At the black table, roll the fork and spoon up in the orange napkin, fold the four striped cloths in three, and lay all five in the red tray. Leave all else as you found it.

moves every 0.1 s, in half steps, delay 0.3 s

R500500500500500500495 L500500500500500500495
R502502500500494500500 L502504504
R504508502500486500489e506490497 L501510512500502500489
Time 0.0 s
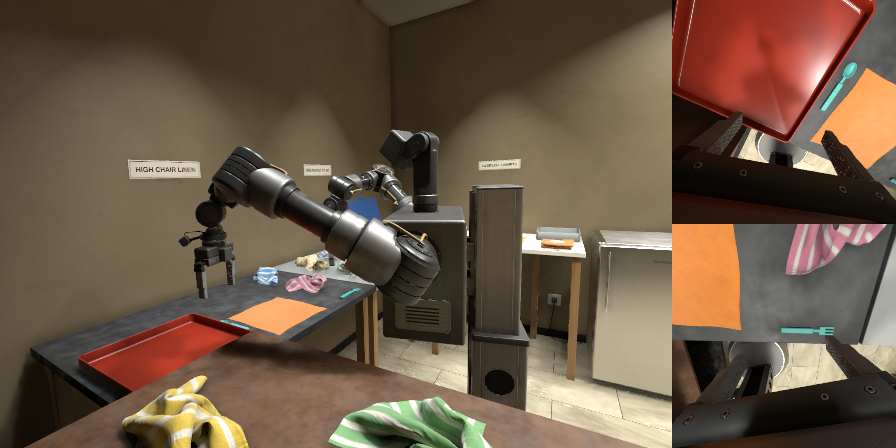C506 R499576575500600500531500595110e547497612 L416571480500600500531500595110e453494430

R506514505500476500500e508490497 L502518520500506500500
R507516507500472500494e508496501 L501520526500506500494
R509518505500468500500 L503524528500506500500
R509520505500466500492 L503526530500506500492
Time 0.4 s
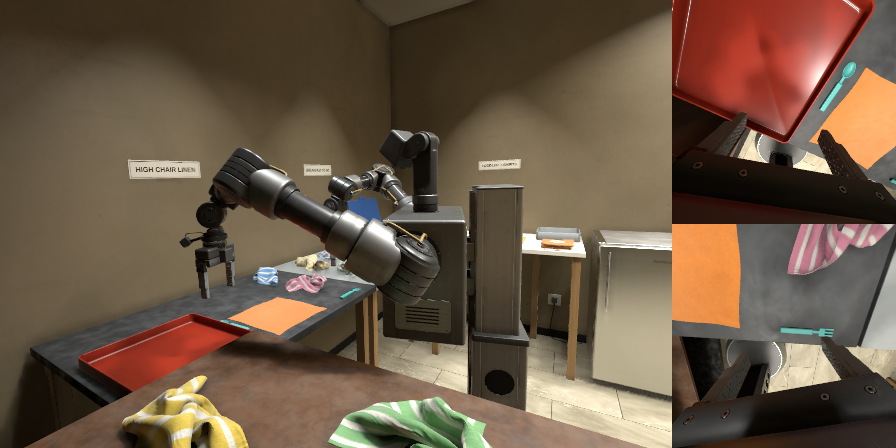C506 R499577576500600499528501596099e548496612 L416572481500600500532500595099e453494431

R511522507500462500500 L502528532500508500500
R511522507500460500492 L500528532500508500492
R511524507500460500500 L502528534500508500500
R511524507500458500492 L502530534500508500492
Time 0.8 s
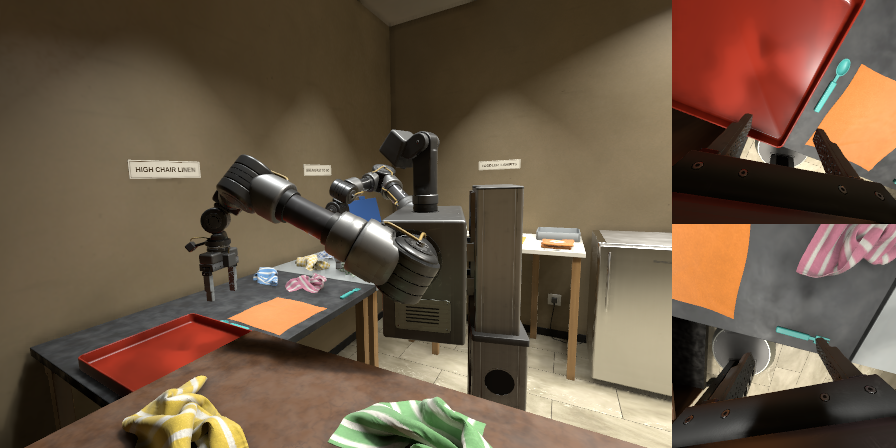C506 R501580577500600500507500600085e549497612 L416576487500600500536500593085e453497436

R511524507500458500500 L504530537500510500500
R511524507500458500492e505512507 L502532536502510500492
R511524507500458500500 L502530536502508502500
R511522507502458500493 L502530534500508502493
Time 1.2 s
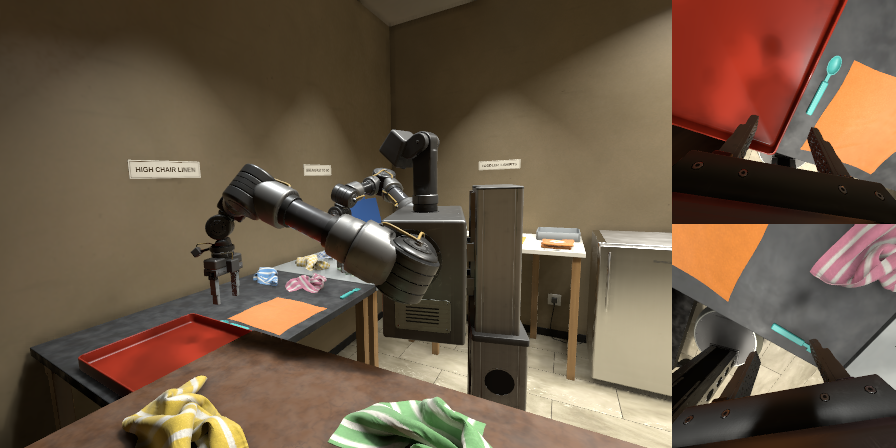C506 R503585578500600499480501598069e550501615 L416582493500600500541500591069e454502444

R511522507500460500500 L502528534500508500500
R511524507500460500494 L504530535500508500494
R511524507500462500500 L502528532500508500500
R509520505500464500494 L502526532500508500494
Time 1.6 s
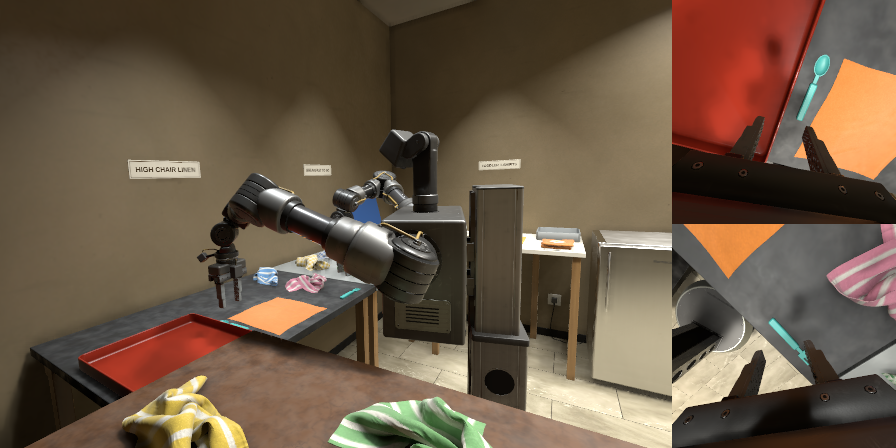C506 R505590580500600500449500586054e551503616 L417588501500600500547500588054e455507450

R507518505500468500500 L503524530500508500500
R507518505500470500496 L501522526500506500496
R507516505500472500500e502504500 L502520522500504500500
R507514505500476500500e504502500 L502518520500504500500
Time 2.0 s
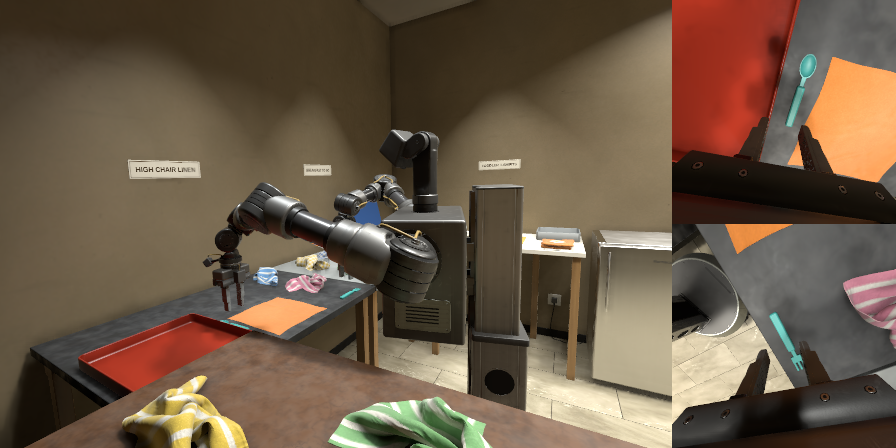C506 R507595581500600500429500571042e552507618 L417594508500600500552500586042e457512458

R506508503502482500500e502502500 L500512514
L499506506
R500500500500498500500
hold
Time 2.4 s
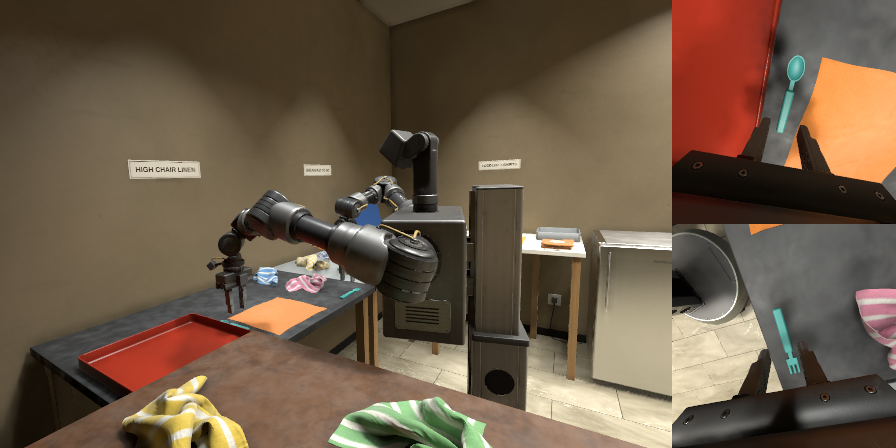C506 R509598582500600500418500557038e553508619 L418598512500600499554500584038e460517464

hold
R500516500 L500516502
R500534500 L498534502
R498550502 L498550504
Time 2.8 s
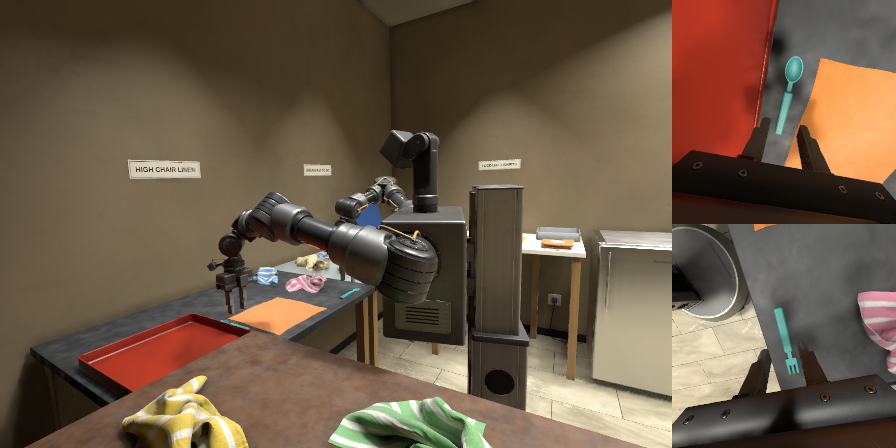C506 R509598582500600500416500555038e553509619 L417598513500600500555500584038e460518466

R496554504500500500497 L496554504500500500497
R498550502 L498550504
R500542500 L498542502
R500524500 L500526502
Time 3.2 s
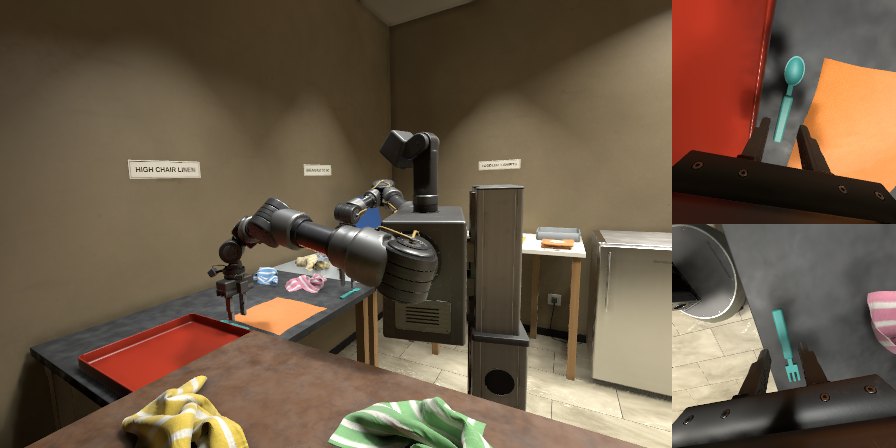C506 R508605583500600500416500555038e551512620 L417605513500600500555500584038e460522466

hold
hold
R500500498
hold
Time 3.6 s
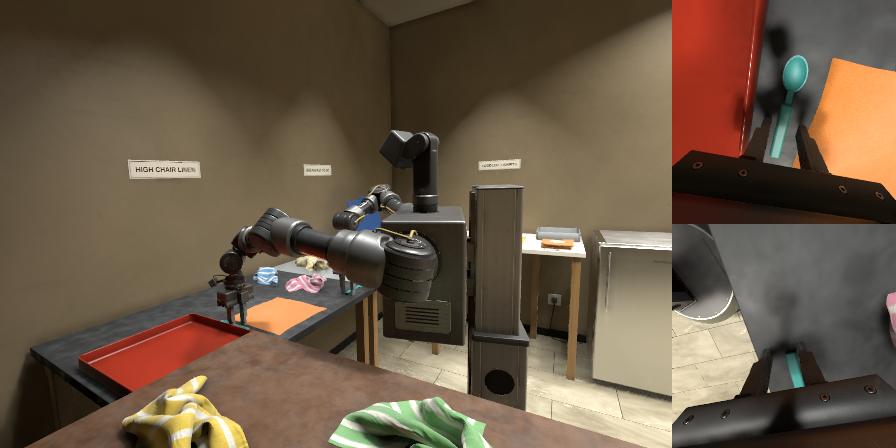C506 R508612583500600500416500555035e548518620 L417612514500600500555500584035e460529468

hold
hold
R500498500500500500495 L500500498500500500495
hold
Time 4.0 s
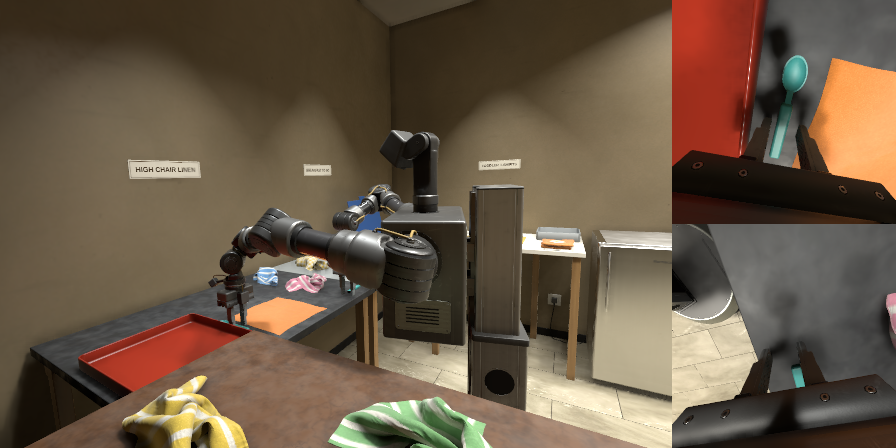C506 R508612583500600500416500555035e548518620 L417612514500600500555500584035e460529468

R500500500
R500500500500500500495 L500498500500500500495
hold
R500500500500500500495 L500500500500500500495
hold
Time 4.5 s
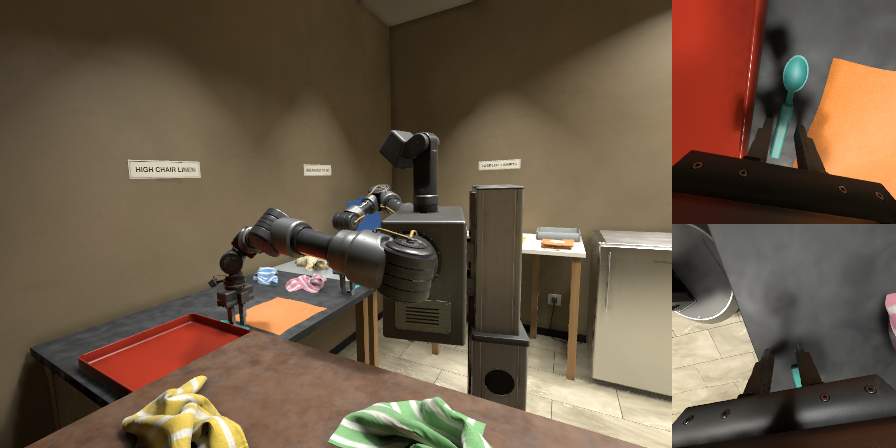C506 R508612583500600500416500555030e548518620 L417612514500600500555500584030e460529467

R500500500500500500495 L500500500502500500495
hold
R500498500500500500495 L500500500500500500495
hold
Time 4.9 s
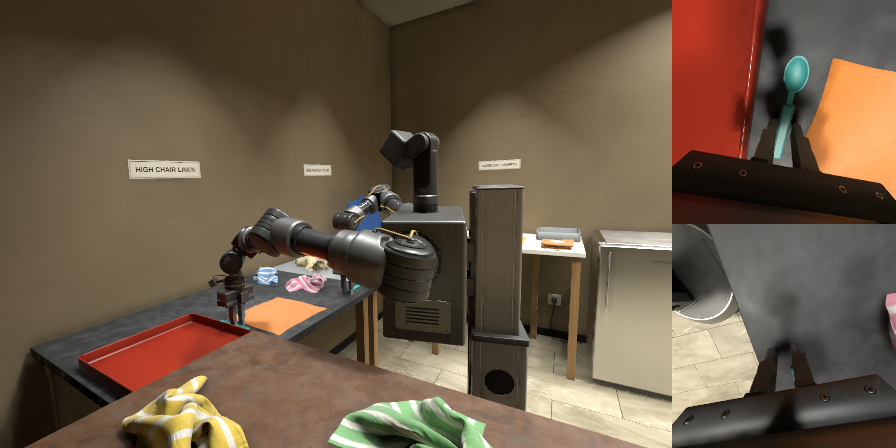C506 R508612583500600500416500555020e548518620 L417612514500600500555500584020e460529468

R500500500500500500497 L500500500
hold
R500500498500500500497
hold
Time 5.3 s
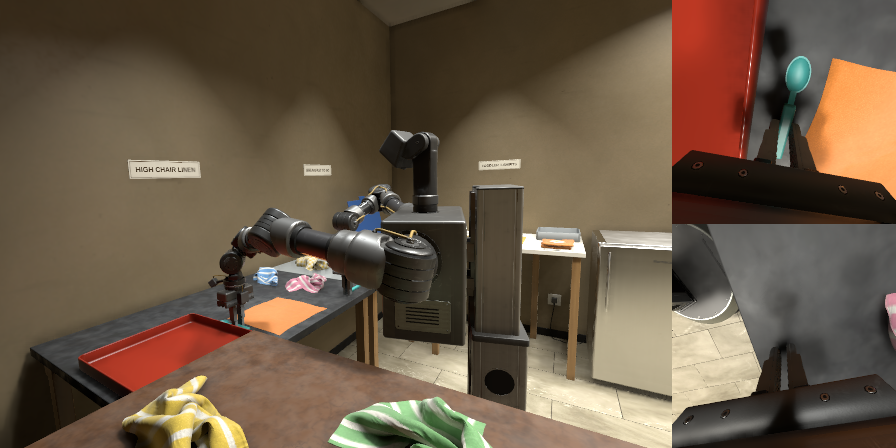C506 R508612583500600500416500555010e549518620 L417612514500600500555500584015e460529467

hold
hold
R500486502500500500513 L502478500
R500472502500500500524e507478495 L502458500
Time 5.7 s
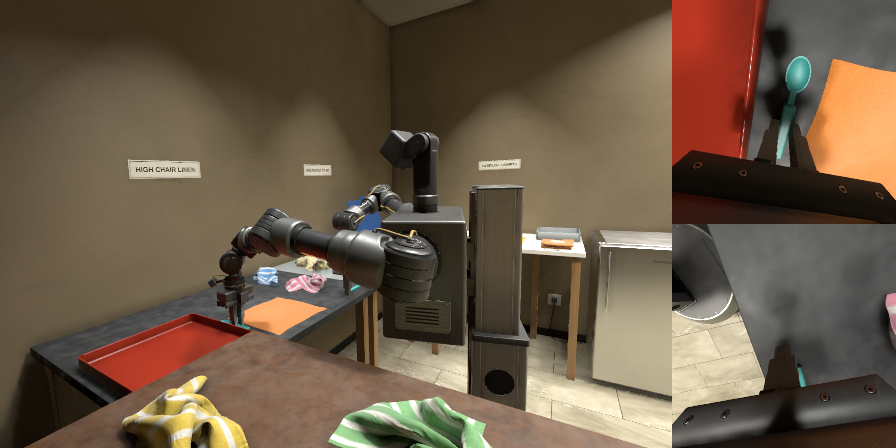C506 R508612583500600500416500555000e548518620 L417612514500600500555500584015e460529468

R500464504 L500444500
R500468502500500500514 L502450500
R500480504 L502466502500504500500
R499490506 L506480505500506500500
R501494508 L509490505500512500500
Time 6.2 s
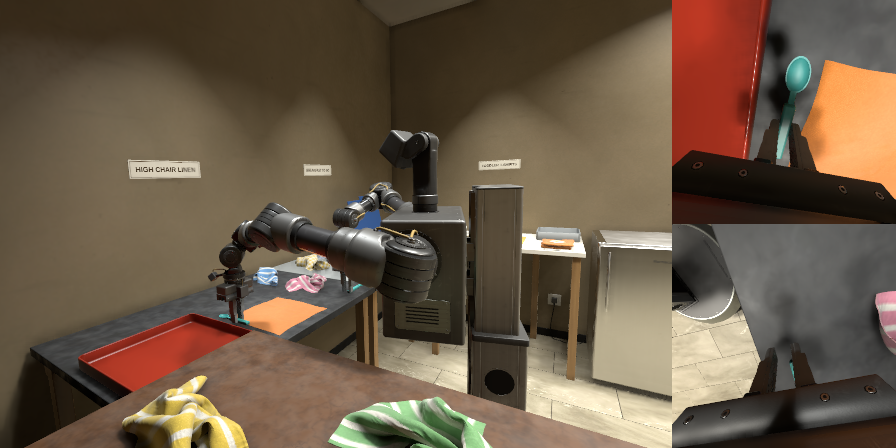C506 R508608583500600500416500555024e550514620 L417606514500600500555500584015e460525467

R503494510500500500504 L511490507500518500500
R505494511 L515492508500524500500
R505496513 L517492510500528500500
R505498513 L521494512500532500500
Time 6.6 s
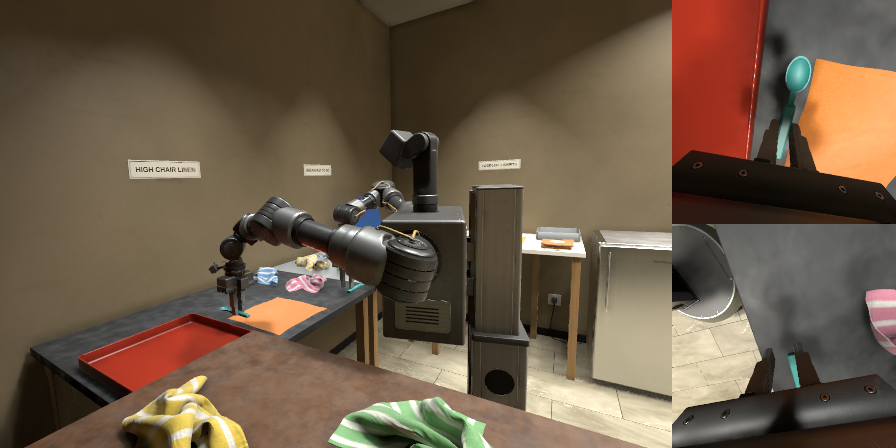C506 R508605585500600500416500555027e552513620 L418601515500600500558500581015e461521467

R507498513502498500503 L523494513500536500500
R507496513 L525496513500538500500
R508496515 L525494513500540500500
R506498515 L525496513500540500500
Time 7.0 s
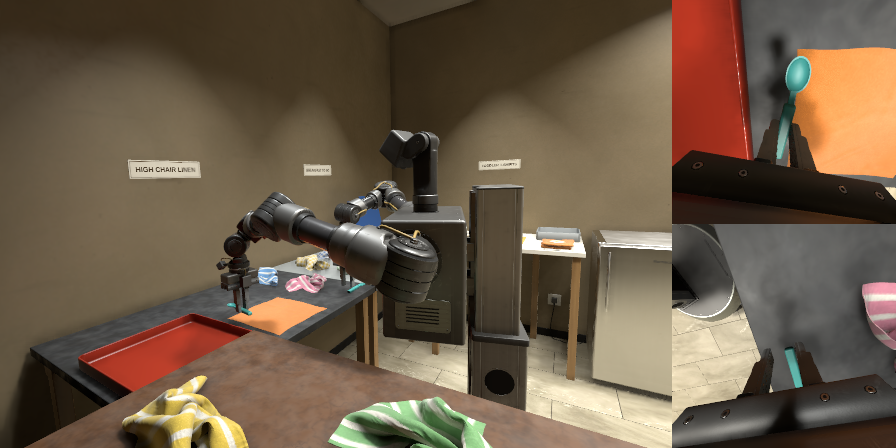C506 R509604587500600499416500555031e554514621 L421599517500600500572500570015e462518468

R507500513 L527496513500540500500
R507500513500498500500 L527498513500538498500
R507498513 L527498513500538498500
R507498513 L525498513502536500500
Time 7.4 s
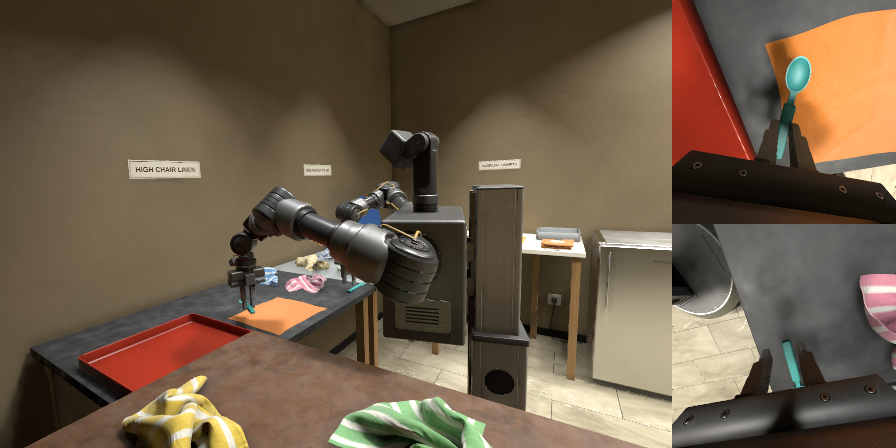C506 R510604590500600500416500554034e557515622 L426598519500600500588501548015e463515468

R507500511 L525500513502534500500e502498502
R507500511 L525500513500534500500e503506506
R505500511 L527502513500534500500
R507500513 L530500516500536500500
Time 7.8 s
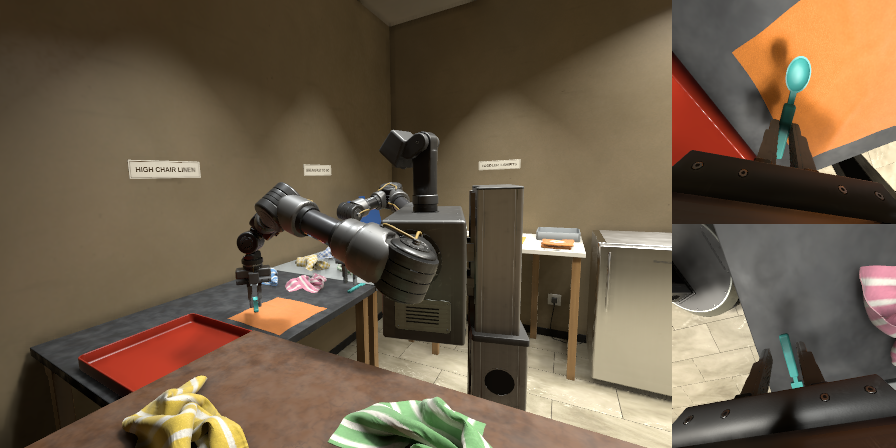C506 R511604592500600500416500554034e560516622 L431598522500600500597500524015e465512468

R509502511500498500500 L532500516500538500500
R509502511 L532502516500538500500
R507504511 L532504516500538500500e509500509
R505504513 L532502516500536500500e509500509
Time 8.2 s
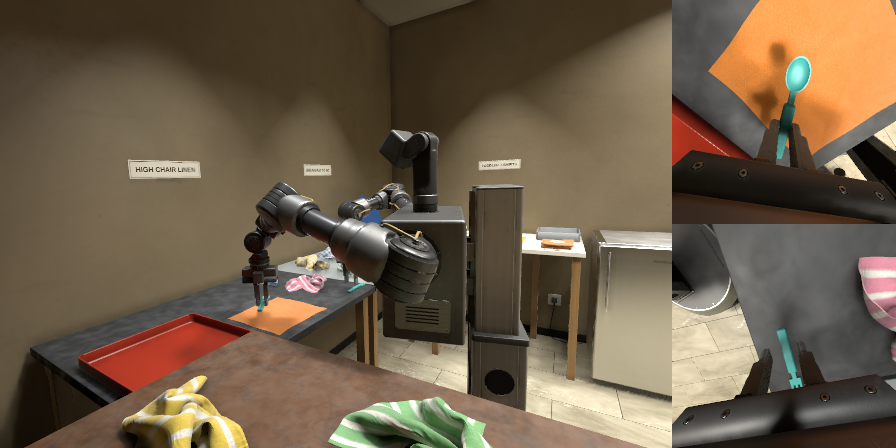C506 R512604595500600500416500554034e563517623 L436598525500600500600500500015e466512469

R505504511 L531504514500536500500
R505504509 L529504513500534500500
R505506507 L527504513500530500500
R505506507 L525504511500526500500e505506509
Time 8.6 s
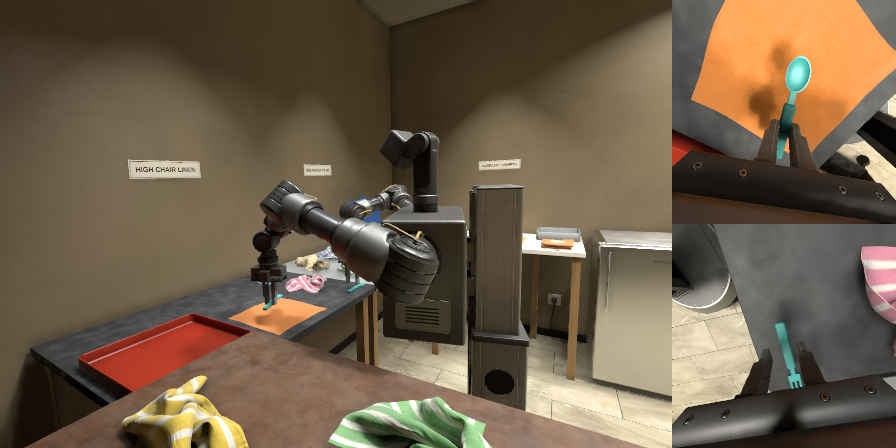C506 R514605597500600500415500553034e565518624 L442599528500600500597500475015e468512471

R503506506 L521506510500522500500
R502508504 L515508508500516500500
R500510500 L511508505500512500500
R502518500 L507514505
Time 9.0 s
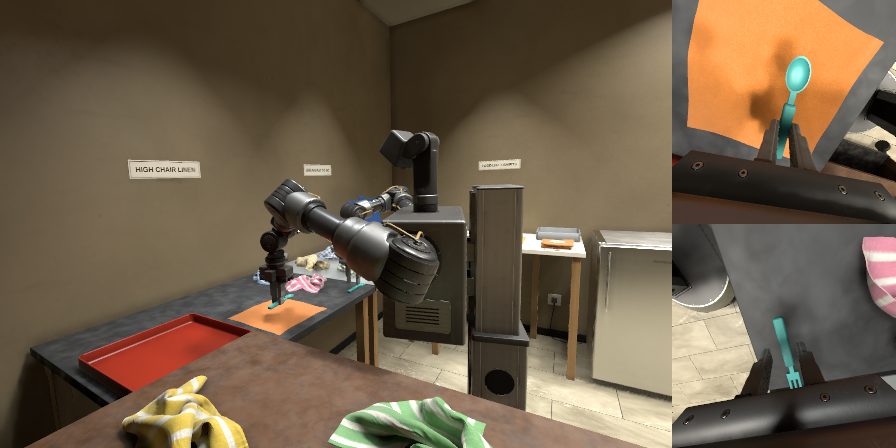C506 R515606599500600500415500553034e567520624 L448600531500600500589500455015e470511473

R500524500 L506520503500506500500
R500528500 L504524502
R500526500 L504522502500504500500
R500516500
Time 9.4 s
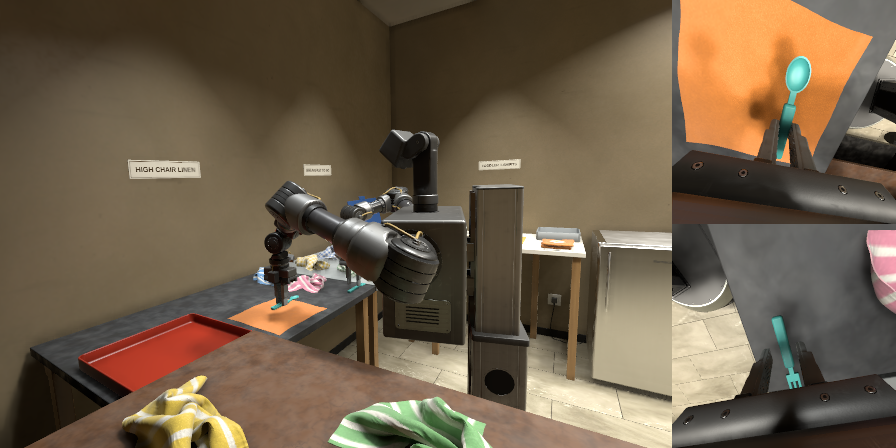C506 R515608599500600500415500553034e567521624 L450602532500600500585500447015e470512474

L502504500
hold
hold
hold
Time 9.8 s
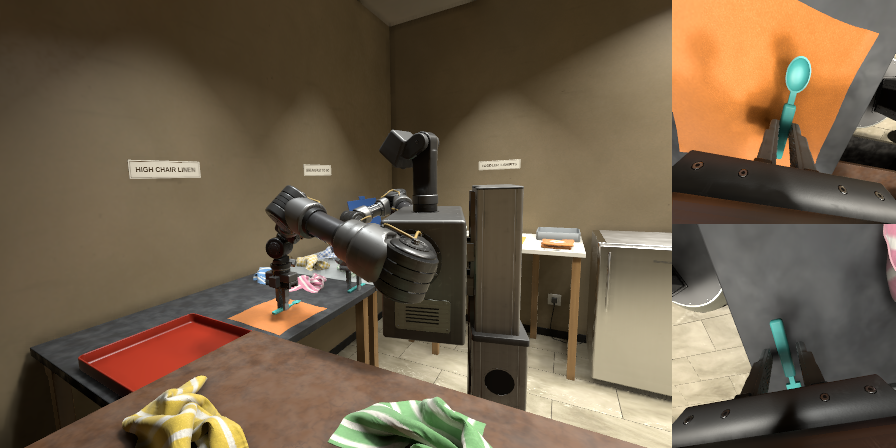C506 R515613599500600500415500553034e566523625 L451606533500600500584500445015e470515475

R500500498 L500506500
R500502498 L500512500
L500520500e492522499
R500502500e496492498 L500522500e492526501
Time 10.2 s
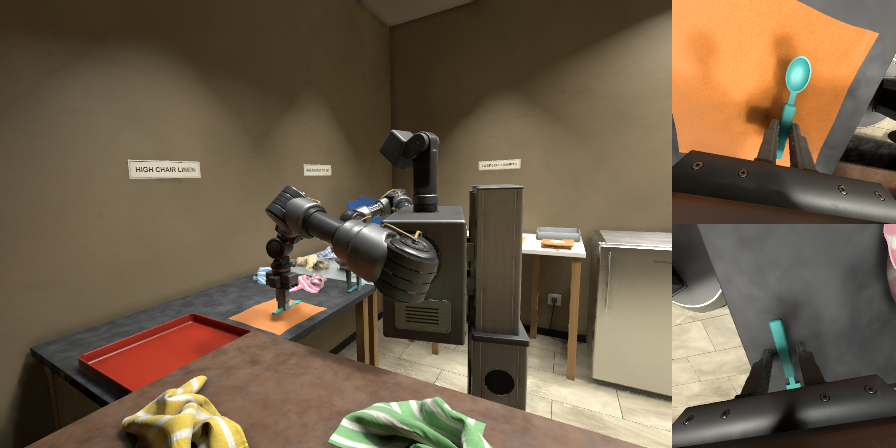C506 R515613599500600500415500553034e566523625 L451606533500600500584500445015e470515475

R500502500e496492498 L500522498e492524501
R500502500e496496500 L500516498e496522502
L500510500e496512500
hold
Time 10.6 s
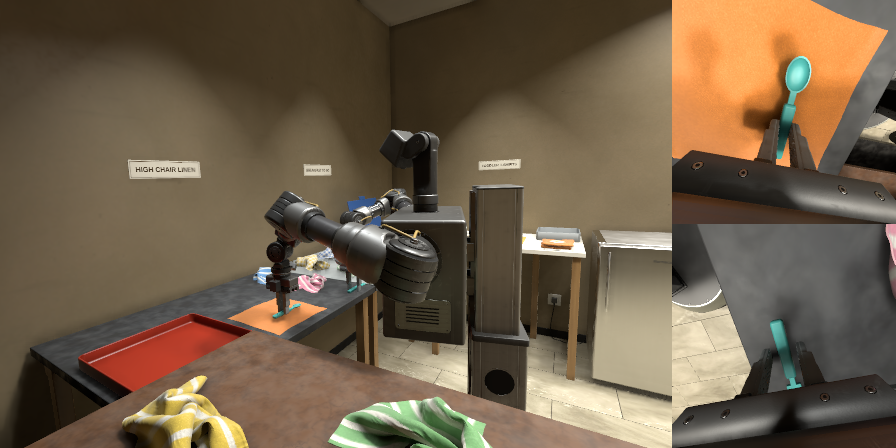C506 R515613599500600500415500553034e566523625 L451609533500600500584500445015e469518475

hold
hold
L500500500500500500508
hold
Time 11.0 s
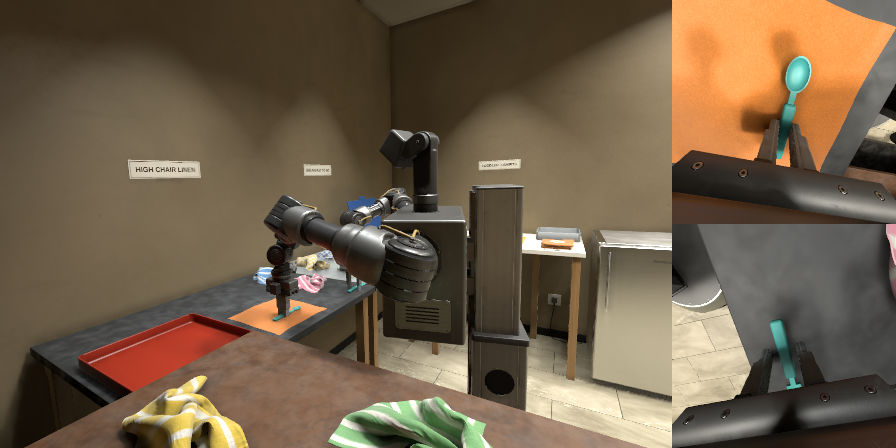C506 R515613599500600500415500553034e565522625 L451611533500600500584500445015e468521475

hold
hold
R500500500500500500497
R500500500500500500497
L500500500500500500510
R500498500
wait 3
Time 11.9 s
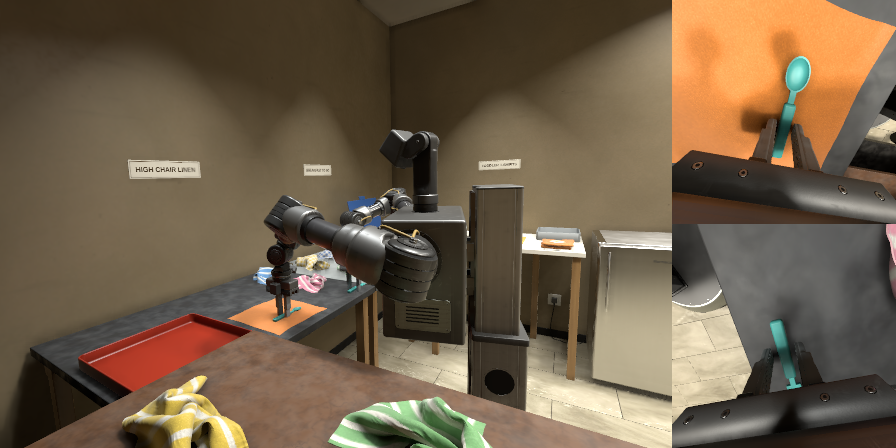C506 R515613599500600500415500553031e565522625 L451612533500600500584500445026e468521475

L500498498500500500497
hold
L500498500500500500497
L500500500
L500500500500500500497
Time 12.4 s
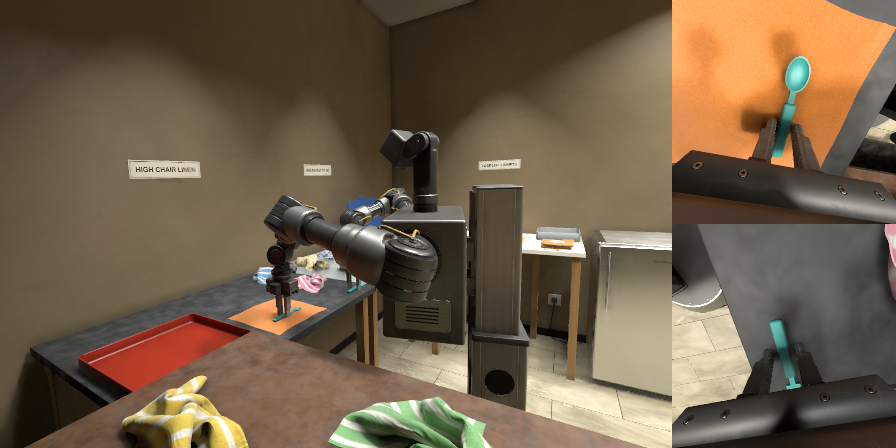C506 R515613599500600500415500553031e565522625 L451611533500600500584500445023e468521475

hold
R500500500500500500497 L500500500500500500504
hold
hold
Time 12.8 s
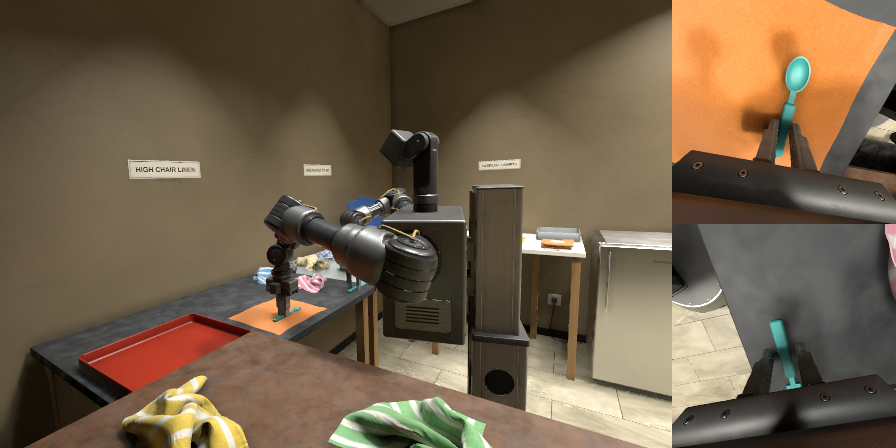C506 R515613599500600500415500553031e565522625 L451611533500600500584500445017e468521475

R500498498
R500498498500500500497 L500500498500500500504
hold
hold
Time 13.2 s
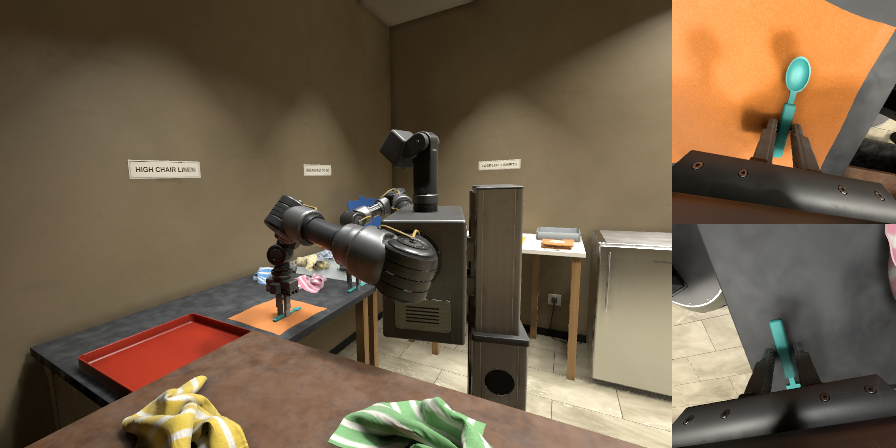C506 R515613599500600500415500553028e565522625 L451611533500600500584500445021e469521475

hold
R500500500500500500497 L500500500500500500505
hold
R500500500500500500497
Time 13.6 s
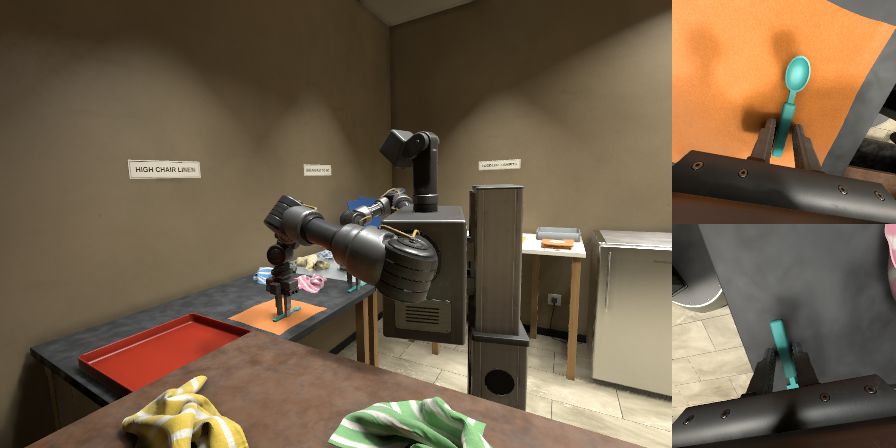C506 R515613599500600500415500553025e565522625 L451611533500600500584500445025e468521475

hold
R500500500500500500497
hold
R500500500500500500497
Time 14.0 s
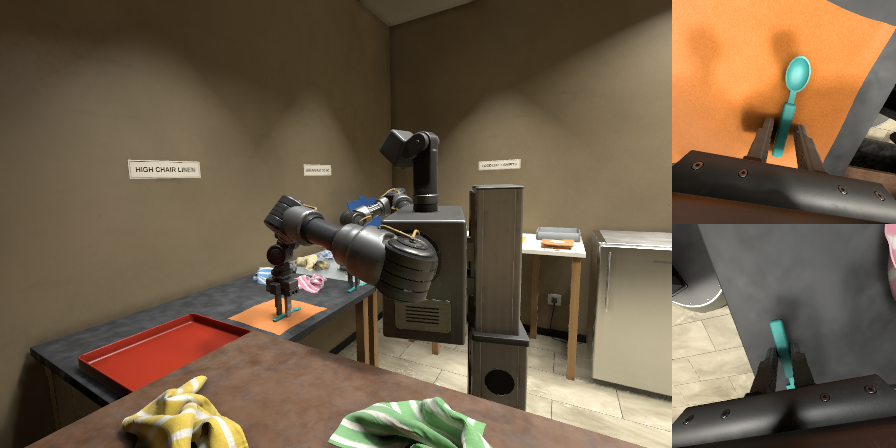C506 R515613599500600500415500553019e565522625 L451612533500600500584500445030e468521475

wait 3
R498480498 L500482500
R498462496 L498464498
R495452493 L498454496
R493456489 L499456494
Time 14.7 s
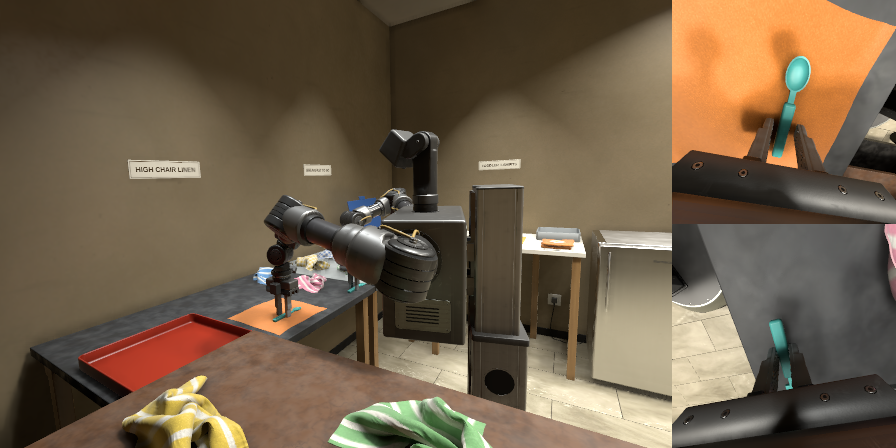C506 R515613599500600500415500553016e566522625 L451611533500600500584500445030e468521475

R482464478 L496464483
R472474465 L489470469
R454478446 L486474450
R439480431e409454468 L483476436
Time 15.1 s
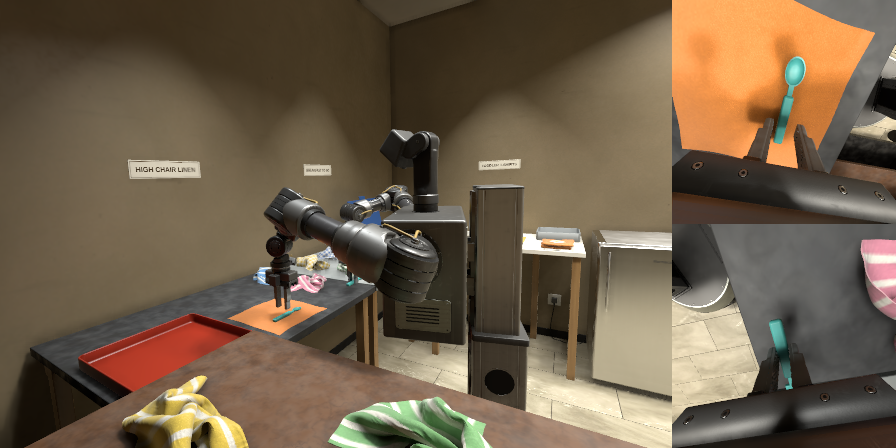C506 R514604598500600500415500553016e566519624 L451603532500600500583500445030e469516474

R429482417 L482480426
R425486413500502500500 L485484422
R423490413 L486486428
R425492417 L489490436e473478439
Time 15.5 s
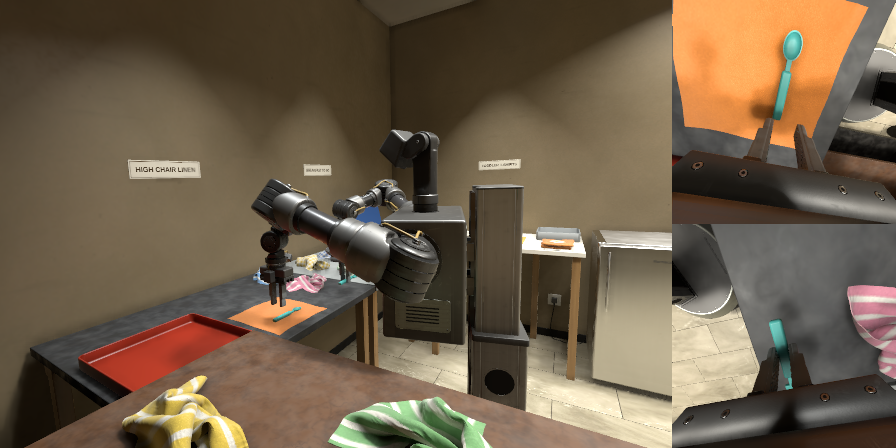C506 R505600587500600500415500553016e554512620 L448598522499600500584500445030e463510465

R426496421 L492494447e480482449
R428498425 L495498453e483488456
R426502425500502500500 L497500459e484494462
R422502425 L496500461e486494464
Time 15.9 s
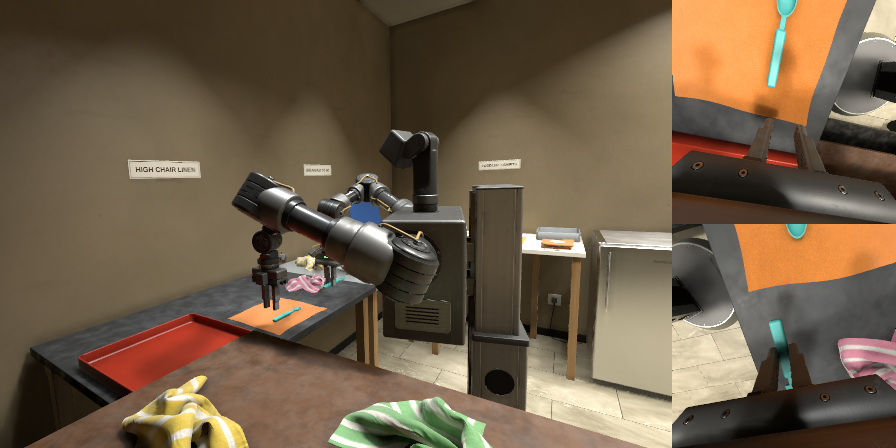C506 R490598570500600500415500553016e533506610 L446596509499600500584500445030e456506452

R420504425 L496498463e488494466
R418504426500500502500 L498500466e490494467
R423504431 L499500470
R427506435500502502500 L499500472
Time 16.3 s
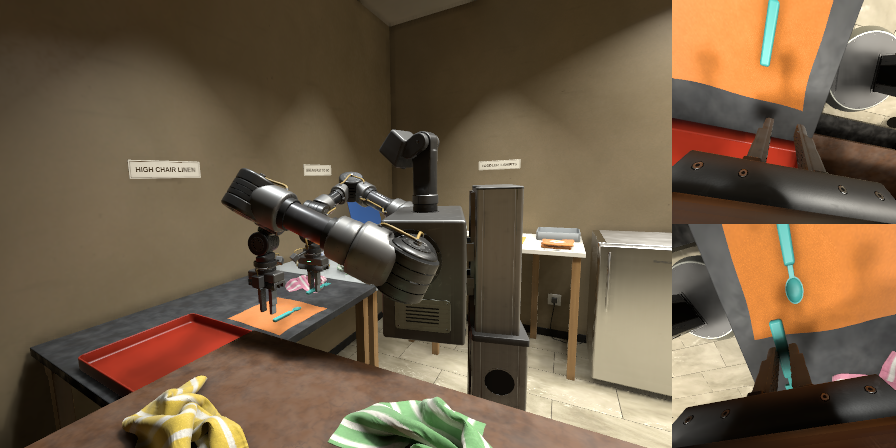C506 R477599557501600500416501554016e515504597 L445596501500600500583500445030e453504444

R436506442e451506434 L500500478
R447508450e460506443 L502500484
R460512461e469508454 L503502490
R471518471 L505506494
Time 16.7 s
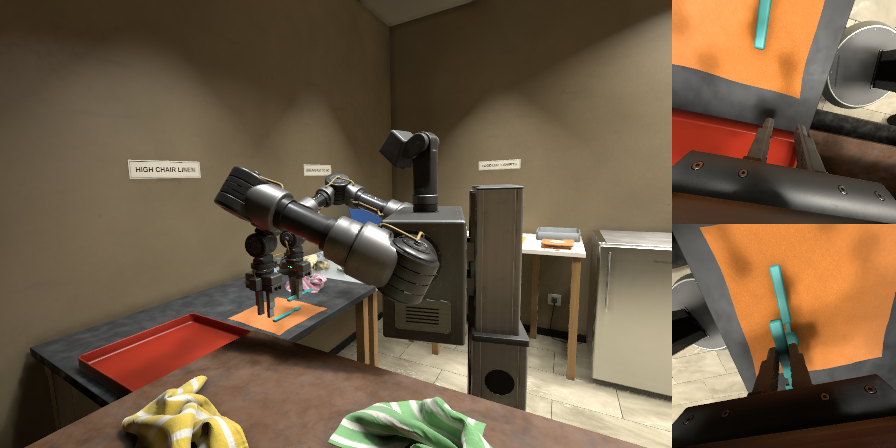C506 R462599543500600500416500554016e502505583 L444596495500600500584500445030e451503438

R478524477 L504512498
R484524484 L502514500
R491516489 L500510500
hold
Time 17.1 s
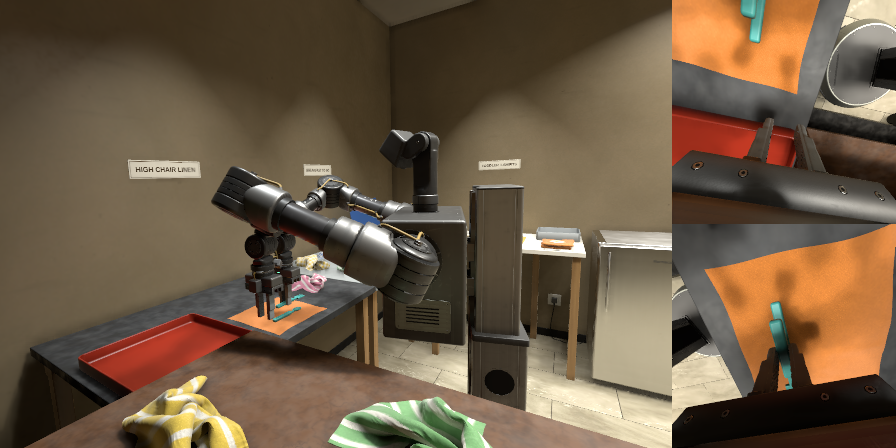C506 R453603535500600500416500555016e495507573 L445597492500600500583500445030e450503435

R500500500
hold
hold
R500504500
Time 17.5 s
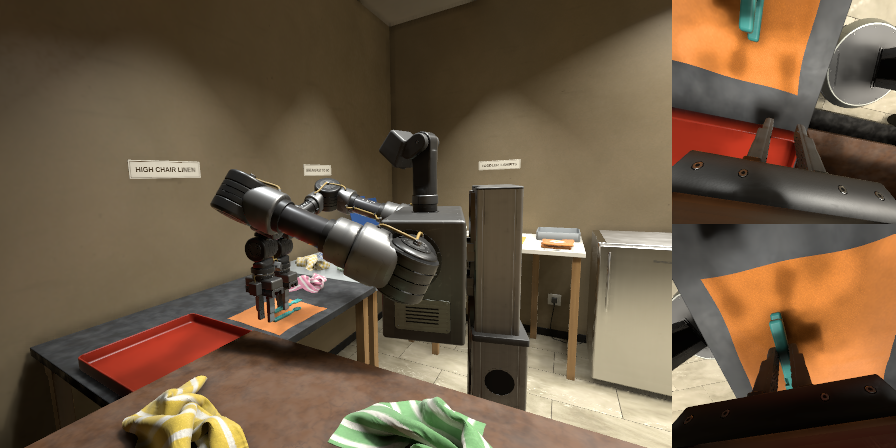C506 R451605533500600500416500555016e492510570 L445598493500600500583500445030e449504436

R500510500
R500514500
R500516500
R502514500
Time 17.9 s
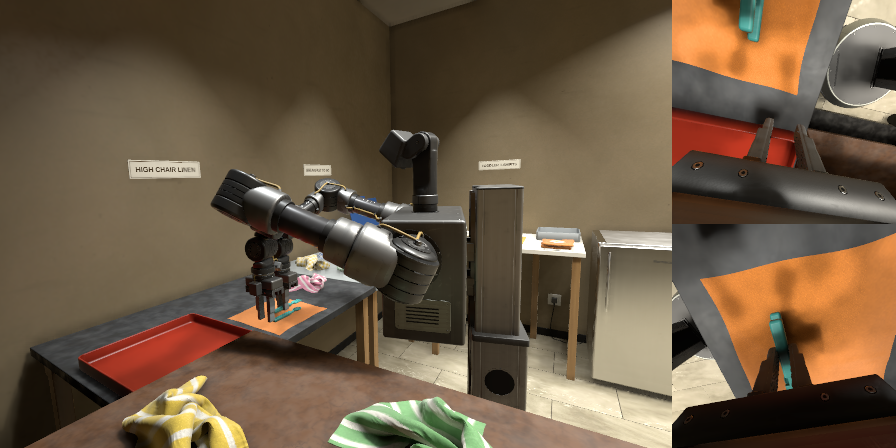C506 R451606533500600500416500555016e492510571 L445598493500600500584500445030e449504436

R502514500
hold
hold
hold
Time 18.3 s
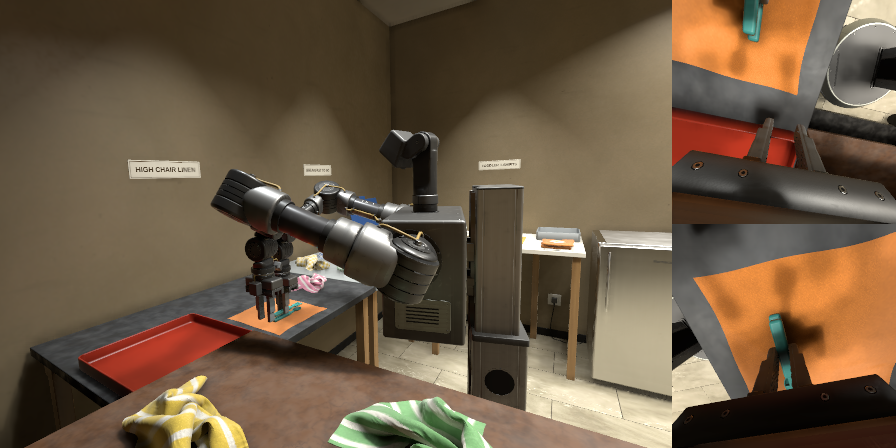C506 R451609533500600500416500555016e492512571 L445598493500600500584500445030e449504436

R500500498
R500502500500500500503
R500502500
R500500500500500500510
hold
R500500500500500500504
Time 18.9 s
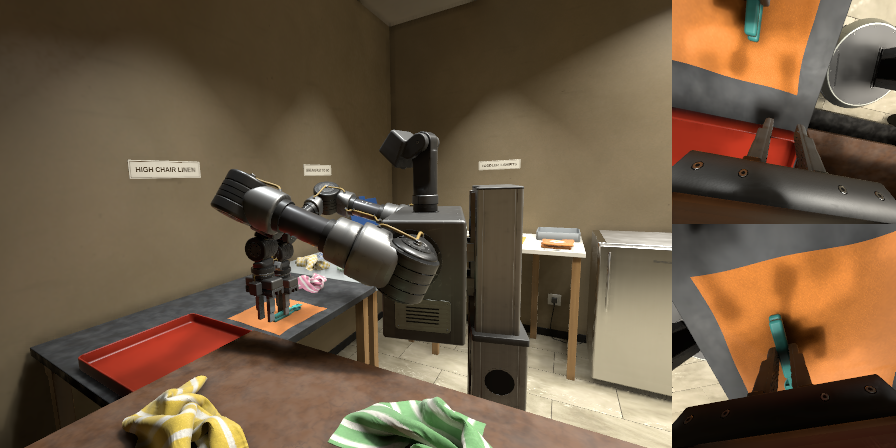C506 R451610533500600500416500555018e491513571 L445598493500600500584500445030e449504436

R500500500
hold
hold
R502480500
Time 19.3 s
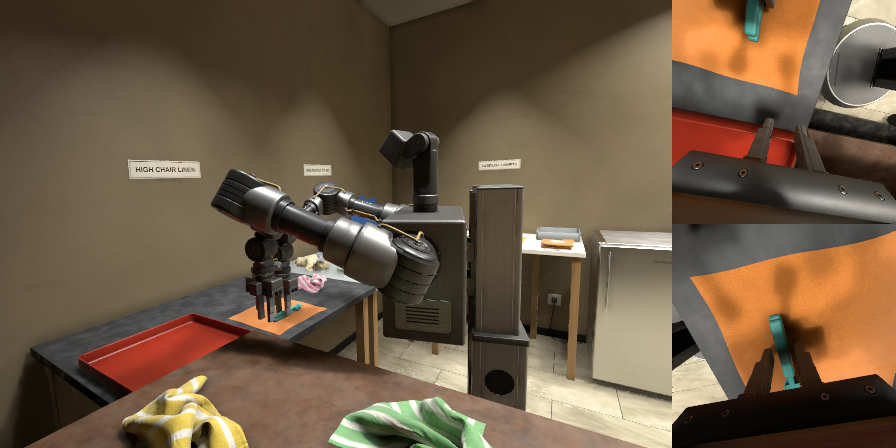C506 R451610533500600500416500555030e491513571 L445598493500600500584500445030e449504436

R504460502
R509456505 L502500502
R521468508 L503502508
R542482521 L508506521
R565490533e538480553 L514510534
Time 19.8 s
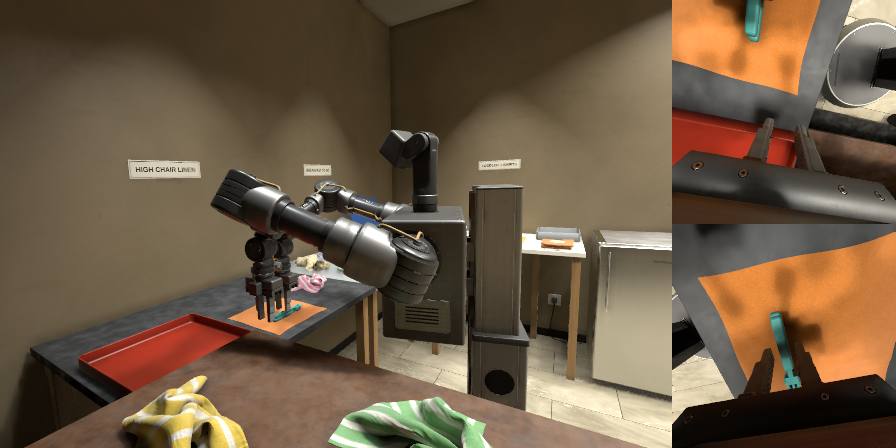C506 R451606533500600500416500555030e492511571 L445598493500600500584500445030e449504436

R584494544 L523514545
R589496546 L528516552
R584508542 L528522554
R570520536 L524530553
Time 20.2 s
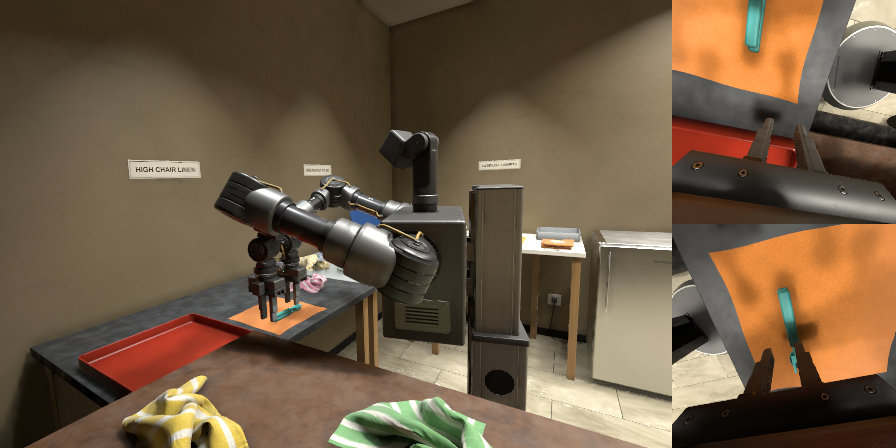C506 R458602536500600500416500555030e497507577 L446599496500600500584500445030e450505439

R551534526 L519536542
R534542518 L513538530
R517540508 L508534515
R506532503 L502530504
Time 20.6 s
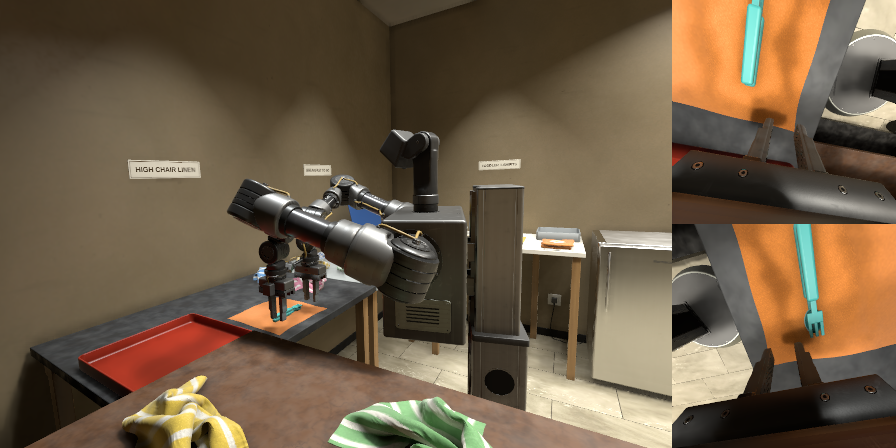C506 R475603545500600500416500555030e506507590 L451604506500600499584500445030e453510449

R500524500 L500524500
R500520498 L500520498
Re496502498 L500512500
R500504500
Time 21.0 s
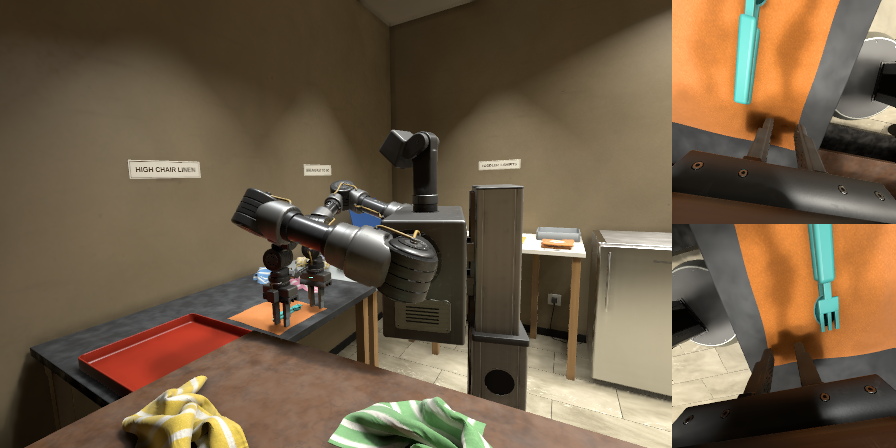C506 R479610547500600500416500555030e507512593 L453610510500600500584500445030e454515454

hold
hold
R498502502500500500492 L498502502500500500492
R496502504 L496502502e502498502
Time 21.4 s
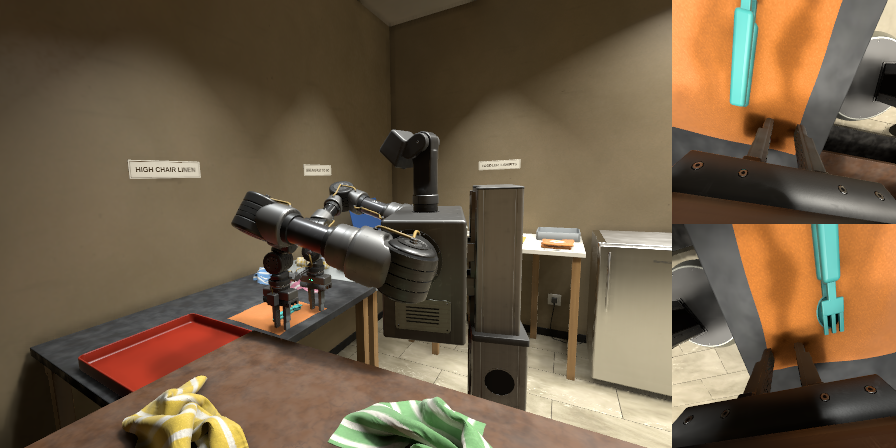C506 R479613547500600500416500555029e506513593 L453613510500600500584500445030e453517455

R493502505 L494502503500500500492e504494502
R493502505500500500492 L493502505500500500492
R493502505 L493502505500500500492
R493502505500500500494 L492502503500500500494
R491502505 L492502503500500500496
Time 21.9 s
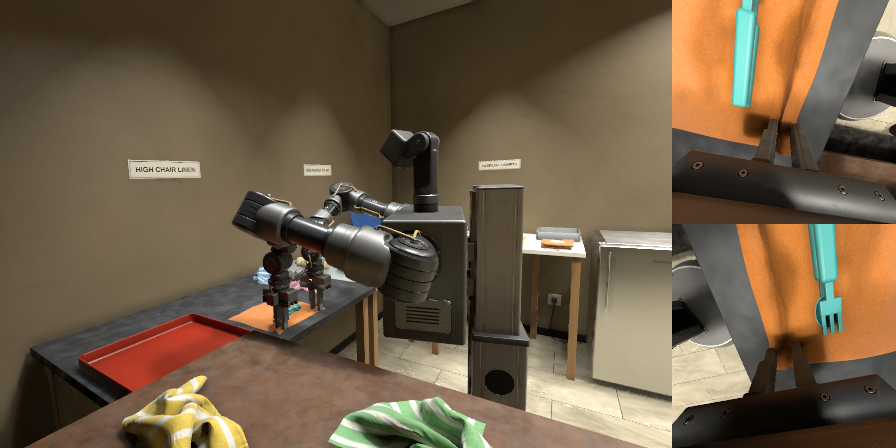C506 R479613548500600500416500555022e506513593 L453613510500600500583500445018e454516455

R494502503500500500497 L492502503500500500497
R496502504
L498502502500500500497
hold
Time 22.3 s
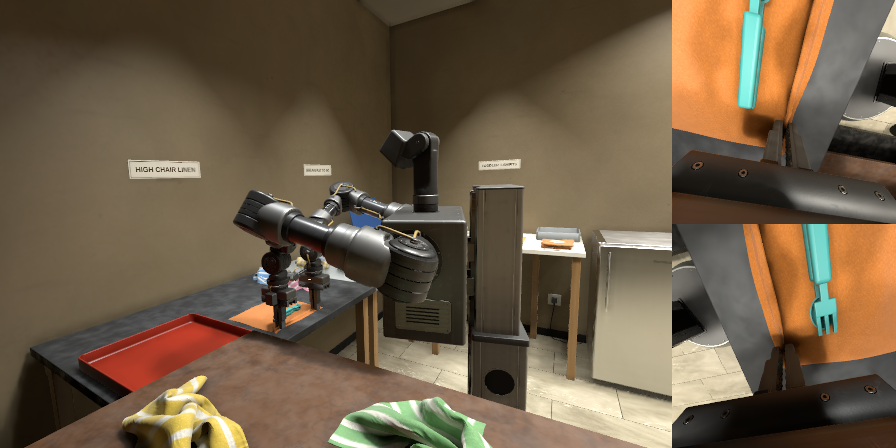C506 R478613548500600500416500555006e506514593 L452613511500600500583500445007e454516456

R500502500502500500497 L498502500
hold
hold
R496496504498500498500 L496496502498500498500
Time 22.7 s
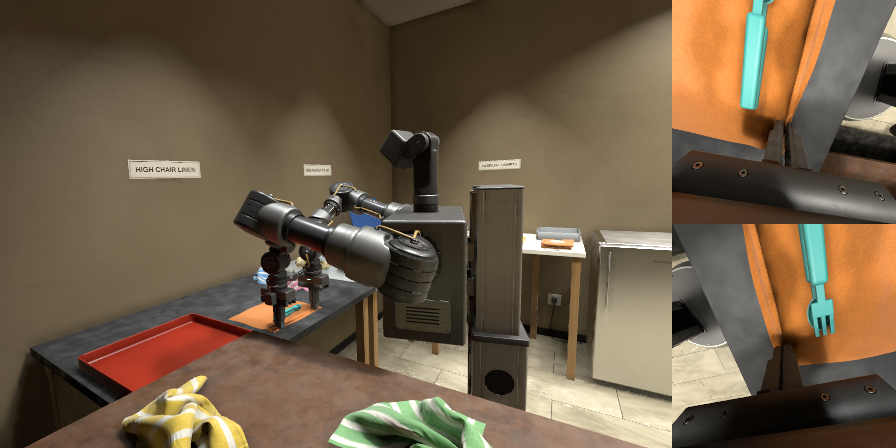C506 R477613549500600500416500555002e506514593 L451613512500600500583500445005e454517456

R493490505496500496500 L494490503496500496500
R491484507495500493500 L491484505495500493500
R491480505495500491500 L491480507495500493500
R491480505495500491500 L491480505497500494500
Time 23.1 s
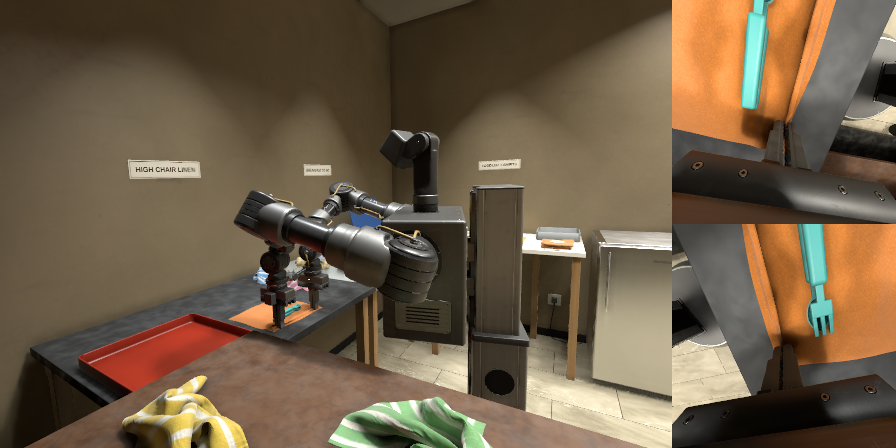C506 R476612549501600500416501555002e506513593 L451612512501600499583499445005e454517456

R491484505495500493500 L491484505497500494500
L496490502
R498496502 L500496502498500498497
hold
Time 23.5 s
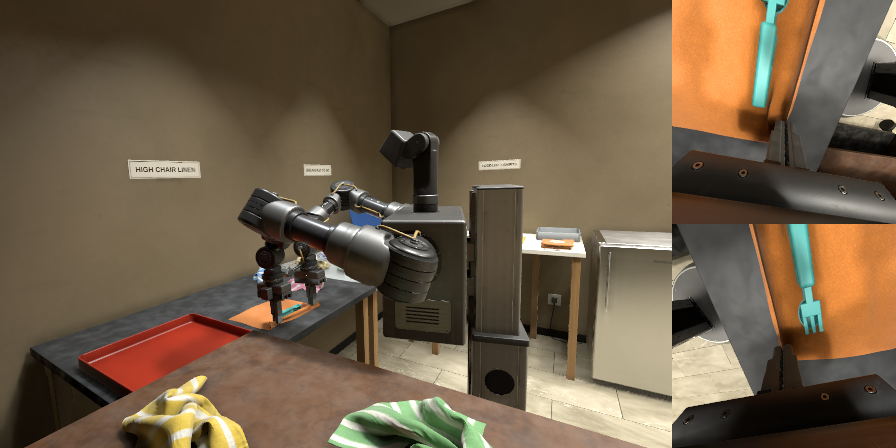C506 R475609550506600497417507555002e507512593 L449609513505600496583494445002e456515459

hold
hold
hold
hold
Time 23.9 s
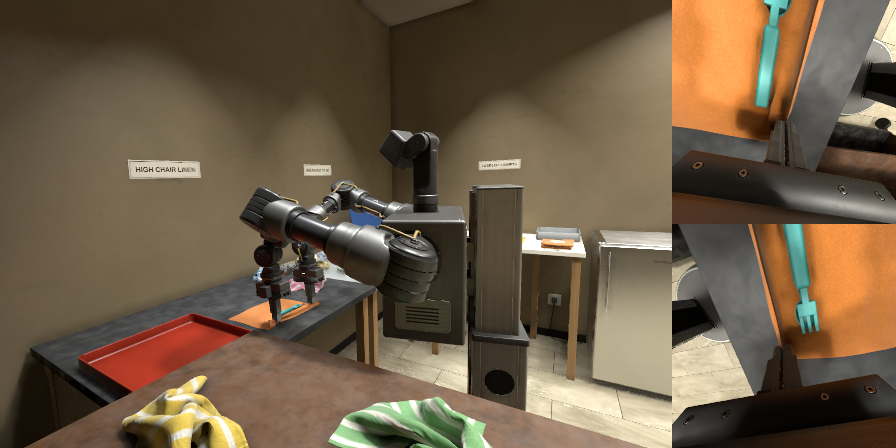C506 R474608551507600495417509555002e508512594 L449608513507600495583491445002e457515460

R500500498 L498500498
L498500496500498500500 B500500498
R498500496 L499500494 B500500497
R496500496 L498500496 B500500494
R496500496500498498500 L497500494 B500500493
R494500495 L497500492500498500500 B500500491
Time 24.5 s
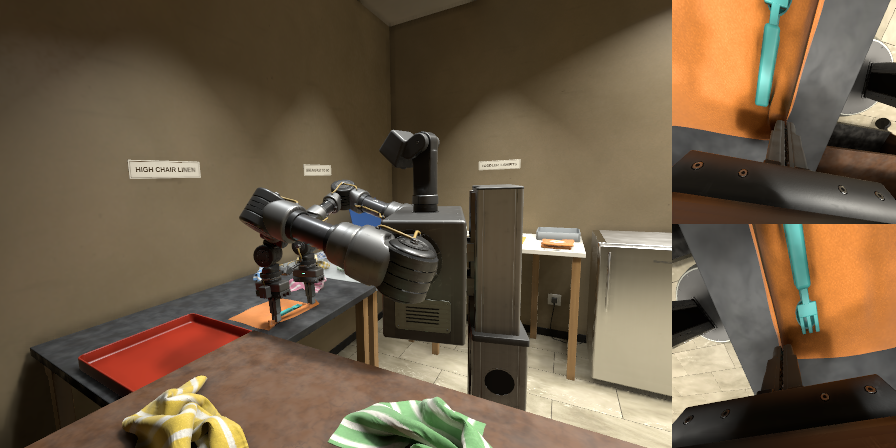C506 R474608550507600495417509555002e508512594 L449608513507600495583491445002e457515459

R493500491500496500500 L495500487 B500500489
R489500487 L494500485500496500500 B500500487
R487500487500496500500 L492500483500496500500 B500500486
R486500484500496500500 L492500479500494500500 B500500485
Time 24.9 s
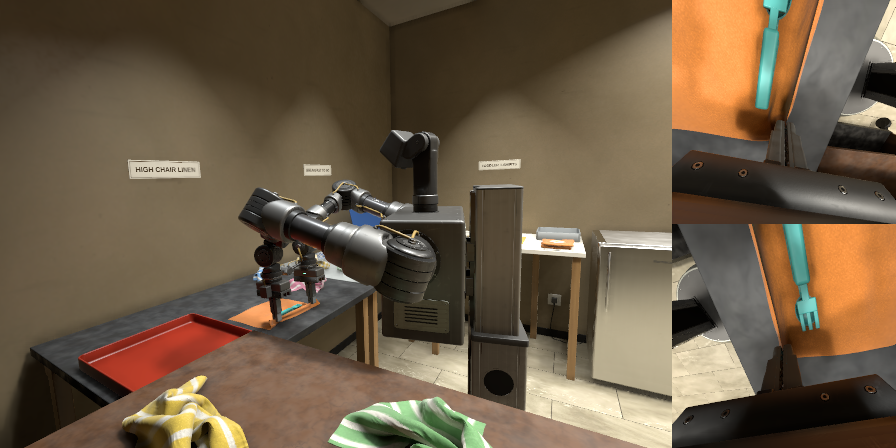C506 R475608551508600495417509555002e509512594 L449608514507600495583491444002e456515460

R484500482502494500500 L491500475500494500500 B500500483
R482500478502494500500 L489500473500494500500 B500500482
R478500477500492500500e479494473 L487498470500494500500 B500500481
R477500475500492500500 L487500468498492500500 B500500480
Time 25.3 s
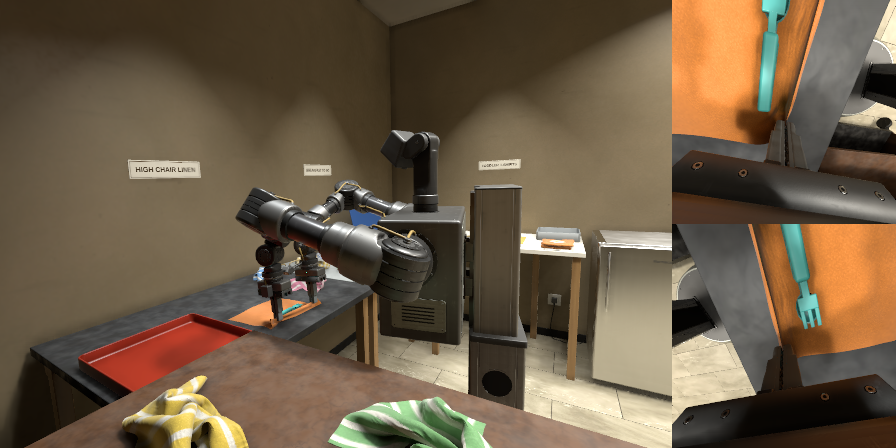C506 R476608552507600495418509557002e512512594 L450608516507600495582491443002e454515462

R475498475500492500500 L486500466498492500500 B500500478
R475500473500492500500 L486500464500492500500 B500500478
R473500471500492500500 L484498462500492500500 B500500477
R471500469500490500500 L482500460500490500500 B500500476
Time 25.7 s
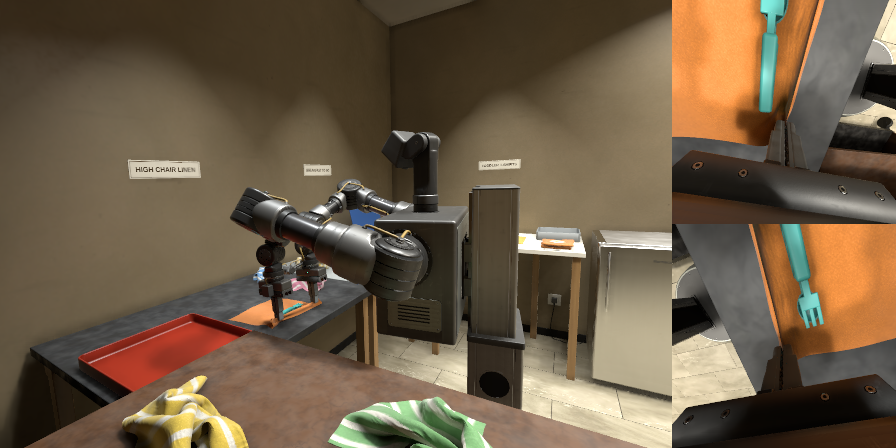C506 R477608553507600495418509557002e514511592 L450608517507600495581492443002e450515463

R472498467500490500500 L483500458500490500500e480492462 B500500475
R472500467500490500500 L483500458500490500500 B500500475
R470500466500490500500 L483498456500490500500 B500500475
R468500466500490500500 L481498456500488500500 B500500475
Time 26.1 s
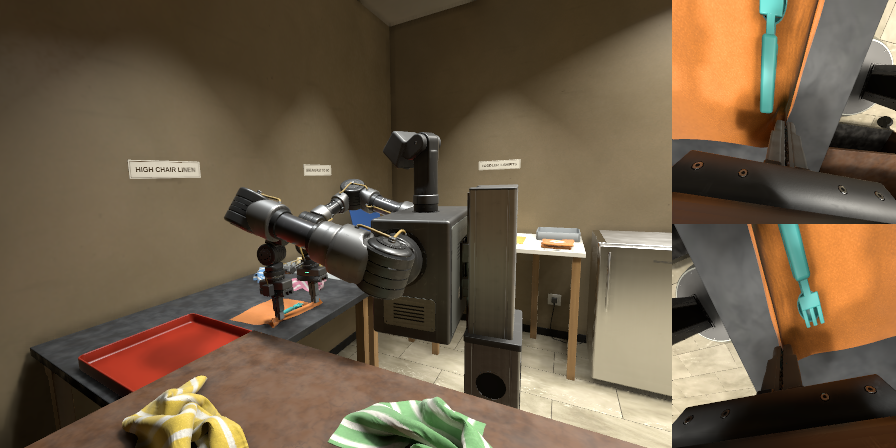C506 R477608554507600495419509558002e518512589 L450608518507600495581491442002e446514464

R466500464500490500500 L479500453498488500500 B500500474
R468500464500490500500 L479500453498490500500 B500500474
R468500464500488502500e470496460 L481500454500490500500 B500500475
R468500466500488502500 L481500454500490500500 B500500476
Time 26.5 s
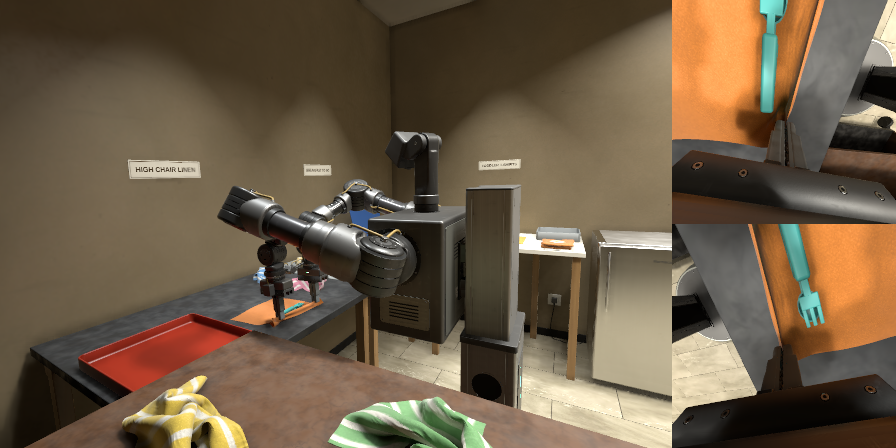C506 R478608554508600495419509558002e521512586 L451608518507600495581492442002e441513465

R468498464500490500500 L481500454500488500500 B500500476
R468500464500490500500 L481500454498490500500 B500500476
R468500466500490500500 L483498458498490500500 B500500476
R469500468500490500500 L483498458500490500500 B500500477
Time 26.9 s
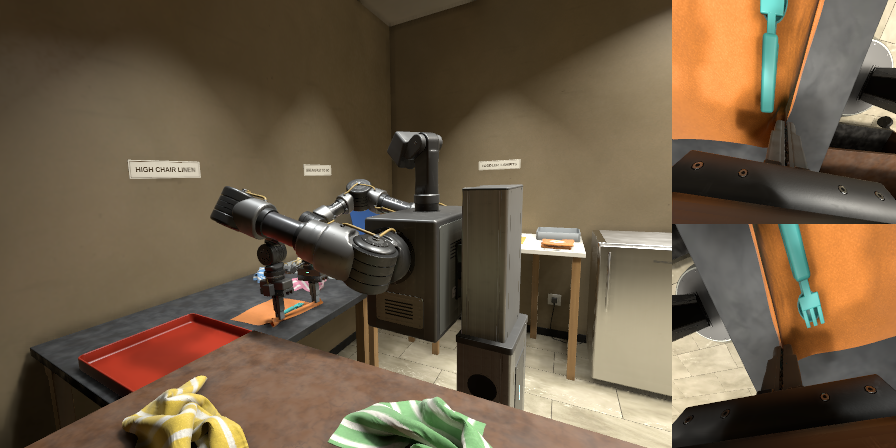C506 R478608554507600495419509558002e523512582 L451608518507600495581491442002e436513466

R471498469500490500500 L483500458500490500500 B500500479
R471500469500490500500 L483500458500490500500e484494460 B500500481
R471500469500490500500 L482500460500490500500 B500500481
R473500471500492500500 L484500464500492500500 B500500482
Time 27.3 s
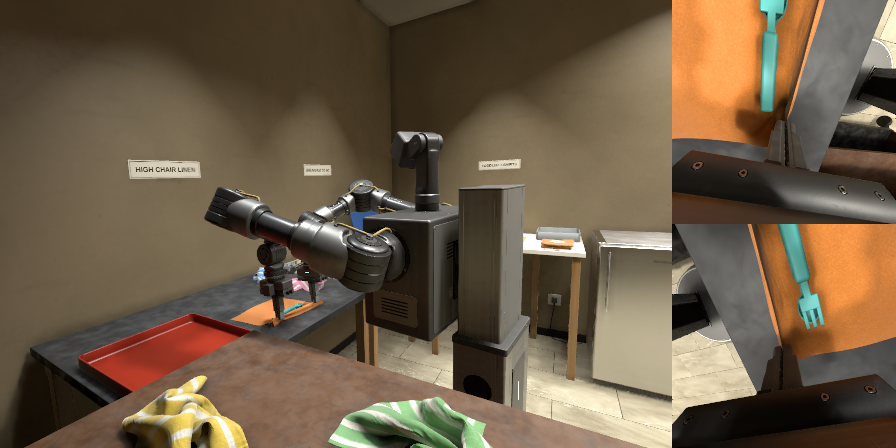C506 R477608554507600495419509558002e525513578 L451608518507600495581491442002e432513467

R475498475502492500500 L486500466500492500500 B500500483
R477500475500492500500 L487500468498492500500 B500500485
R479500475500492500500 L487500468500492500500 B500500487
R480500478500494500500 L489500471500494500500 B500500488
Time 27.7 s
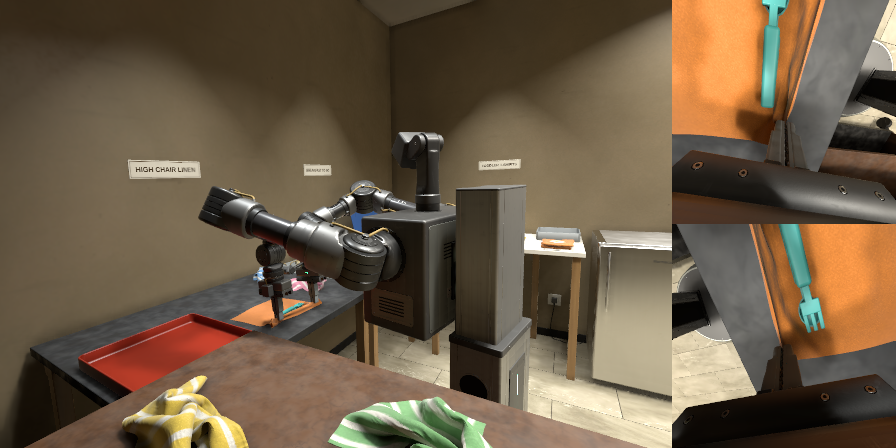C506 R477608553508600495418509557002e527514573 L450608517507600495582491443002e429513467

R482500480500494500500 L489498475500494500500 B500500490
R486500484 L491498477 B500500491
R487500487500496500500 L492500481500496500500 B500500494
R489500489 L494500483500496500500 B500500495
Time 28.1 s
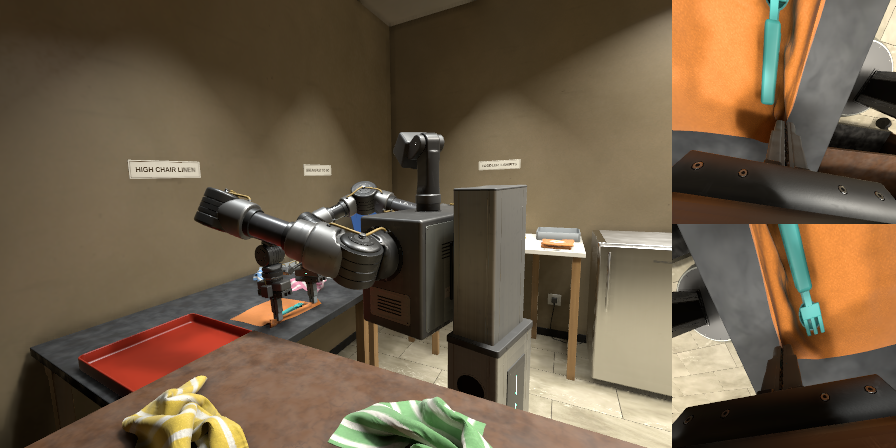C506 R476608552508600495418509556002e527515569 L450608515507600495582491444002e426513466

R491500489502496500500 L495500487
hold
R502500500 L502500498 B501500501
R506500501 L506500501 B502500502
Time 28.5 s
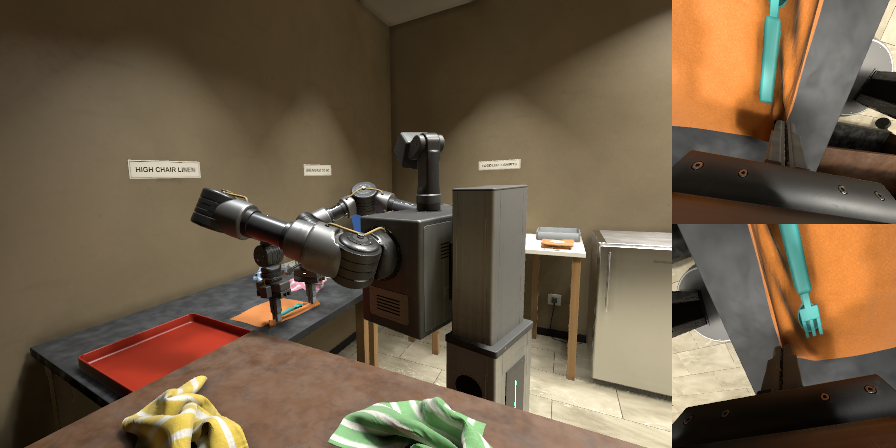C506 R475608551508600495417509556002e527515567 L449608514508600495583491445002e424513465

R508500497 L508500497 B504500505
R511500493500502500500 L509500493 B506500507
R515498492 L511500491 B508500509
R519500492498502500500e512490515 L515500494500502500500 B509500511
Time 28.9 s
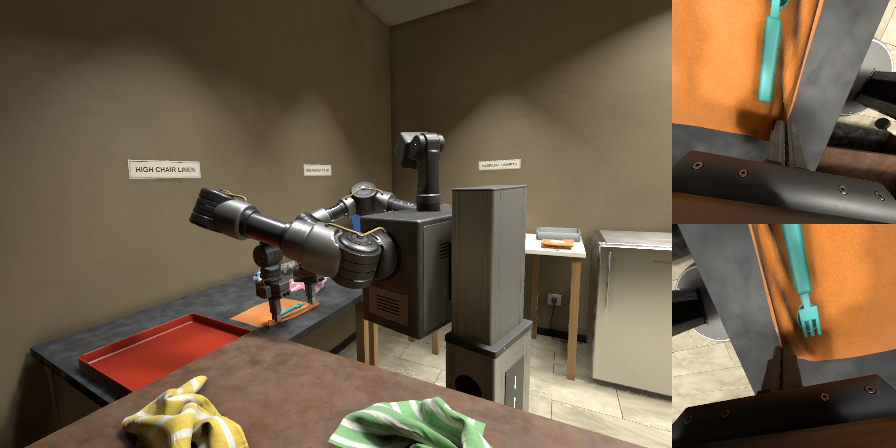C506 R474608551508600496417509555002e526515566 L449608513508600495583491445002e424513464

R525500495498502500500 L521500496 B511500513
R531500495500504500500 L526500499500504500500 B512500514
R533500496500506500500 L528500501498506500500 B514500515
R537500496500506500500 L530500501498506500500 B514500516
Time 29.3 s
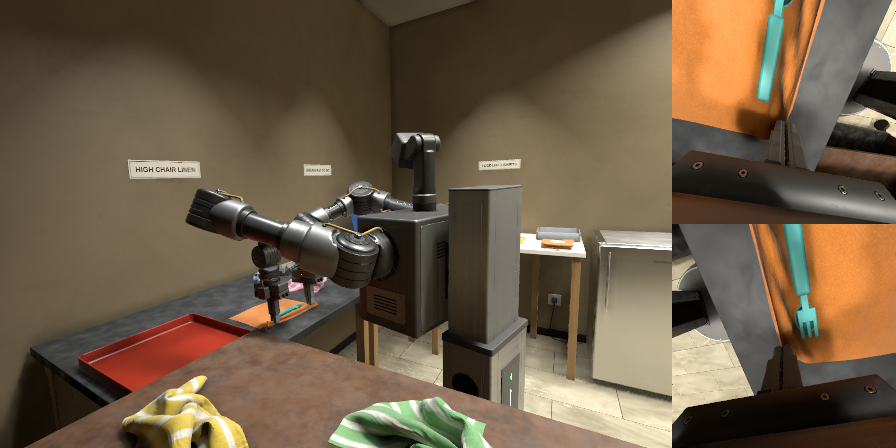C506 R473608549507600496416509554002e523514569 L448608512508600496584491447002e422513463

R541500497500506500500 L530498501500506500500 B515500517
R543500497500506500500 L532500502500506500500 B516500518
R545500497500506498500 L536500502500508500500e510492521 B517500519
R544500499500506498500 L536500504500506500500 B517500519
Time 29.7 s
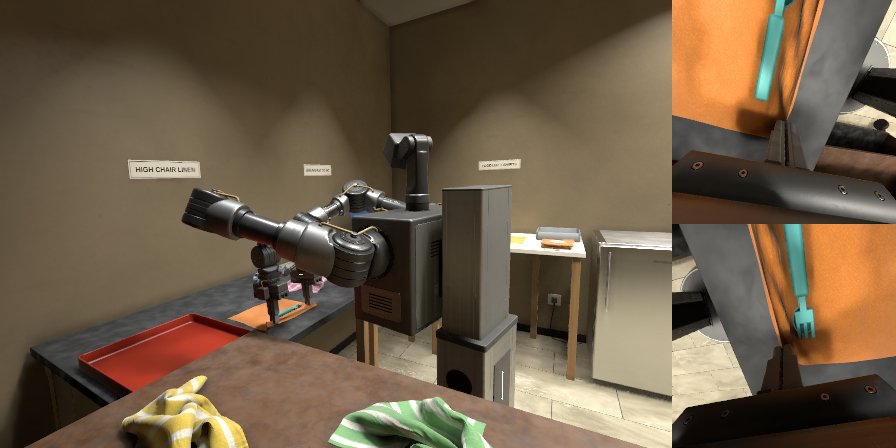C506 R472608548507600495415508553002e518513576 L448608510507600495585491447002e419513464

R546500499500506498500 L536500504500506500500 B517500520
R546498499500508500500 L538498504500508500500 B517500520
R546500499500508500500 L538500504500508500500 B517500519
R548500501500508500500 L537500508500508500500 B517500518
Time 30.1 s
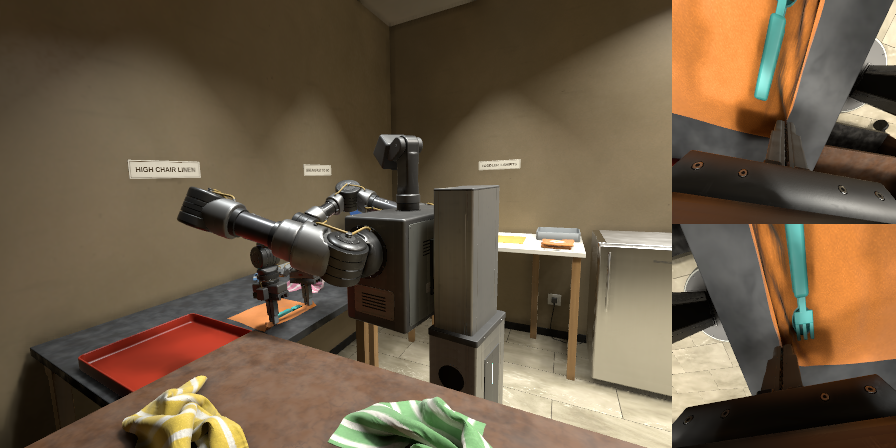C506 R471608548508600496415509552002e511512584 L447608510507600495585491448002e416512464

R546500503500508500500e519492524 L535500508500508500500 B516500518
R544500503500508500500 L533500510500508500500 B515500518
R540500501500506498500 L531498508500506500500 B514500516
R540500501500506498500 L529500507500506500500 B513500515
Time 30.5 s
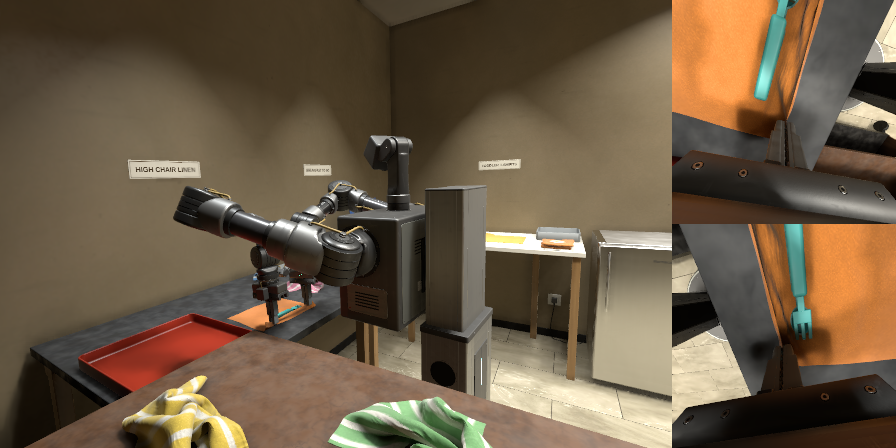C506 R471608547507600496415508552002e503512592 L447608509507600496585492448002e413512466

R536500504500506500500 L527500507500506500500 B512500513
R534500506500506500500 L525500509500506498500 B511500512
R530500505498506500500 L523498509500506500500 B509500510
R526500505500506498500 L517500508500506500500 B507500508
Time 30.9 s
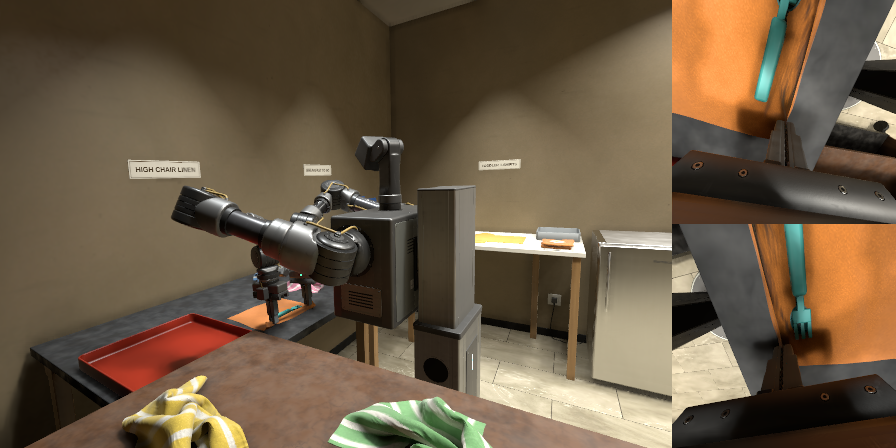C506 R471608548508600496415509552002e496511597 L447608510507600496585492448002e411511468

R520500504500504500500 L513500508 B506500506
R516498504500504500500 L511500507498504500500 B504500504
R511498505 L507500507 B502500502
R509500505 L505500507500502500500
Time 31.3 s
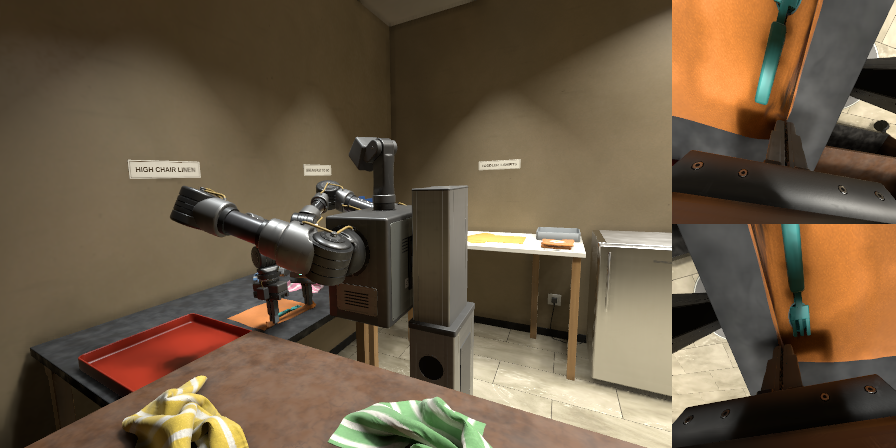C506 R472608549507600495415509552002e492512601 L447608511507600496585492448002e409511470

R506500505500502500500 L504498504
R504500502 L502500504500502500500
hold
hold
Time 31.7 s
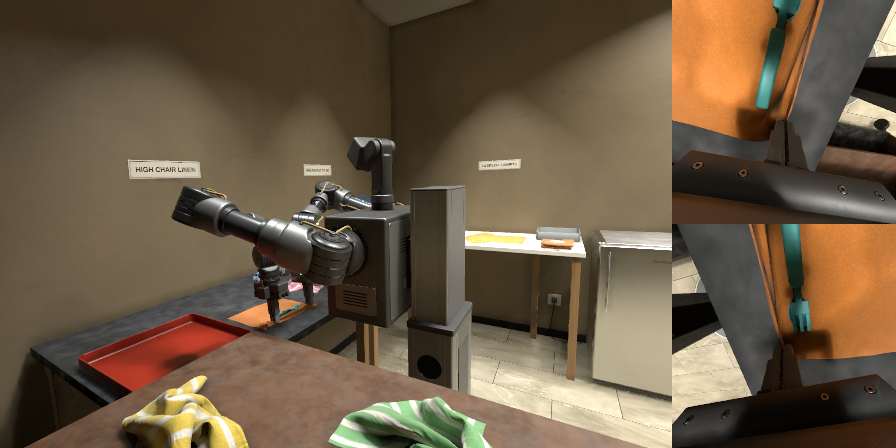C506 R473608550507600495416509553002e491512603 L448608512507600495584491447002e409511472

hold
hold
R498496502497500494500 L498496502497500494500
R495490506491500487500 L496490504491500487500
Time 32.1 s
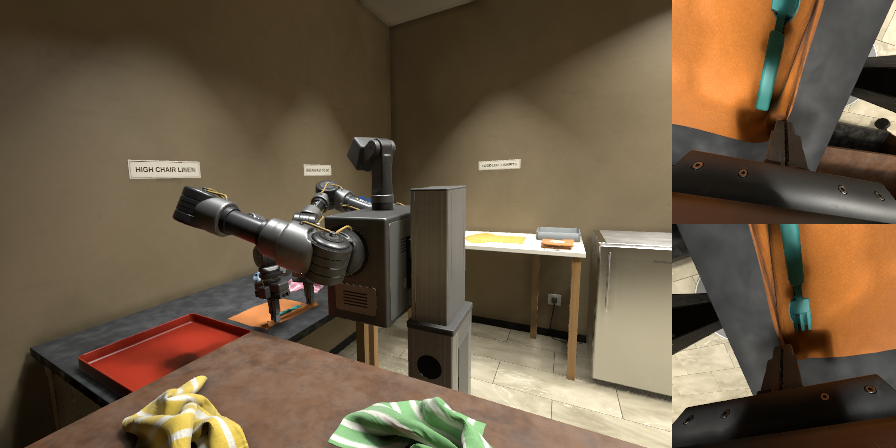C506 R473608550507600495416509554002e491512603 L448608513507600495584491446002e410512473

R491486507488502481500 L491486507488500481500
R491484507486502480500 L491484507486500480500
R491486507486500478500 L489486507486500478500
R491488507486500478500 L489488507486500478500
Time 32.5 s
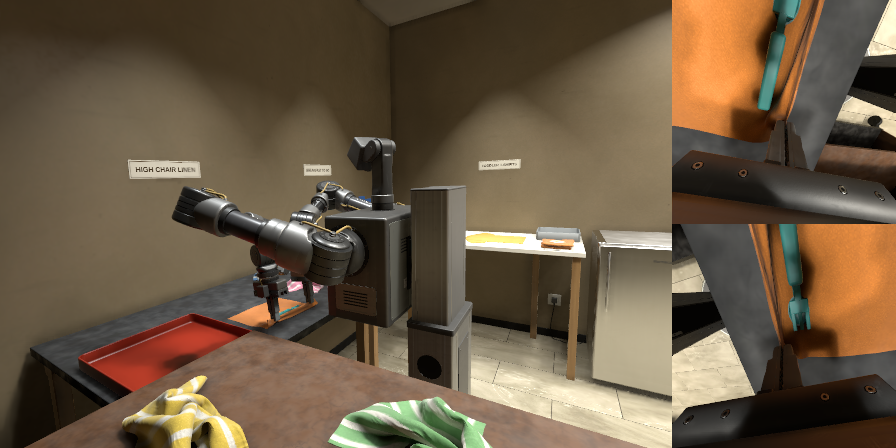C506 R473607551513599492417515554002e492512604 L448607513513599492583485446002e409512472

R489494509487500476500 L489494507486500478500
R487498509486500478500 L487498509484502478500
R487502511484500478500 L487500509484500478500
R487502511484500478500 L485500510484500478500
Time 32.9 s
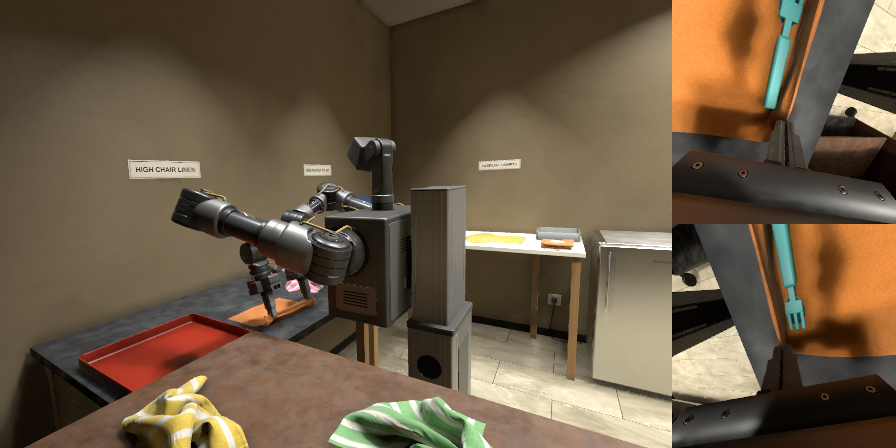C506 R471604552527595482421532552002e493513606 L445605515527595483579468448002e409513472

R485502510487500476500 L485502508486500478500
R485502508486500478500 L485502508486500478500
R487502509488500481500 L487502507486500482500
R491502509490500485500 L489502507490500485500
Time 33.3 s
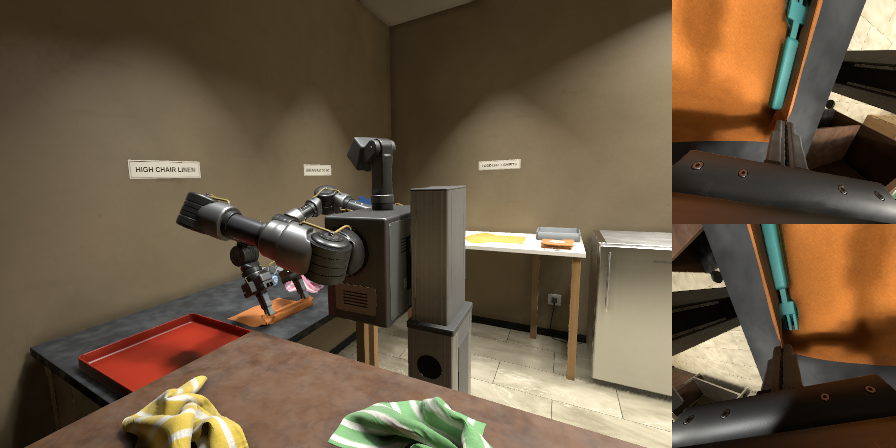C506 R468605554541587473427549548002e490517604 L443604517541587473573451452002e410516477

R495500506495500491500 L495502506493502491500
hold
hold
hold
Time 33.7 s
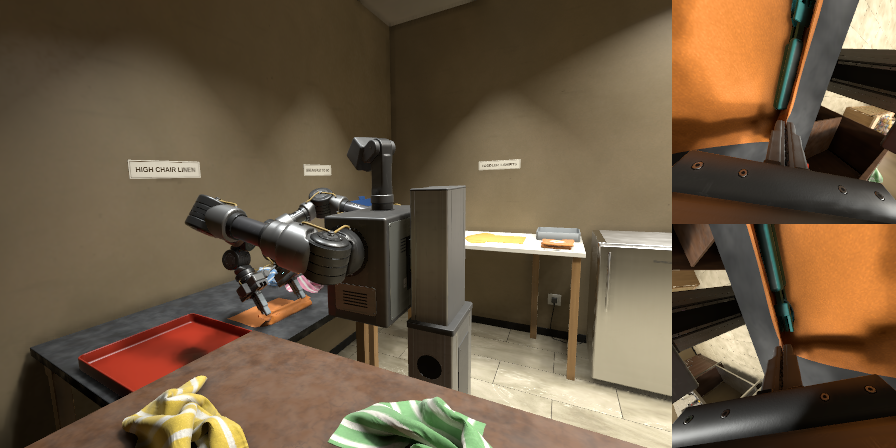C506 R466605556551579466434561543002e486519599 L440605518551579467566439457002e413518484

R500500500
R498502502500500500510 L498500500500500500510
R498502502500500500507 L498502502500500500506
R496504504500500500514 L496504502500500500514
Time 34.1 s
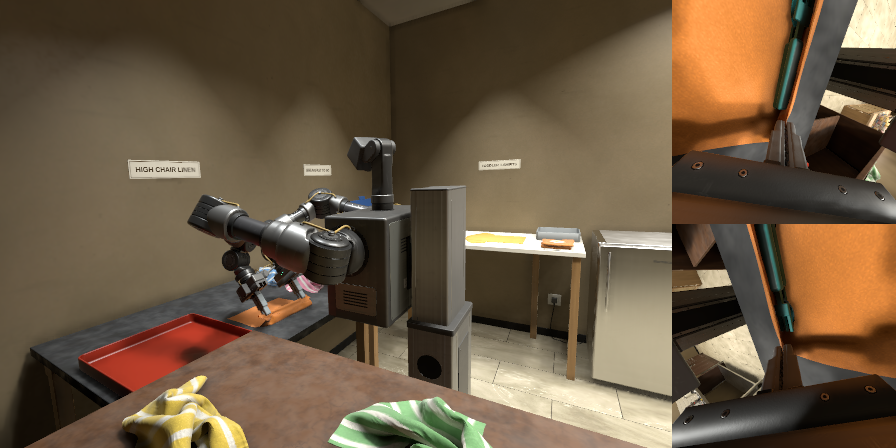C506 R466605556551579466434561543002e485520598 L440605518551579466566438457002e413519486

R496506504 L496506504
R494506503500500500516 L493506505500500500517
R494506503 L493506505
R491504507 L491504507
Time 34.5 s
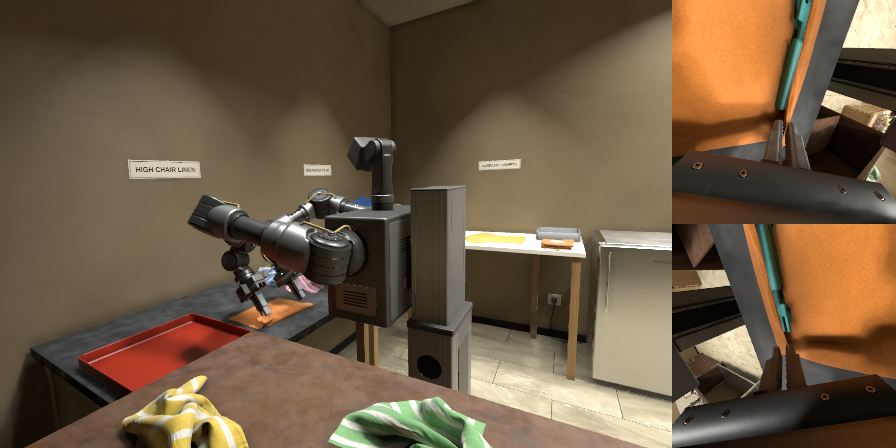C506 R465605556551579466434561543008e485520597 L440606519551579466566438457007e414519486

R487504509 L487502509
R481502512502500502500 L481502512502500502500
R474502517504500504500 L474502515504500504500
R472500519503500506503 L472500519503500506503
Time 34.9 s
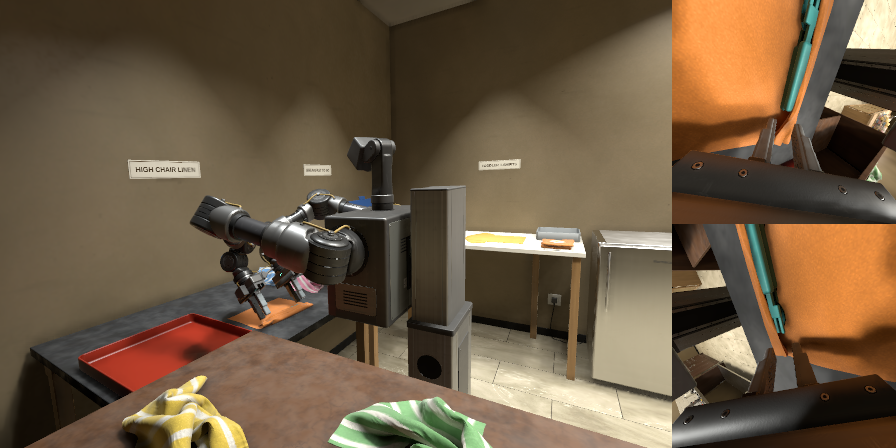C506 R463607557551579466434562543023e484520596 L438607520551579466566438457023e414519488

R469500521505500507500 L469500521505500509500
R470496519509500511505 L471496521509500513505
R472490517512500517500 L474492517512500517500
R474484517515500526500 L476484515515500524500
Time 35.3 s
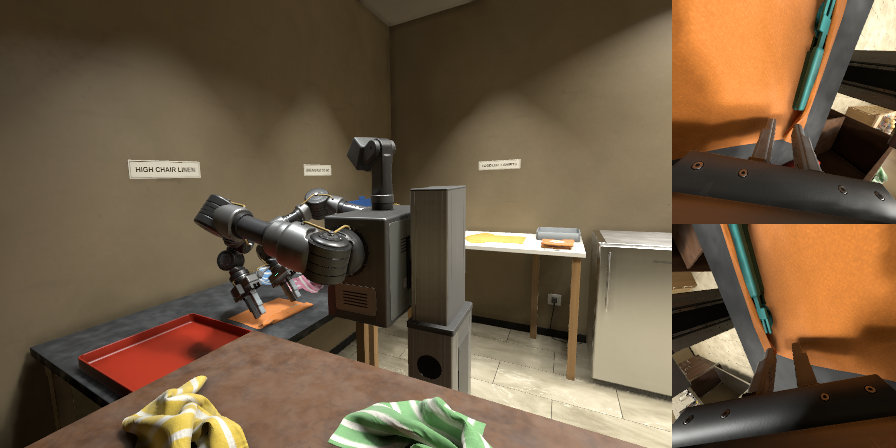C506 R458607561549581467432559544026e482520593 L433607523549581467567441456023e416519491

R476478517519500530500e527458527 L476478515519500530500e489460458
R474474517522500533500 L476472517522500533500e489454452
R472470515522500533500 L476472515522500533500
R470468515522500533500 L472468517522500533503
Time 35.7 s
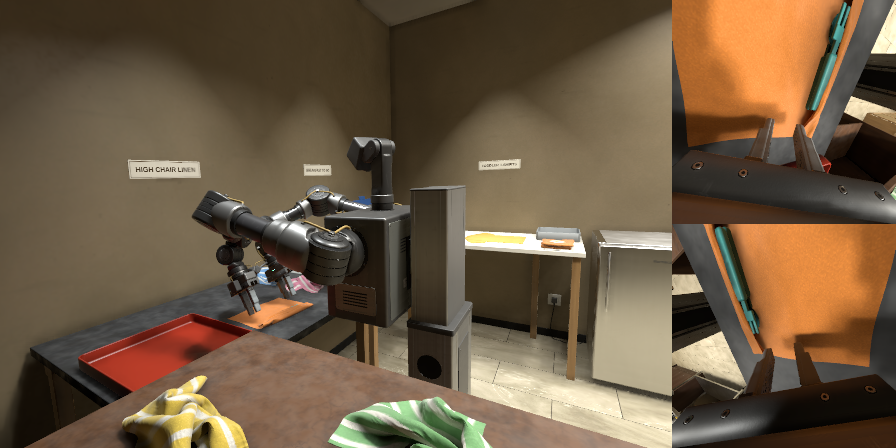C506 R453605564538589475426546549028e483517593 L428605526538589475574454451028e416516489

R468464517520500533500 L470464519522500533500
R468464517521500531500 L470462519521500531500
R470466515519500528500 L472466517519500526500
R477474509514500522500 L479474512514500520500
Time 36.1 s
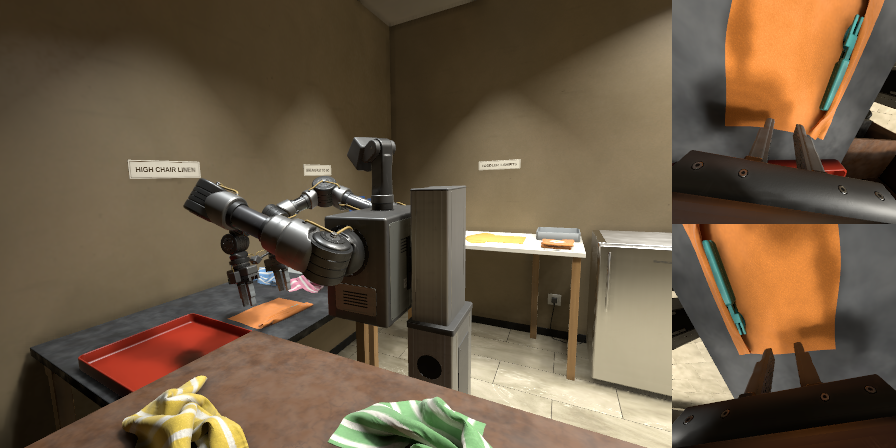C506 R447599567517598489418521554028e489508597 L422599530517598488582480446028e414508481

hold
R496496504
hold
L500500500
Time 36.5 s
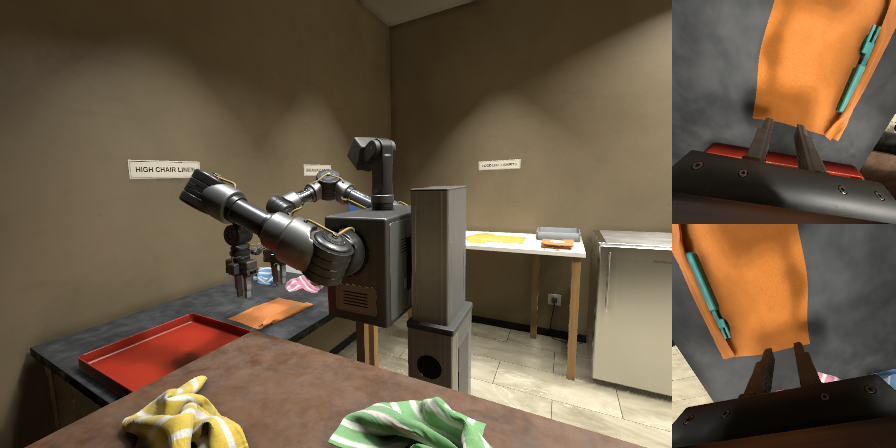C506 R442593569500600500417500555028e492501598 L418593533500600500583500445031e415502475

R504500496500498500497 L502500496500500500494
R519506488 L515506488
R534514480500500500500 L531512477500500500492
R550520471500500500493 L544518467500500500493
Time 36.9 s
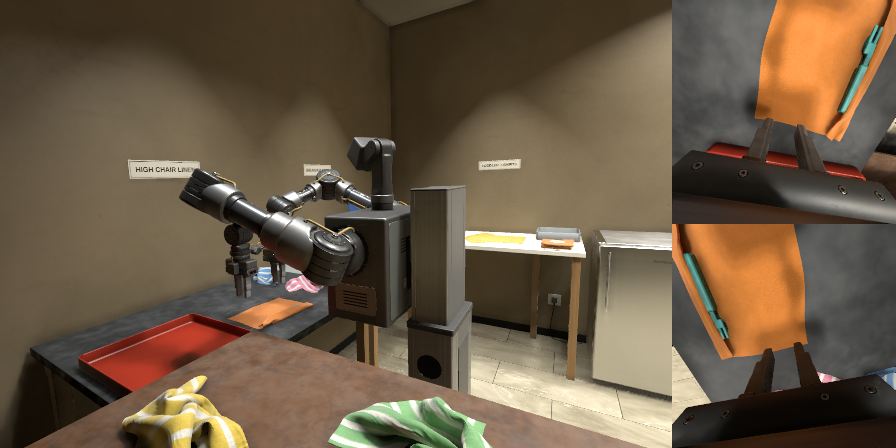C506 R442593570500600500417500555028e493501598 L417593533500600500583500445031e415501475

R558522466e509502513 L553520460500500500492e492502483
R565522461500500500493 L557524456500500500493e494502485
R567522461 L559524456500500500494
R563522463500500500496 L557524458500500500496
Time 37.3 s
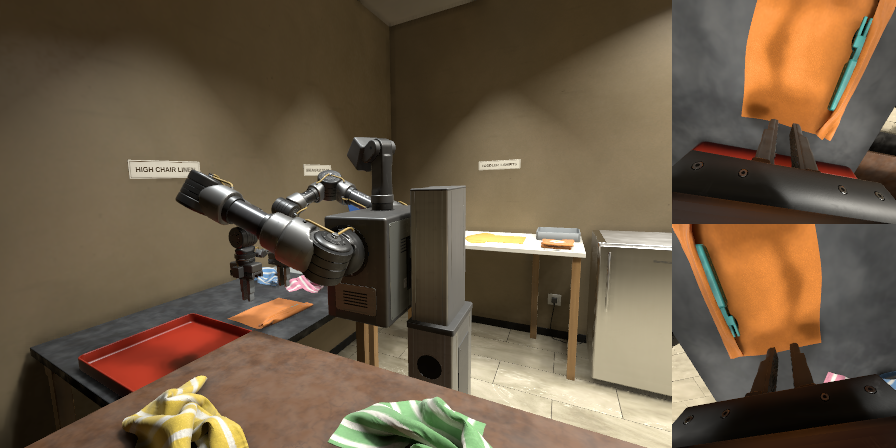C506 R449596566500600500416500555018e494502600 L424596528500600500583500445015e413502472

R560524465 L555522460500500500497
R552520468500500498497 L546520463500500500497
R545516475 L540516470
R526508485 L524510481
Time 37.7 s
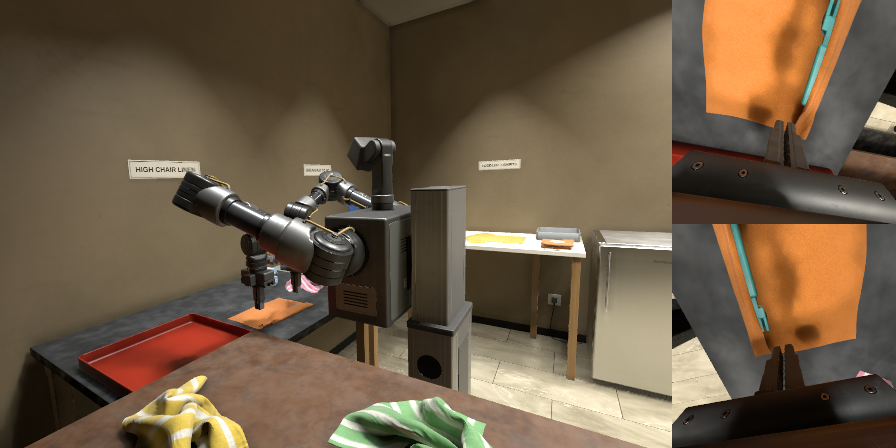C506 R461600558499600500416499555005e495503602 L435600520499600500583501445000e412503470

R511504493498500500500
hold
hold
hold
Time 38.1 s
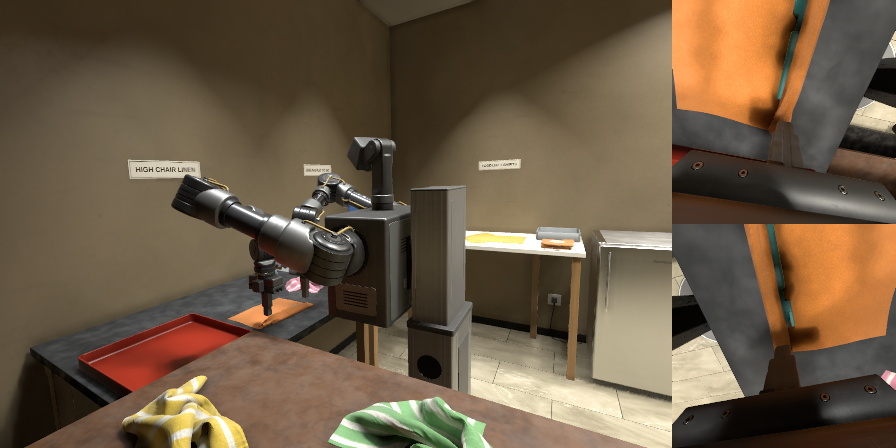C506 R468603554500600501416500555000e493504602 L441603515499600500583501445000e411505470

R502518498 L497518506
R504536496 L495536509
R504544496e483528494 L493544509
R502536500 L493534507
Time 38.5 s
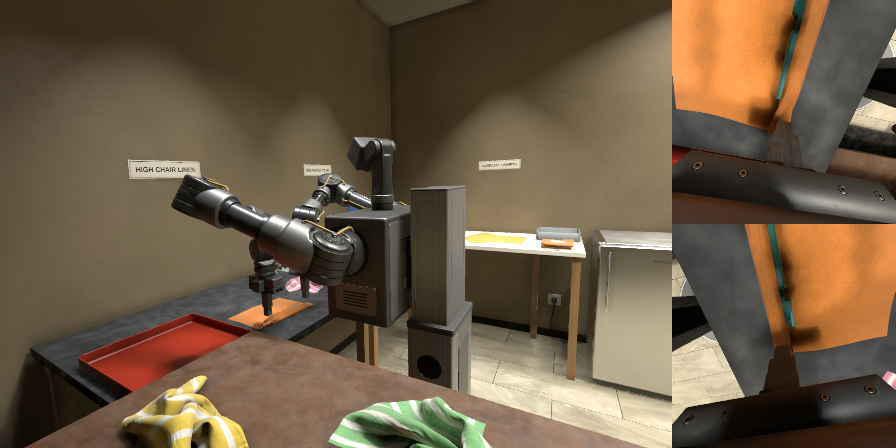C506 R469603554500600500416500555000e494505602 L442603515500600500583501445000e411505470

R502524500 L496524504
R500516500 L498516502500500500500e499508506
L500510500
R500504502
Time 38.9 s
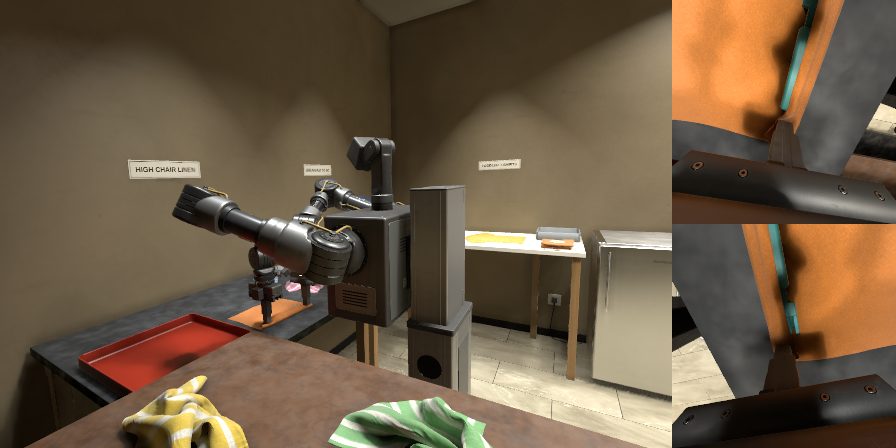C506 R469610554500600500416500555000e491509602 L440610516500600500583500445000e410510473

hold
L500500500
hold
R498500502 L498500502
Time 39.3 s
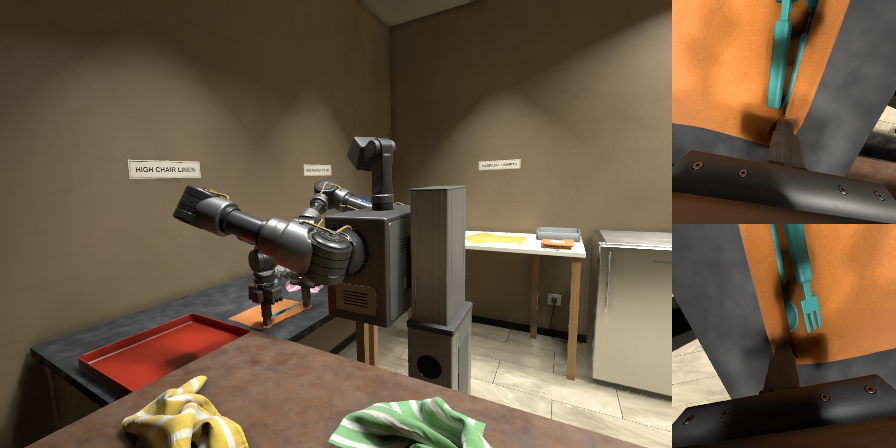C506 R469612554500600500416500555000e490511602 L440612517500600500583500445000e410512474

R494500503 L496500504
R489500505 L491500507
R487500507 L489500509
R487500509 L487500509
R487500511 L487500509
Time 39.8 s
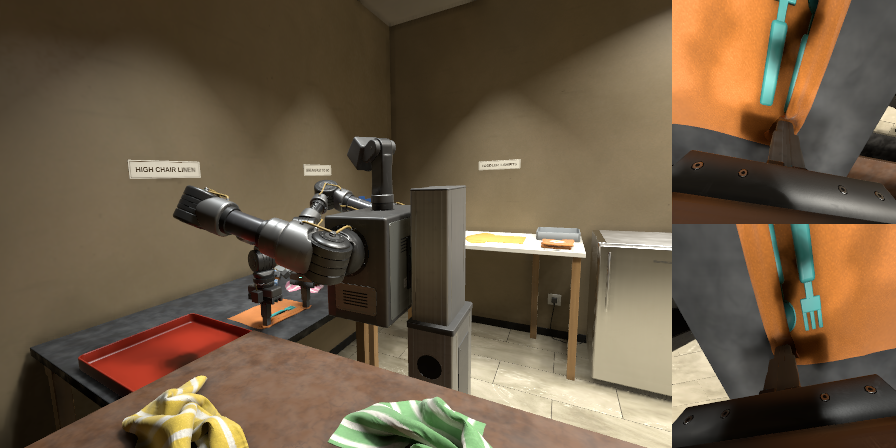C506 R468612554500600500416500555000e490511602 L439612517500600500583500445000e410512474

R489500509 L487500507
R489500507 L489500507
R491500505 L493500505
hold
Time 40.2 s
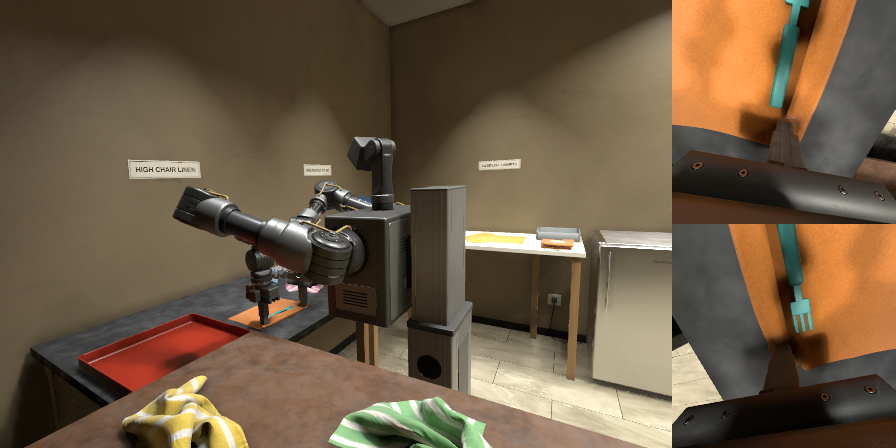C506 R466612556500600500416500555000e491512602 L437612519500600500583500445000e410512474

hold
hold
hold
hold
R500488500 L498488500
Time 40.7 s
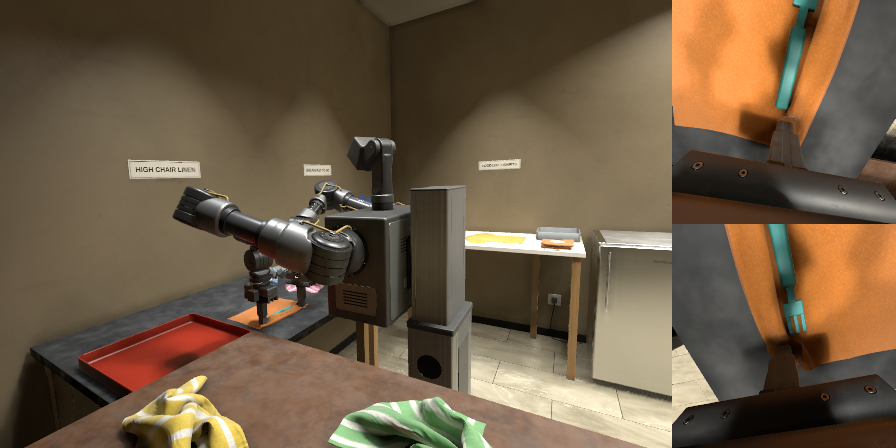C506 R464612557500600500416500555000e491512603 L436612520500600500583500445000e410512474

R500474500 L498474502
R500462500 L496462502
R500458500500500500509 L496458504500500500510
R491454505 L491454505500500500509
R479450508500500500520 L487450509500500500520
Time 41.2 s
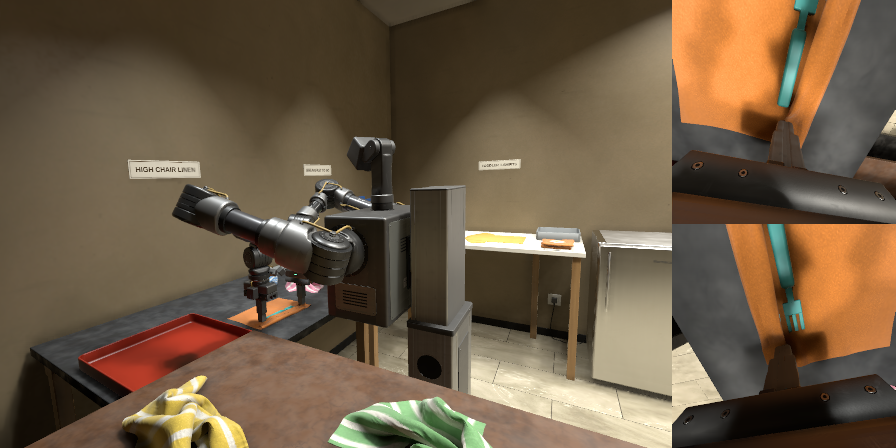C506 R464609557500600500416500555000e491510603 L435609520500600500583500445000e410511473

R466448514e513460489 L483446512e513460487
R460446518500500500510 L480446514500500500522e515460490
R460450518 L480450514
R466458514 L483460512
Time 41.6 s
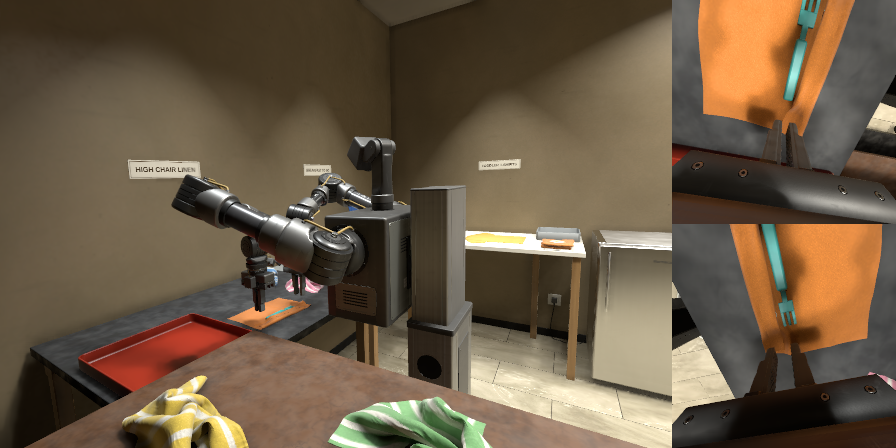C506 R462600558500600500416500555020e494504603 L433600521500600500583500445009e411505470

R479476510 L489476509
hold
L500498500
R500500500
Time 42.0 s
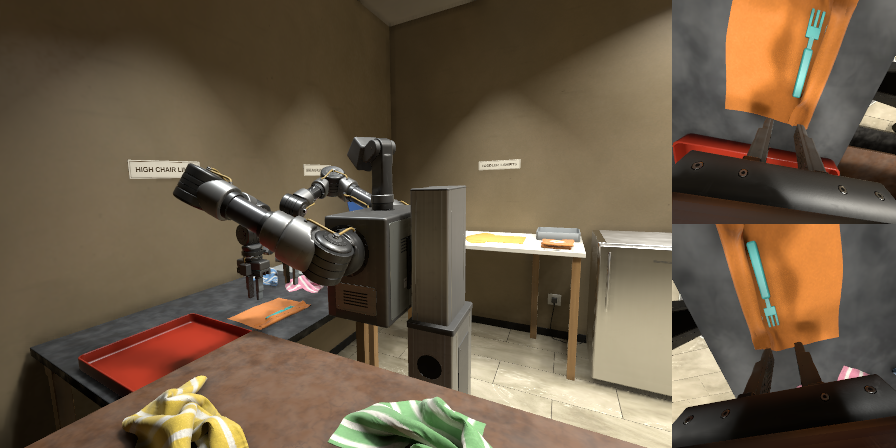C506 R455592561500600500416500555030e496498601 L430592523500600500583500445030e414498469

hold
R489508505500500500497 L489508509500500500497
R470522517 L471522525
R450536529 L453538541
R439546537 L442548552500500500497
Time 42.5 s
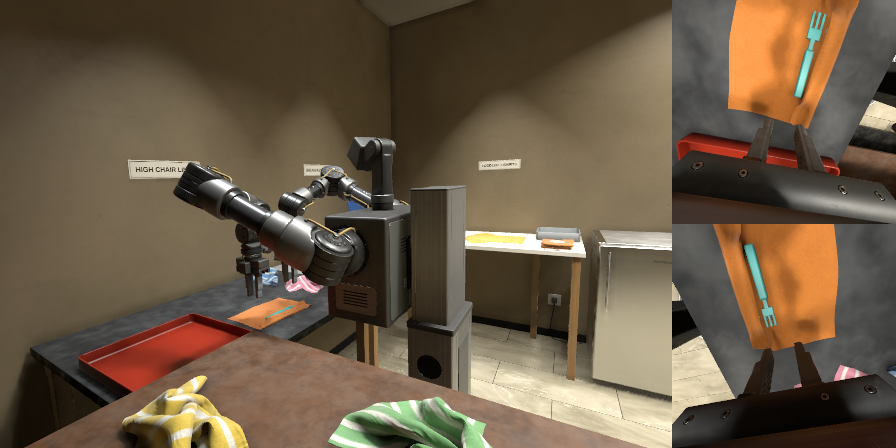C506 R454591561500600500416500555030e496497600 L429591524500600500583500445030e414497468

R437550539502500500495 L440550554500500500495
R442550534 L444548550e505538547
R453546527 L455546541e505534541
R463544522 L466546532
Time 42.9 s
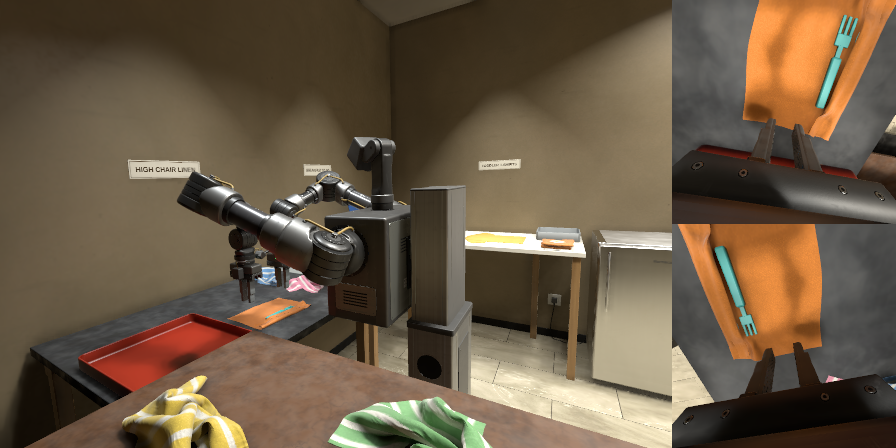C506 R444598567500600499416501555022e493503599 L420598532500600500583500445022e413503474

R474540515 L479542522
R485536506 L489536511
R496528502 L498526504
R500520500 L500520500
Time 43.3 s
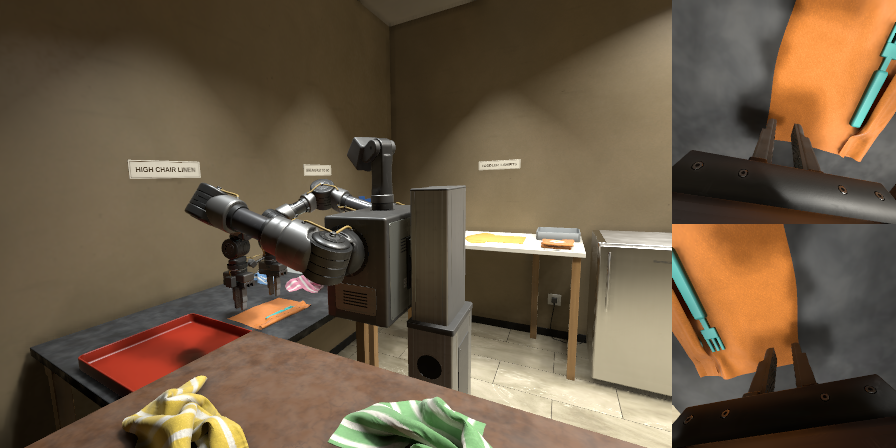C506 R436607572501600500416500555022e487511596 L412607539500600499583499445022e414511482

R502514500 L502514500
L500508500
R500502500
hold
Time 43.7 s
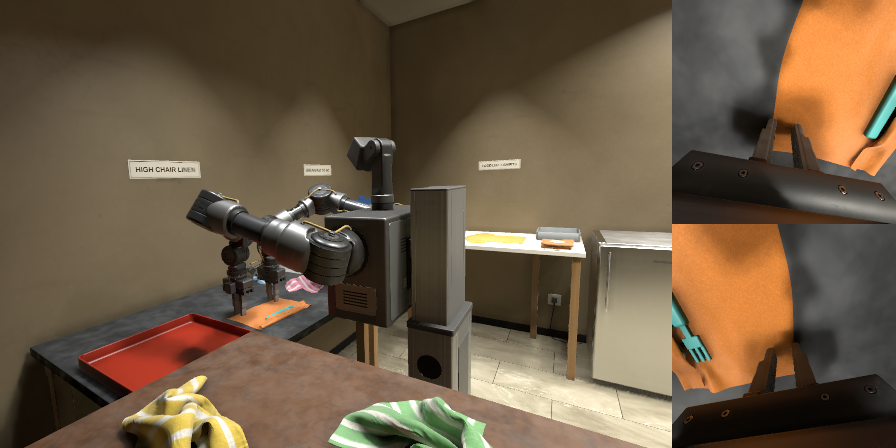C506 R434612573500600500416500555022e485515596 L411612540500600500583500445022e414515484

hold
R502502498500500500492 L502502498500500500492
R504502496 L504502496
R504502496500500500492 L506502497
R506502497500500500494 L506502497500500500494
R506502497 L506502497
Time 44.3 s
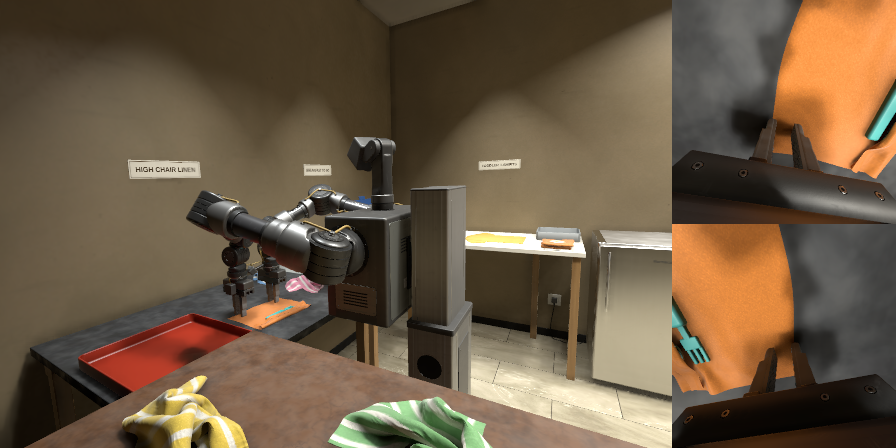C506 R435613572500600500416500555021e485516596 L411613540500600500583500445022e413516485

R506502497498500500497e502494500 L504502496500500500497
L504502496
R502502498 L502502498500500500497
hold
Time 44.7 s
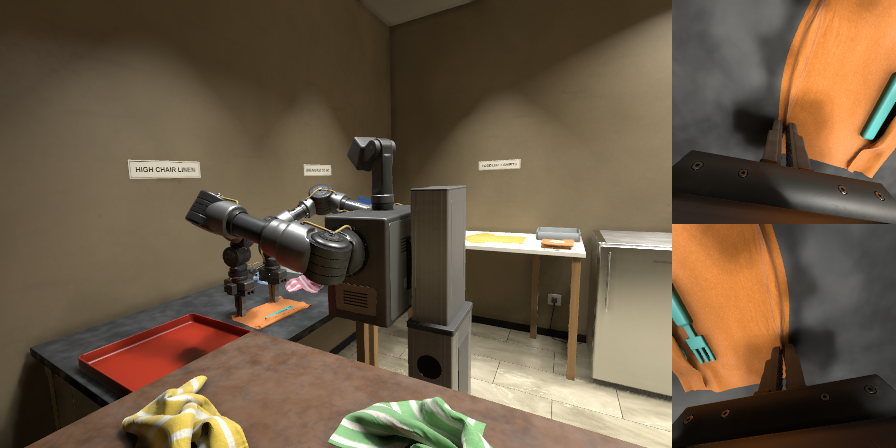C506 R436613572500600500416500555006e485516597 L412613539500600500583500445007e413516484

R502502500500500500497
hold
hold
hold
R504486496 L505486494
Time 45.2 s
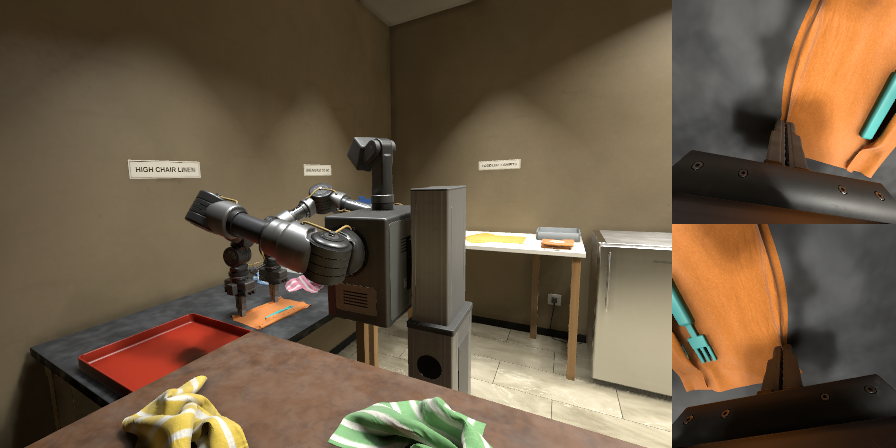C506 R436613572500600500416500555002e486515597 L413613539499600500583501445002e413516484

R511472493 L511470491
R515458492 L515454488
R519454490 L520452486
R521456488 L522454484e506462483
R524460487 L522460482e508464485
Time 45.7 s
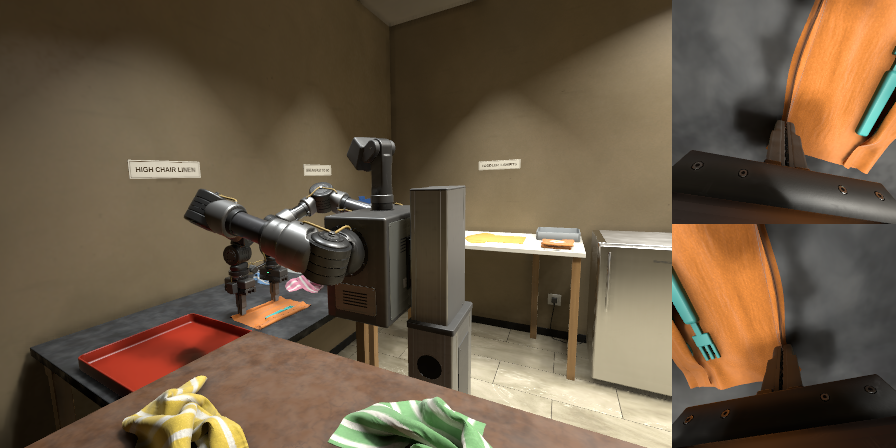C506 R437611571500600500416500555002e487513597 L413610538500600500583501445002e413514482

R528464483500500498500 L526462481
R532464482 L529464477
R534470480 L533470476
R535476478 L533476476
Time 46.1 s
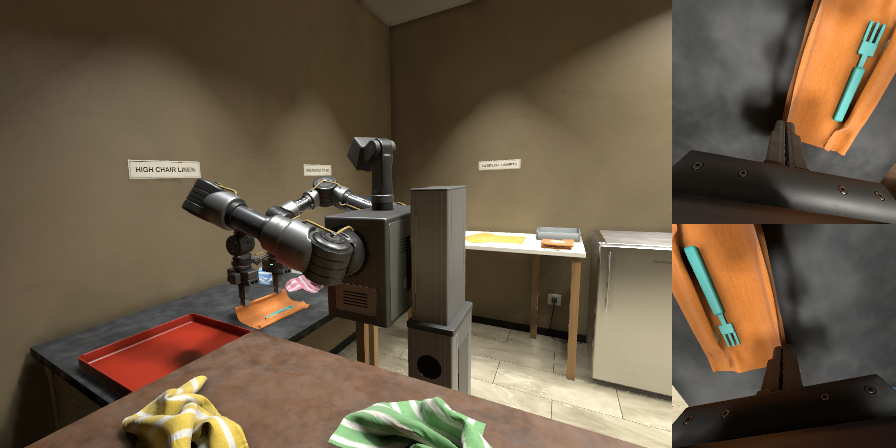C506 R441602569499600500416500555002e490507598 L417602536499600501583501445002e414507479

R537486478 L537484474
R539490478 L537488474
R541494476e508484499 L539492472
R541494474e508484499 L540494470
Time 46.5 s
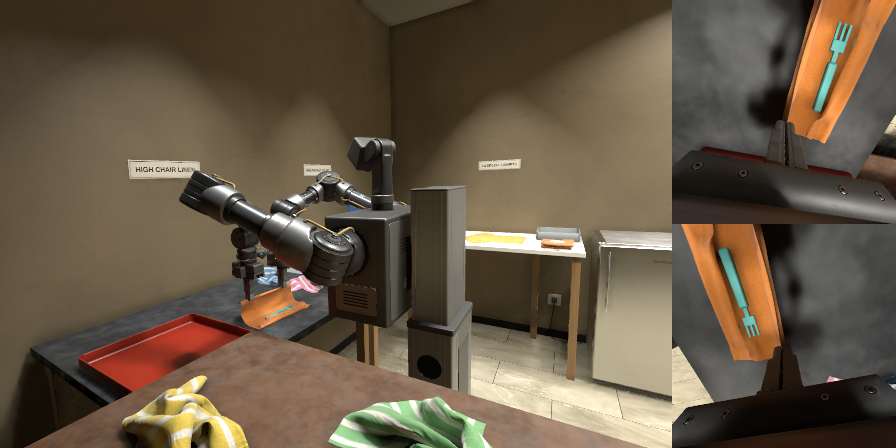C506 R447596565500600500416500555002e493502599 L424596531499600501583501445002e414502475

R541496474 L542496470
R541498474 L542498470
R539504476 L539504472
R537512478 L537512472e502498500
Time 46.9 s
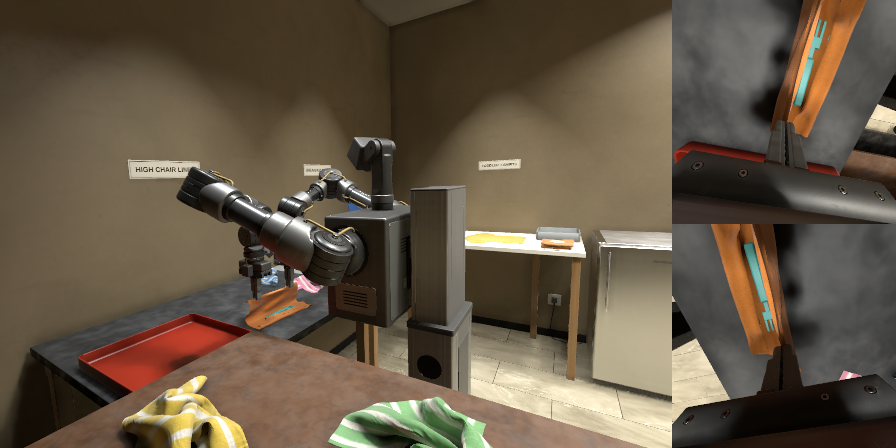C506 R455594560500600500416500555002e495500600 L431594526500600501583501445002e414500472

R537522478 L537522474
R537530478 L537530474
R533532480 L535532478
R526528485 L528530481
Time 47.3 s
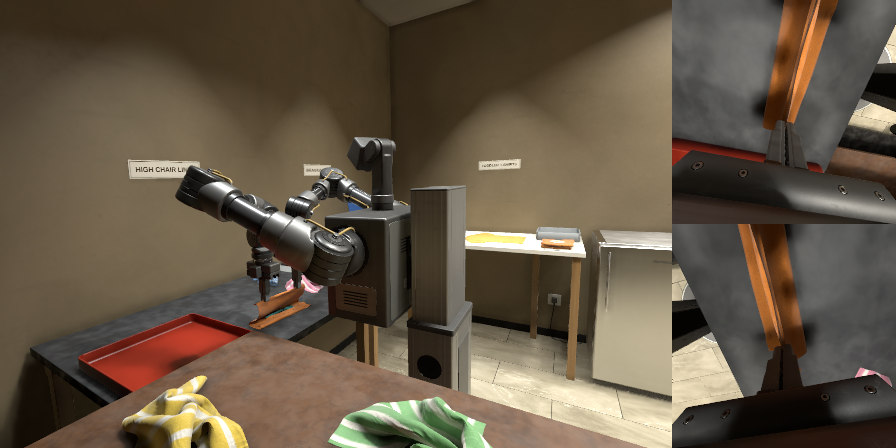C506 R462595555500600500416500555002e495499600 L439594521499600501583501445002e414499471

R517518492 L515518488
R508508497 L507508493
hold
L500502498498500500500
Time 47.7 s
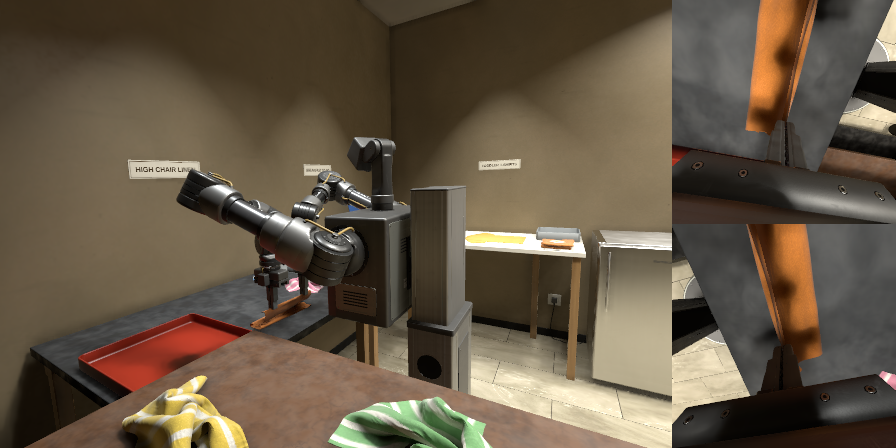C506 R468600551500600500416500555002e493503600 L446600517500600501583501445002e414502473

hold
hold
R504504498 L504504496
R511506495 L509508493
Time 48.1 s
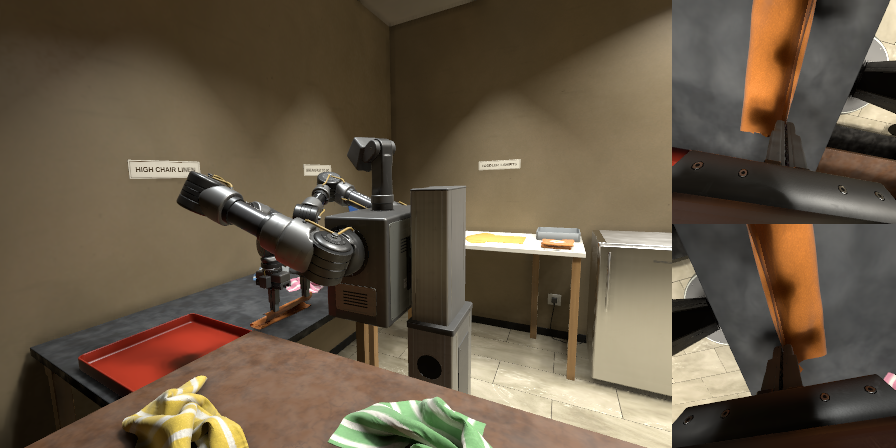C506 R469601550500600499416500555002e493503600 L447600516500600501583501445002e413503473

R515510492 L513510489
R517510490 L515510488
R517510490 L518510486
R519510490 L518512486
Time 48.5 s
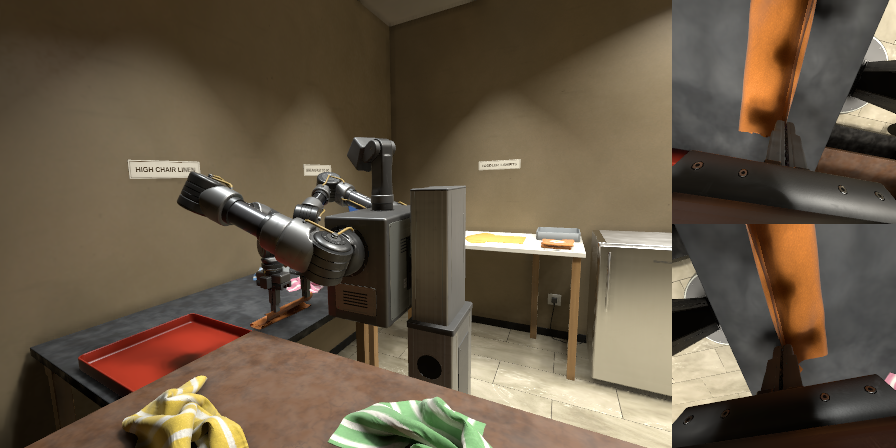C506 R470602550500600499416500555002e492504600 L448601516500600500583500445002e413503474

R519510490 L518512486
R519510490 L518510486
R517510490 L520510486
R519508490 L520510486
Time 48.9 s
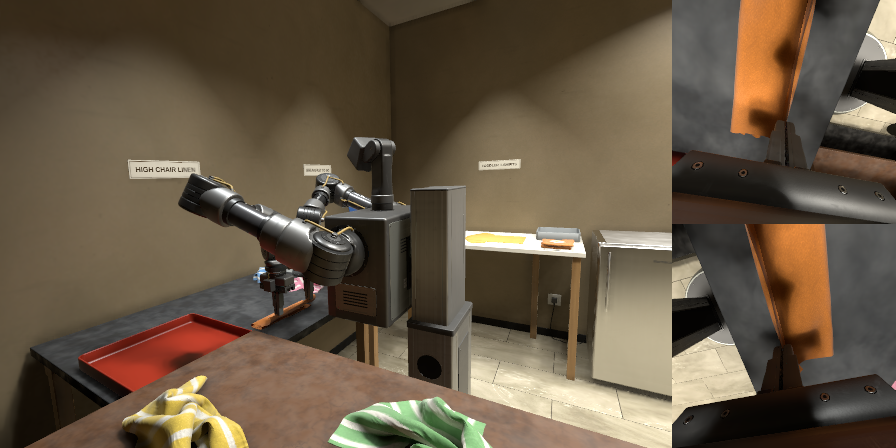C506 R472603548500600499416500555002e491505599 L451603514500600500583500445002e413504475

R517508490e493496487 L517508488
R515506492e493496487 L513506489
L509504491
hold
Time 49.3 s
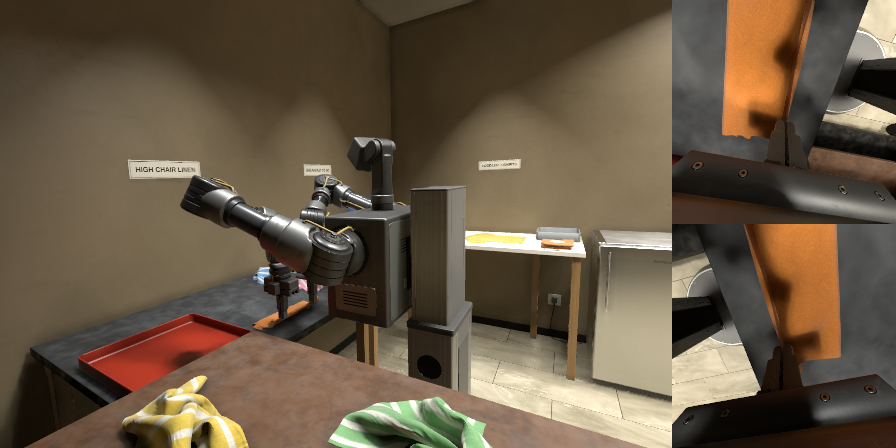C506 R476605546500600500416500555002e490506598 L454605511500600500583500445002e414505477

hold
R502502502 L498502500
hold
R504504498 L502504498
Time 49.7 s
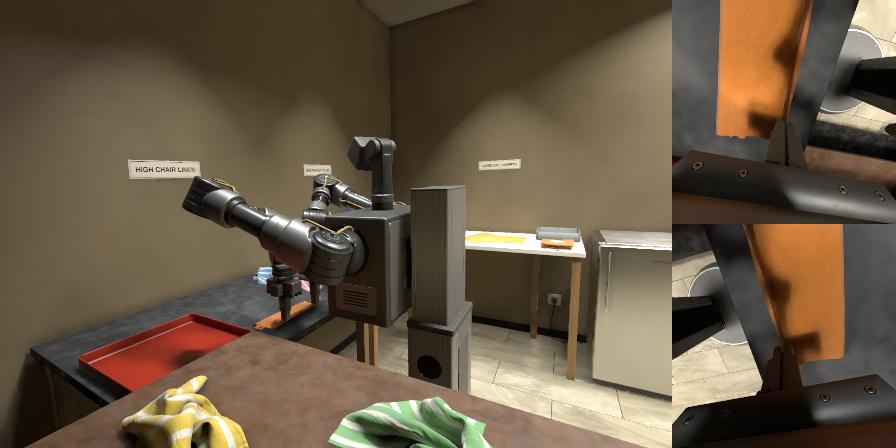C506 R478605544500600499416500555002e489505596 L457605510500600500583500445002e414506478

R508506497 L507506495
R513508495 L511508491
R515510494 L513510489
R515510492 L513510489
R513510491 L511510489
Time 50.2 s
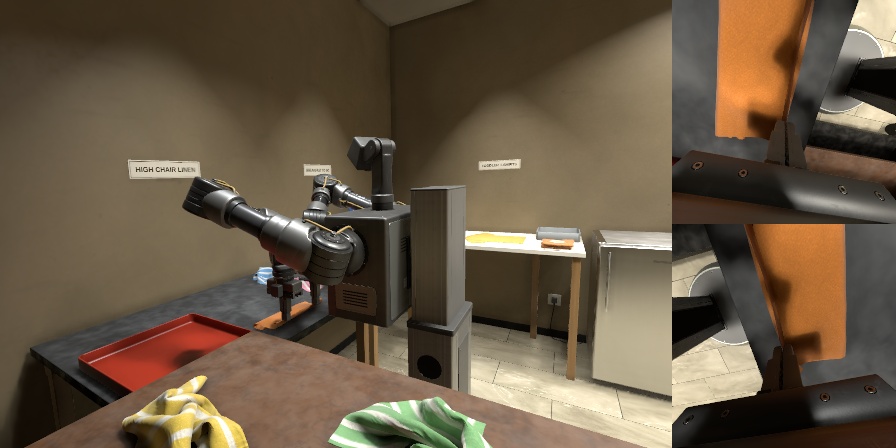C506 R479606544500600499416500555002e489505596 L457606510500600500583500445002e414506479

R511508495 L509508491
hold
hold
hold
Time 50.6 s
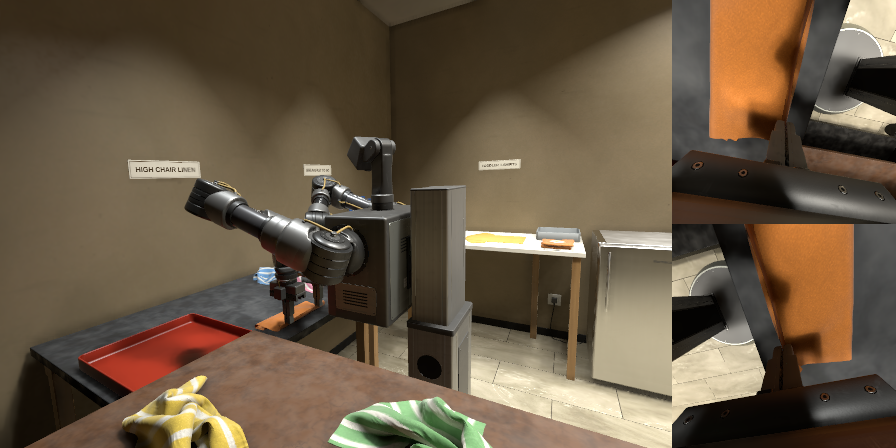C506 R481607542500600499416500555002e488507595 L459607508500600500583500445002e415507481

hold
R504504500502500500510 L502504496500500500510e504494502
R506508499502500500516 L504508496500500500516e505498507
R506506497 L507506495e505504509
R505502494500500500515 L506502497498500500509e501504506
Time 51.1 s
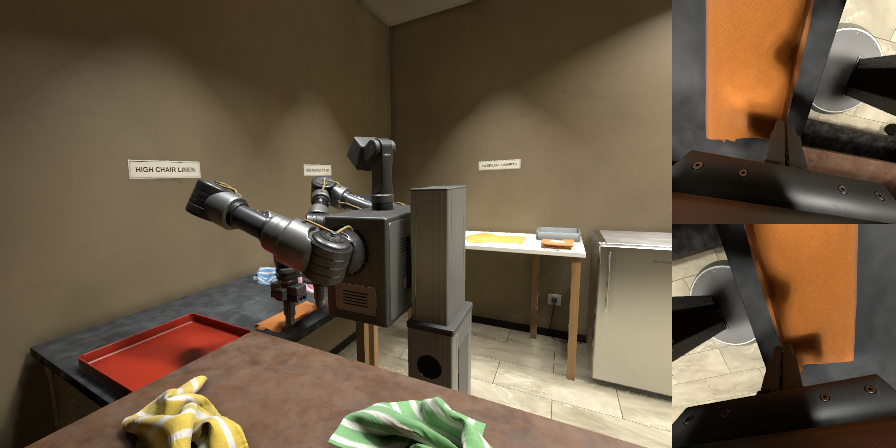C506 R482608542500600499416500555002e487507594 L460608507500600500583500445002e415508481

R504498496
R504498496 L504498498
hold
hold
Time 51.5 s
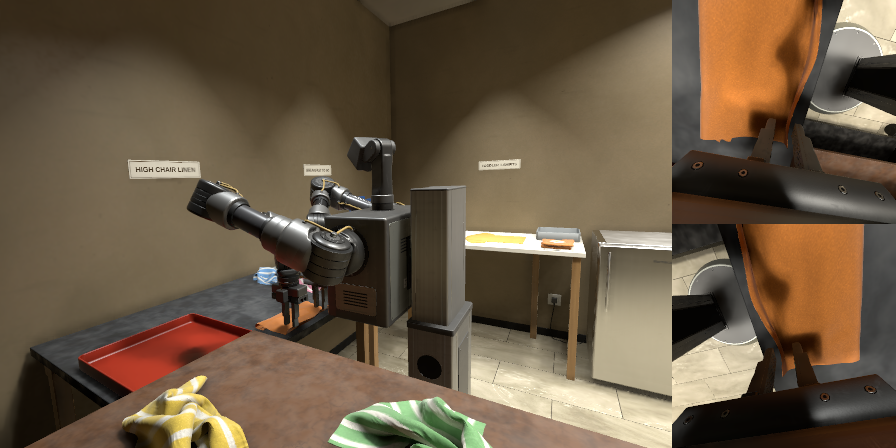C506 R483609541500600500416500555026e487508593 L461609506500600500583500445026e415508482

hold
R500484502 L498482500
R500466504 L498464502500500500503
R499452506 L498450502
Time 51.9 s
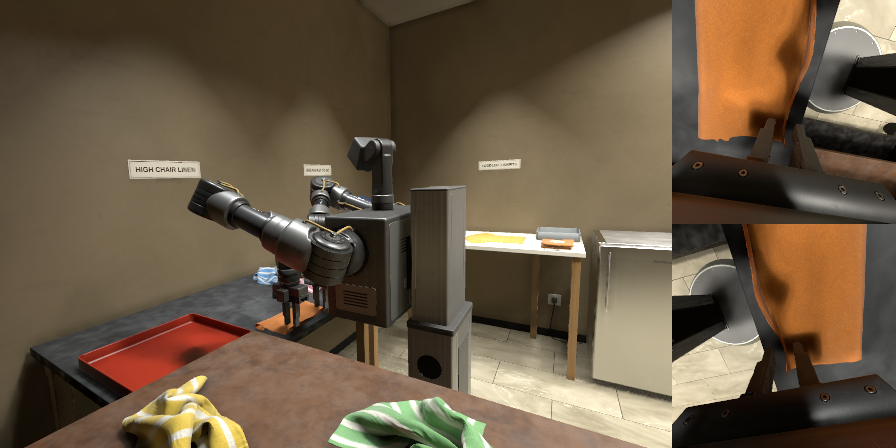C506 R484609541500600500416500555026e487507593 L462609506500600500583500445026e416507483

R501448508500500500503 L498452502500500500508
R498446522500506500500 L493458511
R495446542500512498500 L488468521500500500508
R495448566500518498500 L484474532
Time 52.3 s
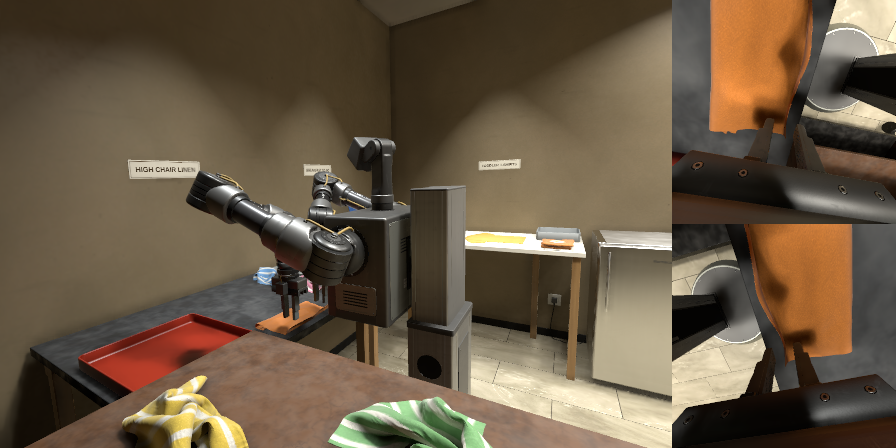C506 R483603542500600500416500555026e489503594 L461603506500600500583500445029e416502480

R496446586500524500500e581464568 L481476540500500500508
R497446596500530500500e589468570 L481480546
R497448598500532500500e589474564 L481486546500500500504
R495452596500532500500 L483496544
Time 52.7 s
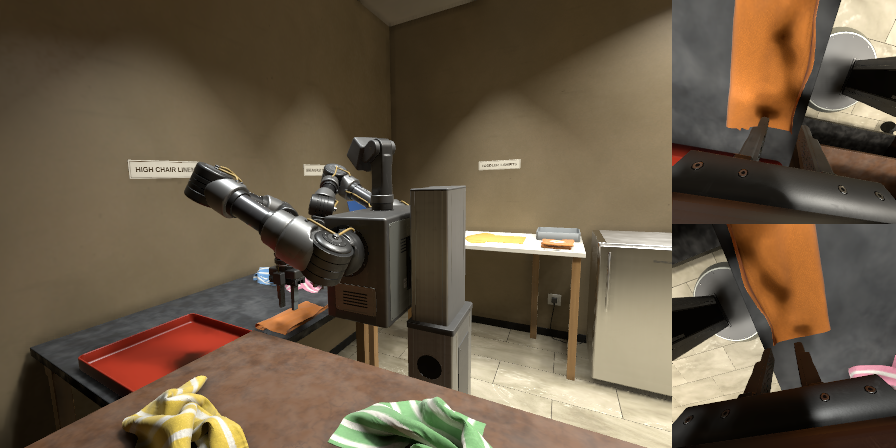C506 R482592551500600500421500562029e499495601 L459595511500600500583500445048e418497476

R493454596500532500500 L485502545500500500503
R495454598500534500500 L489506545
R495454600502536500500 L491506545500500502503
R497458598502538500500e564478517 L493508545e515504530
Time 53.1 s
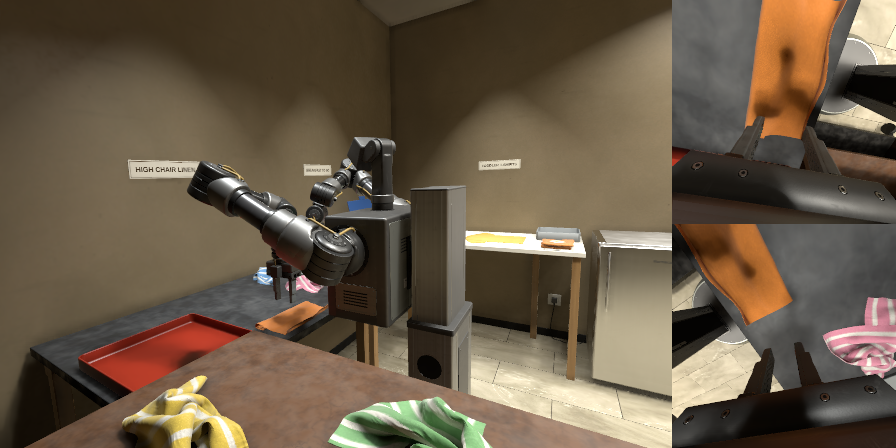C506 R482583568500600500434500575029e516490614 L456593519500600500583500445054e419496477

R498462592502536500500e556470504 L493508543e513504528
R497464582502532500500e546476503 L494506538502498500500e509506523
R496470568500526500500e530490505 L495506530e506506517
R497482540500516500500 L496504518
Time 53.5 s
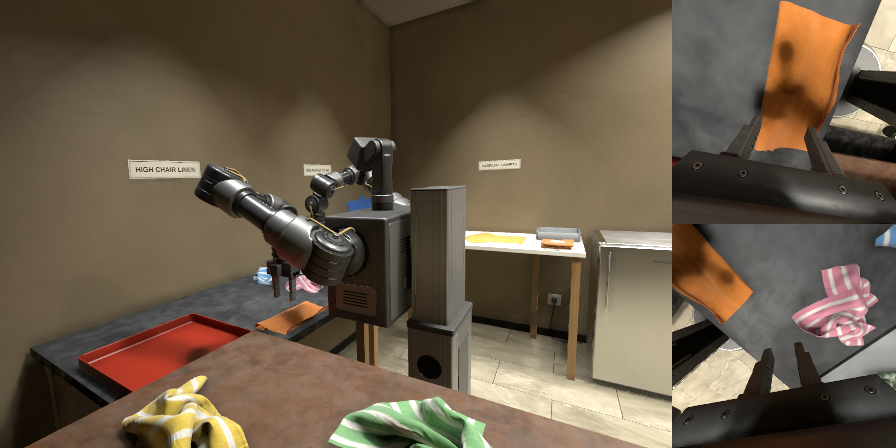C506 R481574587500600500454500589029e530488622 L454594528500600499583500445060e421498483

L499502508500500500503
R500498502
hold
hold
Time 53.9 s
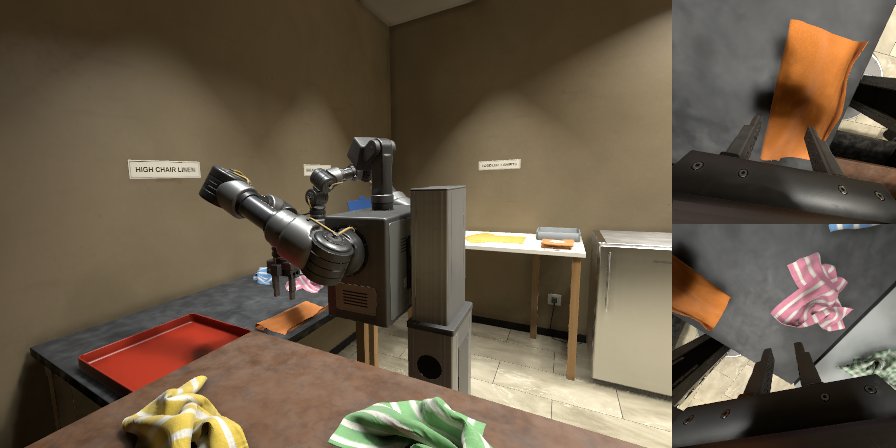C506 R480568601500600499471501596029e537485623 L452596534500600500584500445060e422499487

hold
hold
R492508479500492500503 L486486480504490496500
R487516458500484500507 L470472460509480495500
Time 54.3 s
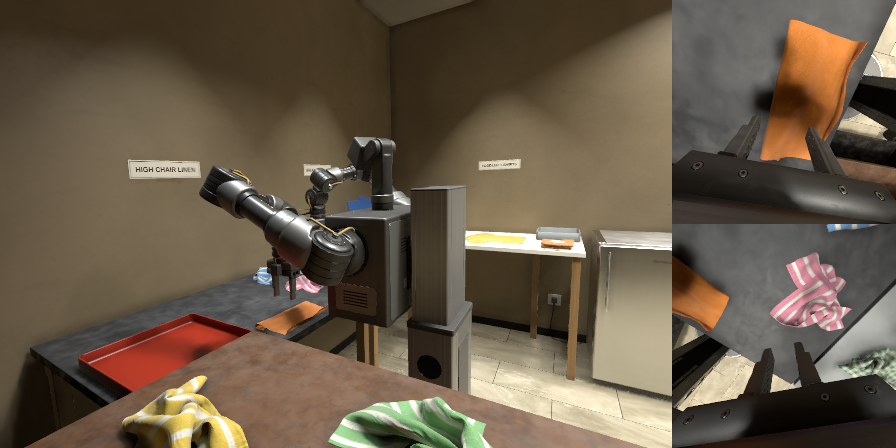C506 R480568601500600500471500596029e537485622 L453596534500600500584500445063e423499487

R479522437500476500500 L456460443511470491500
R476524431500474500503 L451458436513466489500
R476526431500474500500 L455456439513466487500
R477526433500474500504 L460458445512466485500
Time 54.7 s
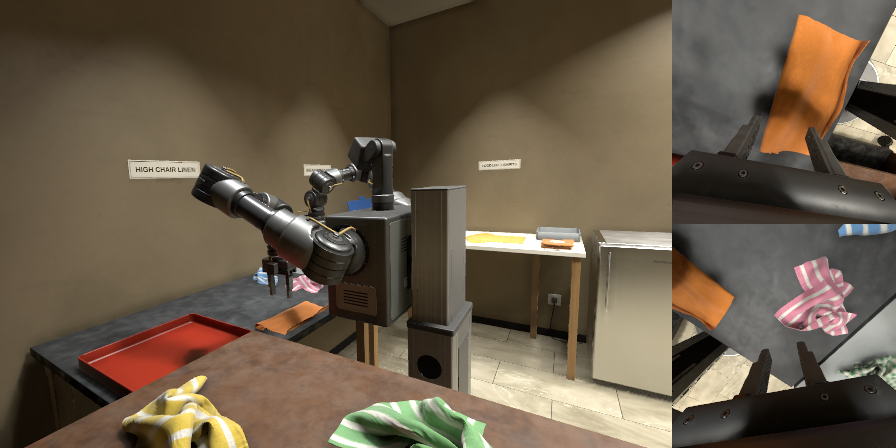C506 R479570598500600500467500594036e535485622 L450593531501600502587500451063e419498481

R477524435500476500500e446500466 L467462454512468485500e481500387
R477522439500480500504 L474468461512470483500
R476520441500482500500 L478470467514472483500
R478520441500482500504 L479470469514474481500
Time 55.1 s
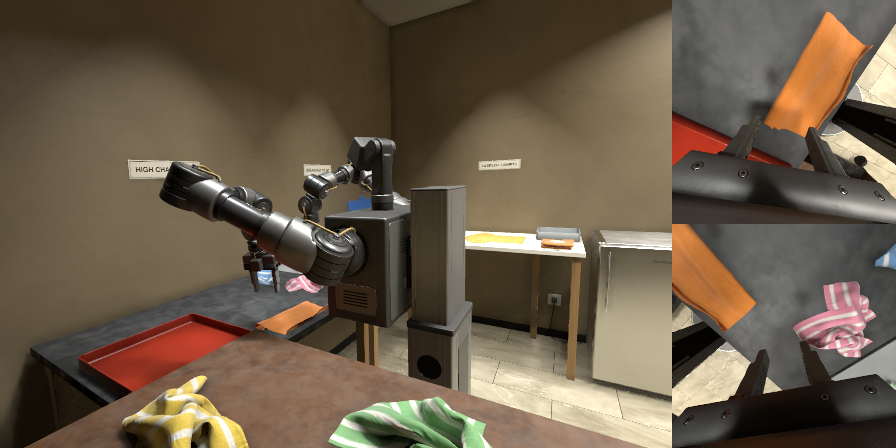C506 R474575583500600500448500586043e524486617 L441584518509599514597495475063e411497457

R476518441500482500500 L479470471516474480500
R476518441500482500504 L481472472517476478500
R476518441498482500500 L483472472517476478500
R480518443498484500503e458506461 L485474474515478478500
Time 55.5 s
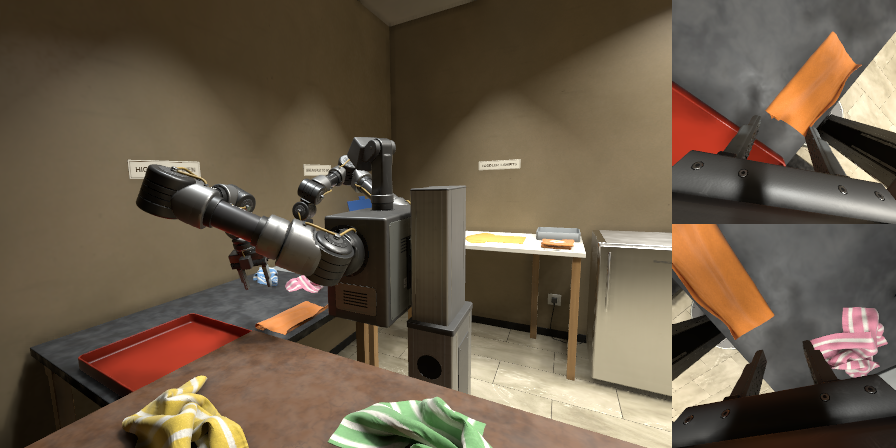C506 R470579572500600500439500579051e514487610 L437579512515596524599487490063e409500436

R480518447500484500500e462504460 L486476478515478476500
R480516449500486502503e463504458 L486478480517478474500
R480518449500486500500 L488482483517478474500
R479516451500488500500 L491484487515480472500
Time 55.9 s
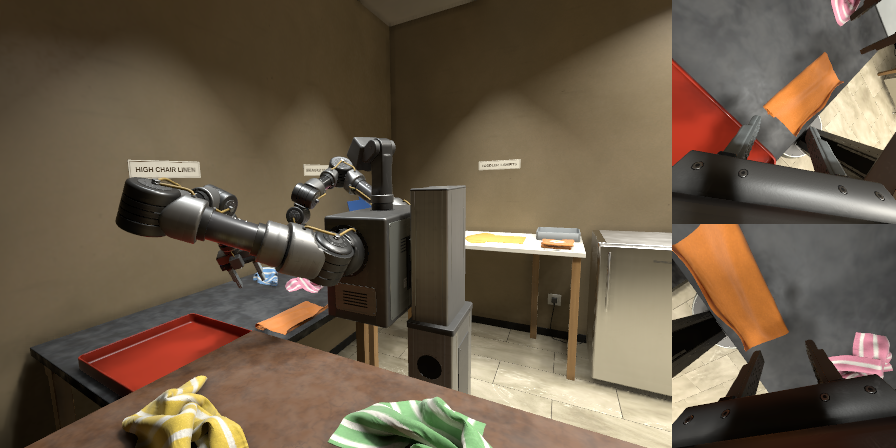C506 R465583560501600500429500571058e505489603 L433573506525589539595470505063e409506418

R481518458500490500500 L495488491515482472500
R482518464500492502500 L497490494513482471500
R484518466500494502500 L498494498514482469500
R483518468498494500500 L500496500514484469500
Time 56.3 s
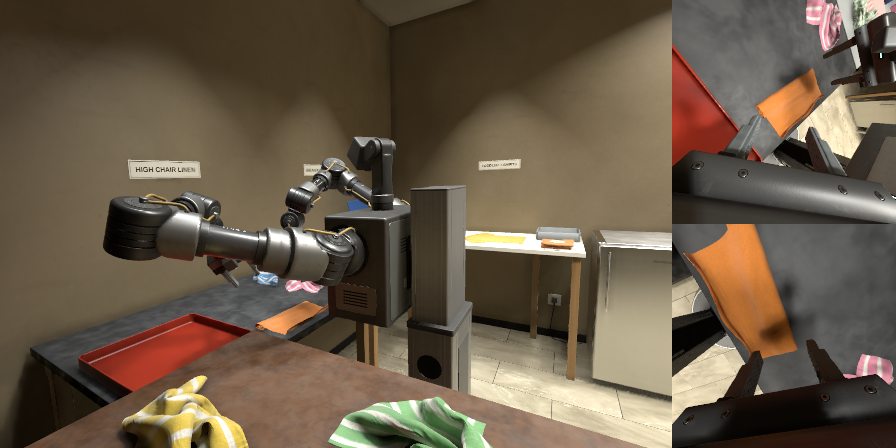C506 R461586550501600501423500564061e497490595 L431569503534578552587452514063e411515404

R483518470498494500500 L500498500516484468500
R483520472500496500500 L500496500516484466500
R485520472500496500500 L502498498516484464500
R487520472500496500500 L502498498516486464500
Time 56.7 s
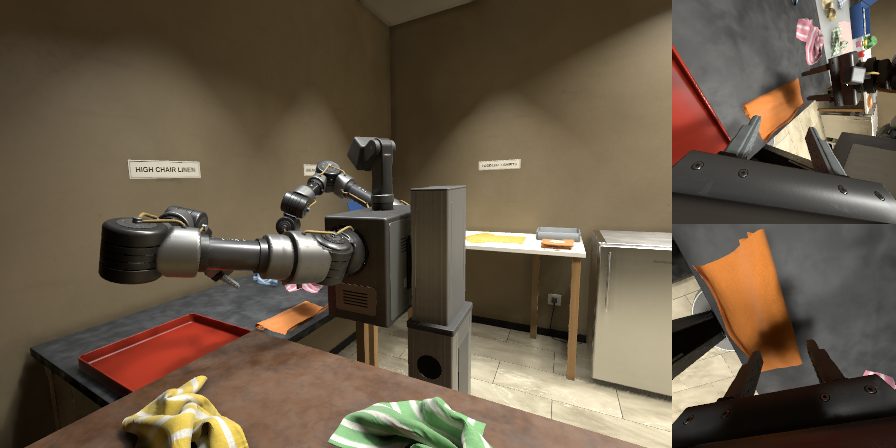C506 R458590543500600500421500561061e492493589 L430568502542565564573434518063e413523395

R487520474 L502498498516488462500
R487520476500496500500 L504498498514490461500
R486520478 L504498498514492461500
R488520479500496500500e487508474 L502498498514492463500
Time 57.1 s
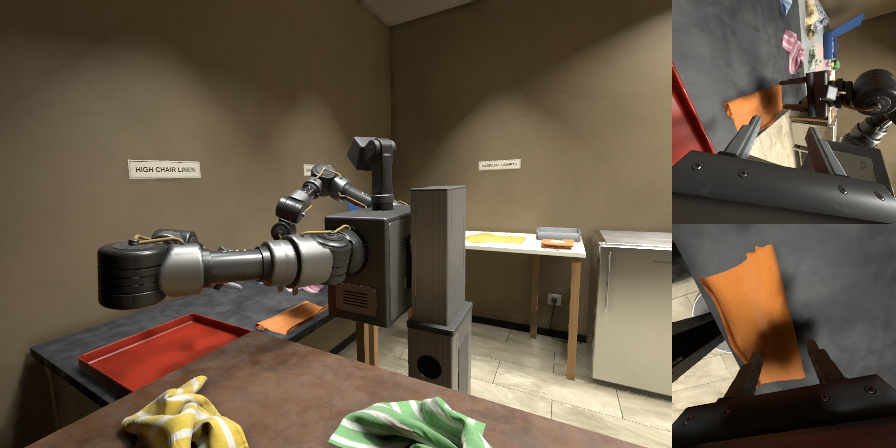C506 R455594538500600500419500558061e488496584 L430567502549546574553417517063e416532388

R488518479e489508477 L502498498514494465500e507522489
R490516481500498502500 L502498498514494465500
R490514483500498502500 L502498498512496467500
R492514485 L502500500511498471500
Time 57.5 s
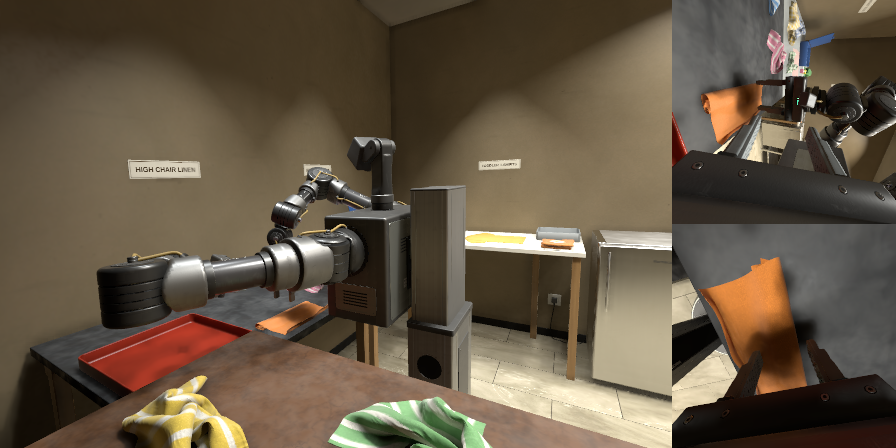C506 R452598533501600500417501556061e484499579 L431567502553525581529405510063e419539384

R492514485500498500500 L502500500509498475500
R493512487 L502500500508500479500
R495506491500498500500 L502498500506500487500
R498502498 L502498500503500494500
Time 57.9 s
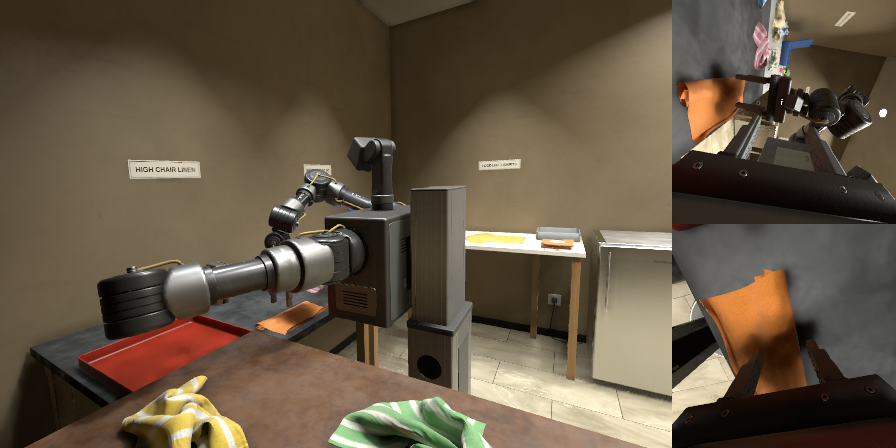C506 R450601530500600500417500556061e482501575 L431567501555507583508400503063e420543382

hold
hold
hold
R500508500
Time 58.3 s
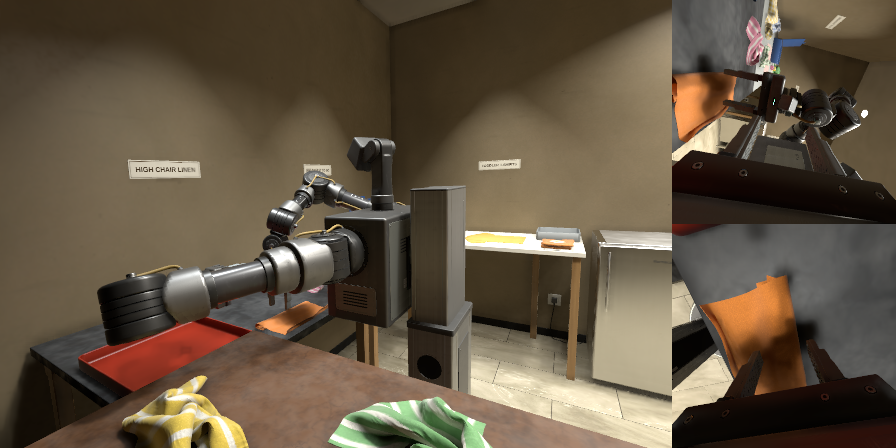C506 R449602528500600500416500555061e481503573 L431567501555500584500400500063e419545383

R500518500
R500526500
R500528500
R500530500
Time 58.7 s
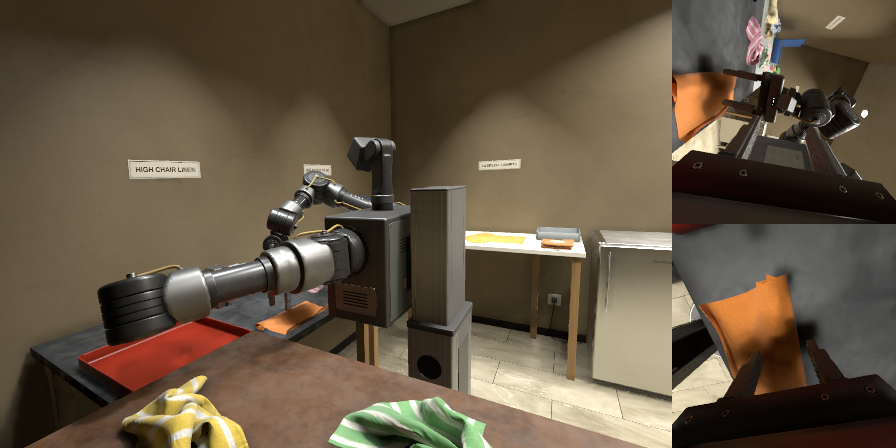C506 R449603528500600500416500555061e481503574 L431567501555500584500400500063e419545383

R502530500
R502528500
R500522500
R500512500
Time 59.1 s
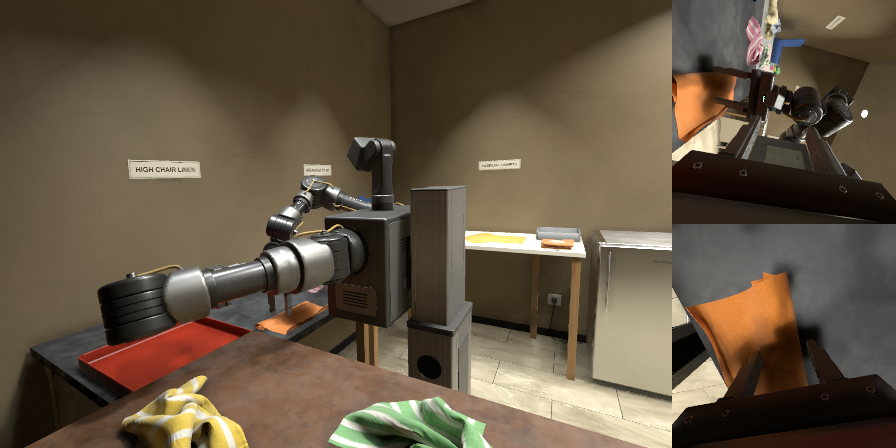C506 R449609528500600500416500555061e479507573 L431567501555500584500400500063e419545383

hold
hold
R500500500500500500497
hold
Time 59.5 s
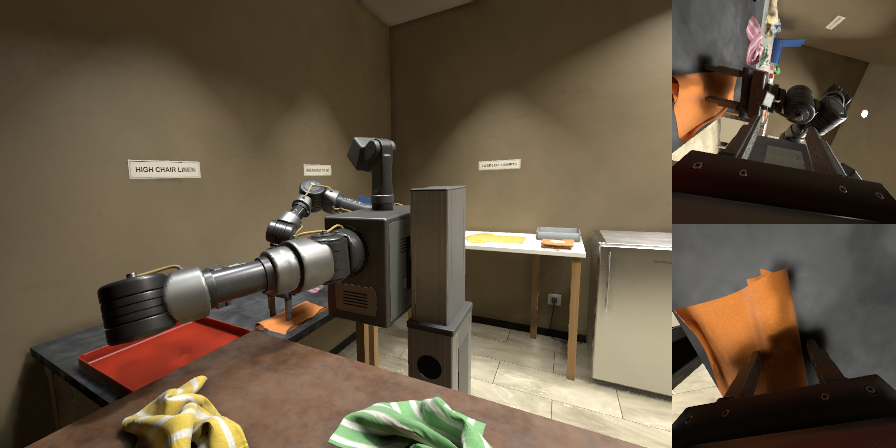C506 R449612528500600500416500555061e478511573 L431567501555500584500400500063e419545383

hold
hold
R502500500500500500497
hold
R500500500500500500497
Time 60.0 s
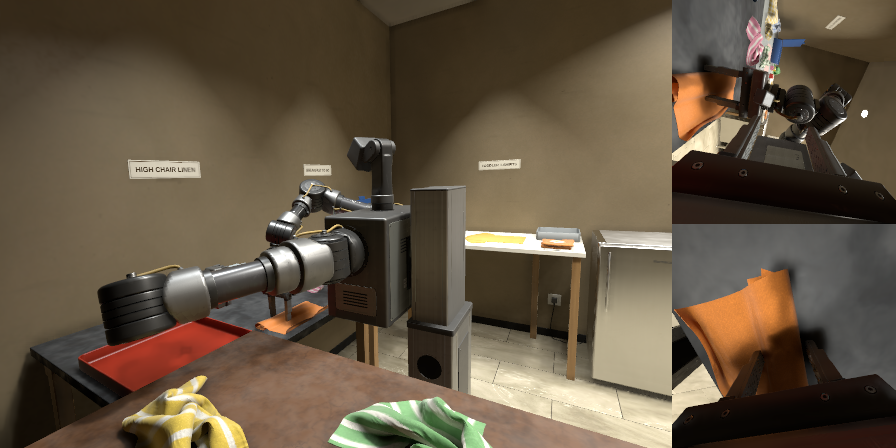C506 R449612528500600500416500555058e478511573 L431567501555500584500400500063e419545383

hold
R500500500500500500497
hold
R500500500500500500497
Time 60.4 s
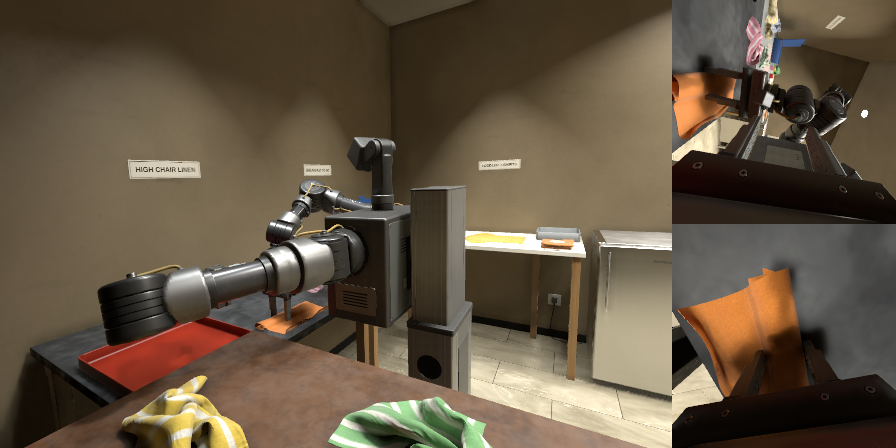C506 R449612528500600500416500555052e478511573 L431567501555500584500400500063e419545383

hold
R500500500500500500497
hold
R502500500500500500497
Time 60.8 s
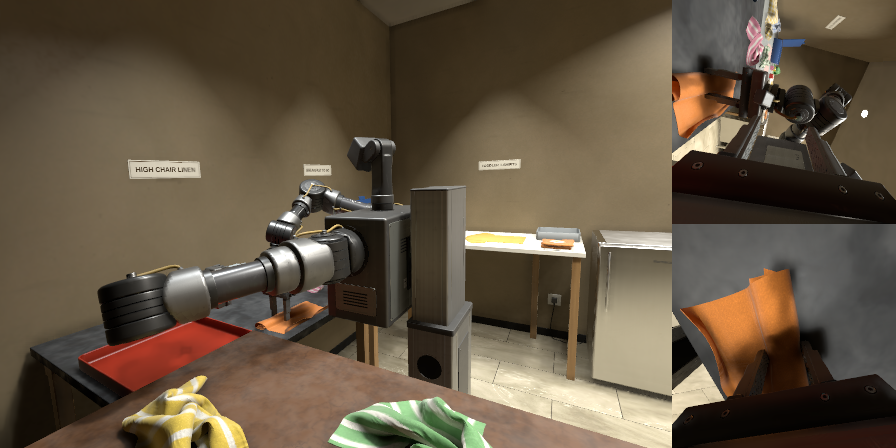C506 R449612528500600500416500555046e477511573 L431567501555500584500400500063e419545383

hold
R500500500500500500497
hold
R500500500500500500497
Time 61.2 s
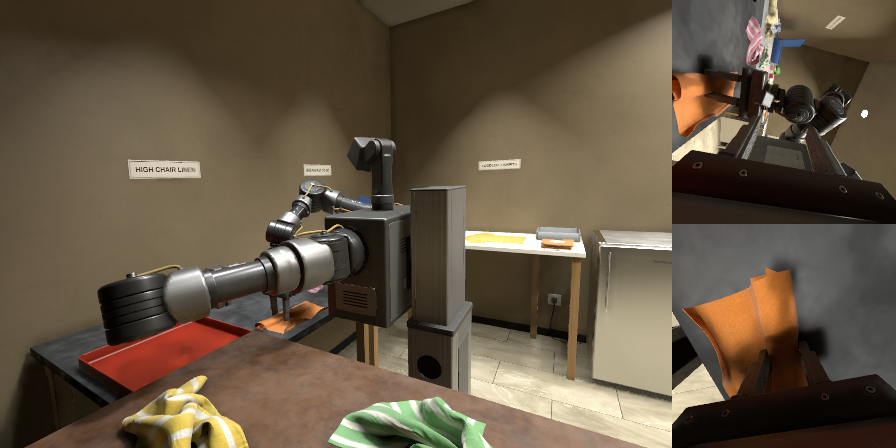C506 R449612528500600500416500555041e477511573 L431567501555500584500400500063e419545383

hold
R500500502500500500497
hold
R500500500500500500497
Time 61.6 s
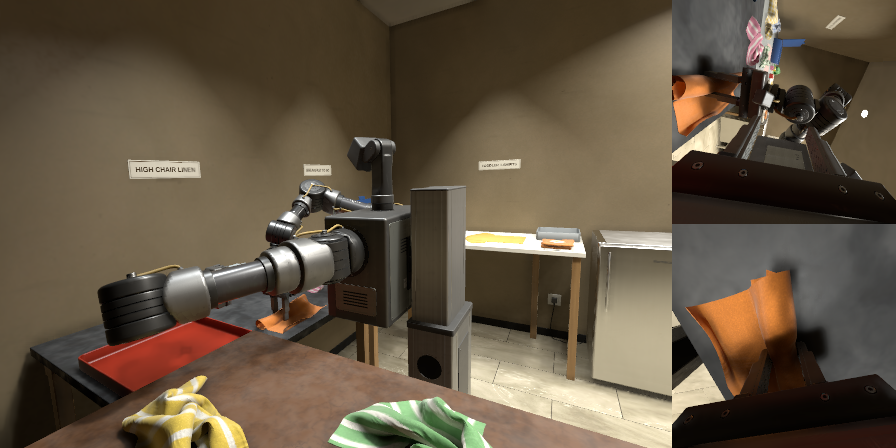C506 R449612528500600500416500555035e477511573 L431567501555500584500400500063e419545383

hold
R500500500500500500497
hold
R500500500500500500497
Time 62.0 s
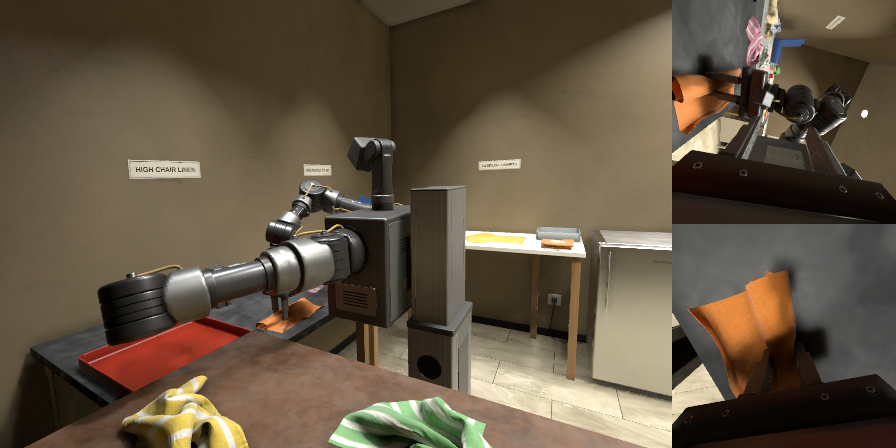C506 R449612528500600500416500555029e477511573 L431567501555500584500400500063e419545383

hold
R502500500
hold
R500500500500500500497
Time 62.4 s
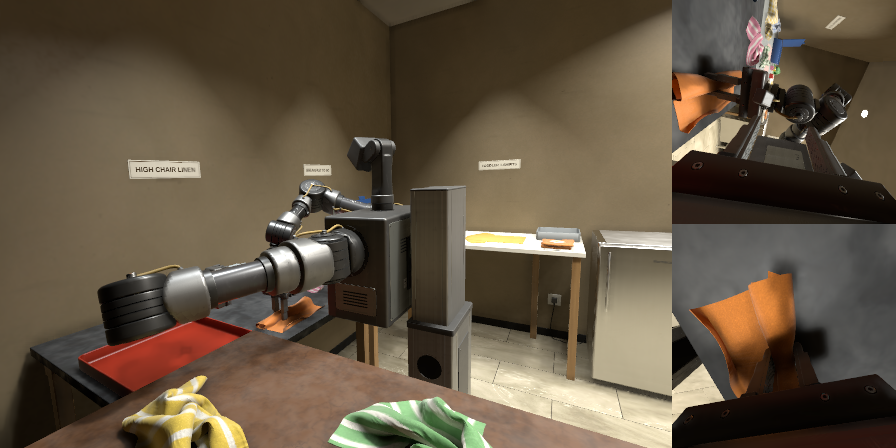C506 R449612528500600500416500555025e477511573 L431567501555500584500400500063e419545383

R500500500
R500500500500500500497
hold
hold
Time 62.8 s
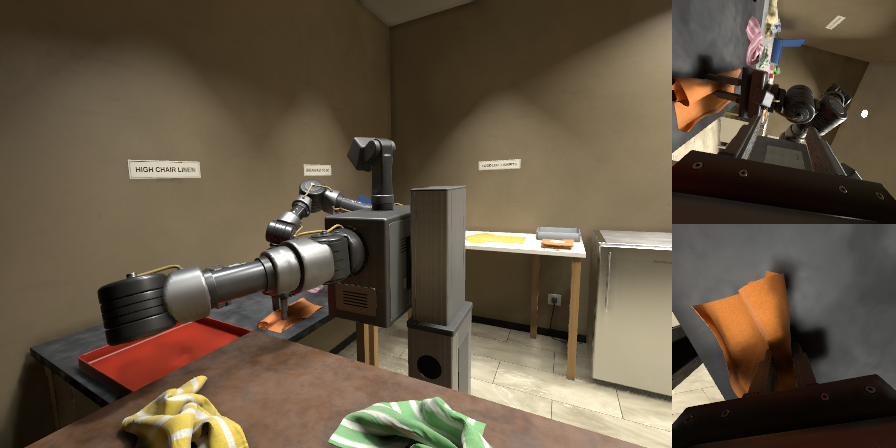C506 R449612528500600500416500555022e477511573 L431567501555500584500400500063e419545383

hold
R502488502500500502497
R502476502500502502500
R502464502e512470501
R502462504500504498500e512468499
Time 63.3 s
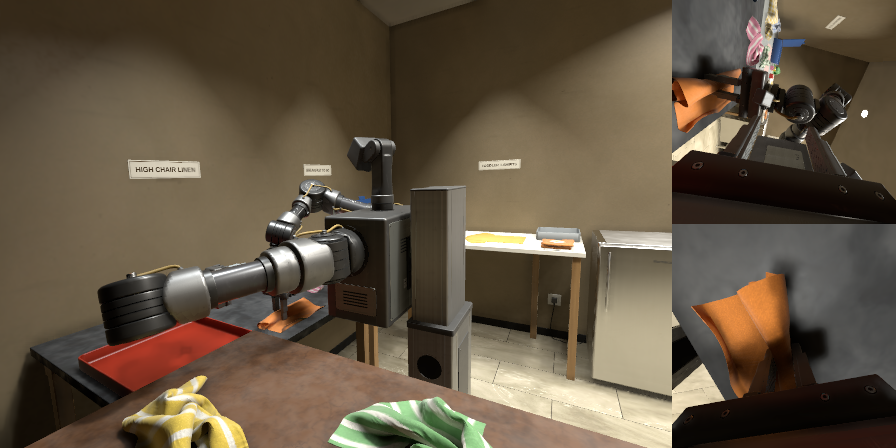C506 R449612528500600500416500555022e477511573 L431567501555500584500400500063e419545383

R500458504 L500500500
R500460504500504500500
R499462506500506500500
R501464508498510500500
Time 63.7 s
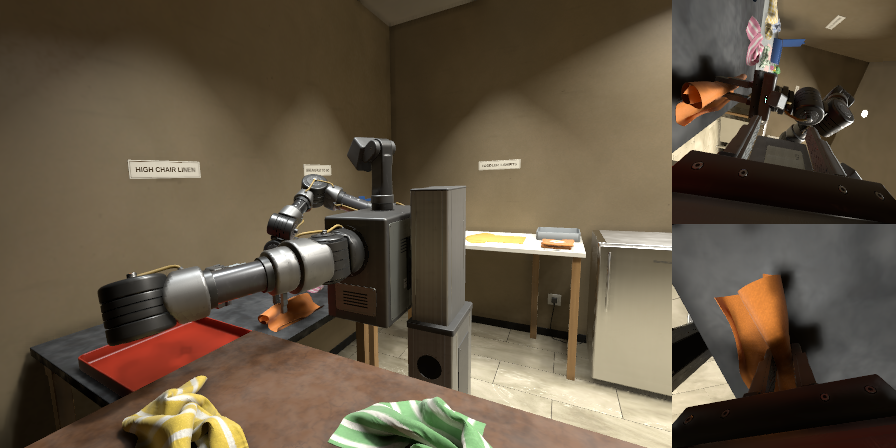C506 R450606529500600500417500556022e479506574 L431567501555500584500400500063e419545383

R501466508494514497500 L502500502
R501468508493520495500
R501468512491526493500 L502500504
R501466512489530493500 L500500504
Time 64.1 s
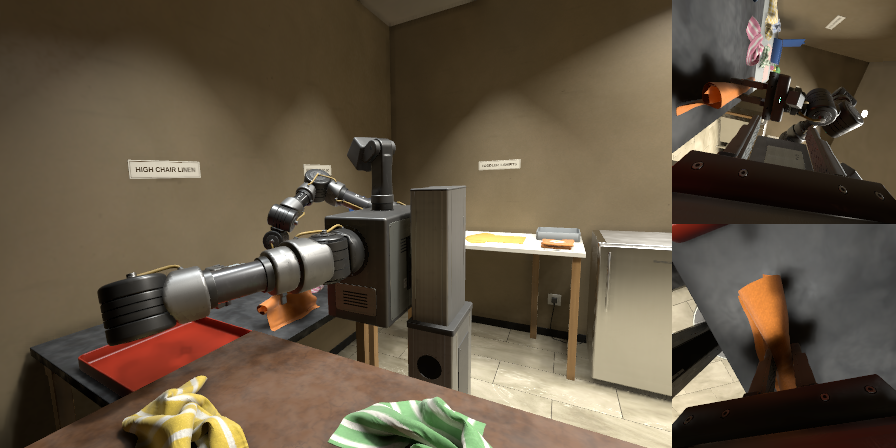C506 R449598530500600499420501560022e482501575 L431567501555500584500400500063e419545383

R500468514487532492500 L499500506
R500470514485534490500 L499500506
R500472514485536490500 L501498506
R498472516485538490500e519504542 L501498506
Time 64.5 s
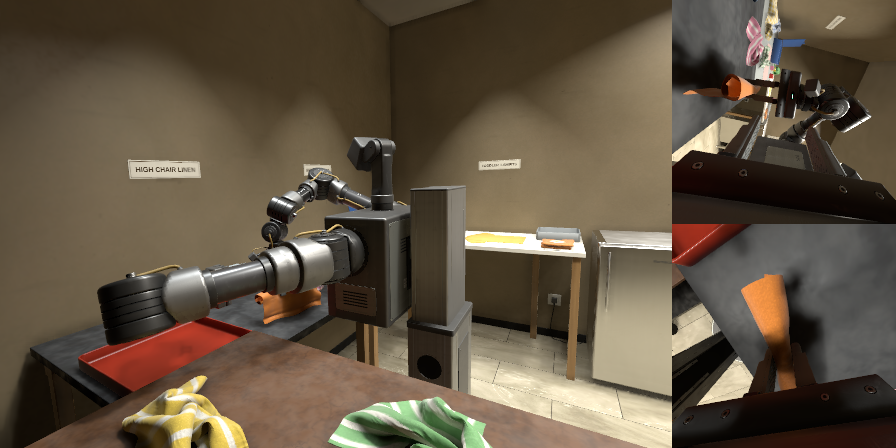C506 R449592532504600492432508573022e485500581 L431567502555500584500400500063e419545383

R498472516485536490500e521502543 L501500506
R500474514485534490500 L501500506
R501476512487532494500 L501500506
R499480512488530497500 L501500506
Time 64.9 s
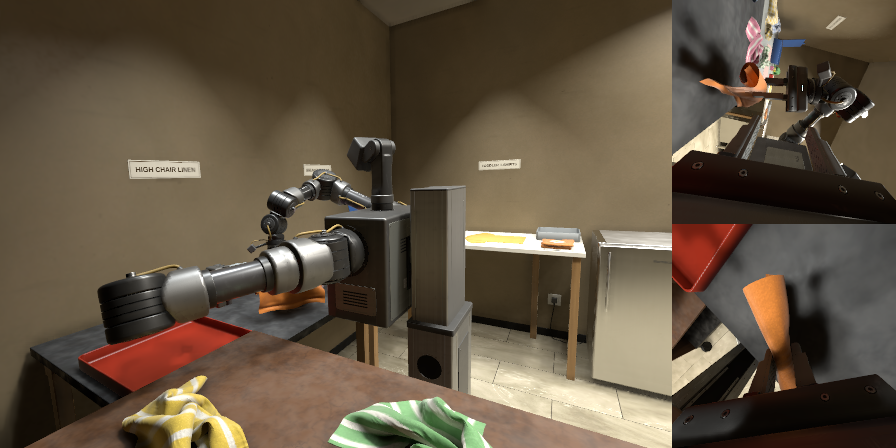C506 R449587535507598482450519585022e488501590 L431567503555500584500400500063e418545384

R499480512488528499500 L501500506
R499482512488528499500 L501500508
R499480512486528500500 L501500508
R499482512484528502500 L501498508
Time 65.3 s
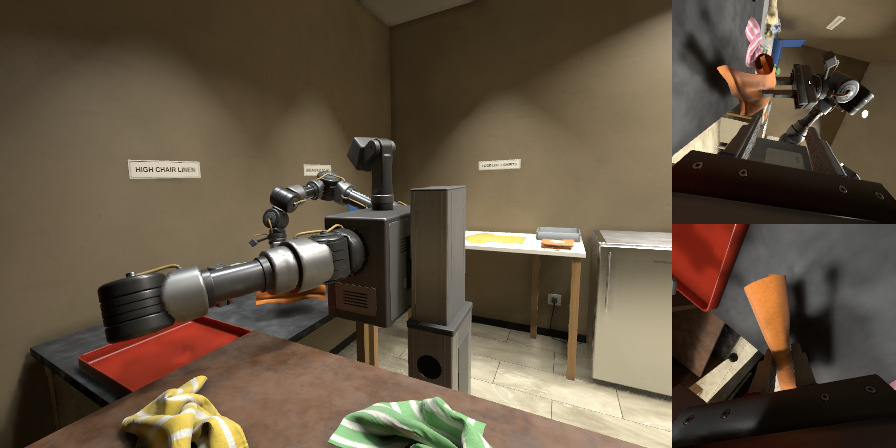C506 R449582538505595471473530592022e492502598 L432567504555500584500400500063e418546385

R499484512482528502500 L503498508
R497484512480528502500 L503500510
R497484510477526503500 L503500510
R497484512477526503500 L503500510
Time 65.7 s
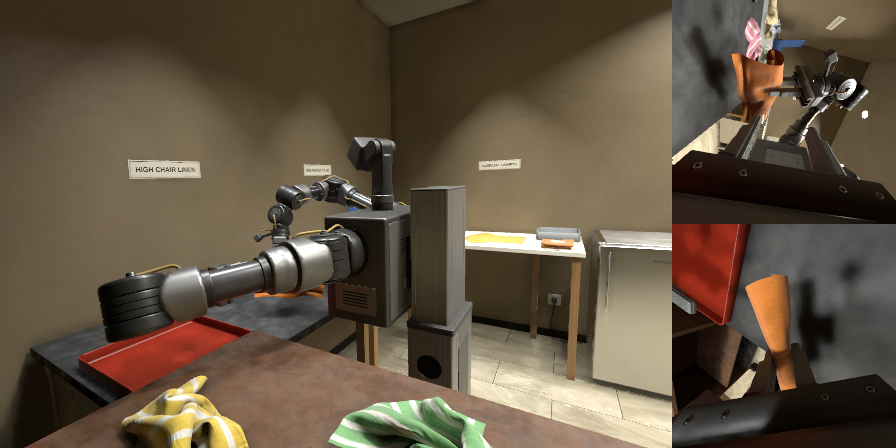C506 R449578540500593462489537592022e497506607 L432567506555500584500400500063e417546386

R499486510475524503500 L503500510
R499486510473524503500e541536547 L505500511
R497488510473522505497 L503500510
R497488508471520505500 L505500511
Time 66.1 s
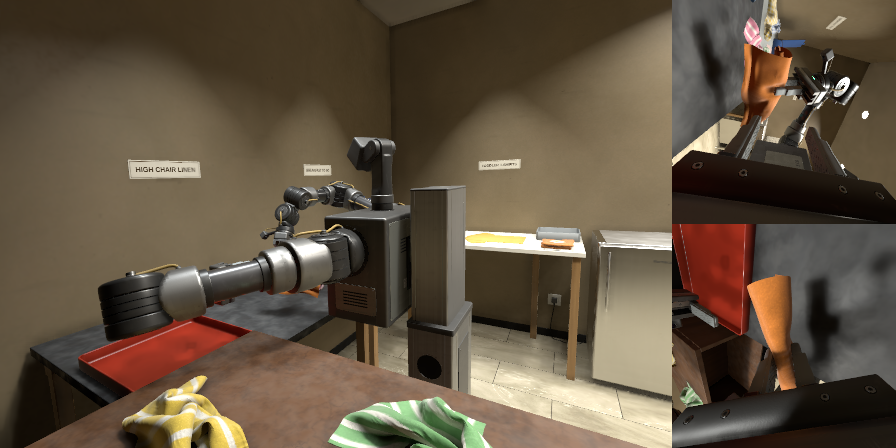C506 R448575542490586450504550586021e504512617 L432567508555500584500400500063e416546388

R497488508471520505500 L505500511
R497490508471518505497 L505500511
R495490506473516505500 L503500510
R496490504471514505497 L503500510
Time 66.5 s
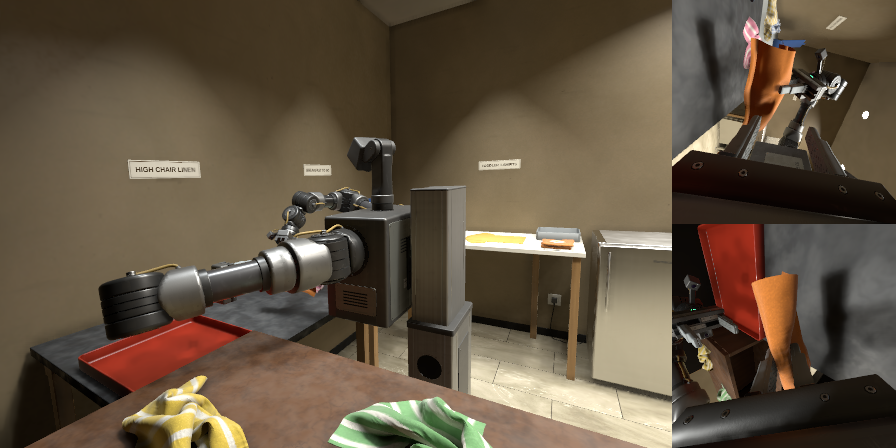C506 R447573544479576438515565575019e511520626 L433567510555500584500400500063e415546390

R496490502471512509500 L503500510
R496492504471512511497 L505500511
R498494502477508509500 L505500511
hold
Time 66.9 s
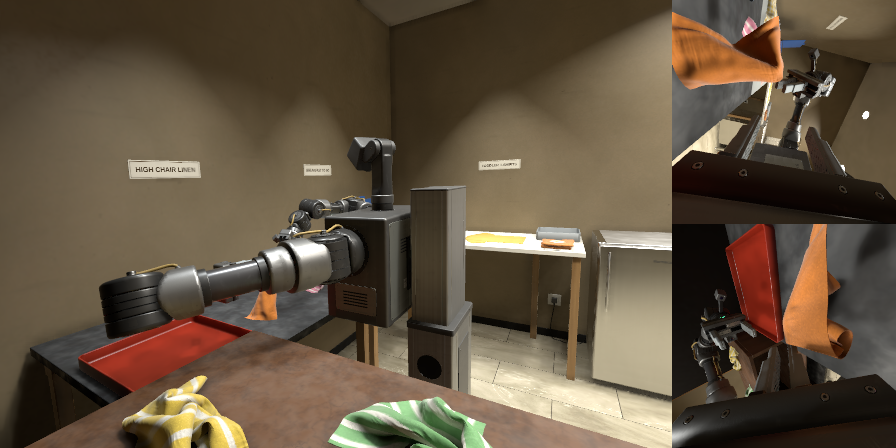C506 R446570545468560427521580557013e519530633 L434567512555500584500400500063e414547391

R500500498496500502500
hold
R500500500
R500500502500500500503
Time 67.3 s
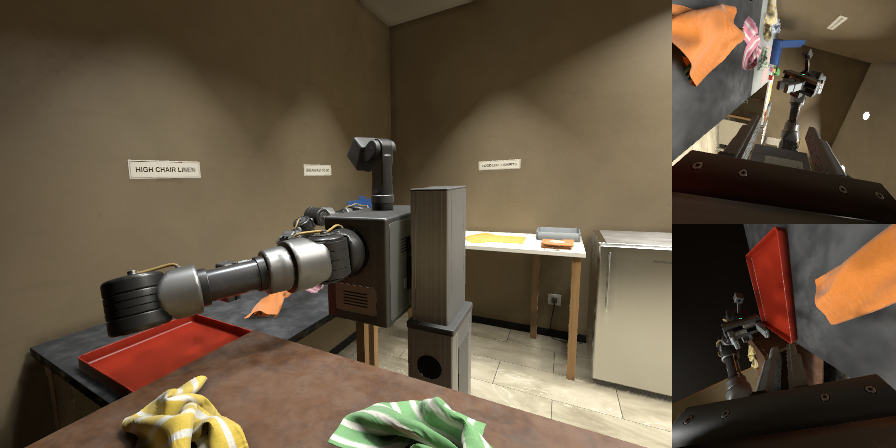C506 R446570546462549421519587545010e524539636 L434567514555500584500400500063e413547393

hold
hold
R501500506507496505500 L498502500497500508497
R504500515515492508500 L498502500492500515500
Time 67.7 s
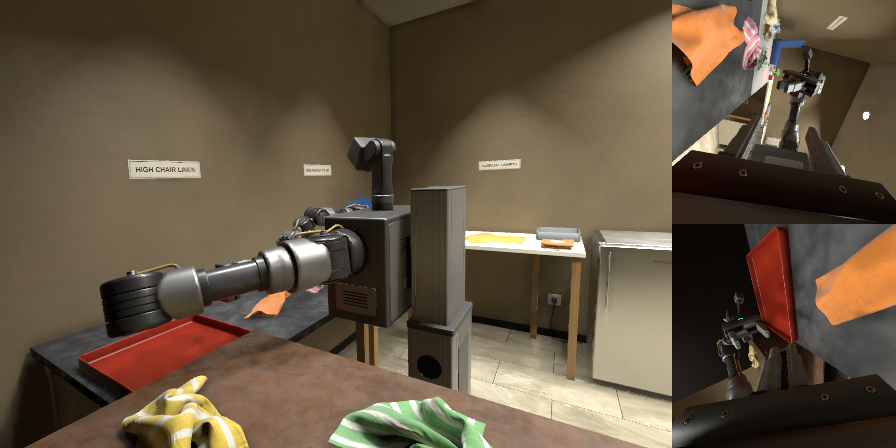C506 R446570546462549421519587545010e524539637 L434567514555500584500400500063e413547393

R508500521521488512500 L498502500490500521500
R507500523523486513500 L498502498487502525497
R507500525525484513500 L496504498487502527500
R507500527527484513505 L496504500487504529497
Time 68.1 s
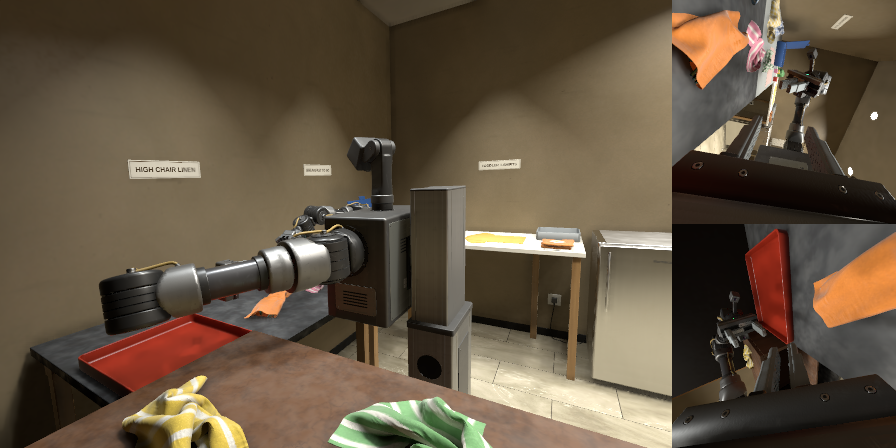C506 R446570547463552423515585551013e525538637 L434567514555506583506400503060e413546393

R509500527528482515500 L496504500485504528500
R509500529528480515507 L496504500484504530497
R511500529529478513500 L496504500484506530500
R509502529529476513500 L496504500484506530497
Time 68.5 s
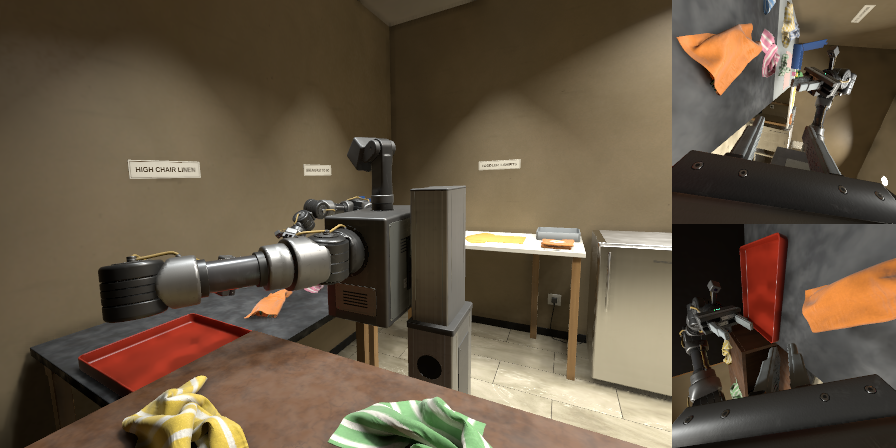C506 R448570552465561429501576565013e525531636 L433568513554523581524404511054e412540393

R509502529529476513500 L496504500482508530500
R509502531529476511504 L498506500482508530497
R509500531527474511500e499456488 L498506500484510530500e491454529
R507500529527474511500 L498506500487510529497
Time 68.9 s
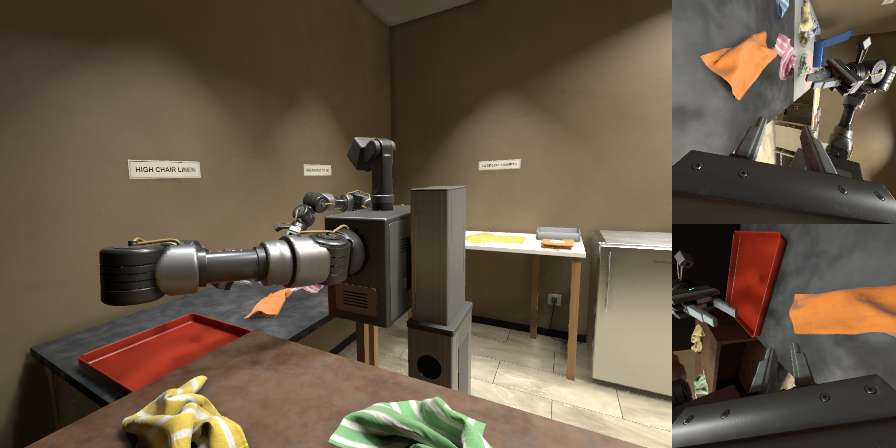C506 R449570557468570436485563576020e525524635 L432569513550540577541411519048e411534396

R505502527525474513500 L496506502487510527500
R503502528523474513500 L498508502487510527497
R503506530521474510500 L498508504487512525500
R501506530523472511500 L500508504487514525496
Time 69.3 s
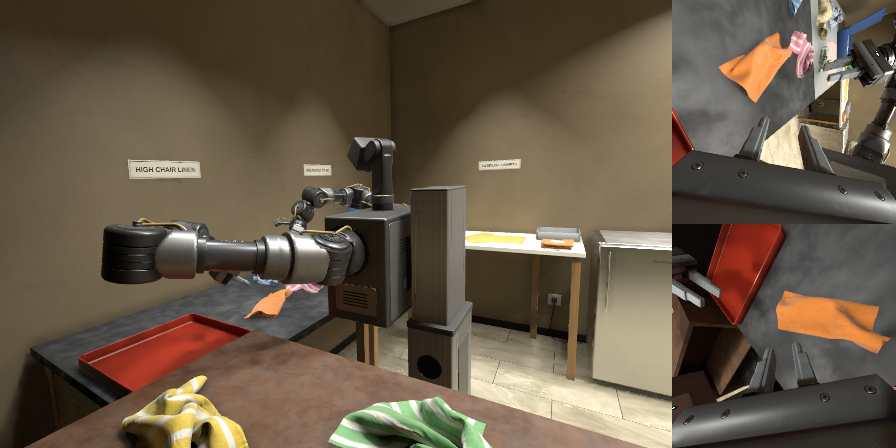C506 R451570564473579445464544582024e525516633 L432570513544559568562425525042e410526401

R501508528523470511500 L499510506487514525500
R499508530521468510500 L501512506489516525500
R498512532521468510500 L503514508489516525500
R496514534521468510500 L503514508489518523496
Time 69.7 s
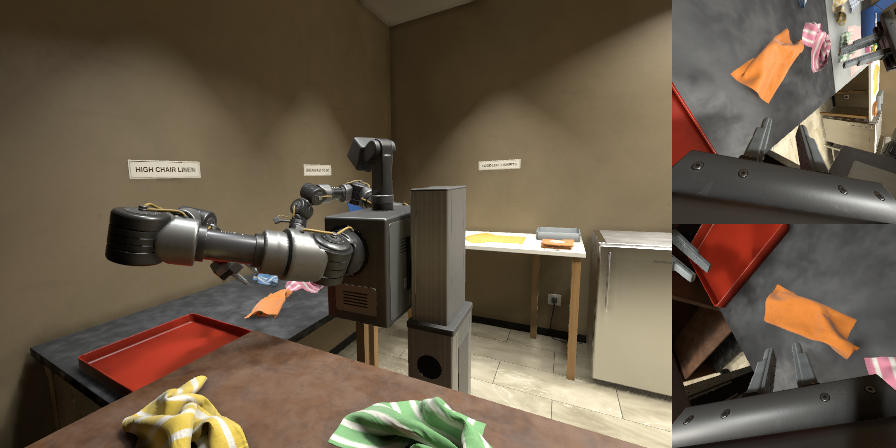C506 R451571569475584452449531580024e525512632 L431572514539570560574437525035e408519408

R496516534521466510500 L503516510487518523500
R496516534519466510500 L503516510487518523500
R494518534519466510500e491482487 L505518511487518523500e502462557
R494518534519466508500 L505516511490518521497
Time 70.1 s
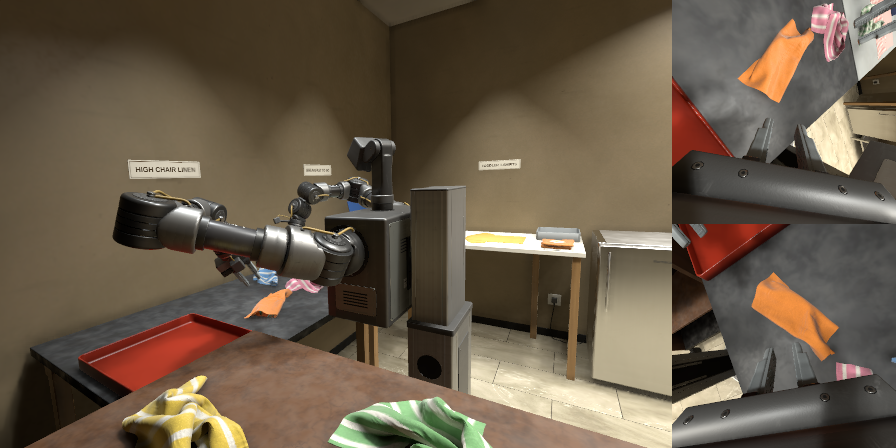C506 R451574576479589460428514568024e523508629 L432575515532581549587454519031e407513417

R494516532519468508500 L505516511490518521500
R494516532517468506500 L503516510490520519500
R493516529515470506500 L503516510488518517500
R493518529513470506500 L503514510488518515497
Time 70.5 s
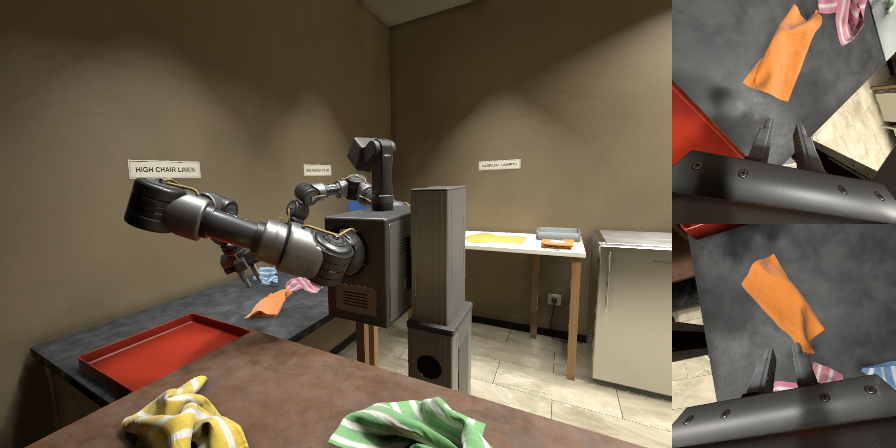C506 R450578582482593467414501550024e521505627 L432578517525589539594469511028e407506427

R495516526513472506500 L505514511490516515500
R497514524514474504500 L505512509490516513500
R496510520512478503500 L503510506491512511500
R496508518510482501500 L502508504493510509500
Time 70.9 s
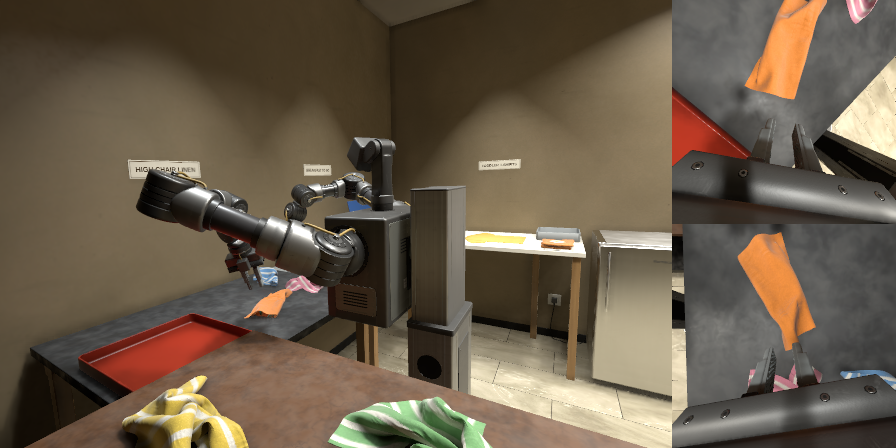C506 R448581588484595473405493531024e519504625 L433581519519594529598480501025e408502438

R499506512506488501500 L502506504495506506500
L500502500498504502500
L500500500
hold
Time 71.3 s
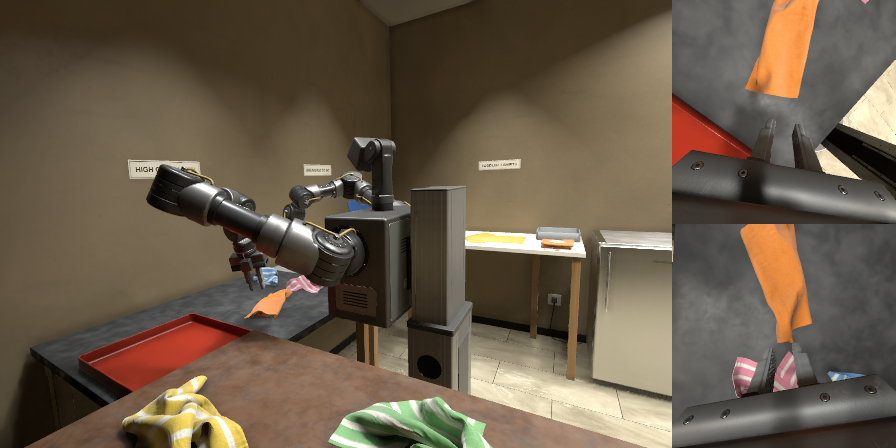C506 R447583592486597478402489516024e517503623 L433583521514596522599487494025e409499446

hold
R481518492507504495500 L490518515493508507500
R460536481515506490503 L479538530487516513497
R443556473522508484500 L469556545480522518500e518502609
R437562473524510483500 L462562548480524518500e525506616
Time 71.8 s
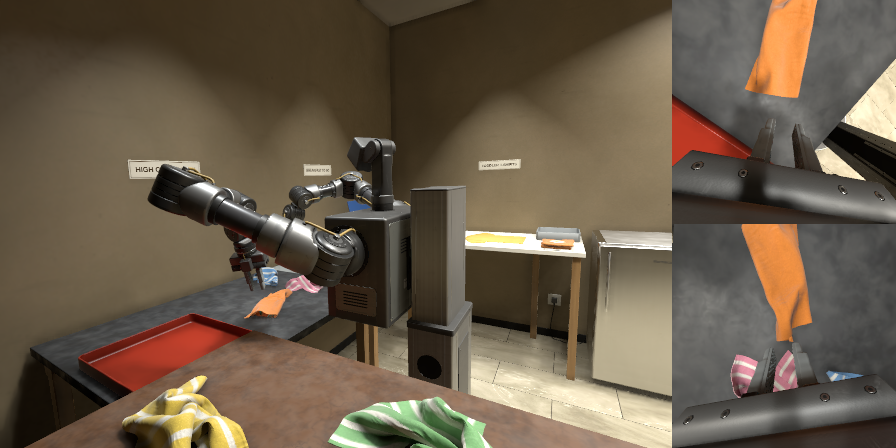C506 R448583592486597478402489515024e517503623 L433583521514597521599487493025e409499447

R441562471522510484500 L464562548480522518500
R449560474519508488500 L467560543484518514500
R460558481 L472556533489512511500
R471554489506502499500 L477554524
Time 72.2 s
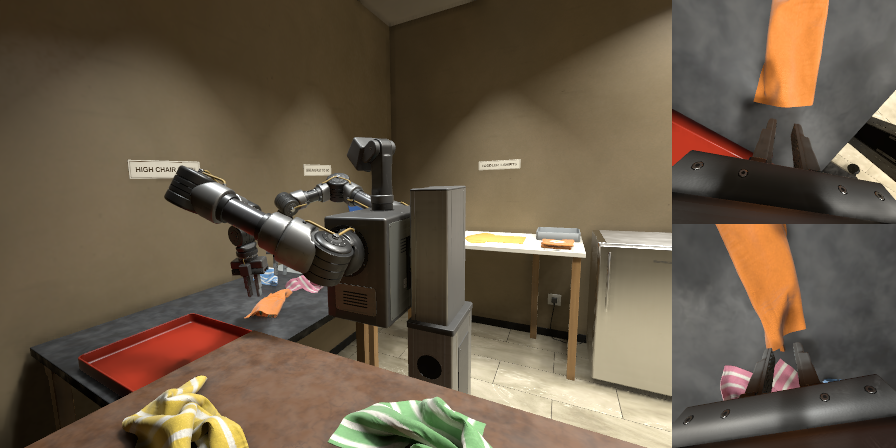C506 R438592588494599491402496519027e500505610 L428592528507599509598495481022e412500465

R484544496 L484546516
R492538497 L491538511
R496530498500500500500 L496532504
R498528498e494512495 L498528500
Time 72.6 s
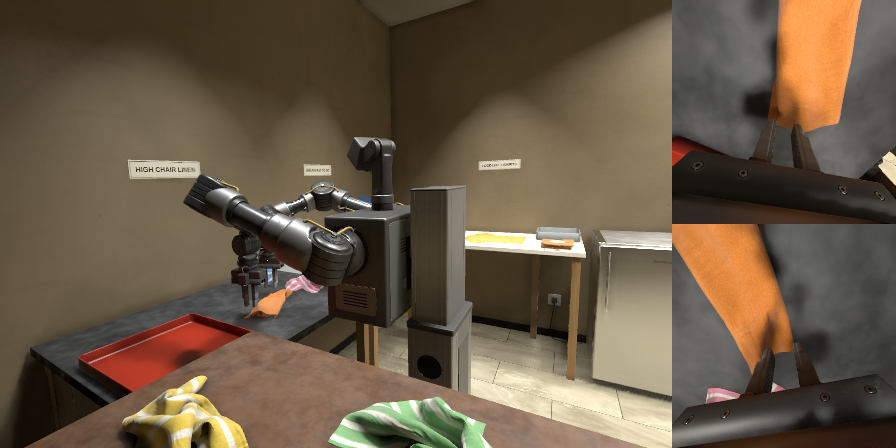C506 R430604584500600500403500523027e487513598 L422604535500600500596500472022e415506480

R500520500 L500522500
R502516500 L500516500
R502508500 L502510500
hold
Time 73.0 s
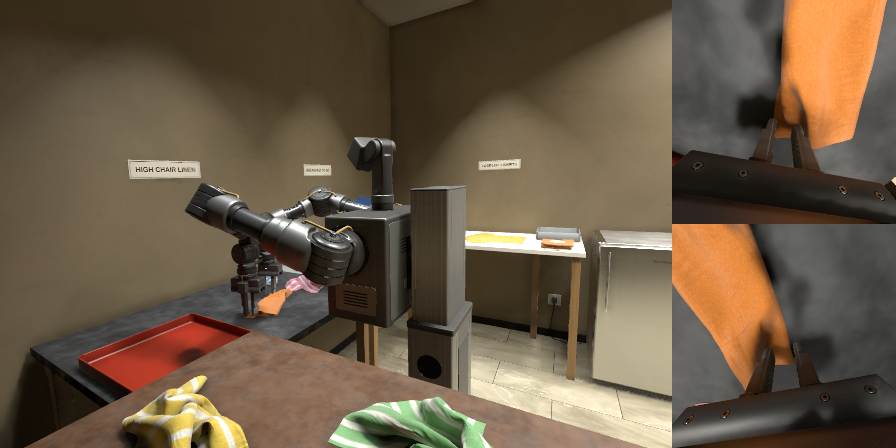C506 R428610584500600500403500523027e485518597 L421610536500600500596500472022e414511483

hold
hold
R500500500500500500494 L502502500500500500493
R502500500
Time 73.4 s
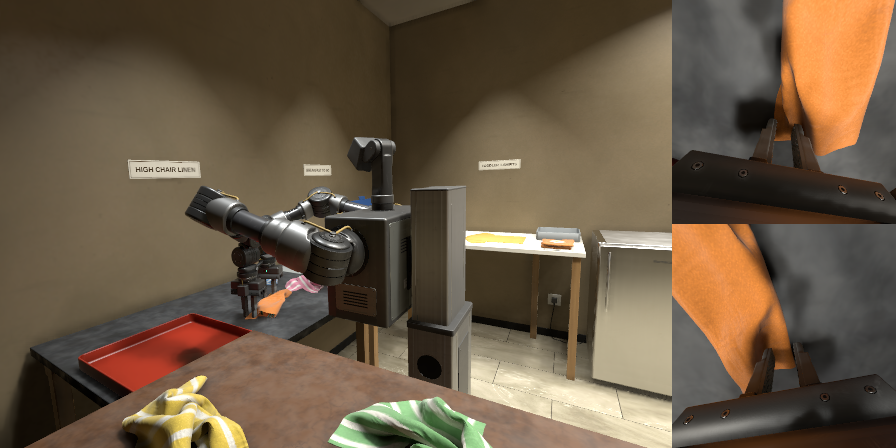C506 R429613584500600500403500523027e485518597 L421613536500600500596500472022e414513483

R502500498500500500492 L504502498500500500492
R504500498500500500492 L504502498500500500494
L504502498500500500495
R504502500500500500494 L502502498500500500497
L502502498500500500497
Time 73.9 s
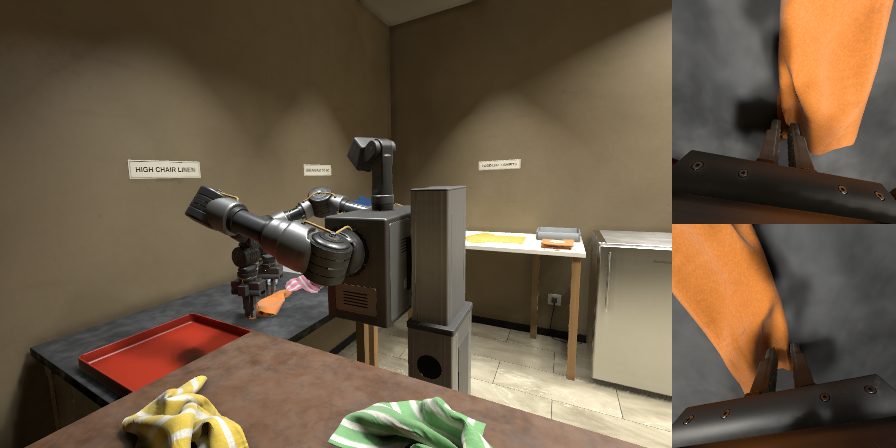C506 R429613584500600500403500523019e485518597 L421613536500600500596500472012e414513483

R504502500500500500497 L504502498
hold
hold
hold
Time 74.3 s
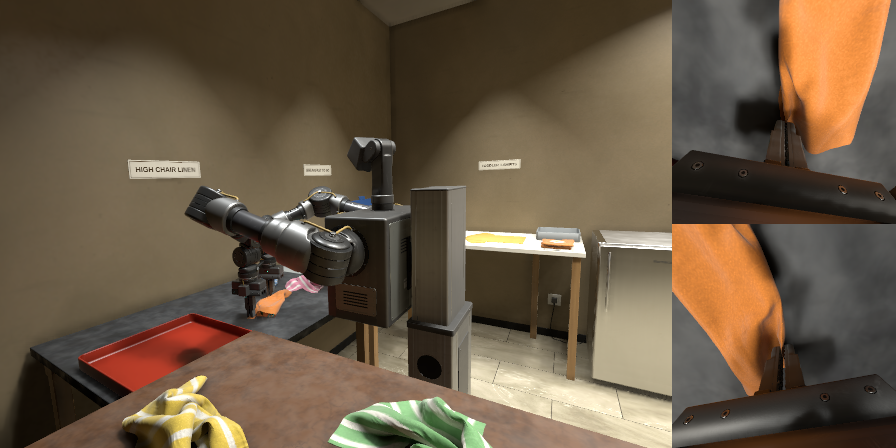C506 R430613584500600500403500523005e485518598 L422613536500600500596500472002e414513483

R504486498500498500497 L504488500
R508472499500496500500 L510472499498498500500
R512458499500496500500 L516458500500494500500e510468497
R516454500500496500500 L520454498500492500500e513464495
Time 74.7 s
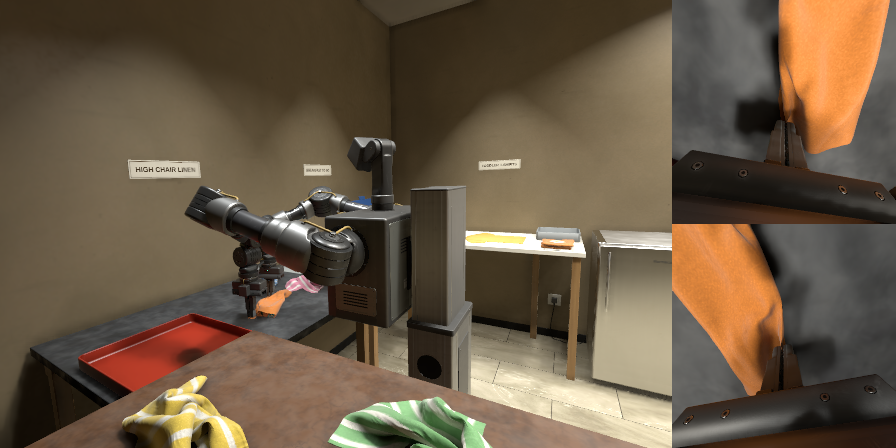C506 R430613584500600500403500523002e486518598 L422613536500600500596500472002e414513483

R520456500500496500500 L520454498500492500500
R520462500500496500500 L522458498500494500500
R524466501500496498500 L526462501500492500500
R526466501500494498500 L530462501500492500500
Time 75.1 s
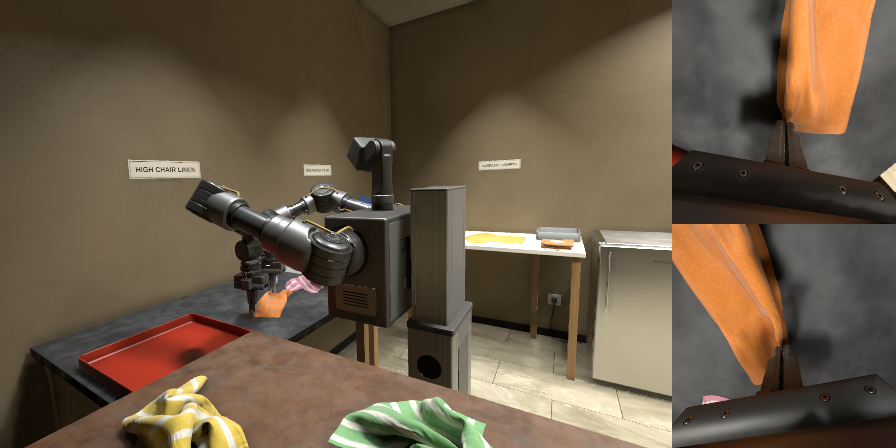C506 R432606584500600500402500521002e488513599 L425606536500600500597500476002e415508482

R530470499 L534466500498492500500
R532472502500496500500 L536470500498494500500
R536480502500496500500 L540476501500494500500
R536486502500494500500 L540484501500494498500
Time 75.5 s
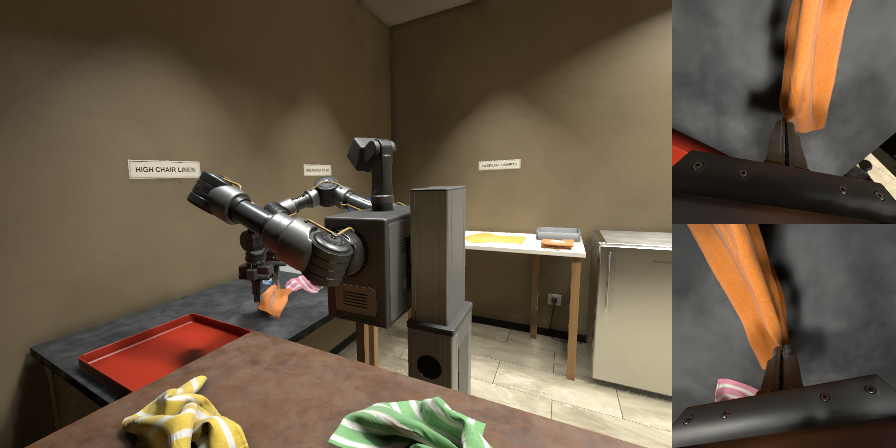C506 R436599584500600500402500518002e492507602 L430598536500600500598501481002e417502481

R540492501 L542490499500494498500
R542494501500494500500 L546494501500494500500
R544496501 L550496502500494500500e516490518
R544498501498494500500 L552498502500494500500
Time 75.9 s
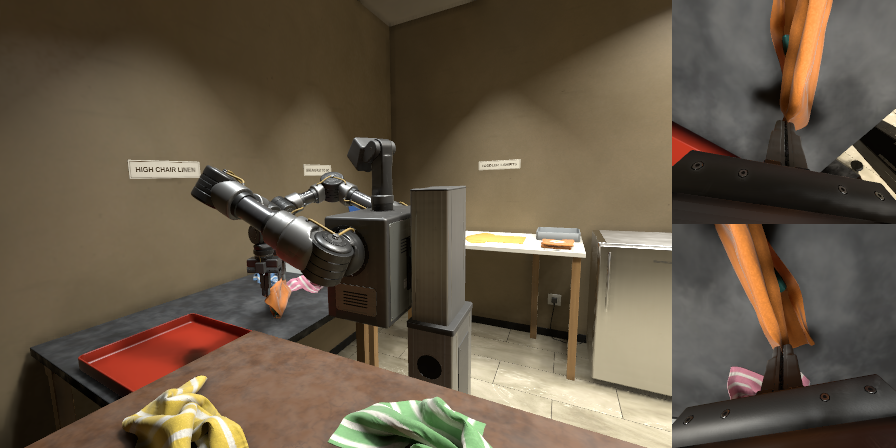C506 R443595584500600500401500514002e497503606 L437593536500600500599500485002e420499482

R542498503 L546498499
R534500500500496498500 L538500500500496500500
R520500500e511490505 L522500498
hold
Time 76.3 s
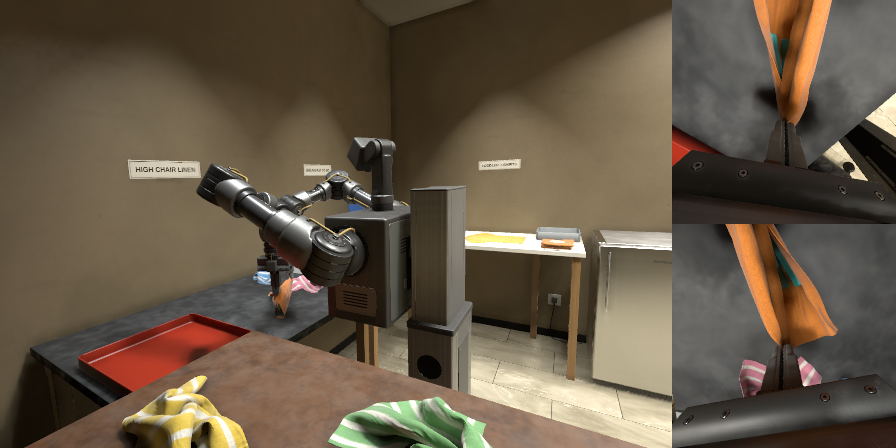C506 R452594584499600500401499511002e503502611 L447593536500600500599500489002e422498485

hold
hold
hold
hold
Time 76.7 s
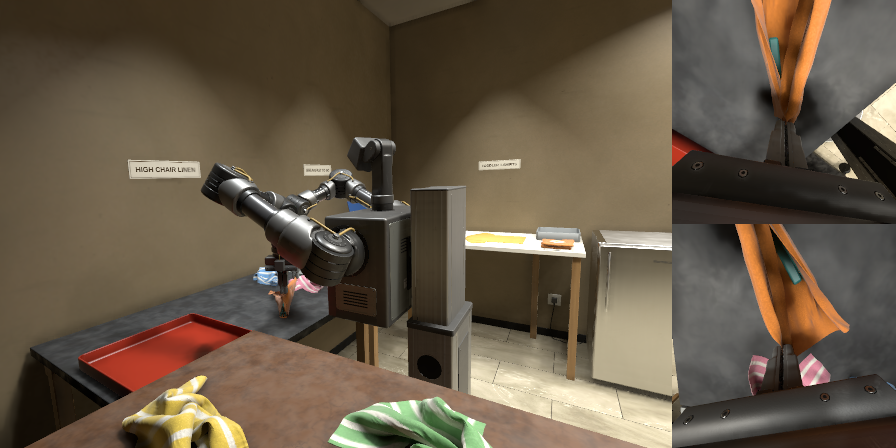C506 R456594584500600500400500509002e506500613 L452592536500600500600500491002e424497487

hold
hold
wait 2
R498492500 L498492502
R496484500 L494484501
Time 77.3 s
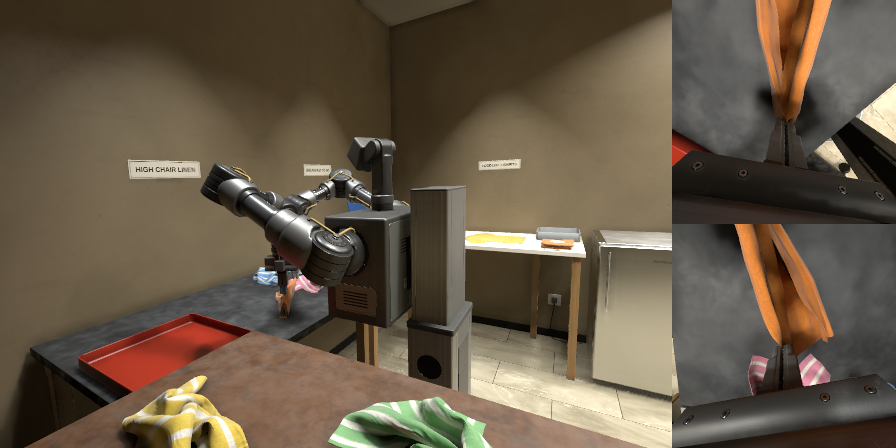C506 R456594584500600500400500509002e506500613 L452593536500600500600500491002e424497487

R492476499 L490476501500502500500
R492474497500502500500 L488474499
R490474499 L488472499500502500500
R490472499 L488472499500502500500
R488470499500502502500 L488472501
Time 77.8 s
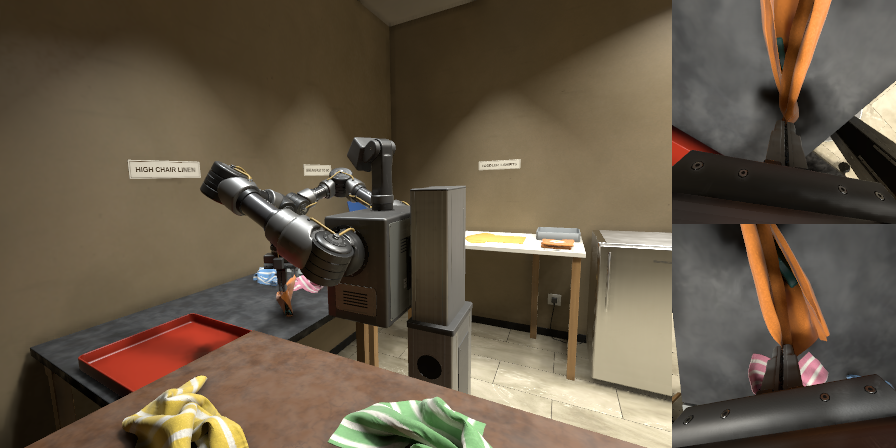C506 R456592584500600500400500510002e506499612 L451591537500600500600500491002e424496486

R490470499 L488472501500502500500
R490472499500502500500 L488472501
R492474501 L488474501500502500500
R492478499500502500500 L490478499
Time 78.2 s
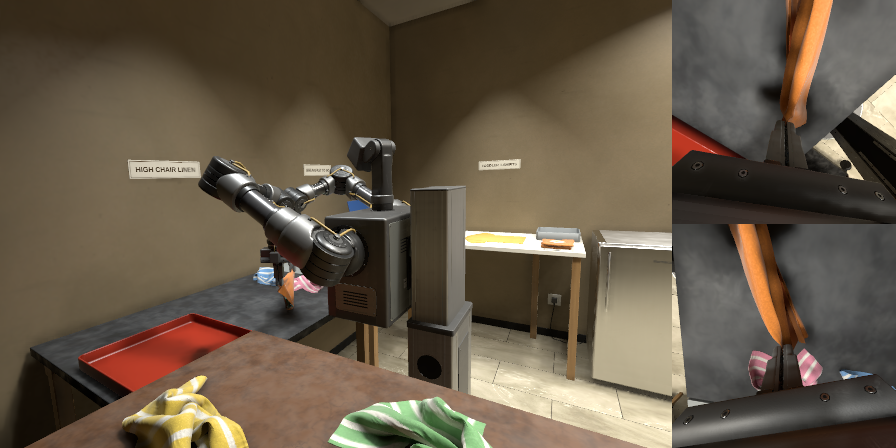C506 R453586584500600500401500511002e506496610 L448585536500600500599500489002e424493483

R494482499 L492482499500502500500
R496490500 L496488500
hold
hold
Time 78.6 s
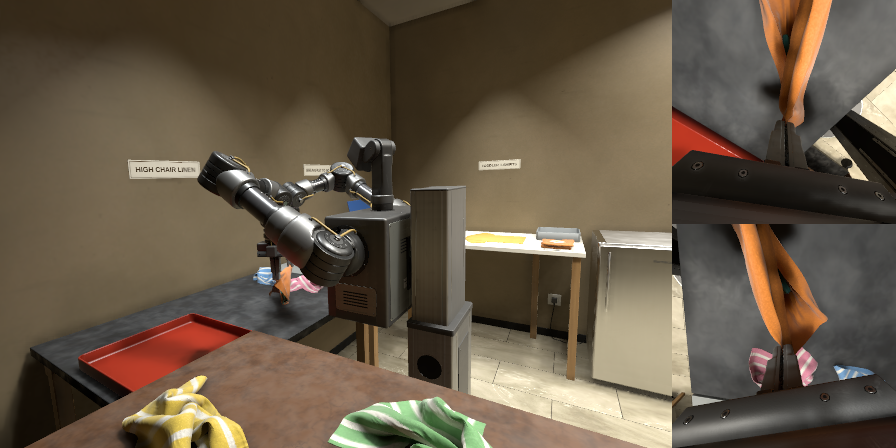C506 R452581584500600500401500512002e506494609 L446580536500600500599500488002e425490481

hold
hold
hold
hold
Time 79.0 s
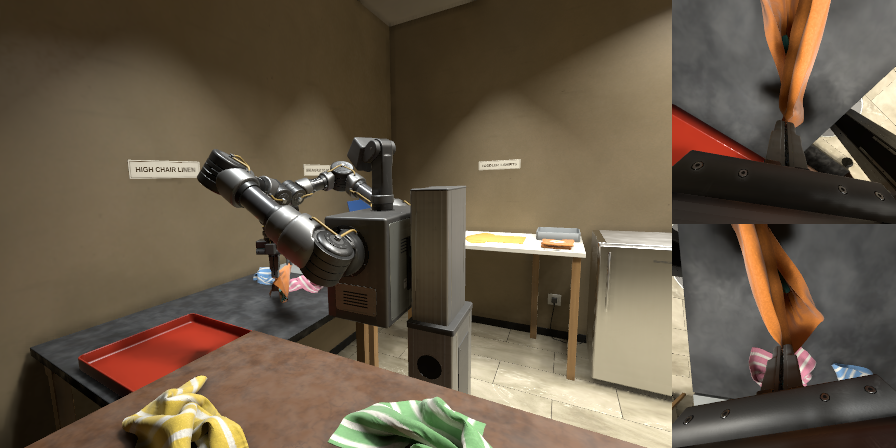C506 R451579584500600500401500512002e506493608 L445578536500600500599500487002e425489480

hold
hold
hold
R498504498 L500512500e500502502
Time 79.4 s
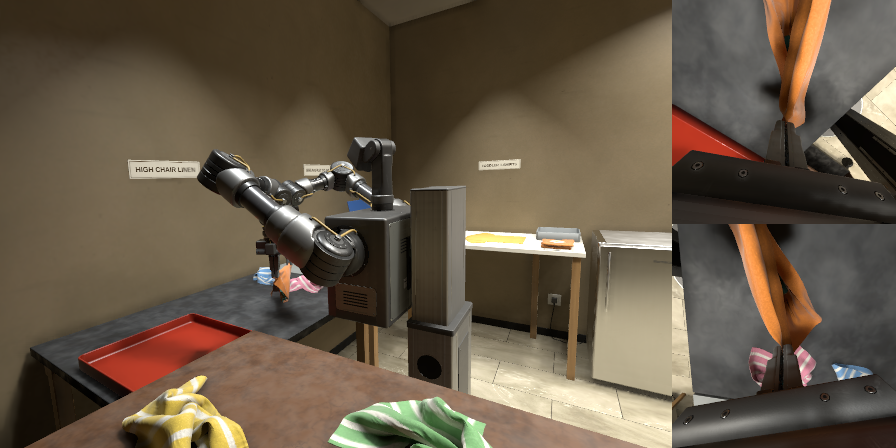C506 R451579584500600500401500512002e506493608 L445578536500600500599500487002e425489480

R496510498 L498524500e495510506
R494516497 L496536500e491518509
R492518497 L494540499
R493518495 L494542501
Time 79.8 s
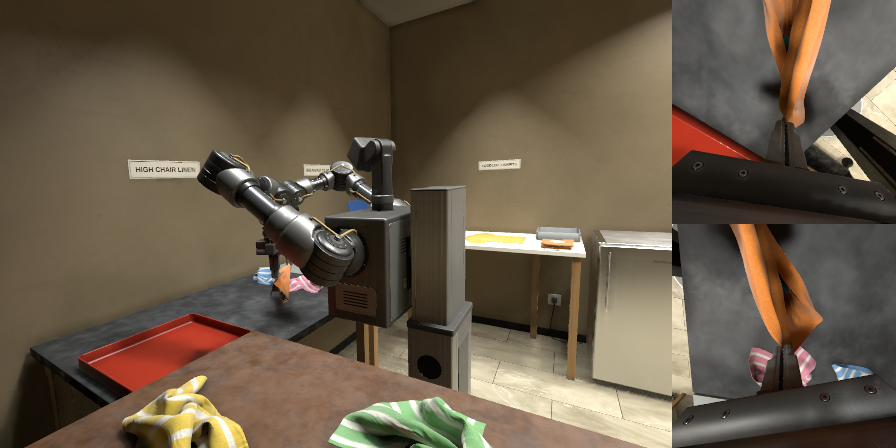C506 R451580584500600500401500512002e506493608 L445579536500600500599500487002e425489481

R493518495 L496540502
R494516495 L498536500
R496514498 L498530500
L498518500
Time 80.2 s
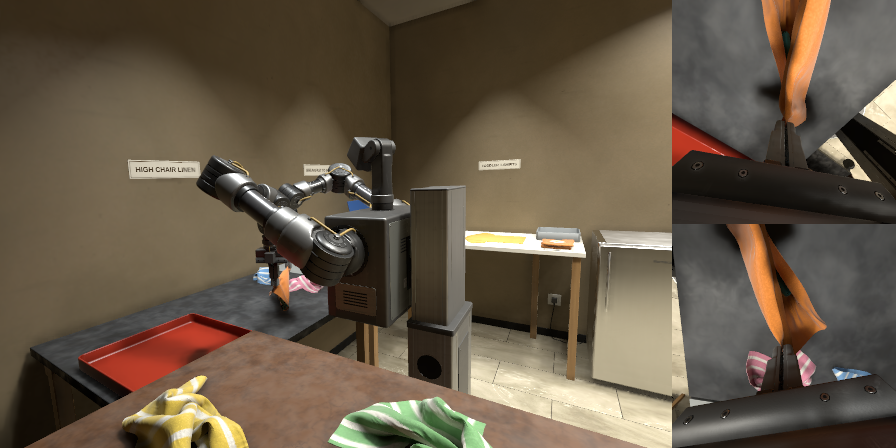C506 R449583583500600500401500512002e504495608 L444586536500600500599500487002e423494483

hold
hold
R500498498
hold
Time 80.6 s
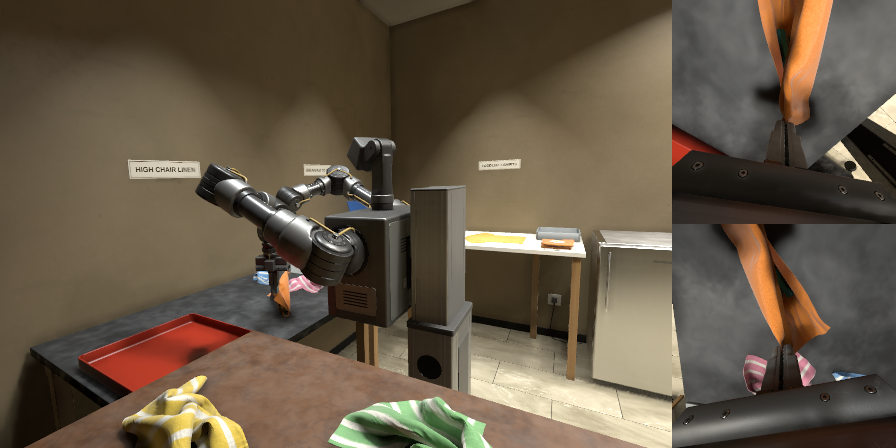C506 R449586583500600500401500512002e503497608 L444593537500600500599500487002e421498484

hold
R500500500
L500498500500500500510
L500500500500500500508
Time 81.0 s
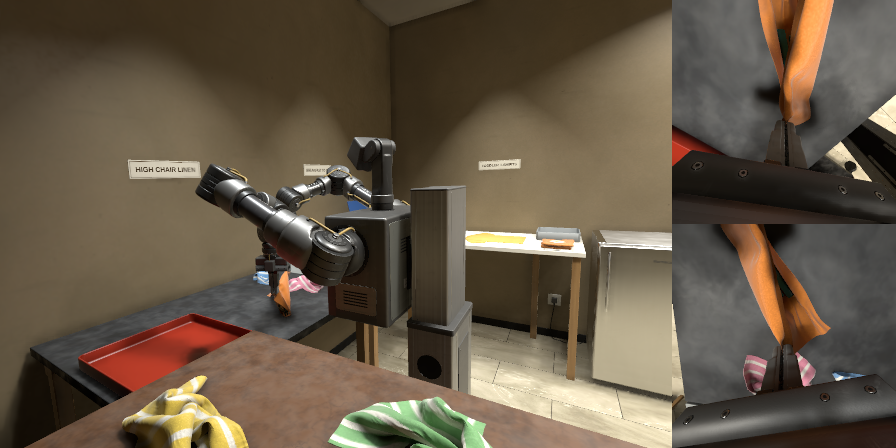C506 R449586583500600500401500512002e503497608 L444593537500600500599500487002e421498484

L500502500500500500517
L500504500
L500502498500500500515
R500496500 L497494490
R502490500 L492480479500500500505
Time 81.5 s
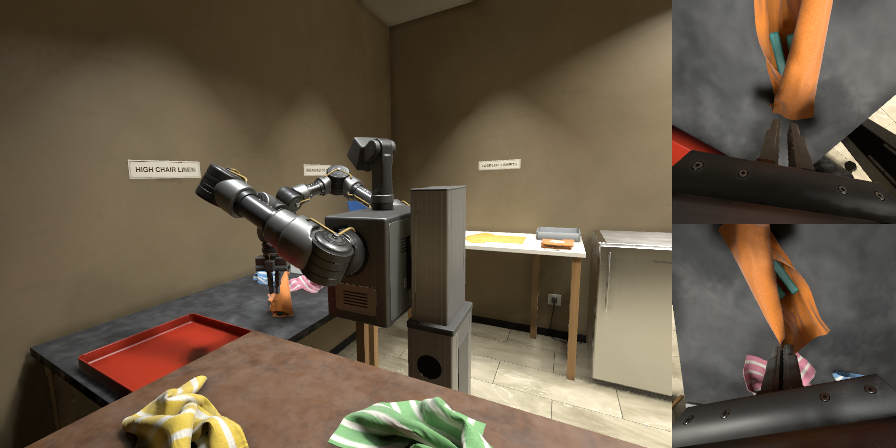C506 R449586583500600500401500512002e503497608 L444593537500600500599500487010e421498484

R502482498 L486462460
R502474496 L480450445
R502468496 L477446439e490460424
R502466496e510474487 L475450439e494462425
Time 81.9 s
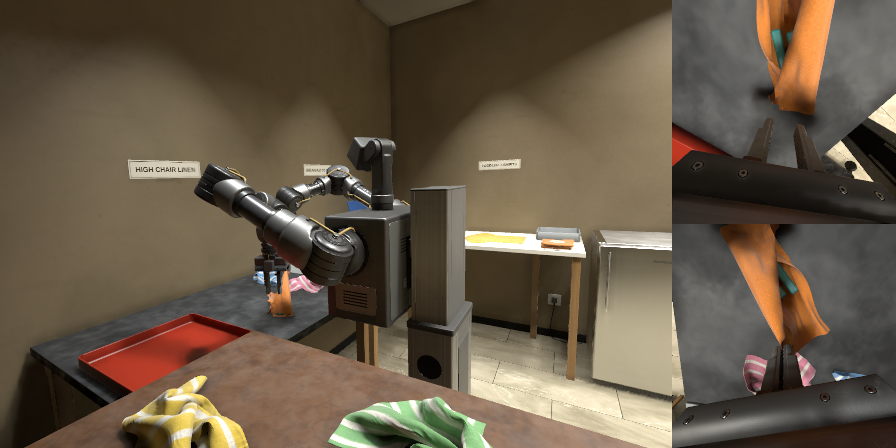C506 R449585583500600500401500512002e503497607 L443592535500600500599500487030e421497482

R500462496 L474454441e496468427
R501458494 L474458441e496474427
R499458492 L476462445
R499464494 L479468453
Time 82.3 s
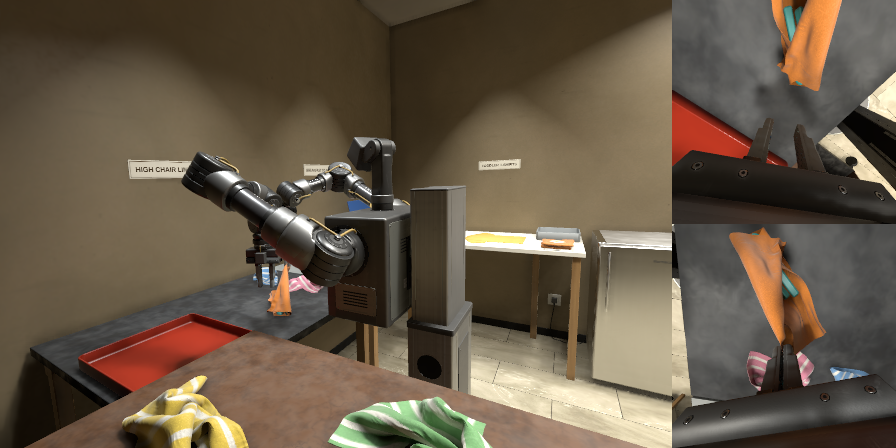C506 R449580582500600500401500512002e504493606 L439583525500600500599500487030e419490469

R500478496 L489480473
L495492489
hold
hold
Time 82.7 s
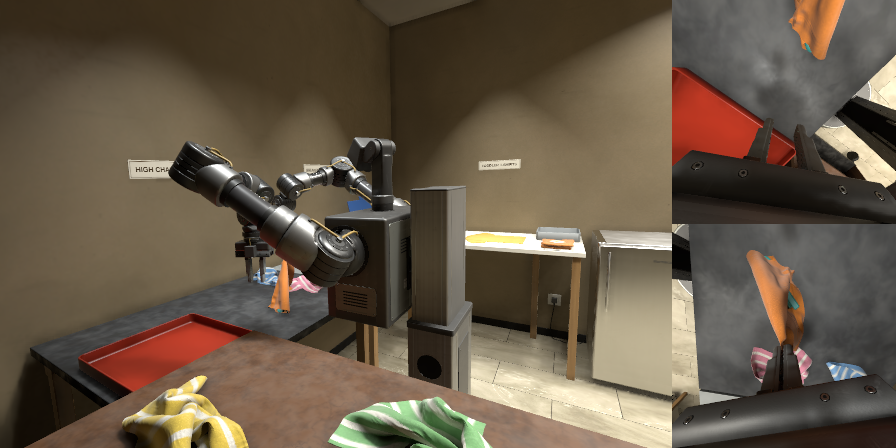C506 R449572581500600500401500512002e506488603 L434574513500600500599500487030e418486455

hold
hold
hold
hold
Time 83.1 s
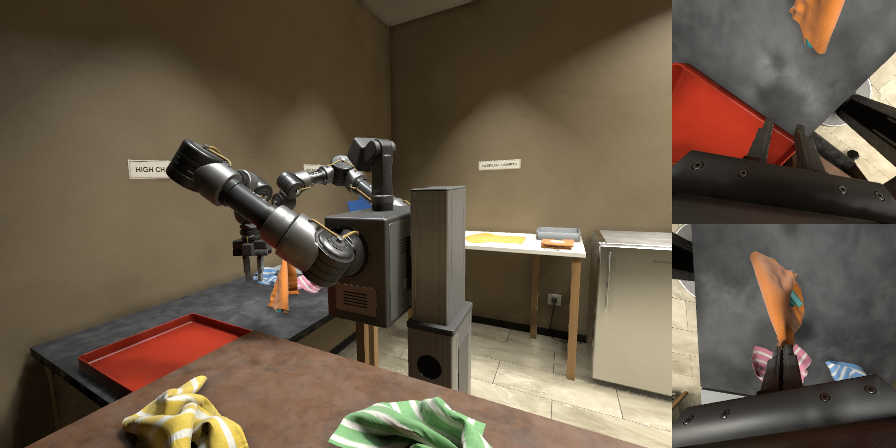C506 R449571581500600500401500512002e506488603 L433573512500600500599500487030e418485454

hold
hold
hold
hold
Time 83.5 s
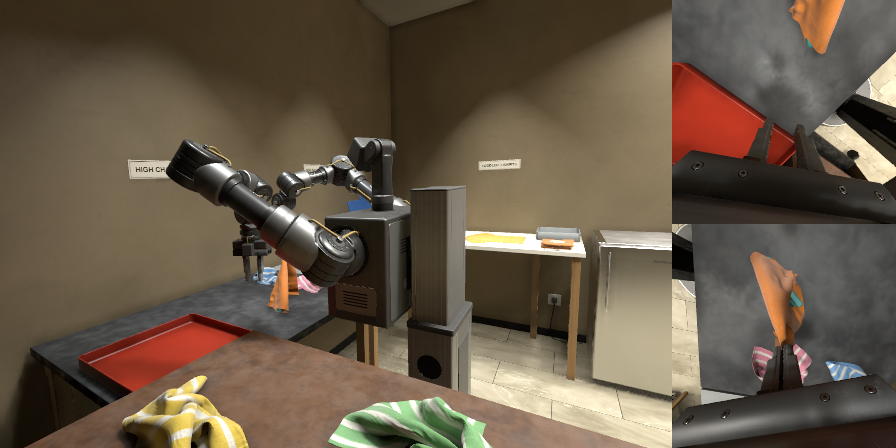C506 R449571581500600500401500512002e506488603 L433573512500600500599500487030e418485454

hold
hold
hold
hold
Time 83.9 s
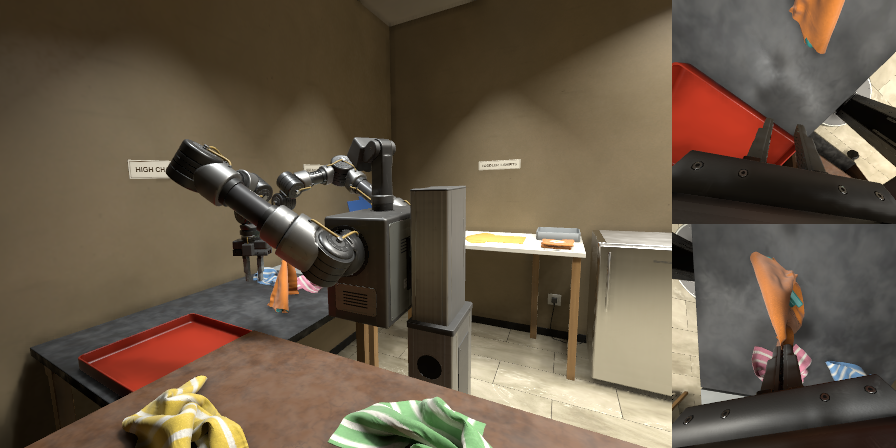C506 R449571581500600500401500512002e506488603 L433573512500600500599500487030e418486454

hold
hold
hold
hold
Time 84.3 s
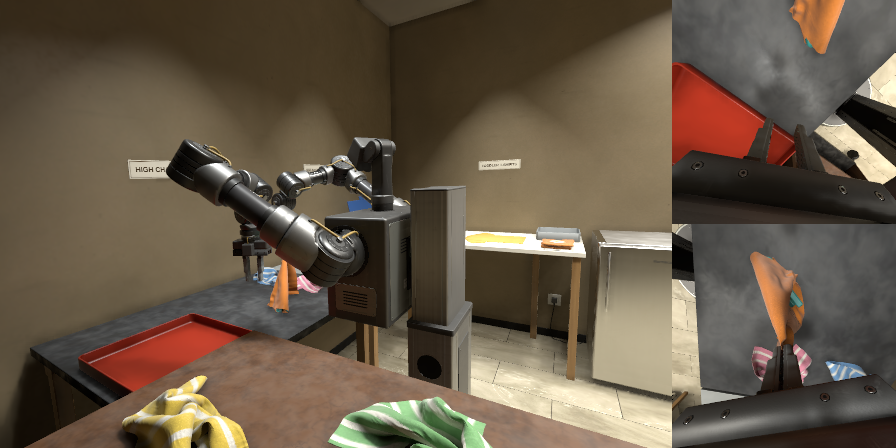C506 R449571581500600500401500512002e506488603 L433573512500600500599500487030e418486454

hold
hold
hold
hold
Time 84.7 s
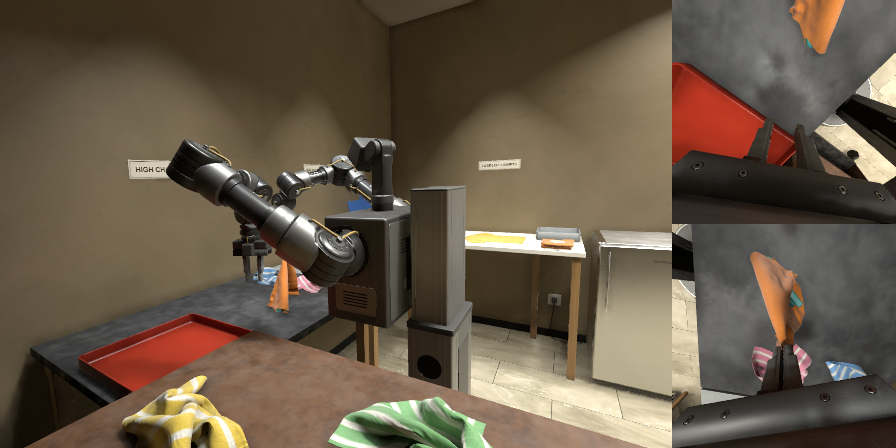C506 R449571581500600500401500512002e506488603 L433573512500600500599500487030e418486454

hold
R506492497500502500500 L499498494
R513482493500506500500 L497496488
R519474488500508500500e519474494 L496492479
R524472487500508500500e523466489 L495492477
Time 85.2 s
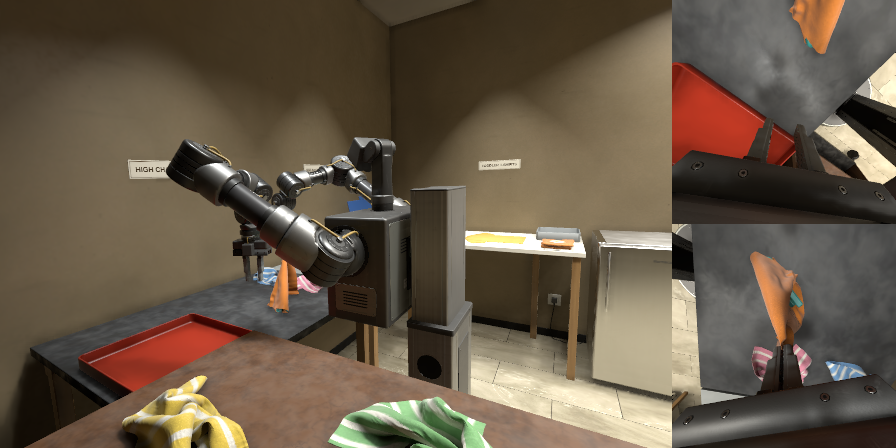C506 R449571581500600500401500512002e506488603 L433573512500600500599500487030e418486454

R526470485500508500500e523466491 L495492475
R526468485500508500500e523474497 L493492475
R526468485500510500500e522478498 L493490473
R528468487500510498500 L493490473
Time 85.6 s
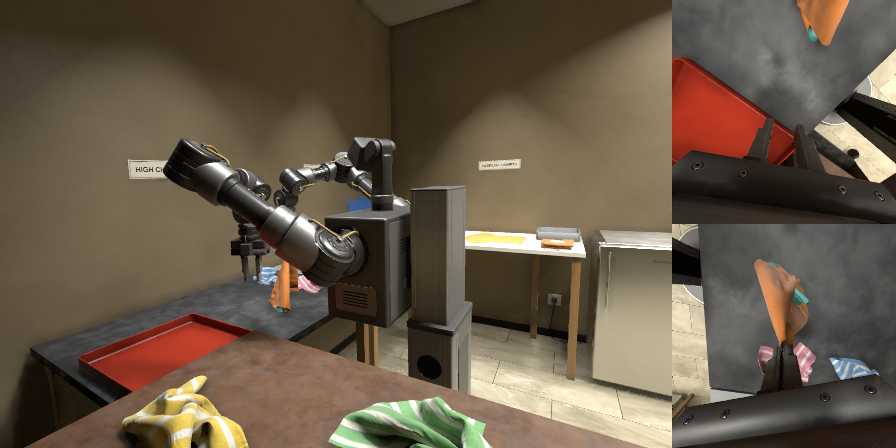C506 R452567579500600500401500517002e510483602 L433572509500600500599500487030e418485450

R528466485500510498500 L493490473
R526468485500508500500 L493492473
R524470487500508500500e527476493 L495492475
R521472488498508500500e530470485 L495492477
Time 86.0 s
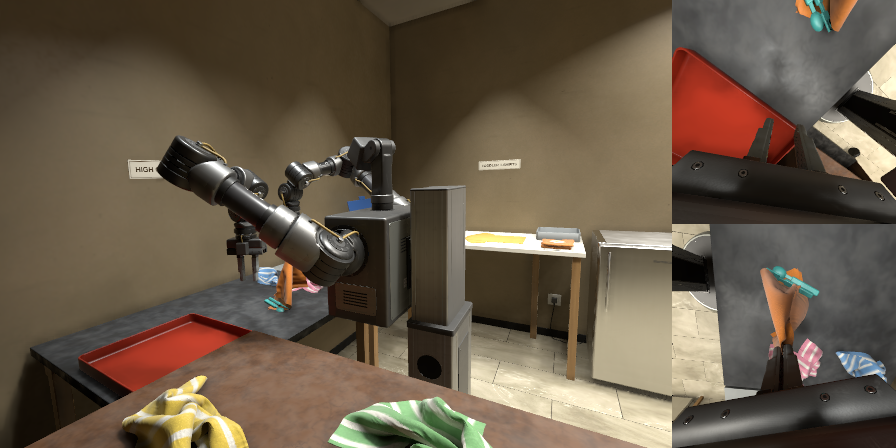C506 R457561576500600500403500523002e514479602 L431570504500600500599500487030e418484445

R519476490498508500500e526474487 L496492481
R517480490500506500500 L496494483
R511488495
R504496498
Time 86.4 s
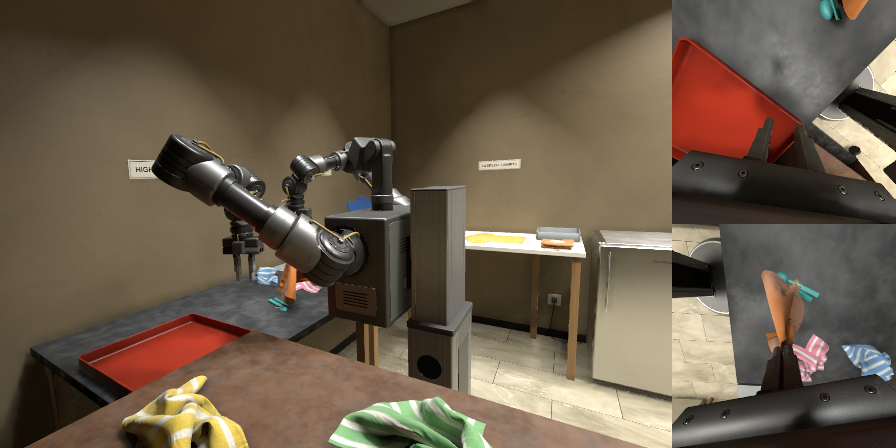C506 R462555574500600500404500528002e519474600 L430569499500600500599500487030e418484439

hold
hold
hold
hold
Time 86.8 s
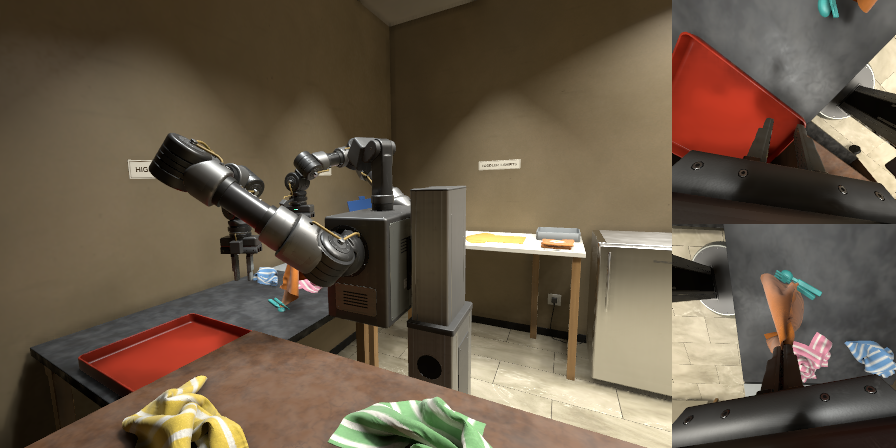C506 R464552572500600500405500531002e522472599 L429568496500600500599500487030e418484437

hold
hold
L500500500
hold
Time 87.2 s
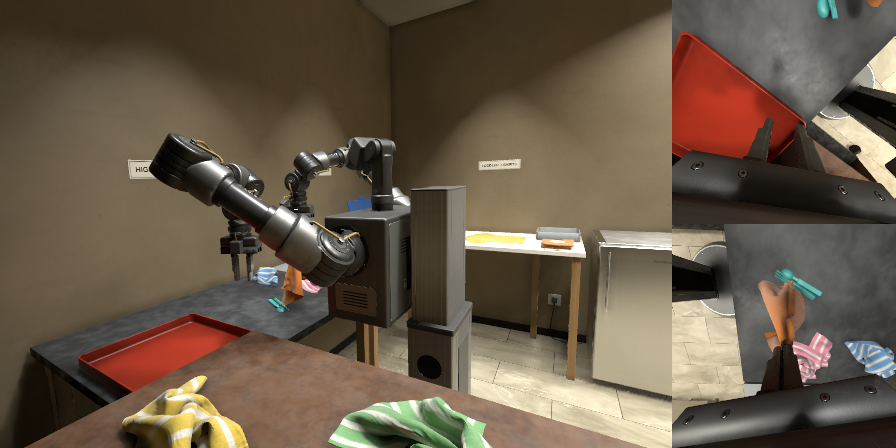C506 R464552572500600500405500531002e522472599 L430568497500600500599500487030e418484437

hold
hold
hold
hold
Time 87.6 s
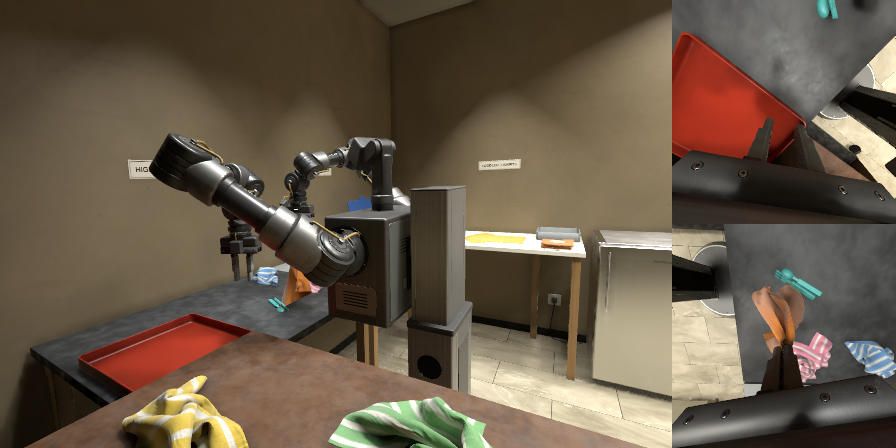C506 R464552572500600500405500531002e522472599 L429568497500600500599500487030e418484437

hold
hold
hold
hold
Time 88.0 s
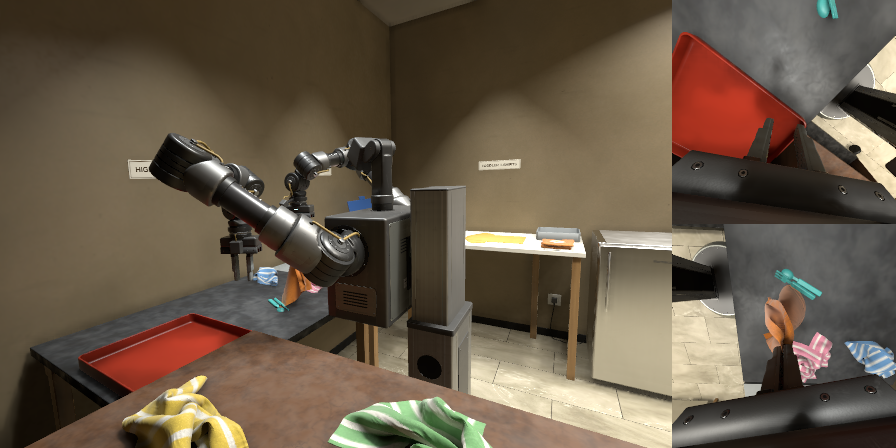C506 R464552572500600500405500531002e522472599 L429568497500600500599500487030e418484437

hold
hold
hold
hold
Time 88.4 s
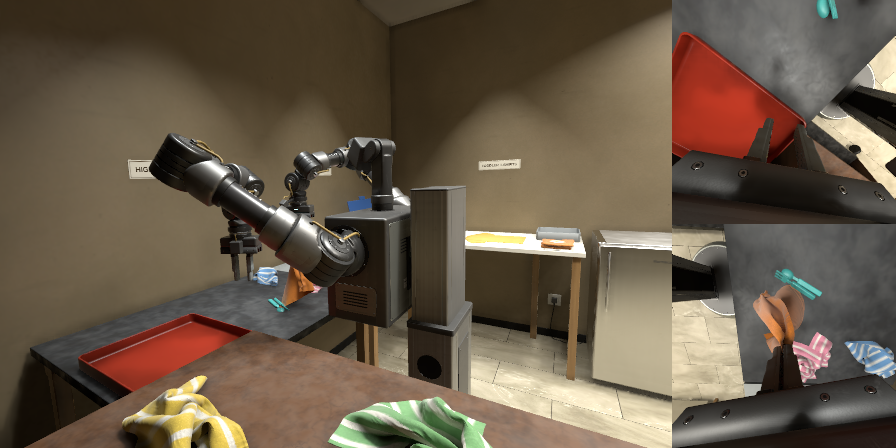C506 R464552572500600500405500531002e522472599 L429568497500600500599500487030e418484437

hold
hold
hold
hold
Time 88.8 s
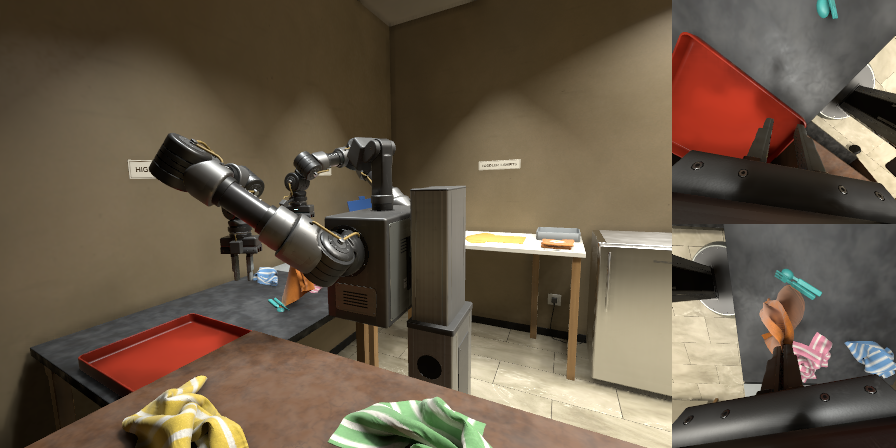C506 R464552572500600500405500531002e522472599 L429568497500600500599500487030e418484437

hold
hold
hold
hold
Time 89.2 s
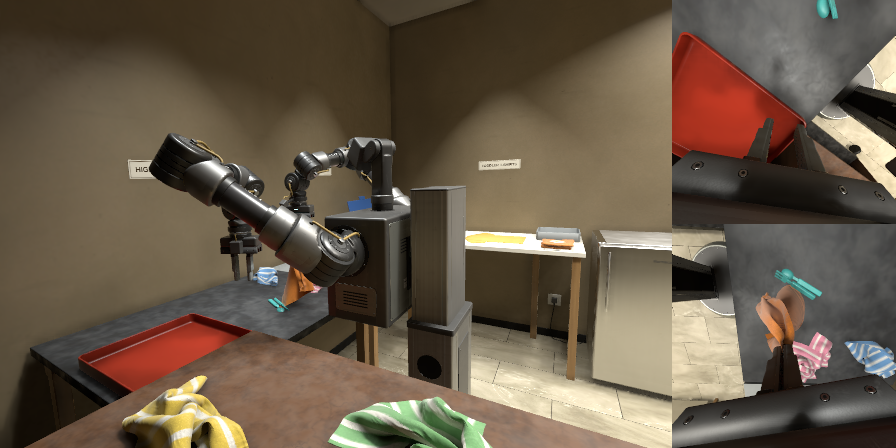C506 R464552572500600500405500531002e522472599 L429568497500600500599500487030e418484437

hold
hold
hold
hold
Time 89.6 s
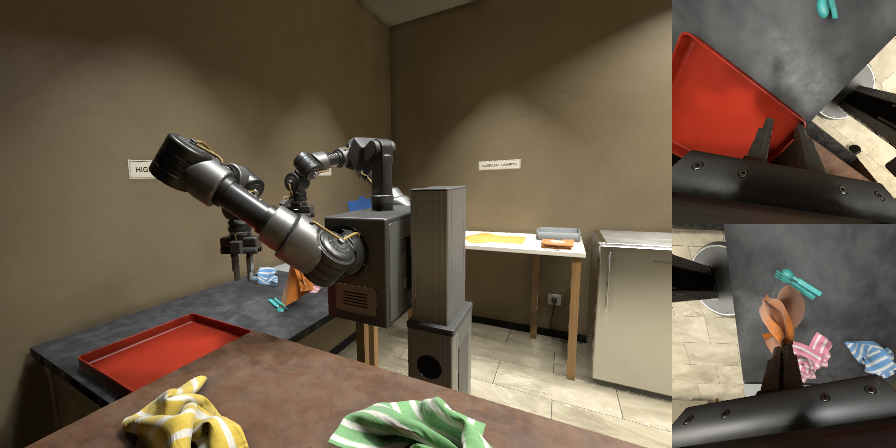C506 R464552572500600500405500531002e522472599 L429568497500600500599500487030e418484437

hold
hold
hold
hold
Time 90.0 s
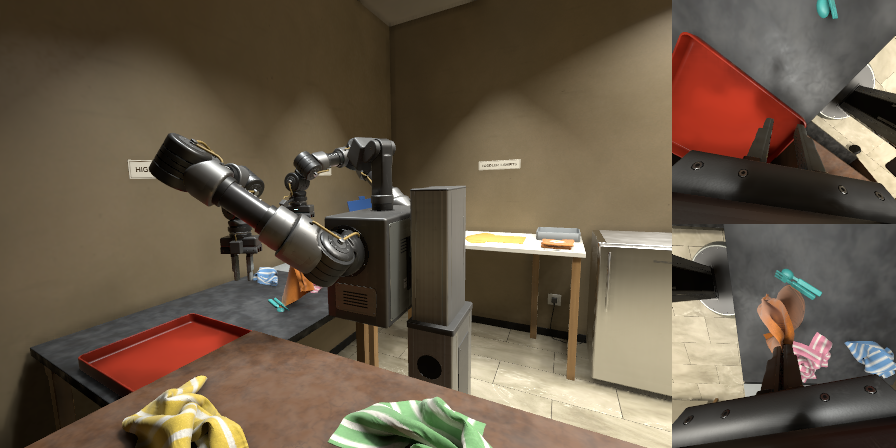C506 R464552572500600500405500531002e522472599 L429568497500600500599500487030e418484437

hold
hold
hold
hold
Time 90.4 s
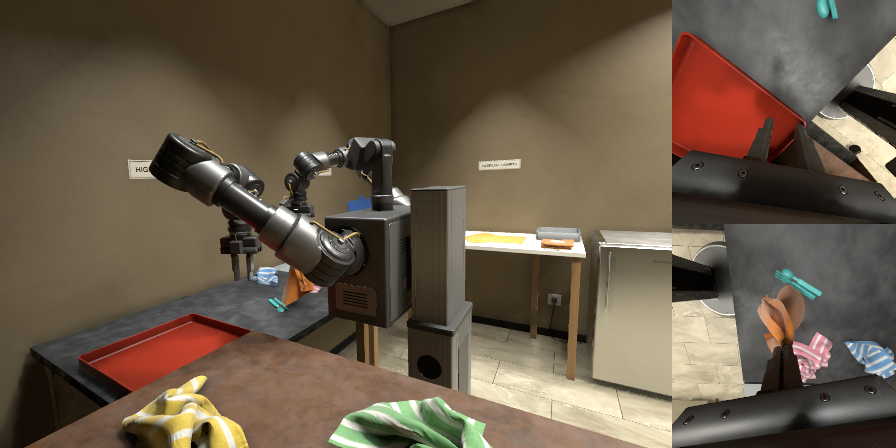C506 R464552572500600500405500531002e522472599 L429568497500600500599500487030e418484437

hold
hold
hold
hold
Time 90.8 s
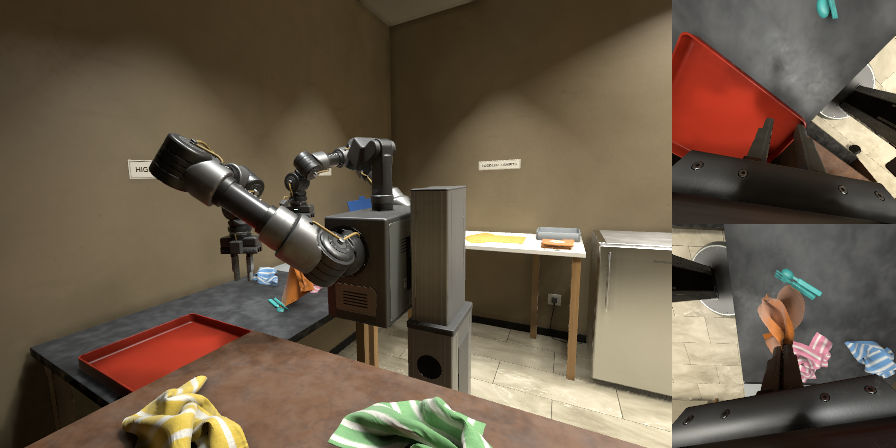C506 R464552572500600500405500531002e522472599 L429568497500600500599500487030e418484437

R494492501496502502500 L497500510506504497500
R487484505494504503500 L494500521515510492503
R481476506491506505500 L488500533521514488500
R479474506491508507500 L486500537524516487504
R477472505489508509500 L487500541526516485500
R477470507487506509500 L487500543528518485500e481536470
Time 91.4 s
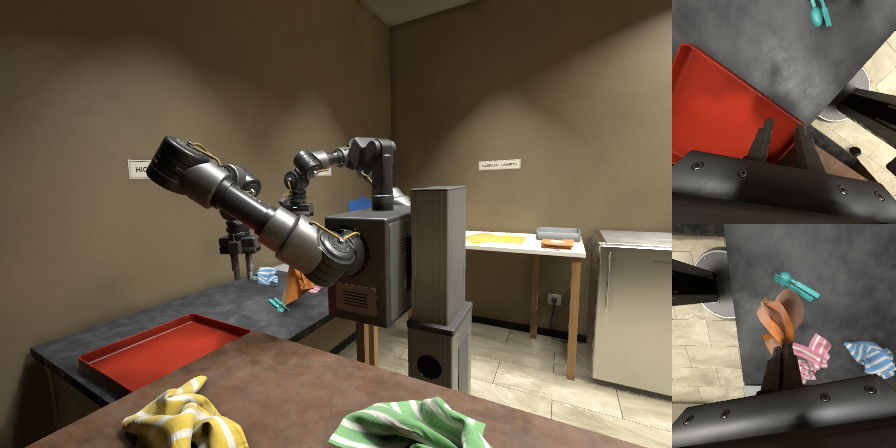C506 R463550573499600497405499532002e522472600 L429568499504600506598498483030e417486435

R475468509487506509500 L487500545532518485500
R473468509487508507500 L485500547534518486503
R473468507487508507500 L485500547534518486500
R473468507485508506500 L485500547534518488500
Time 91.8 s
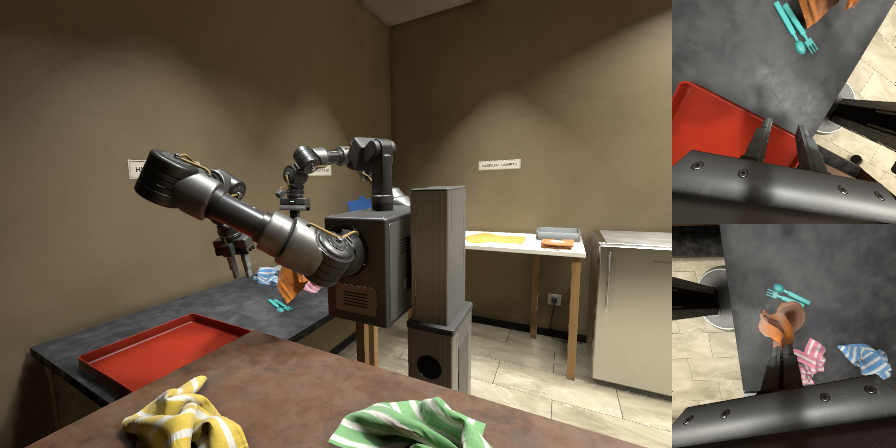C506 R459545574494599491407497537002e524472602 L426568506513597520596492472034e413493430

R475468509485508508500 L487500545533516490500
R477470509487508507500 L487498543533516492500
R477472507489506507500 L487498541533514492500
R479474506489506505500 L488498537531512493503
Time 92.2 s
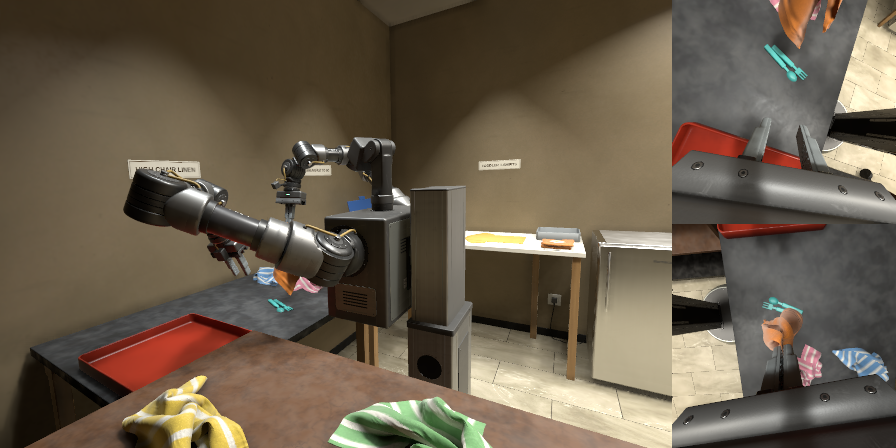C506 R453538576488597481409497542002e525473604 L423568516527587540590492457037e409502425

R481478504489504505500 L488502531525510495500
R485482504491504505500 L491500527521508496500
R492488503 L496500518512506497500
L499498506506502499500
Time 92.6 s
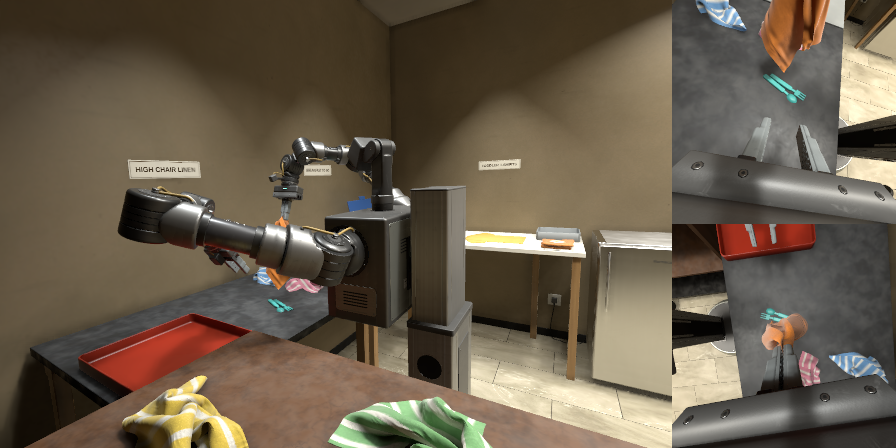C506 R448533577483595474411497546002e525474605 L420568524536576555585498448040e406511422

hold
hold
L500500500
hold
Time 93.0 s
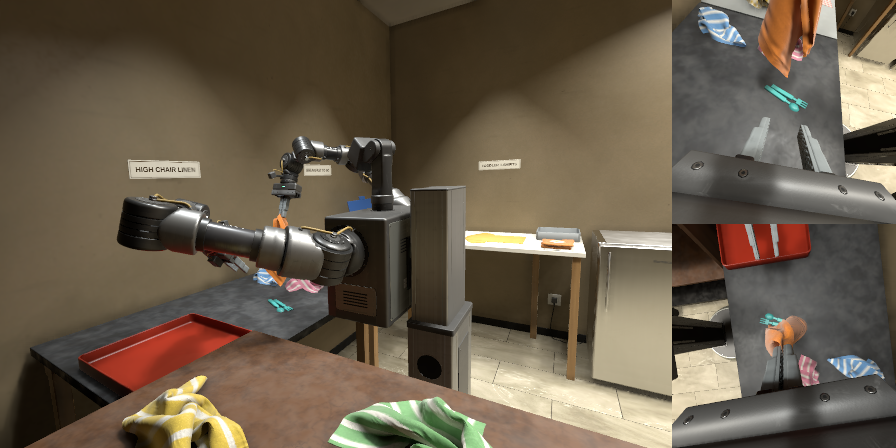C506 R447531578481594472412497547002e525475605 L419568527539571559583500445040e405515422

hold
hold
hold
hold
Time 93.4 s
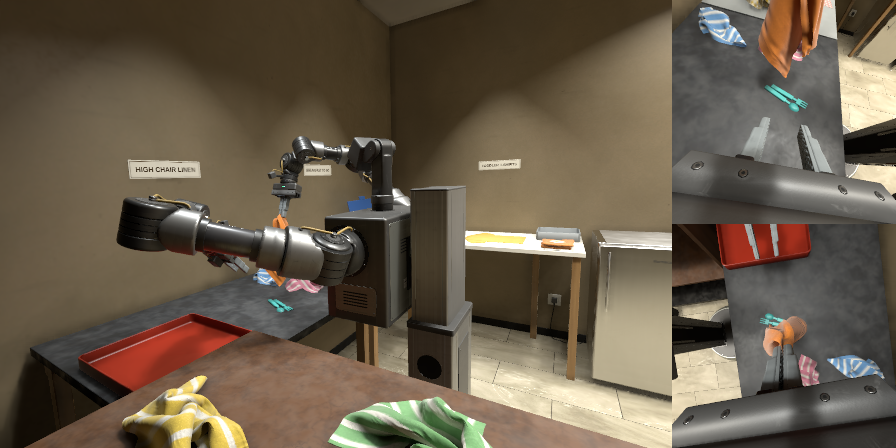C506 R447531578481594472412496547002e525475605 L419568527539571559584500445040e405515422

hold
hold
hold
hold
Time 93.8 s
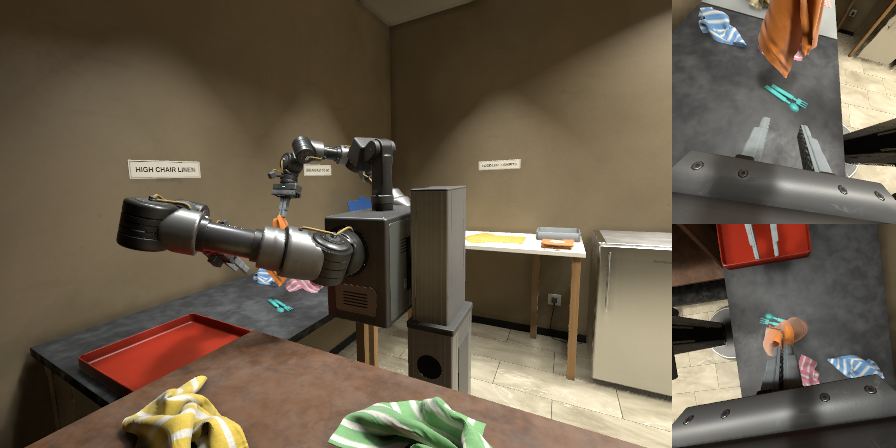C506 R447531578481594472412496547002e525475605 L419568527539571559584500445040e405515422

hold
hold
hold
hold
hold
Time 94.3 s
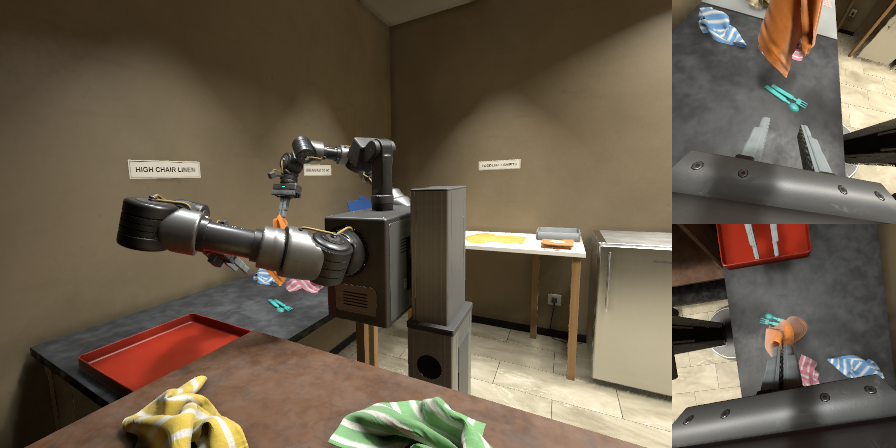C506 R447531578481594472412496547002e525475605 L419568527539571559584500445040e405515422

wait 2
L504498502
L515494514e501488510
L529488525500500500497
L540482537
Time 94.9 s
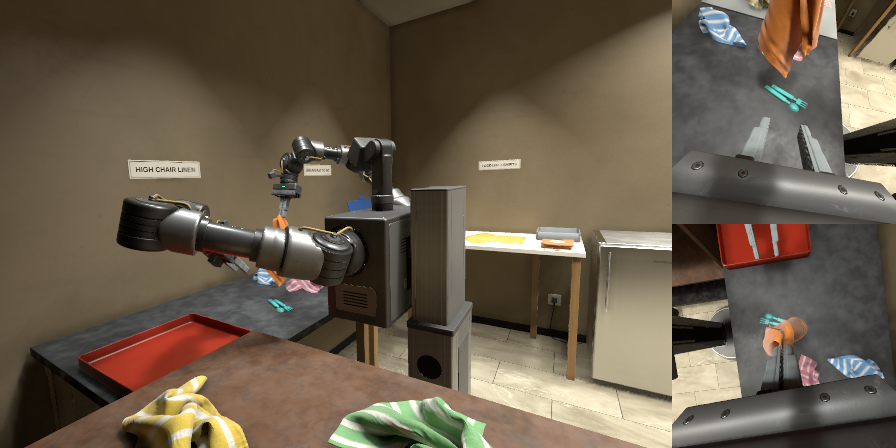C506 R447531578481594472412496547002e525475605 L419568527539571559584500445040e405515422

L548478542
L549478546500500500495
R500500500 L551480548
L549484550
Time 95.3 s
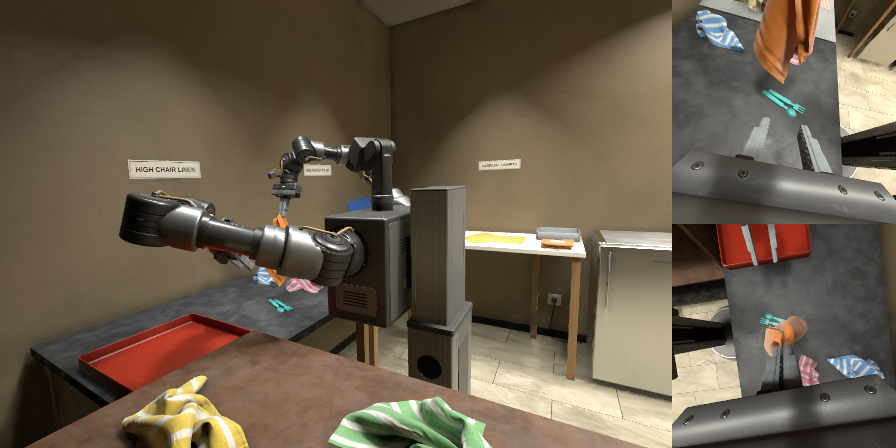C506 R447531578481594472412496547002e525474605 L424566531539571559584500445039e405513426

L547492552e502486555
L546500554e503488561
L544504555e503492563
L542506553e501500559
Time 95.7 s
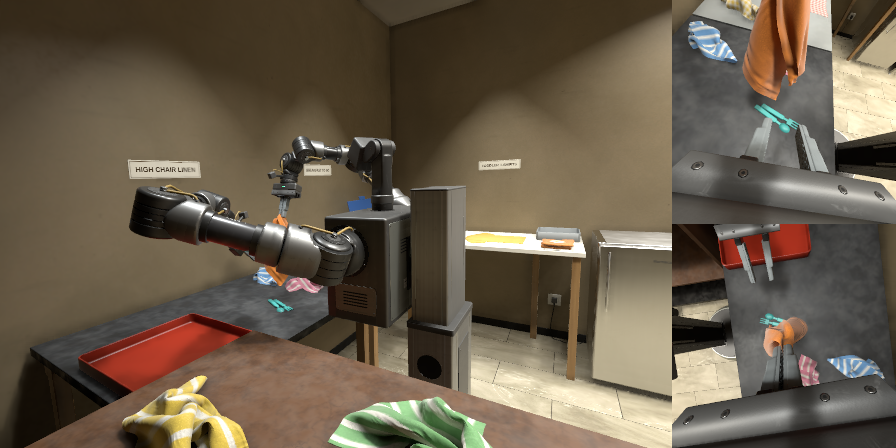C506 R447531578481594472412496547002e525475605 L432563539539571559584500445034e405510435

L533508544e504500551
L521506529
L509500511
hold
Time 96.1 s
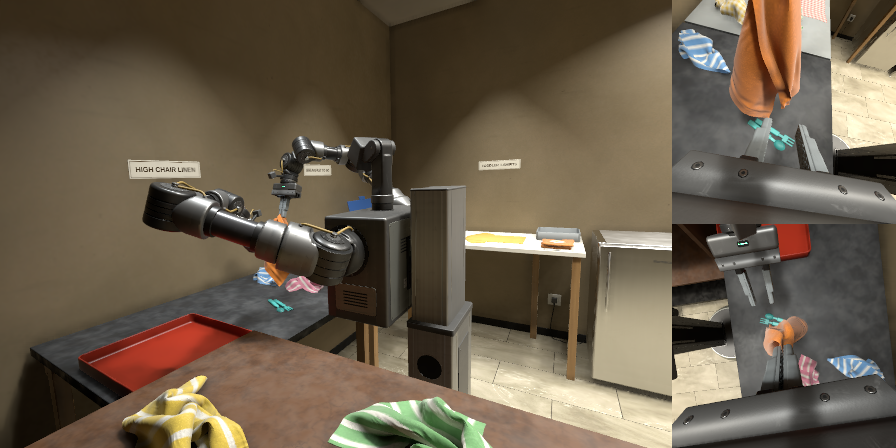C506 R447531578481594472412496547002e525474605 L442563551539571559584500445034e405508447

hold
hold
hold
hold
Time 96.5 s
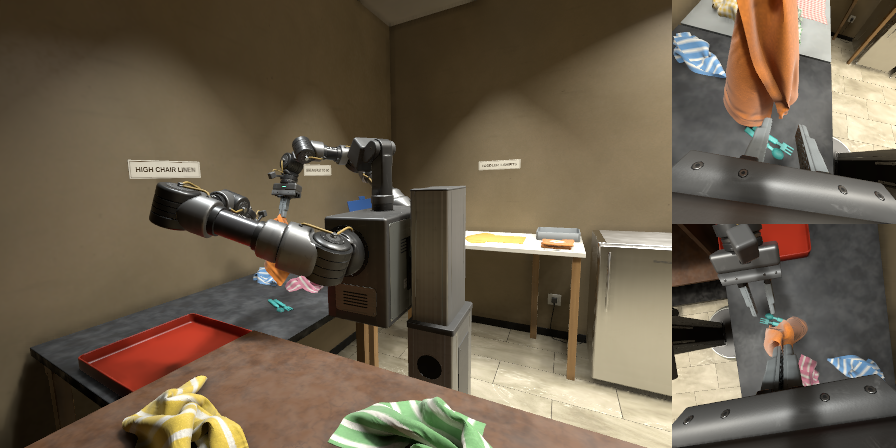C506 R447531578481594472412496547002e525475605 L445563555539571559584500445034e406508451

hold
hold
L503508506
L509516513
L514526520
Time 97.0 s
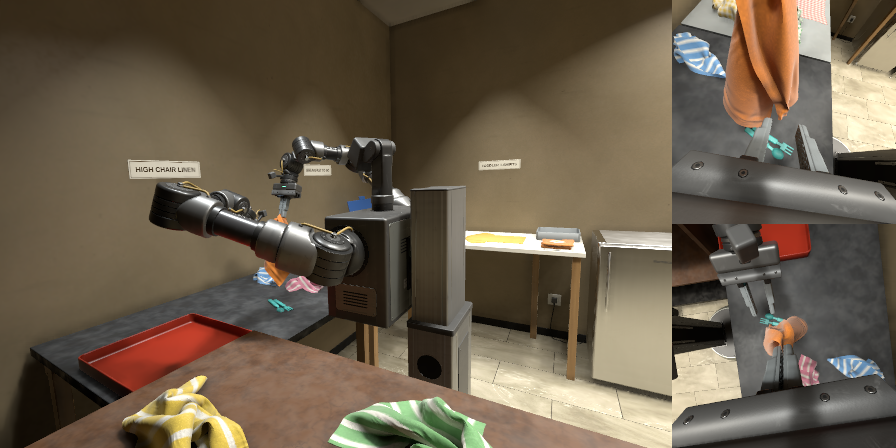C506 R447531578481594472412496547002e525475605 L445563555539571559584500445034e406508451

L516528520
L518530522
L516528522
L514524520
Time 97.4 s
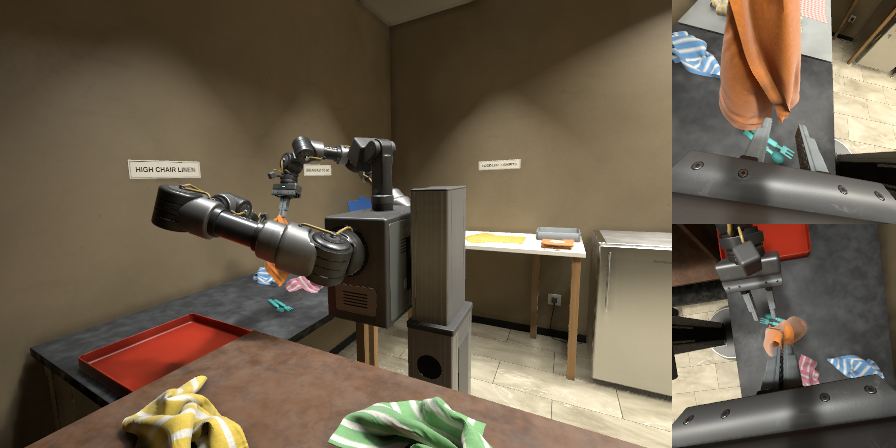C506 R447531578481594472412496547002e525475605 L447567557539571559584500445034e405510454

L512520515
L507512509
hold
hold
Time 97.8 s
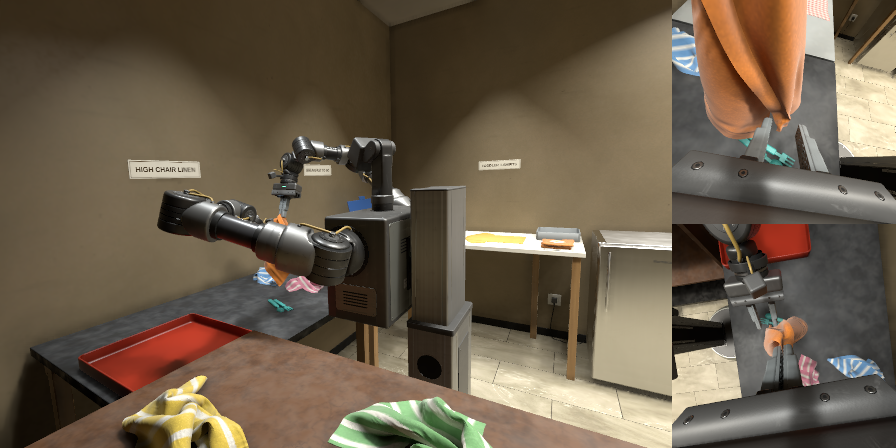C506 R447531578481594472412496547002e525475605 L450572561539571559583500445034e405513460

hold
hold
hold
hold
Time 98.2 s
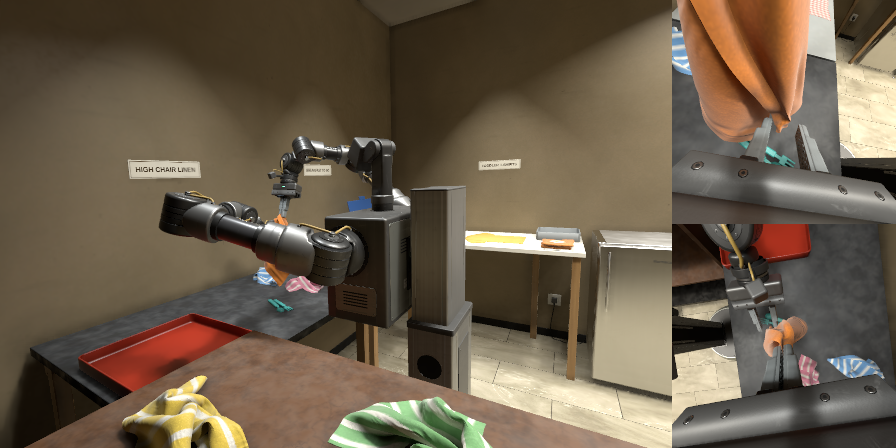C506 R447531578481594472412496547002e525475605 L450573562539571559584500445034e405514461

hold
L500500500500500500492
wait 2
L500500500500500500497
L500500498500500500492
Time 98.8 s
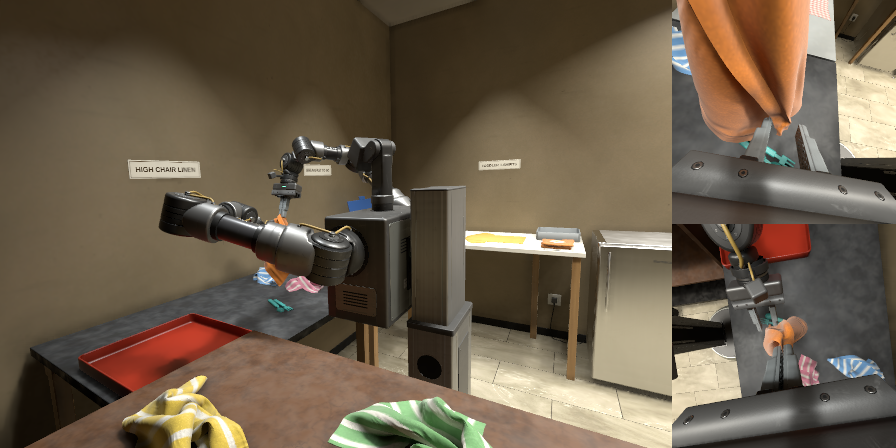C506 R447531578481594472412496547002e525475605 L450573562539571559584500445034e405514461

L500500498500500500492
L500498500500500500492
hold
hold
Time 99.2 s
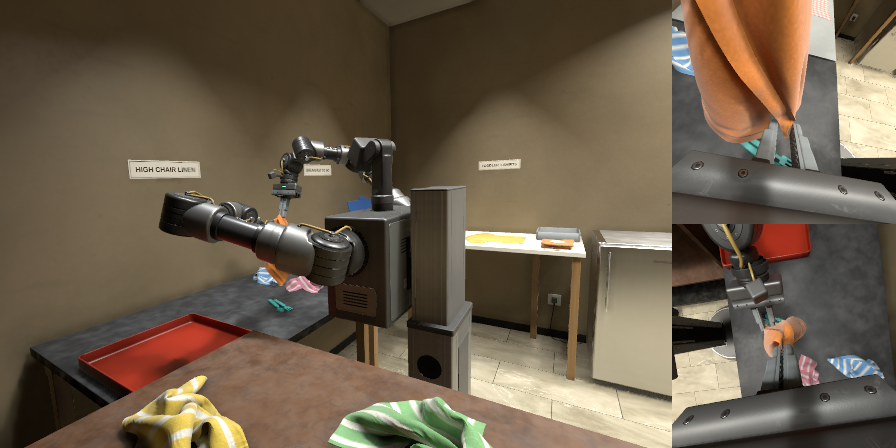C506 R447531578481594472412496547002e525475605 L450573562539571559584500445018e405514461

hold
L502500498500500500496
hold
L500500500500500500497
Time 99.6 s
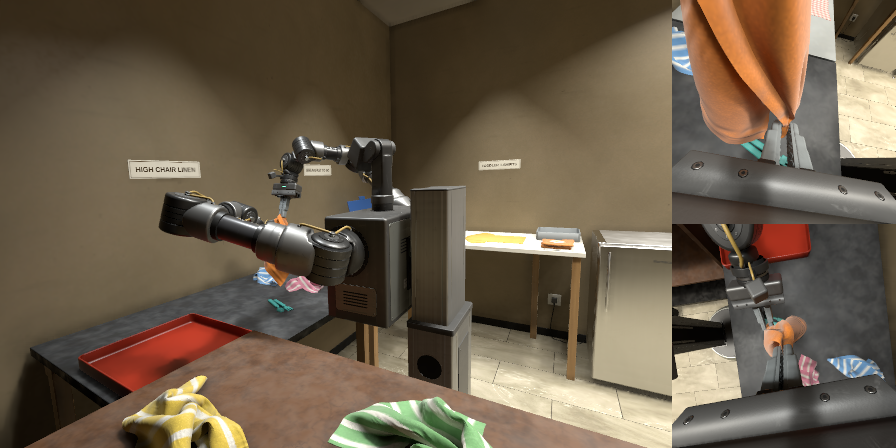C506 R447531578481594472412496547002e525475605 L450573562539571559584500445010e405514461

hold
hold
hold
hold
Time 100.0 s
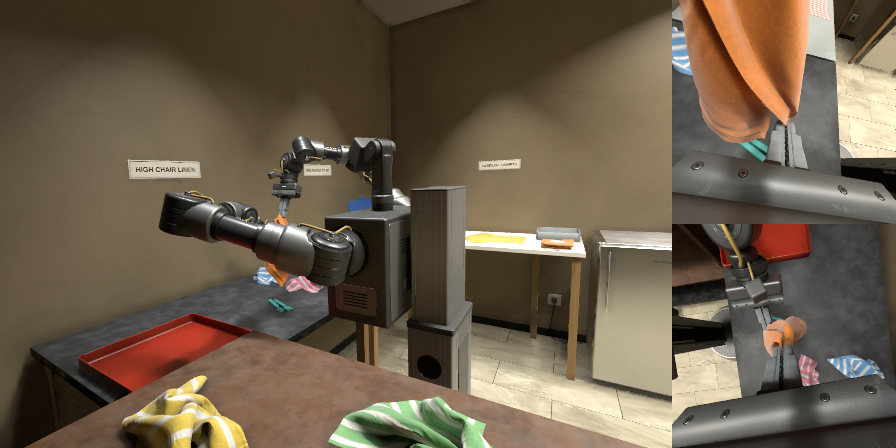C506 R447531578481594472412496547002e525475605 L450573562539571559584500445002e405514461

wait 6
R496504502500502500500 L483490488498500504500
R490508503500504502500 L464480476495498506500e503472474
R483510504502504502500 L449472466495498509500e506460462
R481510504504504504500 L444468461493498511500
R479514504504506504500 L440466461492498513500
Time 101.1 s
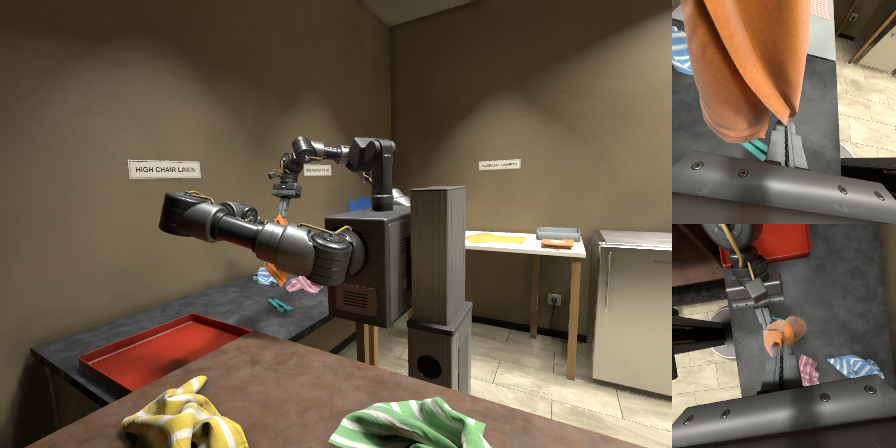C506 R447531578481594472412496548002e525475605 L449573562538571559584500445002e405514461

R479514504502506504500 L436464461490498513500
R479514506503506506500 L436466465490498515500
R477514507503504506500 L435464469492496515500
R473514509505504509500 L436464475492496517500
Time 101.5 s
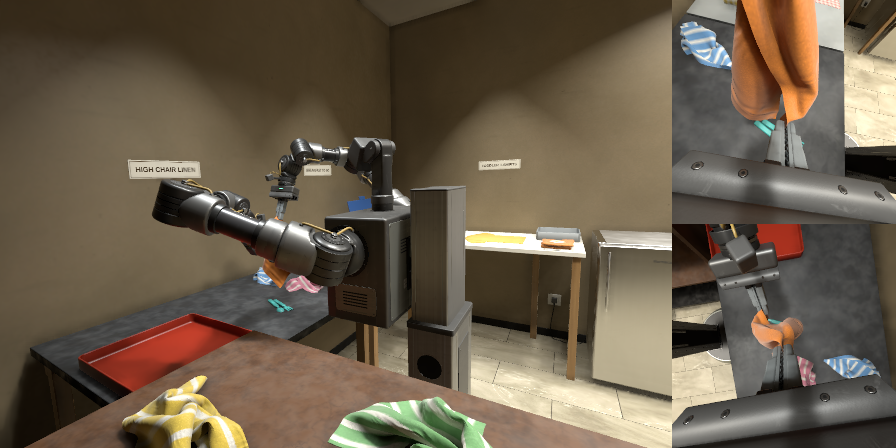C506 R443533579478594474414494550002e523476606 L439567554532576556584504446002e407506453

R469514511507506509500 L434462480492496517500
R465516510511506509500e487500492 L429460486494494519500
R462516512513506510500e485498488 L427460490496494522500
R460516512513506512500e483502488 L426460492495494526500
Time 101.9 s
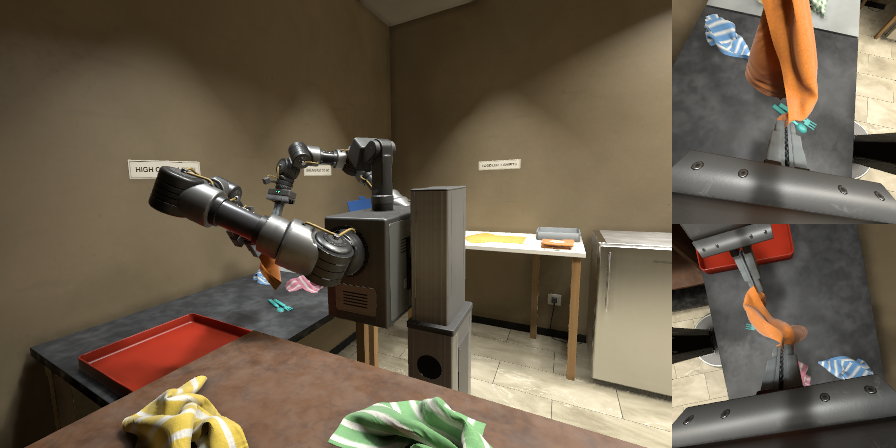C506 R438536580473594477416489553002e521478607 L426560548523582552585509448002e409499448

R460516512515506512500 L426460494495494526500
R462516514515504512500 L430462496495494524500e527460511
R464514512515504512500 L434464499496494522500
R467512510511504509500 L442470497498494520500
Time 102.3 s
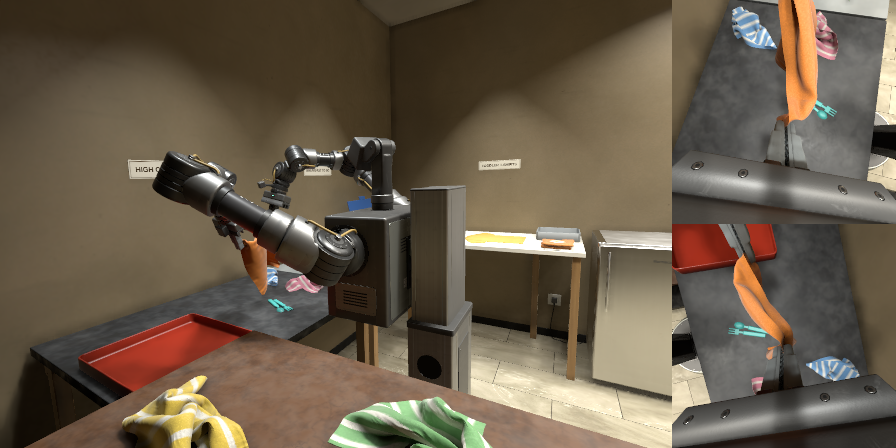C506 R432539582468593484419481555002e518479605 L414553546512586550585518450002e413491448

R473512507509504507500 L452474497498496516500
R483506506 L470484497499498510500
R494502503504502502500
L500500500
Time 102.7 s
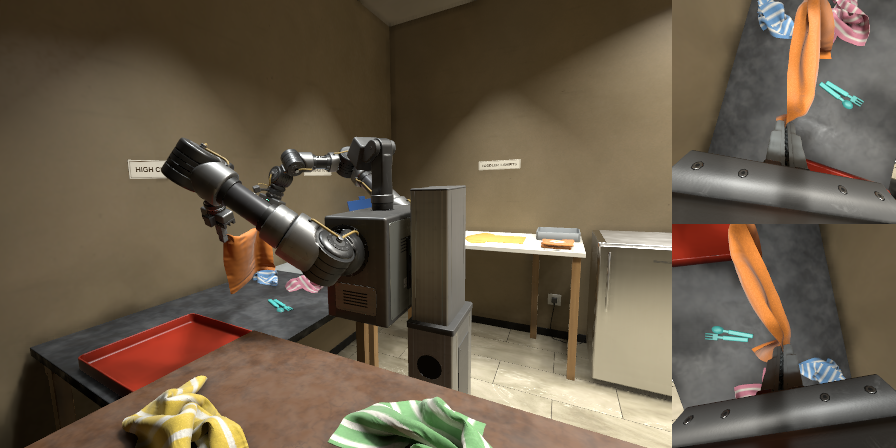C506 R424542584460591495422469555002e514480603 L399545545495588547583530453002e418485450

hold
hold
hold
hold
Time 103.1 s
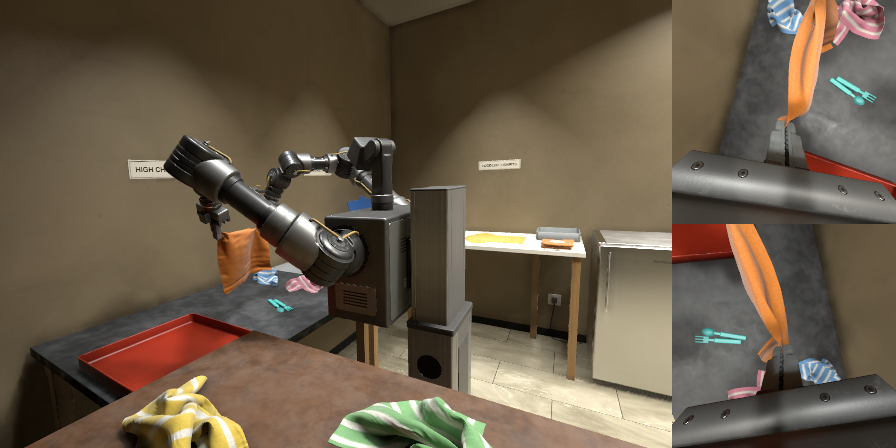C506 R422543585458591498424466555002e512480602 L395543544491588546582533453002e419483451

hold
hold
hold
hold
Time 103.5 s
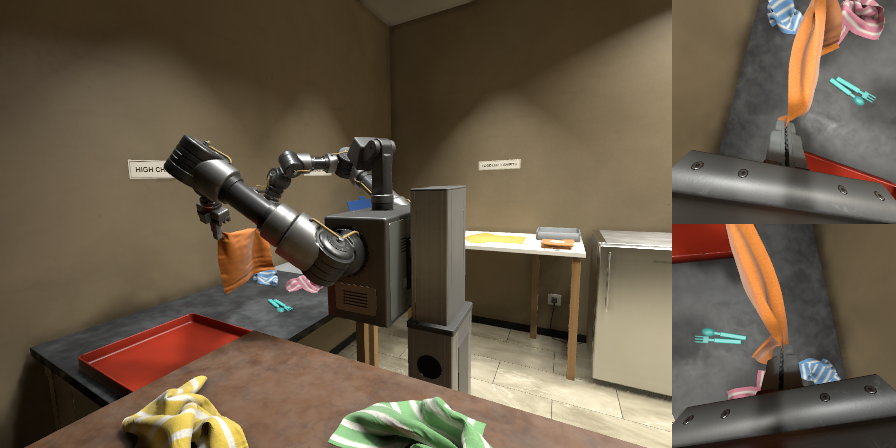C506 R422543585458591498424466555002e513480602 L395543544491588546582533453002e419483451

hold
hold
hold
hold
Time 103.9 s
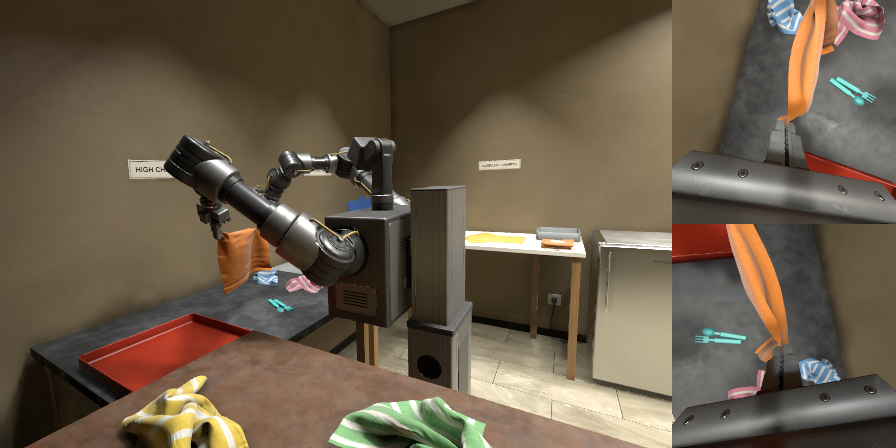C506 R422543585458591498424466555002e513480602 L395543544491588546582533453002e419484451

hold
hold
hold
hold
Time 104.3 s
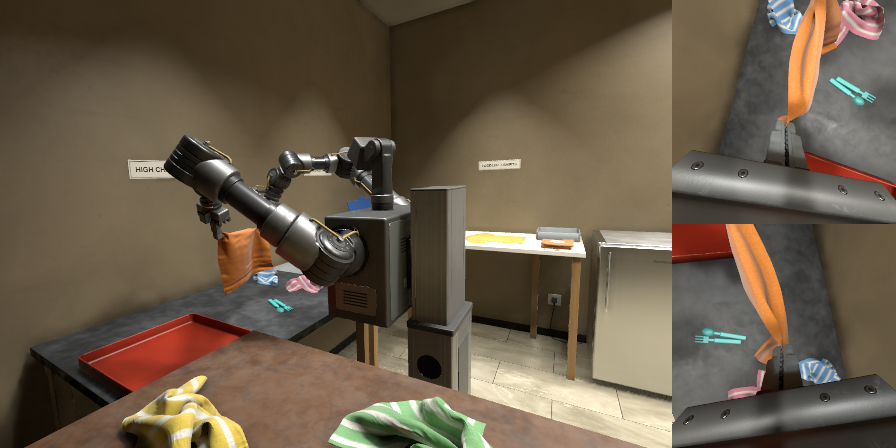C506 R422543585458591498424466555002e513480602 L395543544491588546582533453002e419484451

hold
hold
hold
hold
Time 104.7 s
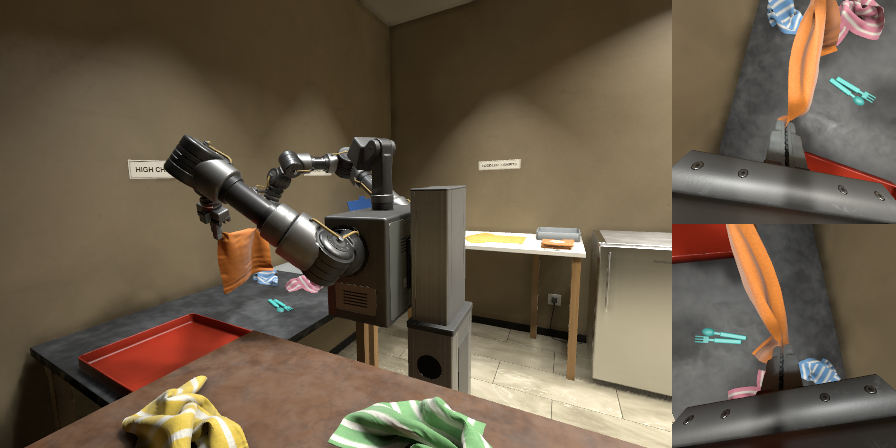C506 R422543585458591498424466555002e513480602 L395543544491588546582533453002e419484451

hold
hold
hold
hold
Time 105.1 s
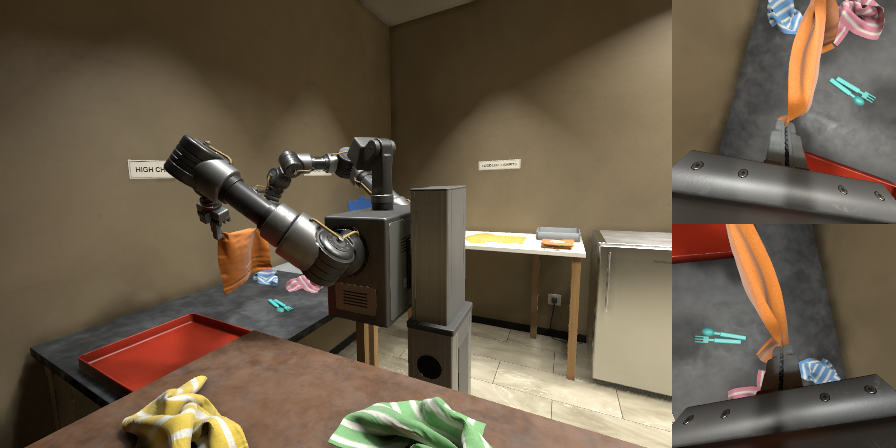C506 R422543585458591498424466555002e513480602 L395543544491588546582533453002e419484451

hold
hold
hold
R474500519505502507500 L472500517503498508500
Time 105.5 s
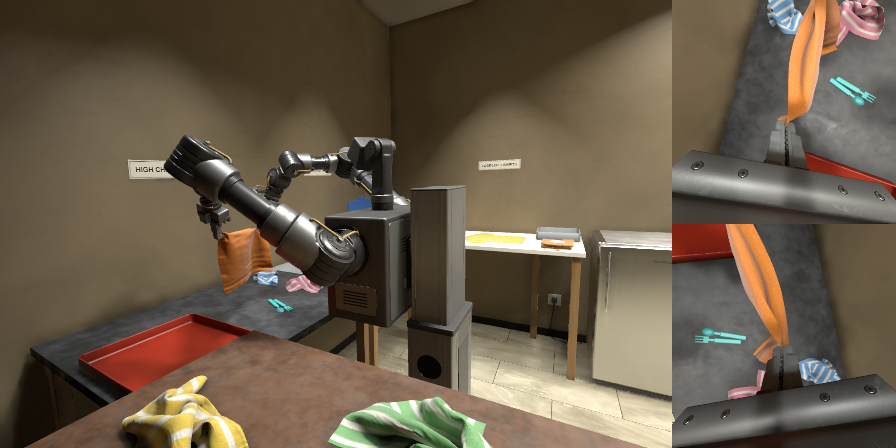C506 R422543585458591498424466555002e513480602 L395543544491588546582533453002e419484451

R445502538513502512500 L442500536506496519500
R419504557520504516500 L416502553507494525500
R408506562522506519500 L405502560509492527500
R406504564524506519500e451526466 L405500560509492527500e505516561
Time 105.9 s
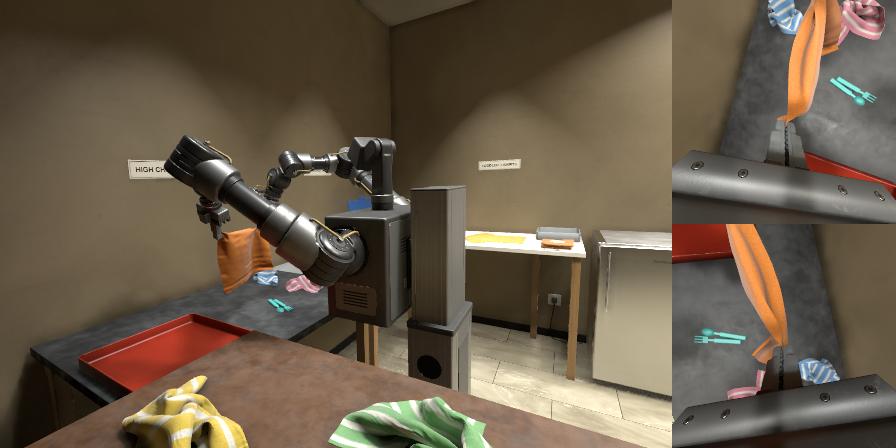C506 R421543586457590499425464555002e512480601 L394543545489588547581535454002e419484452

R413506561522506519500e451530468 L409498554509494527500
R421510554520504518500e455534475 L418504551507494527500
R428520550516504518500 L424514548507494523500
R435532545515502514500 L435528543506494521500
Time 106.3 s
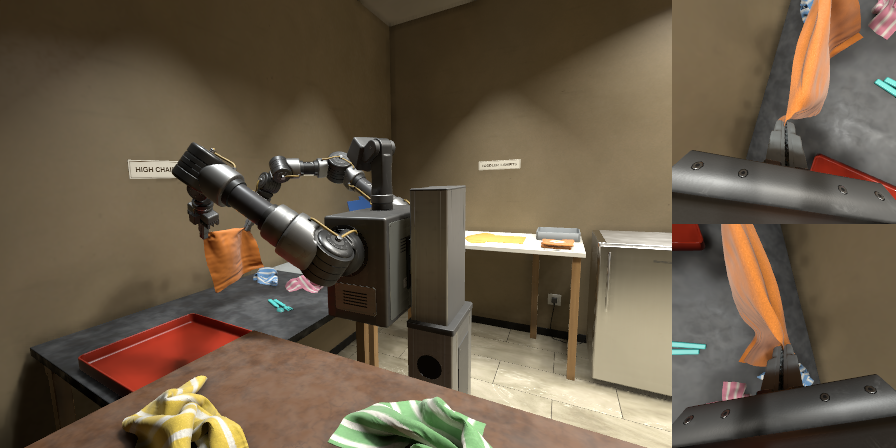C506 R404544598448584512431450552002e503485596 L376544556473582550576550459002e419487462

R443542538513502512500 L444536536504496517500
R467548522509502507500 L467544522501498512500
R489552507508502503500 L487546507499498506500
R509556495504502496500 L509552495496498504500
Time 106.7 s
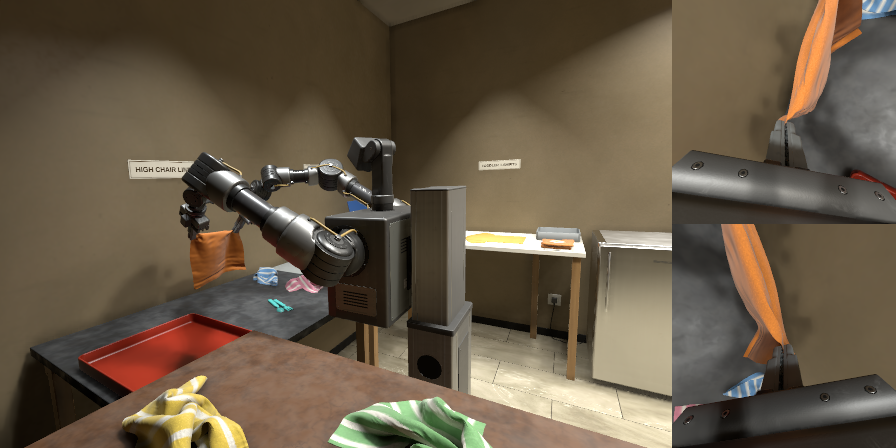C506 R390548608440577522438437547002e494493592 L362546565459575552569562464002e419493473

R517558488503502494500 L517556488496498500500
R524562485503502492500 L524564485494498497500
R526560485501502492500e499508506 L526564483494500495500e489510491
R530558481499502490500 L530560481493500495500
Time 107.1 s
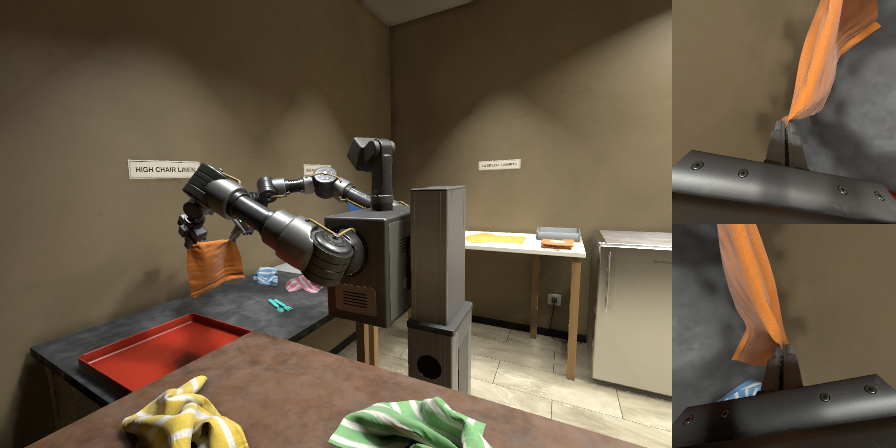C506 R386558610438574527440434544002e490499593 L358555568455573551566566465002e417499476

R537556476497502490500 L535556476493500495500
R541554472497500490500 L541554472493500493500
R546554471495500489500 L546556471491500491500
R548552469495500489500 L548556469491500491500
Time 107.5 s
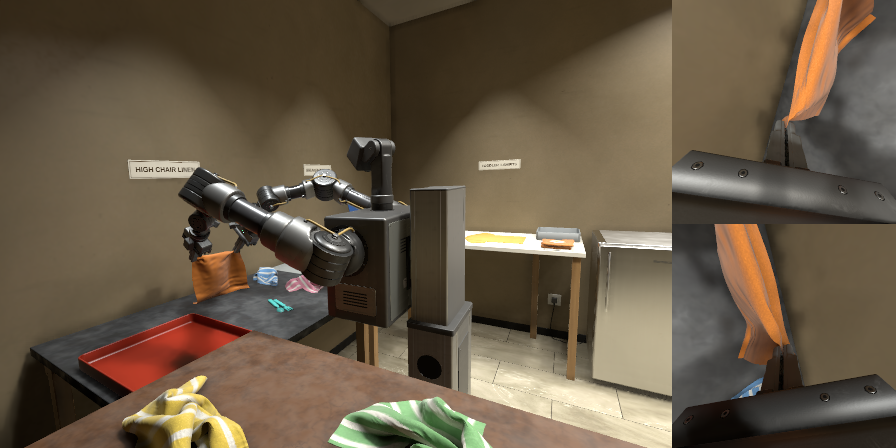C506 R390570607443577528437437545002e490501594 L362568564456576548568563462002e415501474

R550552467493500487500 L550556467491500491500
R550550467493500487500e503504508 L550552467491502489500
R548550467494500485500e500506504 L548552465489502489500
R548548469494500485500e498506502 L548552467487500488500
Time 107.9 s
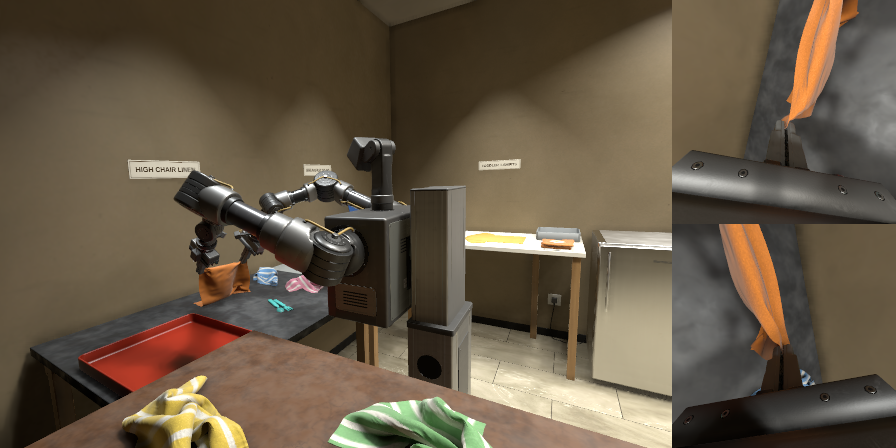C506 R399580601448581527433442546002e491503597 L371579559460581543571557459002e413503472

R546548471494500483500 L550554467485500486500
R548548471492502481500 L552554466484500484500e499508508
R546548469492502479500 L552552466484500484500e501506508
R546546469493500477500 L552550466484500484500
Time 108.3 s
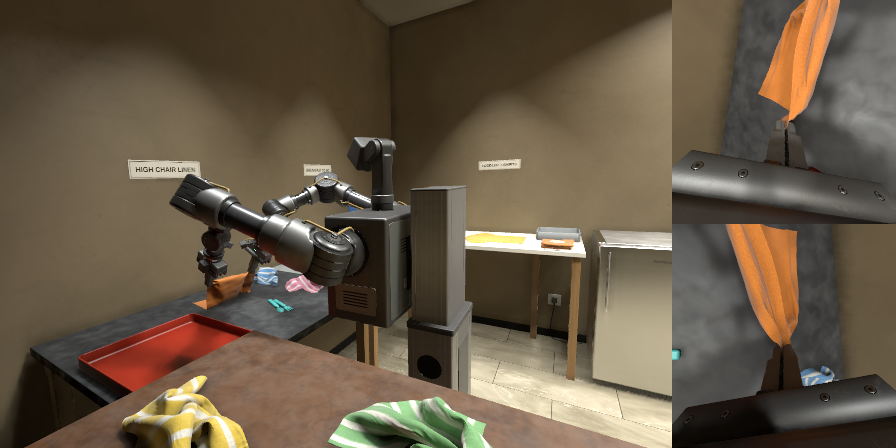C506 R407589596455586524428449548002e491504599 L379588553465585539574551456002e411505469

R546544469492500479500 L552546466484500484500
R544538471490500481500 L550540467486500484500
R541534472490500483500 L548536469487502487500
R541528474492500485500 L546530469489502487500
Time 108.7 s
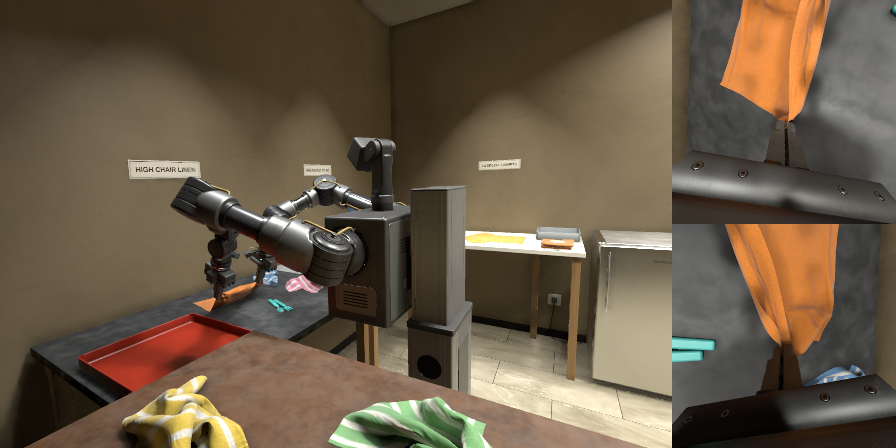C506 R417599589468593519422463551002e490507598 L391599546475592529579537451002e411507471

R541526474493500487500 L546524469491502487500
R537520476493500489500 L541520472493500489500
R531516479495500491500e500502502 L535516478495500491500e498500498
R517508490497500494500e500498500 L520510486496500496500
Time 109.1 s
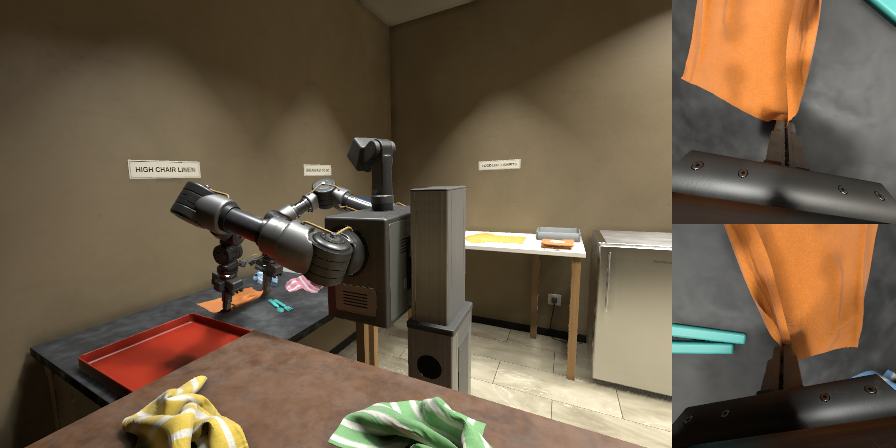C506 R426606584479597513419476553002e489510599 L400607540484597521581525447002e410510471

R506504497498500498500e500496498
L502500498
hold
hold
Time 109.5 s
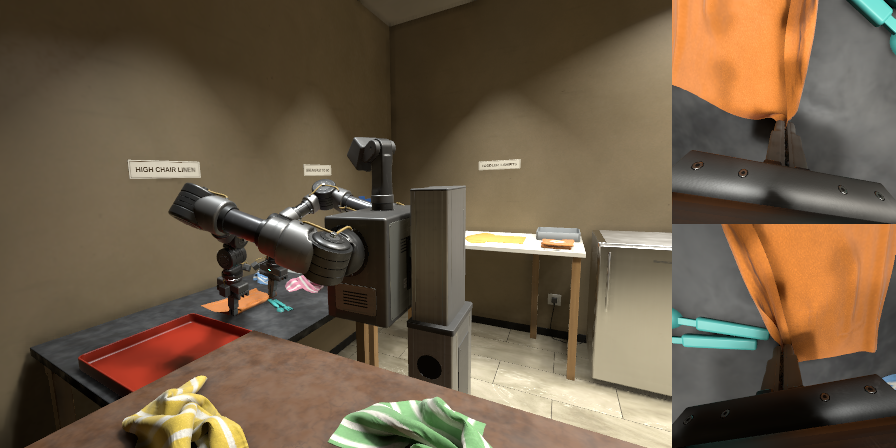C506 R432610580485598510417482554002e489511599 L407610535490598517583518447002e409510470

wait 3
R500498500500500500510 L500502496500500500510
R502496500500500500518 L501502490500500500519
R502492500 L502500486498500498500
R502490498498500498518 L502496486498500498515
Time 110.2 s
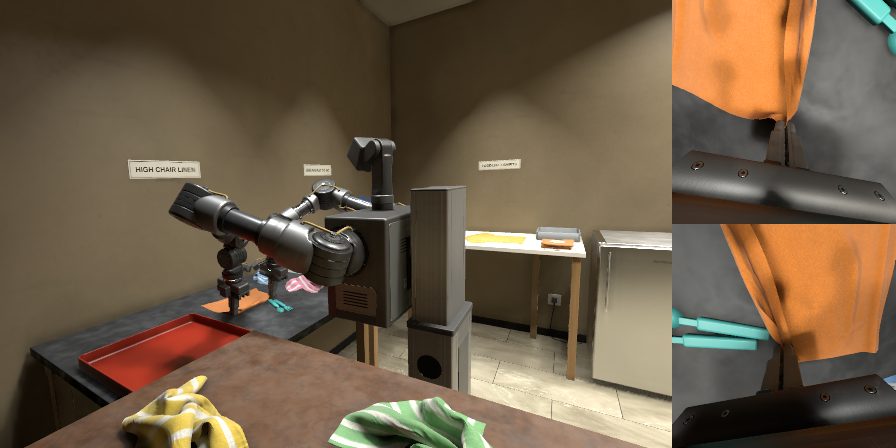C506 R432610580485598510418483554002e489511599 L407610535490598517583518447002e409510470

R504488498498500496500 L503490488498500496500
R506488501496500496500 L505488491496500496500
L503490494
R502496500498500498500 L502494498498500498500
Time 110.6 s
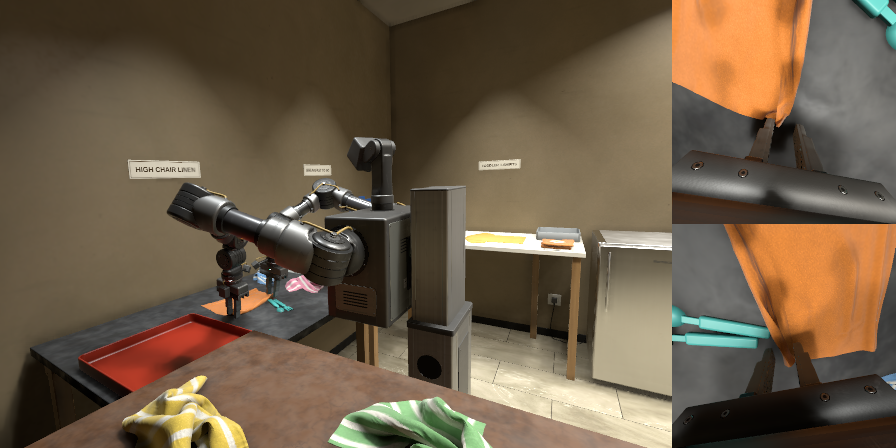C506 R432609580486599509417483554030e489510599 L407610533491598516583517447030e409510469

L500498500
hold
hold
hold
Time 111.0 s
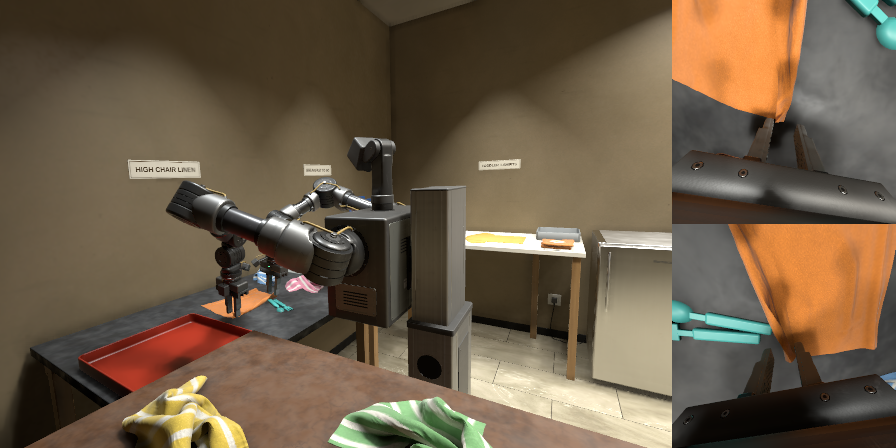C506 R433607580488599508417486554030e490509600 L408608532493599515583514446030e409509468

R502480500498500498500 L500478500498500498500
R504462502497500494500 L500456500496500496500
R506446503495502493500 L500440500495500493500
R510446503495502493500 L504442500495500493500
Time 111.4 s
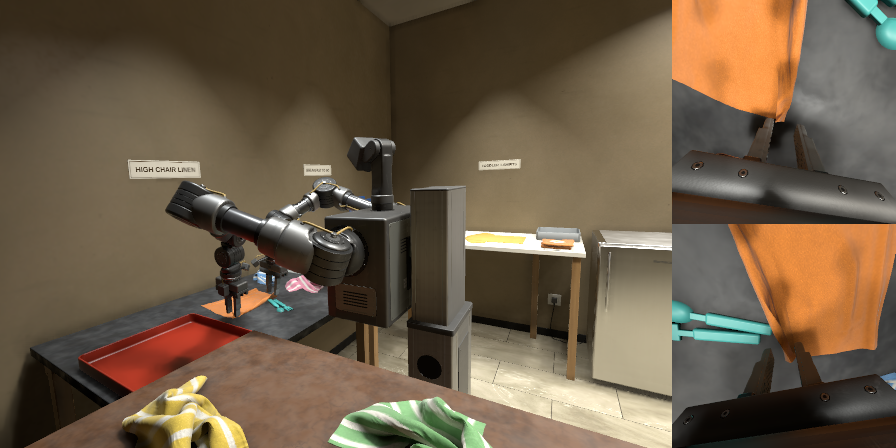C506 R433607580488599508417486554030e490509599 L408608532493599515583514446030e409509468

R509448505495508493500 L504446504495494493500
R509452505496514496500 L505450507495486493500
R509456505496524496500 L509454507493476493500e521470514
R509456505496530496500 L513454510493470495500
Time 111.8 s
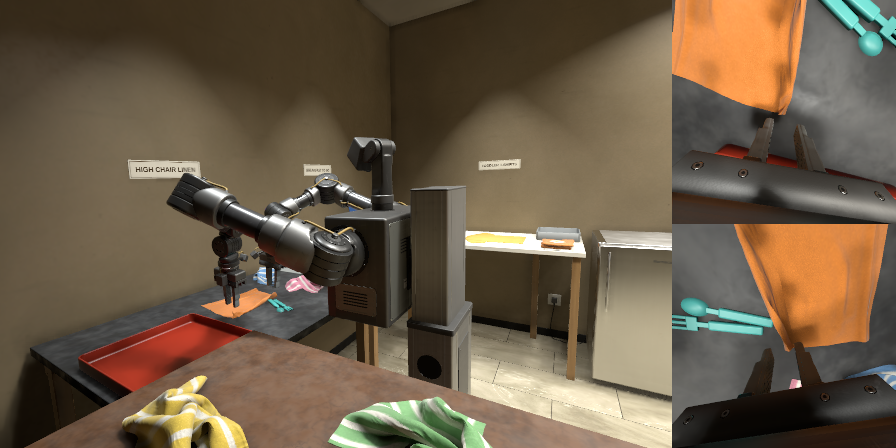C506 R434598580492600505417491555030e492504599 L408599532497599512584509446030e411504467

R511456507494536495500 L517456512492464497500
R511458507496538498500 L517458514492462497500
R511462507496538498500 L517464512492462497500
R509466505496536498500e510482499 L517466512492464499500
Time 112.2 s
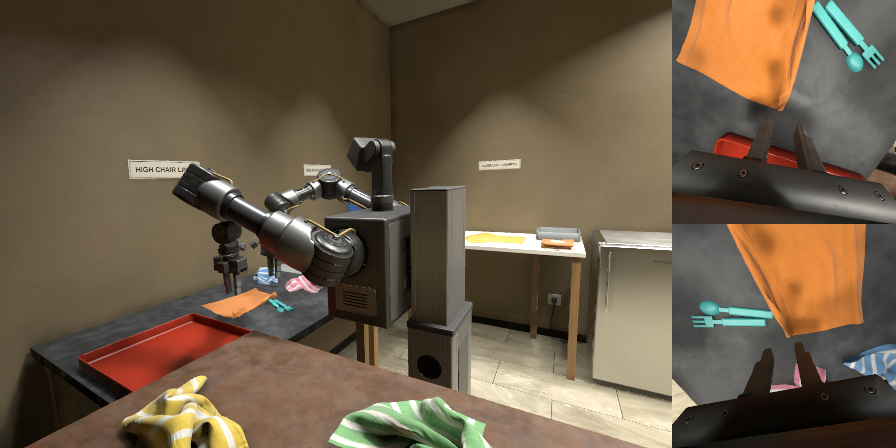C506 R435590581496600503423495564030e494500599 L409590533500600508590504456030e414498469

R507470505498532498500 L513470510494468499500
R508474503498526496500 L511474509494474499500
R506484501498516498500 L506484505496484500500
hold
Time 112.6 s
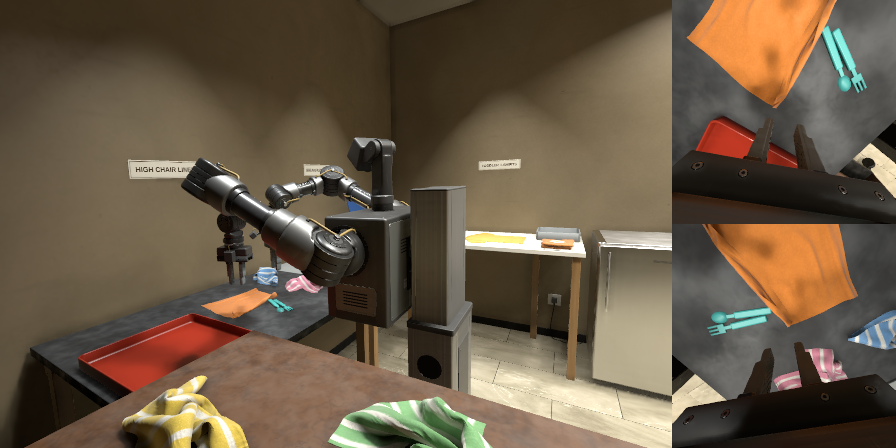C506 R437582583498600501444499583030e497497600 L413582535500600503598501482030e418494474

hold
hold
hold
R510502515500492500497 L518514516500490500505
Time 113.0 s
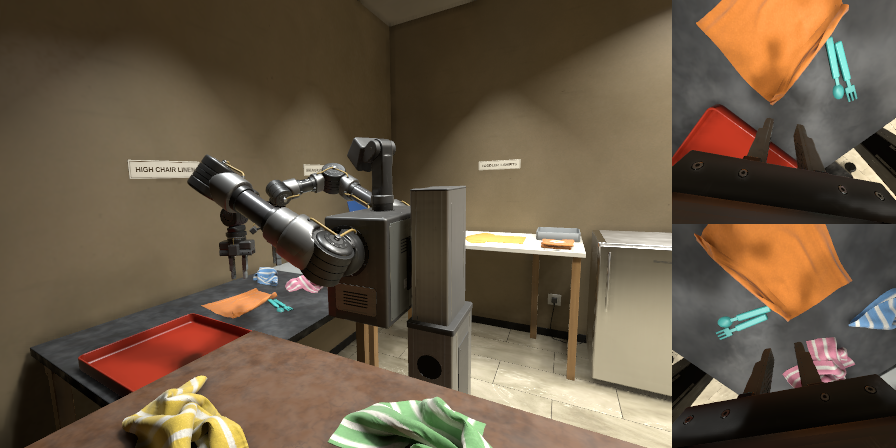C506 R439578583500600500455500589030e498495600 L414578537500600500600500495030e420493476

R520506533500482500496 L538526535500478500511
R531508548500476500500 L556538553500470500500
R534508552500472500500 L562540561500466500514e517530562
R536508552500472500500 L562546559500464500500e519532563
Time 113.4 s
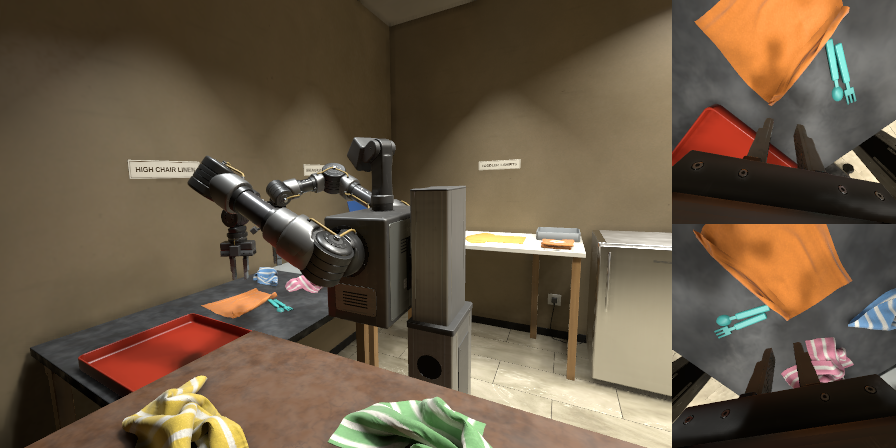C506 R439578585500600500452500588026e498495600 L416580538500600500600500499030e420493477

R534508552500474500500 L556546555500464500503
R534508554500478498500 L551546548502464500500
R530508556500480500497 L547548546502464500500
R528510557500482500497 L544550541500464500500
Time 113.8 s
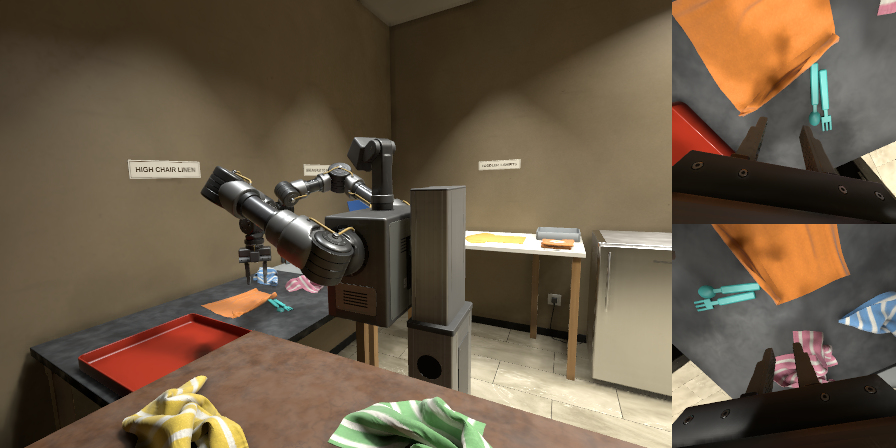C506 R445580594500600500439500579026e504495608 L426587548500600500598500519046e423499489

R526510555500484500500 L540550539500466500503
R521508549502488500500e521498514 L531546532500472500500
R514506534502492500500 L522544523502480500500
R506502517 L511540509502488500500
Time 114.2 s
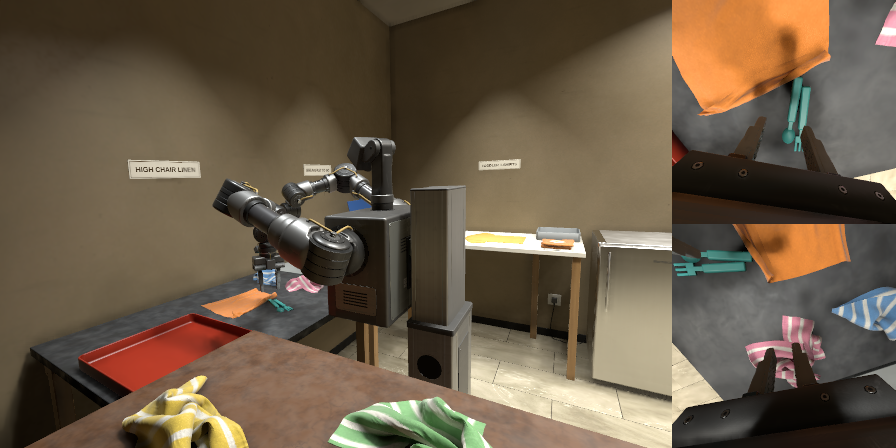C506 R451582604500600500428500569023e511495614 L435596557500600500591500542049e427508499

R501500506500498500500 L504536502
L500532500
L500532500
L500526500e501512506
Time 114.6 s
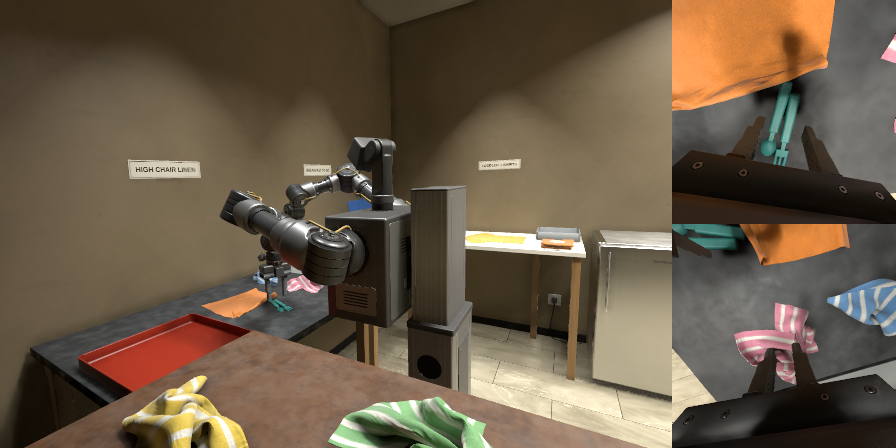C506 R454583612500600500424500565023e514495617 L440605562500600500583500555052e429516505

L500522500
L500512498
R500500498
hold
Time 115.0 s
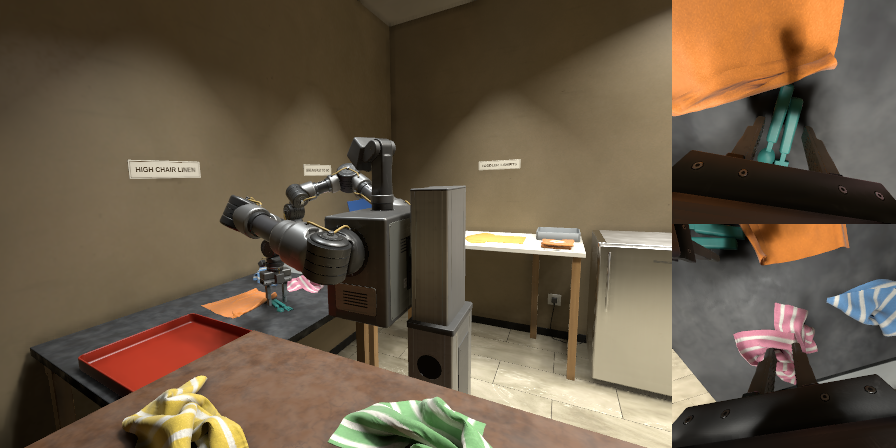C506 R454583612500600500424500565023e514495617 L440612562500600500583500556052e428520506

hold
hold
L500500500500500500497
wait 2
L500500500500500500497
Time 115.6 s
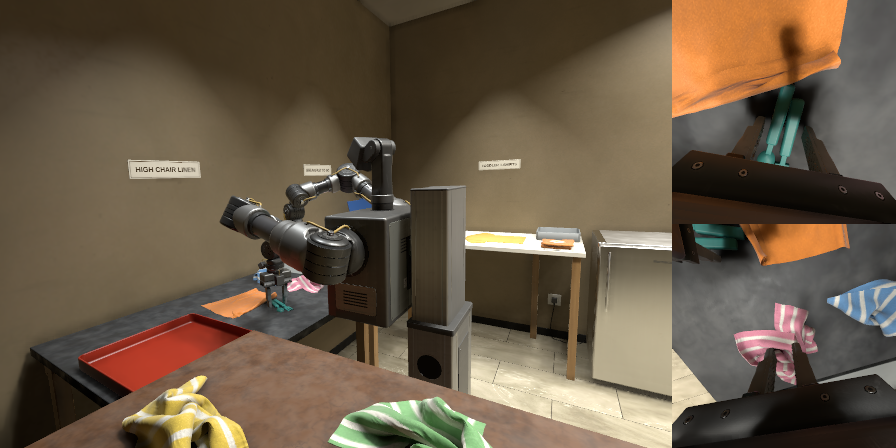C506 R454583612500600500424500565023e514495617 L440613562500600500583500556052e428520506

hold
hold
L500500500500500500497
hold
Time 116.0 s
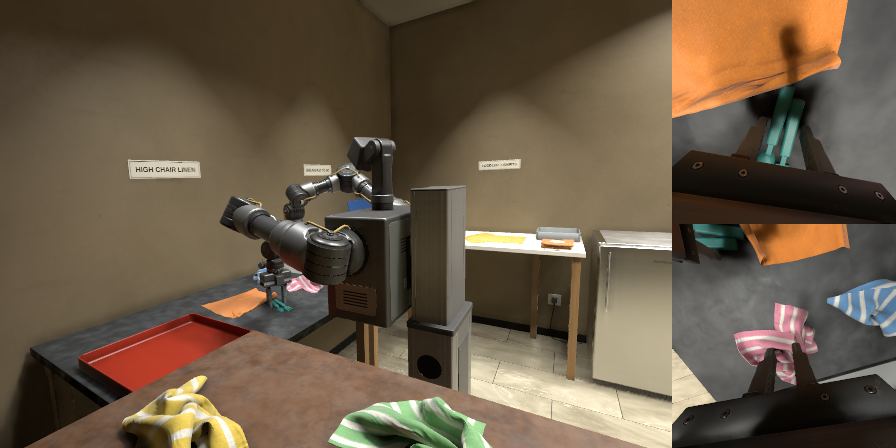C506 R454583612500600500424500565023e514495617 L440613562500600500583500556046e428521506

L500500500500500500497
hold
L500498500500500500497
hold
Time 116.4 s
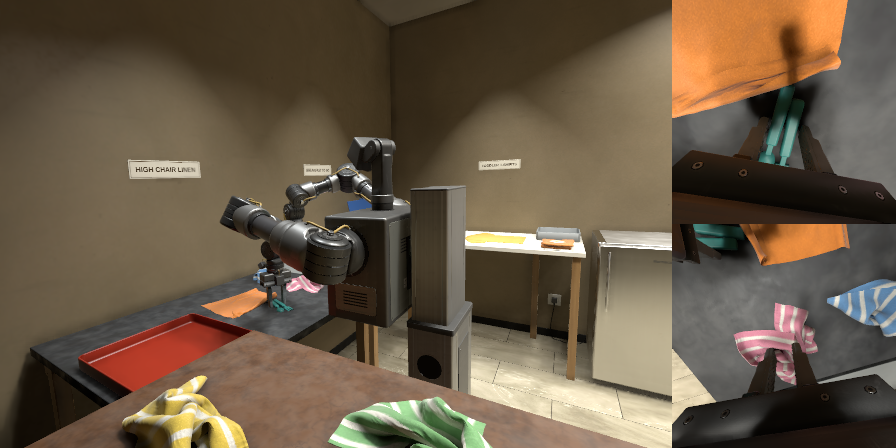C506 R454583612500600500424500565023e514495617 L440613562500600500583500556043e428521506

L500498498500500500497
L500500498
hold
hold
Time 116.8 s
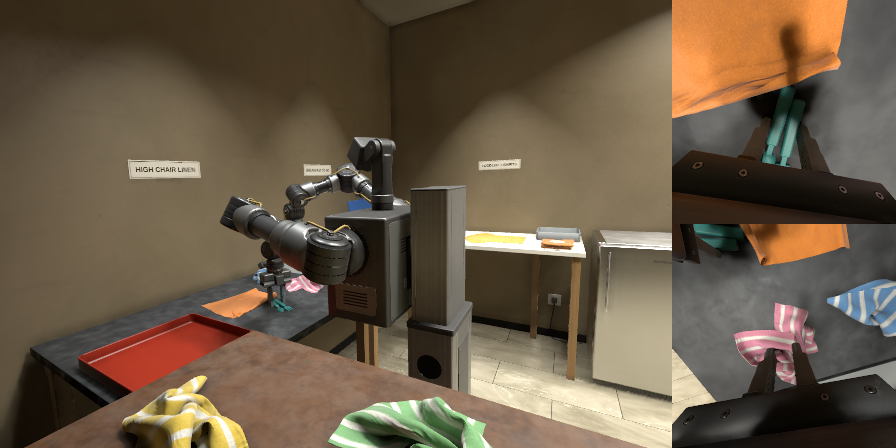C506 R454583612500600500424500565023e514495617 L440613562500600500583500556037e428520506

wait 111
L500494500
L500488500
L500480500
L502480500
L502480500
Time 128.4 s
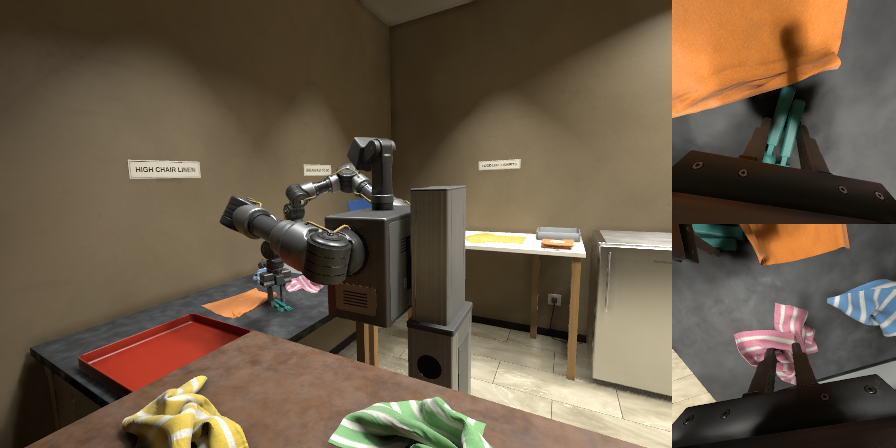C506 R454583612500600500424500565023e514495617 L440612562500600500583500556036e428520506

L500484500
hold
L500496500
hold
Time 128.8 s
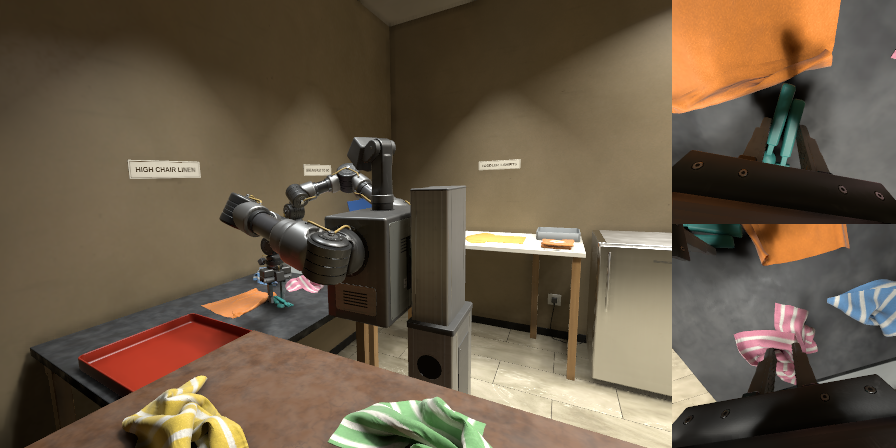C506 R454583612500600500424500565023e514495617 L440609562500600500583500556036e428518506

hold
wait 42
L492486501500512500500
L483472504500522500500
L477472507500528500500
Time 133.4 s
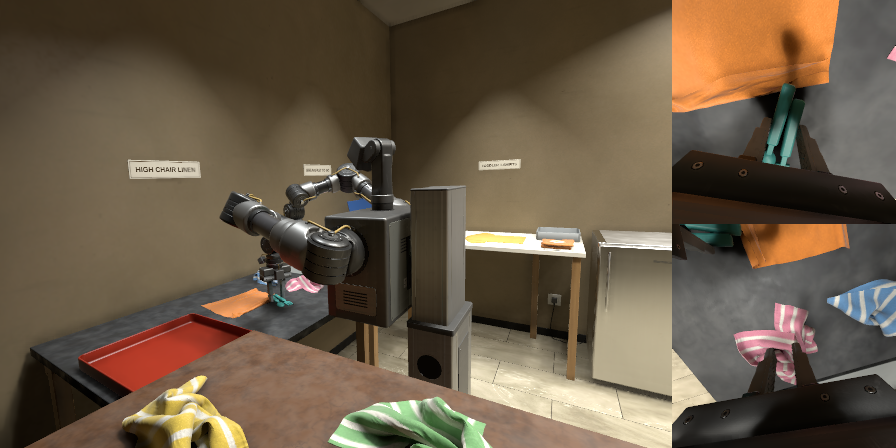C506 R454583612500600500424500565023e514495617 L440608562500600500583500556036e429517506

L477484507500530500500
L479492508500530500500
L479494508500530500500
L479496508500528500500
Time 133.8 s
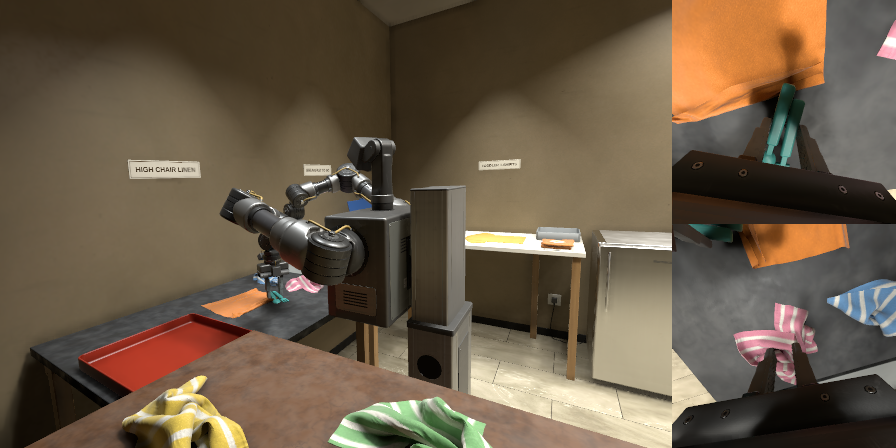C506 R454583612500600500424500565023e514495617 L437604563500600500589500546036e429514505

L479496508500528500500
L481496508500530500500e513488508
L481496510500530500500
L481496508500528500500
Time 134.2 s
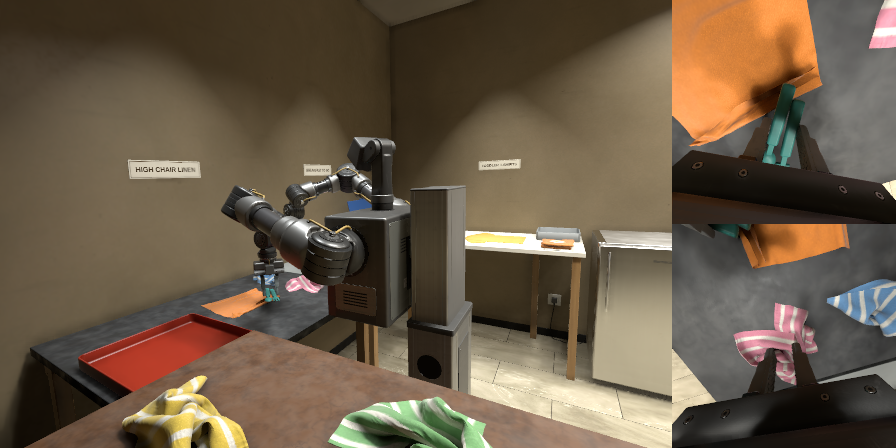C506 R454583612500600500424500565023e514495617 L433603565500600500596500527036e430513506

L479498508500528500500
L479498508500530500500
L479498508500530500500
L479498508500528502500
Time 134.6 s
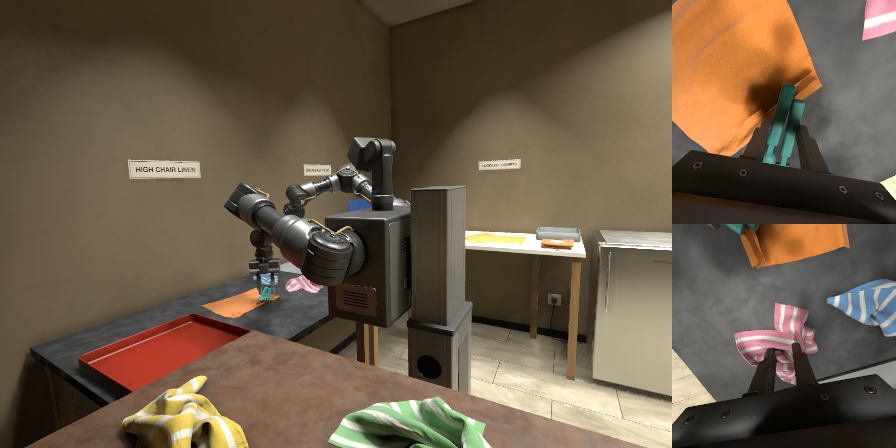C506 R454583612500600500424500565023e514495617 L429602566500600500600500507036e433511507

L479500510502528502500
L479500510500530500500
L477500509500532500500e505512509
L475504509500534500500e503520510
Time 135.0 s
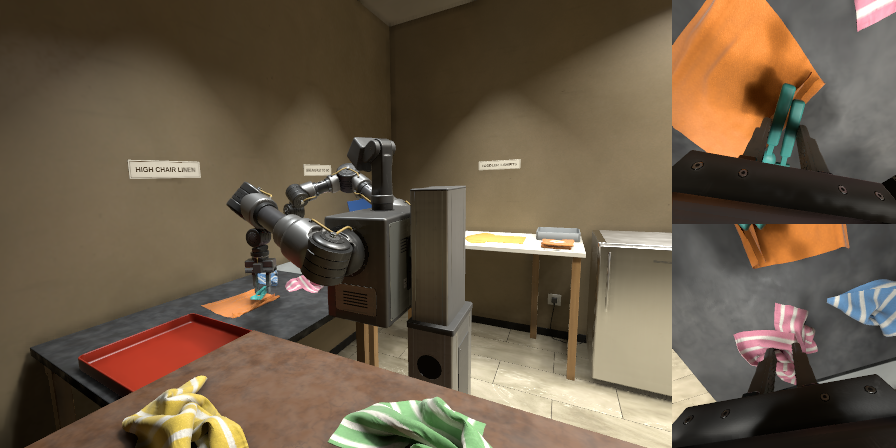C506 R454583612500600500424500565023e514495617 L426602568500600500599500490036e434511509

L473508511500536500500e503526512
L471510511500538500500e506526515
L473512511500536500500e508526515
L475514509500532500500e509522513
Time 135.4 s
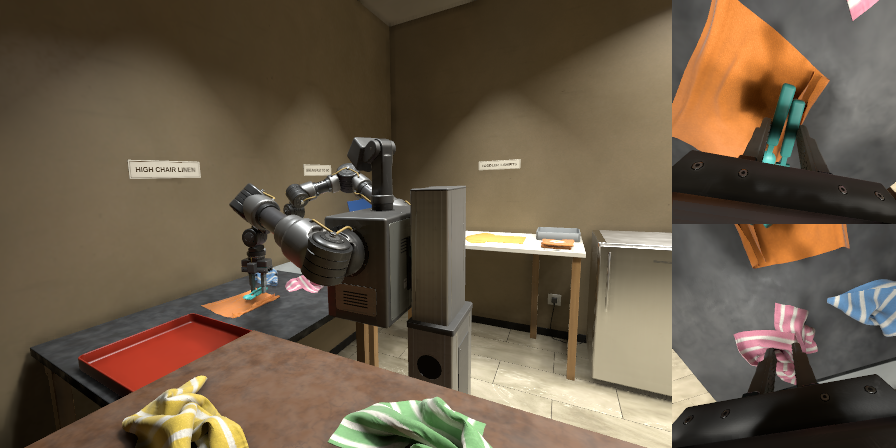C506 R454583612500600500424500565023e514495617 L421602570500600500594500466036e435513510

L479514510500528500500e511518513
L483514506500520502500e507520511
L490516503500512502500e501522506
L496520502e498524504
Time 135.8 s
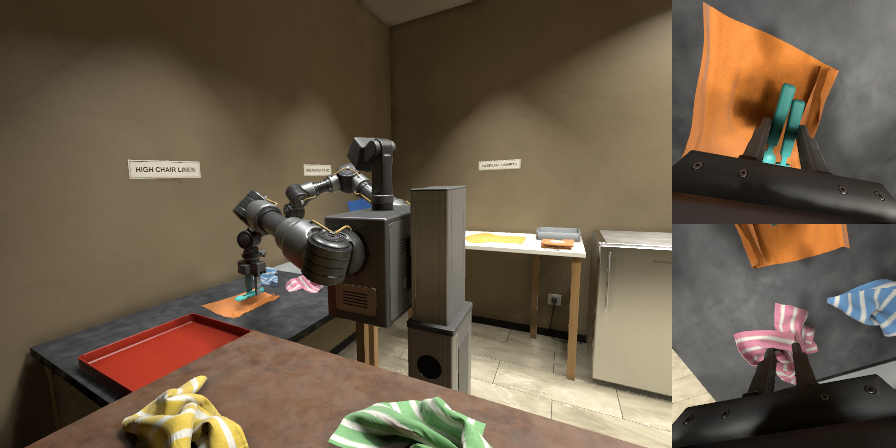C506 R454583612500600500424500565023e514495617 L415605572501600500583499445036e437518513

L498524502
L500524502
L500522500
L500514500
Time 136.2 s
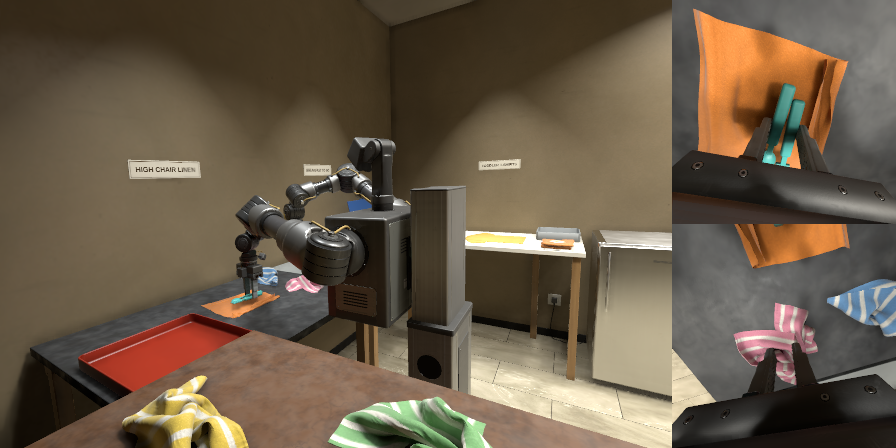C506 R454583612500600500424500565023e514495617 L413608573500600500577500436036e438522515

hold
hold
hold
hold
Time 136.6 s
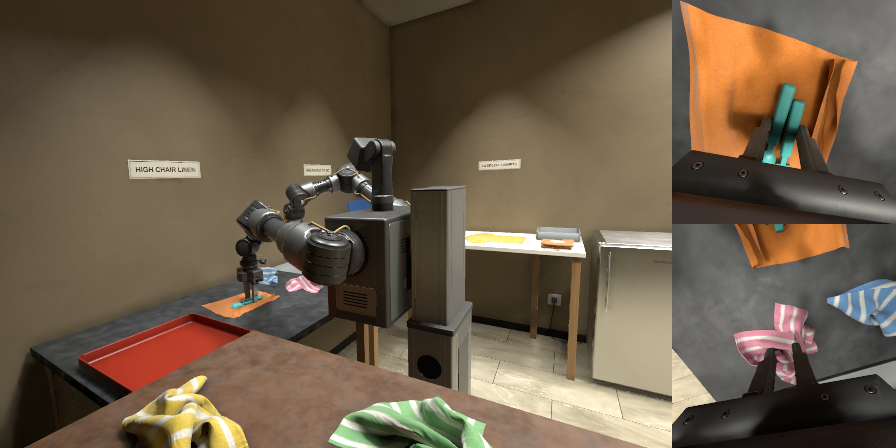C506 R454583612500600500424500565023e514495617 L413612573500600500577500436036e438526516

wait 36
L502498498500498500500
L506496497
L507496495500496500500
L507498493
L507502493
L507502495
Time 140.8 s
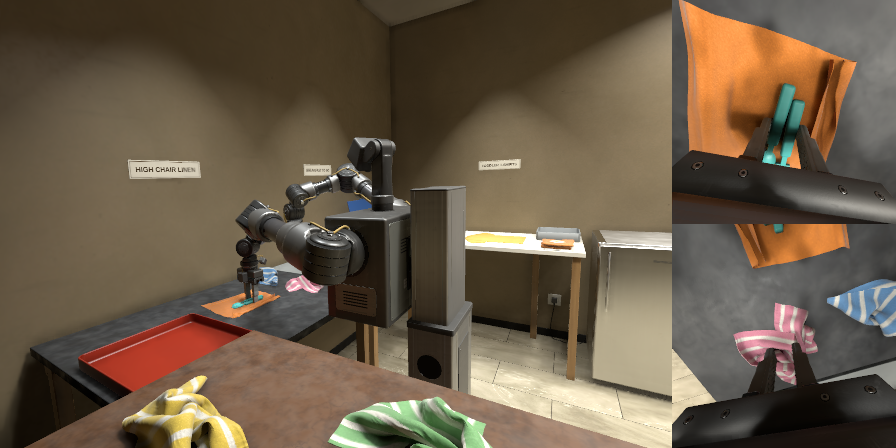C506 R454583612500600500424500565023e514495617 L413612573500600500578500437036e437525516

L502502496
hold
hold
hold
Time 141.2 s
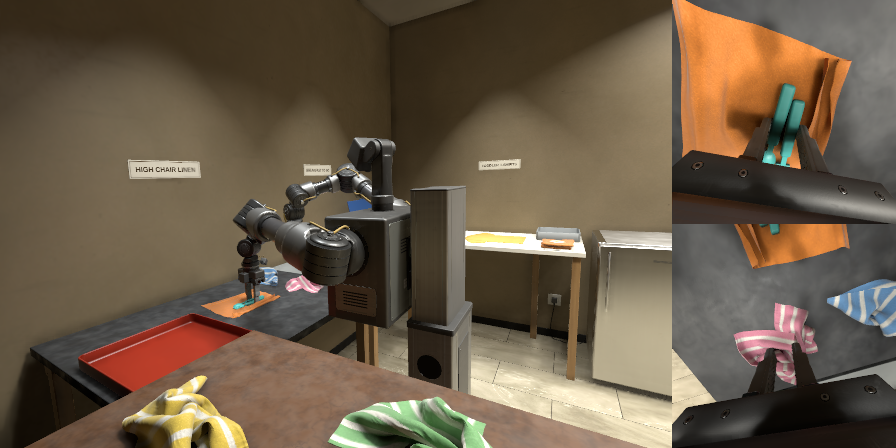C506 R454583612500600500424500565023e514495617 L415612572500600500579500438036e436524514

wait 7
L500500500500500500510
hold
hold
hold
hold
hold
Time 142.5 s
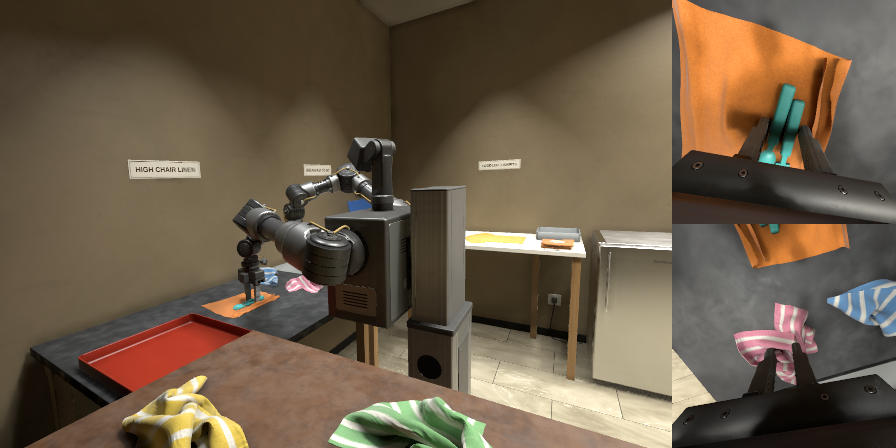C506 R454583612500600500424500565023e514495617 L414612572500600500579500438046e436525514

R495504491500498500500 L500480500
R488510483500496500500 L500462498
R483516472500494500500 L500450496
R480518466500492500500 L501456490500500500494
R475522457500490500500 L497460472500498500500
R469524450500490500500 L494468447500496500492
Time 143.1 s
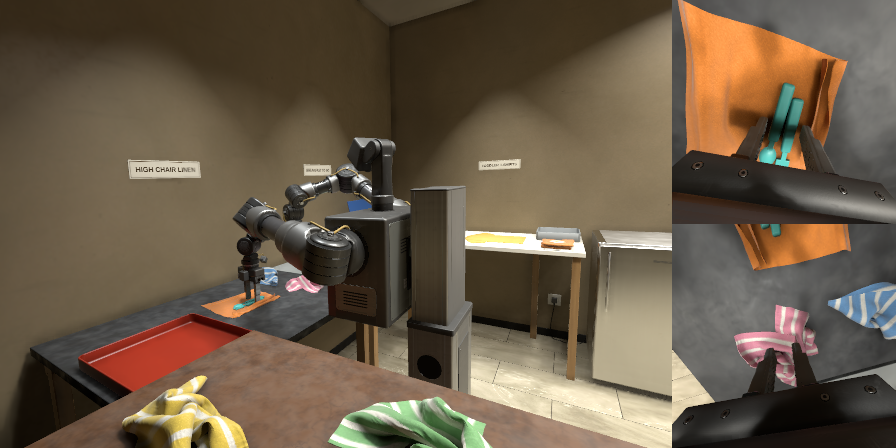C506 R454584611500600500423500564023e513496616 L415610572500600500579500438046e436522514

R468526442500490500500 L488472426500494498500
R467528438500490500500 L489480416500494498492
R465530438e454516465 L491488420500494500500
R467534440500496500500 L494498429500494500494
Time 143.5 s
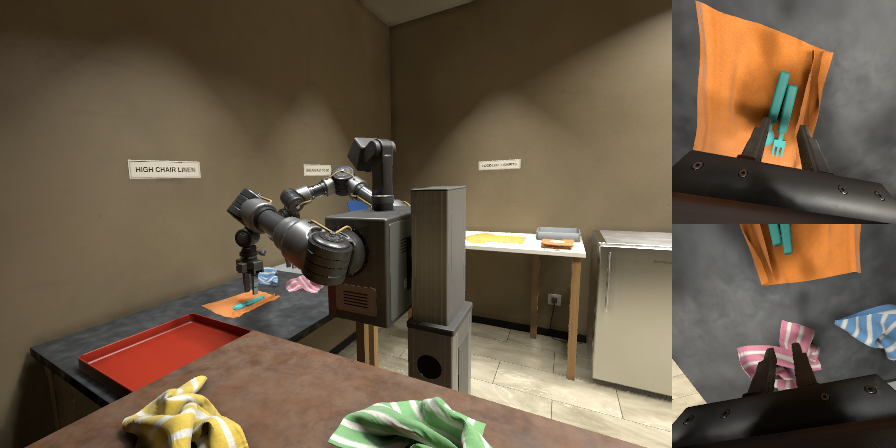C506 R449588604500600500420500560023e507498613 L414602568499600500579500439038e432515508

R467536440 L493506439500494500500
R467538438 L492514443
R468534442 L493516451498496498500
R473530453 L495516459
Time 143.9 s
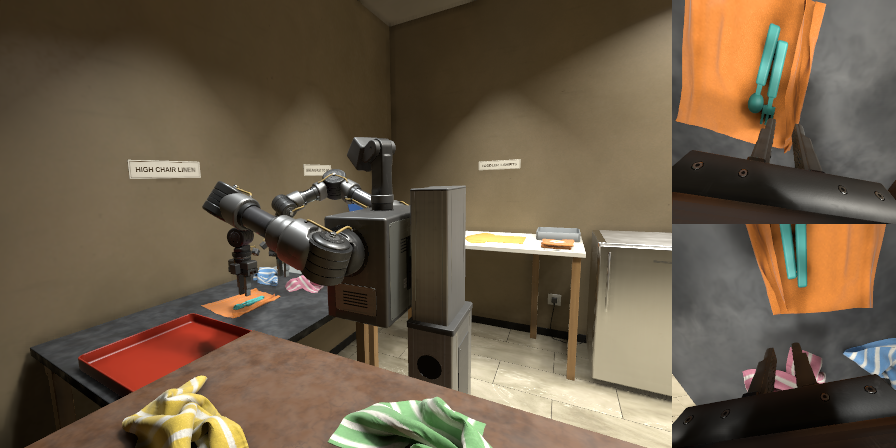C506 R443593592500600500417500555023e498502606 L412598553499600500581501442024e421510492

R483518470 L497510475500498500500
L499504490500500500497
L502500500
hold
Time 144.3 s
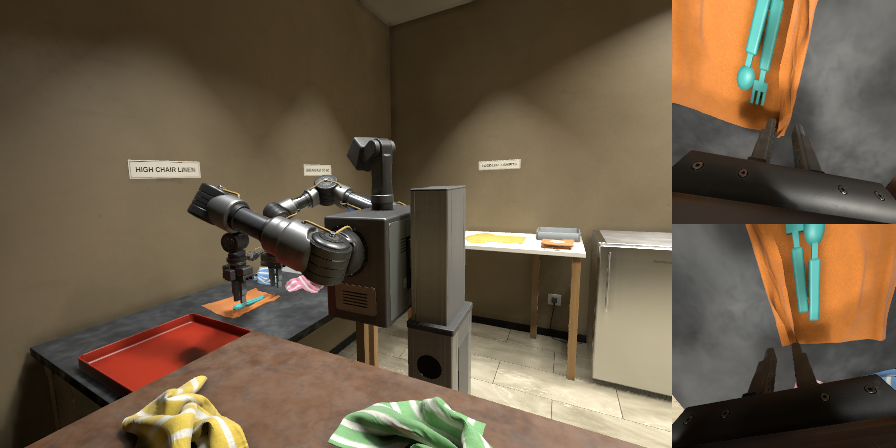C506 R436601580500600500416500555023e490507599 L411601541500600500583500445024e415511483

L500500500500500500497
L500500500500500500497
L500500500500500500497
hold
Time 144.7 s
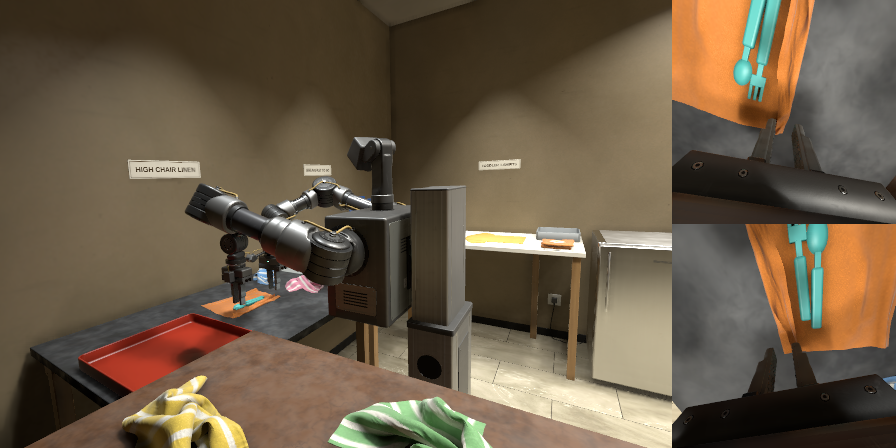C506 R435602578500600500416500555023e489508598 L411602540500600500583500445024e414511482

hold
R491506505 L496508502
R481514510 L492516503500500500503
R477522511 L489524505
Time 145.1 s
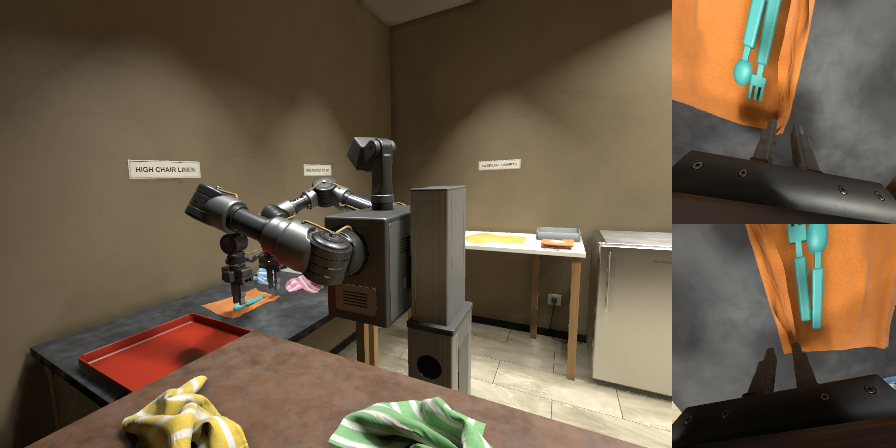C506 R435602578500600500416500555023e489508598 L411602540500600500584500445021e414511482

R479524512 L491526505
R487522509 L496524504e501510508
R496522504 L500522502
R500522500 L500520500
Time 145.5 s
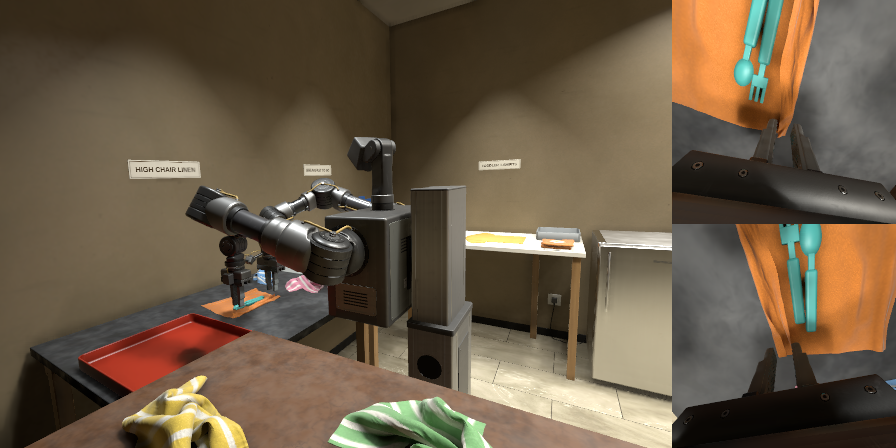C506 R432604579500600500416500555023e487511597 L409605541500600500583500445024e414513483

R500524500 L500520500
R500522500 L498518500
R500518498 L500516500
hold
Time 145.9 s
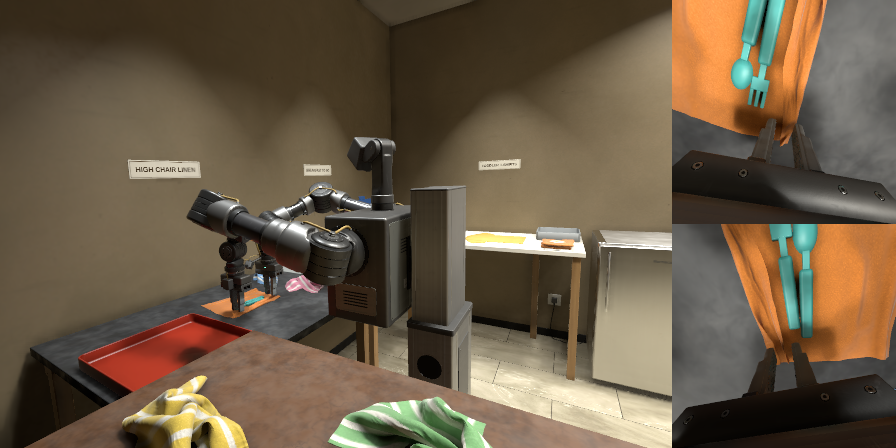C506 R431609580500600500416500555023e486514596 L409609541500600500583500445024e414515485

R500502500
hold
hold
R504500498500500500493 L502500496500500500493
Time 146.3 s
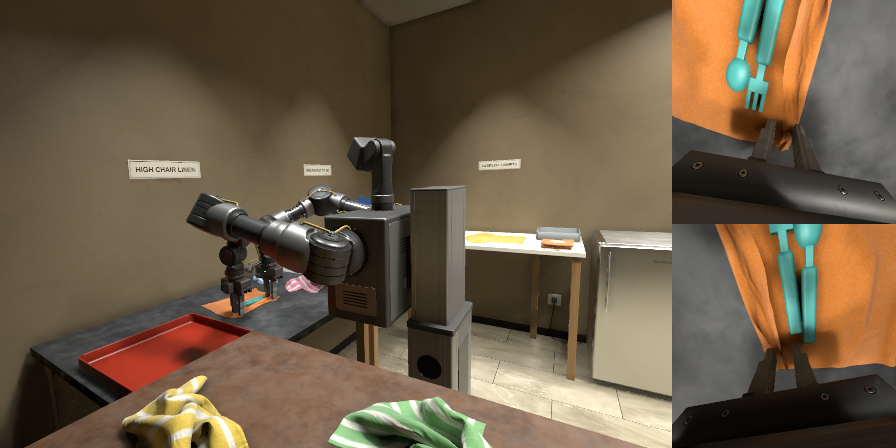C506 R431612580500600500416500555023e485517597 L409612541500600500583500445024e413517485

R506500497e502494500 L505500494
R509500495e502492500 L507500495
R509498493500500500494 L509500495500500500493
R509500495 L509500495
R509500495500500500497 L509500495500500500497
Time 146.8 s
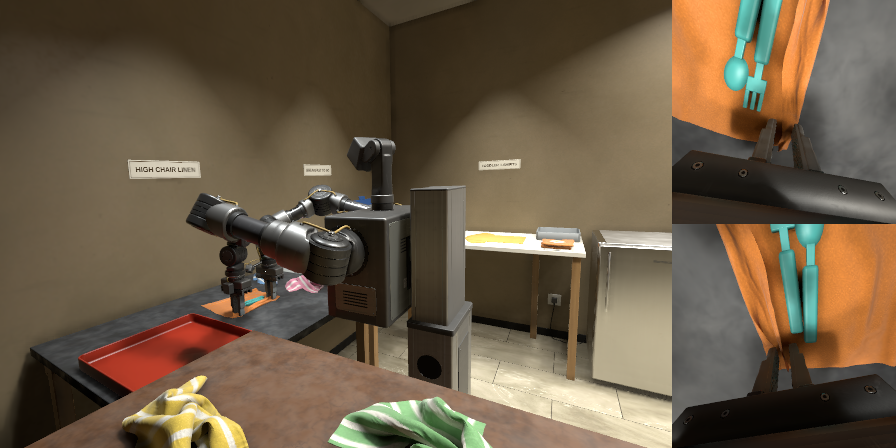C506 R431612580500600500416500555016e485516597 L409612541500600500583500445023e413517484

hold
R502500498500500500497 L502498498500500500497
hold
L500500500
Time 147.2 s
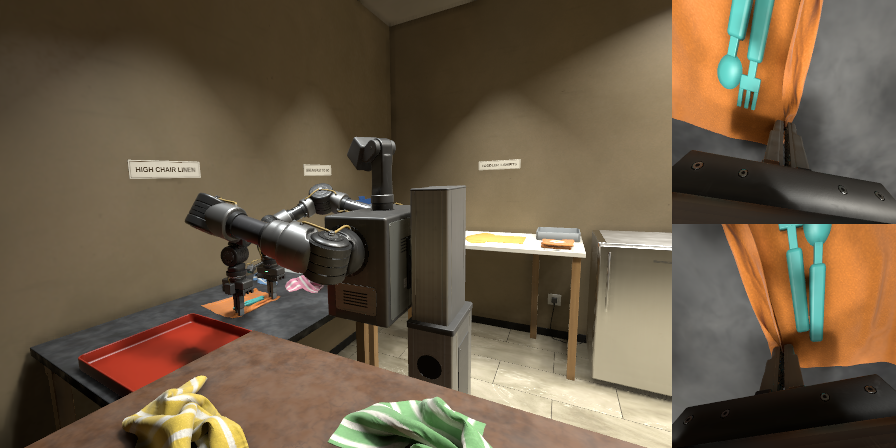C506 R433612579500600500416500555003e486515597 L411612540500600500584500445004e413517484

hold
hold
R500500500500500500504 L502500500500500500504
R502496498 L502498498
R507488495 L504492498
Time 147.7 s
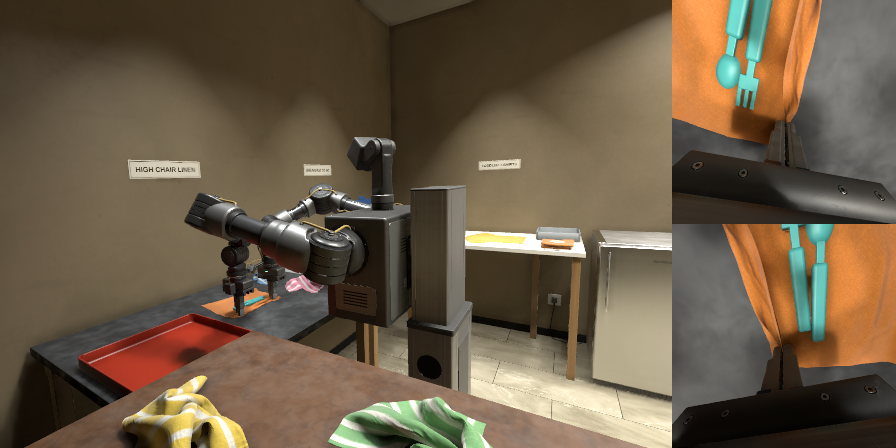C506 R433612579500600500416500555002e486515597 L411612540500600500584500445002e413517483

R511482493 L504488496
R515478492 L505484494
R517480490 L507486493
R517486488 L507490493
R520494484 L511494493
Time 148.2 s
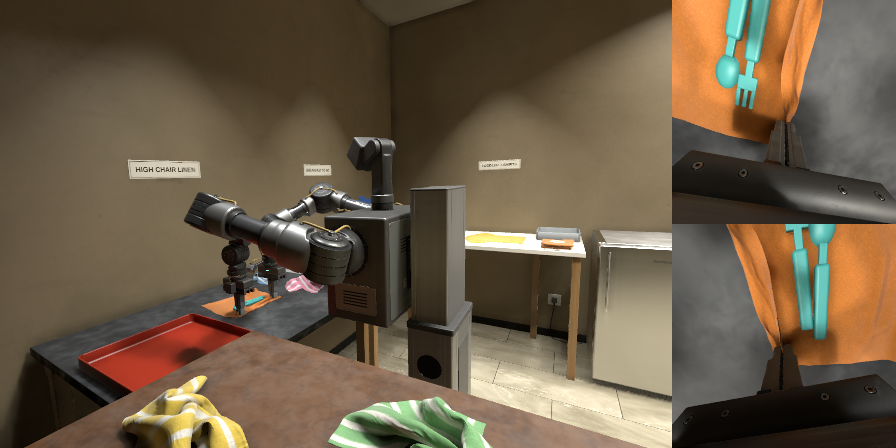C506 R434611578500600500416500555002e487514598 L412611539500600500584500445002e413516483

R524498483 L513498489
R528500481 L517500488
R531502479 L520500484
R533502476 L524500483
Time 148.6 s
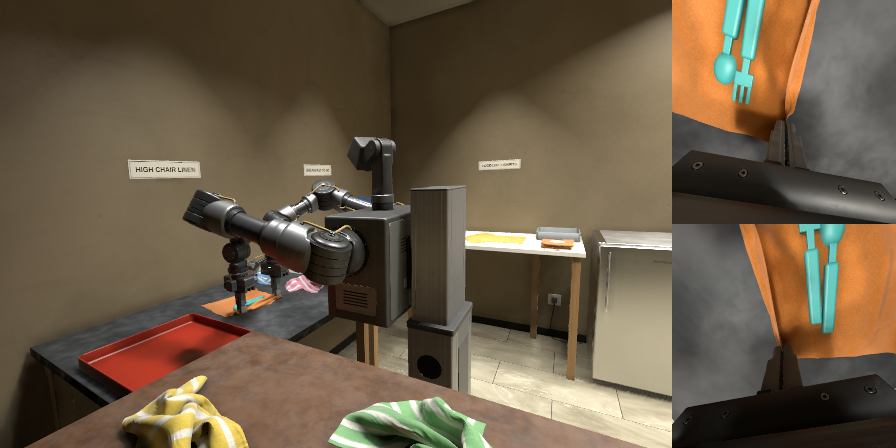C506 R437608576500600500416500555002e489511599 L413609538500600500584500445002e412515481

R535504474 L527500479
R537504474e506492503 L527500479
R537502474 L529498479
R537500472 L531498475
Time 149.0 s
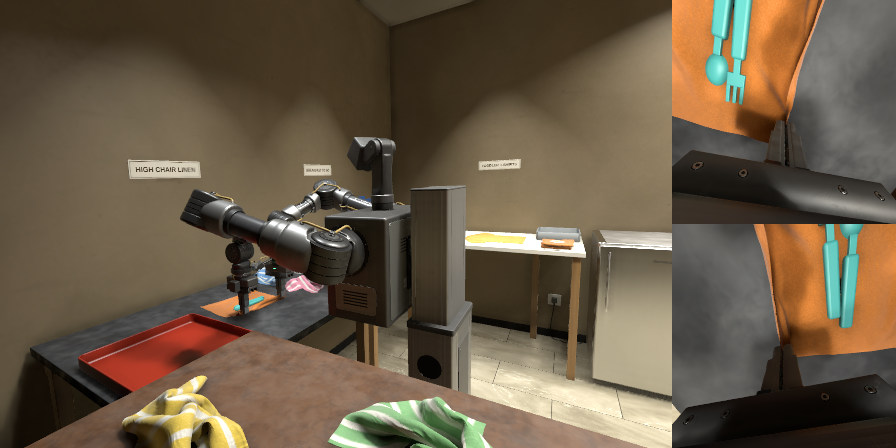C506 R443608572500600500416500555002e490511601 L417609535500600500584500445002e411514479

R542502468 L535500472e498488486
R544502467 L540500468e499488488
R548502463 L546500465e497492488
R549500461 L550500463
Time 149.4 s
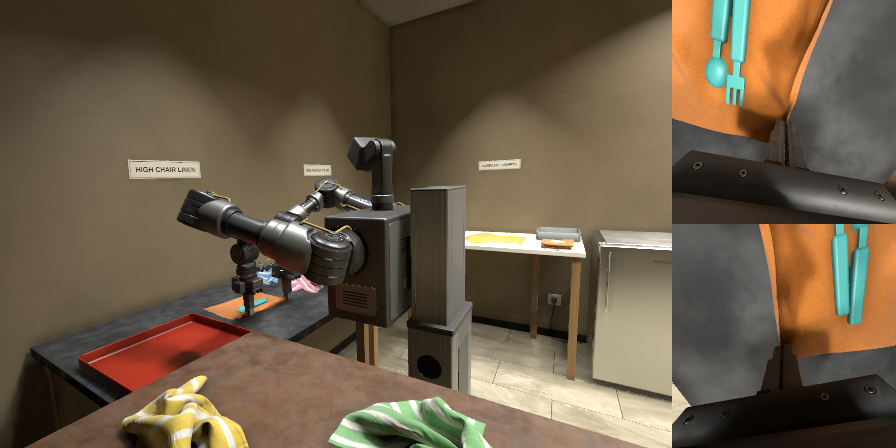C506 R450609567500600500416500555002e491509602 L423609531500600500584500445002e410514477

R551502459 L551502459
R551502461 L551502459
R546502465 L549500461
R542502468 L544500467
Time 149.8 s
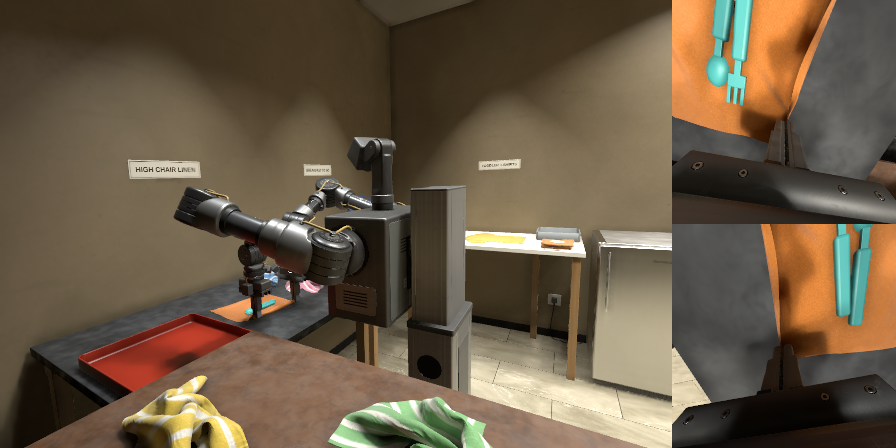C506 R459609560500600500416500555002e492509602 L431609525500600500584500445002e410512474

R537502472 L538500470
R526500481 L526500481
R513500489 L513500489
hold
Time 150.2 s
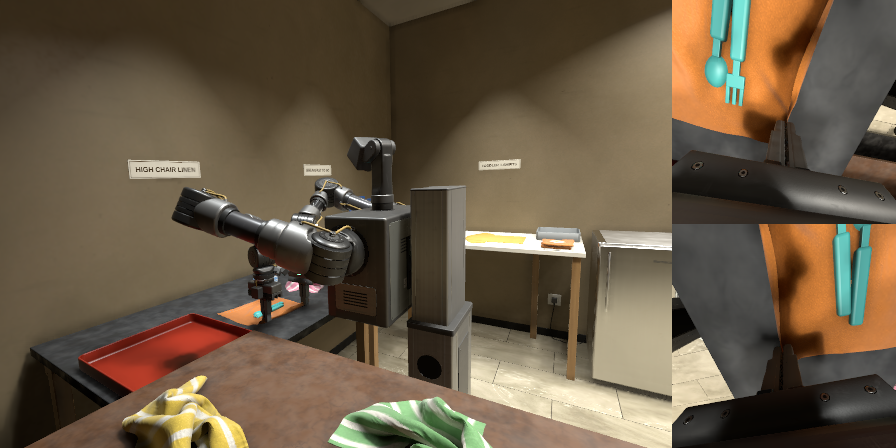C506 R469609553500600500416500555002e491509601 L441609517500600500584500445002e409512473

hold
hold
hold
hold
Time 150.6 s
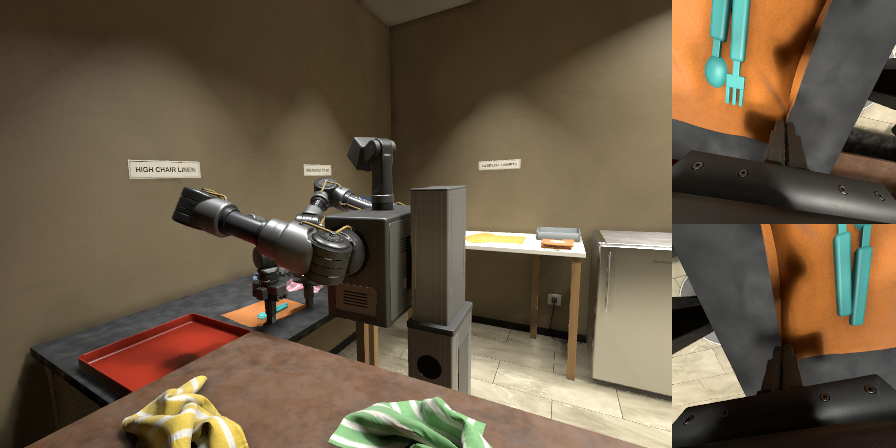C506 R472609550500600500416500555002e490509600 L444609514500600500584500445002e409512473

R496488504498500498500e508484501 L498490504498500500500
R491474507498500496500e514476504 L493478505498500498500
R487464511496500496500e519474510 L489470509496500496500
R485464510495500493500 L485472508495500493500
R481468512495500493500 L483476510495500491500
R478472514495500491500 L483480512495500491500
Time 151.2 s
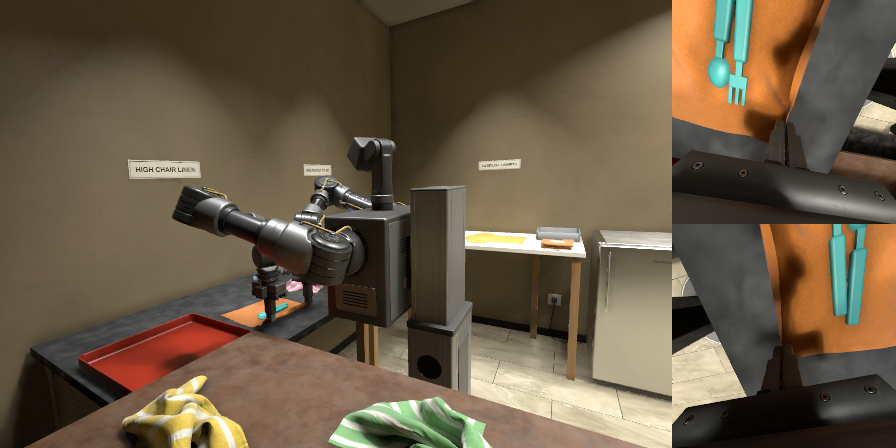C506 R471607551501600499416501555002e491507600 L443608515501600499584499445002e410511472

R474476517495500491500 L480482514495500491500
R474478519495500491500 L478484514495500491500
R471482521493500491500 L476488513493500491500e504492502
R471488521493500489500 L474492515493500489500e505494509
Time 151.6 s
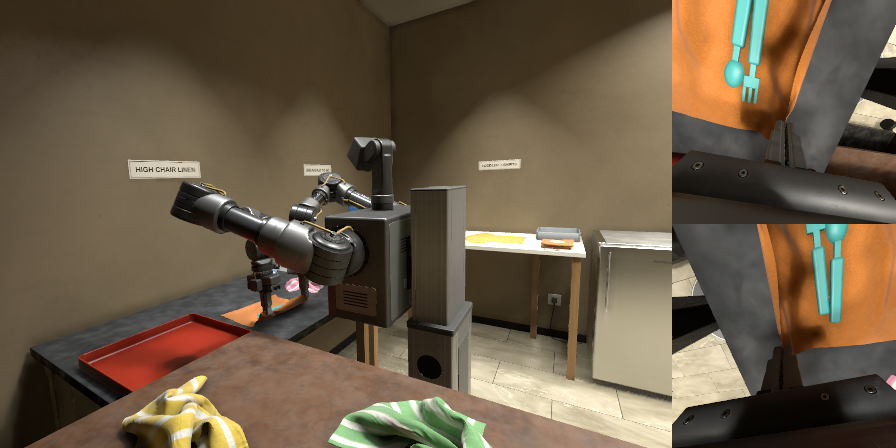C506 R468601553506600496417507555002e494504602 L440603517506600496583493445002e410508470

R472494519493500487500 L474496515493500489500
R472500519493500487500 L476500515491500489500
R470506519491500487500 L476504515491500487500
R471510521491500487500 L474508517489500487500
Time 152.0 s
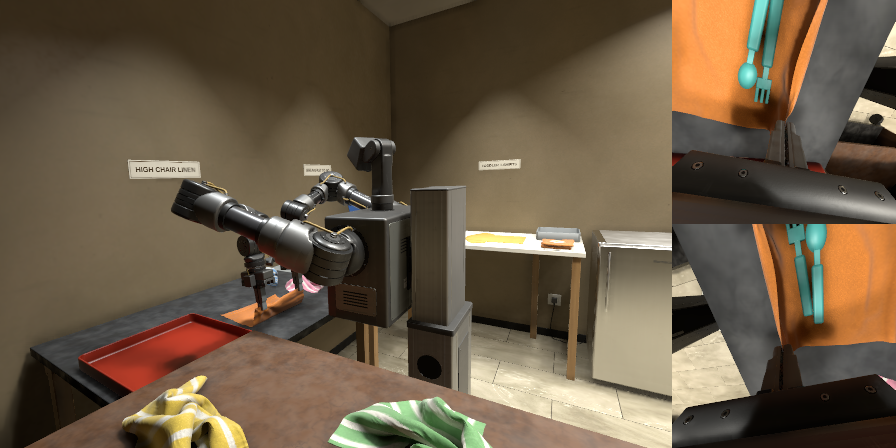C506 R462597557512599492417515554002e495503602 L436600520513599492582485446002e410507471

R472514519491500487500 L474510517489500487500
R474518517491500487500 L476514515489500487500
R476520515491500487500 L478514514491500487500
R478522516491500487500 L481516512491500487500
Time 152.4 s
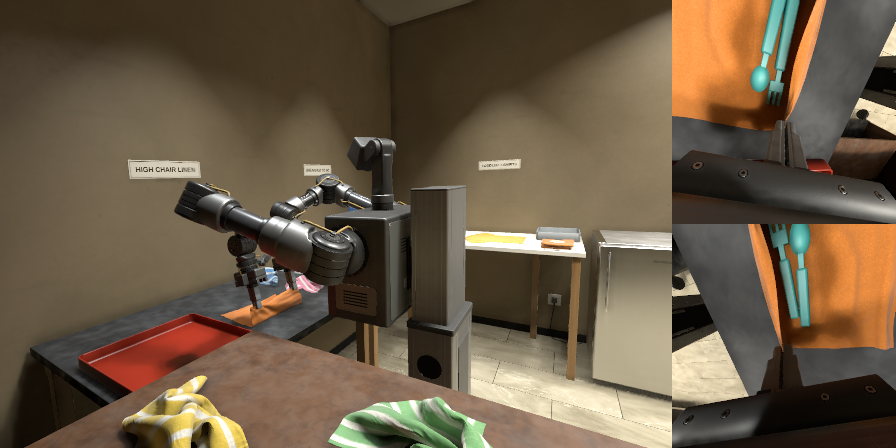C506 R457598560520597487419524553002e492506600 L432600522520597487581476447002e411509475

R480528514491500487500 L481520512491500487500
R483534512493500487500 L481522512493500489500
R485534510493500489500 L483522510493500491500
R487528507495500491500 L487520509493500491500
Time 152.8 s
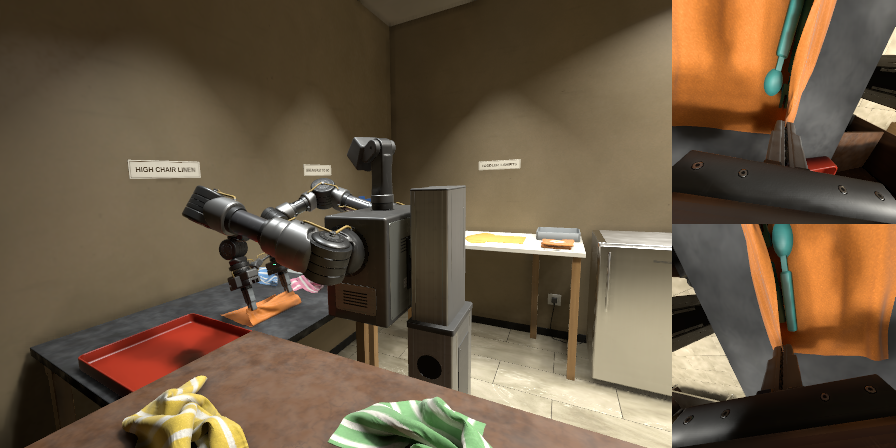C506 R451602564530593480422536551002e487511596 L427603526530593480578464449002e413513482

R493516505
R498506502
hold
hold
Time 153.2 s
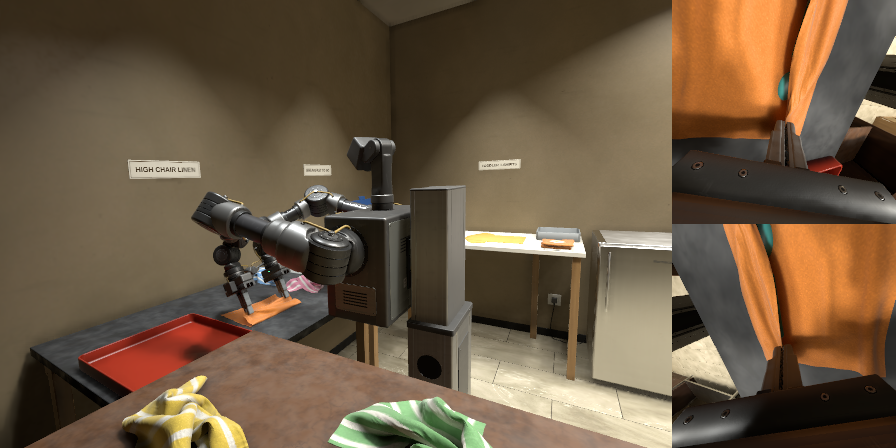C506 R448608566537590476425544549002e482517590 L423608528537590476575456451002e416517490

R500500500
hold
hold
L500500500
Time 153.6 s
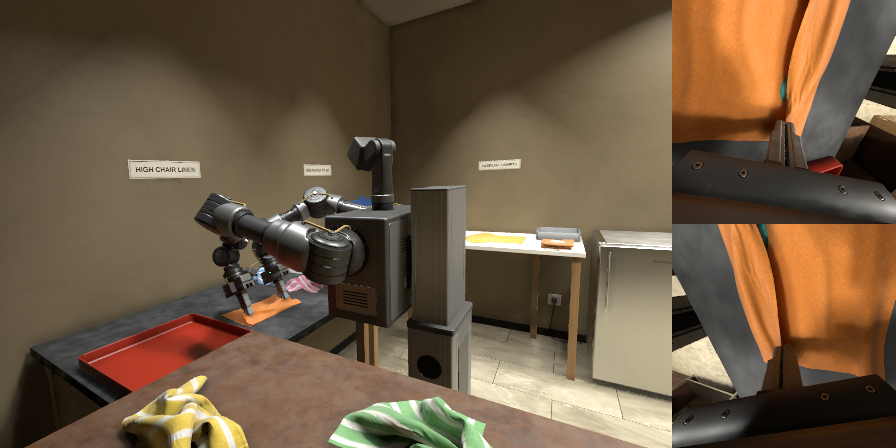C506 R448609566537589476425545549002e481518589 L423608528538589475574455451002e416518491

R500500500500500500510 L498500500500500500510
R498502502498500498507 L496502502500500500506
R493504505498500498514 L493504505500500500514
R491504505500500500500 L493504505
R491502505500500500510 L493504505500500500511
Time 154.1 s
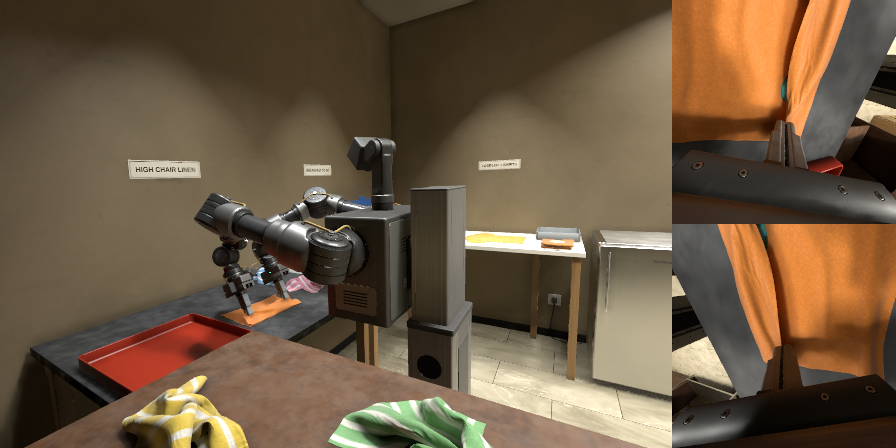C506 R448609566537589476425545549002e481518589 L423608528538589475574455451002e416518491

R496502504500500500500 L494502503
R496502504 L496502504
hold
hold
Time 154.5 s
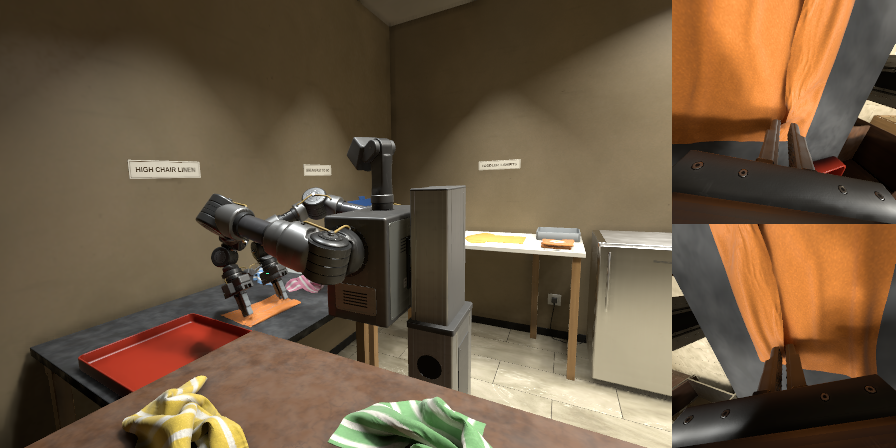C506 R446610567538589475425545549007e480519588 L421609529538589475574455451020e417519492

hold
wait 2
R487488509505500509500 L487488509505500509500
R474474517512500517500 L474476519512500517500
R465464522515500524500 L467466526515500524500
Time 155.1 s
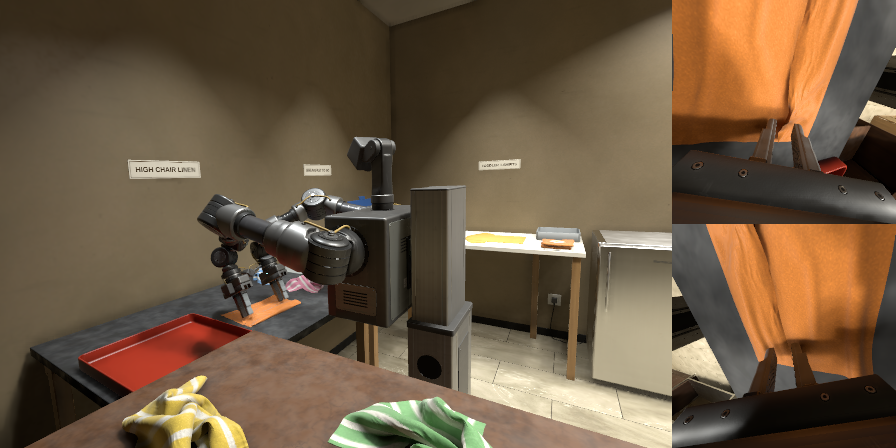C506 R446610568538589475425546549022e479520587 L421609529538589475575455451022e418519493

R466462520517500526500 L467464526517500524500
R466462520517500528500e524452515 L467464528519500526500
R466462520519500528500e525452513 L466466530519500528500
R466472518517500526500 L466474530517500526500
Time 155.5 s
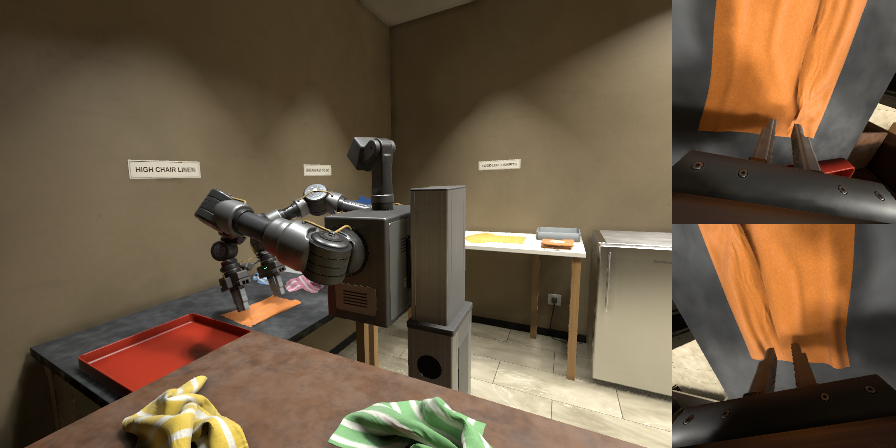C506 R442606570530594481422535551022e481515589 L417606532529594481578465449022e417515490

R464484516515500524500 L466484532515500524500
R464504516514500520500 L464504534514500520500
R464514514512500517500 L466516532510500517500
R475514507 L477514522507500511500
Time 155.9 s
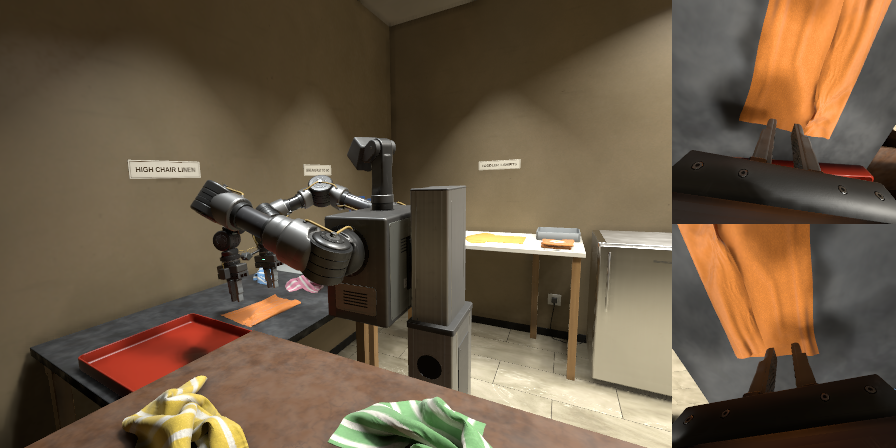C506 R434599574510599494417512554022e486507591 L409599539510599494583488445022e417509486

L491506509
hold
hold
hold
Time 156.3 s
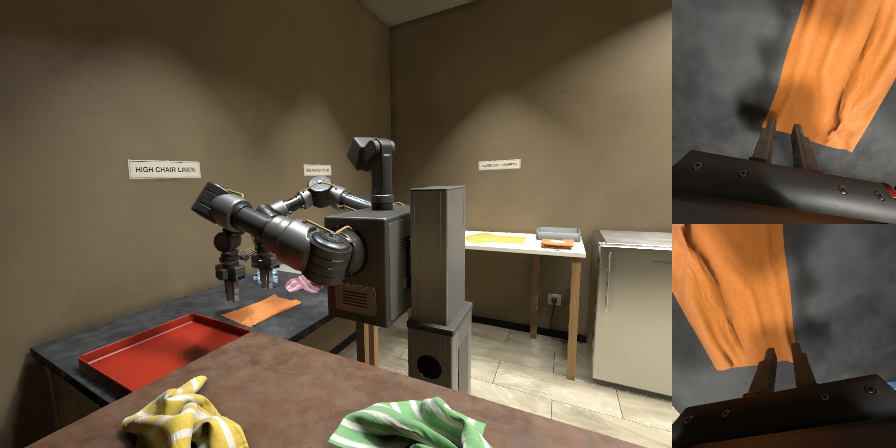C506 R428601577500600500416500555022e485508591 L404601544500600500584500445022e417510487

R500516502 L496516502
R498532504 L493532505
R496544504 L493544505e499524512
R496544504 L493544505
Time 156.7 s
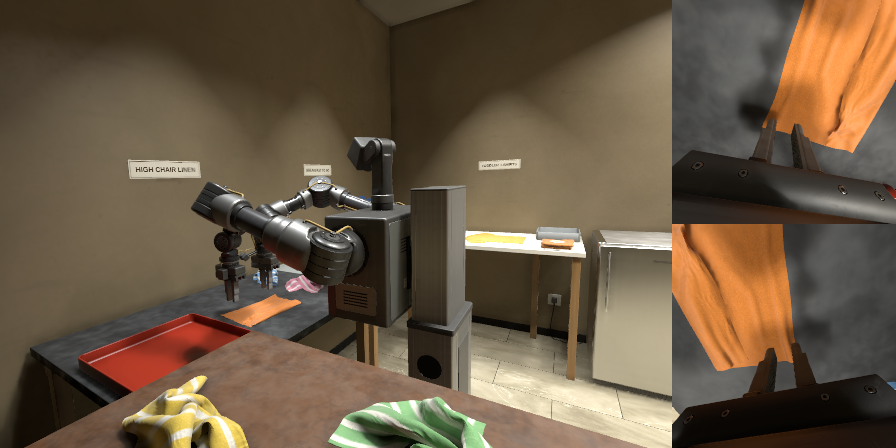C506 R428601577500600500416500555022e485508591 L404601544500600500583500445022e417510487

R498536500 L496536502
R500528500 L498528502
R500520500 L500520500
R500516500 L500516500
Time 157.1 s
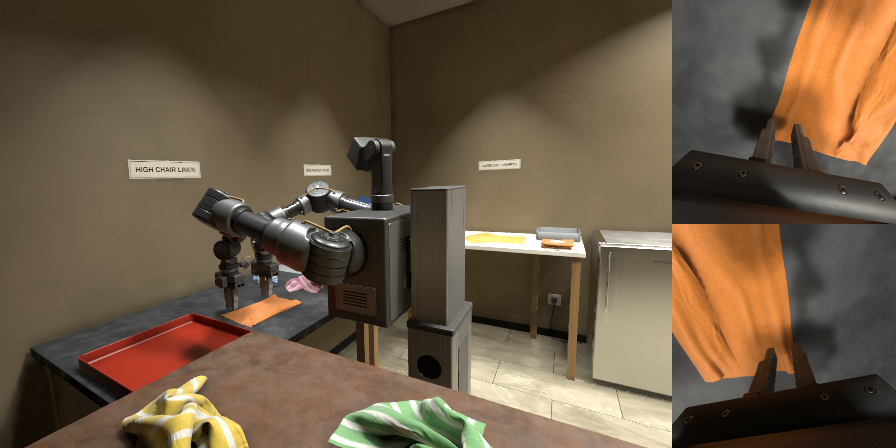C506 R427609577500600500416500555022e483513591 L402609545500600500584500445022e416514489

R502510500
L500504500
hold
R500500500
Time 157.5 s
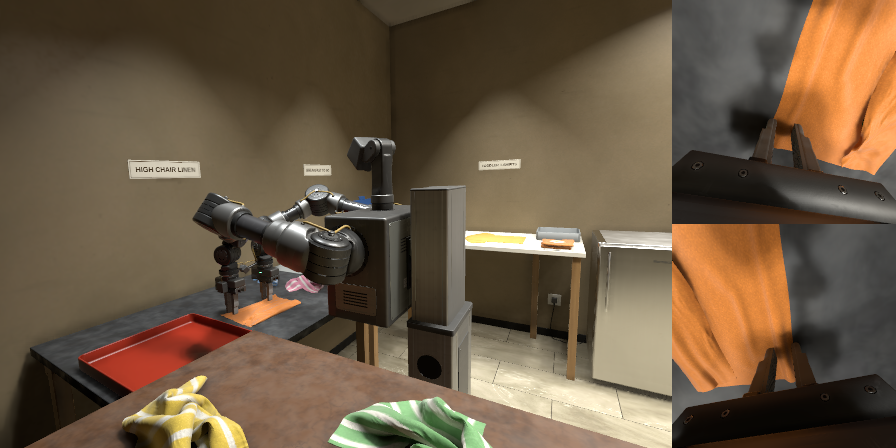C506 R427613577500600500416500555022e483516591 L402613545500600500583500445022e416518489

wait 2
R502500498500500500493 L502502498500500500493
R504500496 L504502496
R506500497 L507502495
R504500496500500500493 L507502495500500500494
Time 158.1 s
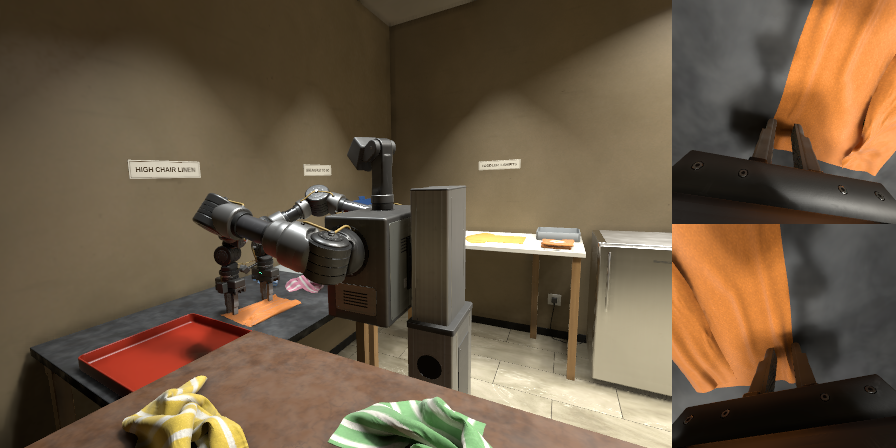C506 R427613577500600500416500555022e483516592 L402613545500600500583500445022e416518490

R504502496500500500494 L507502495
R504502496500500500496 L506502497500500500497
R504500498500500500497
L502502498500500500497
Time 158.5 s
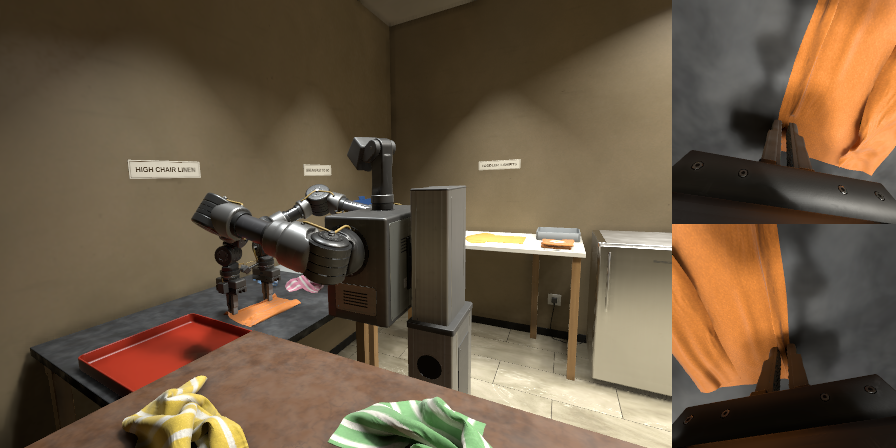C506 R428613577500600500416500555011e483516592 L403613545500600500583501445009e415518489

hold
hold
R504486496 L504484496498500498504
R509470495 L509466493
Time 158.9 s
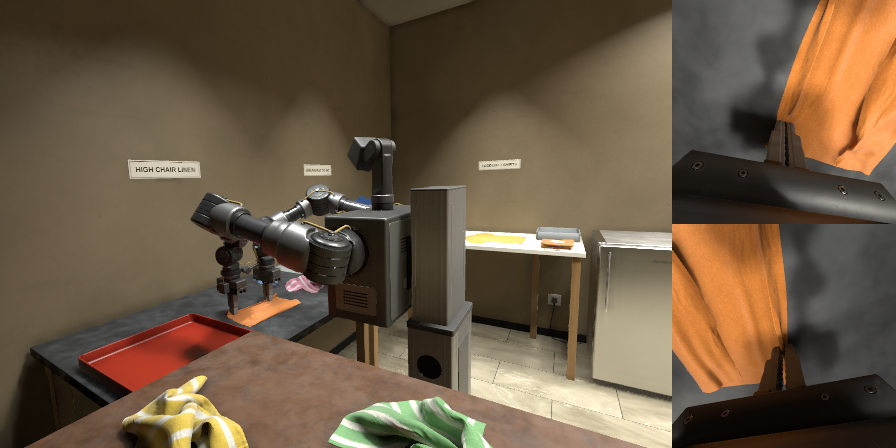C506 R429613576500600500416500555006e483516593 L404613544499600501583501445002e415518488

R513456491 L513452489500500500500
R515454490e514462500 L518452486
R520456486e516462502 L522454482
R524460485e518464504 L524456481
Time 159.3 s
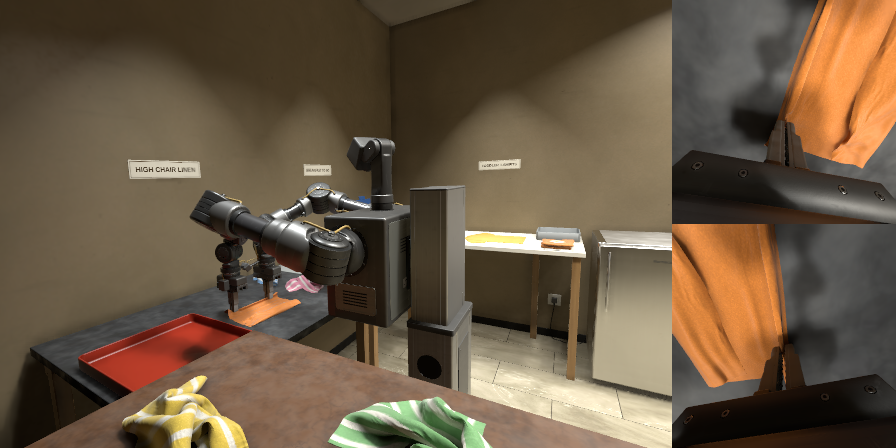C506 R430611576500600500416500555006e484514593 L405610544500600500583500445002e415516487

R530466481e519468508 L529462479
R533468480 L535466478
R535476478 L537474476
R535482476 L537482474e500478480
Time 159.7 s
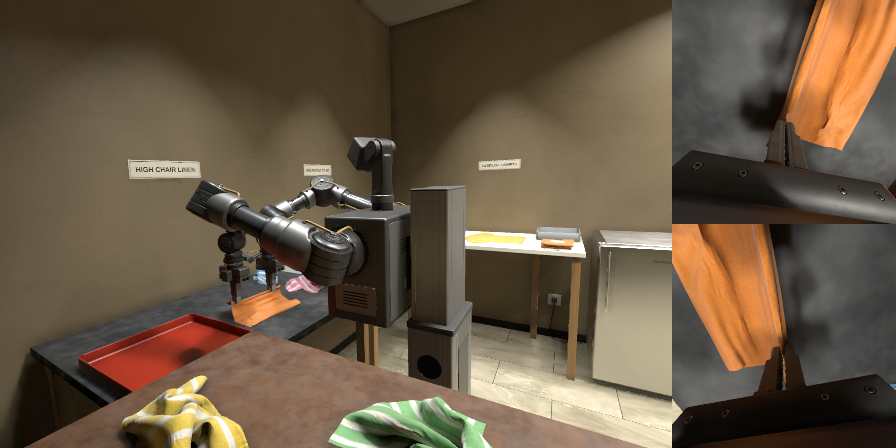C506 R434601573500600500416500555006e487507594 L409600540500600500584501445002e415509483

R537490476 L537490472
R539492474 L540492470
R541496474 L544494469
R539496472 L544496469
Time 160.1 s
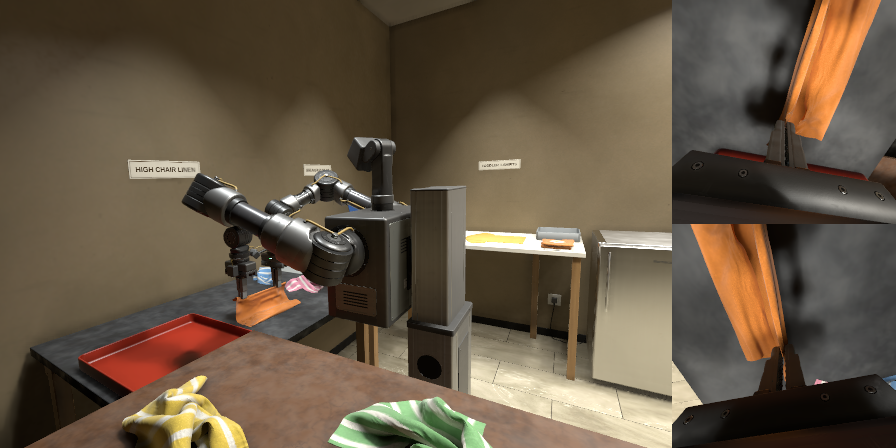C506 R441597568500600500416500555006e491502596 L416595535500600500583501445002e415504478

R537498474 L541498472
R535500476 L539502474
R533508480 L535506478
R531512479 L533514478
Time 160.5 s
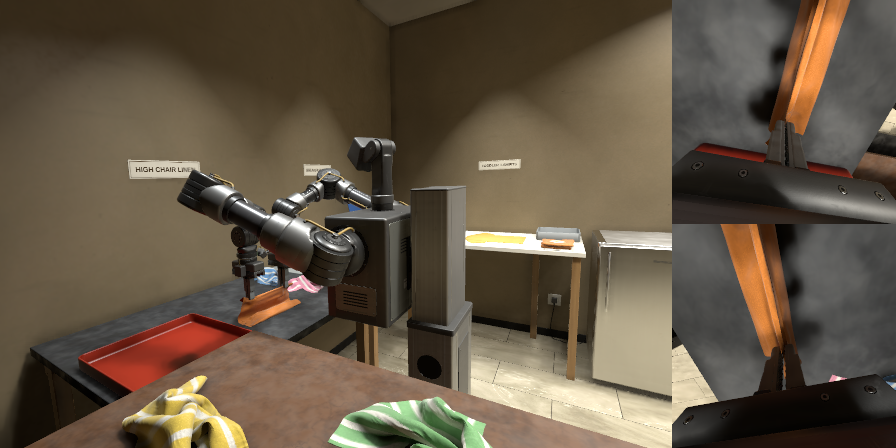C506 R448596563500600500416500555006e493500598 L425595529500600500584501445002e414502473

R531520479e496504500 L531520479e498504500
R528522481 L531524479
R526524483 L528526481
R524522483 L526526483
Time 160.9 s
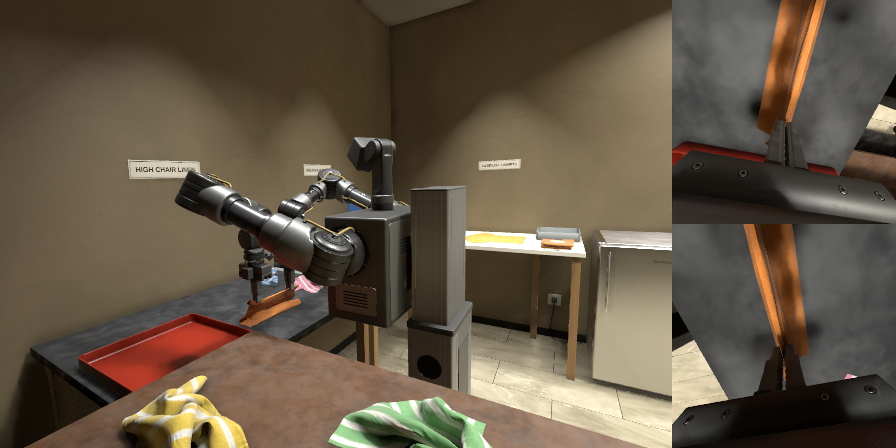C506 R455597559500600500416500555006e494500599 L432596525500600500584500445002e413502472

R524518485 L524522485
R524514485 L524516485
R524512485 L524512485
R522512486 L524512485
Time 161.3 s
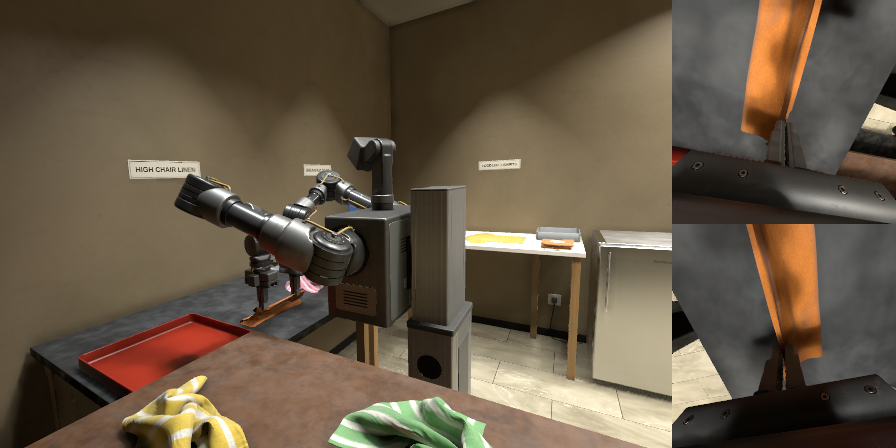C506 R460602555500600500416500555006e492502599 L437601522500600500584500445002e412504472

R519510488 L522512484
R517508488 L520512486
R515506490 L517508488
R513506491 L515506492
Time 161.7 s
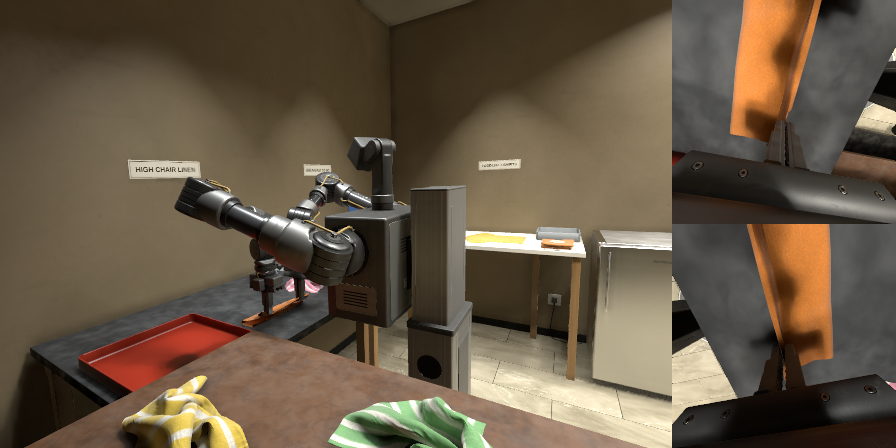C506 R464604553500600500416500555006e491504598 L442604519500600500583500445002e412506473

R509504495 L509504495
hold
hold
hold
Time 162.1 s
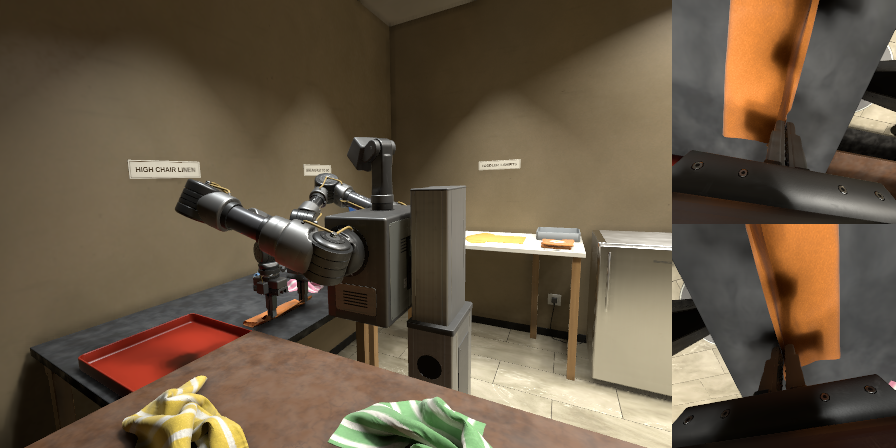C506 R467606551500600500416500555006e491505598 L445606517500600500583500445002e412507474

hold
R506502497 L504502496
R511506493 L511506493
R515508490 L515508490
R515510490 L517510488
R515510490 L515508490
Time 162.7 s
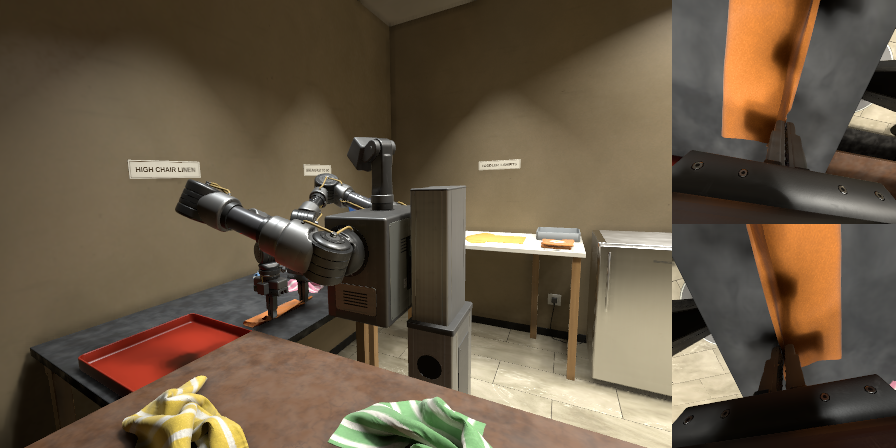C506 R467606550500600500416500555006e491505598 L445606516500600500584500445002e411508474

R513508491 L513508491
R509504495 L509504495
hold
hold
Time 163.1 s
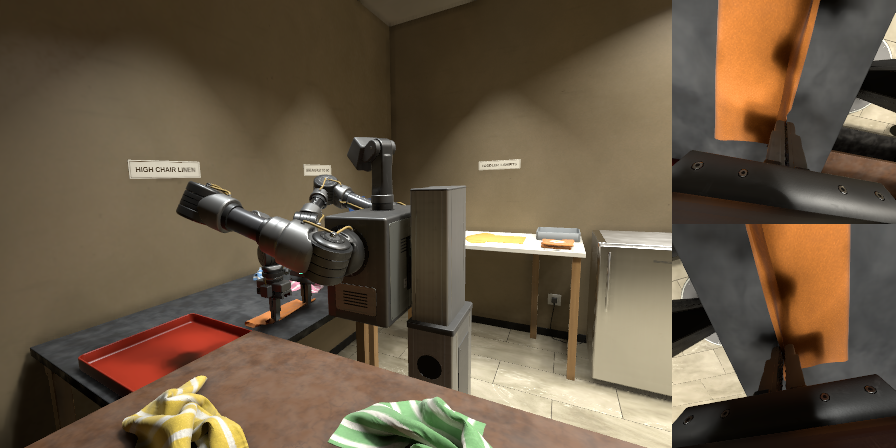C506 R470608548500600500416500555006e489506597 L448608514500600500583500445002e411509475

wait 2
R502502498500500500504 L502502498500500500510
R504506496500500500514e498496496 L504506496500500500518
R507508495 L507508495
R509508495500500500515 L507508493500500500516
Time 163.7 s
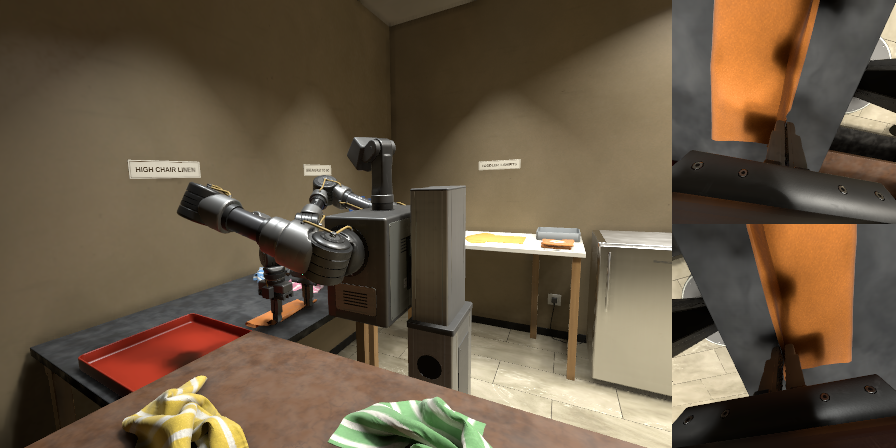C506 R471608548500600500416500555006e489507597 L449608514500600500583500445002e412509476

R511506493 L511506491
R515504492 L515504492
R519500488 L521500488e507492511
R524498483 L524500485
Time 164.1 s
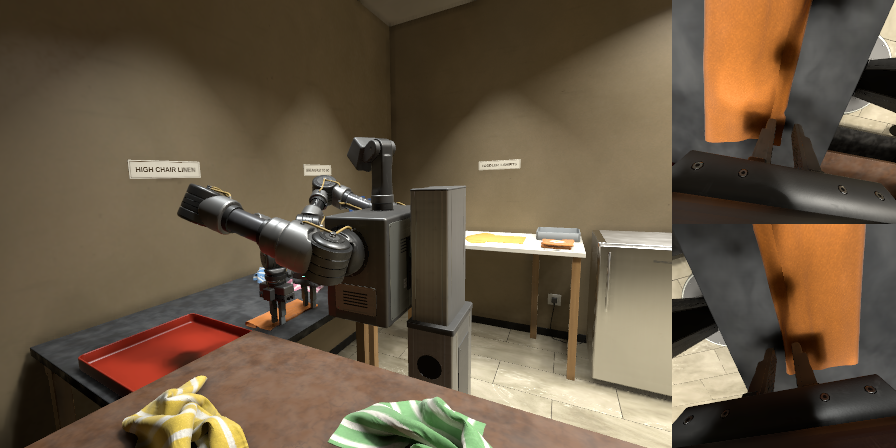C506 R472610547500600500416500555023e489507596 L450609513500600500583500445023e411510476

R524498483 L524500483
R524500485 L522500484
L513500491
R506500497 L506500497
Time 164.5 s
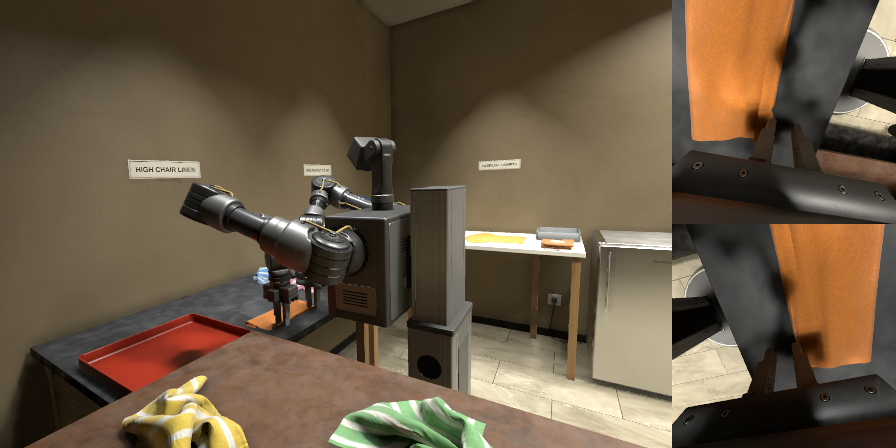C506 R477610544500600500416500555023e488507595 L454610510500600500584500445023e412510478

hold
hold
hold
R500474504500500500509 L496474498500500500509
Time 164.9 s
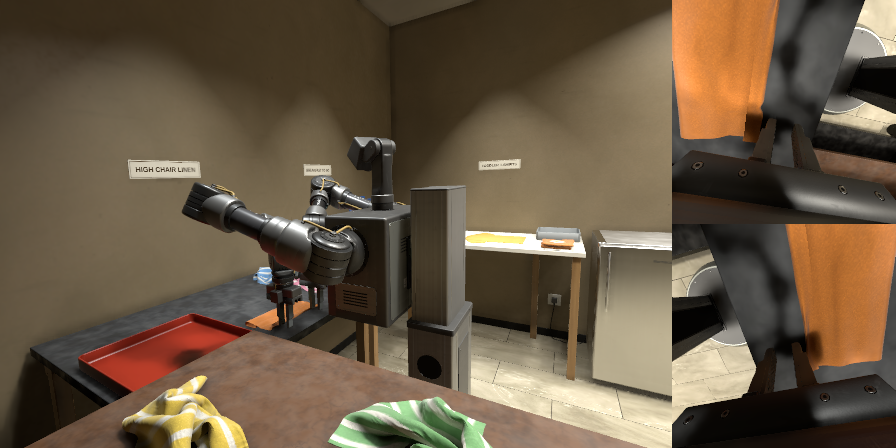C506 R479610543500600500416500555023e487507593 L457610509500600500583500445023e413510479

R499450508500500500518 L492448497500500500518
R497442512 L486440498
R492452517502500500521 L482452502500500500529
R473464529 L462464512
R455472539500500500508 L445472524500500500508
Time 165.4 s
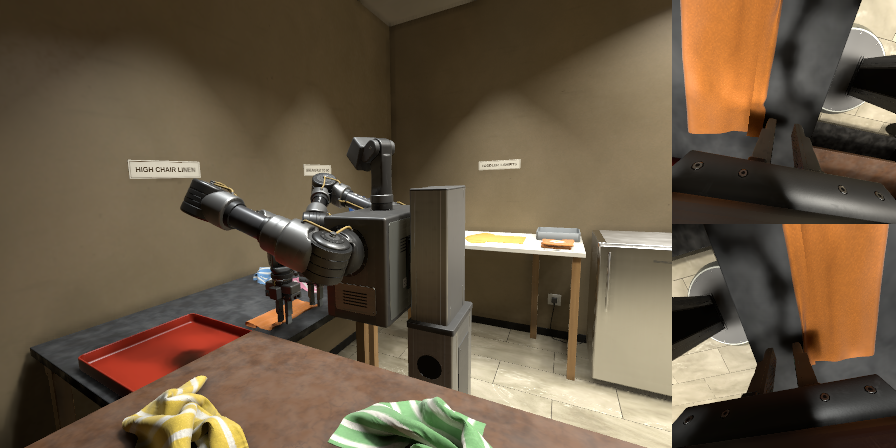C506 R479605544500600500416500555031e489503594 L456606508500600500584500445024e413506477

R447480544e524490523 L436480531e495490471
R446488546e516494516 L436488531
R447500544 L438502531
R449514541500500500504 L440514531500500500504
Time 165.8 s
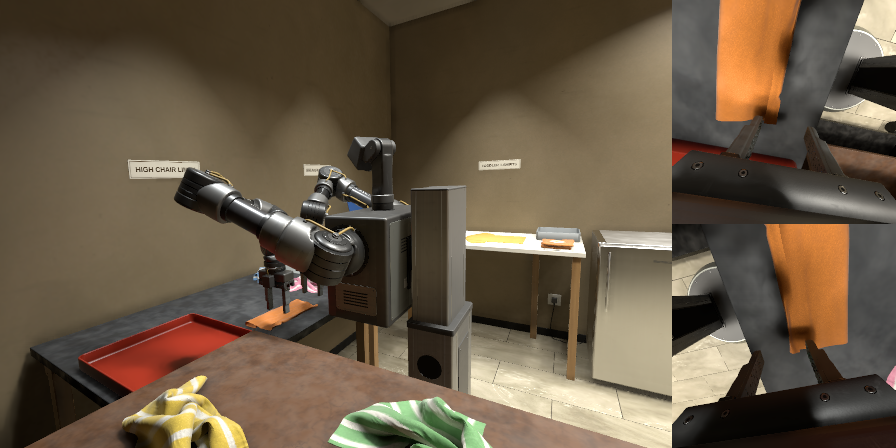C506 R474597548500600500416500555060e494498598 L449597510500600501584500445060e413500469

R454526537 L444526530
R460526532 L453526527
R476518519 L470518517
hold
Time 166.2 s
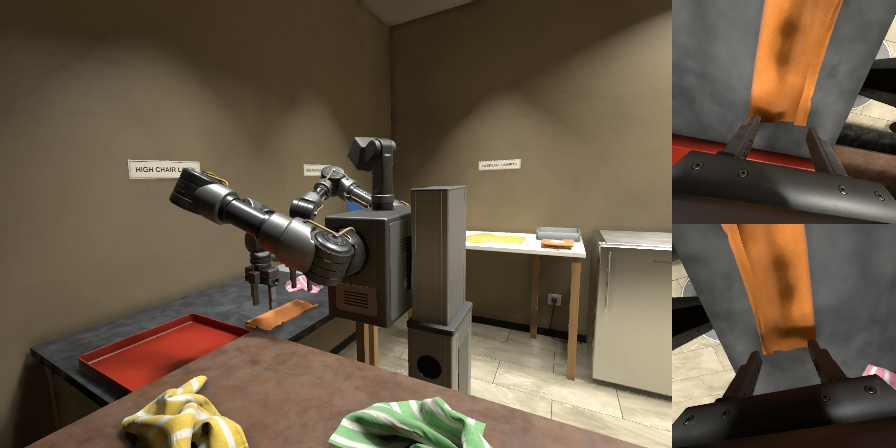C506 R464597557500600500416500555064e496499601 L437597516500600500584500445064e412502467

hold
hold
hold
R500510500 L500510500
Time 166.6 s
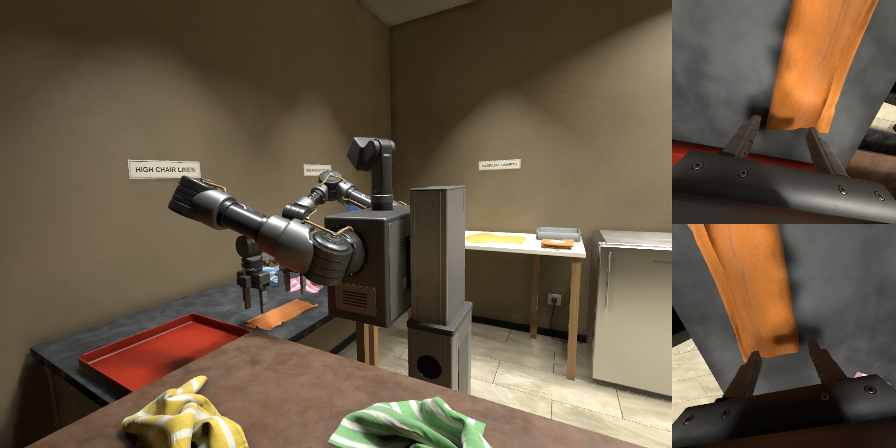C506 R458601561500600500416500555064e495502602 L430601520501600500583499445064e410505468

R500520500 L500520500
R502530500 L502530500
R500534500 L500532502
R500536502 L500534502
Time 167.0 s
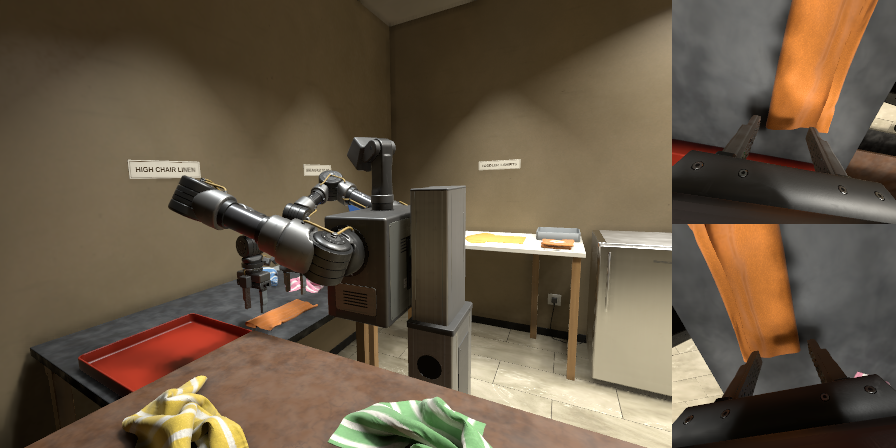C506 R459601561500600500416500555064e495502602 L431601520500600500583500445064e410506468

R500534502 L500534500
R502530500 L500532498e499516510
R502524500 L500526500e501510510
R502516500 L500514500e499508506
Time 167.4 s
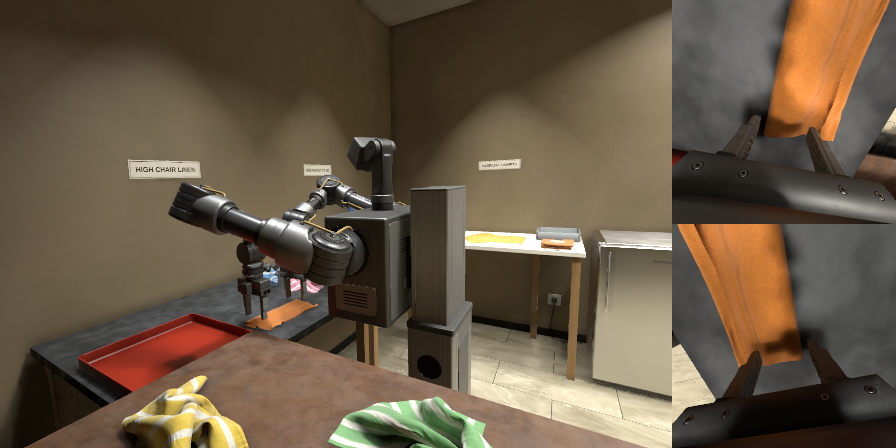C506 R459608561500600500416500555064e493507603 L431607520500600500583500445064e409510470

hold
L500500500
hold
hold
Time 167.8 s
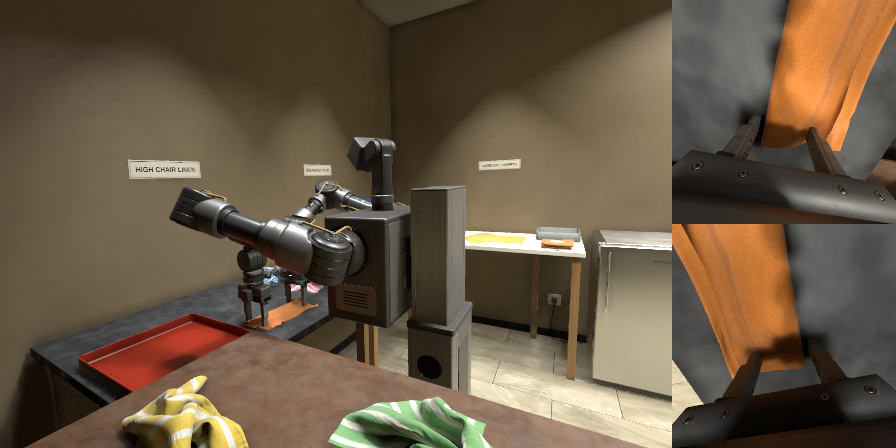C506 R459613561500600500416500555064e491511603 L431613520500600500583500445064e409513471

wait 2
R500500500500500500493 L500500500500500500493
hold
L500500500500500500497
hold
R500500500500500500493 L500500500500500500493
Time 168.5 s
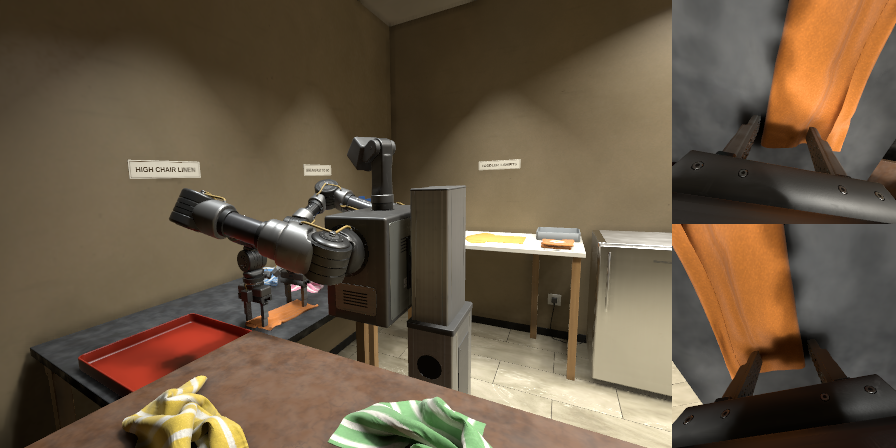C506 R459613561500600500416500555064e491511603 L431613520500600500583500445064e408513471

hold
R500500500500500500497 L500500500500500500497
hold
hold
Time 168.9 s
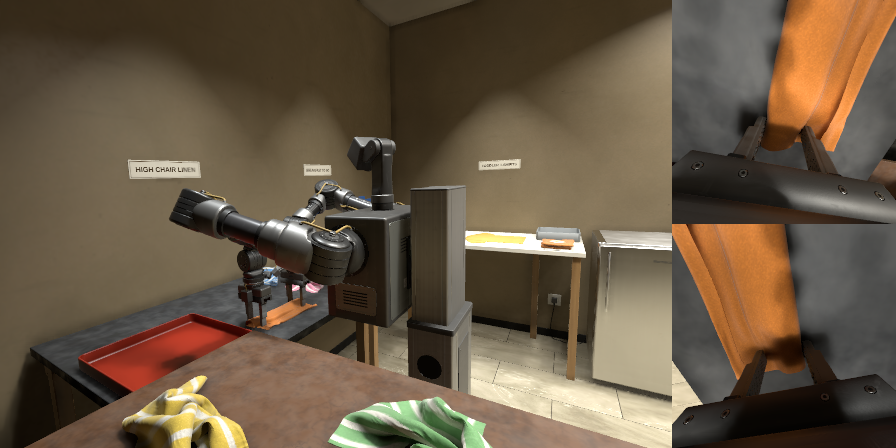C506 R459613561500600500416500555050e491511603 L431613520500600500583500445049e408513471

hold
R500500500500500500493 L500500500500500502493
hold
L500500500500500500500
hold
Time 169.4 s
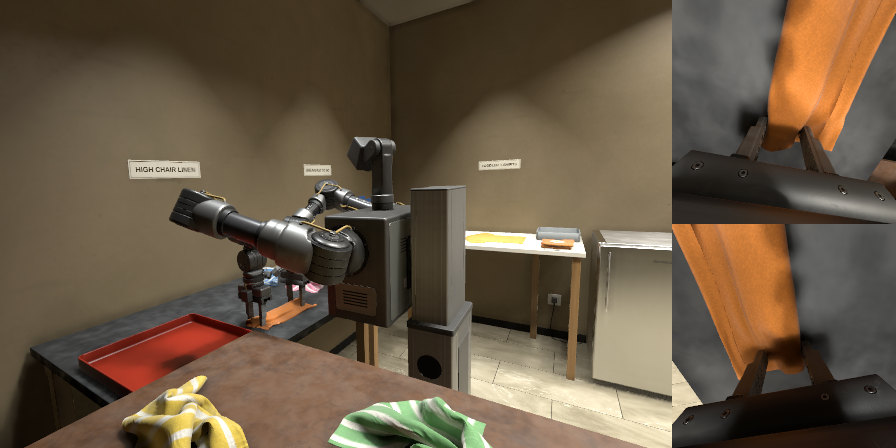C506 R459613561500600500416500555047e491511603 L431613520500600500583500445046e408513471

hold
hold
hold
hold
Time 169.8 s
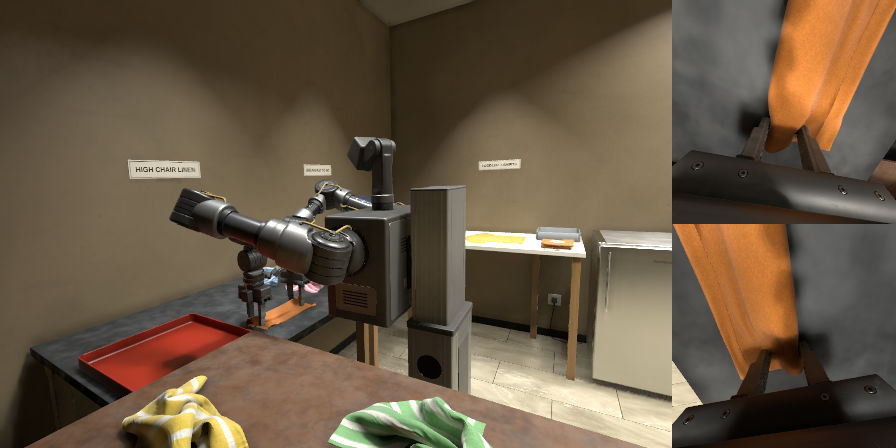C506 R459613561500600500416500555040e491511603 L431613520500600500584500445039e408513471

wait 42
R500500500502500500493 L500500500500500500493
hold
hold
R500500500500500500497
hold
hold
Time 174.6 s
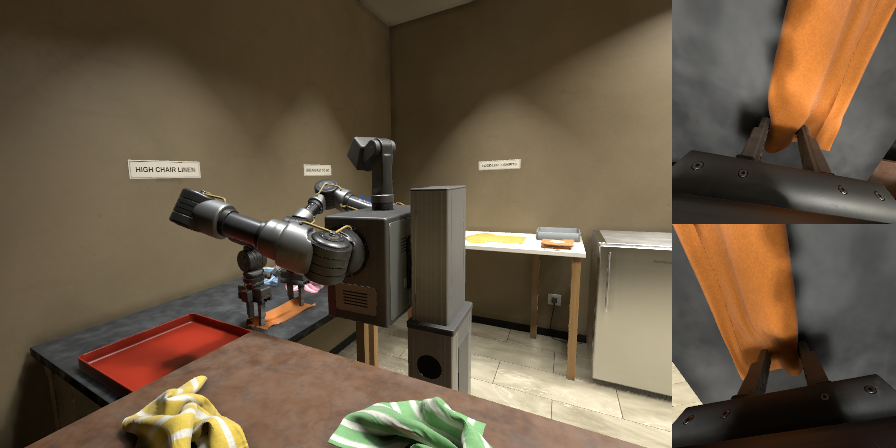C506 R459613561500600500416500555039e491511602 L431613520500600500584500445039e408513471

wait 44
R500500500500500500493 L500500500500500500493
hold
L500500500500500500496
hold
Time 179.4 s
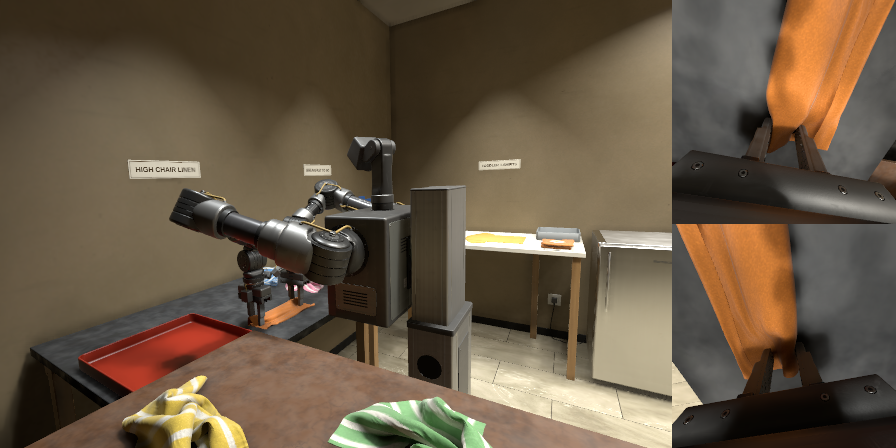C506 R459613561500600500416500555031e491511602 L431613520500600500584500445032e408513471

hold
hold
R500500500500500500493 L500500498500500500493
hold
R500500500500500500497
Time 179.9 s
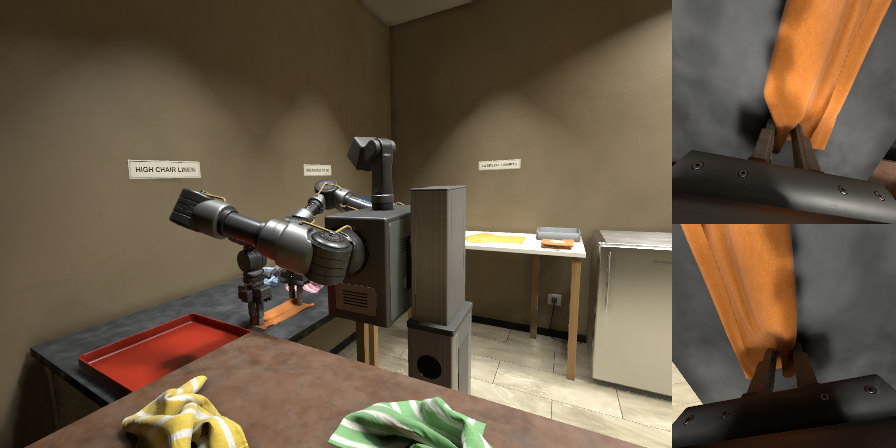C506 R459613561500600500416500555024e491511602 L431613520500600500584500445023e408513471

hold
R502502500500500500495 L500500502500500500494
hold
R502502500500500500497 L500500500500500500497
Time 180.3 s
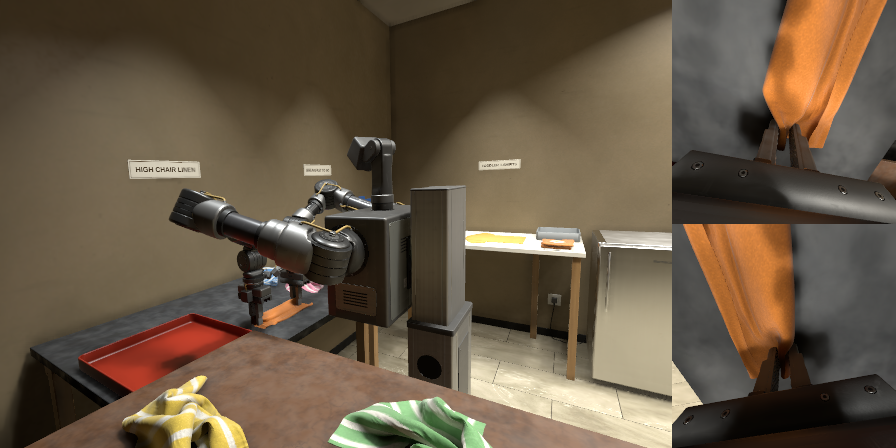C506 R459613561500600500416500555014e491511602 L431613520500600500584500445016e408513471

hold
R500504502500500500504
L500500500
hold
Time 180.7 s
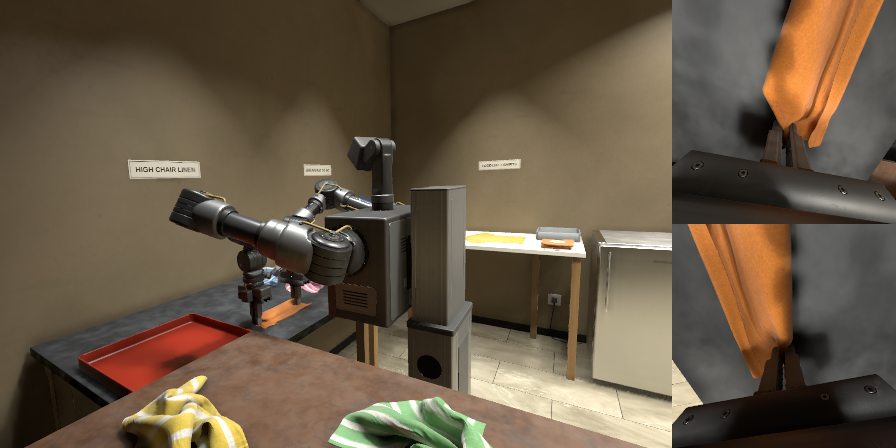C506 R459612561500600500416500555006e491511603 L431613520500600500584500445007e408513471

R500500500
L500500500500500500505
hold
L500500500500500500497
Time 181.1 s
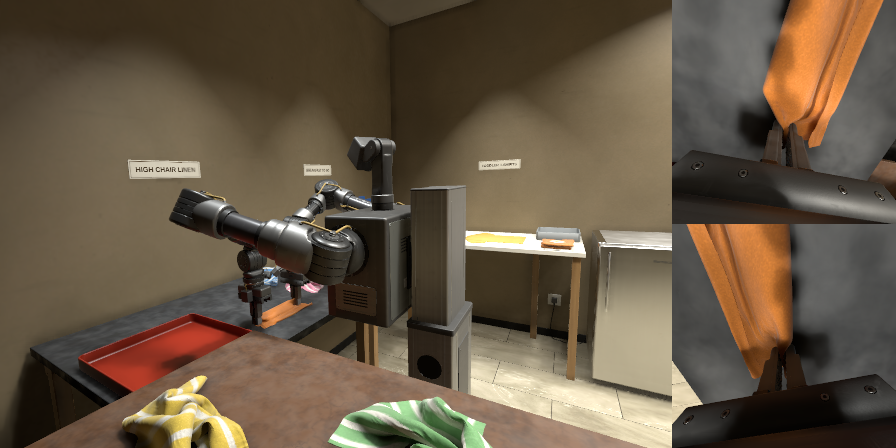C506 R459612561500600500416500555007e491511603 L431613520500600500584500445007e408513471

hold
L500500500500500500496
hold
hold
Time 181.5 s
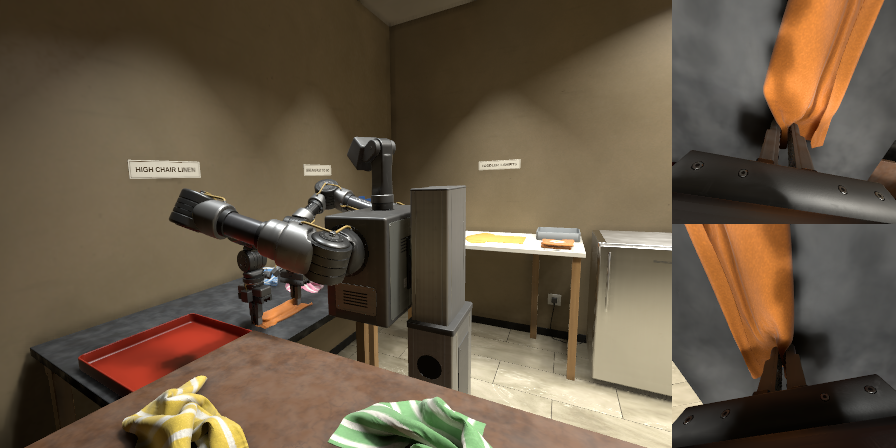C506 R459612561500600500416500555007e491511603 L431613520500600500584500445012e408513471

hold
hold
R500502500500500500493 L500500500500500500493
hold
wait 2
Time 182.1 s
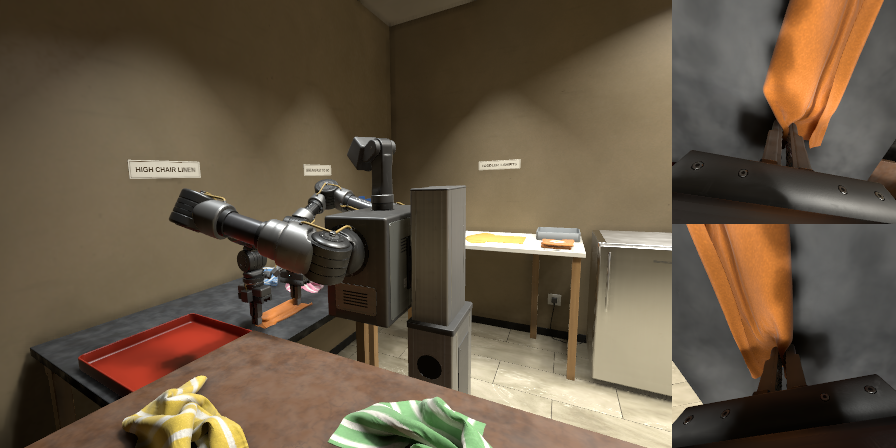C506 R459612561500600500416500555007e491511603 L431613520500600500584500445005e408513471

hold
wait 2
R500496502 L500494500
R500490502 L500488500
R500484500 L500482502
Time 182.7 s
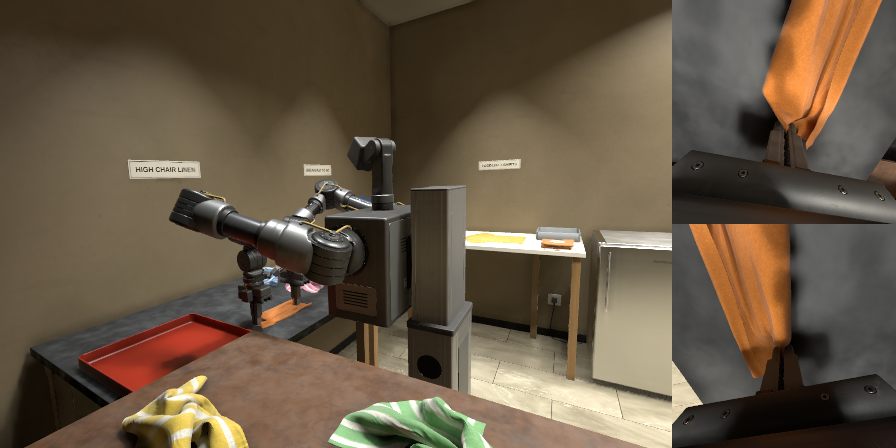C506 R458612561500600500416500555003e491511603 L431613520500600500583500445003e408513471

R500480498 L500480502
R500478498 L500478500
R500476500 L502476500
R500474500 L500474500
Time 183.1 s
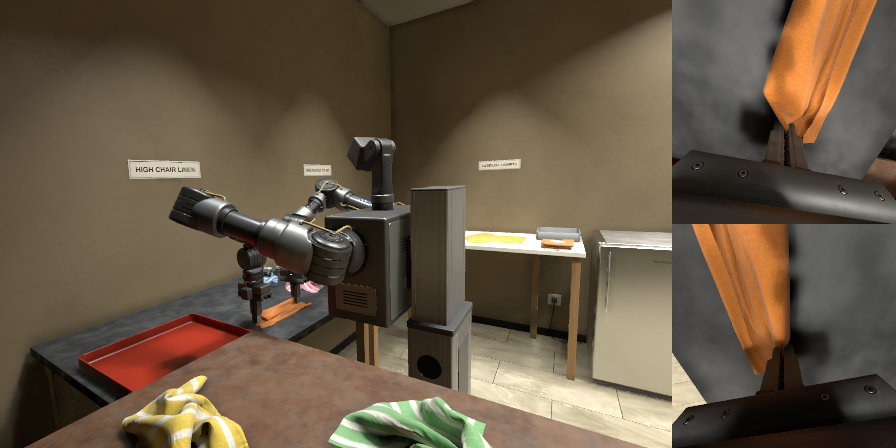C506 R458610561500600500416500555003e491510603 L431610520500600500583500445003e409512471

R498472500 L500472502
R496470502 L498470502
R496466504 L496466504
R493464505 L496464504
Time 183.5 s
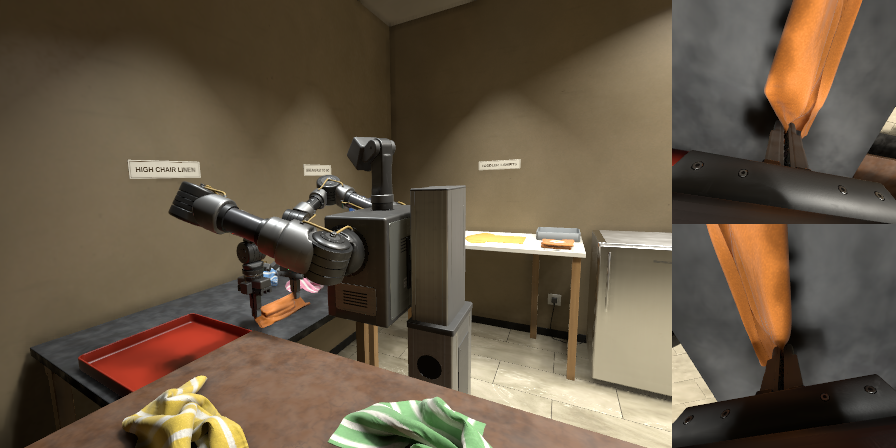C506 R458605561500600500416500555003e493507603 L431605520500600500584500445003e409509470

R493464505 L496464504
R494468503 L496468502
R494472503 L496474502
L498484502
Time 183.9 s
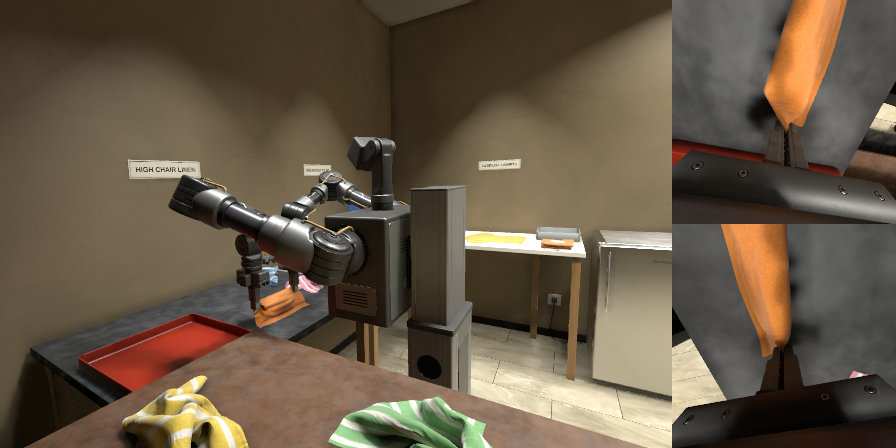C506 R457599562500600500416500555003e495503602 L430599521500600500584500445003e410505468

hold
hold
hold
hold
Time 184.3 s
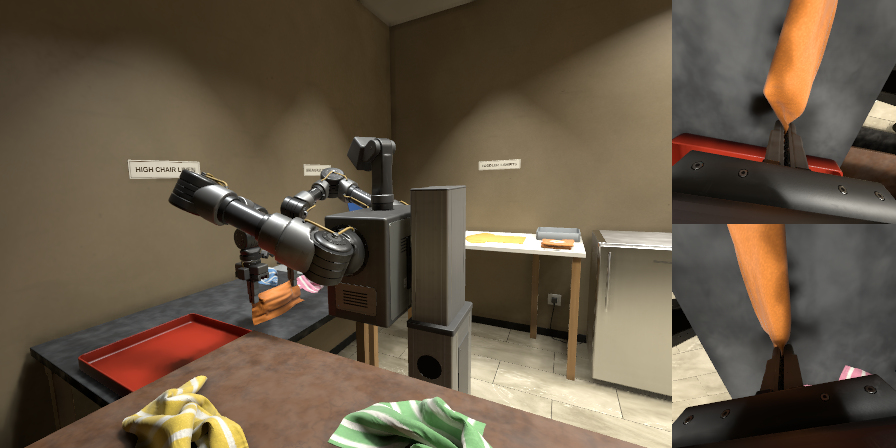C506 R456595562500600500416500555003e496499602 L429594521500600500584500445003e412502467

hold
hold
hold
R496486504e506486497 L496486502
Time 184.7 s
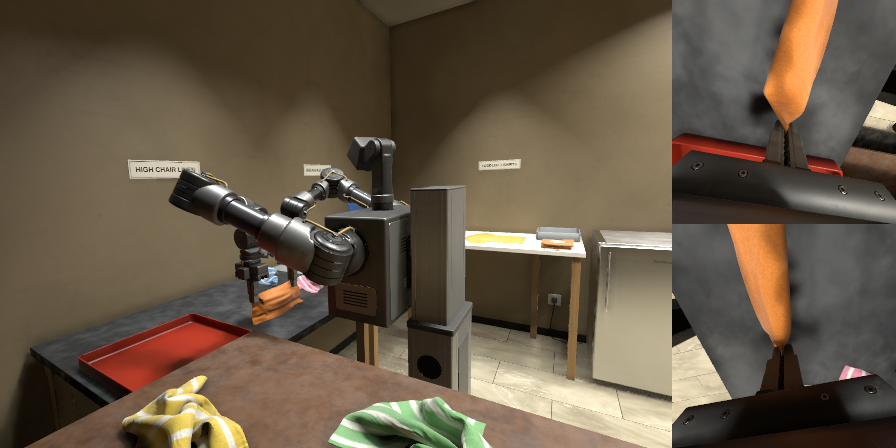C506 R456595562500600500416500555003e496499602 L429594521500600500584500445003e412502467

R491472505e511478495 L491474505
R487460509e513472493 L487460509e514470498
R487458509 L487458509
R485454510 L485454510
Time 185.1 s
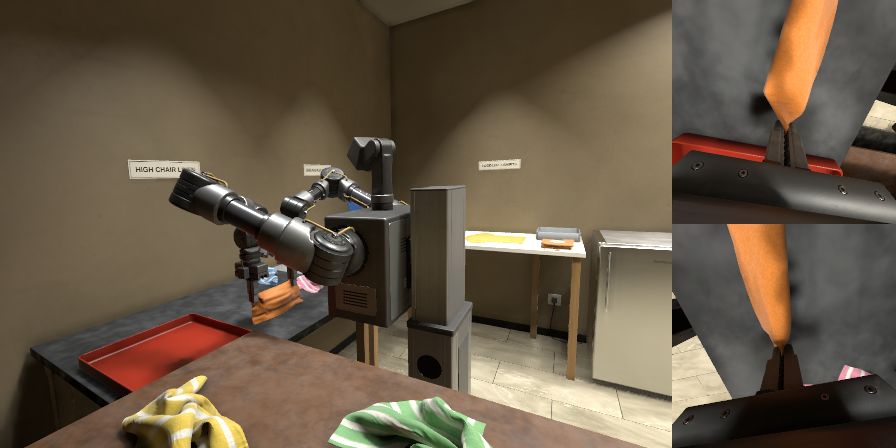C506 R456593563500600500416500555003e497499602 L429593522500600500583500445003e412501467

R485456510 L485456510
R487460509 L485460508
R489468507 L489468507
R493480505 L493482505
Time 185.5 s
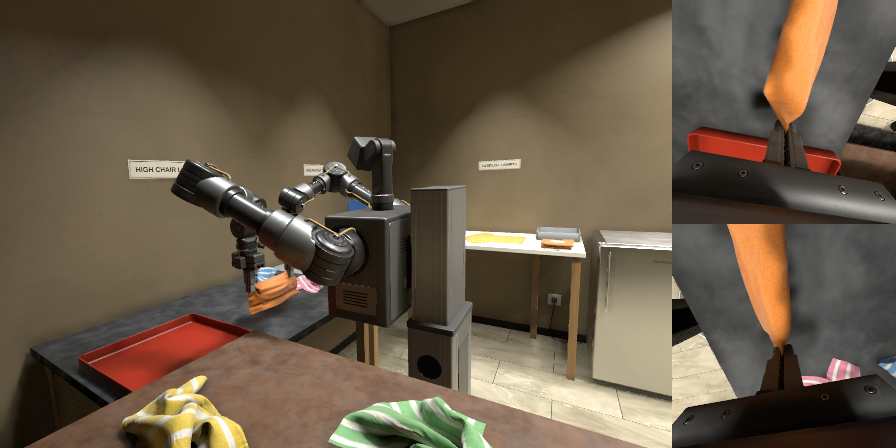C506 R453585565500600500416500555003e499494600 L426585524500600500583500445003e414496466

hold
R500500500 L500500500
hold
hold
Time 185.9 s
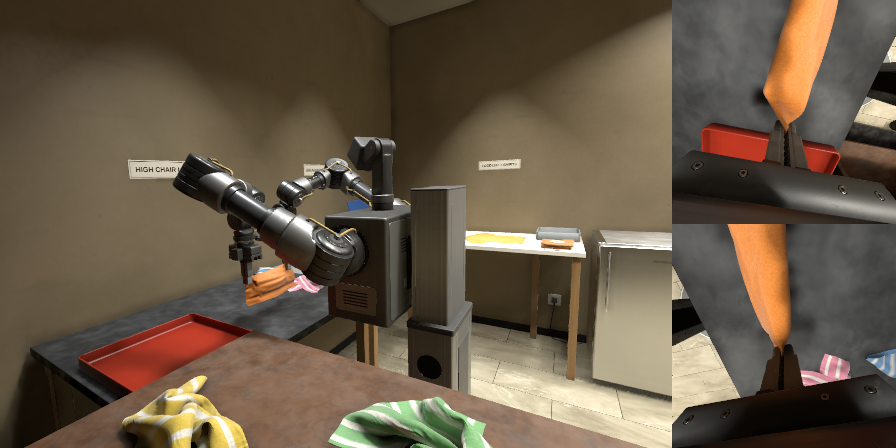C506 R451579566500600500416500555003e500490599 L424579525500600500584500445003e416492465

hold
hold
hold
hold
hold
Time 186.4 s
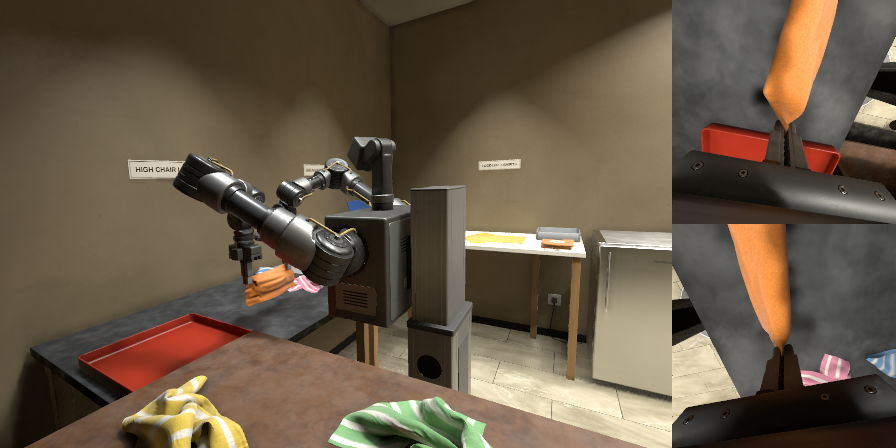C506 R451580566500600500416500555003e500490599 L424579525500600500584500445003e416492465

B500500501
B500500502
B500500503
B500500504
B500500504
B500500505
B500500505
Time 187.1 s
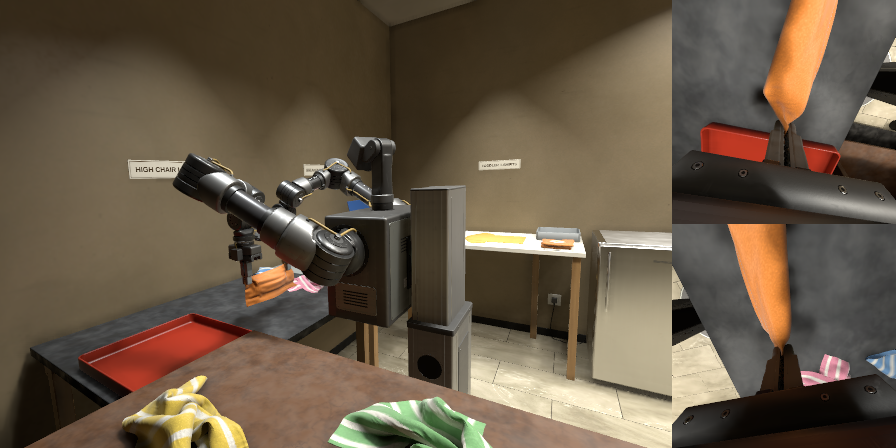C506 R451580566500600500416500554003e500490599 L424579524500600500584500445003e416492465

B500500506
B500500507
B500500507
B500500507
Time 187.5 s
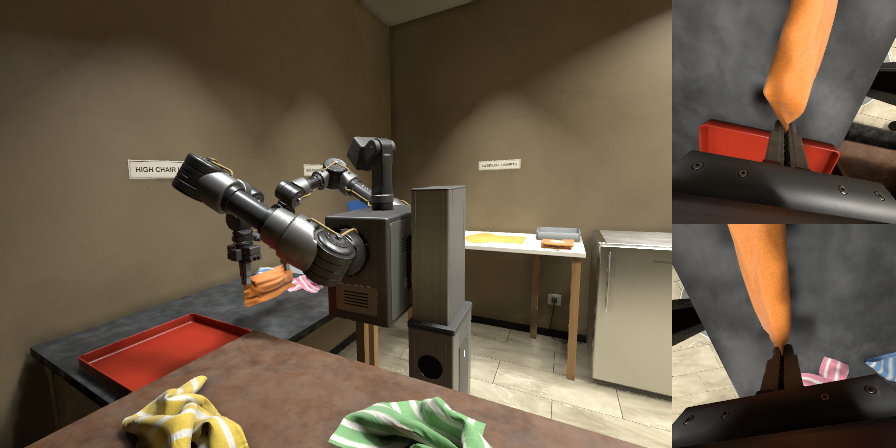C506 R450580564500600500415500553003e498490598 L423580523500600500584500446003e416492463

B500500508
B500500509
B500500509
B500500509
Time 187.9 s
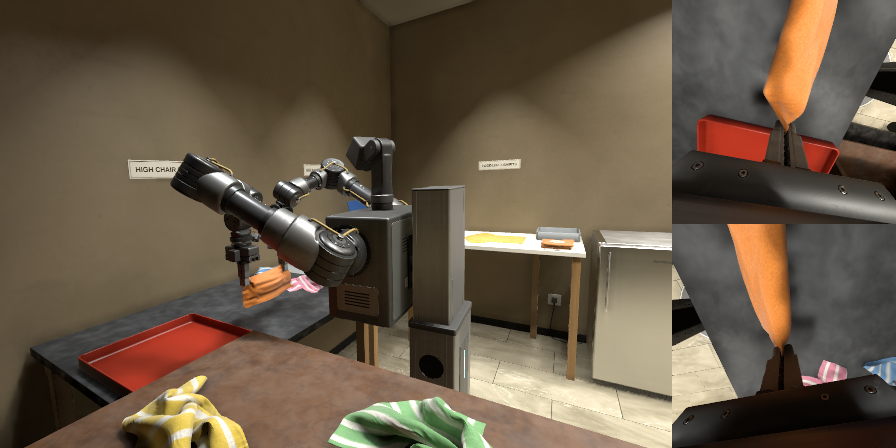C506 R448580562500600500414500552003e496490597 L423580520500600500585500448003e417492461

B500500509
B500500509
B500500509
B500500509
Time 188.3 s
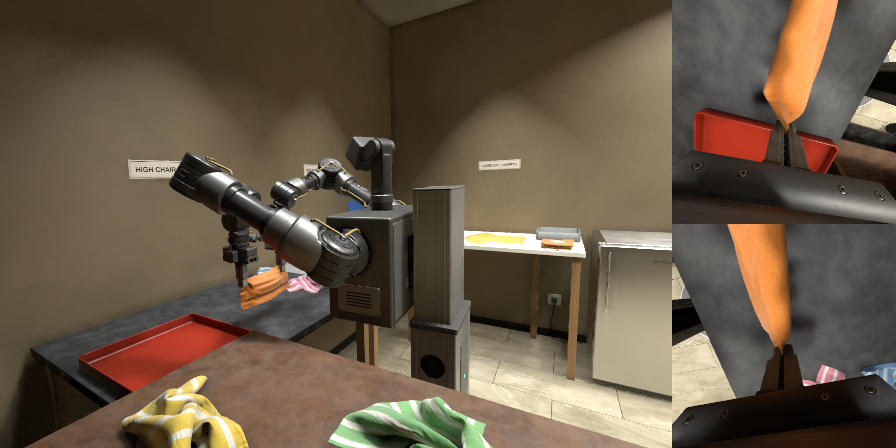C506 R446580560500600500413500549003e493490596 L422580517500600500587500450003e418492457

B500500509
B500500509
B500500509
B500500509
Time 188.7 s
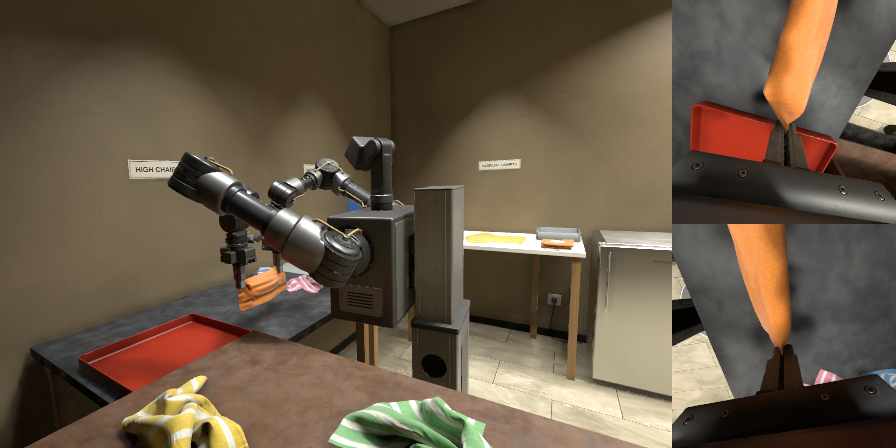C506 R444580557500600500412500547003e491490595 L421580514500600500588500453003e418492454

B500500509
B500500508
B500500507
B500500507
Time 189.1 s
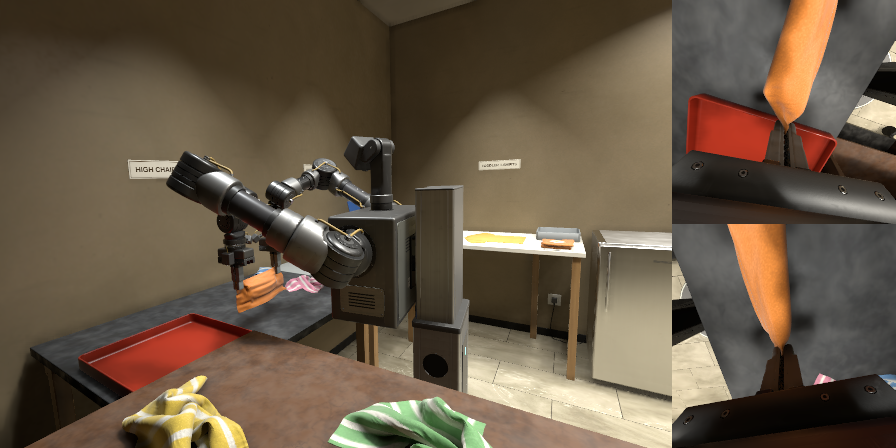C506 R443580555500600500411500545003e488490593 L420580511500600500589500455003e419492451

B500500507
B500500506
B500500506
B500500505
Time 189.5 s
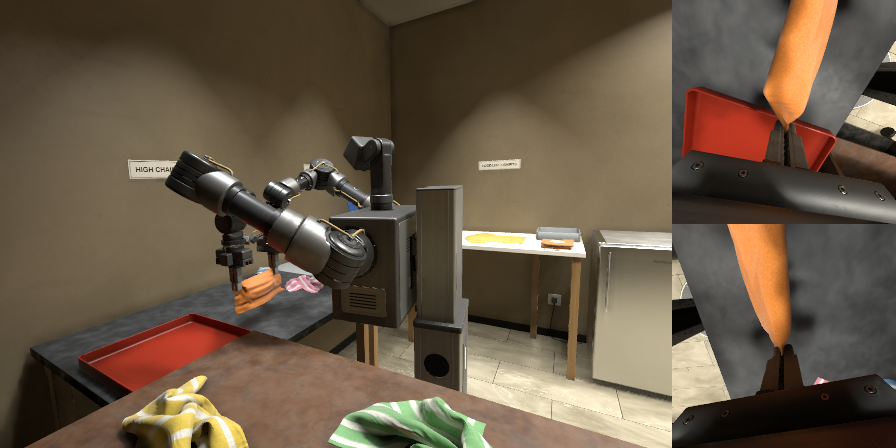C506 R441580552500600500410500543003e485490592 L420580508500600500590500457003e420492448

B500500504
B500500503
B500500503
B500500503
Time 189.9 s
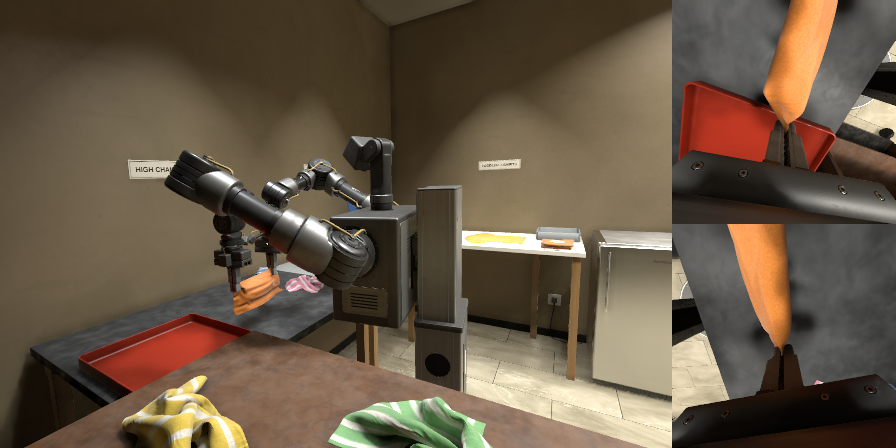C506 R440580550500600500409500541003e483490591 L419580506500600500591500459003e421492446

hold
hold
hold
B500500501
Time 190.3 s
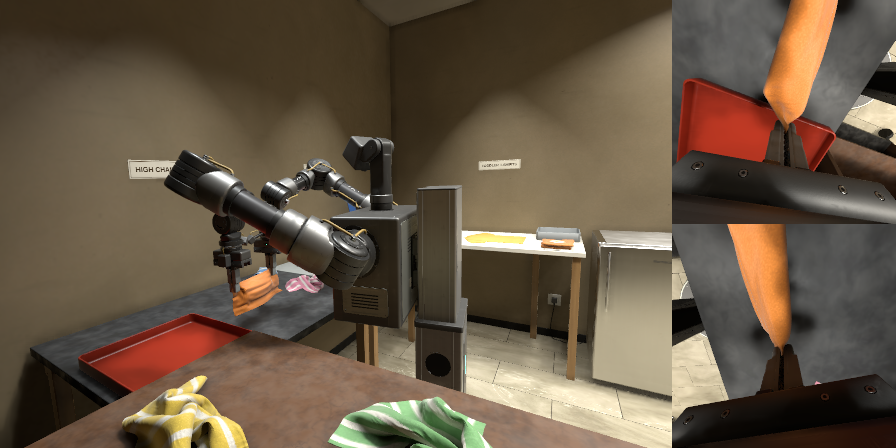C506 R439580550500600500409500540003e483490590 L419580505500600500591500459003e421492445

hold
B500500502
B500500503
B500500504
B500500505
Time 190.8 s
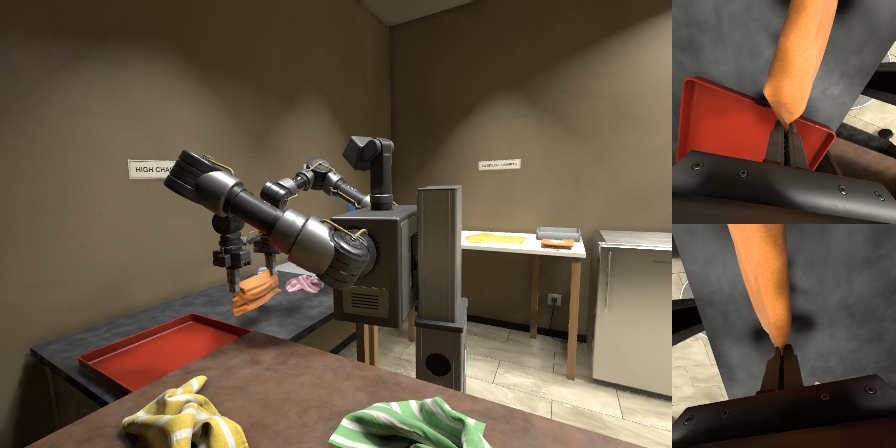C506 R439580549500600500408500540003e482490590 L419580504500600500591500460003e421492444

B500500506
B500500506
B500500506
B500500507
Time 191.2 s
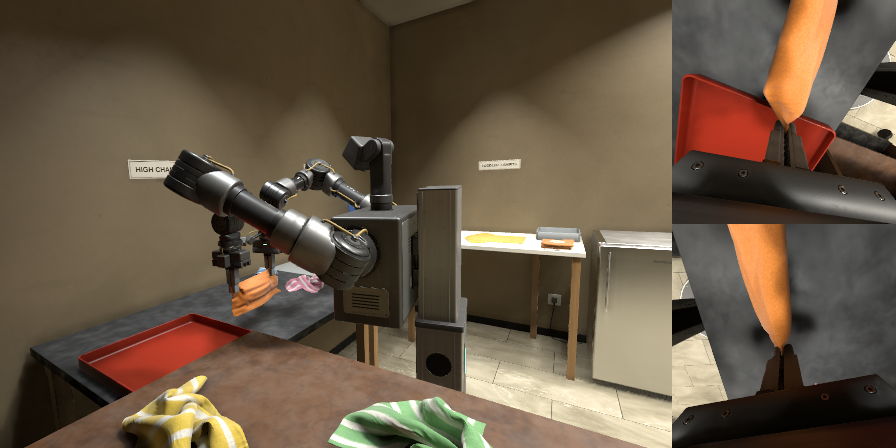C506 R439580548500600500408500539003e481490590 L419580503500600500592500460003e422492443

B500500508
B500500508
B500500508
B500500509
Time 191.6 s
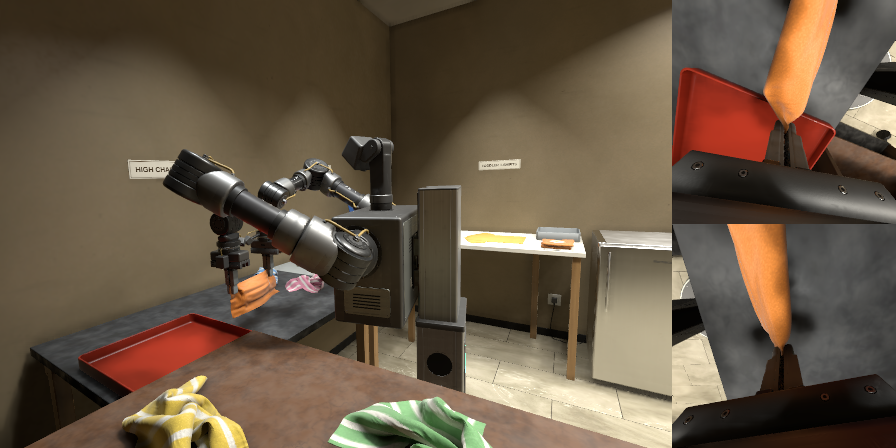C506 R437580546500600500407500538003e479490588 L419580501500600500593500462003e423492441

B500500509
B500500509
B500500509
B500500509
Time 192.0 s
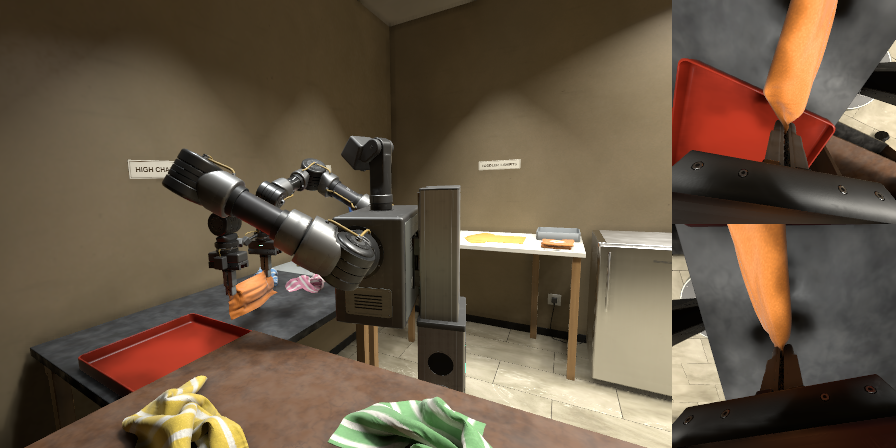C506 R436580544500600500406500535003e477490587 L419580498500600500593500464003e424492438

B500500509
B500500509
B500500509
B500500509
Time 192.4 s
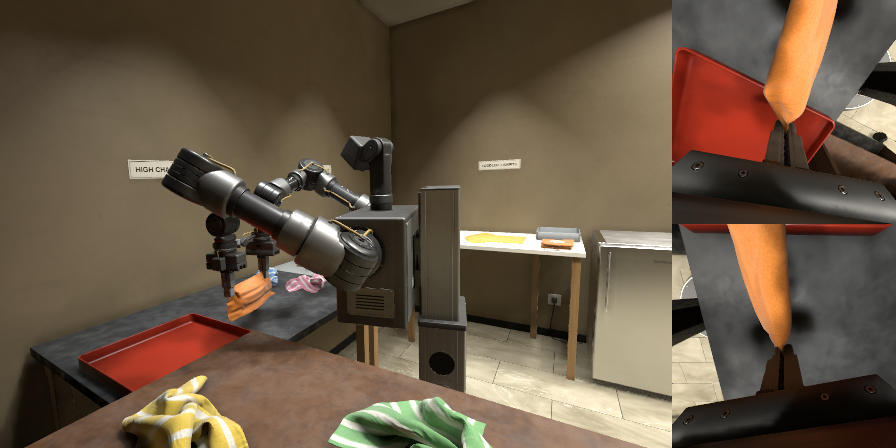C506 R435580541500600500406500533003e474490585 L418580494500600500594500467003e425492435

B500500509
B500500509
B500500508
B500500508
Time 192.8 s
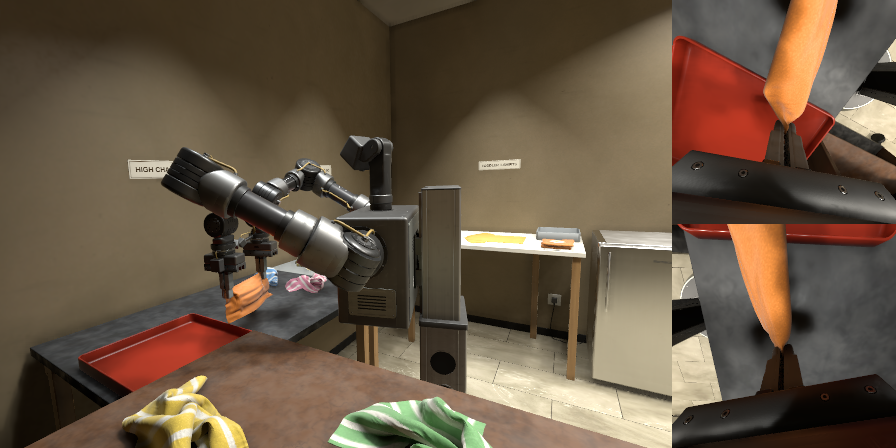C506 R433580538500600500405500530003e472490583 L418580491500600500595500469003e426492432

B500500507
B500500507
B500500506
B500500506
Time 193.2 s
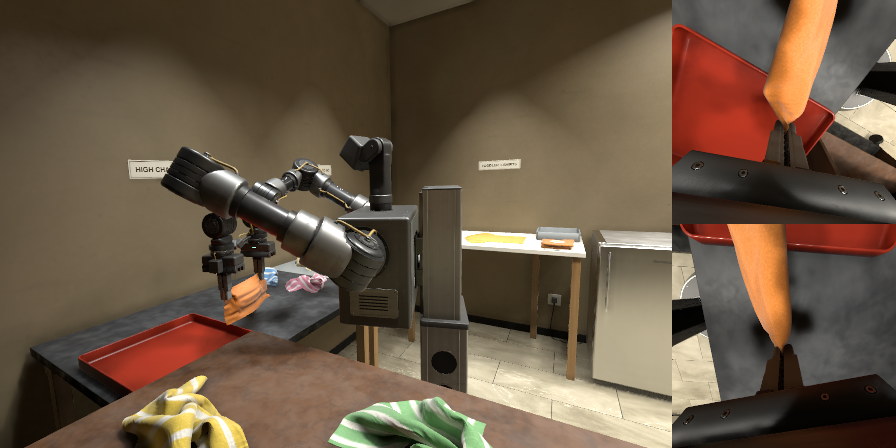C506 R432580535500600500404500528003e469490581 L418580488500600500596500472003e428492429

B500500505
B500500504
B500500503
B500500503
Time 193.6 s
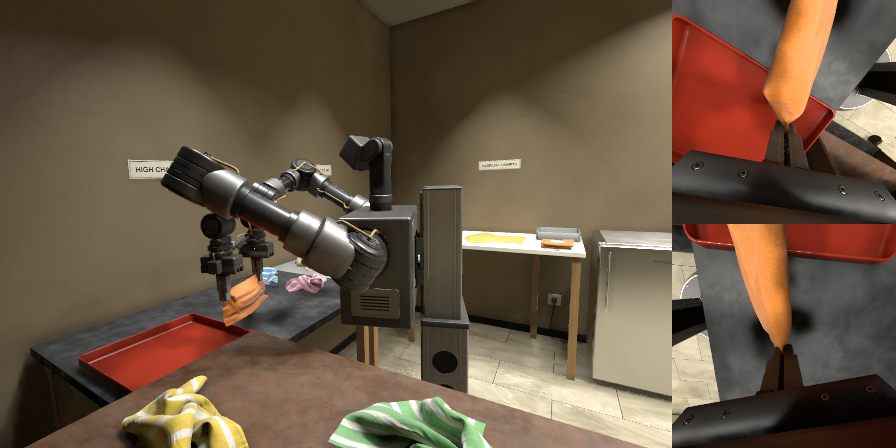C506 R431580533500600500403500526003e468490580 L418580486500600500596500474003e429492427

hold
B500500501
hold
B500500501
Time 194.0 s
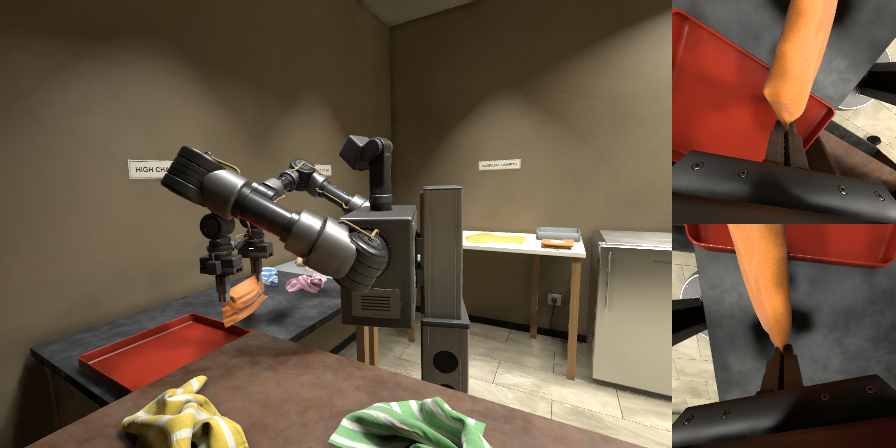C506 R431580532500600500403500525003e467490579 L418580484500600500597500474003e430492425

hold
B500500502
B500500502
B500500503
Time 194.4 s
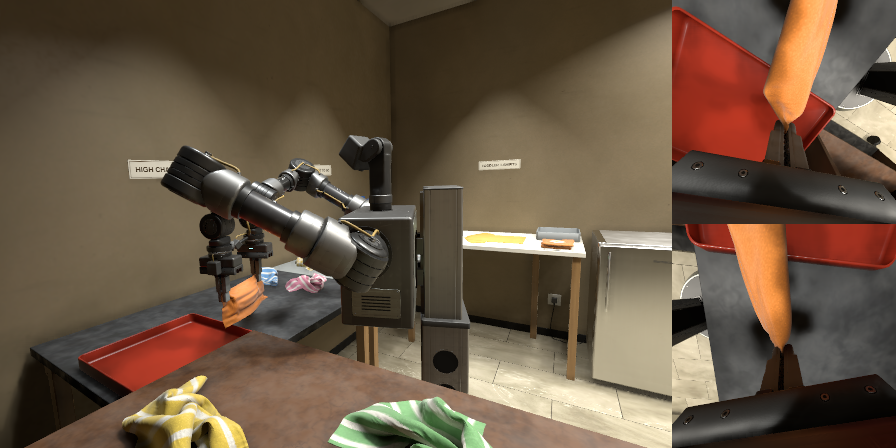C506 R430580532500600500403500525003e466490579 L418580484500600500597500475003e430492425

B500500504
B500500505
B500500506
B500500506
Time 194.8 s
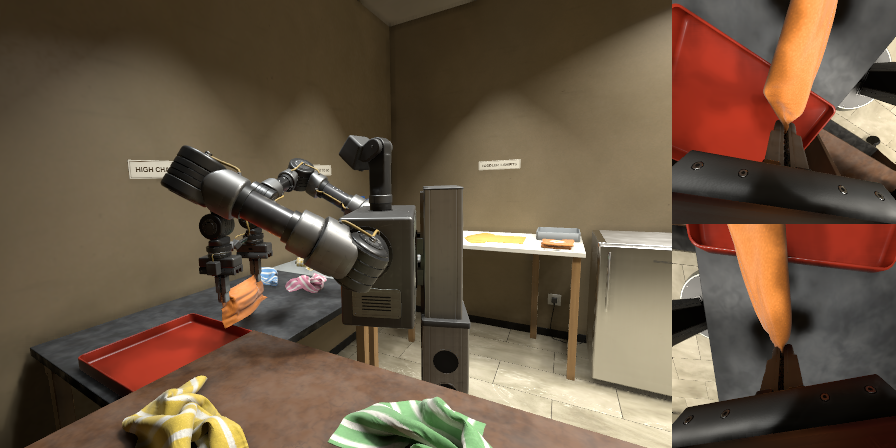C506 R430580531500600500403500524003e466490579 L418580483500600500597500475003e430492425

B500500507
B500500507
B500500508
B500500508
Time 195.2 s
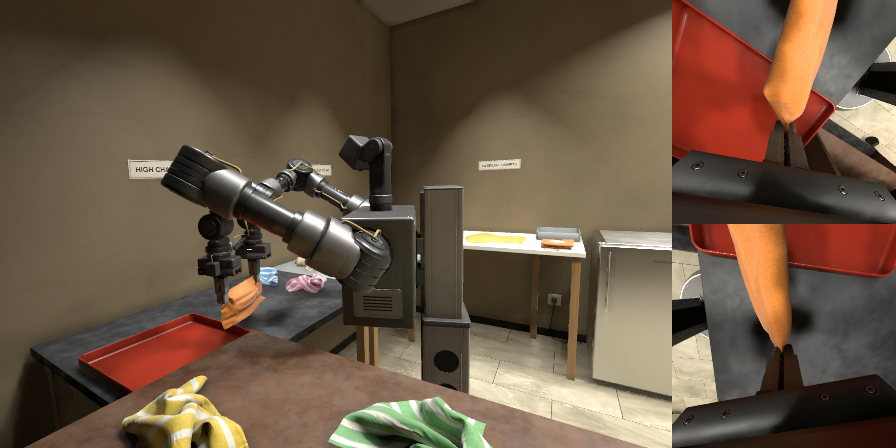C506 R429580529500600500403500523003e464490577 L418580481500600500597500477003e431492423

B500500508
B500500508
B500500509
B500500509
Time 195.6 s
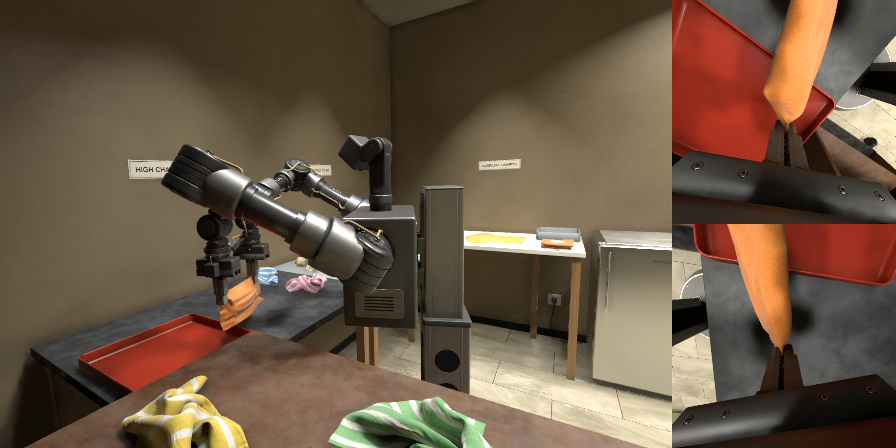C506 R429580527500600500402500521003e462490575 L418580478500600500598500479003e432492420

B500500509
B500500509
B500500510
B500500510
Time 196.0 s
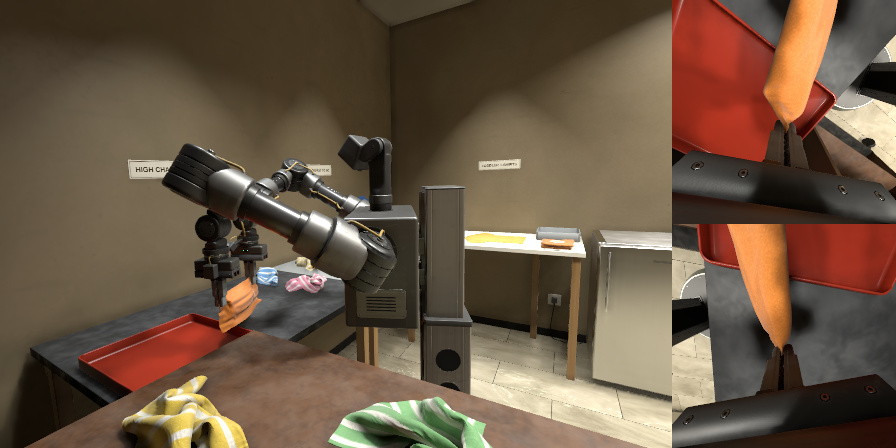C506 R427580523500600500402500518003e460490573 L419580475500600500598500482003e434492417

B500500509
B500500509
B500500508
B500500508
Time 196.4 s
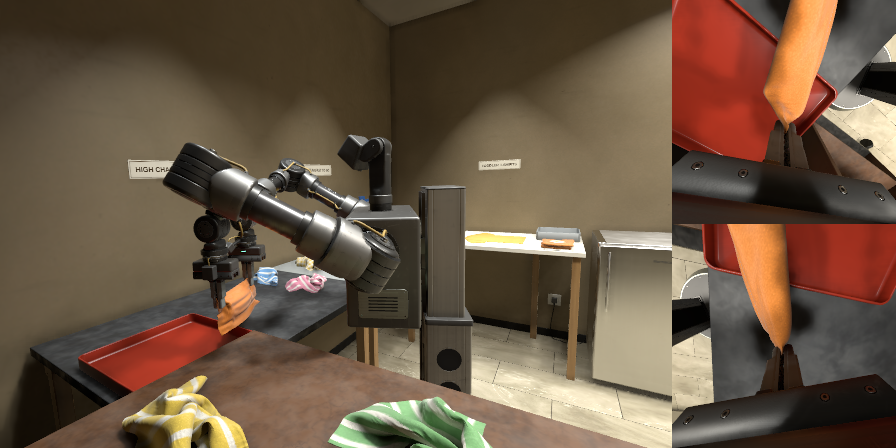C506 R427580520500600500401500515003e458490571 L419580472500600500599500484003e436492414

B500500508
B500500508
B500500507
B500500506
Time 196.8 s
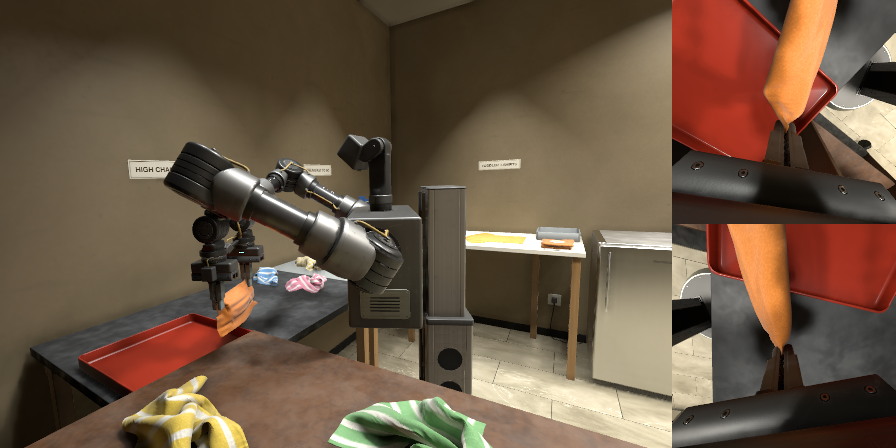C506 R426580517500600500401500513003e456490569 L419580468500600500599500487003e438492412

B500500506
B500500505
B500500505
B500500504
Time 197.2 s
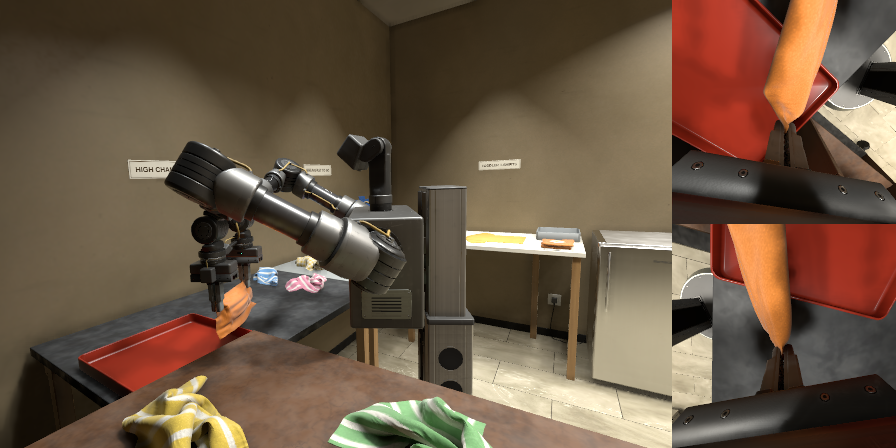C506 R425580515500600500401500511003e454490567 L420580466500600501599500489003e439492410

B500500503
B500500502
hold
B500500501
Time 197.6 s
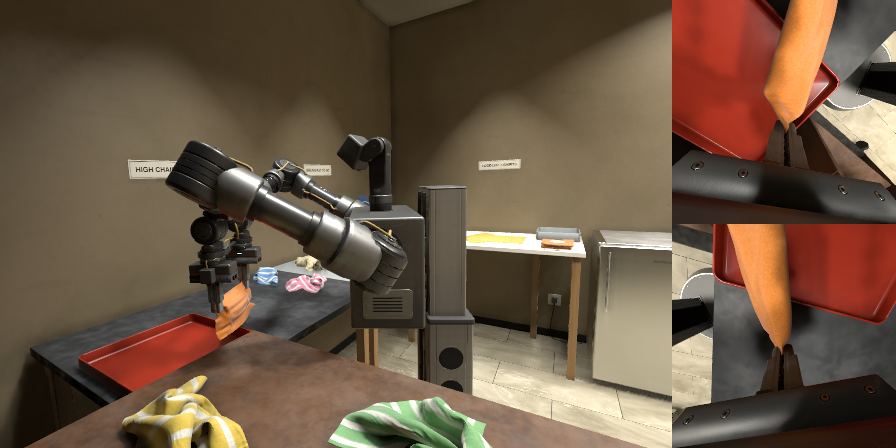C506 R425580513500600500400500509003e453490566 L420580464500600501600500490003e441492408

hold
B500500502
B500500503
B500500504
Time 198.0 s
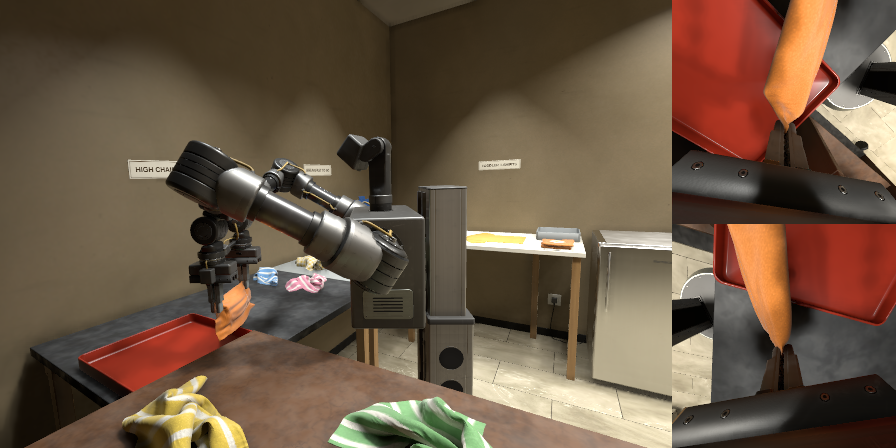C506 R425580513500600500400500509003e453490565 L420580464500600501600500491003e441492408

B500500505
B500500506
B500500507
B500500508
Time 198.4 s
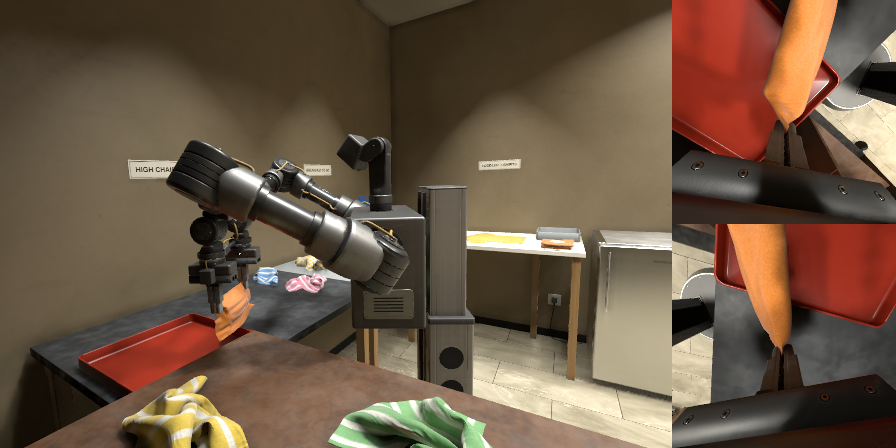C506 R424580512500600500400500508003e452490565 L420580463500600500600500491003e441492407

B500500509
B500500509
B500500509
B500500509
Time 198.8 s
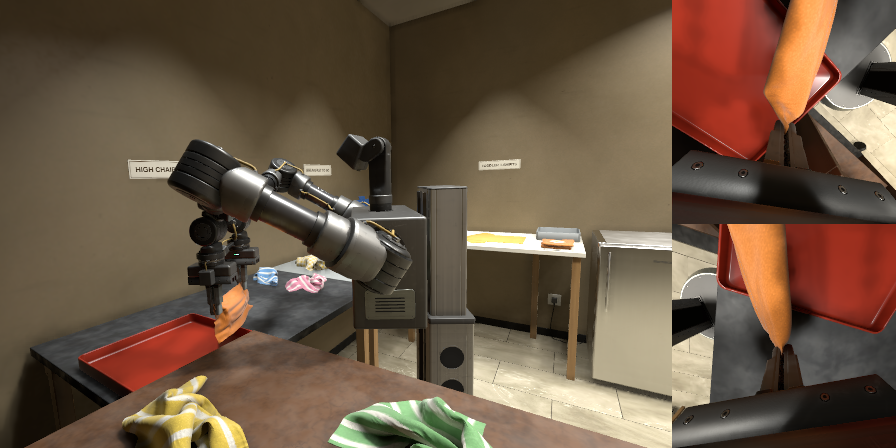C506 R424580509500600500400500506003e451490563 L421580460500600500600500494003e443492405

B500500508
B500500507
B500500506
B500500506
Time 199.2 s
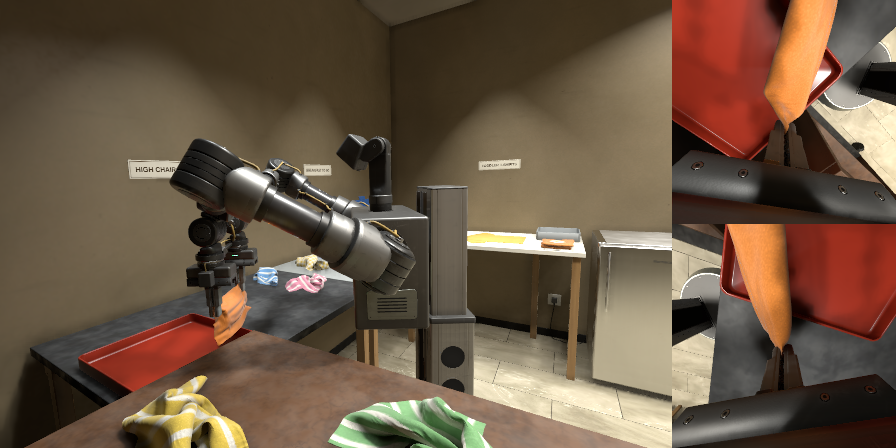C506 R423580506500600500400500504003e449490560 L421580457500600501600500496003e445492402

B500500505
hold
B500500501
hold
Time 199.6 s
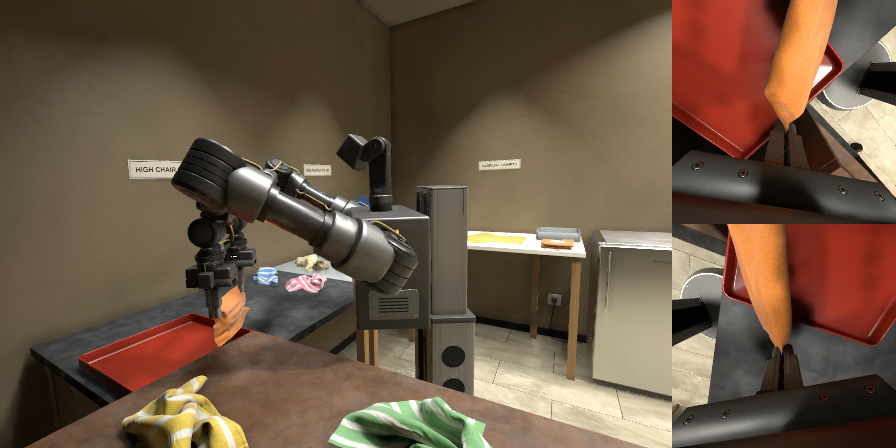C506 R423580504500600500400500502003e447490559 L422580455500600501600500498003e447492400

hold
R486500496502506502500 L474500497502506502500
R471500491502514504500 L446502494502514504500
R457502485502522504500 L421502489502520504500
R450504482503524506500 L411504488501524506500
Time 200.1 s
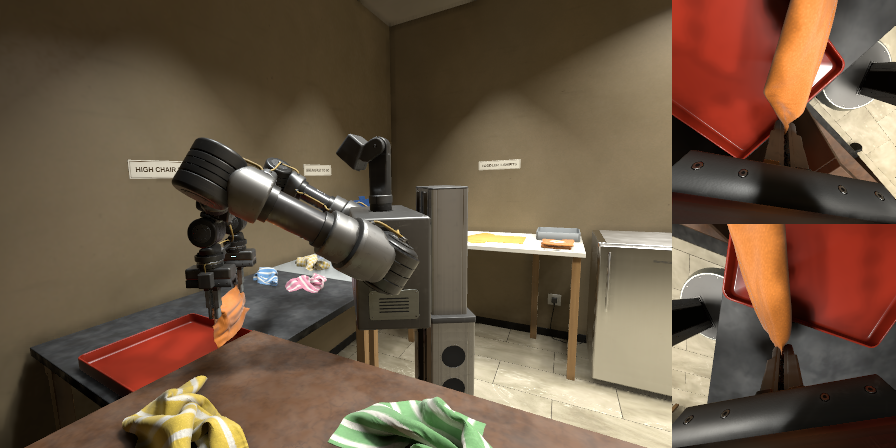C506 R423580503500600500400500501003e447490558 L422580454500600501600500498003e447492400

R447504484503526506500 L405502489503524508500
R449502484503526508500 L404502493503526508500e488510531
R451502488503524508500 L408502496503524508500e488510537
R451504490503522508500 L413506502503524510500e485514541
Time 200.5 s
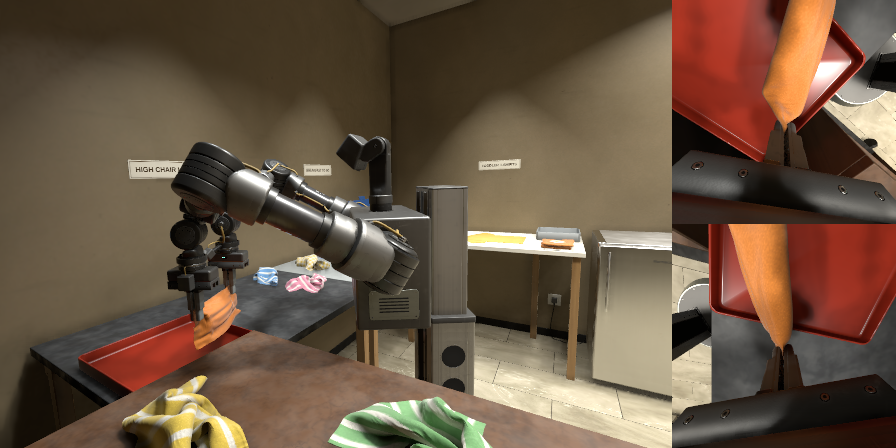C506 R416580501498600502401497514003e445492553 L409580453498600502599502486003e446494402

R450510496503522510500 L413510508503522512500
R450514496505522513500 L412514512505522513500
R450520500505522513500 L412520516505522513500
R452524501505520513500 L415526519504522515500
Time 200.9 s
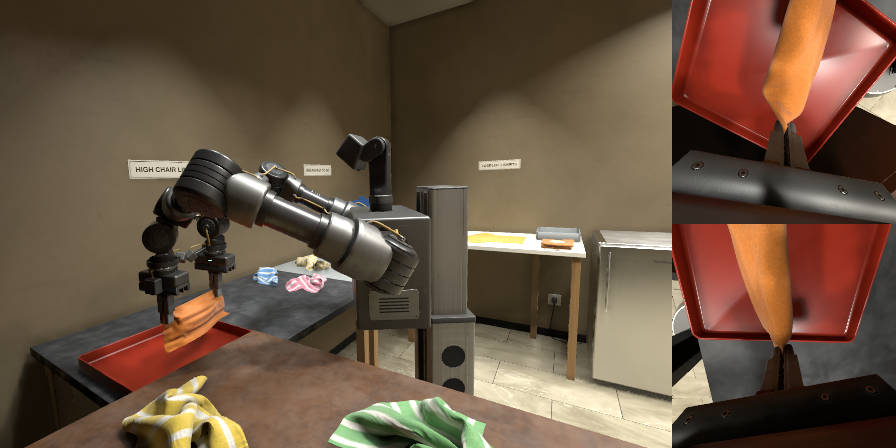C506 R406581499493600505405492530003e444495545 L391581452494600505595507470003e443497409

R458528501503518512500 L426530518503518512500
R468530500503516510500 L442530514503516510500
R480530500501512506500 L465530508501512508500
R494532495500508504500 L486530500502508504500
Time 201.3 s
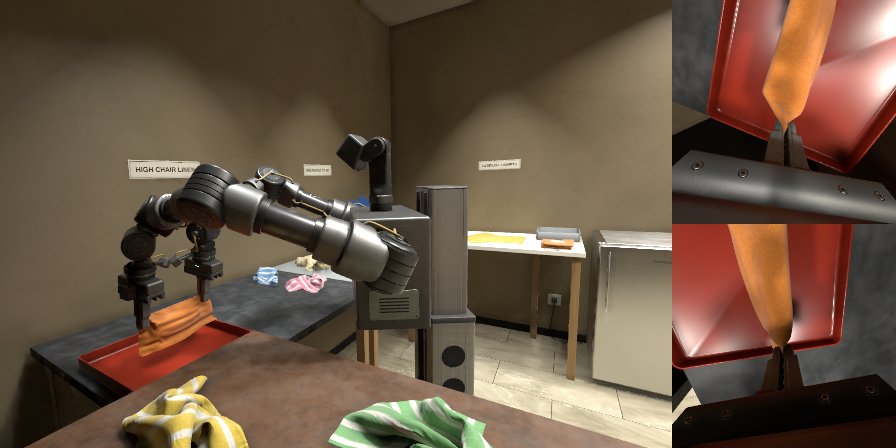C506 R396584498487599509411484543003e443499539 L374584454487599509589515457003e439504418

R507534489498506502500 L503534492500504502500
R518536484498504500500e494516495 L512536487498504500500
R524536481498504498500e495516491 L518536486498504498500
R529534479498502496500e495516493 L522534484498504496500
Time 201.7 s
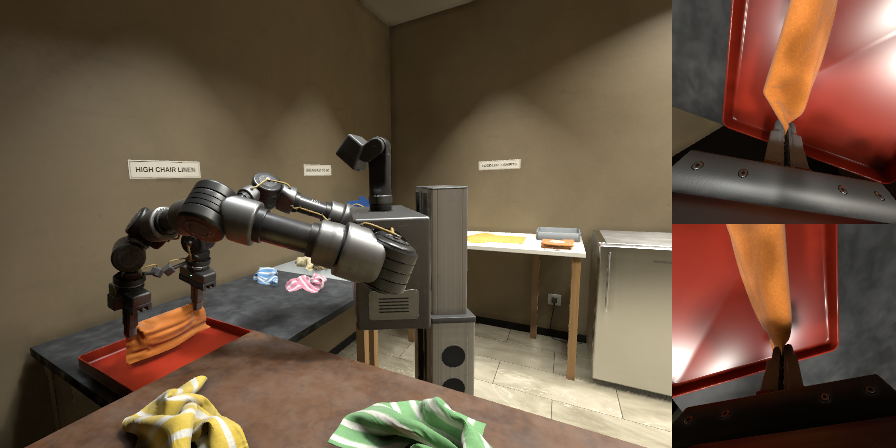C506 R391590498483598511416480551003e441504536 L366590456483598511584520449003e436510423

R531532479496502496500e494518499 L526532483498502496500e495514473
R530526481496502496500e496514500 L526526483496502496500
R530522481494500495500 L528522481496500496500
R533518480495500493500 L533518480495500493500
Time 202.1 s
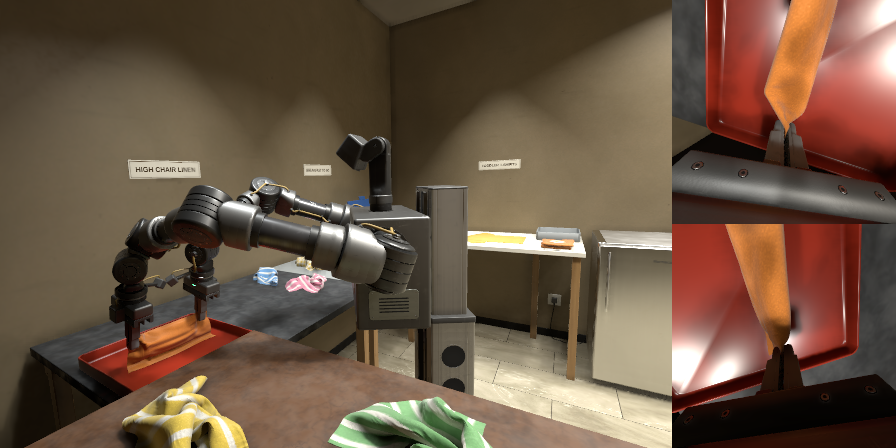C506 R395598495484598511417481553003e439508535 L369598453485598510583519447003e436513418

R535516478495500491500 L537516478495500493500
R537516476495500491500 L537514476495500491500
R537514476495500491500 L539512474495500491500e499510472
R539512476495500493500 L539512474495500491500
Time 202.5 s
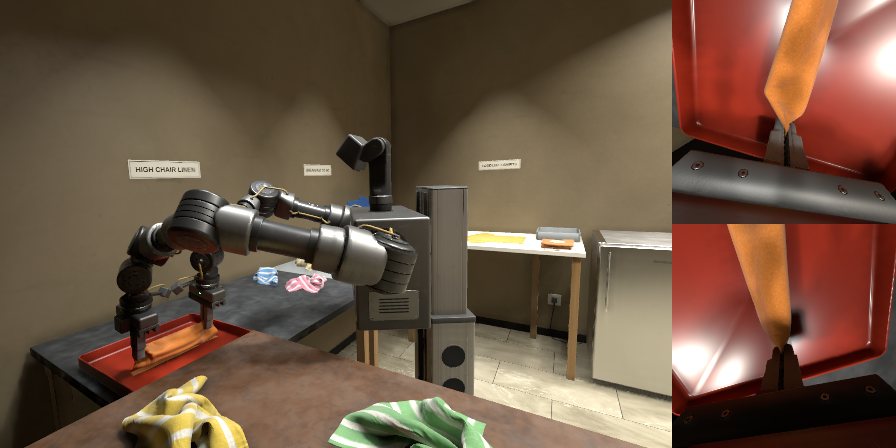C506 R401602491488599508417485554003e438511535 L374602449488599508583515446003e435514414

R539510476495500493500 L539510476495500493500
R539508476497500494500 L539510476495500493500
R539506474497500492500 L539506474495500493500
R539506472497500494500 L539506472497500494500
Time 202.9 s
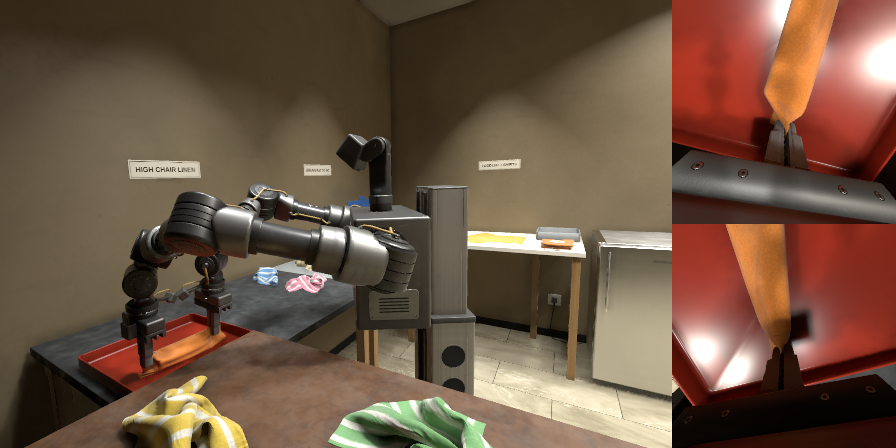C506 R408605487493600505416491554003e438513535 L381605445492600505584509446003e436515408

R539506474495500493500 L539504474497500494500
R539506476 L537504476497500494500
R533504480 L534504480
R530506481498500498500e504498484 L530506481
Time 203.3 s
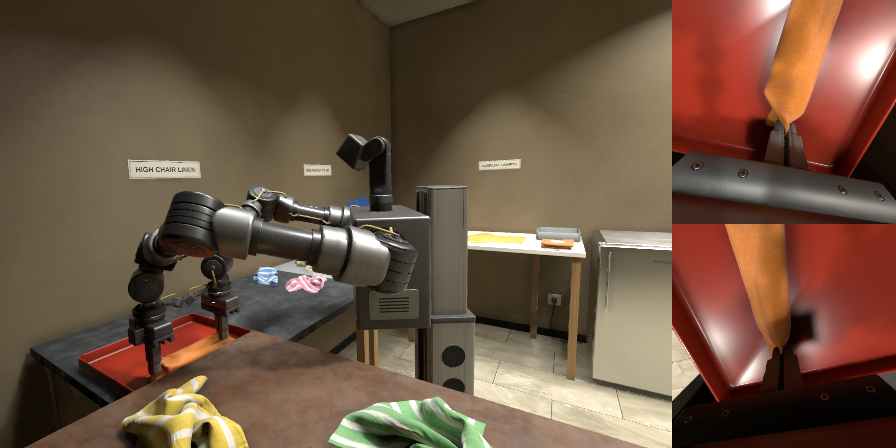C506 R415606482497600502416496554003e438514533 L389607440497600502584504446003e437515403

R526506481e504500486 L526508483
R524508485 L524508485
R519508488 L519508490
R515508492 L515506492
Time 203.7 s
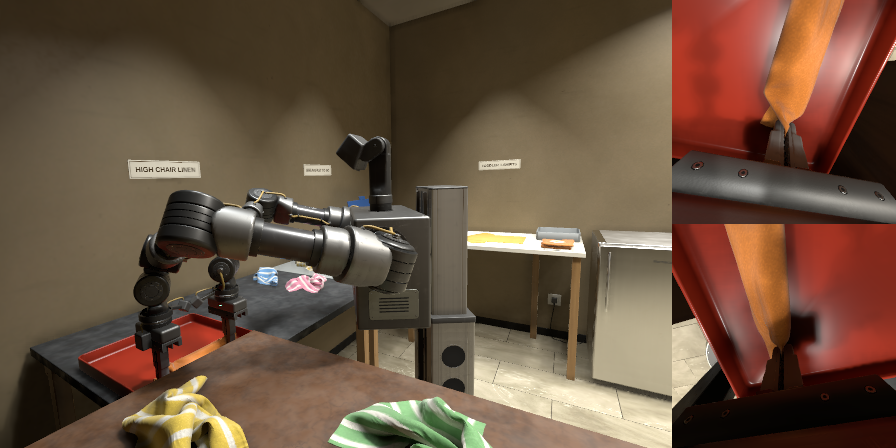C506 R423608477500600500416500554003e438515532 L396608435500600500584500446003e438514397

L509504495
R504502496
hold
hold
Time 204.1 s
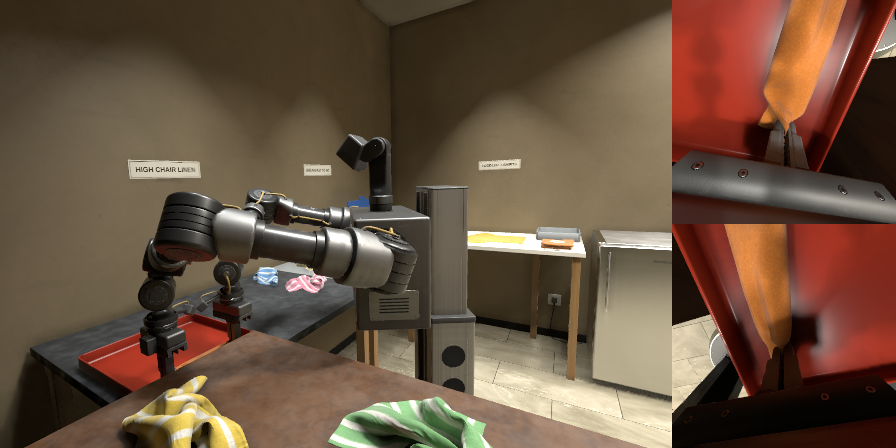C506 R427609474500600500416500554003e438516530 L400609433500600500584500446003e440515393

hold
R502502500 L502502498
R504504498 L504504496
R506506497 L506506497
R506506497 L506506497
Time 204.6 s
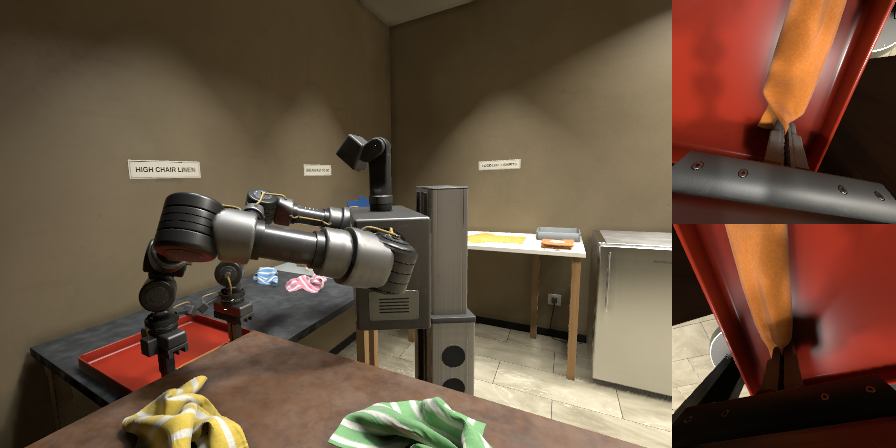C506 R428610474500600500416500554003e438517530 L401610433500600500584500446003e440515392

hold
hold
hold
R500502500500500500527 L500500500500500500527
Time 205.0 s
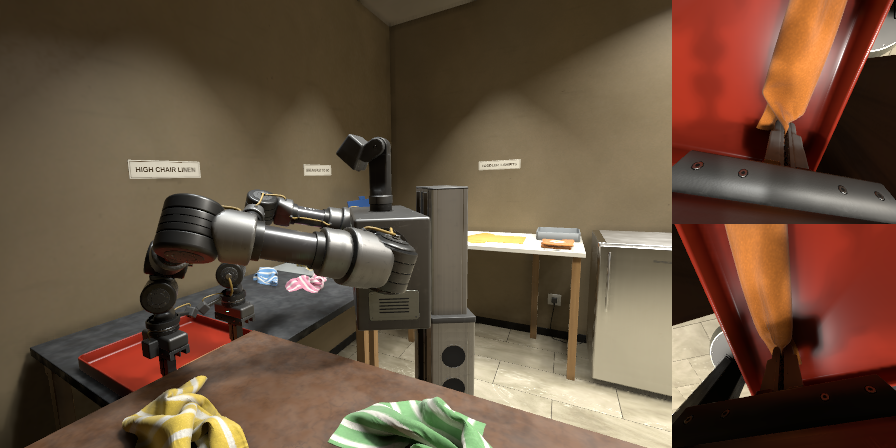C506 R428610473500600500416500554003e438517529 L402611432500600500584500446003e440515391

hold
hold
hold
hold
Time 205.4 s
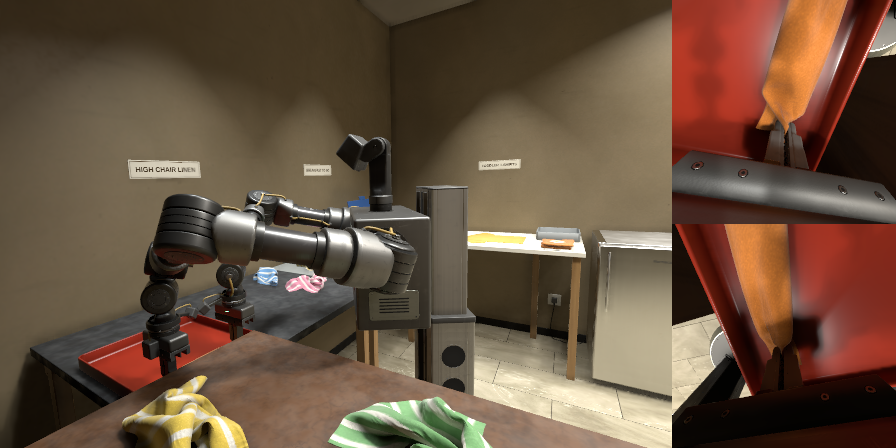C506 R429611473500600500416500554008e438517529 L402611432500600500584500446011e440515391

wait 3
R500488500 L500488500
R500476502 L500476500
R500466502 L500466500e508472503
R502462502 L500462500
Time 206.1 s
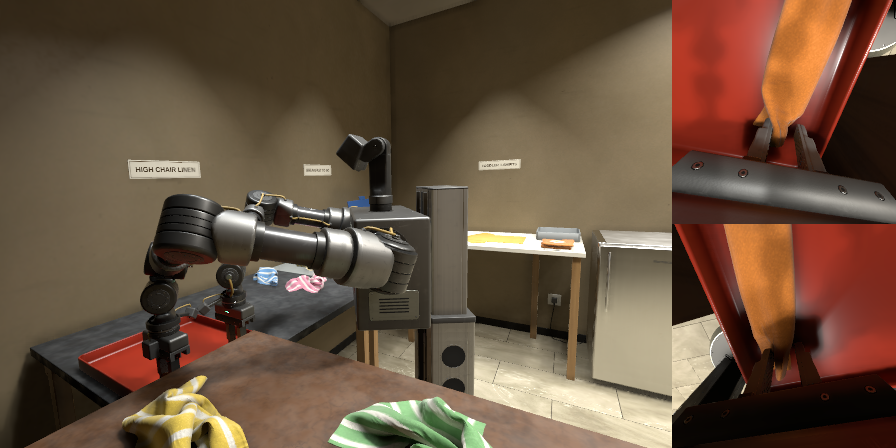C506 R429611473500600500416500554030e438517529 L402611432500600500584500446030e440515391

R500458502 L498458500
R500454504 L496454502
R490446513 L487446505
R485438522 L477438509
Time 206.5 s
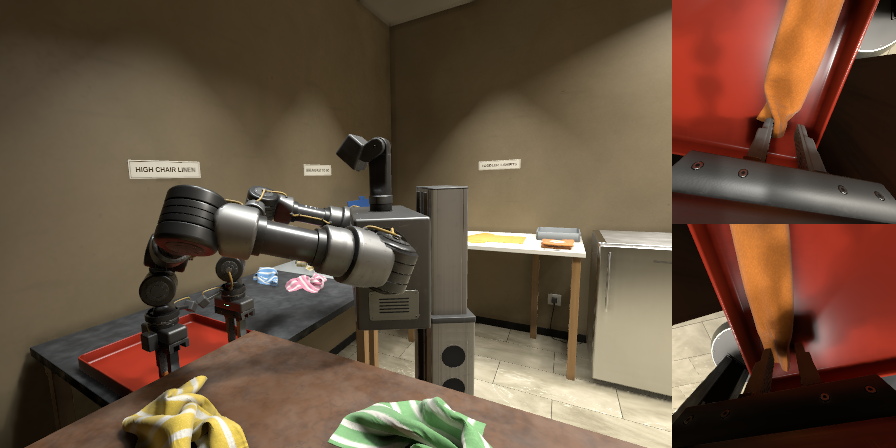C506 R428605473500600500416500554030e439514530 L402605432500600500584500446030e441511391

R476430534e517442528 L466430516
R473428539e525430527 L460430520
R473434539e525436527 L460434520
R478446532 L468446517
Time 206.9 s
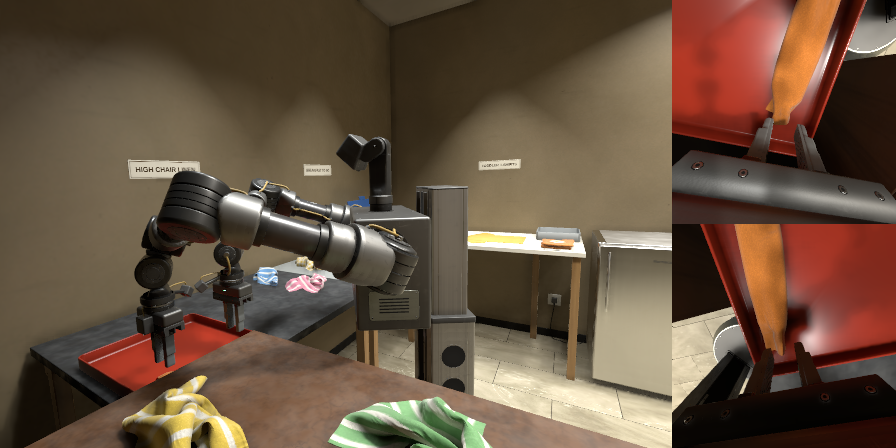C506 R427595476500600500416500554030e440507533 L399595432500600500584500446030e443505393

R486468519 L481466510
L492488503
hold
hold
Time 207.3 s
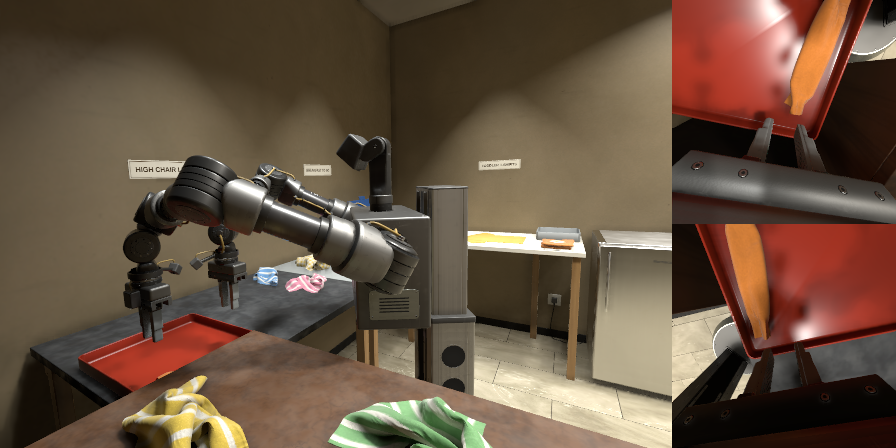C506 R422582483500600500416500554030e444496539 L392582436500600500584500446030e443499402

hold
R502496502 L502496502
R502488500e500488498 L500488502e502486502
R500476500e500476498 L500476500e500474502
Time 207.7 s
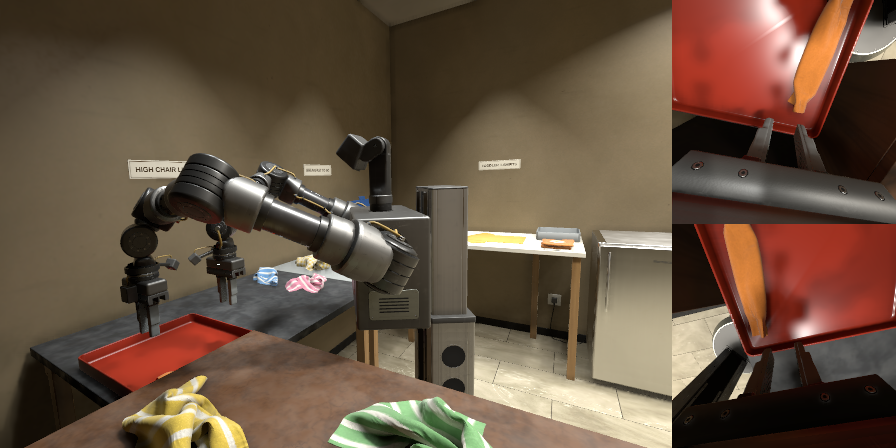C506 R421581483500600500416500554030e445495539 L391581436500600500584500446030e443499404

R500462500e500462498 L500462500e500460500
R500452500e500454498 L502450500e500454500
R500442500e504446498 L502440500e502446502
R500444500e502448498 L500444500e502448502
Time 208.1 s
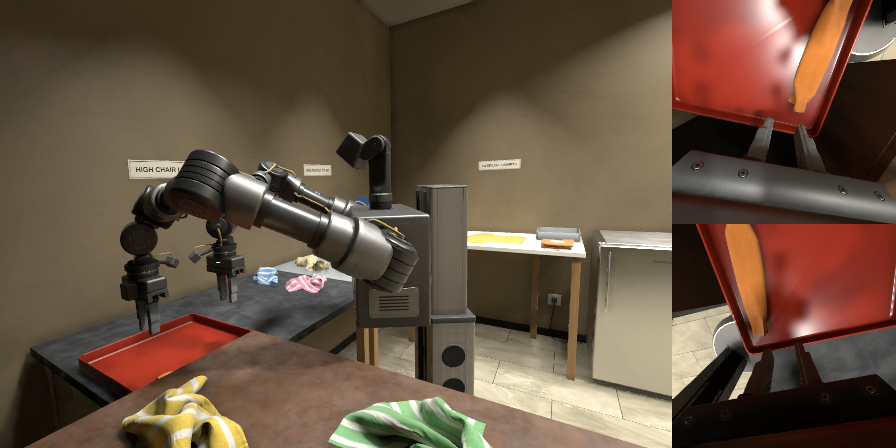C506 R421579484500600500416500554030e445492539 L391579437500600500584500446030e443496404

R502448500e502450498 L500448500e502450502
R502456500e500456500 L500456500e500456500
R500456500e500458500 L500456500e500456500
R500458500e498458500 L500460500e498458500
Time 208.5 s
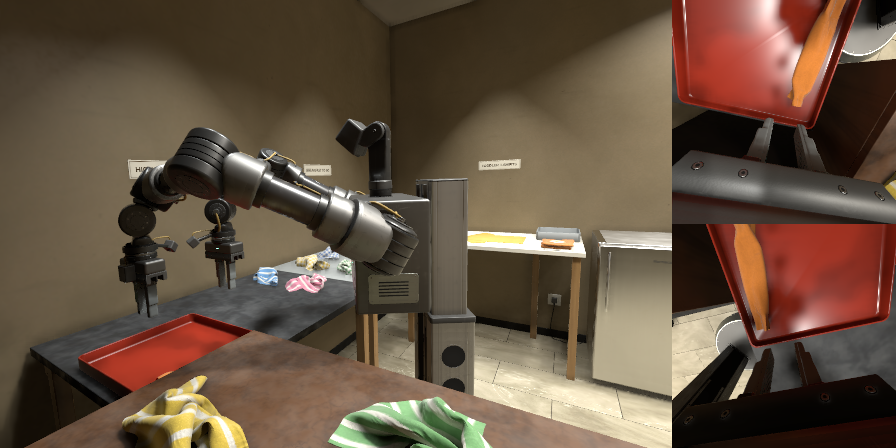C506 R421569484500600500416500554030e446482539 L391569436500600500584500446030e444486404

R500454500e500454498 L500454500e500454500
R500456500e500454498 L500456500e500456500
R500456500e500456498 L500454500e500456500
R500456500e498458500 L500458500e498458500
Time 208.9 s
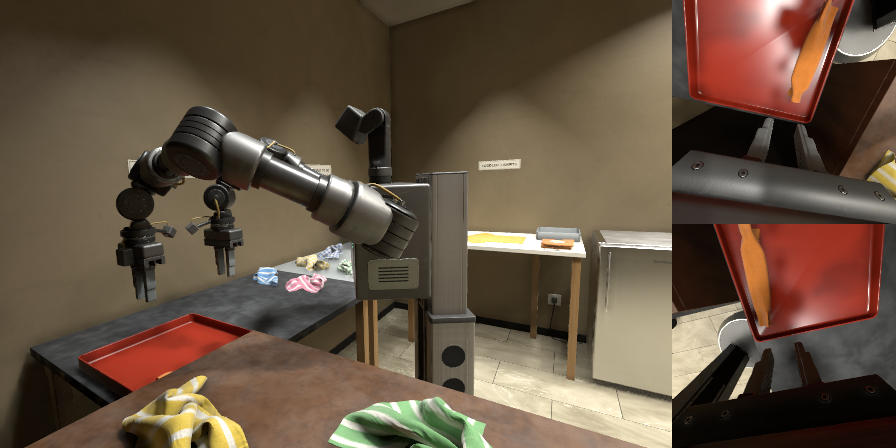C506 R421559483500600500416500554030e445474539 L391559436500600500584500446030e444478404

R500456500e498456500 L500456500e500454500
R500454502e500454500 L500454500e500454500
R502454502e500454498 L502454500e500454500
R502454500e500456498 L502454502e500456500
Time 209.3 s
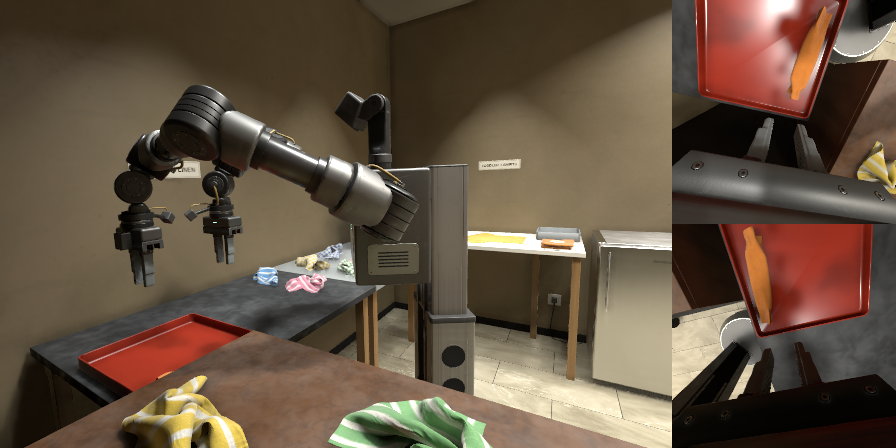C506 R421550483500600500416500554030e445465539 L391550436500600500584500446030e443469404

R500462500e498460498 L502462500e498460500
R500474500e496470498 L500474500e496468498
L500488500
hold
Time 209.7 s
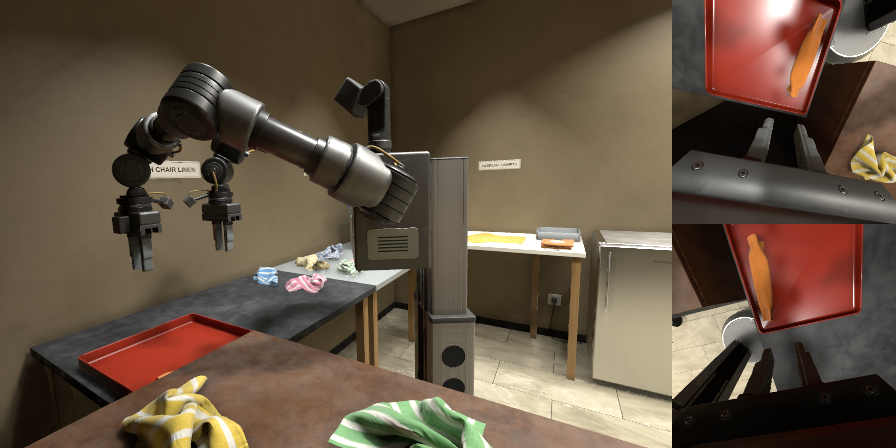C506 R421541484500600500416500554030e445456539 L391542436500600500584500446030e444460404

R500500500
hold
hold
hold
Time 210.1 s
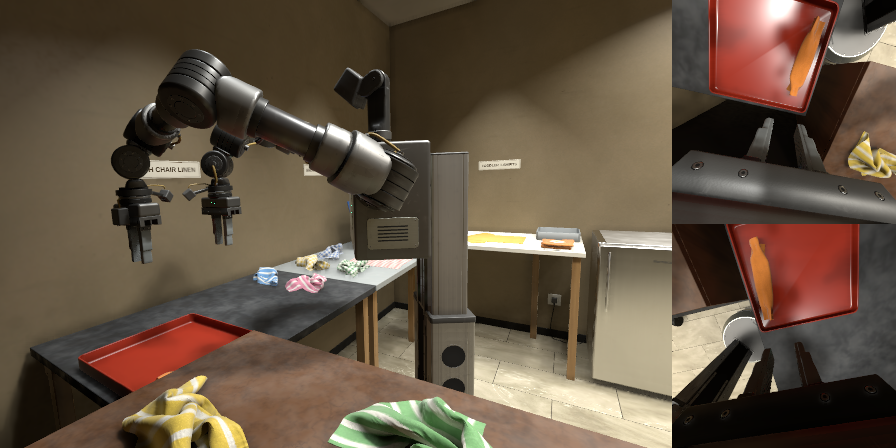C506 R421539484500600500416500554030e445452539 L391538436500600500584500446030e443456404

L507500475500492500500
L514502447500484500500
L521502420500476500500
L524502410500474500500
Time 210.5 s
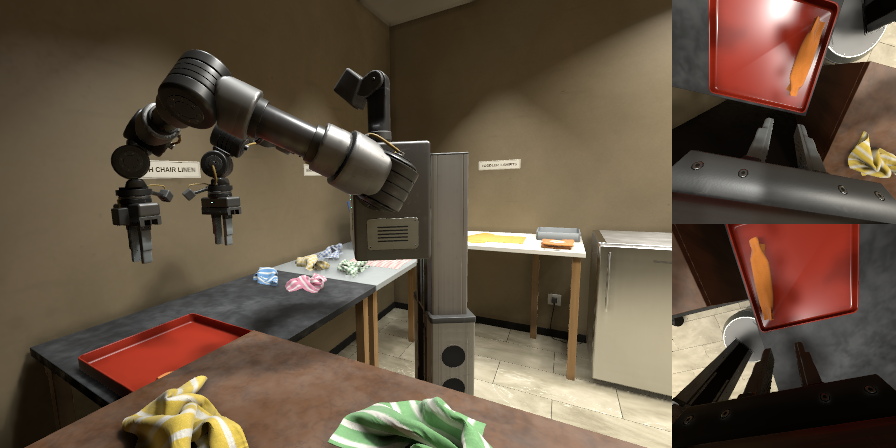C506 R421538484500600500416500554030e445452539 L391538436500600500584500446030e443456404

L527504402500470500500
L531504403500468500500
L533504405500468500500
L537504406500468500500e541502424
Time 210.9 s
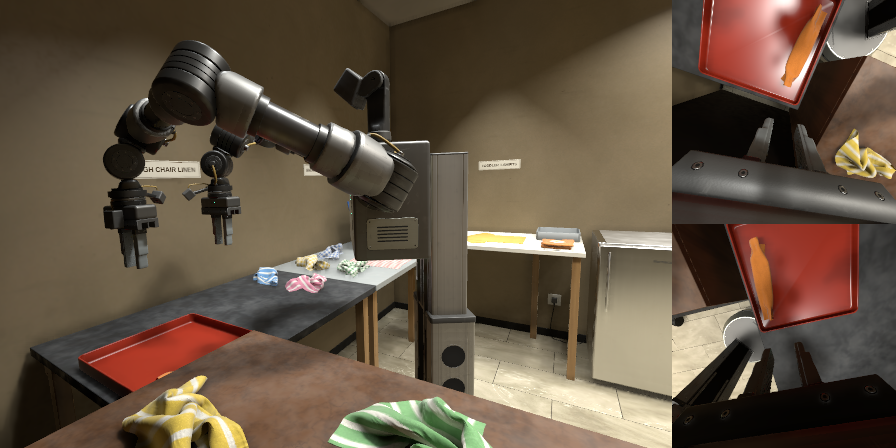C506 R421538484500600500416500554030e445452539 L394539424500600500591500458030e446456392

L540506410498468500500
L548506417498468500500
L555508424500468498500
L561510426500466498500
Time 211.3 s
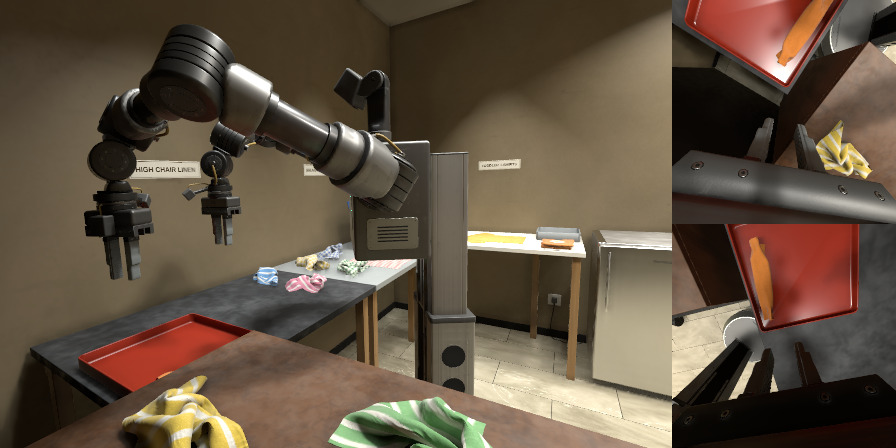C506 R421538484500600500416500554030e445452540 L400540407500600500597501476030e454458375

L565512425500464500500e564506431
L571514424500464500500e572502434
L573516426500464500500e574510436
L574518430500464500500e571524438
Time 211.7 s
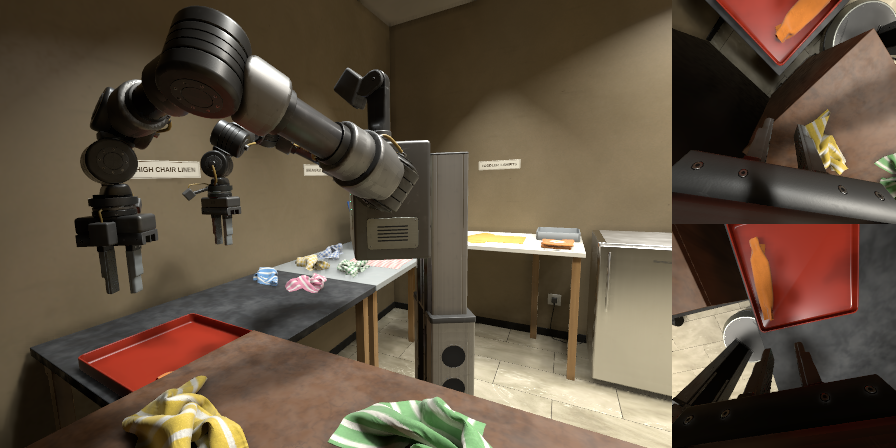C506 R421538484500600500416500554030e445452539 L411541389500600500600500500030e464460361

L572518434498466500500
L565516439500470500500
L557514444500474498500
L547510455500478498500
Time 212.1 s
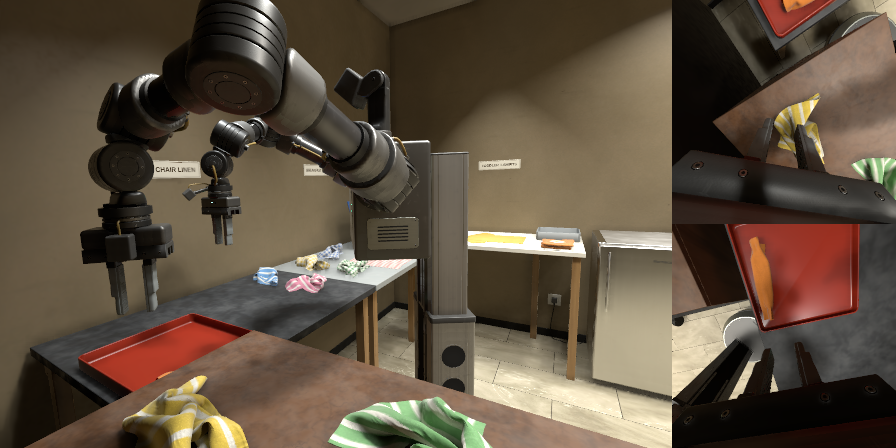C506 R421538484500600500416500554030e445452539 L425545374500600500597500525030e478462348

L529506473498486498500
hold
hold
L498500502500500500500
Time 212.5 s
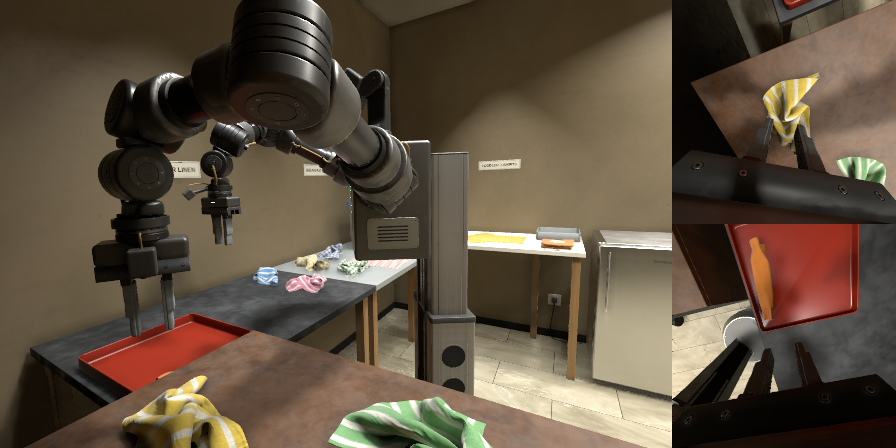C506 R421538483500600500416500554030e445452539 L436548363500600501590500543030e491469338

hold
hold
L502498500
L500502498500498500497
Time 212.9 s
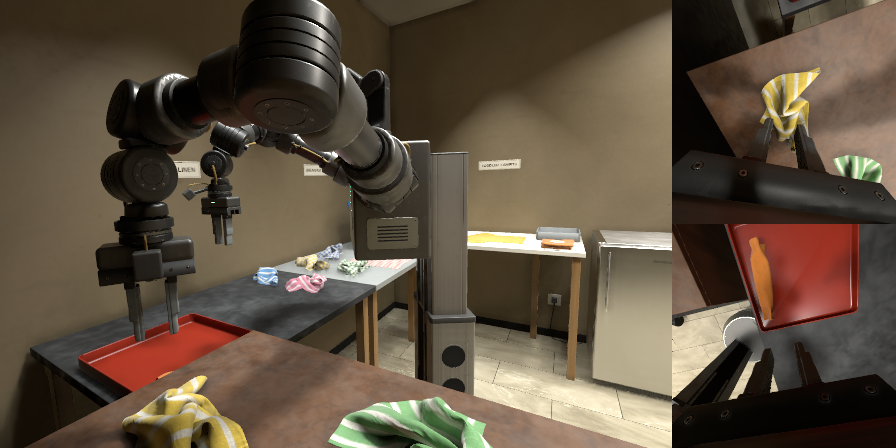C506 R421538484500600500416500554030e445452539 L438548362500600500589500545030e492470338

L500516486500488500500
L497536470500478500500
L497552455500468500500
L496560449500462500496
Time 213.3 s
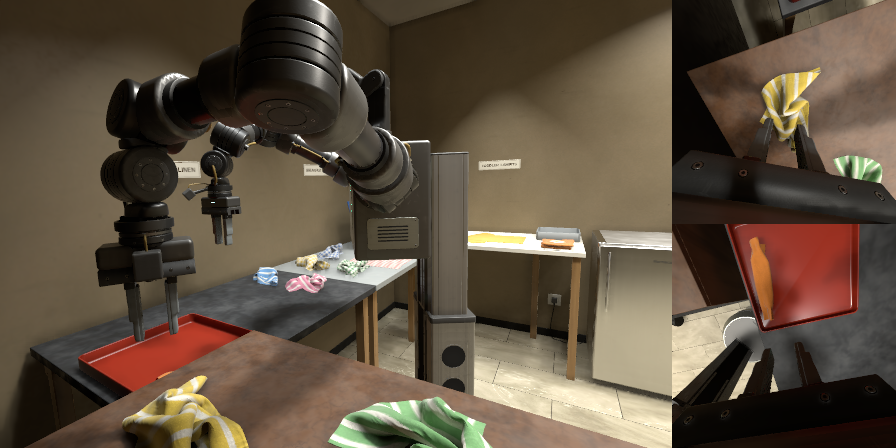C506 R421538483500600500416500554030e445452539 L438548362500600500589500545030e492470338

L496562447500458500500
L494560449500460502500e503526492
L495554453498464502500
L498544462498472500500
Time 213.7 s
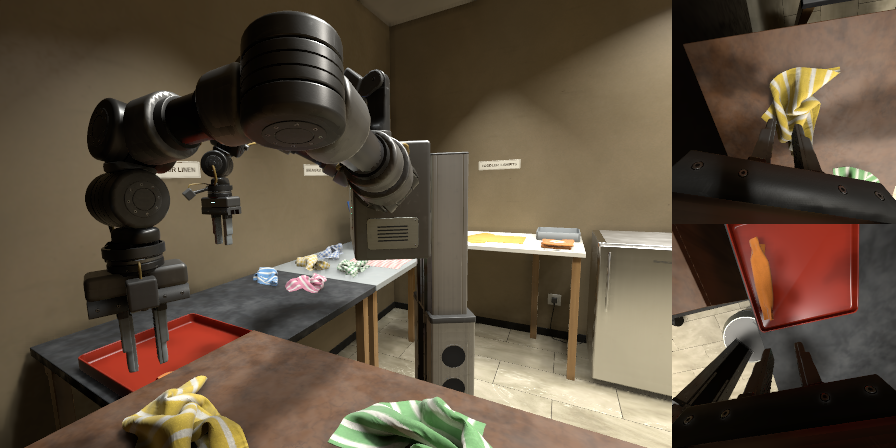C506 R421538483500600500416500554030e445452539 L437557355500600500579499561023e493475336

L498526478500482500500
L499510492
L500500500
hold
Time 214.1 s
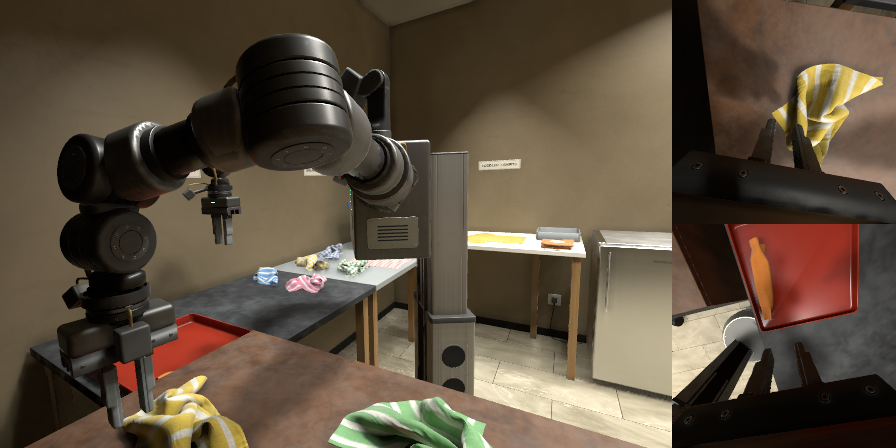C506 R421538484500600500416500554030e445452539 L437568345500600500562500579023e493480334

hold
hold
L502526500e498518498
L504550502500502500500e496536496
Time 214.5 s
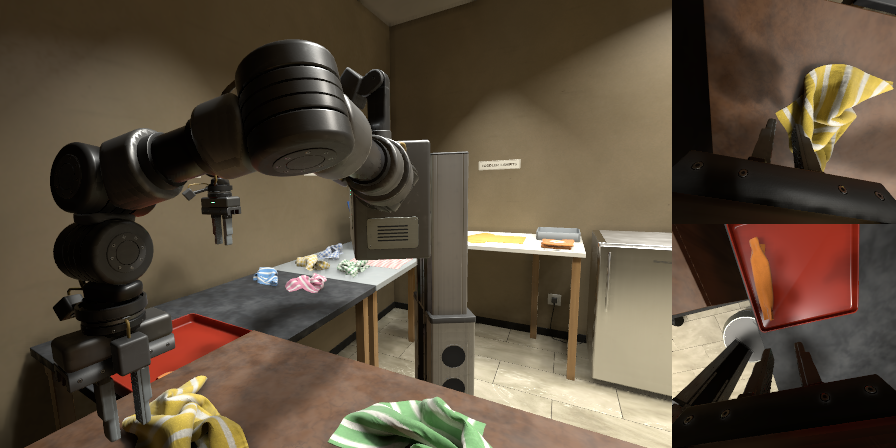C506 R421538483500600500416500554030e445452539 L436569344500600500559500581023e493481334

L506560503500504500500e499542494
L502548502e498532496
L500536500e498522498
L500522500
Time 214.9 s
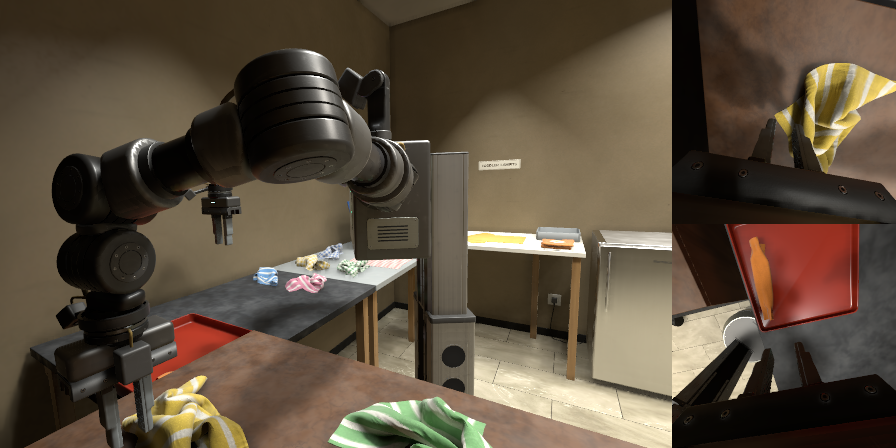C506 R421538484500600500416500554030e445452539 L437574344500600500559500580023e493484334

L500510502
L500502502500500500497
L500502500500500500508
L500502500
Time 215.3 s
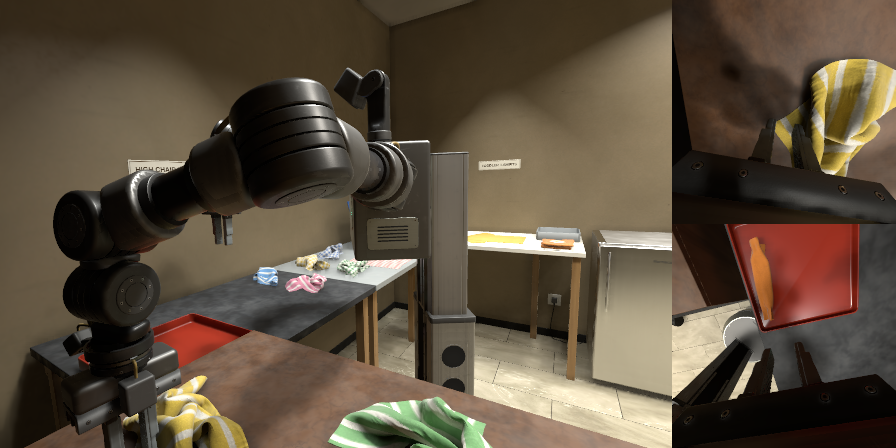C506 R421538483500600500416500554030e445452539 L437581344500600500561500580023e492489333

hold
hold
hold
L502502502500500500493
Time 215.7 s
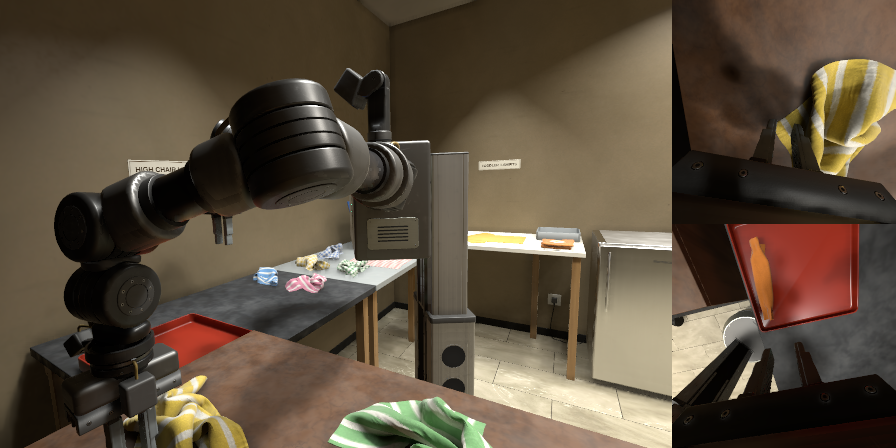C506 R421538484500600500416500554030e445452539 L437582345500600500561500580021e492489333

L504502504
L506502505500500500493
L506502505500500500495
L506502505500500500497
L505502507500500500497
hold
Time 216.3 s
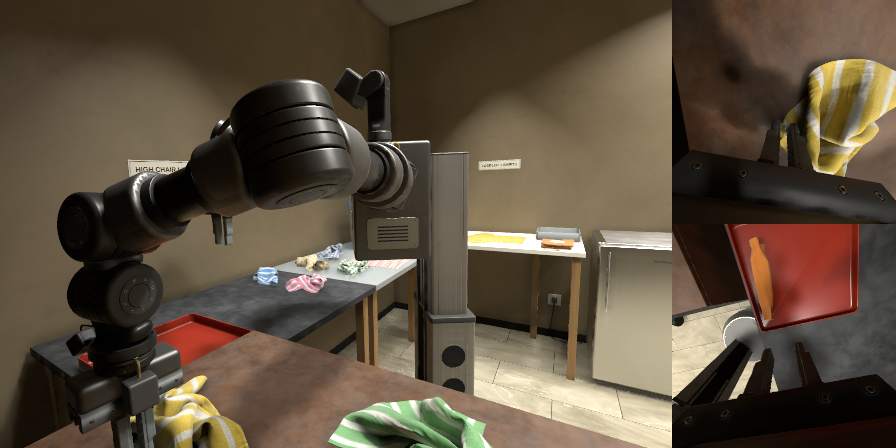C506 R421538484500600500416500554030e445452539 L437582345500600500561500580011e492489333

L502502502500500498497
hold
hold
R500500504498500500500 L500480504
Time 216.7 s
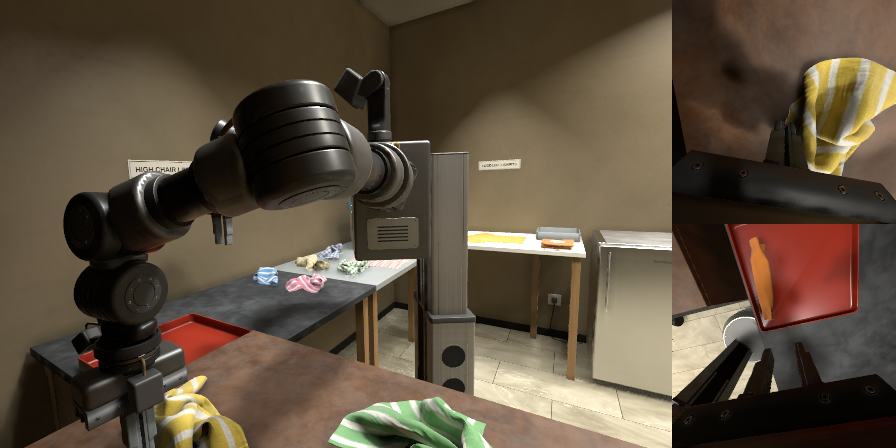C506 R421538484500600500416500554030e445452539 L438582346500600500561500580003e493489333

R501500508496498500500 L499458506500502500500
R503500512494496501500 L497436510
R504500515492494501500 L496428514500504500500
R504500517490492501500 L494422515500504500500
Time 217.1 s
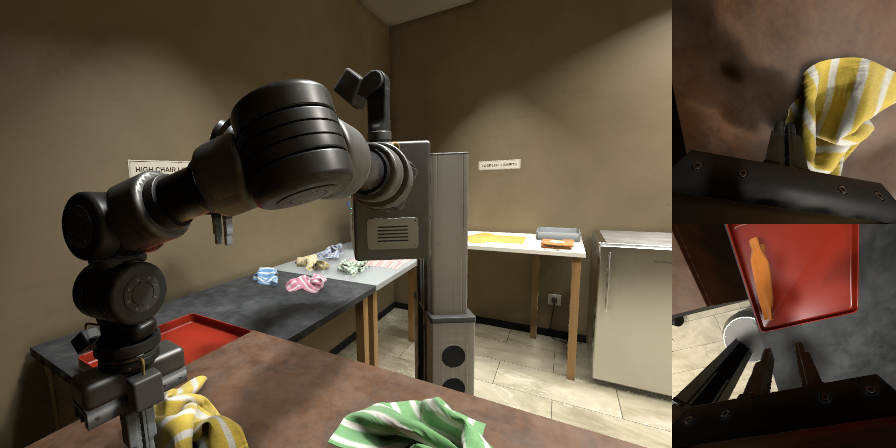C506 R421538484500600499416500554030e445452540 L438581346500600500561500580002e492489333

R504500517490492499500 L494420515500506500500e499462506
R502500518488490501500 L492414517500506502500e501444510
R504500521486490500500 L492408521498508504500e502430514
R505498527484488502500 L491402523497510506500e504424519
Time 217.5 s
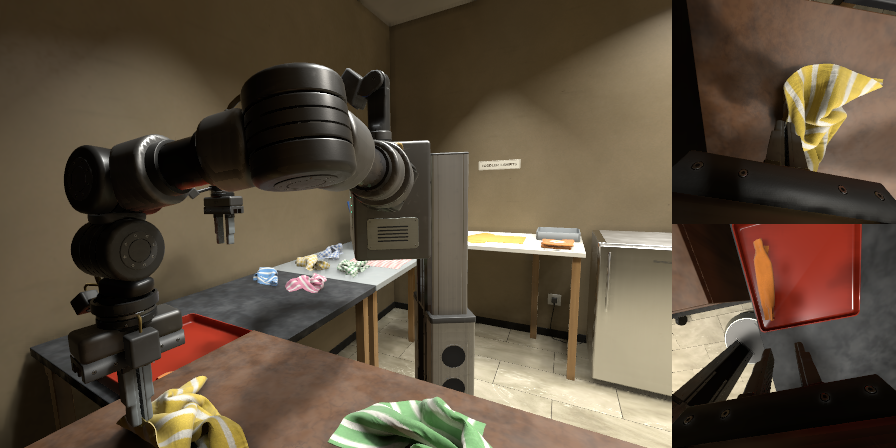C506 R422538486500600495414502552030e444453546 L438569348500600500562500578002e494485333

R507498529482488502500 L491398529497514506500e508422521
R507500531479486504500 L490396531497516508500e509424523
R507502531479486504500 L490398533497516510500e511428525
R507500531479486504500 L488402535497516510500e511430527
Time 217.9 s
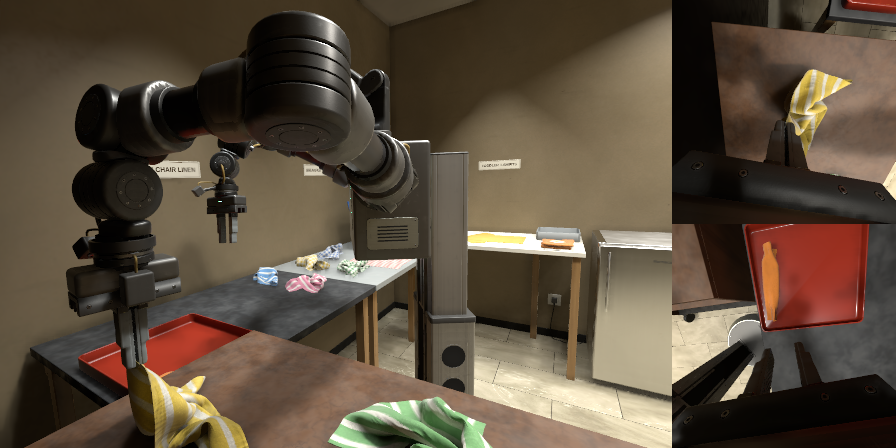C506 R423538490500599485411507544030e443454557 L436550352497600499566502575002e494473336

R507498529481486504503 L490406539497516508500e509434531
R507498529481488504500 L489410543497516508500e506438533
R505500527481488504500 L490412549497518508500e504440535
R505500527481488504500 L492414555497520508500e504442537
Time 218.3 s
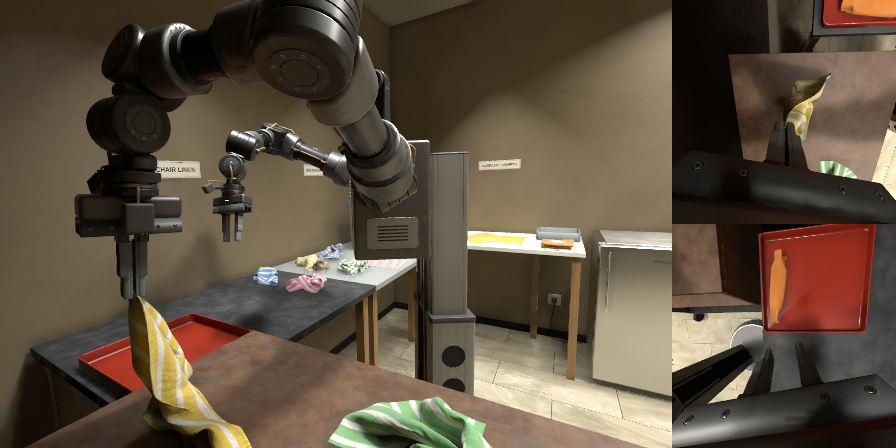C506 R424538496499596472407510535030e444457573 L433530358491600498574508567002e497459340

R505500527483488504500 L493414564497520508500e504442539
R505500527483488506500 L494414572497520506500e501442542
R505500527483488506500 L495416578497520506500e501442546
R505500527483490506500 L497424582497522506500e499448548
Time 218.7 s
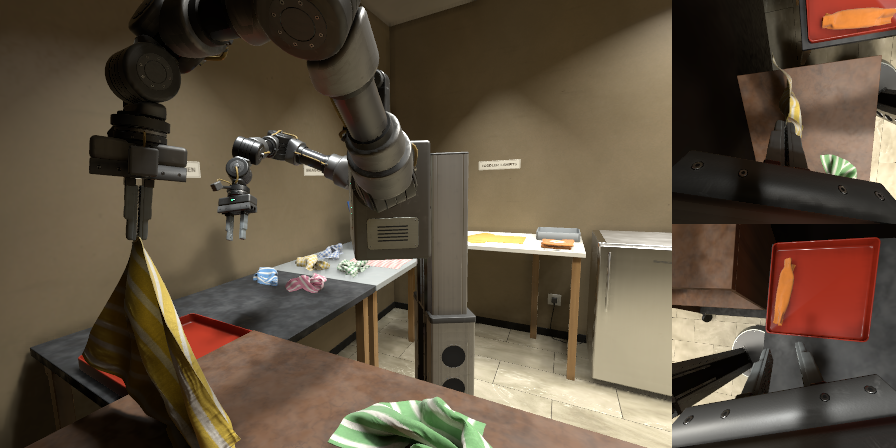C506 R425538501500592460404511525033e447462587 L432512368485599497581514558002e498446347

R505500527483490506500 L498434586497522506500e498452550
R505500523485490506500 L498448588498522504500
R506500521485492504500 L498462590496520504500
R504500519487492505500 L496478592496520502500
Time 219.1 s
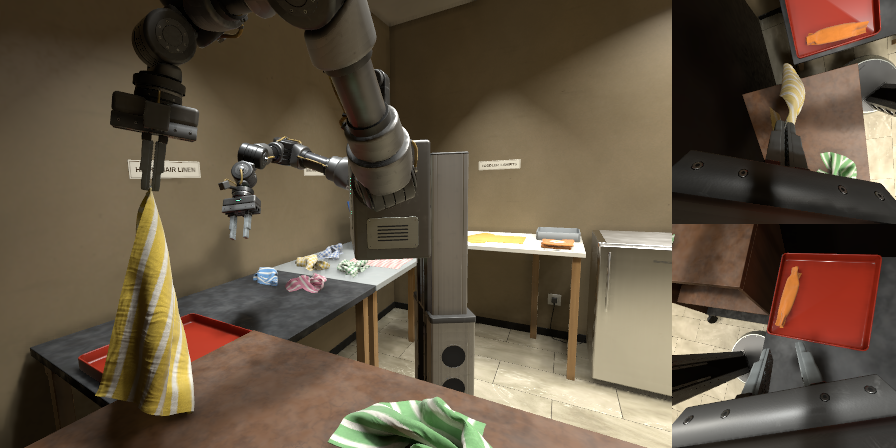C506 R426538506499587450402509517033e450467598 L430496382481598497587518546002e498435356

R502500516489494505500 L496492592496520500500
R502500514489494505500 L495500600498520498500e470474553
R502500514490494503500 L496502606498520498500e469474561
R504500515490494503500 L497500614498520498500e464474568
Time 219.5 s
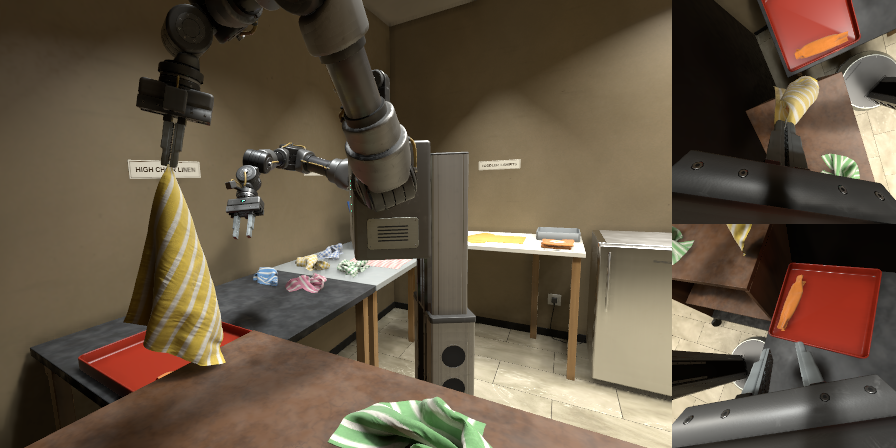C506 R427538511499581442401507510033e455472607 L430488400478597497592522533002e495427366

R504500515491496505500 L497498618498520498500e461478574
R502500514491496505500 L496498620498520496500e461480578
R503500512492496503500 L495500614498518496500e465484581
R501500510492496503500 L496500606500516496500e469488577
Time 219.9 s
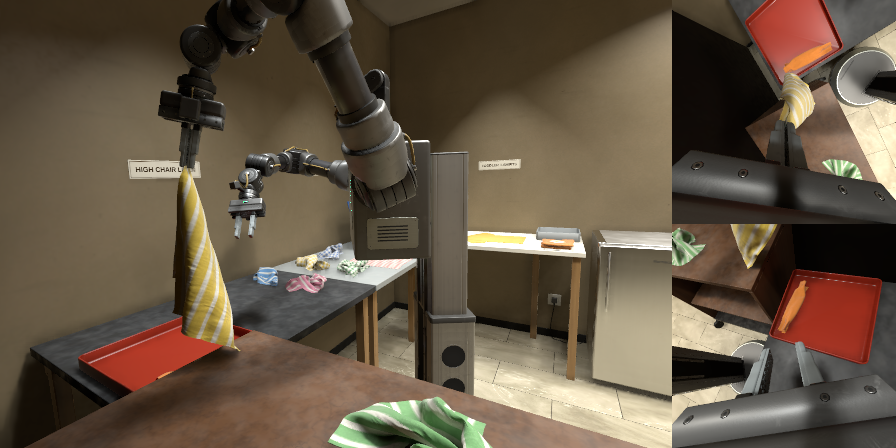C506 R427538514500577436400504506033e458476613 L429488420479598498596521520002e489422378

R503500508494496503500 L497500598500516498500
R503500508496496504500 L498500586500514498500
R503498506496496502500 L498500572500512498500
L499500542
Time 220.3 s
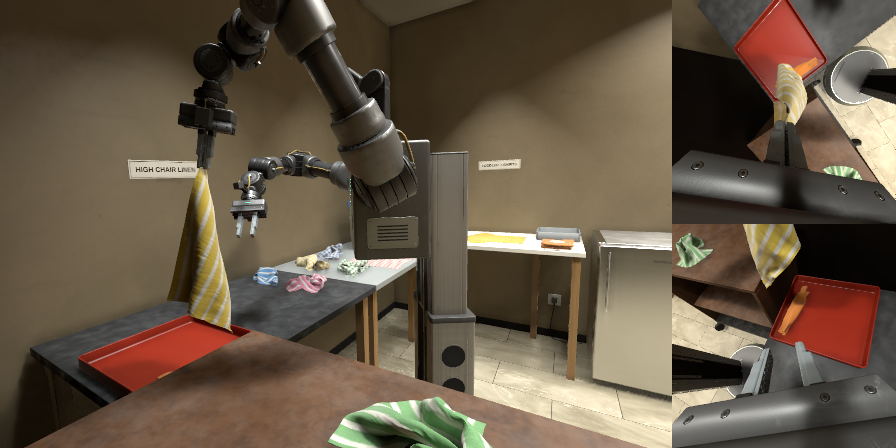C506 R428538516499573432400502503033e461479617 L428488440481598498598519509002e482419394

L500500516
L500500500
hold
hold
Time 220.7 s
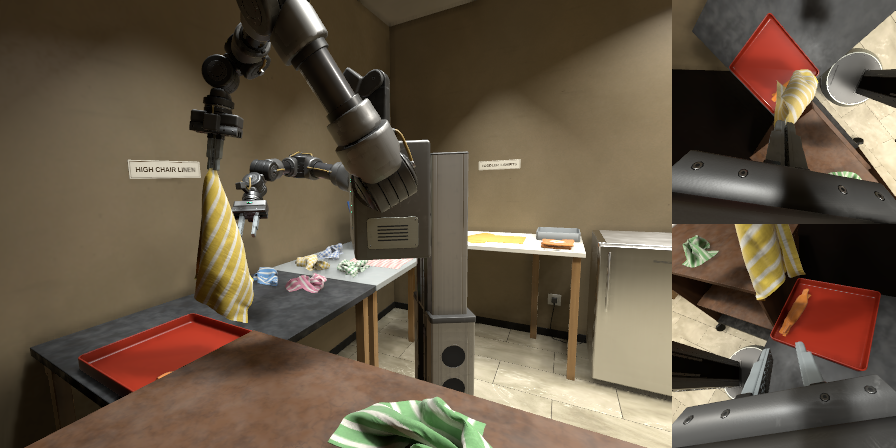C506 R428538518500571430400500500033e463480619 L428488457483599500599517500002e477418405

hold
hold
R500500502
hold
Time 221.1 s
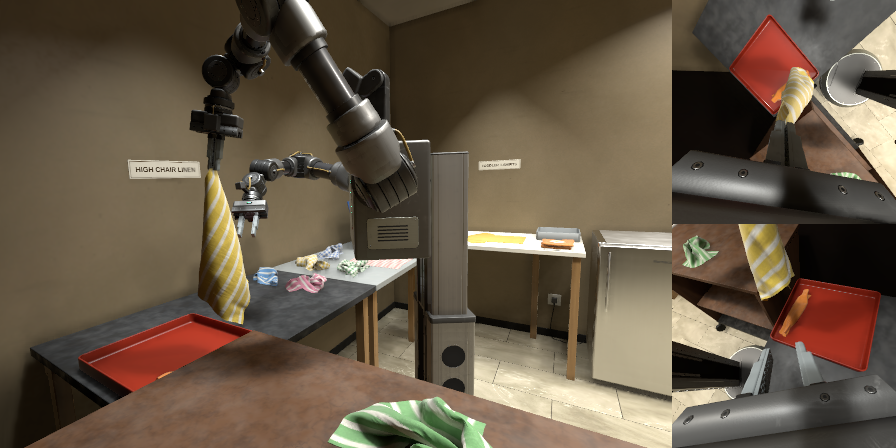C506 R428538517500571430400500500033e463480619 L428488457483599500599517500002e477418405

hold
hold
hold
hold
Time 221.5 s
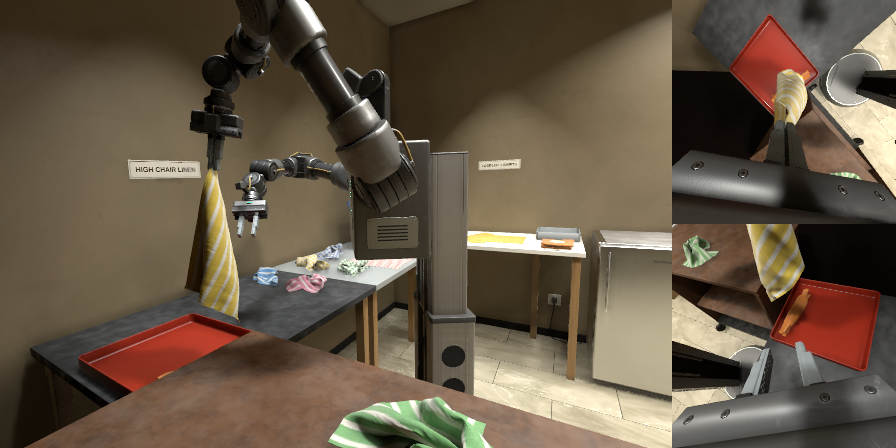C506 R428538518500571430400500500033e463480619 L428488458483599500599517500002e477418405

hold
hold
hold
hold
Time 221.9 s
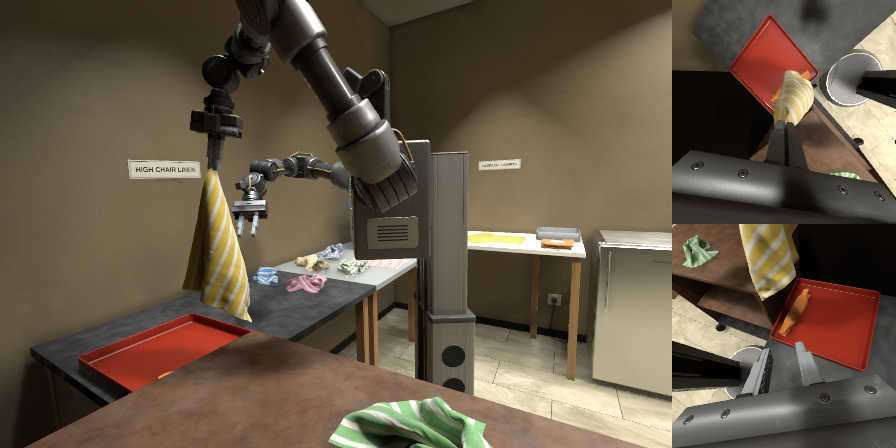C506 R428538518500571430400500500033e463480619 L428488458483599500599517500002e477418405

hold
hold
hold
hold
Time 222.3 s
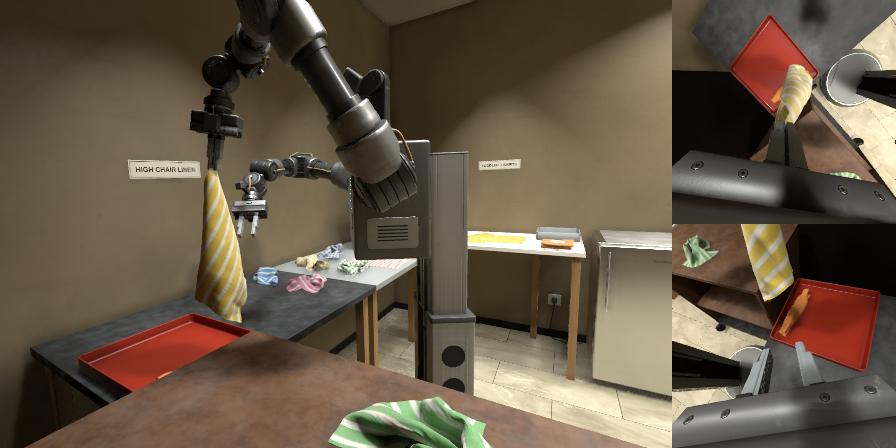C506 R428538518500571430400500500033e463480619 L428488458483599500599517500002e477418405

hold
hold
hold
hold
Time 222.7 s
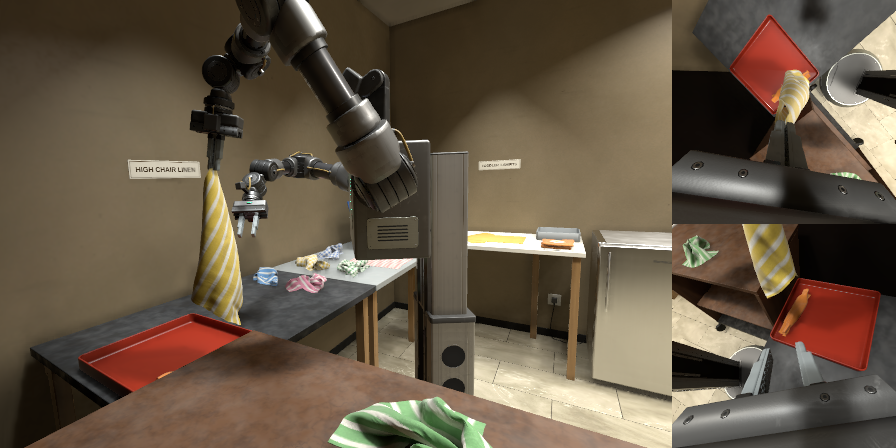C506 R428538518500571430400500500033e463480619 L428488458483599500599517500002e477418405

hold
hold
hold
hold
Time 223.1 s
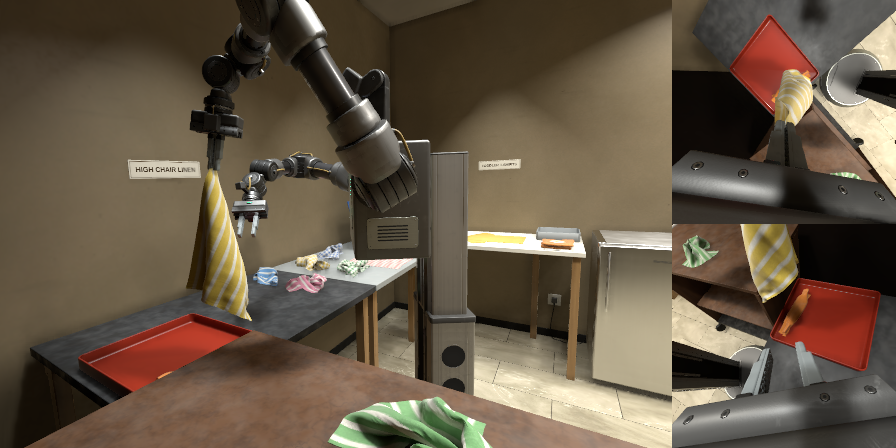C506 R428538518500571430400500500033e463480619 L428488458483599500599517500002e477418405

hold
hold
hold
hold
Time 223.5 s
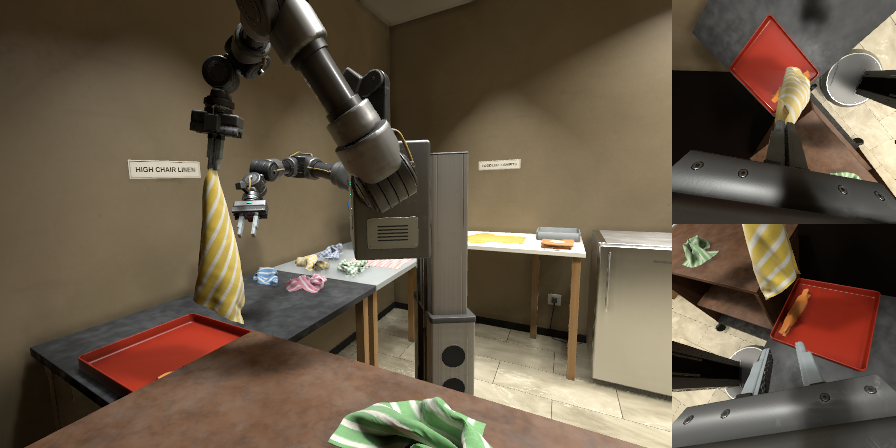C506 R428538518500571430400500500033e463480619 L428488458483599500599517500002e477418405

hold
hold
hold
hold
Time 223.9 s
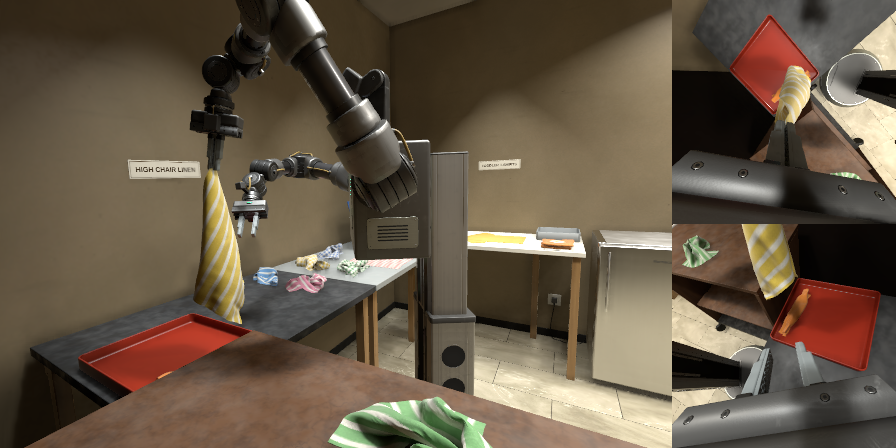C506 R428538518500571430400500500033e463480619 L428488458483599500599517500002e477418405

hold
hold
hold
hold
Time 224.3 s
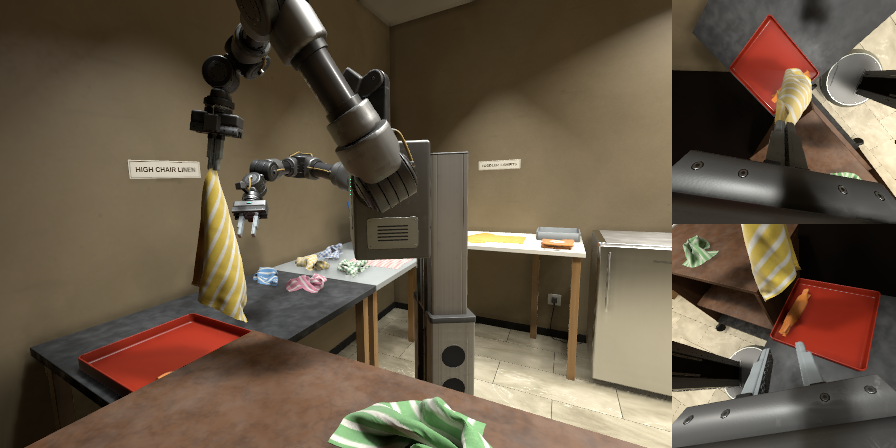C506 R428538518500571430400500500033e463480619 L428488458483599500599517500002e477418405

hold
hold
hold
hold
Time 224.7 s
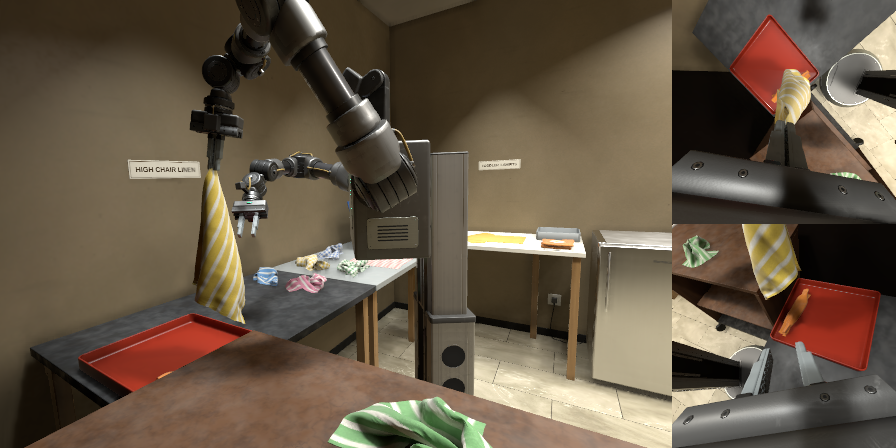C506 R428538518500571430400500500033e463480619 L428488458483599500599517500002e477418405

B500500499
B500500492
B500500479
R502500504 B500500464
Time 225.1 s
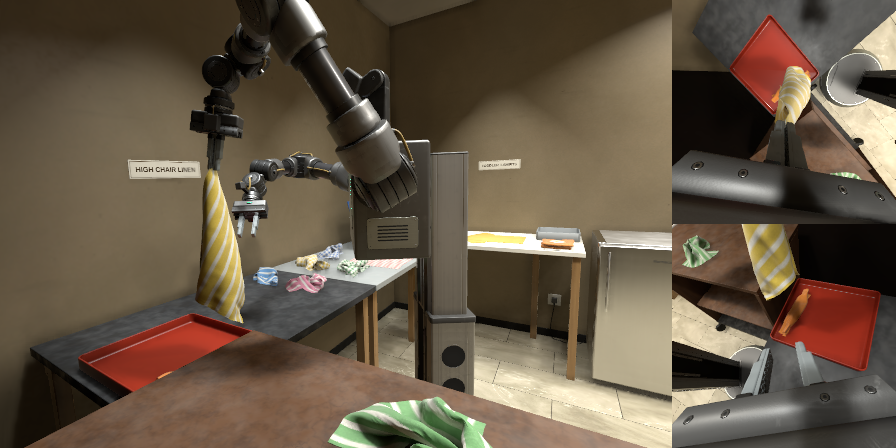C506 R428538518500571430400500500033e463480619 L428488458483599500599517500002e477418405

L501500506498502500500 B500500450
B500500439
B500500431
R502500502500502502500 B500500426
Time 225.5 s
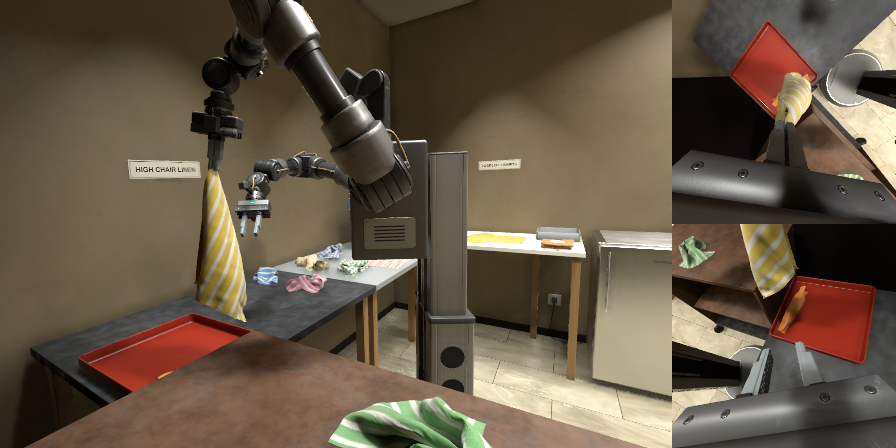C506 R429538522497571430400500504033e470480623 L426488461483599501598517496002e473418409

L500498500 B500500423
B500500423
B500500427
B500500433
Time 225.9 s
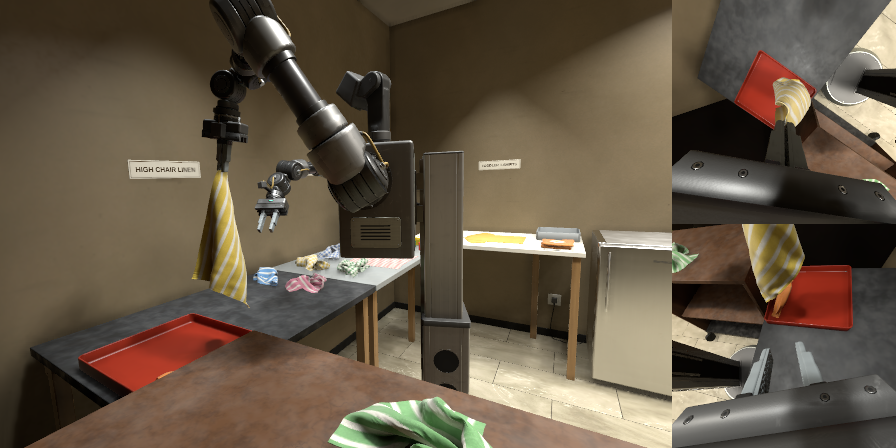C506 R437538543485571431402500522033e498480635 L424488484483599503596517478002e460418425

L500500498 B500500442
L500500496502500500500 B500500452
R498498496 B500500466
L499500494 B500500479
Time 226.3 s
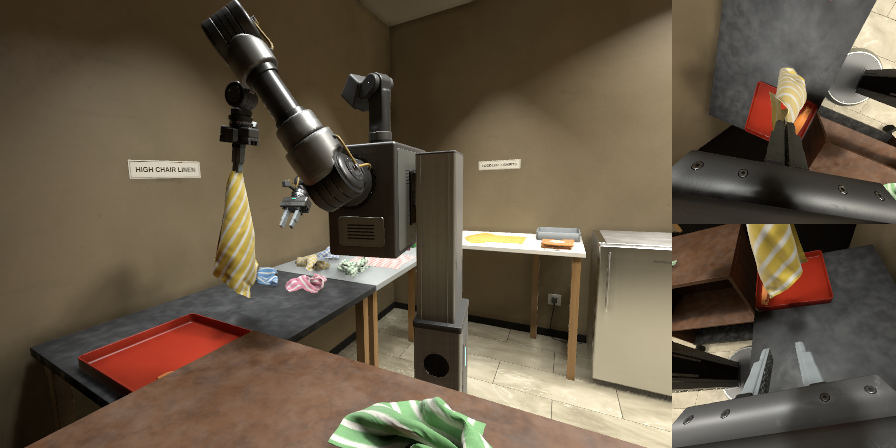C506 R454538567468571437411500546033e531480642 L427488513485599507588517456002e449418444

R496500496500498500500
L496500496
hold
hold
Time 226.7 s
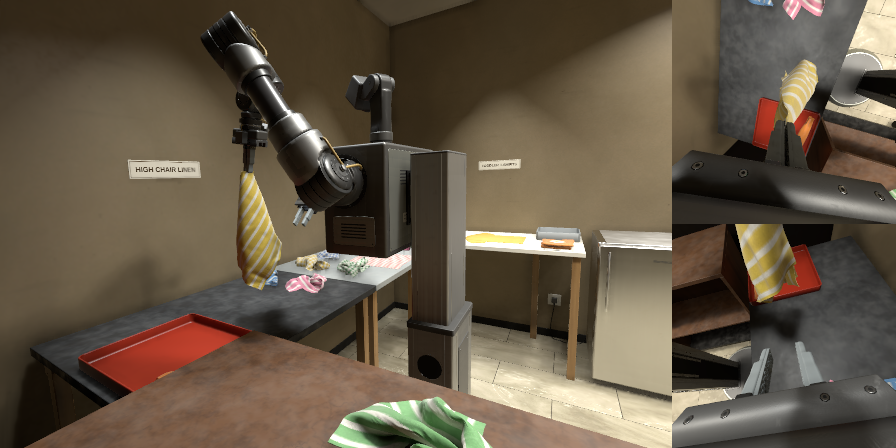C506 R464538576461571441416500555033e548480642 L431488525485598509583517446002e444418454

hold
hold
hold
hold
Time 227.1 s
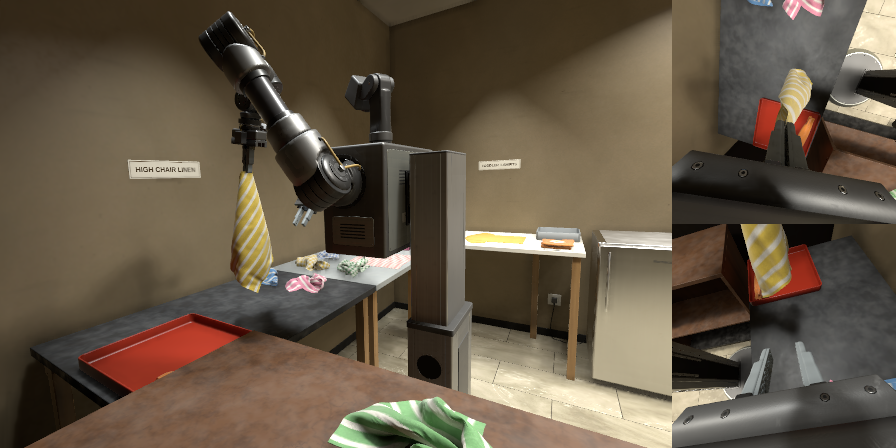C506 R463538576461571441416500554033e548480642 L430488525485598510583517446002e444418454

hold
hold
hold
hold
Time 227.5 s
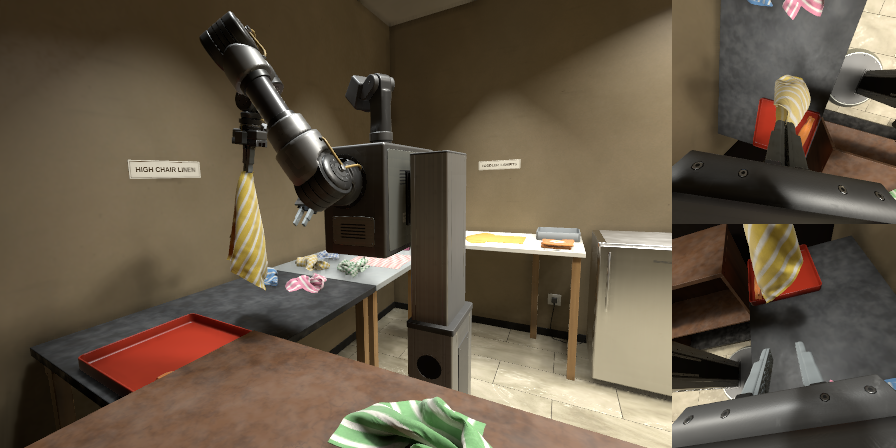C506 R463538576461571441416500554033e548480642 L431488525485598510583517446002e444418454

hold
hold
hold
hold
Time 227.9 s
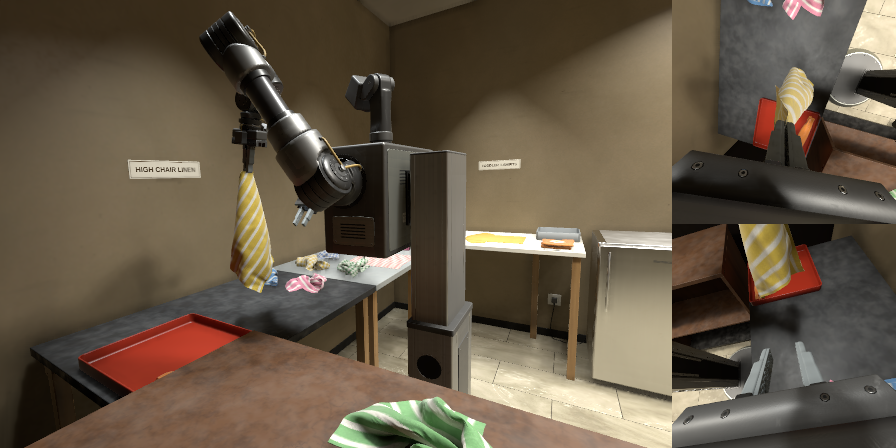C506 R463538576461571441416500554033e548480642 L431488525485598510583517446002e444418454

hold
hold
hold
hold
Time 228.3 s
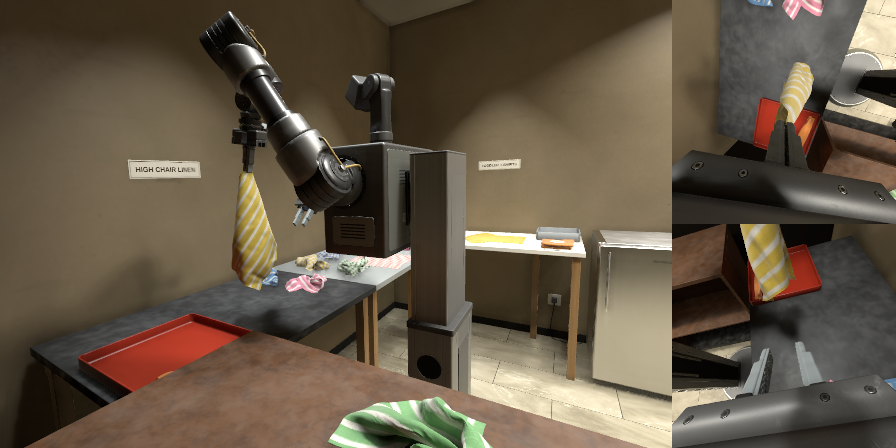C506 R463538576461571441416500554033e548480642 L430488525485598510583517446002e444418454

hold
hold
hold
hold
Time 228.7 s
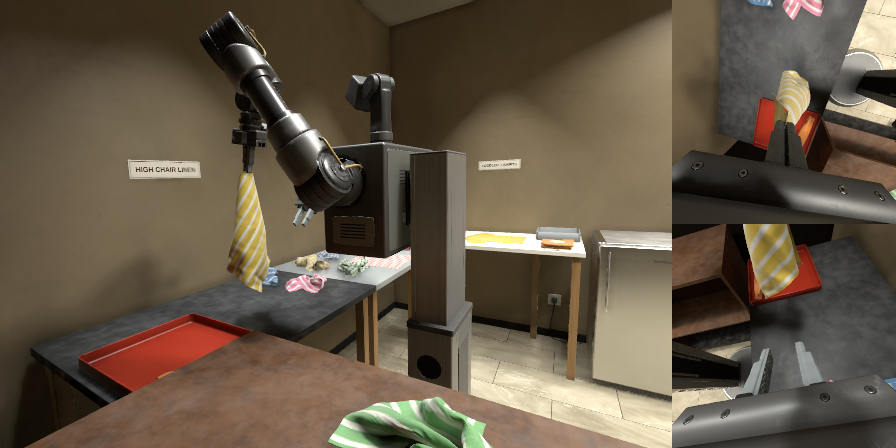C506 R463538576461571441416500554033e548480642 L431488525485598510583517446002e444418454

hold
hold
hold
hold
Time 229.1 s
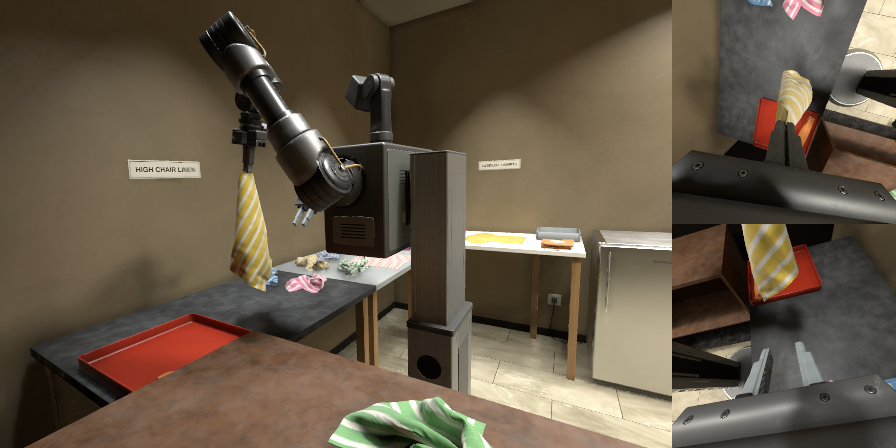C506 R463538576461571441416500554033e548480642 L431488525485598510583517446002e444418454

hold
hold
hold
hold
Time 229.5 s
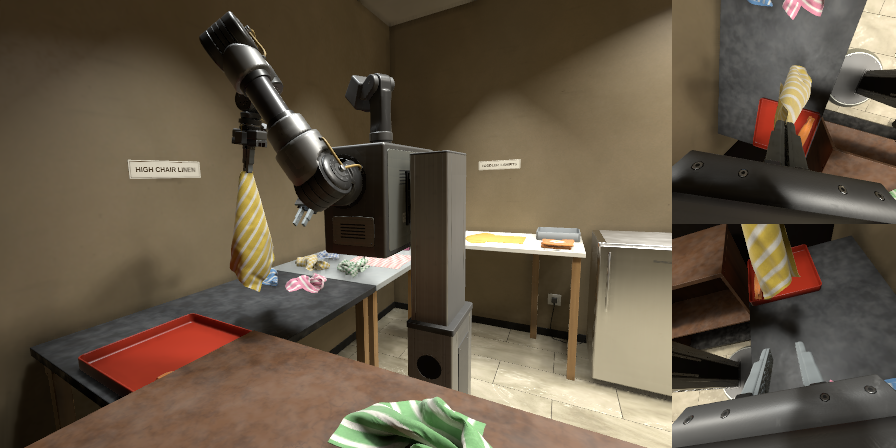C506 R463538576461571441416500554033e548480642 L431488525485598510583517446002e444418454

hold
hold
hold
hold
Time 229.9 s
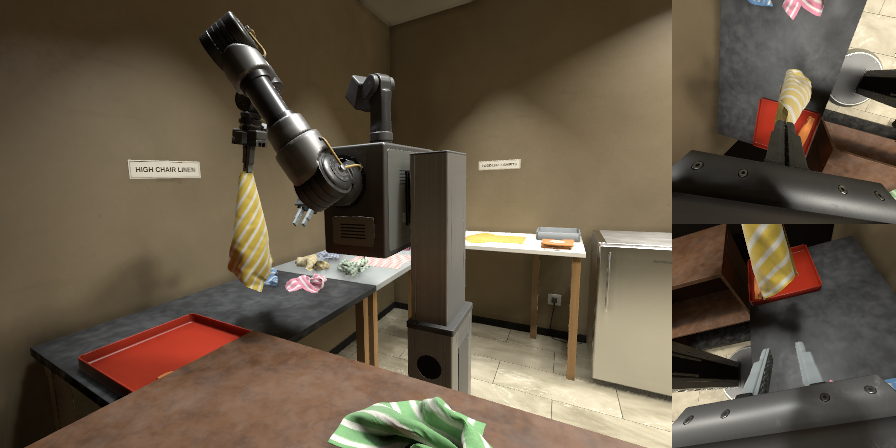C506 R463538576461571441416500554033e548480642 L431488525485598510583517446002e444418454

hold
hold
hold
hold
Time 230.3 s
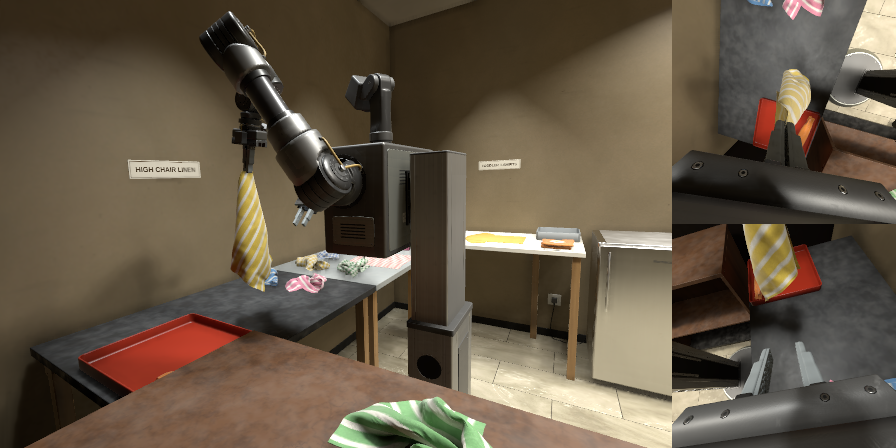C506 R463538576461571441416500554033e548480642 L431488525485598510583517446002e444418454

hold
hold
hold
hold
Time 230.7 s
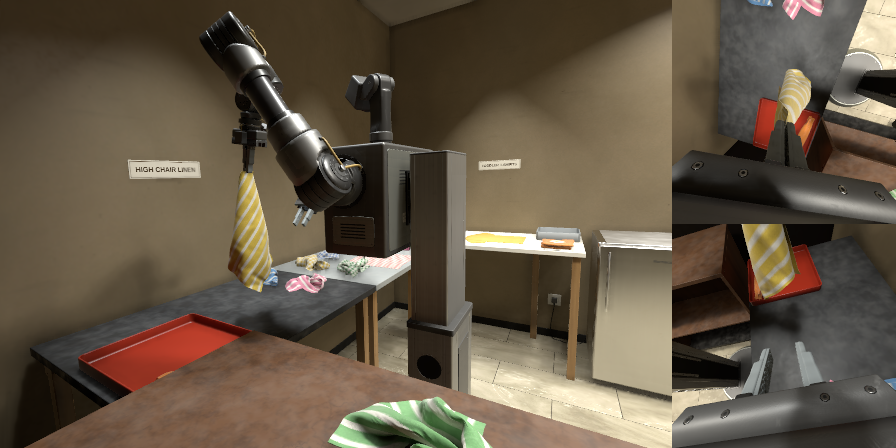C506 R463538576461571441416500554033e548480642 L431488525485598510583517446002e444418454

hold
hold
hold
hold
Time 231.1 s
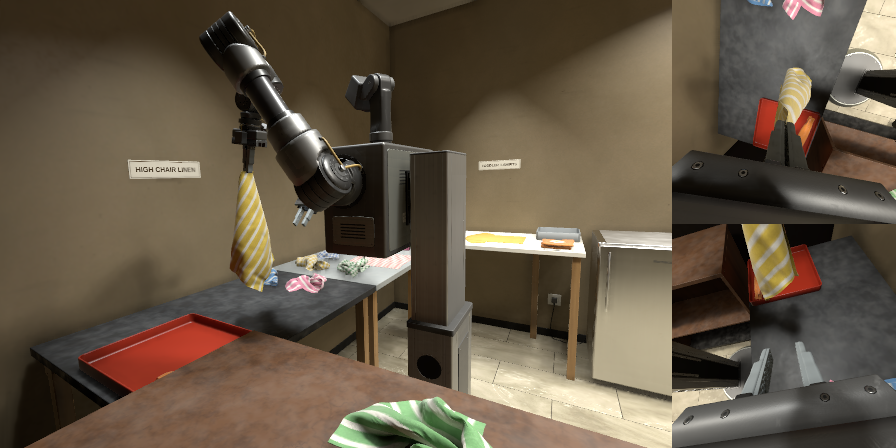C506 R463538576461571441416500554033e548480642 L431488525485598510583517446002e444418454

hold
hold
hold
hold
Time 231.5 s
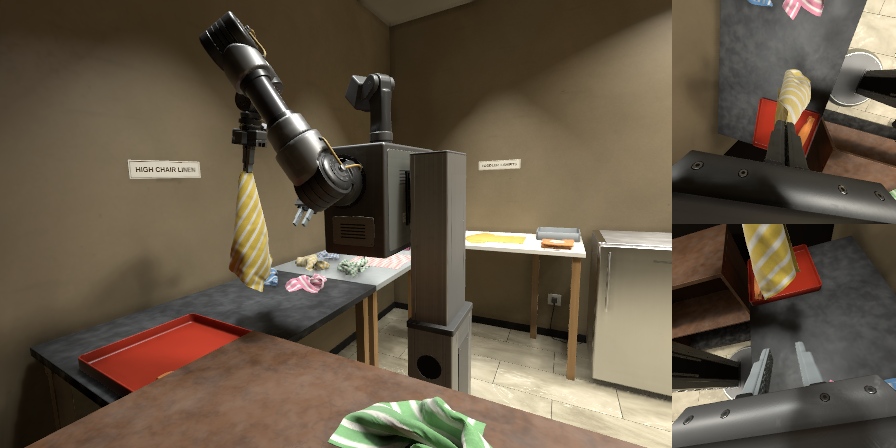C506 R463538576461571441416500554033e548480642 L431488525485598510583517446002e444418454

hold
hold
hold
hold
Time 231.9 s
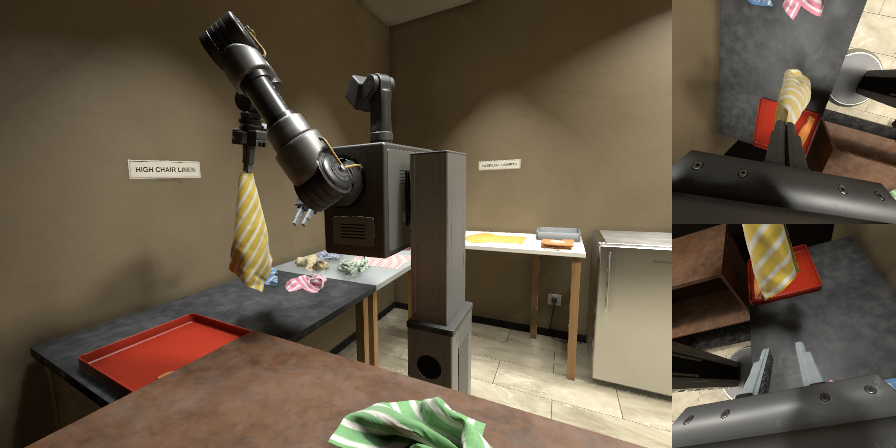C506 R463538576461571441416500554033e548480642 L431488525485598510583517446002e444418454

hold
hold
hold
hold
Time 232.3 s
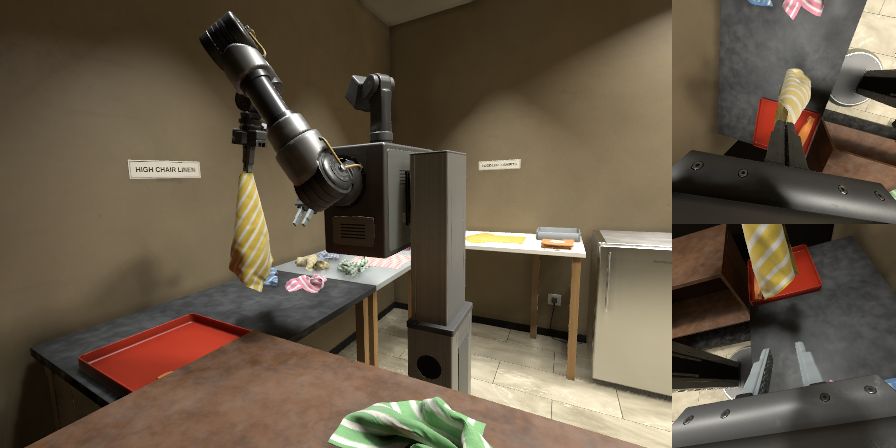C506 R463538576461571441416500554033e548480642 L431488525485598510583517446002e444418454

hold
hold
hold
hold
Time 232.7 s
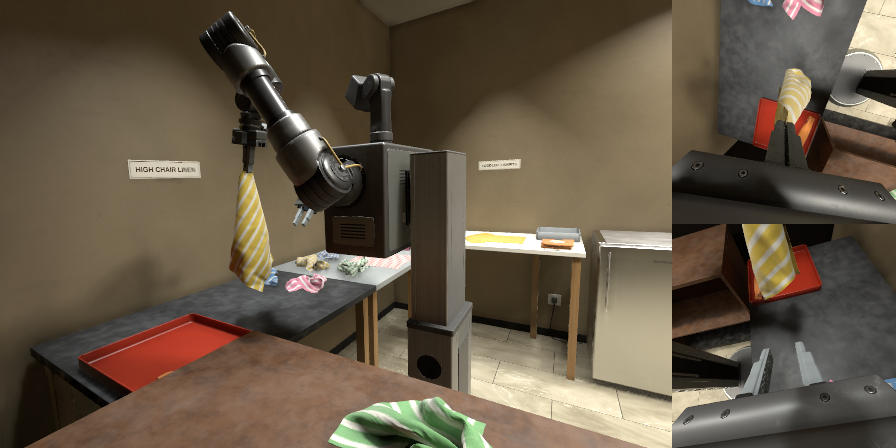C506 R463538576461571441416500554033e548480642 L431488525485598510583517446002e444418454

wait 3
R493504493496500504500 L500500500498510502500
R485508488491500505500 L500500500498520502500
R480514484489500507500 L500500500496526502500
R478514481487500509500 L500500500496530504500
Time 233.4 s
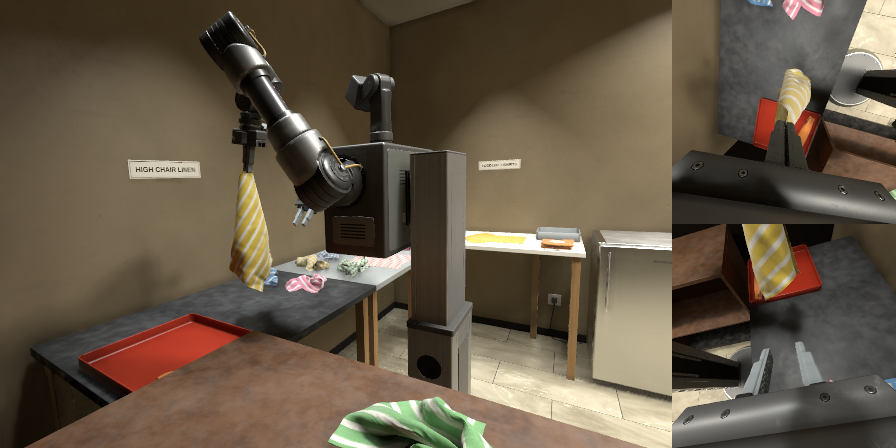C506 R463538576461571441416500554033e548480642 L431488525485598510582517446002e444418454

R476516477485500510500 L500500500496534504500
R474516477485500510500 L502498500496536504500
R473518475483500510500 L502498500494538503500
R471518475483500510500 L500500500494538503500
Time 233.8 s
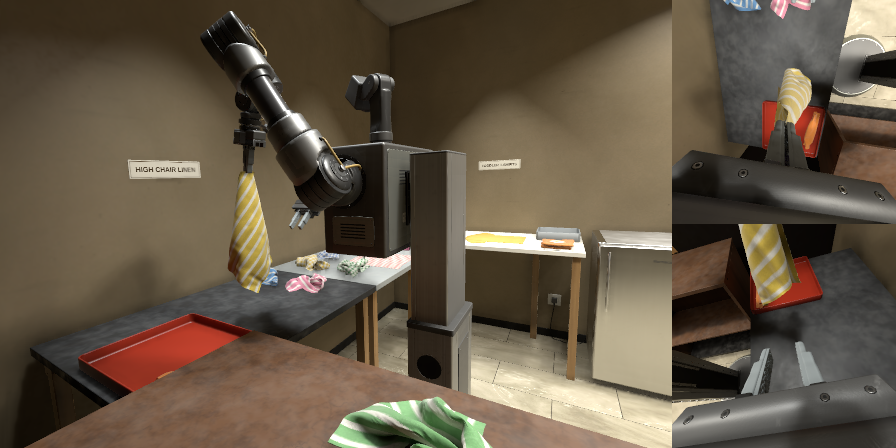C506 R459541572458564435416500554033e546485643 L430488525485598509571517431002e445418454

R471520475483500512500 L498500500494540503500
R471518475483500512500 L500500500496540504500e510494497
R471518475483502512500 L500500500495540506500
R473518475483502512500 L502500500495538506500
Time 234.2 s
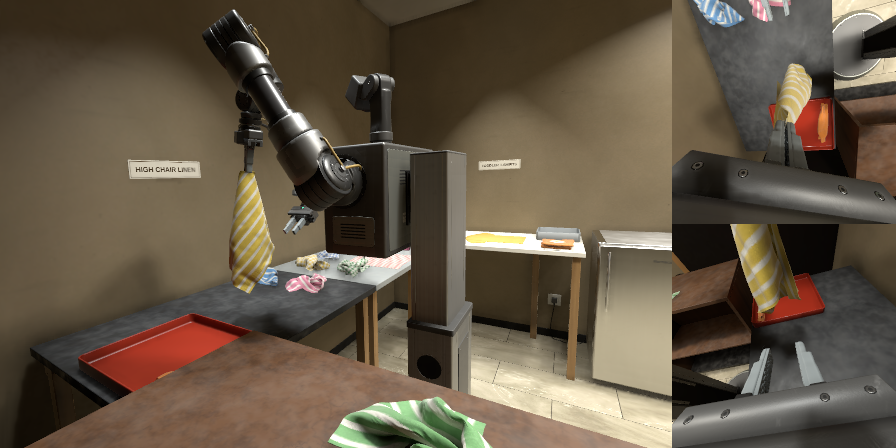C506 R454544567454553429416500554033e543493643 L431488525486599509551515415002e446417454

R475518475483500510500e479544492 L502500500494538503500
R474518477483500510500e481536492 L502500500494536503500
R474516479485500510500e479538490 L500500500496534504500
R478516479487500509500 L500500500496530504500
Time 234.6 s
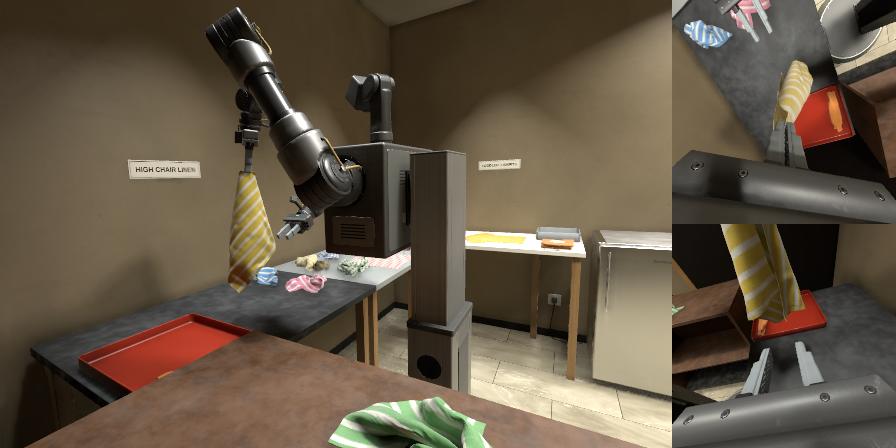C506 R449547563450542424416500555033e540503642 L431488525485598510529514405002e448416454

R480510482489500507500 L500498500496526502500
R485510486491500507500 L500500500496522502500
R491506493 L500500500498514502500
hold
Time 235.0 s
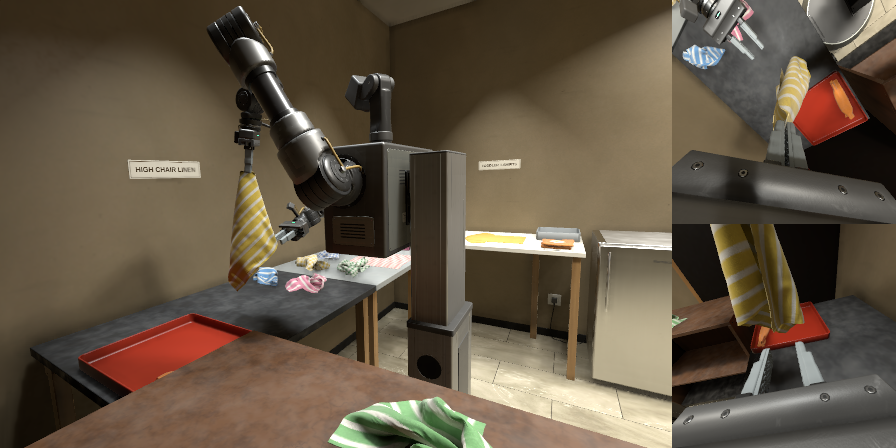C506 R444551559448531420416500554033e536510640 L431488525485598510506511401002e449415454

hold
hold
hold
R500500498
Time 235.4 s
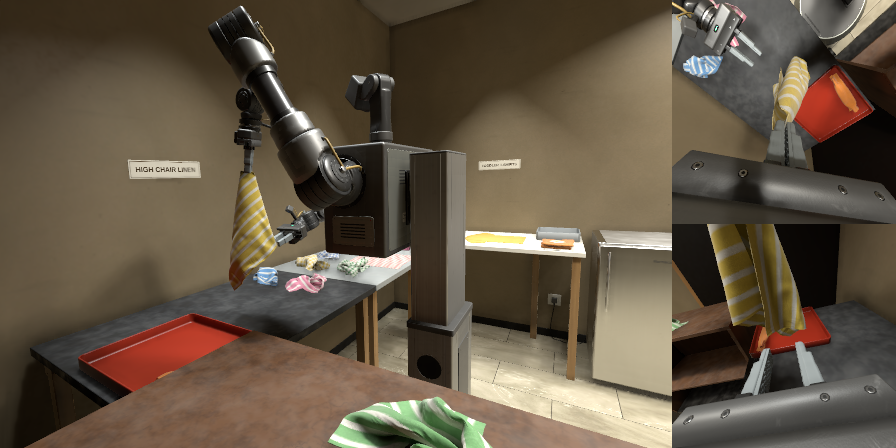C506 R442552557448526419416500554033e534514639 L431488526485598509496509400002e449415454

hold
R500498498498500500500
hold
hold
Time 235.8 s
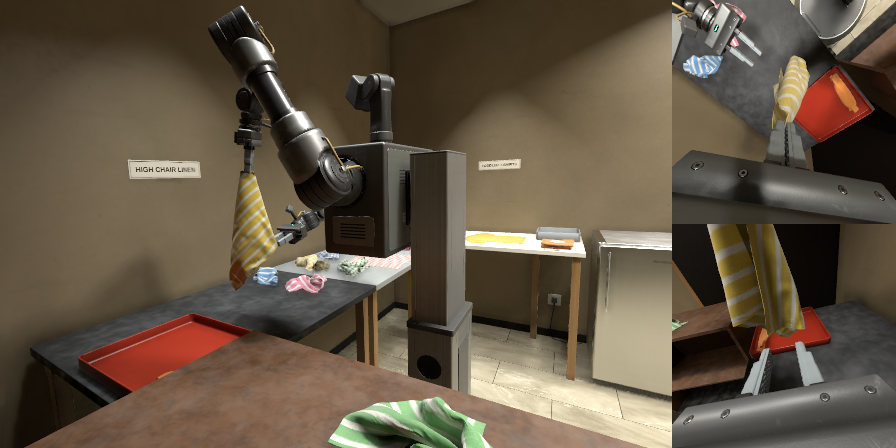C506 R442552557448526419416500554033e534514639 L431488525485598509496509400002e449415454

hold
hold
hold
hold
hold
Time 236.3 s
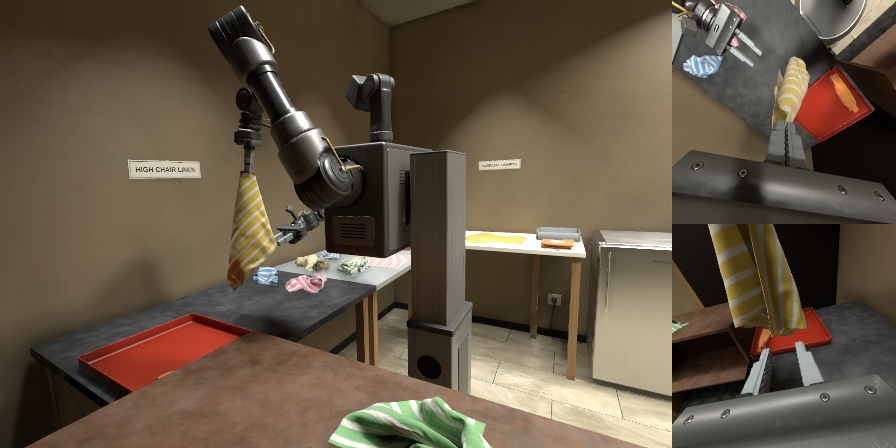C506 R442552557448526419416500554033e534514639 L431488525485598509496509400002e449415454

hold
hold
hold
hold
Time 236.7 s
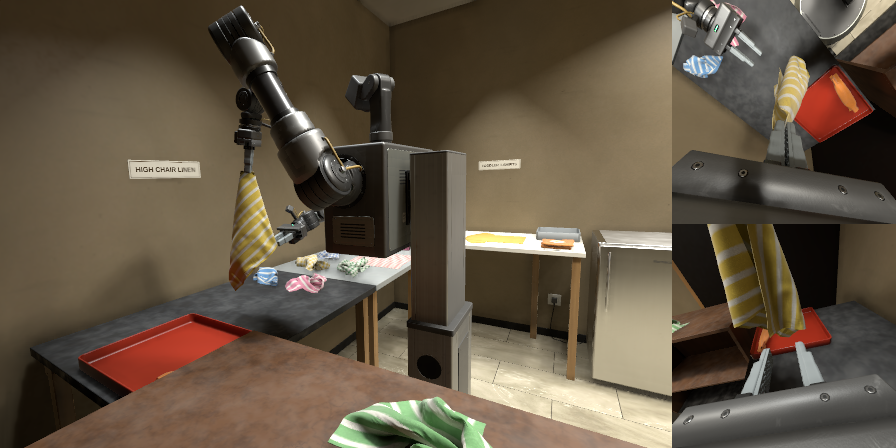C506 R442552557448526419416500554033e534514639 L431488525485598509496509400002e449415454

hold
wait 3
R508500487
R517502474
R524502464
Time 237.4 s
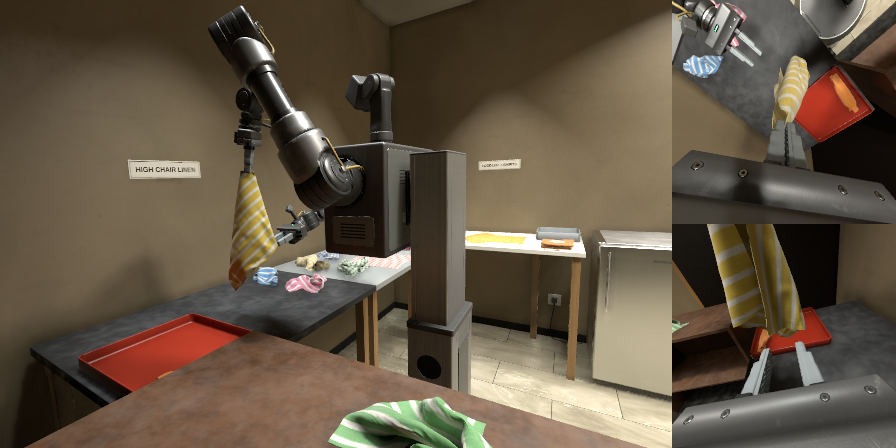C506 R442552557448526419416500554033e534514639 L431488525485598509496509400002e449415454

R524500468
R516500480
hold
hold
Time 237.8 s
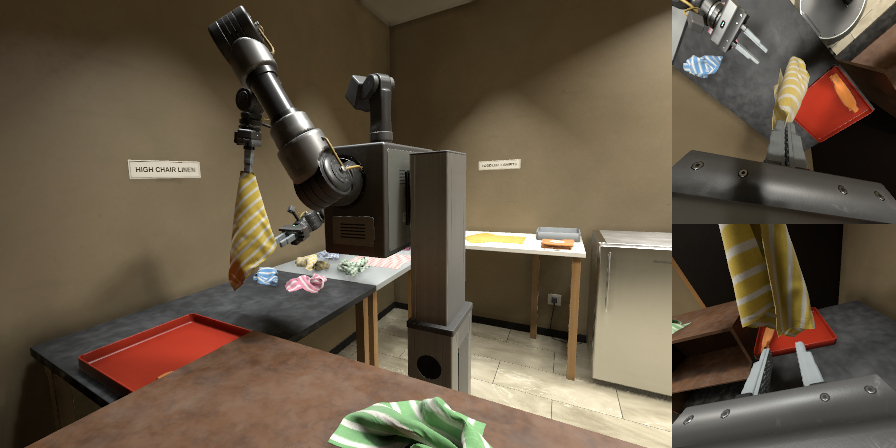C506 R444552553448526419416500554033e535515639 L431488525485598509496509400002e449415454

hold
hold
hold
R491502487
R481506474
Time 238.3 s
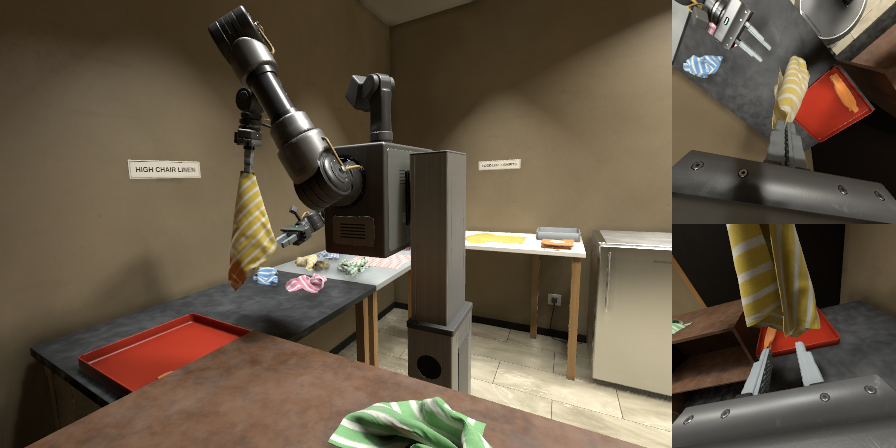C506 R446552550448526419416500554033e535516639 L431488525485598509496509400002e449415454

R472508463
R470508462500500500497
R474508465e460506481
R479508469
R488504481
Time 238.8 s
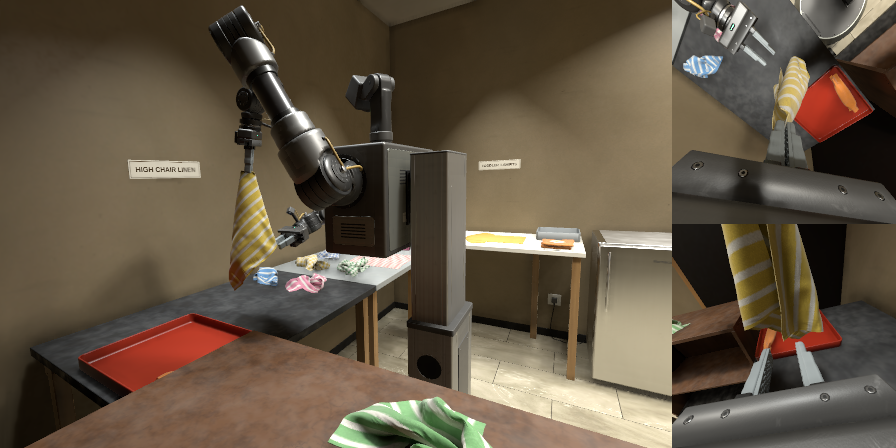C506 R443553546448525419416500554033e531518637 L431488526485598509496509400002e449415454

hold
hold
R500500502
hold
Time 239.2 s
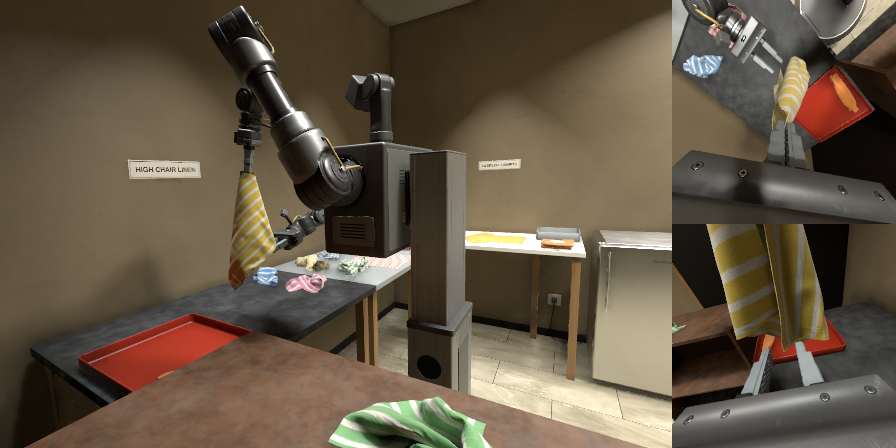C506 R439554540448525419416500554033e524519634 L431488525485598509496509400002e449415454

hold
hold
hold
hold
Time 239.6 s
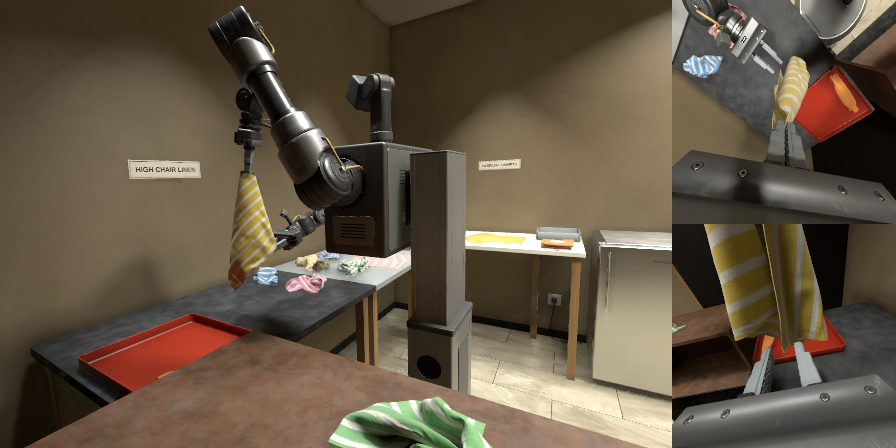C506 R439554540448525419416500554030e524519634 L431488525485598509496509400002e449415454

hold
hold
R500500498500500500492
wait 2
R500498500500500500492
hold
R500500500502500500494
hold
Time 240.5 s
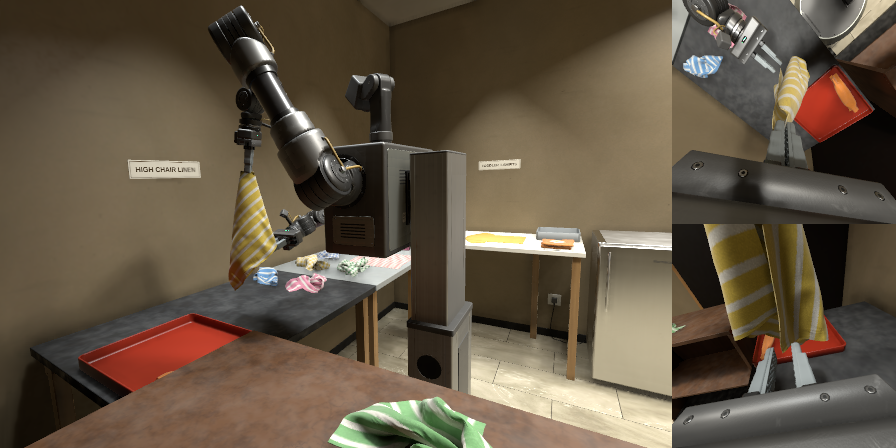C506 R439554540448525419416500554022e524519634 L431488525485598509496509400002e449415454

R500500500500500500497
hold
hold
hold
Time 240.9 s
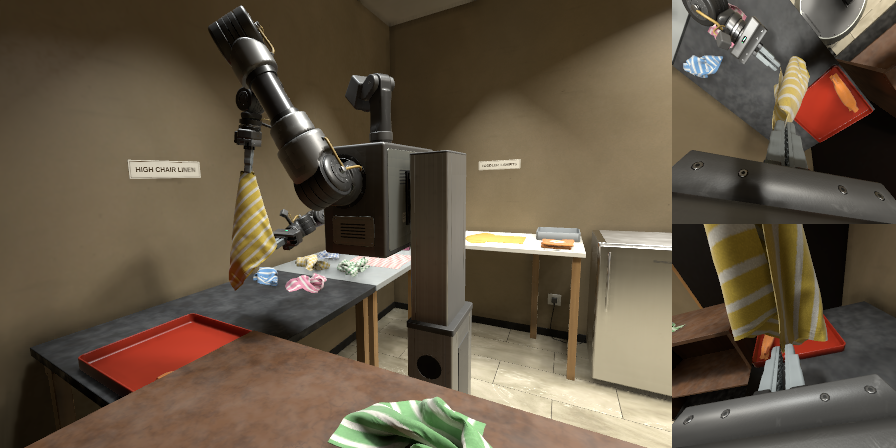C506 R439554540448526419416500554006e524519634 L431488525485598509496509400002e449415454

hold
R503496510506502497500 L496504498502512500500
R505492523515504496500 L490508497504524500500
R509488531521504492500 L485512494504532502500
R511488531521504492500 L481514492504536502500
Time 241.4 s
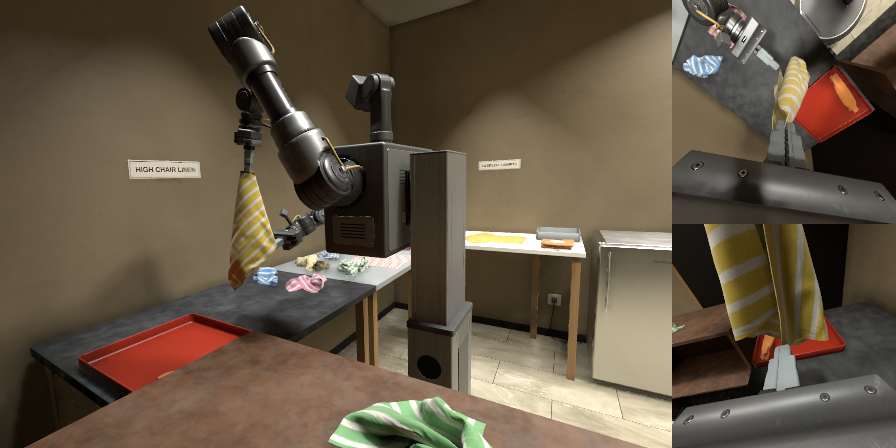C506 R439554540448526419416500554000e524519634 L431488525485598509496509400002e449415454

R510486535523504491500 L481516494506540505500
R510488539523504491500 L480516496506540505500
R508486537523504491500 L482516496506538505500e467522474
R508486533523504491500 L484514496506538505500e459528475
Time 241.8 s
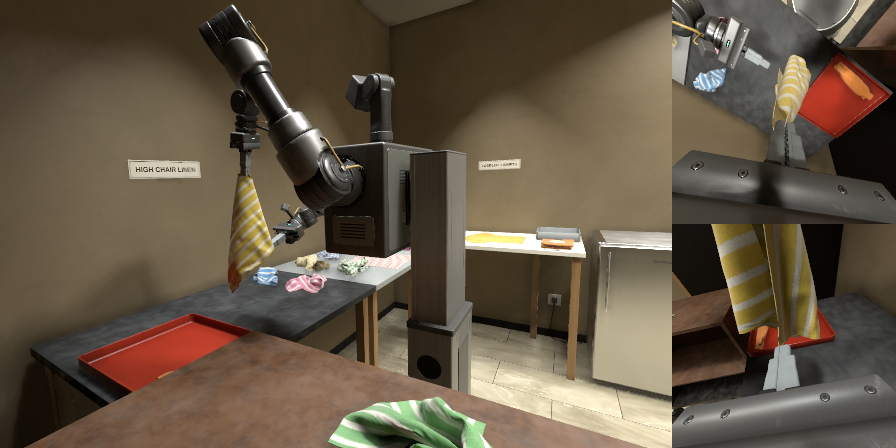C506 R441552546447538425418497557000e526511636 L428491524487598515473511404002e446417450

R507484531523504493500 L484516496505538507500
R507484531523504493500 L484516496505536507500
R507484531523502493500 L484518496505536507500
R509484531523504491500e493438491 L486516498507536509500
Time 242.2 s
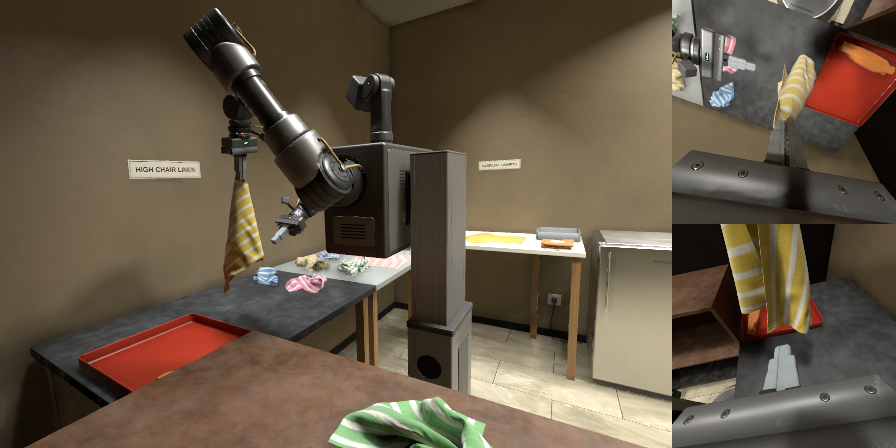C506 R442549553447553433419493558000e527500638 L424494524488597522449513415002e439421445

R507484529521504490500e495436491 L486518498507536509500
R505482529521504492500e495442489 L486518500507534509500
R505480529523504493500 L486520498505534509500
R505482529523504493500 L486520500505536511500
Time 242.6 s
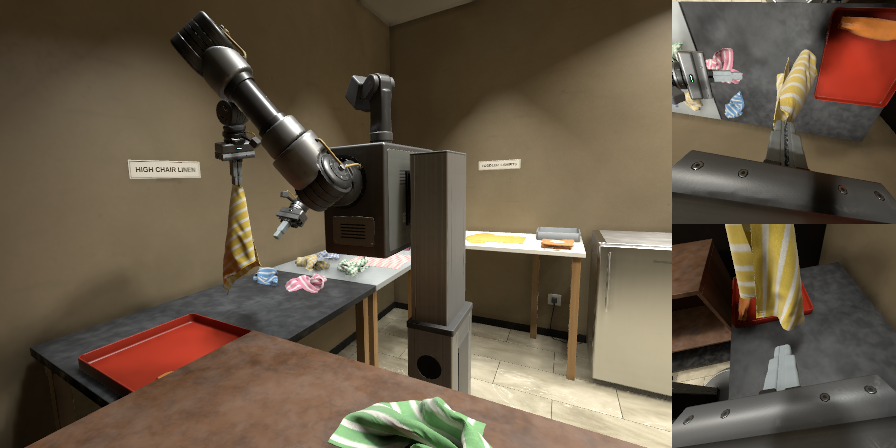C506 R443547559449564442420489558000e527490637 L421497523489596527431513428002e434424440

R505482529523504493500 L486520500507536511500
R505482527521504492500 L488520503507534511500
R503480525521504492500 L488522503507534511500
R503478525521504492500 L488522503507534513500
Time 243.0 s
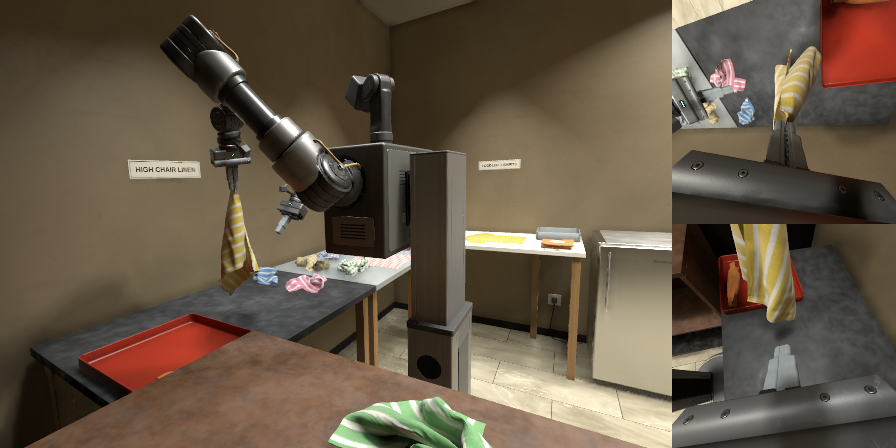C506 R444543565451575455421483559000e526479635 L418501523490593534414510450002e431428436

R503478527523504493500 L489522505507534513500
R503478525523504493500 L489522505507534513500e485514488
R503478523523504493500 L491524505507534513500
R502478522523504493500 L491524507508534515500
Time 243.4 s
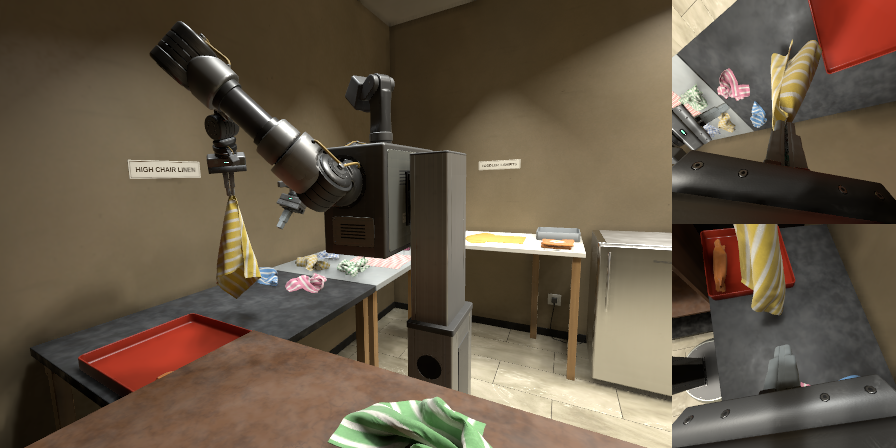C506 R445540570454582466421480558000e524469631 L416505524492591540405505469002e427432433

R502478522523506493500 L491524507508532515500
R502476522523506493500 L489524505508532515500
R502476520523504493500 L489524505508534517500
R500476520523504493500 L491526507508534517500
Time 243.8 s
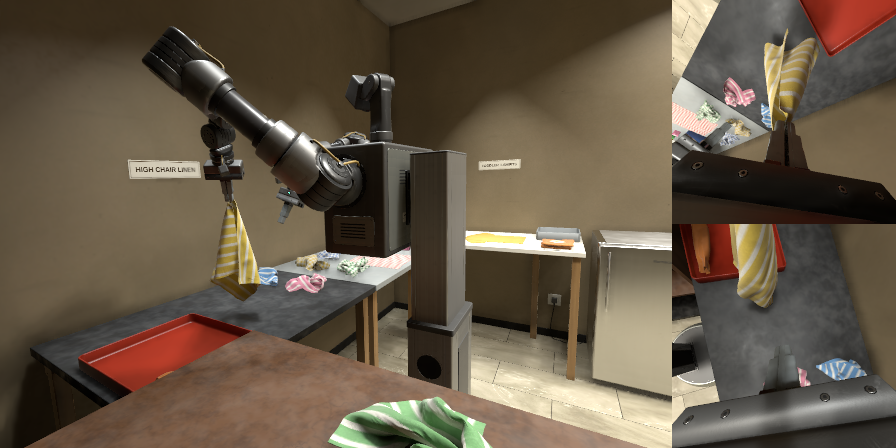C506 R446535575458589482422474557000e522460626 L414510525493588546400495494002e424435431

R500474520523504493500 L491526509508534519500e471542491
R500472522525506493500 L491528511508534519500e471542491
R500472522525506493500 L491530511510534521500
R498474520523504493500 L491528511510534519500
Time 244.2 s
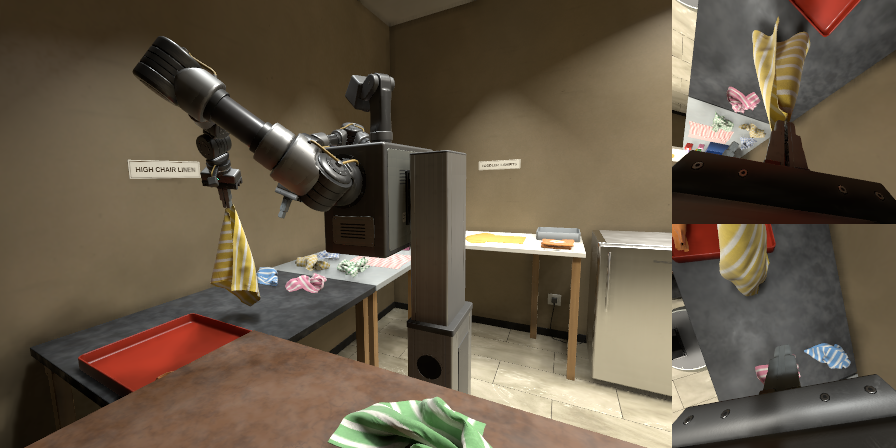C506 R446530579462592498422469555000e519452620 L412515526495585552403484516002e420440429

R498476516521504492500e485466456 L495524509508530517500
R500480514519504494500e487470458 L495518509506524515500
R501488510 L497512506505514511500
hold
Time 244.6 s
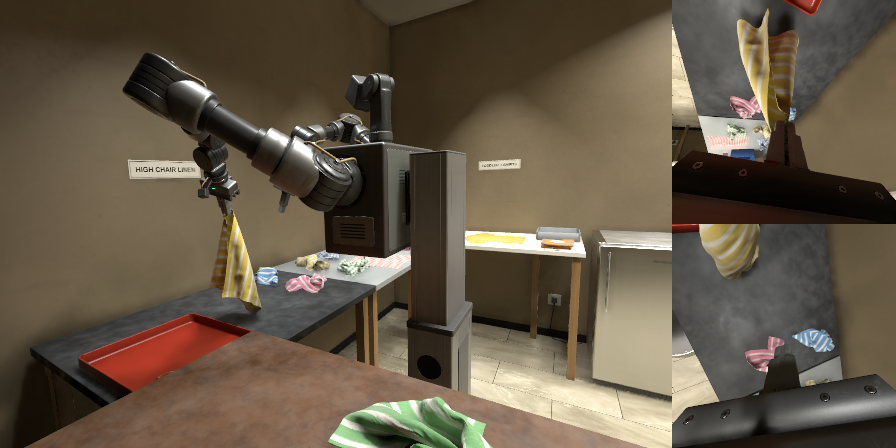C506 R445525583467593514422465552000e515444611 L410521529496581558412470536002e415447428

hold
hold
hold
hold
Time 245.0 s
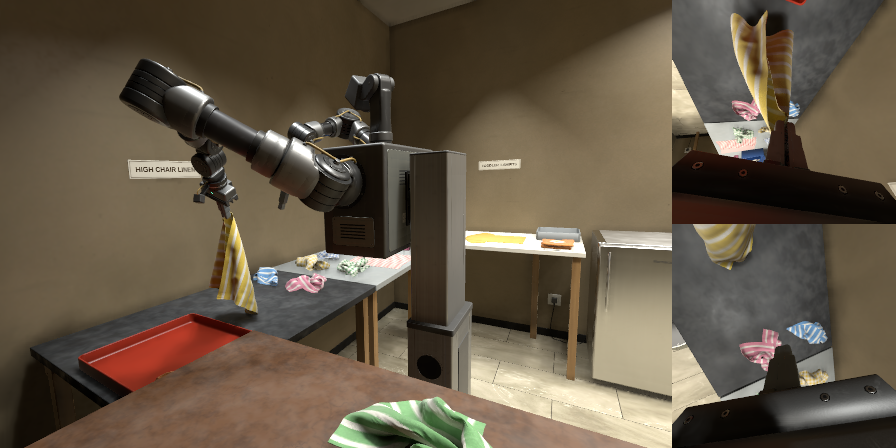C506 R445523585469593520422463551000e514441606 L409523529497579561417464543002e413450427

R500502498
hold
hold
hold
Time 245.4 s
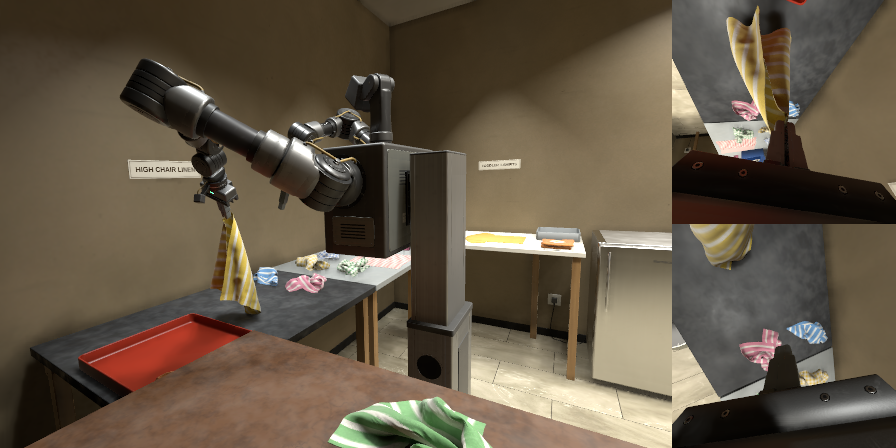C506 R445523585469593520422463551000e514441606 L409523530497579561417464542002e413450427

hold
hold
hold
hold
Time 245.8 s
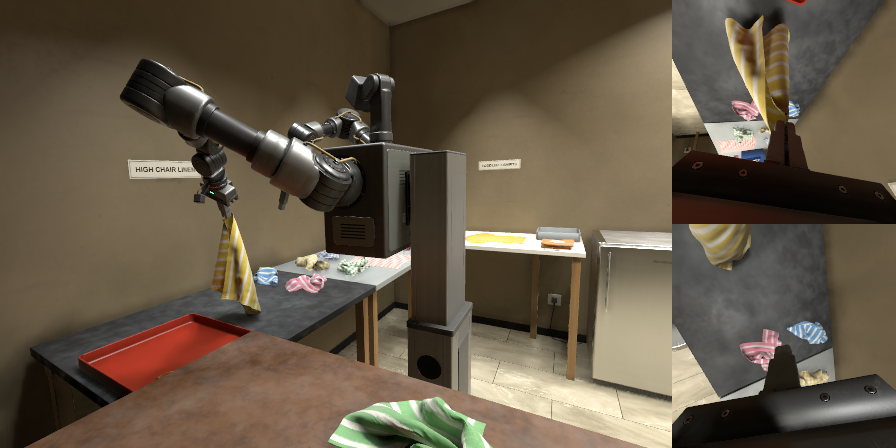C506 R445523585469593520422463551000e513441606 L409523530497579561417464542002e413450427

hold
hold
hold
hold
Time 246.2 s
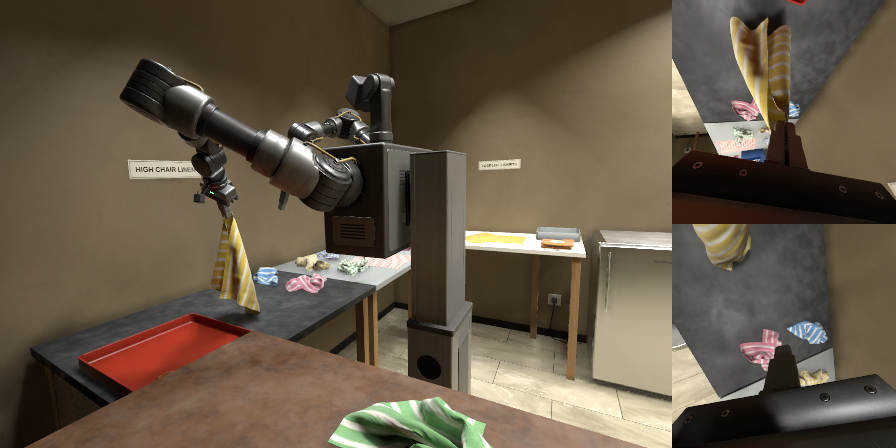C506 R445523585469593520422463551000e513441606 L409523530497579561417464542002e413450427

hold
hold
hold
hold
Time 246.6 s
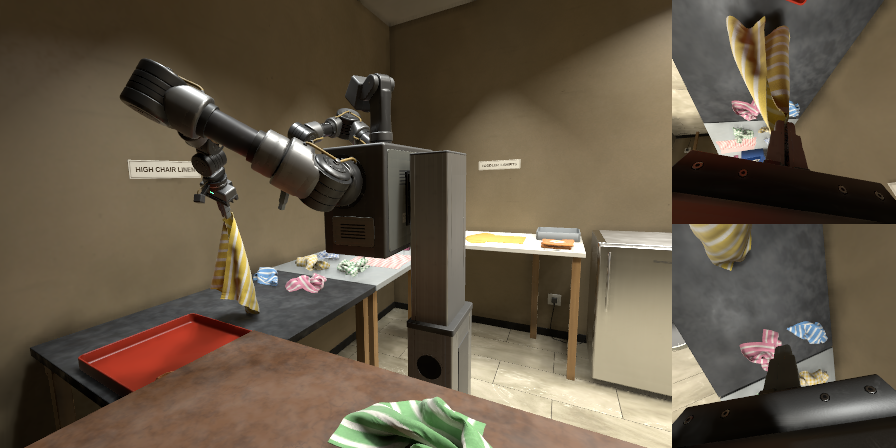C506 R445523585469593520422463551000e513441606 L409523530497579561417464542002e413450427

hold
hold
hold
hold
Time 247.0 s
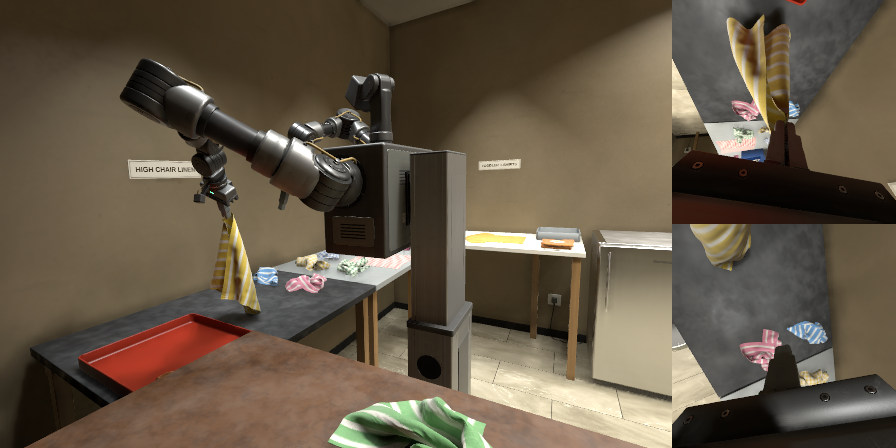C506 R445523585469593520422463551000e513441606 L409523530497579561417464542002e413450427

hold
hold
hold
hold
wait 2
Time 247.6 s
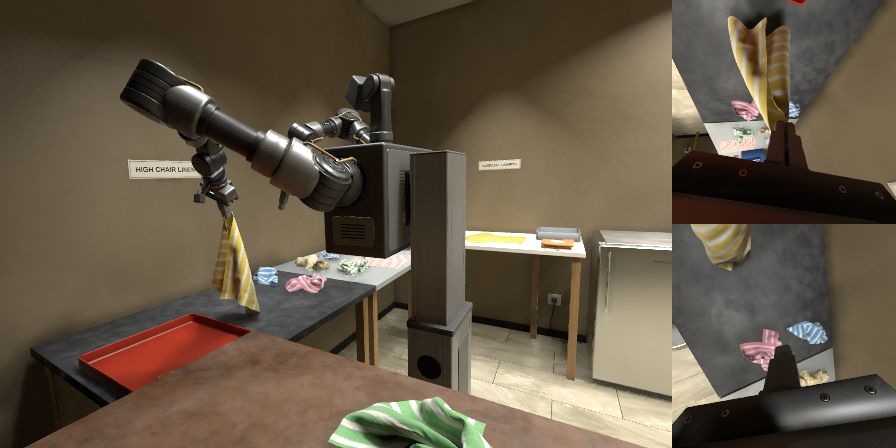C506 R445523585469593520422463551000e513441606 L409523530497579561417464542002e413450427

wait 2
R500504498496498502506 L504494500496494496500
R502508496492498503508 L506488499495486491500
R502512496487498505500 L508484501495480487500
R504510496485498504504 L510484501496478485500
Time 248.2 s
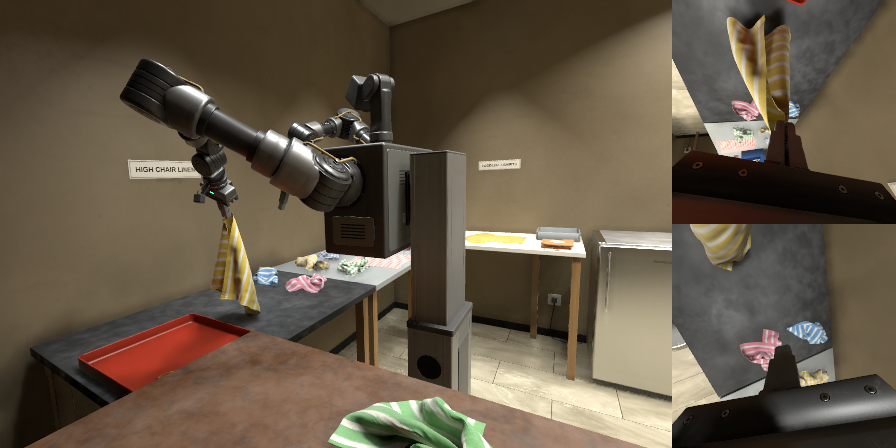C506 R445523585469593520422463551000e513441606 L409523530497579561417464542002e413450427

R503512494483496504500 L510482499494476485500
R503514492483496504504 L510480497494474485500
R503516492483496506500 L510480497494472483500
R503514492481496506505 L510480499494472483500
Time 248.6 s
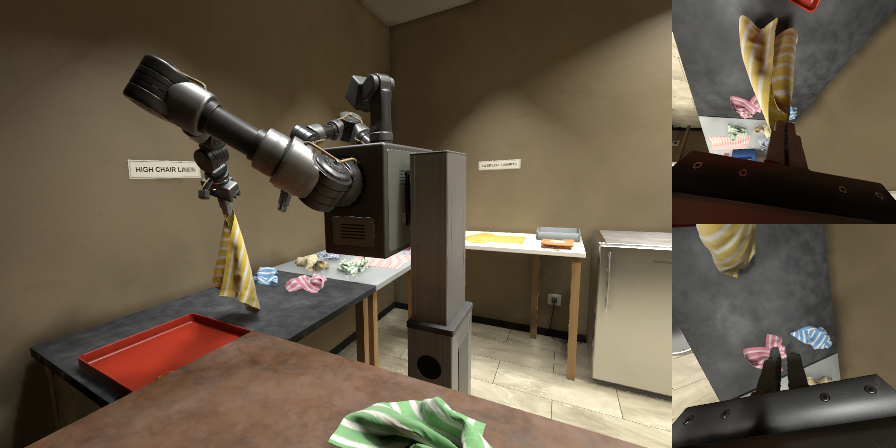C506 R446525584466593513423465552010e516444611 L411521529496582558410472533002e415448429

R505516493479496506500 L510478499494470483500e517474512
R505516493479496506504 L512478497494468483500e519472512
R505516493479496506500 L512478497494466483500
R503514492481496508504 L512476497494466483500
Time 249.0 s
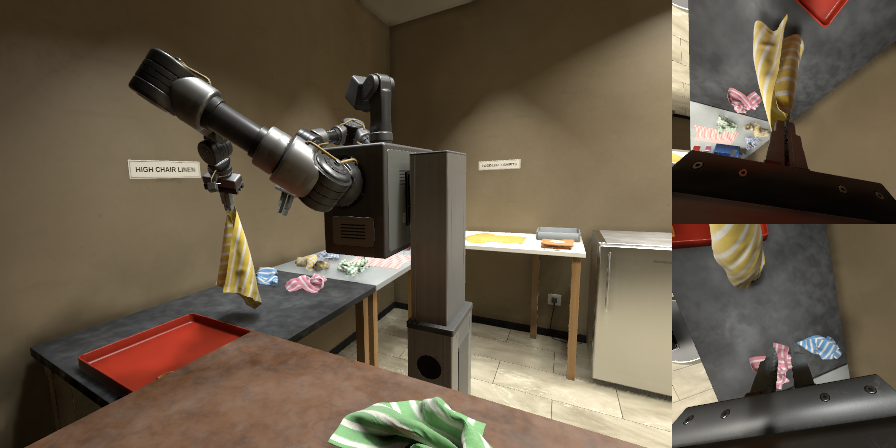C506 R446528583463593503422467554019e519449618 L412517529495584554404482519002e417444431

R503516490479496508500 L512476497494466483500
R503518490479496508503 L512478497494466483500
R503518490479496506500 L512478497494466483500
R503516492479496506500 L512478499494464483500
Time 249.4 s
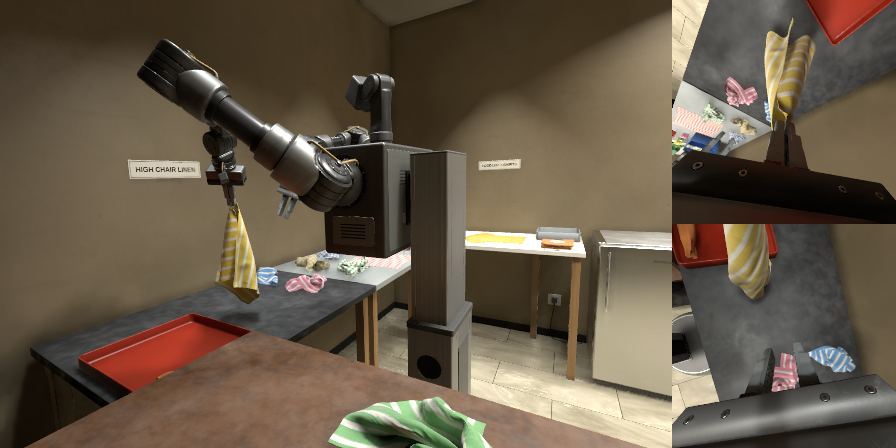C506 R447531581460591489422472556027e524456625 L415513529493587549400493498002e420439433

R501516490479496506500 L512478497494464485500
R501516490481496508504e523536525 L512480497494464485500
R501516490481496508500 L512480497493466487500
R501514492481496506500 L510482497493466487500
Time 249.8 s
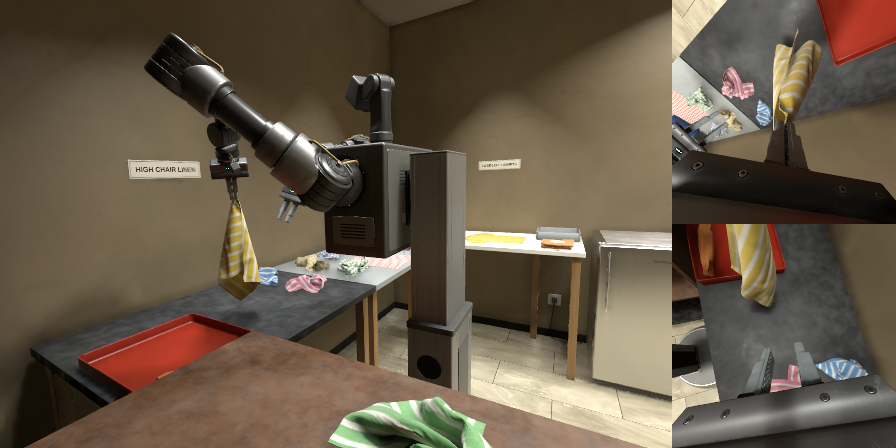C506 R447534579456586474422477558030e529464631 L417508528493590543404506472002e423436435

R501514490481496506500 L510482499495466489500e519482512
R501514490483498506500 L510484499495466489500e519482512
R501514488483498506500 L510484497495466489500e517484512
R500512486481496506500 L510482497495466487500e515486512
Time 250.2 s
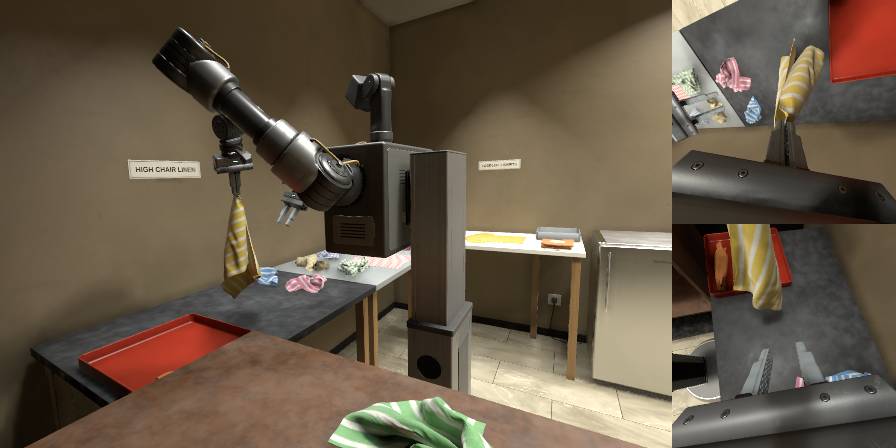C506 R448537577453580462421481558034e533471636 L420504528491592538414512450002e425432439

R498514486481496506500 L510482497497464490500
R496514485481496506500 L510484497497462490500
R496514485481496508500 L510486497495462489500
R496514483481496508500 L510486497495462489500
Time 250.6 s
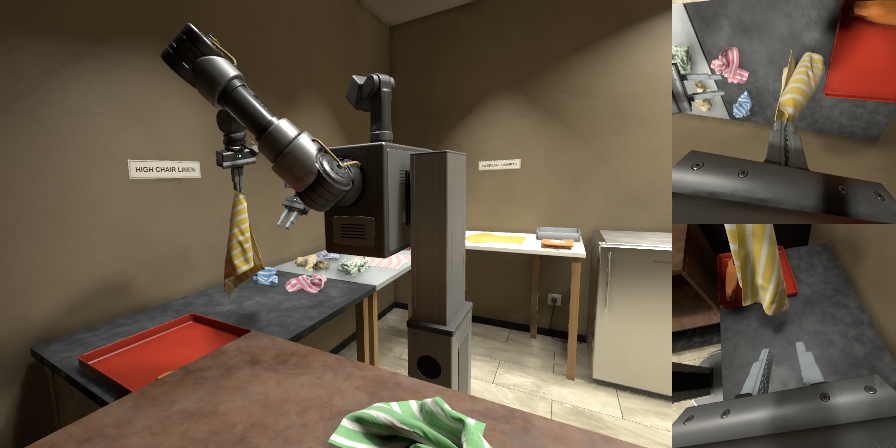C506 R448540576451574454421484559034e536479639 L421502527490594533427516433002e429429441

R496514481481498506500 L510484499495462491500
R496514481481498506500 L512484497497462492500
R494514481481496506500 L510484497497460492500
R494514481483496508500 L510484497497460492500
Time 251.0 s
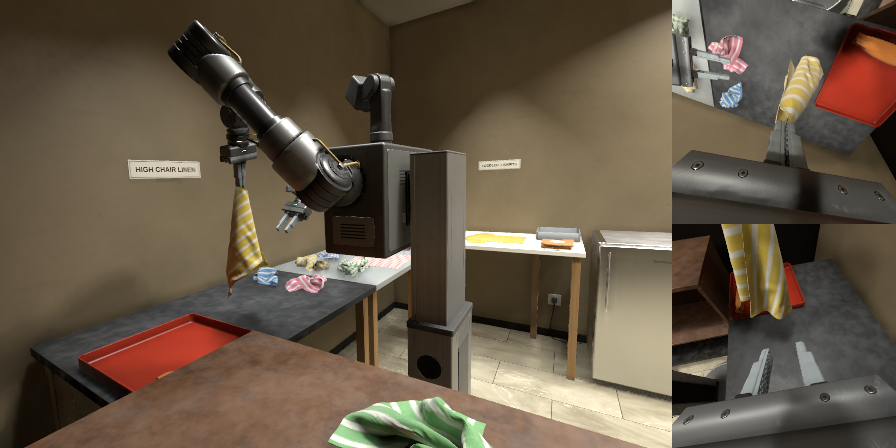C506 R447543572449564442420489558034e538487641 L423498527489595528451519415002e431427444

R494512481483496506500 L510486497497462494500
R494514481483498506500 L510486497497462494500e520486516
R494512481483498506500 L510486497497462494500e521486514
R494512479483498506500 L510486497497464494500
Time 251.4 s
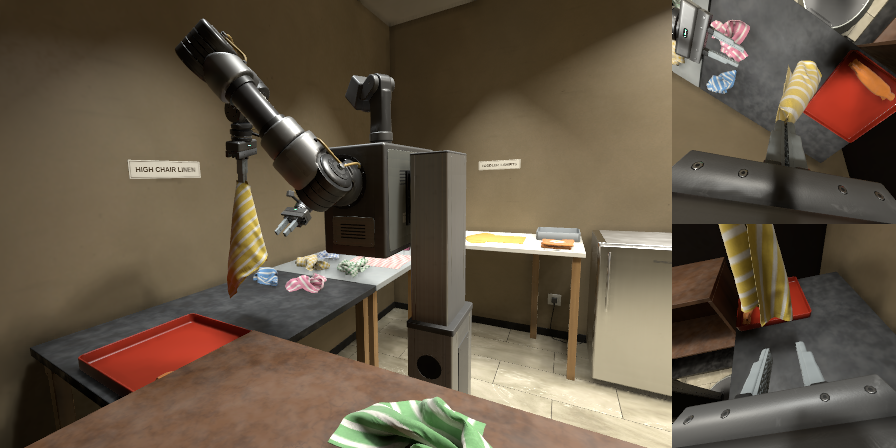C506 R446546569448554434419492558034e538495641 L426495527488597523476519405002e434425447

R494510481483496506500 L510488497496466496500
R494512483483496506500 L508488499498466496500
R494510485485498506500e494530495 L506488499498468498500
R494510485487498507500e494526495 L508490497498470498500
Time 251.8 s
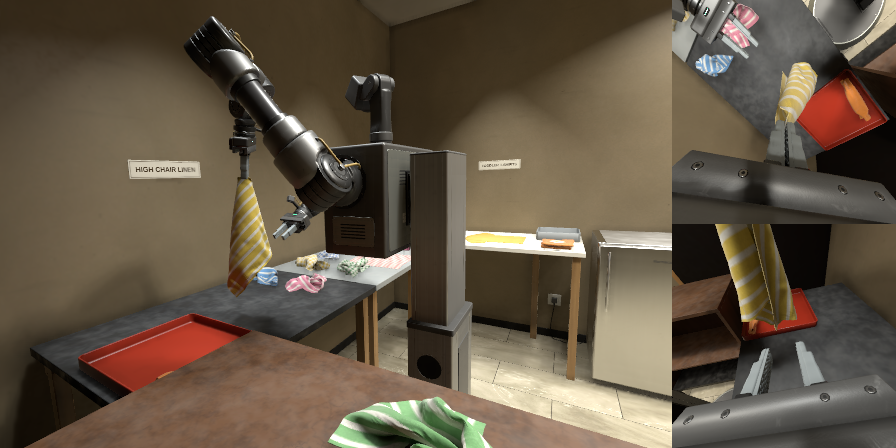C506 R445548565447544427418496557034e538502641 L428492526487598517502518402002e437422450

R496510485487498505500e494524495 L508490497498472498500
R498510486487498505500 L508490497498474498500
R495508489490498503500 L506490499498476498500e517490510
R497506490492498503500 L506492499498480498500e519490508
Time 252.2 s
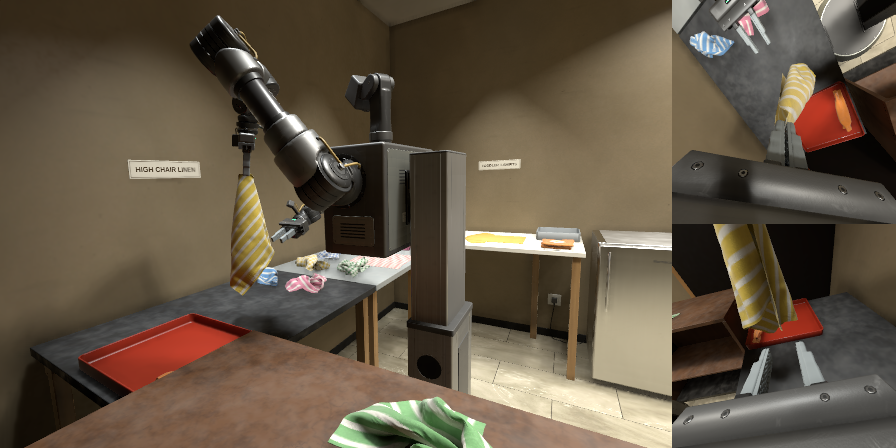C506 R443550562447534422417498556034e537508641 L429490526486598513523516404002e440421453

Le514492504
R500502496498500502500 L502498498500494500500
hold
hold
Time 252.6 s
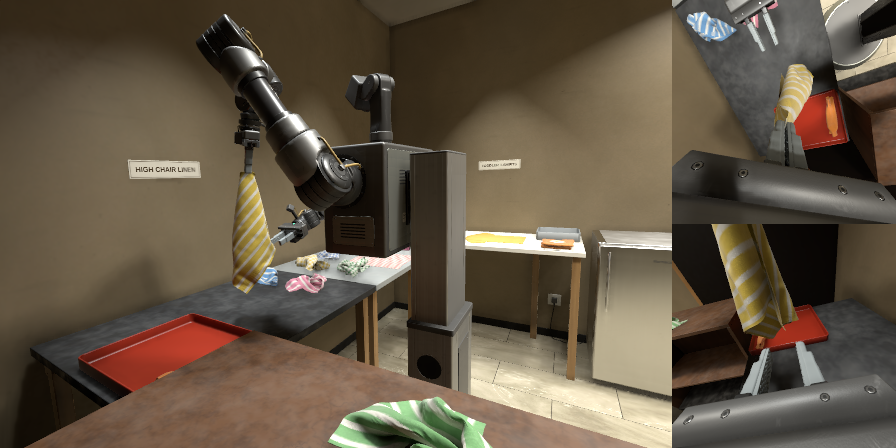C506 R442552560448527419416500554034e536513640 L431488525486598510539515409002e443419455

hold
hold
hold
hold
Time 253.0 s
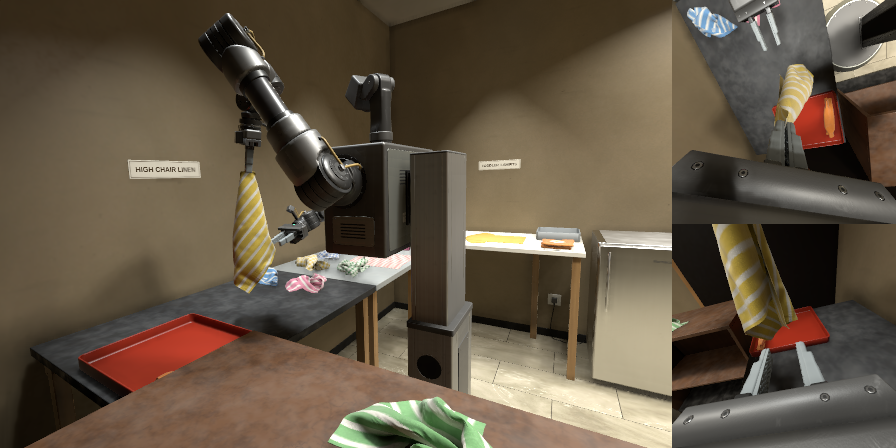C506 R442552559448526419416500554034e536514639 L431488525485598509541515410002e443419455

hold
hold
hold
hold
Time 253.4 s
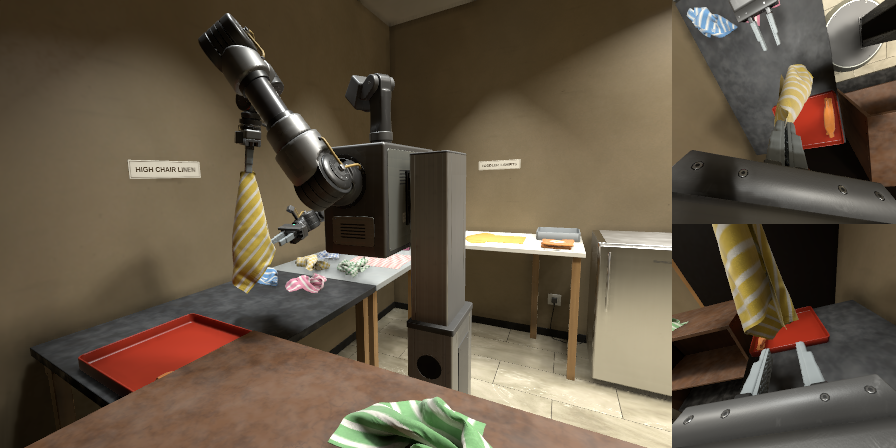C506 R442552559448526419416500554034e536514639 L431488525485598509541515410002e443419455

hold
hold
hold
hold
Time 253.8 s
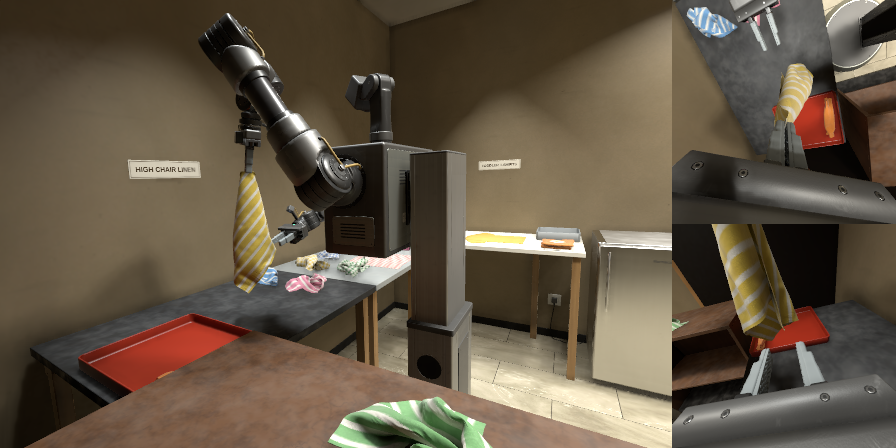C506 R442552559448526419416500554034e536514639 L431488525485598509541515410002e443419455

hold
hold
hold
hold
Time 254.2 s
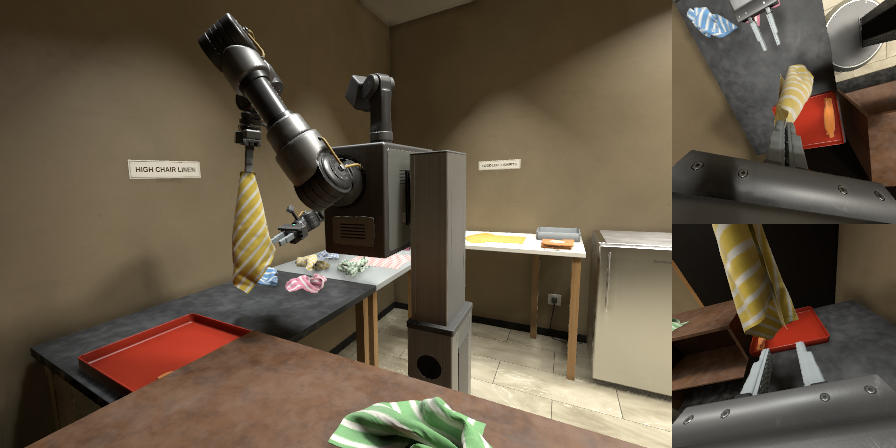C506 R442552559448526419416500554034e536514639 L431488525485598509541515410002e443419455

hold
R480500480
R463502458500500500497
R452504442 L498500500
R454506444
R461504449
R471506454e456508477
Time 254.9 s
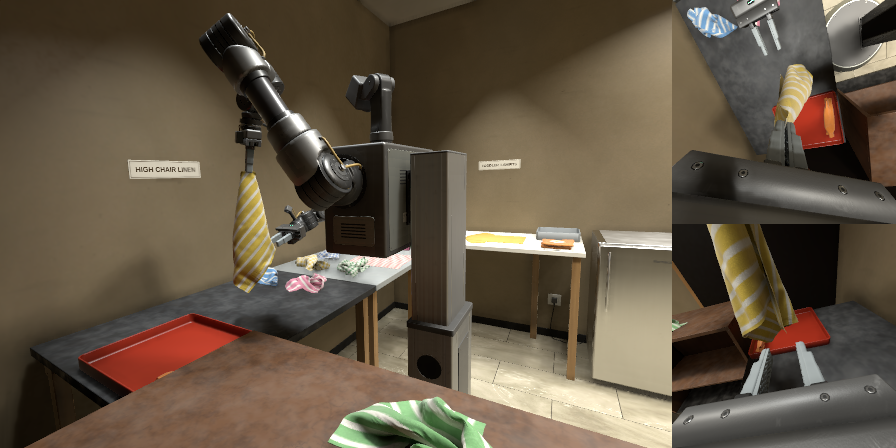C506 R439552556448526419416500554034e532515638 L431488526485598509541515410002e443419455

R476506459e464506480
R480506464500500500494e468506480
R482504468e472510481
R485506474e478506485
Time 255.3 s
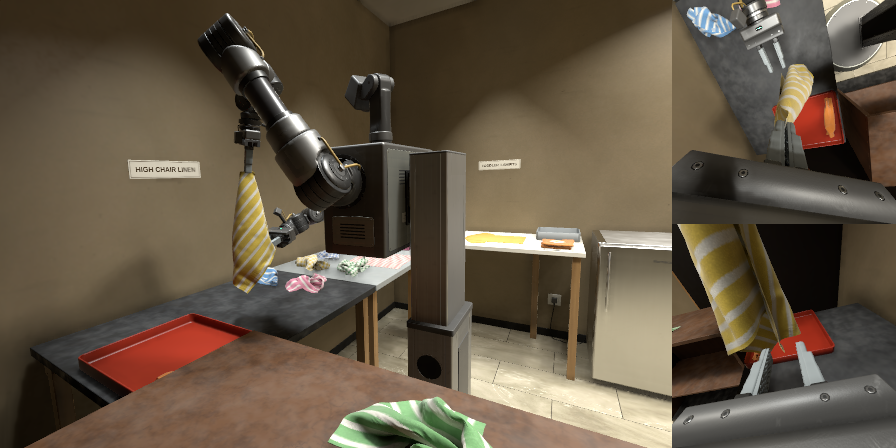C506 R431553545448526419416500554032e521517633 L431488525485598509541515410002e443419455

R490504485
hold
hold
hold
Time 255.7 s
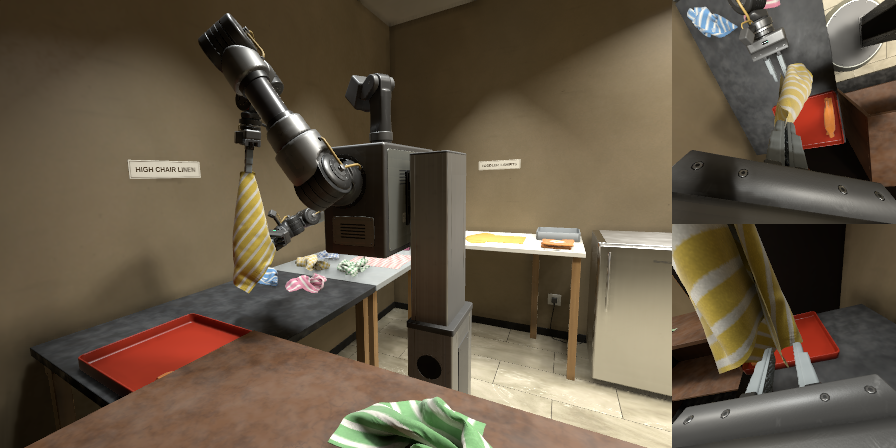C506 R428555539448526419416500554026e516519629 L431488525485598509541515410002e443419455

hold
hold
hold
hold
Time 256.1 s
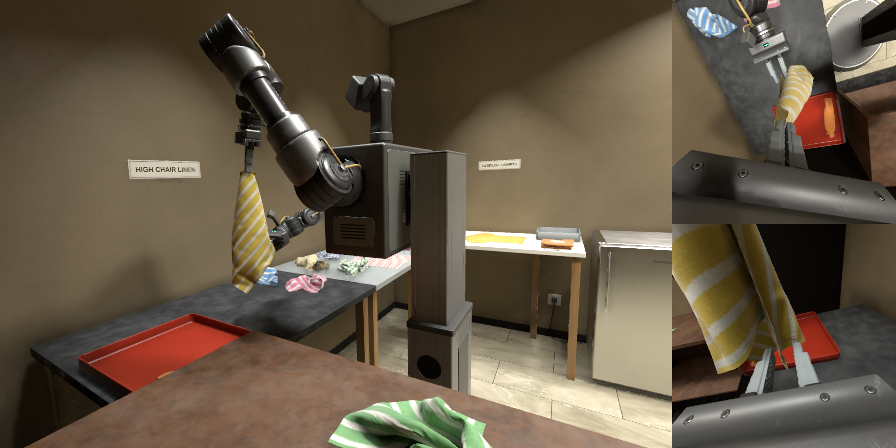C506 R427555538448526419416500554026e515519628 L431488525485598509541515410002e443419455

hold
hold
hold
hold
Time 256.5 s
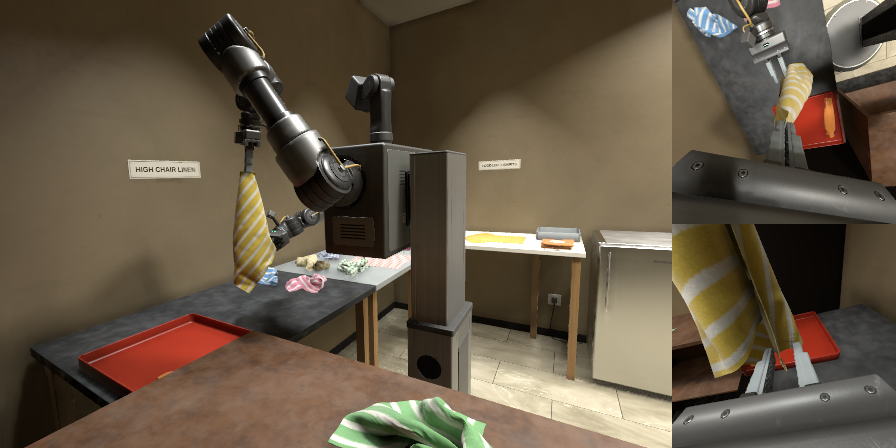C506 R427555538448526419416500554026e515519628 L431488525485598509541515410002e443419455

hold
hold
hold
hold
hold
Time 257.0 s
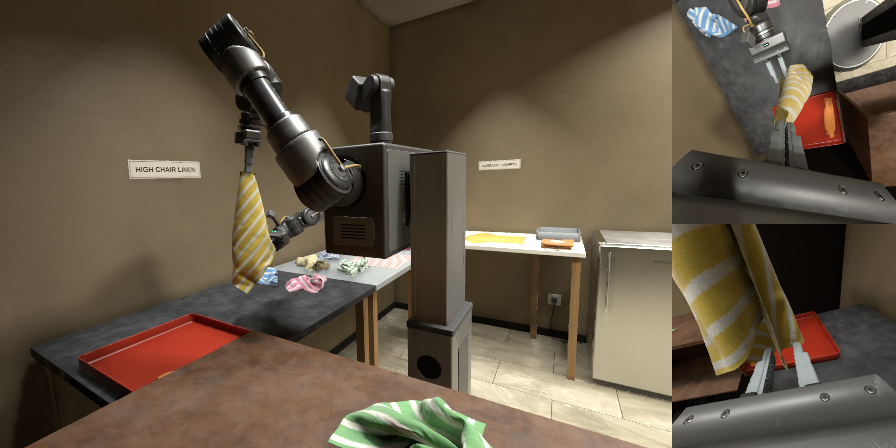C506 R427555538448526419416500554026e515519628 L431488525485598509541515410002e443419455

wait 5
R500500500500500500492
hold
hold
R500498498500500500492
hold
R500498500500500500495
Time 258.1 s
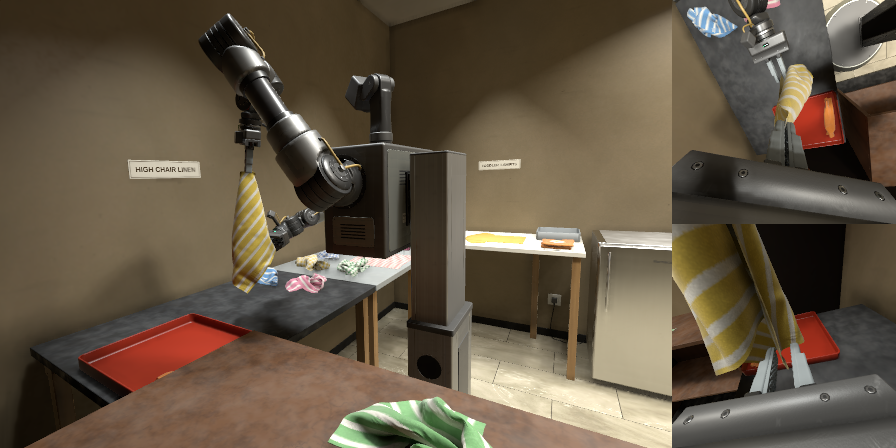C506 R427555538448526419416500554018e515519628 L431488525485598509541515410002e443419455

hold
R500500500500502500497
hold
R502500500500500500500
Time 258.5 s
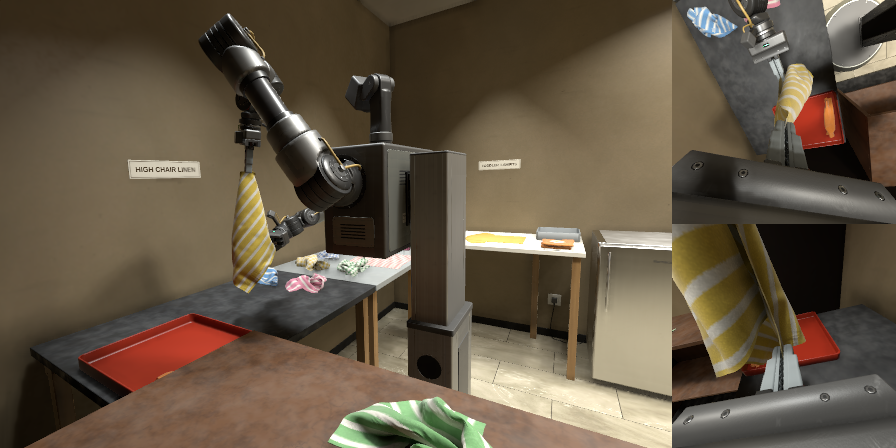C506 R427555538448526419416500554003e515519628 L431488525485598509541515410002e443419455

hold
R500500500
hold
hold
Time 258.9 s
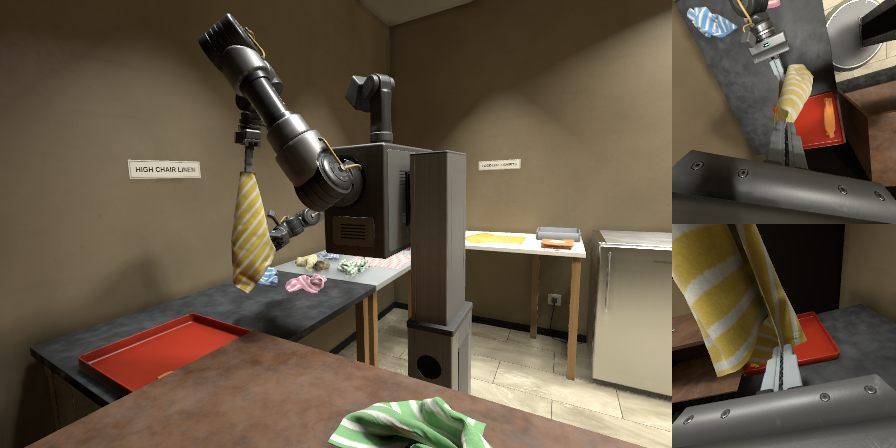C506 R427555538447526419416500555002e515519629 L431488525485598509541515410002e443419455

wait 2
R503498510504502498500 L494502499500510502500
R504498521510502497500 L488506499502522502500
R505496531517504496500 L484510498504532502500
R507496531519504494500 L482514498504534504500
R506496535519504494500 L478514498504536504500
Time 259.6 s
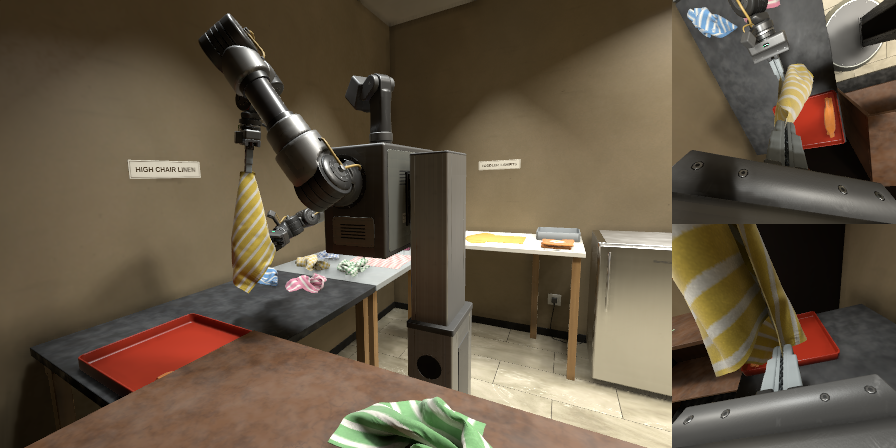C506 R427555538447526419416500555002e515518629 L431488525485598509541515410002e443419455

R508496537519504494500 L478514498503538506500
R508496539521504494500 L478514500505540507500
R508494537521504492500 L480516500505540509500
R504492535521504494500 L480514500503538506500
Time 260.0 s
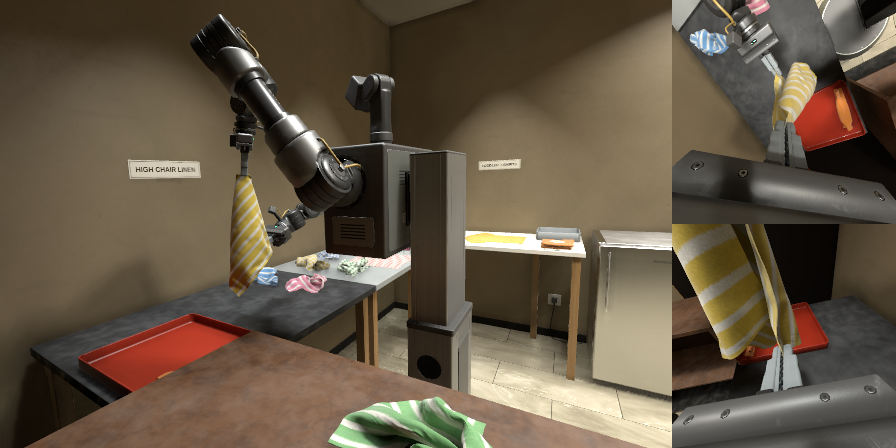C506 R428554544446536424418497557002e517511631 L427490525485598514521517404002e440421451

R505492531519504494500 L482514498503538508500e488506481
R507494531519504494500 L480514500503536508500
R507494531519504494500 L482516502505536509500
R507492531519504494500e502454500 L482516502505536509500
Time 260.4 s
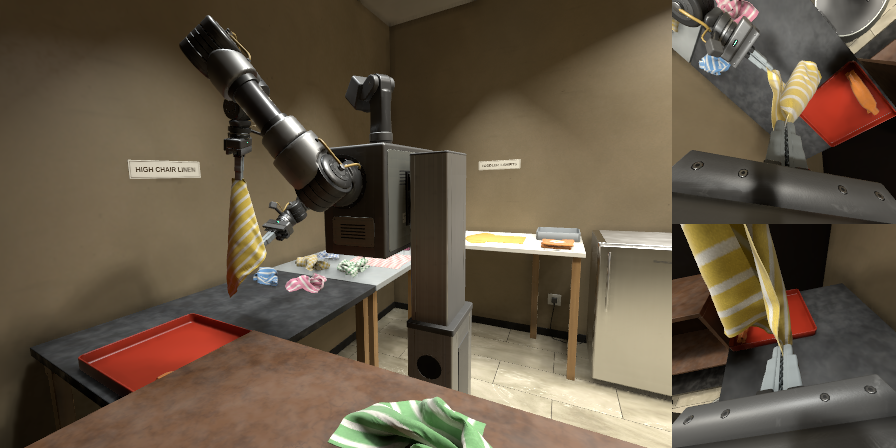C506 R429553551446548431419493558002e518503633 L423493525485597521494520402002e436424447

R505490531519504494500e500452498 L482518500505534511500
R505490531519504494500e498458496 L482518500503534510500
R505490529519504496500e502458498 L482518502503534510500
R505490529519504496500 L483518504503534510500
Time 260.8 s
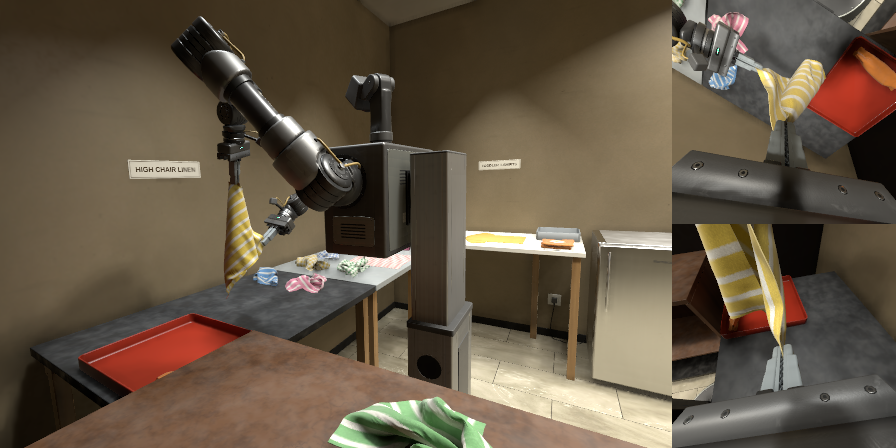C506 R431552558446559440420488559002e519495634 L419497525486595527466521408002e433426443

R505490529519504496500 L483518504505534513500
R503488528519504494500 L483518504505534513500
R503488527519504494500 L482520502505534513500
R503486528519506494500 L481520504505534513500
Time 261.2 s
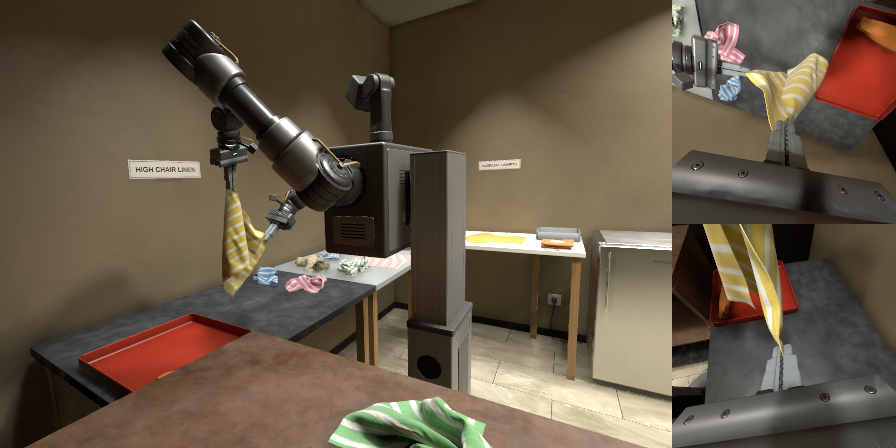C506 R432550564447568449421483560002e519487633 L415501526486594532445520419002e429428440

R503486528519506496500 L483520504504534515500
R503486527519504496500 L485522506504534515500e489512491
R503486527519504496500 L485522506504534515500
R503486525519504494500 L485522506504532515500
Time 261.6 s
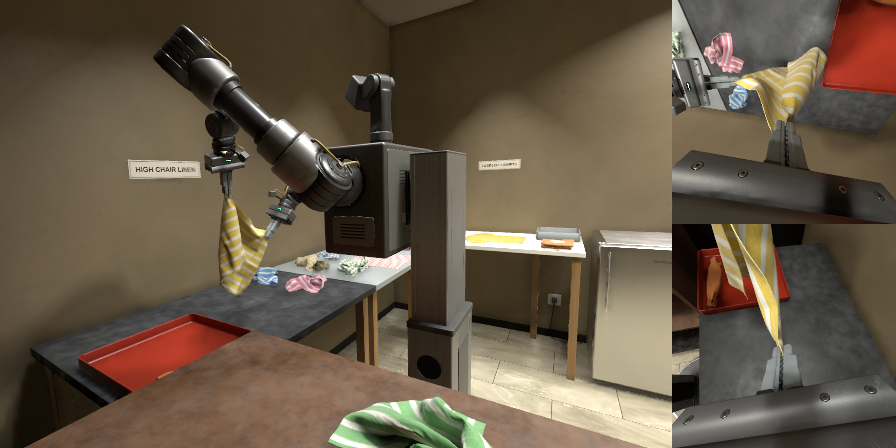C506 R432548569448575458422479559002e519479631 L412504526487592537428517433002e426432437

R503486525519504494500 L485522508504532515500
R501486524519504494500 L485522508504532517500
R501486524519504496500 L485522510504532517500
R501484524519506496500 L485524508504532517500
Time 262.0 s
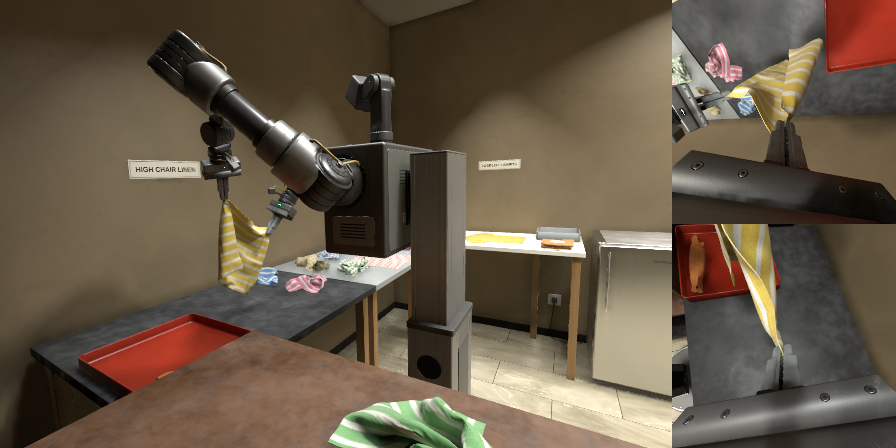C506 R433545575450581471424473559002e518473629 L409509528487589544412510454002e423435435

R503484523519506496500 L487524511504532517500
R502484522519504496500 L487524509504532519500
R502484522519504496500 L487524509504532519500
R500482522519504496500 L485526508504530519500
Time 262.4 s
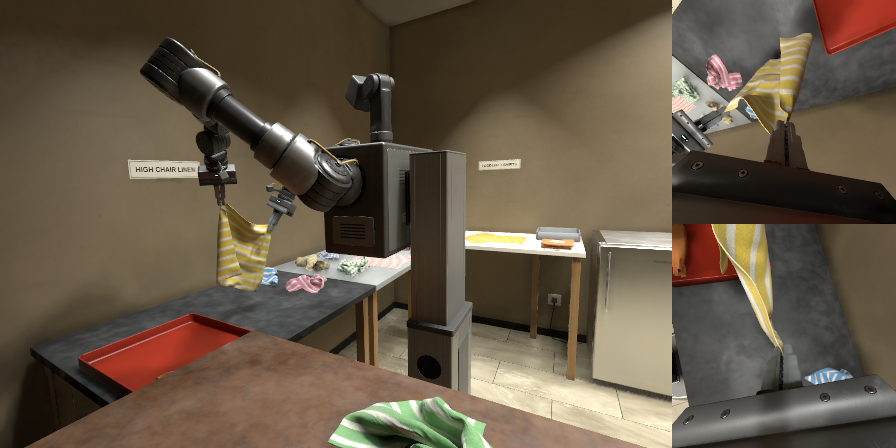C506 R433542580452586483424469557002e516466625 L406513530487587549403500474002e420439435

R500482520521504496500 L485524512504530519500e476536495
R500482520521506494500 L487526513506532521500
R500482520521506494500e482464464 L487526513505534523500
R500480522521506494500e484464464 L487528513505534523500
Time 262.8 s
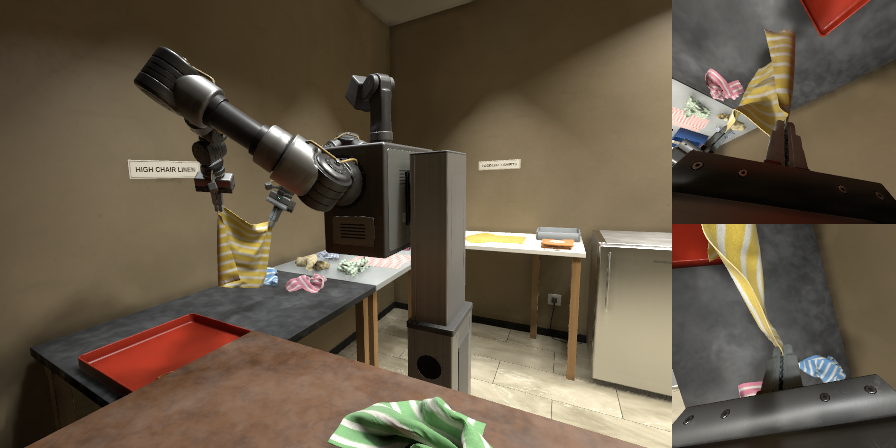C506 R433539584454589495425464555002e514460621 L403518531488584553401488495002e417443434

R500480522521504496500e486468466 L486530515505532525500
R500480522521504496500 L488530517505532525500
R498480520521504496500 L488526517505530523500e482536500
R498482516519504496500 L488524513504526521500e480540498
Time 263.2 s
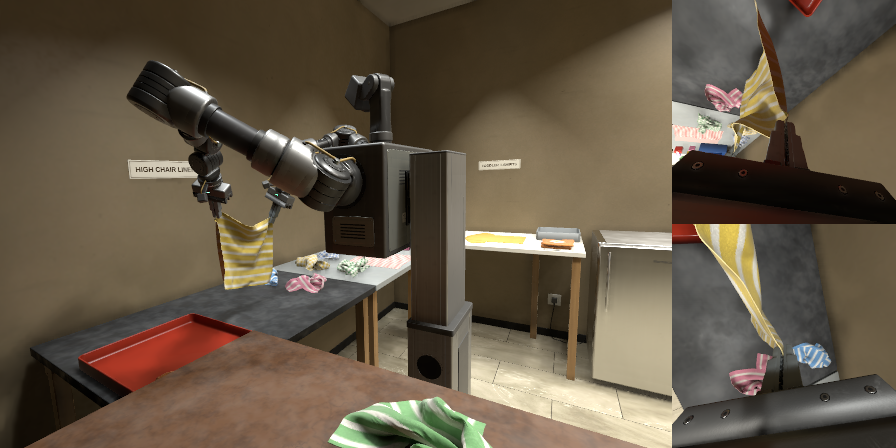C506 R433535588457590509425459553002e511454615 L400524534488580558405474517002e413450433

R499486512514504498500 L491520509504520517500e484532496
L495510506503512510500e490520499
R502496504
L502498502
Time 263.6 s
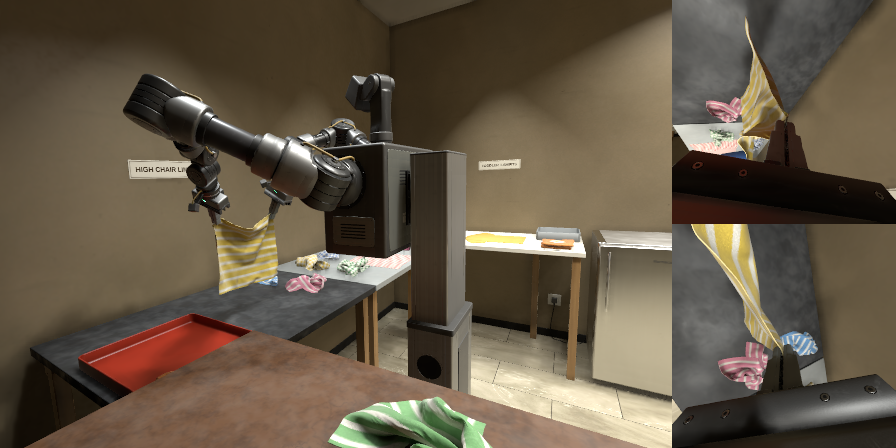C506 R433532592460589522426454549002e508449608 L398529537488577563415459534002e409456434

R502500502500500500500
hold
hold
hold
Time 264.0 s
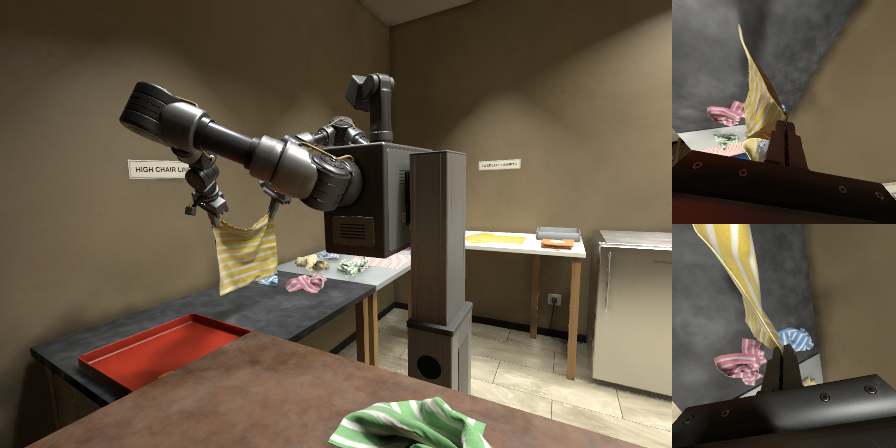C506 R433531593461588525426453548002e508448607 L397530538488575565419455538002e408459433

hold
hold
hold
hold
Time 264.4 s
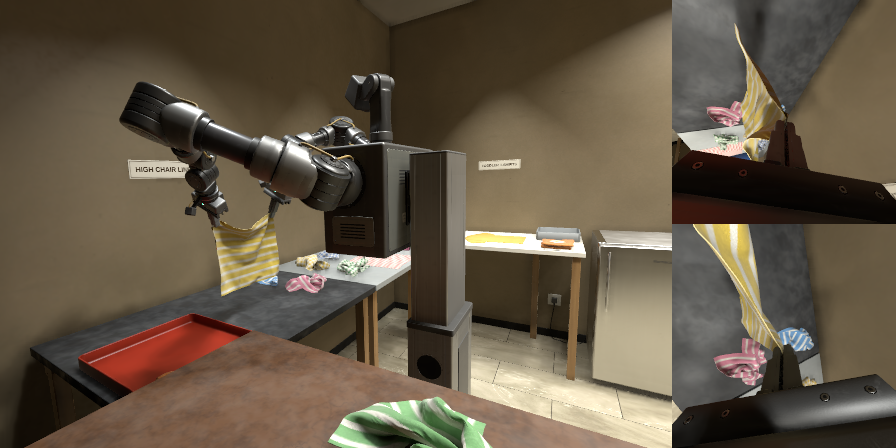C506 R433531593461588525426453548002e507448607 L397531538488575565419455538002e408459433

hold
hold
hold
hold
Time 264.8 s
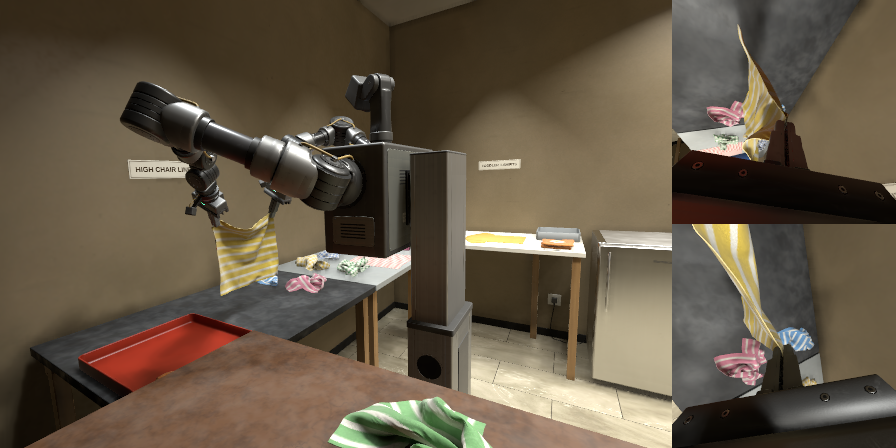C506 R433531593461588525426453548002e507448607 L397531538488575565419455538002e408459433

hold
hold
hold
R483516512502500502500 L481518512500500502500
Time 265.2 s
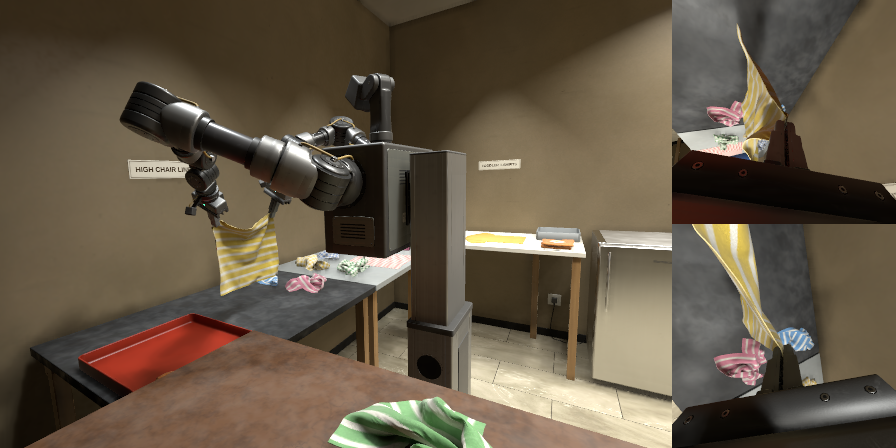C506 R433531593461588525426453548002e507448607 L397531538488575565419455538002e408459433

R463536526 L461536524502500504500
R450554537504500504500 L448554532
R450560537 L448558532504500502500
R467560522 L466560520
R489558507502500502500 L487560507
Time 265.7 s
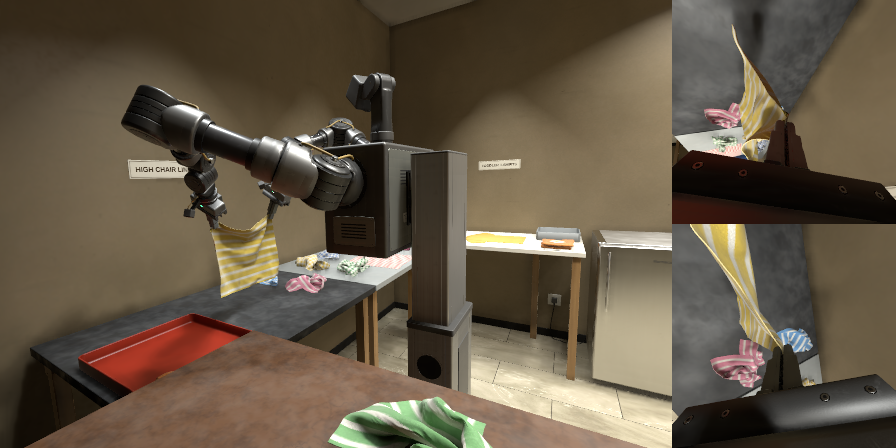C506 R430534595460588526426452548002e505451607 L394533539487575565420454538002e407461436

R507558495e485532504 L506558497502500502500
R515560492 L515560492e487550494
R517558488 L519556488500500502500e489546491
R522554486 L522554484
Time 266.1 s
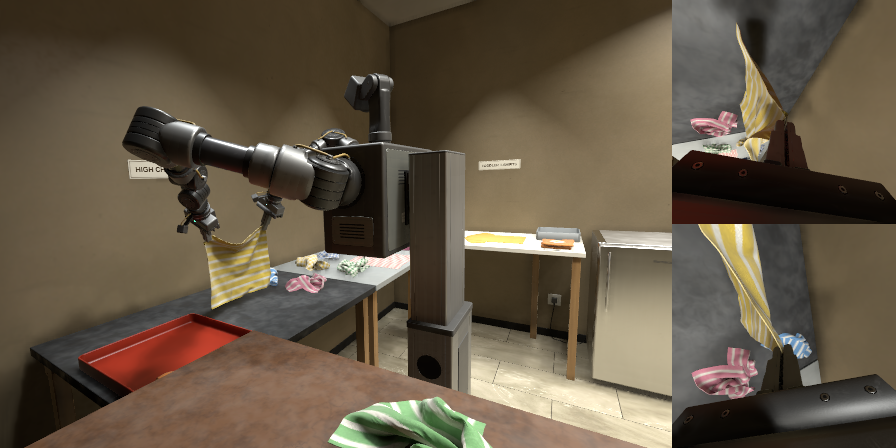C506 R423546600459587527427451548002e500460609 L386545544487574566420453537002e403470440

R530548481 L528548481500502502500
R539542476 L537542476500504504500
R546540471 L546540471499506506500
R546540469 L548538469499506506500
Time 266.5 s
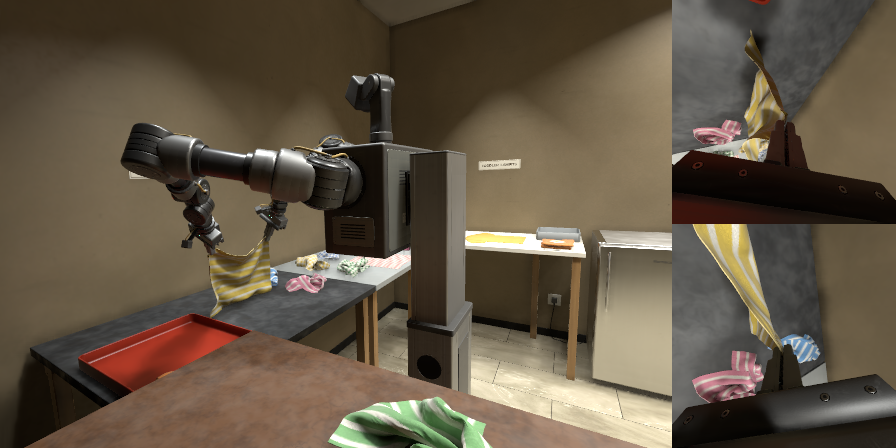C506 R426557598458587527427450547002e498466609 L390557542486574566420452537002e401479439

R544540471 L546542469498506504500
R544542471e489516495 L544542471498506504500
R546542471e487516492 L546542471498506504500e496540479
R548542469e485520492 L546542469498506504500e497548475
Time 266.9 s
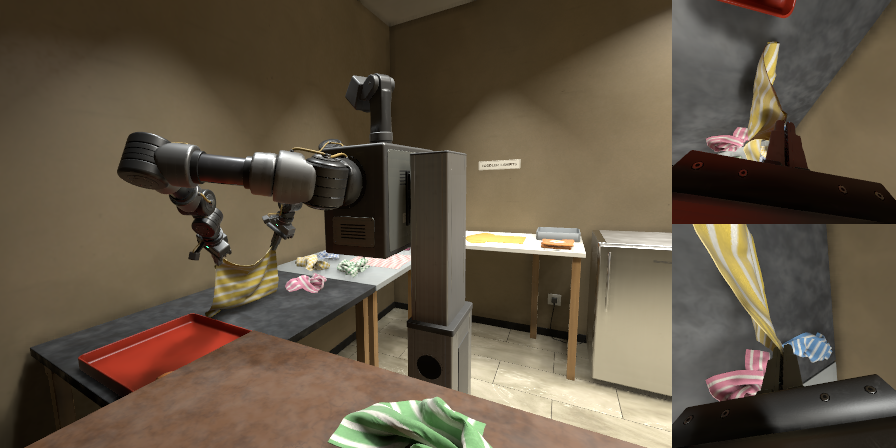C506 R434565593458587527428450547002e497470611 L398565537486574566423450539002e400484436

R550542467498500498500e483524490 L548544467498508504500e500544478
R550542467 L548542467498508504500e500534484
R550542467498500496500 L550542467498508502500e500534484
R550542467 L550540467498506502500e500534484
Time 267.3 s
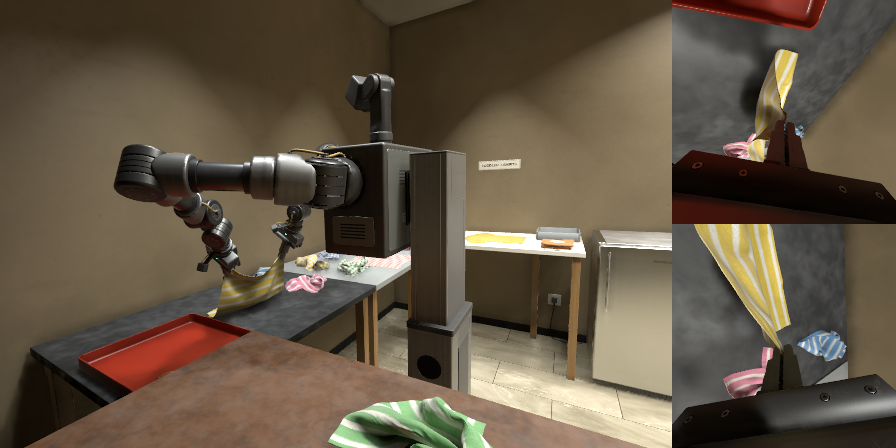C506 R443574587458587527427450548002e494474609 L406573531486574565426448543002e400491432

R550538467498500496500 L550538467498506502500e502532486
R552538468 L552538466498508504500
R552536466498500498500 L554536466498508504500
R554536464498500498500 L556536464498508504500e509556473
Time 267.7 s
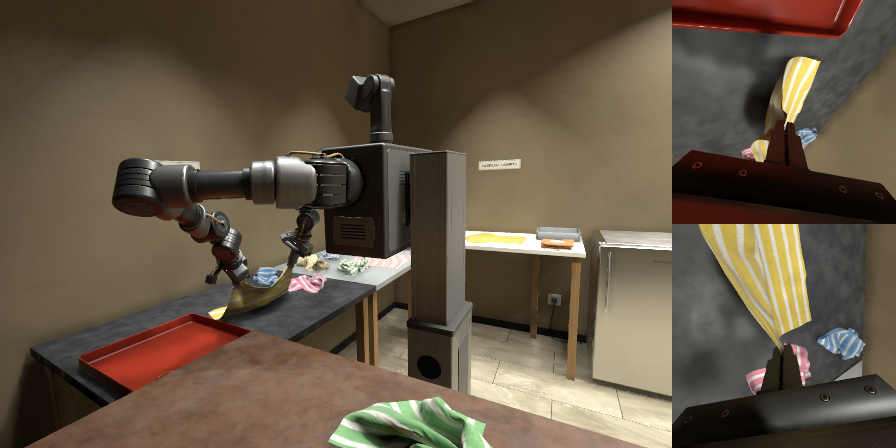C506 R451581581460588526427452548002e490479606 L415581525488575565429448547002e400498429

R554532464498498498500 L554534464498508504500e512558469
R554530464498498498500 L554532464498508504500
R552528466498500496500 L552526466498506502500
R550524465 L552524466496504498500
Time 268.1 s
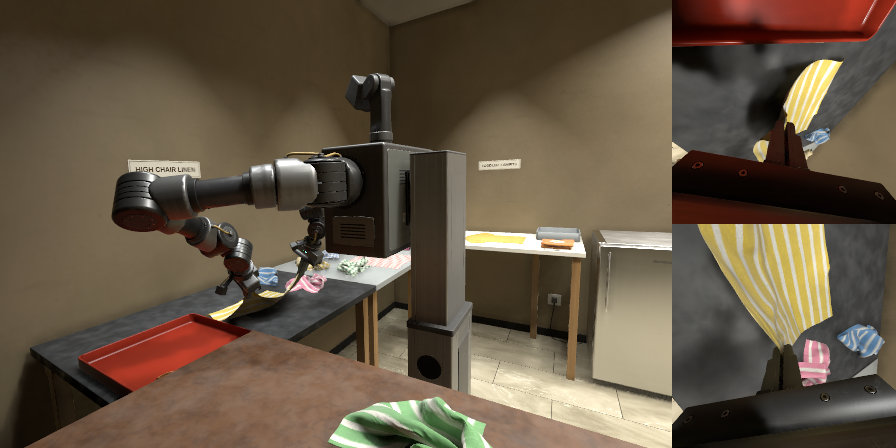C506 R463589574462589525426454549002e486485601 L426589518489576564433447552002e401506426

R550520467498500496500 L550522467
R552518468496500496500 L552520468496502496500
R546516471 L546516469
R539514474498500498500 L539512474498502498500
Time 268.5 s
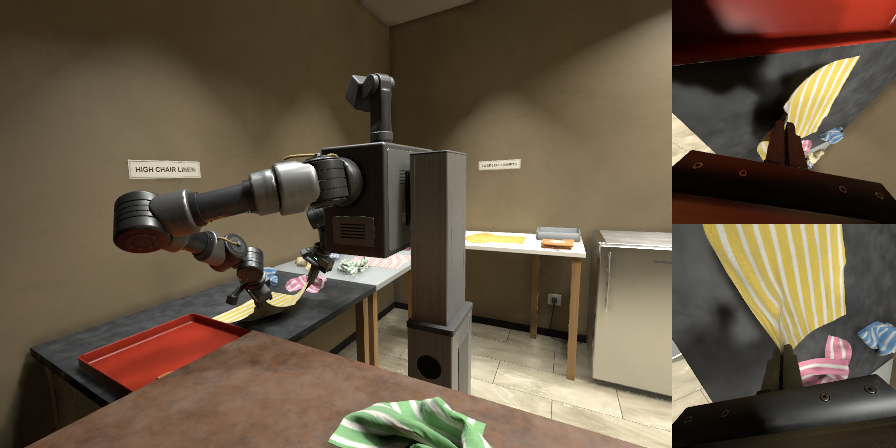C506 R472594568463590524425456549002e480492593 L435594512491577563436447555002e403515420

R524508485 L524508485
R511504493500500498500
hold
R500500502
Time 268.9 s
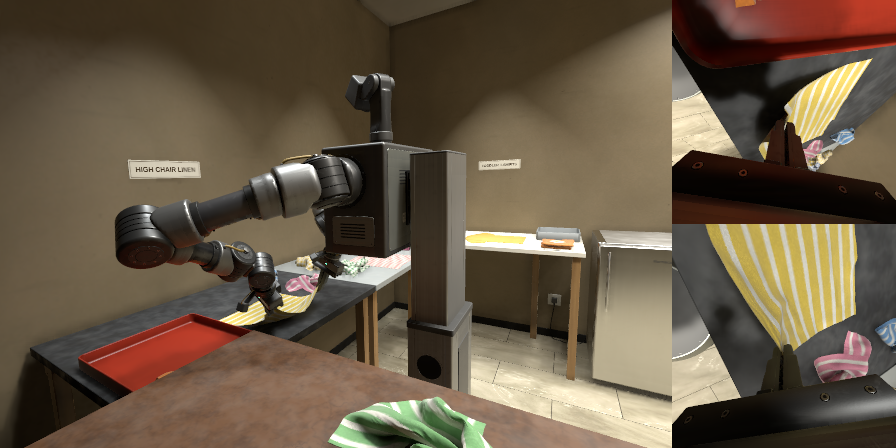C506 R482598561465591522424459550002e475497582 L446598505493578562435449557002e406522416

hold
hold
hold
R500498500
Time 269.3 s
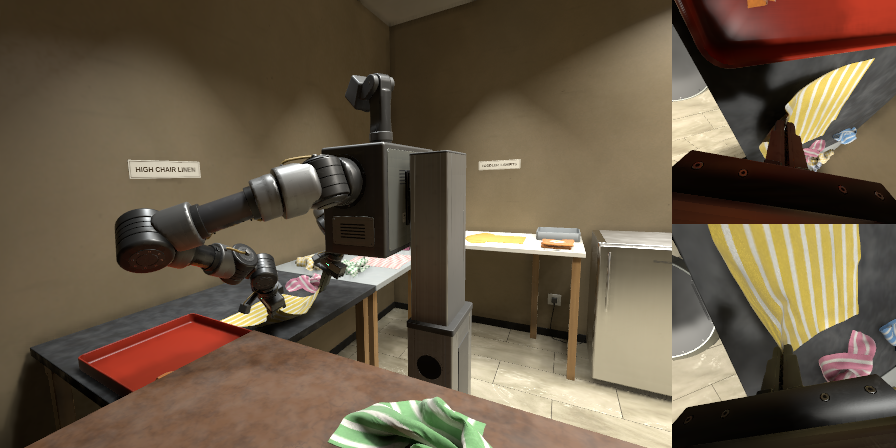C506 R484598560466591522423459550002e475498580 L447598505494578562435450557002e406523416

hold
hold
hold
R493496507495500491500e516482552 L491496505497498488500
R486492515490500485500 L483492508493496475500e484452520
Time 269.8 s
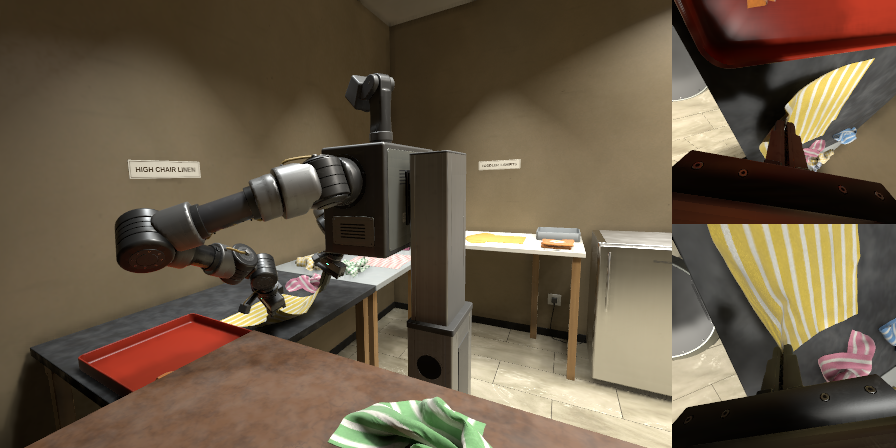C506 R483598560466591522423459550002e475497580 L447598505494578562435450557002e406523416

R478490520484500478500 L472488513488494466500
R477490524483500476500 L472490515484492464500
R475492521483500476500 L472490515482490464500
R476494517483500476500 L475494511482488464500
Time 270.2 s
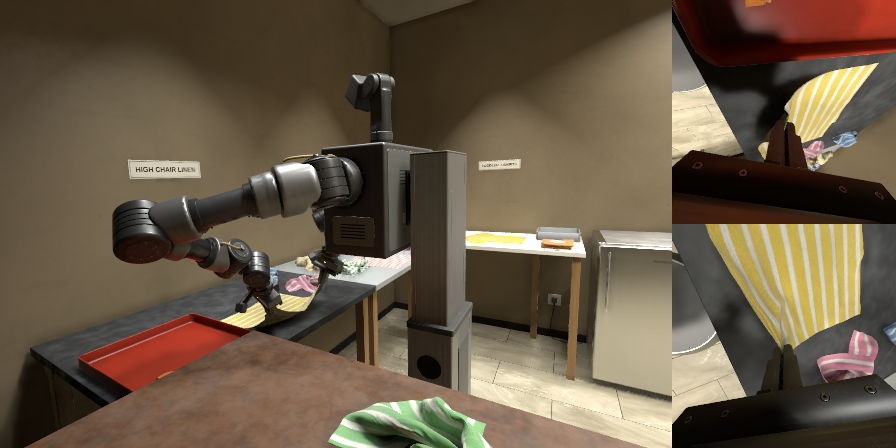C506 R482597561471593520422464551002e478494589 L445597505499579561431455557002e404518417

R478498514485500476500 L475498511482488466500
R478498514484500478500 L475500511481486470500
R480502516486500480500 L477502511479486471500
R480502516486500480500 L479502512477484471500
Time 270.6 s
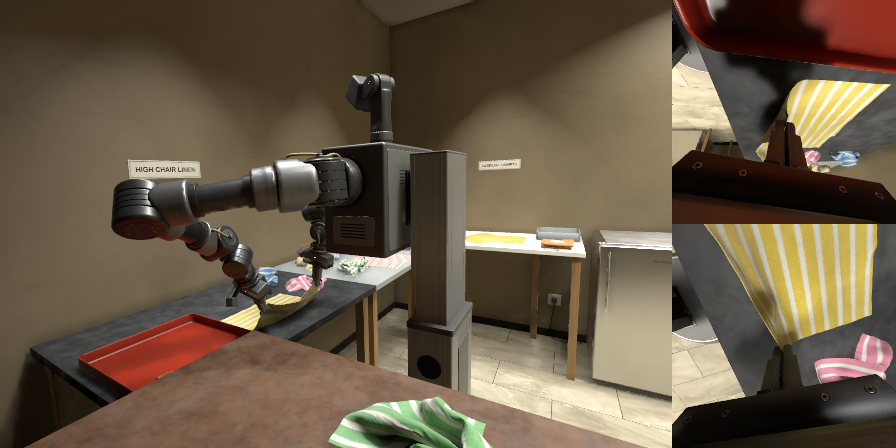C506 R477596566488599508417486554002e490491608 L439596508517584551418483555002e401508423

R482504516486500480500 L479504512477484473500
R480504516486500478500 L478504514477484475500
R480506516486500478500 L479506512476484477500e495492546
R480508516488500481500 L478508514476482477500e497494546
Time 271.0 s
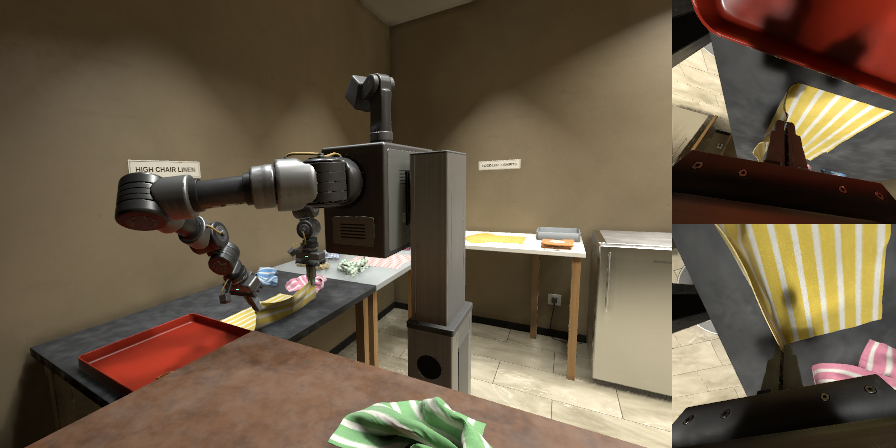C506 R473596569502600498416503554002e494491613 L435596510530586542412508547002e400504429

R480514516488500481500 L479514512474482479500e498498550
R480516516488500481500 L478516514472482481500
R480524514488500481500 L479524512472480485500
R478524516488500483500 L479524512471480487500
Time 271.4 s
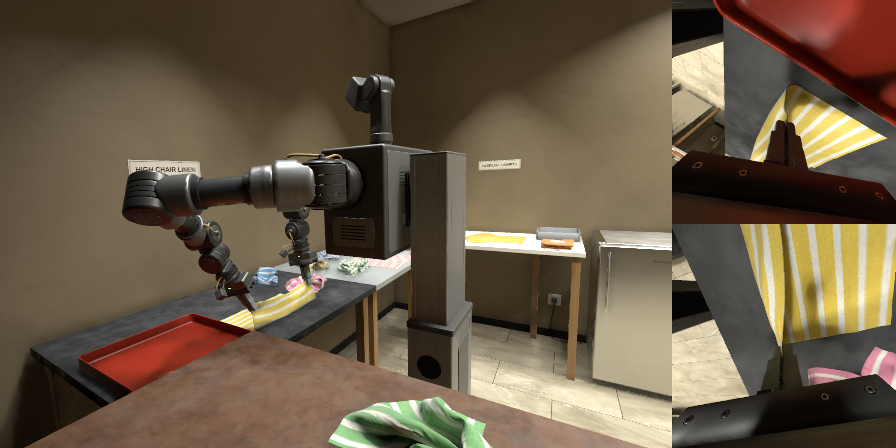C506 R469597572514598490417517553002e494493614 L431597513538586533410526535002e399503437

R478530516488500481500 L481530510469478486500
R480534516488500481500 L481536510469476488500
R482540514490500483500e471556454 L483540510469476492500
R485538512491500487500e476562459 L485538508472480495500
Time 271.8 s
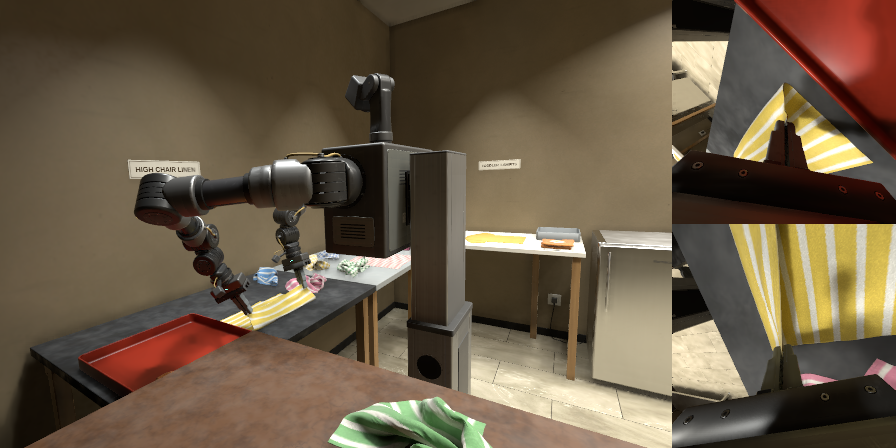C506 R465602575529594481421534551002e491497610 L426602515545587521411543515002e400504448

R489524507495500491500e485544468 L491524505482488498500
R496510502e492518483 L498508502494494499500
Re497500494
R502498498
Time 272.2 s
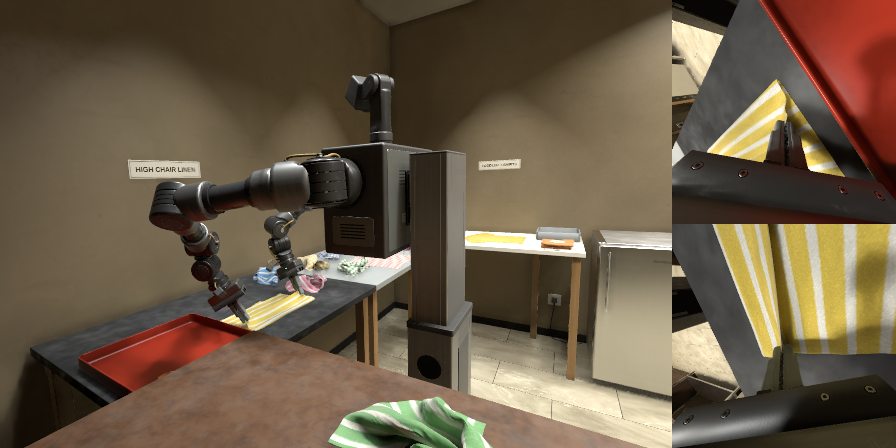C506 R461609578539589475426546548002e485507602 L423609517548587510413549492002e401509459

L500500500
L500502502
hold
hold
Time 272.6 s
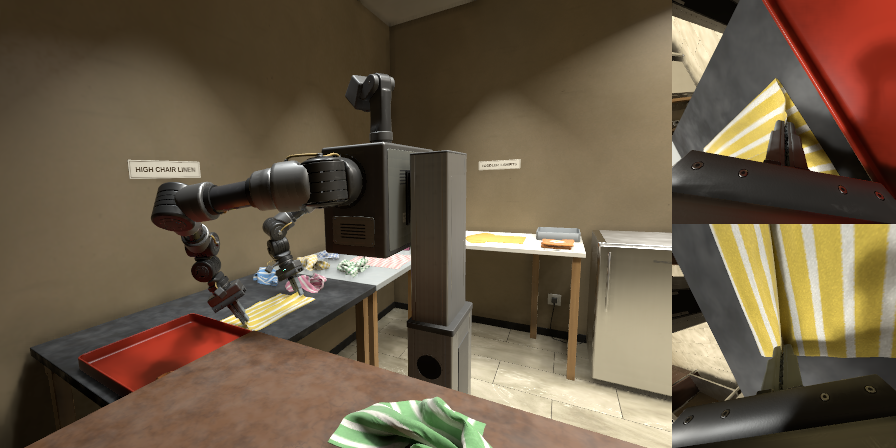C506 R461609578540588475426547548002e484509599 L423609517548587510413549490002e402510461

hold
R498498502500500500510 L498498498498498500510
R494498503500500500520 L494498499498498500520
R491498505 L490498499498496500500
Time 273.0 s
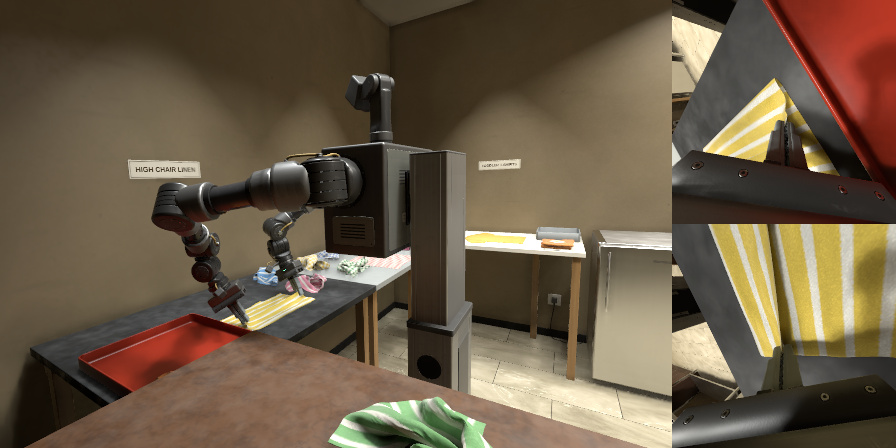C506 R461610578540588475426547548002e484509599 L423610517548587510413549491002e402510461

R489496507 L488496497498496500500
R485496512502502502500 L483496494496494500500
R478494514 L477494493496496502500
R472494517506504505500 L470494495495496506500
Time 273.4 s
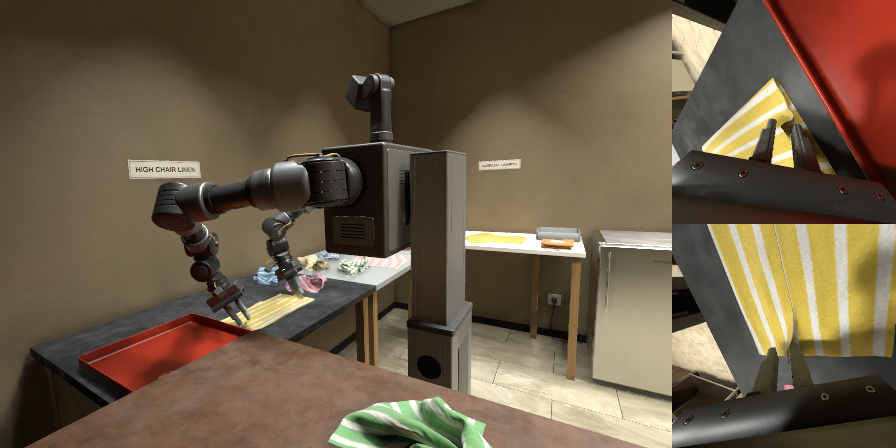C506 R460609579540588475426547548022e484509598 L421609517548587510414549488022e402510461

R470492519507506507500 L468492498497496510500
R472490519511512507500 L470490503496496514500
R476486517515518510500 L473486509496496516500
R476484513519524510500 L476482513494498519500
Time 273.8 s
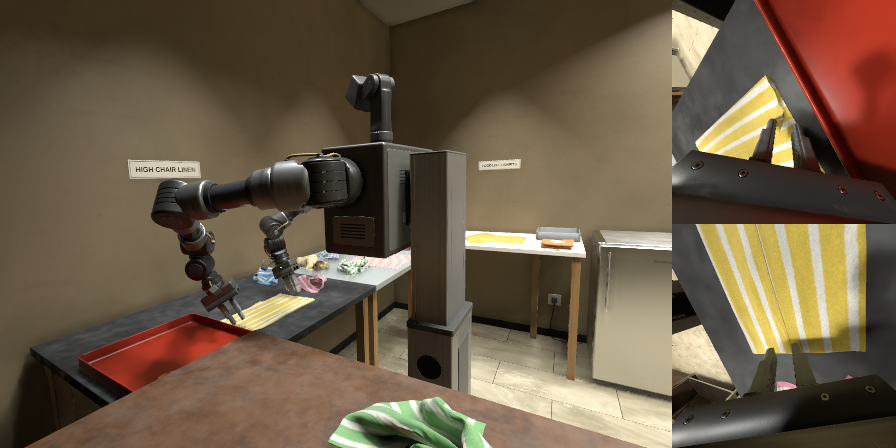C506 R455608581537590476426544550022e482509596 L416608516546588509413547484022e402508461

R476482513521528512500 L476482515494498521500
R476484513521532512500 L476482515495500524500
R479486512521534512500 L476488515495500524500
R479492510519534512500 L476492515495500524500
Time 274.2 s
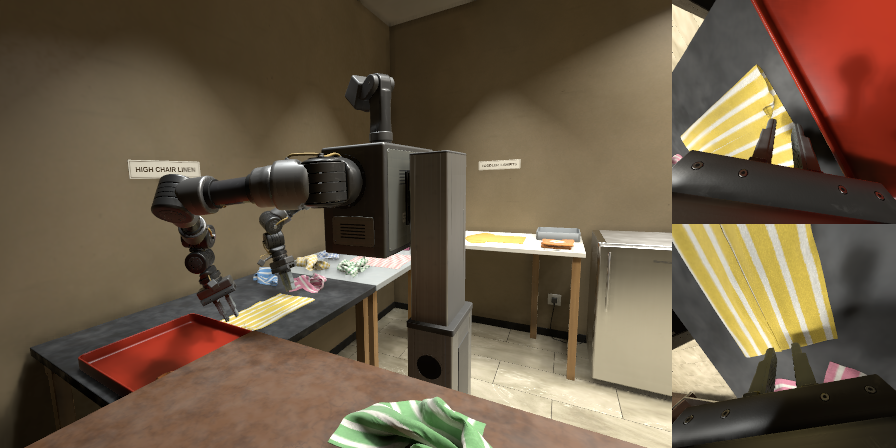C506 R450606585529594481431534564022e483507598 L411605518535593507409536481022e402505462

R479498510517534514500 L476500517496500522500
R479506512515534514500 L473506521496500520500
R476512513515536514500 L473510523496500520500
R476516513513536513500 L475512523496500520500
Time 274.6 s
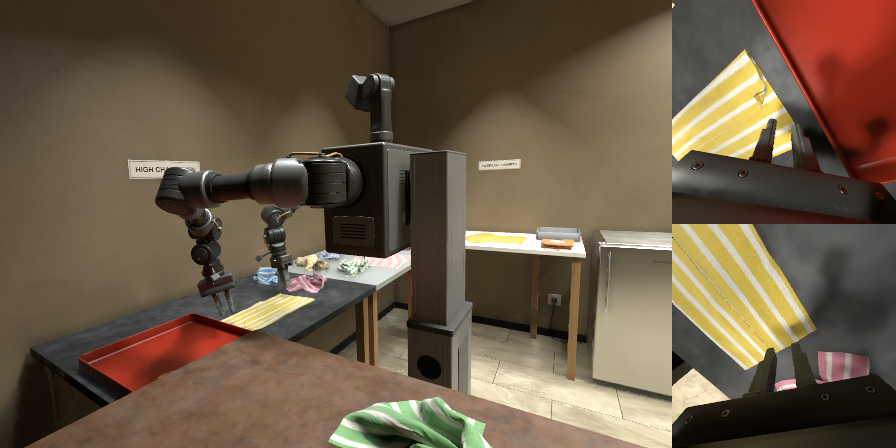C506 R446603587517598489445518582022e486504603 L406603521520598504404521480022e403500467

R479514512513534513500 L477514522496500518500
R483512508511528511500 L482514518496500516500
R485510506507524511500e502506504 L484512516498500514500
R491508505503516506500
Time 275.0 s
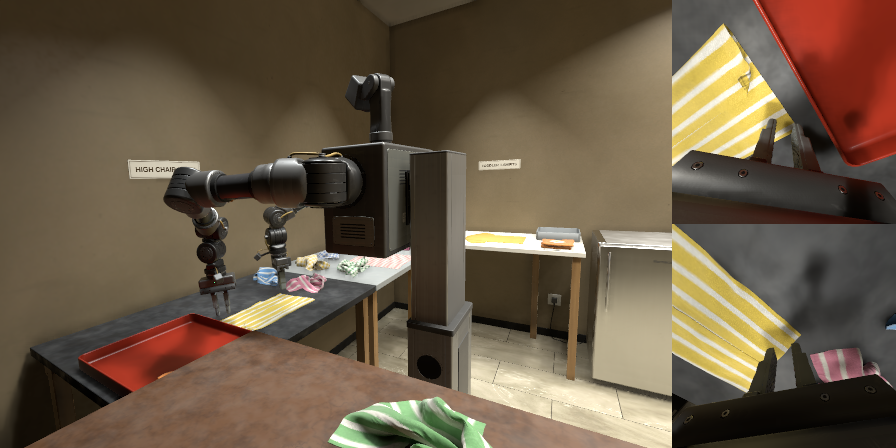C506 R441606589506600496466506594022e488506606 L401605525508600501402508480022e405500473

L496502504500500504500
R500500500
L500500500
hold
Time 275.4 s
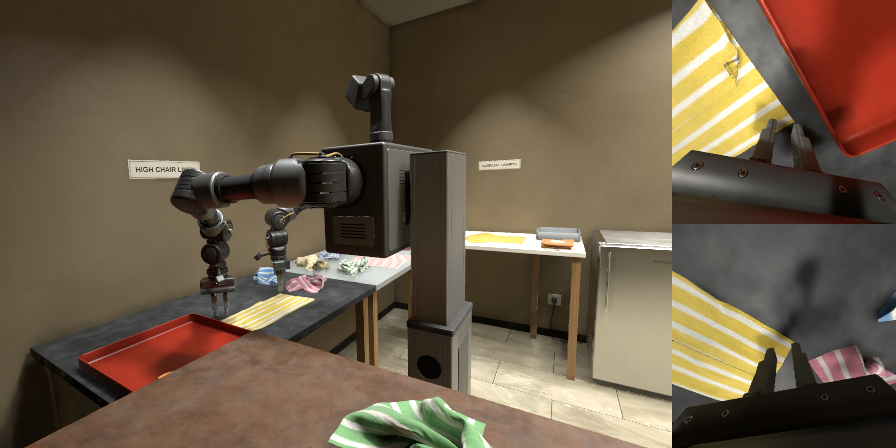C506 R439607591500600500480500598022e489508607 L399607528500600500402500480022e407501478

R500506500 L500506500
R500516502 L498516498
R500526502500500500497 L498526498500500500497
R500528502500500500497 L496530498
R500524502 L496524498
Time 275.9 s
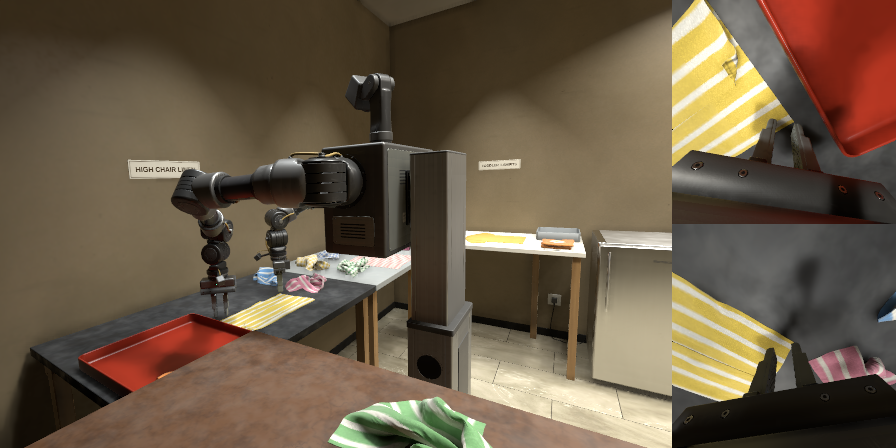C506 R439608591500600500480500598022e489508607 L398608528500600500402500480022e407502479

hold
hold
hold
hold
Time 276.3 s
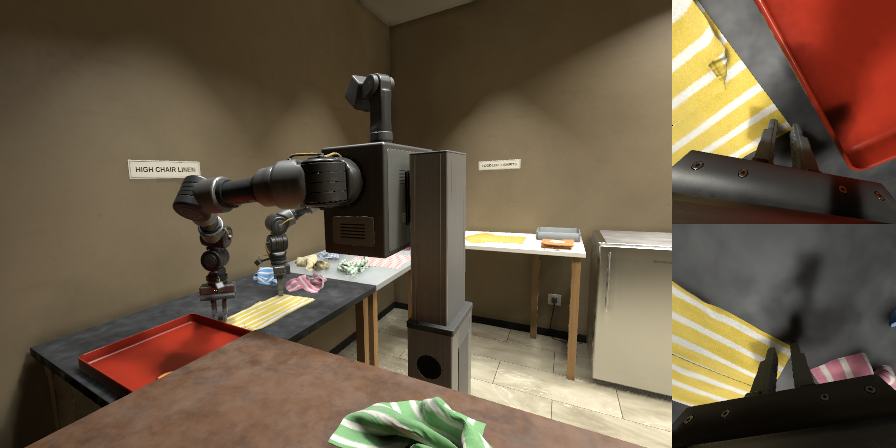C506 R439613591500600499480501598019e489512606 L398613527500600500402500480019e407506479

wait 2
R500502498500500500493 L502502500500500500493
R500502496 L504502500
R501502494 L506502501
R501502492500500500494 L508502501500500500495
R501502492500500500496 L508502503
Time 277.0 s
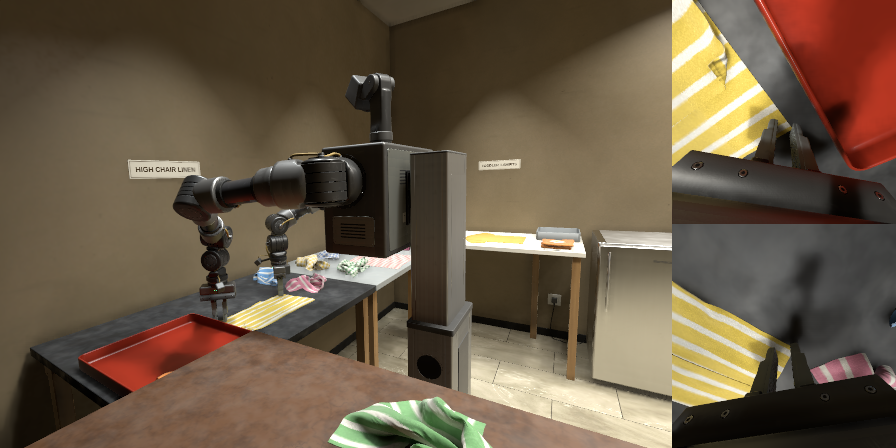C506 R439613591500600500480500598019e489512606 L398613527500600500402500480019e407506479

R501502494500500500497 L506502503500500500497
R500502496
R500502498500498500497 L504502500
hold
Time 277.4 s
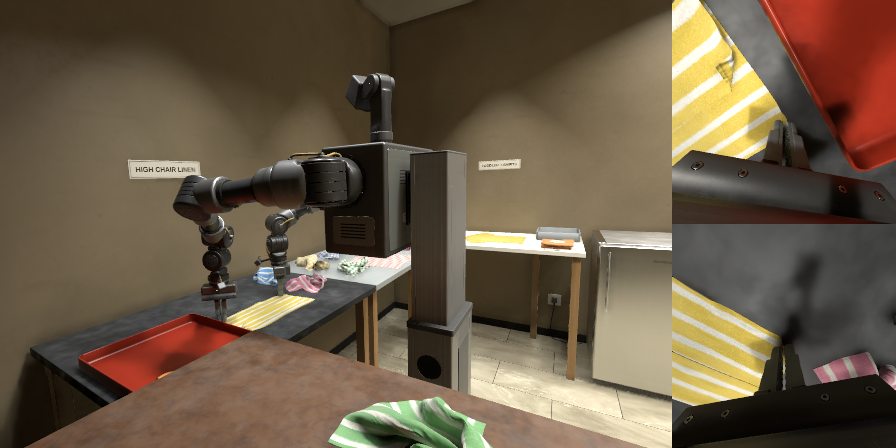C506 R439613590500600500480500598003e489512606 L399613528500600500402500480000e407506479

L502502500
R500502500500500500504
hold
hold
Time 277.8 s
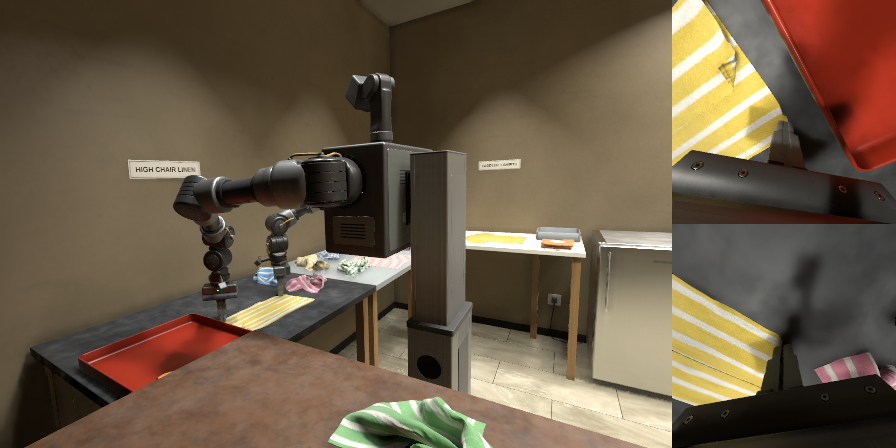C506 R439613590500600500479500598002e489512605 L400613528499600500402499480000e407506479

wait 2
L498496500500500500507
L498490500500500500513
L496490500
L496494498500500498513
hold
L496500500
hold
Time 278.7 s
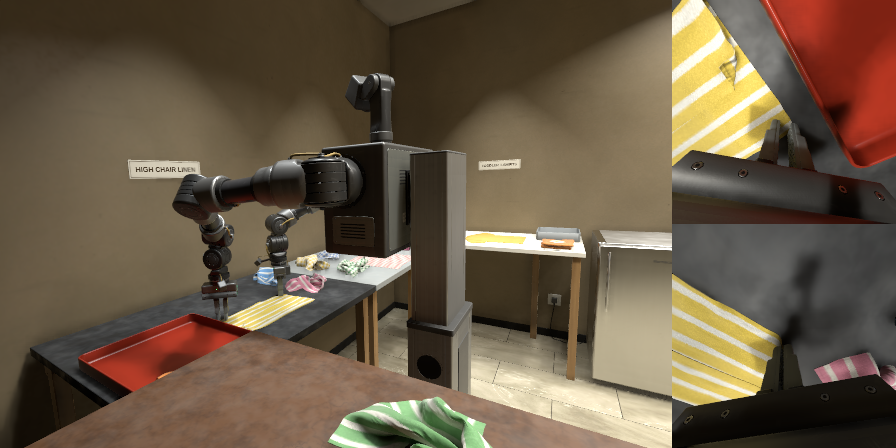C506 R439613590500600500479500598002e489512606 L399611528499600500402499480013e407505479

L500500500
hold
hold
hold
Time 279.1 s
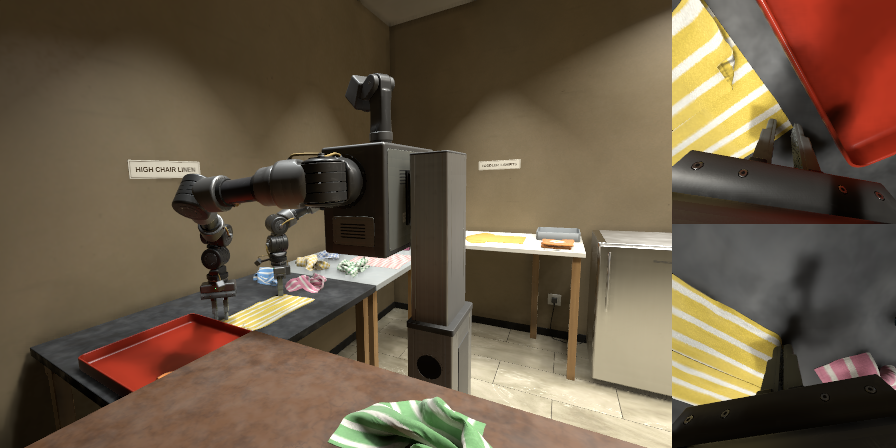C506 R439613590500600500479500598002e489512606 L398611527500600500402500480022e407505479

L502506500
L502512500
L502512500
hold
hold
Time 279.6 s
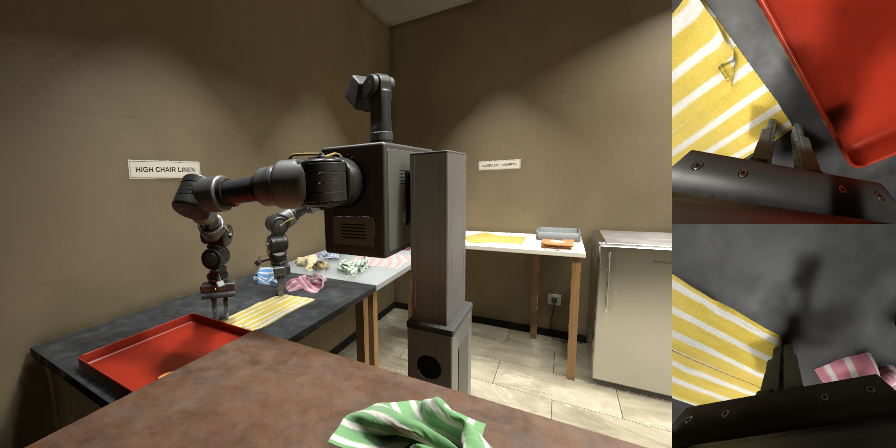C506 R439613590500600500479500598002e489512606 L399611527500600500402500480022e407505479

L504502500500500500493
L506502503
L508502503
L508502503500500500494
L508502501
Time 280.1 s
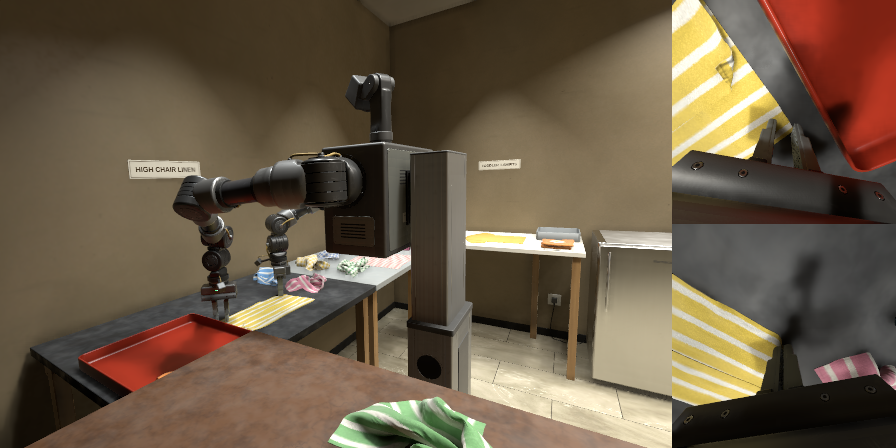C506 R439613590500600500479500598002e489512606 L399613527500600500402500480022e407506479

L506502501500500500497
L504502500
L502502500500500500497
hold
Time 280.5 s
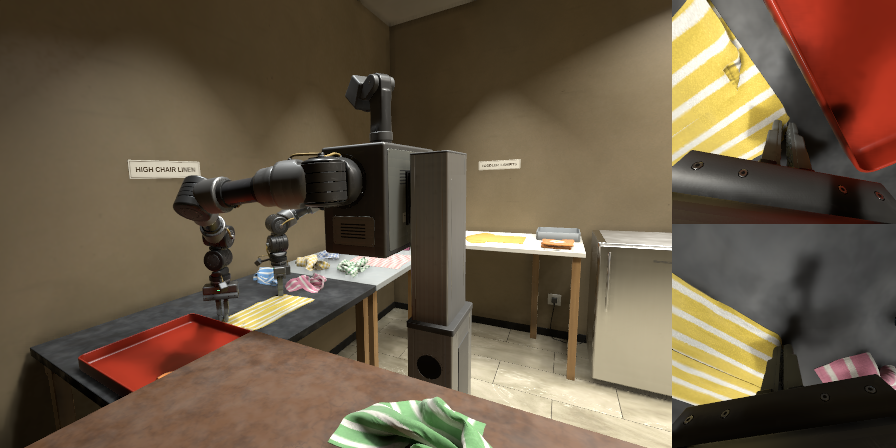C506 R439613590500600500479500598002e489512606 L400613528500600500402500479008e407506479

hold
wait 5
L500494500500500500510
L500486500500500500516
L498486500
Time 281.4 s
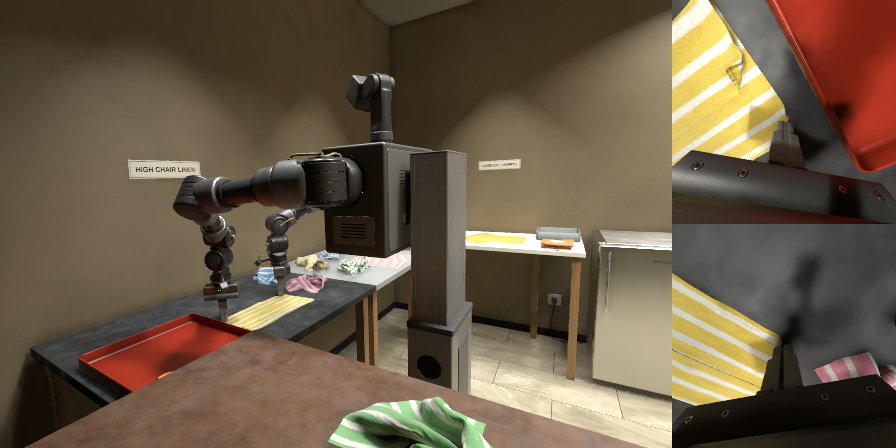C506 R439613590500600500479500598002e489512606 L401613528500600500402500479000e407506479

L496492500500500500520
L494498499
hold
hold
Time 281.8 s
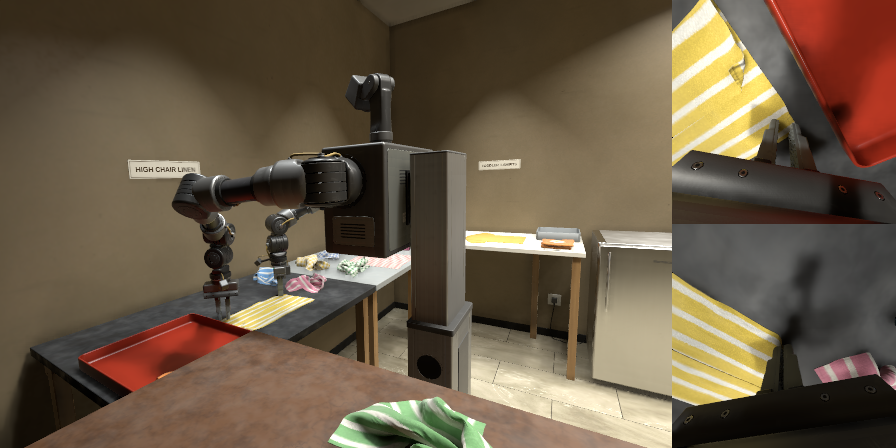C506 R439613590500600500479500598002e489512606 L401611528500600500402500479016e407504479

hold
L498504500
L498508500
L498512500
L500512500
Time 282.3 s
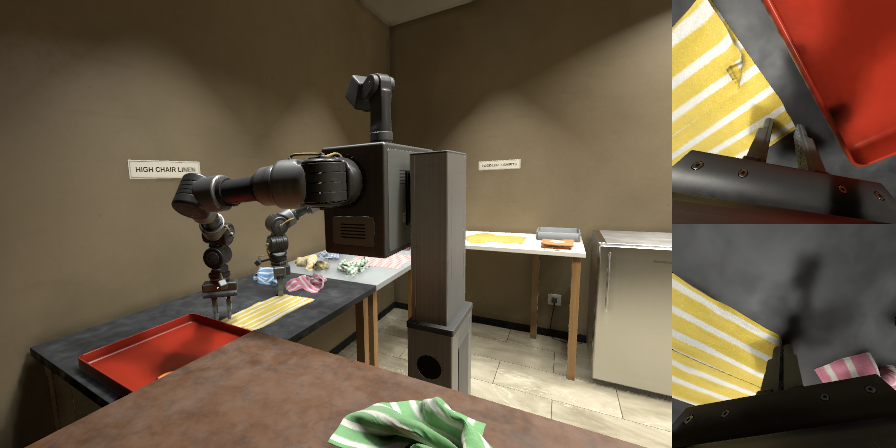C506 R439613590500600500479500598002e489512606 L400611528500600500402500479030e407504479

L500508500
hold
L500502500500500500497
hold
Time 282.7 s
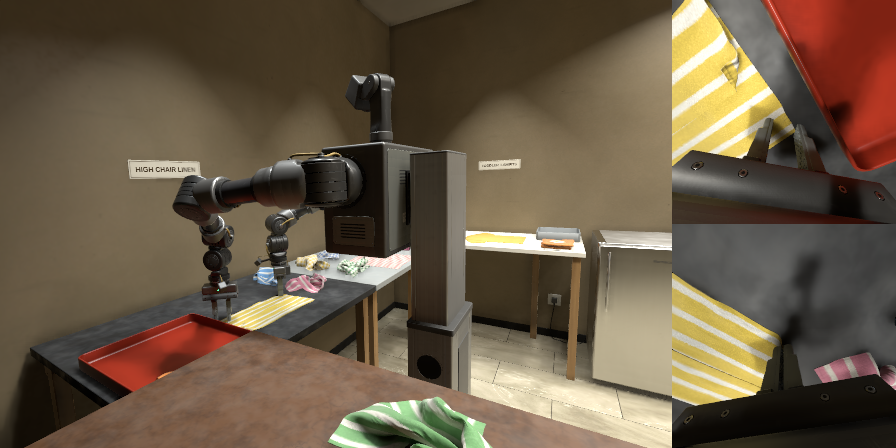C506 R439613590500600500479500598002e489512606 L400613528500600500402500479030e407506479

hold
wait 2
L502502502500500500493
L504502502
L506502501500500500493
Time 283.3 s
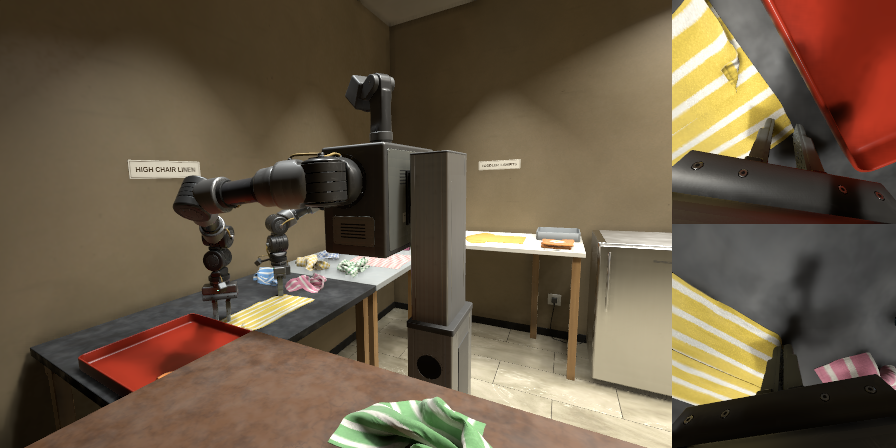C506 R439613590500600500479500598002e489512606 L400613528500600500402500479027e407506479

L506502501
L506502501500500500495
L506502501
L508502501498500500497
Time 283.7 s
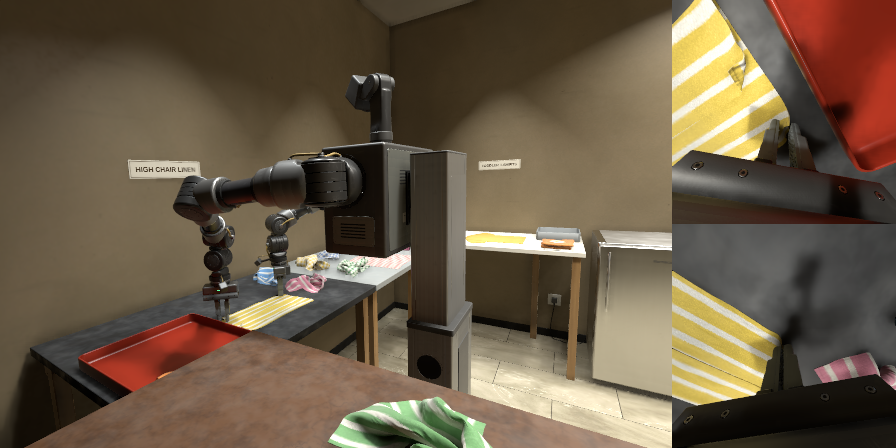C506 R439613590500600500479500598002e489512606 L400613528500600500402500479014e407506479

hold
L506502501500500500497
hold
L502502500
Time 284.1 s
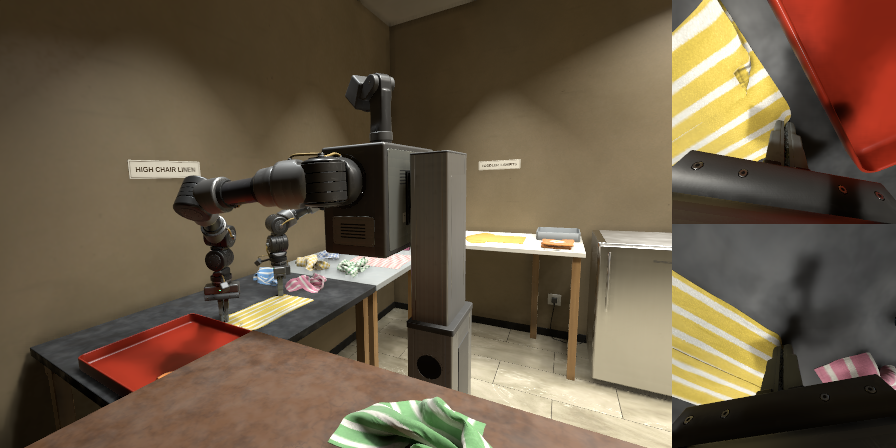C506 R439613589500600500479500598002e489512606 L401613528500600500402500479003e407506479

L500502500500500500504
hold
hold
hold
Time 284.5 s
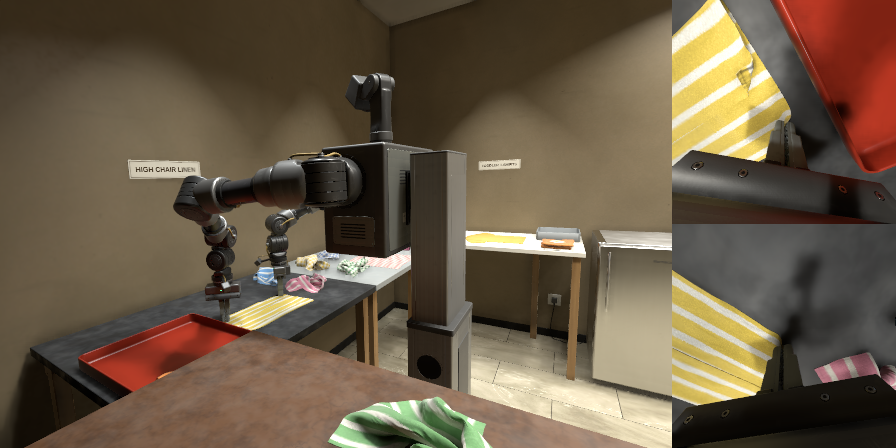C506 R439613589500600500479500598002e489512606 L402613528499600500402499479002e407506479

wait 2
R507478495500490500500 L506478497498512500500
R513458491500478500500 L511458493500522500500e493456495
R517448490500470500500 L515448492500530500500
R523456489500468502500 L519456488502532498500
R521462488498466504500 L519466490504534498500
R521470488495464506500e523468529 L519474490508536499500
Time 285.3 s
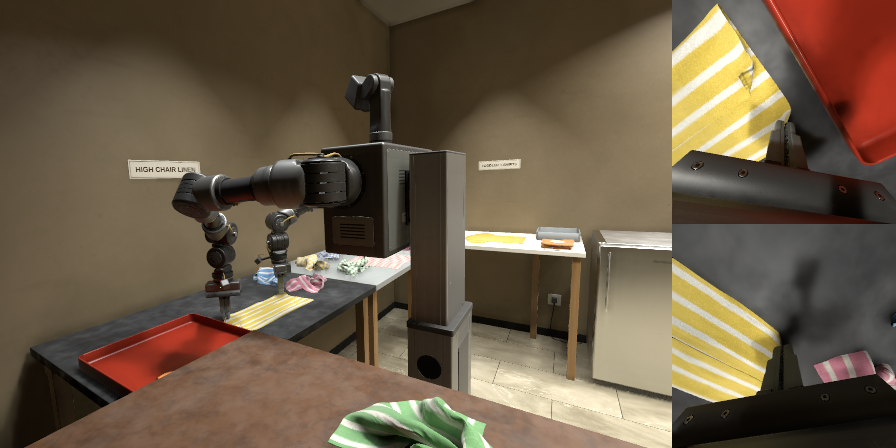C506 R440609589500600500473500596002e490509607 L403609528499600500401499486002e407502479

R521478488495464507500e521468527 L519480490508536499500
R523482489497464510500e523476529 L519484488510536501500
R524484487499464510500 L521488488510536501500e488492464
R526492487499466510500 L524494485510534503500e487512458
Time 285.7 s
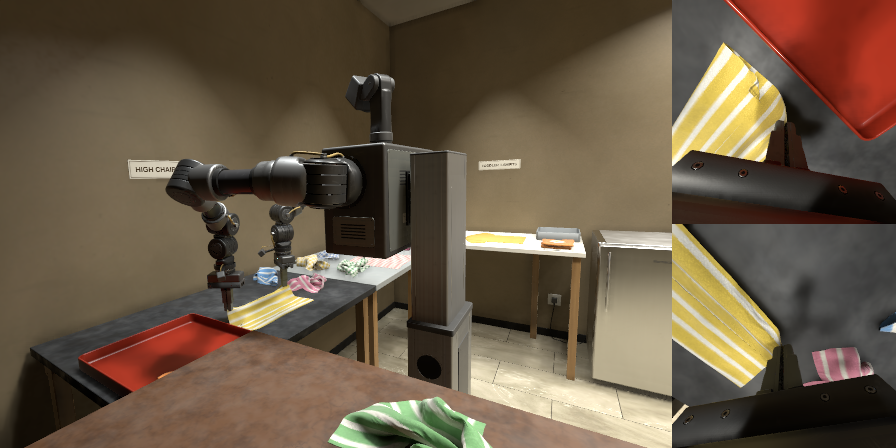C506 R444601586497600498451500587002e493502612 L406602526500600503400500509002e405495475

R524492487501466510500 L521492488509534505500
R524494487503466510500 L522496486509534507500
R524494487503466510500 L524496487509534507500
R526496487505466513500 L524498487509534509500e493508473
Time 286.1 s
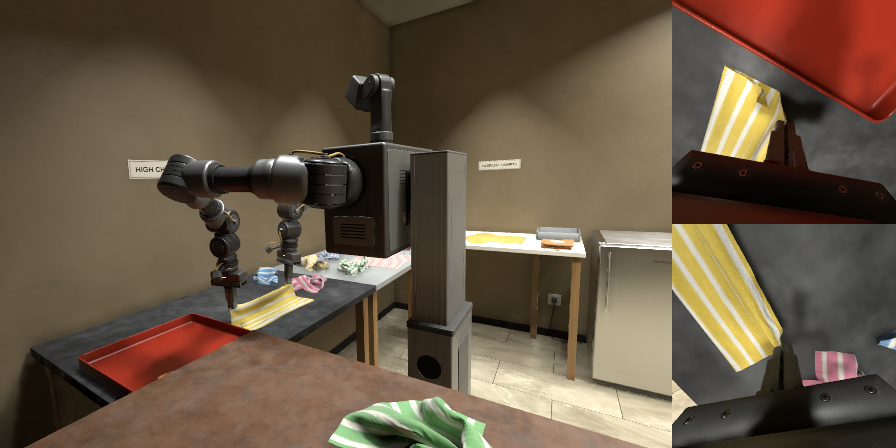C506 R449598584491600496432497573002e497498617 L411599523500600509405497532002e403493468

R524498487505466513500 L522498486509534509500e492516467
R524500487505466513500 L522502486509534509500e492518465
R522506486505466513500 L522506484509534511500e493514473
R524510487507468513500 L522508486511534511500e495510475
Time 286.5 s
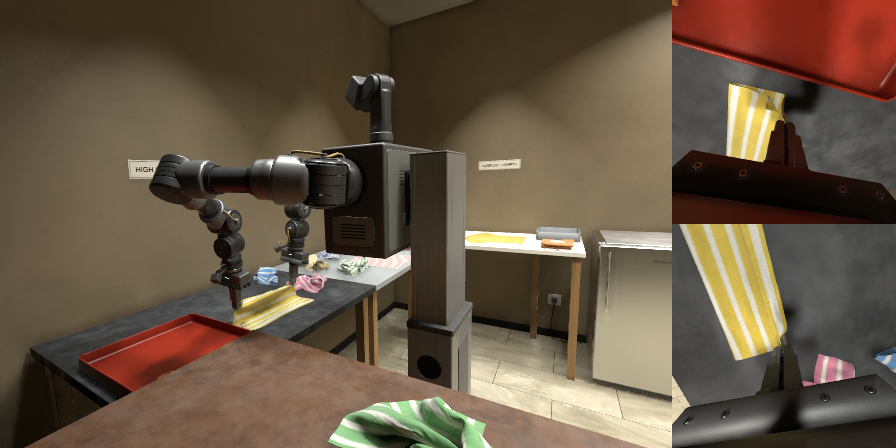C506 R453597581485599495417490556002e501497621 L415599521498599516416490553002e402493463

R524512487507468513500 L523510489511532511500
R526516487507466513500 L522514486509532511500
R524514487509466513500 L520512486509532513500
R524522485509466513500 L522518486509534513500e494536465
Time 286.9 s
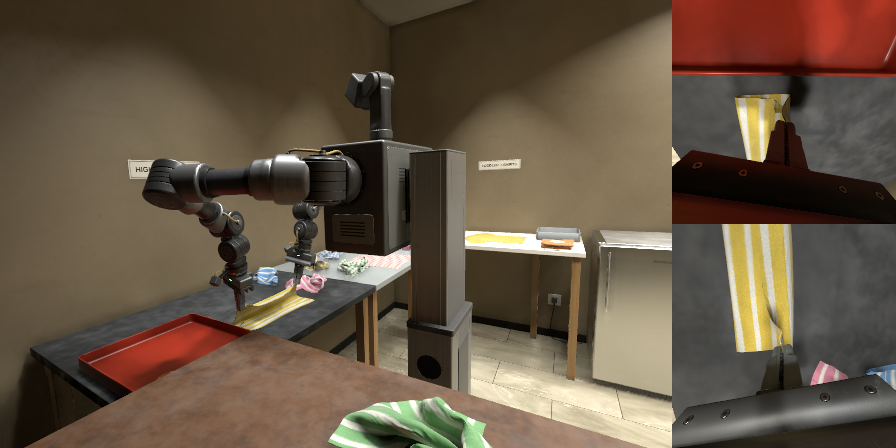C506 R457598579477597494408480535002e505497624 L419599518496597523431480570002e400496457

R524528485509466513500 L524524487509534513500e497552459
R524534487509466513500 L524532485508536515500e500556462
R526538487511466513500 L522536484508534515500e501544470
R521534488509470511500 L519532488507528513500e501534476
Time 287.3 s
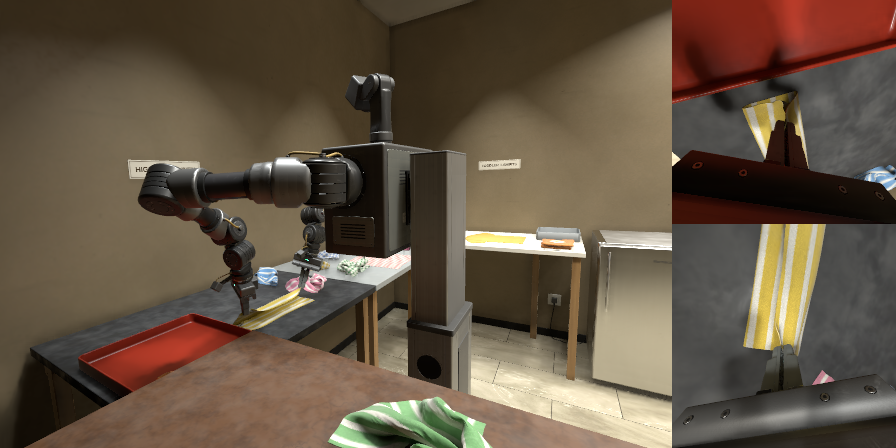C506 R462601576471595494405472515002e508501626 L423602516494595529448472580002e400500452

R513522493505482507500 L513518491503516506500
L506508497502508502500
L500500500
hold
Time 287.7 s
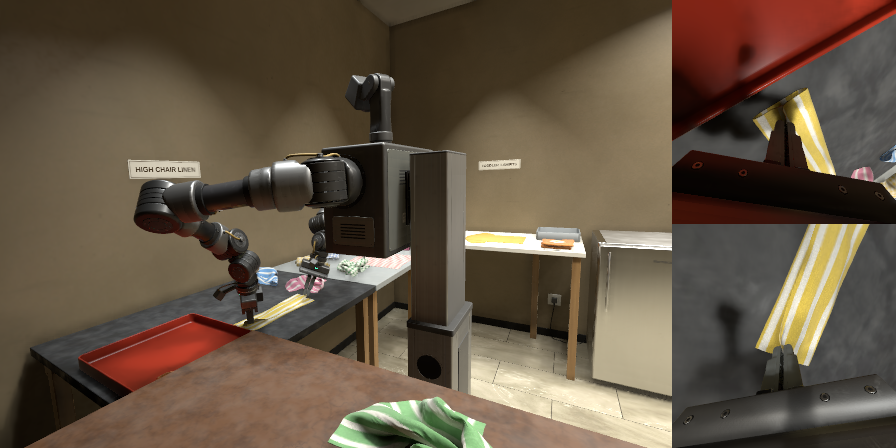C506 R466607573464593492407463491002e512509628 L427608513492593536470463588002e400509446

hold
hold
R504500500500500500510 L500500498498500502510
R506500501500500498515 L501500494496500500515
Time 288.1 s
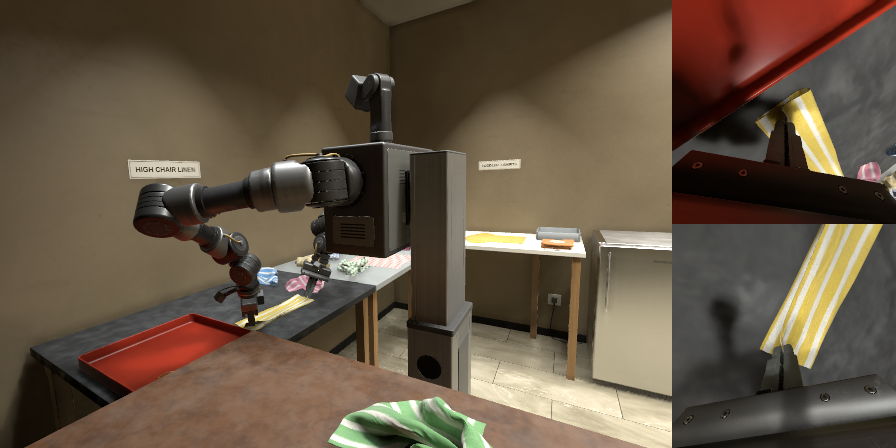C506 R467609573463592492409462486002e512510629 L428609513492592538476462589002e400510445

R508500501503500494500 L503500492494500499500
R508498501503500492509 L503498490492500499500
R512500501503500488500 L503500488488500499500
R514502504504500482500 L502502486482500496500
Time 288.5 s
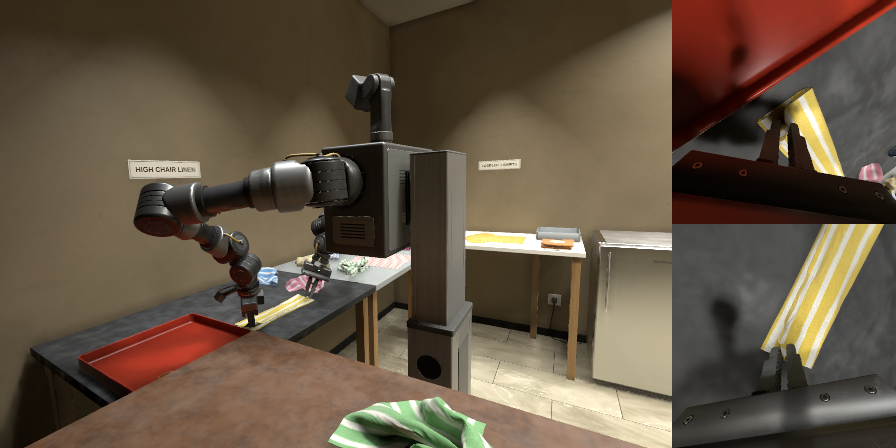C506 R468609573463593492408463486016e513510629 L428609512492593536476463590017e400510445

R516504504505500474500 L504506484475500493500
R518506504506500468500 L504506480469500492500
R522504504508500467500 L505506476466500494500
R523504507508500467497 L503504474468500494500
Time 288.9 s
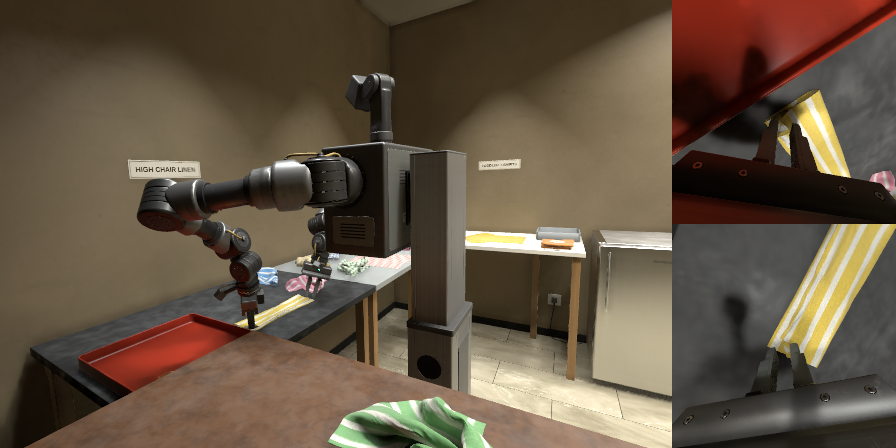C506 R470610573472596494405472485018e509507627 L429610510494596528475472593017e400508450

R522502504507500475497 L505502476474500495500
R518500502504500480500 L504500480480498496500
R510496501 L503496488488494499500
R504494500500496496503 L502494496496488500500
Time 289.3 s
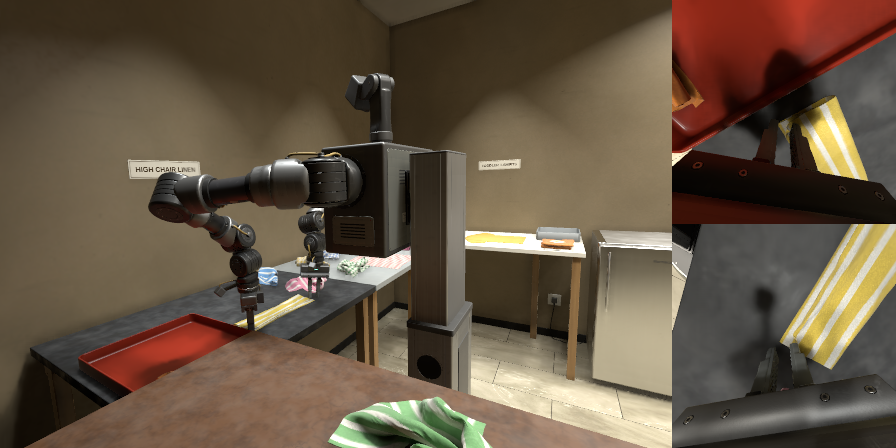C506 R475611574494600498401494484018e501504620 L430611505498600507475493596017e401504461

R500488500500494500500 L502488500500478500500
R500484498500492500503 L502484502500470500503
R500480498500490500500 L500480500500464500500
R500482498500488500500 L500482500500462500500
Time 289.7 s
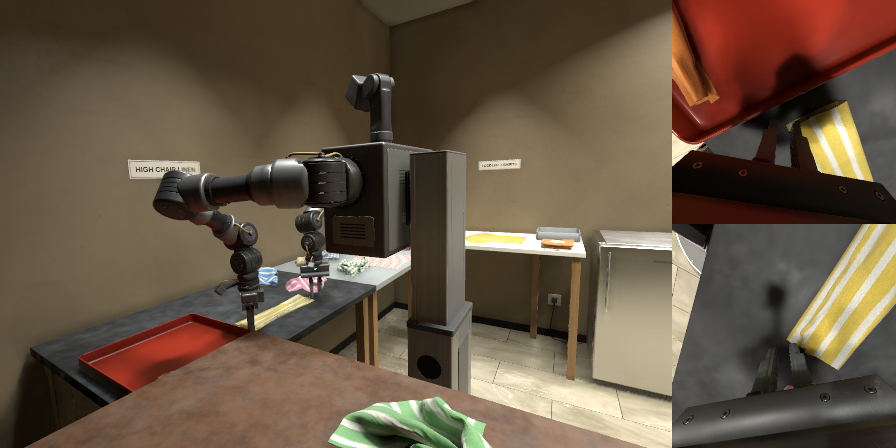C506 R476610575500600500401500483018e498503618 L430610503500600500469500595017e402503465

R498484500500488500500 L500484502500460500500
R498488498500488500503 L502488502500460500500
R500492498500488500500 L502492502500462500500
R500494498500488500500 L502496502500466500503e500496502
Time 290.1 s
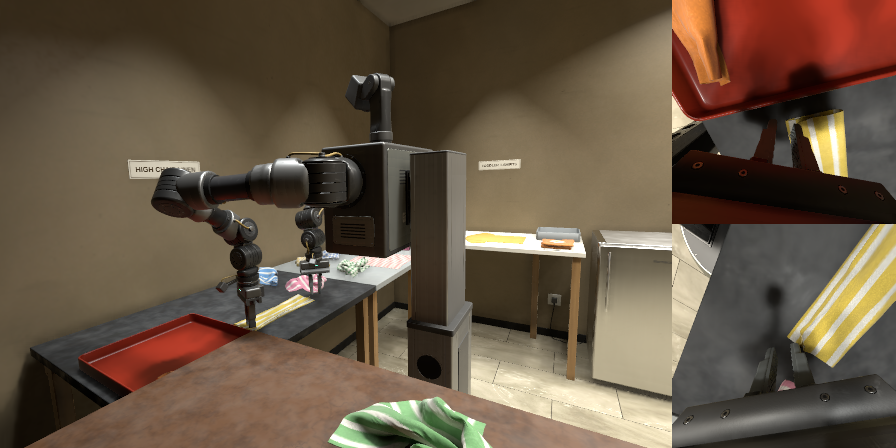C506 R476606574500600500403500476020e498500618 L430606504500600500447500585020e402501463

R498496498500488500500 L502498502500466500500
R496498500500488500500 L500498502500466500504
R496500500500488500500 L500498504500466500500
R494500499500488500503 L498498504500466500500
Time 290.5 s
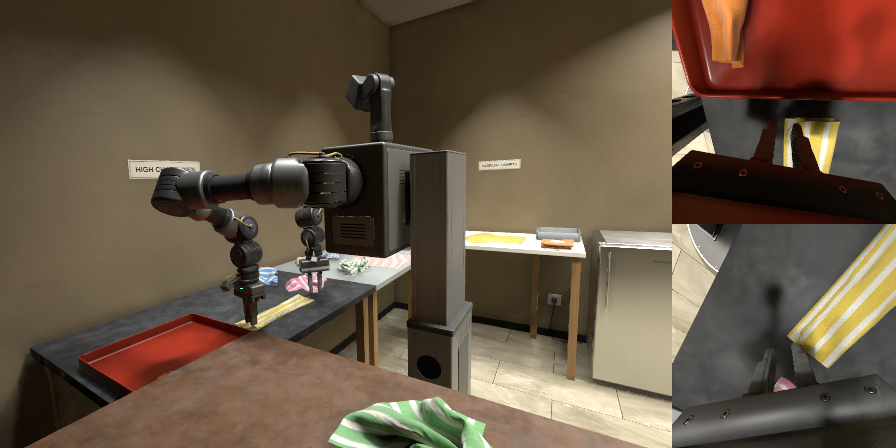C506 R476605574500600500405500468023e498498618 L430605504500600500428500569020e402501463

R494498497500488500500 L498500504500464500500
R494498499500488500500 L498500504500464500500
R492498499500486500500 L497498506500464500500
R492500499500486500500 L497498508500464500503
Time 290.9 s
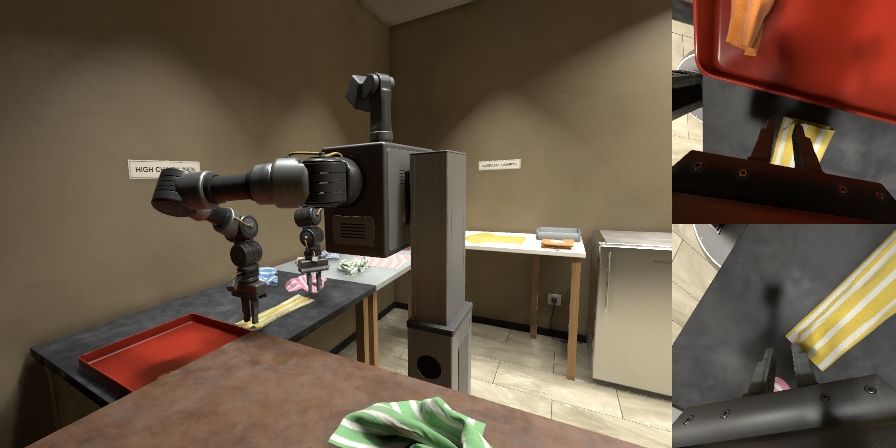C506 R475605574500600500408500461023e497498617 L430605505500600500413500550024e402501463

R490500499500486500500 L497498508500462500500
R490500499500486500500 L495500506500462500500
R490498499500486500500 L495500507500462500500
R490498497500486500503 L495500507500464500500e501498506
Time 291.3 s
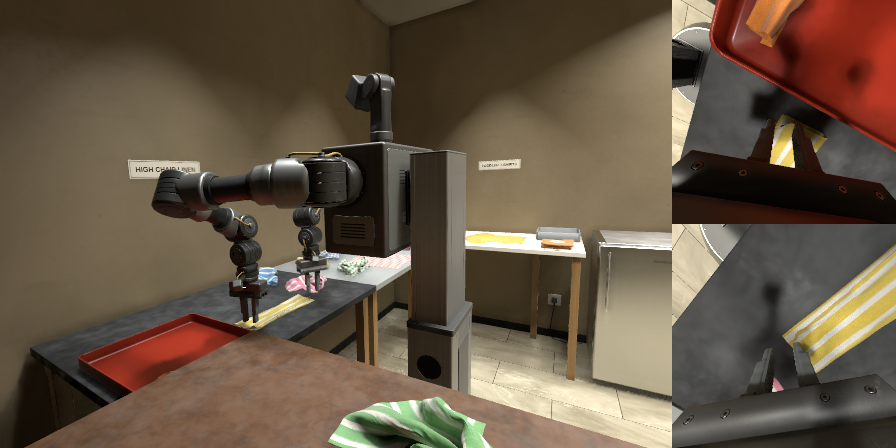C506 R474605574500600500412500452026e496497616 L430605506500600500404500527027e402502463

R490498499500486500500 L495498507500464500500
R490500499500486500500 L495498507500464500500
R490500499500486500500 L495498509500464500500
R488500499500486500500 L495500509500464500500
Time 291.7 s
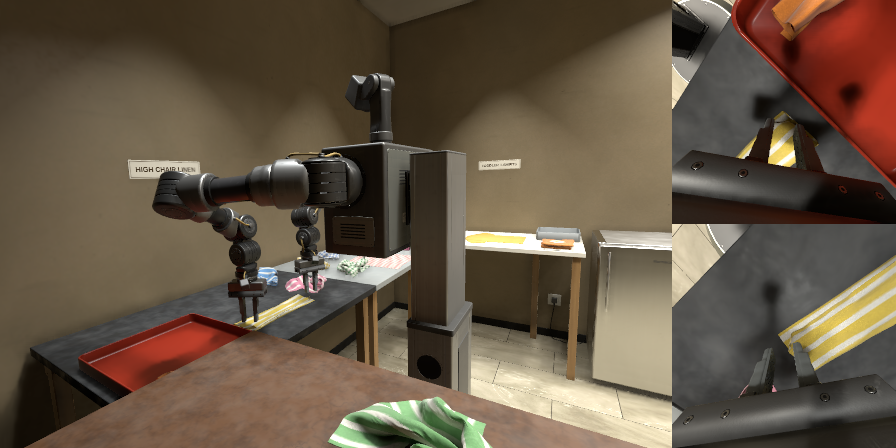C506 R472604573500600500417500444026e496497615 L429605507500600500400500502027e402503464

R488500499500486500500 L493500507500464500500
R488498499500486500500 L493500507500464500503
R490500499500486500500 L495500507500466500500
R490498499500486500500 L495498509500466502500
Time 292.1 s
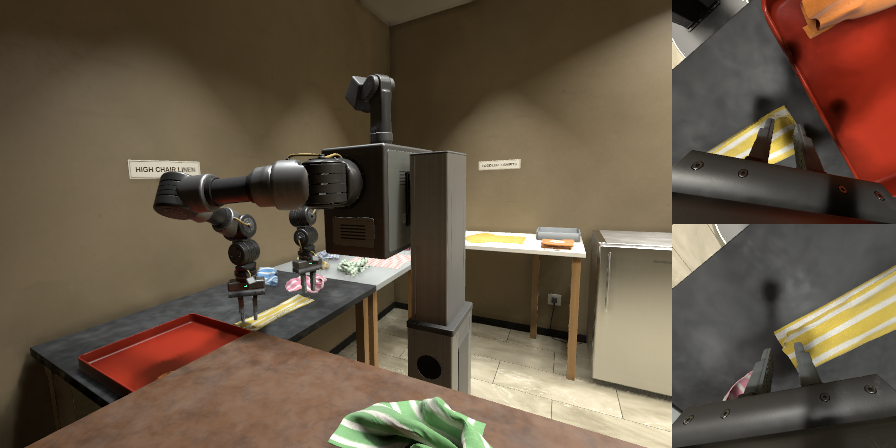C506 R469604573500600500423500436029e494497614 L428604509500600500403500477027e402503464

R490500499500486500500e500508502 L495500507500468502500
R488500499500488500500e500514502 L495500507500468500500
R490500499500488500500e500512502 L495500507500470500500
R490500499500488500500 L495498507500470500500
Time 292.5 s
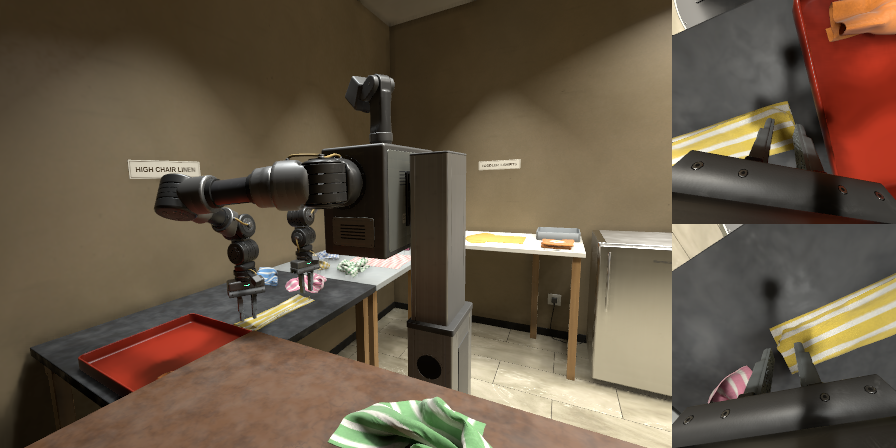C506 R468604573500600500429500430029e493496613 L427604510500600500410500457027e402504464

R490498499500488500500 L495498507500472500500
R490498499500490500503 L495500506500472500500
R492498499500490500500 L495500506500474500500
R492500499500490500500 L495500506500474500500
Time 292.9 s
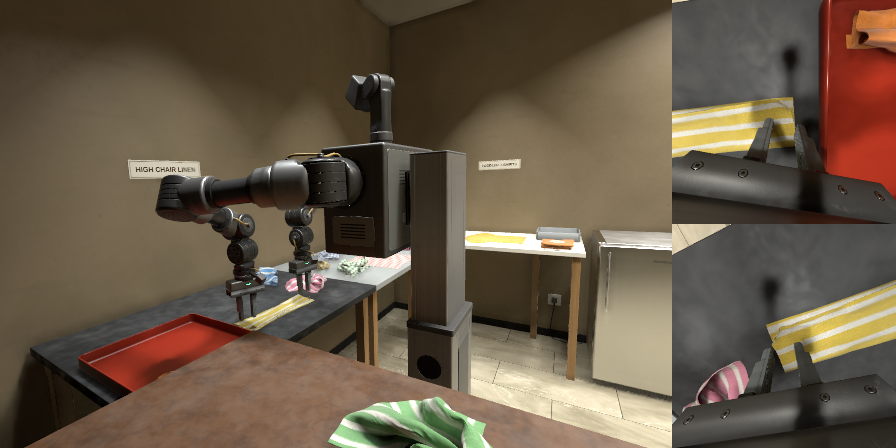C506 R465604573500600500436500423029e493498613 L426604512500600500422500437030e402505465

R492500499500490500500 L495498507500476500500
R492500499500492500500 L497500506500478500500
R494500499500492500500 L498500504500480500500
R496500500500494500500 L498500502500484500500
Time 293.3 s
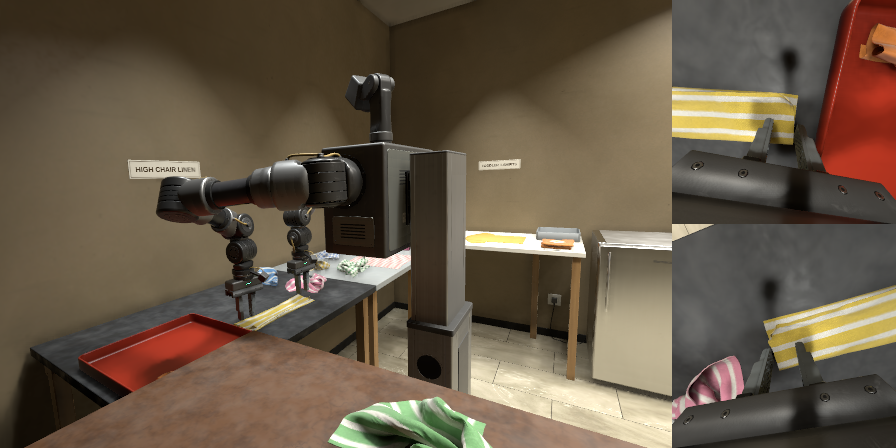C506 R464604573500600500440500420032e492498612 L425604513500600500433500426030e402506465

R498498500500496500500 L498500502500490500500
hold
R500500500
hold
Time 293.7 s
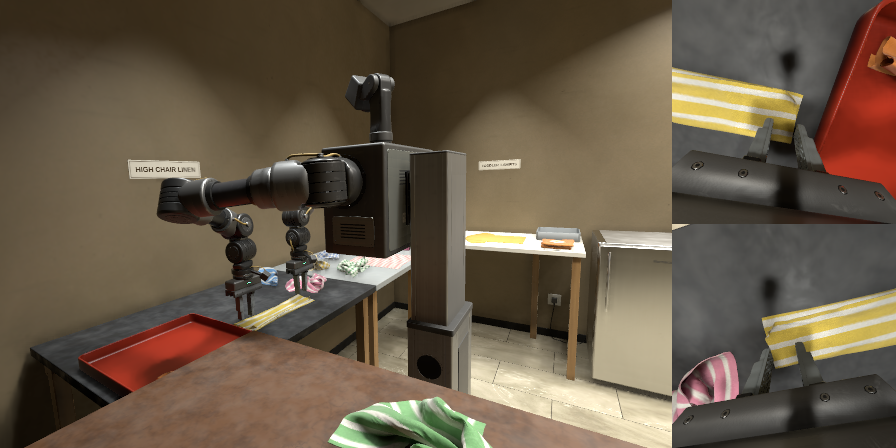C506 R462604573500600500445500416032e492497611 L424604514500600500444500417030e403506465

R500500500
R500506500 L502506500
R500520500 L504520500
R502532500 L504530500
R502534502 L502534500
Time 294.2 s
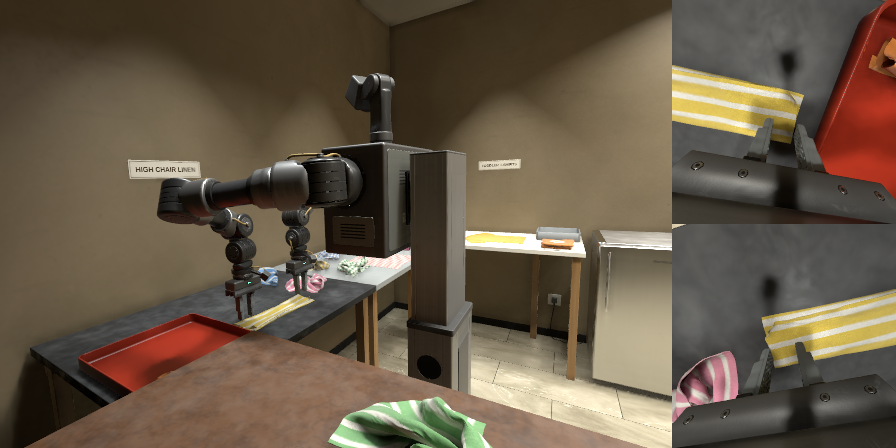C506 R462604573500600500445500416032e492497611 L424604514500600500445500416030e403507465

R500530502 L502530500
R500522500 L502522500
R500514498 L500514500
hold
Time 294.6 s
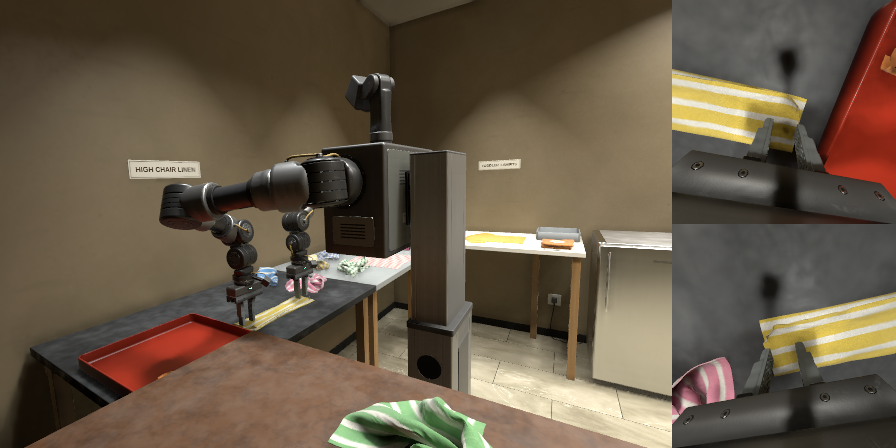C506 R462610573501600500445500416032e491501611 L424610514500600500445500416030e403510466

R500502500500500500497
R500502500500500500509
hold
hold
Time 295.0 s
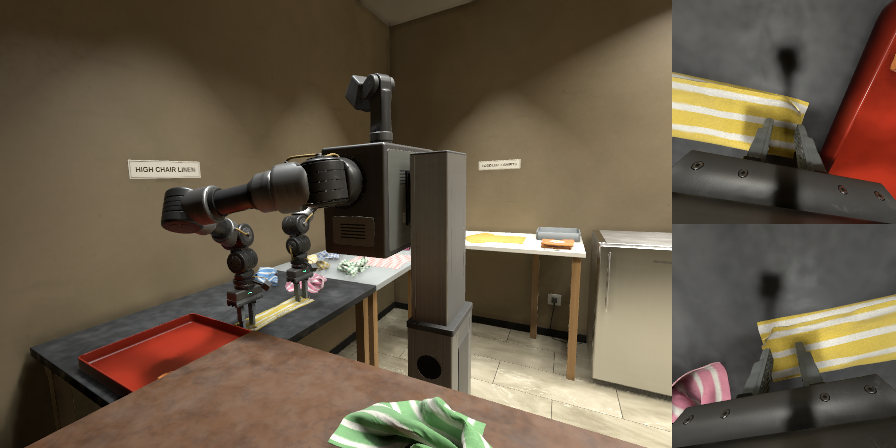C506 R462612573500600500445500416032e491504610 L424612514500600500445500416030e404513466

hold
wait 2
R498500498500500500492 L502500502500500500492
R497500494 L505502507e501498506
R495502491500500500492 L505502509e503496512
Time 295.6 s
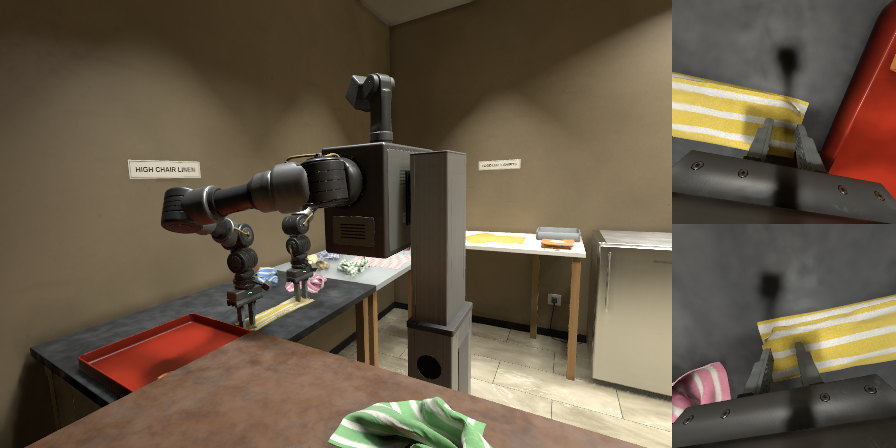C506 R462612573500600500445500416031e491504610 L424612514500600500445500416030e404513466

R495502491500500500492 L505502509500500500492
R495502493500500502492 L505502507
R495502493500500502493 L505502507500500500493
R495502491500500500495 L505502509
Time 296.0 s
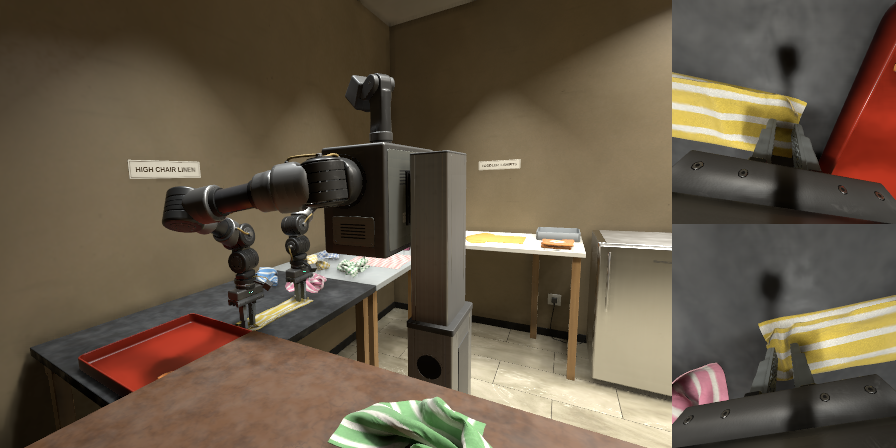C506 R462612572501600500445500416016e491504609 L425612515500600500445500416017e404512468

R495502491 L505502509500500500497
R497502494500500500497
R498502498 L502502502500500500497
L502502500
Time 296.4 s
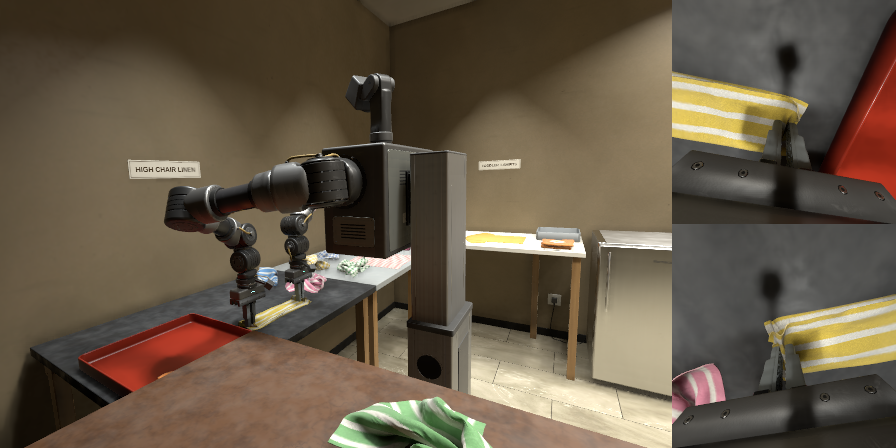C506 R461612571500600500445500416006e490504608 L426612516500600499445499416008e404512469

hold
hold
hold
hold
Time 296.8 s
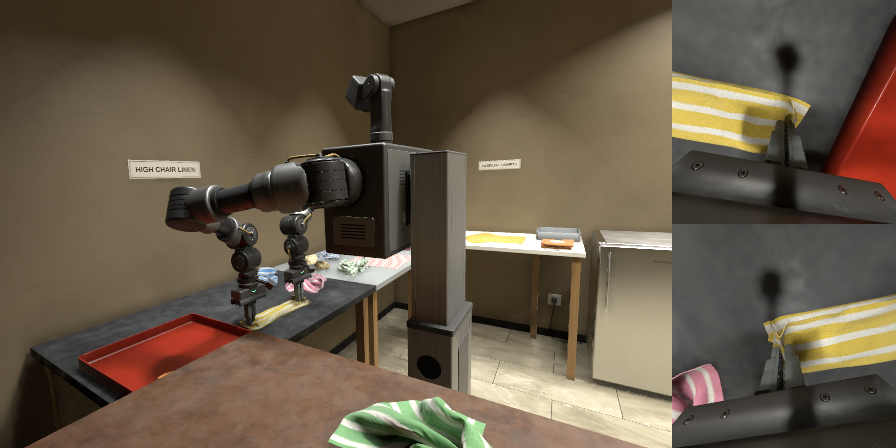C506 R460612570500600500445500416005e489504608 L426612517499600499445499416002e405512470

hold
R500486500 L500484500
R498468500 L500468500
R498454500e502460504 L500454502
R500450498e502458504 L502450500
R500448498e503454506 L502448500
R500448500 L500448500
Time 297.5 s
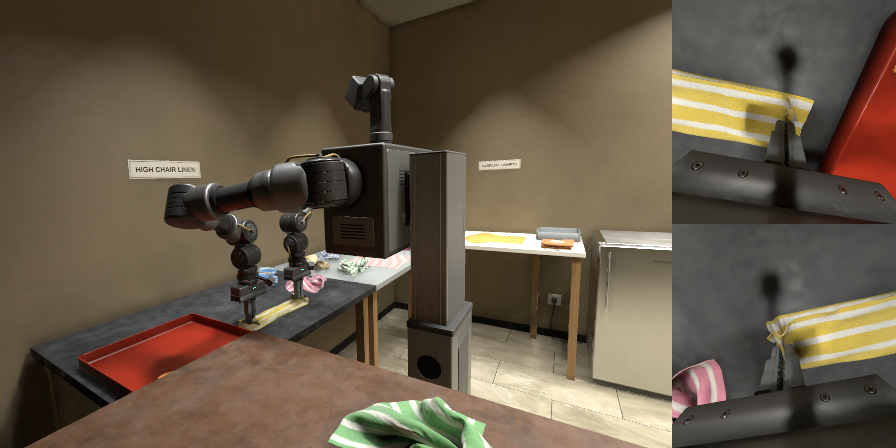C506 R460610570500600500445500416005e489502608 L426610517500600500445499416002e404510470

R500452500 L500452502
R500462500 L502460500
R500476500 L500476500
L500490500
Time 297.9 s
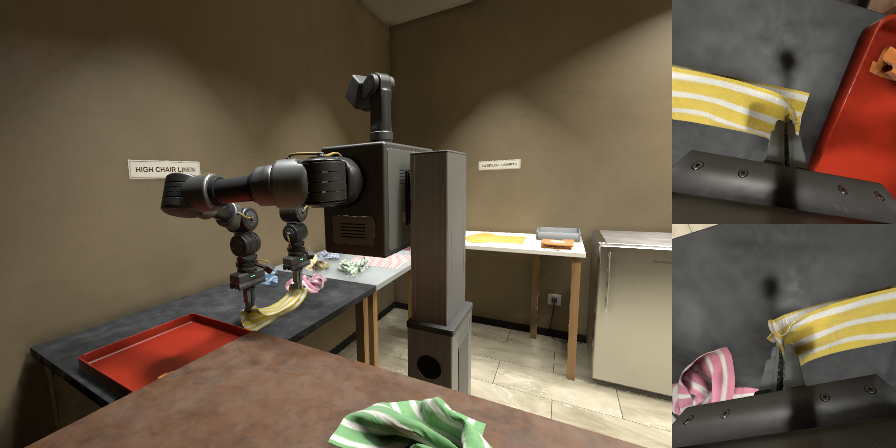C506 R460598569500600500445500416005e490494609 L426598517500600500445500416002e403503469

L500500500
hold
hold
hold
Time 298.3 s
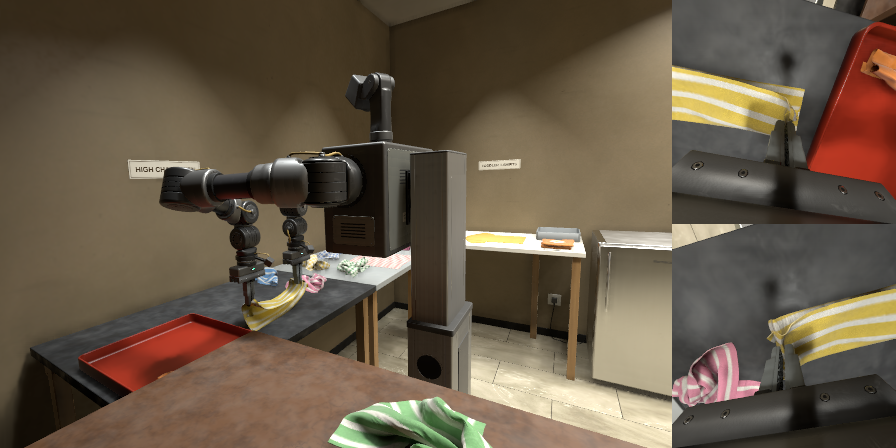C506 R460594569500600500445500416005e491490609 L427594517500600499445499416002e403499469

R502516500 L500516500
R502532500 L500534498
R502548500 L500548498
R500550500 L498548500502500500500
R500554500 L498550500502500498500
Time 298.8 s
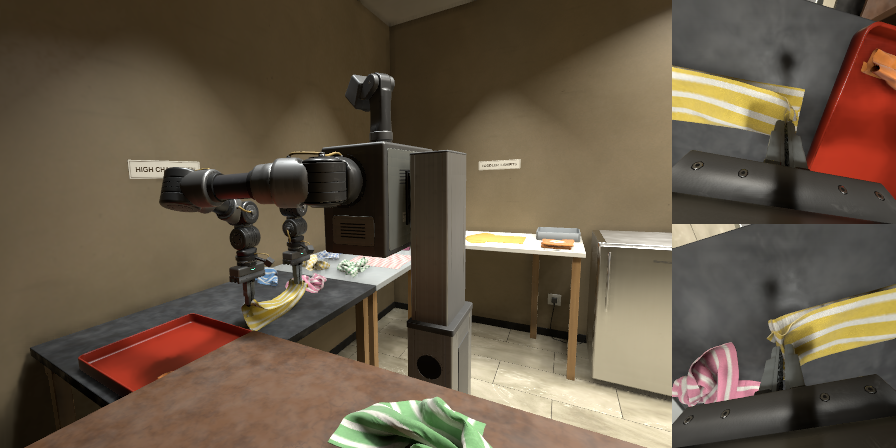C506 R460594570500600500445500416005e491491609 L427594517500600499445499416002e403500469

R502554500 L498550500504500498500
R502544500 L500540498506500497500
R500528502 L500526496506500497512
R500512500 L497510492
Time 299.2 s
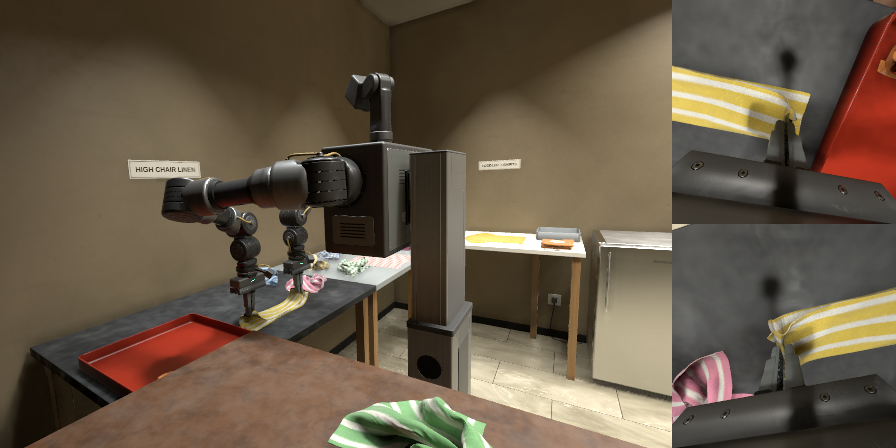C506 R460605570500600500445500416005e490499609 L426605517500600500445500416002e404507469

L495502489504500498530
L492498485504500498500
R502506502 L490496483504500496518
L490496483
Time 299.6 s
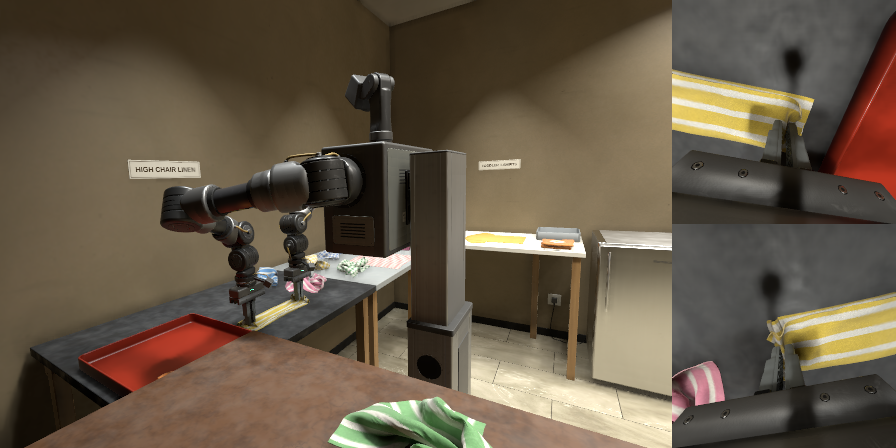C506 R460611570500600500445500416005e489503608 L426611516502600503445504416014e403512466

L490498485502500498500
L495498491
hold
hold
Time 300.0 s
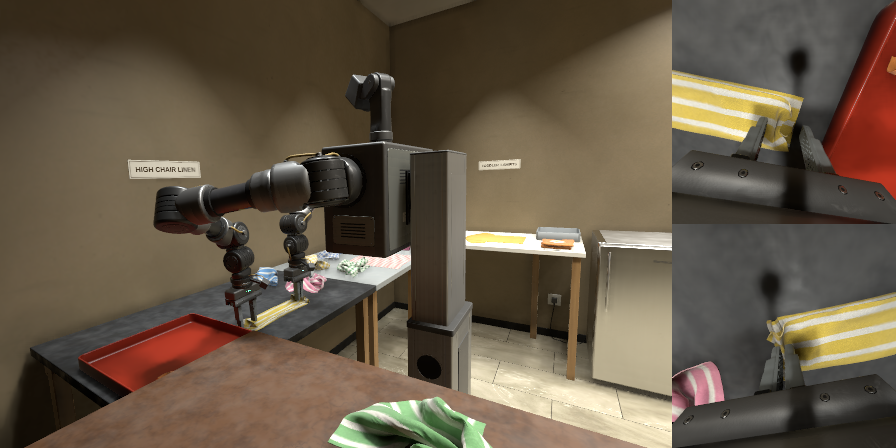C506 R460611569499600500445500416005e489503608 L424610513504600506445507417046e402512460

hold
R502502502 L508502503
R502500502 L514502504498500502500e502496516
L514504504
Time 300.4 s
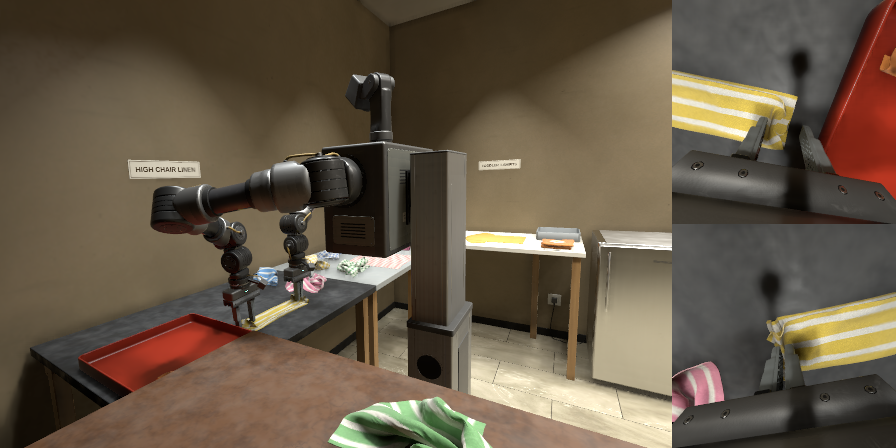C506 R460611569499600500445500416005e489503608 L424610512504600506445507417046e402512458

L507506505
R502500500 L504514502
L500518500
hold
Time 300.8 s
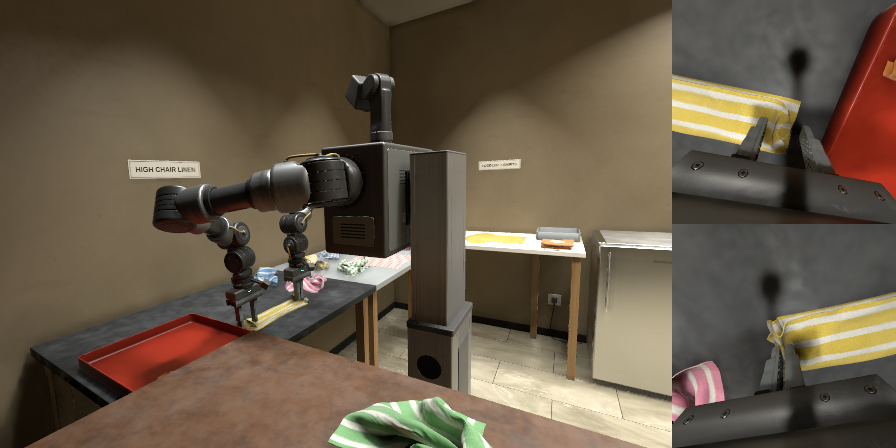C506 R460611570500600500445500416005e489503608 L426610513503600505445506417046e402511460

L500504500
hold
hold
hold
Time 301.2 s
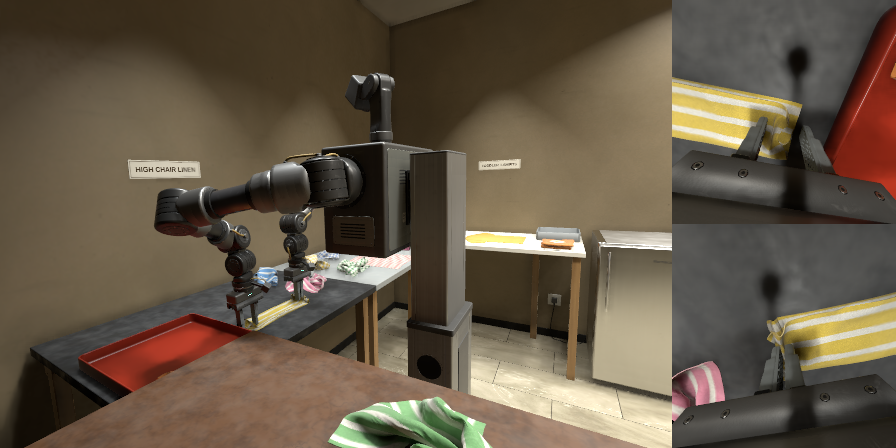C506 R460610570500600500445500416005e489503608 L426613513503600505445506417046e402513461

L502500504500500500492
L505500507
L507500509
L505500509500498500492
L505500509
L505500509500500500492
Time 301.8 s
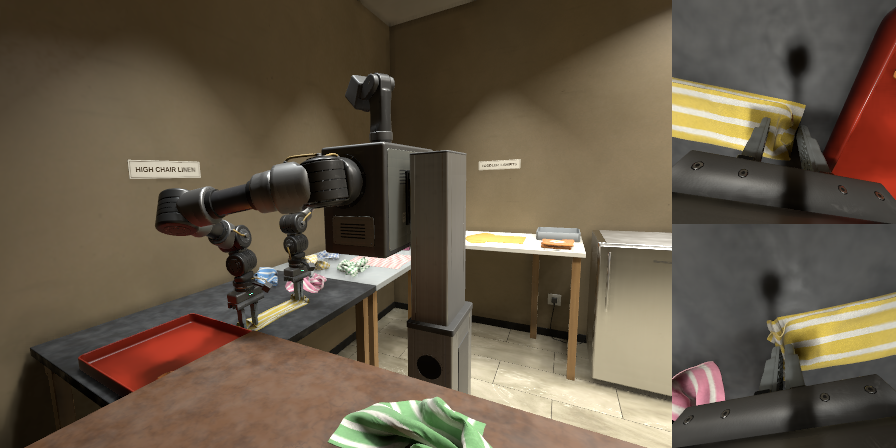C506 R460610570500600500445500416005e489503608 L427613513503600505445506417038e403513462

L505500507
L505500507500500500492
L505500509
L505500509500500500494
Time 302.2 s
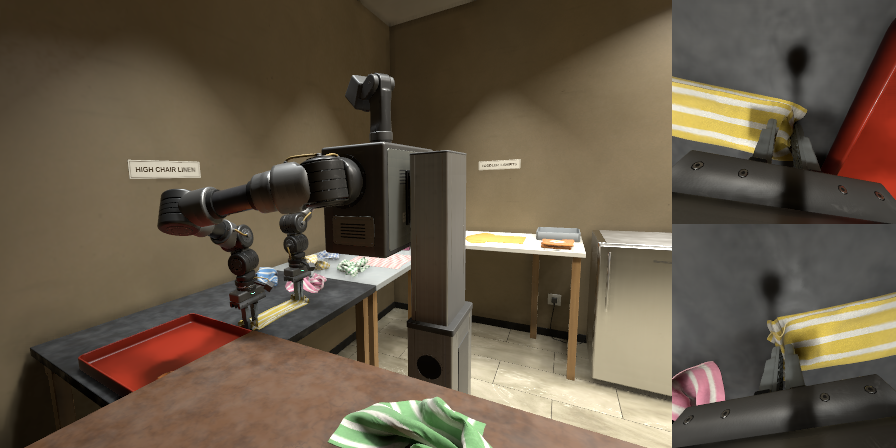C506 R460610570500600500445500416005e489503608 L428613515503600505445506416022e403513463

hold
L502502502500500500497
hold
L500502498500500500497
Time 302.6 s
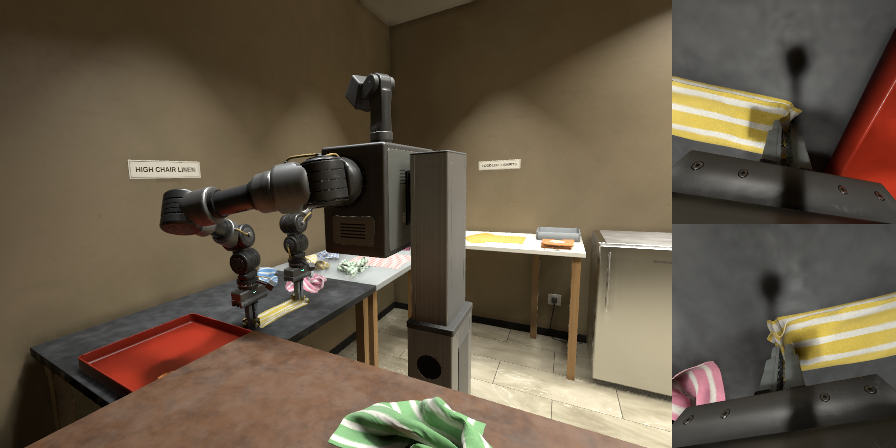C506 R460610570500600500445500416005e489503608 L428612516503600505446506416008e403514465

hold
hold
L500502500
R500490500e500486500 L500488500498500502500
R500472500e498472500 L498464500494500503500
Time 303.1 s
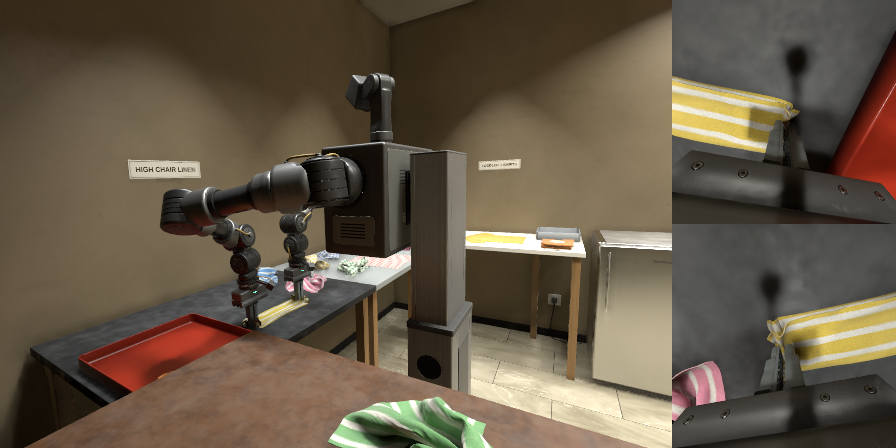C506 R460610570500600500445500416005e489503608 L429612517503600505446506416005e403514465

R498452500 L498440500494500503500
R500442500 L498430500494500503500
R498430502502500502500 L498422502497500506500
R498426500502500504500 L498422502499500506500
R498426500504500504500 L498426502501500506500
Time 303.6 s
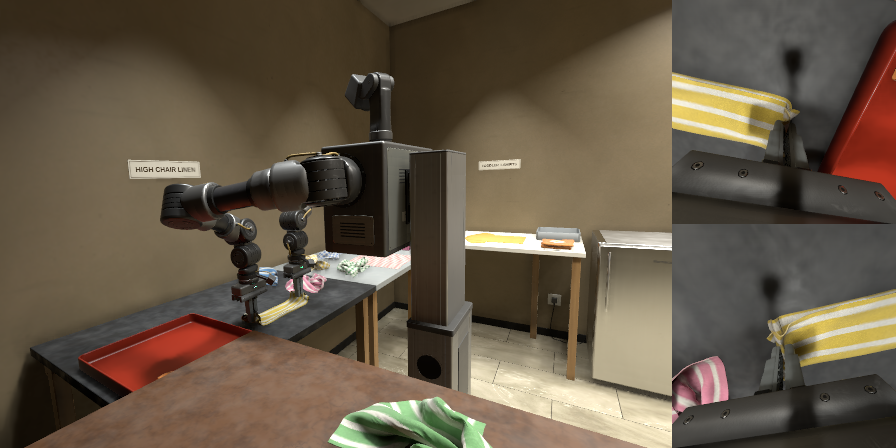C506 R460606569500600500445500416005e489499608 L428607517502600503445503416005e403509467

R498432500504500504500 L496434502501500506500e500438500
R500452502504500504500e506458499 L498454502e503446506
R500476500 L500476500500500502500e502466502
hold
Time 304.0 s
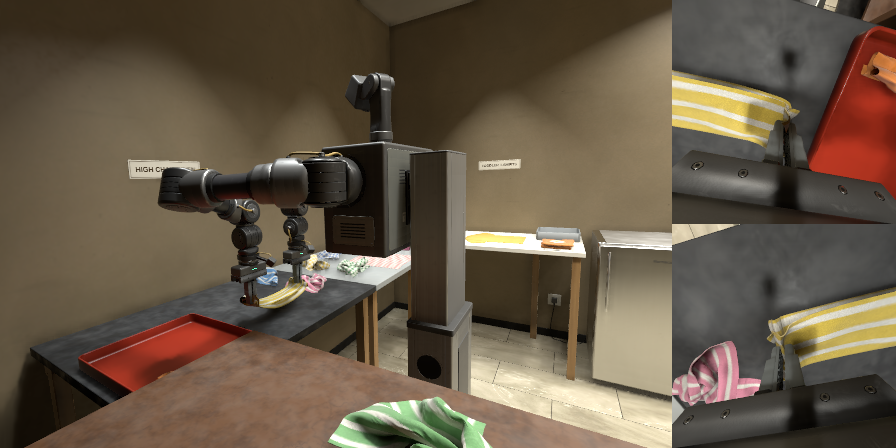C506 R460594570498600501445500416005e491488610 L428593517498600502445501416005e403498467

R500502500
hold
hold
L500500500
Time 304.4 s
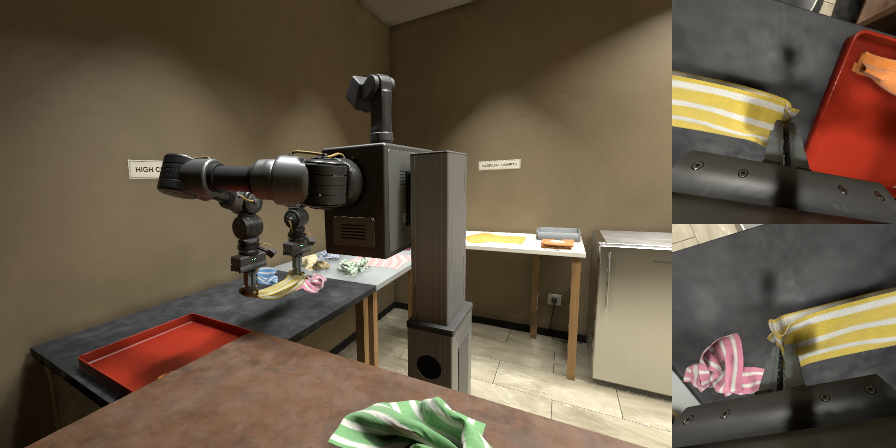C506 R460586570495600503445500416005e492483610 L428586517496600502445500416005e403491468

hold
hold
L500500500
B500500504
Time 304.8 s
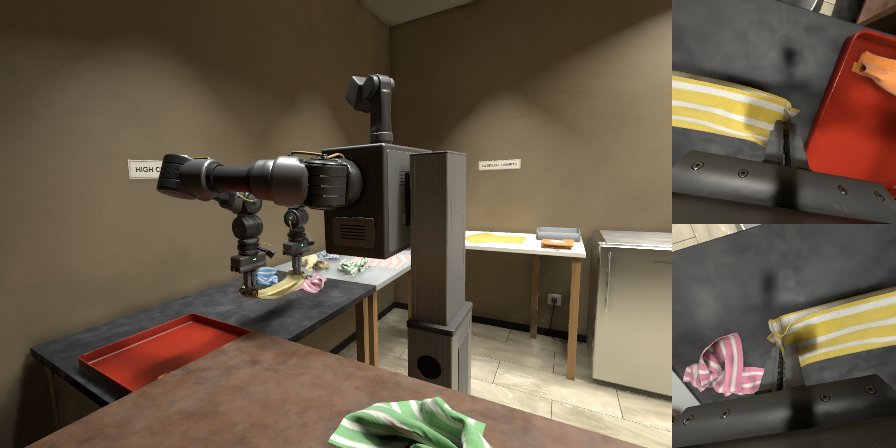C506 R460586570495600503445500416005e492483610 L427586517496600502445500416005e403491468

B500500515
B500500532
R498500496 L498500496 B500500548
R497500494 B500500561
R497498494 B500500569
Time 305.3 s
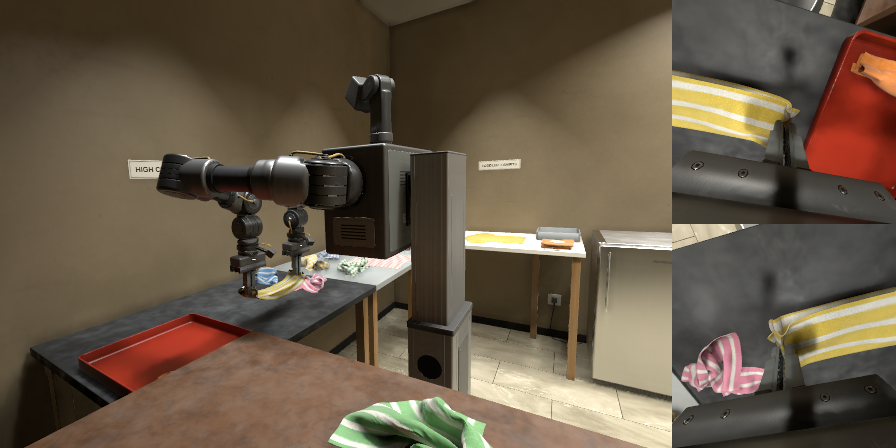C506 R459586569495600503447500415005e491483609 L427586516496600502447499415005e404491466

B500500573
R500498500500498500500 L502498498 B500500571
B500500565
B500500556
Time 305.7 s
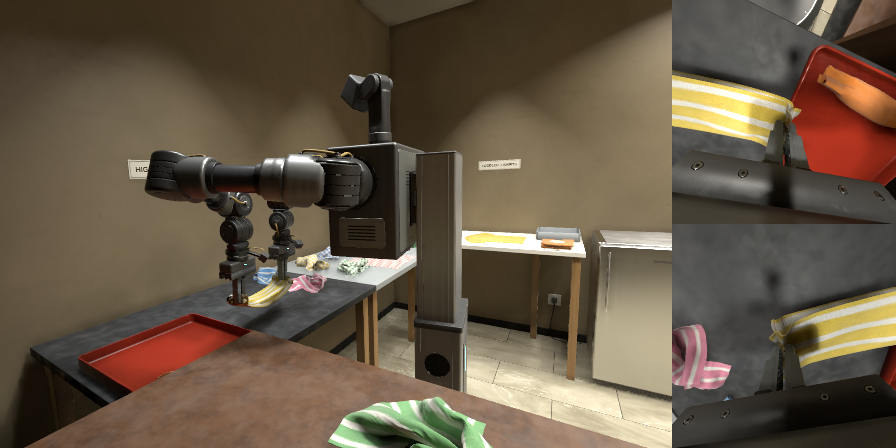C506 R446586553495600502461500408005e471483598 L424586496495600502461500408004e409491443

R502500502 L500500502 B500500542
B500500526
hold
R501500506500502500500 L501500506
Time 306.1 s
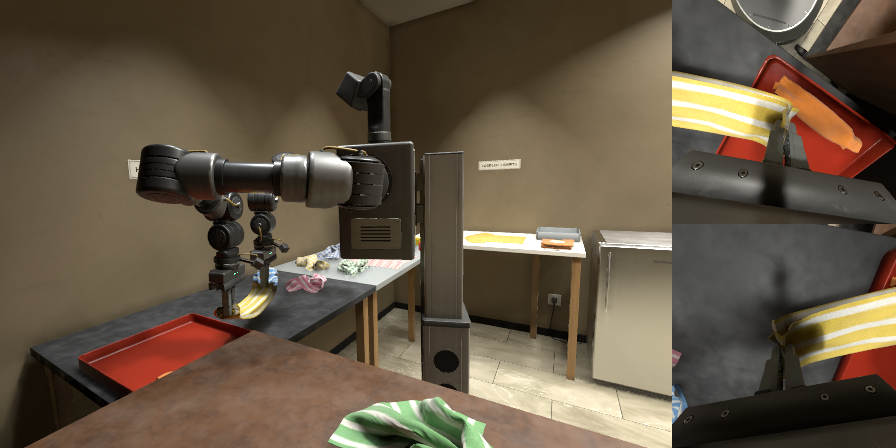C506 R436585535495600501478500402005e451483582 L424586474495600501478500403004e419491418

hold
R502500502500500500500 L500500502
hold
hold
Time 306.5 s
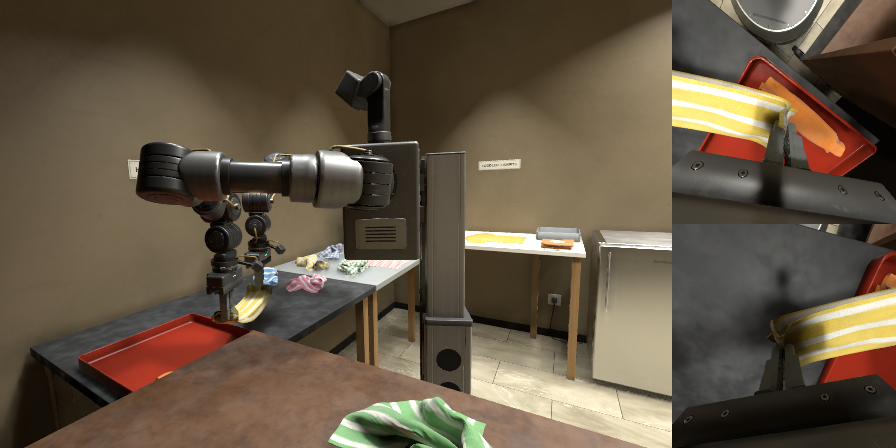C506 R433585528495600501484500401005e447483578 L425586467495600501484500401004e423491412

hold
hold
R488500497500504502500 L482500498500502502500
R473500489502506502500 L460500494502506502500
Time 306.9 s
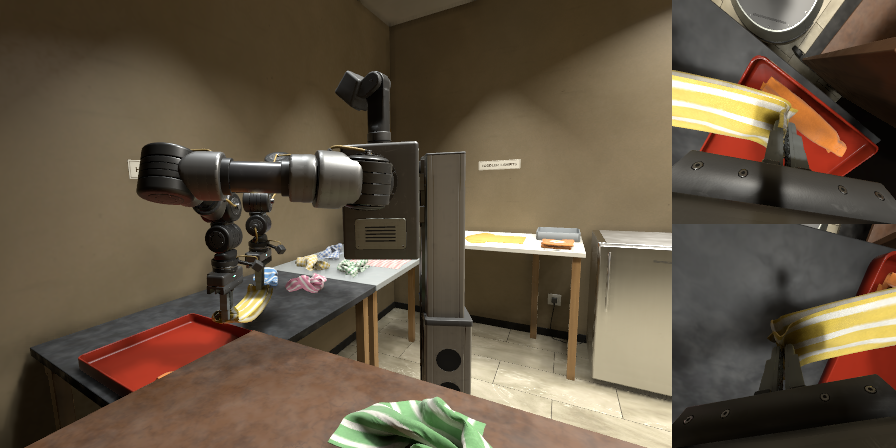C506 R433586529495600501484500401005e447483578 L425586467495600501484500401004e423491413

R462502482504508504500 L443502490504508504500
R456502479504510504500 L435502489504510504500
R454502479504512504500 L431502488503512506500
R452502480503512506500 L427500488503512506500
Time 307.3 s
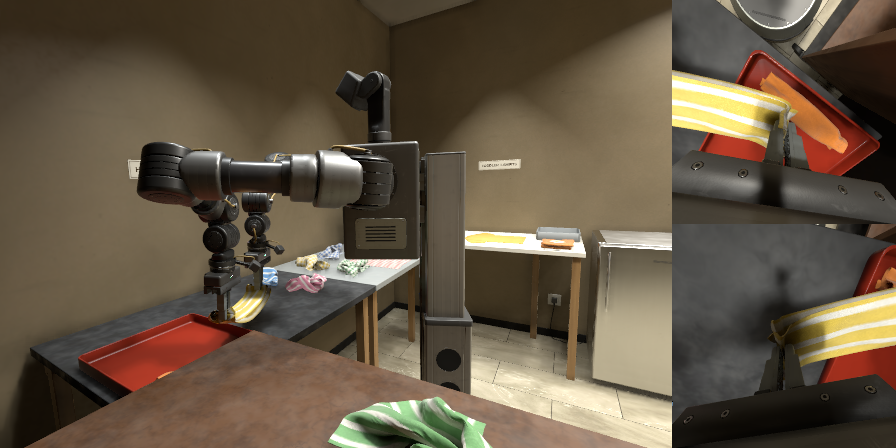C506 R431586528494600501482500402005e447483577 L422586467494600501482500402004e423491412

R450502480503512506500 L427502490503512506500
R448502480501512506500 L425502487503512506500
R448502478501512506500 L423502487503512506500
R450504478503512506500 L423502487503512506500
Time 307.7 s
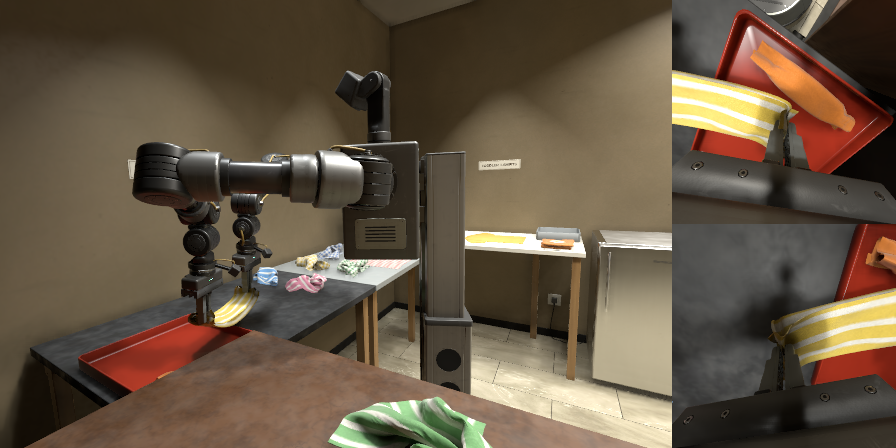C506 R422586524492600504474502403005e445485570 L408586465491600504474501403004e423492408

R452504478503512506500 L427504490501512506500e500496504
R452506480503512506500 L429506488501512506500
R452510480501510506500 L429508490503512508500
R450512480501510508500 L427512490503512508500
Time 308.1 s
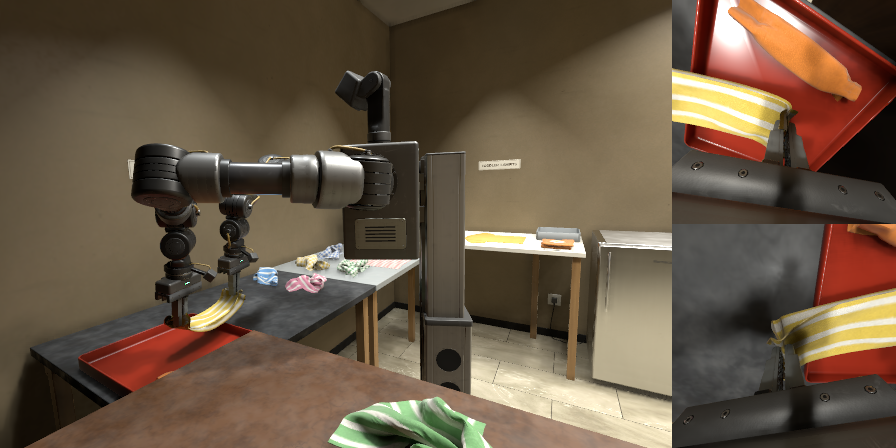C506 R412587520488599506467502406005e443487562 L393587462488599507466502406004e423493407

R448516478501512508500 L425518487503512508500
R448520478503512508500 L423520487501512506500
R450524478503512506500 L425522487501512506500
R450522478501512506500 L427522490501512508500
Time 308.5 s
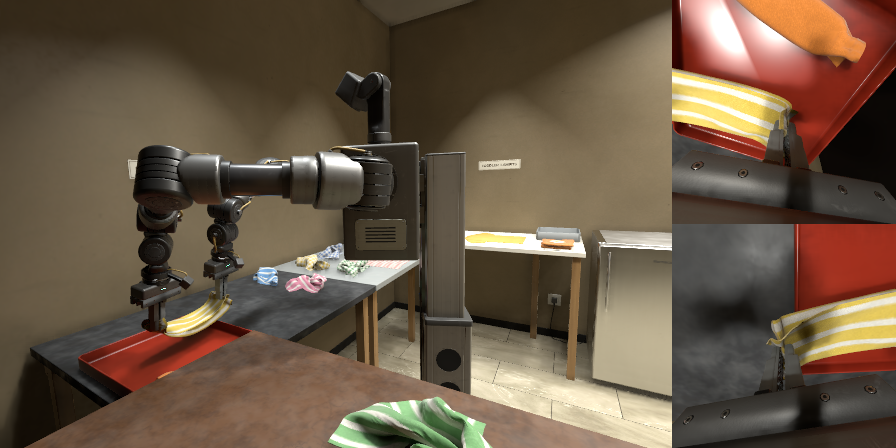C506 R402589516485598509459502409005e443490554 L379588460485598509459502409004e423494409

R454522481501512506500 L433522488501510508500
R458520483501510508500 L437520491501510506500
R464518484501508506500 L447518492501508506500
R471514487502506504500 L455514493501506506500
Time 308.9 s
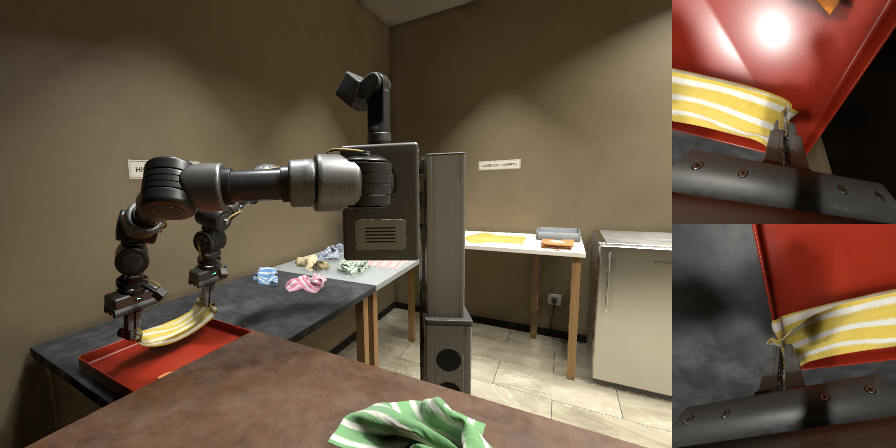C506 R392593512482598512452502412005e443497542 L364593457482598512451501413004e422499415

R483508492502504504500 L472510495
R494502495500502502500
L500500500
L502498502500502500500
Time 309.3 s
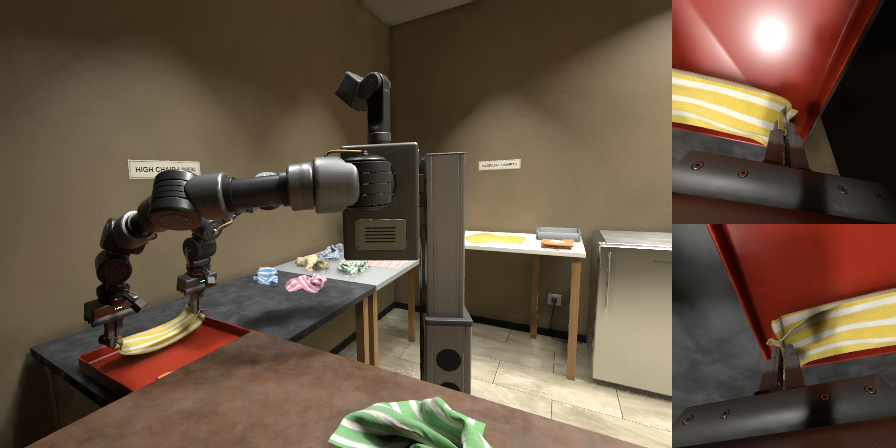C506 R385597509479597514447501415005e445504532 L353596456479597514447500415004e422505423

hold
hold
hold
hold
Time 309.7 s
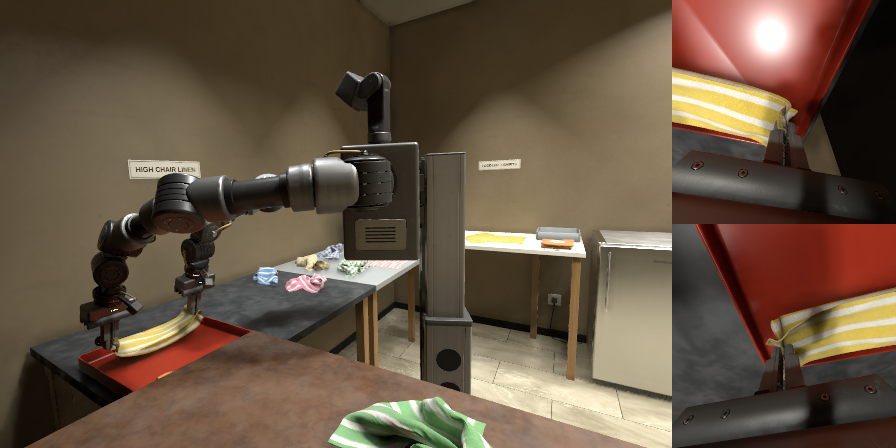C506 R384597508478597514446500416005e445505530 L352597456478597514446500416004e422506424

hold
R498514502e505524494 L498514502
R496530504e507540489 L494528501498500498500
R496542504498500498500e510550479 L494540503
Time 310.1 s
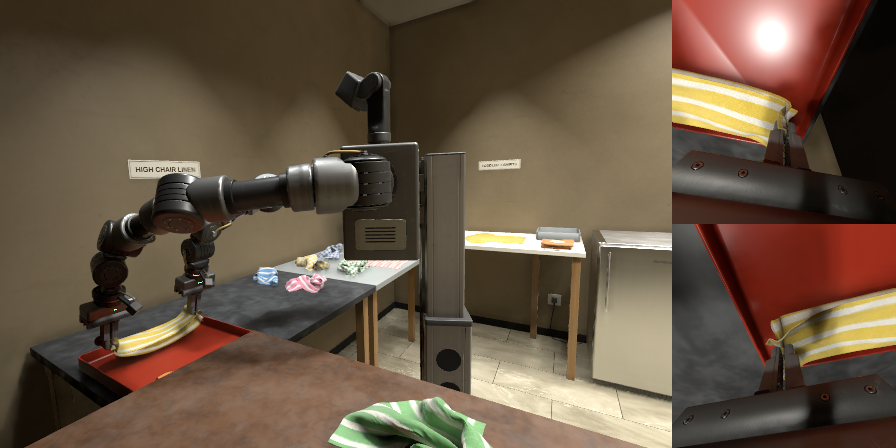C506 R384597508478597514446500416005e445505530 L352597456478597514446500416004e422506425

R494540503498500498500e513542473 L492542503498500498500
R498536502498500498500e511532475 L496538500498500498500
R500528500498500498500e508520483 L498532498496500498500
R498522498496500498500e503500494 L500524498496500498500
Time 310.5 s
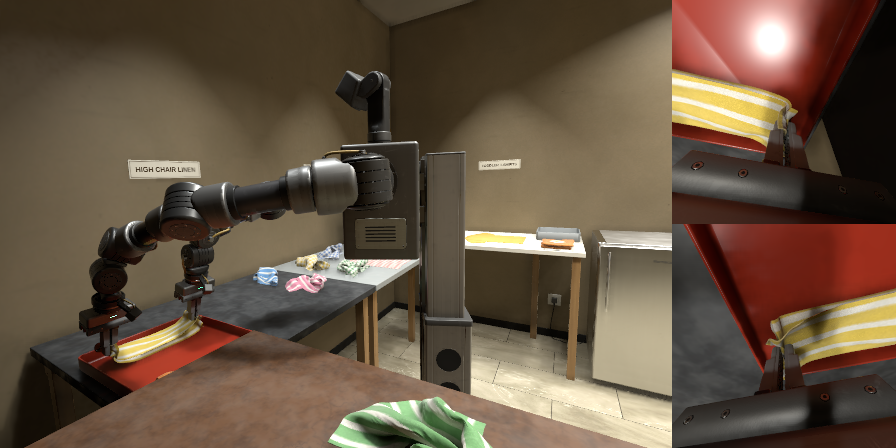C506 R383603509479597513446500416005e446511528 L351602456480597513446500416004e422511430

R500518502496500498500e496484504 L500518502496500498500
R504512504e493482507 L500510502498500498500
R506506505498500498500e495490507
Re498496502
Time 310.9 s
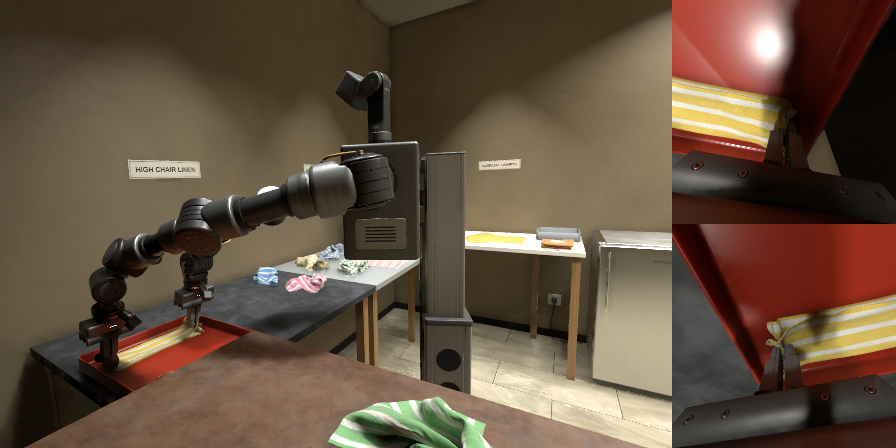C506 R383608508481597512446499416005e448515525 L350608455481598512446500416004e425520439

hold
R500500498
hold
hold
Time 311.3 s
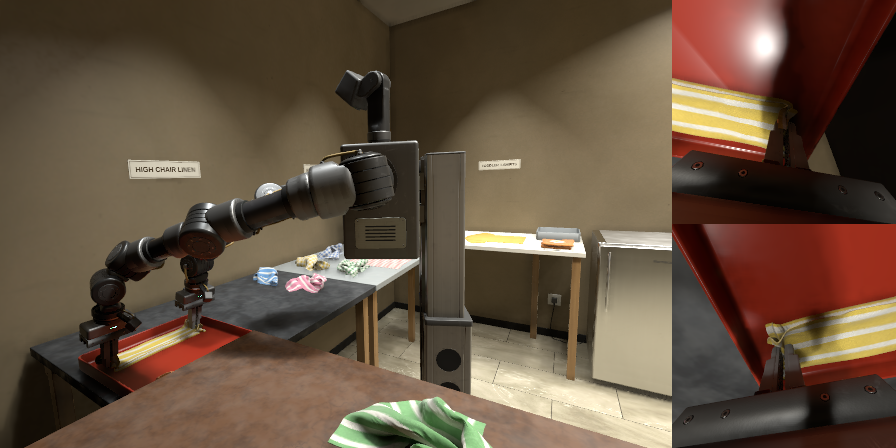C506 R383609509482598511446499416005e447513526 L350609456482598511446500416004e426523442

hold
R502500502500502500510 L498500496500500500510
R502502504502502500511 L497502494500500500512
R503502506 L495502493
R505504507500500498518e497508506 L497502494500500500517
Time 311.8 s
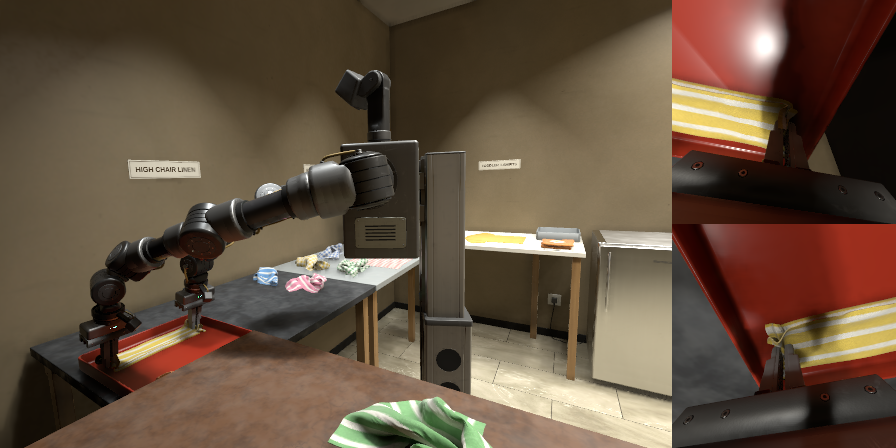C506 R383609509482598511446499416005e448513526 L350609456482598511446500416004e426523442

R505502507e497506512 L497502494
R503502506500500500500e499504512 L497500494
R502494504e499496510 L496494496
R502486502e495490511 L500486498e495478489
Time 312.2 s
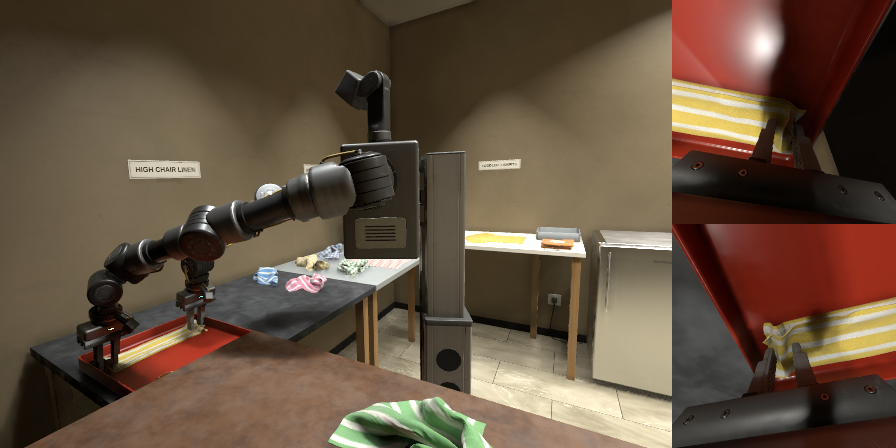C506 R384610510483598511446500416023e448513526 L350610455482598511446500416023e427524442

R504470498e492478515 L500470498e486456478
R504454496e490466521 L504454498e482438468
R509440493e489460525 L510440497e480422449
R512434487e493456523 L519434496
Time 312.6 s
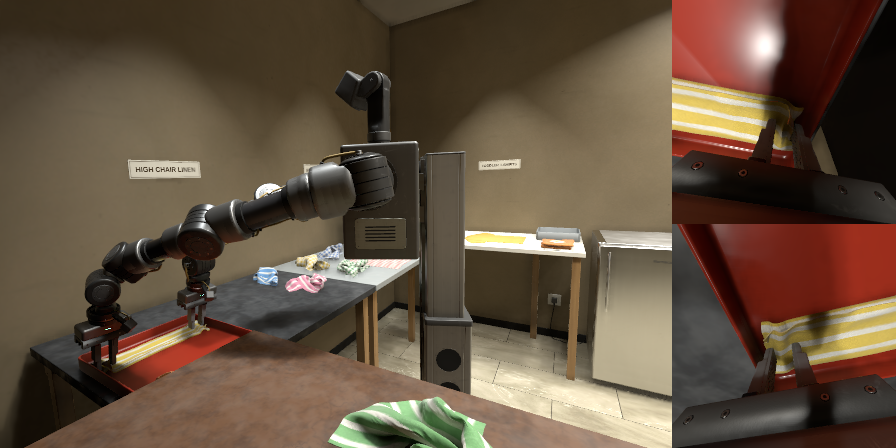C506 R384608511482598511446500416023e447513528 L349608454482598511446500416023e426523441

R516436484e492458517 L523432497
R514442481 L525440497
R509464489 L516462498
R504486496
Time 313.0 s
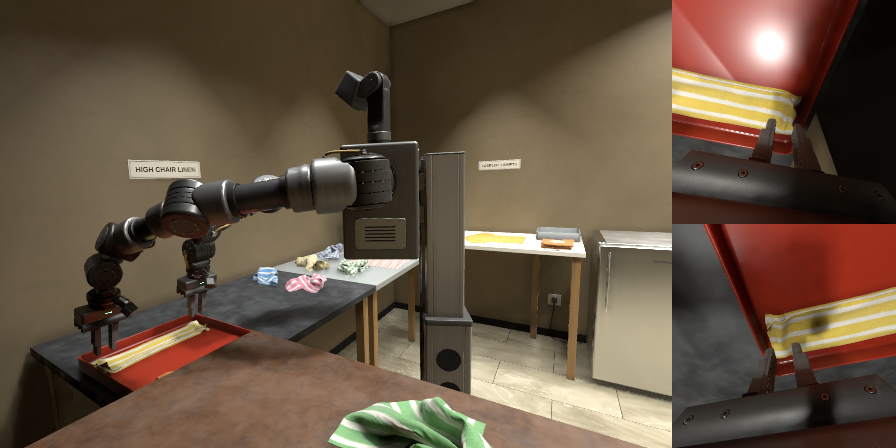C506 R386597509482598511446500416023e445506533 L351597453482598511446499416023e422509432

hold
hold
hold
hold
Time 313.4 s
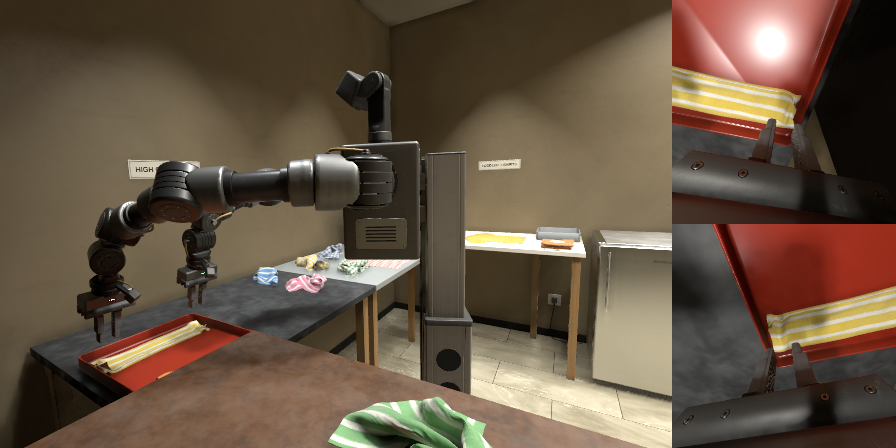C506 R388590507482598511446500416023e444500534 L354590453482598511446500416023e422500424

hold
L502498500
hold
hold
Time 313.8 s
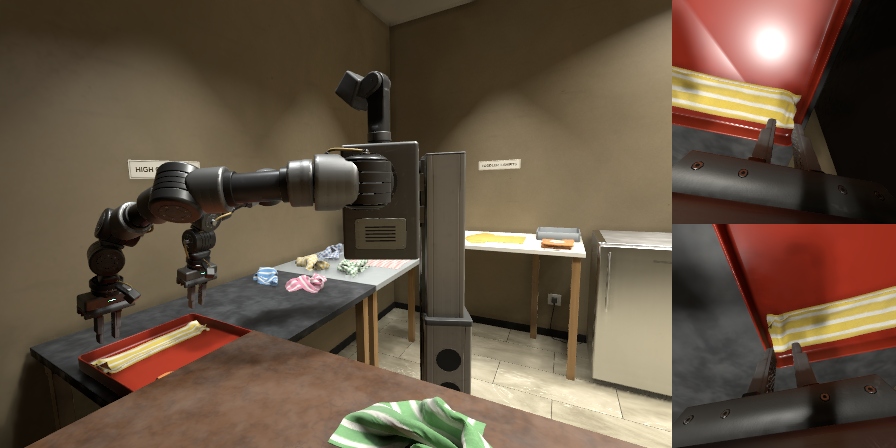C506 R387591507482598511446500416023e444500534 L354591453482598511446500416023e422500424

hold
R504480496500490498500 L520480500500492496500
R509458493501480494500 L542458501501482494500
R515438492501474492500 L560436501503474492500
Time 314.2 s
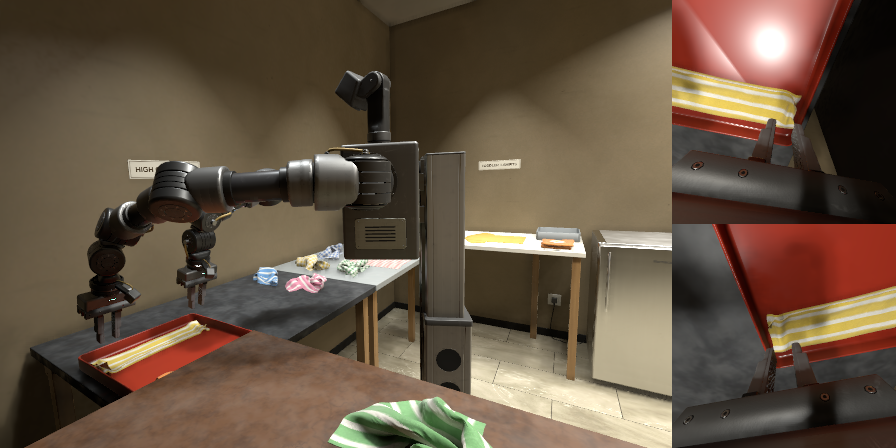C506 R387591507482598511446500416023e444500534 L354590453482598511446500416023e422500424

R519430490501470490503 L570430500501470492503
R519428488501468490500 L574428500501466490500
R517430490501466490500 L576430501501464490500
R517442490501466490500 L576440501501464490500
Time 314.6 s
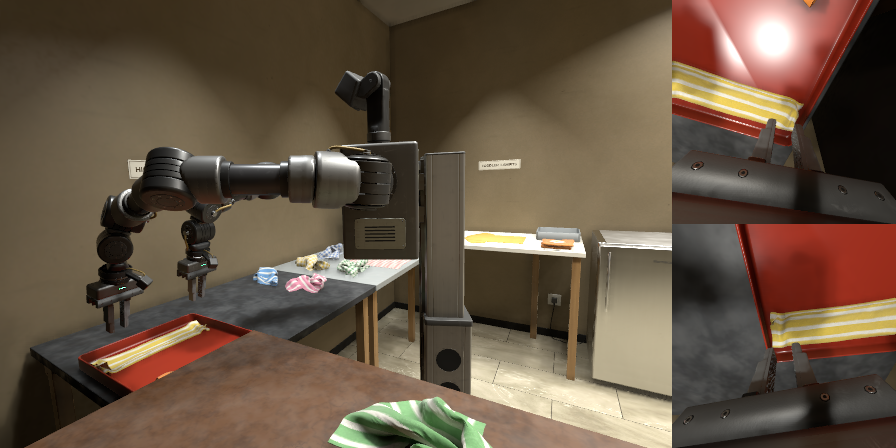C506 R389584506484598510455502411023e444495535 L360584453484598510455502411023e422494416

R517450490499466492500 L576450501499466490500
R517460488499464492500 L578460501499464490500e513464473
R517464488499464492500 L580464501499464490500e514454479
R519470488499462490500 L582468501499462490500e514456483
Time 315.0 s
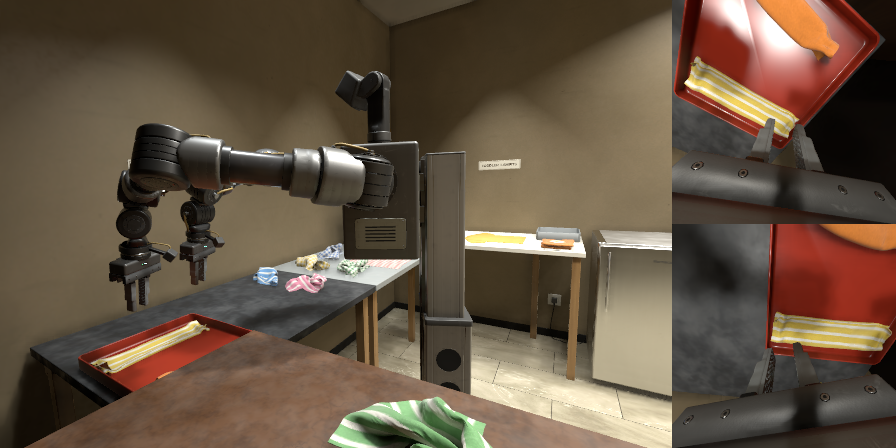C506 R392571504488599508476505403026e445484537 L375571453487599508477505403026e425484406

R520470486499462490500 L584470501499460490500e513458487
R520474486499462492500 L585474500497460490500e513464487
R520476486497462492500 L584476501497462490500e515458492
R517478490497464494500 L578480501497464490500e514460498
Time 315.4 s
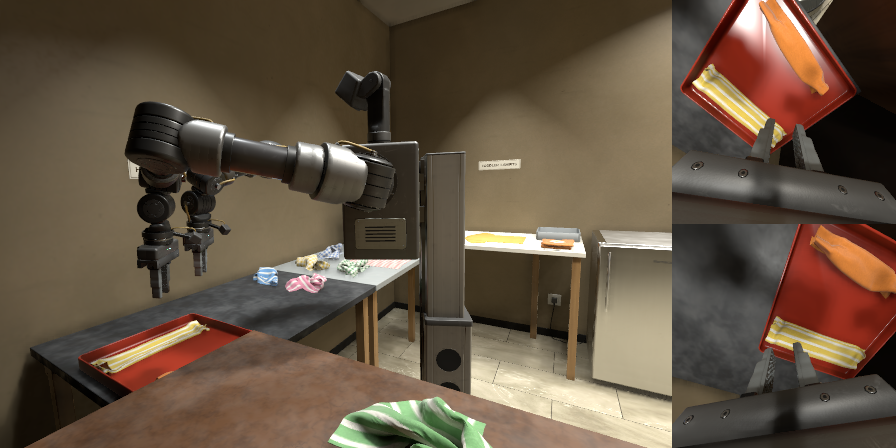C506 R396563501493600504505505400026e446478537 L392562453492600504504505400026e427477401

R515480492497468494503 L572480502497466492500
R515482492497472494500 L564484501497472494500
R513484491496476496500 L552486500497476494500
R509490495498486498500 L532492500498486496500
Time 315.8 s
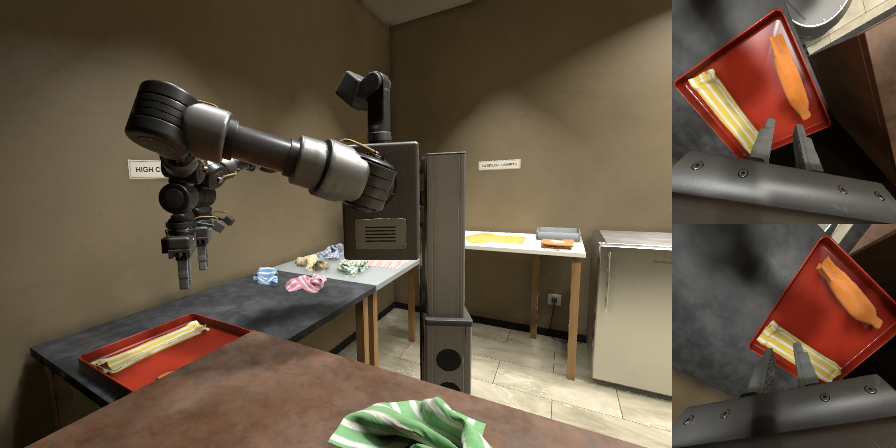C506 R400558499497600502530502405026e447473537 L408558453497600502530502405026e430469399

hold
hold
hold
hold
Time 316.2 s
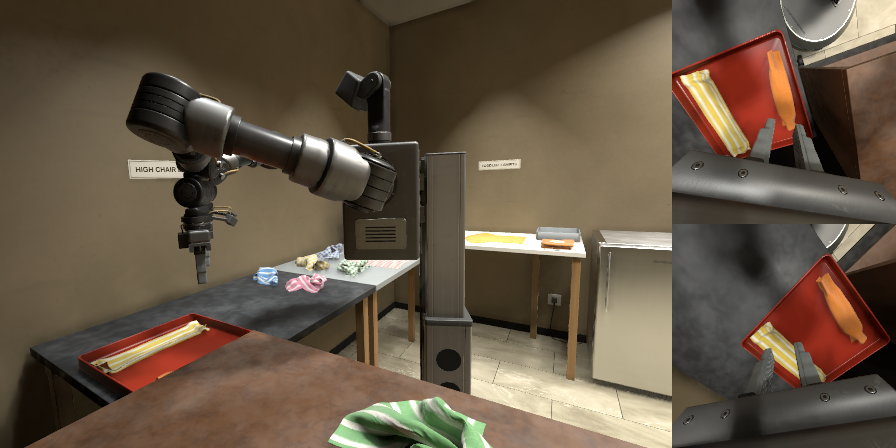C506 R402556497500600500542500409029e448470538 L417556453499600500542500409026e431466398

R500500500
hold
hold
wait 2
L500500502
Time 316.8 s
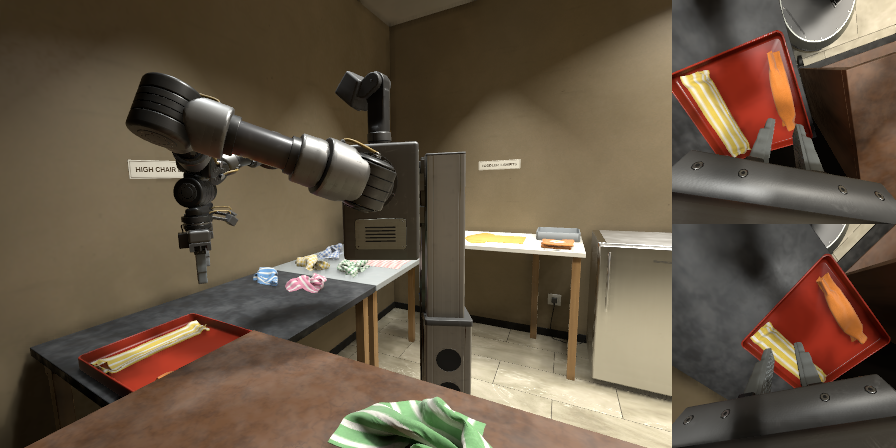C506 R402556497500600500542500409029e448470538 L417556453500600500542500409026e432466398

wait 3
B500500502
B500500507
B500500515
B500500524
R500500496 B500500532
L500500496 B500500539
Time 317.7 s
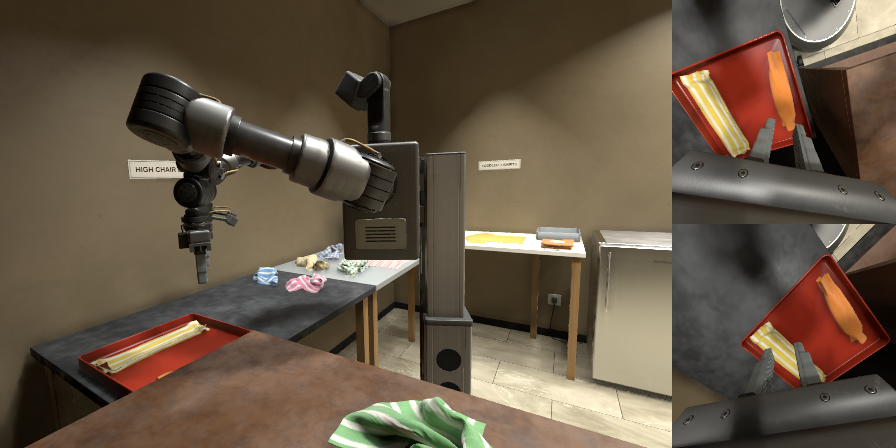C506 R402556497500600500543500410029e448470537 L417556453500600500543500410026e432466397

L500500496500498500500 B500500547
R500500498500498500500 B500500553
B500500559
B500500565
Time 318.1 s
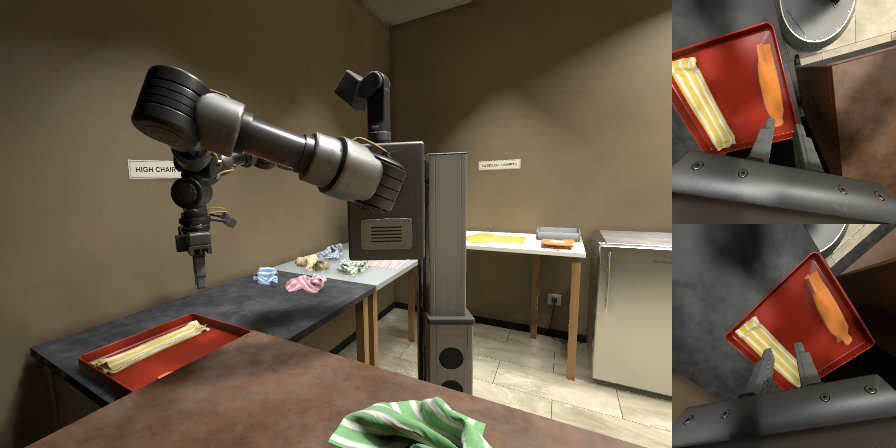C506 R401556484500600500550500414029e444470528 L420556442500600500550500414026e440466388

R502498498 B500500571
B500500576
B500500579
L504498500 B500500582
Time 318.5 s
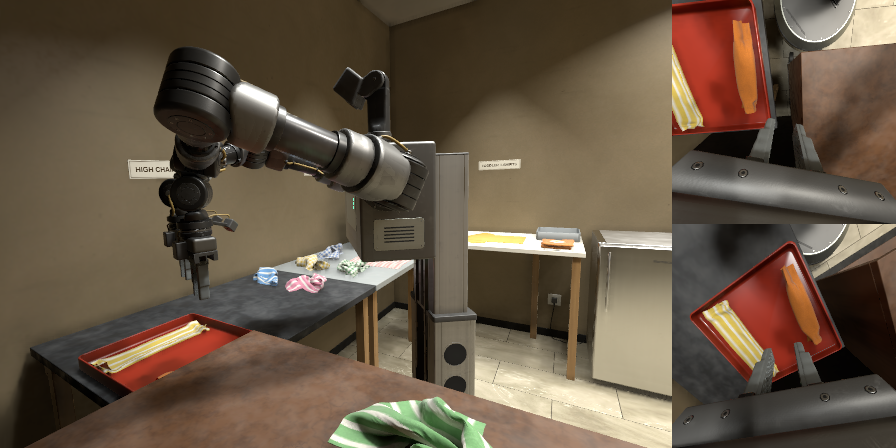C506 R403556464500600500563500422029e438470511 L428556424500600500563500422026e458466372

B500500584
L502498500 B500500586
B500500588
B500500587
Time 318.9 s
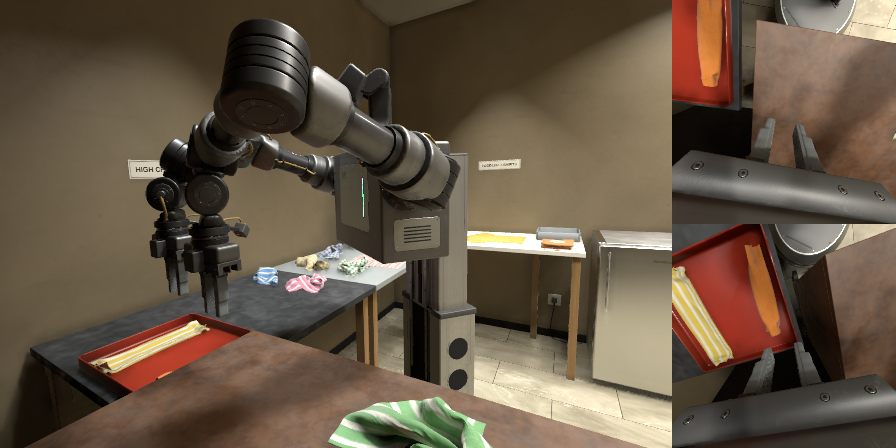C506 R414556429500600500580500440029e436470486 L447556397500600500580500440026e486466355

R502500500 B500500587
B500500585
B500500583
B500500579
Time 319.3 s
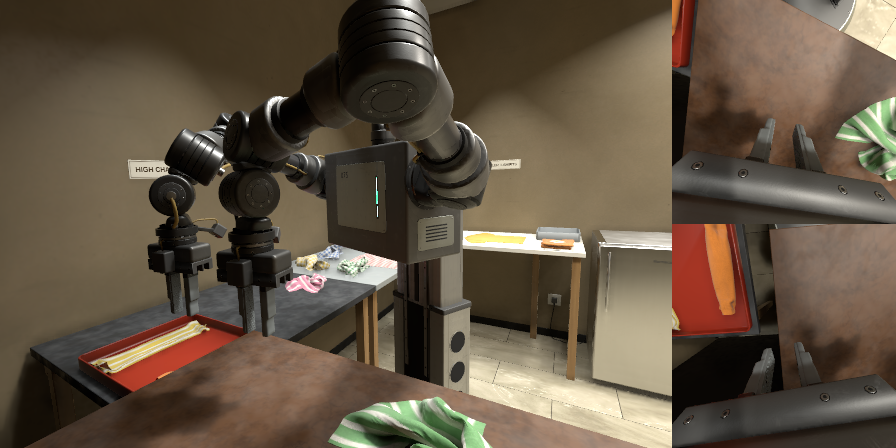C506 R432556398500600500593500462029e439470459 L473556376500600500593500462026e521466345

B500500575
B500500571
B500500566
L498500502 B500500560
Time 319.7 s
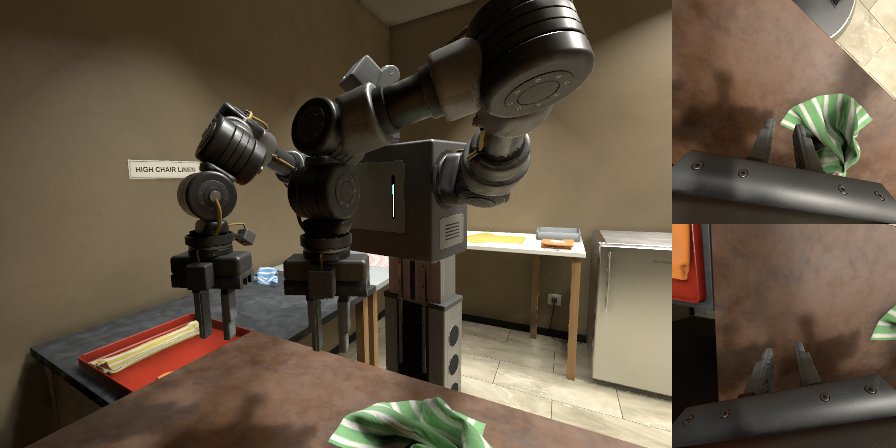C506 R454556376500600500599500483029e449470435 L498556363500600500599500483026e556466343

R498500502 B500500554
B500500546
R496500502 B500500540
B500500532
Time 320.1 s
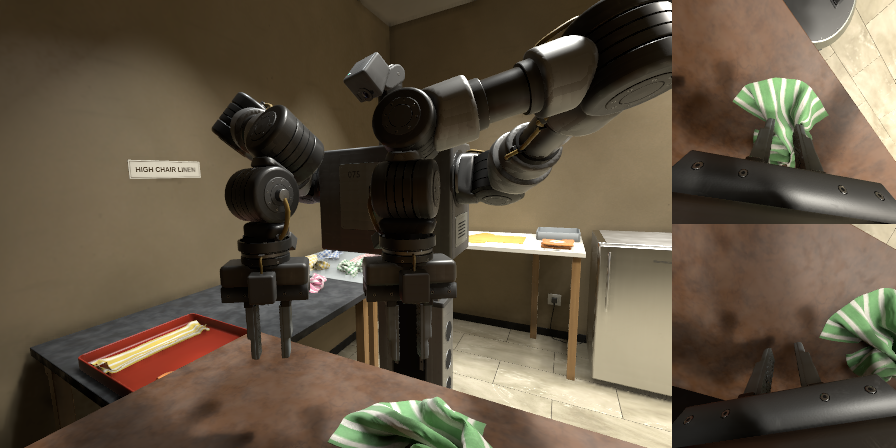C506 R478556360500600500600500503029e461470417 L524556356500600500600500503026e583466349

L498500502 B500500524
R498498502 B500500516
R496498502 L496500502 B500500508
R496500502500502500500
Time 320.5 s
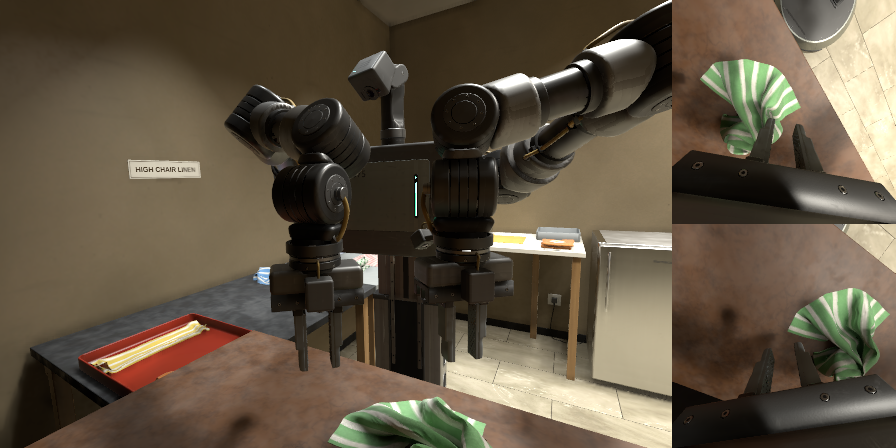C506 R496556352500600500599500517029e470470408 L542556355500600500599500517026e599466354

hold
hold
hold
R504524502500498500500 L500524502500502500500
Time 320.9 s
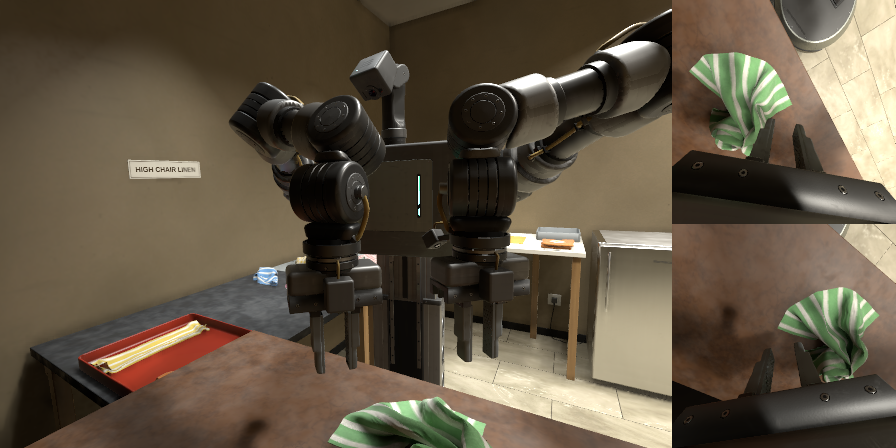C506 R500556351500600500598500520029e472470405 L546556355500600500598500520026e603466356

R506550503 L500552504
R506574505500496500500 L499574506500504500500
R506582503500496500500 L499580506500504500500
R507576505500496500500 L499576506500504500500
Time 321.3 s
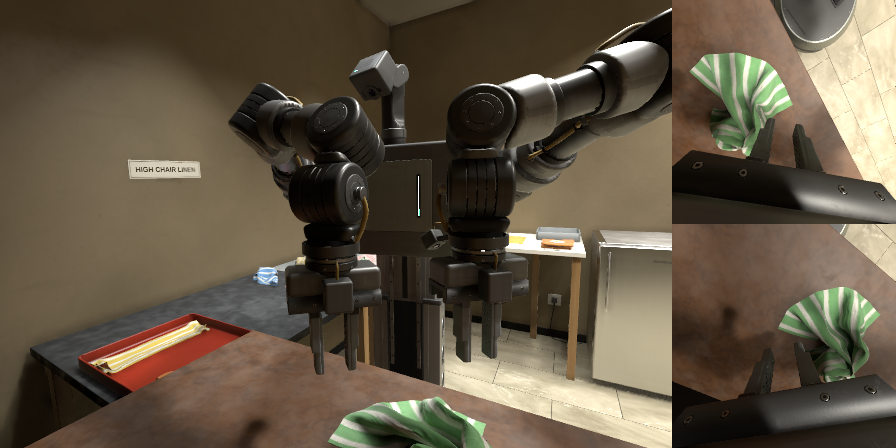C506 R500557351500600500598500520029e472471405 L546557355500600500598500520026e603467356

R507562505500496500500 L499564506
R504538502 L500538504500502500500
R502516502
hold
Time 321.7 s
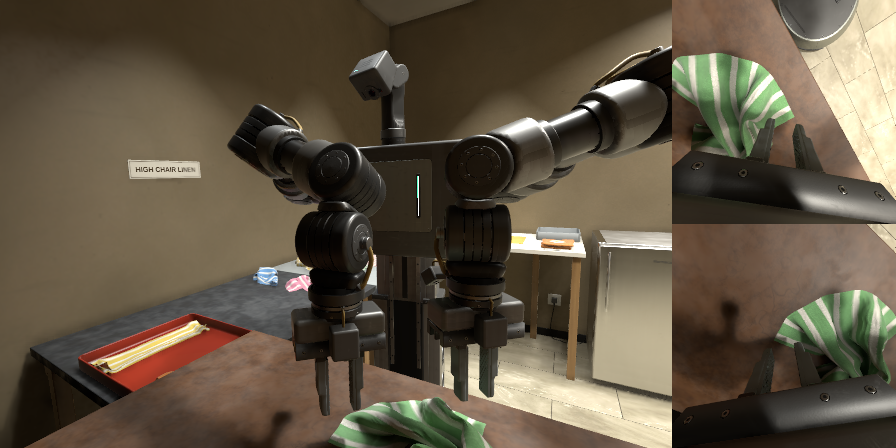C506 R501572352500600500598500522029e471480403 L545572356500600500598500517026e600477352

hold
hold
hold
hold
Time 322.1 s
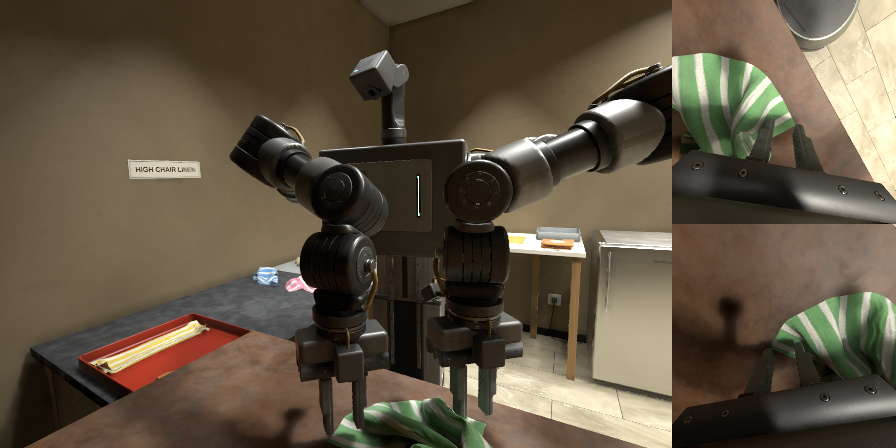C506 R502577352500600500597500523029e472484402 L545577356500600500599500516026e599481352

L502500500
hold
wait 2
R498512500 L500512500
R498524500 L502524500
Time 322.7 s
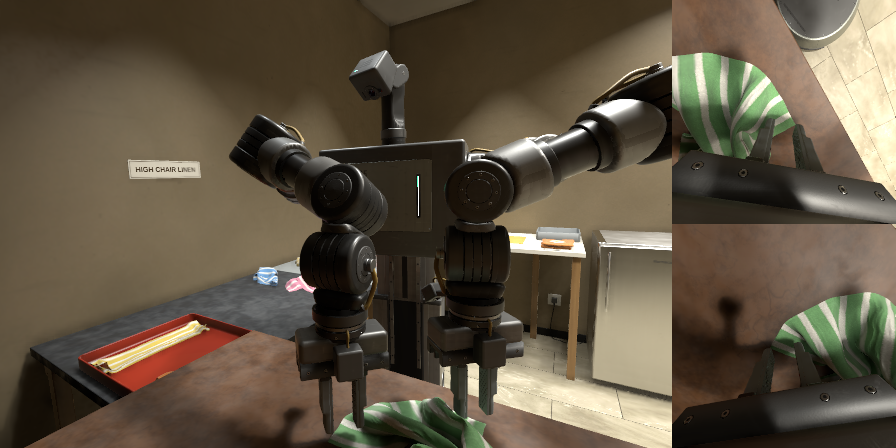C506 R502577352500600500597500523029e472484402 L546577356500600500599500516026e600481352

R500530500 L502530500e494516497
R500524498 L500524498e496510498
R500514500 L500514500
hold
R500504500500500500497
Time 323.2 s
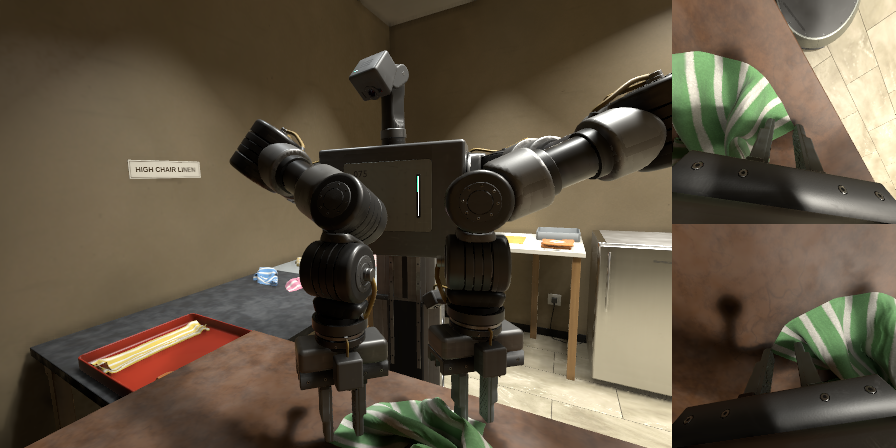C506 R501580352500600500597500523029e472486402 L546580356500600500599500516026e599483351

hold
hold
hold
hold
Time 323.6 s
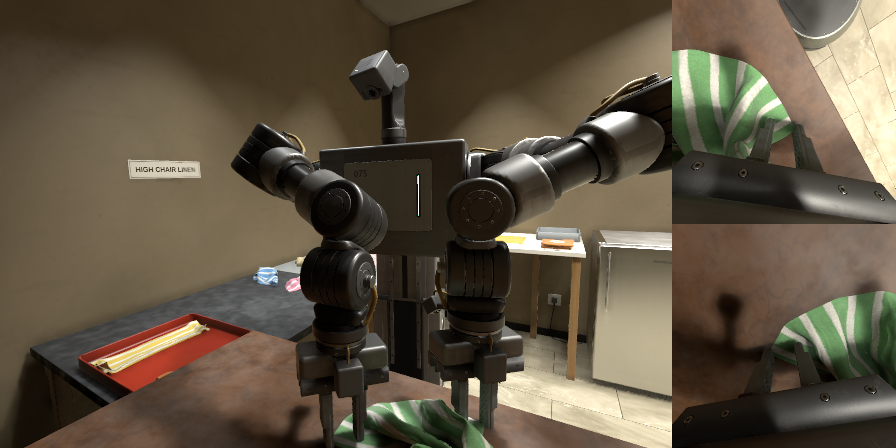C506 R502582352500600500597500523029e472487401 L546582356500600500599500516026e599484351

R502504500500500500493 L498504500500500500493
R504504502 L496504500
R506504503500500500493 L494504499
L494504497502500500493
R506504501500500500495 L492504497
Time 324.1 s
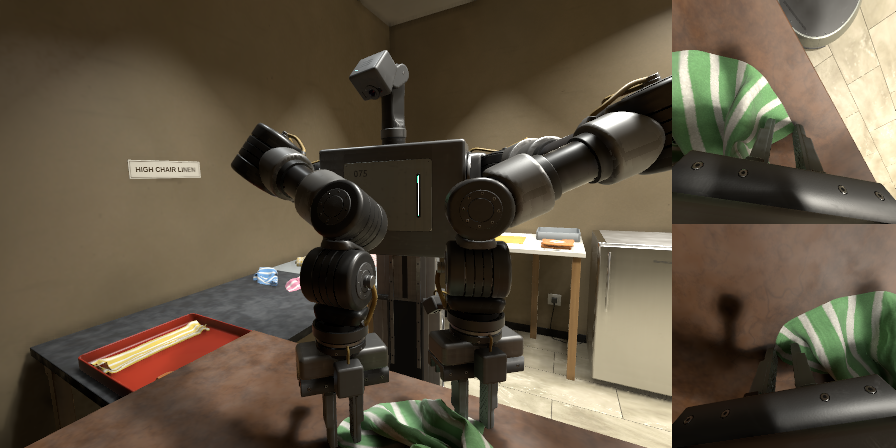C506 R502582352500600500597500523020e472487401 L546582356500600500599500516026e599484351

R508504501 L494504499500500500495
R508504501500500500497 L494504499
R506504501 L494504499500500500497
R504504500
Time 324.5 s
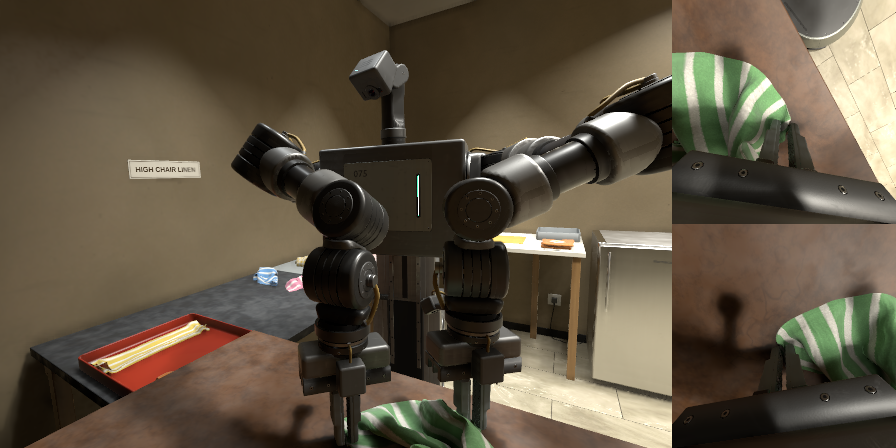C506 R502582352500600500597500523006e473487402 L545582356500600500599500516013e598484351

hold
hold
R500494500502500500507
R500486500502500500517
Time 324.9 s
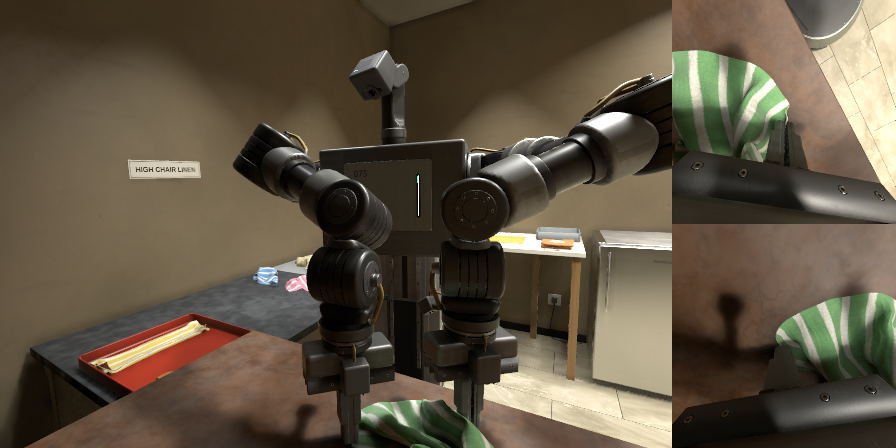C506 R504582353500600499597500523000e473487401 L544582356500600500599500516003e597484351

R498484498
R496490500500500500525
R496496500
R496498500
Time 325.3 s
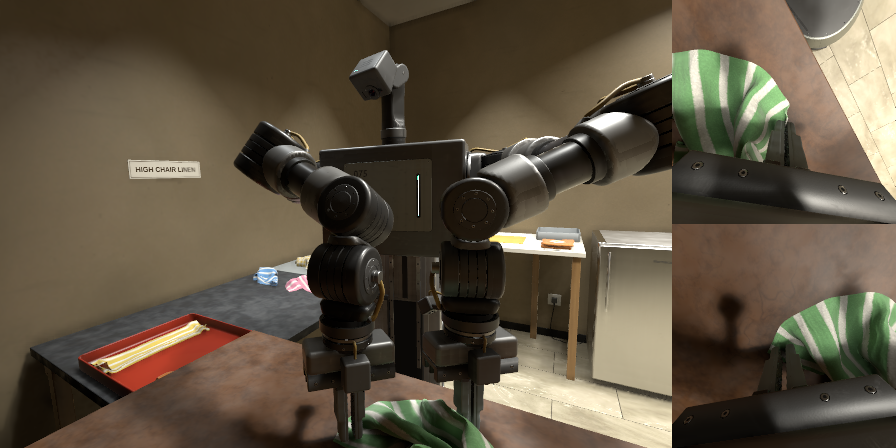C506 R504581353500600500597500523008e474487402 L544582356500600500599500516003e597484351

R498500498
hold
hold
hold
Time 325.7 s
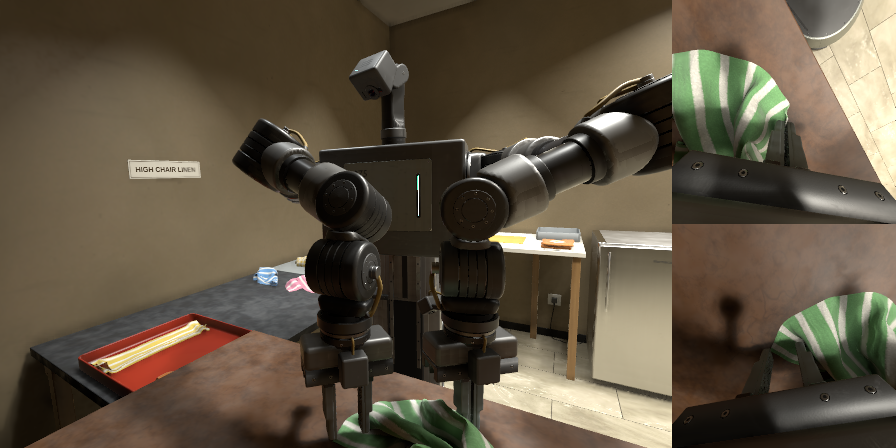C506 R503579353500600500597500523033e473485402 L544582356500600500599500516003e597484351

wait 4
R506504501
R512508501
R512514501
R504518500
hold
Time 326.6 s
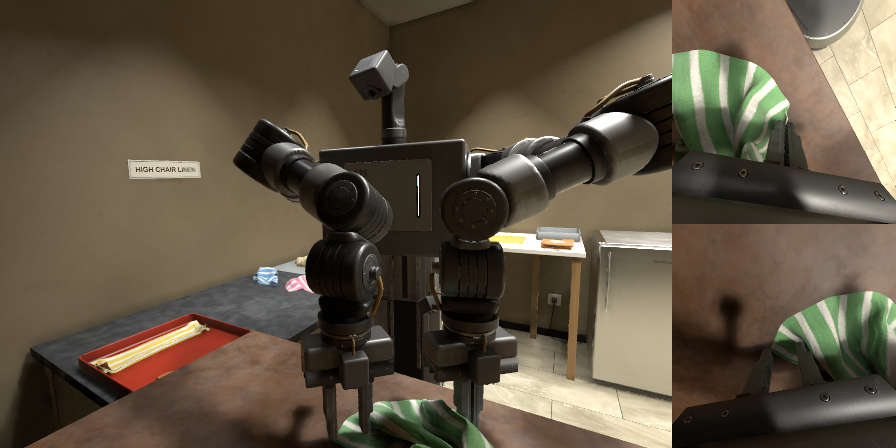C506 R503579352500600500597500523033e473486402 L544582356500600500599500516003e597484351

R498506500
R498504500500500500497
R498504500500500500509
hold
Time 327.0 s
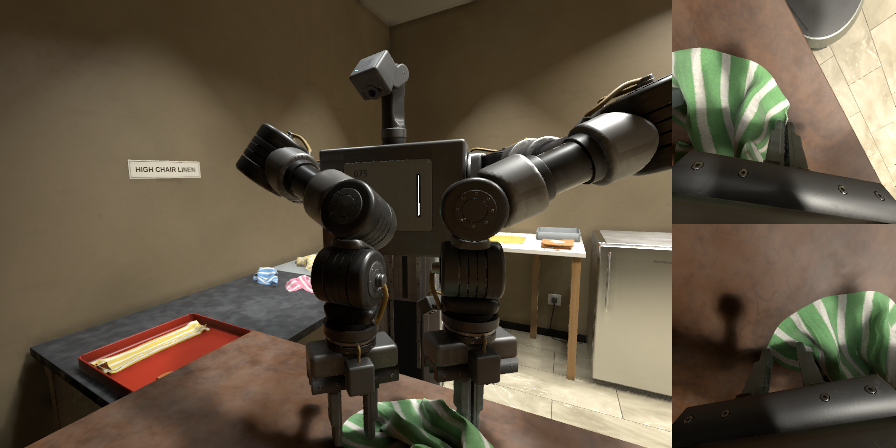C506 R505582353500600500597500523033e474487401 L544582356500600500599500516003e597484351

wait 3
R502504500500500500493
R504504500
R506504501
R506504501500500500493
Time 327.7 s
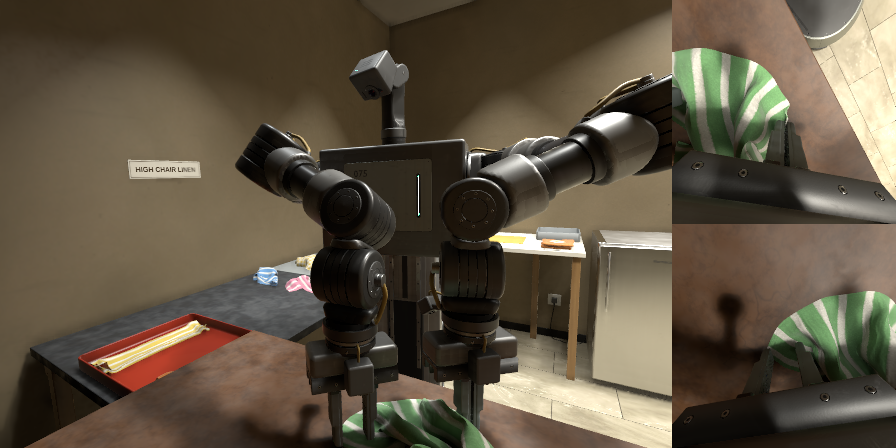C506 R505582353500600500597500523031e474487401 L544582356500600500599500516003e597484351

R508504501
R508504501500500500493
R508504501
R506504501500500500495
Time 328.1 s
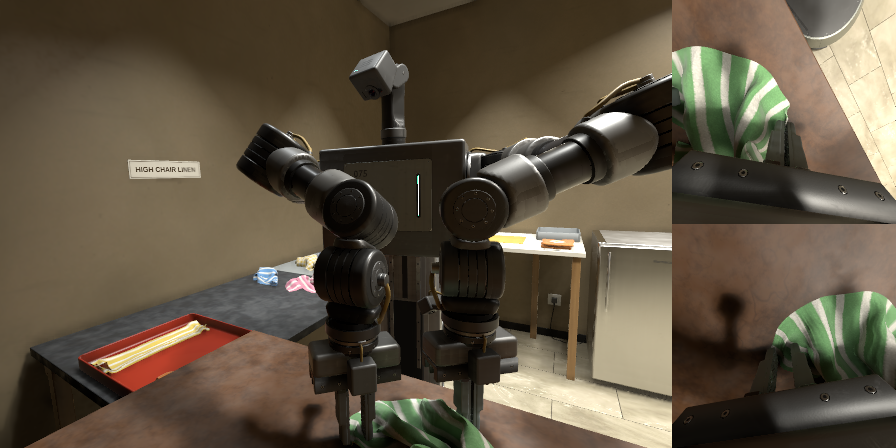C506 R506582353500600500597500523019e475487401 L544582356500600500599500516003e597484351

R506504501
R504504500500500500497
R502504500
hold
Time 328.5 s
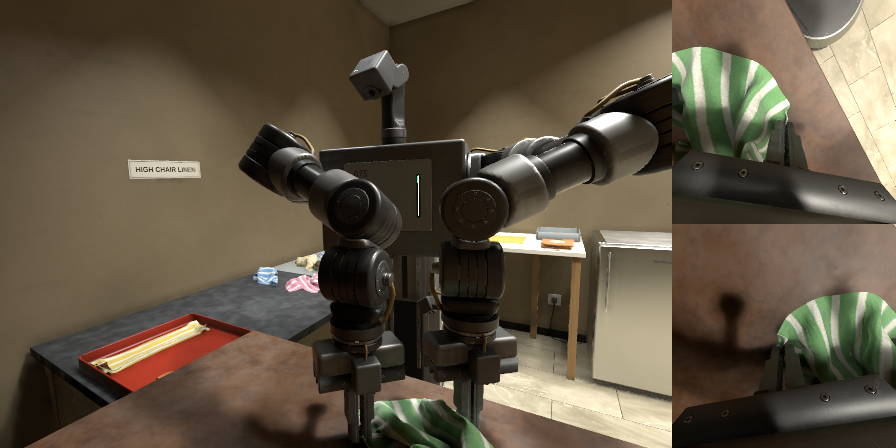C506 R507582353500600500597500523006e475488401 L544582356500600500599500516003e597484351

hold
R495482506498508498497 L496480502502496502500
R491458511496520496500 L492456503501492506500
R484434514495530491500 L490432503501486508500
R484428518495532491500 L489428507501484508500
R482428518495534491500 L489428507501484510500
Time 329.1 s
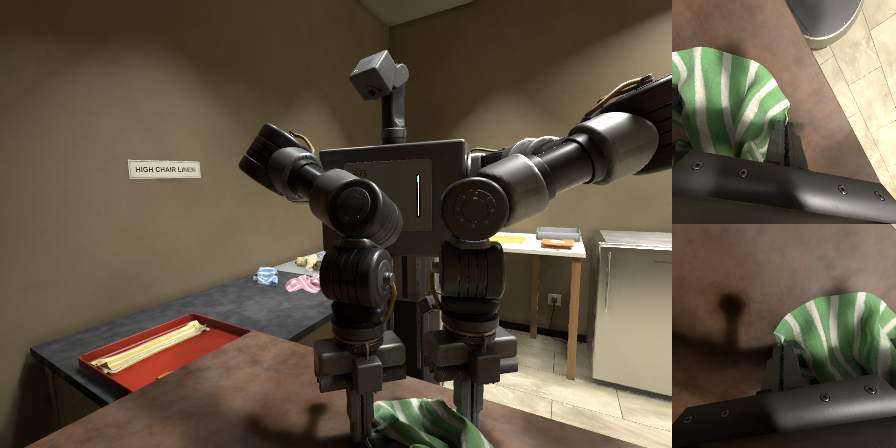C506 R507581354500600499598500522002e475487401 L543581356499600500599501517003e597484351

R484436518497534492500 L489438507503486510500
R482444516497534490500 L490444503503486510500e519466512
R482448516497534490500 L488448503503484508500
R482452516497534490500 L487450505503484508500
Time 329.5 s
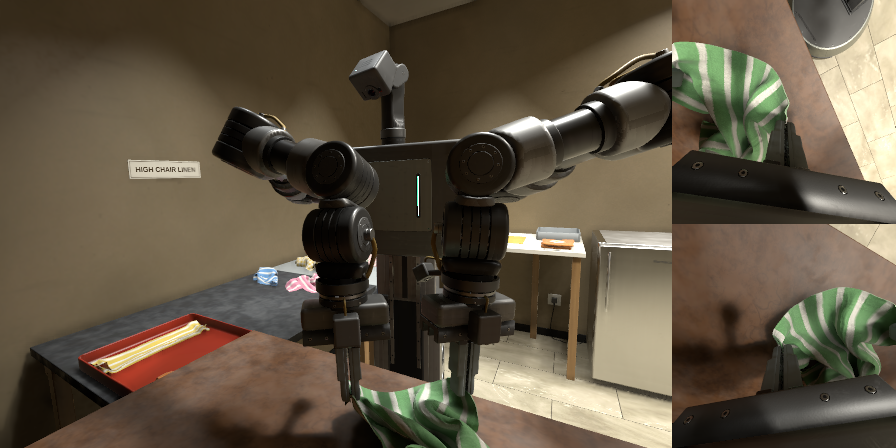C506 R504568357505600495600495501002e462479404 L541567357493600500596506527003e603476353

R482454518497534490500 L487452505503484510500
R484456518497534490500 L489454505503484510500
R484456516497534488500 L489456505503484510500
R482456516497534488500e453480525 L489458505505484511500
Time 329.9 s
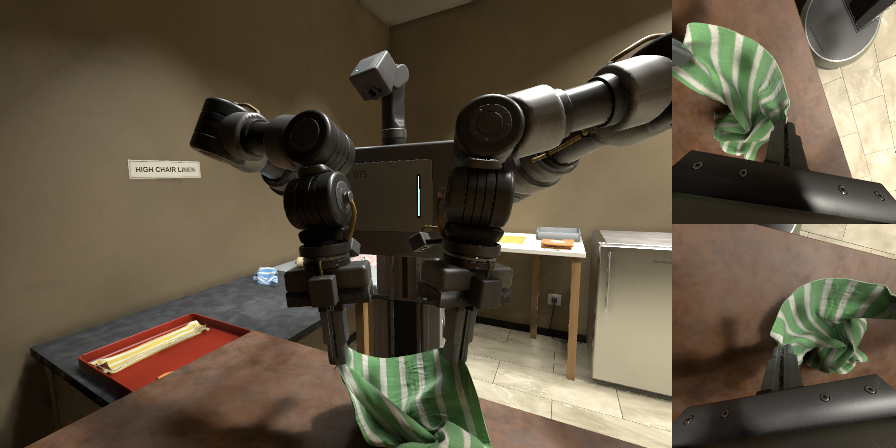C506 R500557360510599491597488478002e451474408 L539557358487599501592512537003e606470355

R480458518499534488500 L487458505505486511500
R482458518499534488500 L487460505505486511500
R484460518500534486500 L487458505505484511500
R484458516500534486500 L489458505505484509500
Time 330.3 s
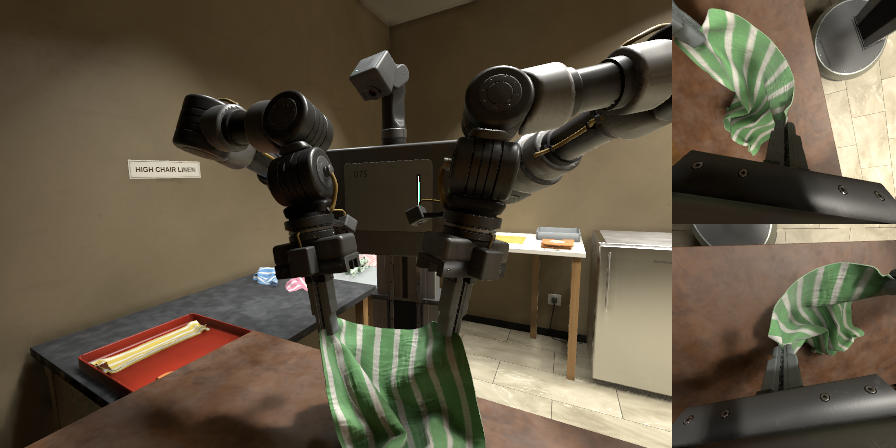C506 R497548363515598486588480456002e441471412 L537548358480598501587517547003e611467356

R482460516500532486500 L489458505505486509500
R482460518502532486500e462480532 L489460505505486509500
R482460518502532484500e466472536 L487460505505484511500
R482460518502534484500e466474536 L487462505507484511500
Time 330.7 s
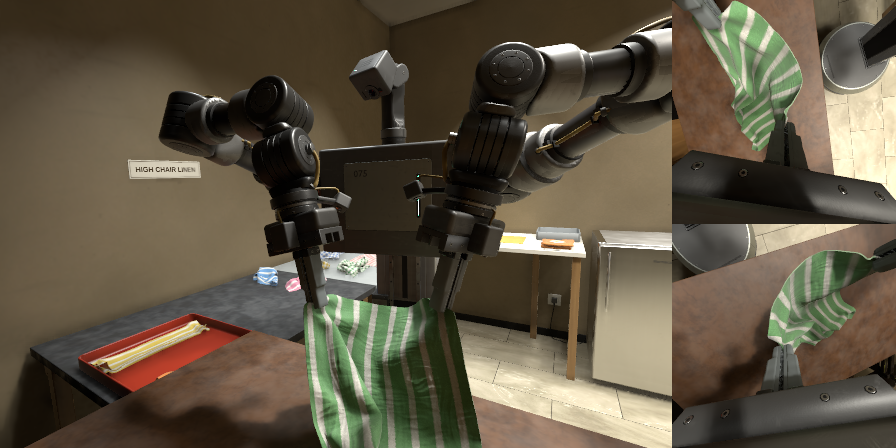C506 R494540366520596481573473438002e433468417 L535540359473596502580521556003e614465358

R482462518502532484500 L489462505507486511500
R484464516502532484500 L489462505507486509500
R482464516504532484500 L487464505507486509500e513486510
R482462516504532484500 L487464505507486509500
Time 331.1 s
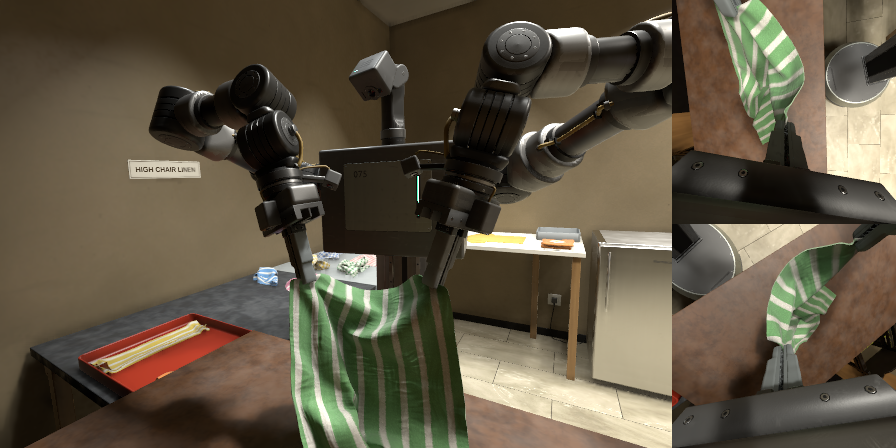C506 R490532370525594477555467423002e426464424 L532532360466594502572524565003e617463359

R484462518504530482500 L489462505507486511500
R484462518504530482500 L489460505507486511500
R484462518504530482500 L489462505507486511500
R482462516504532482500 L487462505507486509500
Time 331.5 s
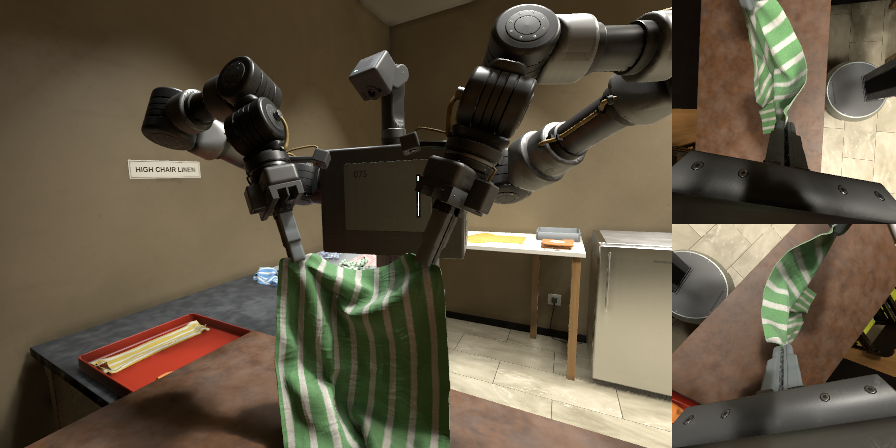C506 R487525373529592473533464413002e419463430 L530525361460592503565525572003e620461361

R482460516506532481500 L487460505509486509500
R482458516506530481500 L487456505509486509500
R482454518506530481500 L489454505509486511500
R482450518506532479500 L489450505509486511500
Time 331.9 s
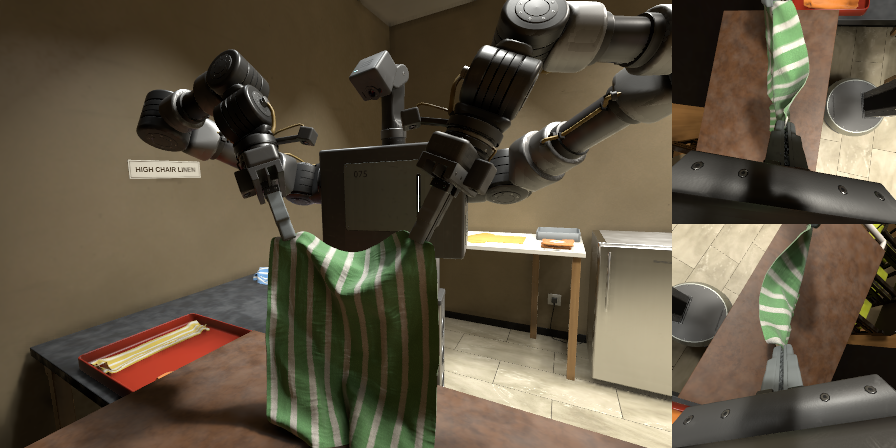C506 R483517376534589469510464407002e412463437 L528517362454589503555526579003e622460362

R482446520509534477500e475490541 L489448505511484511500
R482446520509532477500e477488542 L487446505511484509500
R482450518508530479500 L487450507511486509500
R484454516506526481500 L487454505509488509500
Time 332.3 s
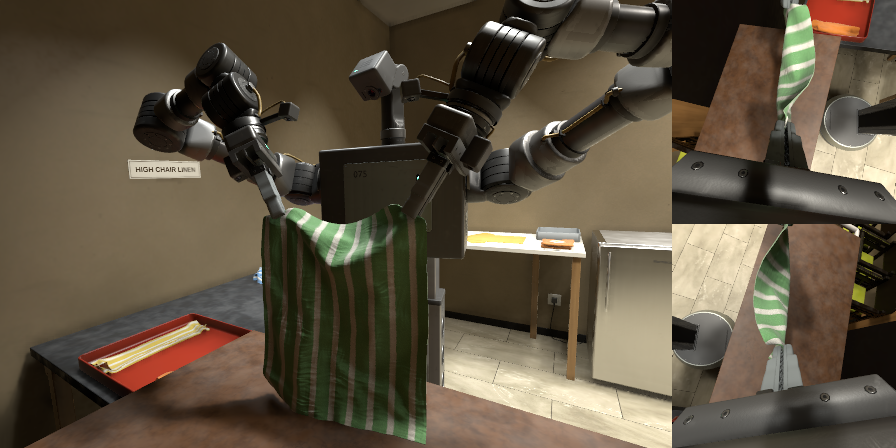C506 R480509379539585465485468406002e407462443 L526508363447585504546524586003e624458363

R487464513506522485500 L492464503507490507500
R491478507503512490500 L496478502
R498492502 L498490502502498502500
hold
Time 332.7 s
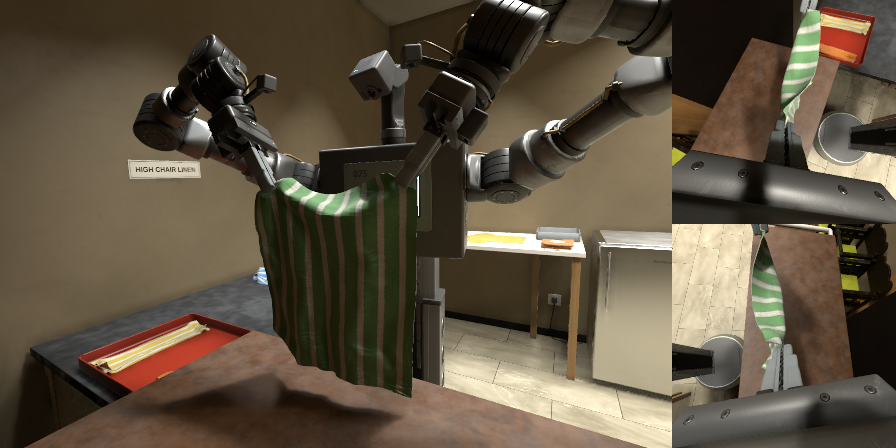C506 R476499383543581461462477410002e403460451 L523498364442581504536521591003e625456365

hold
R500500500500502500500
hold
hold
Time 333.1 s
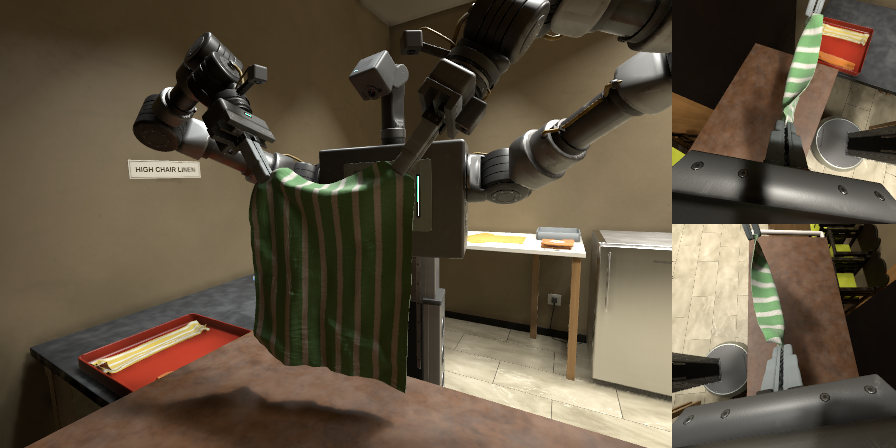C506 R475496384545580460456480412002e402460453 L522495364440580505533519592003e625456365

L500500500
hold
hold
hold
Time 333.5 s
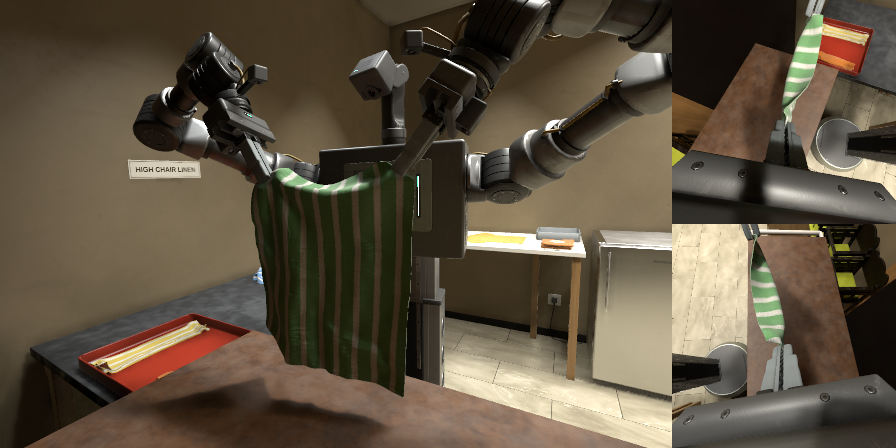C506 R475496384544580459456480413002e402460453 L522496364440580505533519592003e625456365

hold
hold
hold
hold
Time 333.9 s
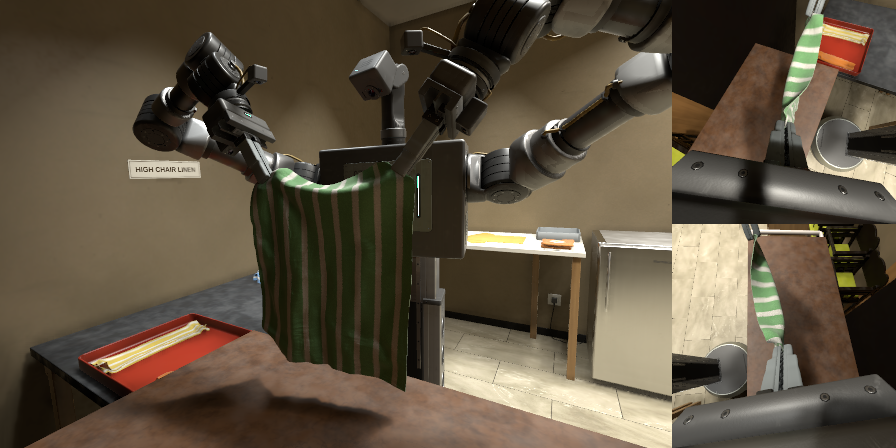C506 R475496384544580459456480413002e402460453 L522496364440580505533519592003e625456365

hold
hold
hold
hold
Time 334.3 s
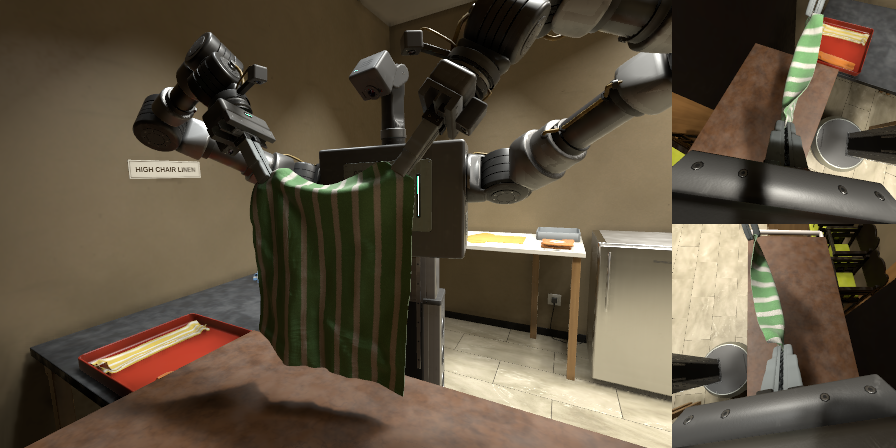C506 R475496384544580459456480413002e402460453 L522496364440580505533519592003e625456365

hold
hold
hold
hold
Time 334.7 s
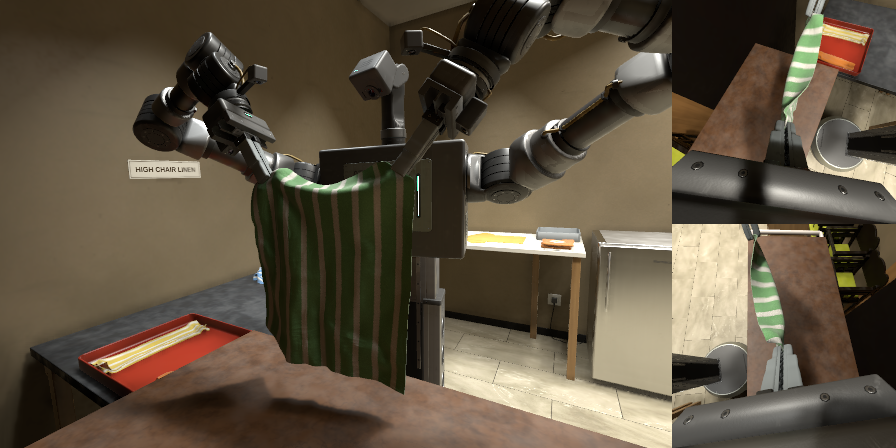C506 R475496384544580459456480413002e402460453 L522496364440580505533519592003e625456365

hold
hold
hold
hold
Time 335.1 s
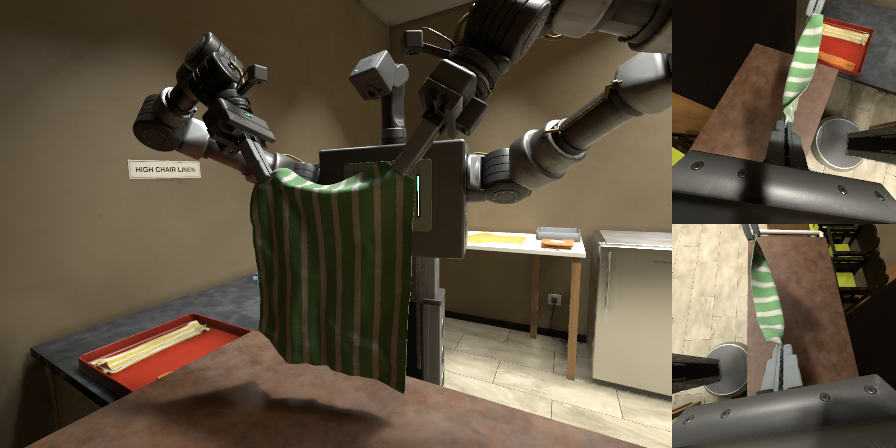C506 R475496384544580459456480413002e402460453 L522496364440580505533519592003e625456365

hold
hold
hold
hold
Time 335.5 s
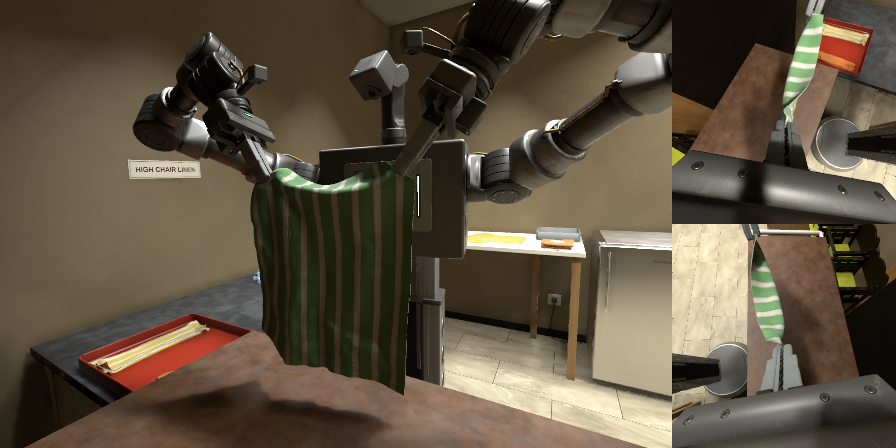C506 R475496384544580459456480413002e402460453 L522496364440580505533519592003e625456365

hold
hold
hold
hold
hold
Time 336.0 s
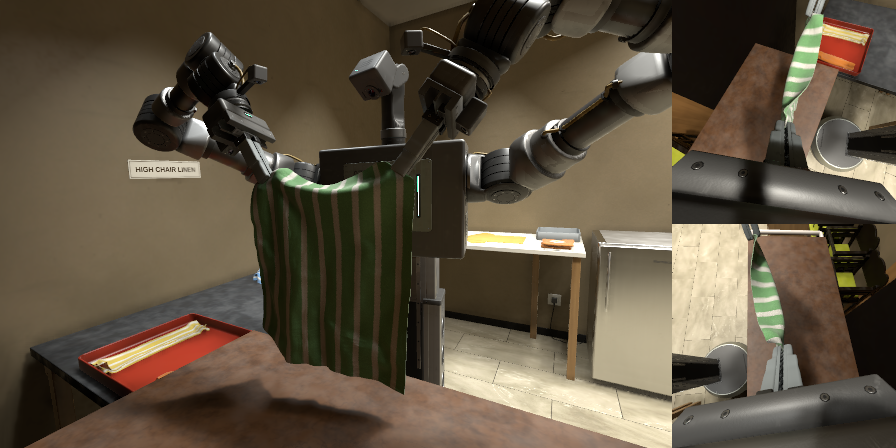C506 R475496384544580459456480413002e402460453 L522496364440580505533519592003e625456365

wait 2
B500500498
B500500493
B500500485
B500500478
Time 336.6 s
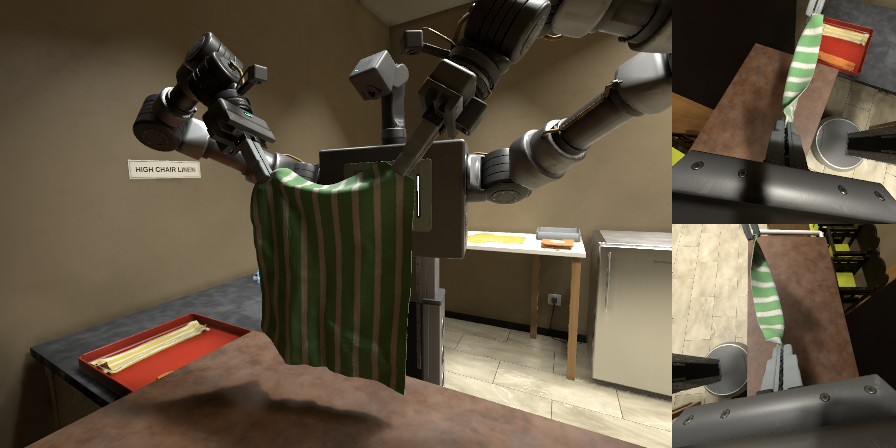C506 R475496384544580459456480413002e402460453 L522496364440580505533519592003e625456365

B500500472
L496500502 B500500466
R498500502 L498500502 B500500460
B500500455
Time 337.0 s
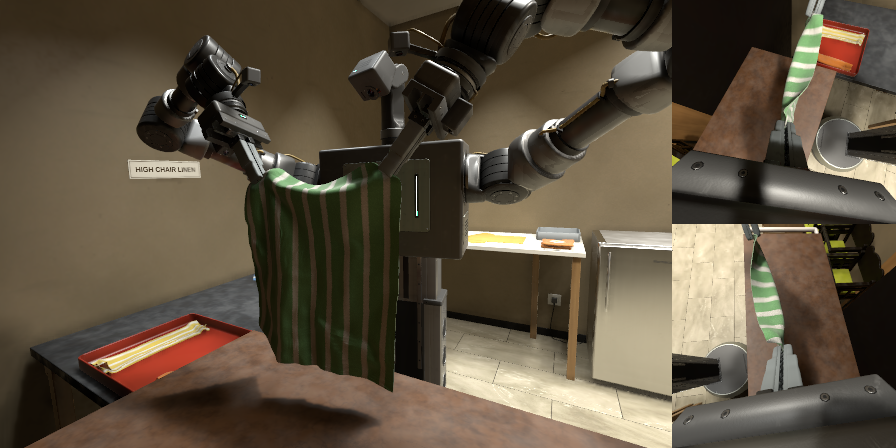C506 R471496387542580457452480415002e401460458 L517496365440580507537519591003e621456362

B500500450
R500498502 B500500444
B500500438
B500500434
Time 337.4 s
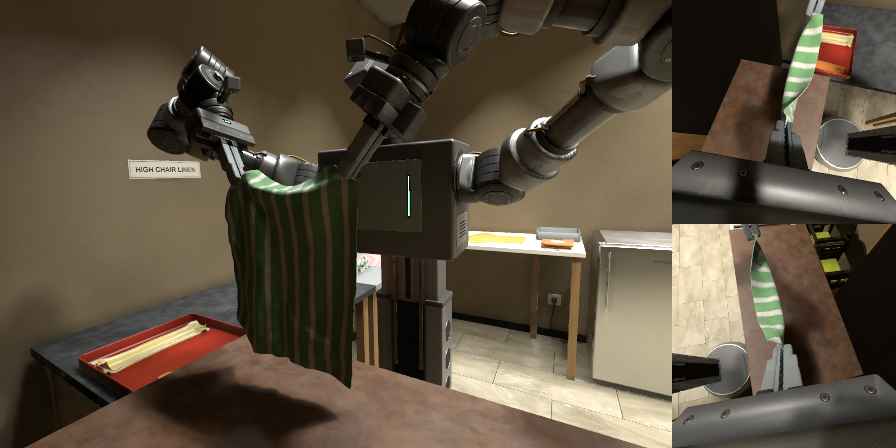C506 R461496395538580453443480420002e398460474 L505496368441580513546519587003e606456354

L498498502 B500500430
R500500502 L498498502500502500500 B500500426
R500500502 L500500502 B500500422
B500500419
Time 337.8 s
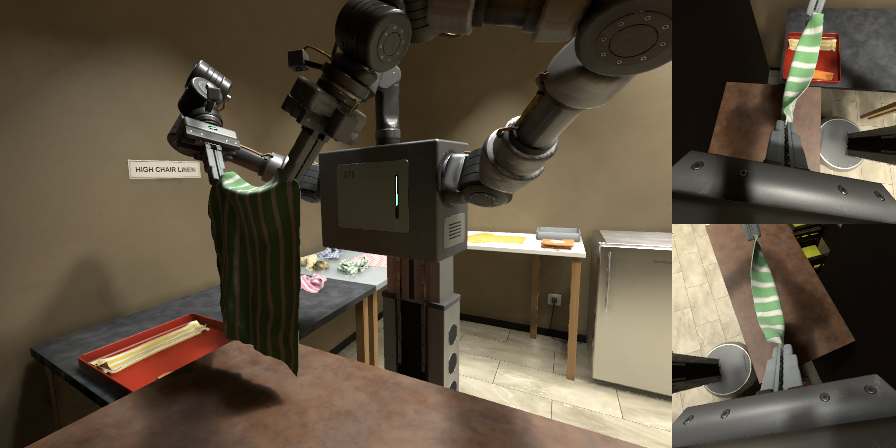C506 R444496414528580447428480433002e398460500 L482496378445580525562519576003e582456346

B500500418
L500498502 B500500416
B500500413
B500500411
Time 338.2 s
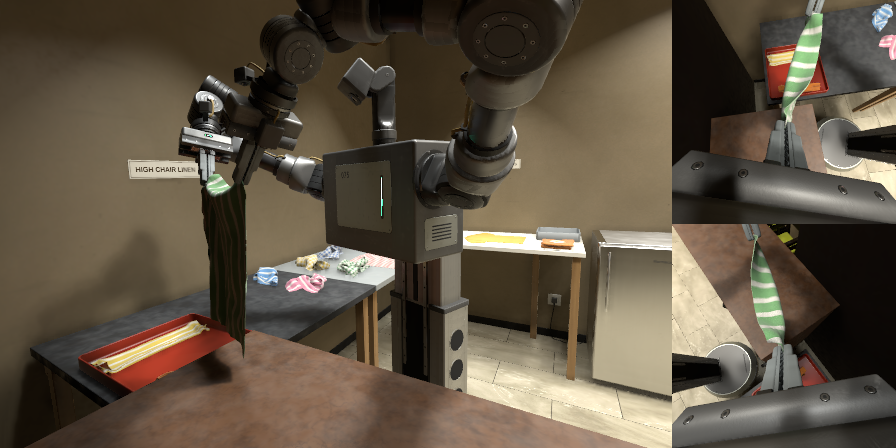C506 R430496439515580442415480451002e405460532 L459496396452580537578519559003e550456341

B500500411
B500500410
B500500411
B500500411
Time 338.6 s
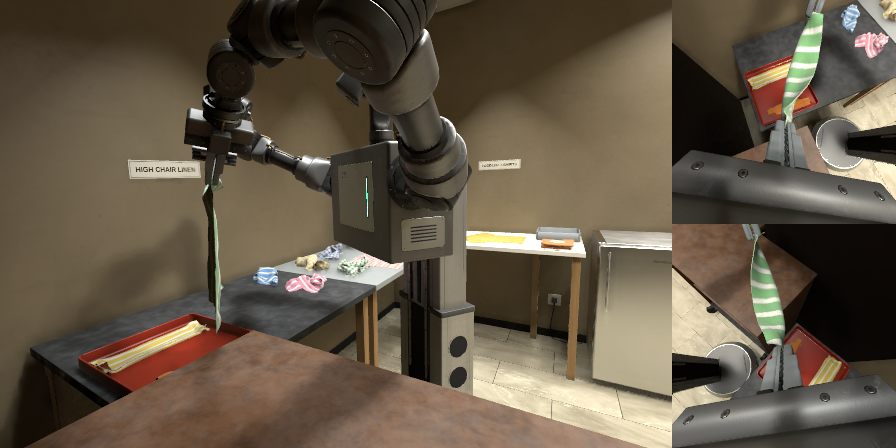C506 R422496468500580440406480474002e421460565 L439496420463580548591519538003e514456344

B500500413
B500500415
B500500417
B500500418
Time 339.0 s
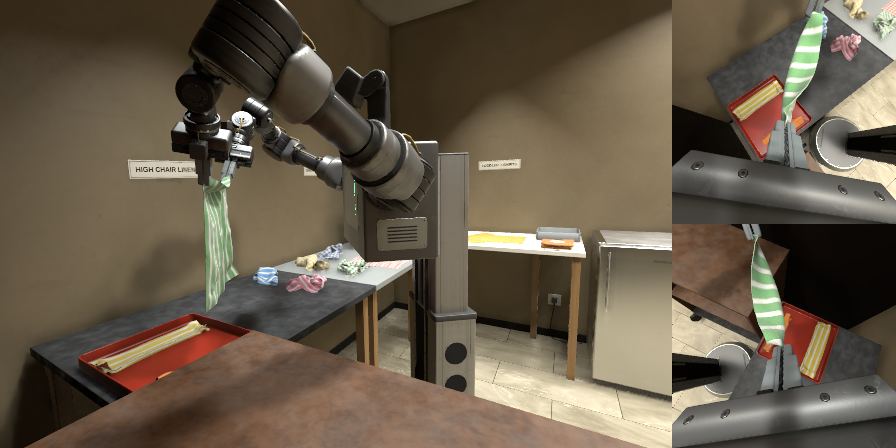C506 R421496500485580442402480499002e445460594 L425496449477580555597519513003e478456356

B500500422
B500500426
B500500430
B500500433
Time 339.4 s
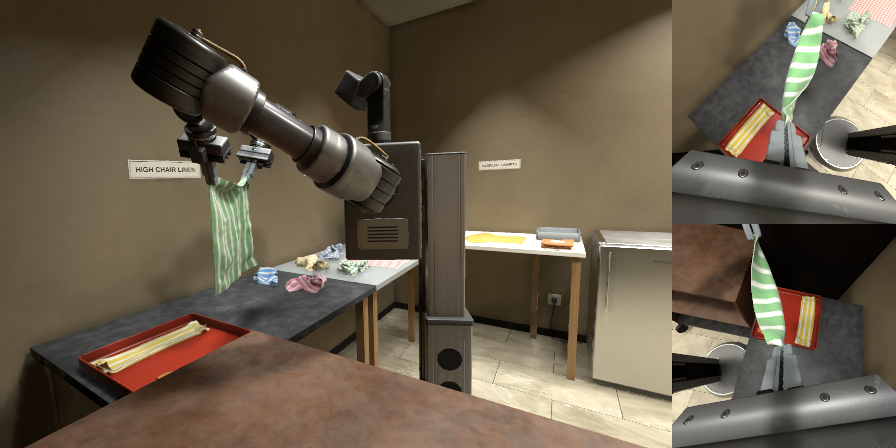C506 R427496526473580446404480519002e474460615 L420496475489580559598519492003e448456376

B500500437
L500500498 B500500443
B500500448
B500500454
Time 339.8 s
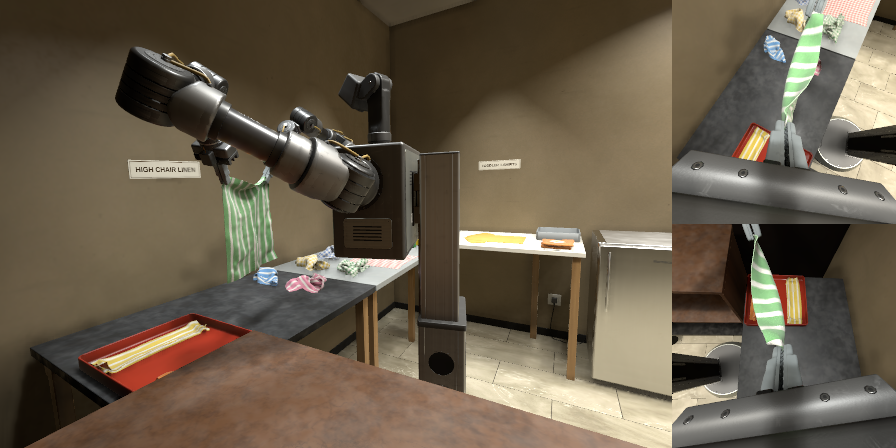C506 R439496552461580454411480541002e502460627 L421496504503580560593519470003e428456399

B500500460
R498500498 B500500465
R498500498 L500500498 B500500471
B500500478
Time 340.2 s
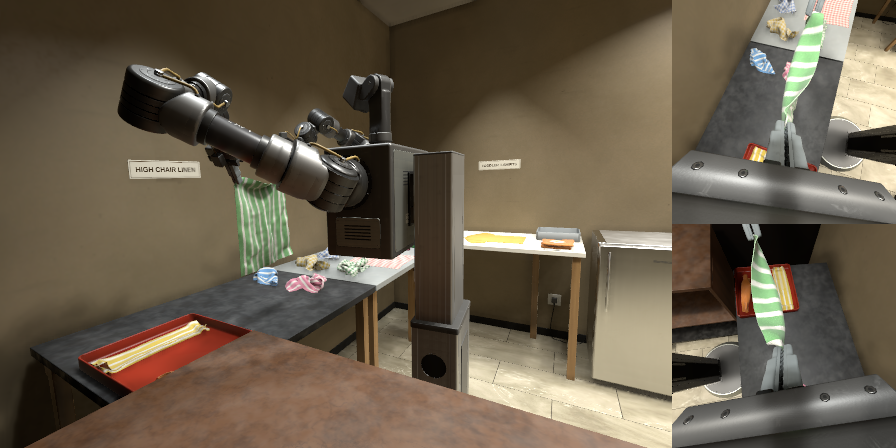C506 R450496566455580460418480554002e524460631 L425496521511580559588519457003e416456417

B500500484
R498498496 L498498496 B500500491
hold
hold
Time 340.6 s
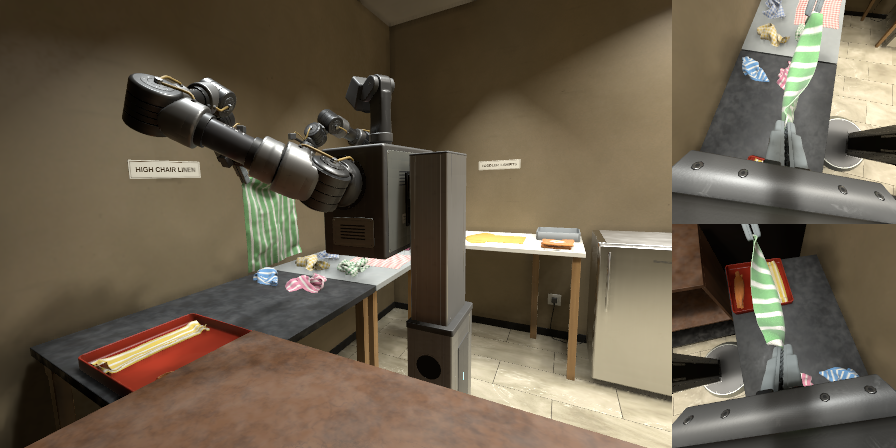C506 R456496574452580464422480560002e537460632 L428496531516580558584519450003e410456429

R500500500 L500500498
hold
hold
hold
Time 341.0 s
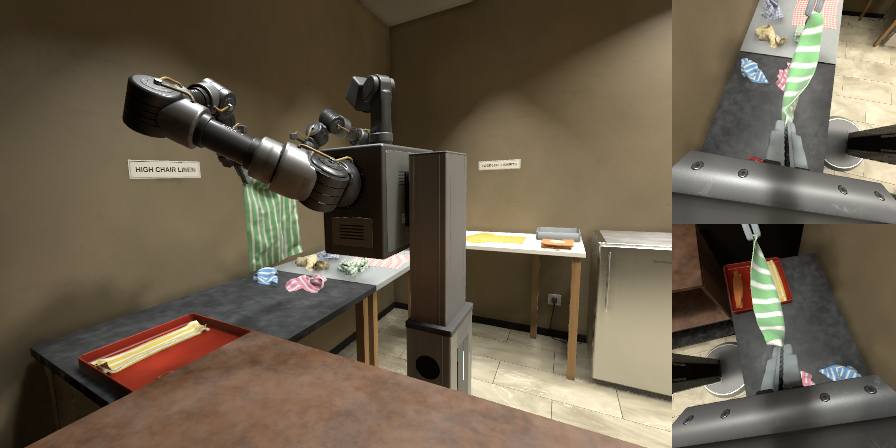C506 R457496574451580464423480561002e539460632 L428495531517580558584519449003e409456431

hold
hold
hold
hold
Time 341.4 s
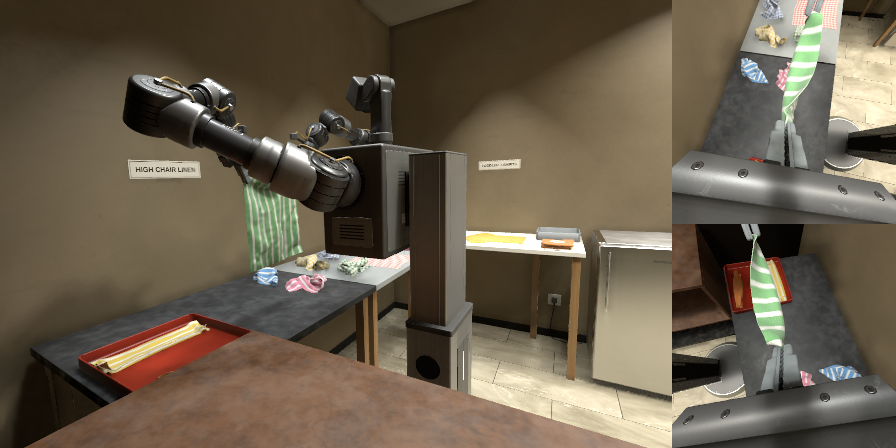C506 R457496574451580464423480561002e539460632 L428496531517580558584519449003e409456431

hold
hold
hold
hold
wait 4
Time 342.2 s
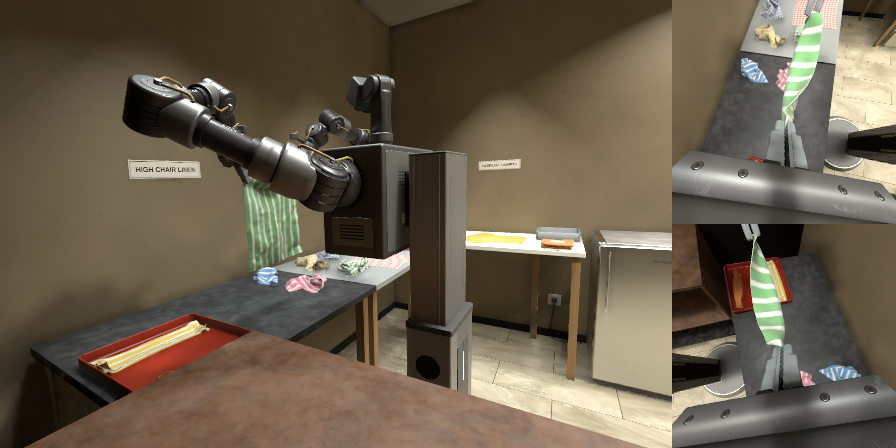C506 R457496574451580464423480561002e539460632 L428496531517580558584519449003e409456431

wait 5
R475512511506502503500 L475512511501498506500
R449526524511502507500 L449526522503494512500
R424540536515504510500 L424540532502492518500
R413546542517506510500 L413546536504490521500
R410546544517506512500 L411548540504490521500
R415546543517506512500 L415548541506490521500e489522527
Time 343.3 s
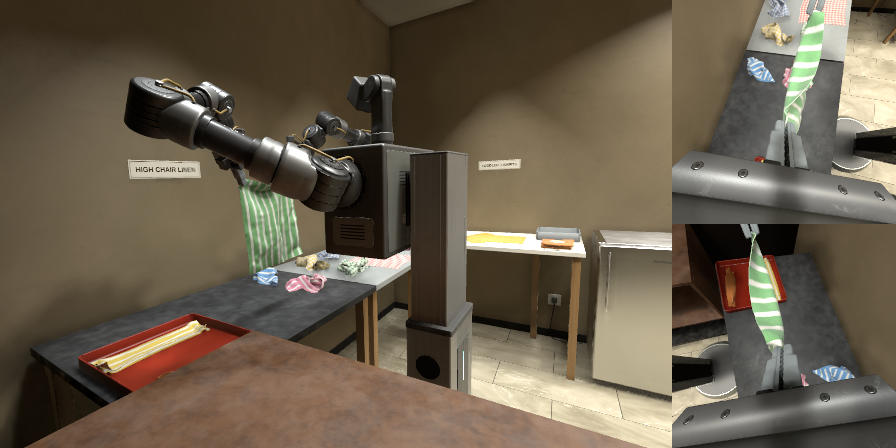C506 R453498576450580467424477560002e536461632 L424497533513580559584523451003e409457432

R423546544515506514500 L423546540508492519500e489524525
R429544542513504513500 L429546540508494517500
R433542545509504513500e476530499 L433544543508494515500
R433542545509504513500e478530500 L433542545509496513500
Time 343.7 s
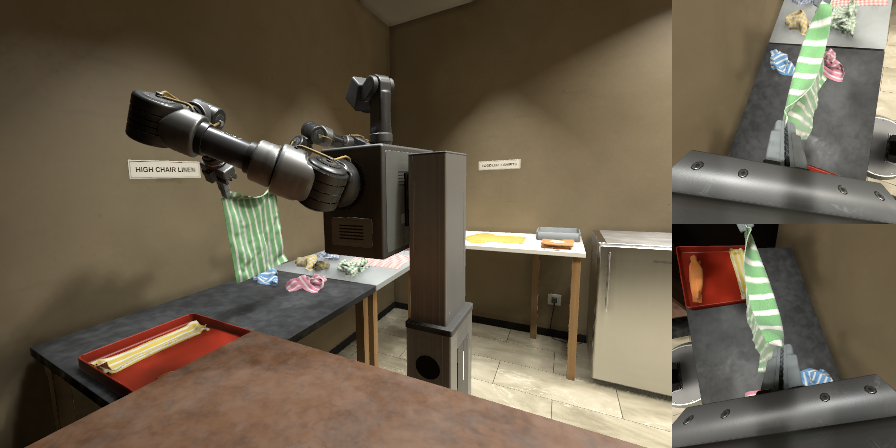C506 R436507584443579478428465560002e527465630 L407507541499579561583535456003e406461437

R437542543507504513500e478534500 L437540543509496511500
R441542540507504513500e478538500 L441542540509496509500
R452542533505504511500e482536500 L452542533507496509500
R463544524505502509500 L461544524505498507500
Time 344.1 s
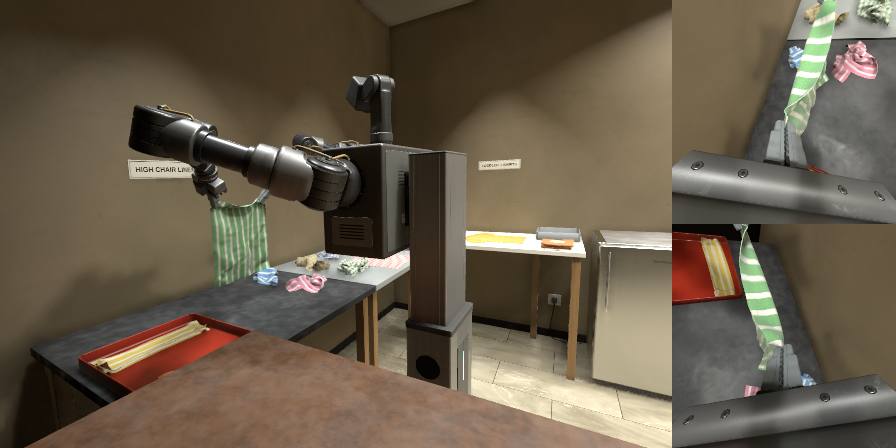C506 R421517594436575485433454559002e521471629 L392516550488575565580546462003e404467443

R478546514 L478544514504498504500
R491548505 L491548505
R500550500 L502550500502500502500
R506552497 L507554495
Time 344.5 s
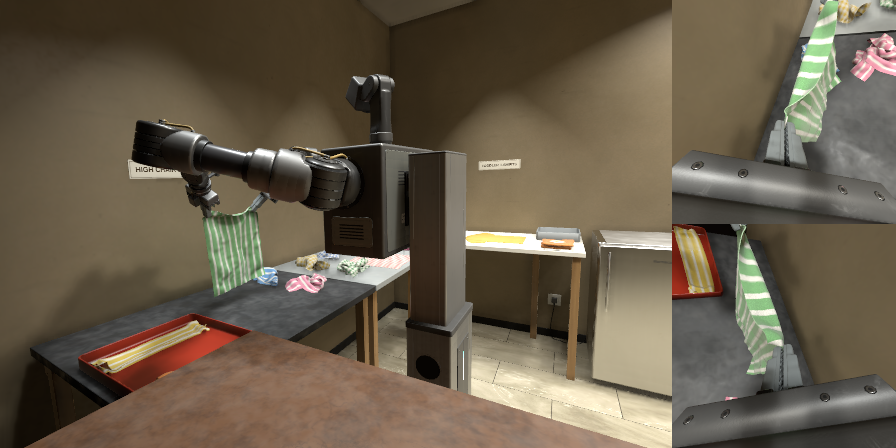C506 R412525600431572489437449558002e517478629 L383525556483572567579551465003e402473447

R511552493 L511552493
R515548490 L515550490
R524546485 L522544484500502500500
R533544480502498500500 L531542479500504502500e498514484
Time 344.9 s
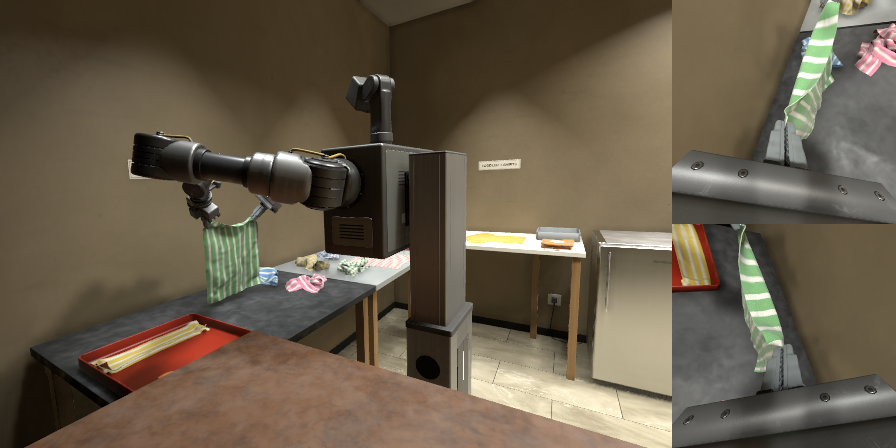C506 R412535600431571489437448558002e517485630 L383535556482571568578552466003e400480447

R539542474504496500500e519518512 L539542474498504502500e498512482
R544542471 L543540473498504502500
R546542471502496498500 L546542471498504502500
R546544471502494498500 L546544469498504502500
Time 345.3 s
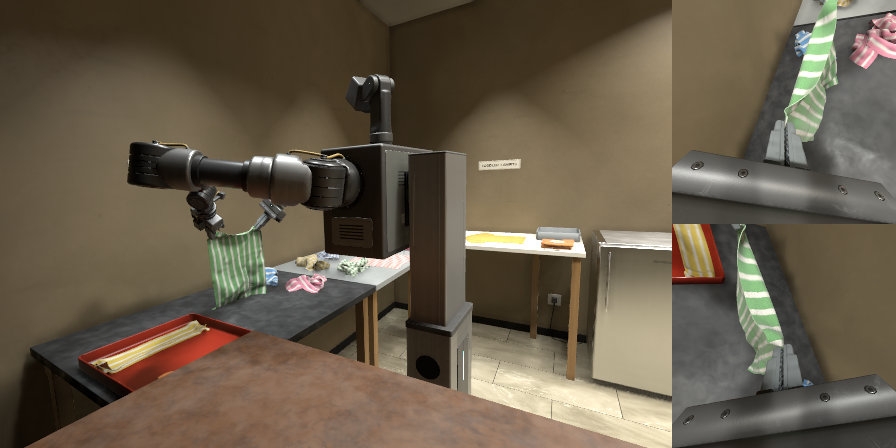C506 R416544597431571489437448557002e519491632 L387544553483571568577553464003e399485445

R544544471502494498500 L544546469498504502500
R544546471502496498500 L544544471498506502500
R546546469502496498500 L546546471498506500500
R548546467500494496500 L546546469496506500500
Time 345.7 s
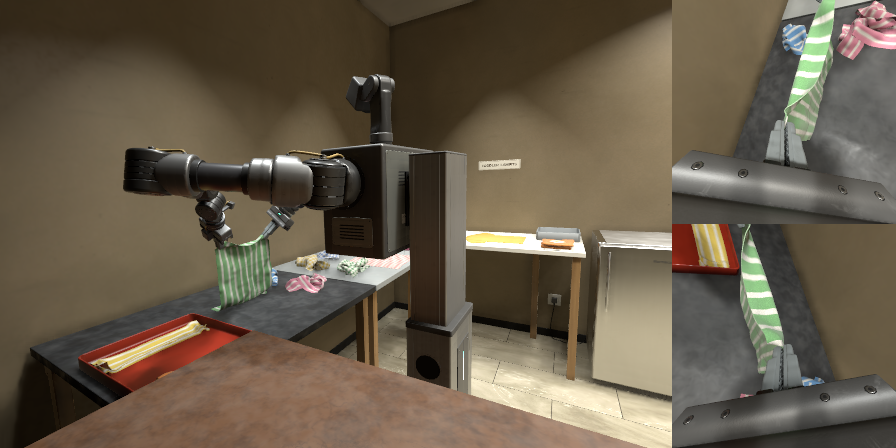C506 R425553591432572488435447554002e522495634 L396553547484572567576553462003e399489441

R548546467500494496500e511520505 L548548467496506500500
R548546469500494496500 L550546467496506502500
R550548467502494496500 L550548467496506500500e499520490
R552546466502494496500 L550546467496506500500
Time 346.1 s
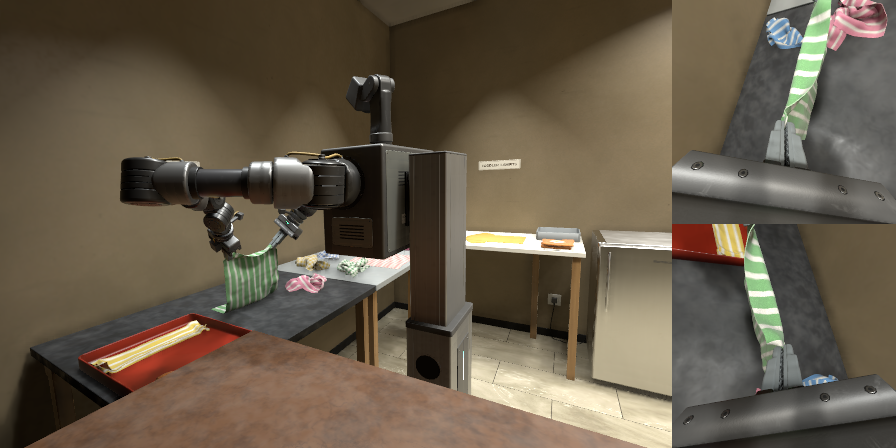C506 R433561586433573487433447552002e525500636 L404561542486573567574552458003e398494437

R552544466502494496500 L550544465496506500500
R552542466500494496500 L552542466496506500500
R552542466500492498500 L554542464496506500500
R554542464502492498500 L554542464496506502500
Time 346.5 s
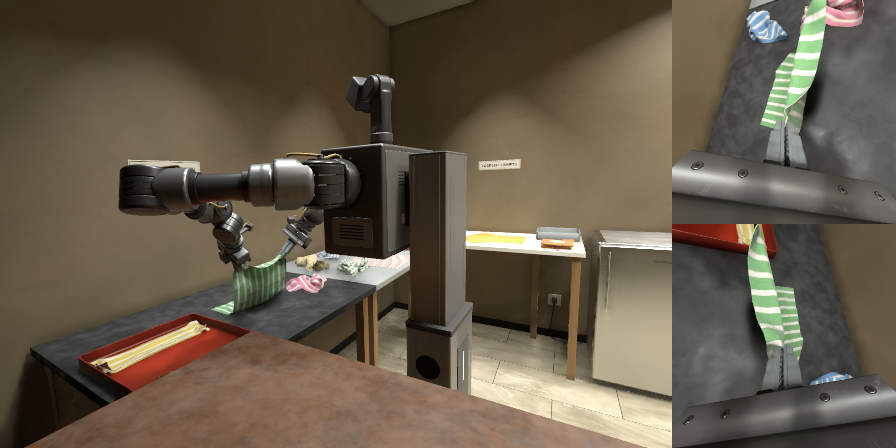C506 R444571579436575485429449548002e527505636 L415571535489575565572551454003e398499435

R554542464502492496500 L554542464496506502500
R554538464502494496500e502526496 L554540464498508500500
R554538464500494496500e506528497 L554538464498508500500
R552534464500494496500e506530497 L552534464498506500500
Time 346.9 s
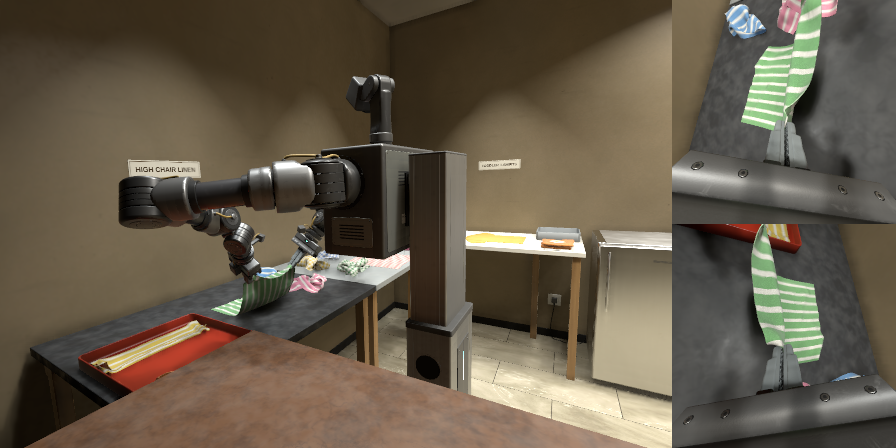C506 R454579572438576483426449544002e530512637 L425579528491577563570550450003e399505433

R550532465500494496500e506532497 L552530466496506500500
R550528467500494496500e505530494 L550528467496506498500
R550526469e505528494 L548526469496506498500
R550524467498496496500 L548524467496504498500
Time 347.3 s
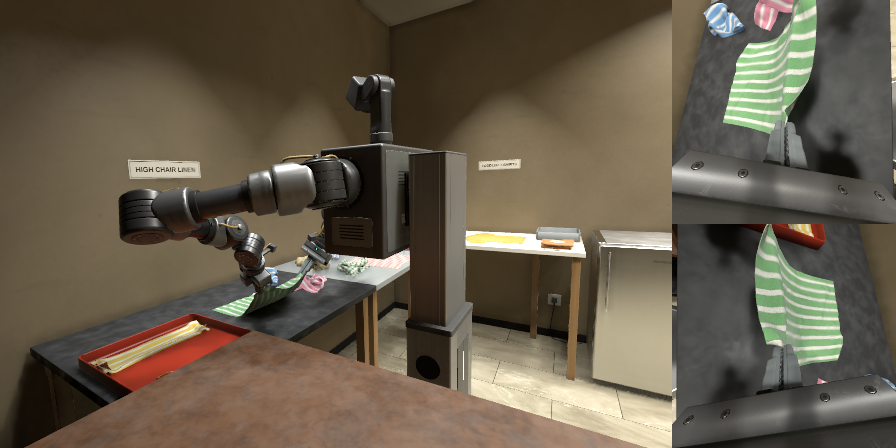C506 R463586566440578481423451541002e531517636 L434586522493577563568550446003e400513430

R548522469498496496500 L548522467496504498500
R544518471498494496500 L546520471496504498500
R539516474498496496500 L539518474496504498500
R533514480498496496500 L533514480496504498500
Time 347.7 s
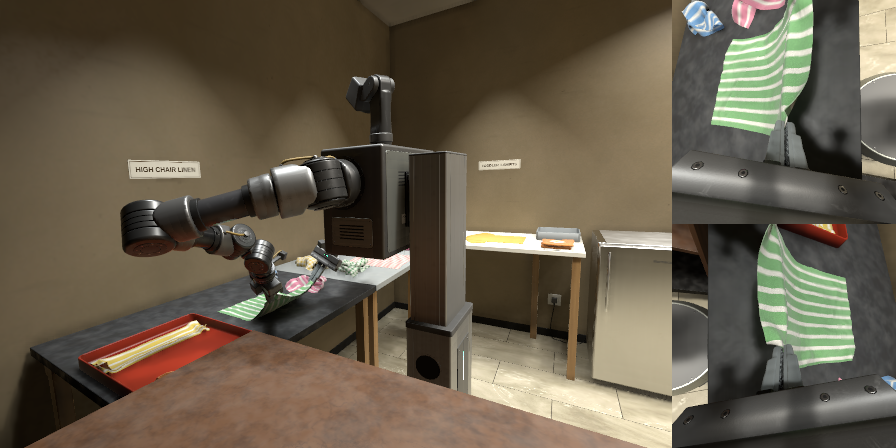C506 R474592558443580479421453539002e532523635 L445592515497579561567547442003e401519428

R520510486 L520508486
hold
hold
hold
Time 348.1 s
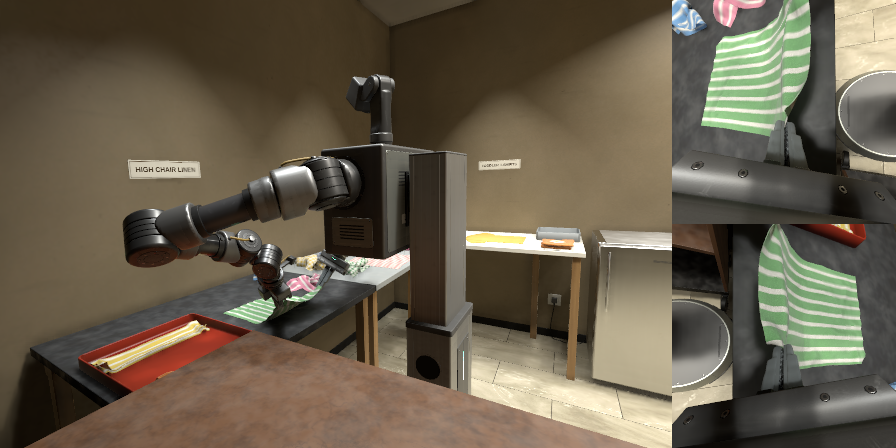C506 R482595554446581477418456537002e533528634 L453595510500581559566544439003e403524427

hold
hold
R493494507493504491500 L491494507495496489500e488466519
R485490512484510482500 L480490514490494479500e483442528
R476488519479514475500 L471486521487490472500e480428534
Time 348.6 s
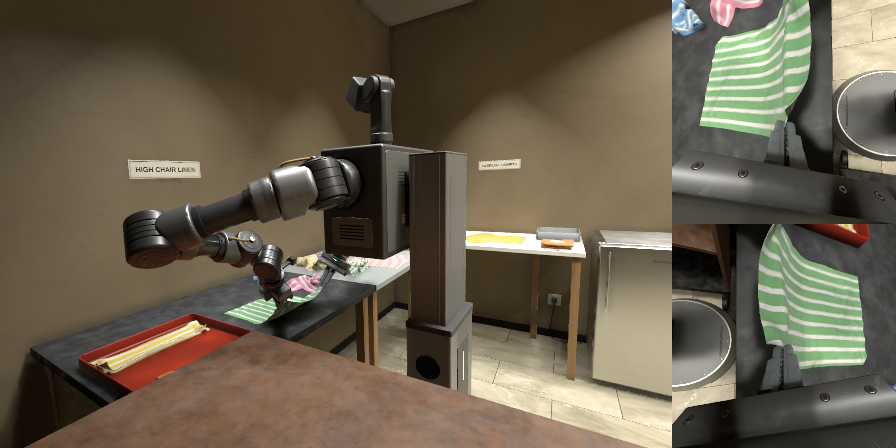C506 R482595553446581477418456537002e533528634 L453595510500581559566544439003e403524427

R474492519475514473500 L469488521483490470500
R476492519475516471500 L469488521483488470500
R478494520477516471500 L472492519483488470500
R480498518481518472500 L476496519483486472500
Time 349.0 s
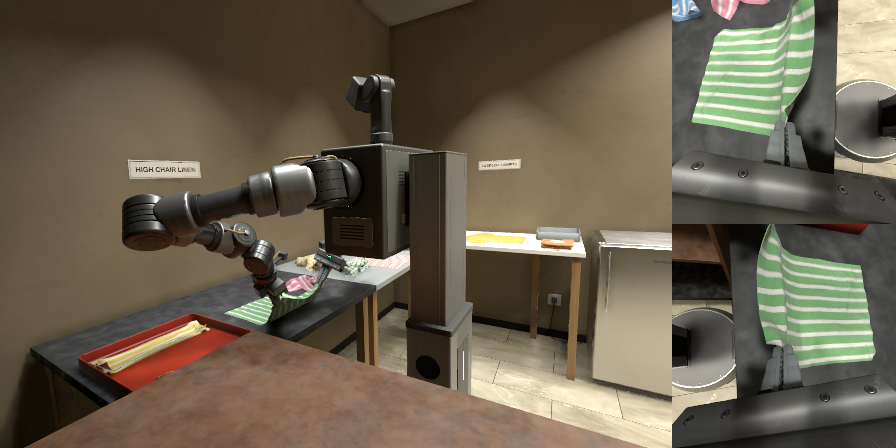C506 R479593556454584471417470546002e530522635 L449593512508584554574531441003e400516431

R478500516483518472500 L476500517481484474500
R480502516485520470500e478476496 L478502520479484475500
R480502518485520470500 L478502518478482477500
R482504518487522470500 L478502520478482479500
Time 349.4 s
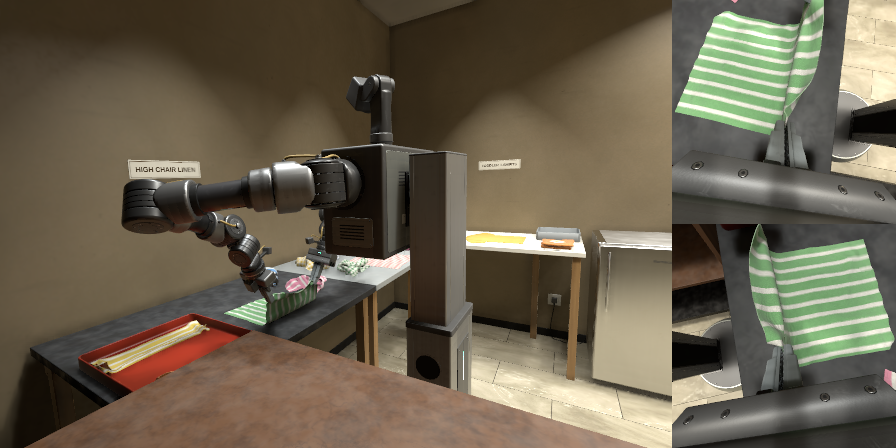C506 R474592559467587463419494558002e529515636 L444592516521587545583508445003e399508435

R482506516489522471500 L476504517478480479500
R480508516491522471500 L476508519478480481500
R478512518493522471500 L476512517478478483500
R478516518497524472500 L474518519476478485500
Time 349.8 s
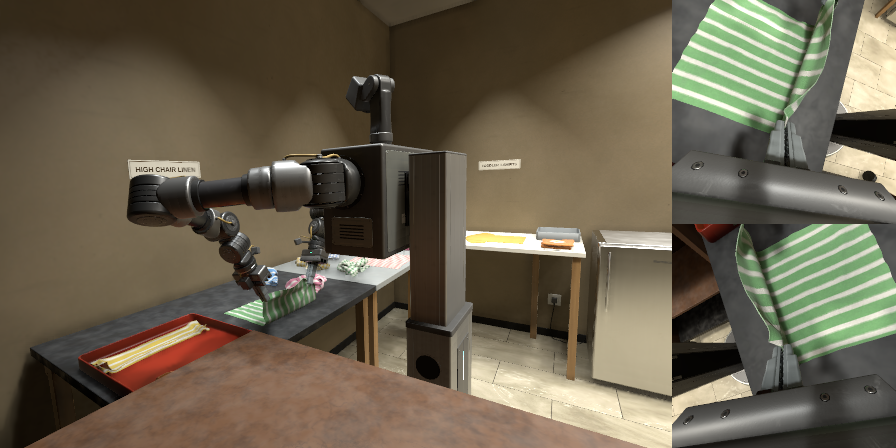C506 R470593563479588458429516569002e525512635 L439592520530589536589488456003e398505442

R478520518499524472500 L474522519475478487500
R478524518501526472500 L474526519475478489500
R478530518501526472500 L474532519473476491500e510506557
R478538518503526472500 L474540519473476493500
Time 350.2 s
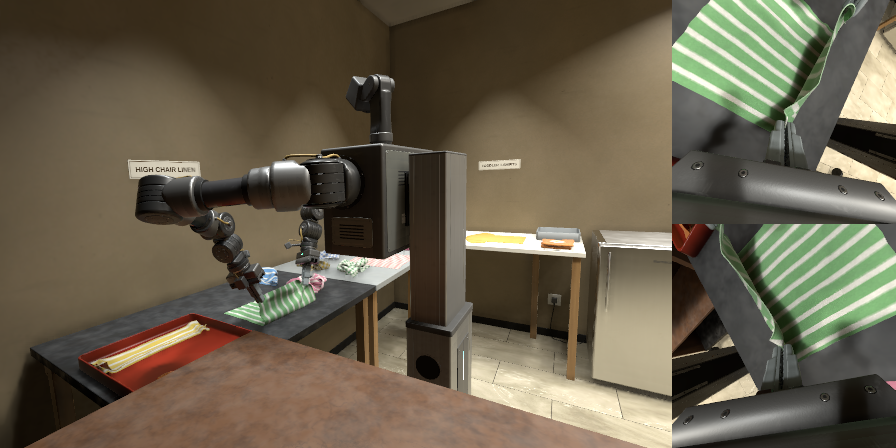C506 R467595566489589457443530576002e520512632 L435594523535589528592473471003e399505449

R478544518505526472500 L476546519472476495500
R480548518509526473500 L478552520472476497500
R482546514509524475500 L480550518476478499500
R489530509 L487534511484486500500
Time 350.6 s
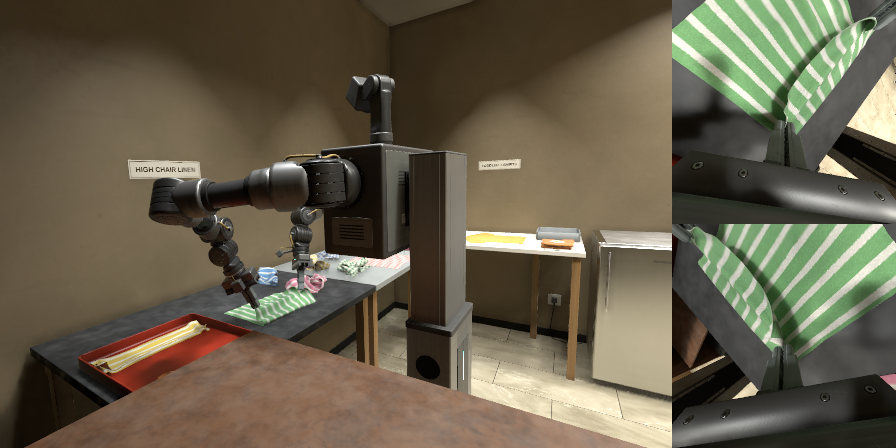C506 R462602570500591459466539586002e512514627 L429602527538591516593463493003e400506460

R498514504503506494500
hold
hold
hold
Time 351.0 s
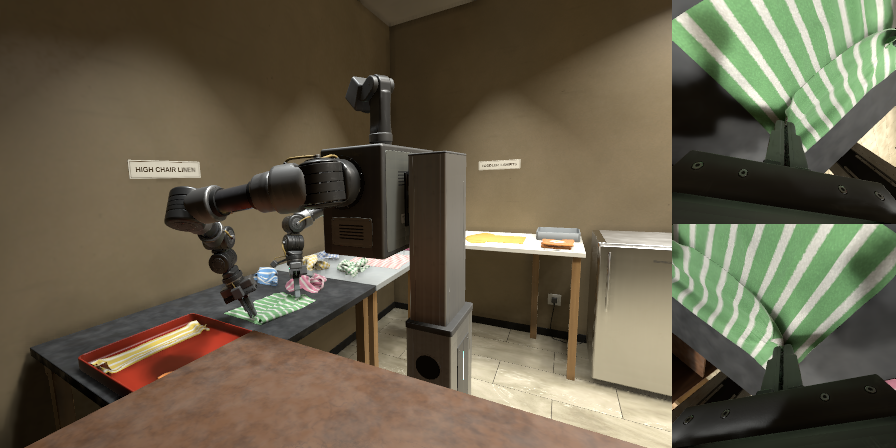C506 R459610572508592462483539591002e504518620 L425610530538592508592461510003e404512472

hold
hold
hold
hold
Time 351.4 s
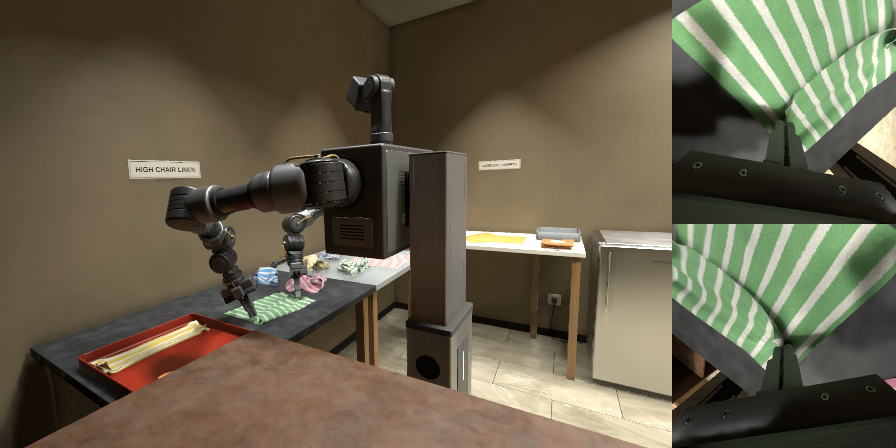C506 R459610572508592462483538591002e504518619 L426610530538592508592462510003e404512472

R500498504502500500510 L498500500500500502510
R499498506506502501516 L494500499499498506515
R499500510508502501500 L490500499497498508500
R499500510512502501500e492486497 L488498497497498512500
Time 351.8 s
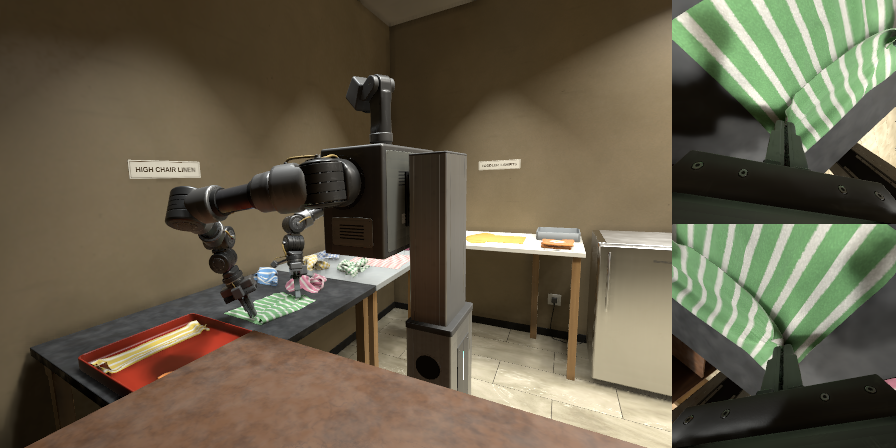C506 R459610572508592462483538591002e504518619 L426610530538592508592462510003e404512472

R498502514520502502500 L486502498496498520500
R496504518530502505500 L482504498495500530500
R498506522533500508500 L480506498492500531500
R497506526531500508497 L478504496492500531500
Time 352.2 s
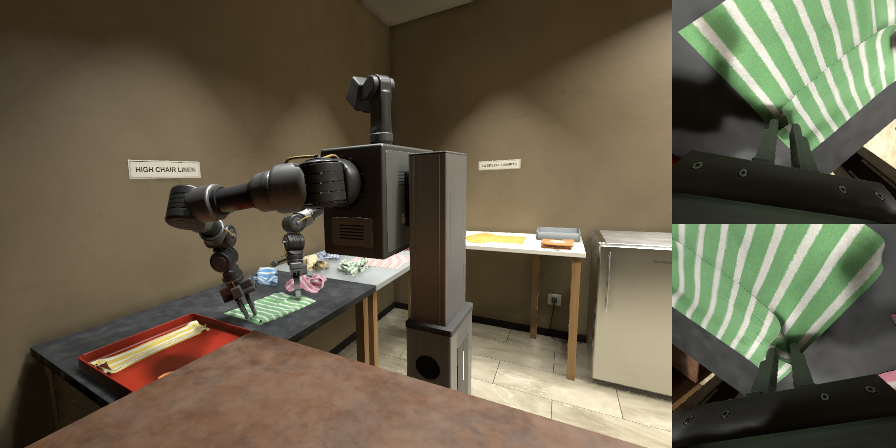C506 R459610574507595468484532593018e504517619 L424610530532595507594468512018e404511472

R499504530526500505508 L479506494495500526500
R501502530522500504507 L477504493496500522500
R498502532518500504500 L477502493496500518500
R495500530512500501500 L478500498496500514500e505490513
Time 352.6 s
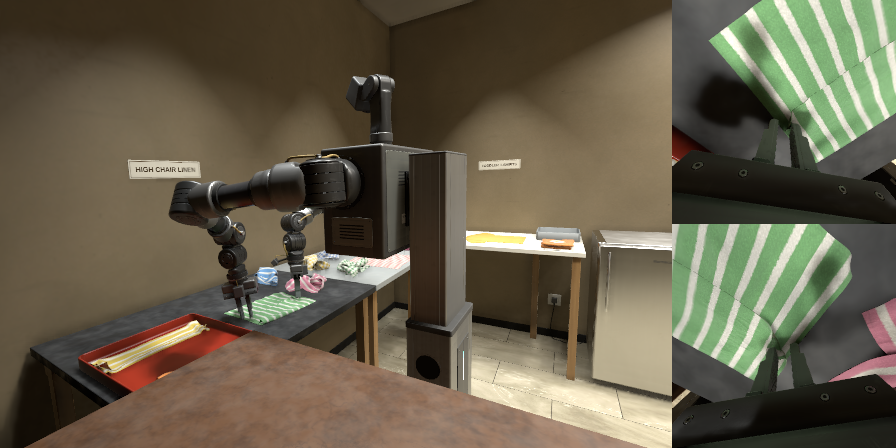C506 R458611578502599488484512598018e501514617 L420611529512599502598488513018e405509476

R487496527508500501500 L479496504499500508500e503490510
R477488522504500500508 L476488513500498504505e503488508
R466478520502502500500 L471476525e506482517
R456468519500502500511 L466468534500498500505e509476523
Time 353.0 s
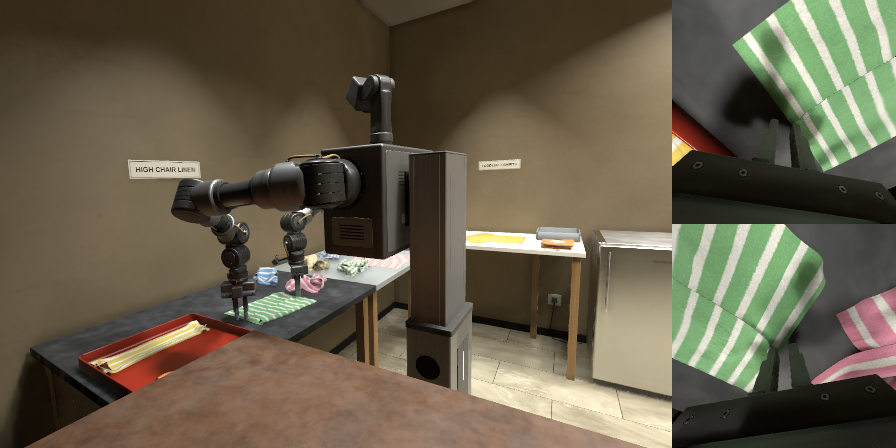C506 R458611584500600498483502599015e500512617 L416611528501600500599499513018e406507479

R450474518500502500500 L465474540
R450488518 L465488542500498500500
R446496516 L464498548
R444502514500500500504 L464502550500500500504
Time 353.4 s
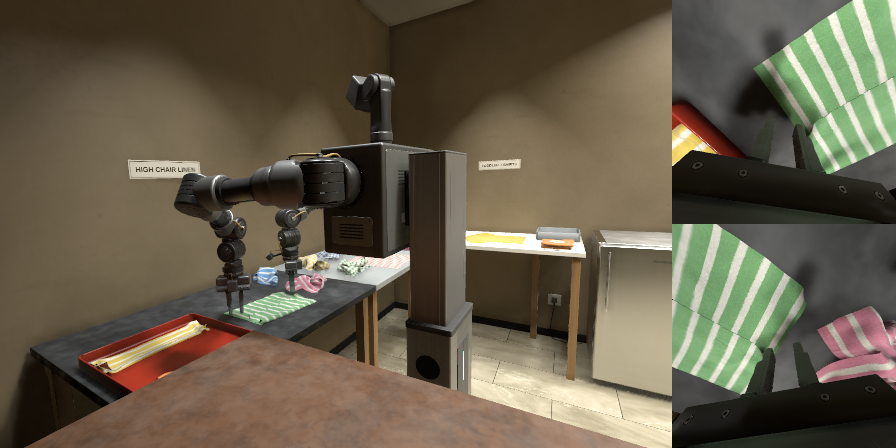C506 R450607588500600500484500599026e497509615 L409607533500600500599500514026e407504482

R447504510 L470504549
R457504509 L475504541
R473502505 L485502526
hold
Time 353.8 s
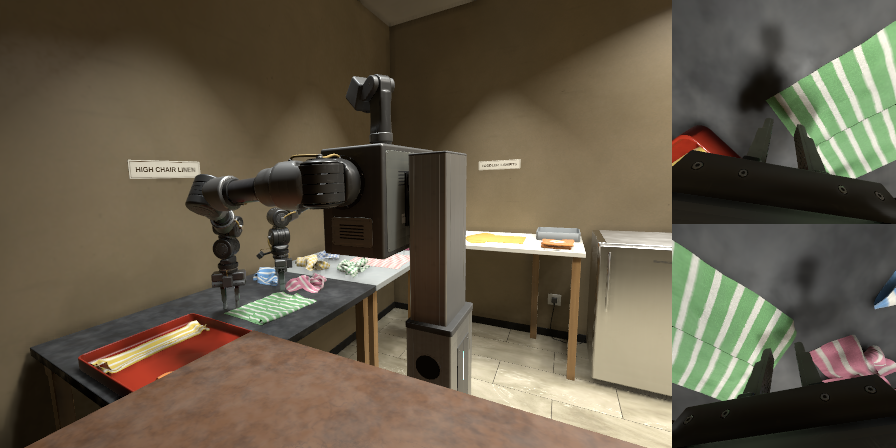C506 R440606591501600500485500599030e492509608 L402606543500600500599500515030e411505490

hold
hold
hold
hold
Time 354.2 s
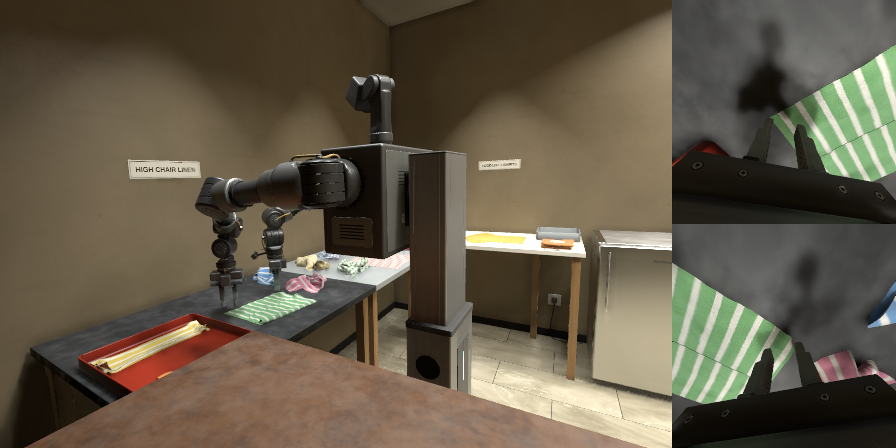C506 R435607592501600500485500599030e488510603 L400607547500600500599500515030e415507496

R502500502
hold
hold
hold
R502508502 L506512501
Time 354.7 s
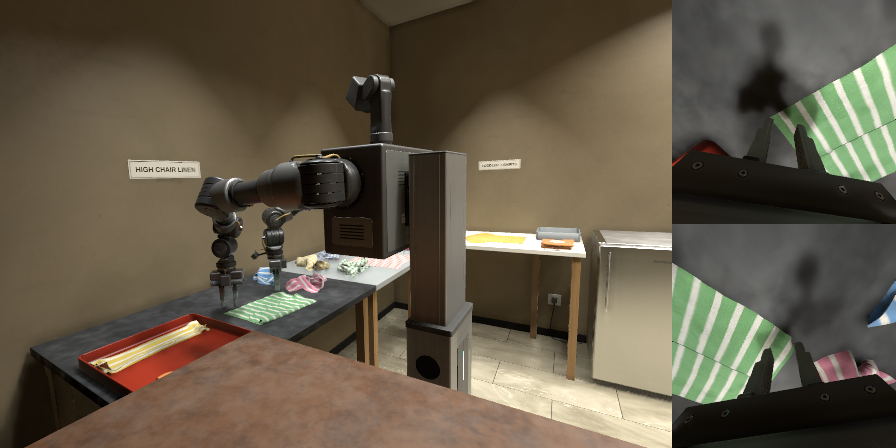C506 R435607593500600500485500599030e488510603 L400607547500600500599500515030e415506496

R504518504 L508524501
R504524504 L508530501
R502524502 L504524500
R500520500 L502518500
R500518500 L500514500
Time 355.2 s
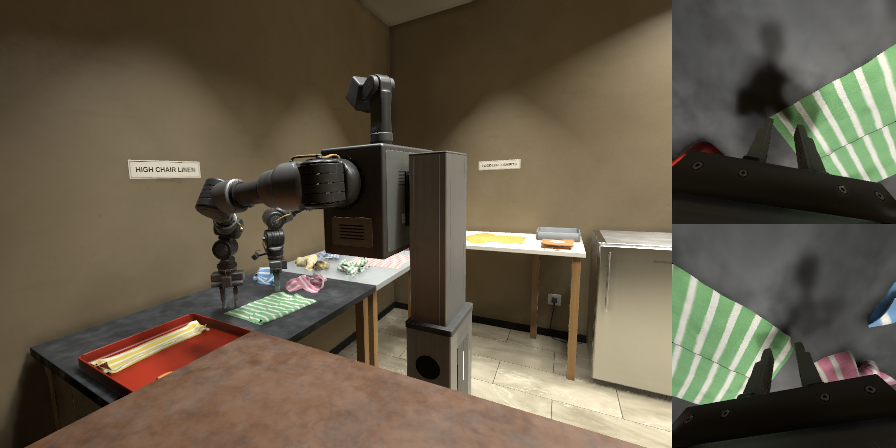C506 R436608593500600500484500599030e489511603 L400609547500600500599500515030e415508496

R500512500
L500504500
hold
hold
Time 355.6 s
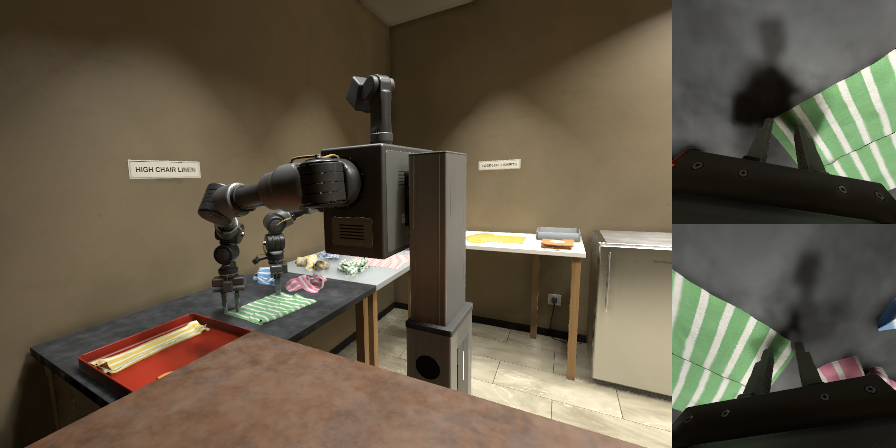C506 R436612593500600500485500599030e488514602 L401613547500600500599500515030e416511497

R500502498500500500493 L502502500500500500493
R500502496 L506502501
R501502494500500500493 L508502501
R501502494500500500493 L508502501500500500493
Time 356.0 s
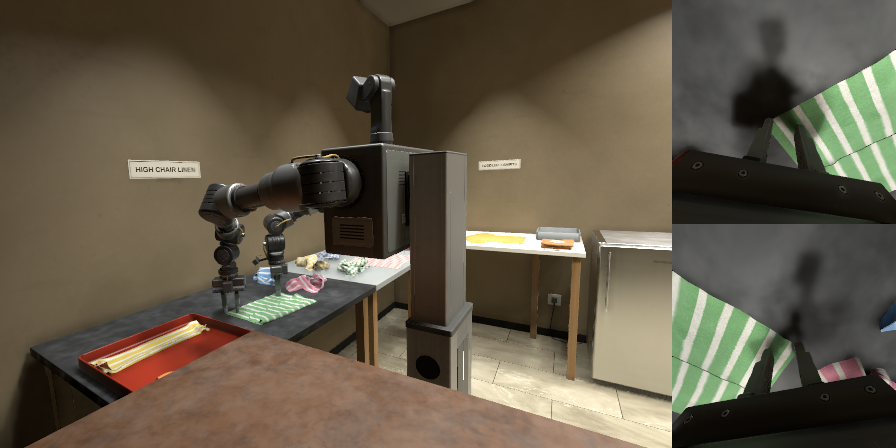C506 R436613593500600500485500599030e488514602 L401613547500600500599500515030e416511497

R501502494500500500493 L506502501
R501502494500500500494 L506502501500500498493
R501502494502500500496 L508502501
R501502494502500500497e498494498 L508502501500500500497
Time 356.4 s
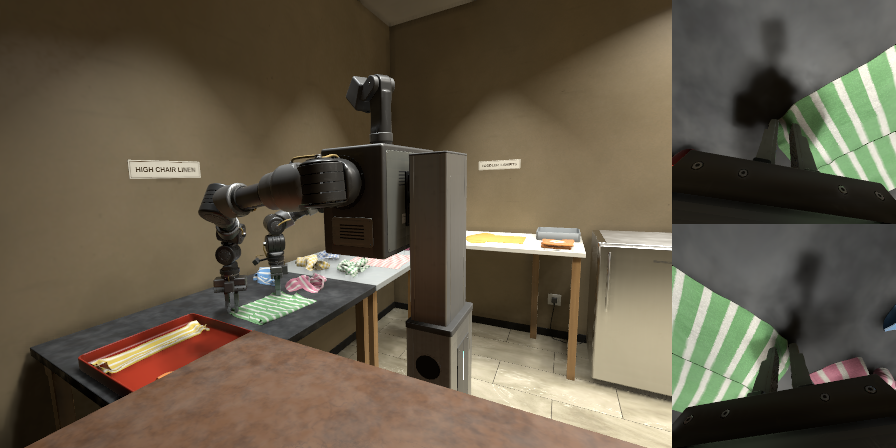C506 R436613592500600500485500599016e488514602 L402613548499600500599501515017e416511497

R500502496500500500497
L502502500500500500497
hold
R500502498500500500497
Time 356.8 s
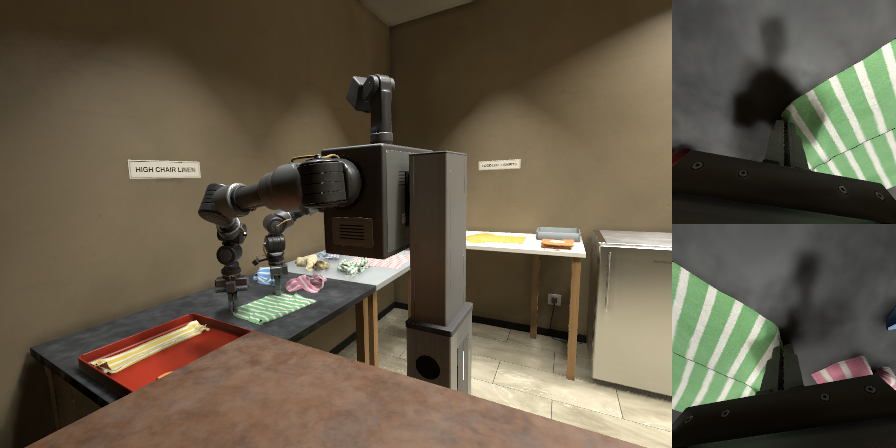C506 R436613591500600500485500599003e488514602 L403613548500600500599500515003e416511497

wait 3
L500494500500504500510
L498484500500510500508
L498482500500518500500
L496486500500522500504
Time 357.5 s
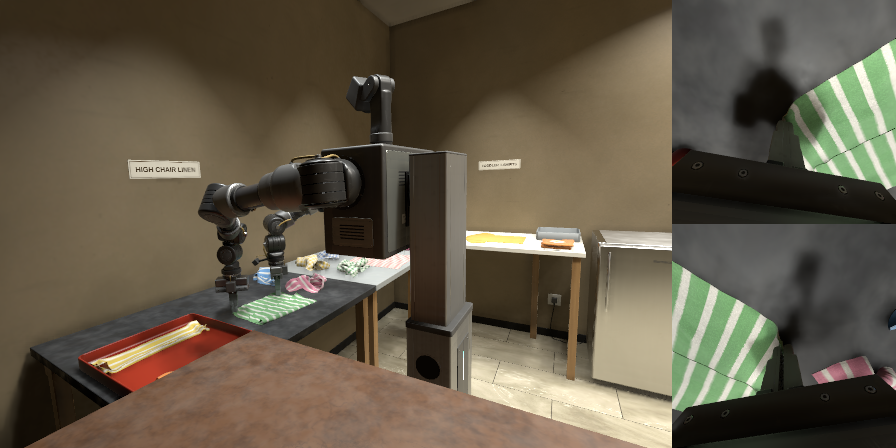C506 R436613591500600500485500599002e488514602 L403613548500600500599500515000e416511497

L496490500500526500500e500482504
L496494500500528500507e502482504
L498496498500532500500
L496496498500534500503
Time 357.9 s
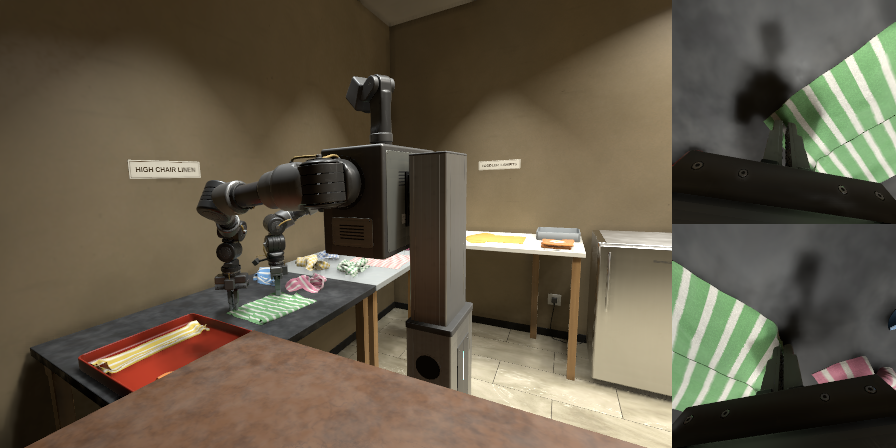C506 R436613591500600500485500599002e488514602 L403610548500600500600500505006e415509496

L494496497500536500500
L494496499500538500503e498502496
L494498499500538500500
L496498498500536500503
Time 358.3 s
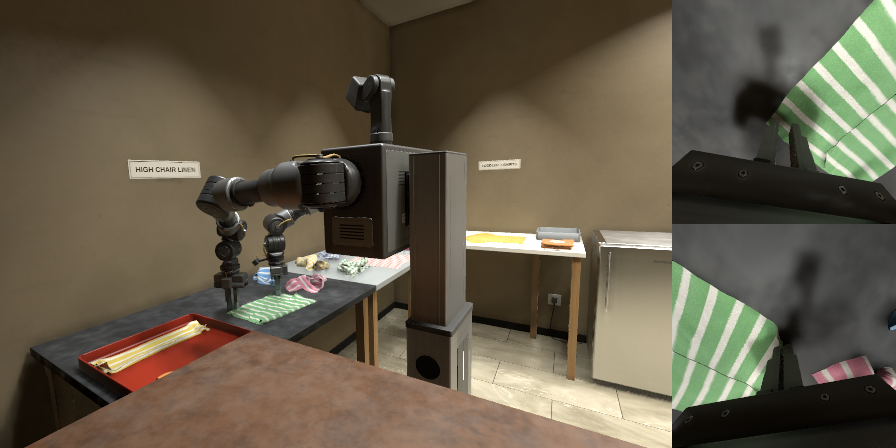C506 R436613591500600500485500599002e488514602 L402609547500600500599500484016e416506497

L496498498500534500500
L496498500500532500500e498504500
L496498500500528500500
L496500498500522500500
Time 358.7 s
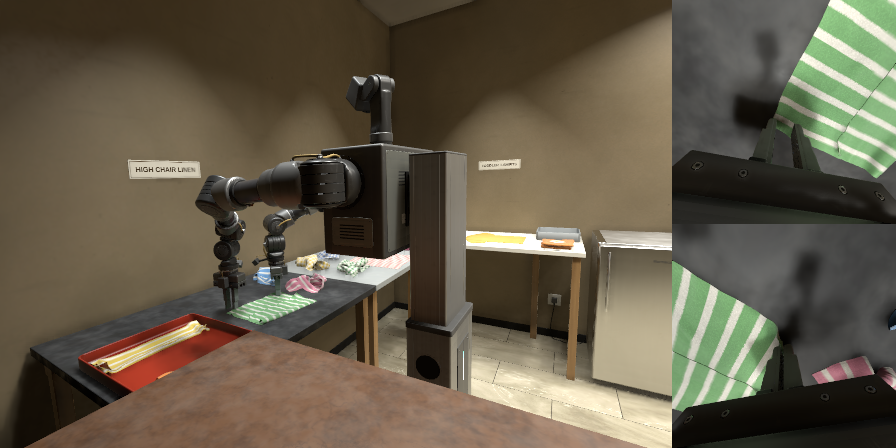C506 R436613591500600500485500599002e488514602 L401609547500600500593500462022e415505496

L498500498500514500500
L500500500500506500503
hold
hold
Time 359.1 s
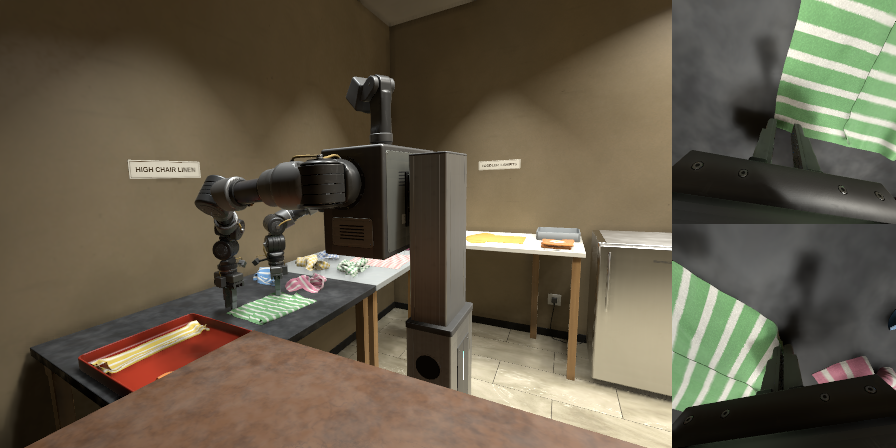C506 R436613591500600500485500599002e488514602 L401608547500600500582500443022e415505496

hold
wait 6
L502506498500496500500
L502512496500494500500
L502518496500494500500
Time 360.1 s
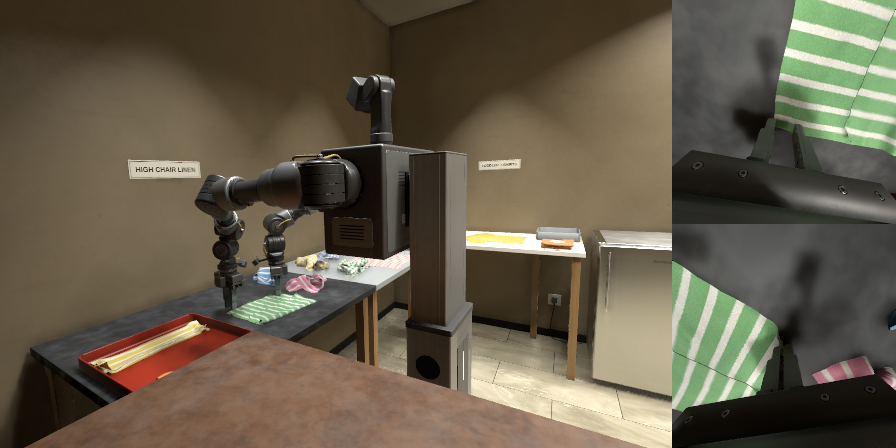C506 R436613591500600500485500599002e488514602 L401608547500600500580500440025e415505496

L500518498500496500500
L500518500
L500516500
hold
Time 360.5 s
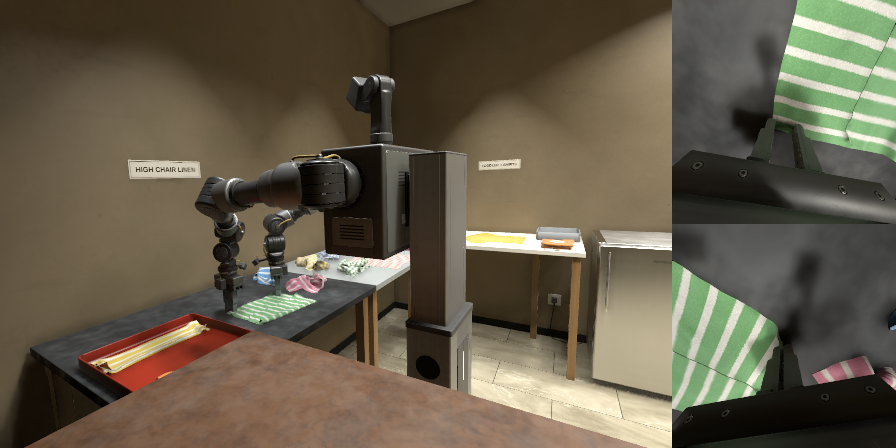C506 R436613591500600500485500599002e488514602 L401611546500600500582500443025e415507496

L500504500
L500504500500500500497
hold
hold
hold
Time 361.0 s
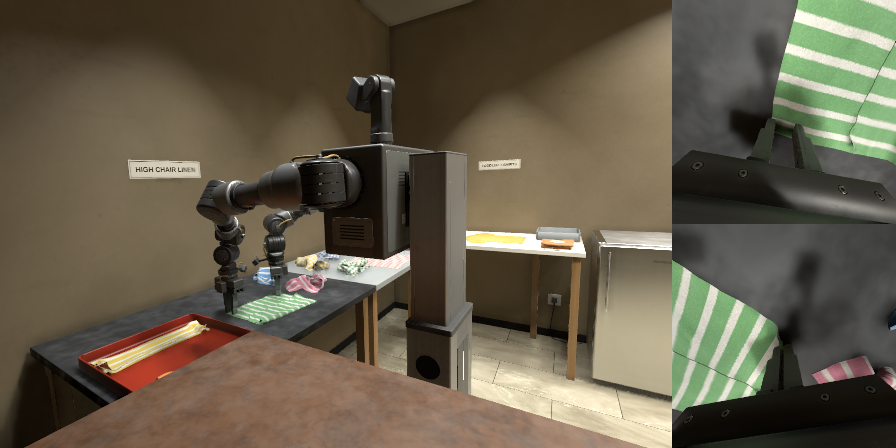C506 R436613591500600500485500599002e488514602 L401613546500600500582500443025e416509496

hold
L502504498500500500493
L504504496
L507504495500500500494
L507504495
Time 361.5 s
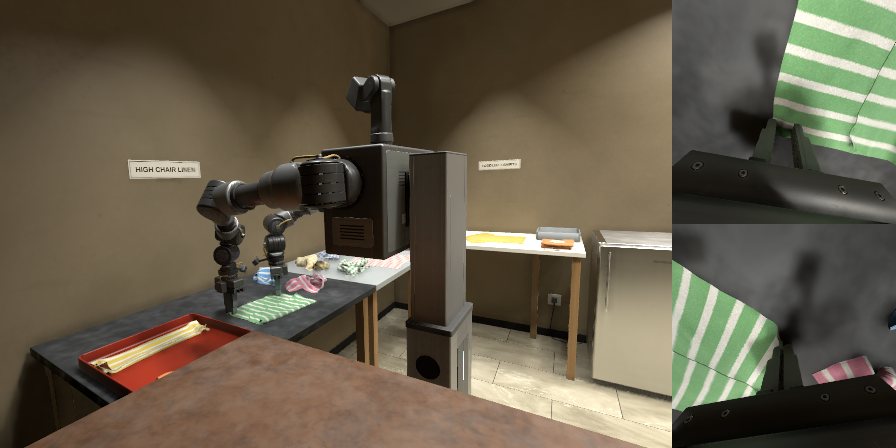C506 R436613591500600500485500599002e488514602 L401613546500600500582500443022e416509496

L507504495500500500497
L507504495
L504504496500500498497
hold
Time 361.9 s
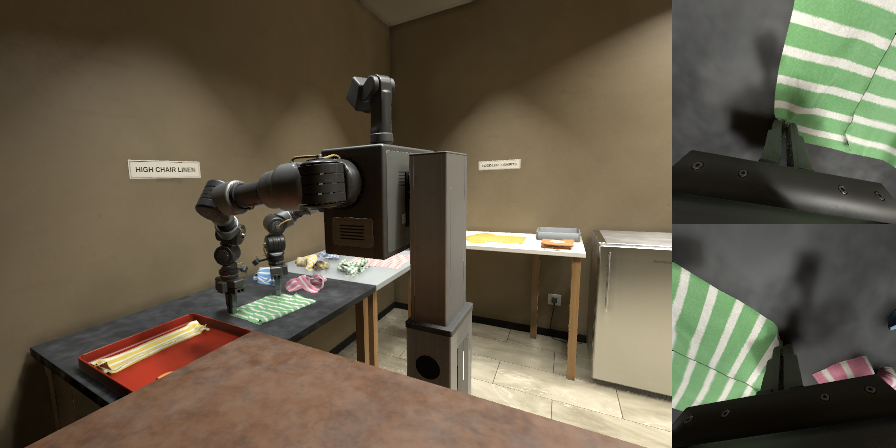C506 R436613591500600500485500599002e488514602 L402613546499600500582501443009e415509496

hold
R506478497500492500500 L505480494500502502500
R511454493500484500500 L509456489502502504500
R515442492500476500500 L513442487503504506500
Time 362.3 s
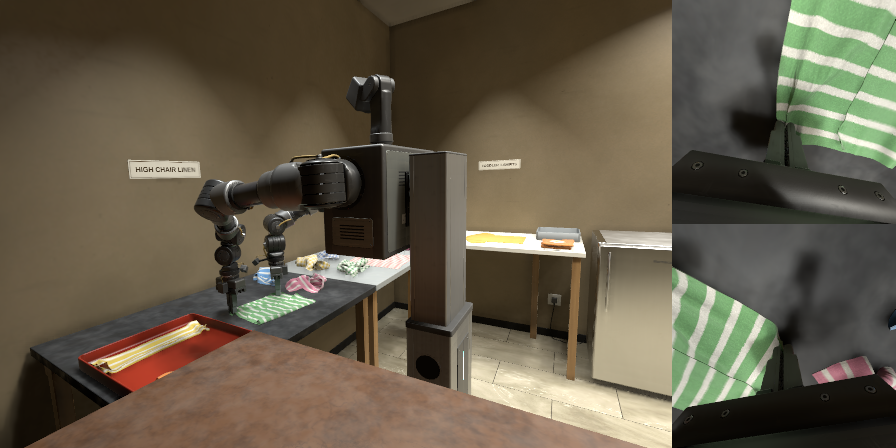C506 R436613591500600500485500599002e488514602 L403613545500600501583500444002e415509495

R520446486500472502500 L518446484505504507500
R522456484498468504500 L520456484505502509500e483458474
R524464485495466506500 L520464482505502507500
R524470487495464507500 L522470482503502506500
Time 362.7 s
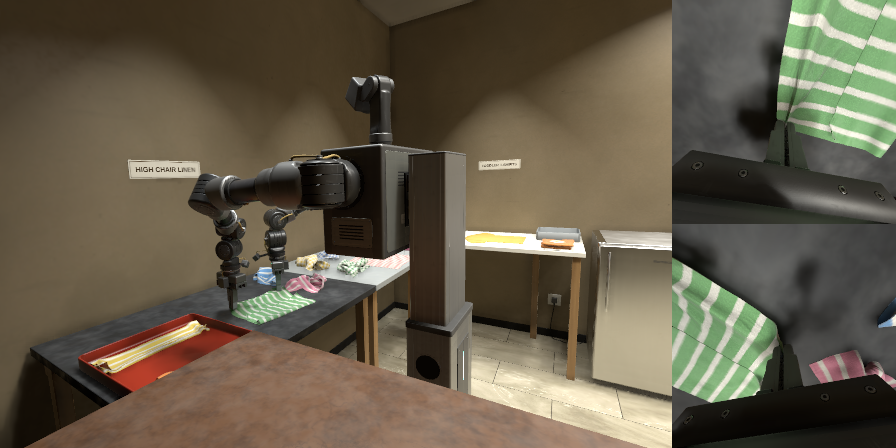C506 R438606590500600500476500597002e490509605 L404606544498600502582503442002e412503491

R524476485497462508500 L522476480503502506500
R524478483499462510500e523474527 L524478481505500509500e495488487
R526482481501462510500 L527482479505500509500e492482481
R529486479501464510500 L527484479505500507500e495482487
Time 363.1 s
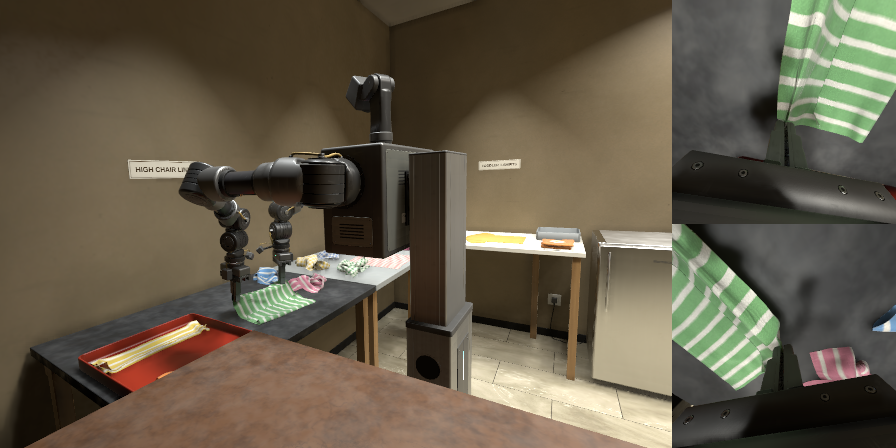C506 R442599587496600498455500589002e494502612 L408599540493600505580509441002e409496486

R529488479501464510500 L527488477505500507500
R531490479503464510500 L529490477505500509500
R530492481505466511500 L529492477505500509500
R531494479505466511500 L529494479503500508500
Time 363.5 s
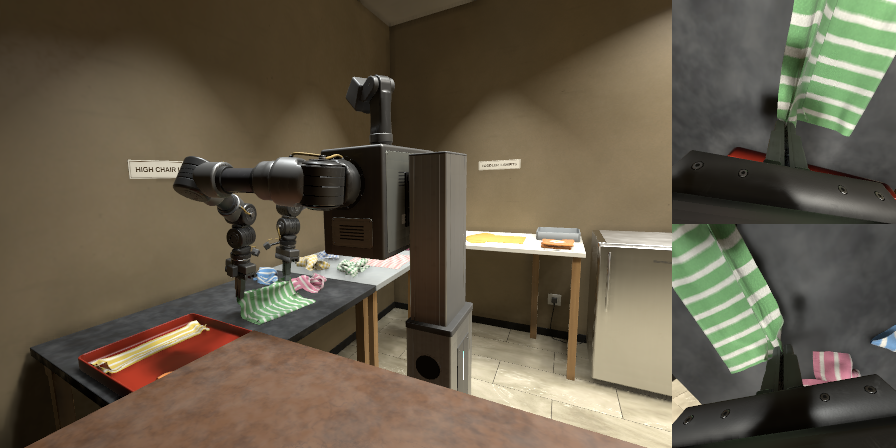C506 R447595583490599496434496575002e499498617 L413595537487599509580516441002e407492482

R529498479505466513500 L527500479505500507500
R529504479507464513500 L529506479505500509500
R531510479507466513500 L529510477505500509500
R530514481507466513500e509508511 L529514479505500509500
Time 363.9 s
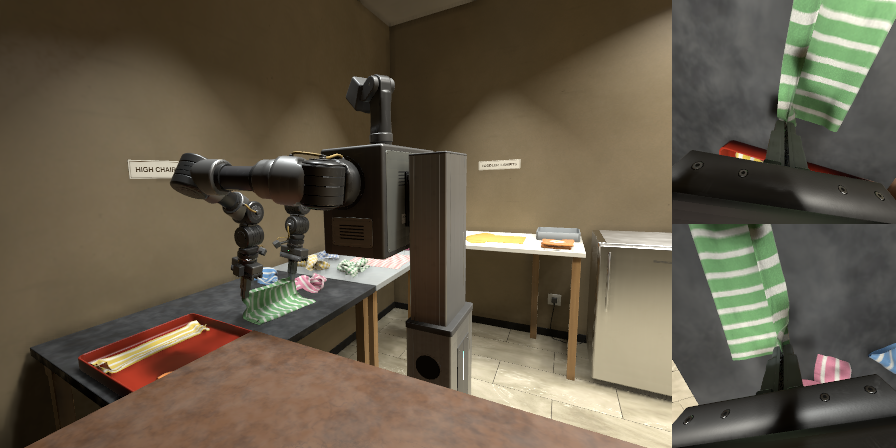C506 R452593579484599495420490559002e502496620 L418593533482598512579521442002e406491481

R529518479507466513500 L527516479505500509500
R528520481509466513500 L527520479505500509500
R529526479509466513500 L527526479505500509500
R528536481510464515500 L527536479505500509500
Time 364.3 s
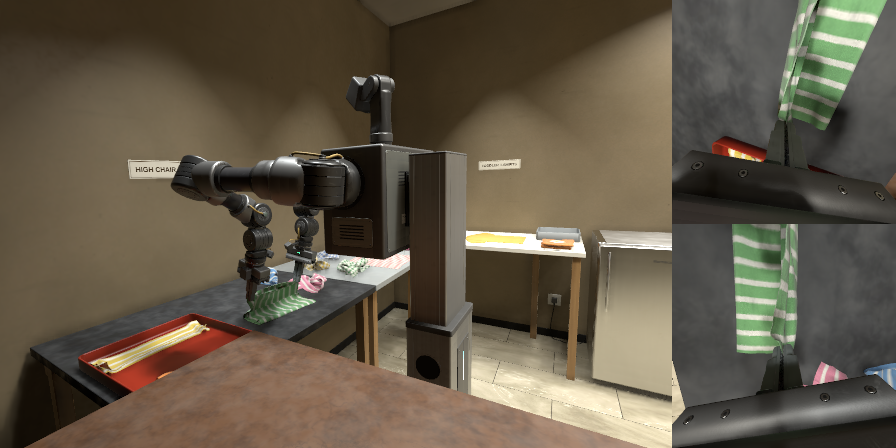C506 R458595575476597494409479536002e505497623 L424595528477596516577528443002e407492481

R528548481511464513500 L526546481507500511500e517544532
R526552483511466513500 L524552481505500509500e519550528
R524550485509470511500 L520548484505500509500e510558517
R515534492505482507500 L511530489e504546502
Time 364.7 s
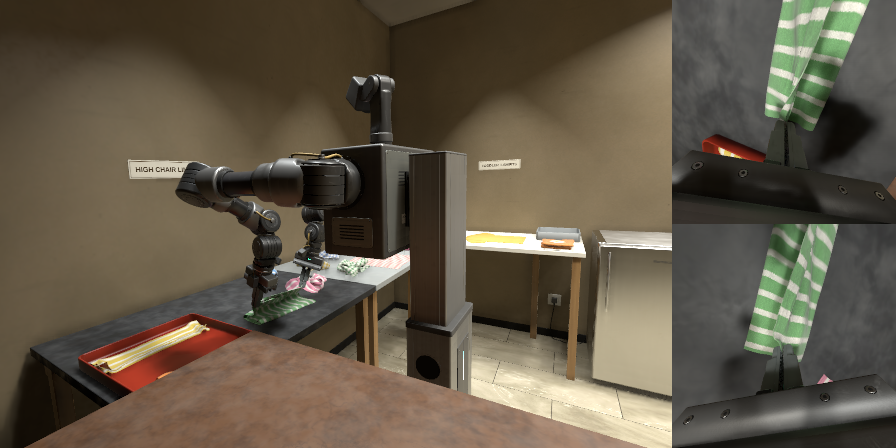C506 R463599571469595494406470516002e508502625 L429599525472594519576534444002e408498485

L505514494
hold
hold
hold
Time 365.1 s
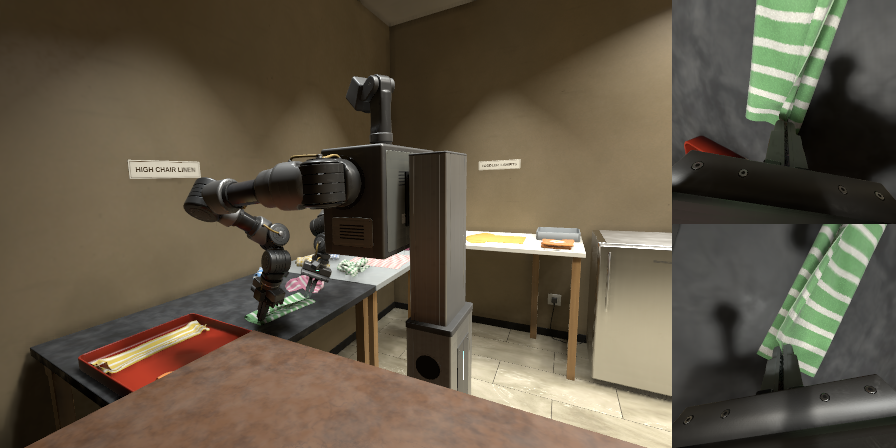C506 R468609568462592492408462492002e511512626 L434609522466591523573541445002e410508488

R504500500502498498510 L502498498498500498510
R506498501502498496515 L504498496496500496515
R508498501503498492500 L505498494495500493500
R508498501503498490500 L507500495495500493500
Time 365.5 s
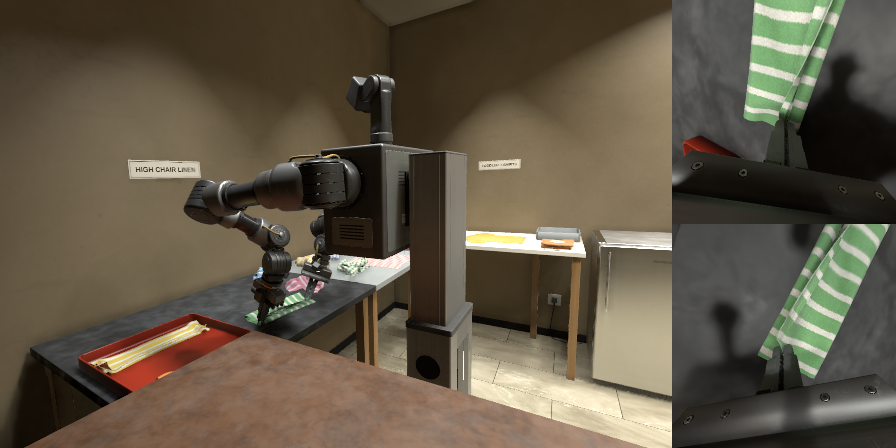C506 R468609568462592492408462492002e511513626 L434609521466591523573541445002e410509488

R510502501504498486500 L509500493491500487500
R514504502504500480500 L511502491488500483500
R516504502505500472500 L513504489485500476500
R520504502508500469500 L517506488481500472500
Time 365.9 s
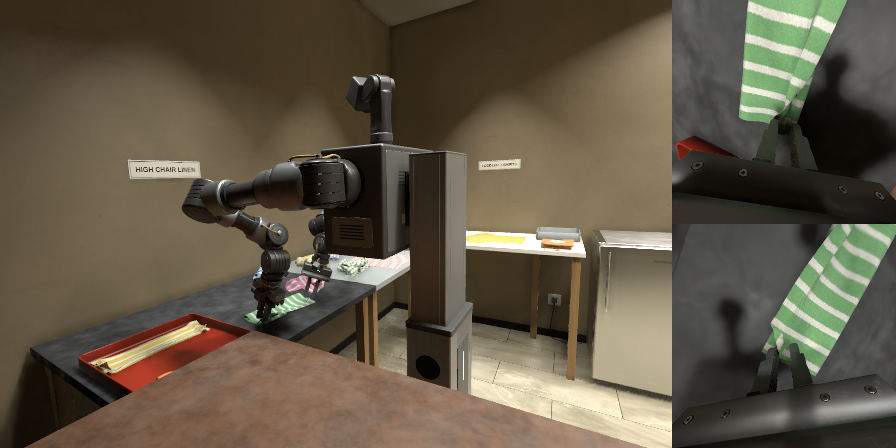C506 R470609568467594493406467490017e509511625 L435609520470593520575536444017e410508487

R524504503508500469500 L520504486483500472500
R528504505505500472500 L524502485485500474500
R528502505504500478500 L524502483486500480500
R526500505504500482500e483486486 L522502484490500485500
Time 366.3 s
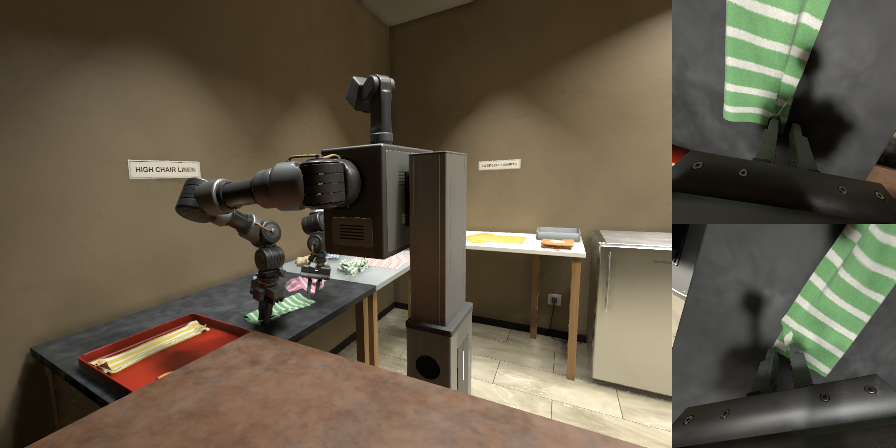C506 R473610568485599497402484489017e502507620 L438610518486599509579516441017e407507482

R516496502503496488500 L513496491493506491500
R506490501501494494503 L504490498496512496503
R498480500500488500500 L498480504500522498500e501472506
R496472502500484500506 L497474506500532500507e499466506
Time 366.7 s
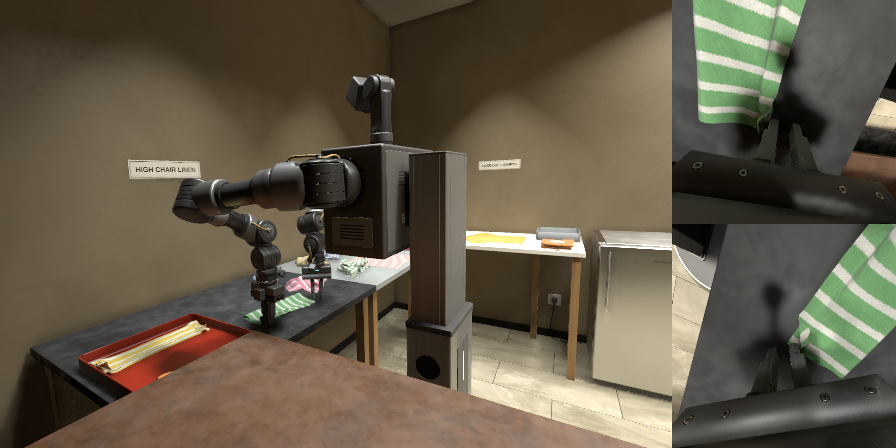C506 R478610570499600500401499488017e498505616 L442610515499600501580502440017e406507480

R494470501500480500500 L495472507500540500500
R494476501500478500500 L495476507500540500500
R490482501500478500500 L493484507500538500500
R492492499500480500505 L493492507500536500504
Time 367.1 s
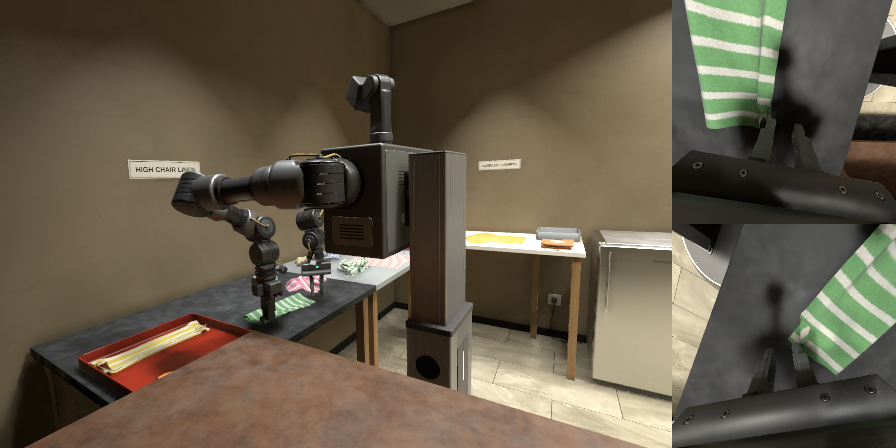C506 R478606570500600500402500480023e497501615 L442606516500600500569500428024e406503480

R490496501500482500500 L491496507500536500500
R490496501500482500500 L491496507500536500500
R490496503498480500500 L491498509502538500500
R488498501498480502504 L491498509502538500504
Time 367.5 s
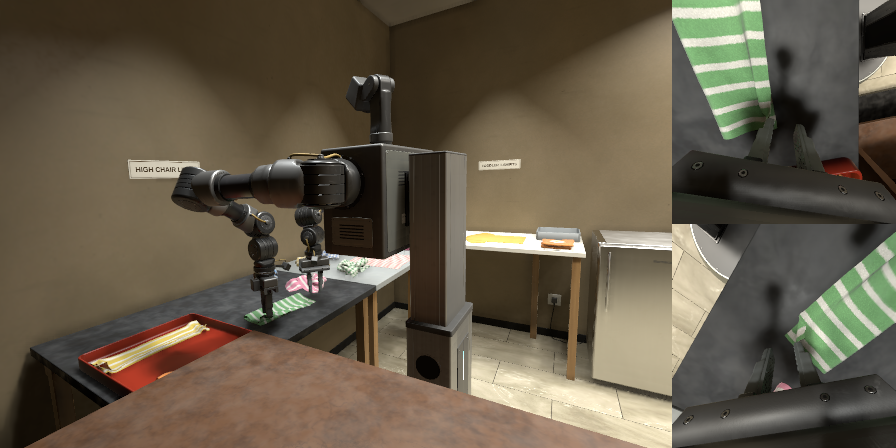C506 R477603570500600500406500466028e497498615 L440604517500600500548500412028e406500481

R488498503498480502500 L489498509502538500500
R488498501500480502500 L489498511502538500500e502484504
R488498501500480500500 L487498511502538500500e500486500
R486498500500480500503 L487496511502538498503e500490500
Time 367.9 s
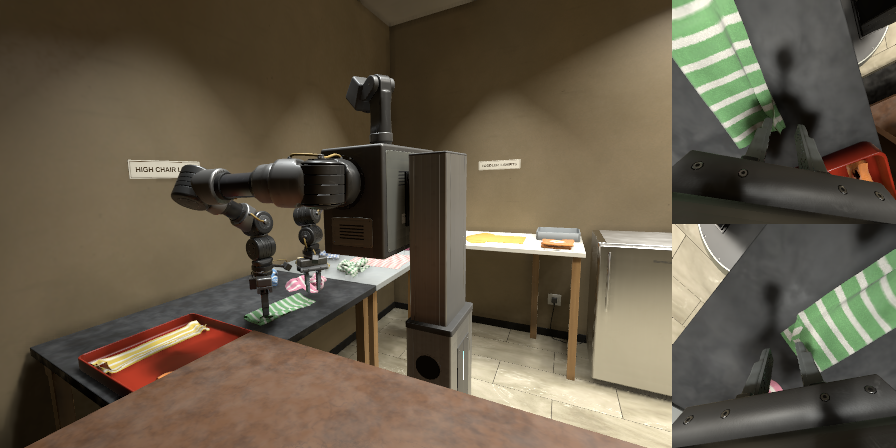C506 R474603570500600499411499454032e497497615 L439603519500600501524501403032e406498481

R486498502498480502500 L487498509500538498500
R484496502498482502500 L487496511502538500500
R488504503498482502500 L489504509502536500500
R488498503498482502503 L489498511502534500503
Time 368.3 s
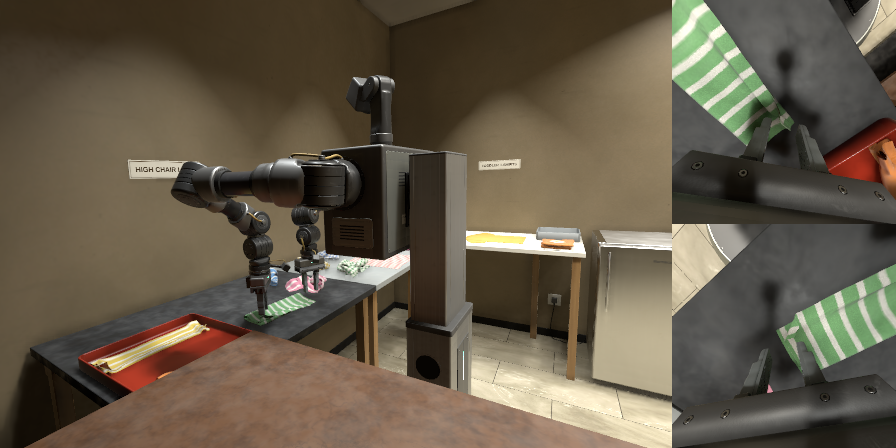C506 R472602570499600499419499442035e496497614 L436602521501600502498502400035e406497481

R488498503500482502500 L487498511502534500500
R488498503500482502500 L489498509502534500500
R488500501500484502500 L489498509504532500500e497504492
R488498503498486502503e498494498 L489498507502530500503e495510487
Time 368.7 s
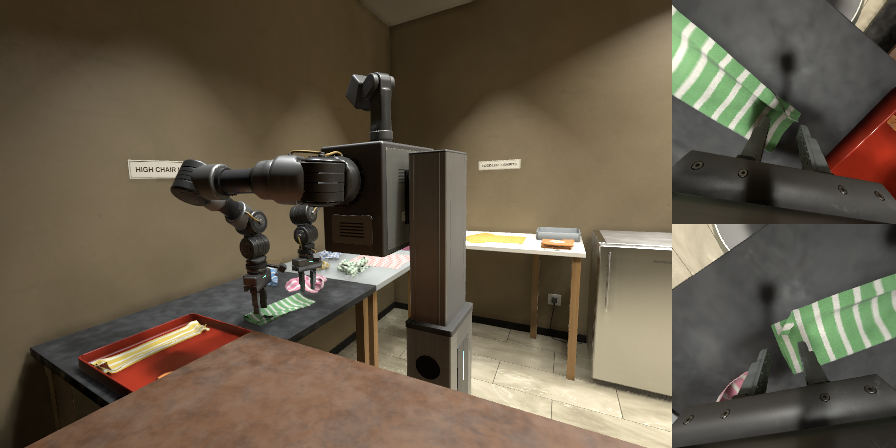C506 R469602571498600497426497432038e496496614 L433602523502600502474503403038e406495481

R488498501498486500500 L491498507502526500500e493510487
R488496501500486502500 L491496509502524500500e498498498
R492500499500488502500 L493502505502522500500e498498498
R494500501500490502500 L493500505502520500500
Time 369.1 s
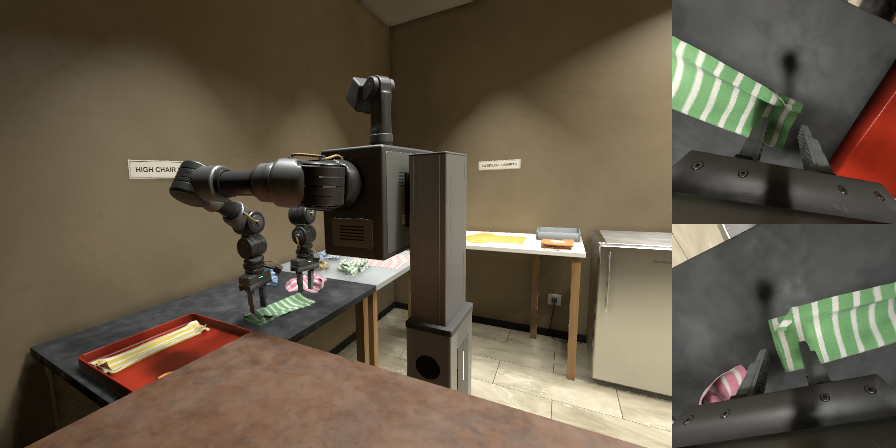C506 R466602571498600496434496425041e496495614 L431602525502600503454504411041e406496480

L496502502500512500500
L498498502
hold
hold
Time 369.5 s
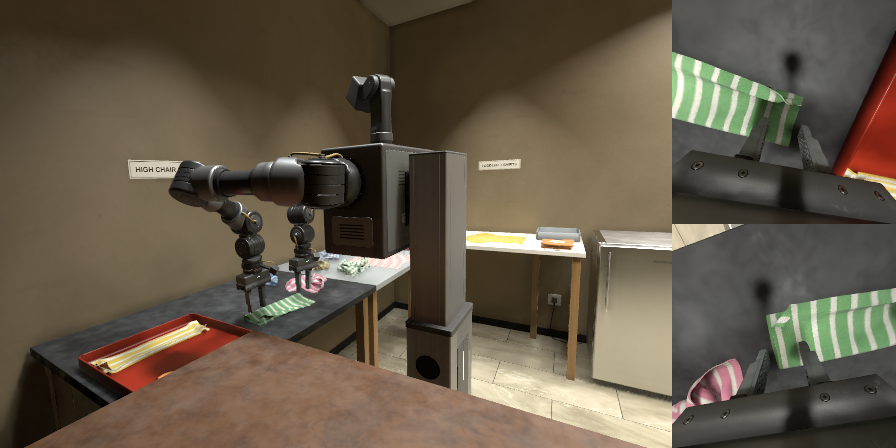C506 R465602571497600496440495420041e495494613 L430602526503600504442505419041e406496479

hold
R502518498 L500518496502502500500
R504536496498502500500 L501536494502504500500
R504546496e506552505 L501546492
R502540498e509552509 L500540496
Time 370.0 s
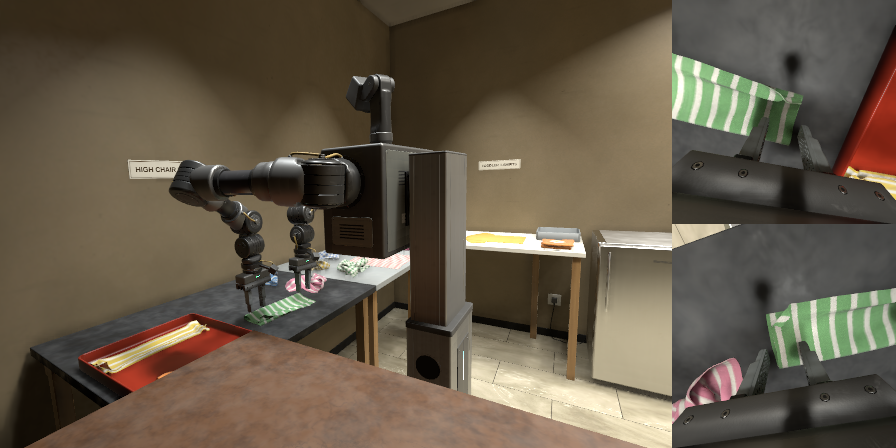C506 R465602571497600496441495420041e495494613 L430602526503600504441505419041e406496480

R502534500e509546507 L500534500
R502526500e504528502 L500526500e500530496
R500514500 L500514500
hold
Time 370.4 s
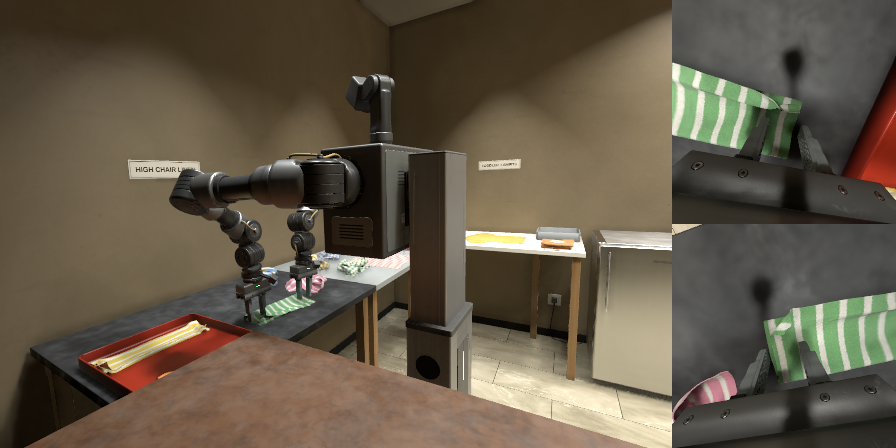C506 R465610571497600495440494420041e496502614 L430610525503600505440506421041e406501479

hold
hold
R498500498500500500492 L502502502500500498492
R497500494 L504502504
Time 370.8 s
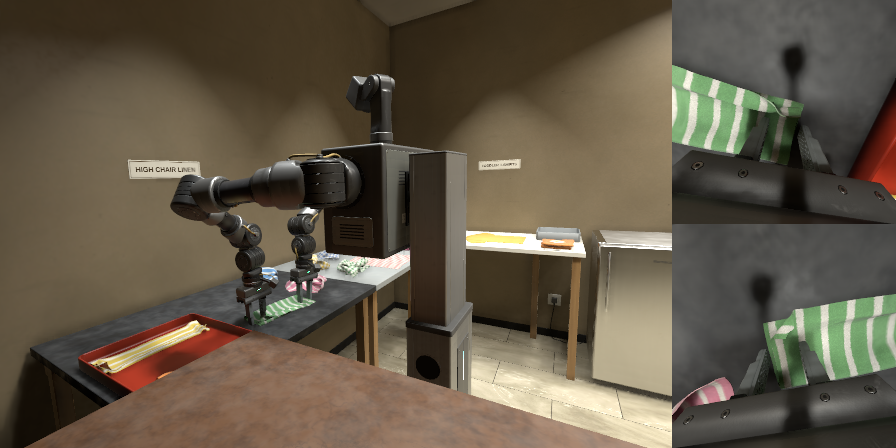C506 R465613571497600495440494420041e496506614 L430613525503600505440506421041e406505479

R495500491 L507502507
R495500493500500500492 L507500509500500500492
R493500493 L509500509
R495500493500502500492 L507500509500500500492
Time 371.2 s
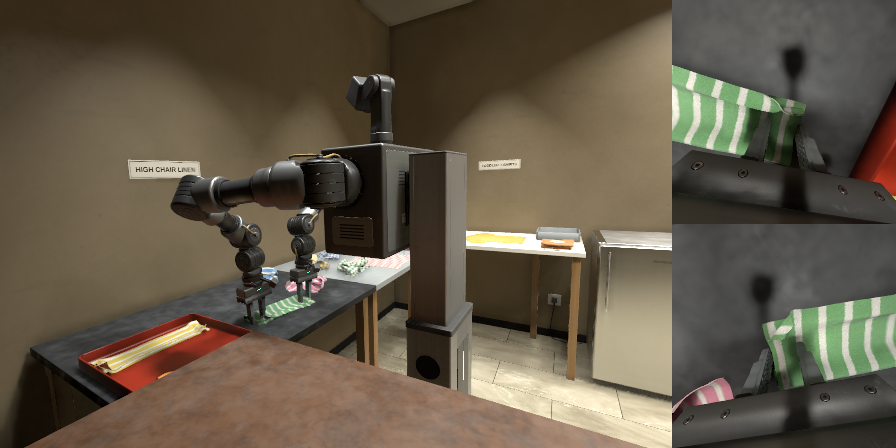C506 R465613570497600495440494420033e496506613 L430613525503600505440506421033e406505479

R495500491 L505502507
R495500491500500500492 L505502507500500500492
R493500491 L505500507
R495500493500500500496 L505502507500500500496
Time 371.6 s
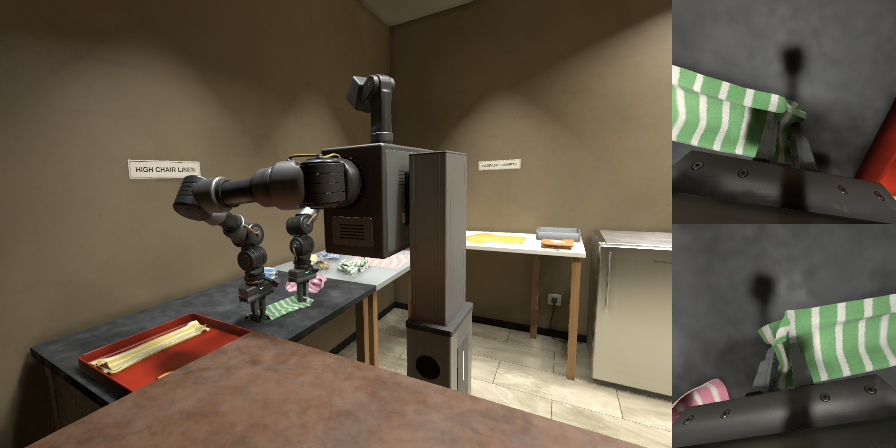C506 R464613569497600495439494421018e495506612 L432613527503600505440506421018e406505481

L504502504
L502502502500500500497
R498502500
R498502500500500500496
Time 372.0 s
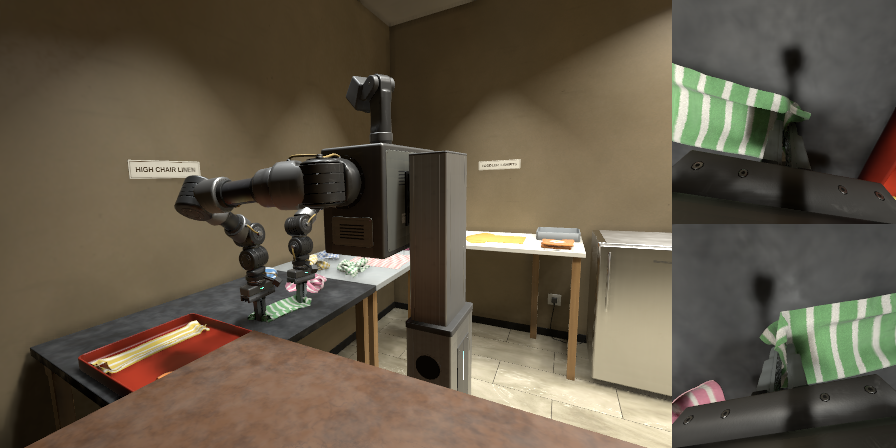C506 R463612567497600495439494421009e494506611 L433613528503600505440506421006e407506482

hold
hold
R500476500 L500478500498500502500
R500452500502500498500 L500452500
R500432502504500496500 L500432502496500504500
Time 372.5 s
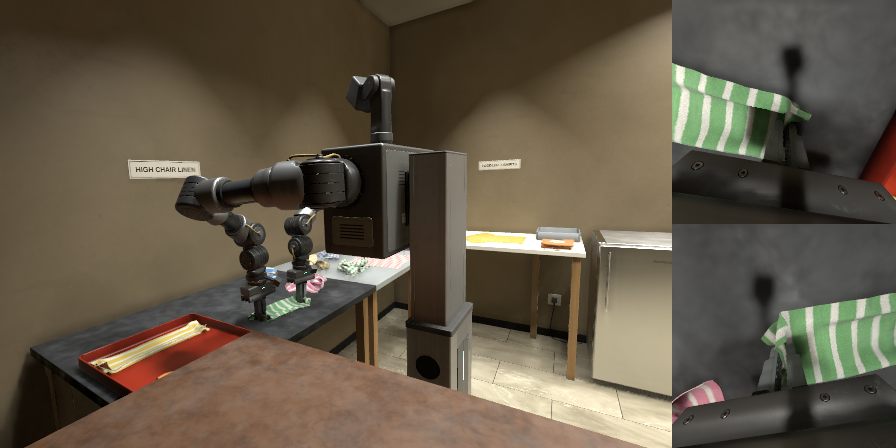C506 R463613567497600495439494421009e493506611 L433613528503600505440506421005e407506482

R500430500504500496500 L500428500496500504500
R498428500504500496500e496436496 L498428502496500504500
R498428502504500496500 L496428504496500502500
R496432504 L496434504496500502500
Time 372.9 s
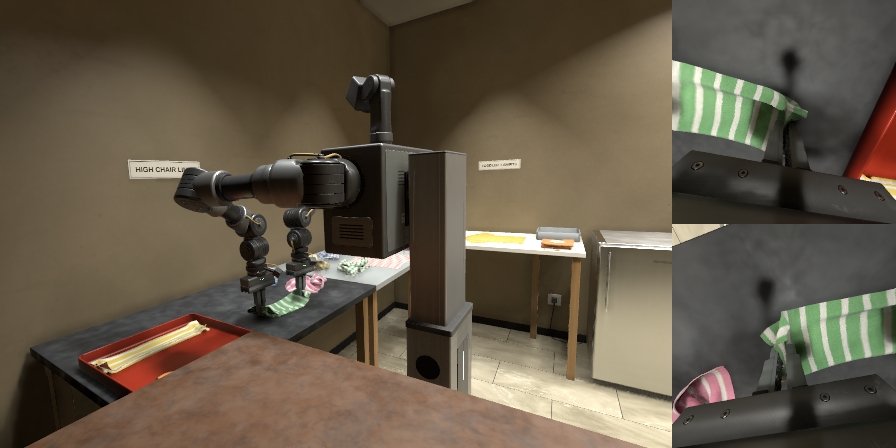C506 R463603567498600497439496421008e493501611 L433604528502600503439504420005e407500482

R496444502502500498500 L496444502496500502500
R498466502502500498500 L498466502e506466503
hold
L500498500
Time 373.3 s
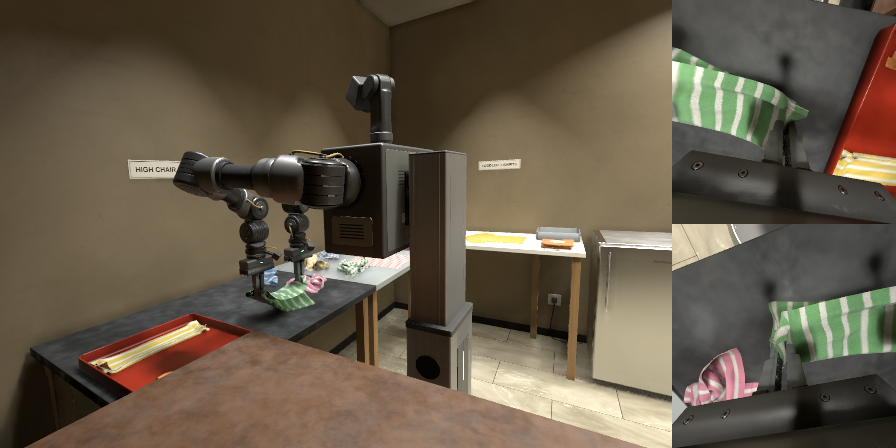C506 R462590568500600499439499421008e493489610 L432590529500600501439501420005e407489483

hold
L500500500
R500500500
hold
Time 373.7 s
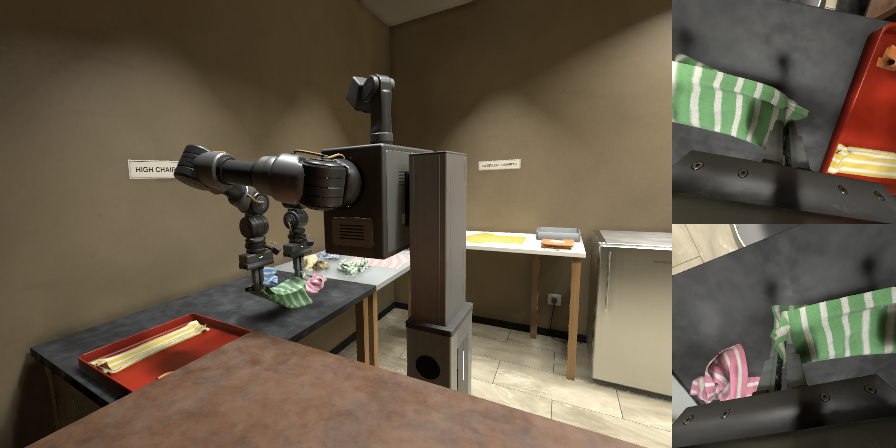C506 R462587568500600500439500421008e493486609 L432587529500600500439500420005e408485483

hold
B500500503
B500500514
B500500529
R498500496 L498500496 B500500545
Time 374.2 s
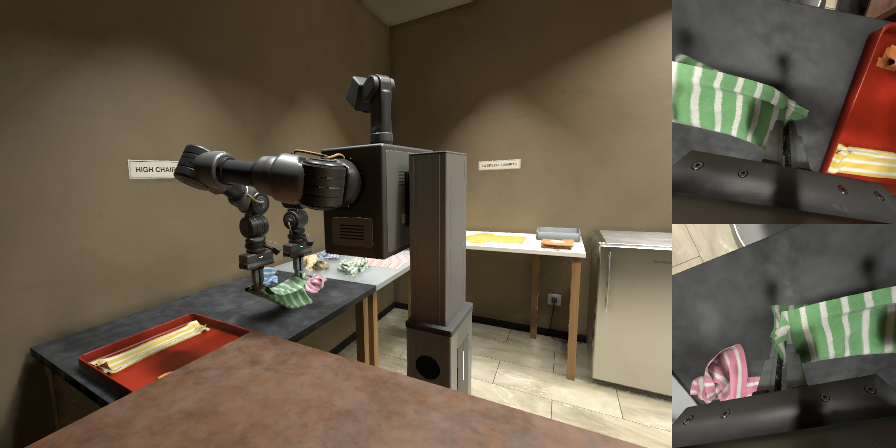C506 R462587568500600500439500421008e493486609 L432587529500600500439500420005e408485483

B500500557
B500500567
B500500572
R500498500500498500500 L500498498 B500500575
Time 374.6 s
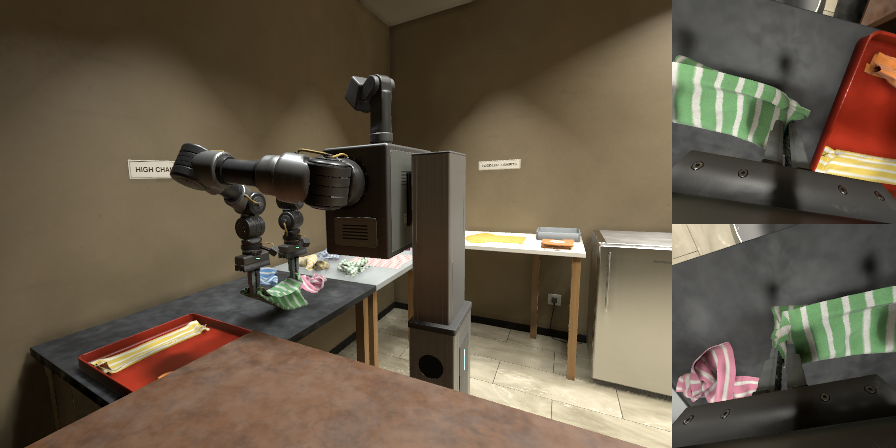C506 R456587562500600500445500416008e484486605 L429587521500600500445500416005e409485473

B500500574
B500500570
L502500500 B500500562
B500500552
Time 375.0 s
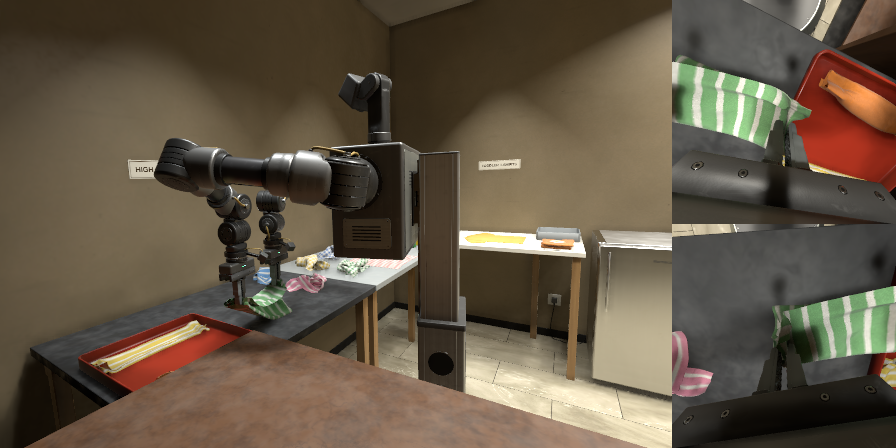C506 R442587542500600500464500407008e461486590 L424587496500600500463500407005e414485446

R502500502500500500497 B500500538
R502500504500502502497 L502500504 B500500523
R502500504500502502497 L500500504 B500500509
R502500504500500500497 L499500506
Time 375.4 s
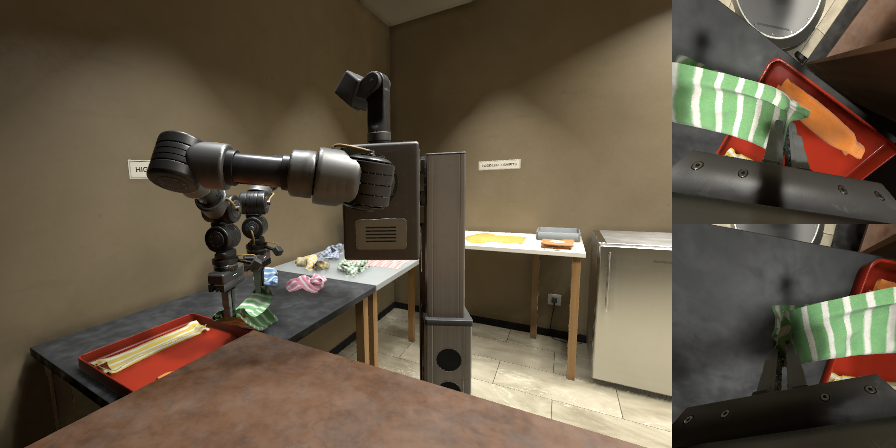C506 R434587522500600500482500402008e444486573 L424587474500600500481500402005e424485422

R502500502500500500497
R500500500500500500497
R500500500500500500497
R500500500500500500497
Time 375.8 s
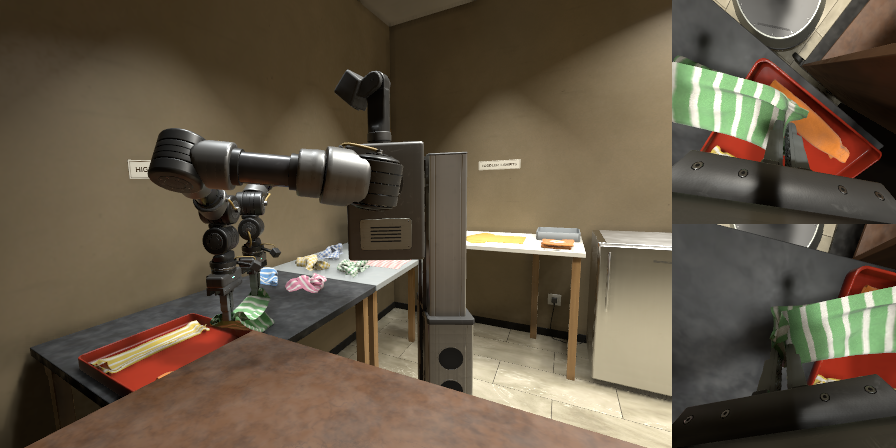C506 R432587518500600500485500401008e440486569 L425587469500600500485500401005e427485418

R502500500500500500497
R502500500500500500497
R500500500500500500497
R500500500500500500497
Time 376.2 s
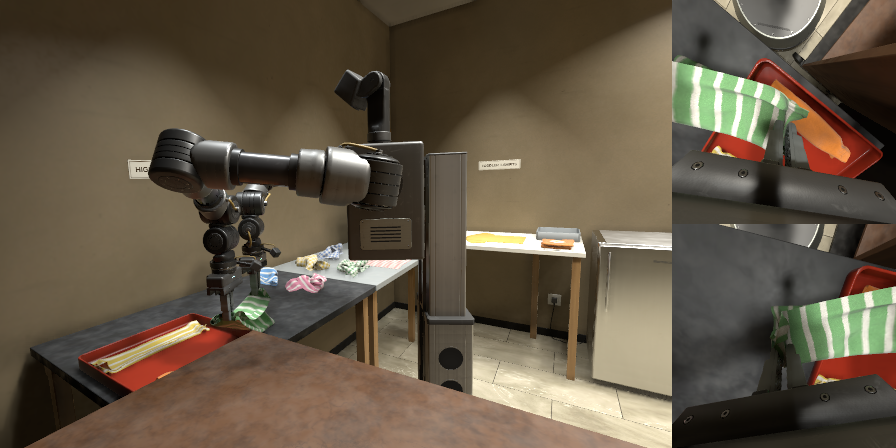C506 R432587518500600500485500401008e440486569 L425587470500600500485500401005e427485418

R500500500500500500497
R500500500500500500497
R500498500500500500497
R500498500500500500497
hold
R500500500500500500497
hold
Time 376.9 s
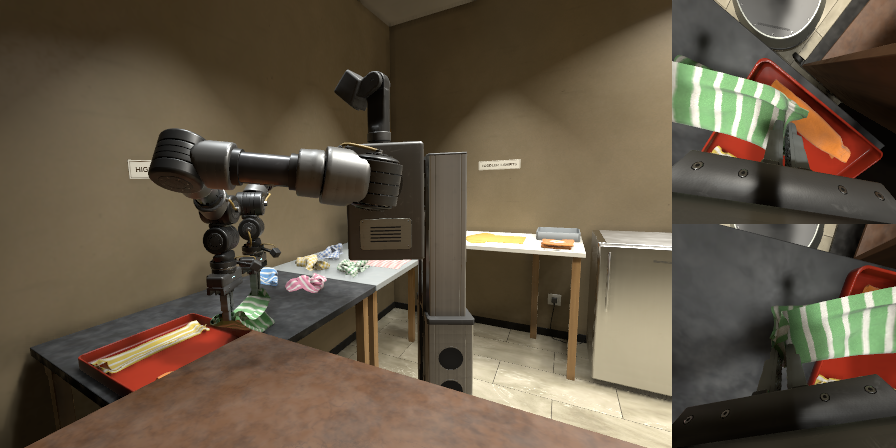C506 R432587518500600500485500401008e440486569 L425587470500600500485500401005e427485418

R502500500500500500497
R502500500500500500497
R500500500500500500497
R500500500500500500497
R500500500500500500497
R496500496500502500497 L494500497500502500500
R487500487500506500497 L479500490500506500500
R477502473500510502500 L460500479500510502500
R468502464502514502500 L445502472502514502500
R465502458502516502500 L437502469502516502500
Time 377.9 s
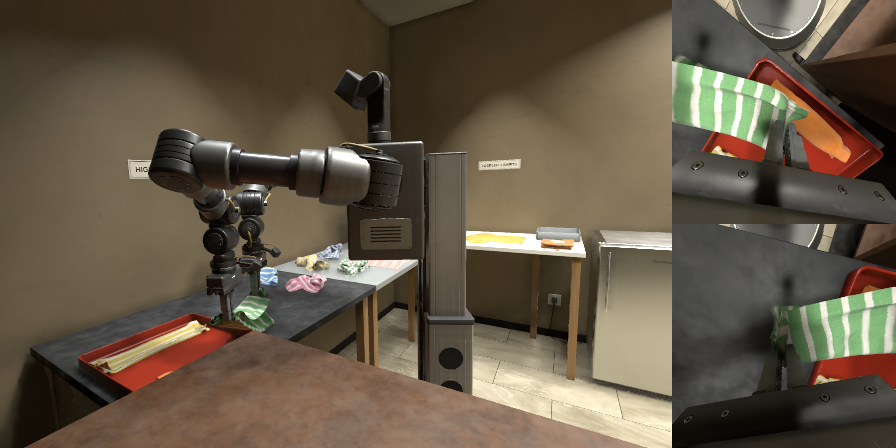C506 R432587518500600500485500401008e440486569 L425587470500600500485500401005e427485418

R461502455502518502500 L433504466502516502500
R461504455500518502500 L431502466502516504500
R461504457500518504500 L433504468502518502500
R463506458500518504500 L435504469500518502500
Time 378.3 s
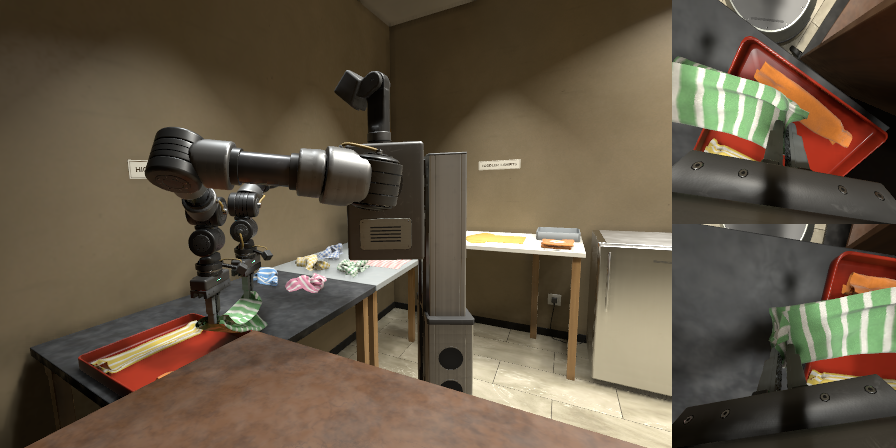C506 R427587512499600501477501403008e439487563 L415587465500600501476501403005e427485414

R463510458502516504500 L437510469500518502500
R463514458502516502500 L435514469500516504500
R461520455500518502500 L433520468502518504500e498524500
R461524457500518502500 L435524469502518504500e496530500
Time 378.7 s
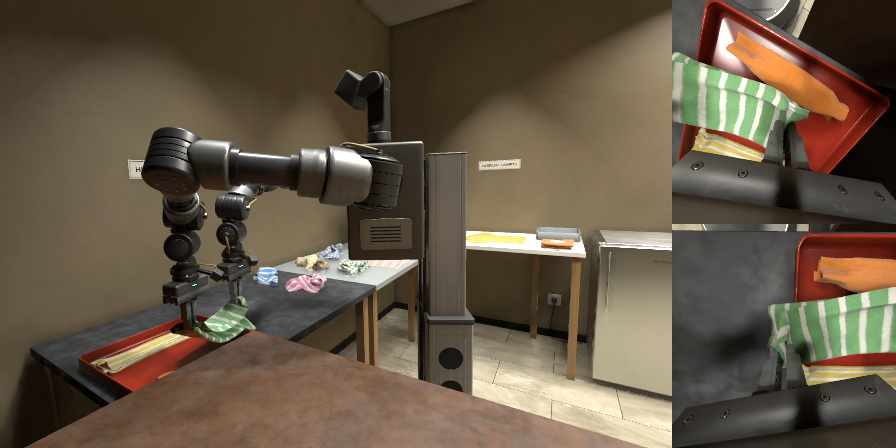C506 R420588504498600501466500406008e438490553 L404588459499600502466501406005e427486411

R464526460500516502500 L437526469500516504500e496538502
R466524462500514504500 L441524471500514504500e497542508
R474526467500514504500 L450526476500514502500
R477514473500510504500 L460516481500512502500
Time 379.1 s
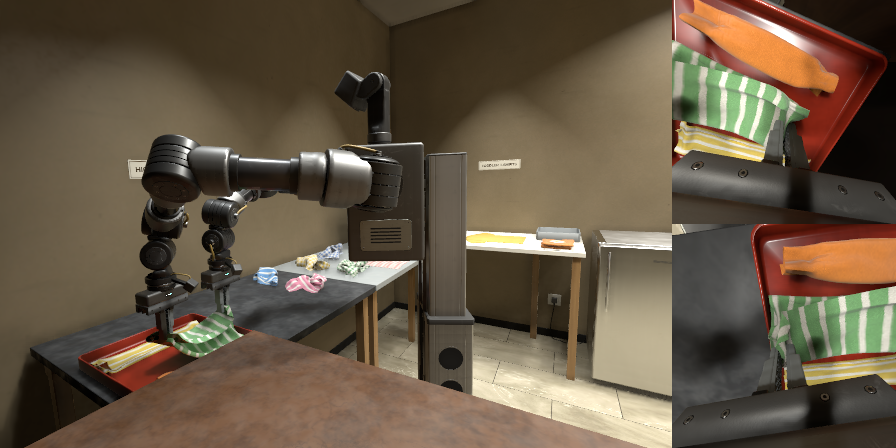C506 R412592495497600502454501411008e438495542 L389592452497600503454501411005e427490411

R488508485500506502500 L479510490
hold
R500500500
L500498502
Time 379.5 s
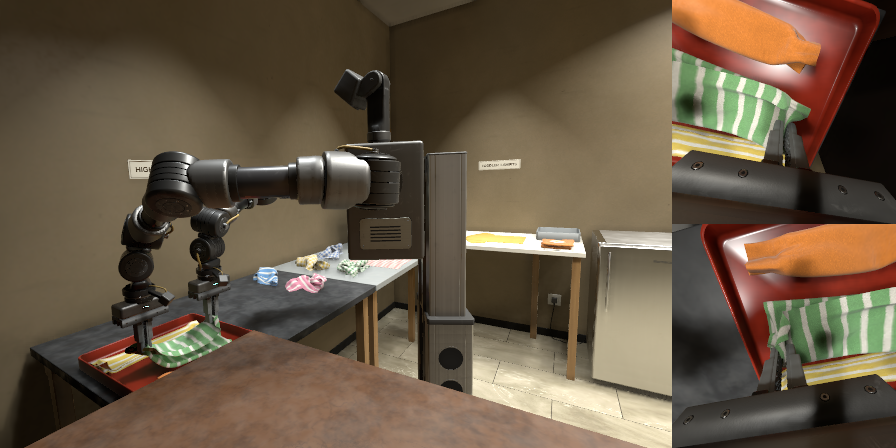C506 R406596488496600502446500416008e440500531 L379596447496600503446500416005e426497413

hold
hold
hold
hold
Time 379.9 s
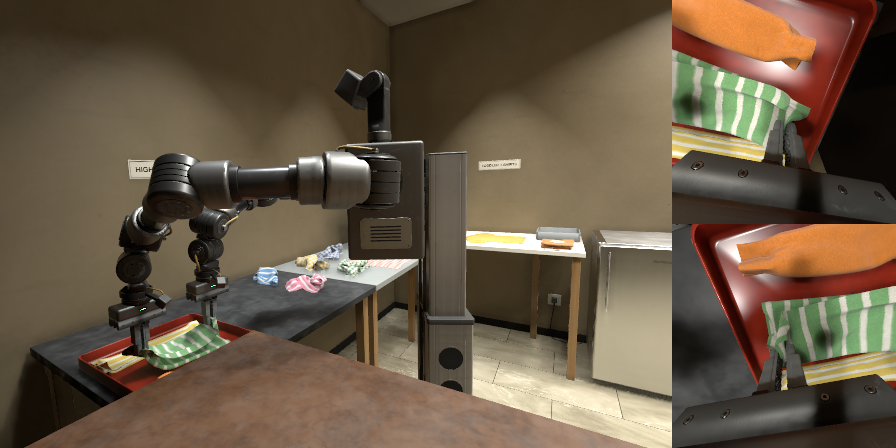C506 R405597487495600502445499416008e440501530 L378597446495600503445500416005e426497414

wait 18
R500514502500500498500 L498514500
R498530504 L496530502500502498500
R496542504498500498500 L496540502498502498500e500542518
R496540504498500498500 L496540504498500498500
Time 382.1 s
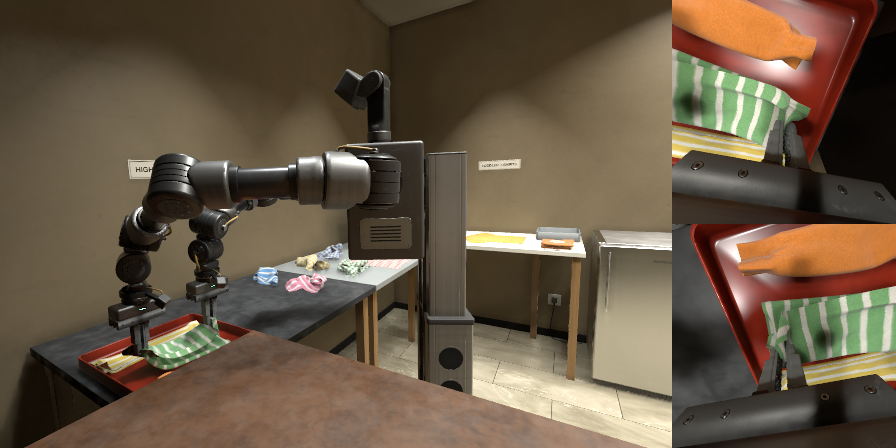C506 R405597487495600502445499416008e440501530 L378597446495600503445500416005e426497414

R498536504498500496500 L498536502498500498500
R500530502498500496500 L500530502496500496500
R500524500496500498500 L500524500
R502520502496500498500 L500520500496500498500
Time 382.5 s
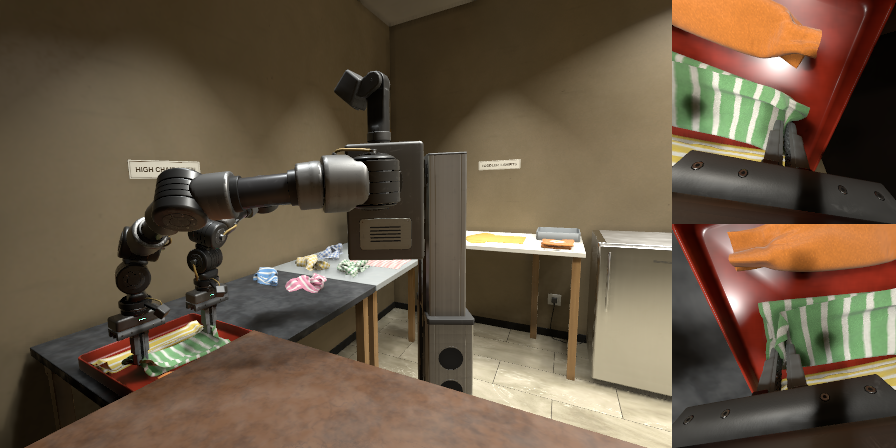C506 R404604488497600502445500416008e441506529 L377605447497600502445500416005e426504417

R500512502 L498512500498500498500
hold
L500500500
hold
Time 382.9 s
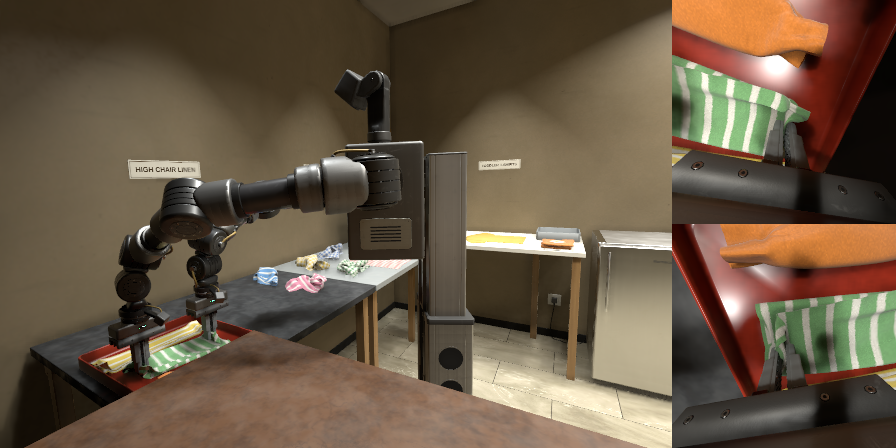C506 R404609488500600500445500416008e442510528 L377609447499600500445500416005e426509422

hold
hold
hold
R502500504500500500510 L498500496500500500510
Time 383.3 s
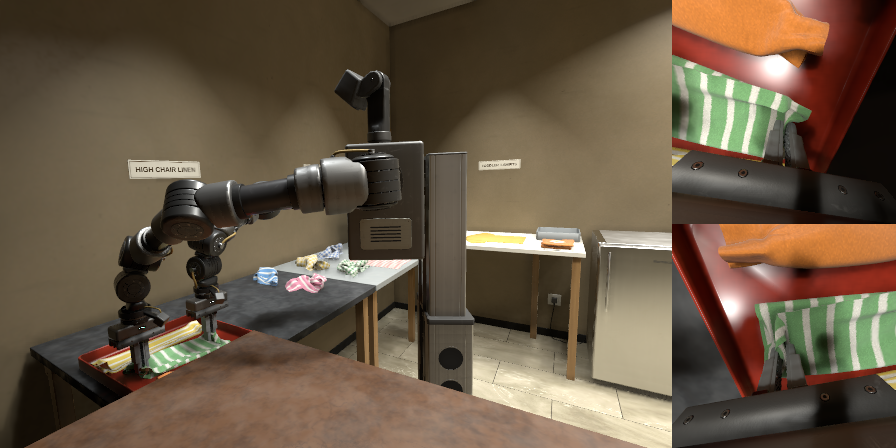C506 R404609488500600500445500416008e442511528 L377609447500600500445500416005e426509423

R505500507500500500512 L497500494500500500515
R507502509 L495502491
R507502509500500498517 L493502491500500500512
R505502511 L493502489
R505502509500500500506 L495500491500500500506
R505500507 L497500492
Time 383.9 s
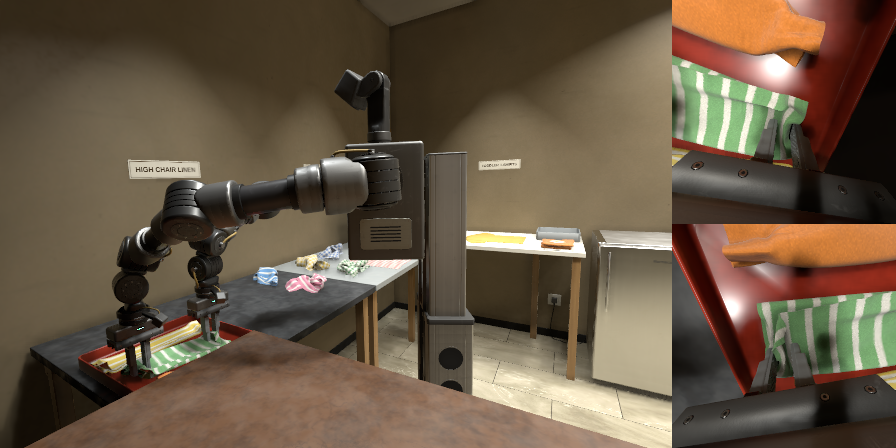C506 R405609489500600500445500416020e441511530 L376610446500600500445500416020e426510423

R506498505 L497498494
R504490504 L496490496
R502480502 L498480500
R500462502 L500462500
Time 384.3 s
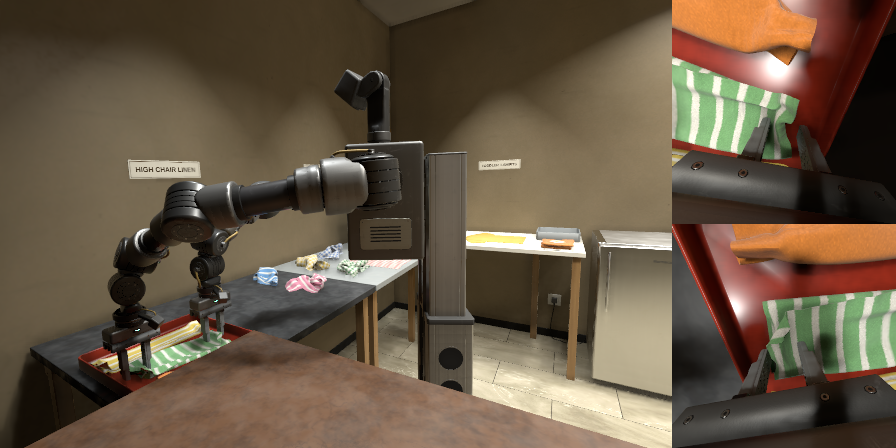C506 R406610491500600500445500416038e441510532 L375610444500600500445500416038e426510423

R500446500500500500496 L502448500500500500496
R502434498 L506432501
R505428494500500500492e497440508 L512428501500500500495
R507430493e500442504 L514428504
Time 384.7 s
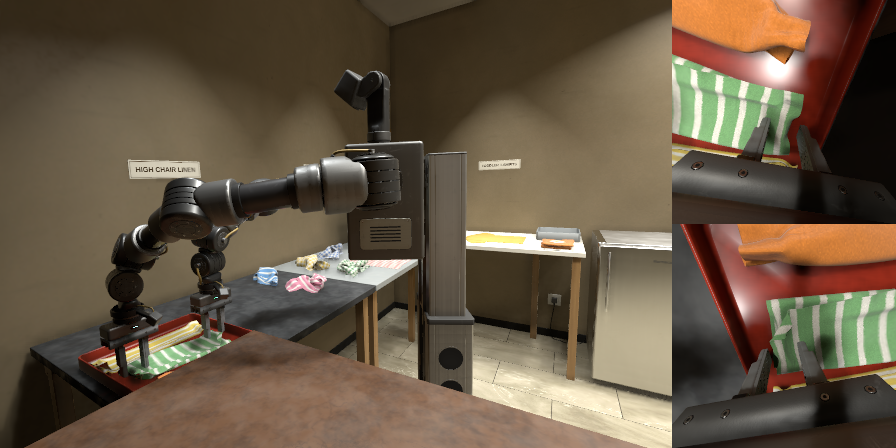C506 R406606491500600500445500416038e440508534 L375606444500600500445500416038e426508422

R507438493e500450504 L514438500
R505460494e500474502 L508460501e504476486
R502484500
hold
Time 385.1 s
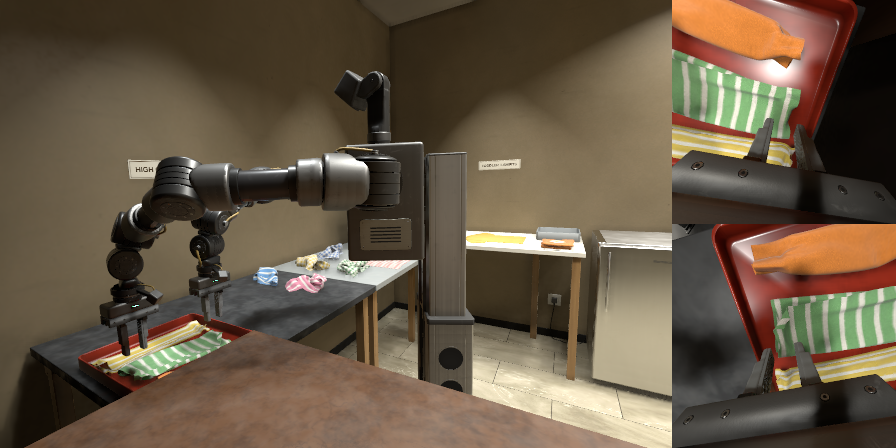C506 R407593491499600500445499416030e439497536 L376593444500600500445500416030e426497416

hold
hold
L502498500 B500500497
B500500489
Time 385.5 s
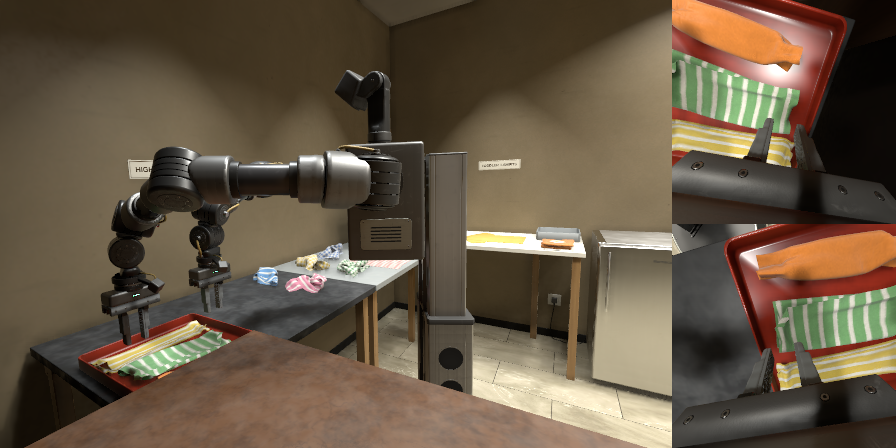C506 R407588490500600500445500416030e439494537 L377588444500600500445500416030e426494414

B500500477
L500500504 B500500465
R501500506 L499500506 B500500454
R501500506 B500500444
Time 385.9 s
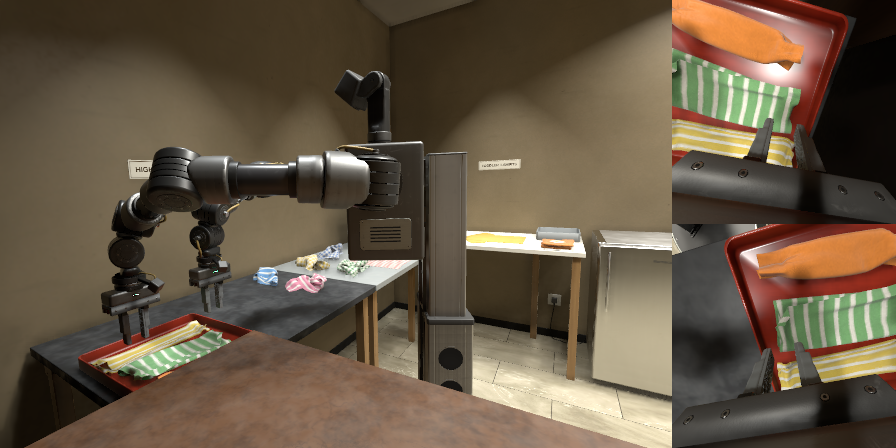C506 R407588491500600500444500417030e440494538 L377588445500600500444500417030e425494416

L502498504 B500500435
B500500429
B500500424
L500500502500502500500 B500500420
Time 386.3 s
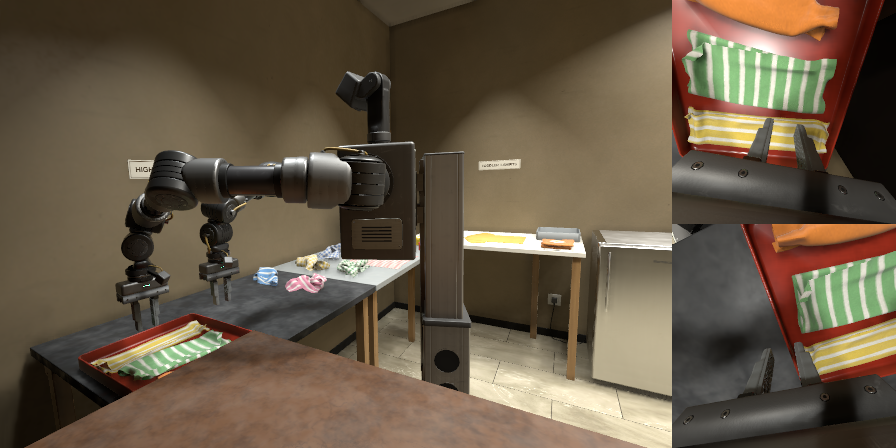C506 R409588505500600500436500423030e447494551 L373588463500600500436500423030e418494431

R502500502 B500500419
B500500419
B500500421
B500500426
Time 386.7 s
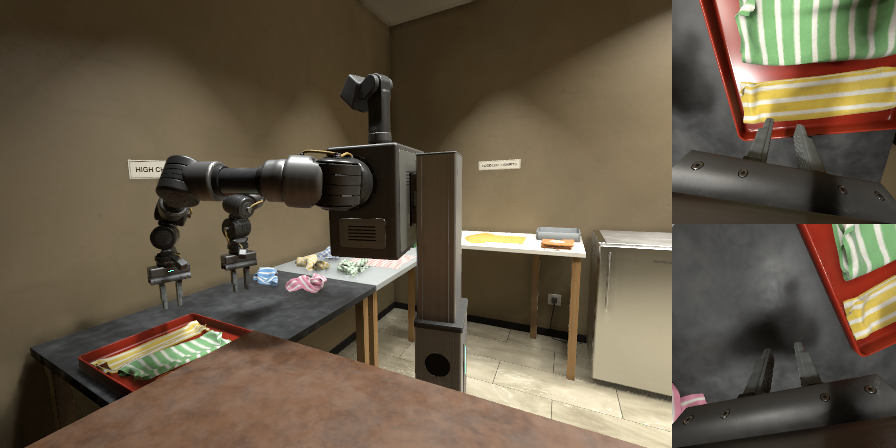C506 R417588537500600500420500440030e463494570 L373588505500600500420500441030e409494460

B500500433
B500500441
R498498496 B500500450
B500500461
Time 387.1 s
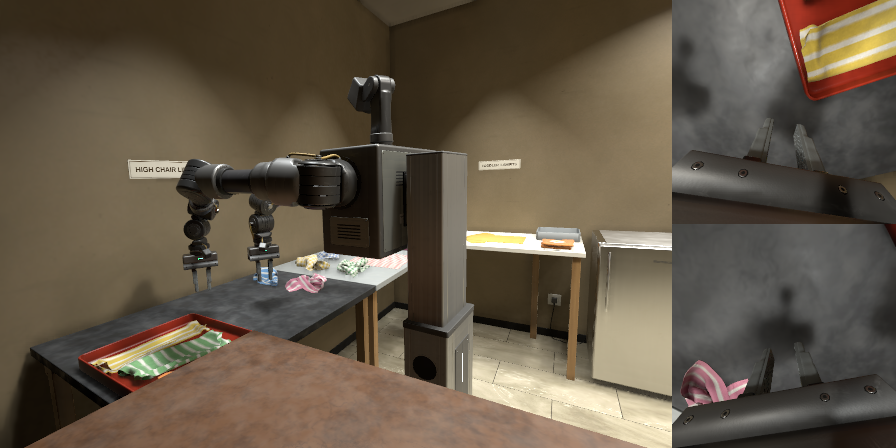C506 R432588565500600500408500460030e484494587 L382588544500600500408500461030e406494492

L498500496 B500500472
R498500498 L498500496500498500500 B500500484
R496500498 L497500494
hold
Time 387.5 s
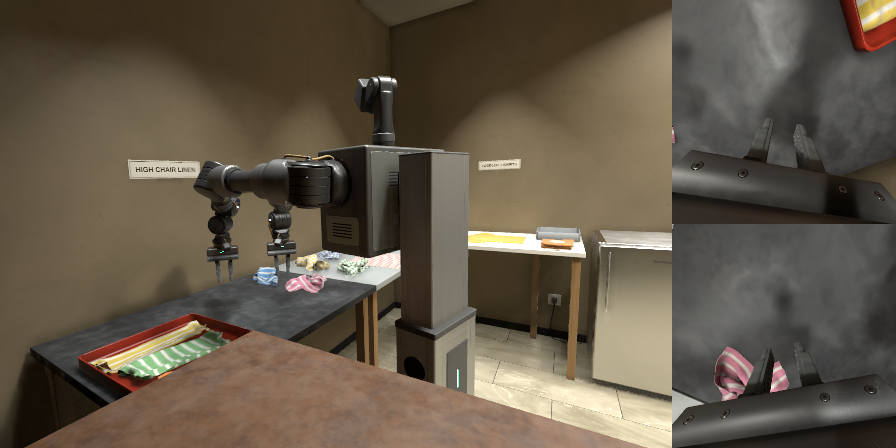C506 R445588581500600500403500474030e500494594 L392588567500600500403500475030e409494513

hold
hold
R502500500 L502498502
hold
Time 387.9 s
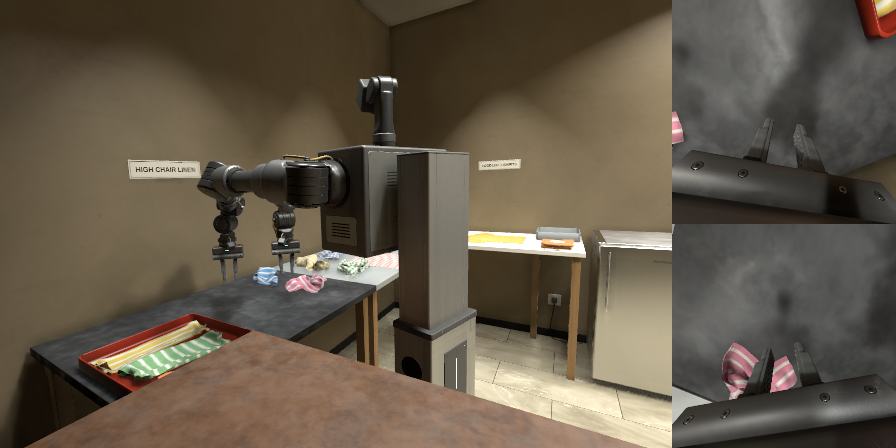C506 R448588584500600500403500477030e503494595 L394588571500600500403500477030e409494516

hold
hold
R504500500500508500500 L504500502500494500500
R508500503500518500500 L509498507502486500500
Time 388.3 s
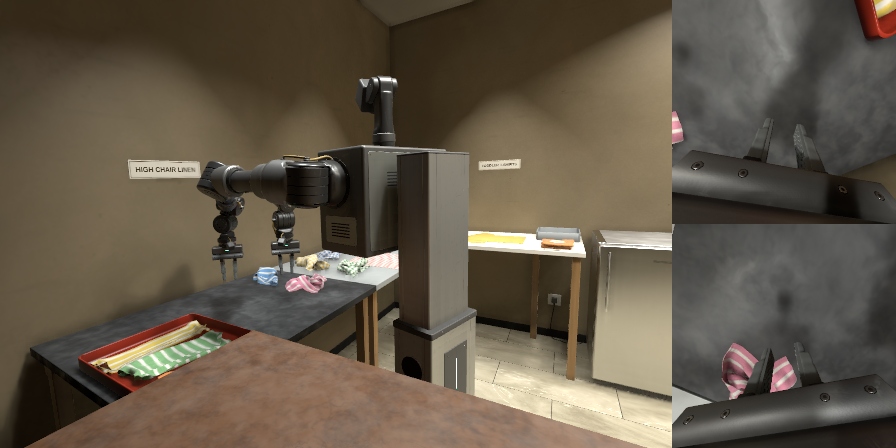C506 R448588583500600500403500477030e503494595 L394588571500600500403500477030e409494516

R511500505500526500500 L515498510502480498500
R513500506500528500500 L515498512502480498500
R513502506500528500500 L515498512500478498500
R514502504500530500500 L515498512500478498500
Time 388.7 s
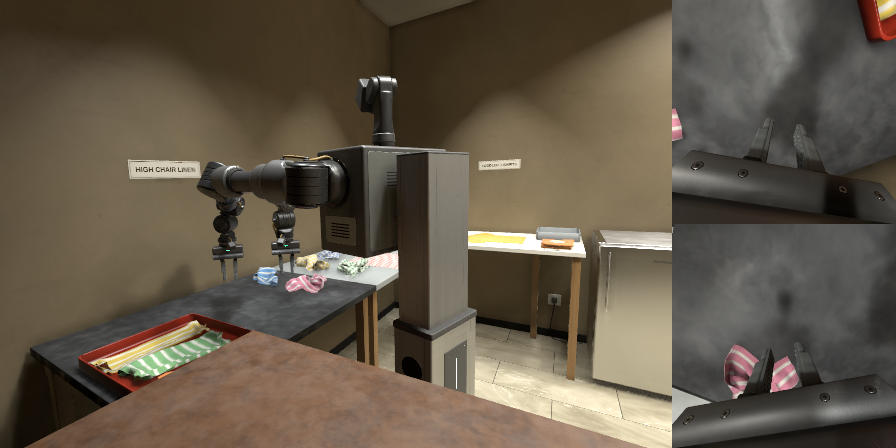C506 R448588583500600500402500480030e503494596 L394588571500600500403500475030e409494516

R514502504500532500500 L517496512502476498500
R515500506500534500497 L517498514502476498497
R515500506500534500500 L519498514502474498500
R513500506500534500500e510500515 L519498514502474498500
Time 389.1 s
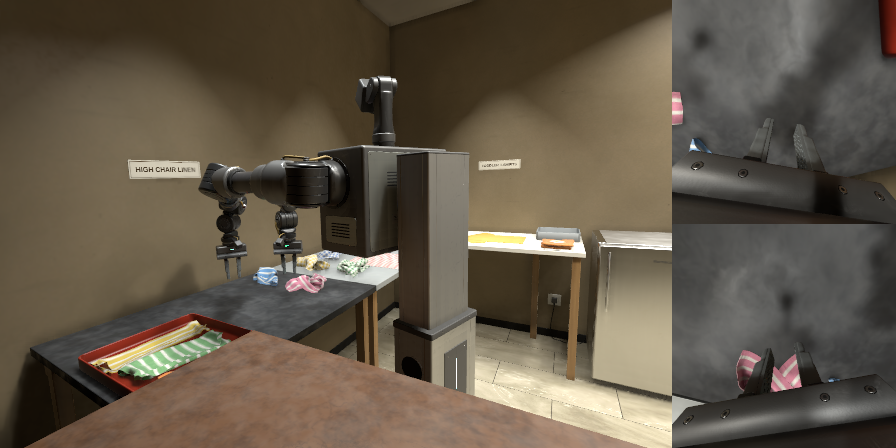C506 R450588584500600500400500502030e505496599 L398588574501600501409502459030e410495517

R515502506500536500500e510498515 L519496514502472498500
R517502506500538500500e511490513 L519496514500472498500
R518500504500538500500 L520496516500472496500
R517500506500538500500 L522498517502472496500
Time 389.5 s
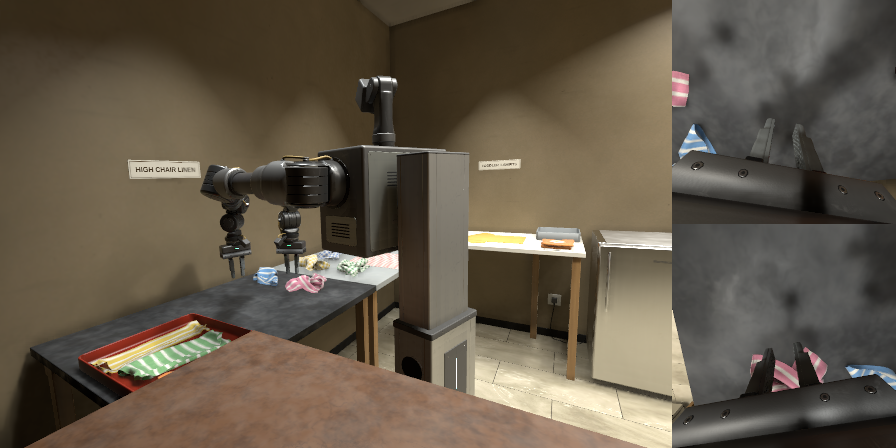C506 R453589585500600500402500522027e508497602 L400587576502600503416503446027e411497518

R517502506500540500500e512500515 L521498514502470496500
R515502506500540500497e511490513 L521498514502470498497
R517502506500540500500 L520498516500470496500
R517502506500540500500 L520496516500470496500
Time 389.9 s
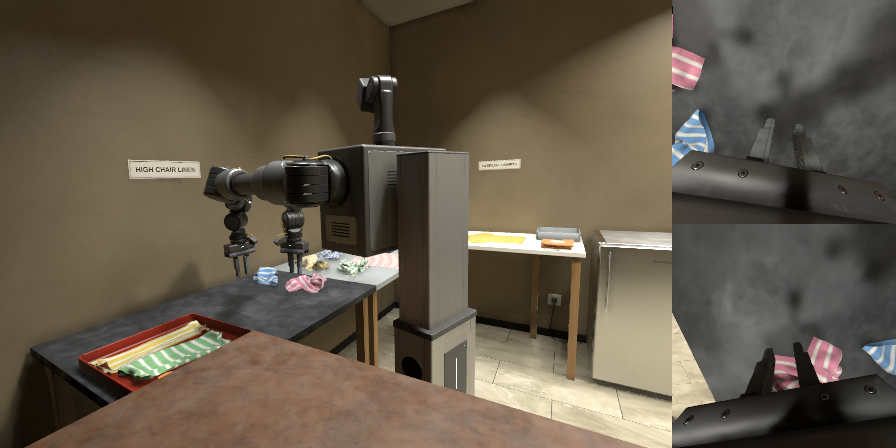C506 R457589587500600500413500549027e510496604 L405587579503600505429506429027e412498519

R519502506500542500500 L521496514500468496500
R517502508500542500500e513500513 L521498514502470496500
R517502508500540500500e511490511 L521498514502470496500e502502504
R517502506500540500500e511492513 L519498512502470496500e502494502
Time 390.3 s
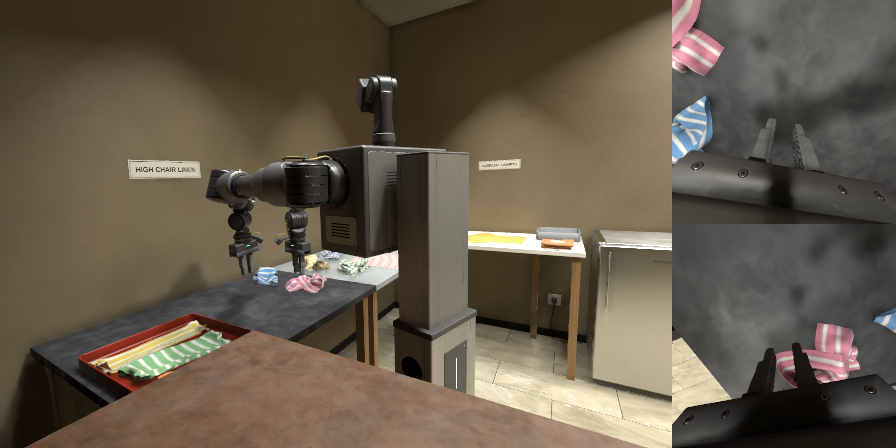C506 R460589588500600500429500571024e512496607 L409586582505600506446508416024e413499521

R517502506500540500500 L521496512500470496500e504494504
R517504506500540500500 L521500510501470494500e504500502
R517504508498538500500 L521498512501470494500e504508502
R513500508498538500500e511492511 L517496512503468494500
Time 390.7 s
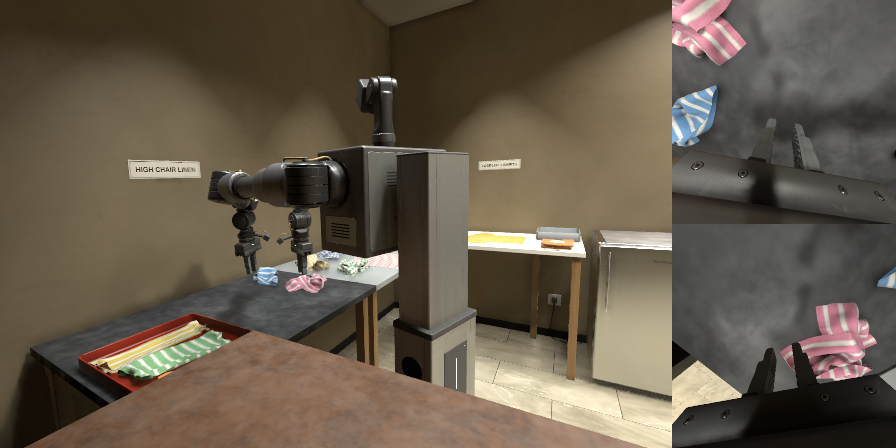C506 R463590589500600500452500588024e515495610 L412586585505599509465510407024e414499521

R515506506500538500500e509494507 L515504506501470494500
R513502506502538500500e509496509 L515502506501470494500
R515506508500538500500e513504512 L517500506501470494500
R517512508500538500500 L519504506501468494500
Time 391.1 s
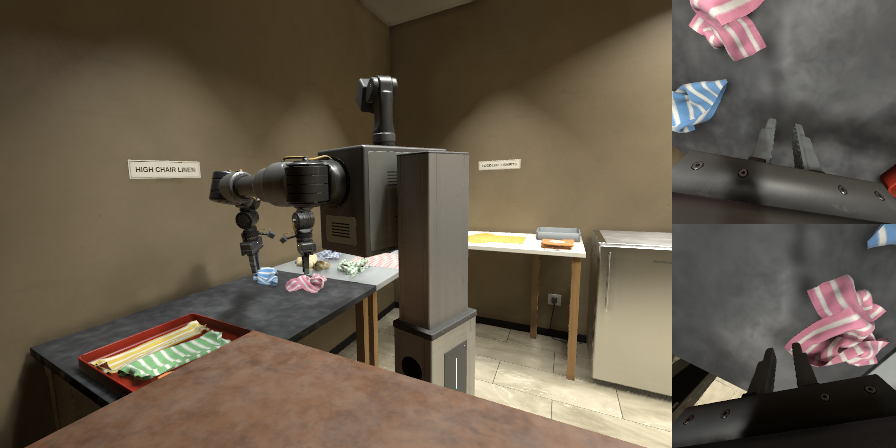C506 R466591591500600499477501597024e518497612 L416586588507599511485512402024e414500522

R517516510500540500500 L519508506503468492500
R517520508500540500500 L520512504503466492500
R515524508500542500500 L518514502503466490500
R515524508500540500500 L520516502501466490500
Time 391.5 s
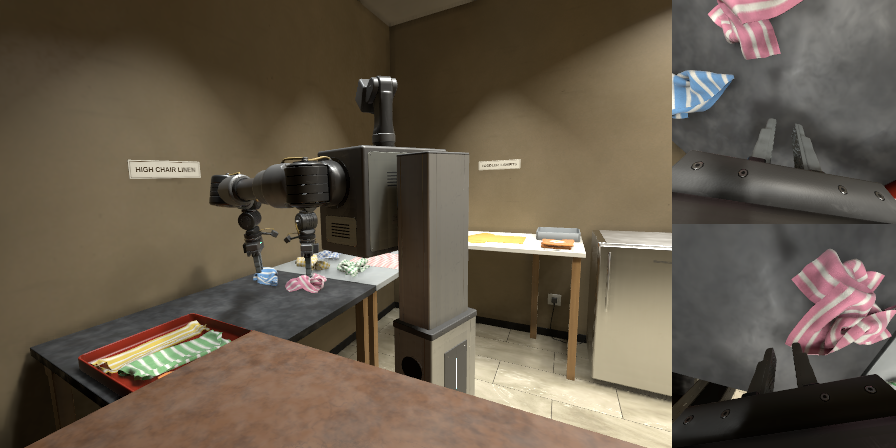C506 R469592592500600500499500600024e520497614 L419586589508599513503512401024e414503521

R515526510500540500500 L518516502501466490500
R515526510500538500500 L520516504501468490500
R515524508500536500500 L518516502501470490500
R513522508500534500500 L516514502501472492500
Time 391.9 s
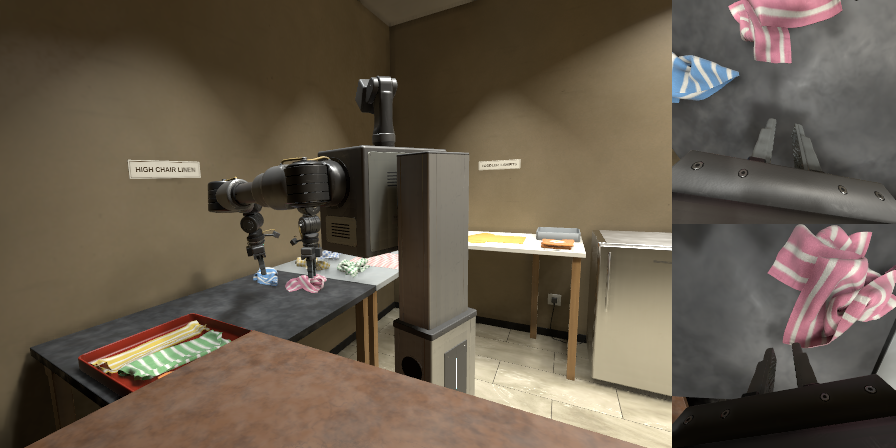C506 R472596594500600500530500595024e522502617 L423589589511598517530513405024e412507519

R511520505500528500500 L512512501501476492500
R509516505500524500500 L512508501501480494500
R506508503500514500500 L508506501500488496500
hold
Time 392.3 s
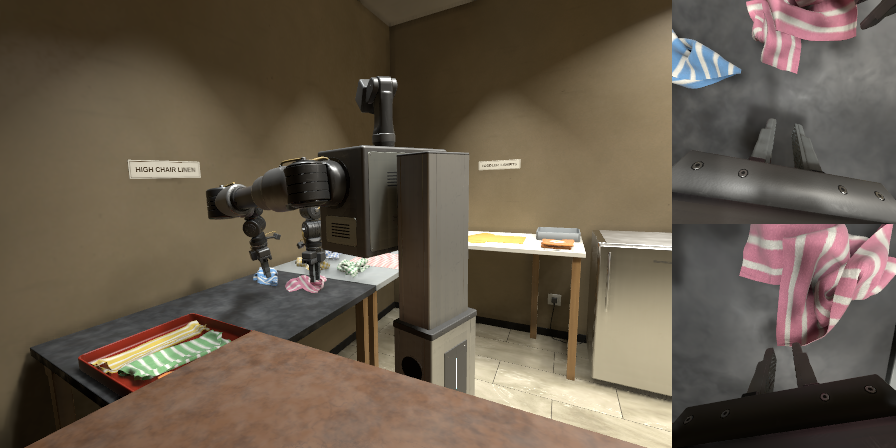C506 R475601596500600500553500585024e525507618 L427592590513597520550511414024e412512518

hold
R500500500
hold
R500510502500502500500e496498498
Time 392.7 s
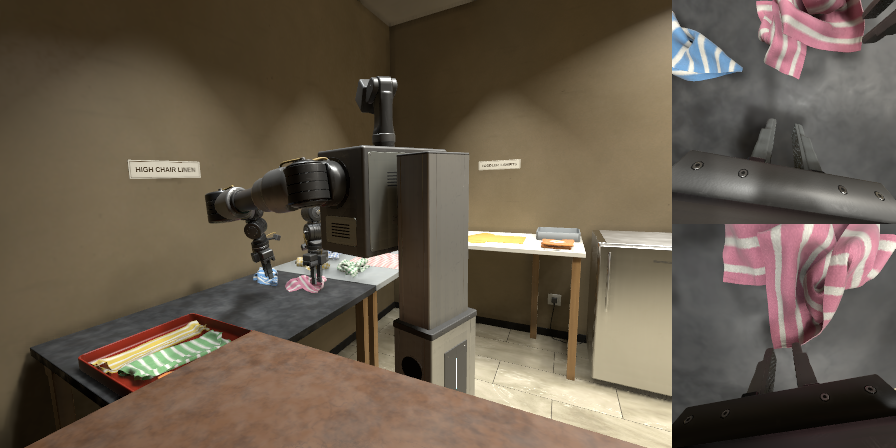C506 R476603596500600500562500578024e526509619 L428593590514597522558510419024e412514517

R496526502
R494536501500504500500
R496538500
R498534502
R500528500
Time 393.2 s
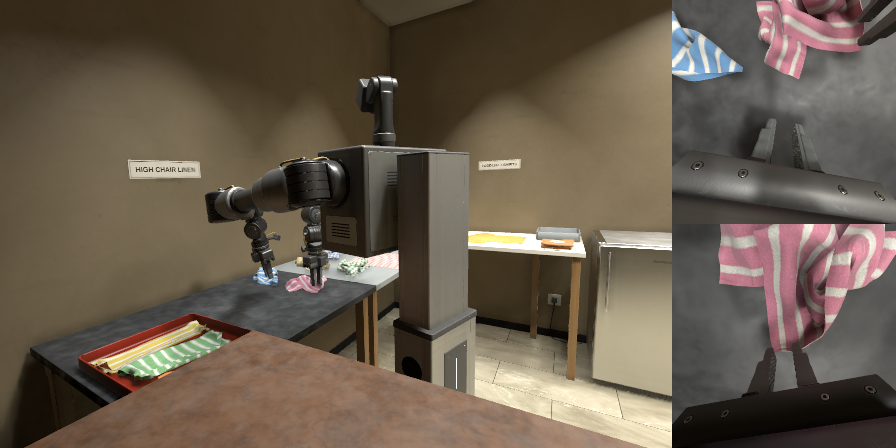C506 R476606597500600500563500578024e526510618 L428593590514597522558510419024e412514517

R500518500
R500508500
hold
hold
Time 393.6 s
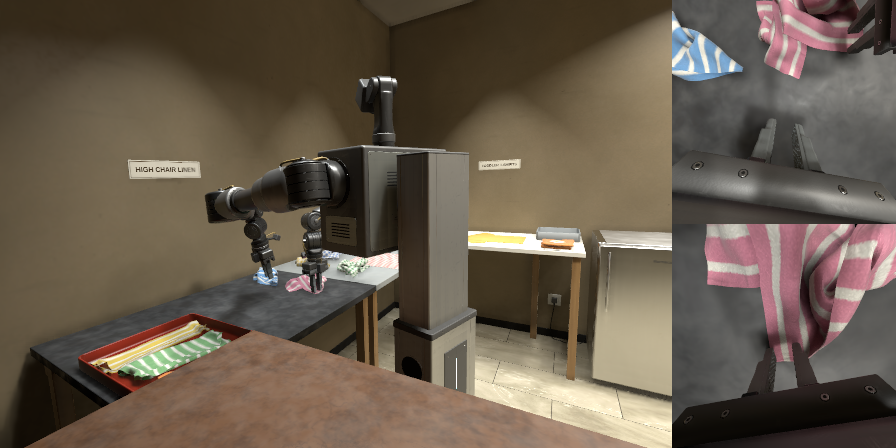C506 R475613597500600500564500577024e525515617 L428593590514597522558510419024e412514517

hold
R502502502500500500493
R504504504
R505504507
R507502507
R507504507
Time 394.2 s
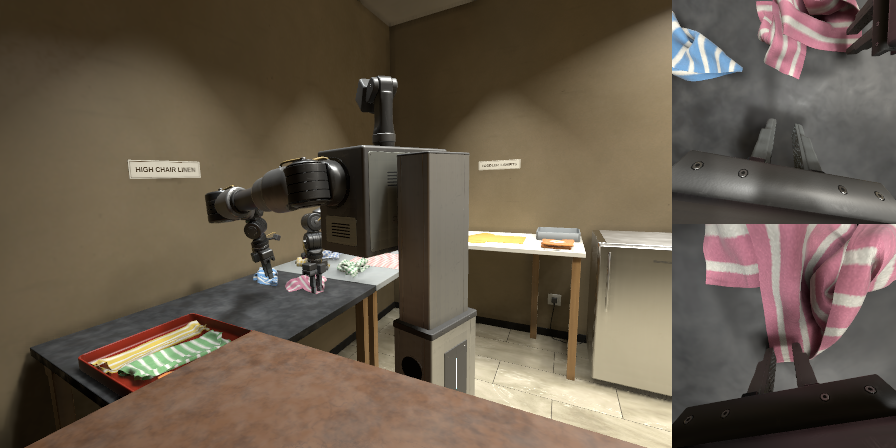C506 R475613597500600500564500577024e525515617 L428593590514597522558510419024e412514517

R506504505
hold
R502504502500500500493
hold
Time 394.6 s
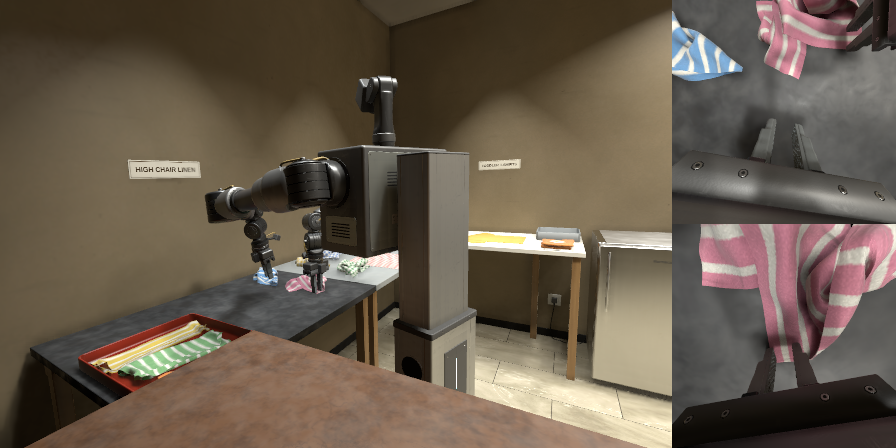C506 R476613598500600500564500577022e526515617 L428593590514597522558510419024e412514517

R502504500500500500496
hold
R502504500500500500497
hold
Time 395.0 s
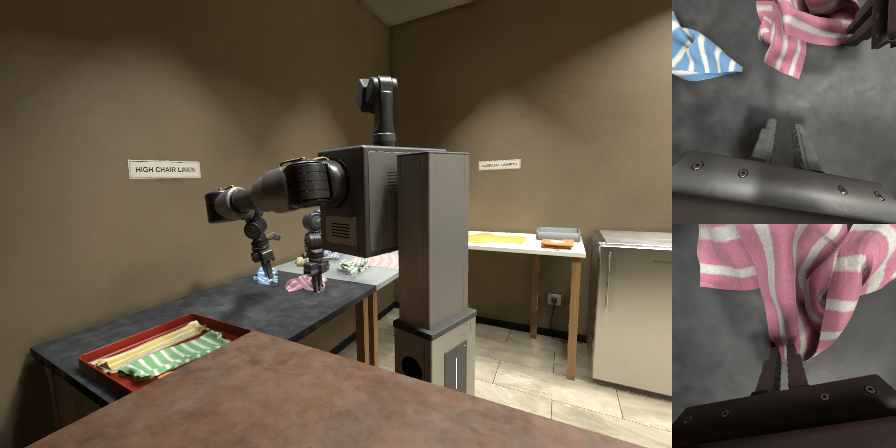C506 R476613598500600500564500577010e526515618 L428593590514597522558510419024e412514517

hold
R508482503499492506500 L506504505498500502500
R511462509500484514500 L511508509496500504500
R514444516502478522500 L517510514493500505500
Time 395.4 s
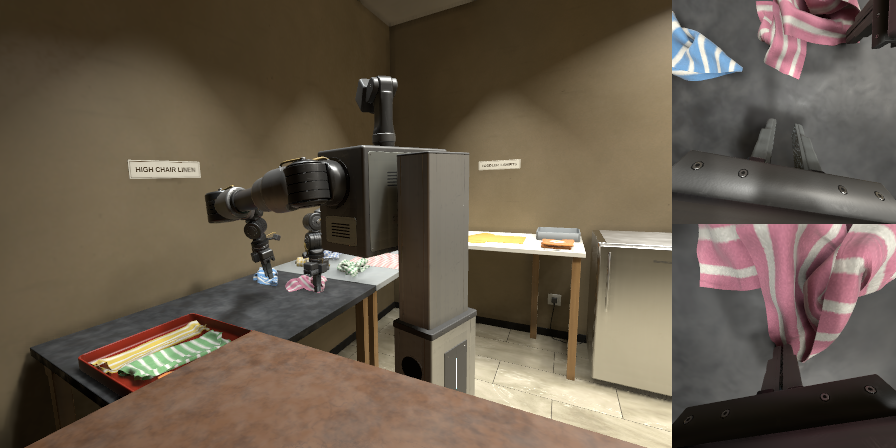C506 R476613598500600500564500577001e527515618 L428593590514597522558510419024e412514517

R516442516501474524500 L520510518491500505500
R517450514502472522500 L522512519491500505500
R513462513502472522500e565474533 L524514521491500507500
R512474515502472520500 L528516523491500507500
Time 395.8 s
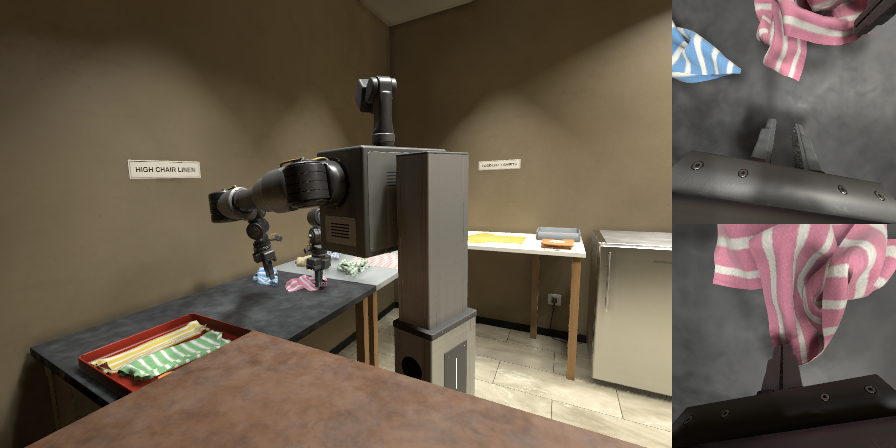C506 R478607600492600500556505583001e533511623 L430595592513597519558509419024e414514520

R512478517503470523500 L533520528489500507500e570492556
R514480518503470523500 L537522528487500507500e584490560
R514482518504470521500 L539522531489500509500e595494565
R512486515504472521500 L537522530489500509500e610506559
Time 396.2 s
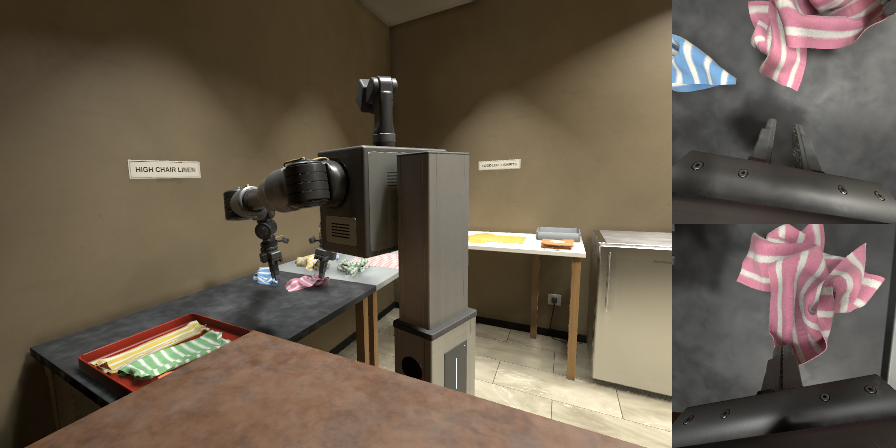C506 R481599603477597498539511592001e546506630 L434597596509599513557506418024e423514529

R511488513506474519500 L533522528489500509500e630512557
R509490511506478517500 L530518523491500507500e632522547
R509488511504482515500 L525510525495500506500e599514529
R505494507503488508500 L515506514498500504500e549506514
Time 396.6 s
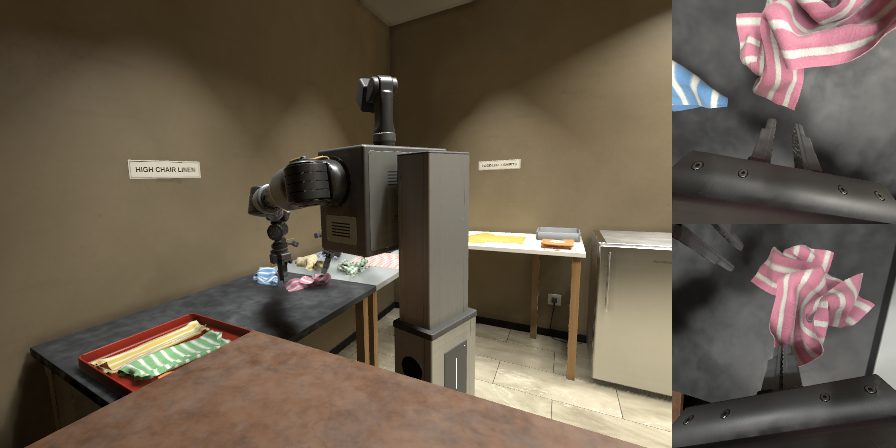C506 R483595606465594496520512597001e559506634 L441601601505600506557502418024e442513541

Le518502504
L496502498e502502502
hold
hold
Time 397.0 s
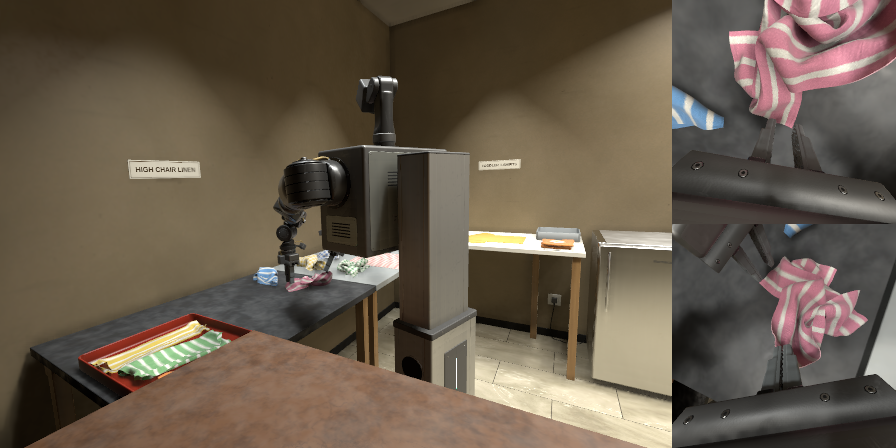C506 R485593608455589493504510599001e568507636 L447604606500600500557500418024e461516547

L502500500
L500506498e494500499
L497518494500504500500e486502498
L493530489498506500500e485506492
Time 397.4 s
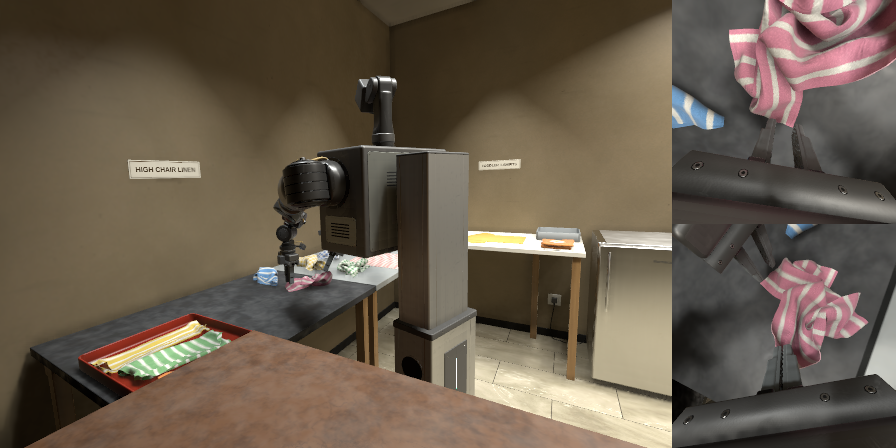C506 R485593608456589493504509599001e568507636 L446604606500600500557500418024e462516547

L495534491500506500500
L496532496
L500526500
L500518502
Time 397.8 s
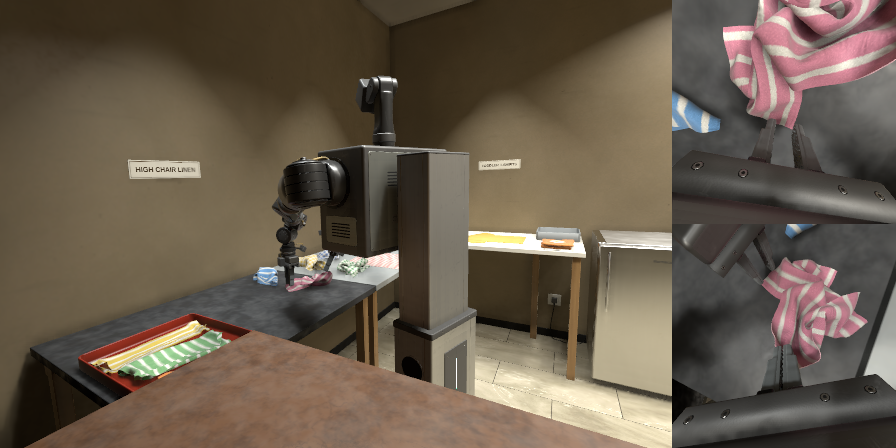C506 R485593608455589493504509599001e568507636 L446606606500600500556500417024e460517547

hold
L500502500
R500500500
hold
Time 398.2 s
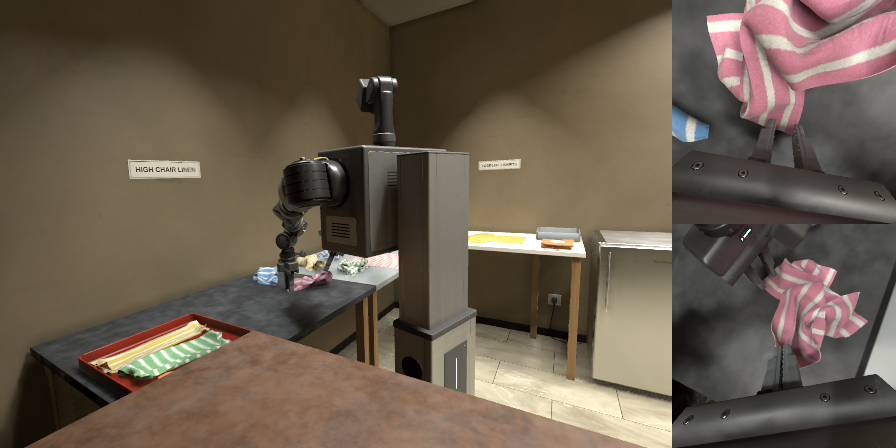C506 R485593608456589493504509599001e568507636 L446612605500600500554500416024e461521546

L500502500500500500493
L498502502e502502500
L498504504e498498500
L497504506500500500493e496494500
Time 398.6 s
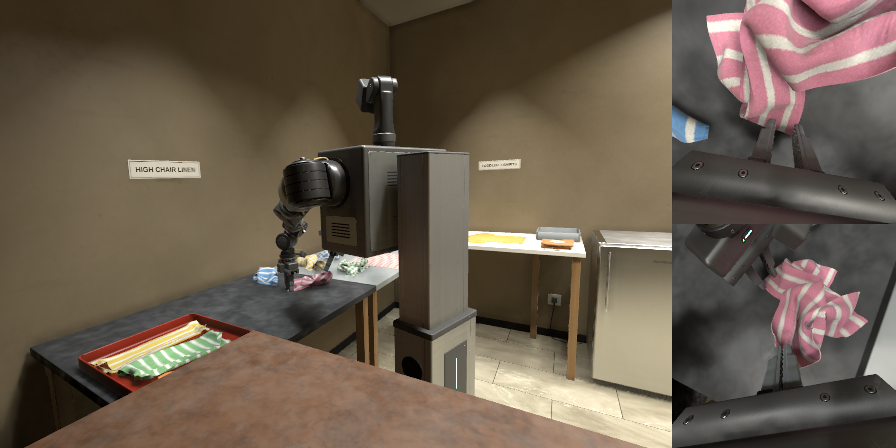C506 R485593608455589493504509599001e568507636 L446613605500600500554500416024e461521546

L496504504e494494499
L496502504500500500496e498498500
hold
L498502502500500500497
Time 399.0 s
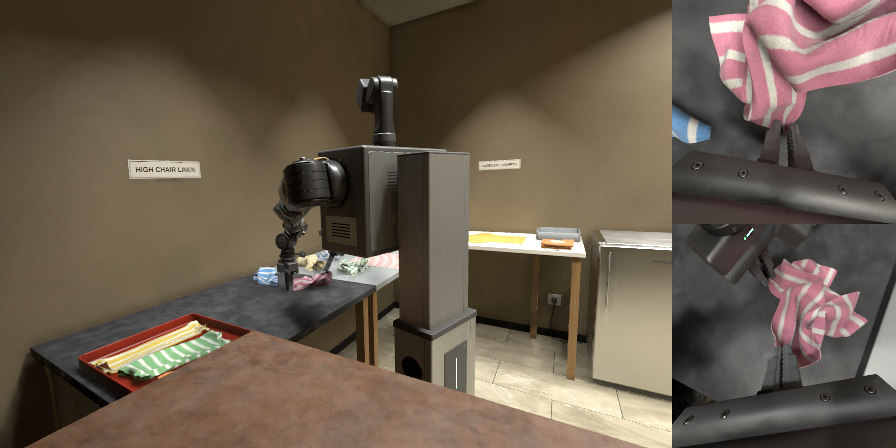C506 R485593608455589493504509599001e568507636 L445613605500600500554500416010e461520546

hold
hold
L500494500500500502506
L500486500502500502516
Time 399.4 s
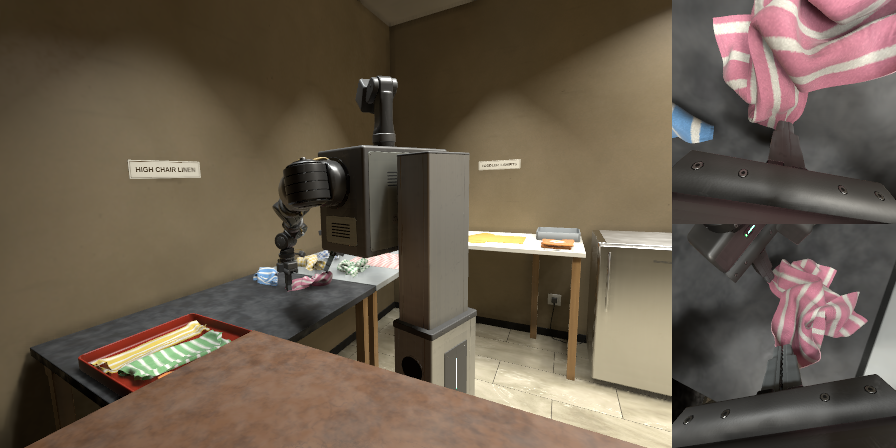C506 R485593608455589493504509599001e568507636 L445613606500600500554500416000e461520547

L500482500502500502500
L500484500502500502526
L502490500502500502500
L500492502502500502500
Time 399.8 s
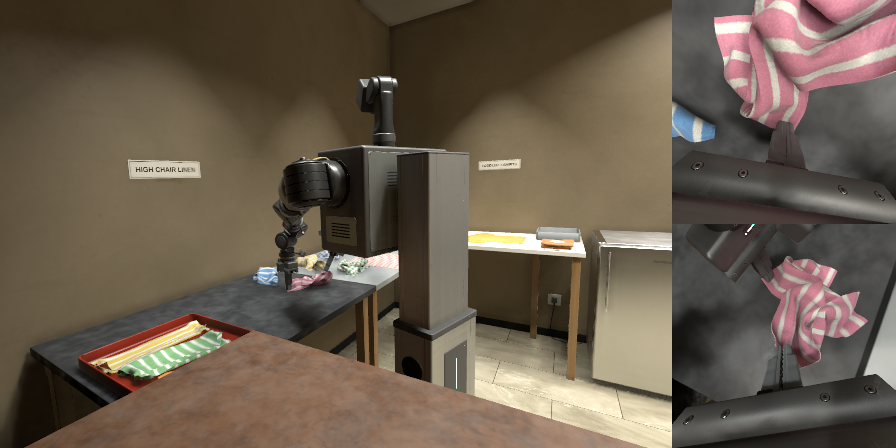C506 R485593608455589493504509599001e568507636 L445612606499600500554501416000e460518547

hold
hold
hold
L504504504498510498500
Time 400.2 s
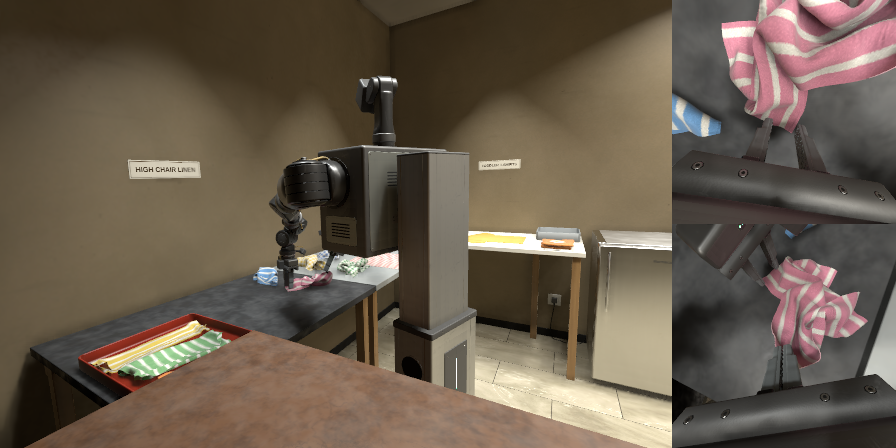C506 R485593608455589493504509599001e568507636 L445609606497600502554503416032e458515547

L503506506498516496500e520516504
hold
hold
hold
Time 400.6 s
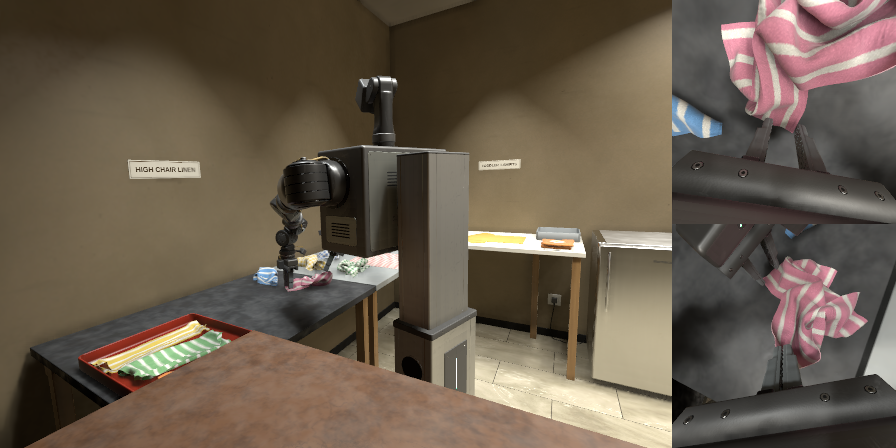C506 R485593608456589493504509599001e568507636 L445610607498600501551502414032e459516547

hold
L500500500
L500500500500500500495
hold
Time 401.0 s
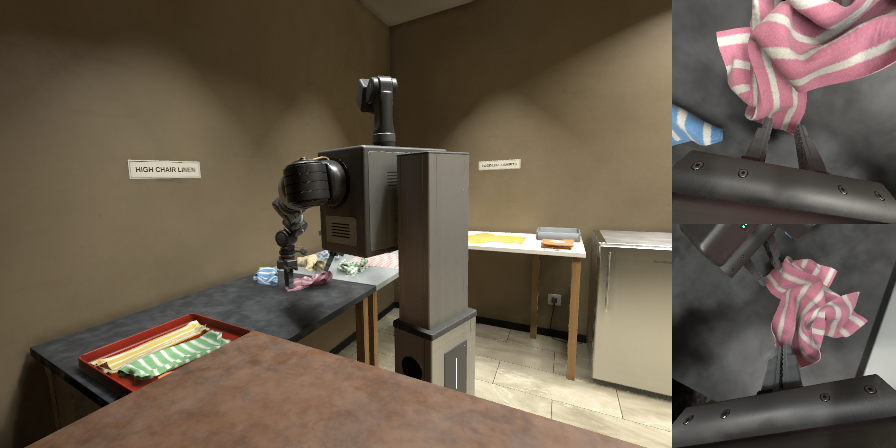C506 R485593608456589493504509599001e568507636 L445610607499600501548501412032e460517547

L500500500
hold
hold
hold
L500500500500500500494
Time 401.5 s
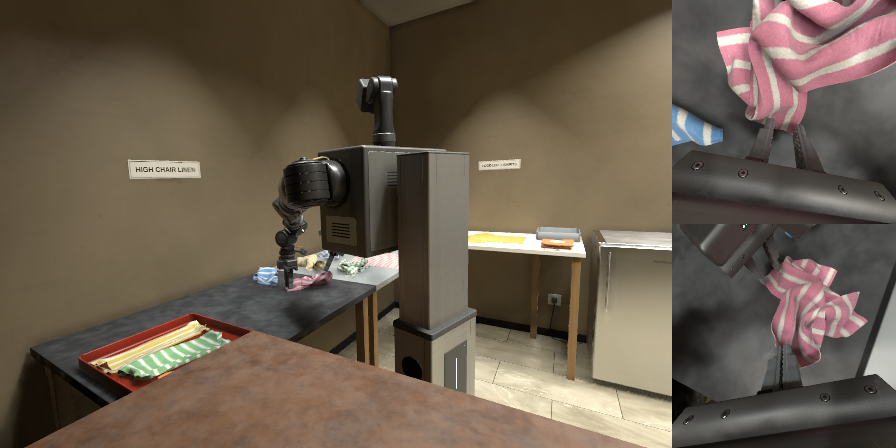C506 R485593608456589493504509599001e568507636 L445610607499600501548501412027e460517547

hold
hold
hold
L500500500500500500495
hold
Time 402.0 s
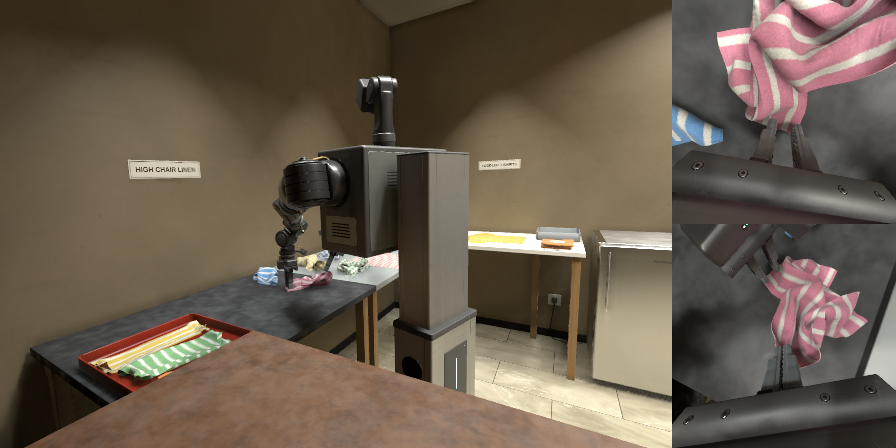C506 R485593608456589493504509599001e568507636 L445610608499600501548501412021e461517547

hold
hold
L498498500500500500495
hold
hold
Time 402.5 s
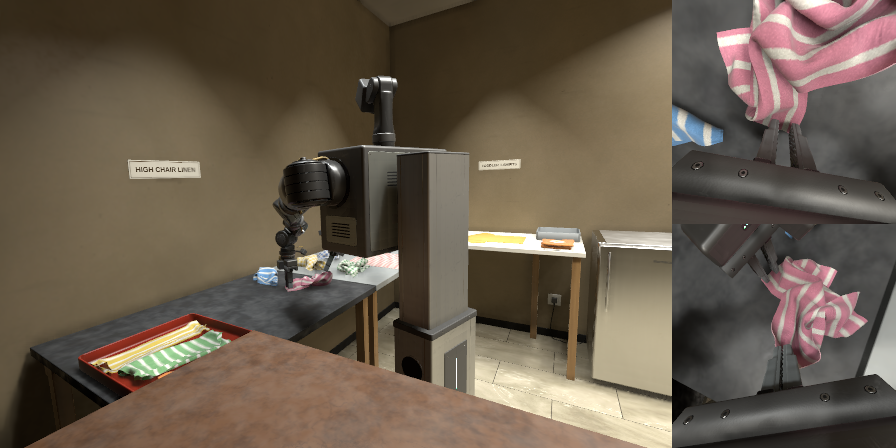C506 R485593608455589493504509599001e568507636 L445610608499600501548501412016e461518547

hold
L500500500500500500497
hold
hold
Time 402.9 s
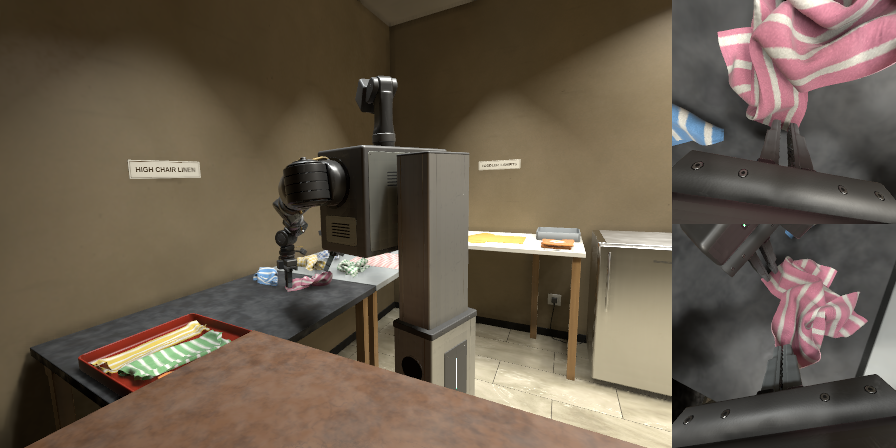C506 R485593608456589493504509599001e568507636 L445610608499600501548501412011e461518547

hold
L500500500500500500497
hold
hold
hold
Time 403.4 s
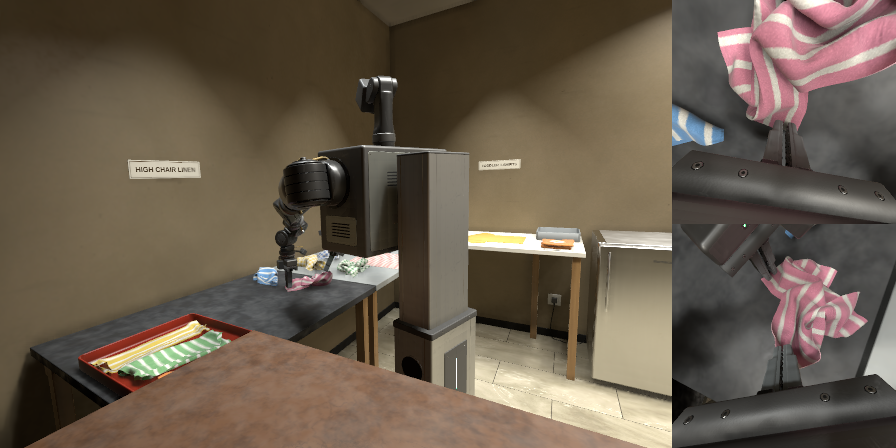C506 R485593608455589493504509599001e568507636 L445610608499600501548501412006e461518547

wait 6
L500498500
R500498500e502504500 Le492494501
Re504506500 L500498502e490494501
Re504506502 Le488498503
Re502506502 Le490498503
Re502510502 Le486500500
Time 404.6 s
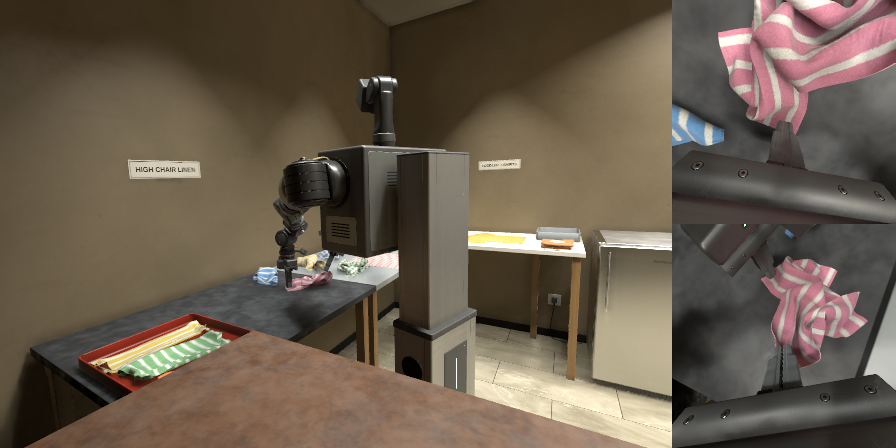C506 R485593608455589493504509599001e568507636 L445610608499600501548501412000e461517547

Re504510502 Le484498500
Re504512500 Le484502500
Re504512500 Le486502500
Re504512500 Le488504499
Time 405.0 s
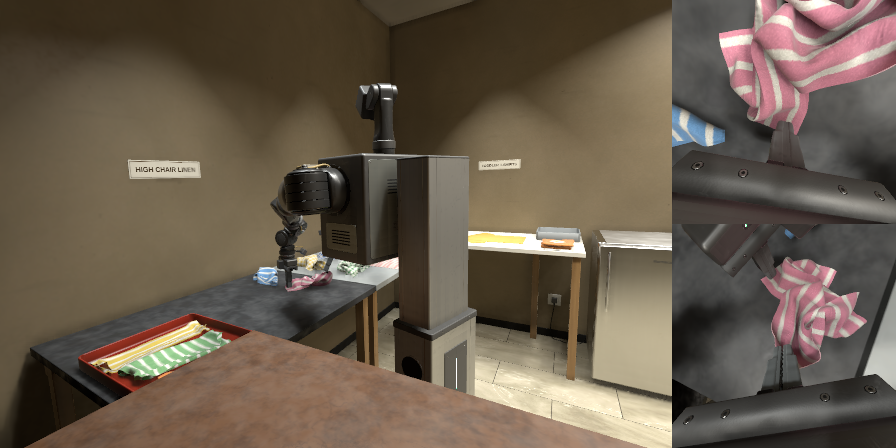C506 R485593609455589493504509599001e569508636 L445610608499600501548501412000e458517547

Re504512500 Le488504499
Re504512500 Le488504497
Re504512498 Le490508497
Re504514498 Le492510497
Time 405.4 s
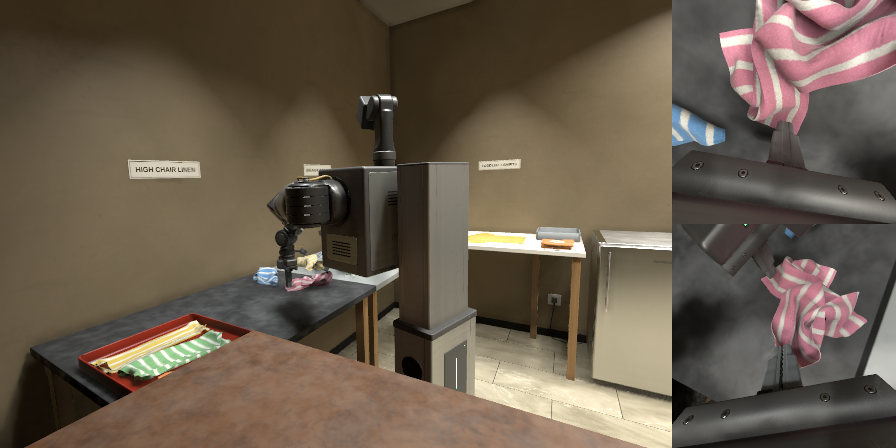C506 R485593608455589493504509599001e569511636 L445610608499600501548501412000e455518547

Re504514498 Le494510497
Re504514498 Le494508497
Re504512496 Le496508498
Re504512496 Le496512498
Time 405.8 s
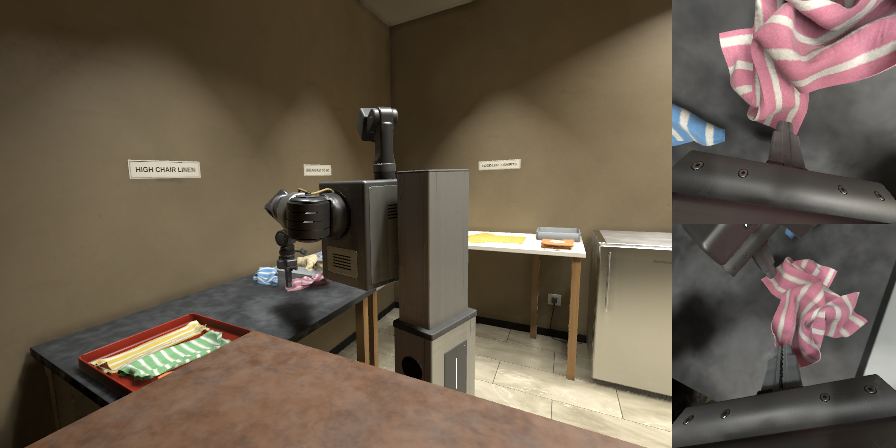C506 R485593608455589493504509599001e570514636 L445610608499600501548501412000e453519547

Re504510496 L500502500e498510498
R500500500 Le502506498
R500502500
L500500498
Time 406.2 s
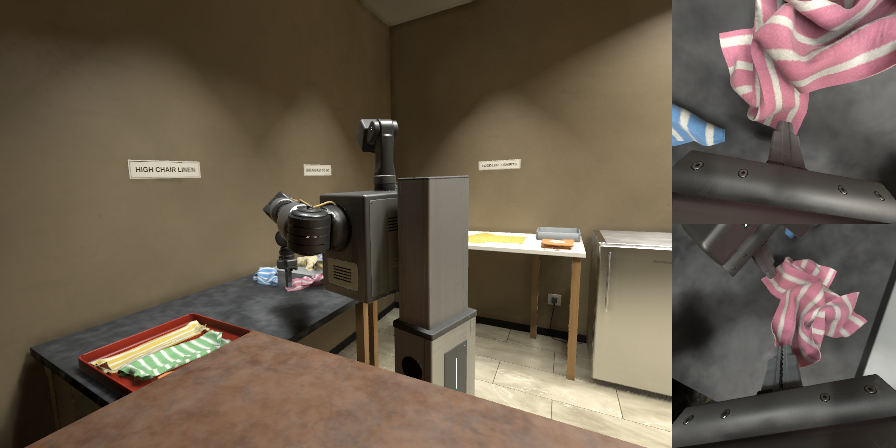C506 R485593608455589493504509599001e571516636 L445610608499600501548501412000e452521546

hold
hold
hold
hold
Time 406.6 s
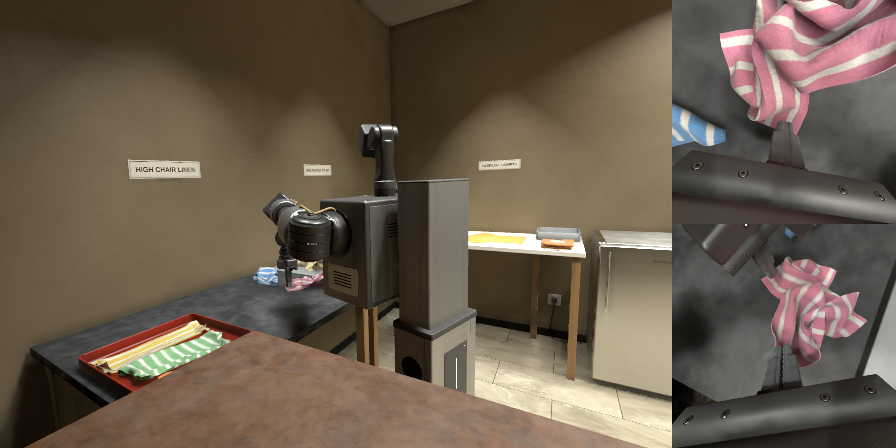C506 R485593608455589493504509599001e571517636 L445610608499600501548501412000e452521546

L502500500500502500510
L502500500500502500523
L502498500498504500500
L502498502498504500529
hold
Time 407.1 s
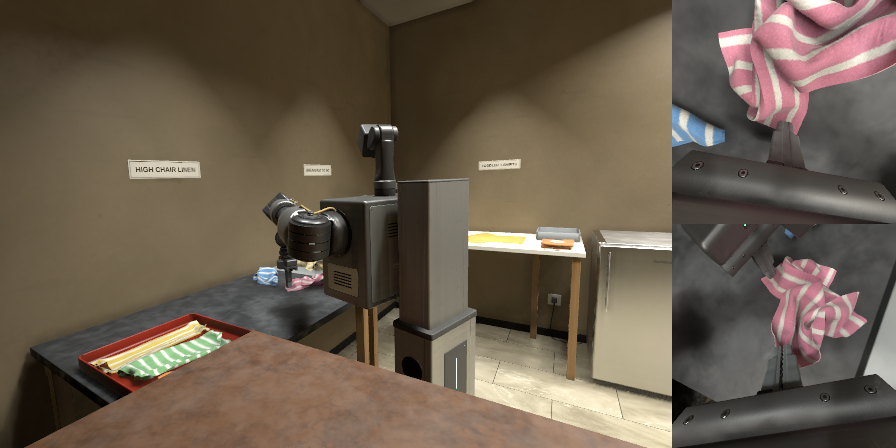C506 R485593608456589493504509599001e571517636 L445610608499600501547501412000e452521546

L502500500500502500500
hold
hold
hold
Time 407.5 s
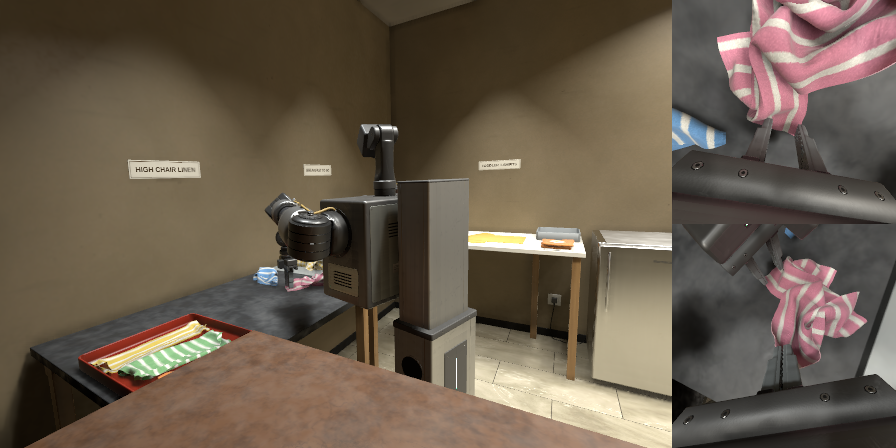C506 R485593608455589493504509599001e571517636 L445610608499600500546500411032e454522546

L500506500
L498512500
L498518498
L500518498
hold
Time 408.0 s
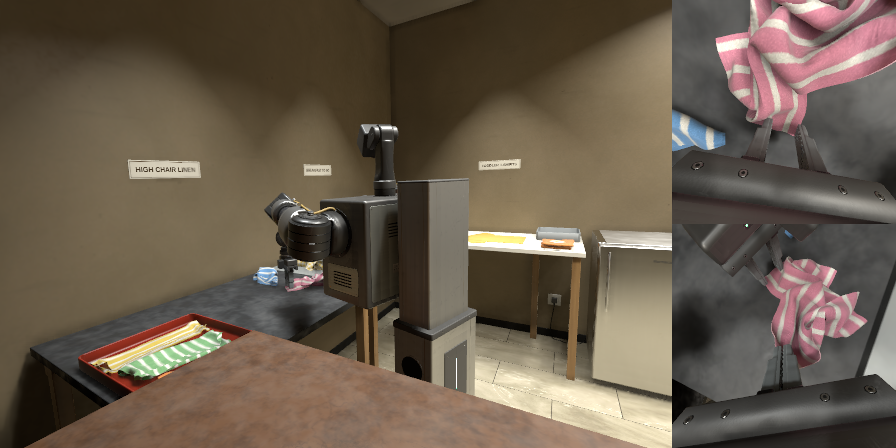C506 R485593608456589493504509599001e571517636 L445610608499600500545500411032e454522546

L500504500
hold
hold
L500504502500500500493
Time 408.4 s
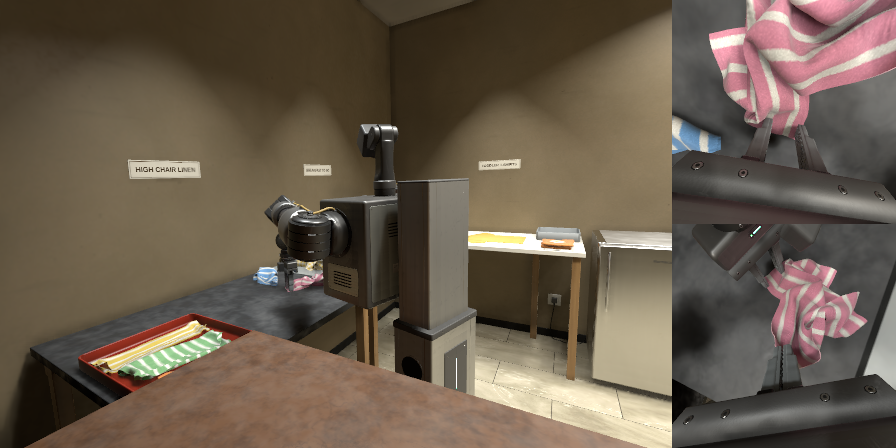C506 R485593608456589493504509599001e571517636 L445613608500600500545500411032e453524547

hold
L500504502
L500504502
L500504502500500500494
hold
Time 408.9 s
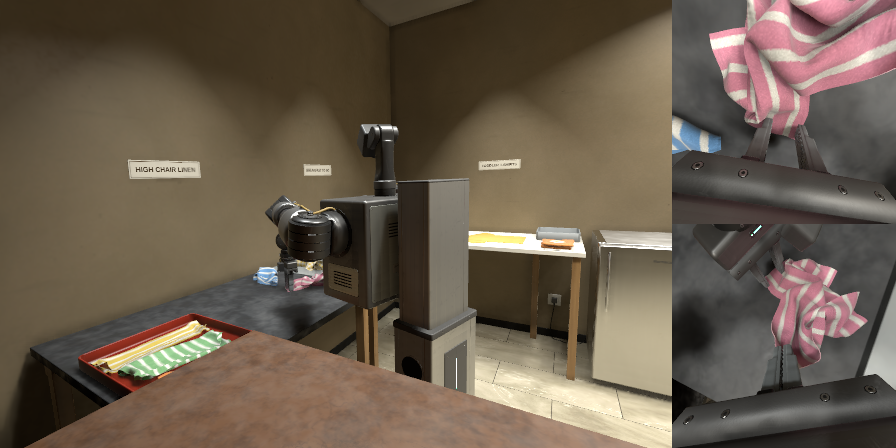C506 R485593608455589493504509599001e571517636 L445613608499600500545500411026e454524547

hold
L500504500500502498495
L500504502
L500504502500500500495
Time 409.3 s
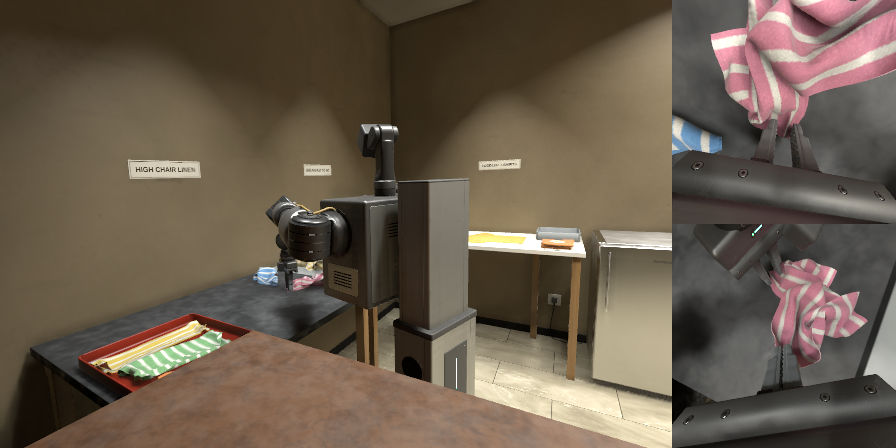C506 R485593608455589493504509599001e571517636 L445613608499600500545500411020e454524547

L500504502
L500504502500500500497
hold
L498504504
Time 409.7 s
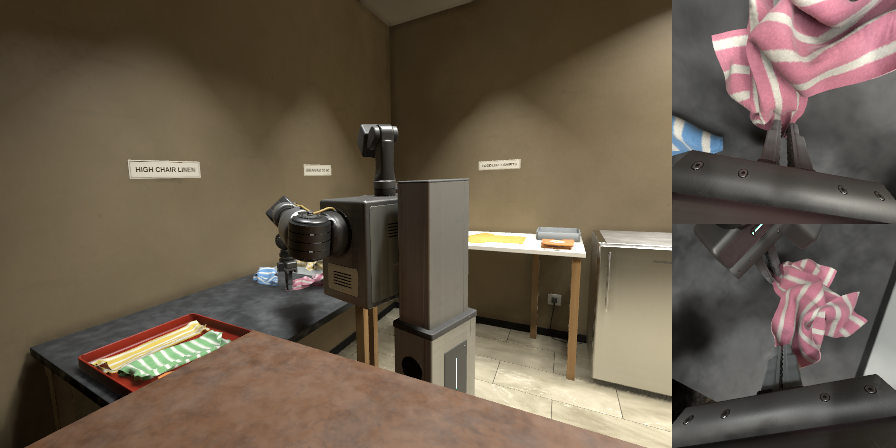C506 R485593608455589493504509599001e571517636 L445613609500600500545500411010e454524547

hold
L500504502500500500497
L500504502
hold
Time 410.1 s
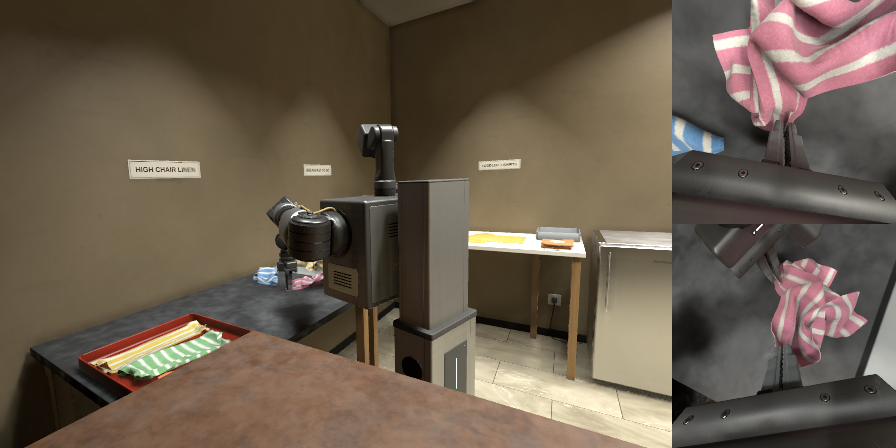C506 R485593608455589493504509599001e571517636 L445613609500600500545500411005e455525547

hold
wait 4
R498492500502498500500 L496486496
R496484502504496500500 L493466489502498502500
R494478501508494499500 L490444485504498502500e462454482
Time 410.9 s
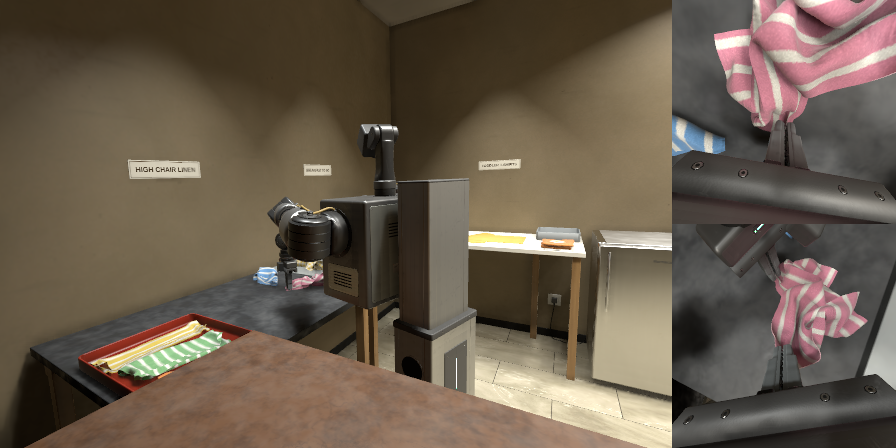C506 R485593608455589493504509599001e571517636 L445613609500600500545500411002e456525547

R494474499508492499500 L490436481504498502500
R494470497510492497500 L489434477504496502500
R492466501512490497500 L487436474506496505500
R492462501515488496500 L483434470507494507500
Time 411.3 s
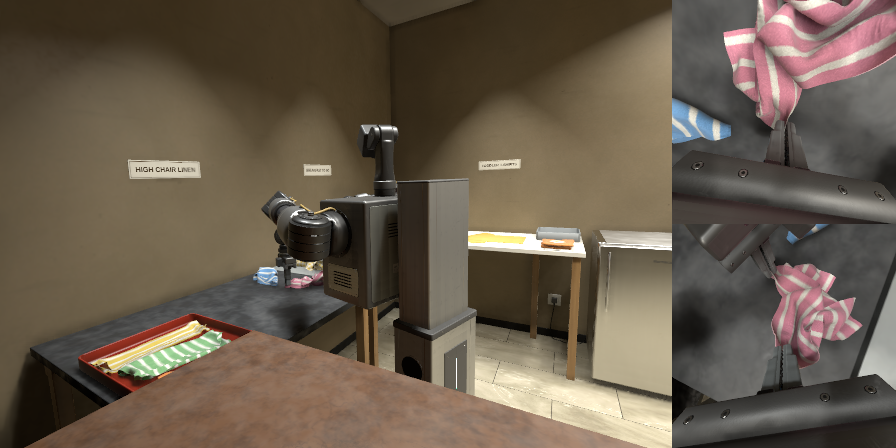C506 R484590609456590495501506600001e570515635 L443606608498600502546502411002e451520545

R490456503517486496500 L478432463507494507500
R488452501519484496500 L476432459507494505500
R488450503519484494500 L477432457507494507500e456432447
R488448503519482494500 L477432457509492507500e462432445
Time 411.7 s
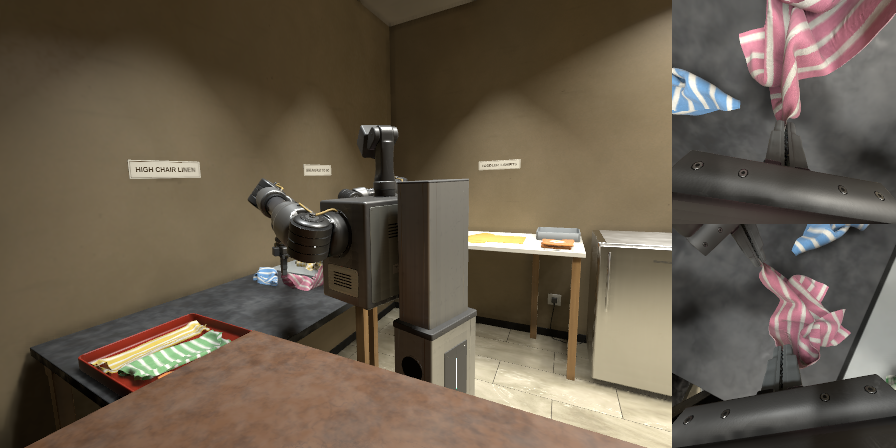C506 R483583609458591499494498600001e567509634 L441593602495600506548508413002e442509539

R488448503519484494500 L476432459509492507500e466438446
R490448501519484494500 L476434459509494505500e466450446
R488444503519484494500 L476434459507494507500e474450447
R488442503517482492500 L476434459509494507500e476452445
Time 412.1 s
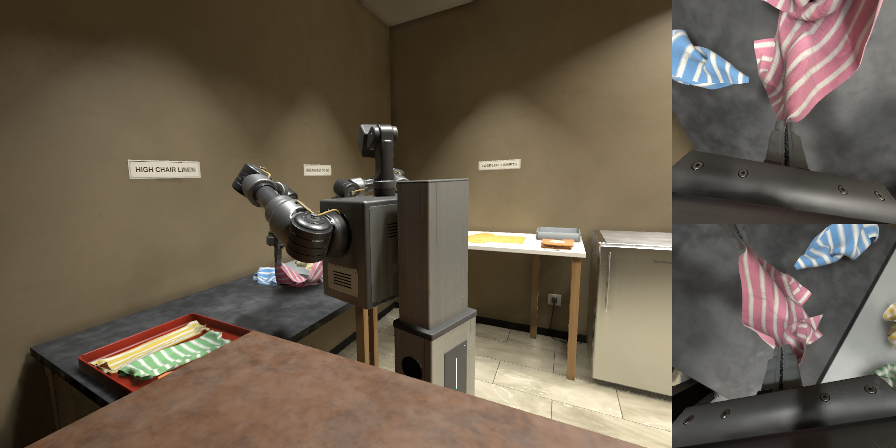C506 R481574609461592506482486597001e563500630 L436580594490599512552515416002e433496529

R488440503517482492500 L478434459509492507500
R488440501517484492500e482444466 L478434459509494505500
R488440501519484492500e485436458 L476436459509494505500
R488440503519484492500e487432452 L474436459509494505500
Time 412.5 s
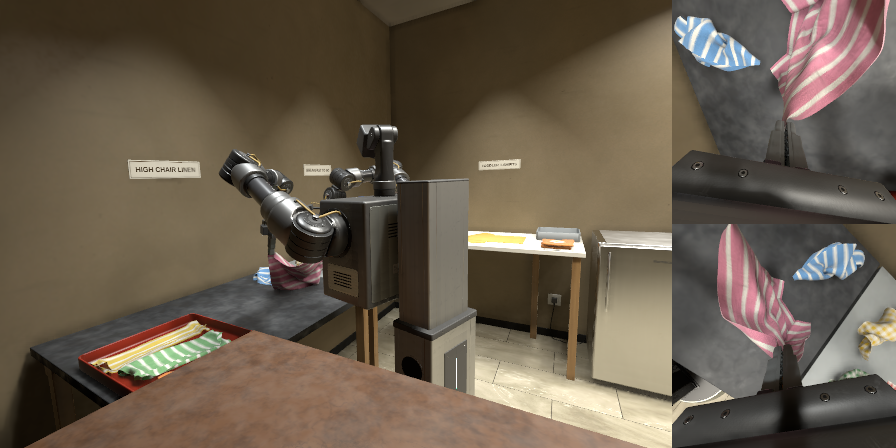C506 R478563610464592513470475592001e559491625 L431567586485597517554523419002e427486518

R488442503517484492500e489440454 L476436459509492507500e493456441
R488442503517484492500e487448456 L476434459509492507500e497452439
R490442503517484490500e487448452 L478436459509494507500e497458437
R490442503517484490500e488446446 L478436459509494505500e499460436
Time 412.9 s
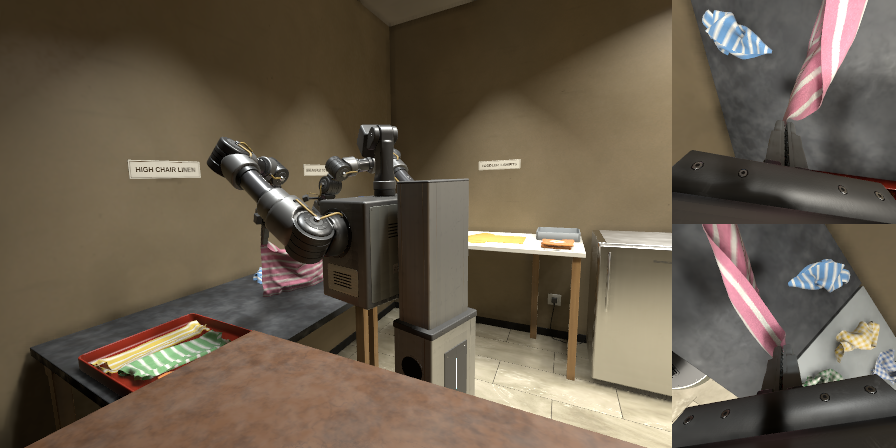C506 R476551610467592520459466584001e556479618 L427554578480595523557530424002e423478506

R488444503517484490500e490450449 L476436459509494505500e507454434
R490450503515486492500e489462458 L478442463509494505500e509458439
R492460503513488493500e490474467 L483454470507496505500e505472452
R496478502507492495500 L490472483
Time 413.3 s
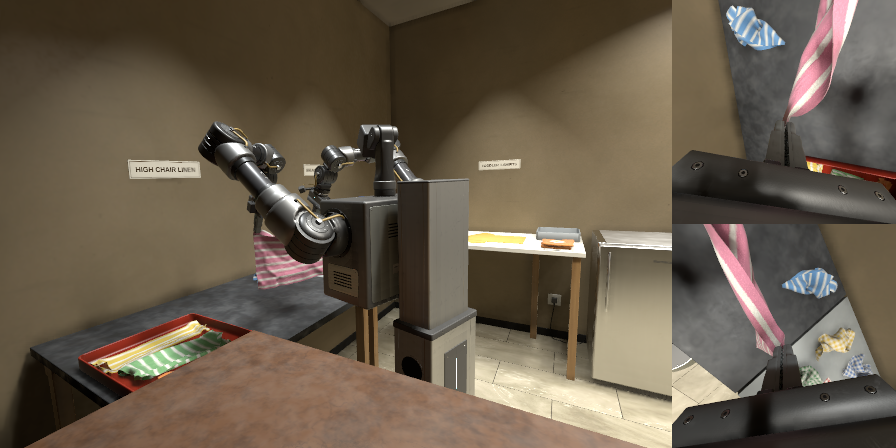C506 R473540611470591527447460575001e553469608 L422541570475593528559538429002e422469494

R498492502
L500498502500498500500
L500502502
hold
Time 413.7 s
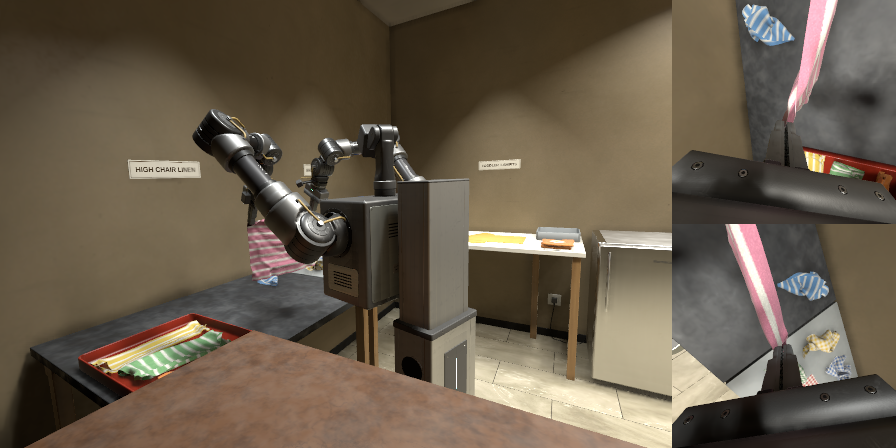C506 R472533611472591532440458568001e552463601 L419533565472591532559542432002e423463484

L500500498
hold
hold
hold
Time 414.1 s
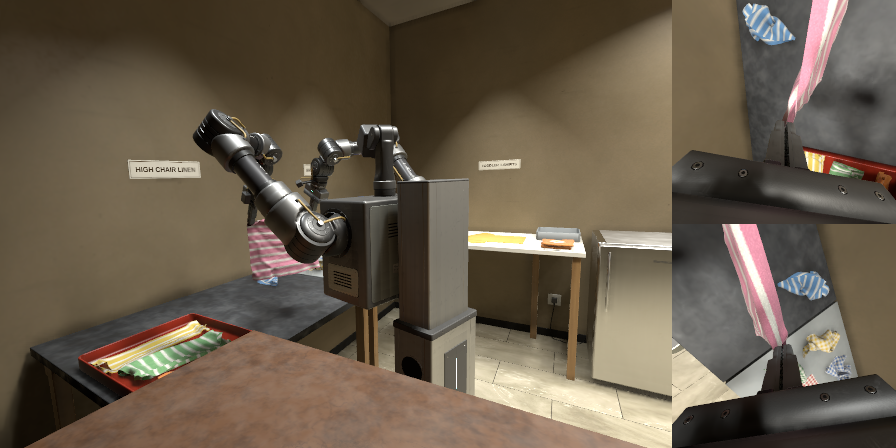C506 R472533611472591532440458568001e551463601 L419533565472591532560542432002e423463484

hold
hold
hold
hold
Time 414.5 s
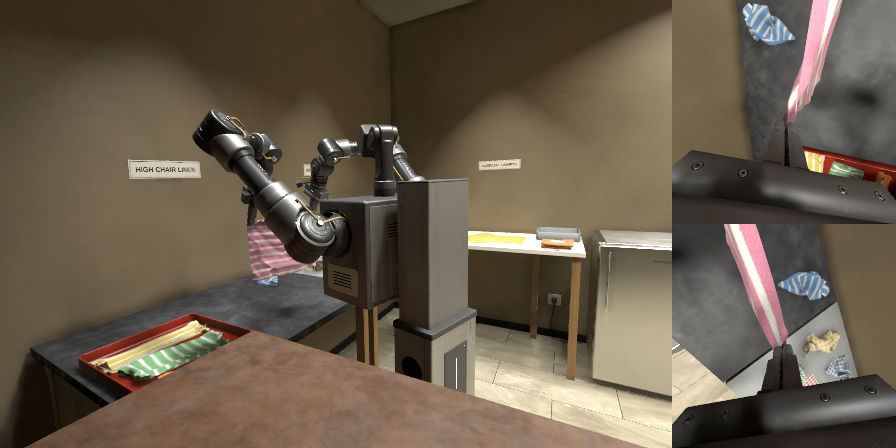C506 R472533611472591532440458568001e551463601 L419533565472591532560542432002e423463484

hold
hold
hold
hold
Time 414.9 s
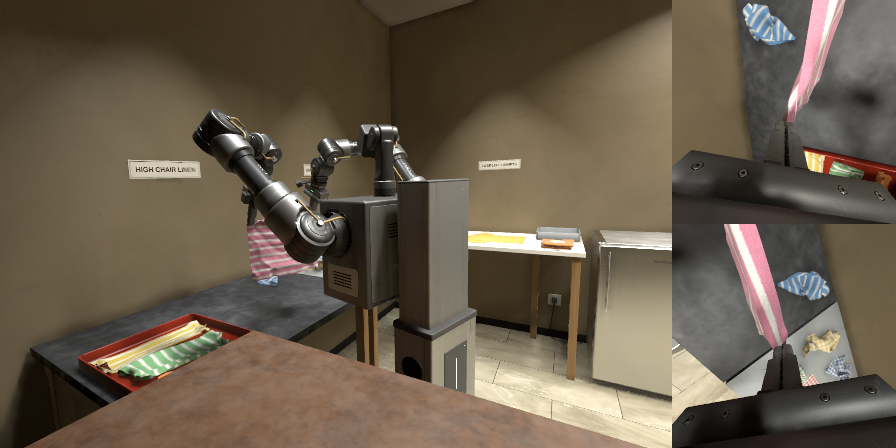C506 R472533611472591532440458568001e551463601 L419533565472591532560542432002e423463484

hold
hold
hold
hold
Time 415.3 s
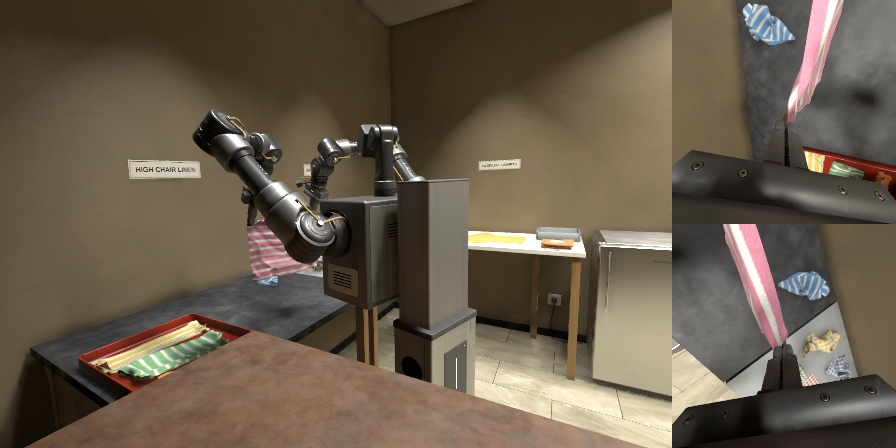C506 R472533611472591532440458568001e551463601 L419533565472591532560542432002e423463484

hold
hold
hold
hold
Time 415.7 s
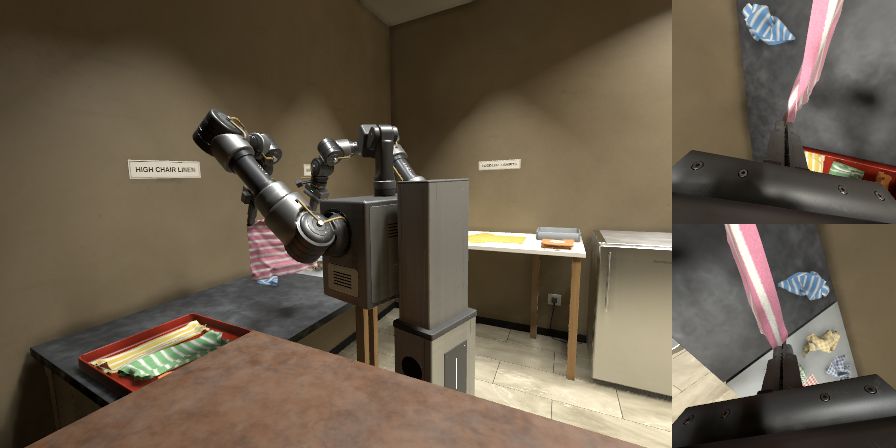C506 R472533611472591532440458568001e551463601 L419533565472591532560542432002e423463484

hold
hold
hold
hold
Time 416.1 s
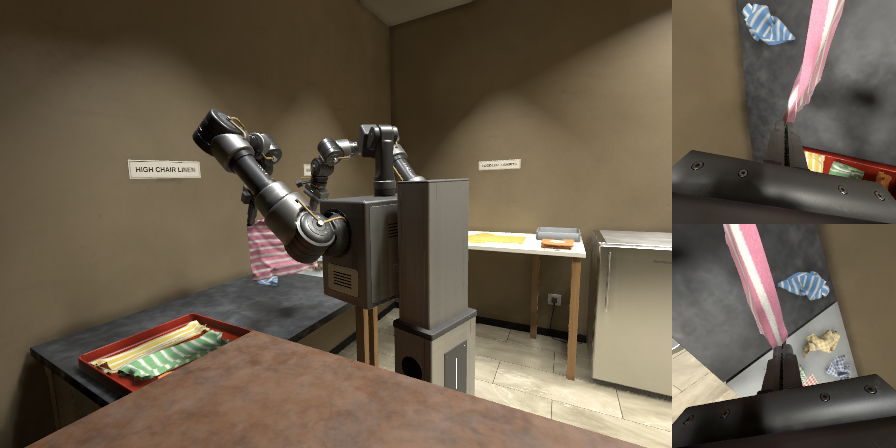C506 R472533611472591532440458568001e551463601 L419533565472591532560542432002e423463484

R486506519502500502500 L482508520502500502500
R469514539506500505500 L463518540506500505500
R455524557507500505500 L447528558507500505500
R449528563507500507500 L440532564507500505500
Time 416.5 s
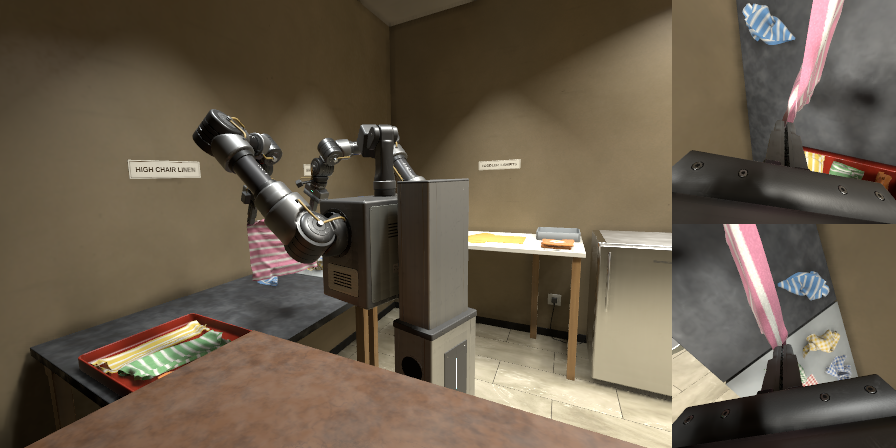C506 R472533611472591532440458568001e551463601 L419533565472591532560542432002e423463484

R453530557507500507500 L445534558507500507500
R463532544 L456536547507500507500e492528533
R479536526504500502500 L475540529
R491542511504500502500 L488546513
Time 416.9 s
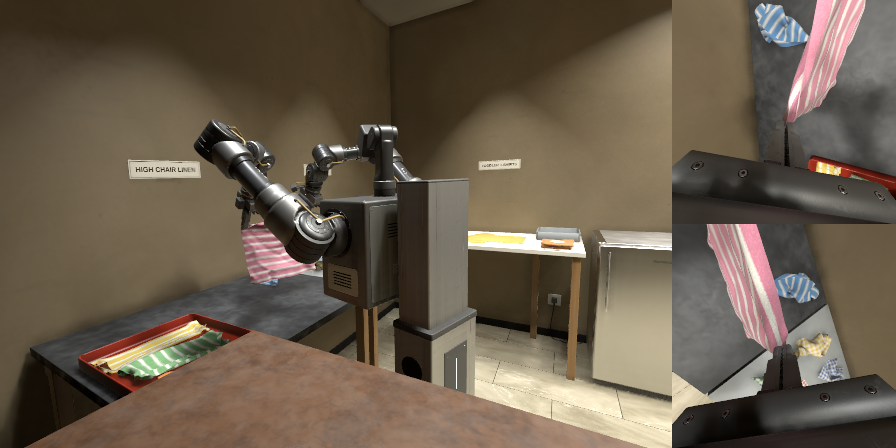C506 R463538622469588535442453566001e546468603 L409539576469588535559547434002e421468491

R500552500e494520515 L498554500
R504560496e496522518 L505560494
R509560493e496524518 L507560491
R512554487e498522516 L512552487
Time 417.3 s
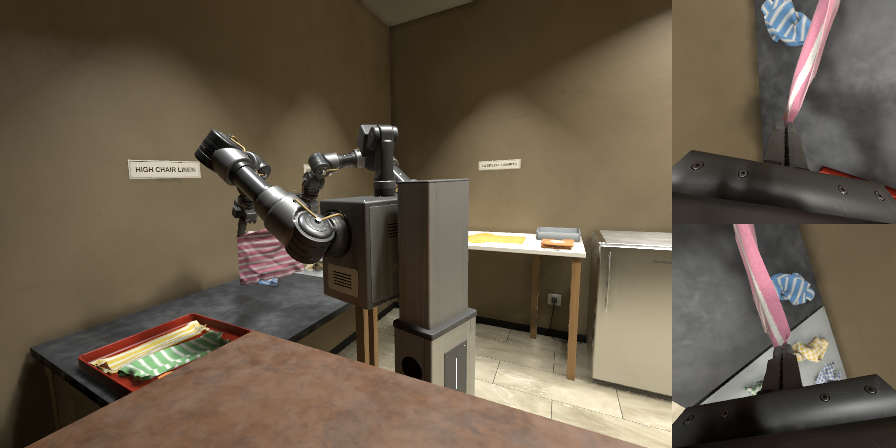C506 R459545627467587537443450565001e542473606 L404547581467587537557550435002e419474496

R519548478498500500500e501516512 L519546478
R526542469 L528542469498500498500
R533538461498500498500 L533540459
R537538456496498496500 L537538458496500498500
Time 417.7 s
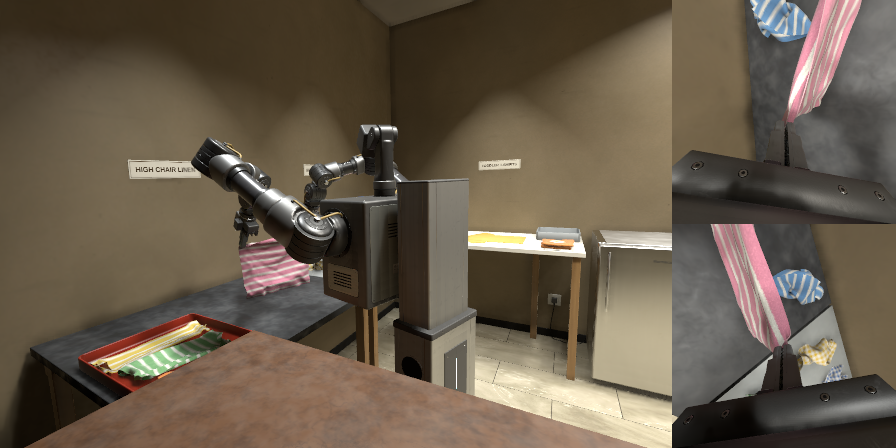C506 R461557625467586538443450565001e541478609 L406558580467587537557550435002e415479497

R539538458 L537538456496500498500
R539540458496500496500 L537540458496500496500e496504498
R537540460494500495500 L537542458494500495500
R535542458494500495500 L537542458494500495500
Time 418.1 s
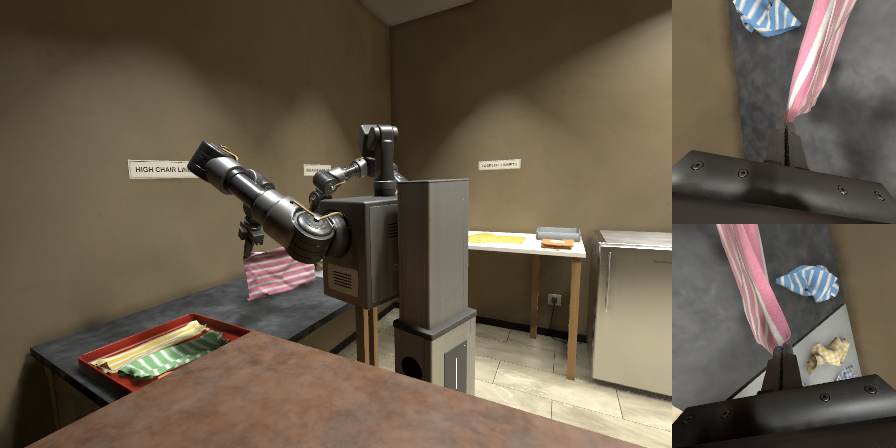C506 R467565617468588536442452566001e542480611 L412566572468588536558548434002e413481496

R537544458494500495500 L537542458493500495500
R537544456493500493500e490510501 L537542458493500495500
R537542456493500493500e490508499 L537542456493500493500
R537540456493500493500 L537540456493500493500
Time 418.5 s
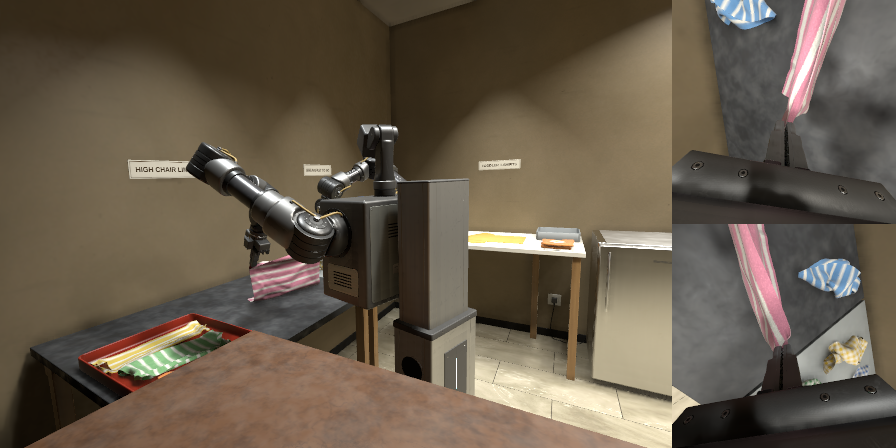C506 R474573610470589533441455567001e542482613 L420574564471589534559545433002e412483495

R539538456491500493500 L539538454493500493500
R539536454491500491500 L539538454491500493500
R541536454491500491500 L541538454491500491500
R542536452491500491500 L541536454491500491500e502508514
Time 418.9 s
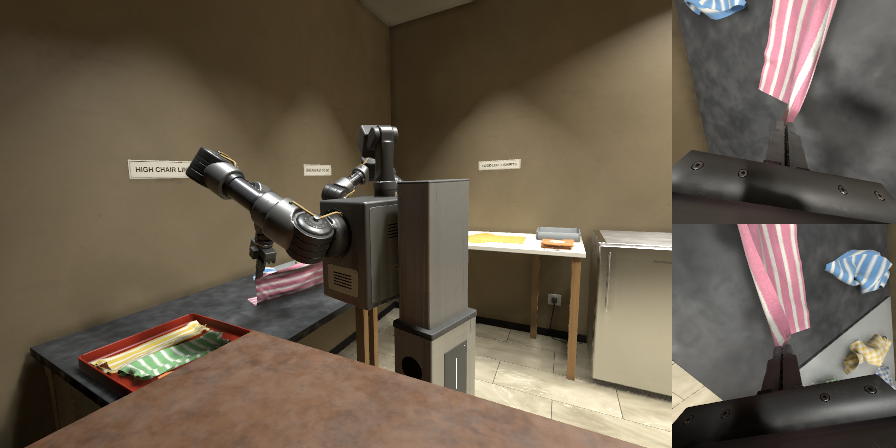C506 R481580602473592530439460569001e540484613 L426582556474592530561540431002e411485497

R542536450491500491500 L542534452489500491500
R542534450489500491500 L542532450489500491500
R541530454489500491500e488512501 L542530452489500491500
R539526456489500491500e490510501 L539526454489500491500
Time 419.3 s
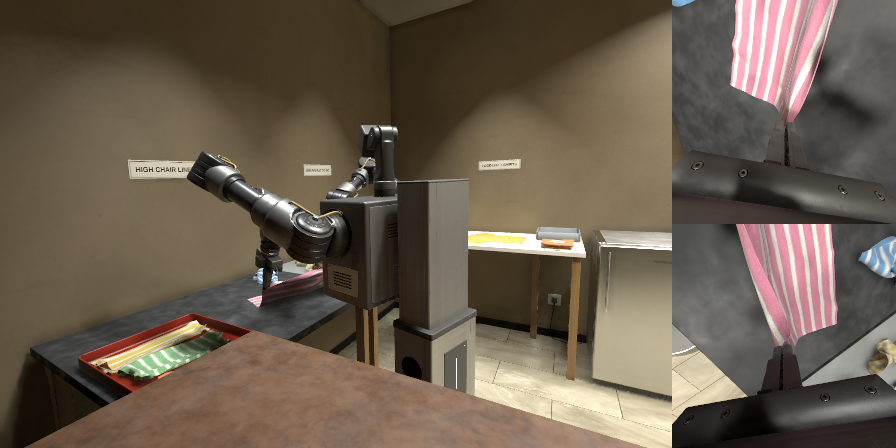C506 R490588592479595523437469571001e537487613 L435590546479595524563532429002e410488499

R539524456487500488500e490510499 L539524454487500490500
R539520454487498488500 L539520454485500488500
R537518458487498488500 L535518460487500488500
R530514465489500491500 L530514465489500489500
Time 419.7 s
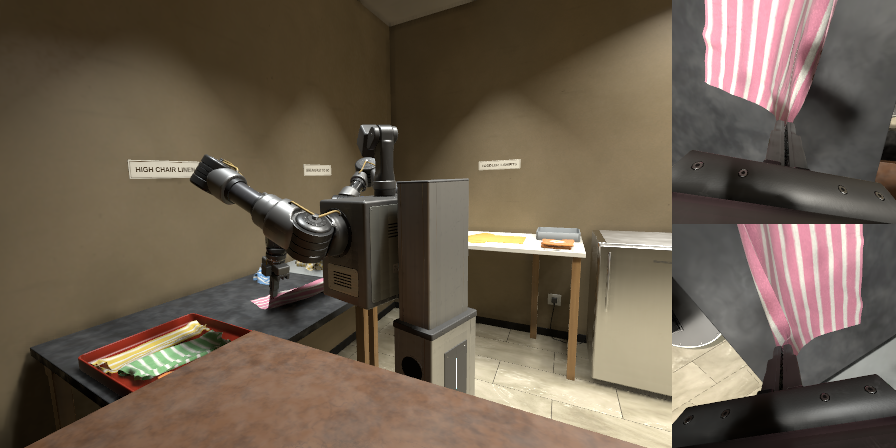C506 R498594583485598517436478573001e534490613 L443596537485597517564522427002e411490502

R518510480493500493500 L518508480493500493500
hold
R502500498
L500500500
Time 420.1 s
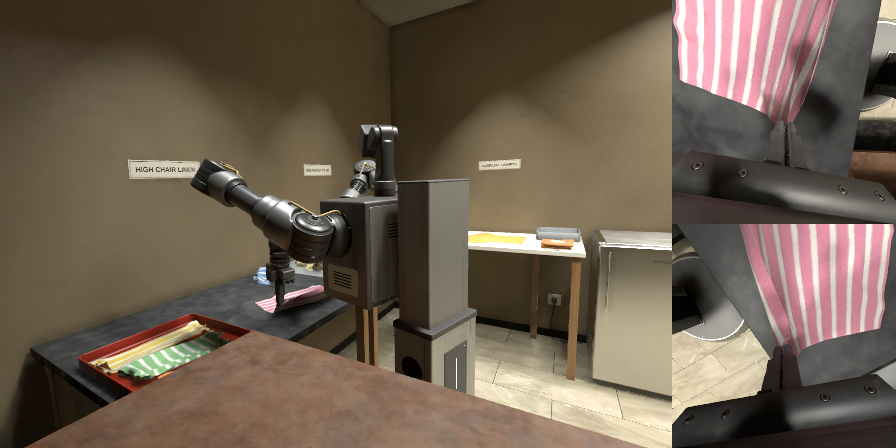C506 R504597575492599509434488575001e532492613 L449599530492599509566512425002e410493504

hold
R495498507494500495500 L497500506494500495500
R489496523485502486500 L492498517485500488500
R484496536476502479500 L484498530478500481500
R481500542474502477500 L482500536474500477500
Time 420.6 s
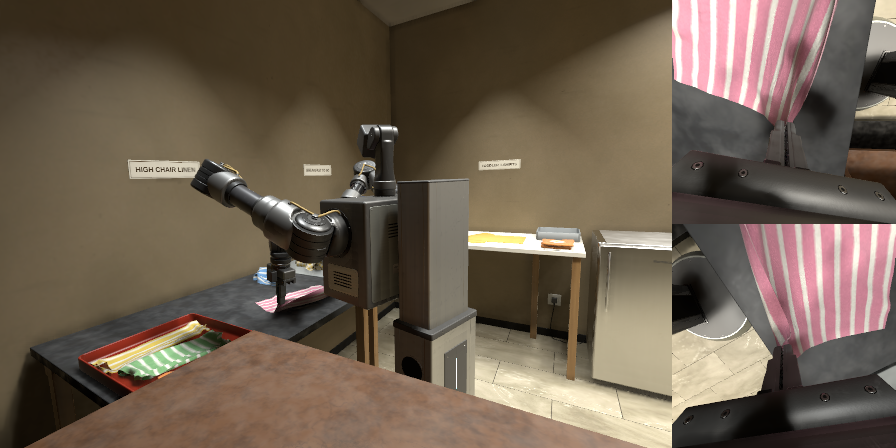C506 R505597575493599508434489574001e532493613 L450599529493599508566511425002e410493504

R479506542474502479500 L480504536474502477500
R477508540476502481500 L478508536476502479500
R478514536478502481500 L478514534480502482500
R480522534480502482500 L482520532482502482500e512522534
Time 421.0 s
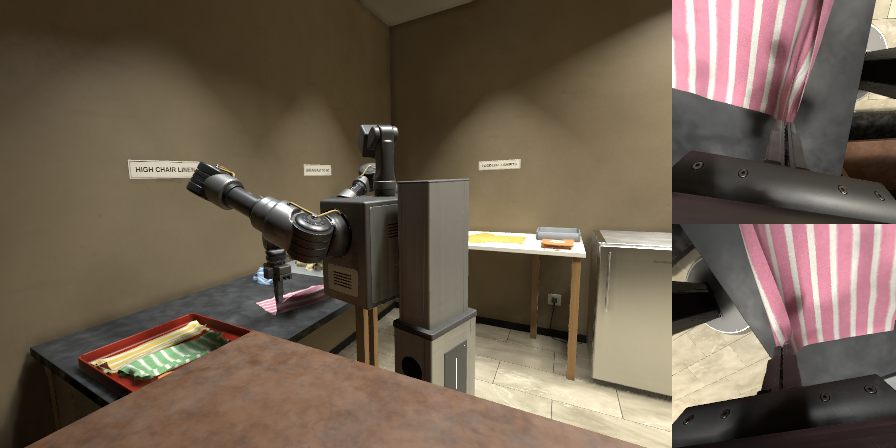C506 R502597581504600495434506575001e538496619 L448599534504600495566494425002e408496501

R482530532482502482500 L484526530482502484500e516528540
R484536530484502484500 L485530526484502484500e517532542
R487540525487502487500 L488534521485502486500e516538540
R490544519489502489500 L488536517487502488500e512544536
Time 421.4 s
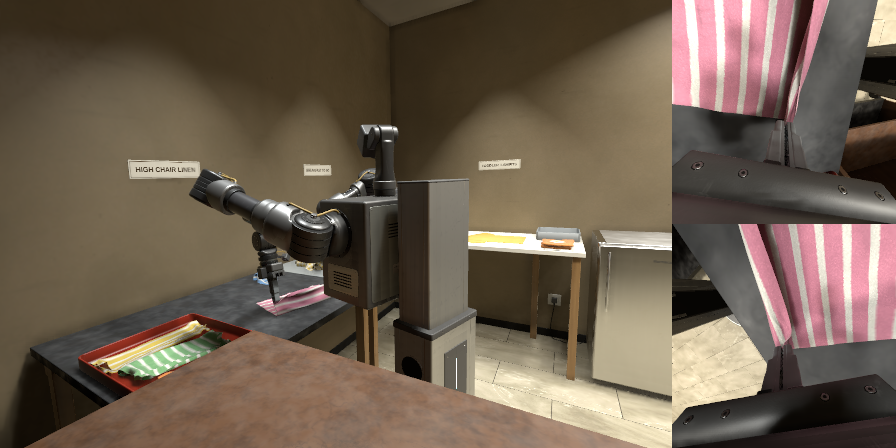C506 R498600588517596480438527573001e537502621 L444601541517597480562474426002e408501506

R492536513493500493500 L493530511491502493500e507540525
R497520506496500496500
L500504500
hold
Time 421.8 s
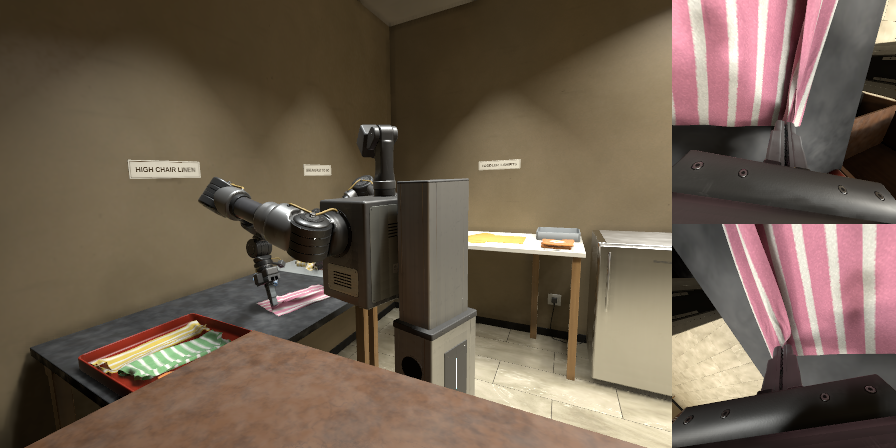C506 R495607593526592470442540571001e531509620 L441608545526592470558460429002e411508514

hold
hold
R498500504502500502510 L498500504502498502510
R495500506504498504517 L495500506504498504516
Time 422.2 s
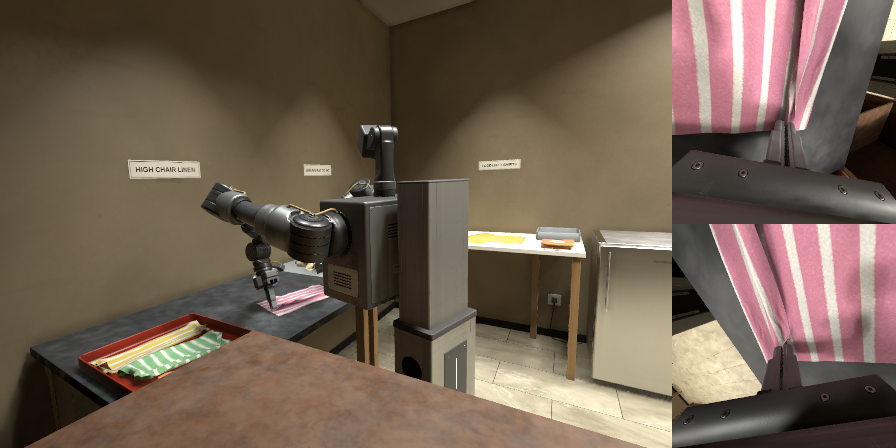C506 R495610594528591468443542570001e529512619 L440610546527591468557458429002e412511515

R493498507505498507500 L493498507505498507500
R493500507509498509500 L493500507509498509500
R491502511516498516500 L491502509517498514500
R488506513524498521500e521478508 L489506511524500521500
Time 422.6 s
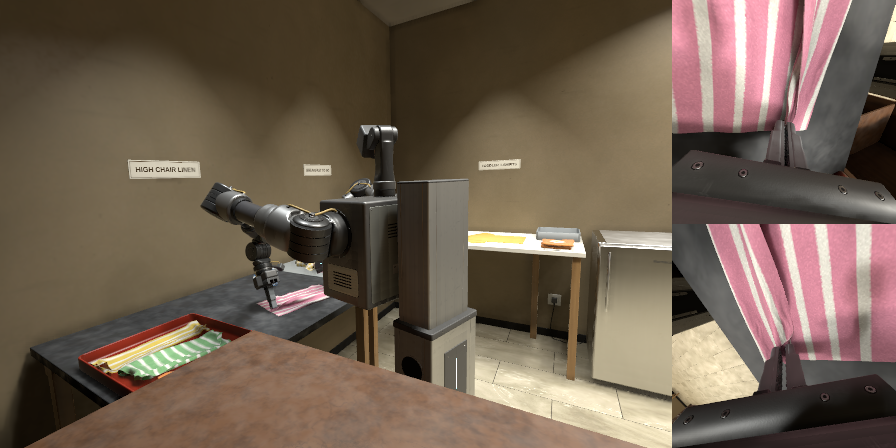C506 R494610594527591470442540571014e530511619 L440610546526592470558460430008e412510515

R486504515528500523500 L486506515528500523500
R486504515526500523500 L486504517526500521500
R484504514522500521500 L484504520522500519500
R484504516516500516497 L481502522518500516497
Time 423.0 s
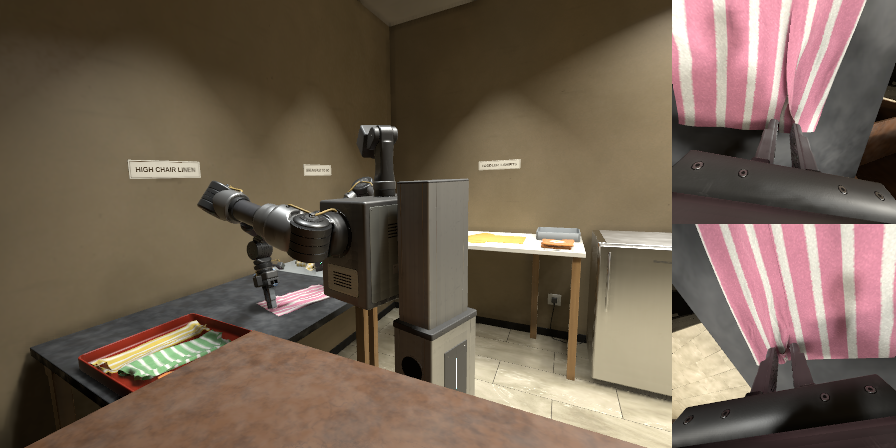C506 R492610596518596479438527573018e532509620 L438610548518596479562472427018e410509512

R486502519513500512500 L479502524515500512500
R486500519511500509500 L477500524511500509500
R484498520507500507500 L477498524507500507500
R481494524504500502507 L479494526504500504507
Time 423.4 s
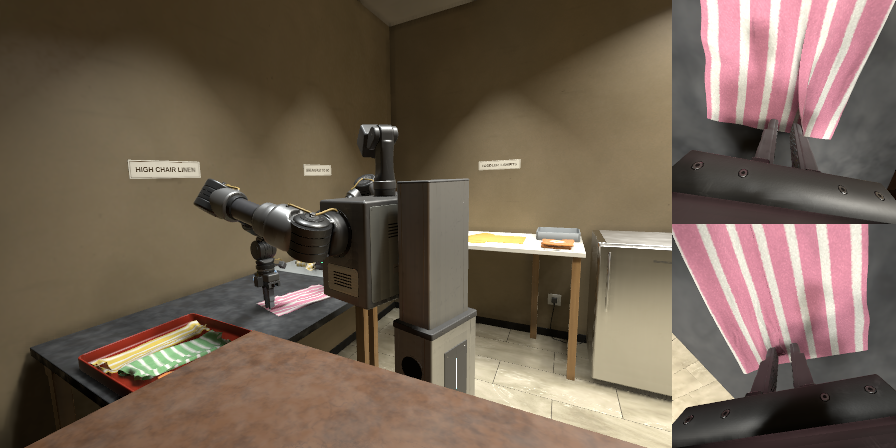C506 R490611599506600493435509576018e534507621 L435611551506600493564491424018e409507510

R478484532502498500500 L481482528502498502500
R478474536502498500511 L482474530500496500508e513482510
R475476539500496500500 L482476530e515484512
R473486541 L482488532500498500500e514494516
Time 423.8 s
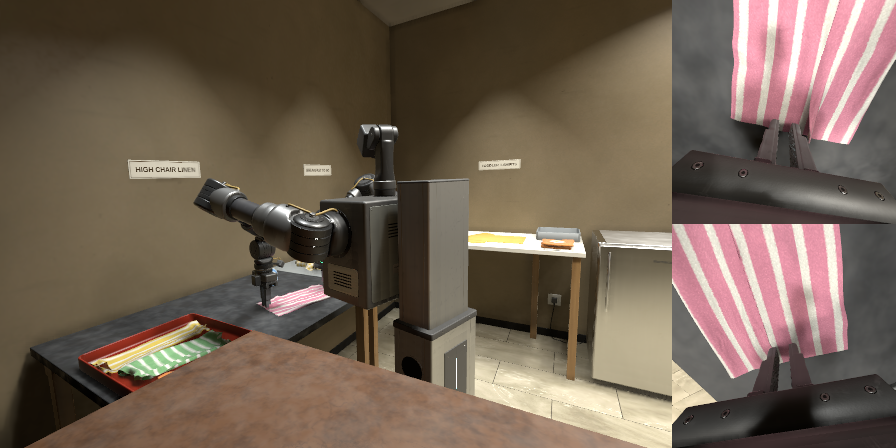C506 R486611603500600499435500576015e535507621 L431611557500600500565500424018e409507510

R471496543500496500500 L482498532500496500500
R471502539 L482502530
R483504524 L488502519
R495502509500500502503 L495500506502500500503
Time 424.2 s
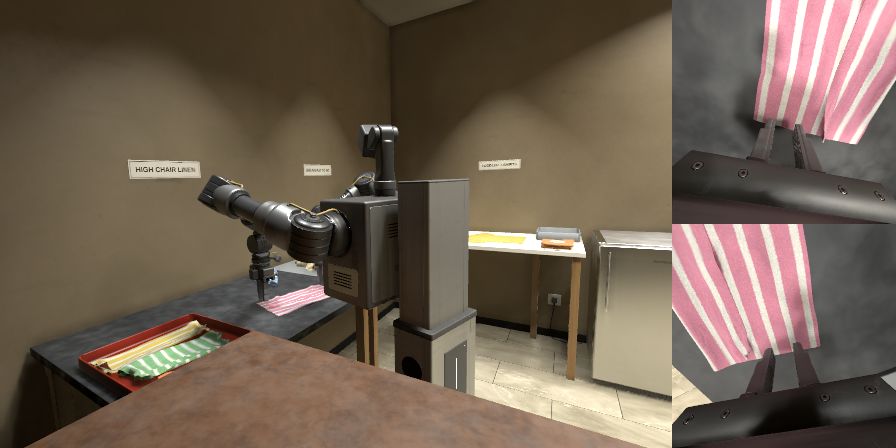C506 R481607611500600500434500575026e534505620 L427607563500600500566500425026e411505512

L500500500
R500498500
L500500500
hold
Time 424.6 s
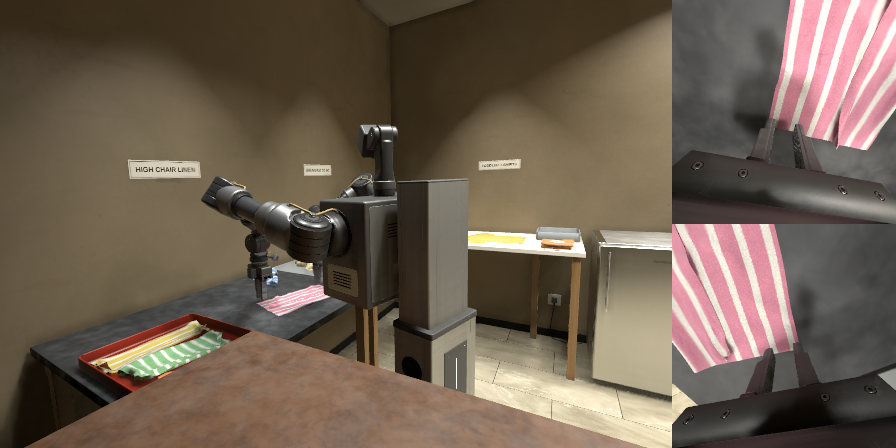C506 R477607616500600500433500574026e532506619 L424607567500600500567500426026e413506515

hold
hold
R502514502 L498514500
R500526504e497530508 L498526500
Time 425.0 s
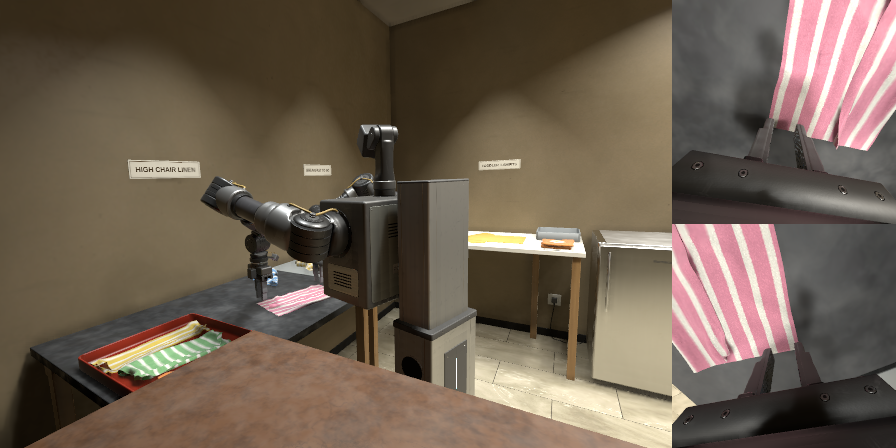C506 R477607616499600499433500574029e532506619 L424607567500600500567500426029e412506514

R500534504e495536507 L498534500
R500526502e496524504 L498526502
R502514500e494512499 L500516500
R500504498e498504500 L500504500500500500497
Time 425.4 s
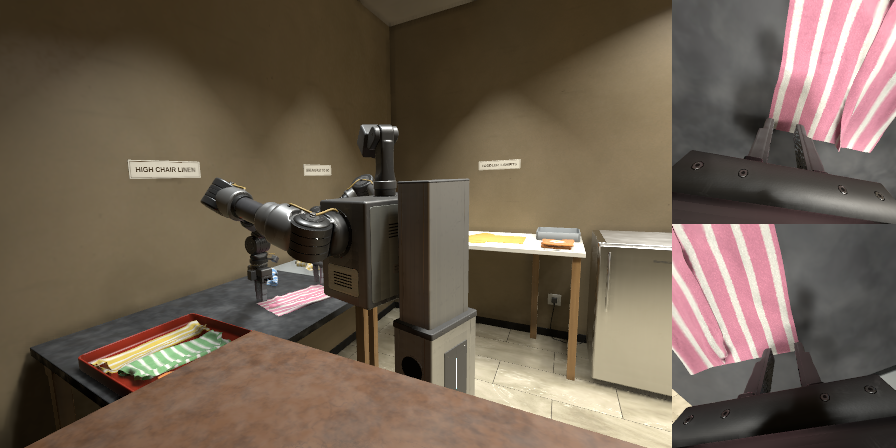C506 R478609617499600500433500574029e532509620 L424610567500600500567500426029e412508515

R500502498500500500497e498504500 L500504500500500500496
Re498504500 L500504500500500500490
L500502500500500500503
hold
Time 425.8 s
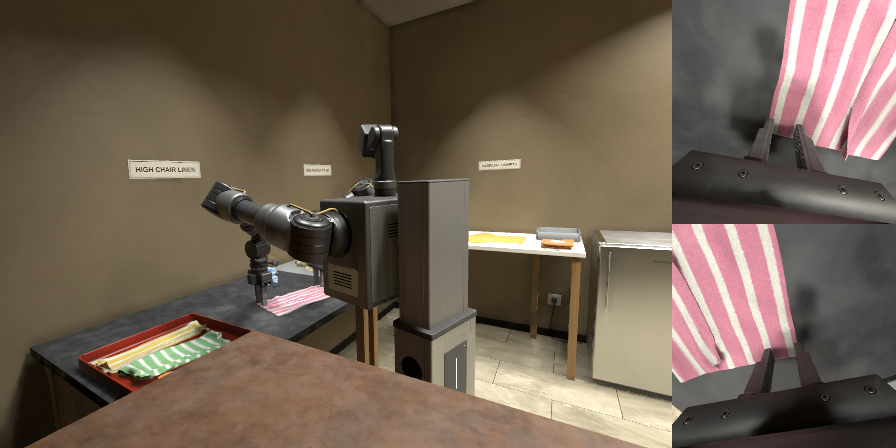C506 R478613617499600500433500574029e531512620 L424613567500600501567500426029e412510516

hold
hold
hold
R500502500500500500495 L500504498500500500493
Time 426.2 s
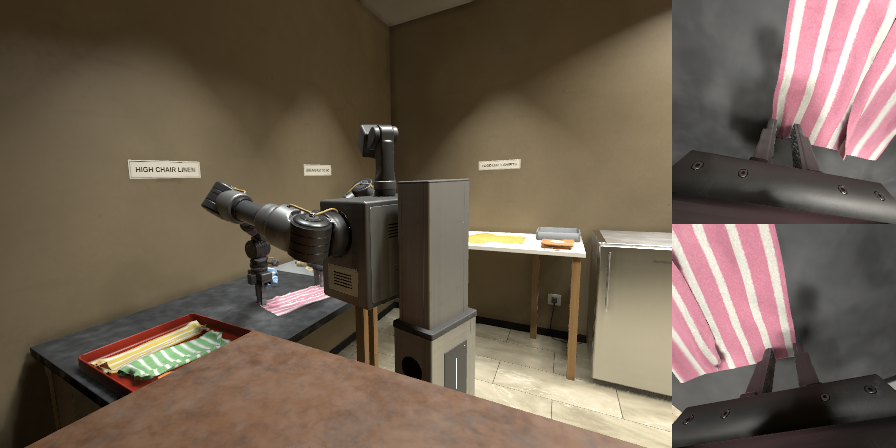C506 R478613617499600500433500574026e531512621 L424613567500600500567500426027e412510516

L502504498
R502502498500500500493
R502502498500500500493 L502504496500500500493
R502502496 L502504496500500500493
R502502498500500500494 L502504496498500500493
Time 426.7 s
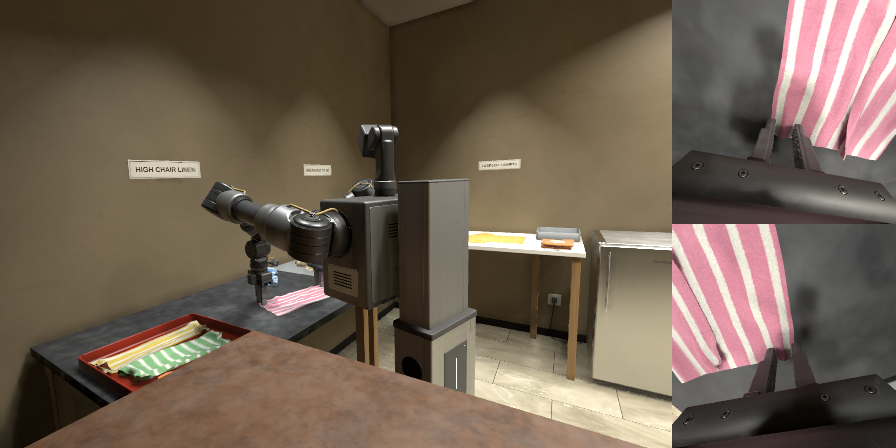C506 R478613617499600500433500574019e531512621 L424613567500600500567500426021e412510515

R502502496 L502504496498500500495
R502502498500500500497 L502504496500500500496
R502502498
R502502498500500500497 L502504496500500500497
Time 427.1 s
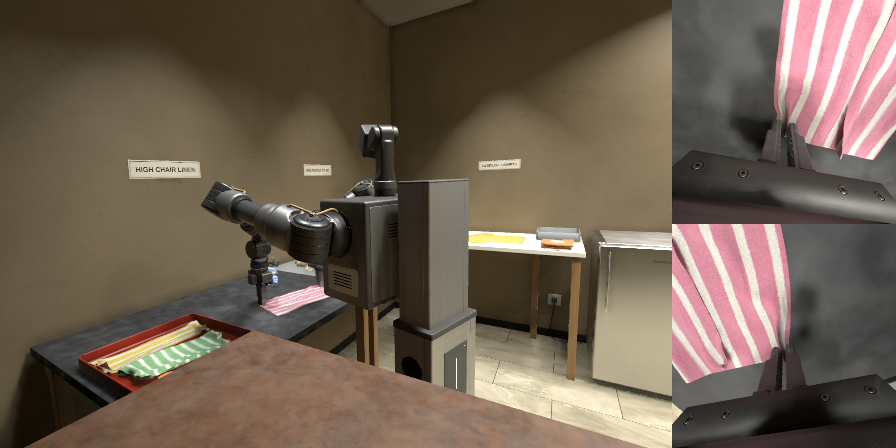C506 R478613616499600500433500574007e532512621 L425613566500600500567500426010e412510515

hold
hold
hold
hold
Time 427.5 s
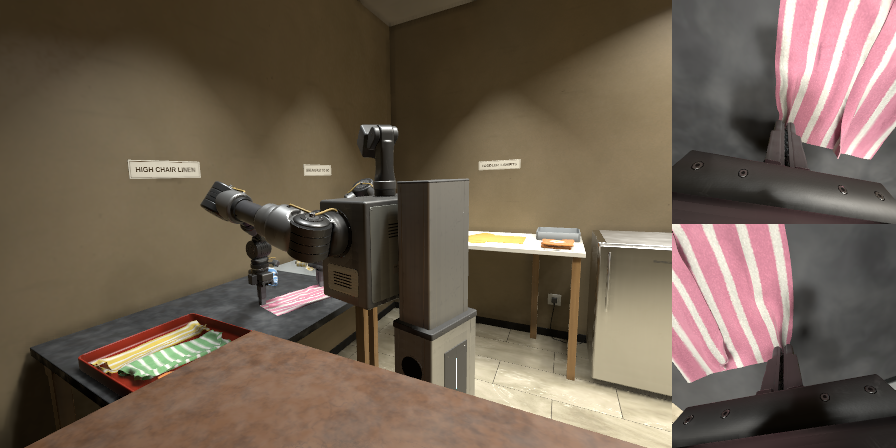C506 R479613616499600500433500574002e532512621 L425613566500600500567501426002e412510515

R505484494502500500500 L505484494502500500500
R507464489504500502500 L509466489504500502500
R512452481507500505500 L512452483505500507500
R517452478509500507500 L517452478507500507500
R523460472509500509500 L521460474511500509500e495460473
R525468471511500509500 L524468468513500510500e497464475
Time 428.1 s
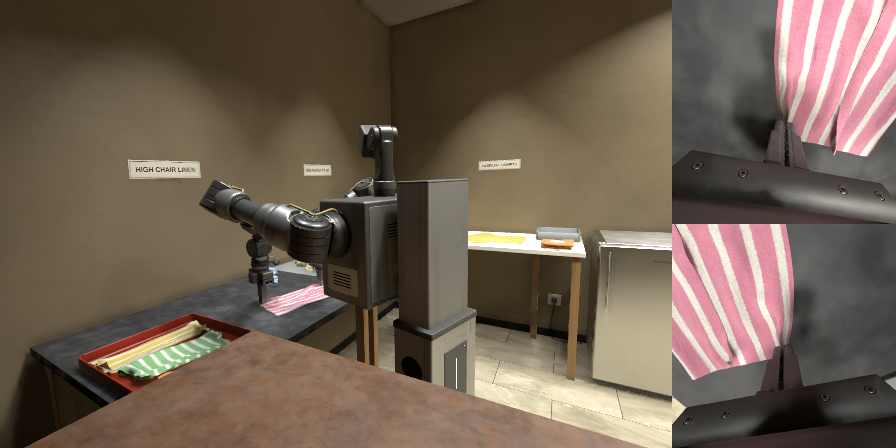C506 R479610615499600501433498574002e534509621 L426610565499600502567502426002e411508513

R528478467513500512500 L526480465513500512500
R530486463513500512500 L528486465513500512500
R532494463513500513500 L528492463513500512500
R530498463515500512500 L530498463513500512500
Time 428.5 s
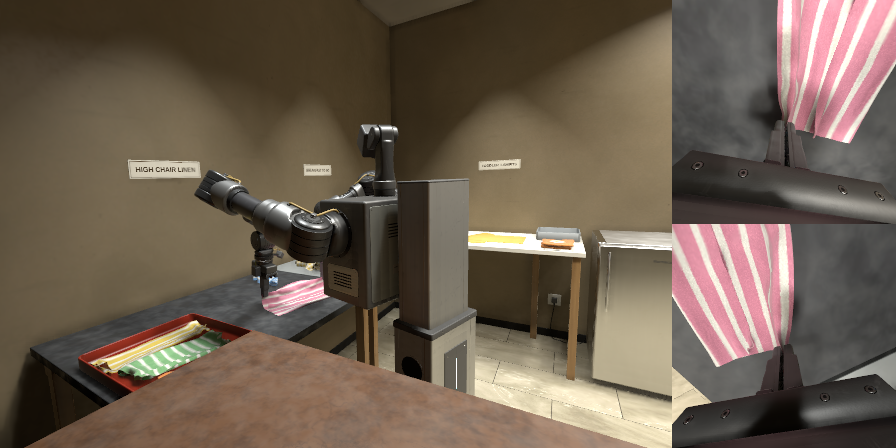C506 R483602610493599508433490574002e539503622 L430602560493599508567511426002e410500508

R530508465515500512500e485492488 L528508465515500514500
R528516465517500512500 L528516467515500514500
R528524467515500512500 L524524466515500514500
R526530469513500512500 L523530470513500512500
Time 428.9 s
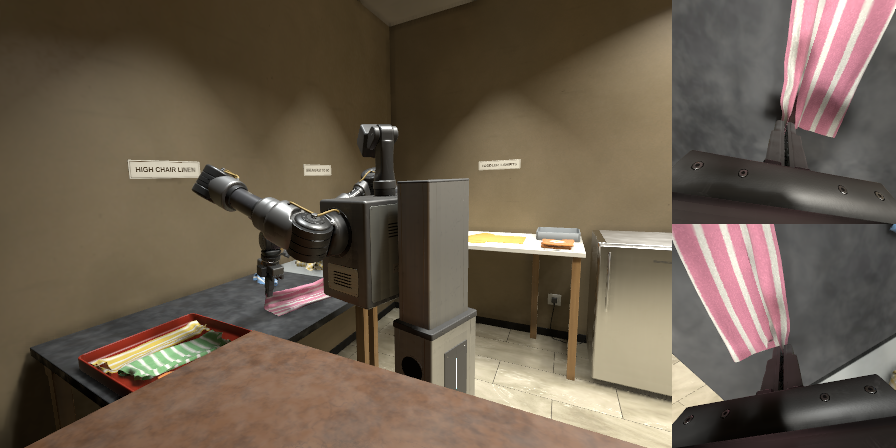C506 R489600603484597517435477572002e541500622 L435600553485597517566523428002e410497506

R521536474511498509500 L519536474511500509500
R516538480509500509500 L516538480509500507500e525530545
R510526487506500505500 L510528487506500505500
R505512494
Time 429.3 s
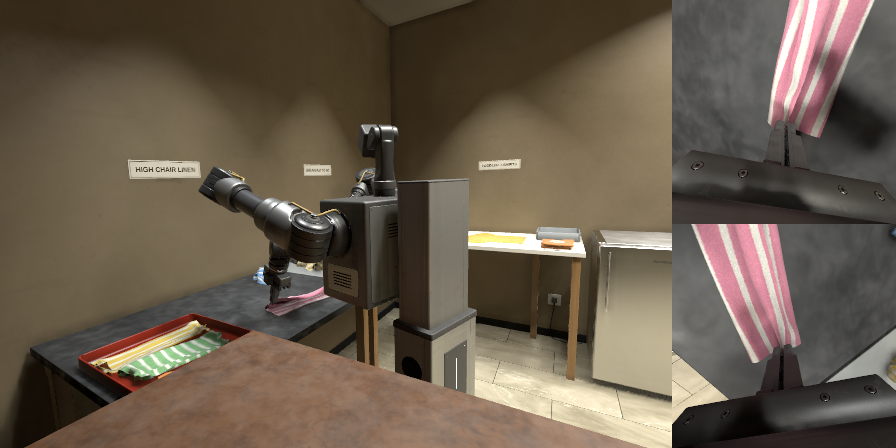C506 R495604596477594526437465569002e535501619 L440604546476593527563536431002e413499512

hold
hold
hold
hold
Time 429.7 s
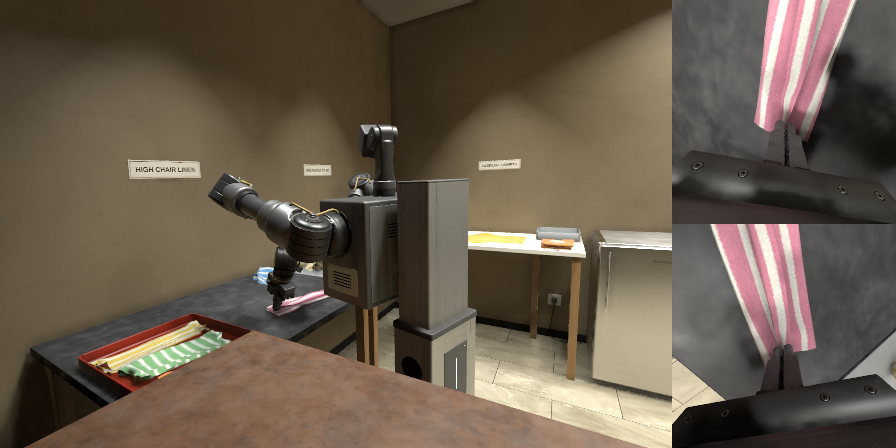C506 R497609593473591530438460568002e528506617 L442610544473591531562541433002e417504519

hold
R502498498498500500510 L502500498498500500510
R505498494496500498515 L504498496496500498515
R507498493494500495500 L507498495494500495500
R507500493493500493500 L507500493493500493500
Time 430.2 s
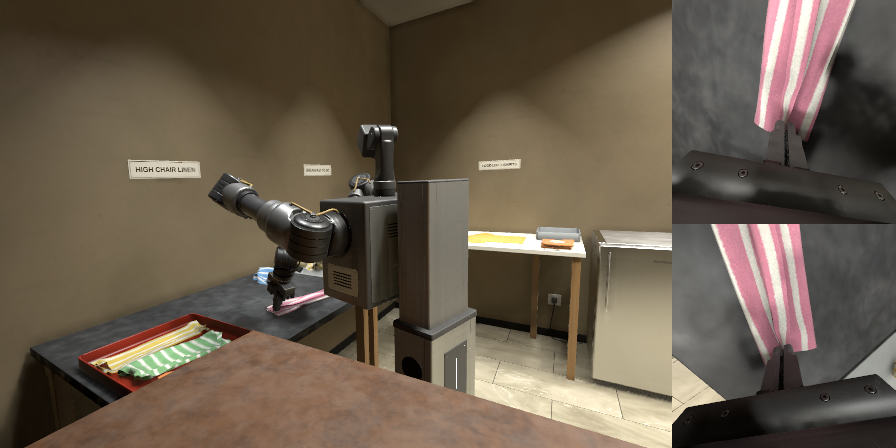C506 R497610593473592530438460568002e528506617 L442610544473591530562540433002e417504519

R507502491489500489500 L507502491487500488500
R509504489484500484500 L509504489482500484500
R512506487476500479500 L512506487478500479500
R514508485474500479500 L514508483476500479500
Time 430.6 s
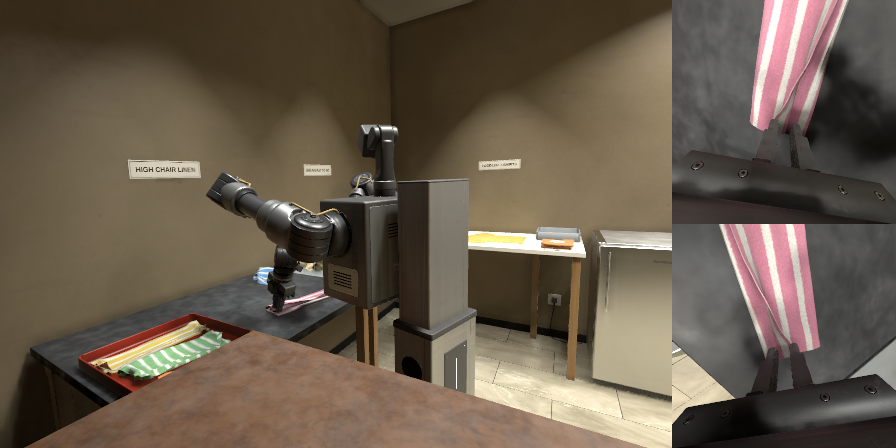C506 R498609592476594526437465569017e530505618 L443609542476594526563535431017e416503517

R518506482476500481500 L518506482478500481500
R521504478482500484497e511500507 L520502480482500484500
R523502476485500486500e506498503 L521500476485500486500
R521500474487500488500 L521500474487500488500
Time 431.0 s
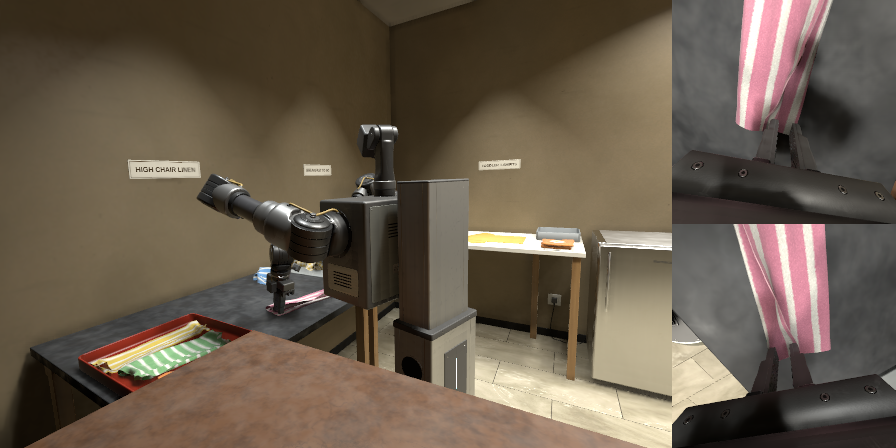C506 R501611589489599512433484573017e536506622 L446611540489599512566516427017e411504511

R519500478491500493500 L519502478491500491500
R514500485494498495504 L514500485493502493500
R507494493496494498500 L507494493496508498500
R500484498498486498507 L502484498498516500504
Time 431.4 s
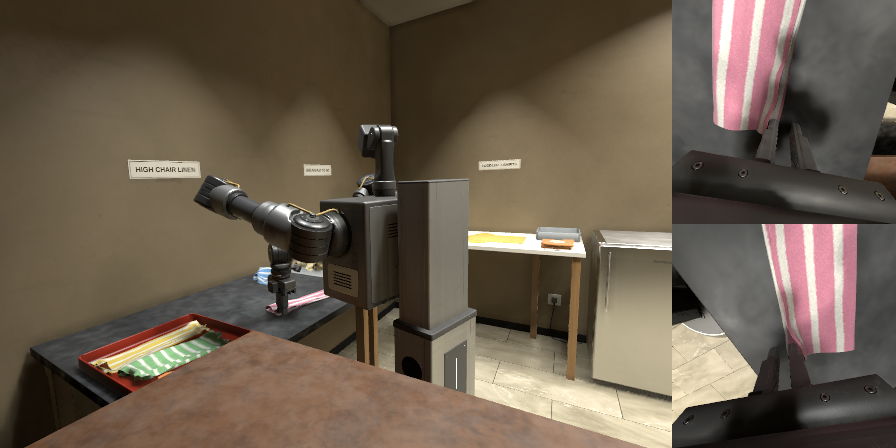C506 R505611585498600502433497574014e538507623 L450611535498600502567503426017e409505510

R496474502500476500500 L500474502500528500500
R496470502500468500503 L498470504500536500507e505468491
R496474502500464500500 L496474504500540500500
R496480502500462500500 L496480504500540500500
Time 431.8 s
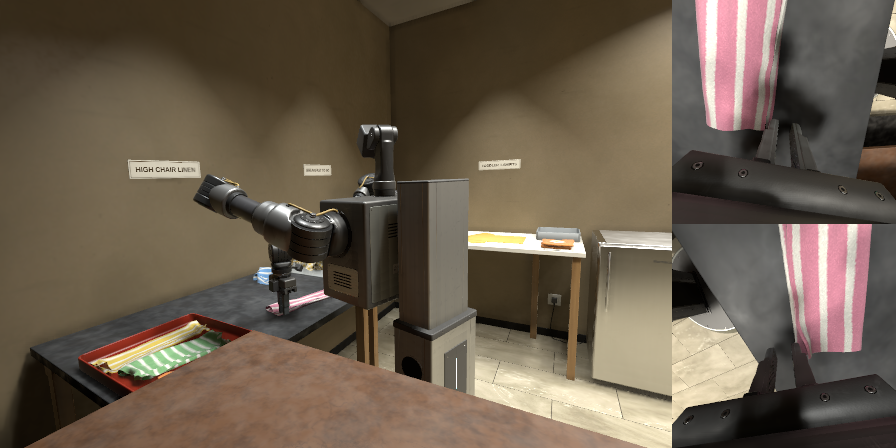C506 R506609584500600500428500569021e538506623 L451609534500600500562500421017e409504509

R496488504500464500500 L498488504500538500500
R493492505500466500504 L495492506500536500504
R493496507500466500500 L495496507500536500500
R493498507500464500500e500492498 L495498509500536500500
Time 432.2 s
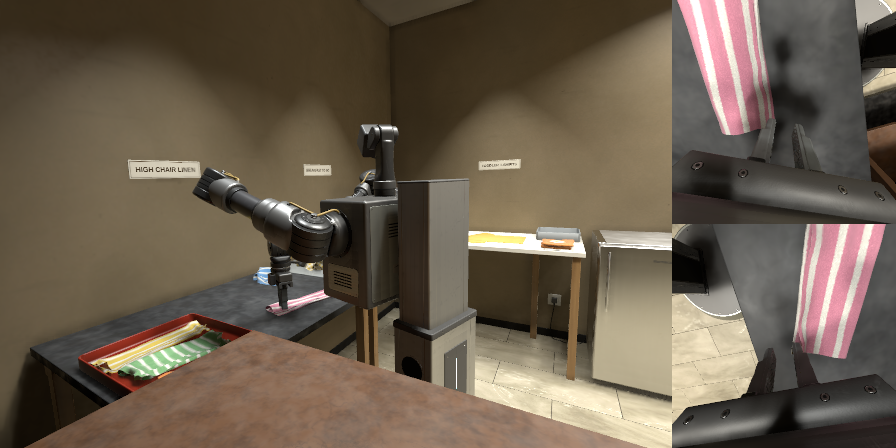C506 R505605584500600500415500553024e540502622 L451605535500600500542500409024e410499507

R491498509500462500500 L493498509502536498500
R489498509500462502504 L493498509502536498504
R489498511500462502500 L491498511502536498500
R489498511500462502500 L492498513502538500500e502494498
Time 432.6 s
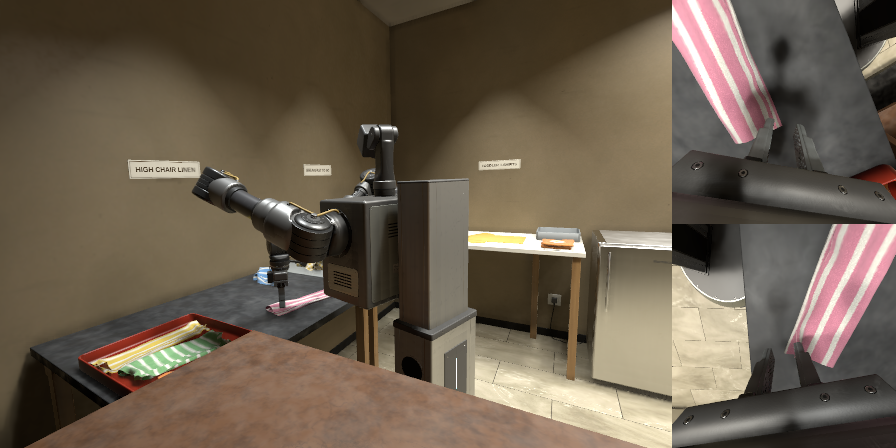C506 R504604585500600499405500531028e540501622 L450604536500600500518500402028e410499507

R490498513500460502500 L490498513502538500500
R488498513500460502504 L491498511500536500504
R488498513500460502500 L491498511500536500500
R487498511500462502500 L490498513502536498500
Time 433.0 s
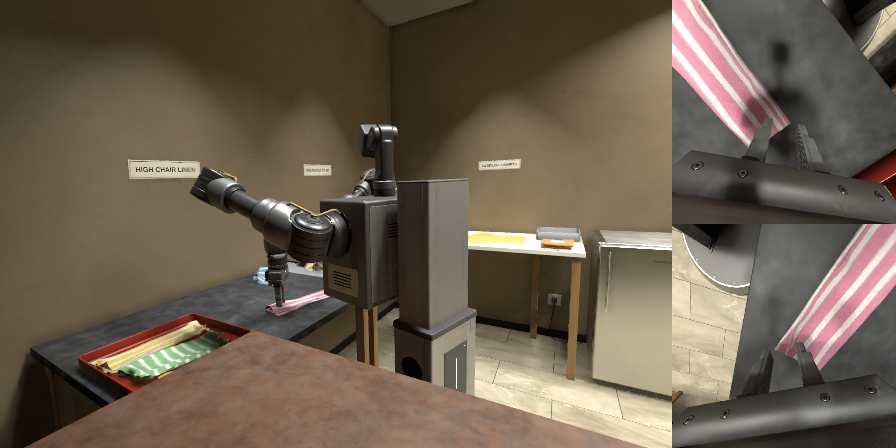C506 R501603587499600499400499502032e541501622 L448603539501600501490501401032e409499505

R488500513500462502500e504492500 L490498513502534498500
R488498513500464502500e500496498 L490498513502532498500
R488498513500464502500e502496500 L490500513502532500500
R488498513500466502504 L490500513502532500504
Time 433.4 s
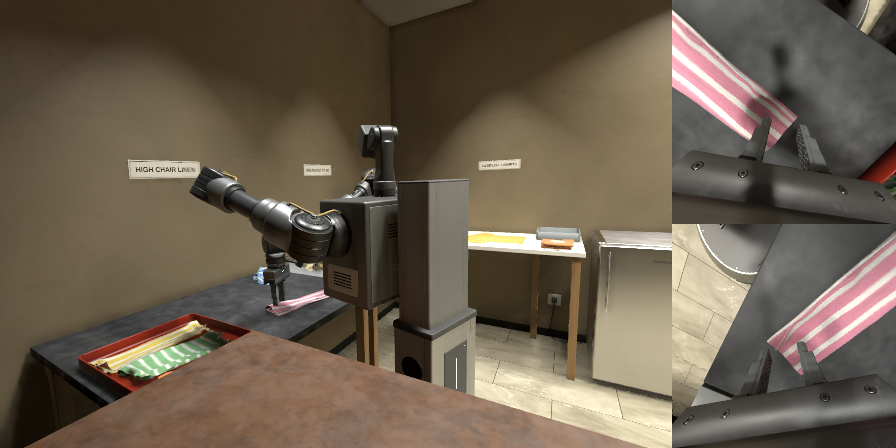C506 R499603590497600498403497475036e542501623 L446603541502600502465502406036e409498505

R488500513500468502500 L492500513502530500500
R489500511500470502505 L493498511502528498505
R491500509500472502500 L493498509502526500500
R493498509500474502506 L493498509502524500500
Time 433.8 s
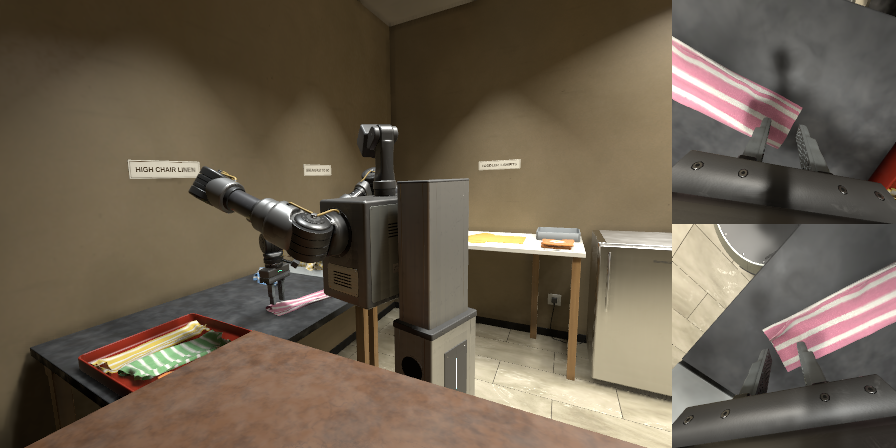C506 R497603592497600497412496453036e542500623 L444603544503600502446503416038e408498504

R493498507500478502500 L495498507502522500500
R493498507500480502500 L495498507502518500500
L498500504502512500500
hold
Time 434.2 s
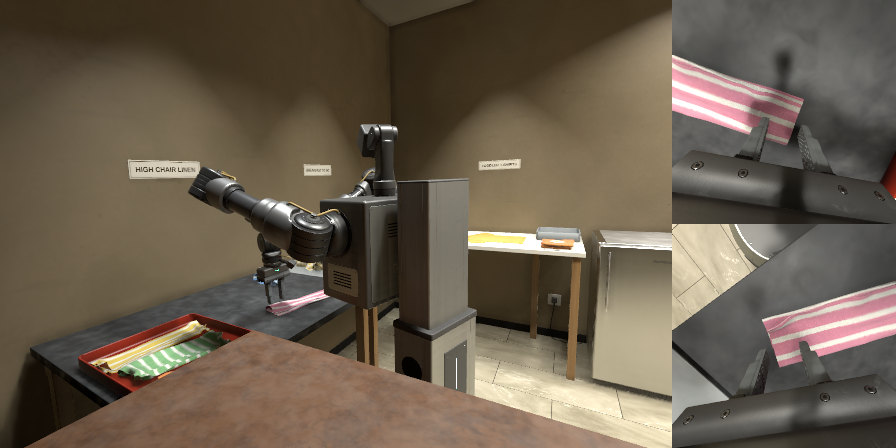C506 R495603594496600497423495437042e543500623 L443603546503600503432504427041e408499504

L500500500
hold
hold
R507516493500502500500 L498516496500502500500e498506502
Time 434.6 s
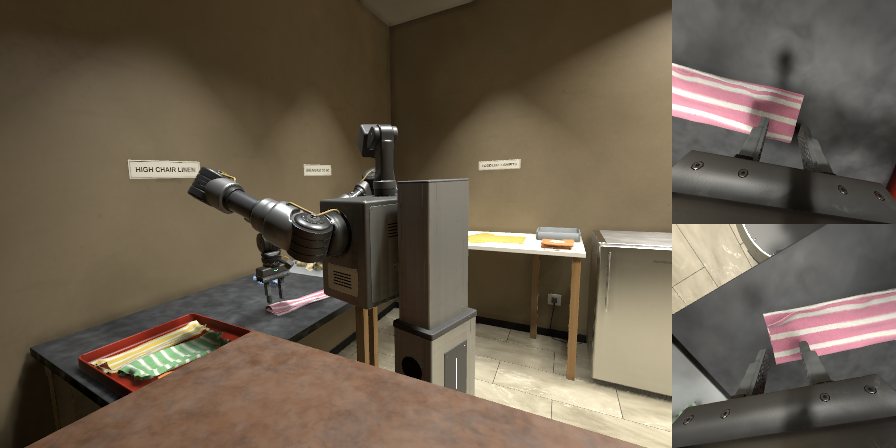C506 R494602595495600496427494432042e543500623 L442603546504600504427505432041e408499504

R512534487500506500500 L497534492500506498500e492522501
R511544489 L497544492e491530505
R504540496 L498540498
R502532498 L500532500
R502526498 L500526498
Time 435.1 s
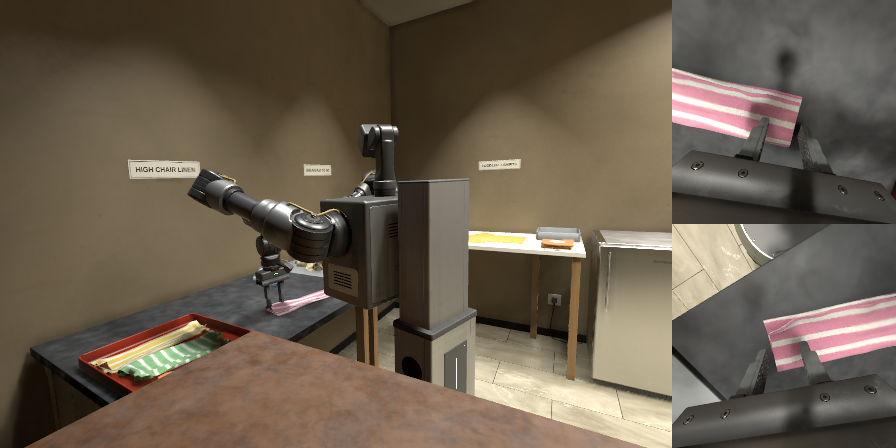C506 R496607593495600496426494433042e542502624 L442607545504600504425506434041e407500504

R500514500 L500514498
R500506500 L500506500
hold
hold
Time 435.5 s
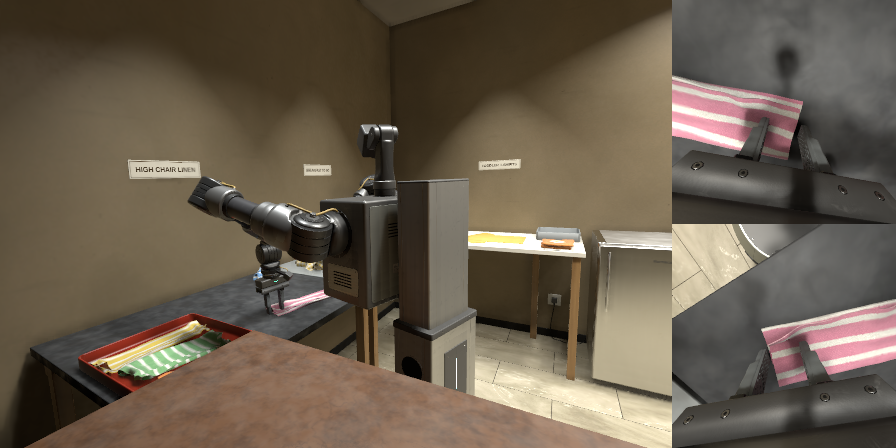C506 R496613593495600496425494434042e541508625 L442613545505600503425506434041e406506506

R498502498498500500492 L504502502500502500491
R494502495 L506502505
R493500493 L507502507
R491500493500500500492 L507502507502500498492
R493500493500502500492 L506500505500498500492
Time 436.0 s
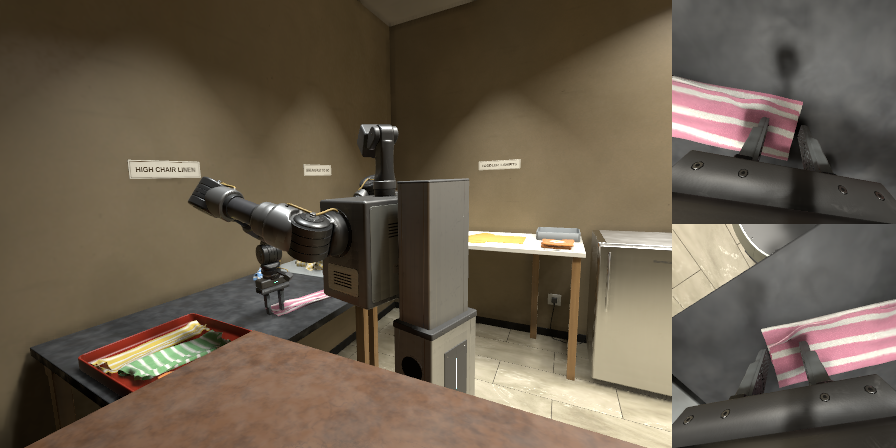C506 R496613593495600496425494434043e540508625 L442613545504600504425505434042e406506506

R493500493500502500492 L506500505500498500492
R493500495500500502492 L507500507500500500492
R493500495500500500492 L507502507500500500492
R493500495500500500492e491494493 L507502507500500500493
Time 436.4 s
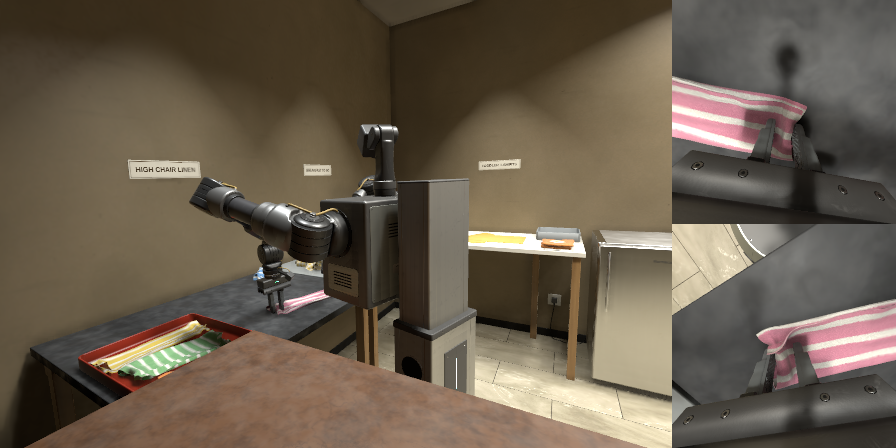C506 R495613592496600496425494434026e539508624 L443613546505600504425506434025e407506507

R495502493500500500494 L506502505500500500494
R496502498 L504502502500500500496
R498502498500500500497 L502502502500500500497
L502502502
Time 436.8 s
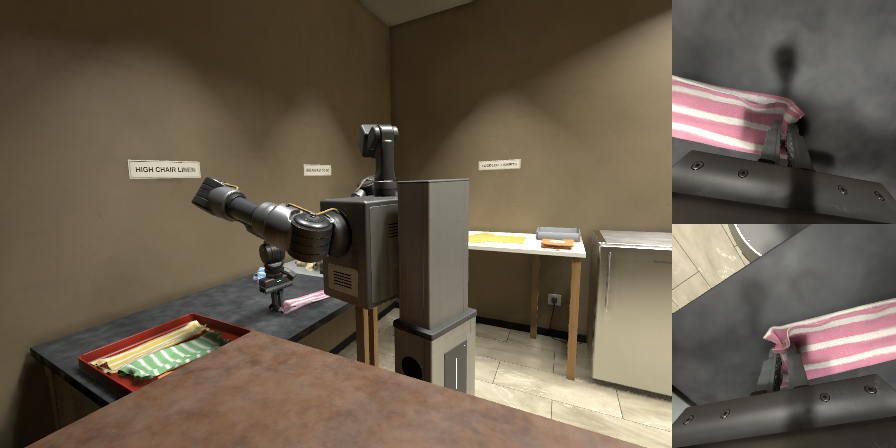C506 R493612591495600496425494434011e538508623 L444613547504600504425506434010e408506509

hold
L500502500500500500497
R498502500500500500497
hold
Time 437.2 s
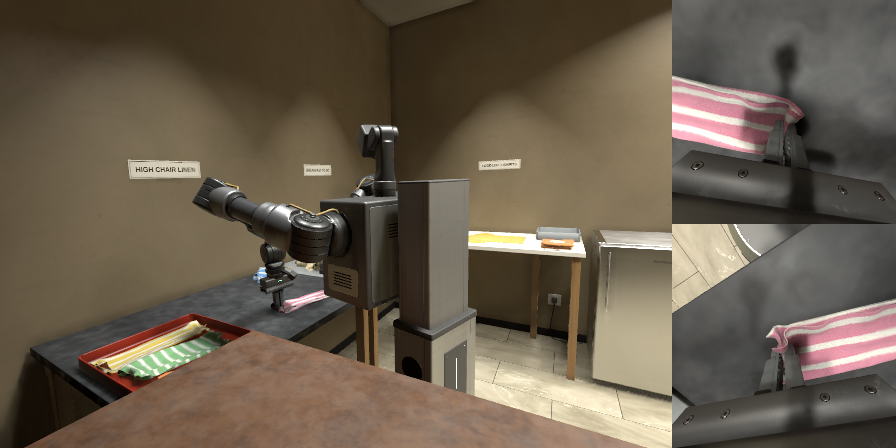C506 R493612590495600496425494434005e537508623 L445613548504600504425506434005e408506509

hold
R500474502502500498500 L500474500498500502500
R500448502 L500448500
R500426502504500496500 L500424502498500504500e519434490
R500422502504500496500 L500422502497500506500
R493418505506500499500 L495418507499500508500
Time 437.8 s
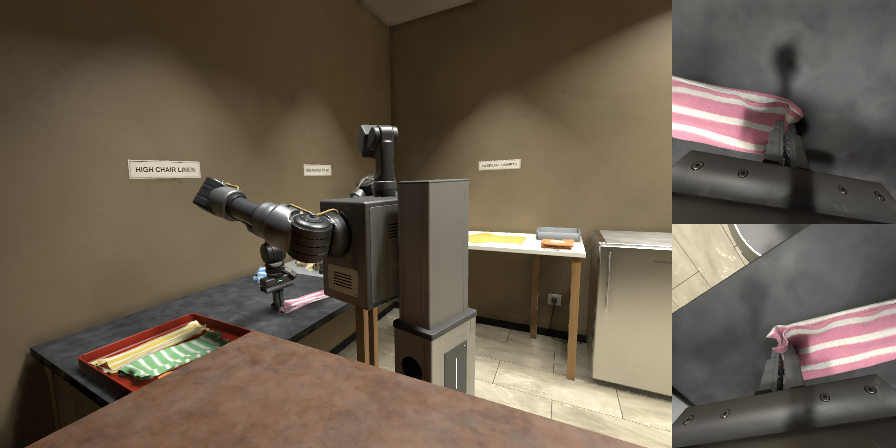C506 R493611590496600496425494434005e537507622 L445612548504600504425505434004e409505509

R491422511508500501500 L491422511501500506500
R488428513508500501500e513442475 L488428513501500506500
R491440511506500501500e511450477 L489440511501500506500
R493462507504500500500e506470485 L493464505
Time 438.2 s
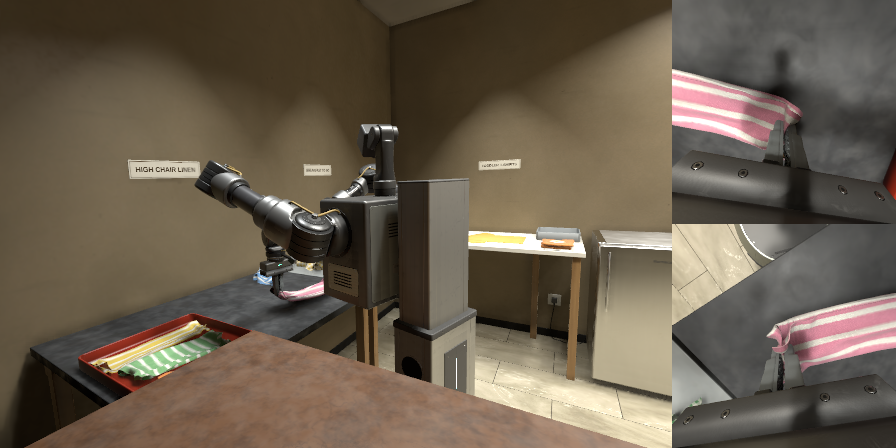C506 R492598591497600499425497434005e539495619 L445598548501600503425502434004e412493507

L498486502
hold
hold
hold
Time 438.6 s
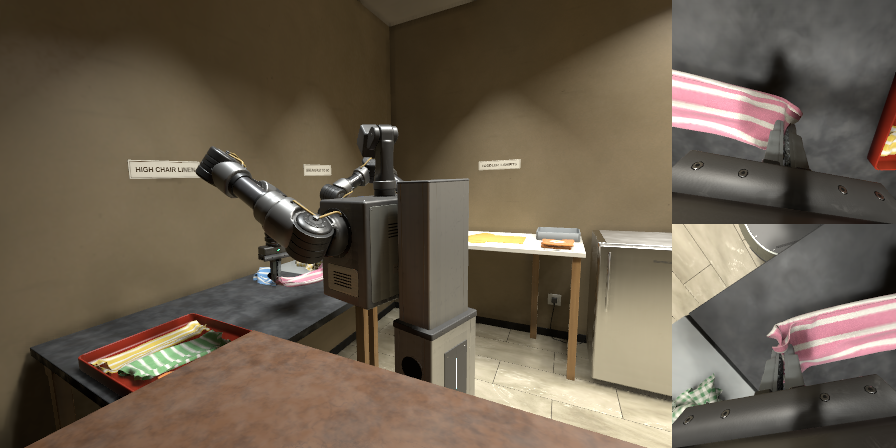C506 R490584593496600504425499434005e542486615 L443585551497600504425500434004e415484503

hold
B500500503
B500500511
R500500500 B500500524
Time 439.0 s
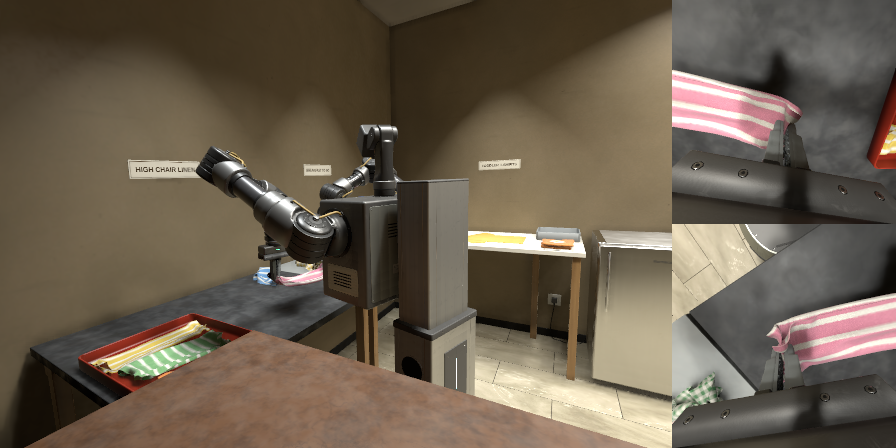C506 R490584593496600504425500434005e542486615 L442585551497600504425500434004e415484503

L498500498 B500500538
R496498496 B500500550
B500500560
L498500498 B500500568
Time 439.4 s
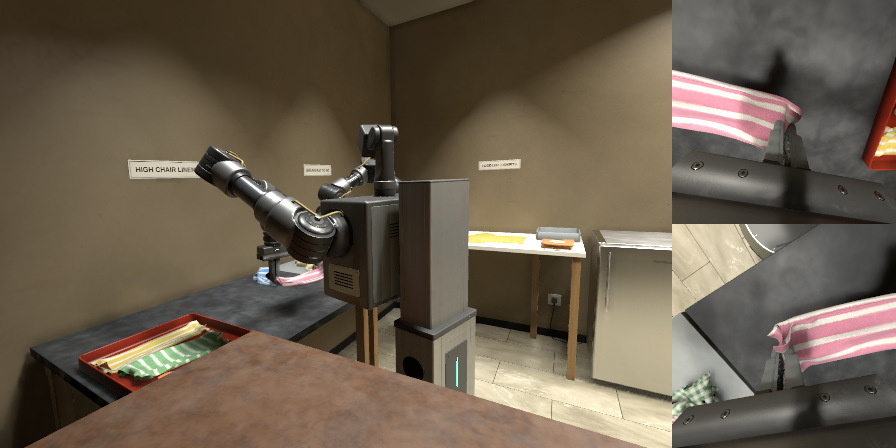C506 R488584592496600503426499432005e538486615 L442585549496600503426500432004e415484499

B500500573
B500500577
R500500498 L500498498 B500500580
B500500580
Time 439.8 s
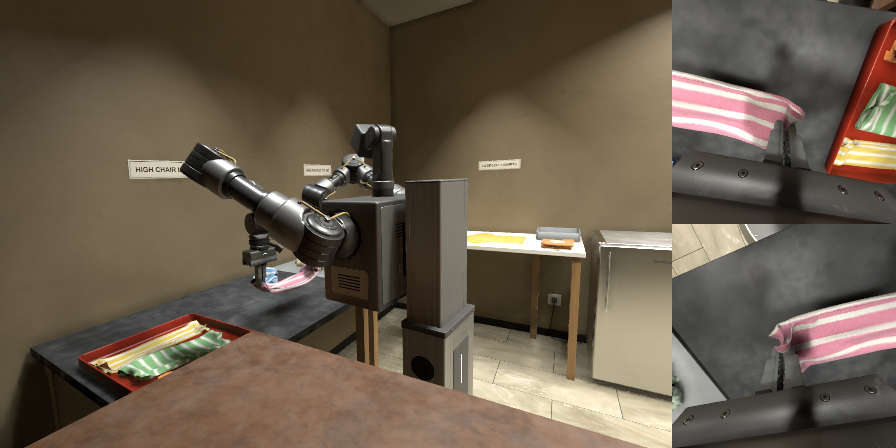C506 R470584580496600503439500420005e516486612 L432585530496600503439500421004e414484478

B500500577
B500500571
B500500566
B500500557
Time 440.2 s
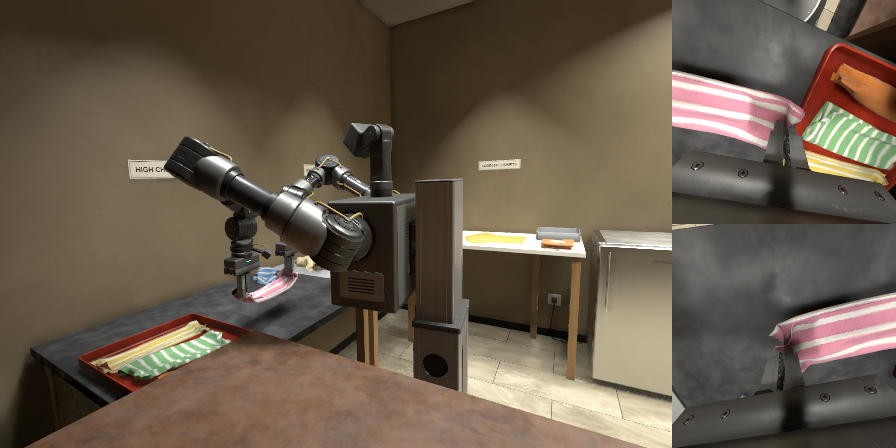C506 R451584561495600502459500409005e488486602 L425584503495600502459500409004e420484448

B500500546
R502500502 L502500502 B500500533
R502500504 B500500521
L502500504
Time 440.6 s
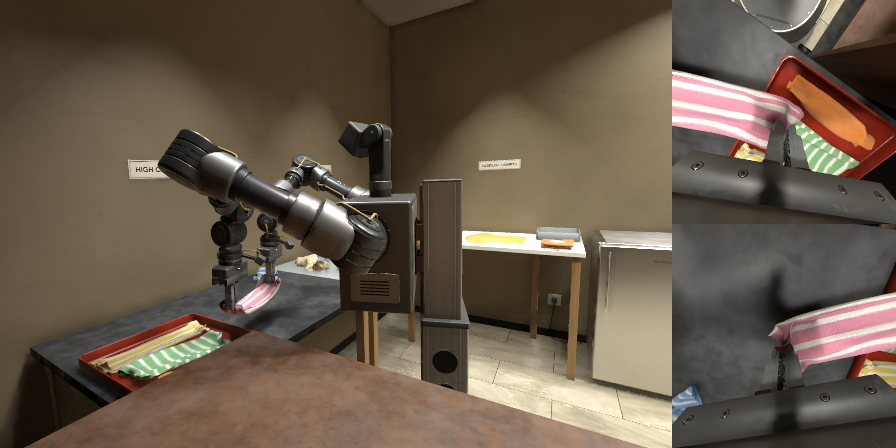C506 R438584542495600501477500403005e467486589 L424584479495600501477500403004e429484425

R502500504 L500500504
hold
hold
hold
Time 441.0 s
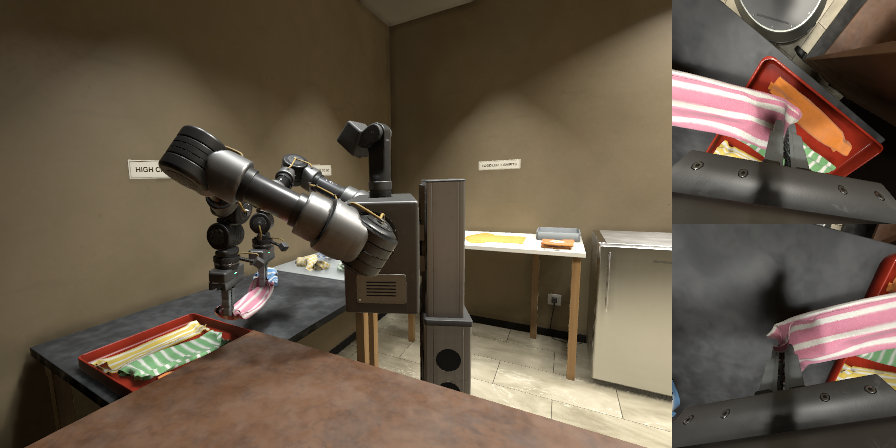C506 R435584534495600501484500401005e460486584 L425584471495600501484500401004e434484417

R498500498 L496500498
R487500494500502500500 L480500496500502502500
R473500487502506502500 L460500494502506502500
R462500482502510502500 L443500490502508502500
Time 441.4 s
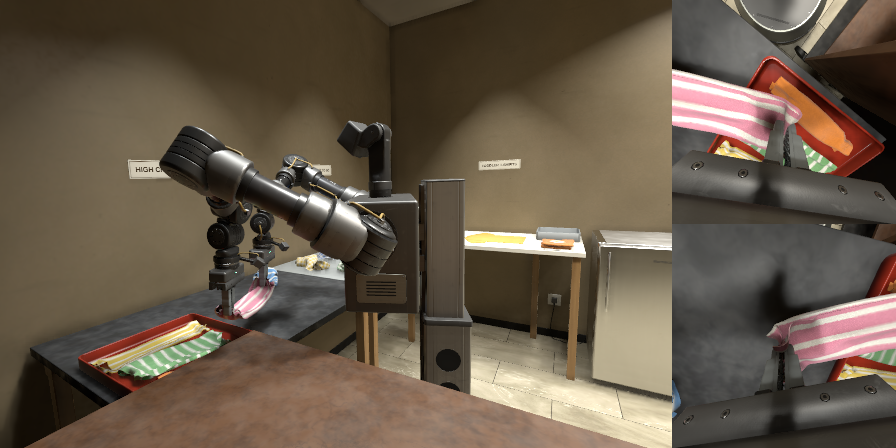C506 R435584535495600500484500401005e460486585 L425585472495600501484500401004e434484418

R456500477504510504500 L433500484502510502500
R452500476504510504500 L429500484502512504500
R450500476502512504500 L425500485503512506500
R449500474502512504500 L423500485503512506500
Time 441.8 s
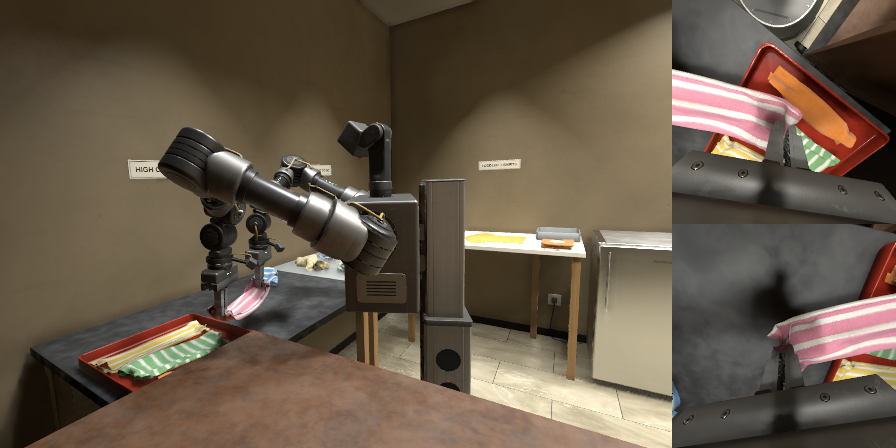C506 R431584533494600501480500402005e459486581 L418585471494600502480500402004e433486416

R447502474501512506500 L421500485503512506500
R447502474503512506500 L421500485502512504500
R446502476503512506500 L421500485502512504500e488524499
R448500476502512504500 L423502485501512506500
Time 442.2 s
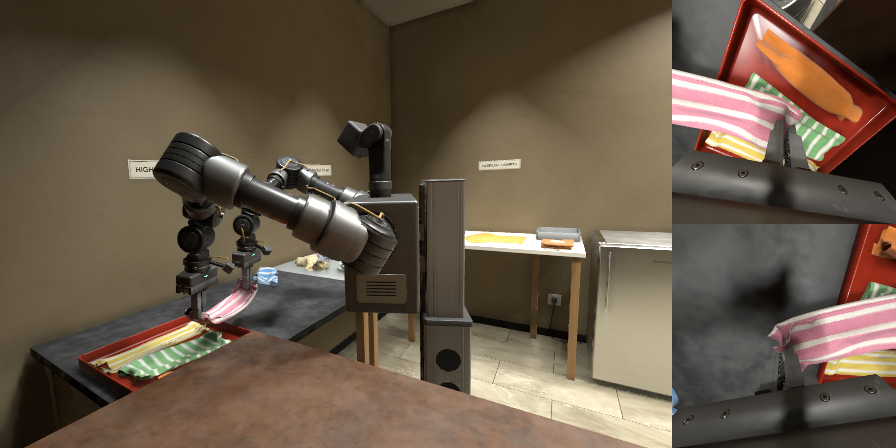C506 R421584528492600503472501404005e455488573 L404585468492600504472501404004e432488414

R448502476502512504500 L425504485501512506500e486532500
R449508474502512504500 L425508485501512506500e485534506
R449512474501512506500 L423512485502512504500
R447516474501512506500 L421516485501512506500
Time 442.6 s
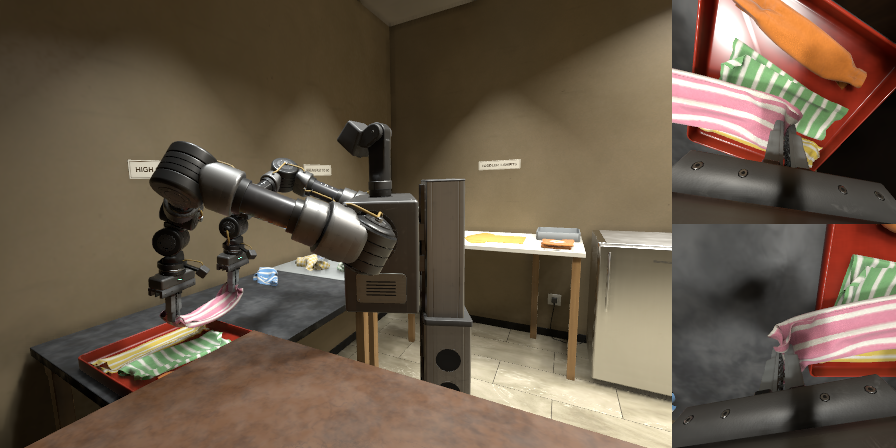C506 R410585523489599506465502406005e452491564 L388585465489599506464502407004e430492414

R446518476501514506500 L421518485501512506500e484544520
R448522476501512506500 L423522485501512506500
R450522476501512506500 L423522485501512506500
R452522476504510504500 L429522486501512506500e486548539
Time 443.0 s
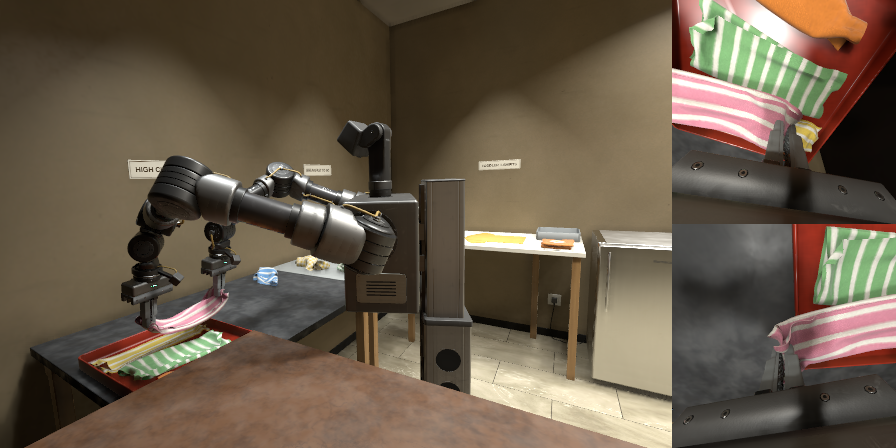C506 R401587519487599507458501409005e450495554 L375587462487599508458502409004e427499417

R456520479502510504500 L435520489501510506500
R462518482502510504500 L443518488502508504500
R470514484502508504500 L451514490502508504500e494546552
R481506490 L472508497
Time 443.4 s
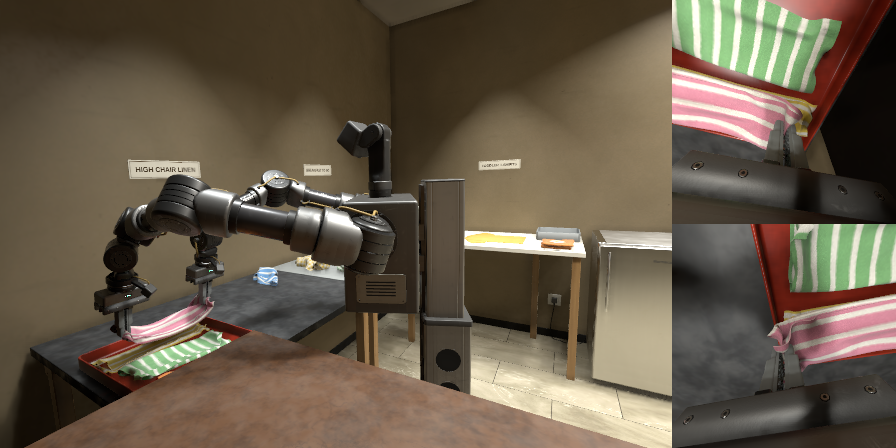C506 R390591513485598510450501413005e448503543 L358591459484598510449501414004e424508423

R493502495500502502500
hold
hold
L500498500
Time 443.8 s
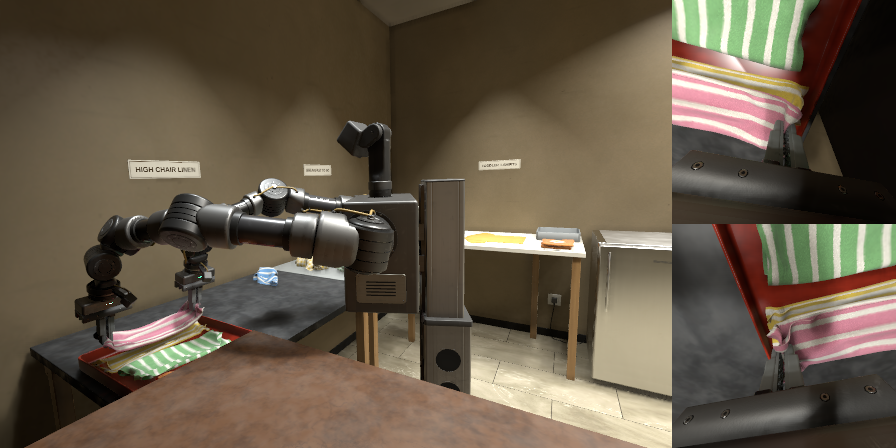C506 R384594510483598512446501416005e447509534 L349595457483598512445501416004e422517432

hold
hold
hold
hold
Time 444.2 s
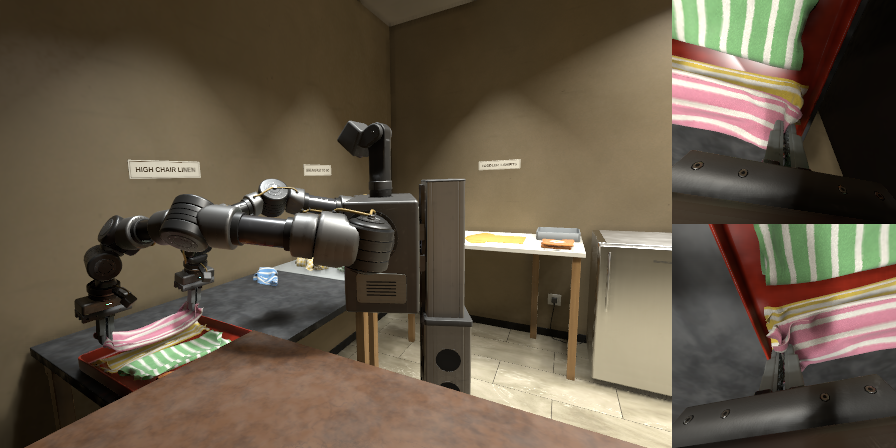C506 R384594510483598512445500416005e447510534 L349594457483598512445500416004e422517432

R500516500e496520504 L500516498
R500532498e492536499 L500532496
R500544496e492542499 L498544496
R498542496e494536495 L498542498
R500536498 L500536498
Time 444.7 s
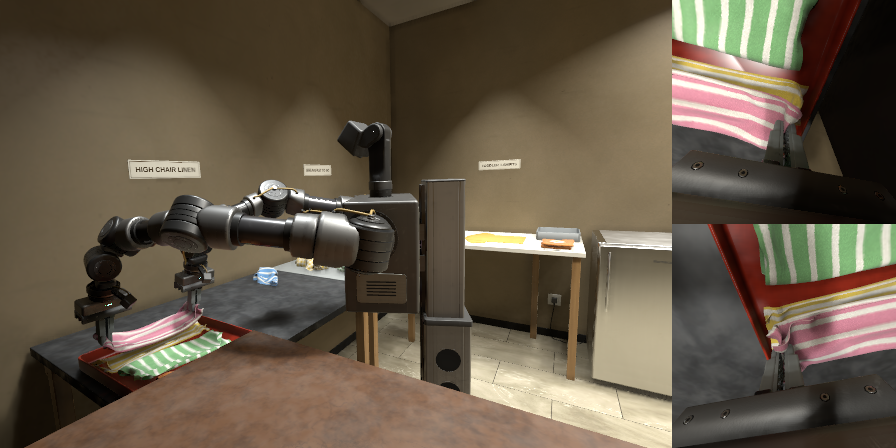C506 R384596510483598511445500416005e447510534 L349596457482598512445500416004e422517432

R502530498 L502530500
R500524500 L500524500
R500522500 L500520500
R500514500 L500514500
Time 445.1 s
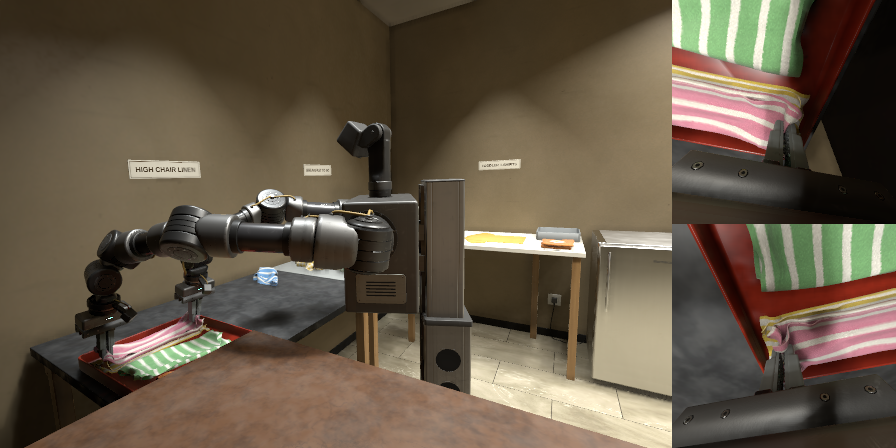C506 R384604509483598512445500416005e446518533 L349604456483598512445500416004e422523431

hold
hold
hold
hold
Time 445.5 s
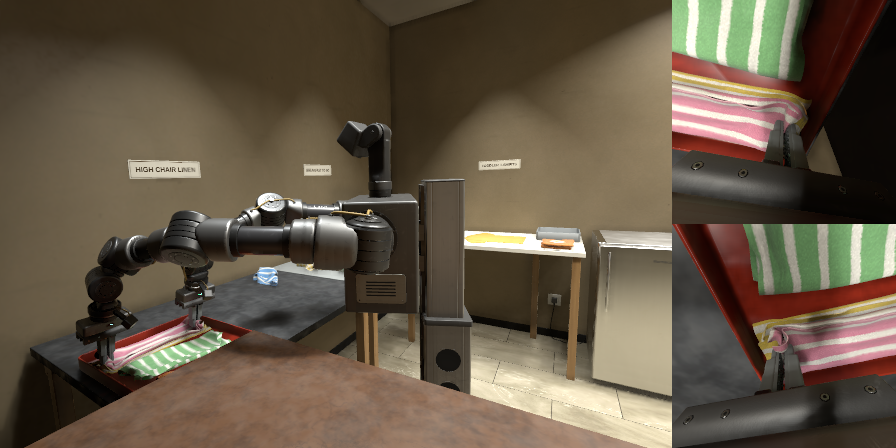C506 R383608509483598512445500416005e445521533 L349608456483598512445500416004e421525432

R502500502500500500510 L498498498500500500510
R502498504500500500512 L498498496500500500513
R503498506 L496498496
R503498506500502500507 L496500496500500500507
R505500507 L496500496
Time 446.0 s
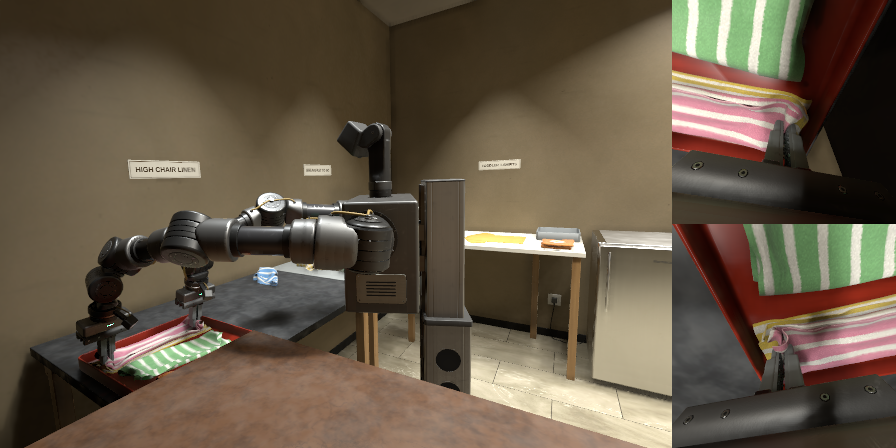C506 R384608509483598512445500416007e445521533 L349607456483598512445500416004e421526432

R503498506500500500500 L496498496
R504492504 L499490494
R504482502500500500503 L498482496500500500503
R506466501 L500466496
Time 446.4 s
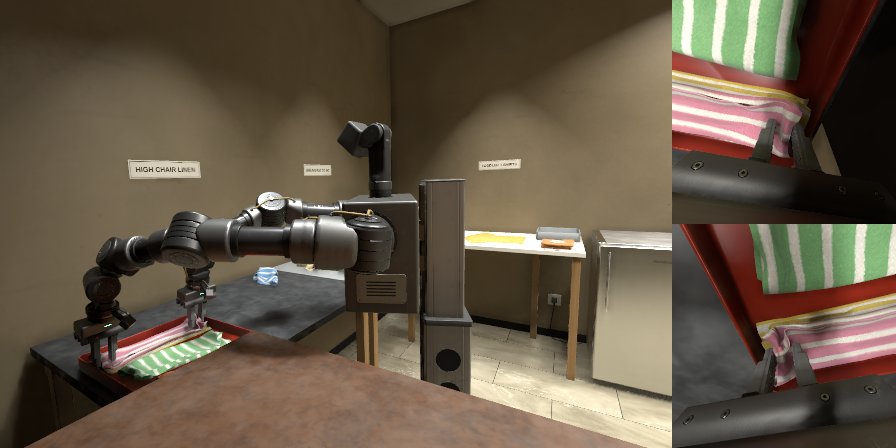C506 R384607511483598512445500417024e445520535 L348607455483598512445500416024e421526432

R506452499 L504452496
R507432493 L510430497
R510418487500500500503 L518416498500500500503
R512412483 L520412498
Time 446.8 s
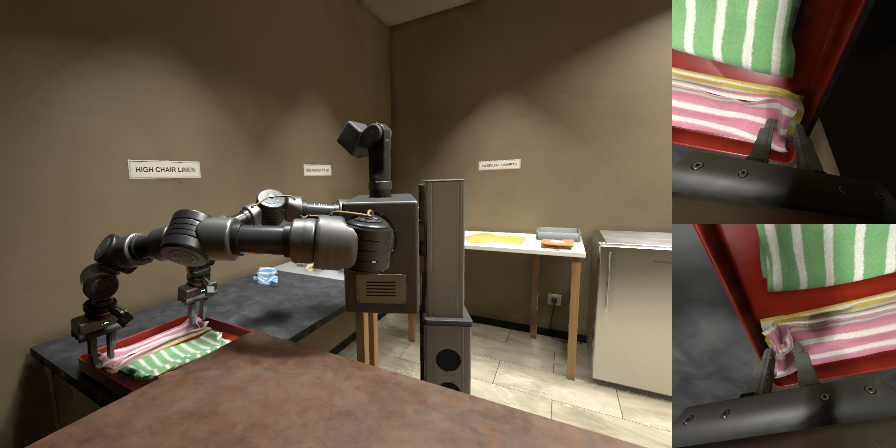C506 R385604511483598512445500417027e445517537 L347604454483598512445500416027e422524432

R514422483 L521422496
R507452489 L514452498
R502480496
hold
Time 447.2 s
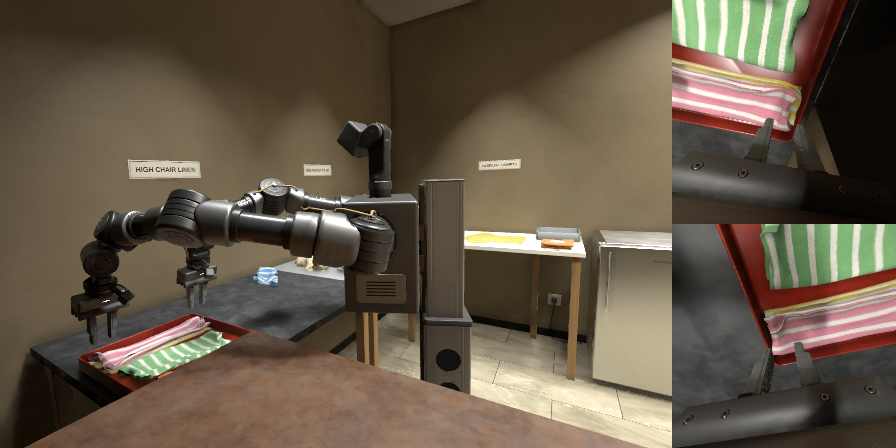C506 R387589509482598512445500417030e447507537 L350589454482598512445500416030e423512427

L498502502
hold
B500500496
R500500500 B500500485
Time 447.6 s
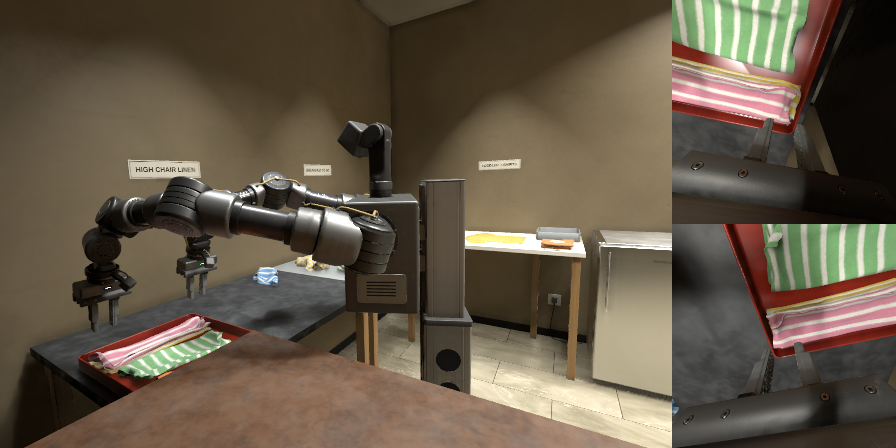C506 R388583508482598512445500417030e449504536 L352583453482598512445500416030e424508425

B500500468
R499502506 L499500506 B500500451
L499498510498502500500 B500500439
B500500431
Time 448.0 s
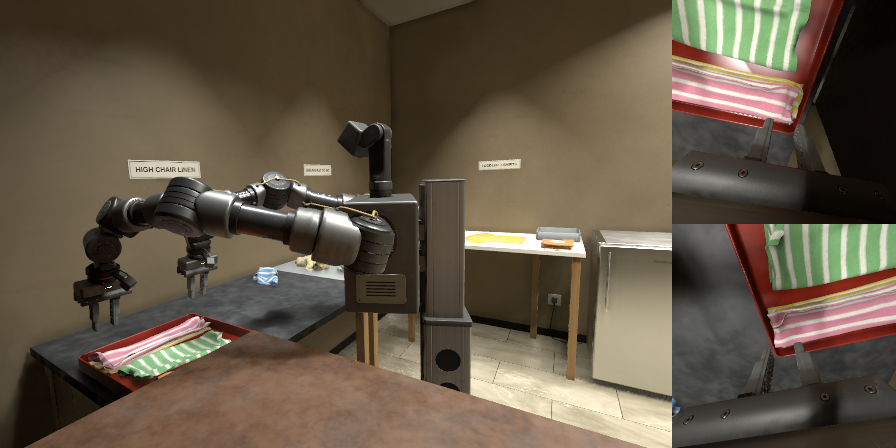C506 R388583510483598512444500417030e449504537 L352583456483598512444501417030e423508427

R502498502 L502498504 B500500429
R502498500 B500500429
B500500436
B500500446
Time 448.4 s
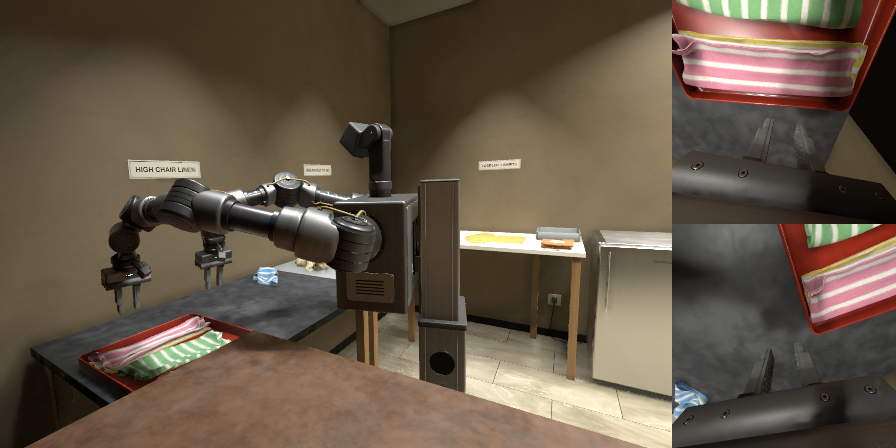C506 R394583536485598515431500428030e459504552 L349583489485598514431500428030e415508449

R500498498 B500500459
R498498496 L499500494 B500500475
hold
R497500494 L497500492
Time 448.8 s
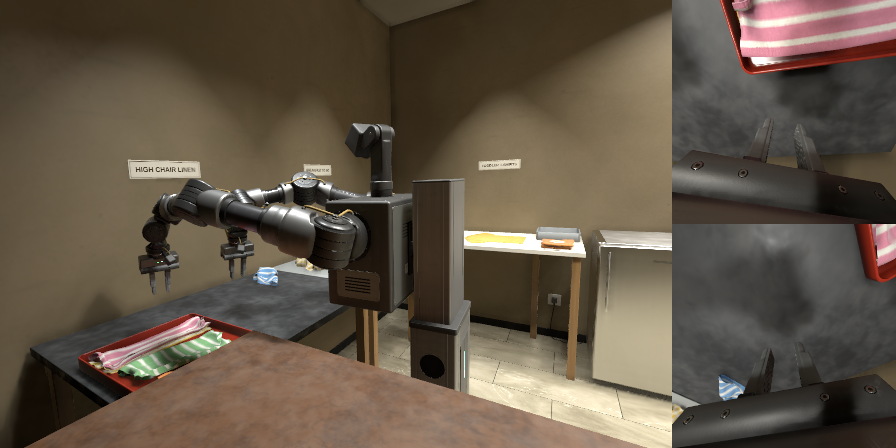C506 R406583563488598517419500442030e473504567 L353583526488598517418500442030e410508474

hold
hold
hold
R507498507498508502500 L504498496500496500500
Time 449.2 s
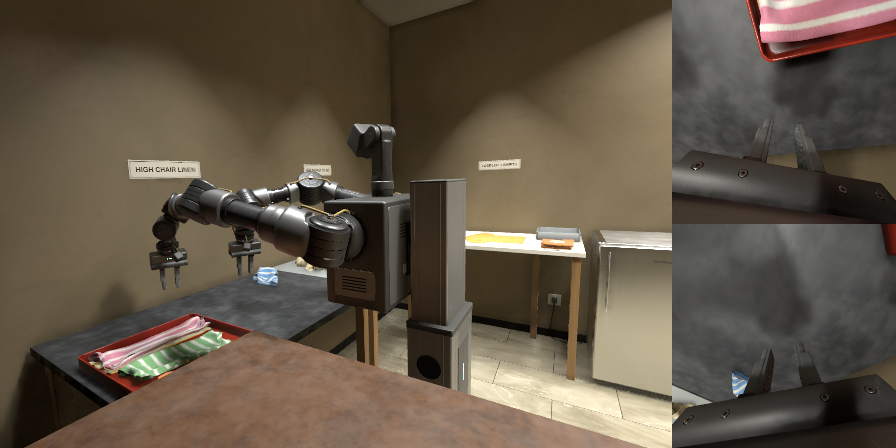C506 R409583569489598518416500446030e476504570 L355583533489598517416500446030e410508479

R511496509498518504500 L509498491502492498500
R515496514497524506500 L510496487502488496500
R516496516495526507503e514482534 L512496487502486496500
R518496518495528507500 L513496487500486496500
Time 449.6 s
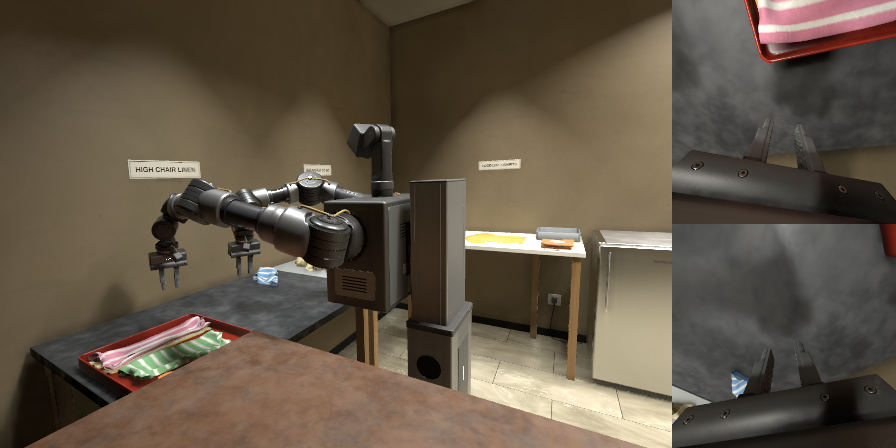C506 R409583569489598518415500447030e476504570 L355583533489598517416500445030e409508478

R520494520495530507500 L514496485502486496500
R520494518495530507500e518488538 L514496485502486496500
R522496519493532509500e520480538 L514496483502484496500
R522494519493534509500 L516496484502484496500
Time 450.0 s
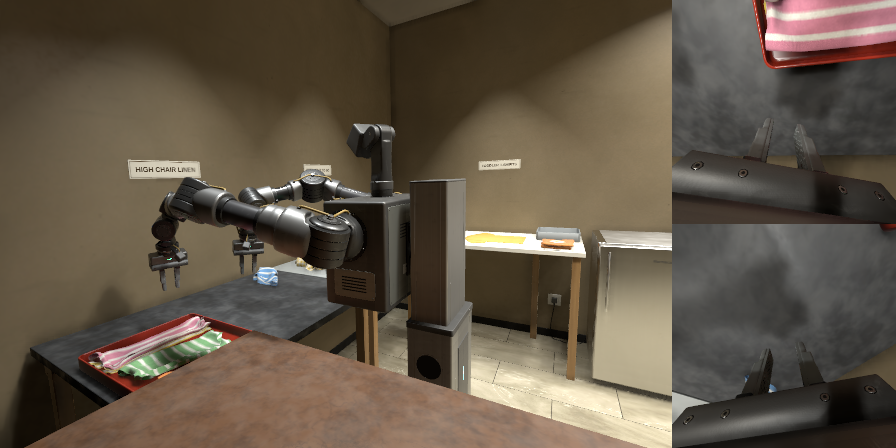C506 R412582572487598517408495462033e479501576 L357583530489598518422503438030e408506473

R524494523493534507500 L516494482502484496500
R524494523493534507500 L518494484502484496500
R524496521493536509503e524492541 L516494484502482496500
R526494523493538509500e526490541 L516496482503482494500
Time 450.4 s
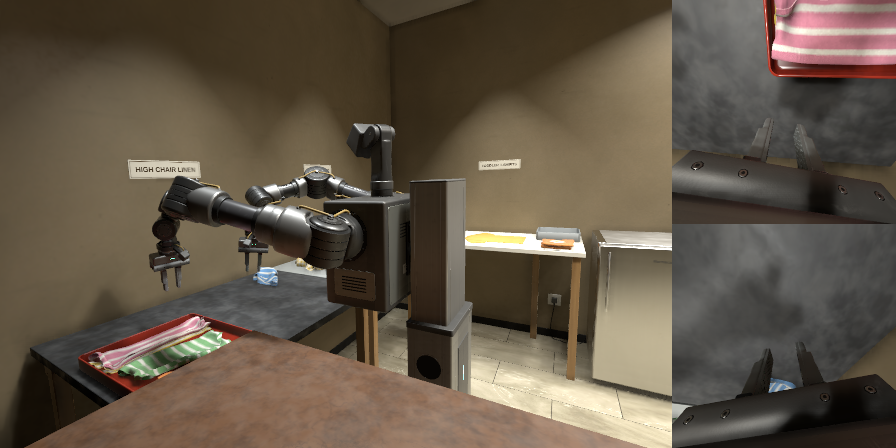C506 R416582575485598516402488484033e483498584 L360582527490598518429506430030e406505467

R526492523491538509500e524492539 L518494480503482494500
R524494523491538507500e524492535 L518494480503482494500
R524496523491538507500e525488529 L518494482502480496500
R524496523491538507500e525490529 L518496482503480494500
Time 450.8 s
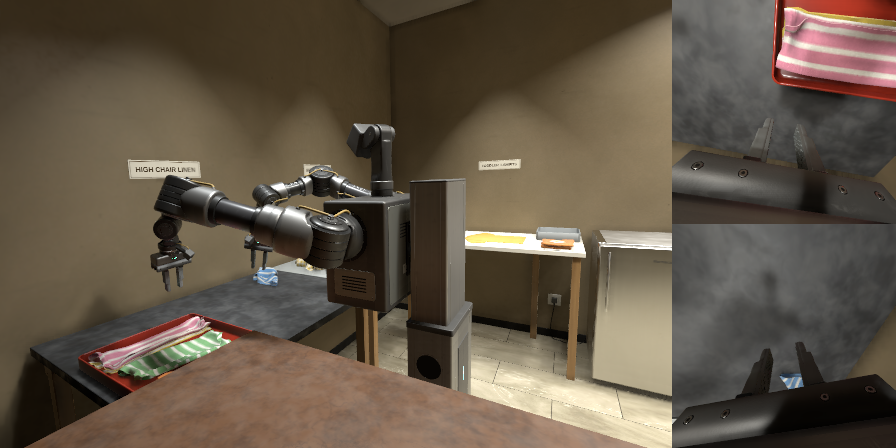C506 R421580580483597515402482509035e487497592 L363581524490598519438509422030e405505460

R524496523491538509500 L518496482503480494500
R522494523491538509500 L518494482503480494500
R521496525493538507503 L520494482503480494500
R520496522493538507500e520492522 L518496480503480494500
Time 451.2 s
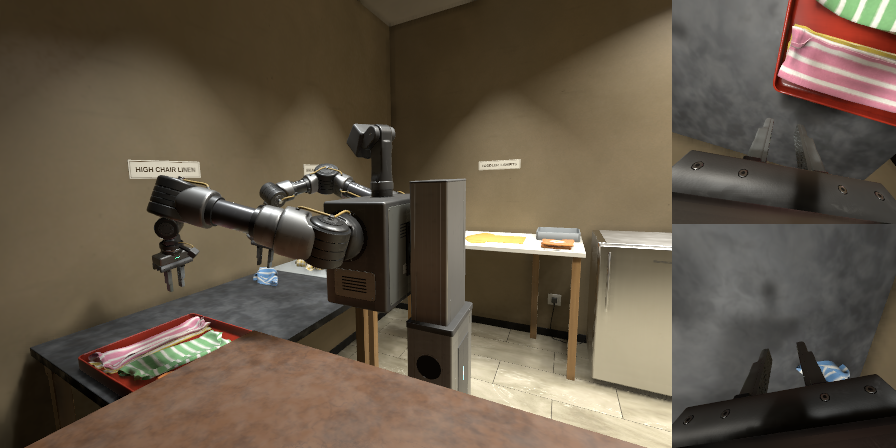C506 R425580584482597514408479531036e492495599 L366580521491598520447512416030e404505454

R520498522491538507500e522486519 L520496482503480494500
R518496520491538507500e522488519 L520496482503480494500e501494476
R518498520491536505500 L520496482503480494500e501492476
R516498520493536505500 L520494484503480492500e503486474
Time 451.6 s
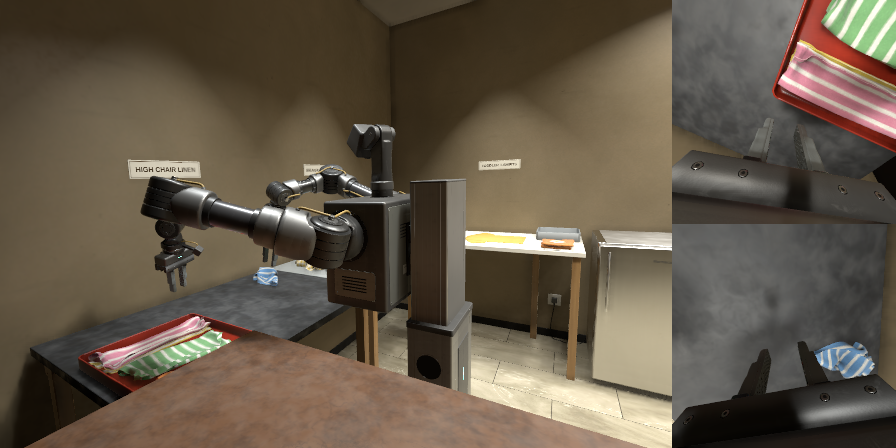C506 R430579589480597513422476558039e496495605 L370579517492598520461516409030e403505448

R514502522493536505503 L520496482503480492500e503488476
R512504521493536505500 L520496482503480492500e503492474
R510504521491536505500 L522496482503478492500e501498472
R507506523491538505500 L524494483505476491500
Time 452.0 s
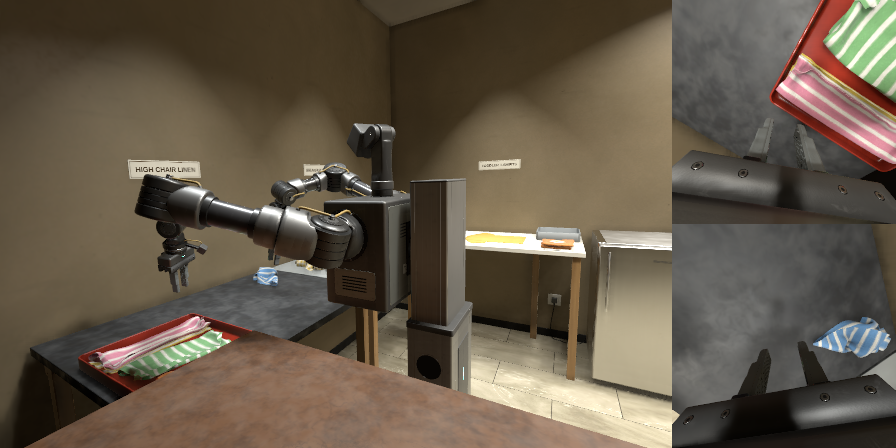C506 R433578593480597513440477577039e500494609 L374578513493597521475519405030e403503443

R505508523491538505500 L524494481505476489500
R505512525493538505500 L524494481505476489500
R503514525493538507500 L525496479505476489500
R503514528493540507503e509502509 L526496481506474487500
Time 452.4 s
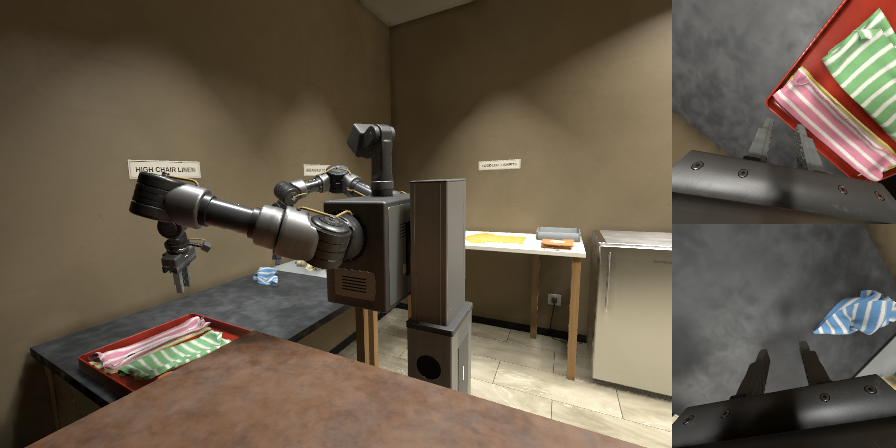C506 R435579597480597513459479589042e502496613 L377578510494597522488521403030e403503437

R501514528491542507500e509498507 L527496479506474485500
R501514528491540505500e505504507 L527494479506474485500
R499518526491540505500e505518513 L527494479504474484500
R497520528491540507500e504522515 L526496481504474484500
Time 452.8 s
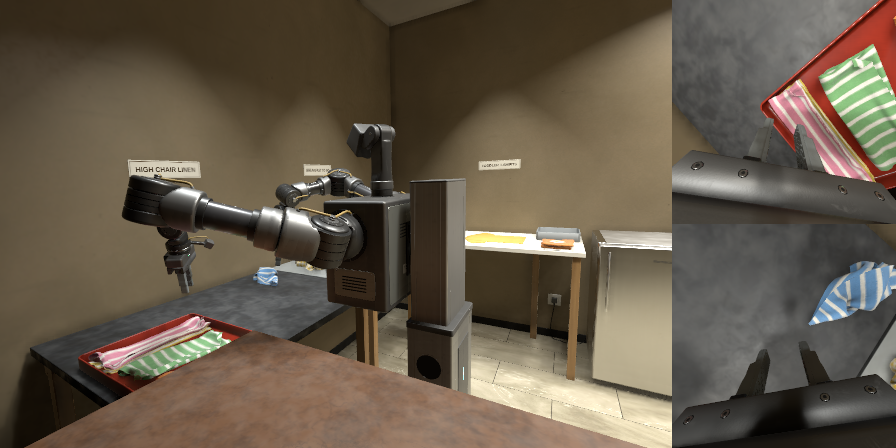C506 R435582602479597514488484598042e504499616 L383577506498597526509526404030e403504430

R497520528491540507500 L526496481504474484500
R497520528493538507500 L526496481506474485500
R497518526493538505503 L527494479504474484500
R495518526493536505500 L526494481504476484500
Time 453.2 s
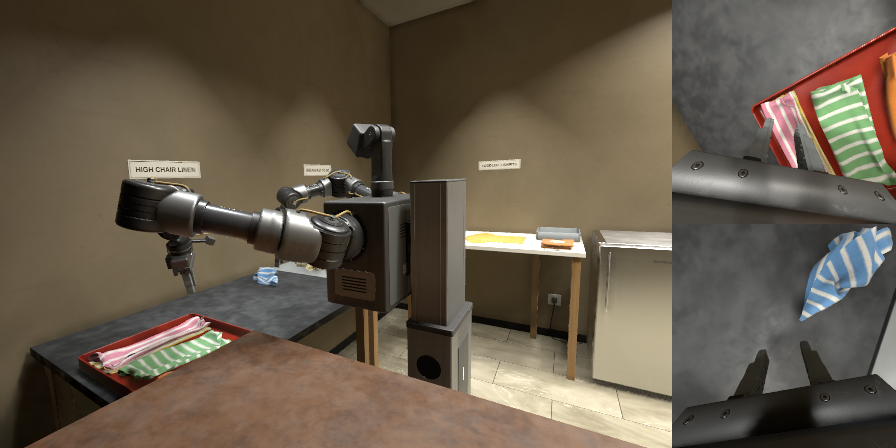C506 R435585608479597513516490598045e505501617 L388576502503596529528527408030e404506424

R495518526491536505504 L524496483504478484500
R497520526493534505500 L524496483504478484500
R497518524493532505500 L524496483504478484500
R498516522493530505500 L522496482502478484500
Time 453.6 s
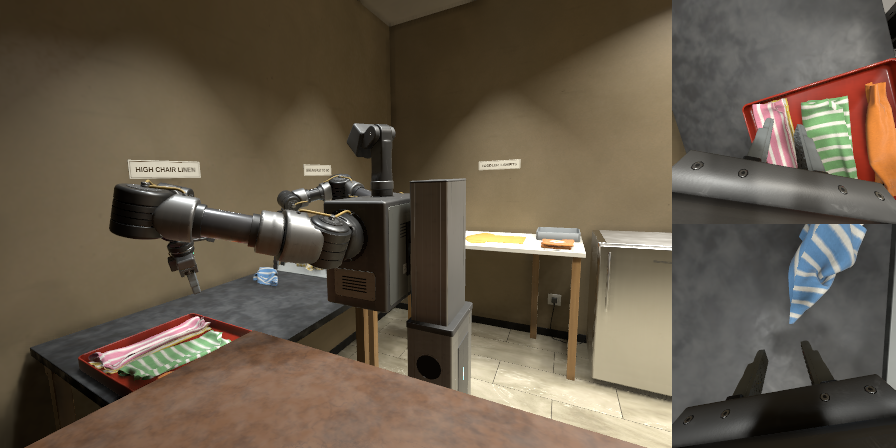C506 R434589613479597514541496591048e505505620 L393575498507594533547526415030e405508417

R496516522493530505500 L520496484502480486500
R496514520495528506500 L517496488502484486500
R498514518495526506500 L517498488501484488500
R498510516496522504500e502506502 L515498488501486488500
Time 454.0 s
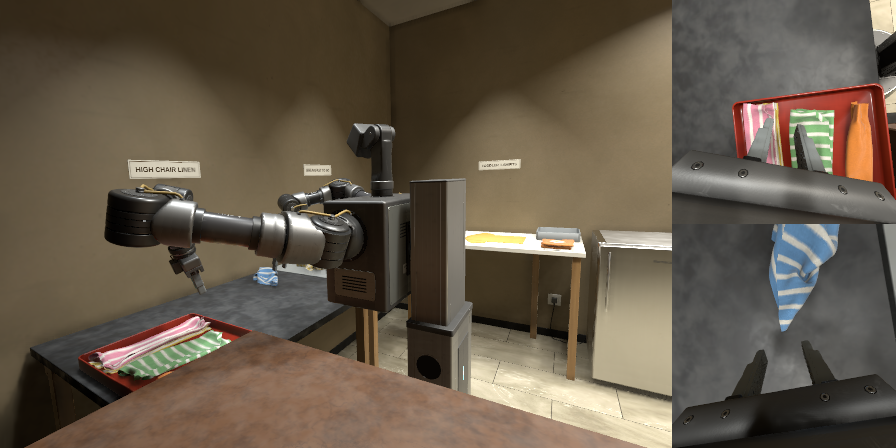C506 R434592618479597514561502580049e506510621 L398574495512592537562522424030e406511410

R498508514496520504500 L515498490501488492500
R499504508 L509498493501492494500
hold
hold
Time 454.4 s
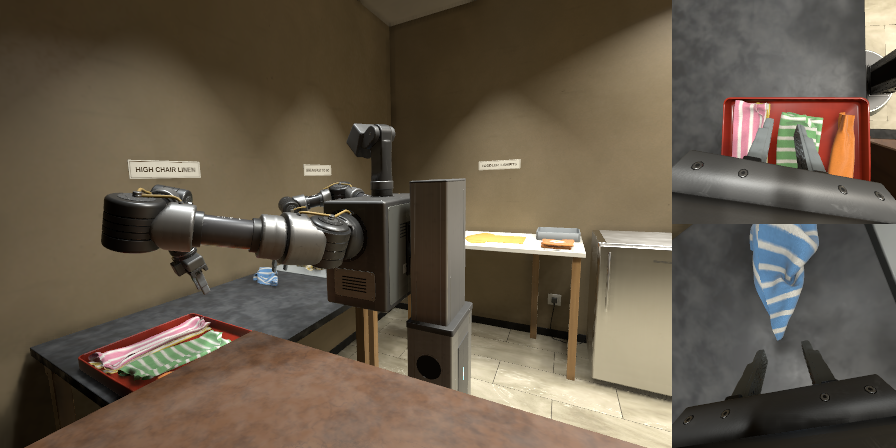C506 R433595621478597514572506569049e506513622 L401573493515591539571518431030e408513406

R492520503498502498500
R481540506496504498500
R477556507496506498500
R479554508496504498500
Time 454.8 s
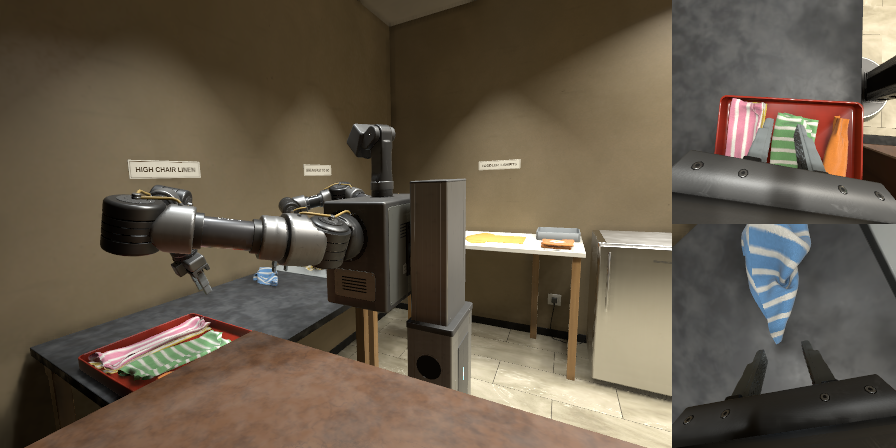C506 R433596623478597514577508563049e506513622 L402573491516590540574516435030e408513404

R485548506498502496500
R491540505498502498500
R496532504498500498500
R500526502
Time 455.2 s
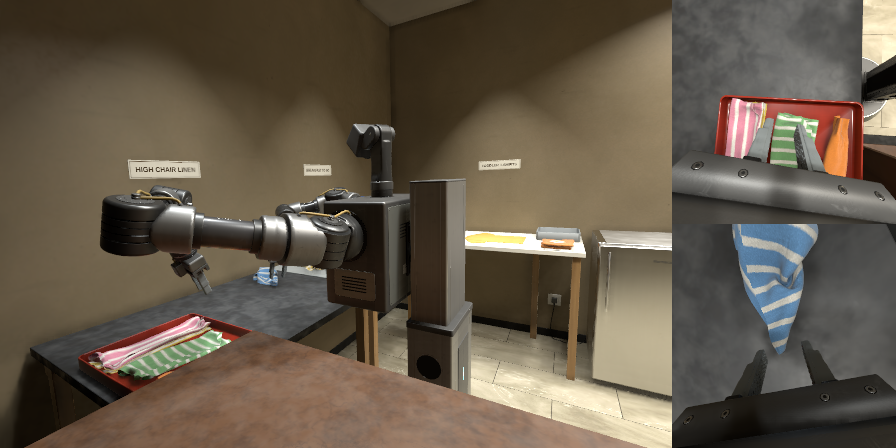C506 R429605624481597512579508561049e501520619 L402573491516590540574516435030e408513405

R498514502
R500506500
hold
hold
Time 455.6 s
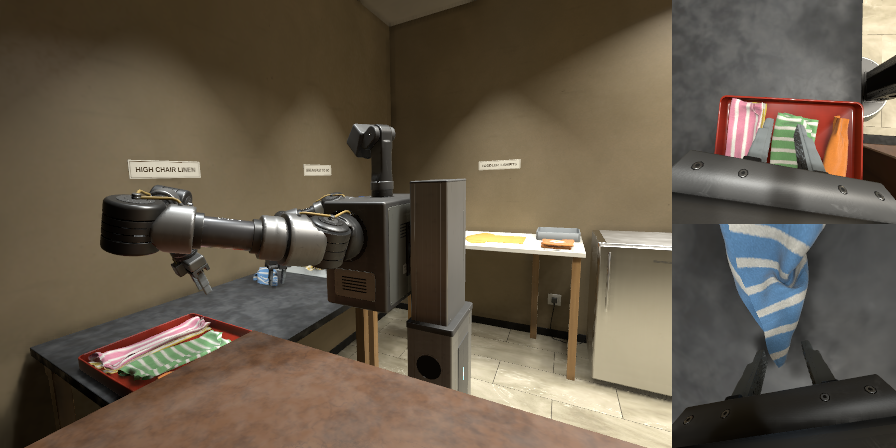C506 R428612625483598511579507560049e498525617 L402573491516590540574516435030e408513405

R500502500500500500492
hold
hold
R500502500500500500494
R500500500500500500492
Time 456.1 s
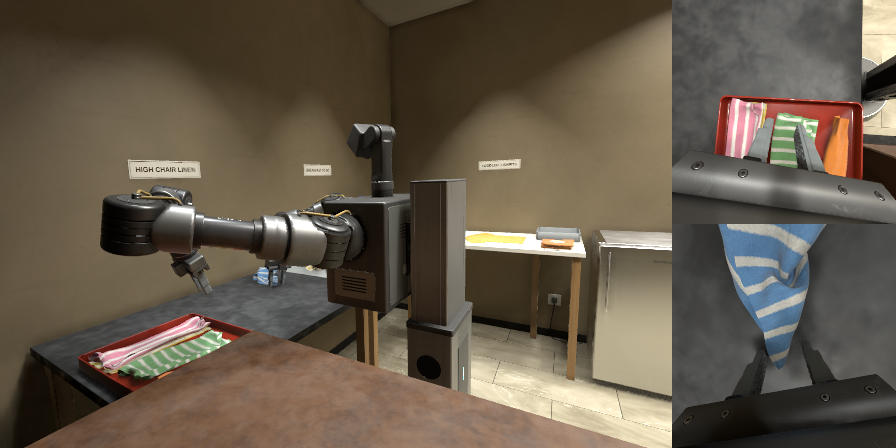C506 R428612625483598511579507560049e498525617 L402573491516590540574516435030e408513405

hold
R500500500500500500496
hold
R500500500500500500492
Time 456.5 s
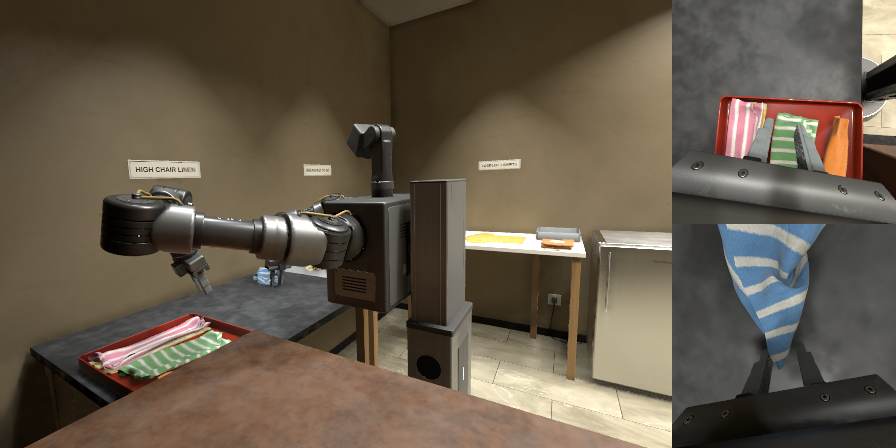C506 R428612625483598512579507560033e498525617 L402573491516590540574516435030e408513405

hold
R500500500500500502497
hold
hold
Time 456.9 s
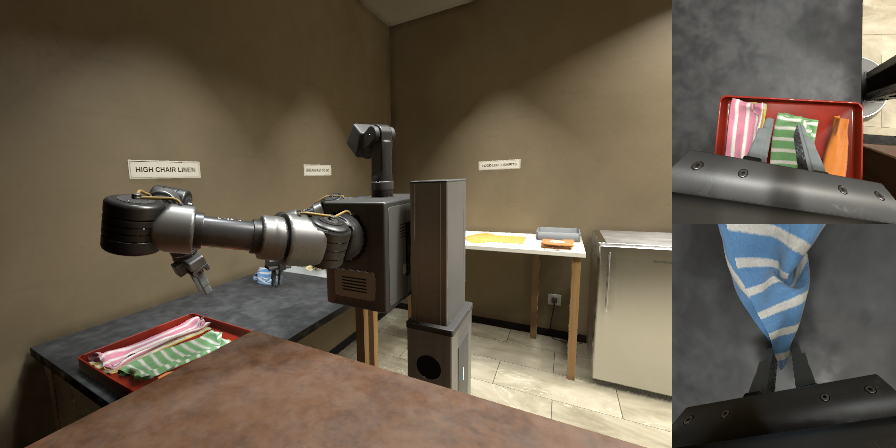C506 R428612625483598512579507560021e498525617 L402573491516590540574516435030e408513405

hold
R500500500500500500492
hold
hold
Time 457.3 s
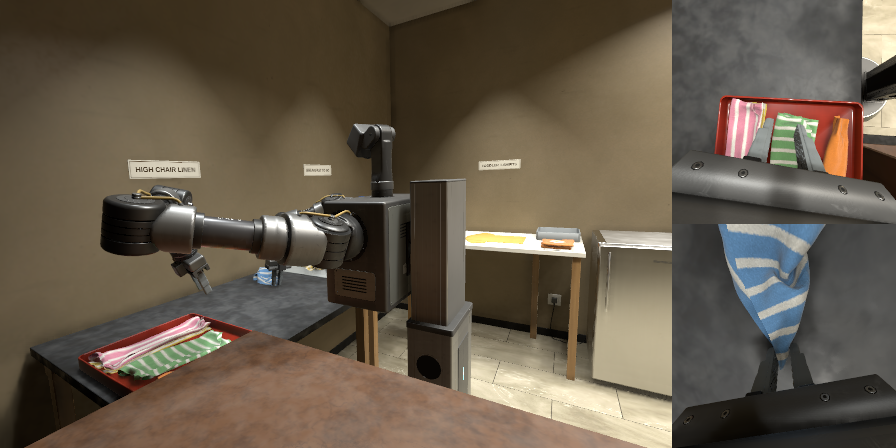C506 R428612625482598512579507560018e498525618 L402573491516590540574516435030e408513405

hold
R500500498500500500496
hold
hold
hold
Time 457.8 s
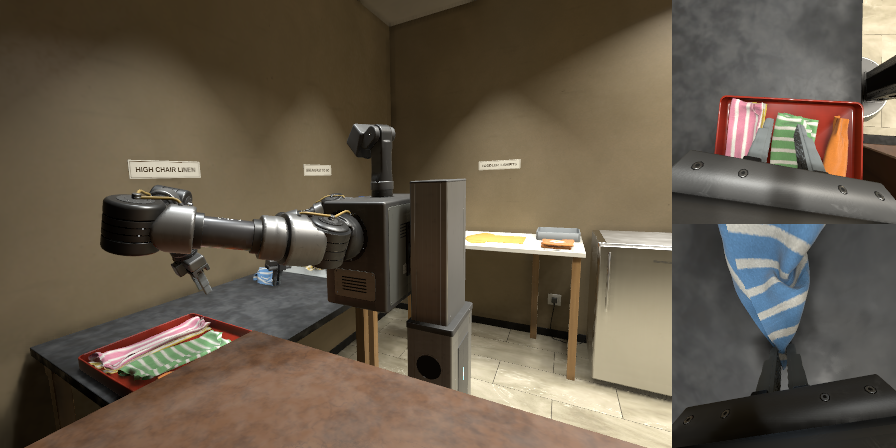C506 R428613625482598512579507560007e498525618 L402573491516590540574516435030e408513405

R500498500500500500497
hold
R500500500500500500497
hold
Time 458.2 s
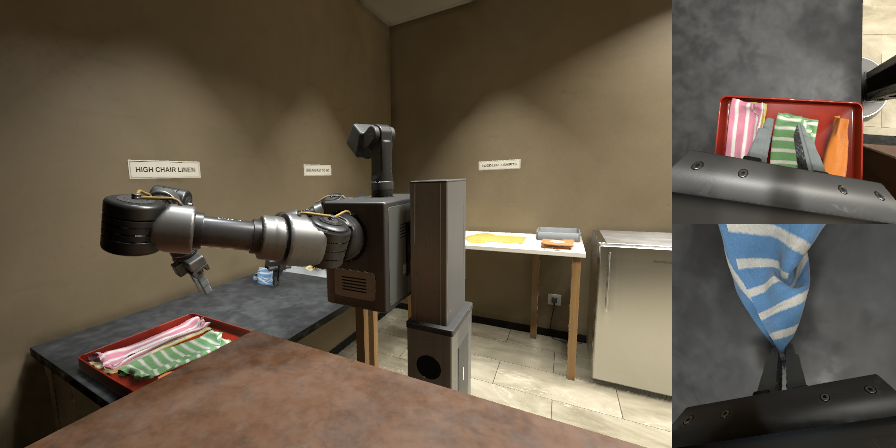C506 R428613625482598512579507560002e498526618 L402573491516590540574516435030e408513405

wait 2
R500496500e498490498 L500496500e502488500
R500486500e498480498 L500486500e502480500
R500470500e498468498 L500470500e500468500
R502456500e500458500 L502458500e500458500
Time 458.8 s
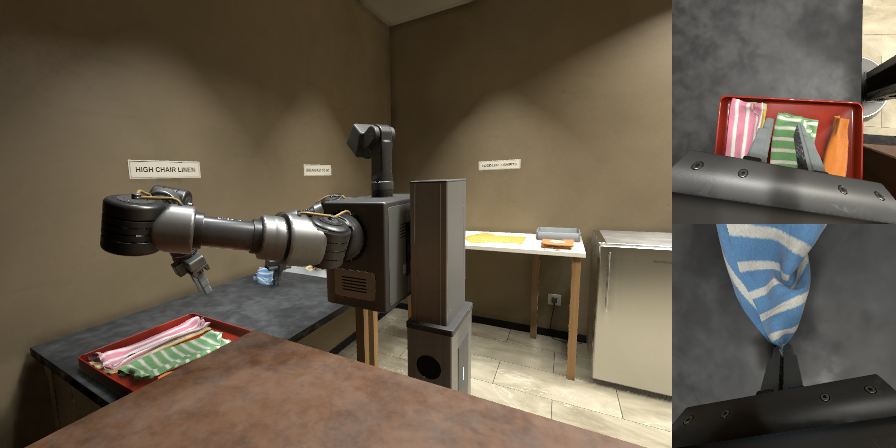C506 R428613625482598512579507560002e498526617 L402573491516590540574516435030e408513405

R502444502e500450500 L502446500e500450500
R502440500e500446500 L502440500e502448500
R500450500e500452498 L500448500e500454500
R500460500e498458498 L500458500e500458500
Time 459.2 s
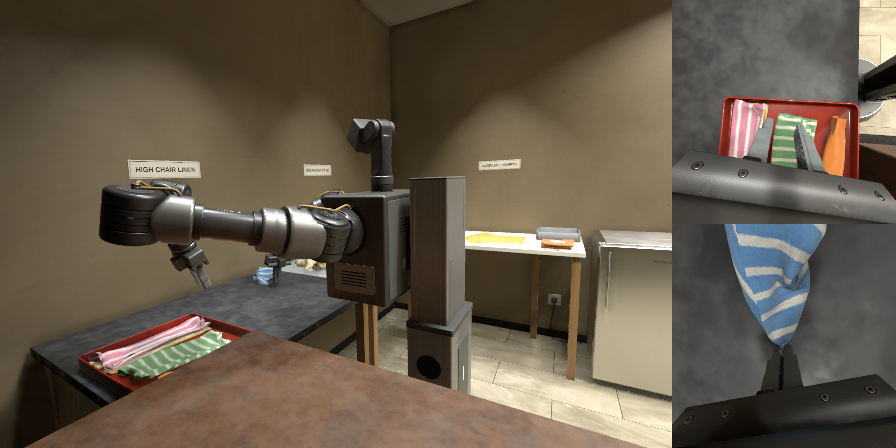C506 R428607625482598512579507560002e498520617 L402568492516590540574516435030e408508405

R500460500e498460498 L500460500e500458500
R500458500e498460500 L500460500e500460500
R502458500e500460500 L500460500e500460500
R500462500e498462500 L500460500e500462500
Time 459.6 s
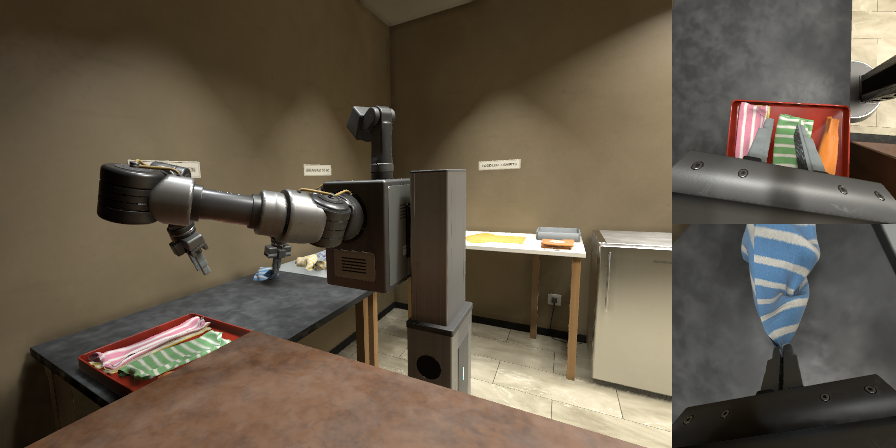C506 R428598625482598512579507560002e498510617 L402558491516590540574516435030e409498405

R500462500e498462498 L500462500e500462500
R500464500e498464498 L500464500e500462500
R500464500e498464500 L500464500e500462500
R500462500e498462500 L500462500e500462500
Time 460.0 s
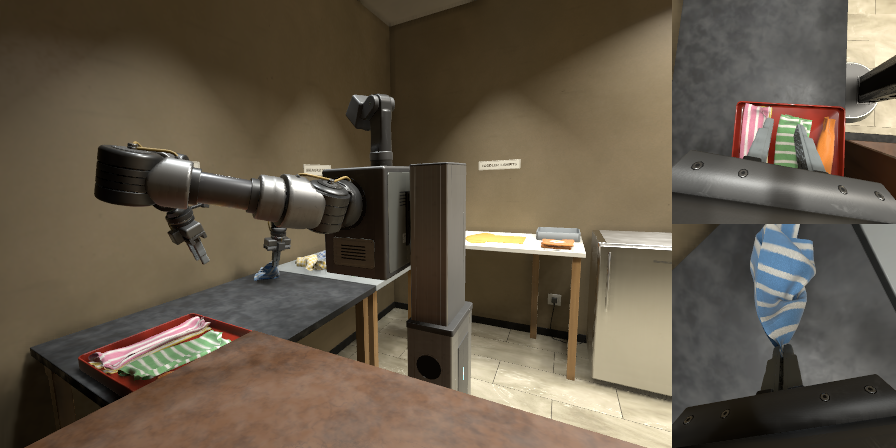C506 R428589625482598512579507560002e498502617 L402550491516590540574516435030e409490405

R502466500e498464500 L502466500e498464500
R502478500e498474500 L500478500e498472500
hold
R500500500
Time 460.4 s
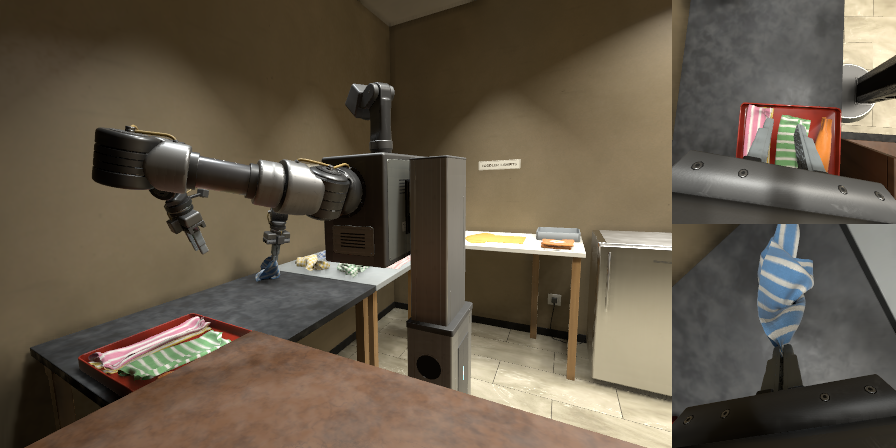C506 R428582625482598511579507560002e498495617 L402543492516590540574516435030e409483405

L500500500
hold
hold
hold
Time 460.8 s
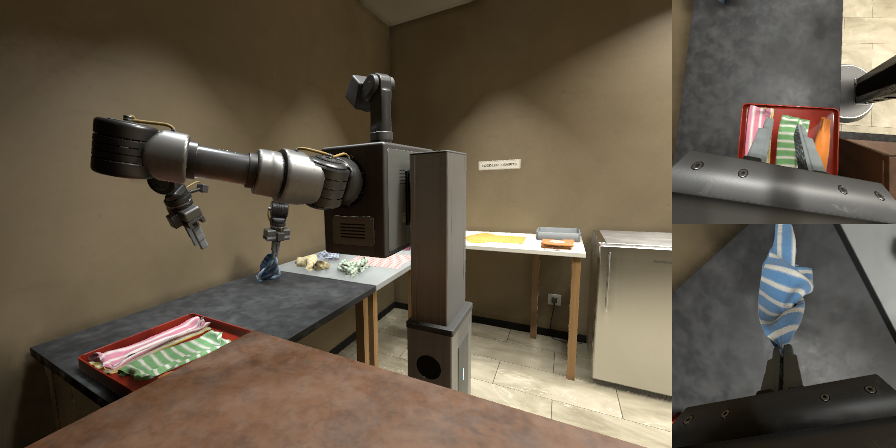C506 R428580625482598512579507560002e498492617 L402540492516590540574516435030e408479405

hold
hold
R505476494502494500500 L504502502506500497500
R512450487504488502500 L508506503511498493500
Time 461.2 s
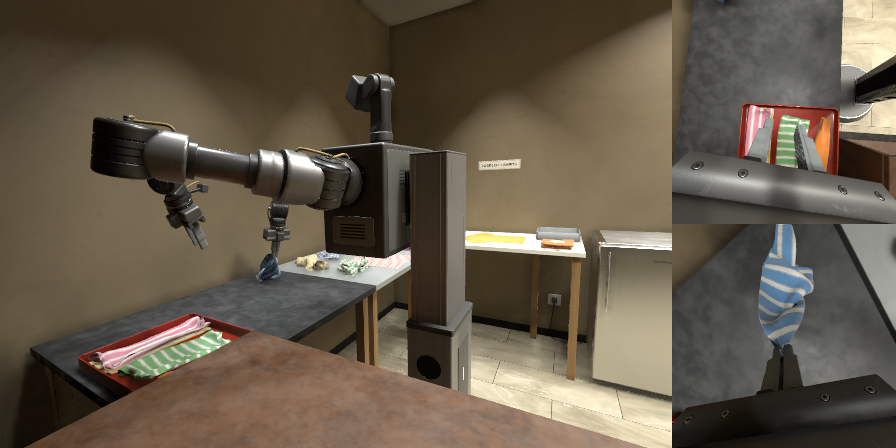C506 R428579625482598512579507560002e498492617 L402540492516590540574516435030e408479405

R516426482506482505500 L510508503515496490500
R519418478507480505500 L512506503519496488500
R519410476507478505500e535434514 L511506507521498488500
R519408476509478505500 L511510507522498486500
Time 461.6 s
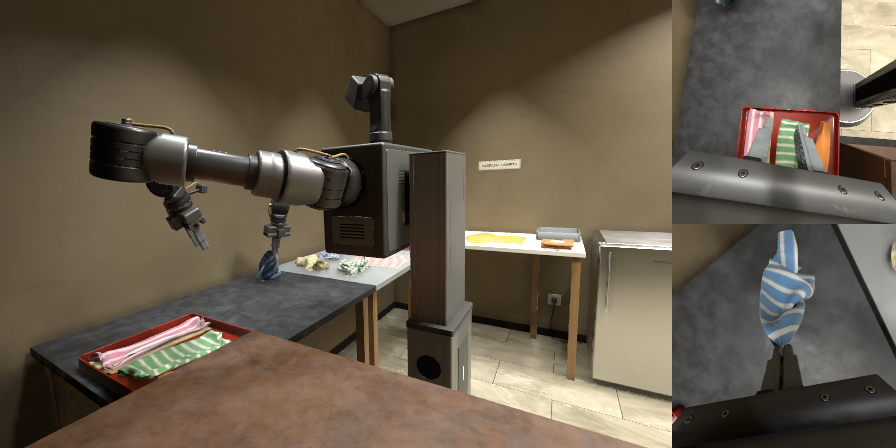C506 R429574623480597512576507564002e500489619 L403541492518588544575516436030e409481403

R521404476509476505500 L511510507522496486500
R521404472509476505500 L511510507522496484500
R523404470509476505500 L513510510522496486500
R523410470512476503500e533436496 L515510510522496486500
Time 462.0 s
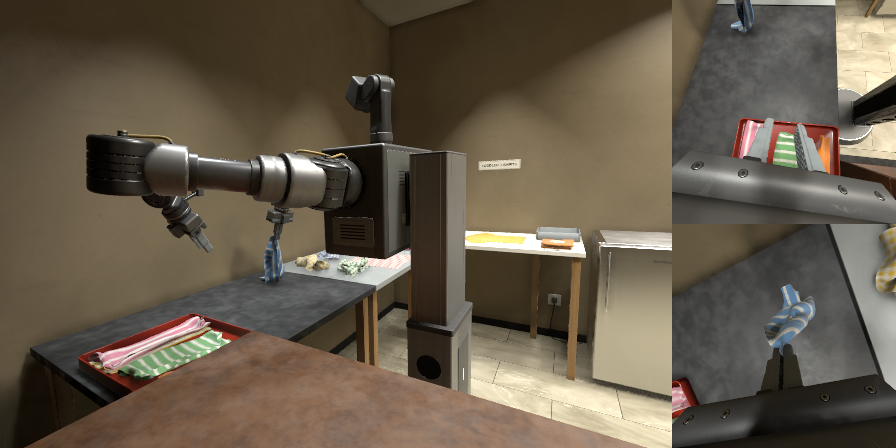C506 R433556619475596515566506575002e507477622 L405543493525579556578518440030e411487397

R524416468512476503500e531438493 L515510512520496486500
R524420464510478503500e532430485 L515510512520498486500
R527422457510478503500e533428480 L516512516518498486500
R529424453510476501500e531432477 L520512518517498488500
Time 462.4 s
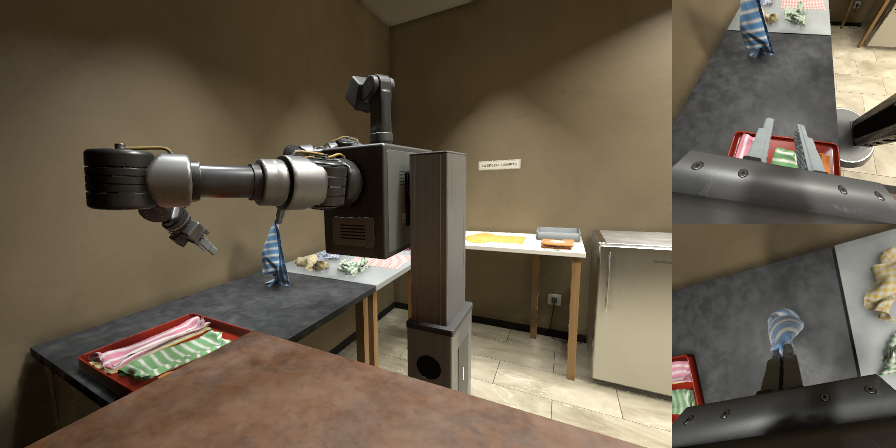C506 R437540614469594517554503584002e514465623 L407545495529569566581519444030e413493391

R531424443512474501500e529436475 L522512523517498488500
R531426439512474501500e532428465 L523512525517498488500
R532426433512474501500e533426459 L525514529518498486500
R534428433512476501500e531434461 L525514529516498486500
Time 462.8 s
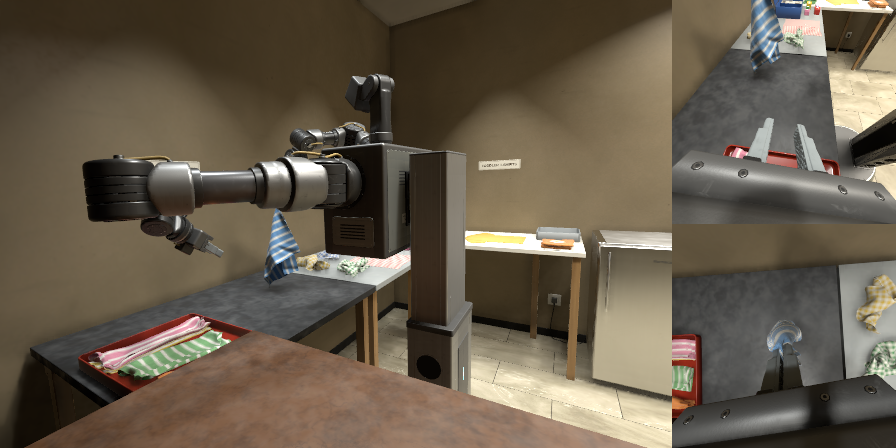C506 R443523604464591518538496592002e520451620 L411547499535556575583518448030e415498389

R532430431512476501500e528444463 L525512529515498488500
R532434433512476501500 L525512529515498488500
R529440437510478501500 L523512527513498489500
R527444443510480501500 L521510527511500489500
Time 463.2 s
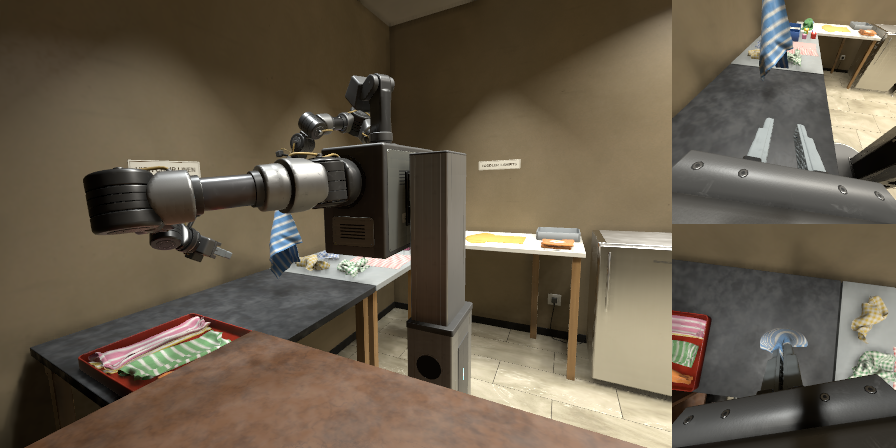C506 R449508592459589520522489597002e526438613 L415550504538544581586516451030e415503389

R524452448510484501500 L518508522511500491500
R521460458508486501500 L514508518509500493500
R513476475 L509506509506498497500
R505488491502496500500
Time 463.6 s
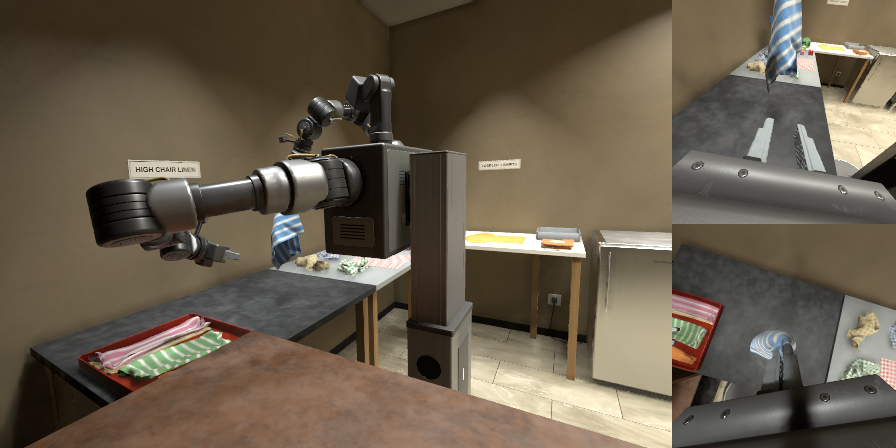C506 R455497579455587520508482598002e531429606 L420552510541534585587514453030e414507391

R500500500 L502500502
hold
hold
hold
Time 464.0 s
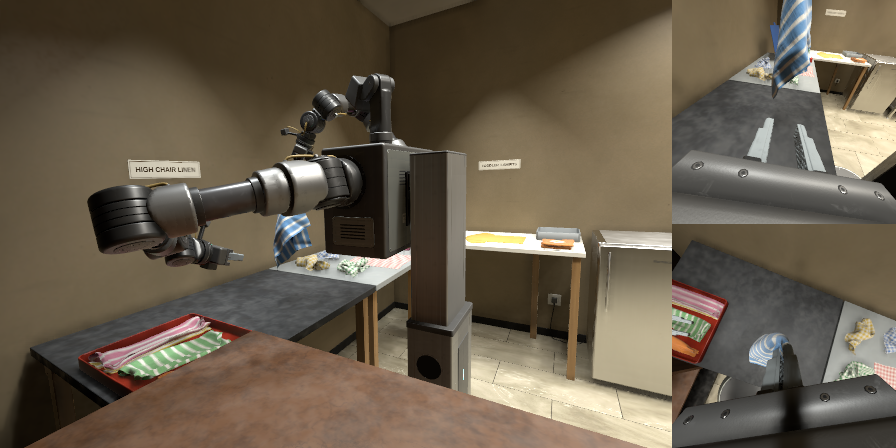C506 R457492575454586520503479598002e533425602 L421553511541530586588514454030e413510392

hold
hold
hold
hold
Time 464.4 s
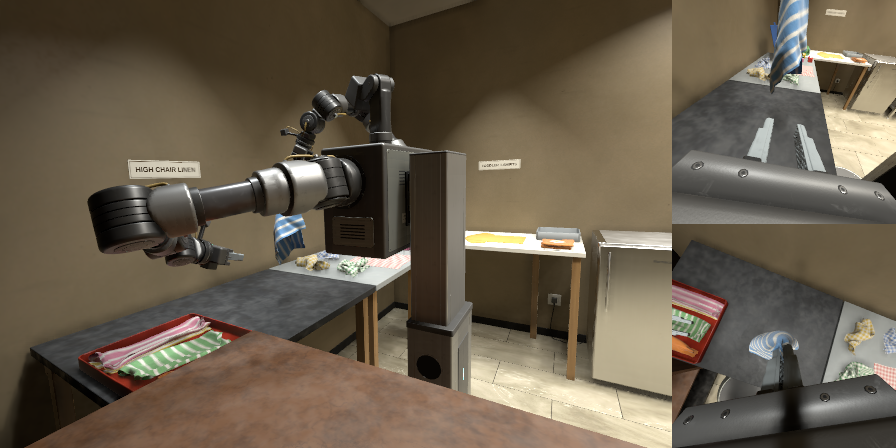C506 R457493575454586521503478598002e533425602 L421553511541530586588514454030e413510393

hold
hold
hold
hold
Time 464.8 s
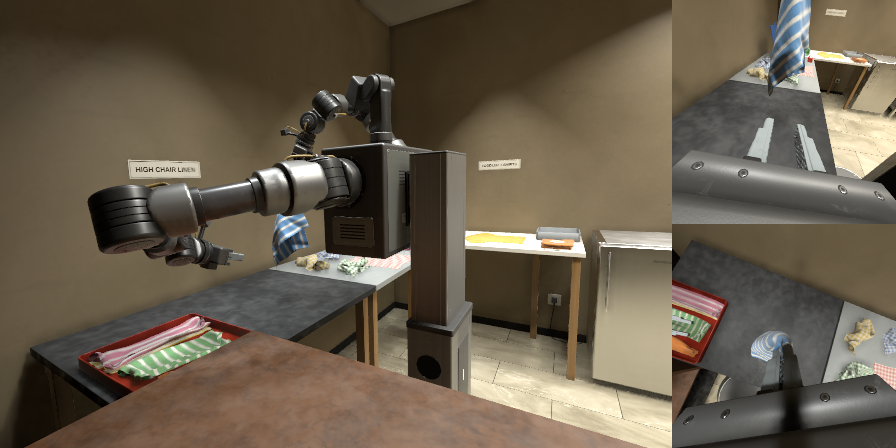C506 R457493575454586520503479598002e533425602 L421553511541530586588514454030e413510393

hold
hold
hold
hold
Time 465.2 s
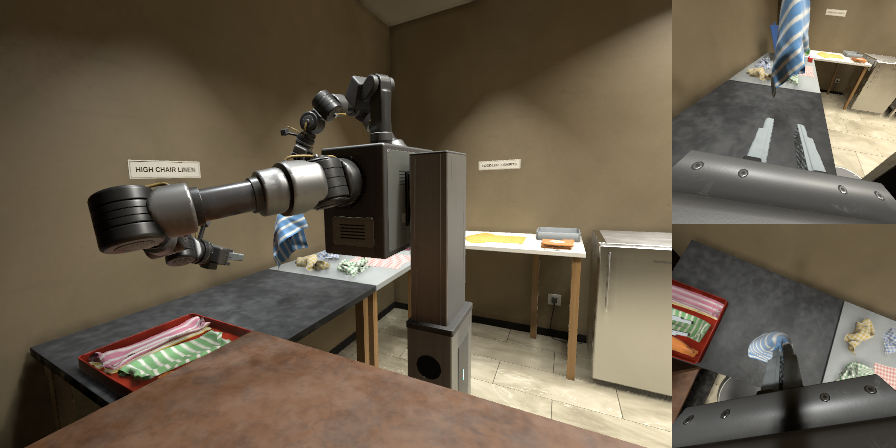C506 R457493575454586521503479598002e533425602 L421553511541530586588514454030e413510393

hold
hold
hold
hold
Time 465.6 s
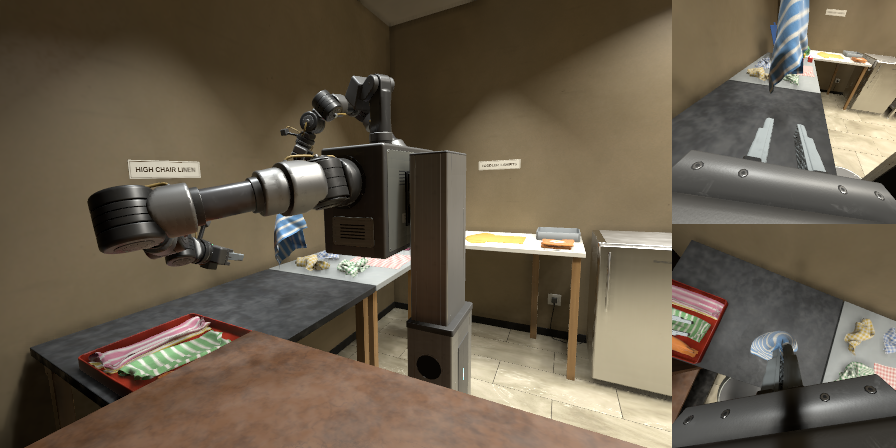C506 R457493575454586521503479598002e533425602 L421553511541530586588514454030e413510393

hold
hold
hold
hold
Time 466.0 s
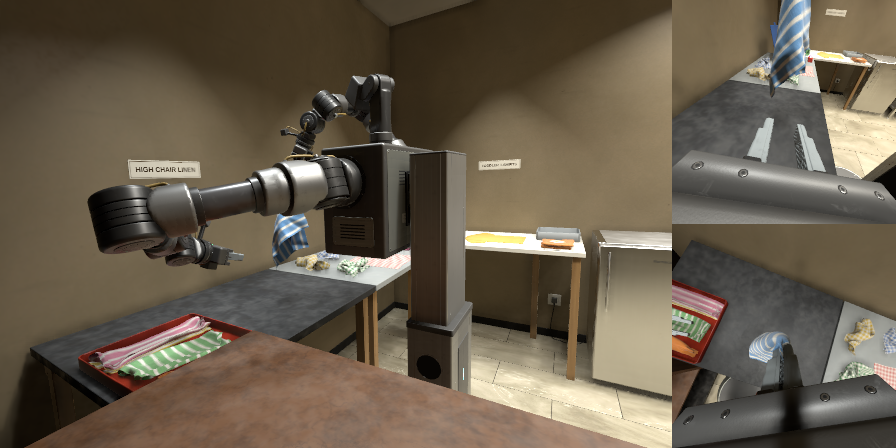C506 R457493575454586520503479598002e533425602 L421553511541530586588514454030e413510393

hold
hold
hold
hold
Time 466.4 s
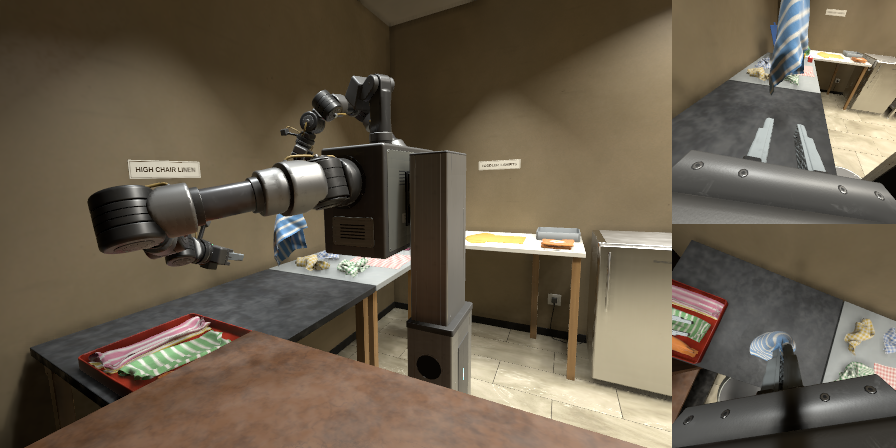C506 R457493575454586521503479598002e533425602 L421553511541530586588514454030e413510393

hold
hold
hold
hold
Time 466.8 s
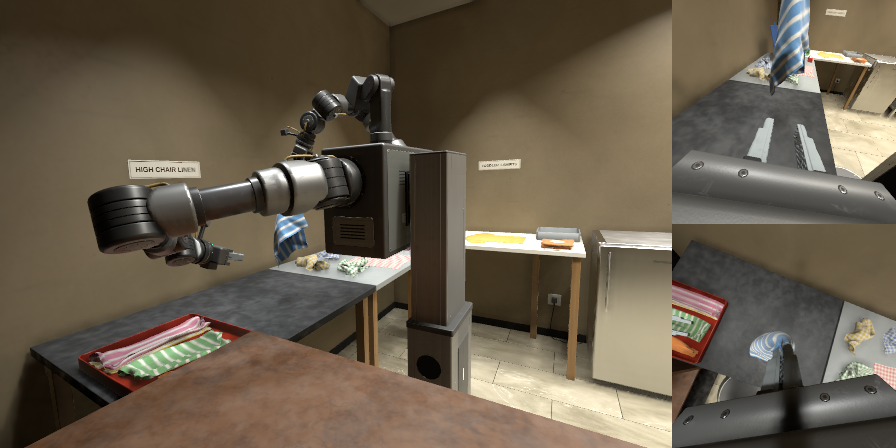C506 R457493575454586521503479598002e533425602 L421553511541530586588514454030e413510393

hold
hold
hold
hold
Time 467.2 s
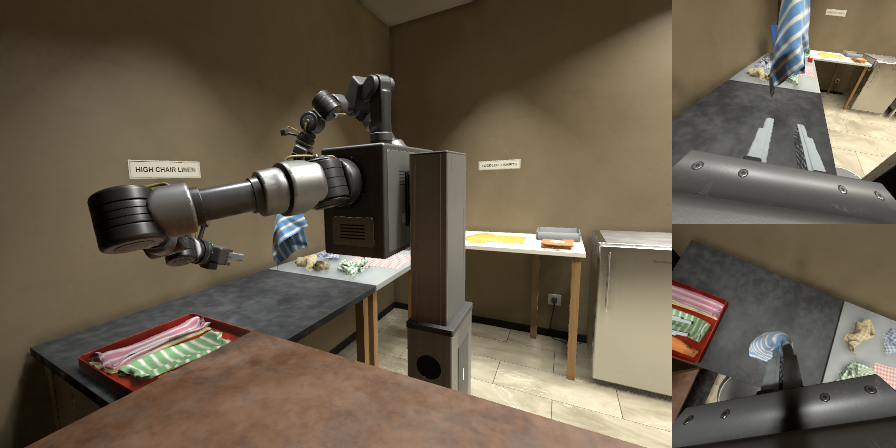C506 R457493575454586521503479598002e533425602 L421553511541530586588514454030e413510393

hold
hold
hold
hold
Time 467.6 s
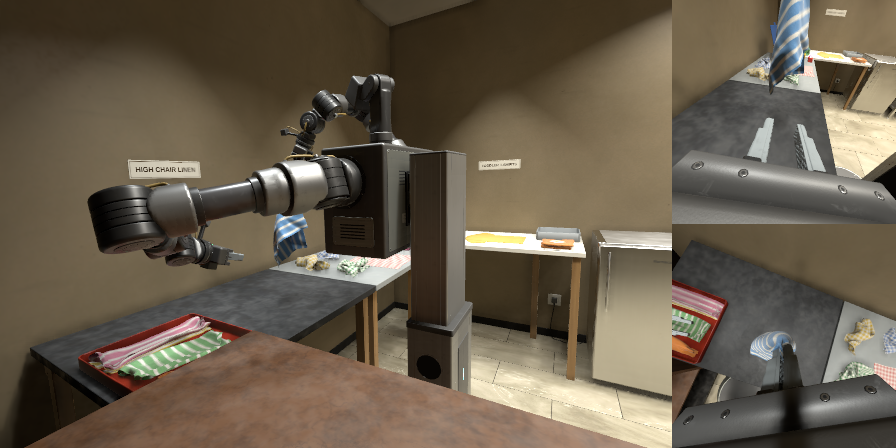C506 R457493575454586521503479598002e533425602 L421553511541530586588514454030e413510393

hold
hold
hold
hold
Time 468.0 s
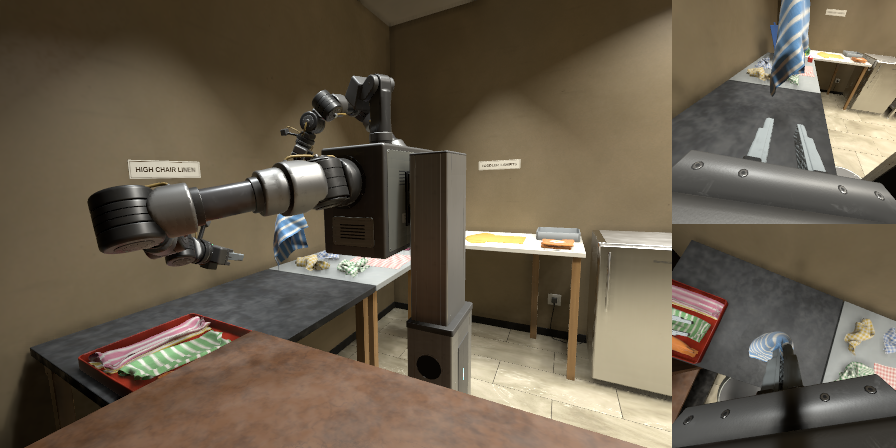C506 R457493575454586521503479598002e533425602 L421553511541530586588514454030e413510393

hold
hold
hold
hold
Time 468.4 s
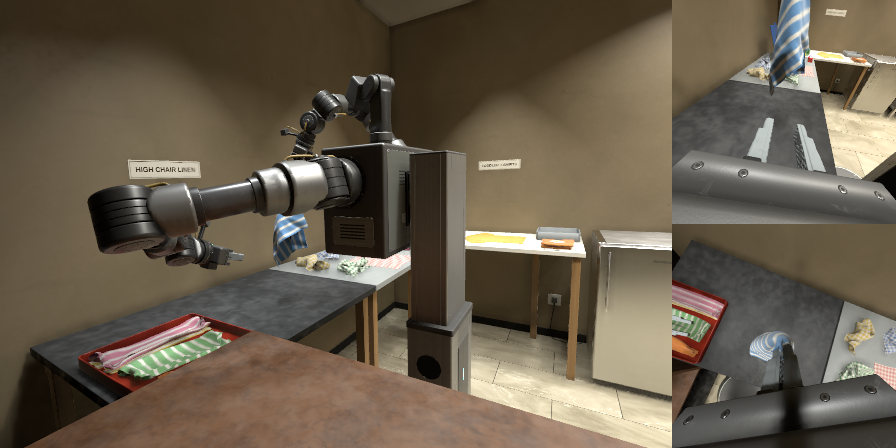C506 R457493575454586521503479598002e533425602 L421553511541530586588514454030e413510393

hold
hold
hold
hold
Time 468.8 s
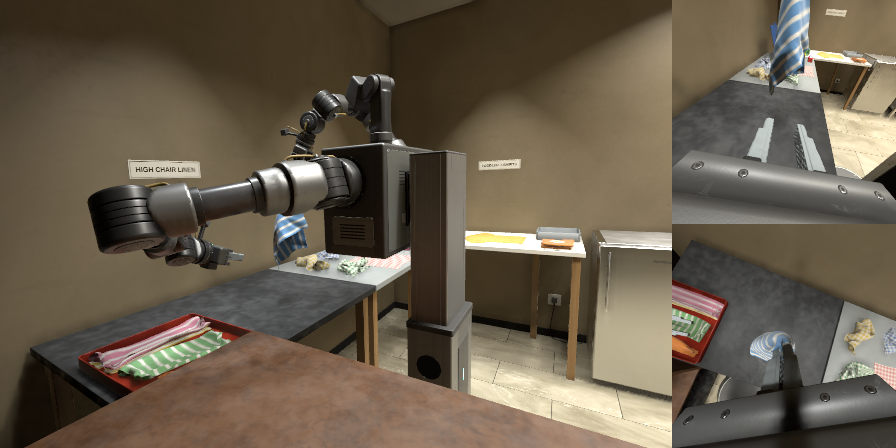C506 R457493575454586521503479598002e533425602 L421553511541530586588514454030e413510393

hold
hold
hold
hold
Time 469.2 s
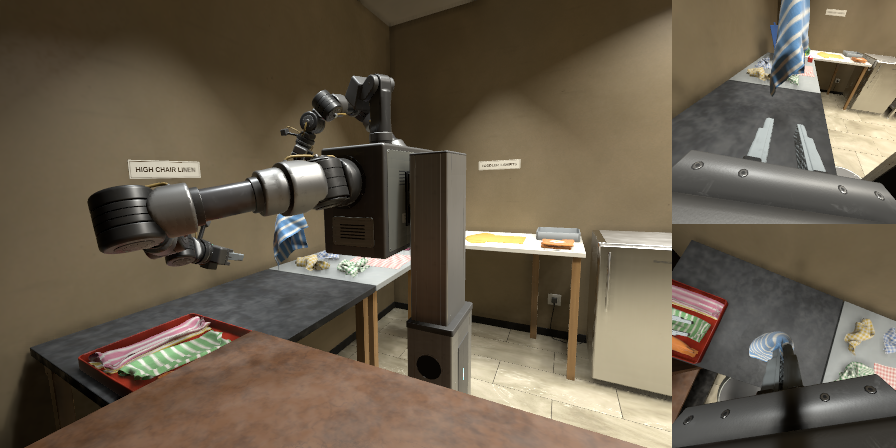C506 R457493575454586521503479598002e533425602 L421553511541530586588514454030e413510393

hold
hold
hold
hold
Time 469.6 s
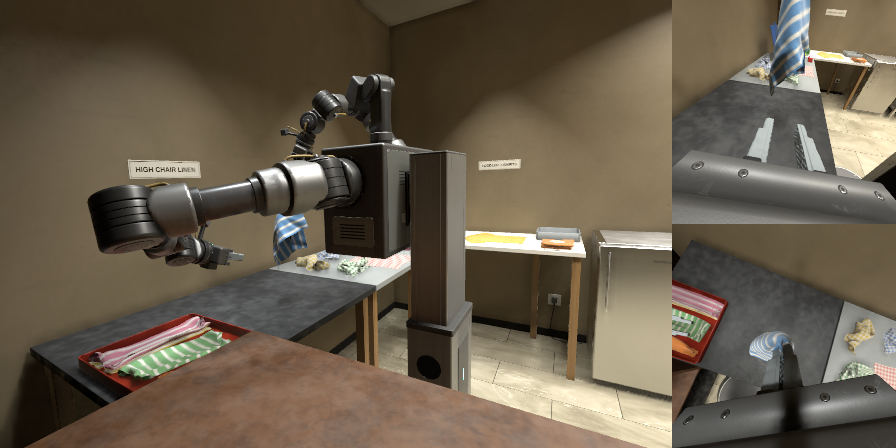C506 R457493575454586521503479598002e533425602 L421553511541530586588514454030e413510393

hold
hold
hold
hold
hold
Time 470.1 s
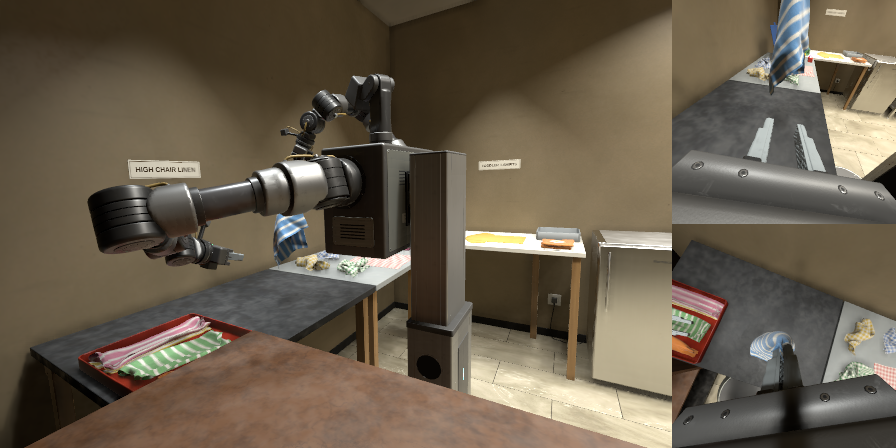C506 R457493575454586521503479598002e533425602 L421553511541530586588514454030e413510393

hold
hold
hold
hold
hold
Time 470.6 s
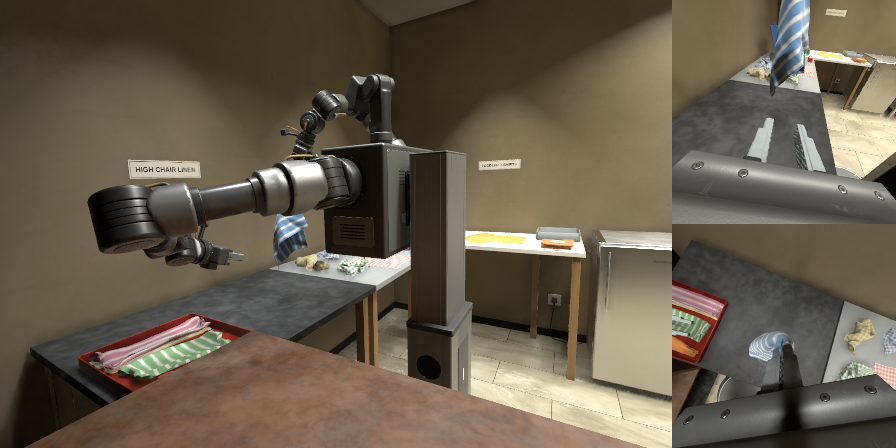C506 R457493575454586521503479598002e533425602 L421553511541530586588514454030e413510393

hold
hold
hold
hold
hold
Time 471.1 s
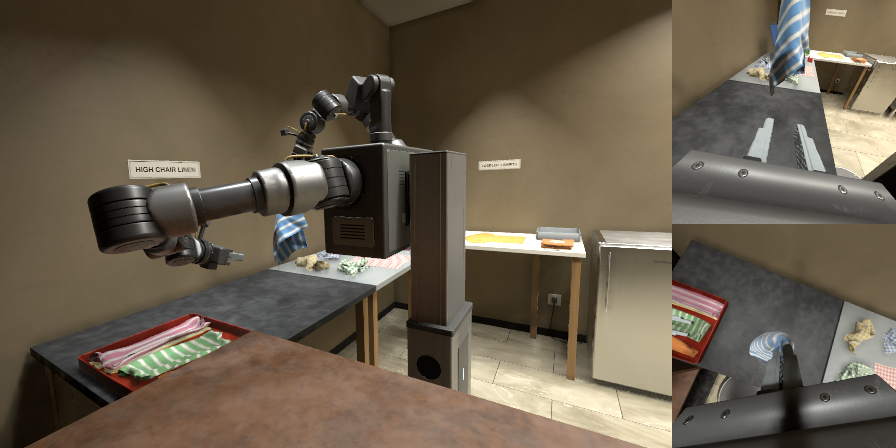C506 R457493575454586521503479598002e533425602 L421553511541530586588514454030e413510393

hold
R500500500502496498500
R500500500504492498500
R500500500506486497500
R500498500511480495500
R502498500513474493500e505494494
R502500500517468492500
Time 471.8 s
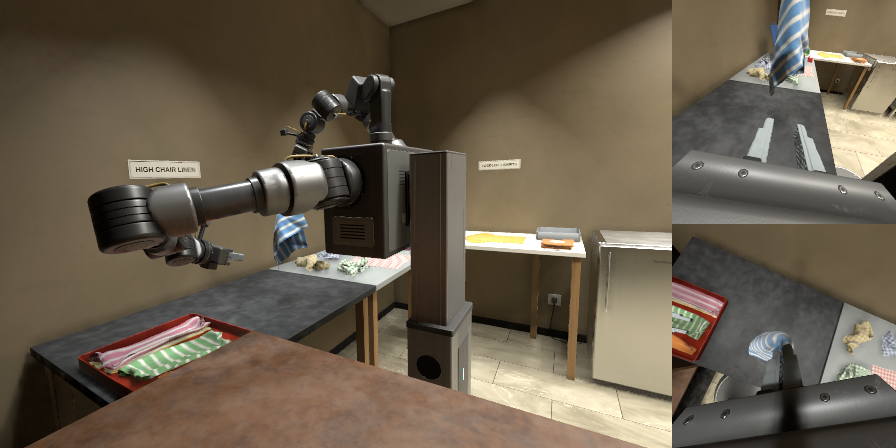C506 R457493575454586521500477597002e533425602 L421553511541530586588514454030e413510393

R500500500521460490500
R500500500523456489500
R500498500527450489500
R500498500530446487500
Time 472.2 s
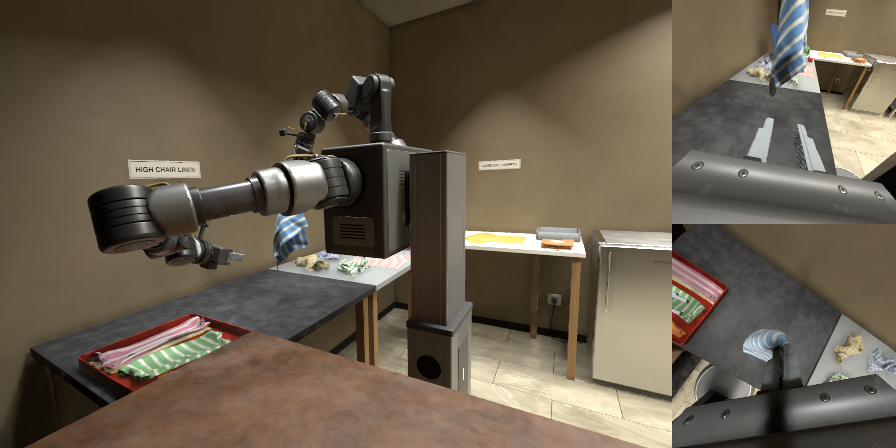C506 R457493575454587520480468593002e534424601 L421553511541530586588514454030e413510393

R500498500532440485500e507494495
R502500500534436484500
R502500500536432484500
R500500500536430484500
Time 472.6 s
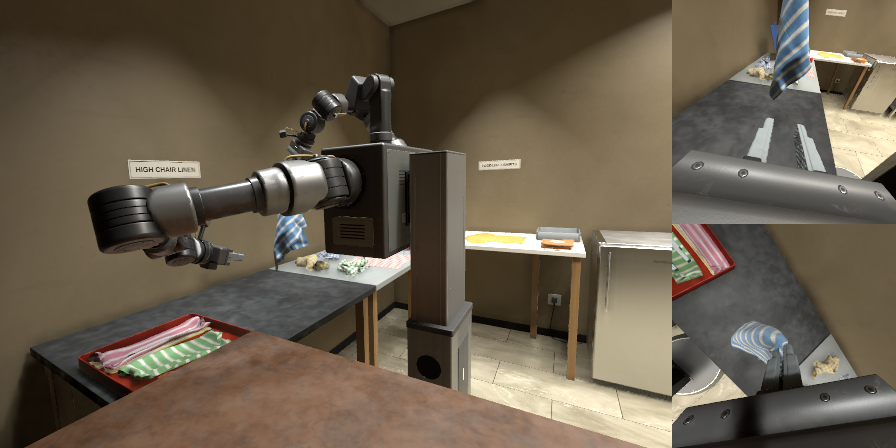C506 R457493575454586521448455573002e534424601 L421553511541530586588514454030e413510393

R500500500538428482500e505494494
R500500500540424482500
R500500500542422481500
R500500500542420481500e507494493
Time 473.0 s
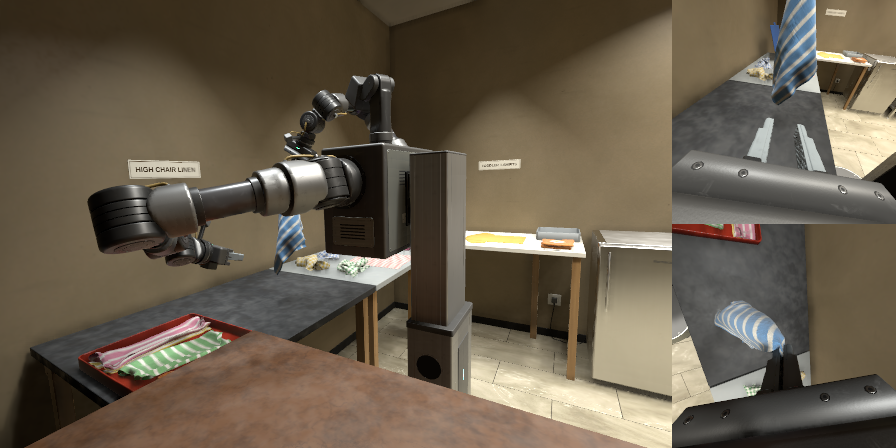C506 R457493575454586520419450530002e535423600 L421553511541530586588514454030e413510393

R500500500542420481500
R502498500542418481500
R502500500542418481500
R500500500542418481500
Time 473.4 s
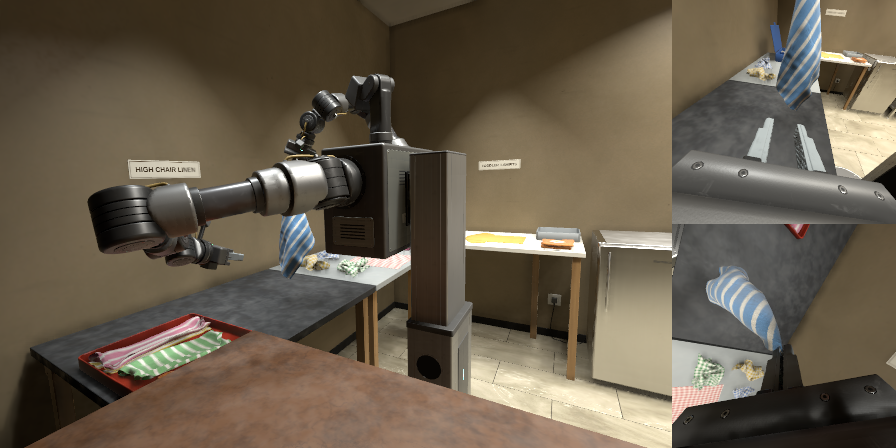C506 R457493575454587521412458478002e536422599 L421553511541530586588514454030e413510393

R500500500542420481500e505492491
R500498500542420481500
R502498500542420481500
R502500500542422481500
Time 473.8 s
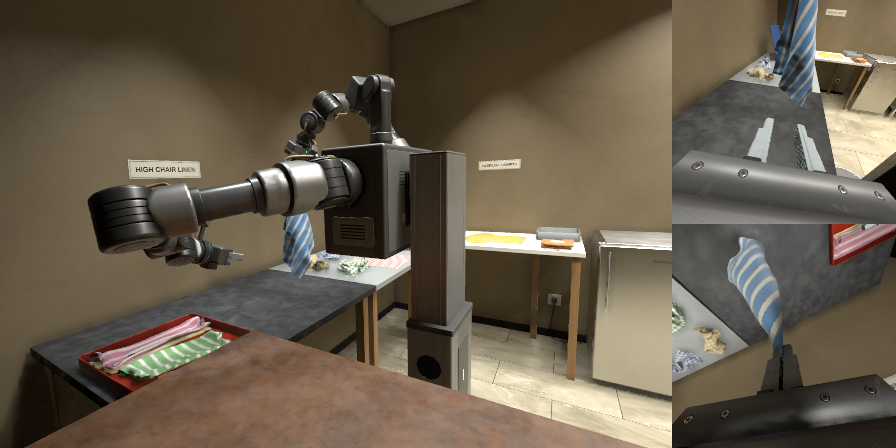C506 R457493575454586520440486421002e537422599 L421553511541530586588514454030e413510393

R500500500540426482500e505492493
R500500500538428482500
R500500500536430482500
R500500500534434484500
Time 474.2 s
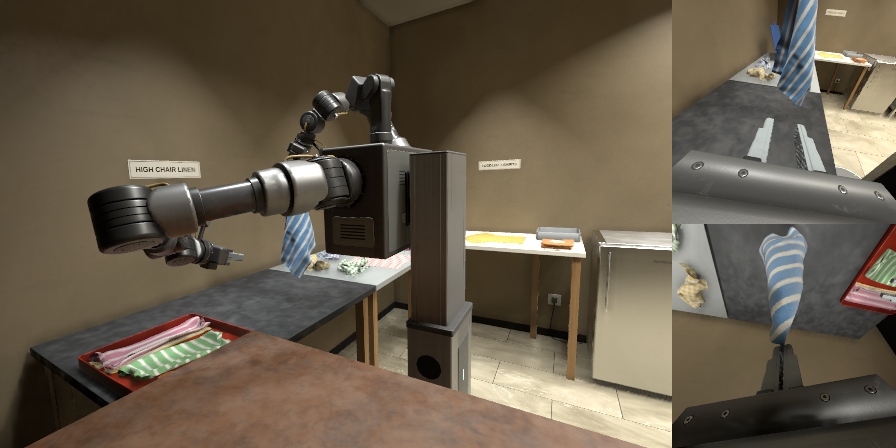C506 R457493575454586521489517402002e538420597 L421553511541530586588514454030e413510393

R500500500532436485500
R502498500532440487500e507494493
R502498500530446487500
R500498500525452489500
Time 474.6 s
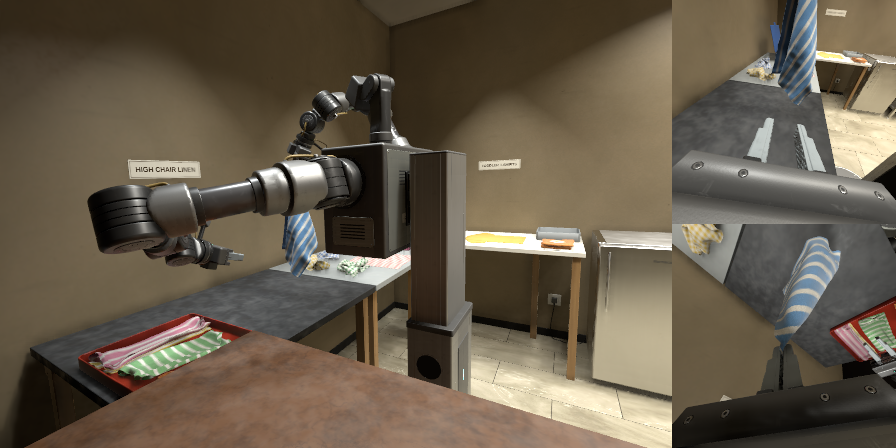C506 R456493575454587520535539415002e538419596 L421553511541530586588514454030e413510393

R500500500523456489500
R500500500521462490500
R500500500517468492500
R500500500513474493500
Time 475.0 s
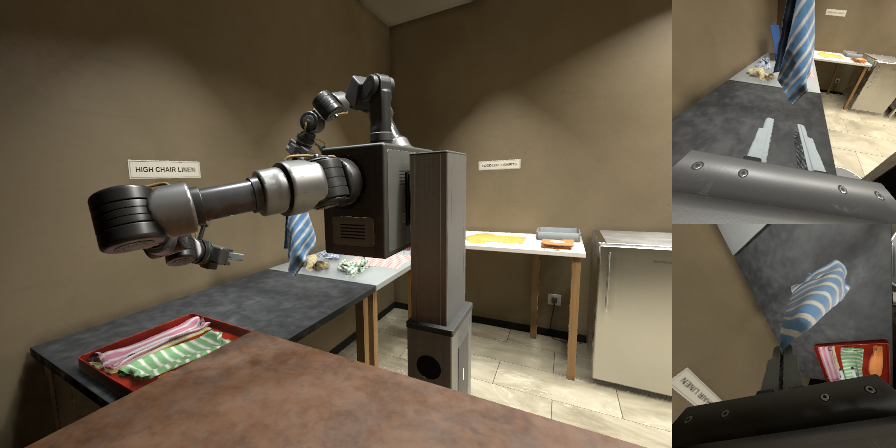C506 R457492575454586520565548441002e539419595 L422553511541530586588514454030e413510393

R502500500509482495500
R502500500506490499500
hold
R500500500502498500500
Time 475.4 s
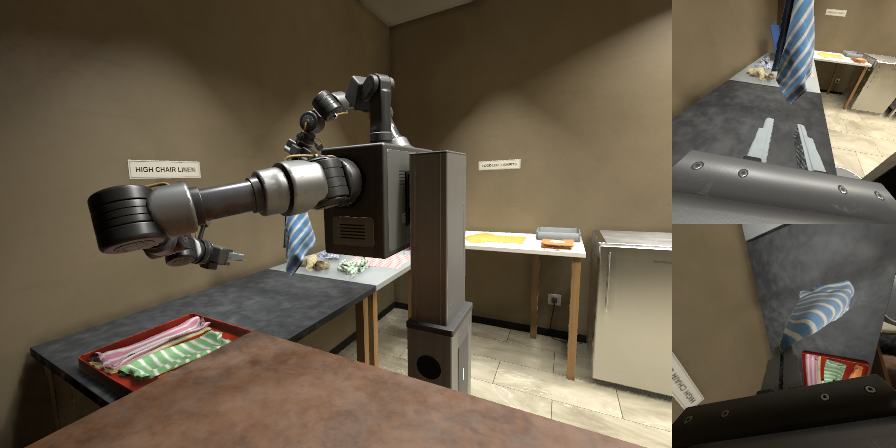C506 R457493575454587520578550462002e539418595 L421553511541530586588514454030e413510393

hold
hold
hold
hold
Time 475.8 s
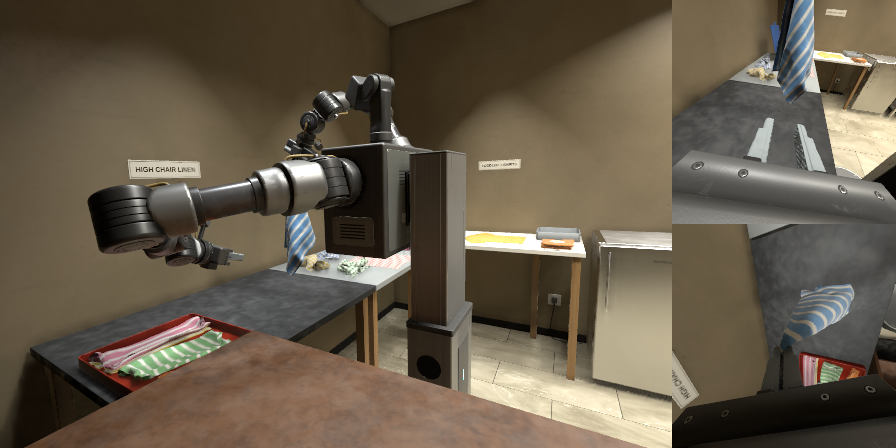C506 R457493575454586520579551465002e539418595 L421553511541530586588514454030e413510393

hold
hold
hold
hold
hold
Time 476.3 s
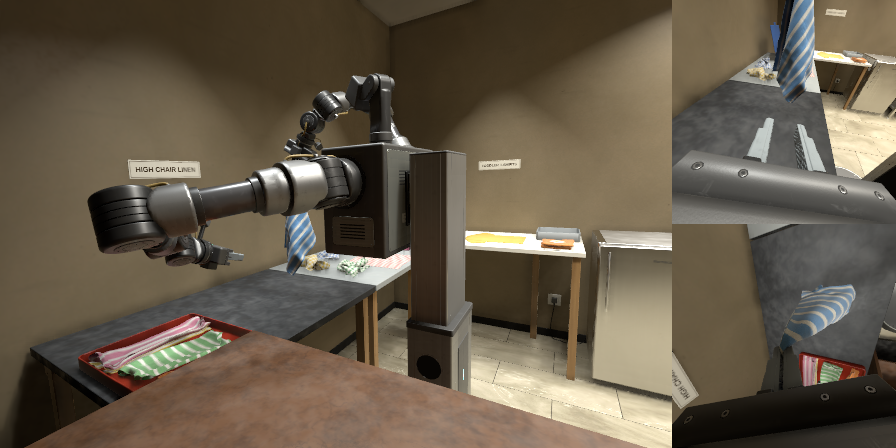C506 R457493575454586521579550465002e539418595 L421553511541530586588514454030e413510393

hold
hold
hold
R499498494504492498500
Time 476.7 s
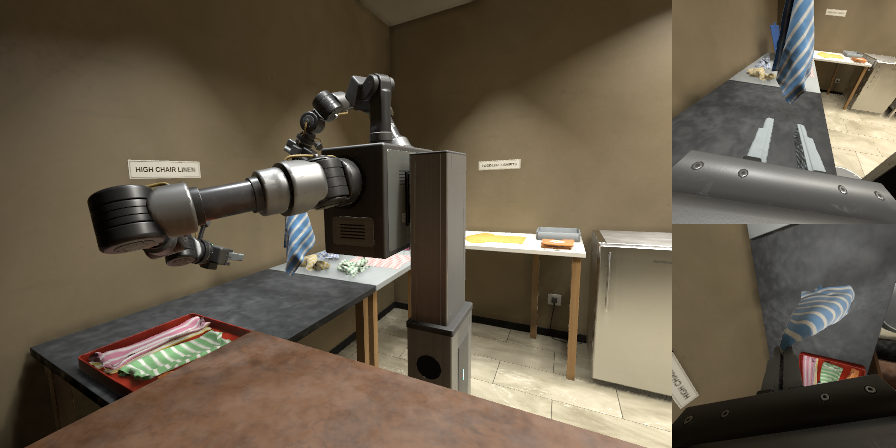C506 R457493575454586521579550465002e539418595 L421553511541530586588514454030e413510393

R497498488507484495500e500494486
R496498483511478493500
R496498481513476493500
R496498479515472494500
R497498477515470494500
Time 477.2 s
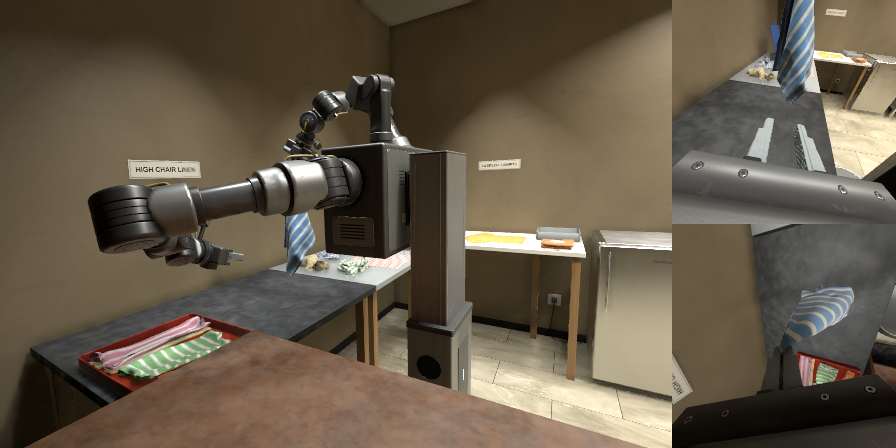C506 R456493574454587520581550470002e539418594 L421553511541530586588514454030e413510393

R497498477517470494500
R497496477517470494500
R495496477515470492500
R495496477515470492500
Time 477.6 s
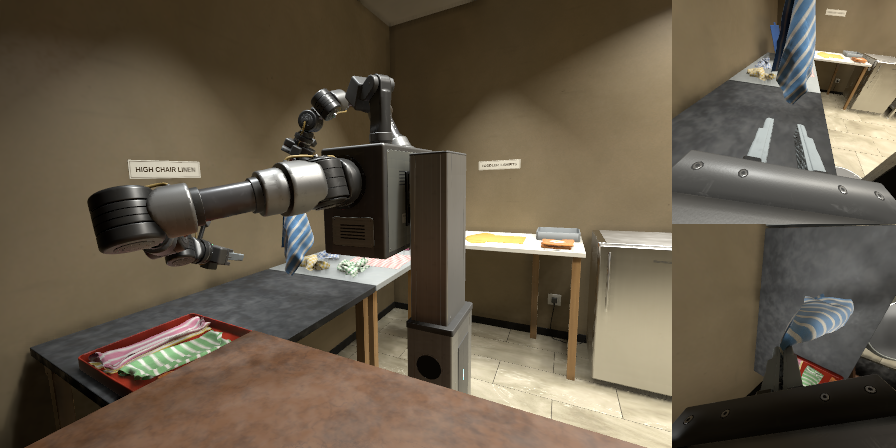C506 R455492570454587520588548493002e538417590 L421553511541530586588514454030e413510393

R496498479515472494500
R496498481513474495500
R498498484511478495500
R498498486509482495500
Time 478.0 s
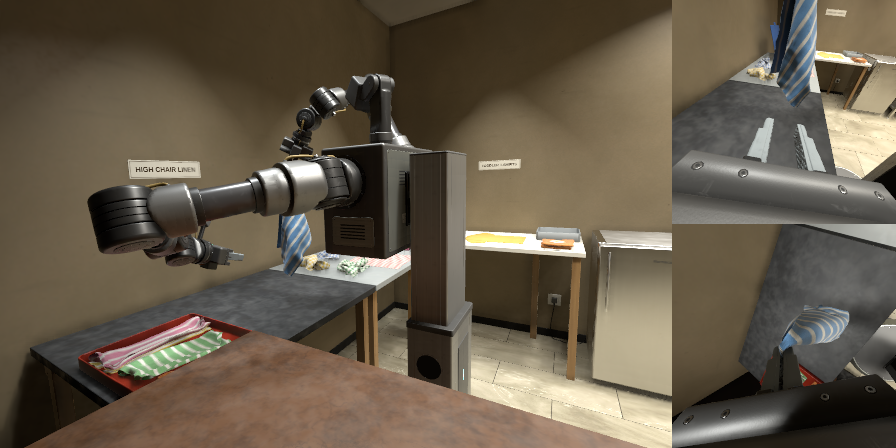C506 R454492565454587520589543516002e536415586 L421553511541530586588514454030e413510393

R499498492506490497500
hold
R500500500
hold
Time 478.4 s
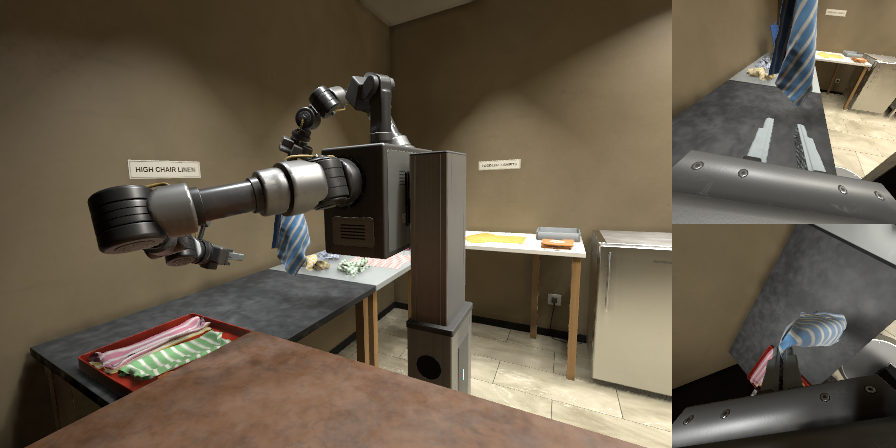C506 R454491562454587520587539531002e535415584 L421553511541530586588514454030e413510393

hold
hold
hold
hold
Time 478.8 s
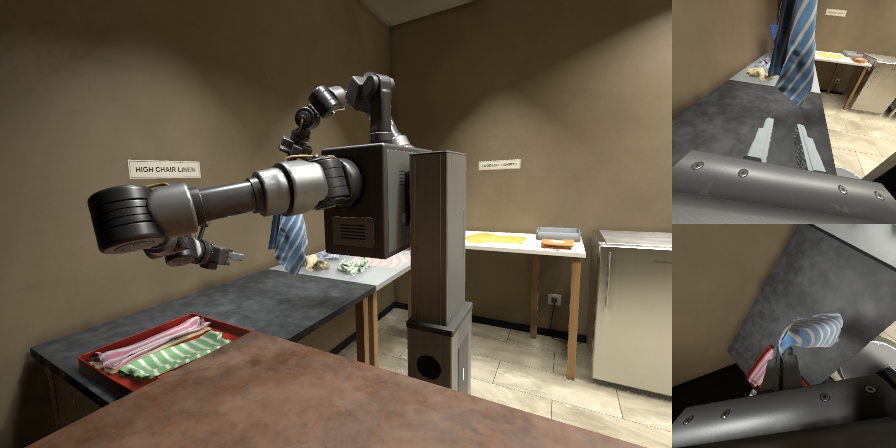C506 R454491562454587520587538532002e535415583 L421553511541530586588514454030e413510393

hold
hold
hold
hold
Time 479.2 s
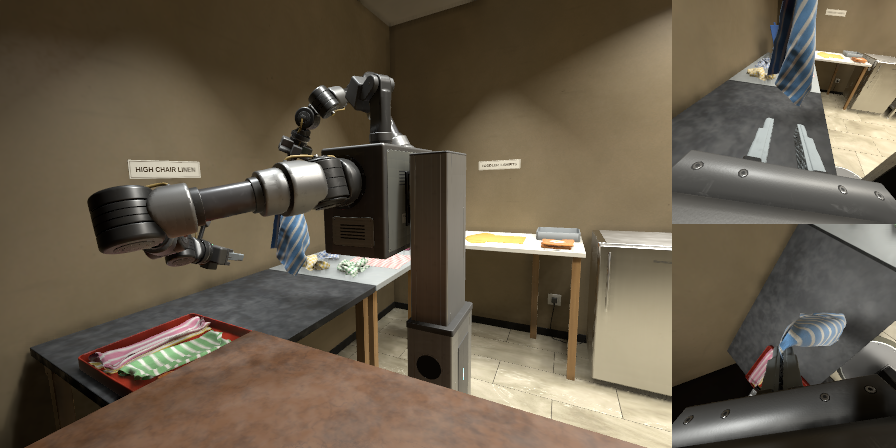C506 R454491562454587520587538532002e535415583 L421553511541530586588514454030e413510393

hold
hold
hold
hold
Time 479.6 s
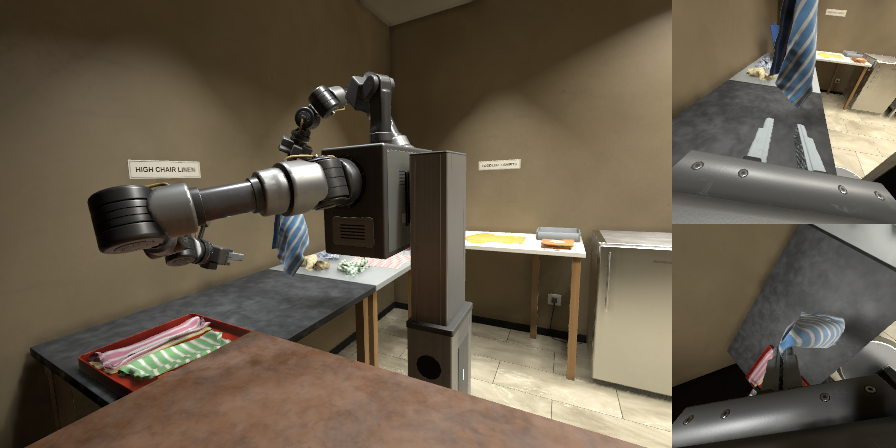C506 R454491562454587520587538532002e535415583 L421553511541530586588514454030e413510393

hold
hold
hold
hold
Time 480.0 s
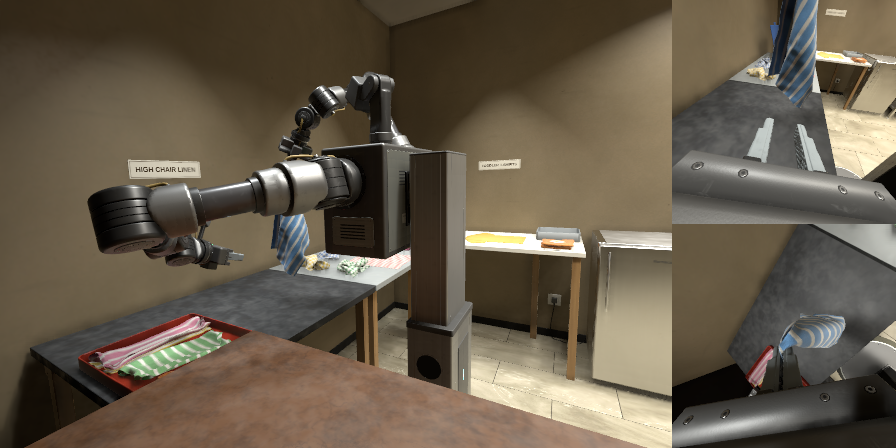C506 R454491562454587520587538532002e535415583 L421553511541530586588514454030e413510393

hold
hold
hold
hold
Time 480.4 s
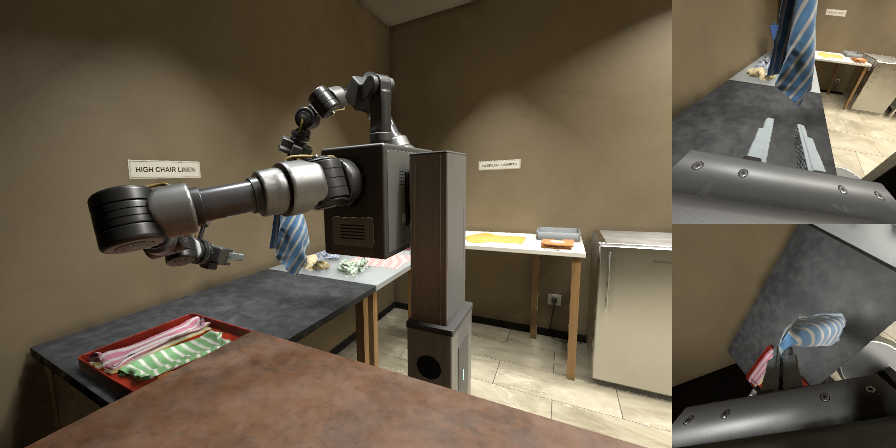C506 R454491562454587520587538532002e535415583 L421553511541530586588514454030e413510393

hold
hold
hold
hold
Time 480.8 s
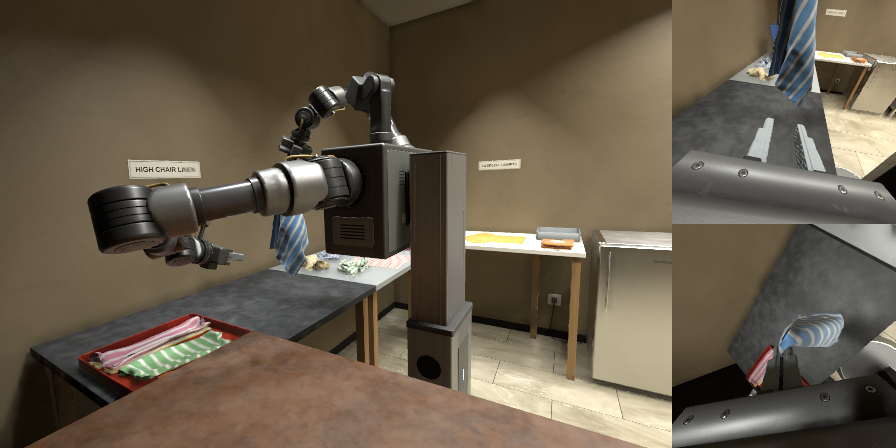C506 R454491562454587520587538532002e535415583 L421553511541530586588514454030e413510393

hold
hold
hold
hold
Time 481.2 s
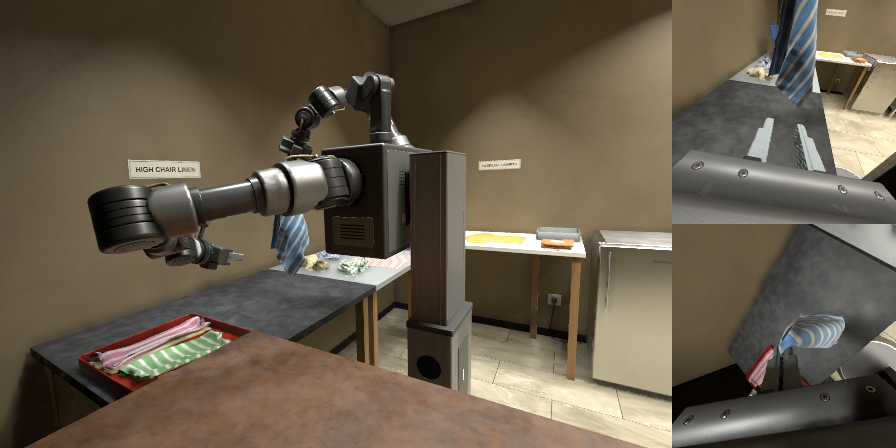C506 R454491562454587520587538532002e535415583 L421553511541530586588514454030e413510393

hold
hold
hold
hold
hold
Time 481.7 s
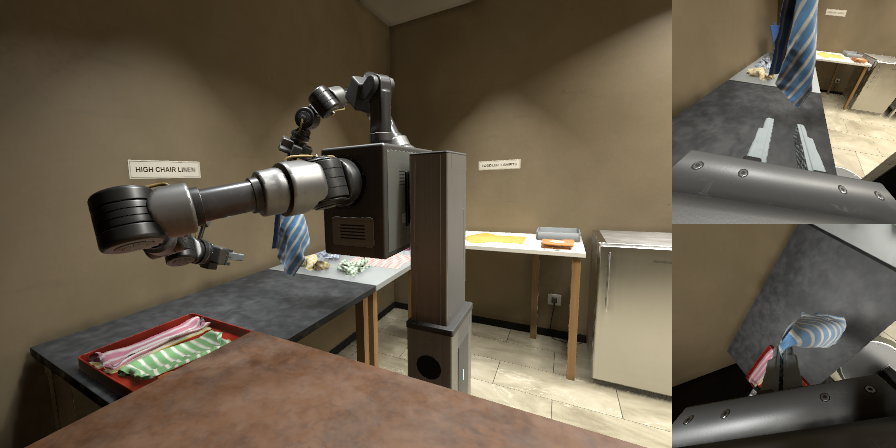C506 R454491562454587520587538532002e535415583 L421553511541530586588514454030e413510393

hold
hold
hold
hold
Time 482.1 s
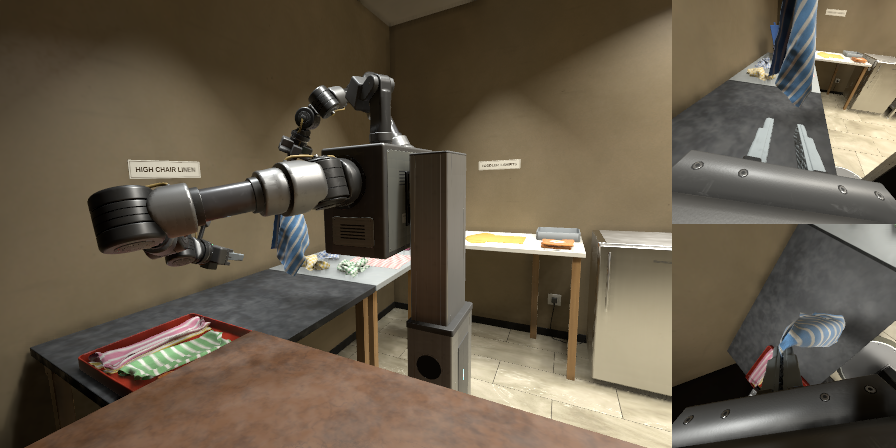C506 R454491562454587520587538532002e535415583 L421553511541530586588514454030e413510393

hold
hold
hold
hold
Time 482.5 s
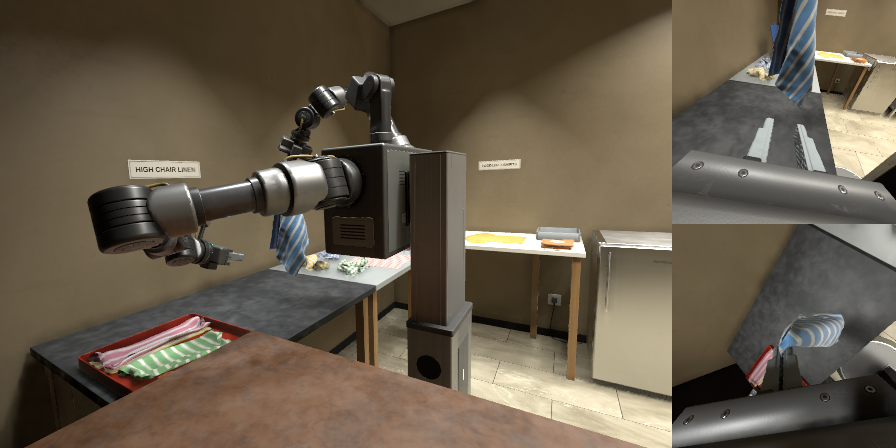C506 R454491562454587520587538532002e535415583 L421553511541530586588514454030e413510393

hold
hold
hold
hold
hold
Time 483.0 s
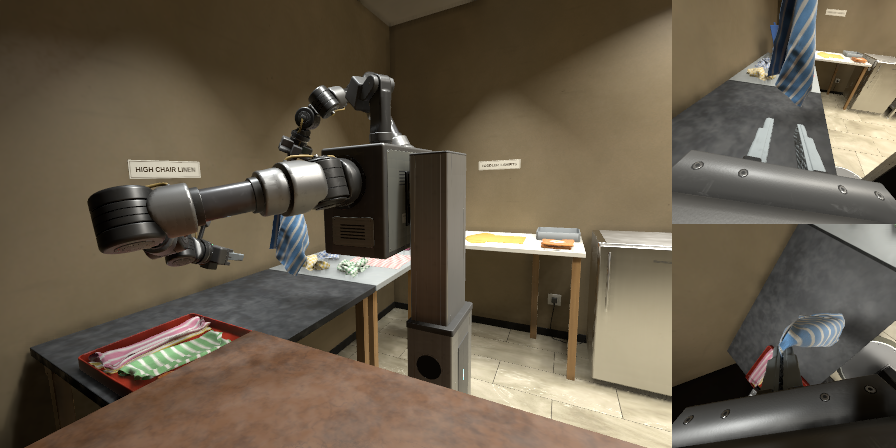C506 R454491562454587520587538532002e535415583 L421553511541530586588514454030e413510393

hold
hold
hold
hold
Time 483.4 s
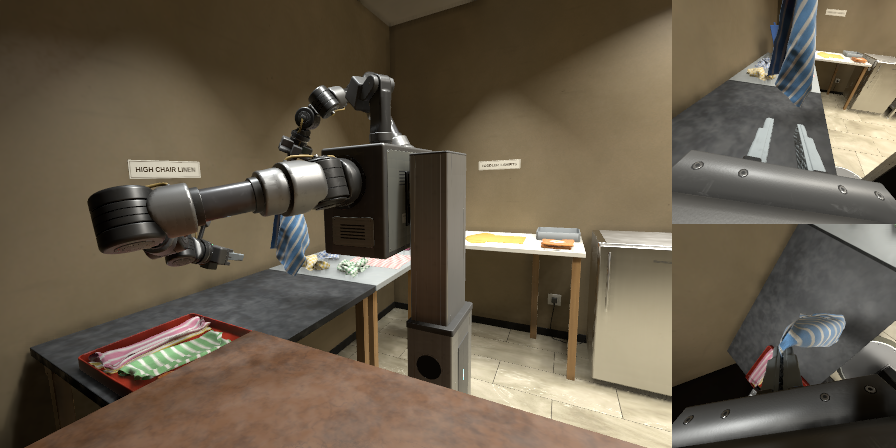C506 R454491562454587520587538532002e535415583 L421553511541530586588514454030e413510393

hold
hold
hold
L496498522498506498500
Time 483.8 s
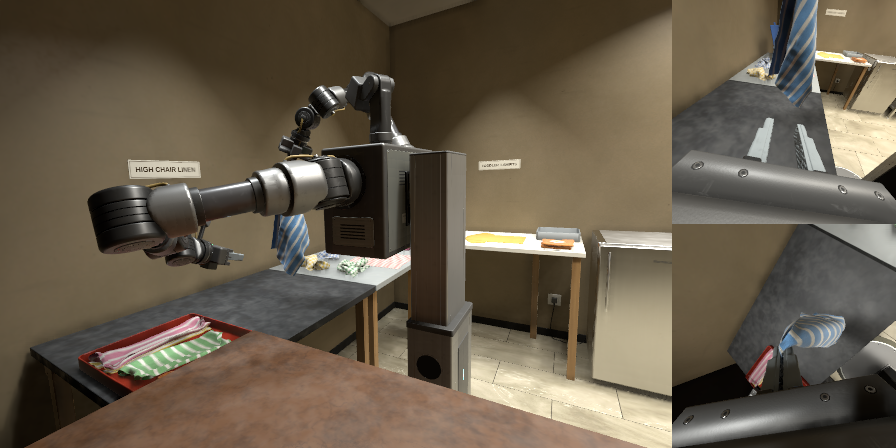C506 R454491562454587520587538532002e535415583 L421553511541530586588514454030e413510393

L493496545496512498500e467494559
L488494569494518495500
L483496577493520495500
L482496585494522495500
L482494589495522493500
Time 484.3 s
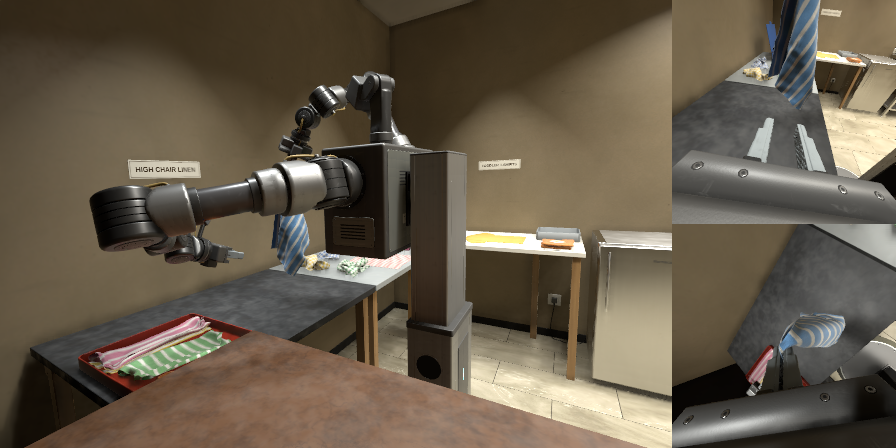C506 R454491561454587521587538532002e535415583 L420552517545530584585512449030e411510397

L484494591497522494500
L486492591497522494500
L490494589497522494500
L494494588499522492503
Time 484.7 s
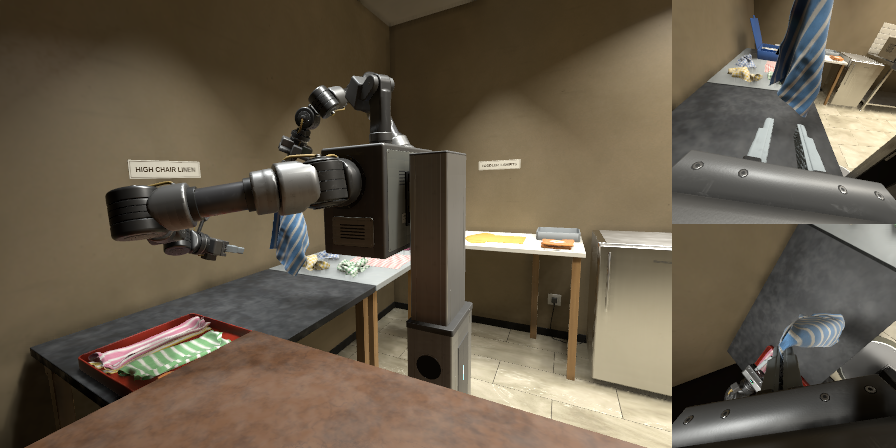C506 R454491562454587520587538532002e535414583 L417552533559531575577506437030e402510418

L501496581501520492500
L508498573501518494500
L517500562501516494500
L528502554500516496500
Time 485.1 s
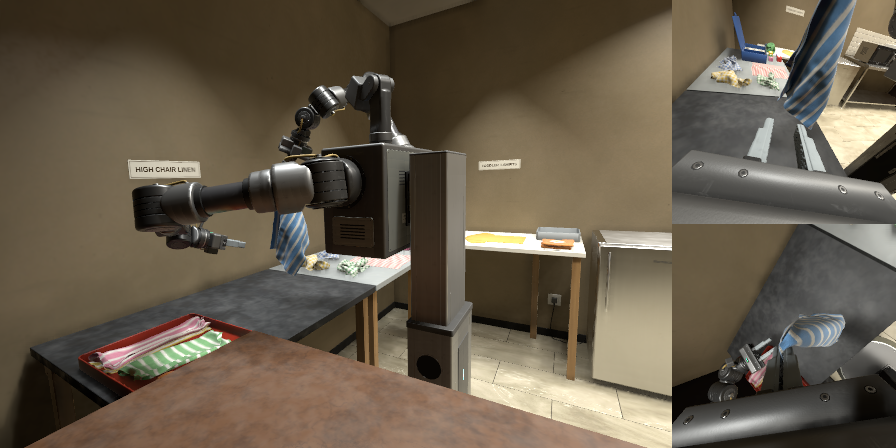C506 R454491562454587520587538532002e535414583 L415550550571529564567502425033e400509444

L539506547500514496500
L545512543502514498500
L548518538502512500500
L549520534500512500500
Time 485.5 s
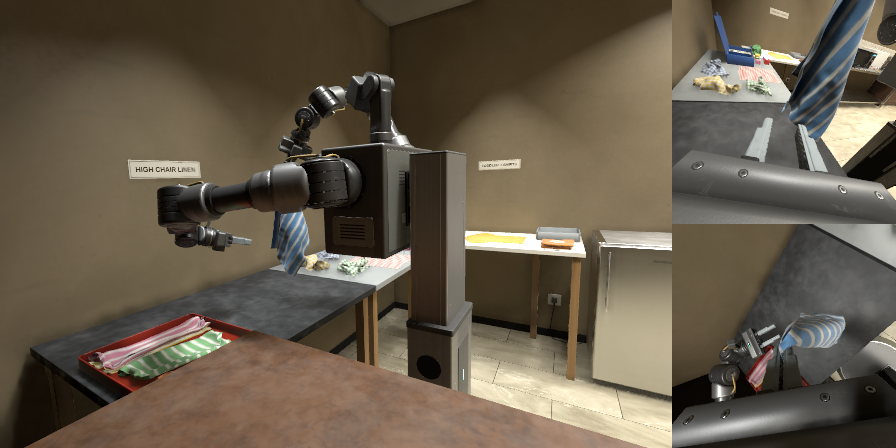C506 R454491562454587520587538532002e535414583 L418550561578526557559500419033e402510464

L545516529500510500500
L537514524500508500500
L523508513
L509504505
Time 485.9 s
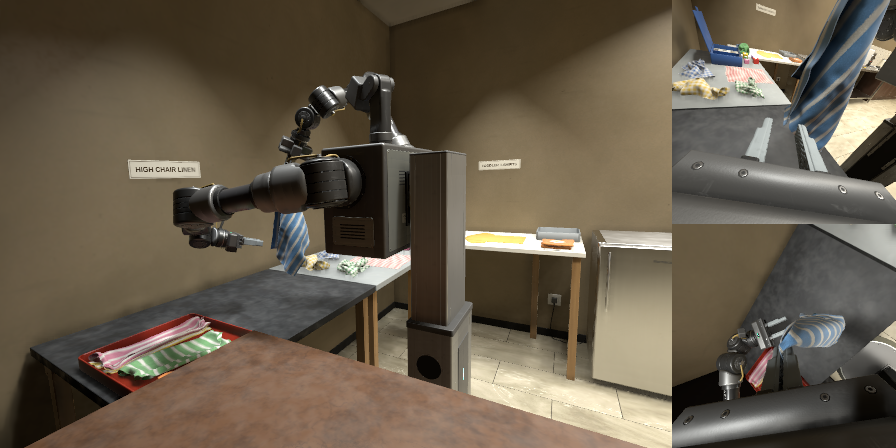C506 R454491562454587520587538532002e535414583 L428554570584525548550500413033e406512475

hold
hold
hold
hold
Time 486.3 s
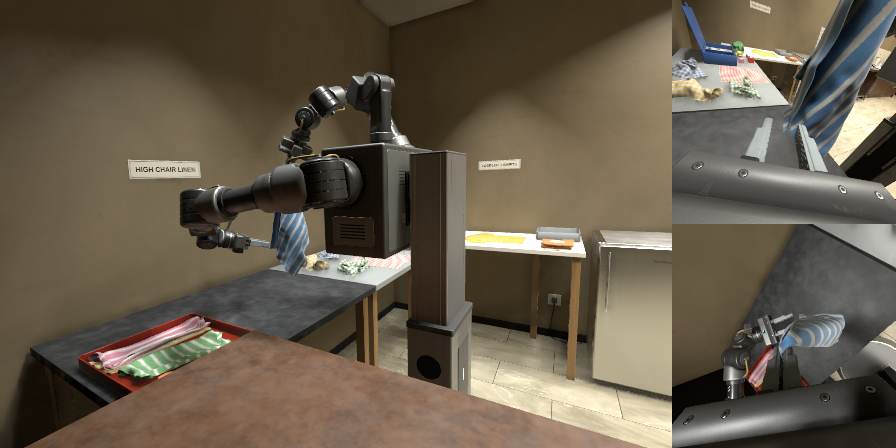C506 R454491562454587520587538532002e535415583 L432555572585525546548500412033e408513480

L508500501
L516502504
L524504505
L526504505
L525504507
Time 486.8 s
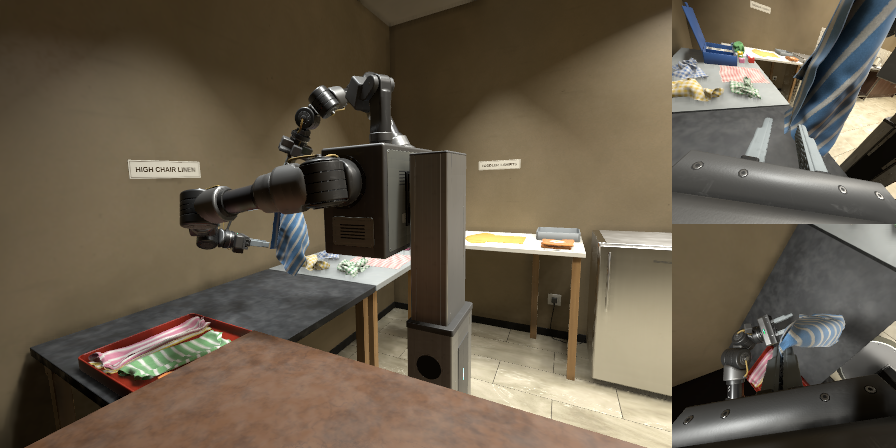C506 R454491562454587520587538532002e535415583 L432555573585525546548500412033e408513480

L525504511
L525506513
L523506513
L521506510
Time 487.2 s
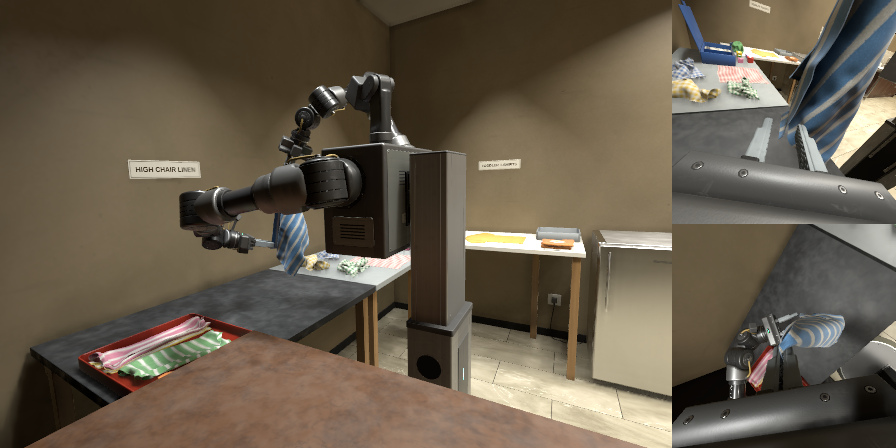C506 R454491562454587520587538532002e535415583 L436556573585525546548500412033e408514479

L517504510
L511502505
hold
hold
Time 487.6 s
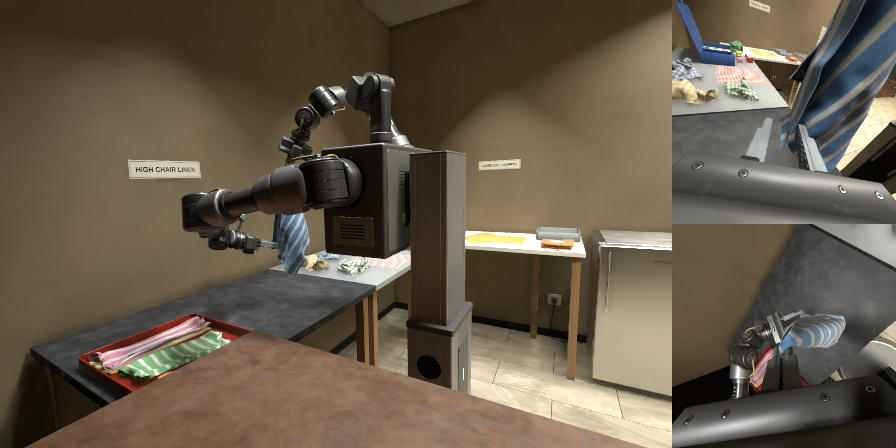C506 R454491562454587520587538532002e535415583 L441557576585525546548500412033e409516481

hold
hold
hold
hold
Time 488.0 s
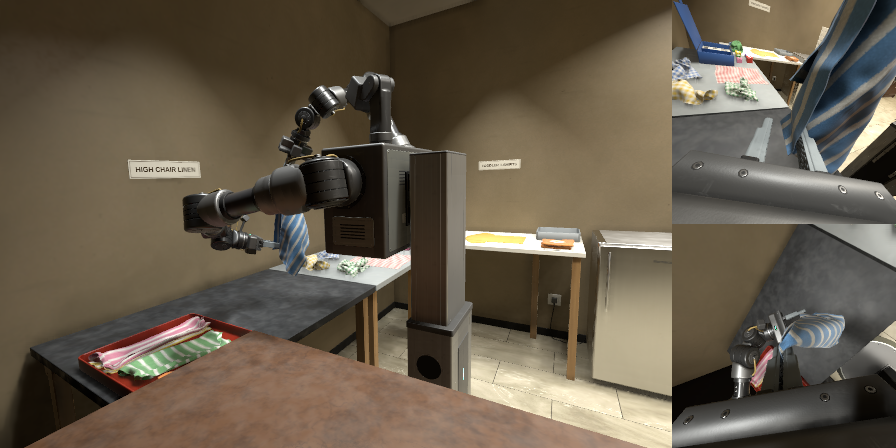C506 R454491562454587520587538532002e535415583 L443558577585525546548500412033e409516481

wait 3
L502500500500500500491
hold
L504500500
L504500498500500500492
L504500498
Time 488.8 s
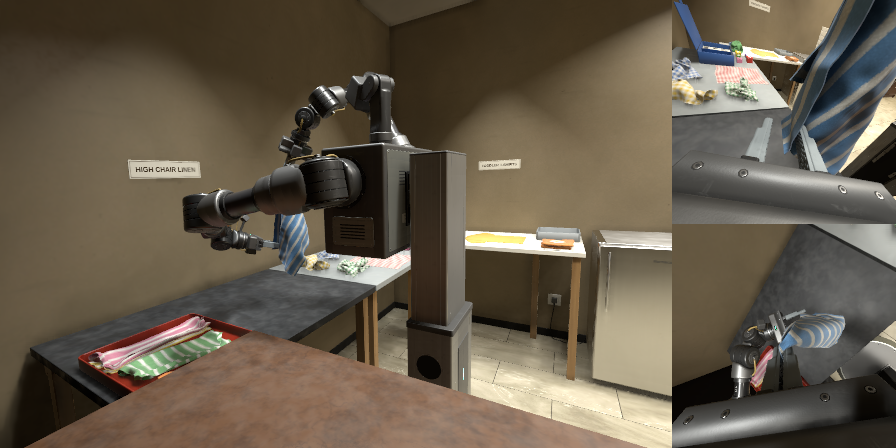C506 R454491562454587520587538532002e535415583 L443558577585525546548500412032e409516481

L504500498500500500492
hold
L504500500500500500496
hold
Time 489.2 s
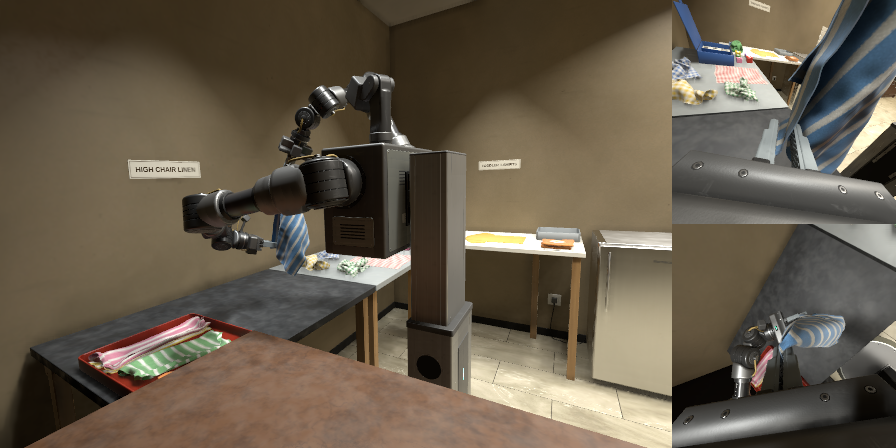C506 R454491562454587520587538532002e535415583 L443558577585525546548500412018e409516481

L502500500500500500497
hold
hold
hold
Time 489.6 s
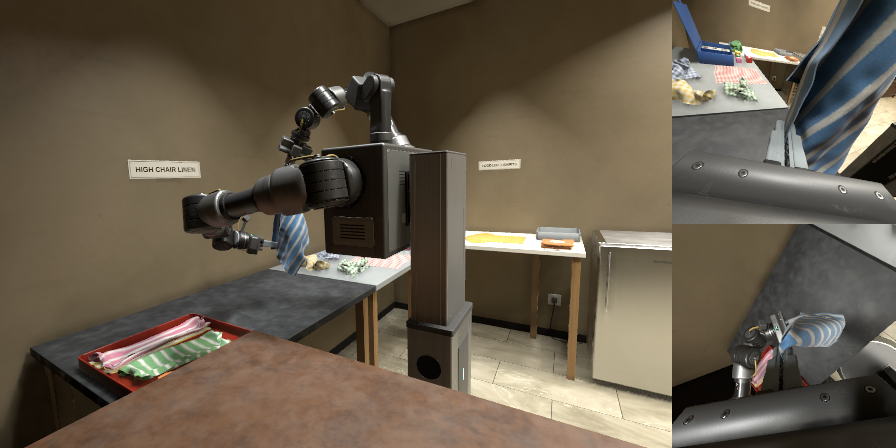C506 R454491562454587520587538532002e535415583 L444558577585525546548500412002e409516481

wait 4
R499502506491512505500 L491500493500498502500
R498502514483524508500e508504517 L483500488497496506500
R498502518479532510500 L476500485495494509500
R498502520479532510500 L478498485495496509500
R498502518479532512500 L478498485497494510500
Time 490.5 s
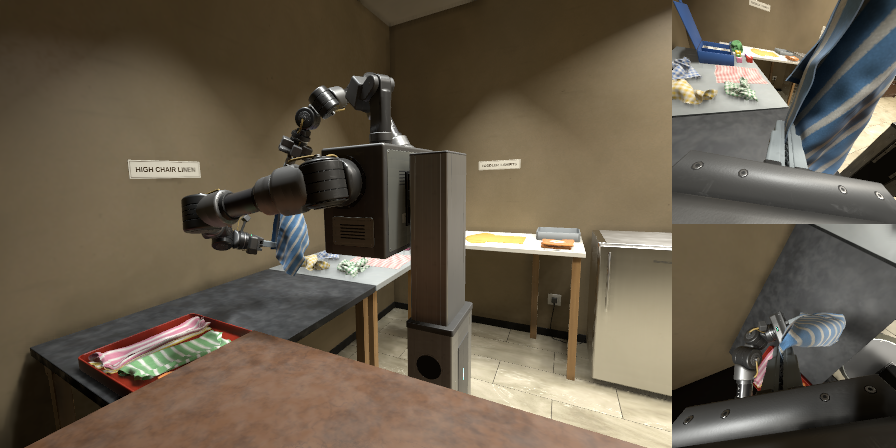C506 R454492562454587520587541526002e535415584 L443558576584525547549500413002e409516480

R498504518479532512500 L478498483497494510500
R498504518477532509500 L478498483495494509500
R498504518477534507500 L478498485495496509500e492468483
R498502518477534507500 L478498485497494510500e488472481
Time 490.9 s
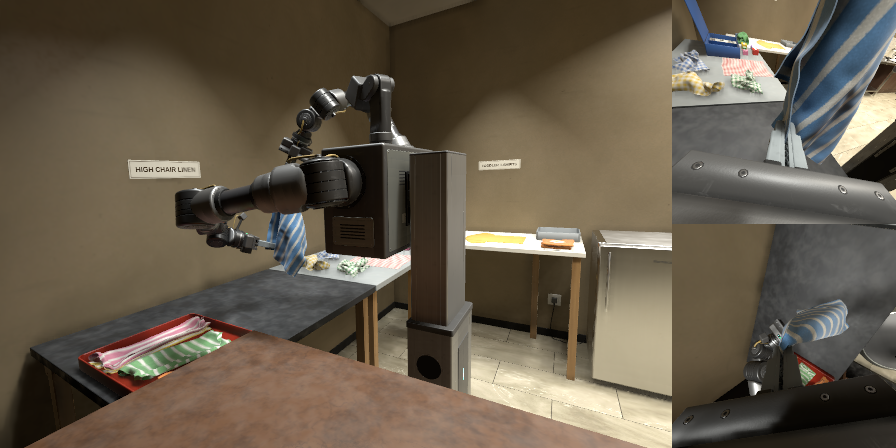C506 R453492566452586517588548504002e536416588 L439558574581531549551501414002e407513477

R498504518477532509500 L478496485497494510500
R498504516477532509500 L478496485497494510500
R496506516477532509500 L478496485497494510500
R496506518477532507500 L479496486497494510500
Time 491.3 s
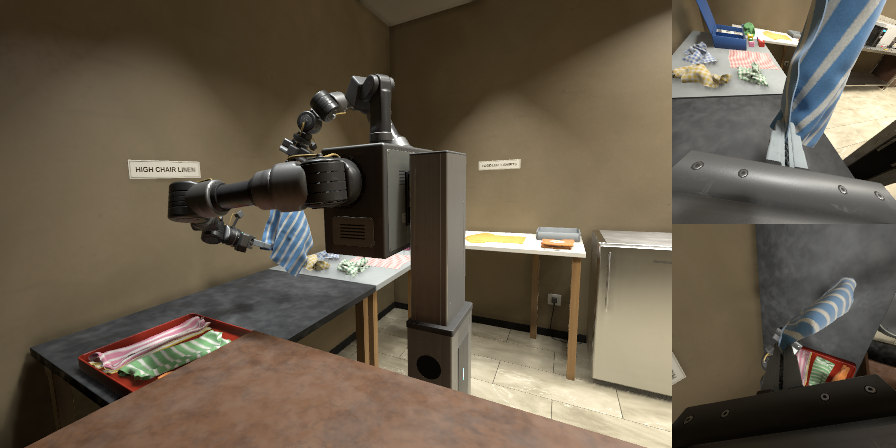C506 R453493569451586515583551477002e537419594 L434557571577538551554502416002e405508473

R496506518477532507500 L479496486495494509500
R496506518477532507500 L478496485497494508500
R498508518475532507500 L478494485497492508500
R498508516475532507500e506512521 L479496486497492510500
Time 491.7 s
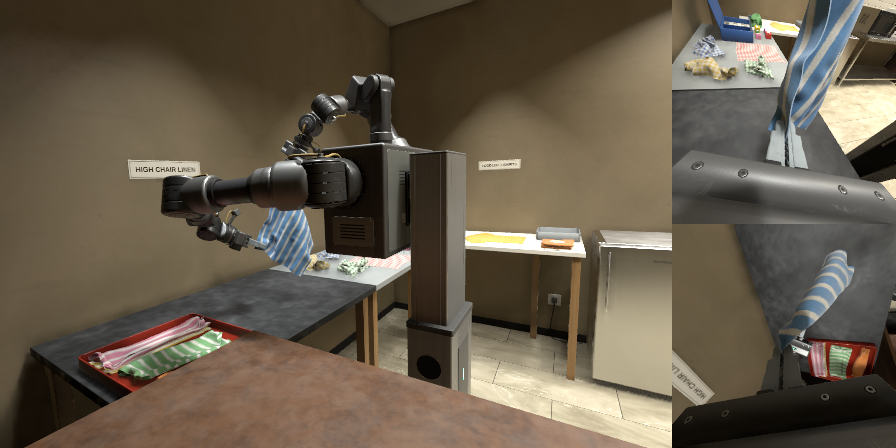C506 R452494573449585512572550452002e537422599 L430557568572544553558504419002e403504468

R496508516475532507500e506510517 L479492488497494510500
R496508516477532505500e504512519 L481492486497494510500
R496508516475532505500e502518522 L479494486497492508500
R494508515475532505500e502518522 L479494486497492508500
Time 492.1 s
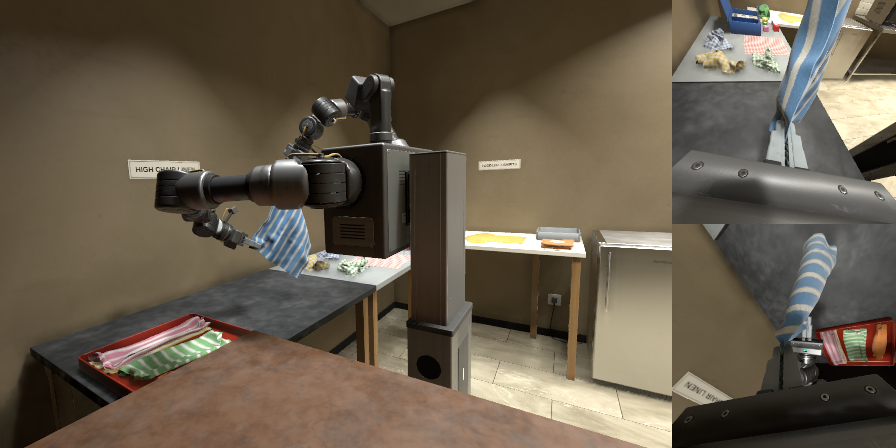C506 R451495576447585509557543430002e538425604 L426556565567549556562505421002e402501464

R494510517475532505500e503518523 L479492486497494510500
R494510517475530505500e502518522 L481490486497494510500
R494510515475530505500 L481490488497492510500
R494510515475532505500 L481490488497492508500
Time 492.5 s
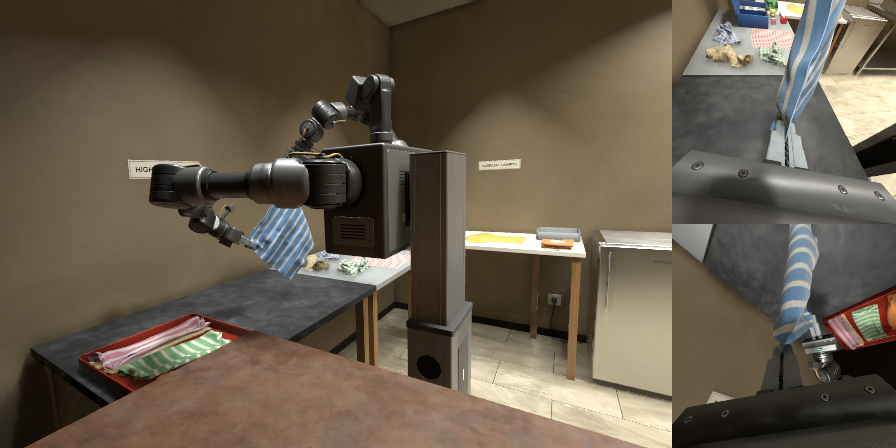C506 R450497580446584507535530411002e539427608 L421554562561555558565508424002e401497461

R494510515475532505500 L481492488499492508500
R494512515475532505500 L479490486499492508500
R494512515473532505500 L481490488499494510500
R494512515473530503500 L483488488497494510500
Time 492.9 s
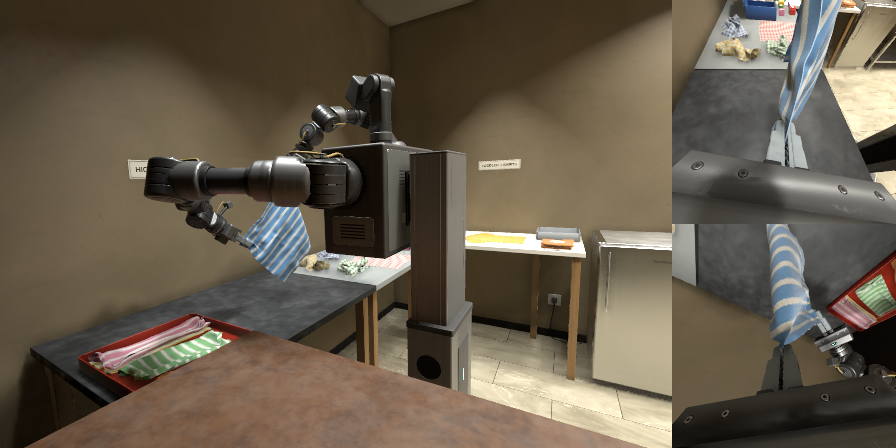C506 R449499582445583504518517403002e539431612 L418553560555559559568510427002e400493457

R492512515473530503500 L483490488497492508500
R492512515473530503500 L481488488499492508500
R492514513475532503500 L483488488499492508500
R492514513473532503500e502516514 L483488488499492510500
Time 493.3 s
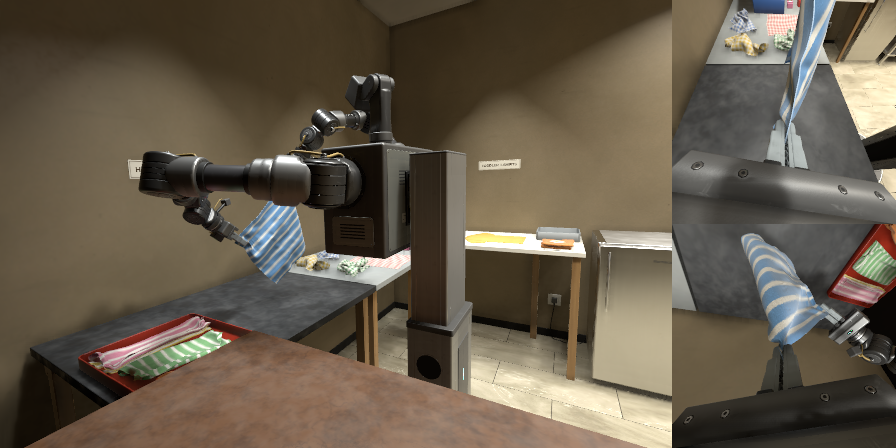C506 R448502586443582501493497400002e539435617 L414551557548563561571514431002e400490454

R492514513473530503500 L483488488499492510500
R492514513473530503500 L483488490499492508500
R492514513473530503500 L483488490499492508500
R490516513473530503500 L485486490499492508500
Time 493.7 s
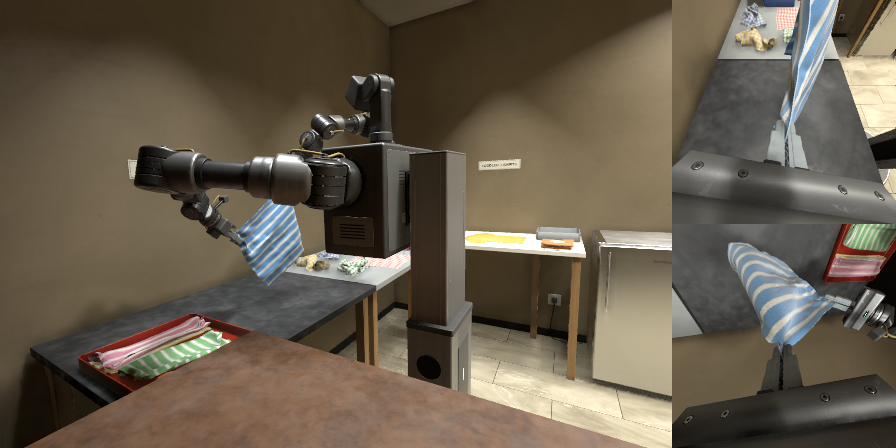C506 R446505589441581499473479406002e539439620 L411548554541566563573517434002e400487450

R490516513472530501500 L483486490499492508500
R490514513472530501500 L485486490499492508500
R490514513472530501500 L485486490499492508500
R491516511474530501500 L485484490499492510500
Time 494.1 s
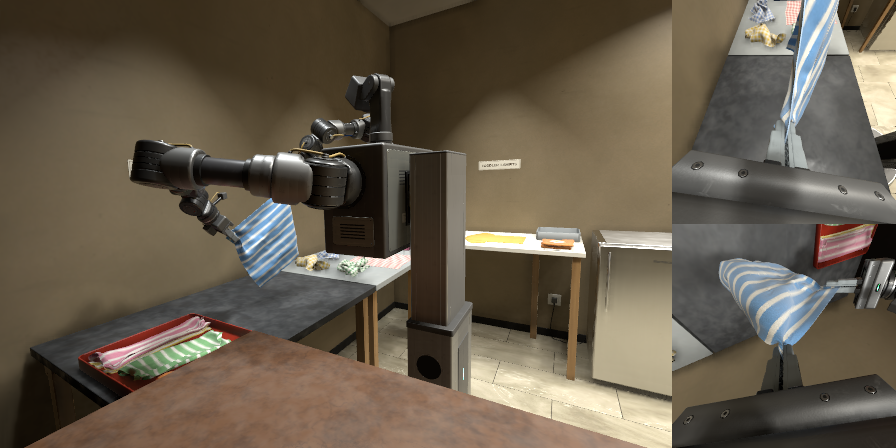C506 R444508591440580497455463419002e539443624 L407546552533569564576521438002e400485447

R491518511474530501500 L485484490499492510500
R489516511472530501500 L487486490499492508500
R489516511472530501500e501520512 L485486492501492508500
R489516511472530501500e499518510 L487484492501492508500
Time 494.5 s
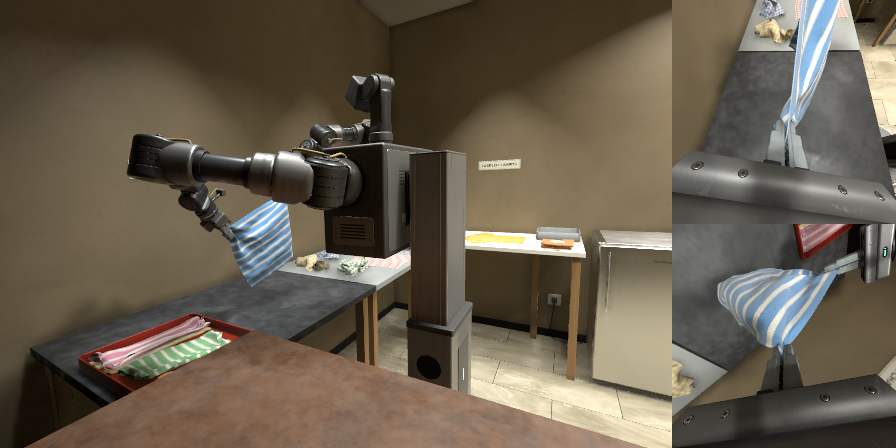C506 R442511594439579494441449438002e539448627 L404543551526571565578525442002e400482444

R491518511472528499500 L487484492501492508500
R491518511472528499500 L487484492499492508500
R489518511472528499500 L487484492501492508500
R487516511472530499500 L487484492501492508500
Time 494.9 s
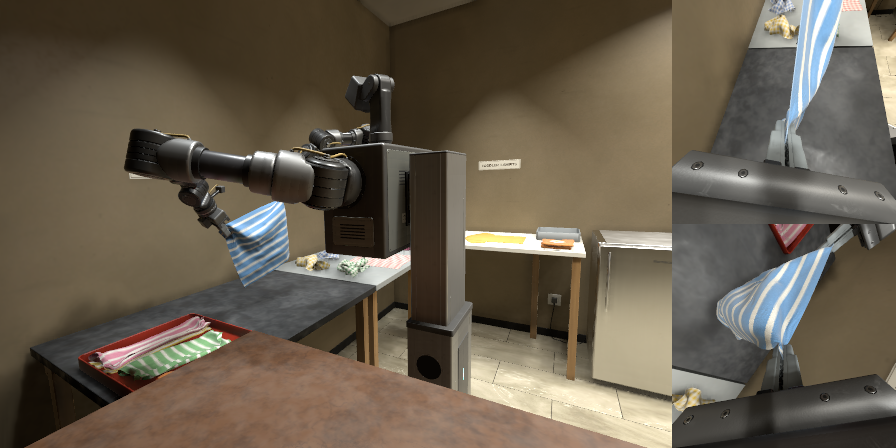C506 R440514596437577492430439462002e539452629 L402540549518572567579529446002e401479441

R487518509472530499500 L487484492501492508500
R487516507472528499500 L489484493501492508500e505480493
R489518509472528499500 L489482493501492508500
R489518511470528499500 L489482495501492508500
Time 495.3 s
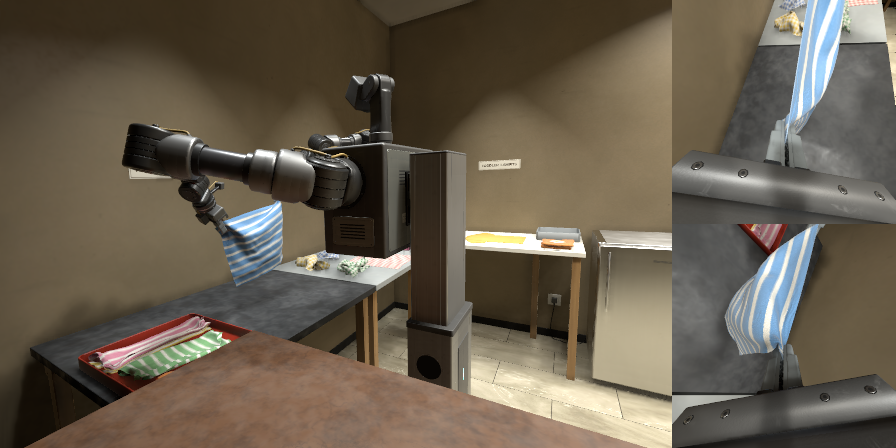C506 R437517598436576489425435489002e538457632 L399537548511573568580534451002e401477439

R489520509470528499500 L489482495501492508500
R487518509470528499500 L489484495501492508500
R485518508472528497500 L487484494501492508500
R485520508472528497500e494518503 L489482495501492508500
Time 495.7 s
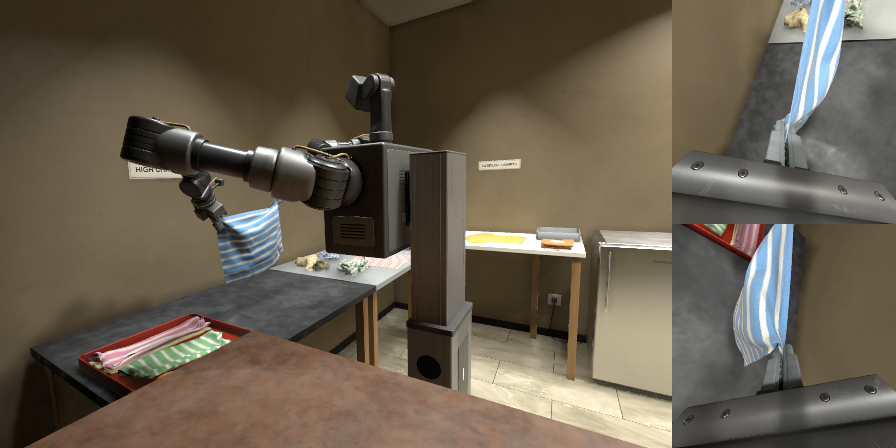C506 R435521600434574486425436516002e537462634 L397534547503573569581539455002e402474437

R485520506470528497500 L489480495501492508500
R487520509470528497500 L489482493503492508500
R489516509472526497500 L489482495503492508500
R493512507482518496500 L493488495
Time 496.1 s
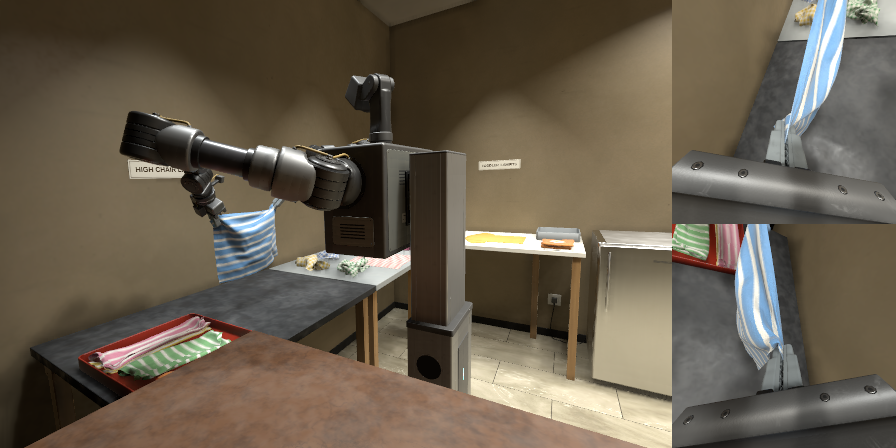C506 R432525601433572484429443542002e536467635 L394531546495572569581543460002e403471436

hold
hold
hold
hold
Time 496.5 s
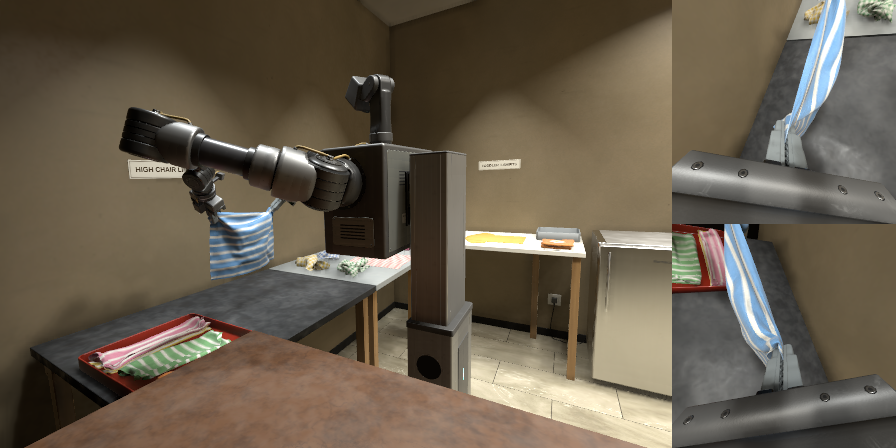C506 R430528602432571482435453560002e535472636 L393528545489571569580547464002e404470435

hold
hold
hold
hold
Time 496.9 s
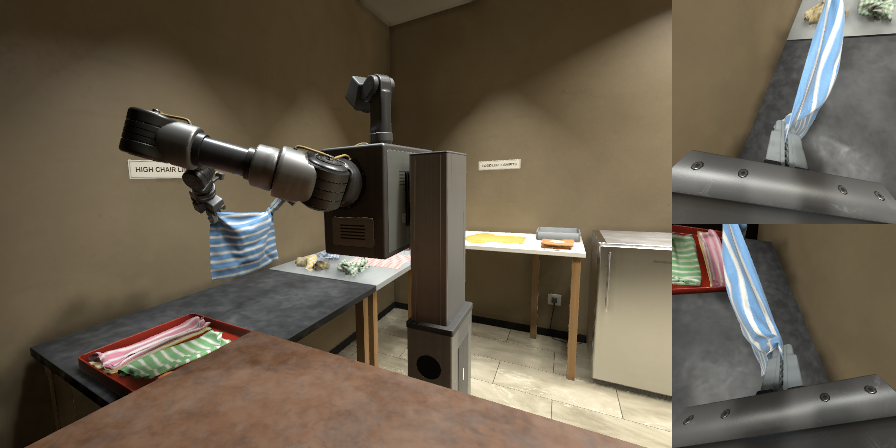C506 R430528602432571482435454560002e534472636 L393528545489571569580547464002e404470435

hold
hold
hold
hold
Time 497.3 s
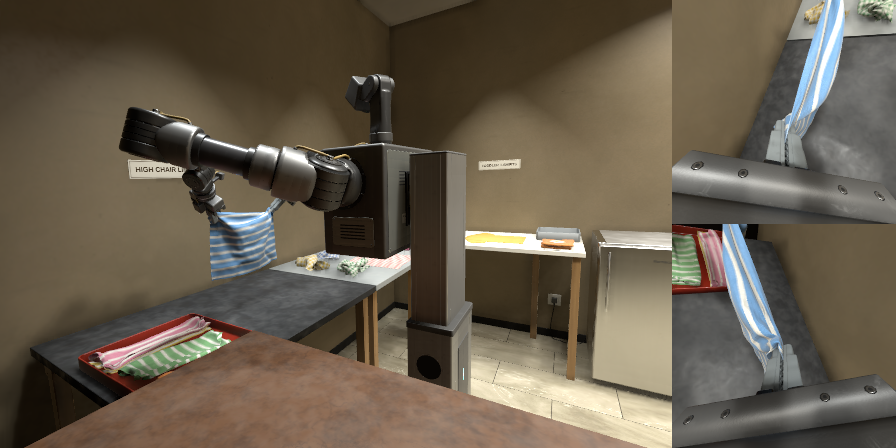C506 R430528602432571482435454560002e534472636 L393528545489571569580547464002e404470435

hold
hold
hold
hold
hold
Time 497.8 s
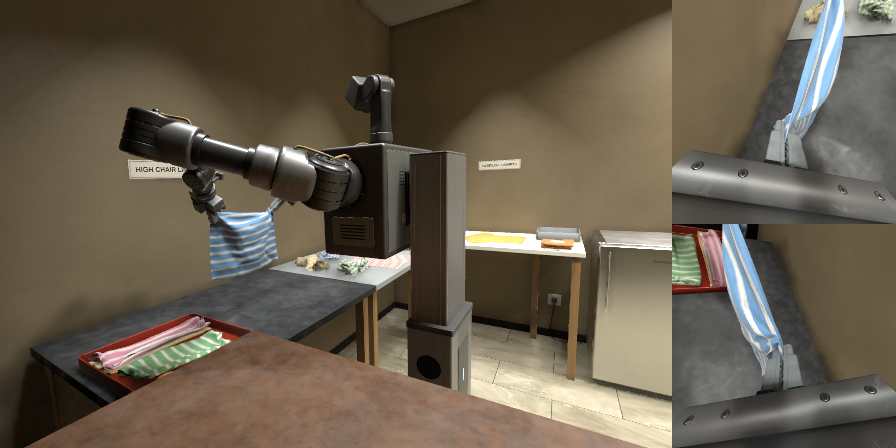C506 R430528602432571482435454560002e534472636 L393528545489571569580547464002e404470435

hold
R501516506 L496514498496498502500
R499530510 L492530499491496505500
R498546514 L488546499489496507500
R496550516 L486552500487496509500
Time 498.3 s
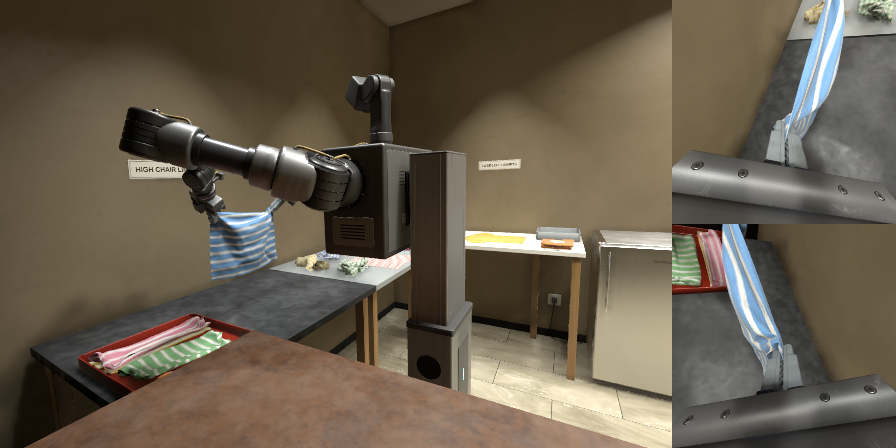C506 R430528602432571482435454560002e534472636 L393528545489571569580547464002e404470435

R498554516 L486552498487496509500e498504532
R498552516 L486552496487496509500e498504532
R498546514 L486546496489496507500e499504528
R500540514 L488540497489496505500e499506526
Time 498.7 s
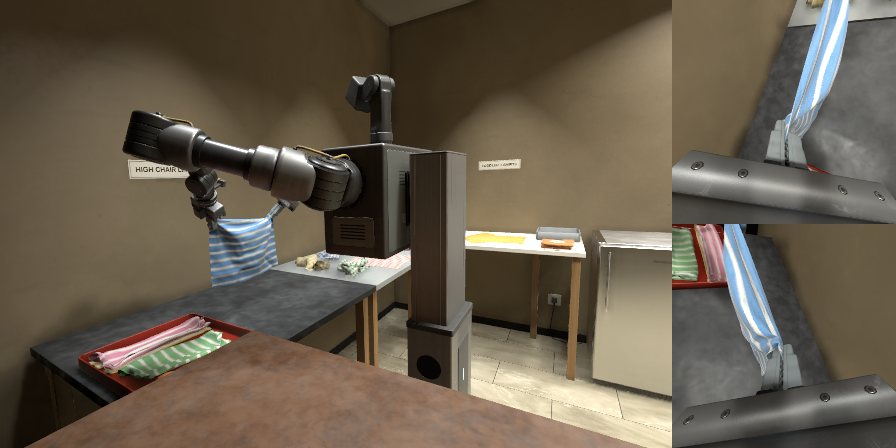C506 R429535603432571482435454560002e533476637 L391535546485575564579548462002e403471440

R501524510 L491522495e500502514
R503512508 L495510493496498502500e500504504
hold
hold
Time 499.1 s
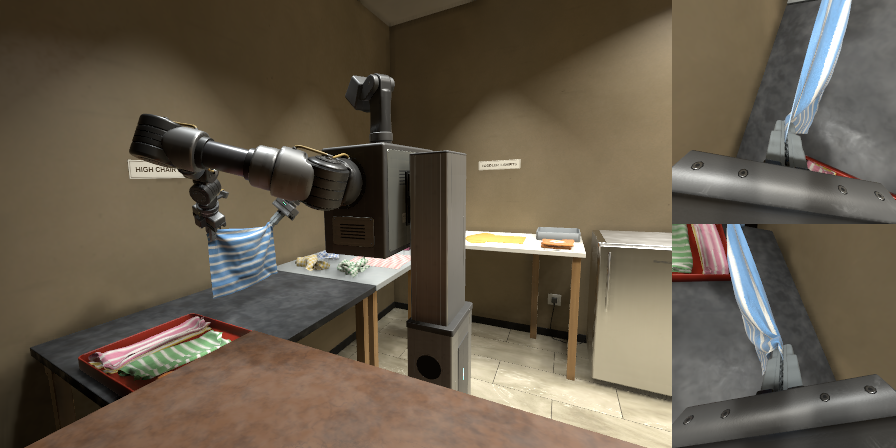C506 R428544605432571481435454560002e532482638 L389544546480579558578549460002e403472446

hold
R503500508
hold
hold
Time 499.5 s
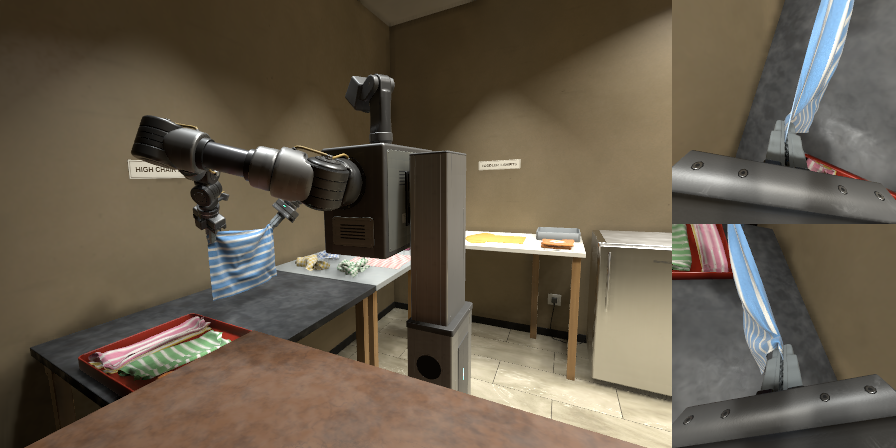C506 R428545605432571481435454560002e532483638 L389545546479580557578549460002e403472447

hold
hold
hold
hold
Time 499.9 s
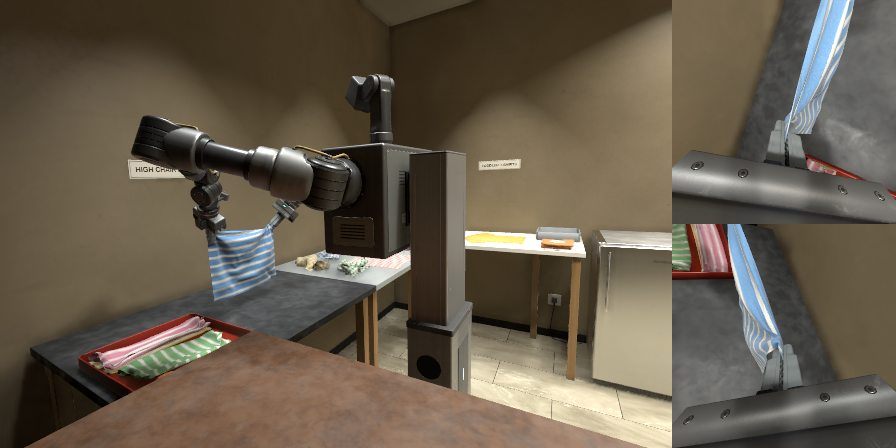C506 R427545605432571481435454560002e532483638 L389545546479580557578549460002e403472447

hold
hold
hold
hold
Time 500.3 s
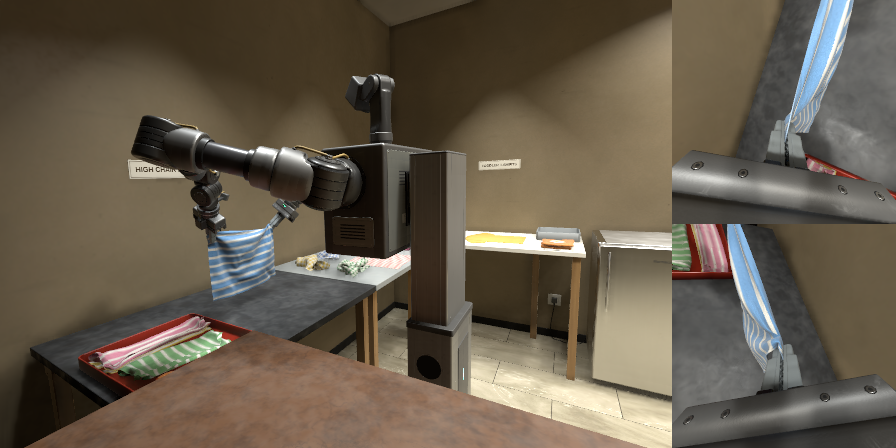C506 R427545605432571481435454560002e532483638 L389545546479580557578549460002e403472447

hold
hold
R507518507 L499518494
R510538503500500498500 L501538490498500498500
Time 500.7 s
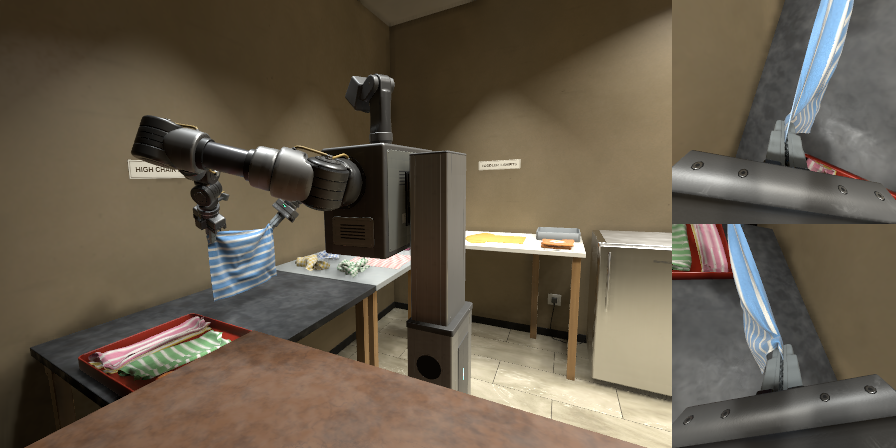C506 R427545605432571481435454560002e532483638 L389545546479580557578549460002e403472447

R512554501500500496500e500524504 L503554488
R514558502501500494500e496522502 L505558489498500496500
R516556500501500494500e498520502 L510556485496500496500
R523552497 L514552481
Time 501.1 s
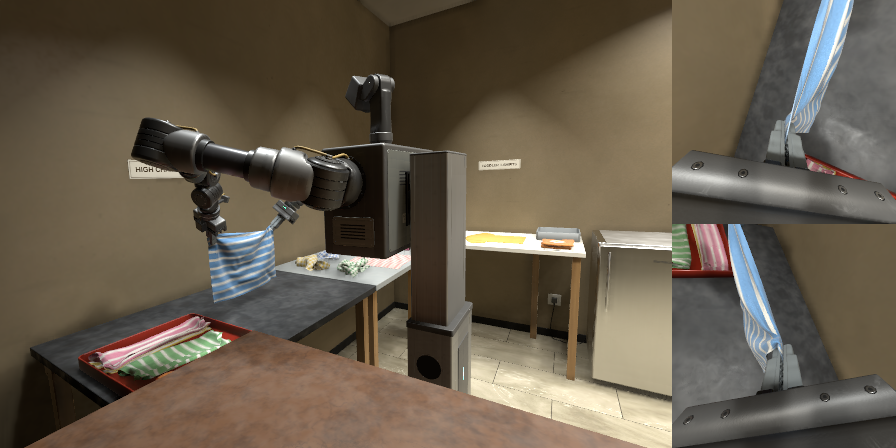C506 R428548605432571481435454560002e532485638 L389548546479580556578548460002e402474447

R529546491500500496500 L523544478498502496500
R538544486499500494500 L529544473496502496500
R544542481 L536540468
R549542477501500494500 L540542464496500496500e497514488
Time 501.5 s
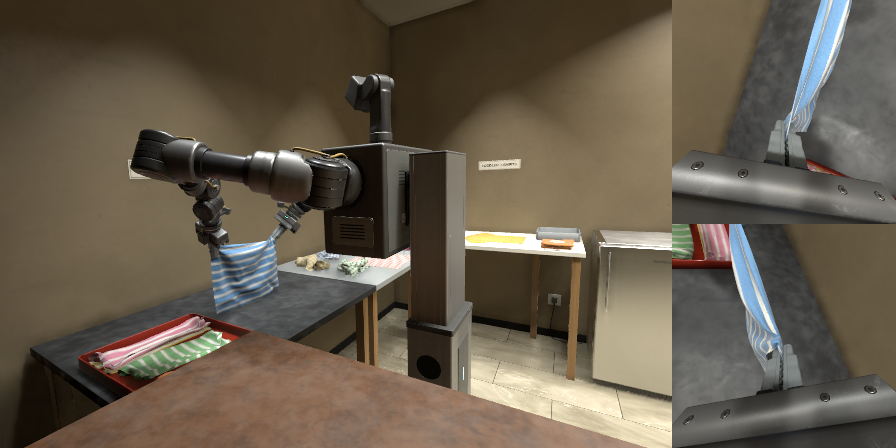C506 R430558603434572479433456560002e532490639 L391558544481581555579546459002e401480448

R549540477501500494500 L540540462496500496500
R549538477499500494500 L540538464496500496500
R549538477499500494500 L540538464496500496500
R549540477501498494500e513514506 L542540465496500496500
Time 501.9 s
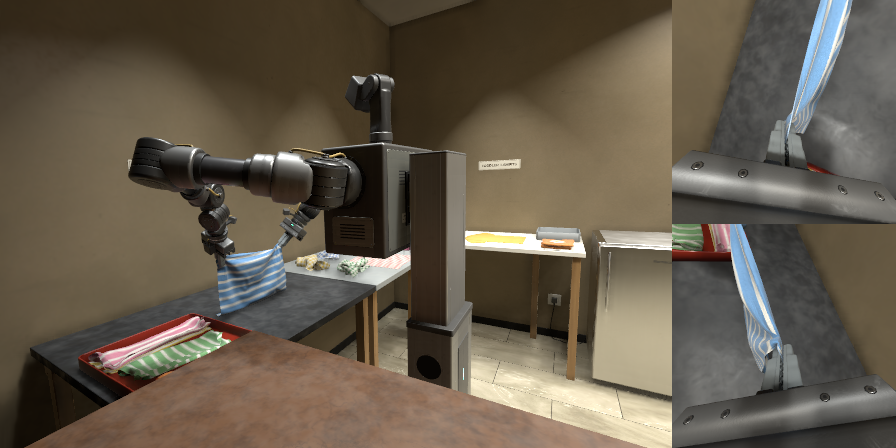C506 R437567599436574478432459561002e534494640 L398567540484583554580543457002e400484446

R549538477501498494500e513510506 L542538465496502496500
R551538476501498494500 L544538463496502496500
R551536474499500494500 L545536461497502494500
R553536474499498494500 L544536463497500494500
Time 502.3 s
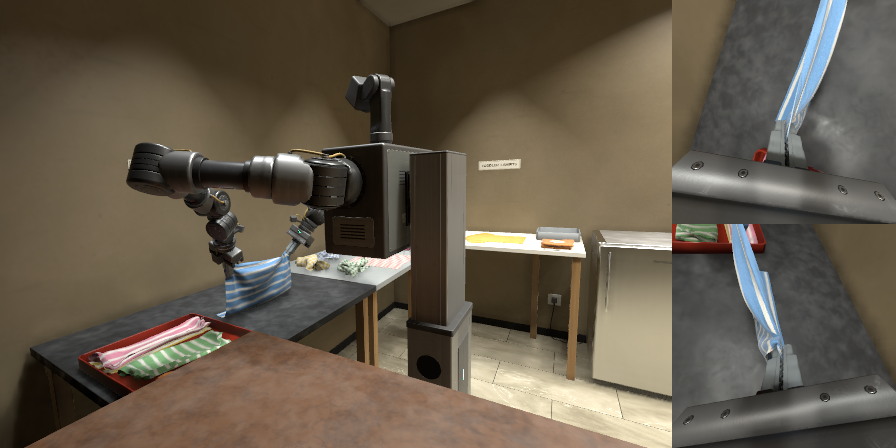C506 R446574593439575476430462561002e537498641 L407574534487584552581540456002e399488444

R553536476499498492500 L544534463495500493500
R551534478499498492500 L544532463495502493500
R551532476499498492500 L544532463495502493500e499516494
R551530474499498492500 L544532463495502491500
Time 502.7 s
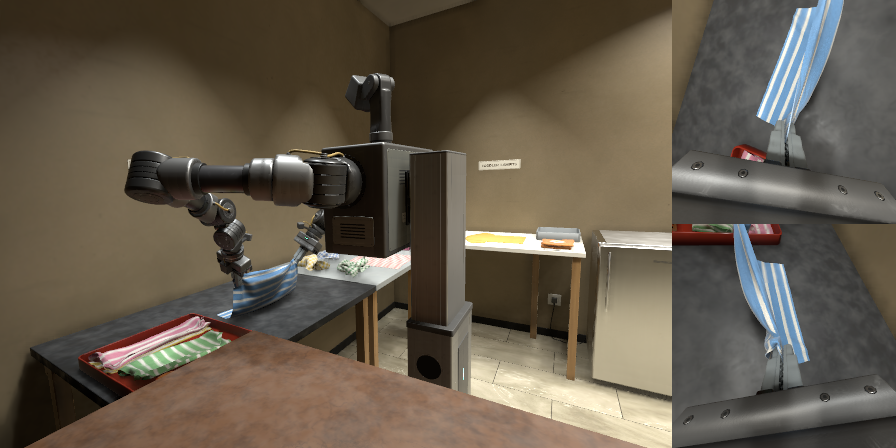C506 R455581587441576473428466561002e540502642 L416581528490585551581537455002e399493442

R551530474497498490500e506510501 L544530463493502491500
R551528476497496490500e506506501 L544528463493502491500
R549528477497496488500 L542528463491502491500
R549528475497496488500 L542526465491502489500
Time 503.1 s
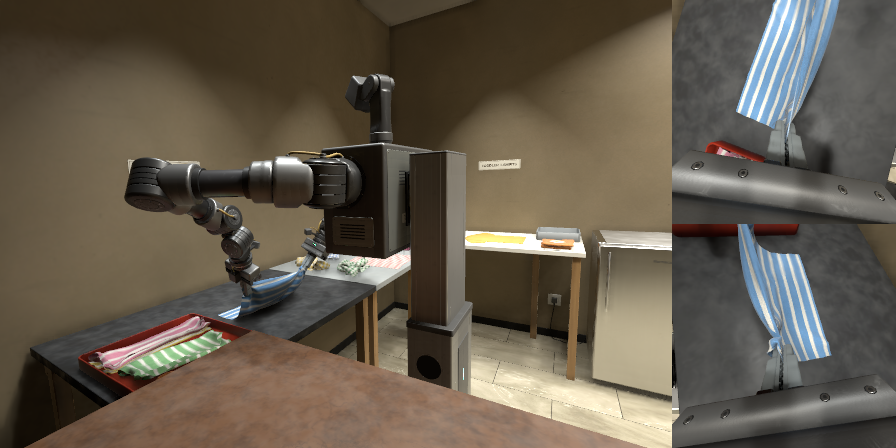C506 R462586582444578471426470560002e543507642 L424587523493587549582532453002e399496442

R549526475495496487500 L542524465491502489500
R551524476495496489500 L542524465493502489500
R549522477495496487500 L542522465493504489500
R549522477495496487500 L542522465491504487500
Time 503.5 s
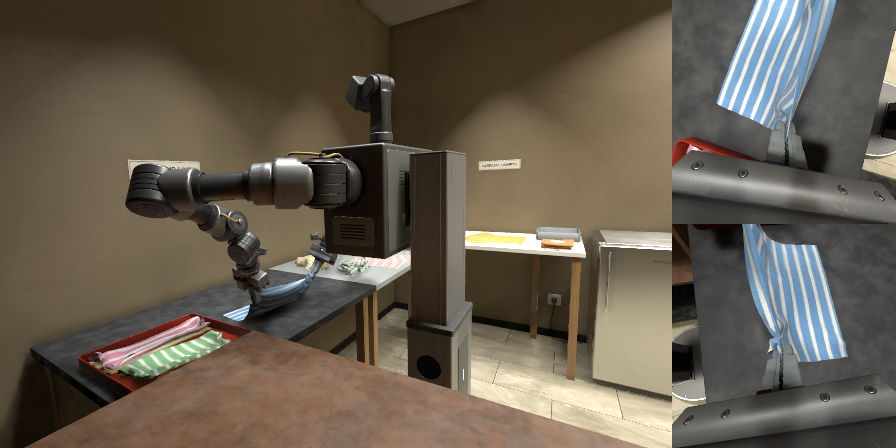C506 R471591576450580467423477560002e543509642 L432592517499589545583525451002e399500442

R545520479495496487500 L538520468491502489500e498510500
R538518484497496490500 L531516473493502491500e500506502
R525512493 L520510480
L507504489
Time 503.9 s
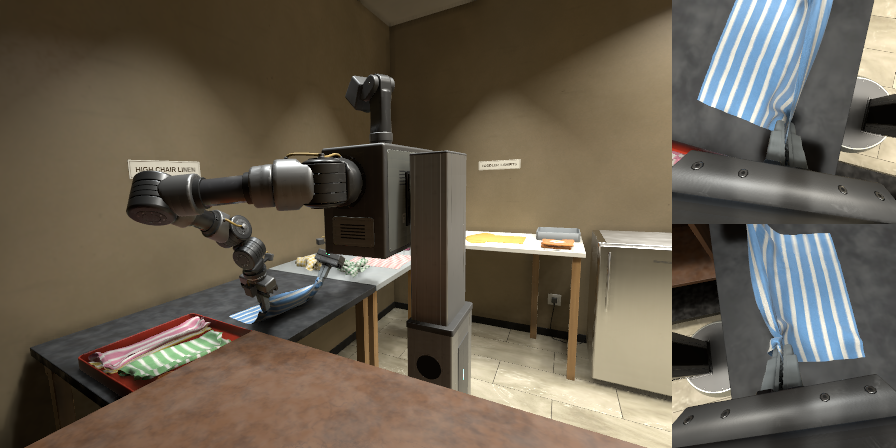C506 R481596570457582462420486559002e544512642 L442597511508591540584516448002e399504441

L501502492498500498500
hold
hold
hold
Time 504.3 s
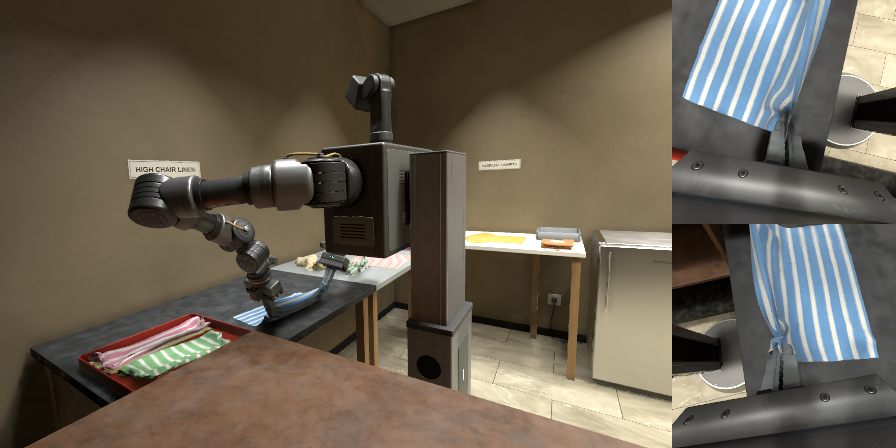C506 R485598567461583459419491558002e545514642 L446599508511592537584511447002e399505442

R507506507501502492500 L492502501492506497500
R507510505500504484500 L483504506485510492500
R507512507496504479500 L477506509477512489500
R503512508494502479500e470484495 L475508511475512489500
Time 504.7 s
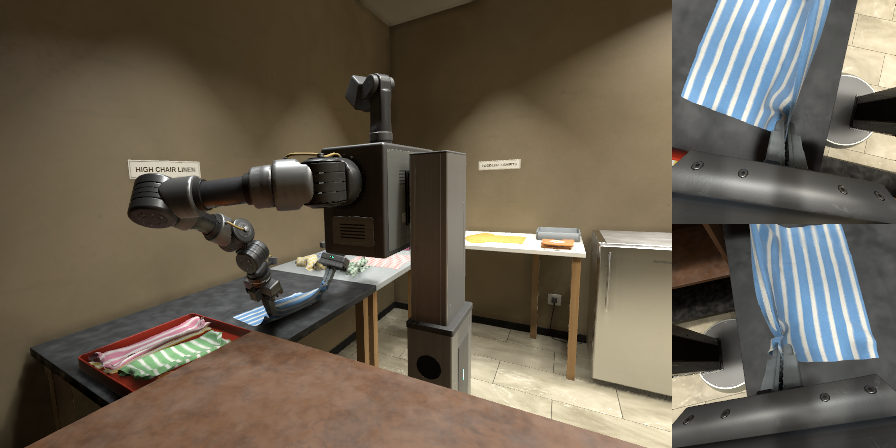C506 R485598567461583459419491558002e545514642 L446599508512592537584511447002e399505442

R501512512494500479500e470482495 L474506513477514489500
R496510516492500479500 L474506515479512490500
R488506519492500479500 L472506515479510488500
R485508522492498479500 L472510515479508488500
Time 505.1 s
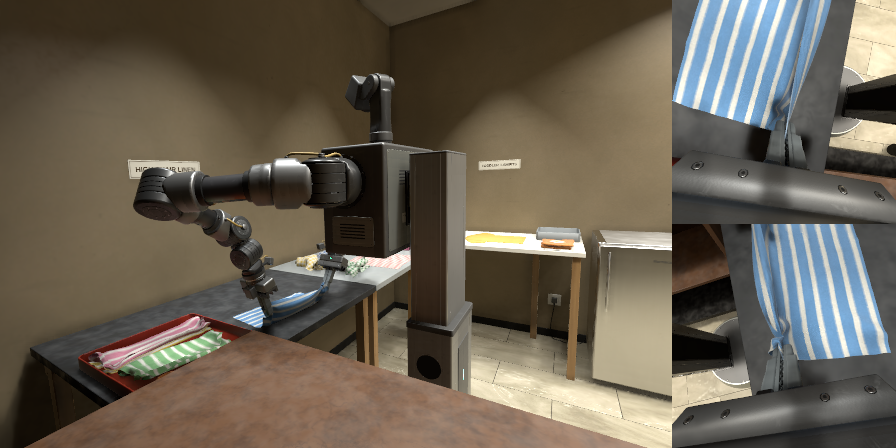C506 R486600567469585457420501560002e541512641 L443600510519595525580499441002e399501450

R483510522492496479500 L474510515481508488500
R485512522490494481500 L476512513481506488500
R486512521490494481500 L476516513481504486500
R486514519490494481500 L476518513481502486500
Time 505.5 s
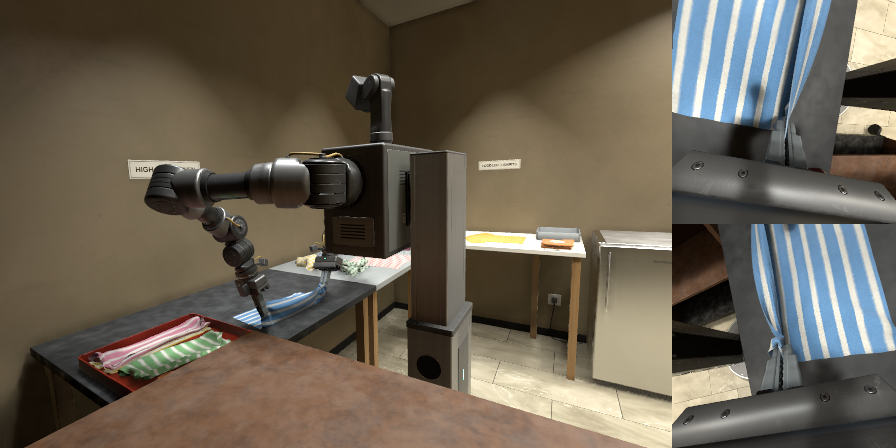C506 R483602569480585452421515560002e536510640 L438602514528595510575484436002e401499460

R486518519492494483500 L476520513483502486500
R486520519492494485500 L479522512485502488500
R488522517491494487500 L481526512489502489500
R490522515491494487500 L483524510491502491500e516534534
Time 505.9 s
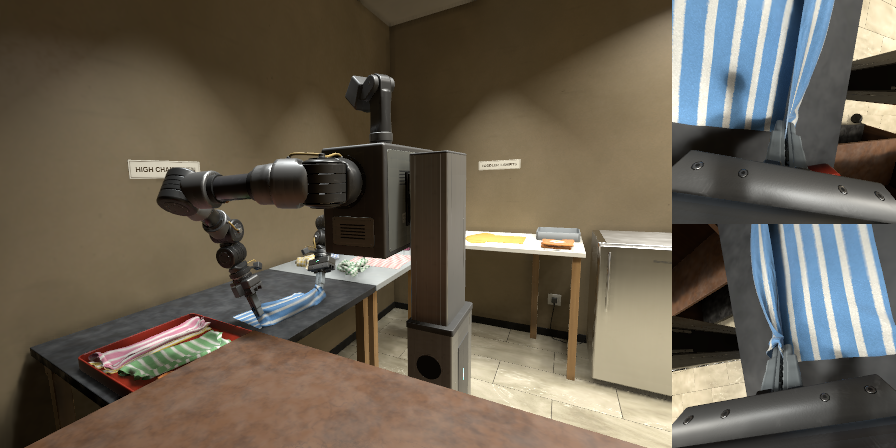C506 R479604573491583445422529556002e530510638 L434605517537593498571470436002e403501469

R497516510 L487516505495502493500
L494508499
hold
hold
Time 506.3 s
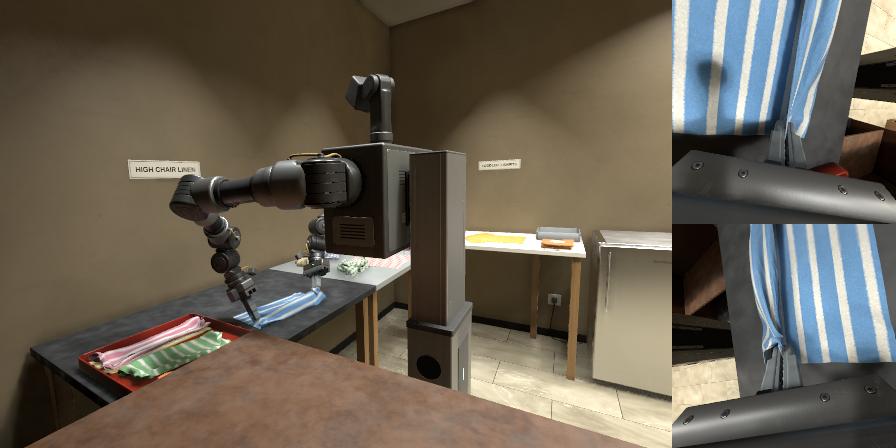C506 R476608575500579439424539551002e524513635 L430609520544589490568460438002e406506478

hold
R504500504
hold
hold
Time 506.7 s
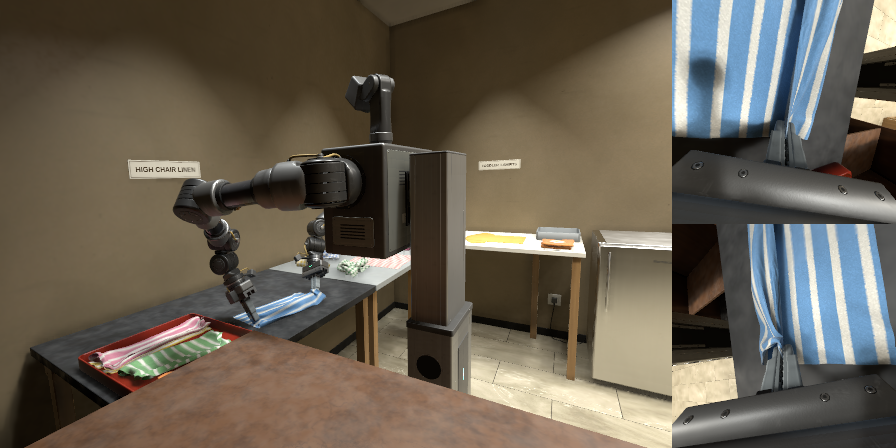C506 R476609576501579438424541550002e523514634 L430610521545589489567459438002e407508479

hold
R508498501 L503496492
R512496497502498498500 L505494489
R517496496 L508494487
R517496494504498496500 L508494485
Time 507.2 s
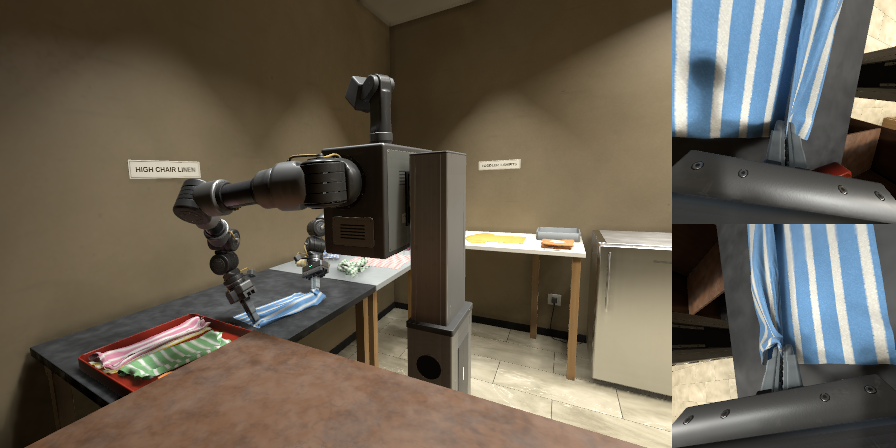C506 R476609576501579438424541550002e523514634 L430610521545589489567459438002e407508479

R519500494 L508498485
R517502494504498496500 L508502485
R517506496 L508506487
R514508498 L506506487498498500500
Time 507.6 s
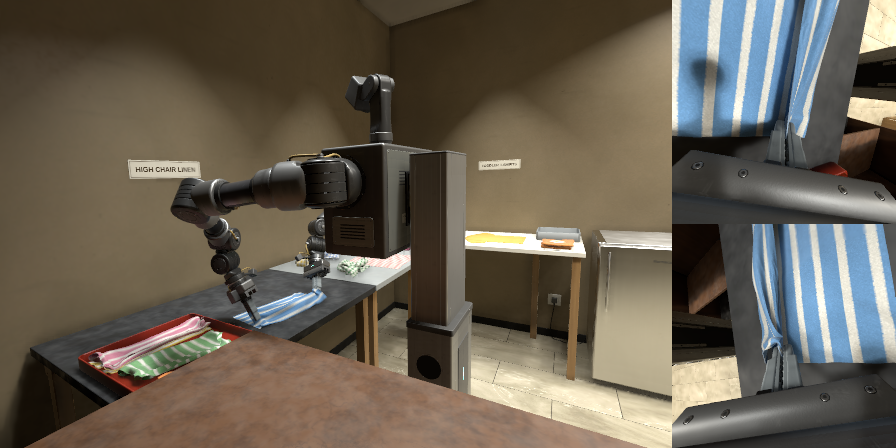C506 R478609574502579439424541551002e524514634 L432609519545589489567459438002e406507477

R512506499502498496500e492494497
L499502492
hold
hold
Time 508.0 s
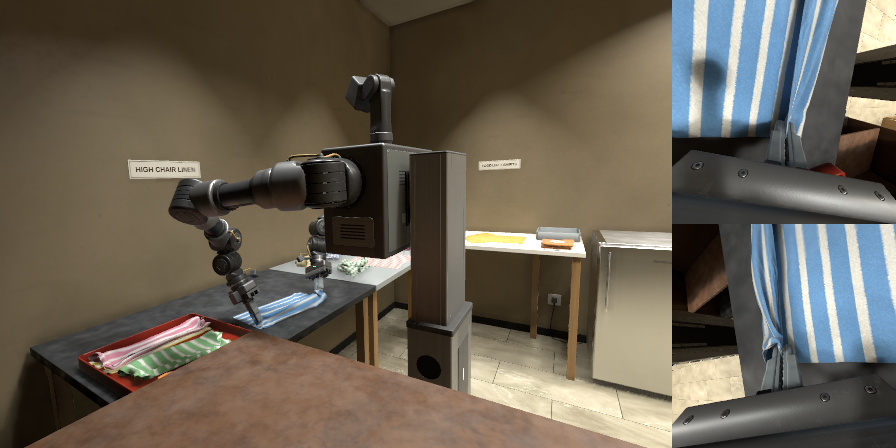C506 R480609573503580440424541551002e524514635 L434610517545589489567459438002e406508476

hold
hold
R503500506506496499510 L494500497500500502510
R501500510512496499516 L492500499501500506516
R497498510516498502500 L492498503503500510500
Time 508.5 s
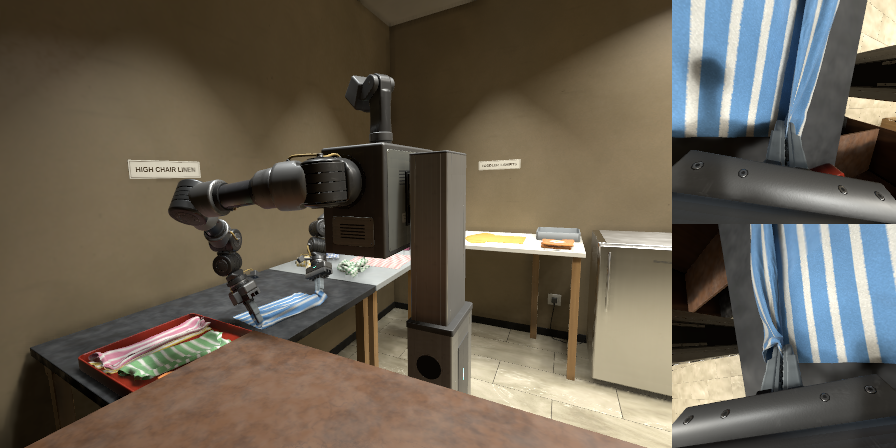C506 R480610572503580440425541551002e523513634 L434610517545589489567459439002e406508475

R493498507518500502500 L493498505503500512500
R493500507524500501500 L493500507504500517500
R493500509530498501500 L493502507506502521500
R491502507536498502500 L491502509507500527500
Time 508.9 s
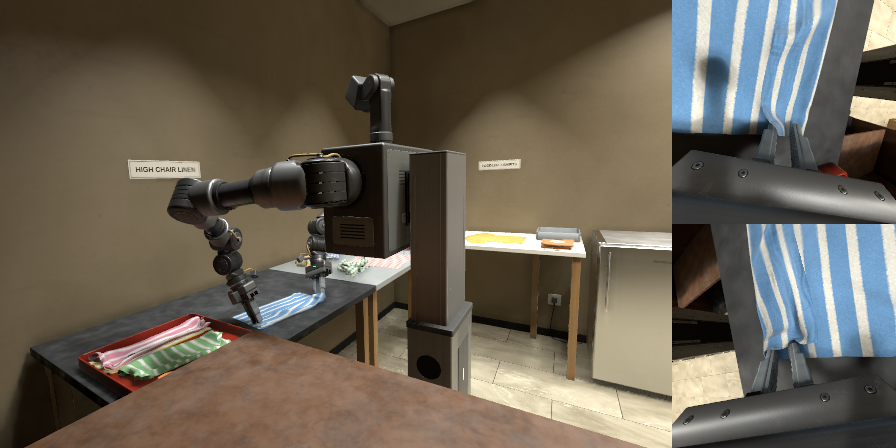C506 R480610574504584446424537553018e522512634 L432610517540591490569463438018e405507475

R491502509538500502500 L489504509507500529500
R489502511538500502500 L489504511507500527500
R488502517536500504497 L487504513507500527497
R484502520534498504496 L482502514507500525508
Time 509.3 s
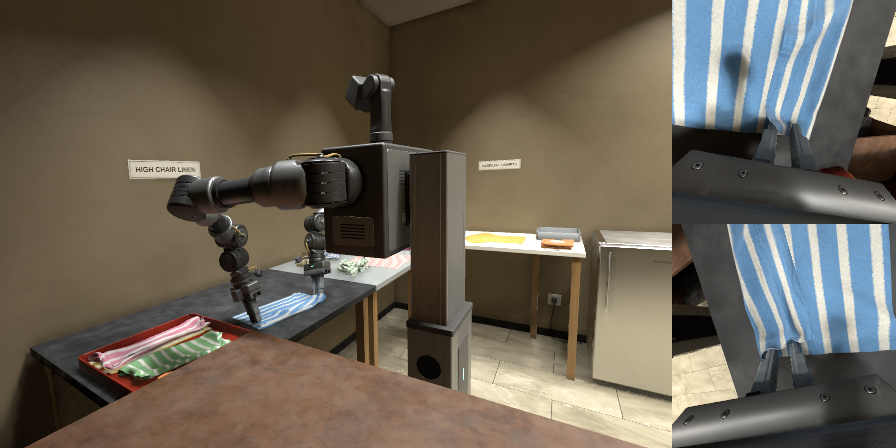C506 R479610575503594465424525559018e517508631 L431610519526596493574476437018e405505475

R481502522532500502507 L480502516505500523500
R479502524526500501500 L476502517504500519500
R477500524520500500505 L476500519504500515503
R475492523 L475490521503500510500
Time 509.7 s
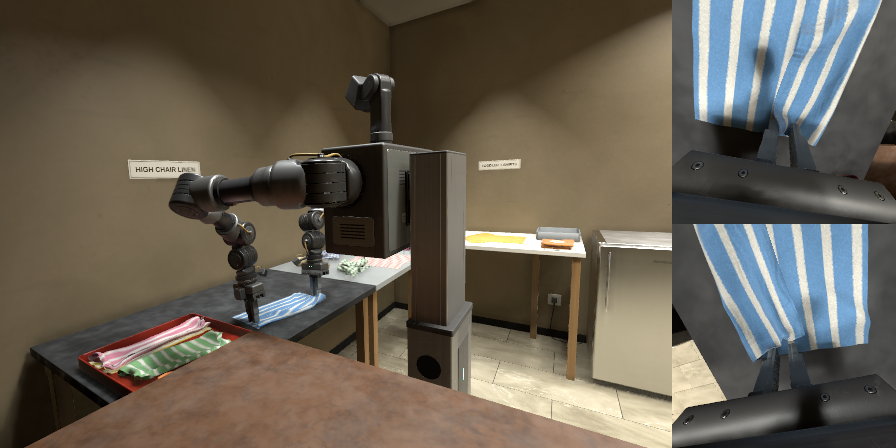C506 R476610579501599488423508563014e508505626 L428611521509600498577492436016e406504477

R474480519504500500505 L477480522502500504505e504480515
R474468519 L475468521
R474462519500500500504 L475462521500500500504
R467456524 L469456525
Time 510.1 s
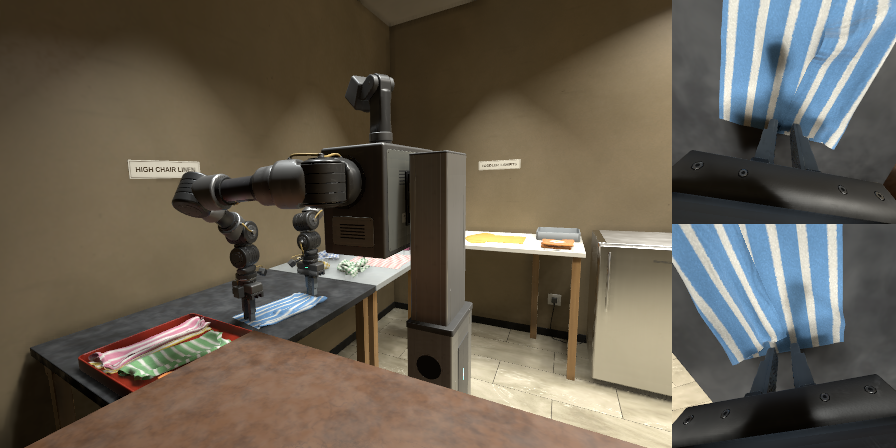C506 R471610583501600499423501564024e501503621 L423610525500600500577500436024e407503479

R463456526 L467456528
R463458526 L465458528
R469466525 L471464527
R480478516 L480478516
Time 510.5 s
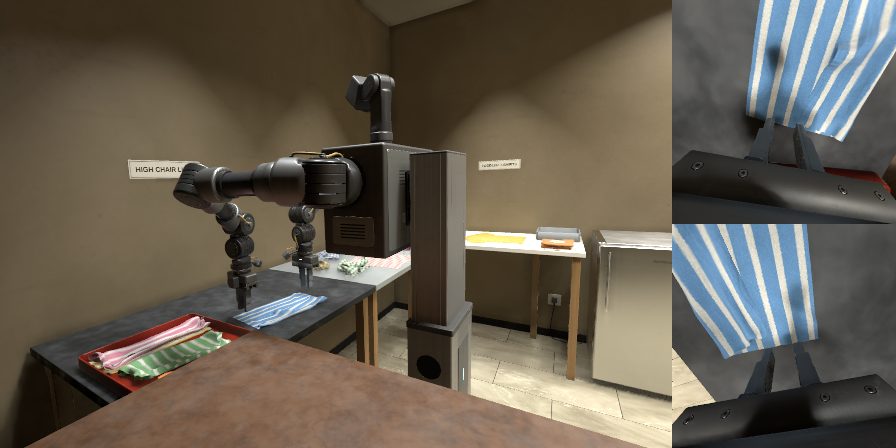C506 R465602587500600499423501564028e502497621 L417603530500600500577500436028e407497481

R491492505500500500503 L493490507500500500503
hold
L500500500
hold
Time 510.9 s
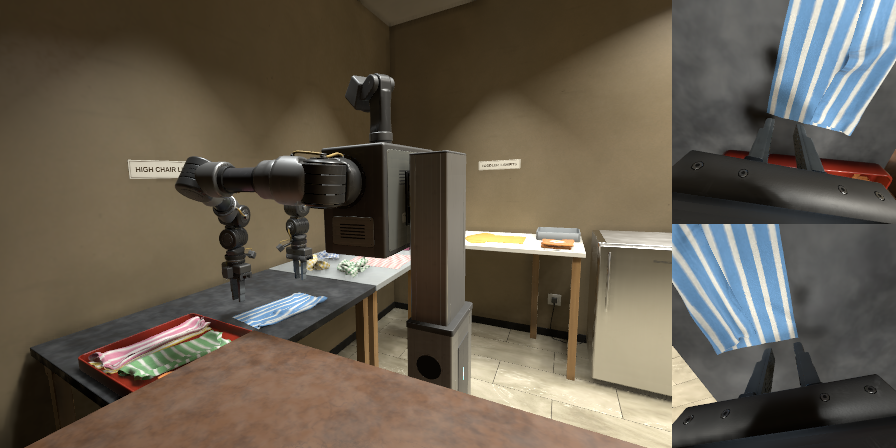C506 R460596591501600499423501564028e501493621 L412597534500600500577500436028e408493483

R502500500
hold
hold
hold
R500516500 L500516500
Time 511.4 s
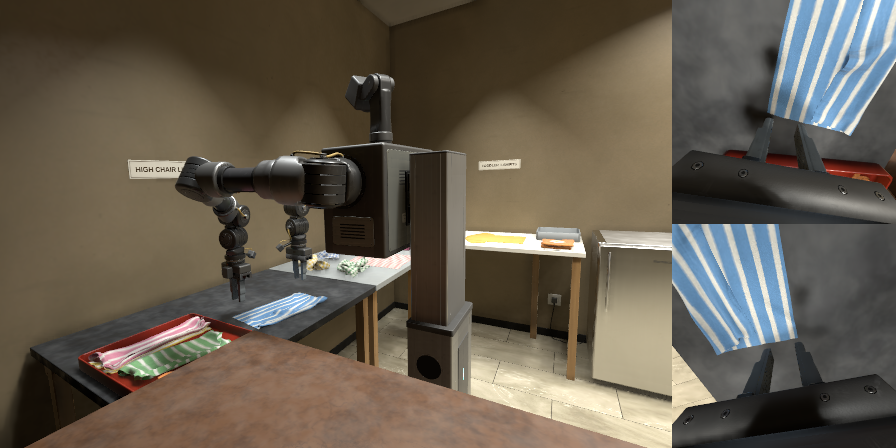C506 R460596591500600499423501564031e501493621 L412597534500600500577500436031e409493483

R500532502 L498534504
R500548502 L495548506
R500548502 L495548507
R500544502 L498544504e507528513
R500536500 L498536500
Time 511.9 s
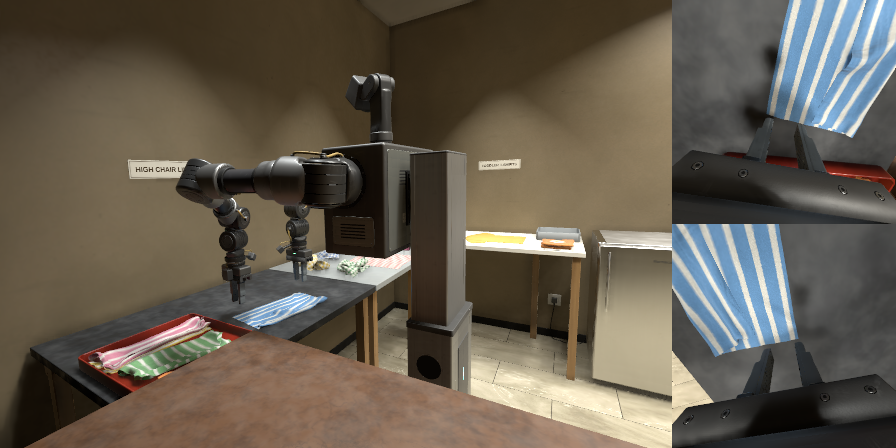C506 R460599591500600499423501564031e501495620 L412600534500600500577500436031e409495484

R500530498 L500528500
R500524500 L500524500
R500520500 L500520500
R500516500 L498516500
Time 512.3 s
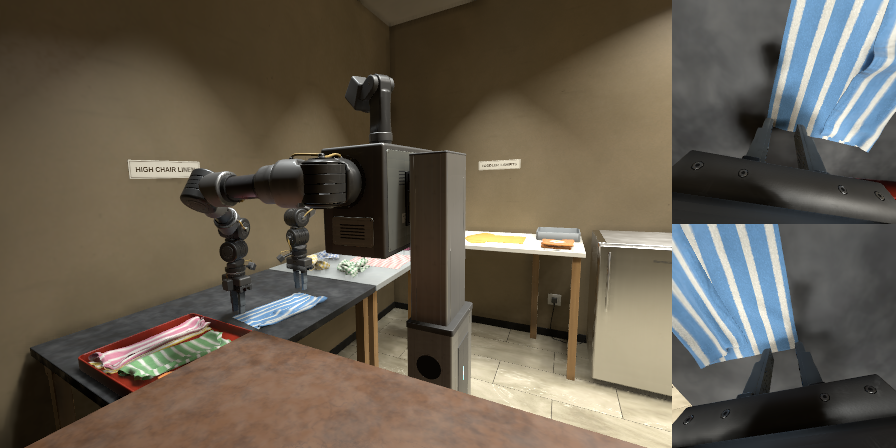C506 R460608592501600499423501564031e500501620 L411608535500600500577500436031e410501486

L500508500
hold
R500500500500500500497 L502502500500500500497
R500500500500500500496 L500502500500500500496
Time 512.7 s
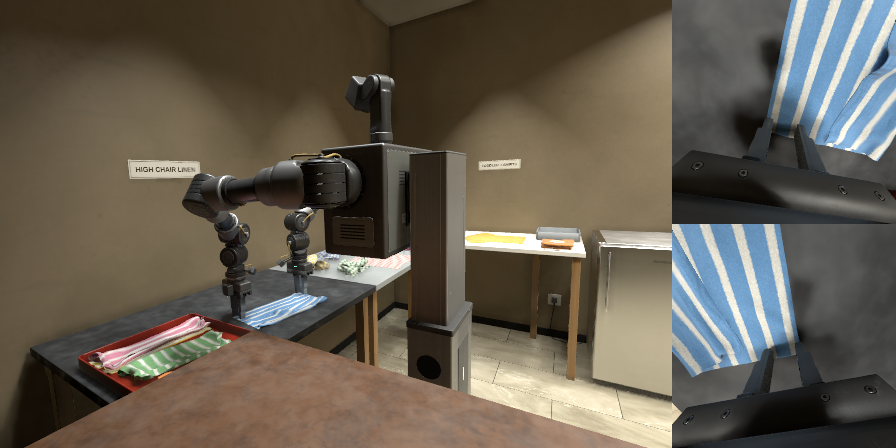C506 R460612592501600499423501564031e500505619 L411612535500600500577500436031e411505487

R500500500500500500509
R500500500 L500502500500500500503
hold
hold
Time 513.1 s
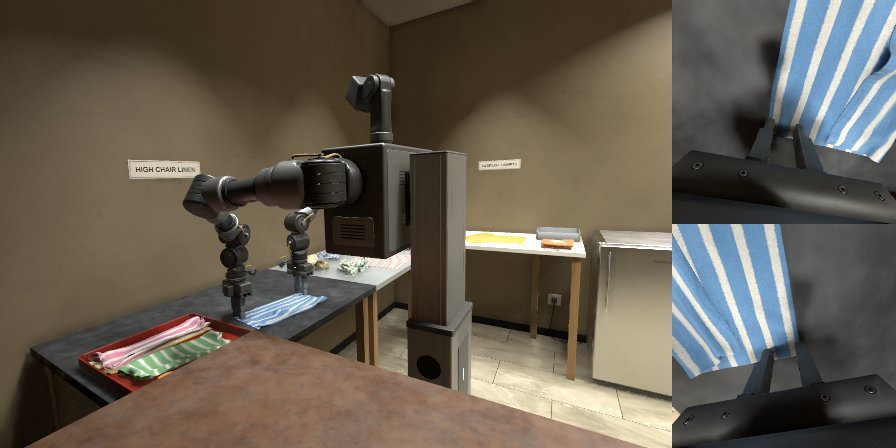C506 R460613592500600499423501564029e500505619 L411613535500600500577500436027e411505487

hold
hold
R500500500500500500493 L500502498500500500493
hold
L502502498
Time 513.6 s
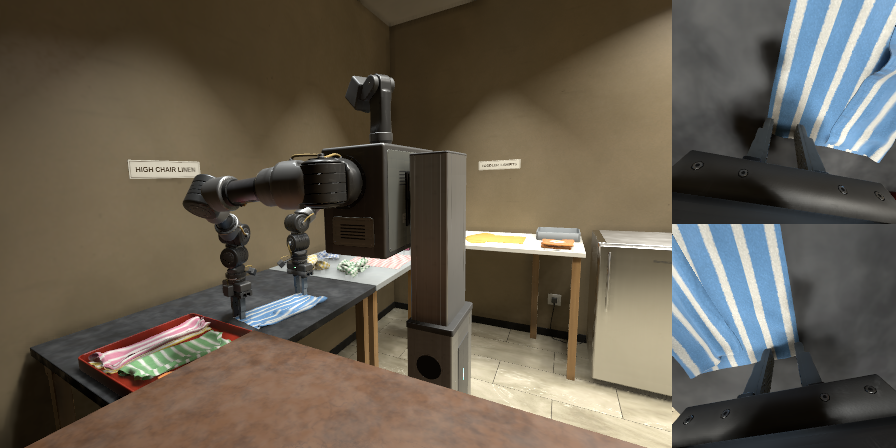C506 R460613592500600499423501564030e500505619 L411613535500600500577500436030e411505487

hold
R502500498500500500496 L502502498500500500496
hold
R502500498500500500494 L502502498500500500494
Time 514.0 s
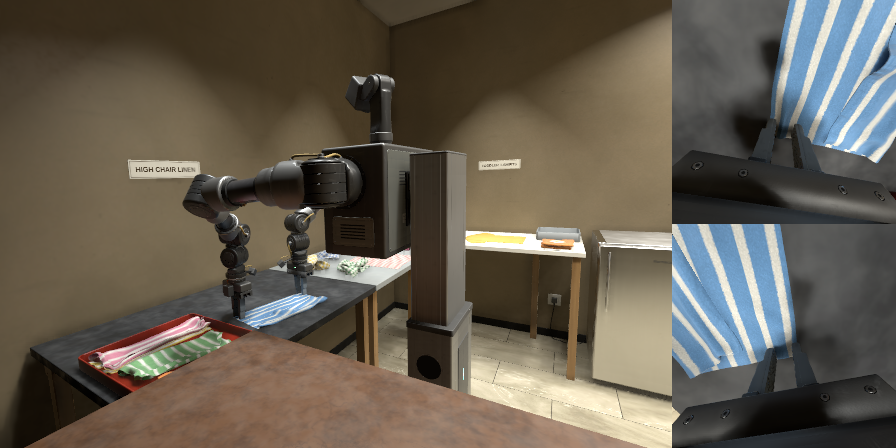C506 R460613592500600499423501564023e500505619 L411613535500600500577500436023e411505487

R502500498
hold
L500502498
R500500498500500500497 L500502498500500500496
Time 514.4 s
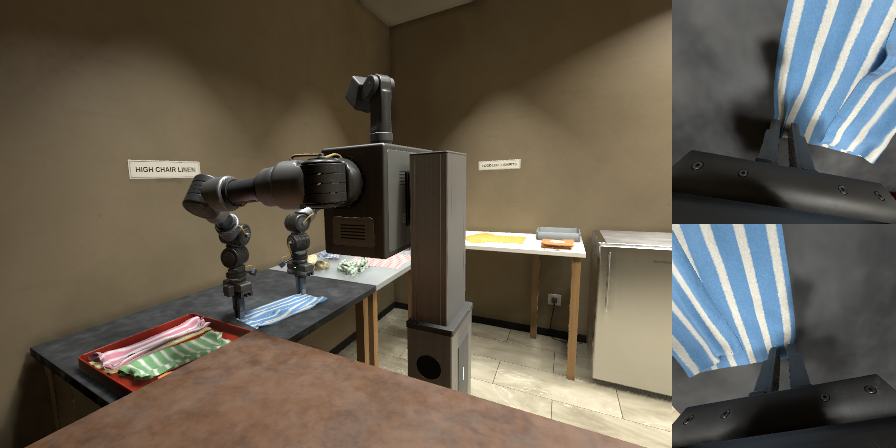C506 R460613592500600499423501564013e500505619 L412613535499600500577500436013e411505487

R500500498500500500497 L502502496
hold
hold
hold
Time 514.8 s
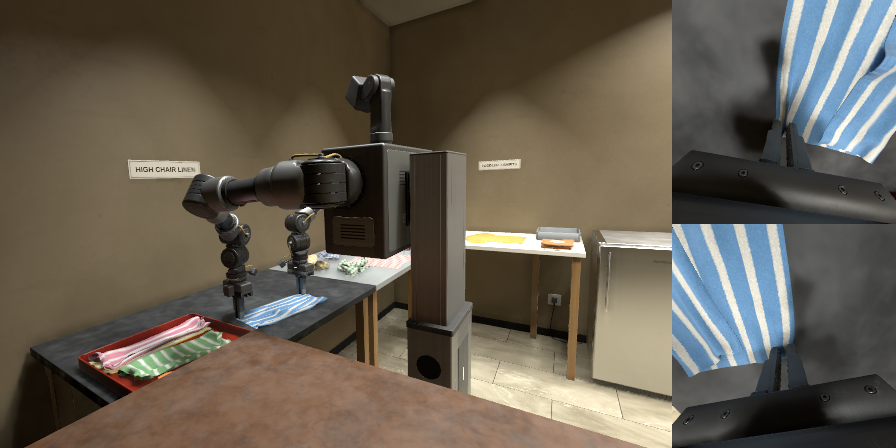C506 R460613591500600499423501564010e500505619 L412613535499600500577501436008e410505486

R502500498500500500496 L500502498500500500497
hold
R502500498500500500505 L502502498500500500505
hold
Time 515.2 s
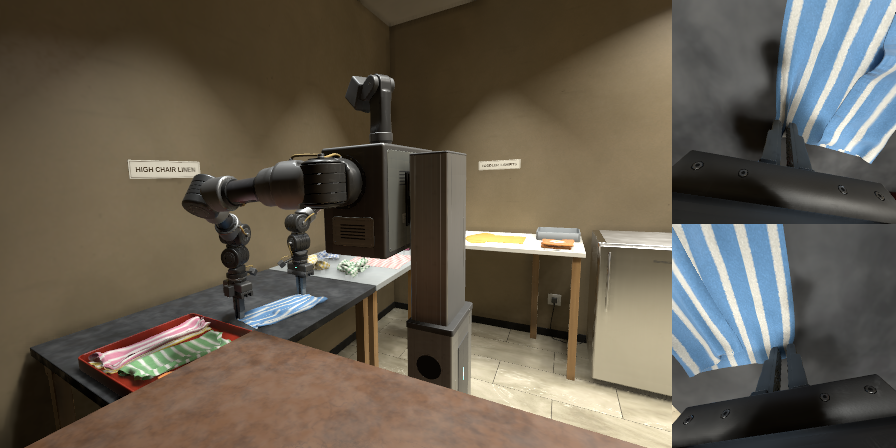C506 R460613591500600499423501564004e500505619 L412613534499600500577501436003e410505486

R500500500500500500497 L502502498500500498497
R500500500 L500502498500500498497
hold
hold
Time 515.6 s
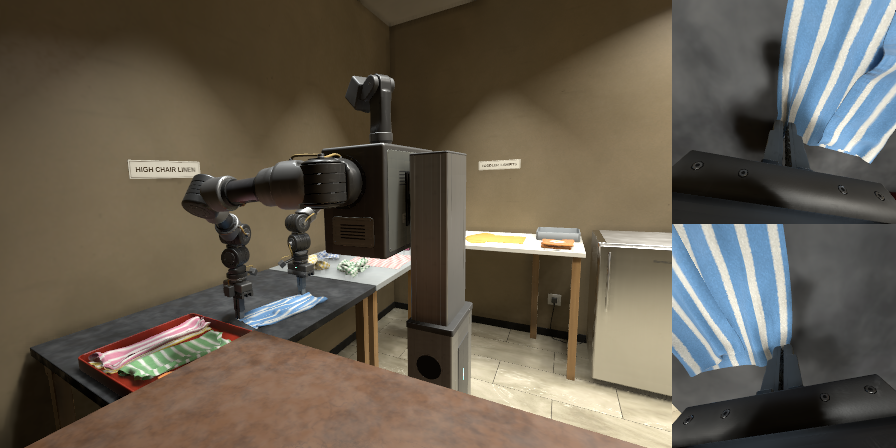C506 R461613591500600499423501564004e500505619 L412613534499600500577501436006e410505486

hold
L500502498500500500497
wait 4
R502490498500500500510e498488500
R502482498500500500512e498478500
R502478498e502476502
R502480498500500500512e500484502
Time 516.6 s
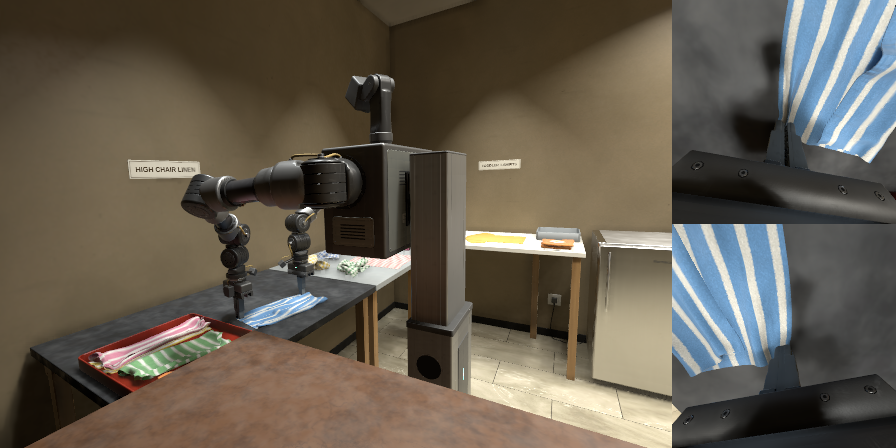C506 R461613591500600499423501564000e500505619 L412613534500600501577500436002e410505485

R504484498e504492504
R502484498500500500509
R502486498 L500502500
R502490496
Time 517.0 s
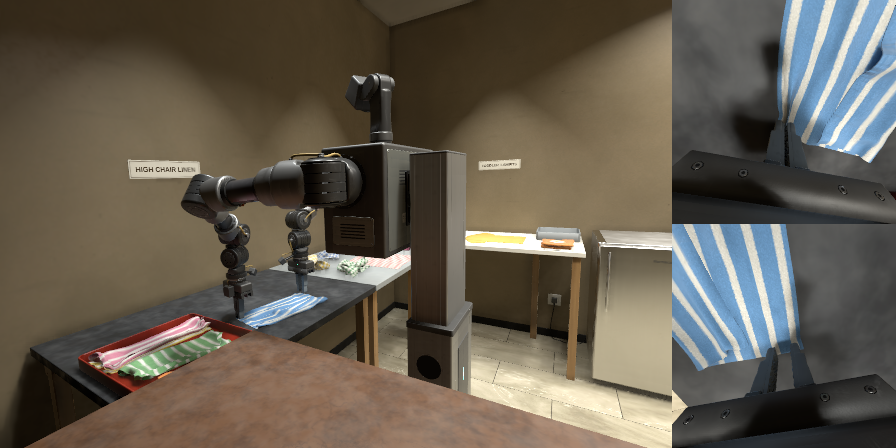C506 R461609590500600499423501564023e500502619 L412613534500600501577500436002e410505486

hold
R500498500
hold
hold
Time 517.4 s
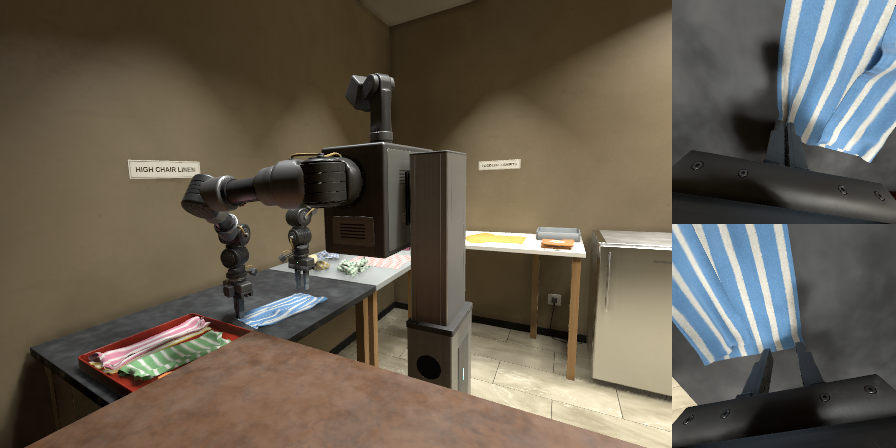C506 R462606590500600499423501564032e501500620 L412613534500600500577500436002e410505486

R496508502
R492516503502500500497
R491522505
R491520505502500502500
R496520504
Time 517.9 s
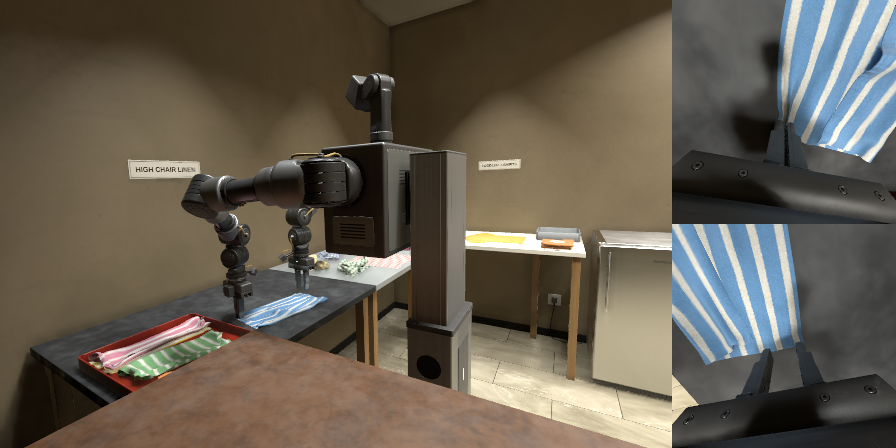C506 R462607590500600499423501564032e501500620 L412613534500600500577500436002e410505486

R498518502
R498514500
R498512500
hold
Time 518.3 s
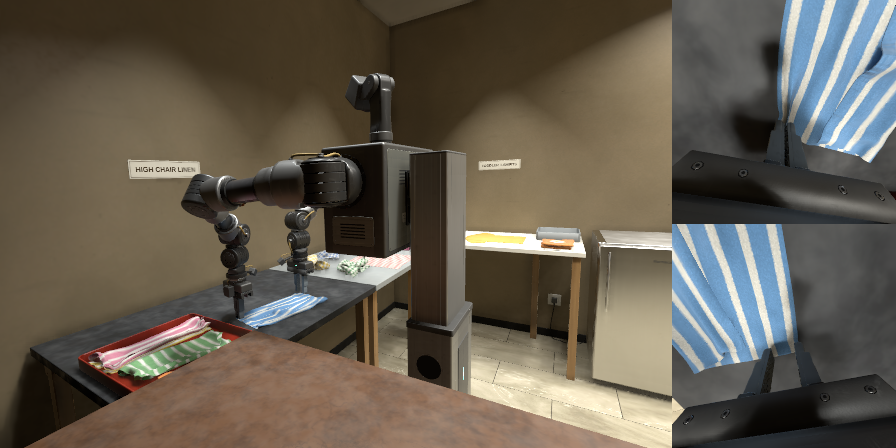C506 R460611591499600500423499564029e500503619 L412613534500600500577500436002e410505486

hold
hold
hold
R500502500500500500494
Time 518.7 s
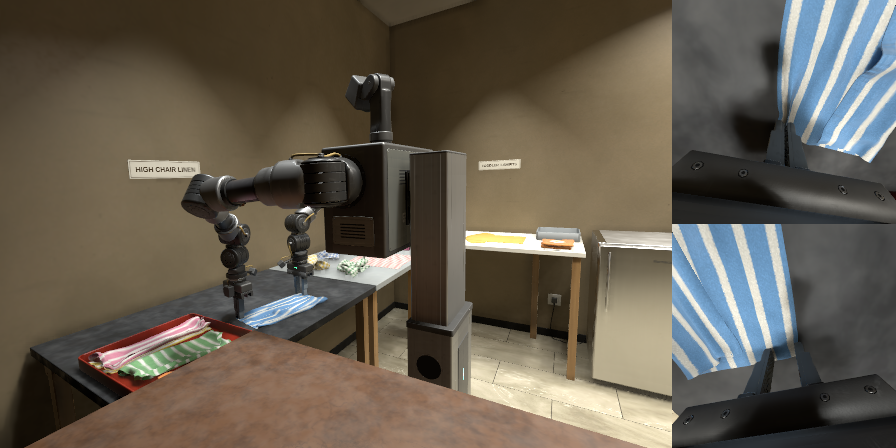C506 R460613591499600500423499564029e499505619 L412613534500600500577500436002e410505486

hold
hold
R502502500
R502502500500500500495
hold
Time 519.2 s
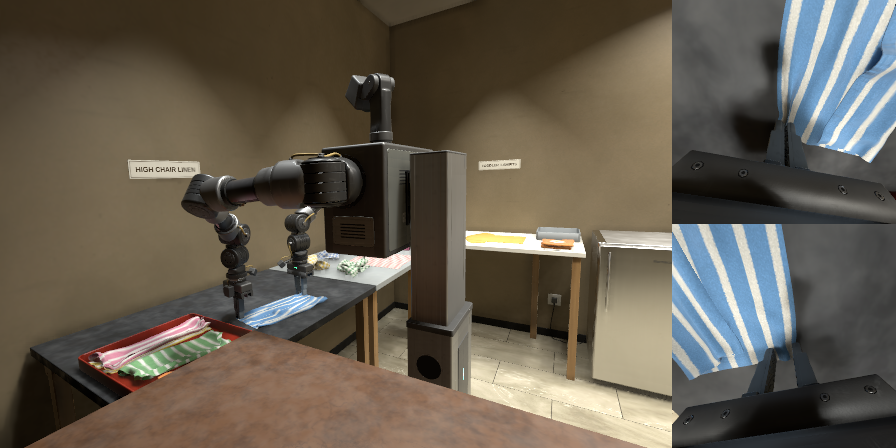C506 R460613591499600500423499564024e499505619 L412613534500600501577500436002e410505486

hold
hold
R500502500500500500495
R502502500
hold
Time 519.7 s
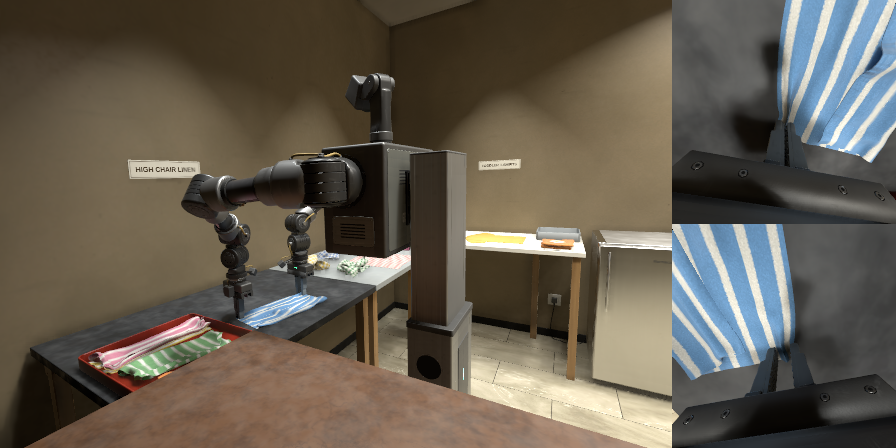C506 R460613591499600500423499564019e499505619 L412613534500600501577500436002e410505486

hold
hold
R502502498500500500496
hold
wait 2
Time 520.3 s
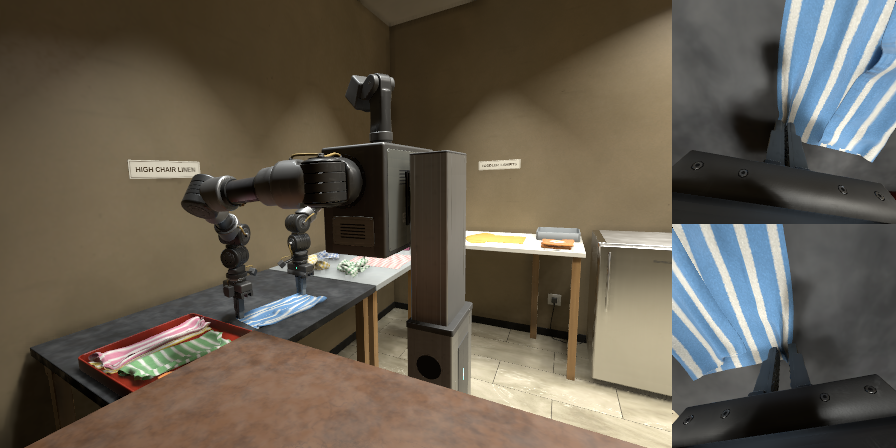C506 R460613591499600500423499564014e500505619 L412613534500600500577500436002e410505486

R502502500500500500497
hold
R502502500500500500504
hold
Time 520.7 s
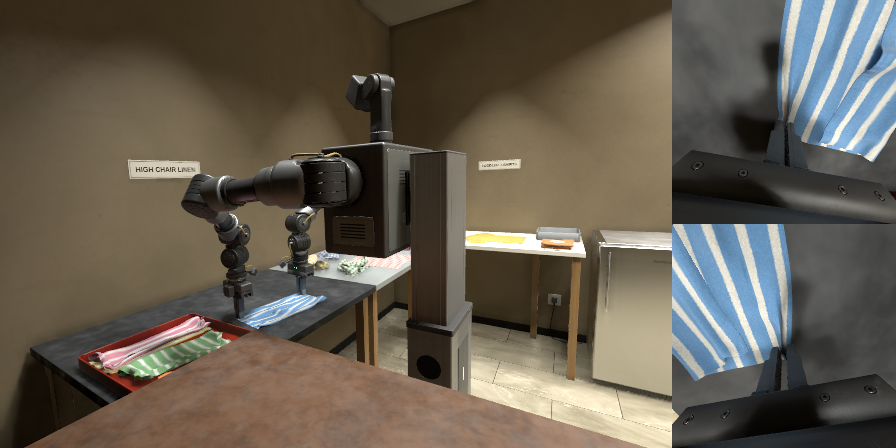C506 R460613591499600500423499564004e500505619 L412613534500600500577500436002e410505486

R502502498500500498497
R502502498500500498497
hold
hold
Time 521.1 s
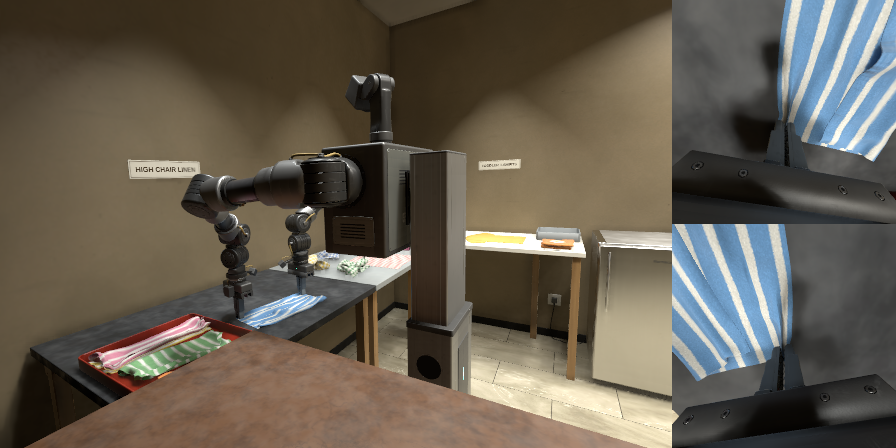C506 R460613591499600500423499564004e500505619 L412613534500600500577500436002e410505486

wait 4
R504488498502500502500 L504488496502500504500
R507476495505500507500 L509476493505500509500
R509468491507500509500 L513468489509500511500
R511468489509500511500 L514468485511500511500
R516472486509500511500e502476502 L518472484511500511500
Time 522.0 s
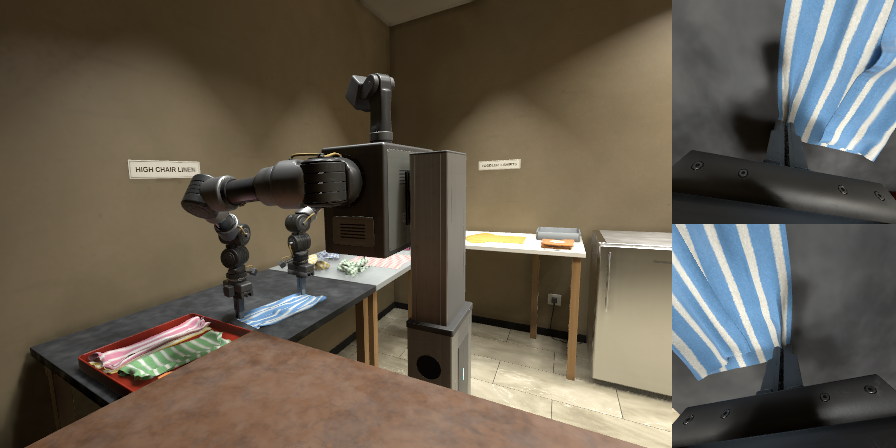C506 R461612590499600501423499564002e500505619 L413612534499600501577501436002e410504485

R518478484511500511500 L520476482511500511500
R520484484511500513500 L522482482511500513500
R522488482511500513500 L522488480511500513500
R522494482511500513500 L525496479511500513500e497494494
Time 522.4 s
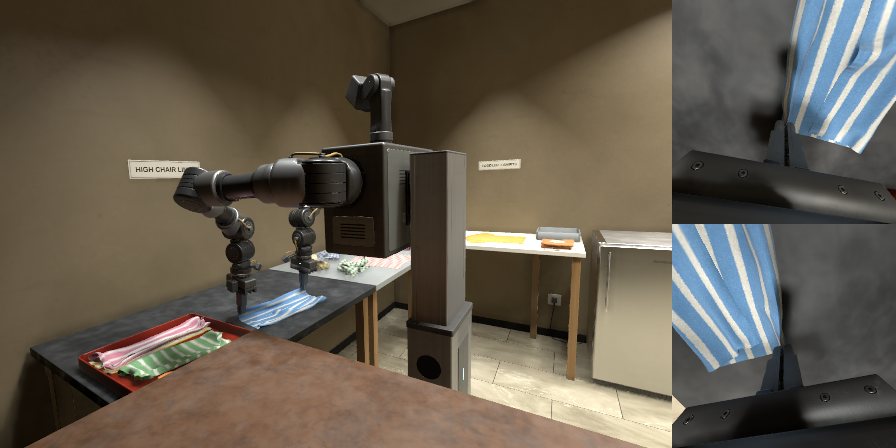C506 R463607589493600506424491564002e501500620 L415607532493600506577510437002e407500480

R522500480513498513500 L525500479511500513500
R522506480513500513500 L525506479513500513500
R522508480513500513500 L525510479511500513500e497528494
R520510482511500513500e480530478 L525514479511500513500e495542489
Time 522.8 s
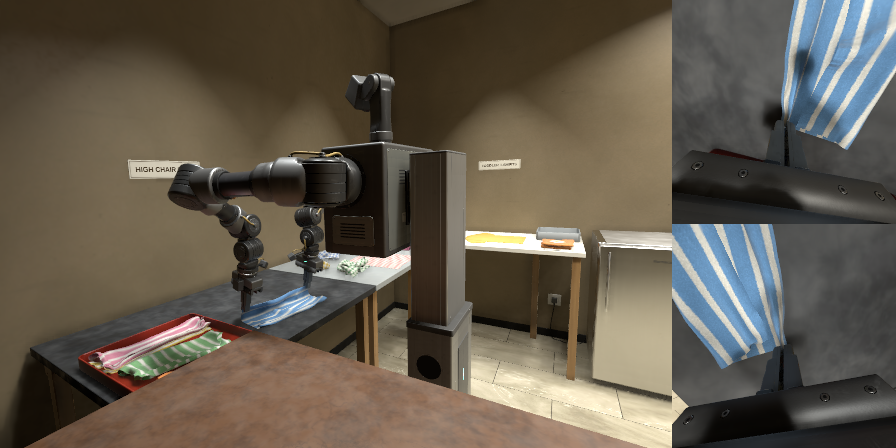C506 R467604586484598512425480563002e500499620 L419604528484598513575521438002e406498477

R520514484511500511500e486544482 L524516481509500511500e500546496
R518520484509500511500 L520520484509500511500
R515522488507500509500 L517522488507500509500
R509516493 L511516491
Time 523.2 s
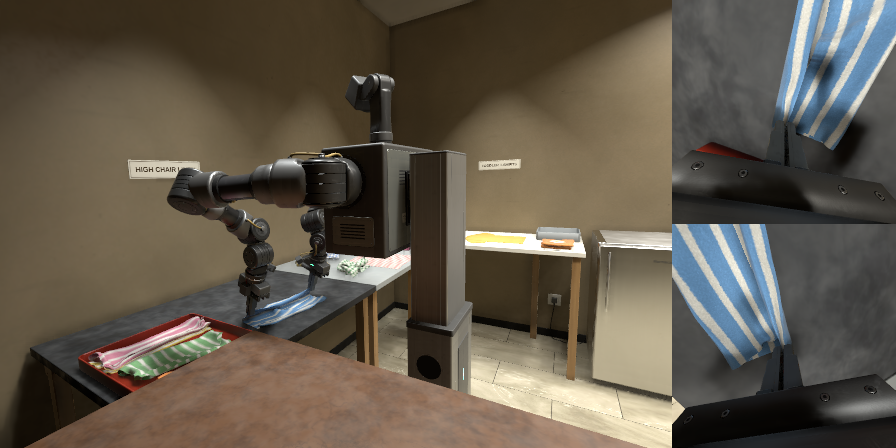C506 R472605582474594521427467560002e496502616 L425605523474594522572534440002e405502476

L505506494502500502500
hold
L500500500
hold
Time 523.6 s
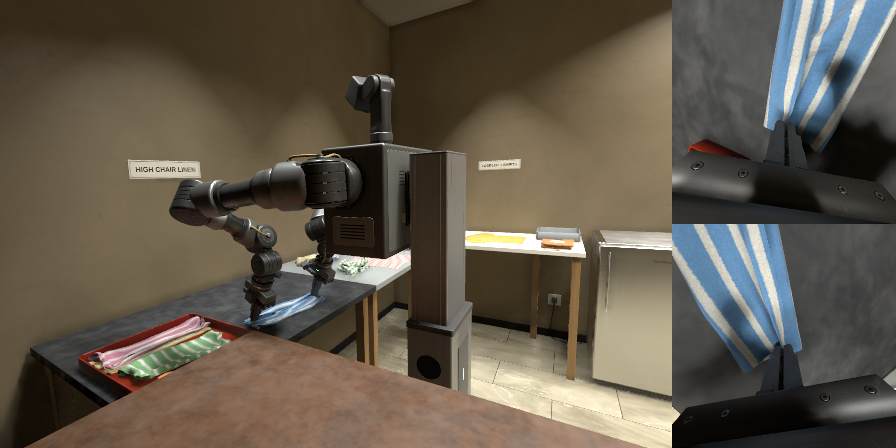C506 R474609579469592525430460559002e494510612 L428609521469591526570540442002e406509476

R504500498 L500500500
R511500495 L500500496
R513500493500500500510 L501500492500500500510
R511500493498500498507 L503500492498500498507
R509500493496500496516 L505500494496500496516
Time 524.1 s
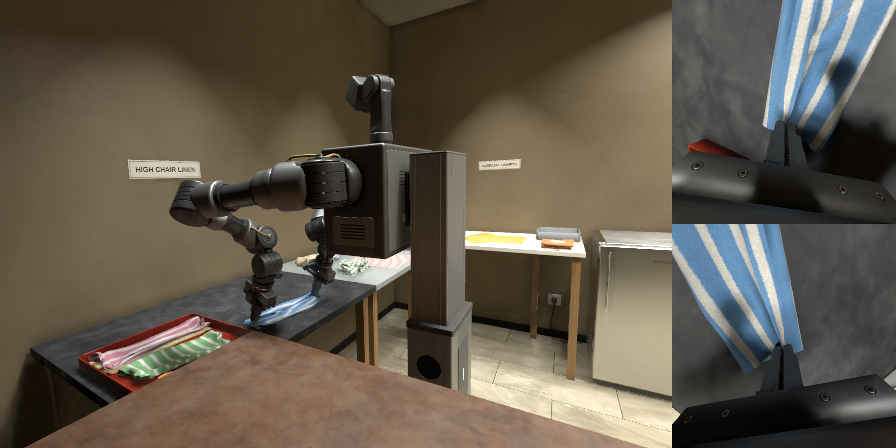C506 R474609579469592525430460559002e493510612 L428609521469591526570541442002e406509476

R509500495495500493500 L507498495495500493500
R509500495491500489500 L509500493489500489500
R511502493486500482500 L511502491486500482500
R513504489482500478500 L513506489482500478500
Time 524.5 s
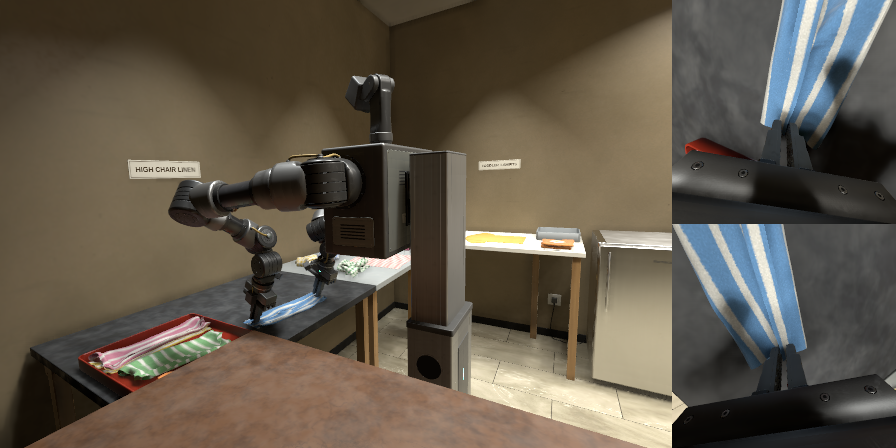C506 R477609578471592524429462559009e493510612 L429609519470592525571539441009e406509475

R515506488479500475500 L515506488479500475500
R516504484481500476500 L518506486478500477500
R520504482482500480500 L520504484482500480500
R522502480486500484497 L524502481488500483497e502494502
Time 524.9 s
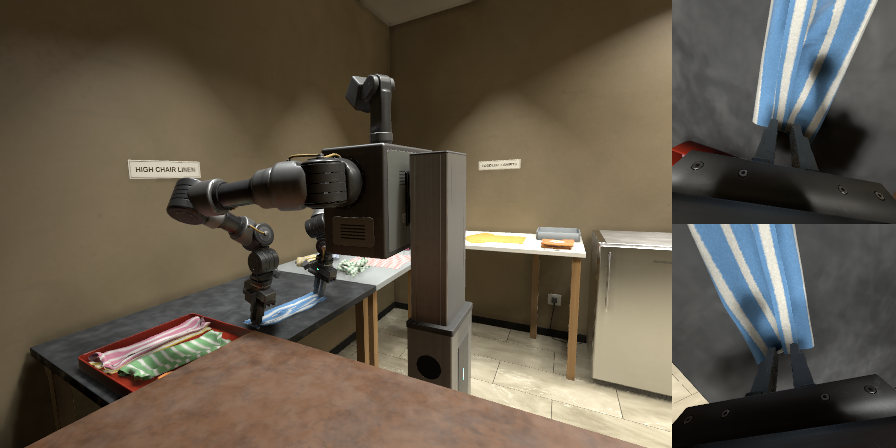C506 R479609576480597517426474562018e497509616 L431610518480596517574526438018e405507474

R525502479487500487500 L525502479490500485500e502496502
R522500480491500489500 L524500481491500489500
R520500484493500491500 L520500484493500493500
R515490490496492496505e498488500 L514490485496508496505
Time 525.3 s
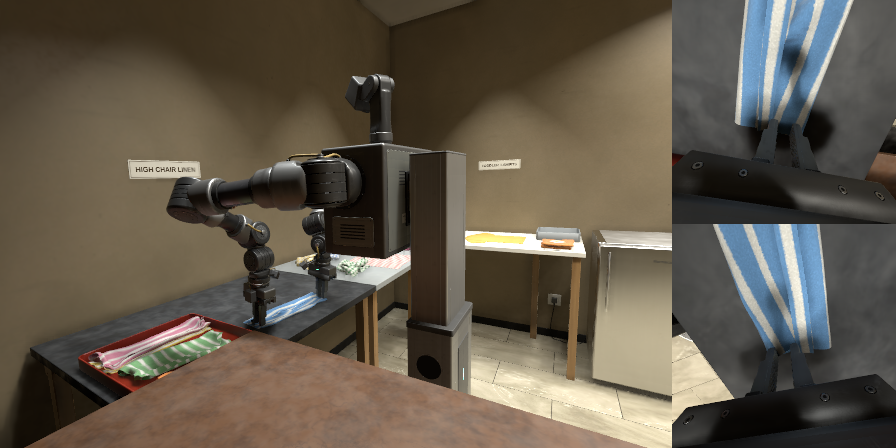C506 R482610574493600506423491564018e501509620 L434611515492600506577510436018e405506474

R513476495498480498500 L507474489498520498500
R508464499500470500508 L503464492500532500508
R504464498500464500500 L502464496500536500500
R500468502500462500503 L500468500500536500503
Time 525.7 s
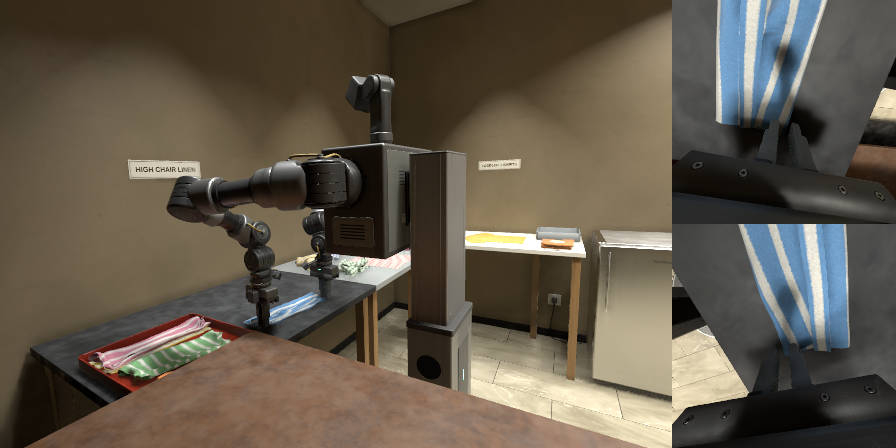C506 R486610570500600500422500563015e501509620 L438610511499600500576501435015e405506474

R498474504500462500500 L496472504500536500500
R493476505500464500500 L493476505500538500500
R491478505500462500500 L493478505498538500500
R487478507500462500504 L491478507500538500504
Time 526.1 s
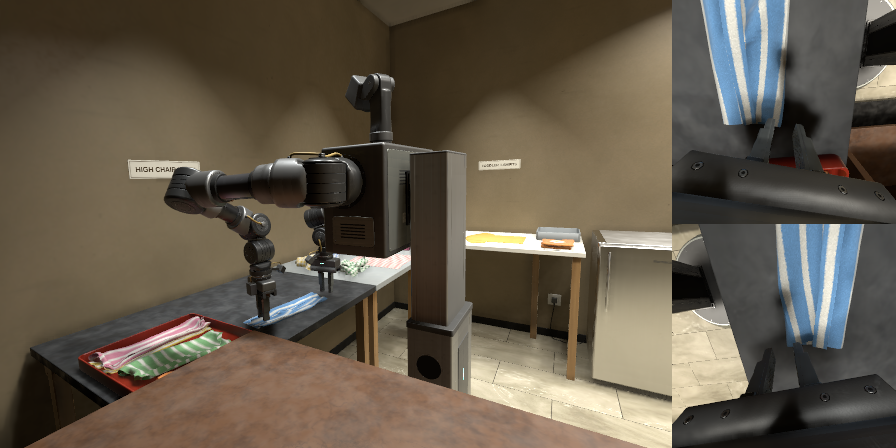C506 R487603570500600500410500543026e501503620 L439604510500600500560500420026e405500474

R487478509500462500500e498472498 L491480509500538500500
R487480509500462500500 L489482511500538500500
R485482508500462500500 L488482513500538500500e505474509
R485484508500464500503 L489482511500536500503
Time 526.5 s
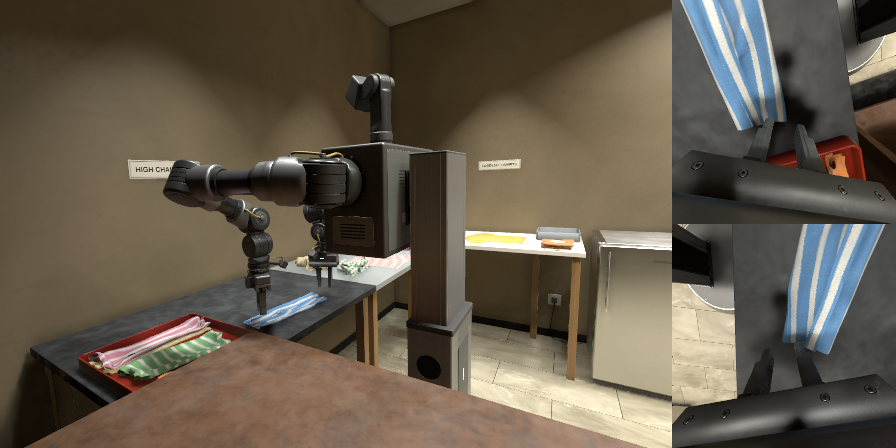C506 R486599571500600500402500519030e502499621 L437599512500600500537500407030e405495474

R485484510500466500500 L489484511500536500500
R487486511500468500500 L491486511500532500500
R487486509500470500500 L491486511500530500500
R489488507500472500503 L491488509500526500503
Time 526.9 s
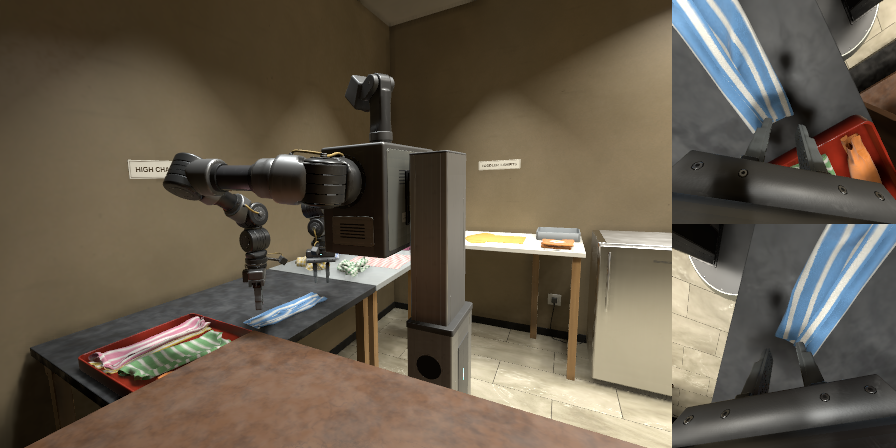C506 R483595573500600500400500493033e502494621 L435595514500600500512500401033e405490474

R491490505500476500500 L493490507500524500500
R493492505500484500500 L495492506500518500500
R496496502500492500500
hold
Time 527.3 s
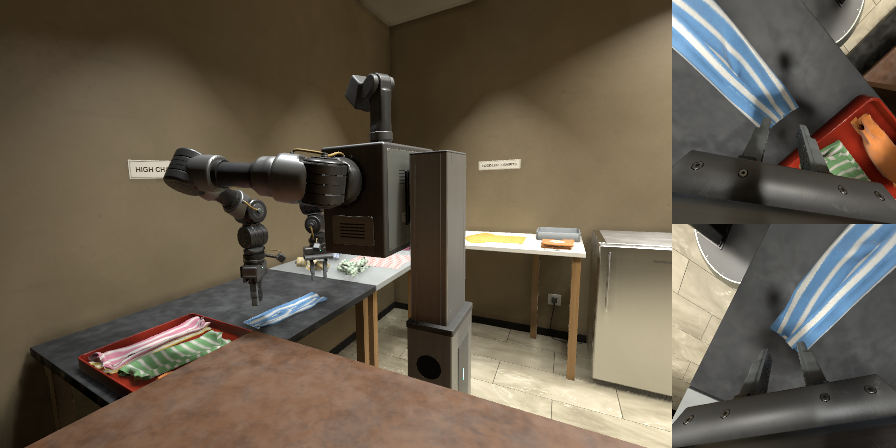C506 R480592574500600500404500473036e502491621 L433593516500600500491500400036e405488475

hold
hold
R490506497500490500508 L501506510500510500508
R477512491500478500520 L501512524500522500520
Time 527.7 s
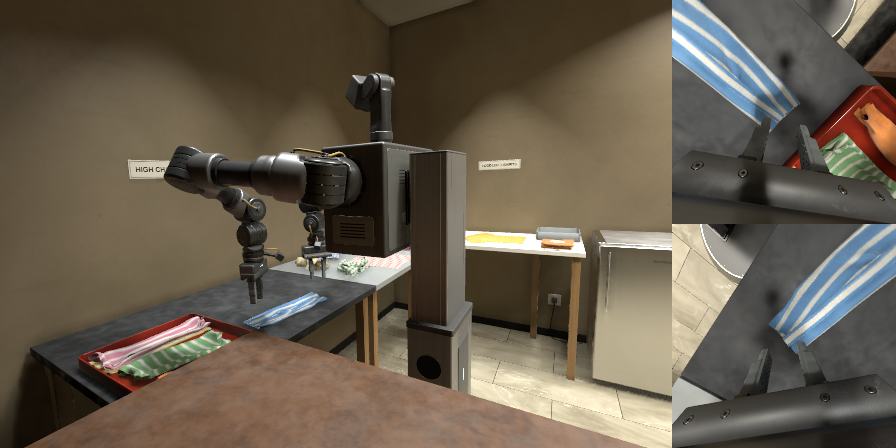C506 R479591575500600500406500465036e502490621 L433592517500600500483500401036e406487475

R465516486500466500500 L502518536500534500500
R459518485500462500514 L501518540500540500524
R456520483500458500500 L503520545500542500500
R458522483500458500509e468508466 L505522545502542500509
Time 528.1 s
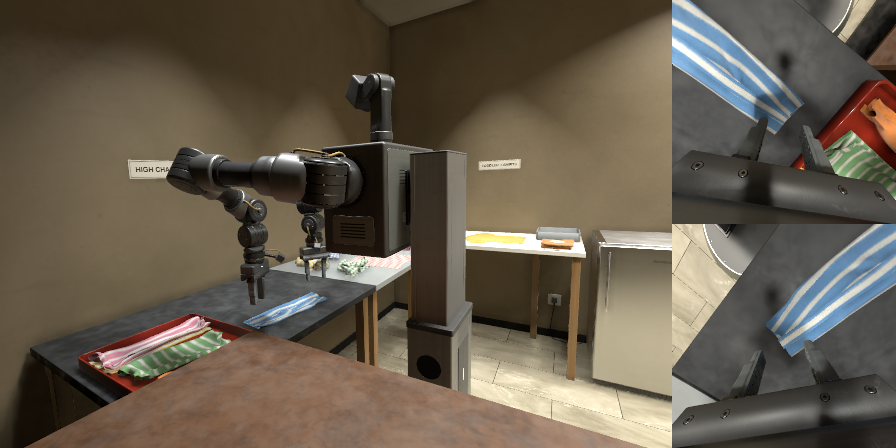C506 R477593574500600500410500457056e501491620 L433593519500600500474500403052e406488477

R459524485500462500500 L503524541502538500500
R465524490500468500500 L500524536500532500500
R472524495500476500500 L497522528500522500500
R482524498500484502500 L498524520500514500500
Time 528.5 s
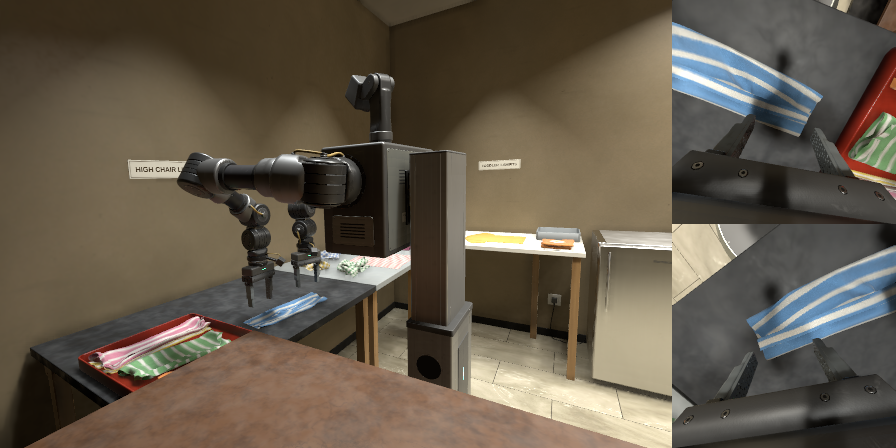C506 R468597571501600500425500433078e495493615 L433598528500600500448500415077e409490484

R488526501 L497526512
R494530503500498500503 L495530506500502502503
R493532505 L494532503
R496534504 L496532504
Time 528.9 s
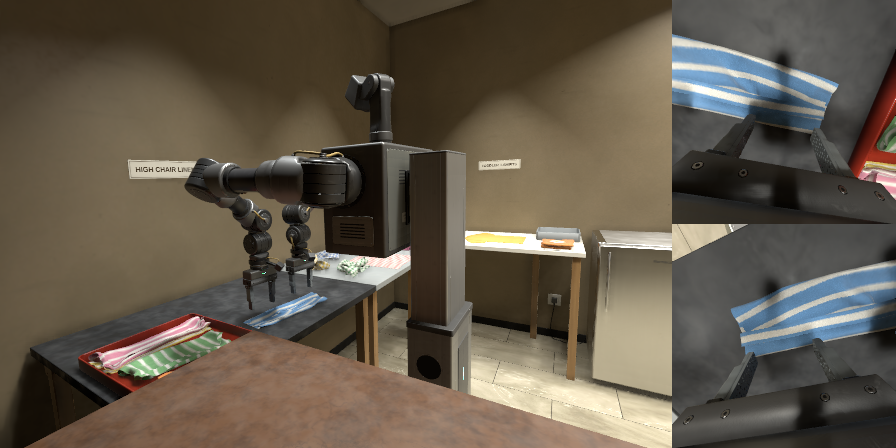C506 R463602570500600500436500423078e491496611 L433602533500600500437500423077e412494490

R496532504 L496528504502500500500e497536494
R498526502 L498524504
R500518500 L498518500
R500508498500500502497 L500510500
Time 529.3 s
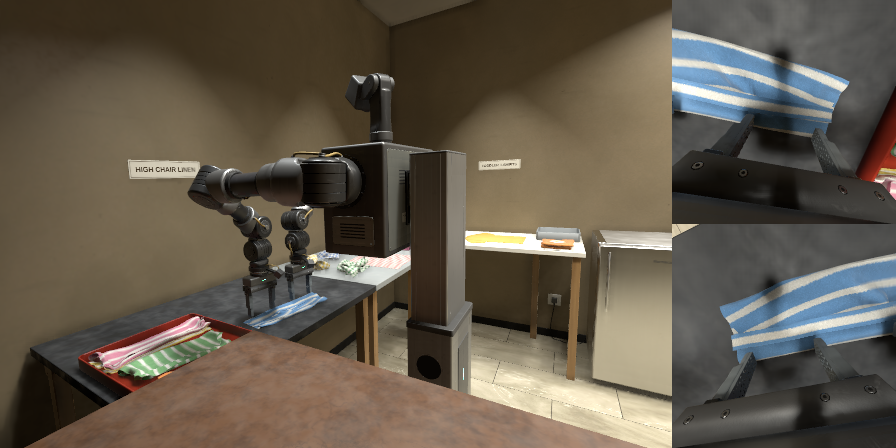C506 R462608570501600500436500423081e491501610 L432608534500600499436499423080e413499491

R504504496500500502496 L504504496
R509502495500500500509 L509500493
R513500489 L513500489
R516500486 L516500486
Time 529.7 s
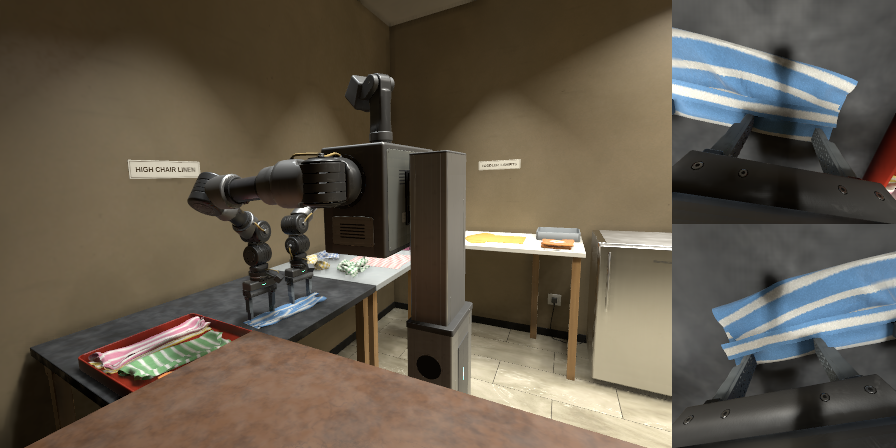C506 R462611570500600500436500423081e491504609 L432612534500600500436500423080e413503490

R518500484 L518500484
R520500484 L520500484
R518498486 L518500486
R518500486 L518500486
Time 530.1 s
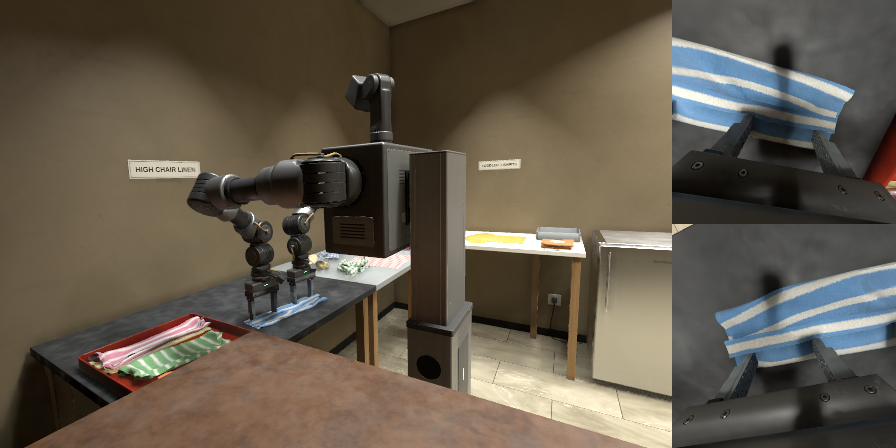C506 R464612568500600500436500423077e491505609 L434612532500600500436500423080e412504490

R516500486 L516500486
R516500484 L518500486
R516500484 L518500486
R518500486 L518500486
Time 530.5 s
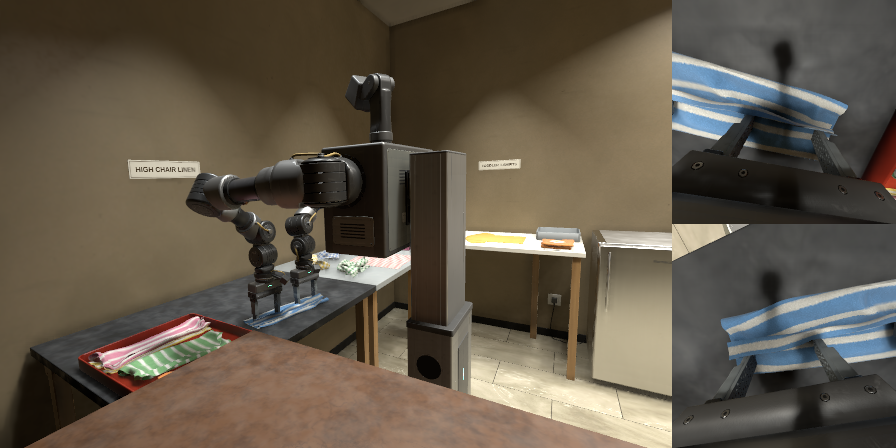C506 R468612566500600500436500423080e491505609 L438612529499600500436500423080e412504489

R517500488 L518500486
R515500488e496496498 L518500486
R515500488 L513500487
R513498489 L512500487
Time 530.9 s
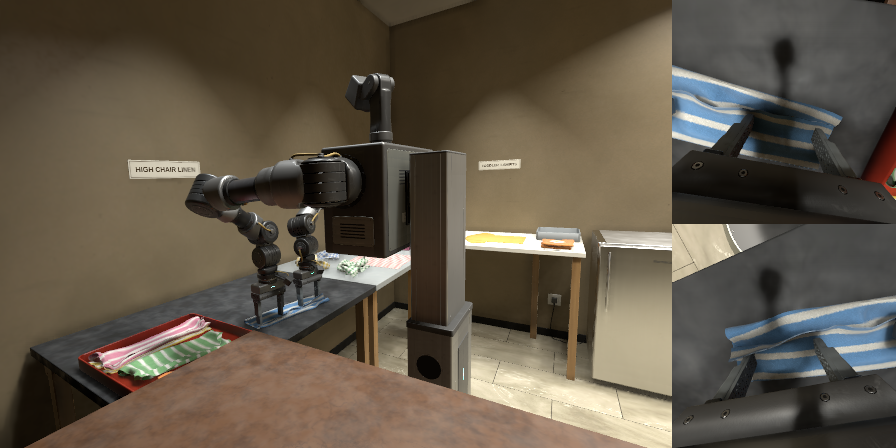C506 R471612563500600500436500423080e490506608 L441612526500600500436500423080e412504488

R511498491 L511498491
R509498491 L511498491
R509492493 L509492495
R507482495 L507484495
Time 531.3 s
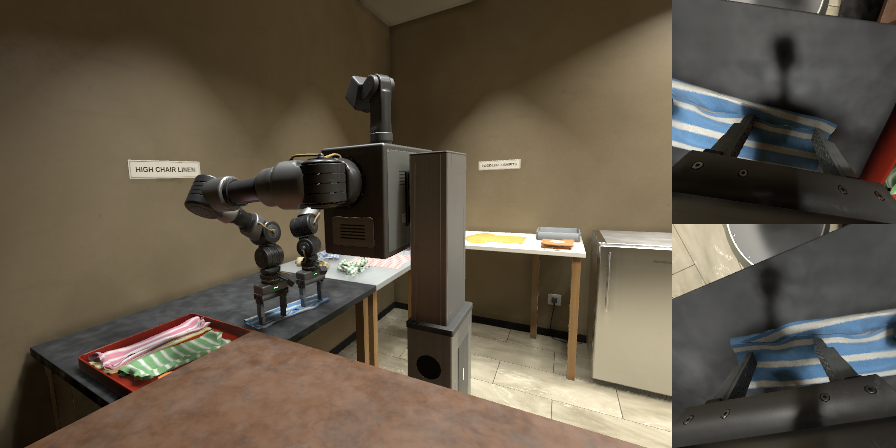C506 R474611560500600500436500423080e490506608 L444612524500600500436500423080e411505488

R504472496 L504474496
R504466496500502500496 L502468496500500500492e498468500
R504462502 L496464496500500500495
R503462512500500500492 L491462495500500500492
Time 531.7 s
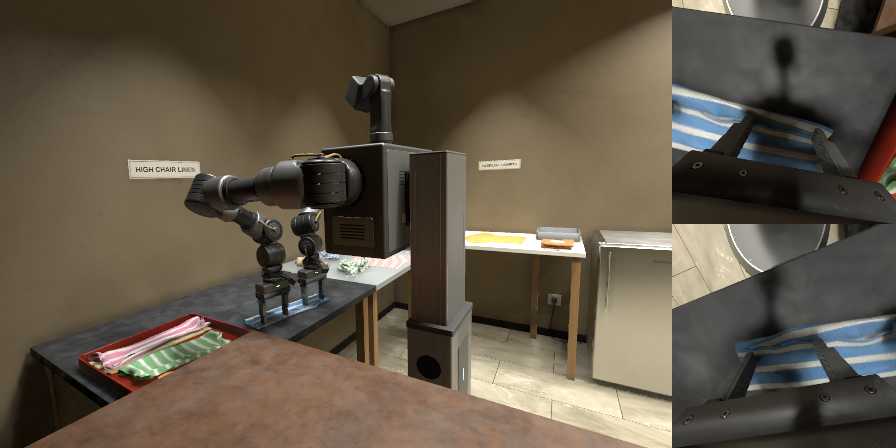C506 R475609559500600500436500423080e489505607 L445610523500600500436500423080e411504488

R501458526500500500492 L479458494500500500492
R498456536500500500492 L469456492
R500458538500500500492 L465456492
R500464534500500500492 L469462492498500500492
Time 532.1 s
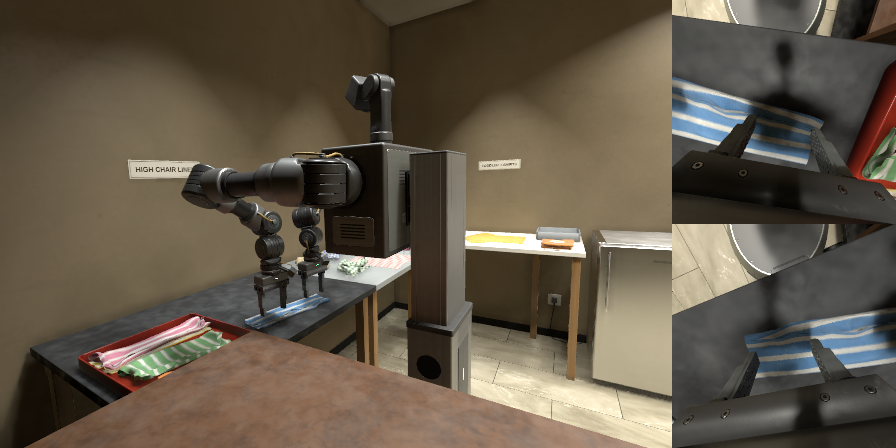C506 R476602560500600500436500423068e490500609 L444603522500600500436500423075e410498487

R502478522500500500492 L482478496
R501490508500500500495 L492492499500500500494
hold
L500500500
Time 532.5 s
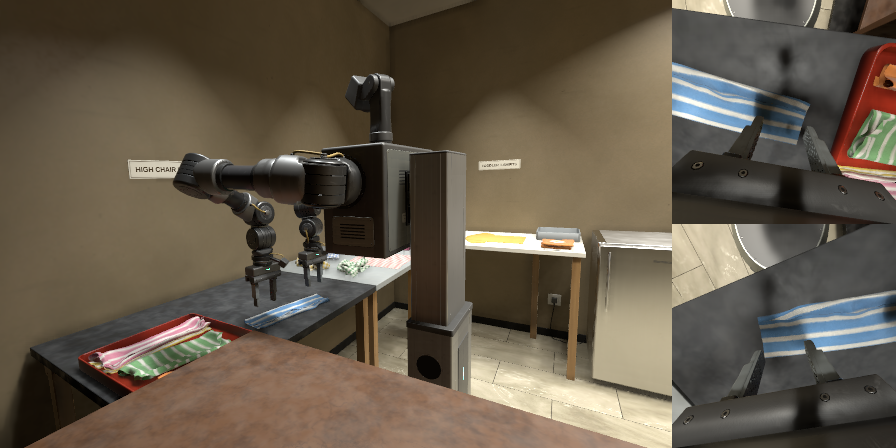C506 R476594567500600500436500423052e495492614 L438595520499600500436500423056e408491481

hold
hold
R507518507498506502495 L488518497502500498495
R513538513496512504492e518530520 L475536491505500494491
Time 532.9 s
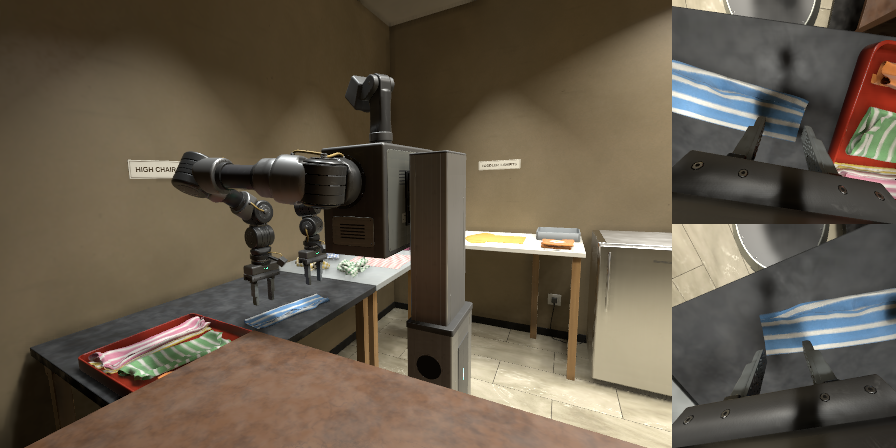C506 R476594568500600500436500423051e496491615 L437594520500600500436500423050e408490480

R516552518493516505496 L465552488507500493500
R514552516493516505500 L463552490507500495500
R513548512496512504500 L475548491
R509542507498506502500 L488540497
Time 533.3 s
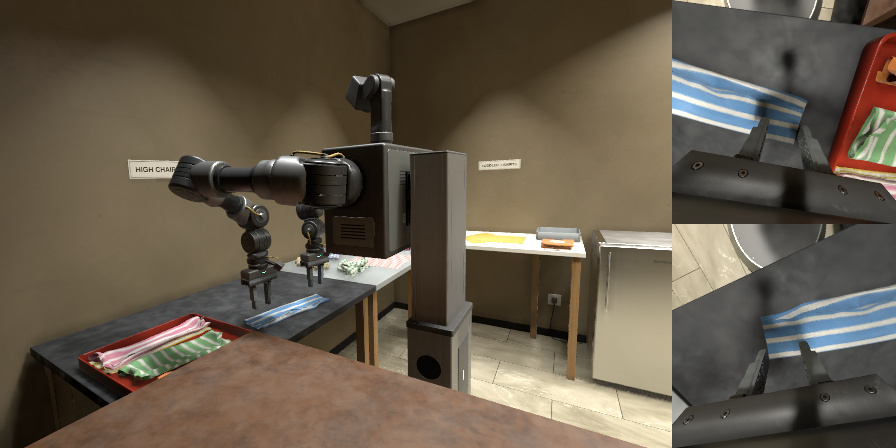C506 R478598569499600498432497427042e497494617 L435599519502600502436503423041e406493478

R506536503 L496534500e500520500
R502530500500502502500 L498530500e503518506
R500526500 L498526500e502512504
R500522500 L498522500e502518502
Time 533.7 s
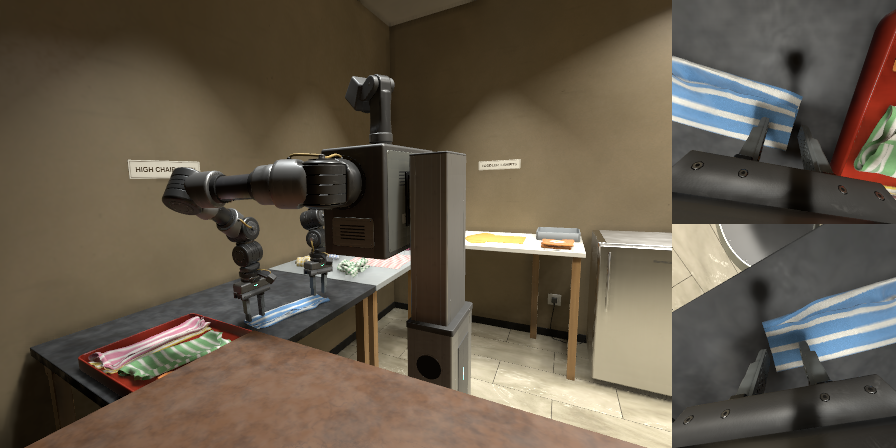C506 R479607572496600495427494432042e502503621 L430608518504600504436506423041e404500472

Le500512498
R500504500 L500502500
hold
hold
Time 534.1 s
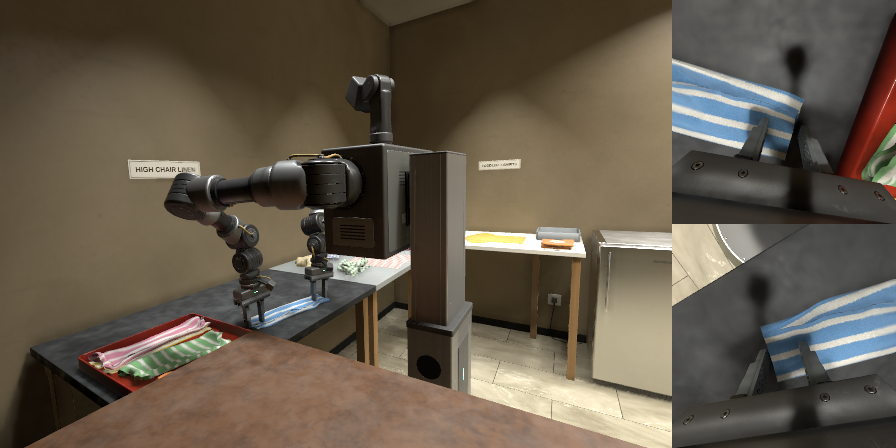C506 R480612572496600495427494432042e502507621 L430613518504600504436506423041e405504474

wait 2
R498498498500500500492 L502500502500500500491
R496498496 L504500504
R493500493 L507500507
R493500495 L507500507500500500492
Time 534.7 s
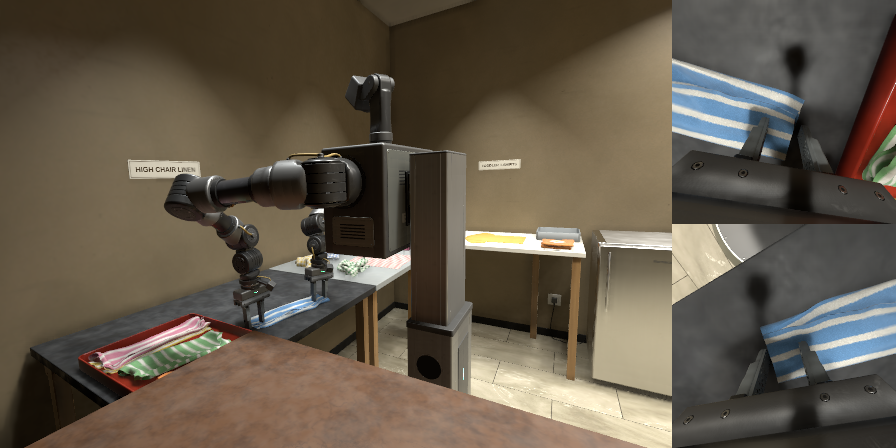C506 R480613572495600495427493432042e502508621 L430613518503600504436506423041e405505473

R493500493500500500492 L507500507500500500492
R495498493 L505500507500500500492
R495500493500500500492 L505500507500500500492
R493500493 L505500507500500500492
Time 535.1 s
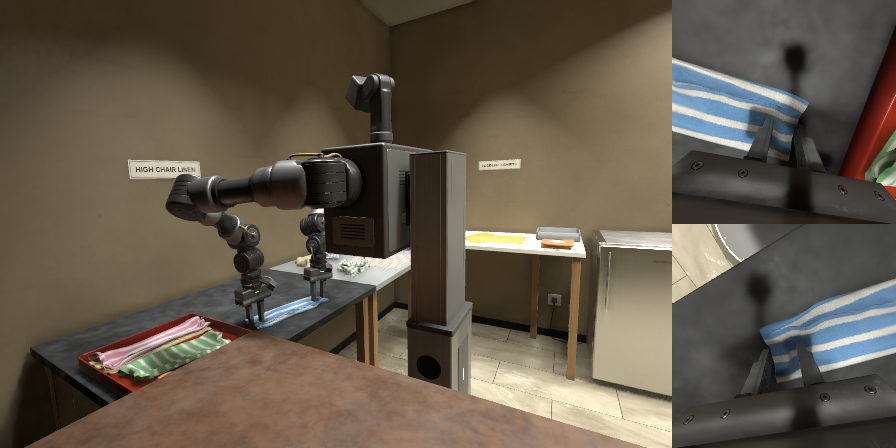C506 R478612571496600495427493432034e501508620 L431613519503600504436506423030e405505474

R493500493500500500492 L507500509500500500493
R495498493 L505500507500500500494
R496500498500500500496 L504500504500500500496
hold
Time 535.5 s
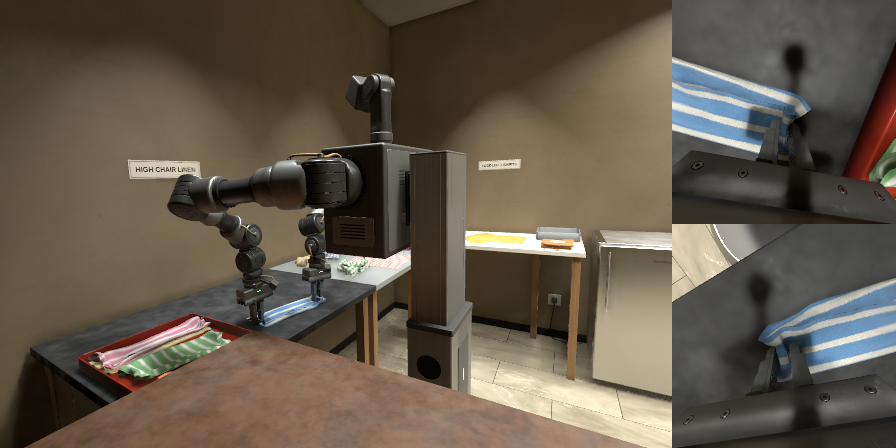C506 R477612569495600495427494432018e500508619 L432613521503600504436506423014e406505476

L500500500500500500497
L500502500
R500500500500500500497
hold
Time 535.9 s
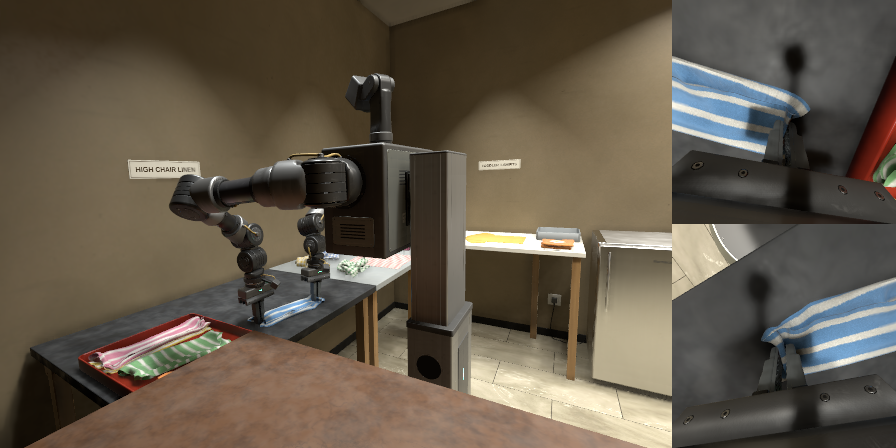C506 R476612569496600495427494432008e499508618 L433612522503600504436506423005e406505477

R500502500500500500497 L500500500
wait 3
R498488500 L496488500
R494474499500502500500 L494472501
R492460499500502500497 L490460501500502500500e496464496
R492454497 L490456501e495460493
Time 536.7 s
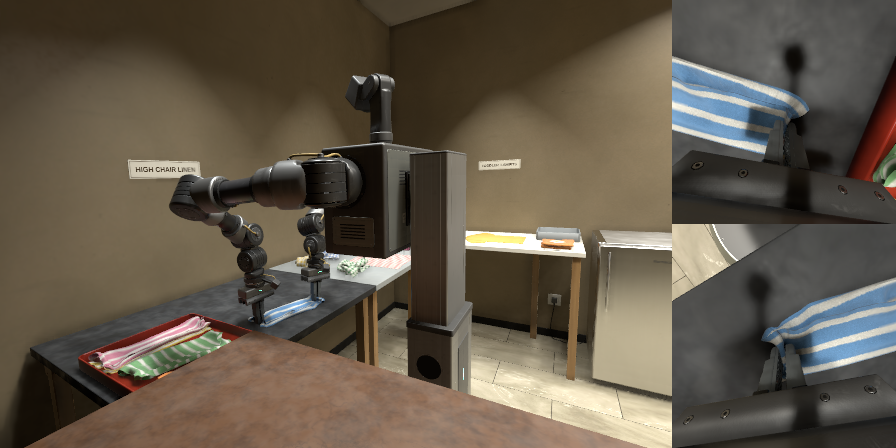C506 R476612569496600495427494432007e499508618 L433612522503600504436506423005e406505477

R488454497502502500500 L486454500500504500500e495460489
R483454494502502498497 L480454502e495460487
R475452493502504498500 L470454501500506500500
R469454492 L460456501500508502500
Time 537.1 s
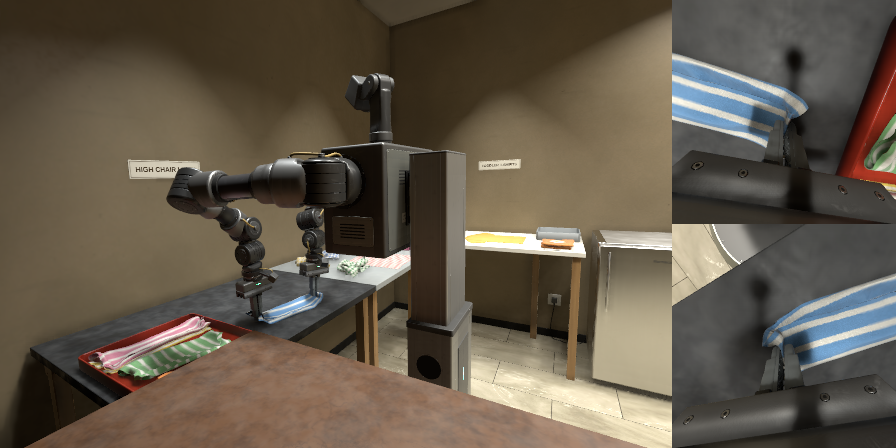C506 R475606568495600495426493433004e499502618 L431606522504600504436506424005e405499476

R461456490502506500500 L451456503500508502500
R457460489502506498500e477462471 L447458504500508502500
R455466487502506500500 L443464504502510502500
R453472487502508500500 L439472503502512504500
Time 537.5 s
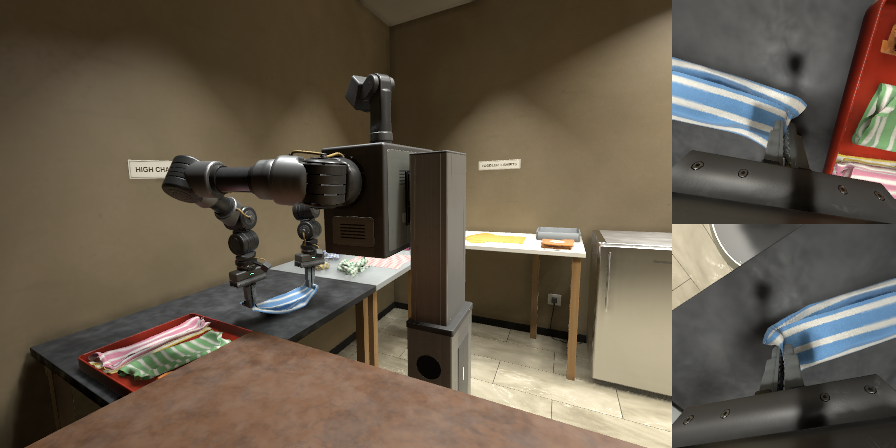C506 R471596567496600496425495434004e496495616 L426597522503600505433506426005e404492473

R449480486502508500500 L435480503500512504500
R447484486502508498500 L433484505500512504500
R443488486502508498500 L431488504500512504500
R441490485504508500500 L427490504500512504500
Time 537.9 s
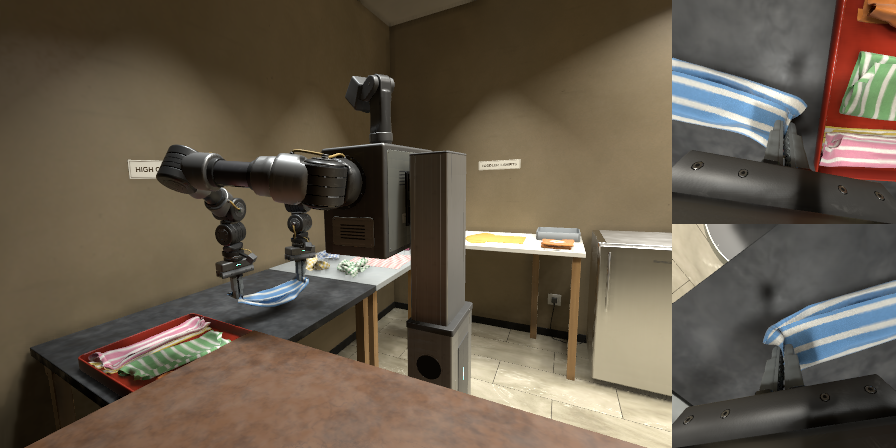C506 R463590565496600498422496437004e492489611 L416591522502600505429505430005e404486469

R442492483504508500500 L427492504500514504500
R443496486504508500500 L427494504502514502500e500510504
R443498486502510500500 L427498504502514504500e499514506
R441500485502510500500 L425500506500512504500e499524508
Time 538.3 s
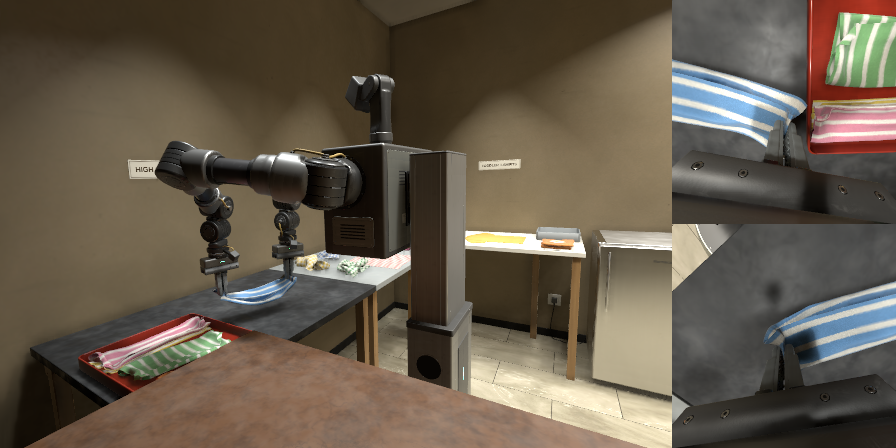C506 R451587562497600500419498442004e487488603 L401587523500600504423503437005e404484468

R440500483504510500500 L425500504500512504500e502524516
R442500483504508500500 L429500504500512504500e504520519
R449500486504508500500 L435500503500512504500
R459498489502506500500 L447500502500510504500
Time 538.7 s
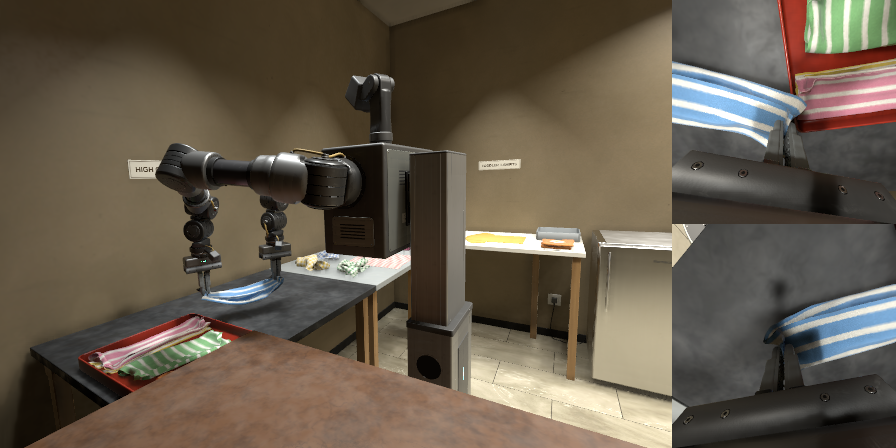C506 R440586559498600502415499447004e481488594 L387587524499600505417502444005e404487469

R477500493 L470498503500506502500
L488498503
R500500500
hold
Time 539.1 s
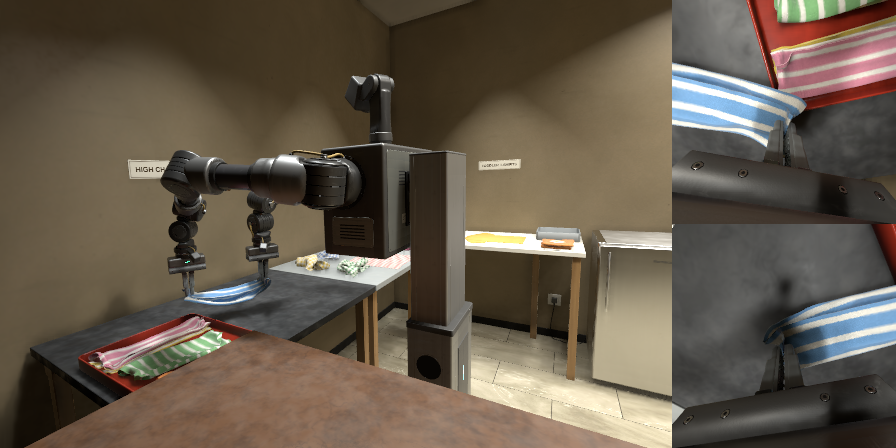C506 R429586556498600504413500451004e477490584 L374587525497600504413500451005e405490474

hold
hold
hold
B500500503
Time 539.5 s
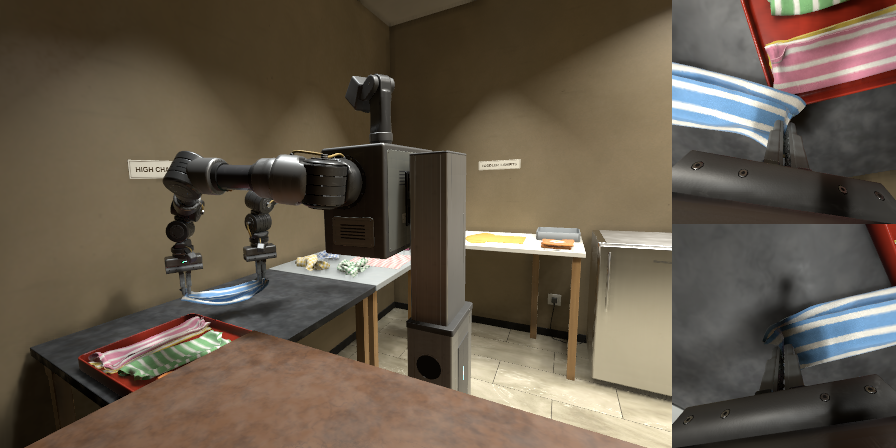C506 R428586556498600504412500452004e476490583 L372587525497600504412500452005e405490474

B500500514
B500500530
R498500496 L499500494 B500500546
B500500558
R499500494 L499500492 B500500567
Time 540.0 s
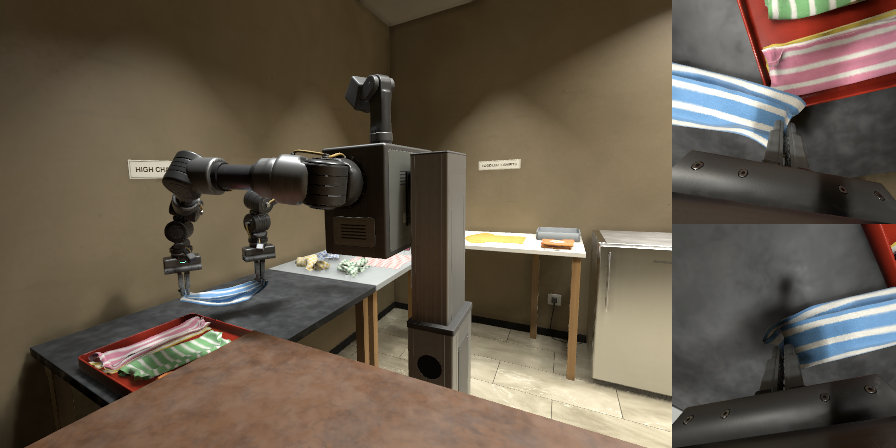C506 R427586553497600504414500450004e475490582 L371587521497600504414499449005e405490473

R500498496 B500500572
B500500575
B500500572
B500500566
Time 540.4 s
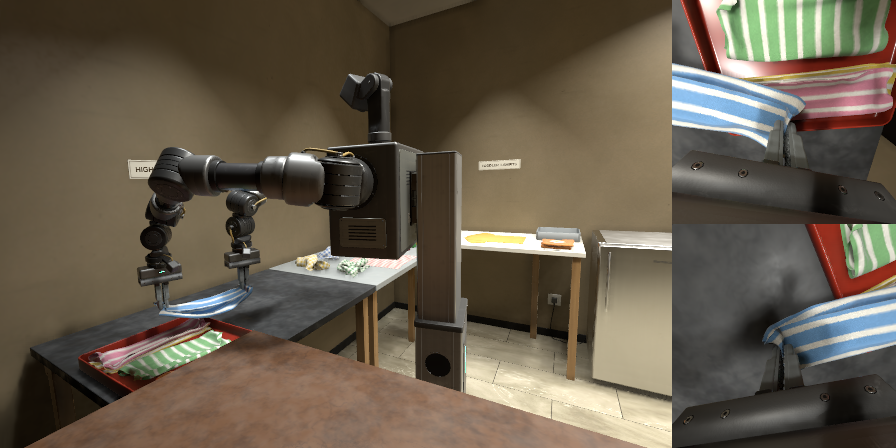C506 R417587531497600504424500436004e461490570 L368587490496600504424500435005e409490451

B500500558
B500500546
B500500532
R501500506 L499498506 B500500516
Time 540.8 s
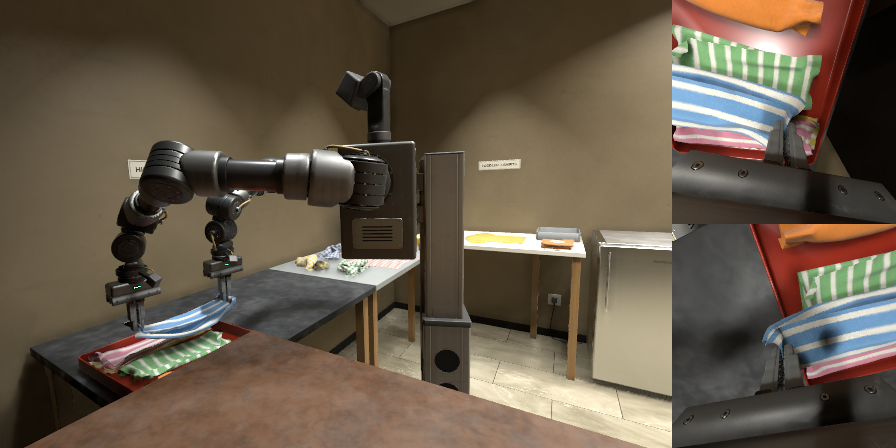C506 R410586504496600503438500421004e445490550 L371587454496600503438500421005e420490423

L499498508
R499500506
hold
hold
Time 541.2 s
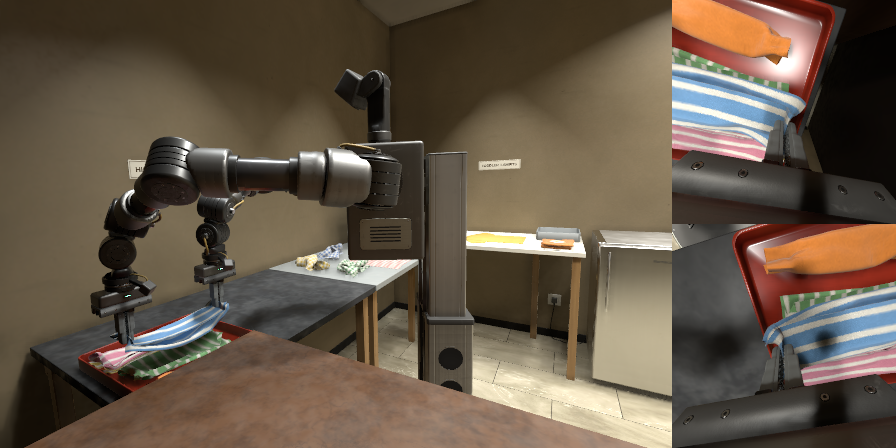C506 R409586493496600503445500417004e439490540 L374587440495600503445500417005e427490411

hold
R498516498 L498516498
R496534500 L498534500e496536500
R496550500500498500500 L496548500
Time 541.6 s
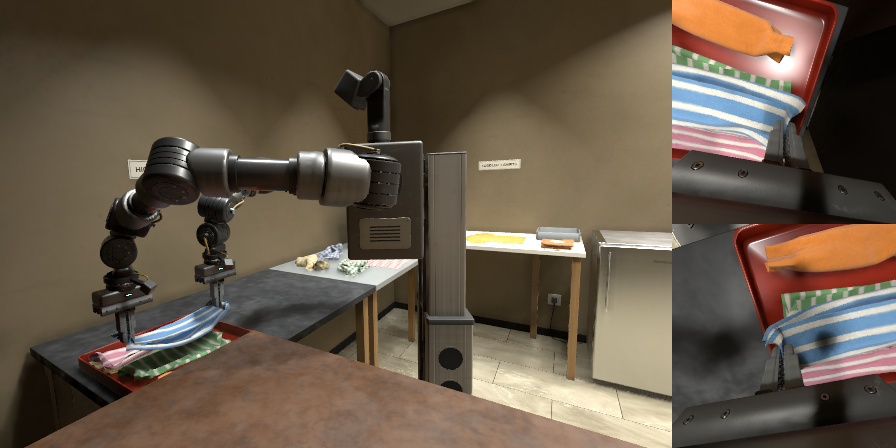C506 R409586494496600503445500417004e439490540 L374587441495600503445500417005e426490411

R492550499500498502500 L494552497500498500500
R496548498 L496548496
R498540500 L500540498
R500534500 L500532500
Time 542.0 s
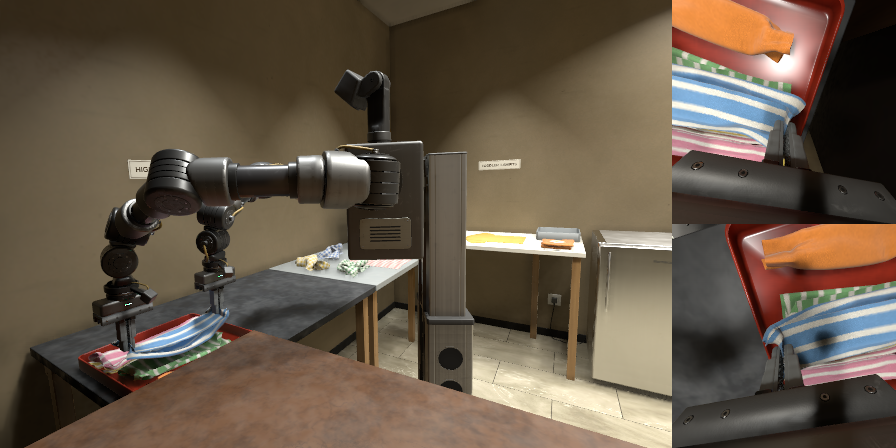C506 R409593494496600503445500416004e439494539 L373593441495600503445500417005e426495412

R500532500 L500530500
R500530500 L500528500
R500526500 L500526500
R502522500 L500522500
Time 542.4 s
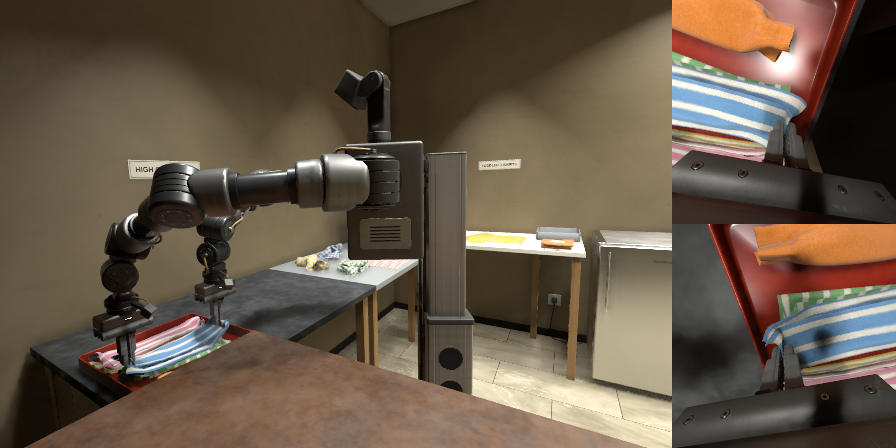C506 R408600494496600503445500416004e439501537 L373600440496600503445500416005e426502414

R500518500 L500518500
L500510500
R500504500
hold
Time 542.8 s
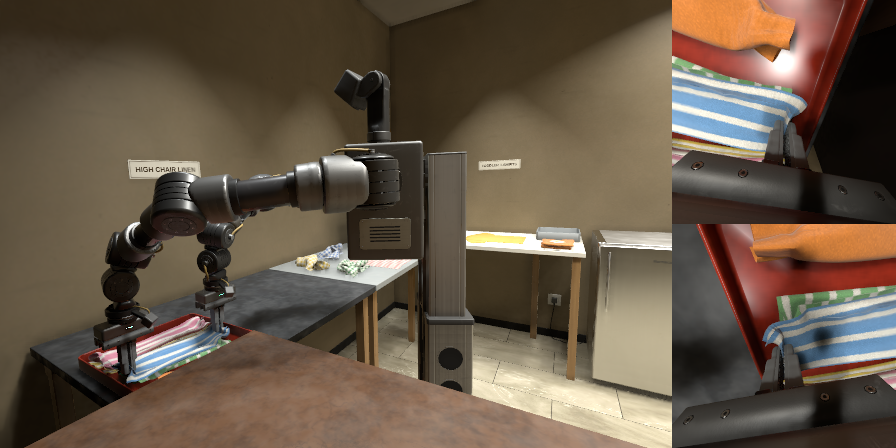C506 R408606494496600503445500416004e440505536 L373606440495600503445500416005e426506415

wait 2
R502500502500500500510 L498500498500500500510
R502500504500500500514 L496500496500500500513
R504500504 L497500494
R504498504500500500506 L497500494500500500506
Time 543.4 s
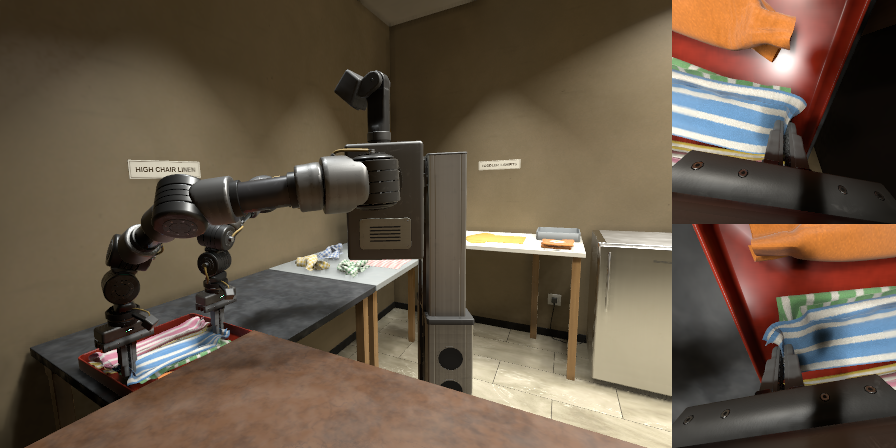C506 R408607494495600503445500416004e440506536 L373607440495600503445500416005e426507416

R504498504 L497500494
R504498504 L497498494
R504490504 L496488496
R504476504500500500504 L496476496500500500504
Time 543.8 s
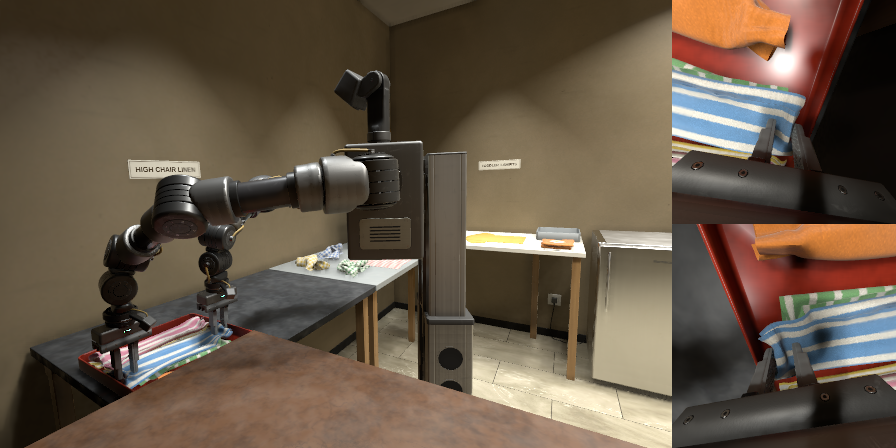C506 R408607495495600503445500416024e440506537 L372607439495600503445500416024e426507416

R502458502 L500460498
R502446500502500500506 L504446500502500500507
R503424494502500502500 L508426503502500502500
R503410488502500502506e502428498 L511410505502500504506
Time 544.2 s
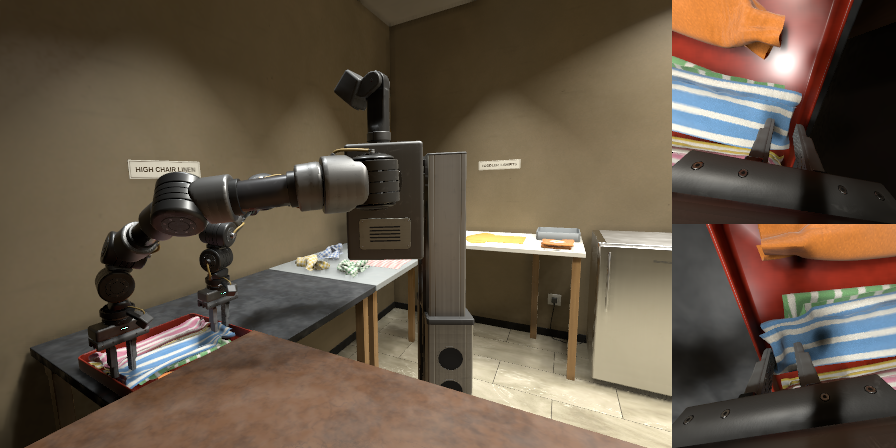C506 R409604496495600503445500416028e439504539 L371604438495600503445500416028e426506415

R503408488504500504500e505428494 L515406508502500504500
R503418488 L517416508504500502500
R503450492 L511450505
L504480502
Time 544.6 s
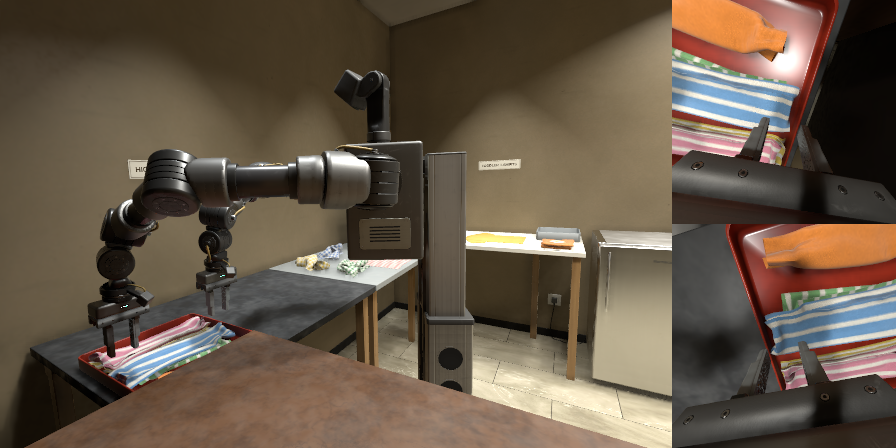C506 R409589494494600504445500416040e439494540 L373590439493600504445499416041e426496410

R498500500
hold
hold
hold
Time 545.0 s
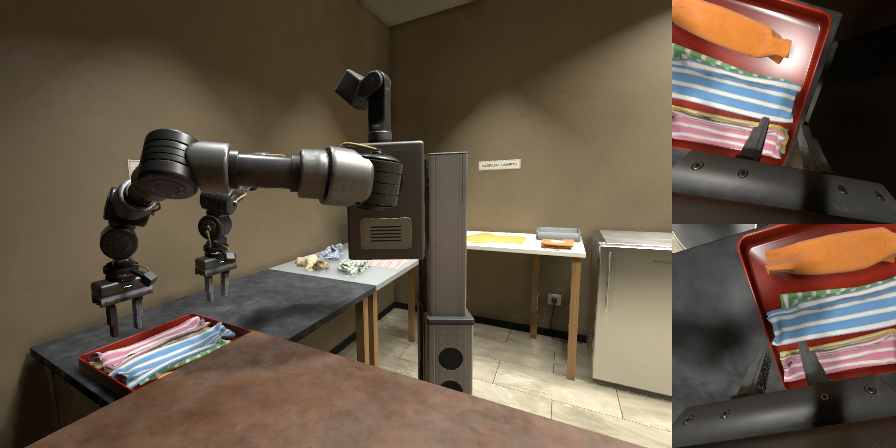C506 R410581493493600505445500416040e440486539 L375580440493600505445500416041e428487405

hold
L502500500
R500500500
hold
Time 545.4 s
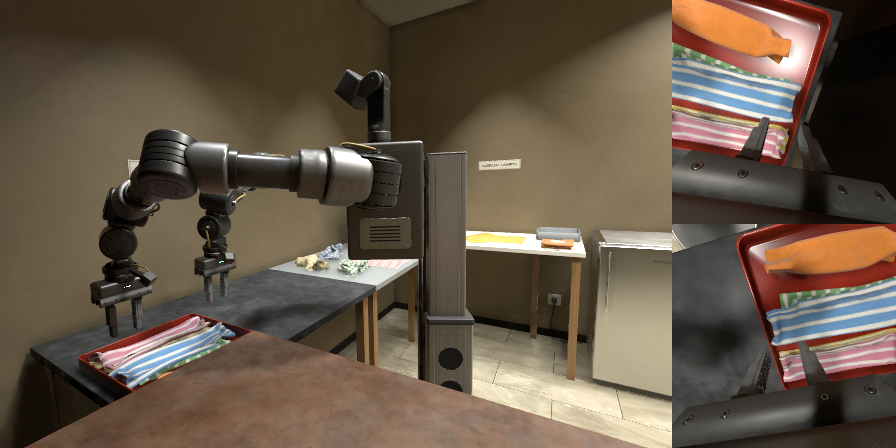C506 R410581493493600505445500416040e440486539 L375581440493600505445500416041e428487405

R502498500
hold
hold
R515480514502498502512 L510480497500498502511
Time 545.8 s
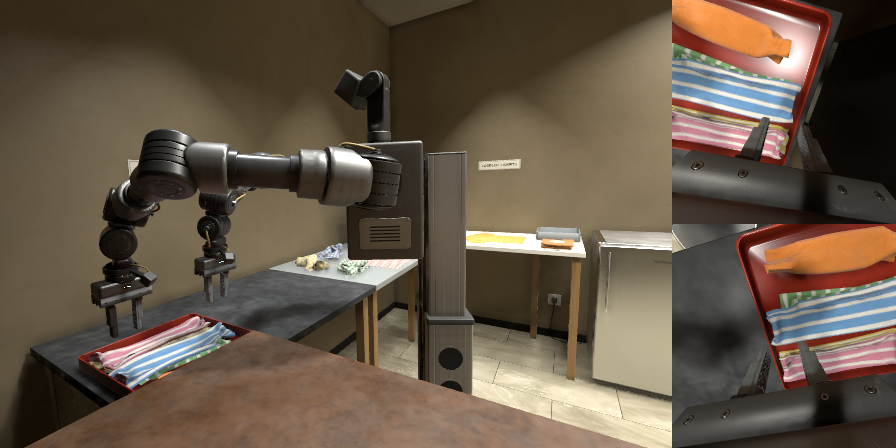C506 R410581493493600505445500416040e440486539 L375581440493600505445500416041e428487405

R529460525502496502527 L521460494500496502527
R544440537502496502500 L531440491502496502500
R551434544502496502540e510434553 L537432492504494502536
R553428548502494502528e516426554 L537428490504494502500
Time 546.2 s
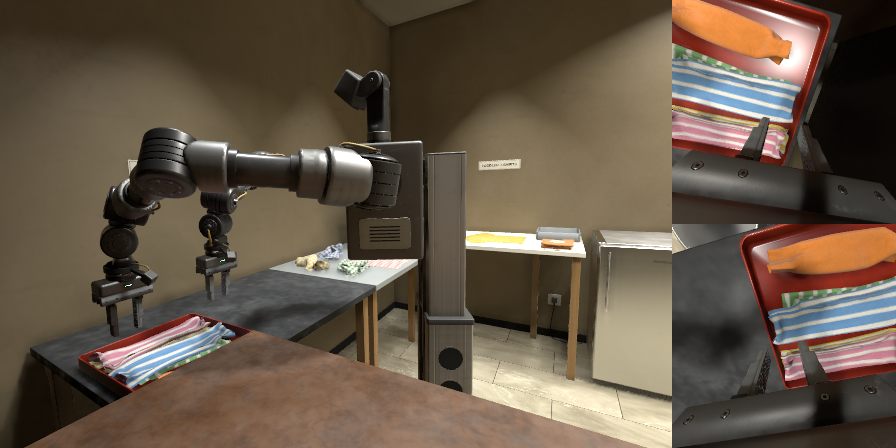C506 R411579494492600505446500416040e440485540 L376579439492600505446500416042e428487404

R553428548504494502528e522420551 L537428490502494502522
R553430548504494500500e525428549 L535430490502494502500
R551432546504494500512e527434545 L535432492502494502511e524466463
R546440539502494500500e528438539 L531440491
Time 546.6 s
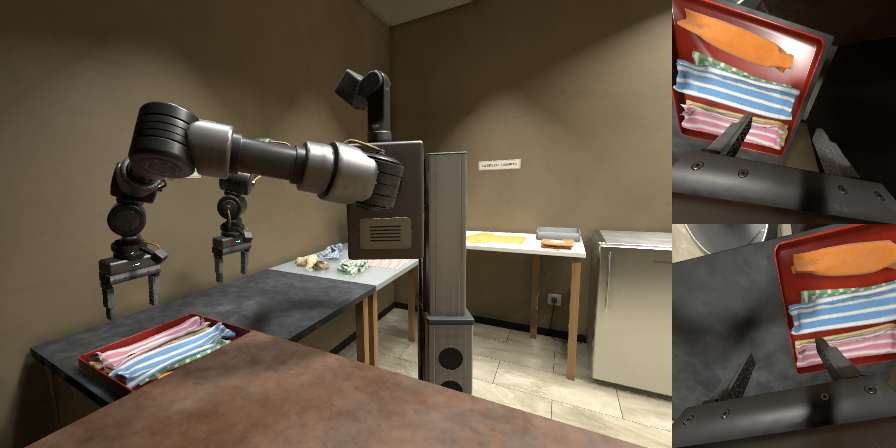C506 R419567502490599506448500414085e442473551 L382567438490599507449501414085e432478395

R537452532e531436526 L525452493502496500500
R522472521502498500500e523454511 L515472496
Re512480501 L506490499
R500498500
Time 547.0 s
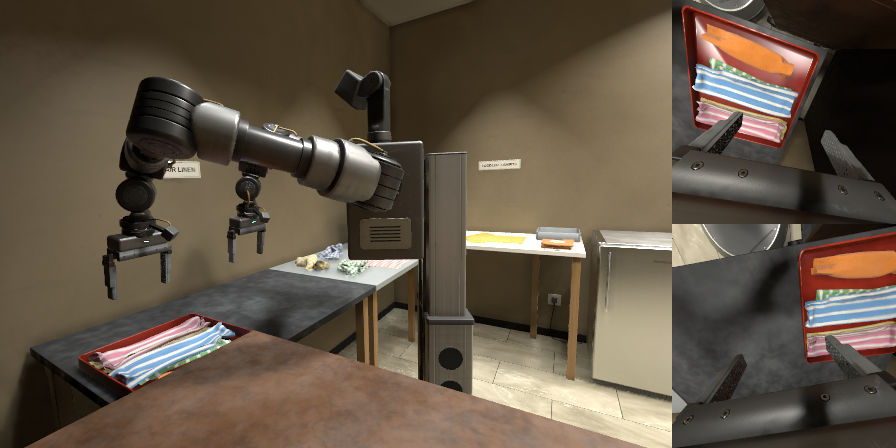C506 R430553511488599507452501412110e447460560 L389553436488599507452501412110e437471387

hold
hold
R502500500
hold
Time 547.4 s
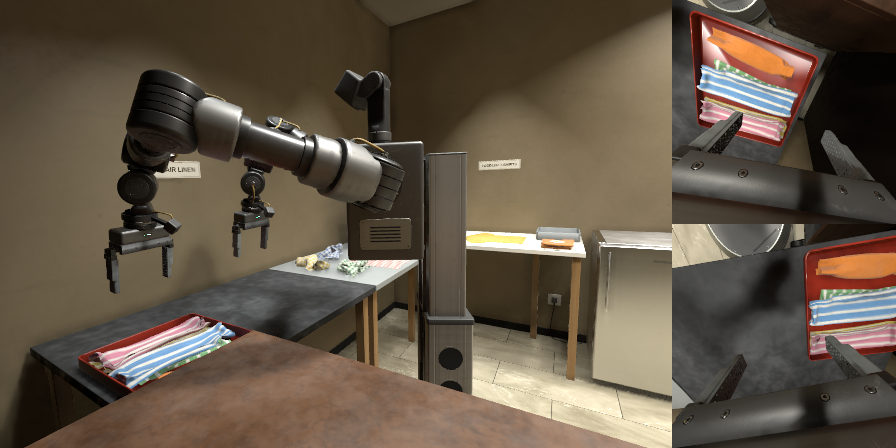C506 R432551513488599508453501412110e450454561 L390551435488599508453501412110e438469386

hold
hold
hold
hold
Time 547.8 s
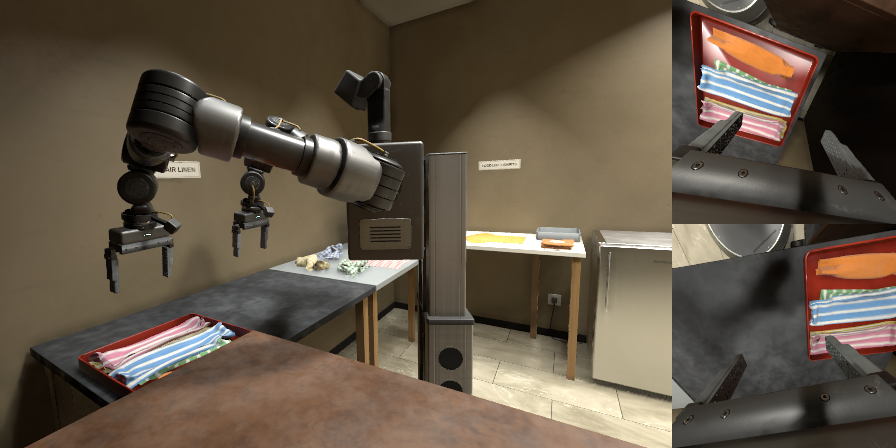C506 R432550513488599508453501412110e450454561 L390550435488599508453501412110e438469386

hold
hold
hold
hold
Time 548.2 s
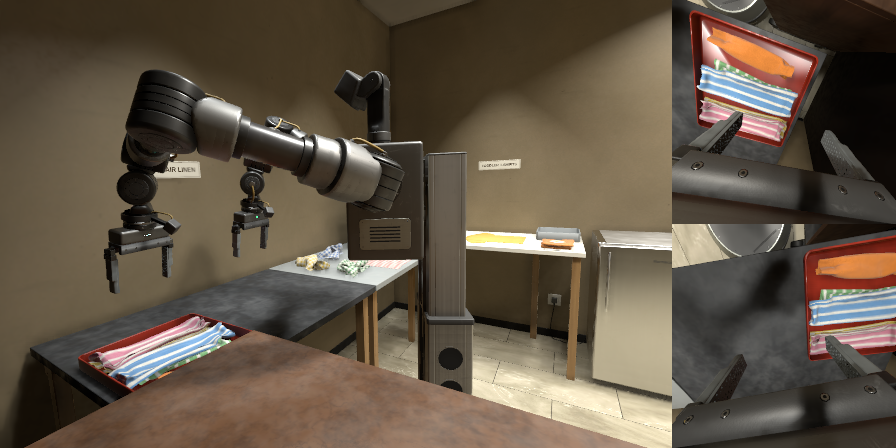C506 R432551513488599508453501412110e450454561 L390551435488599508453501412110e438469386

hold
hold
hold
hold
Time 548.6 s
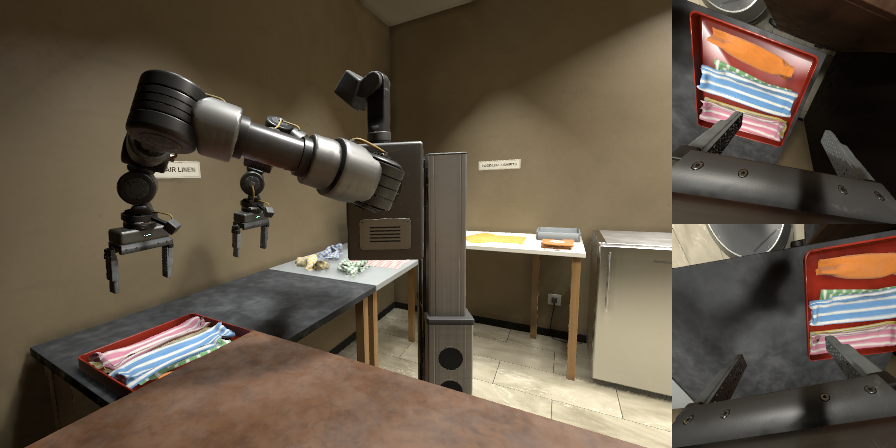C506 R432551513488599508453501412110e450454561 L390551435488599508453501412110e438469386

done
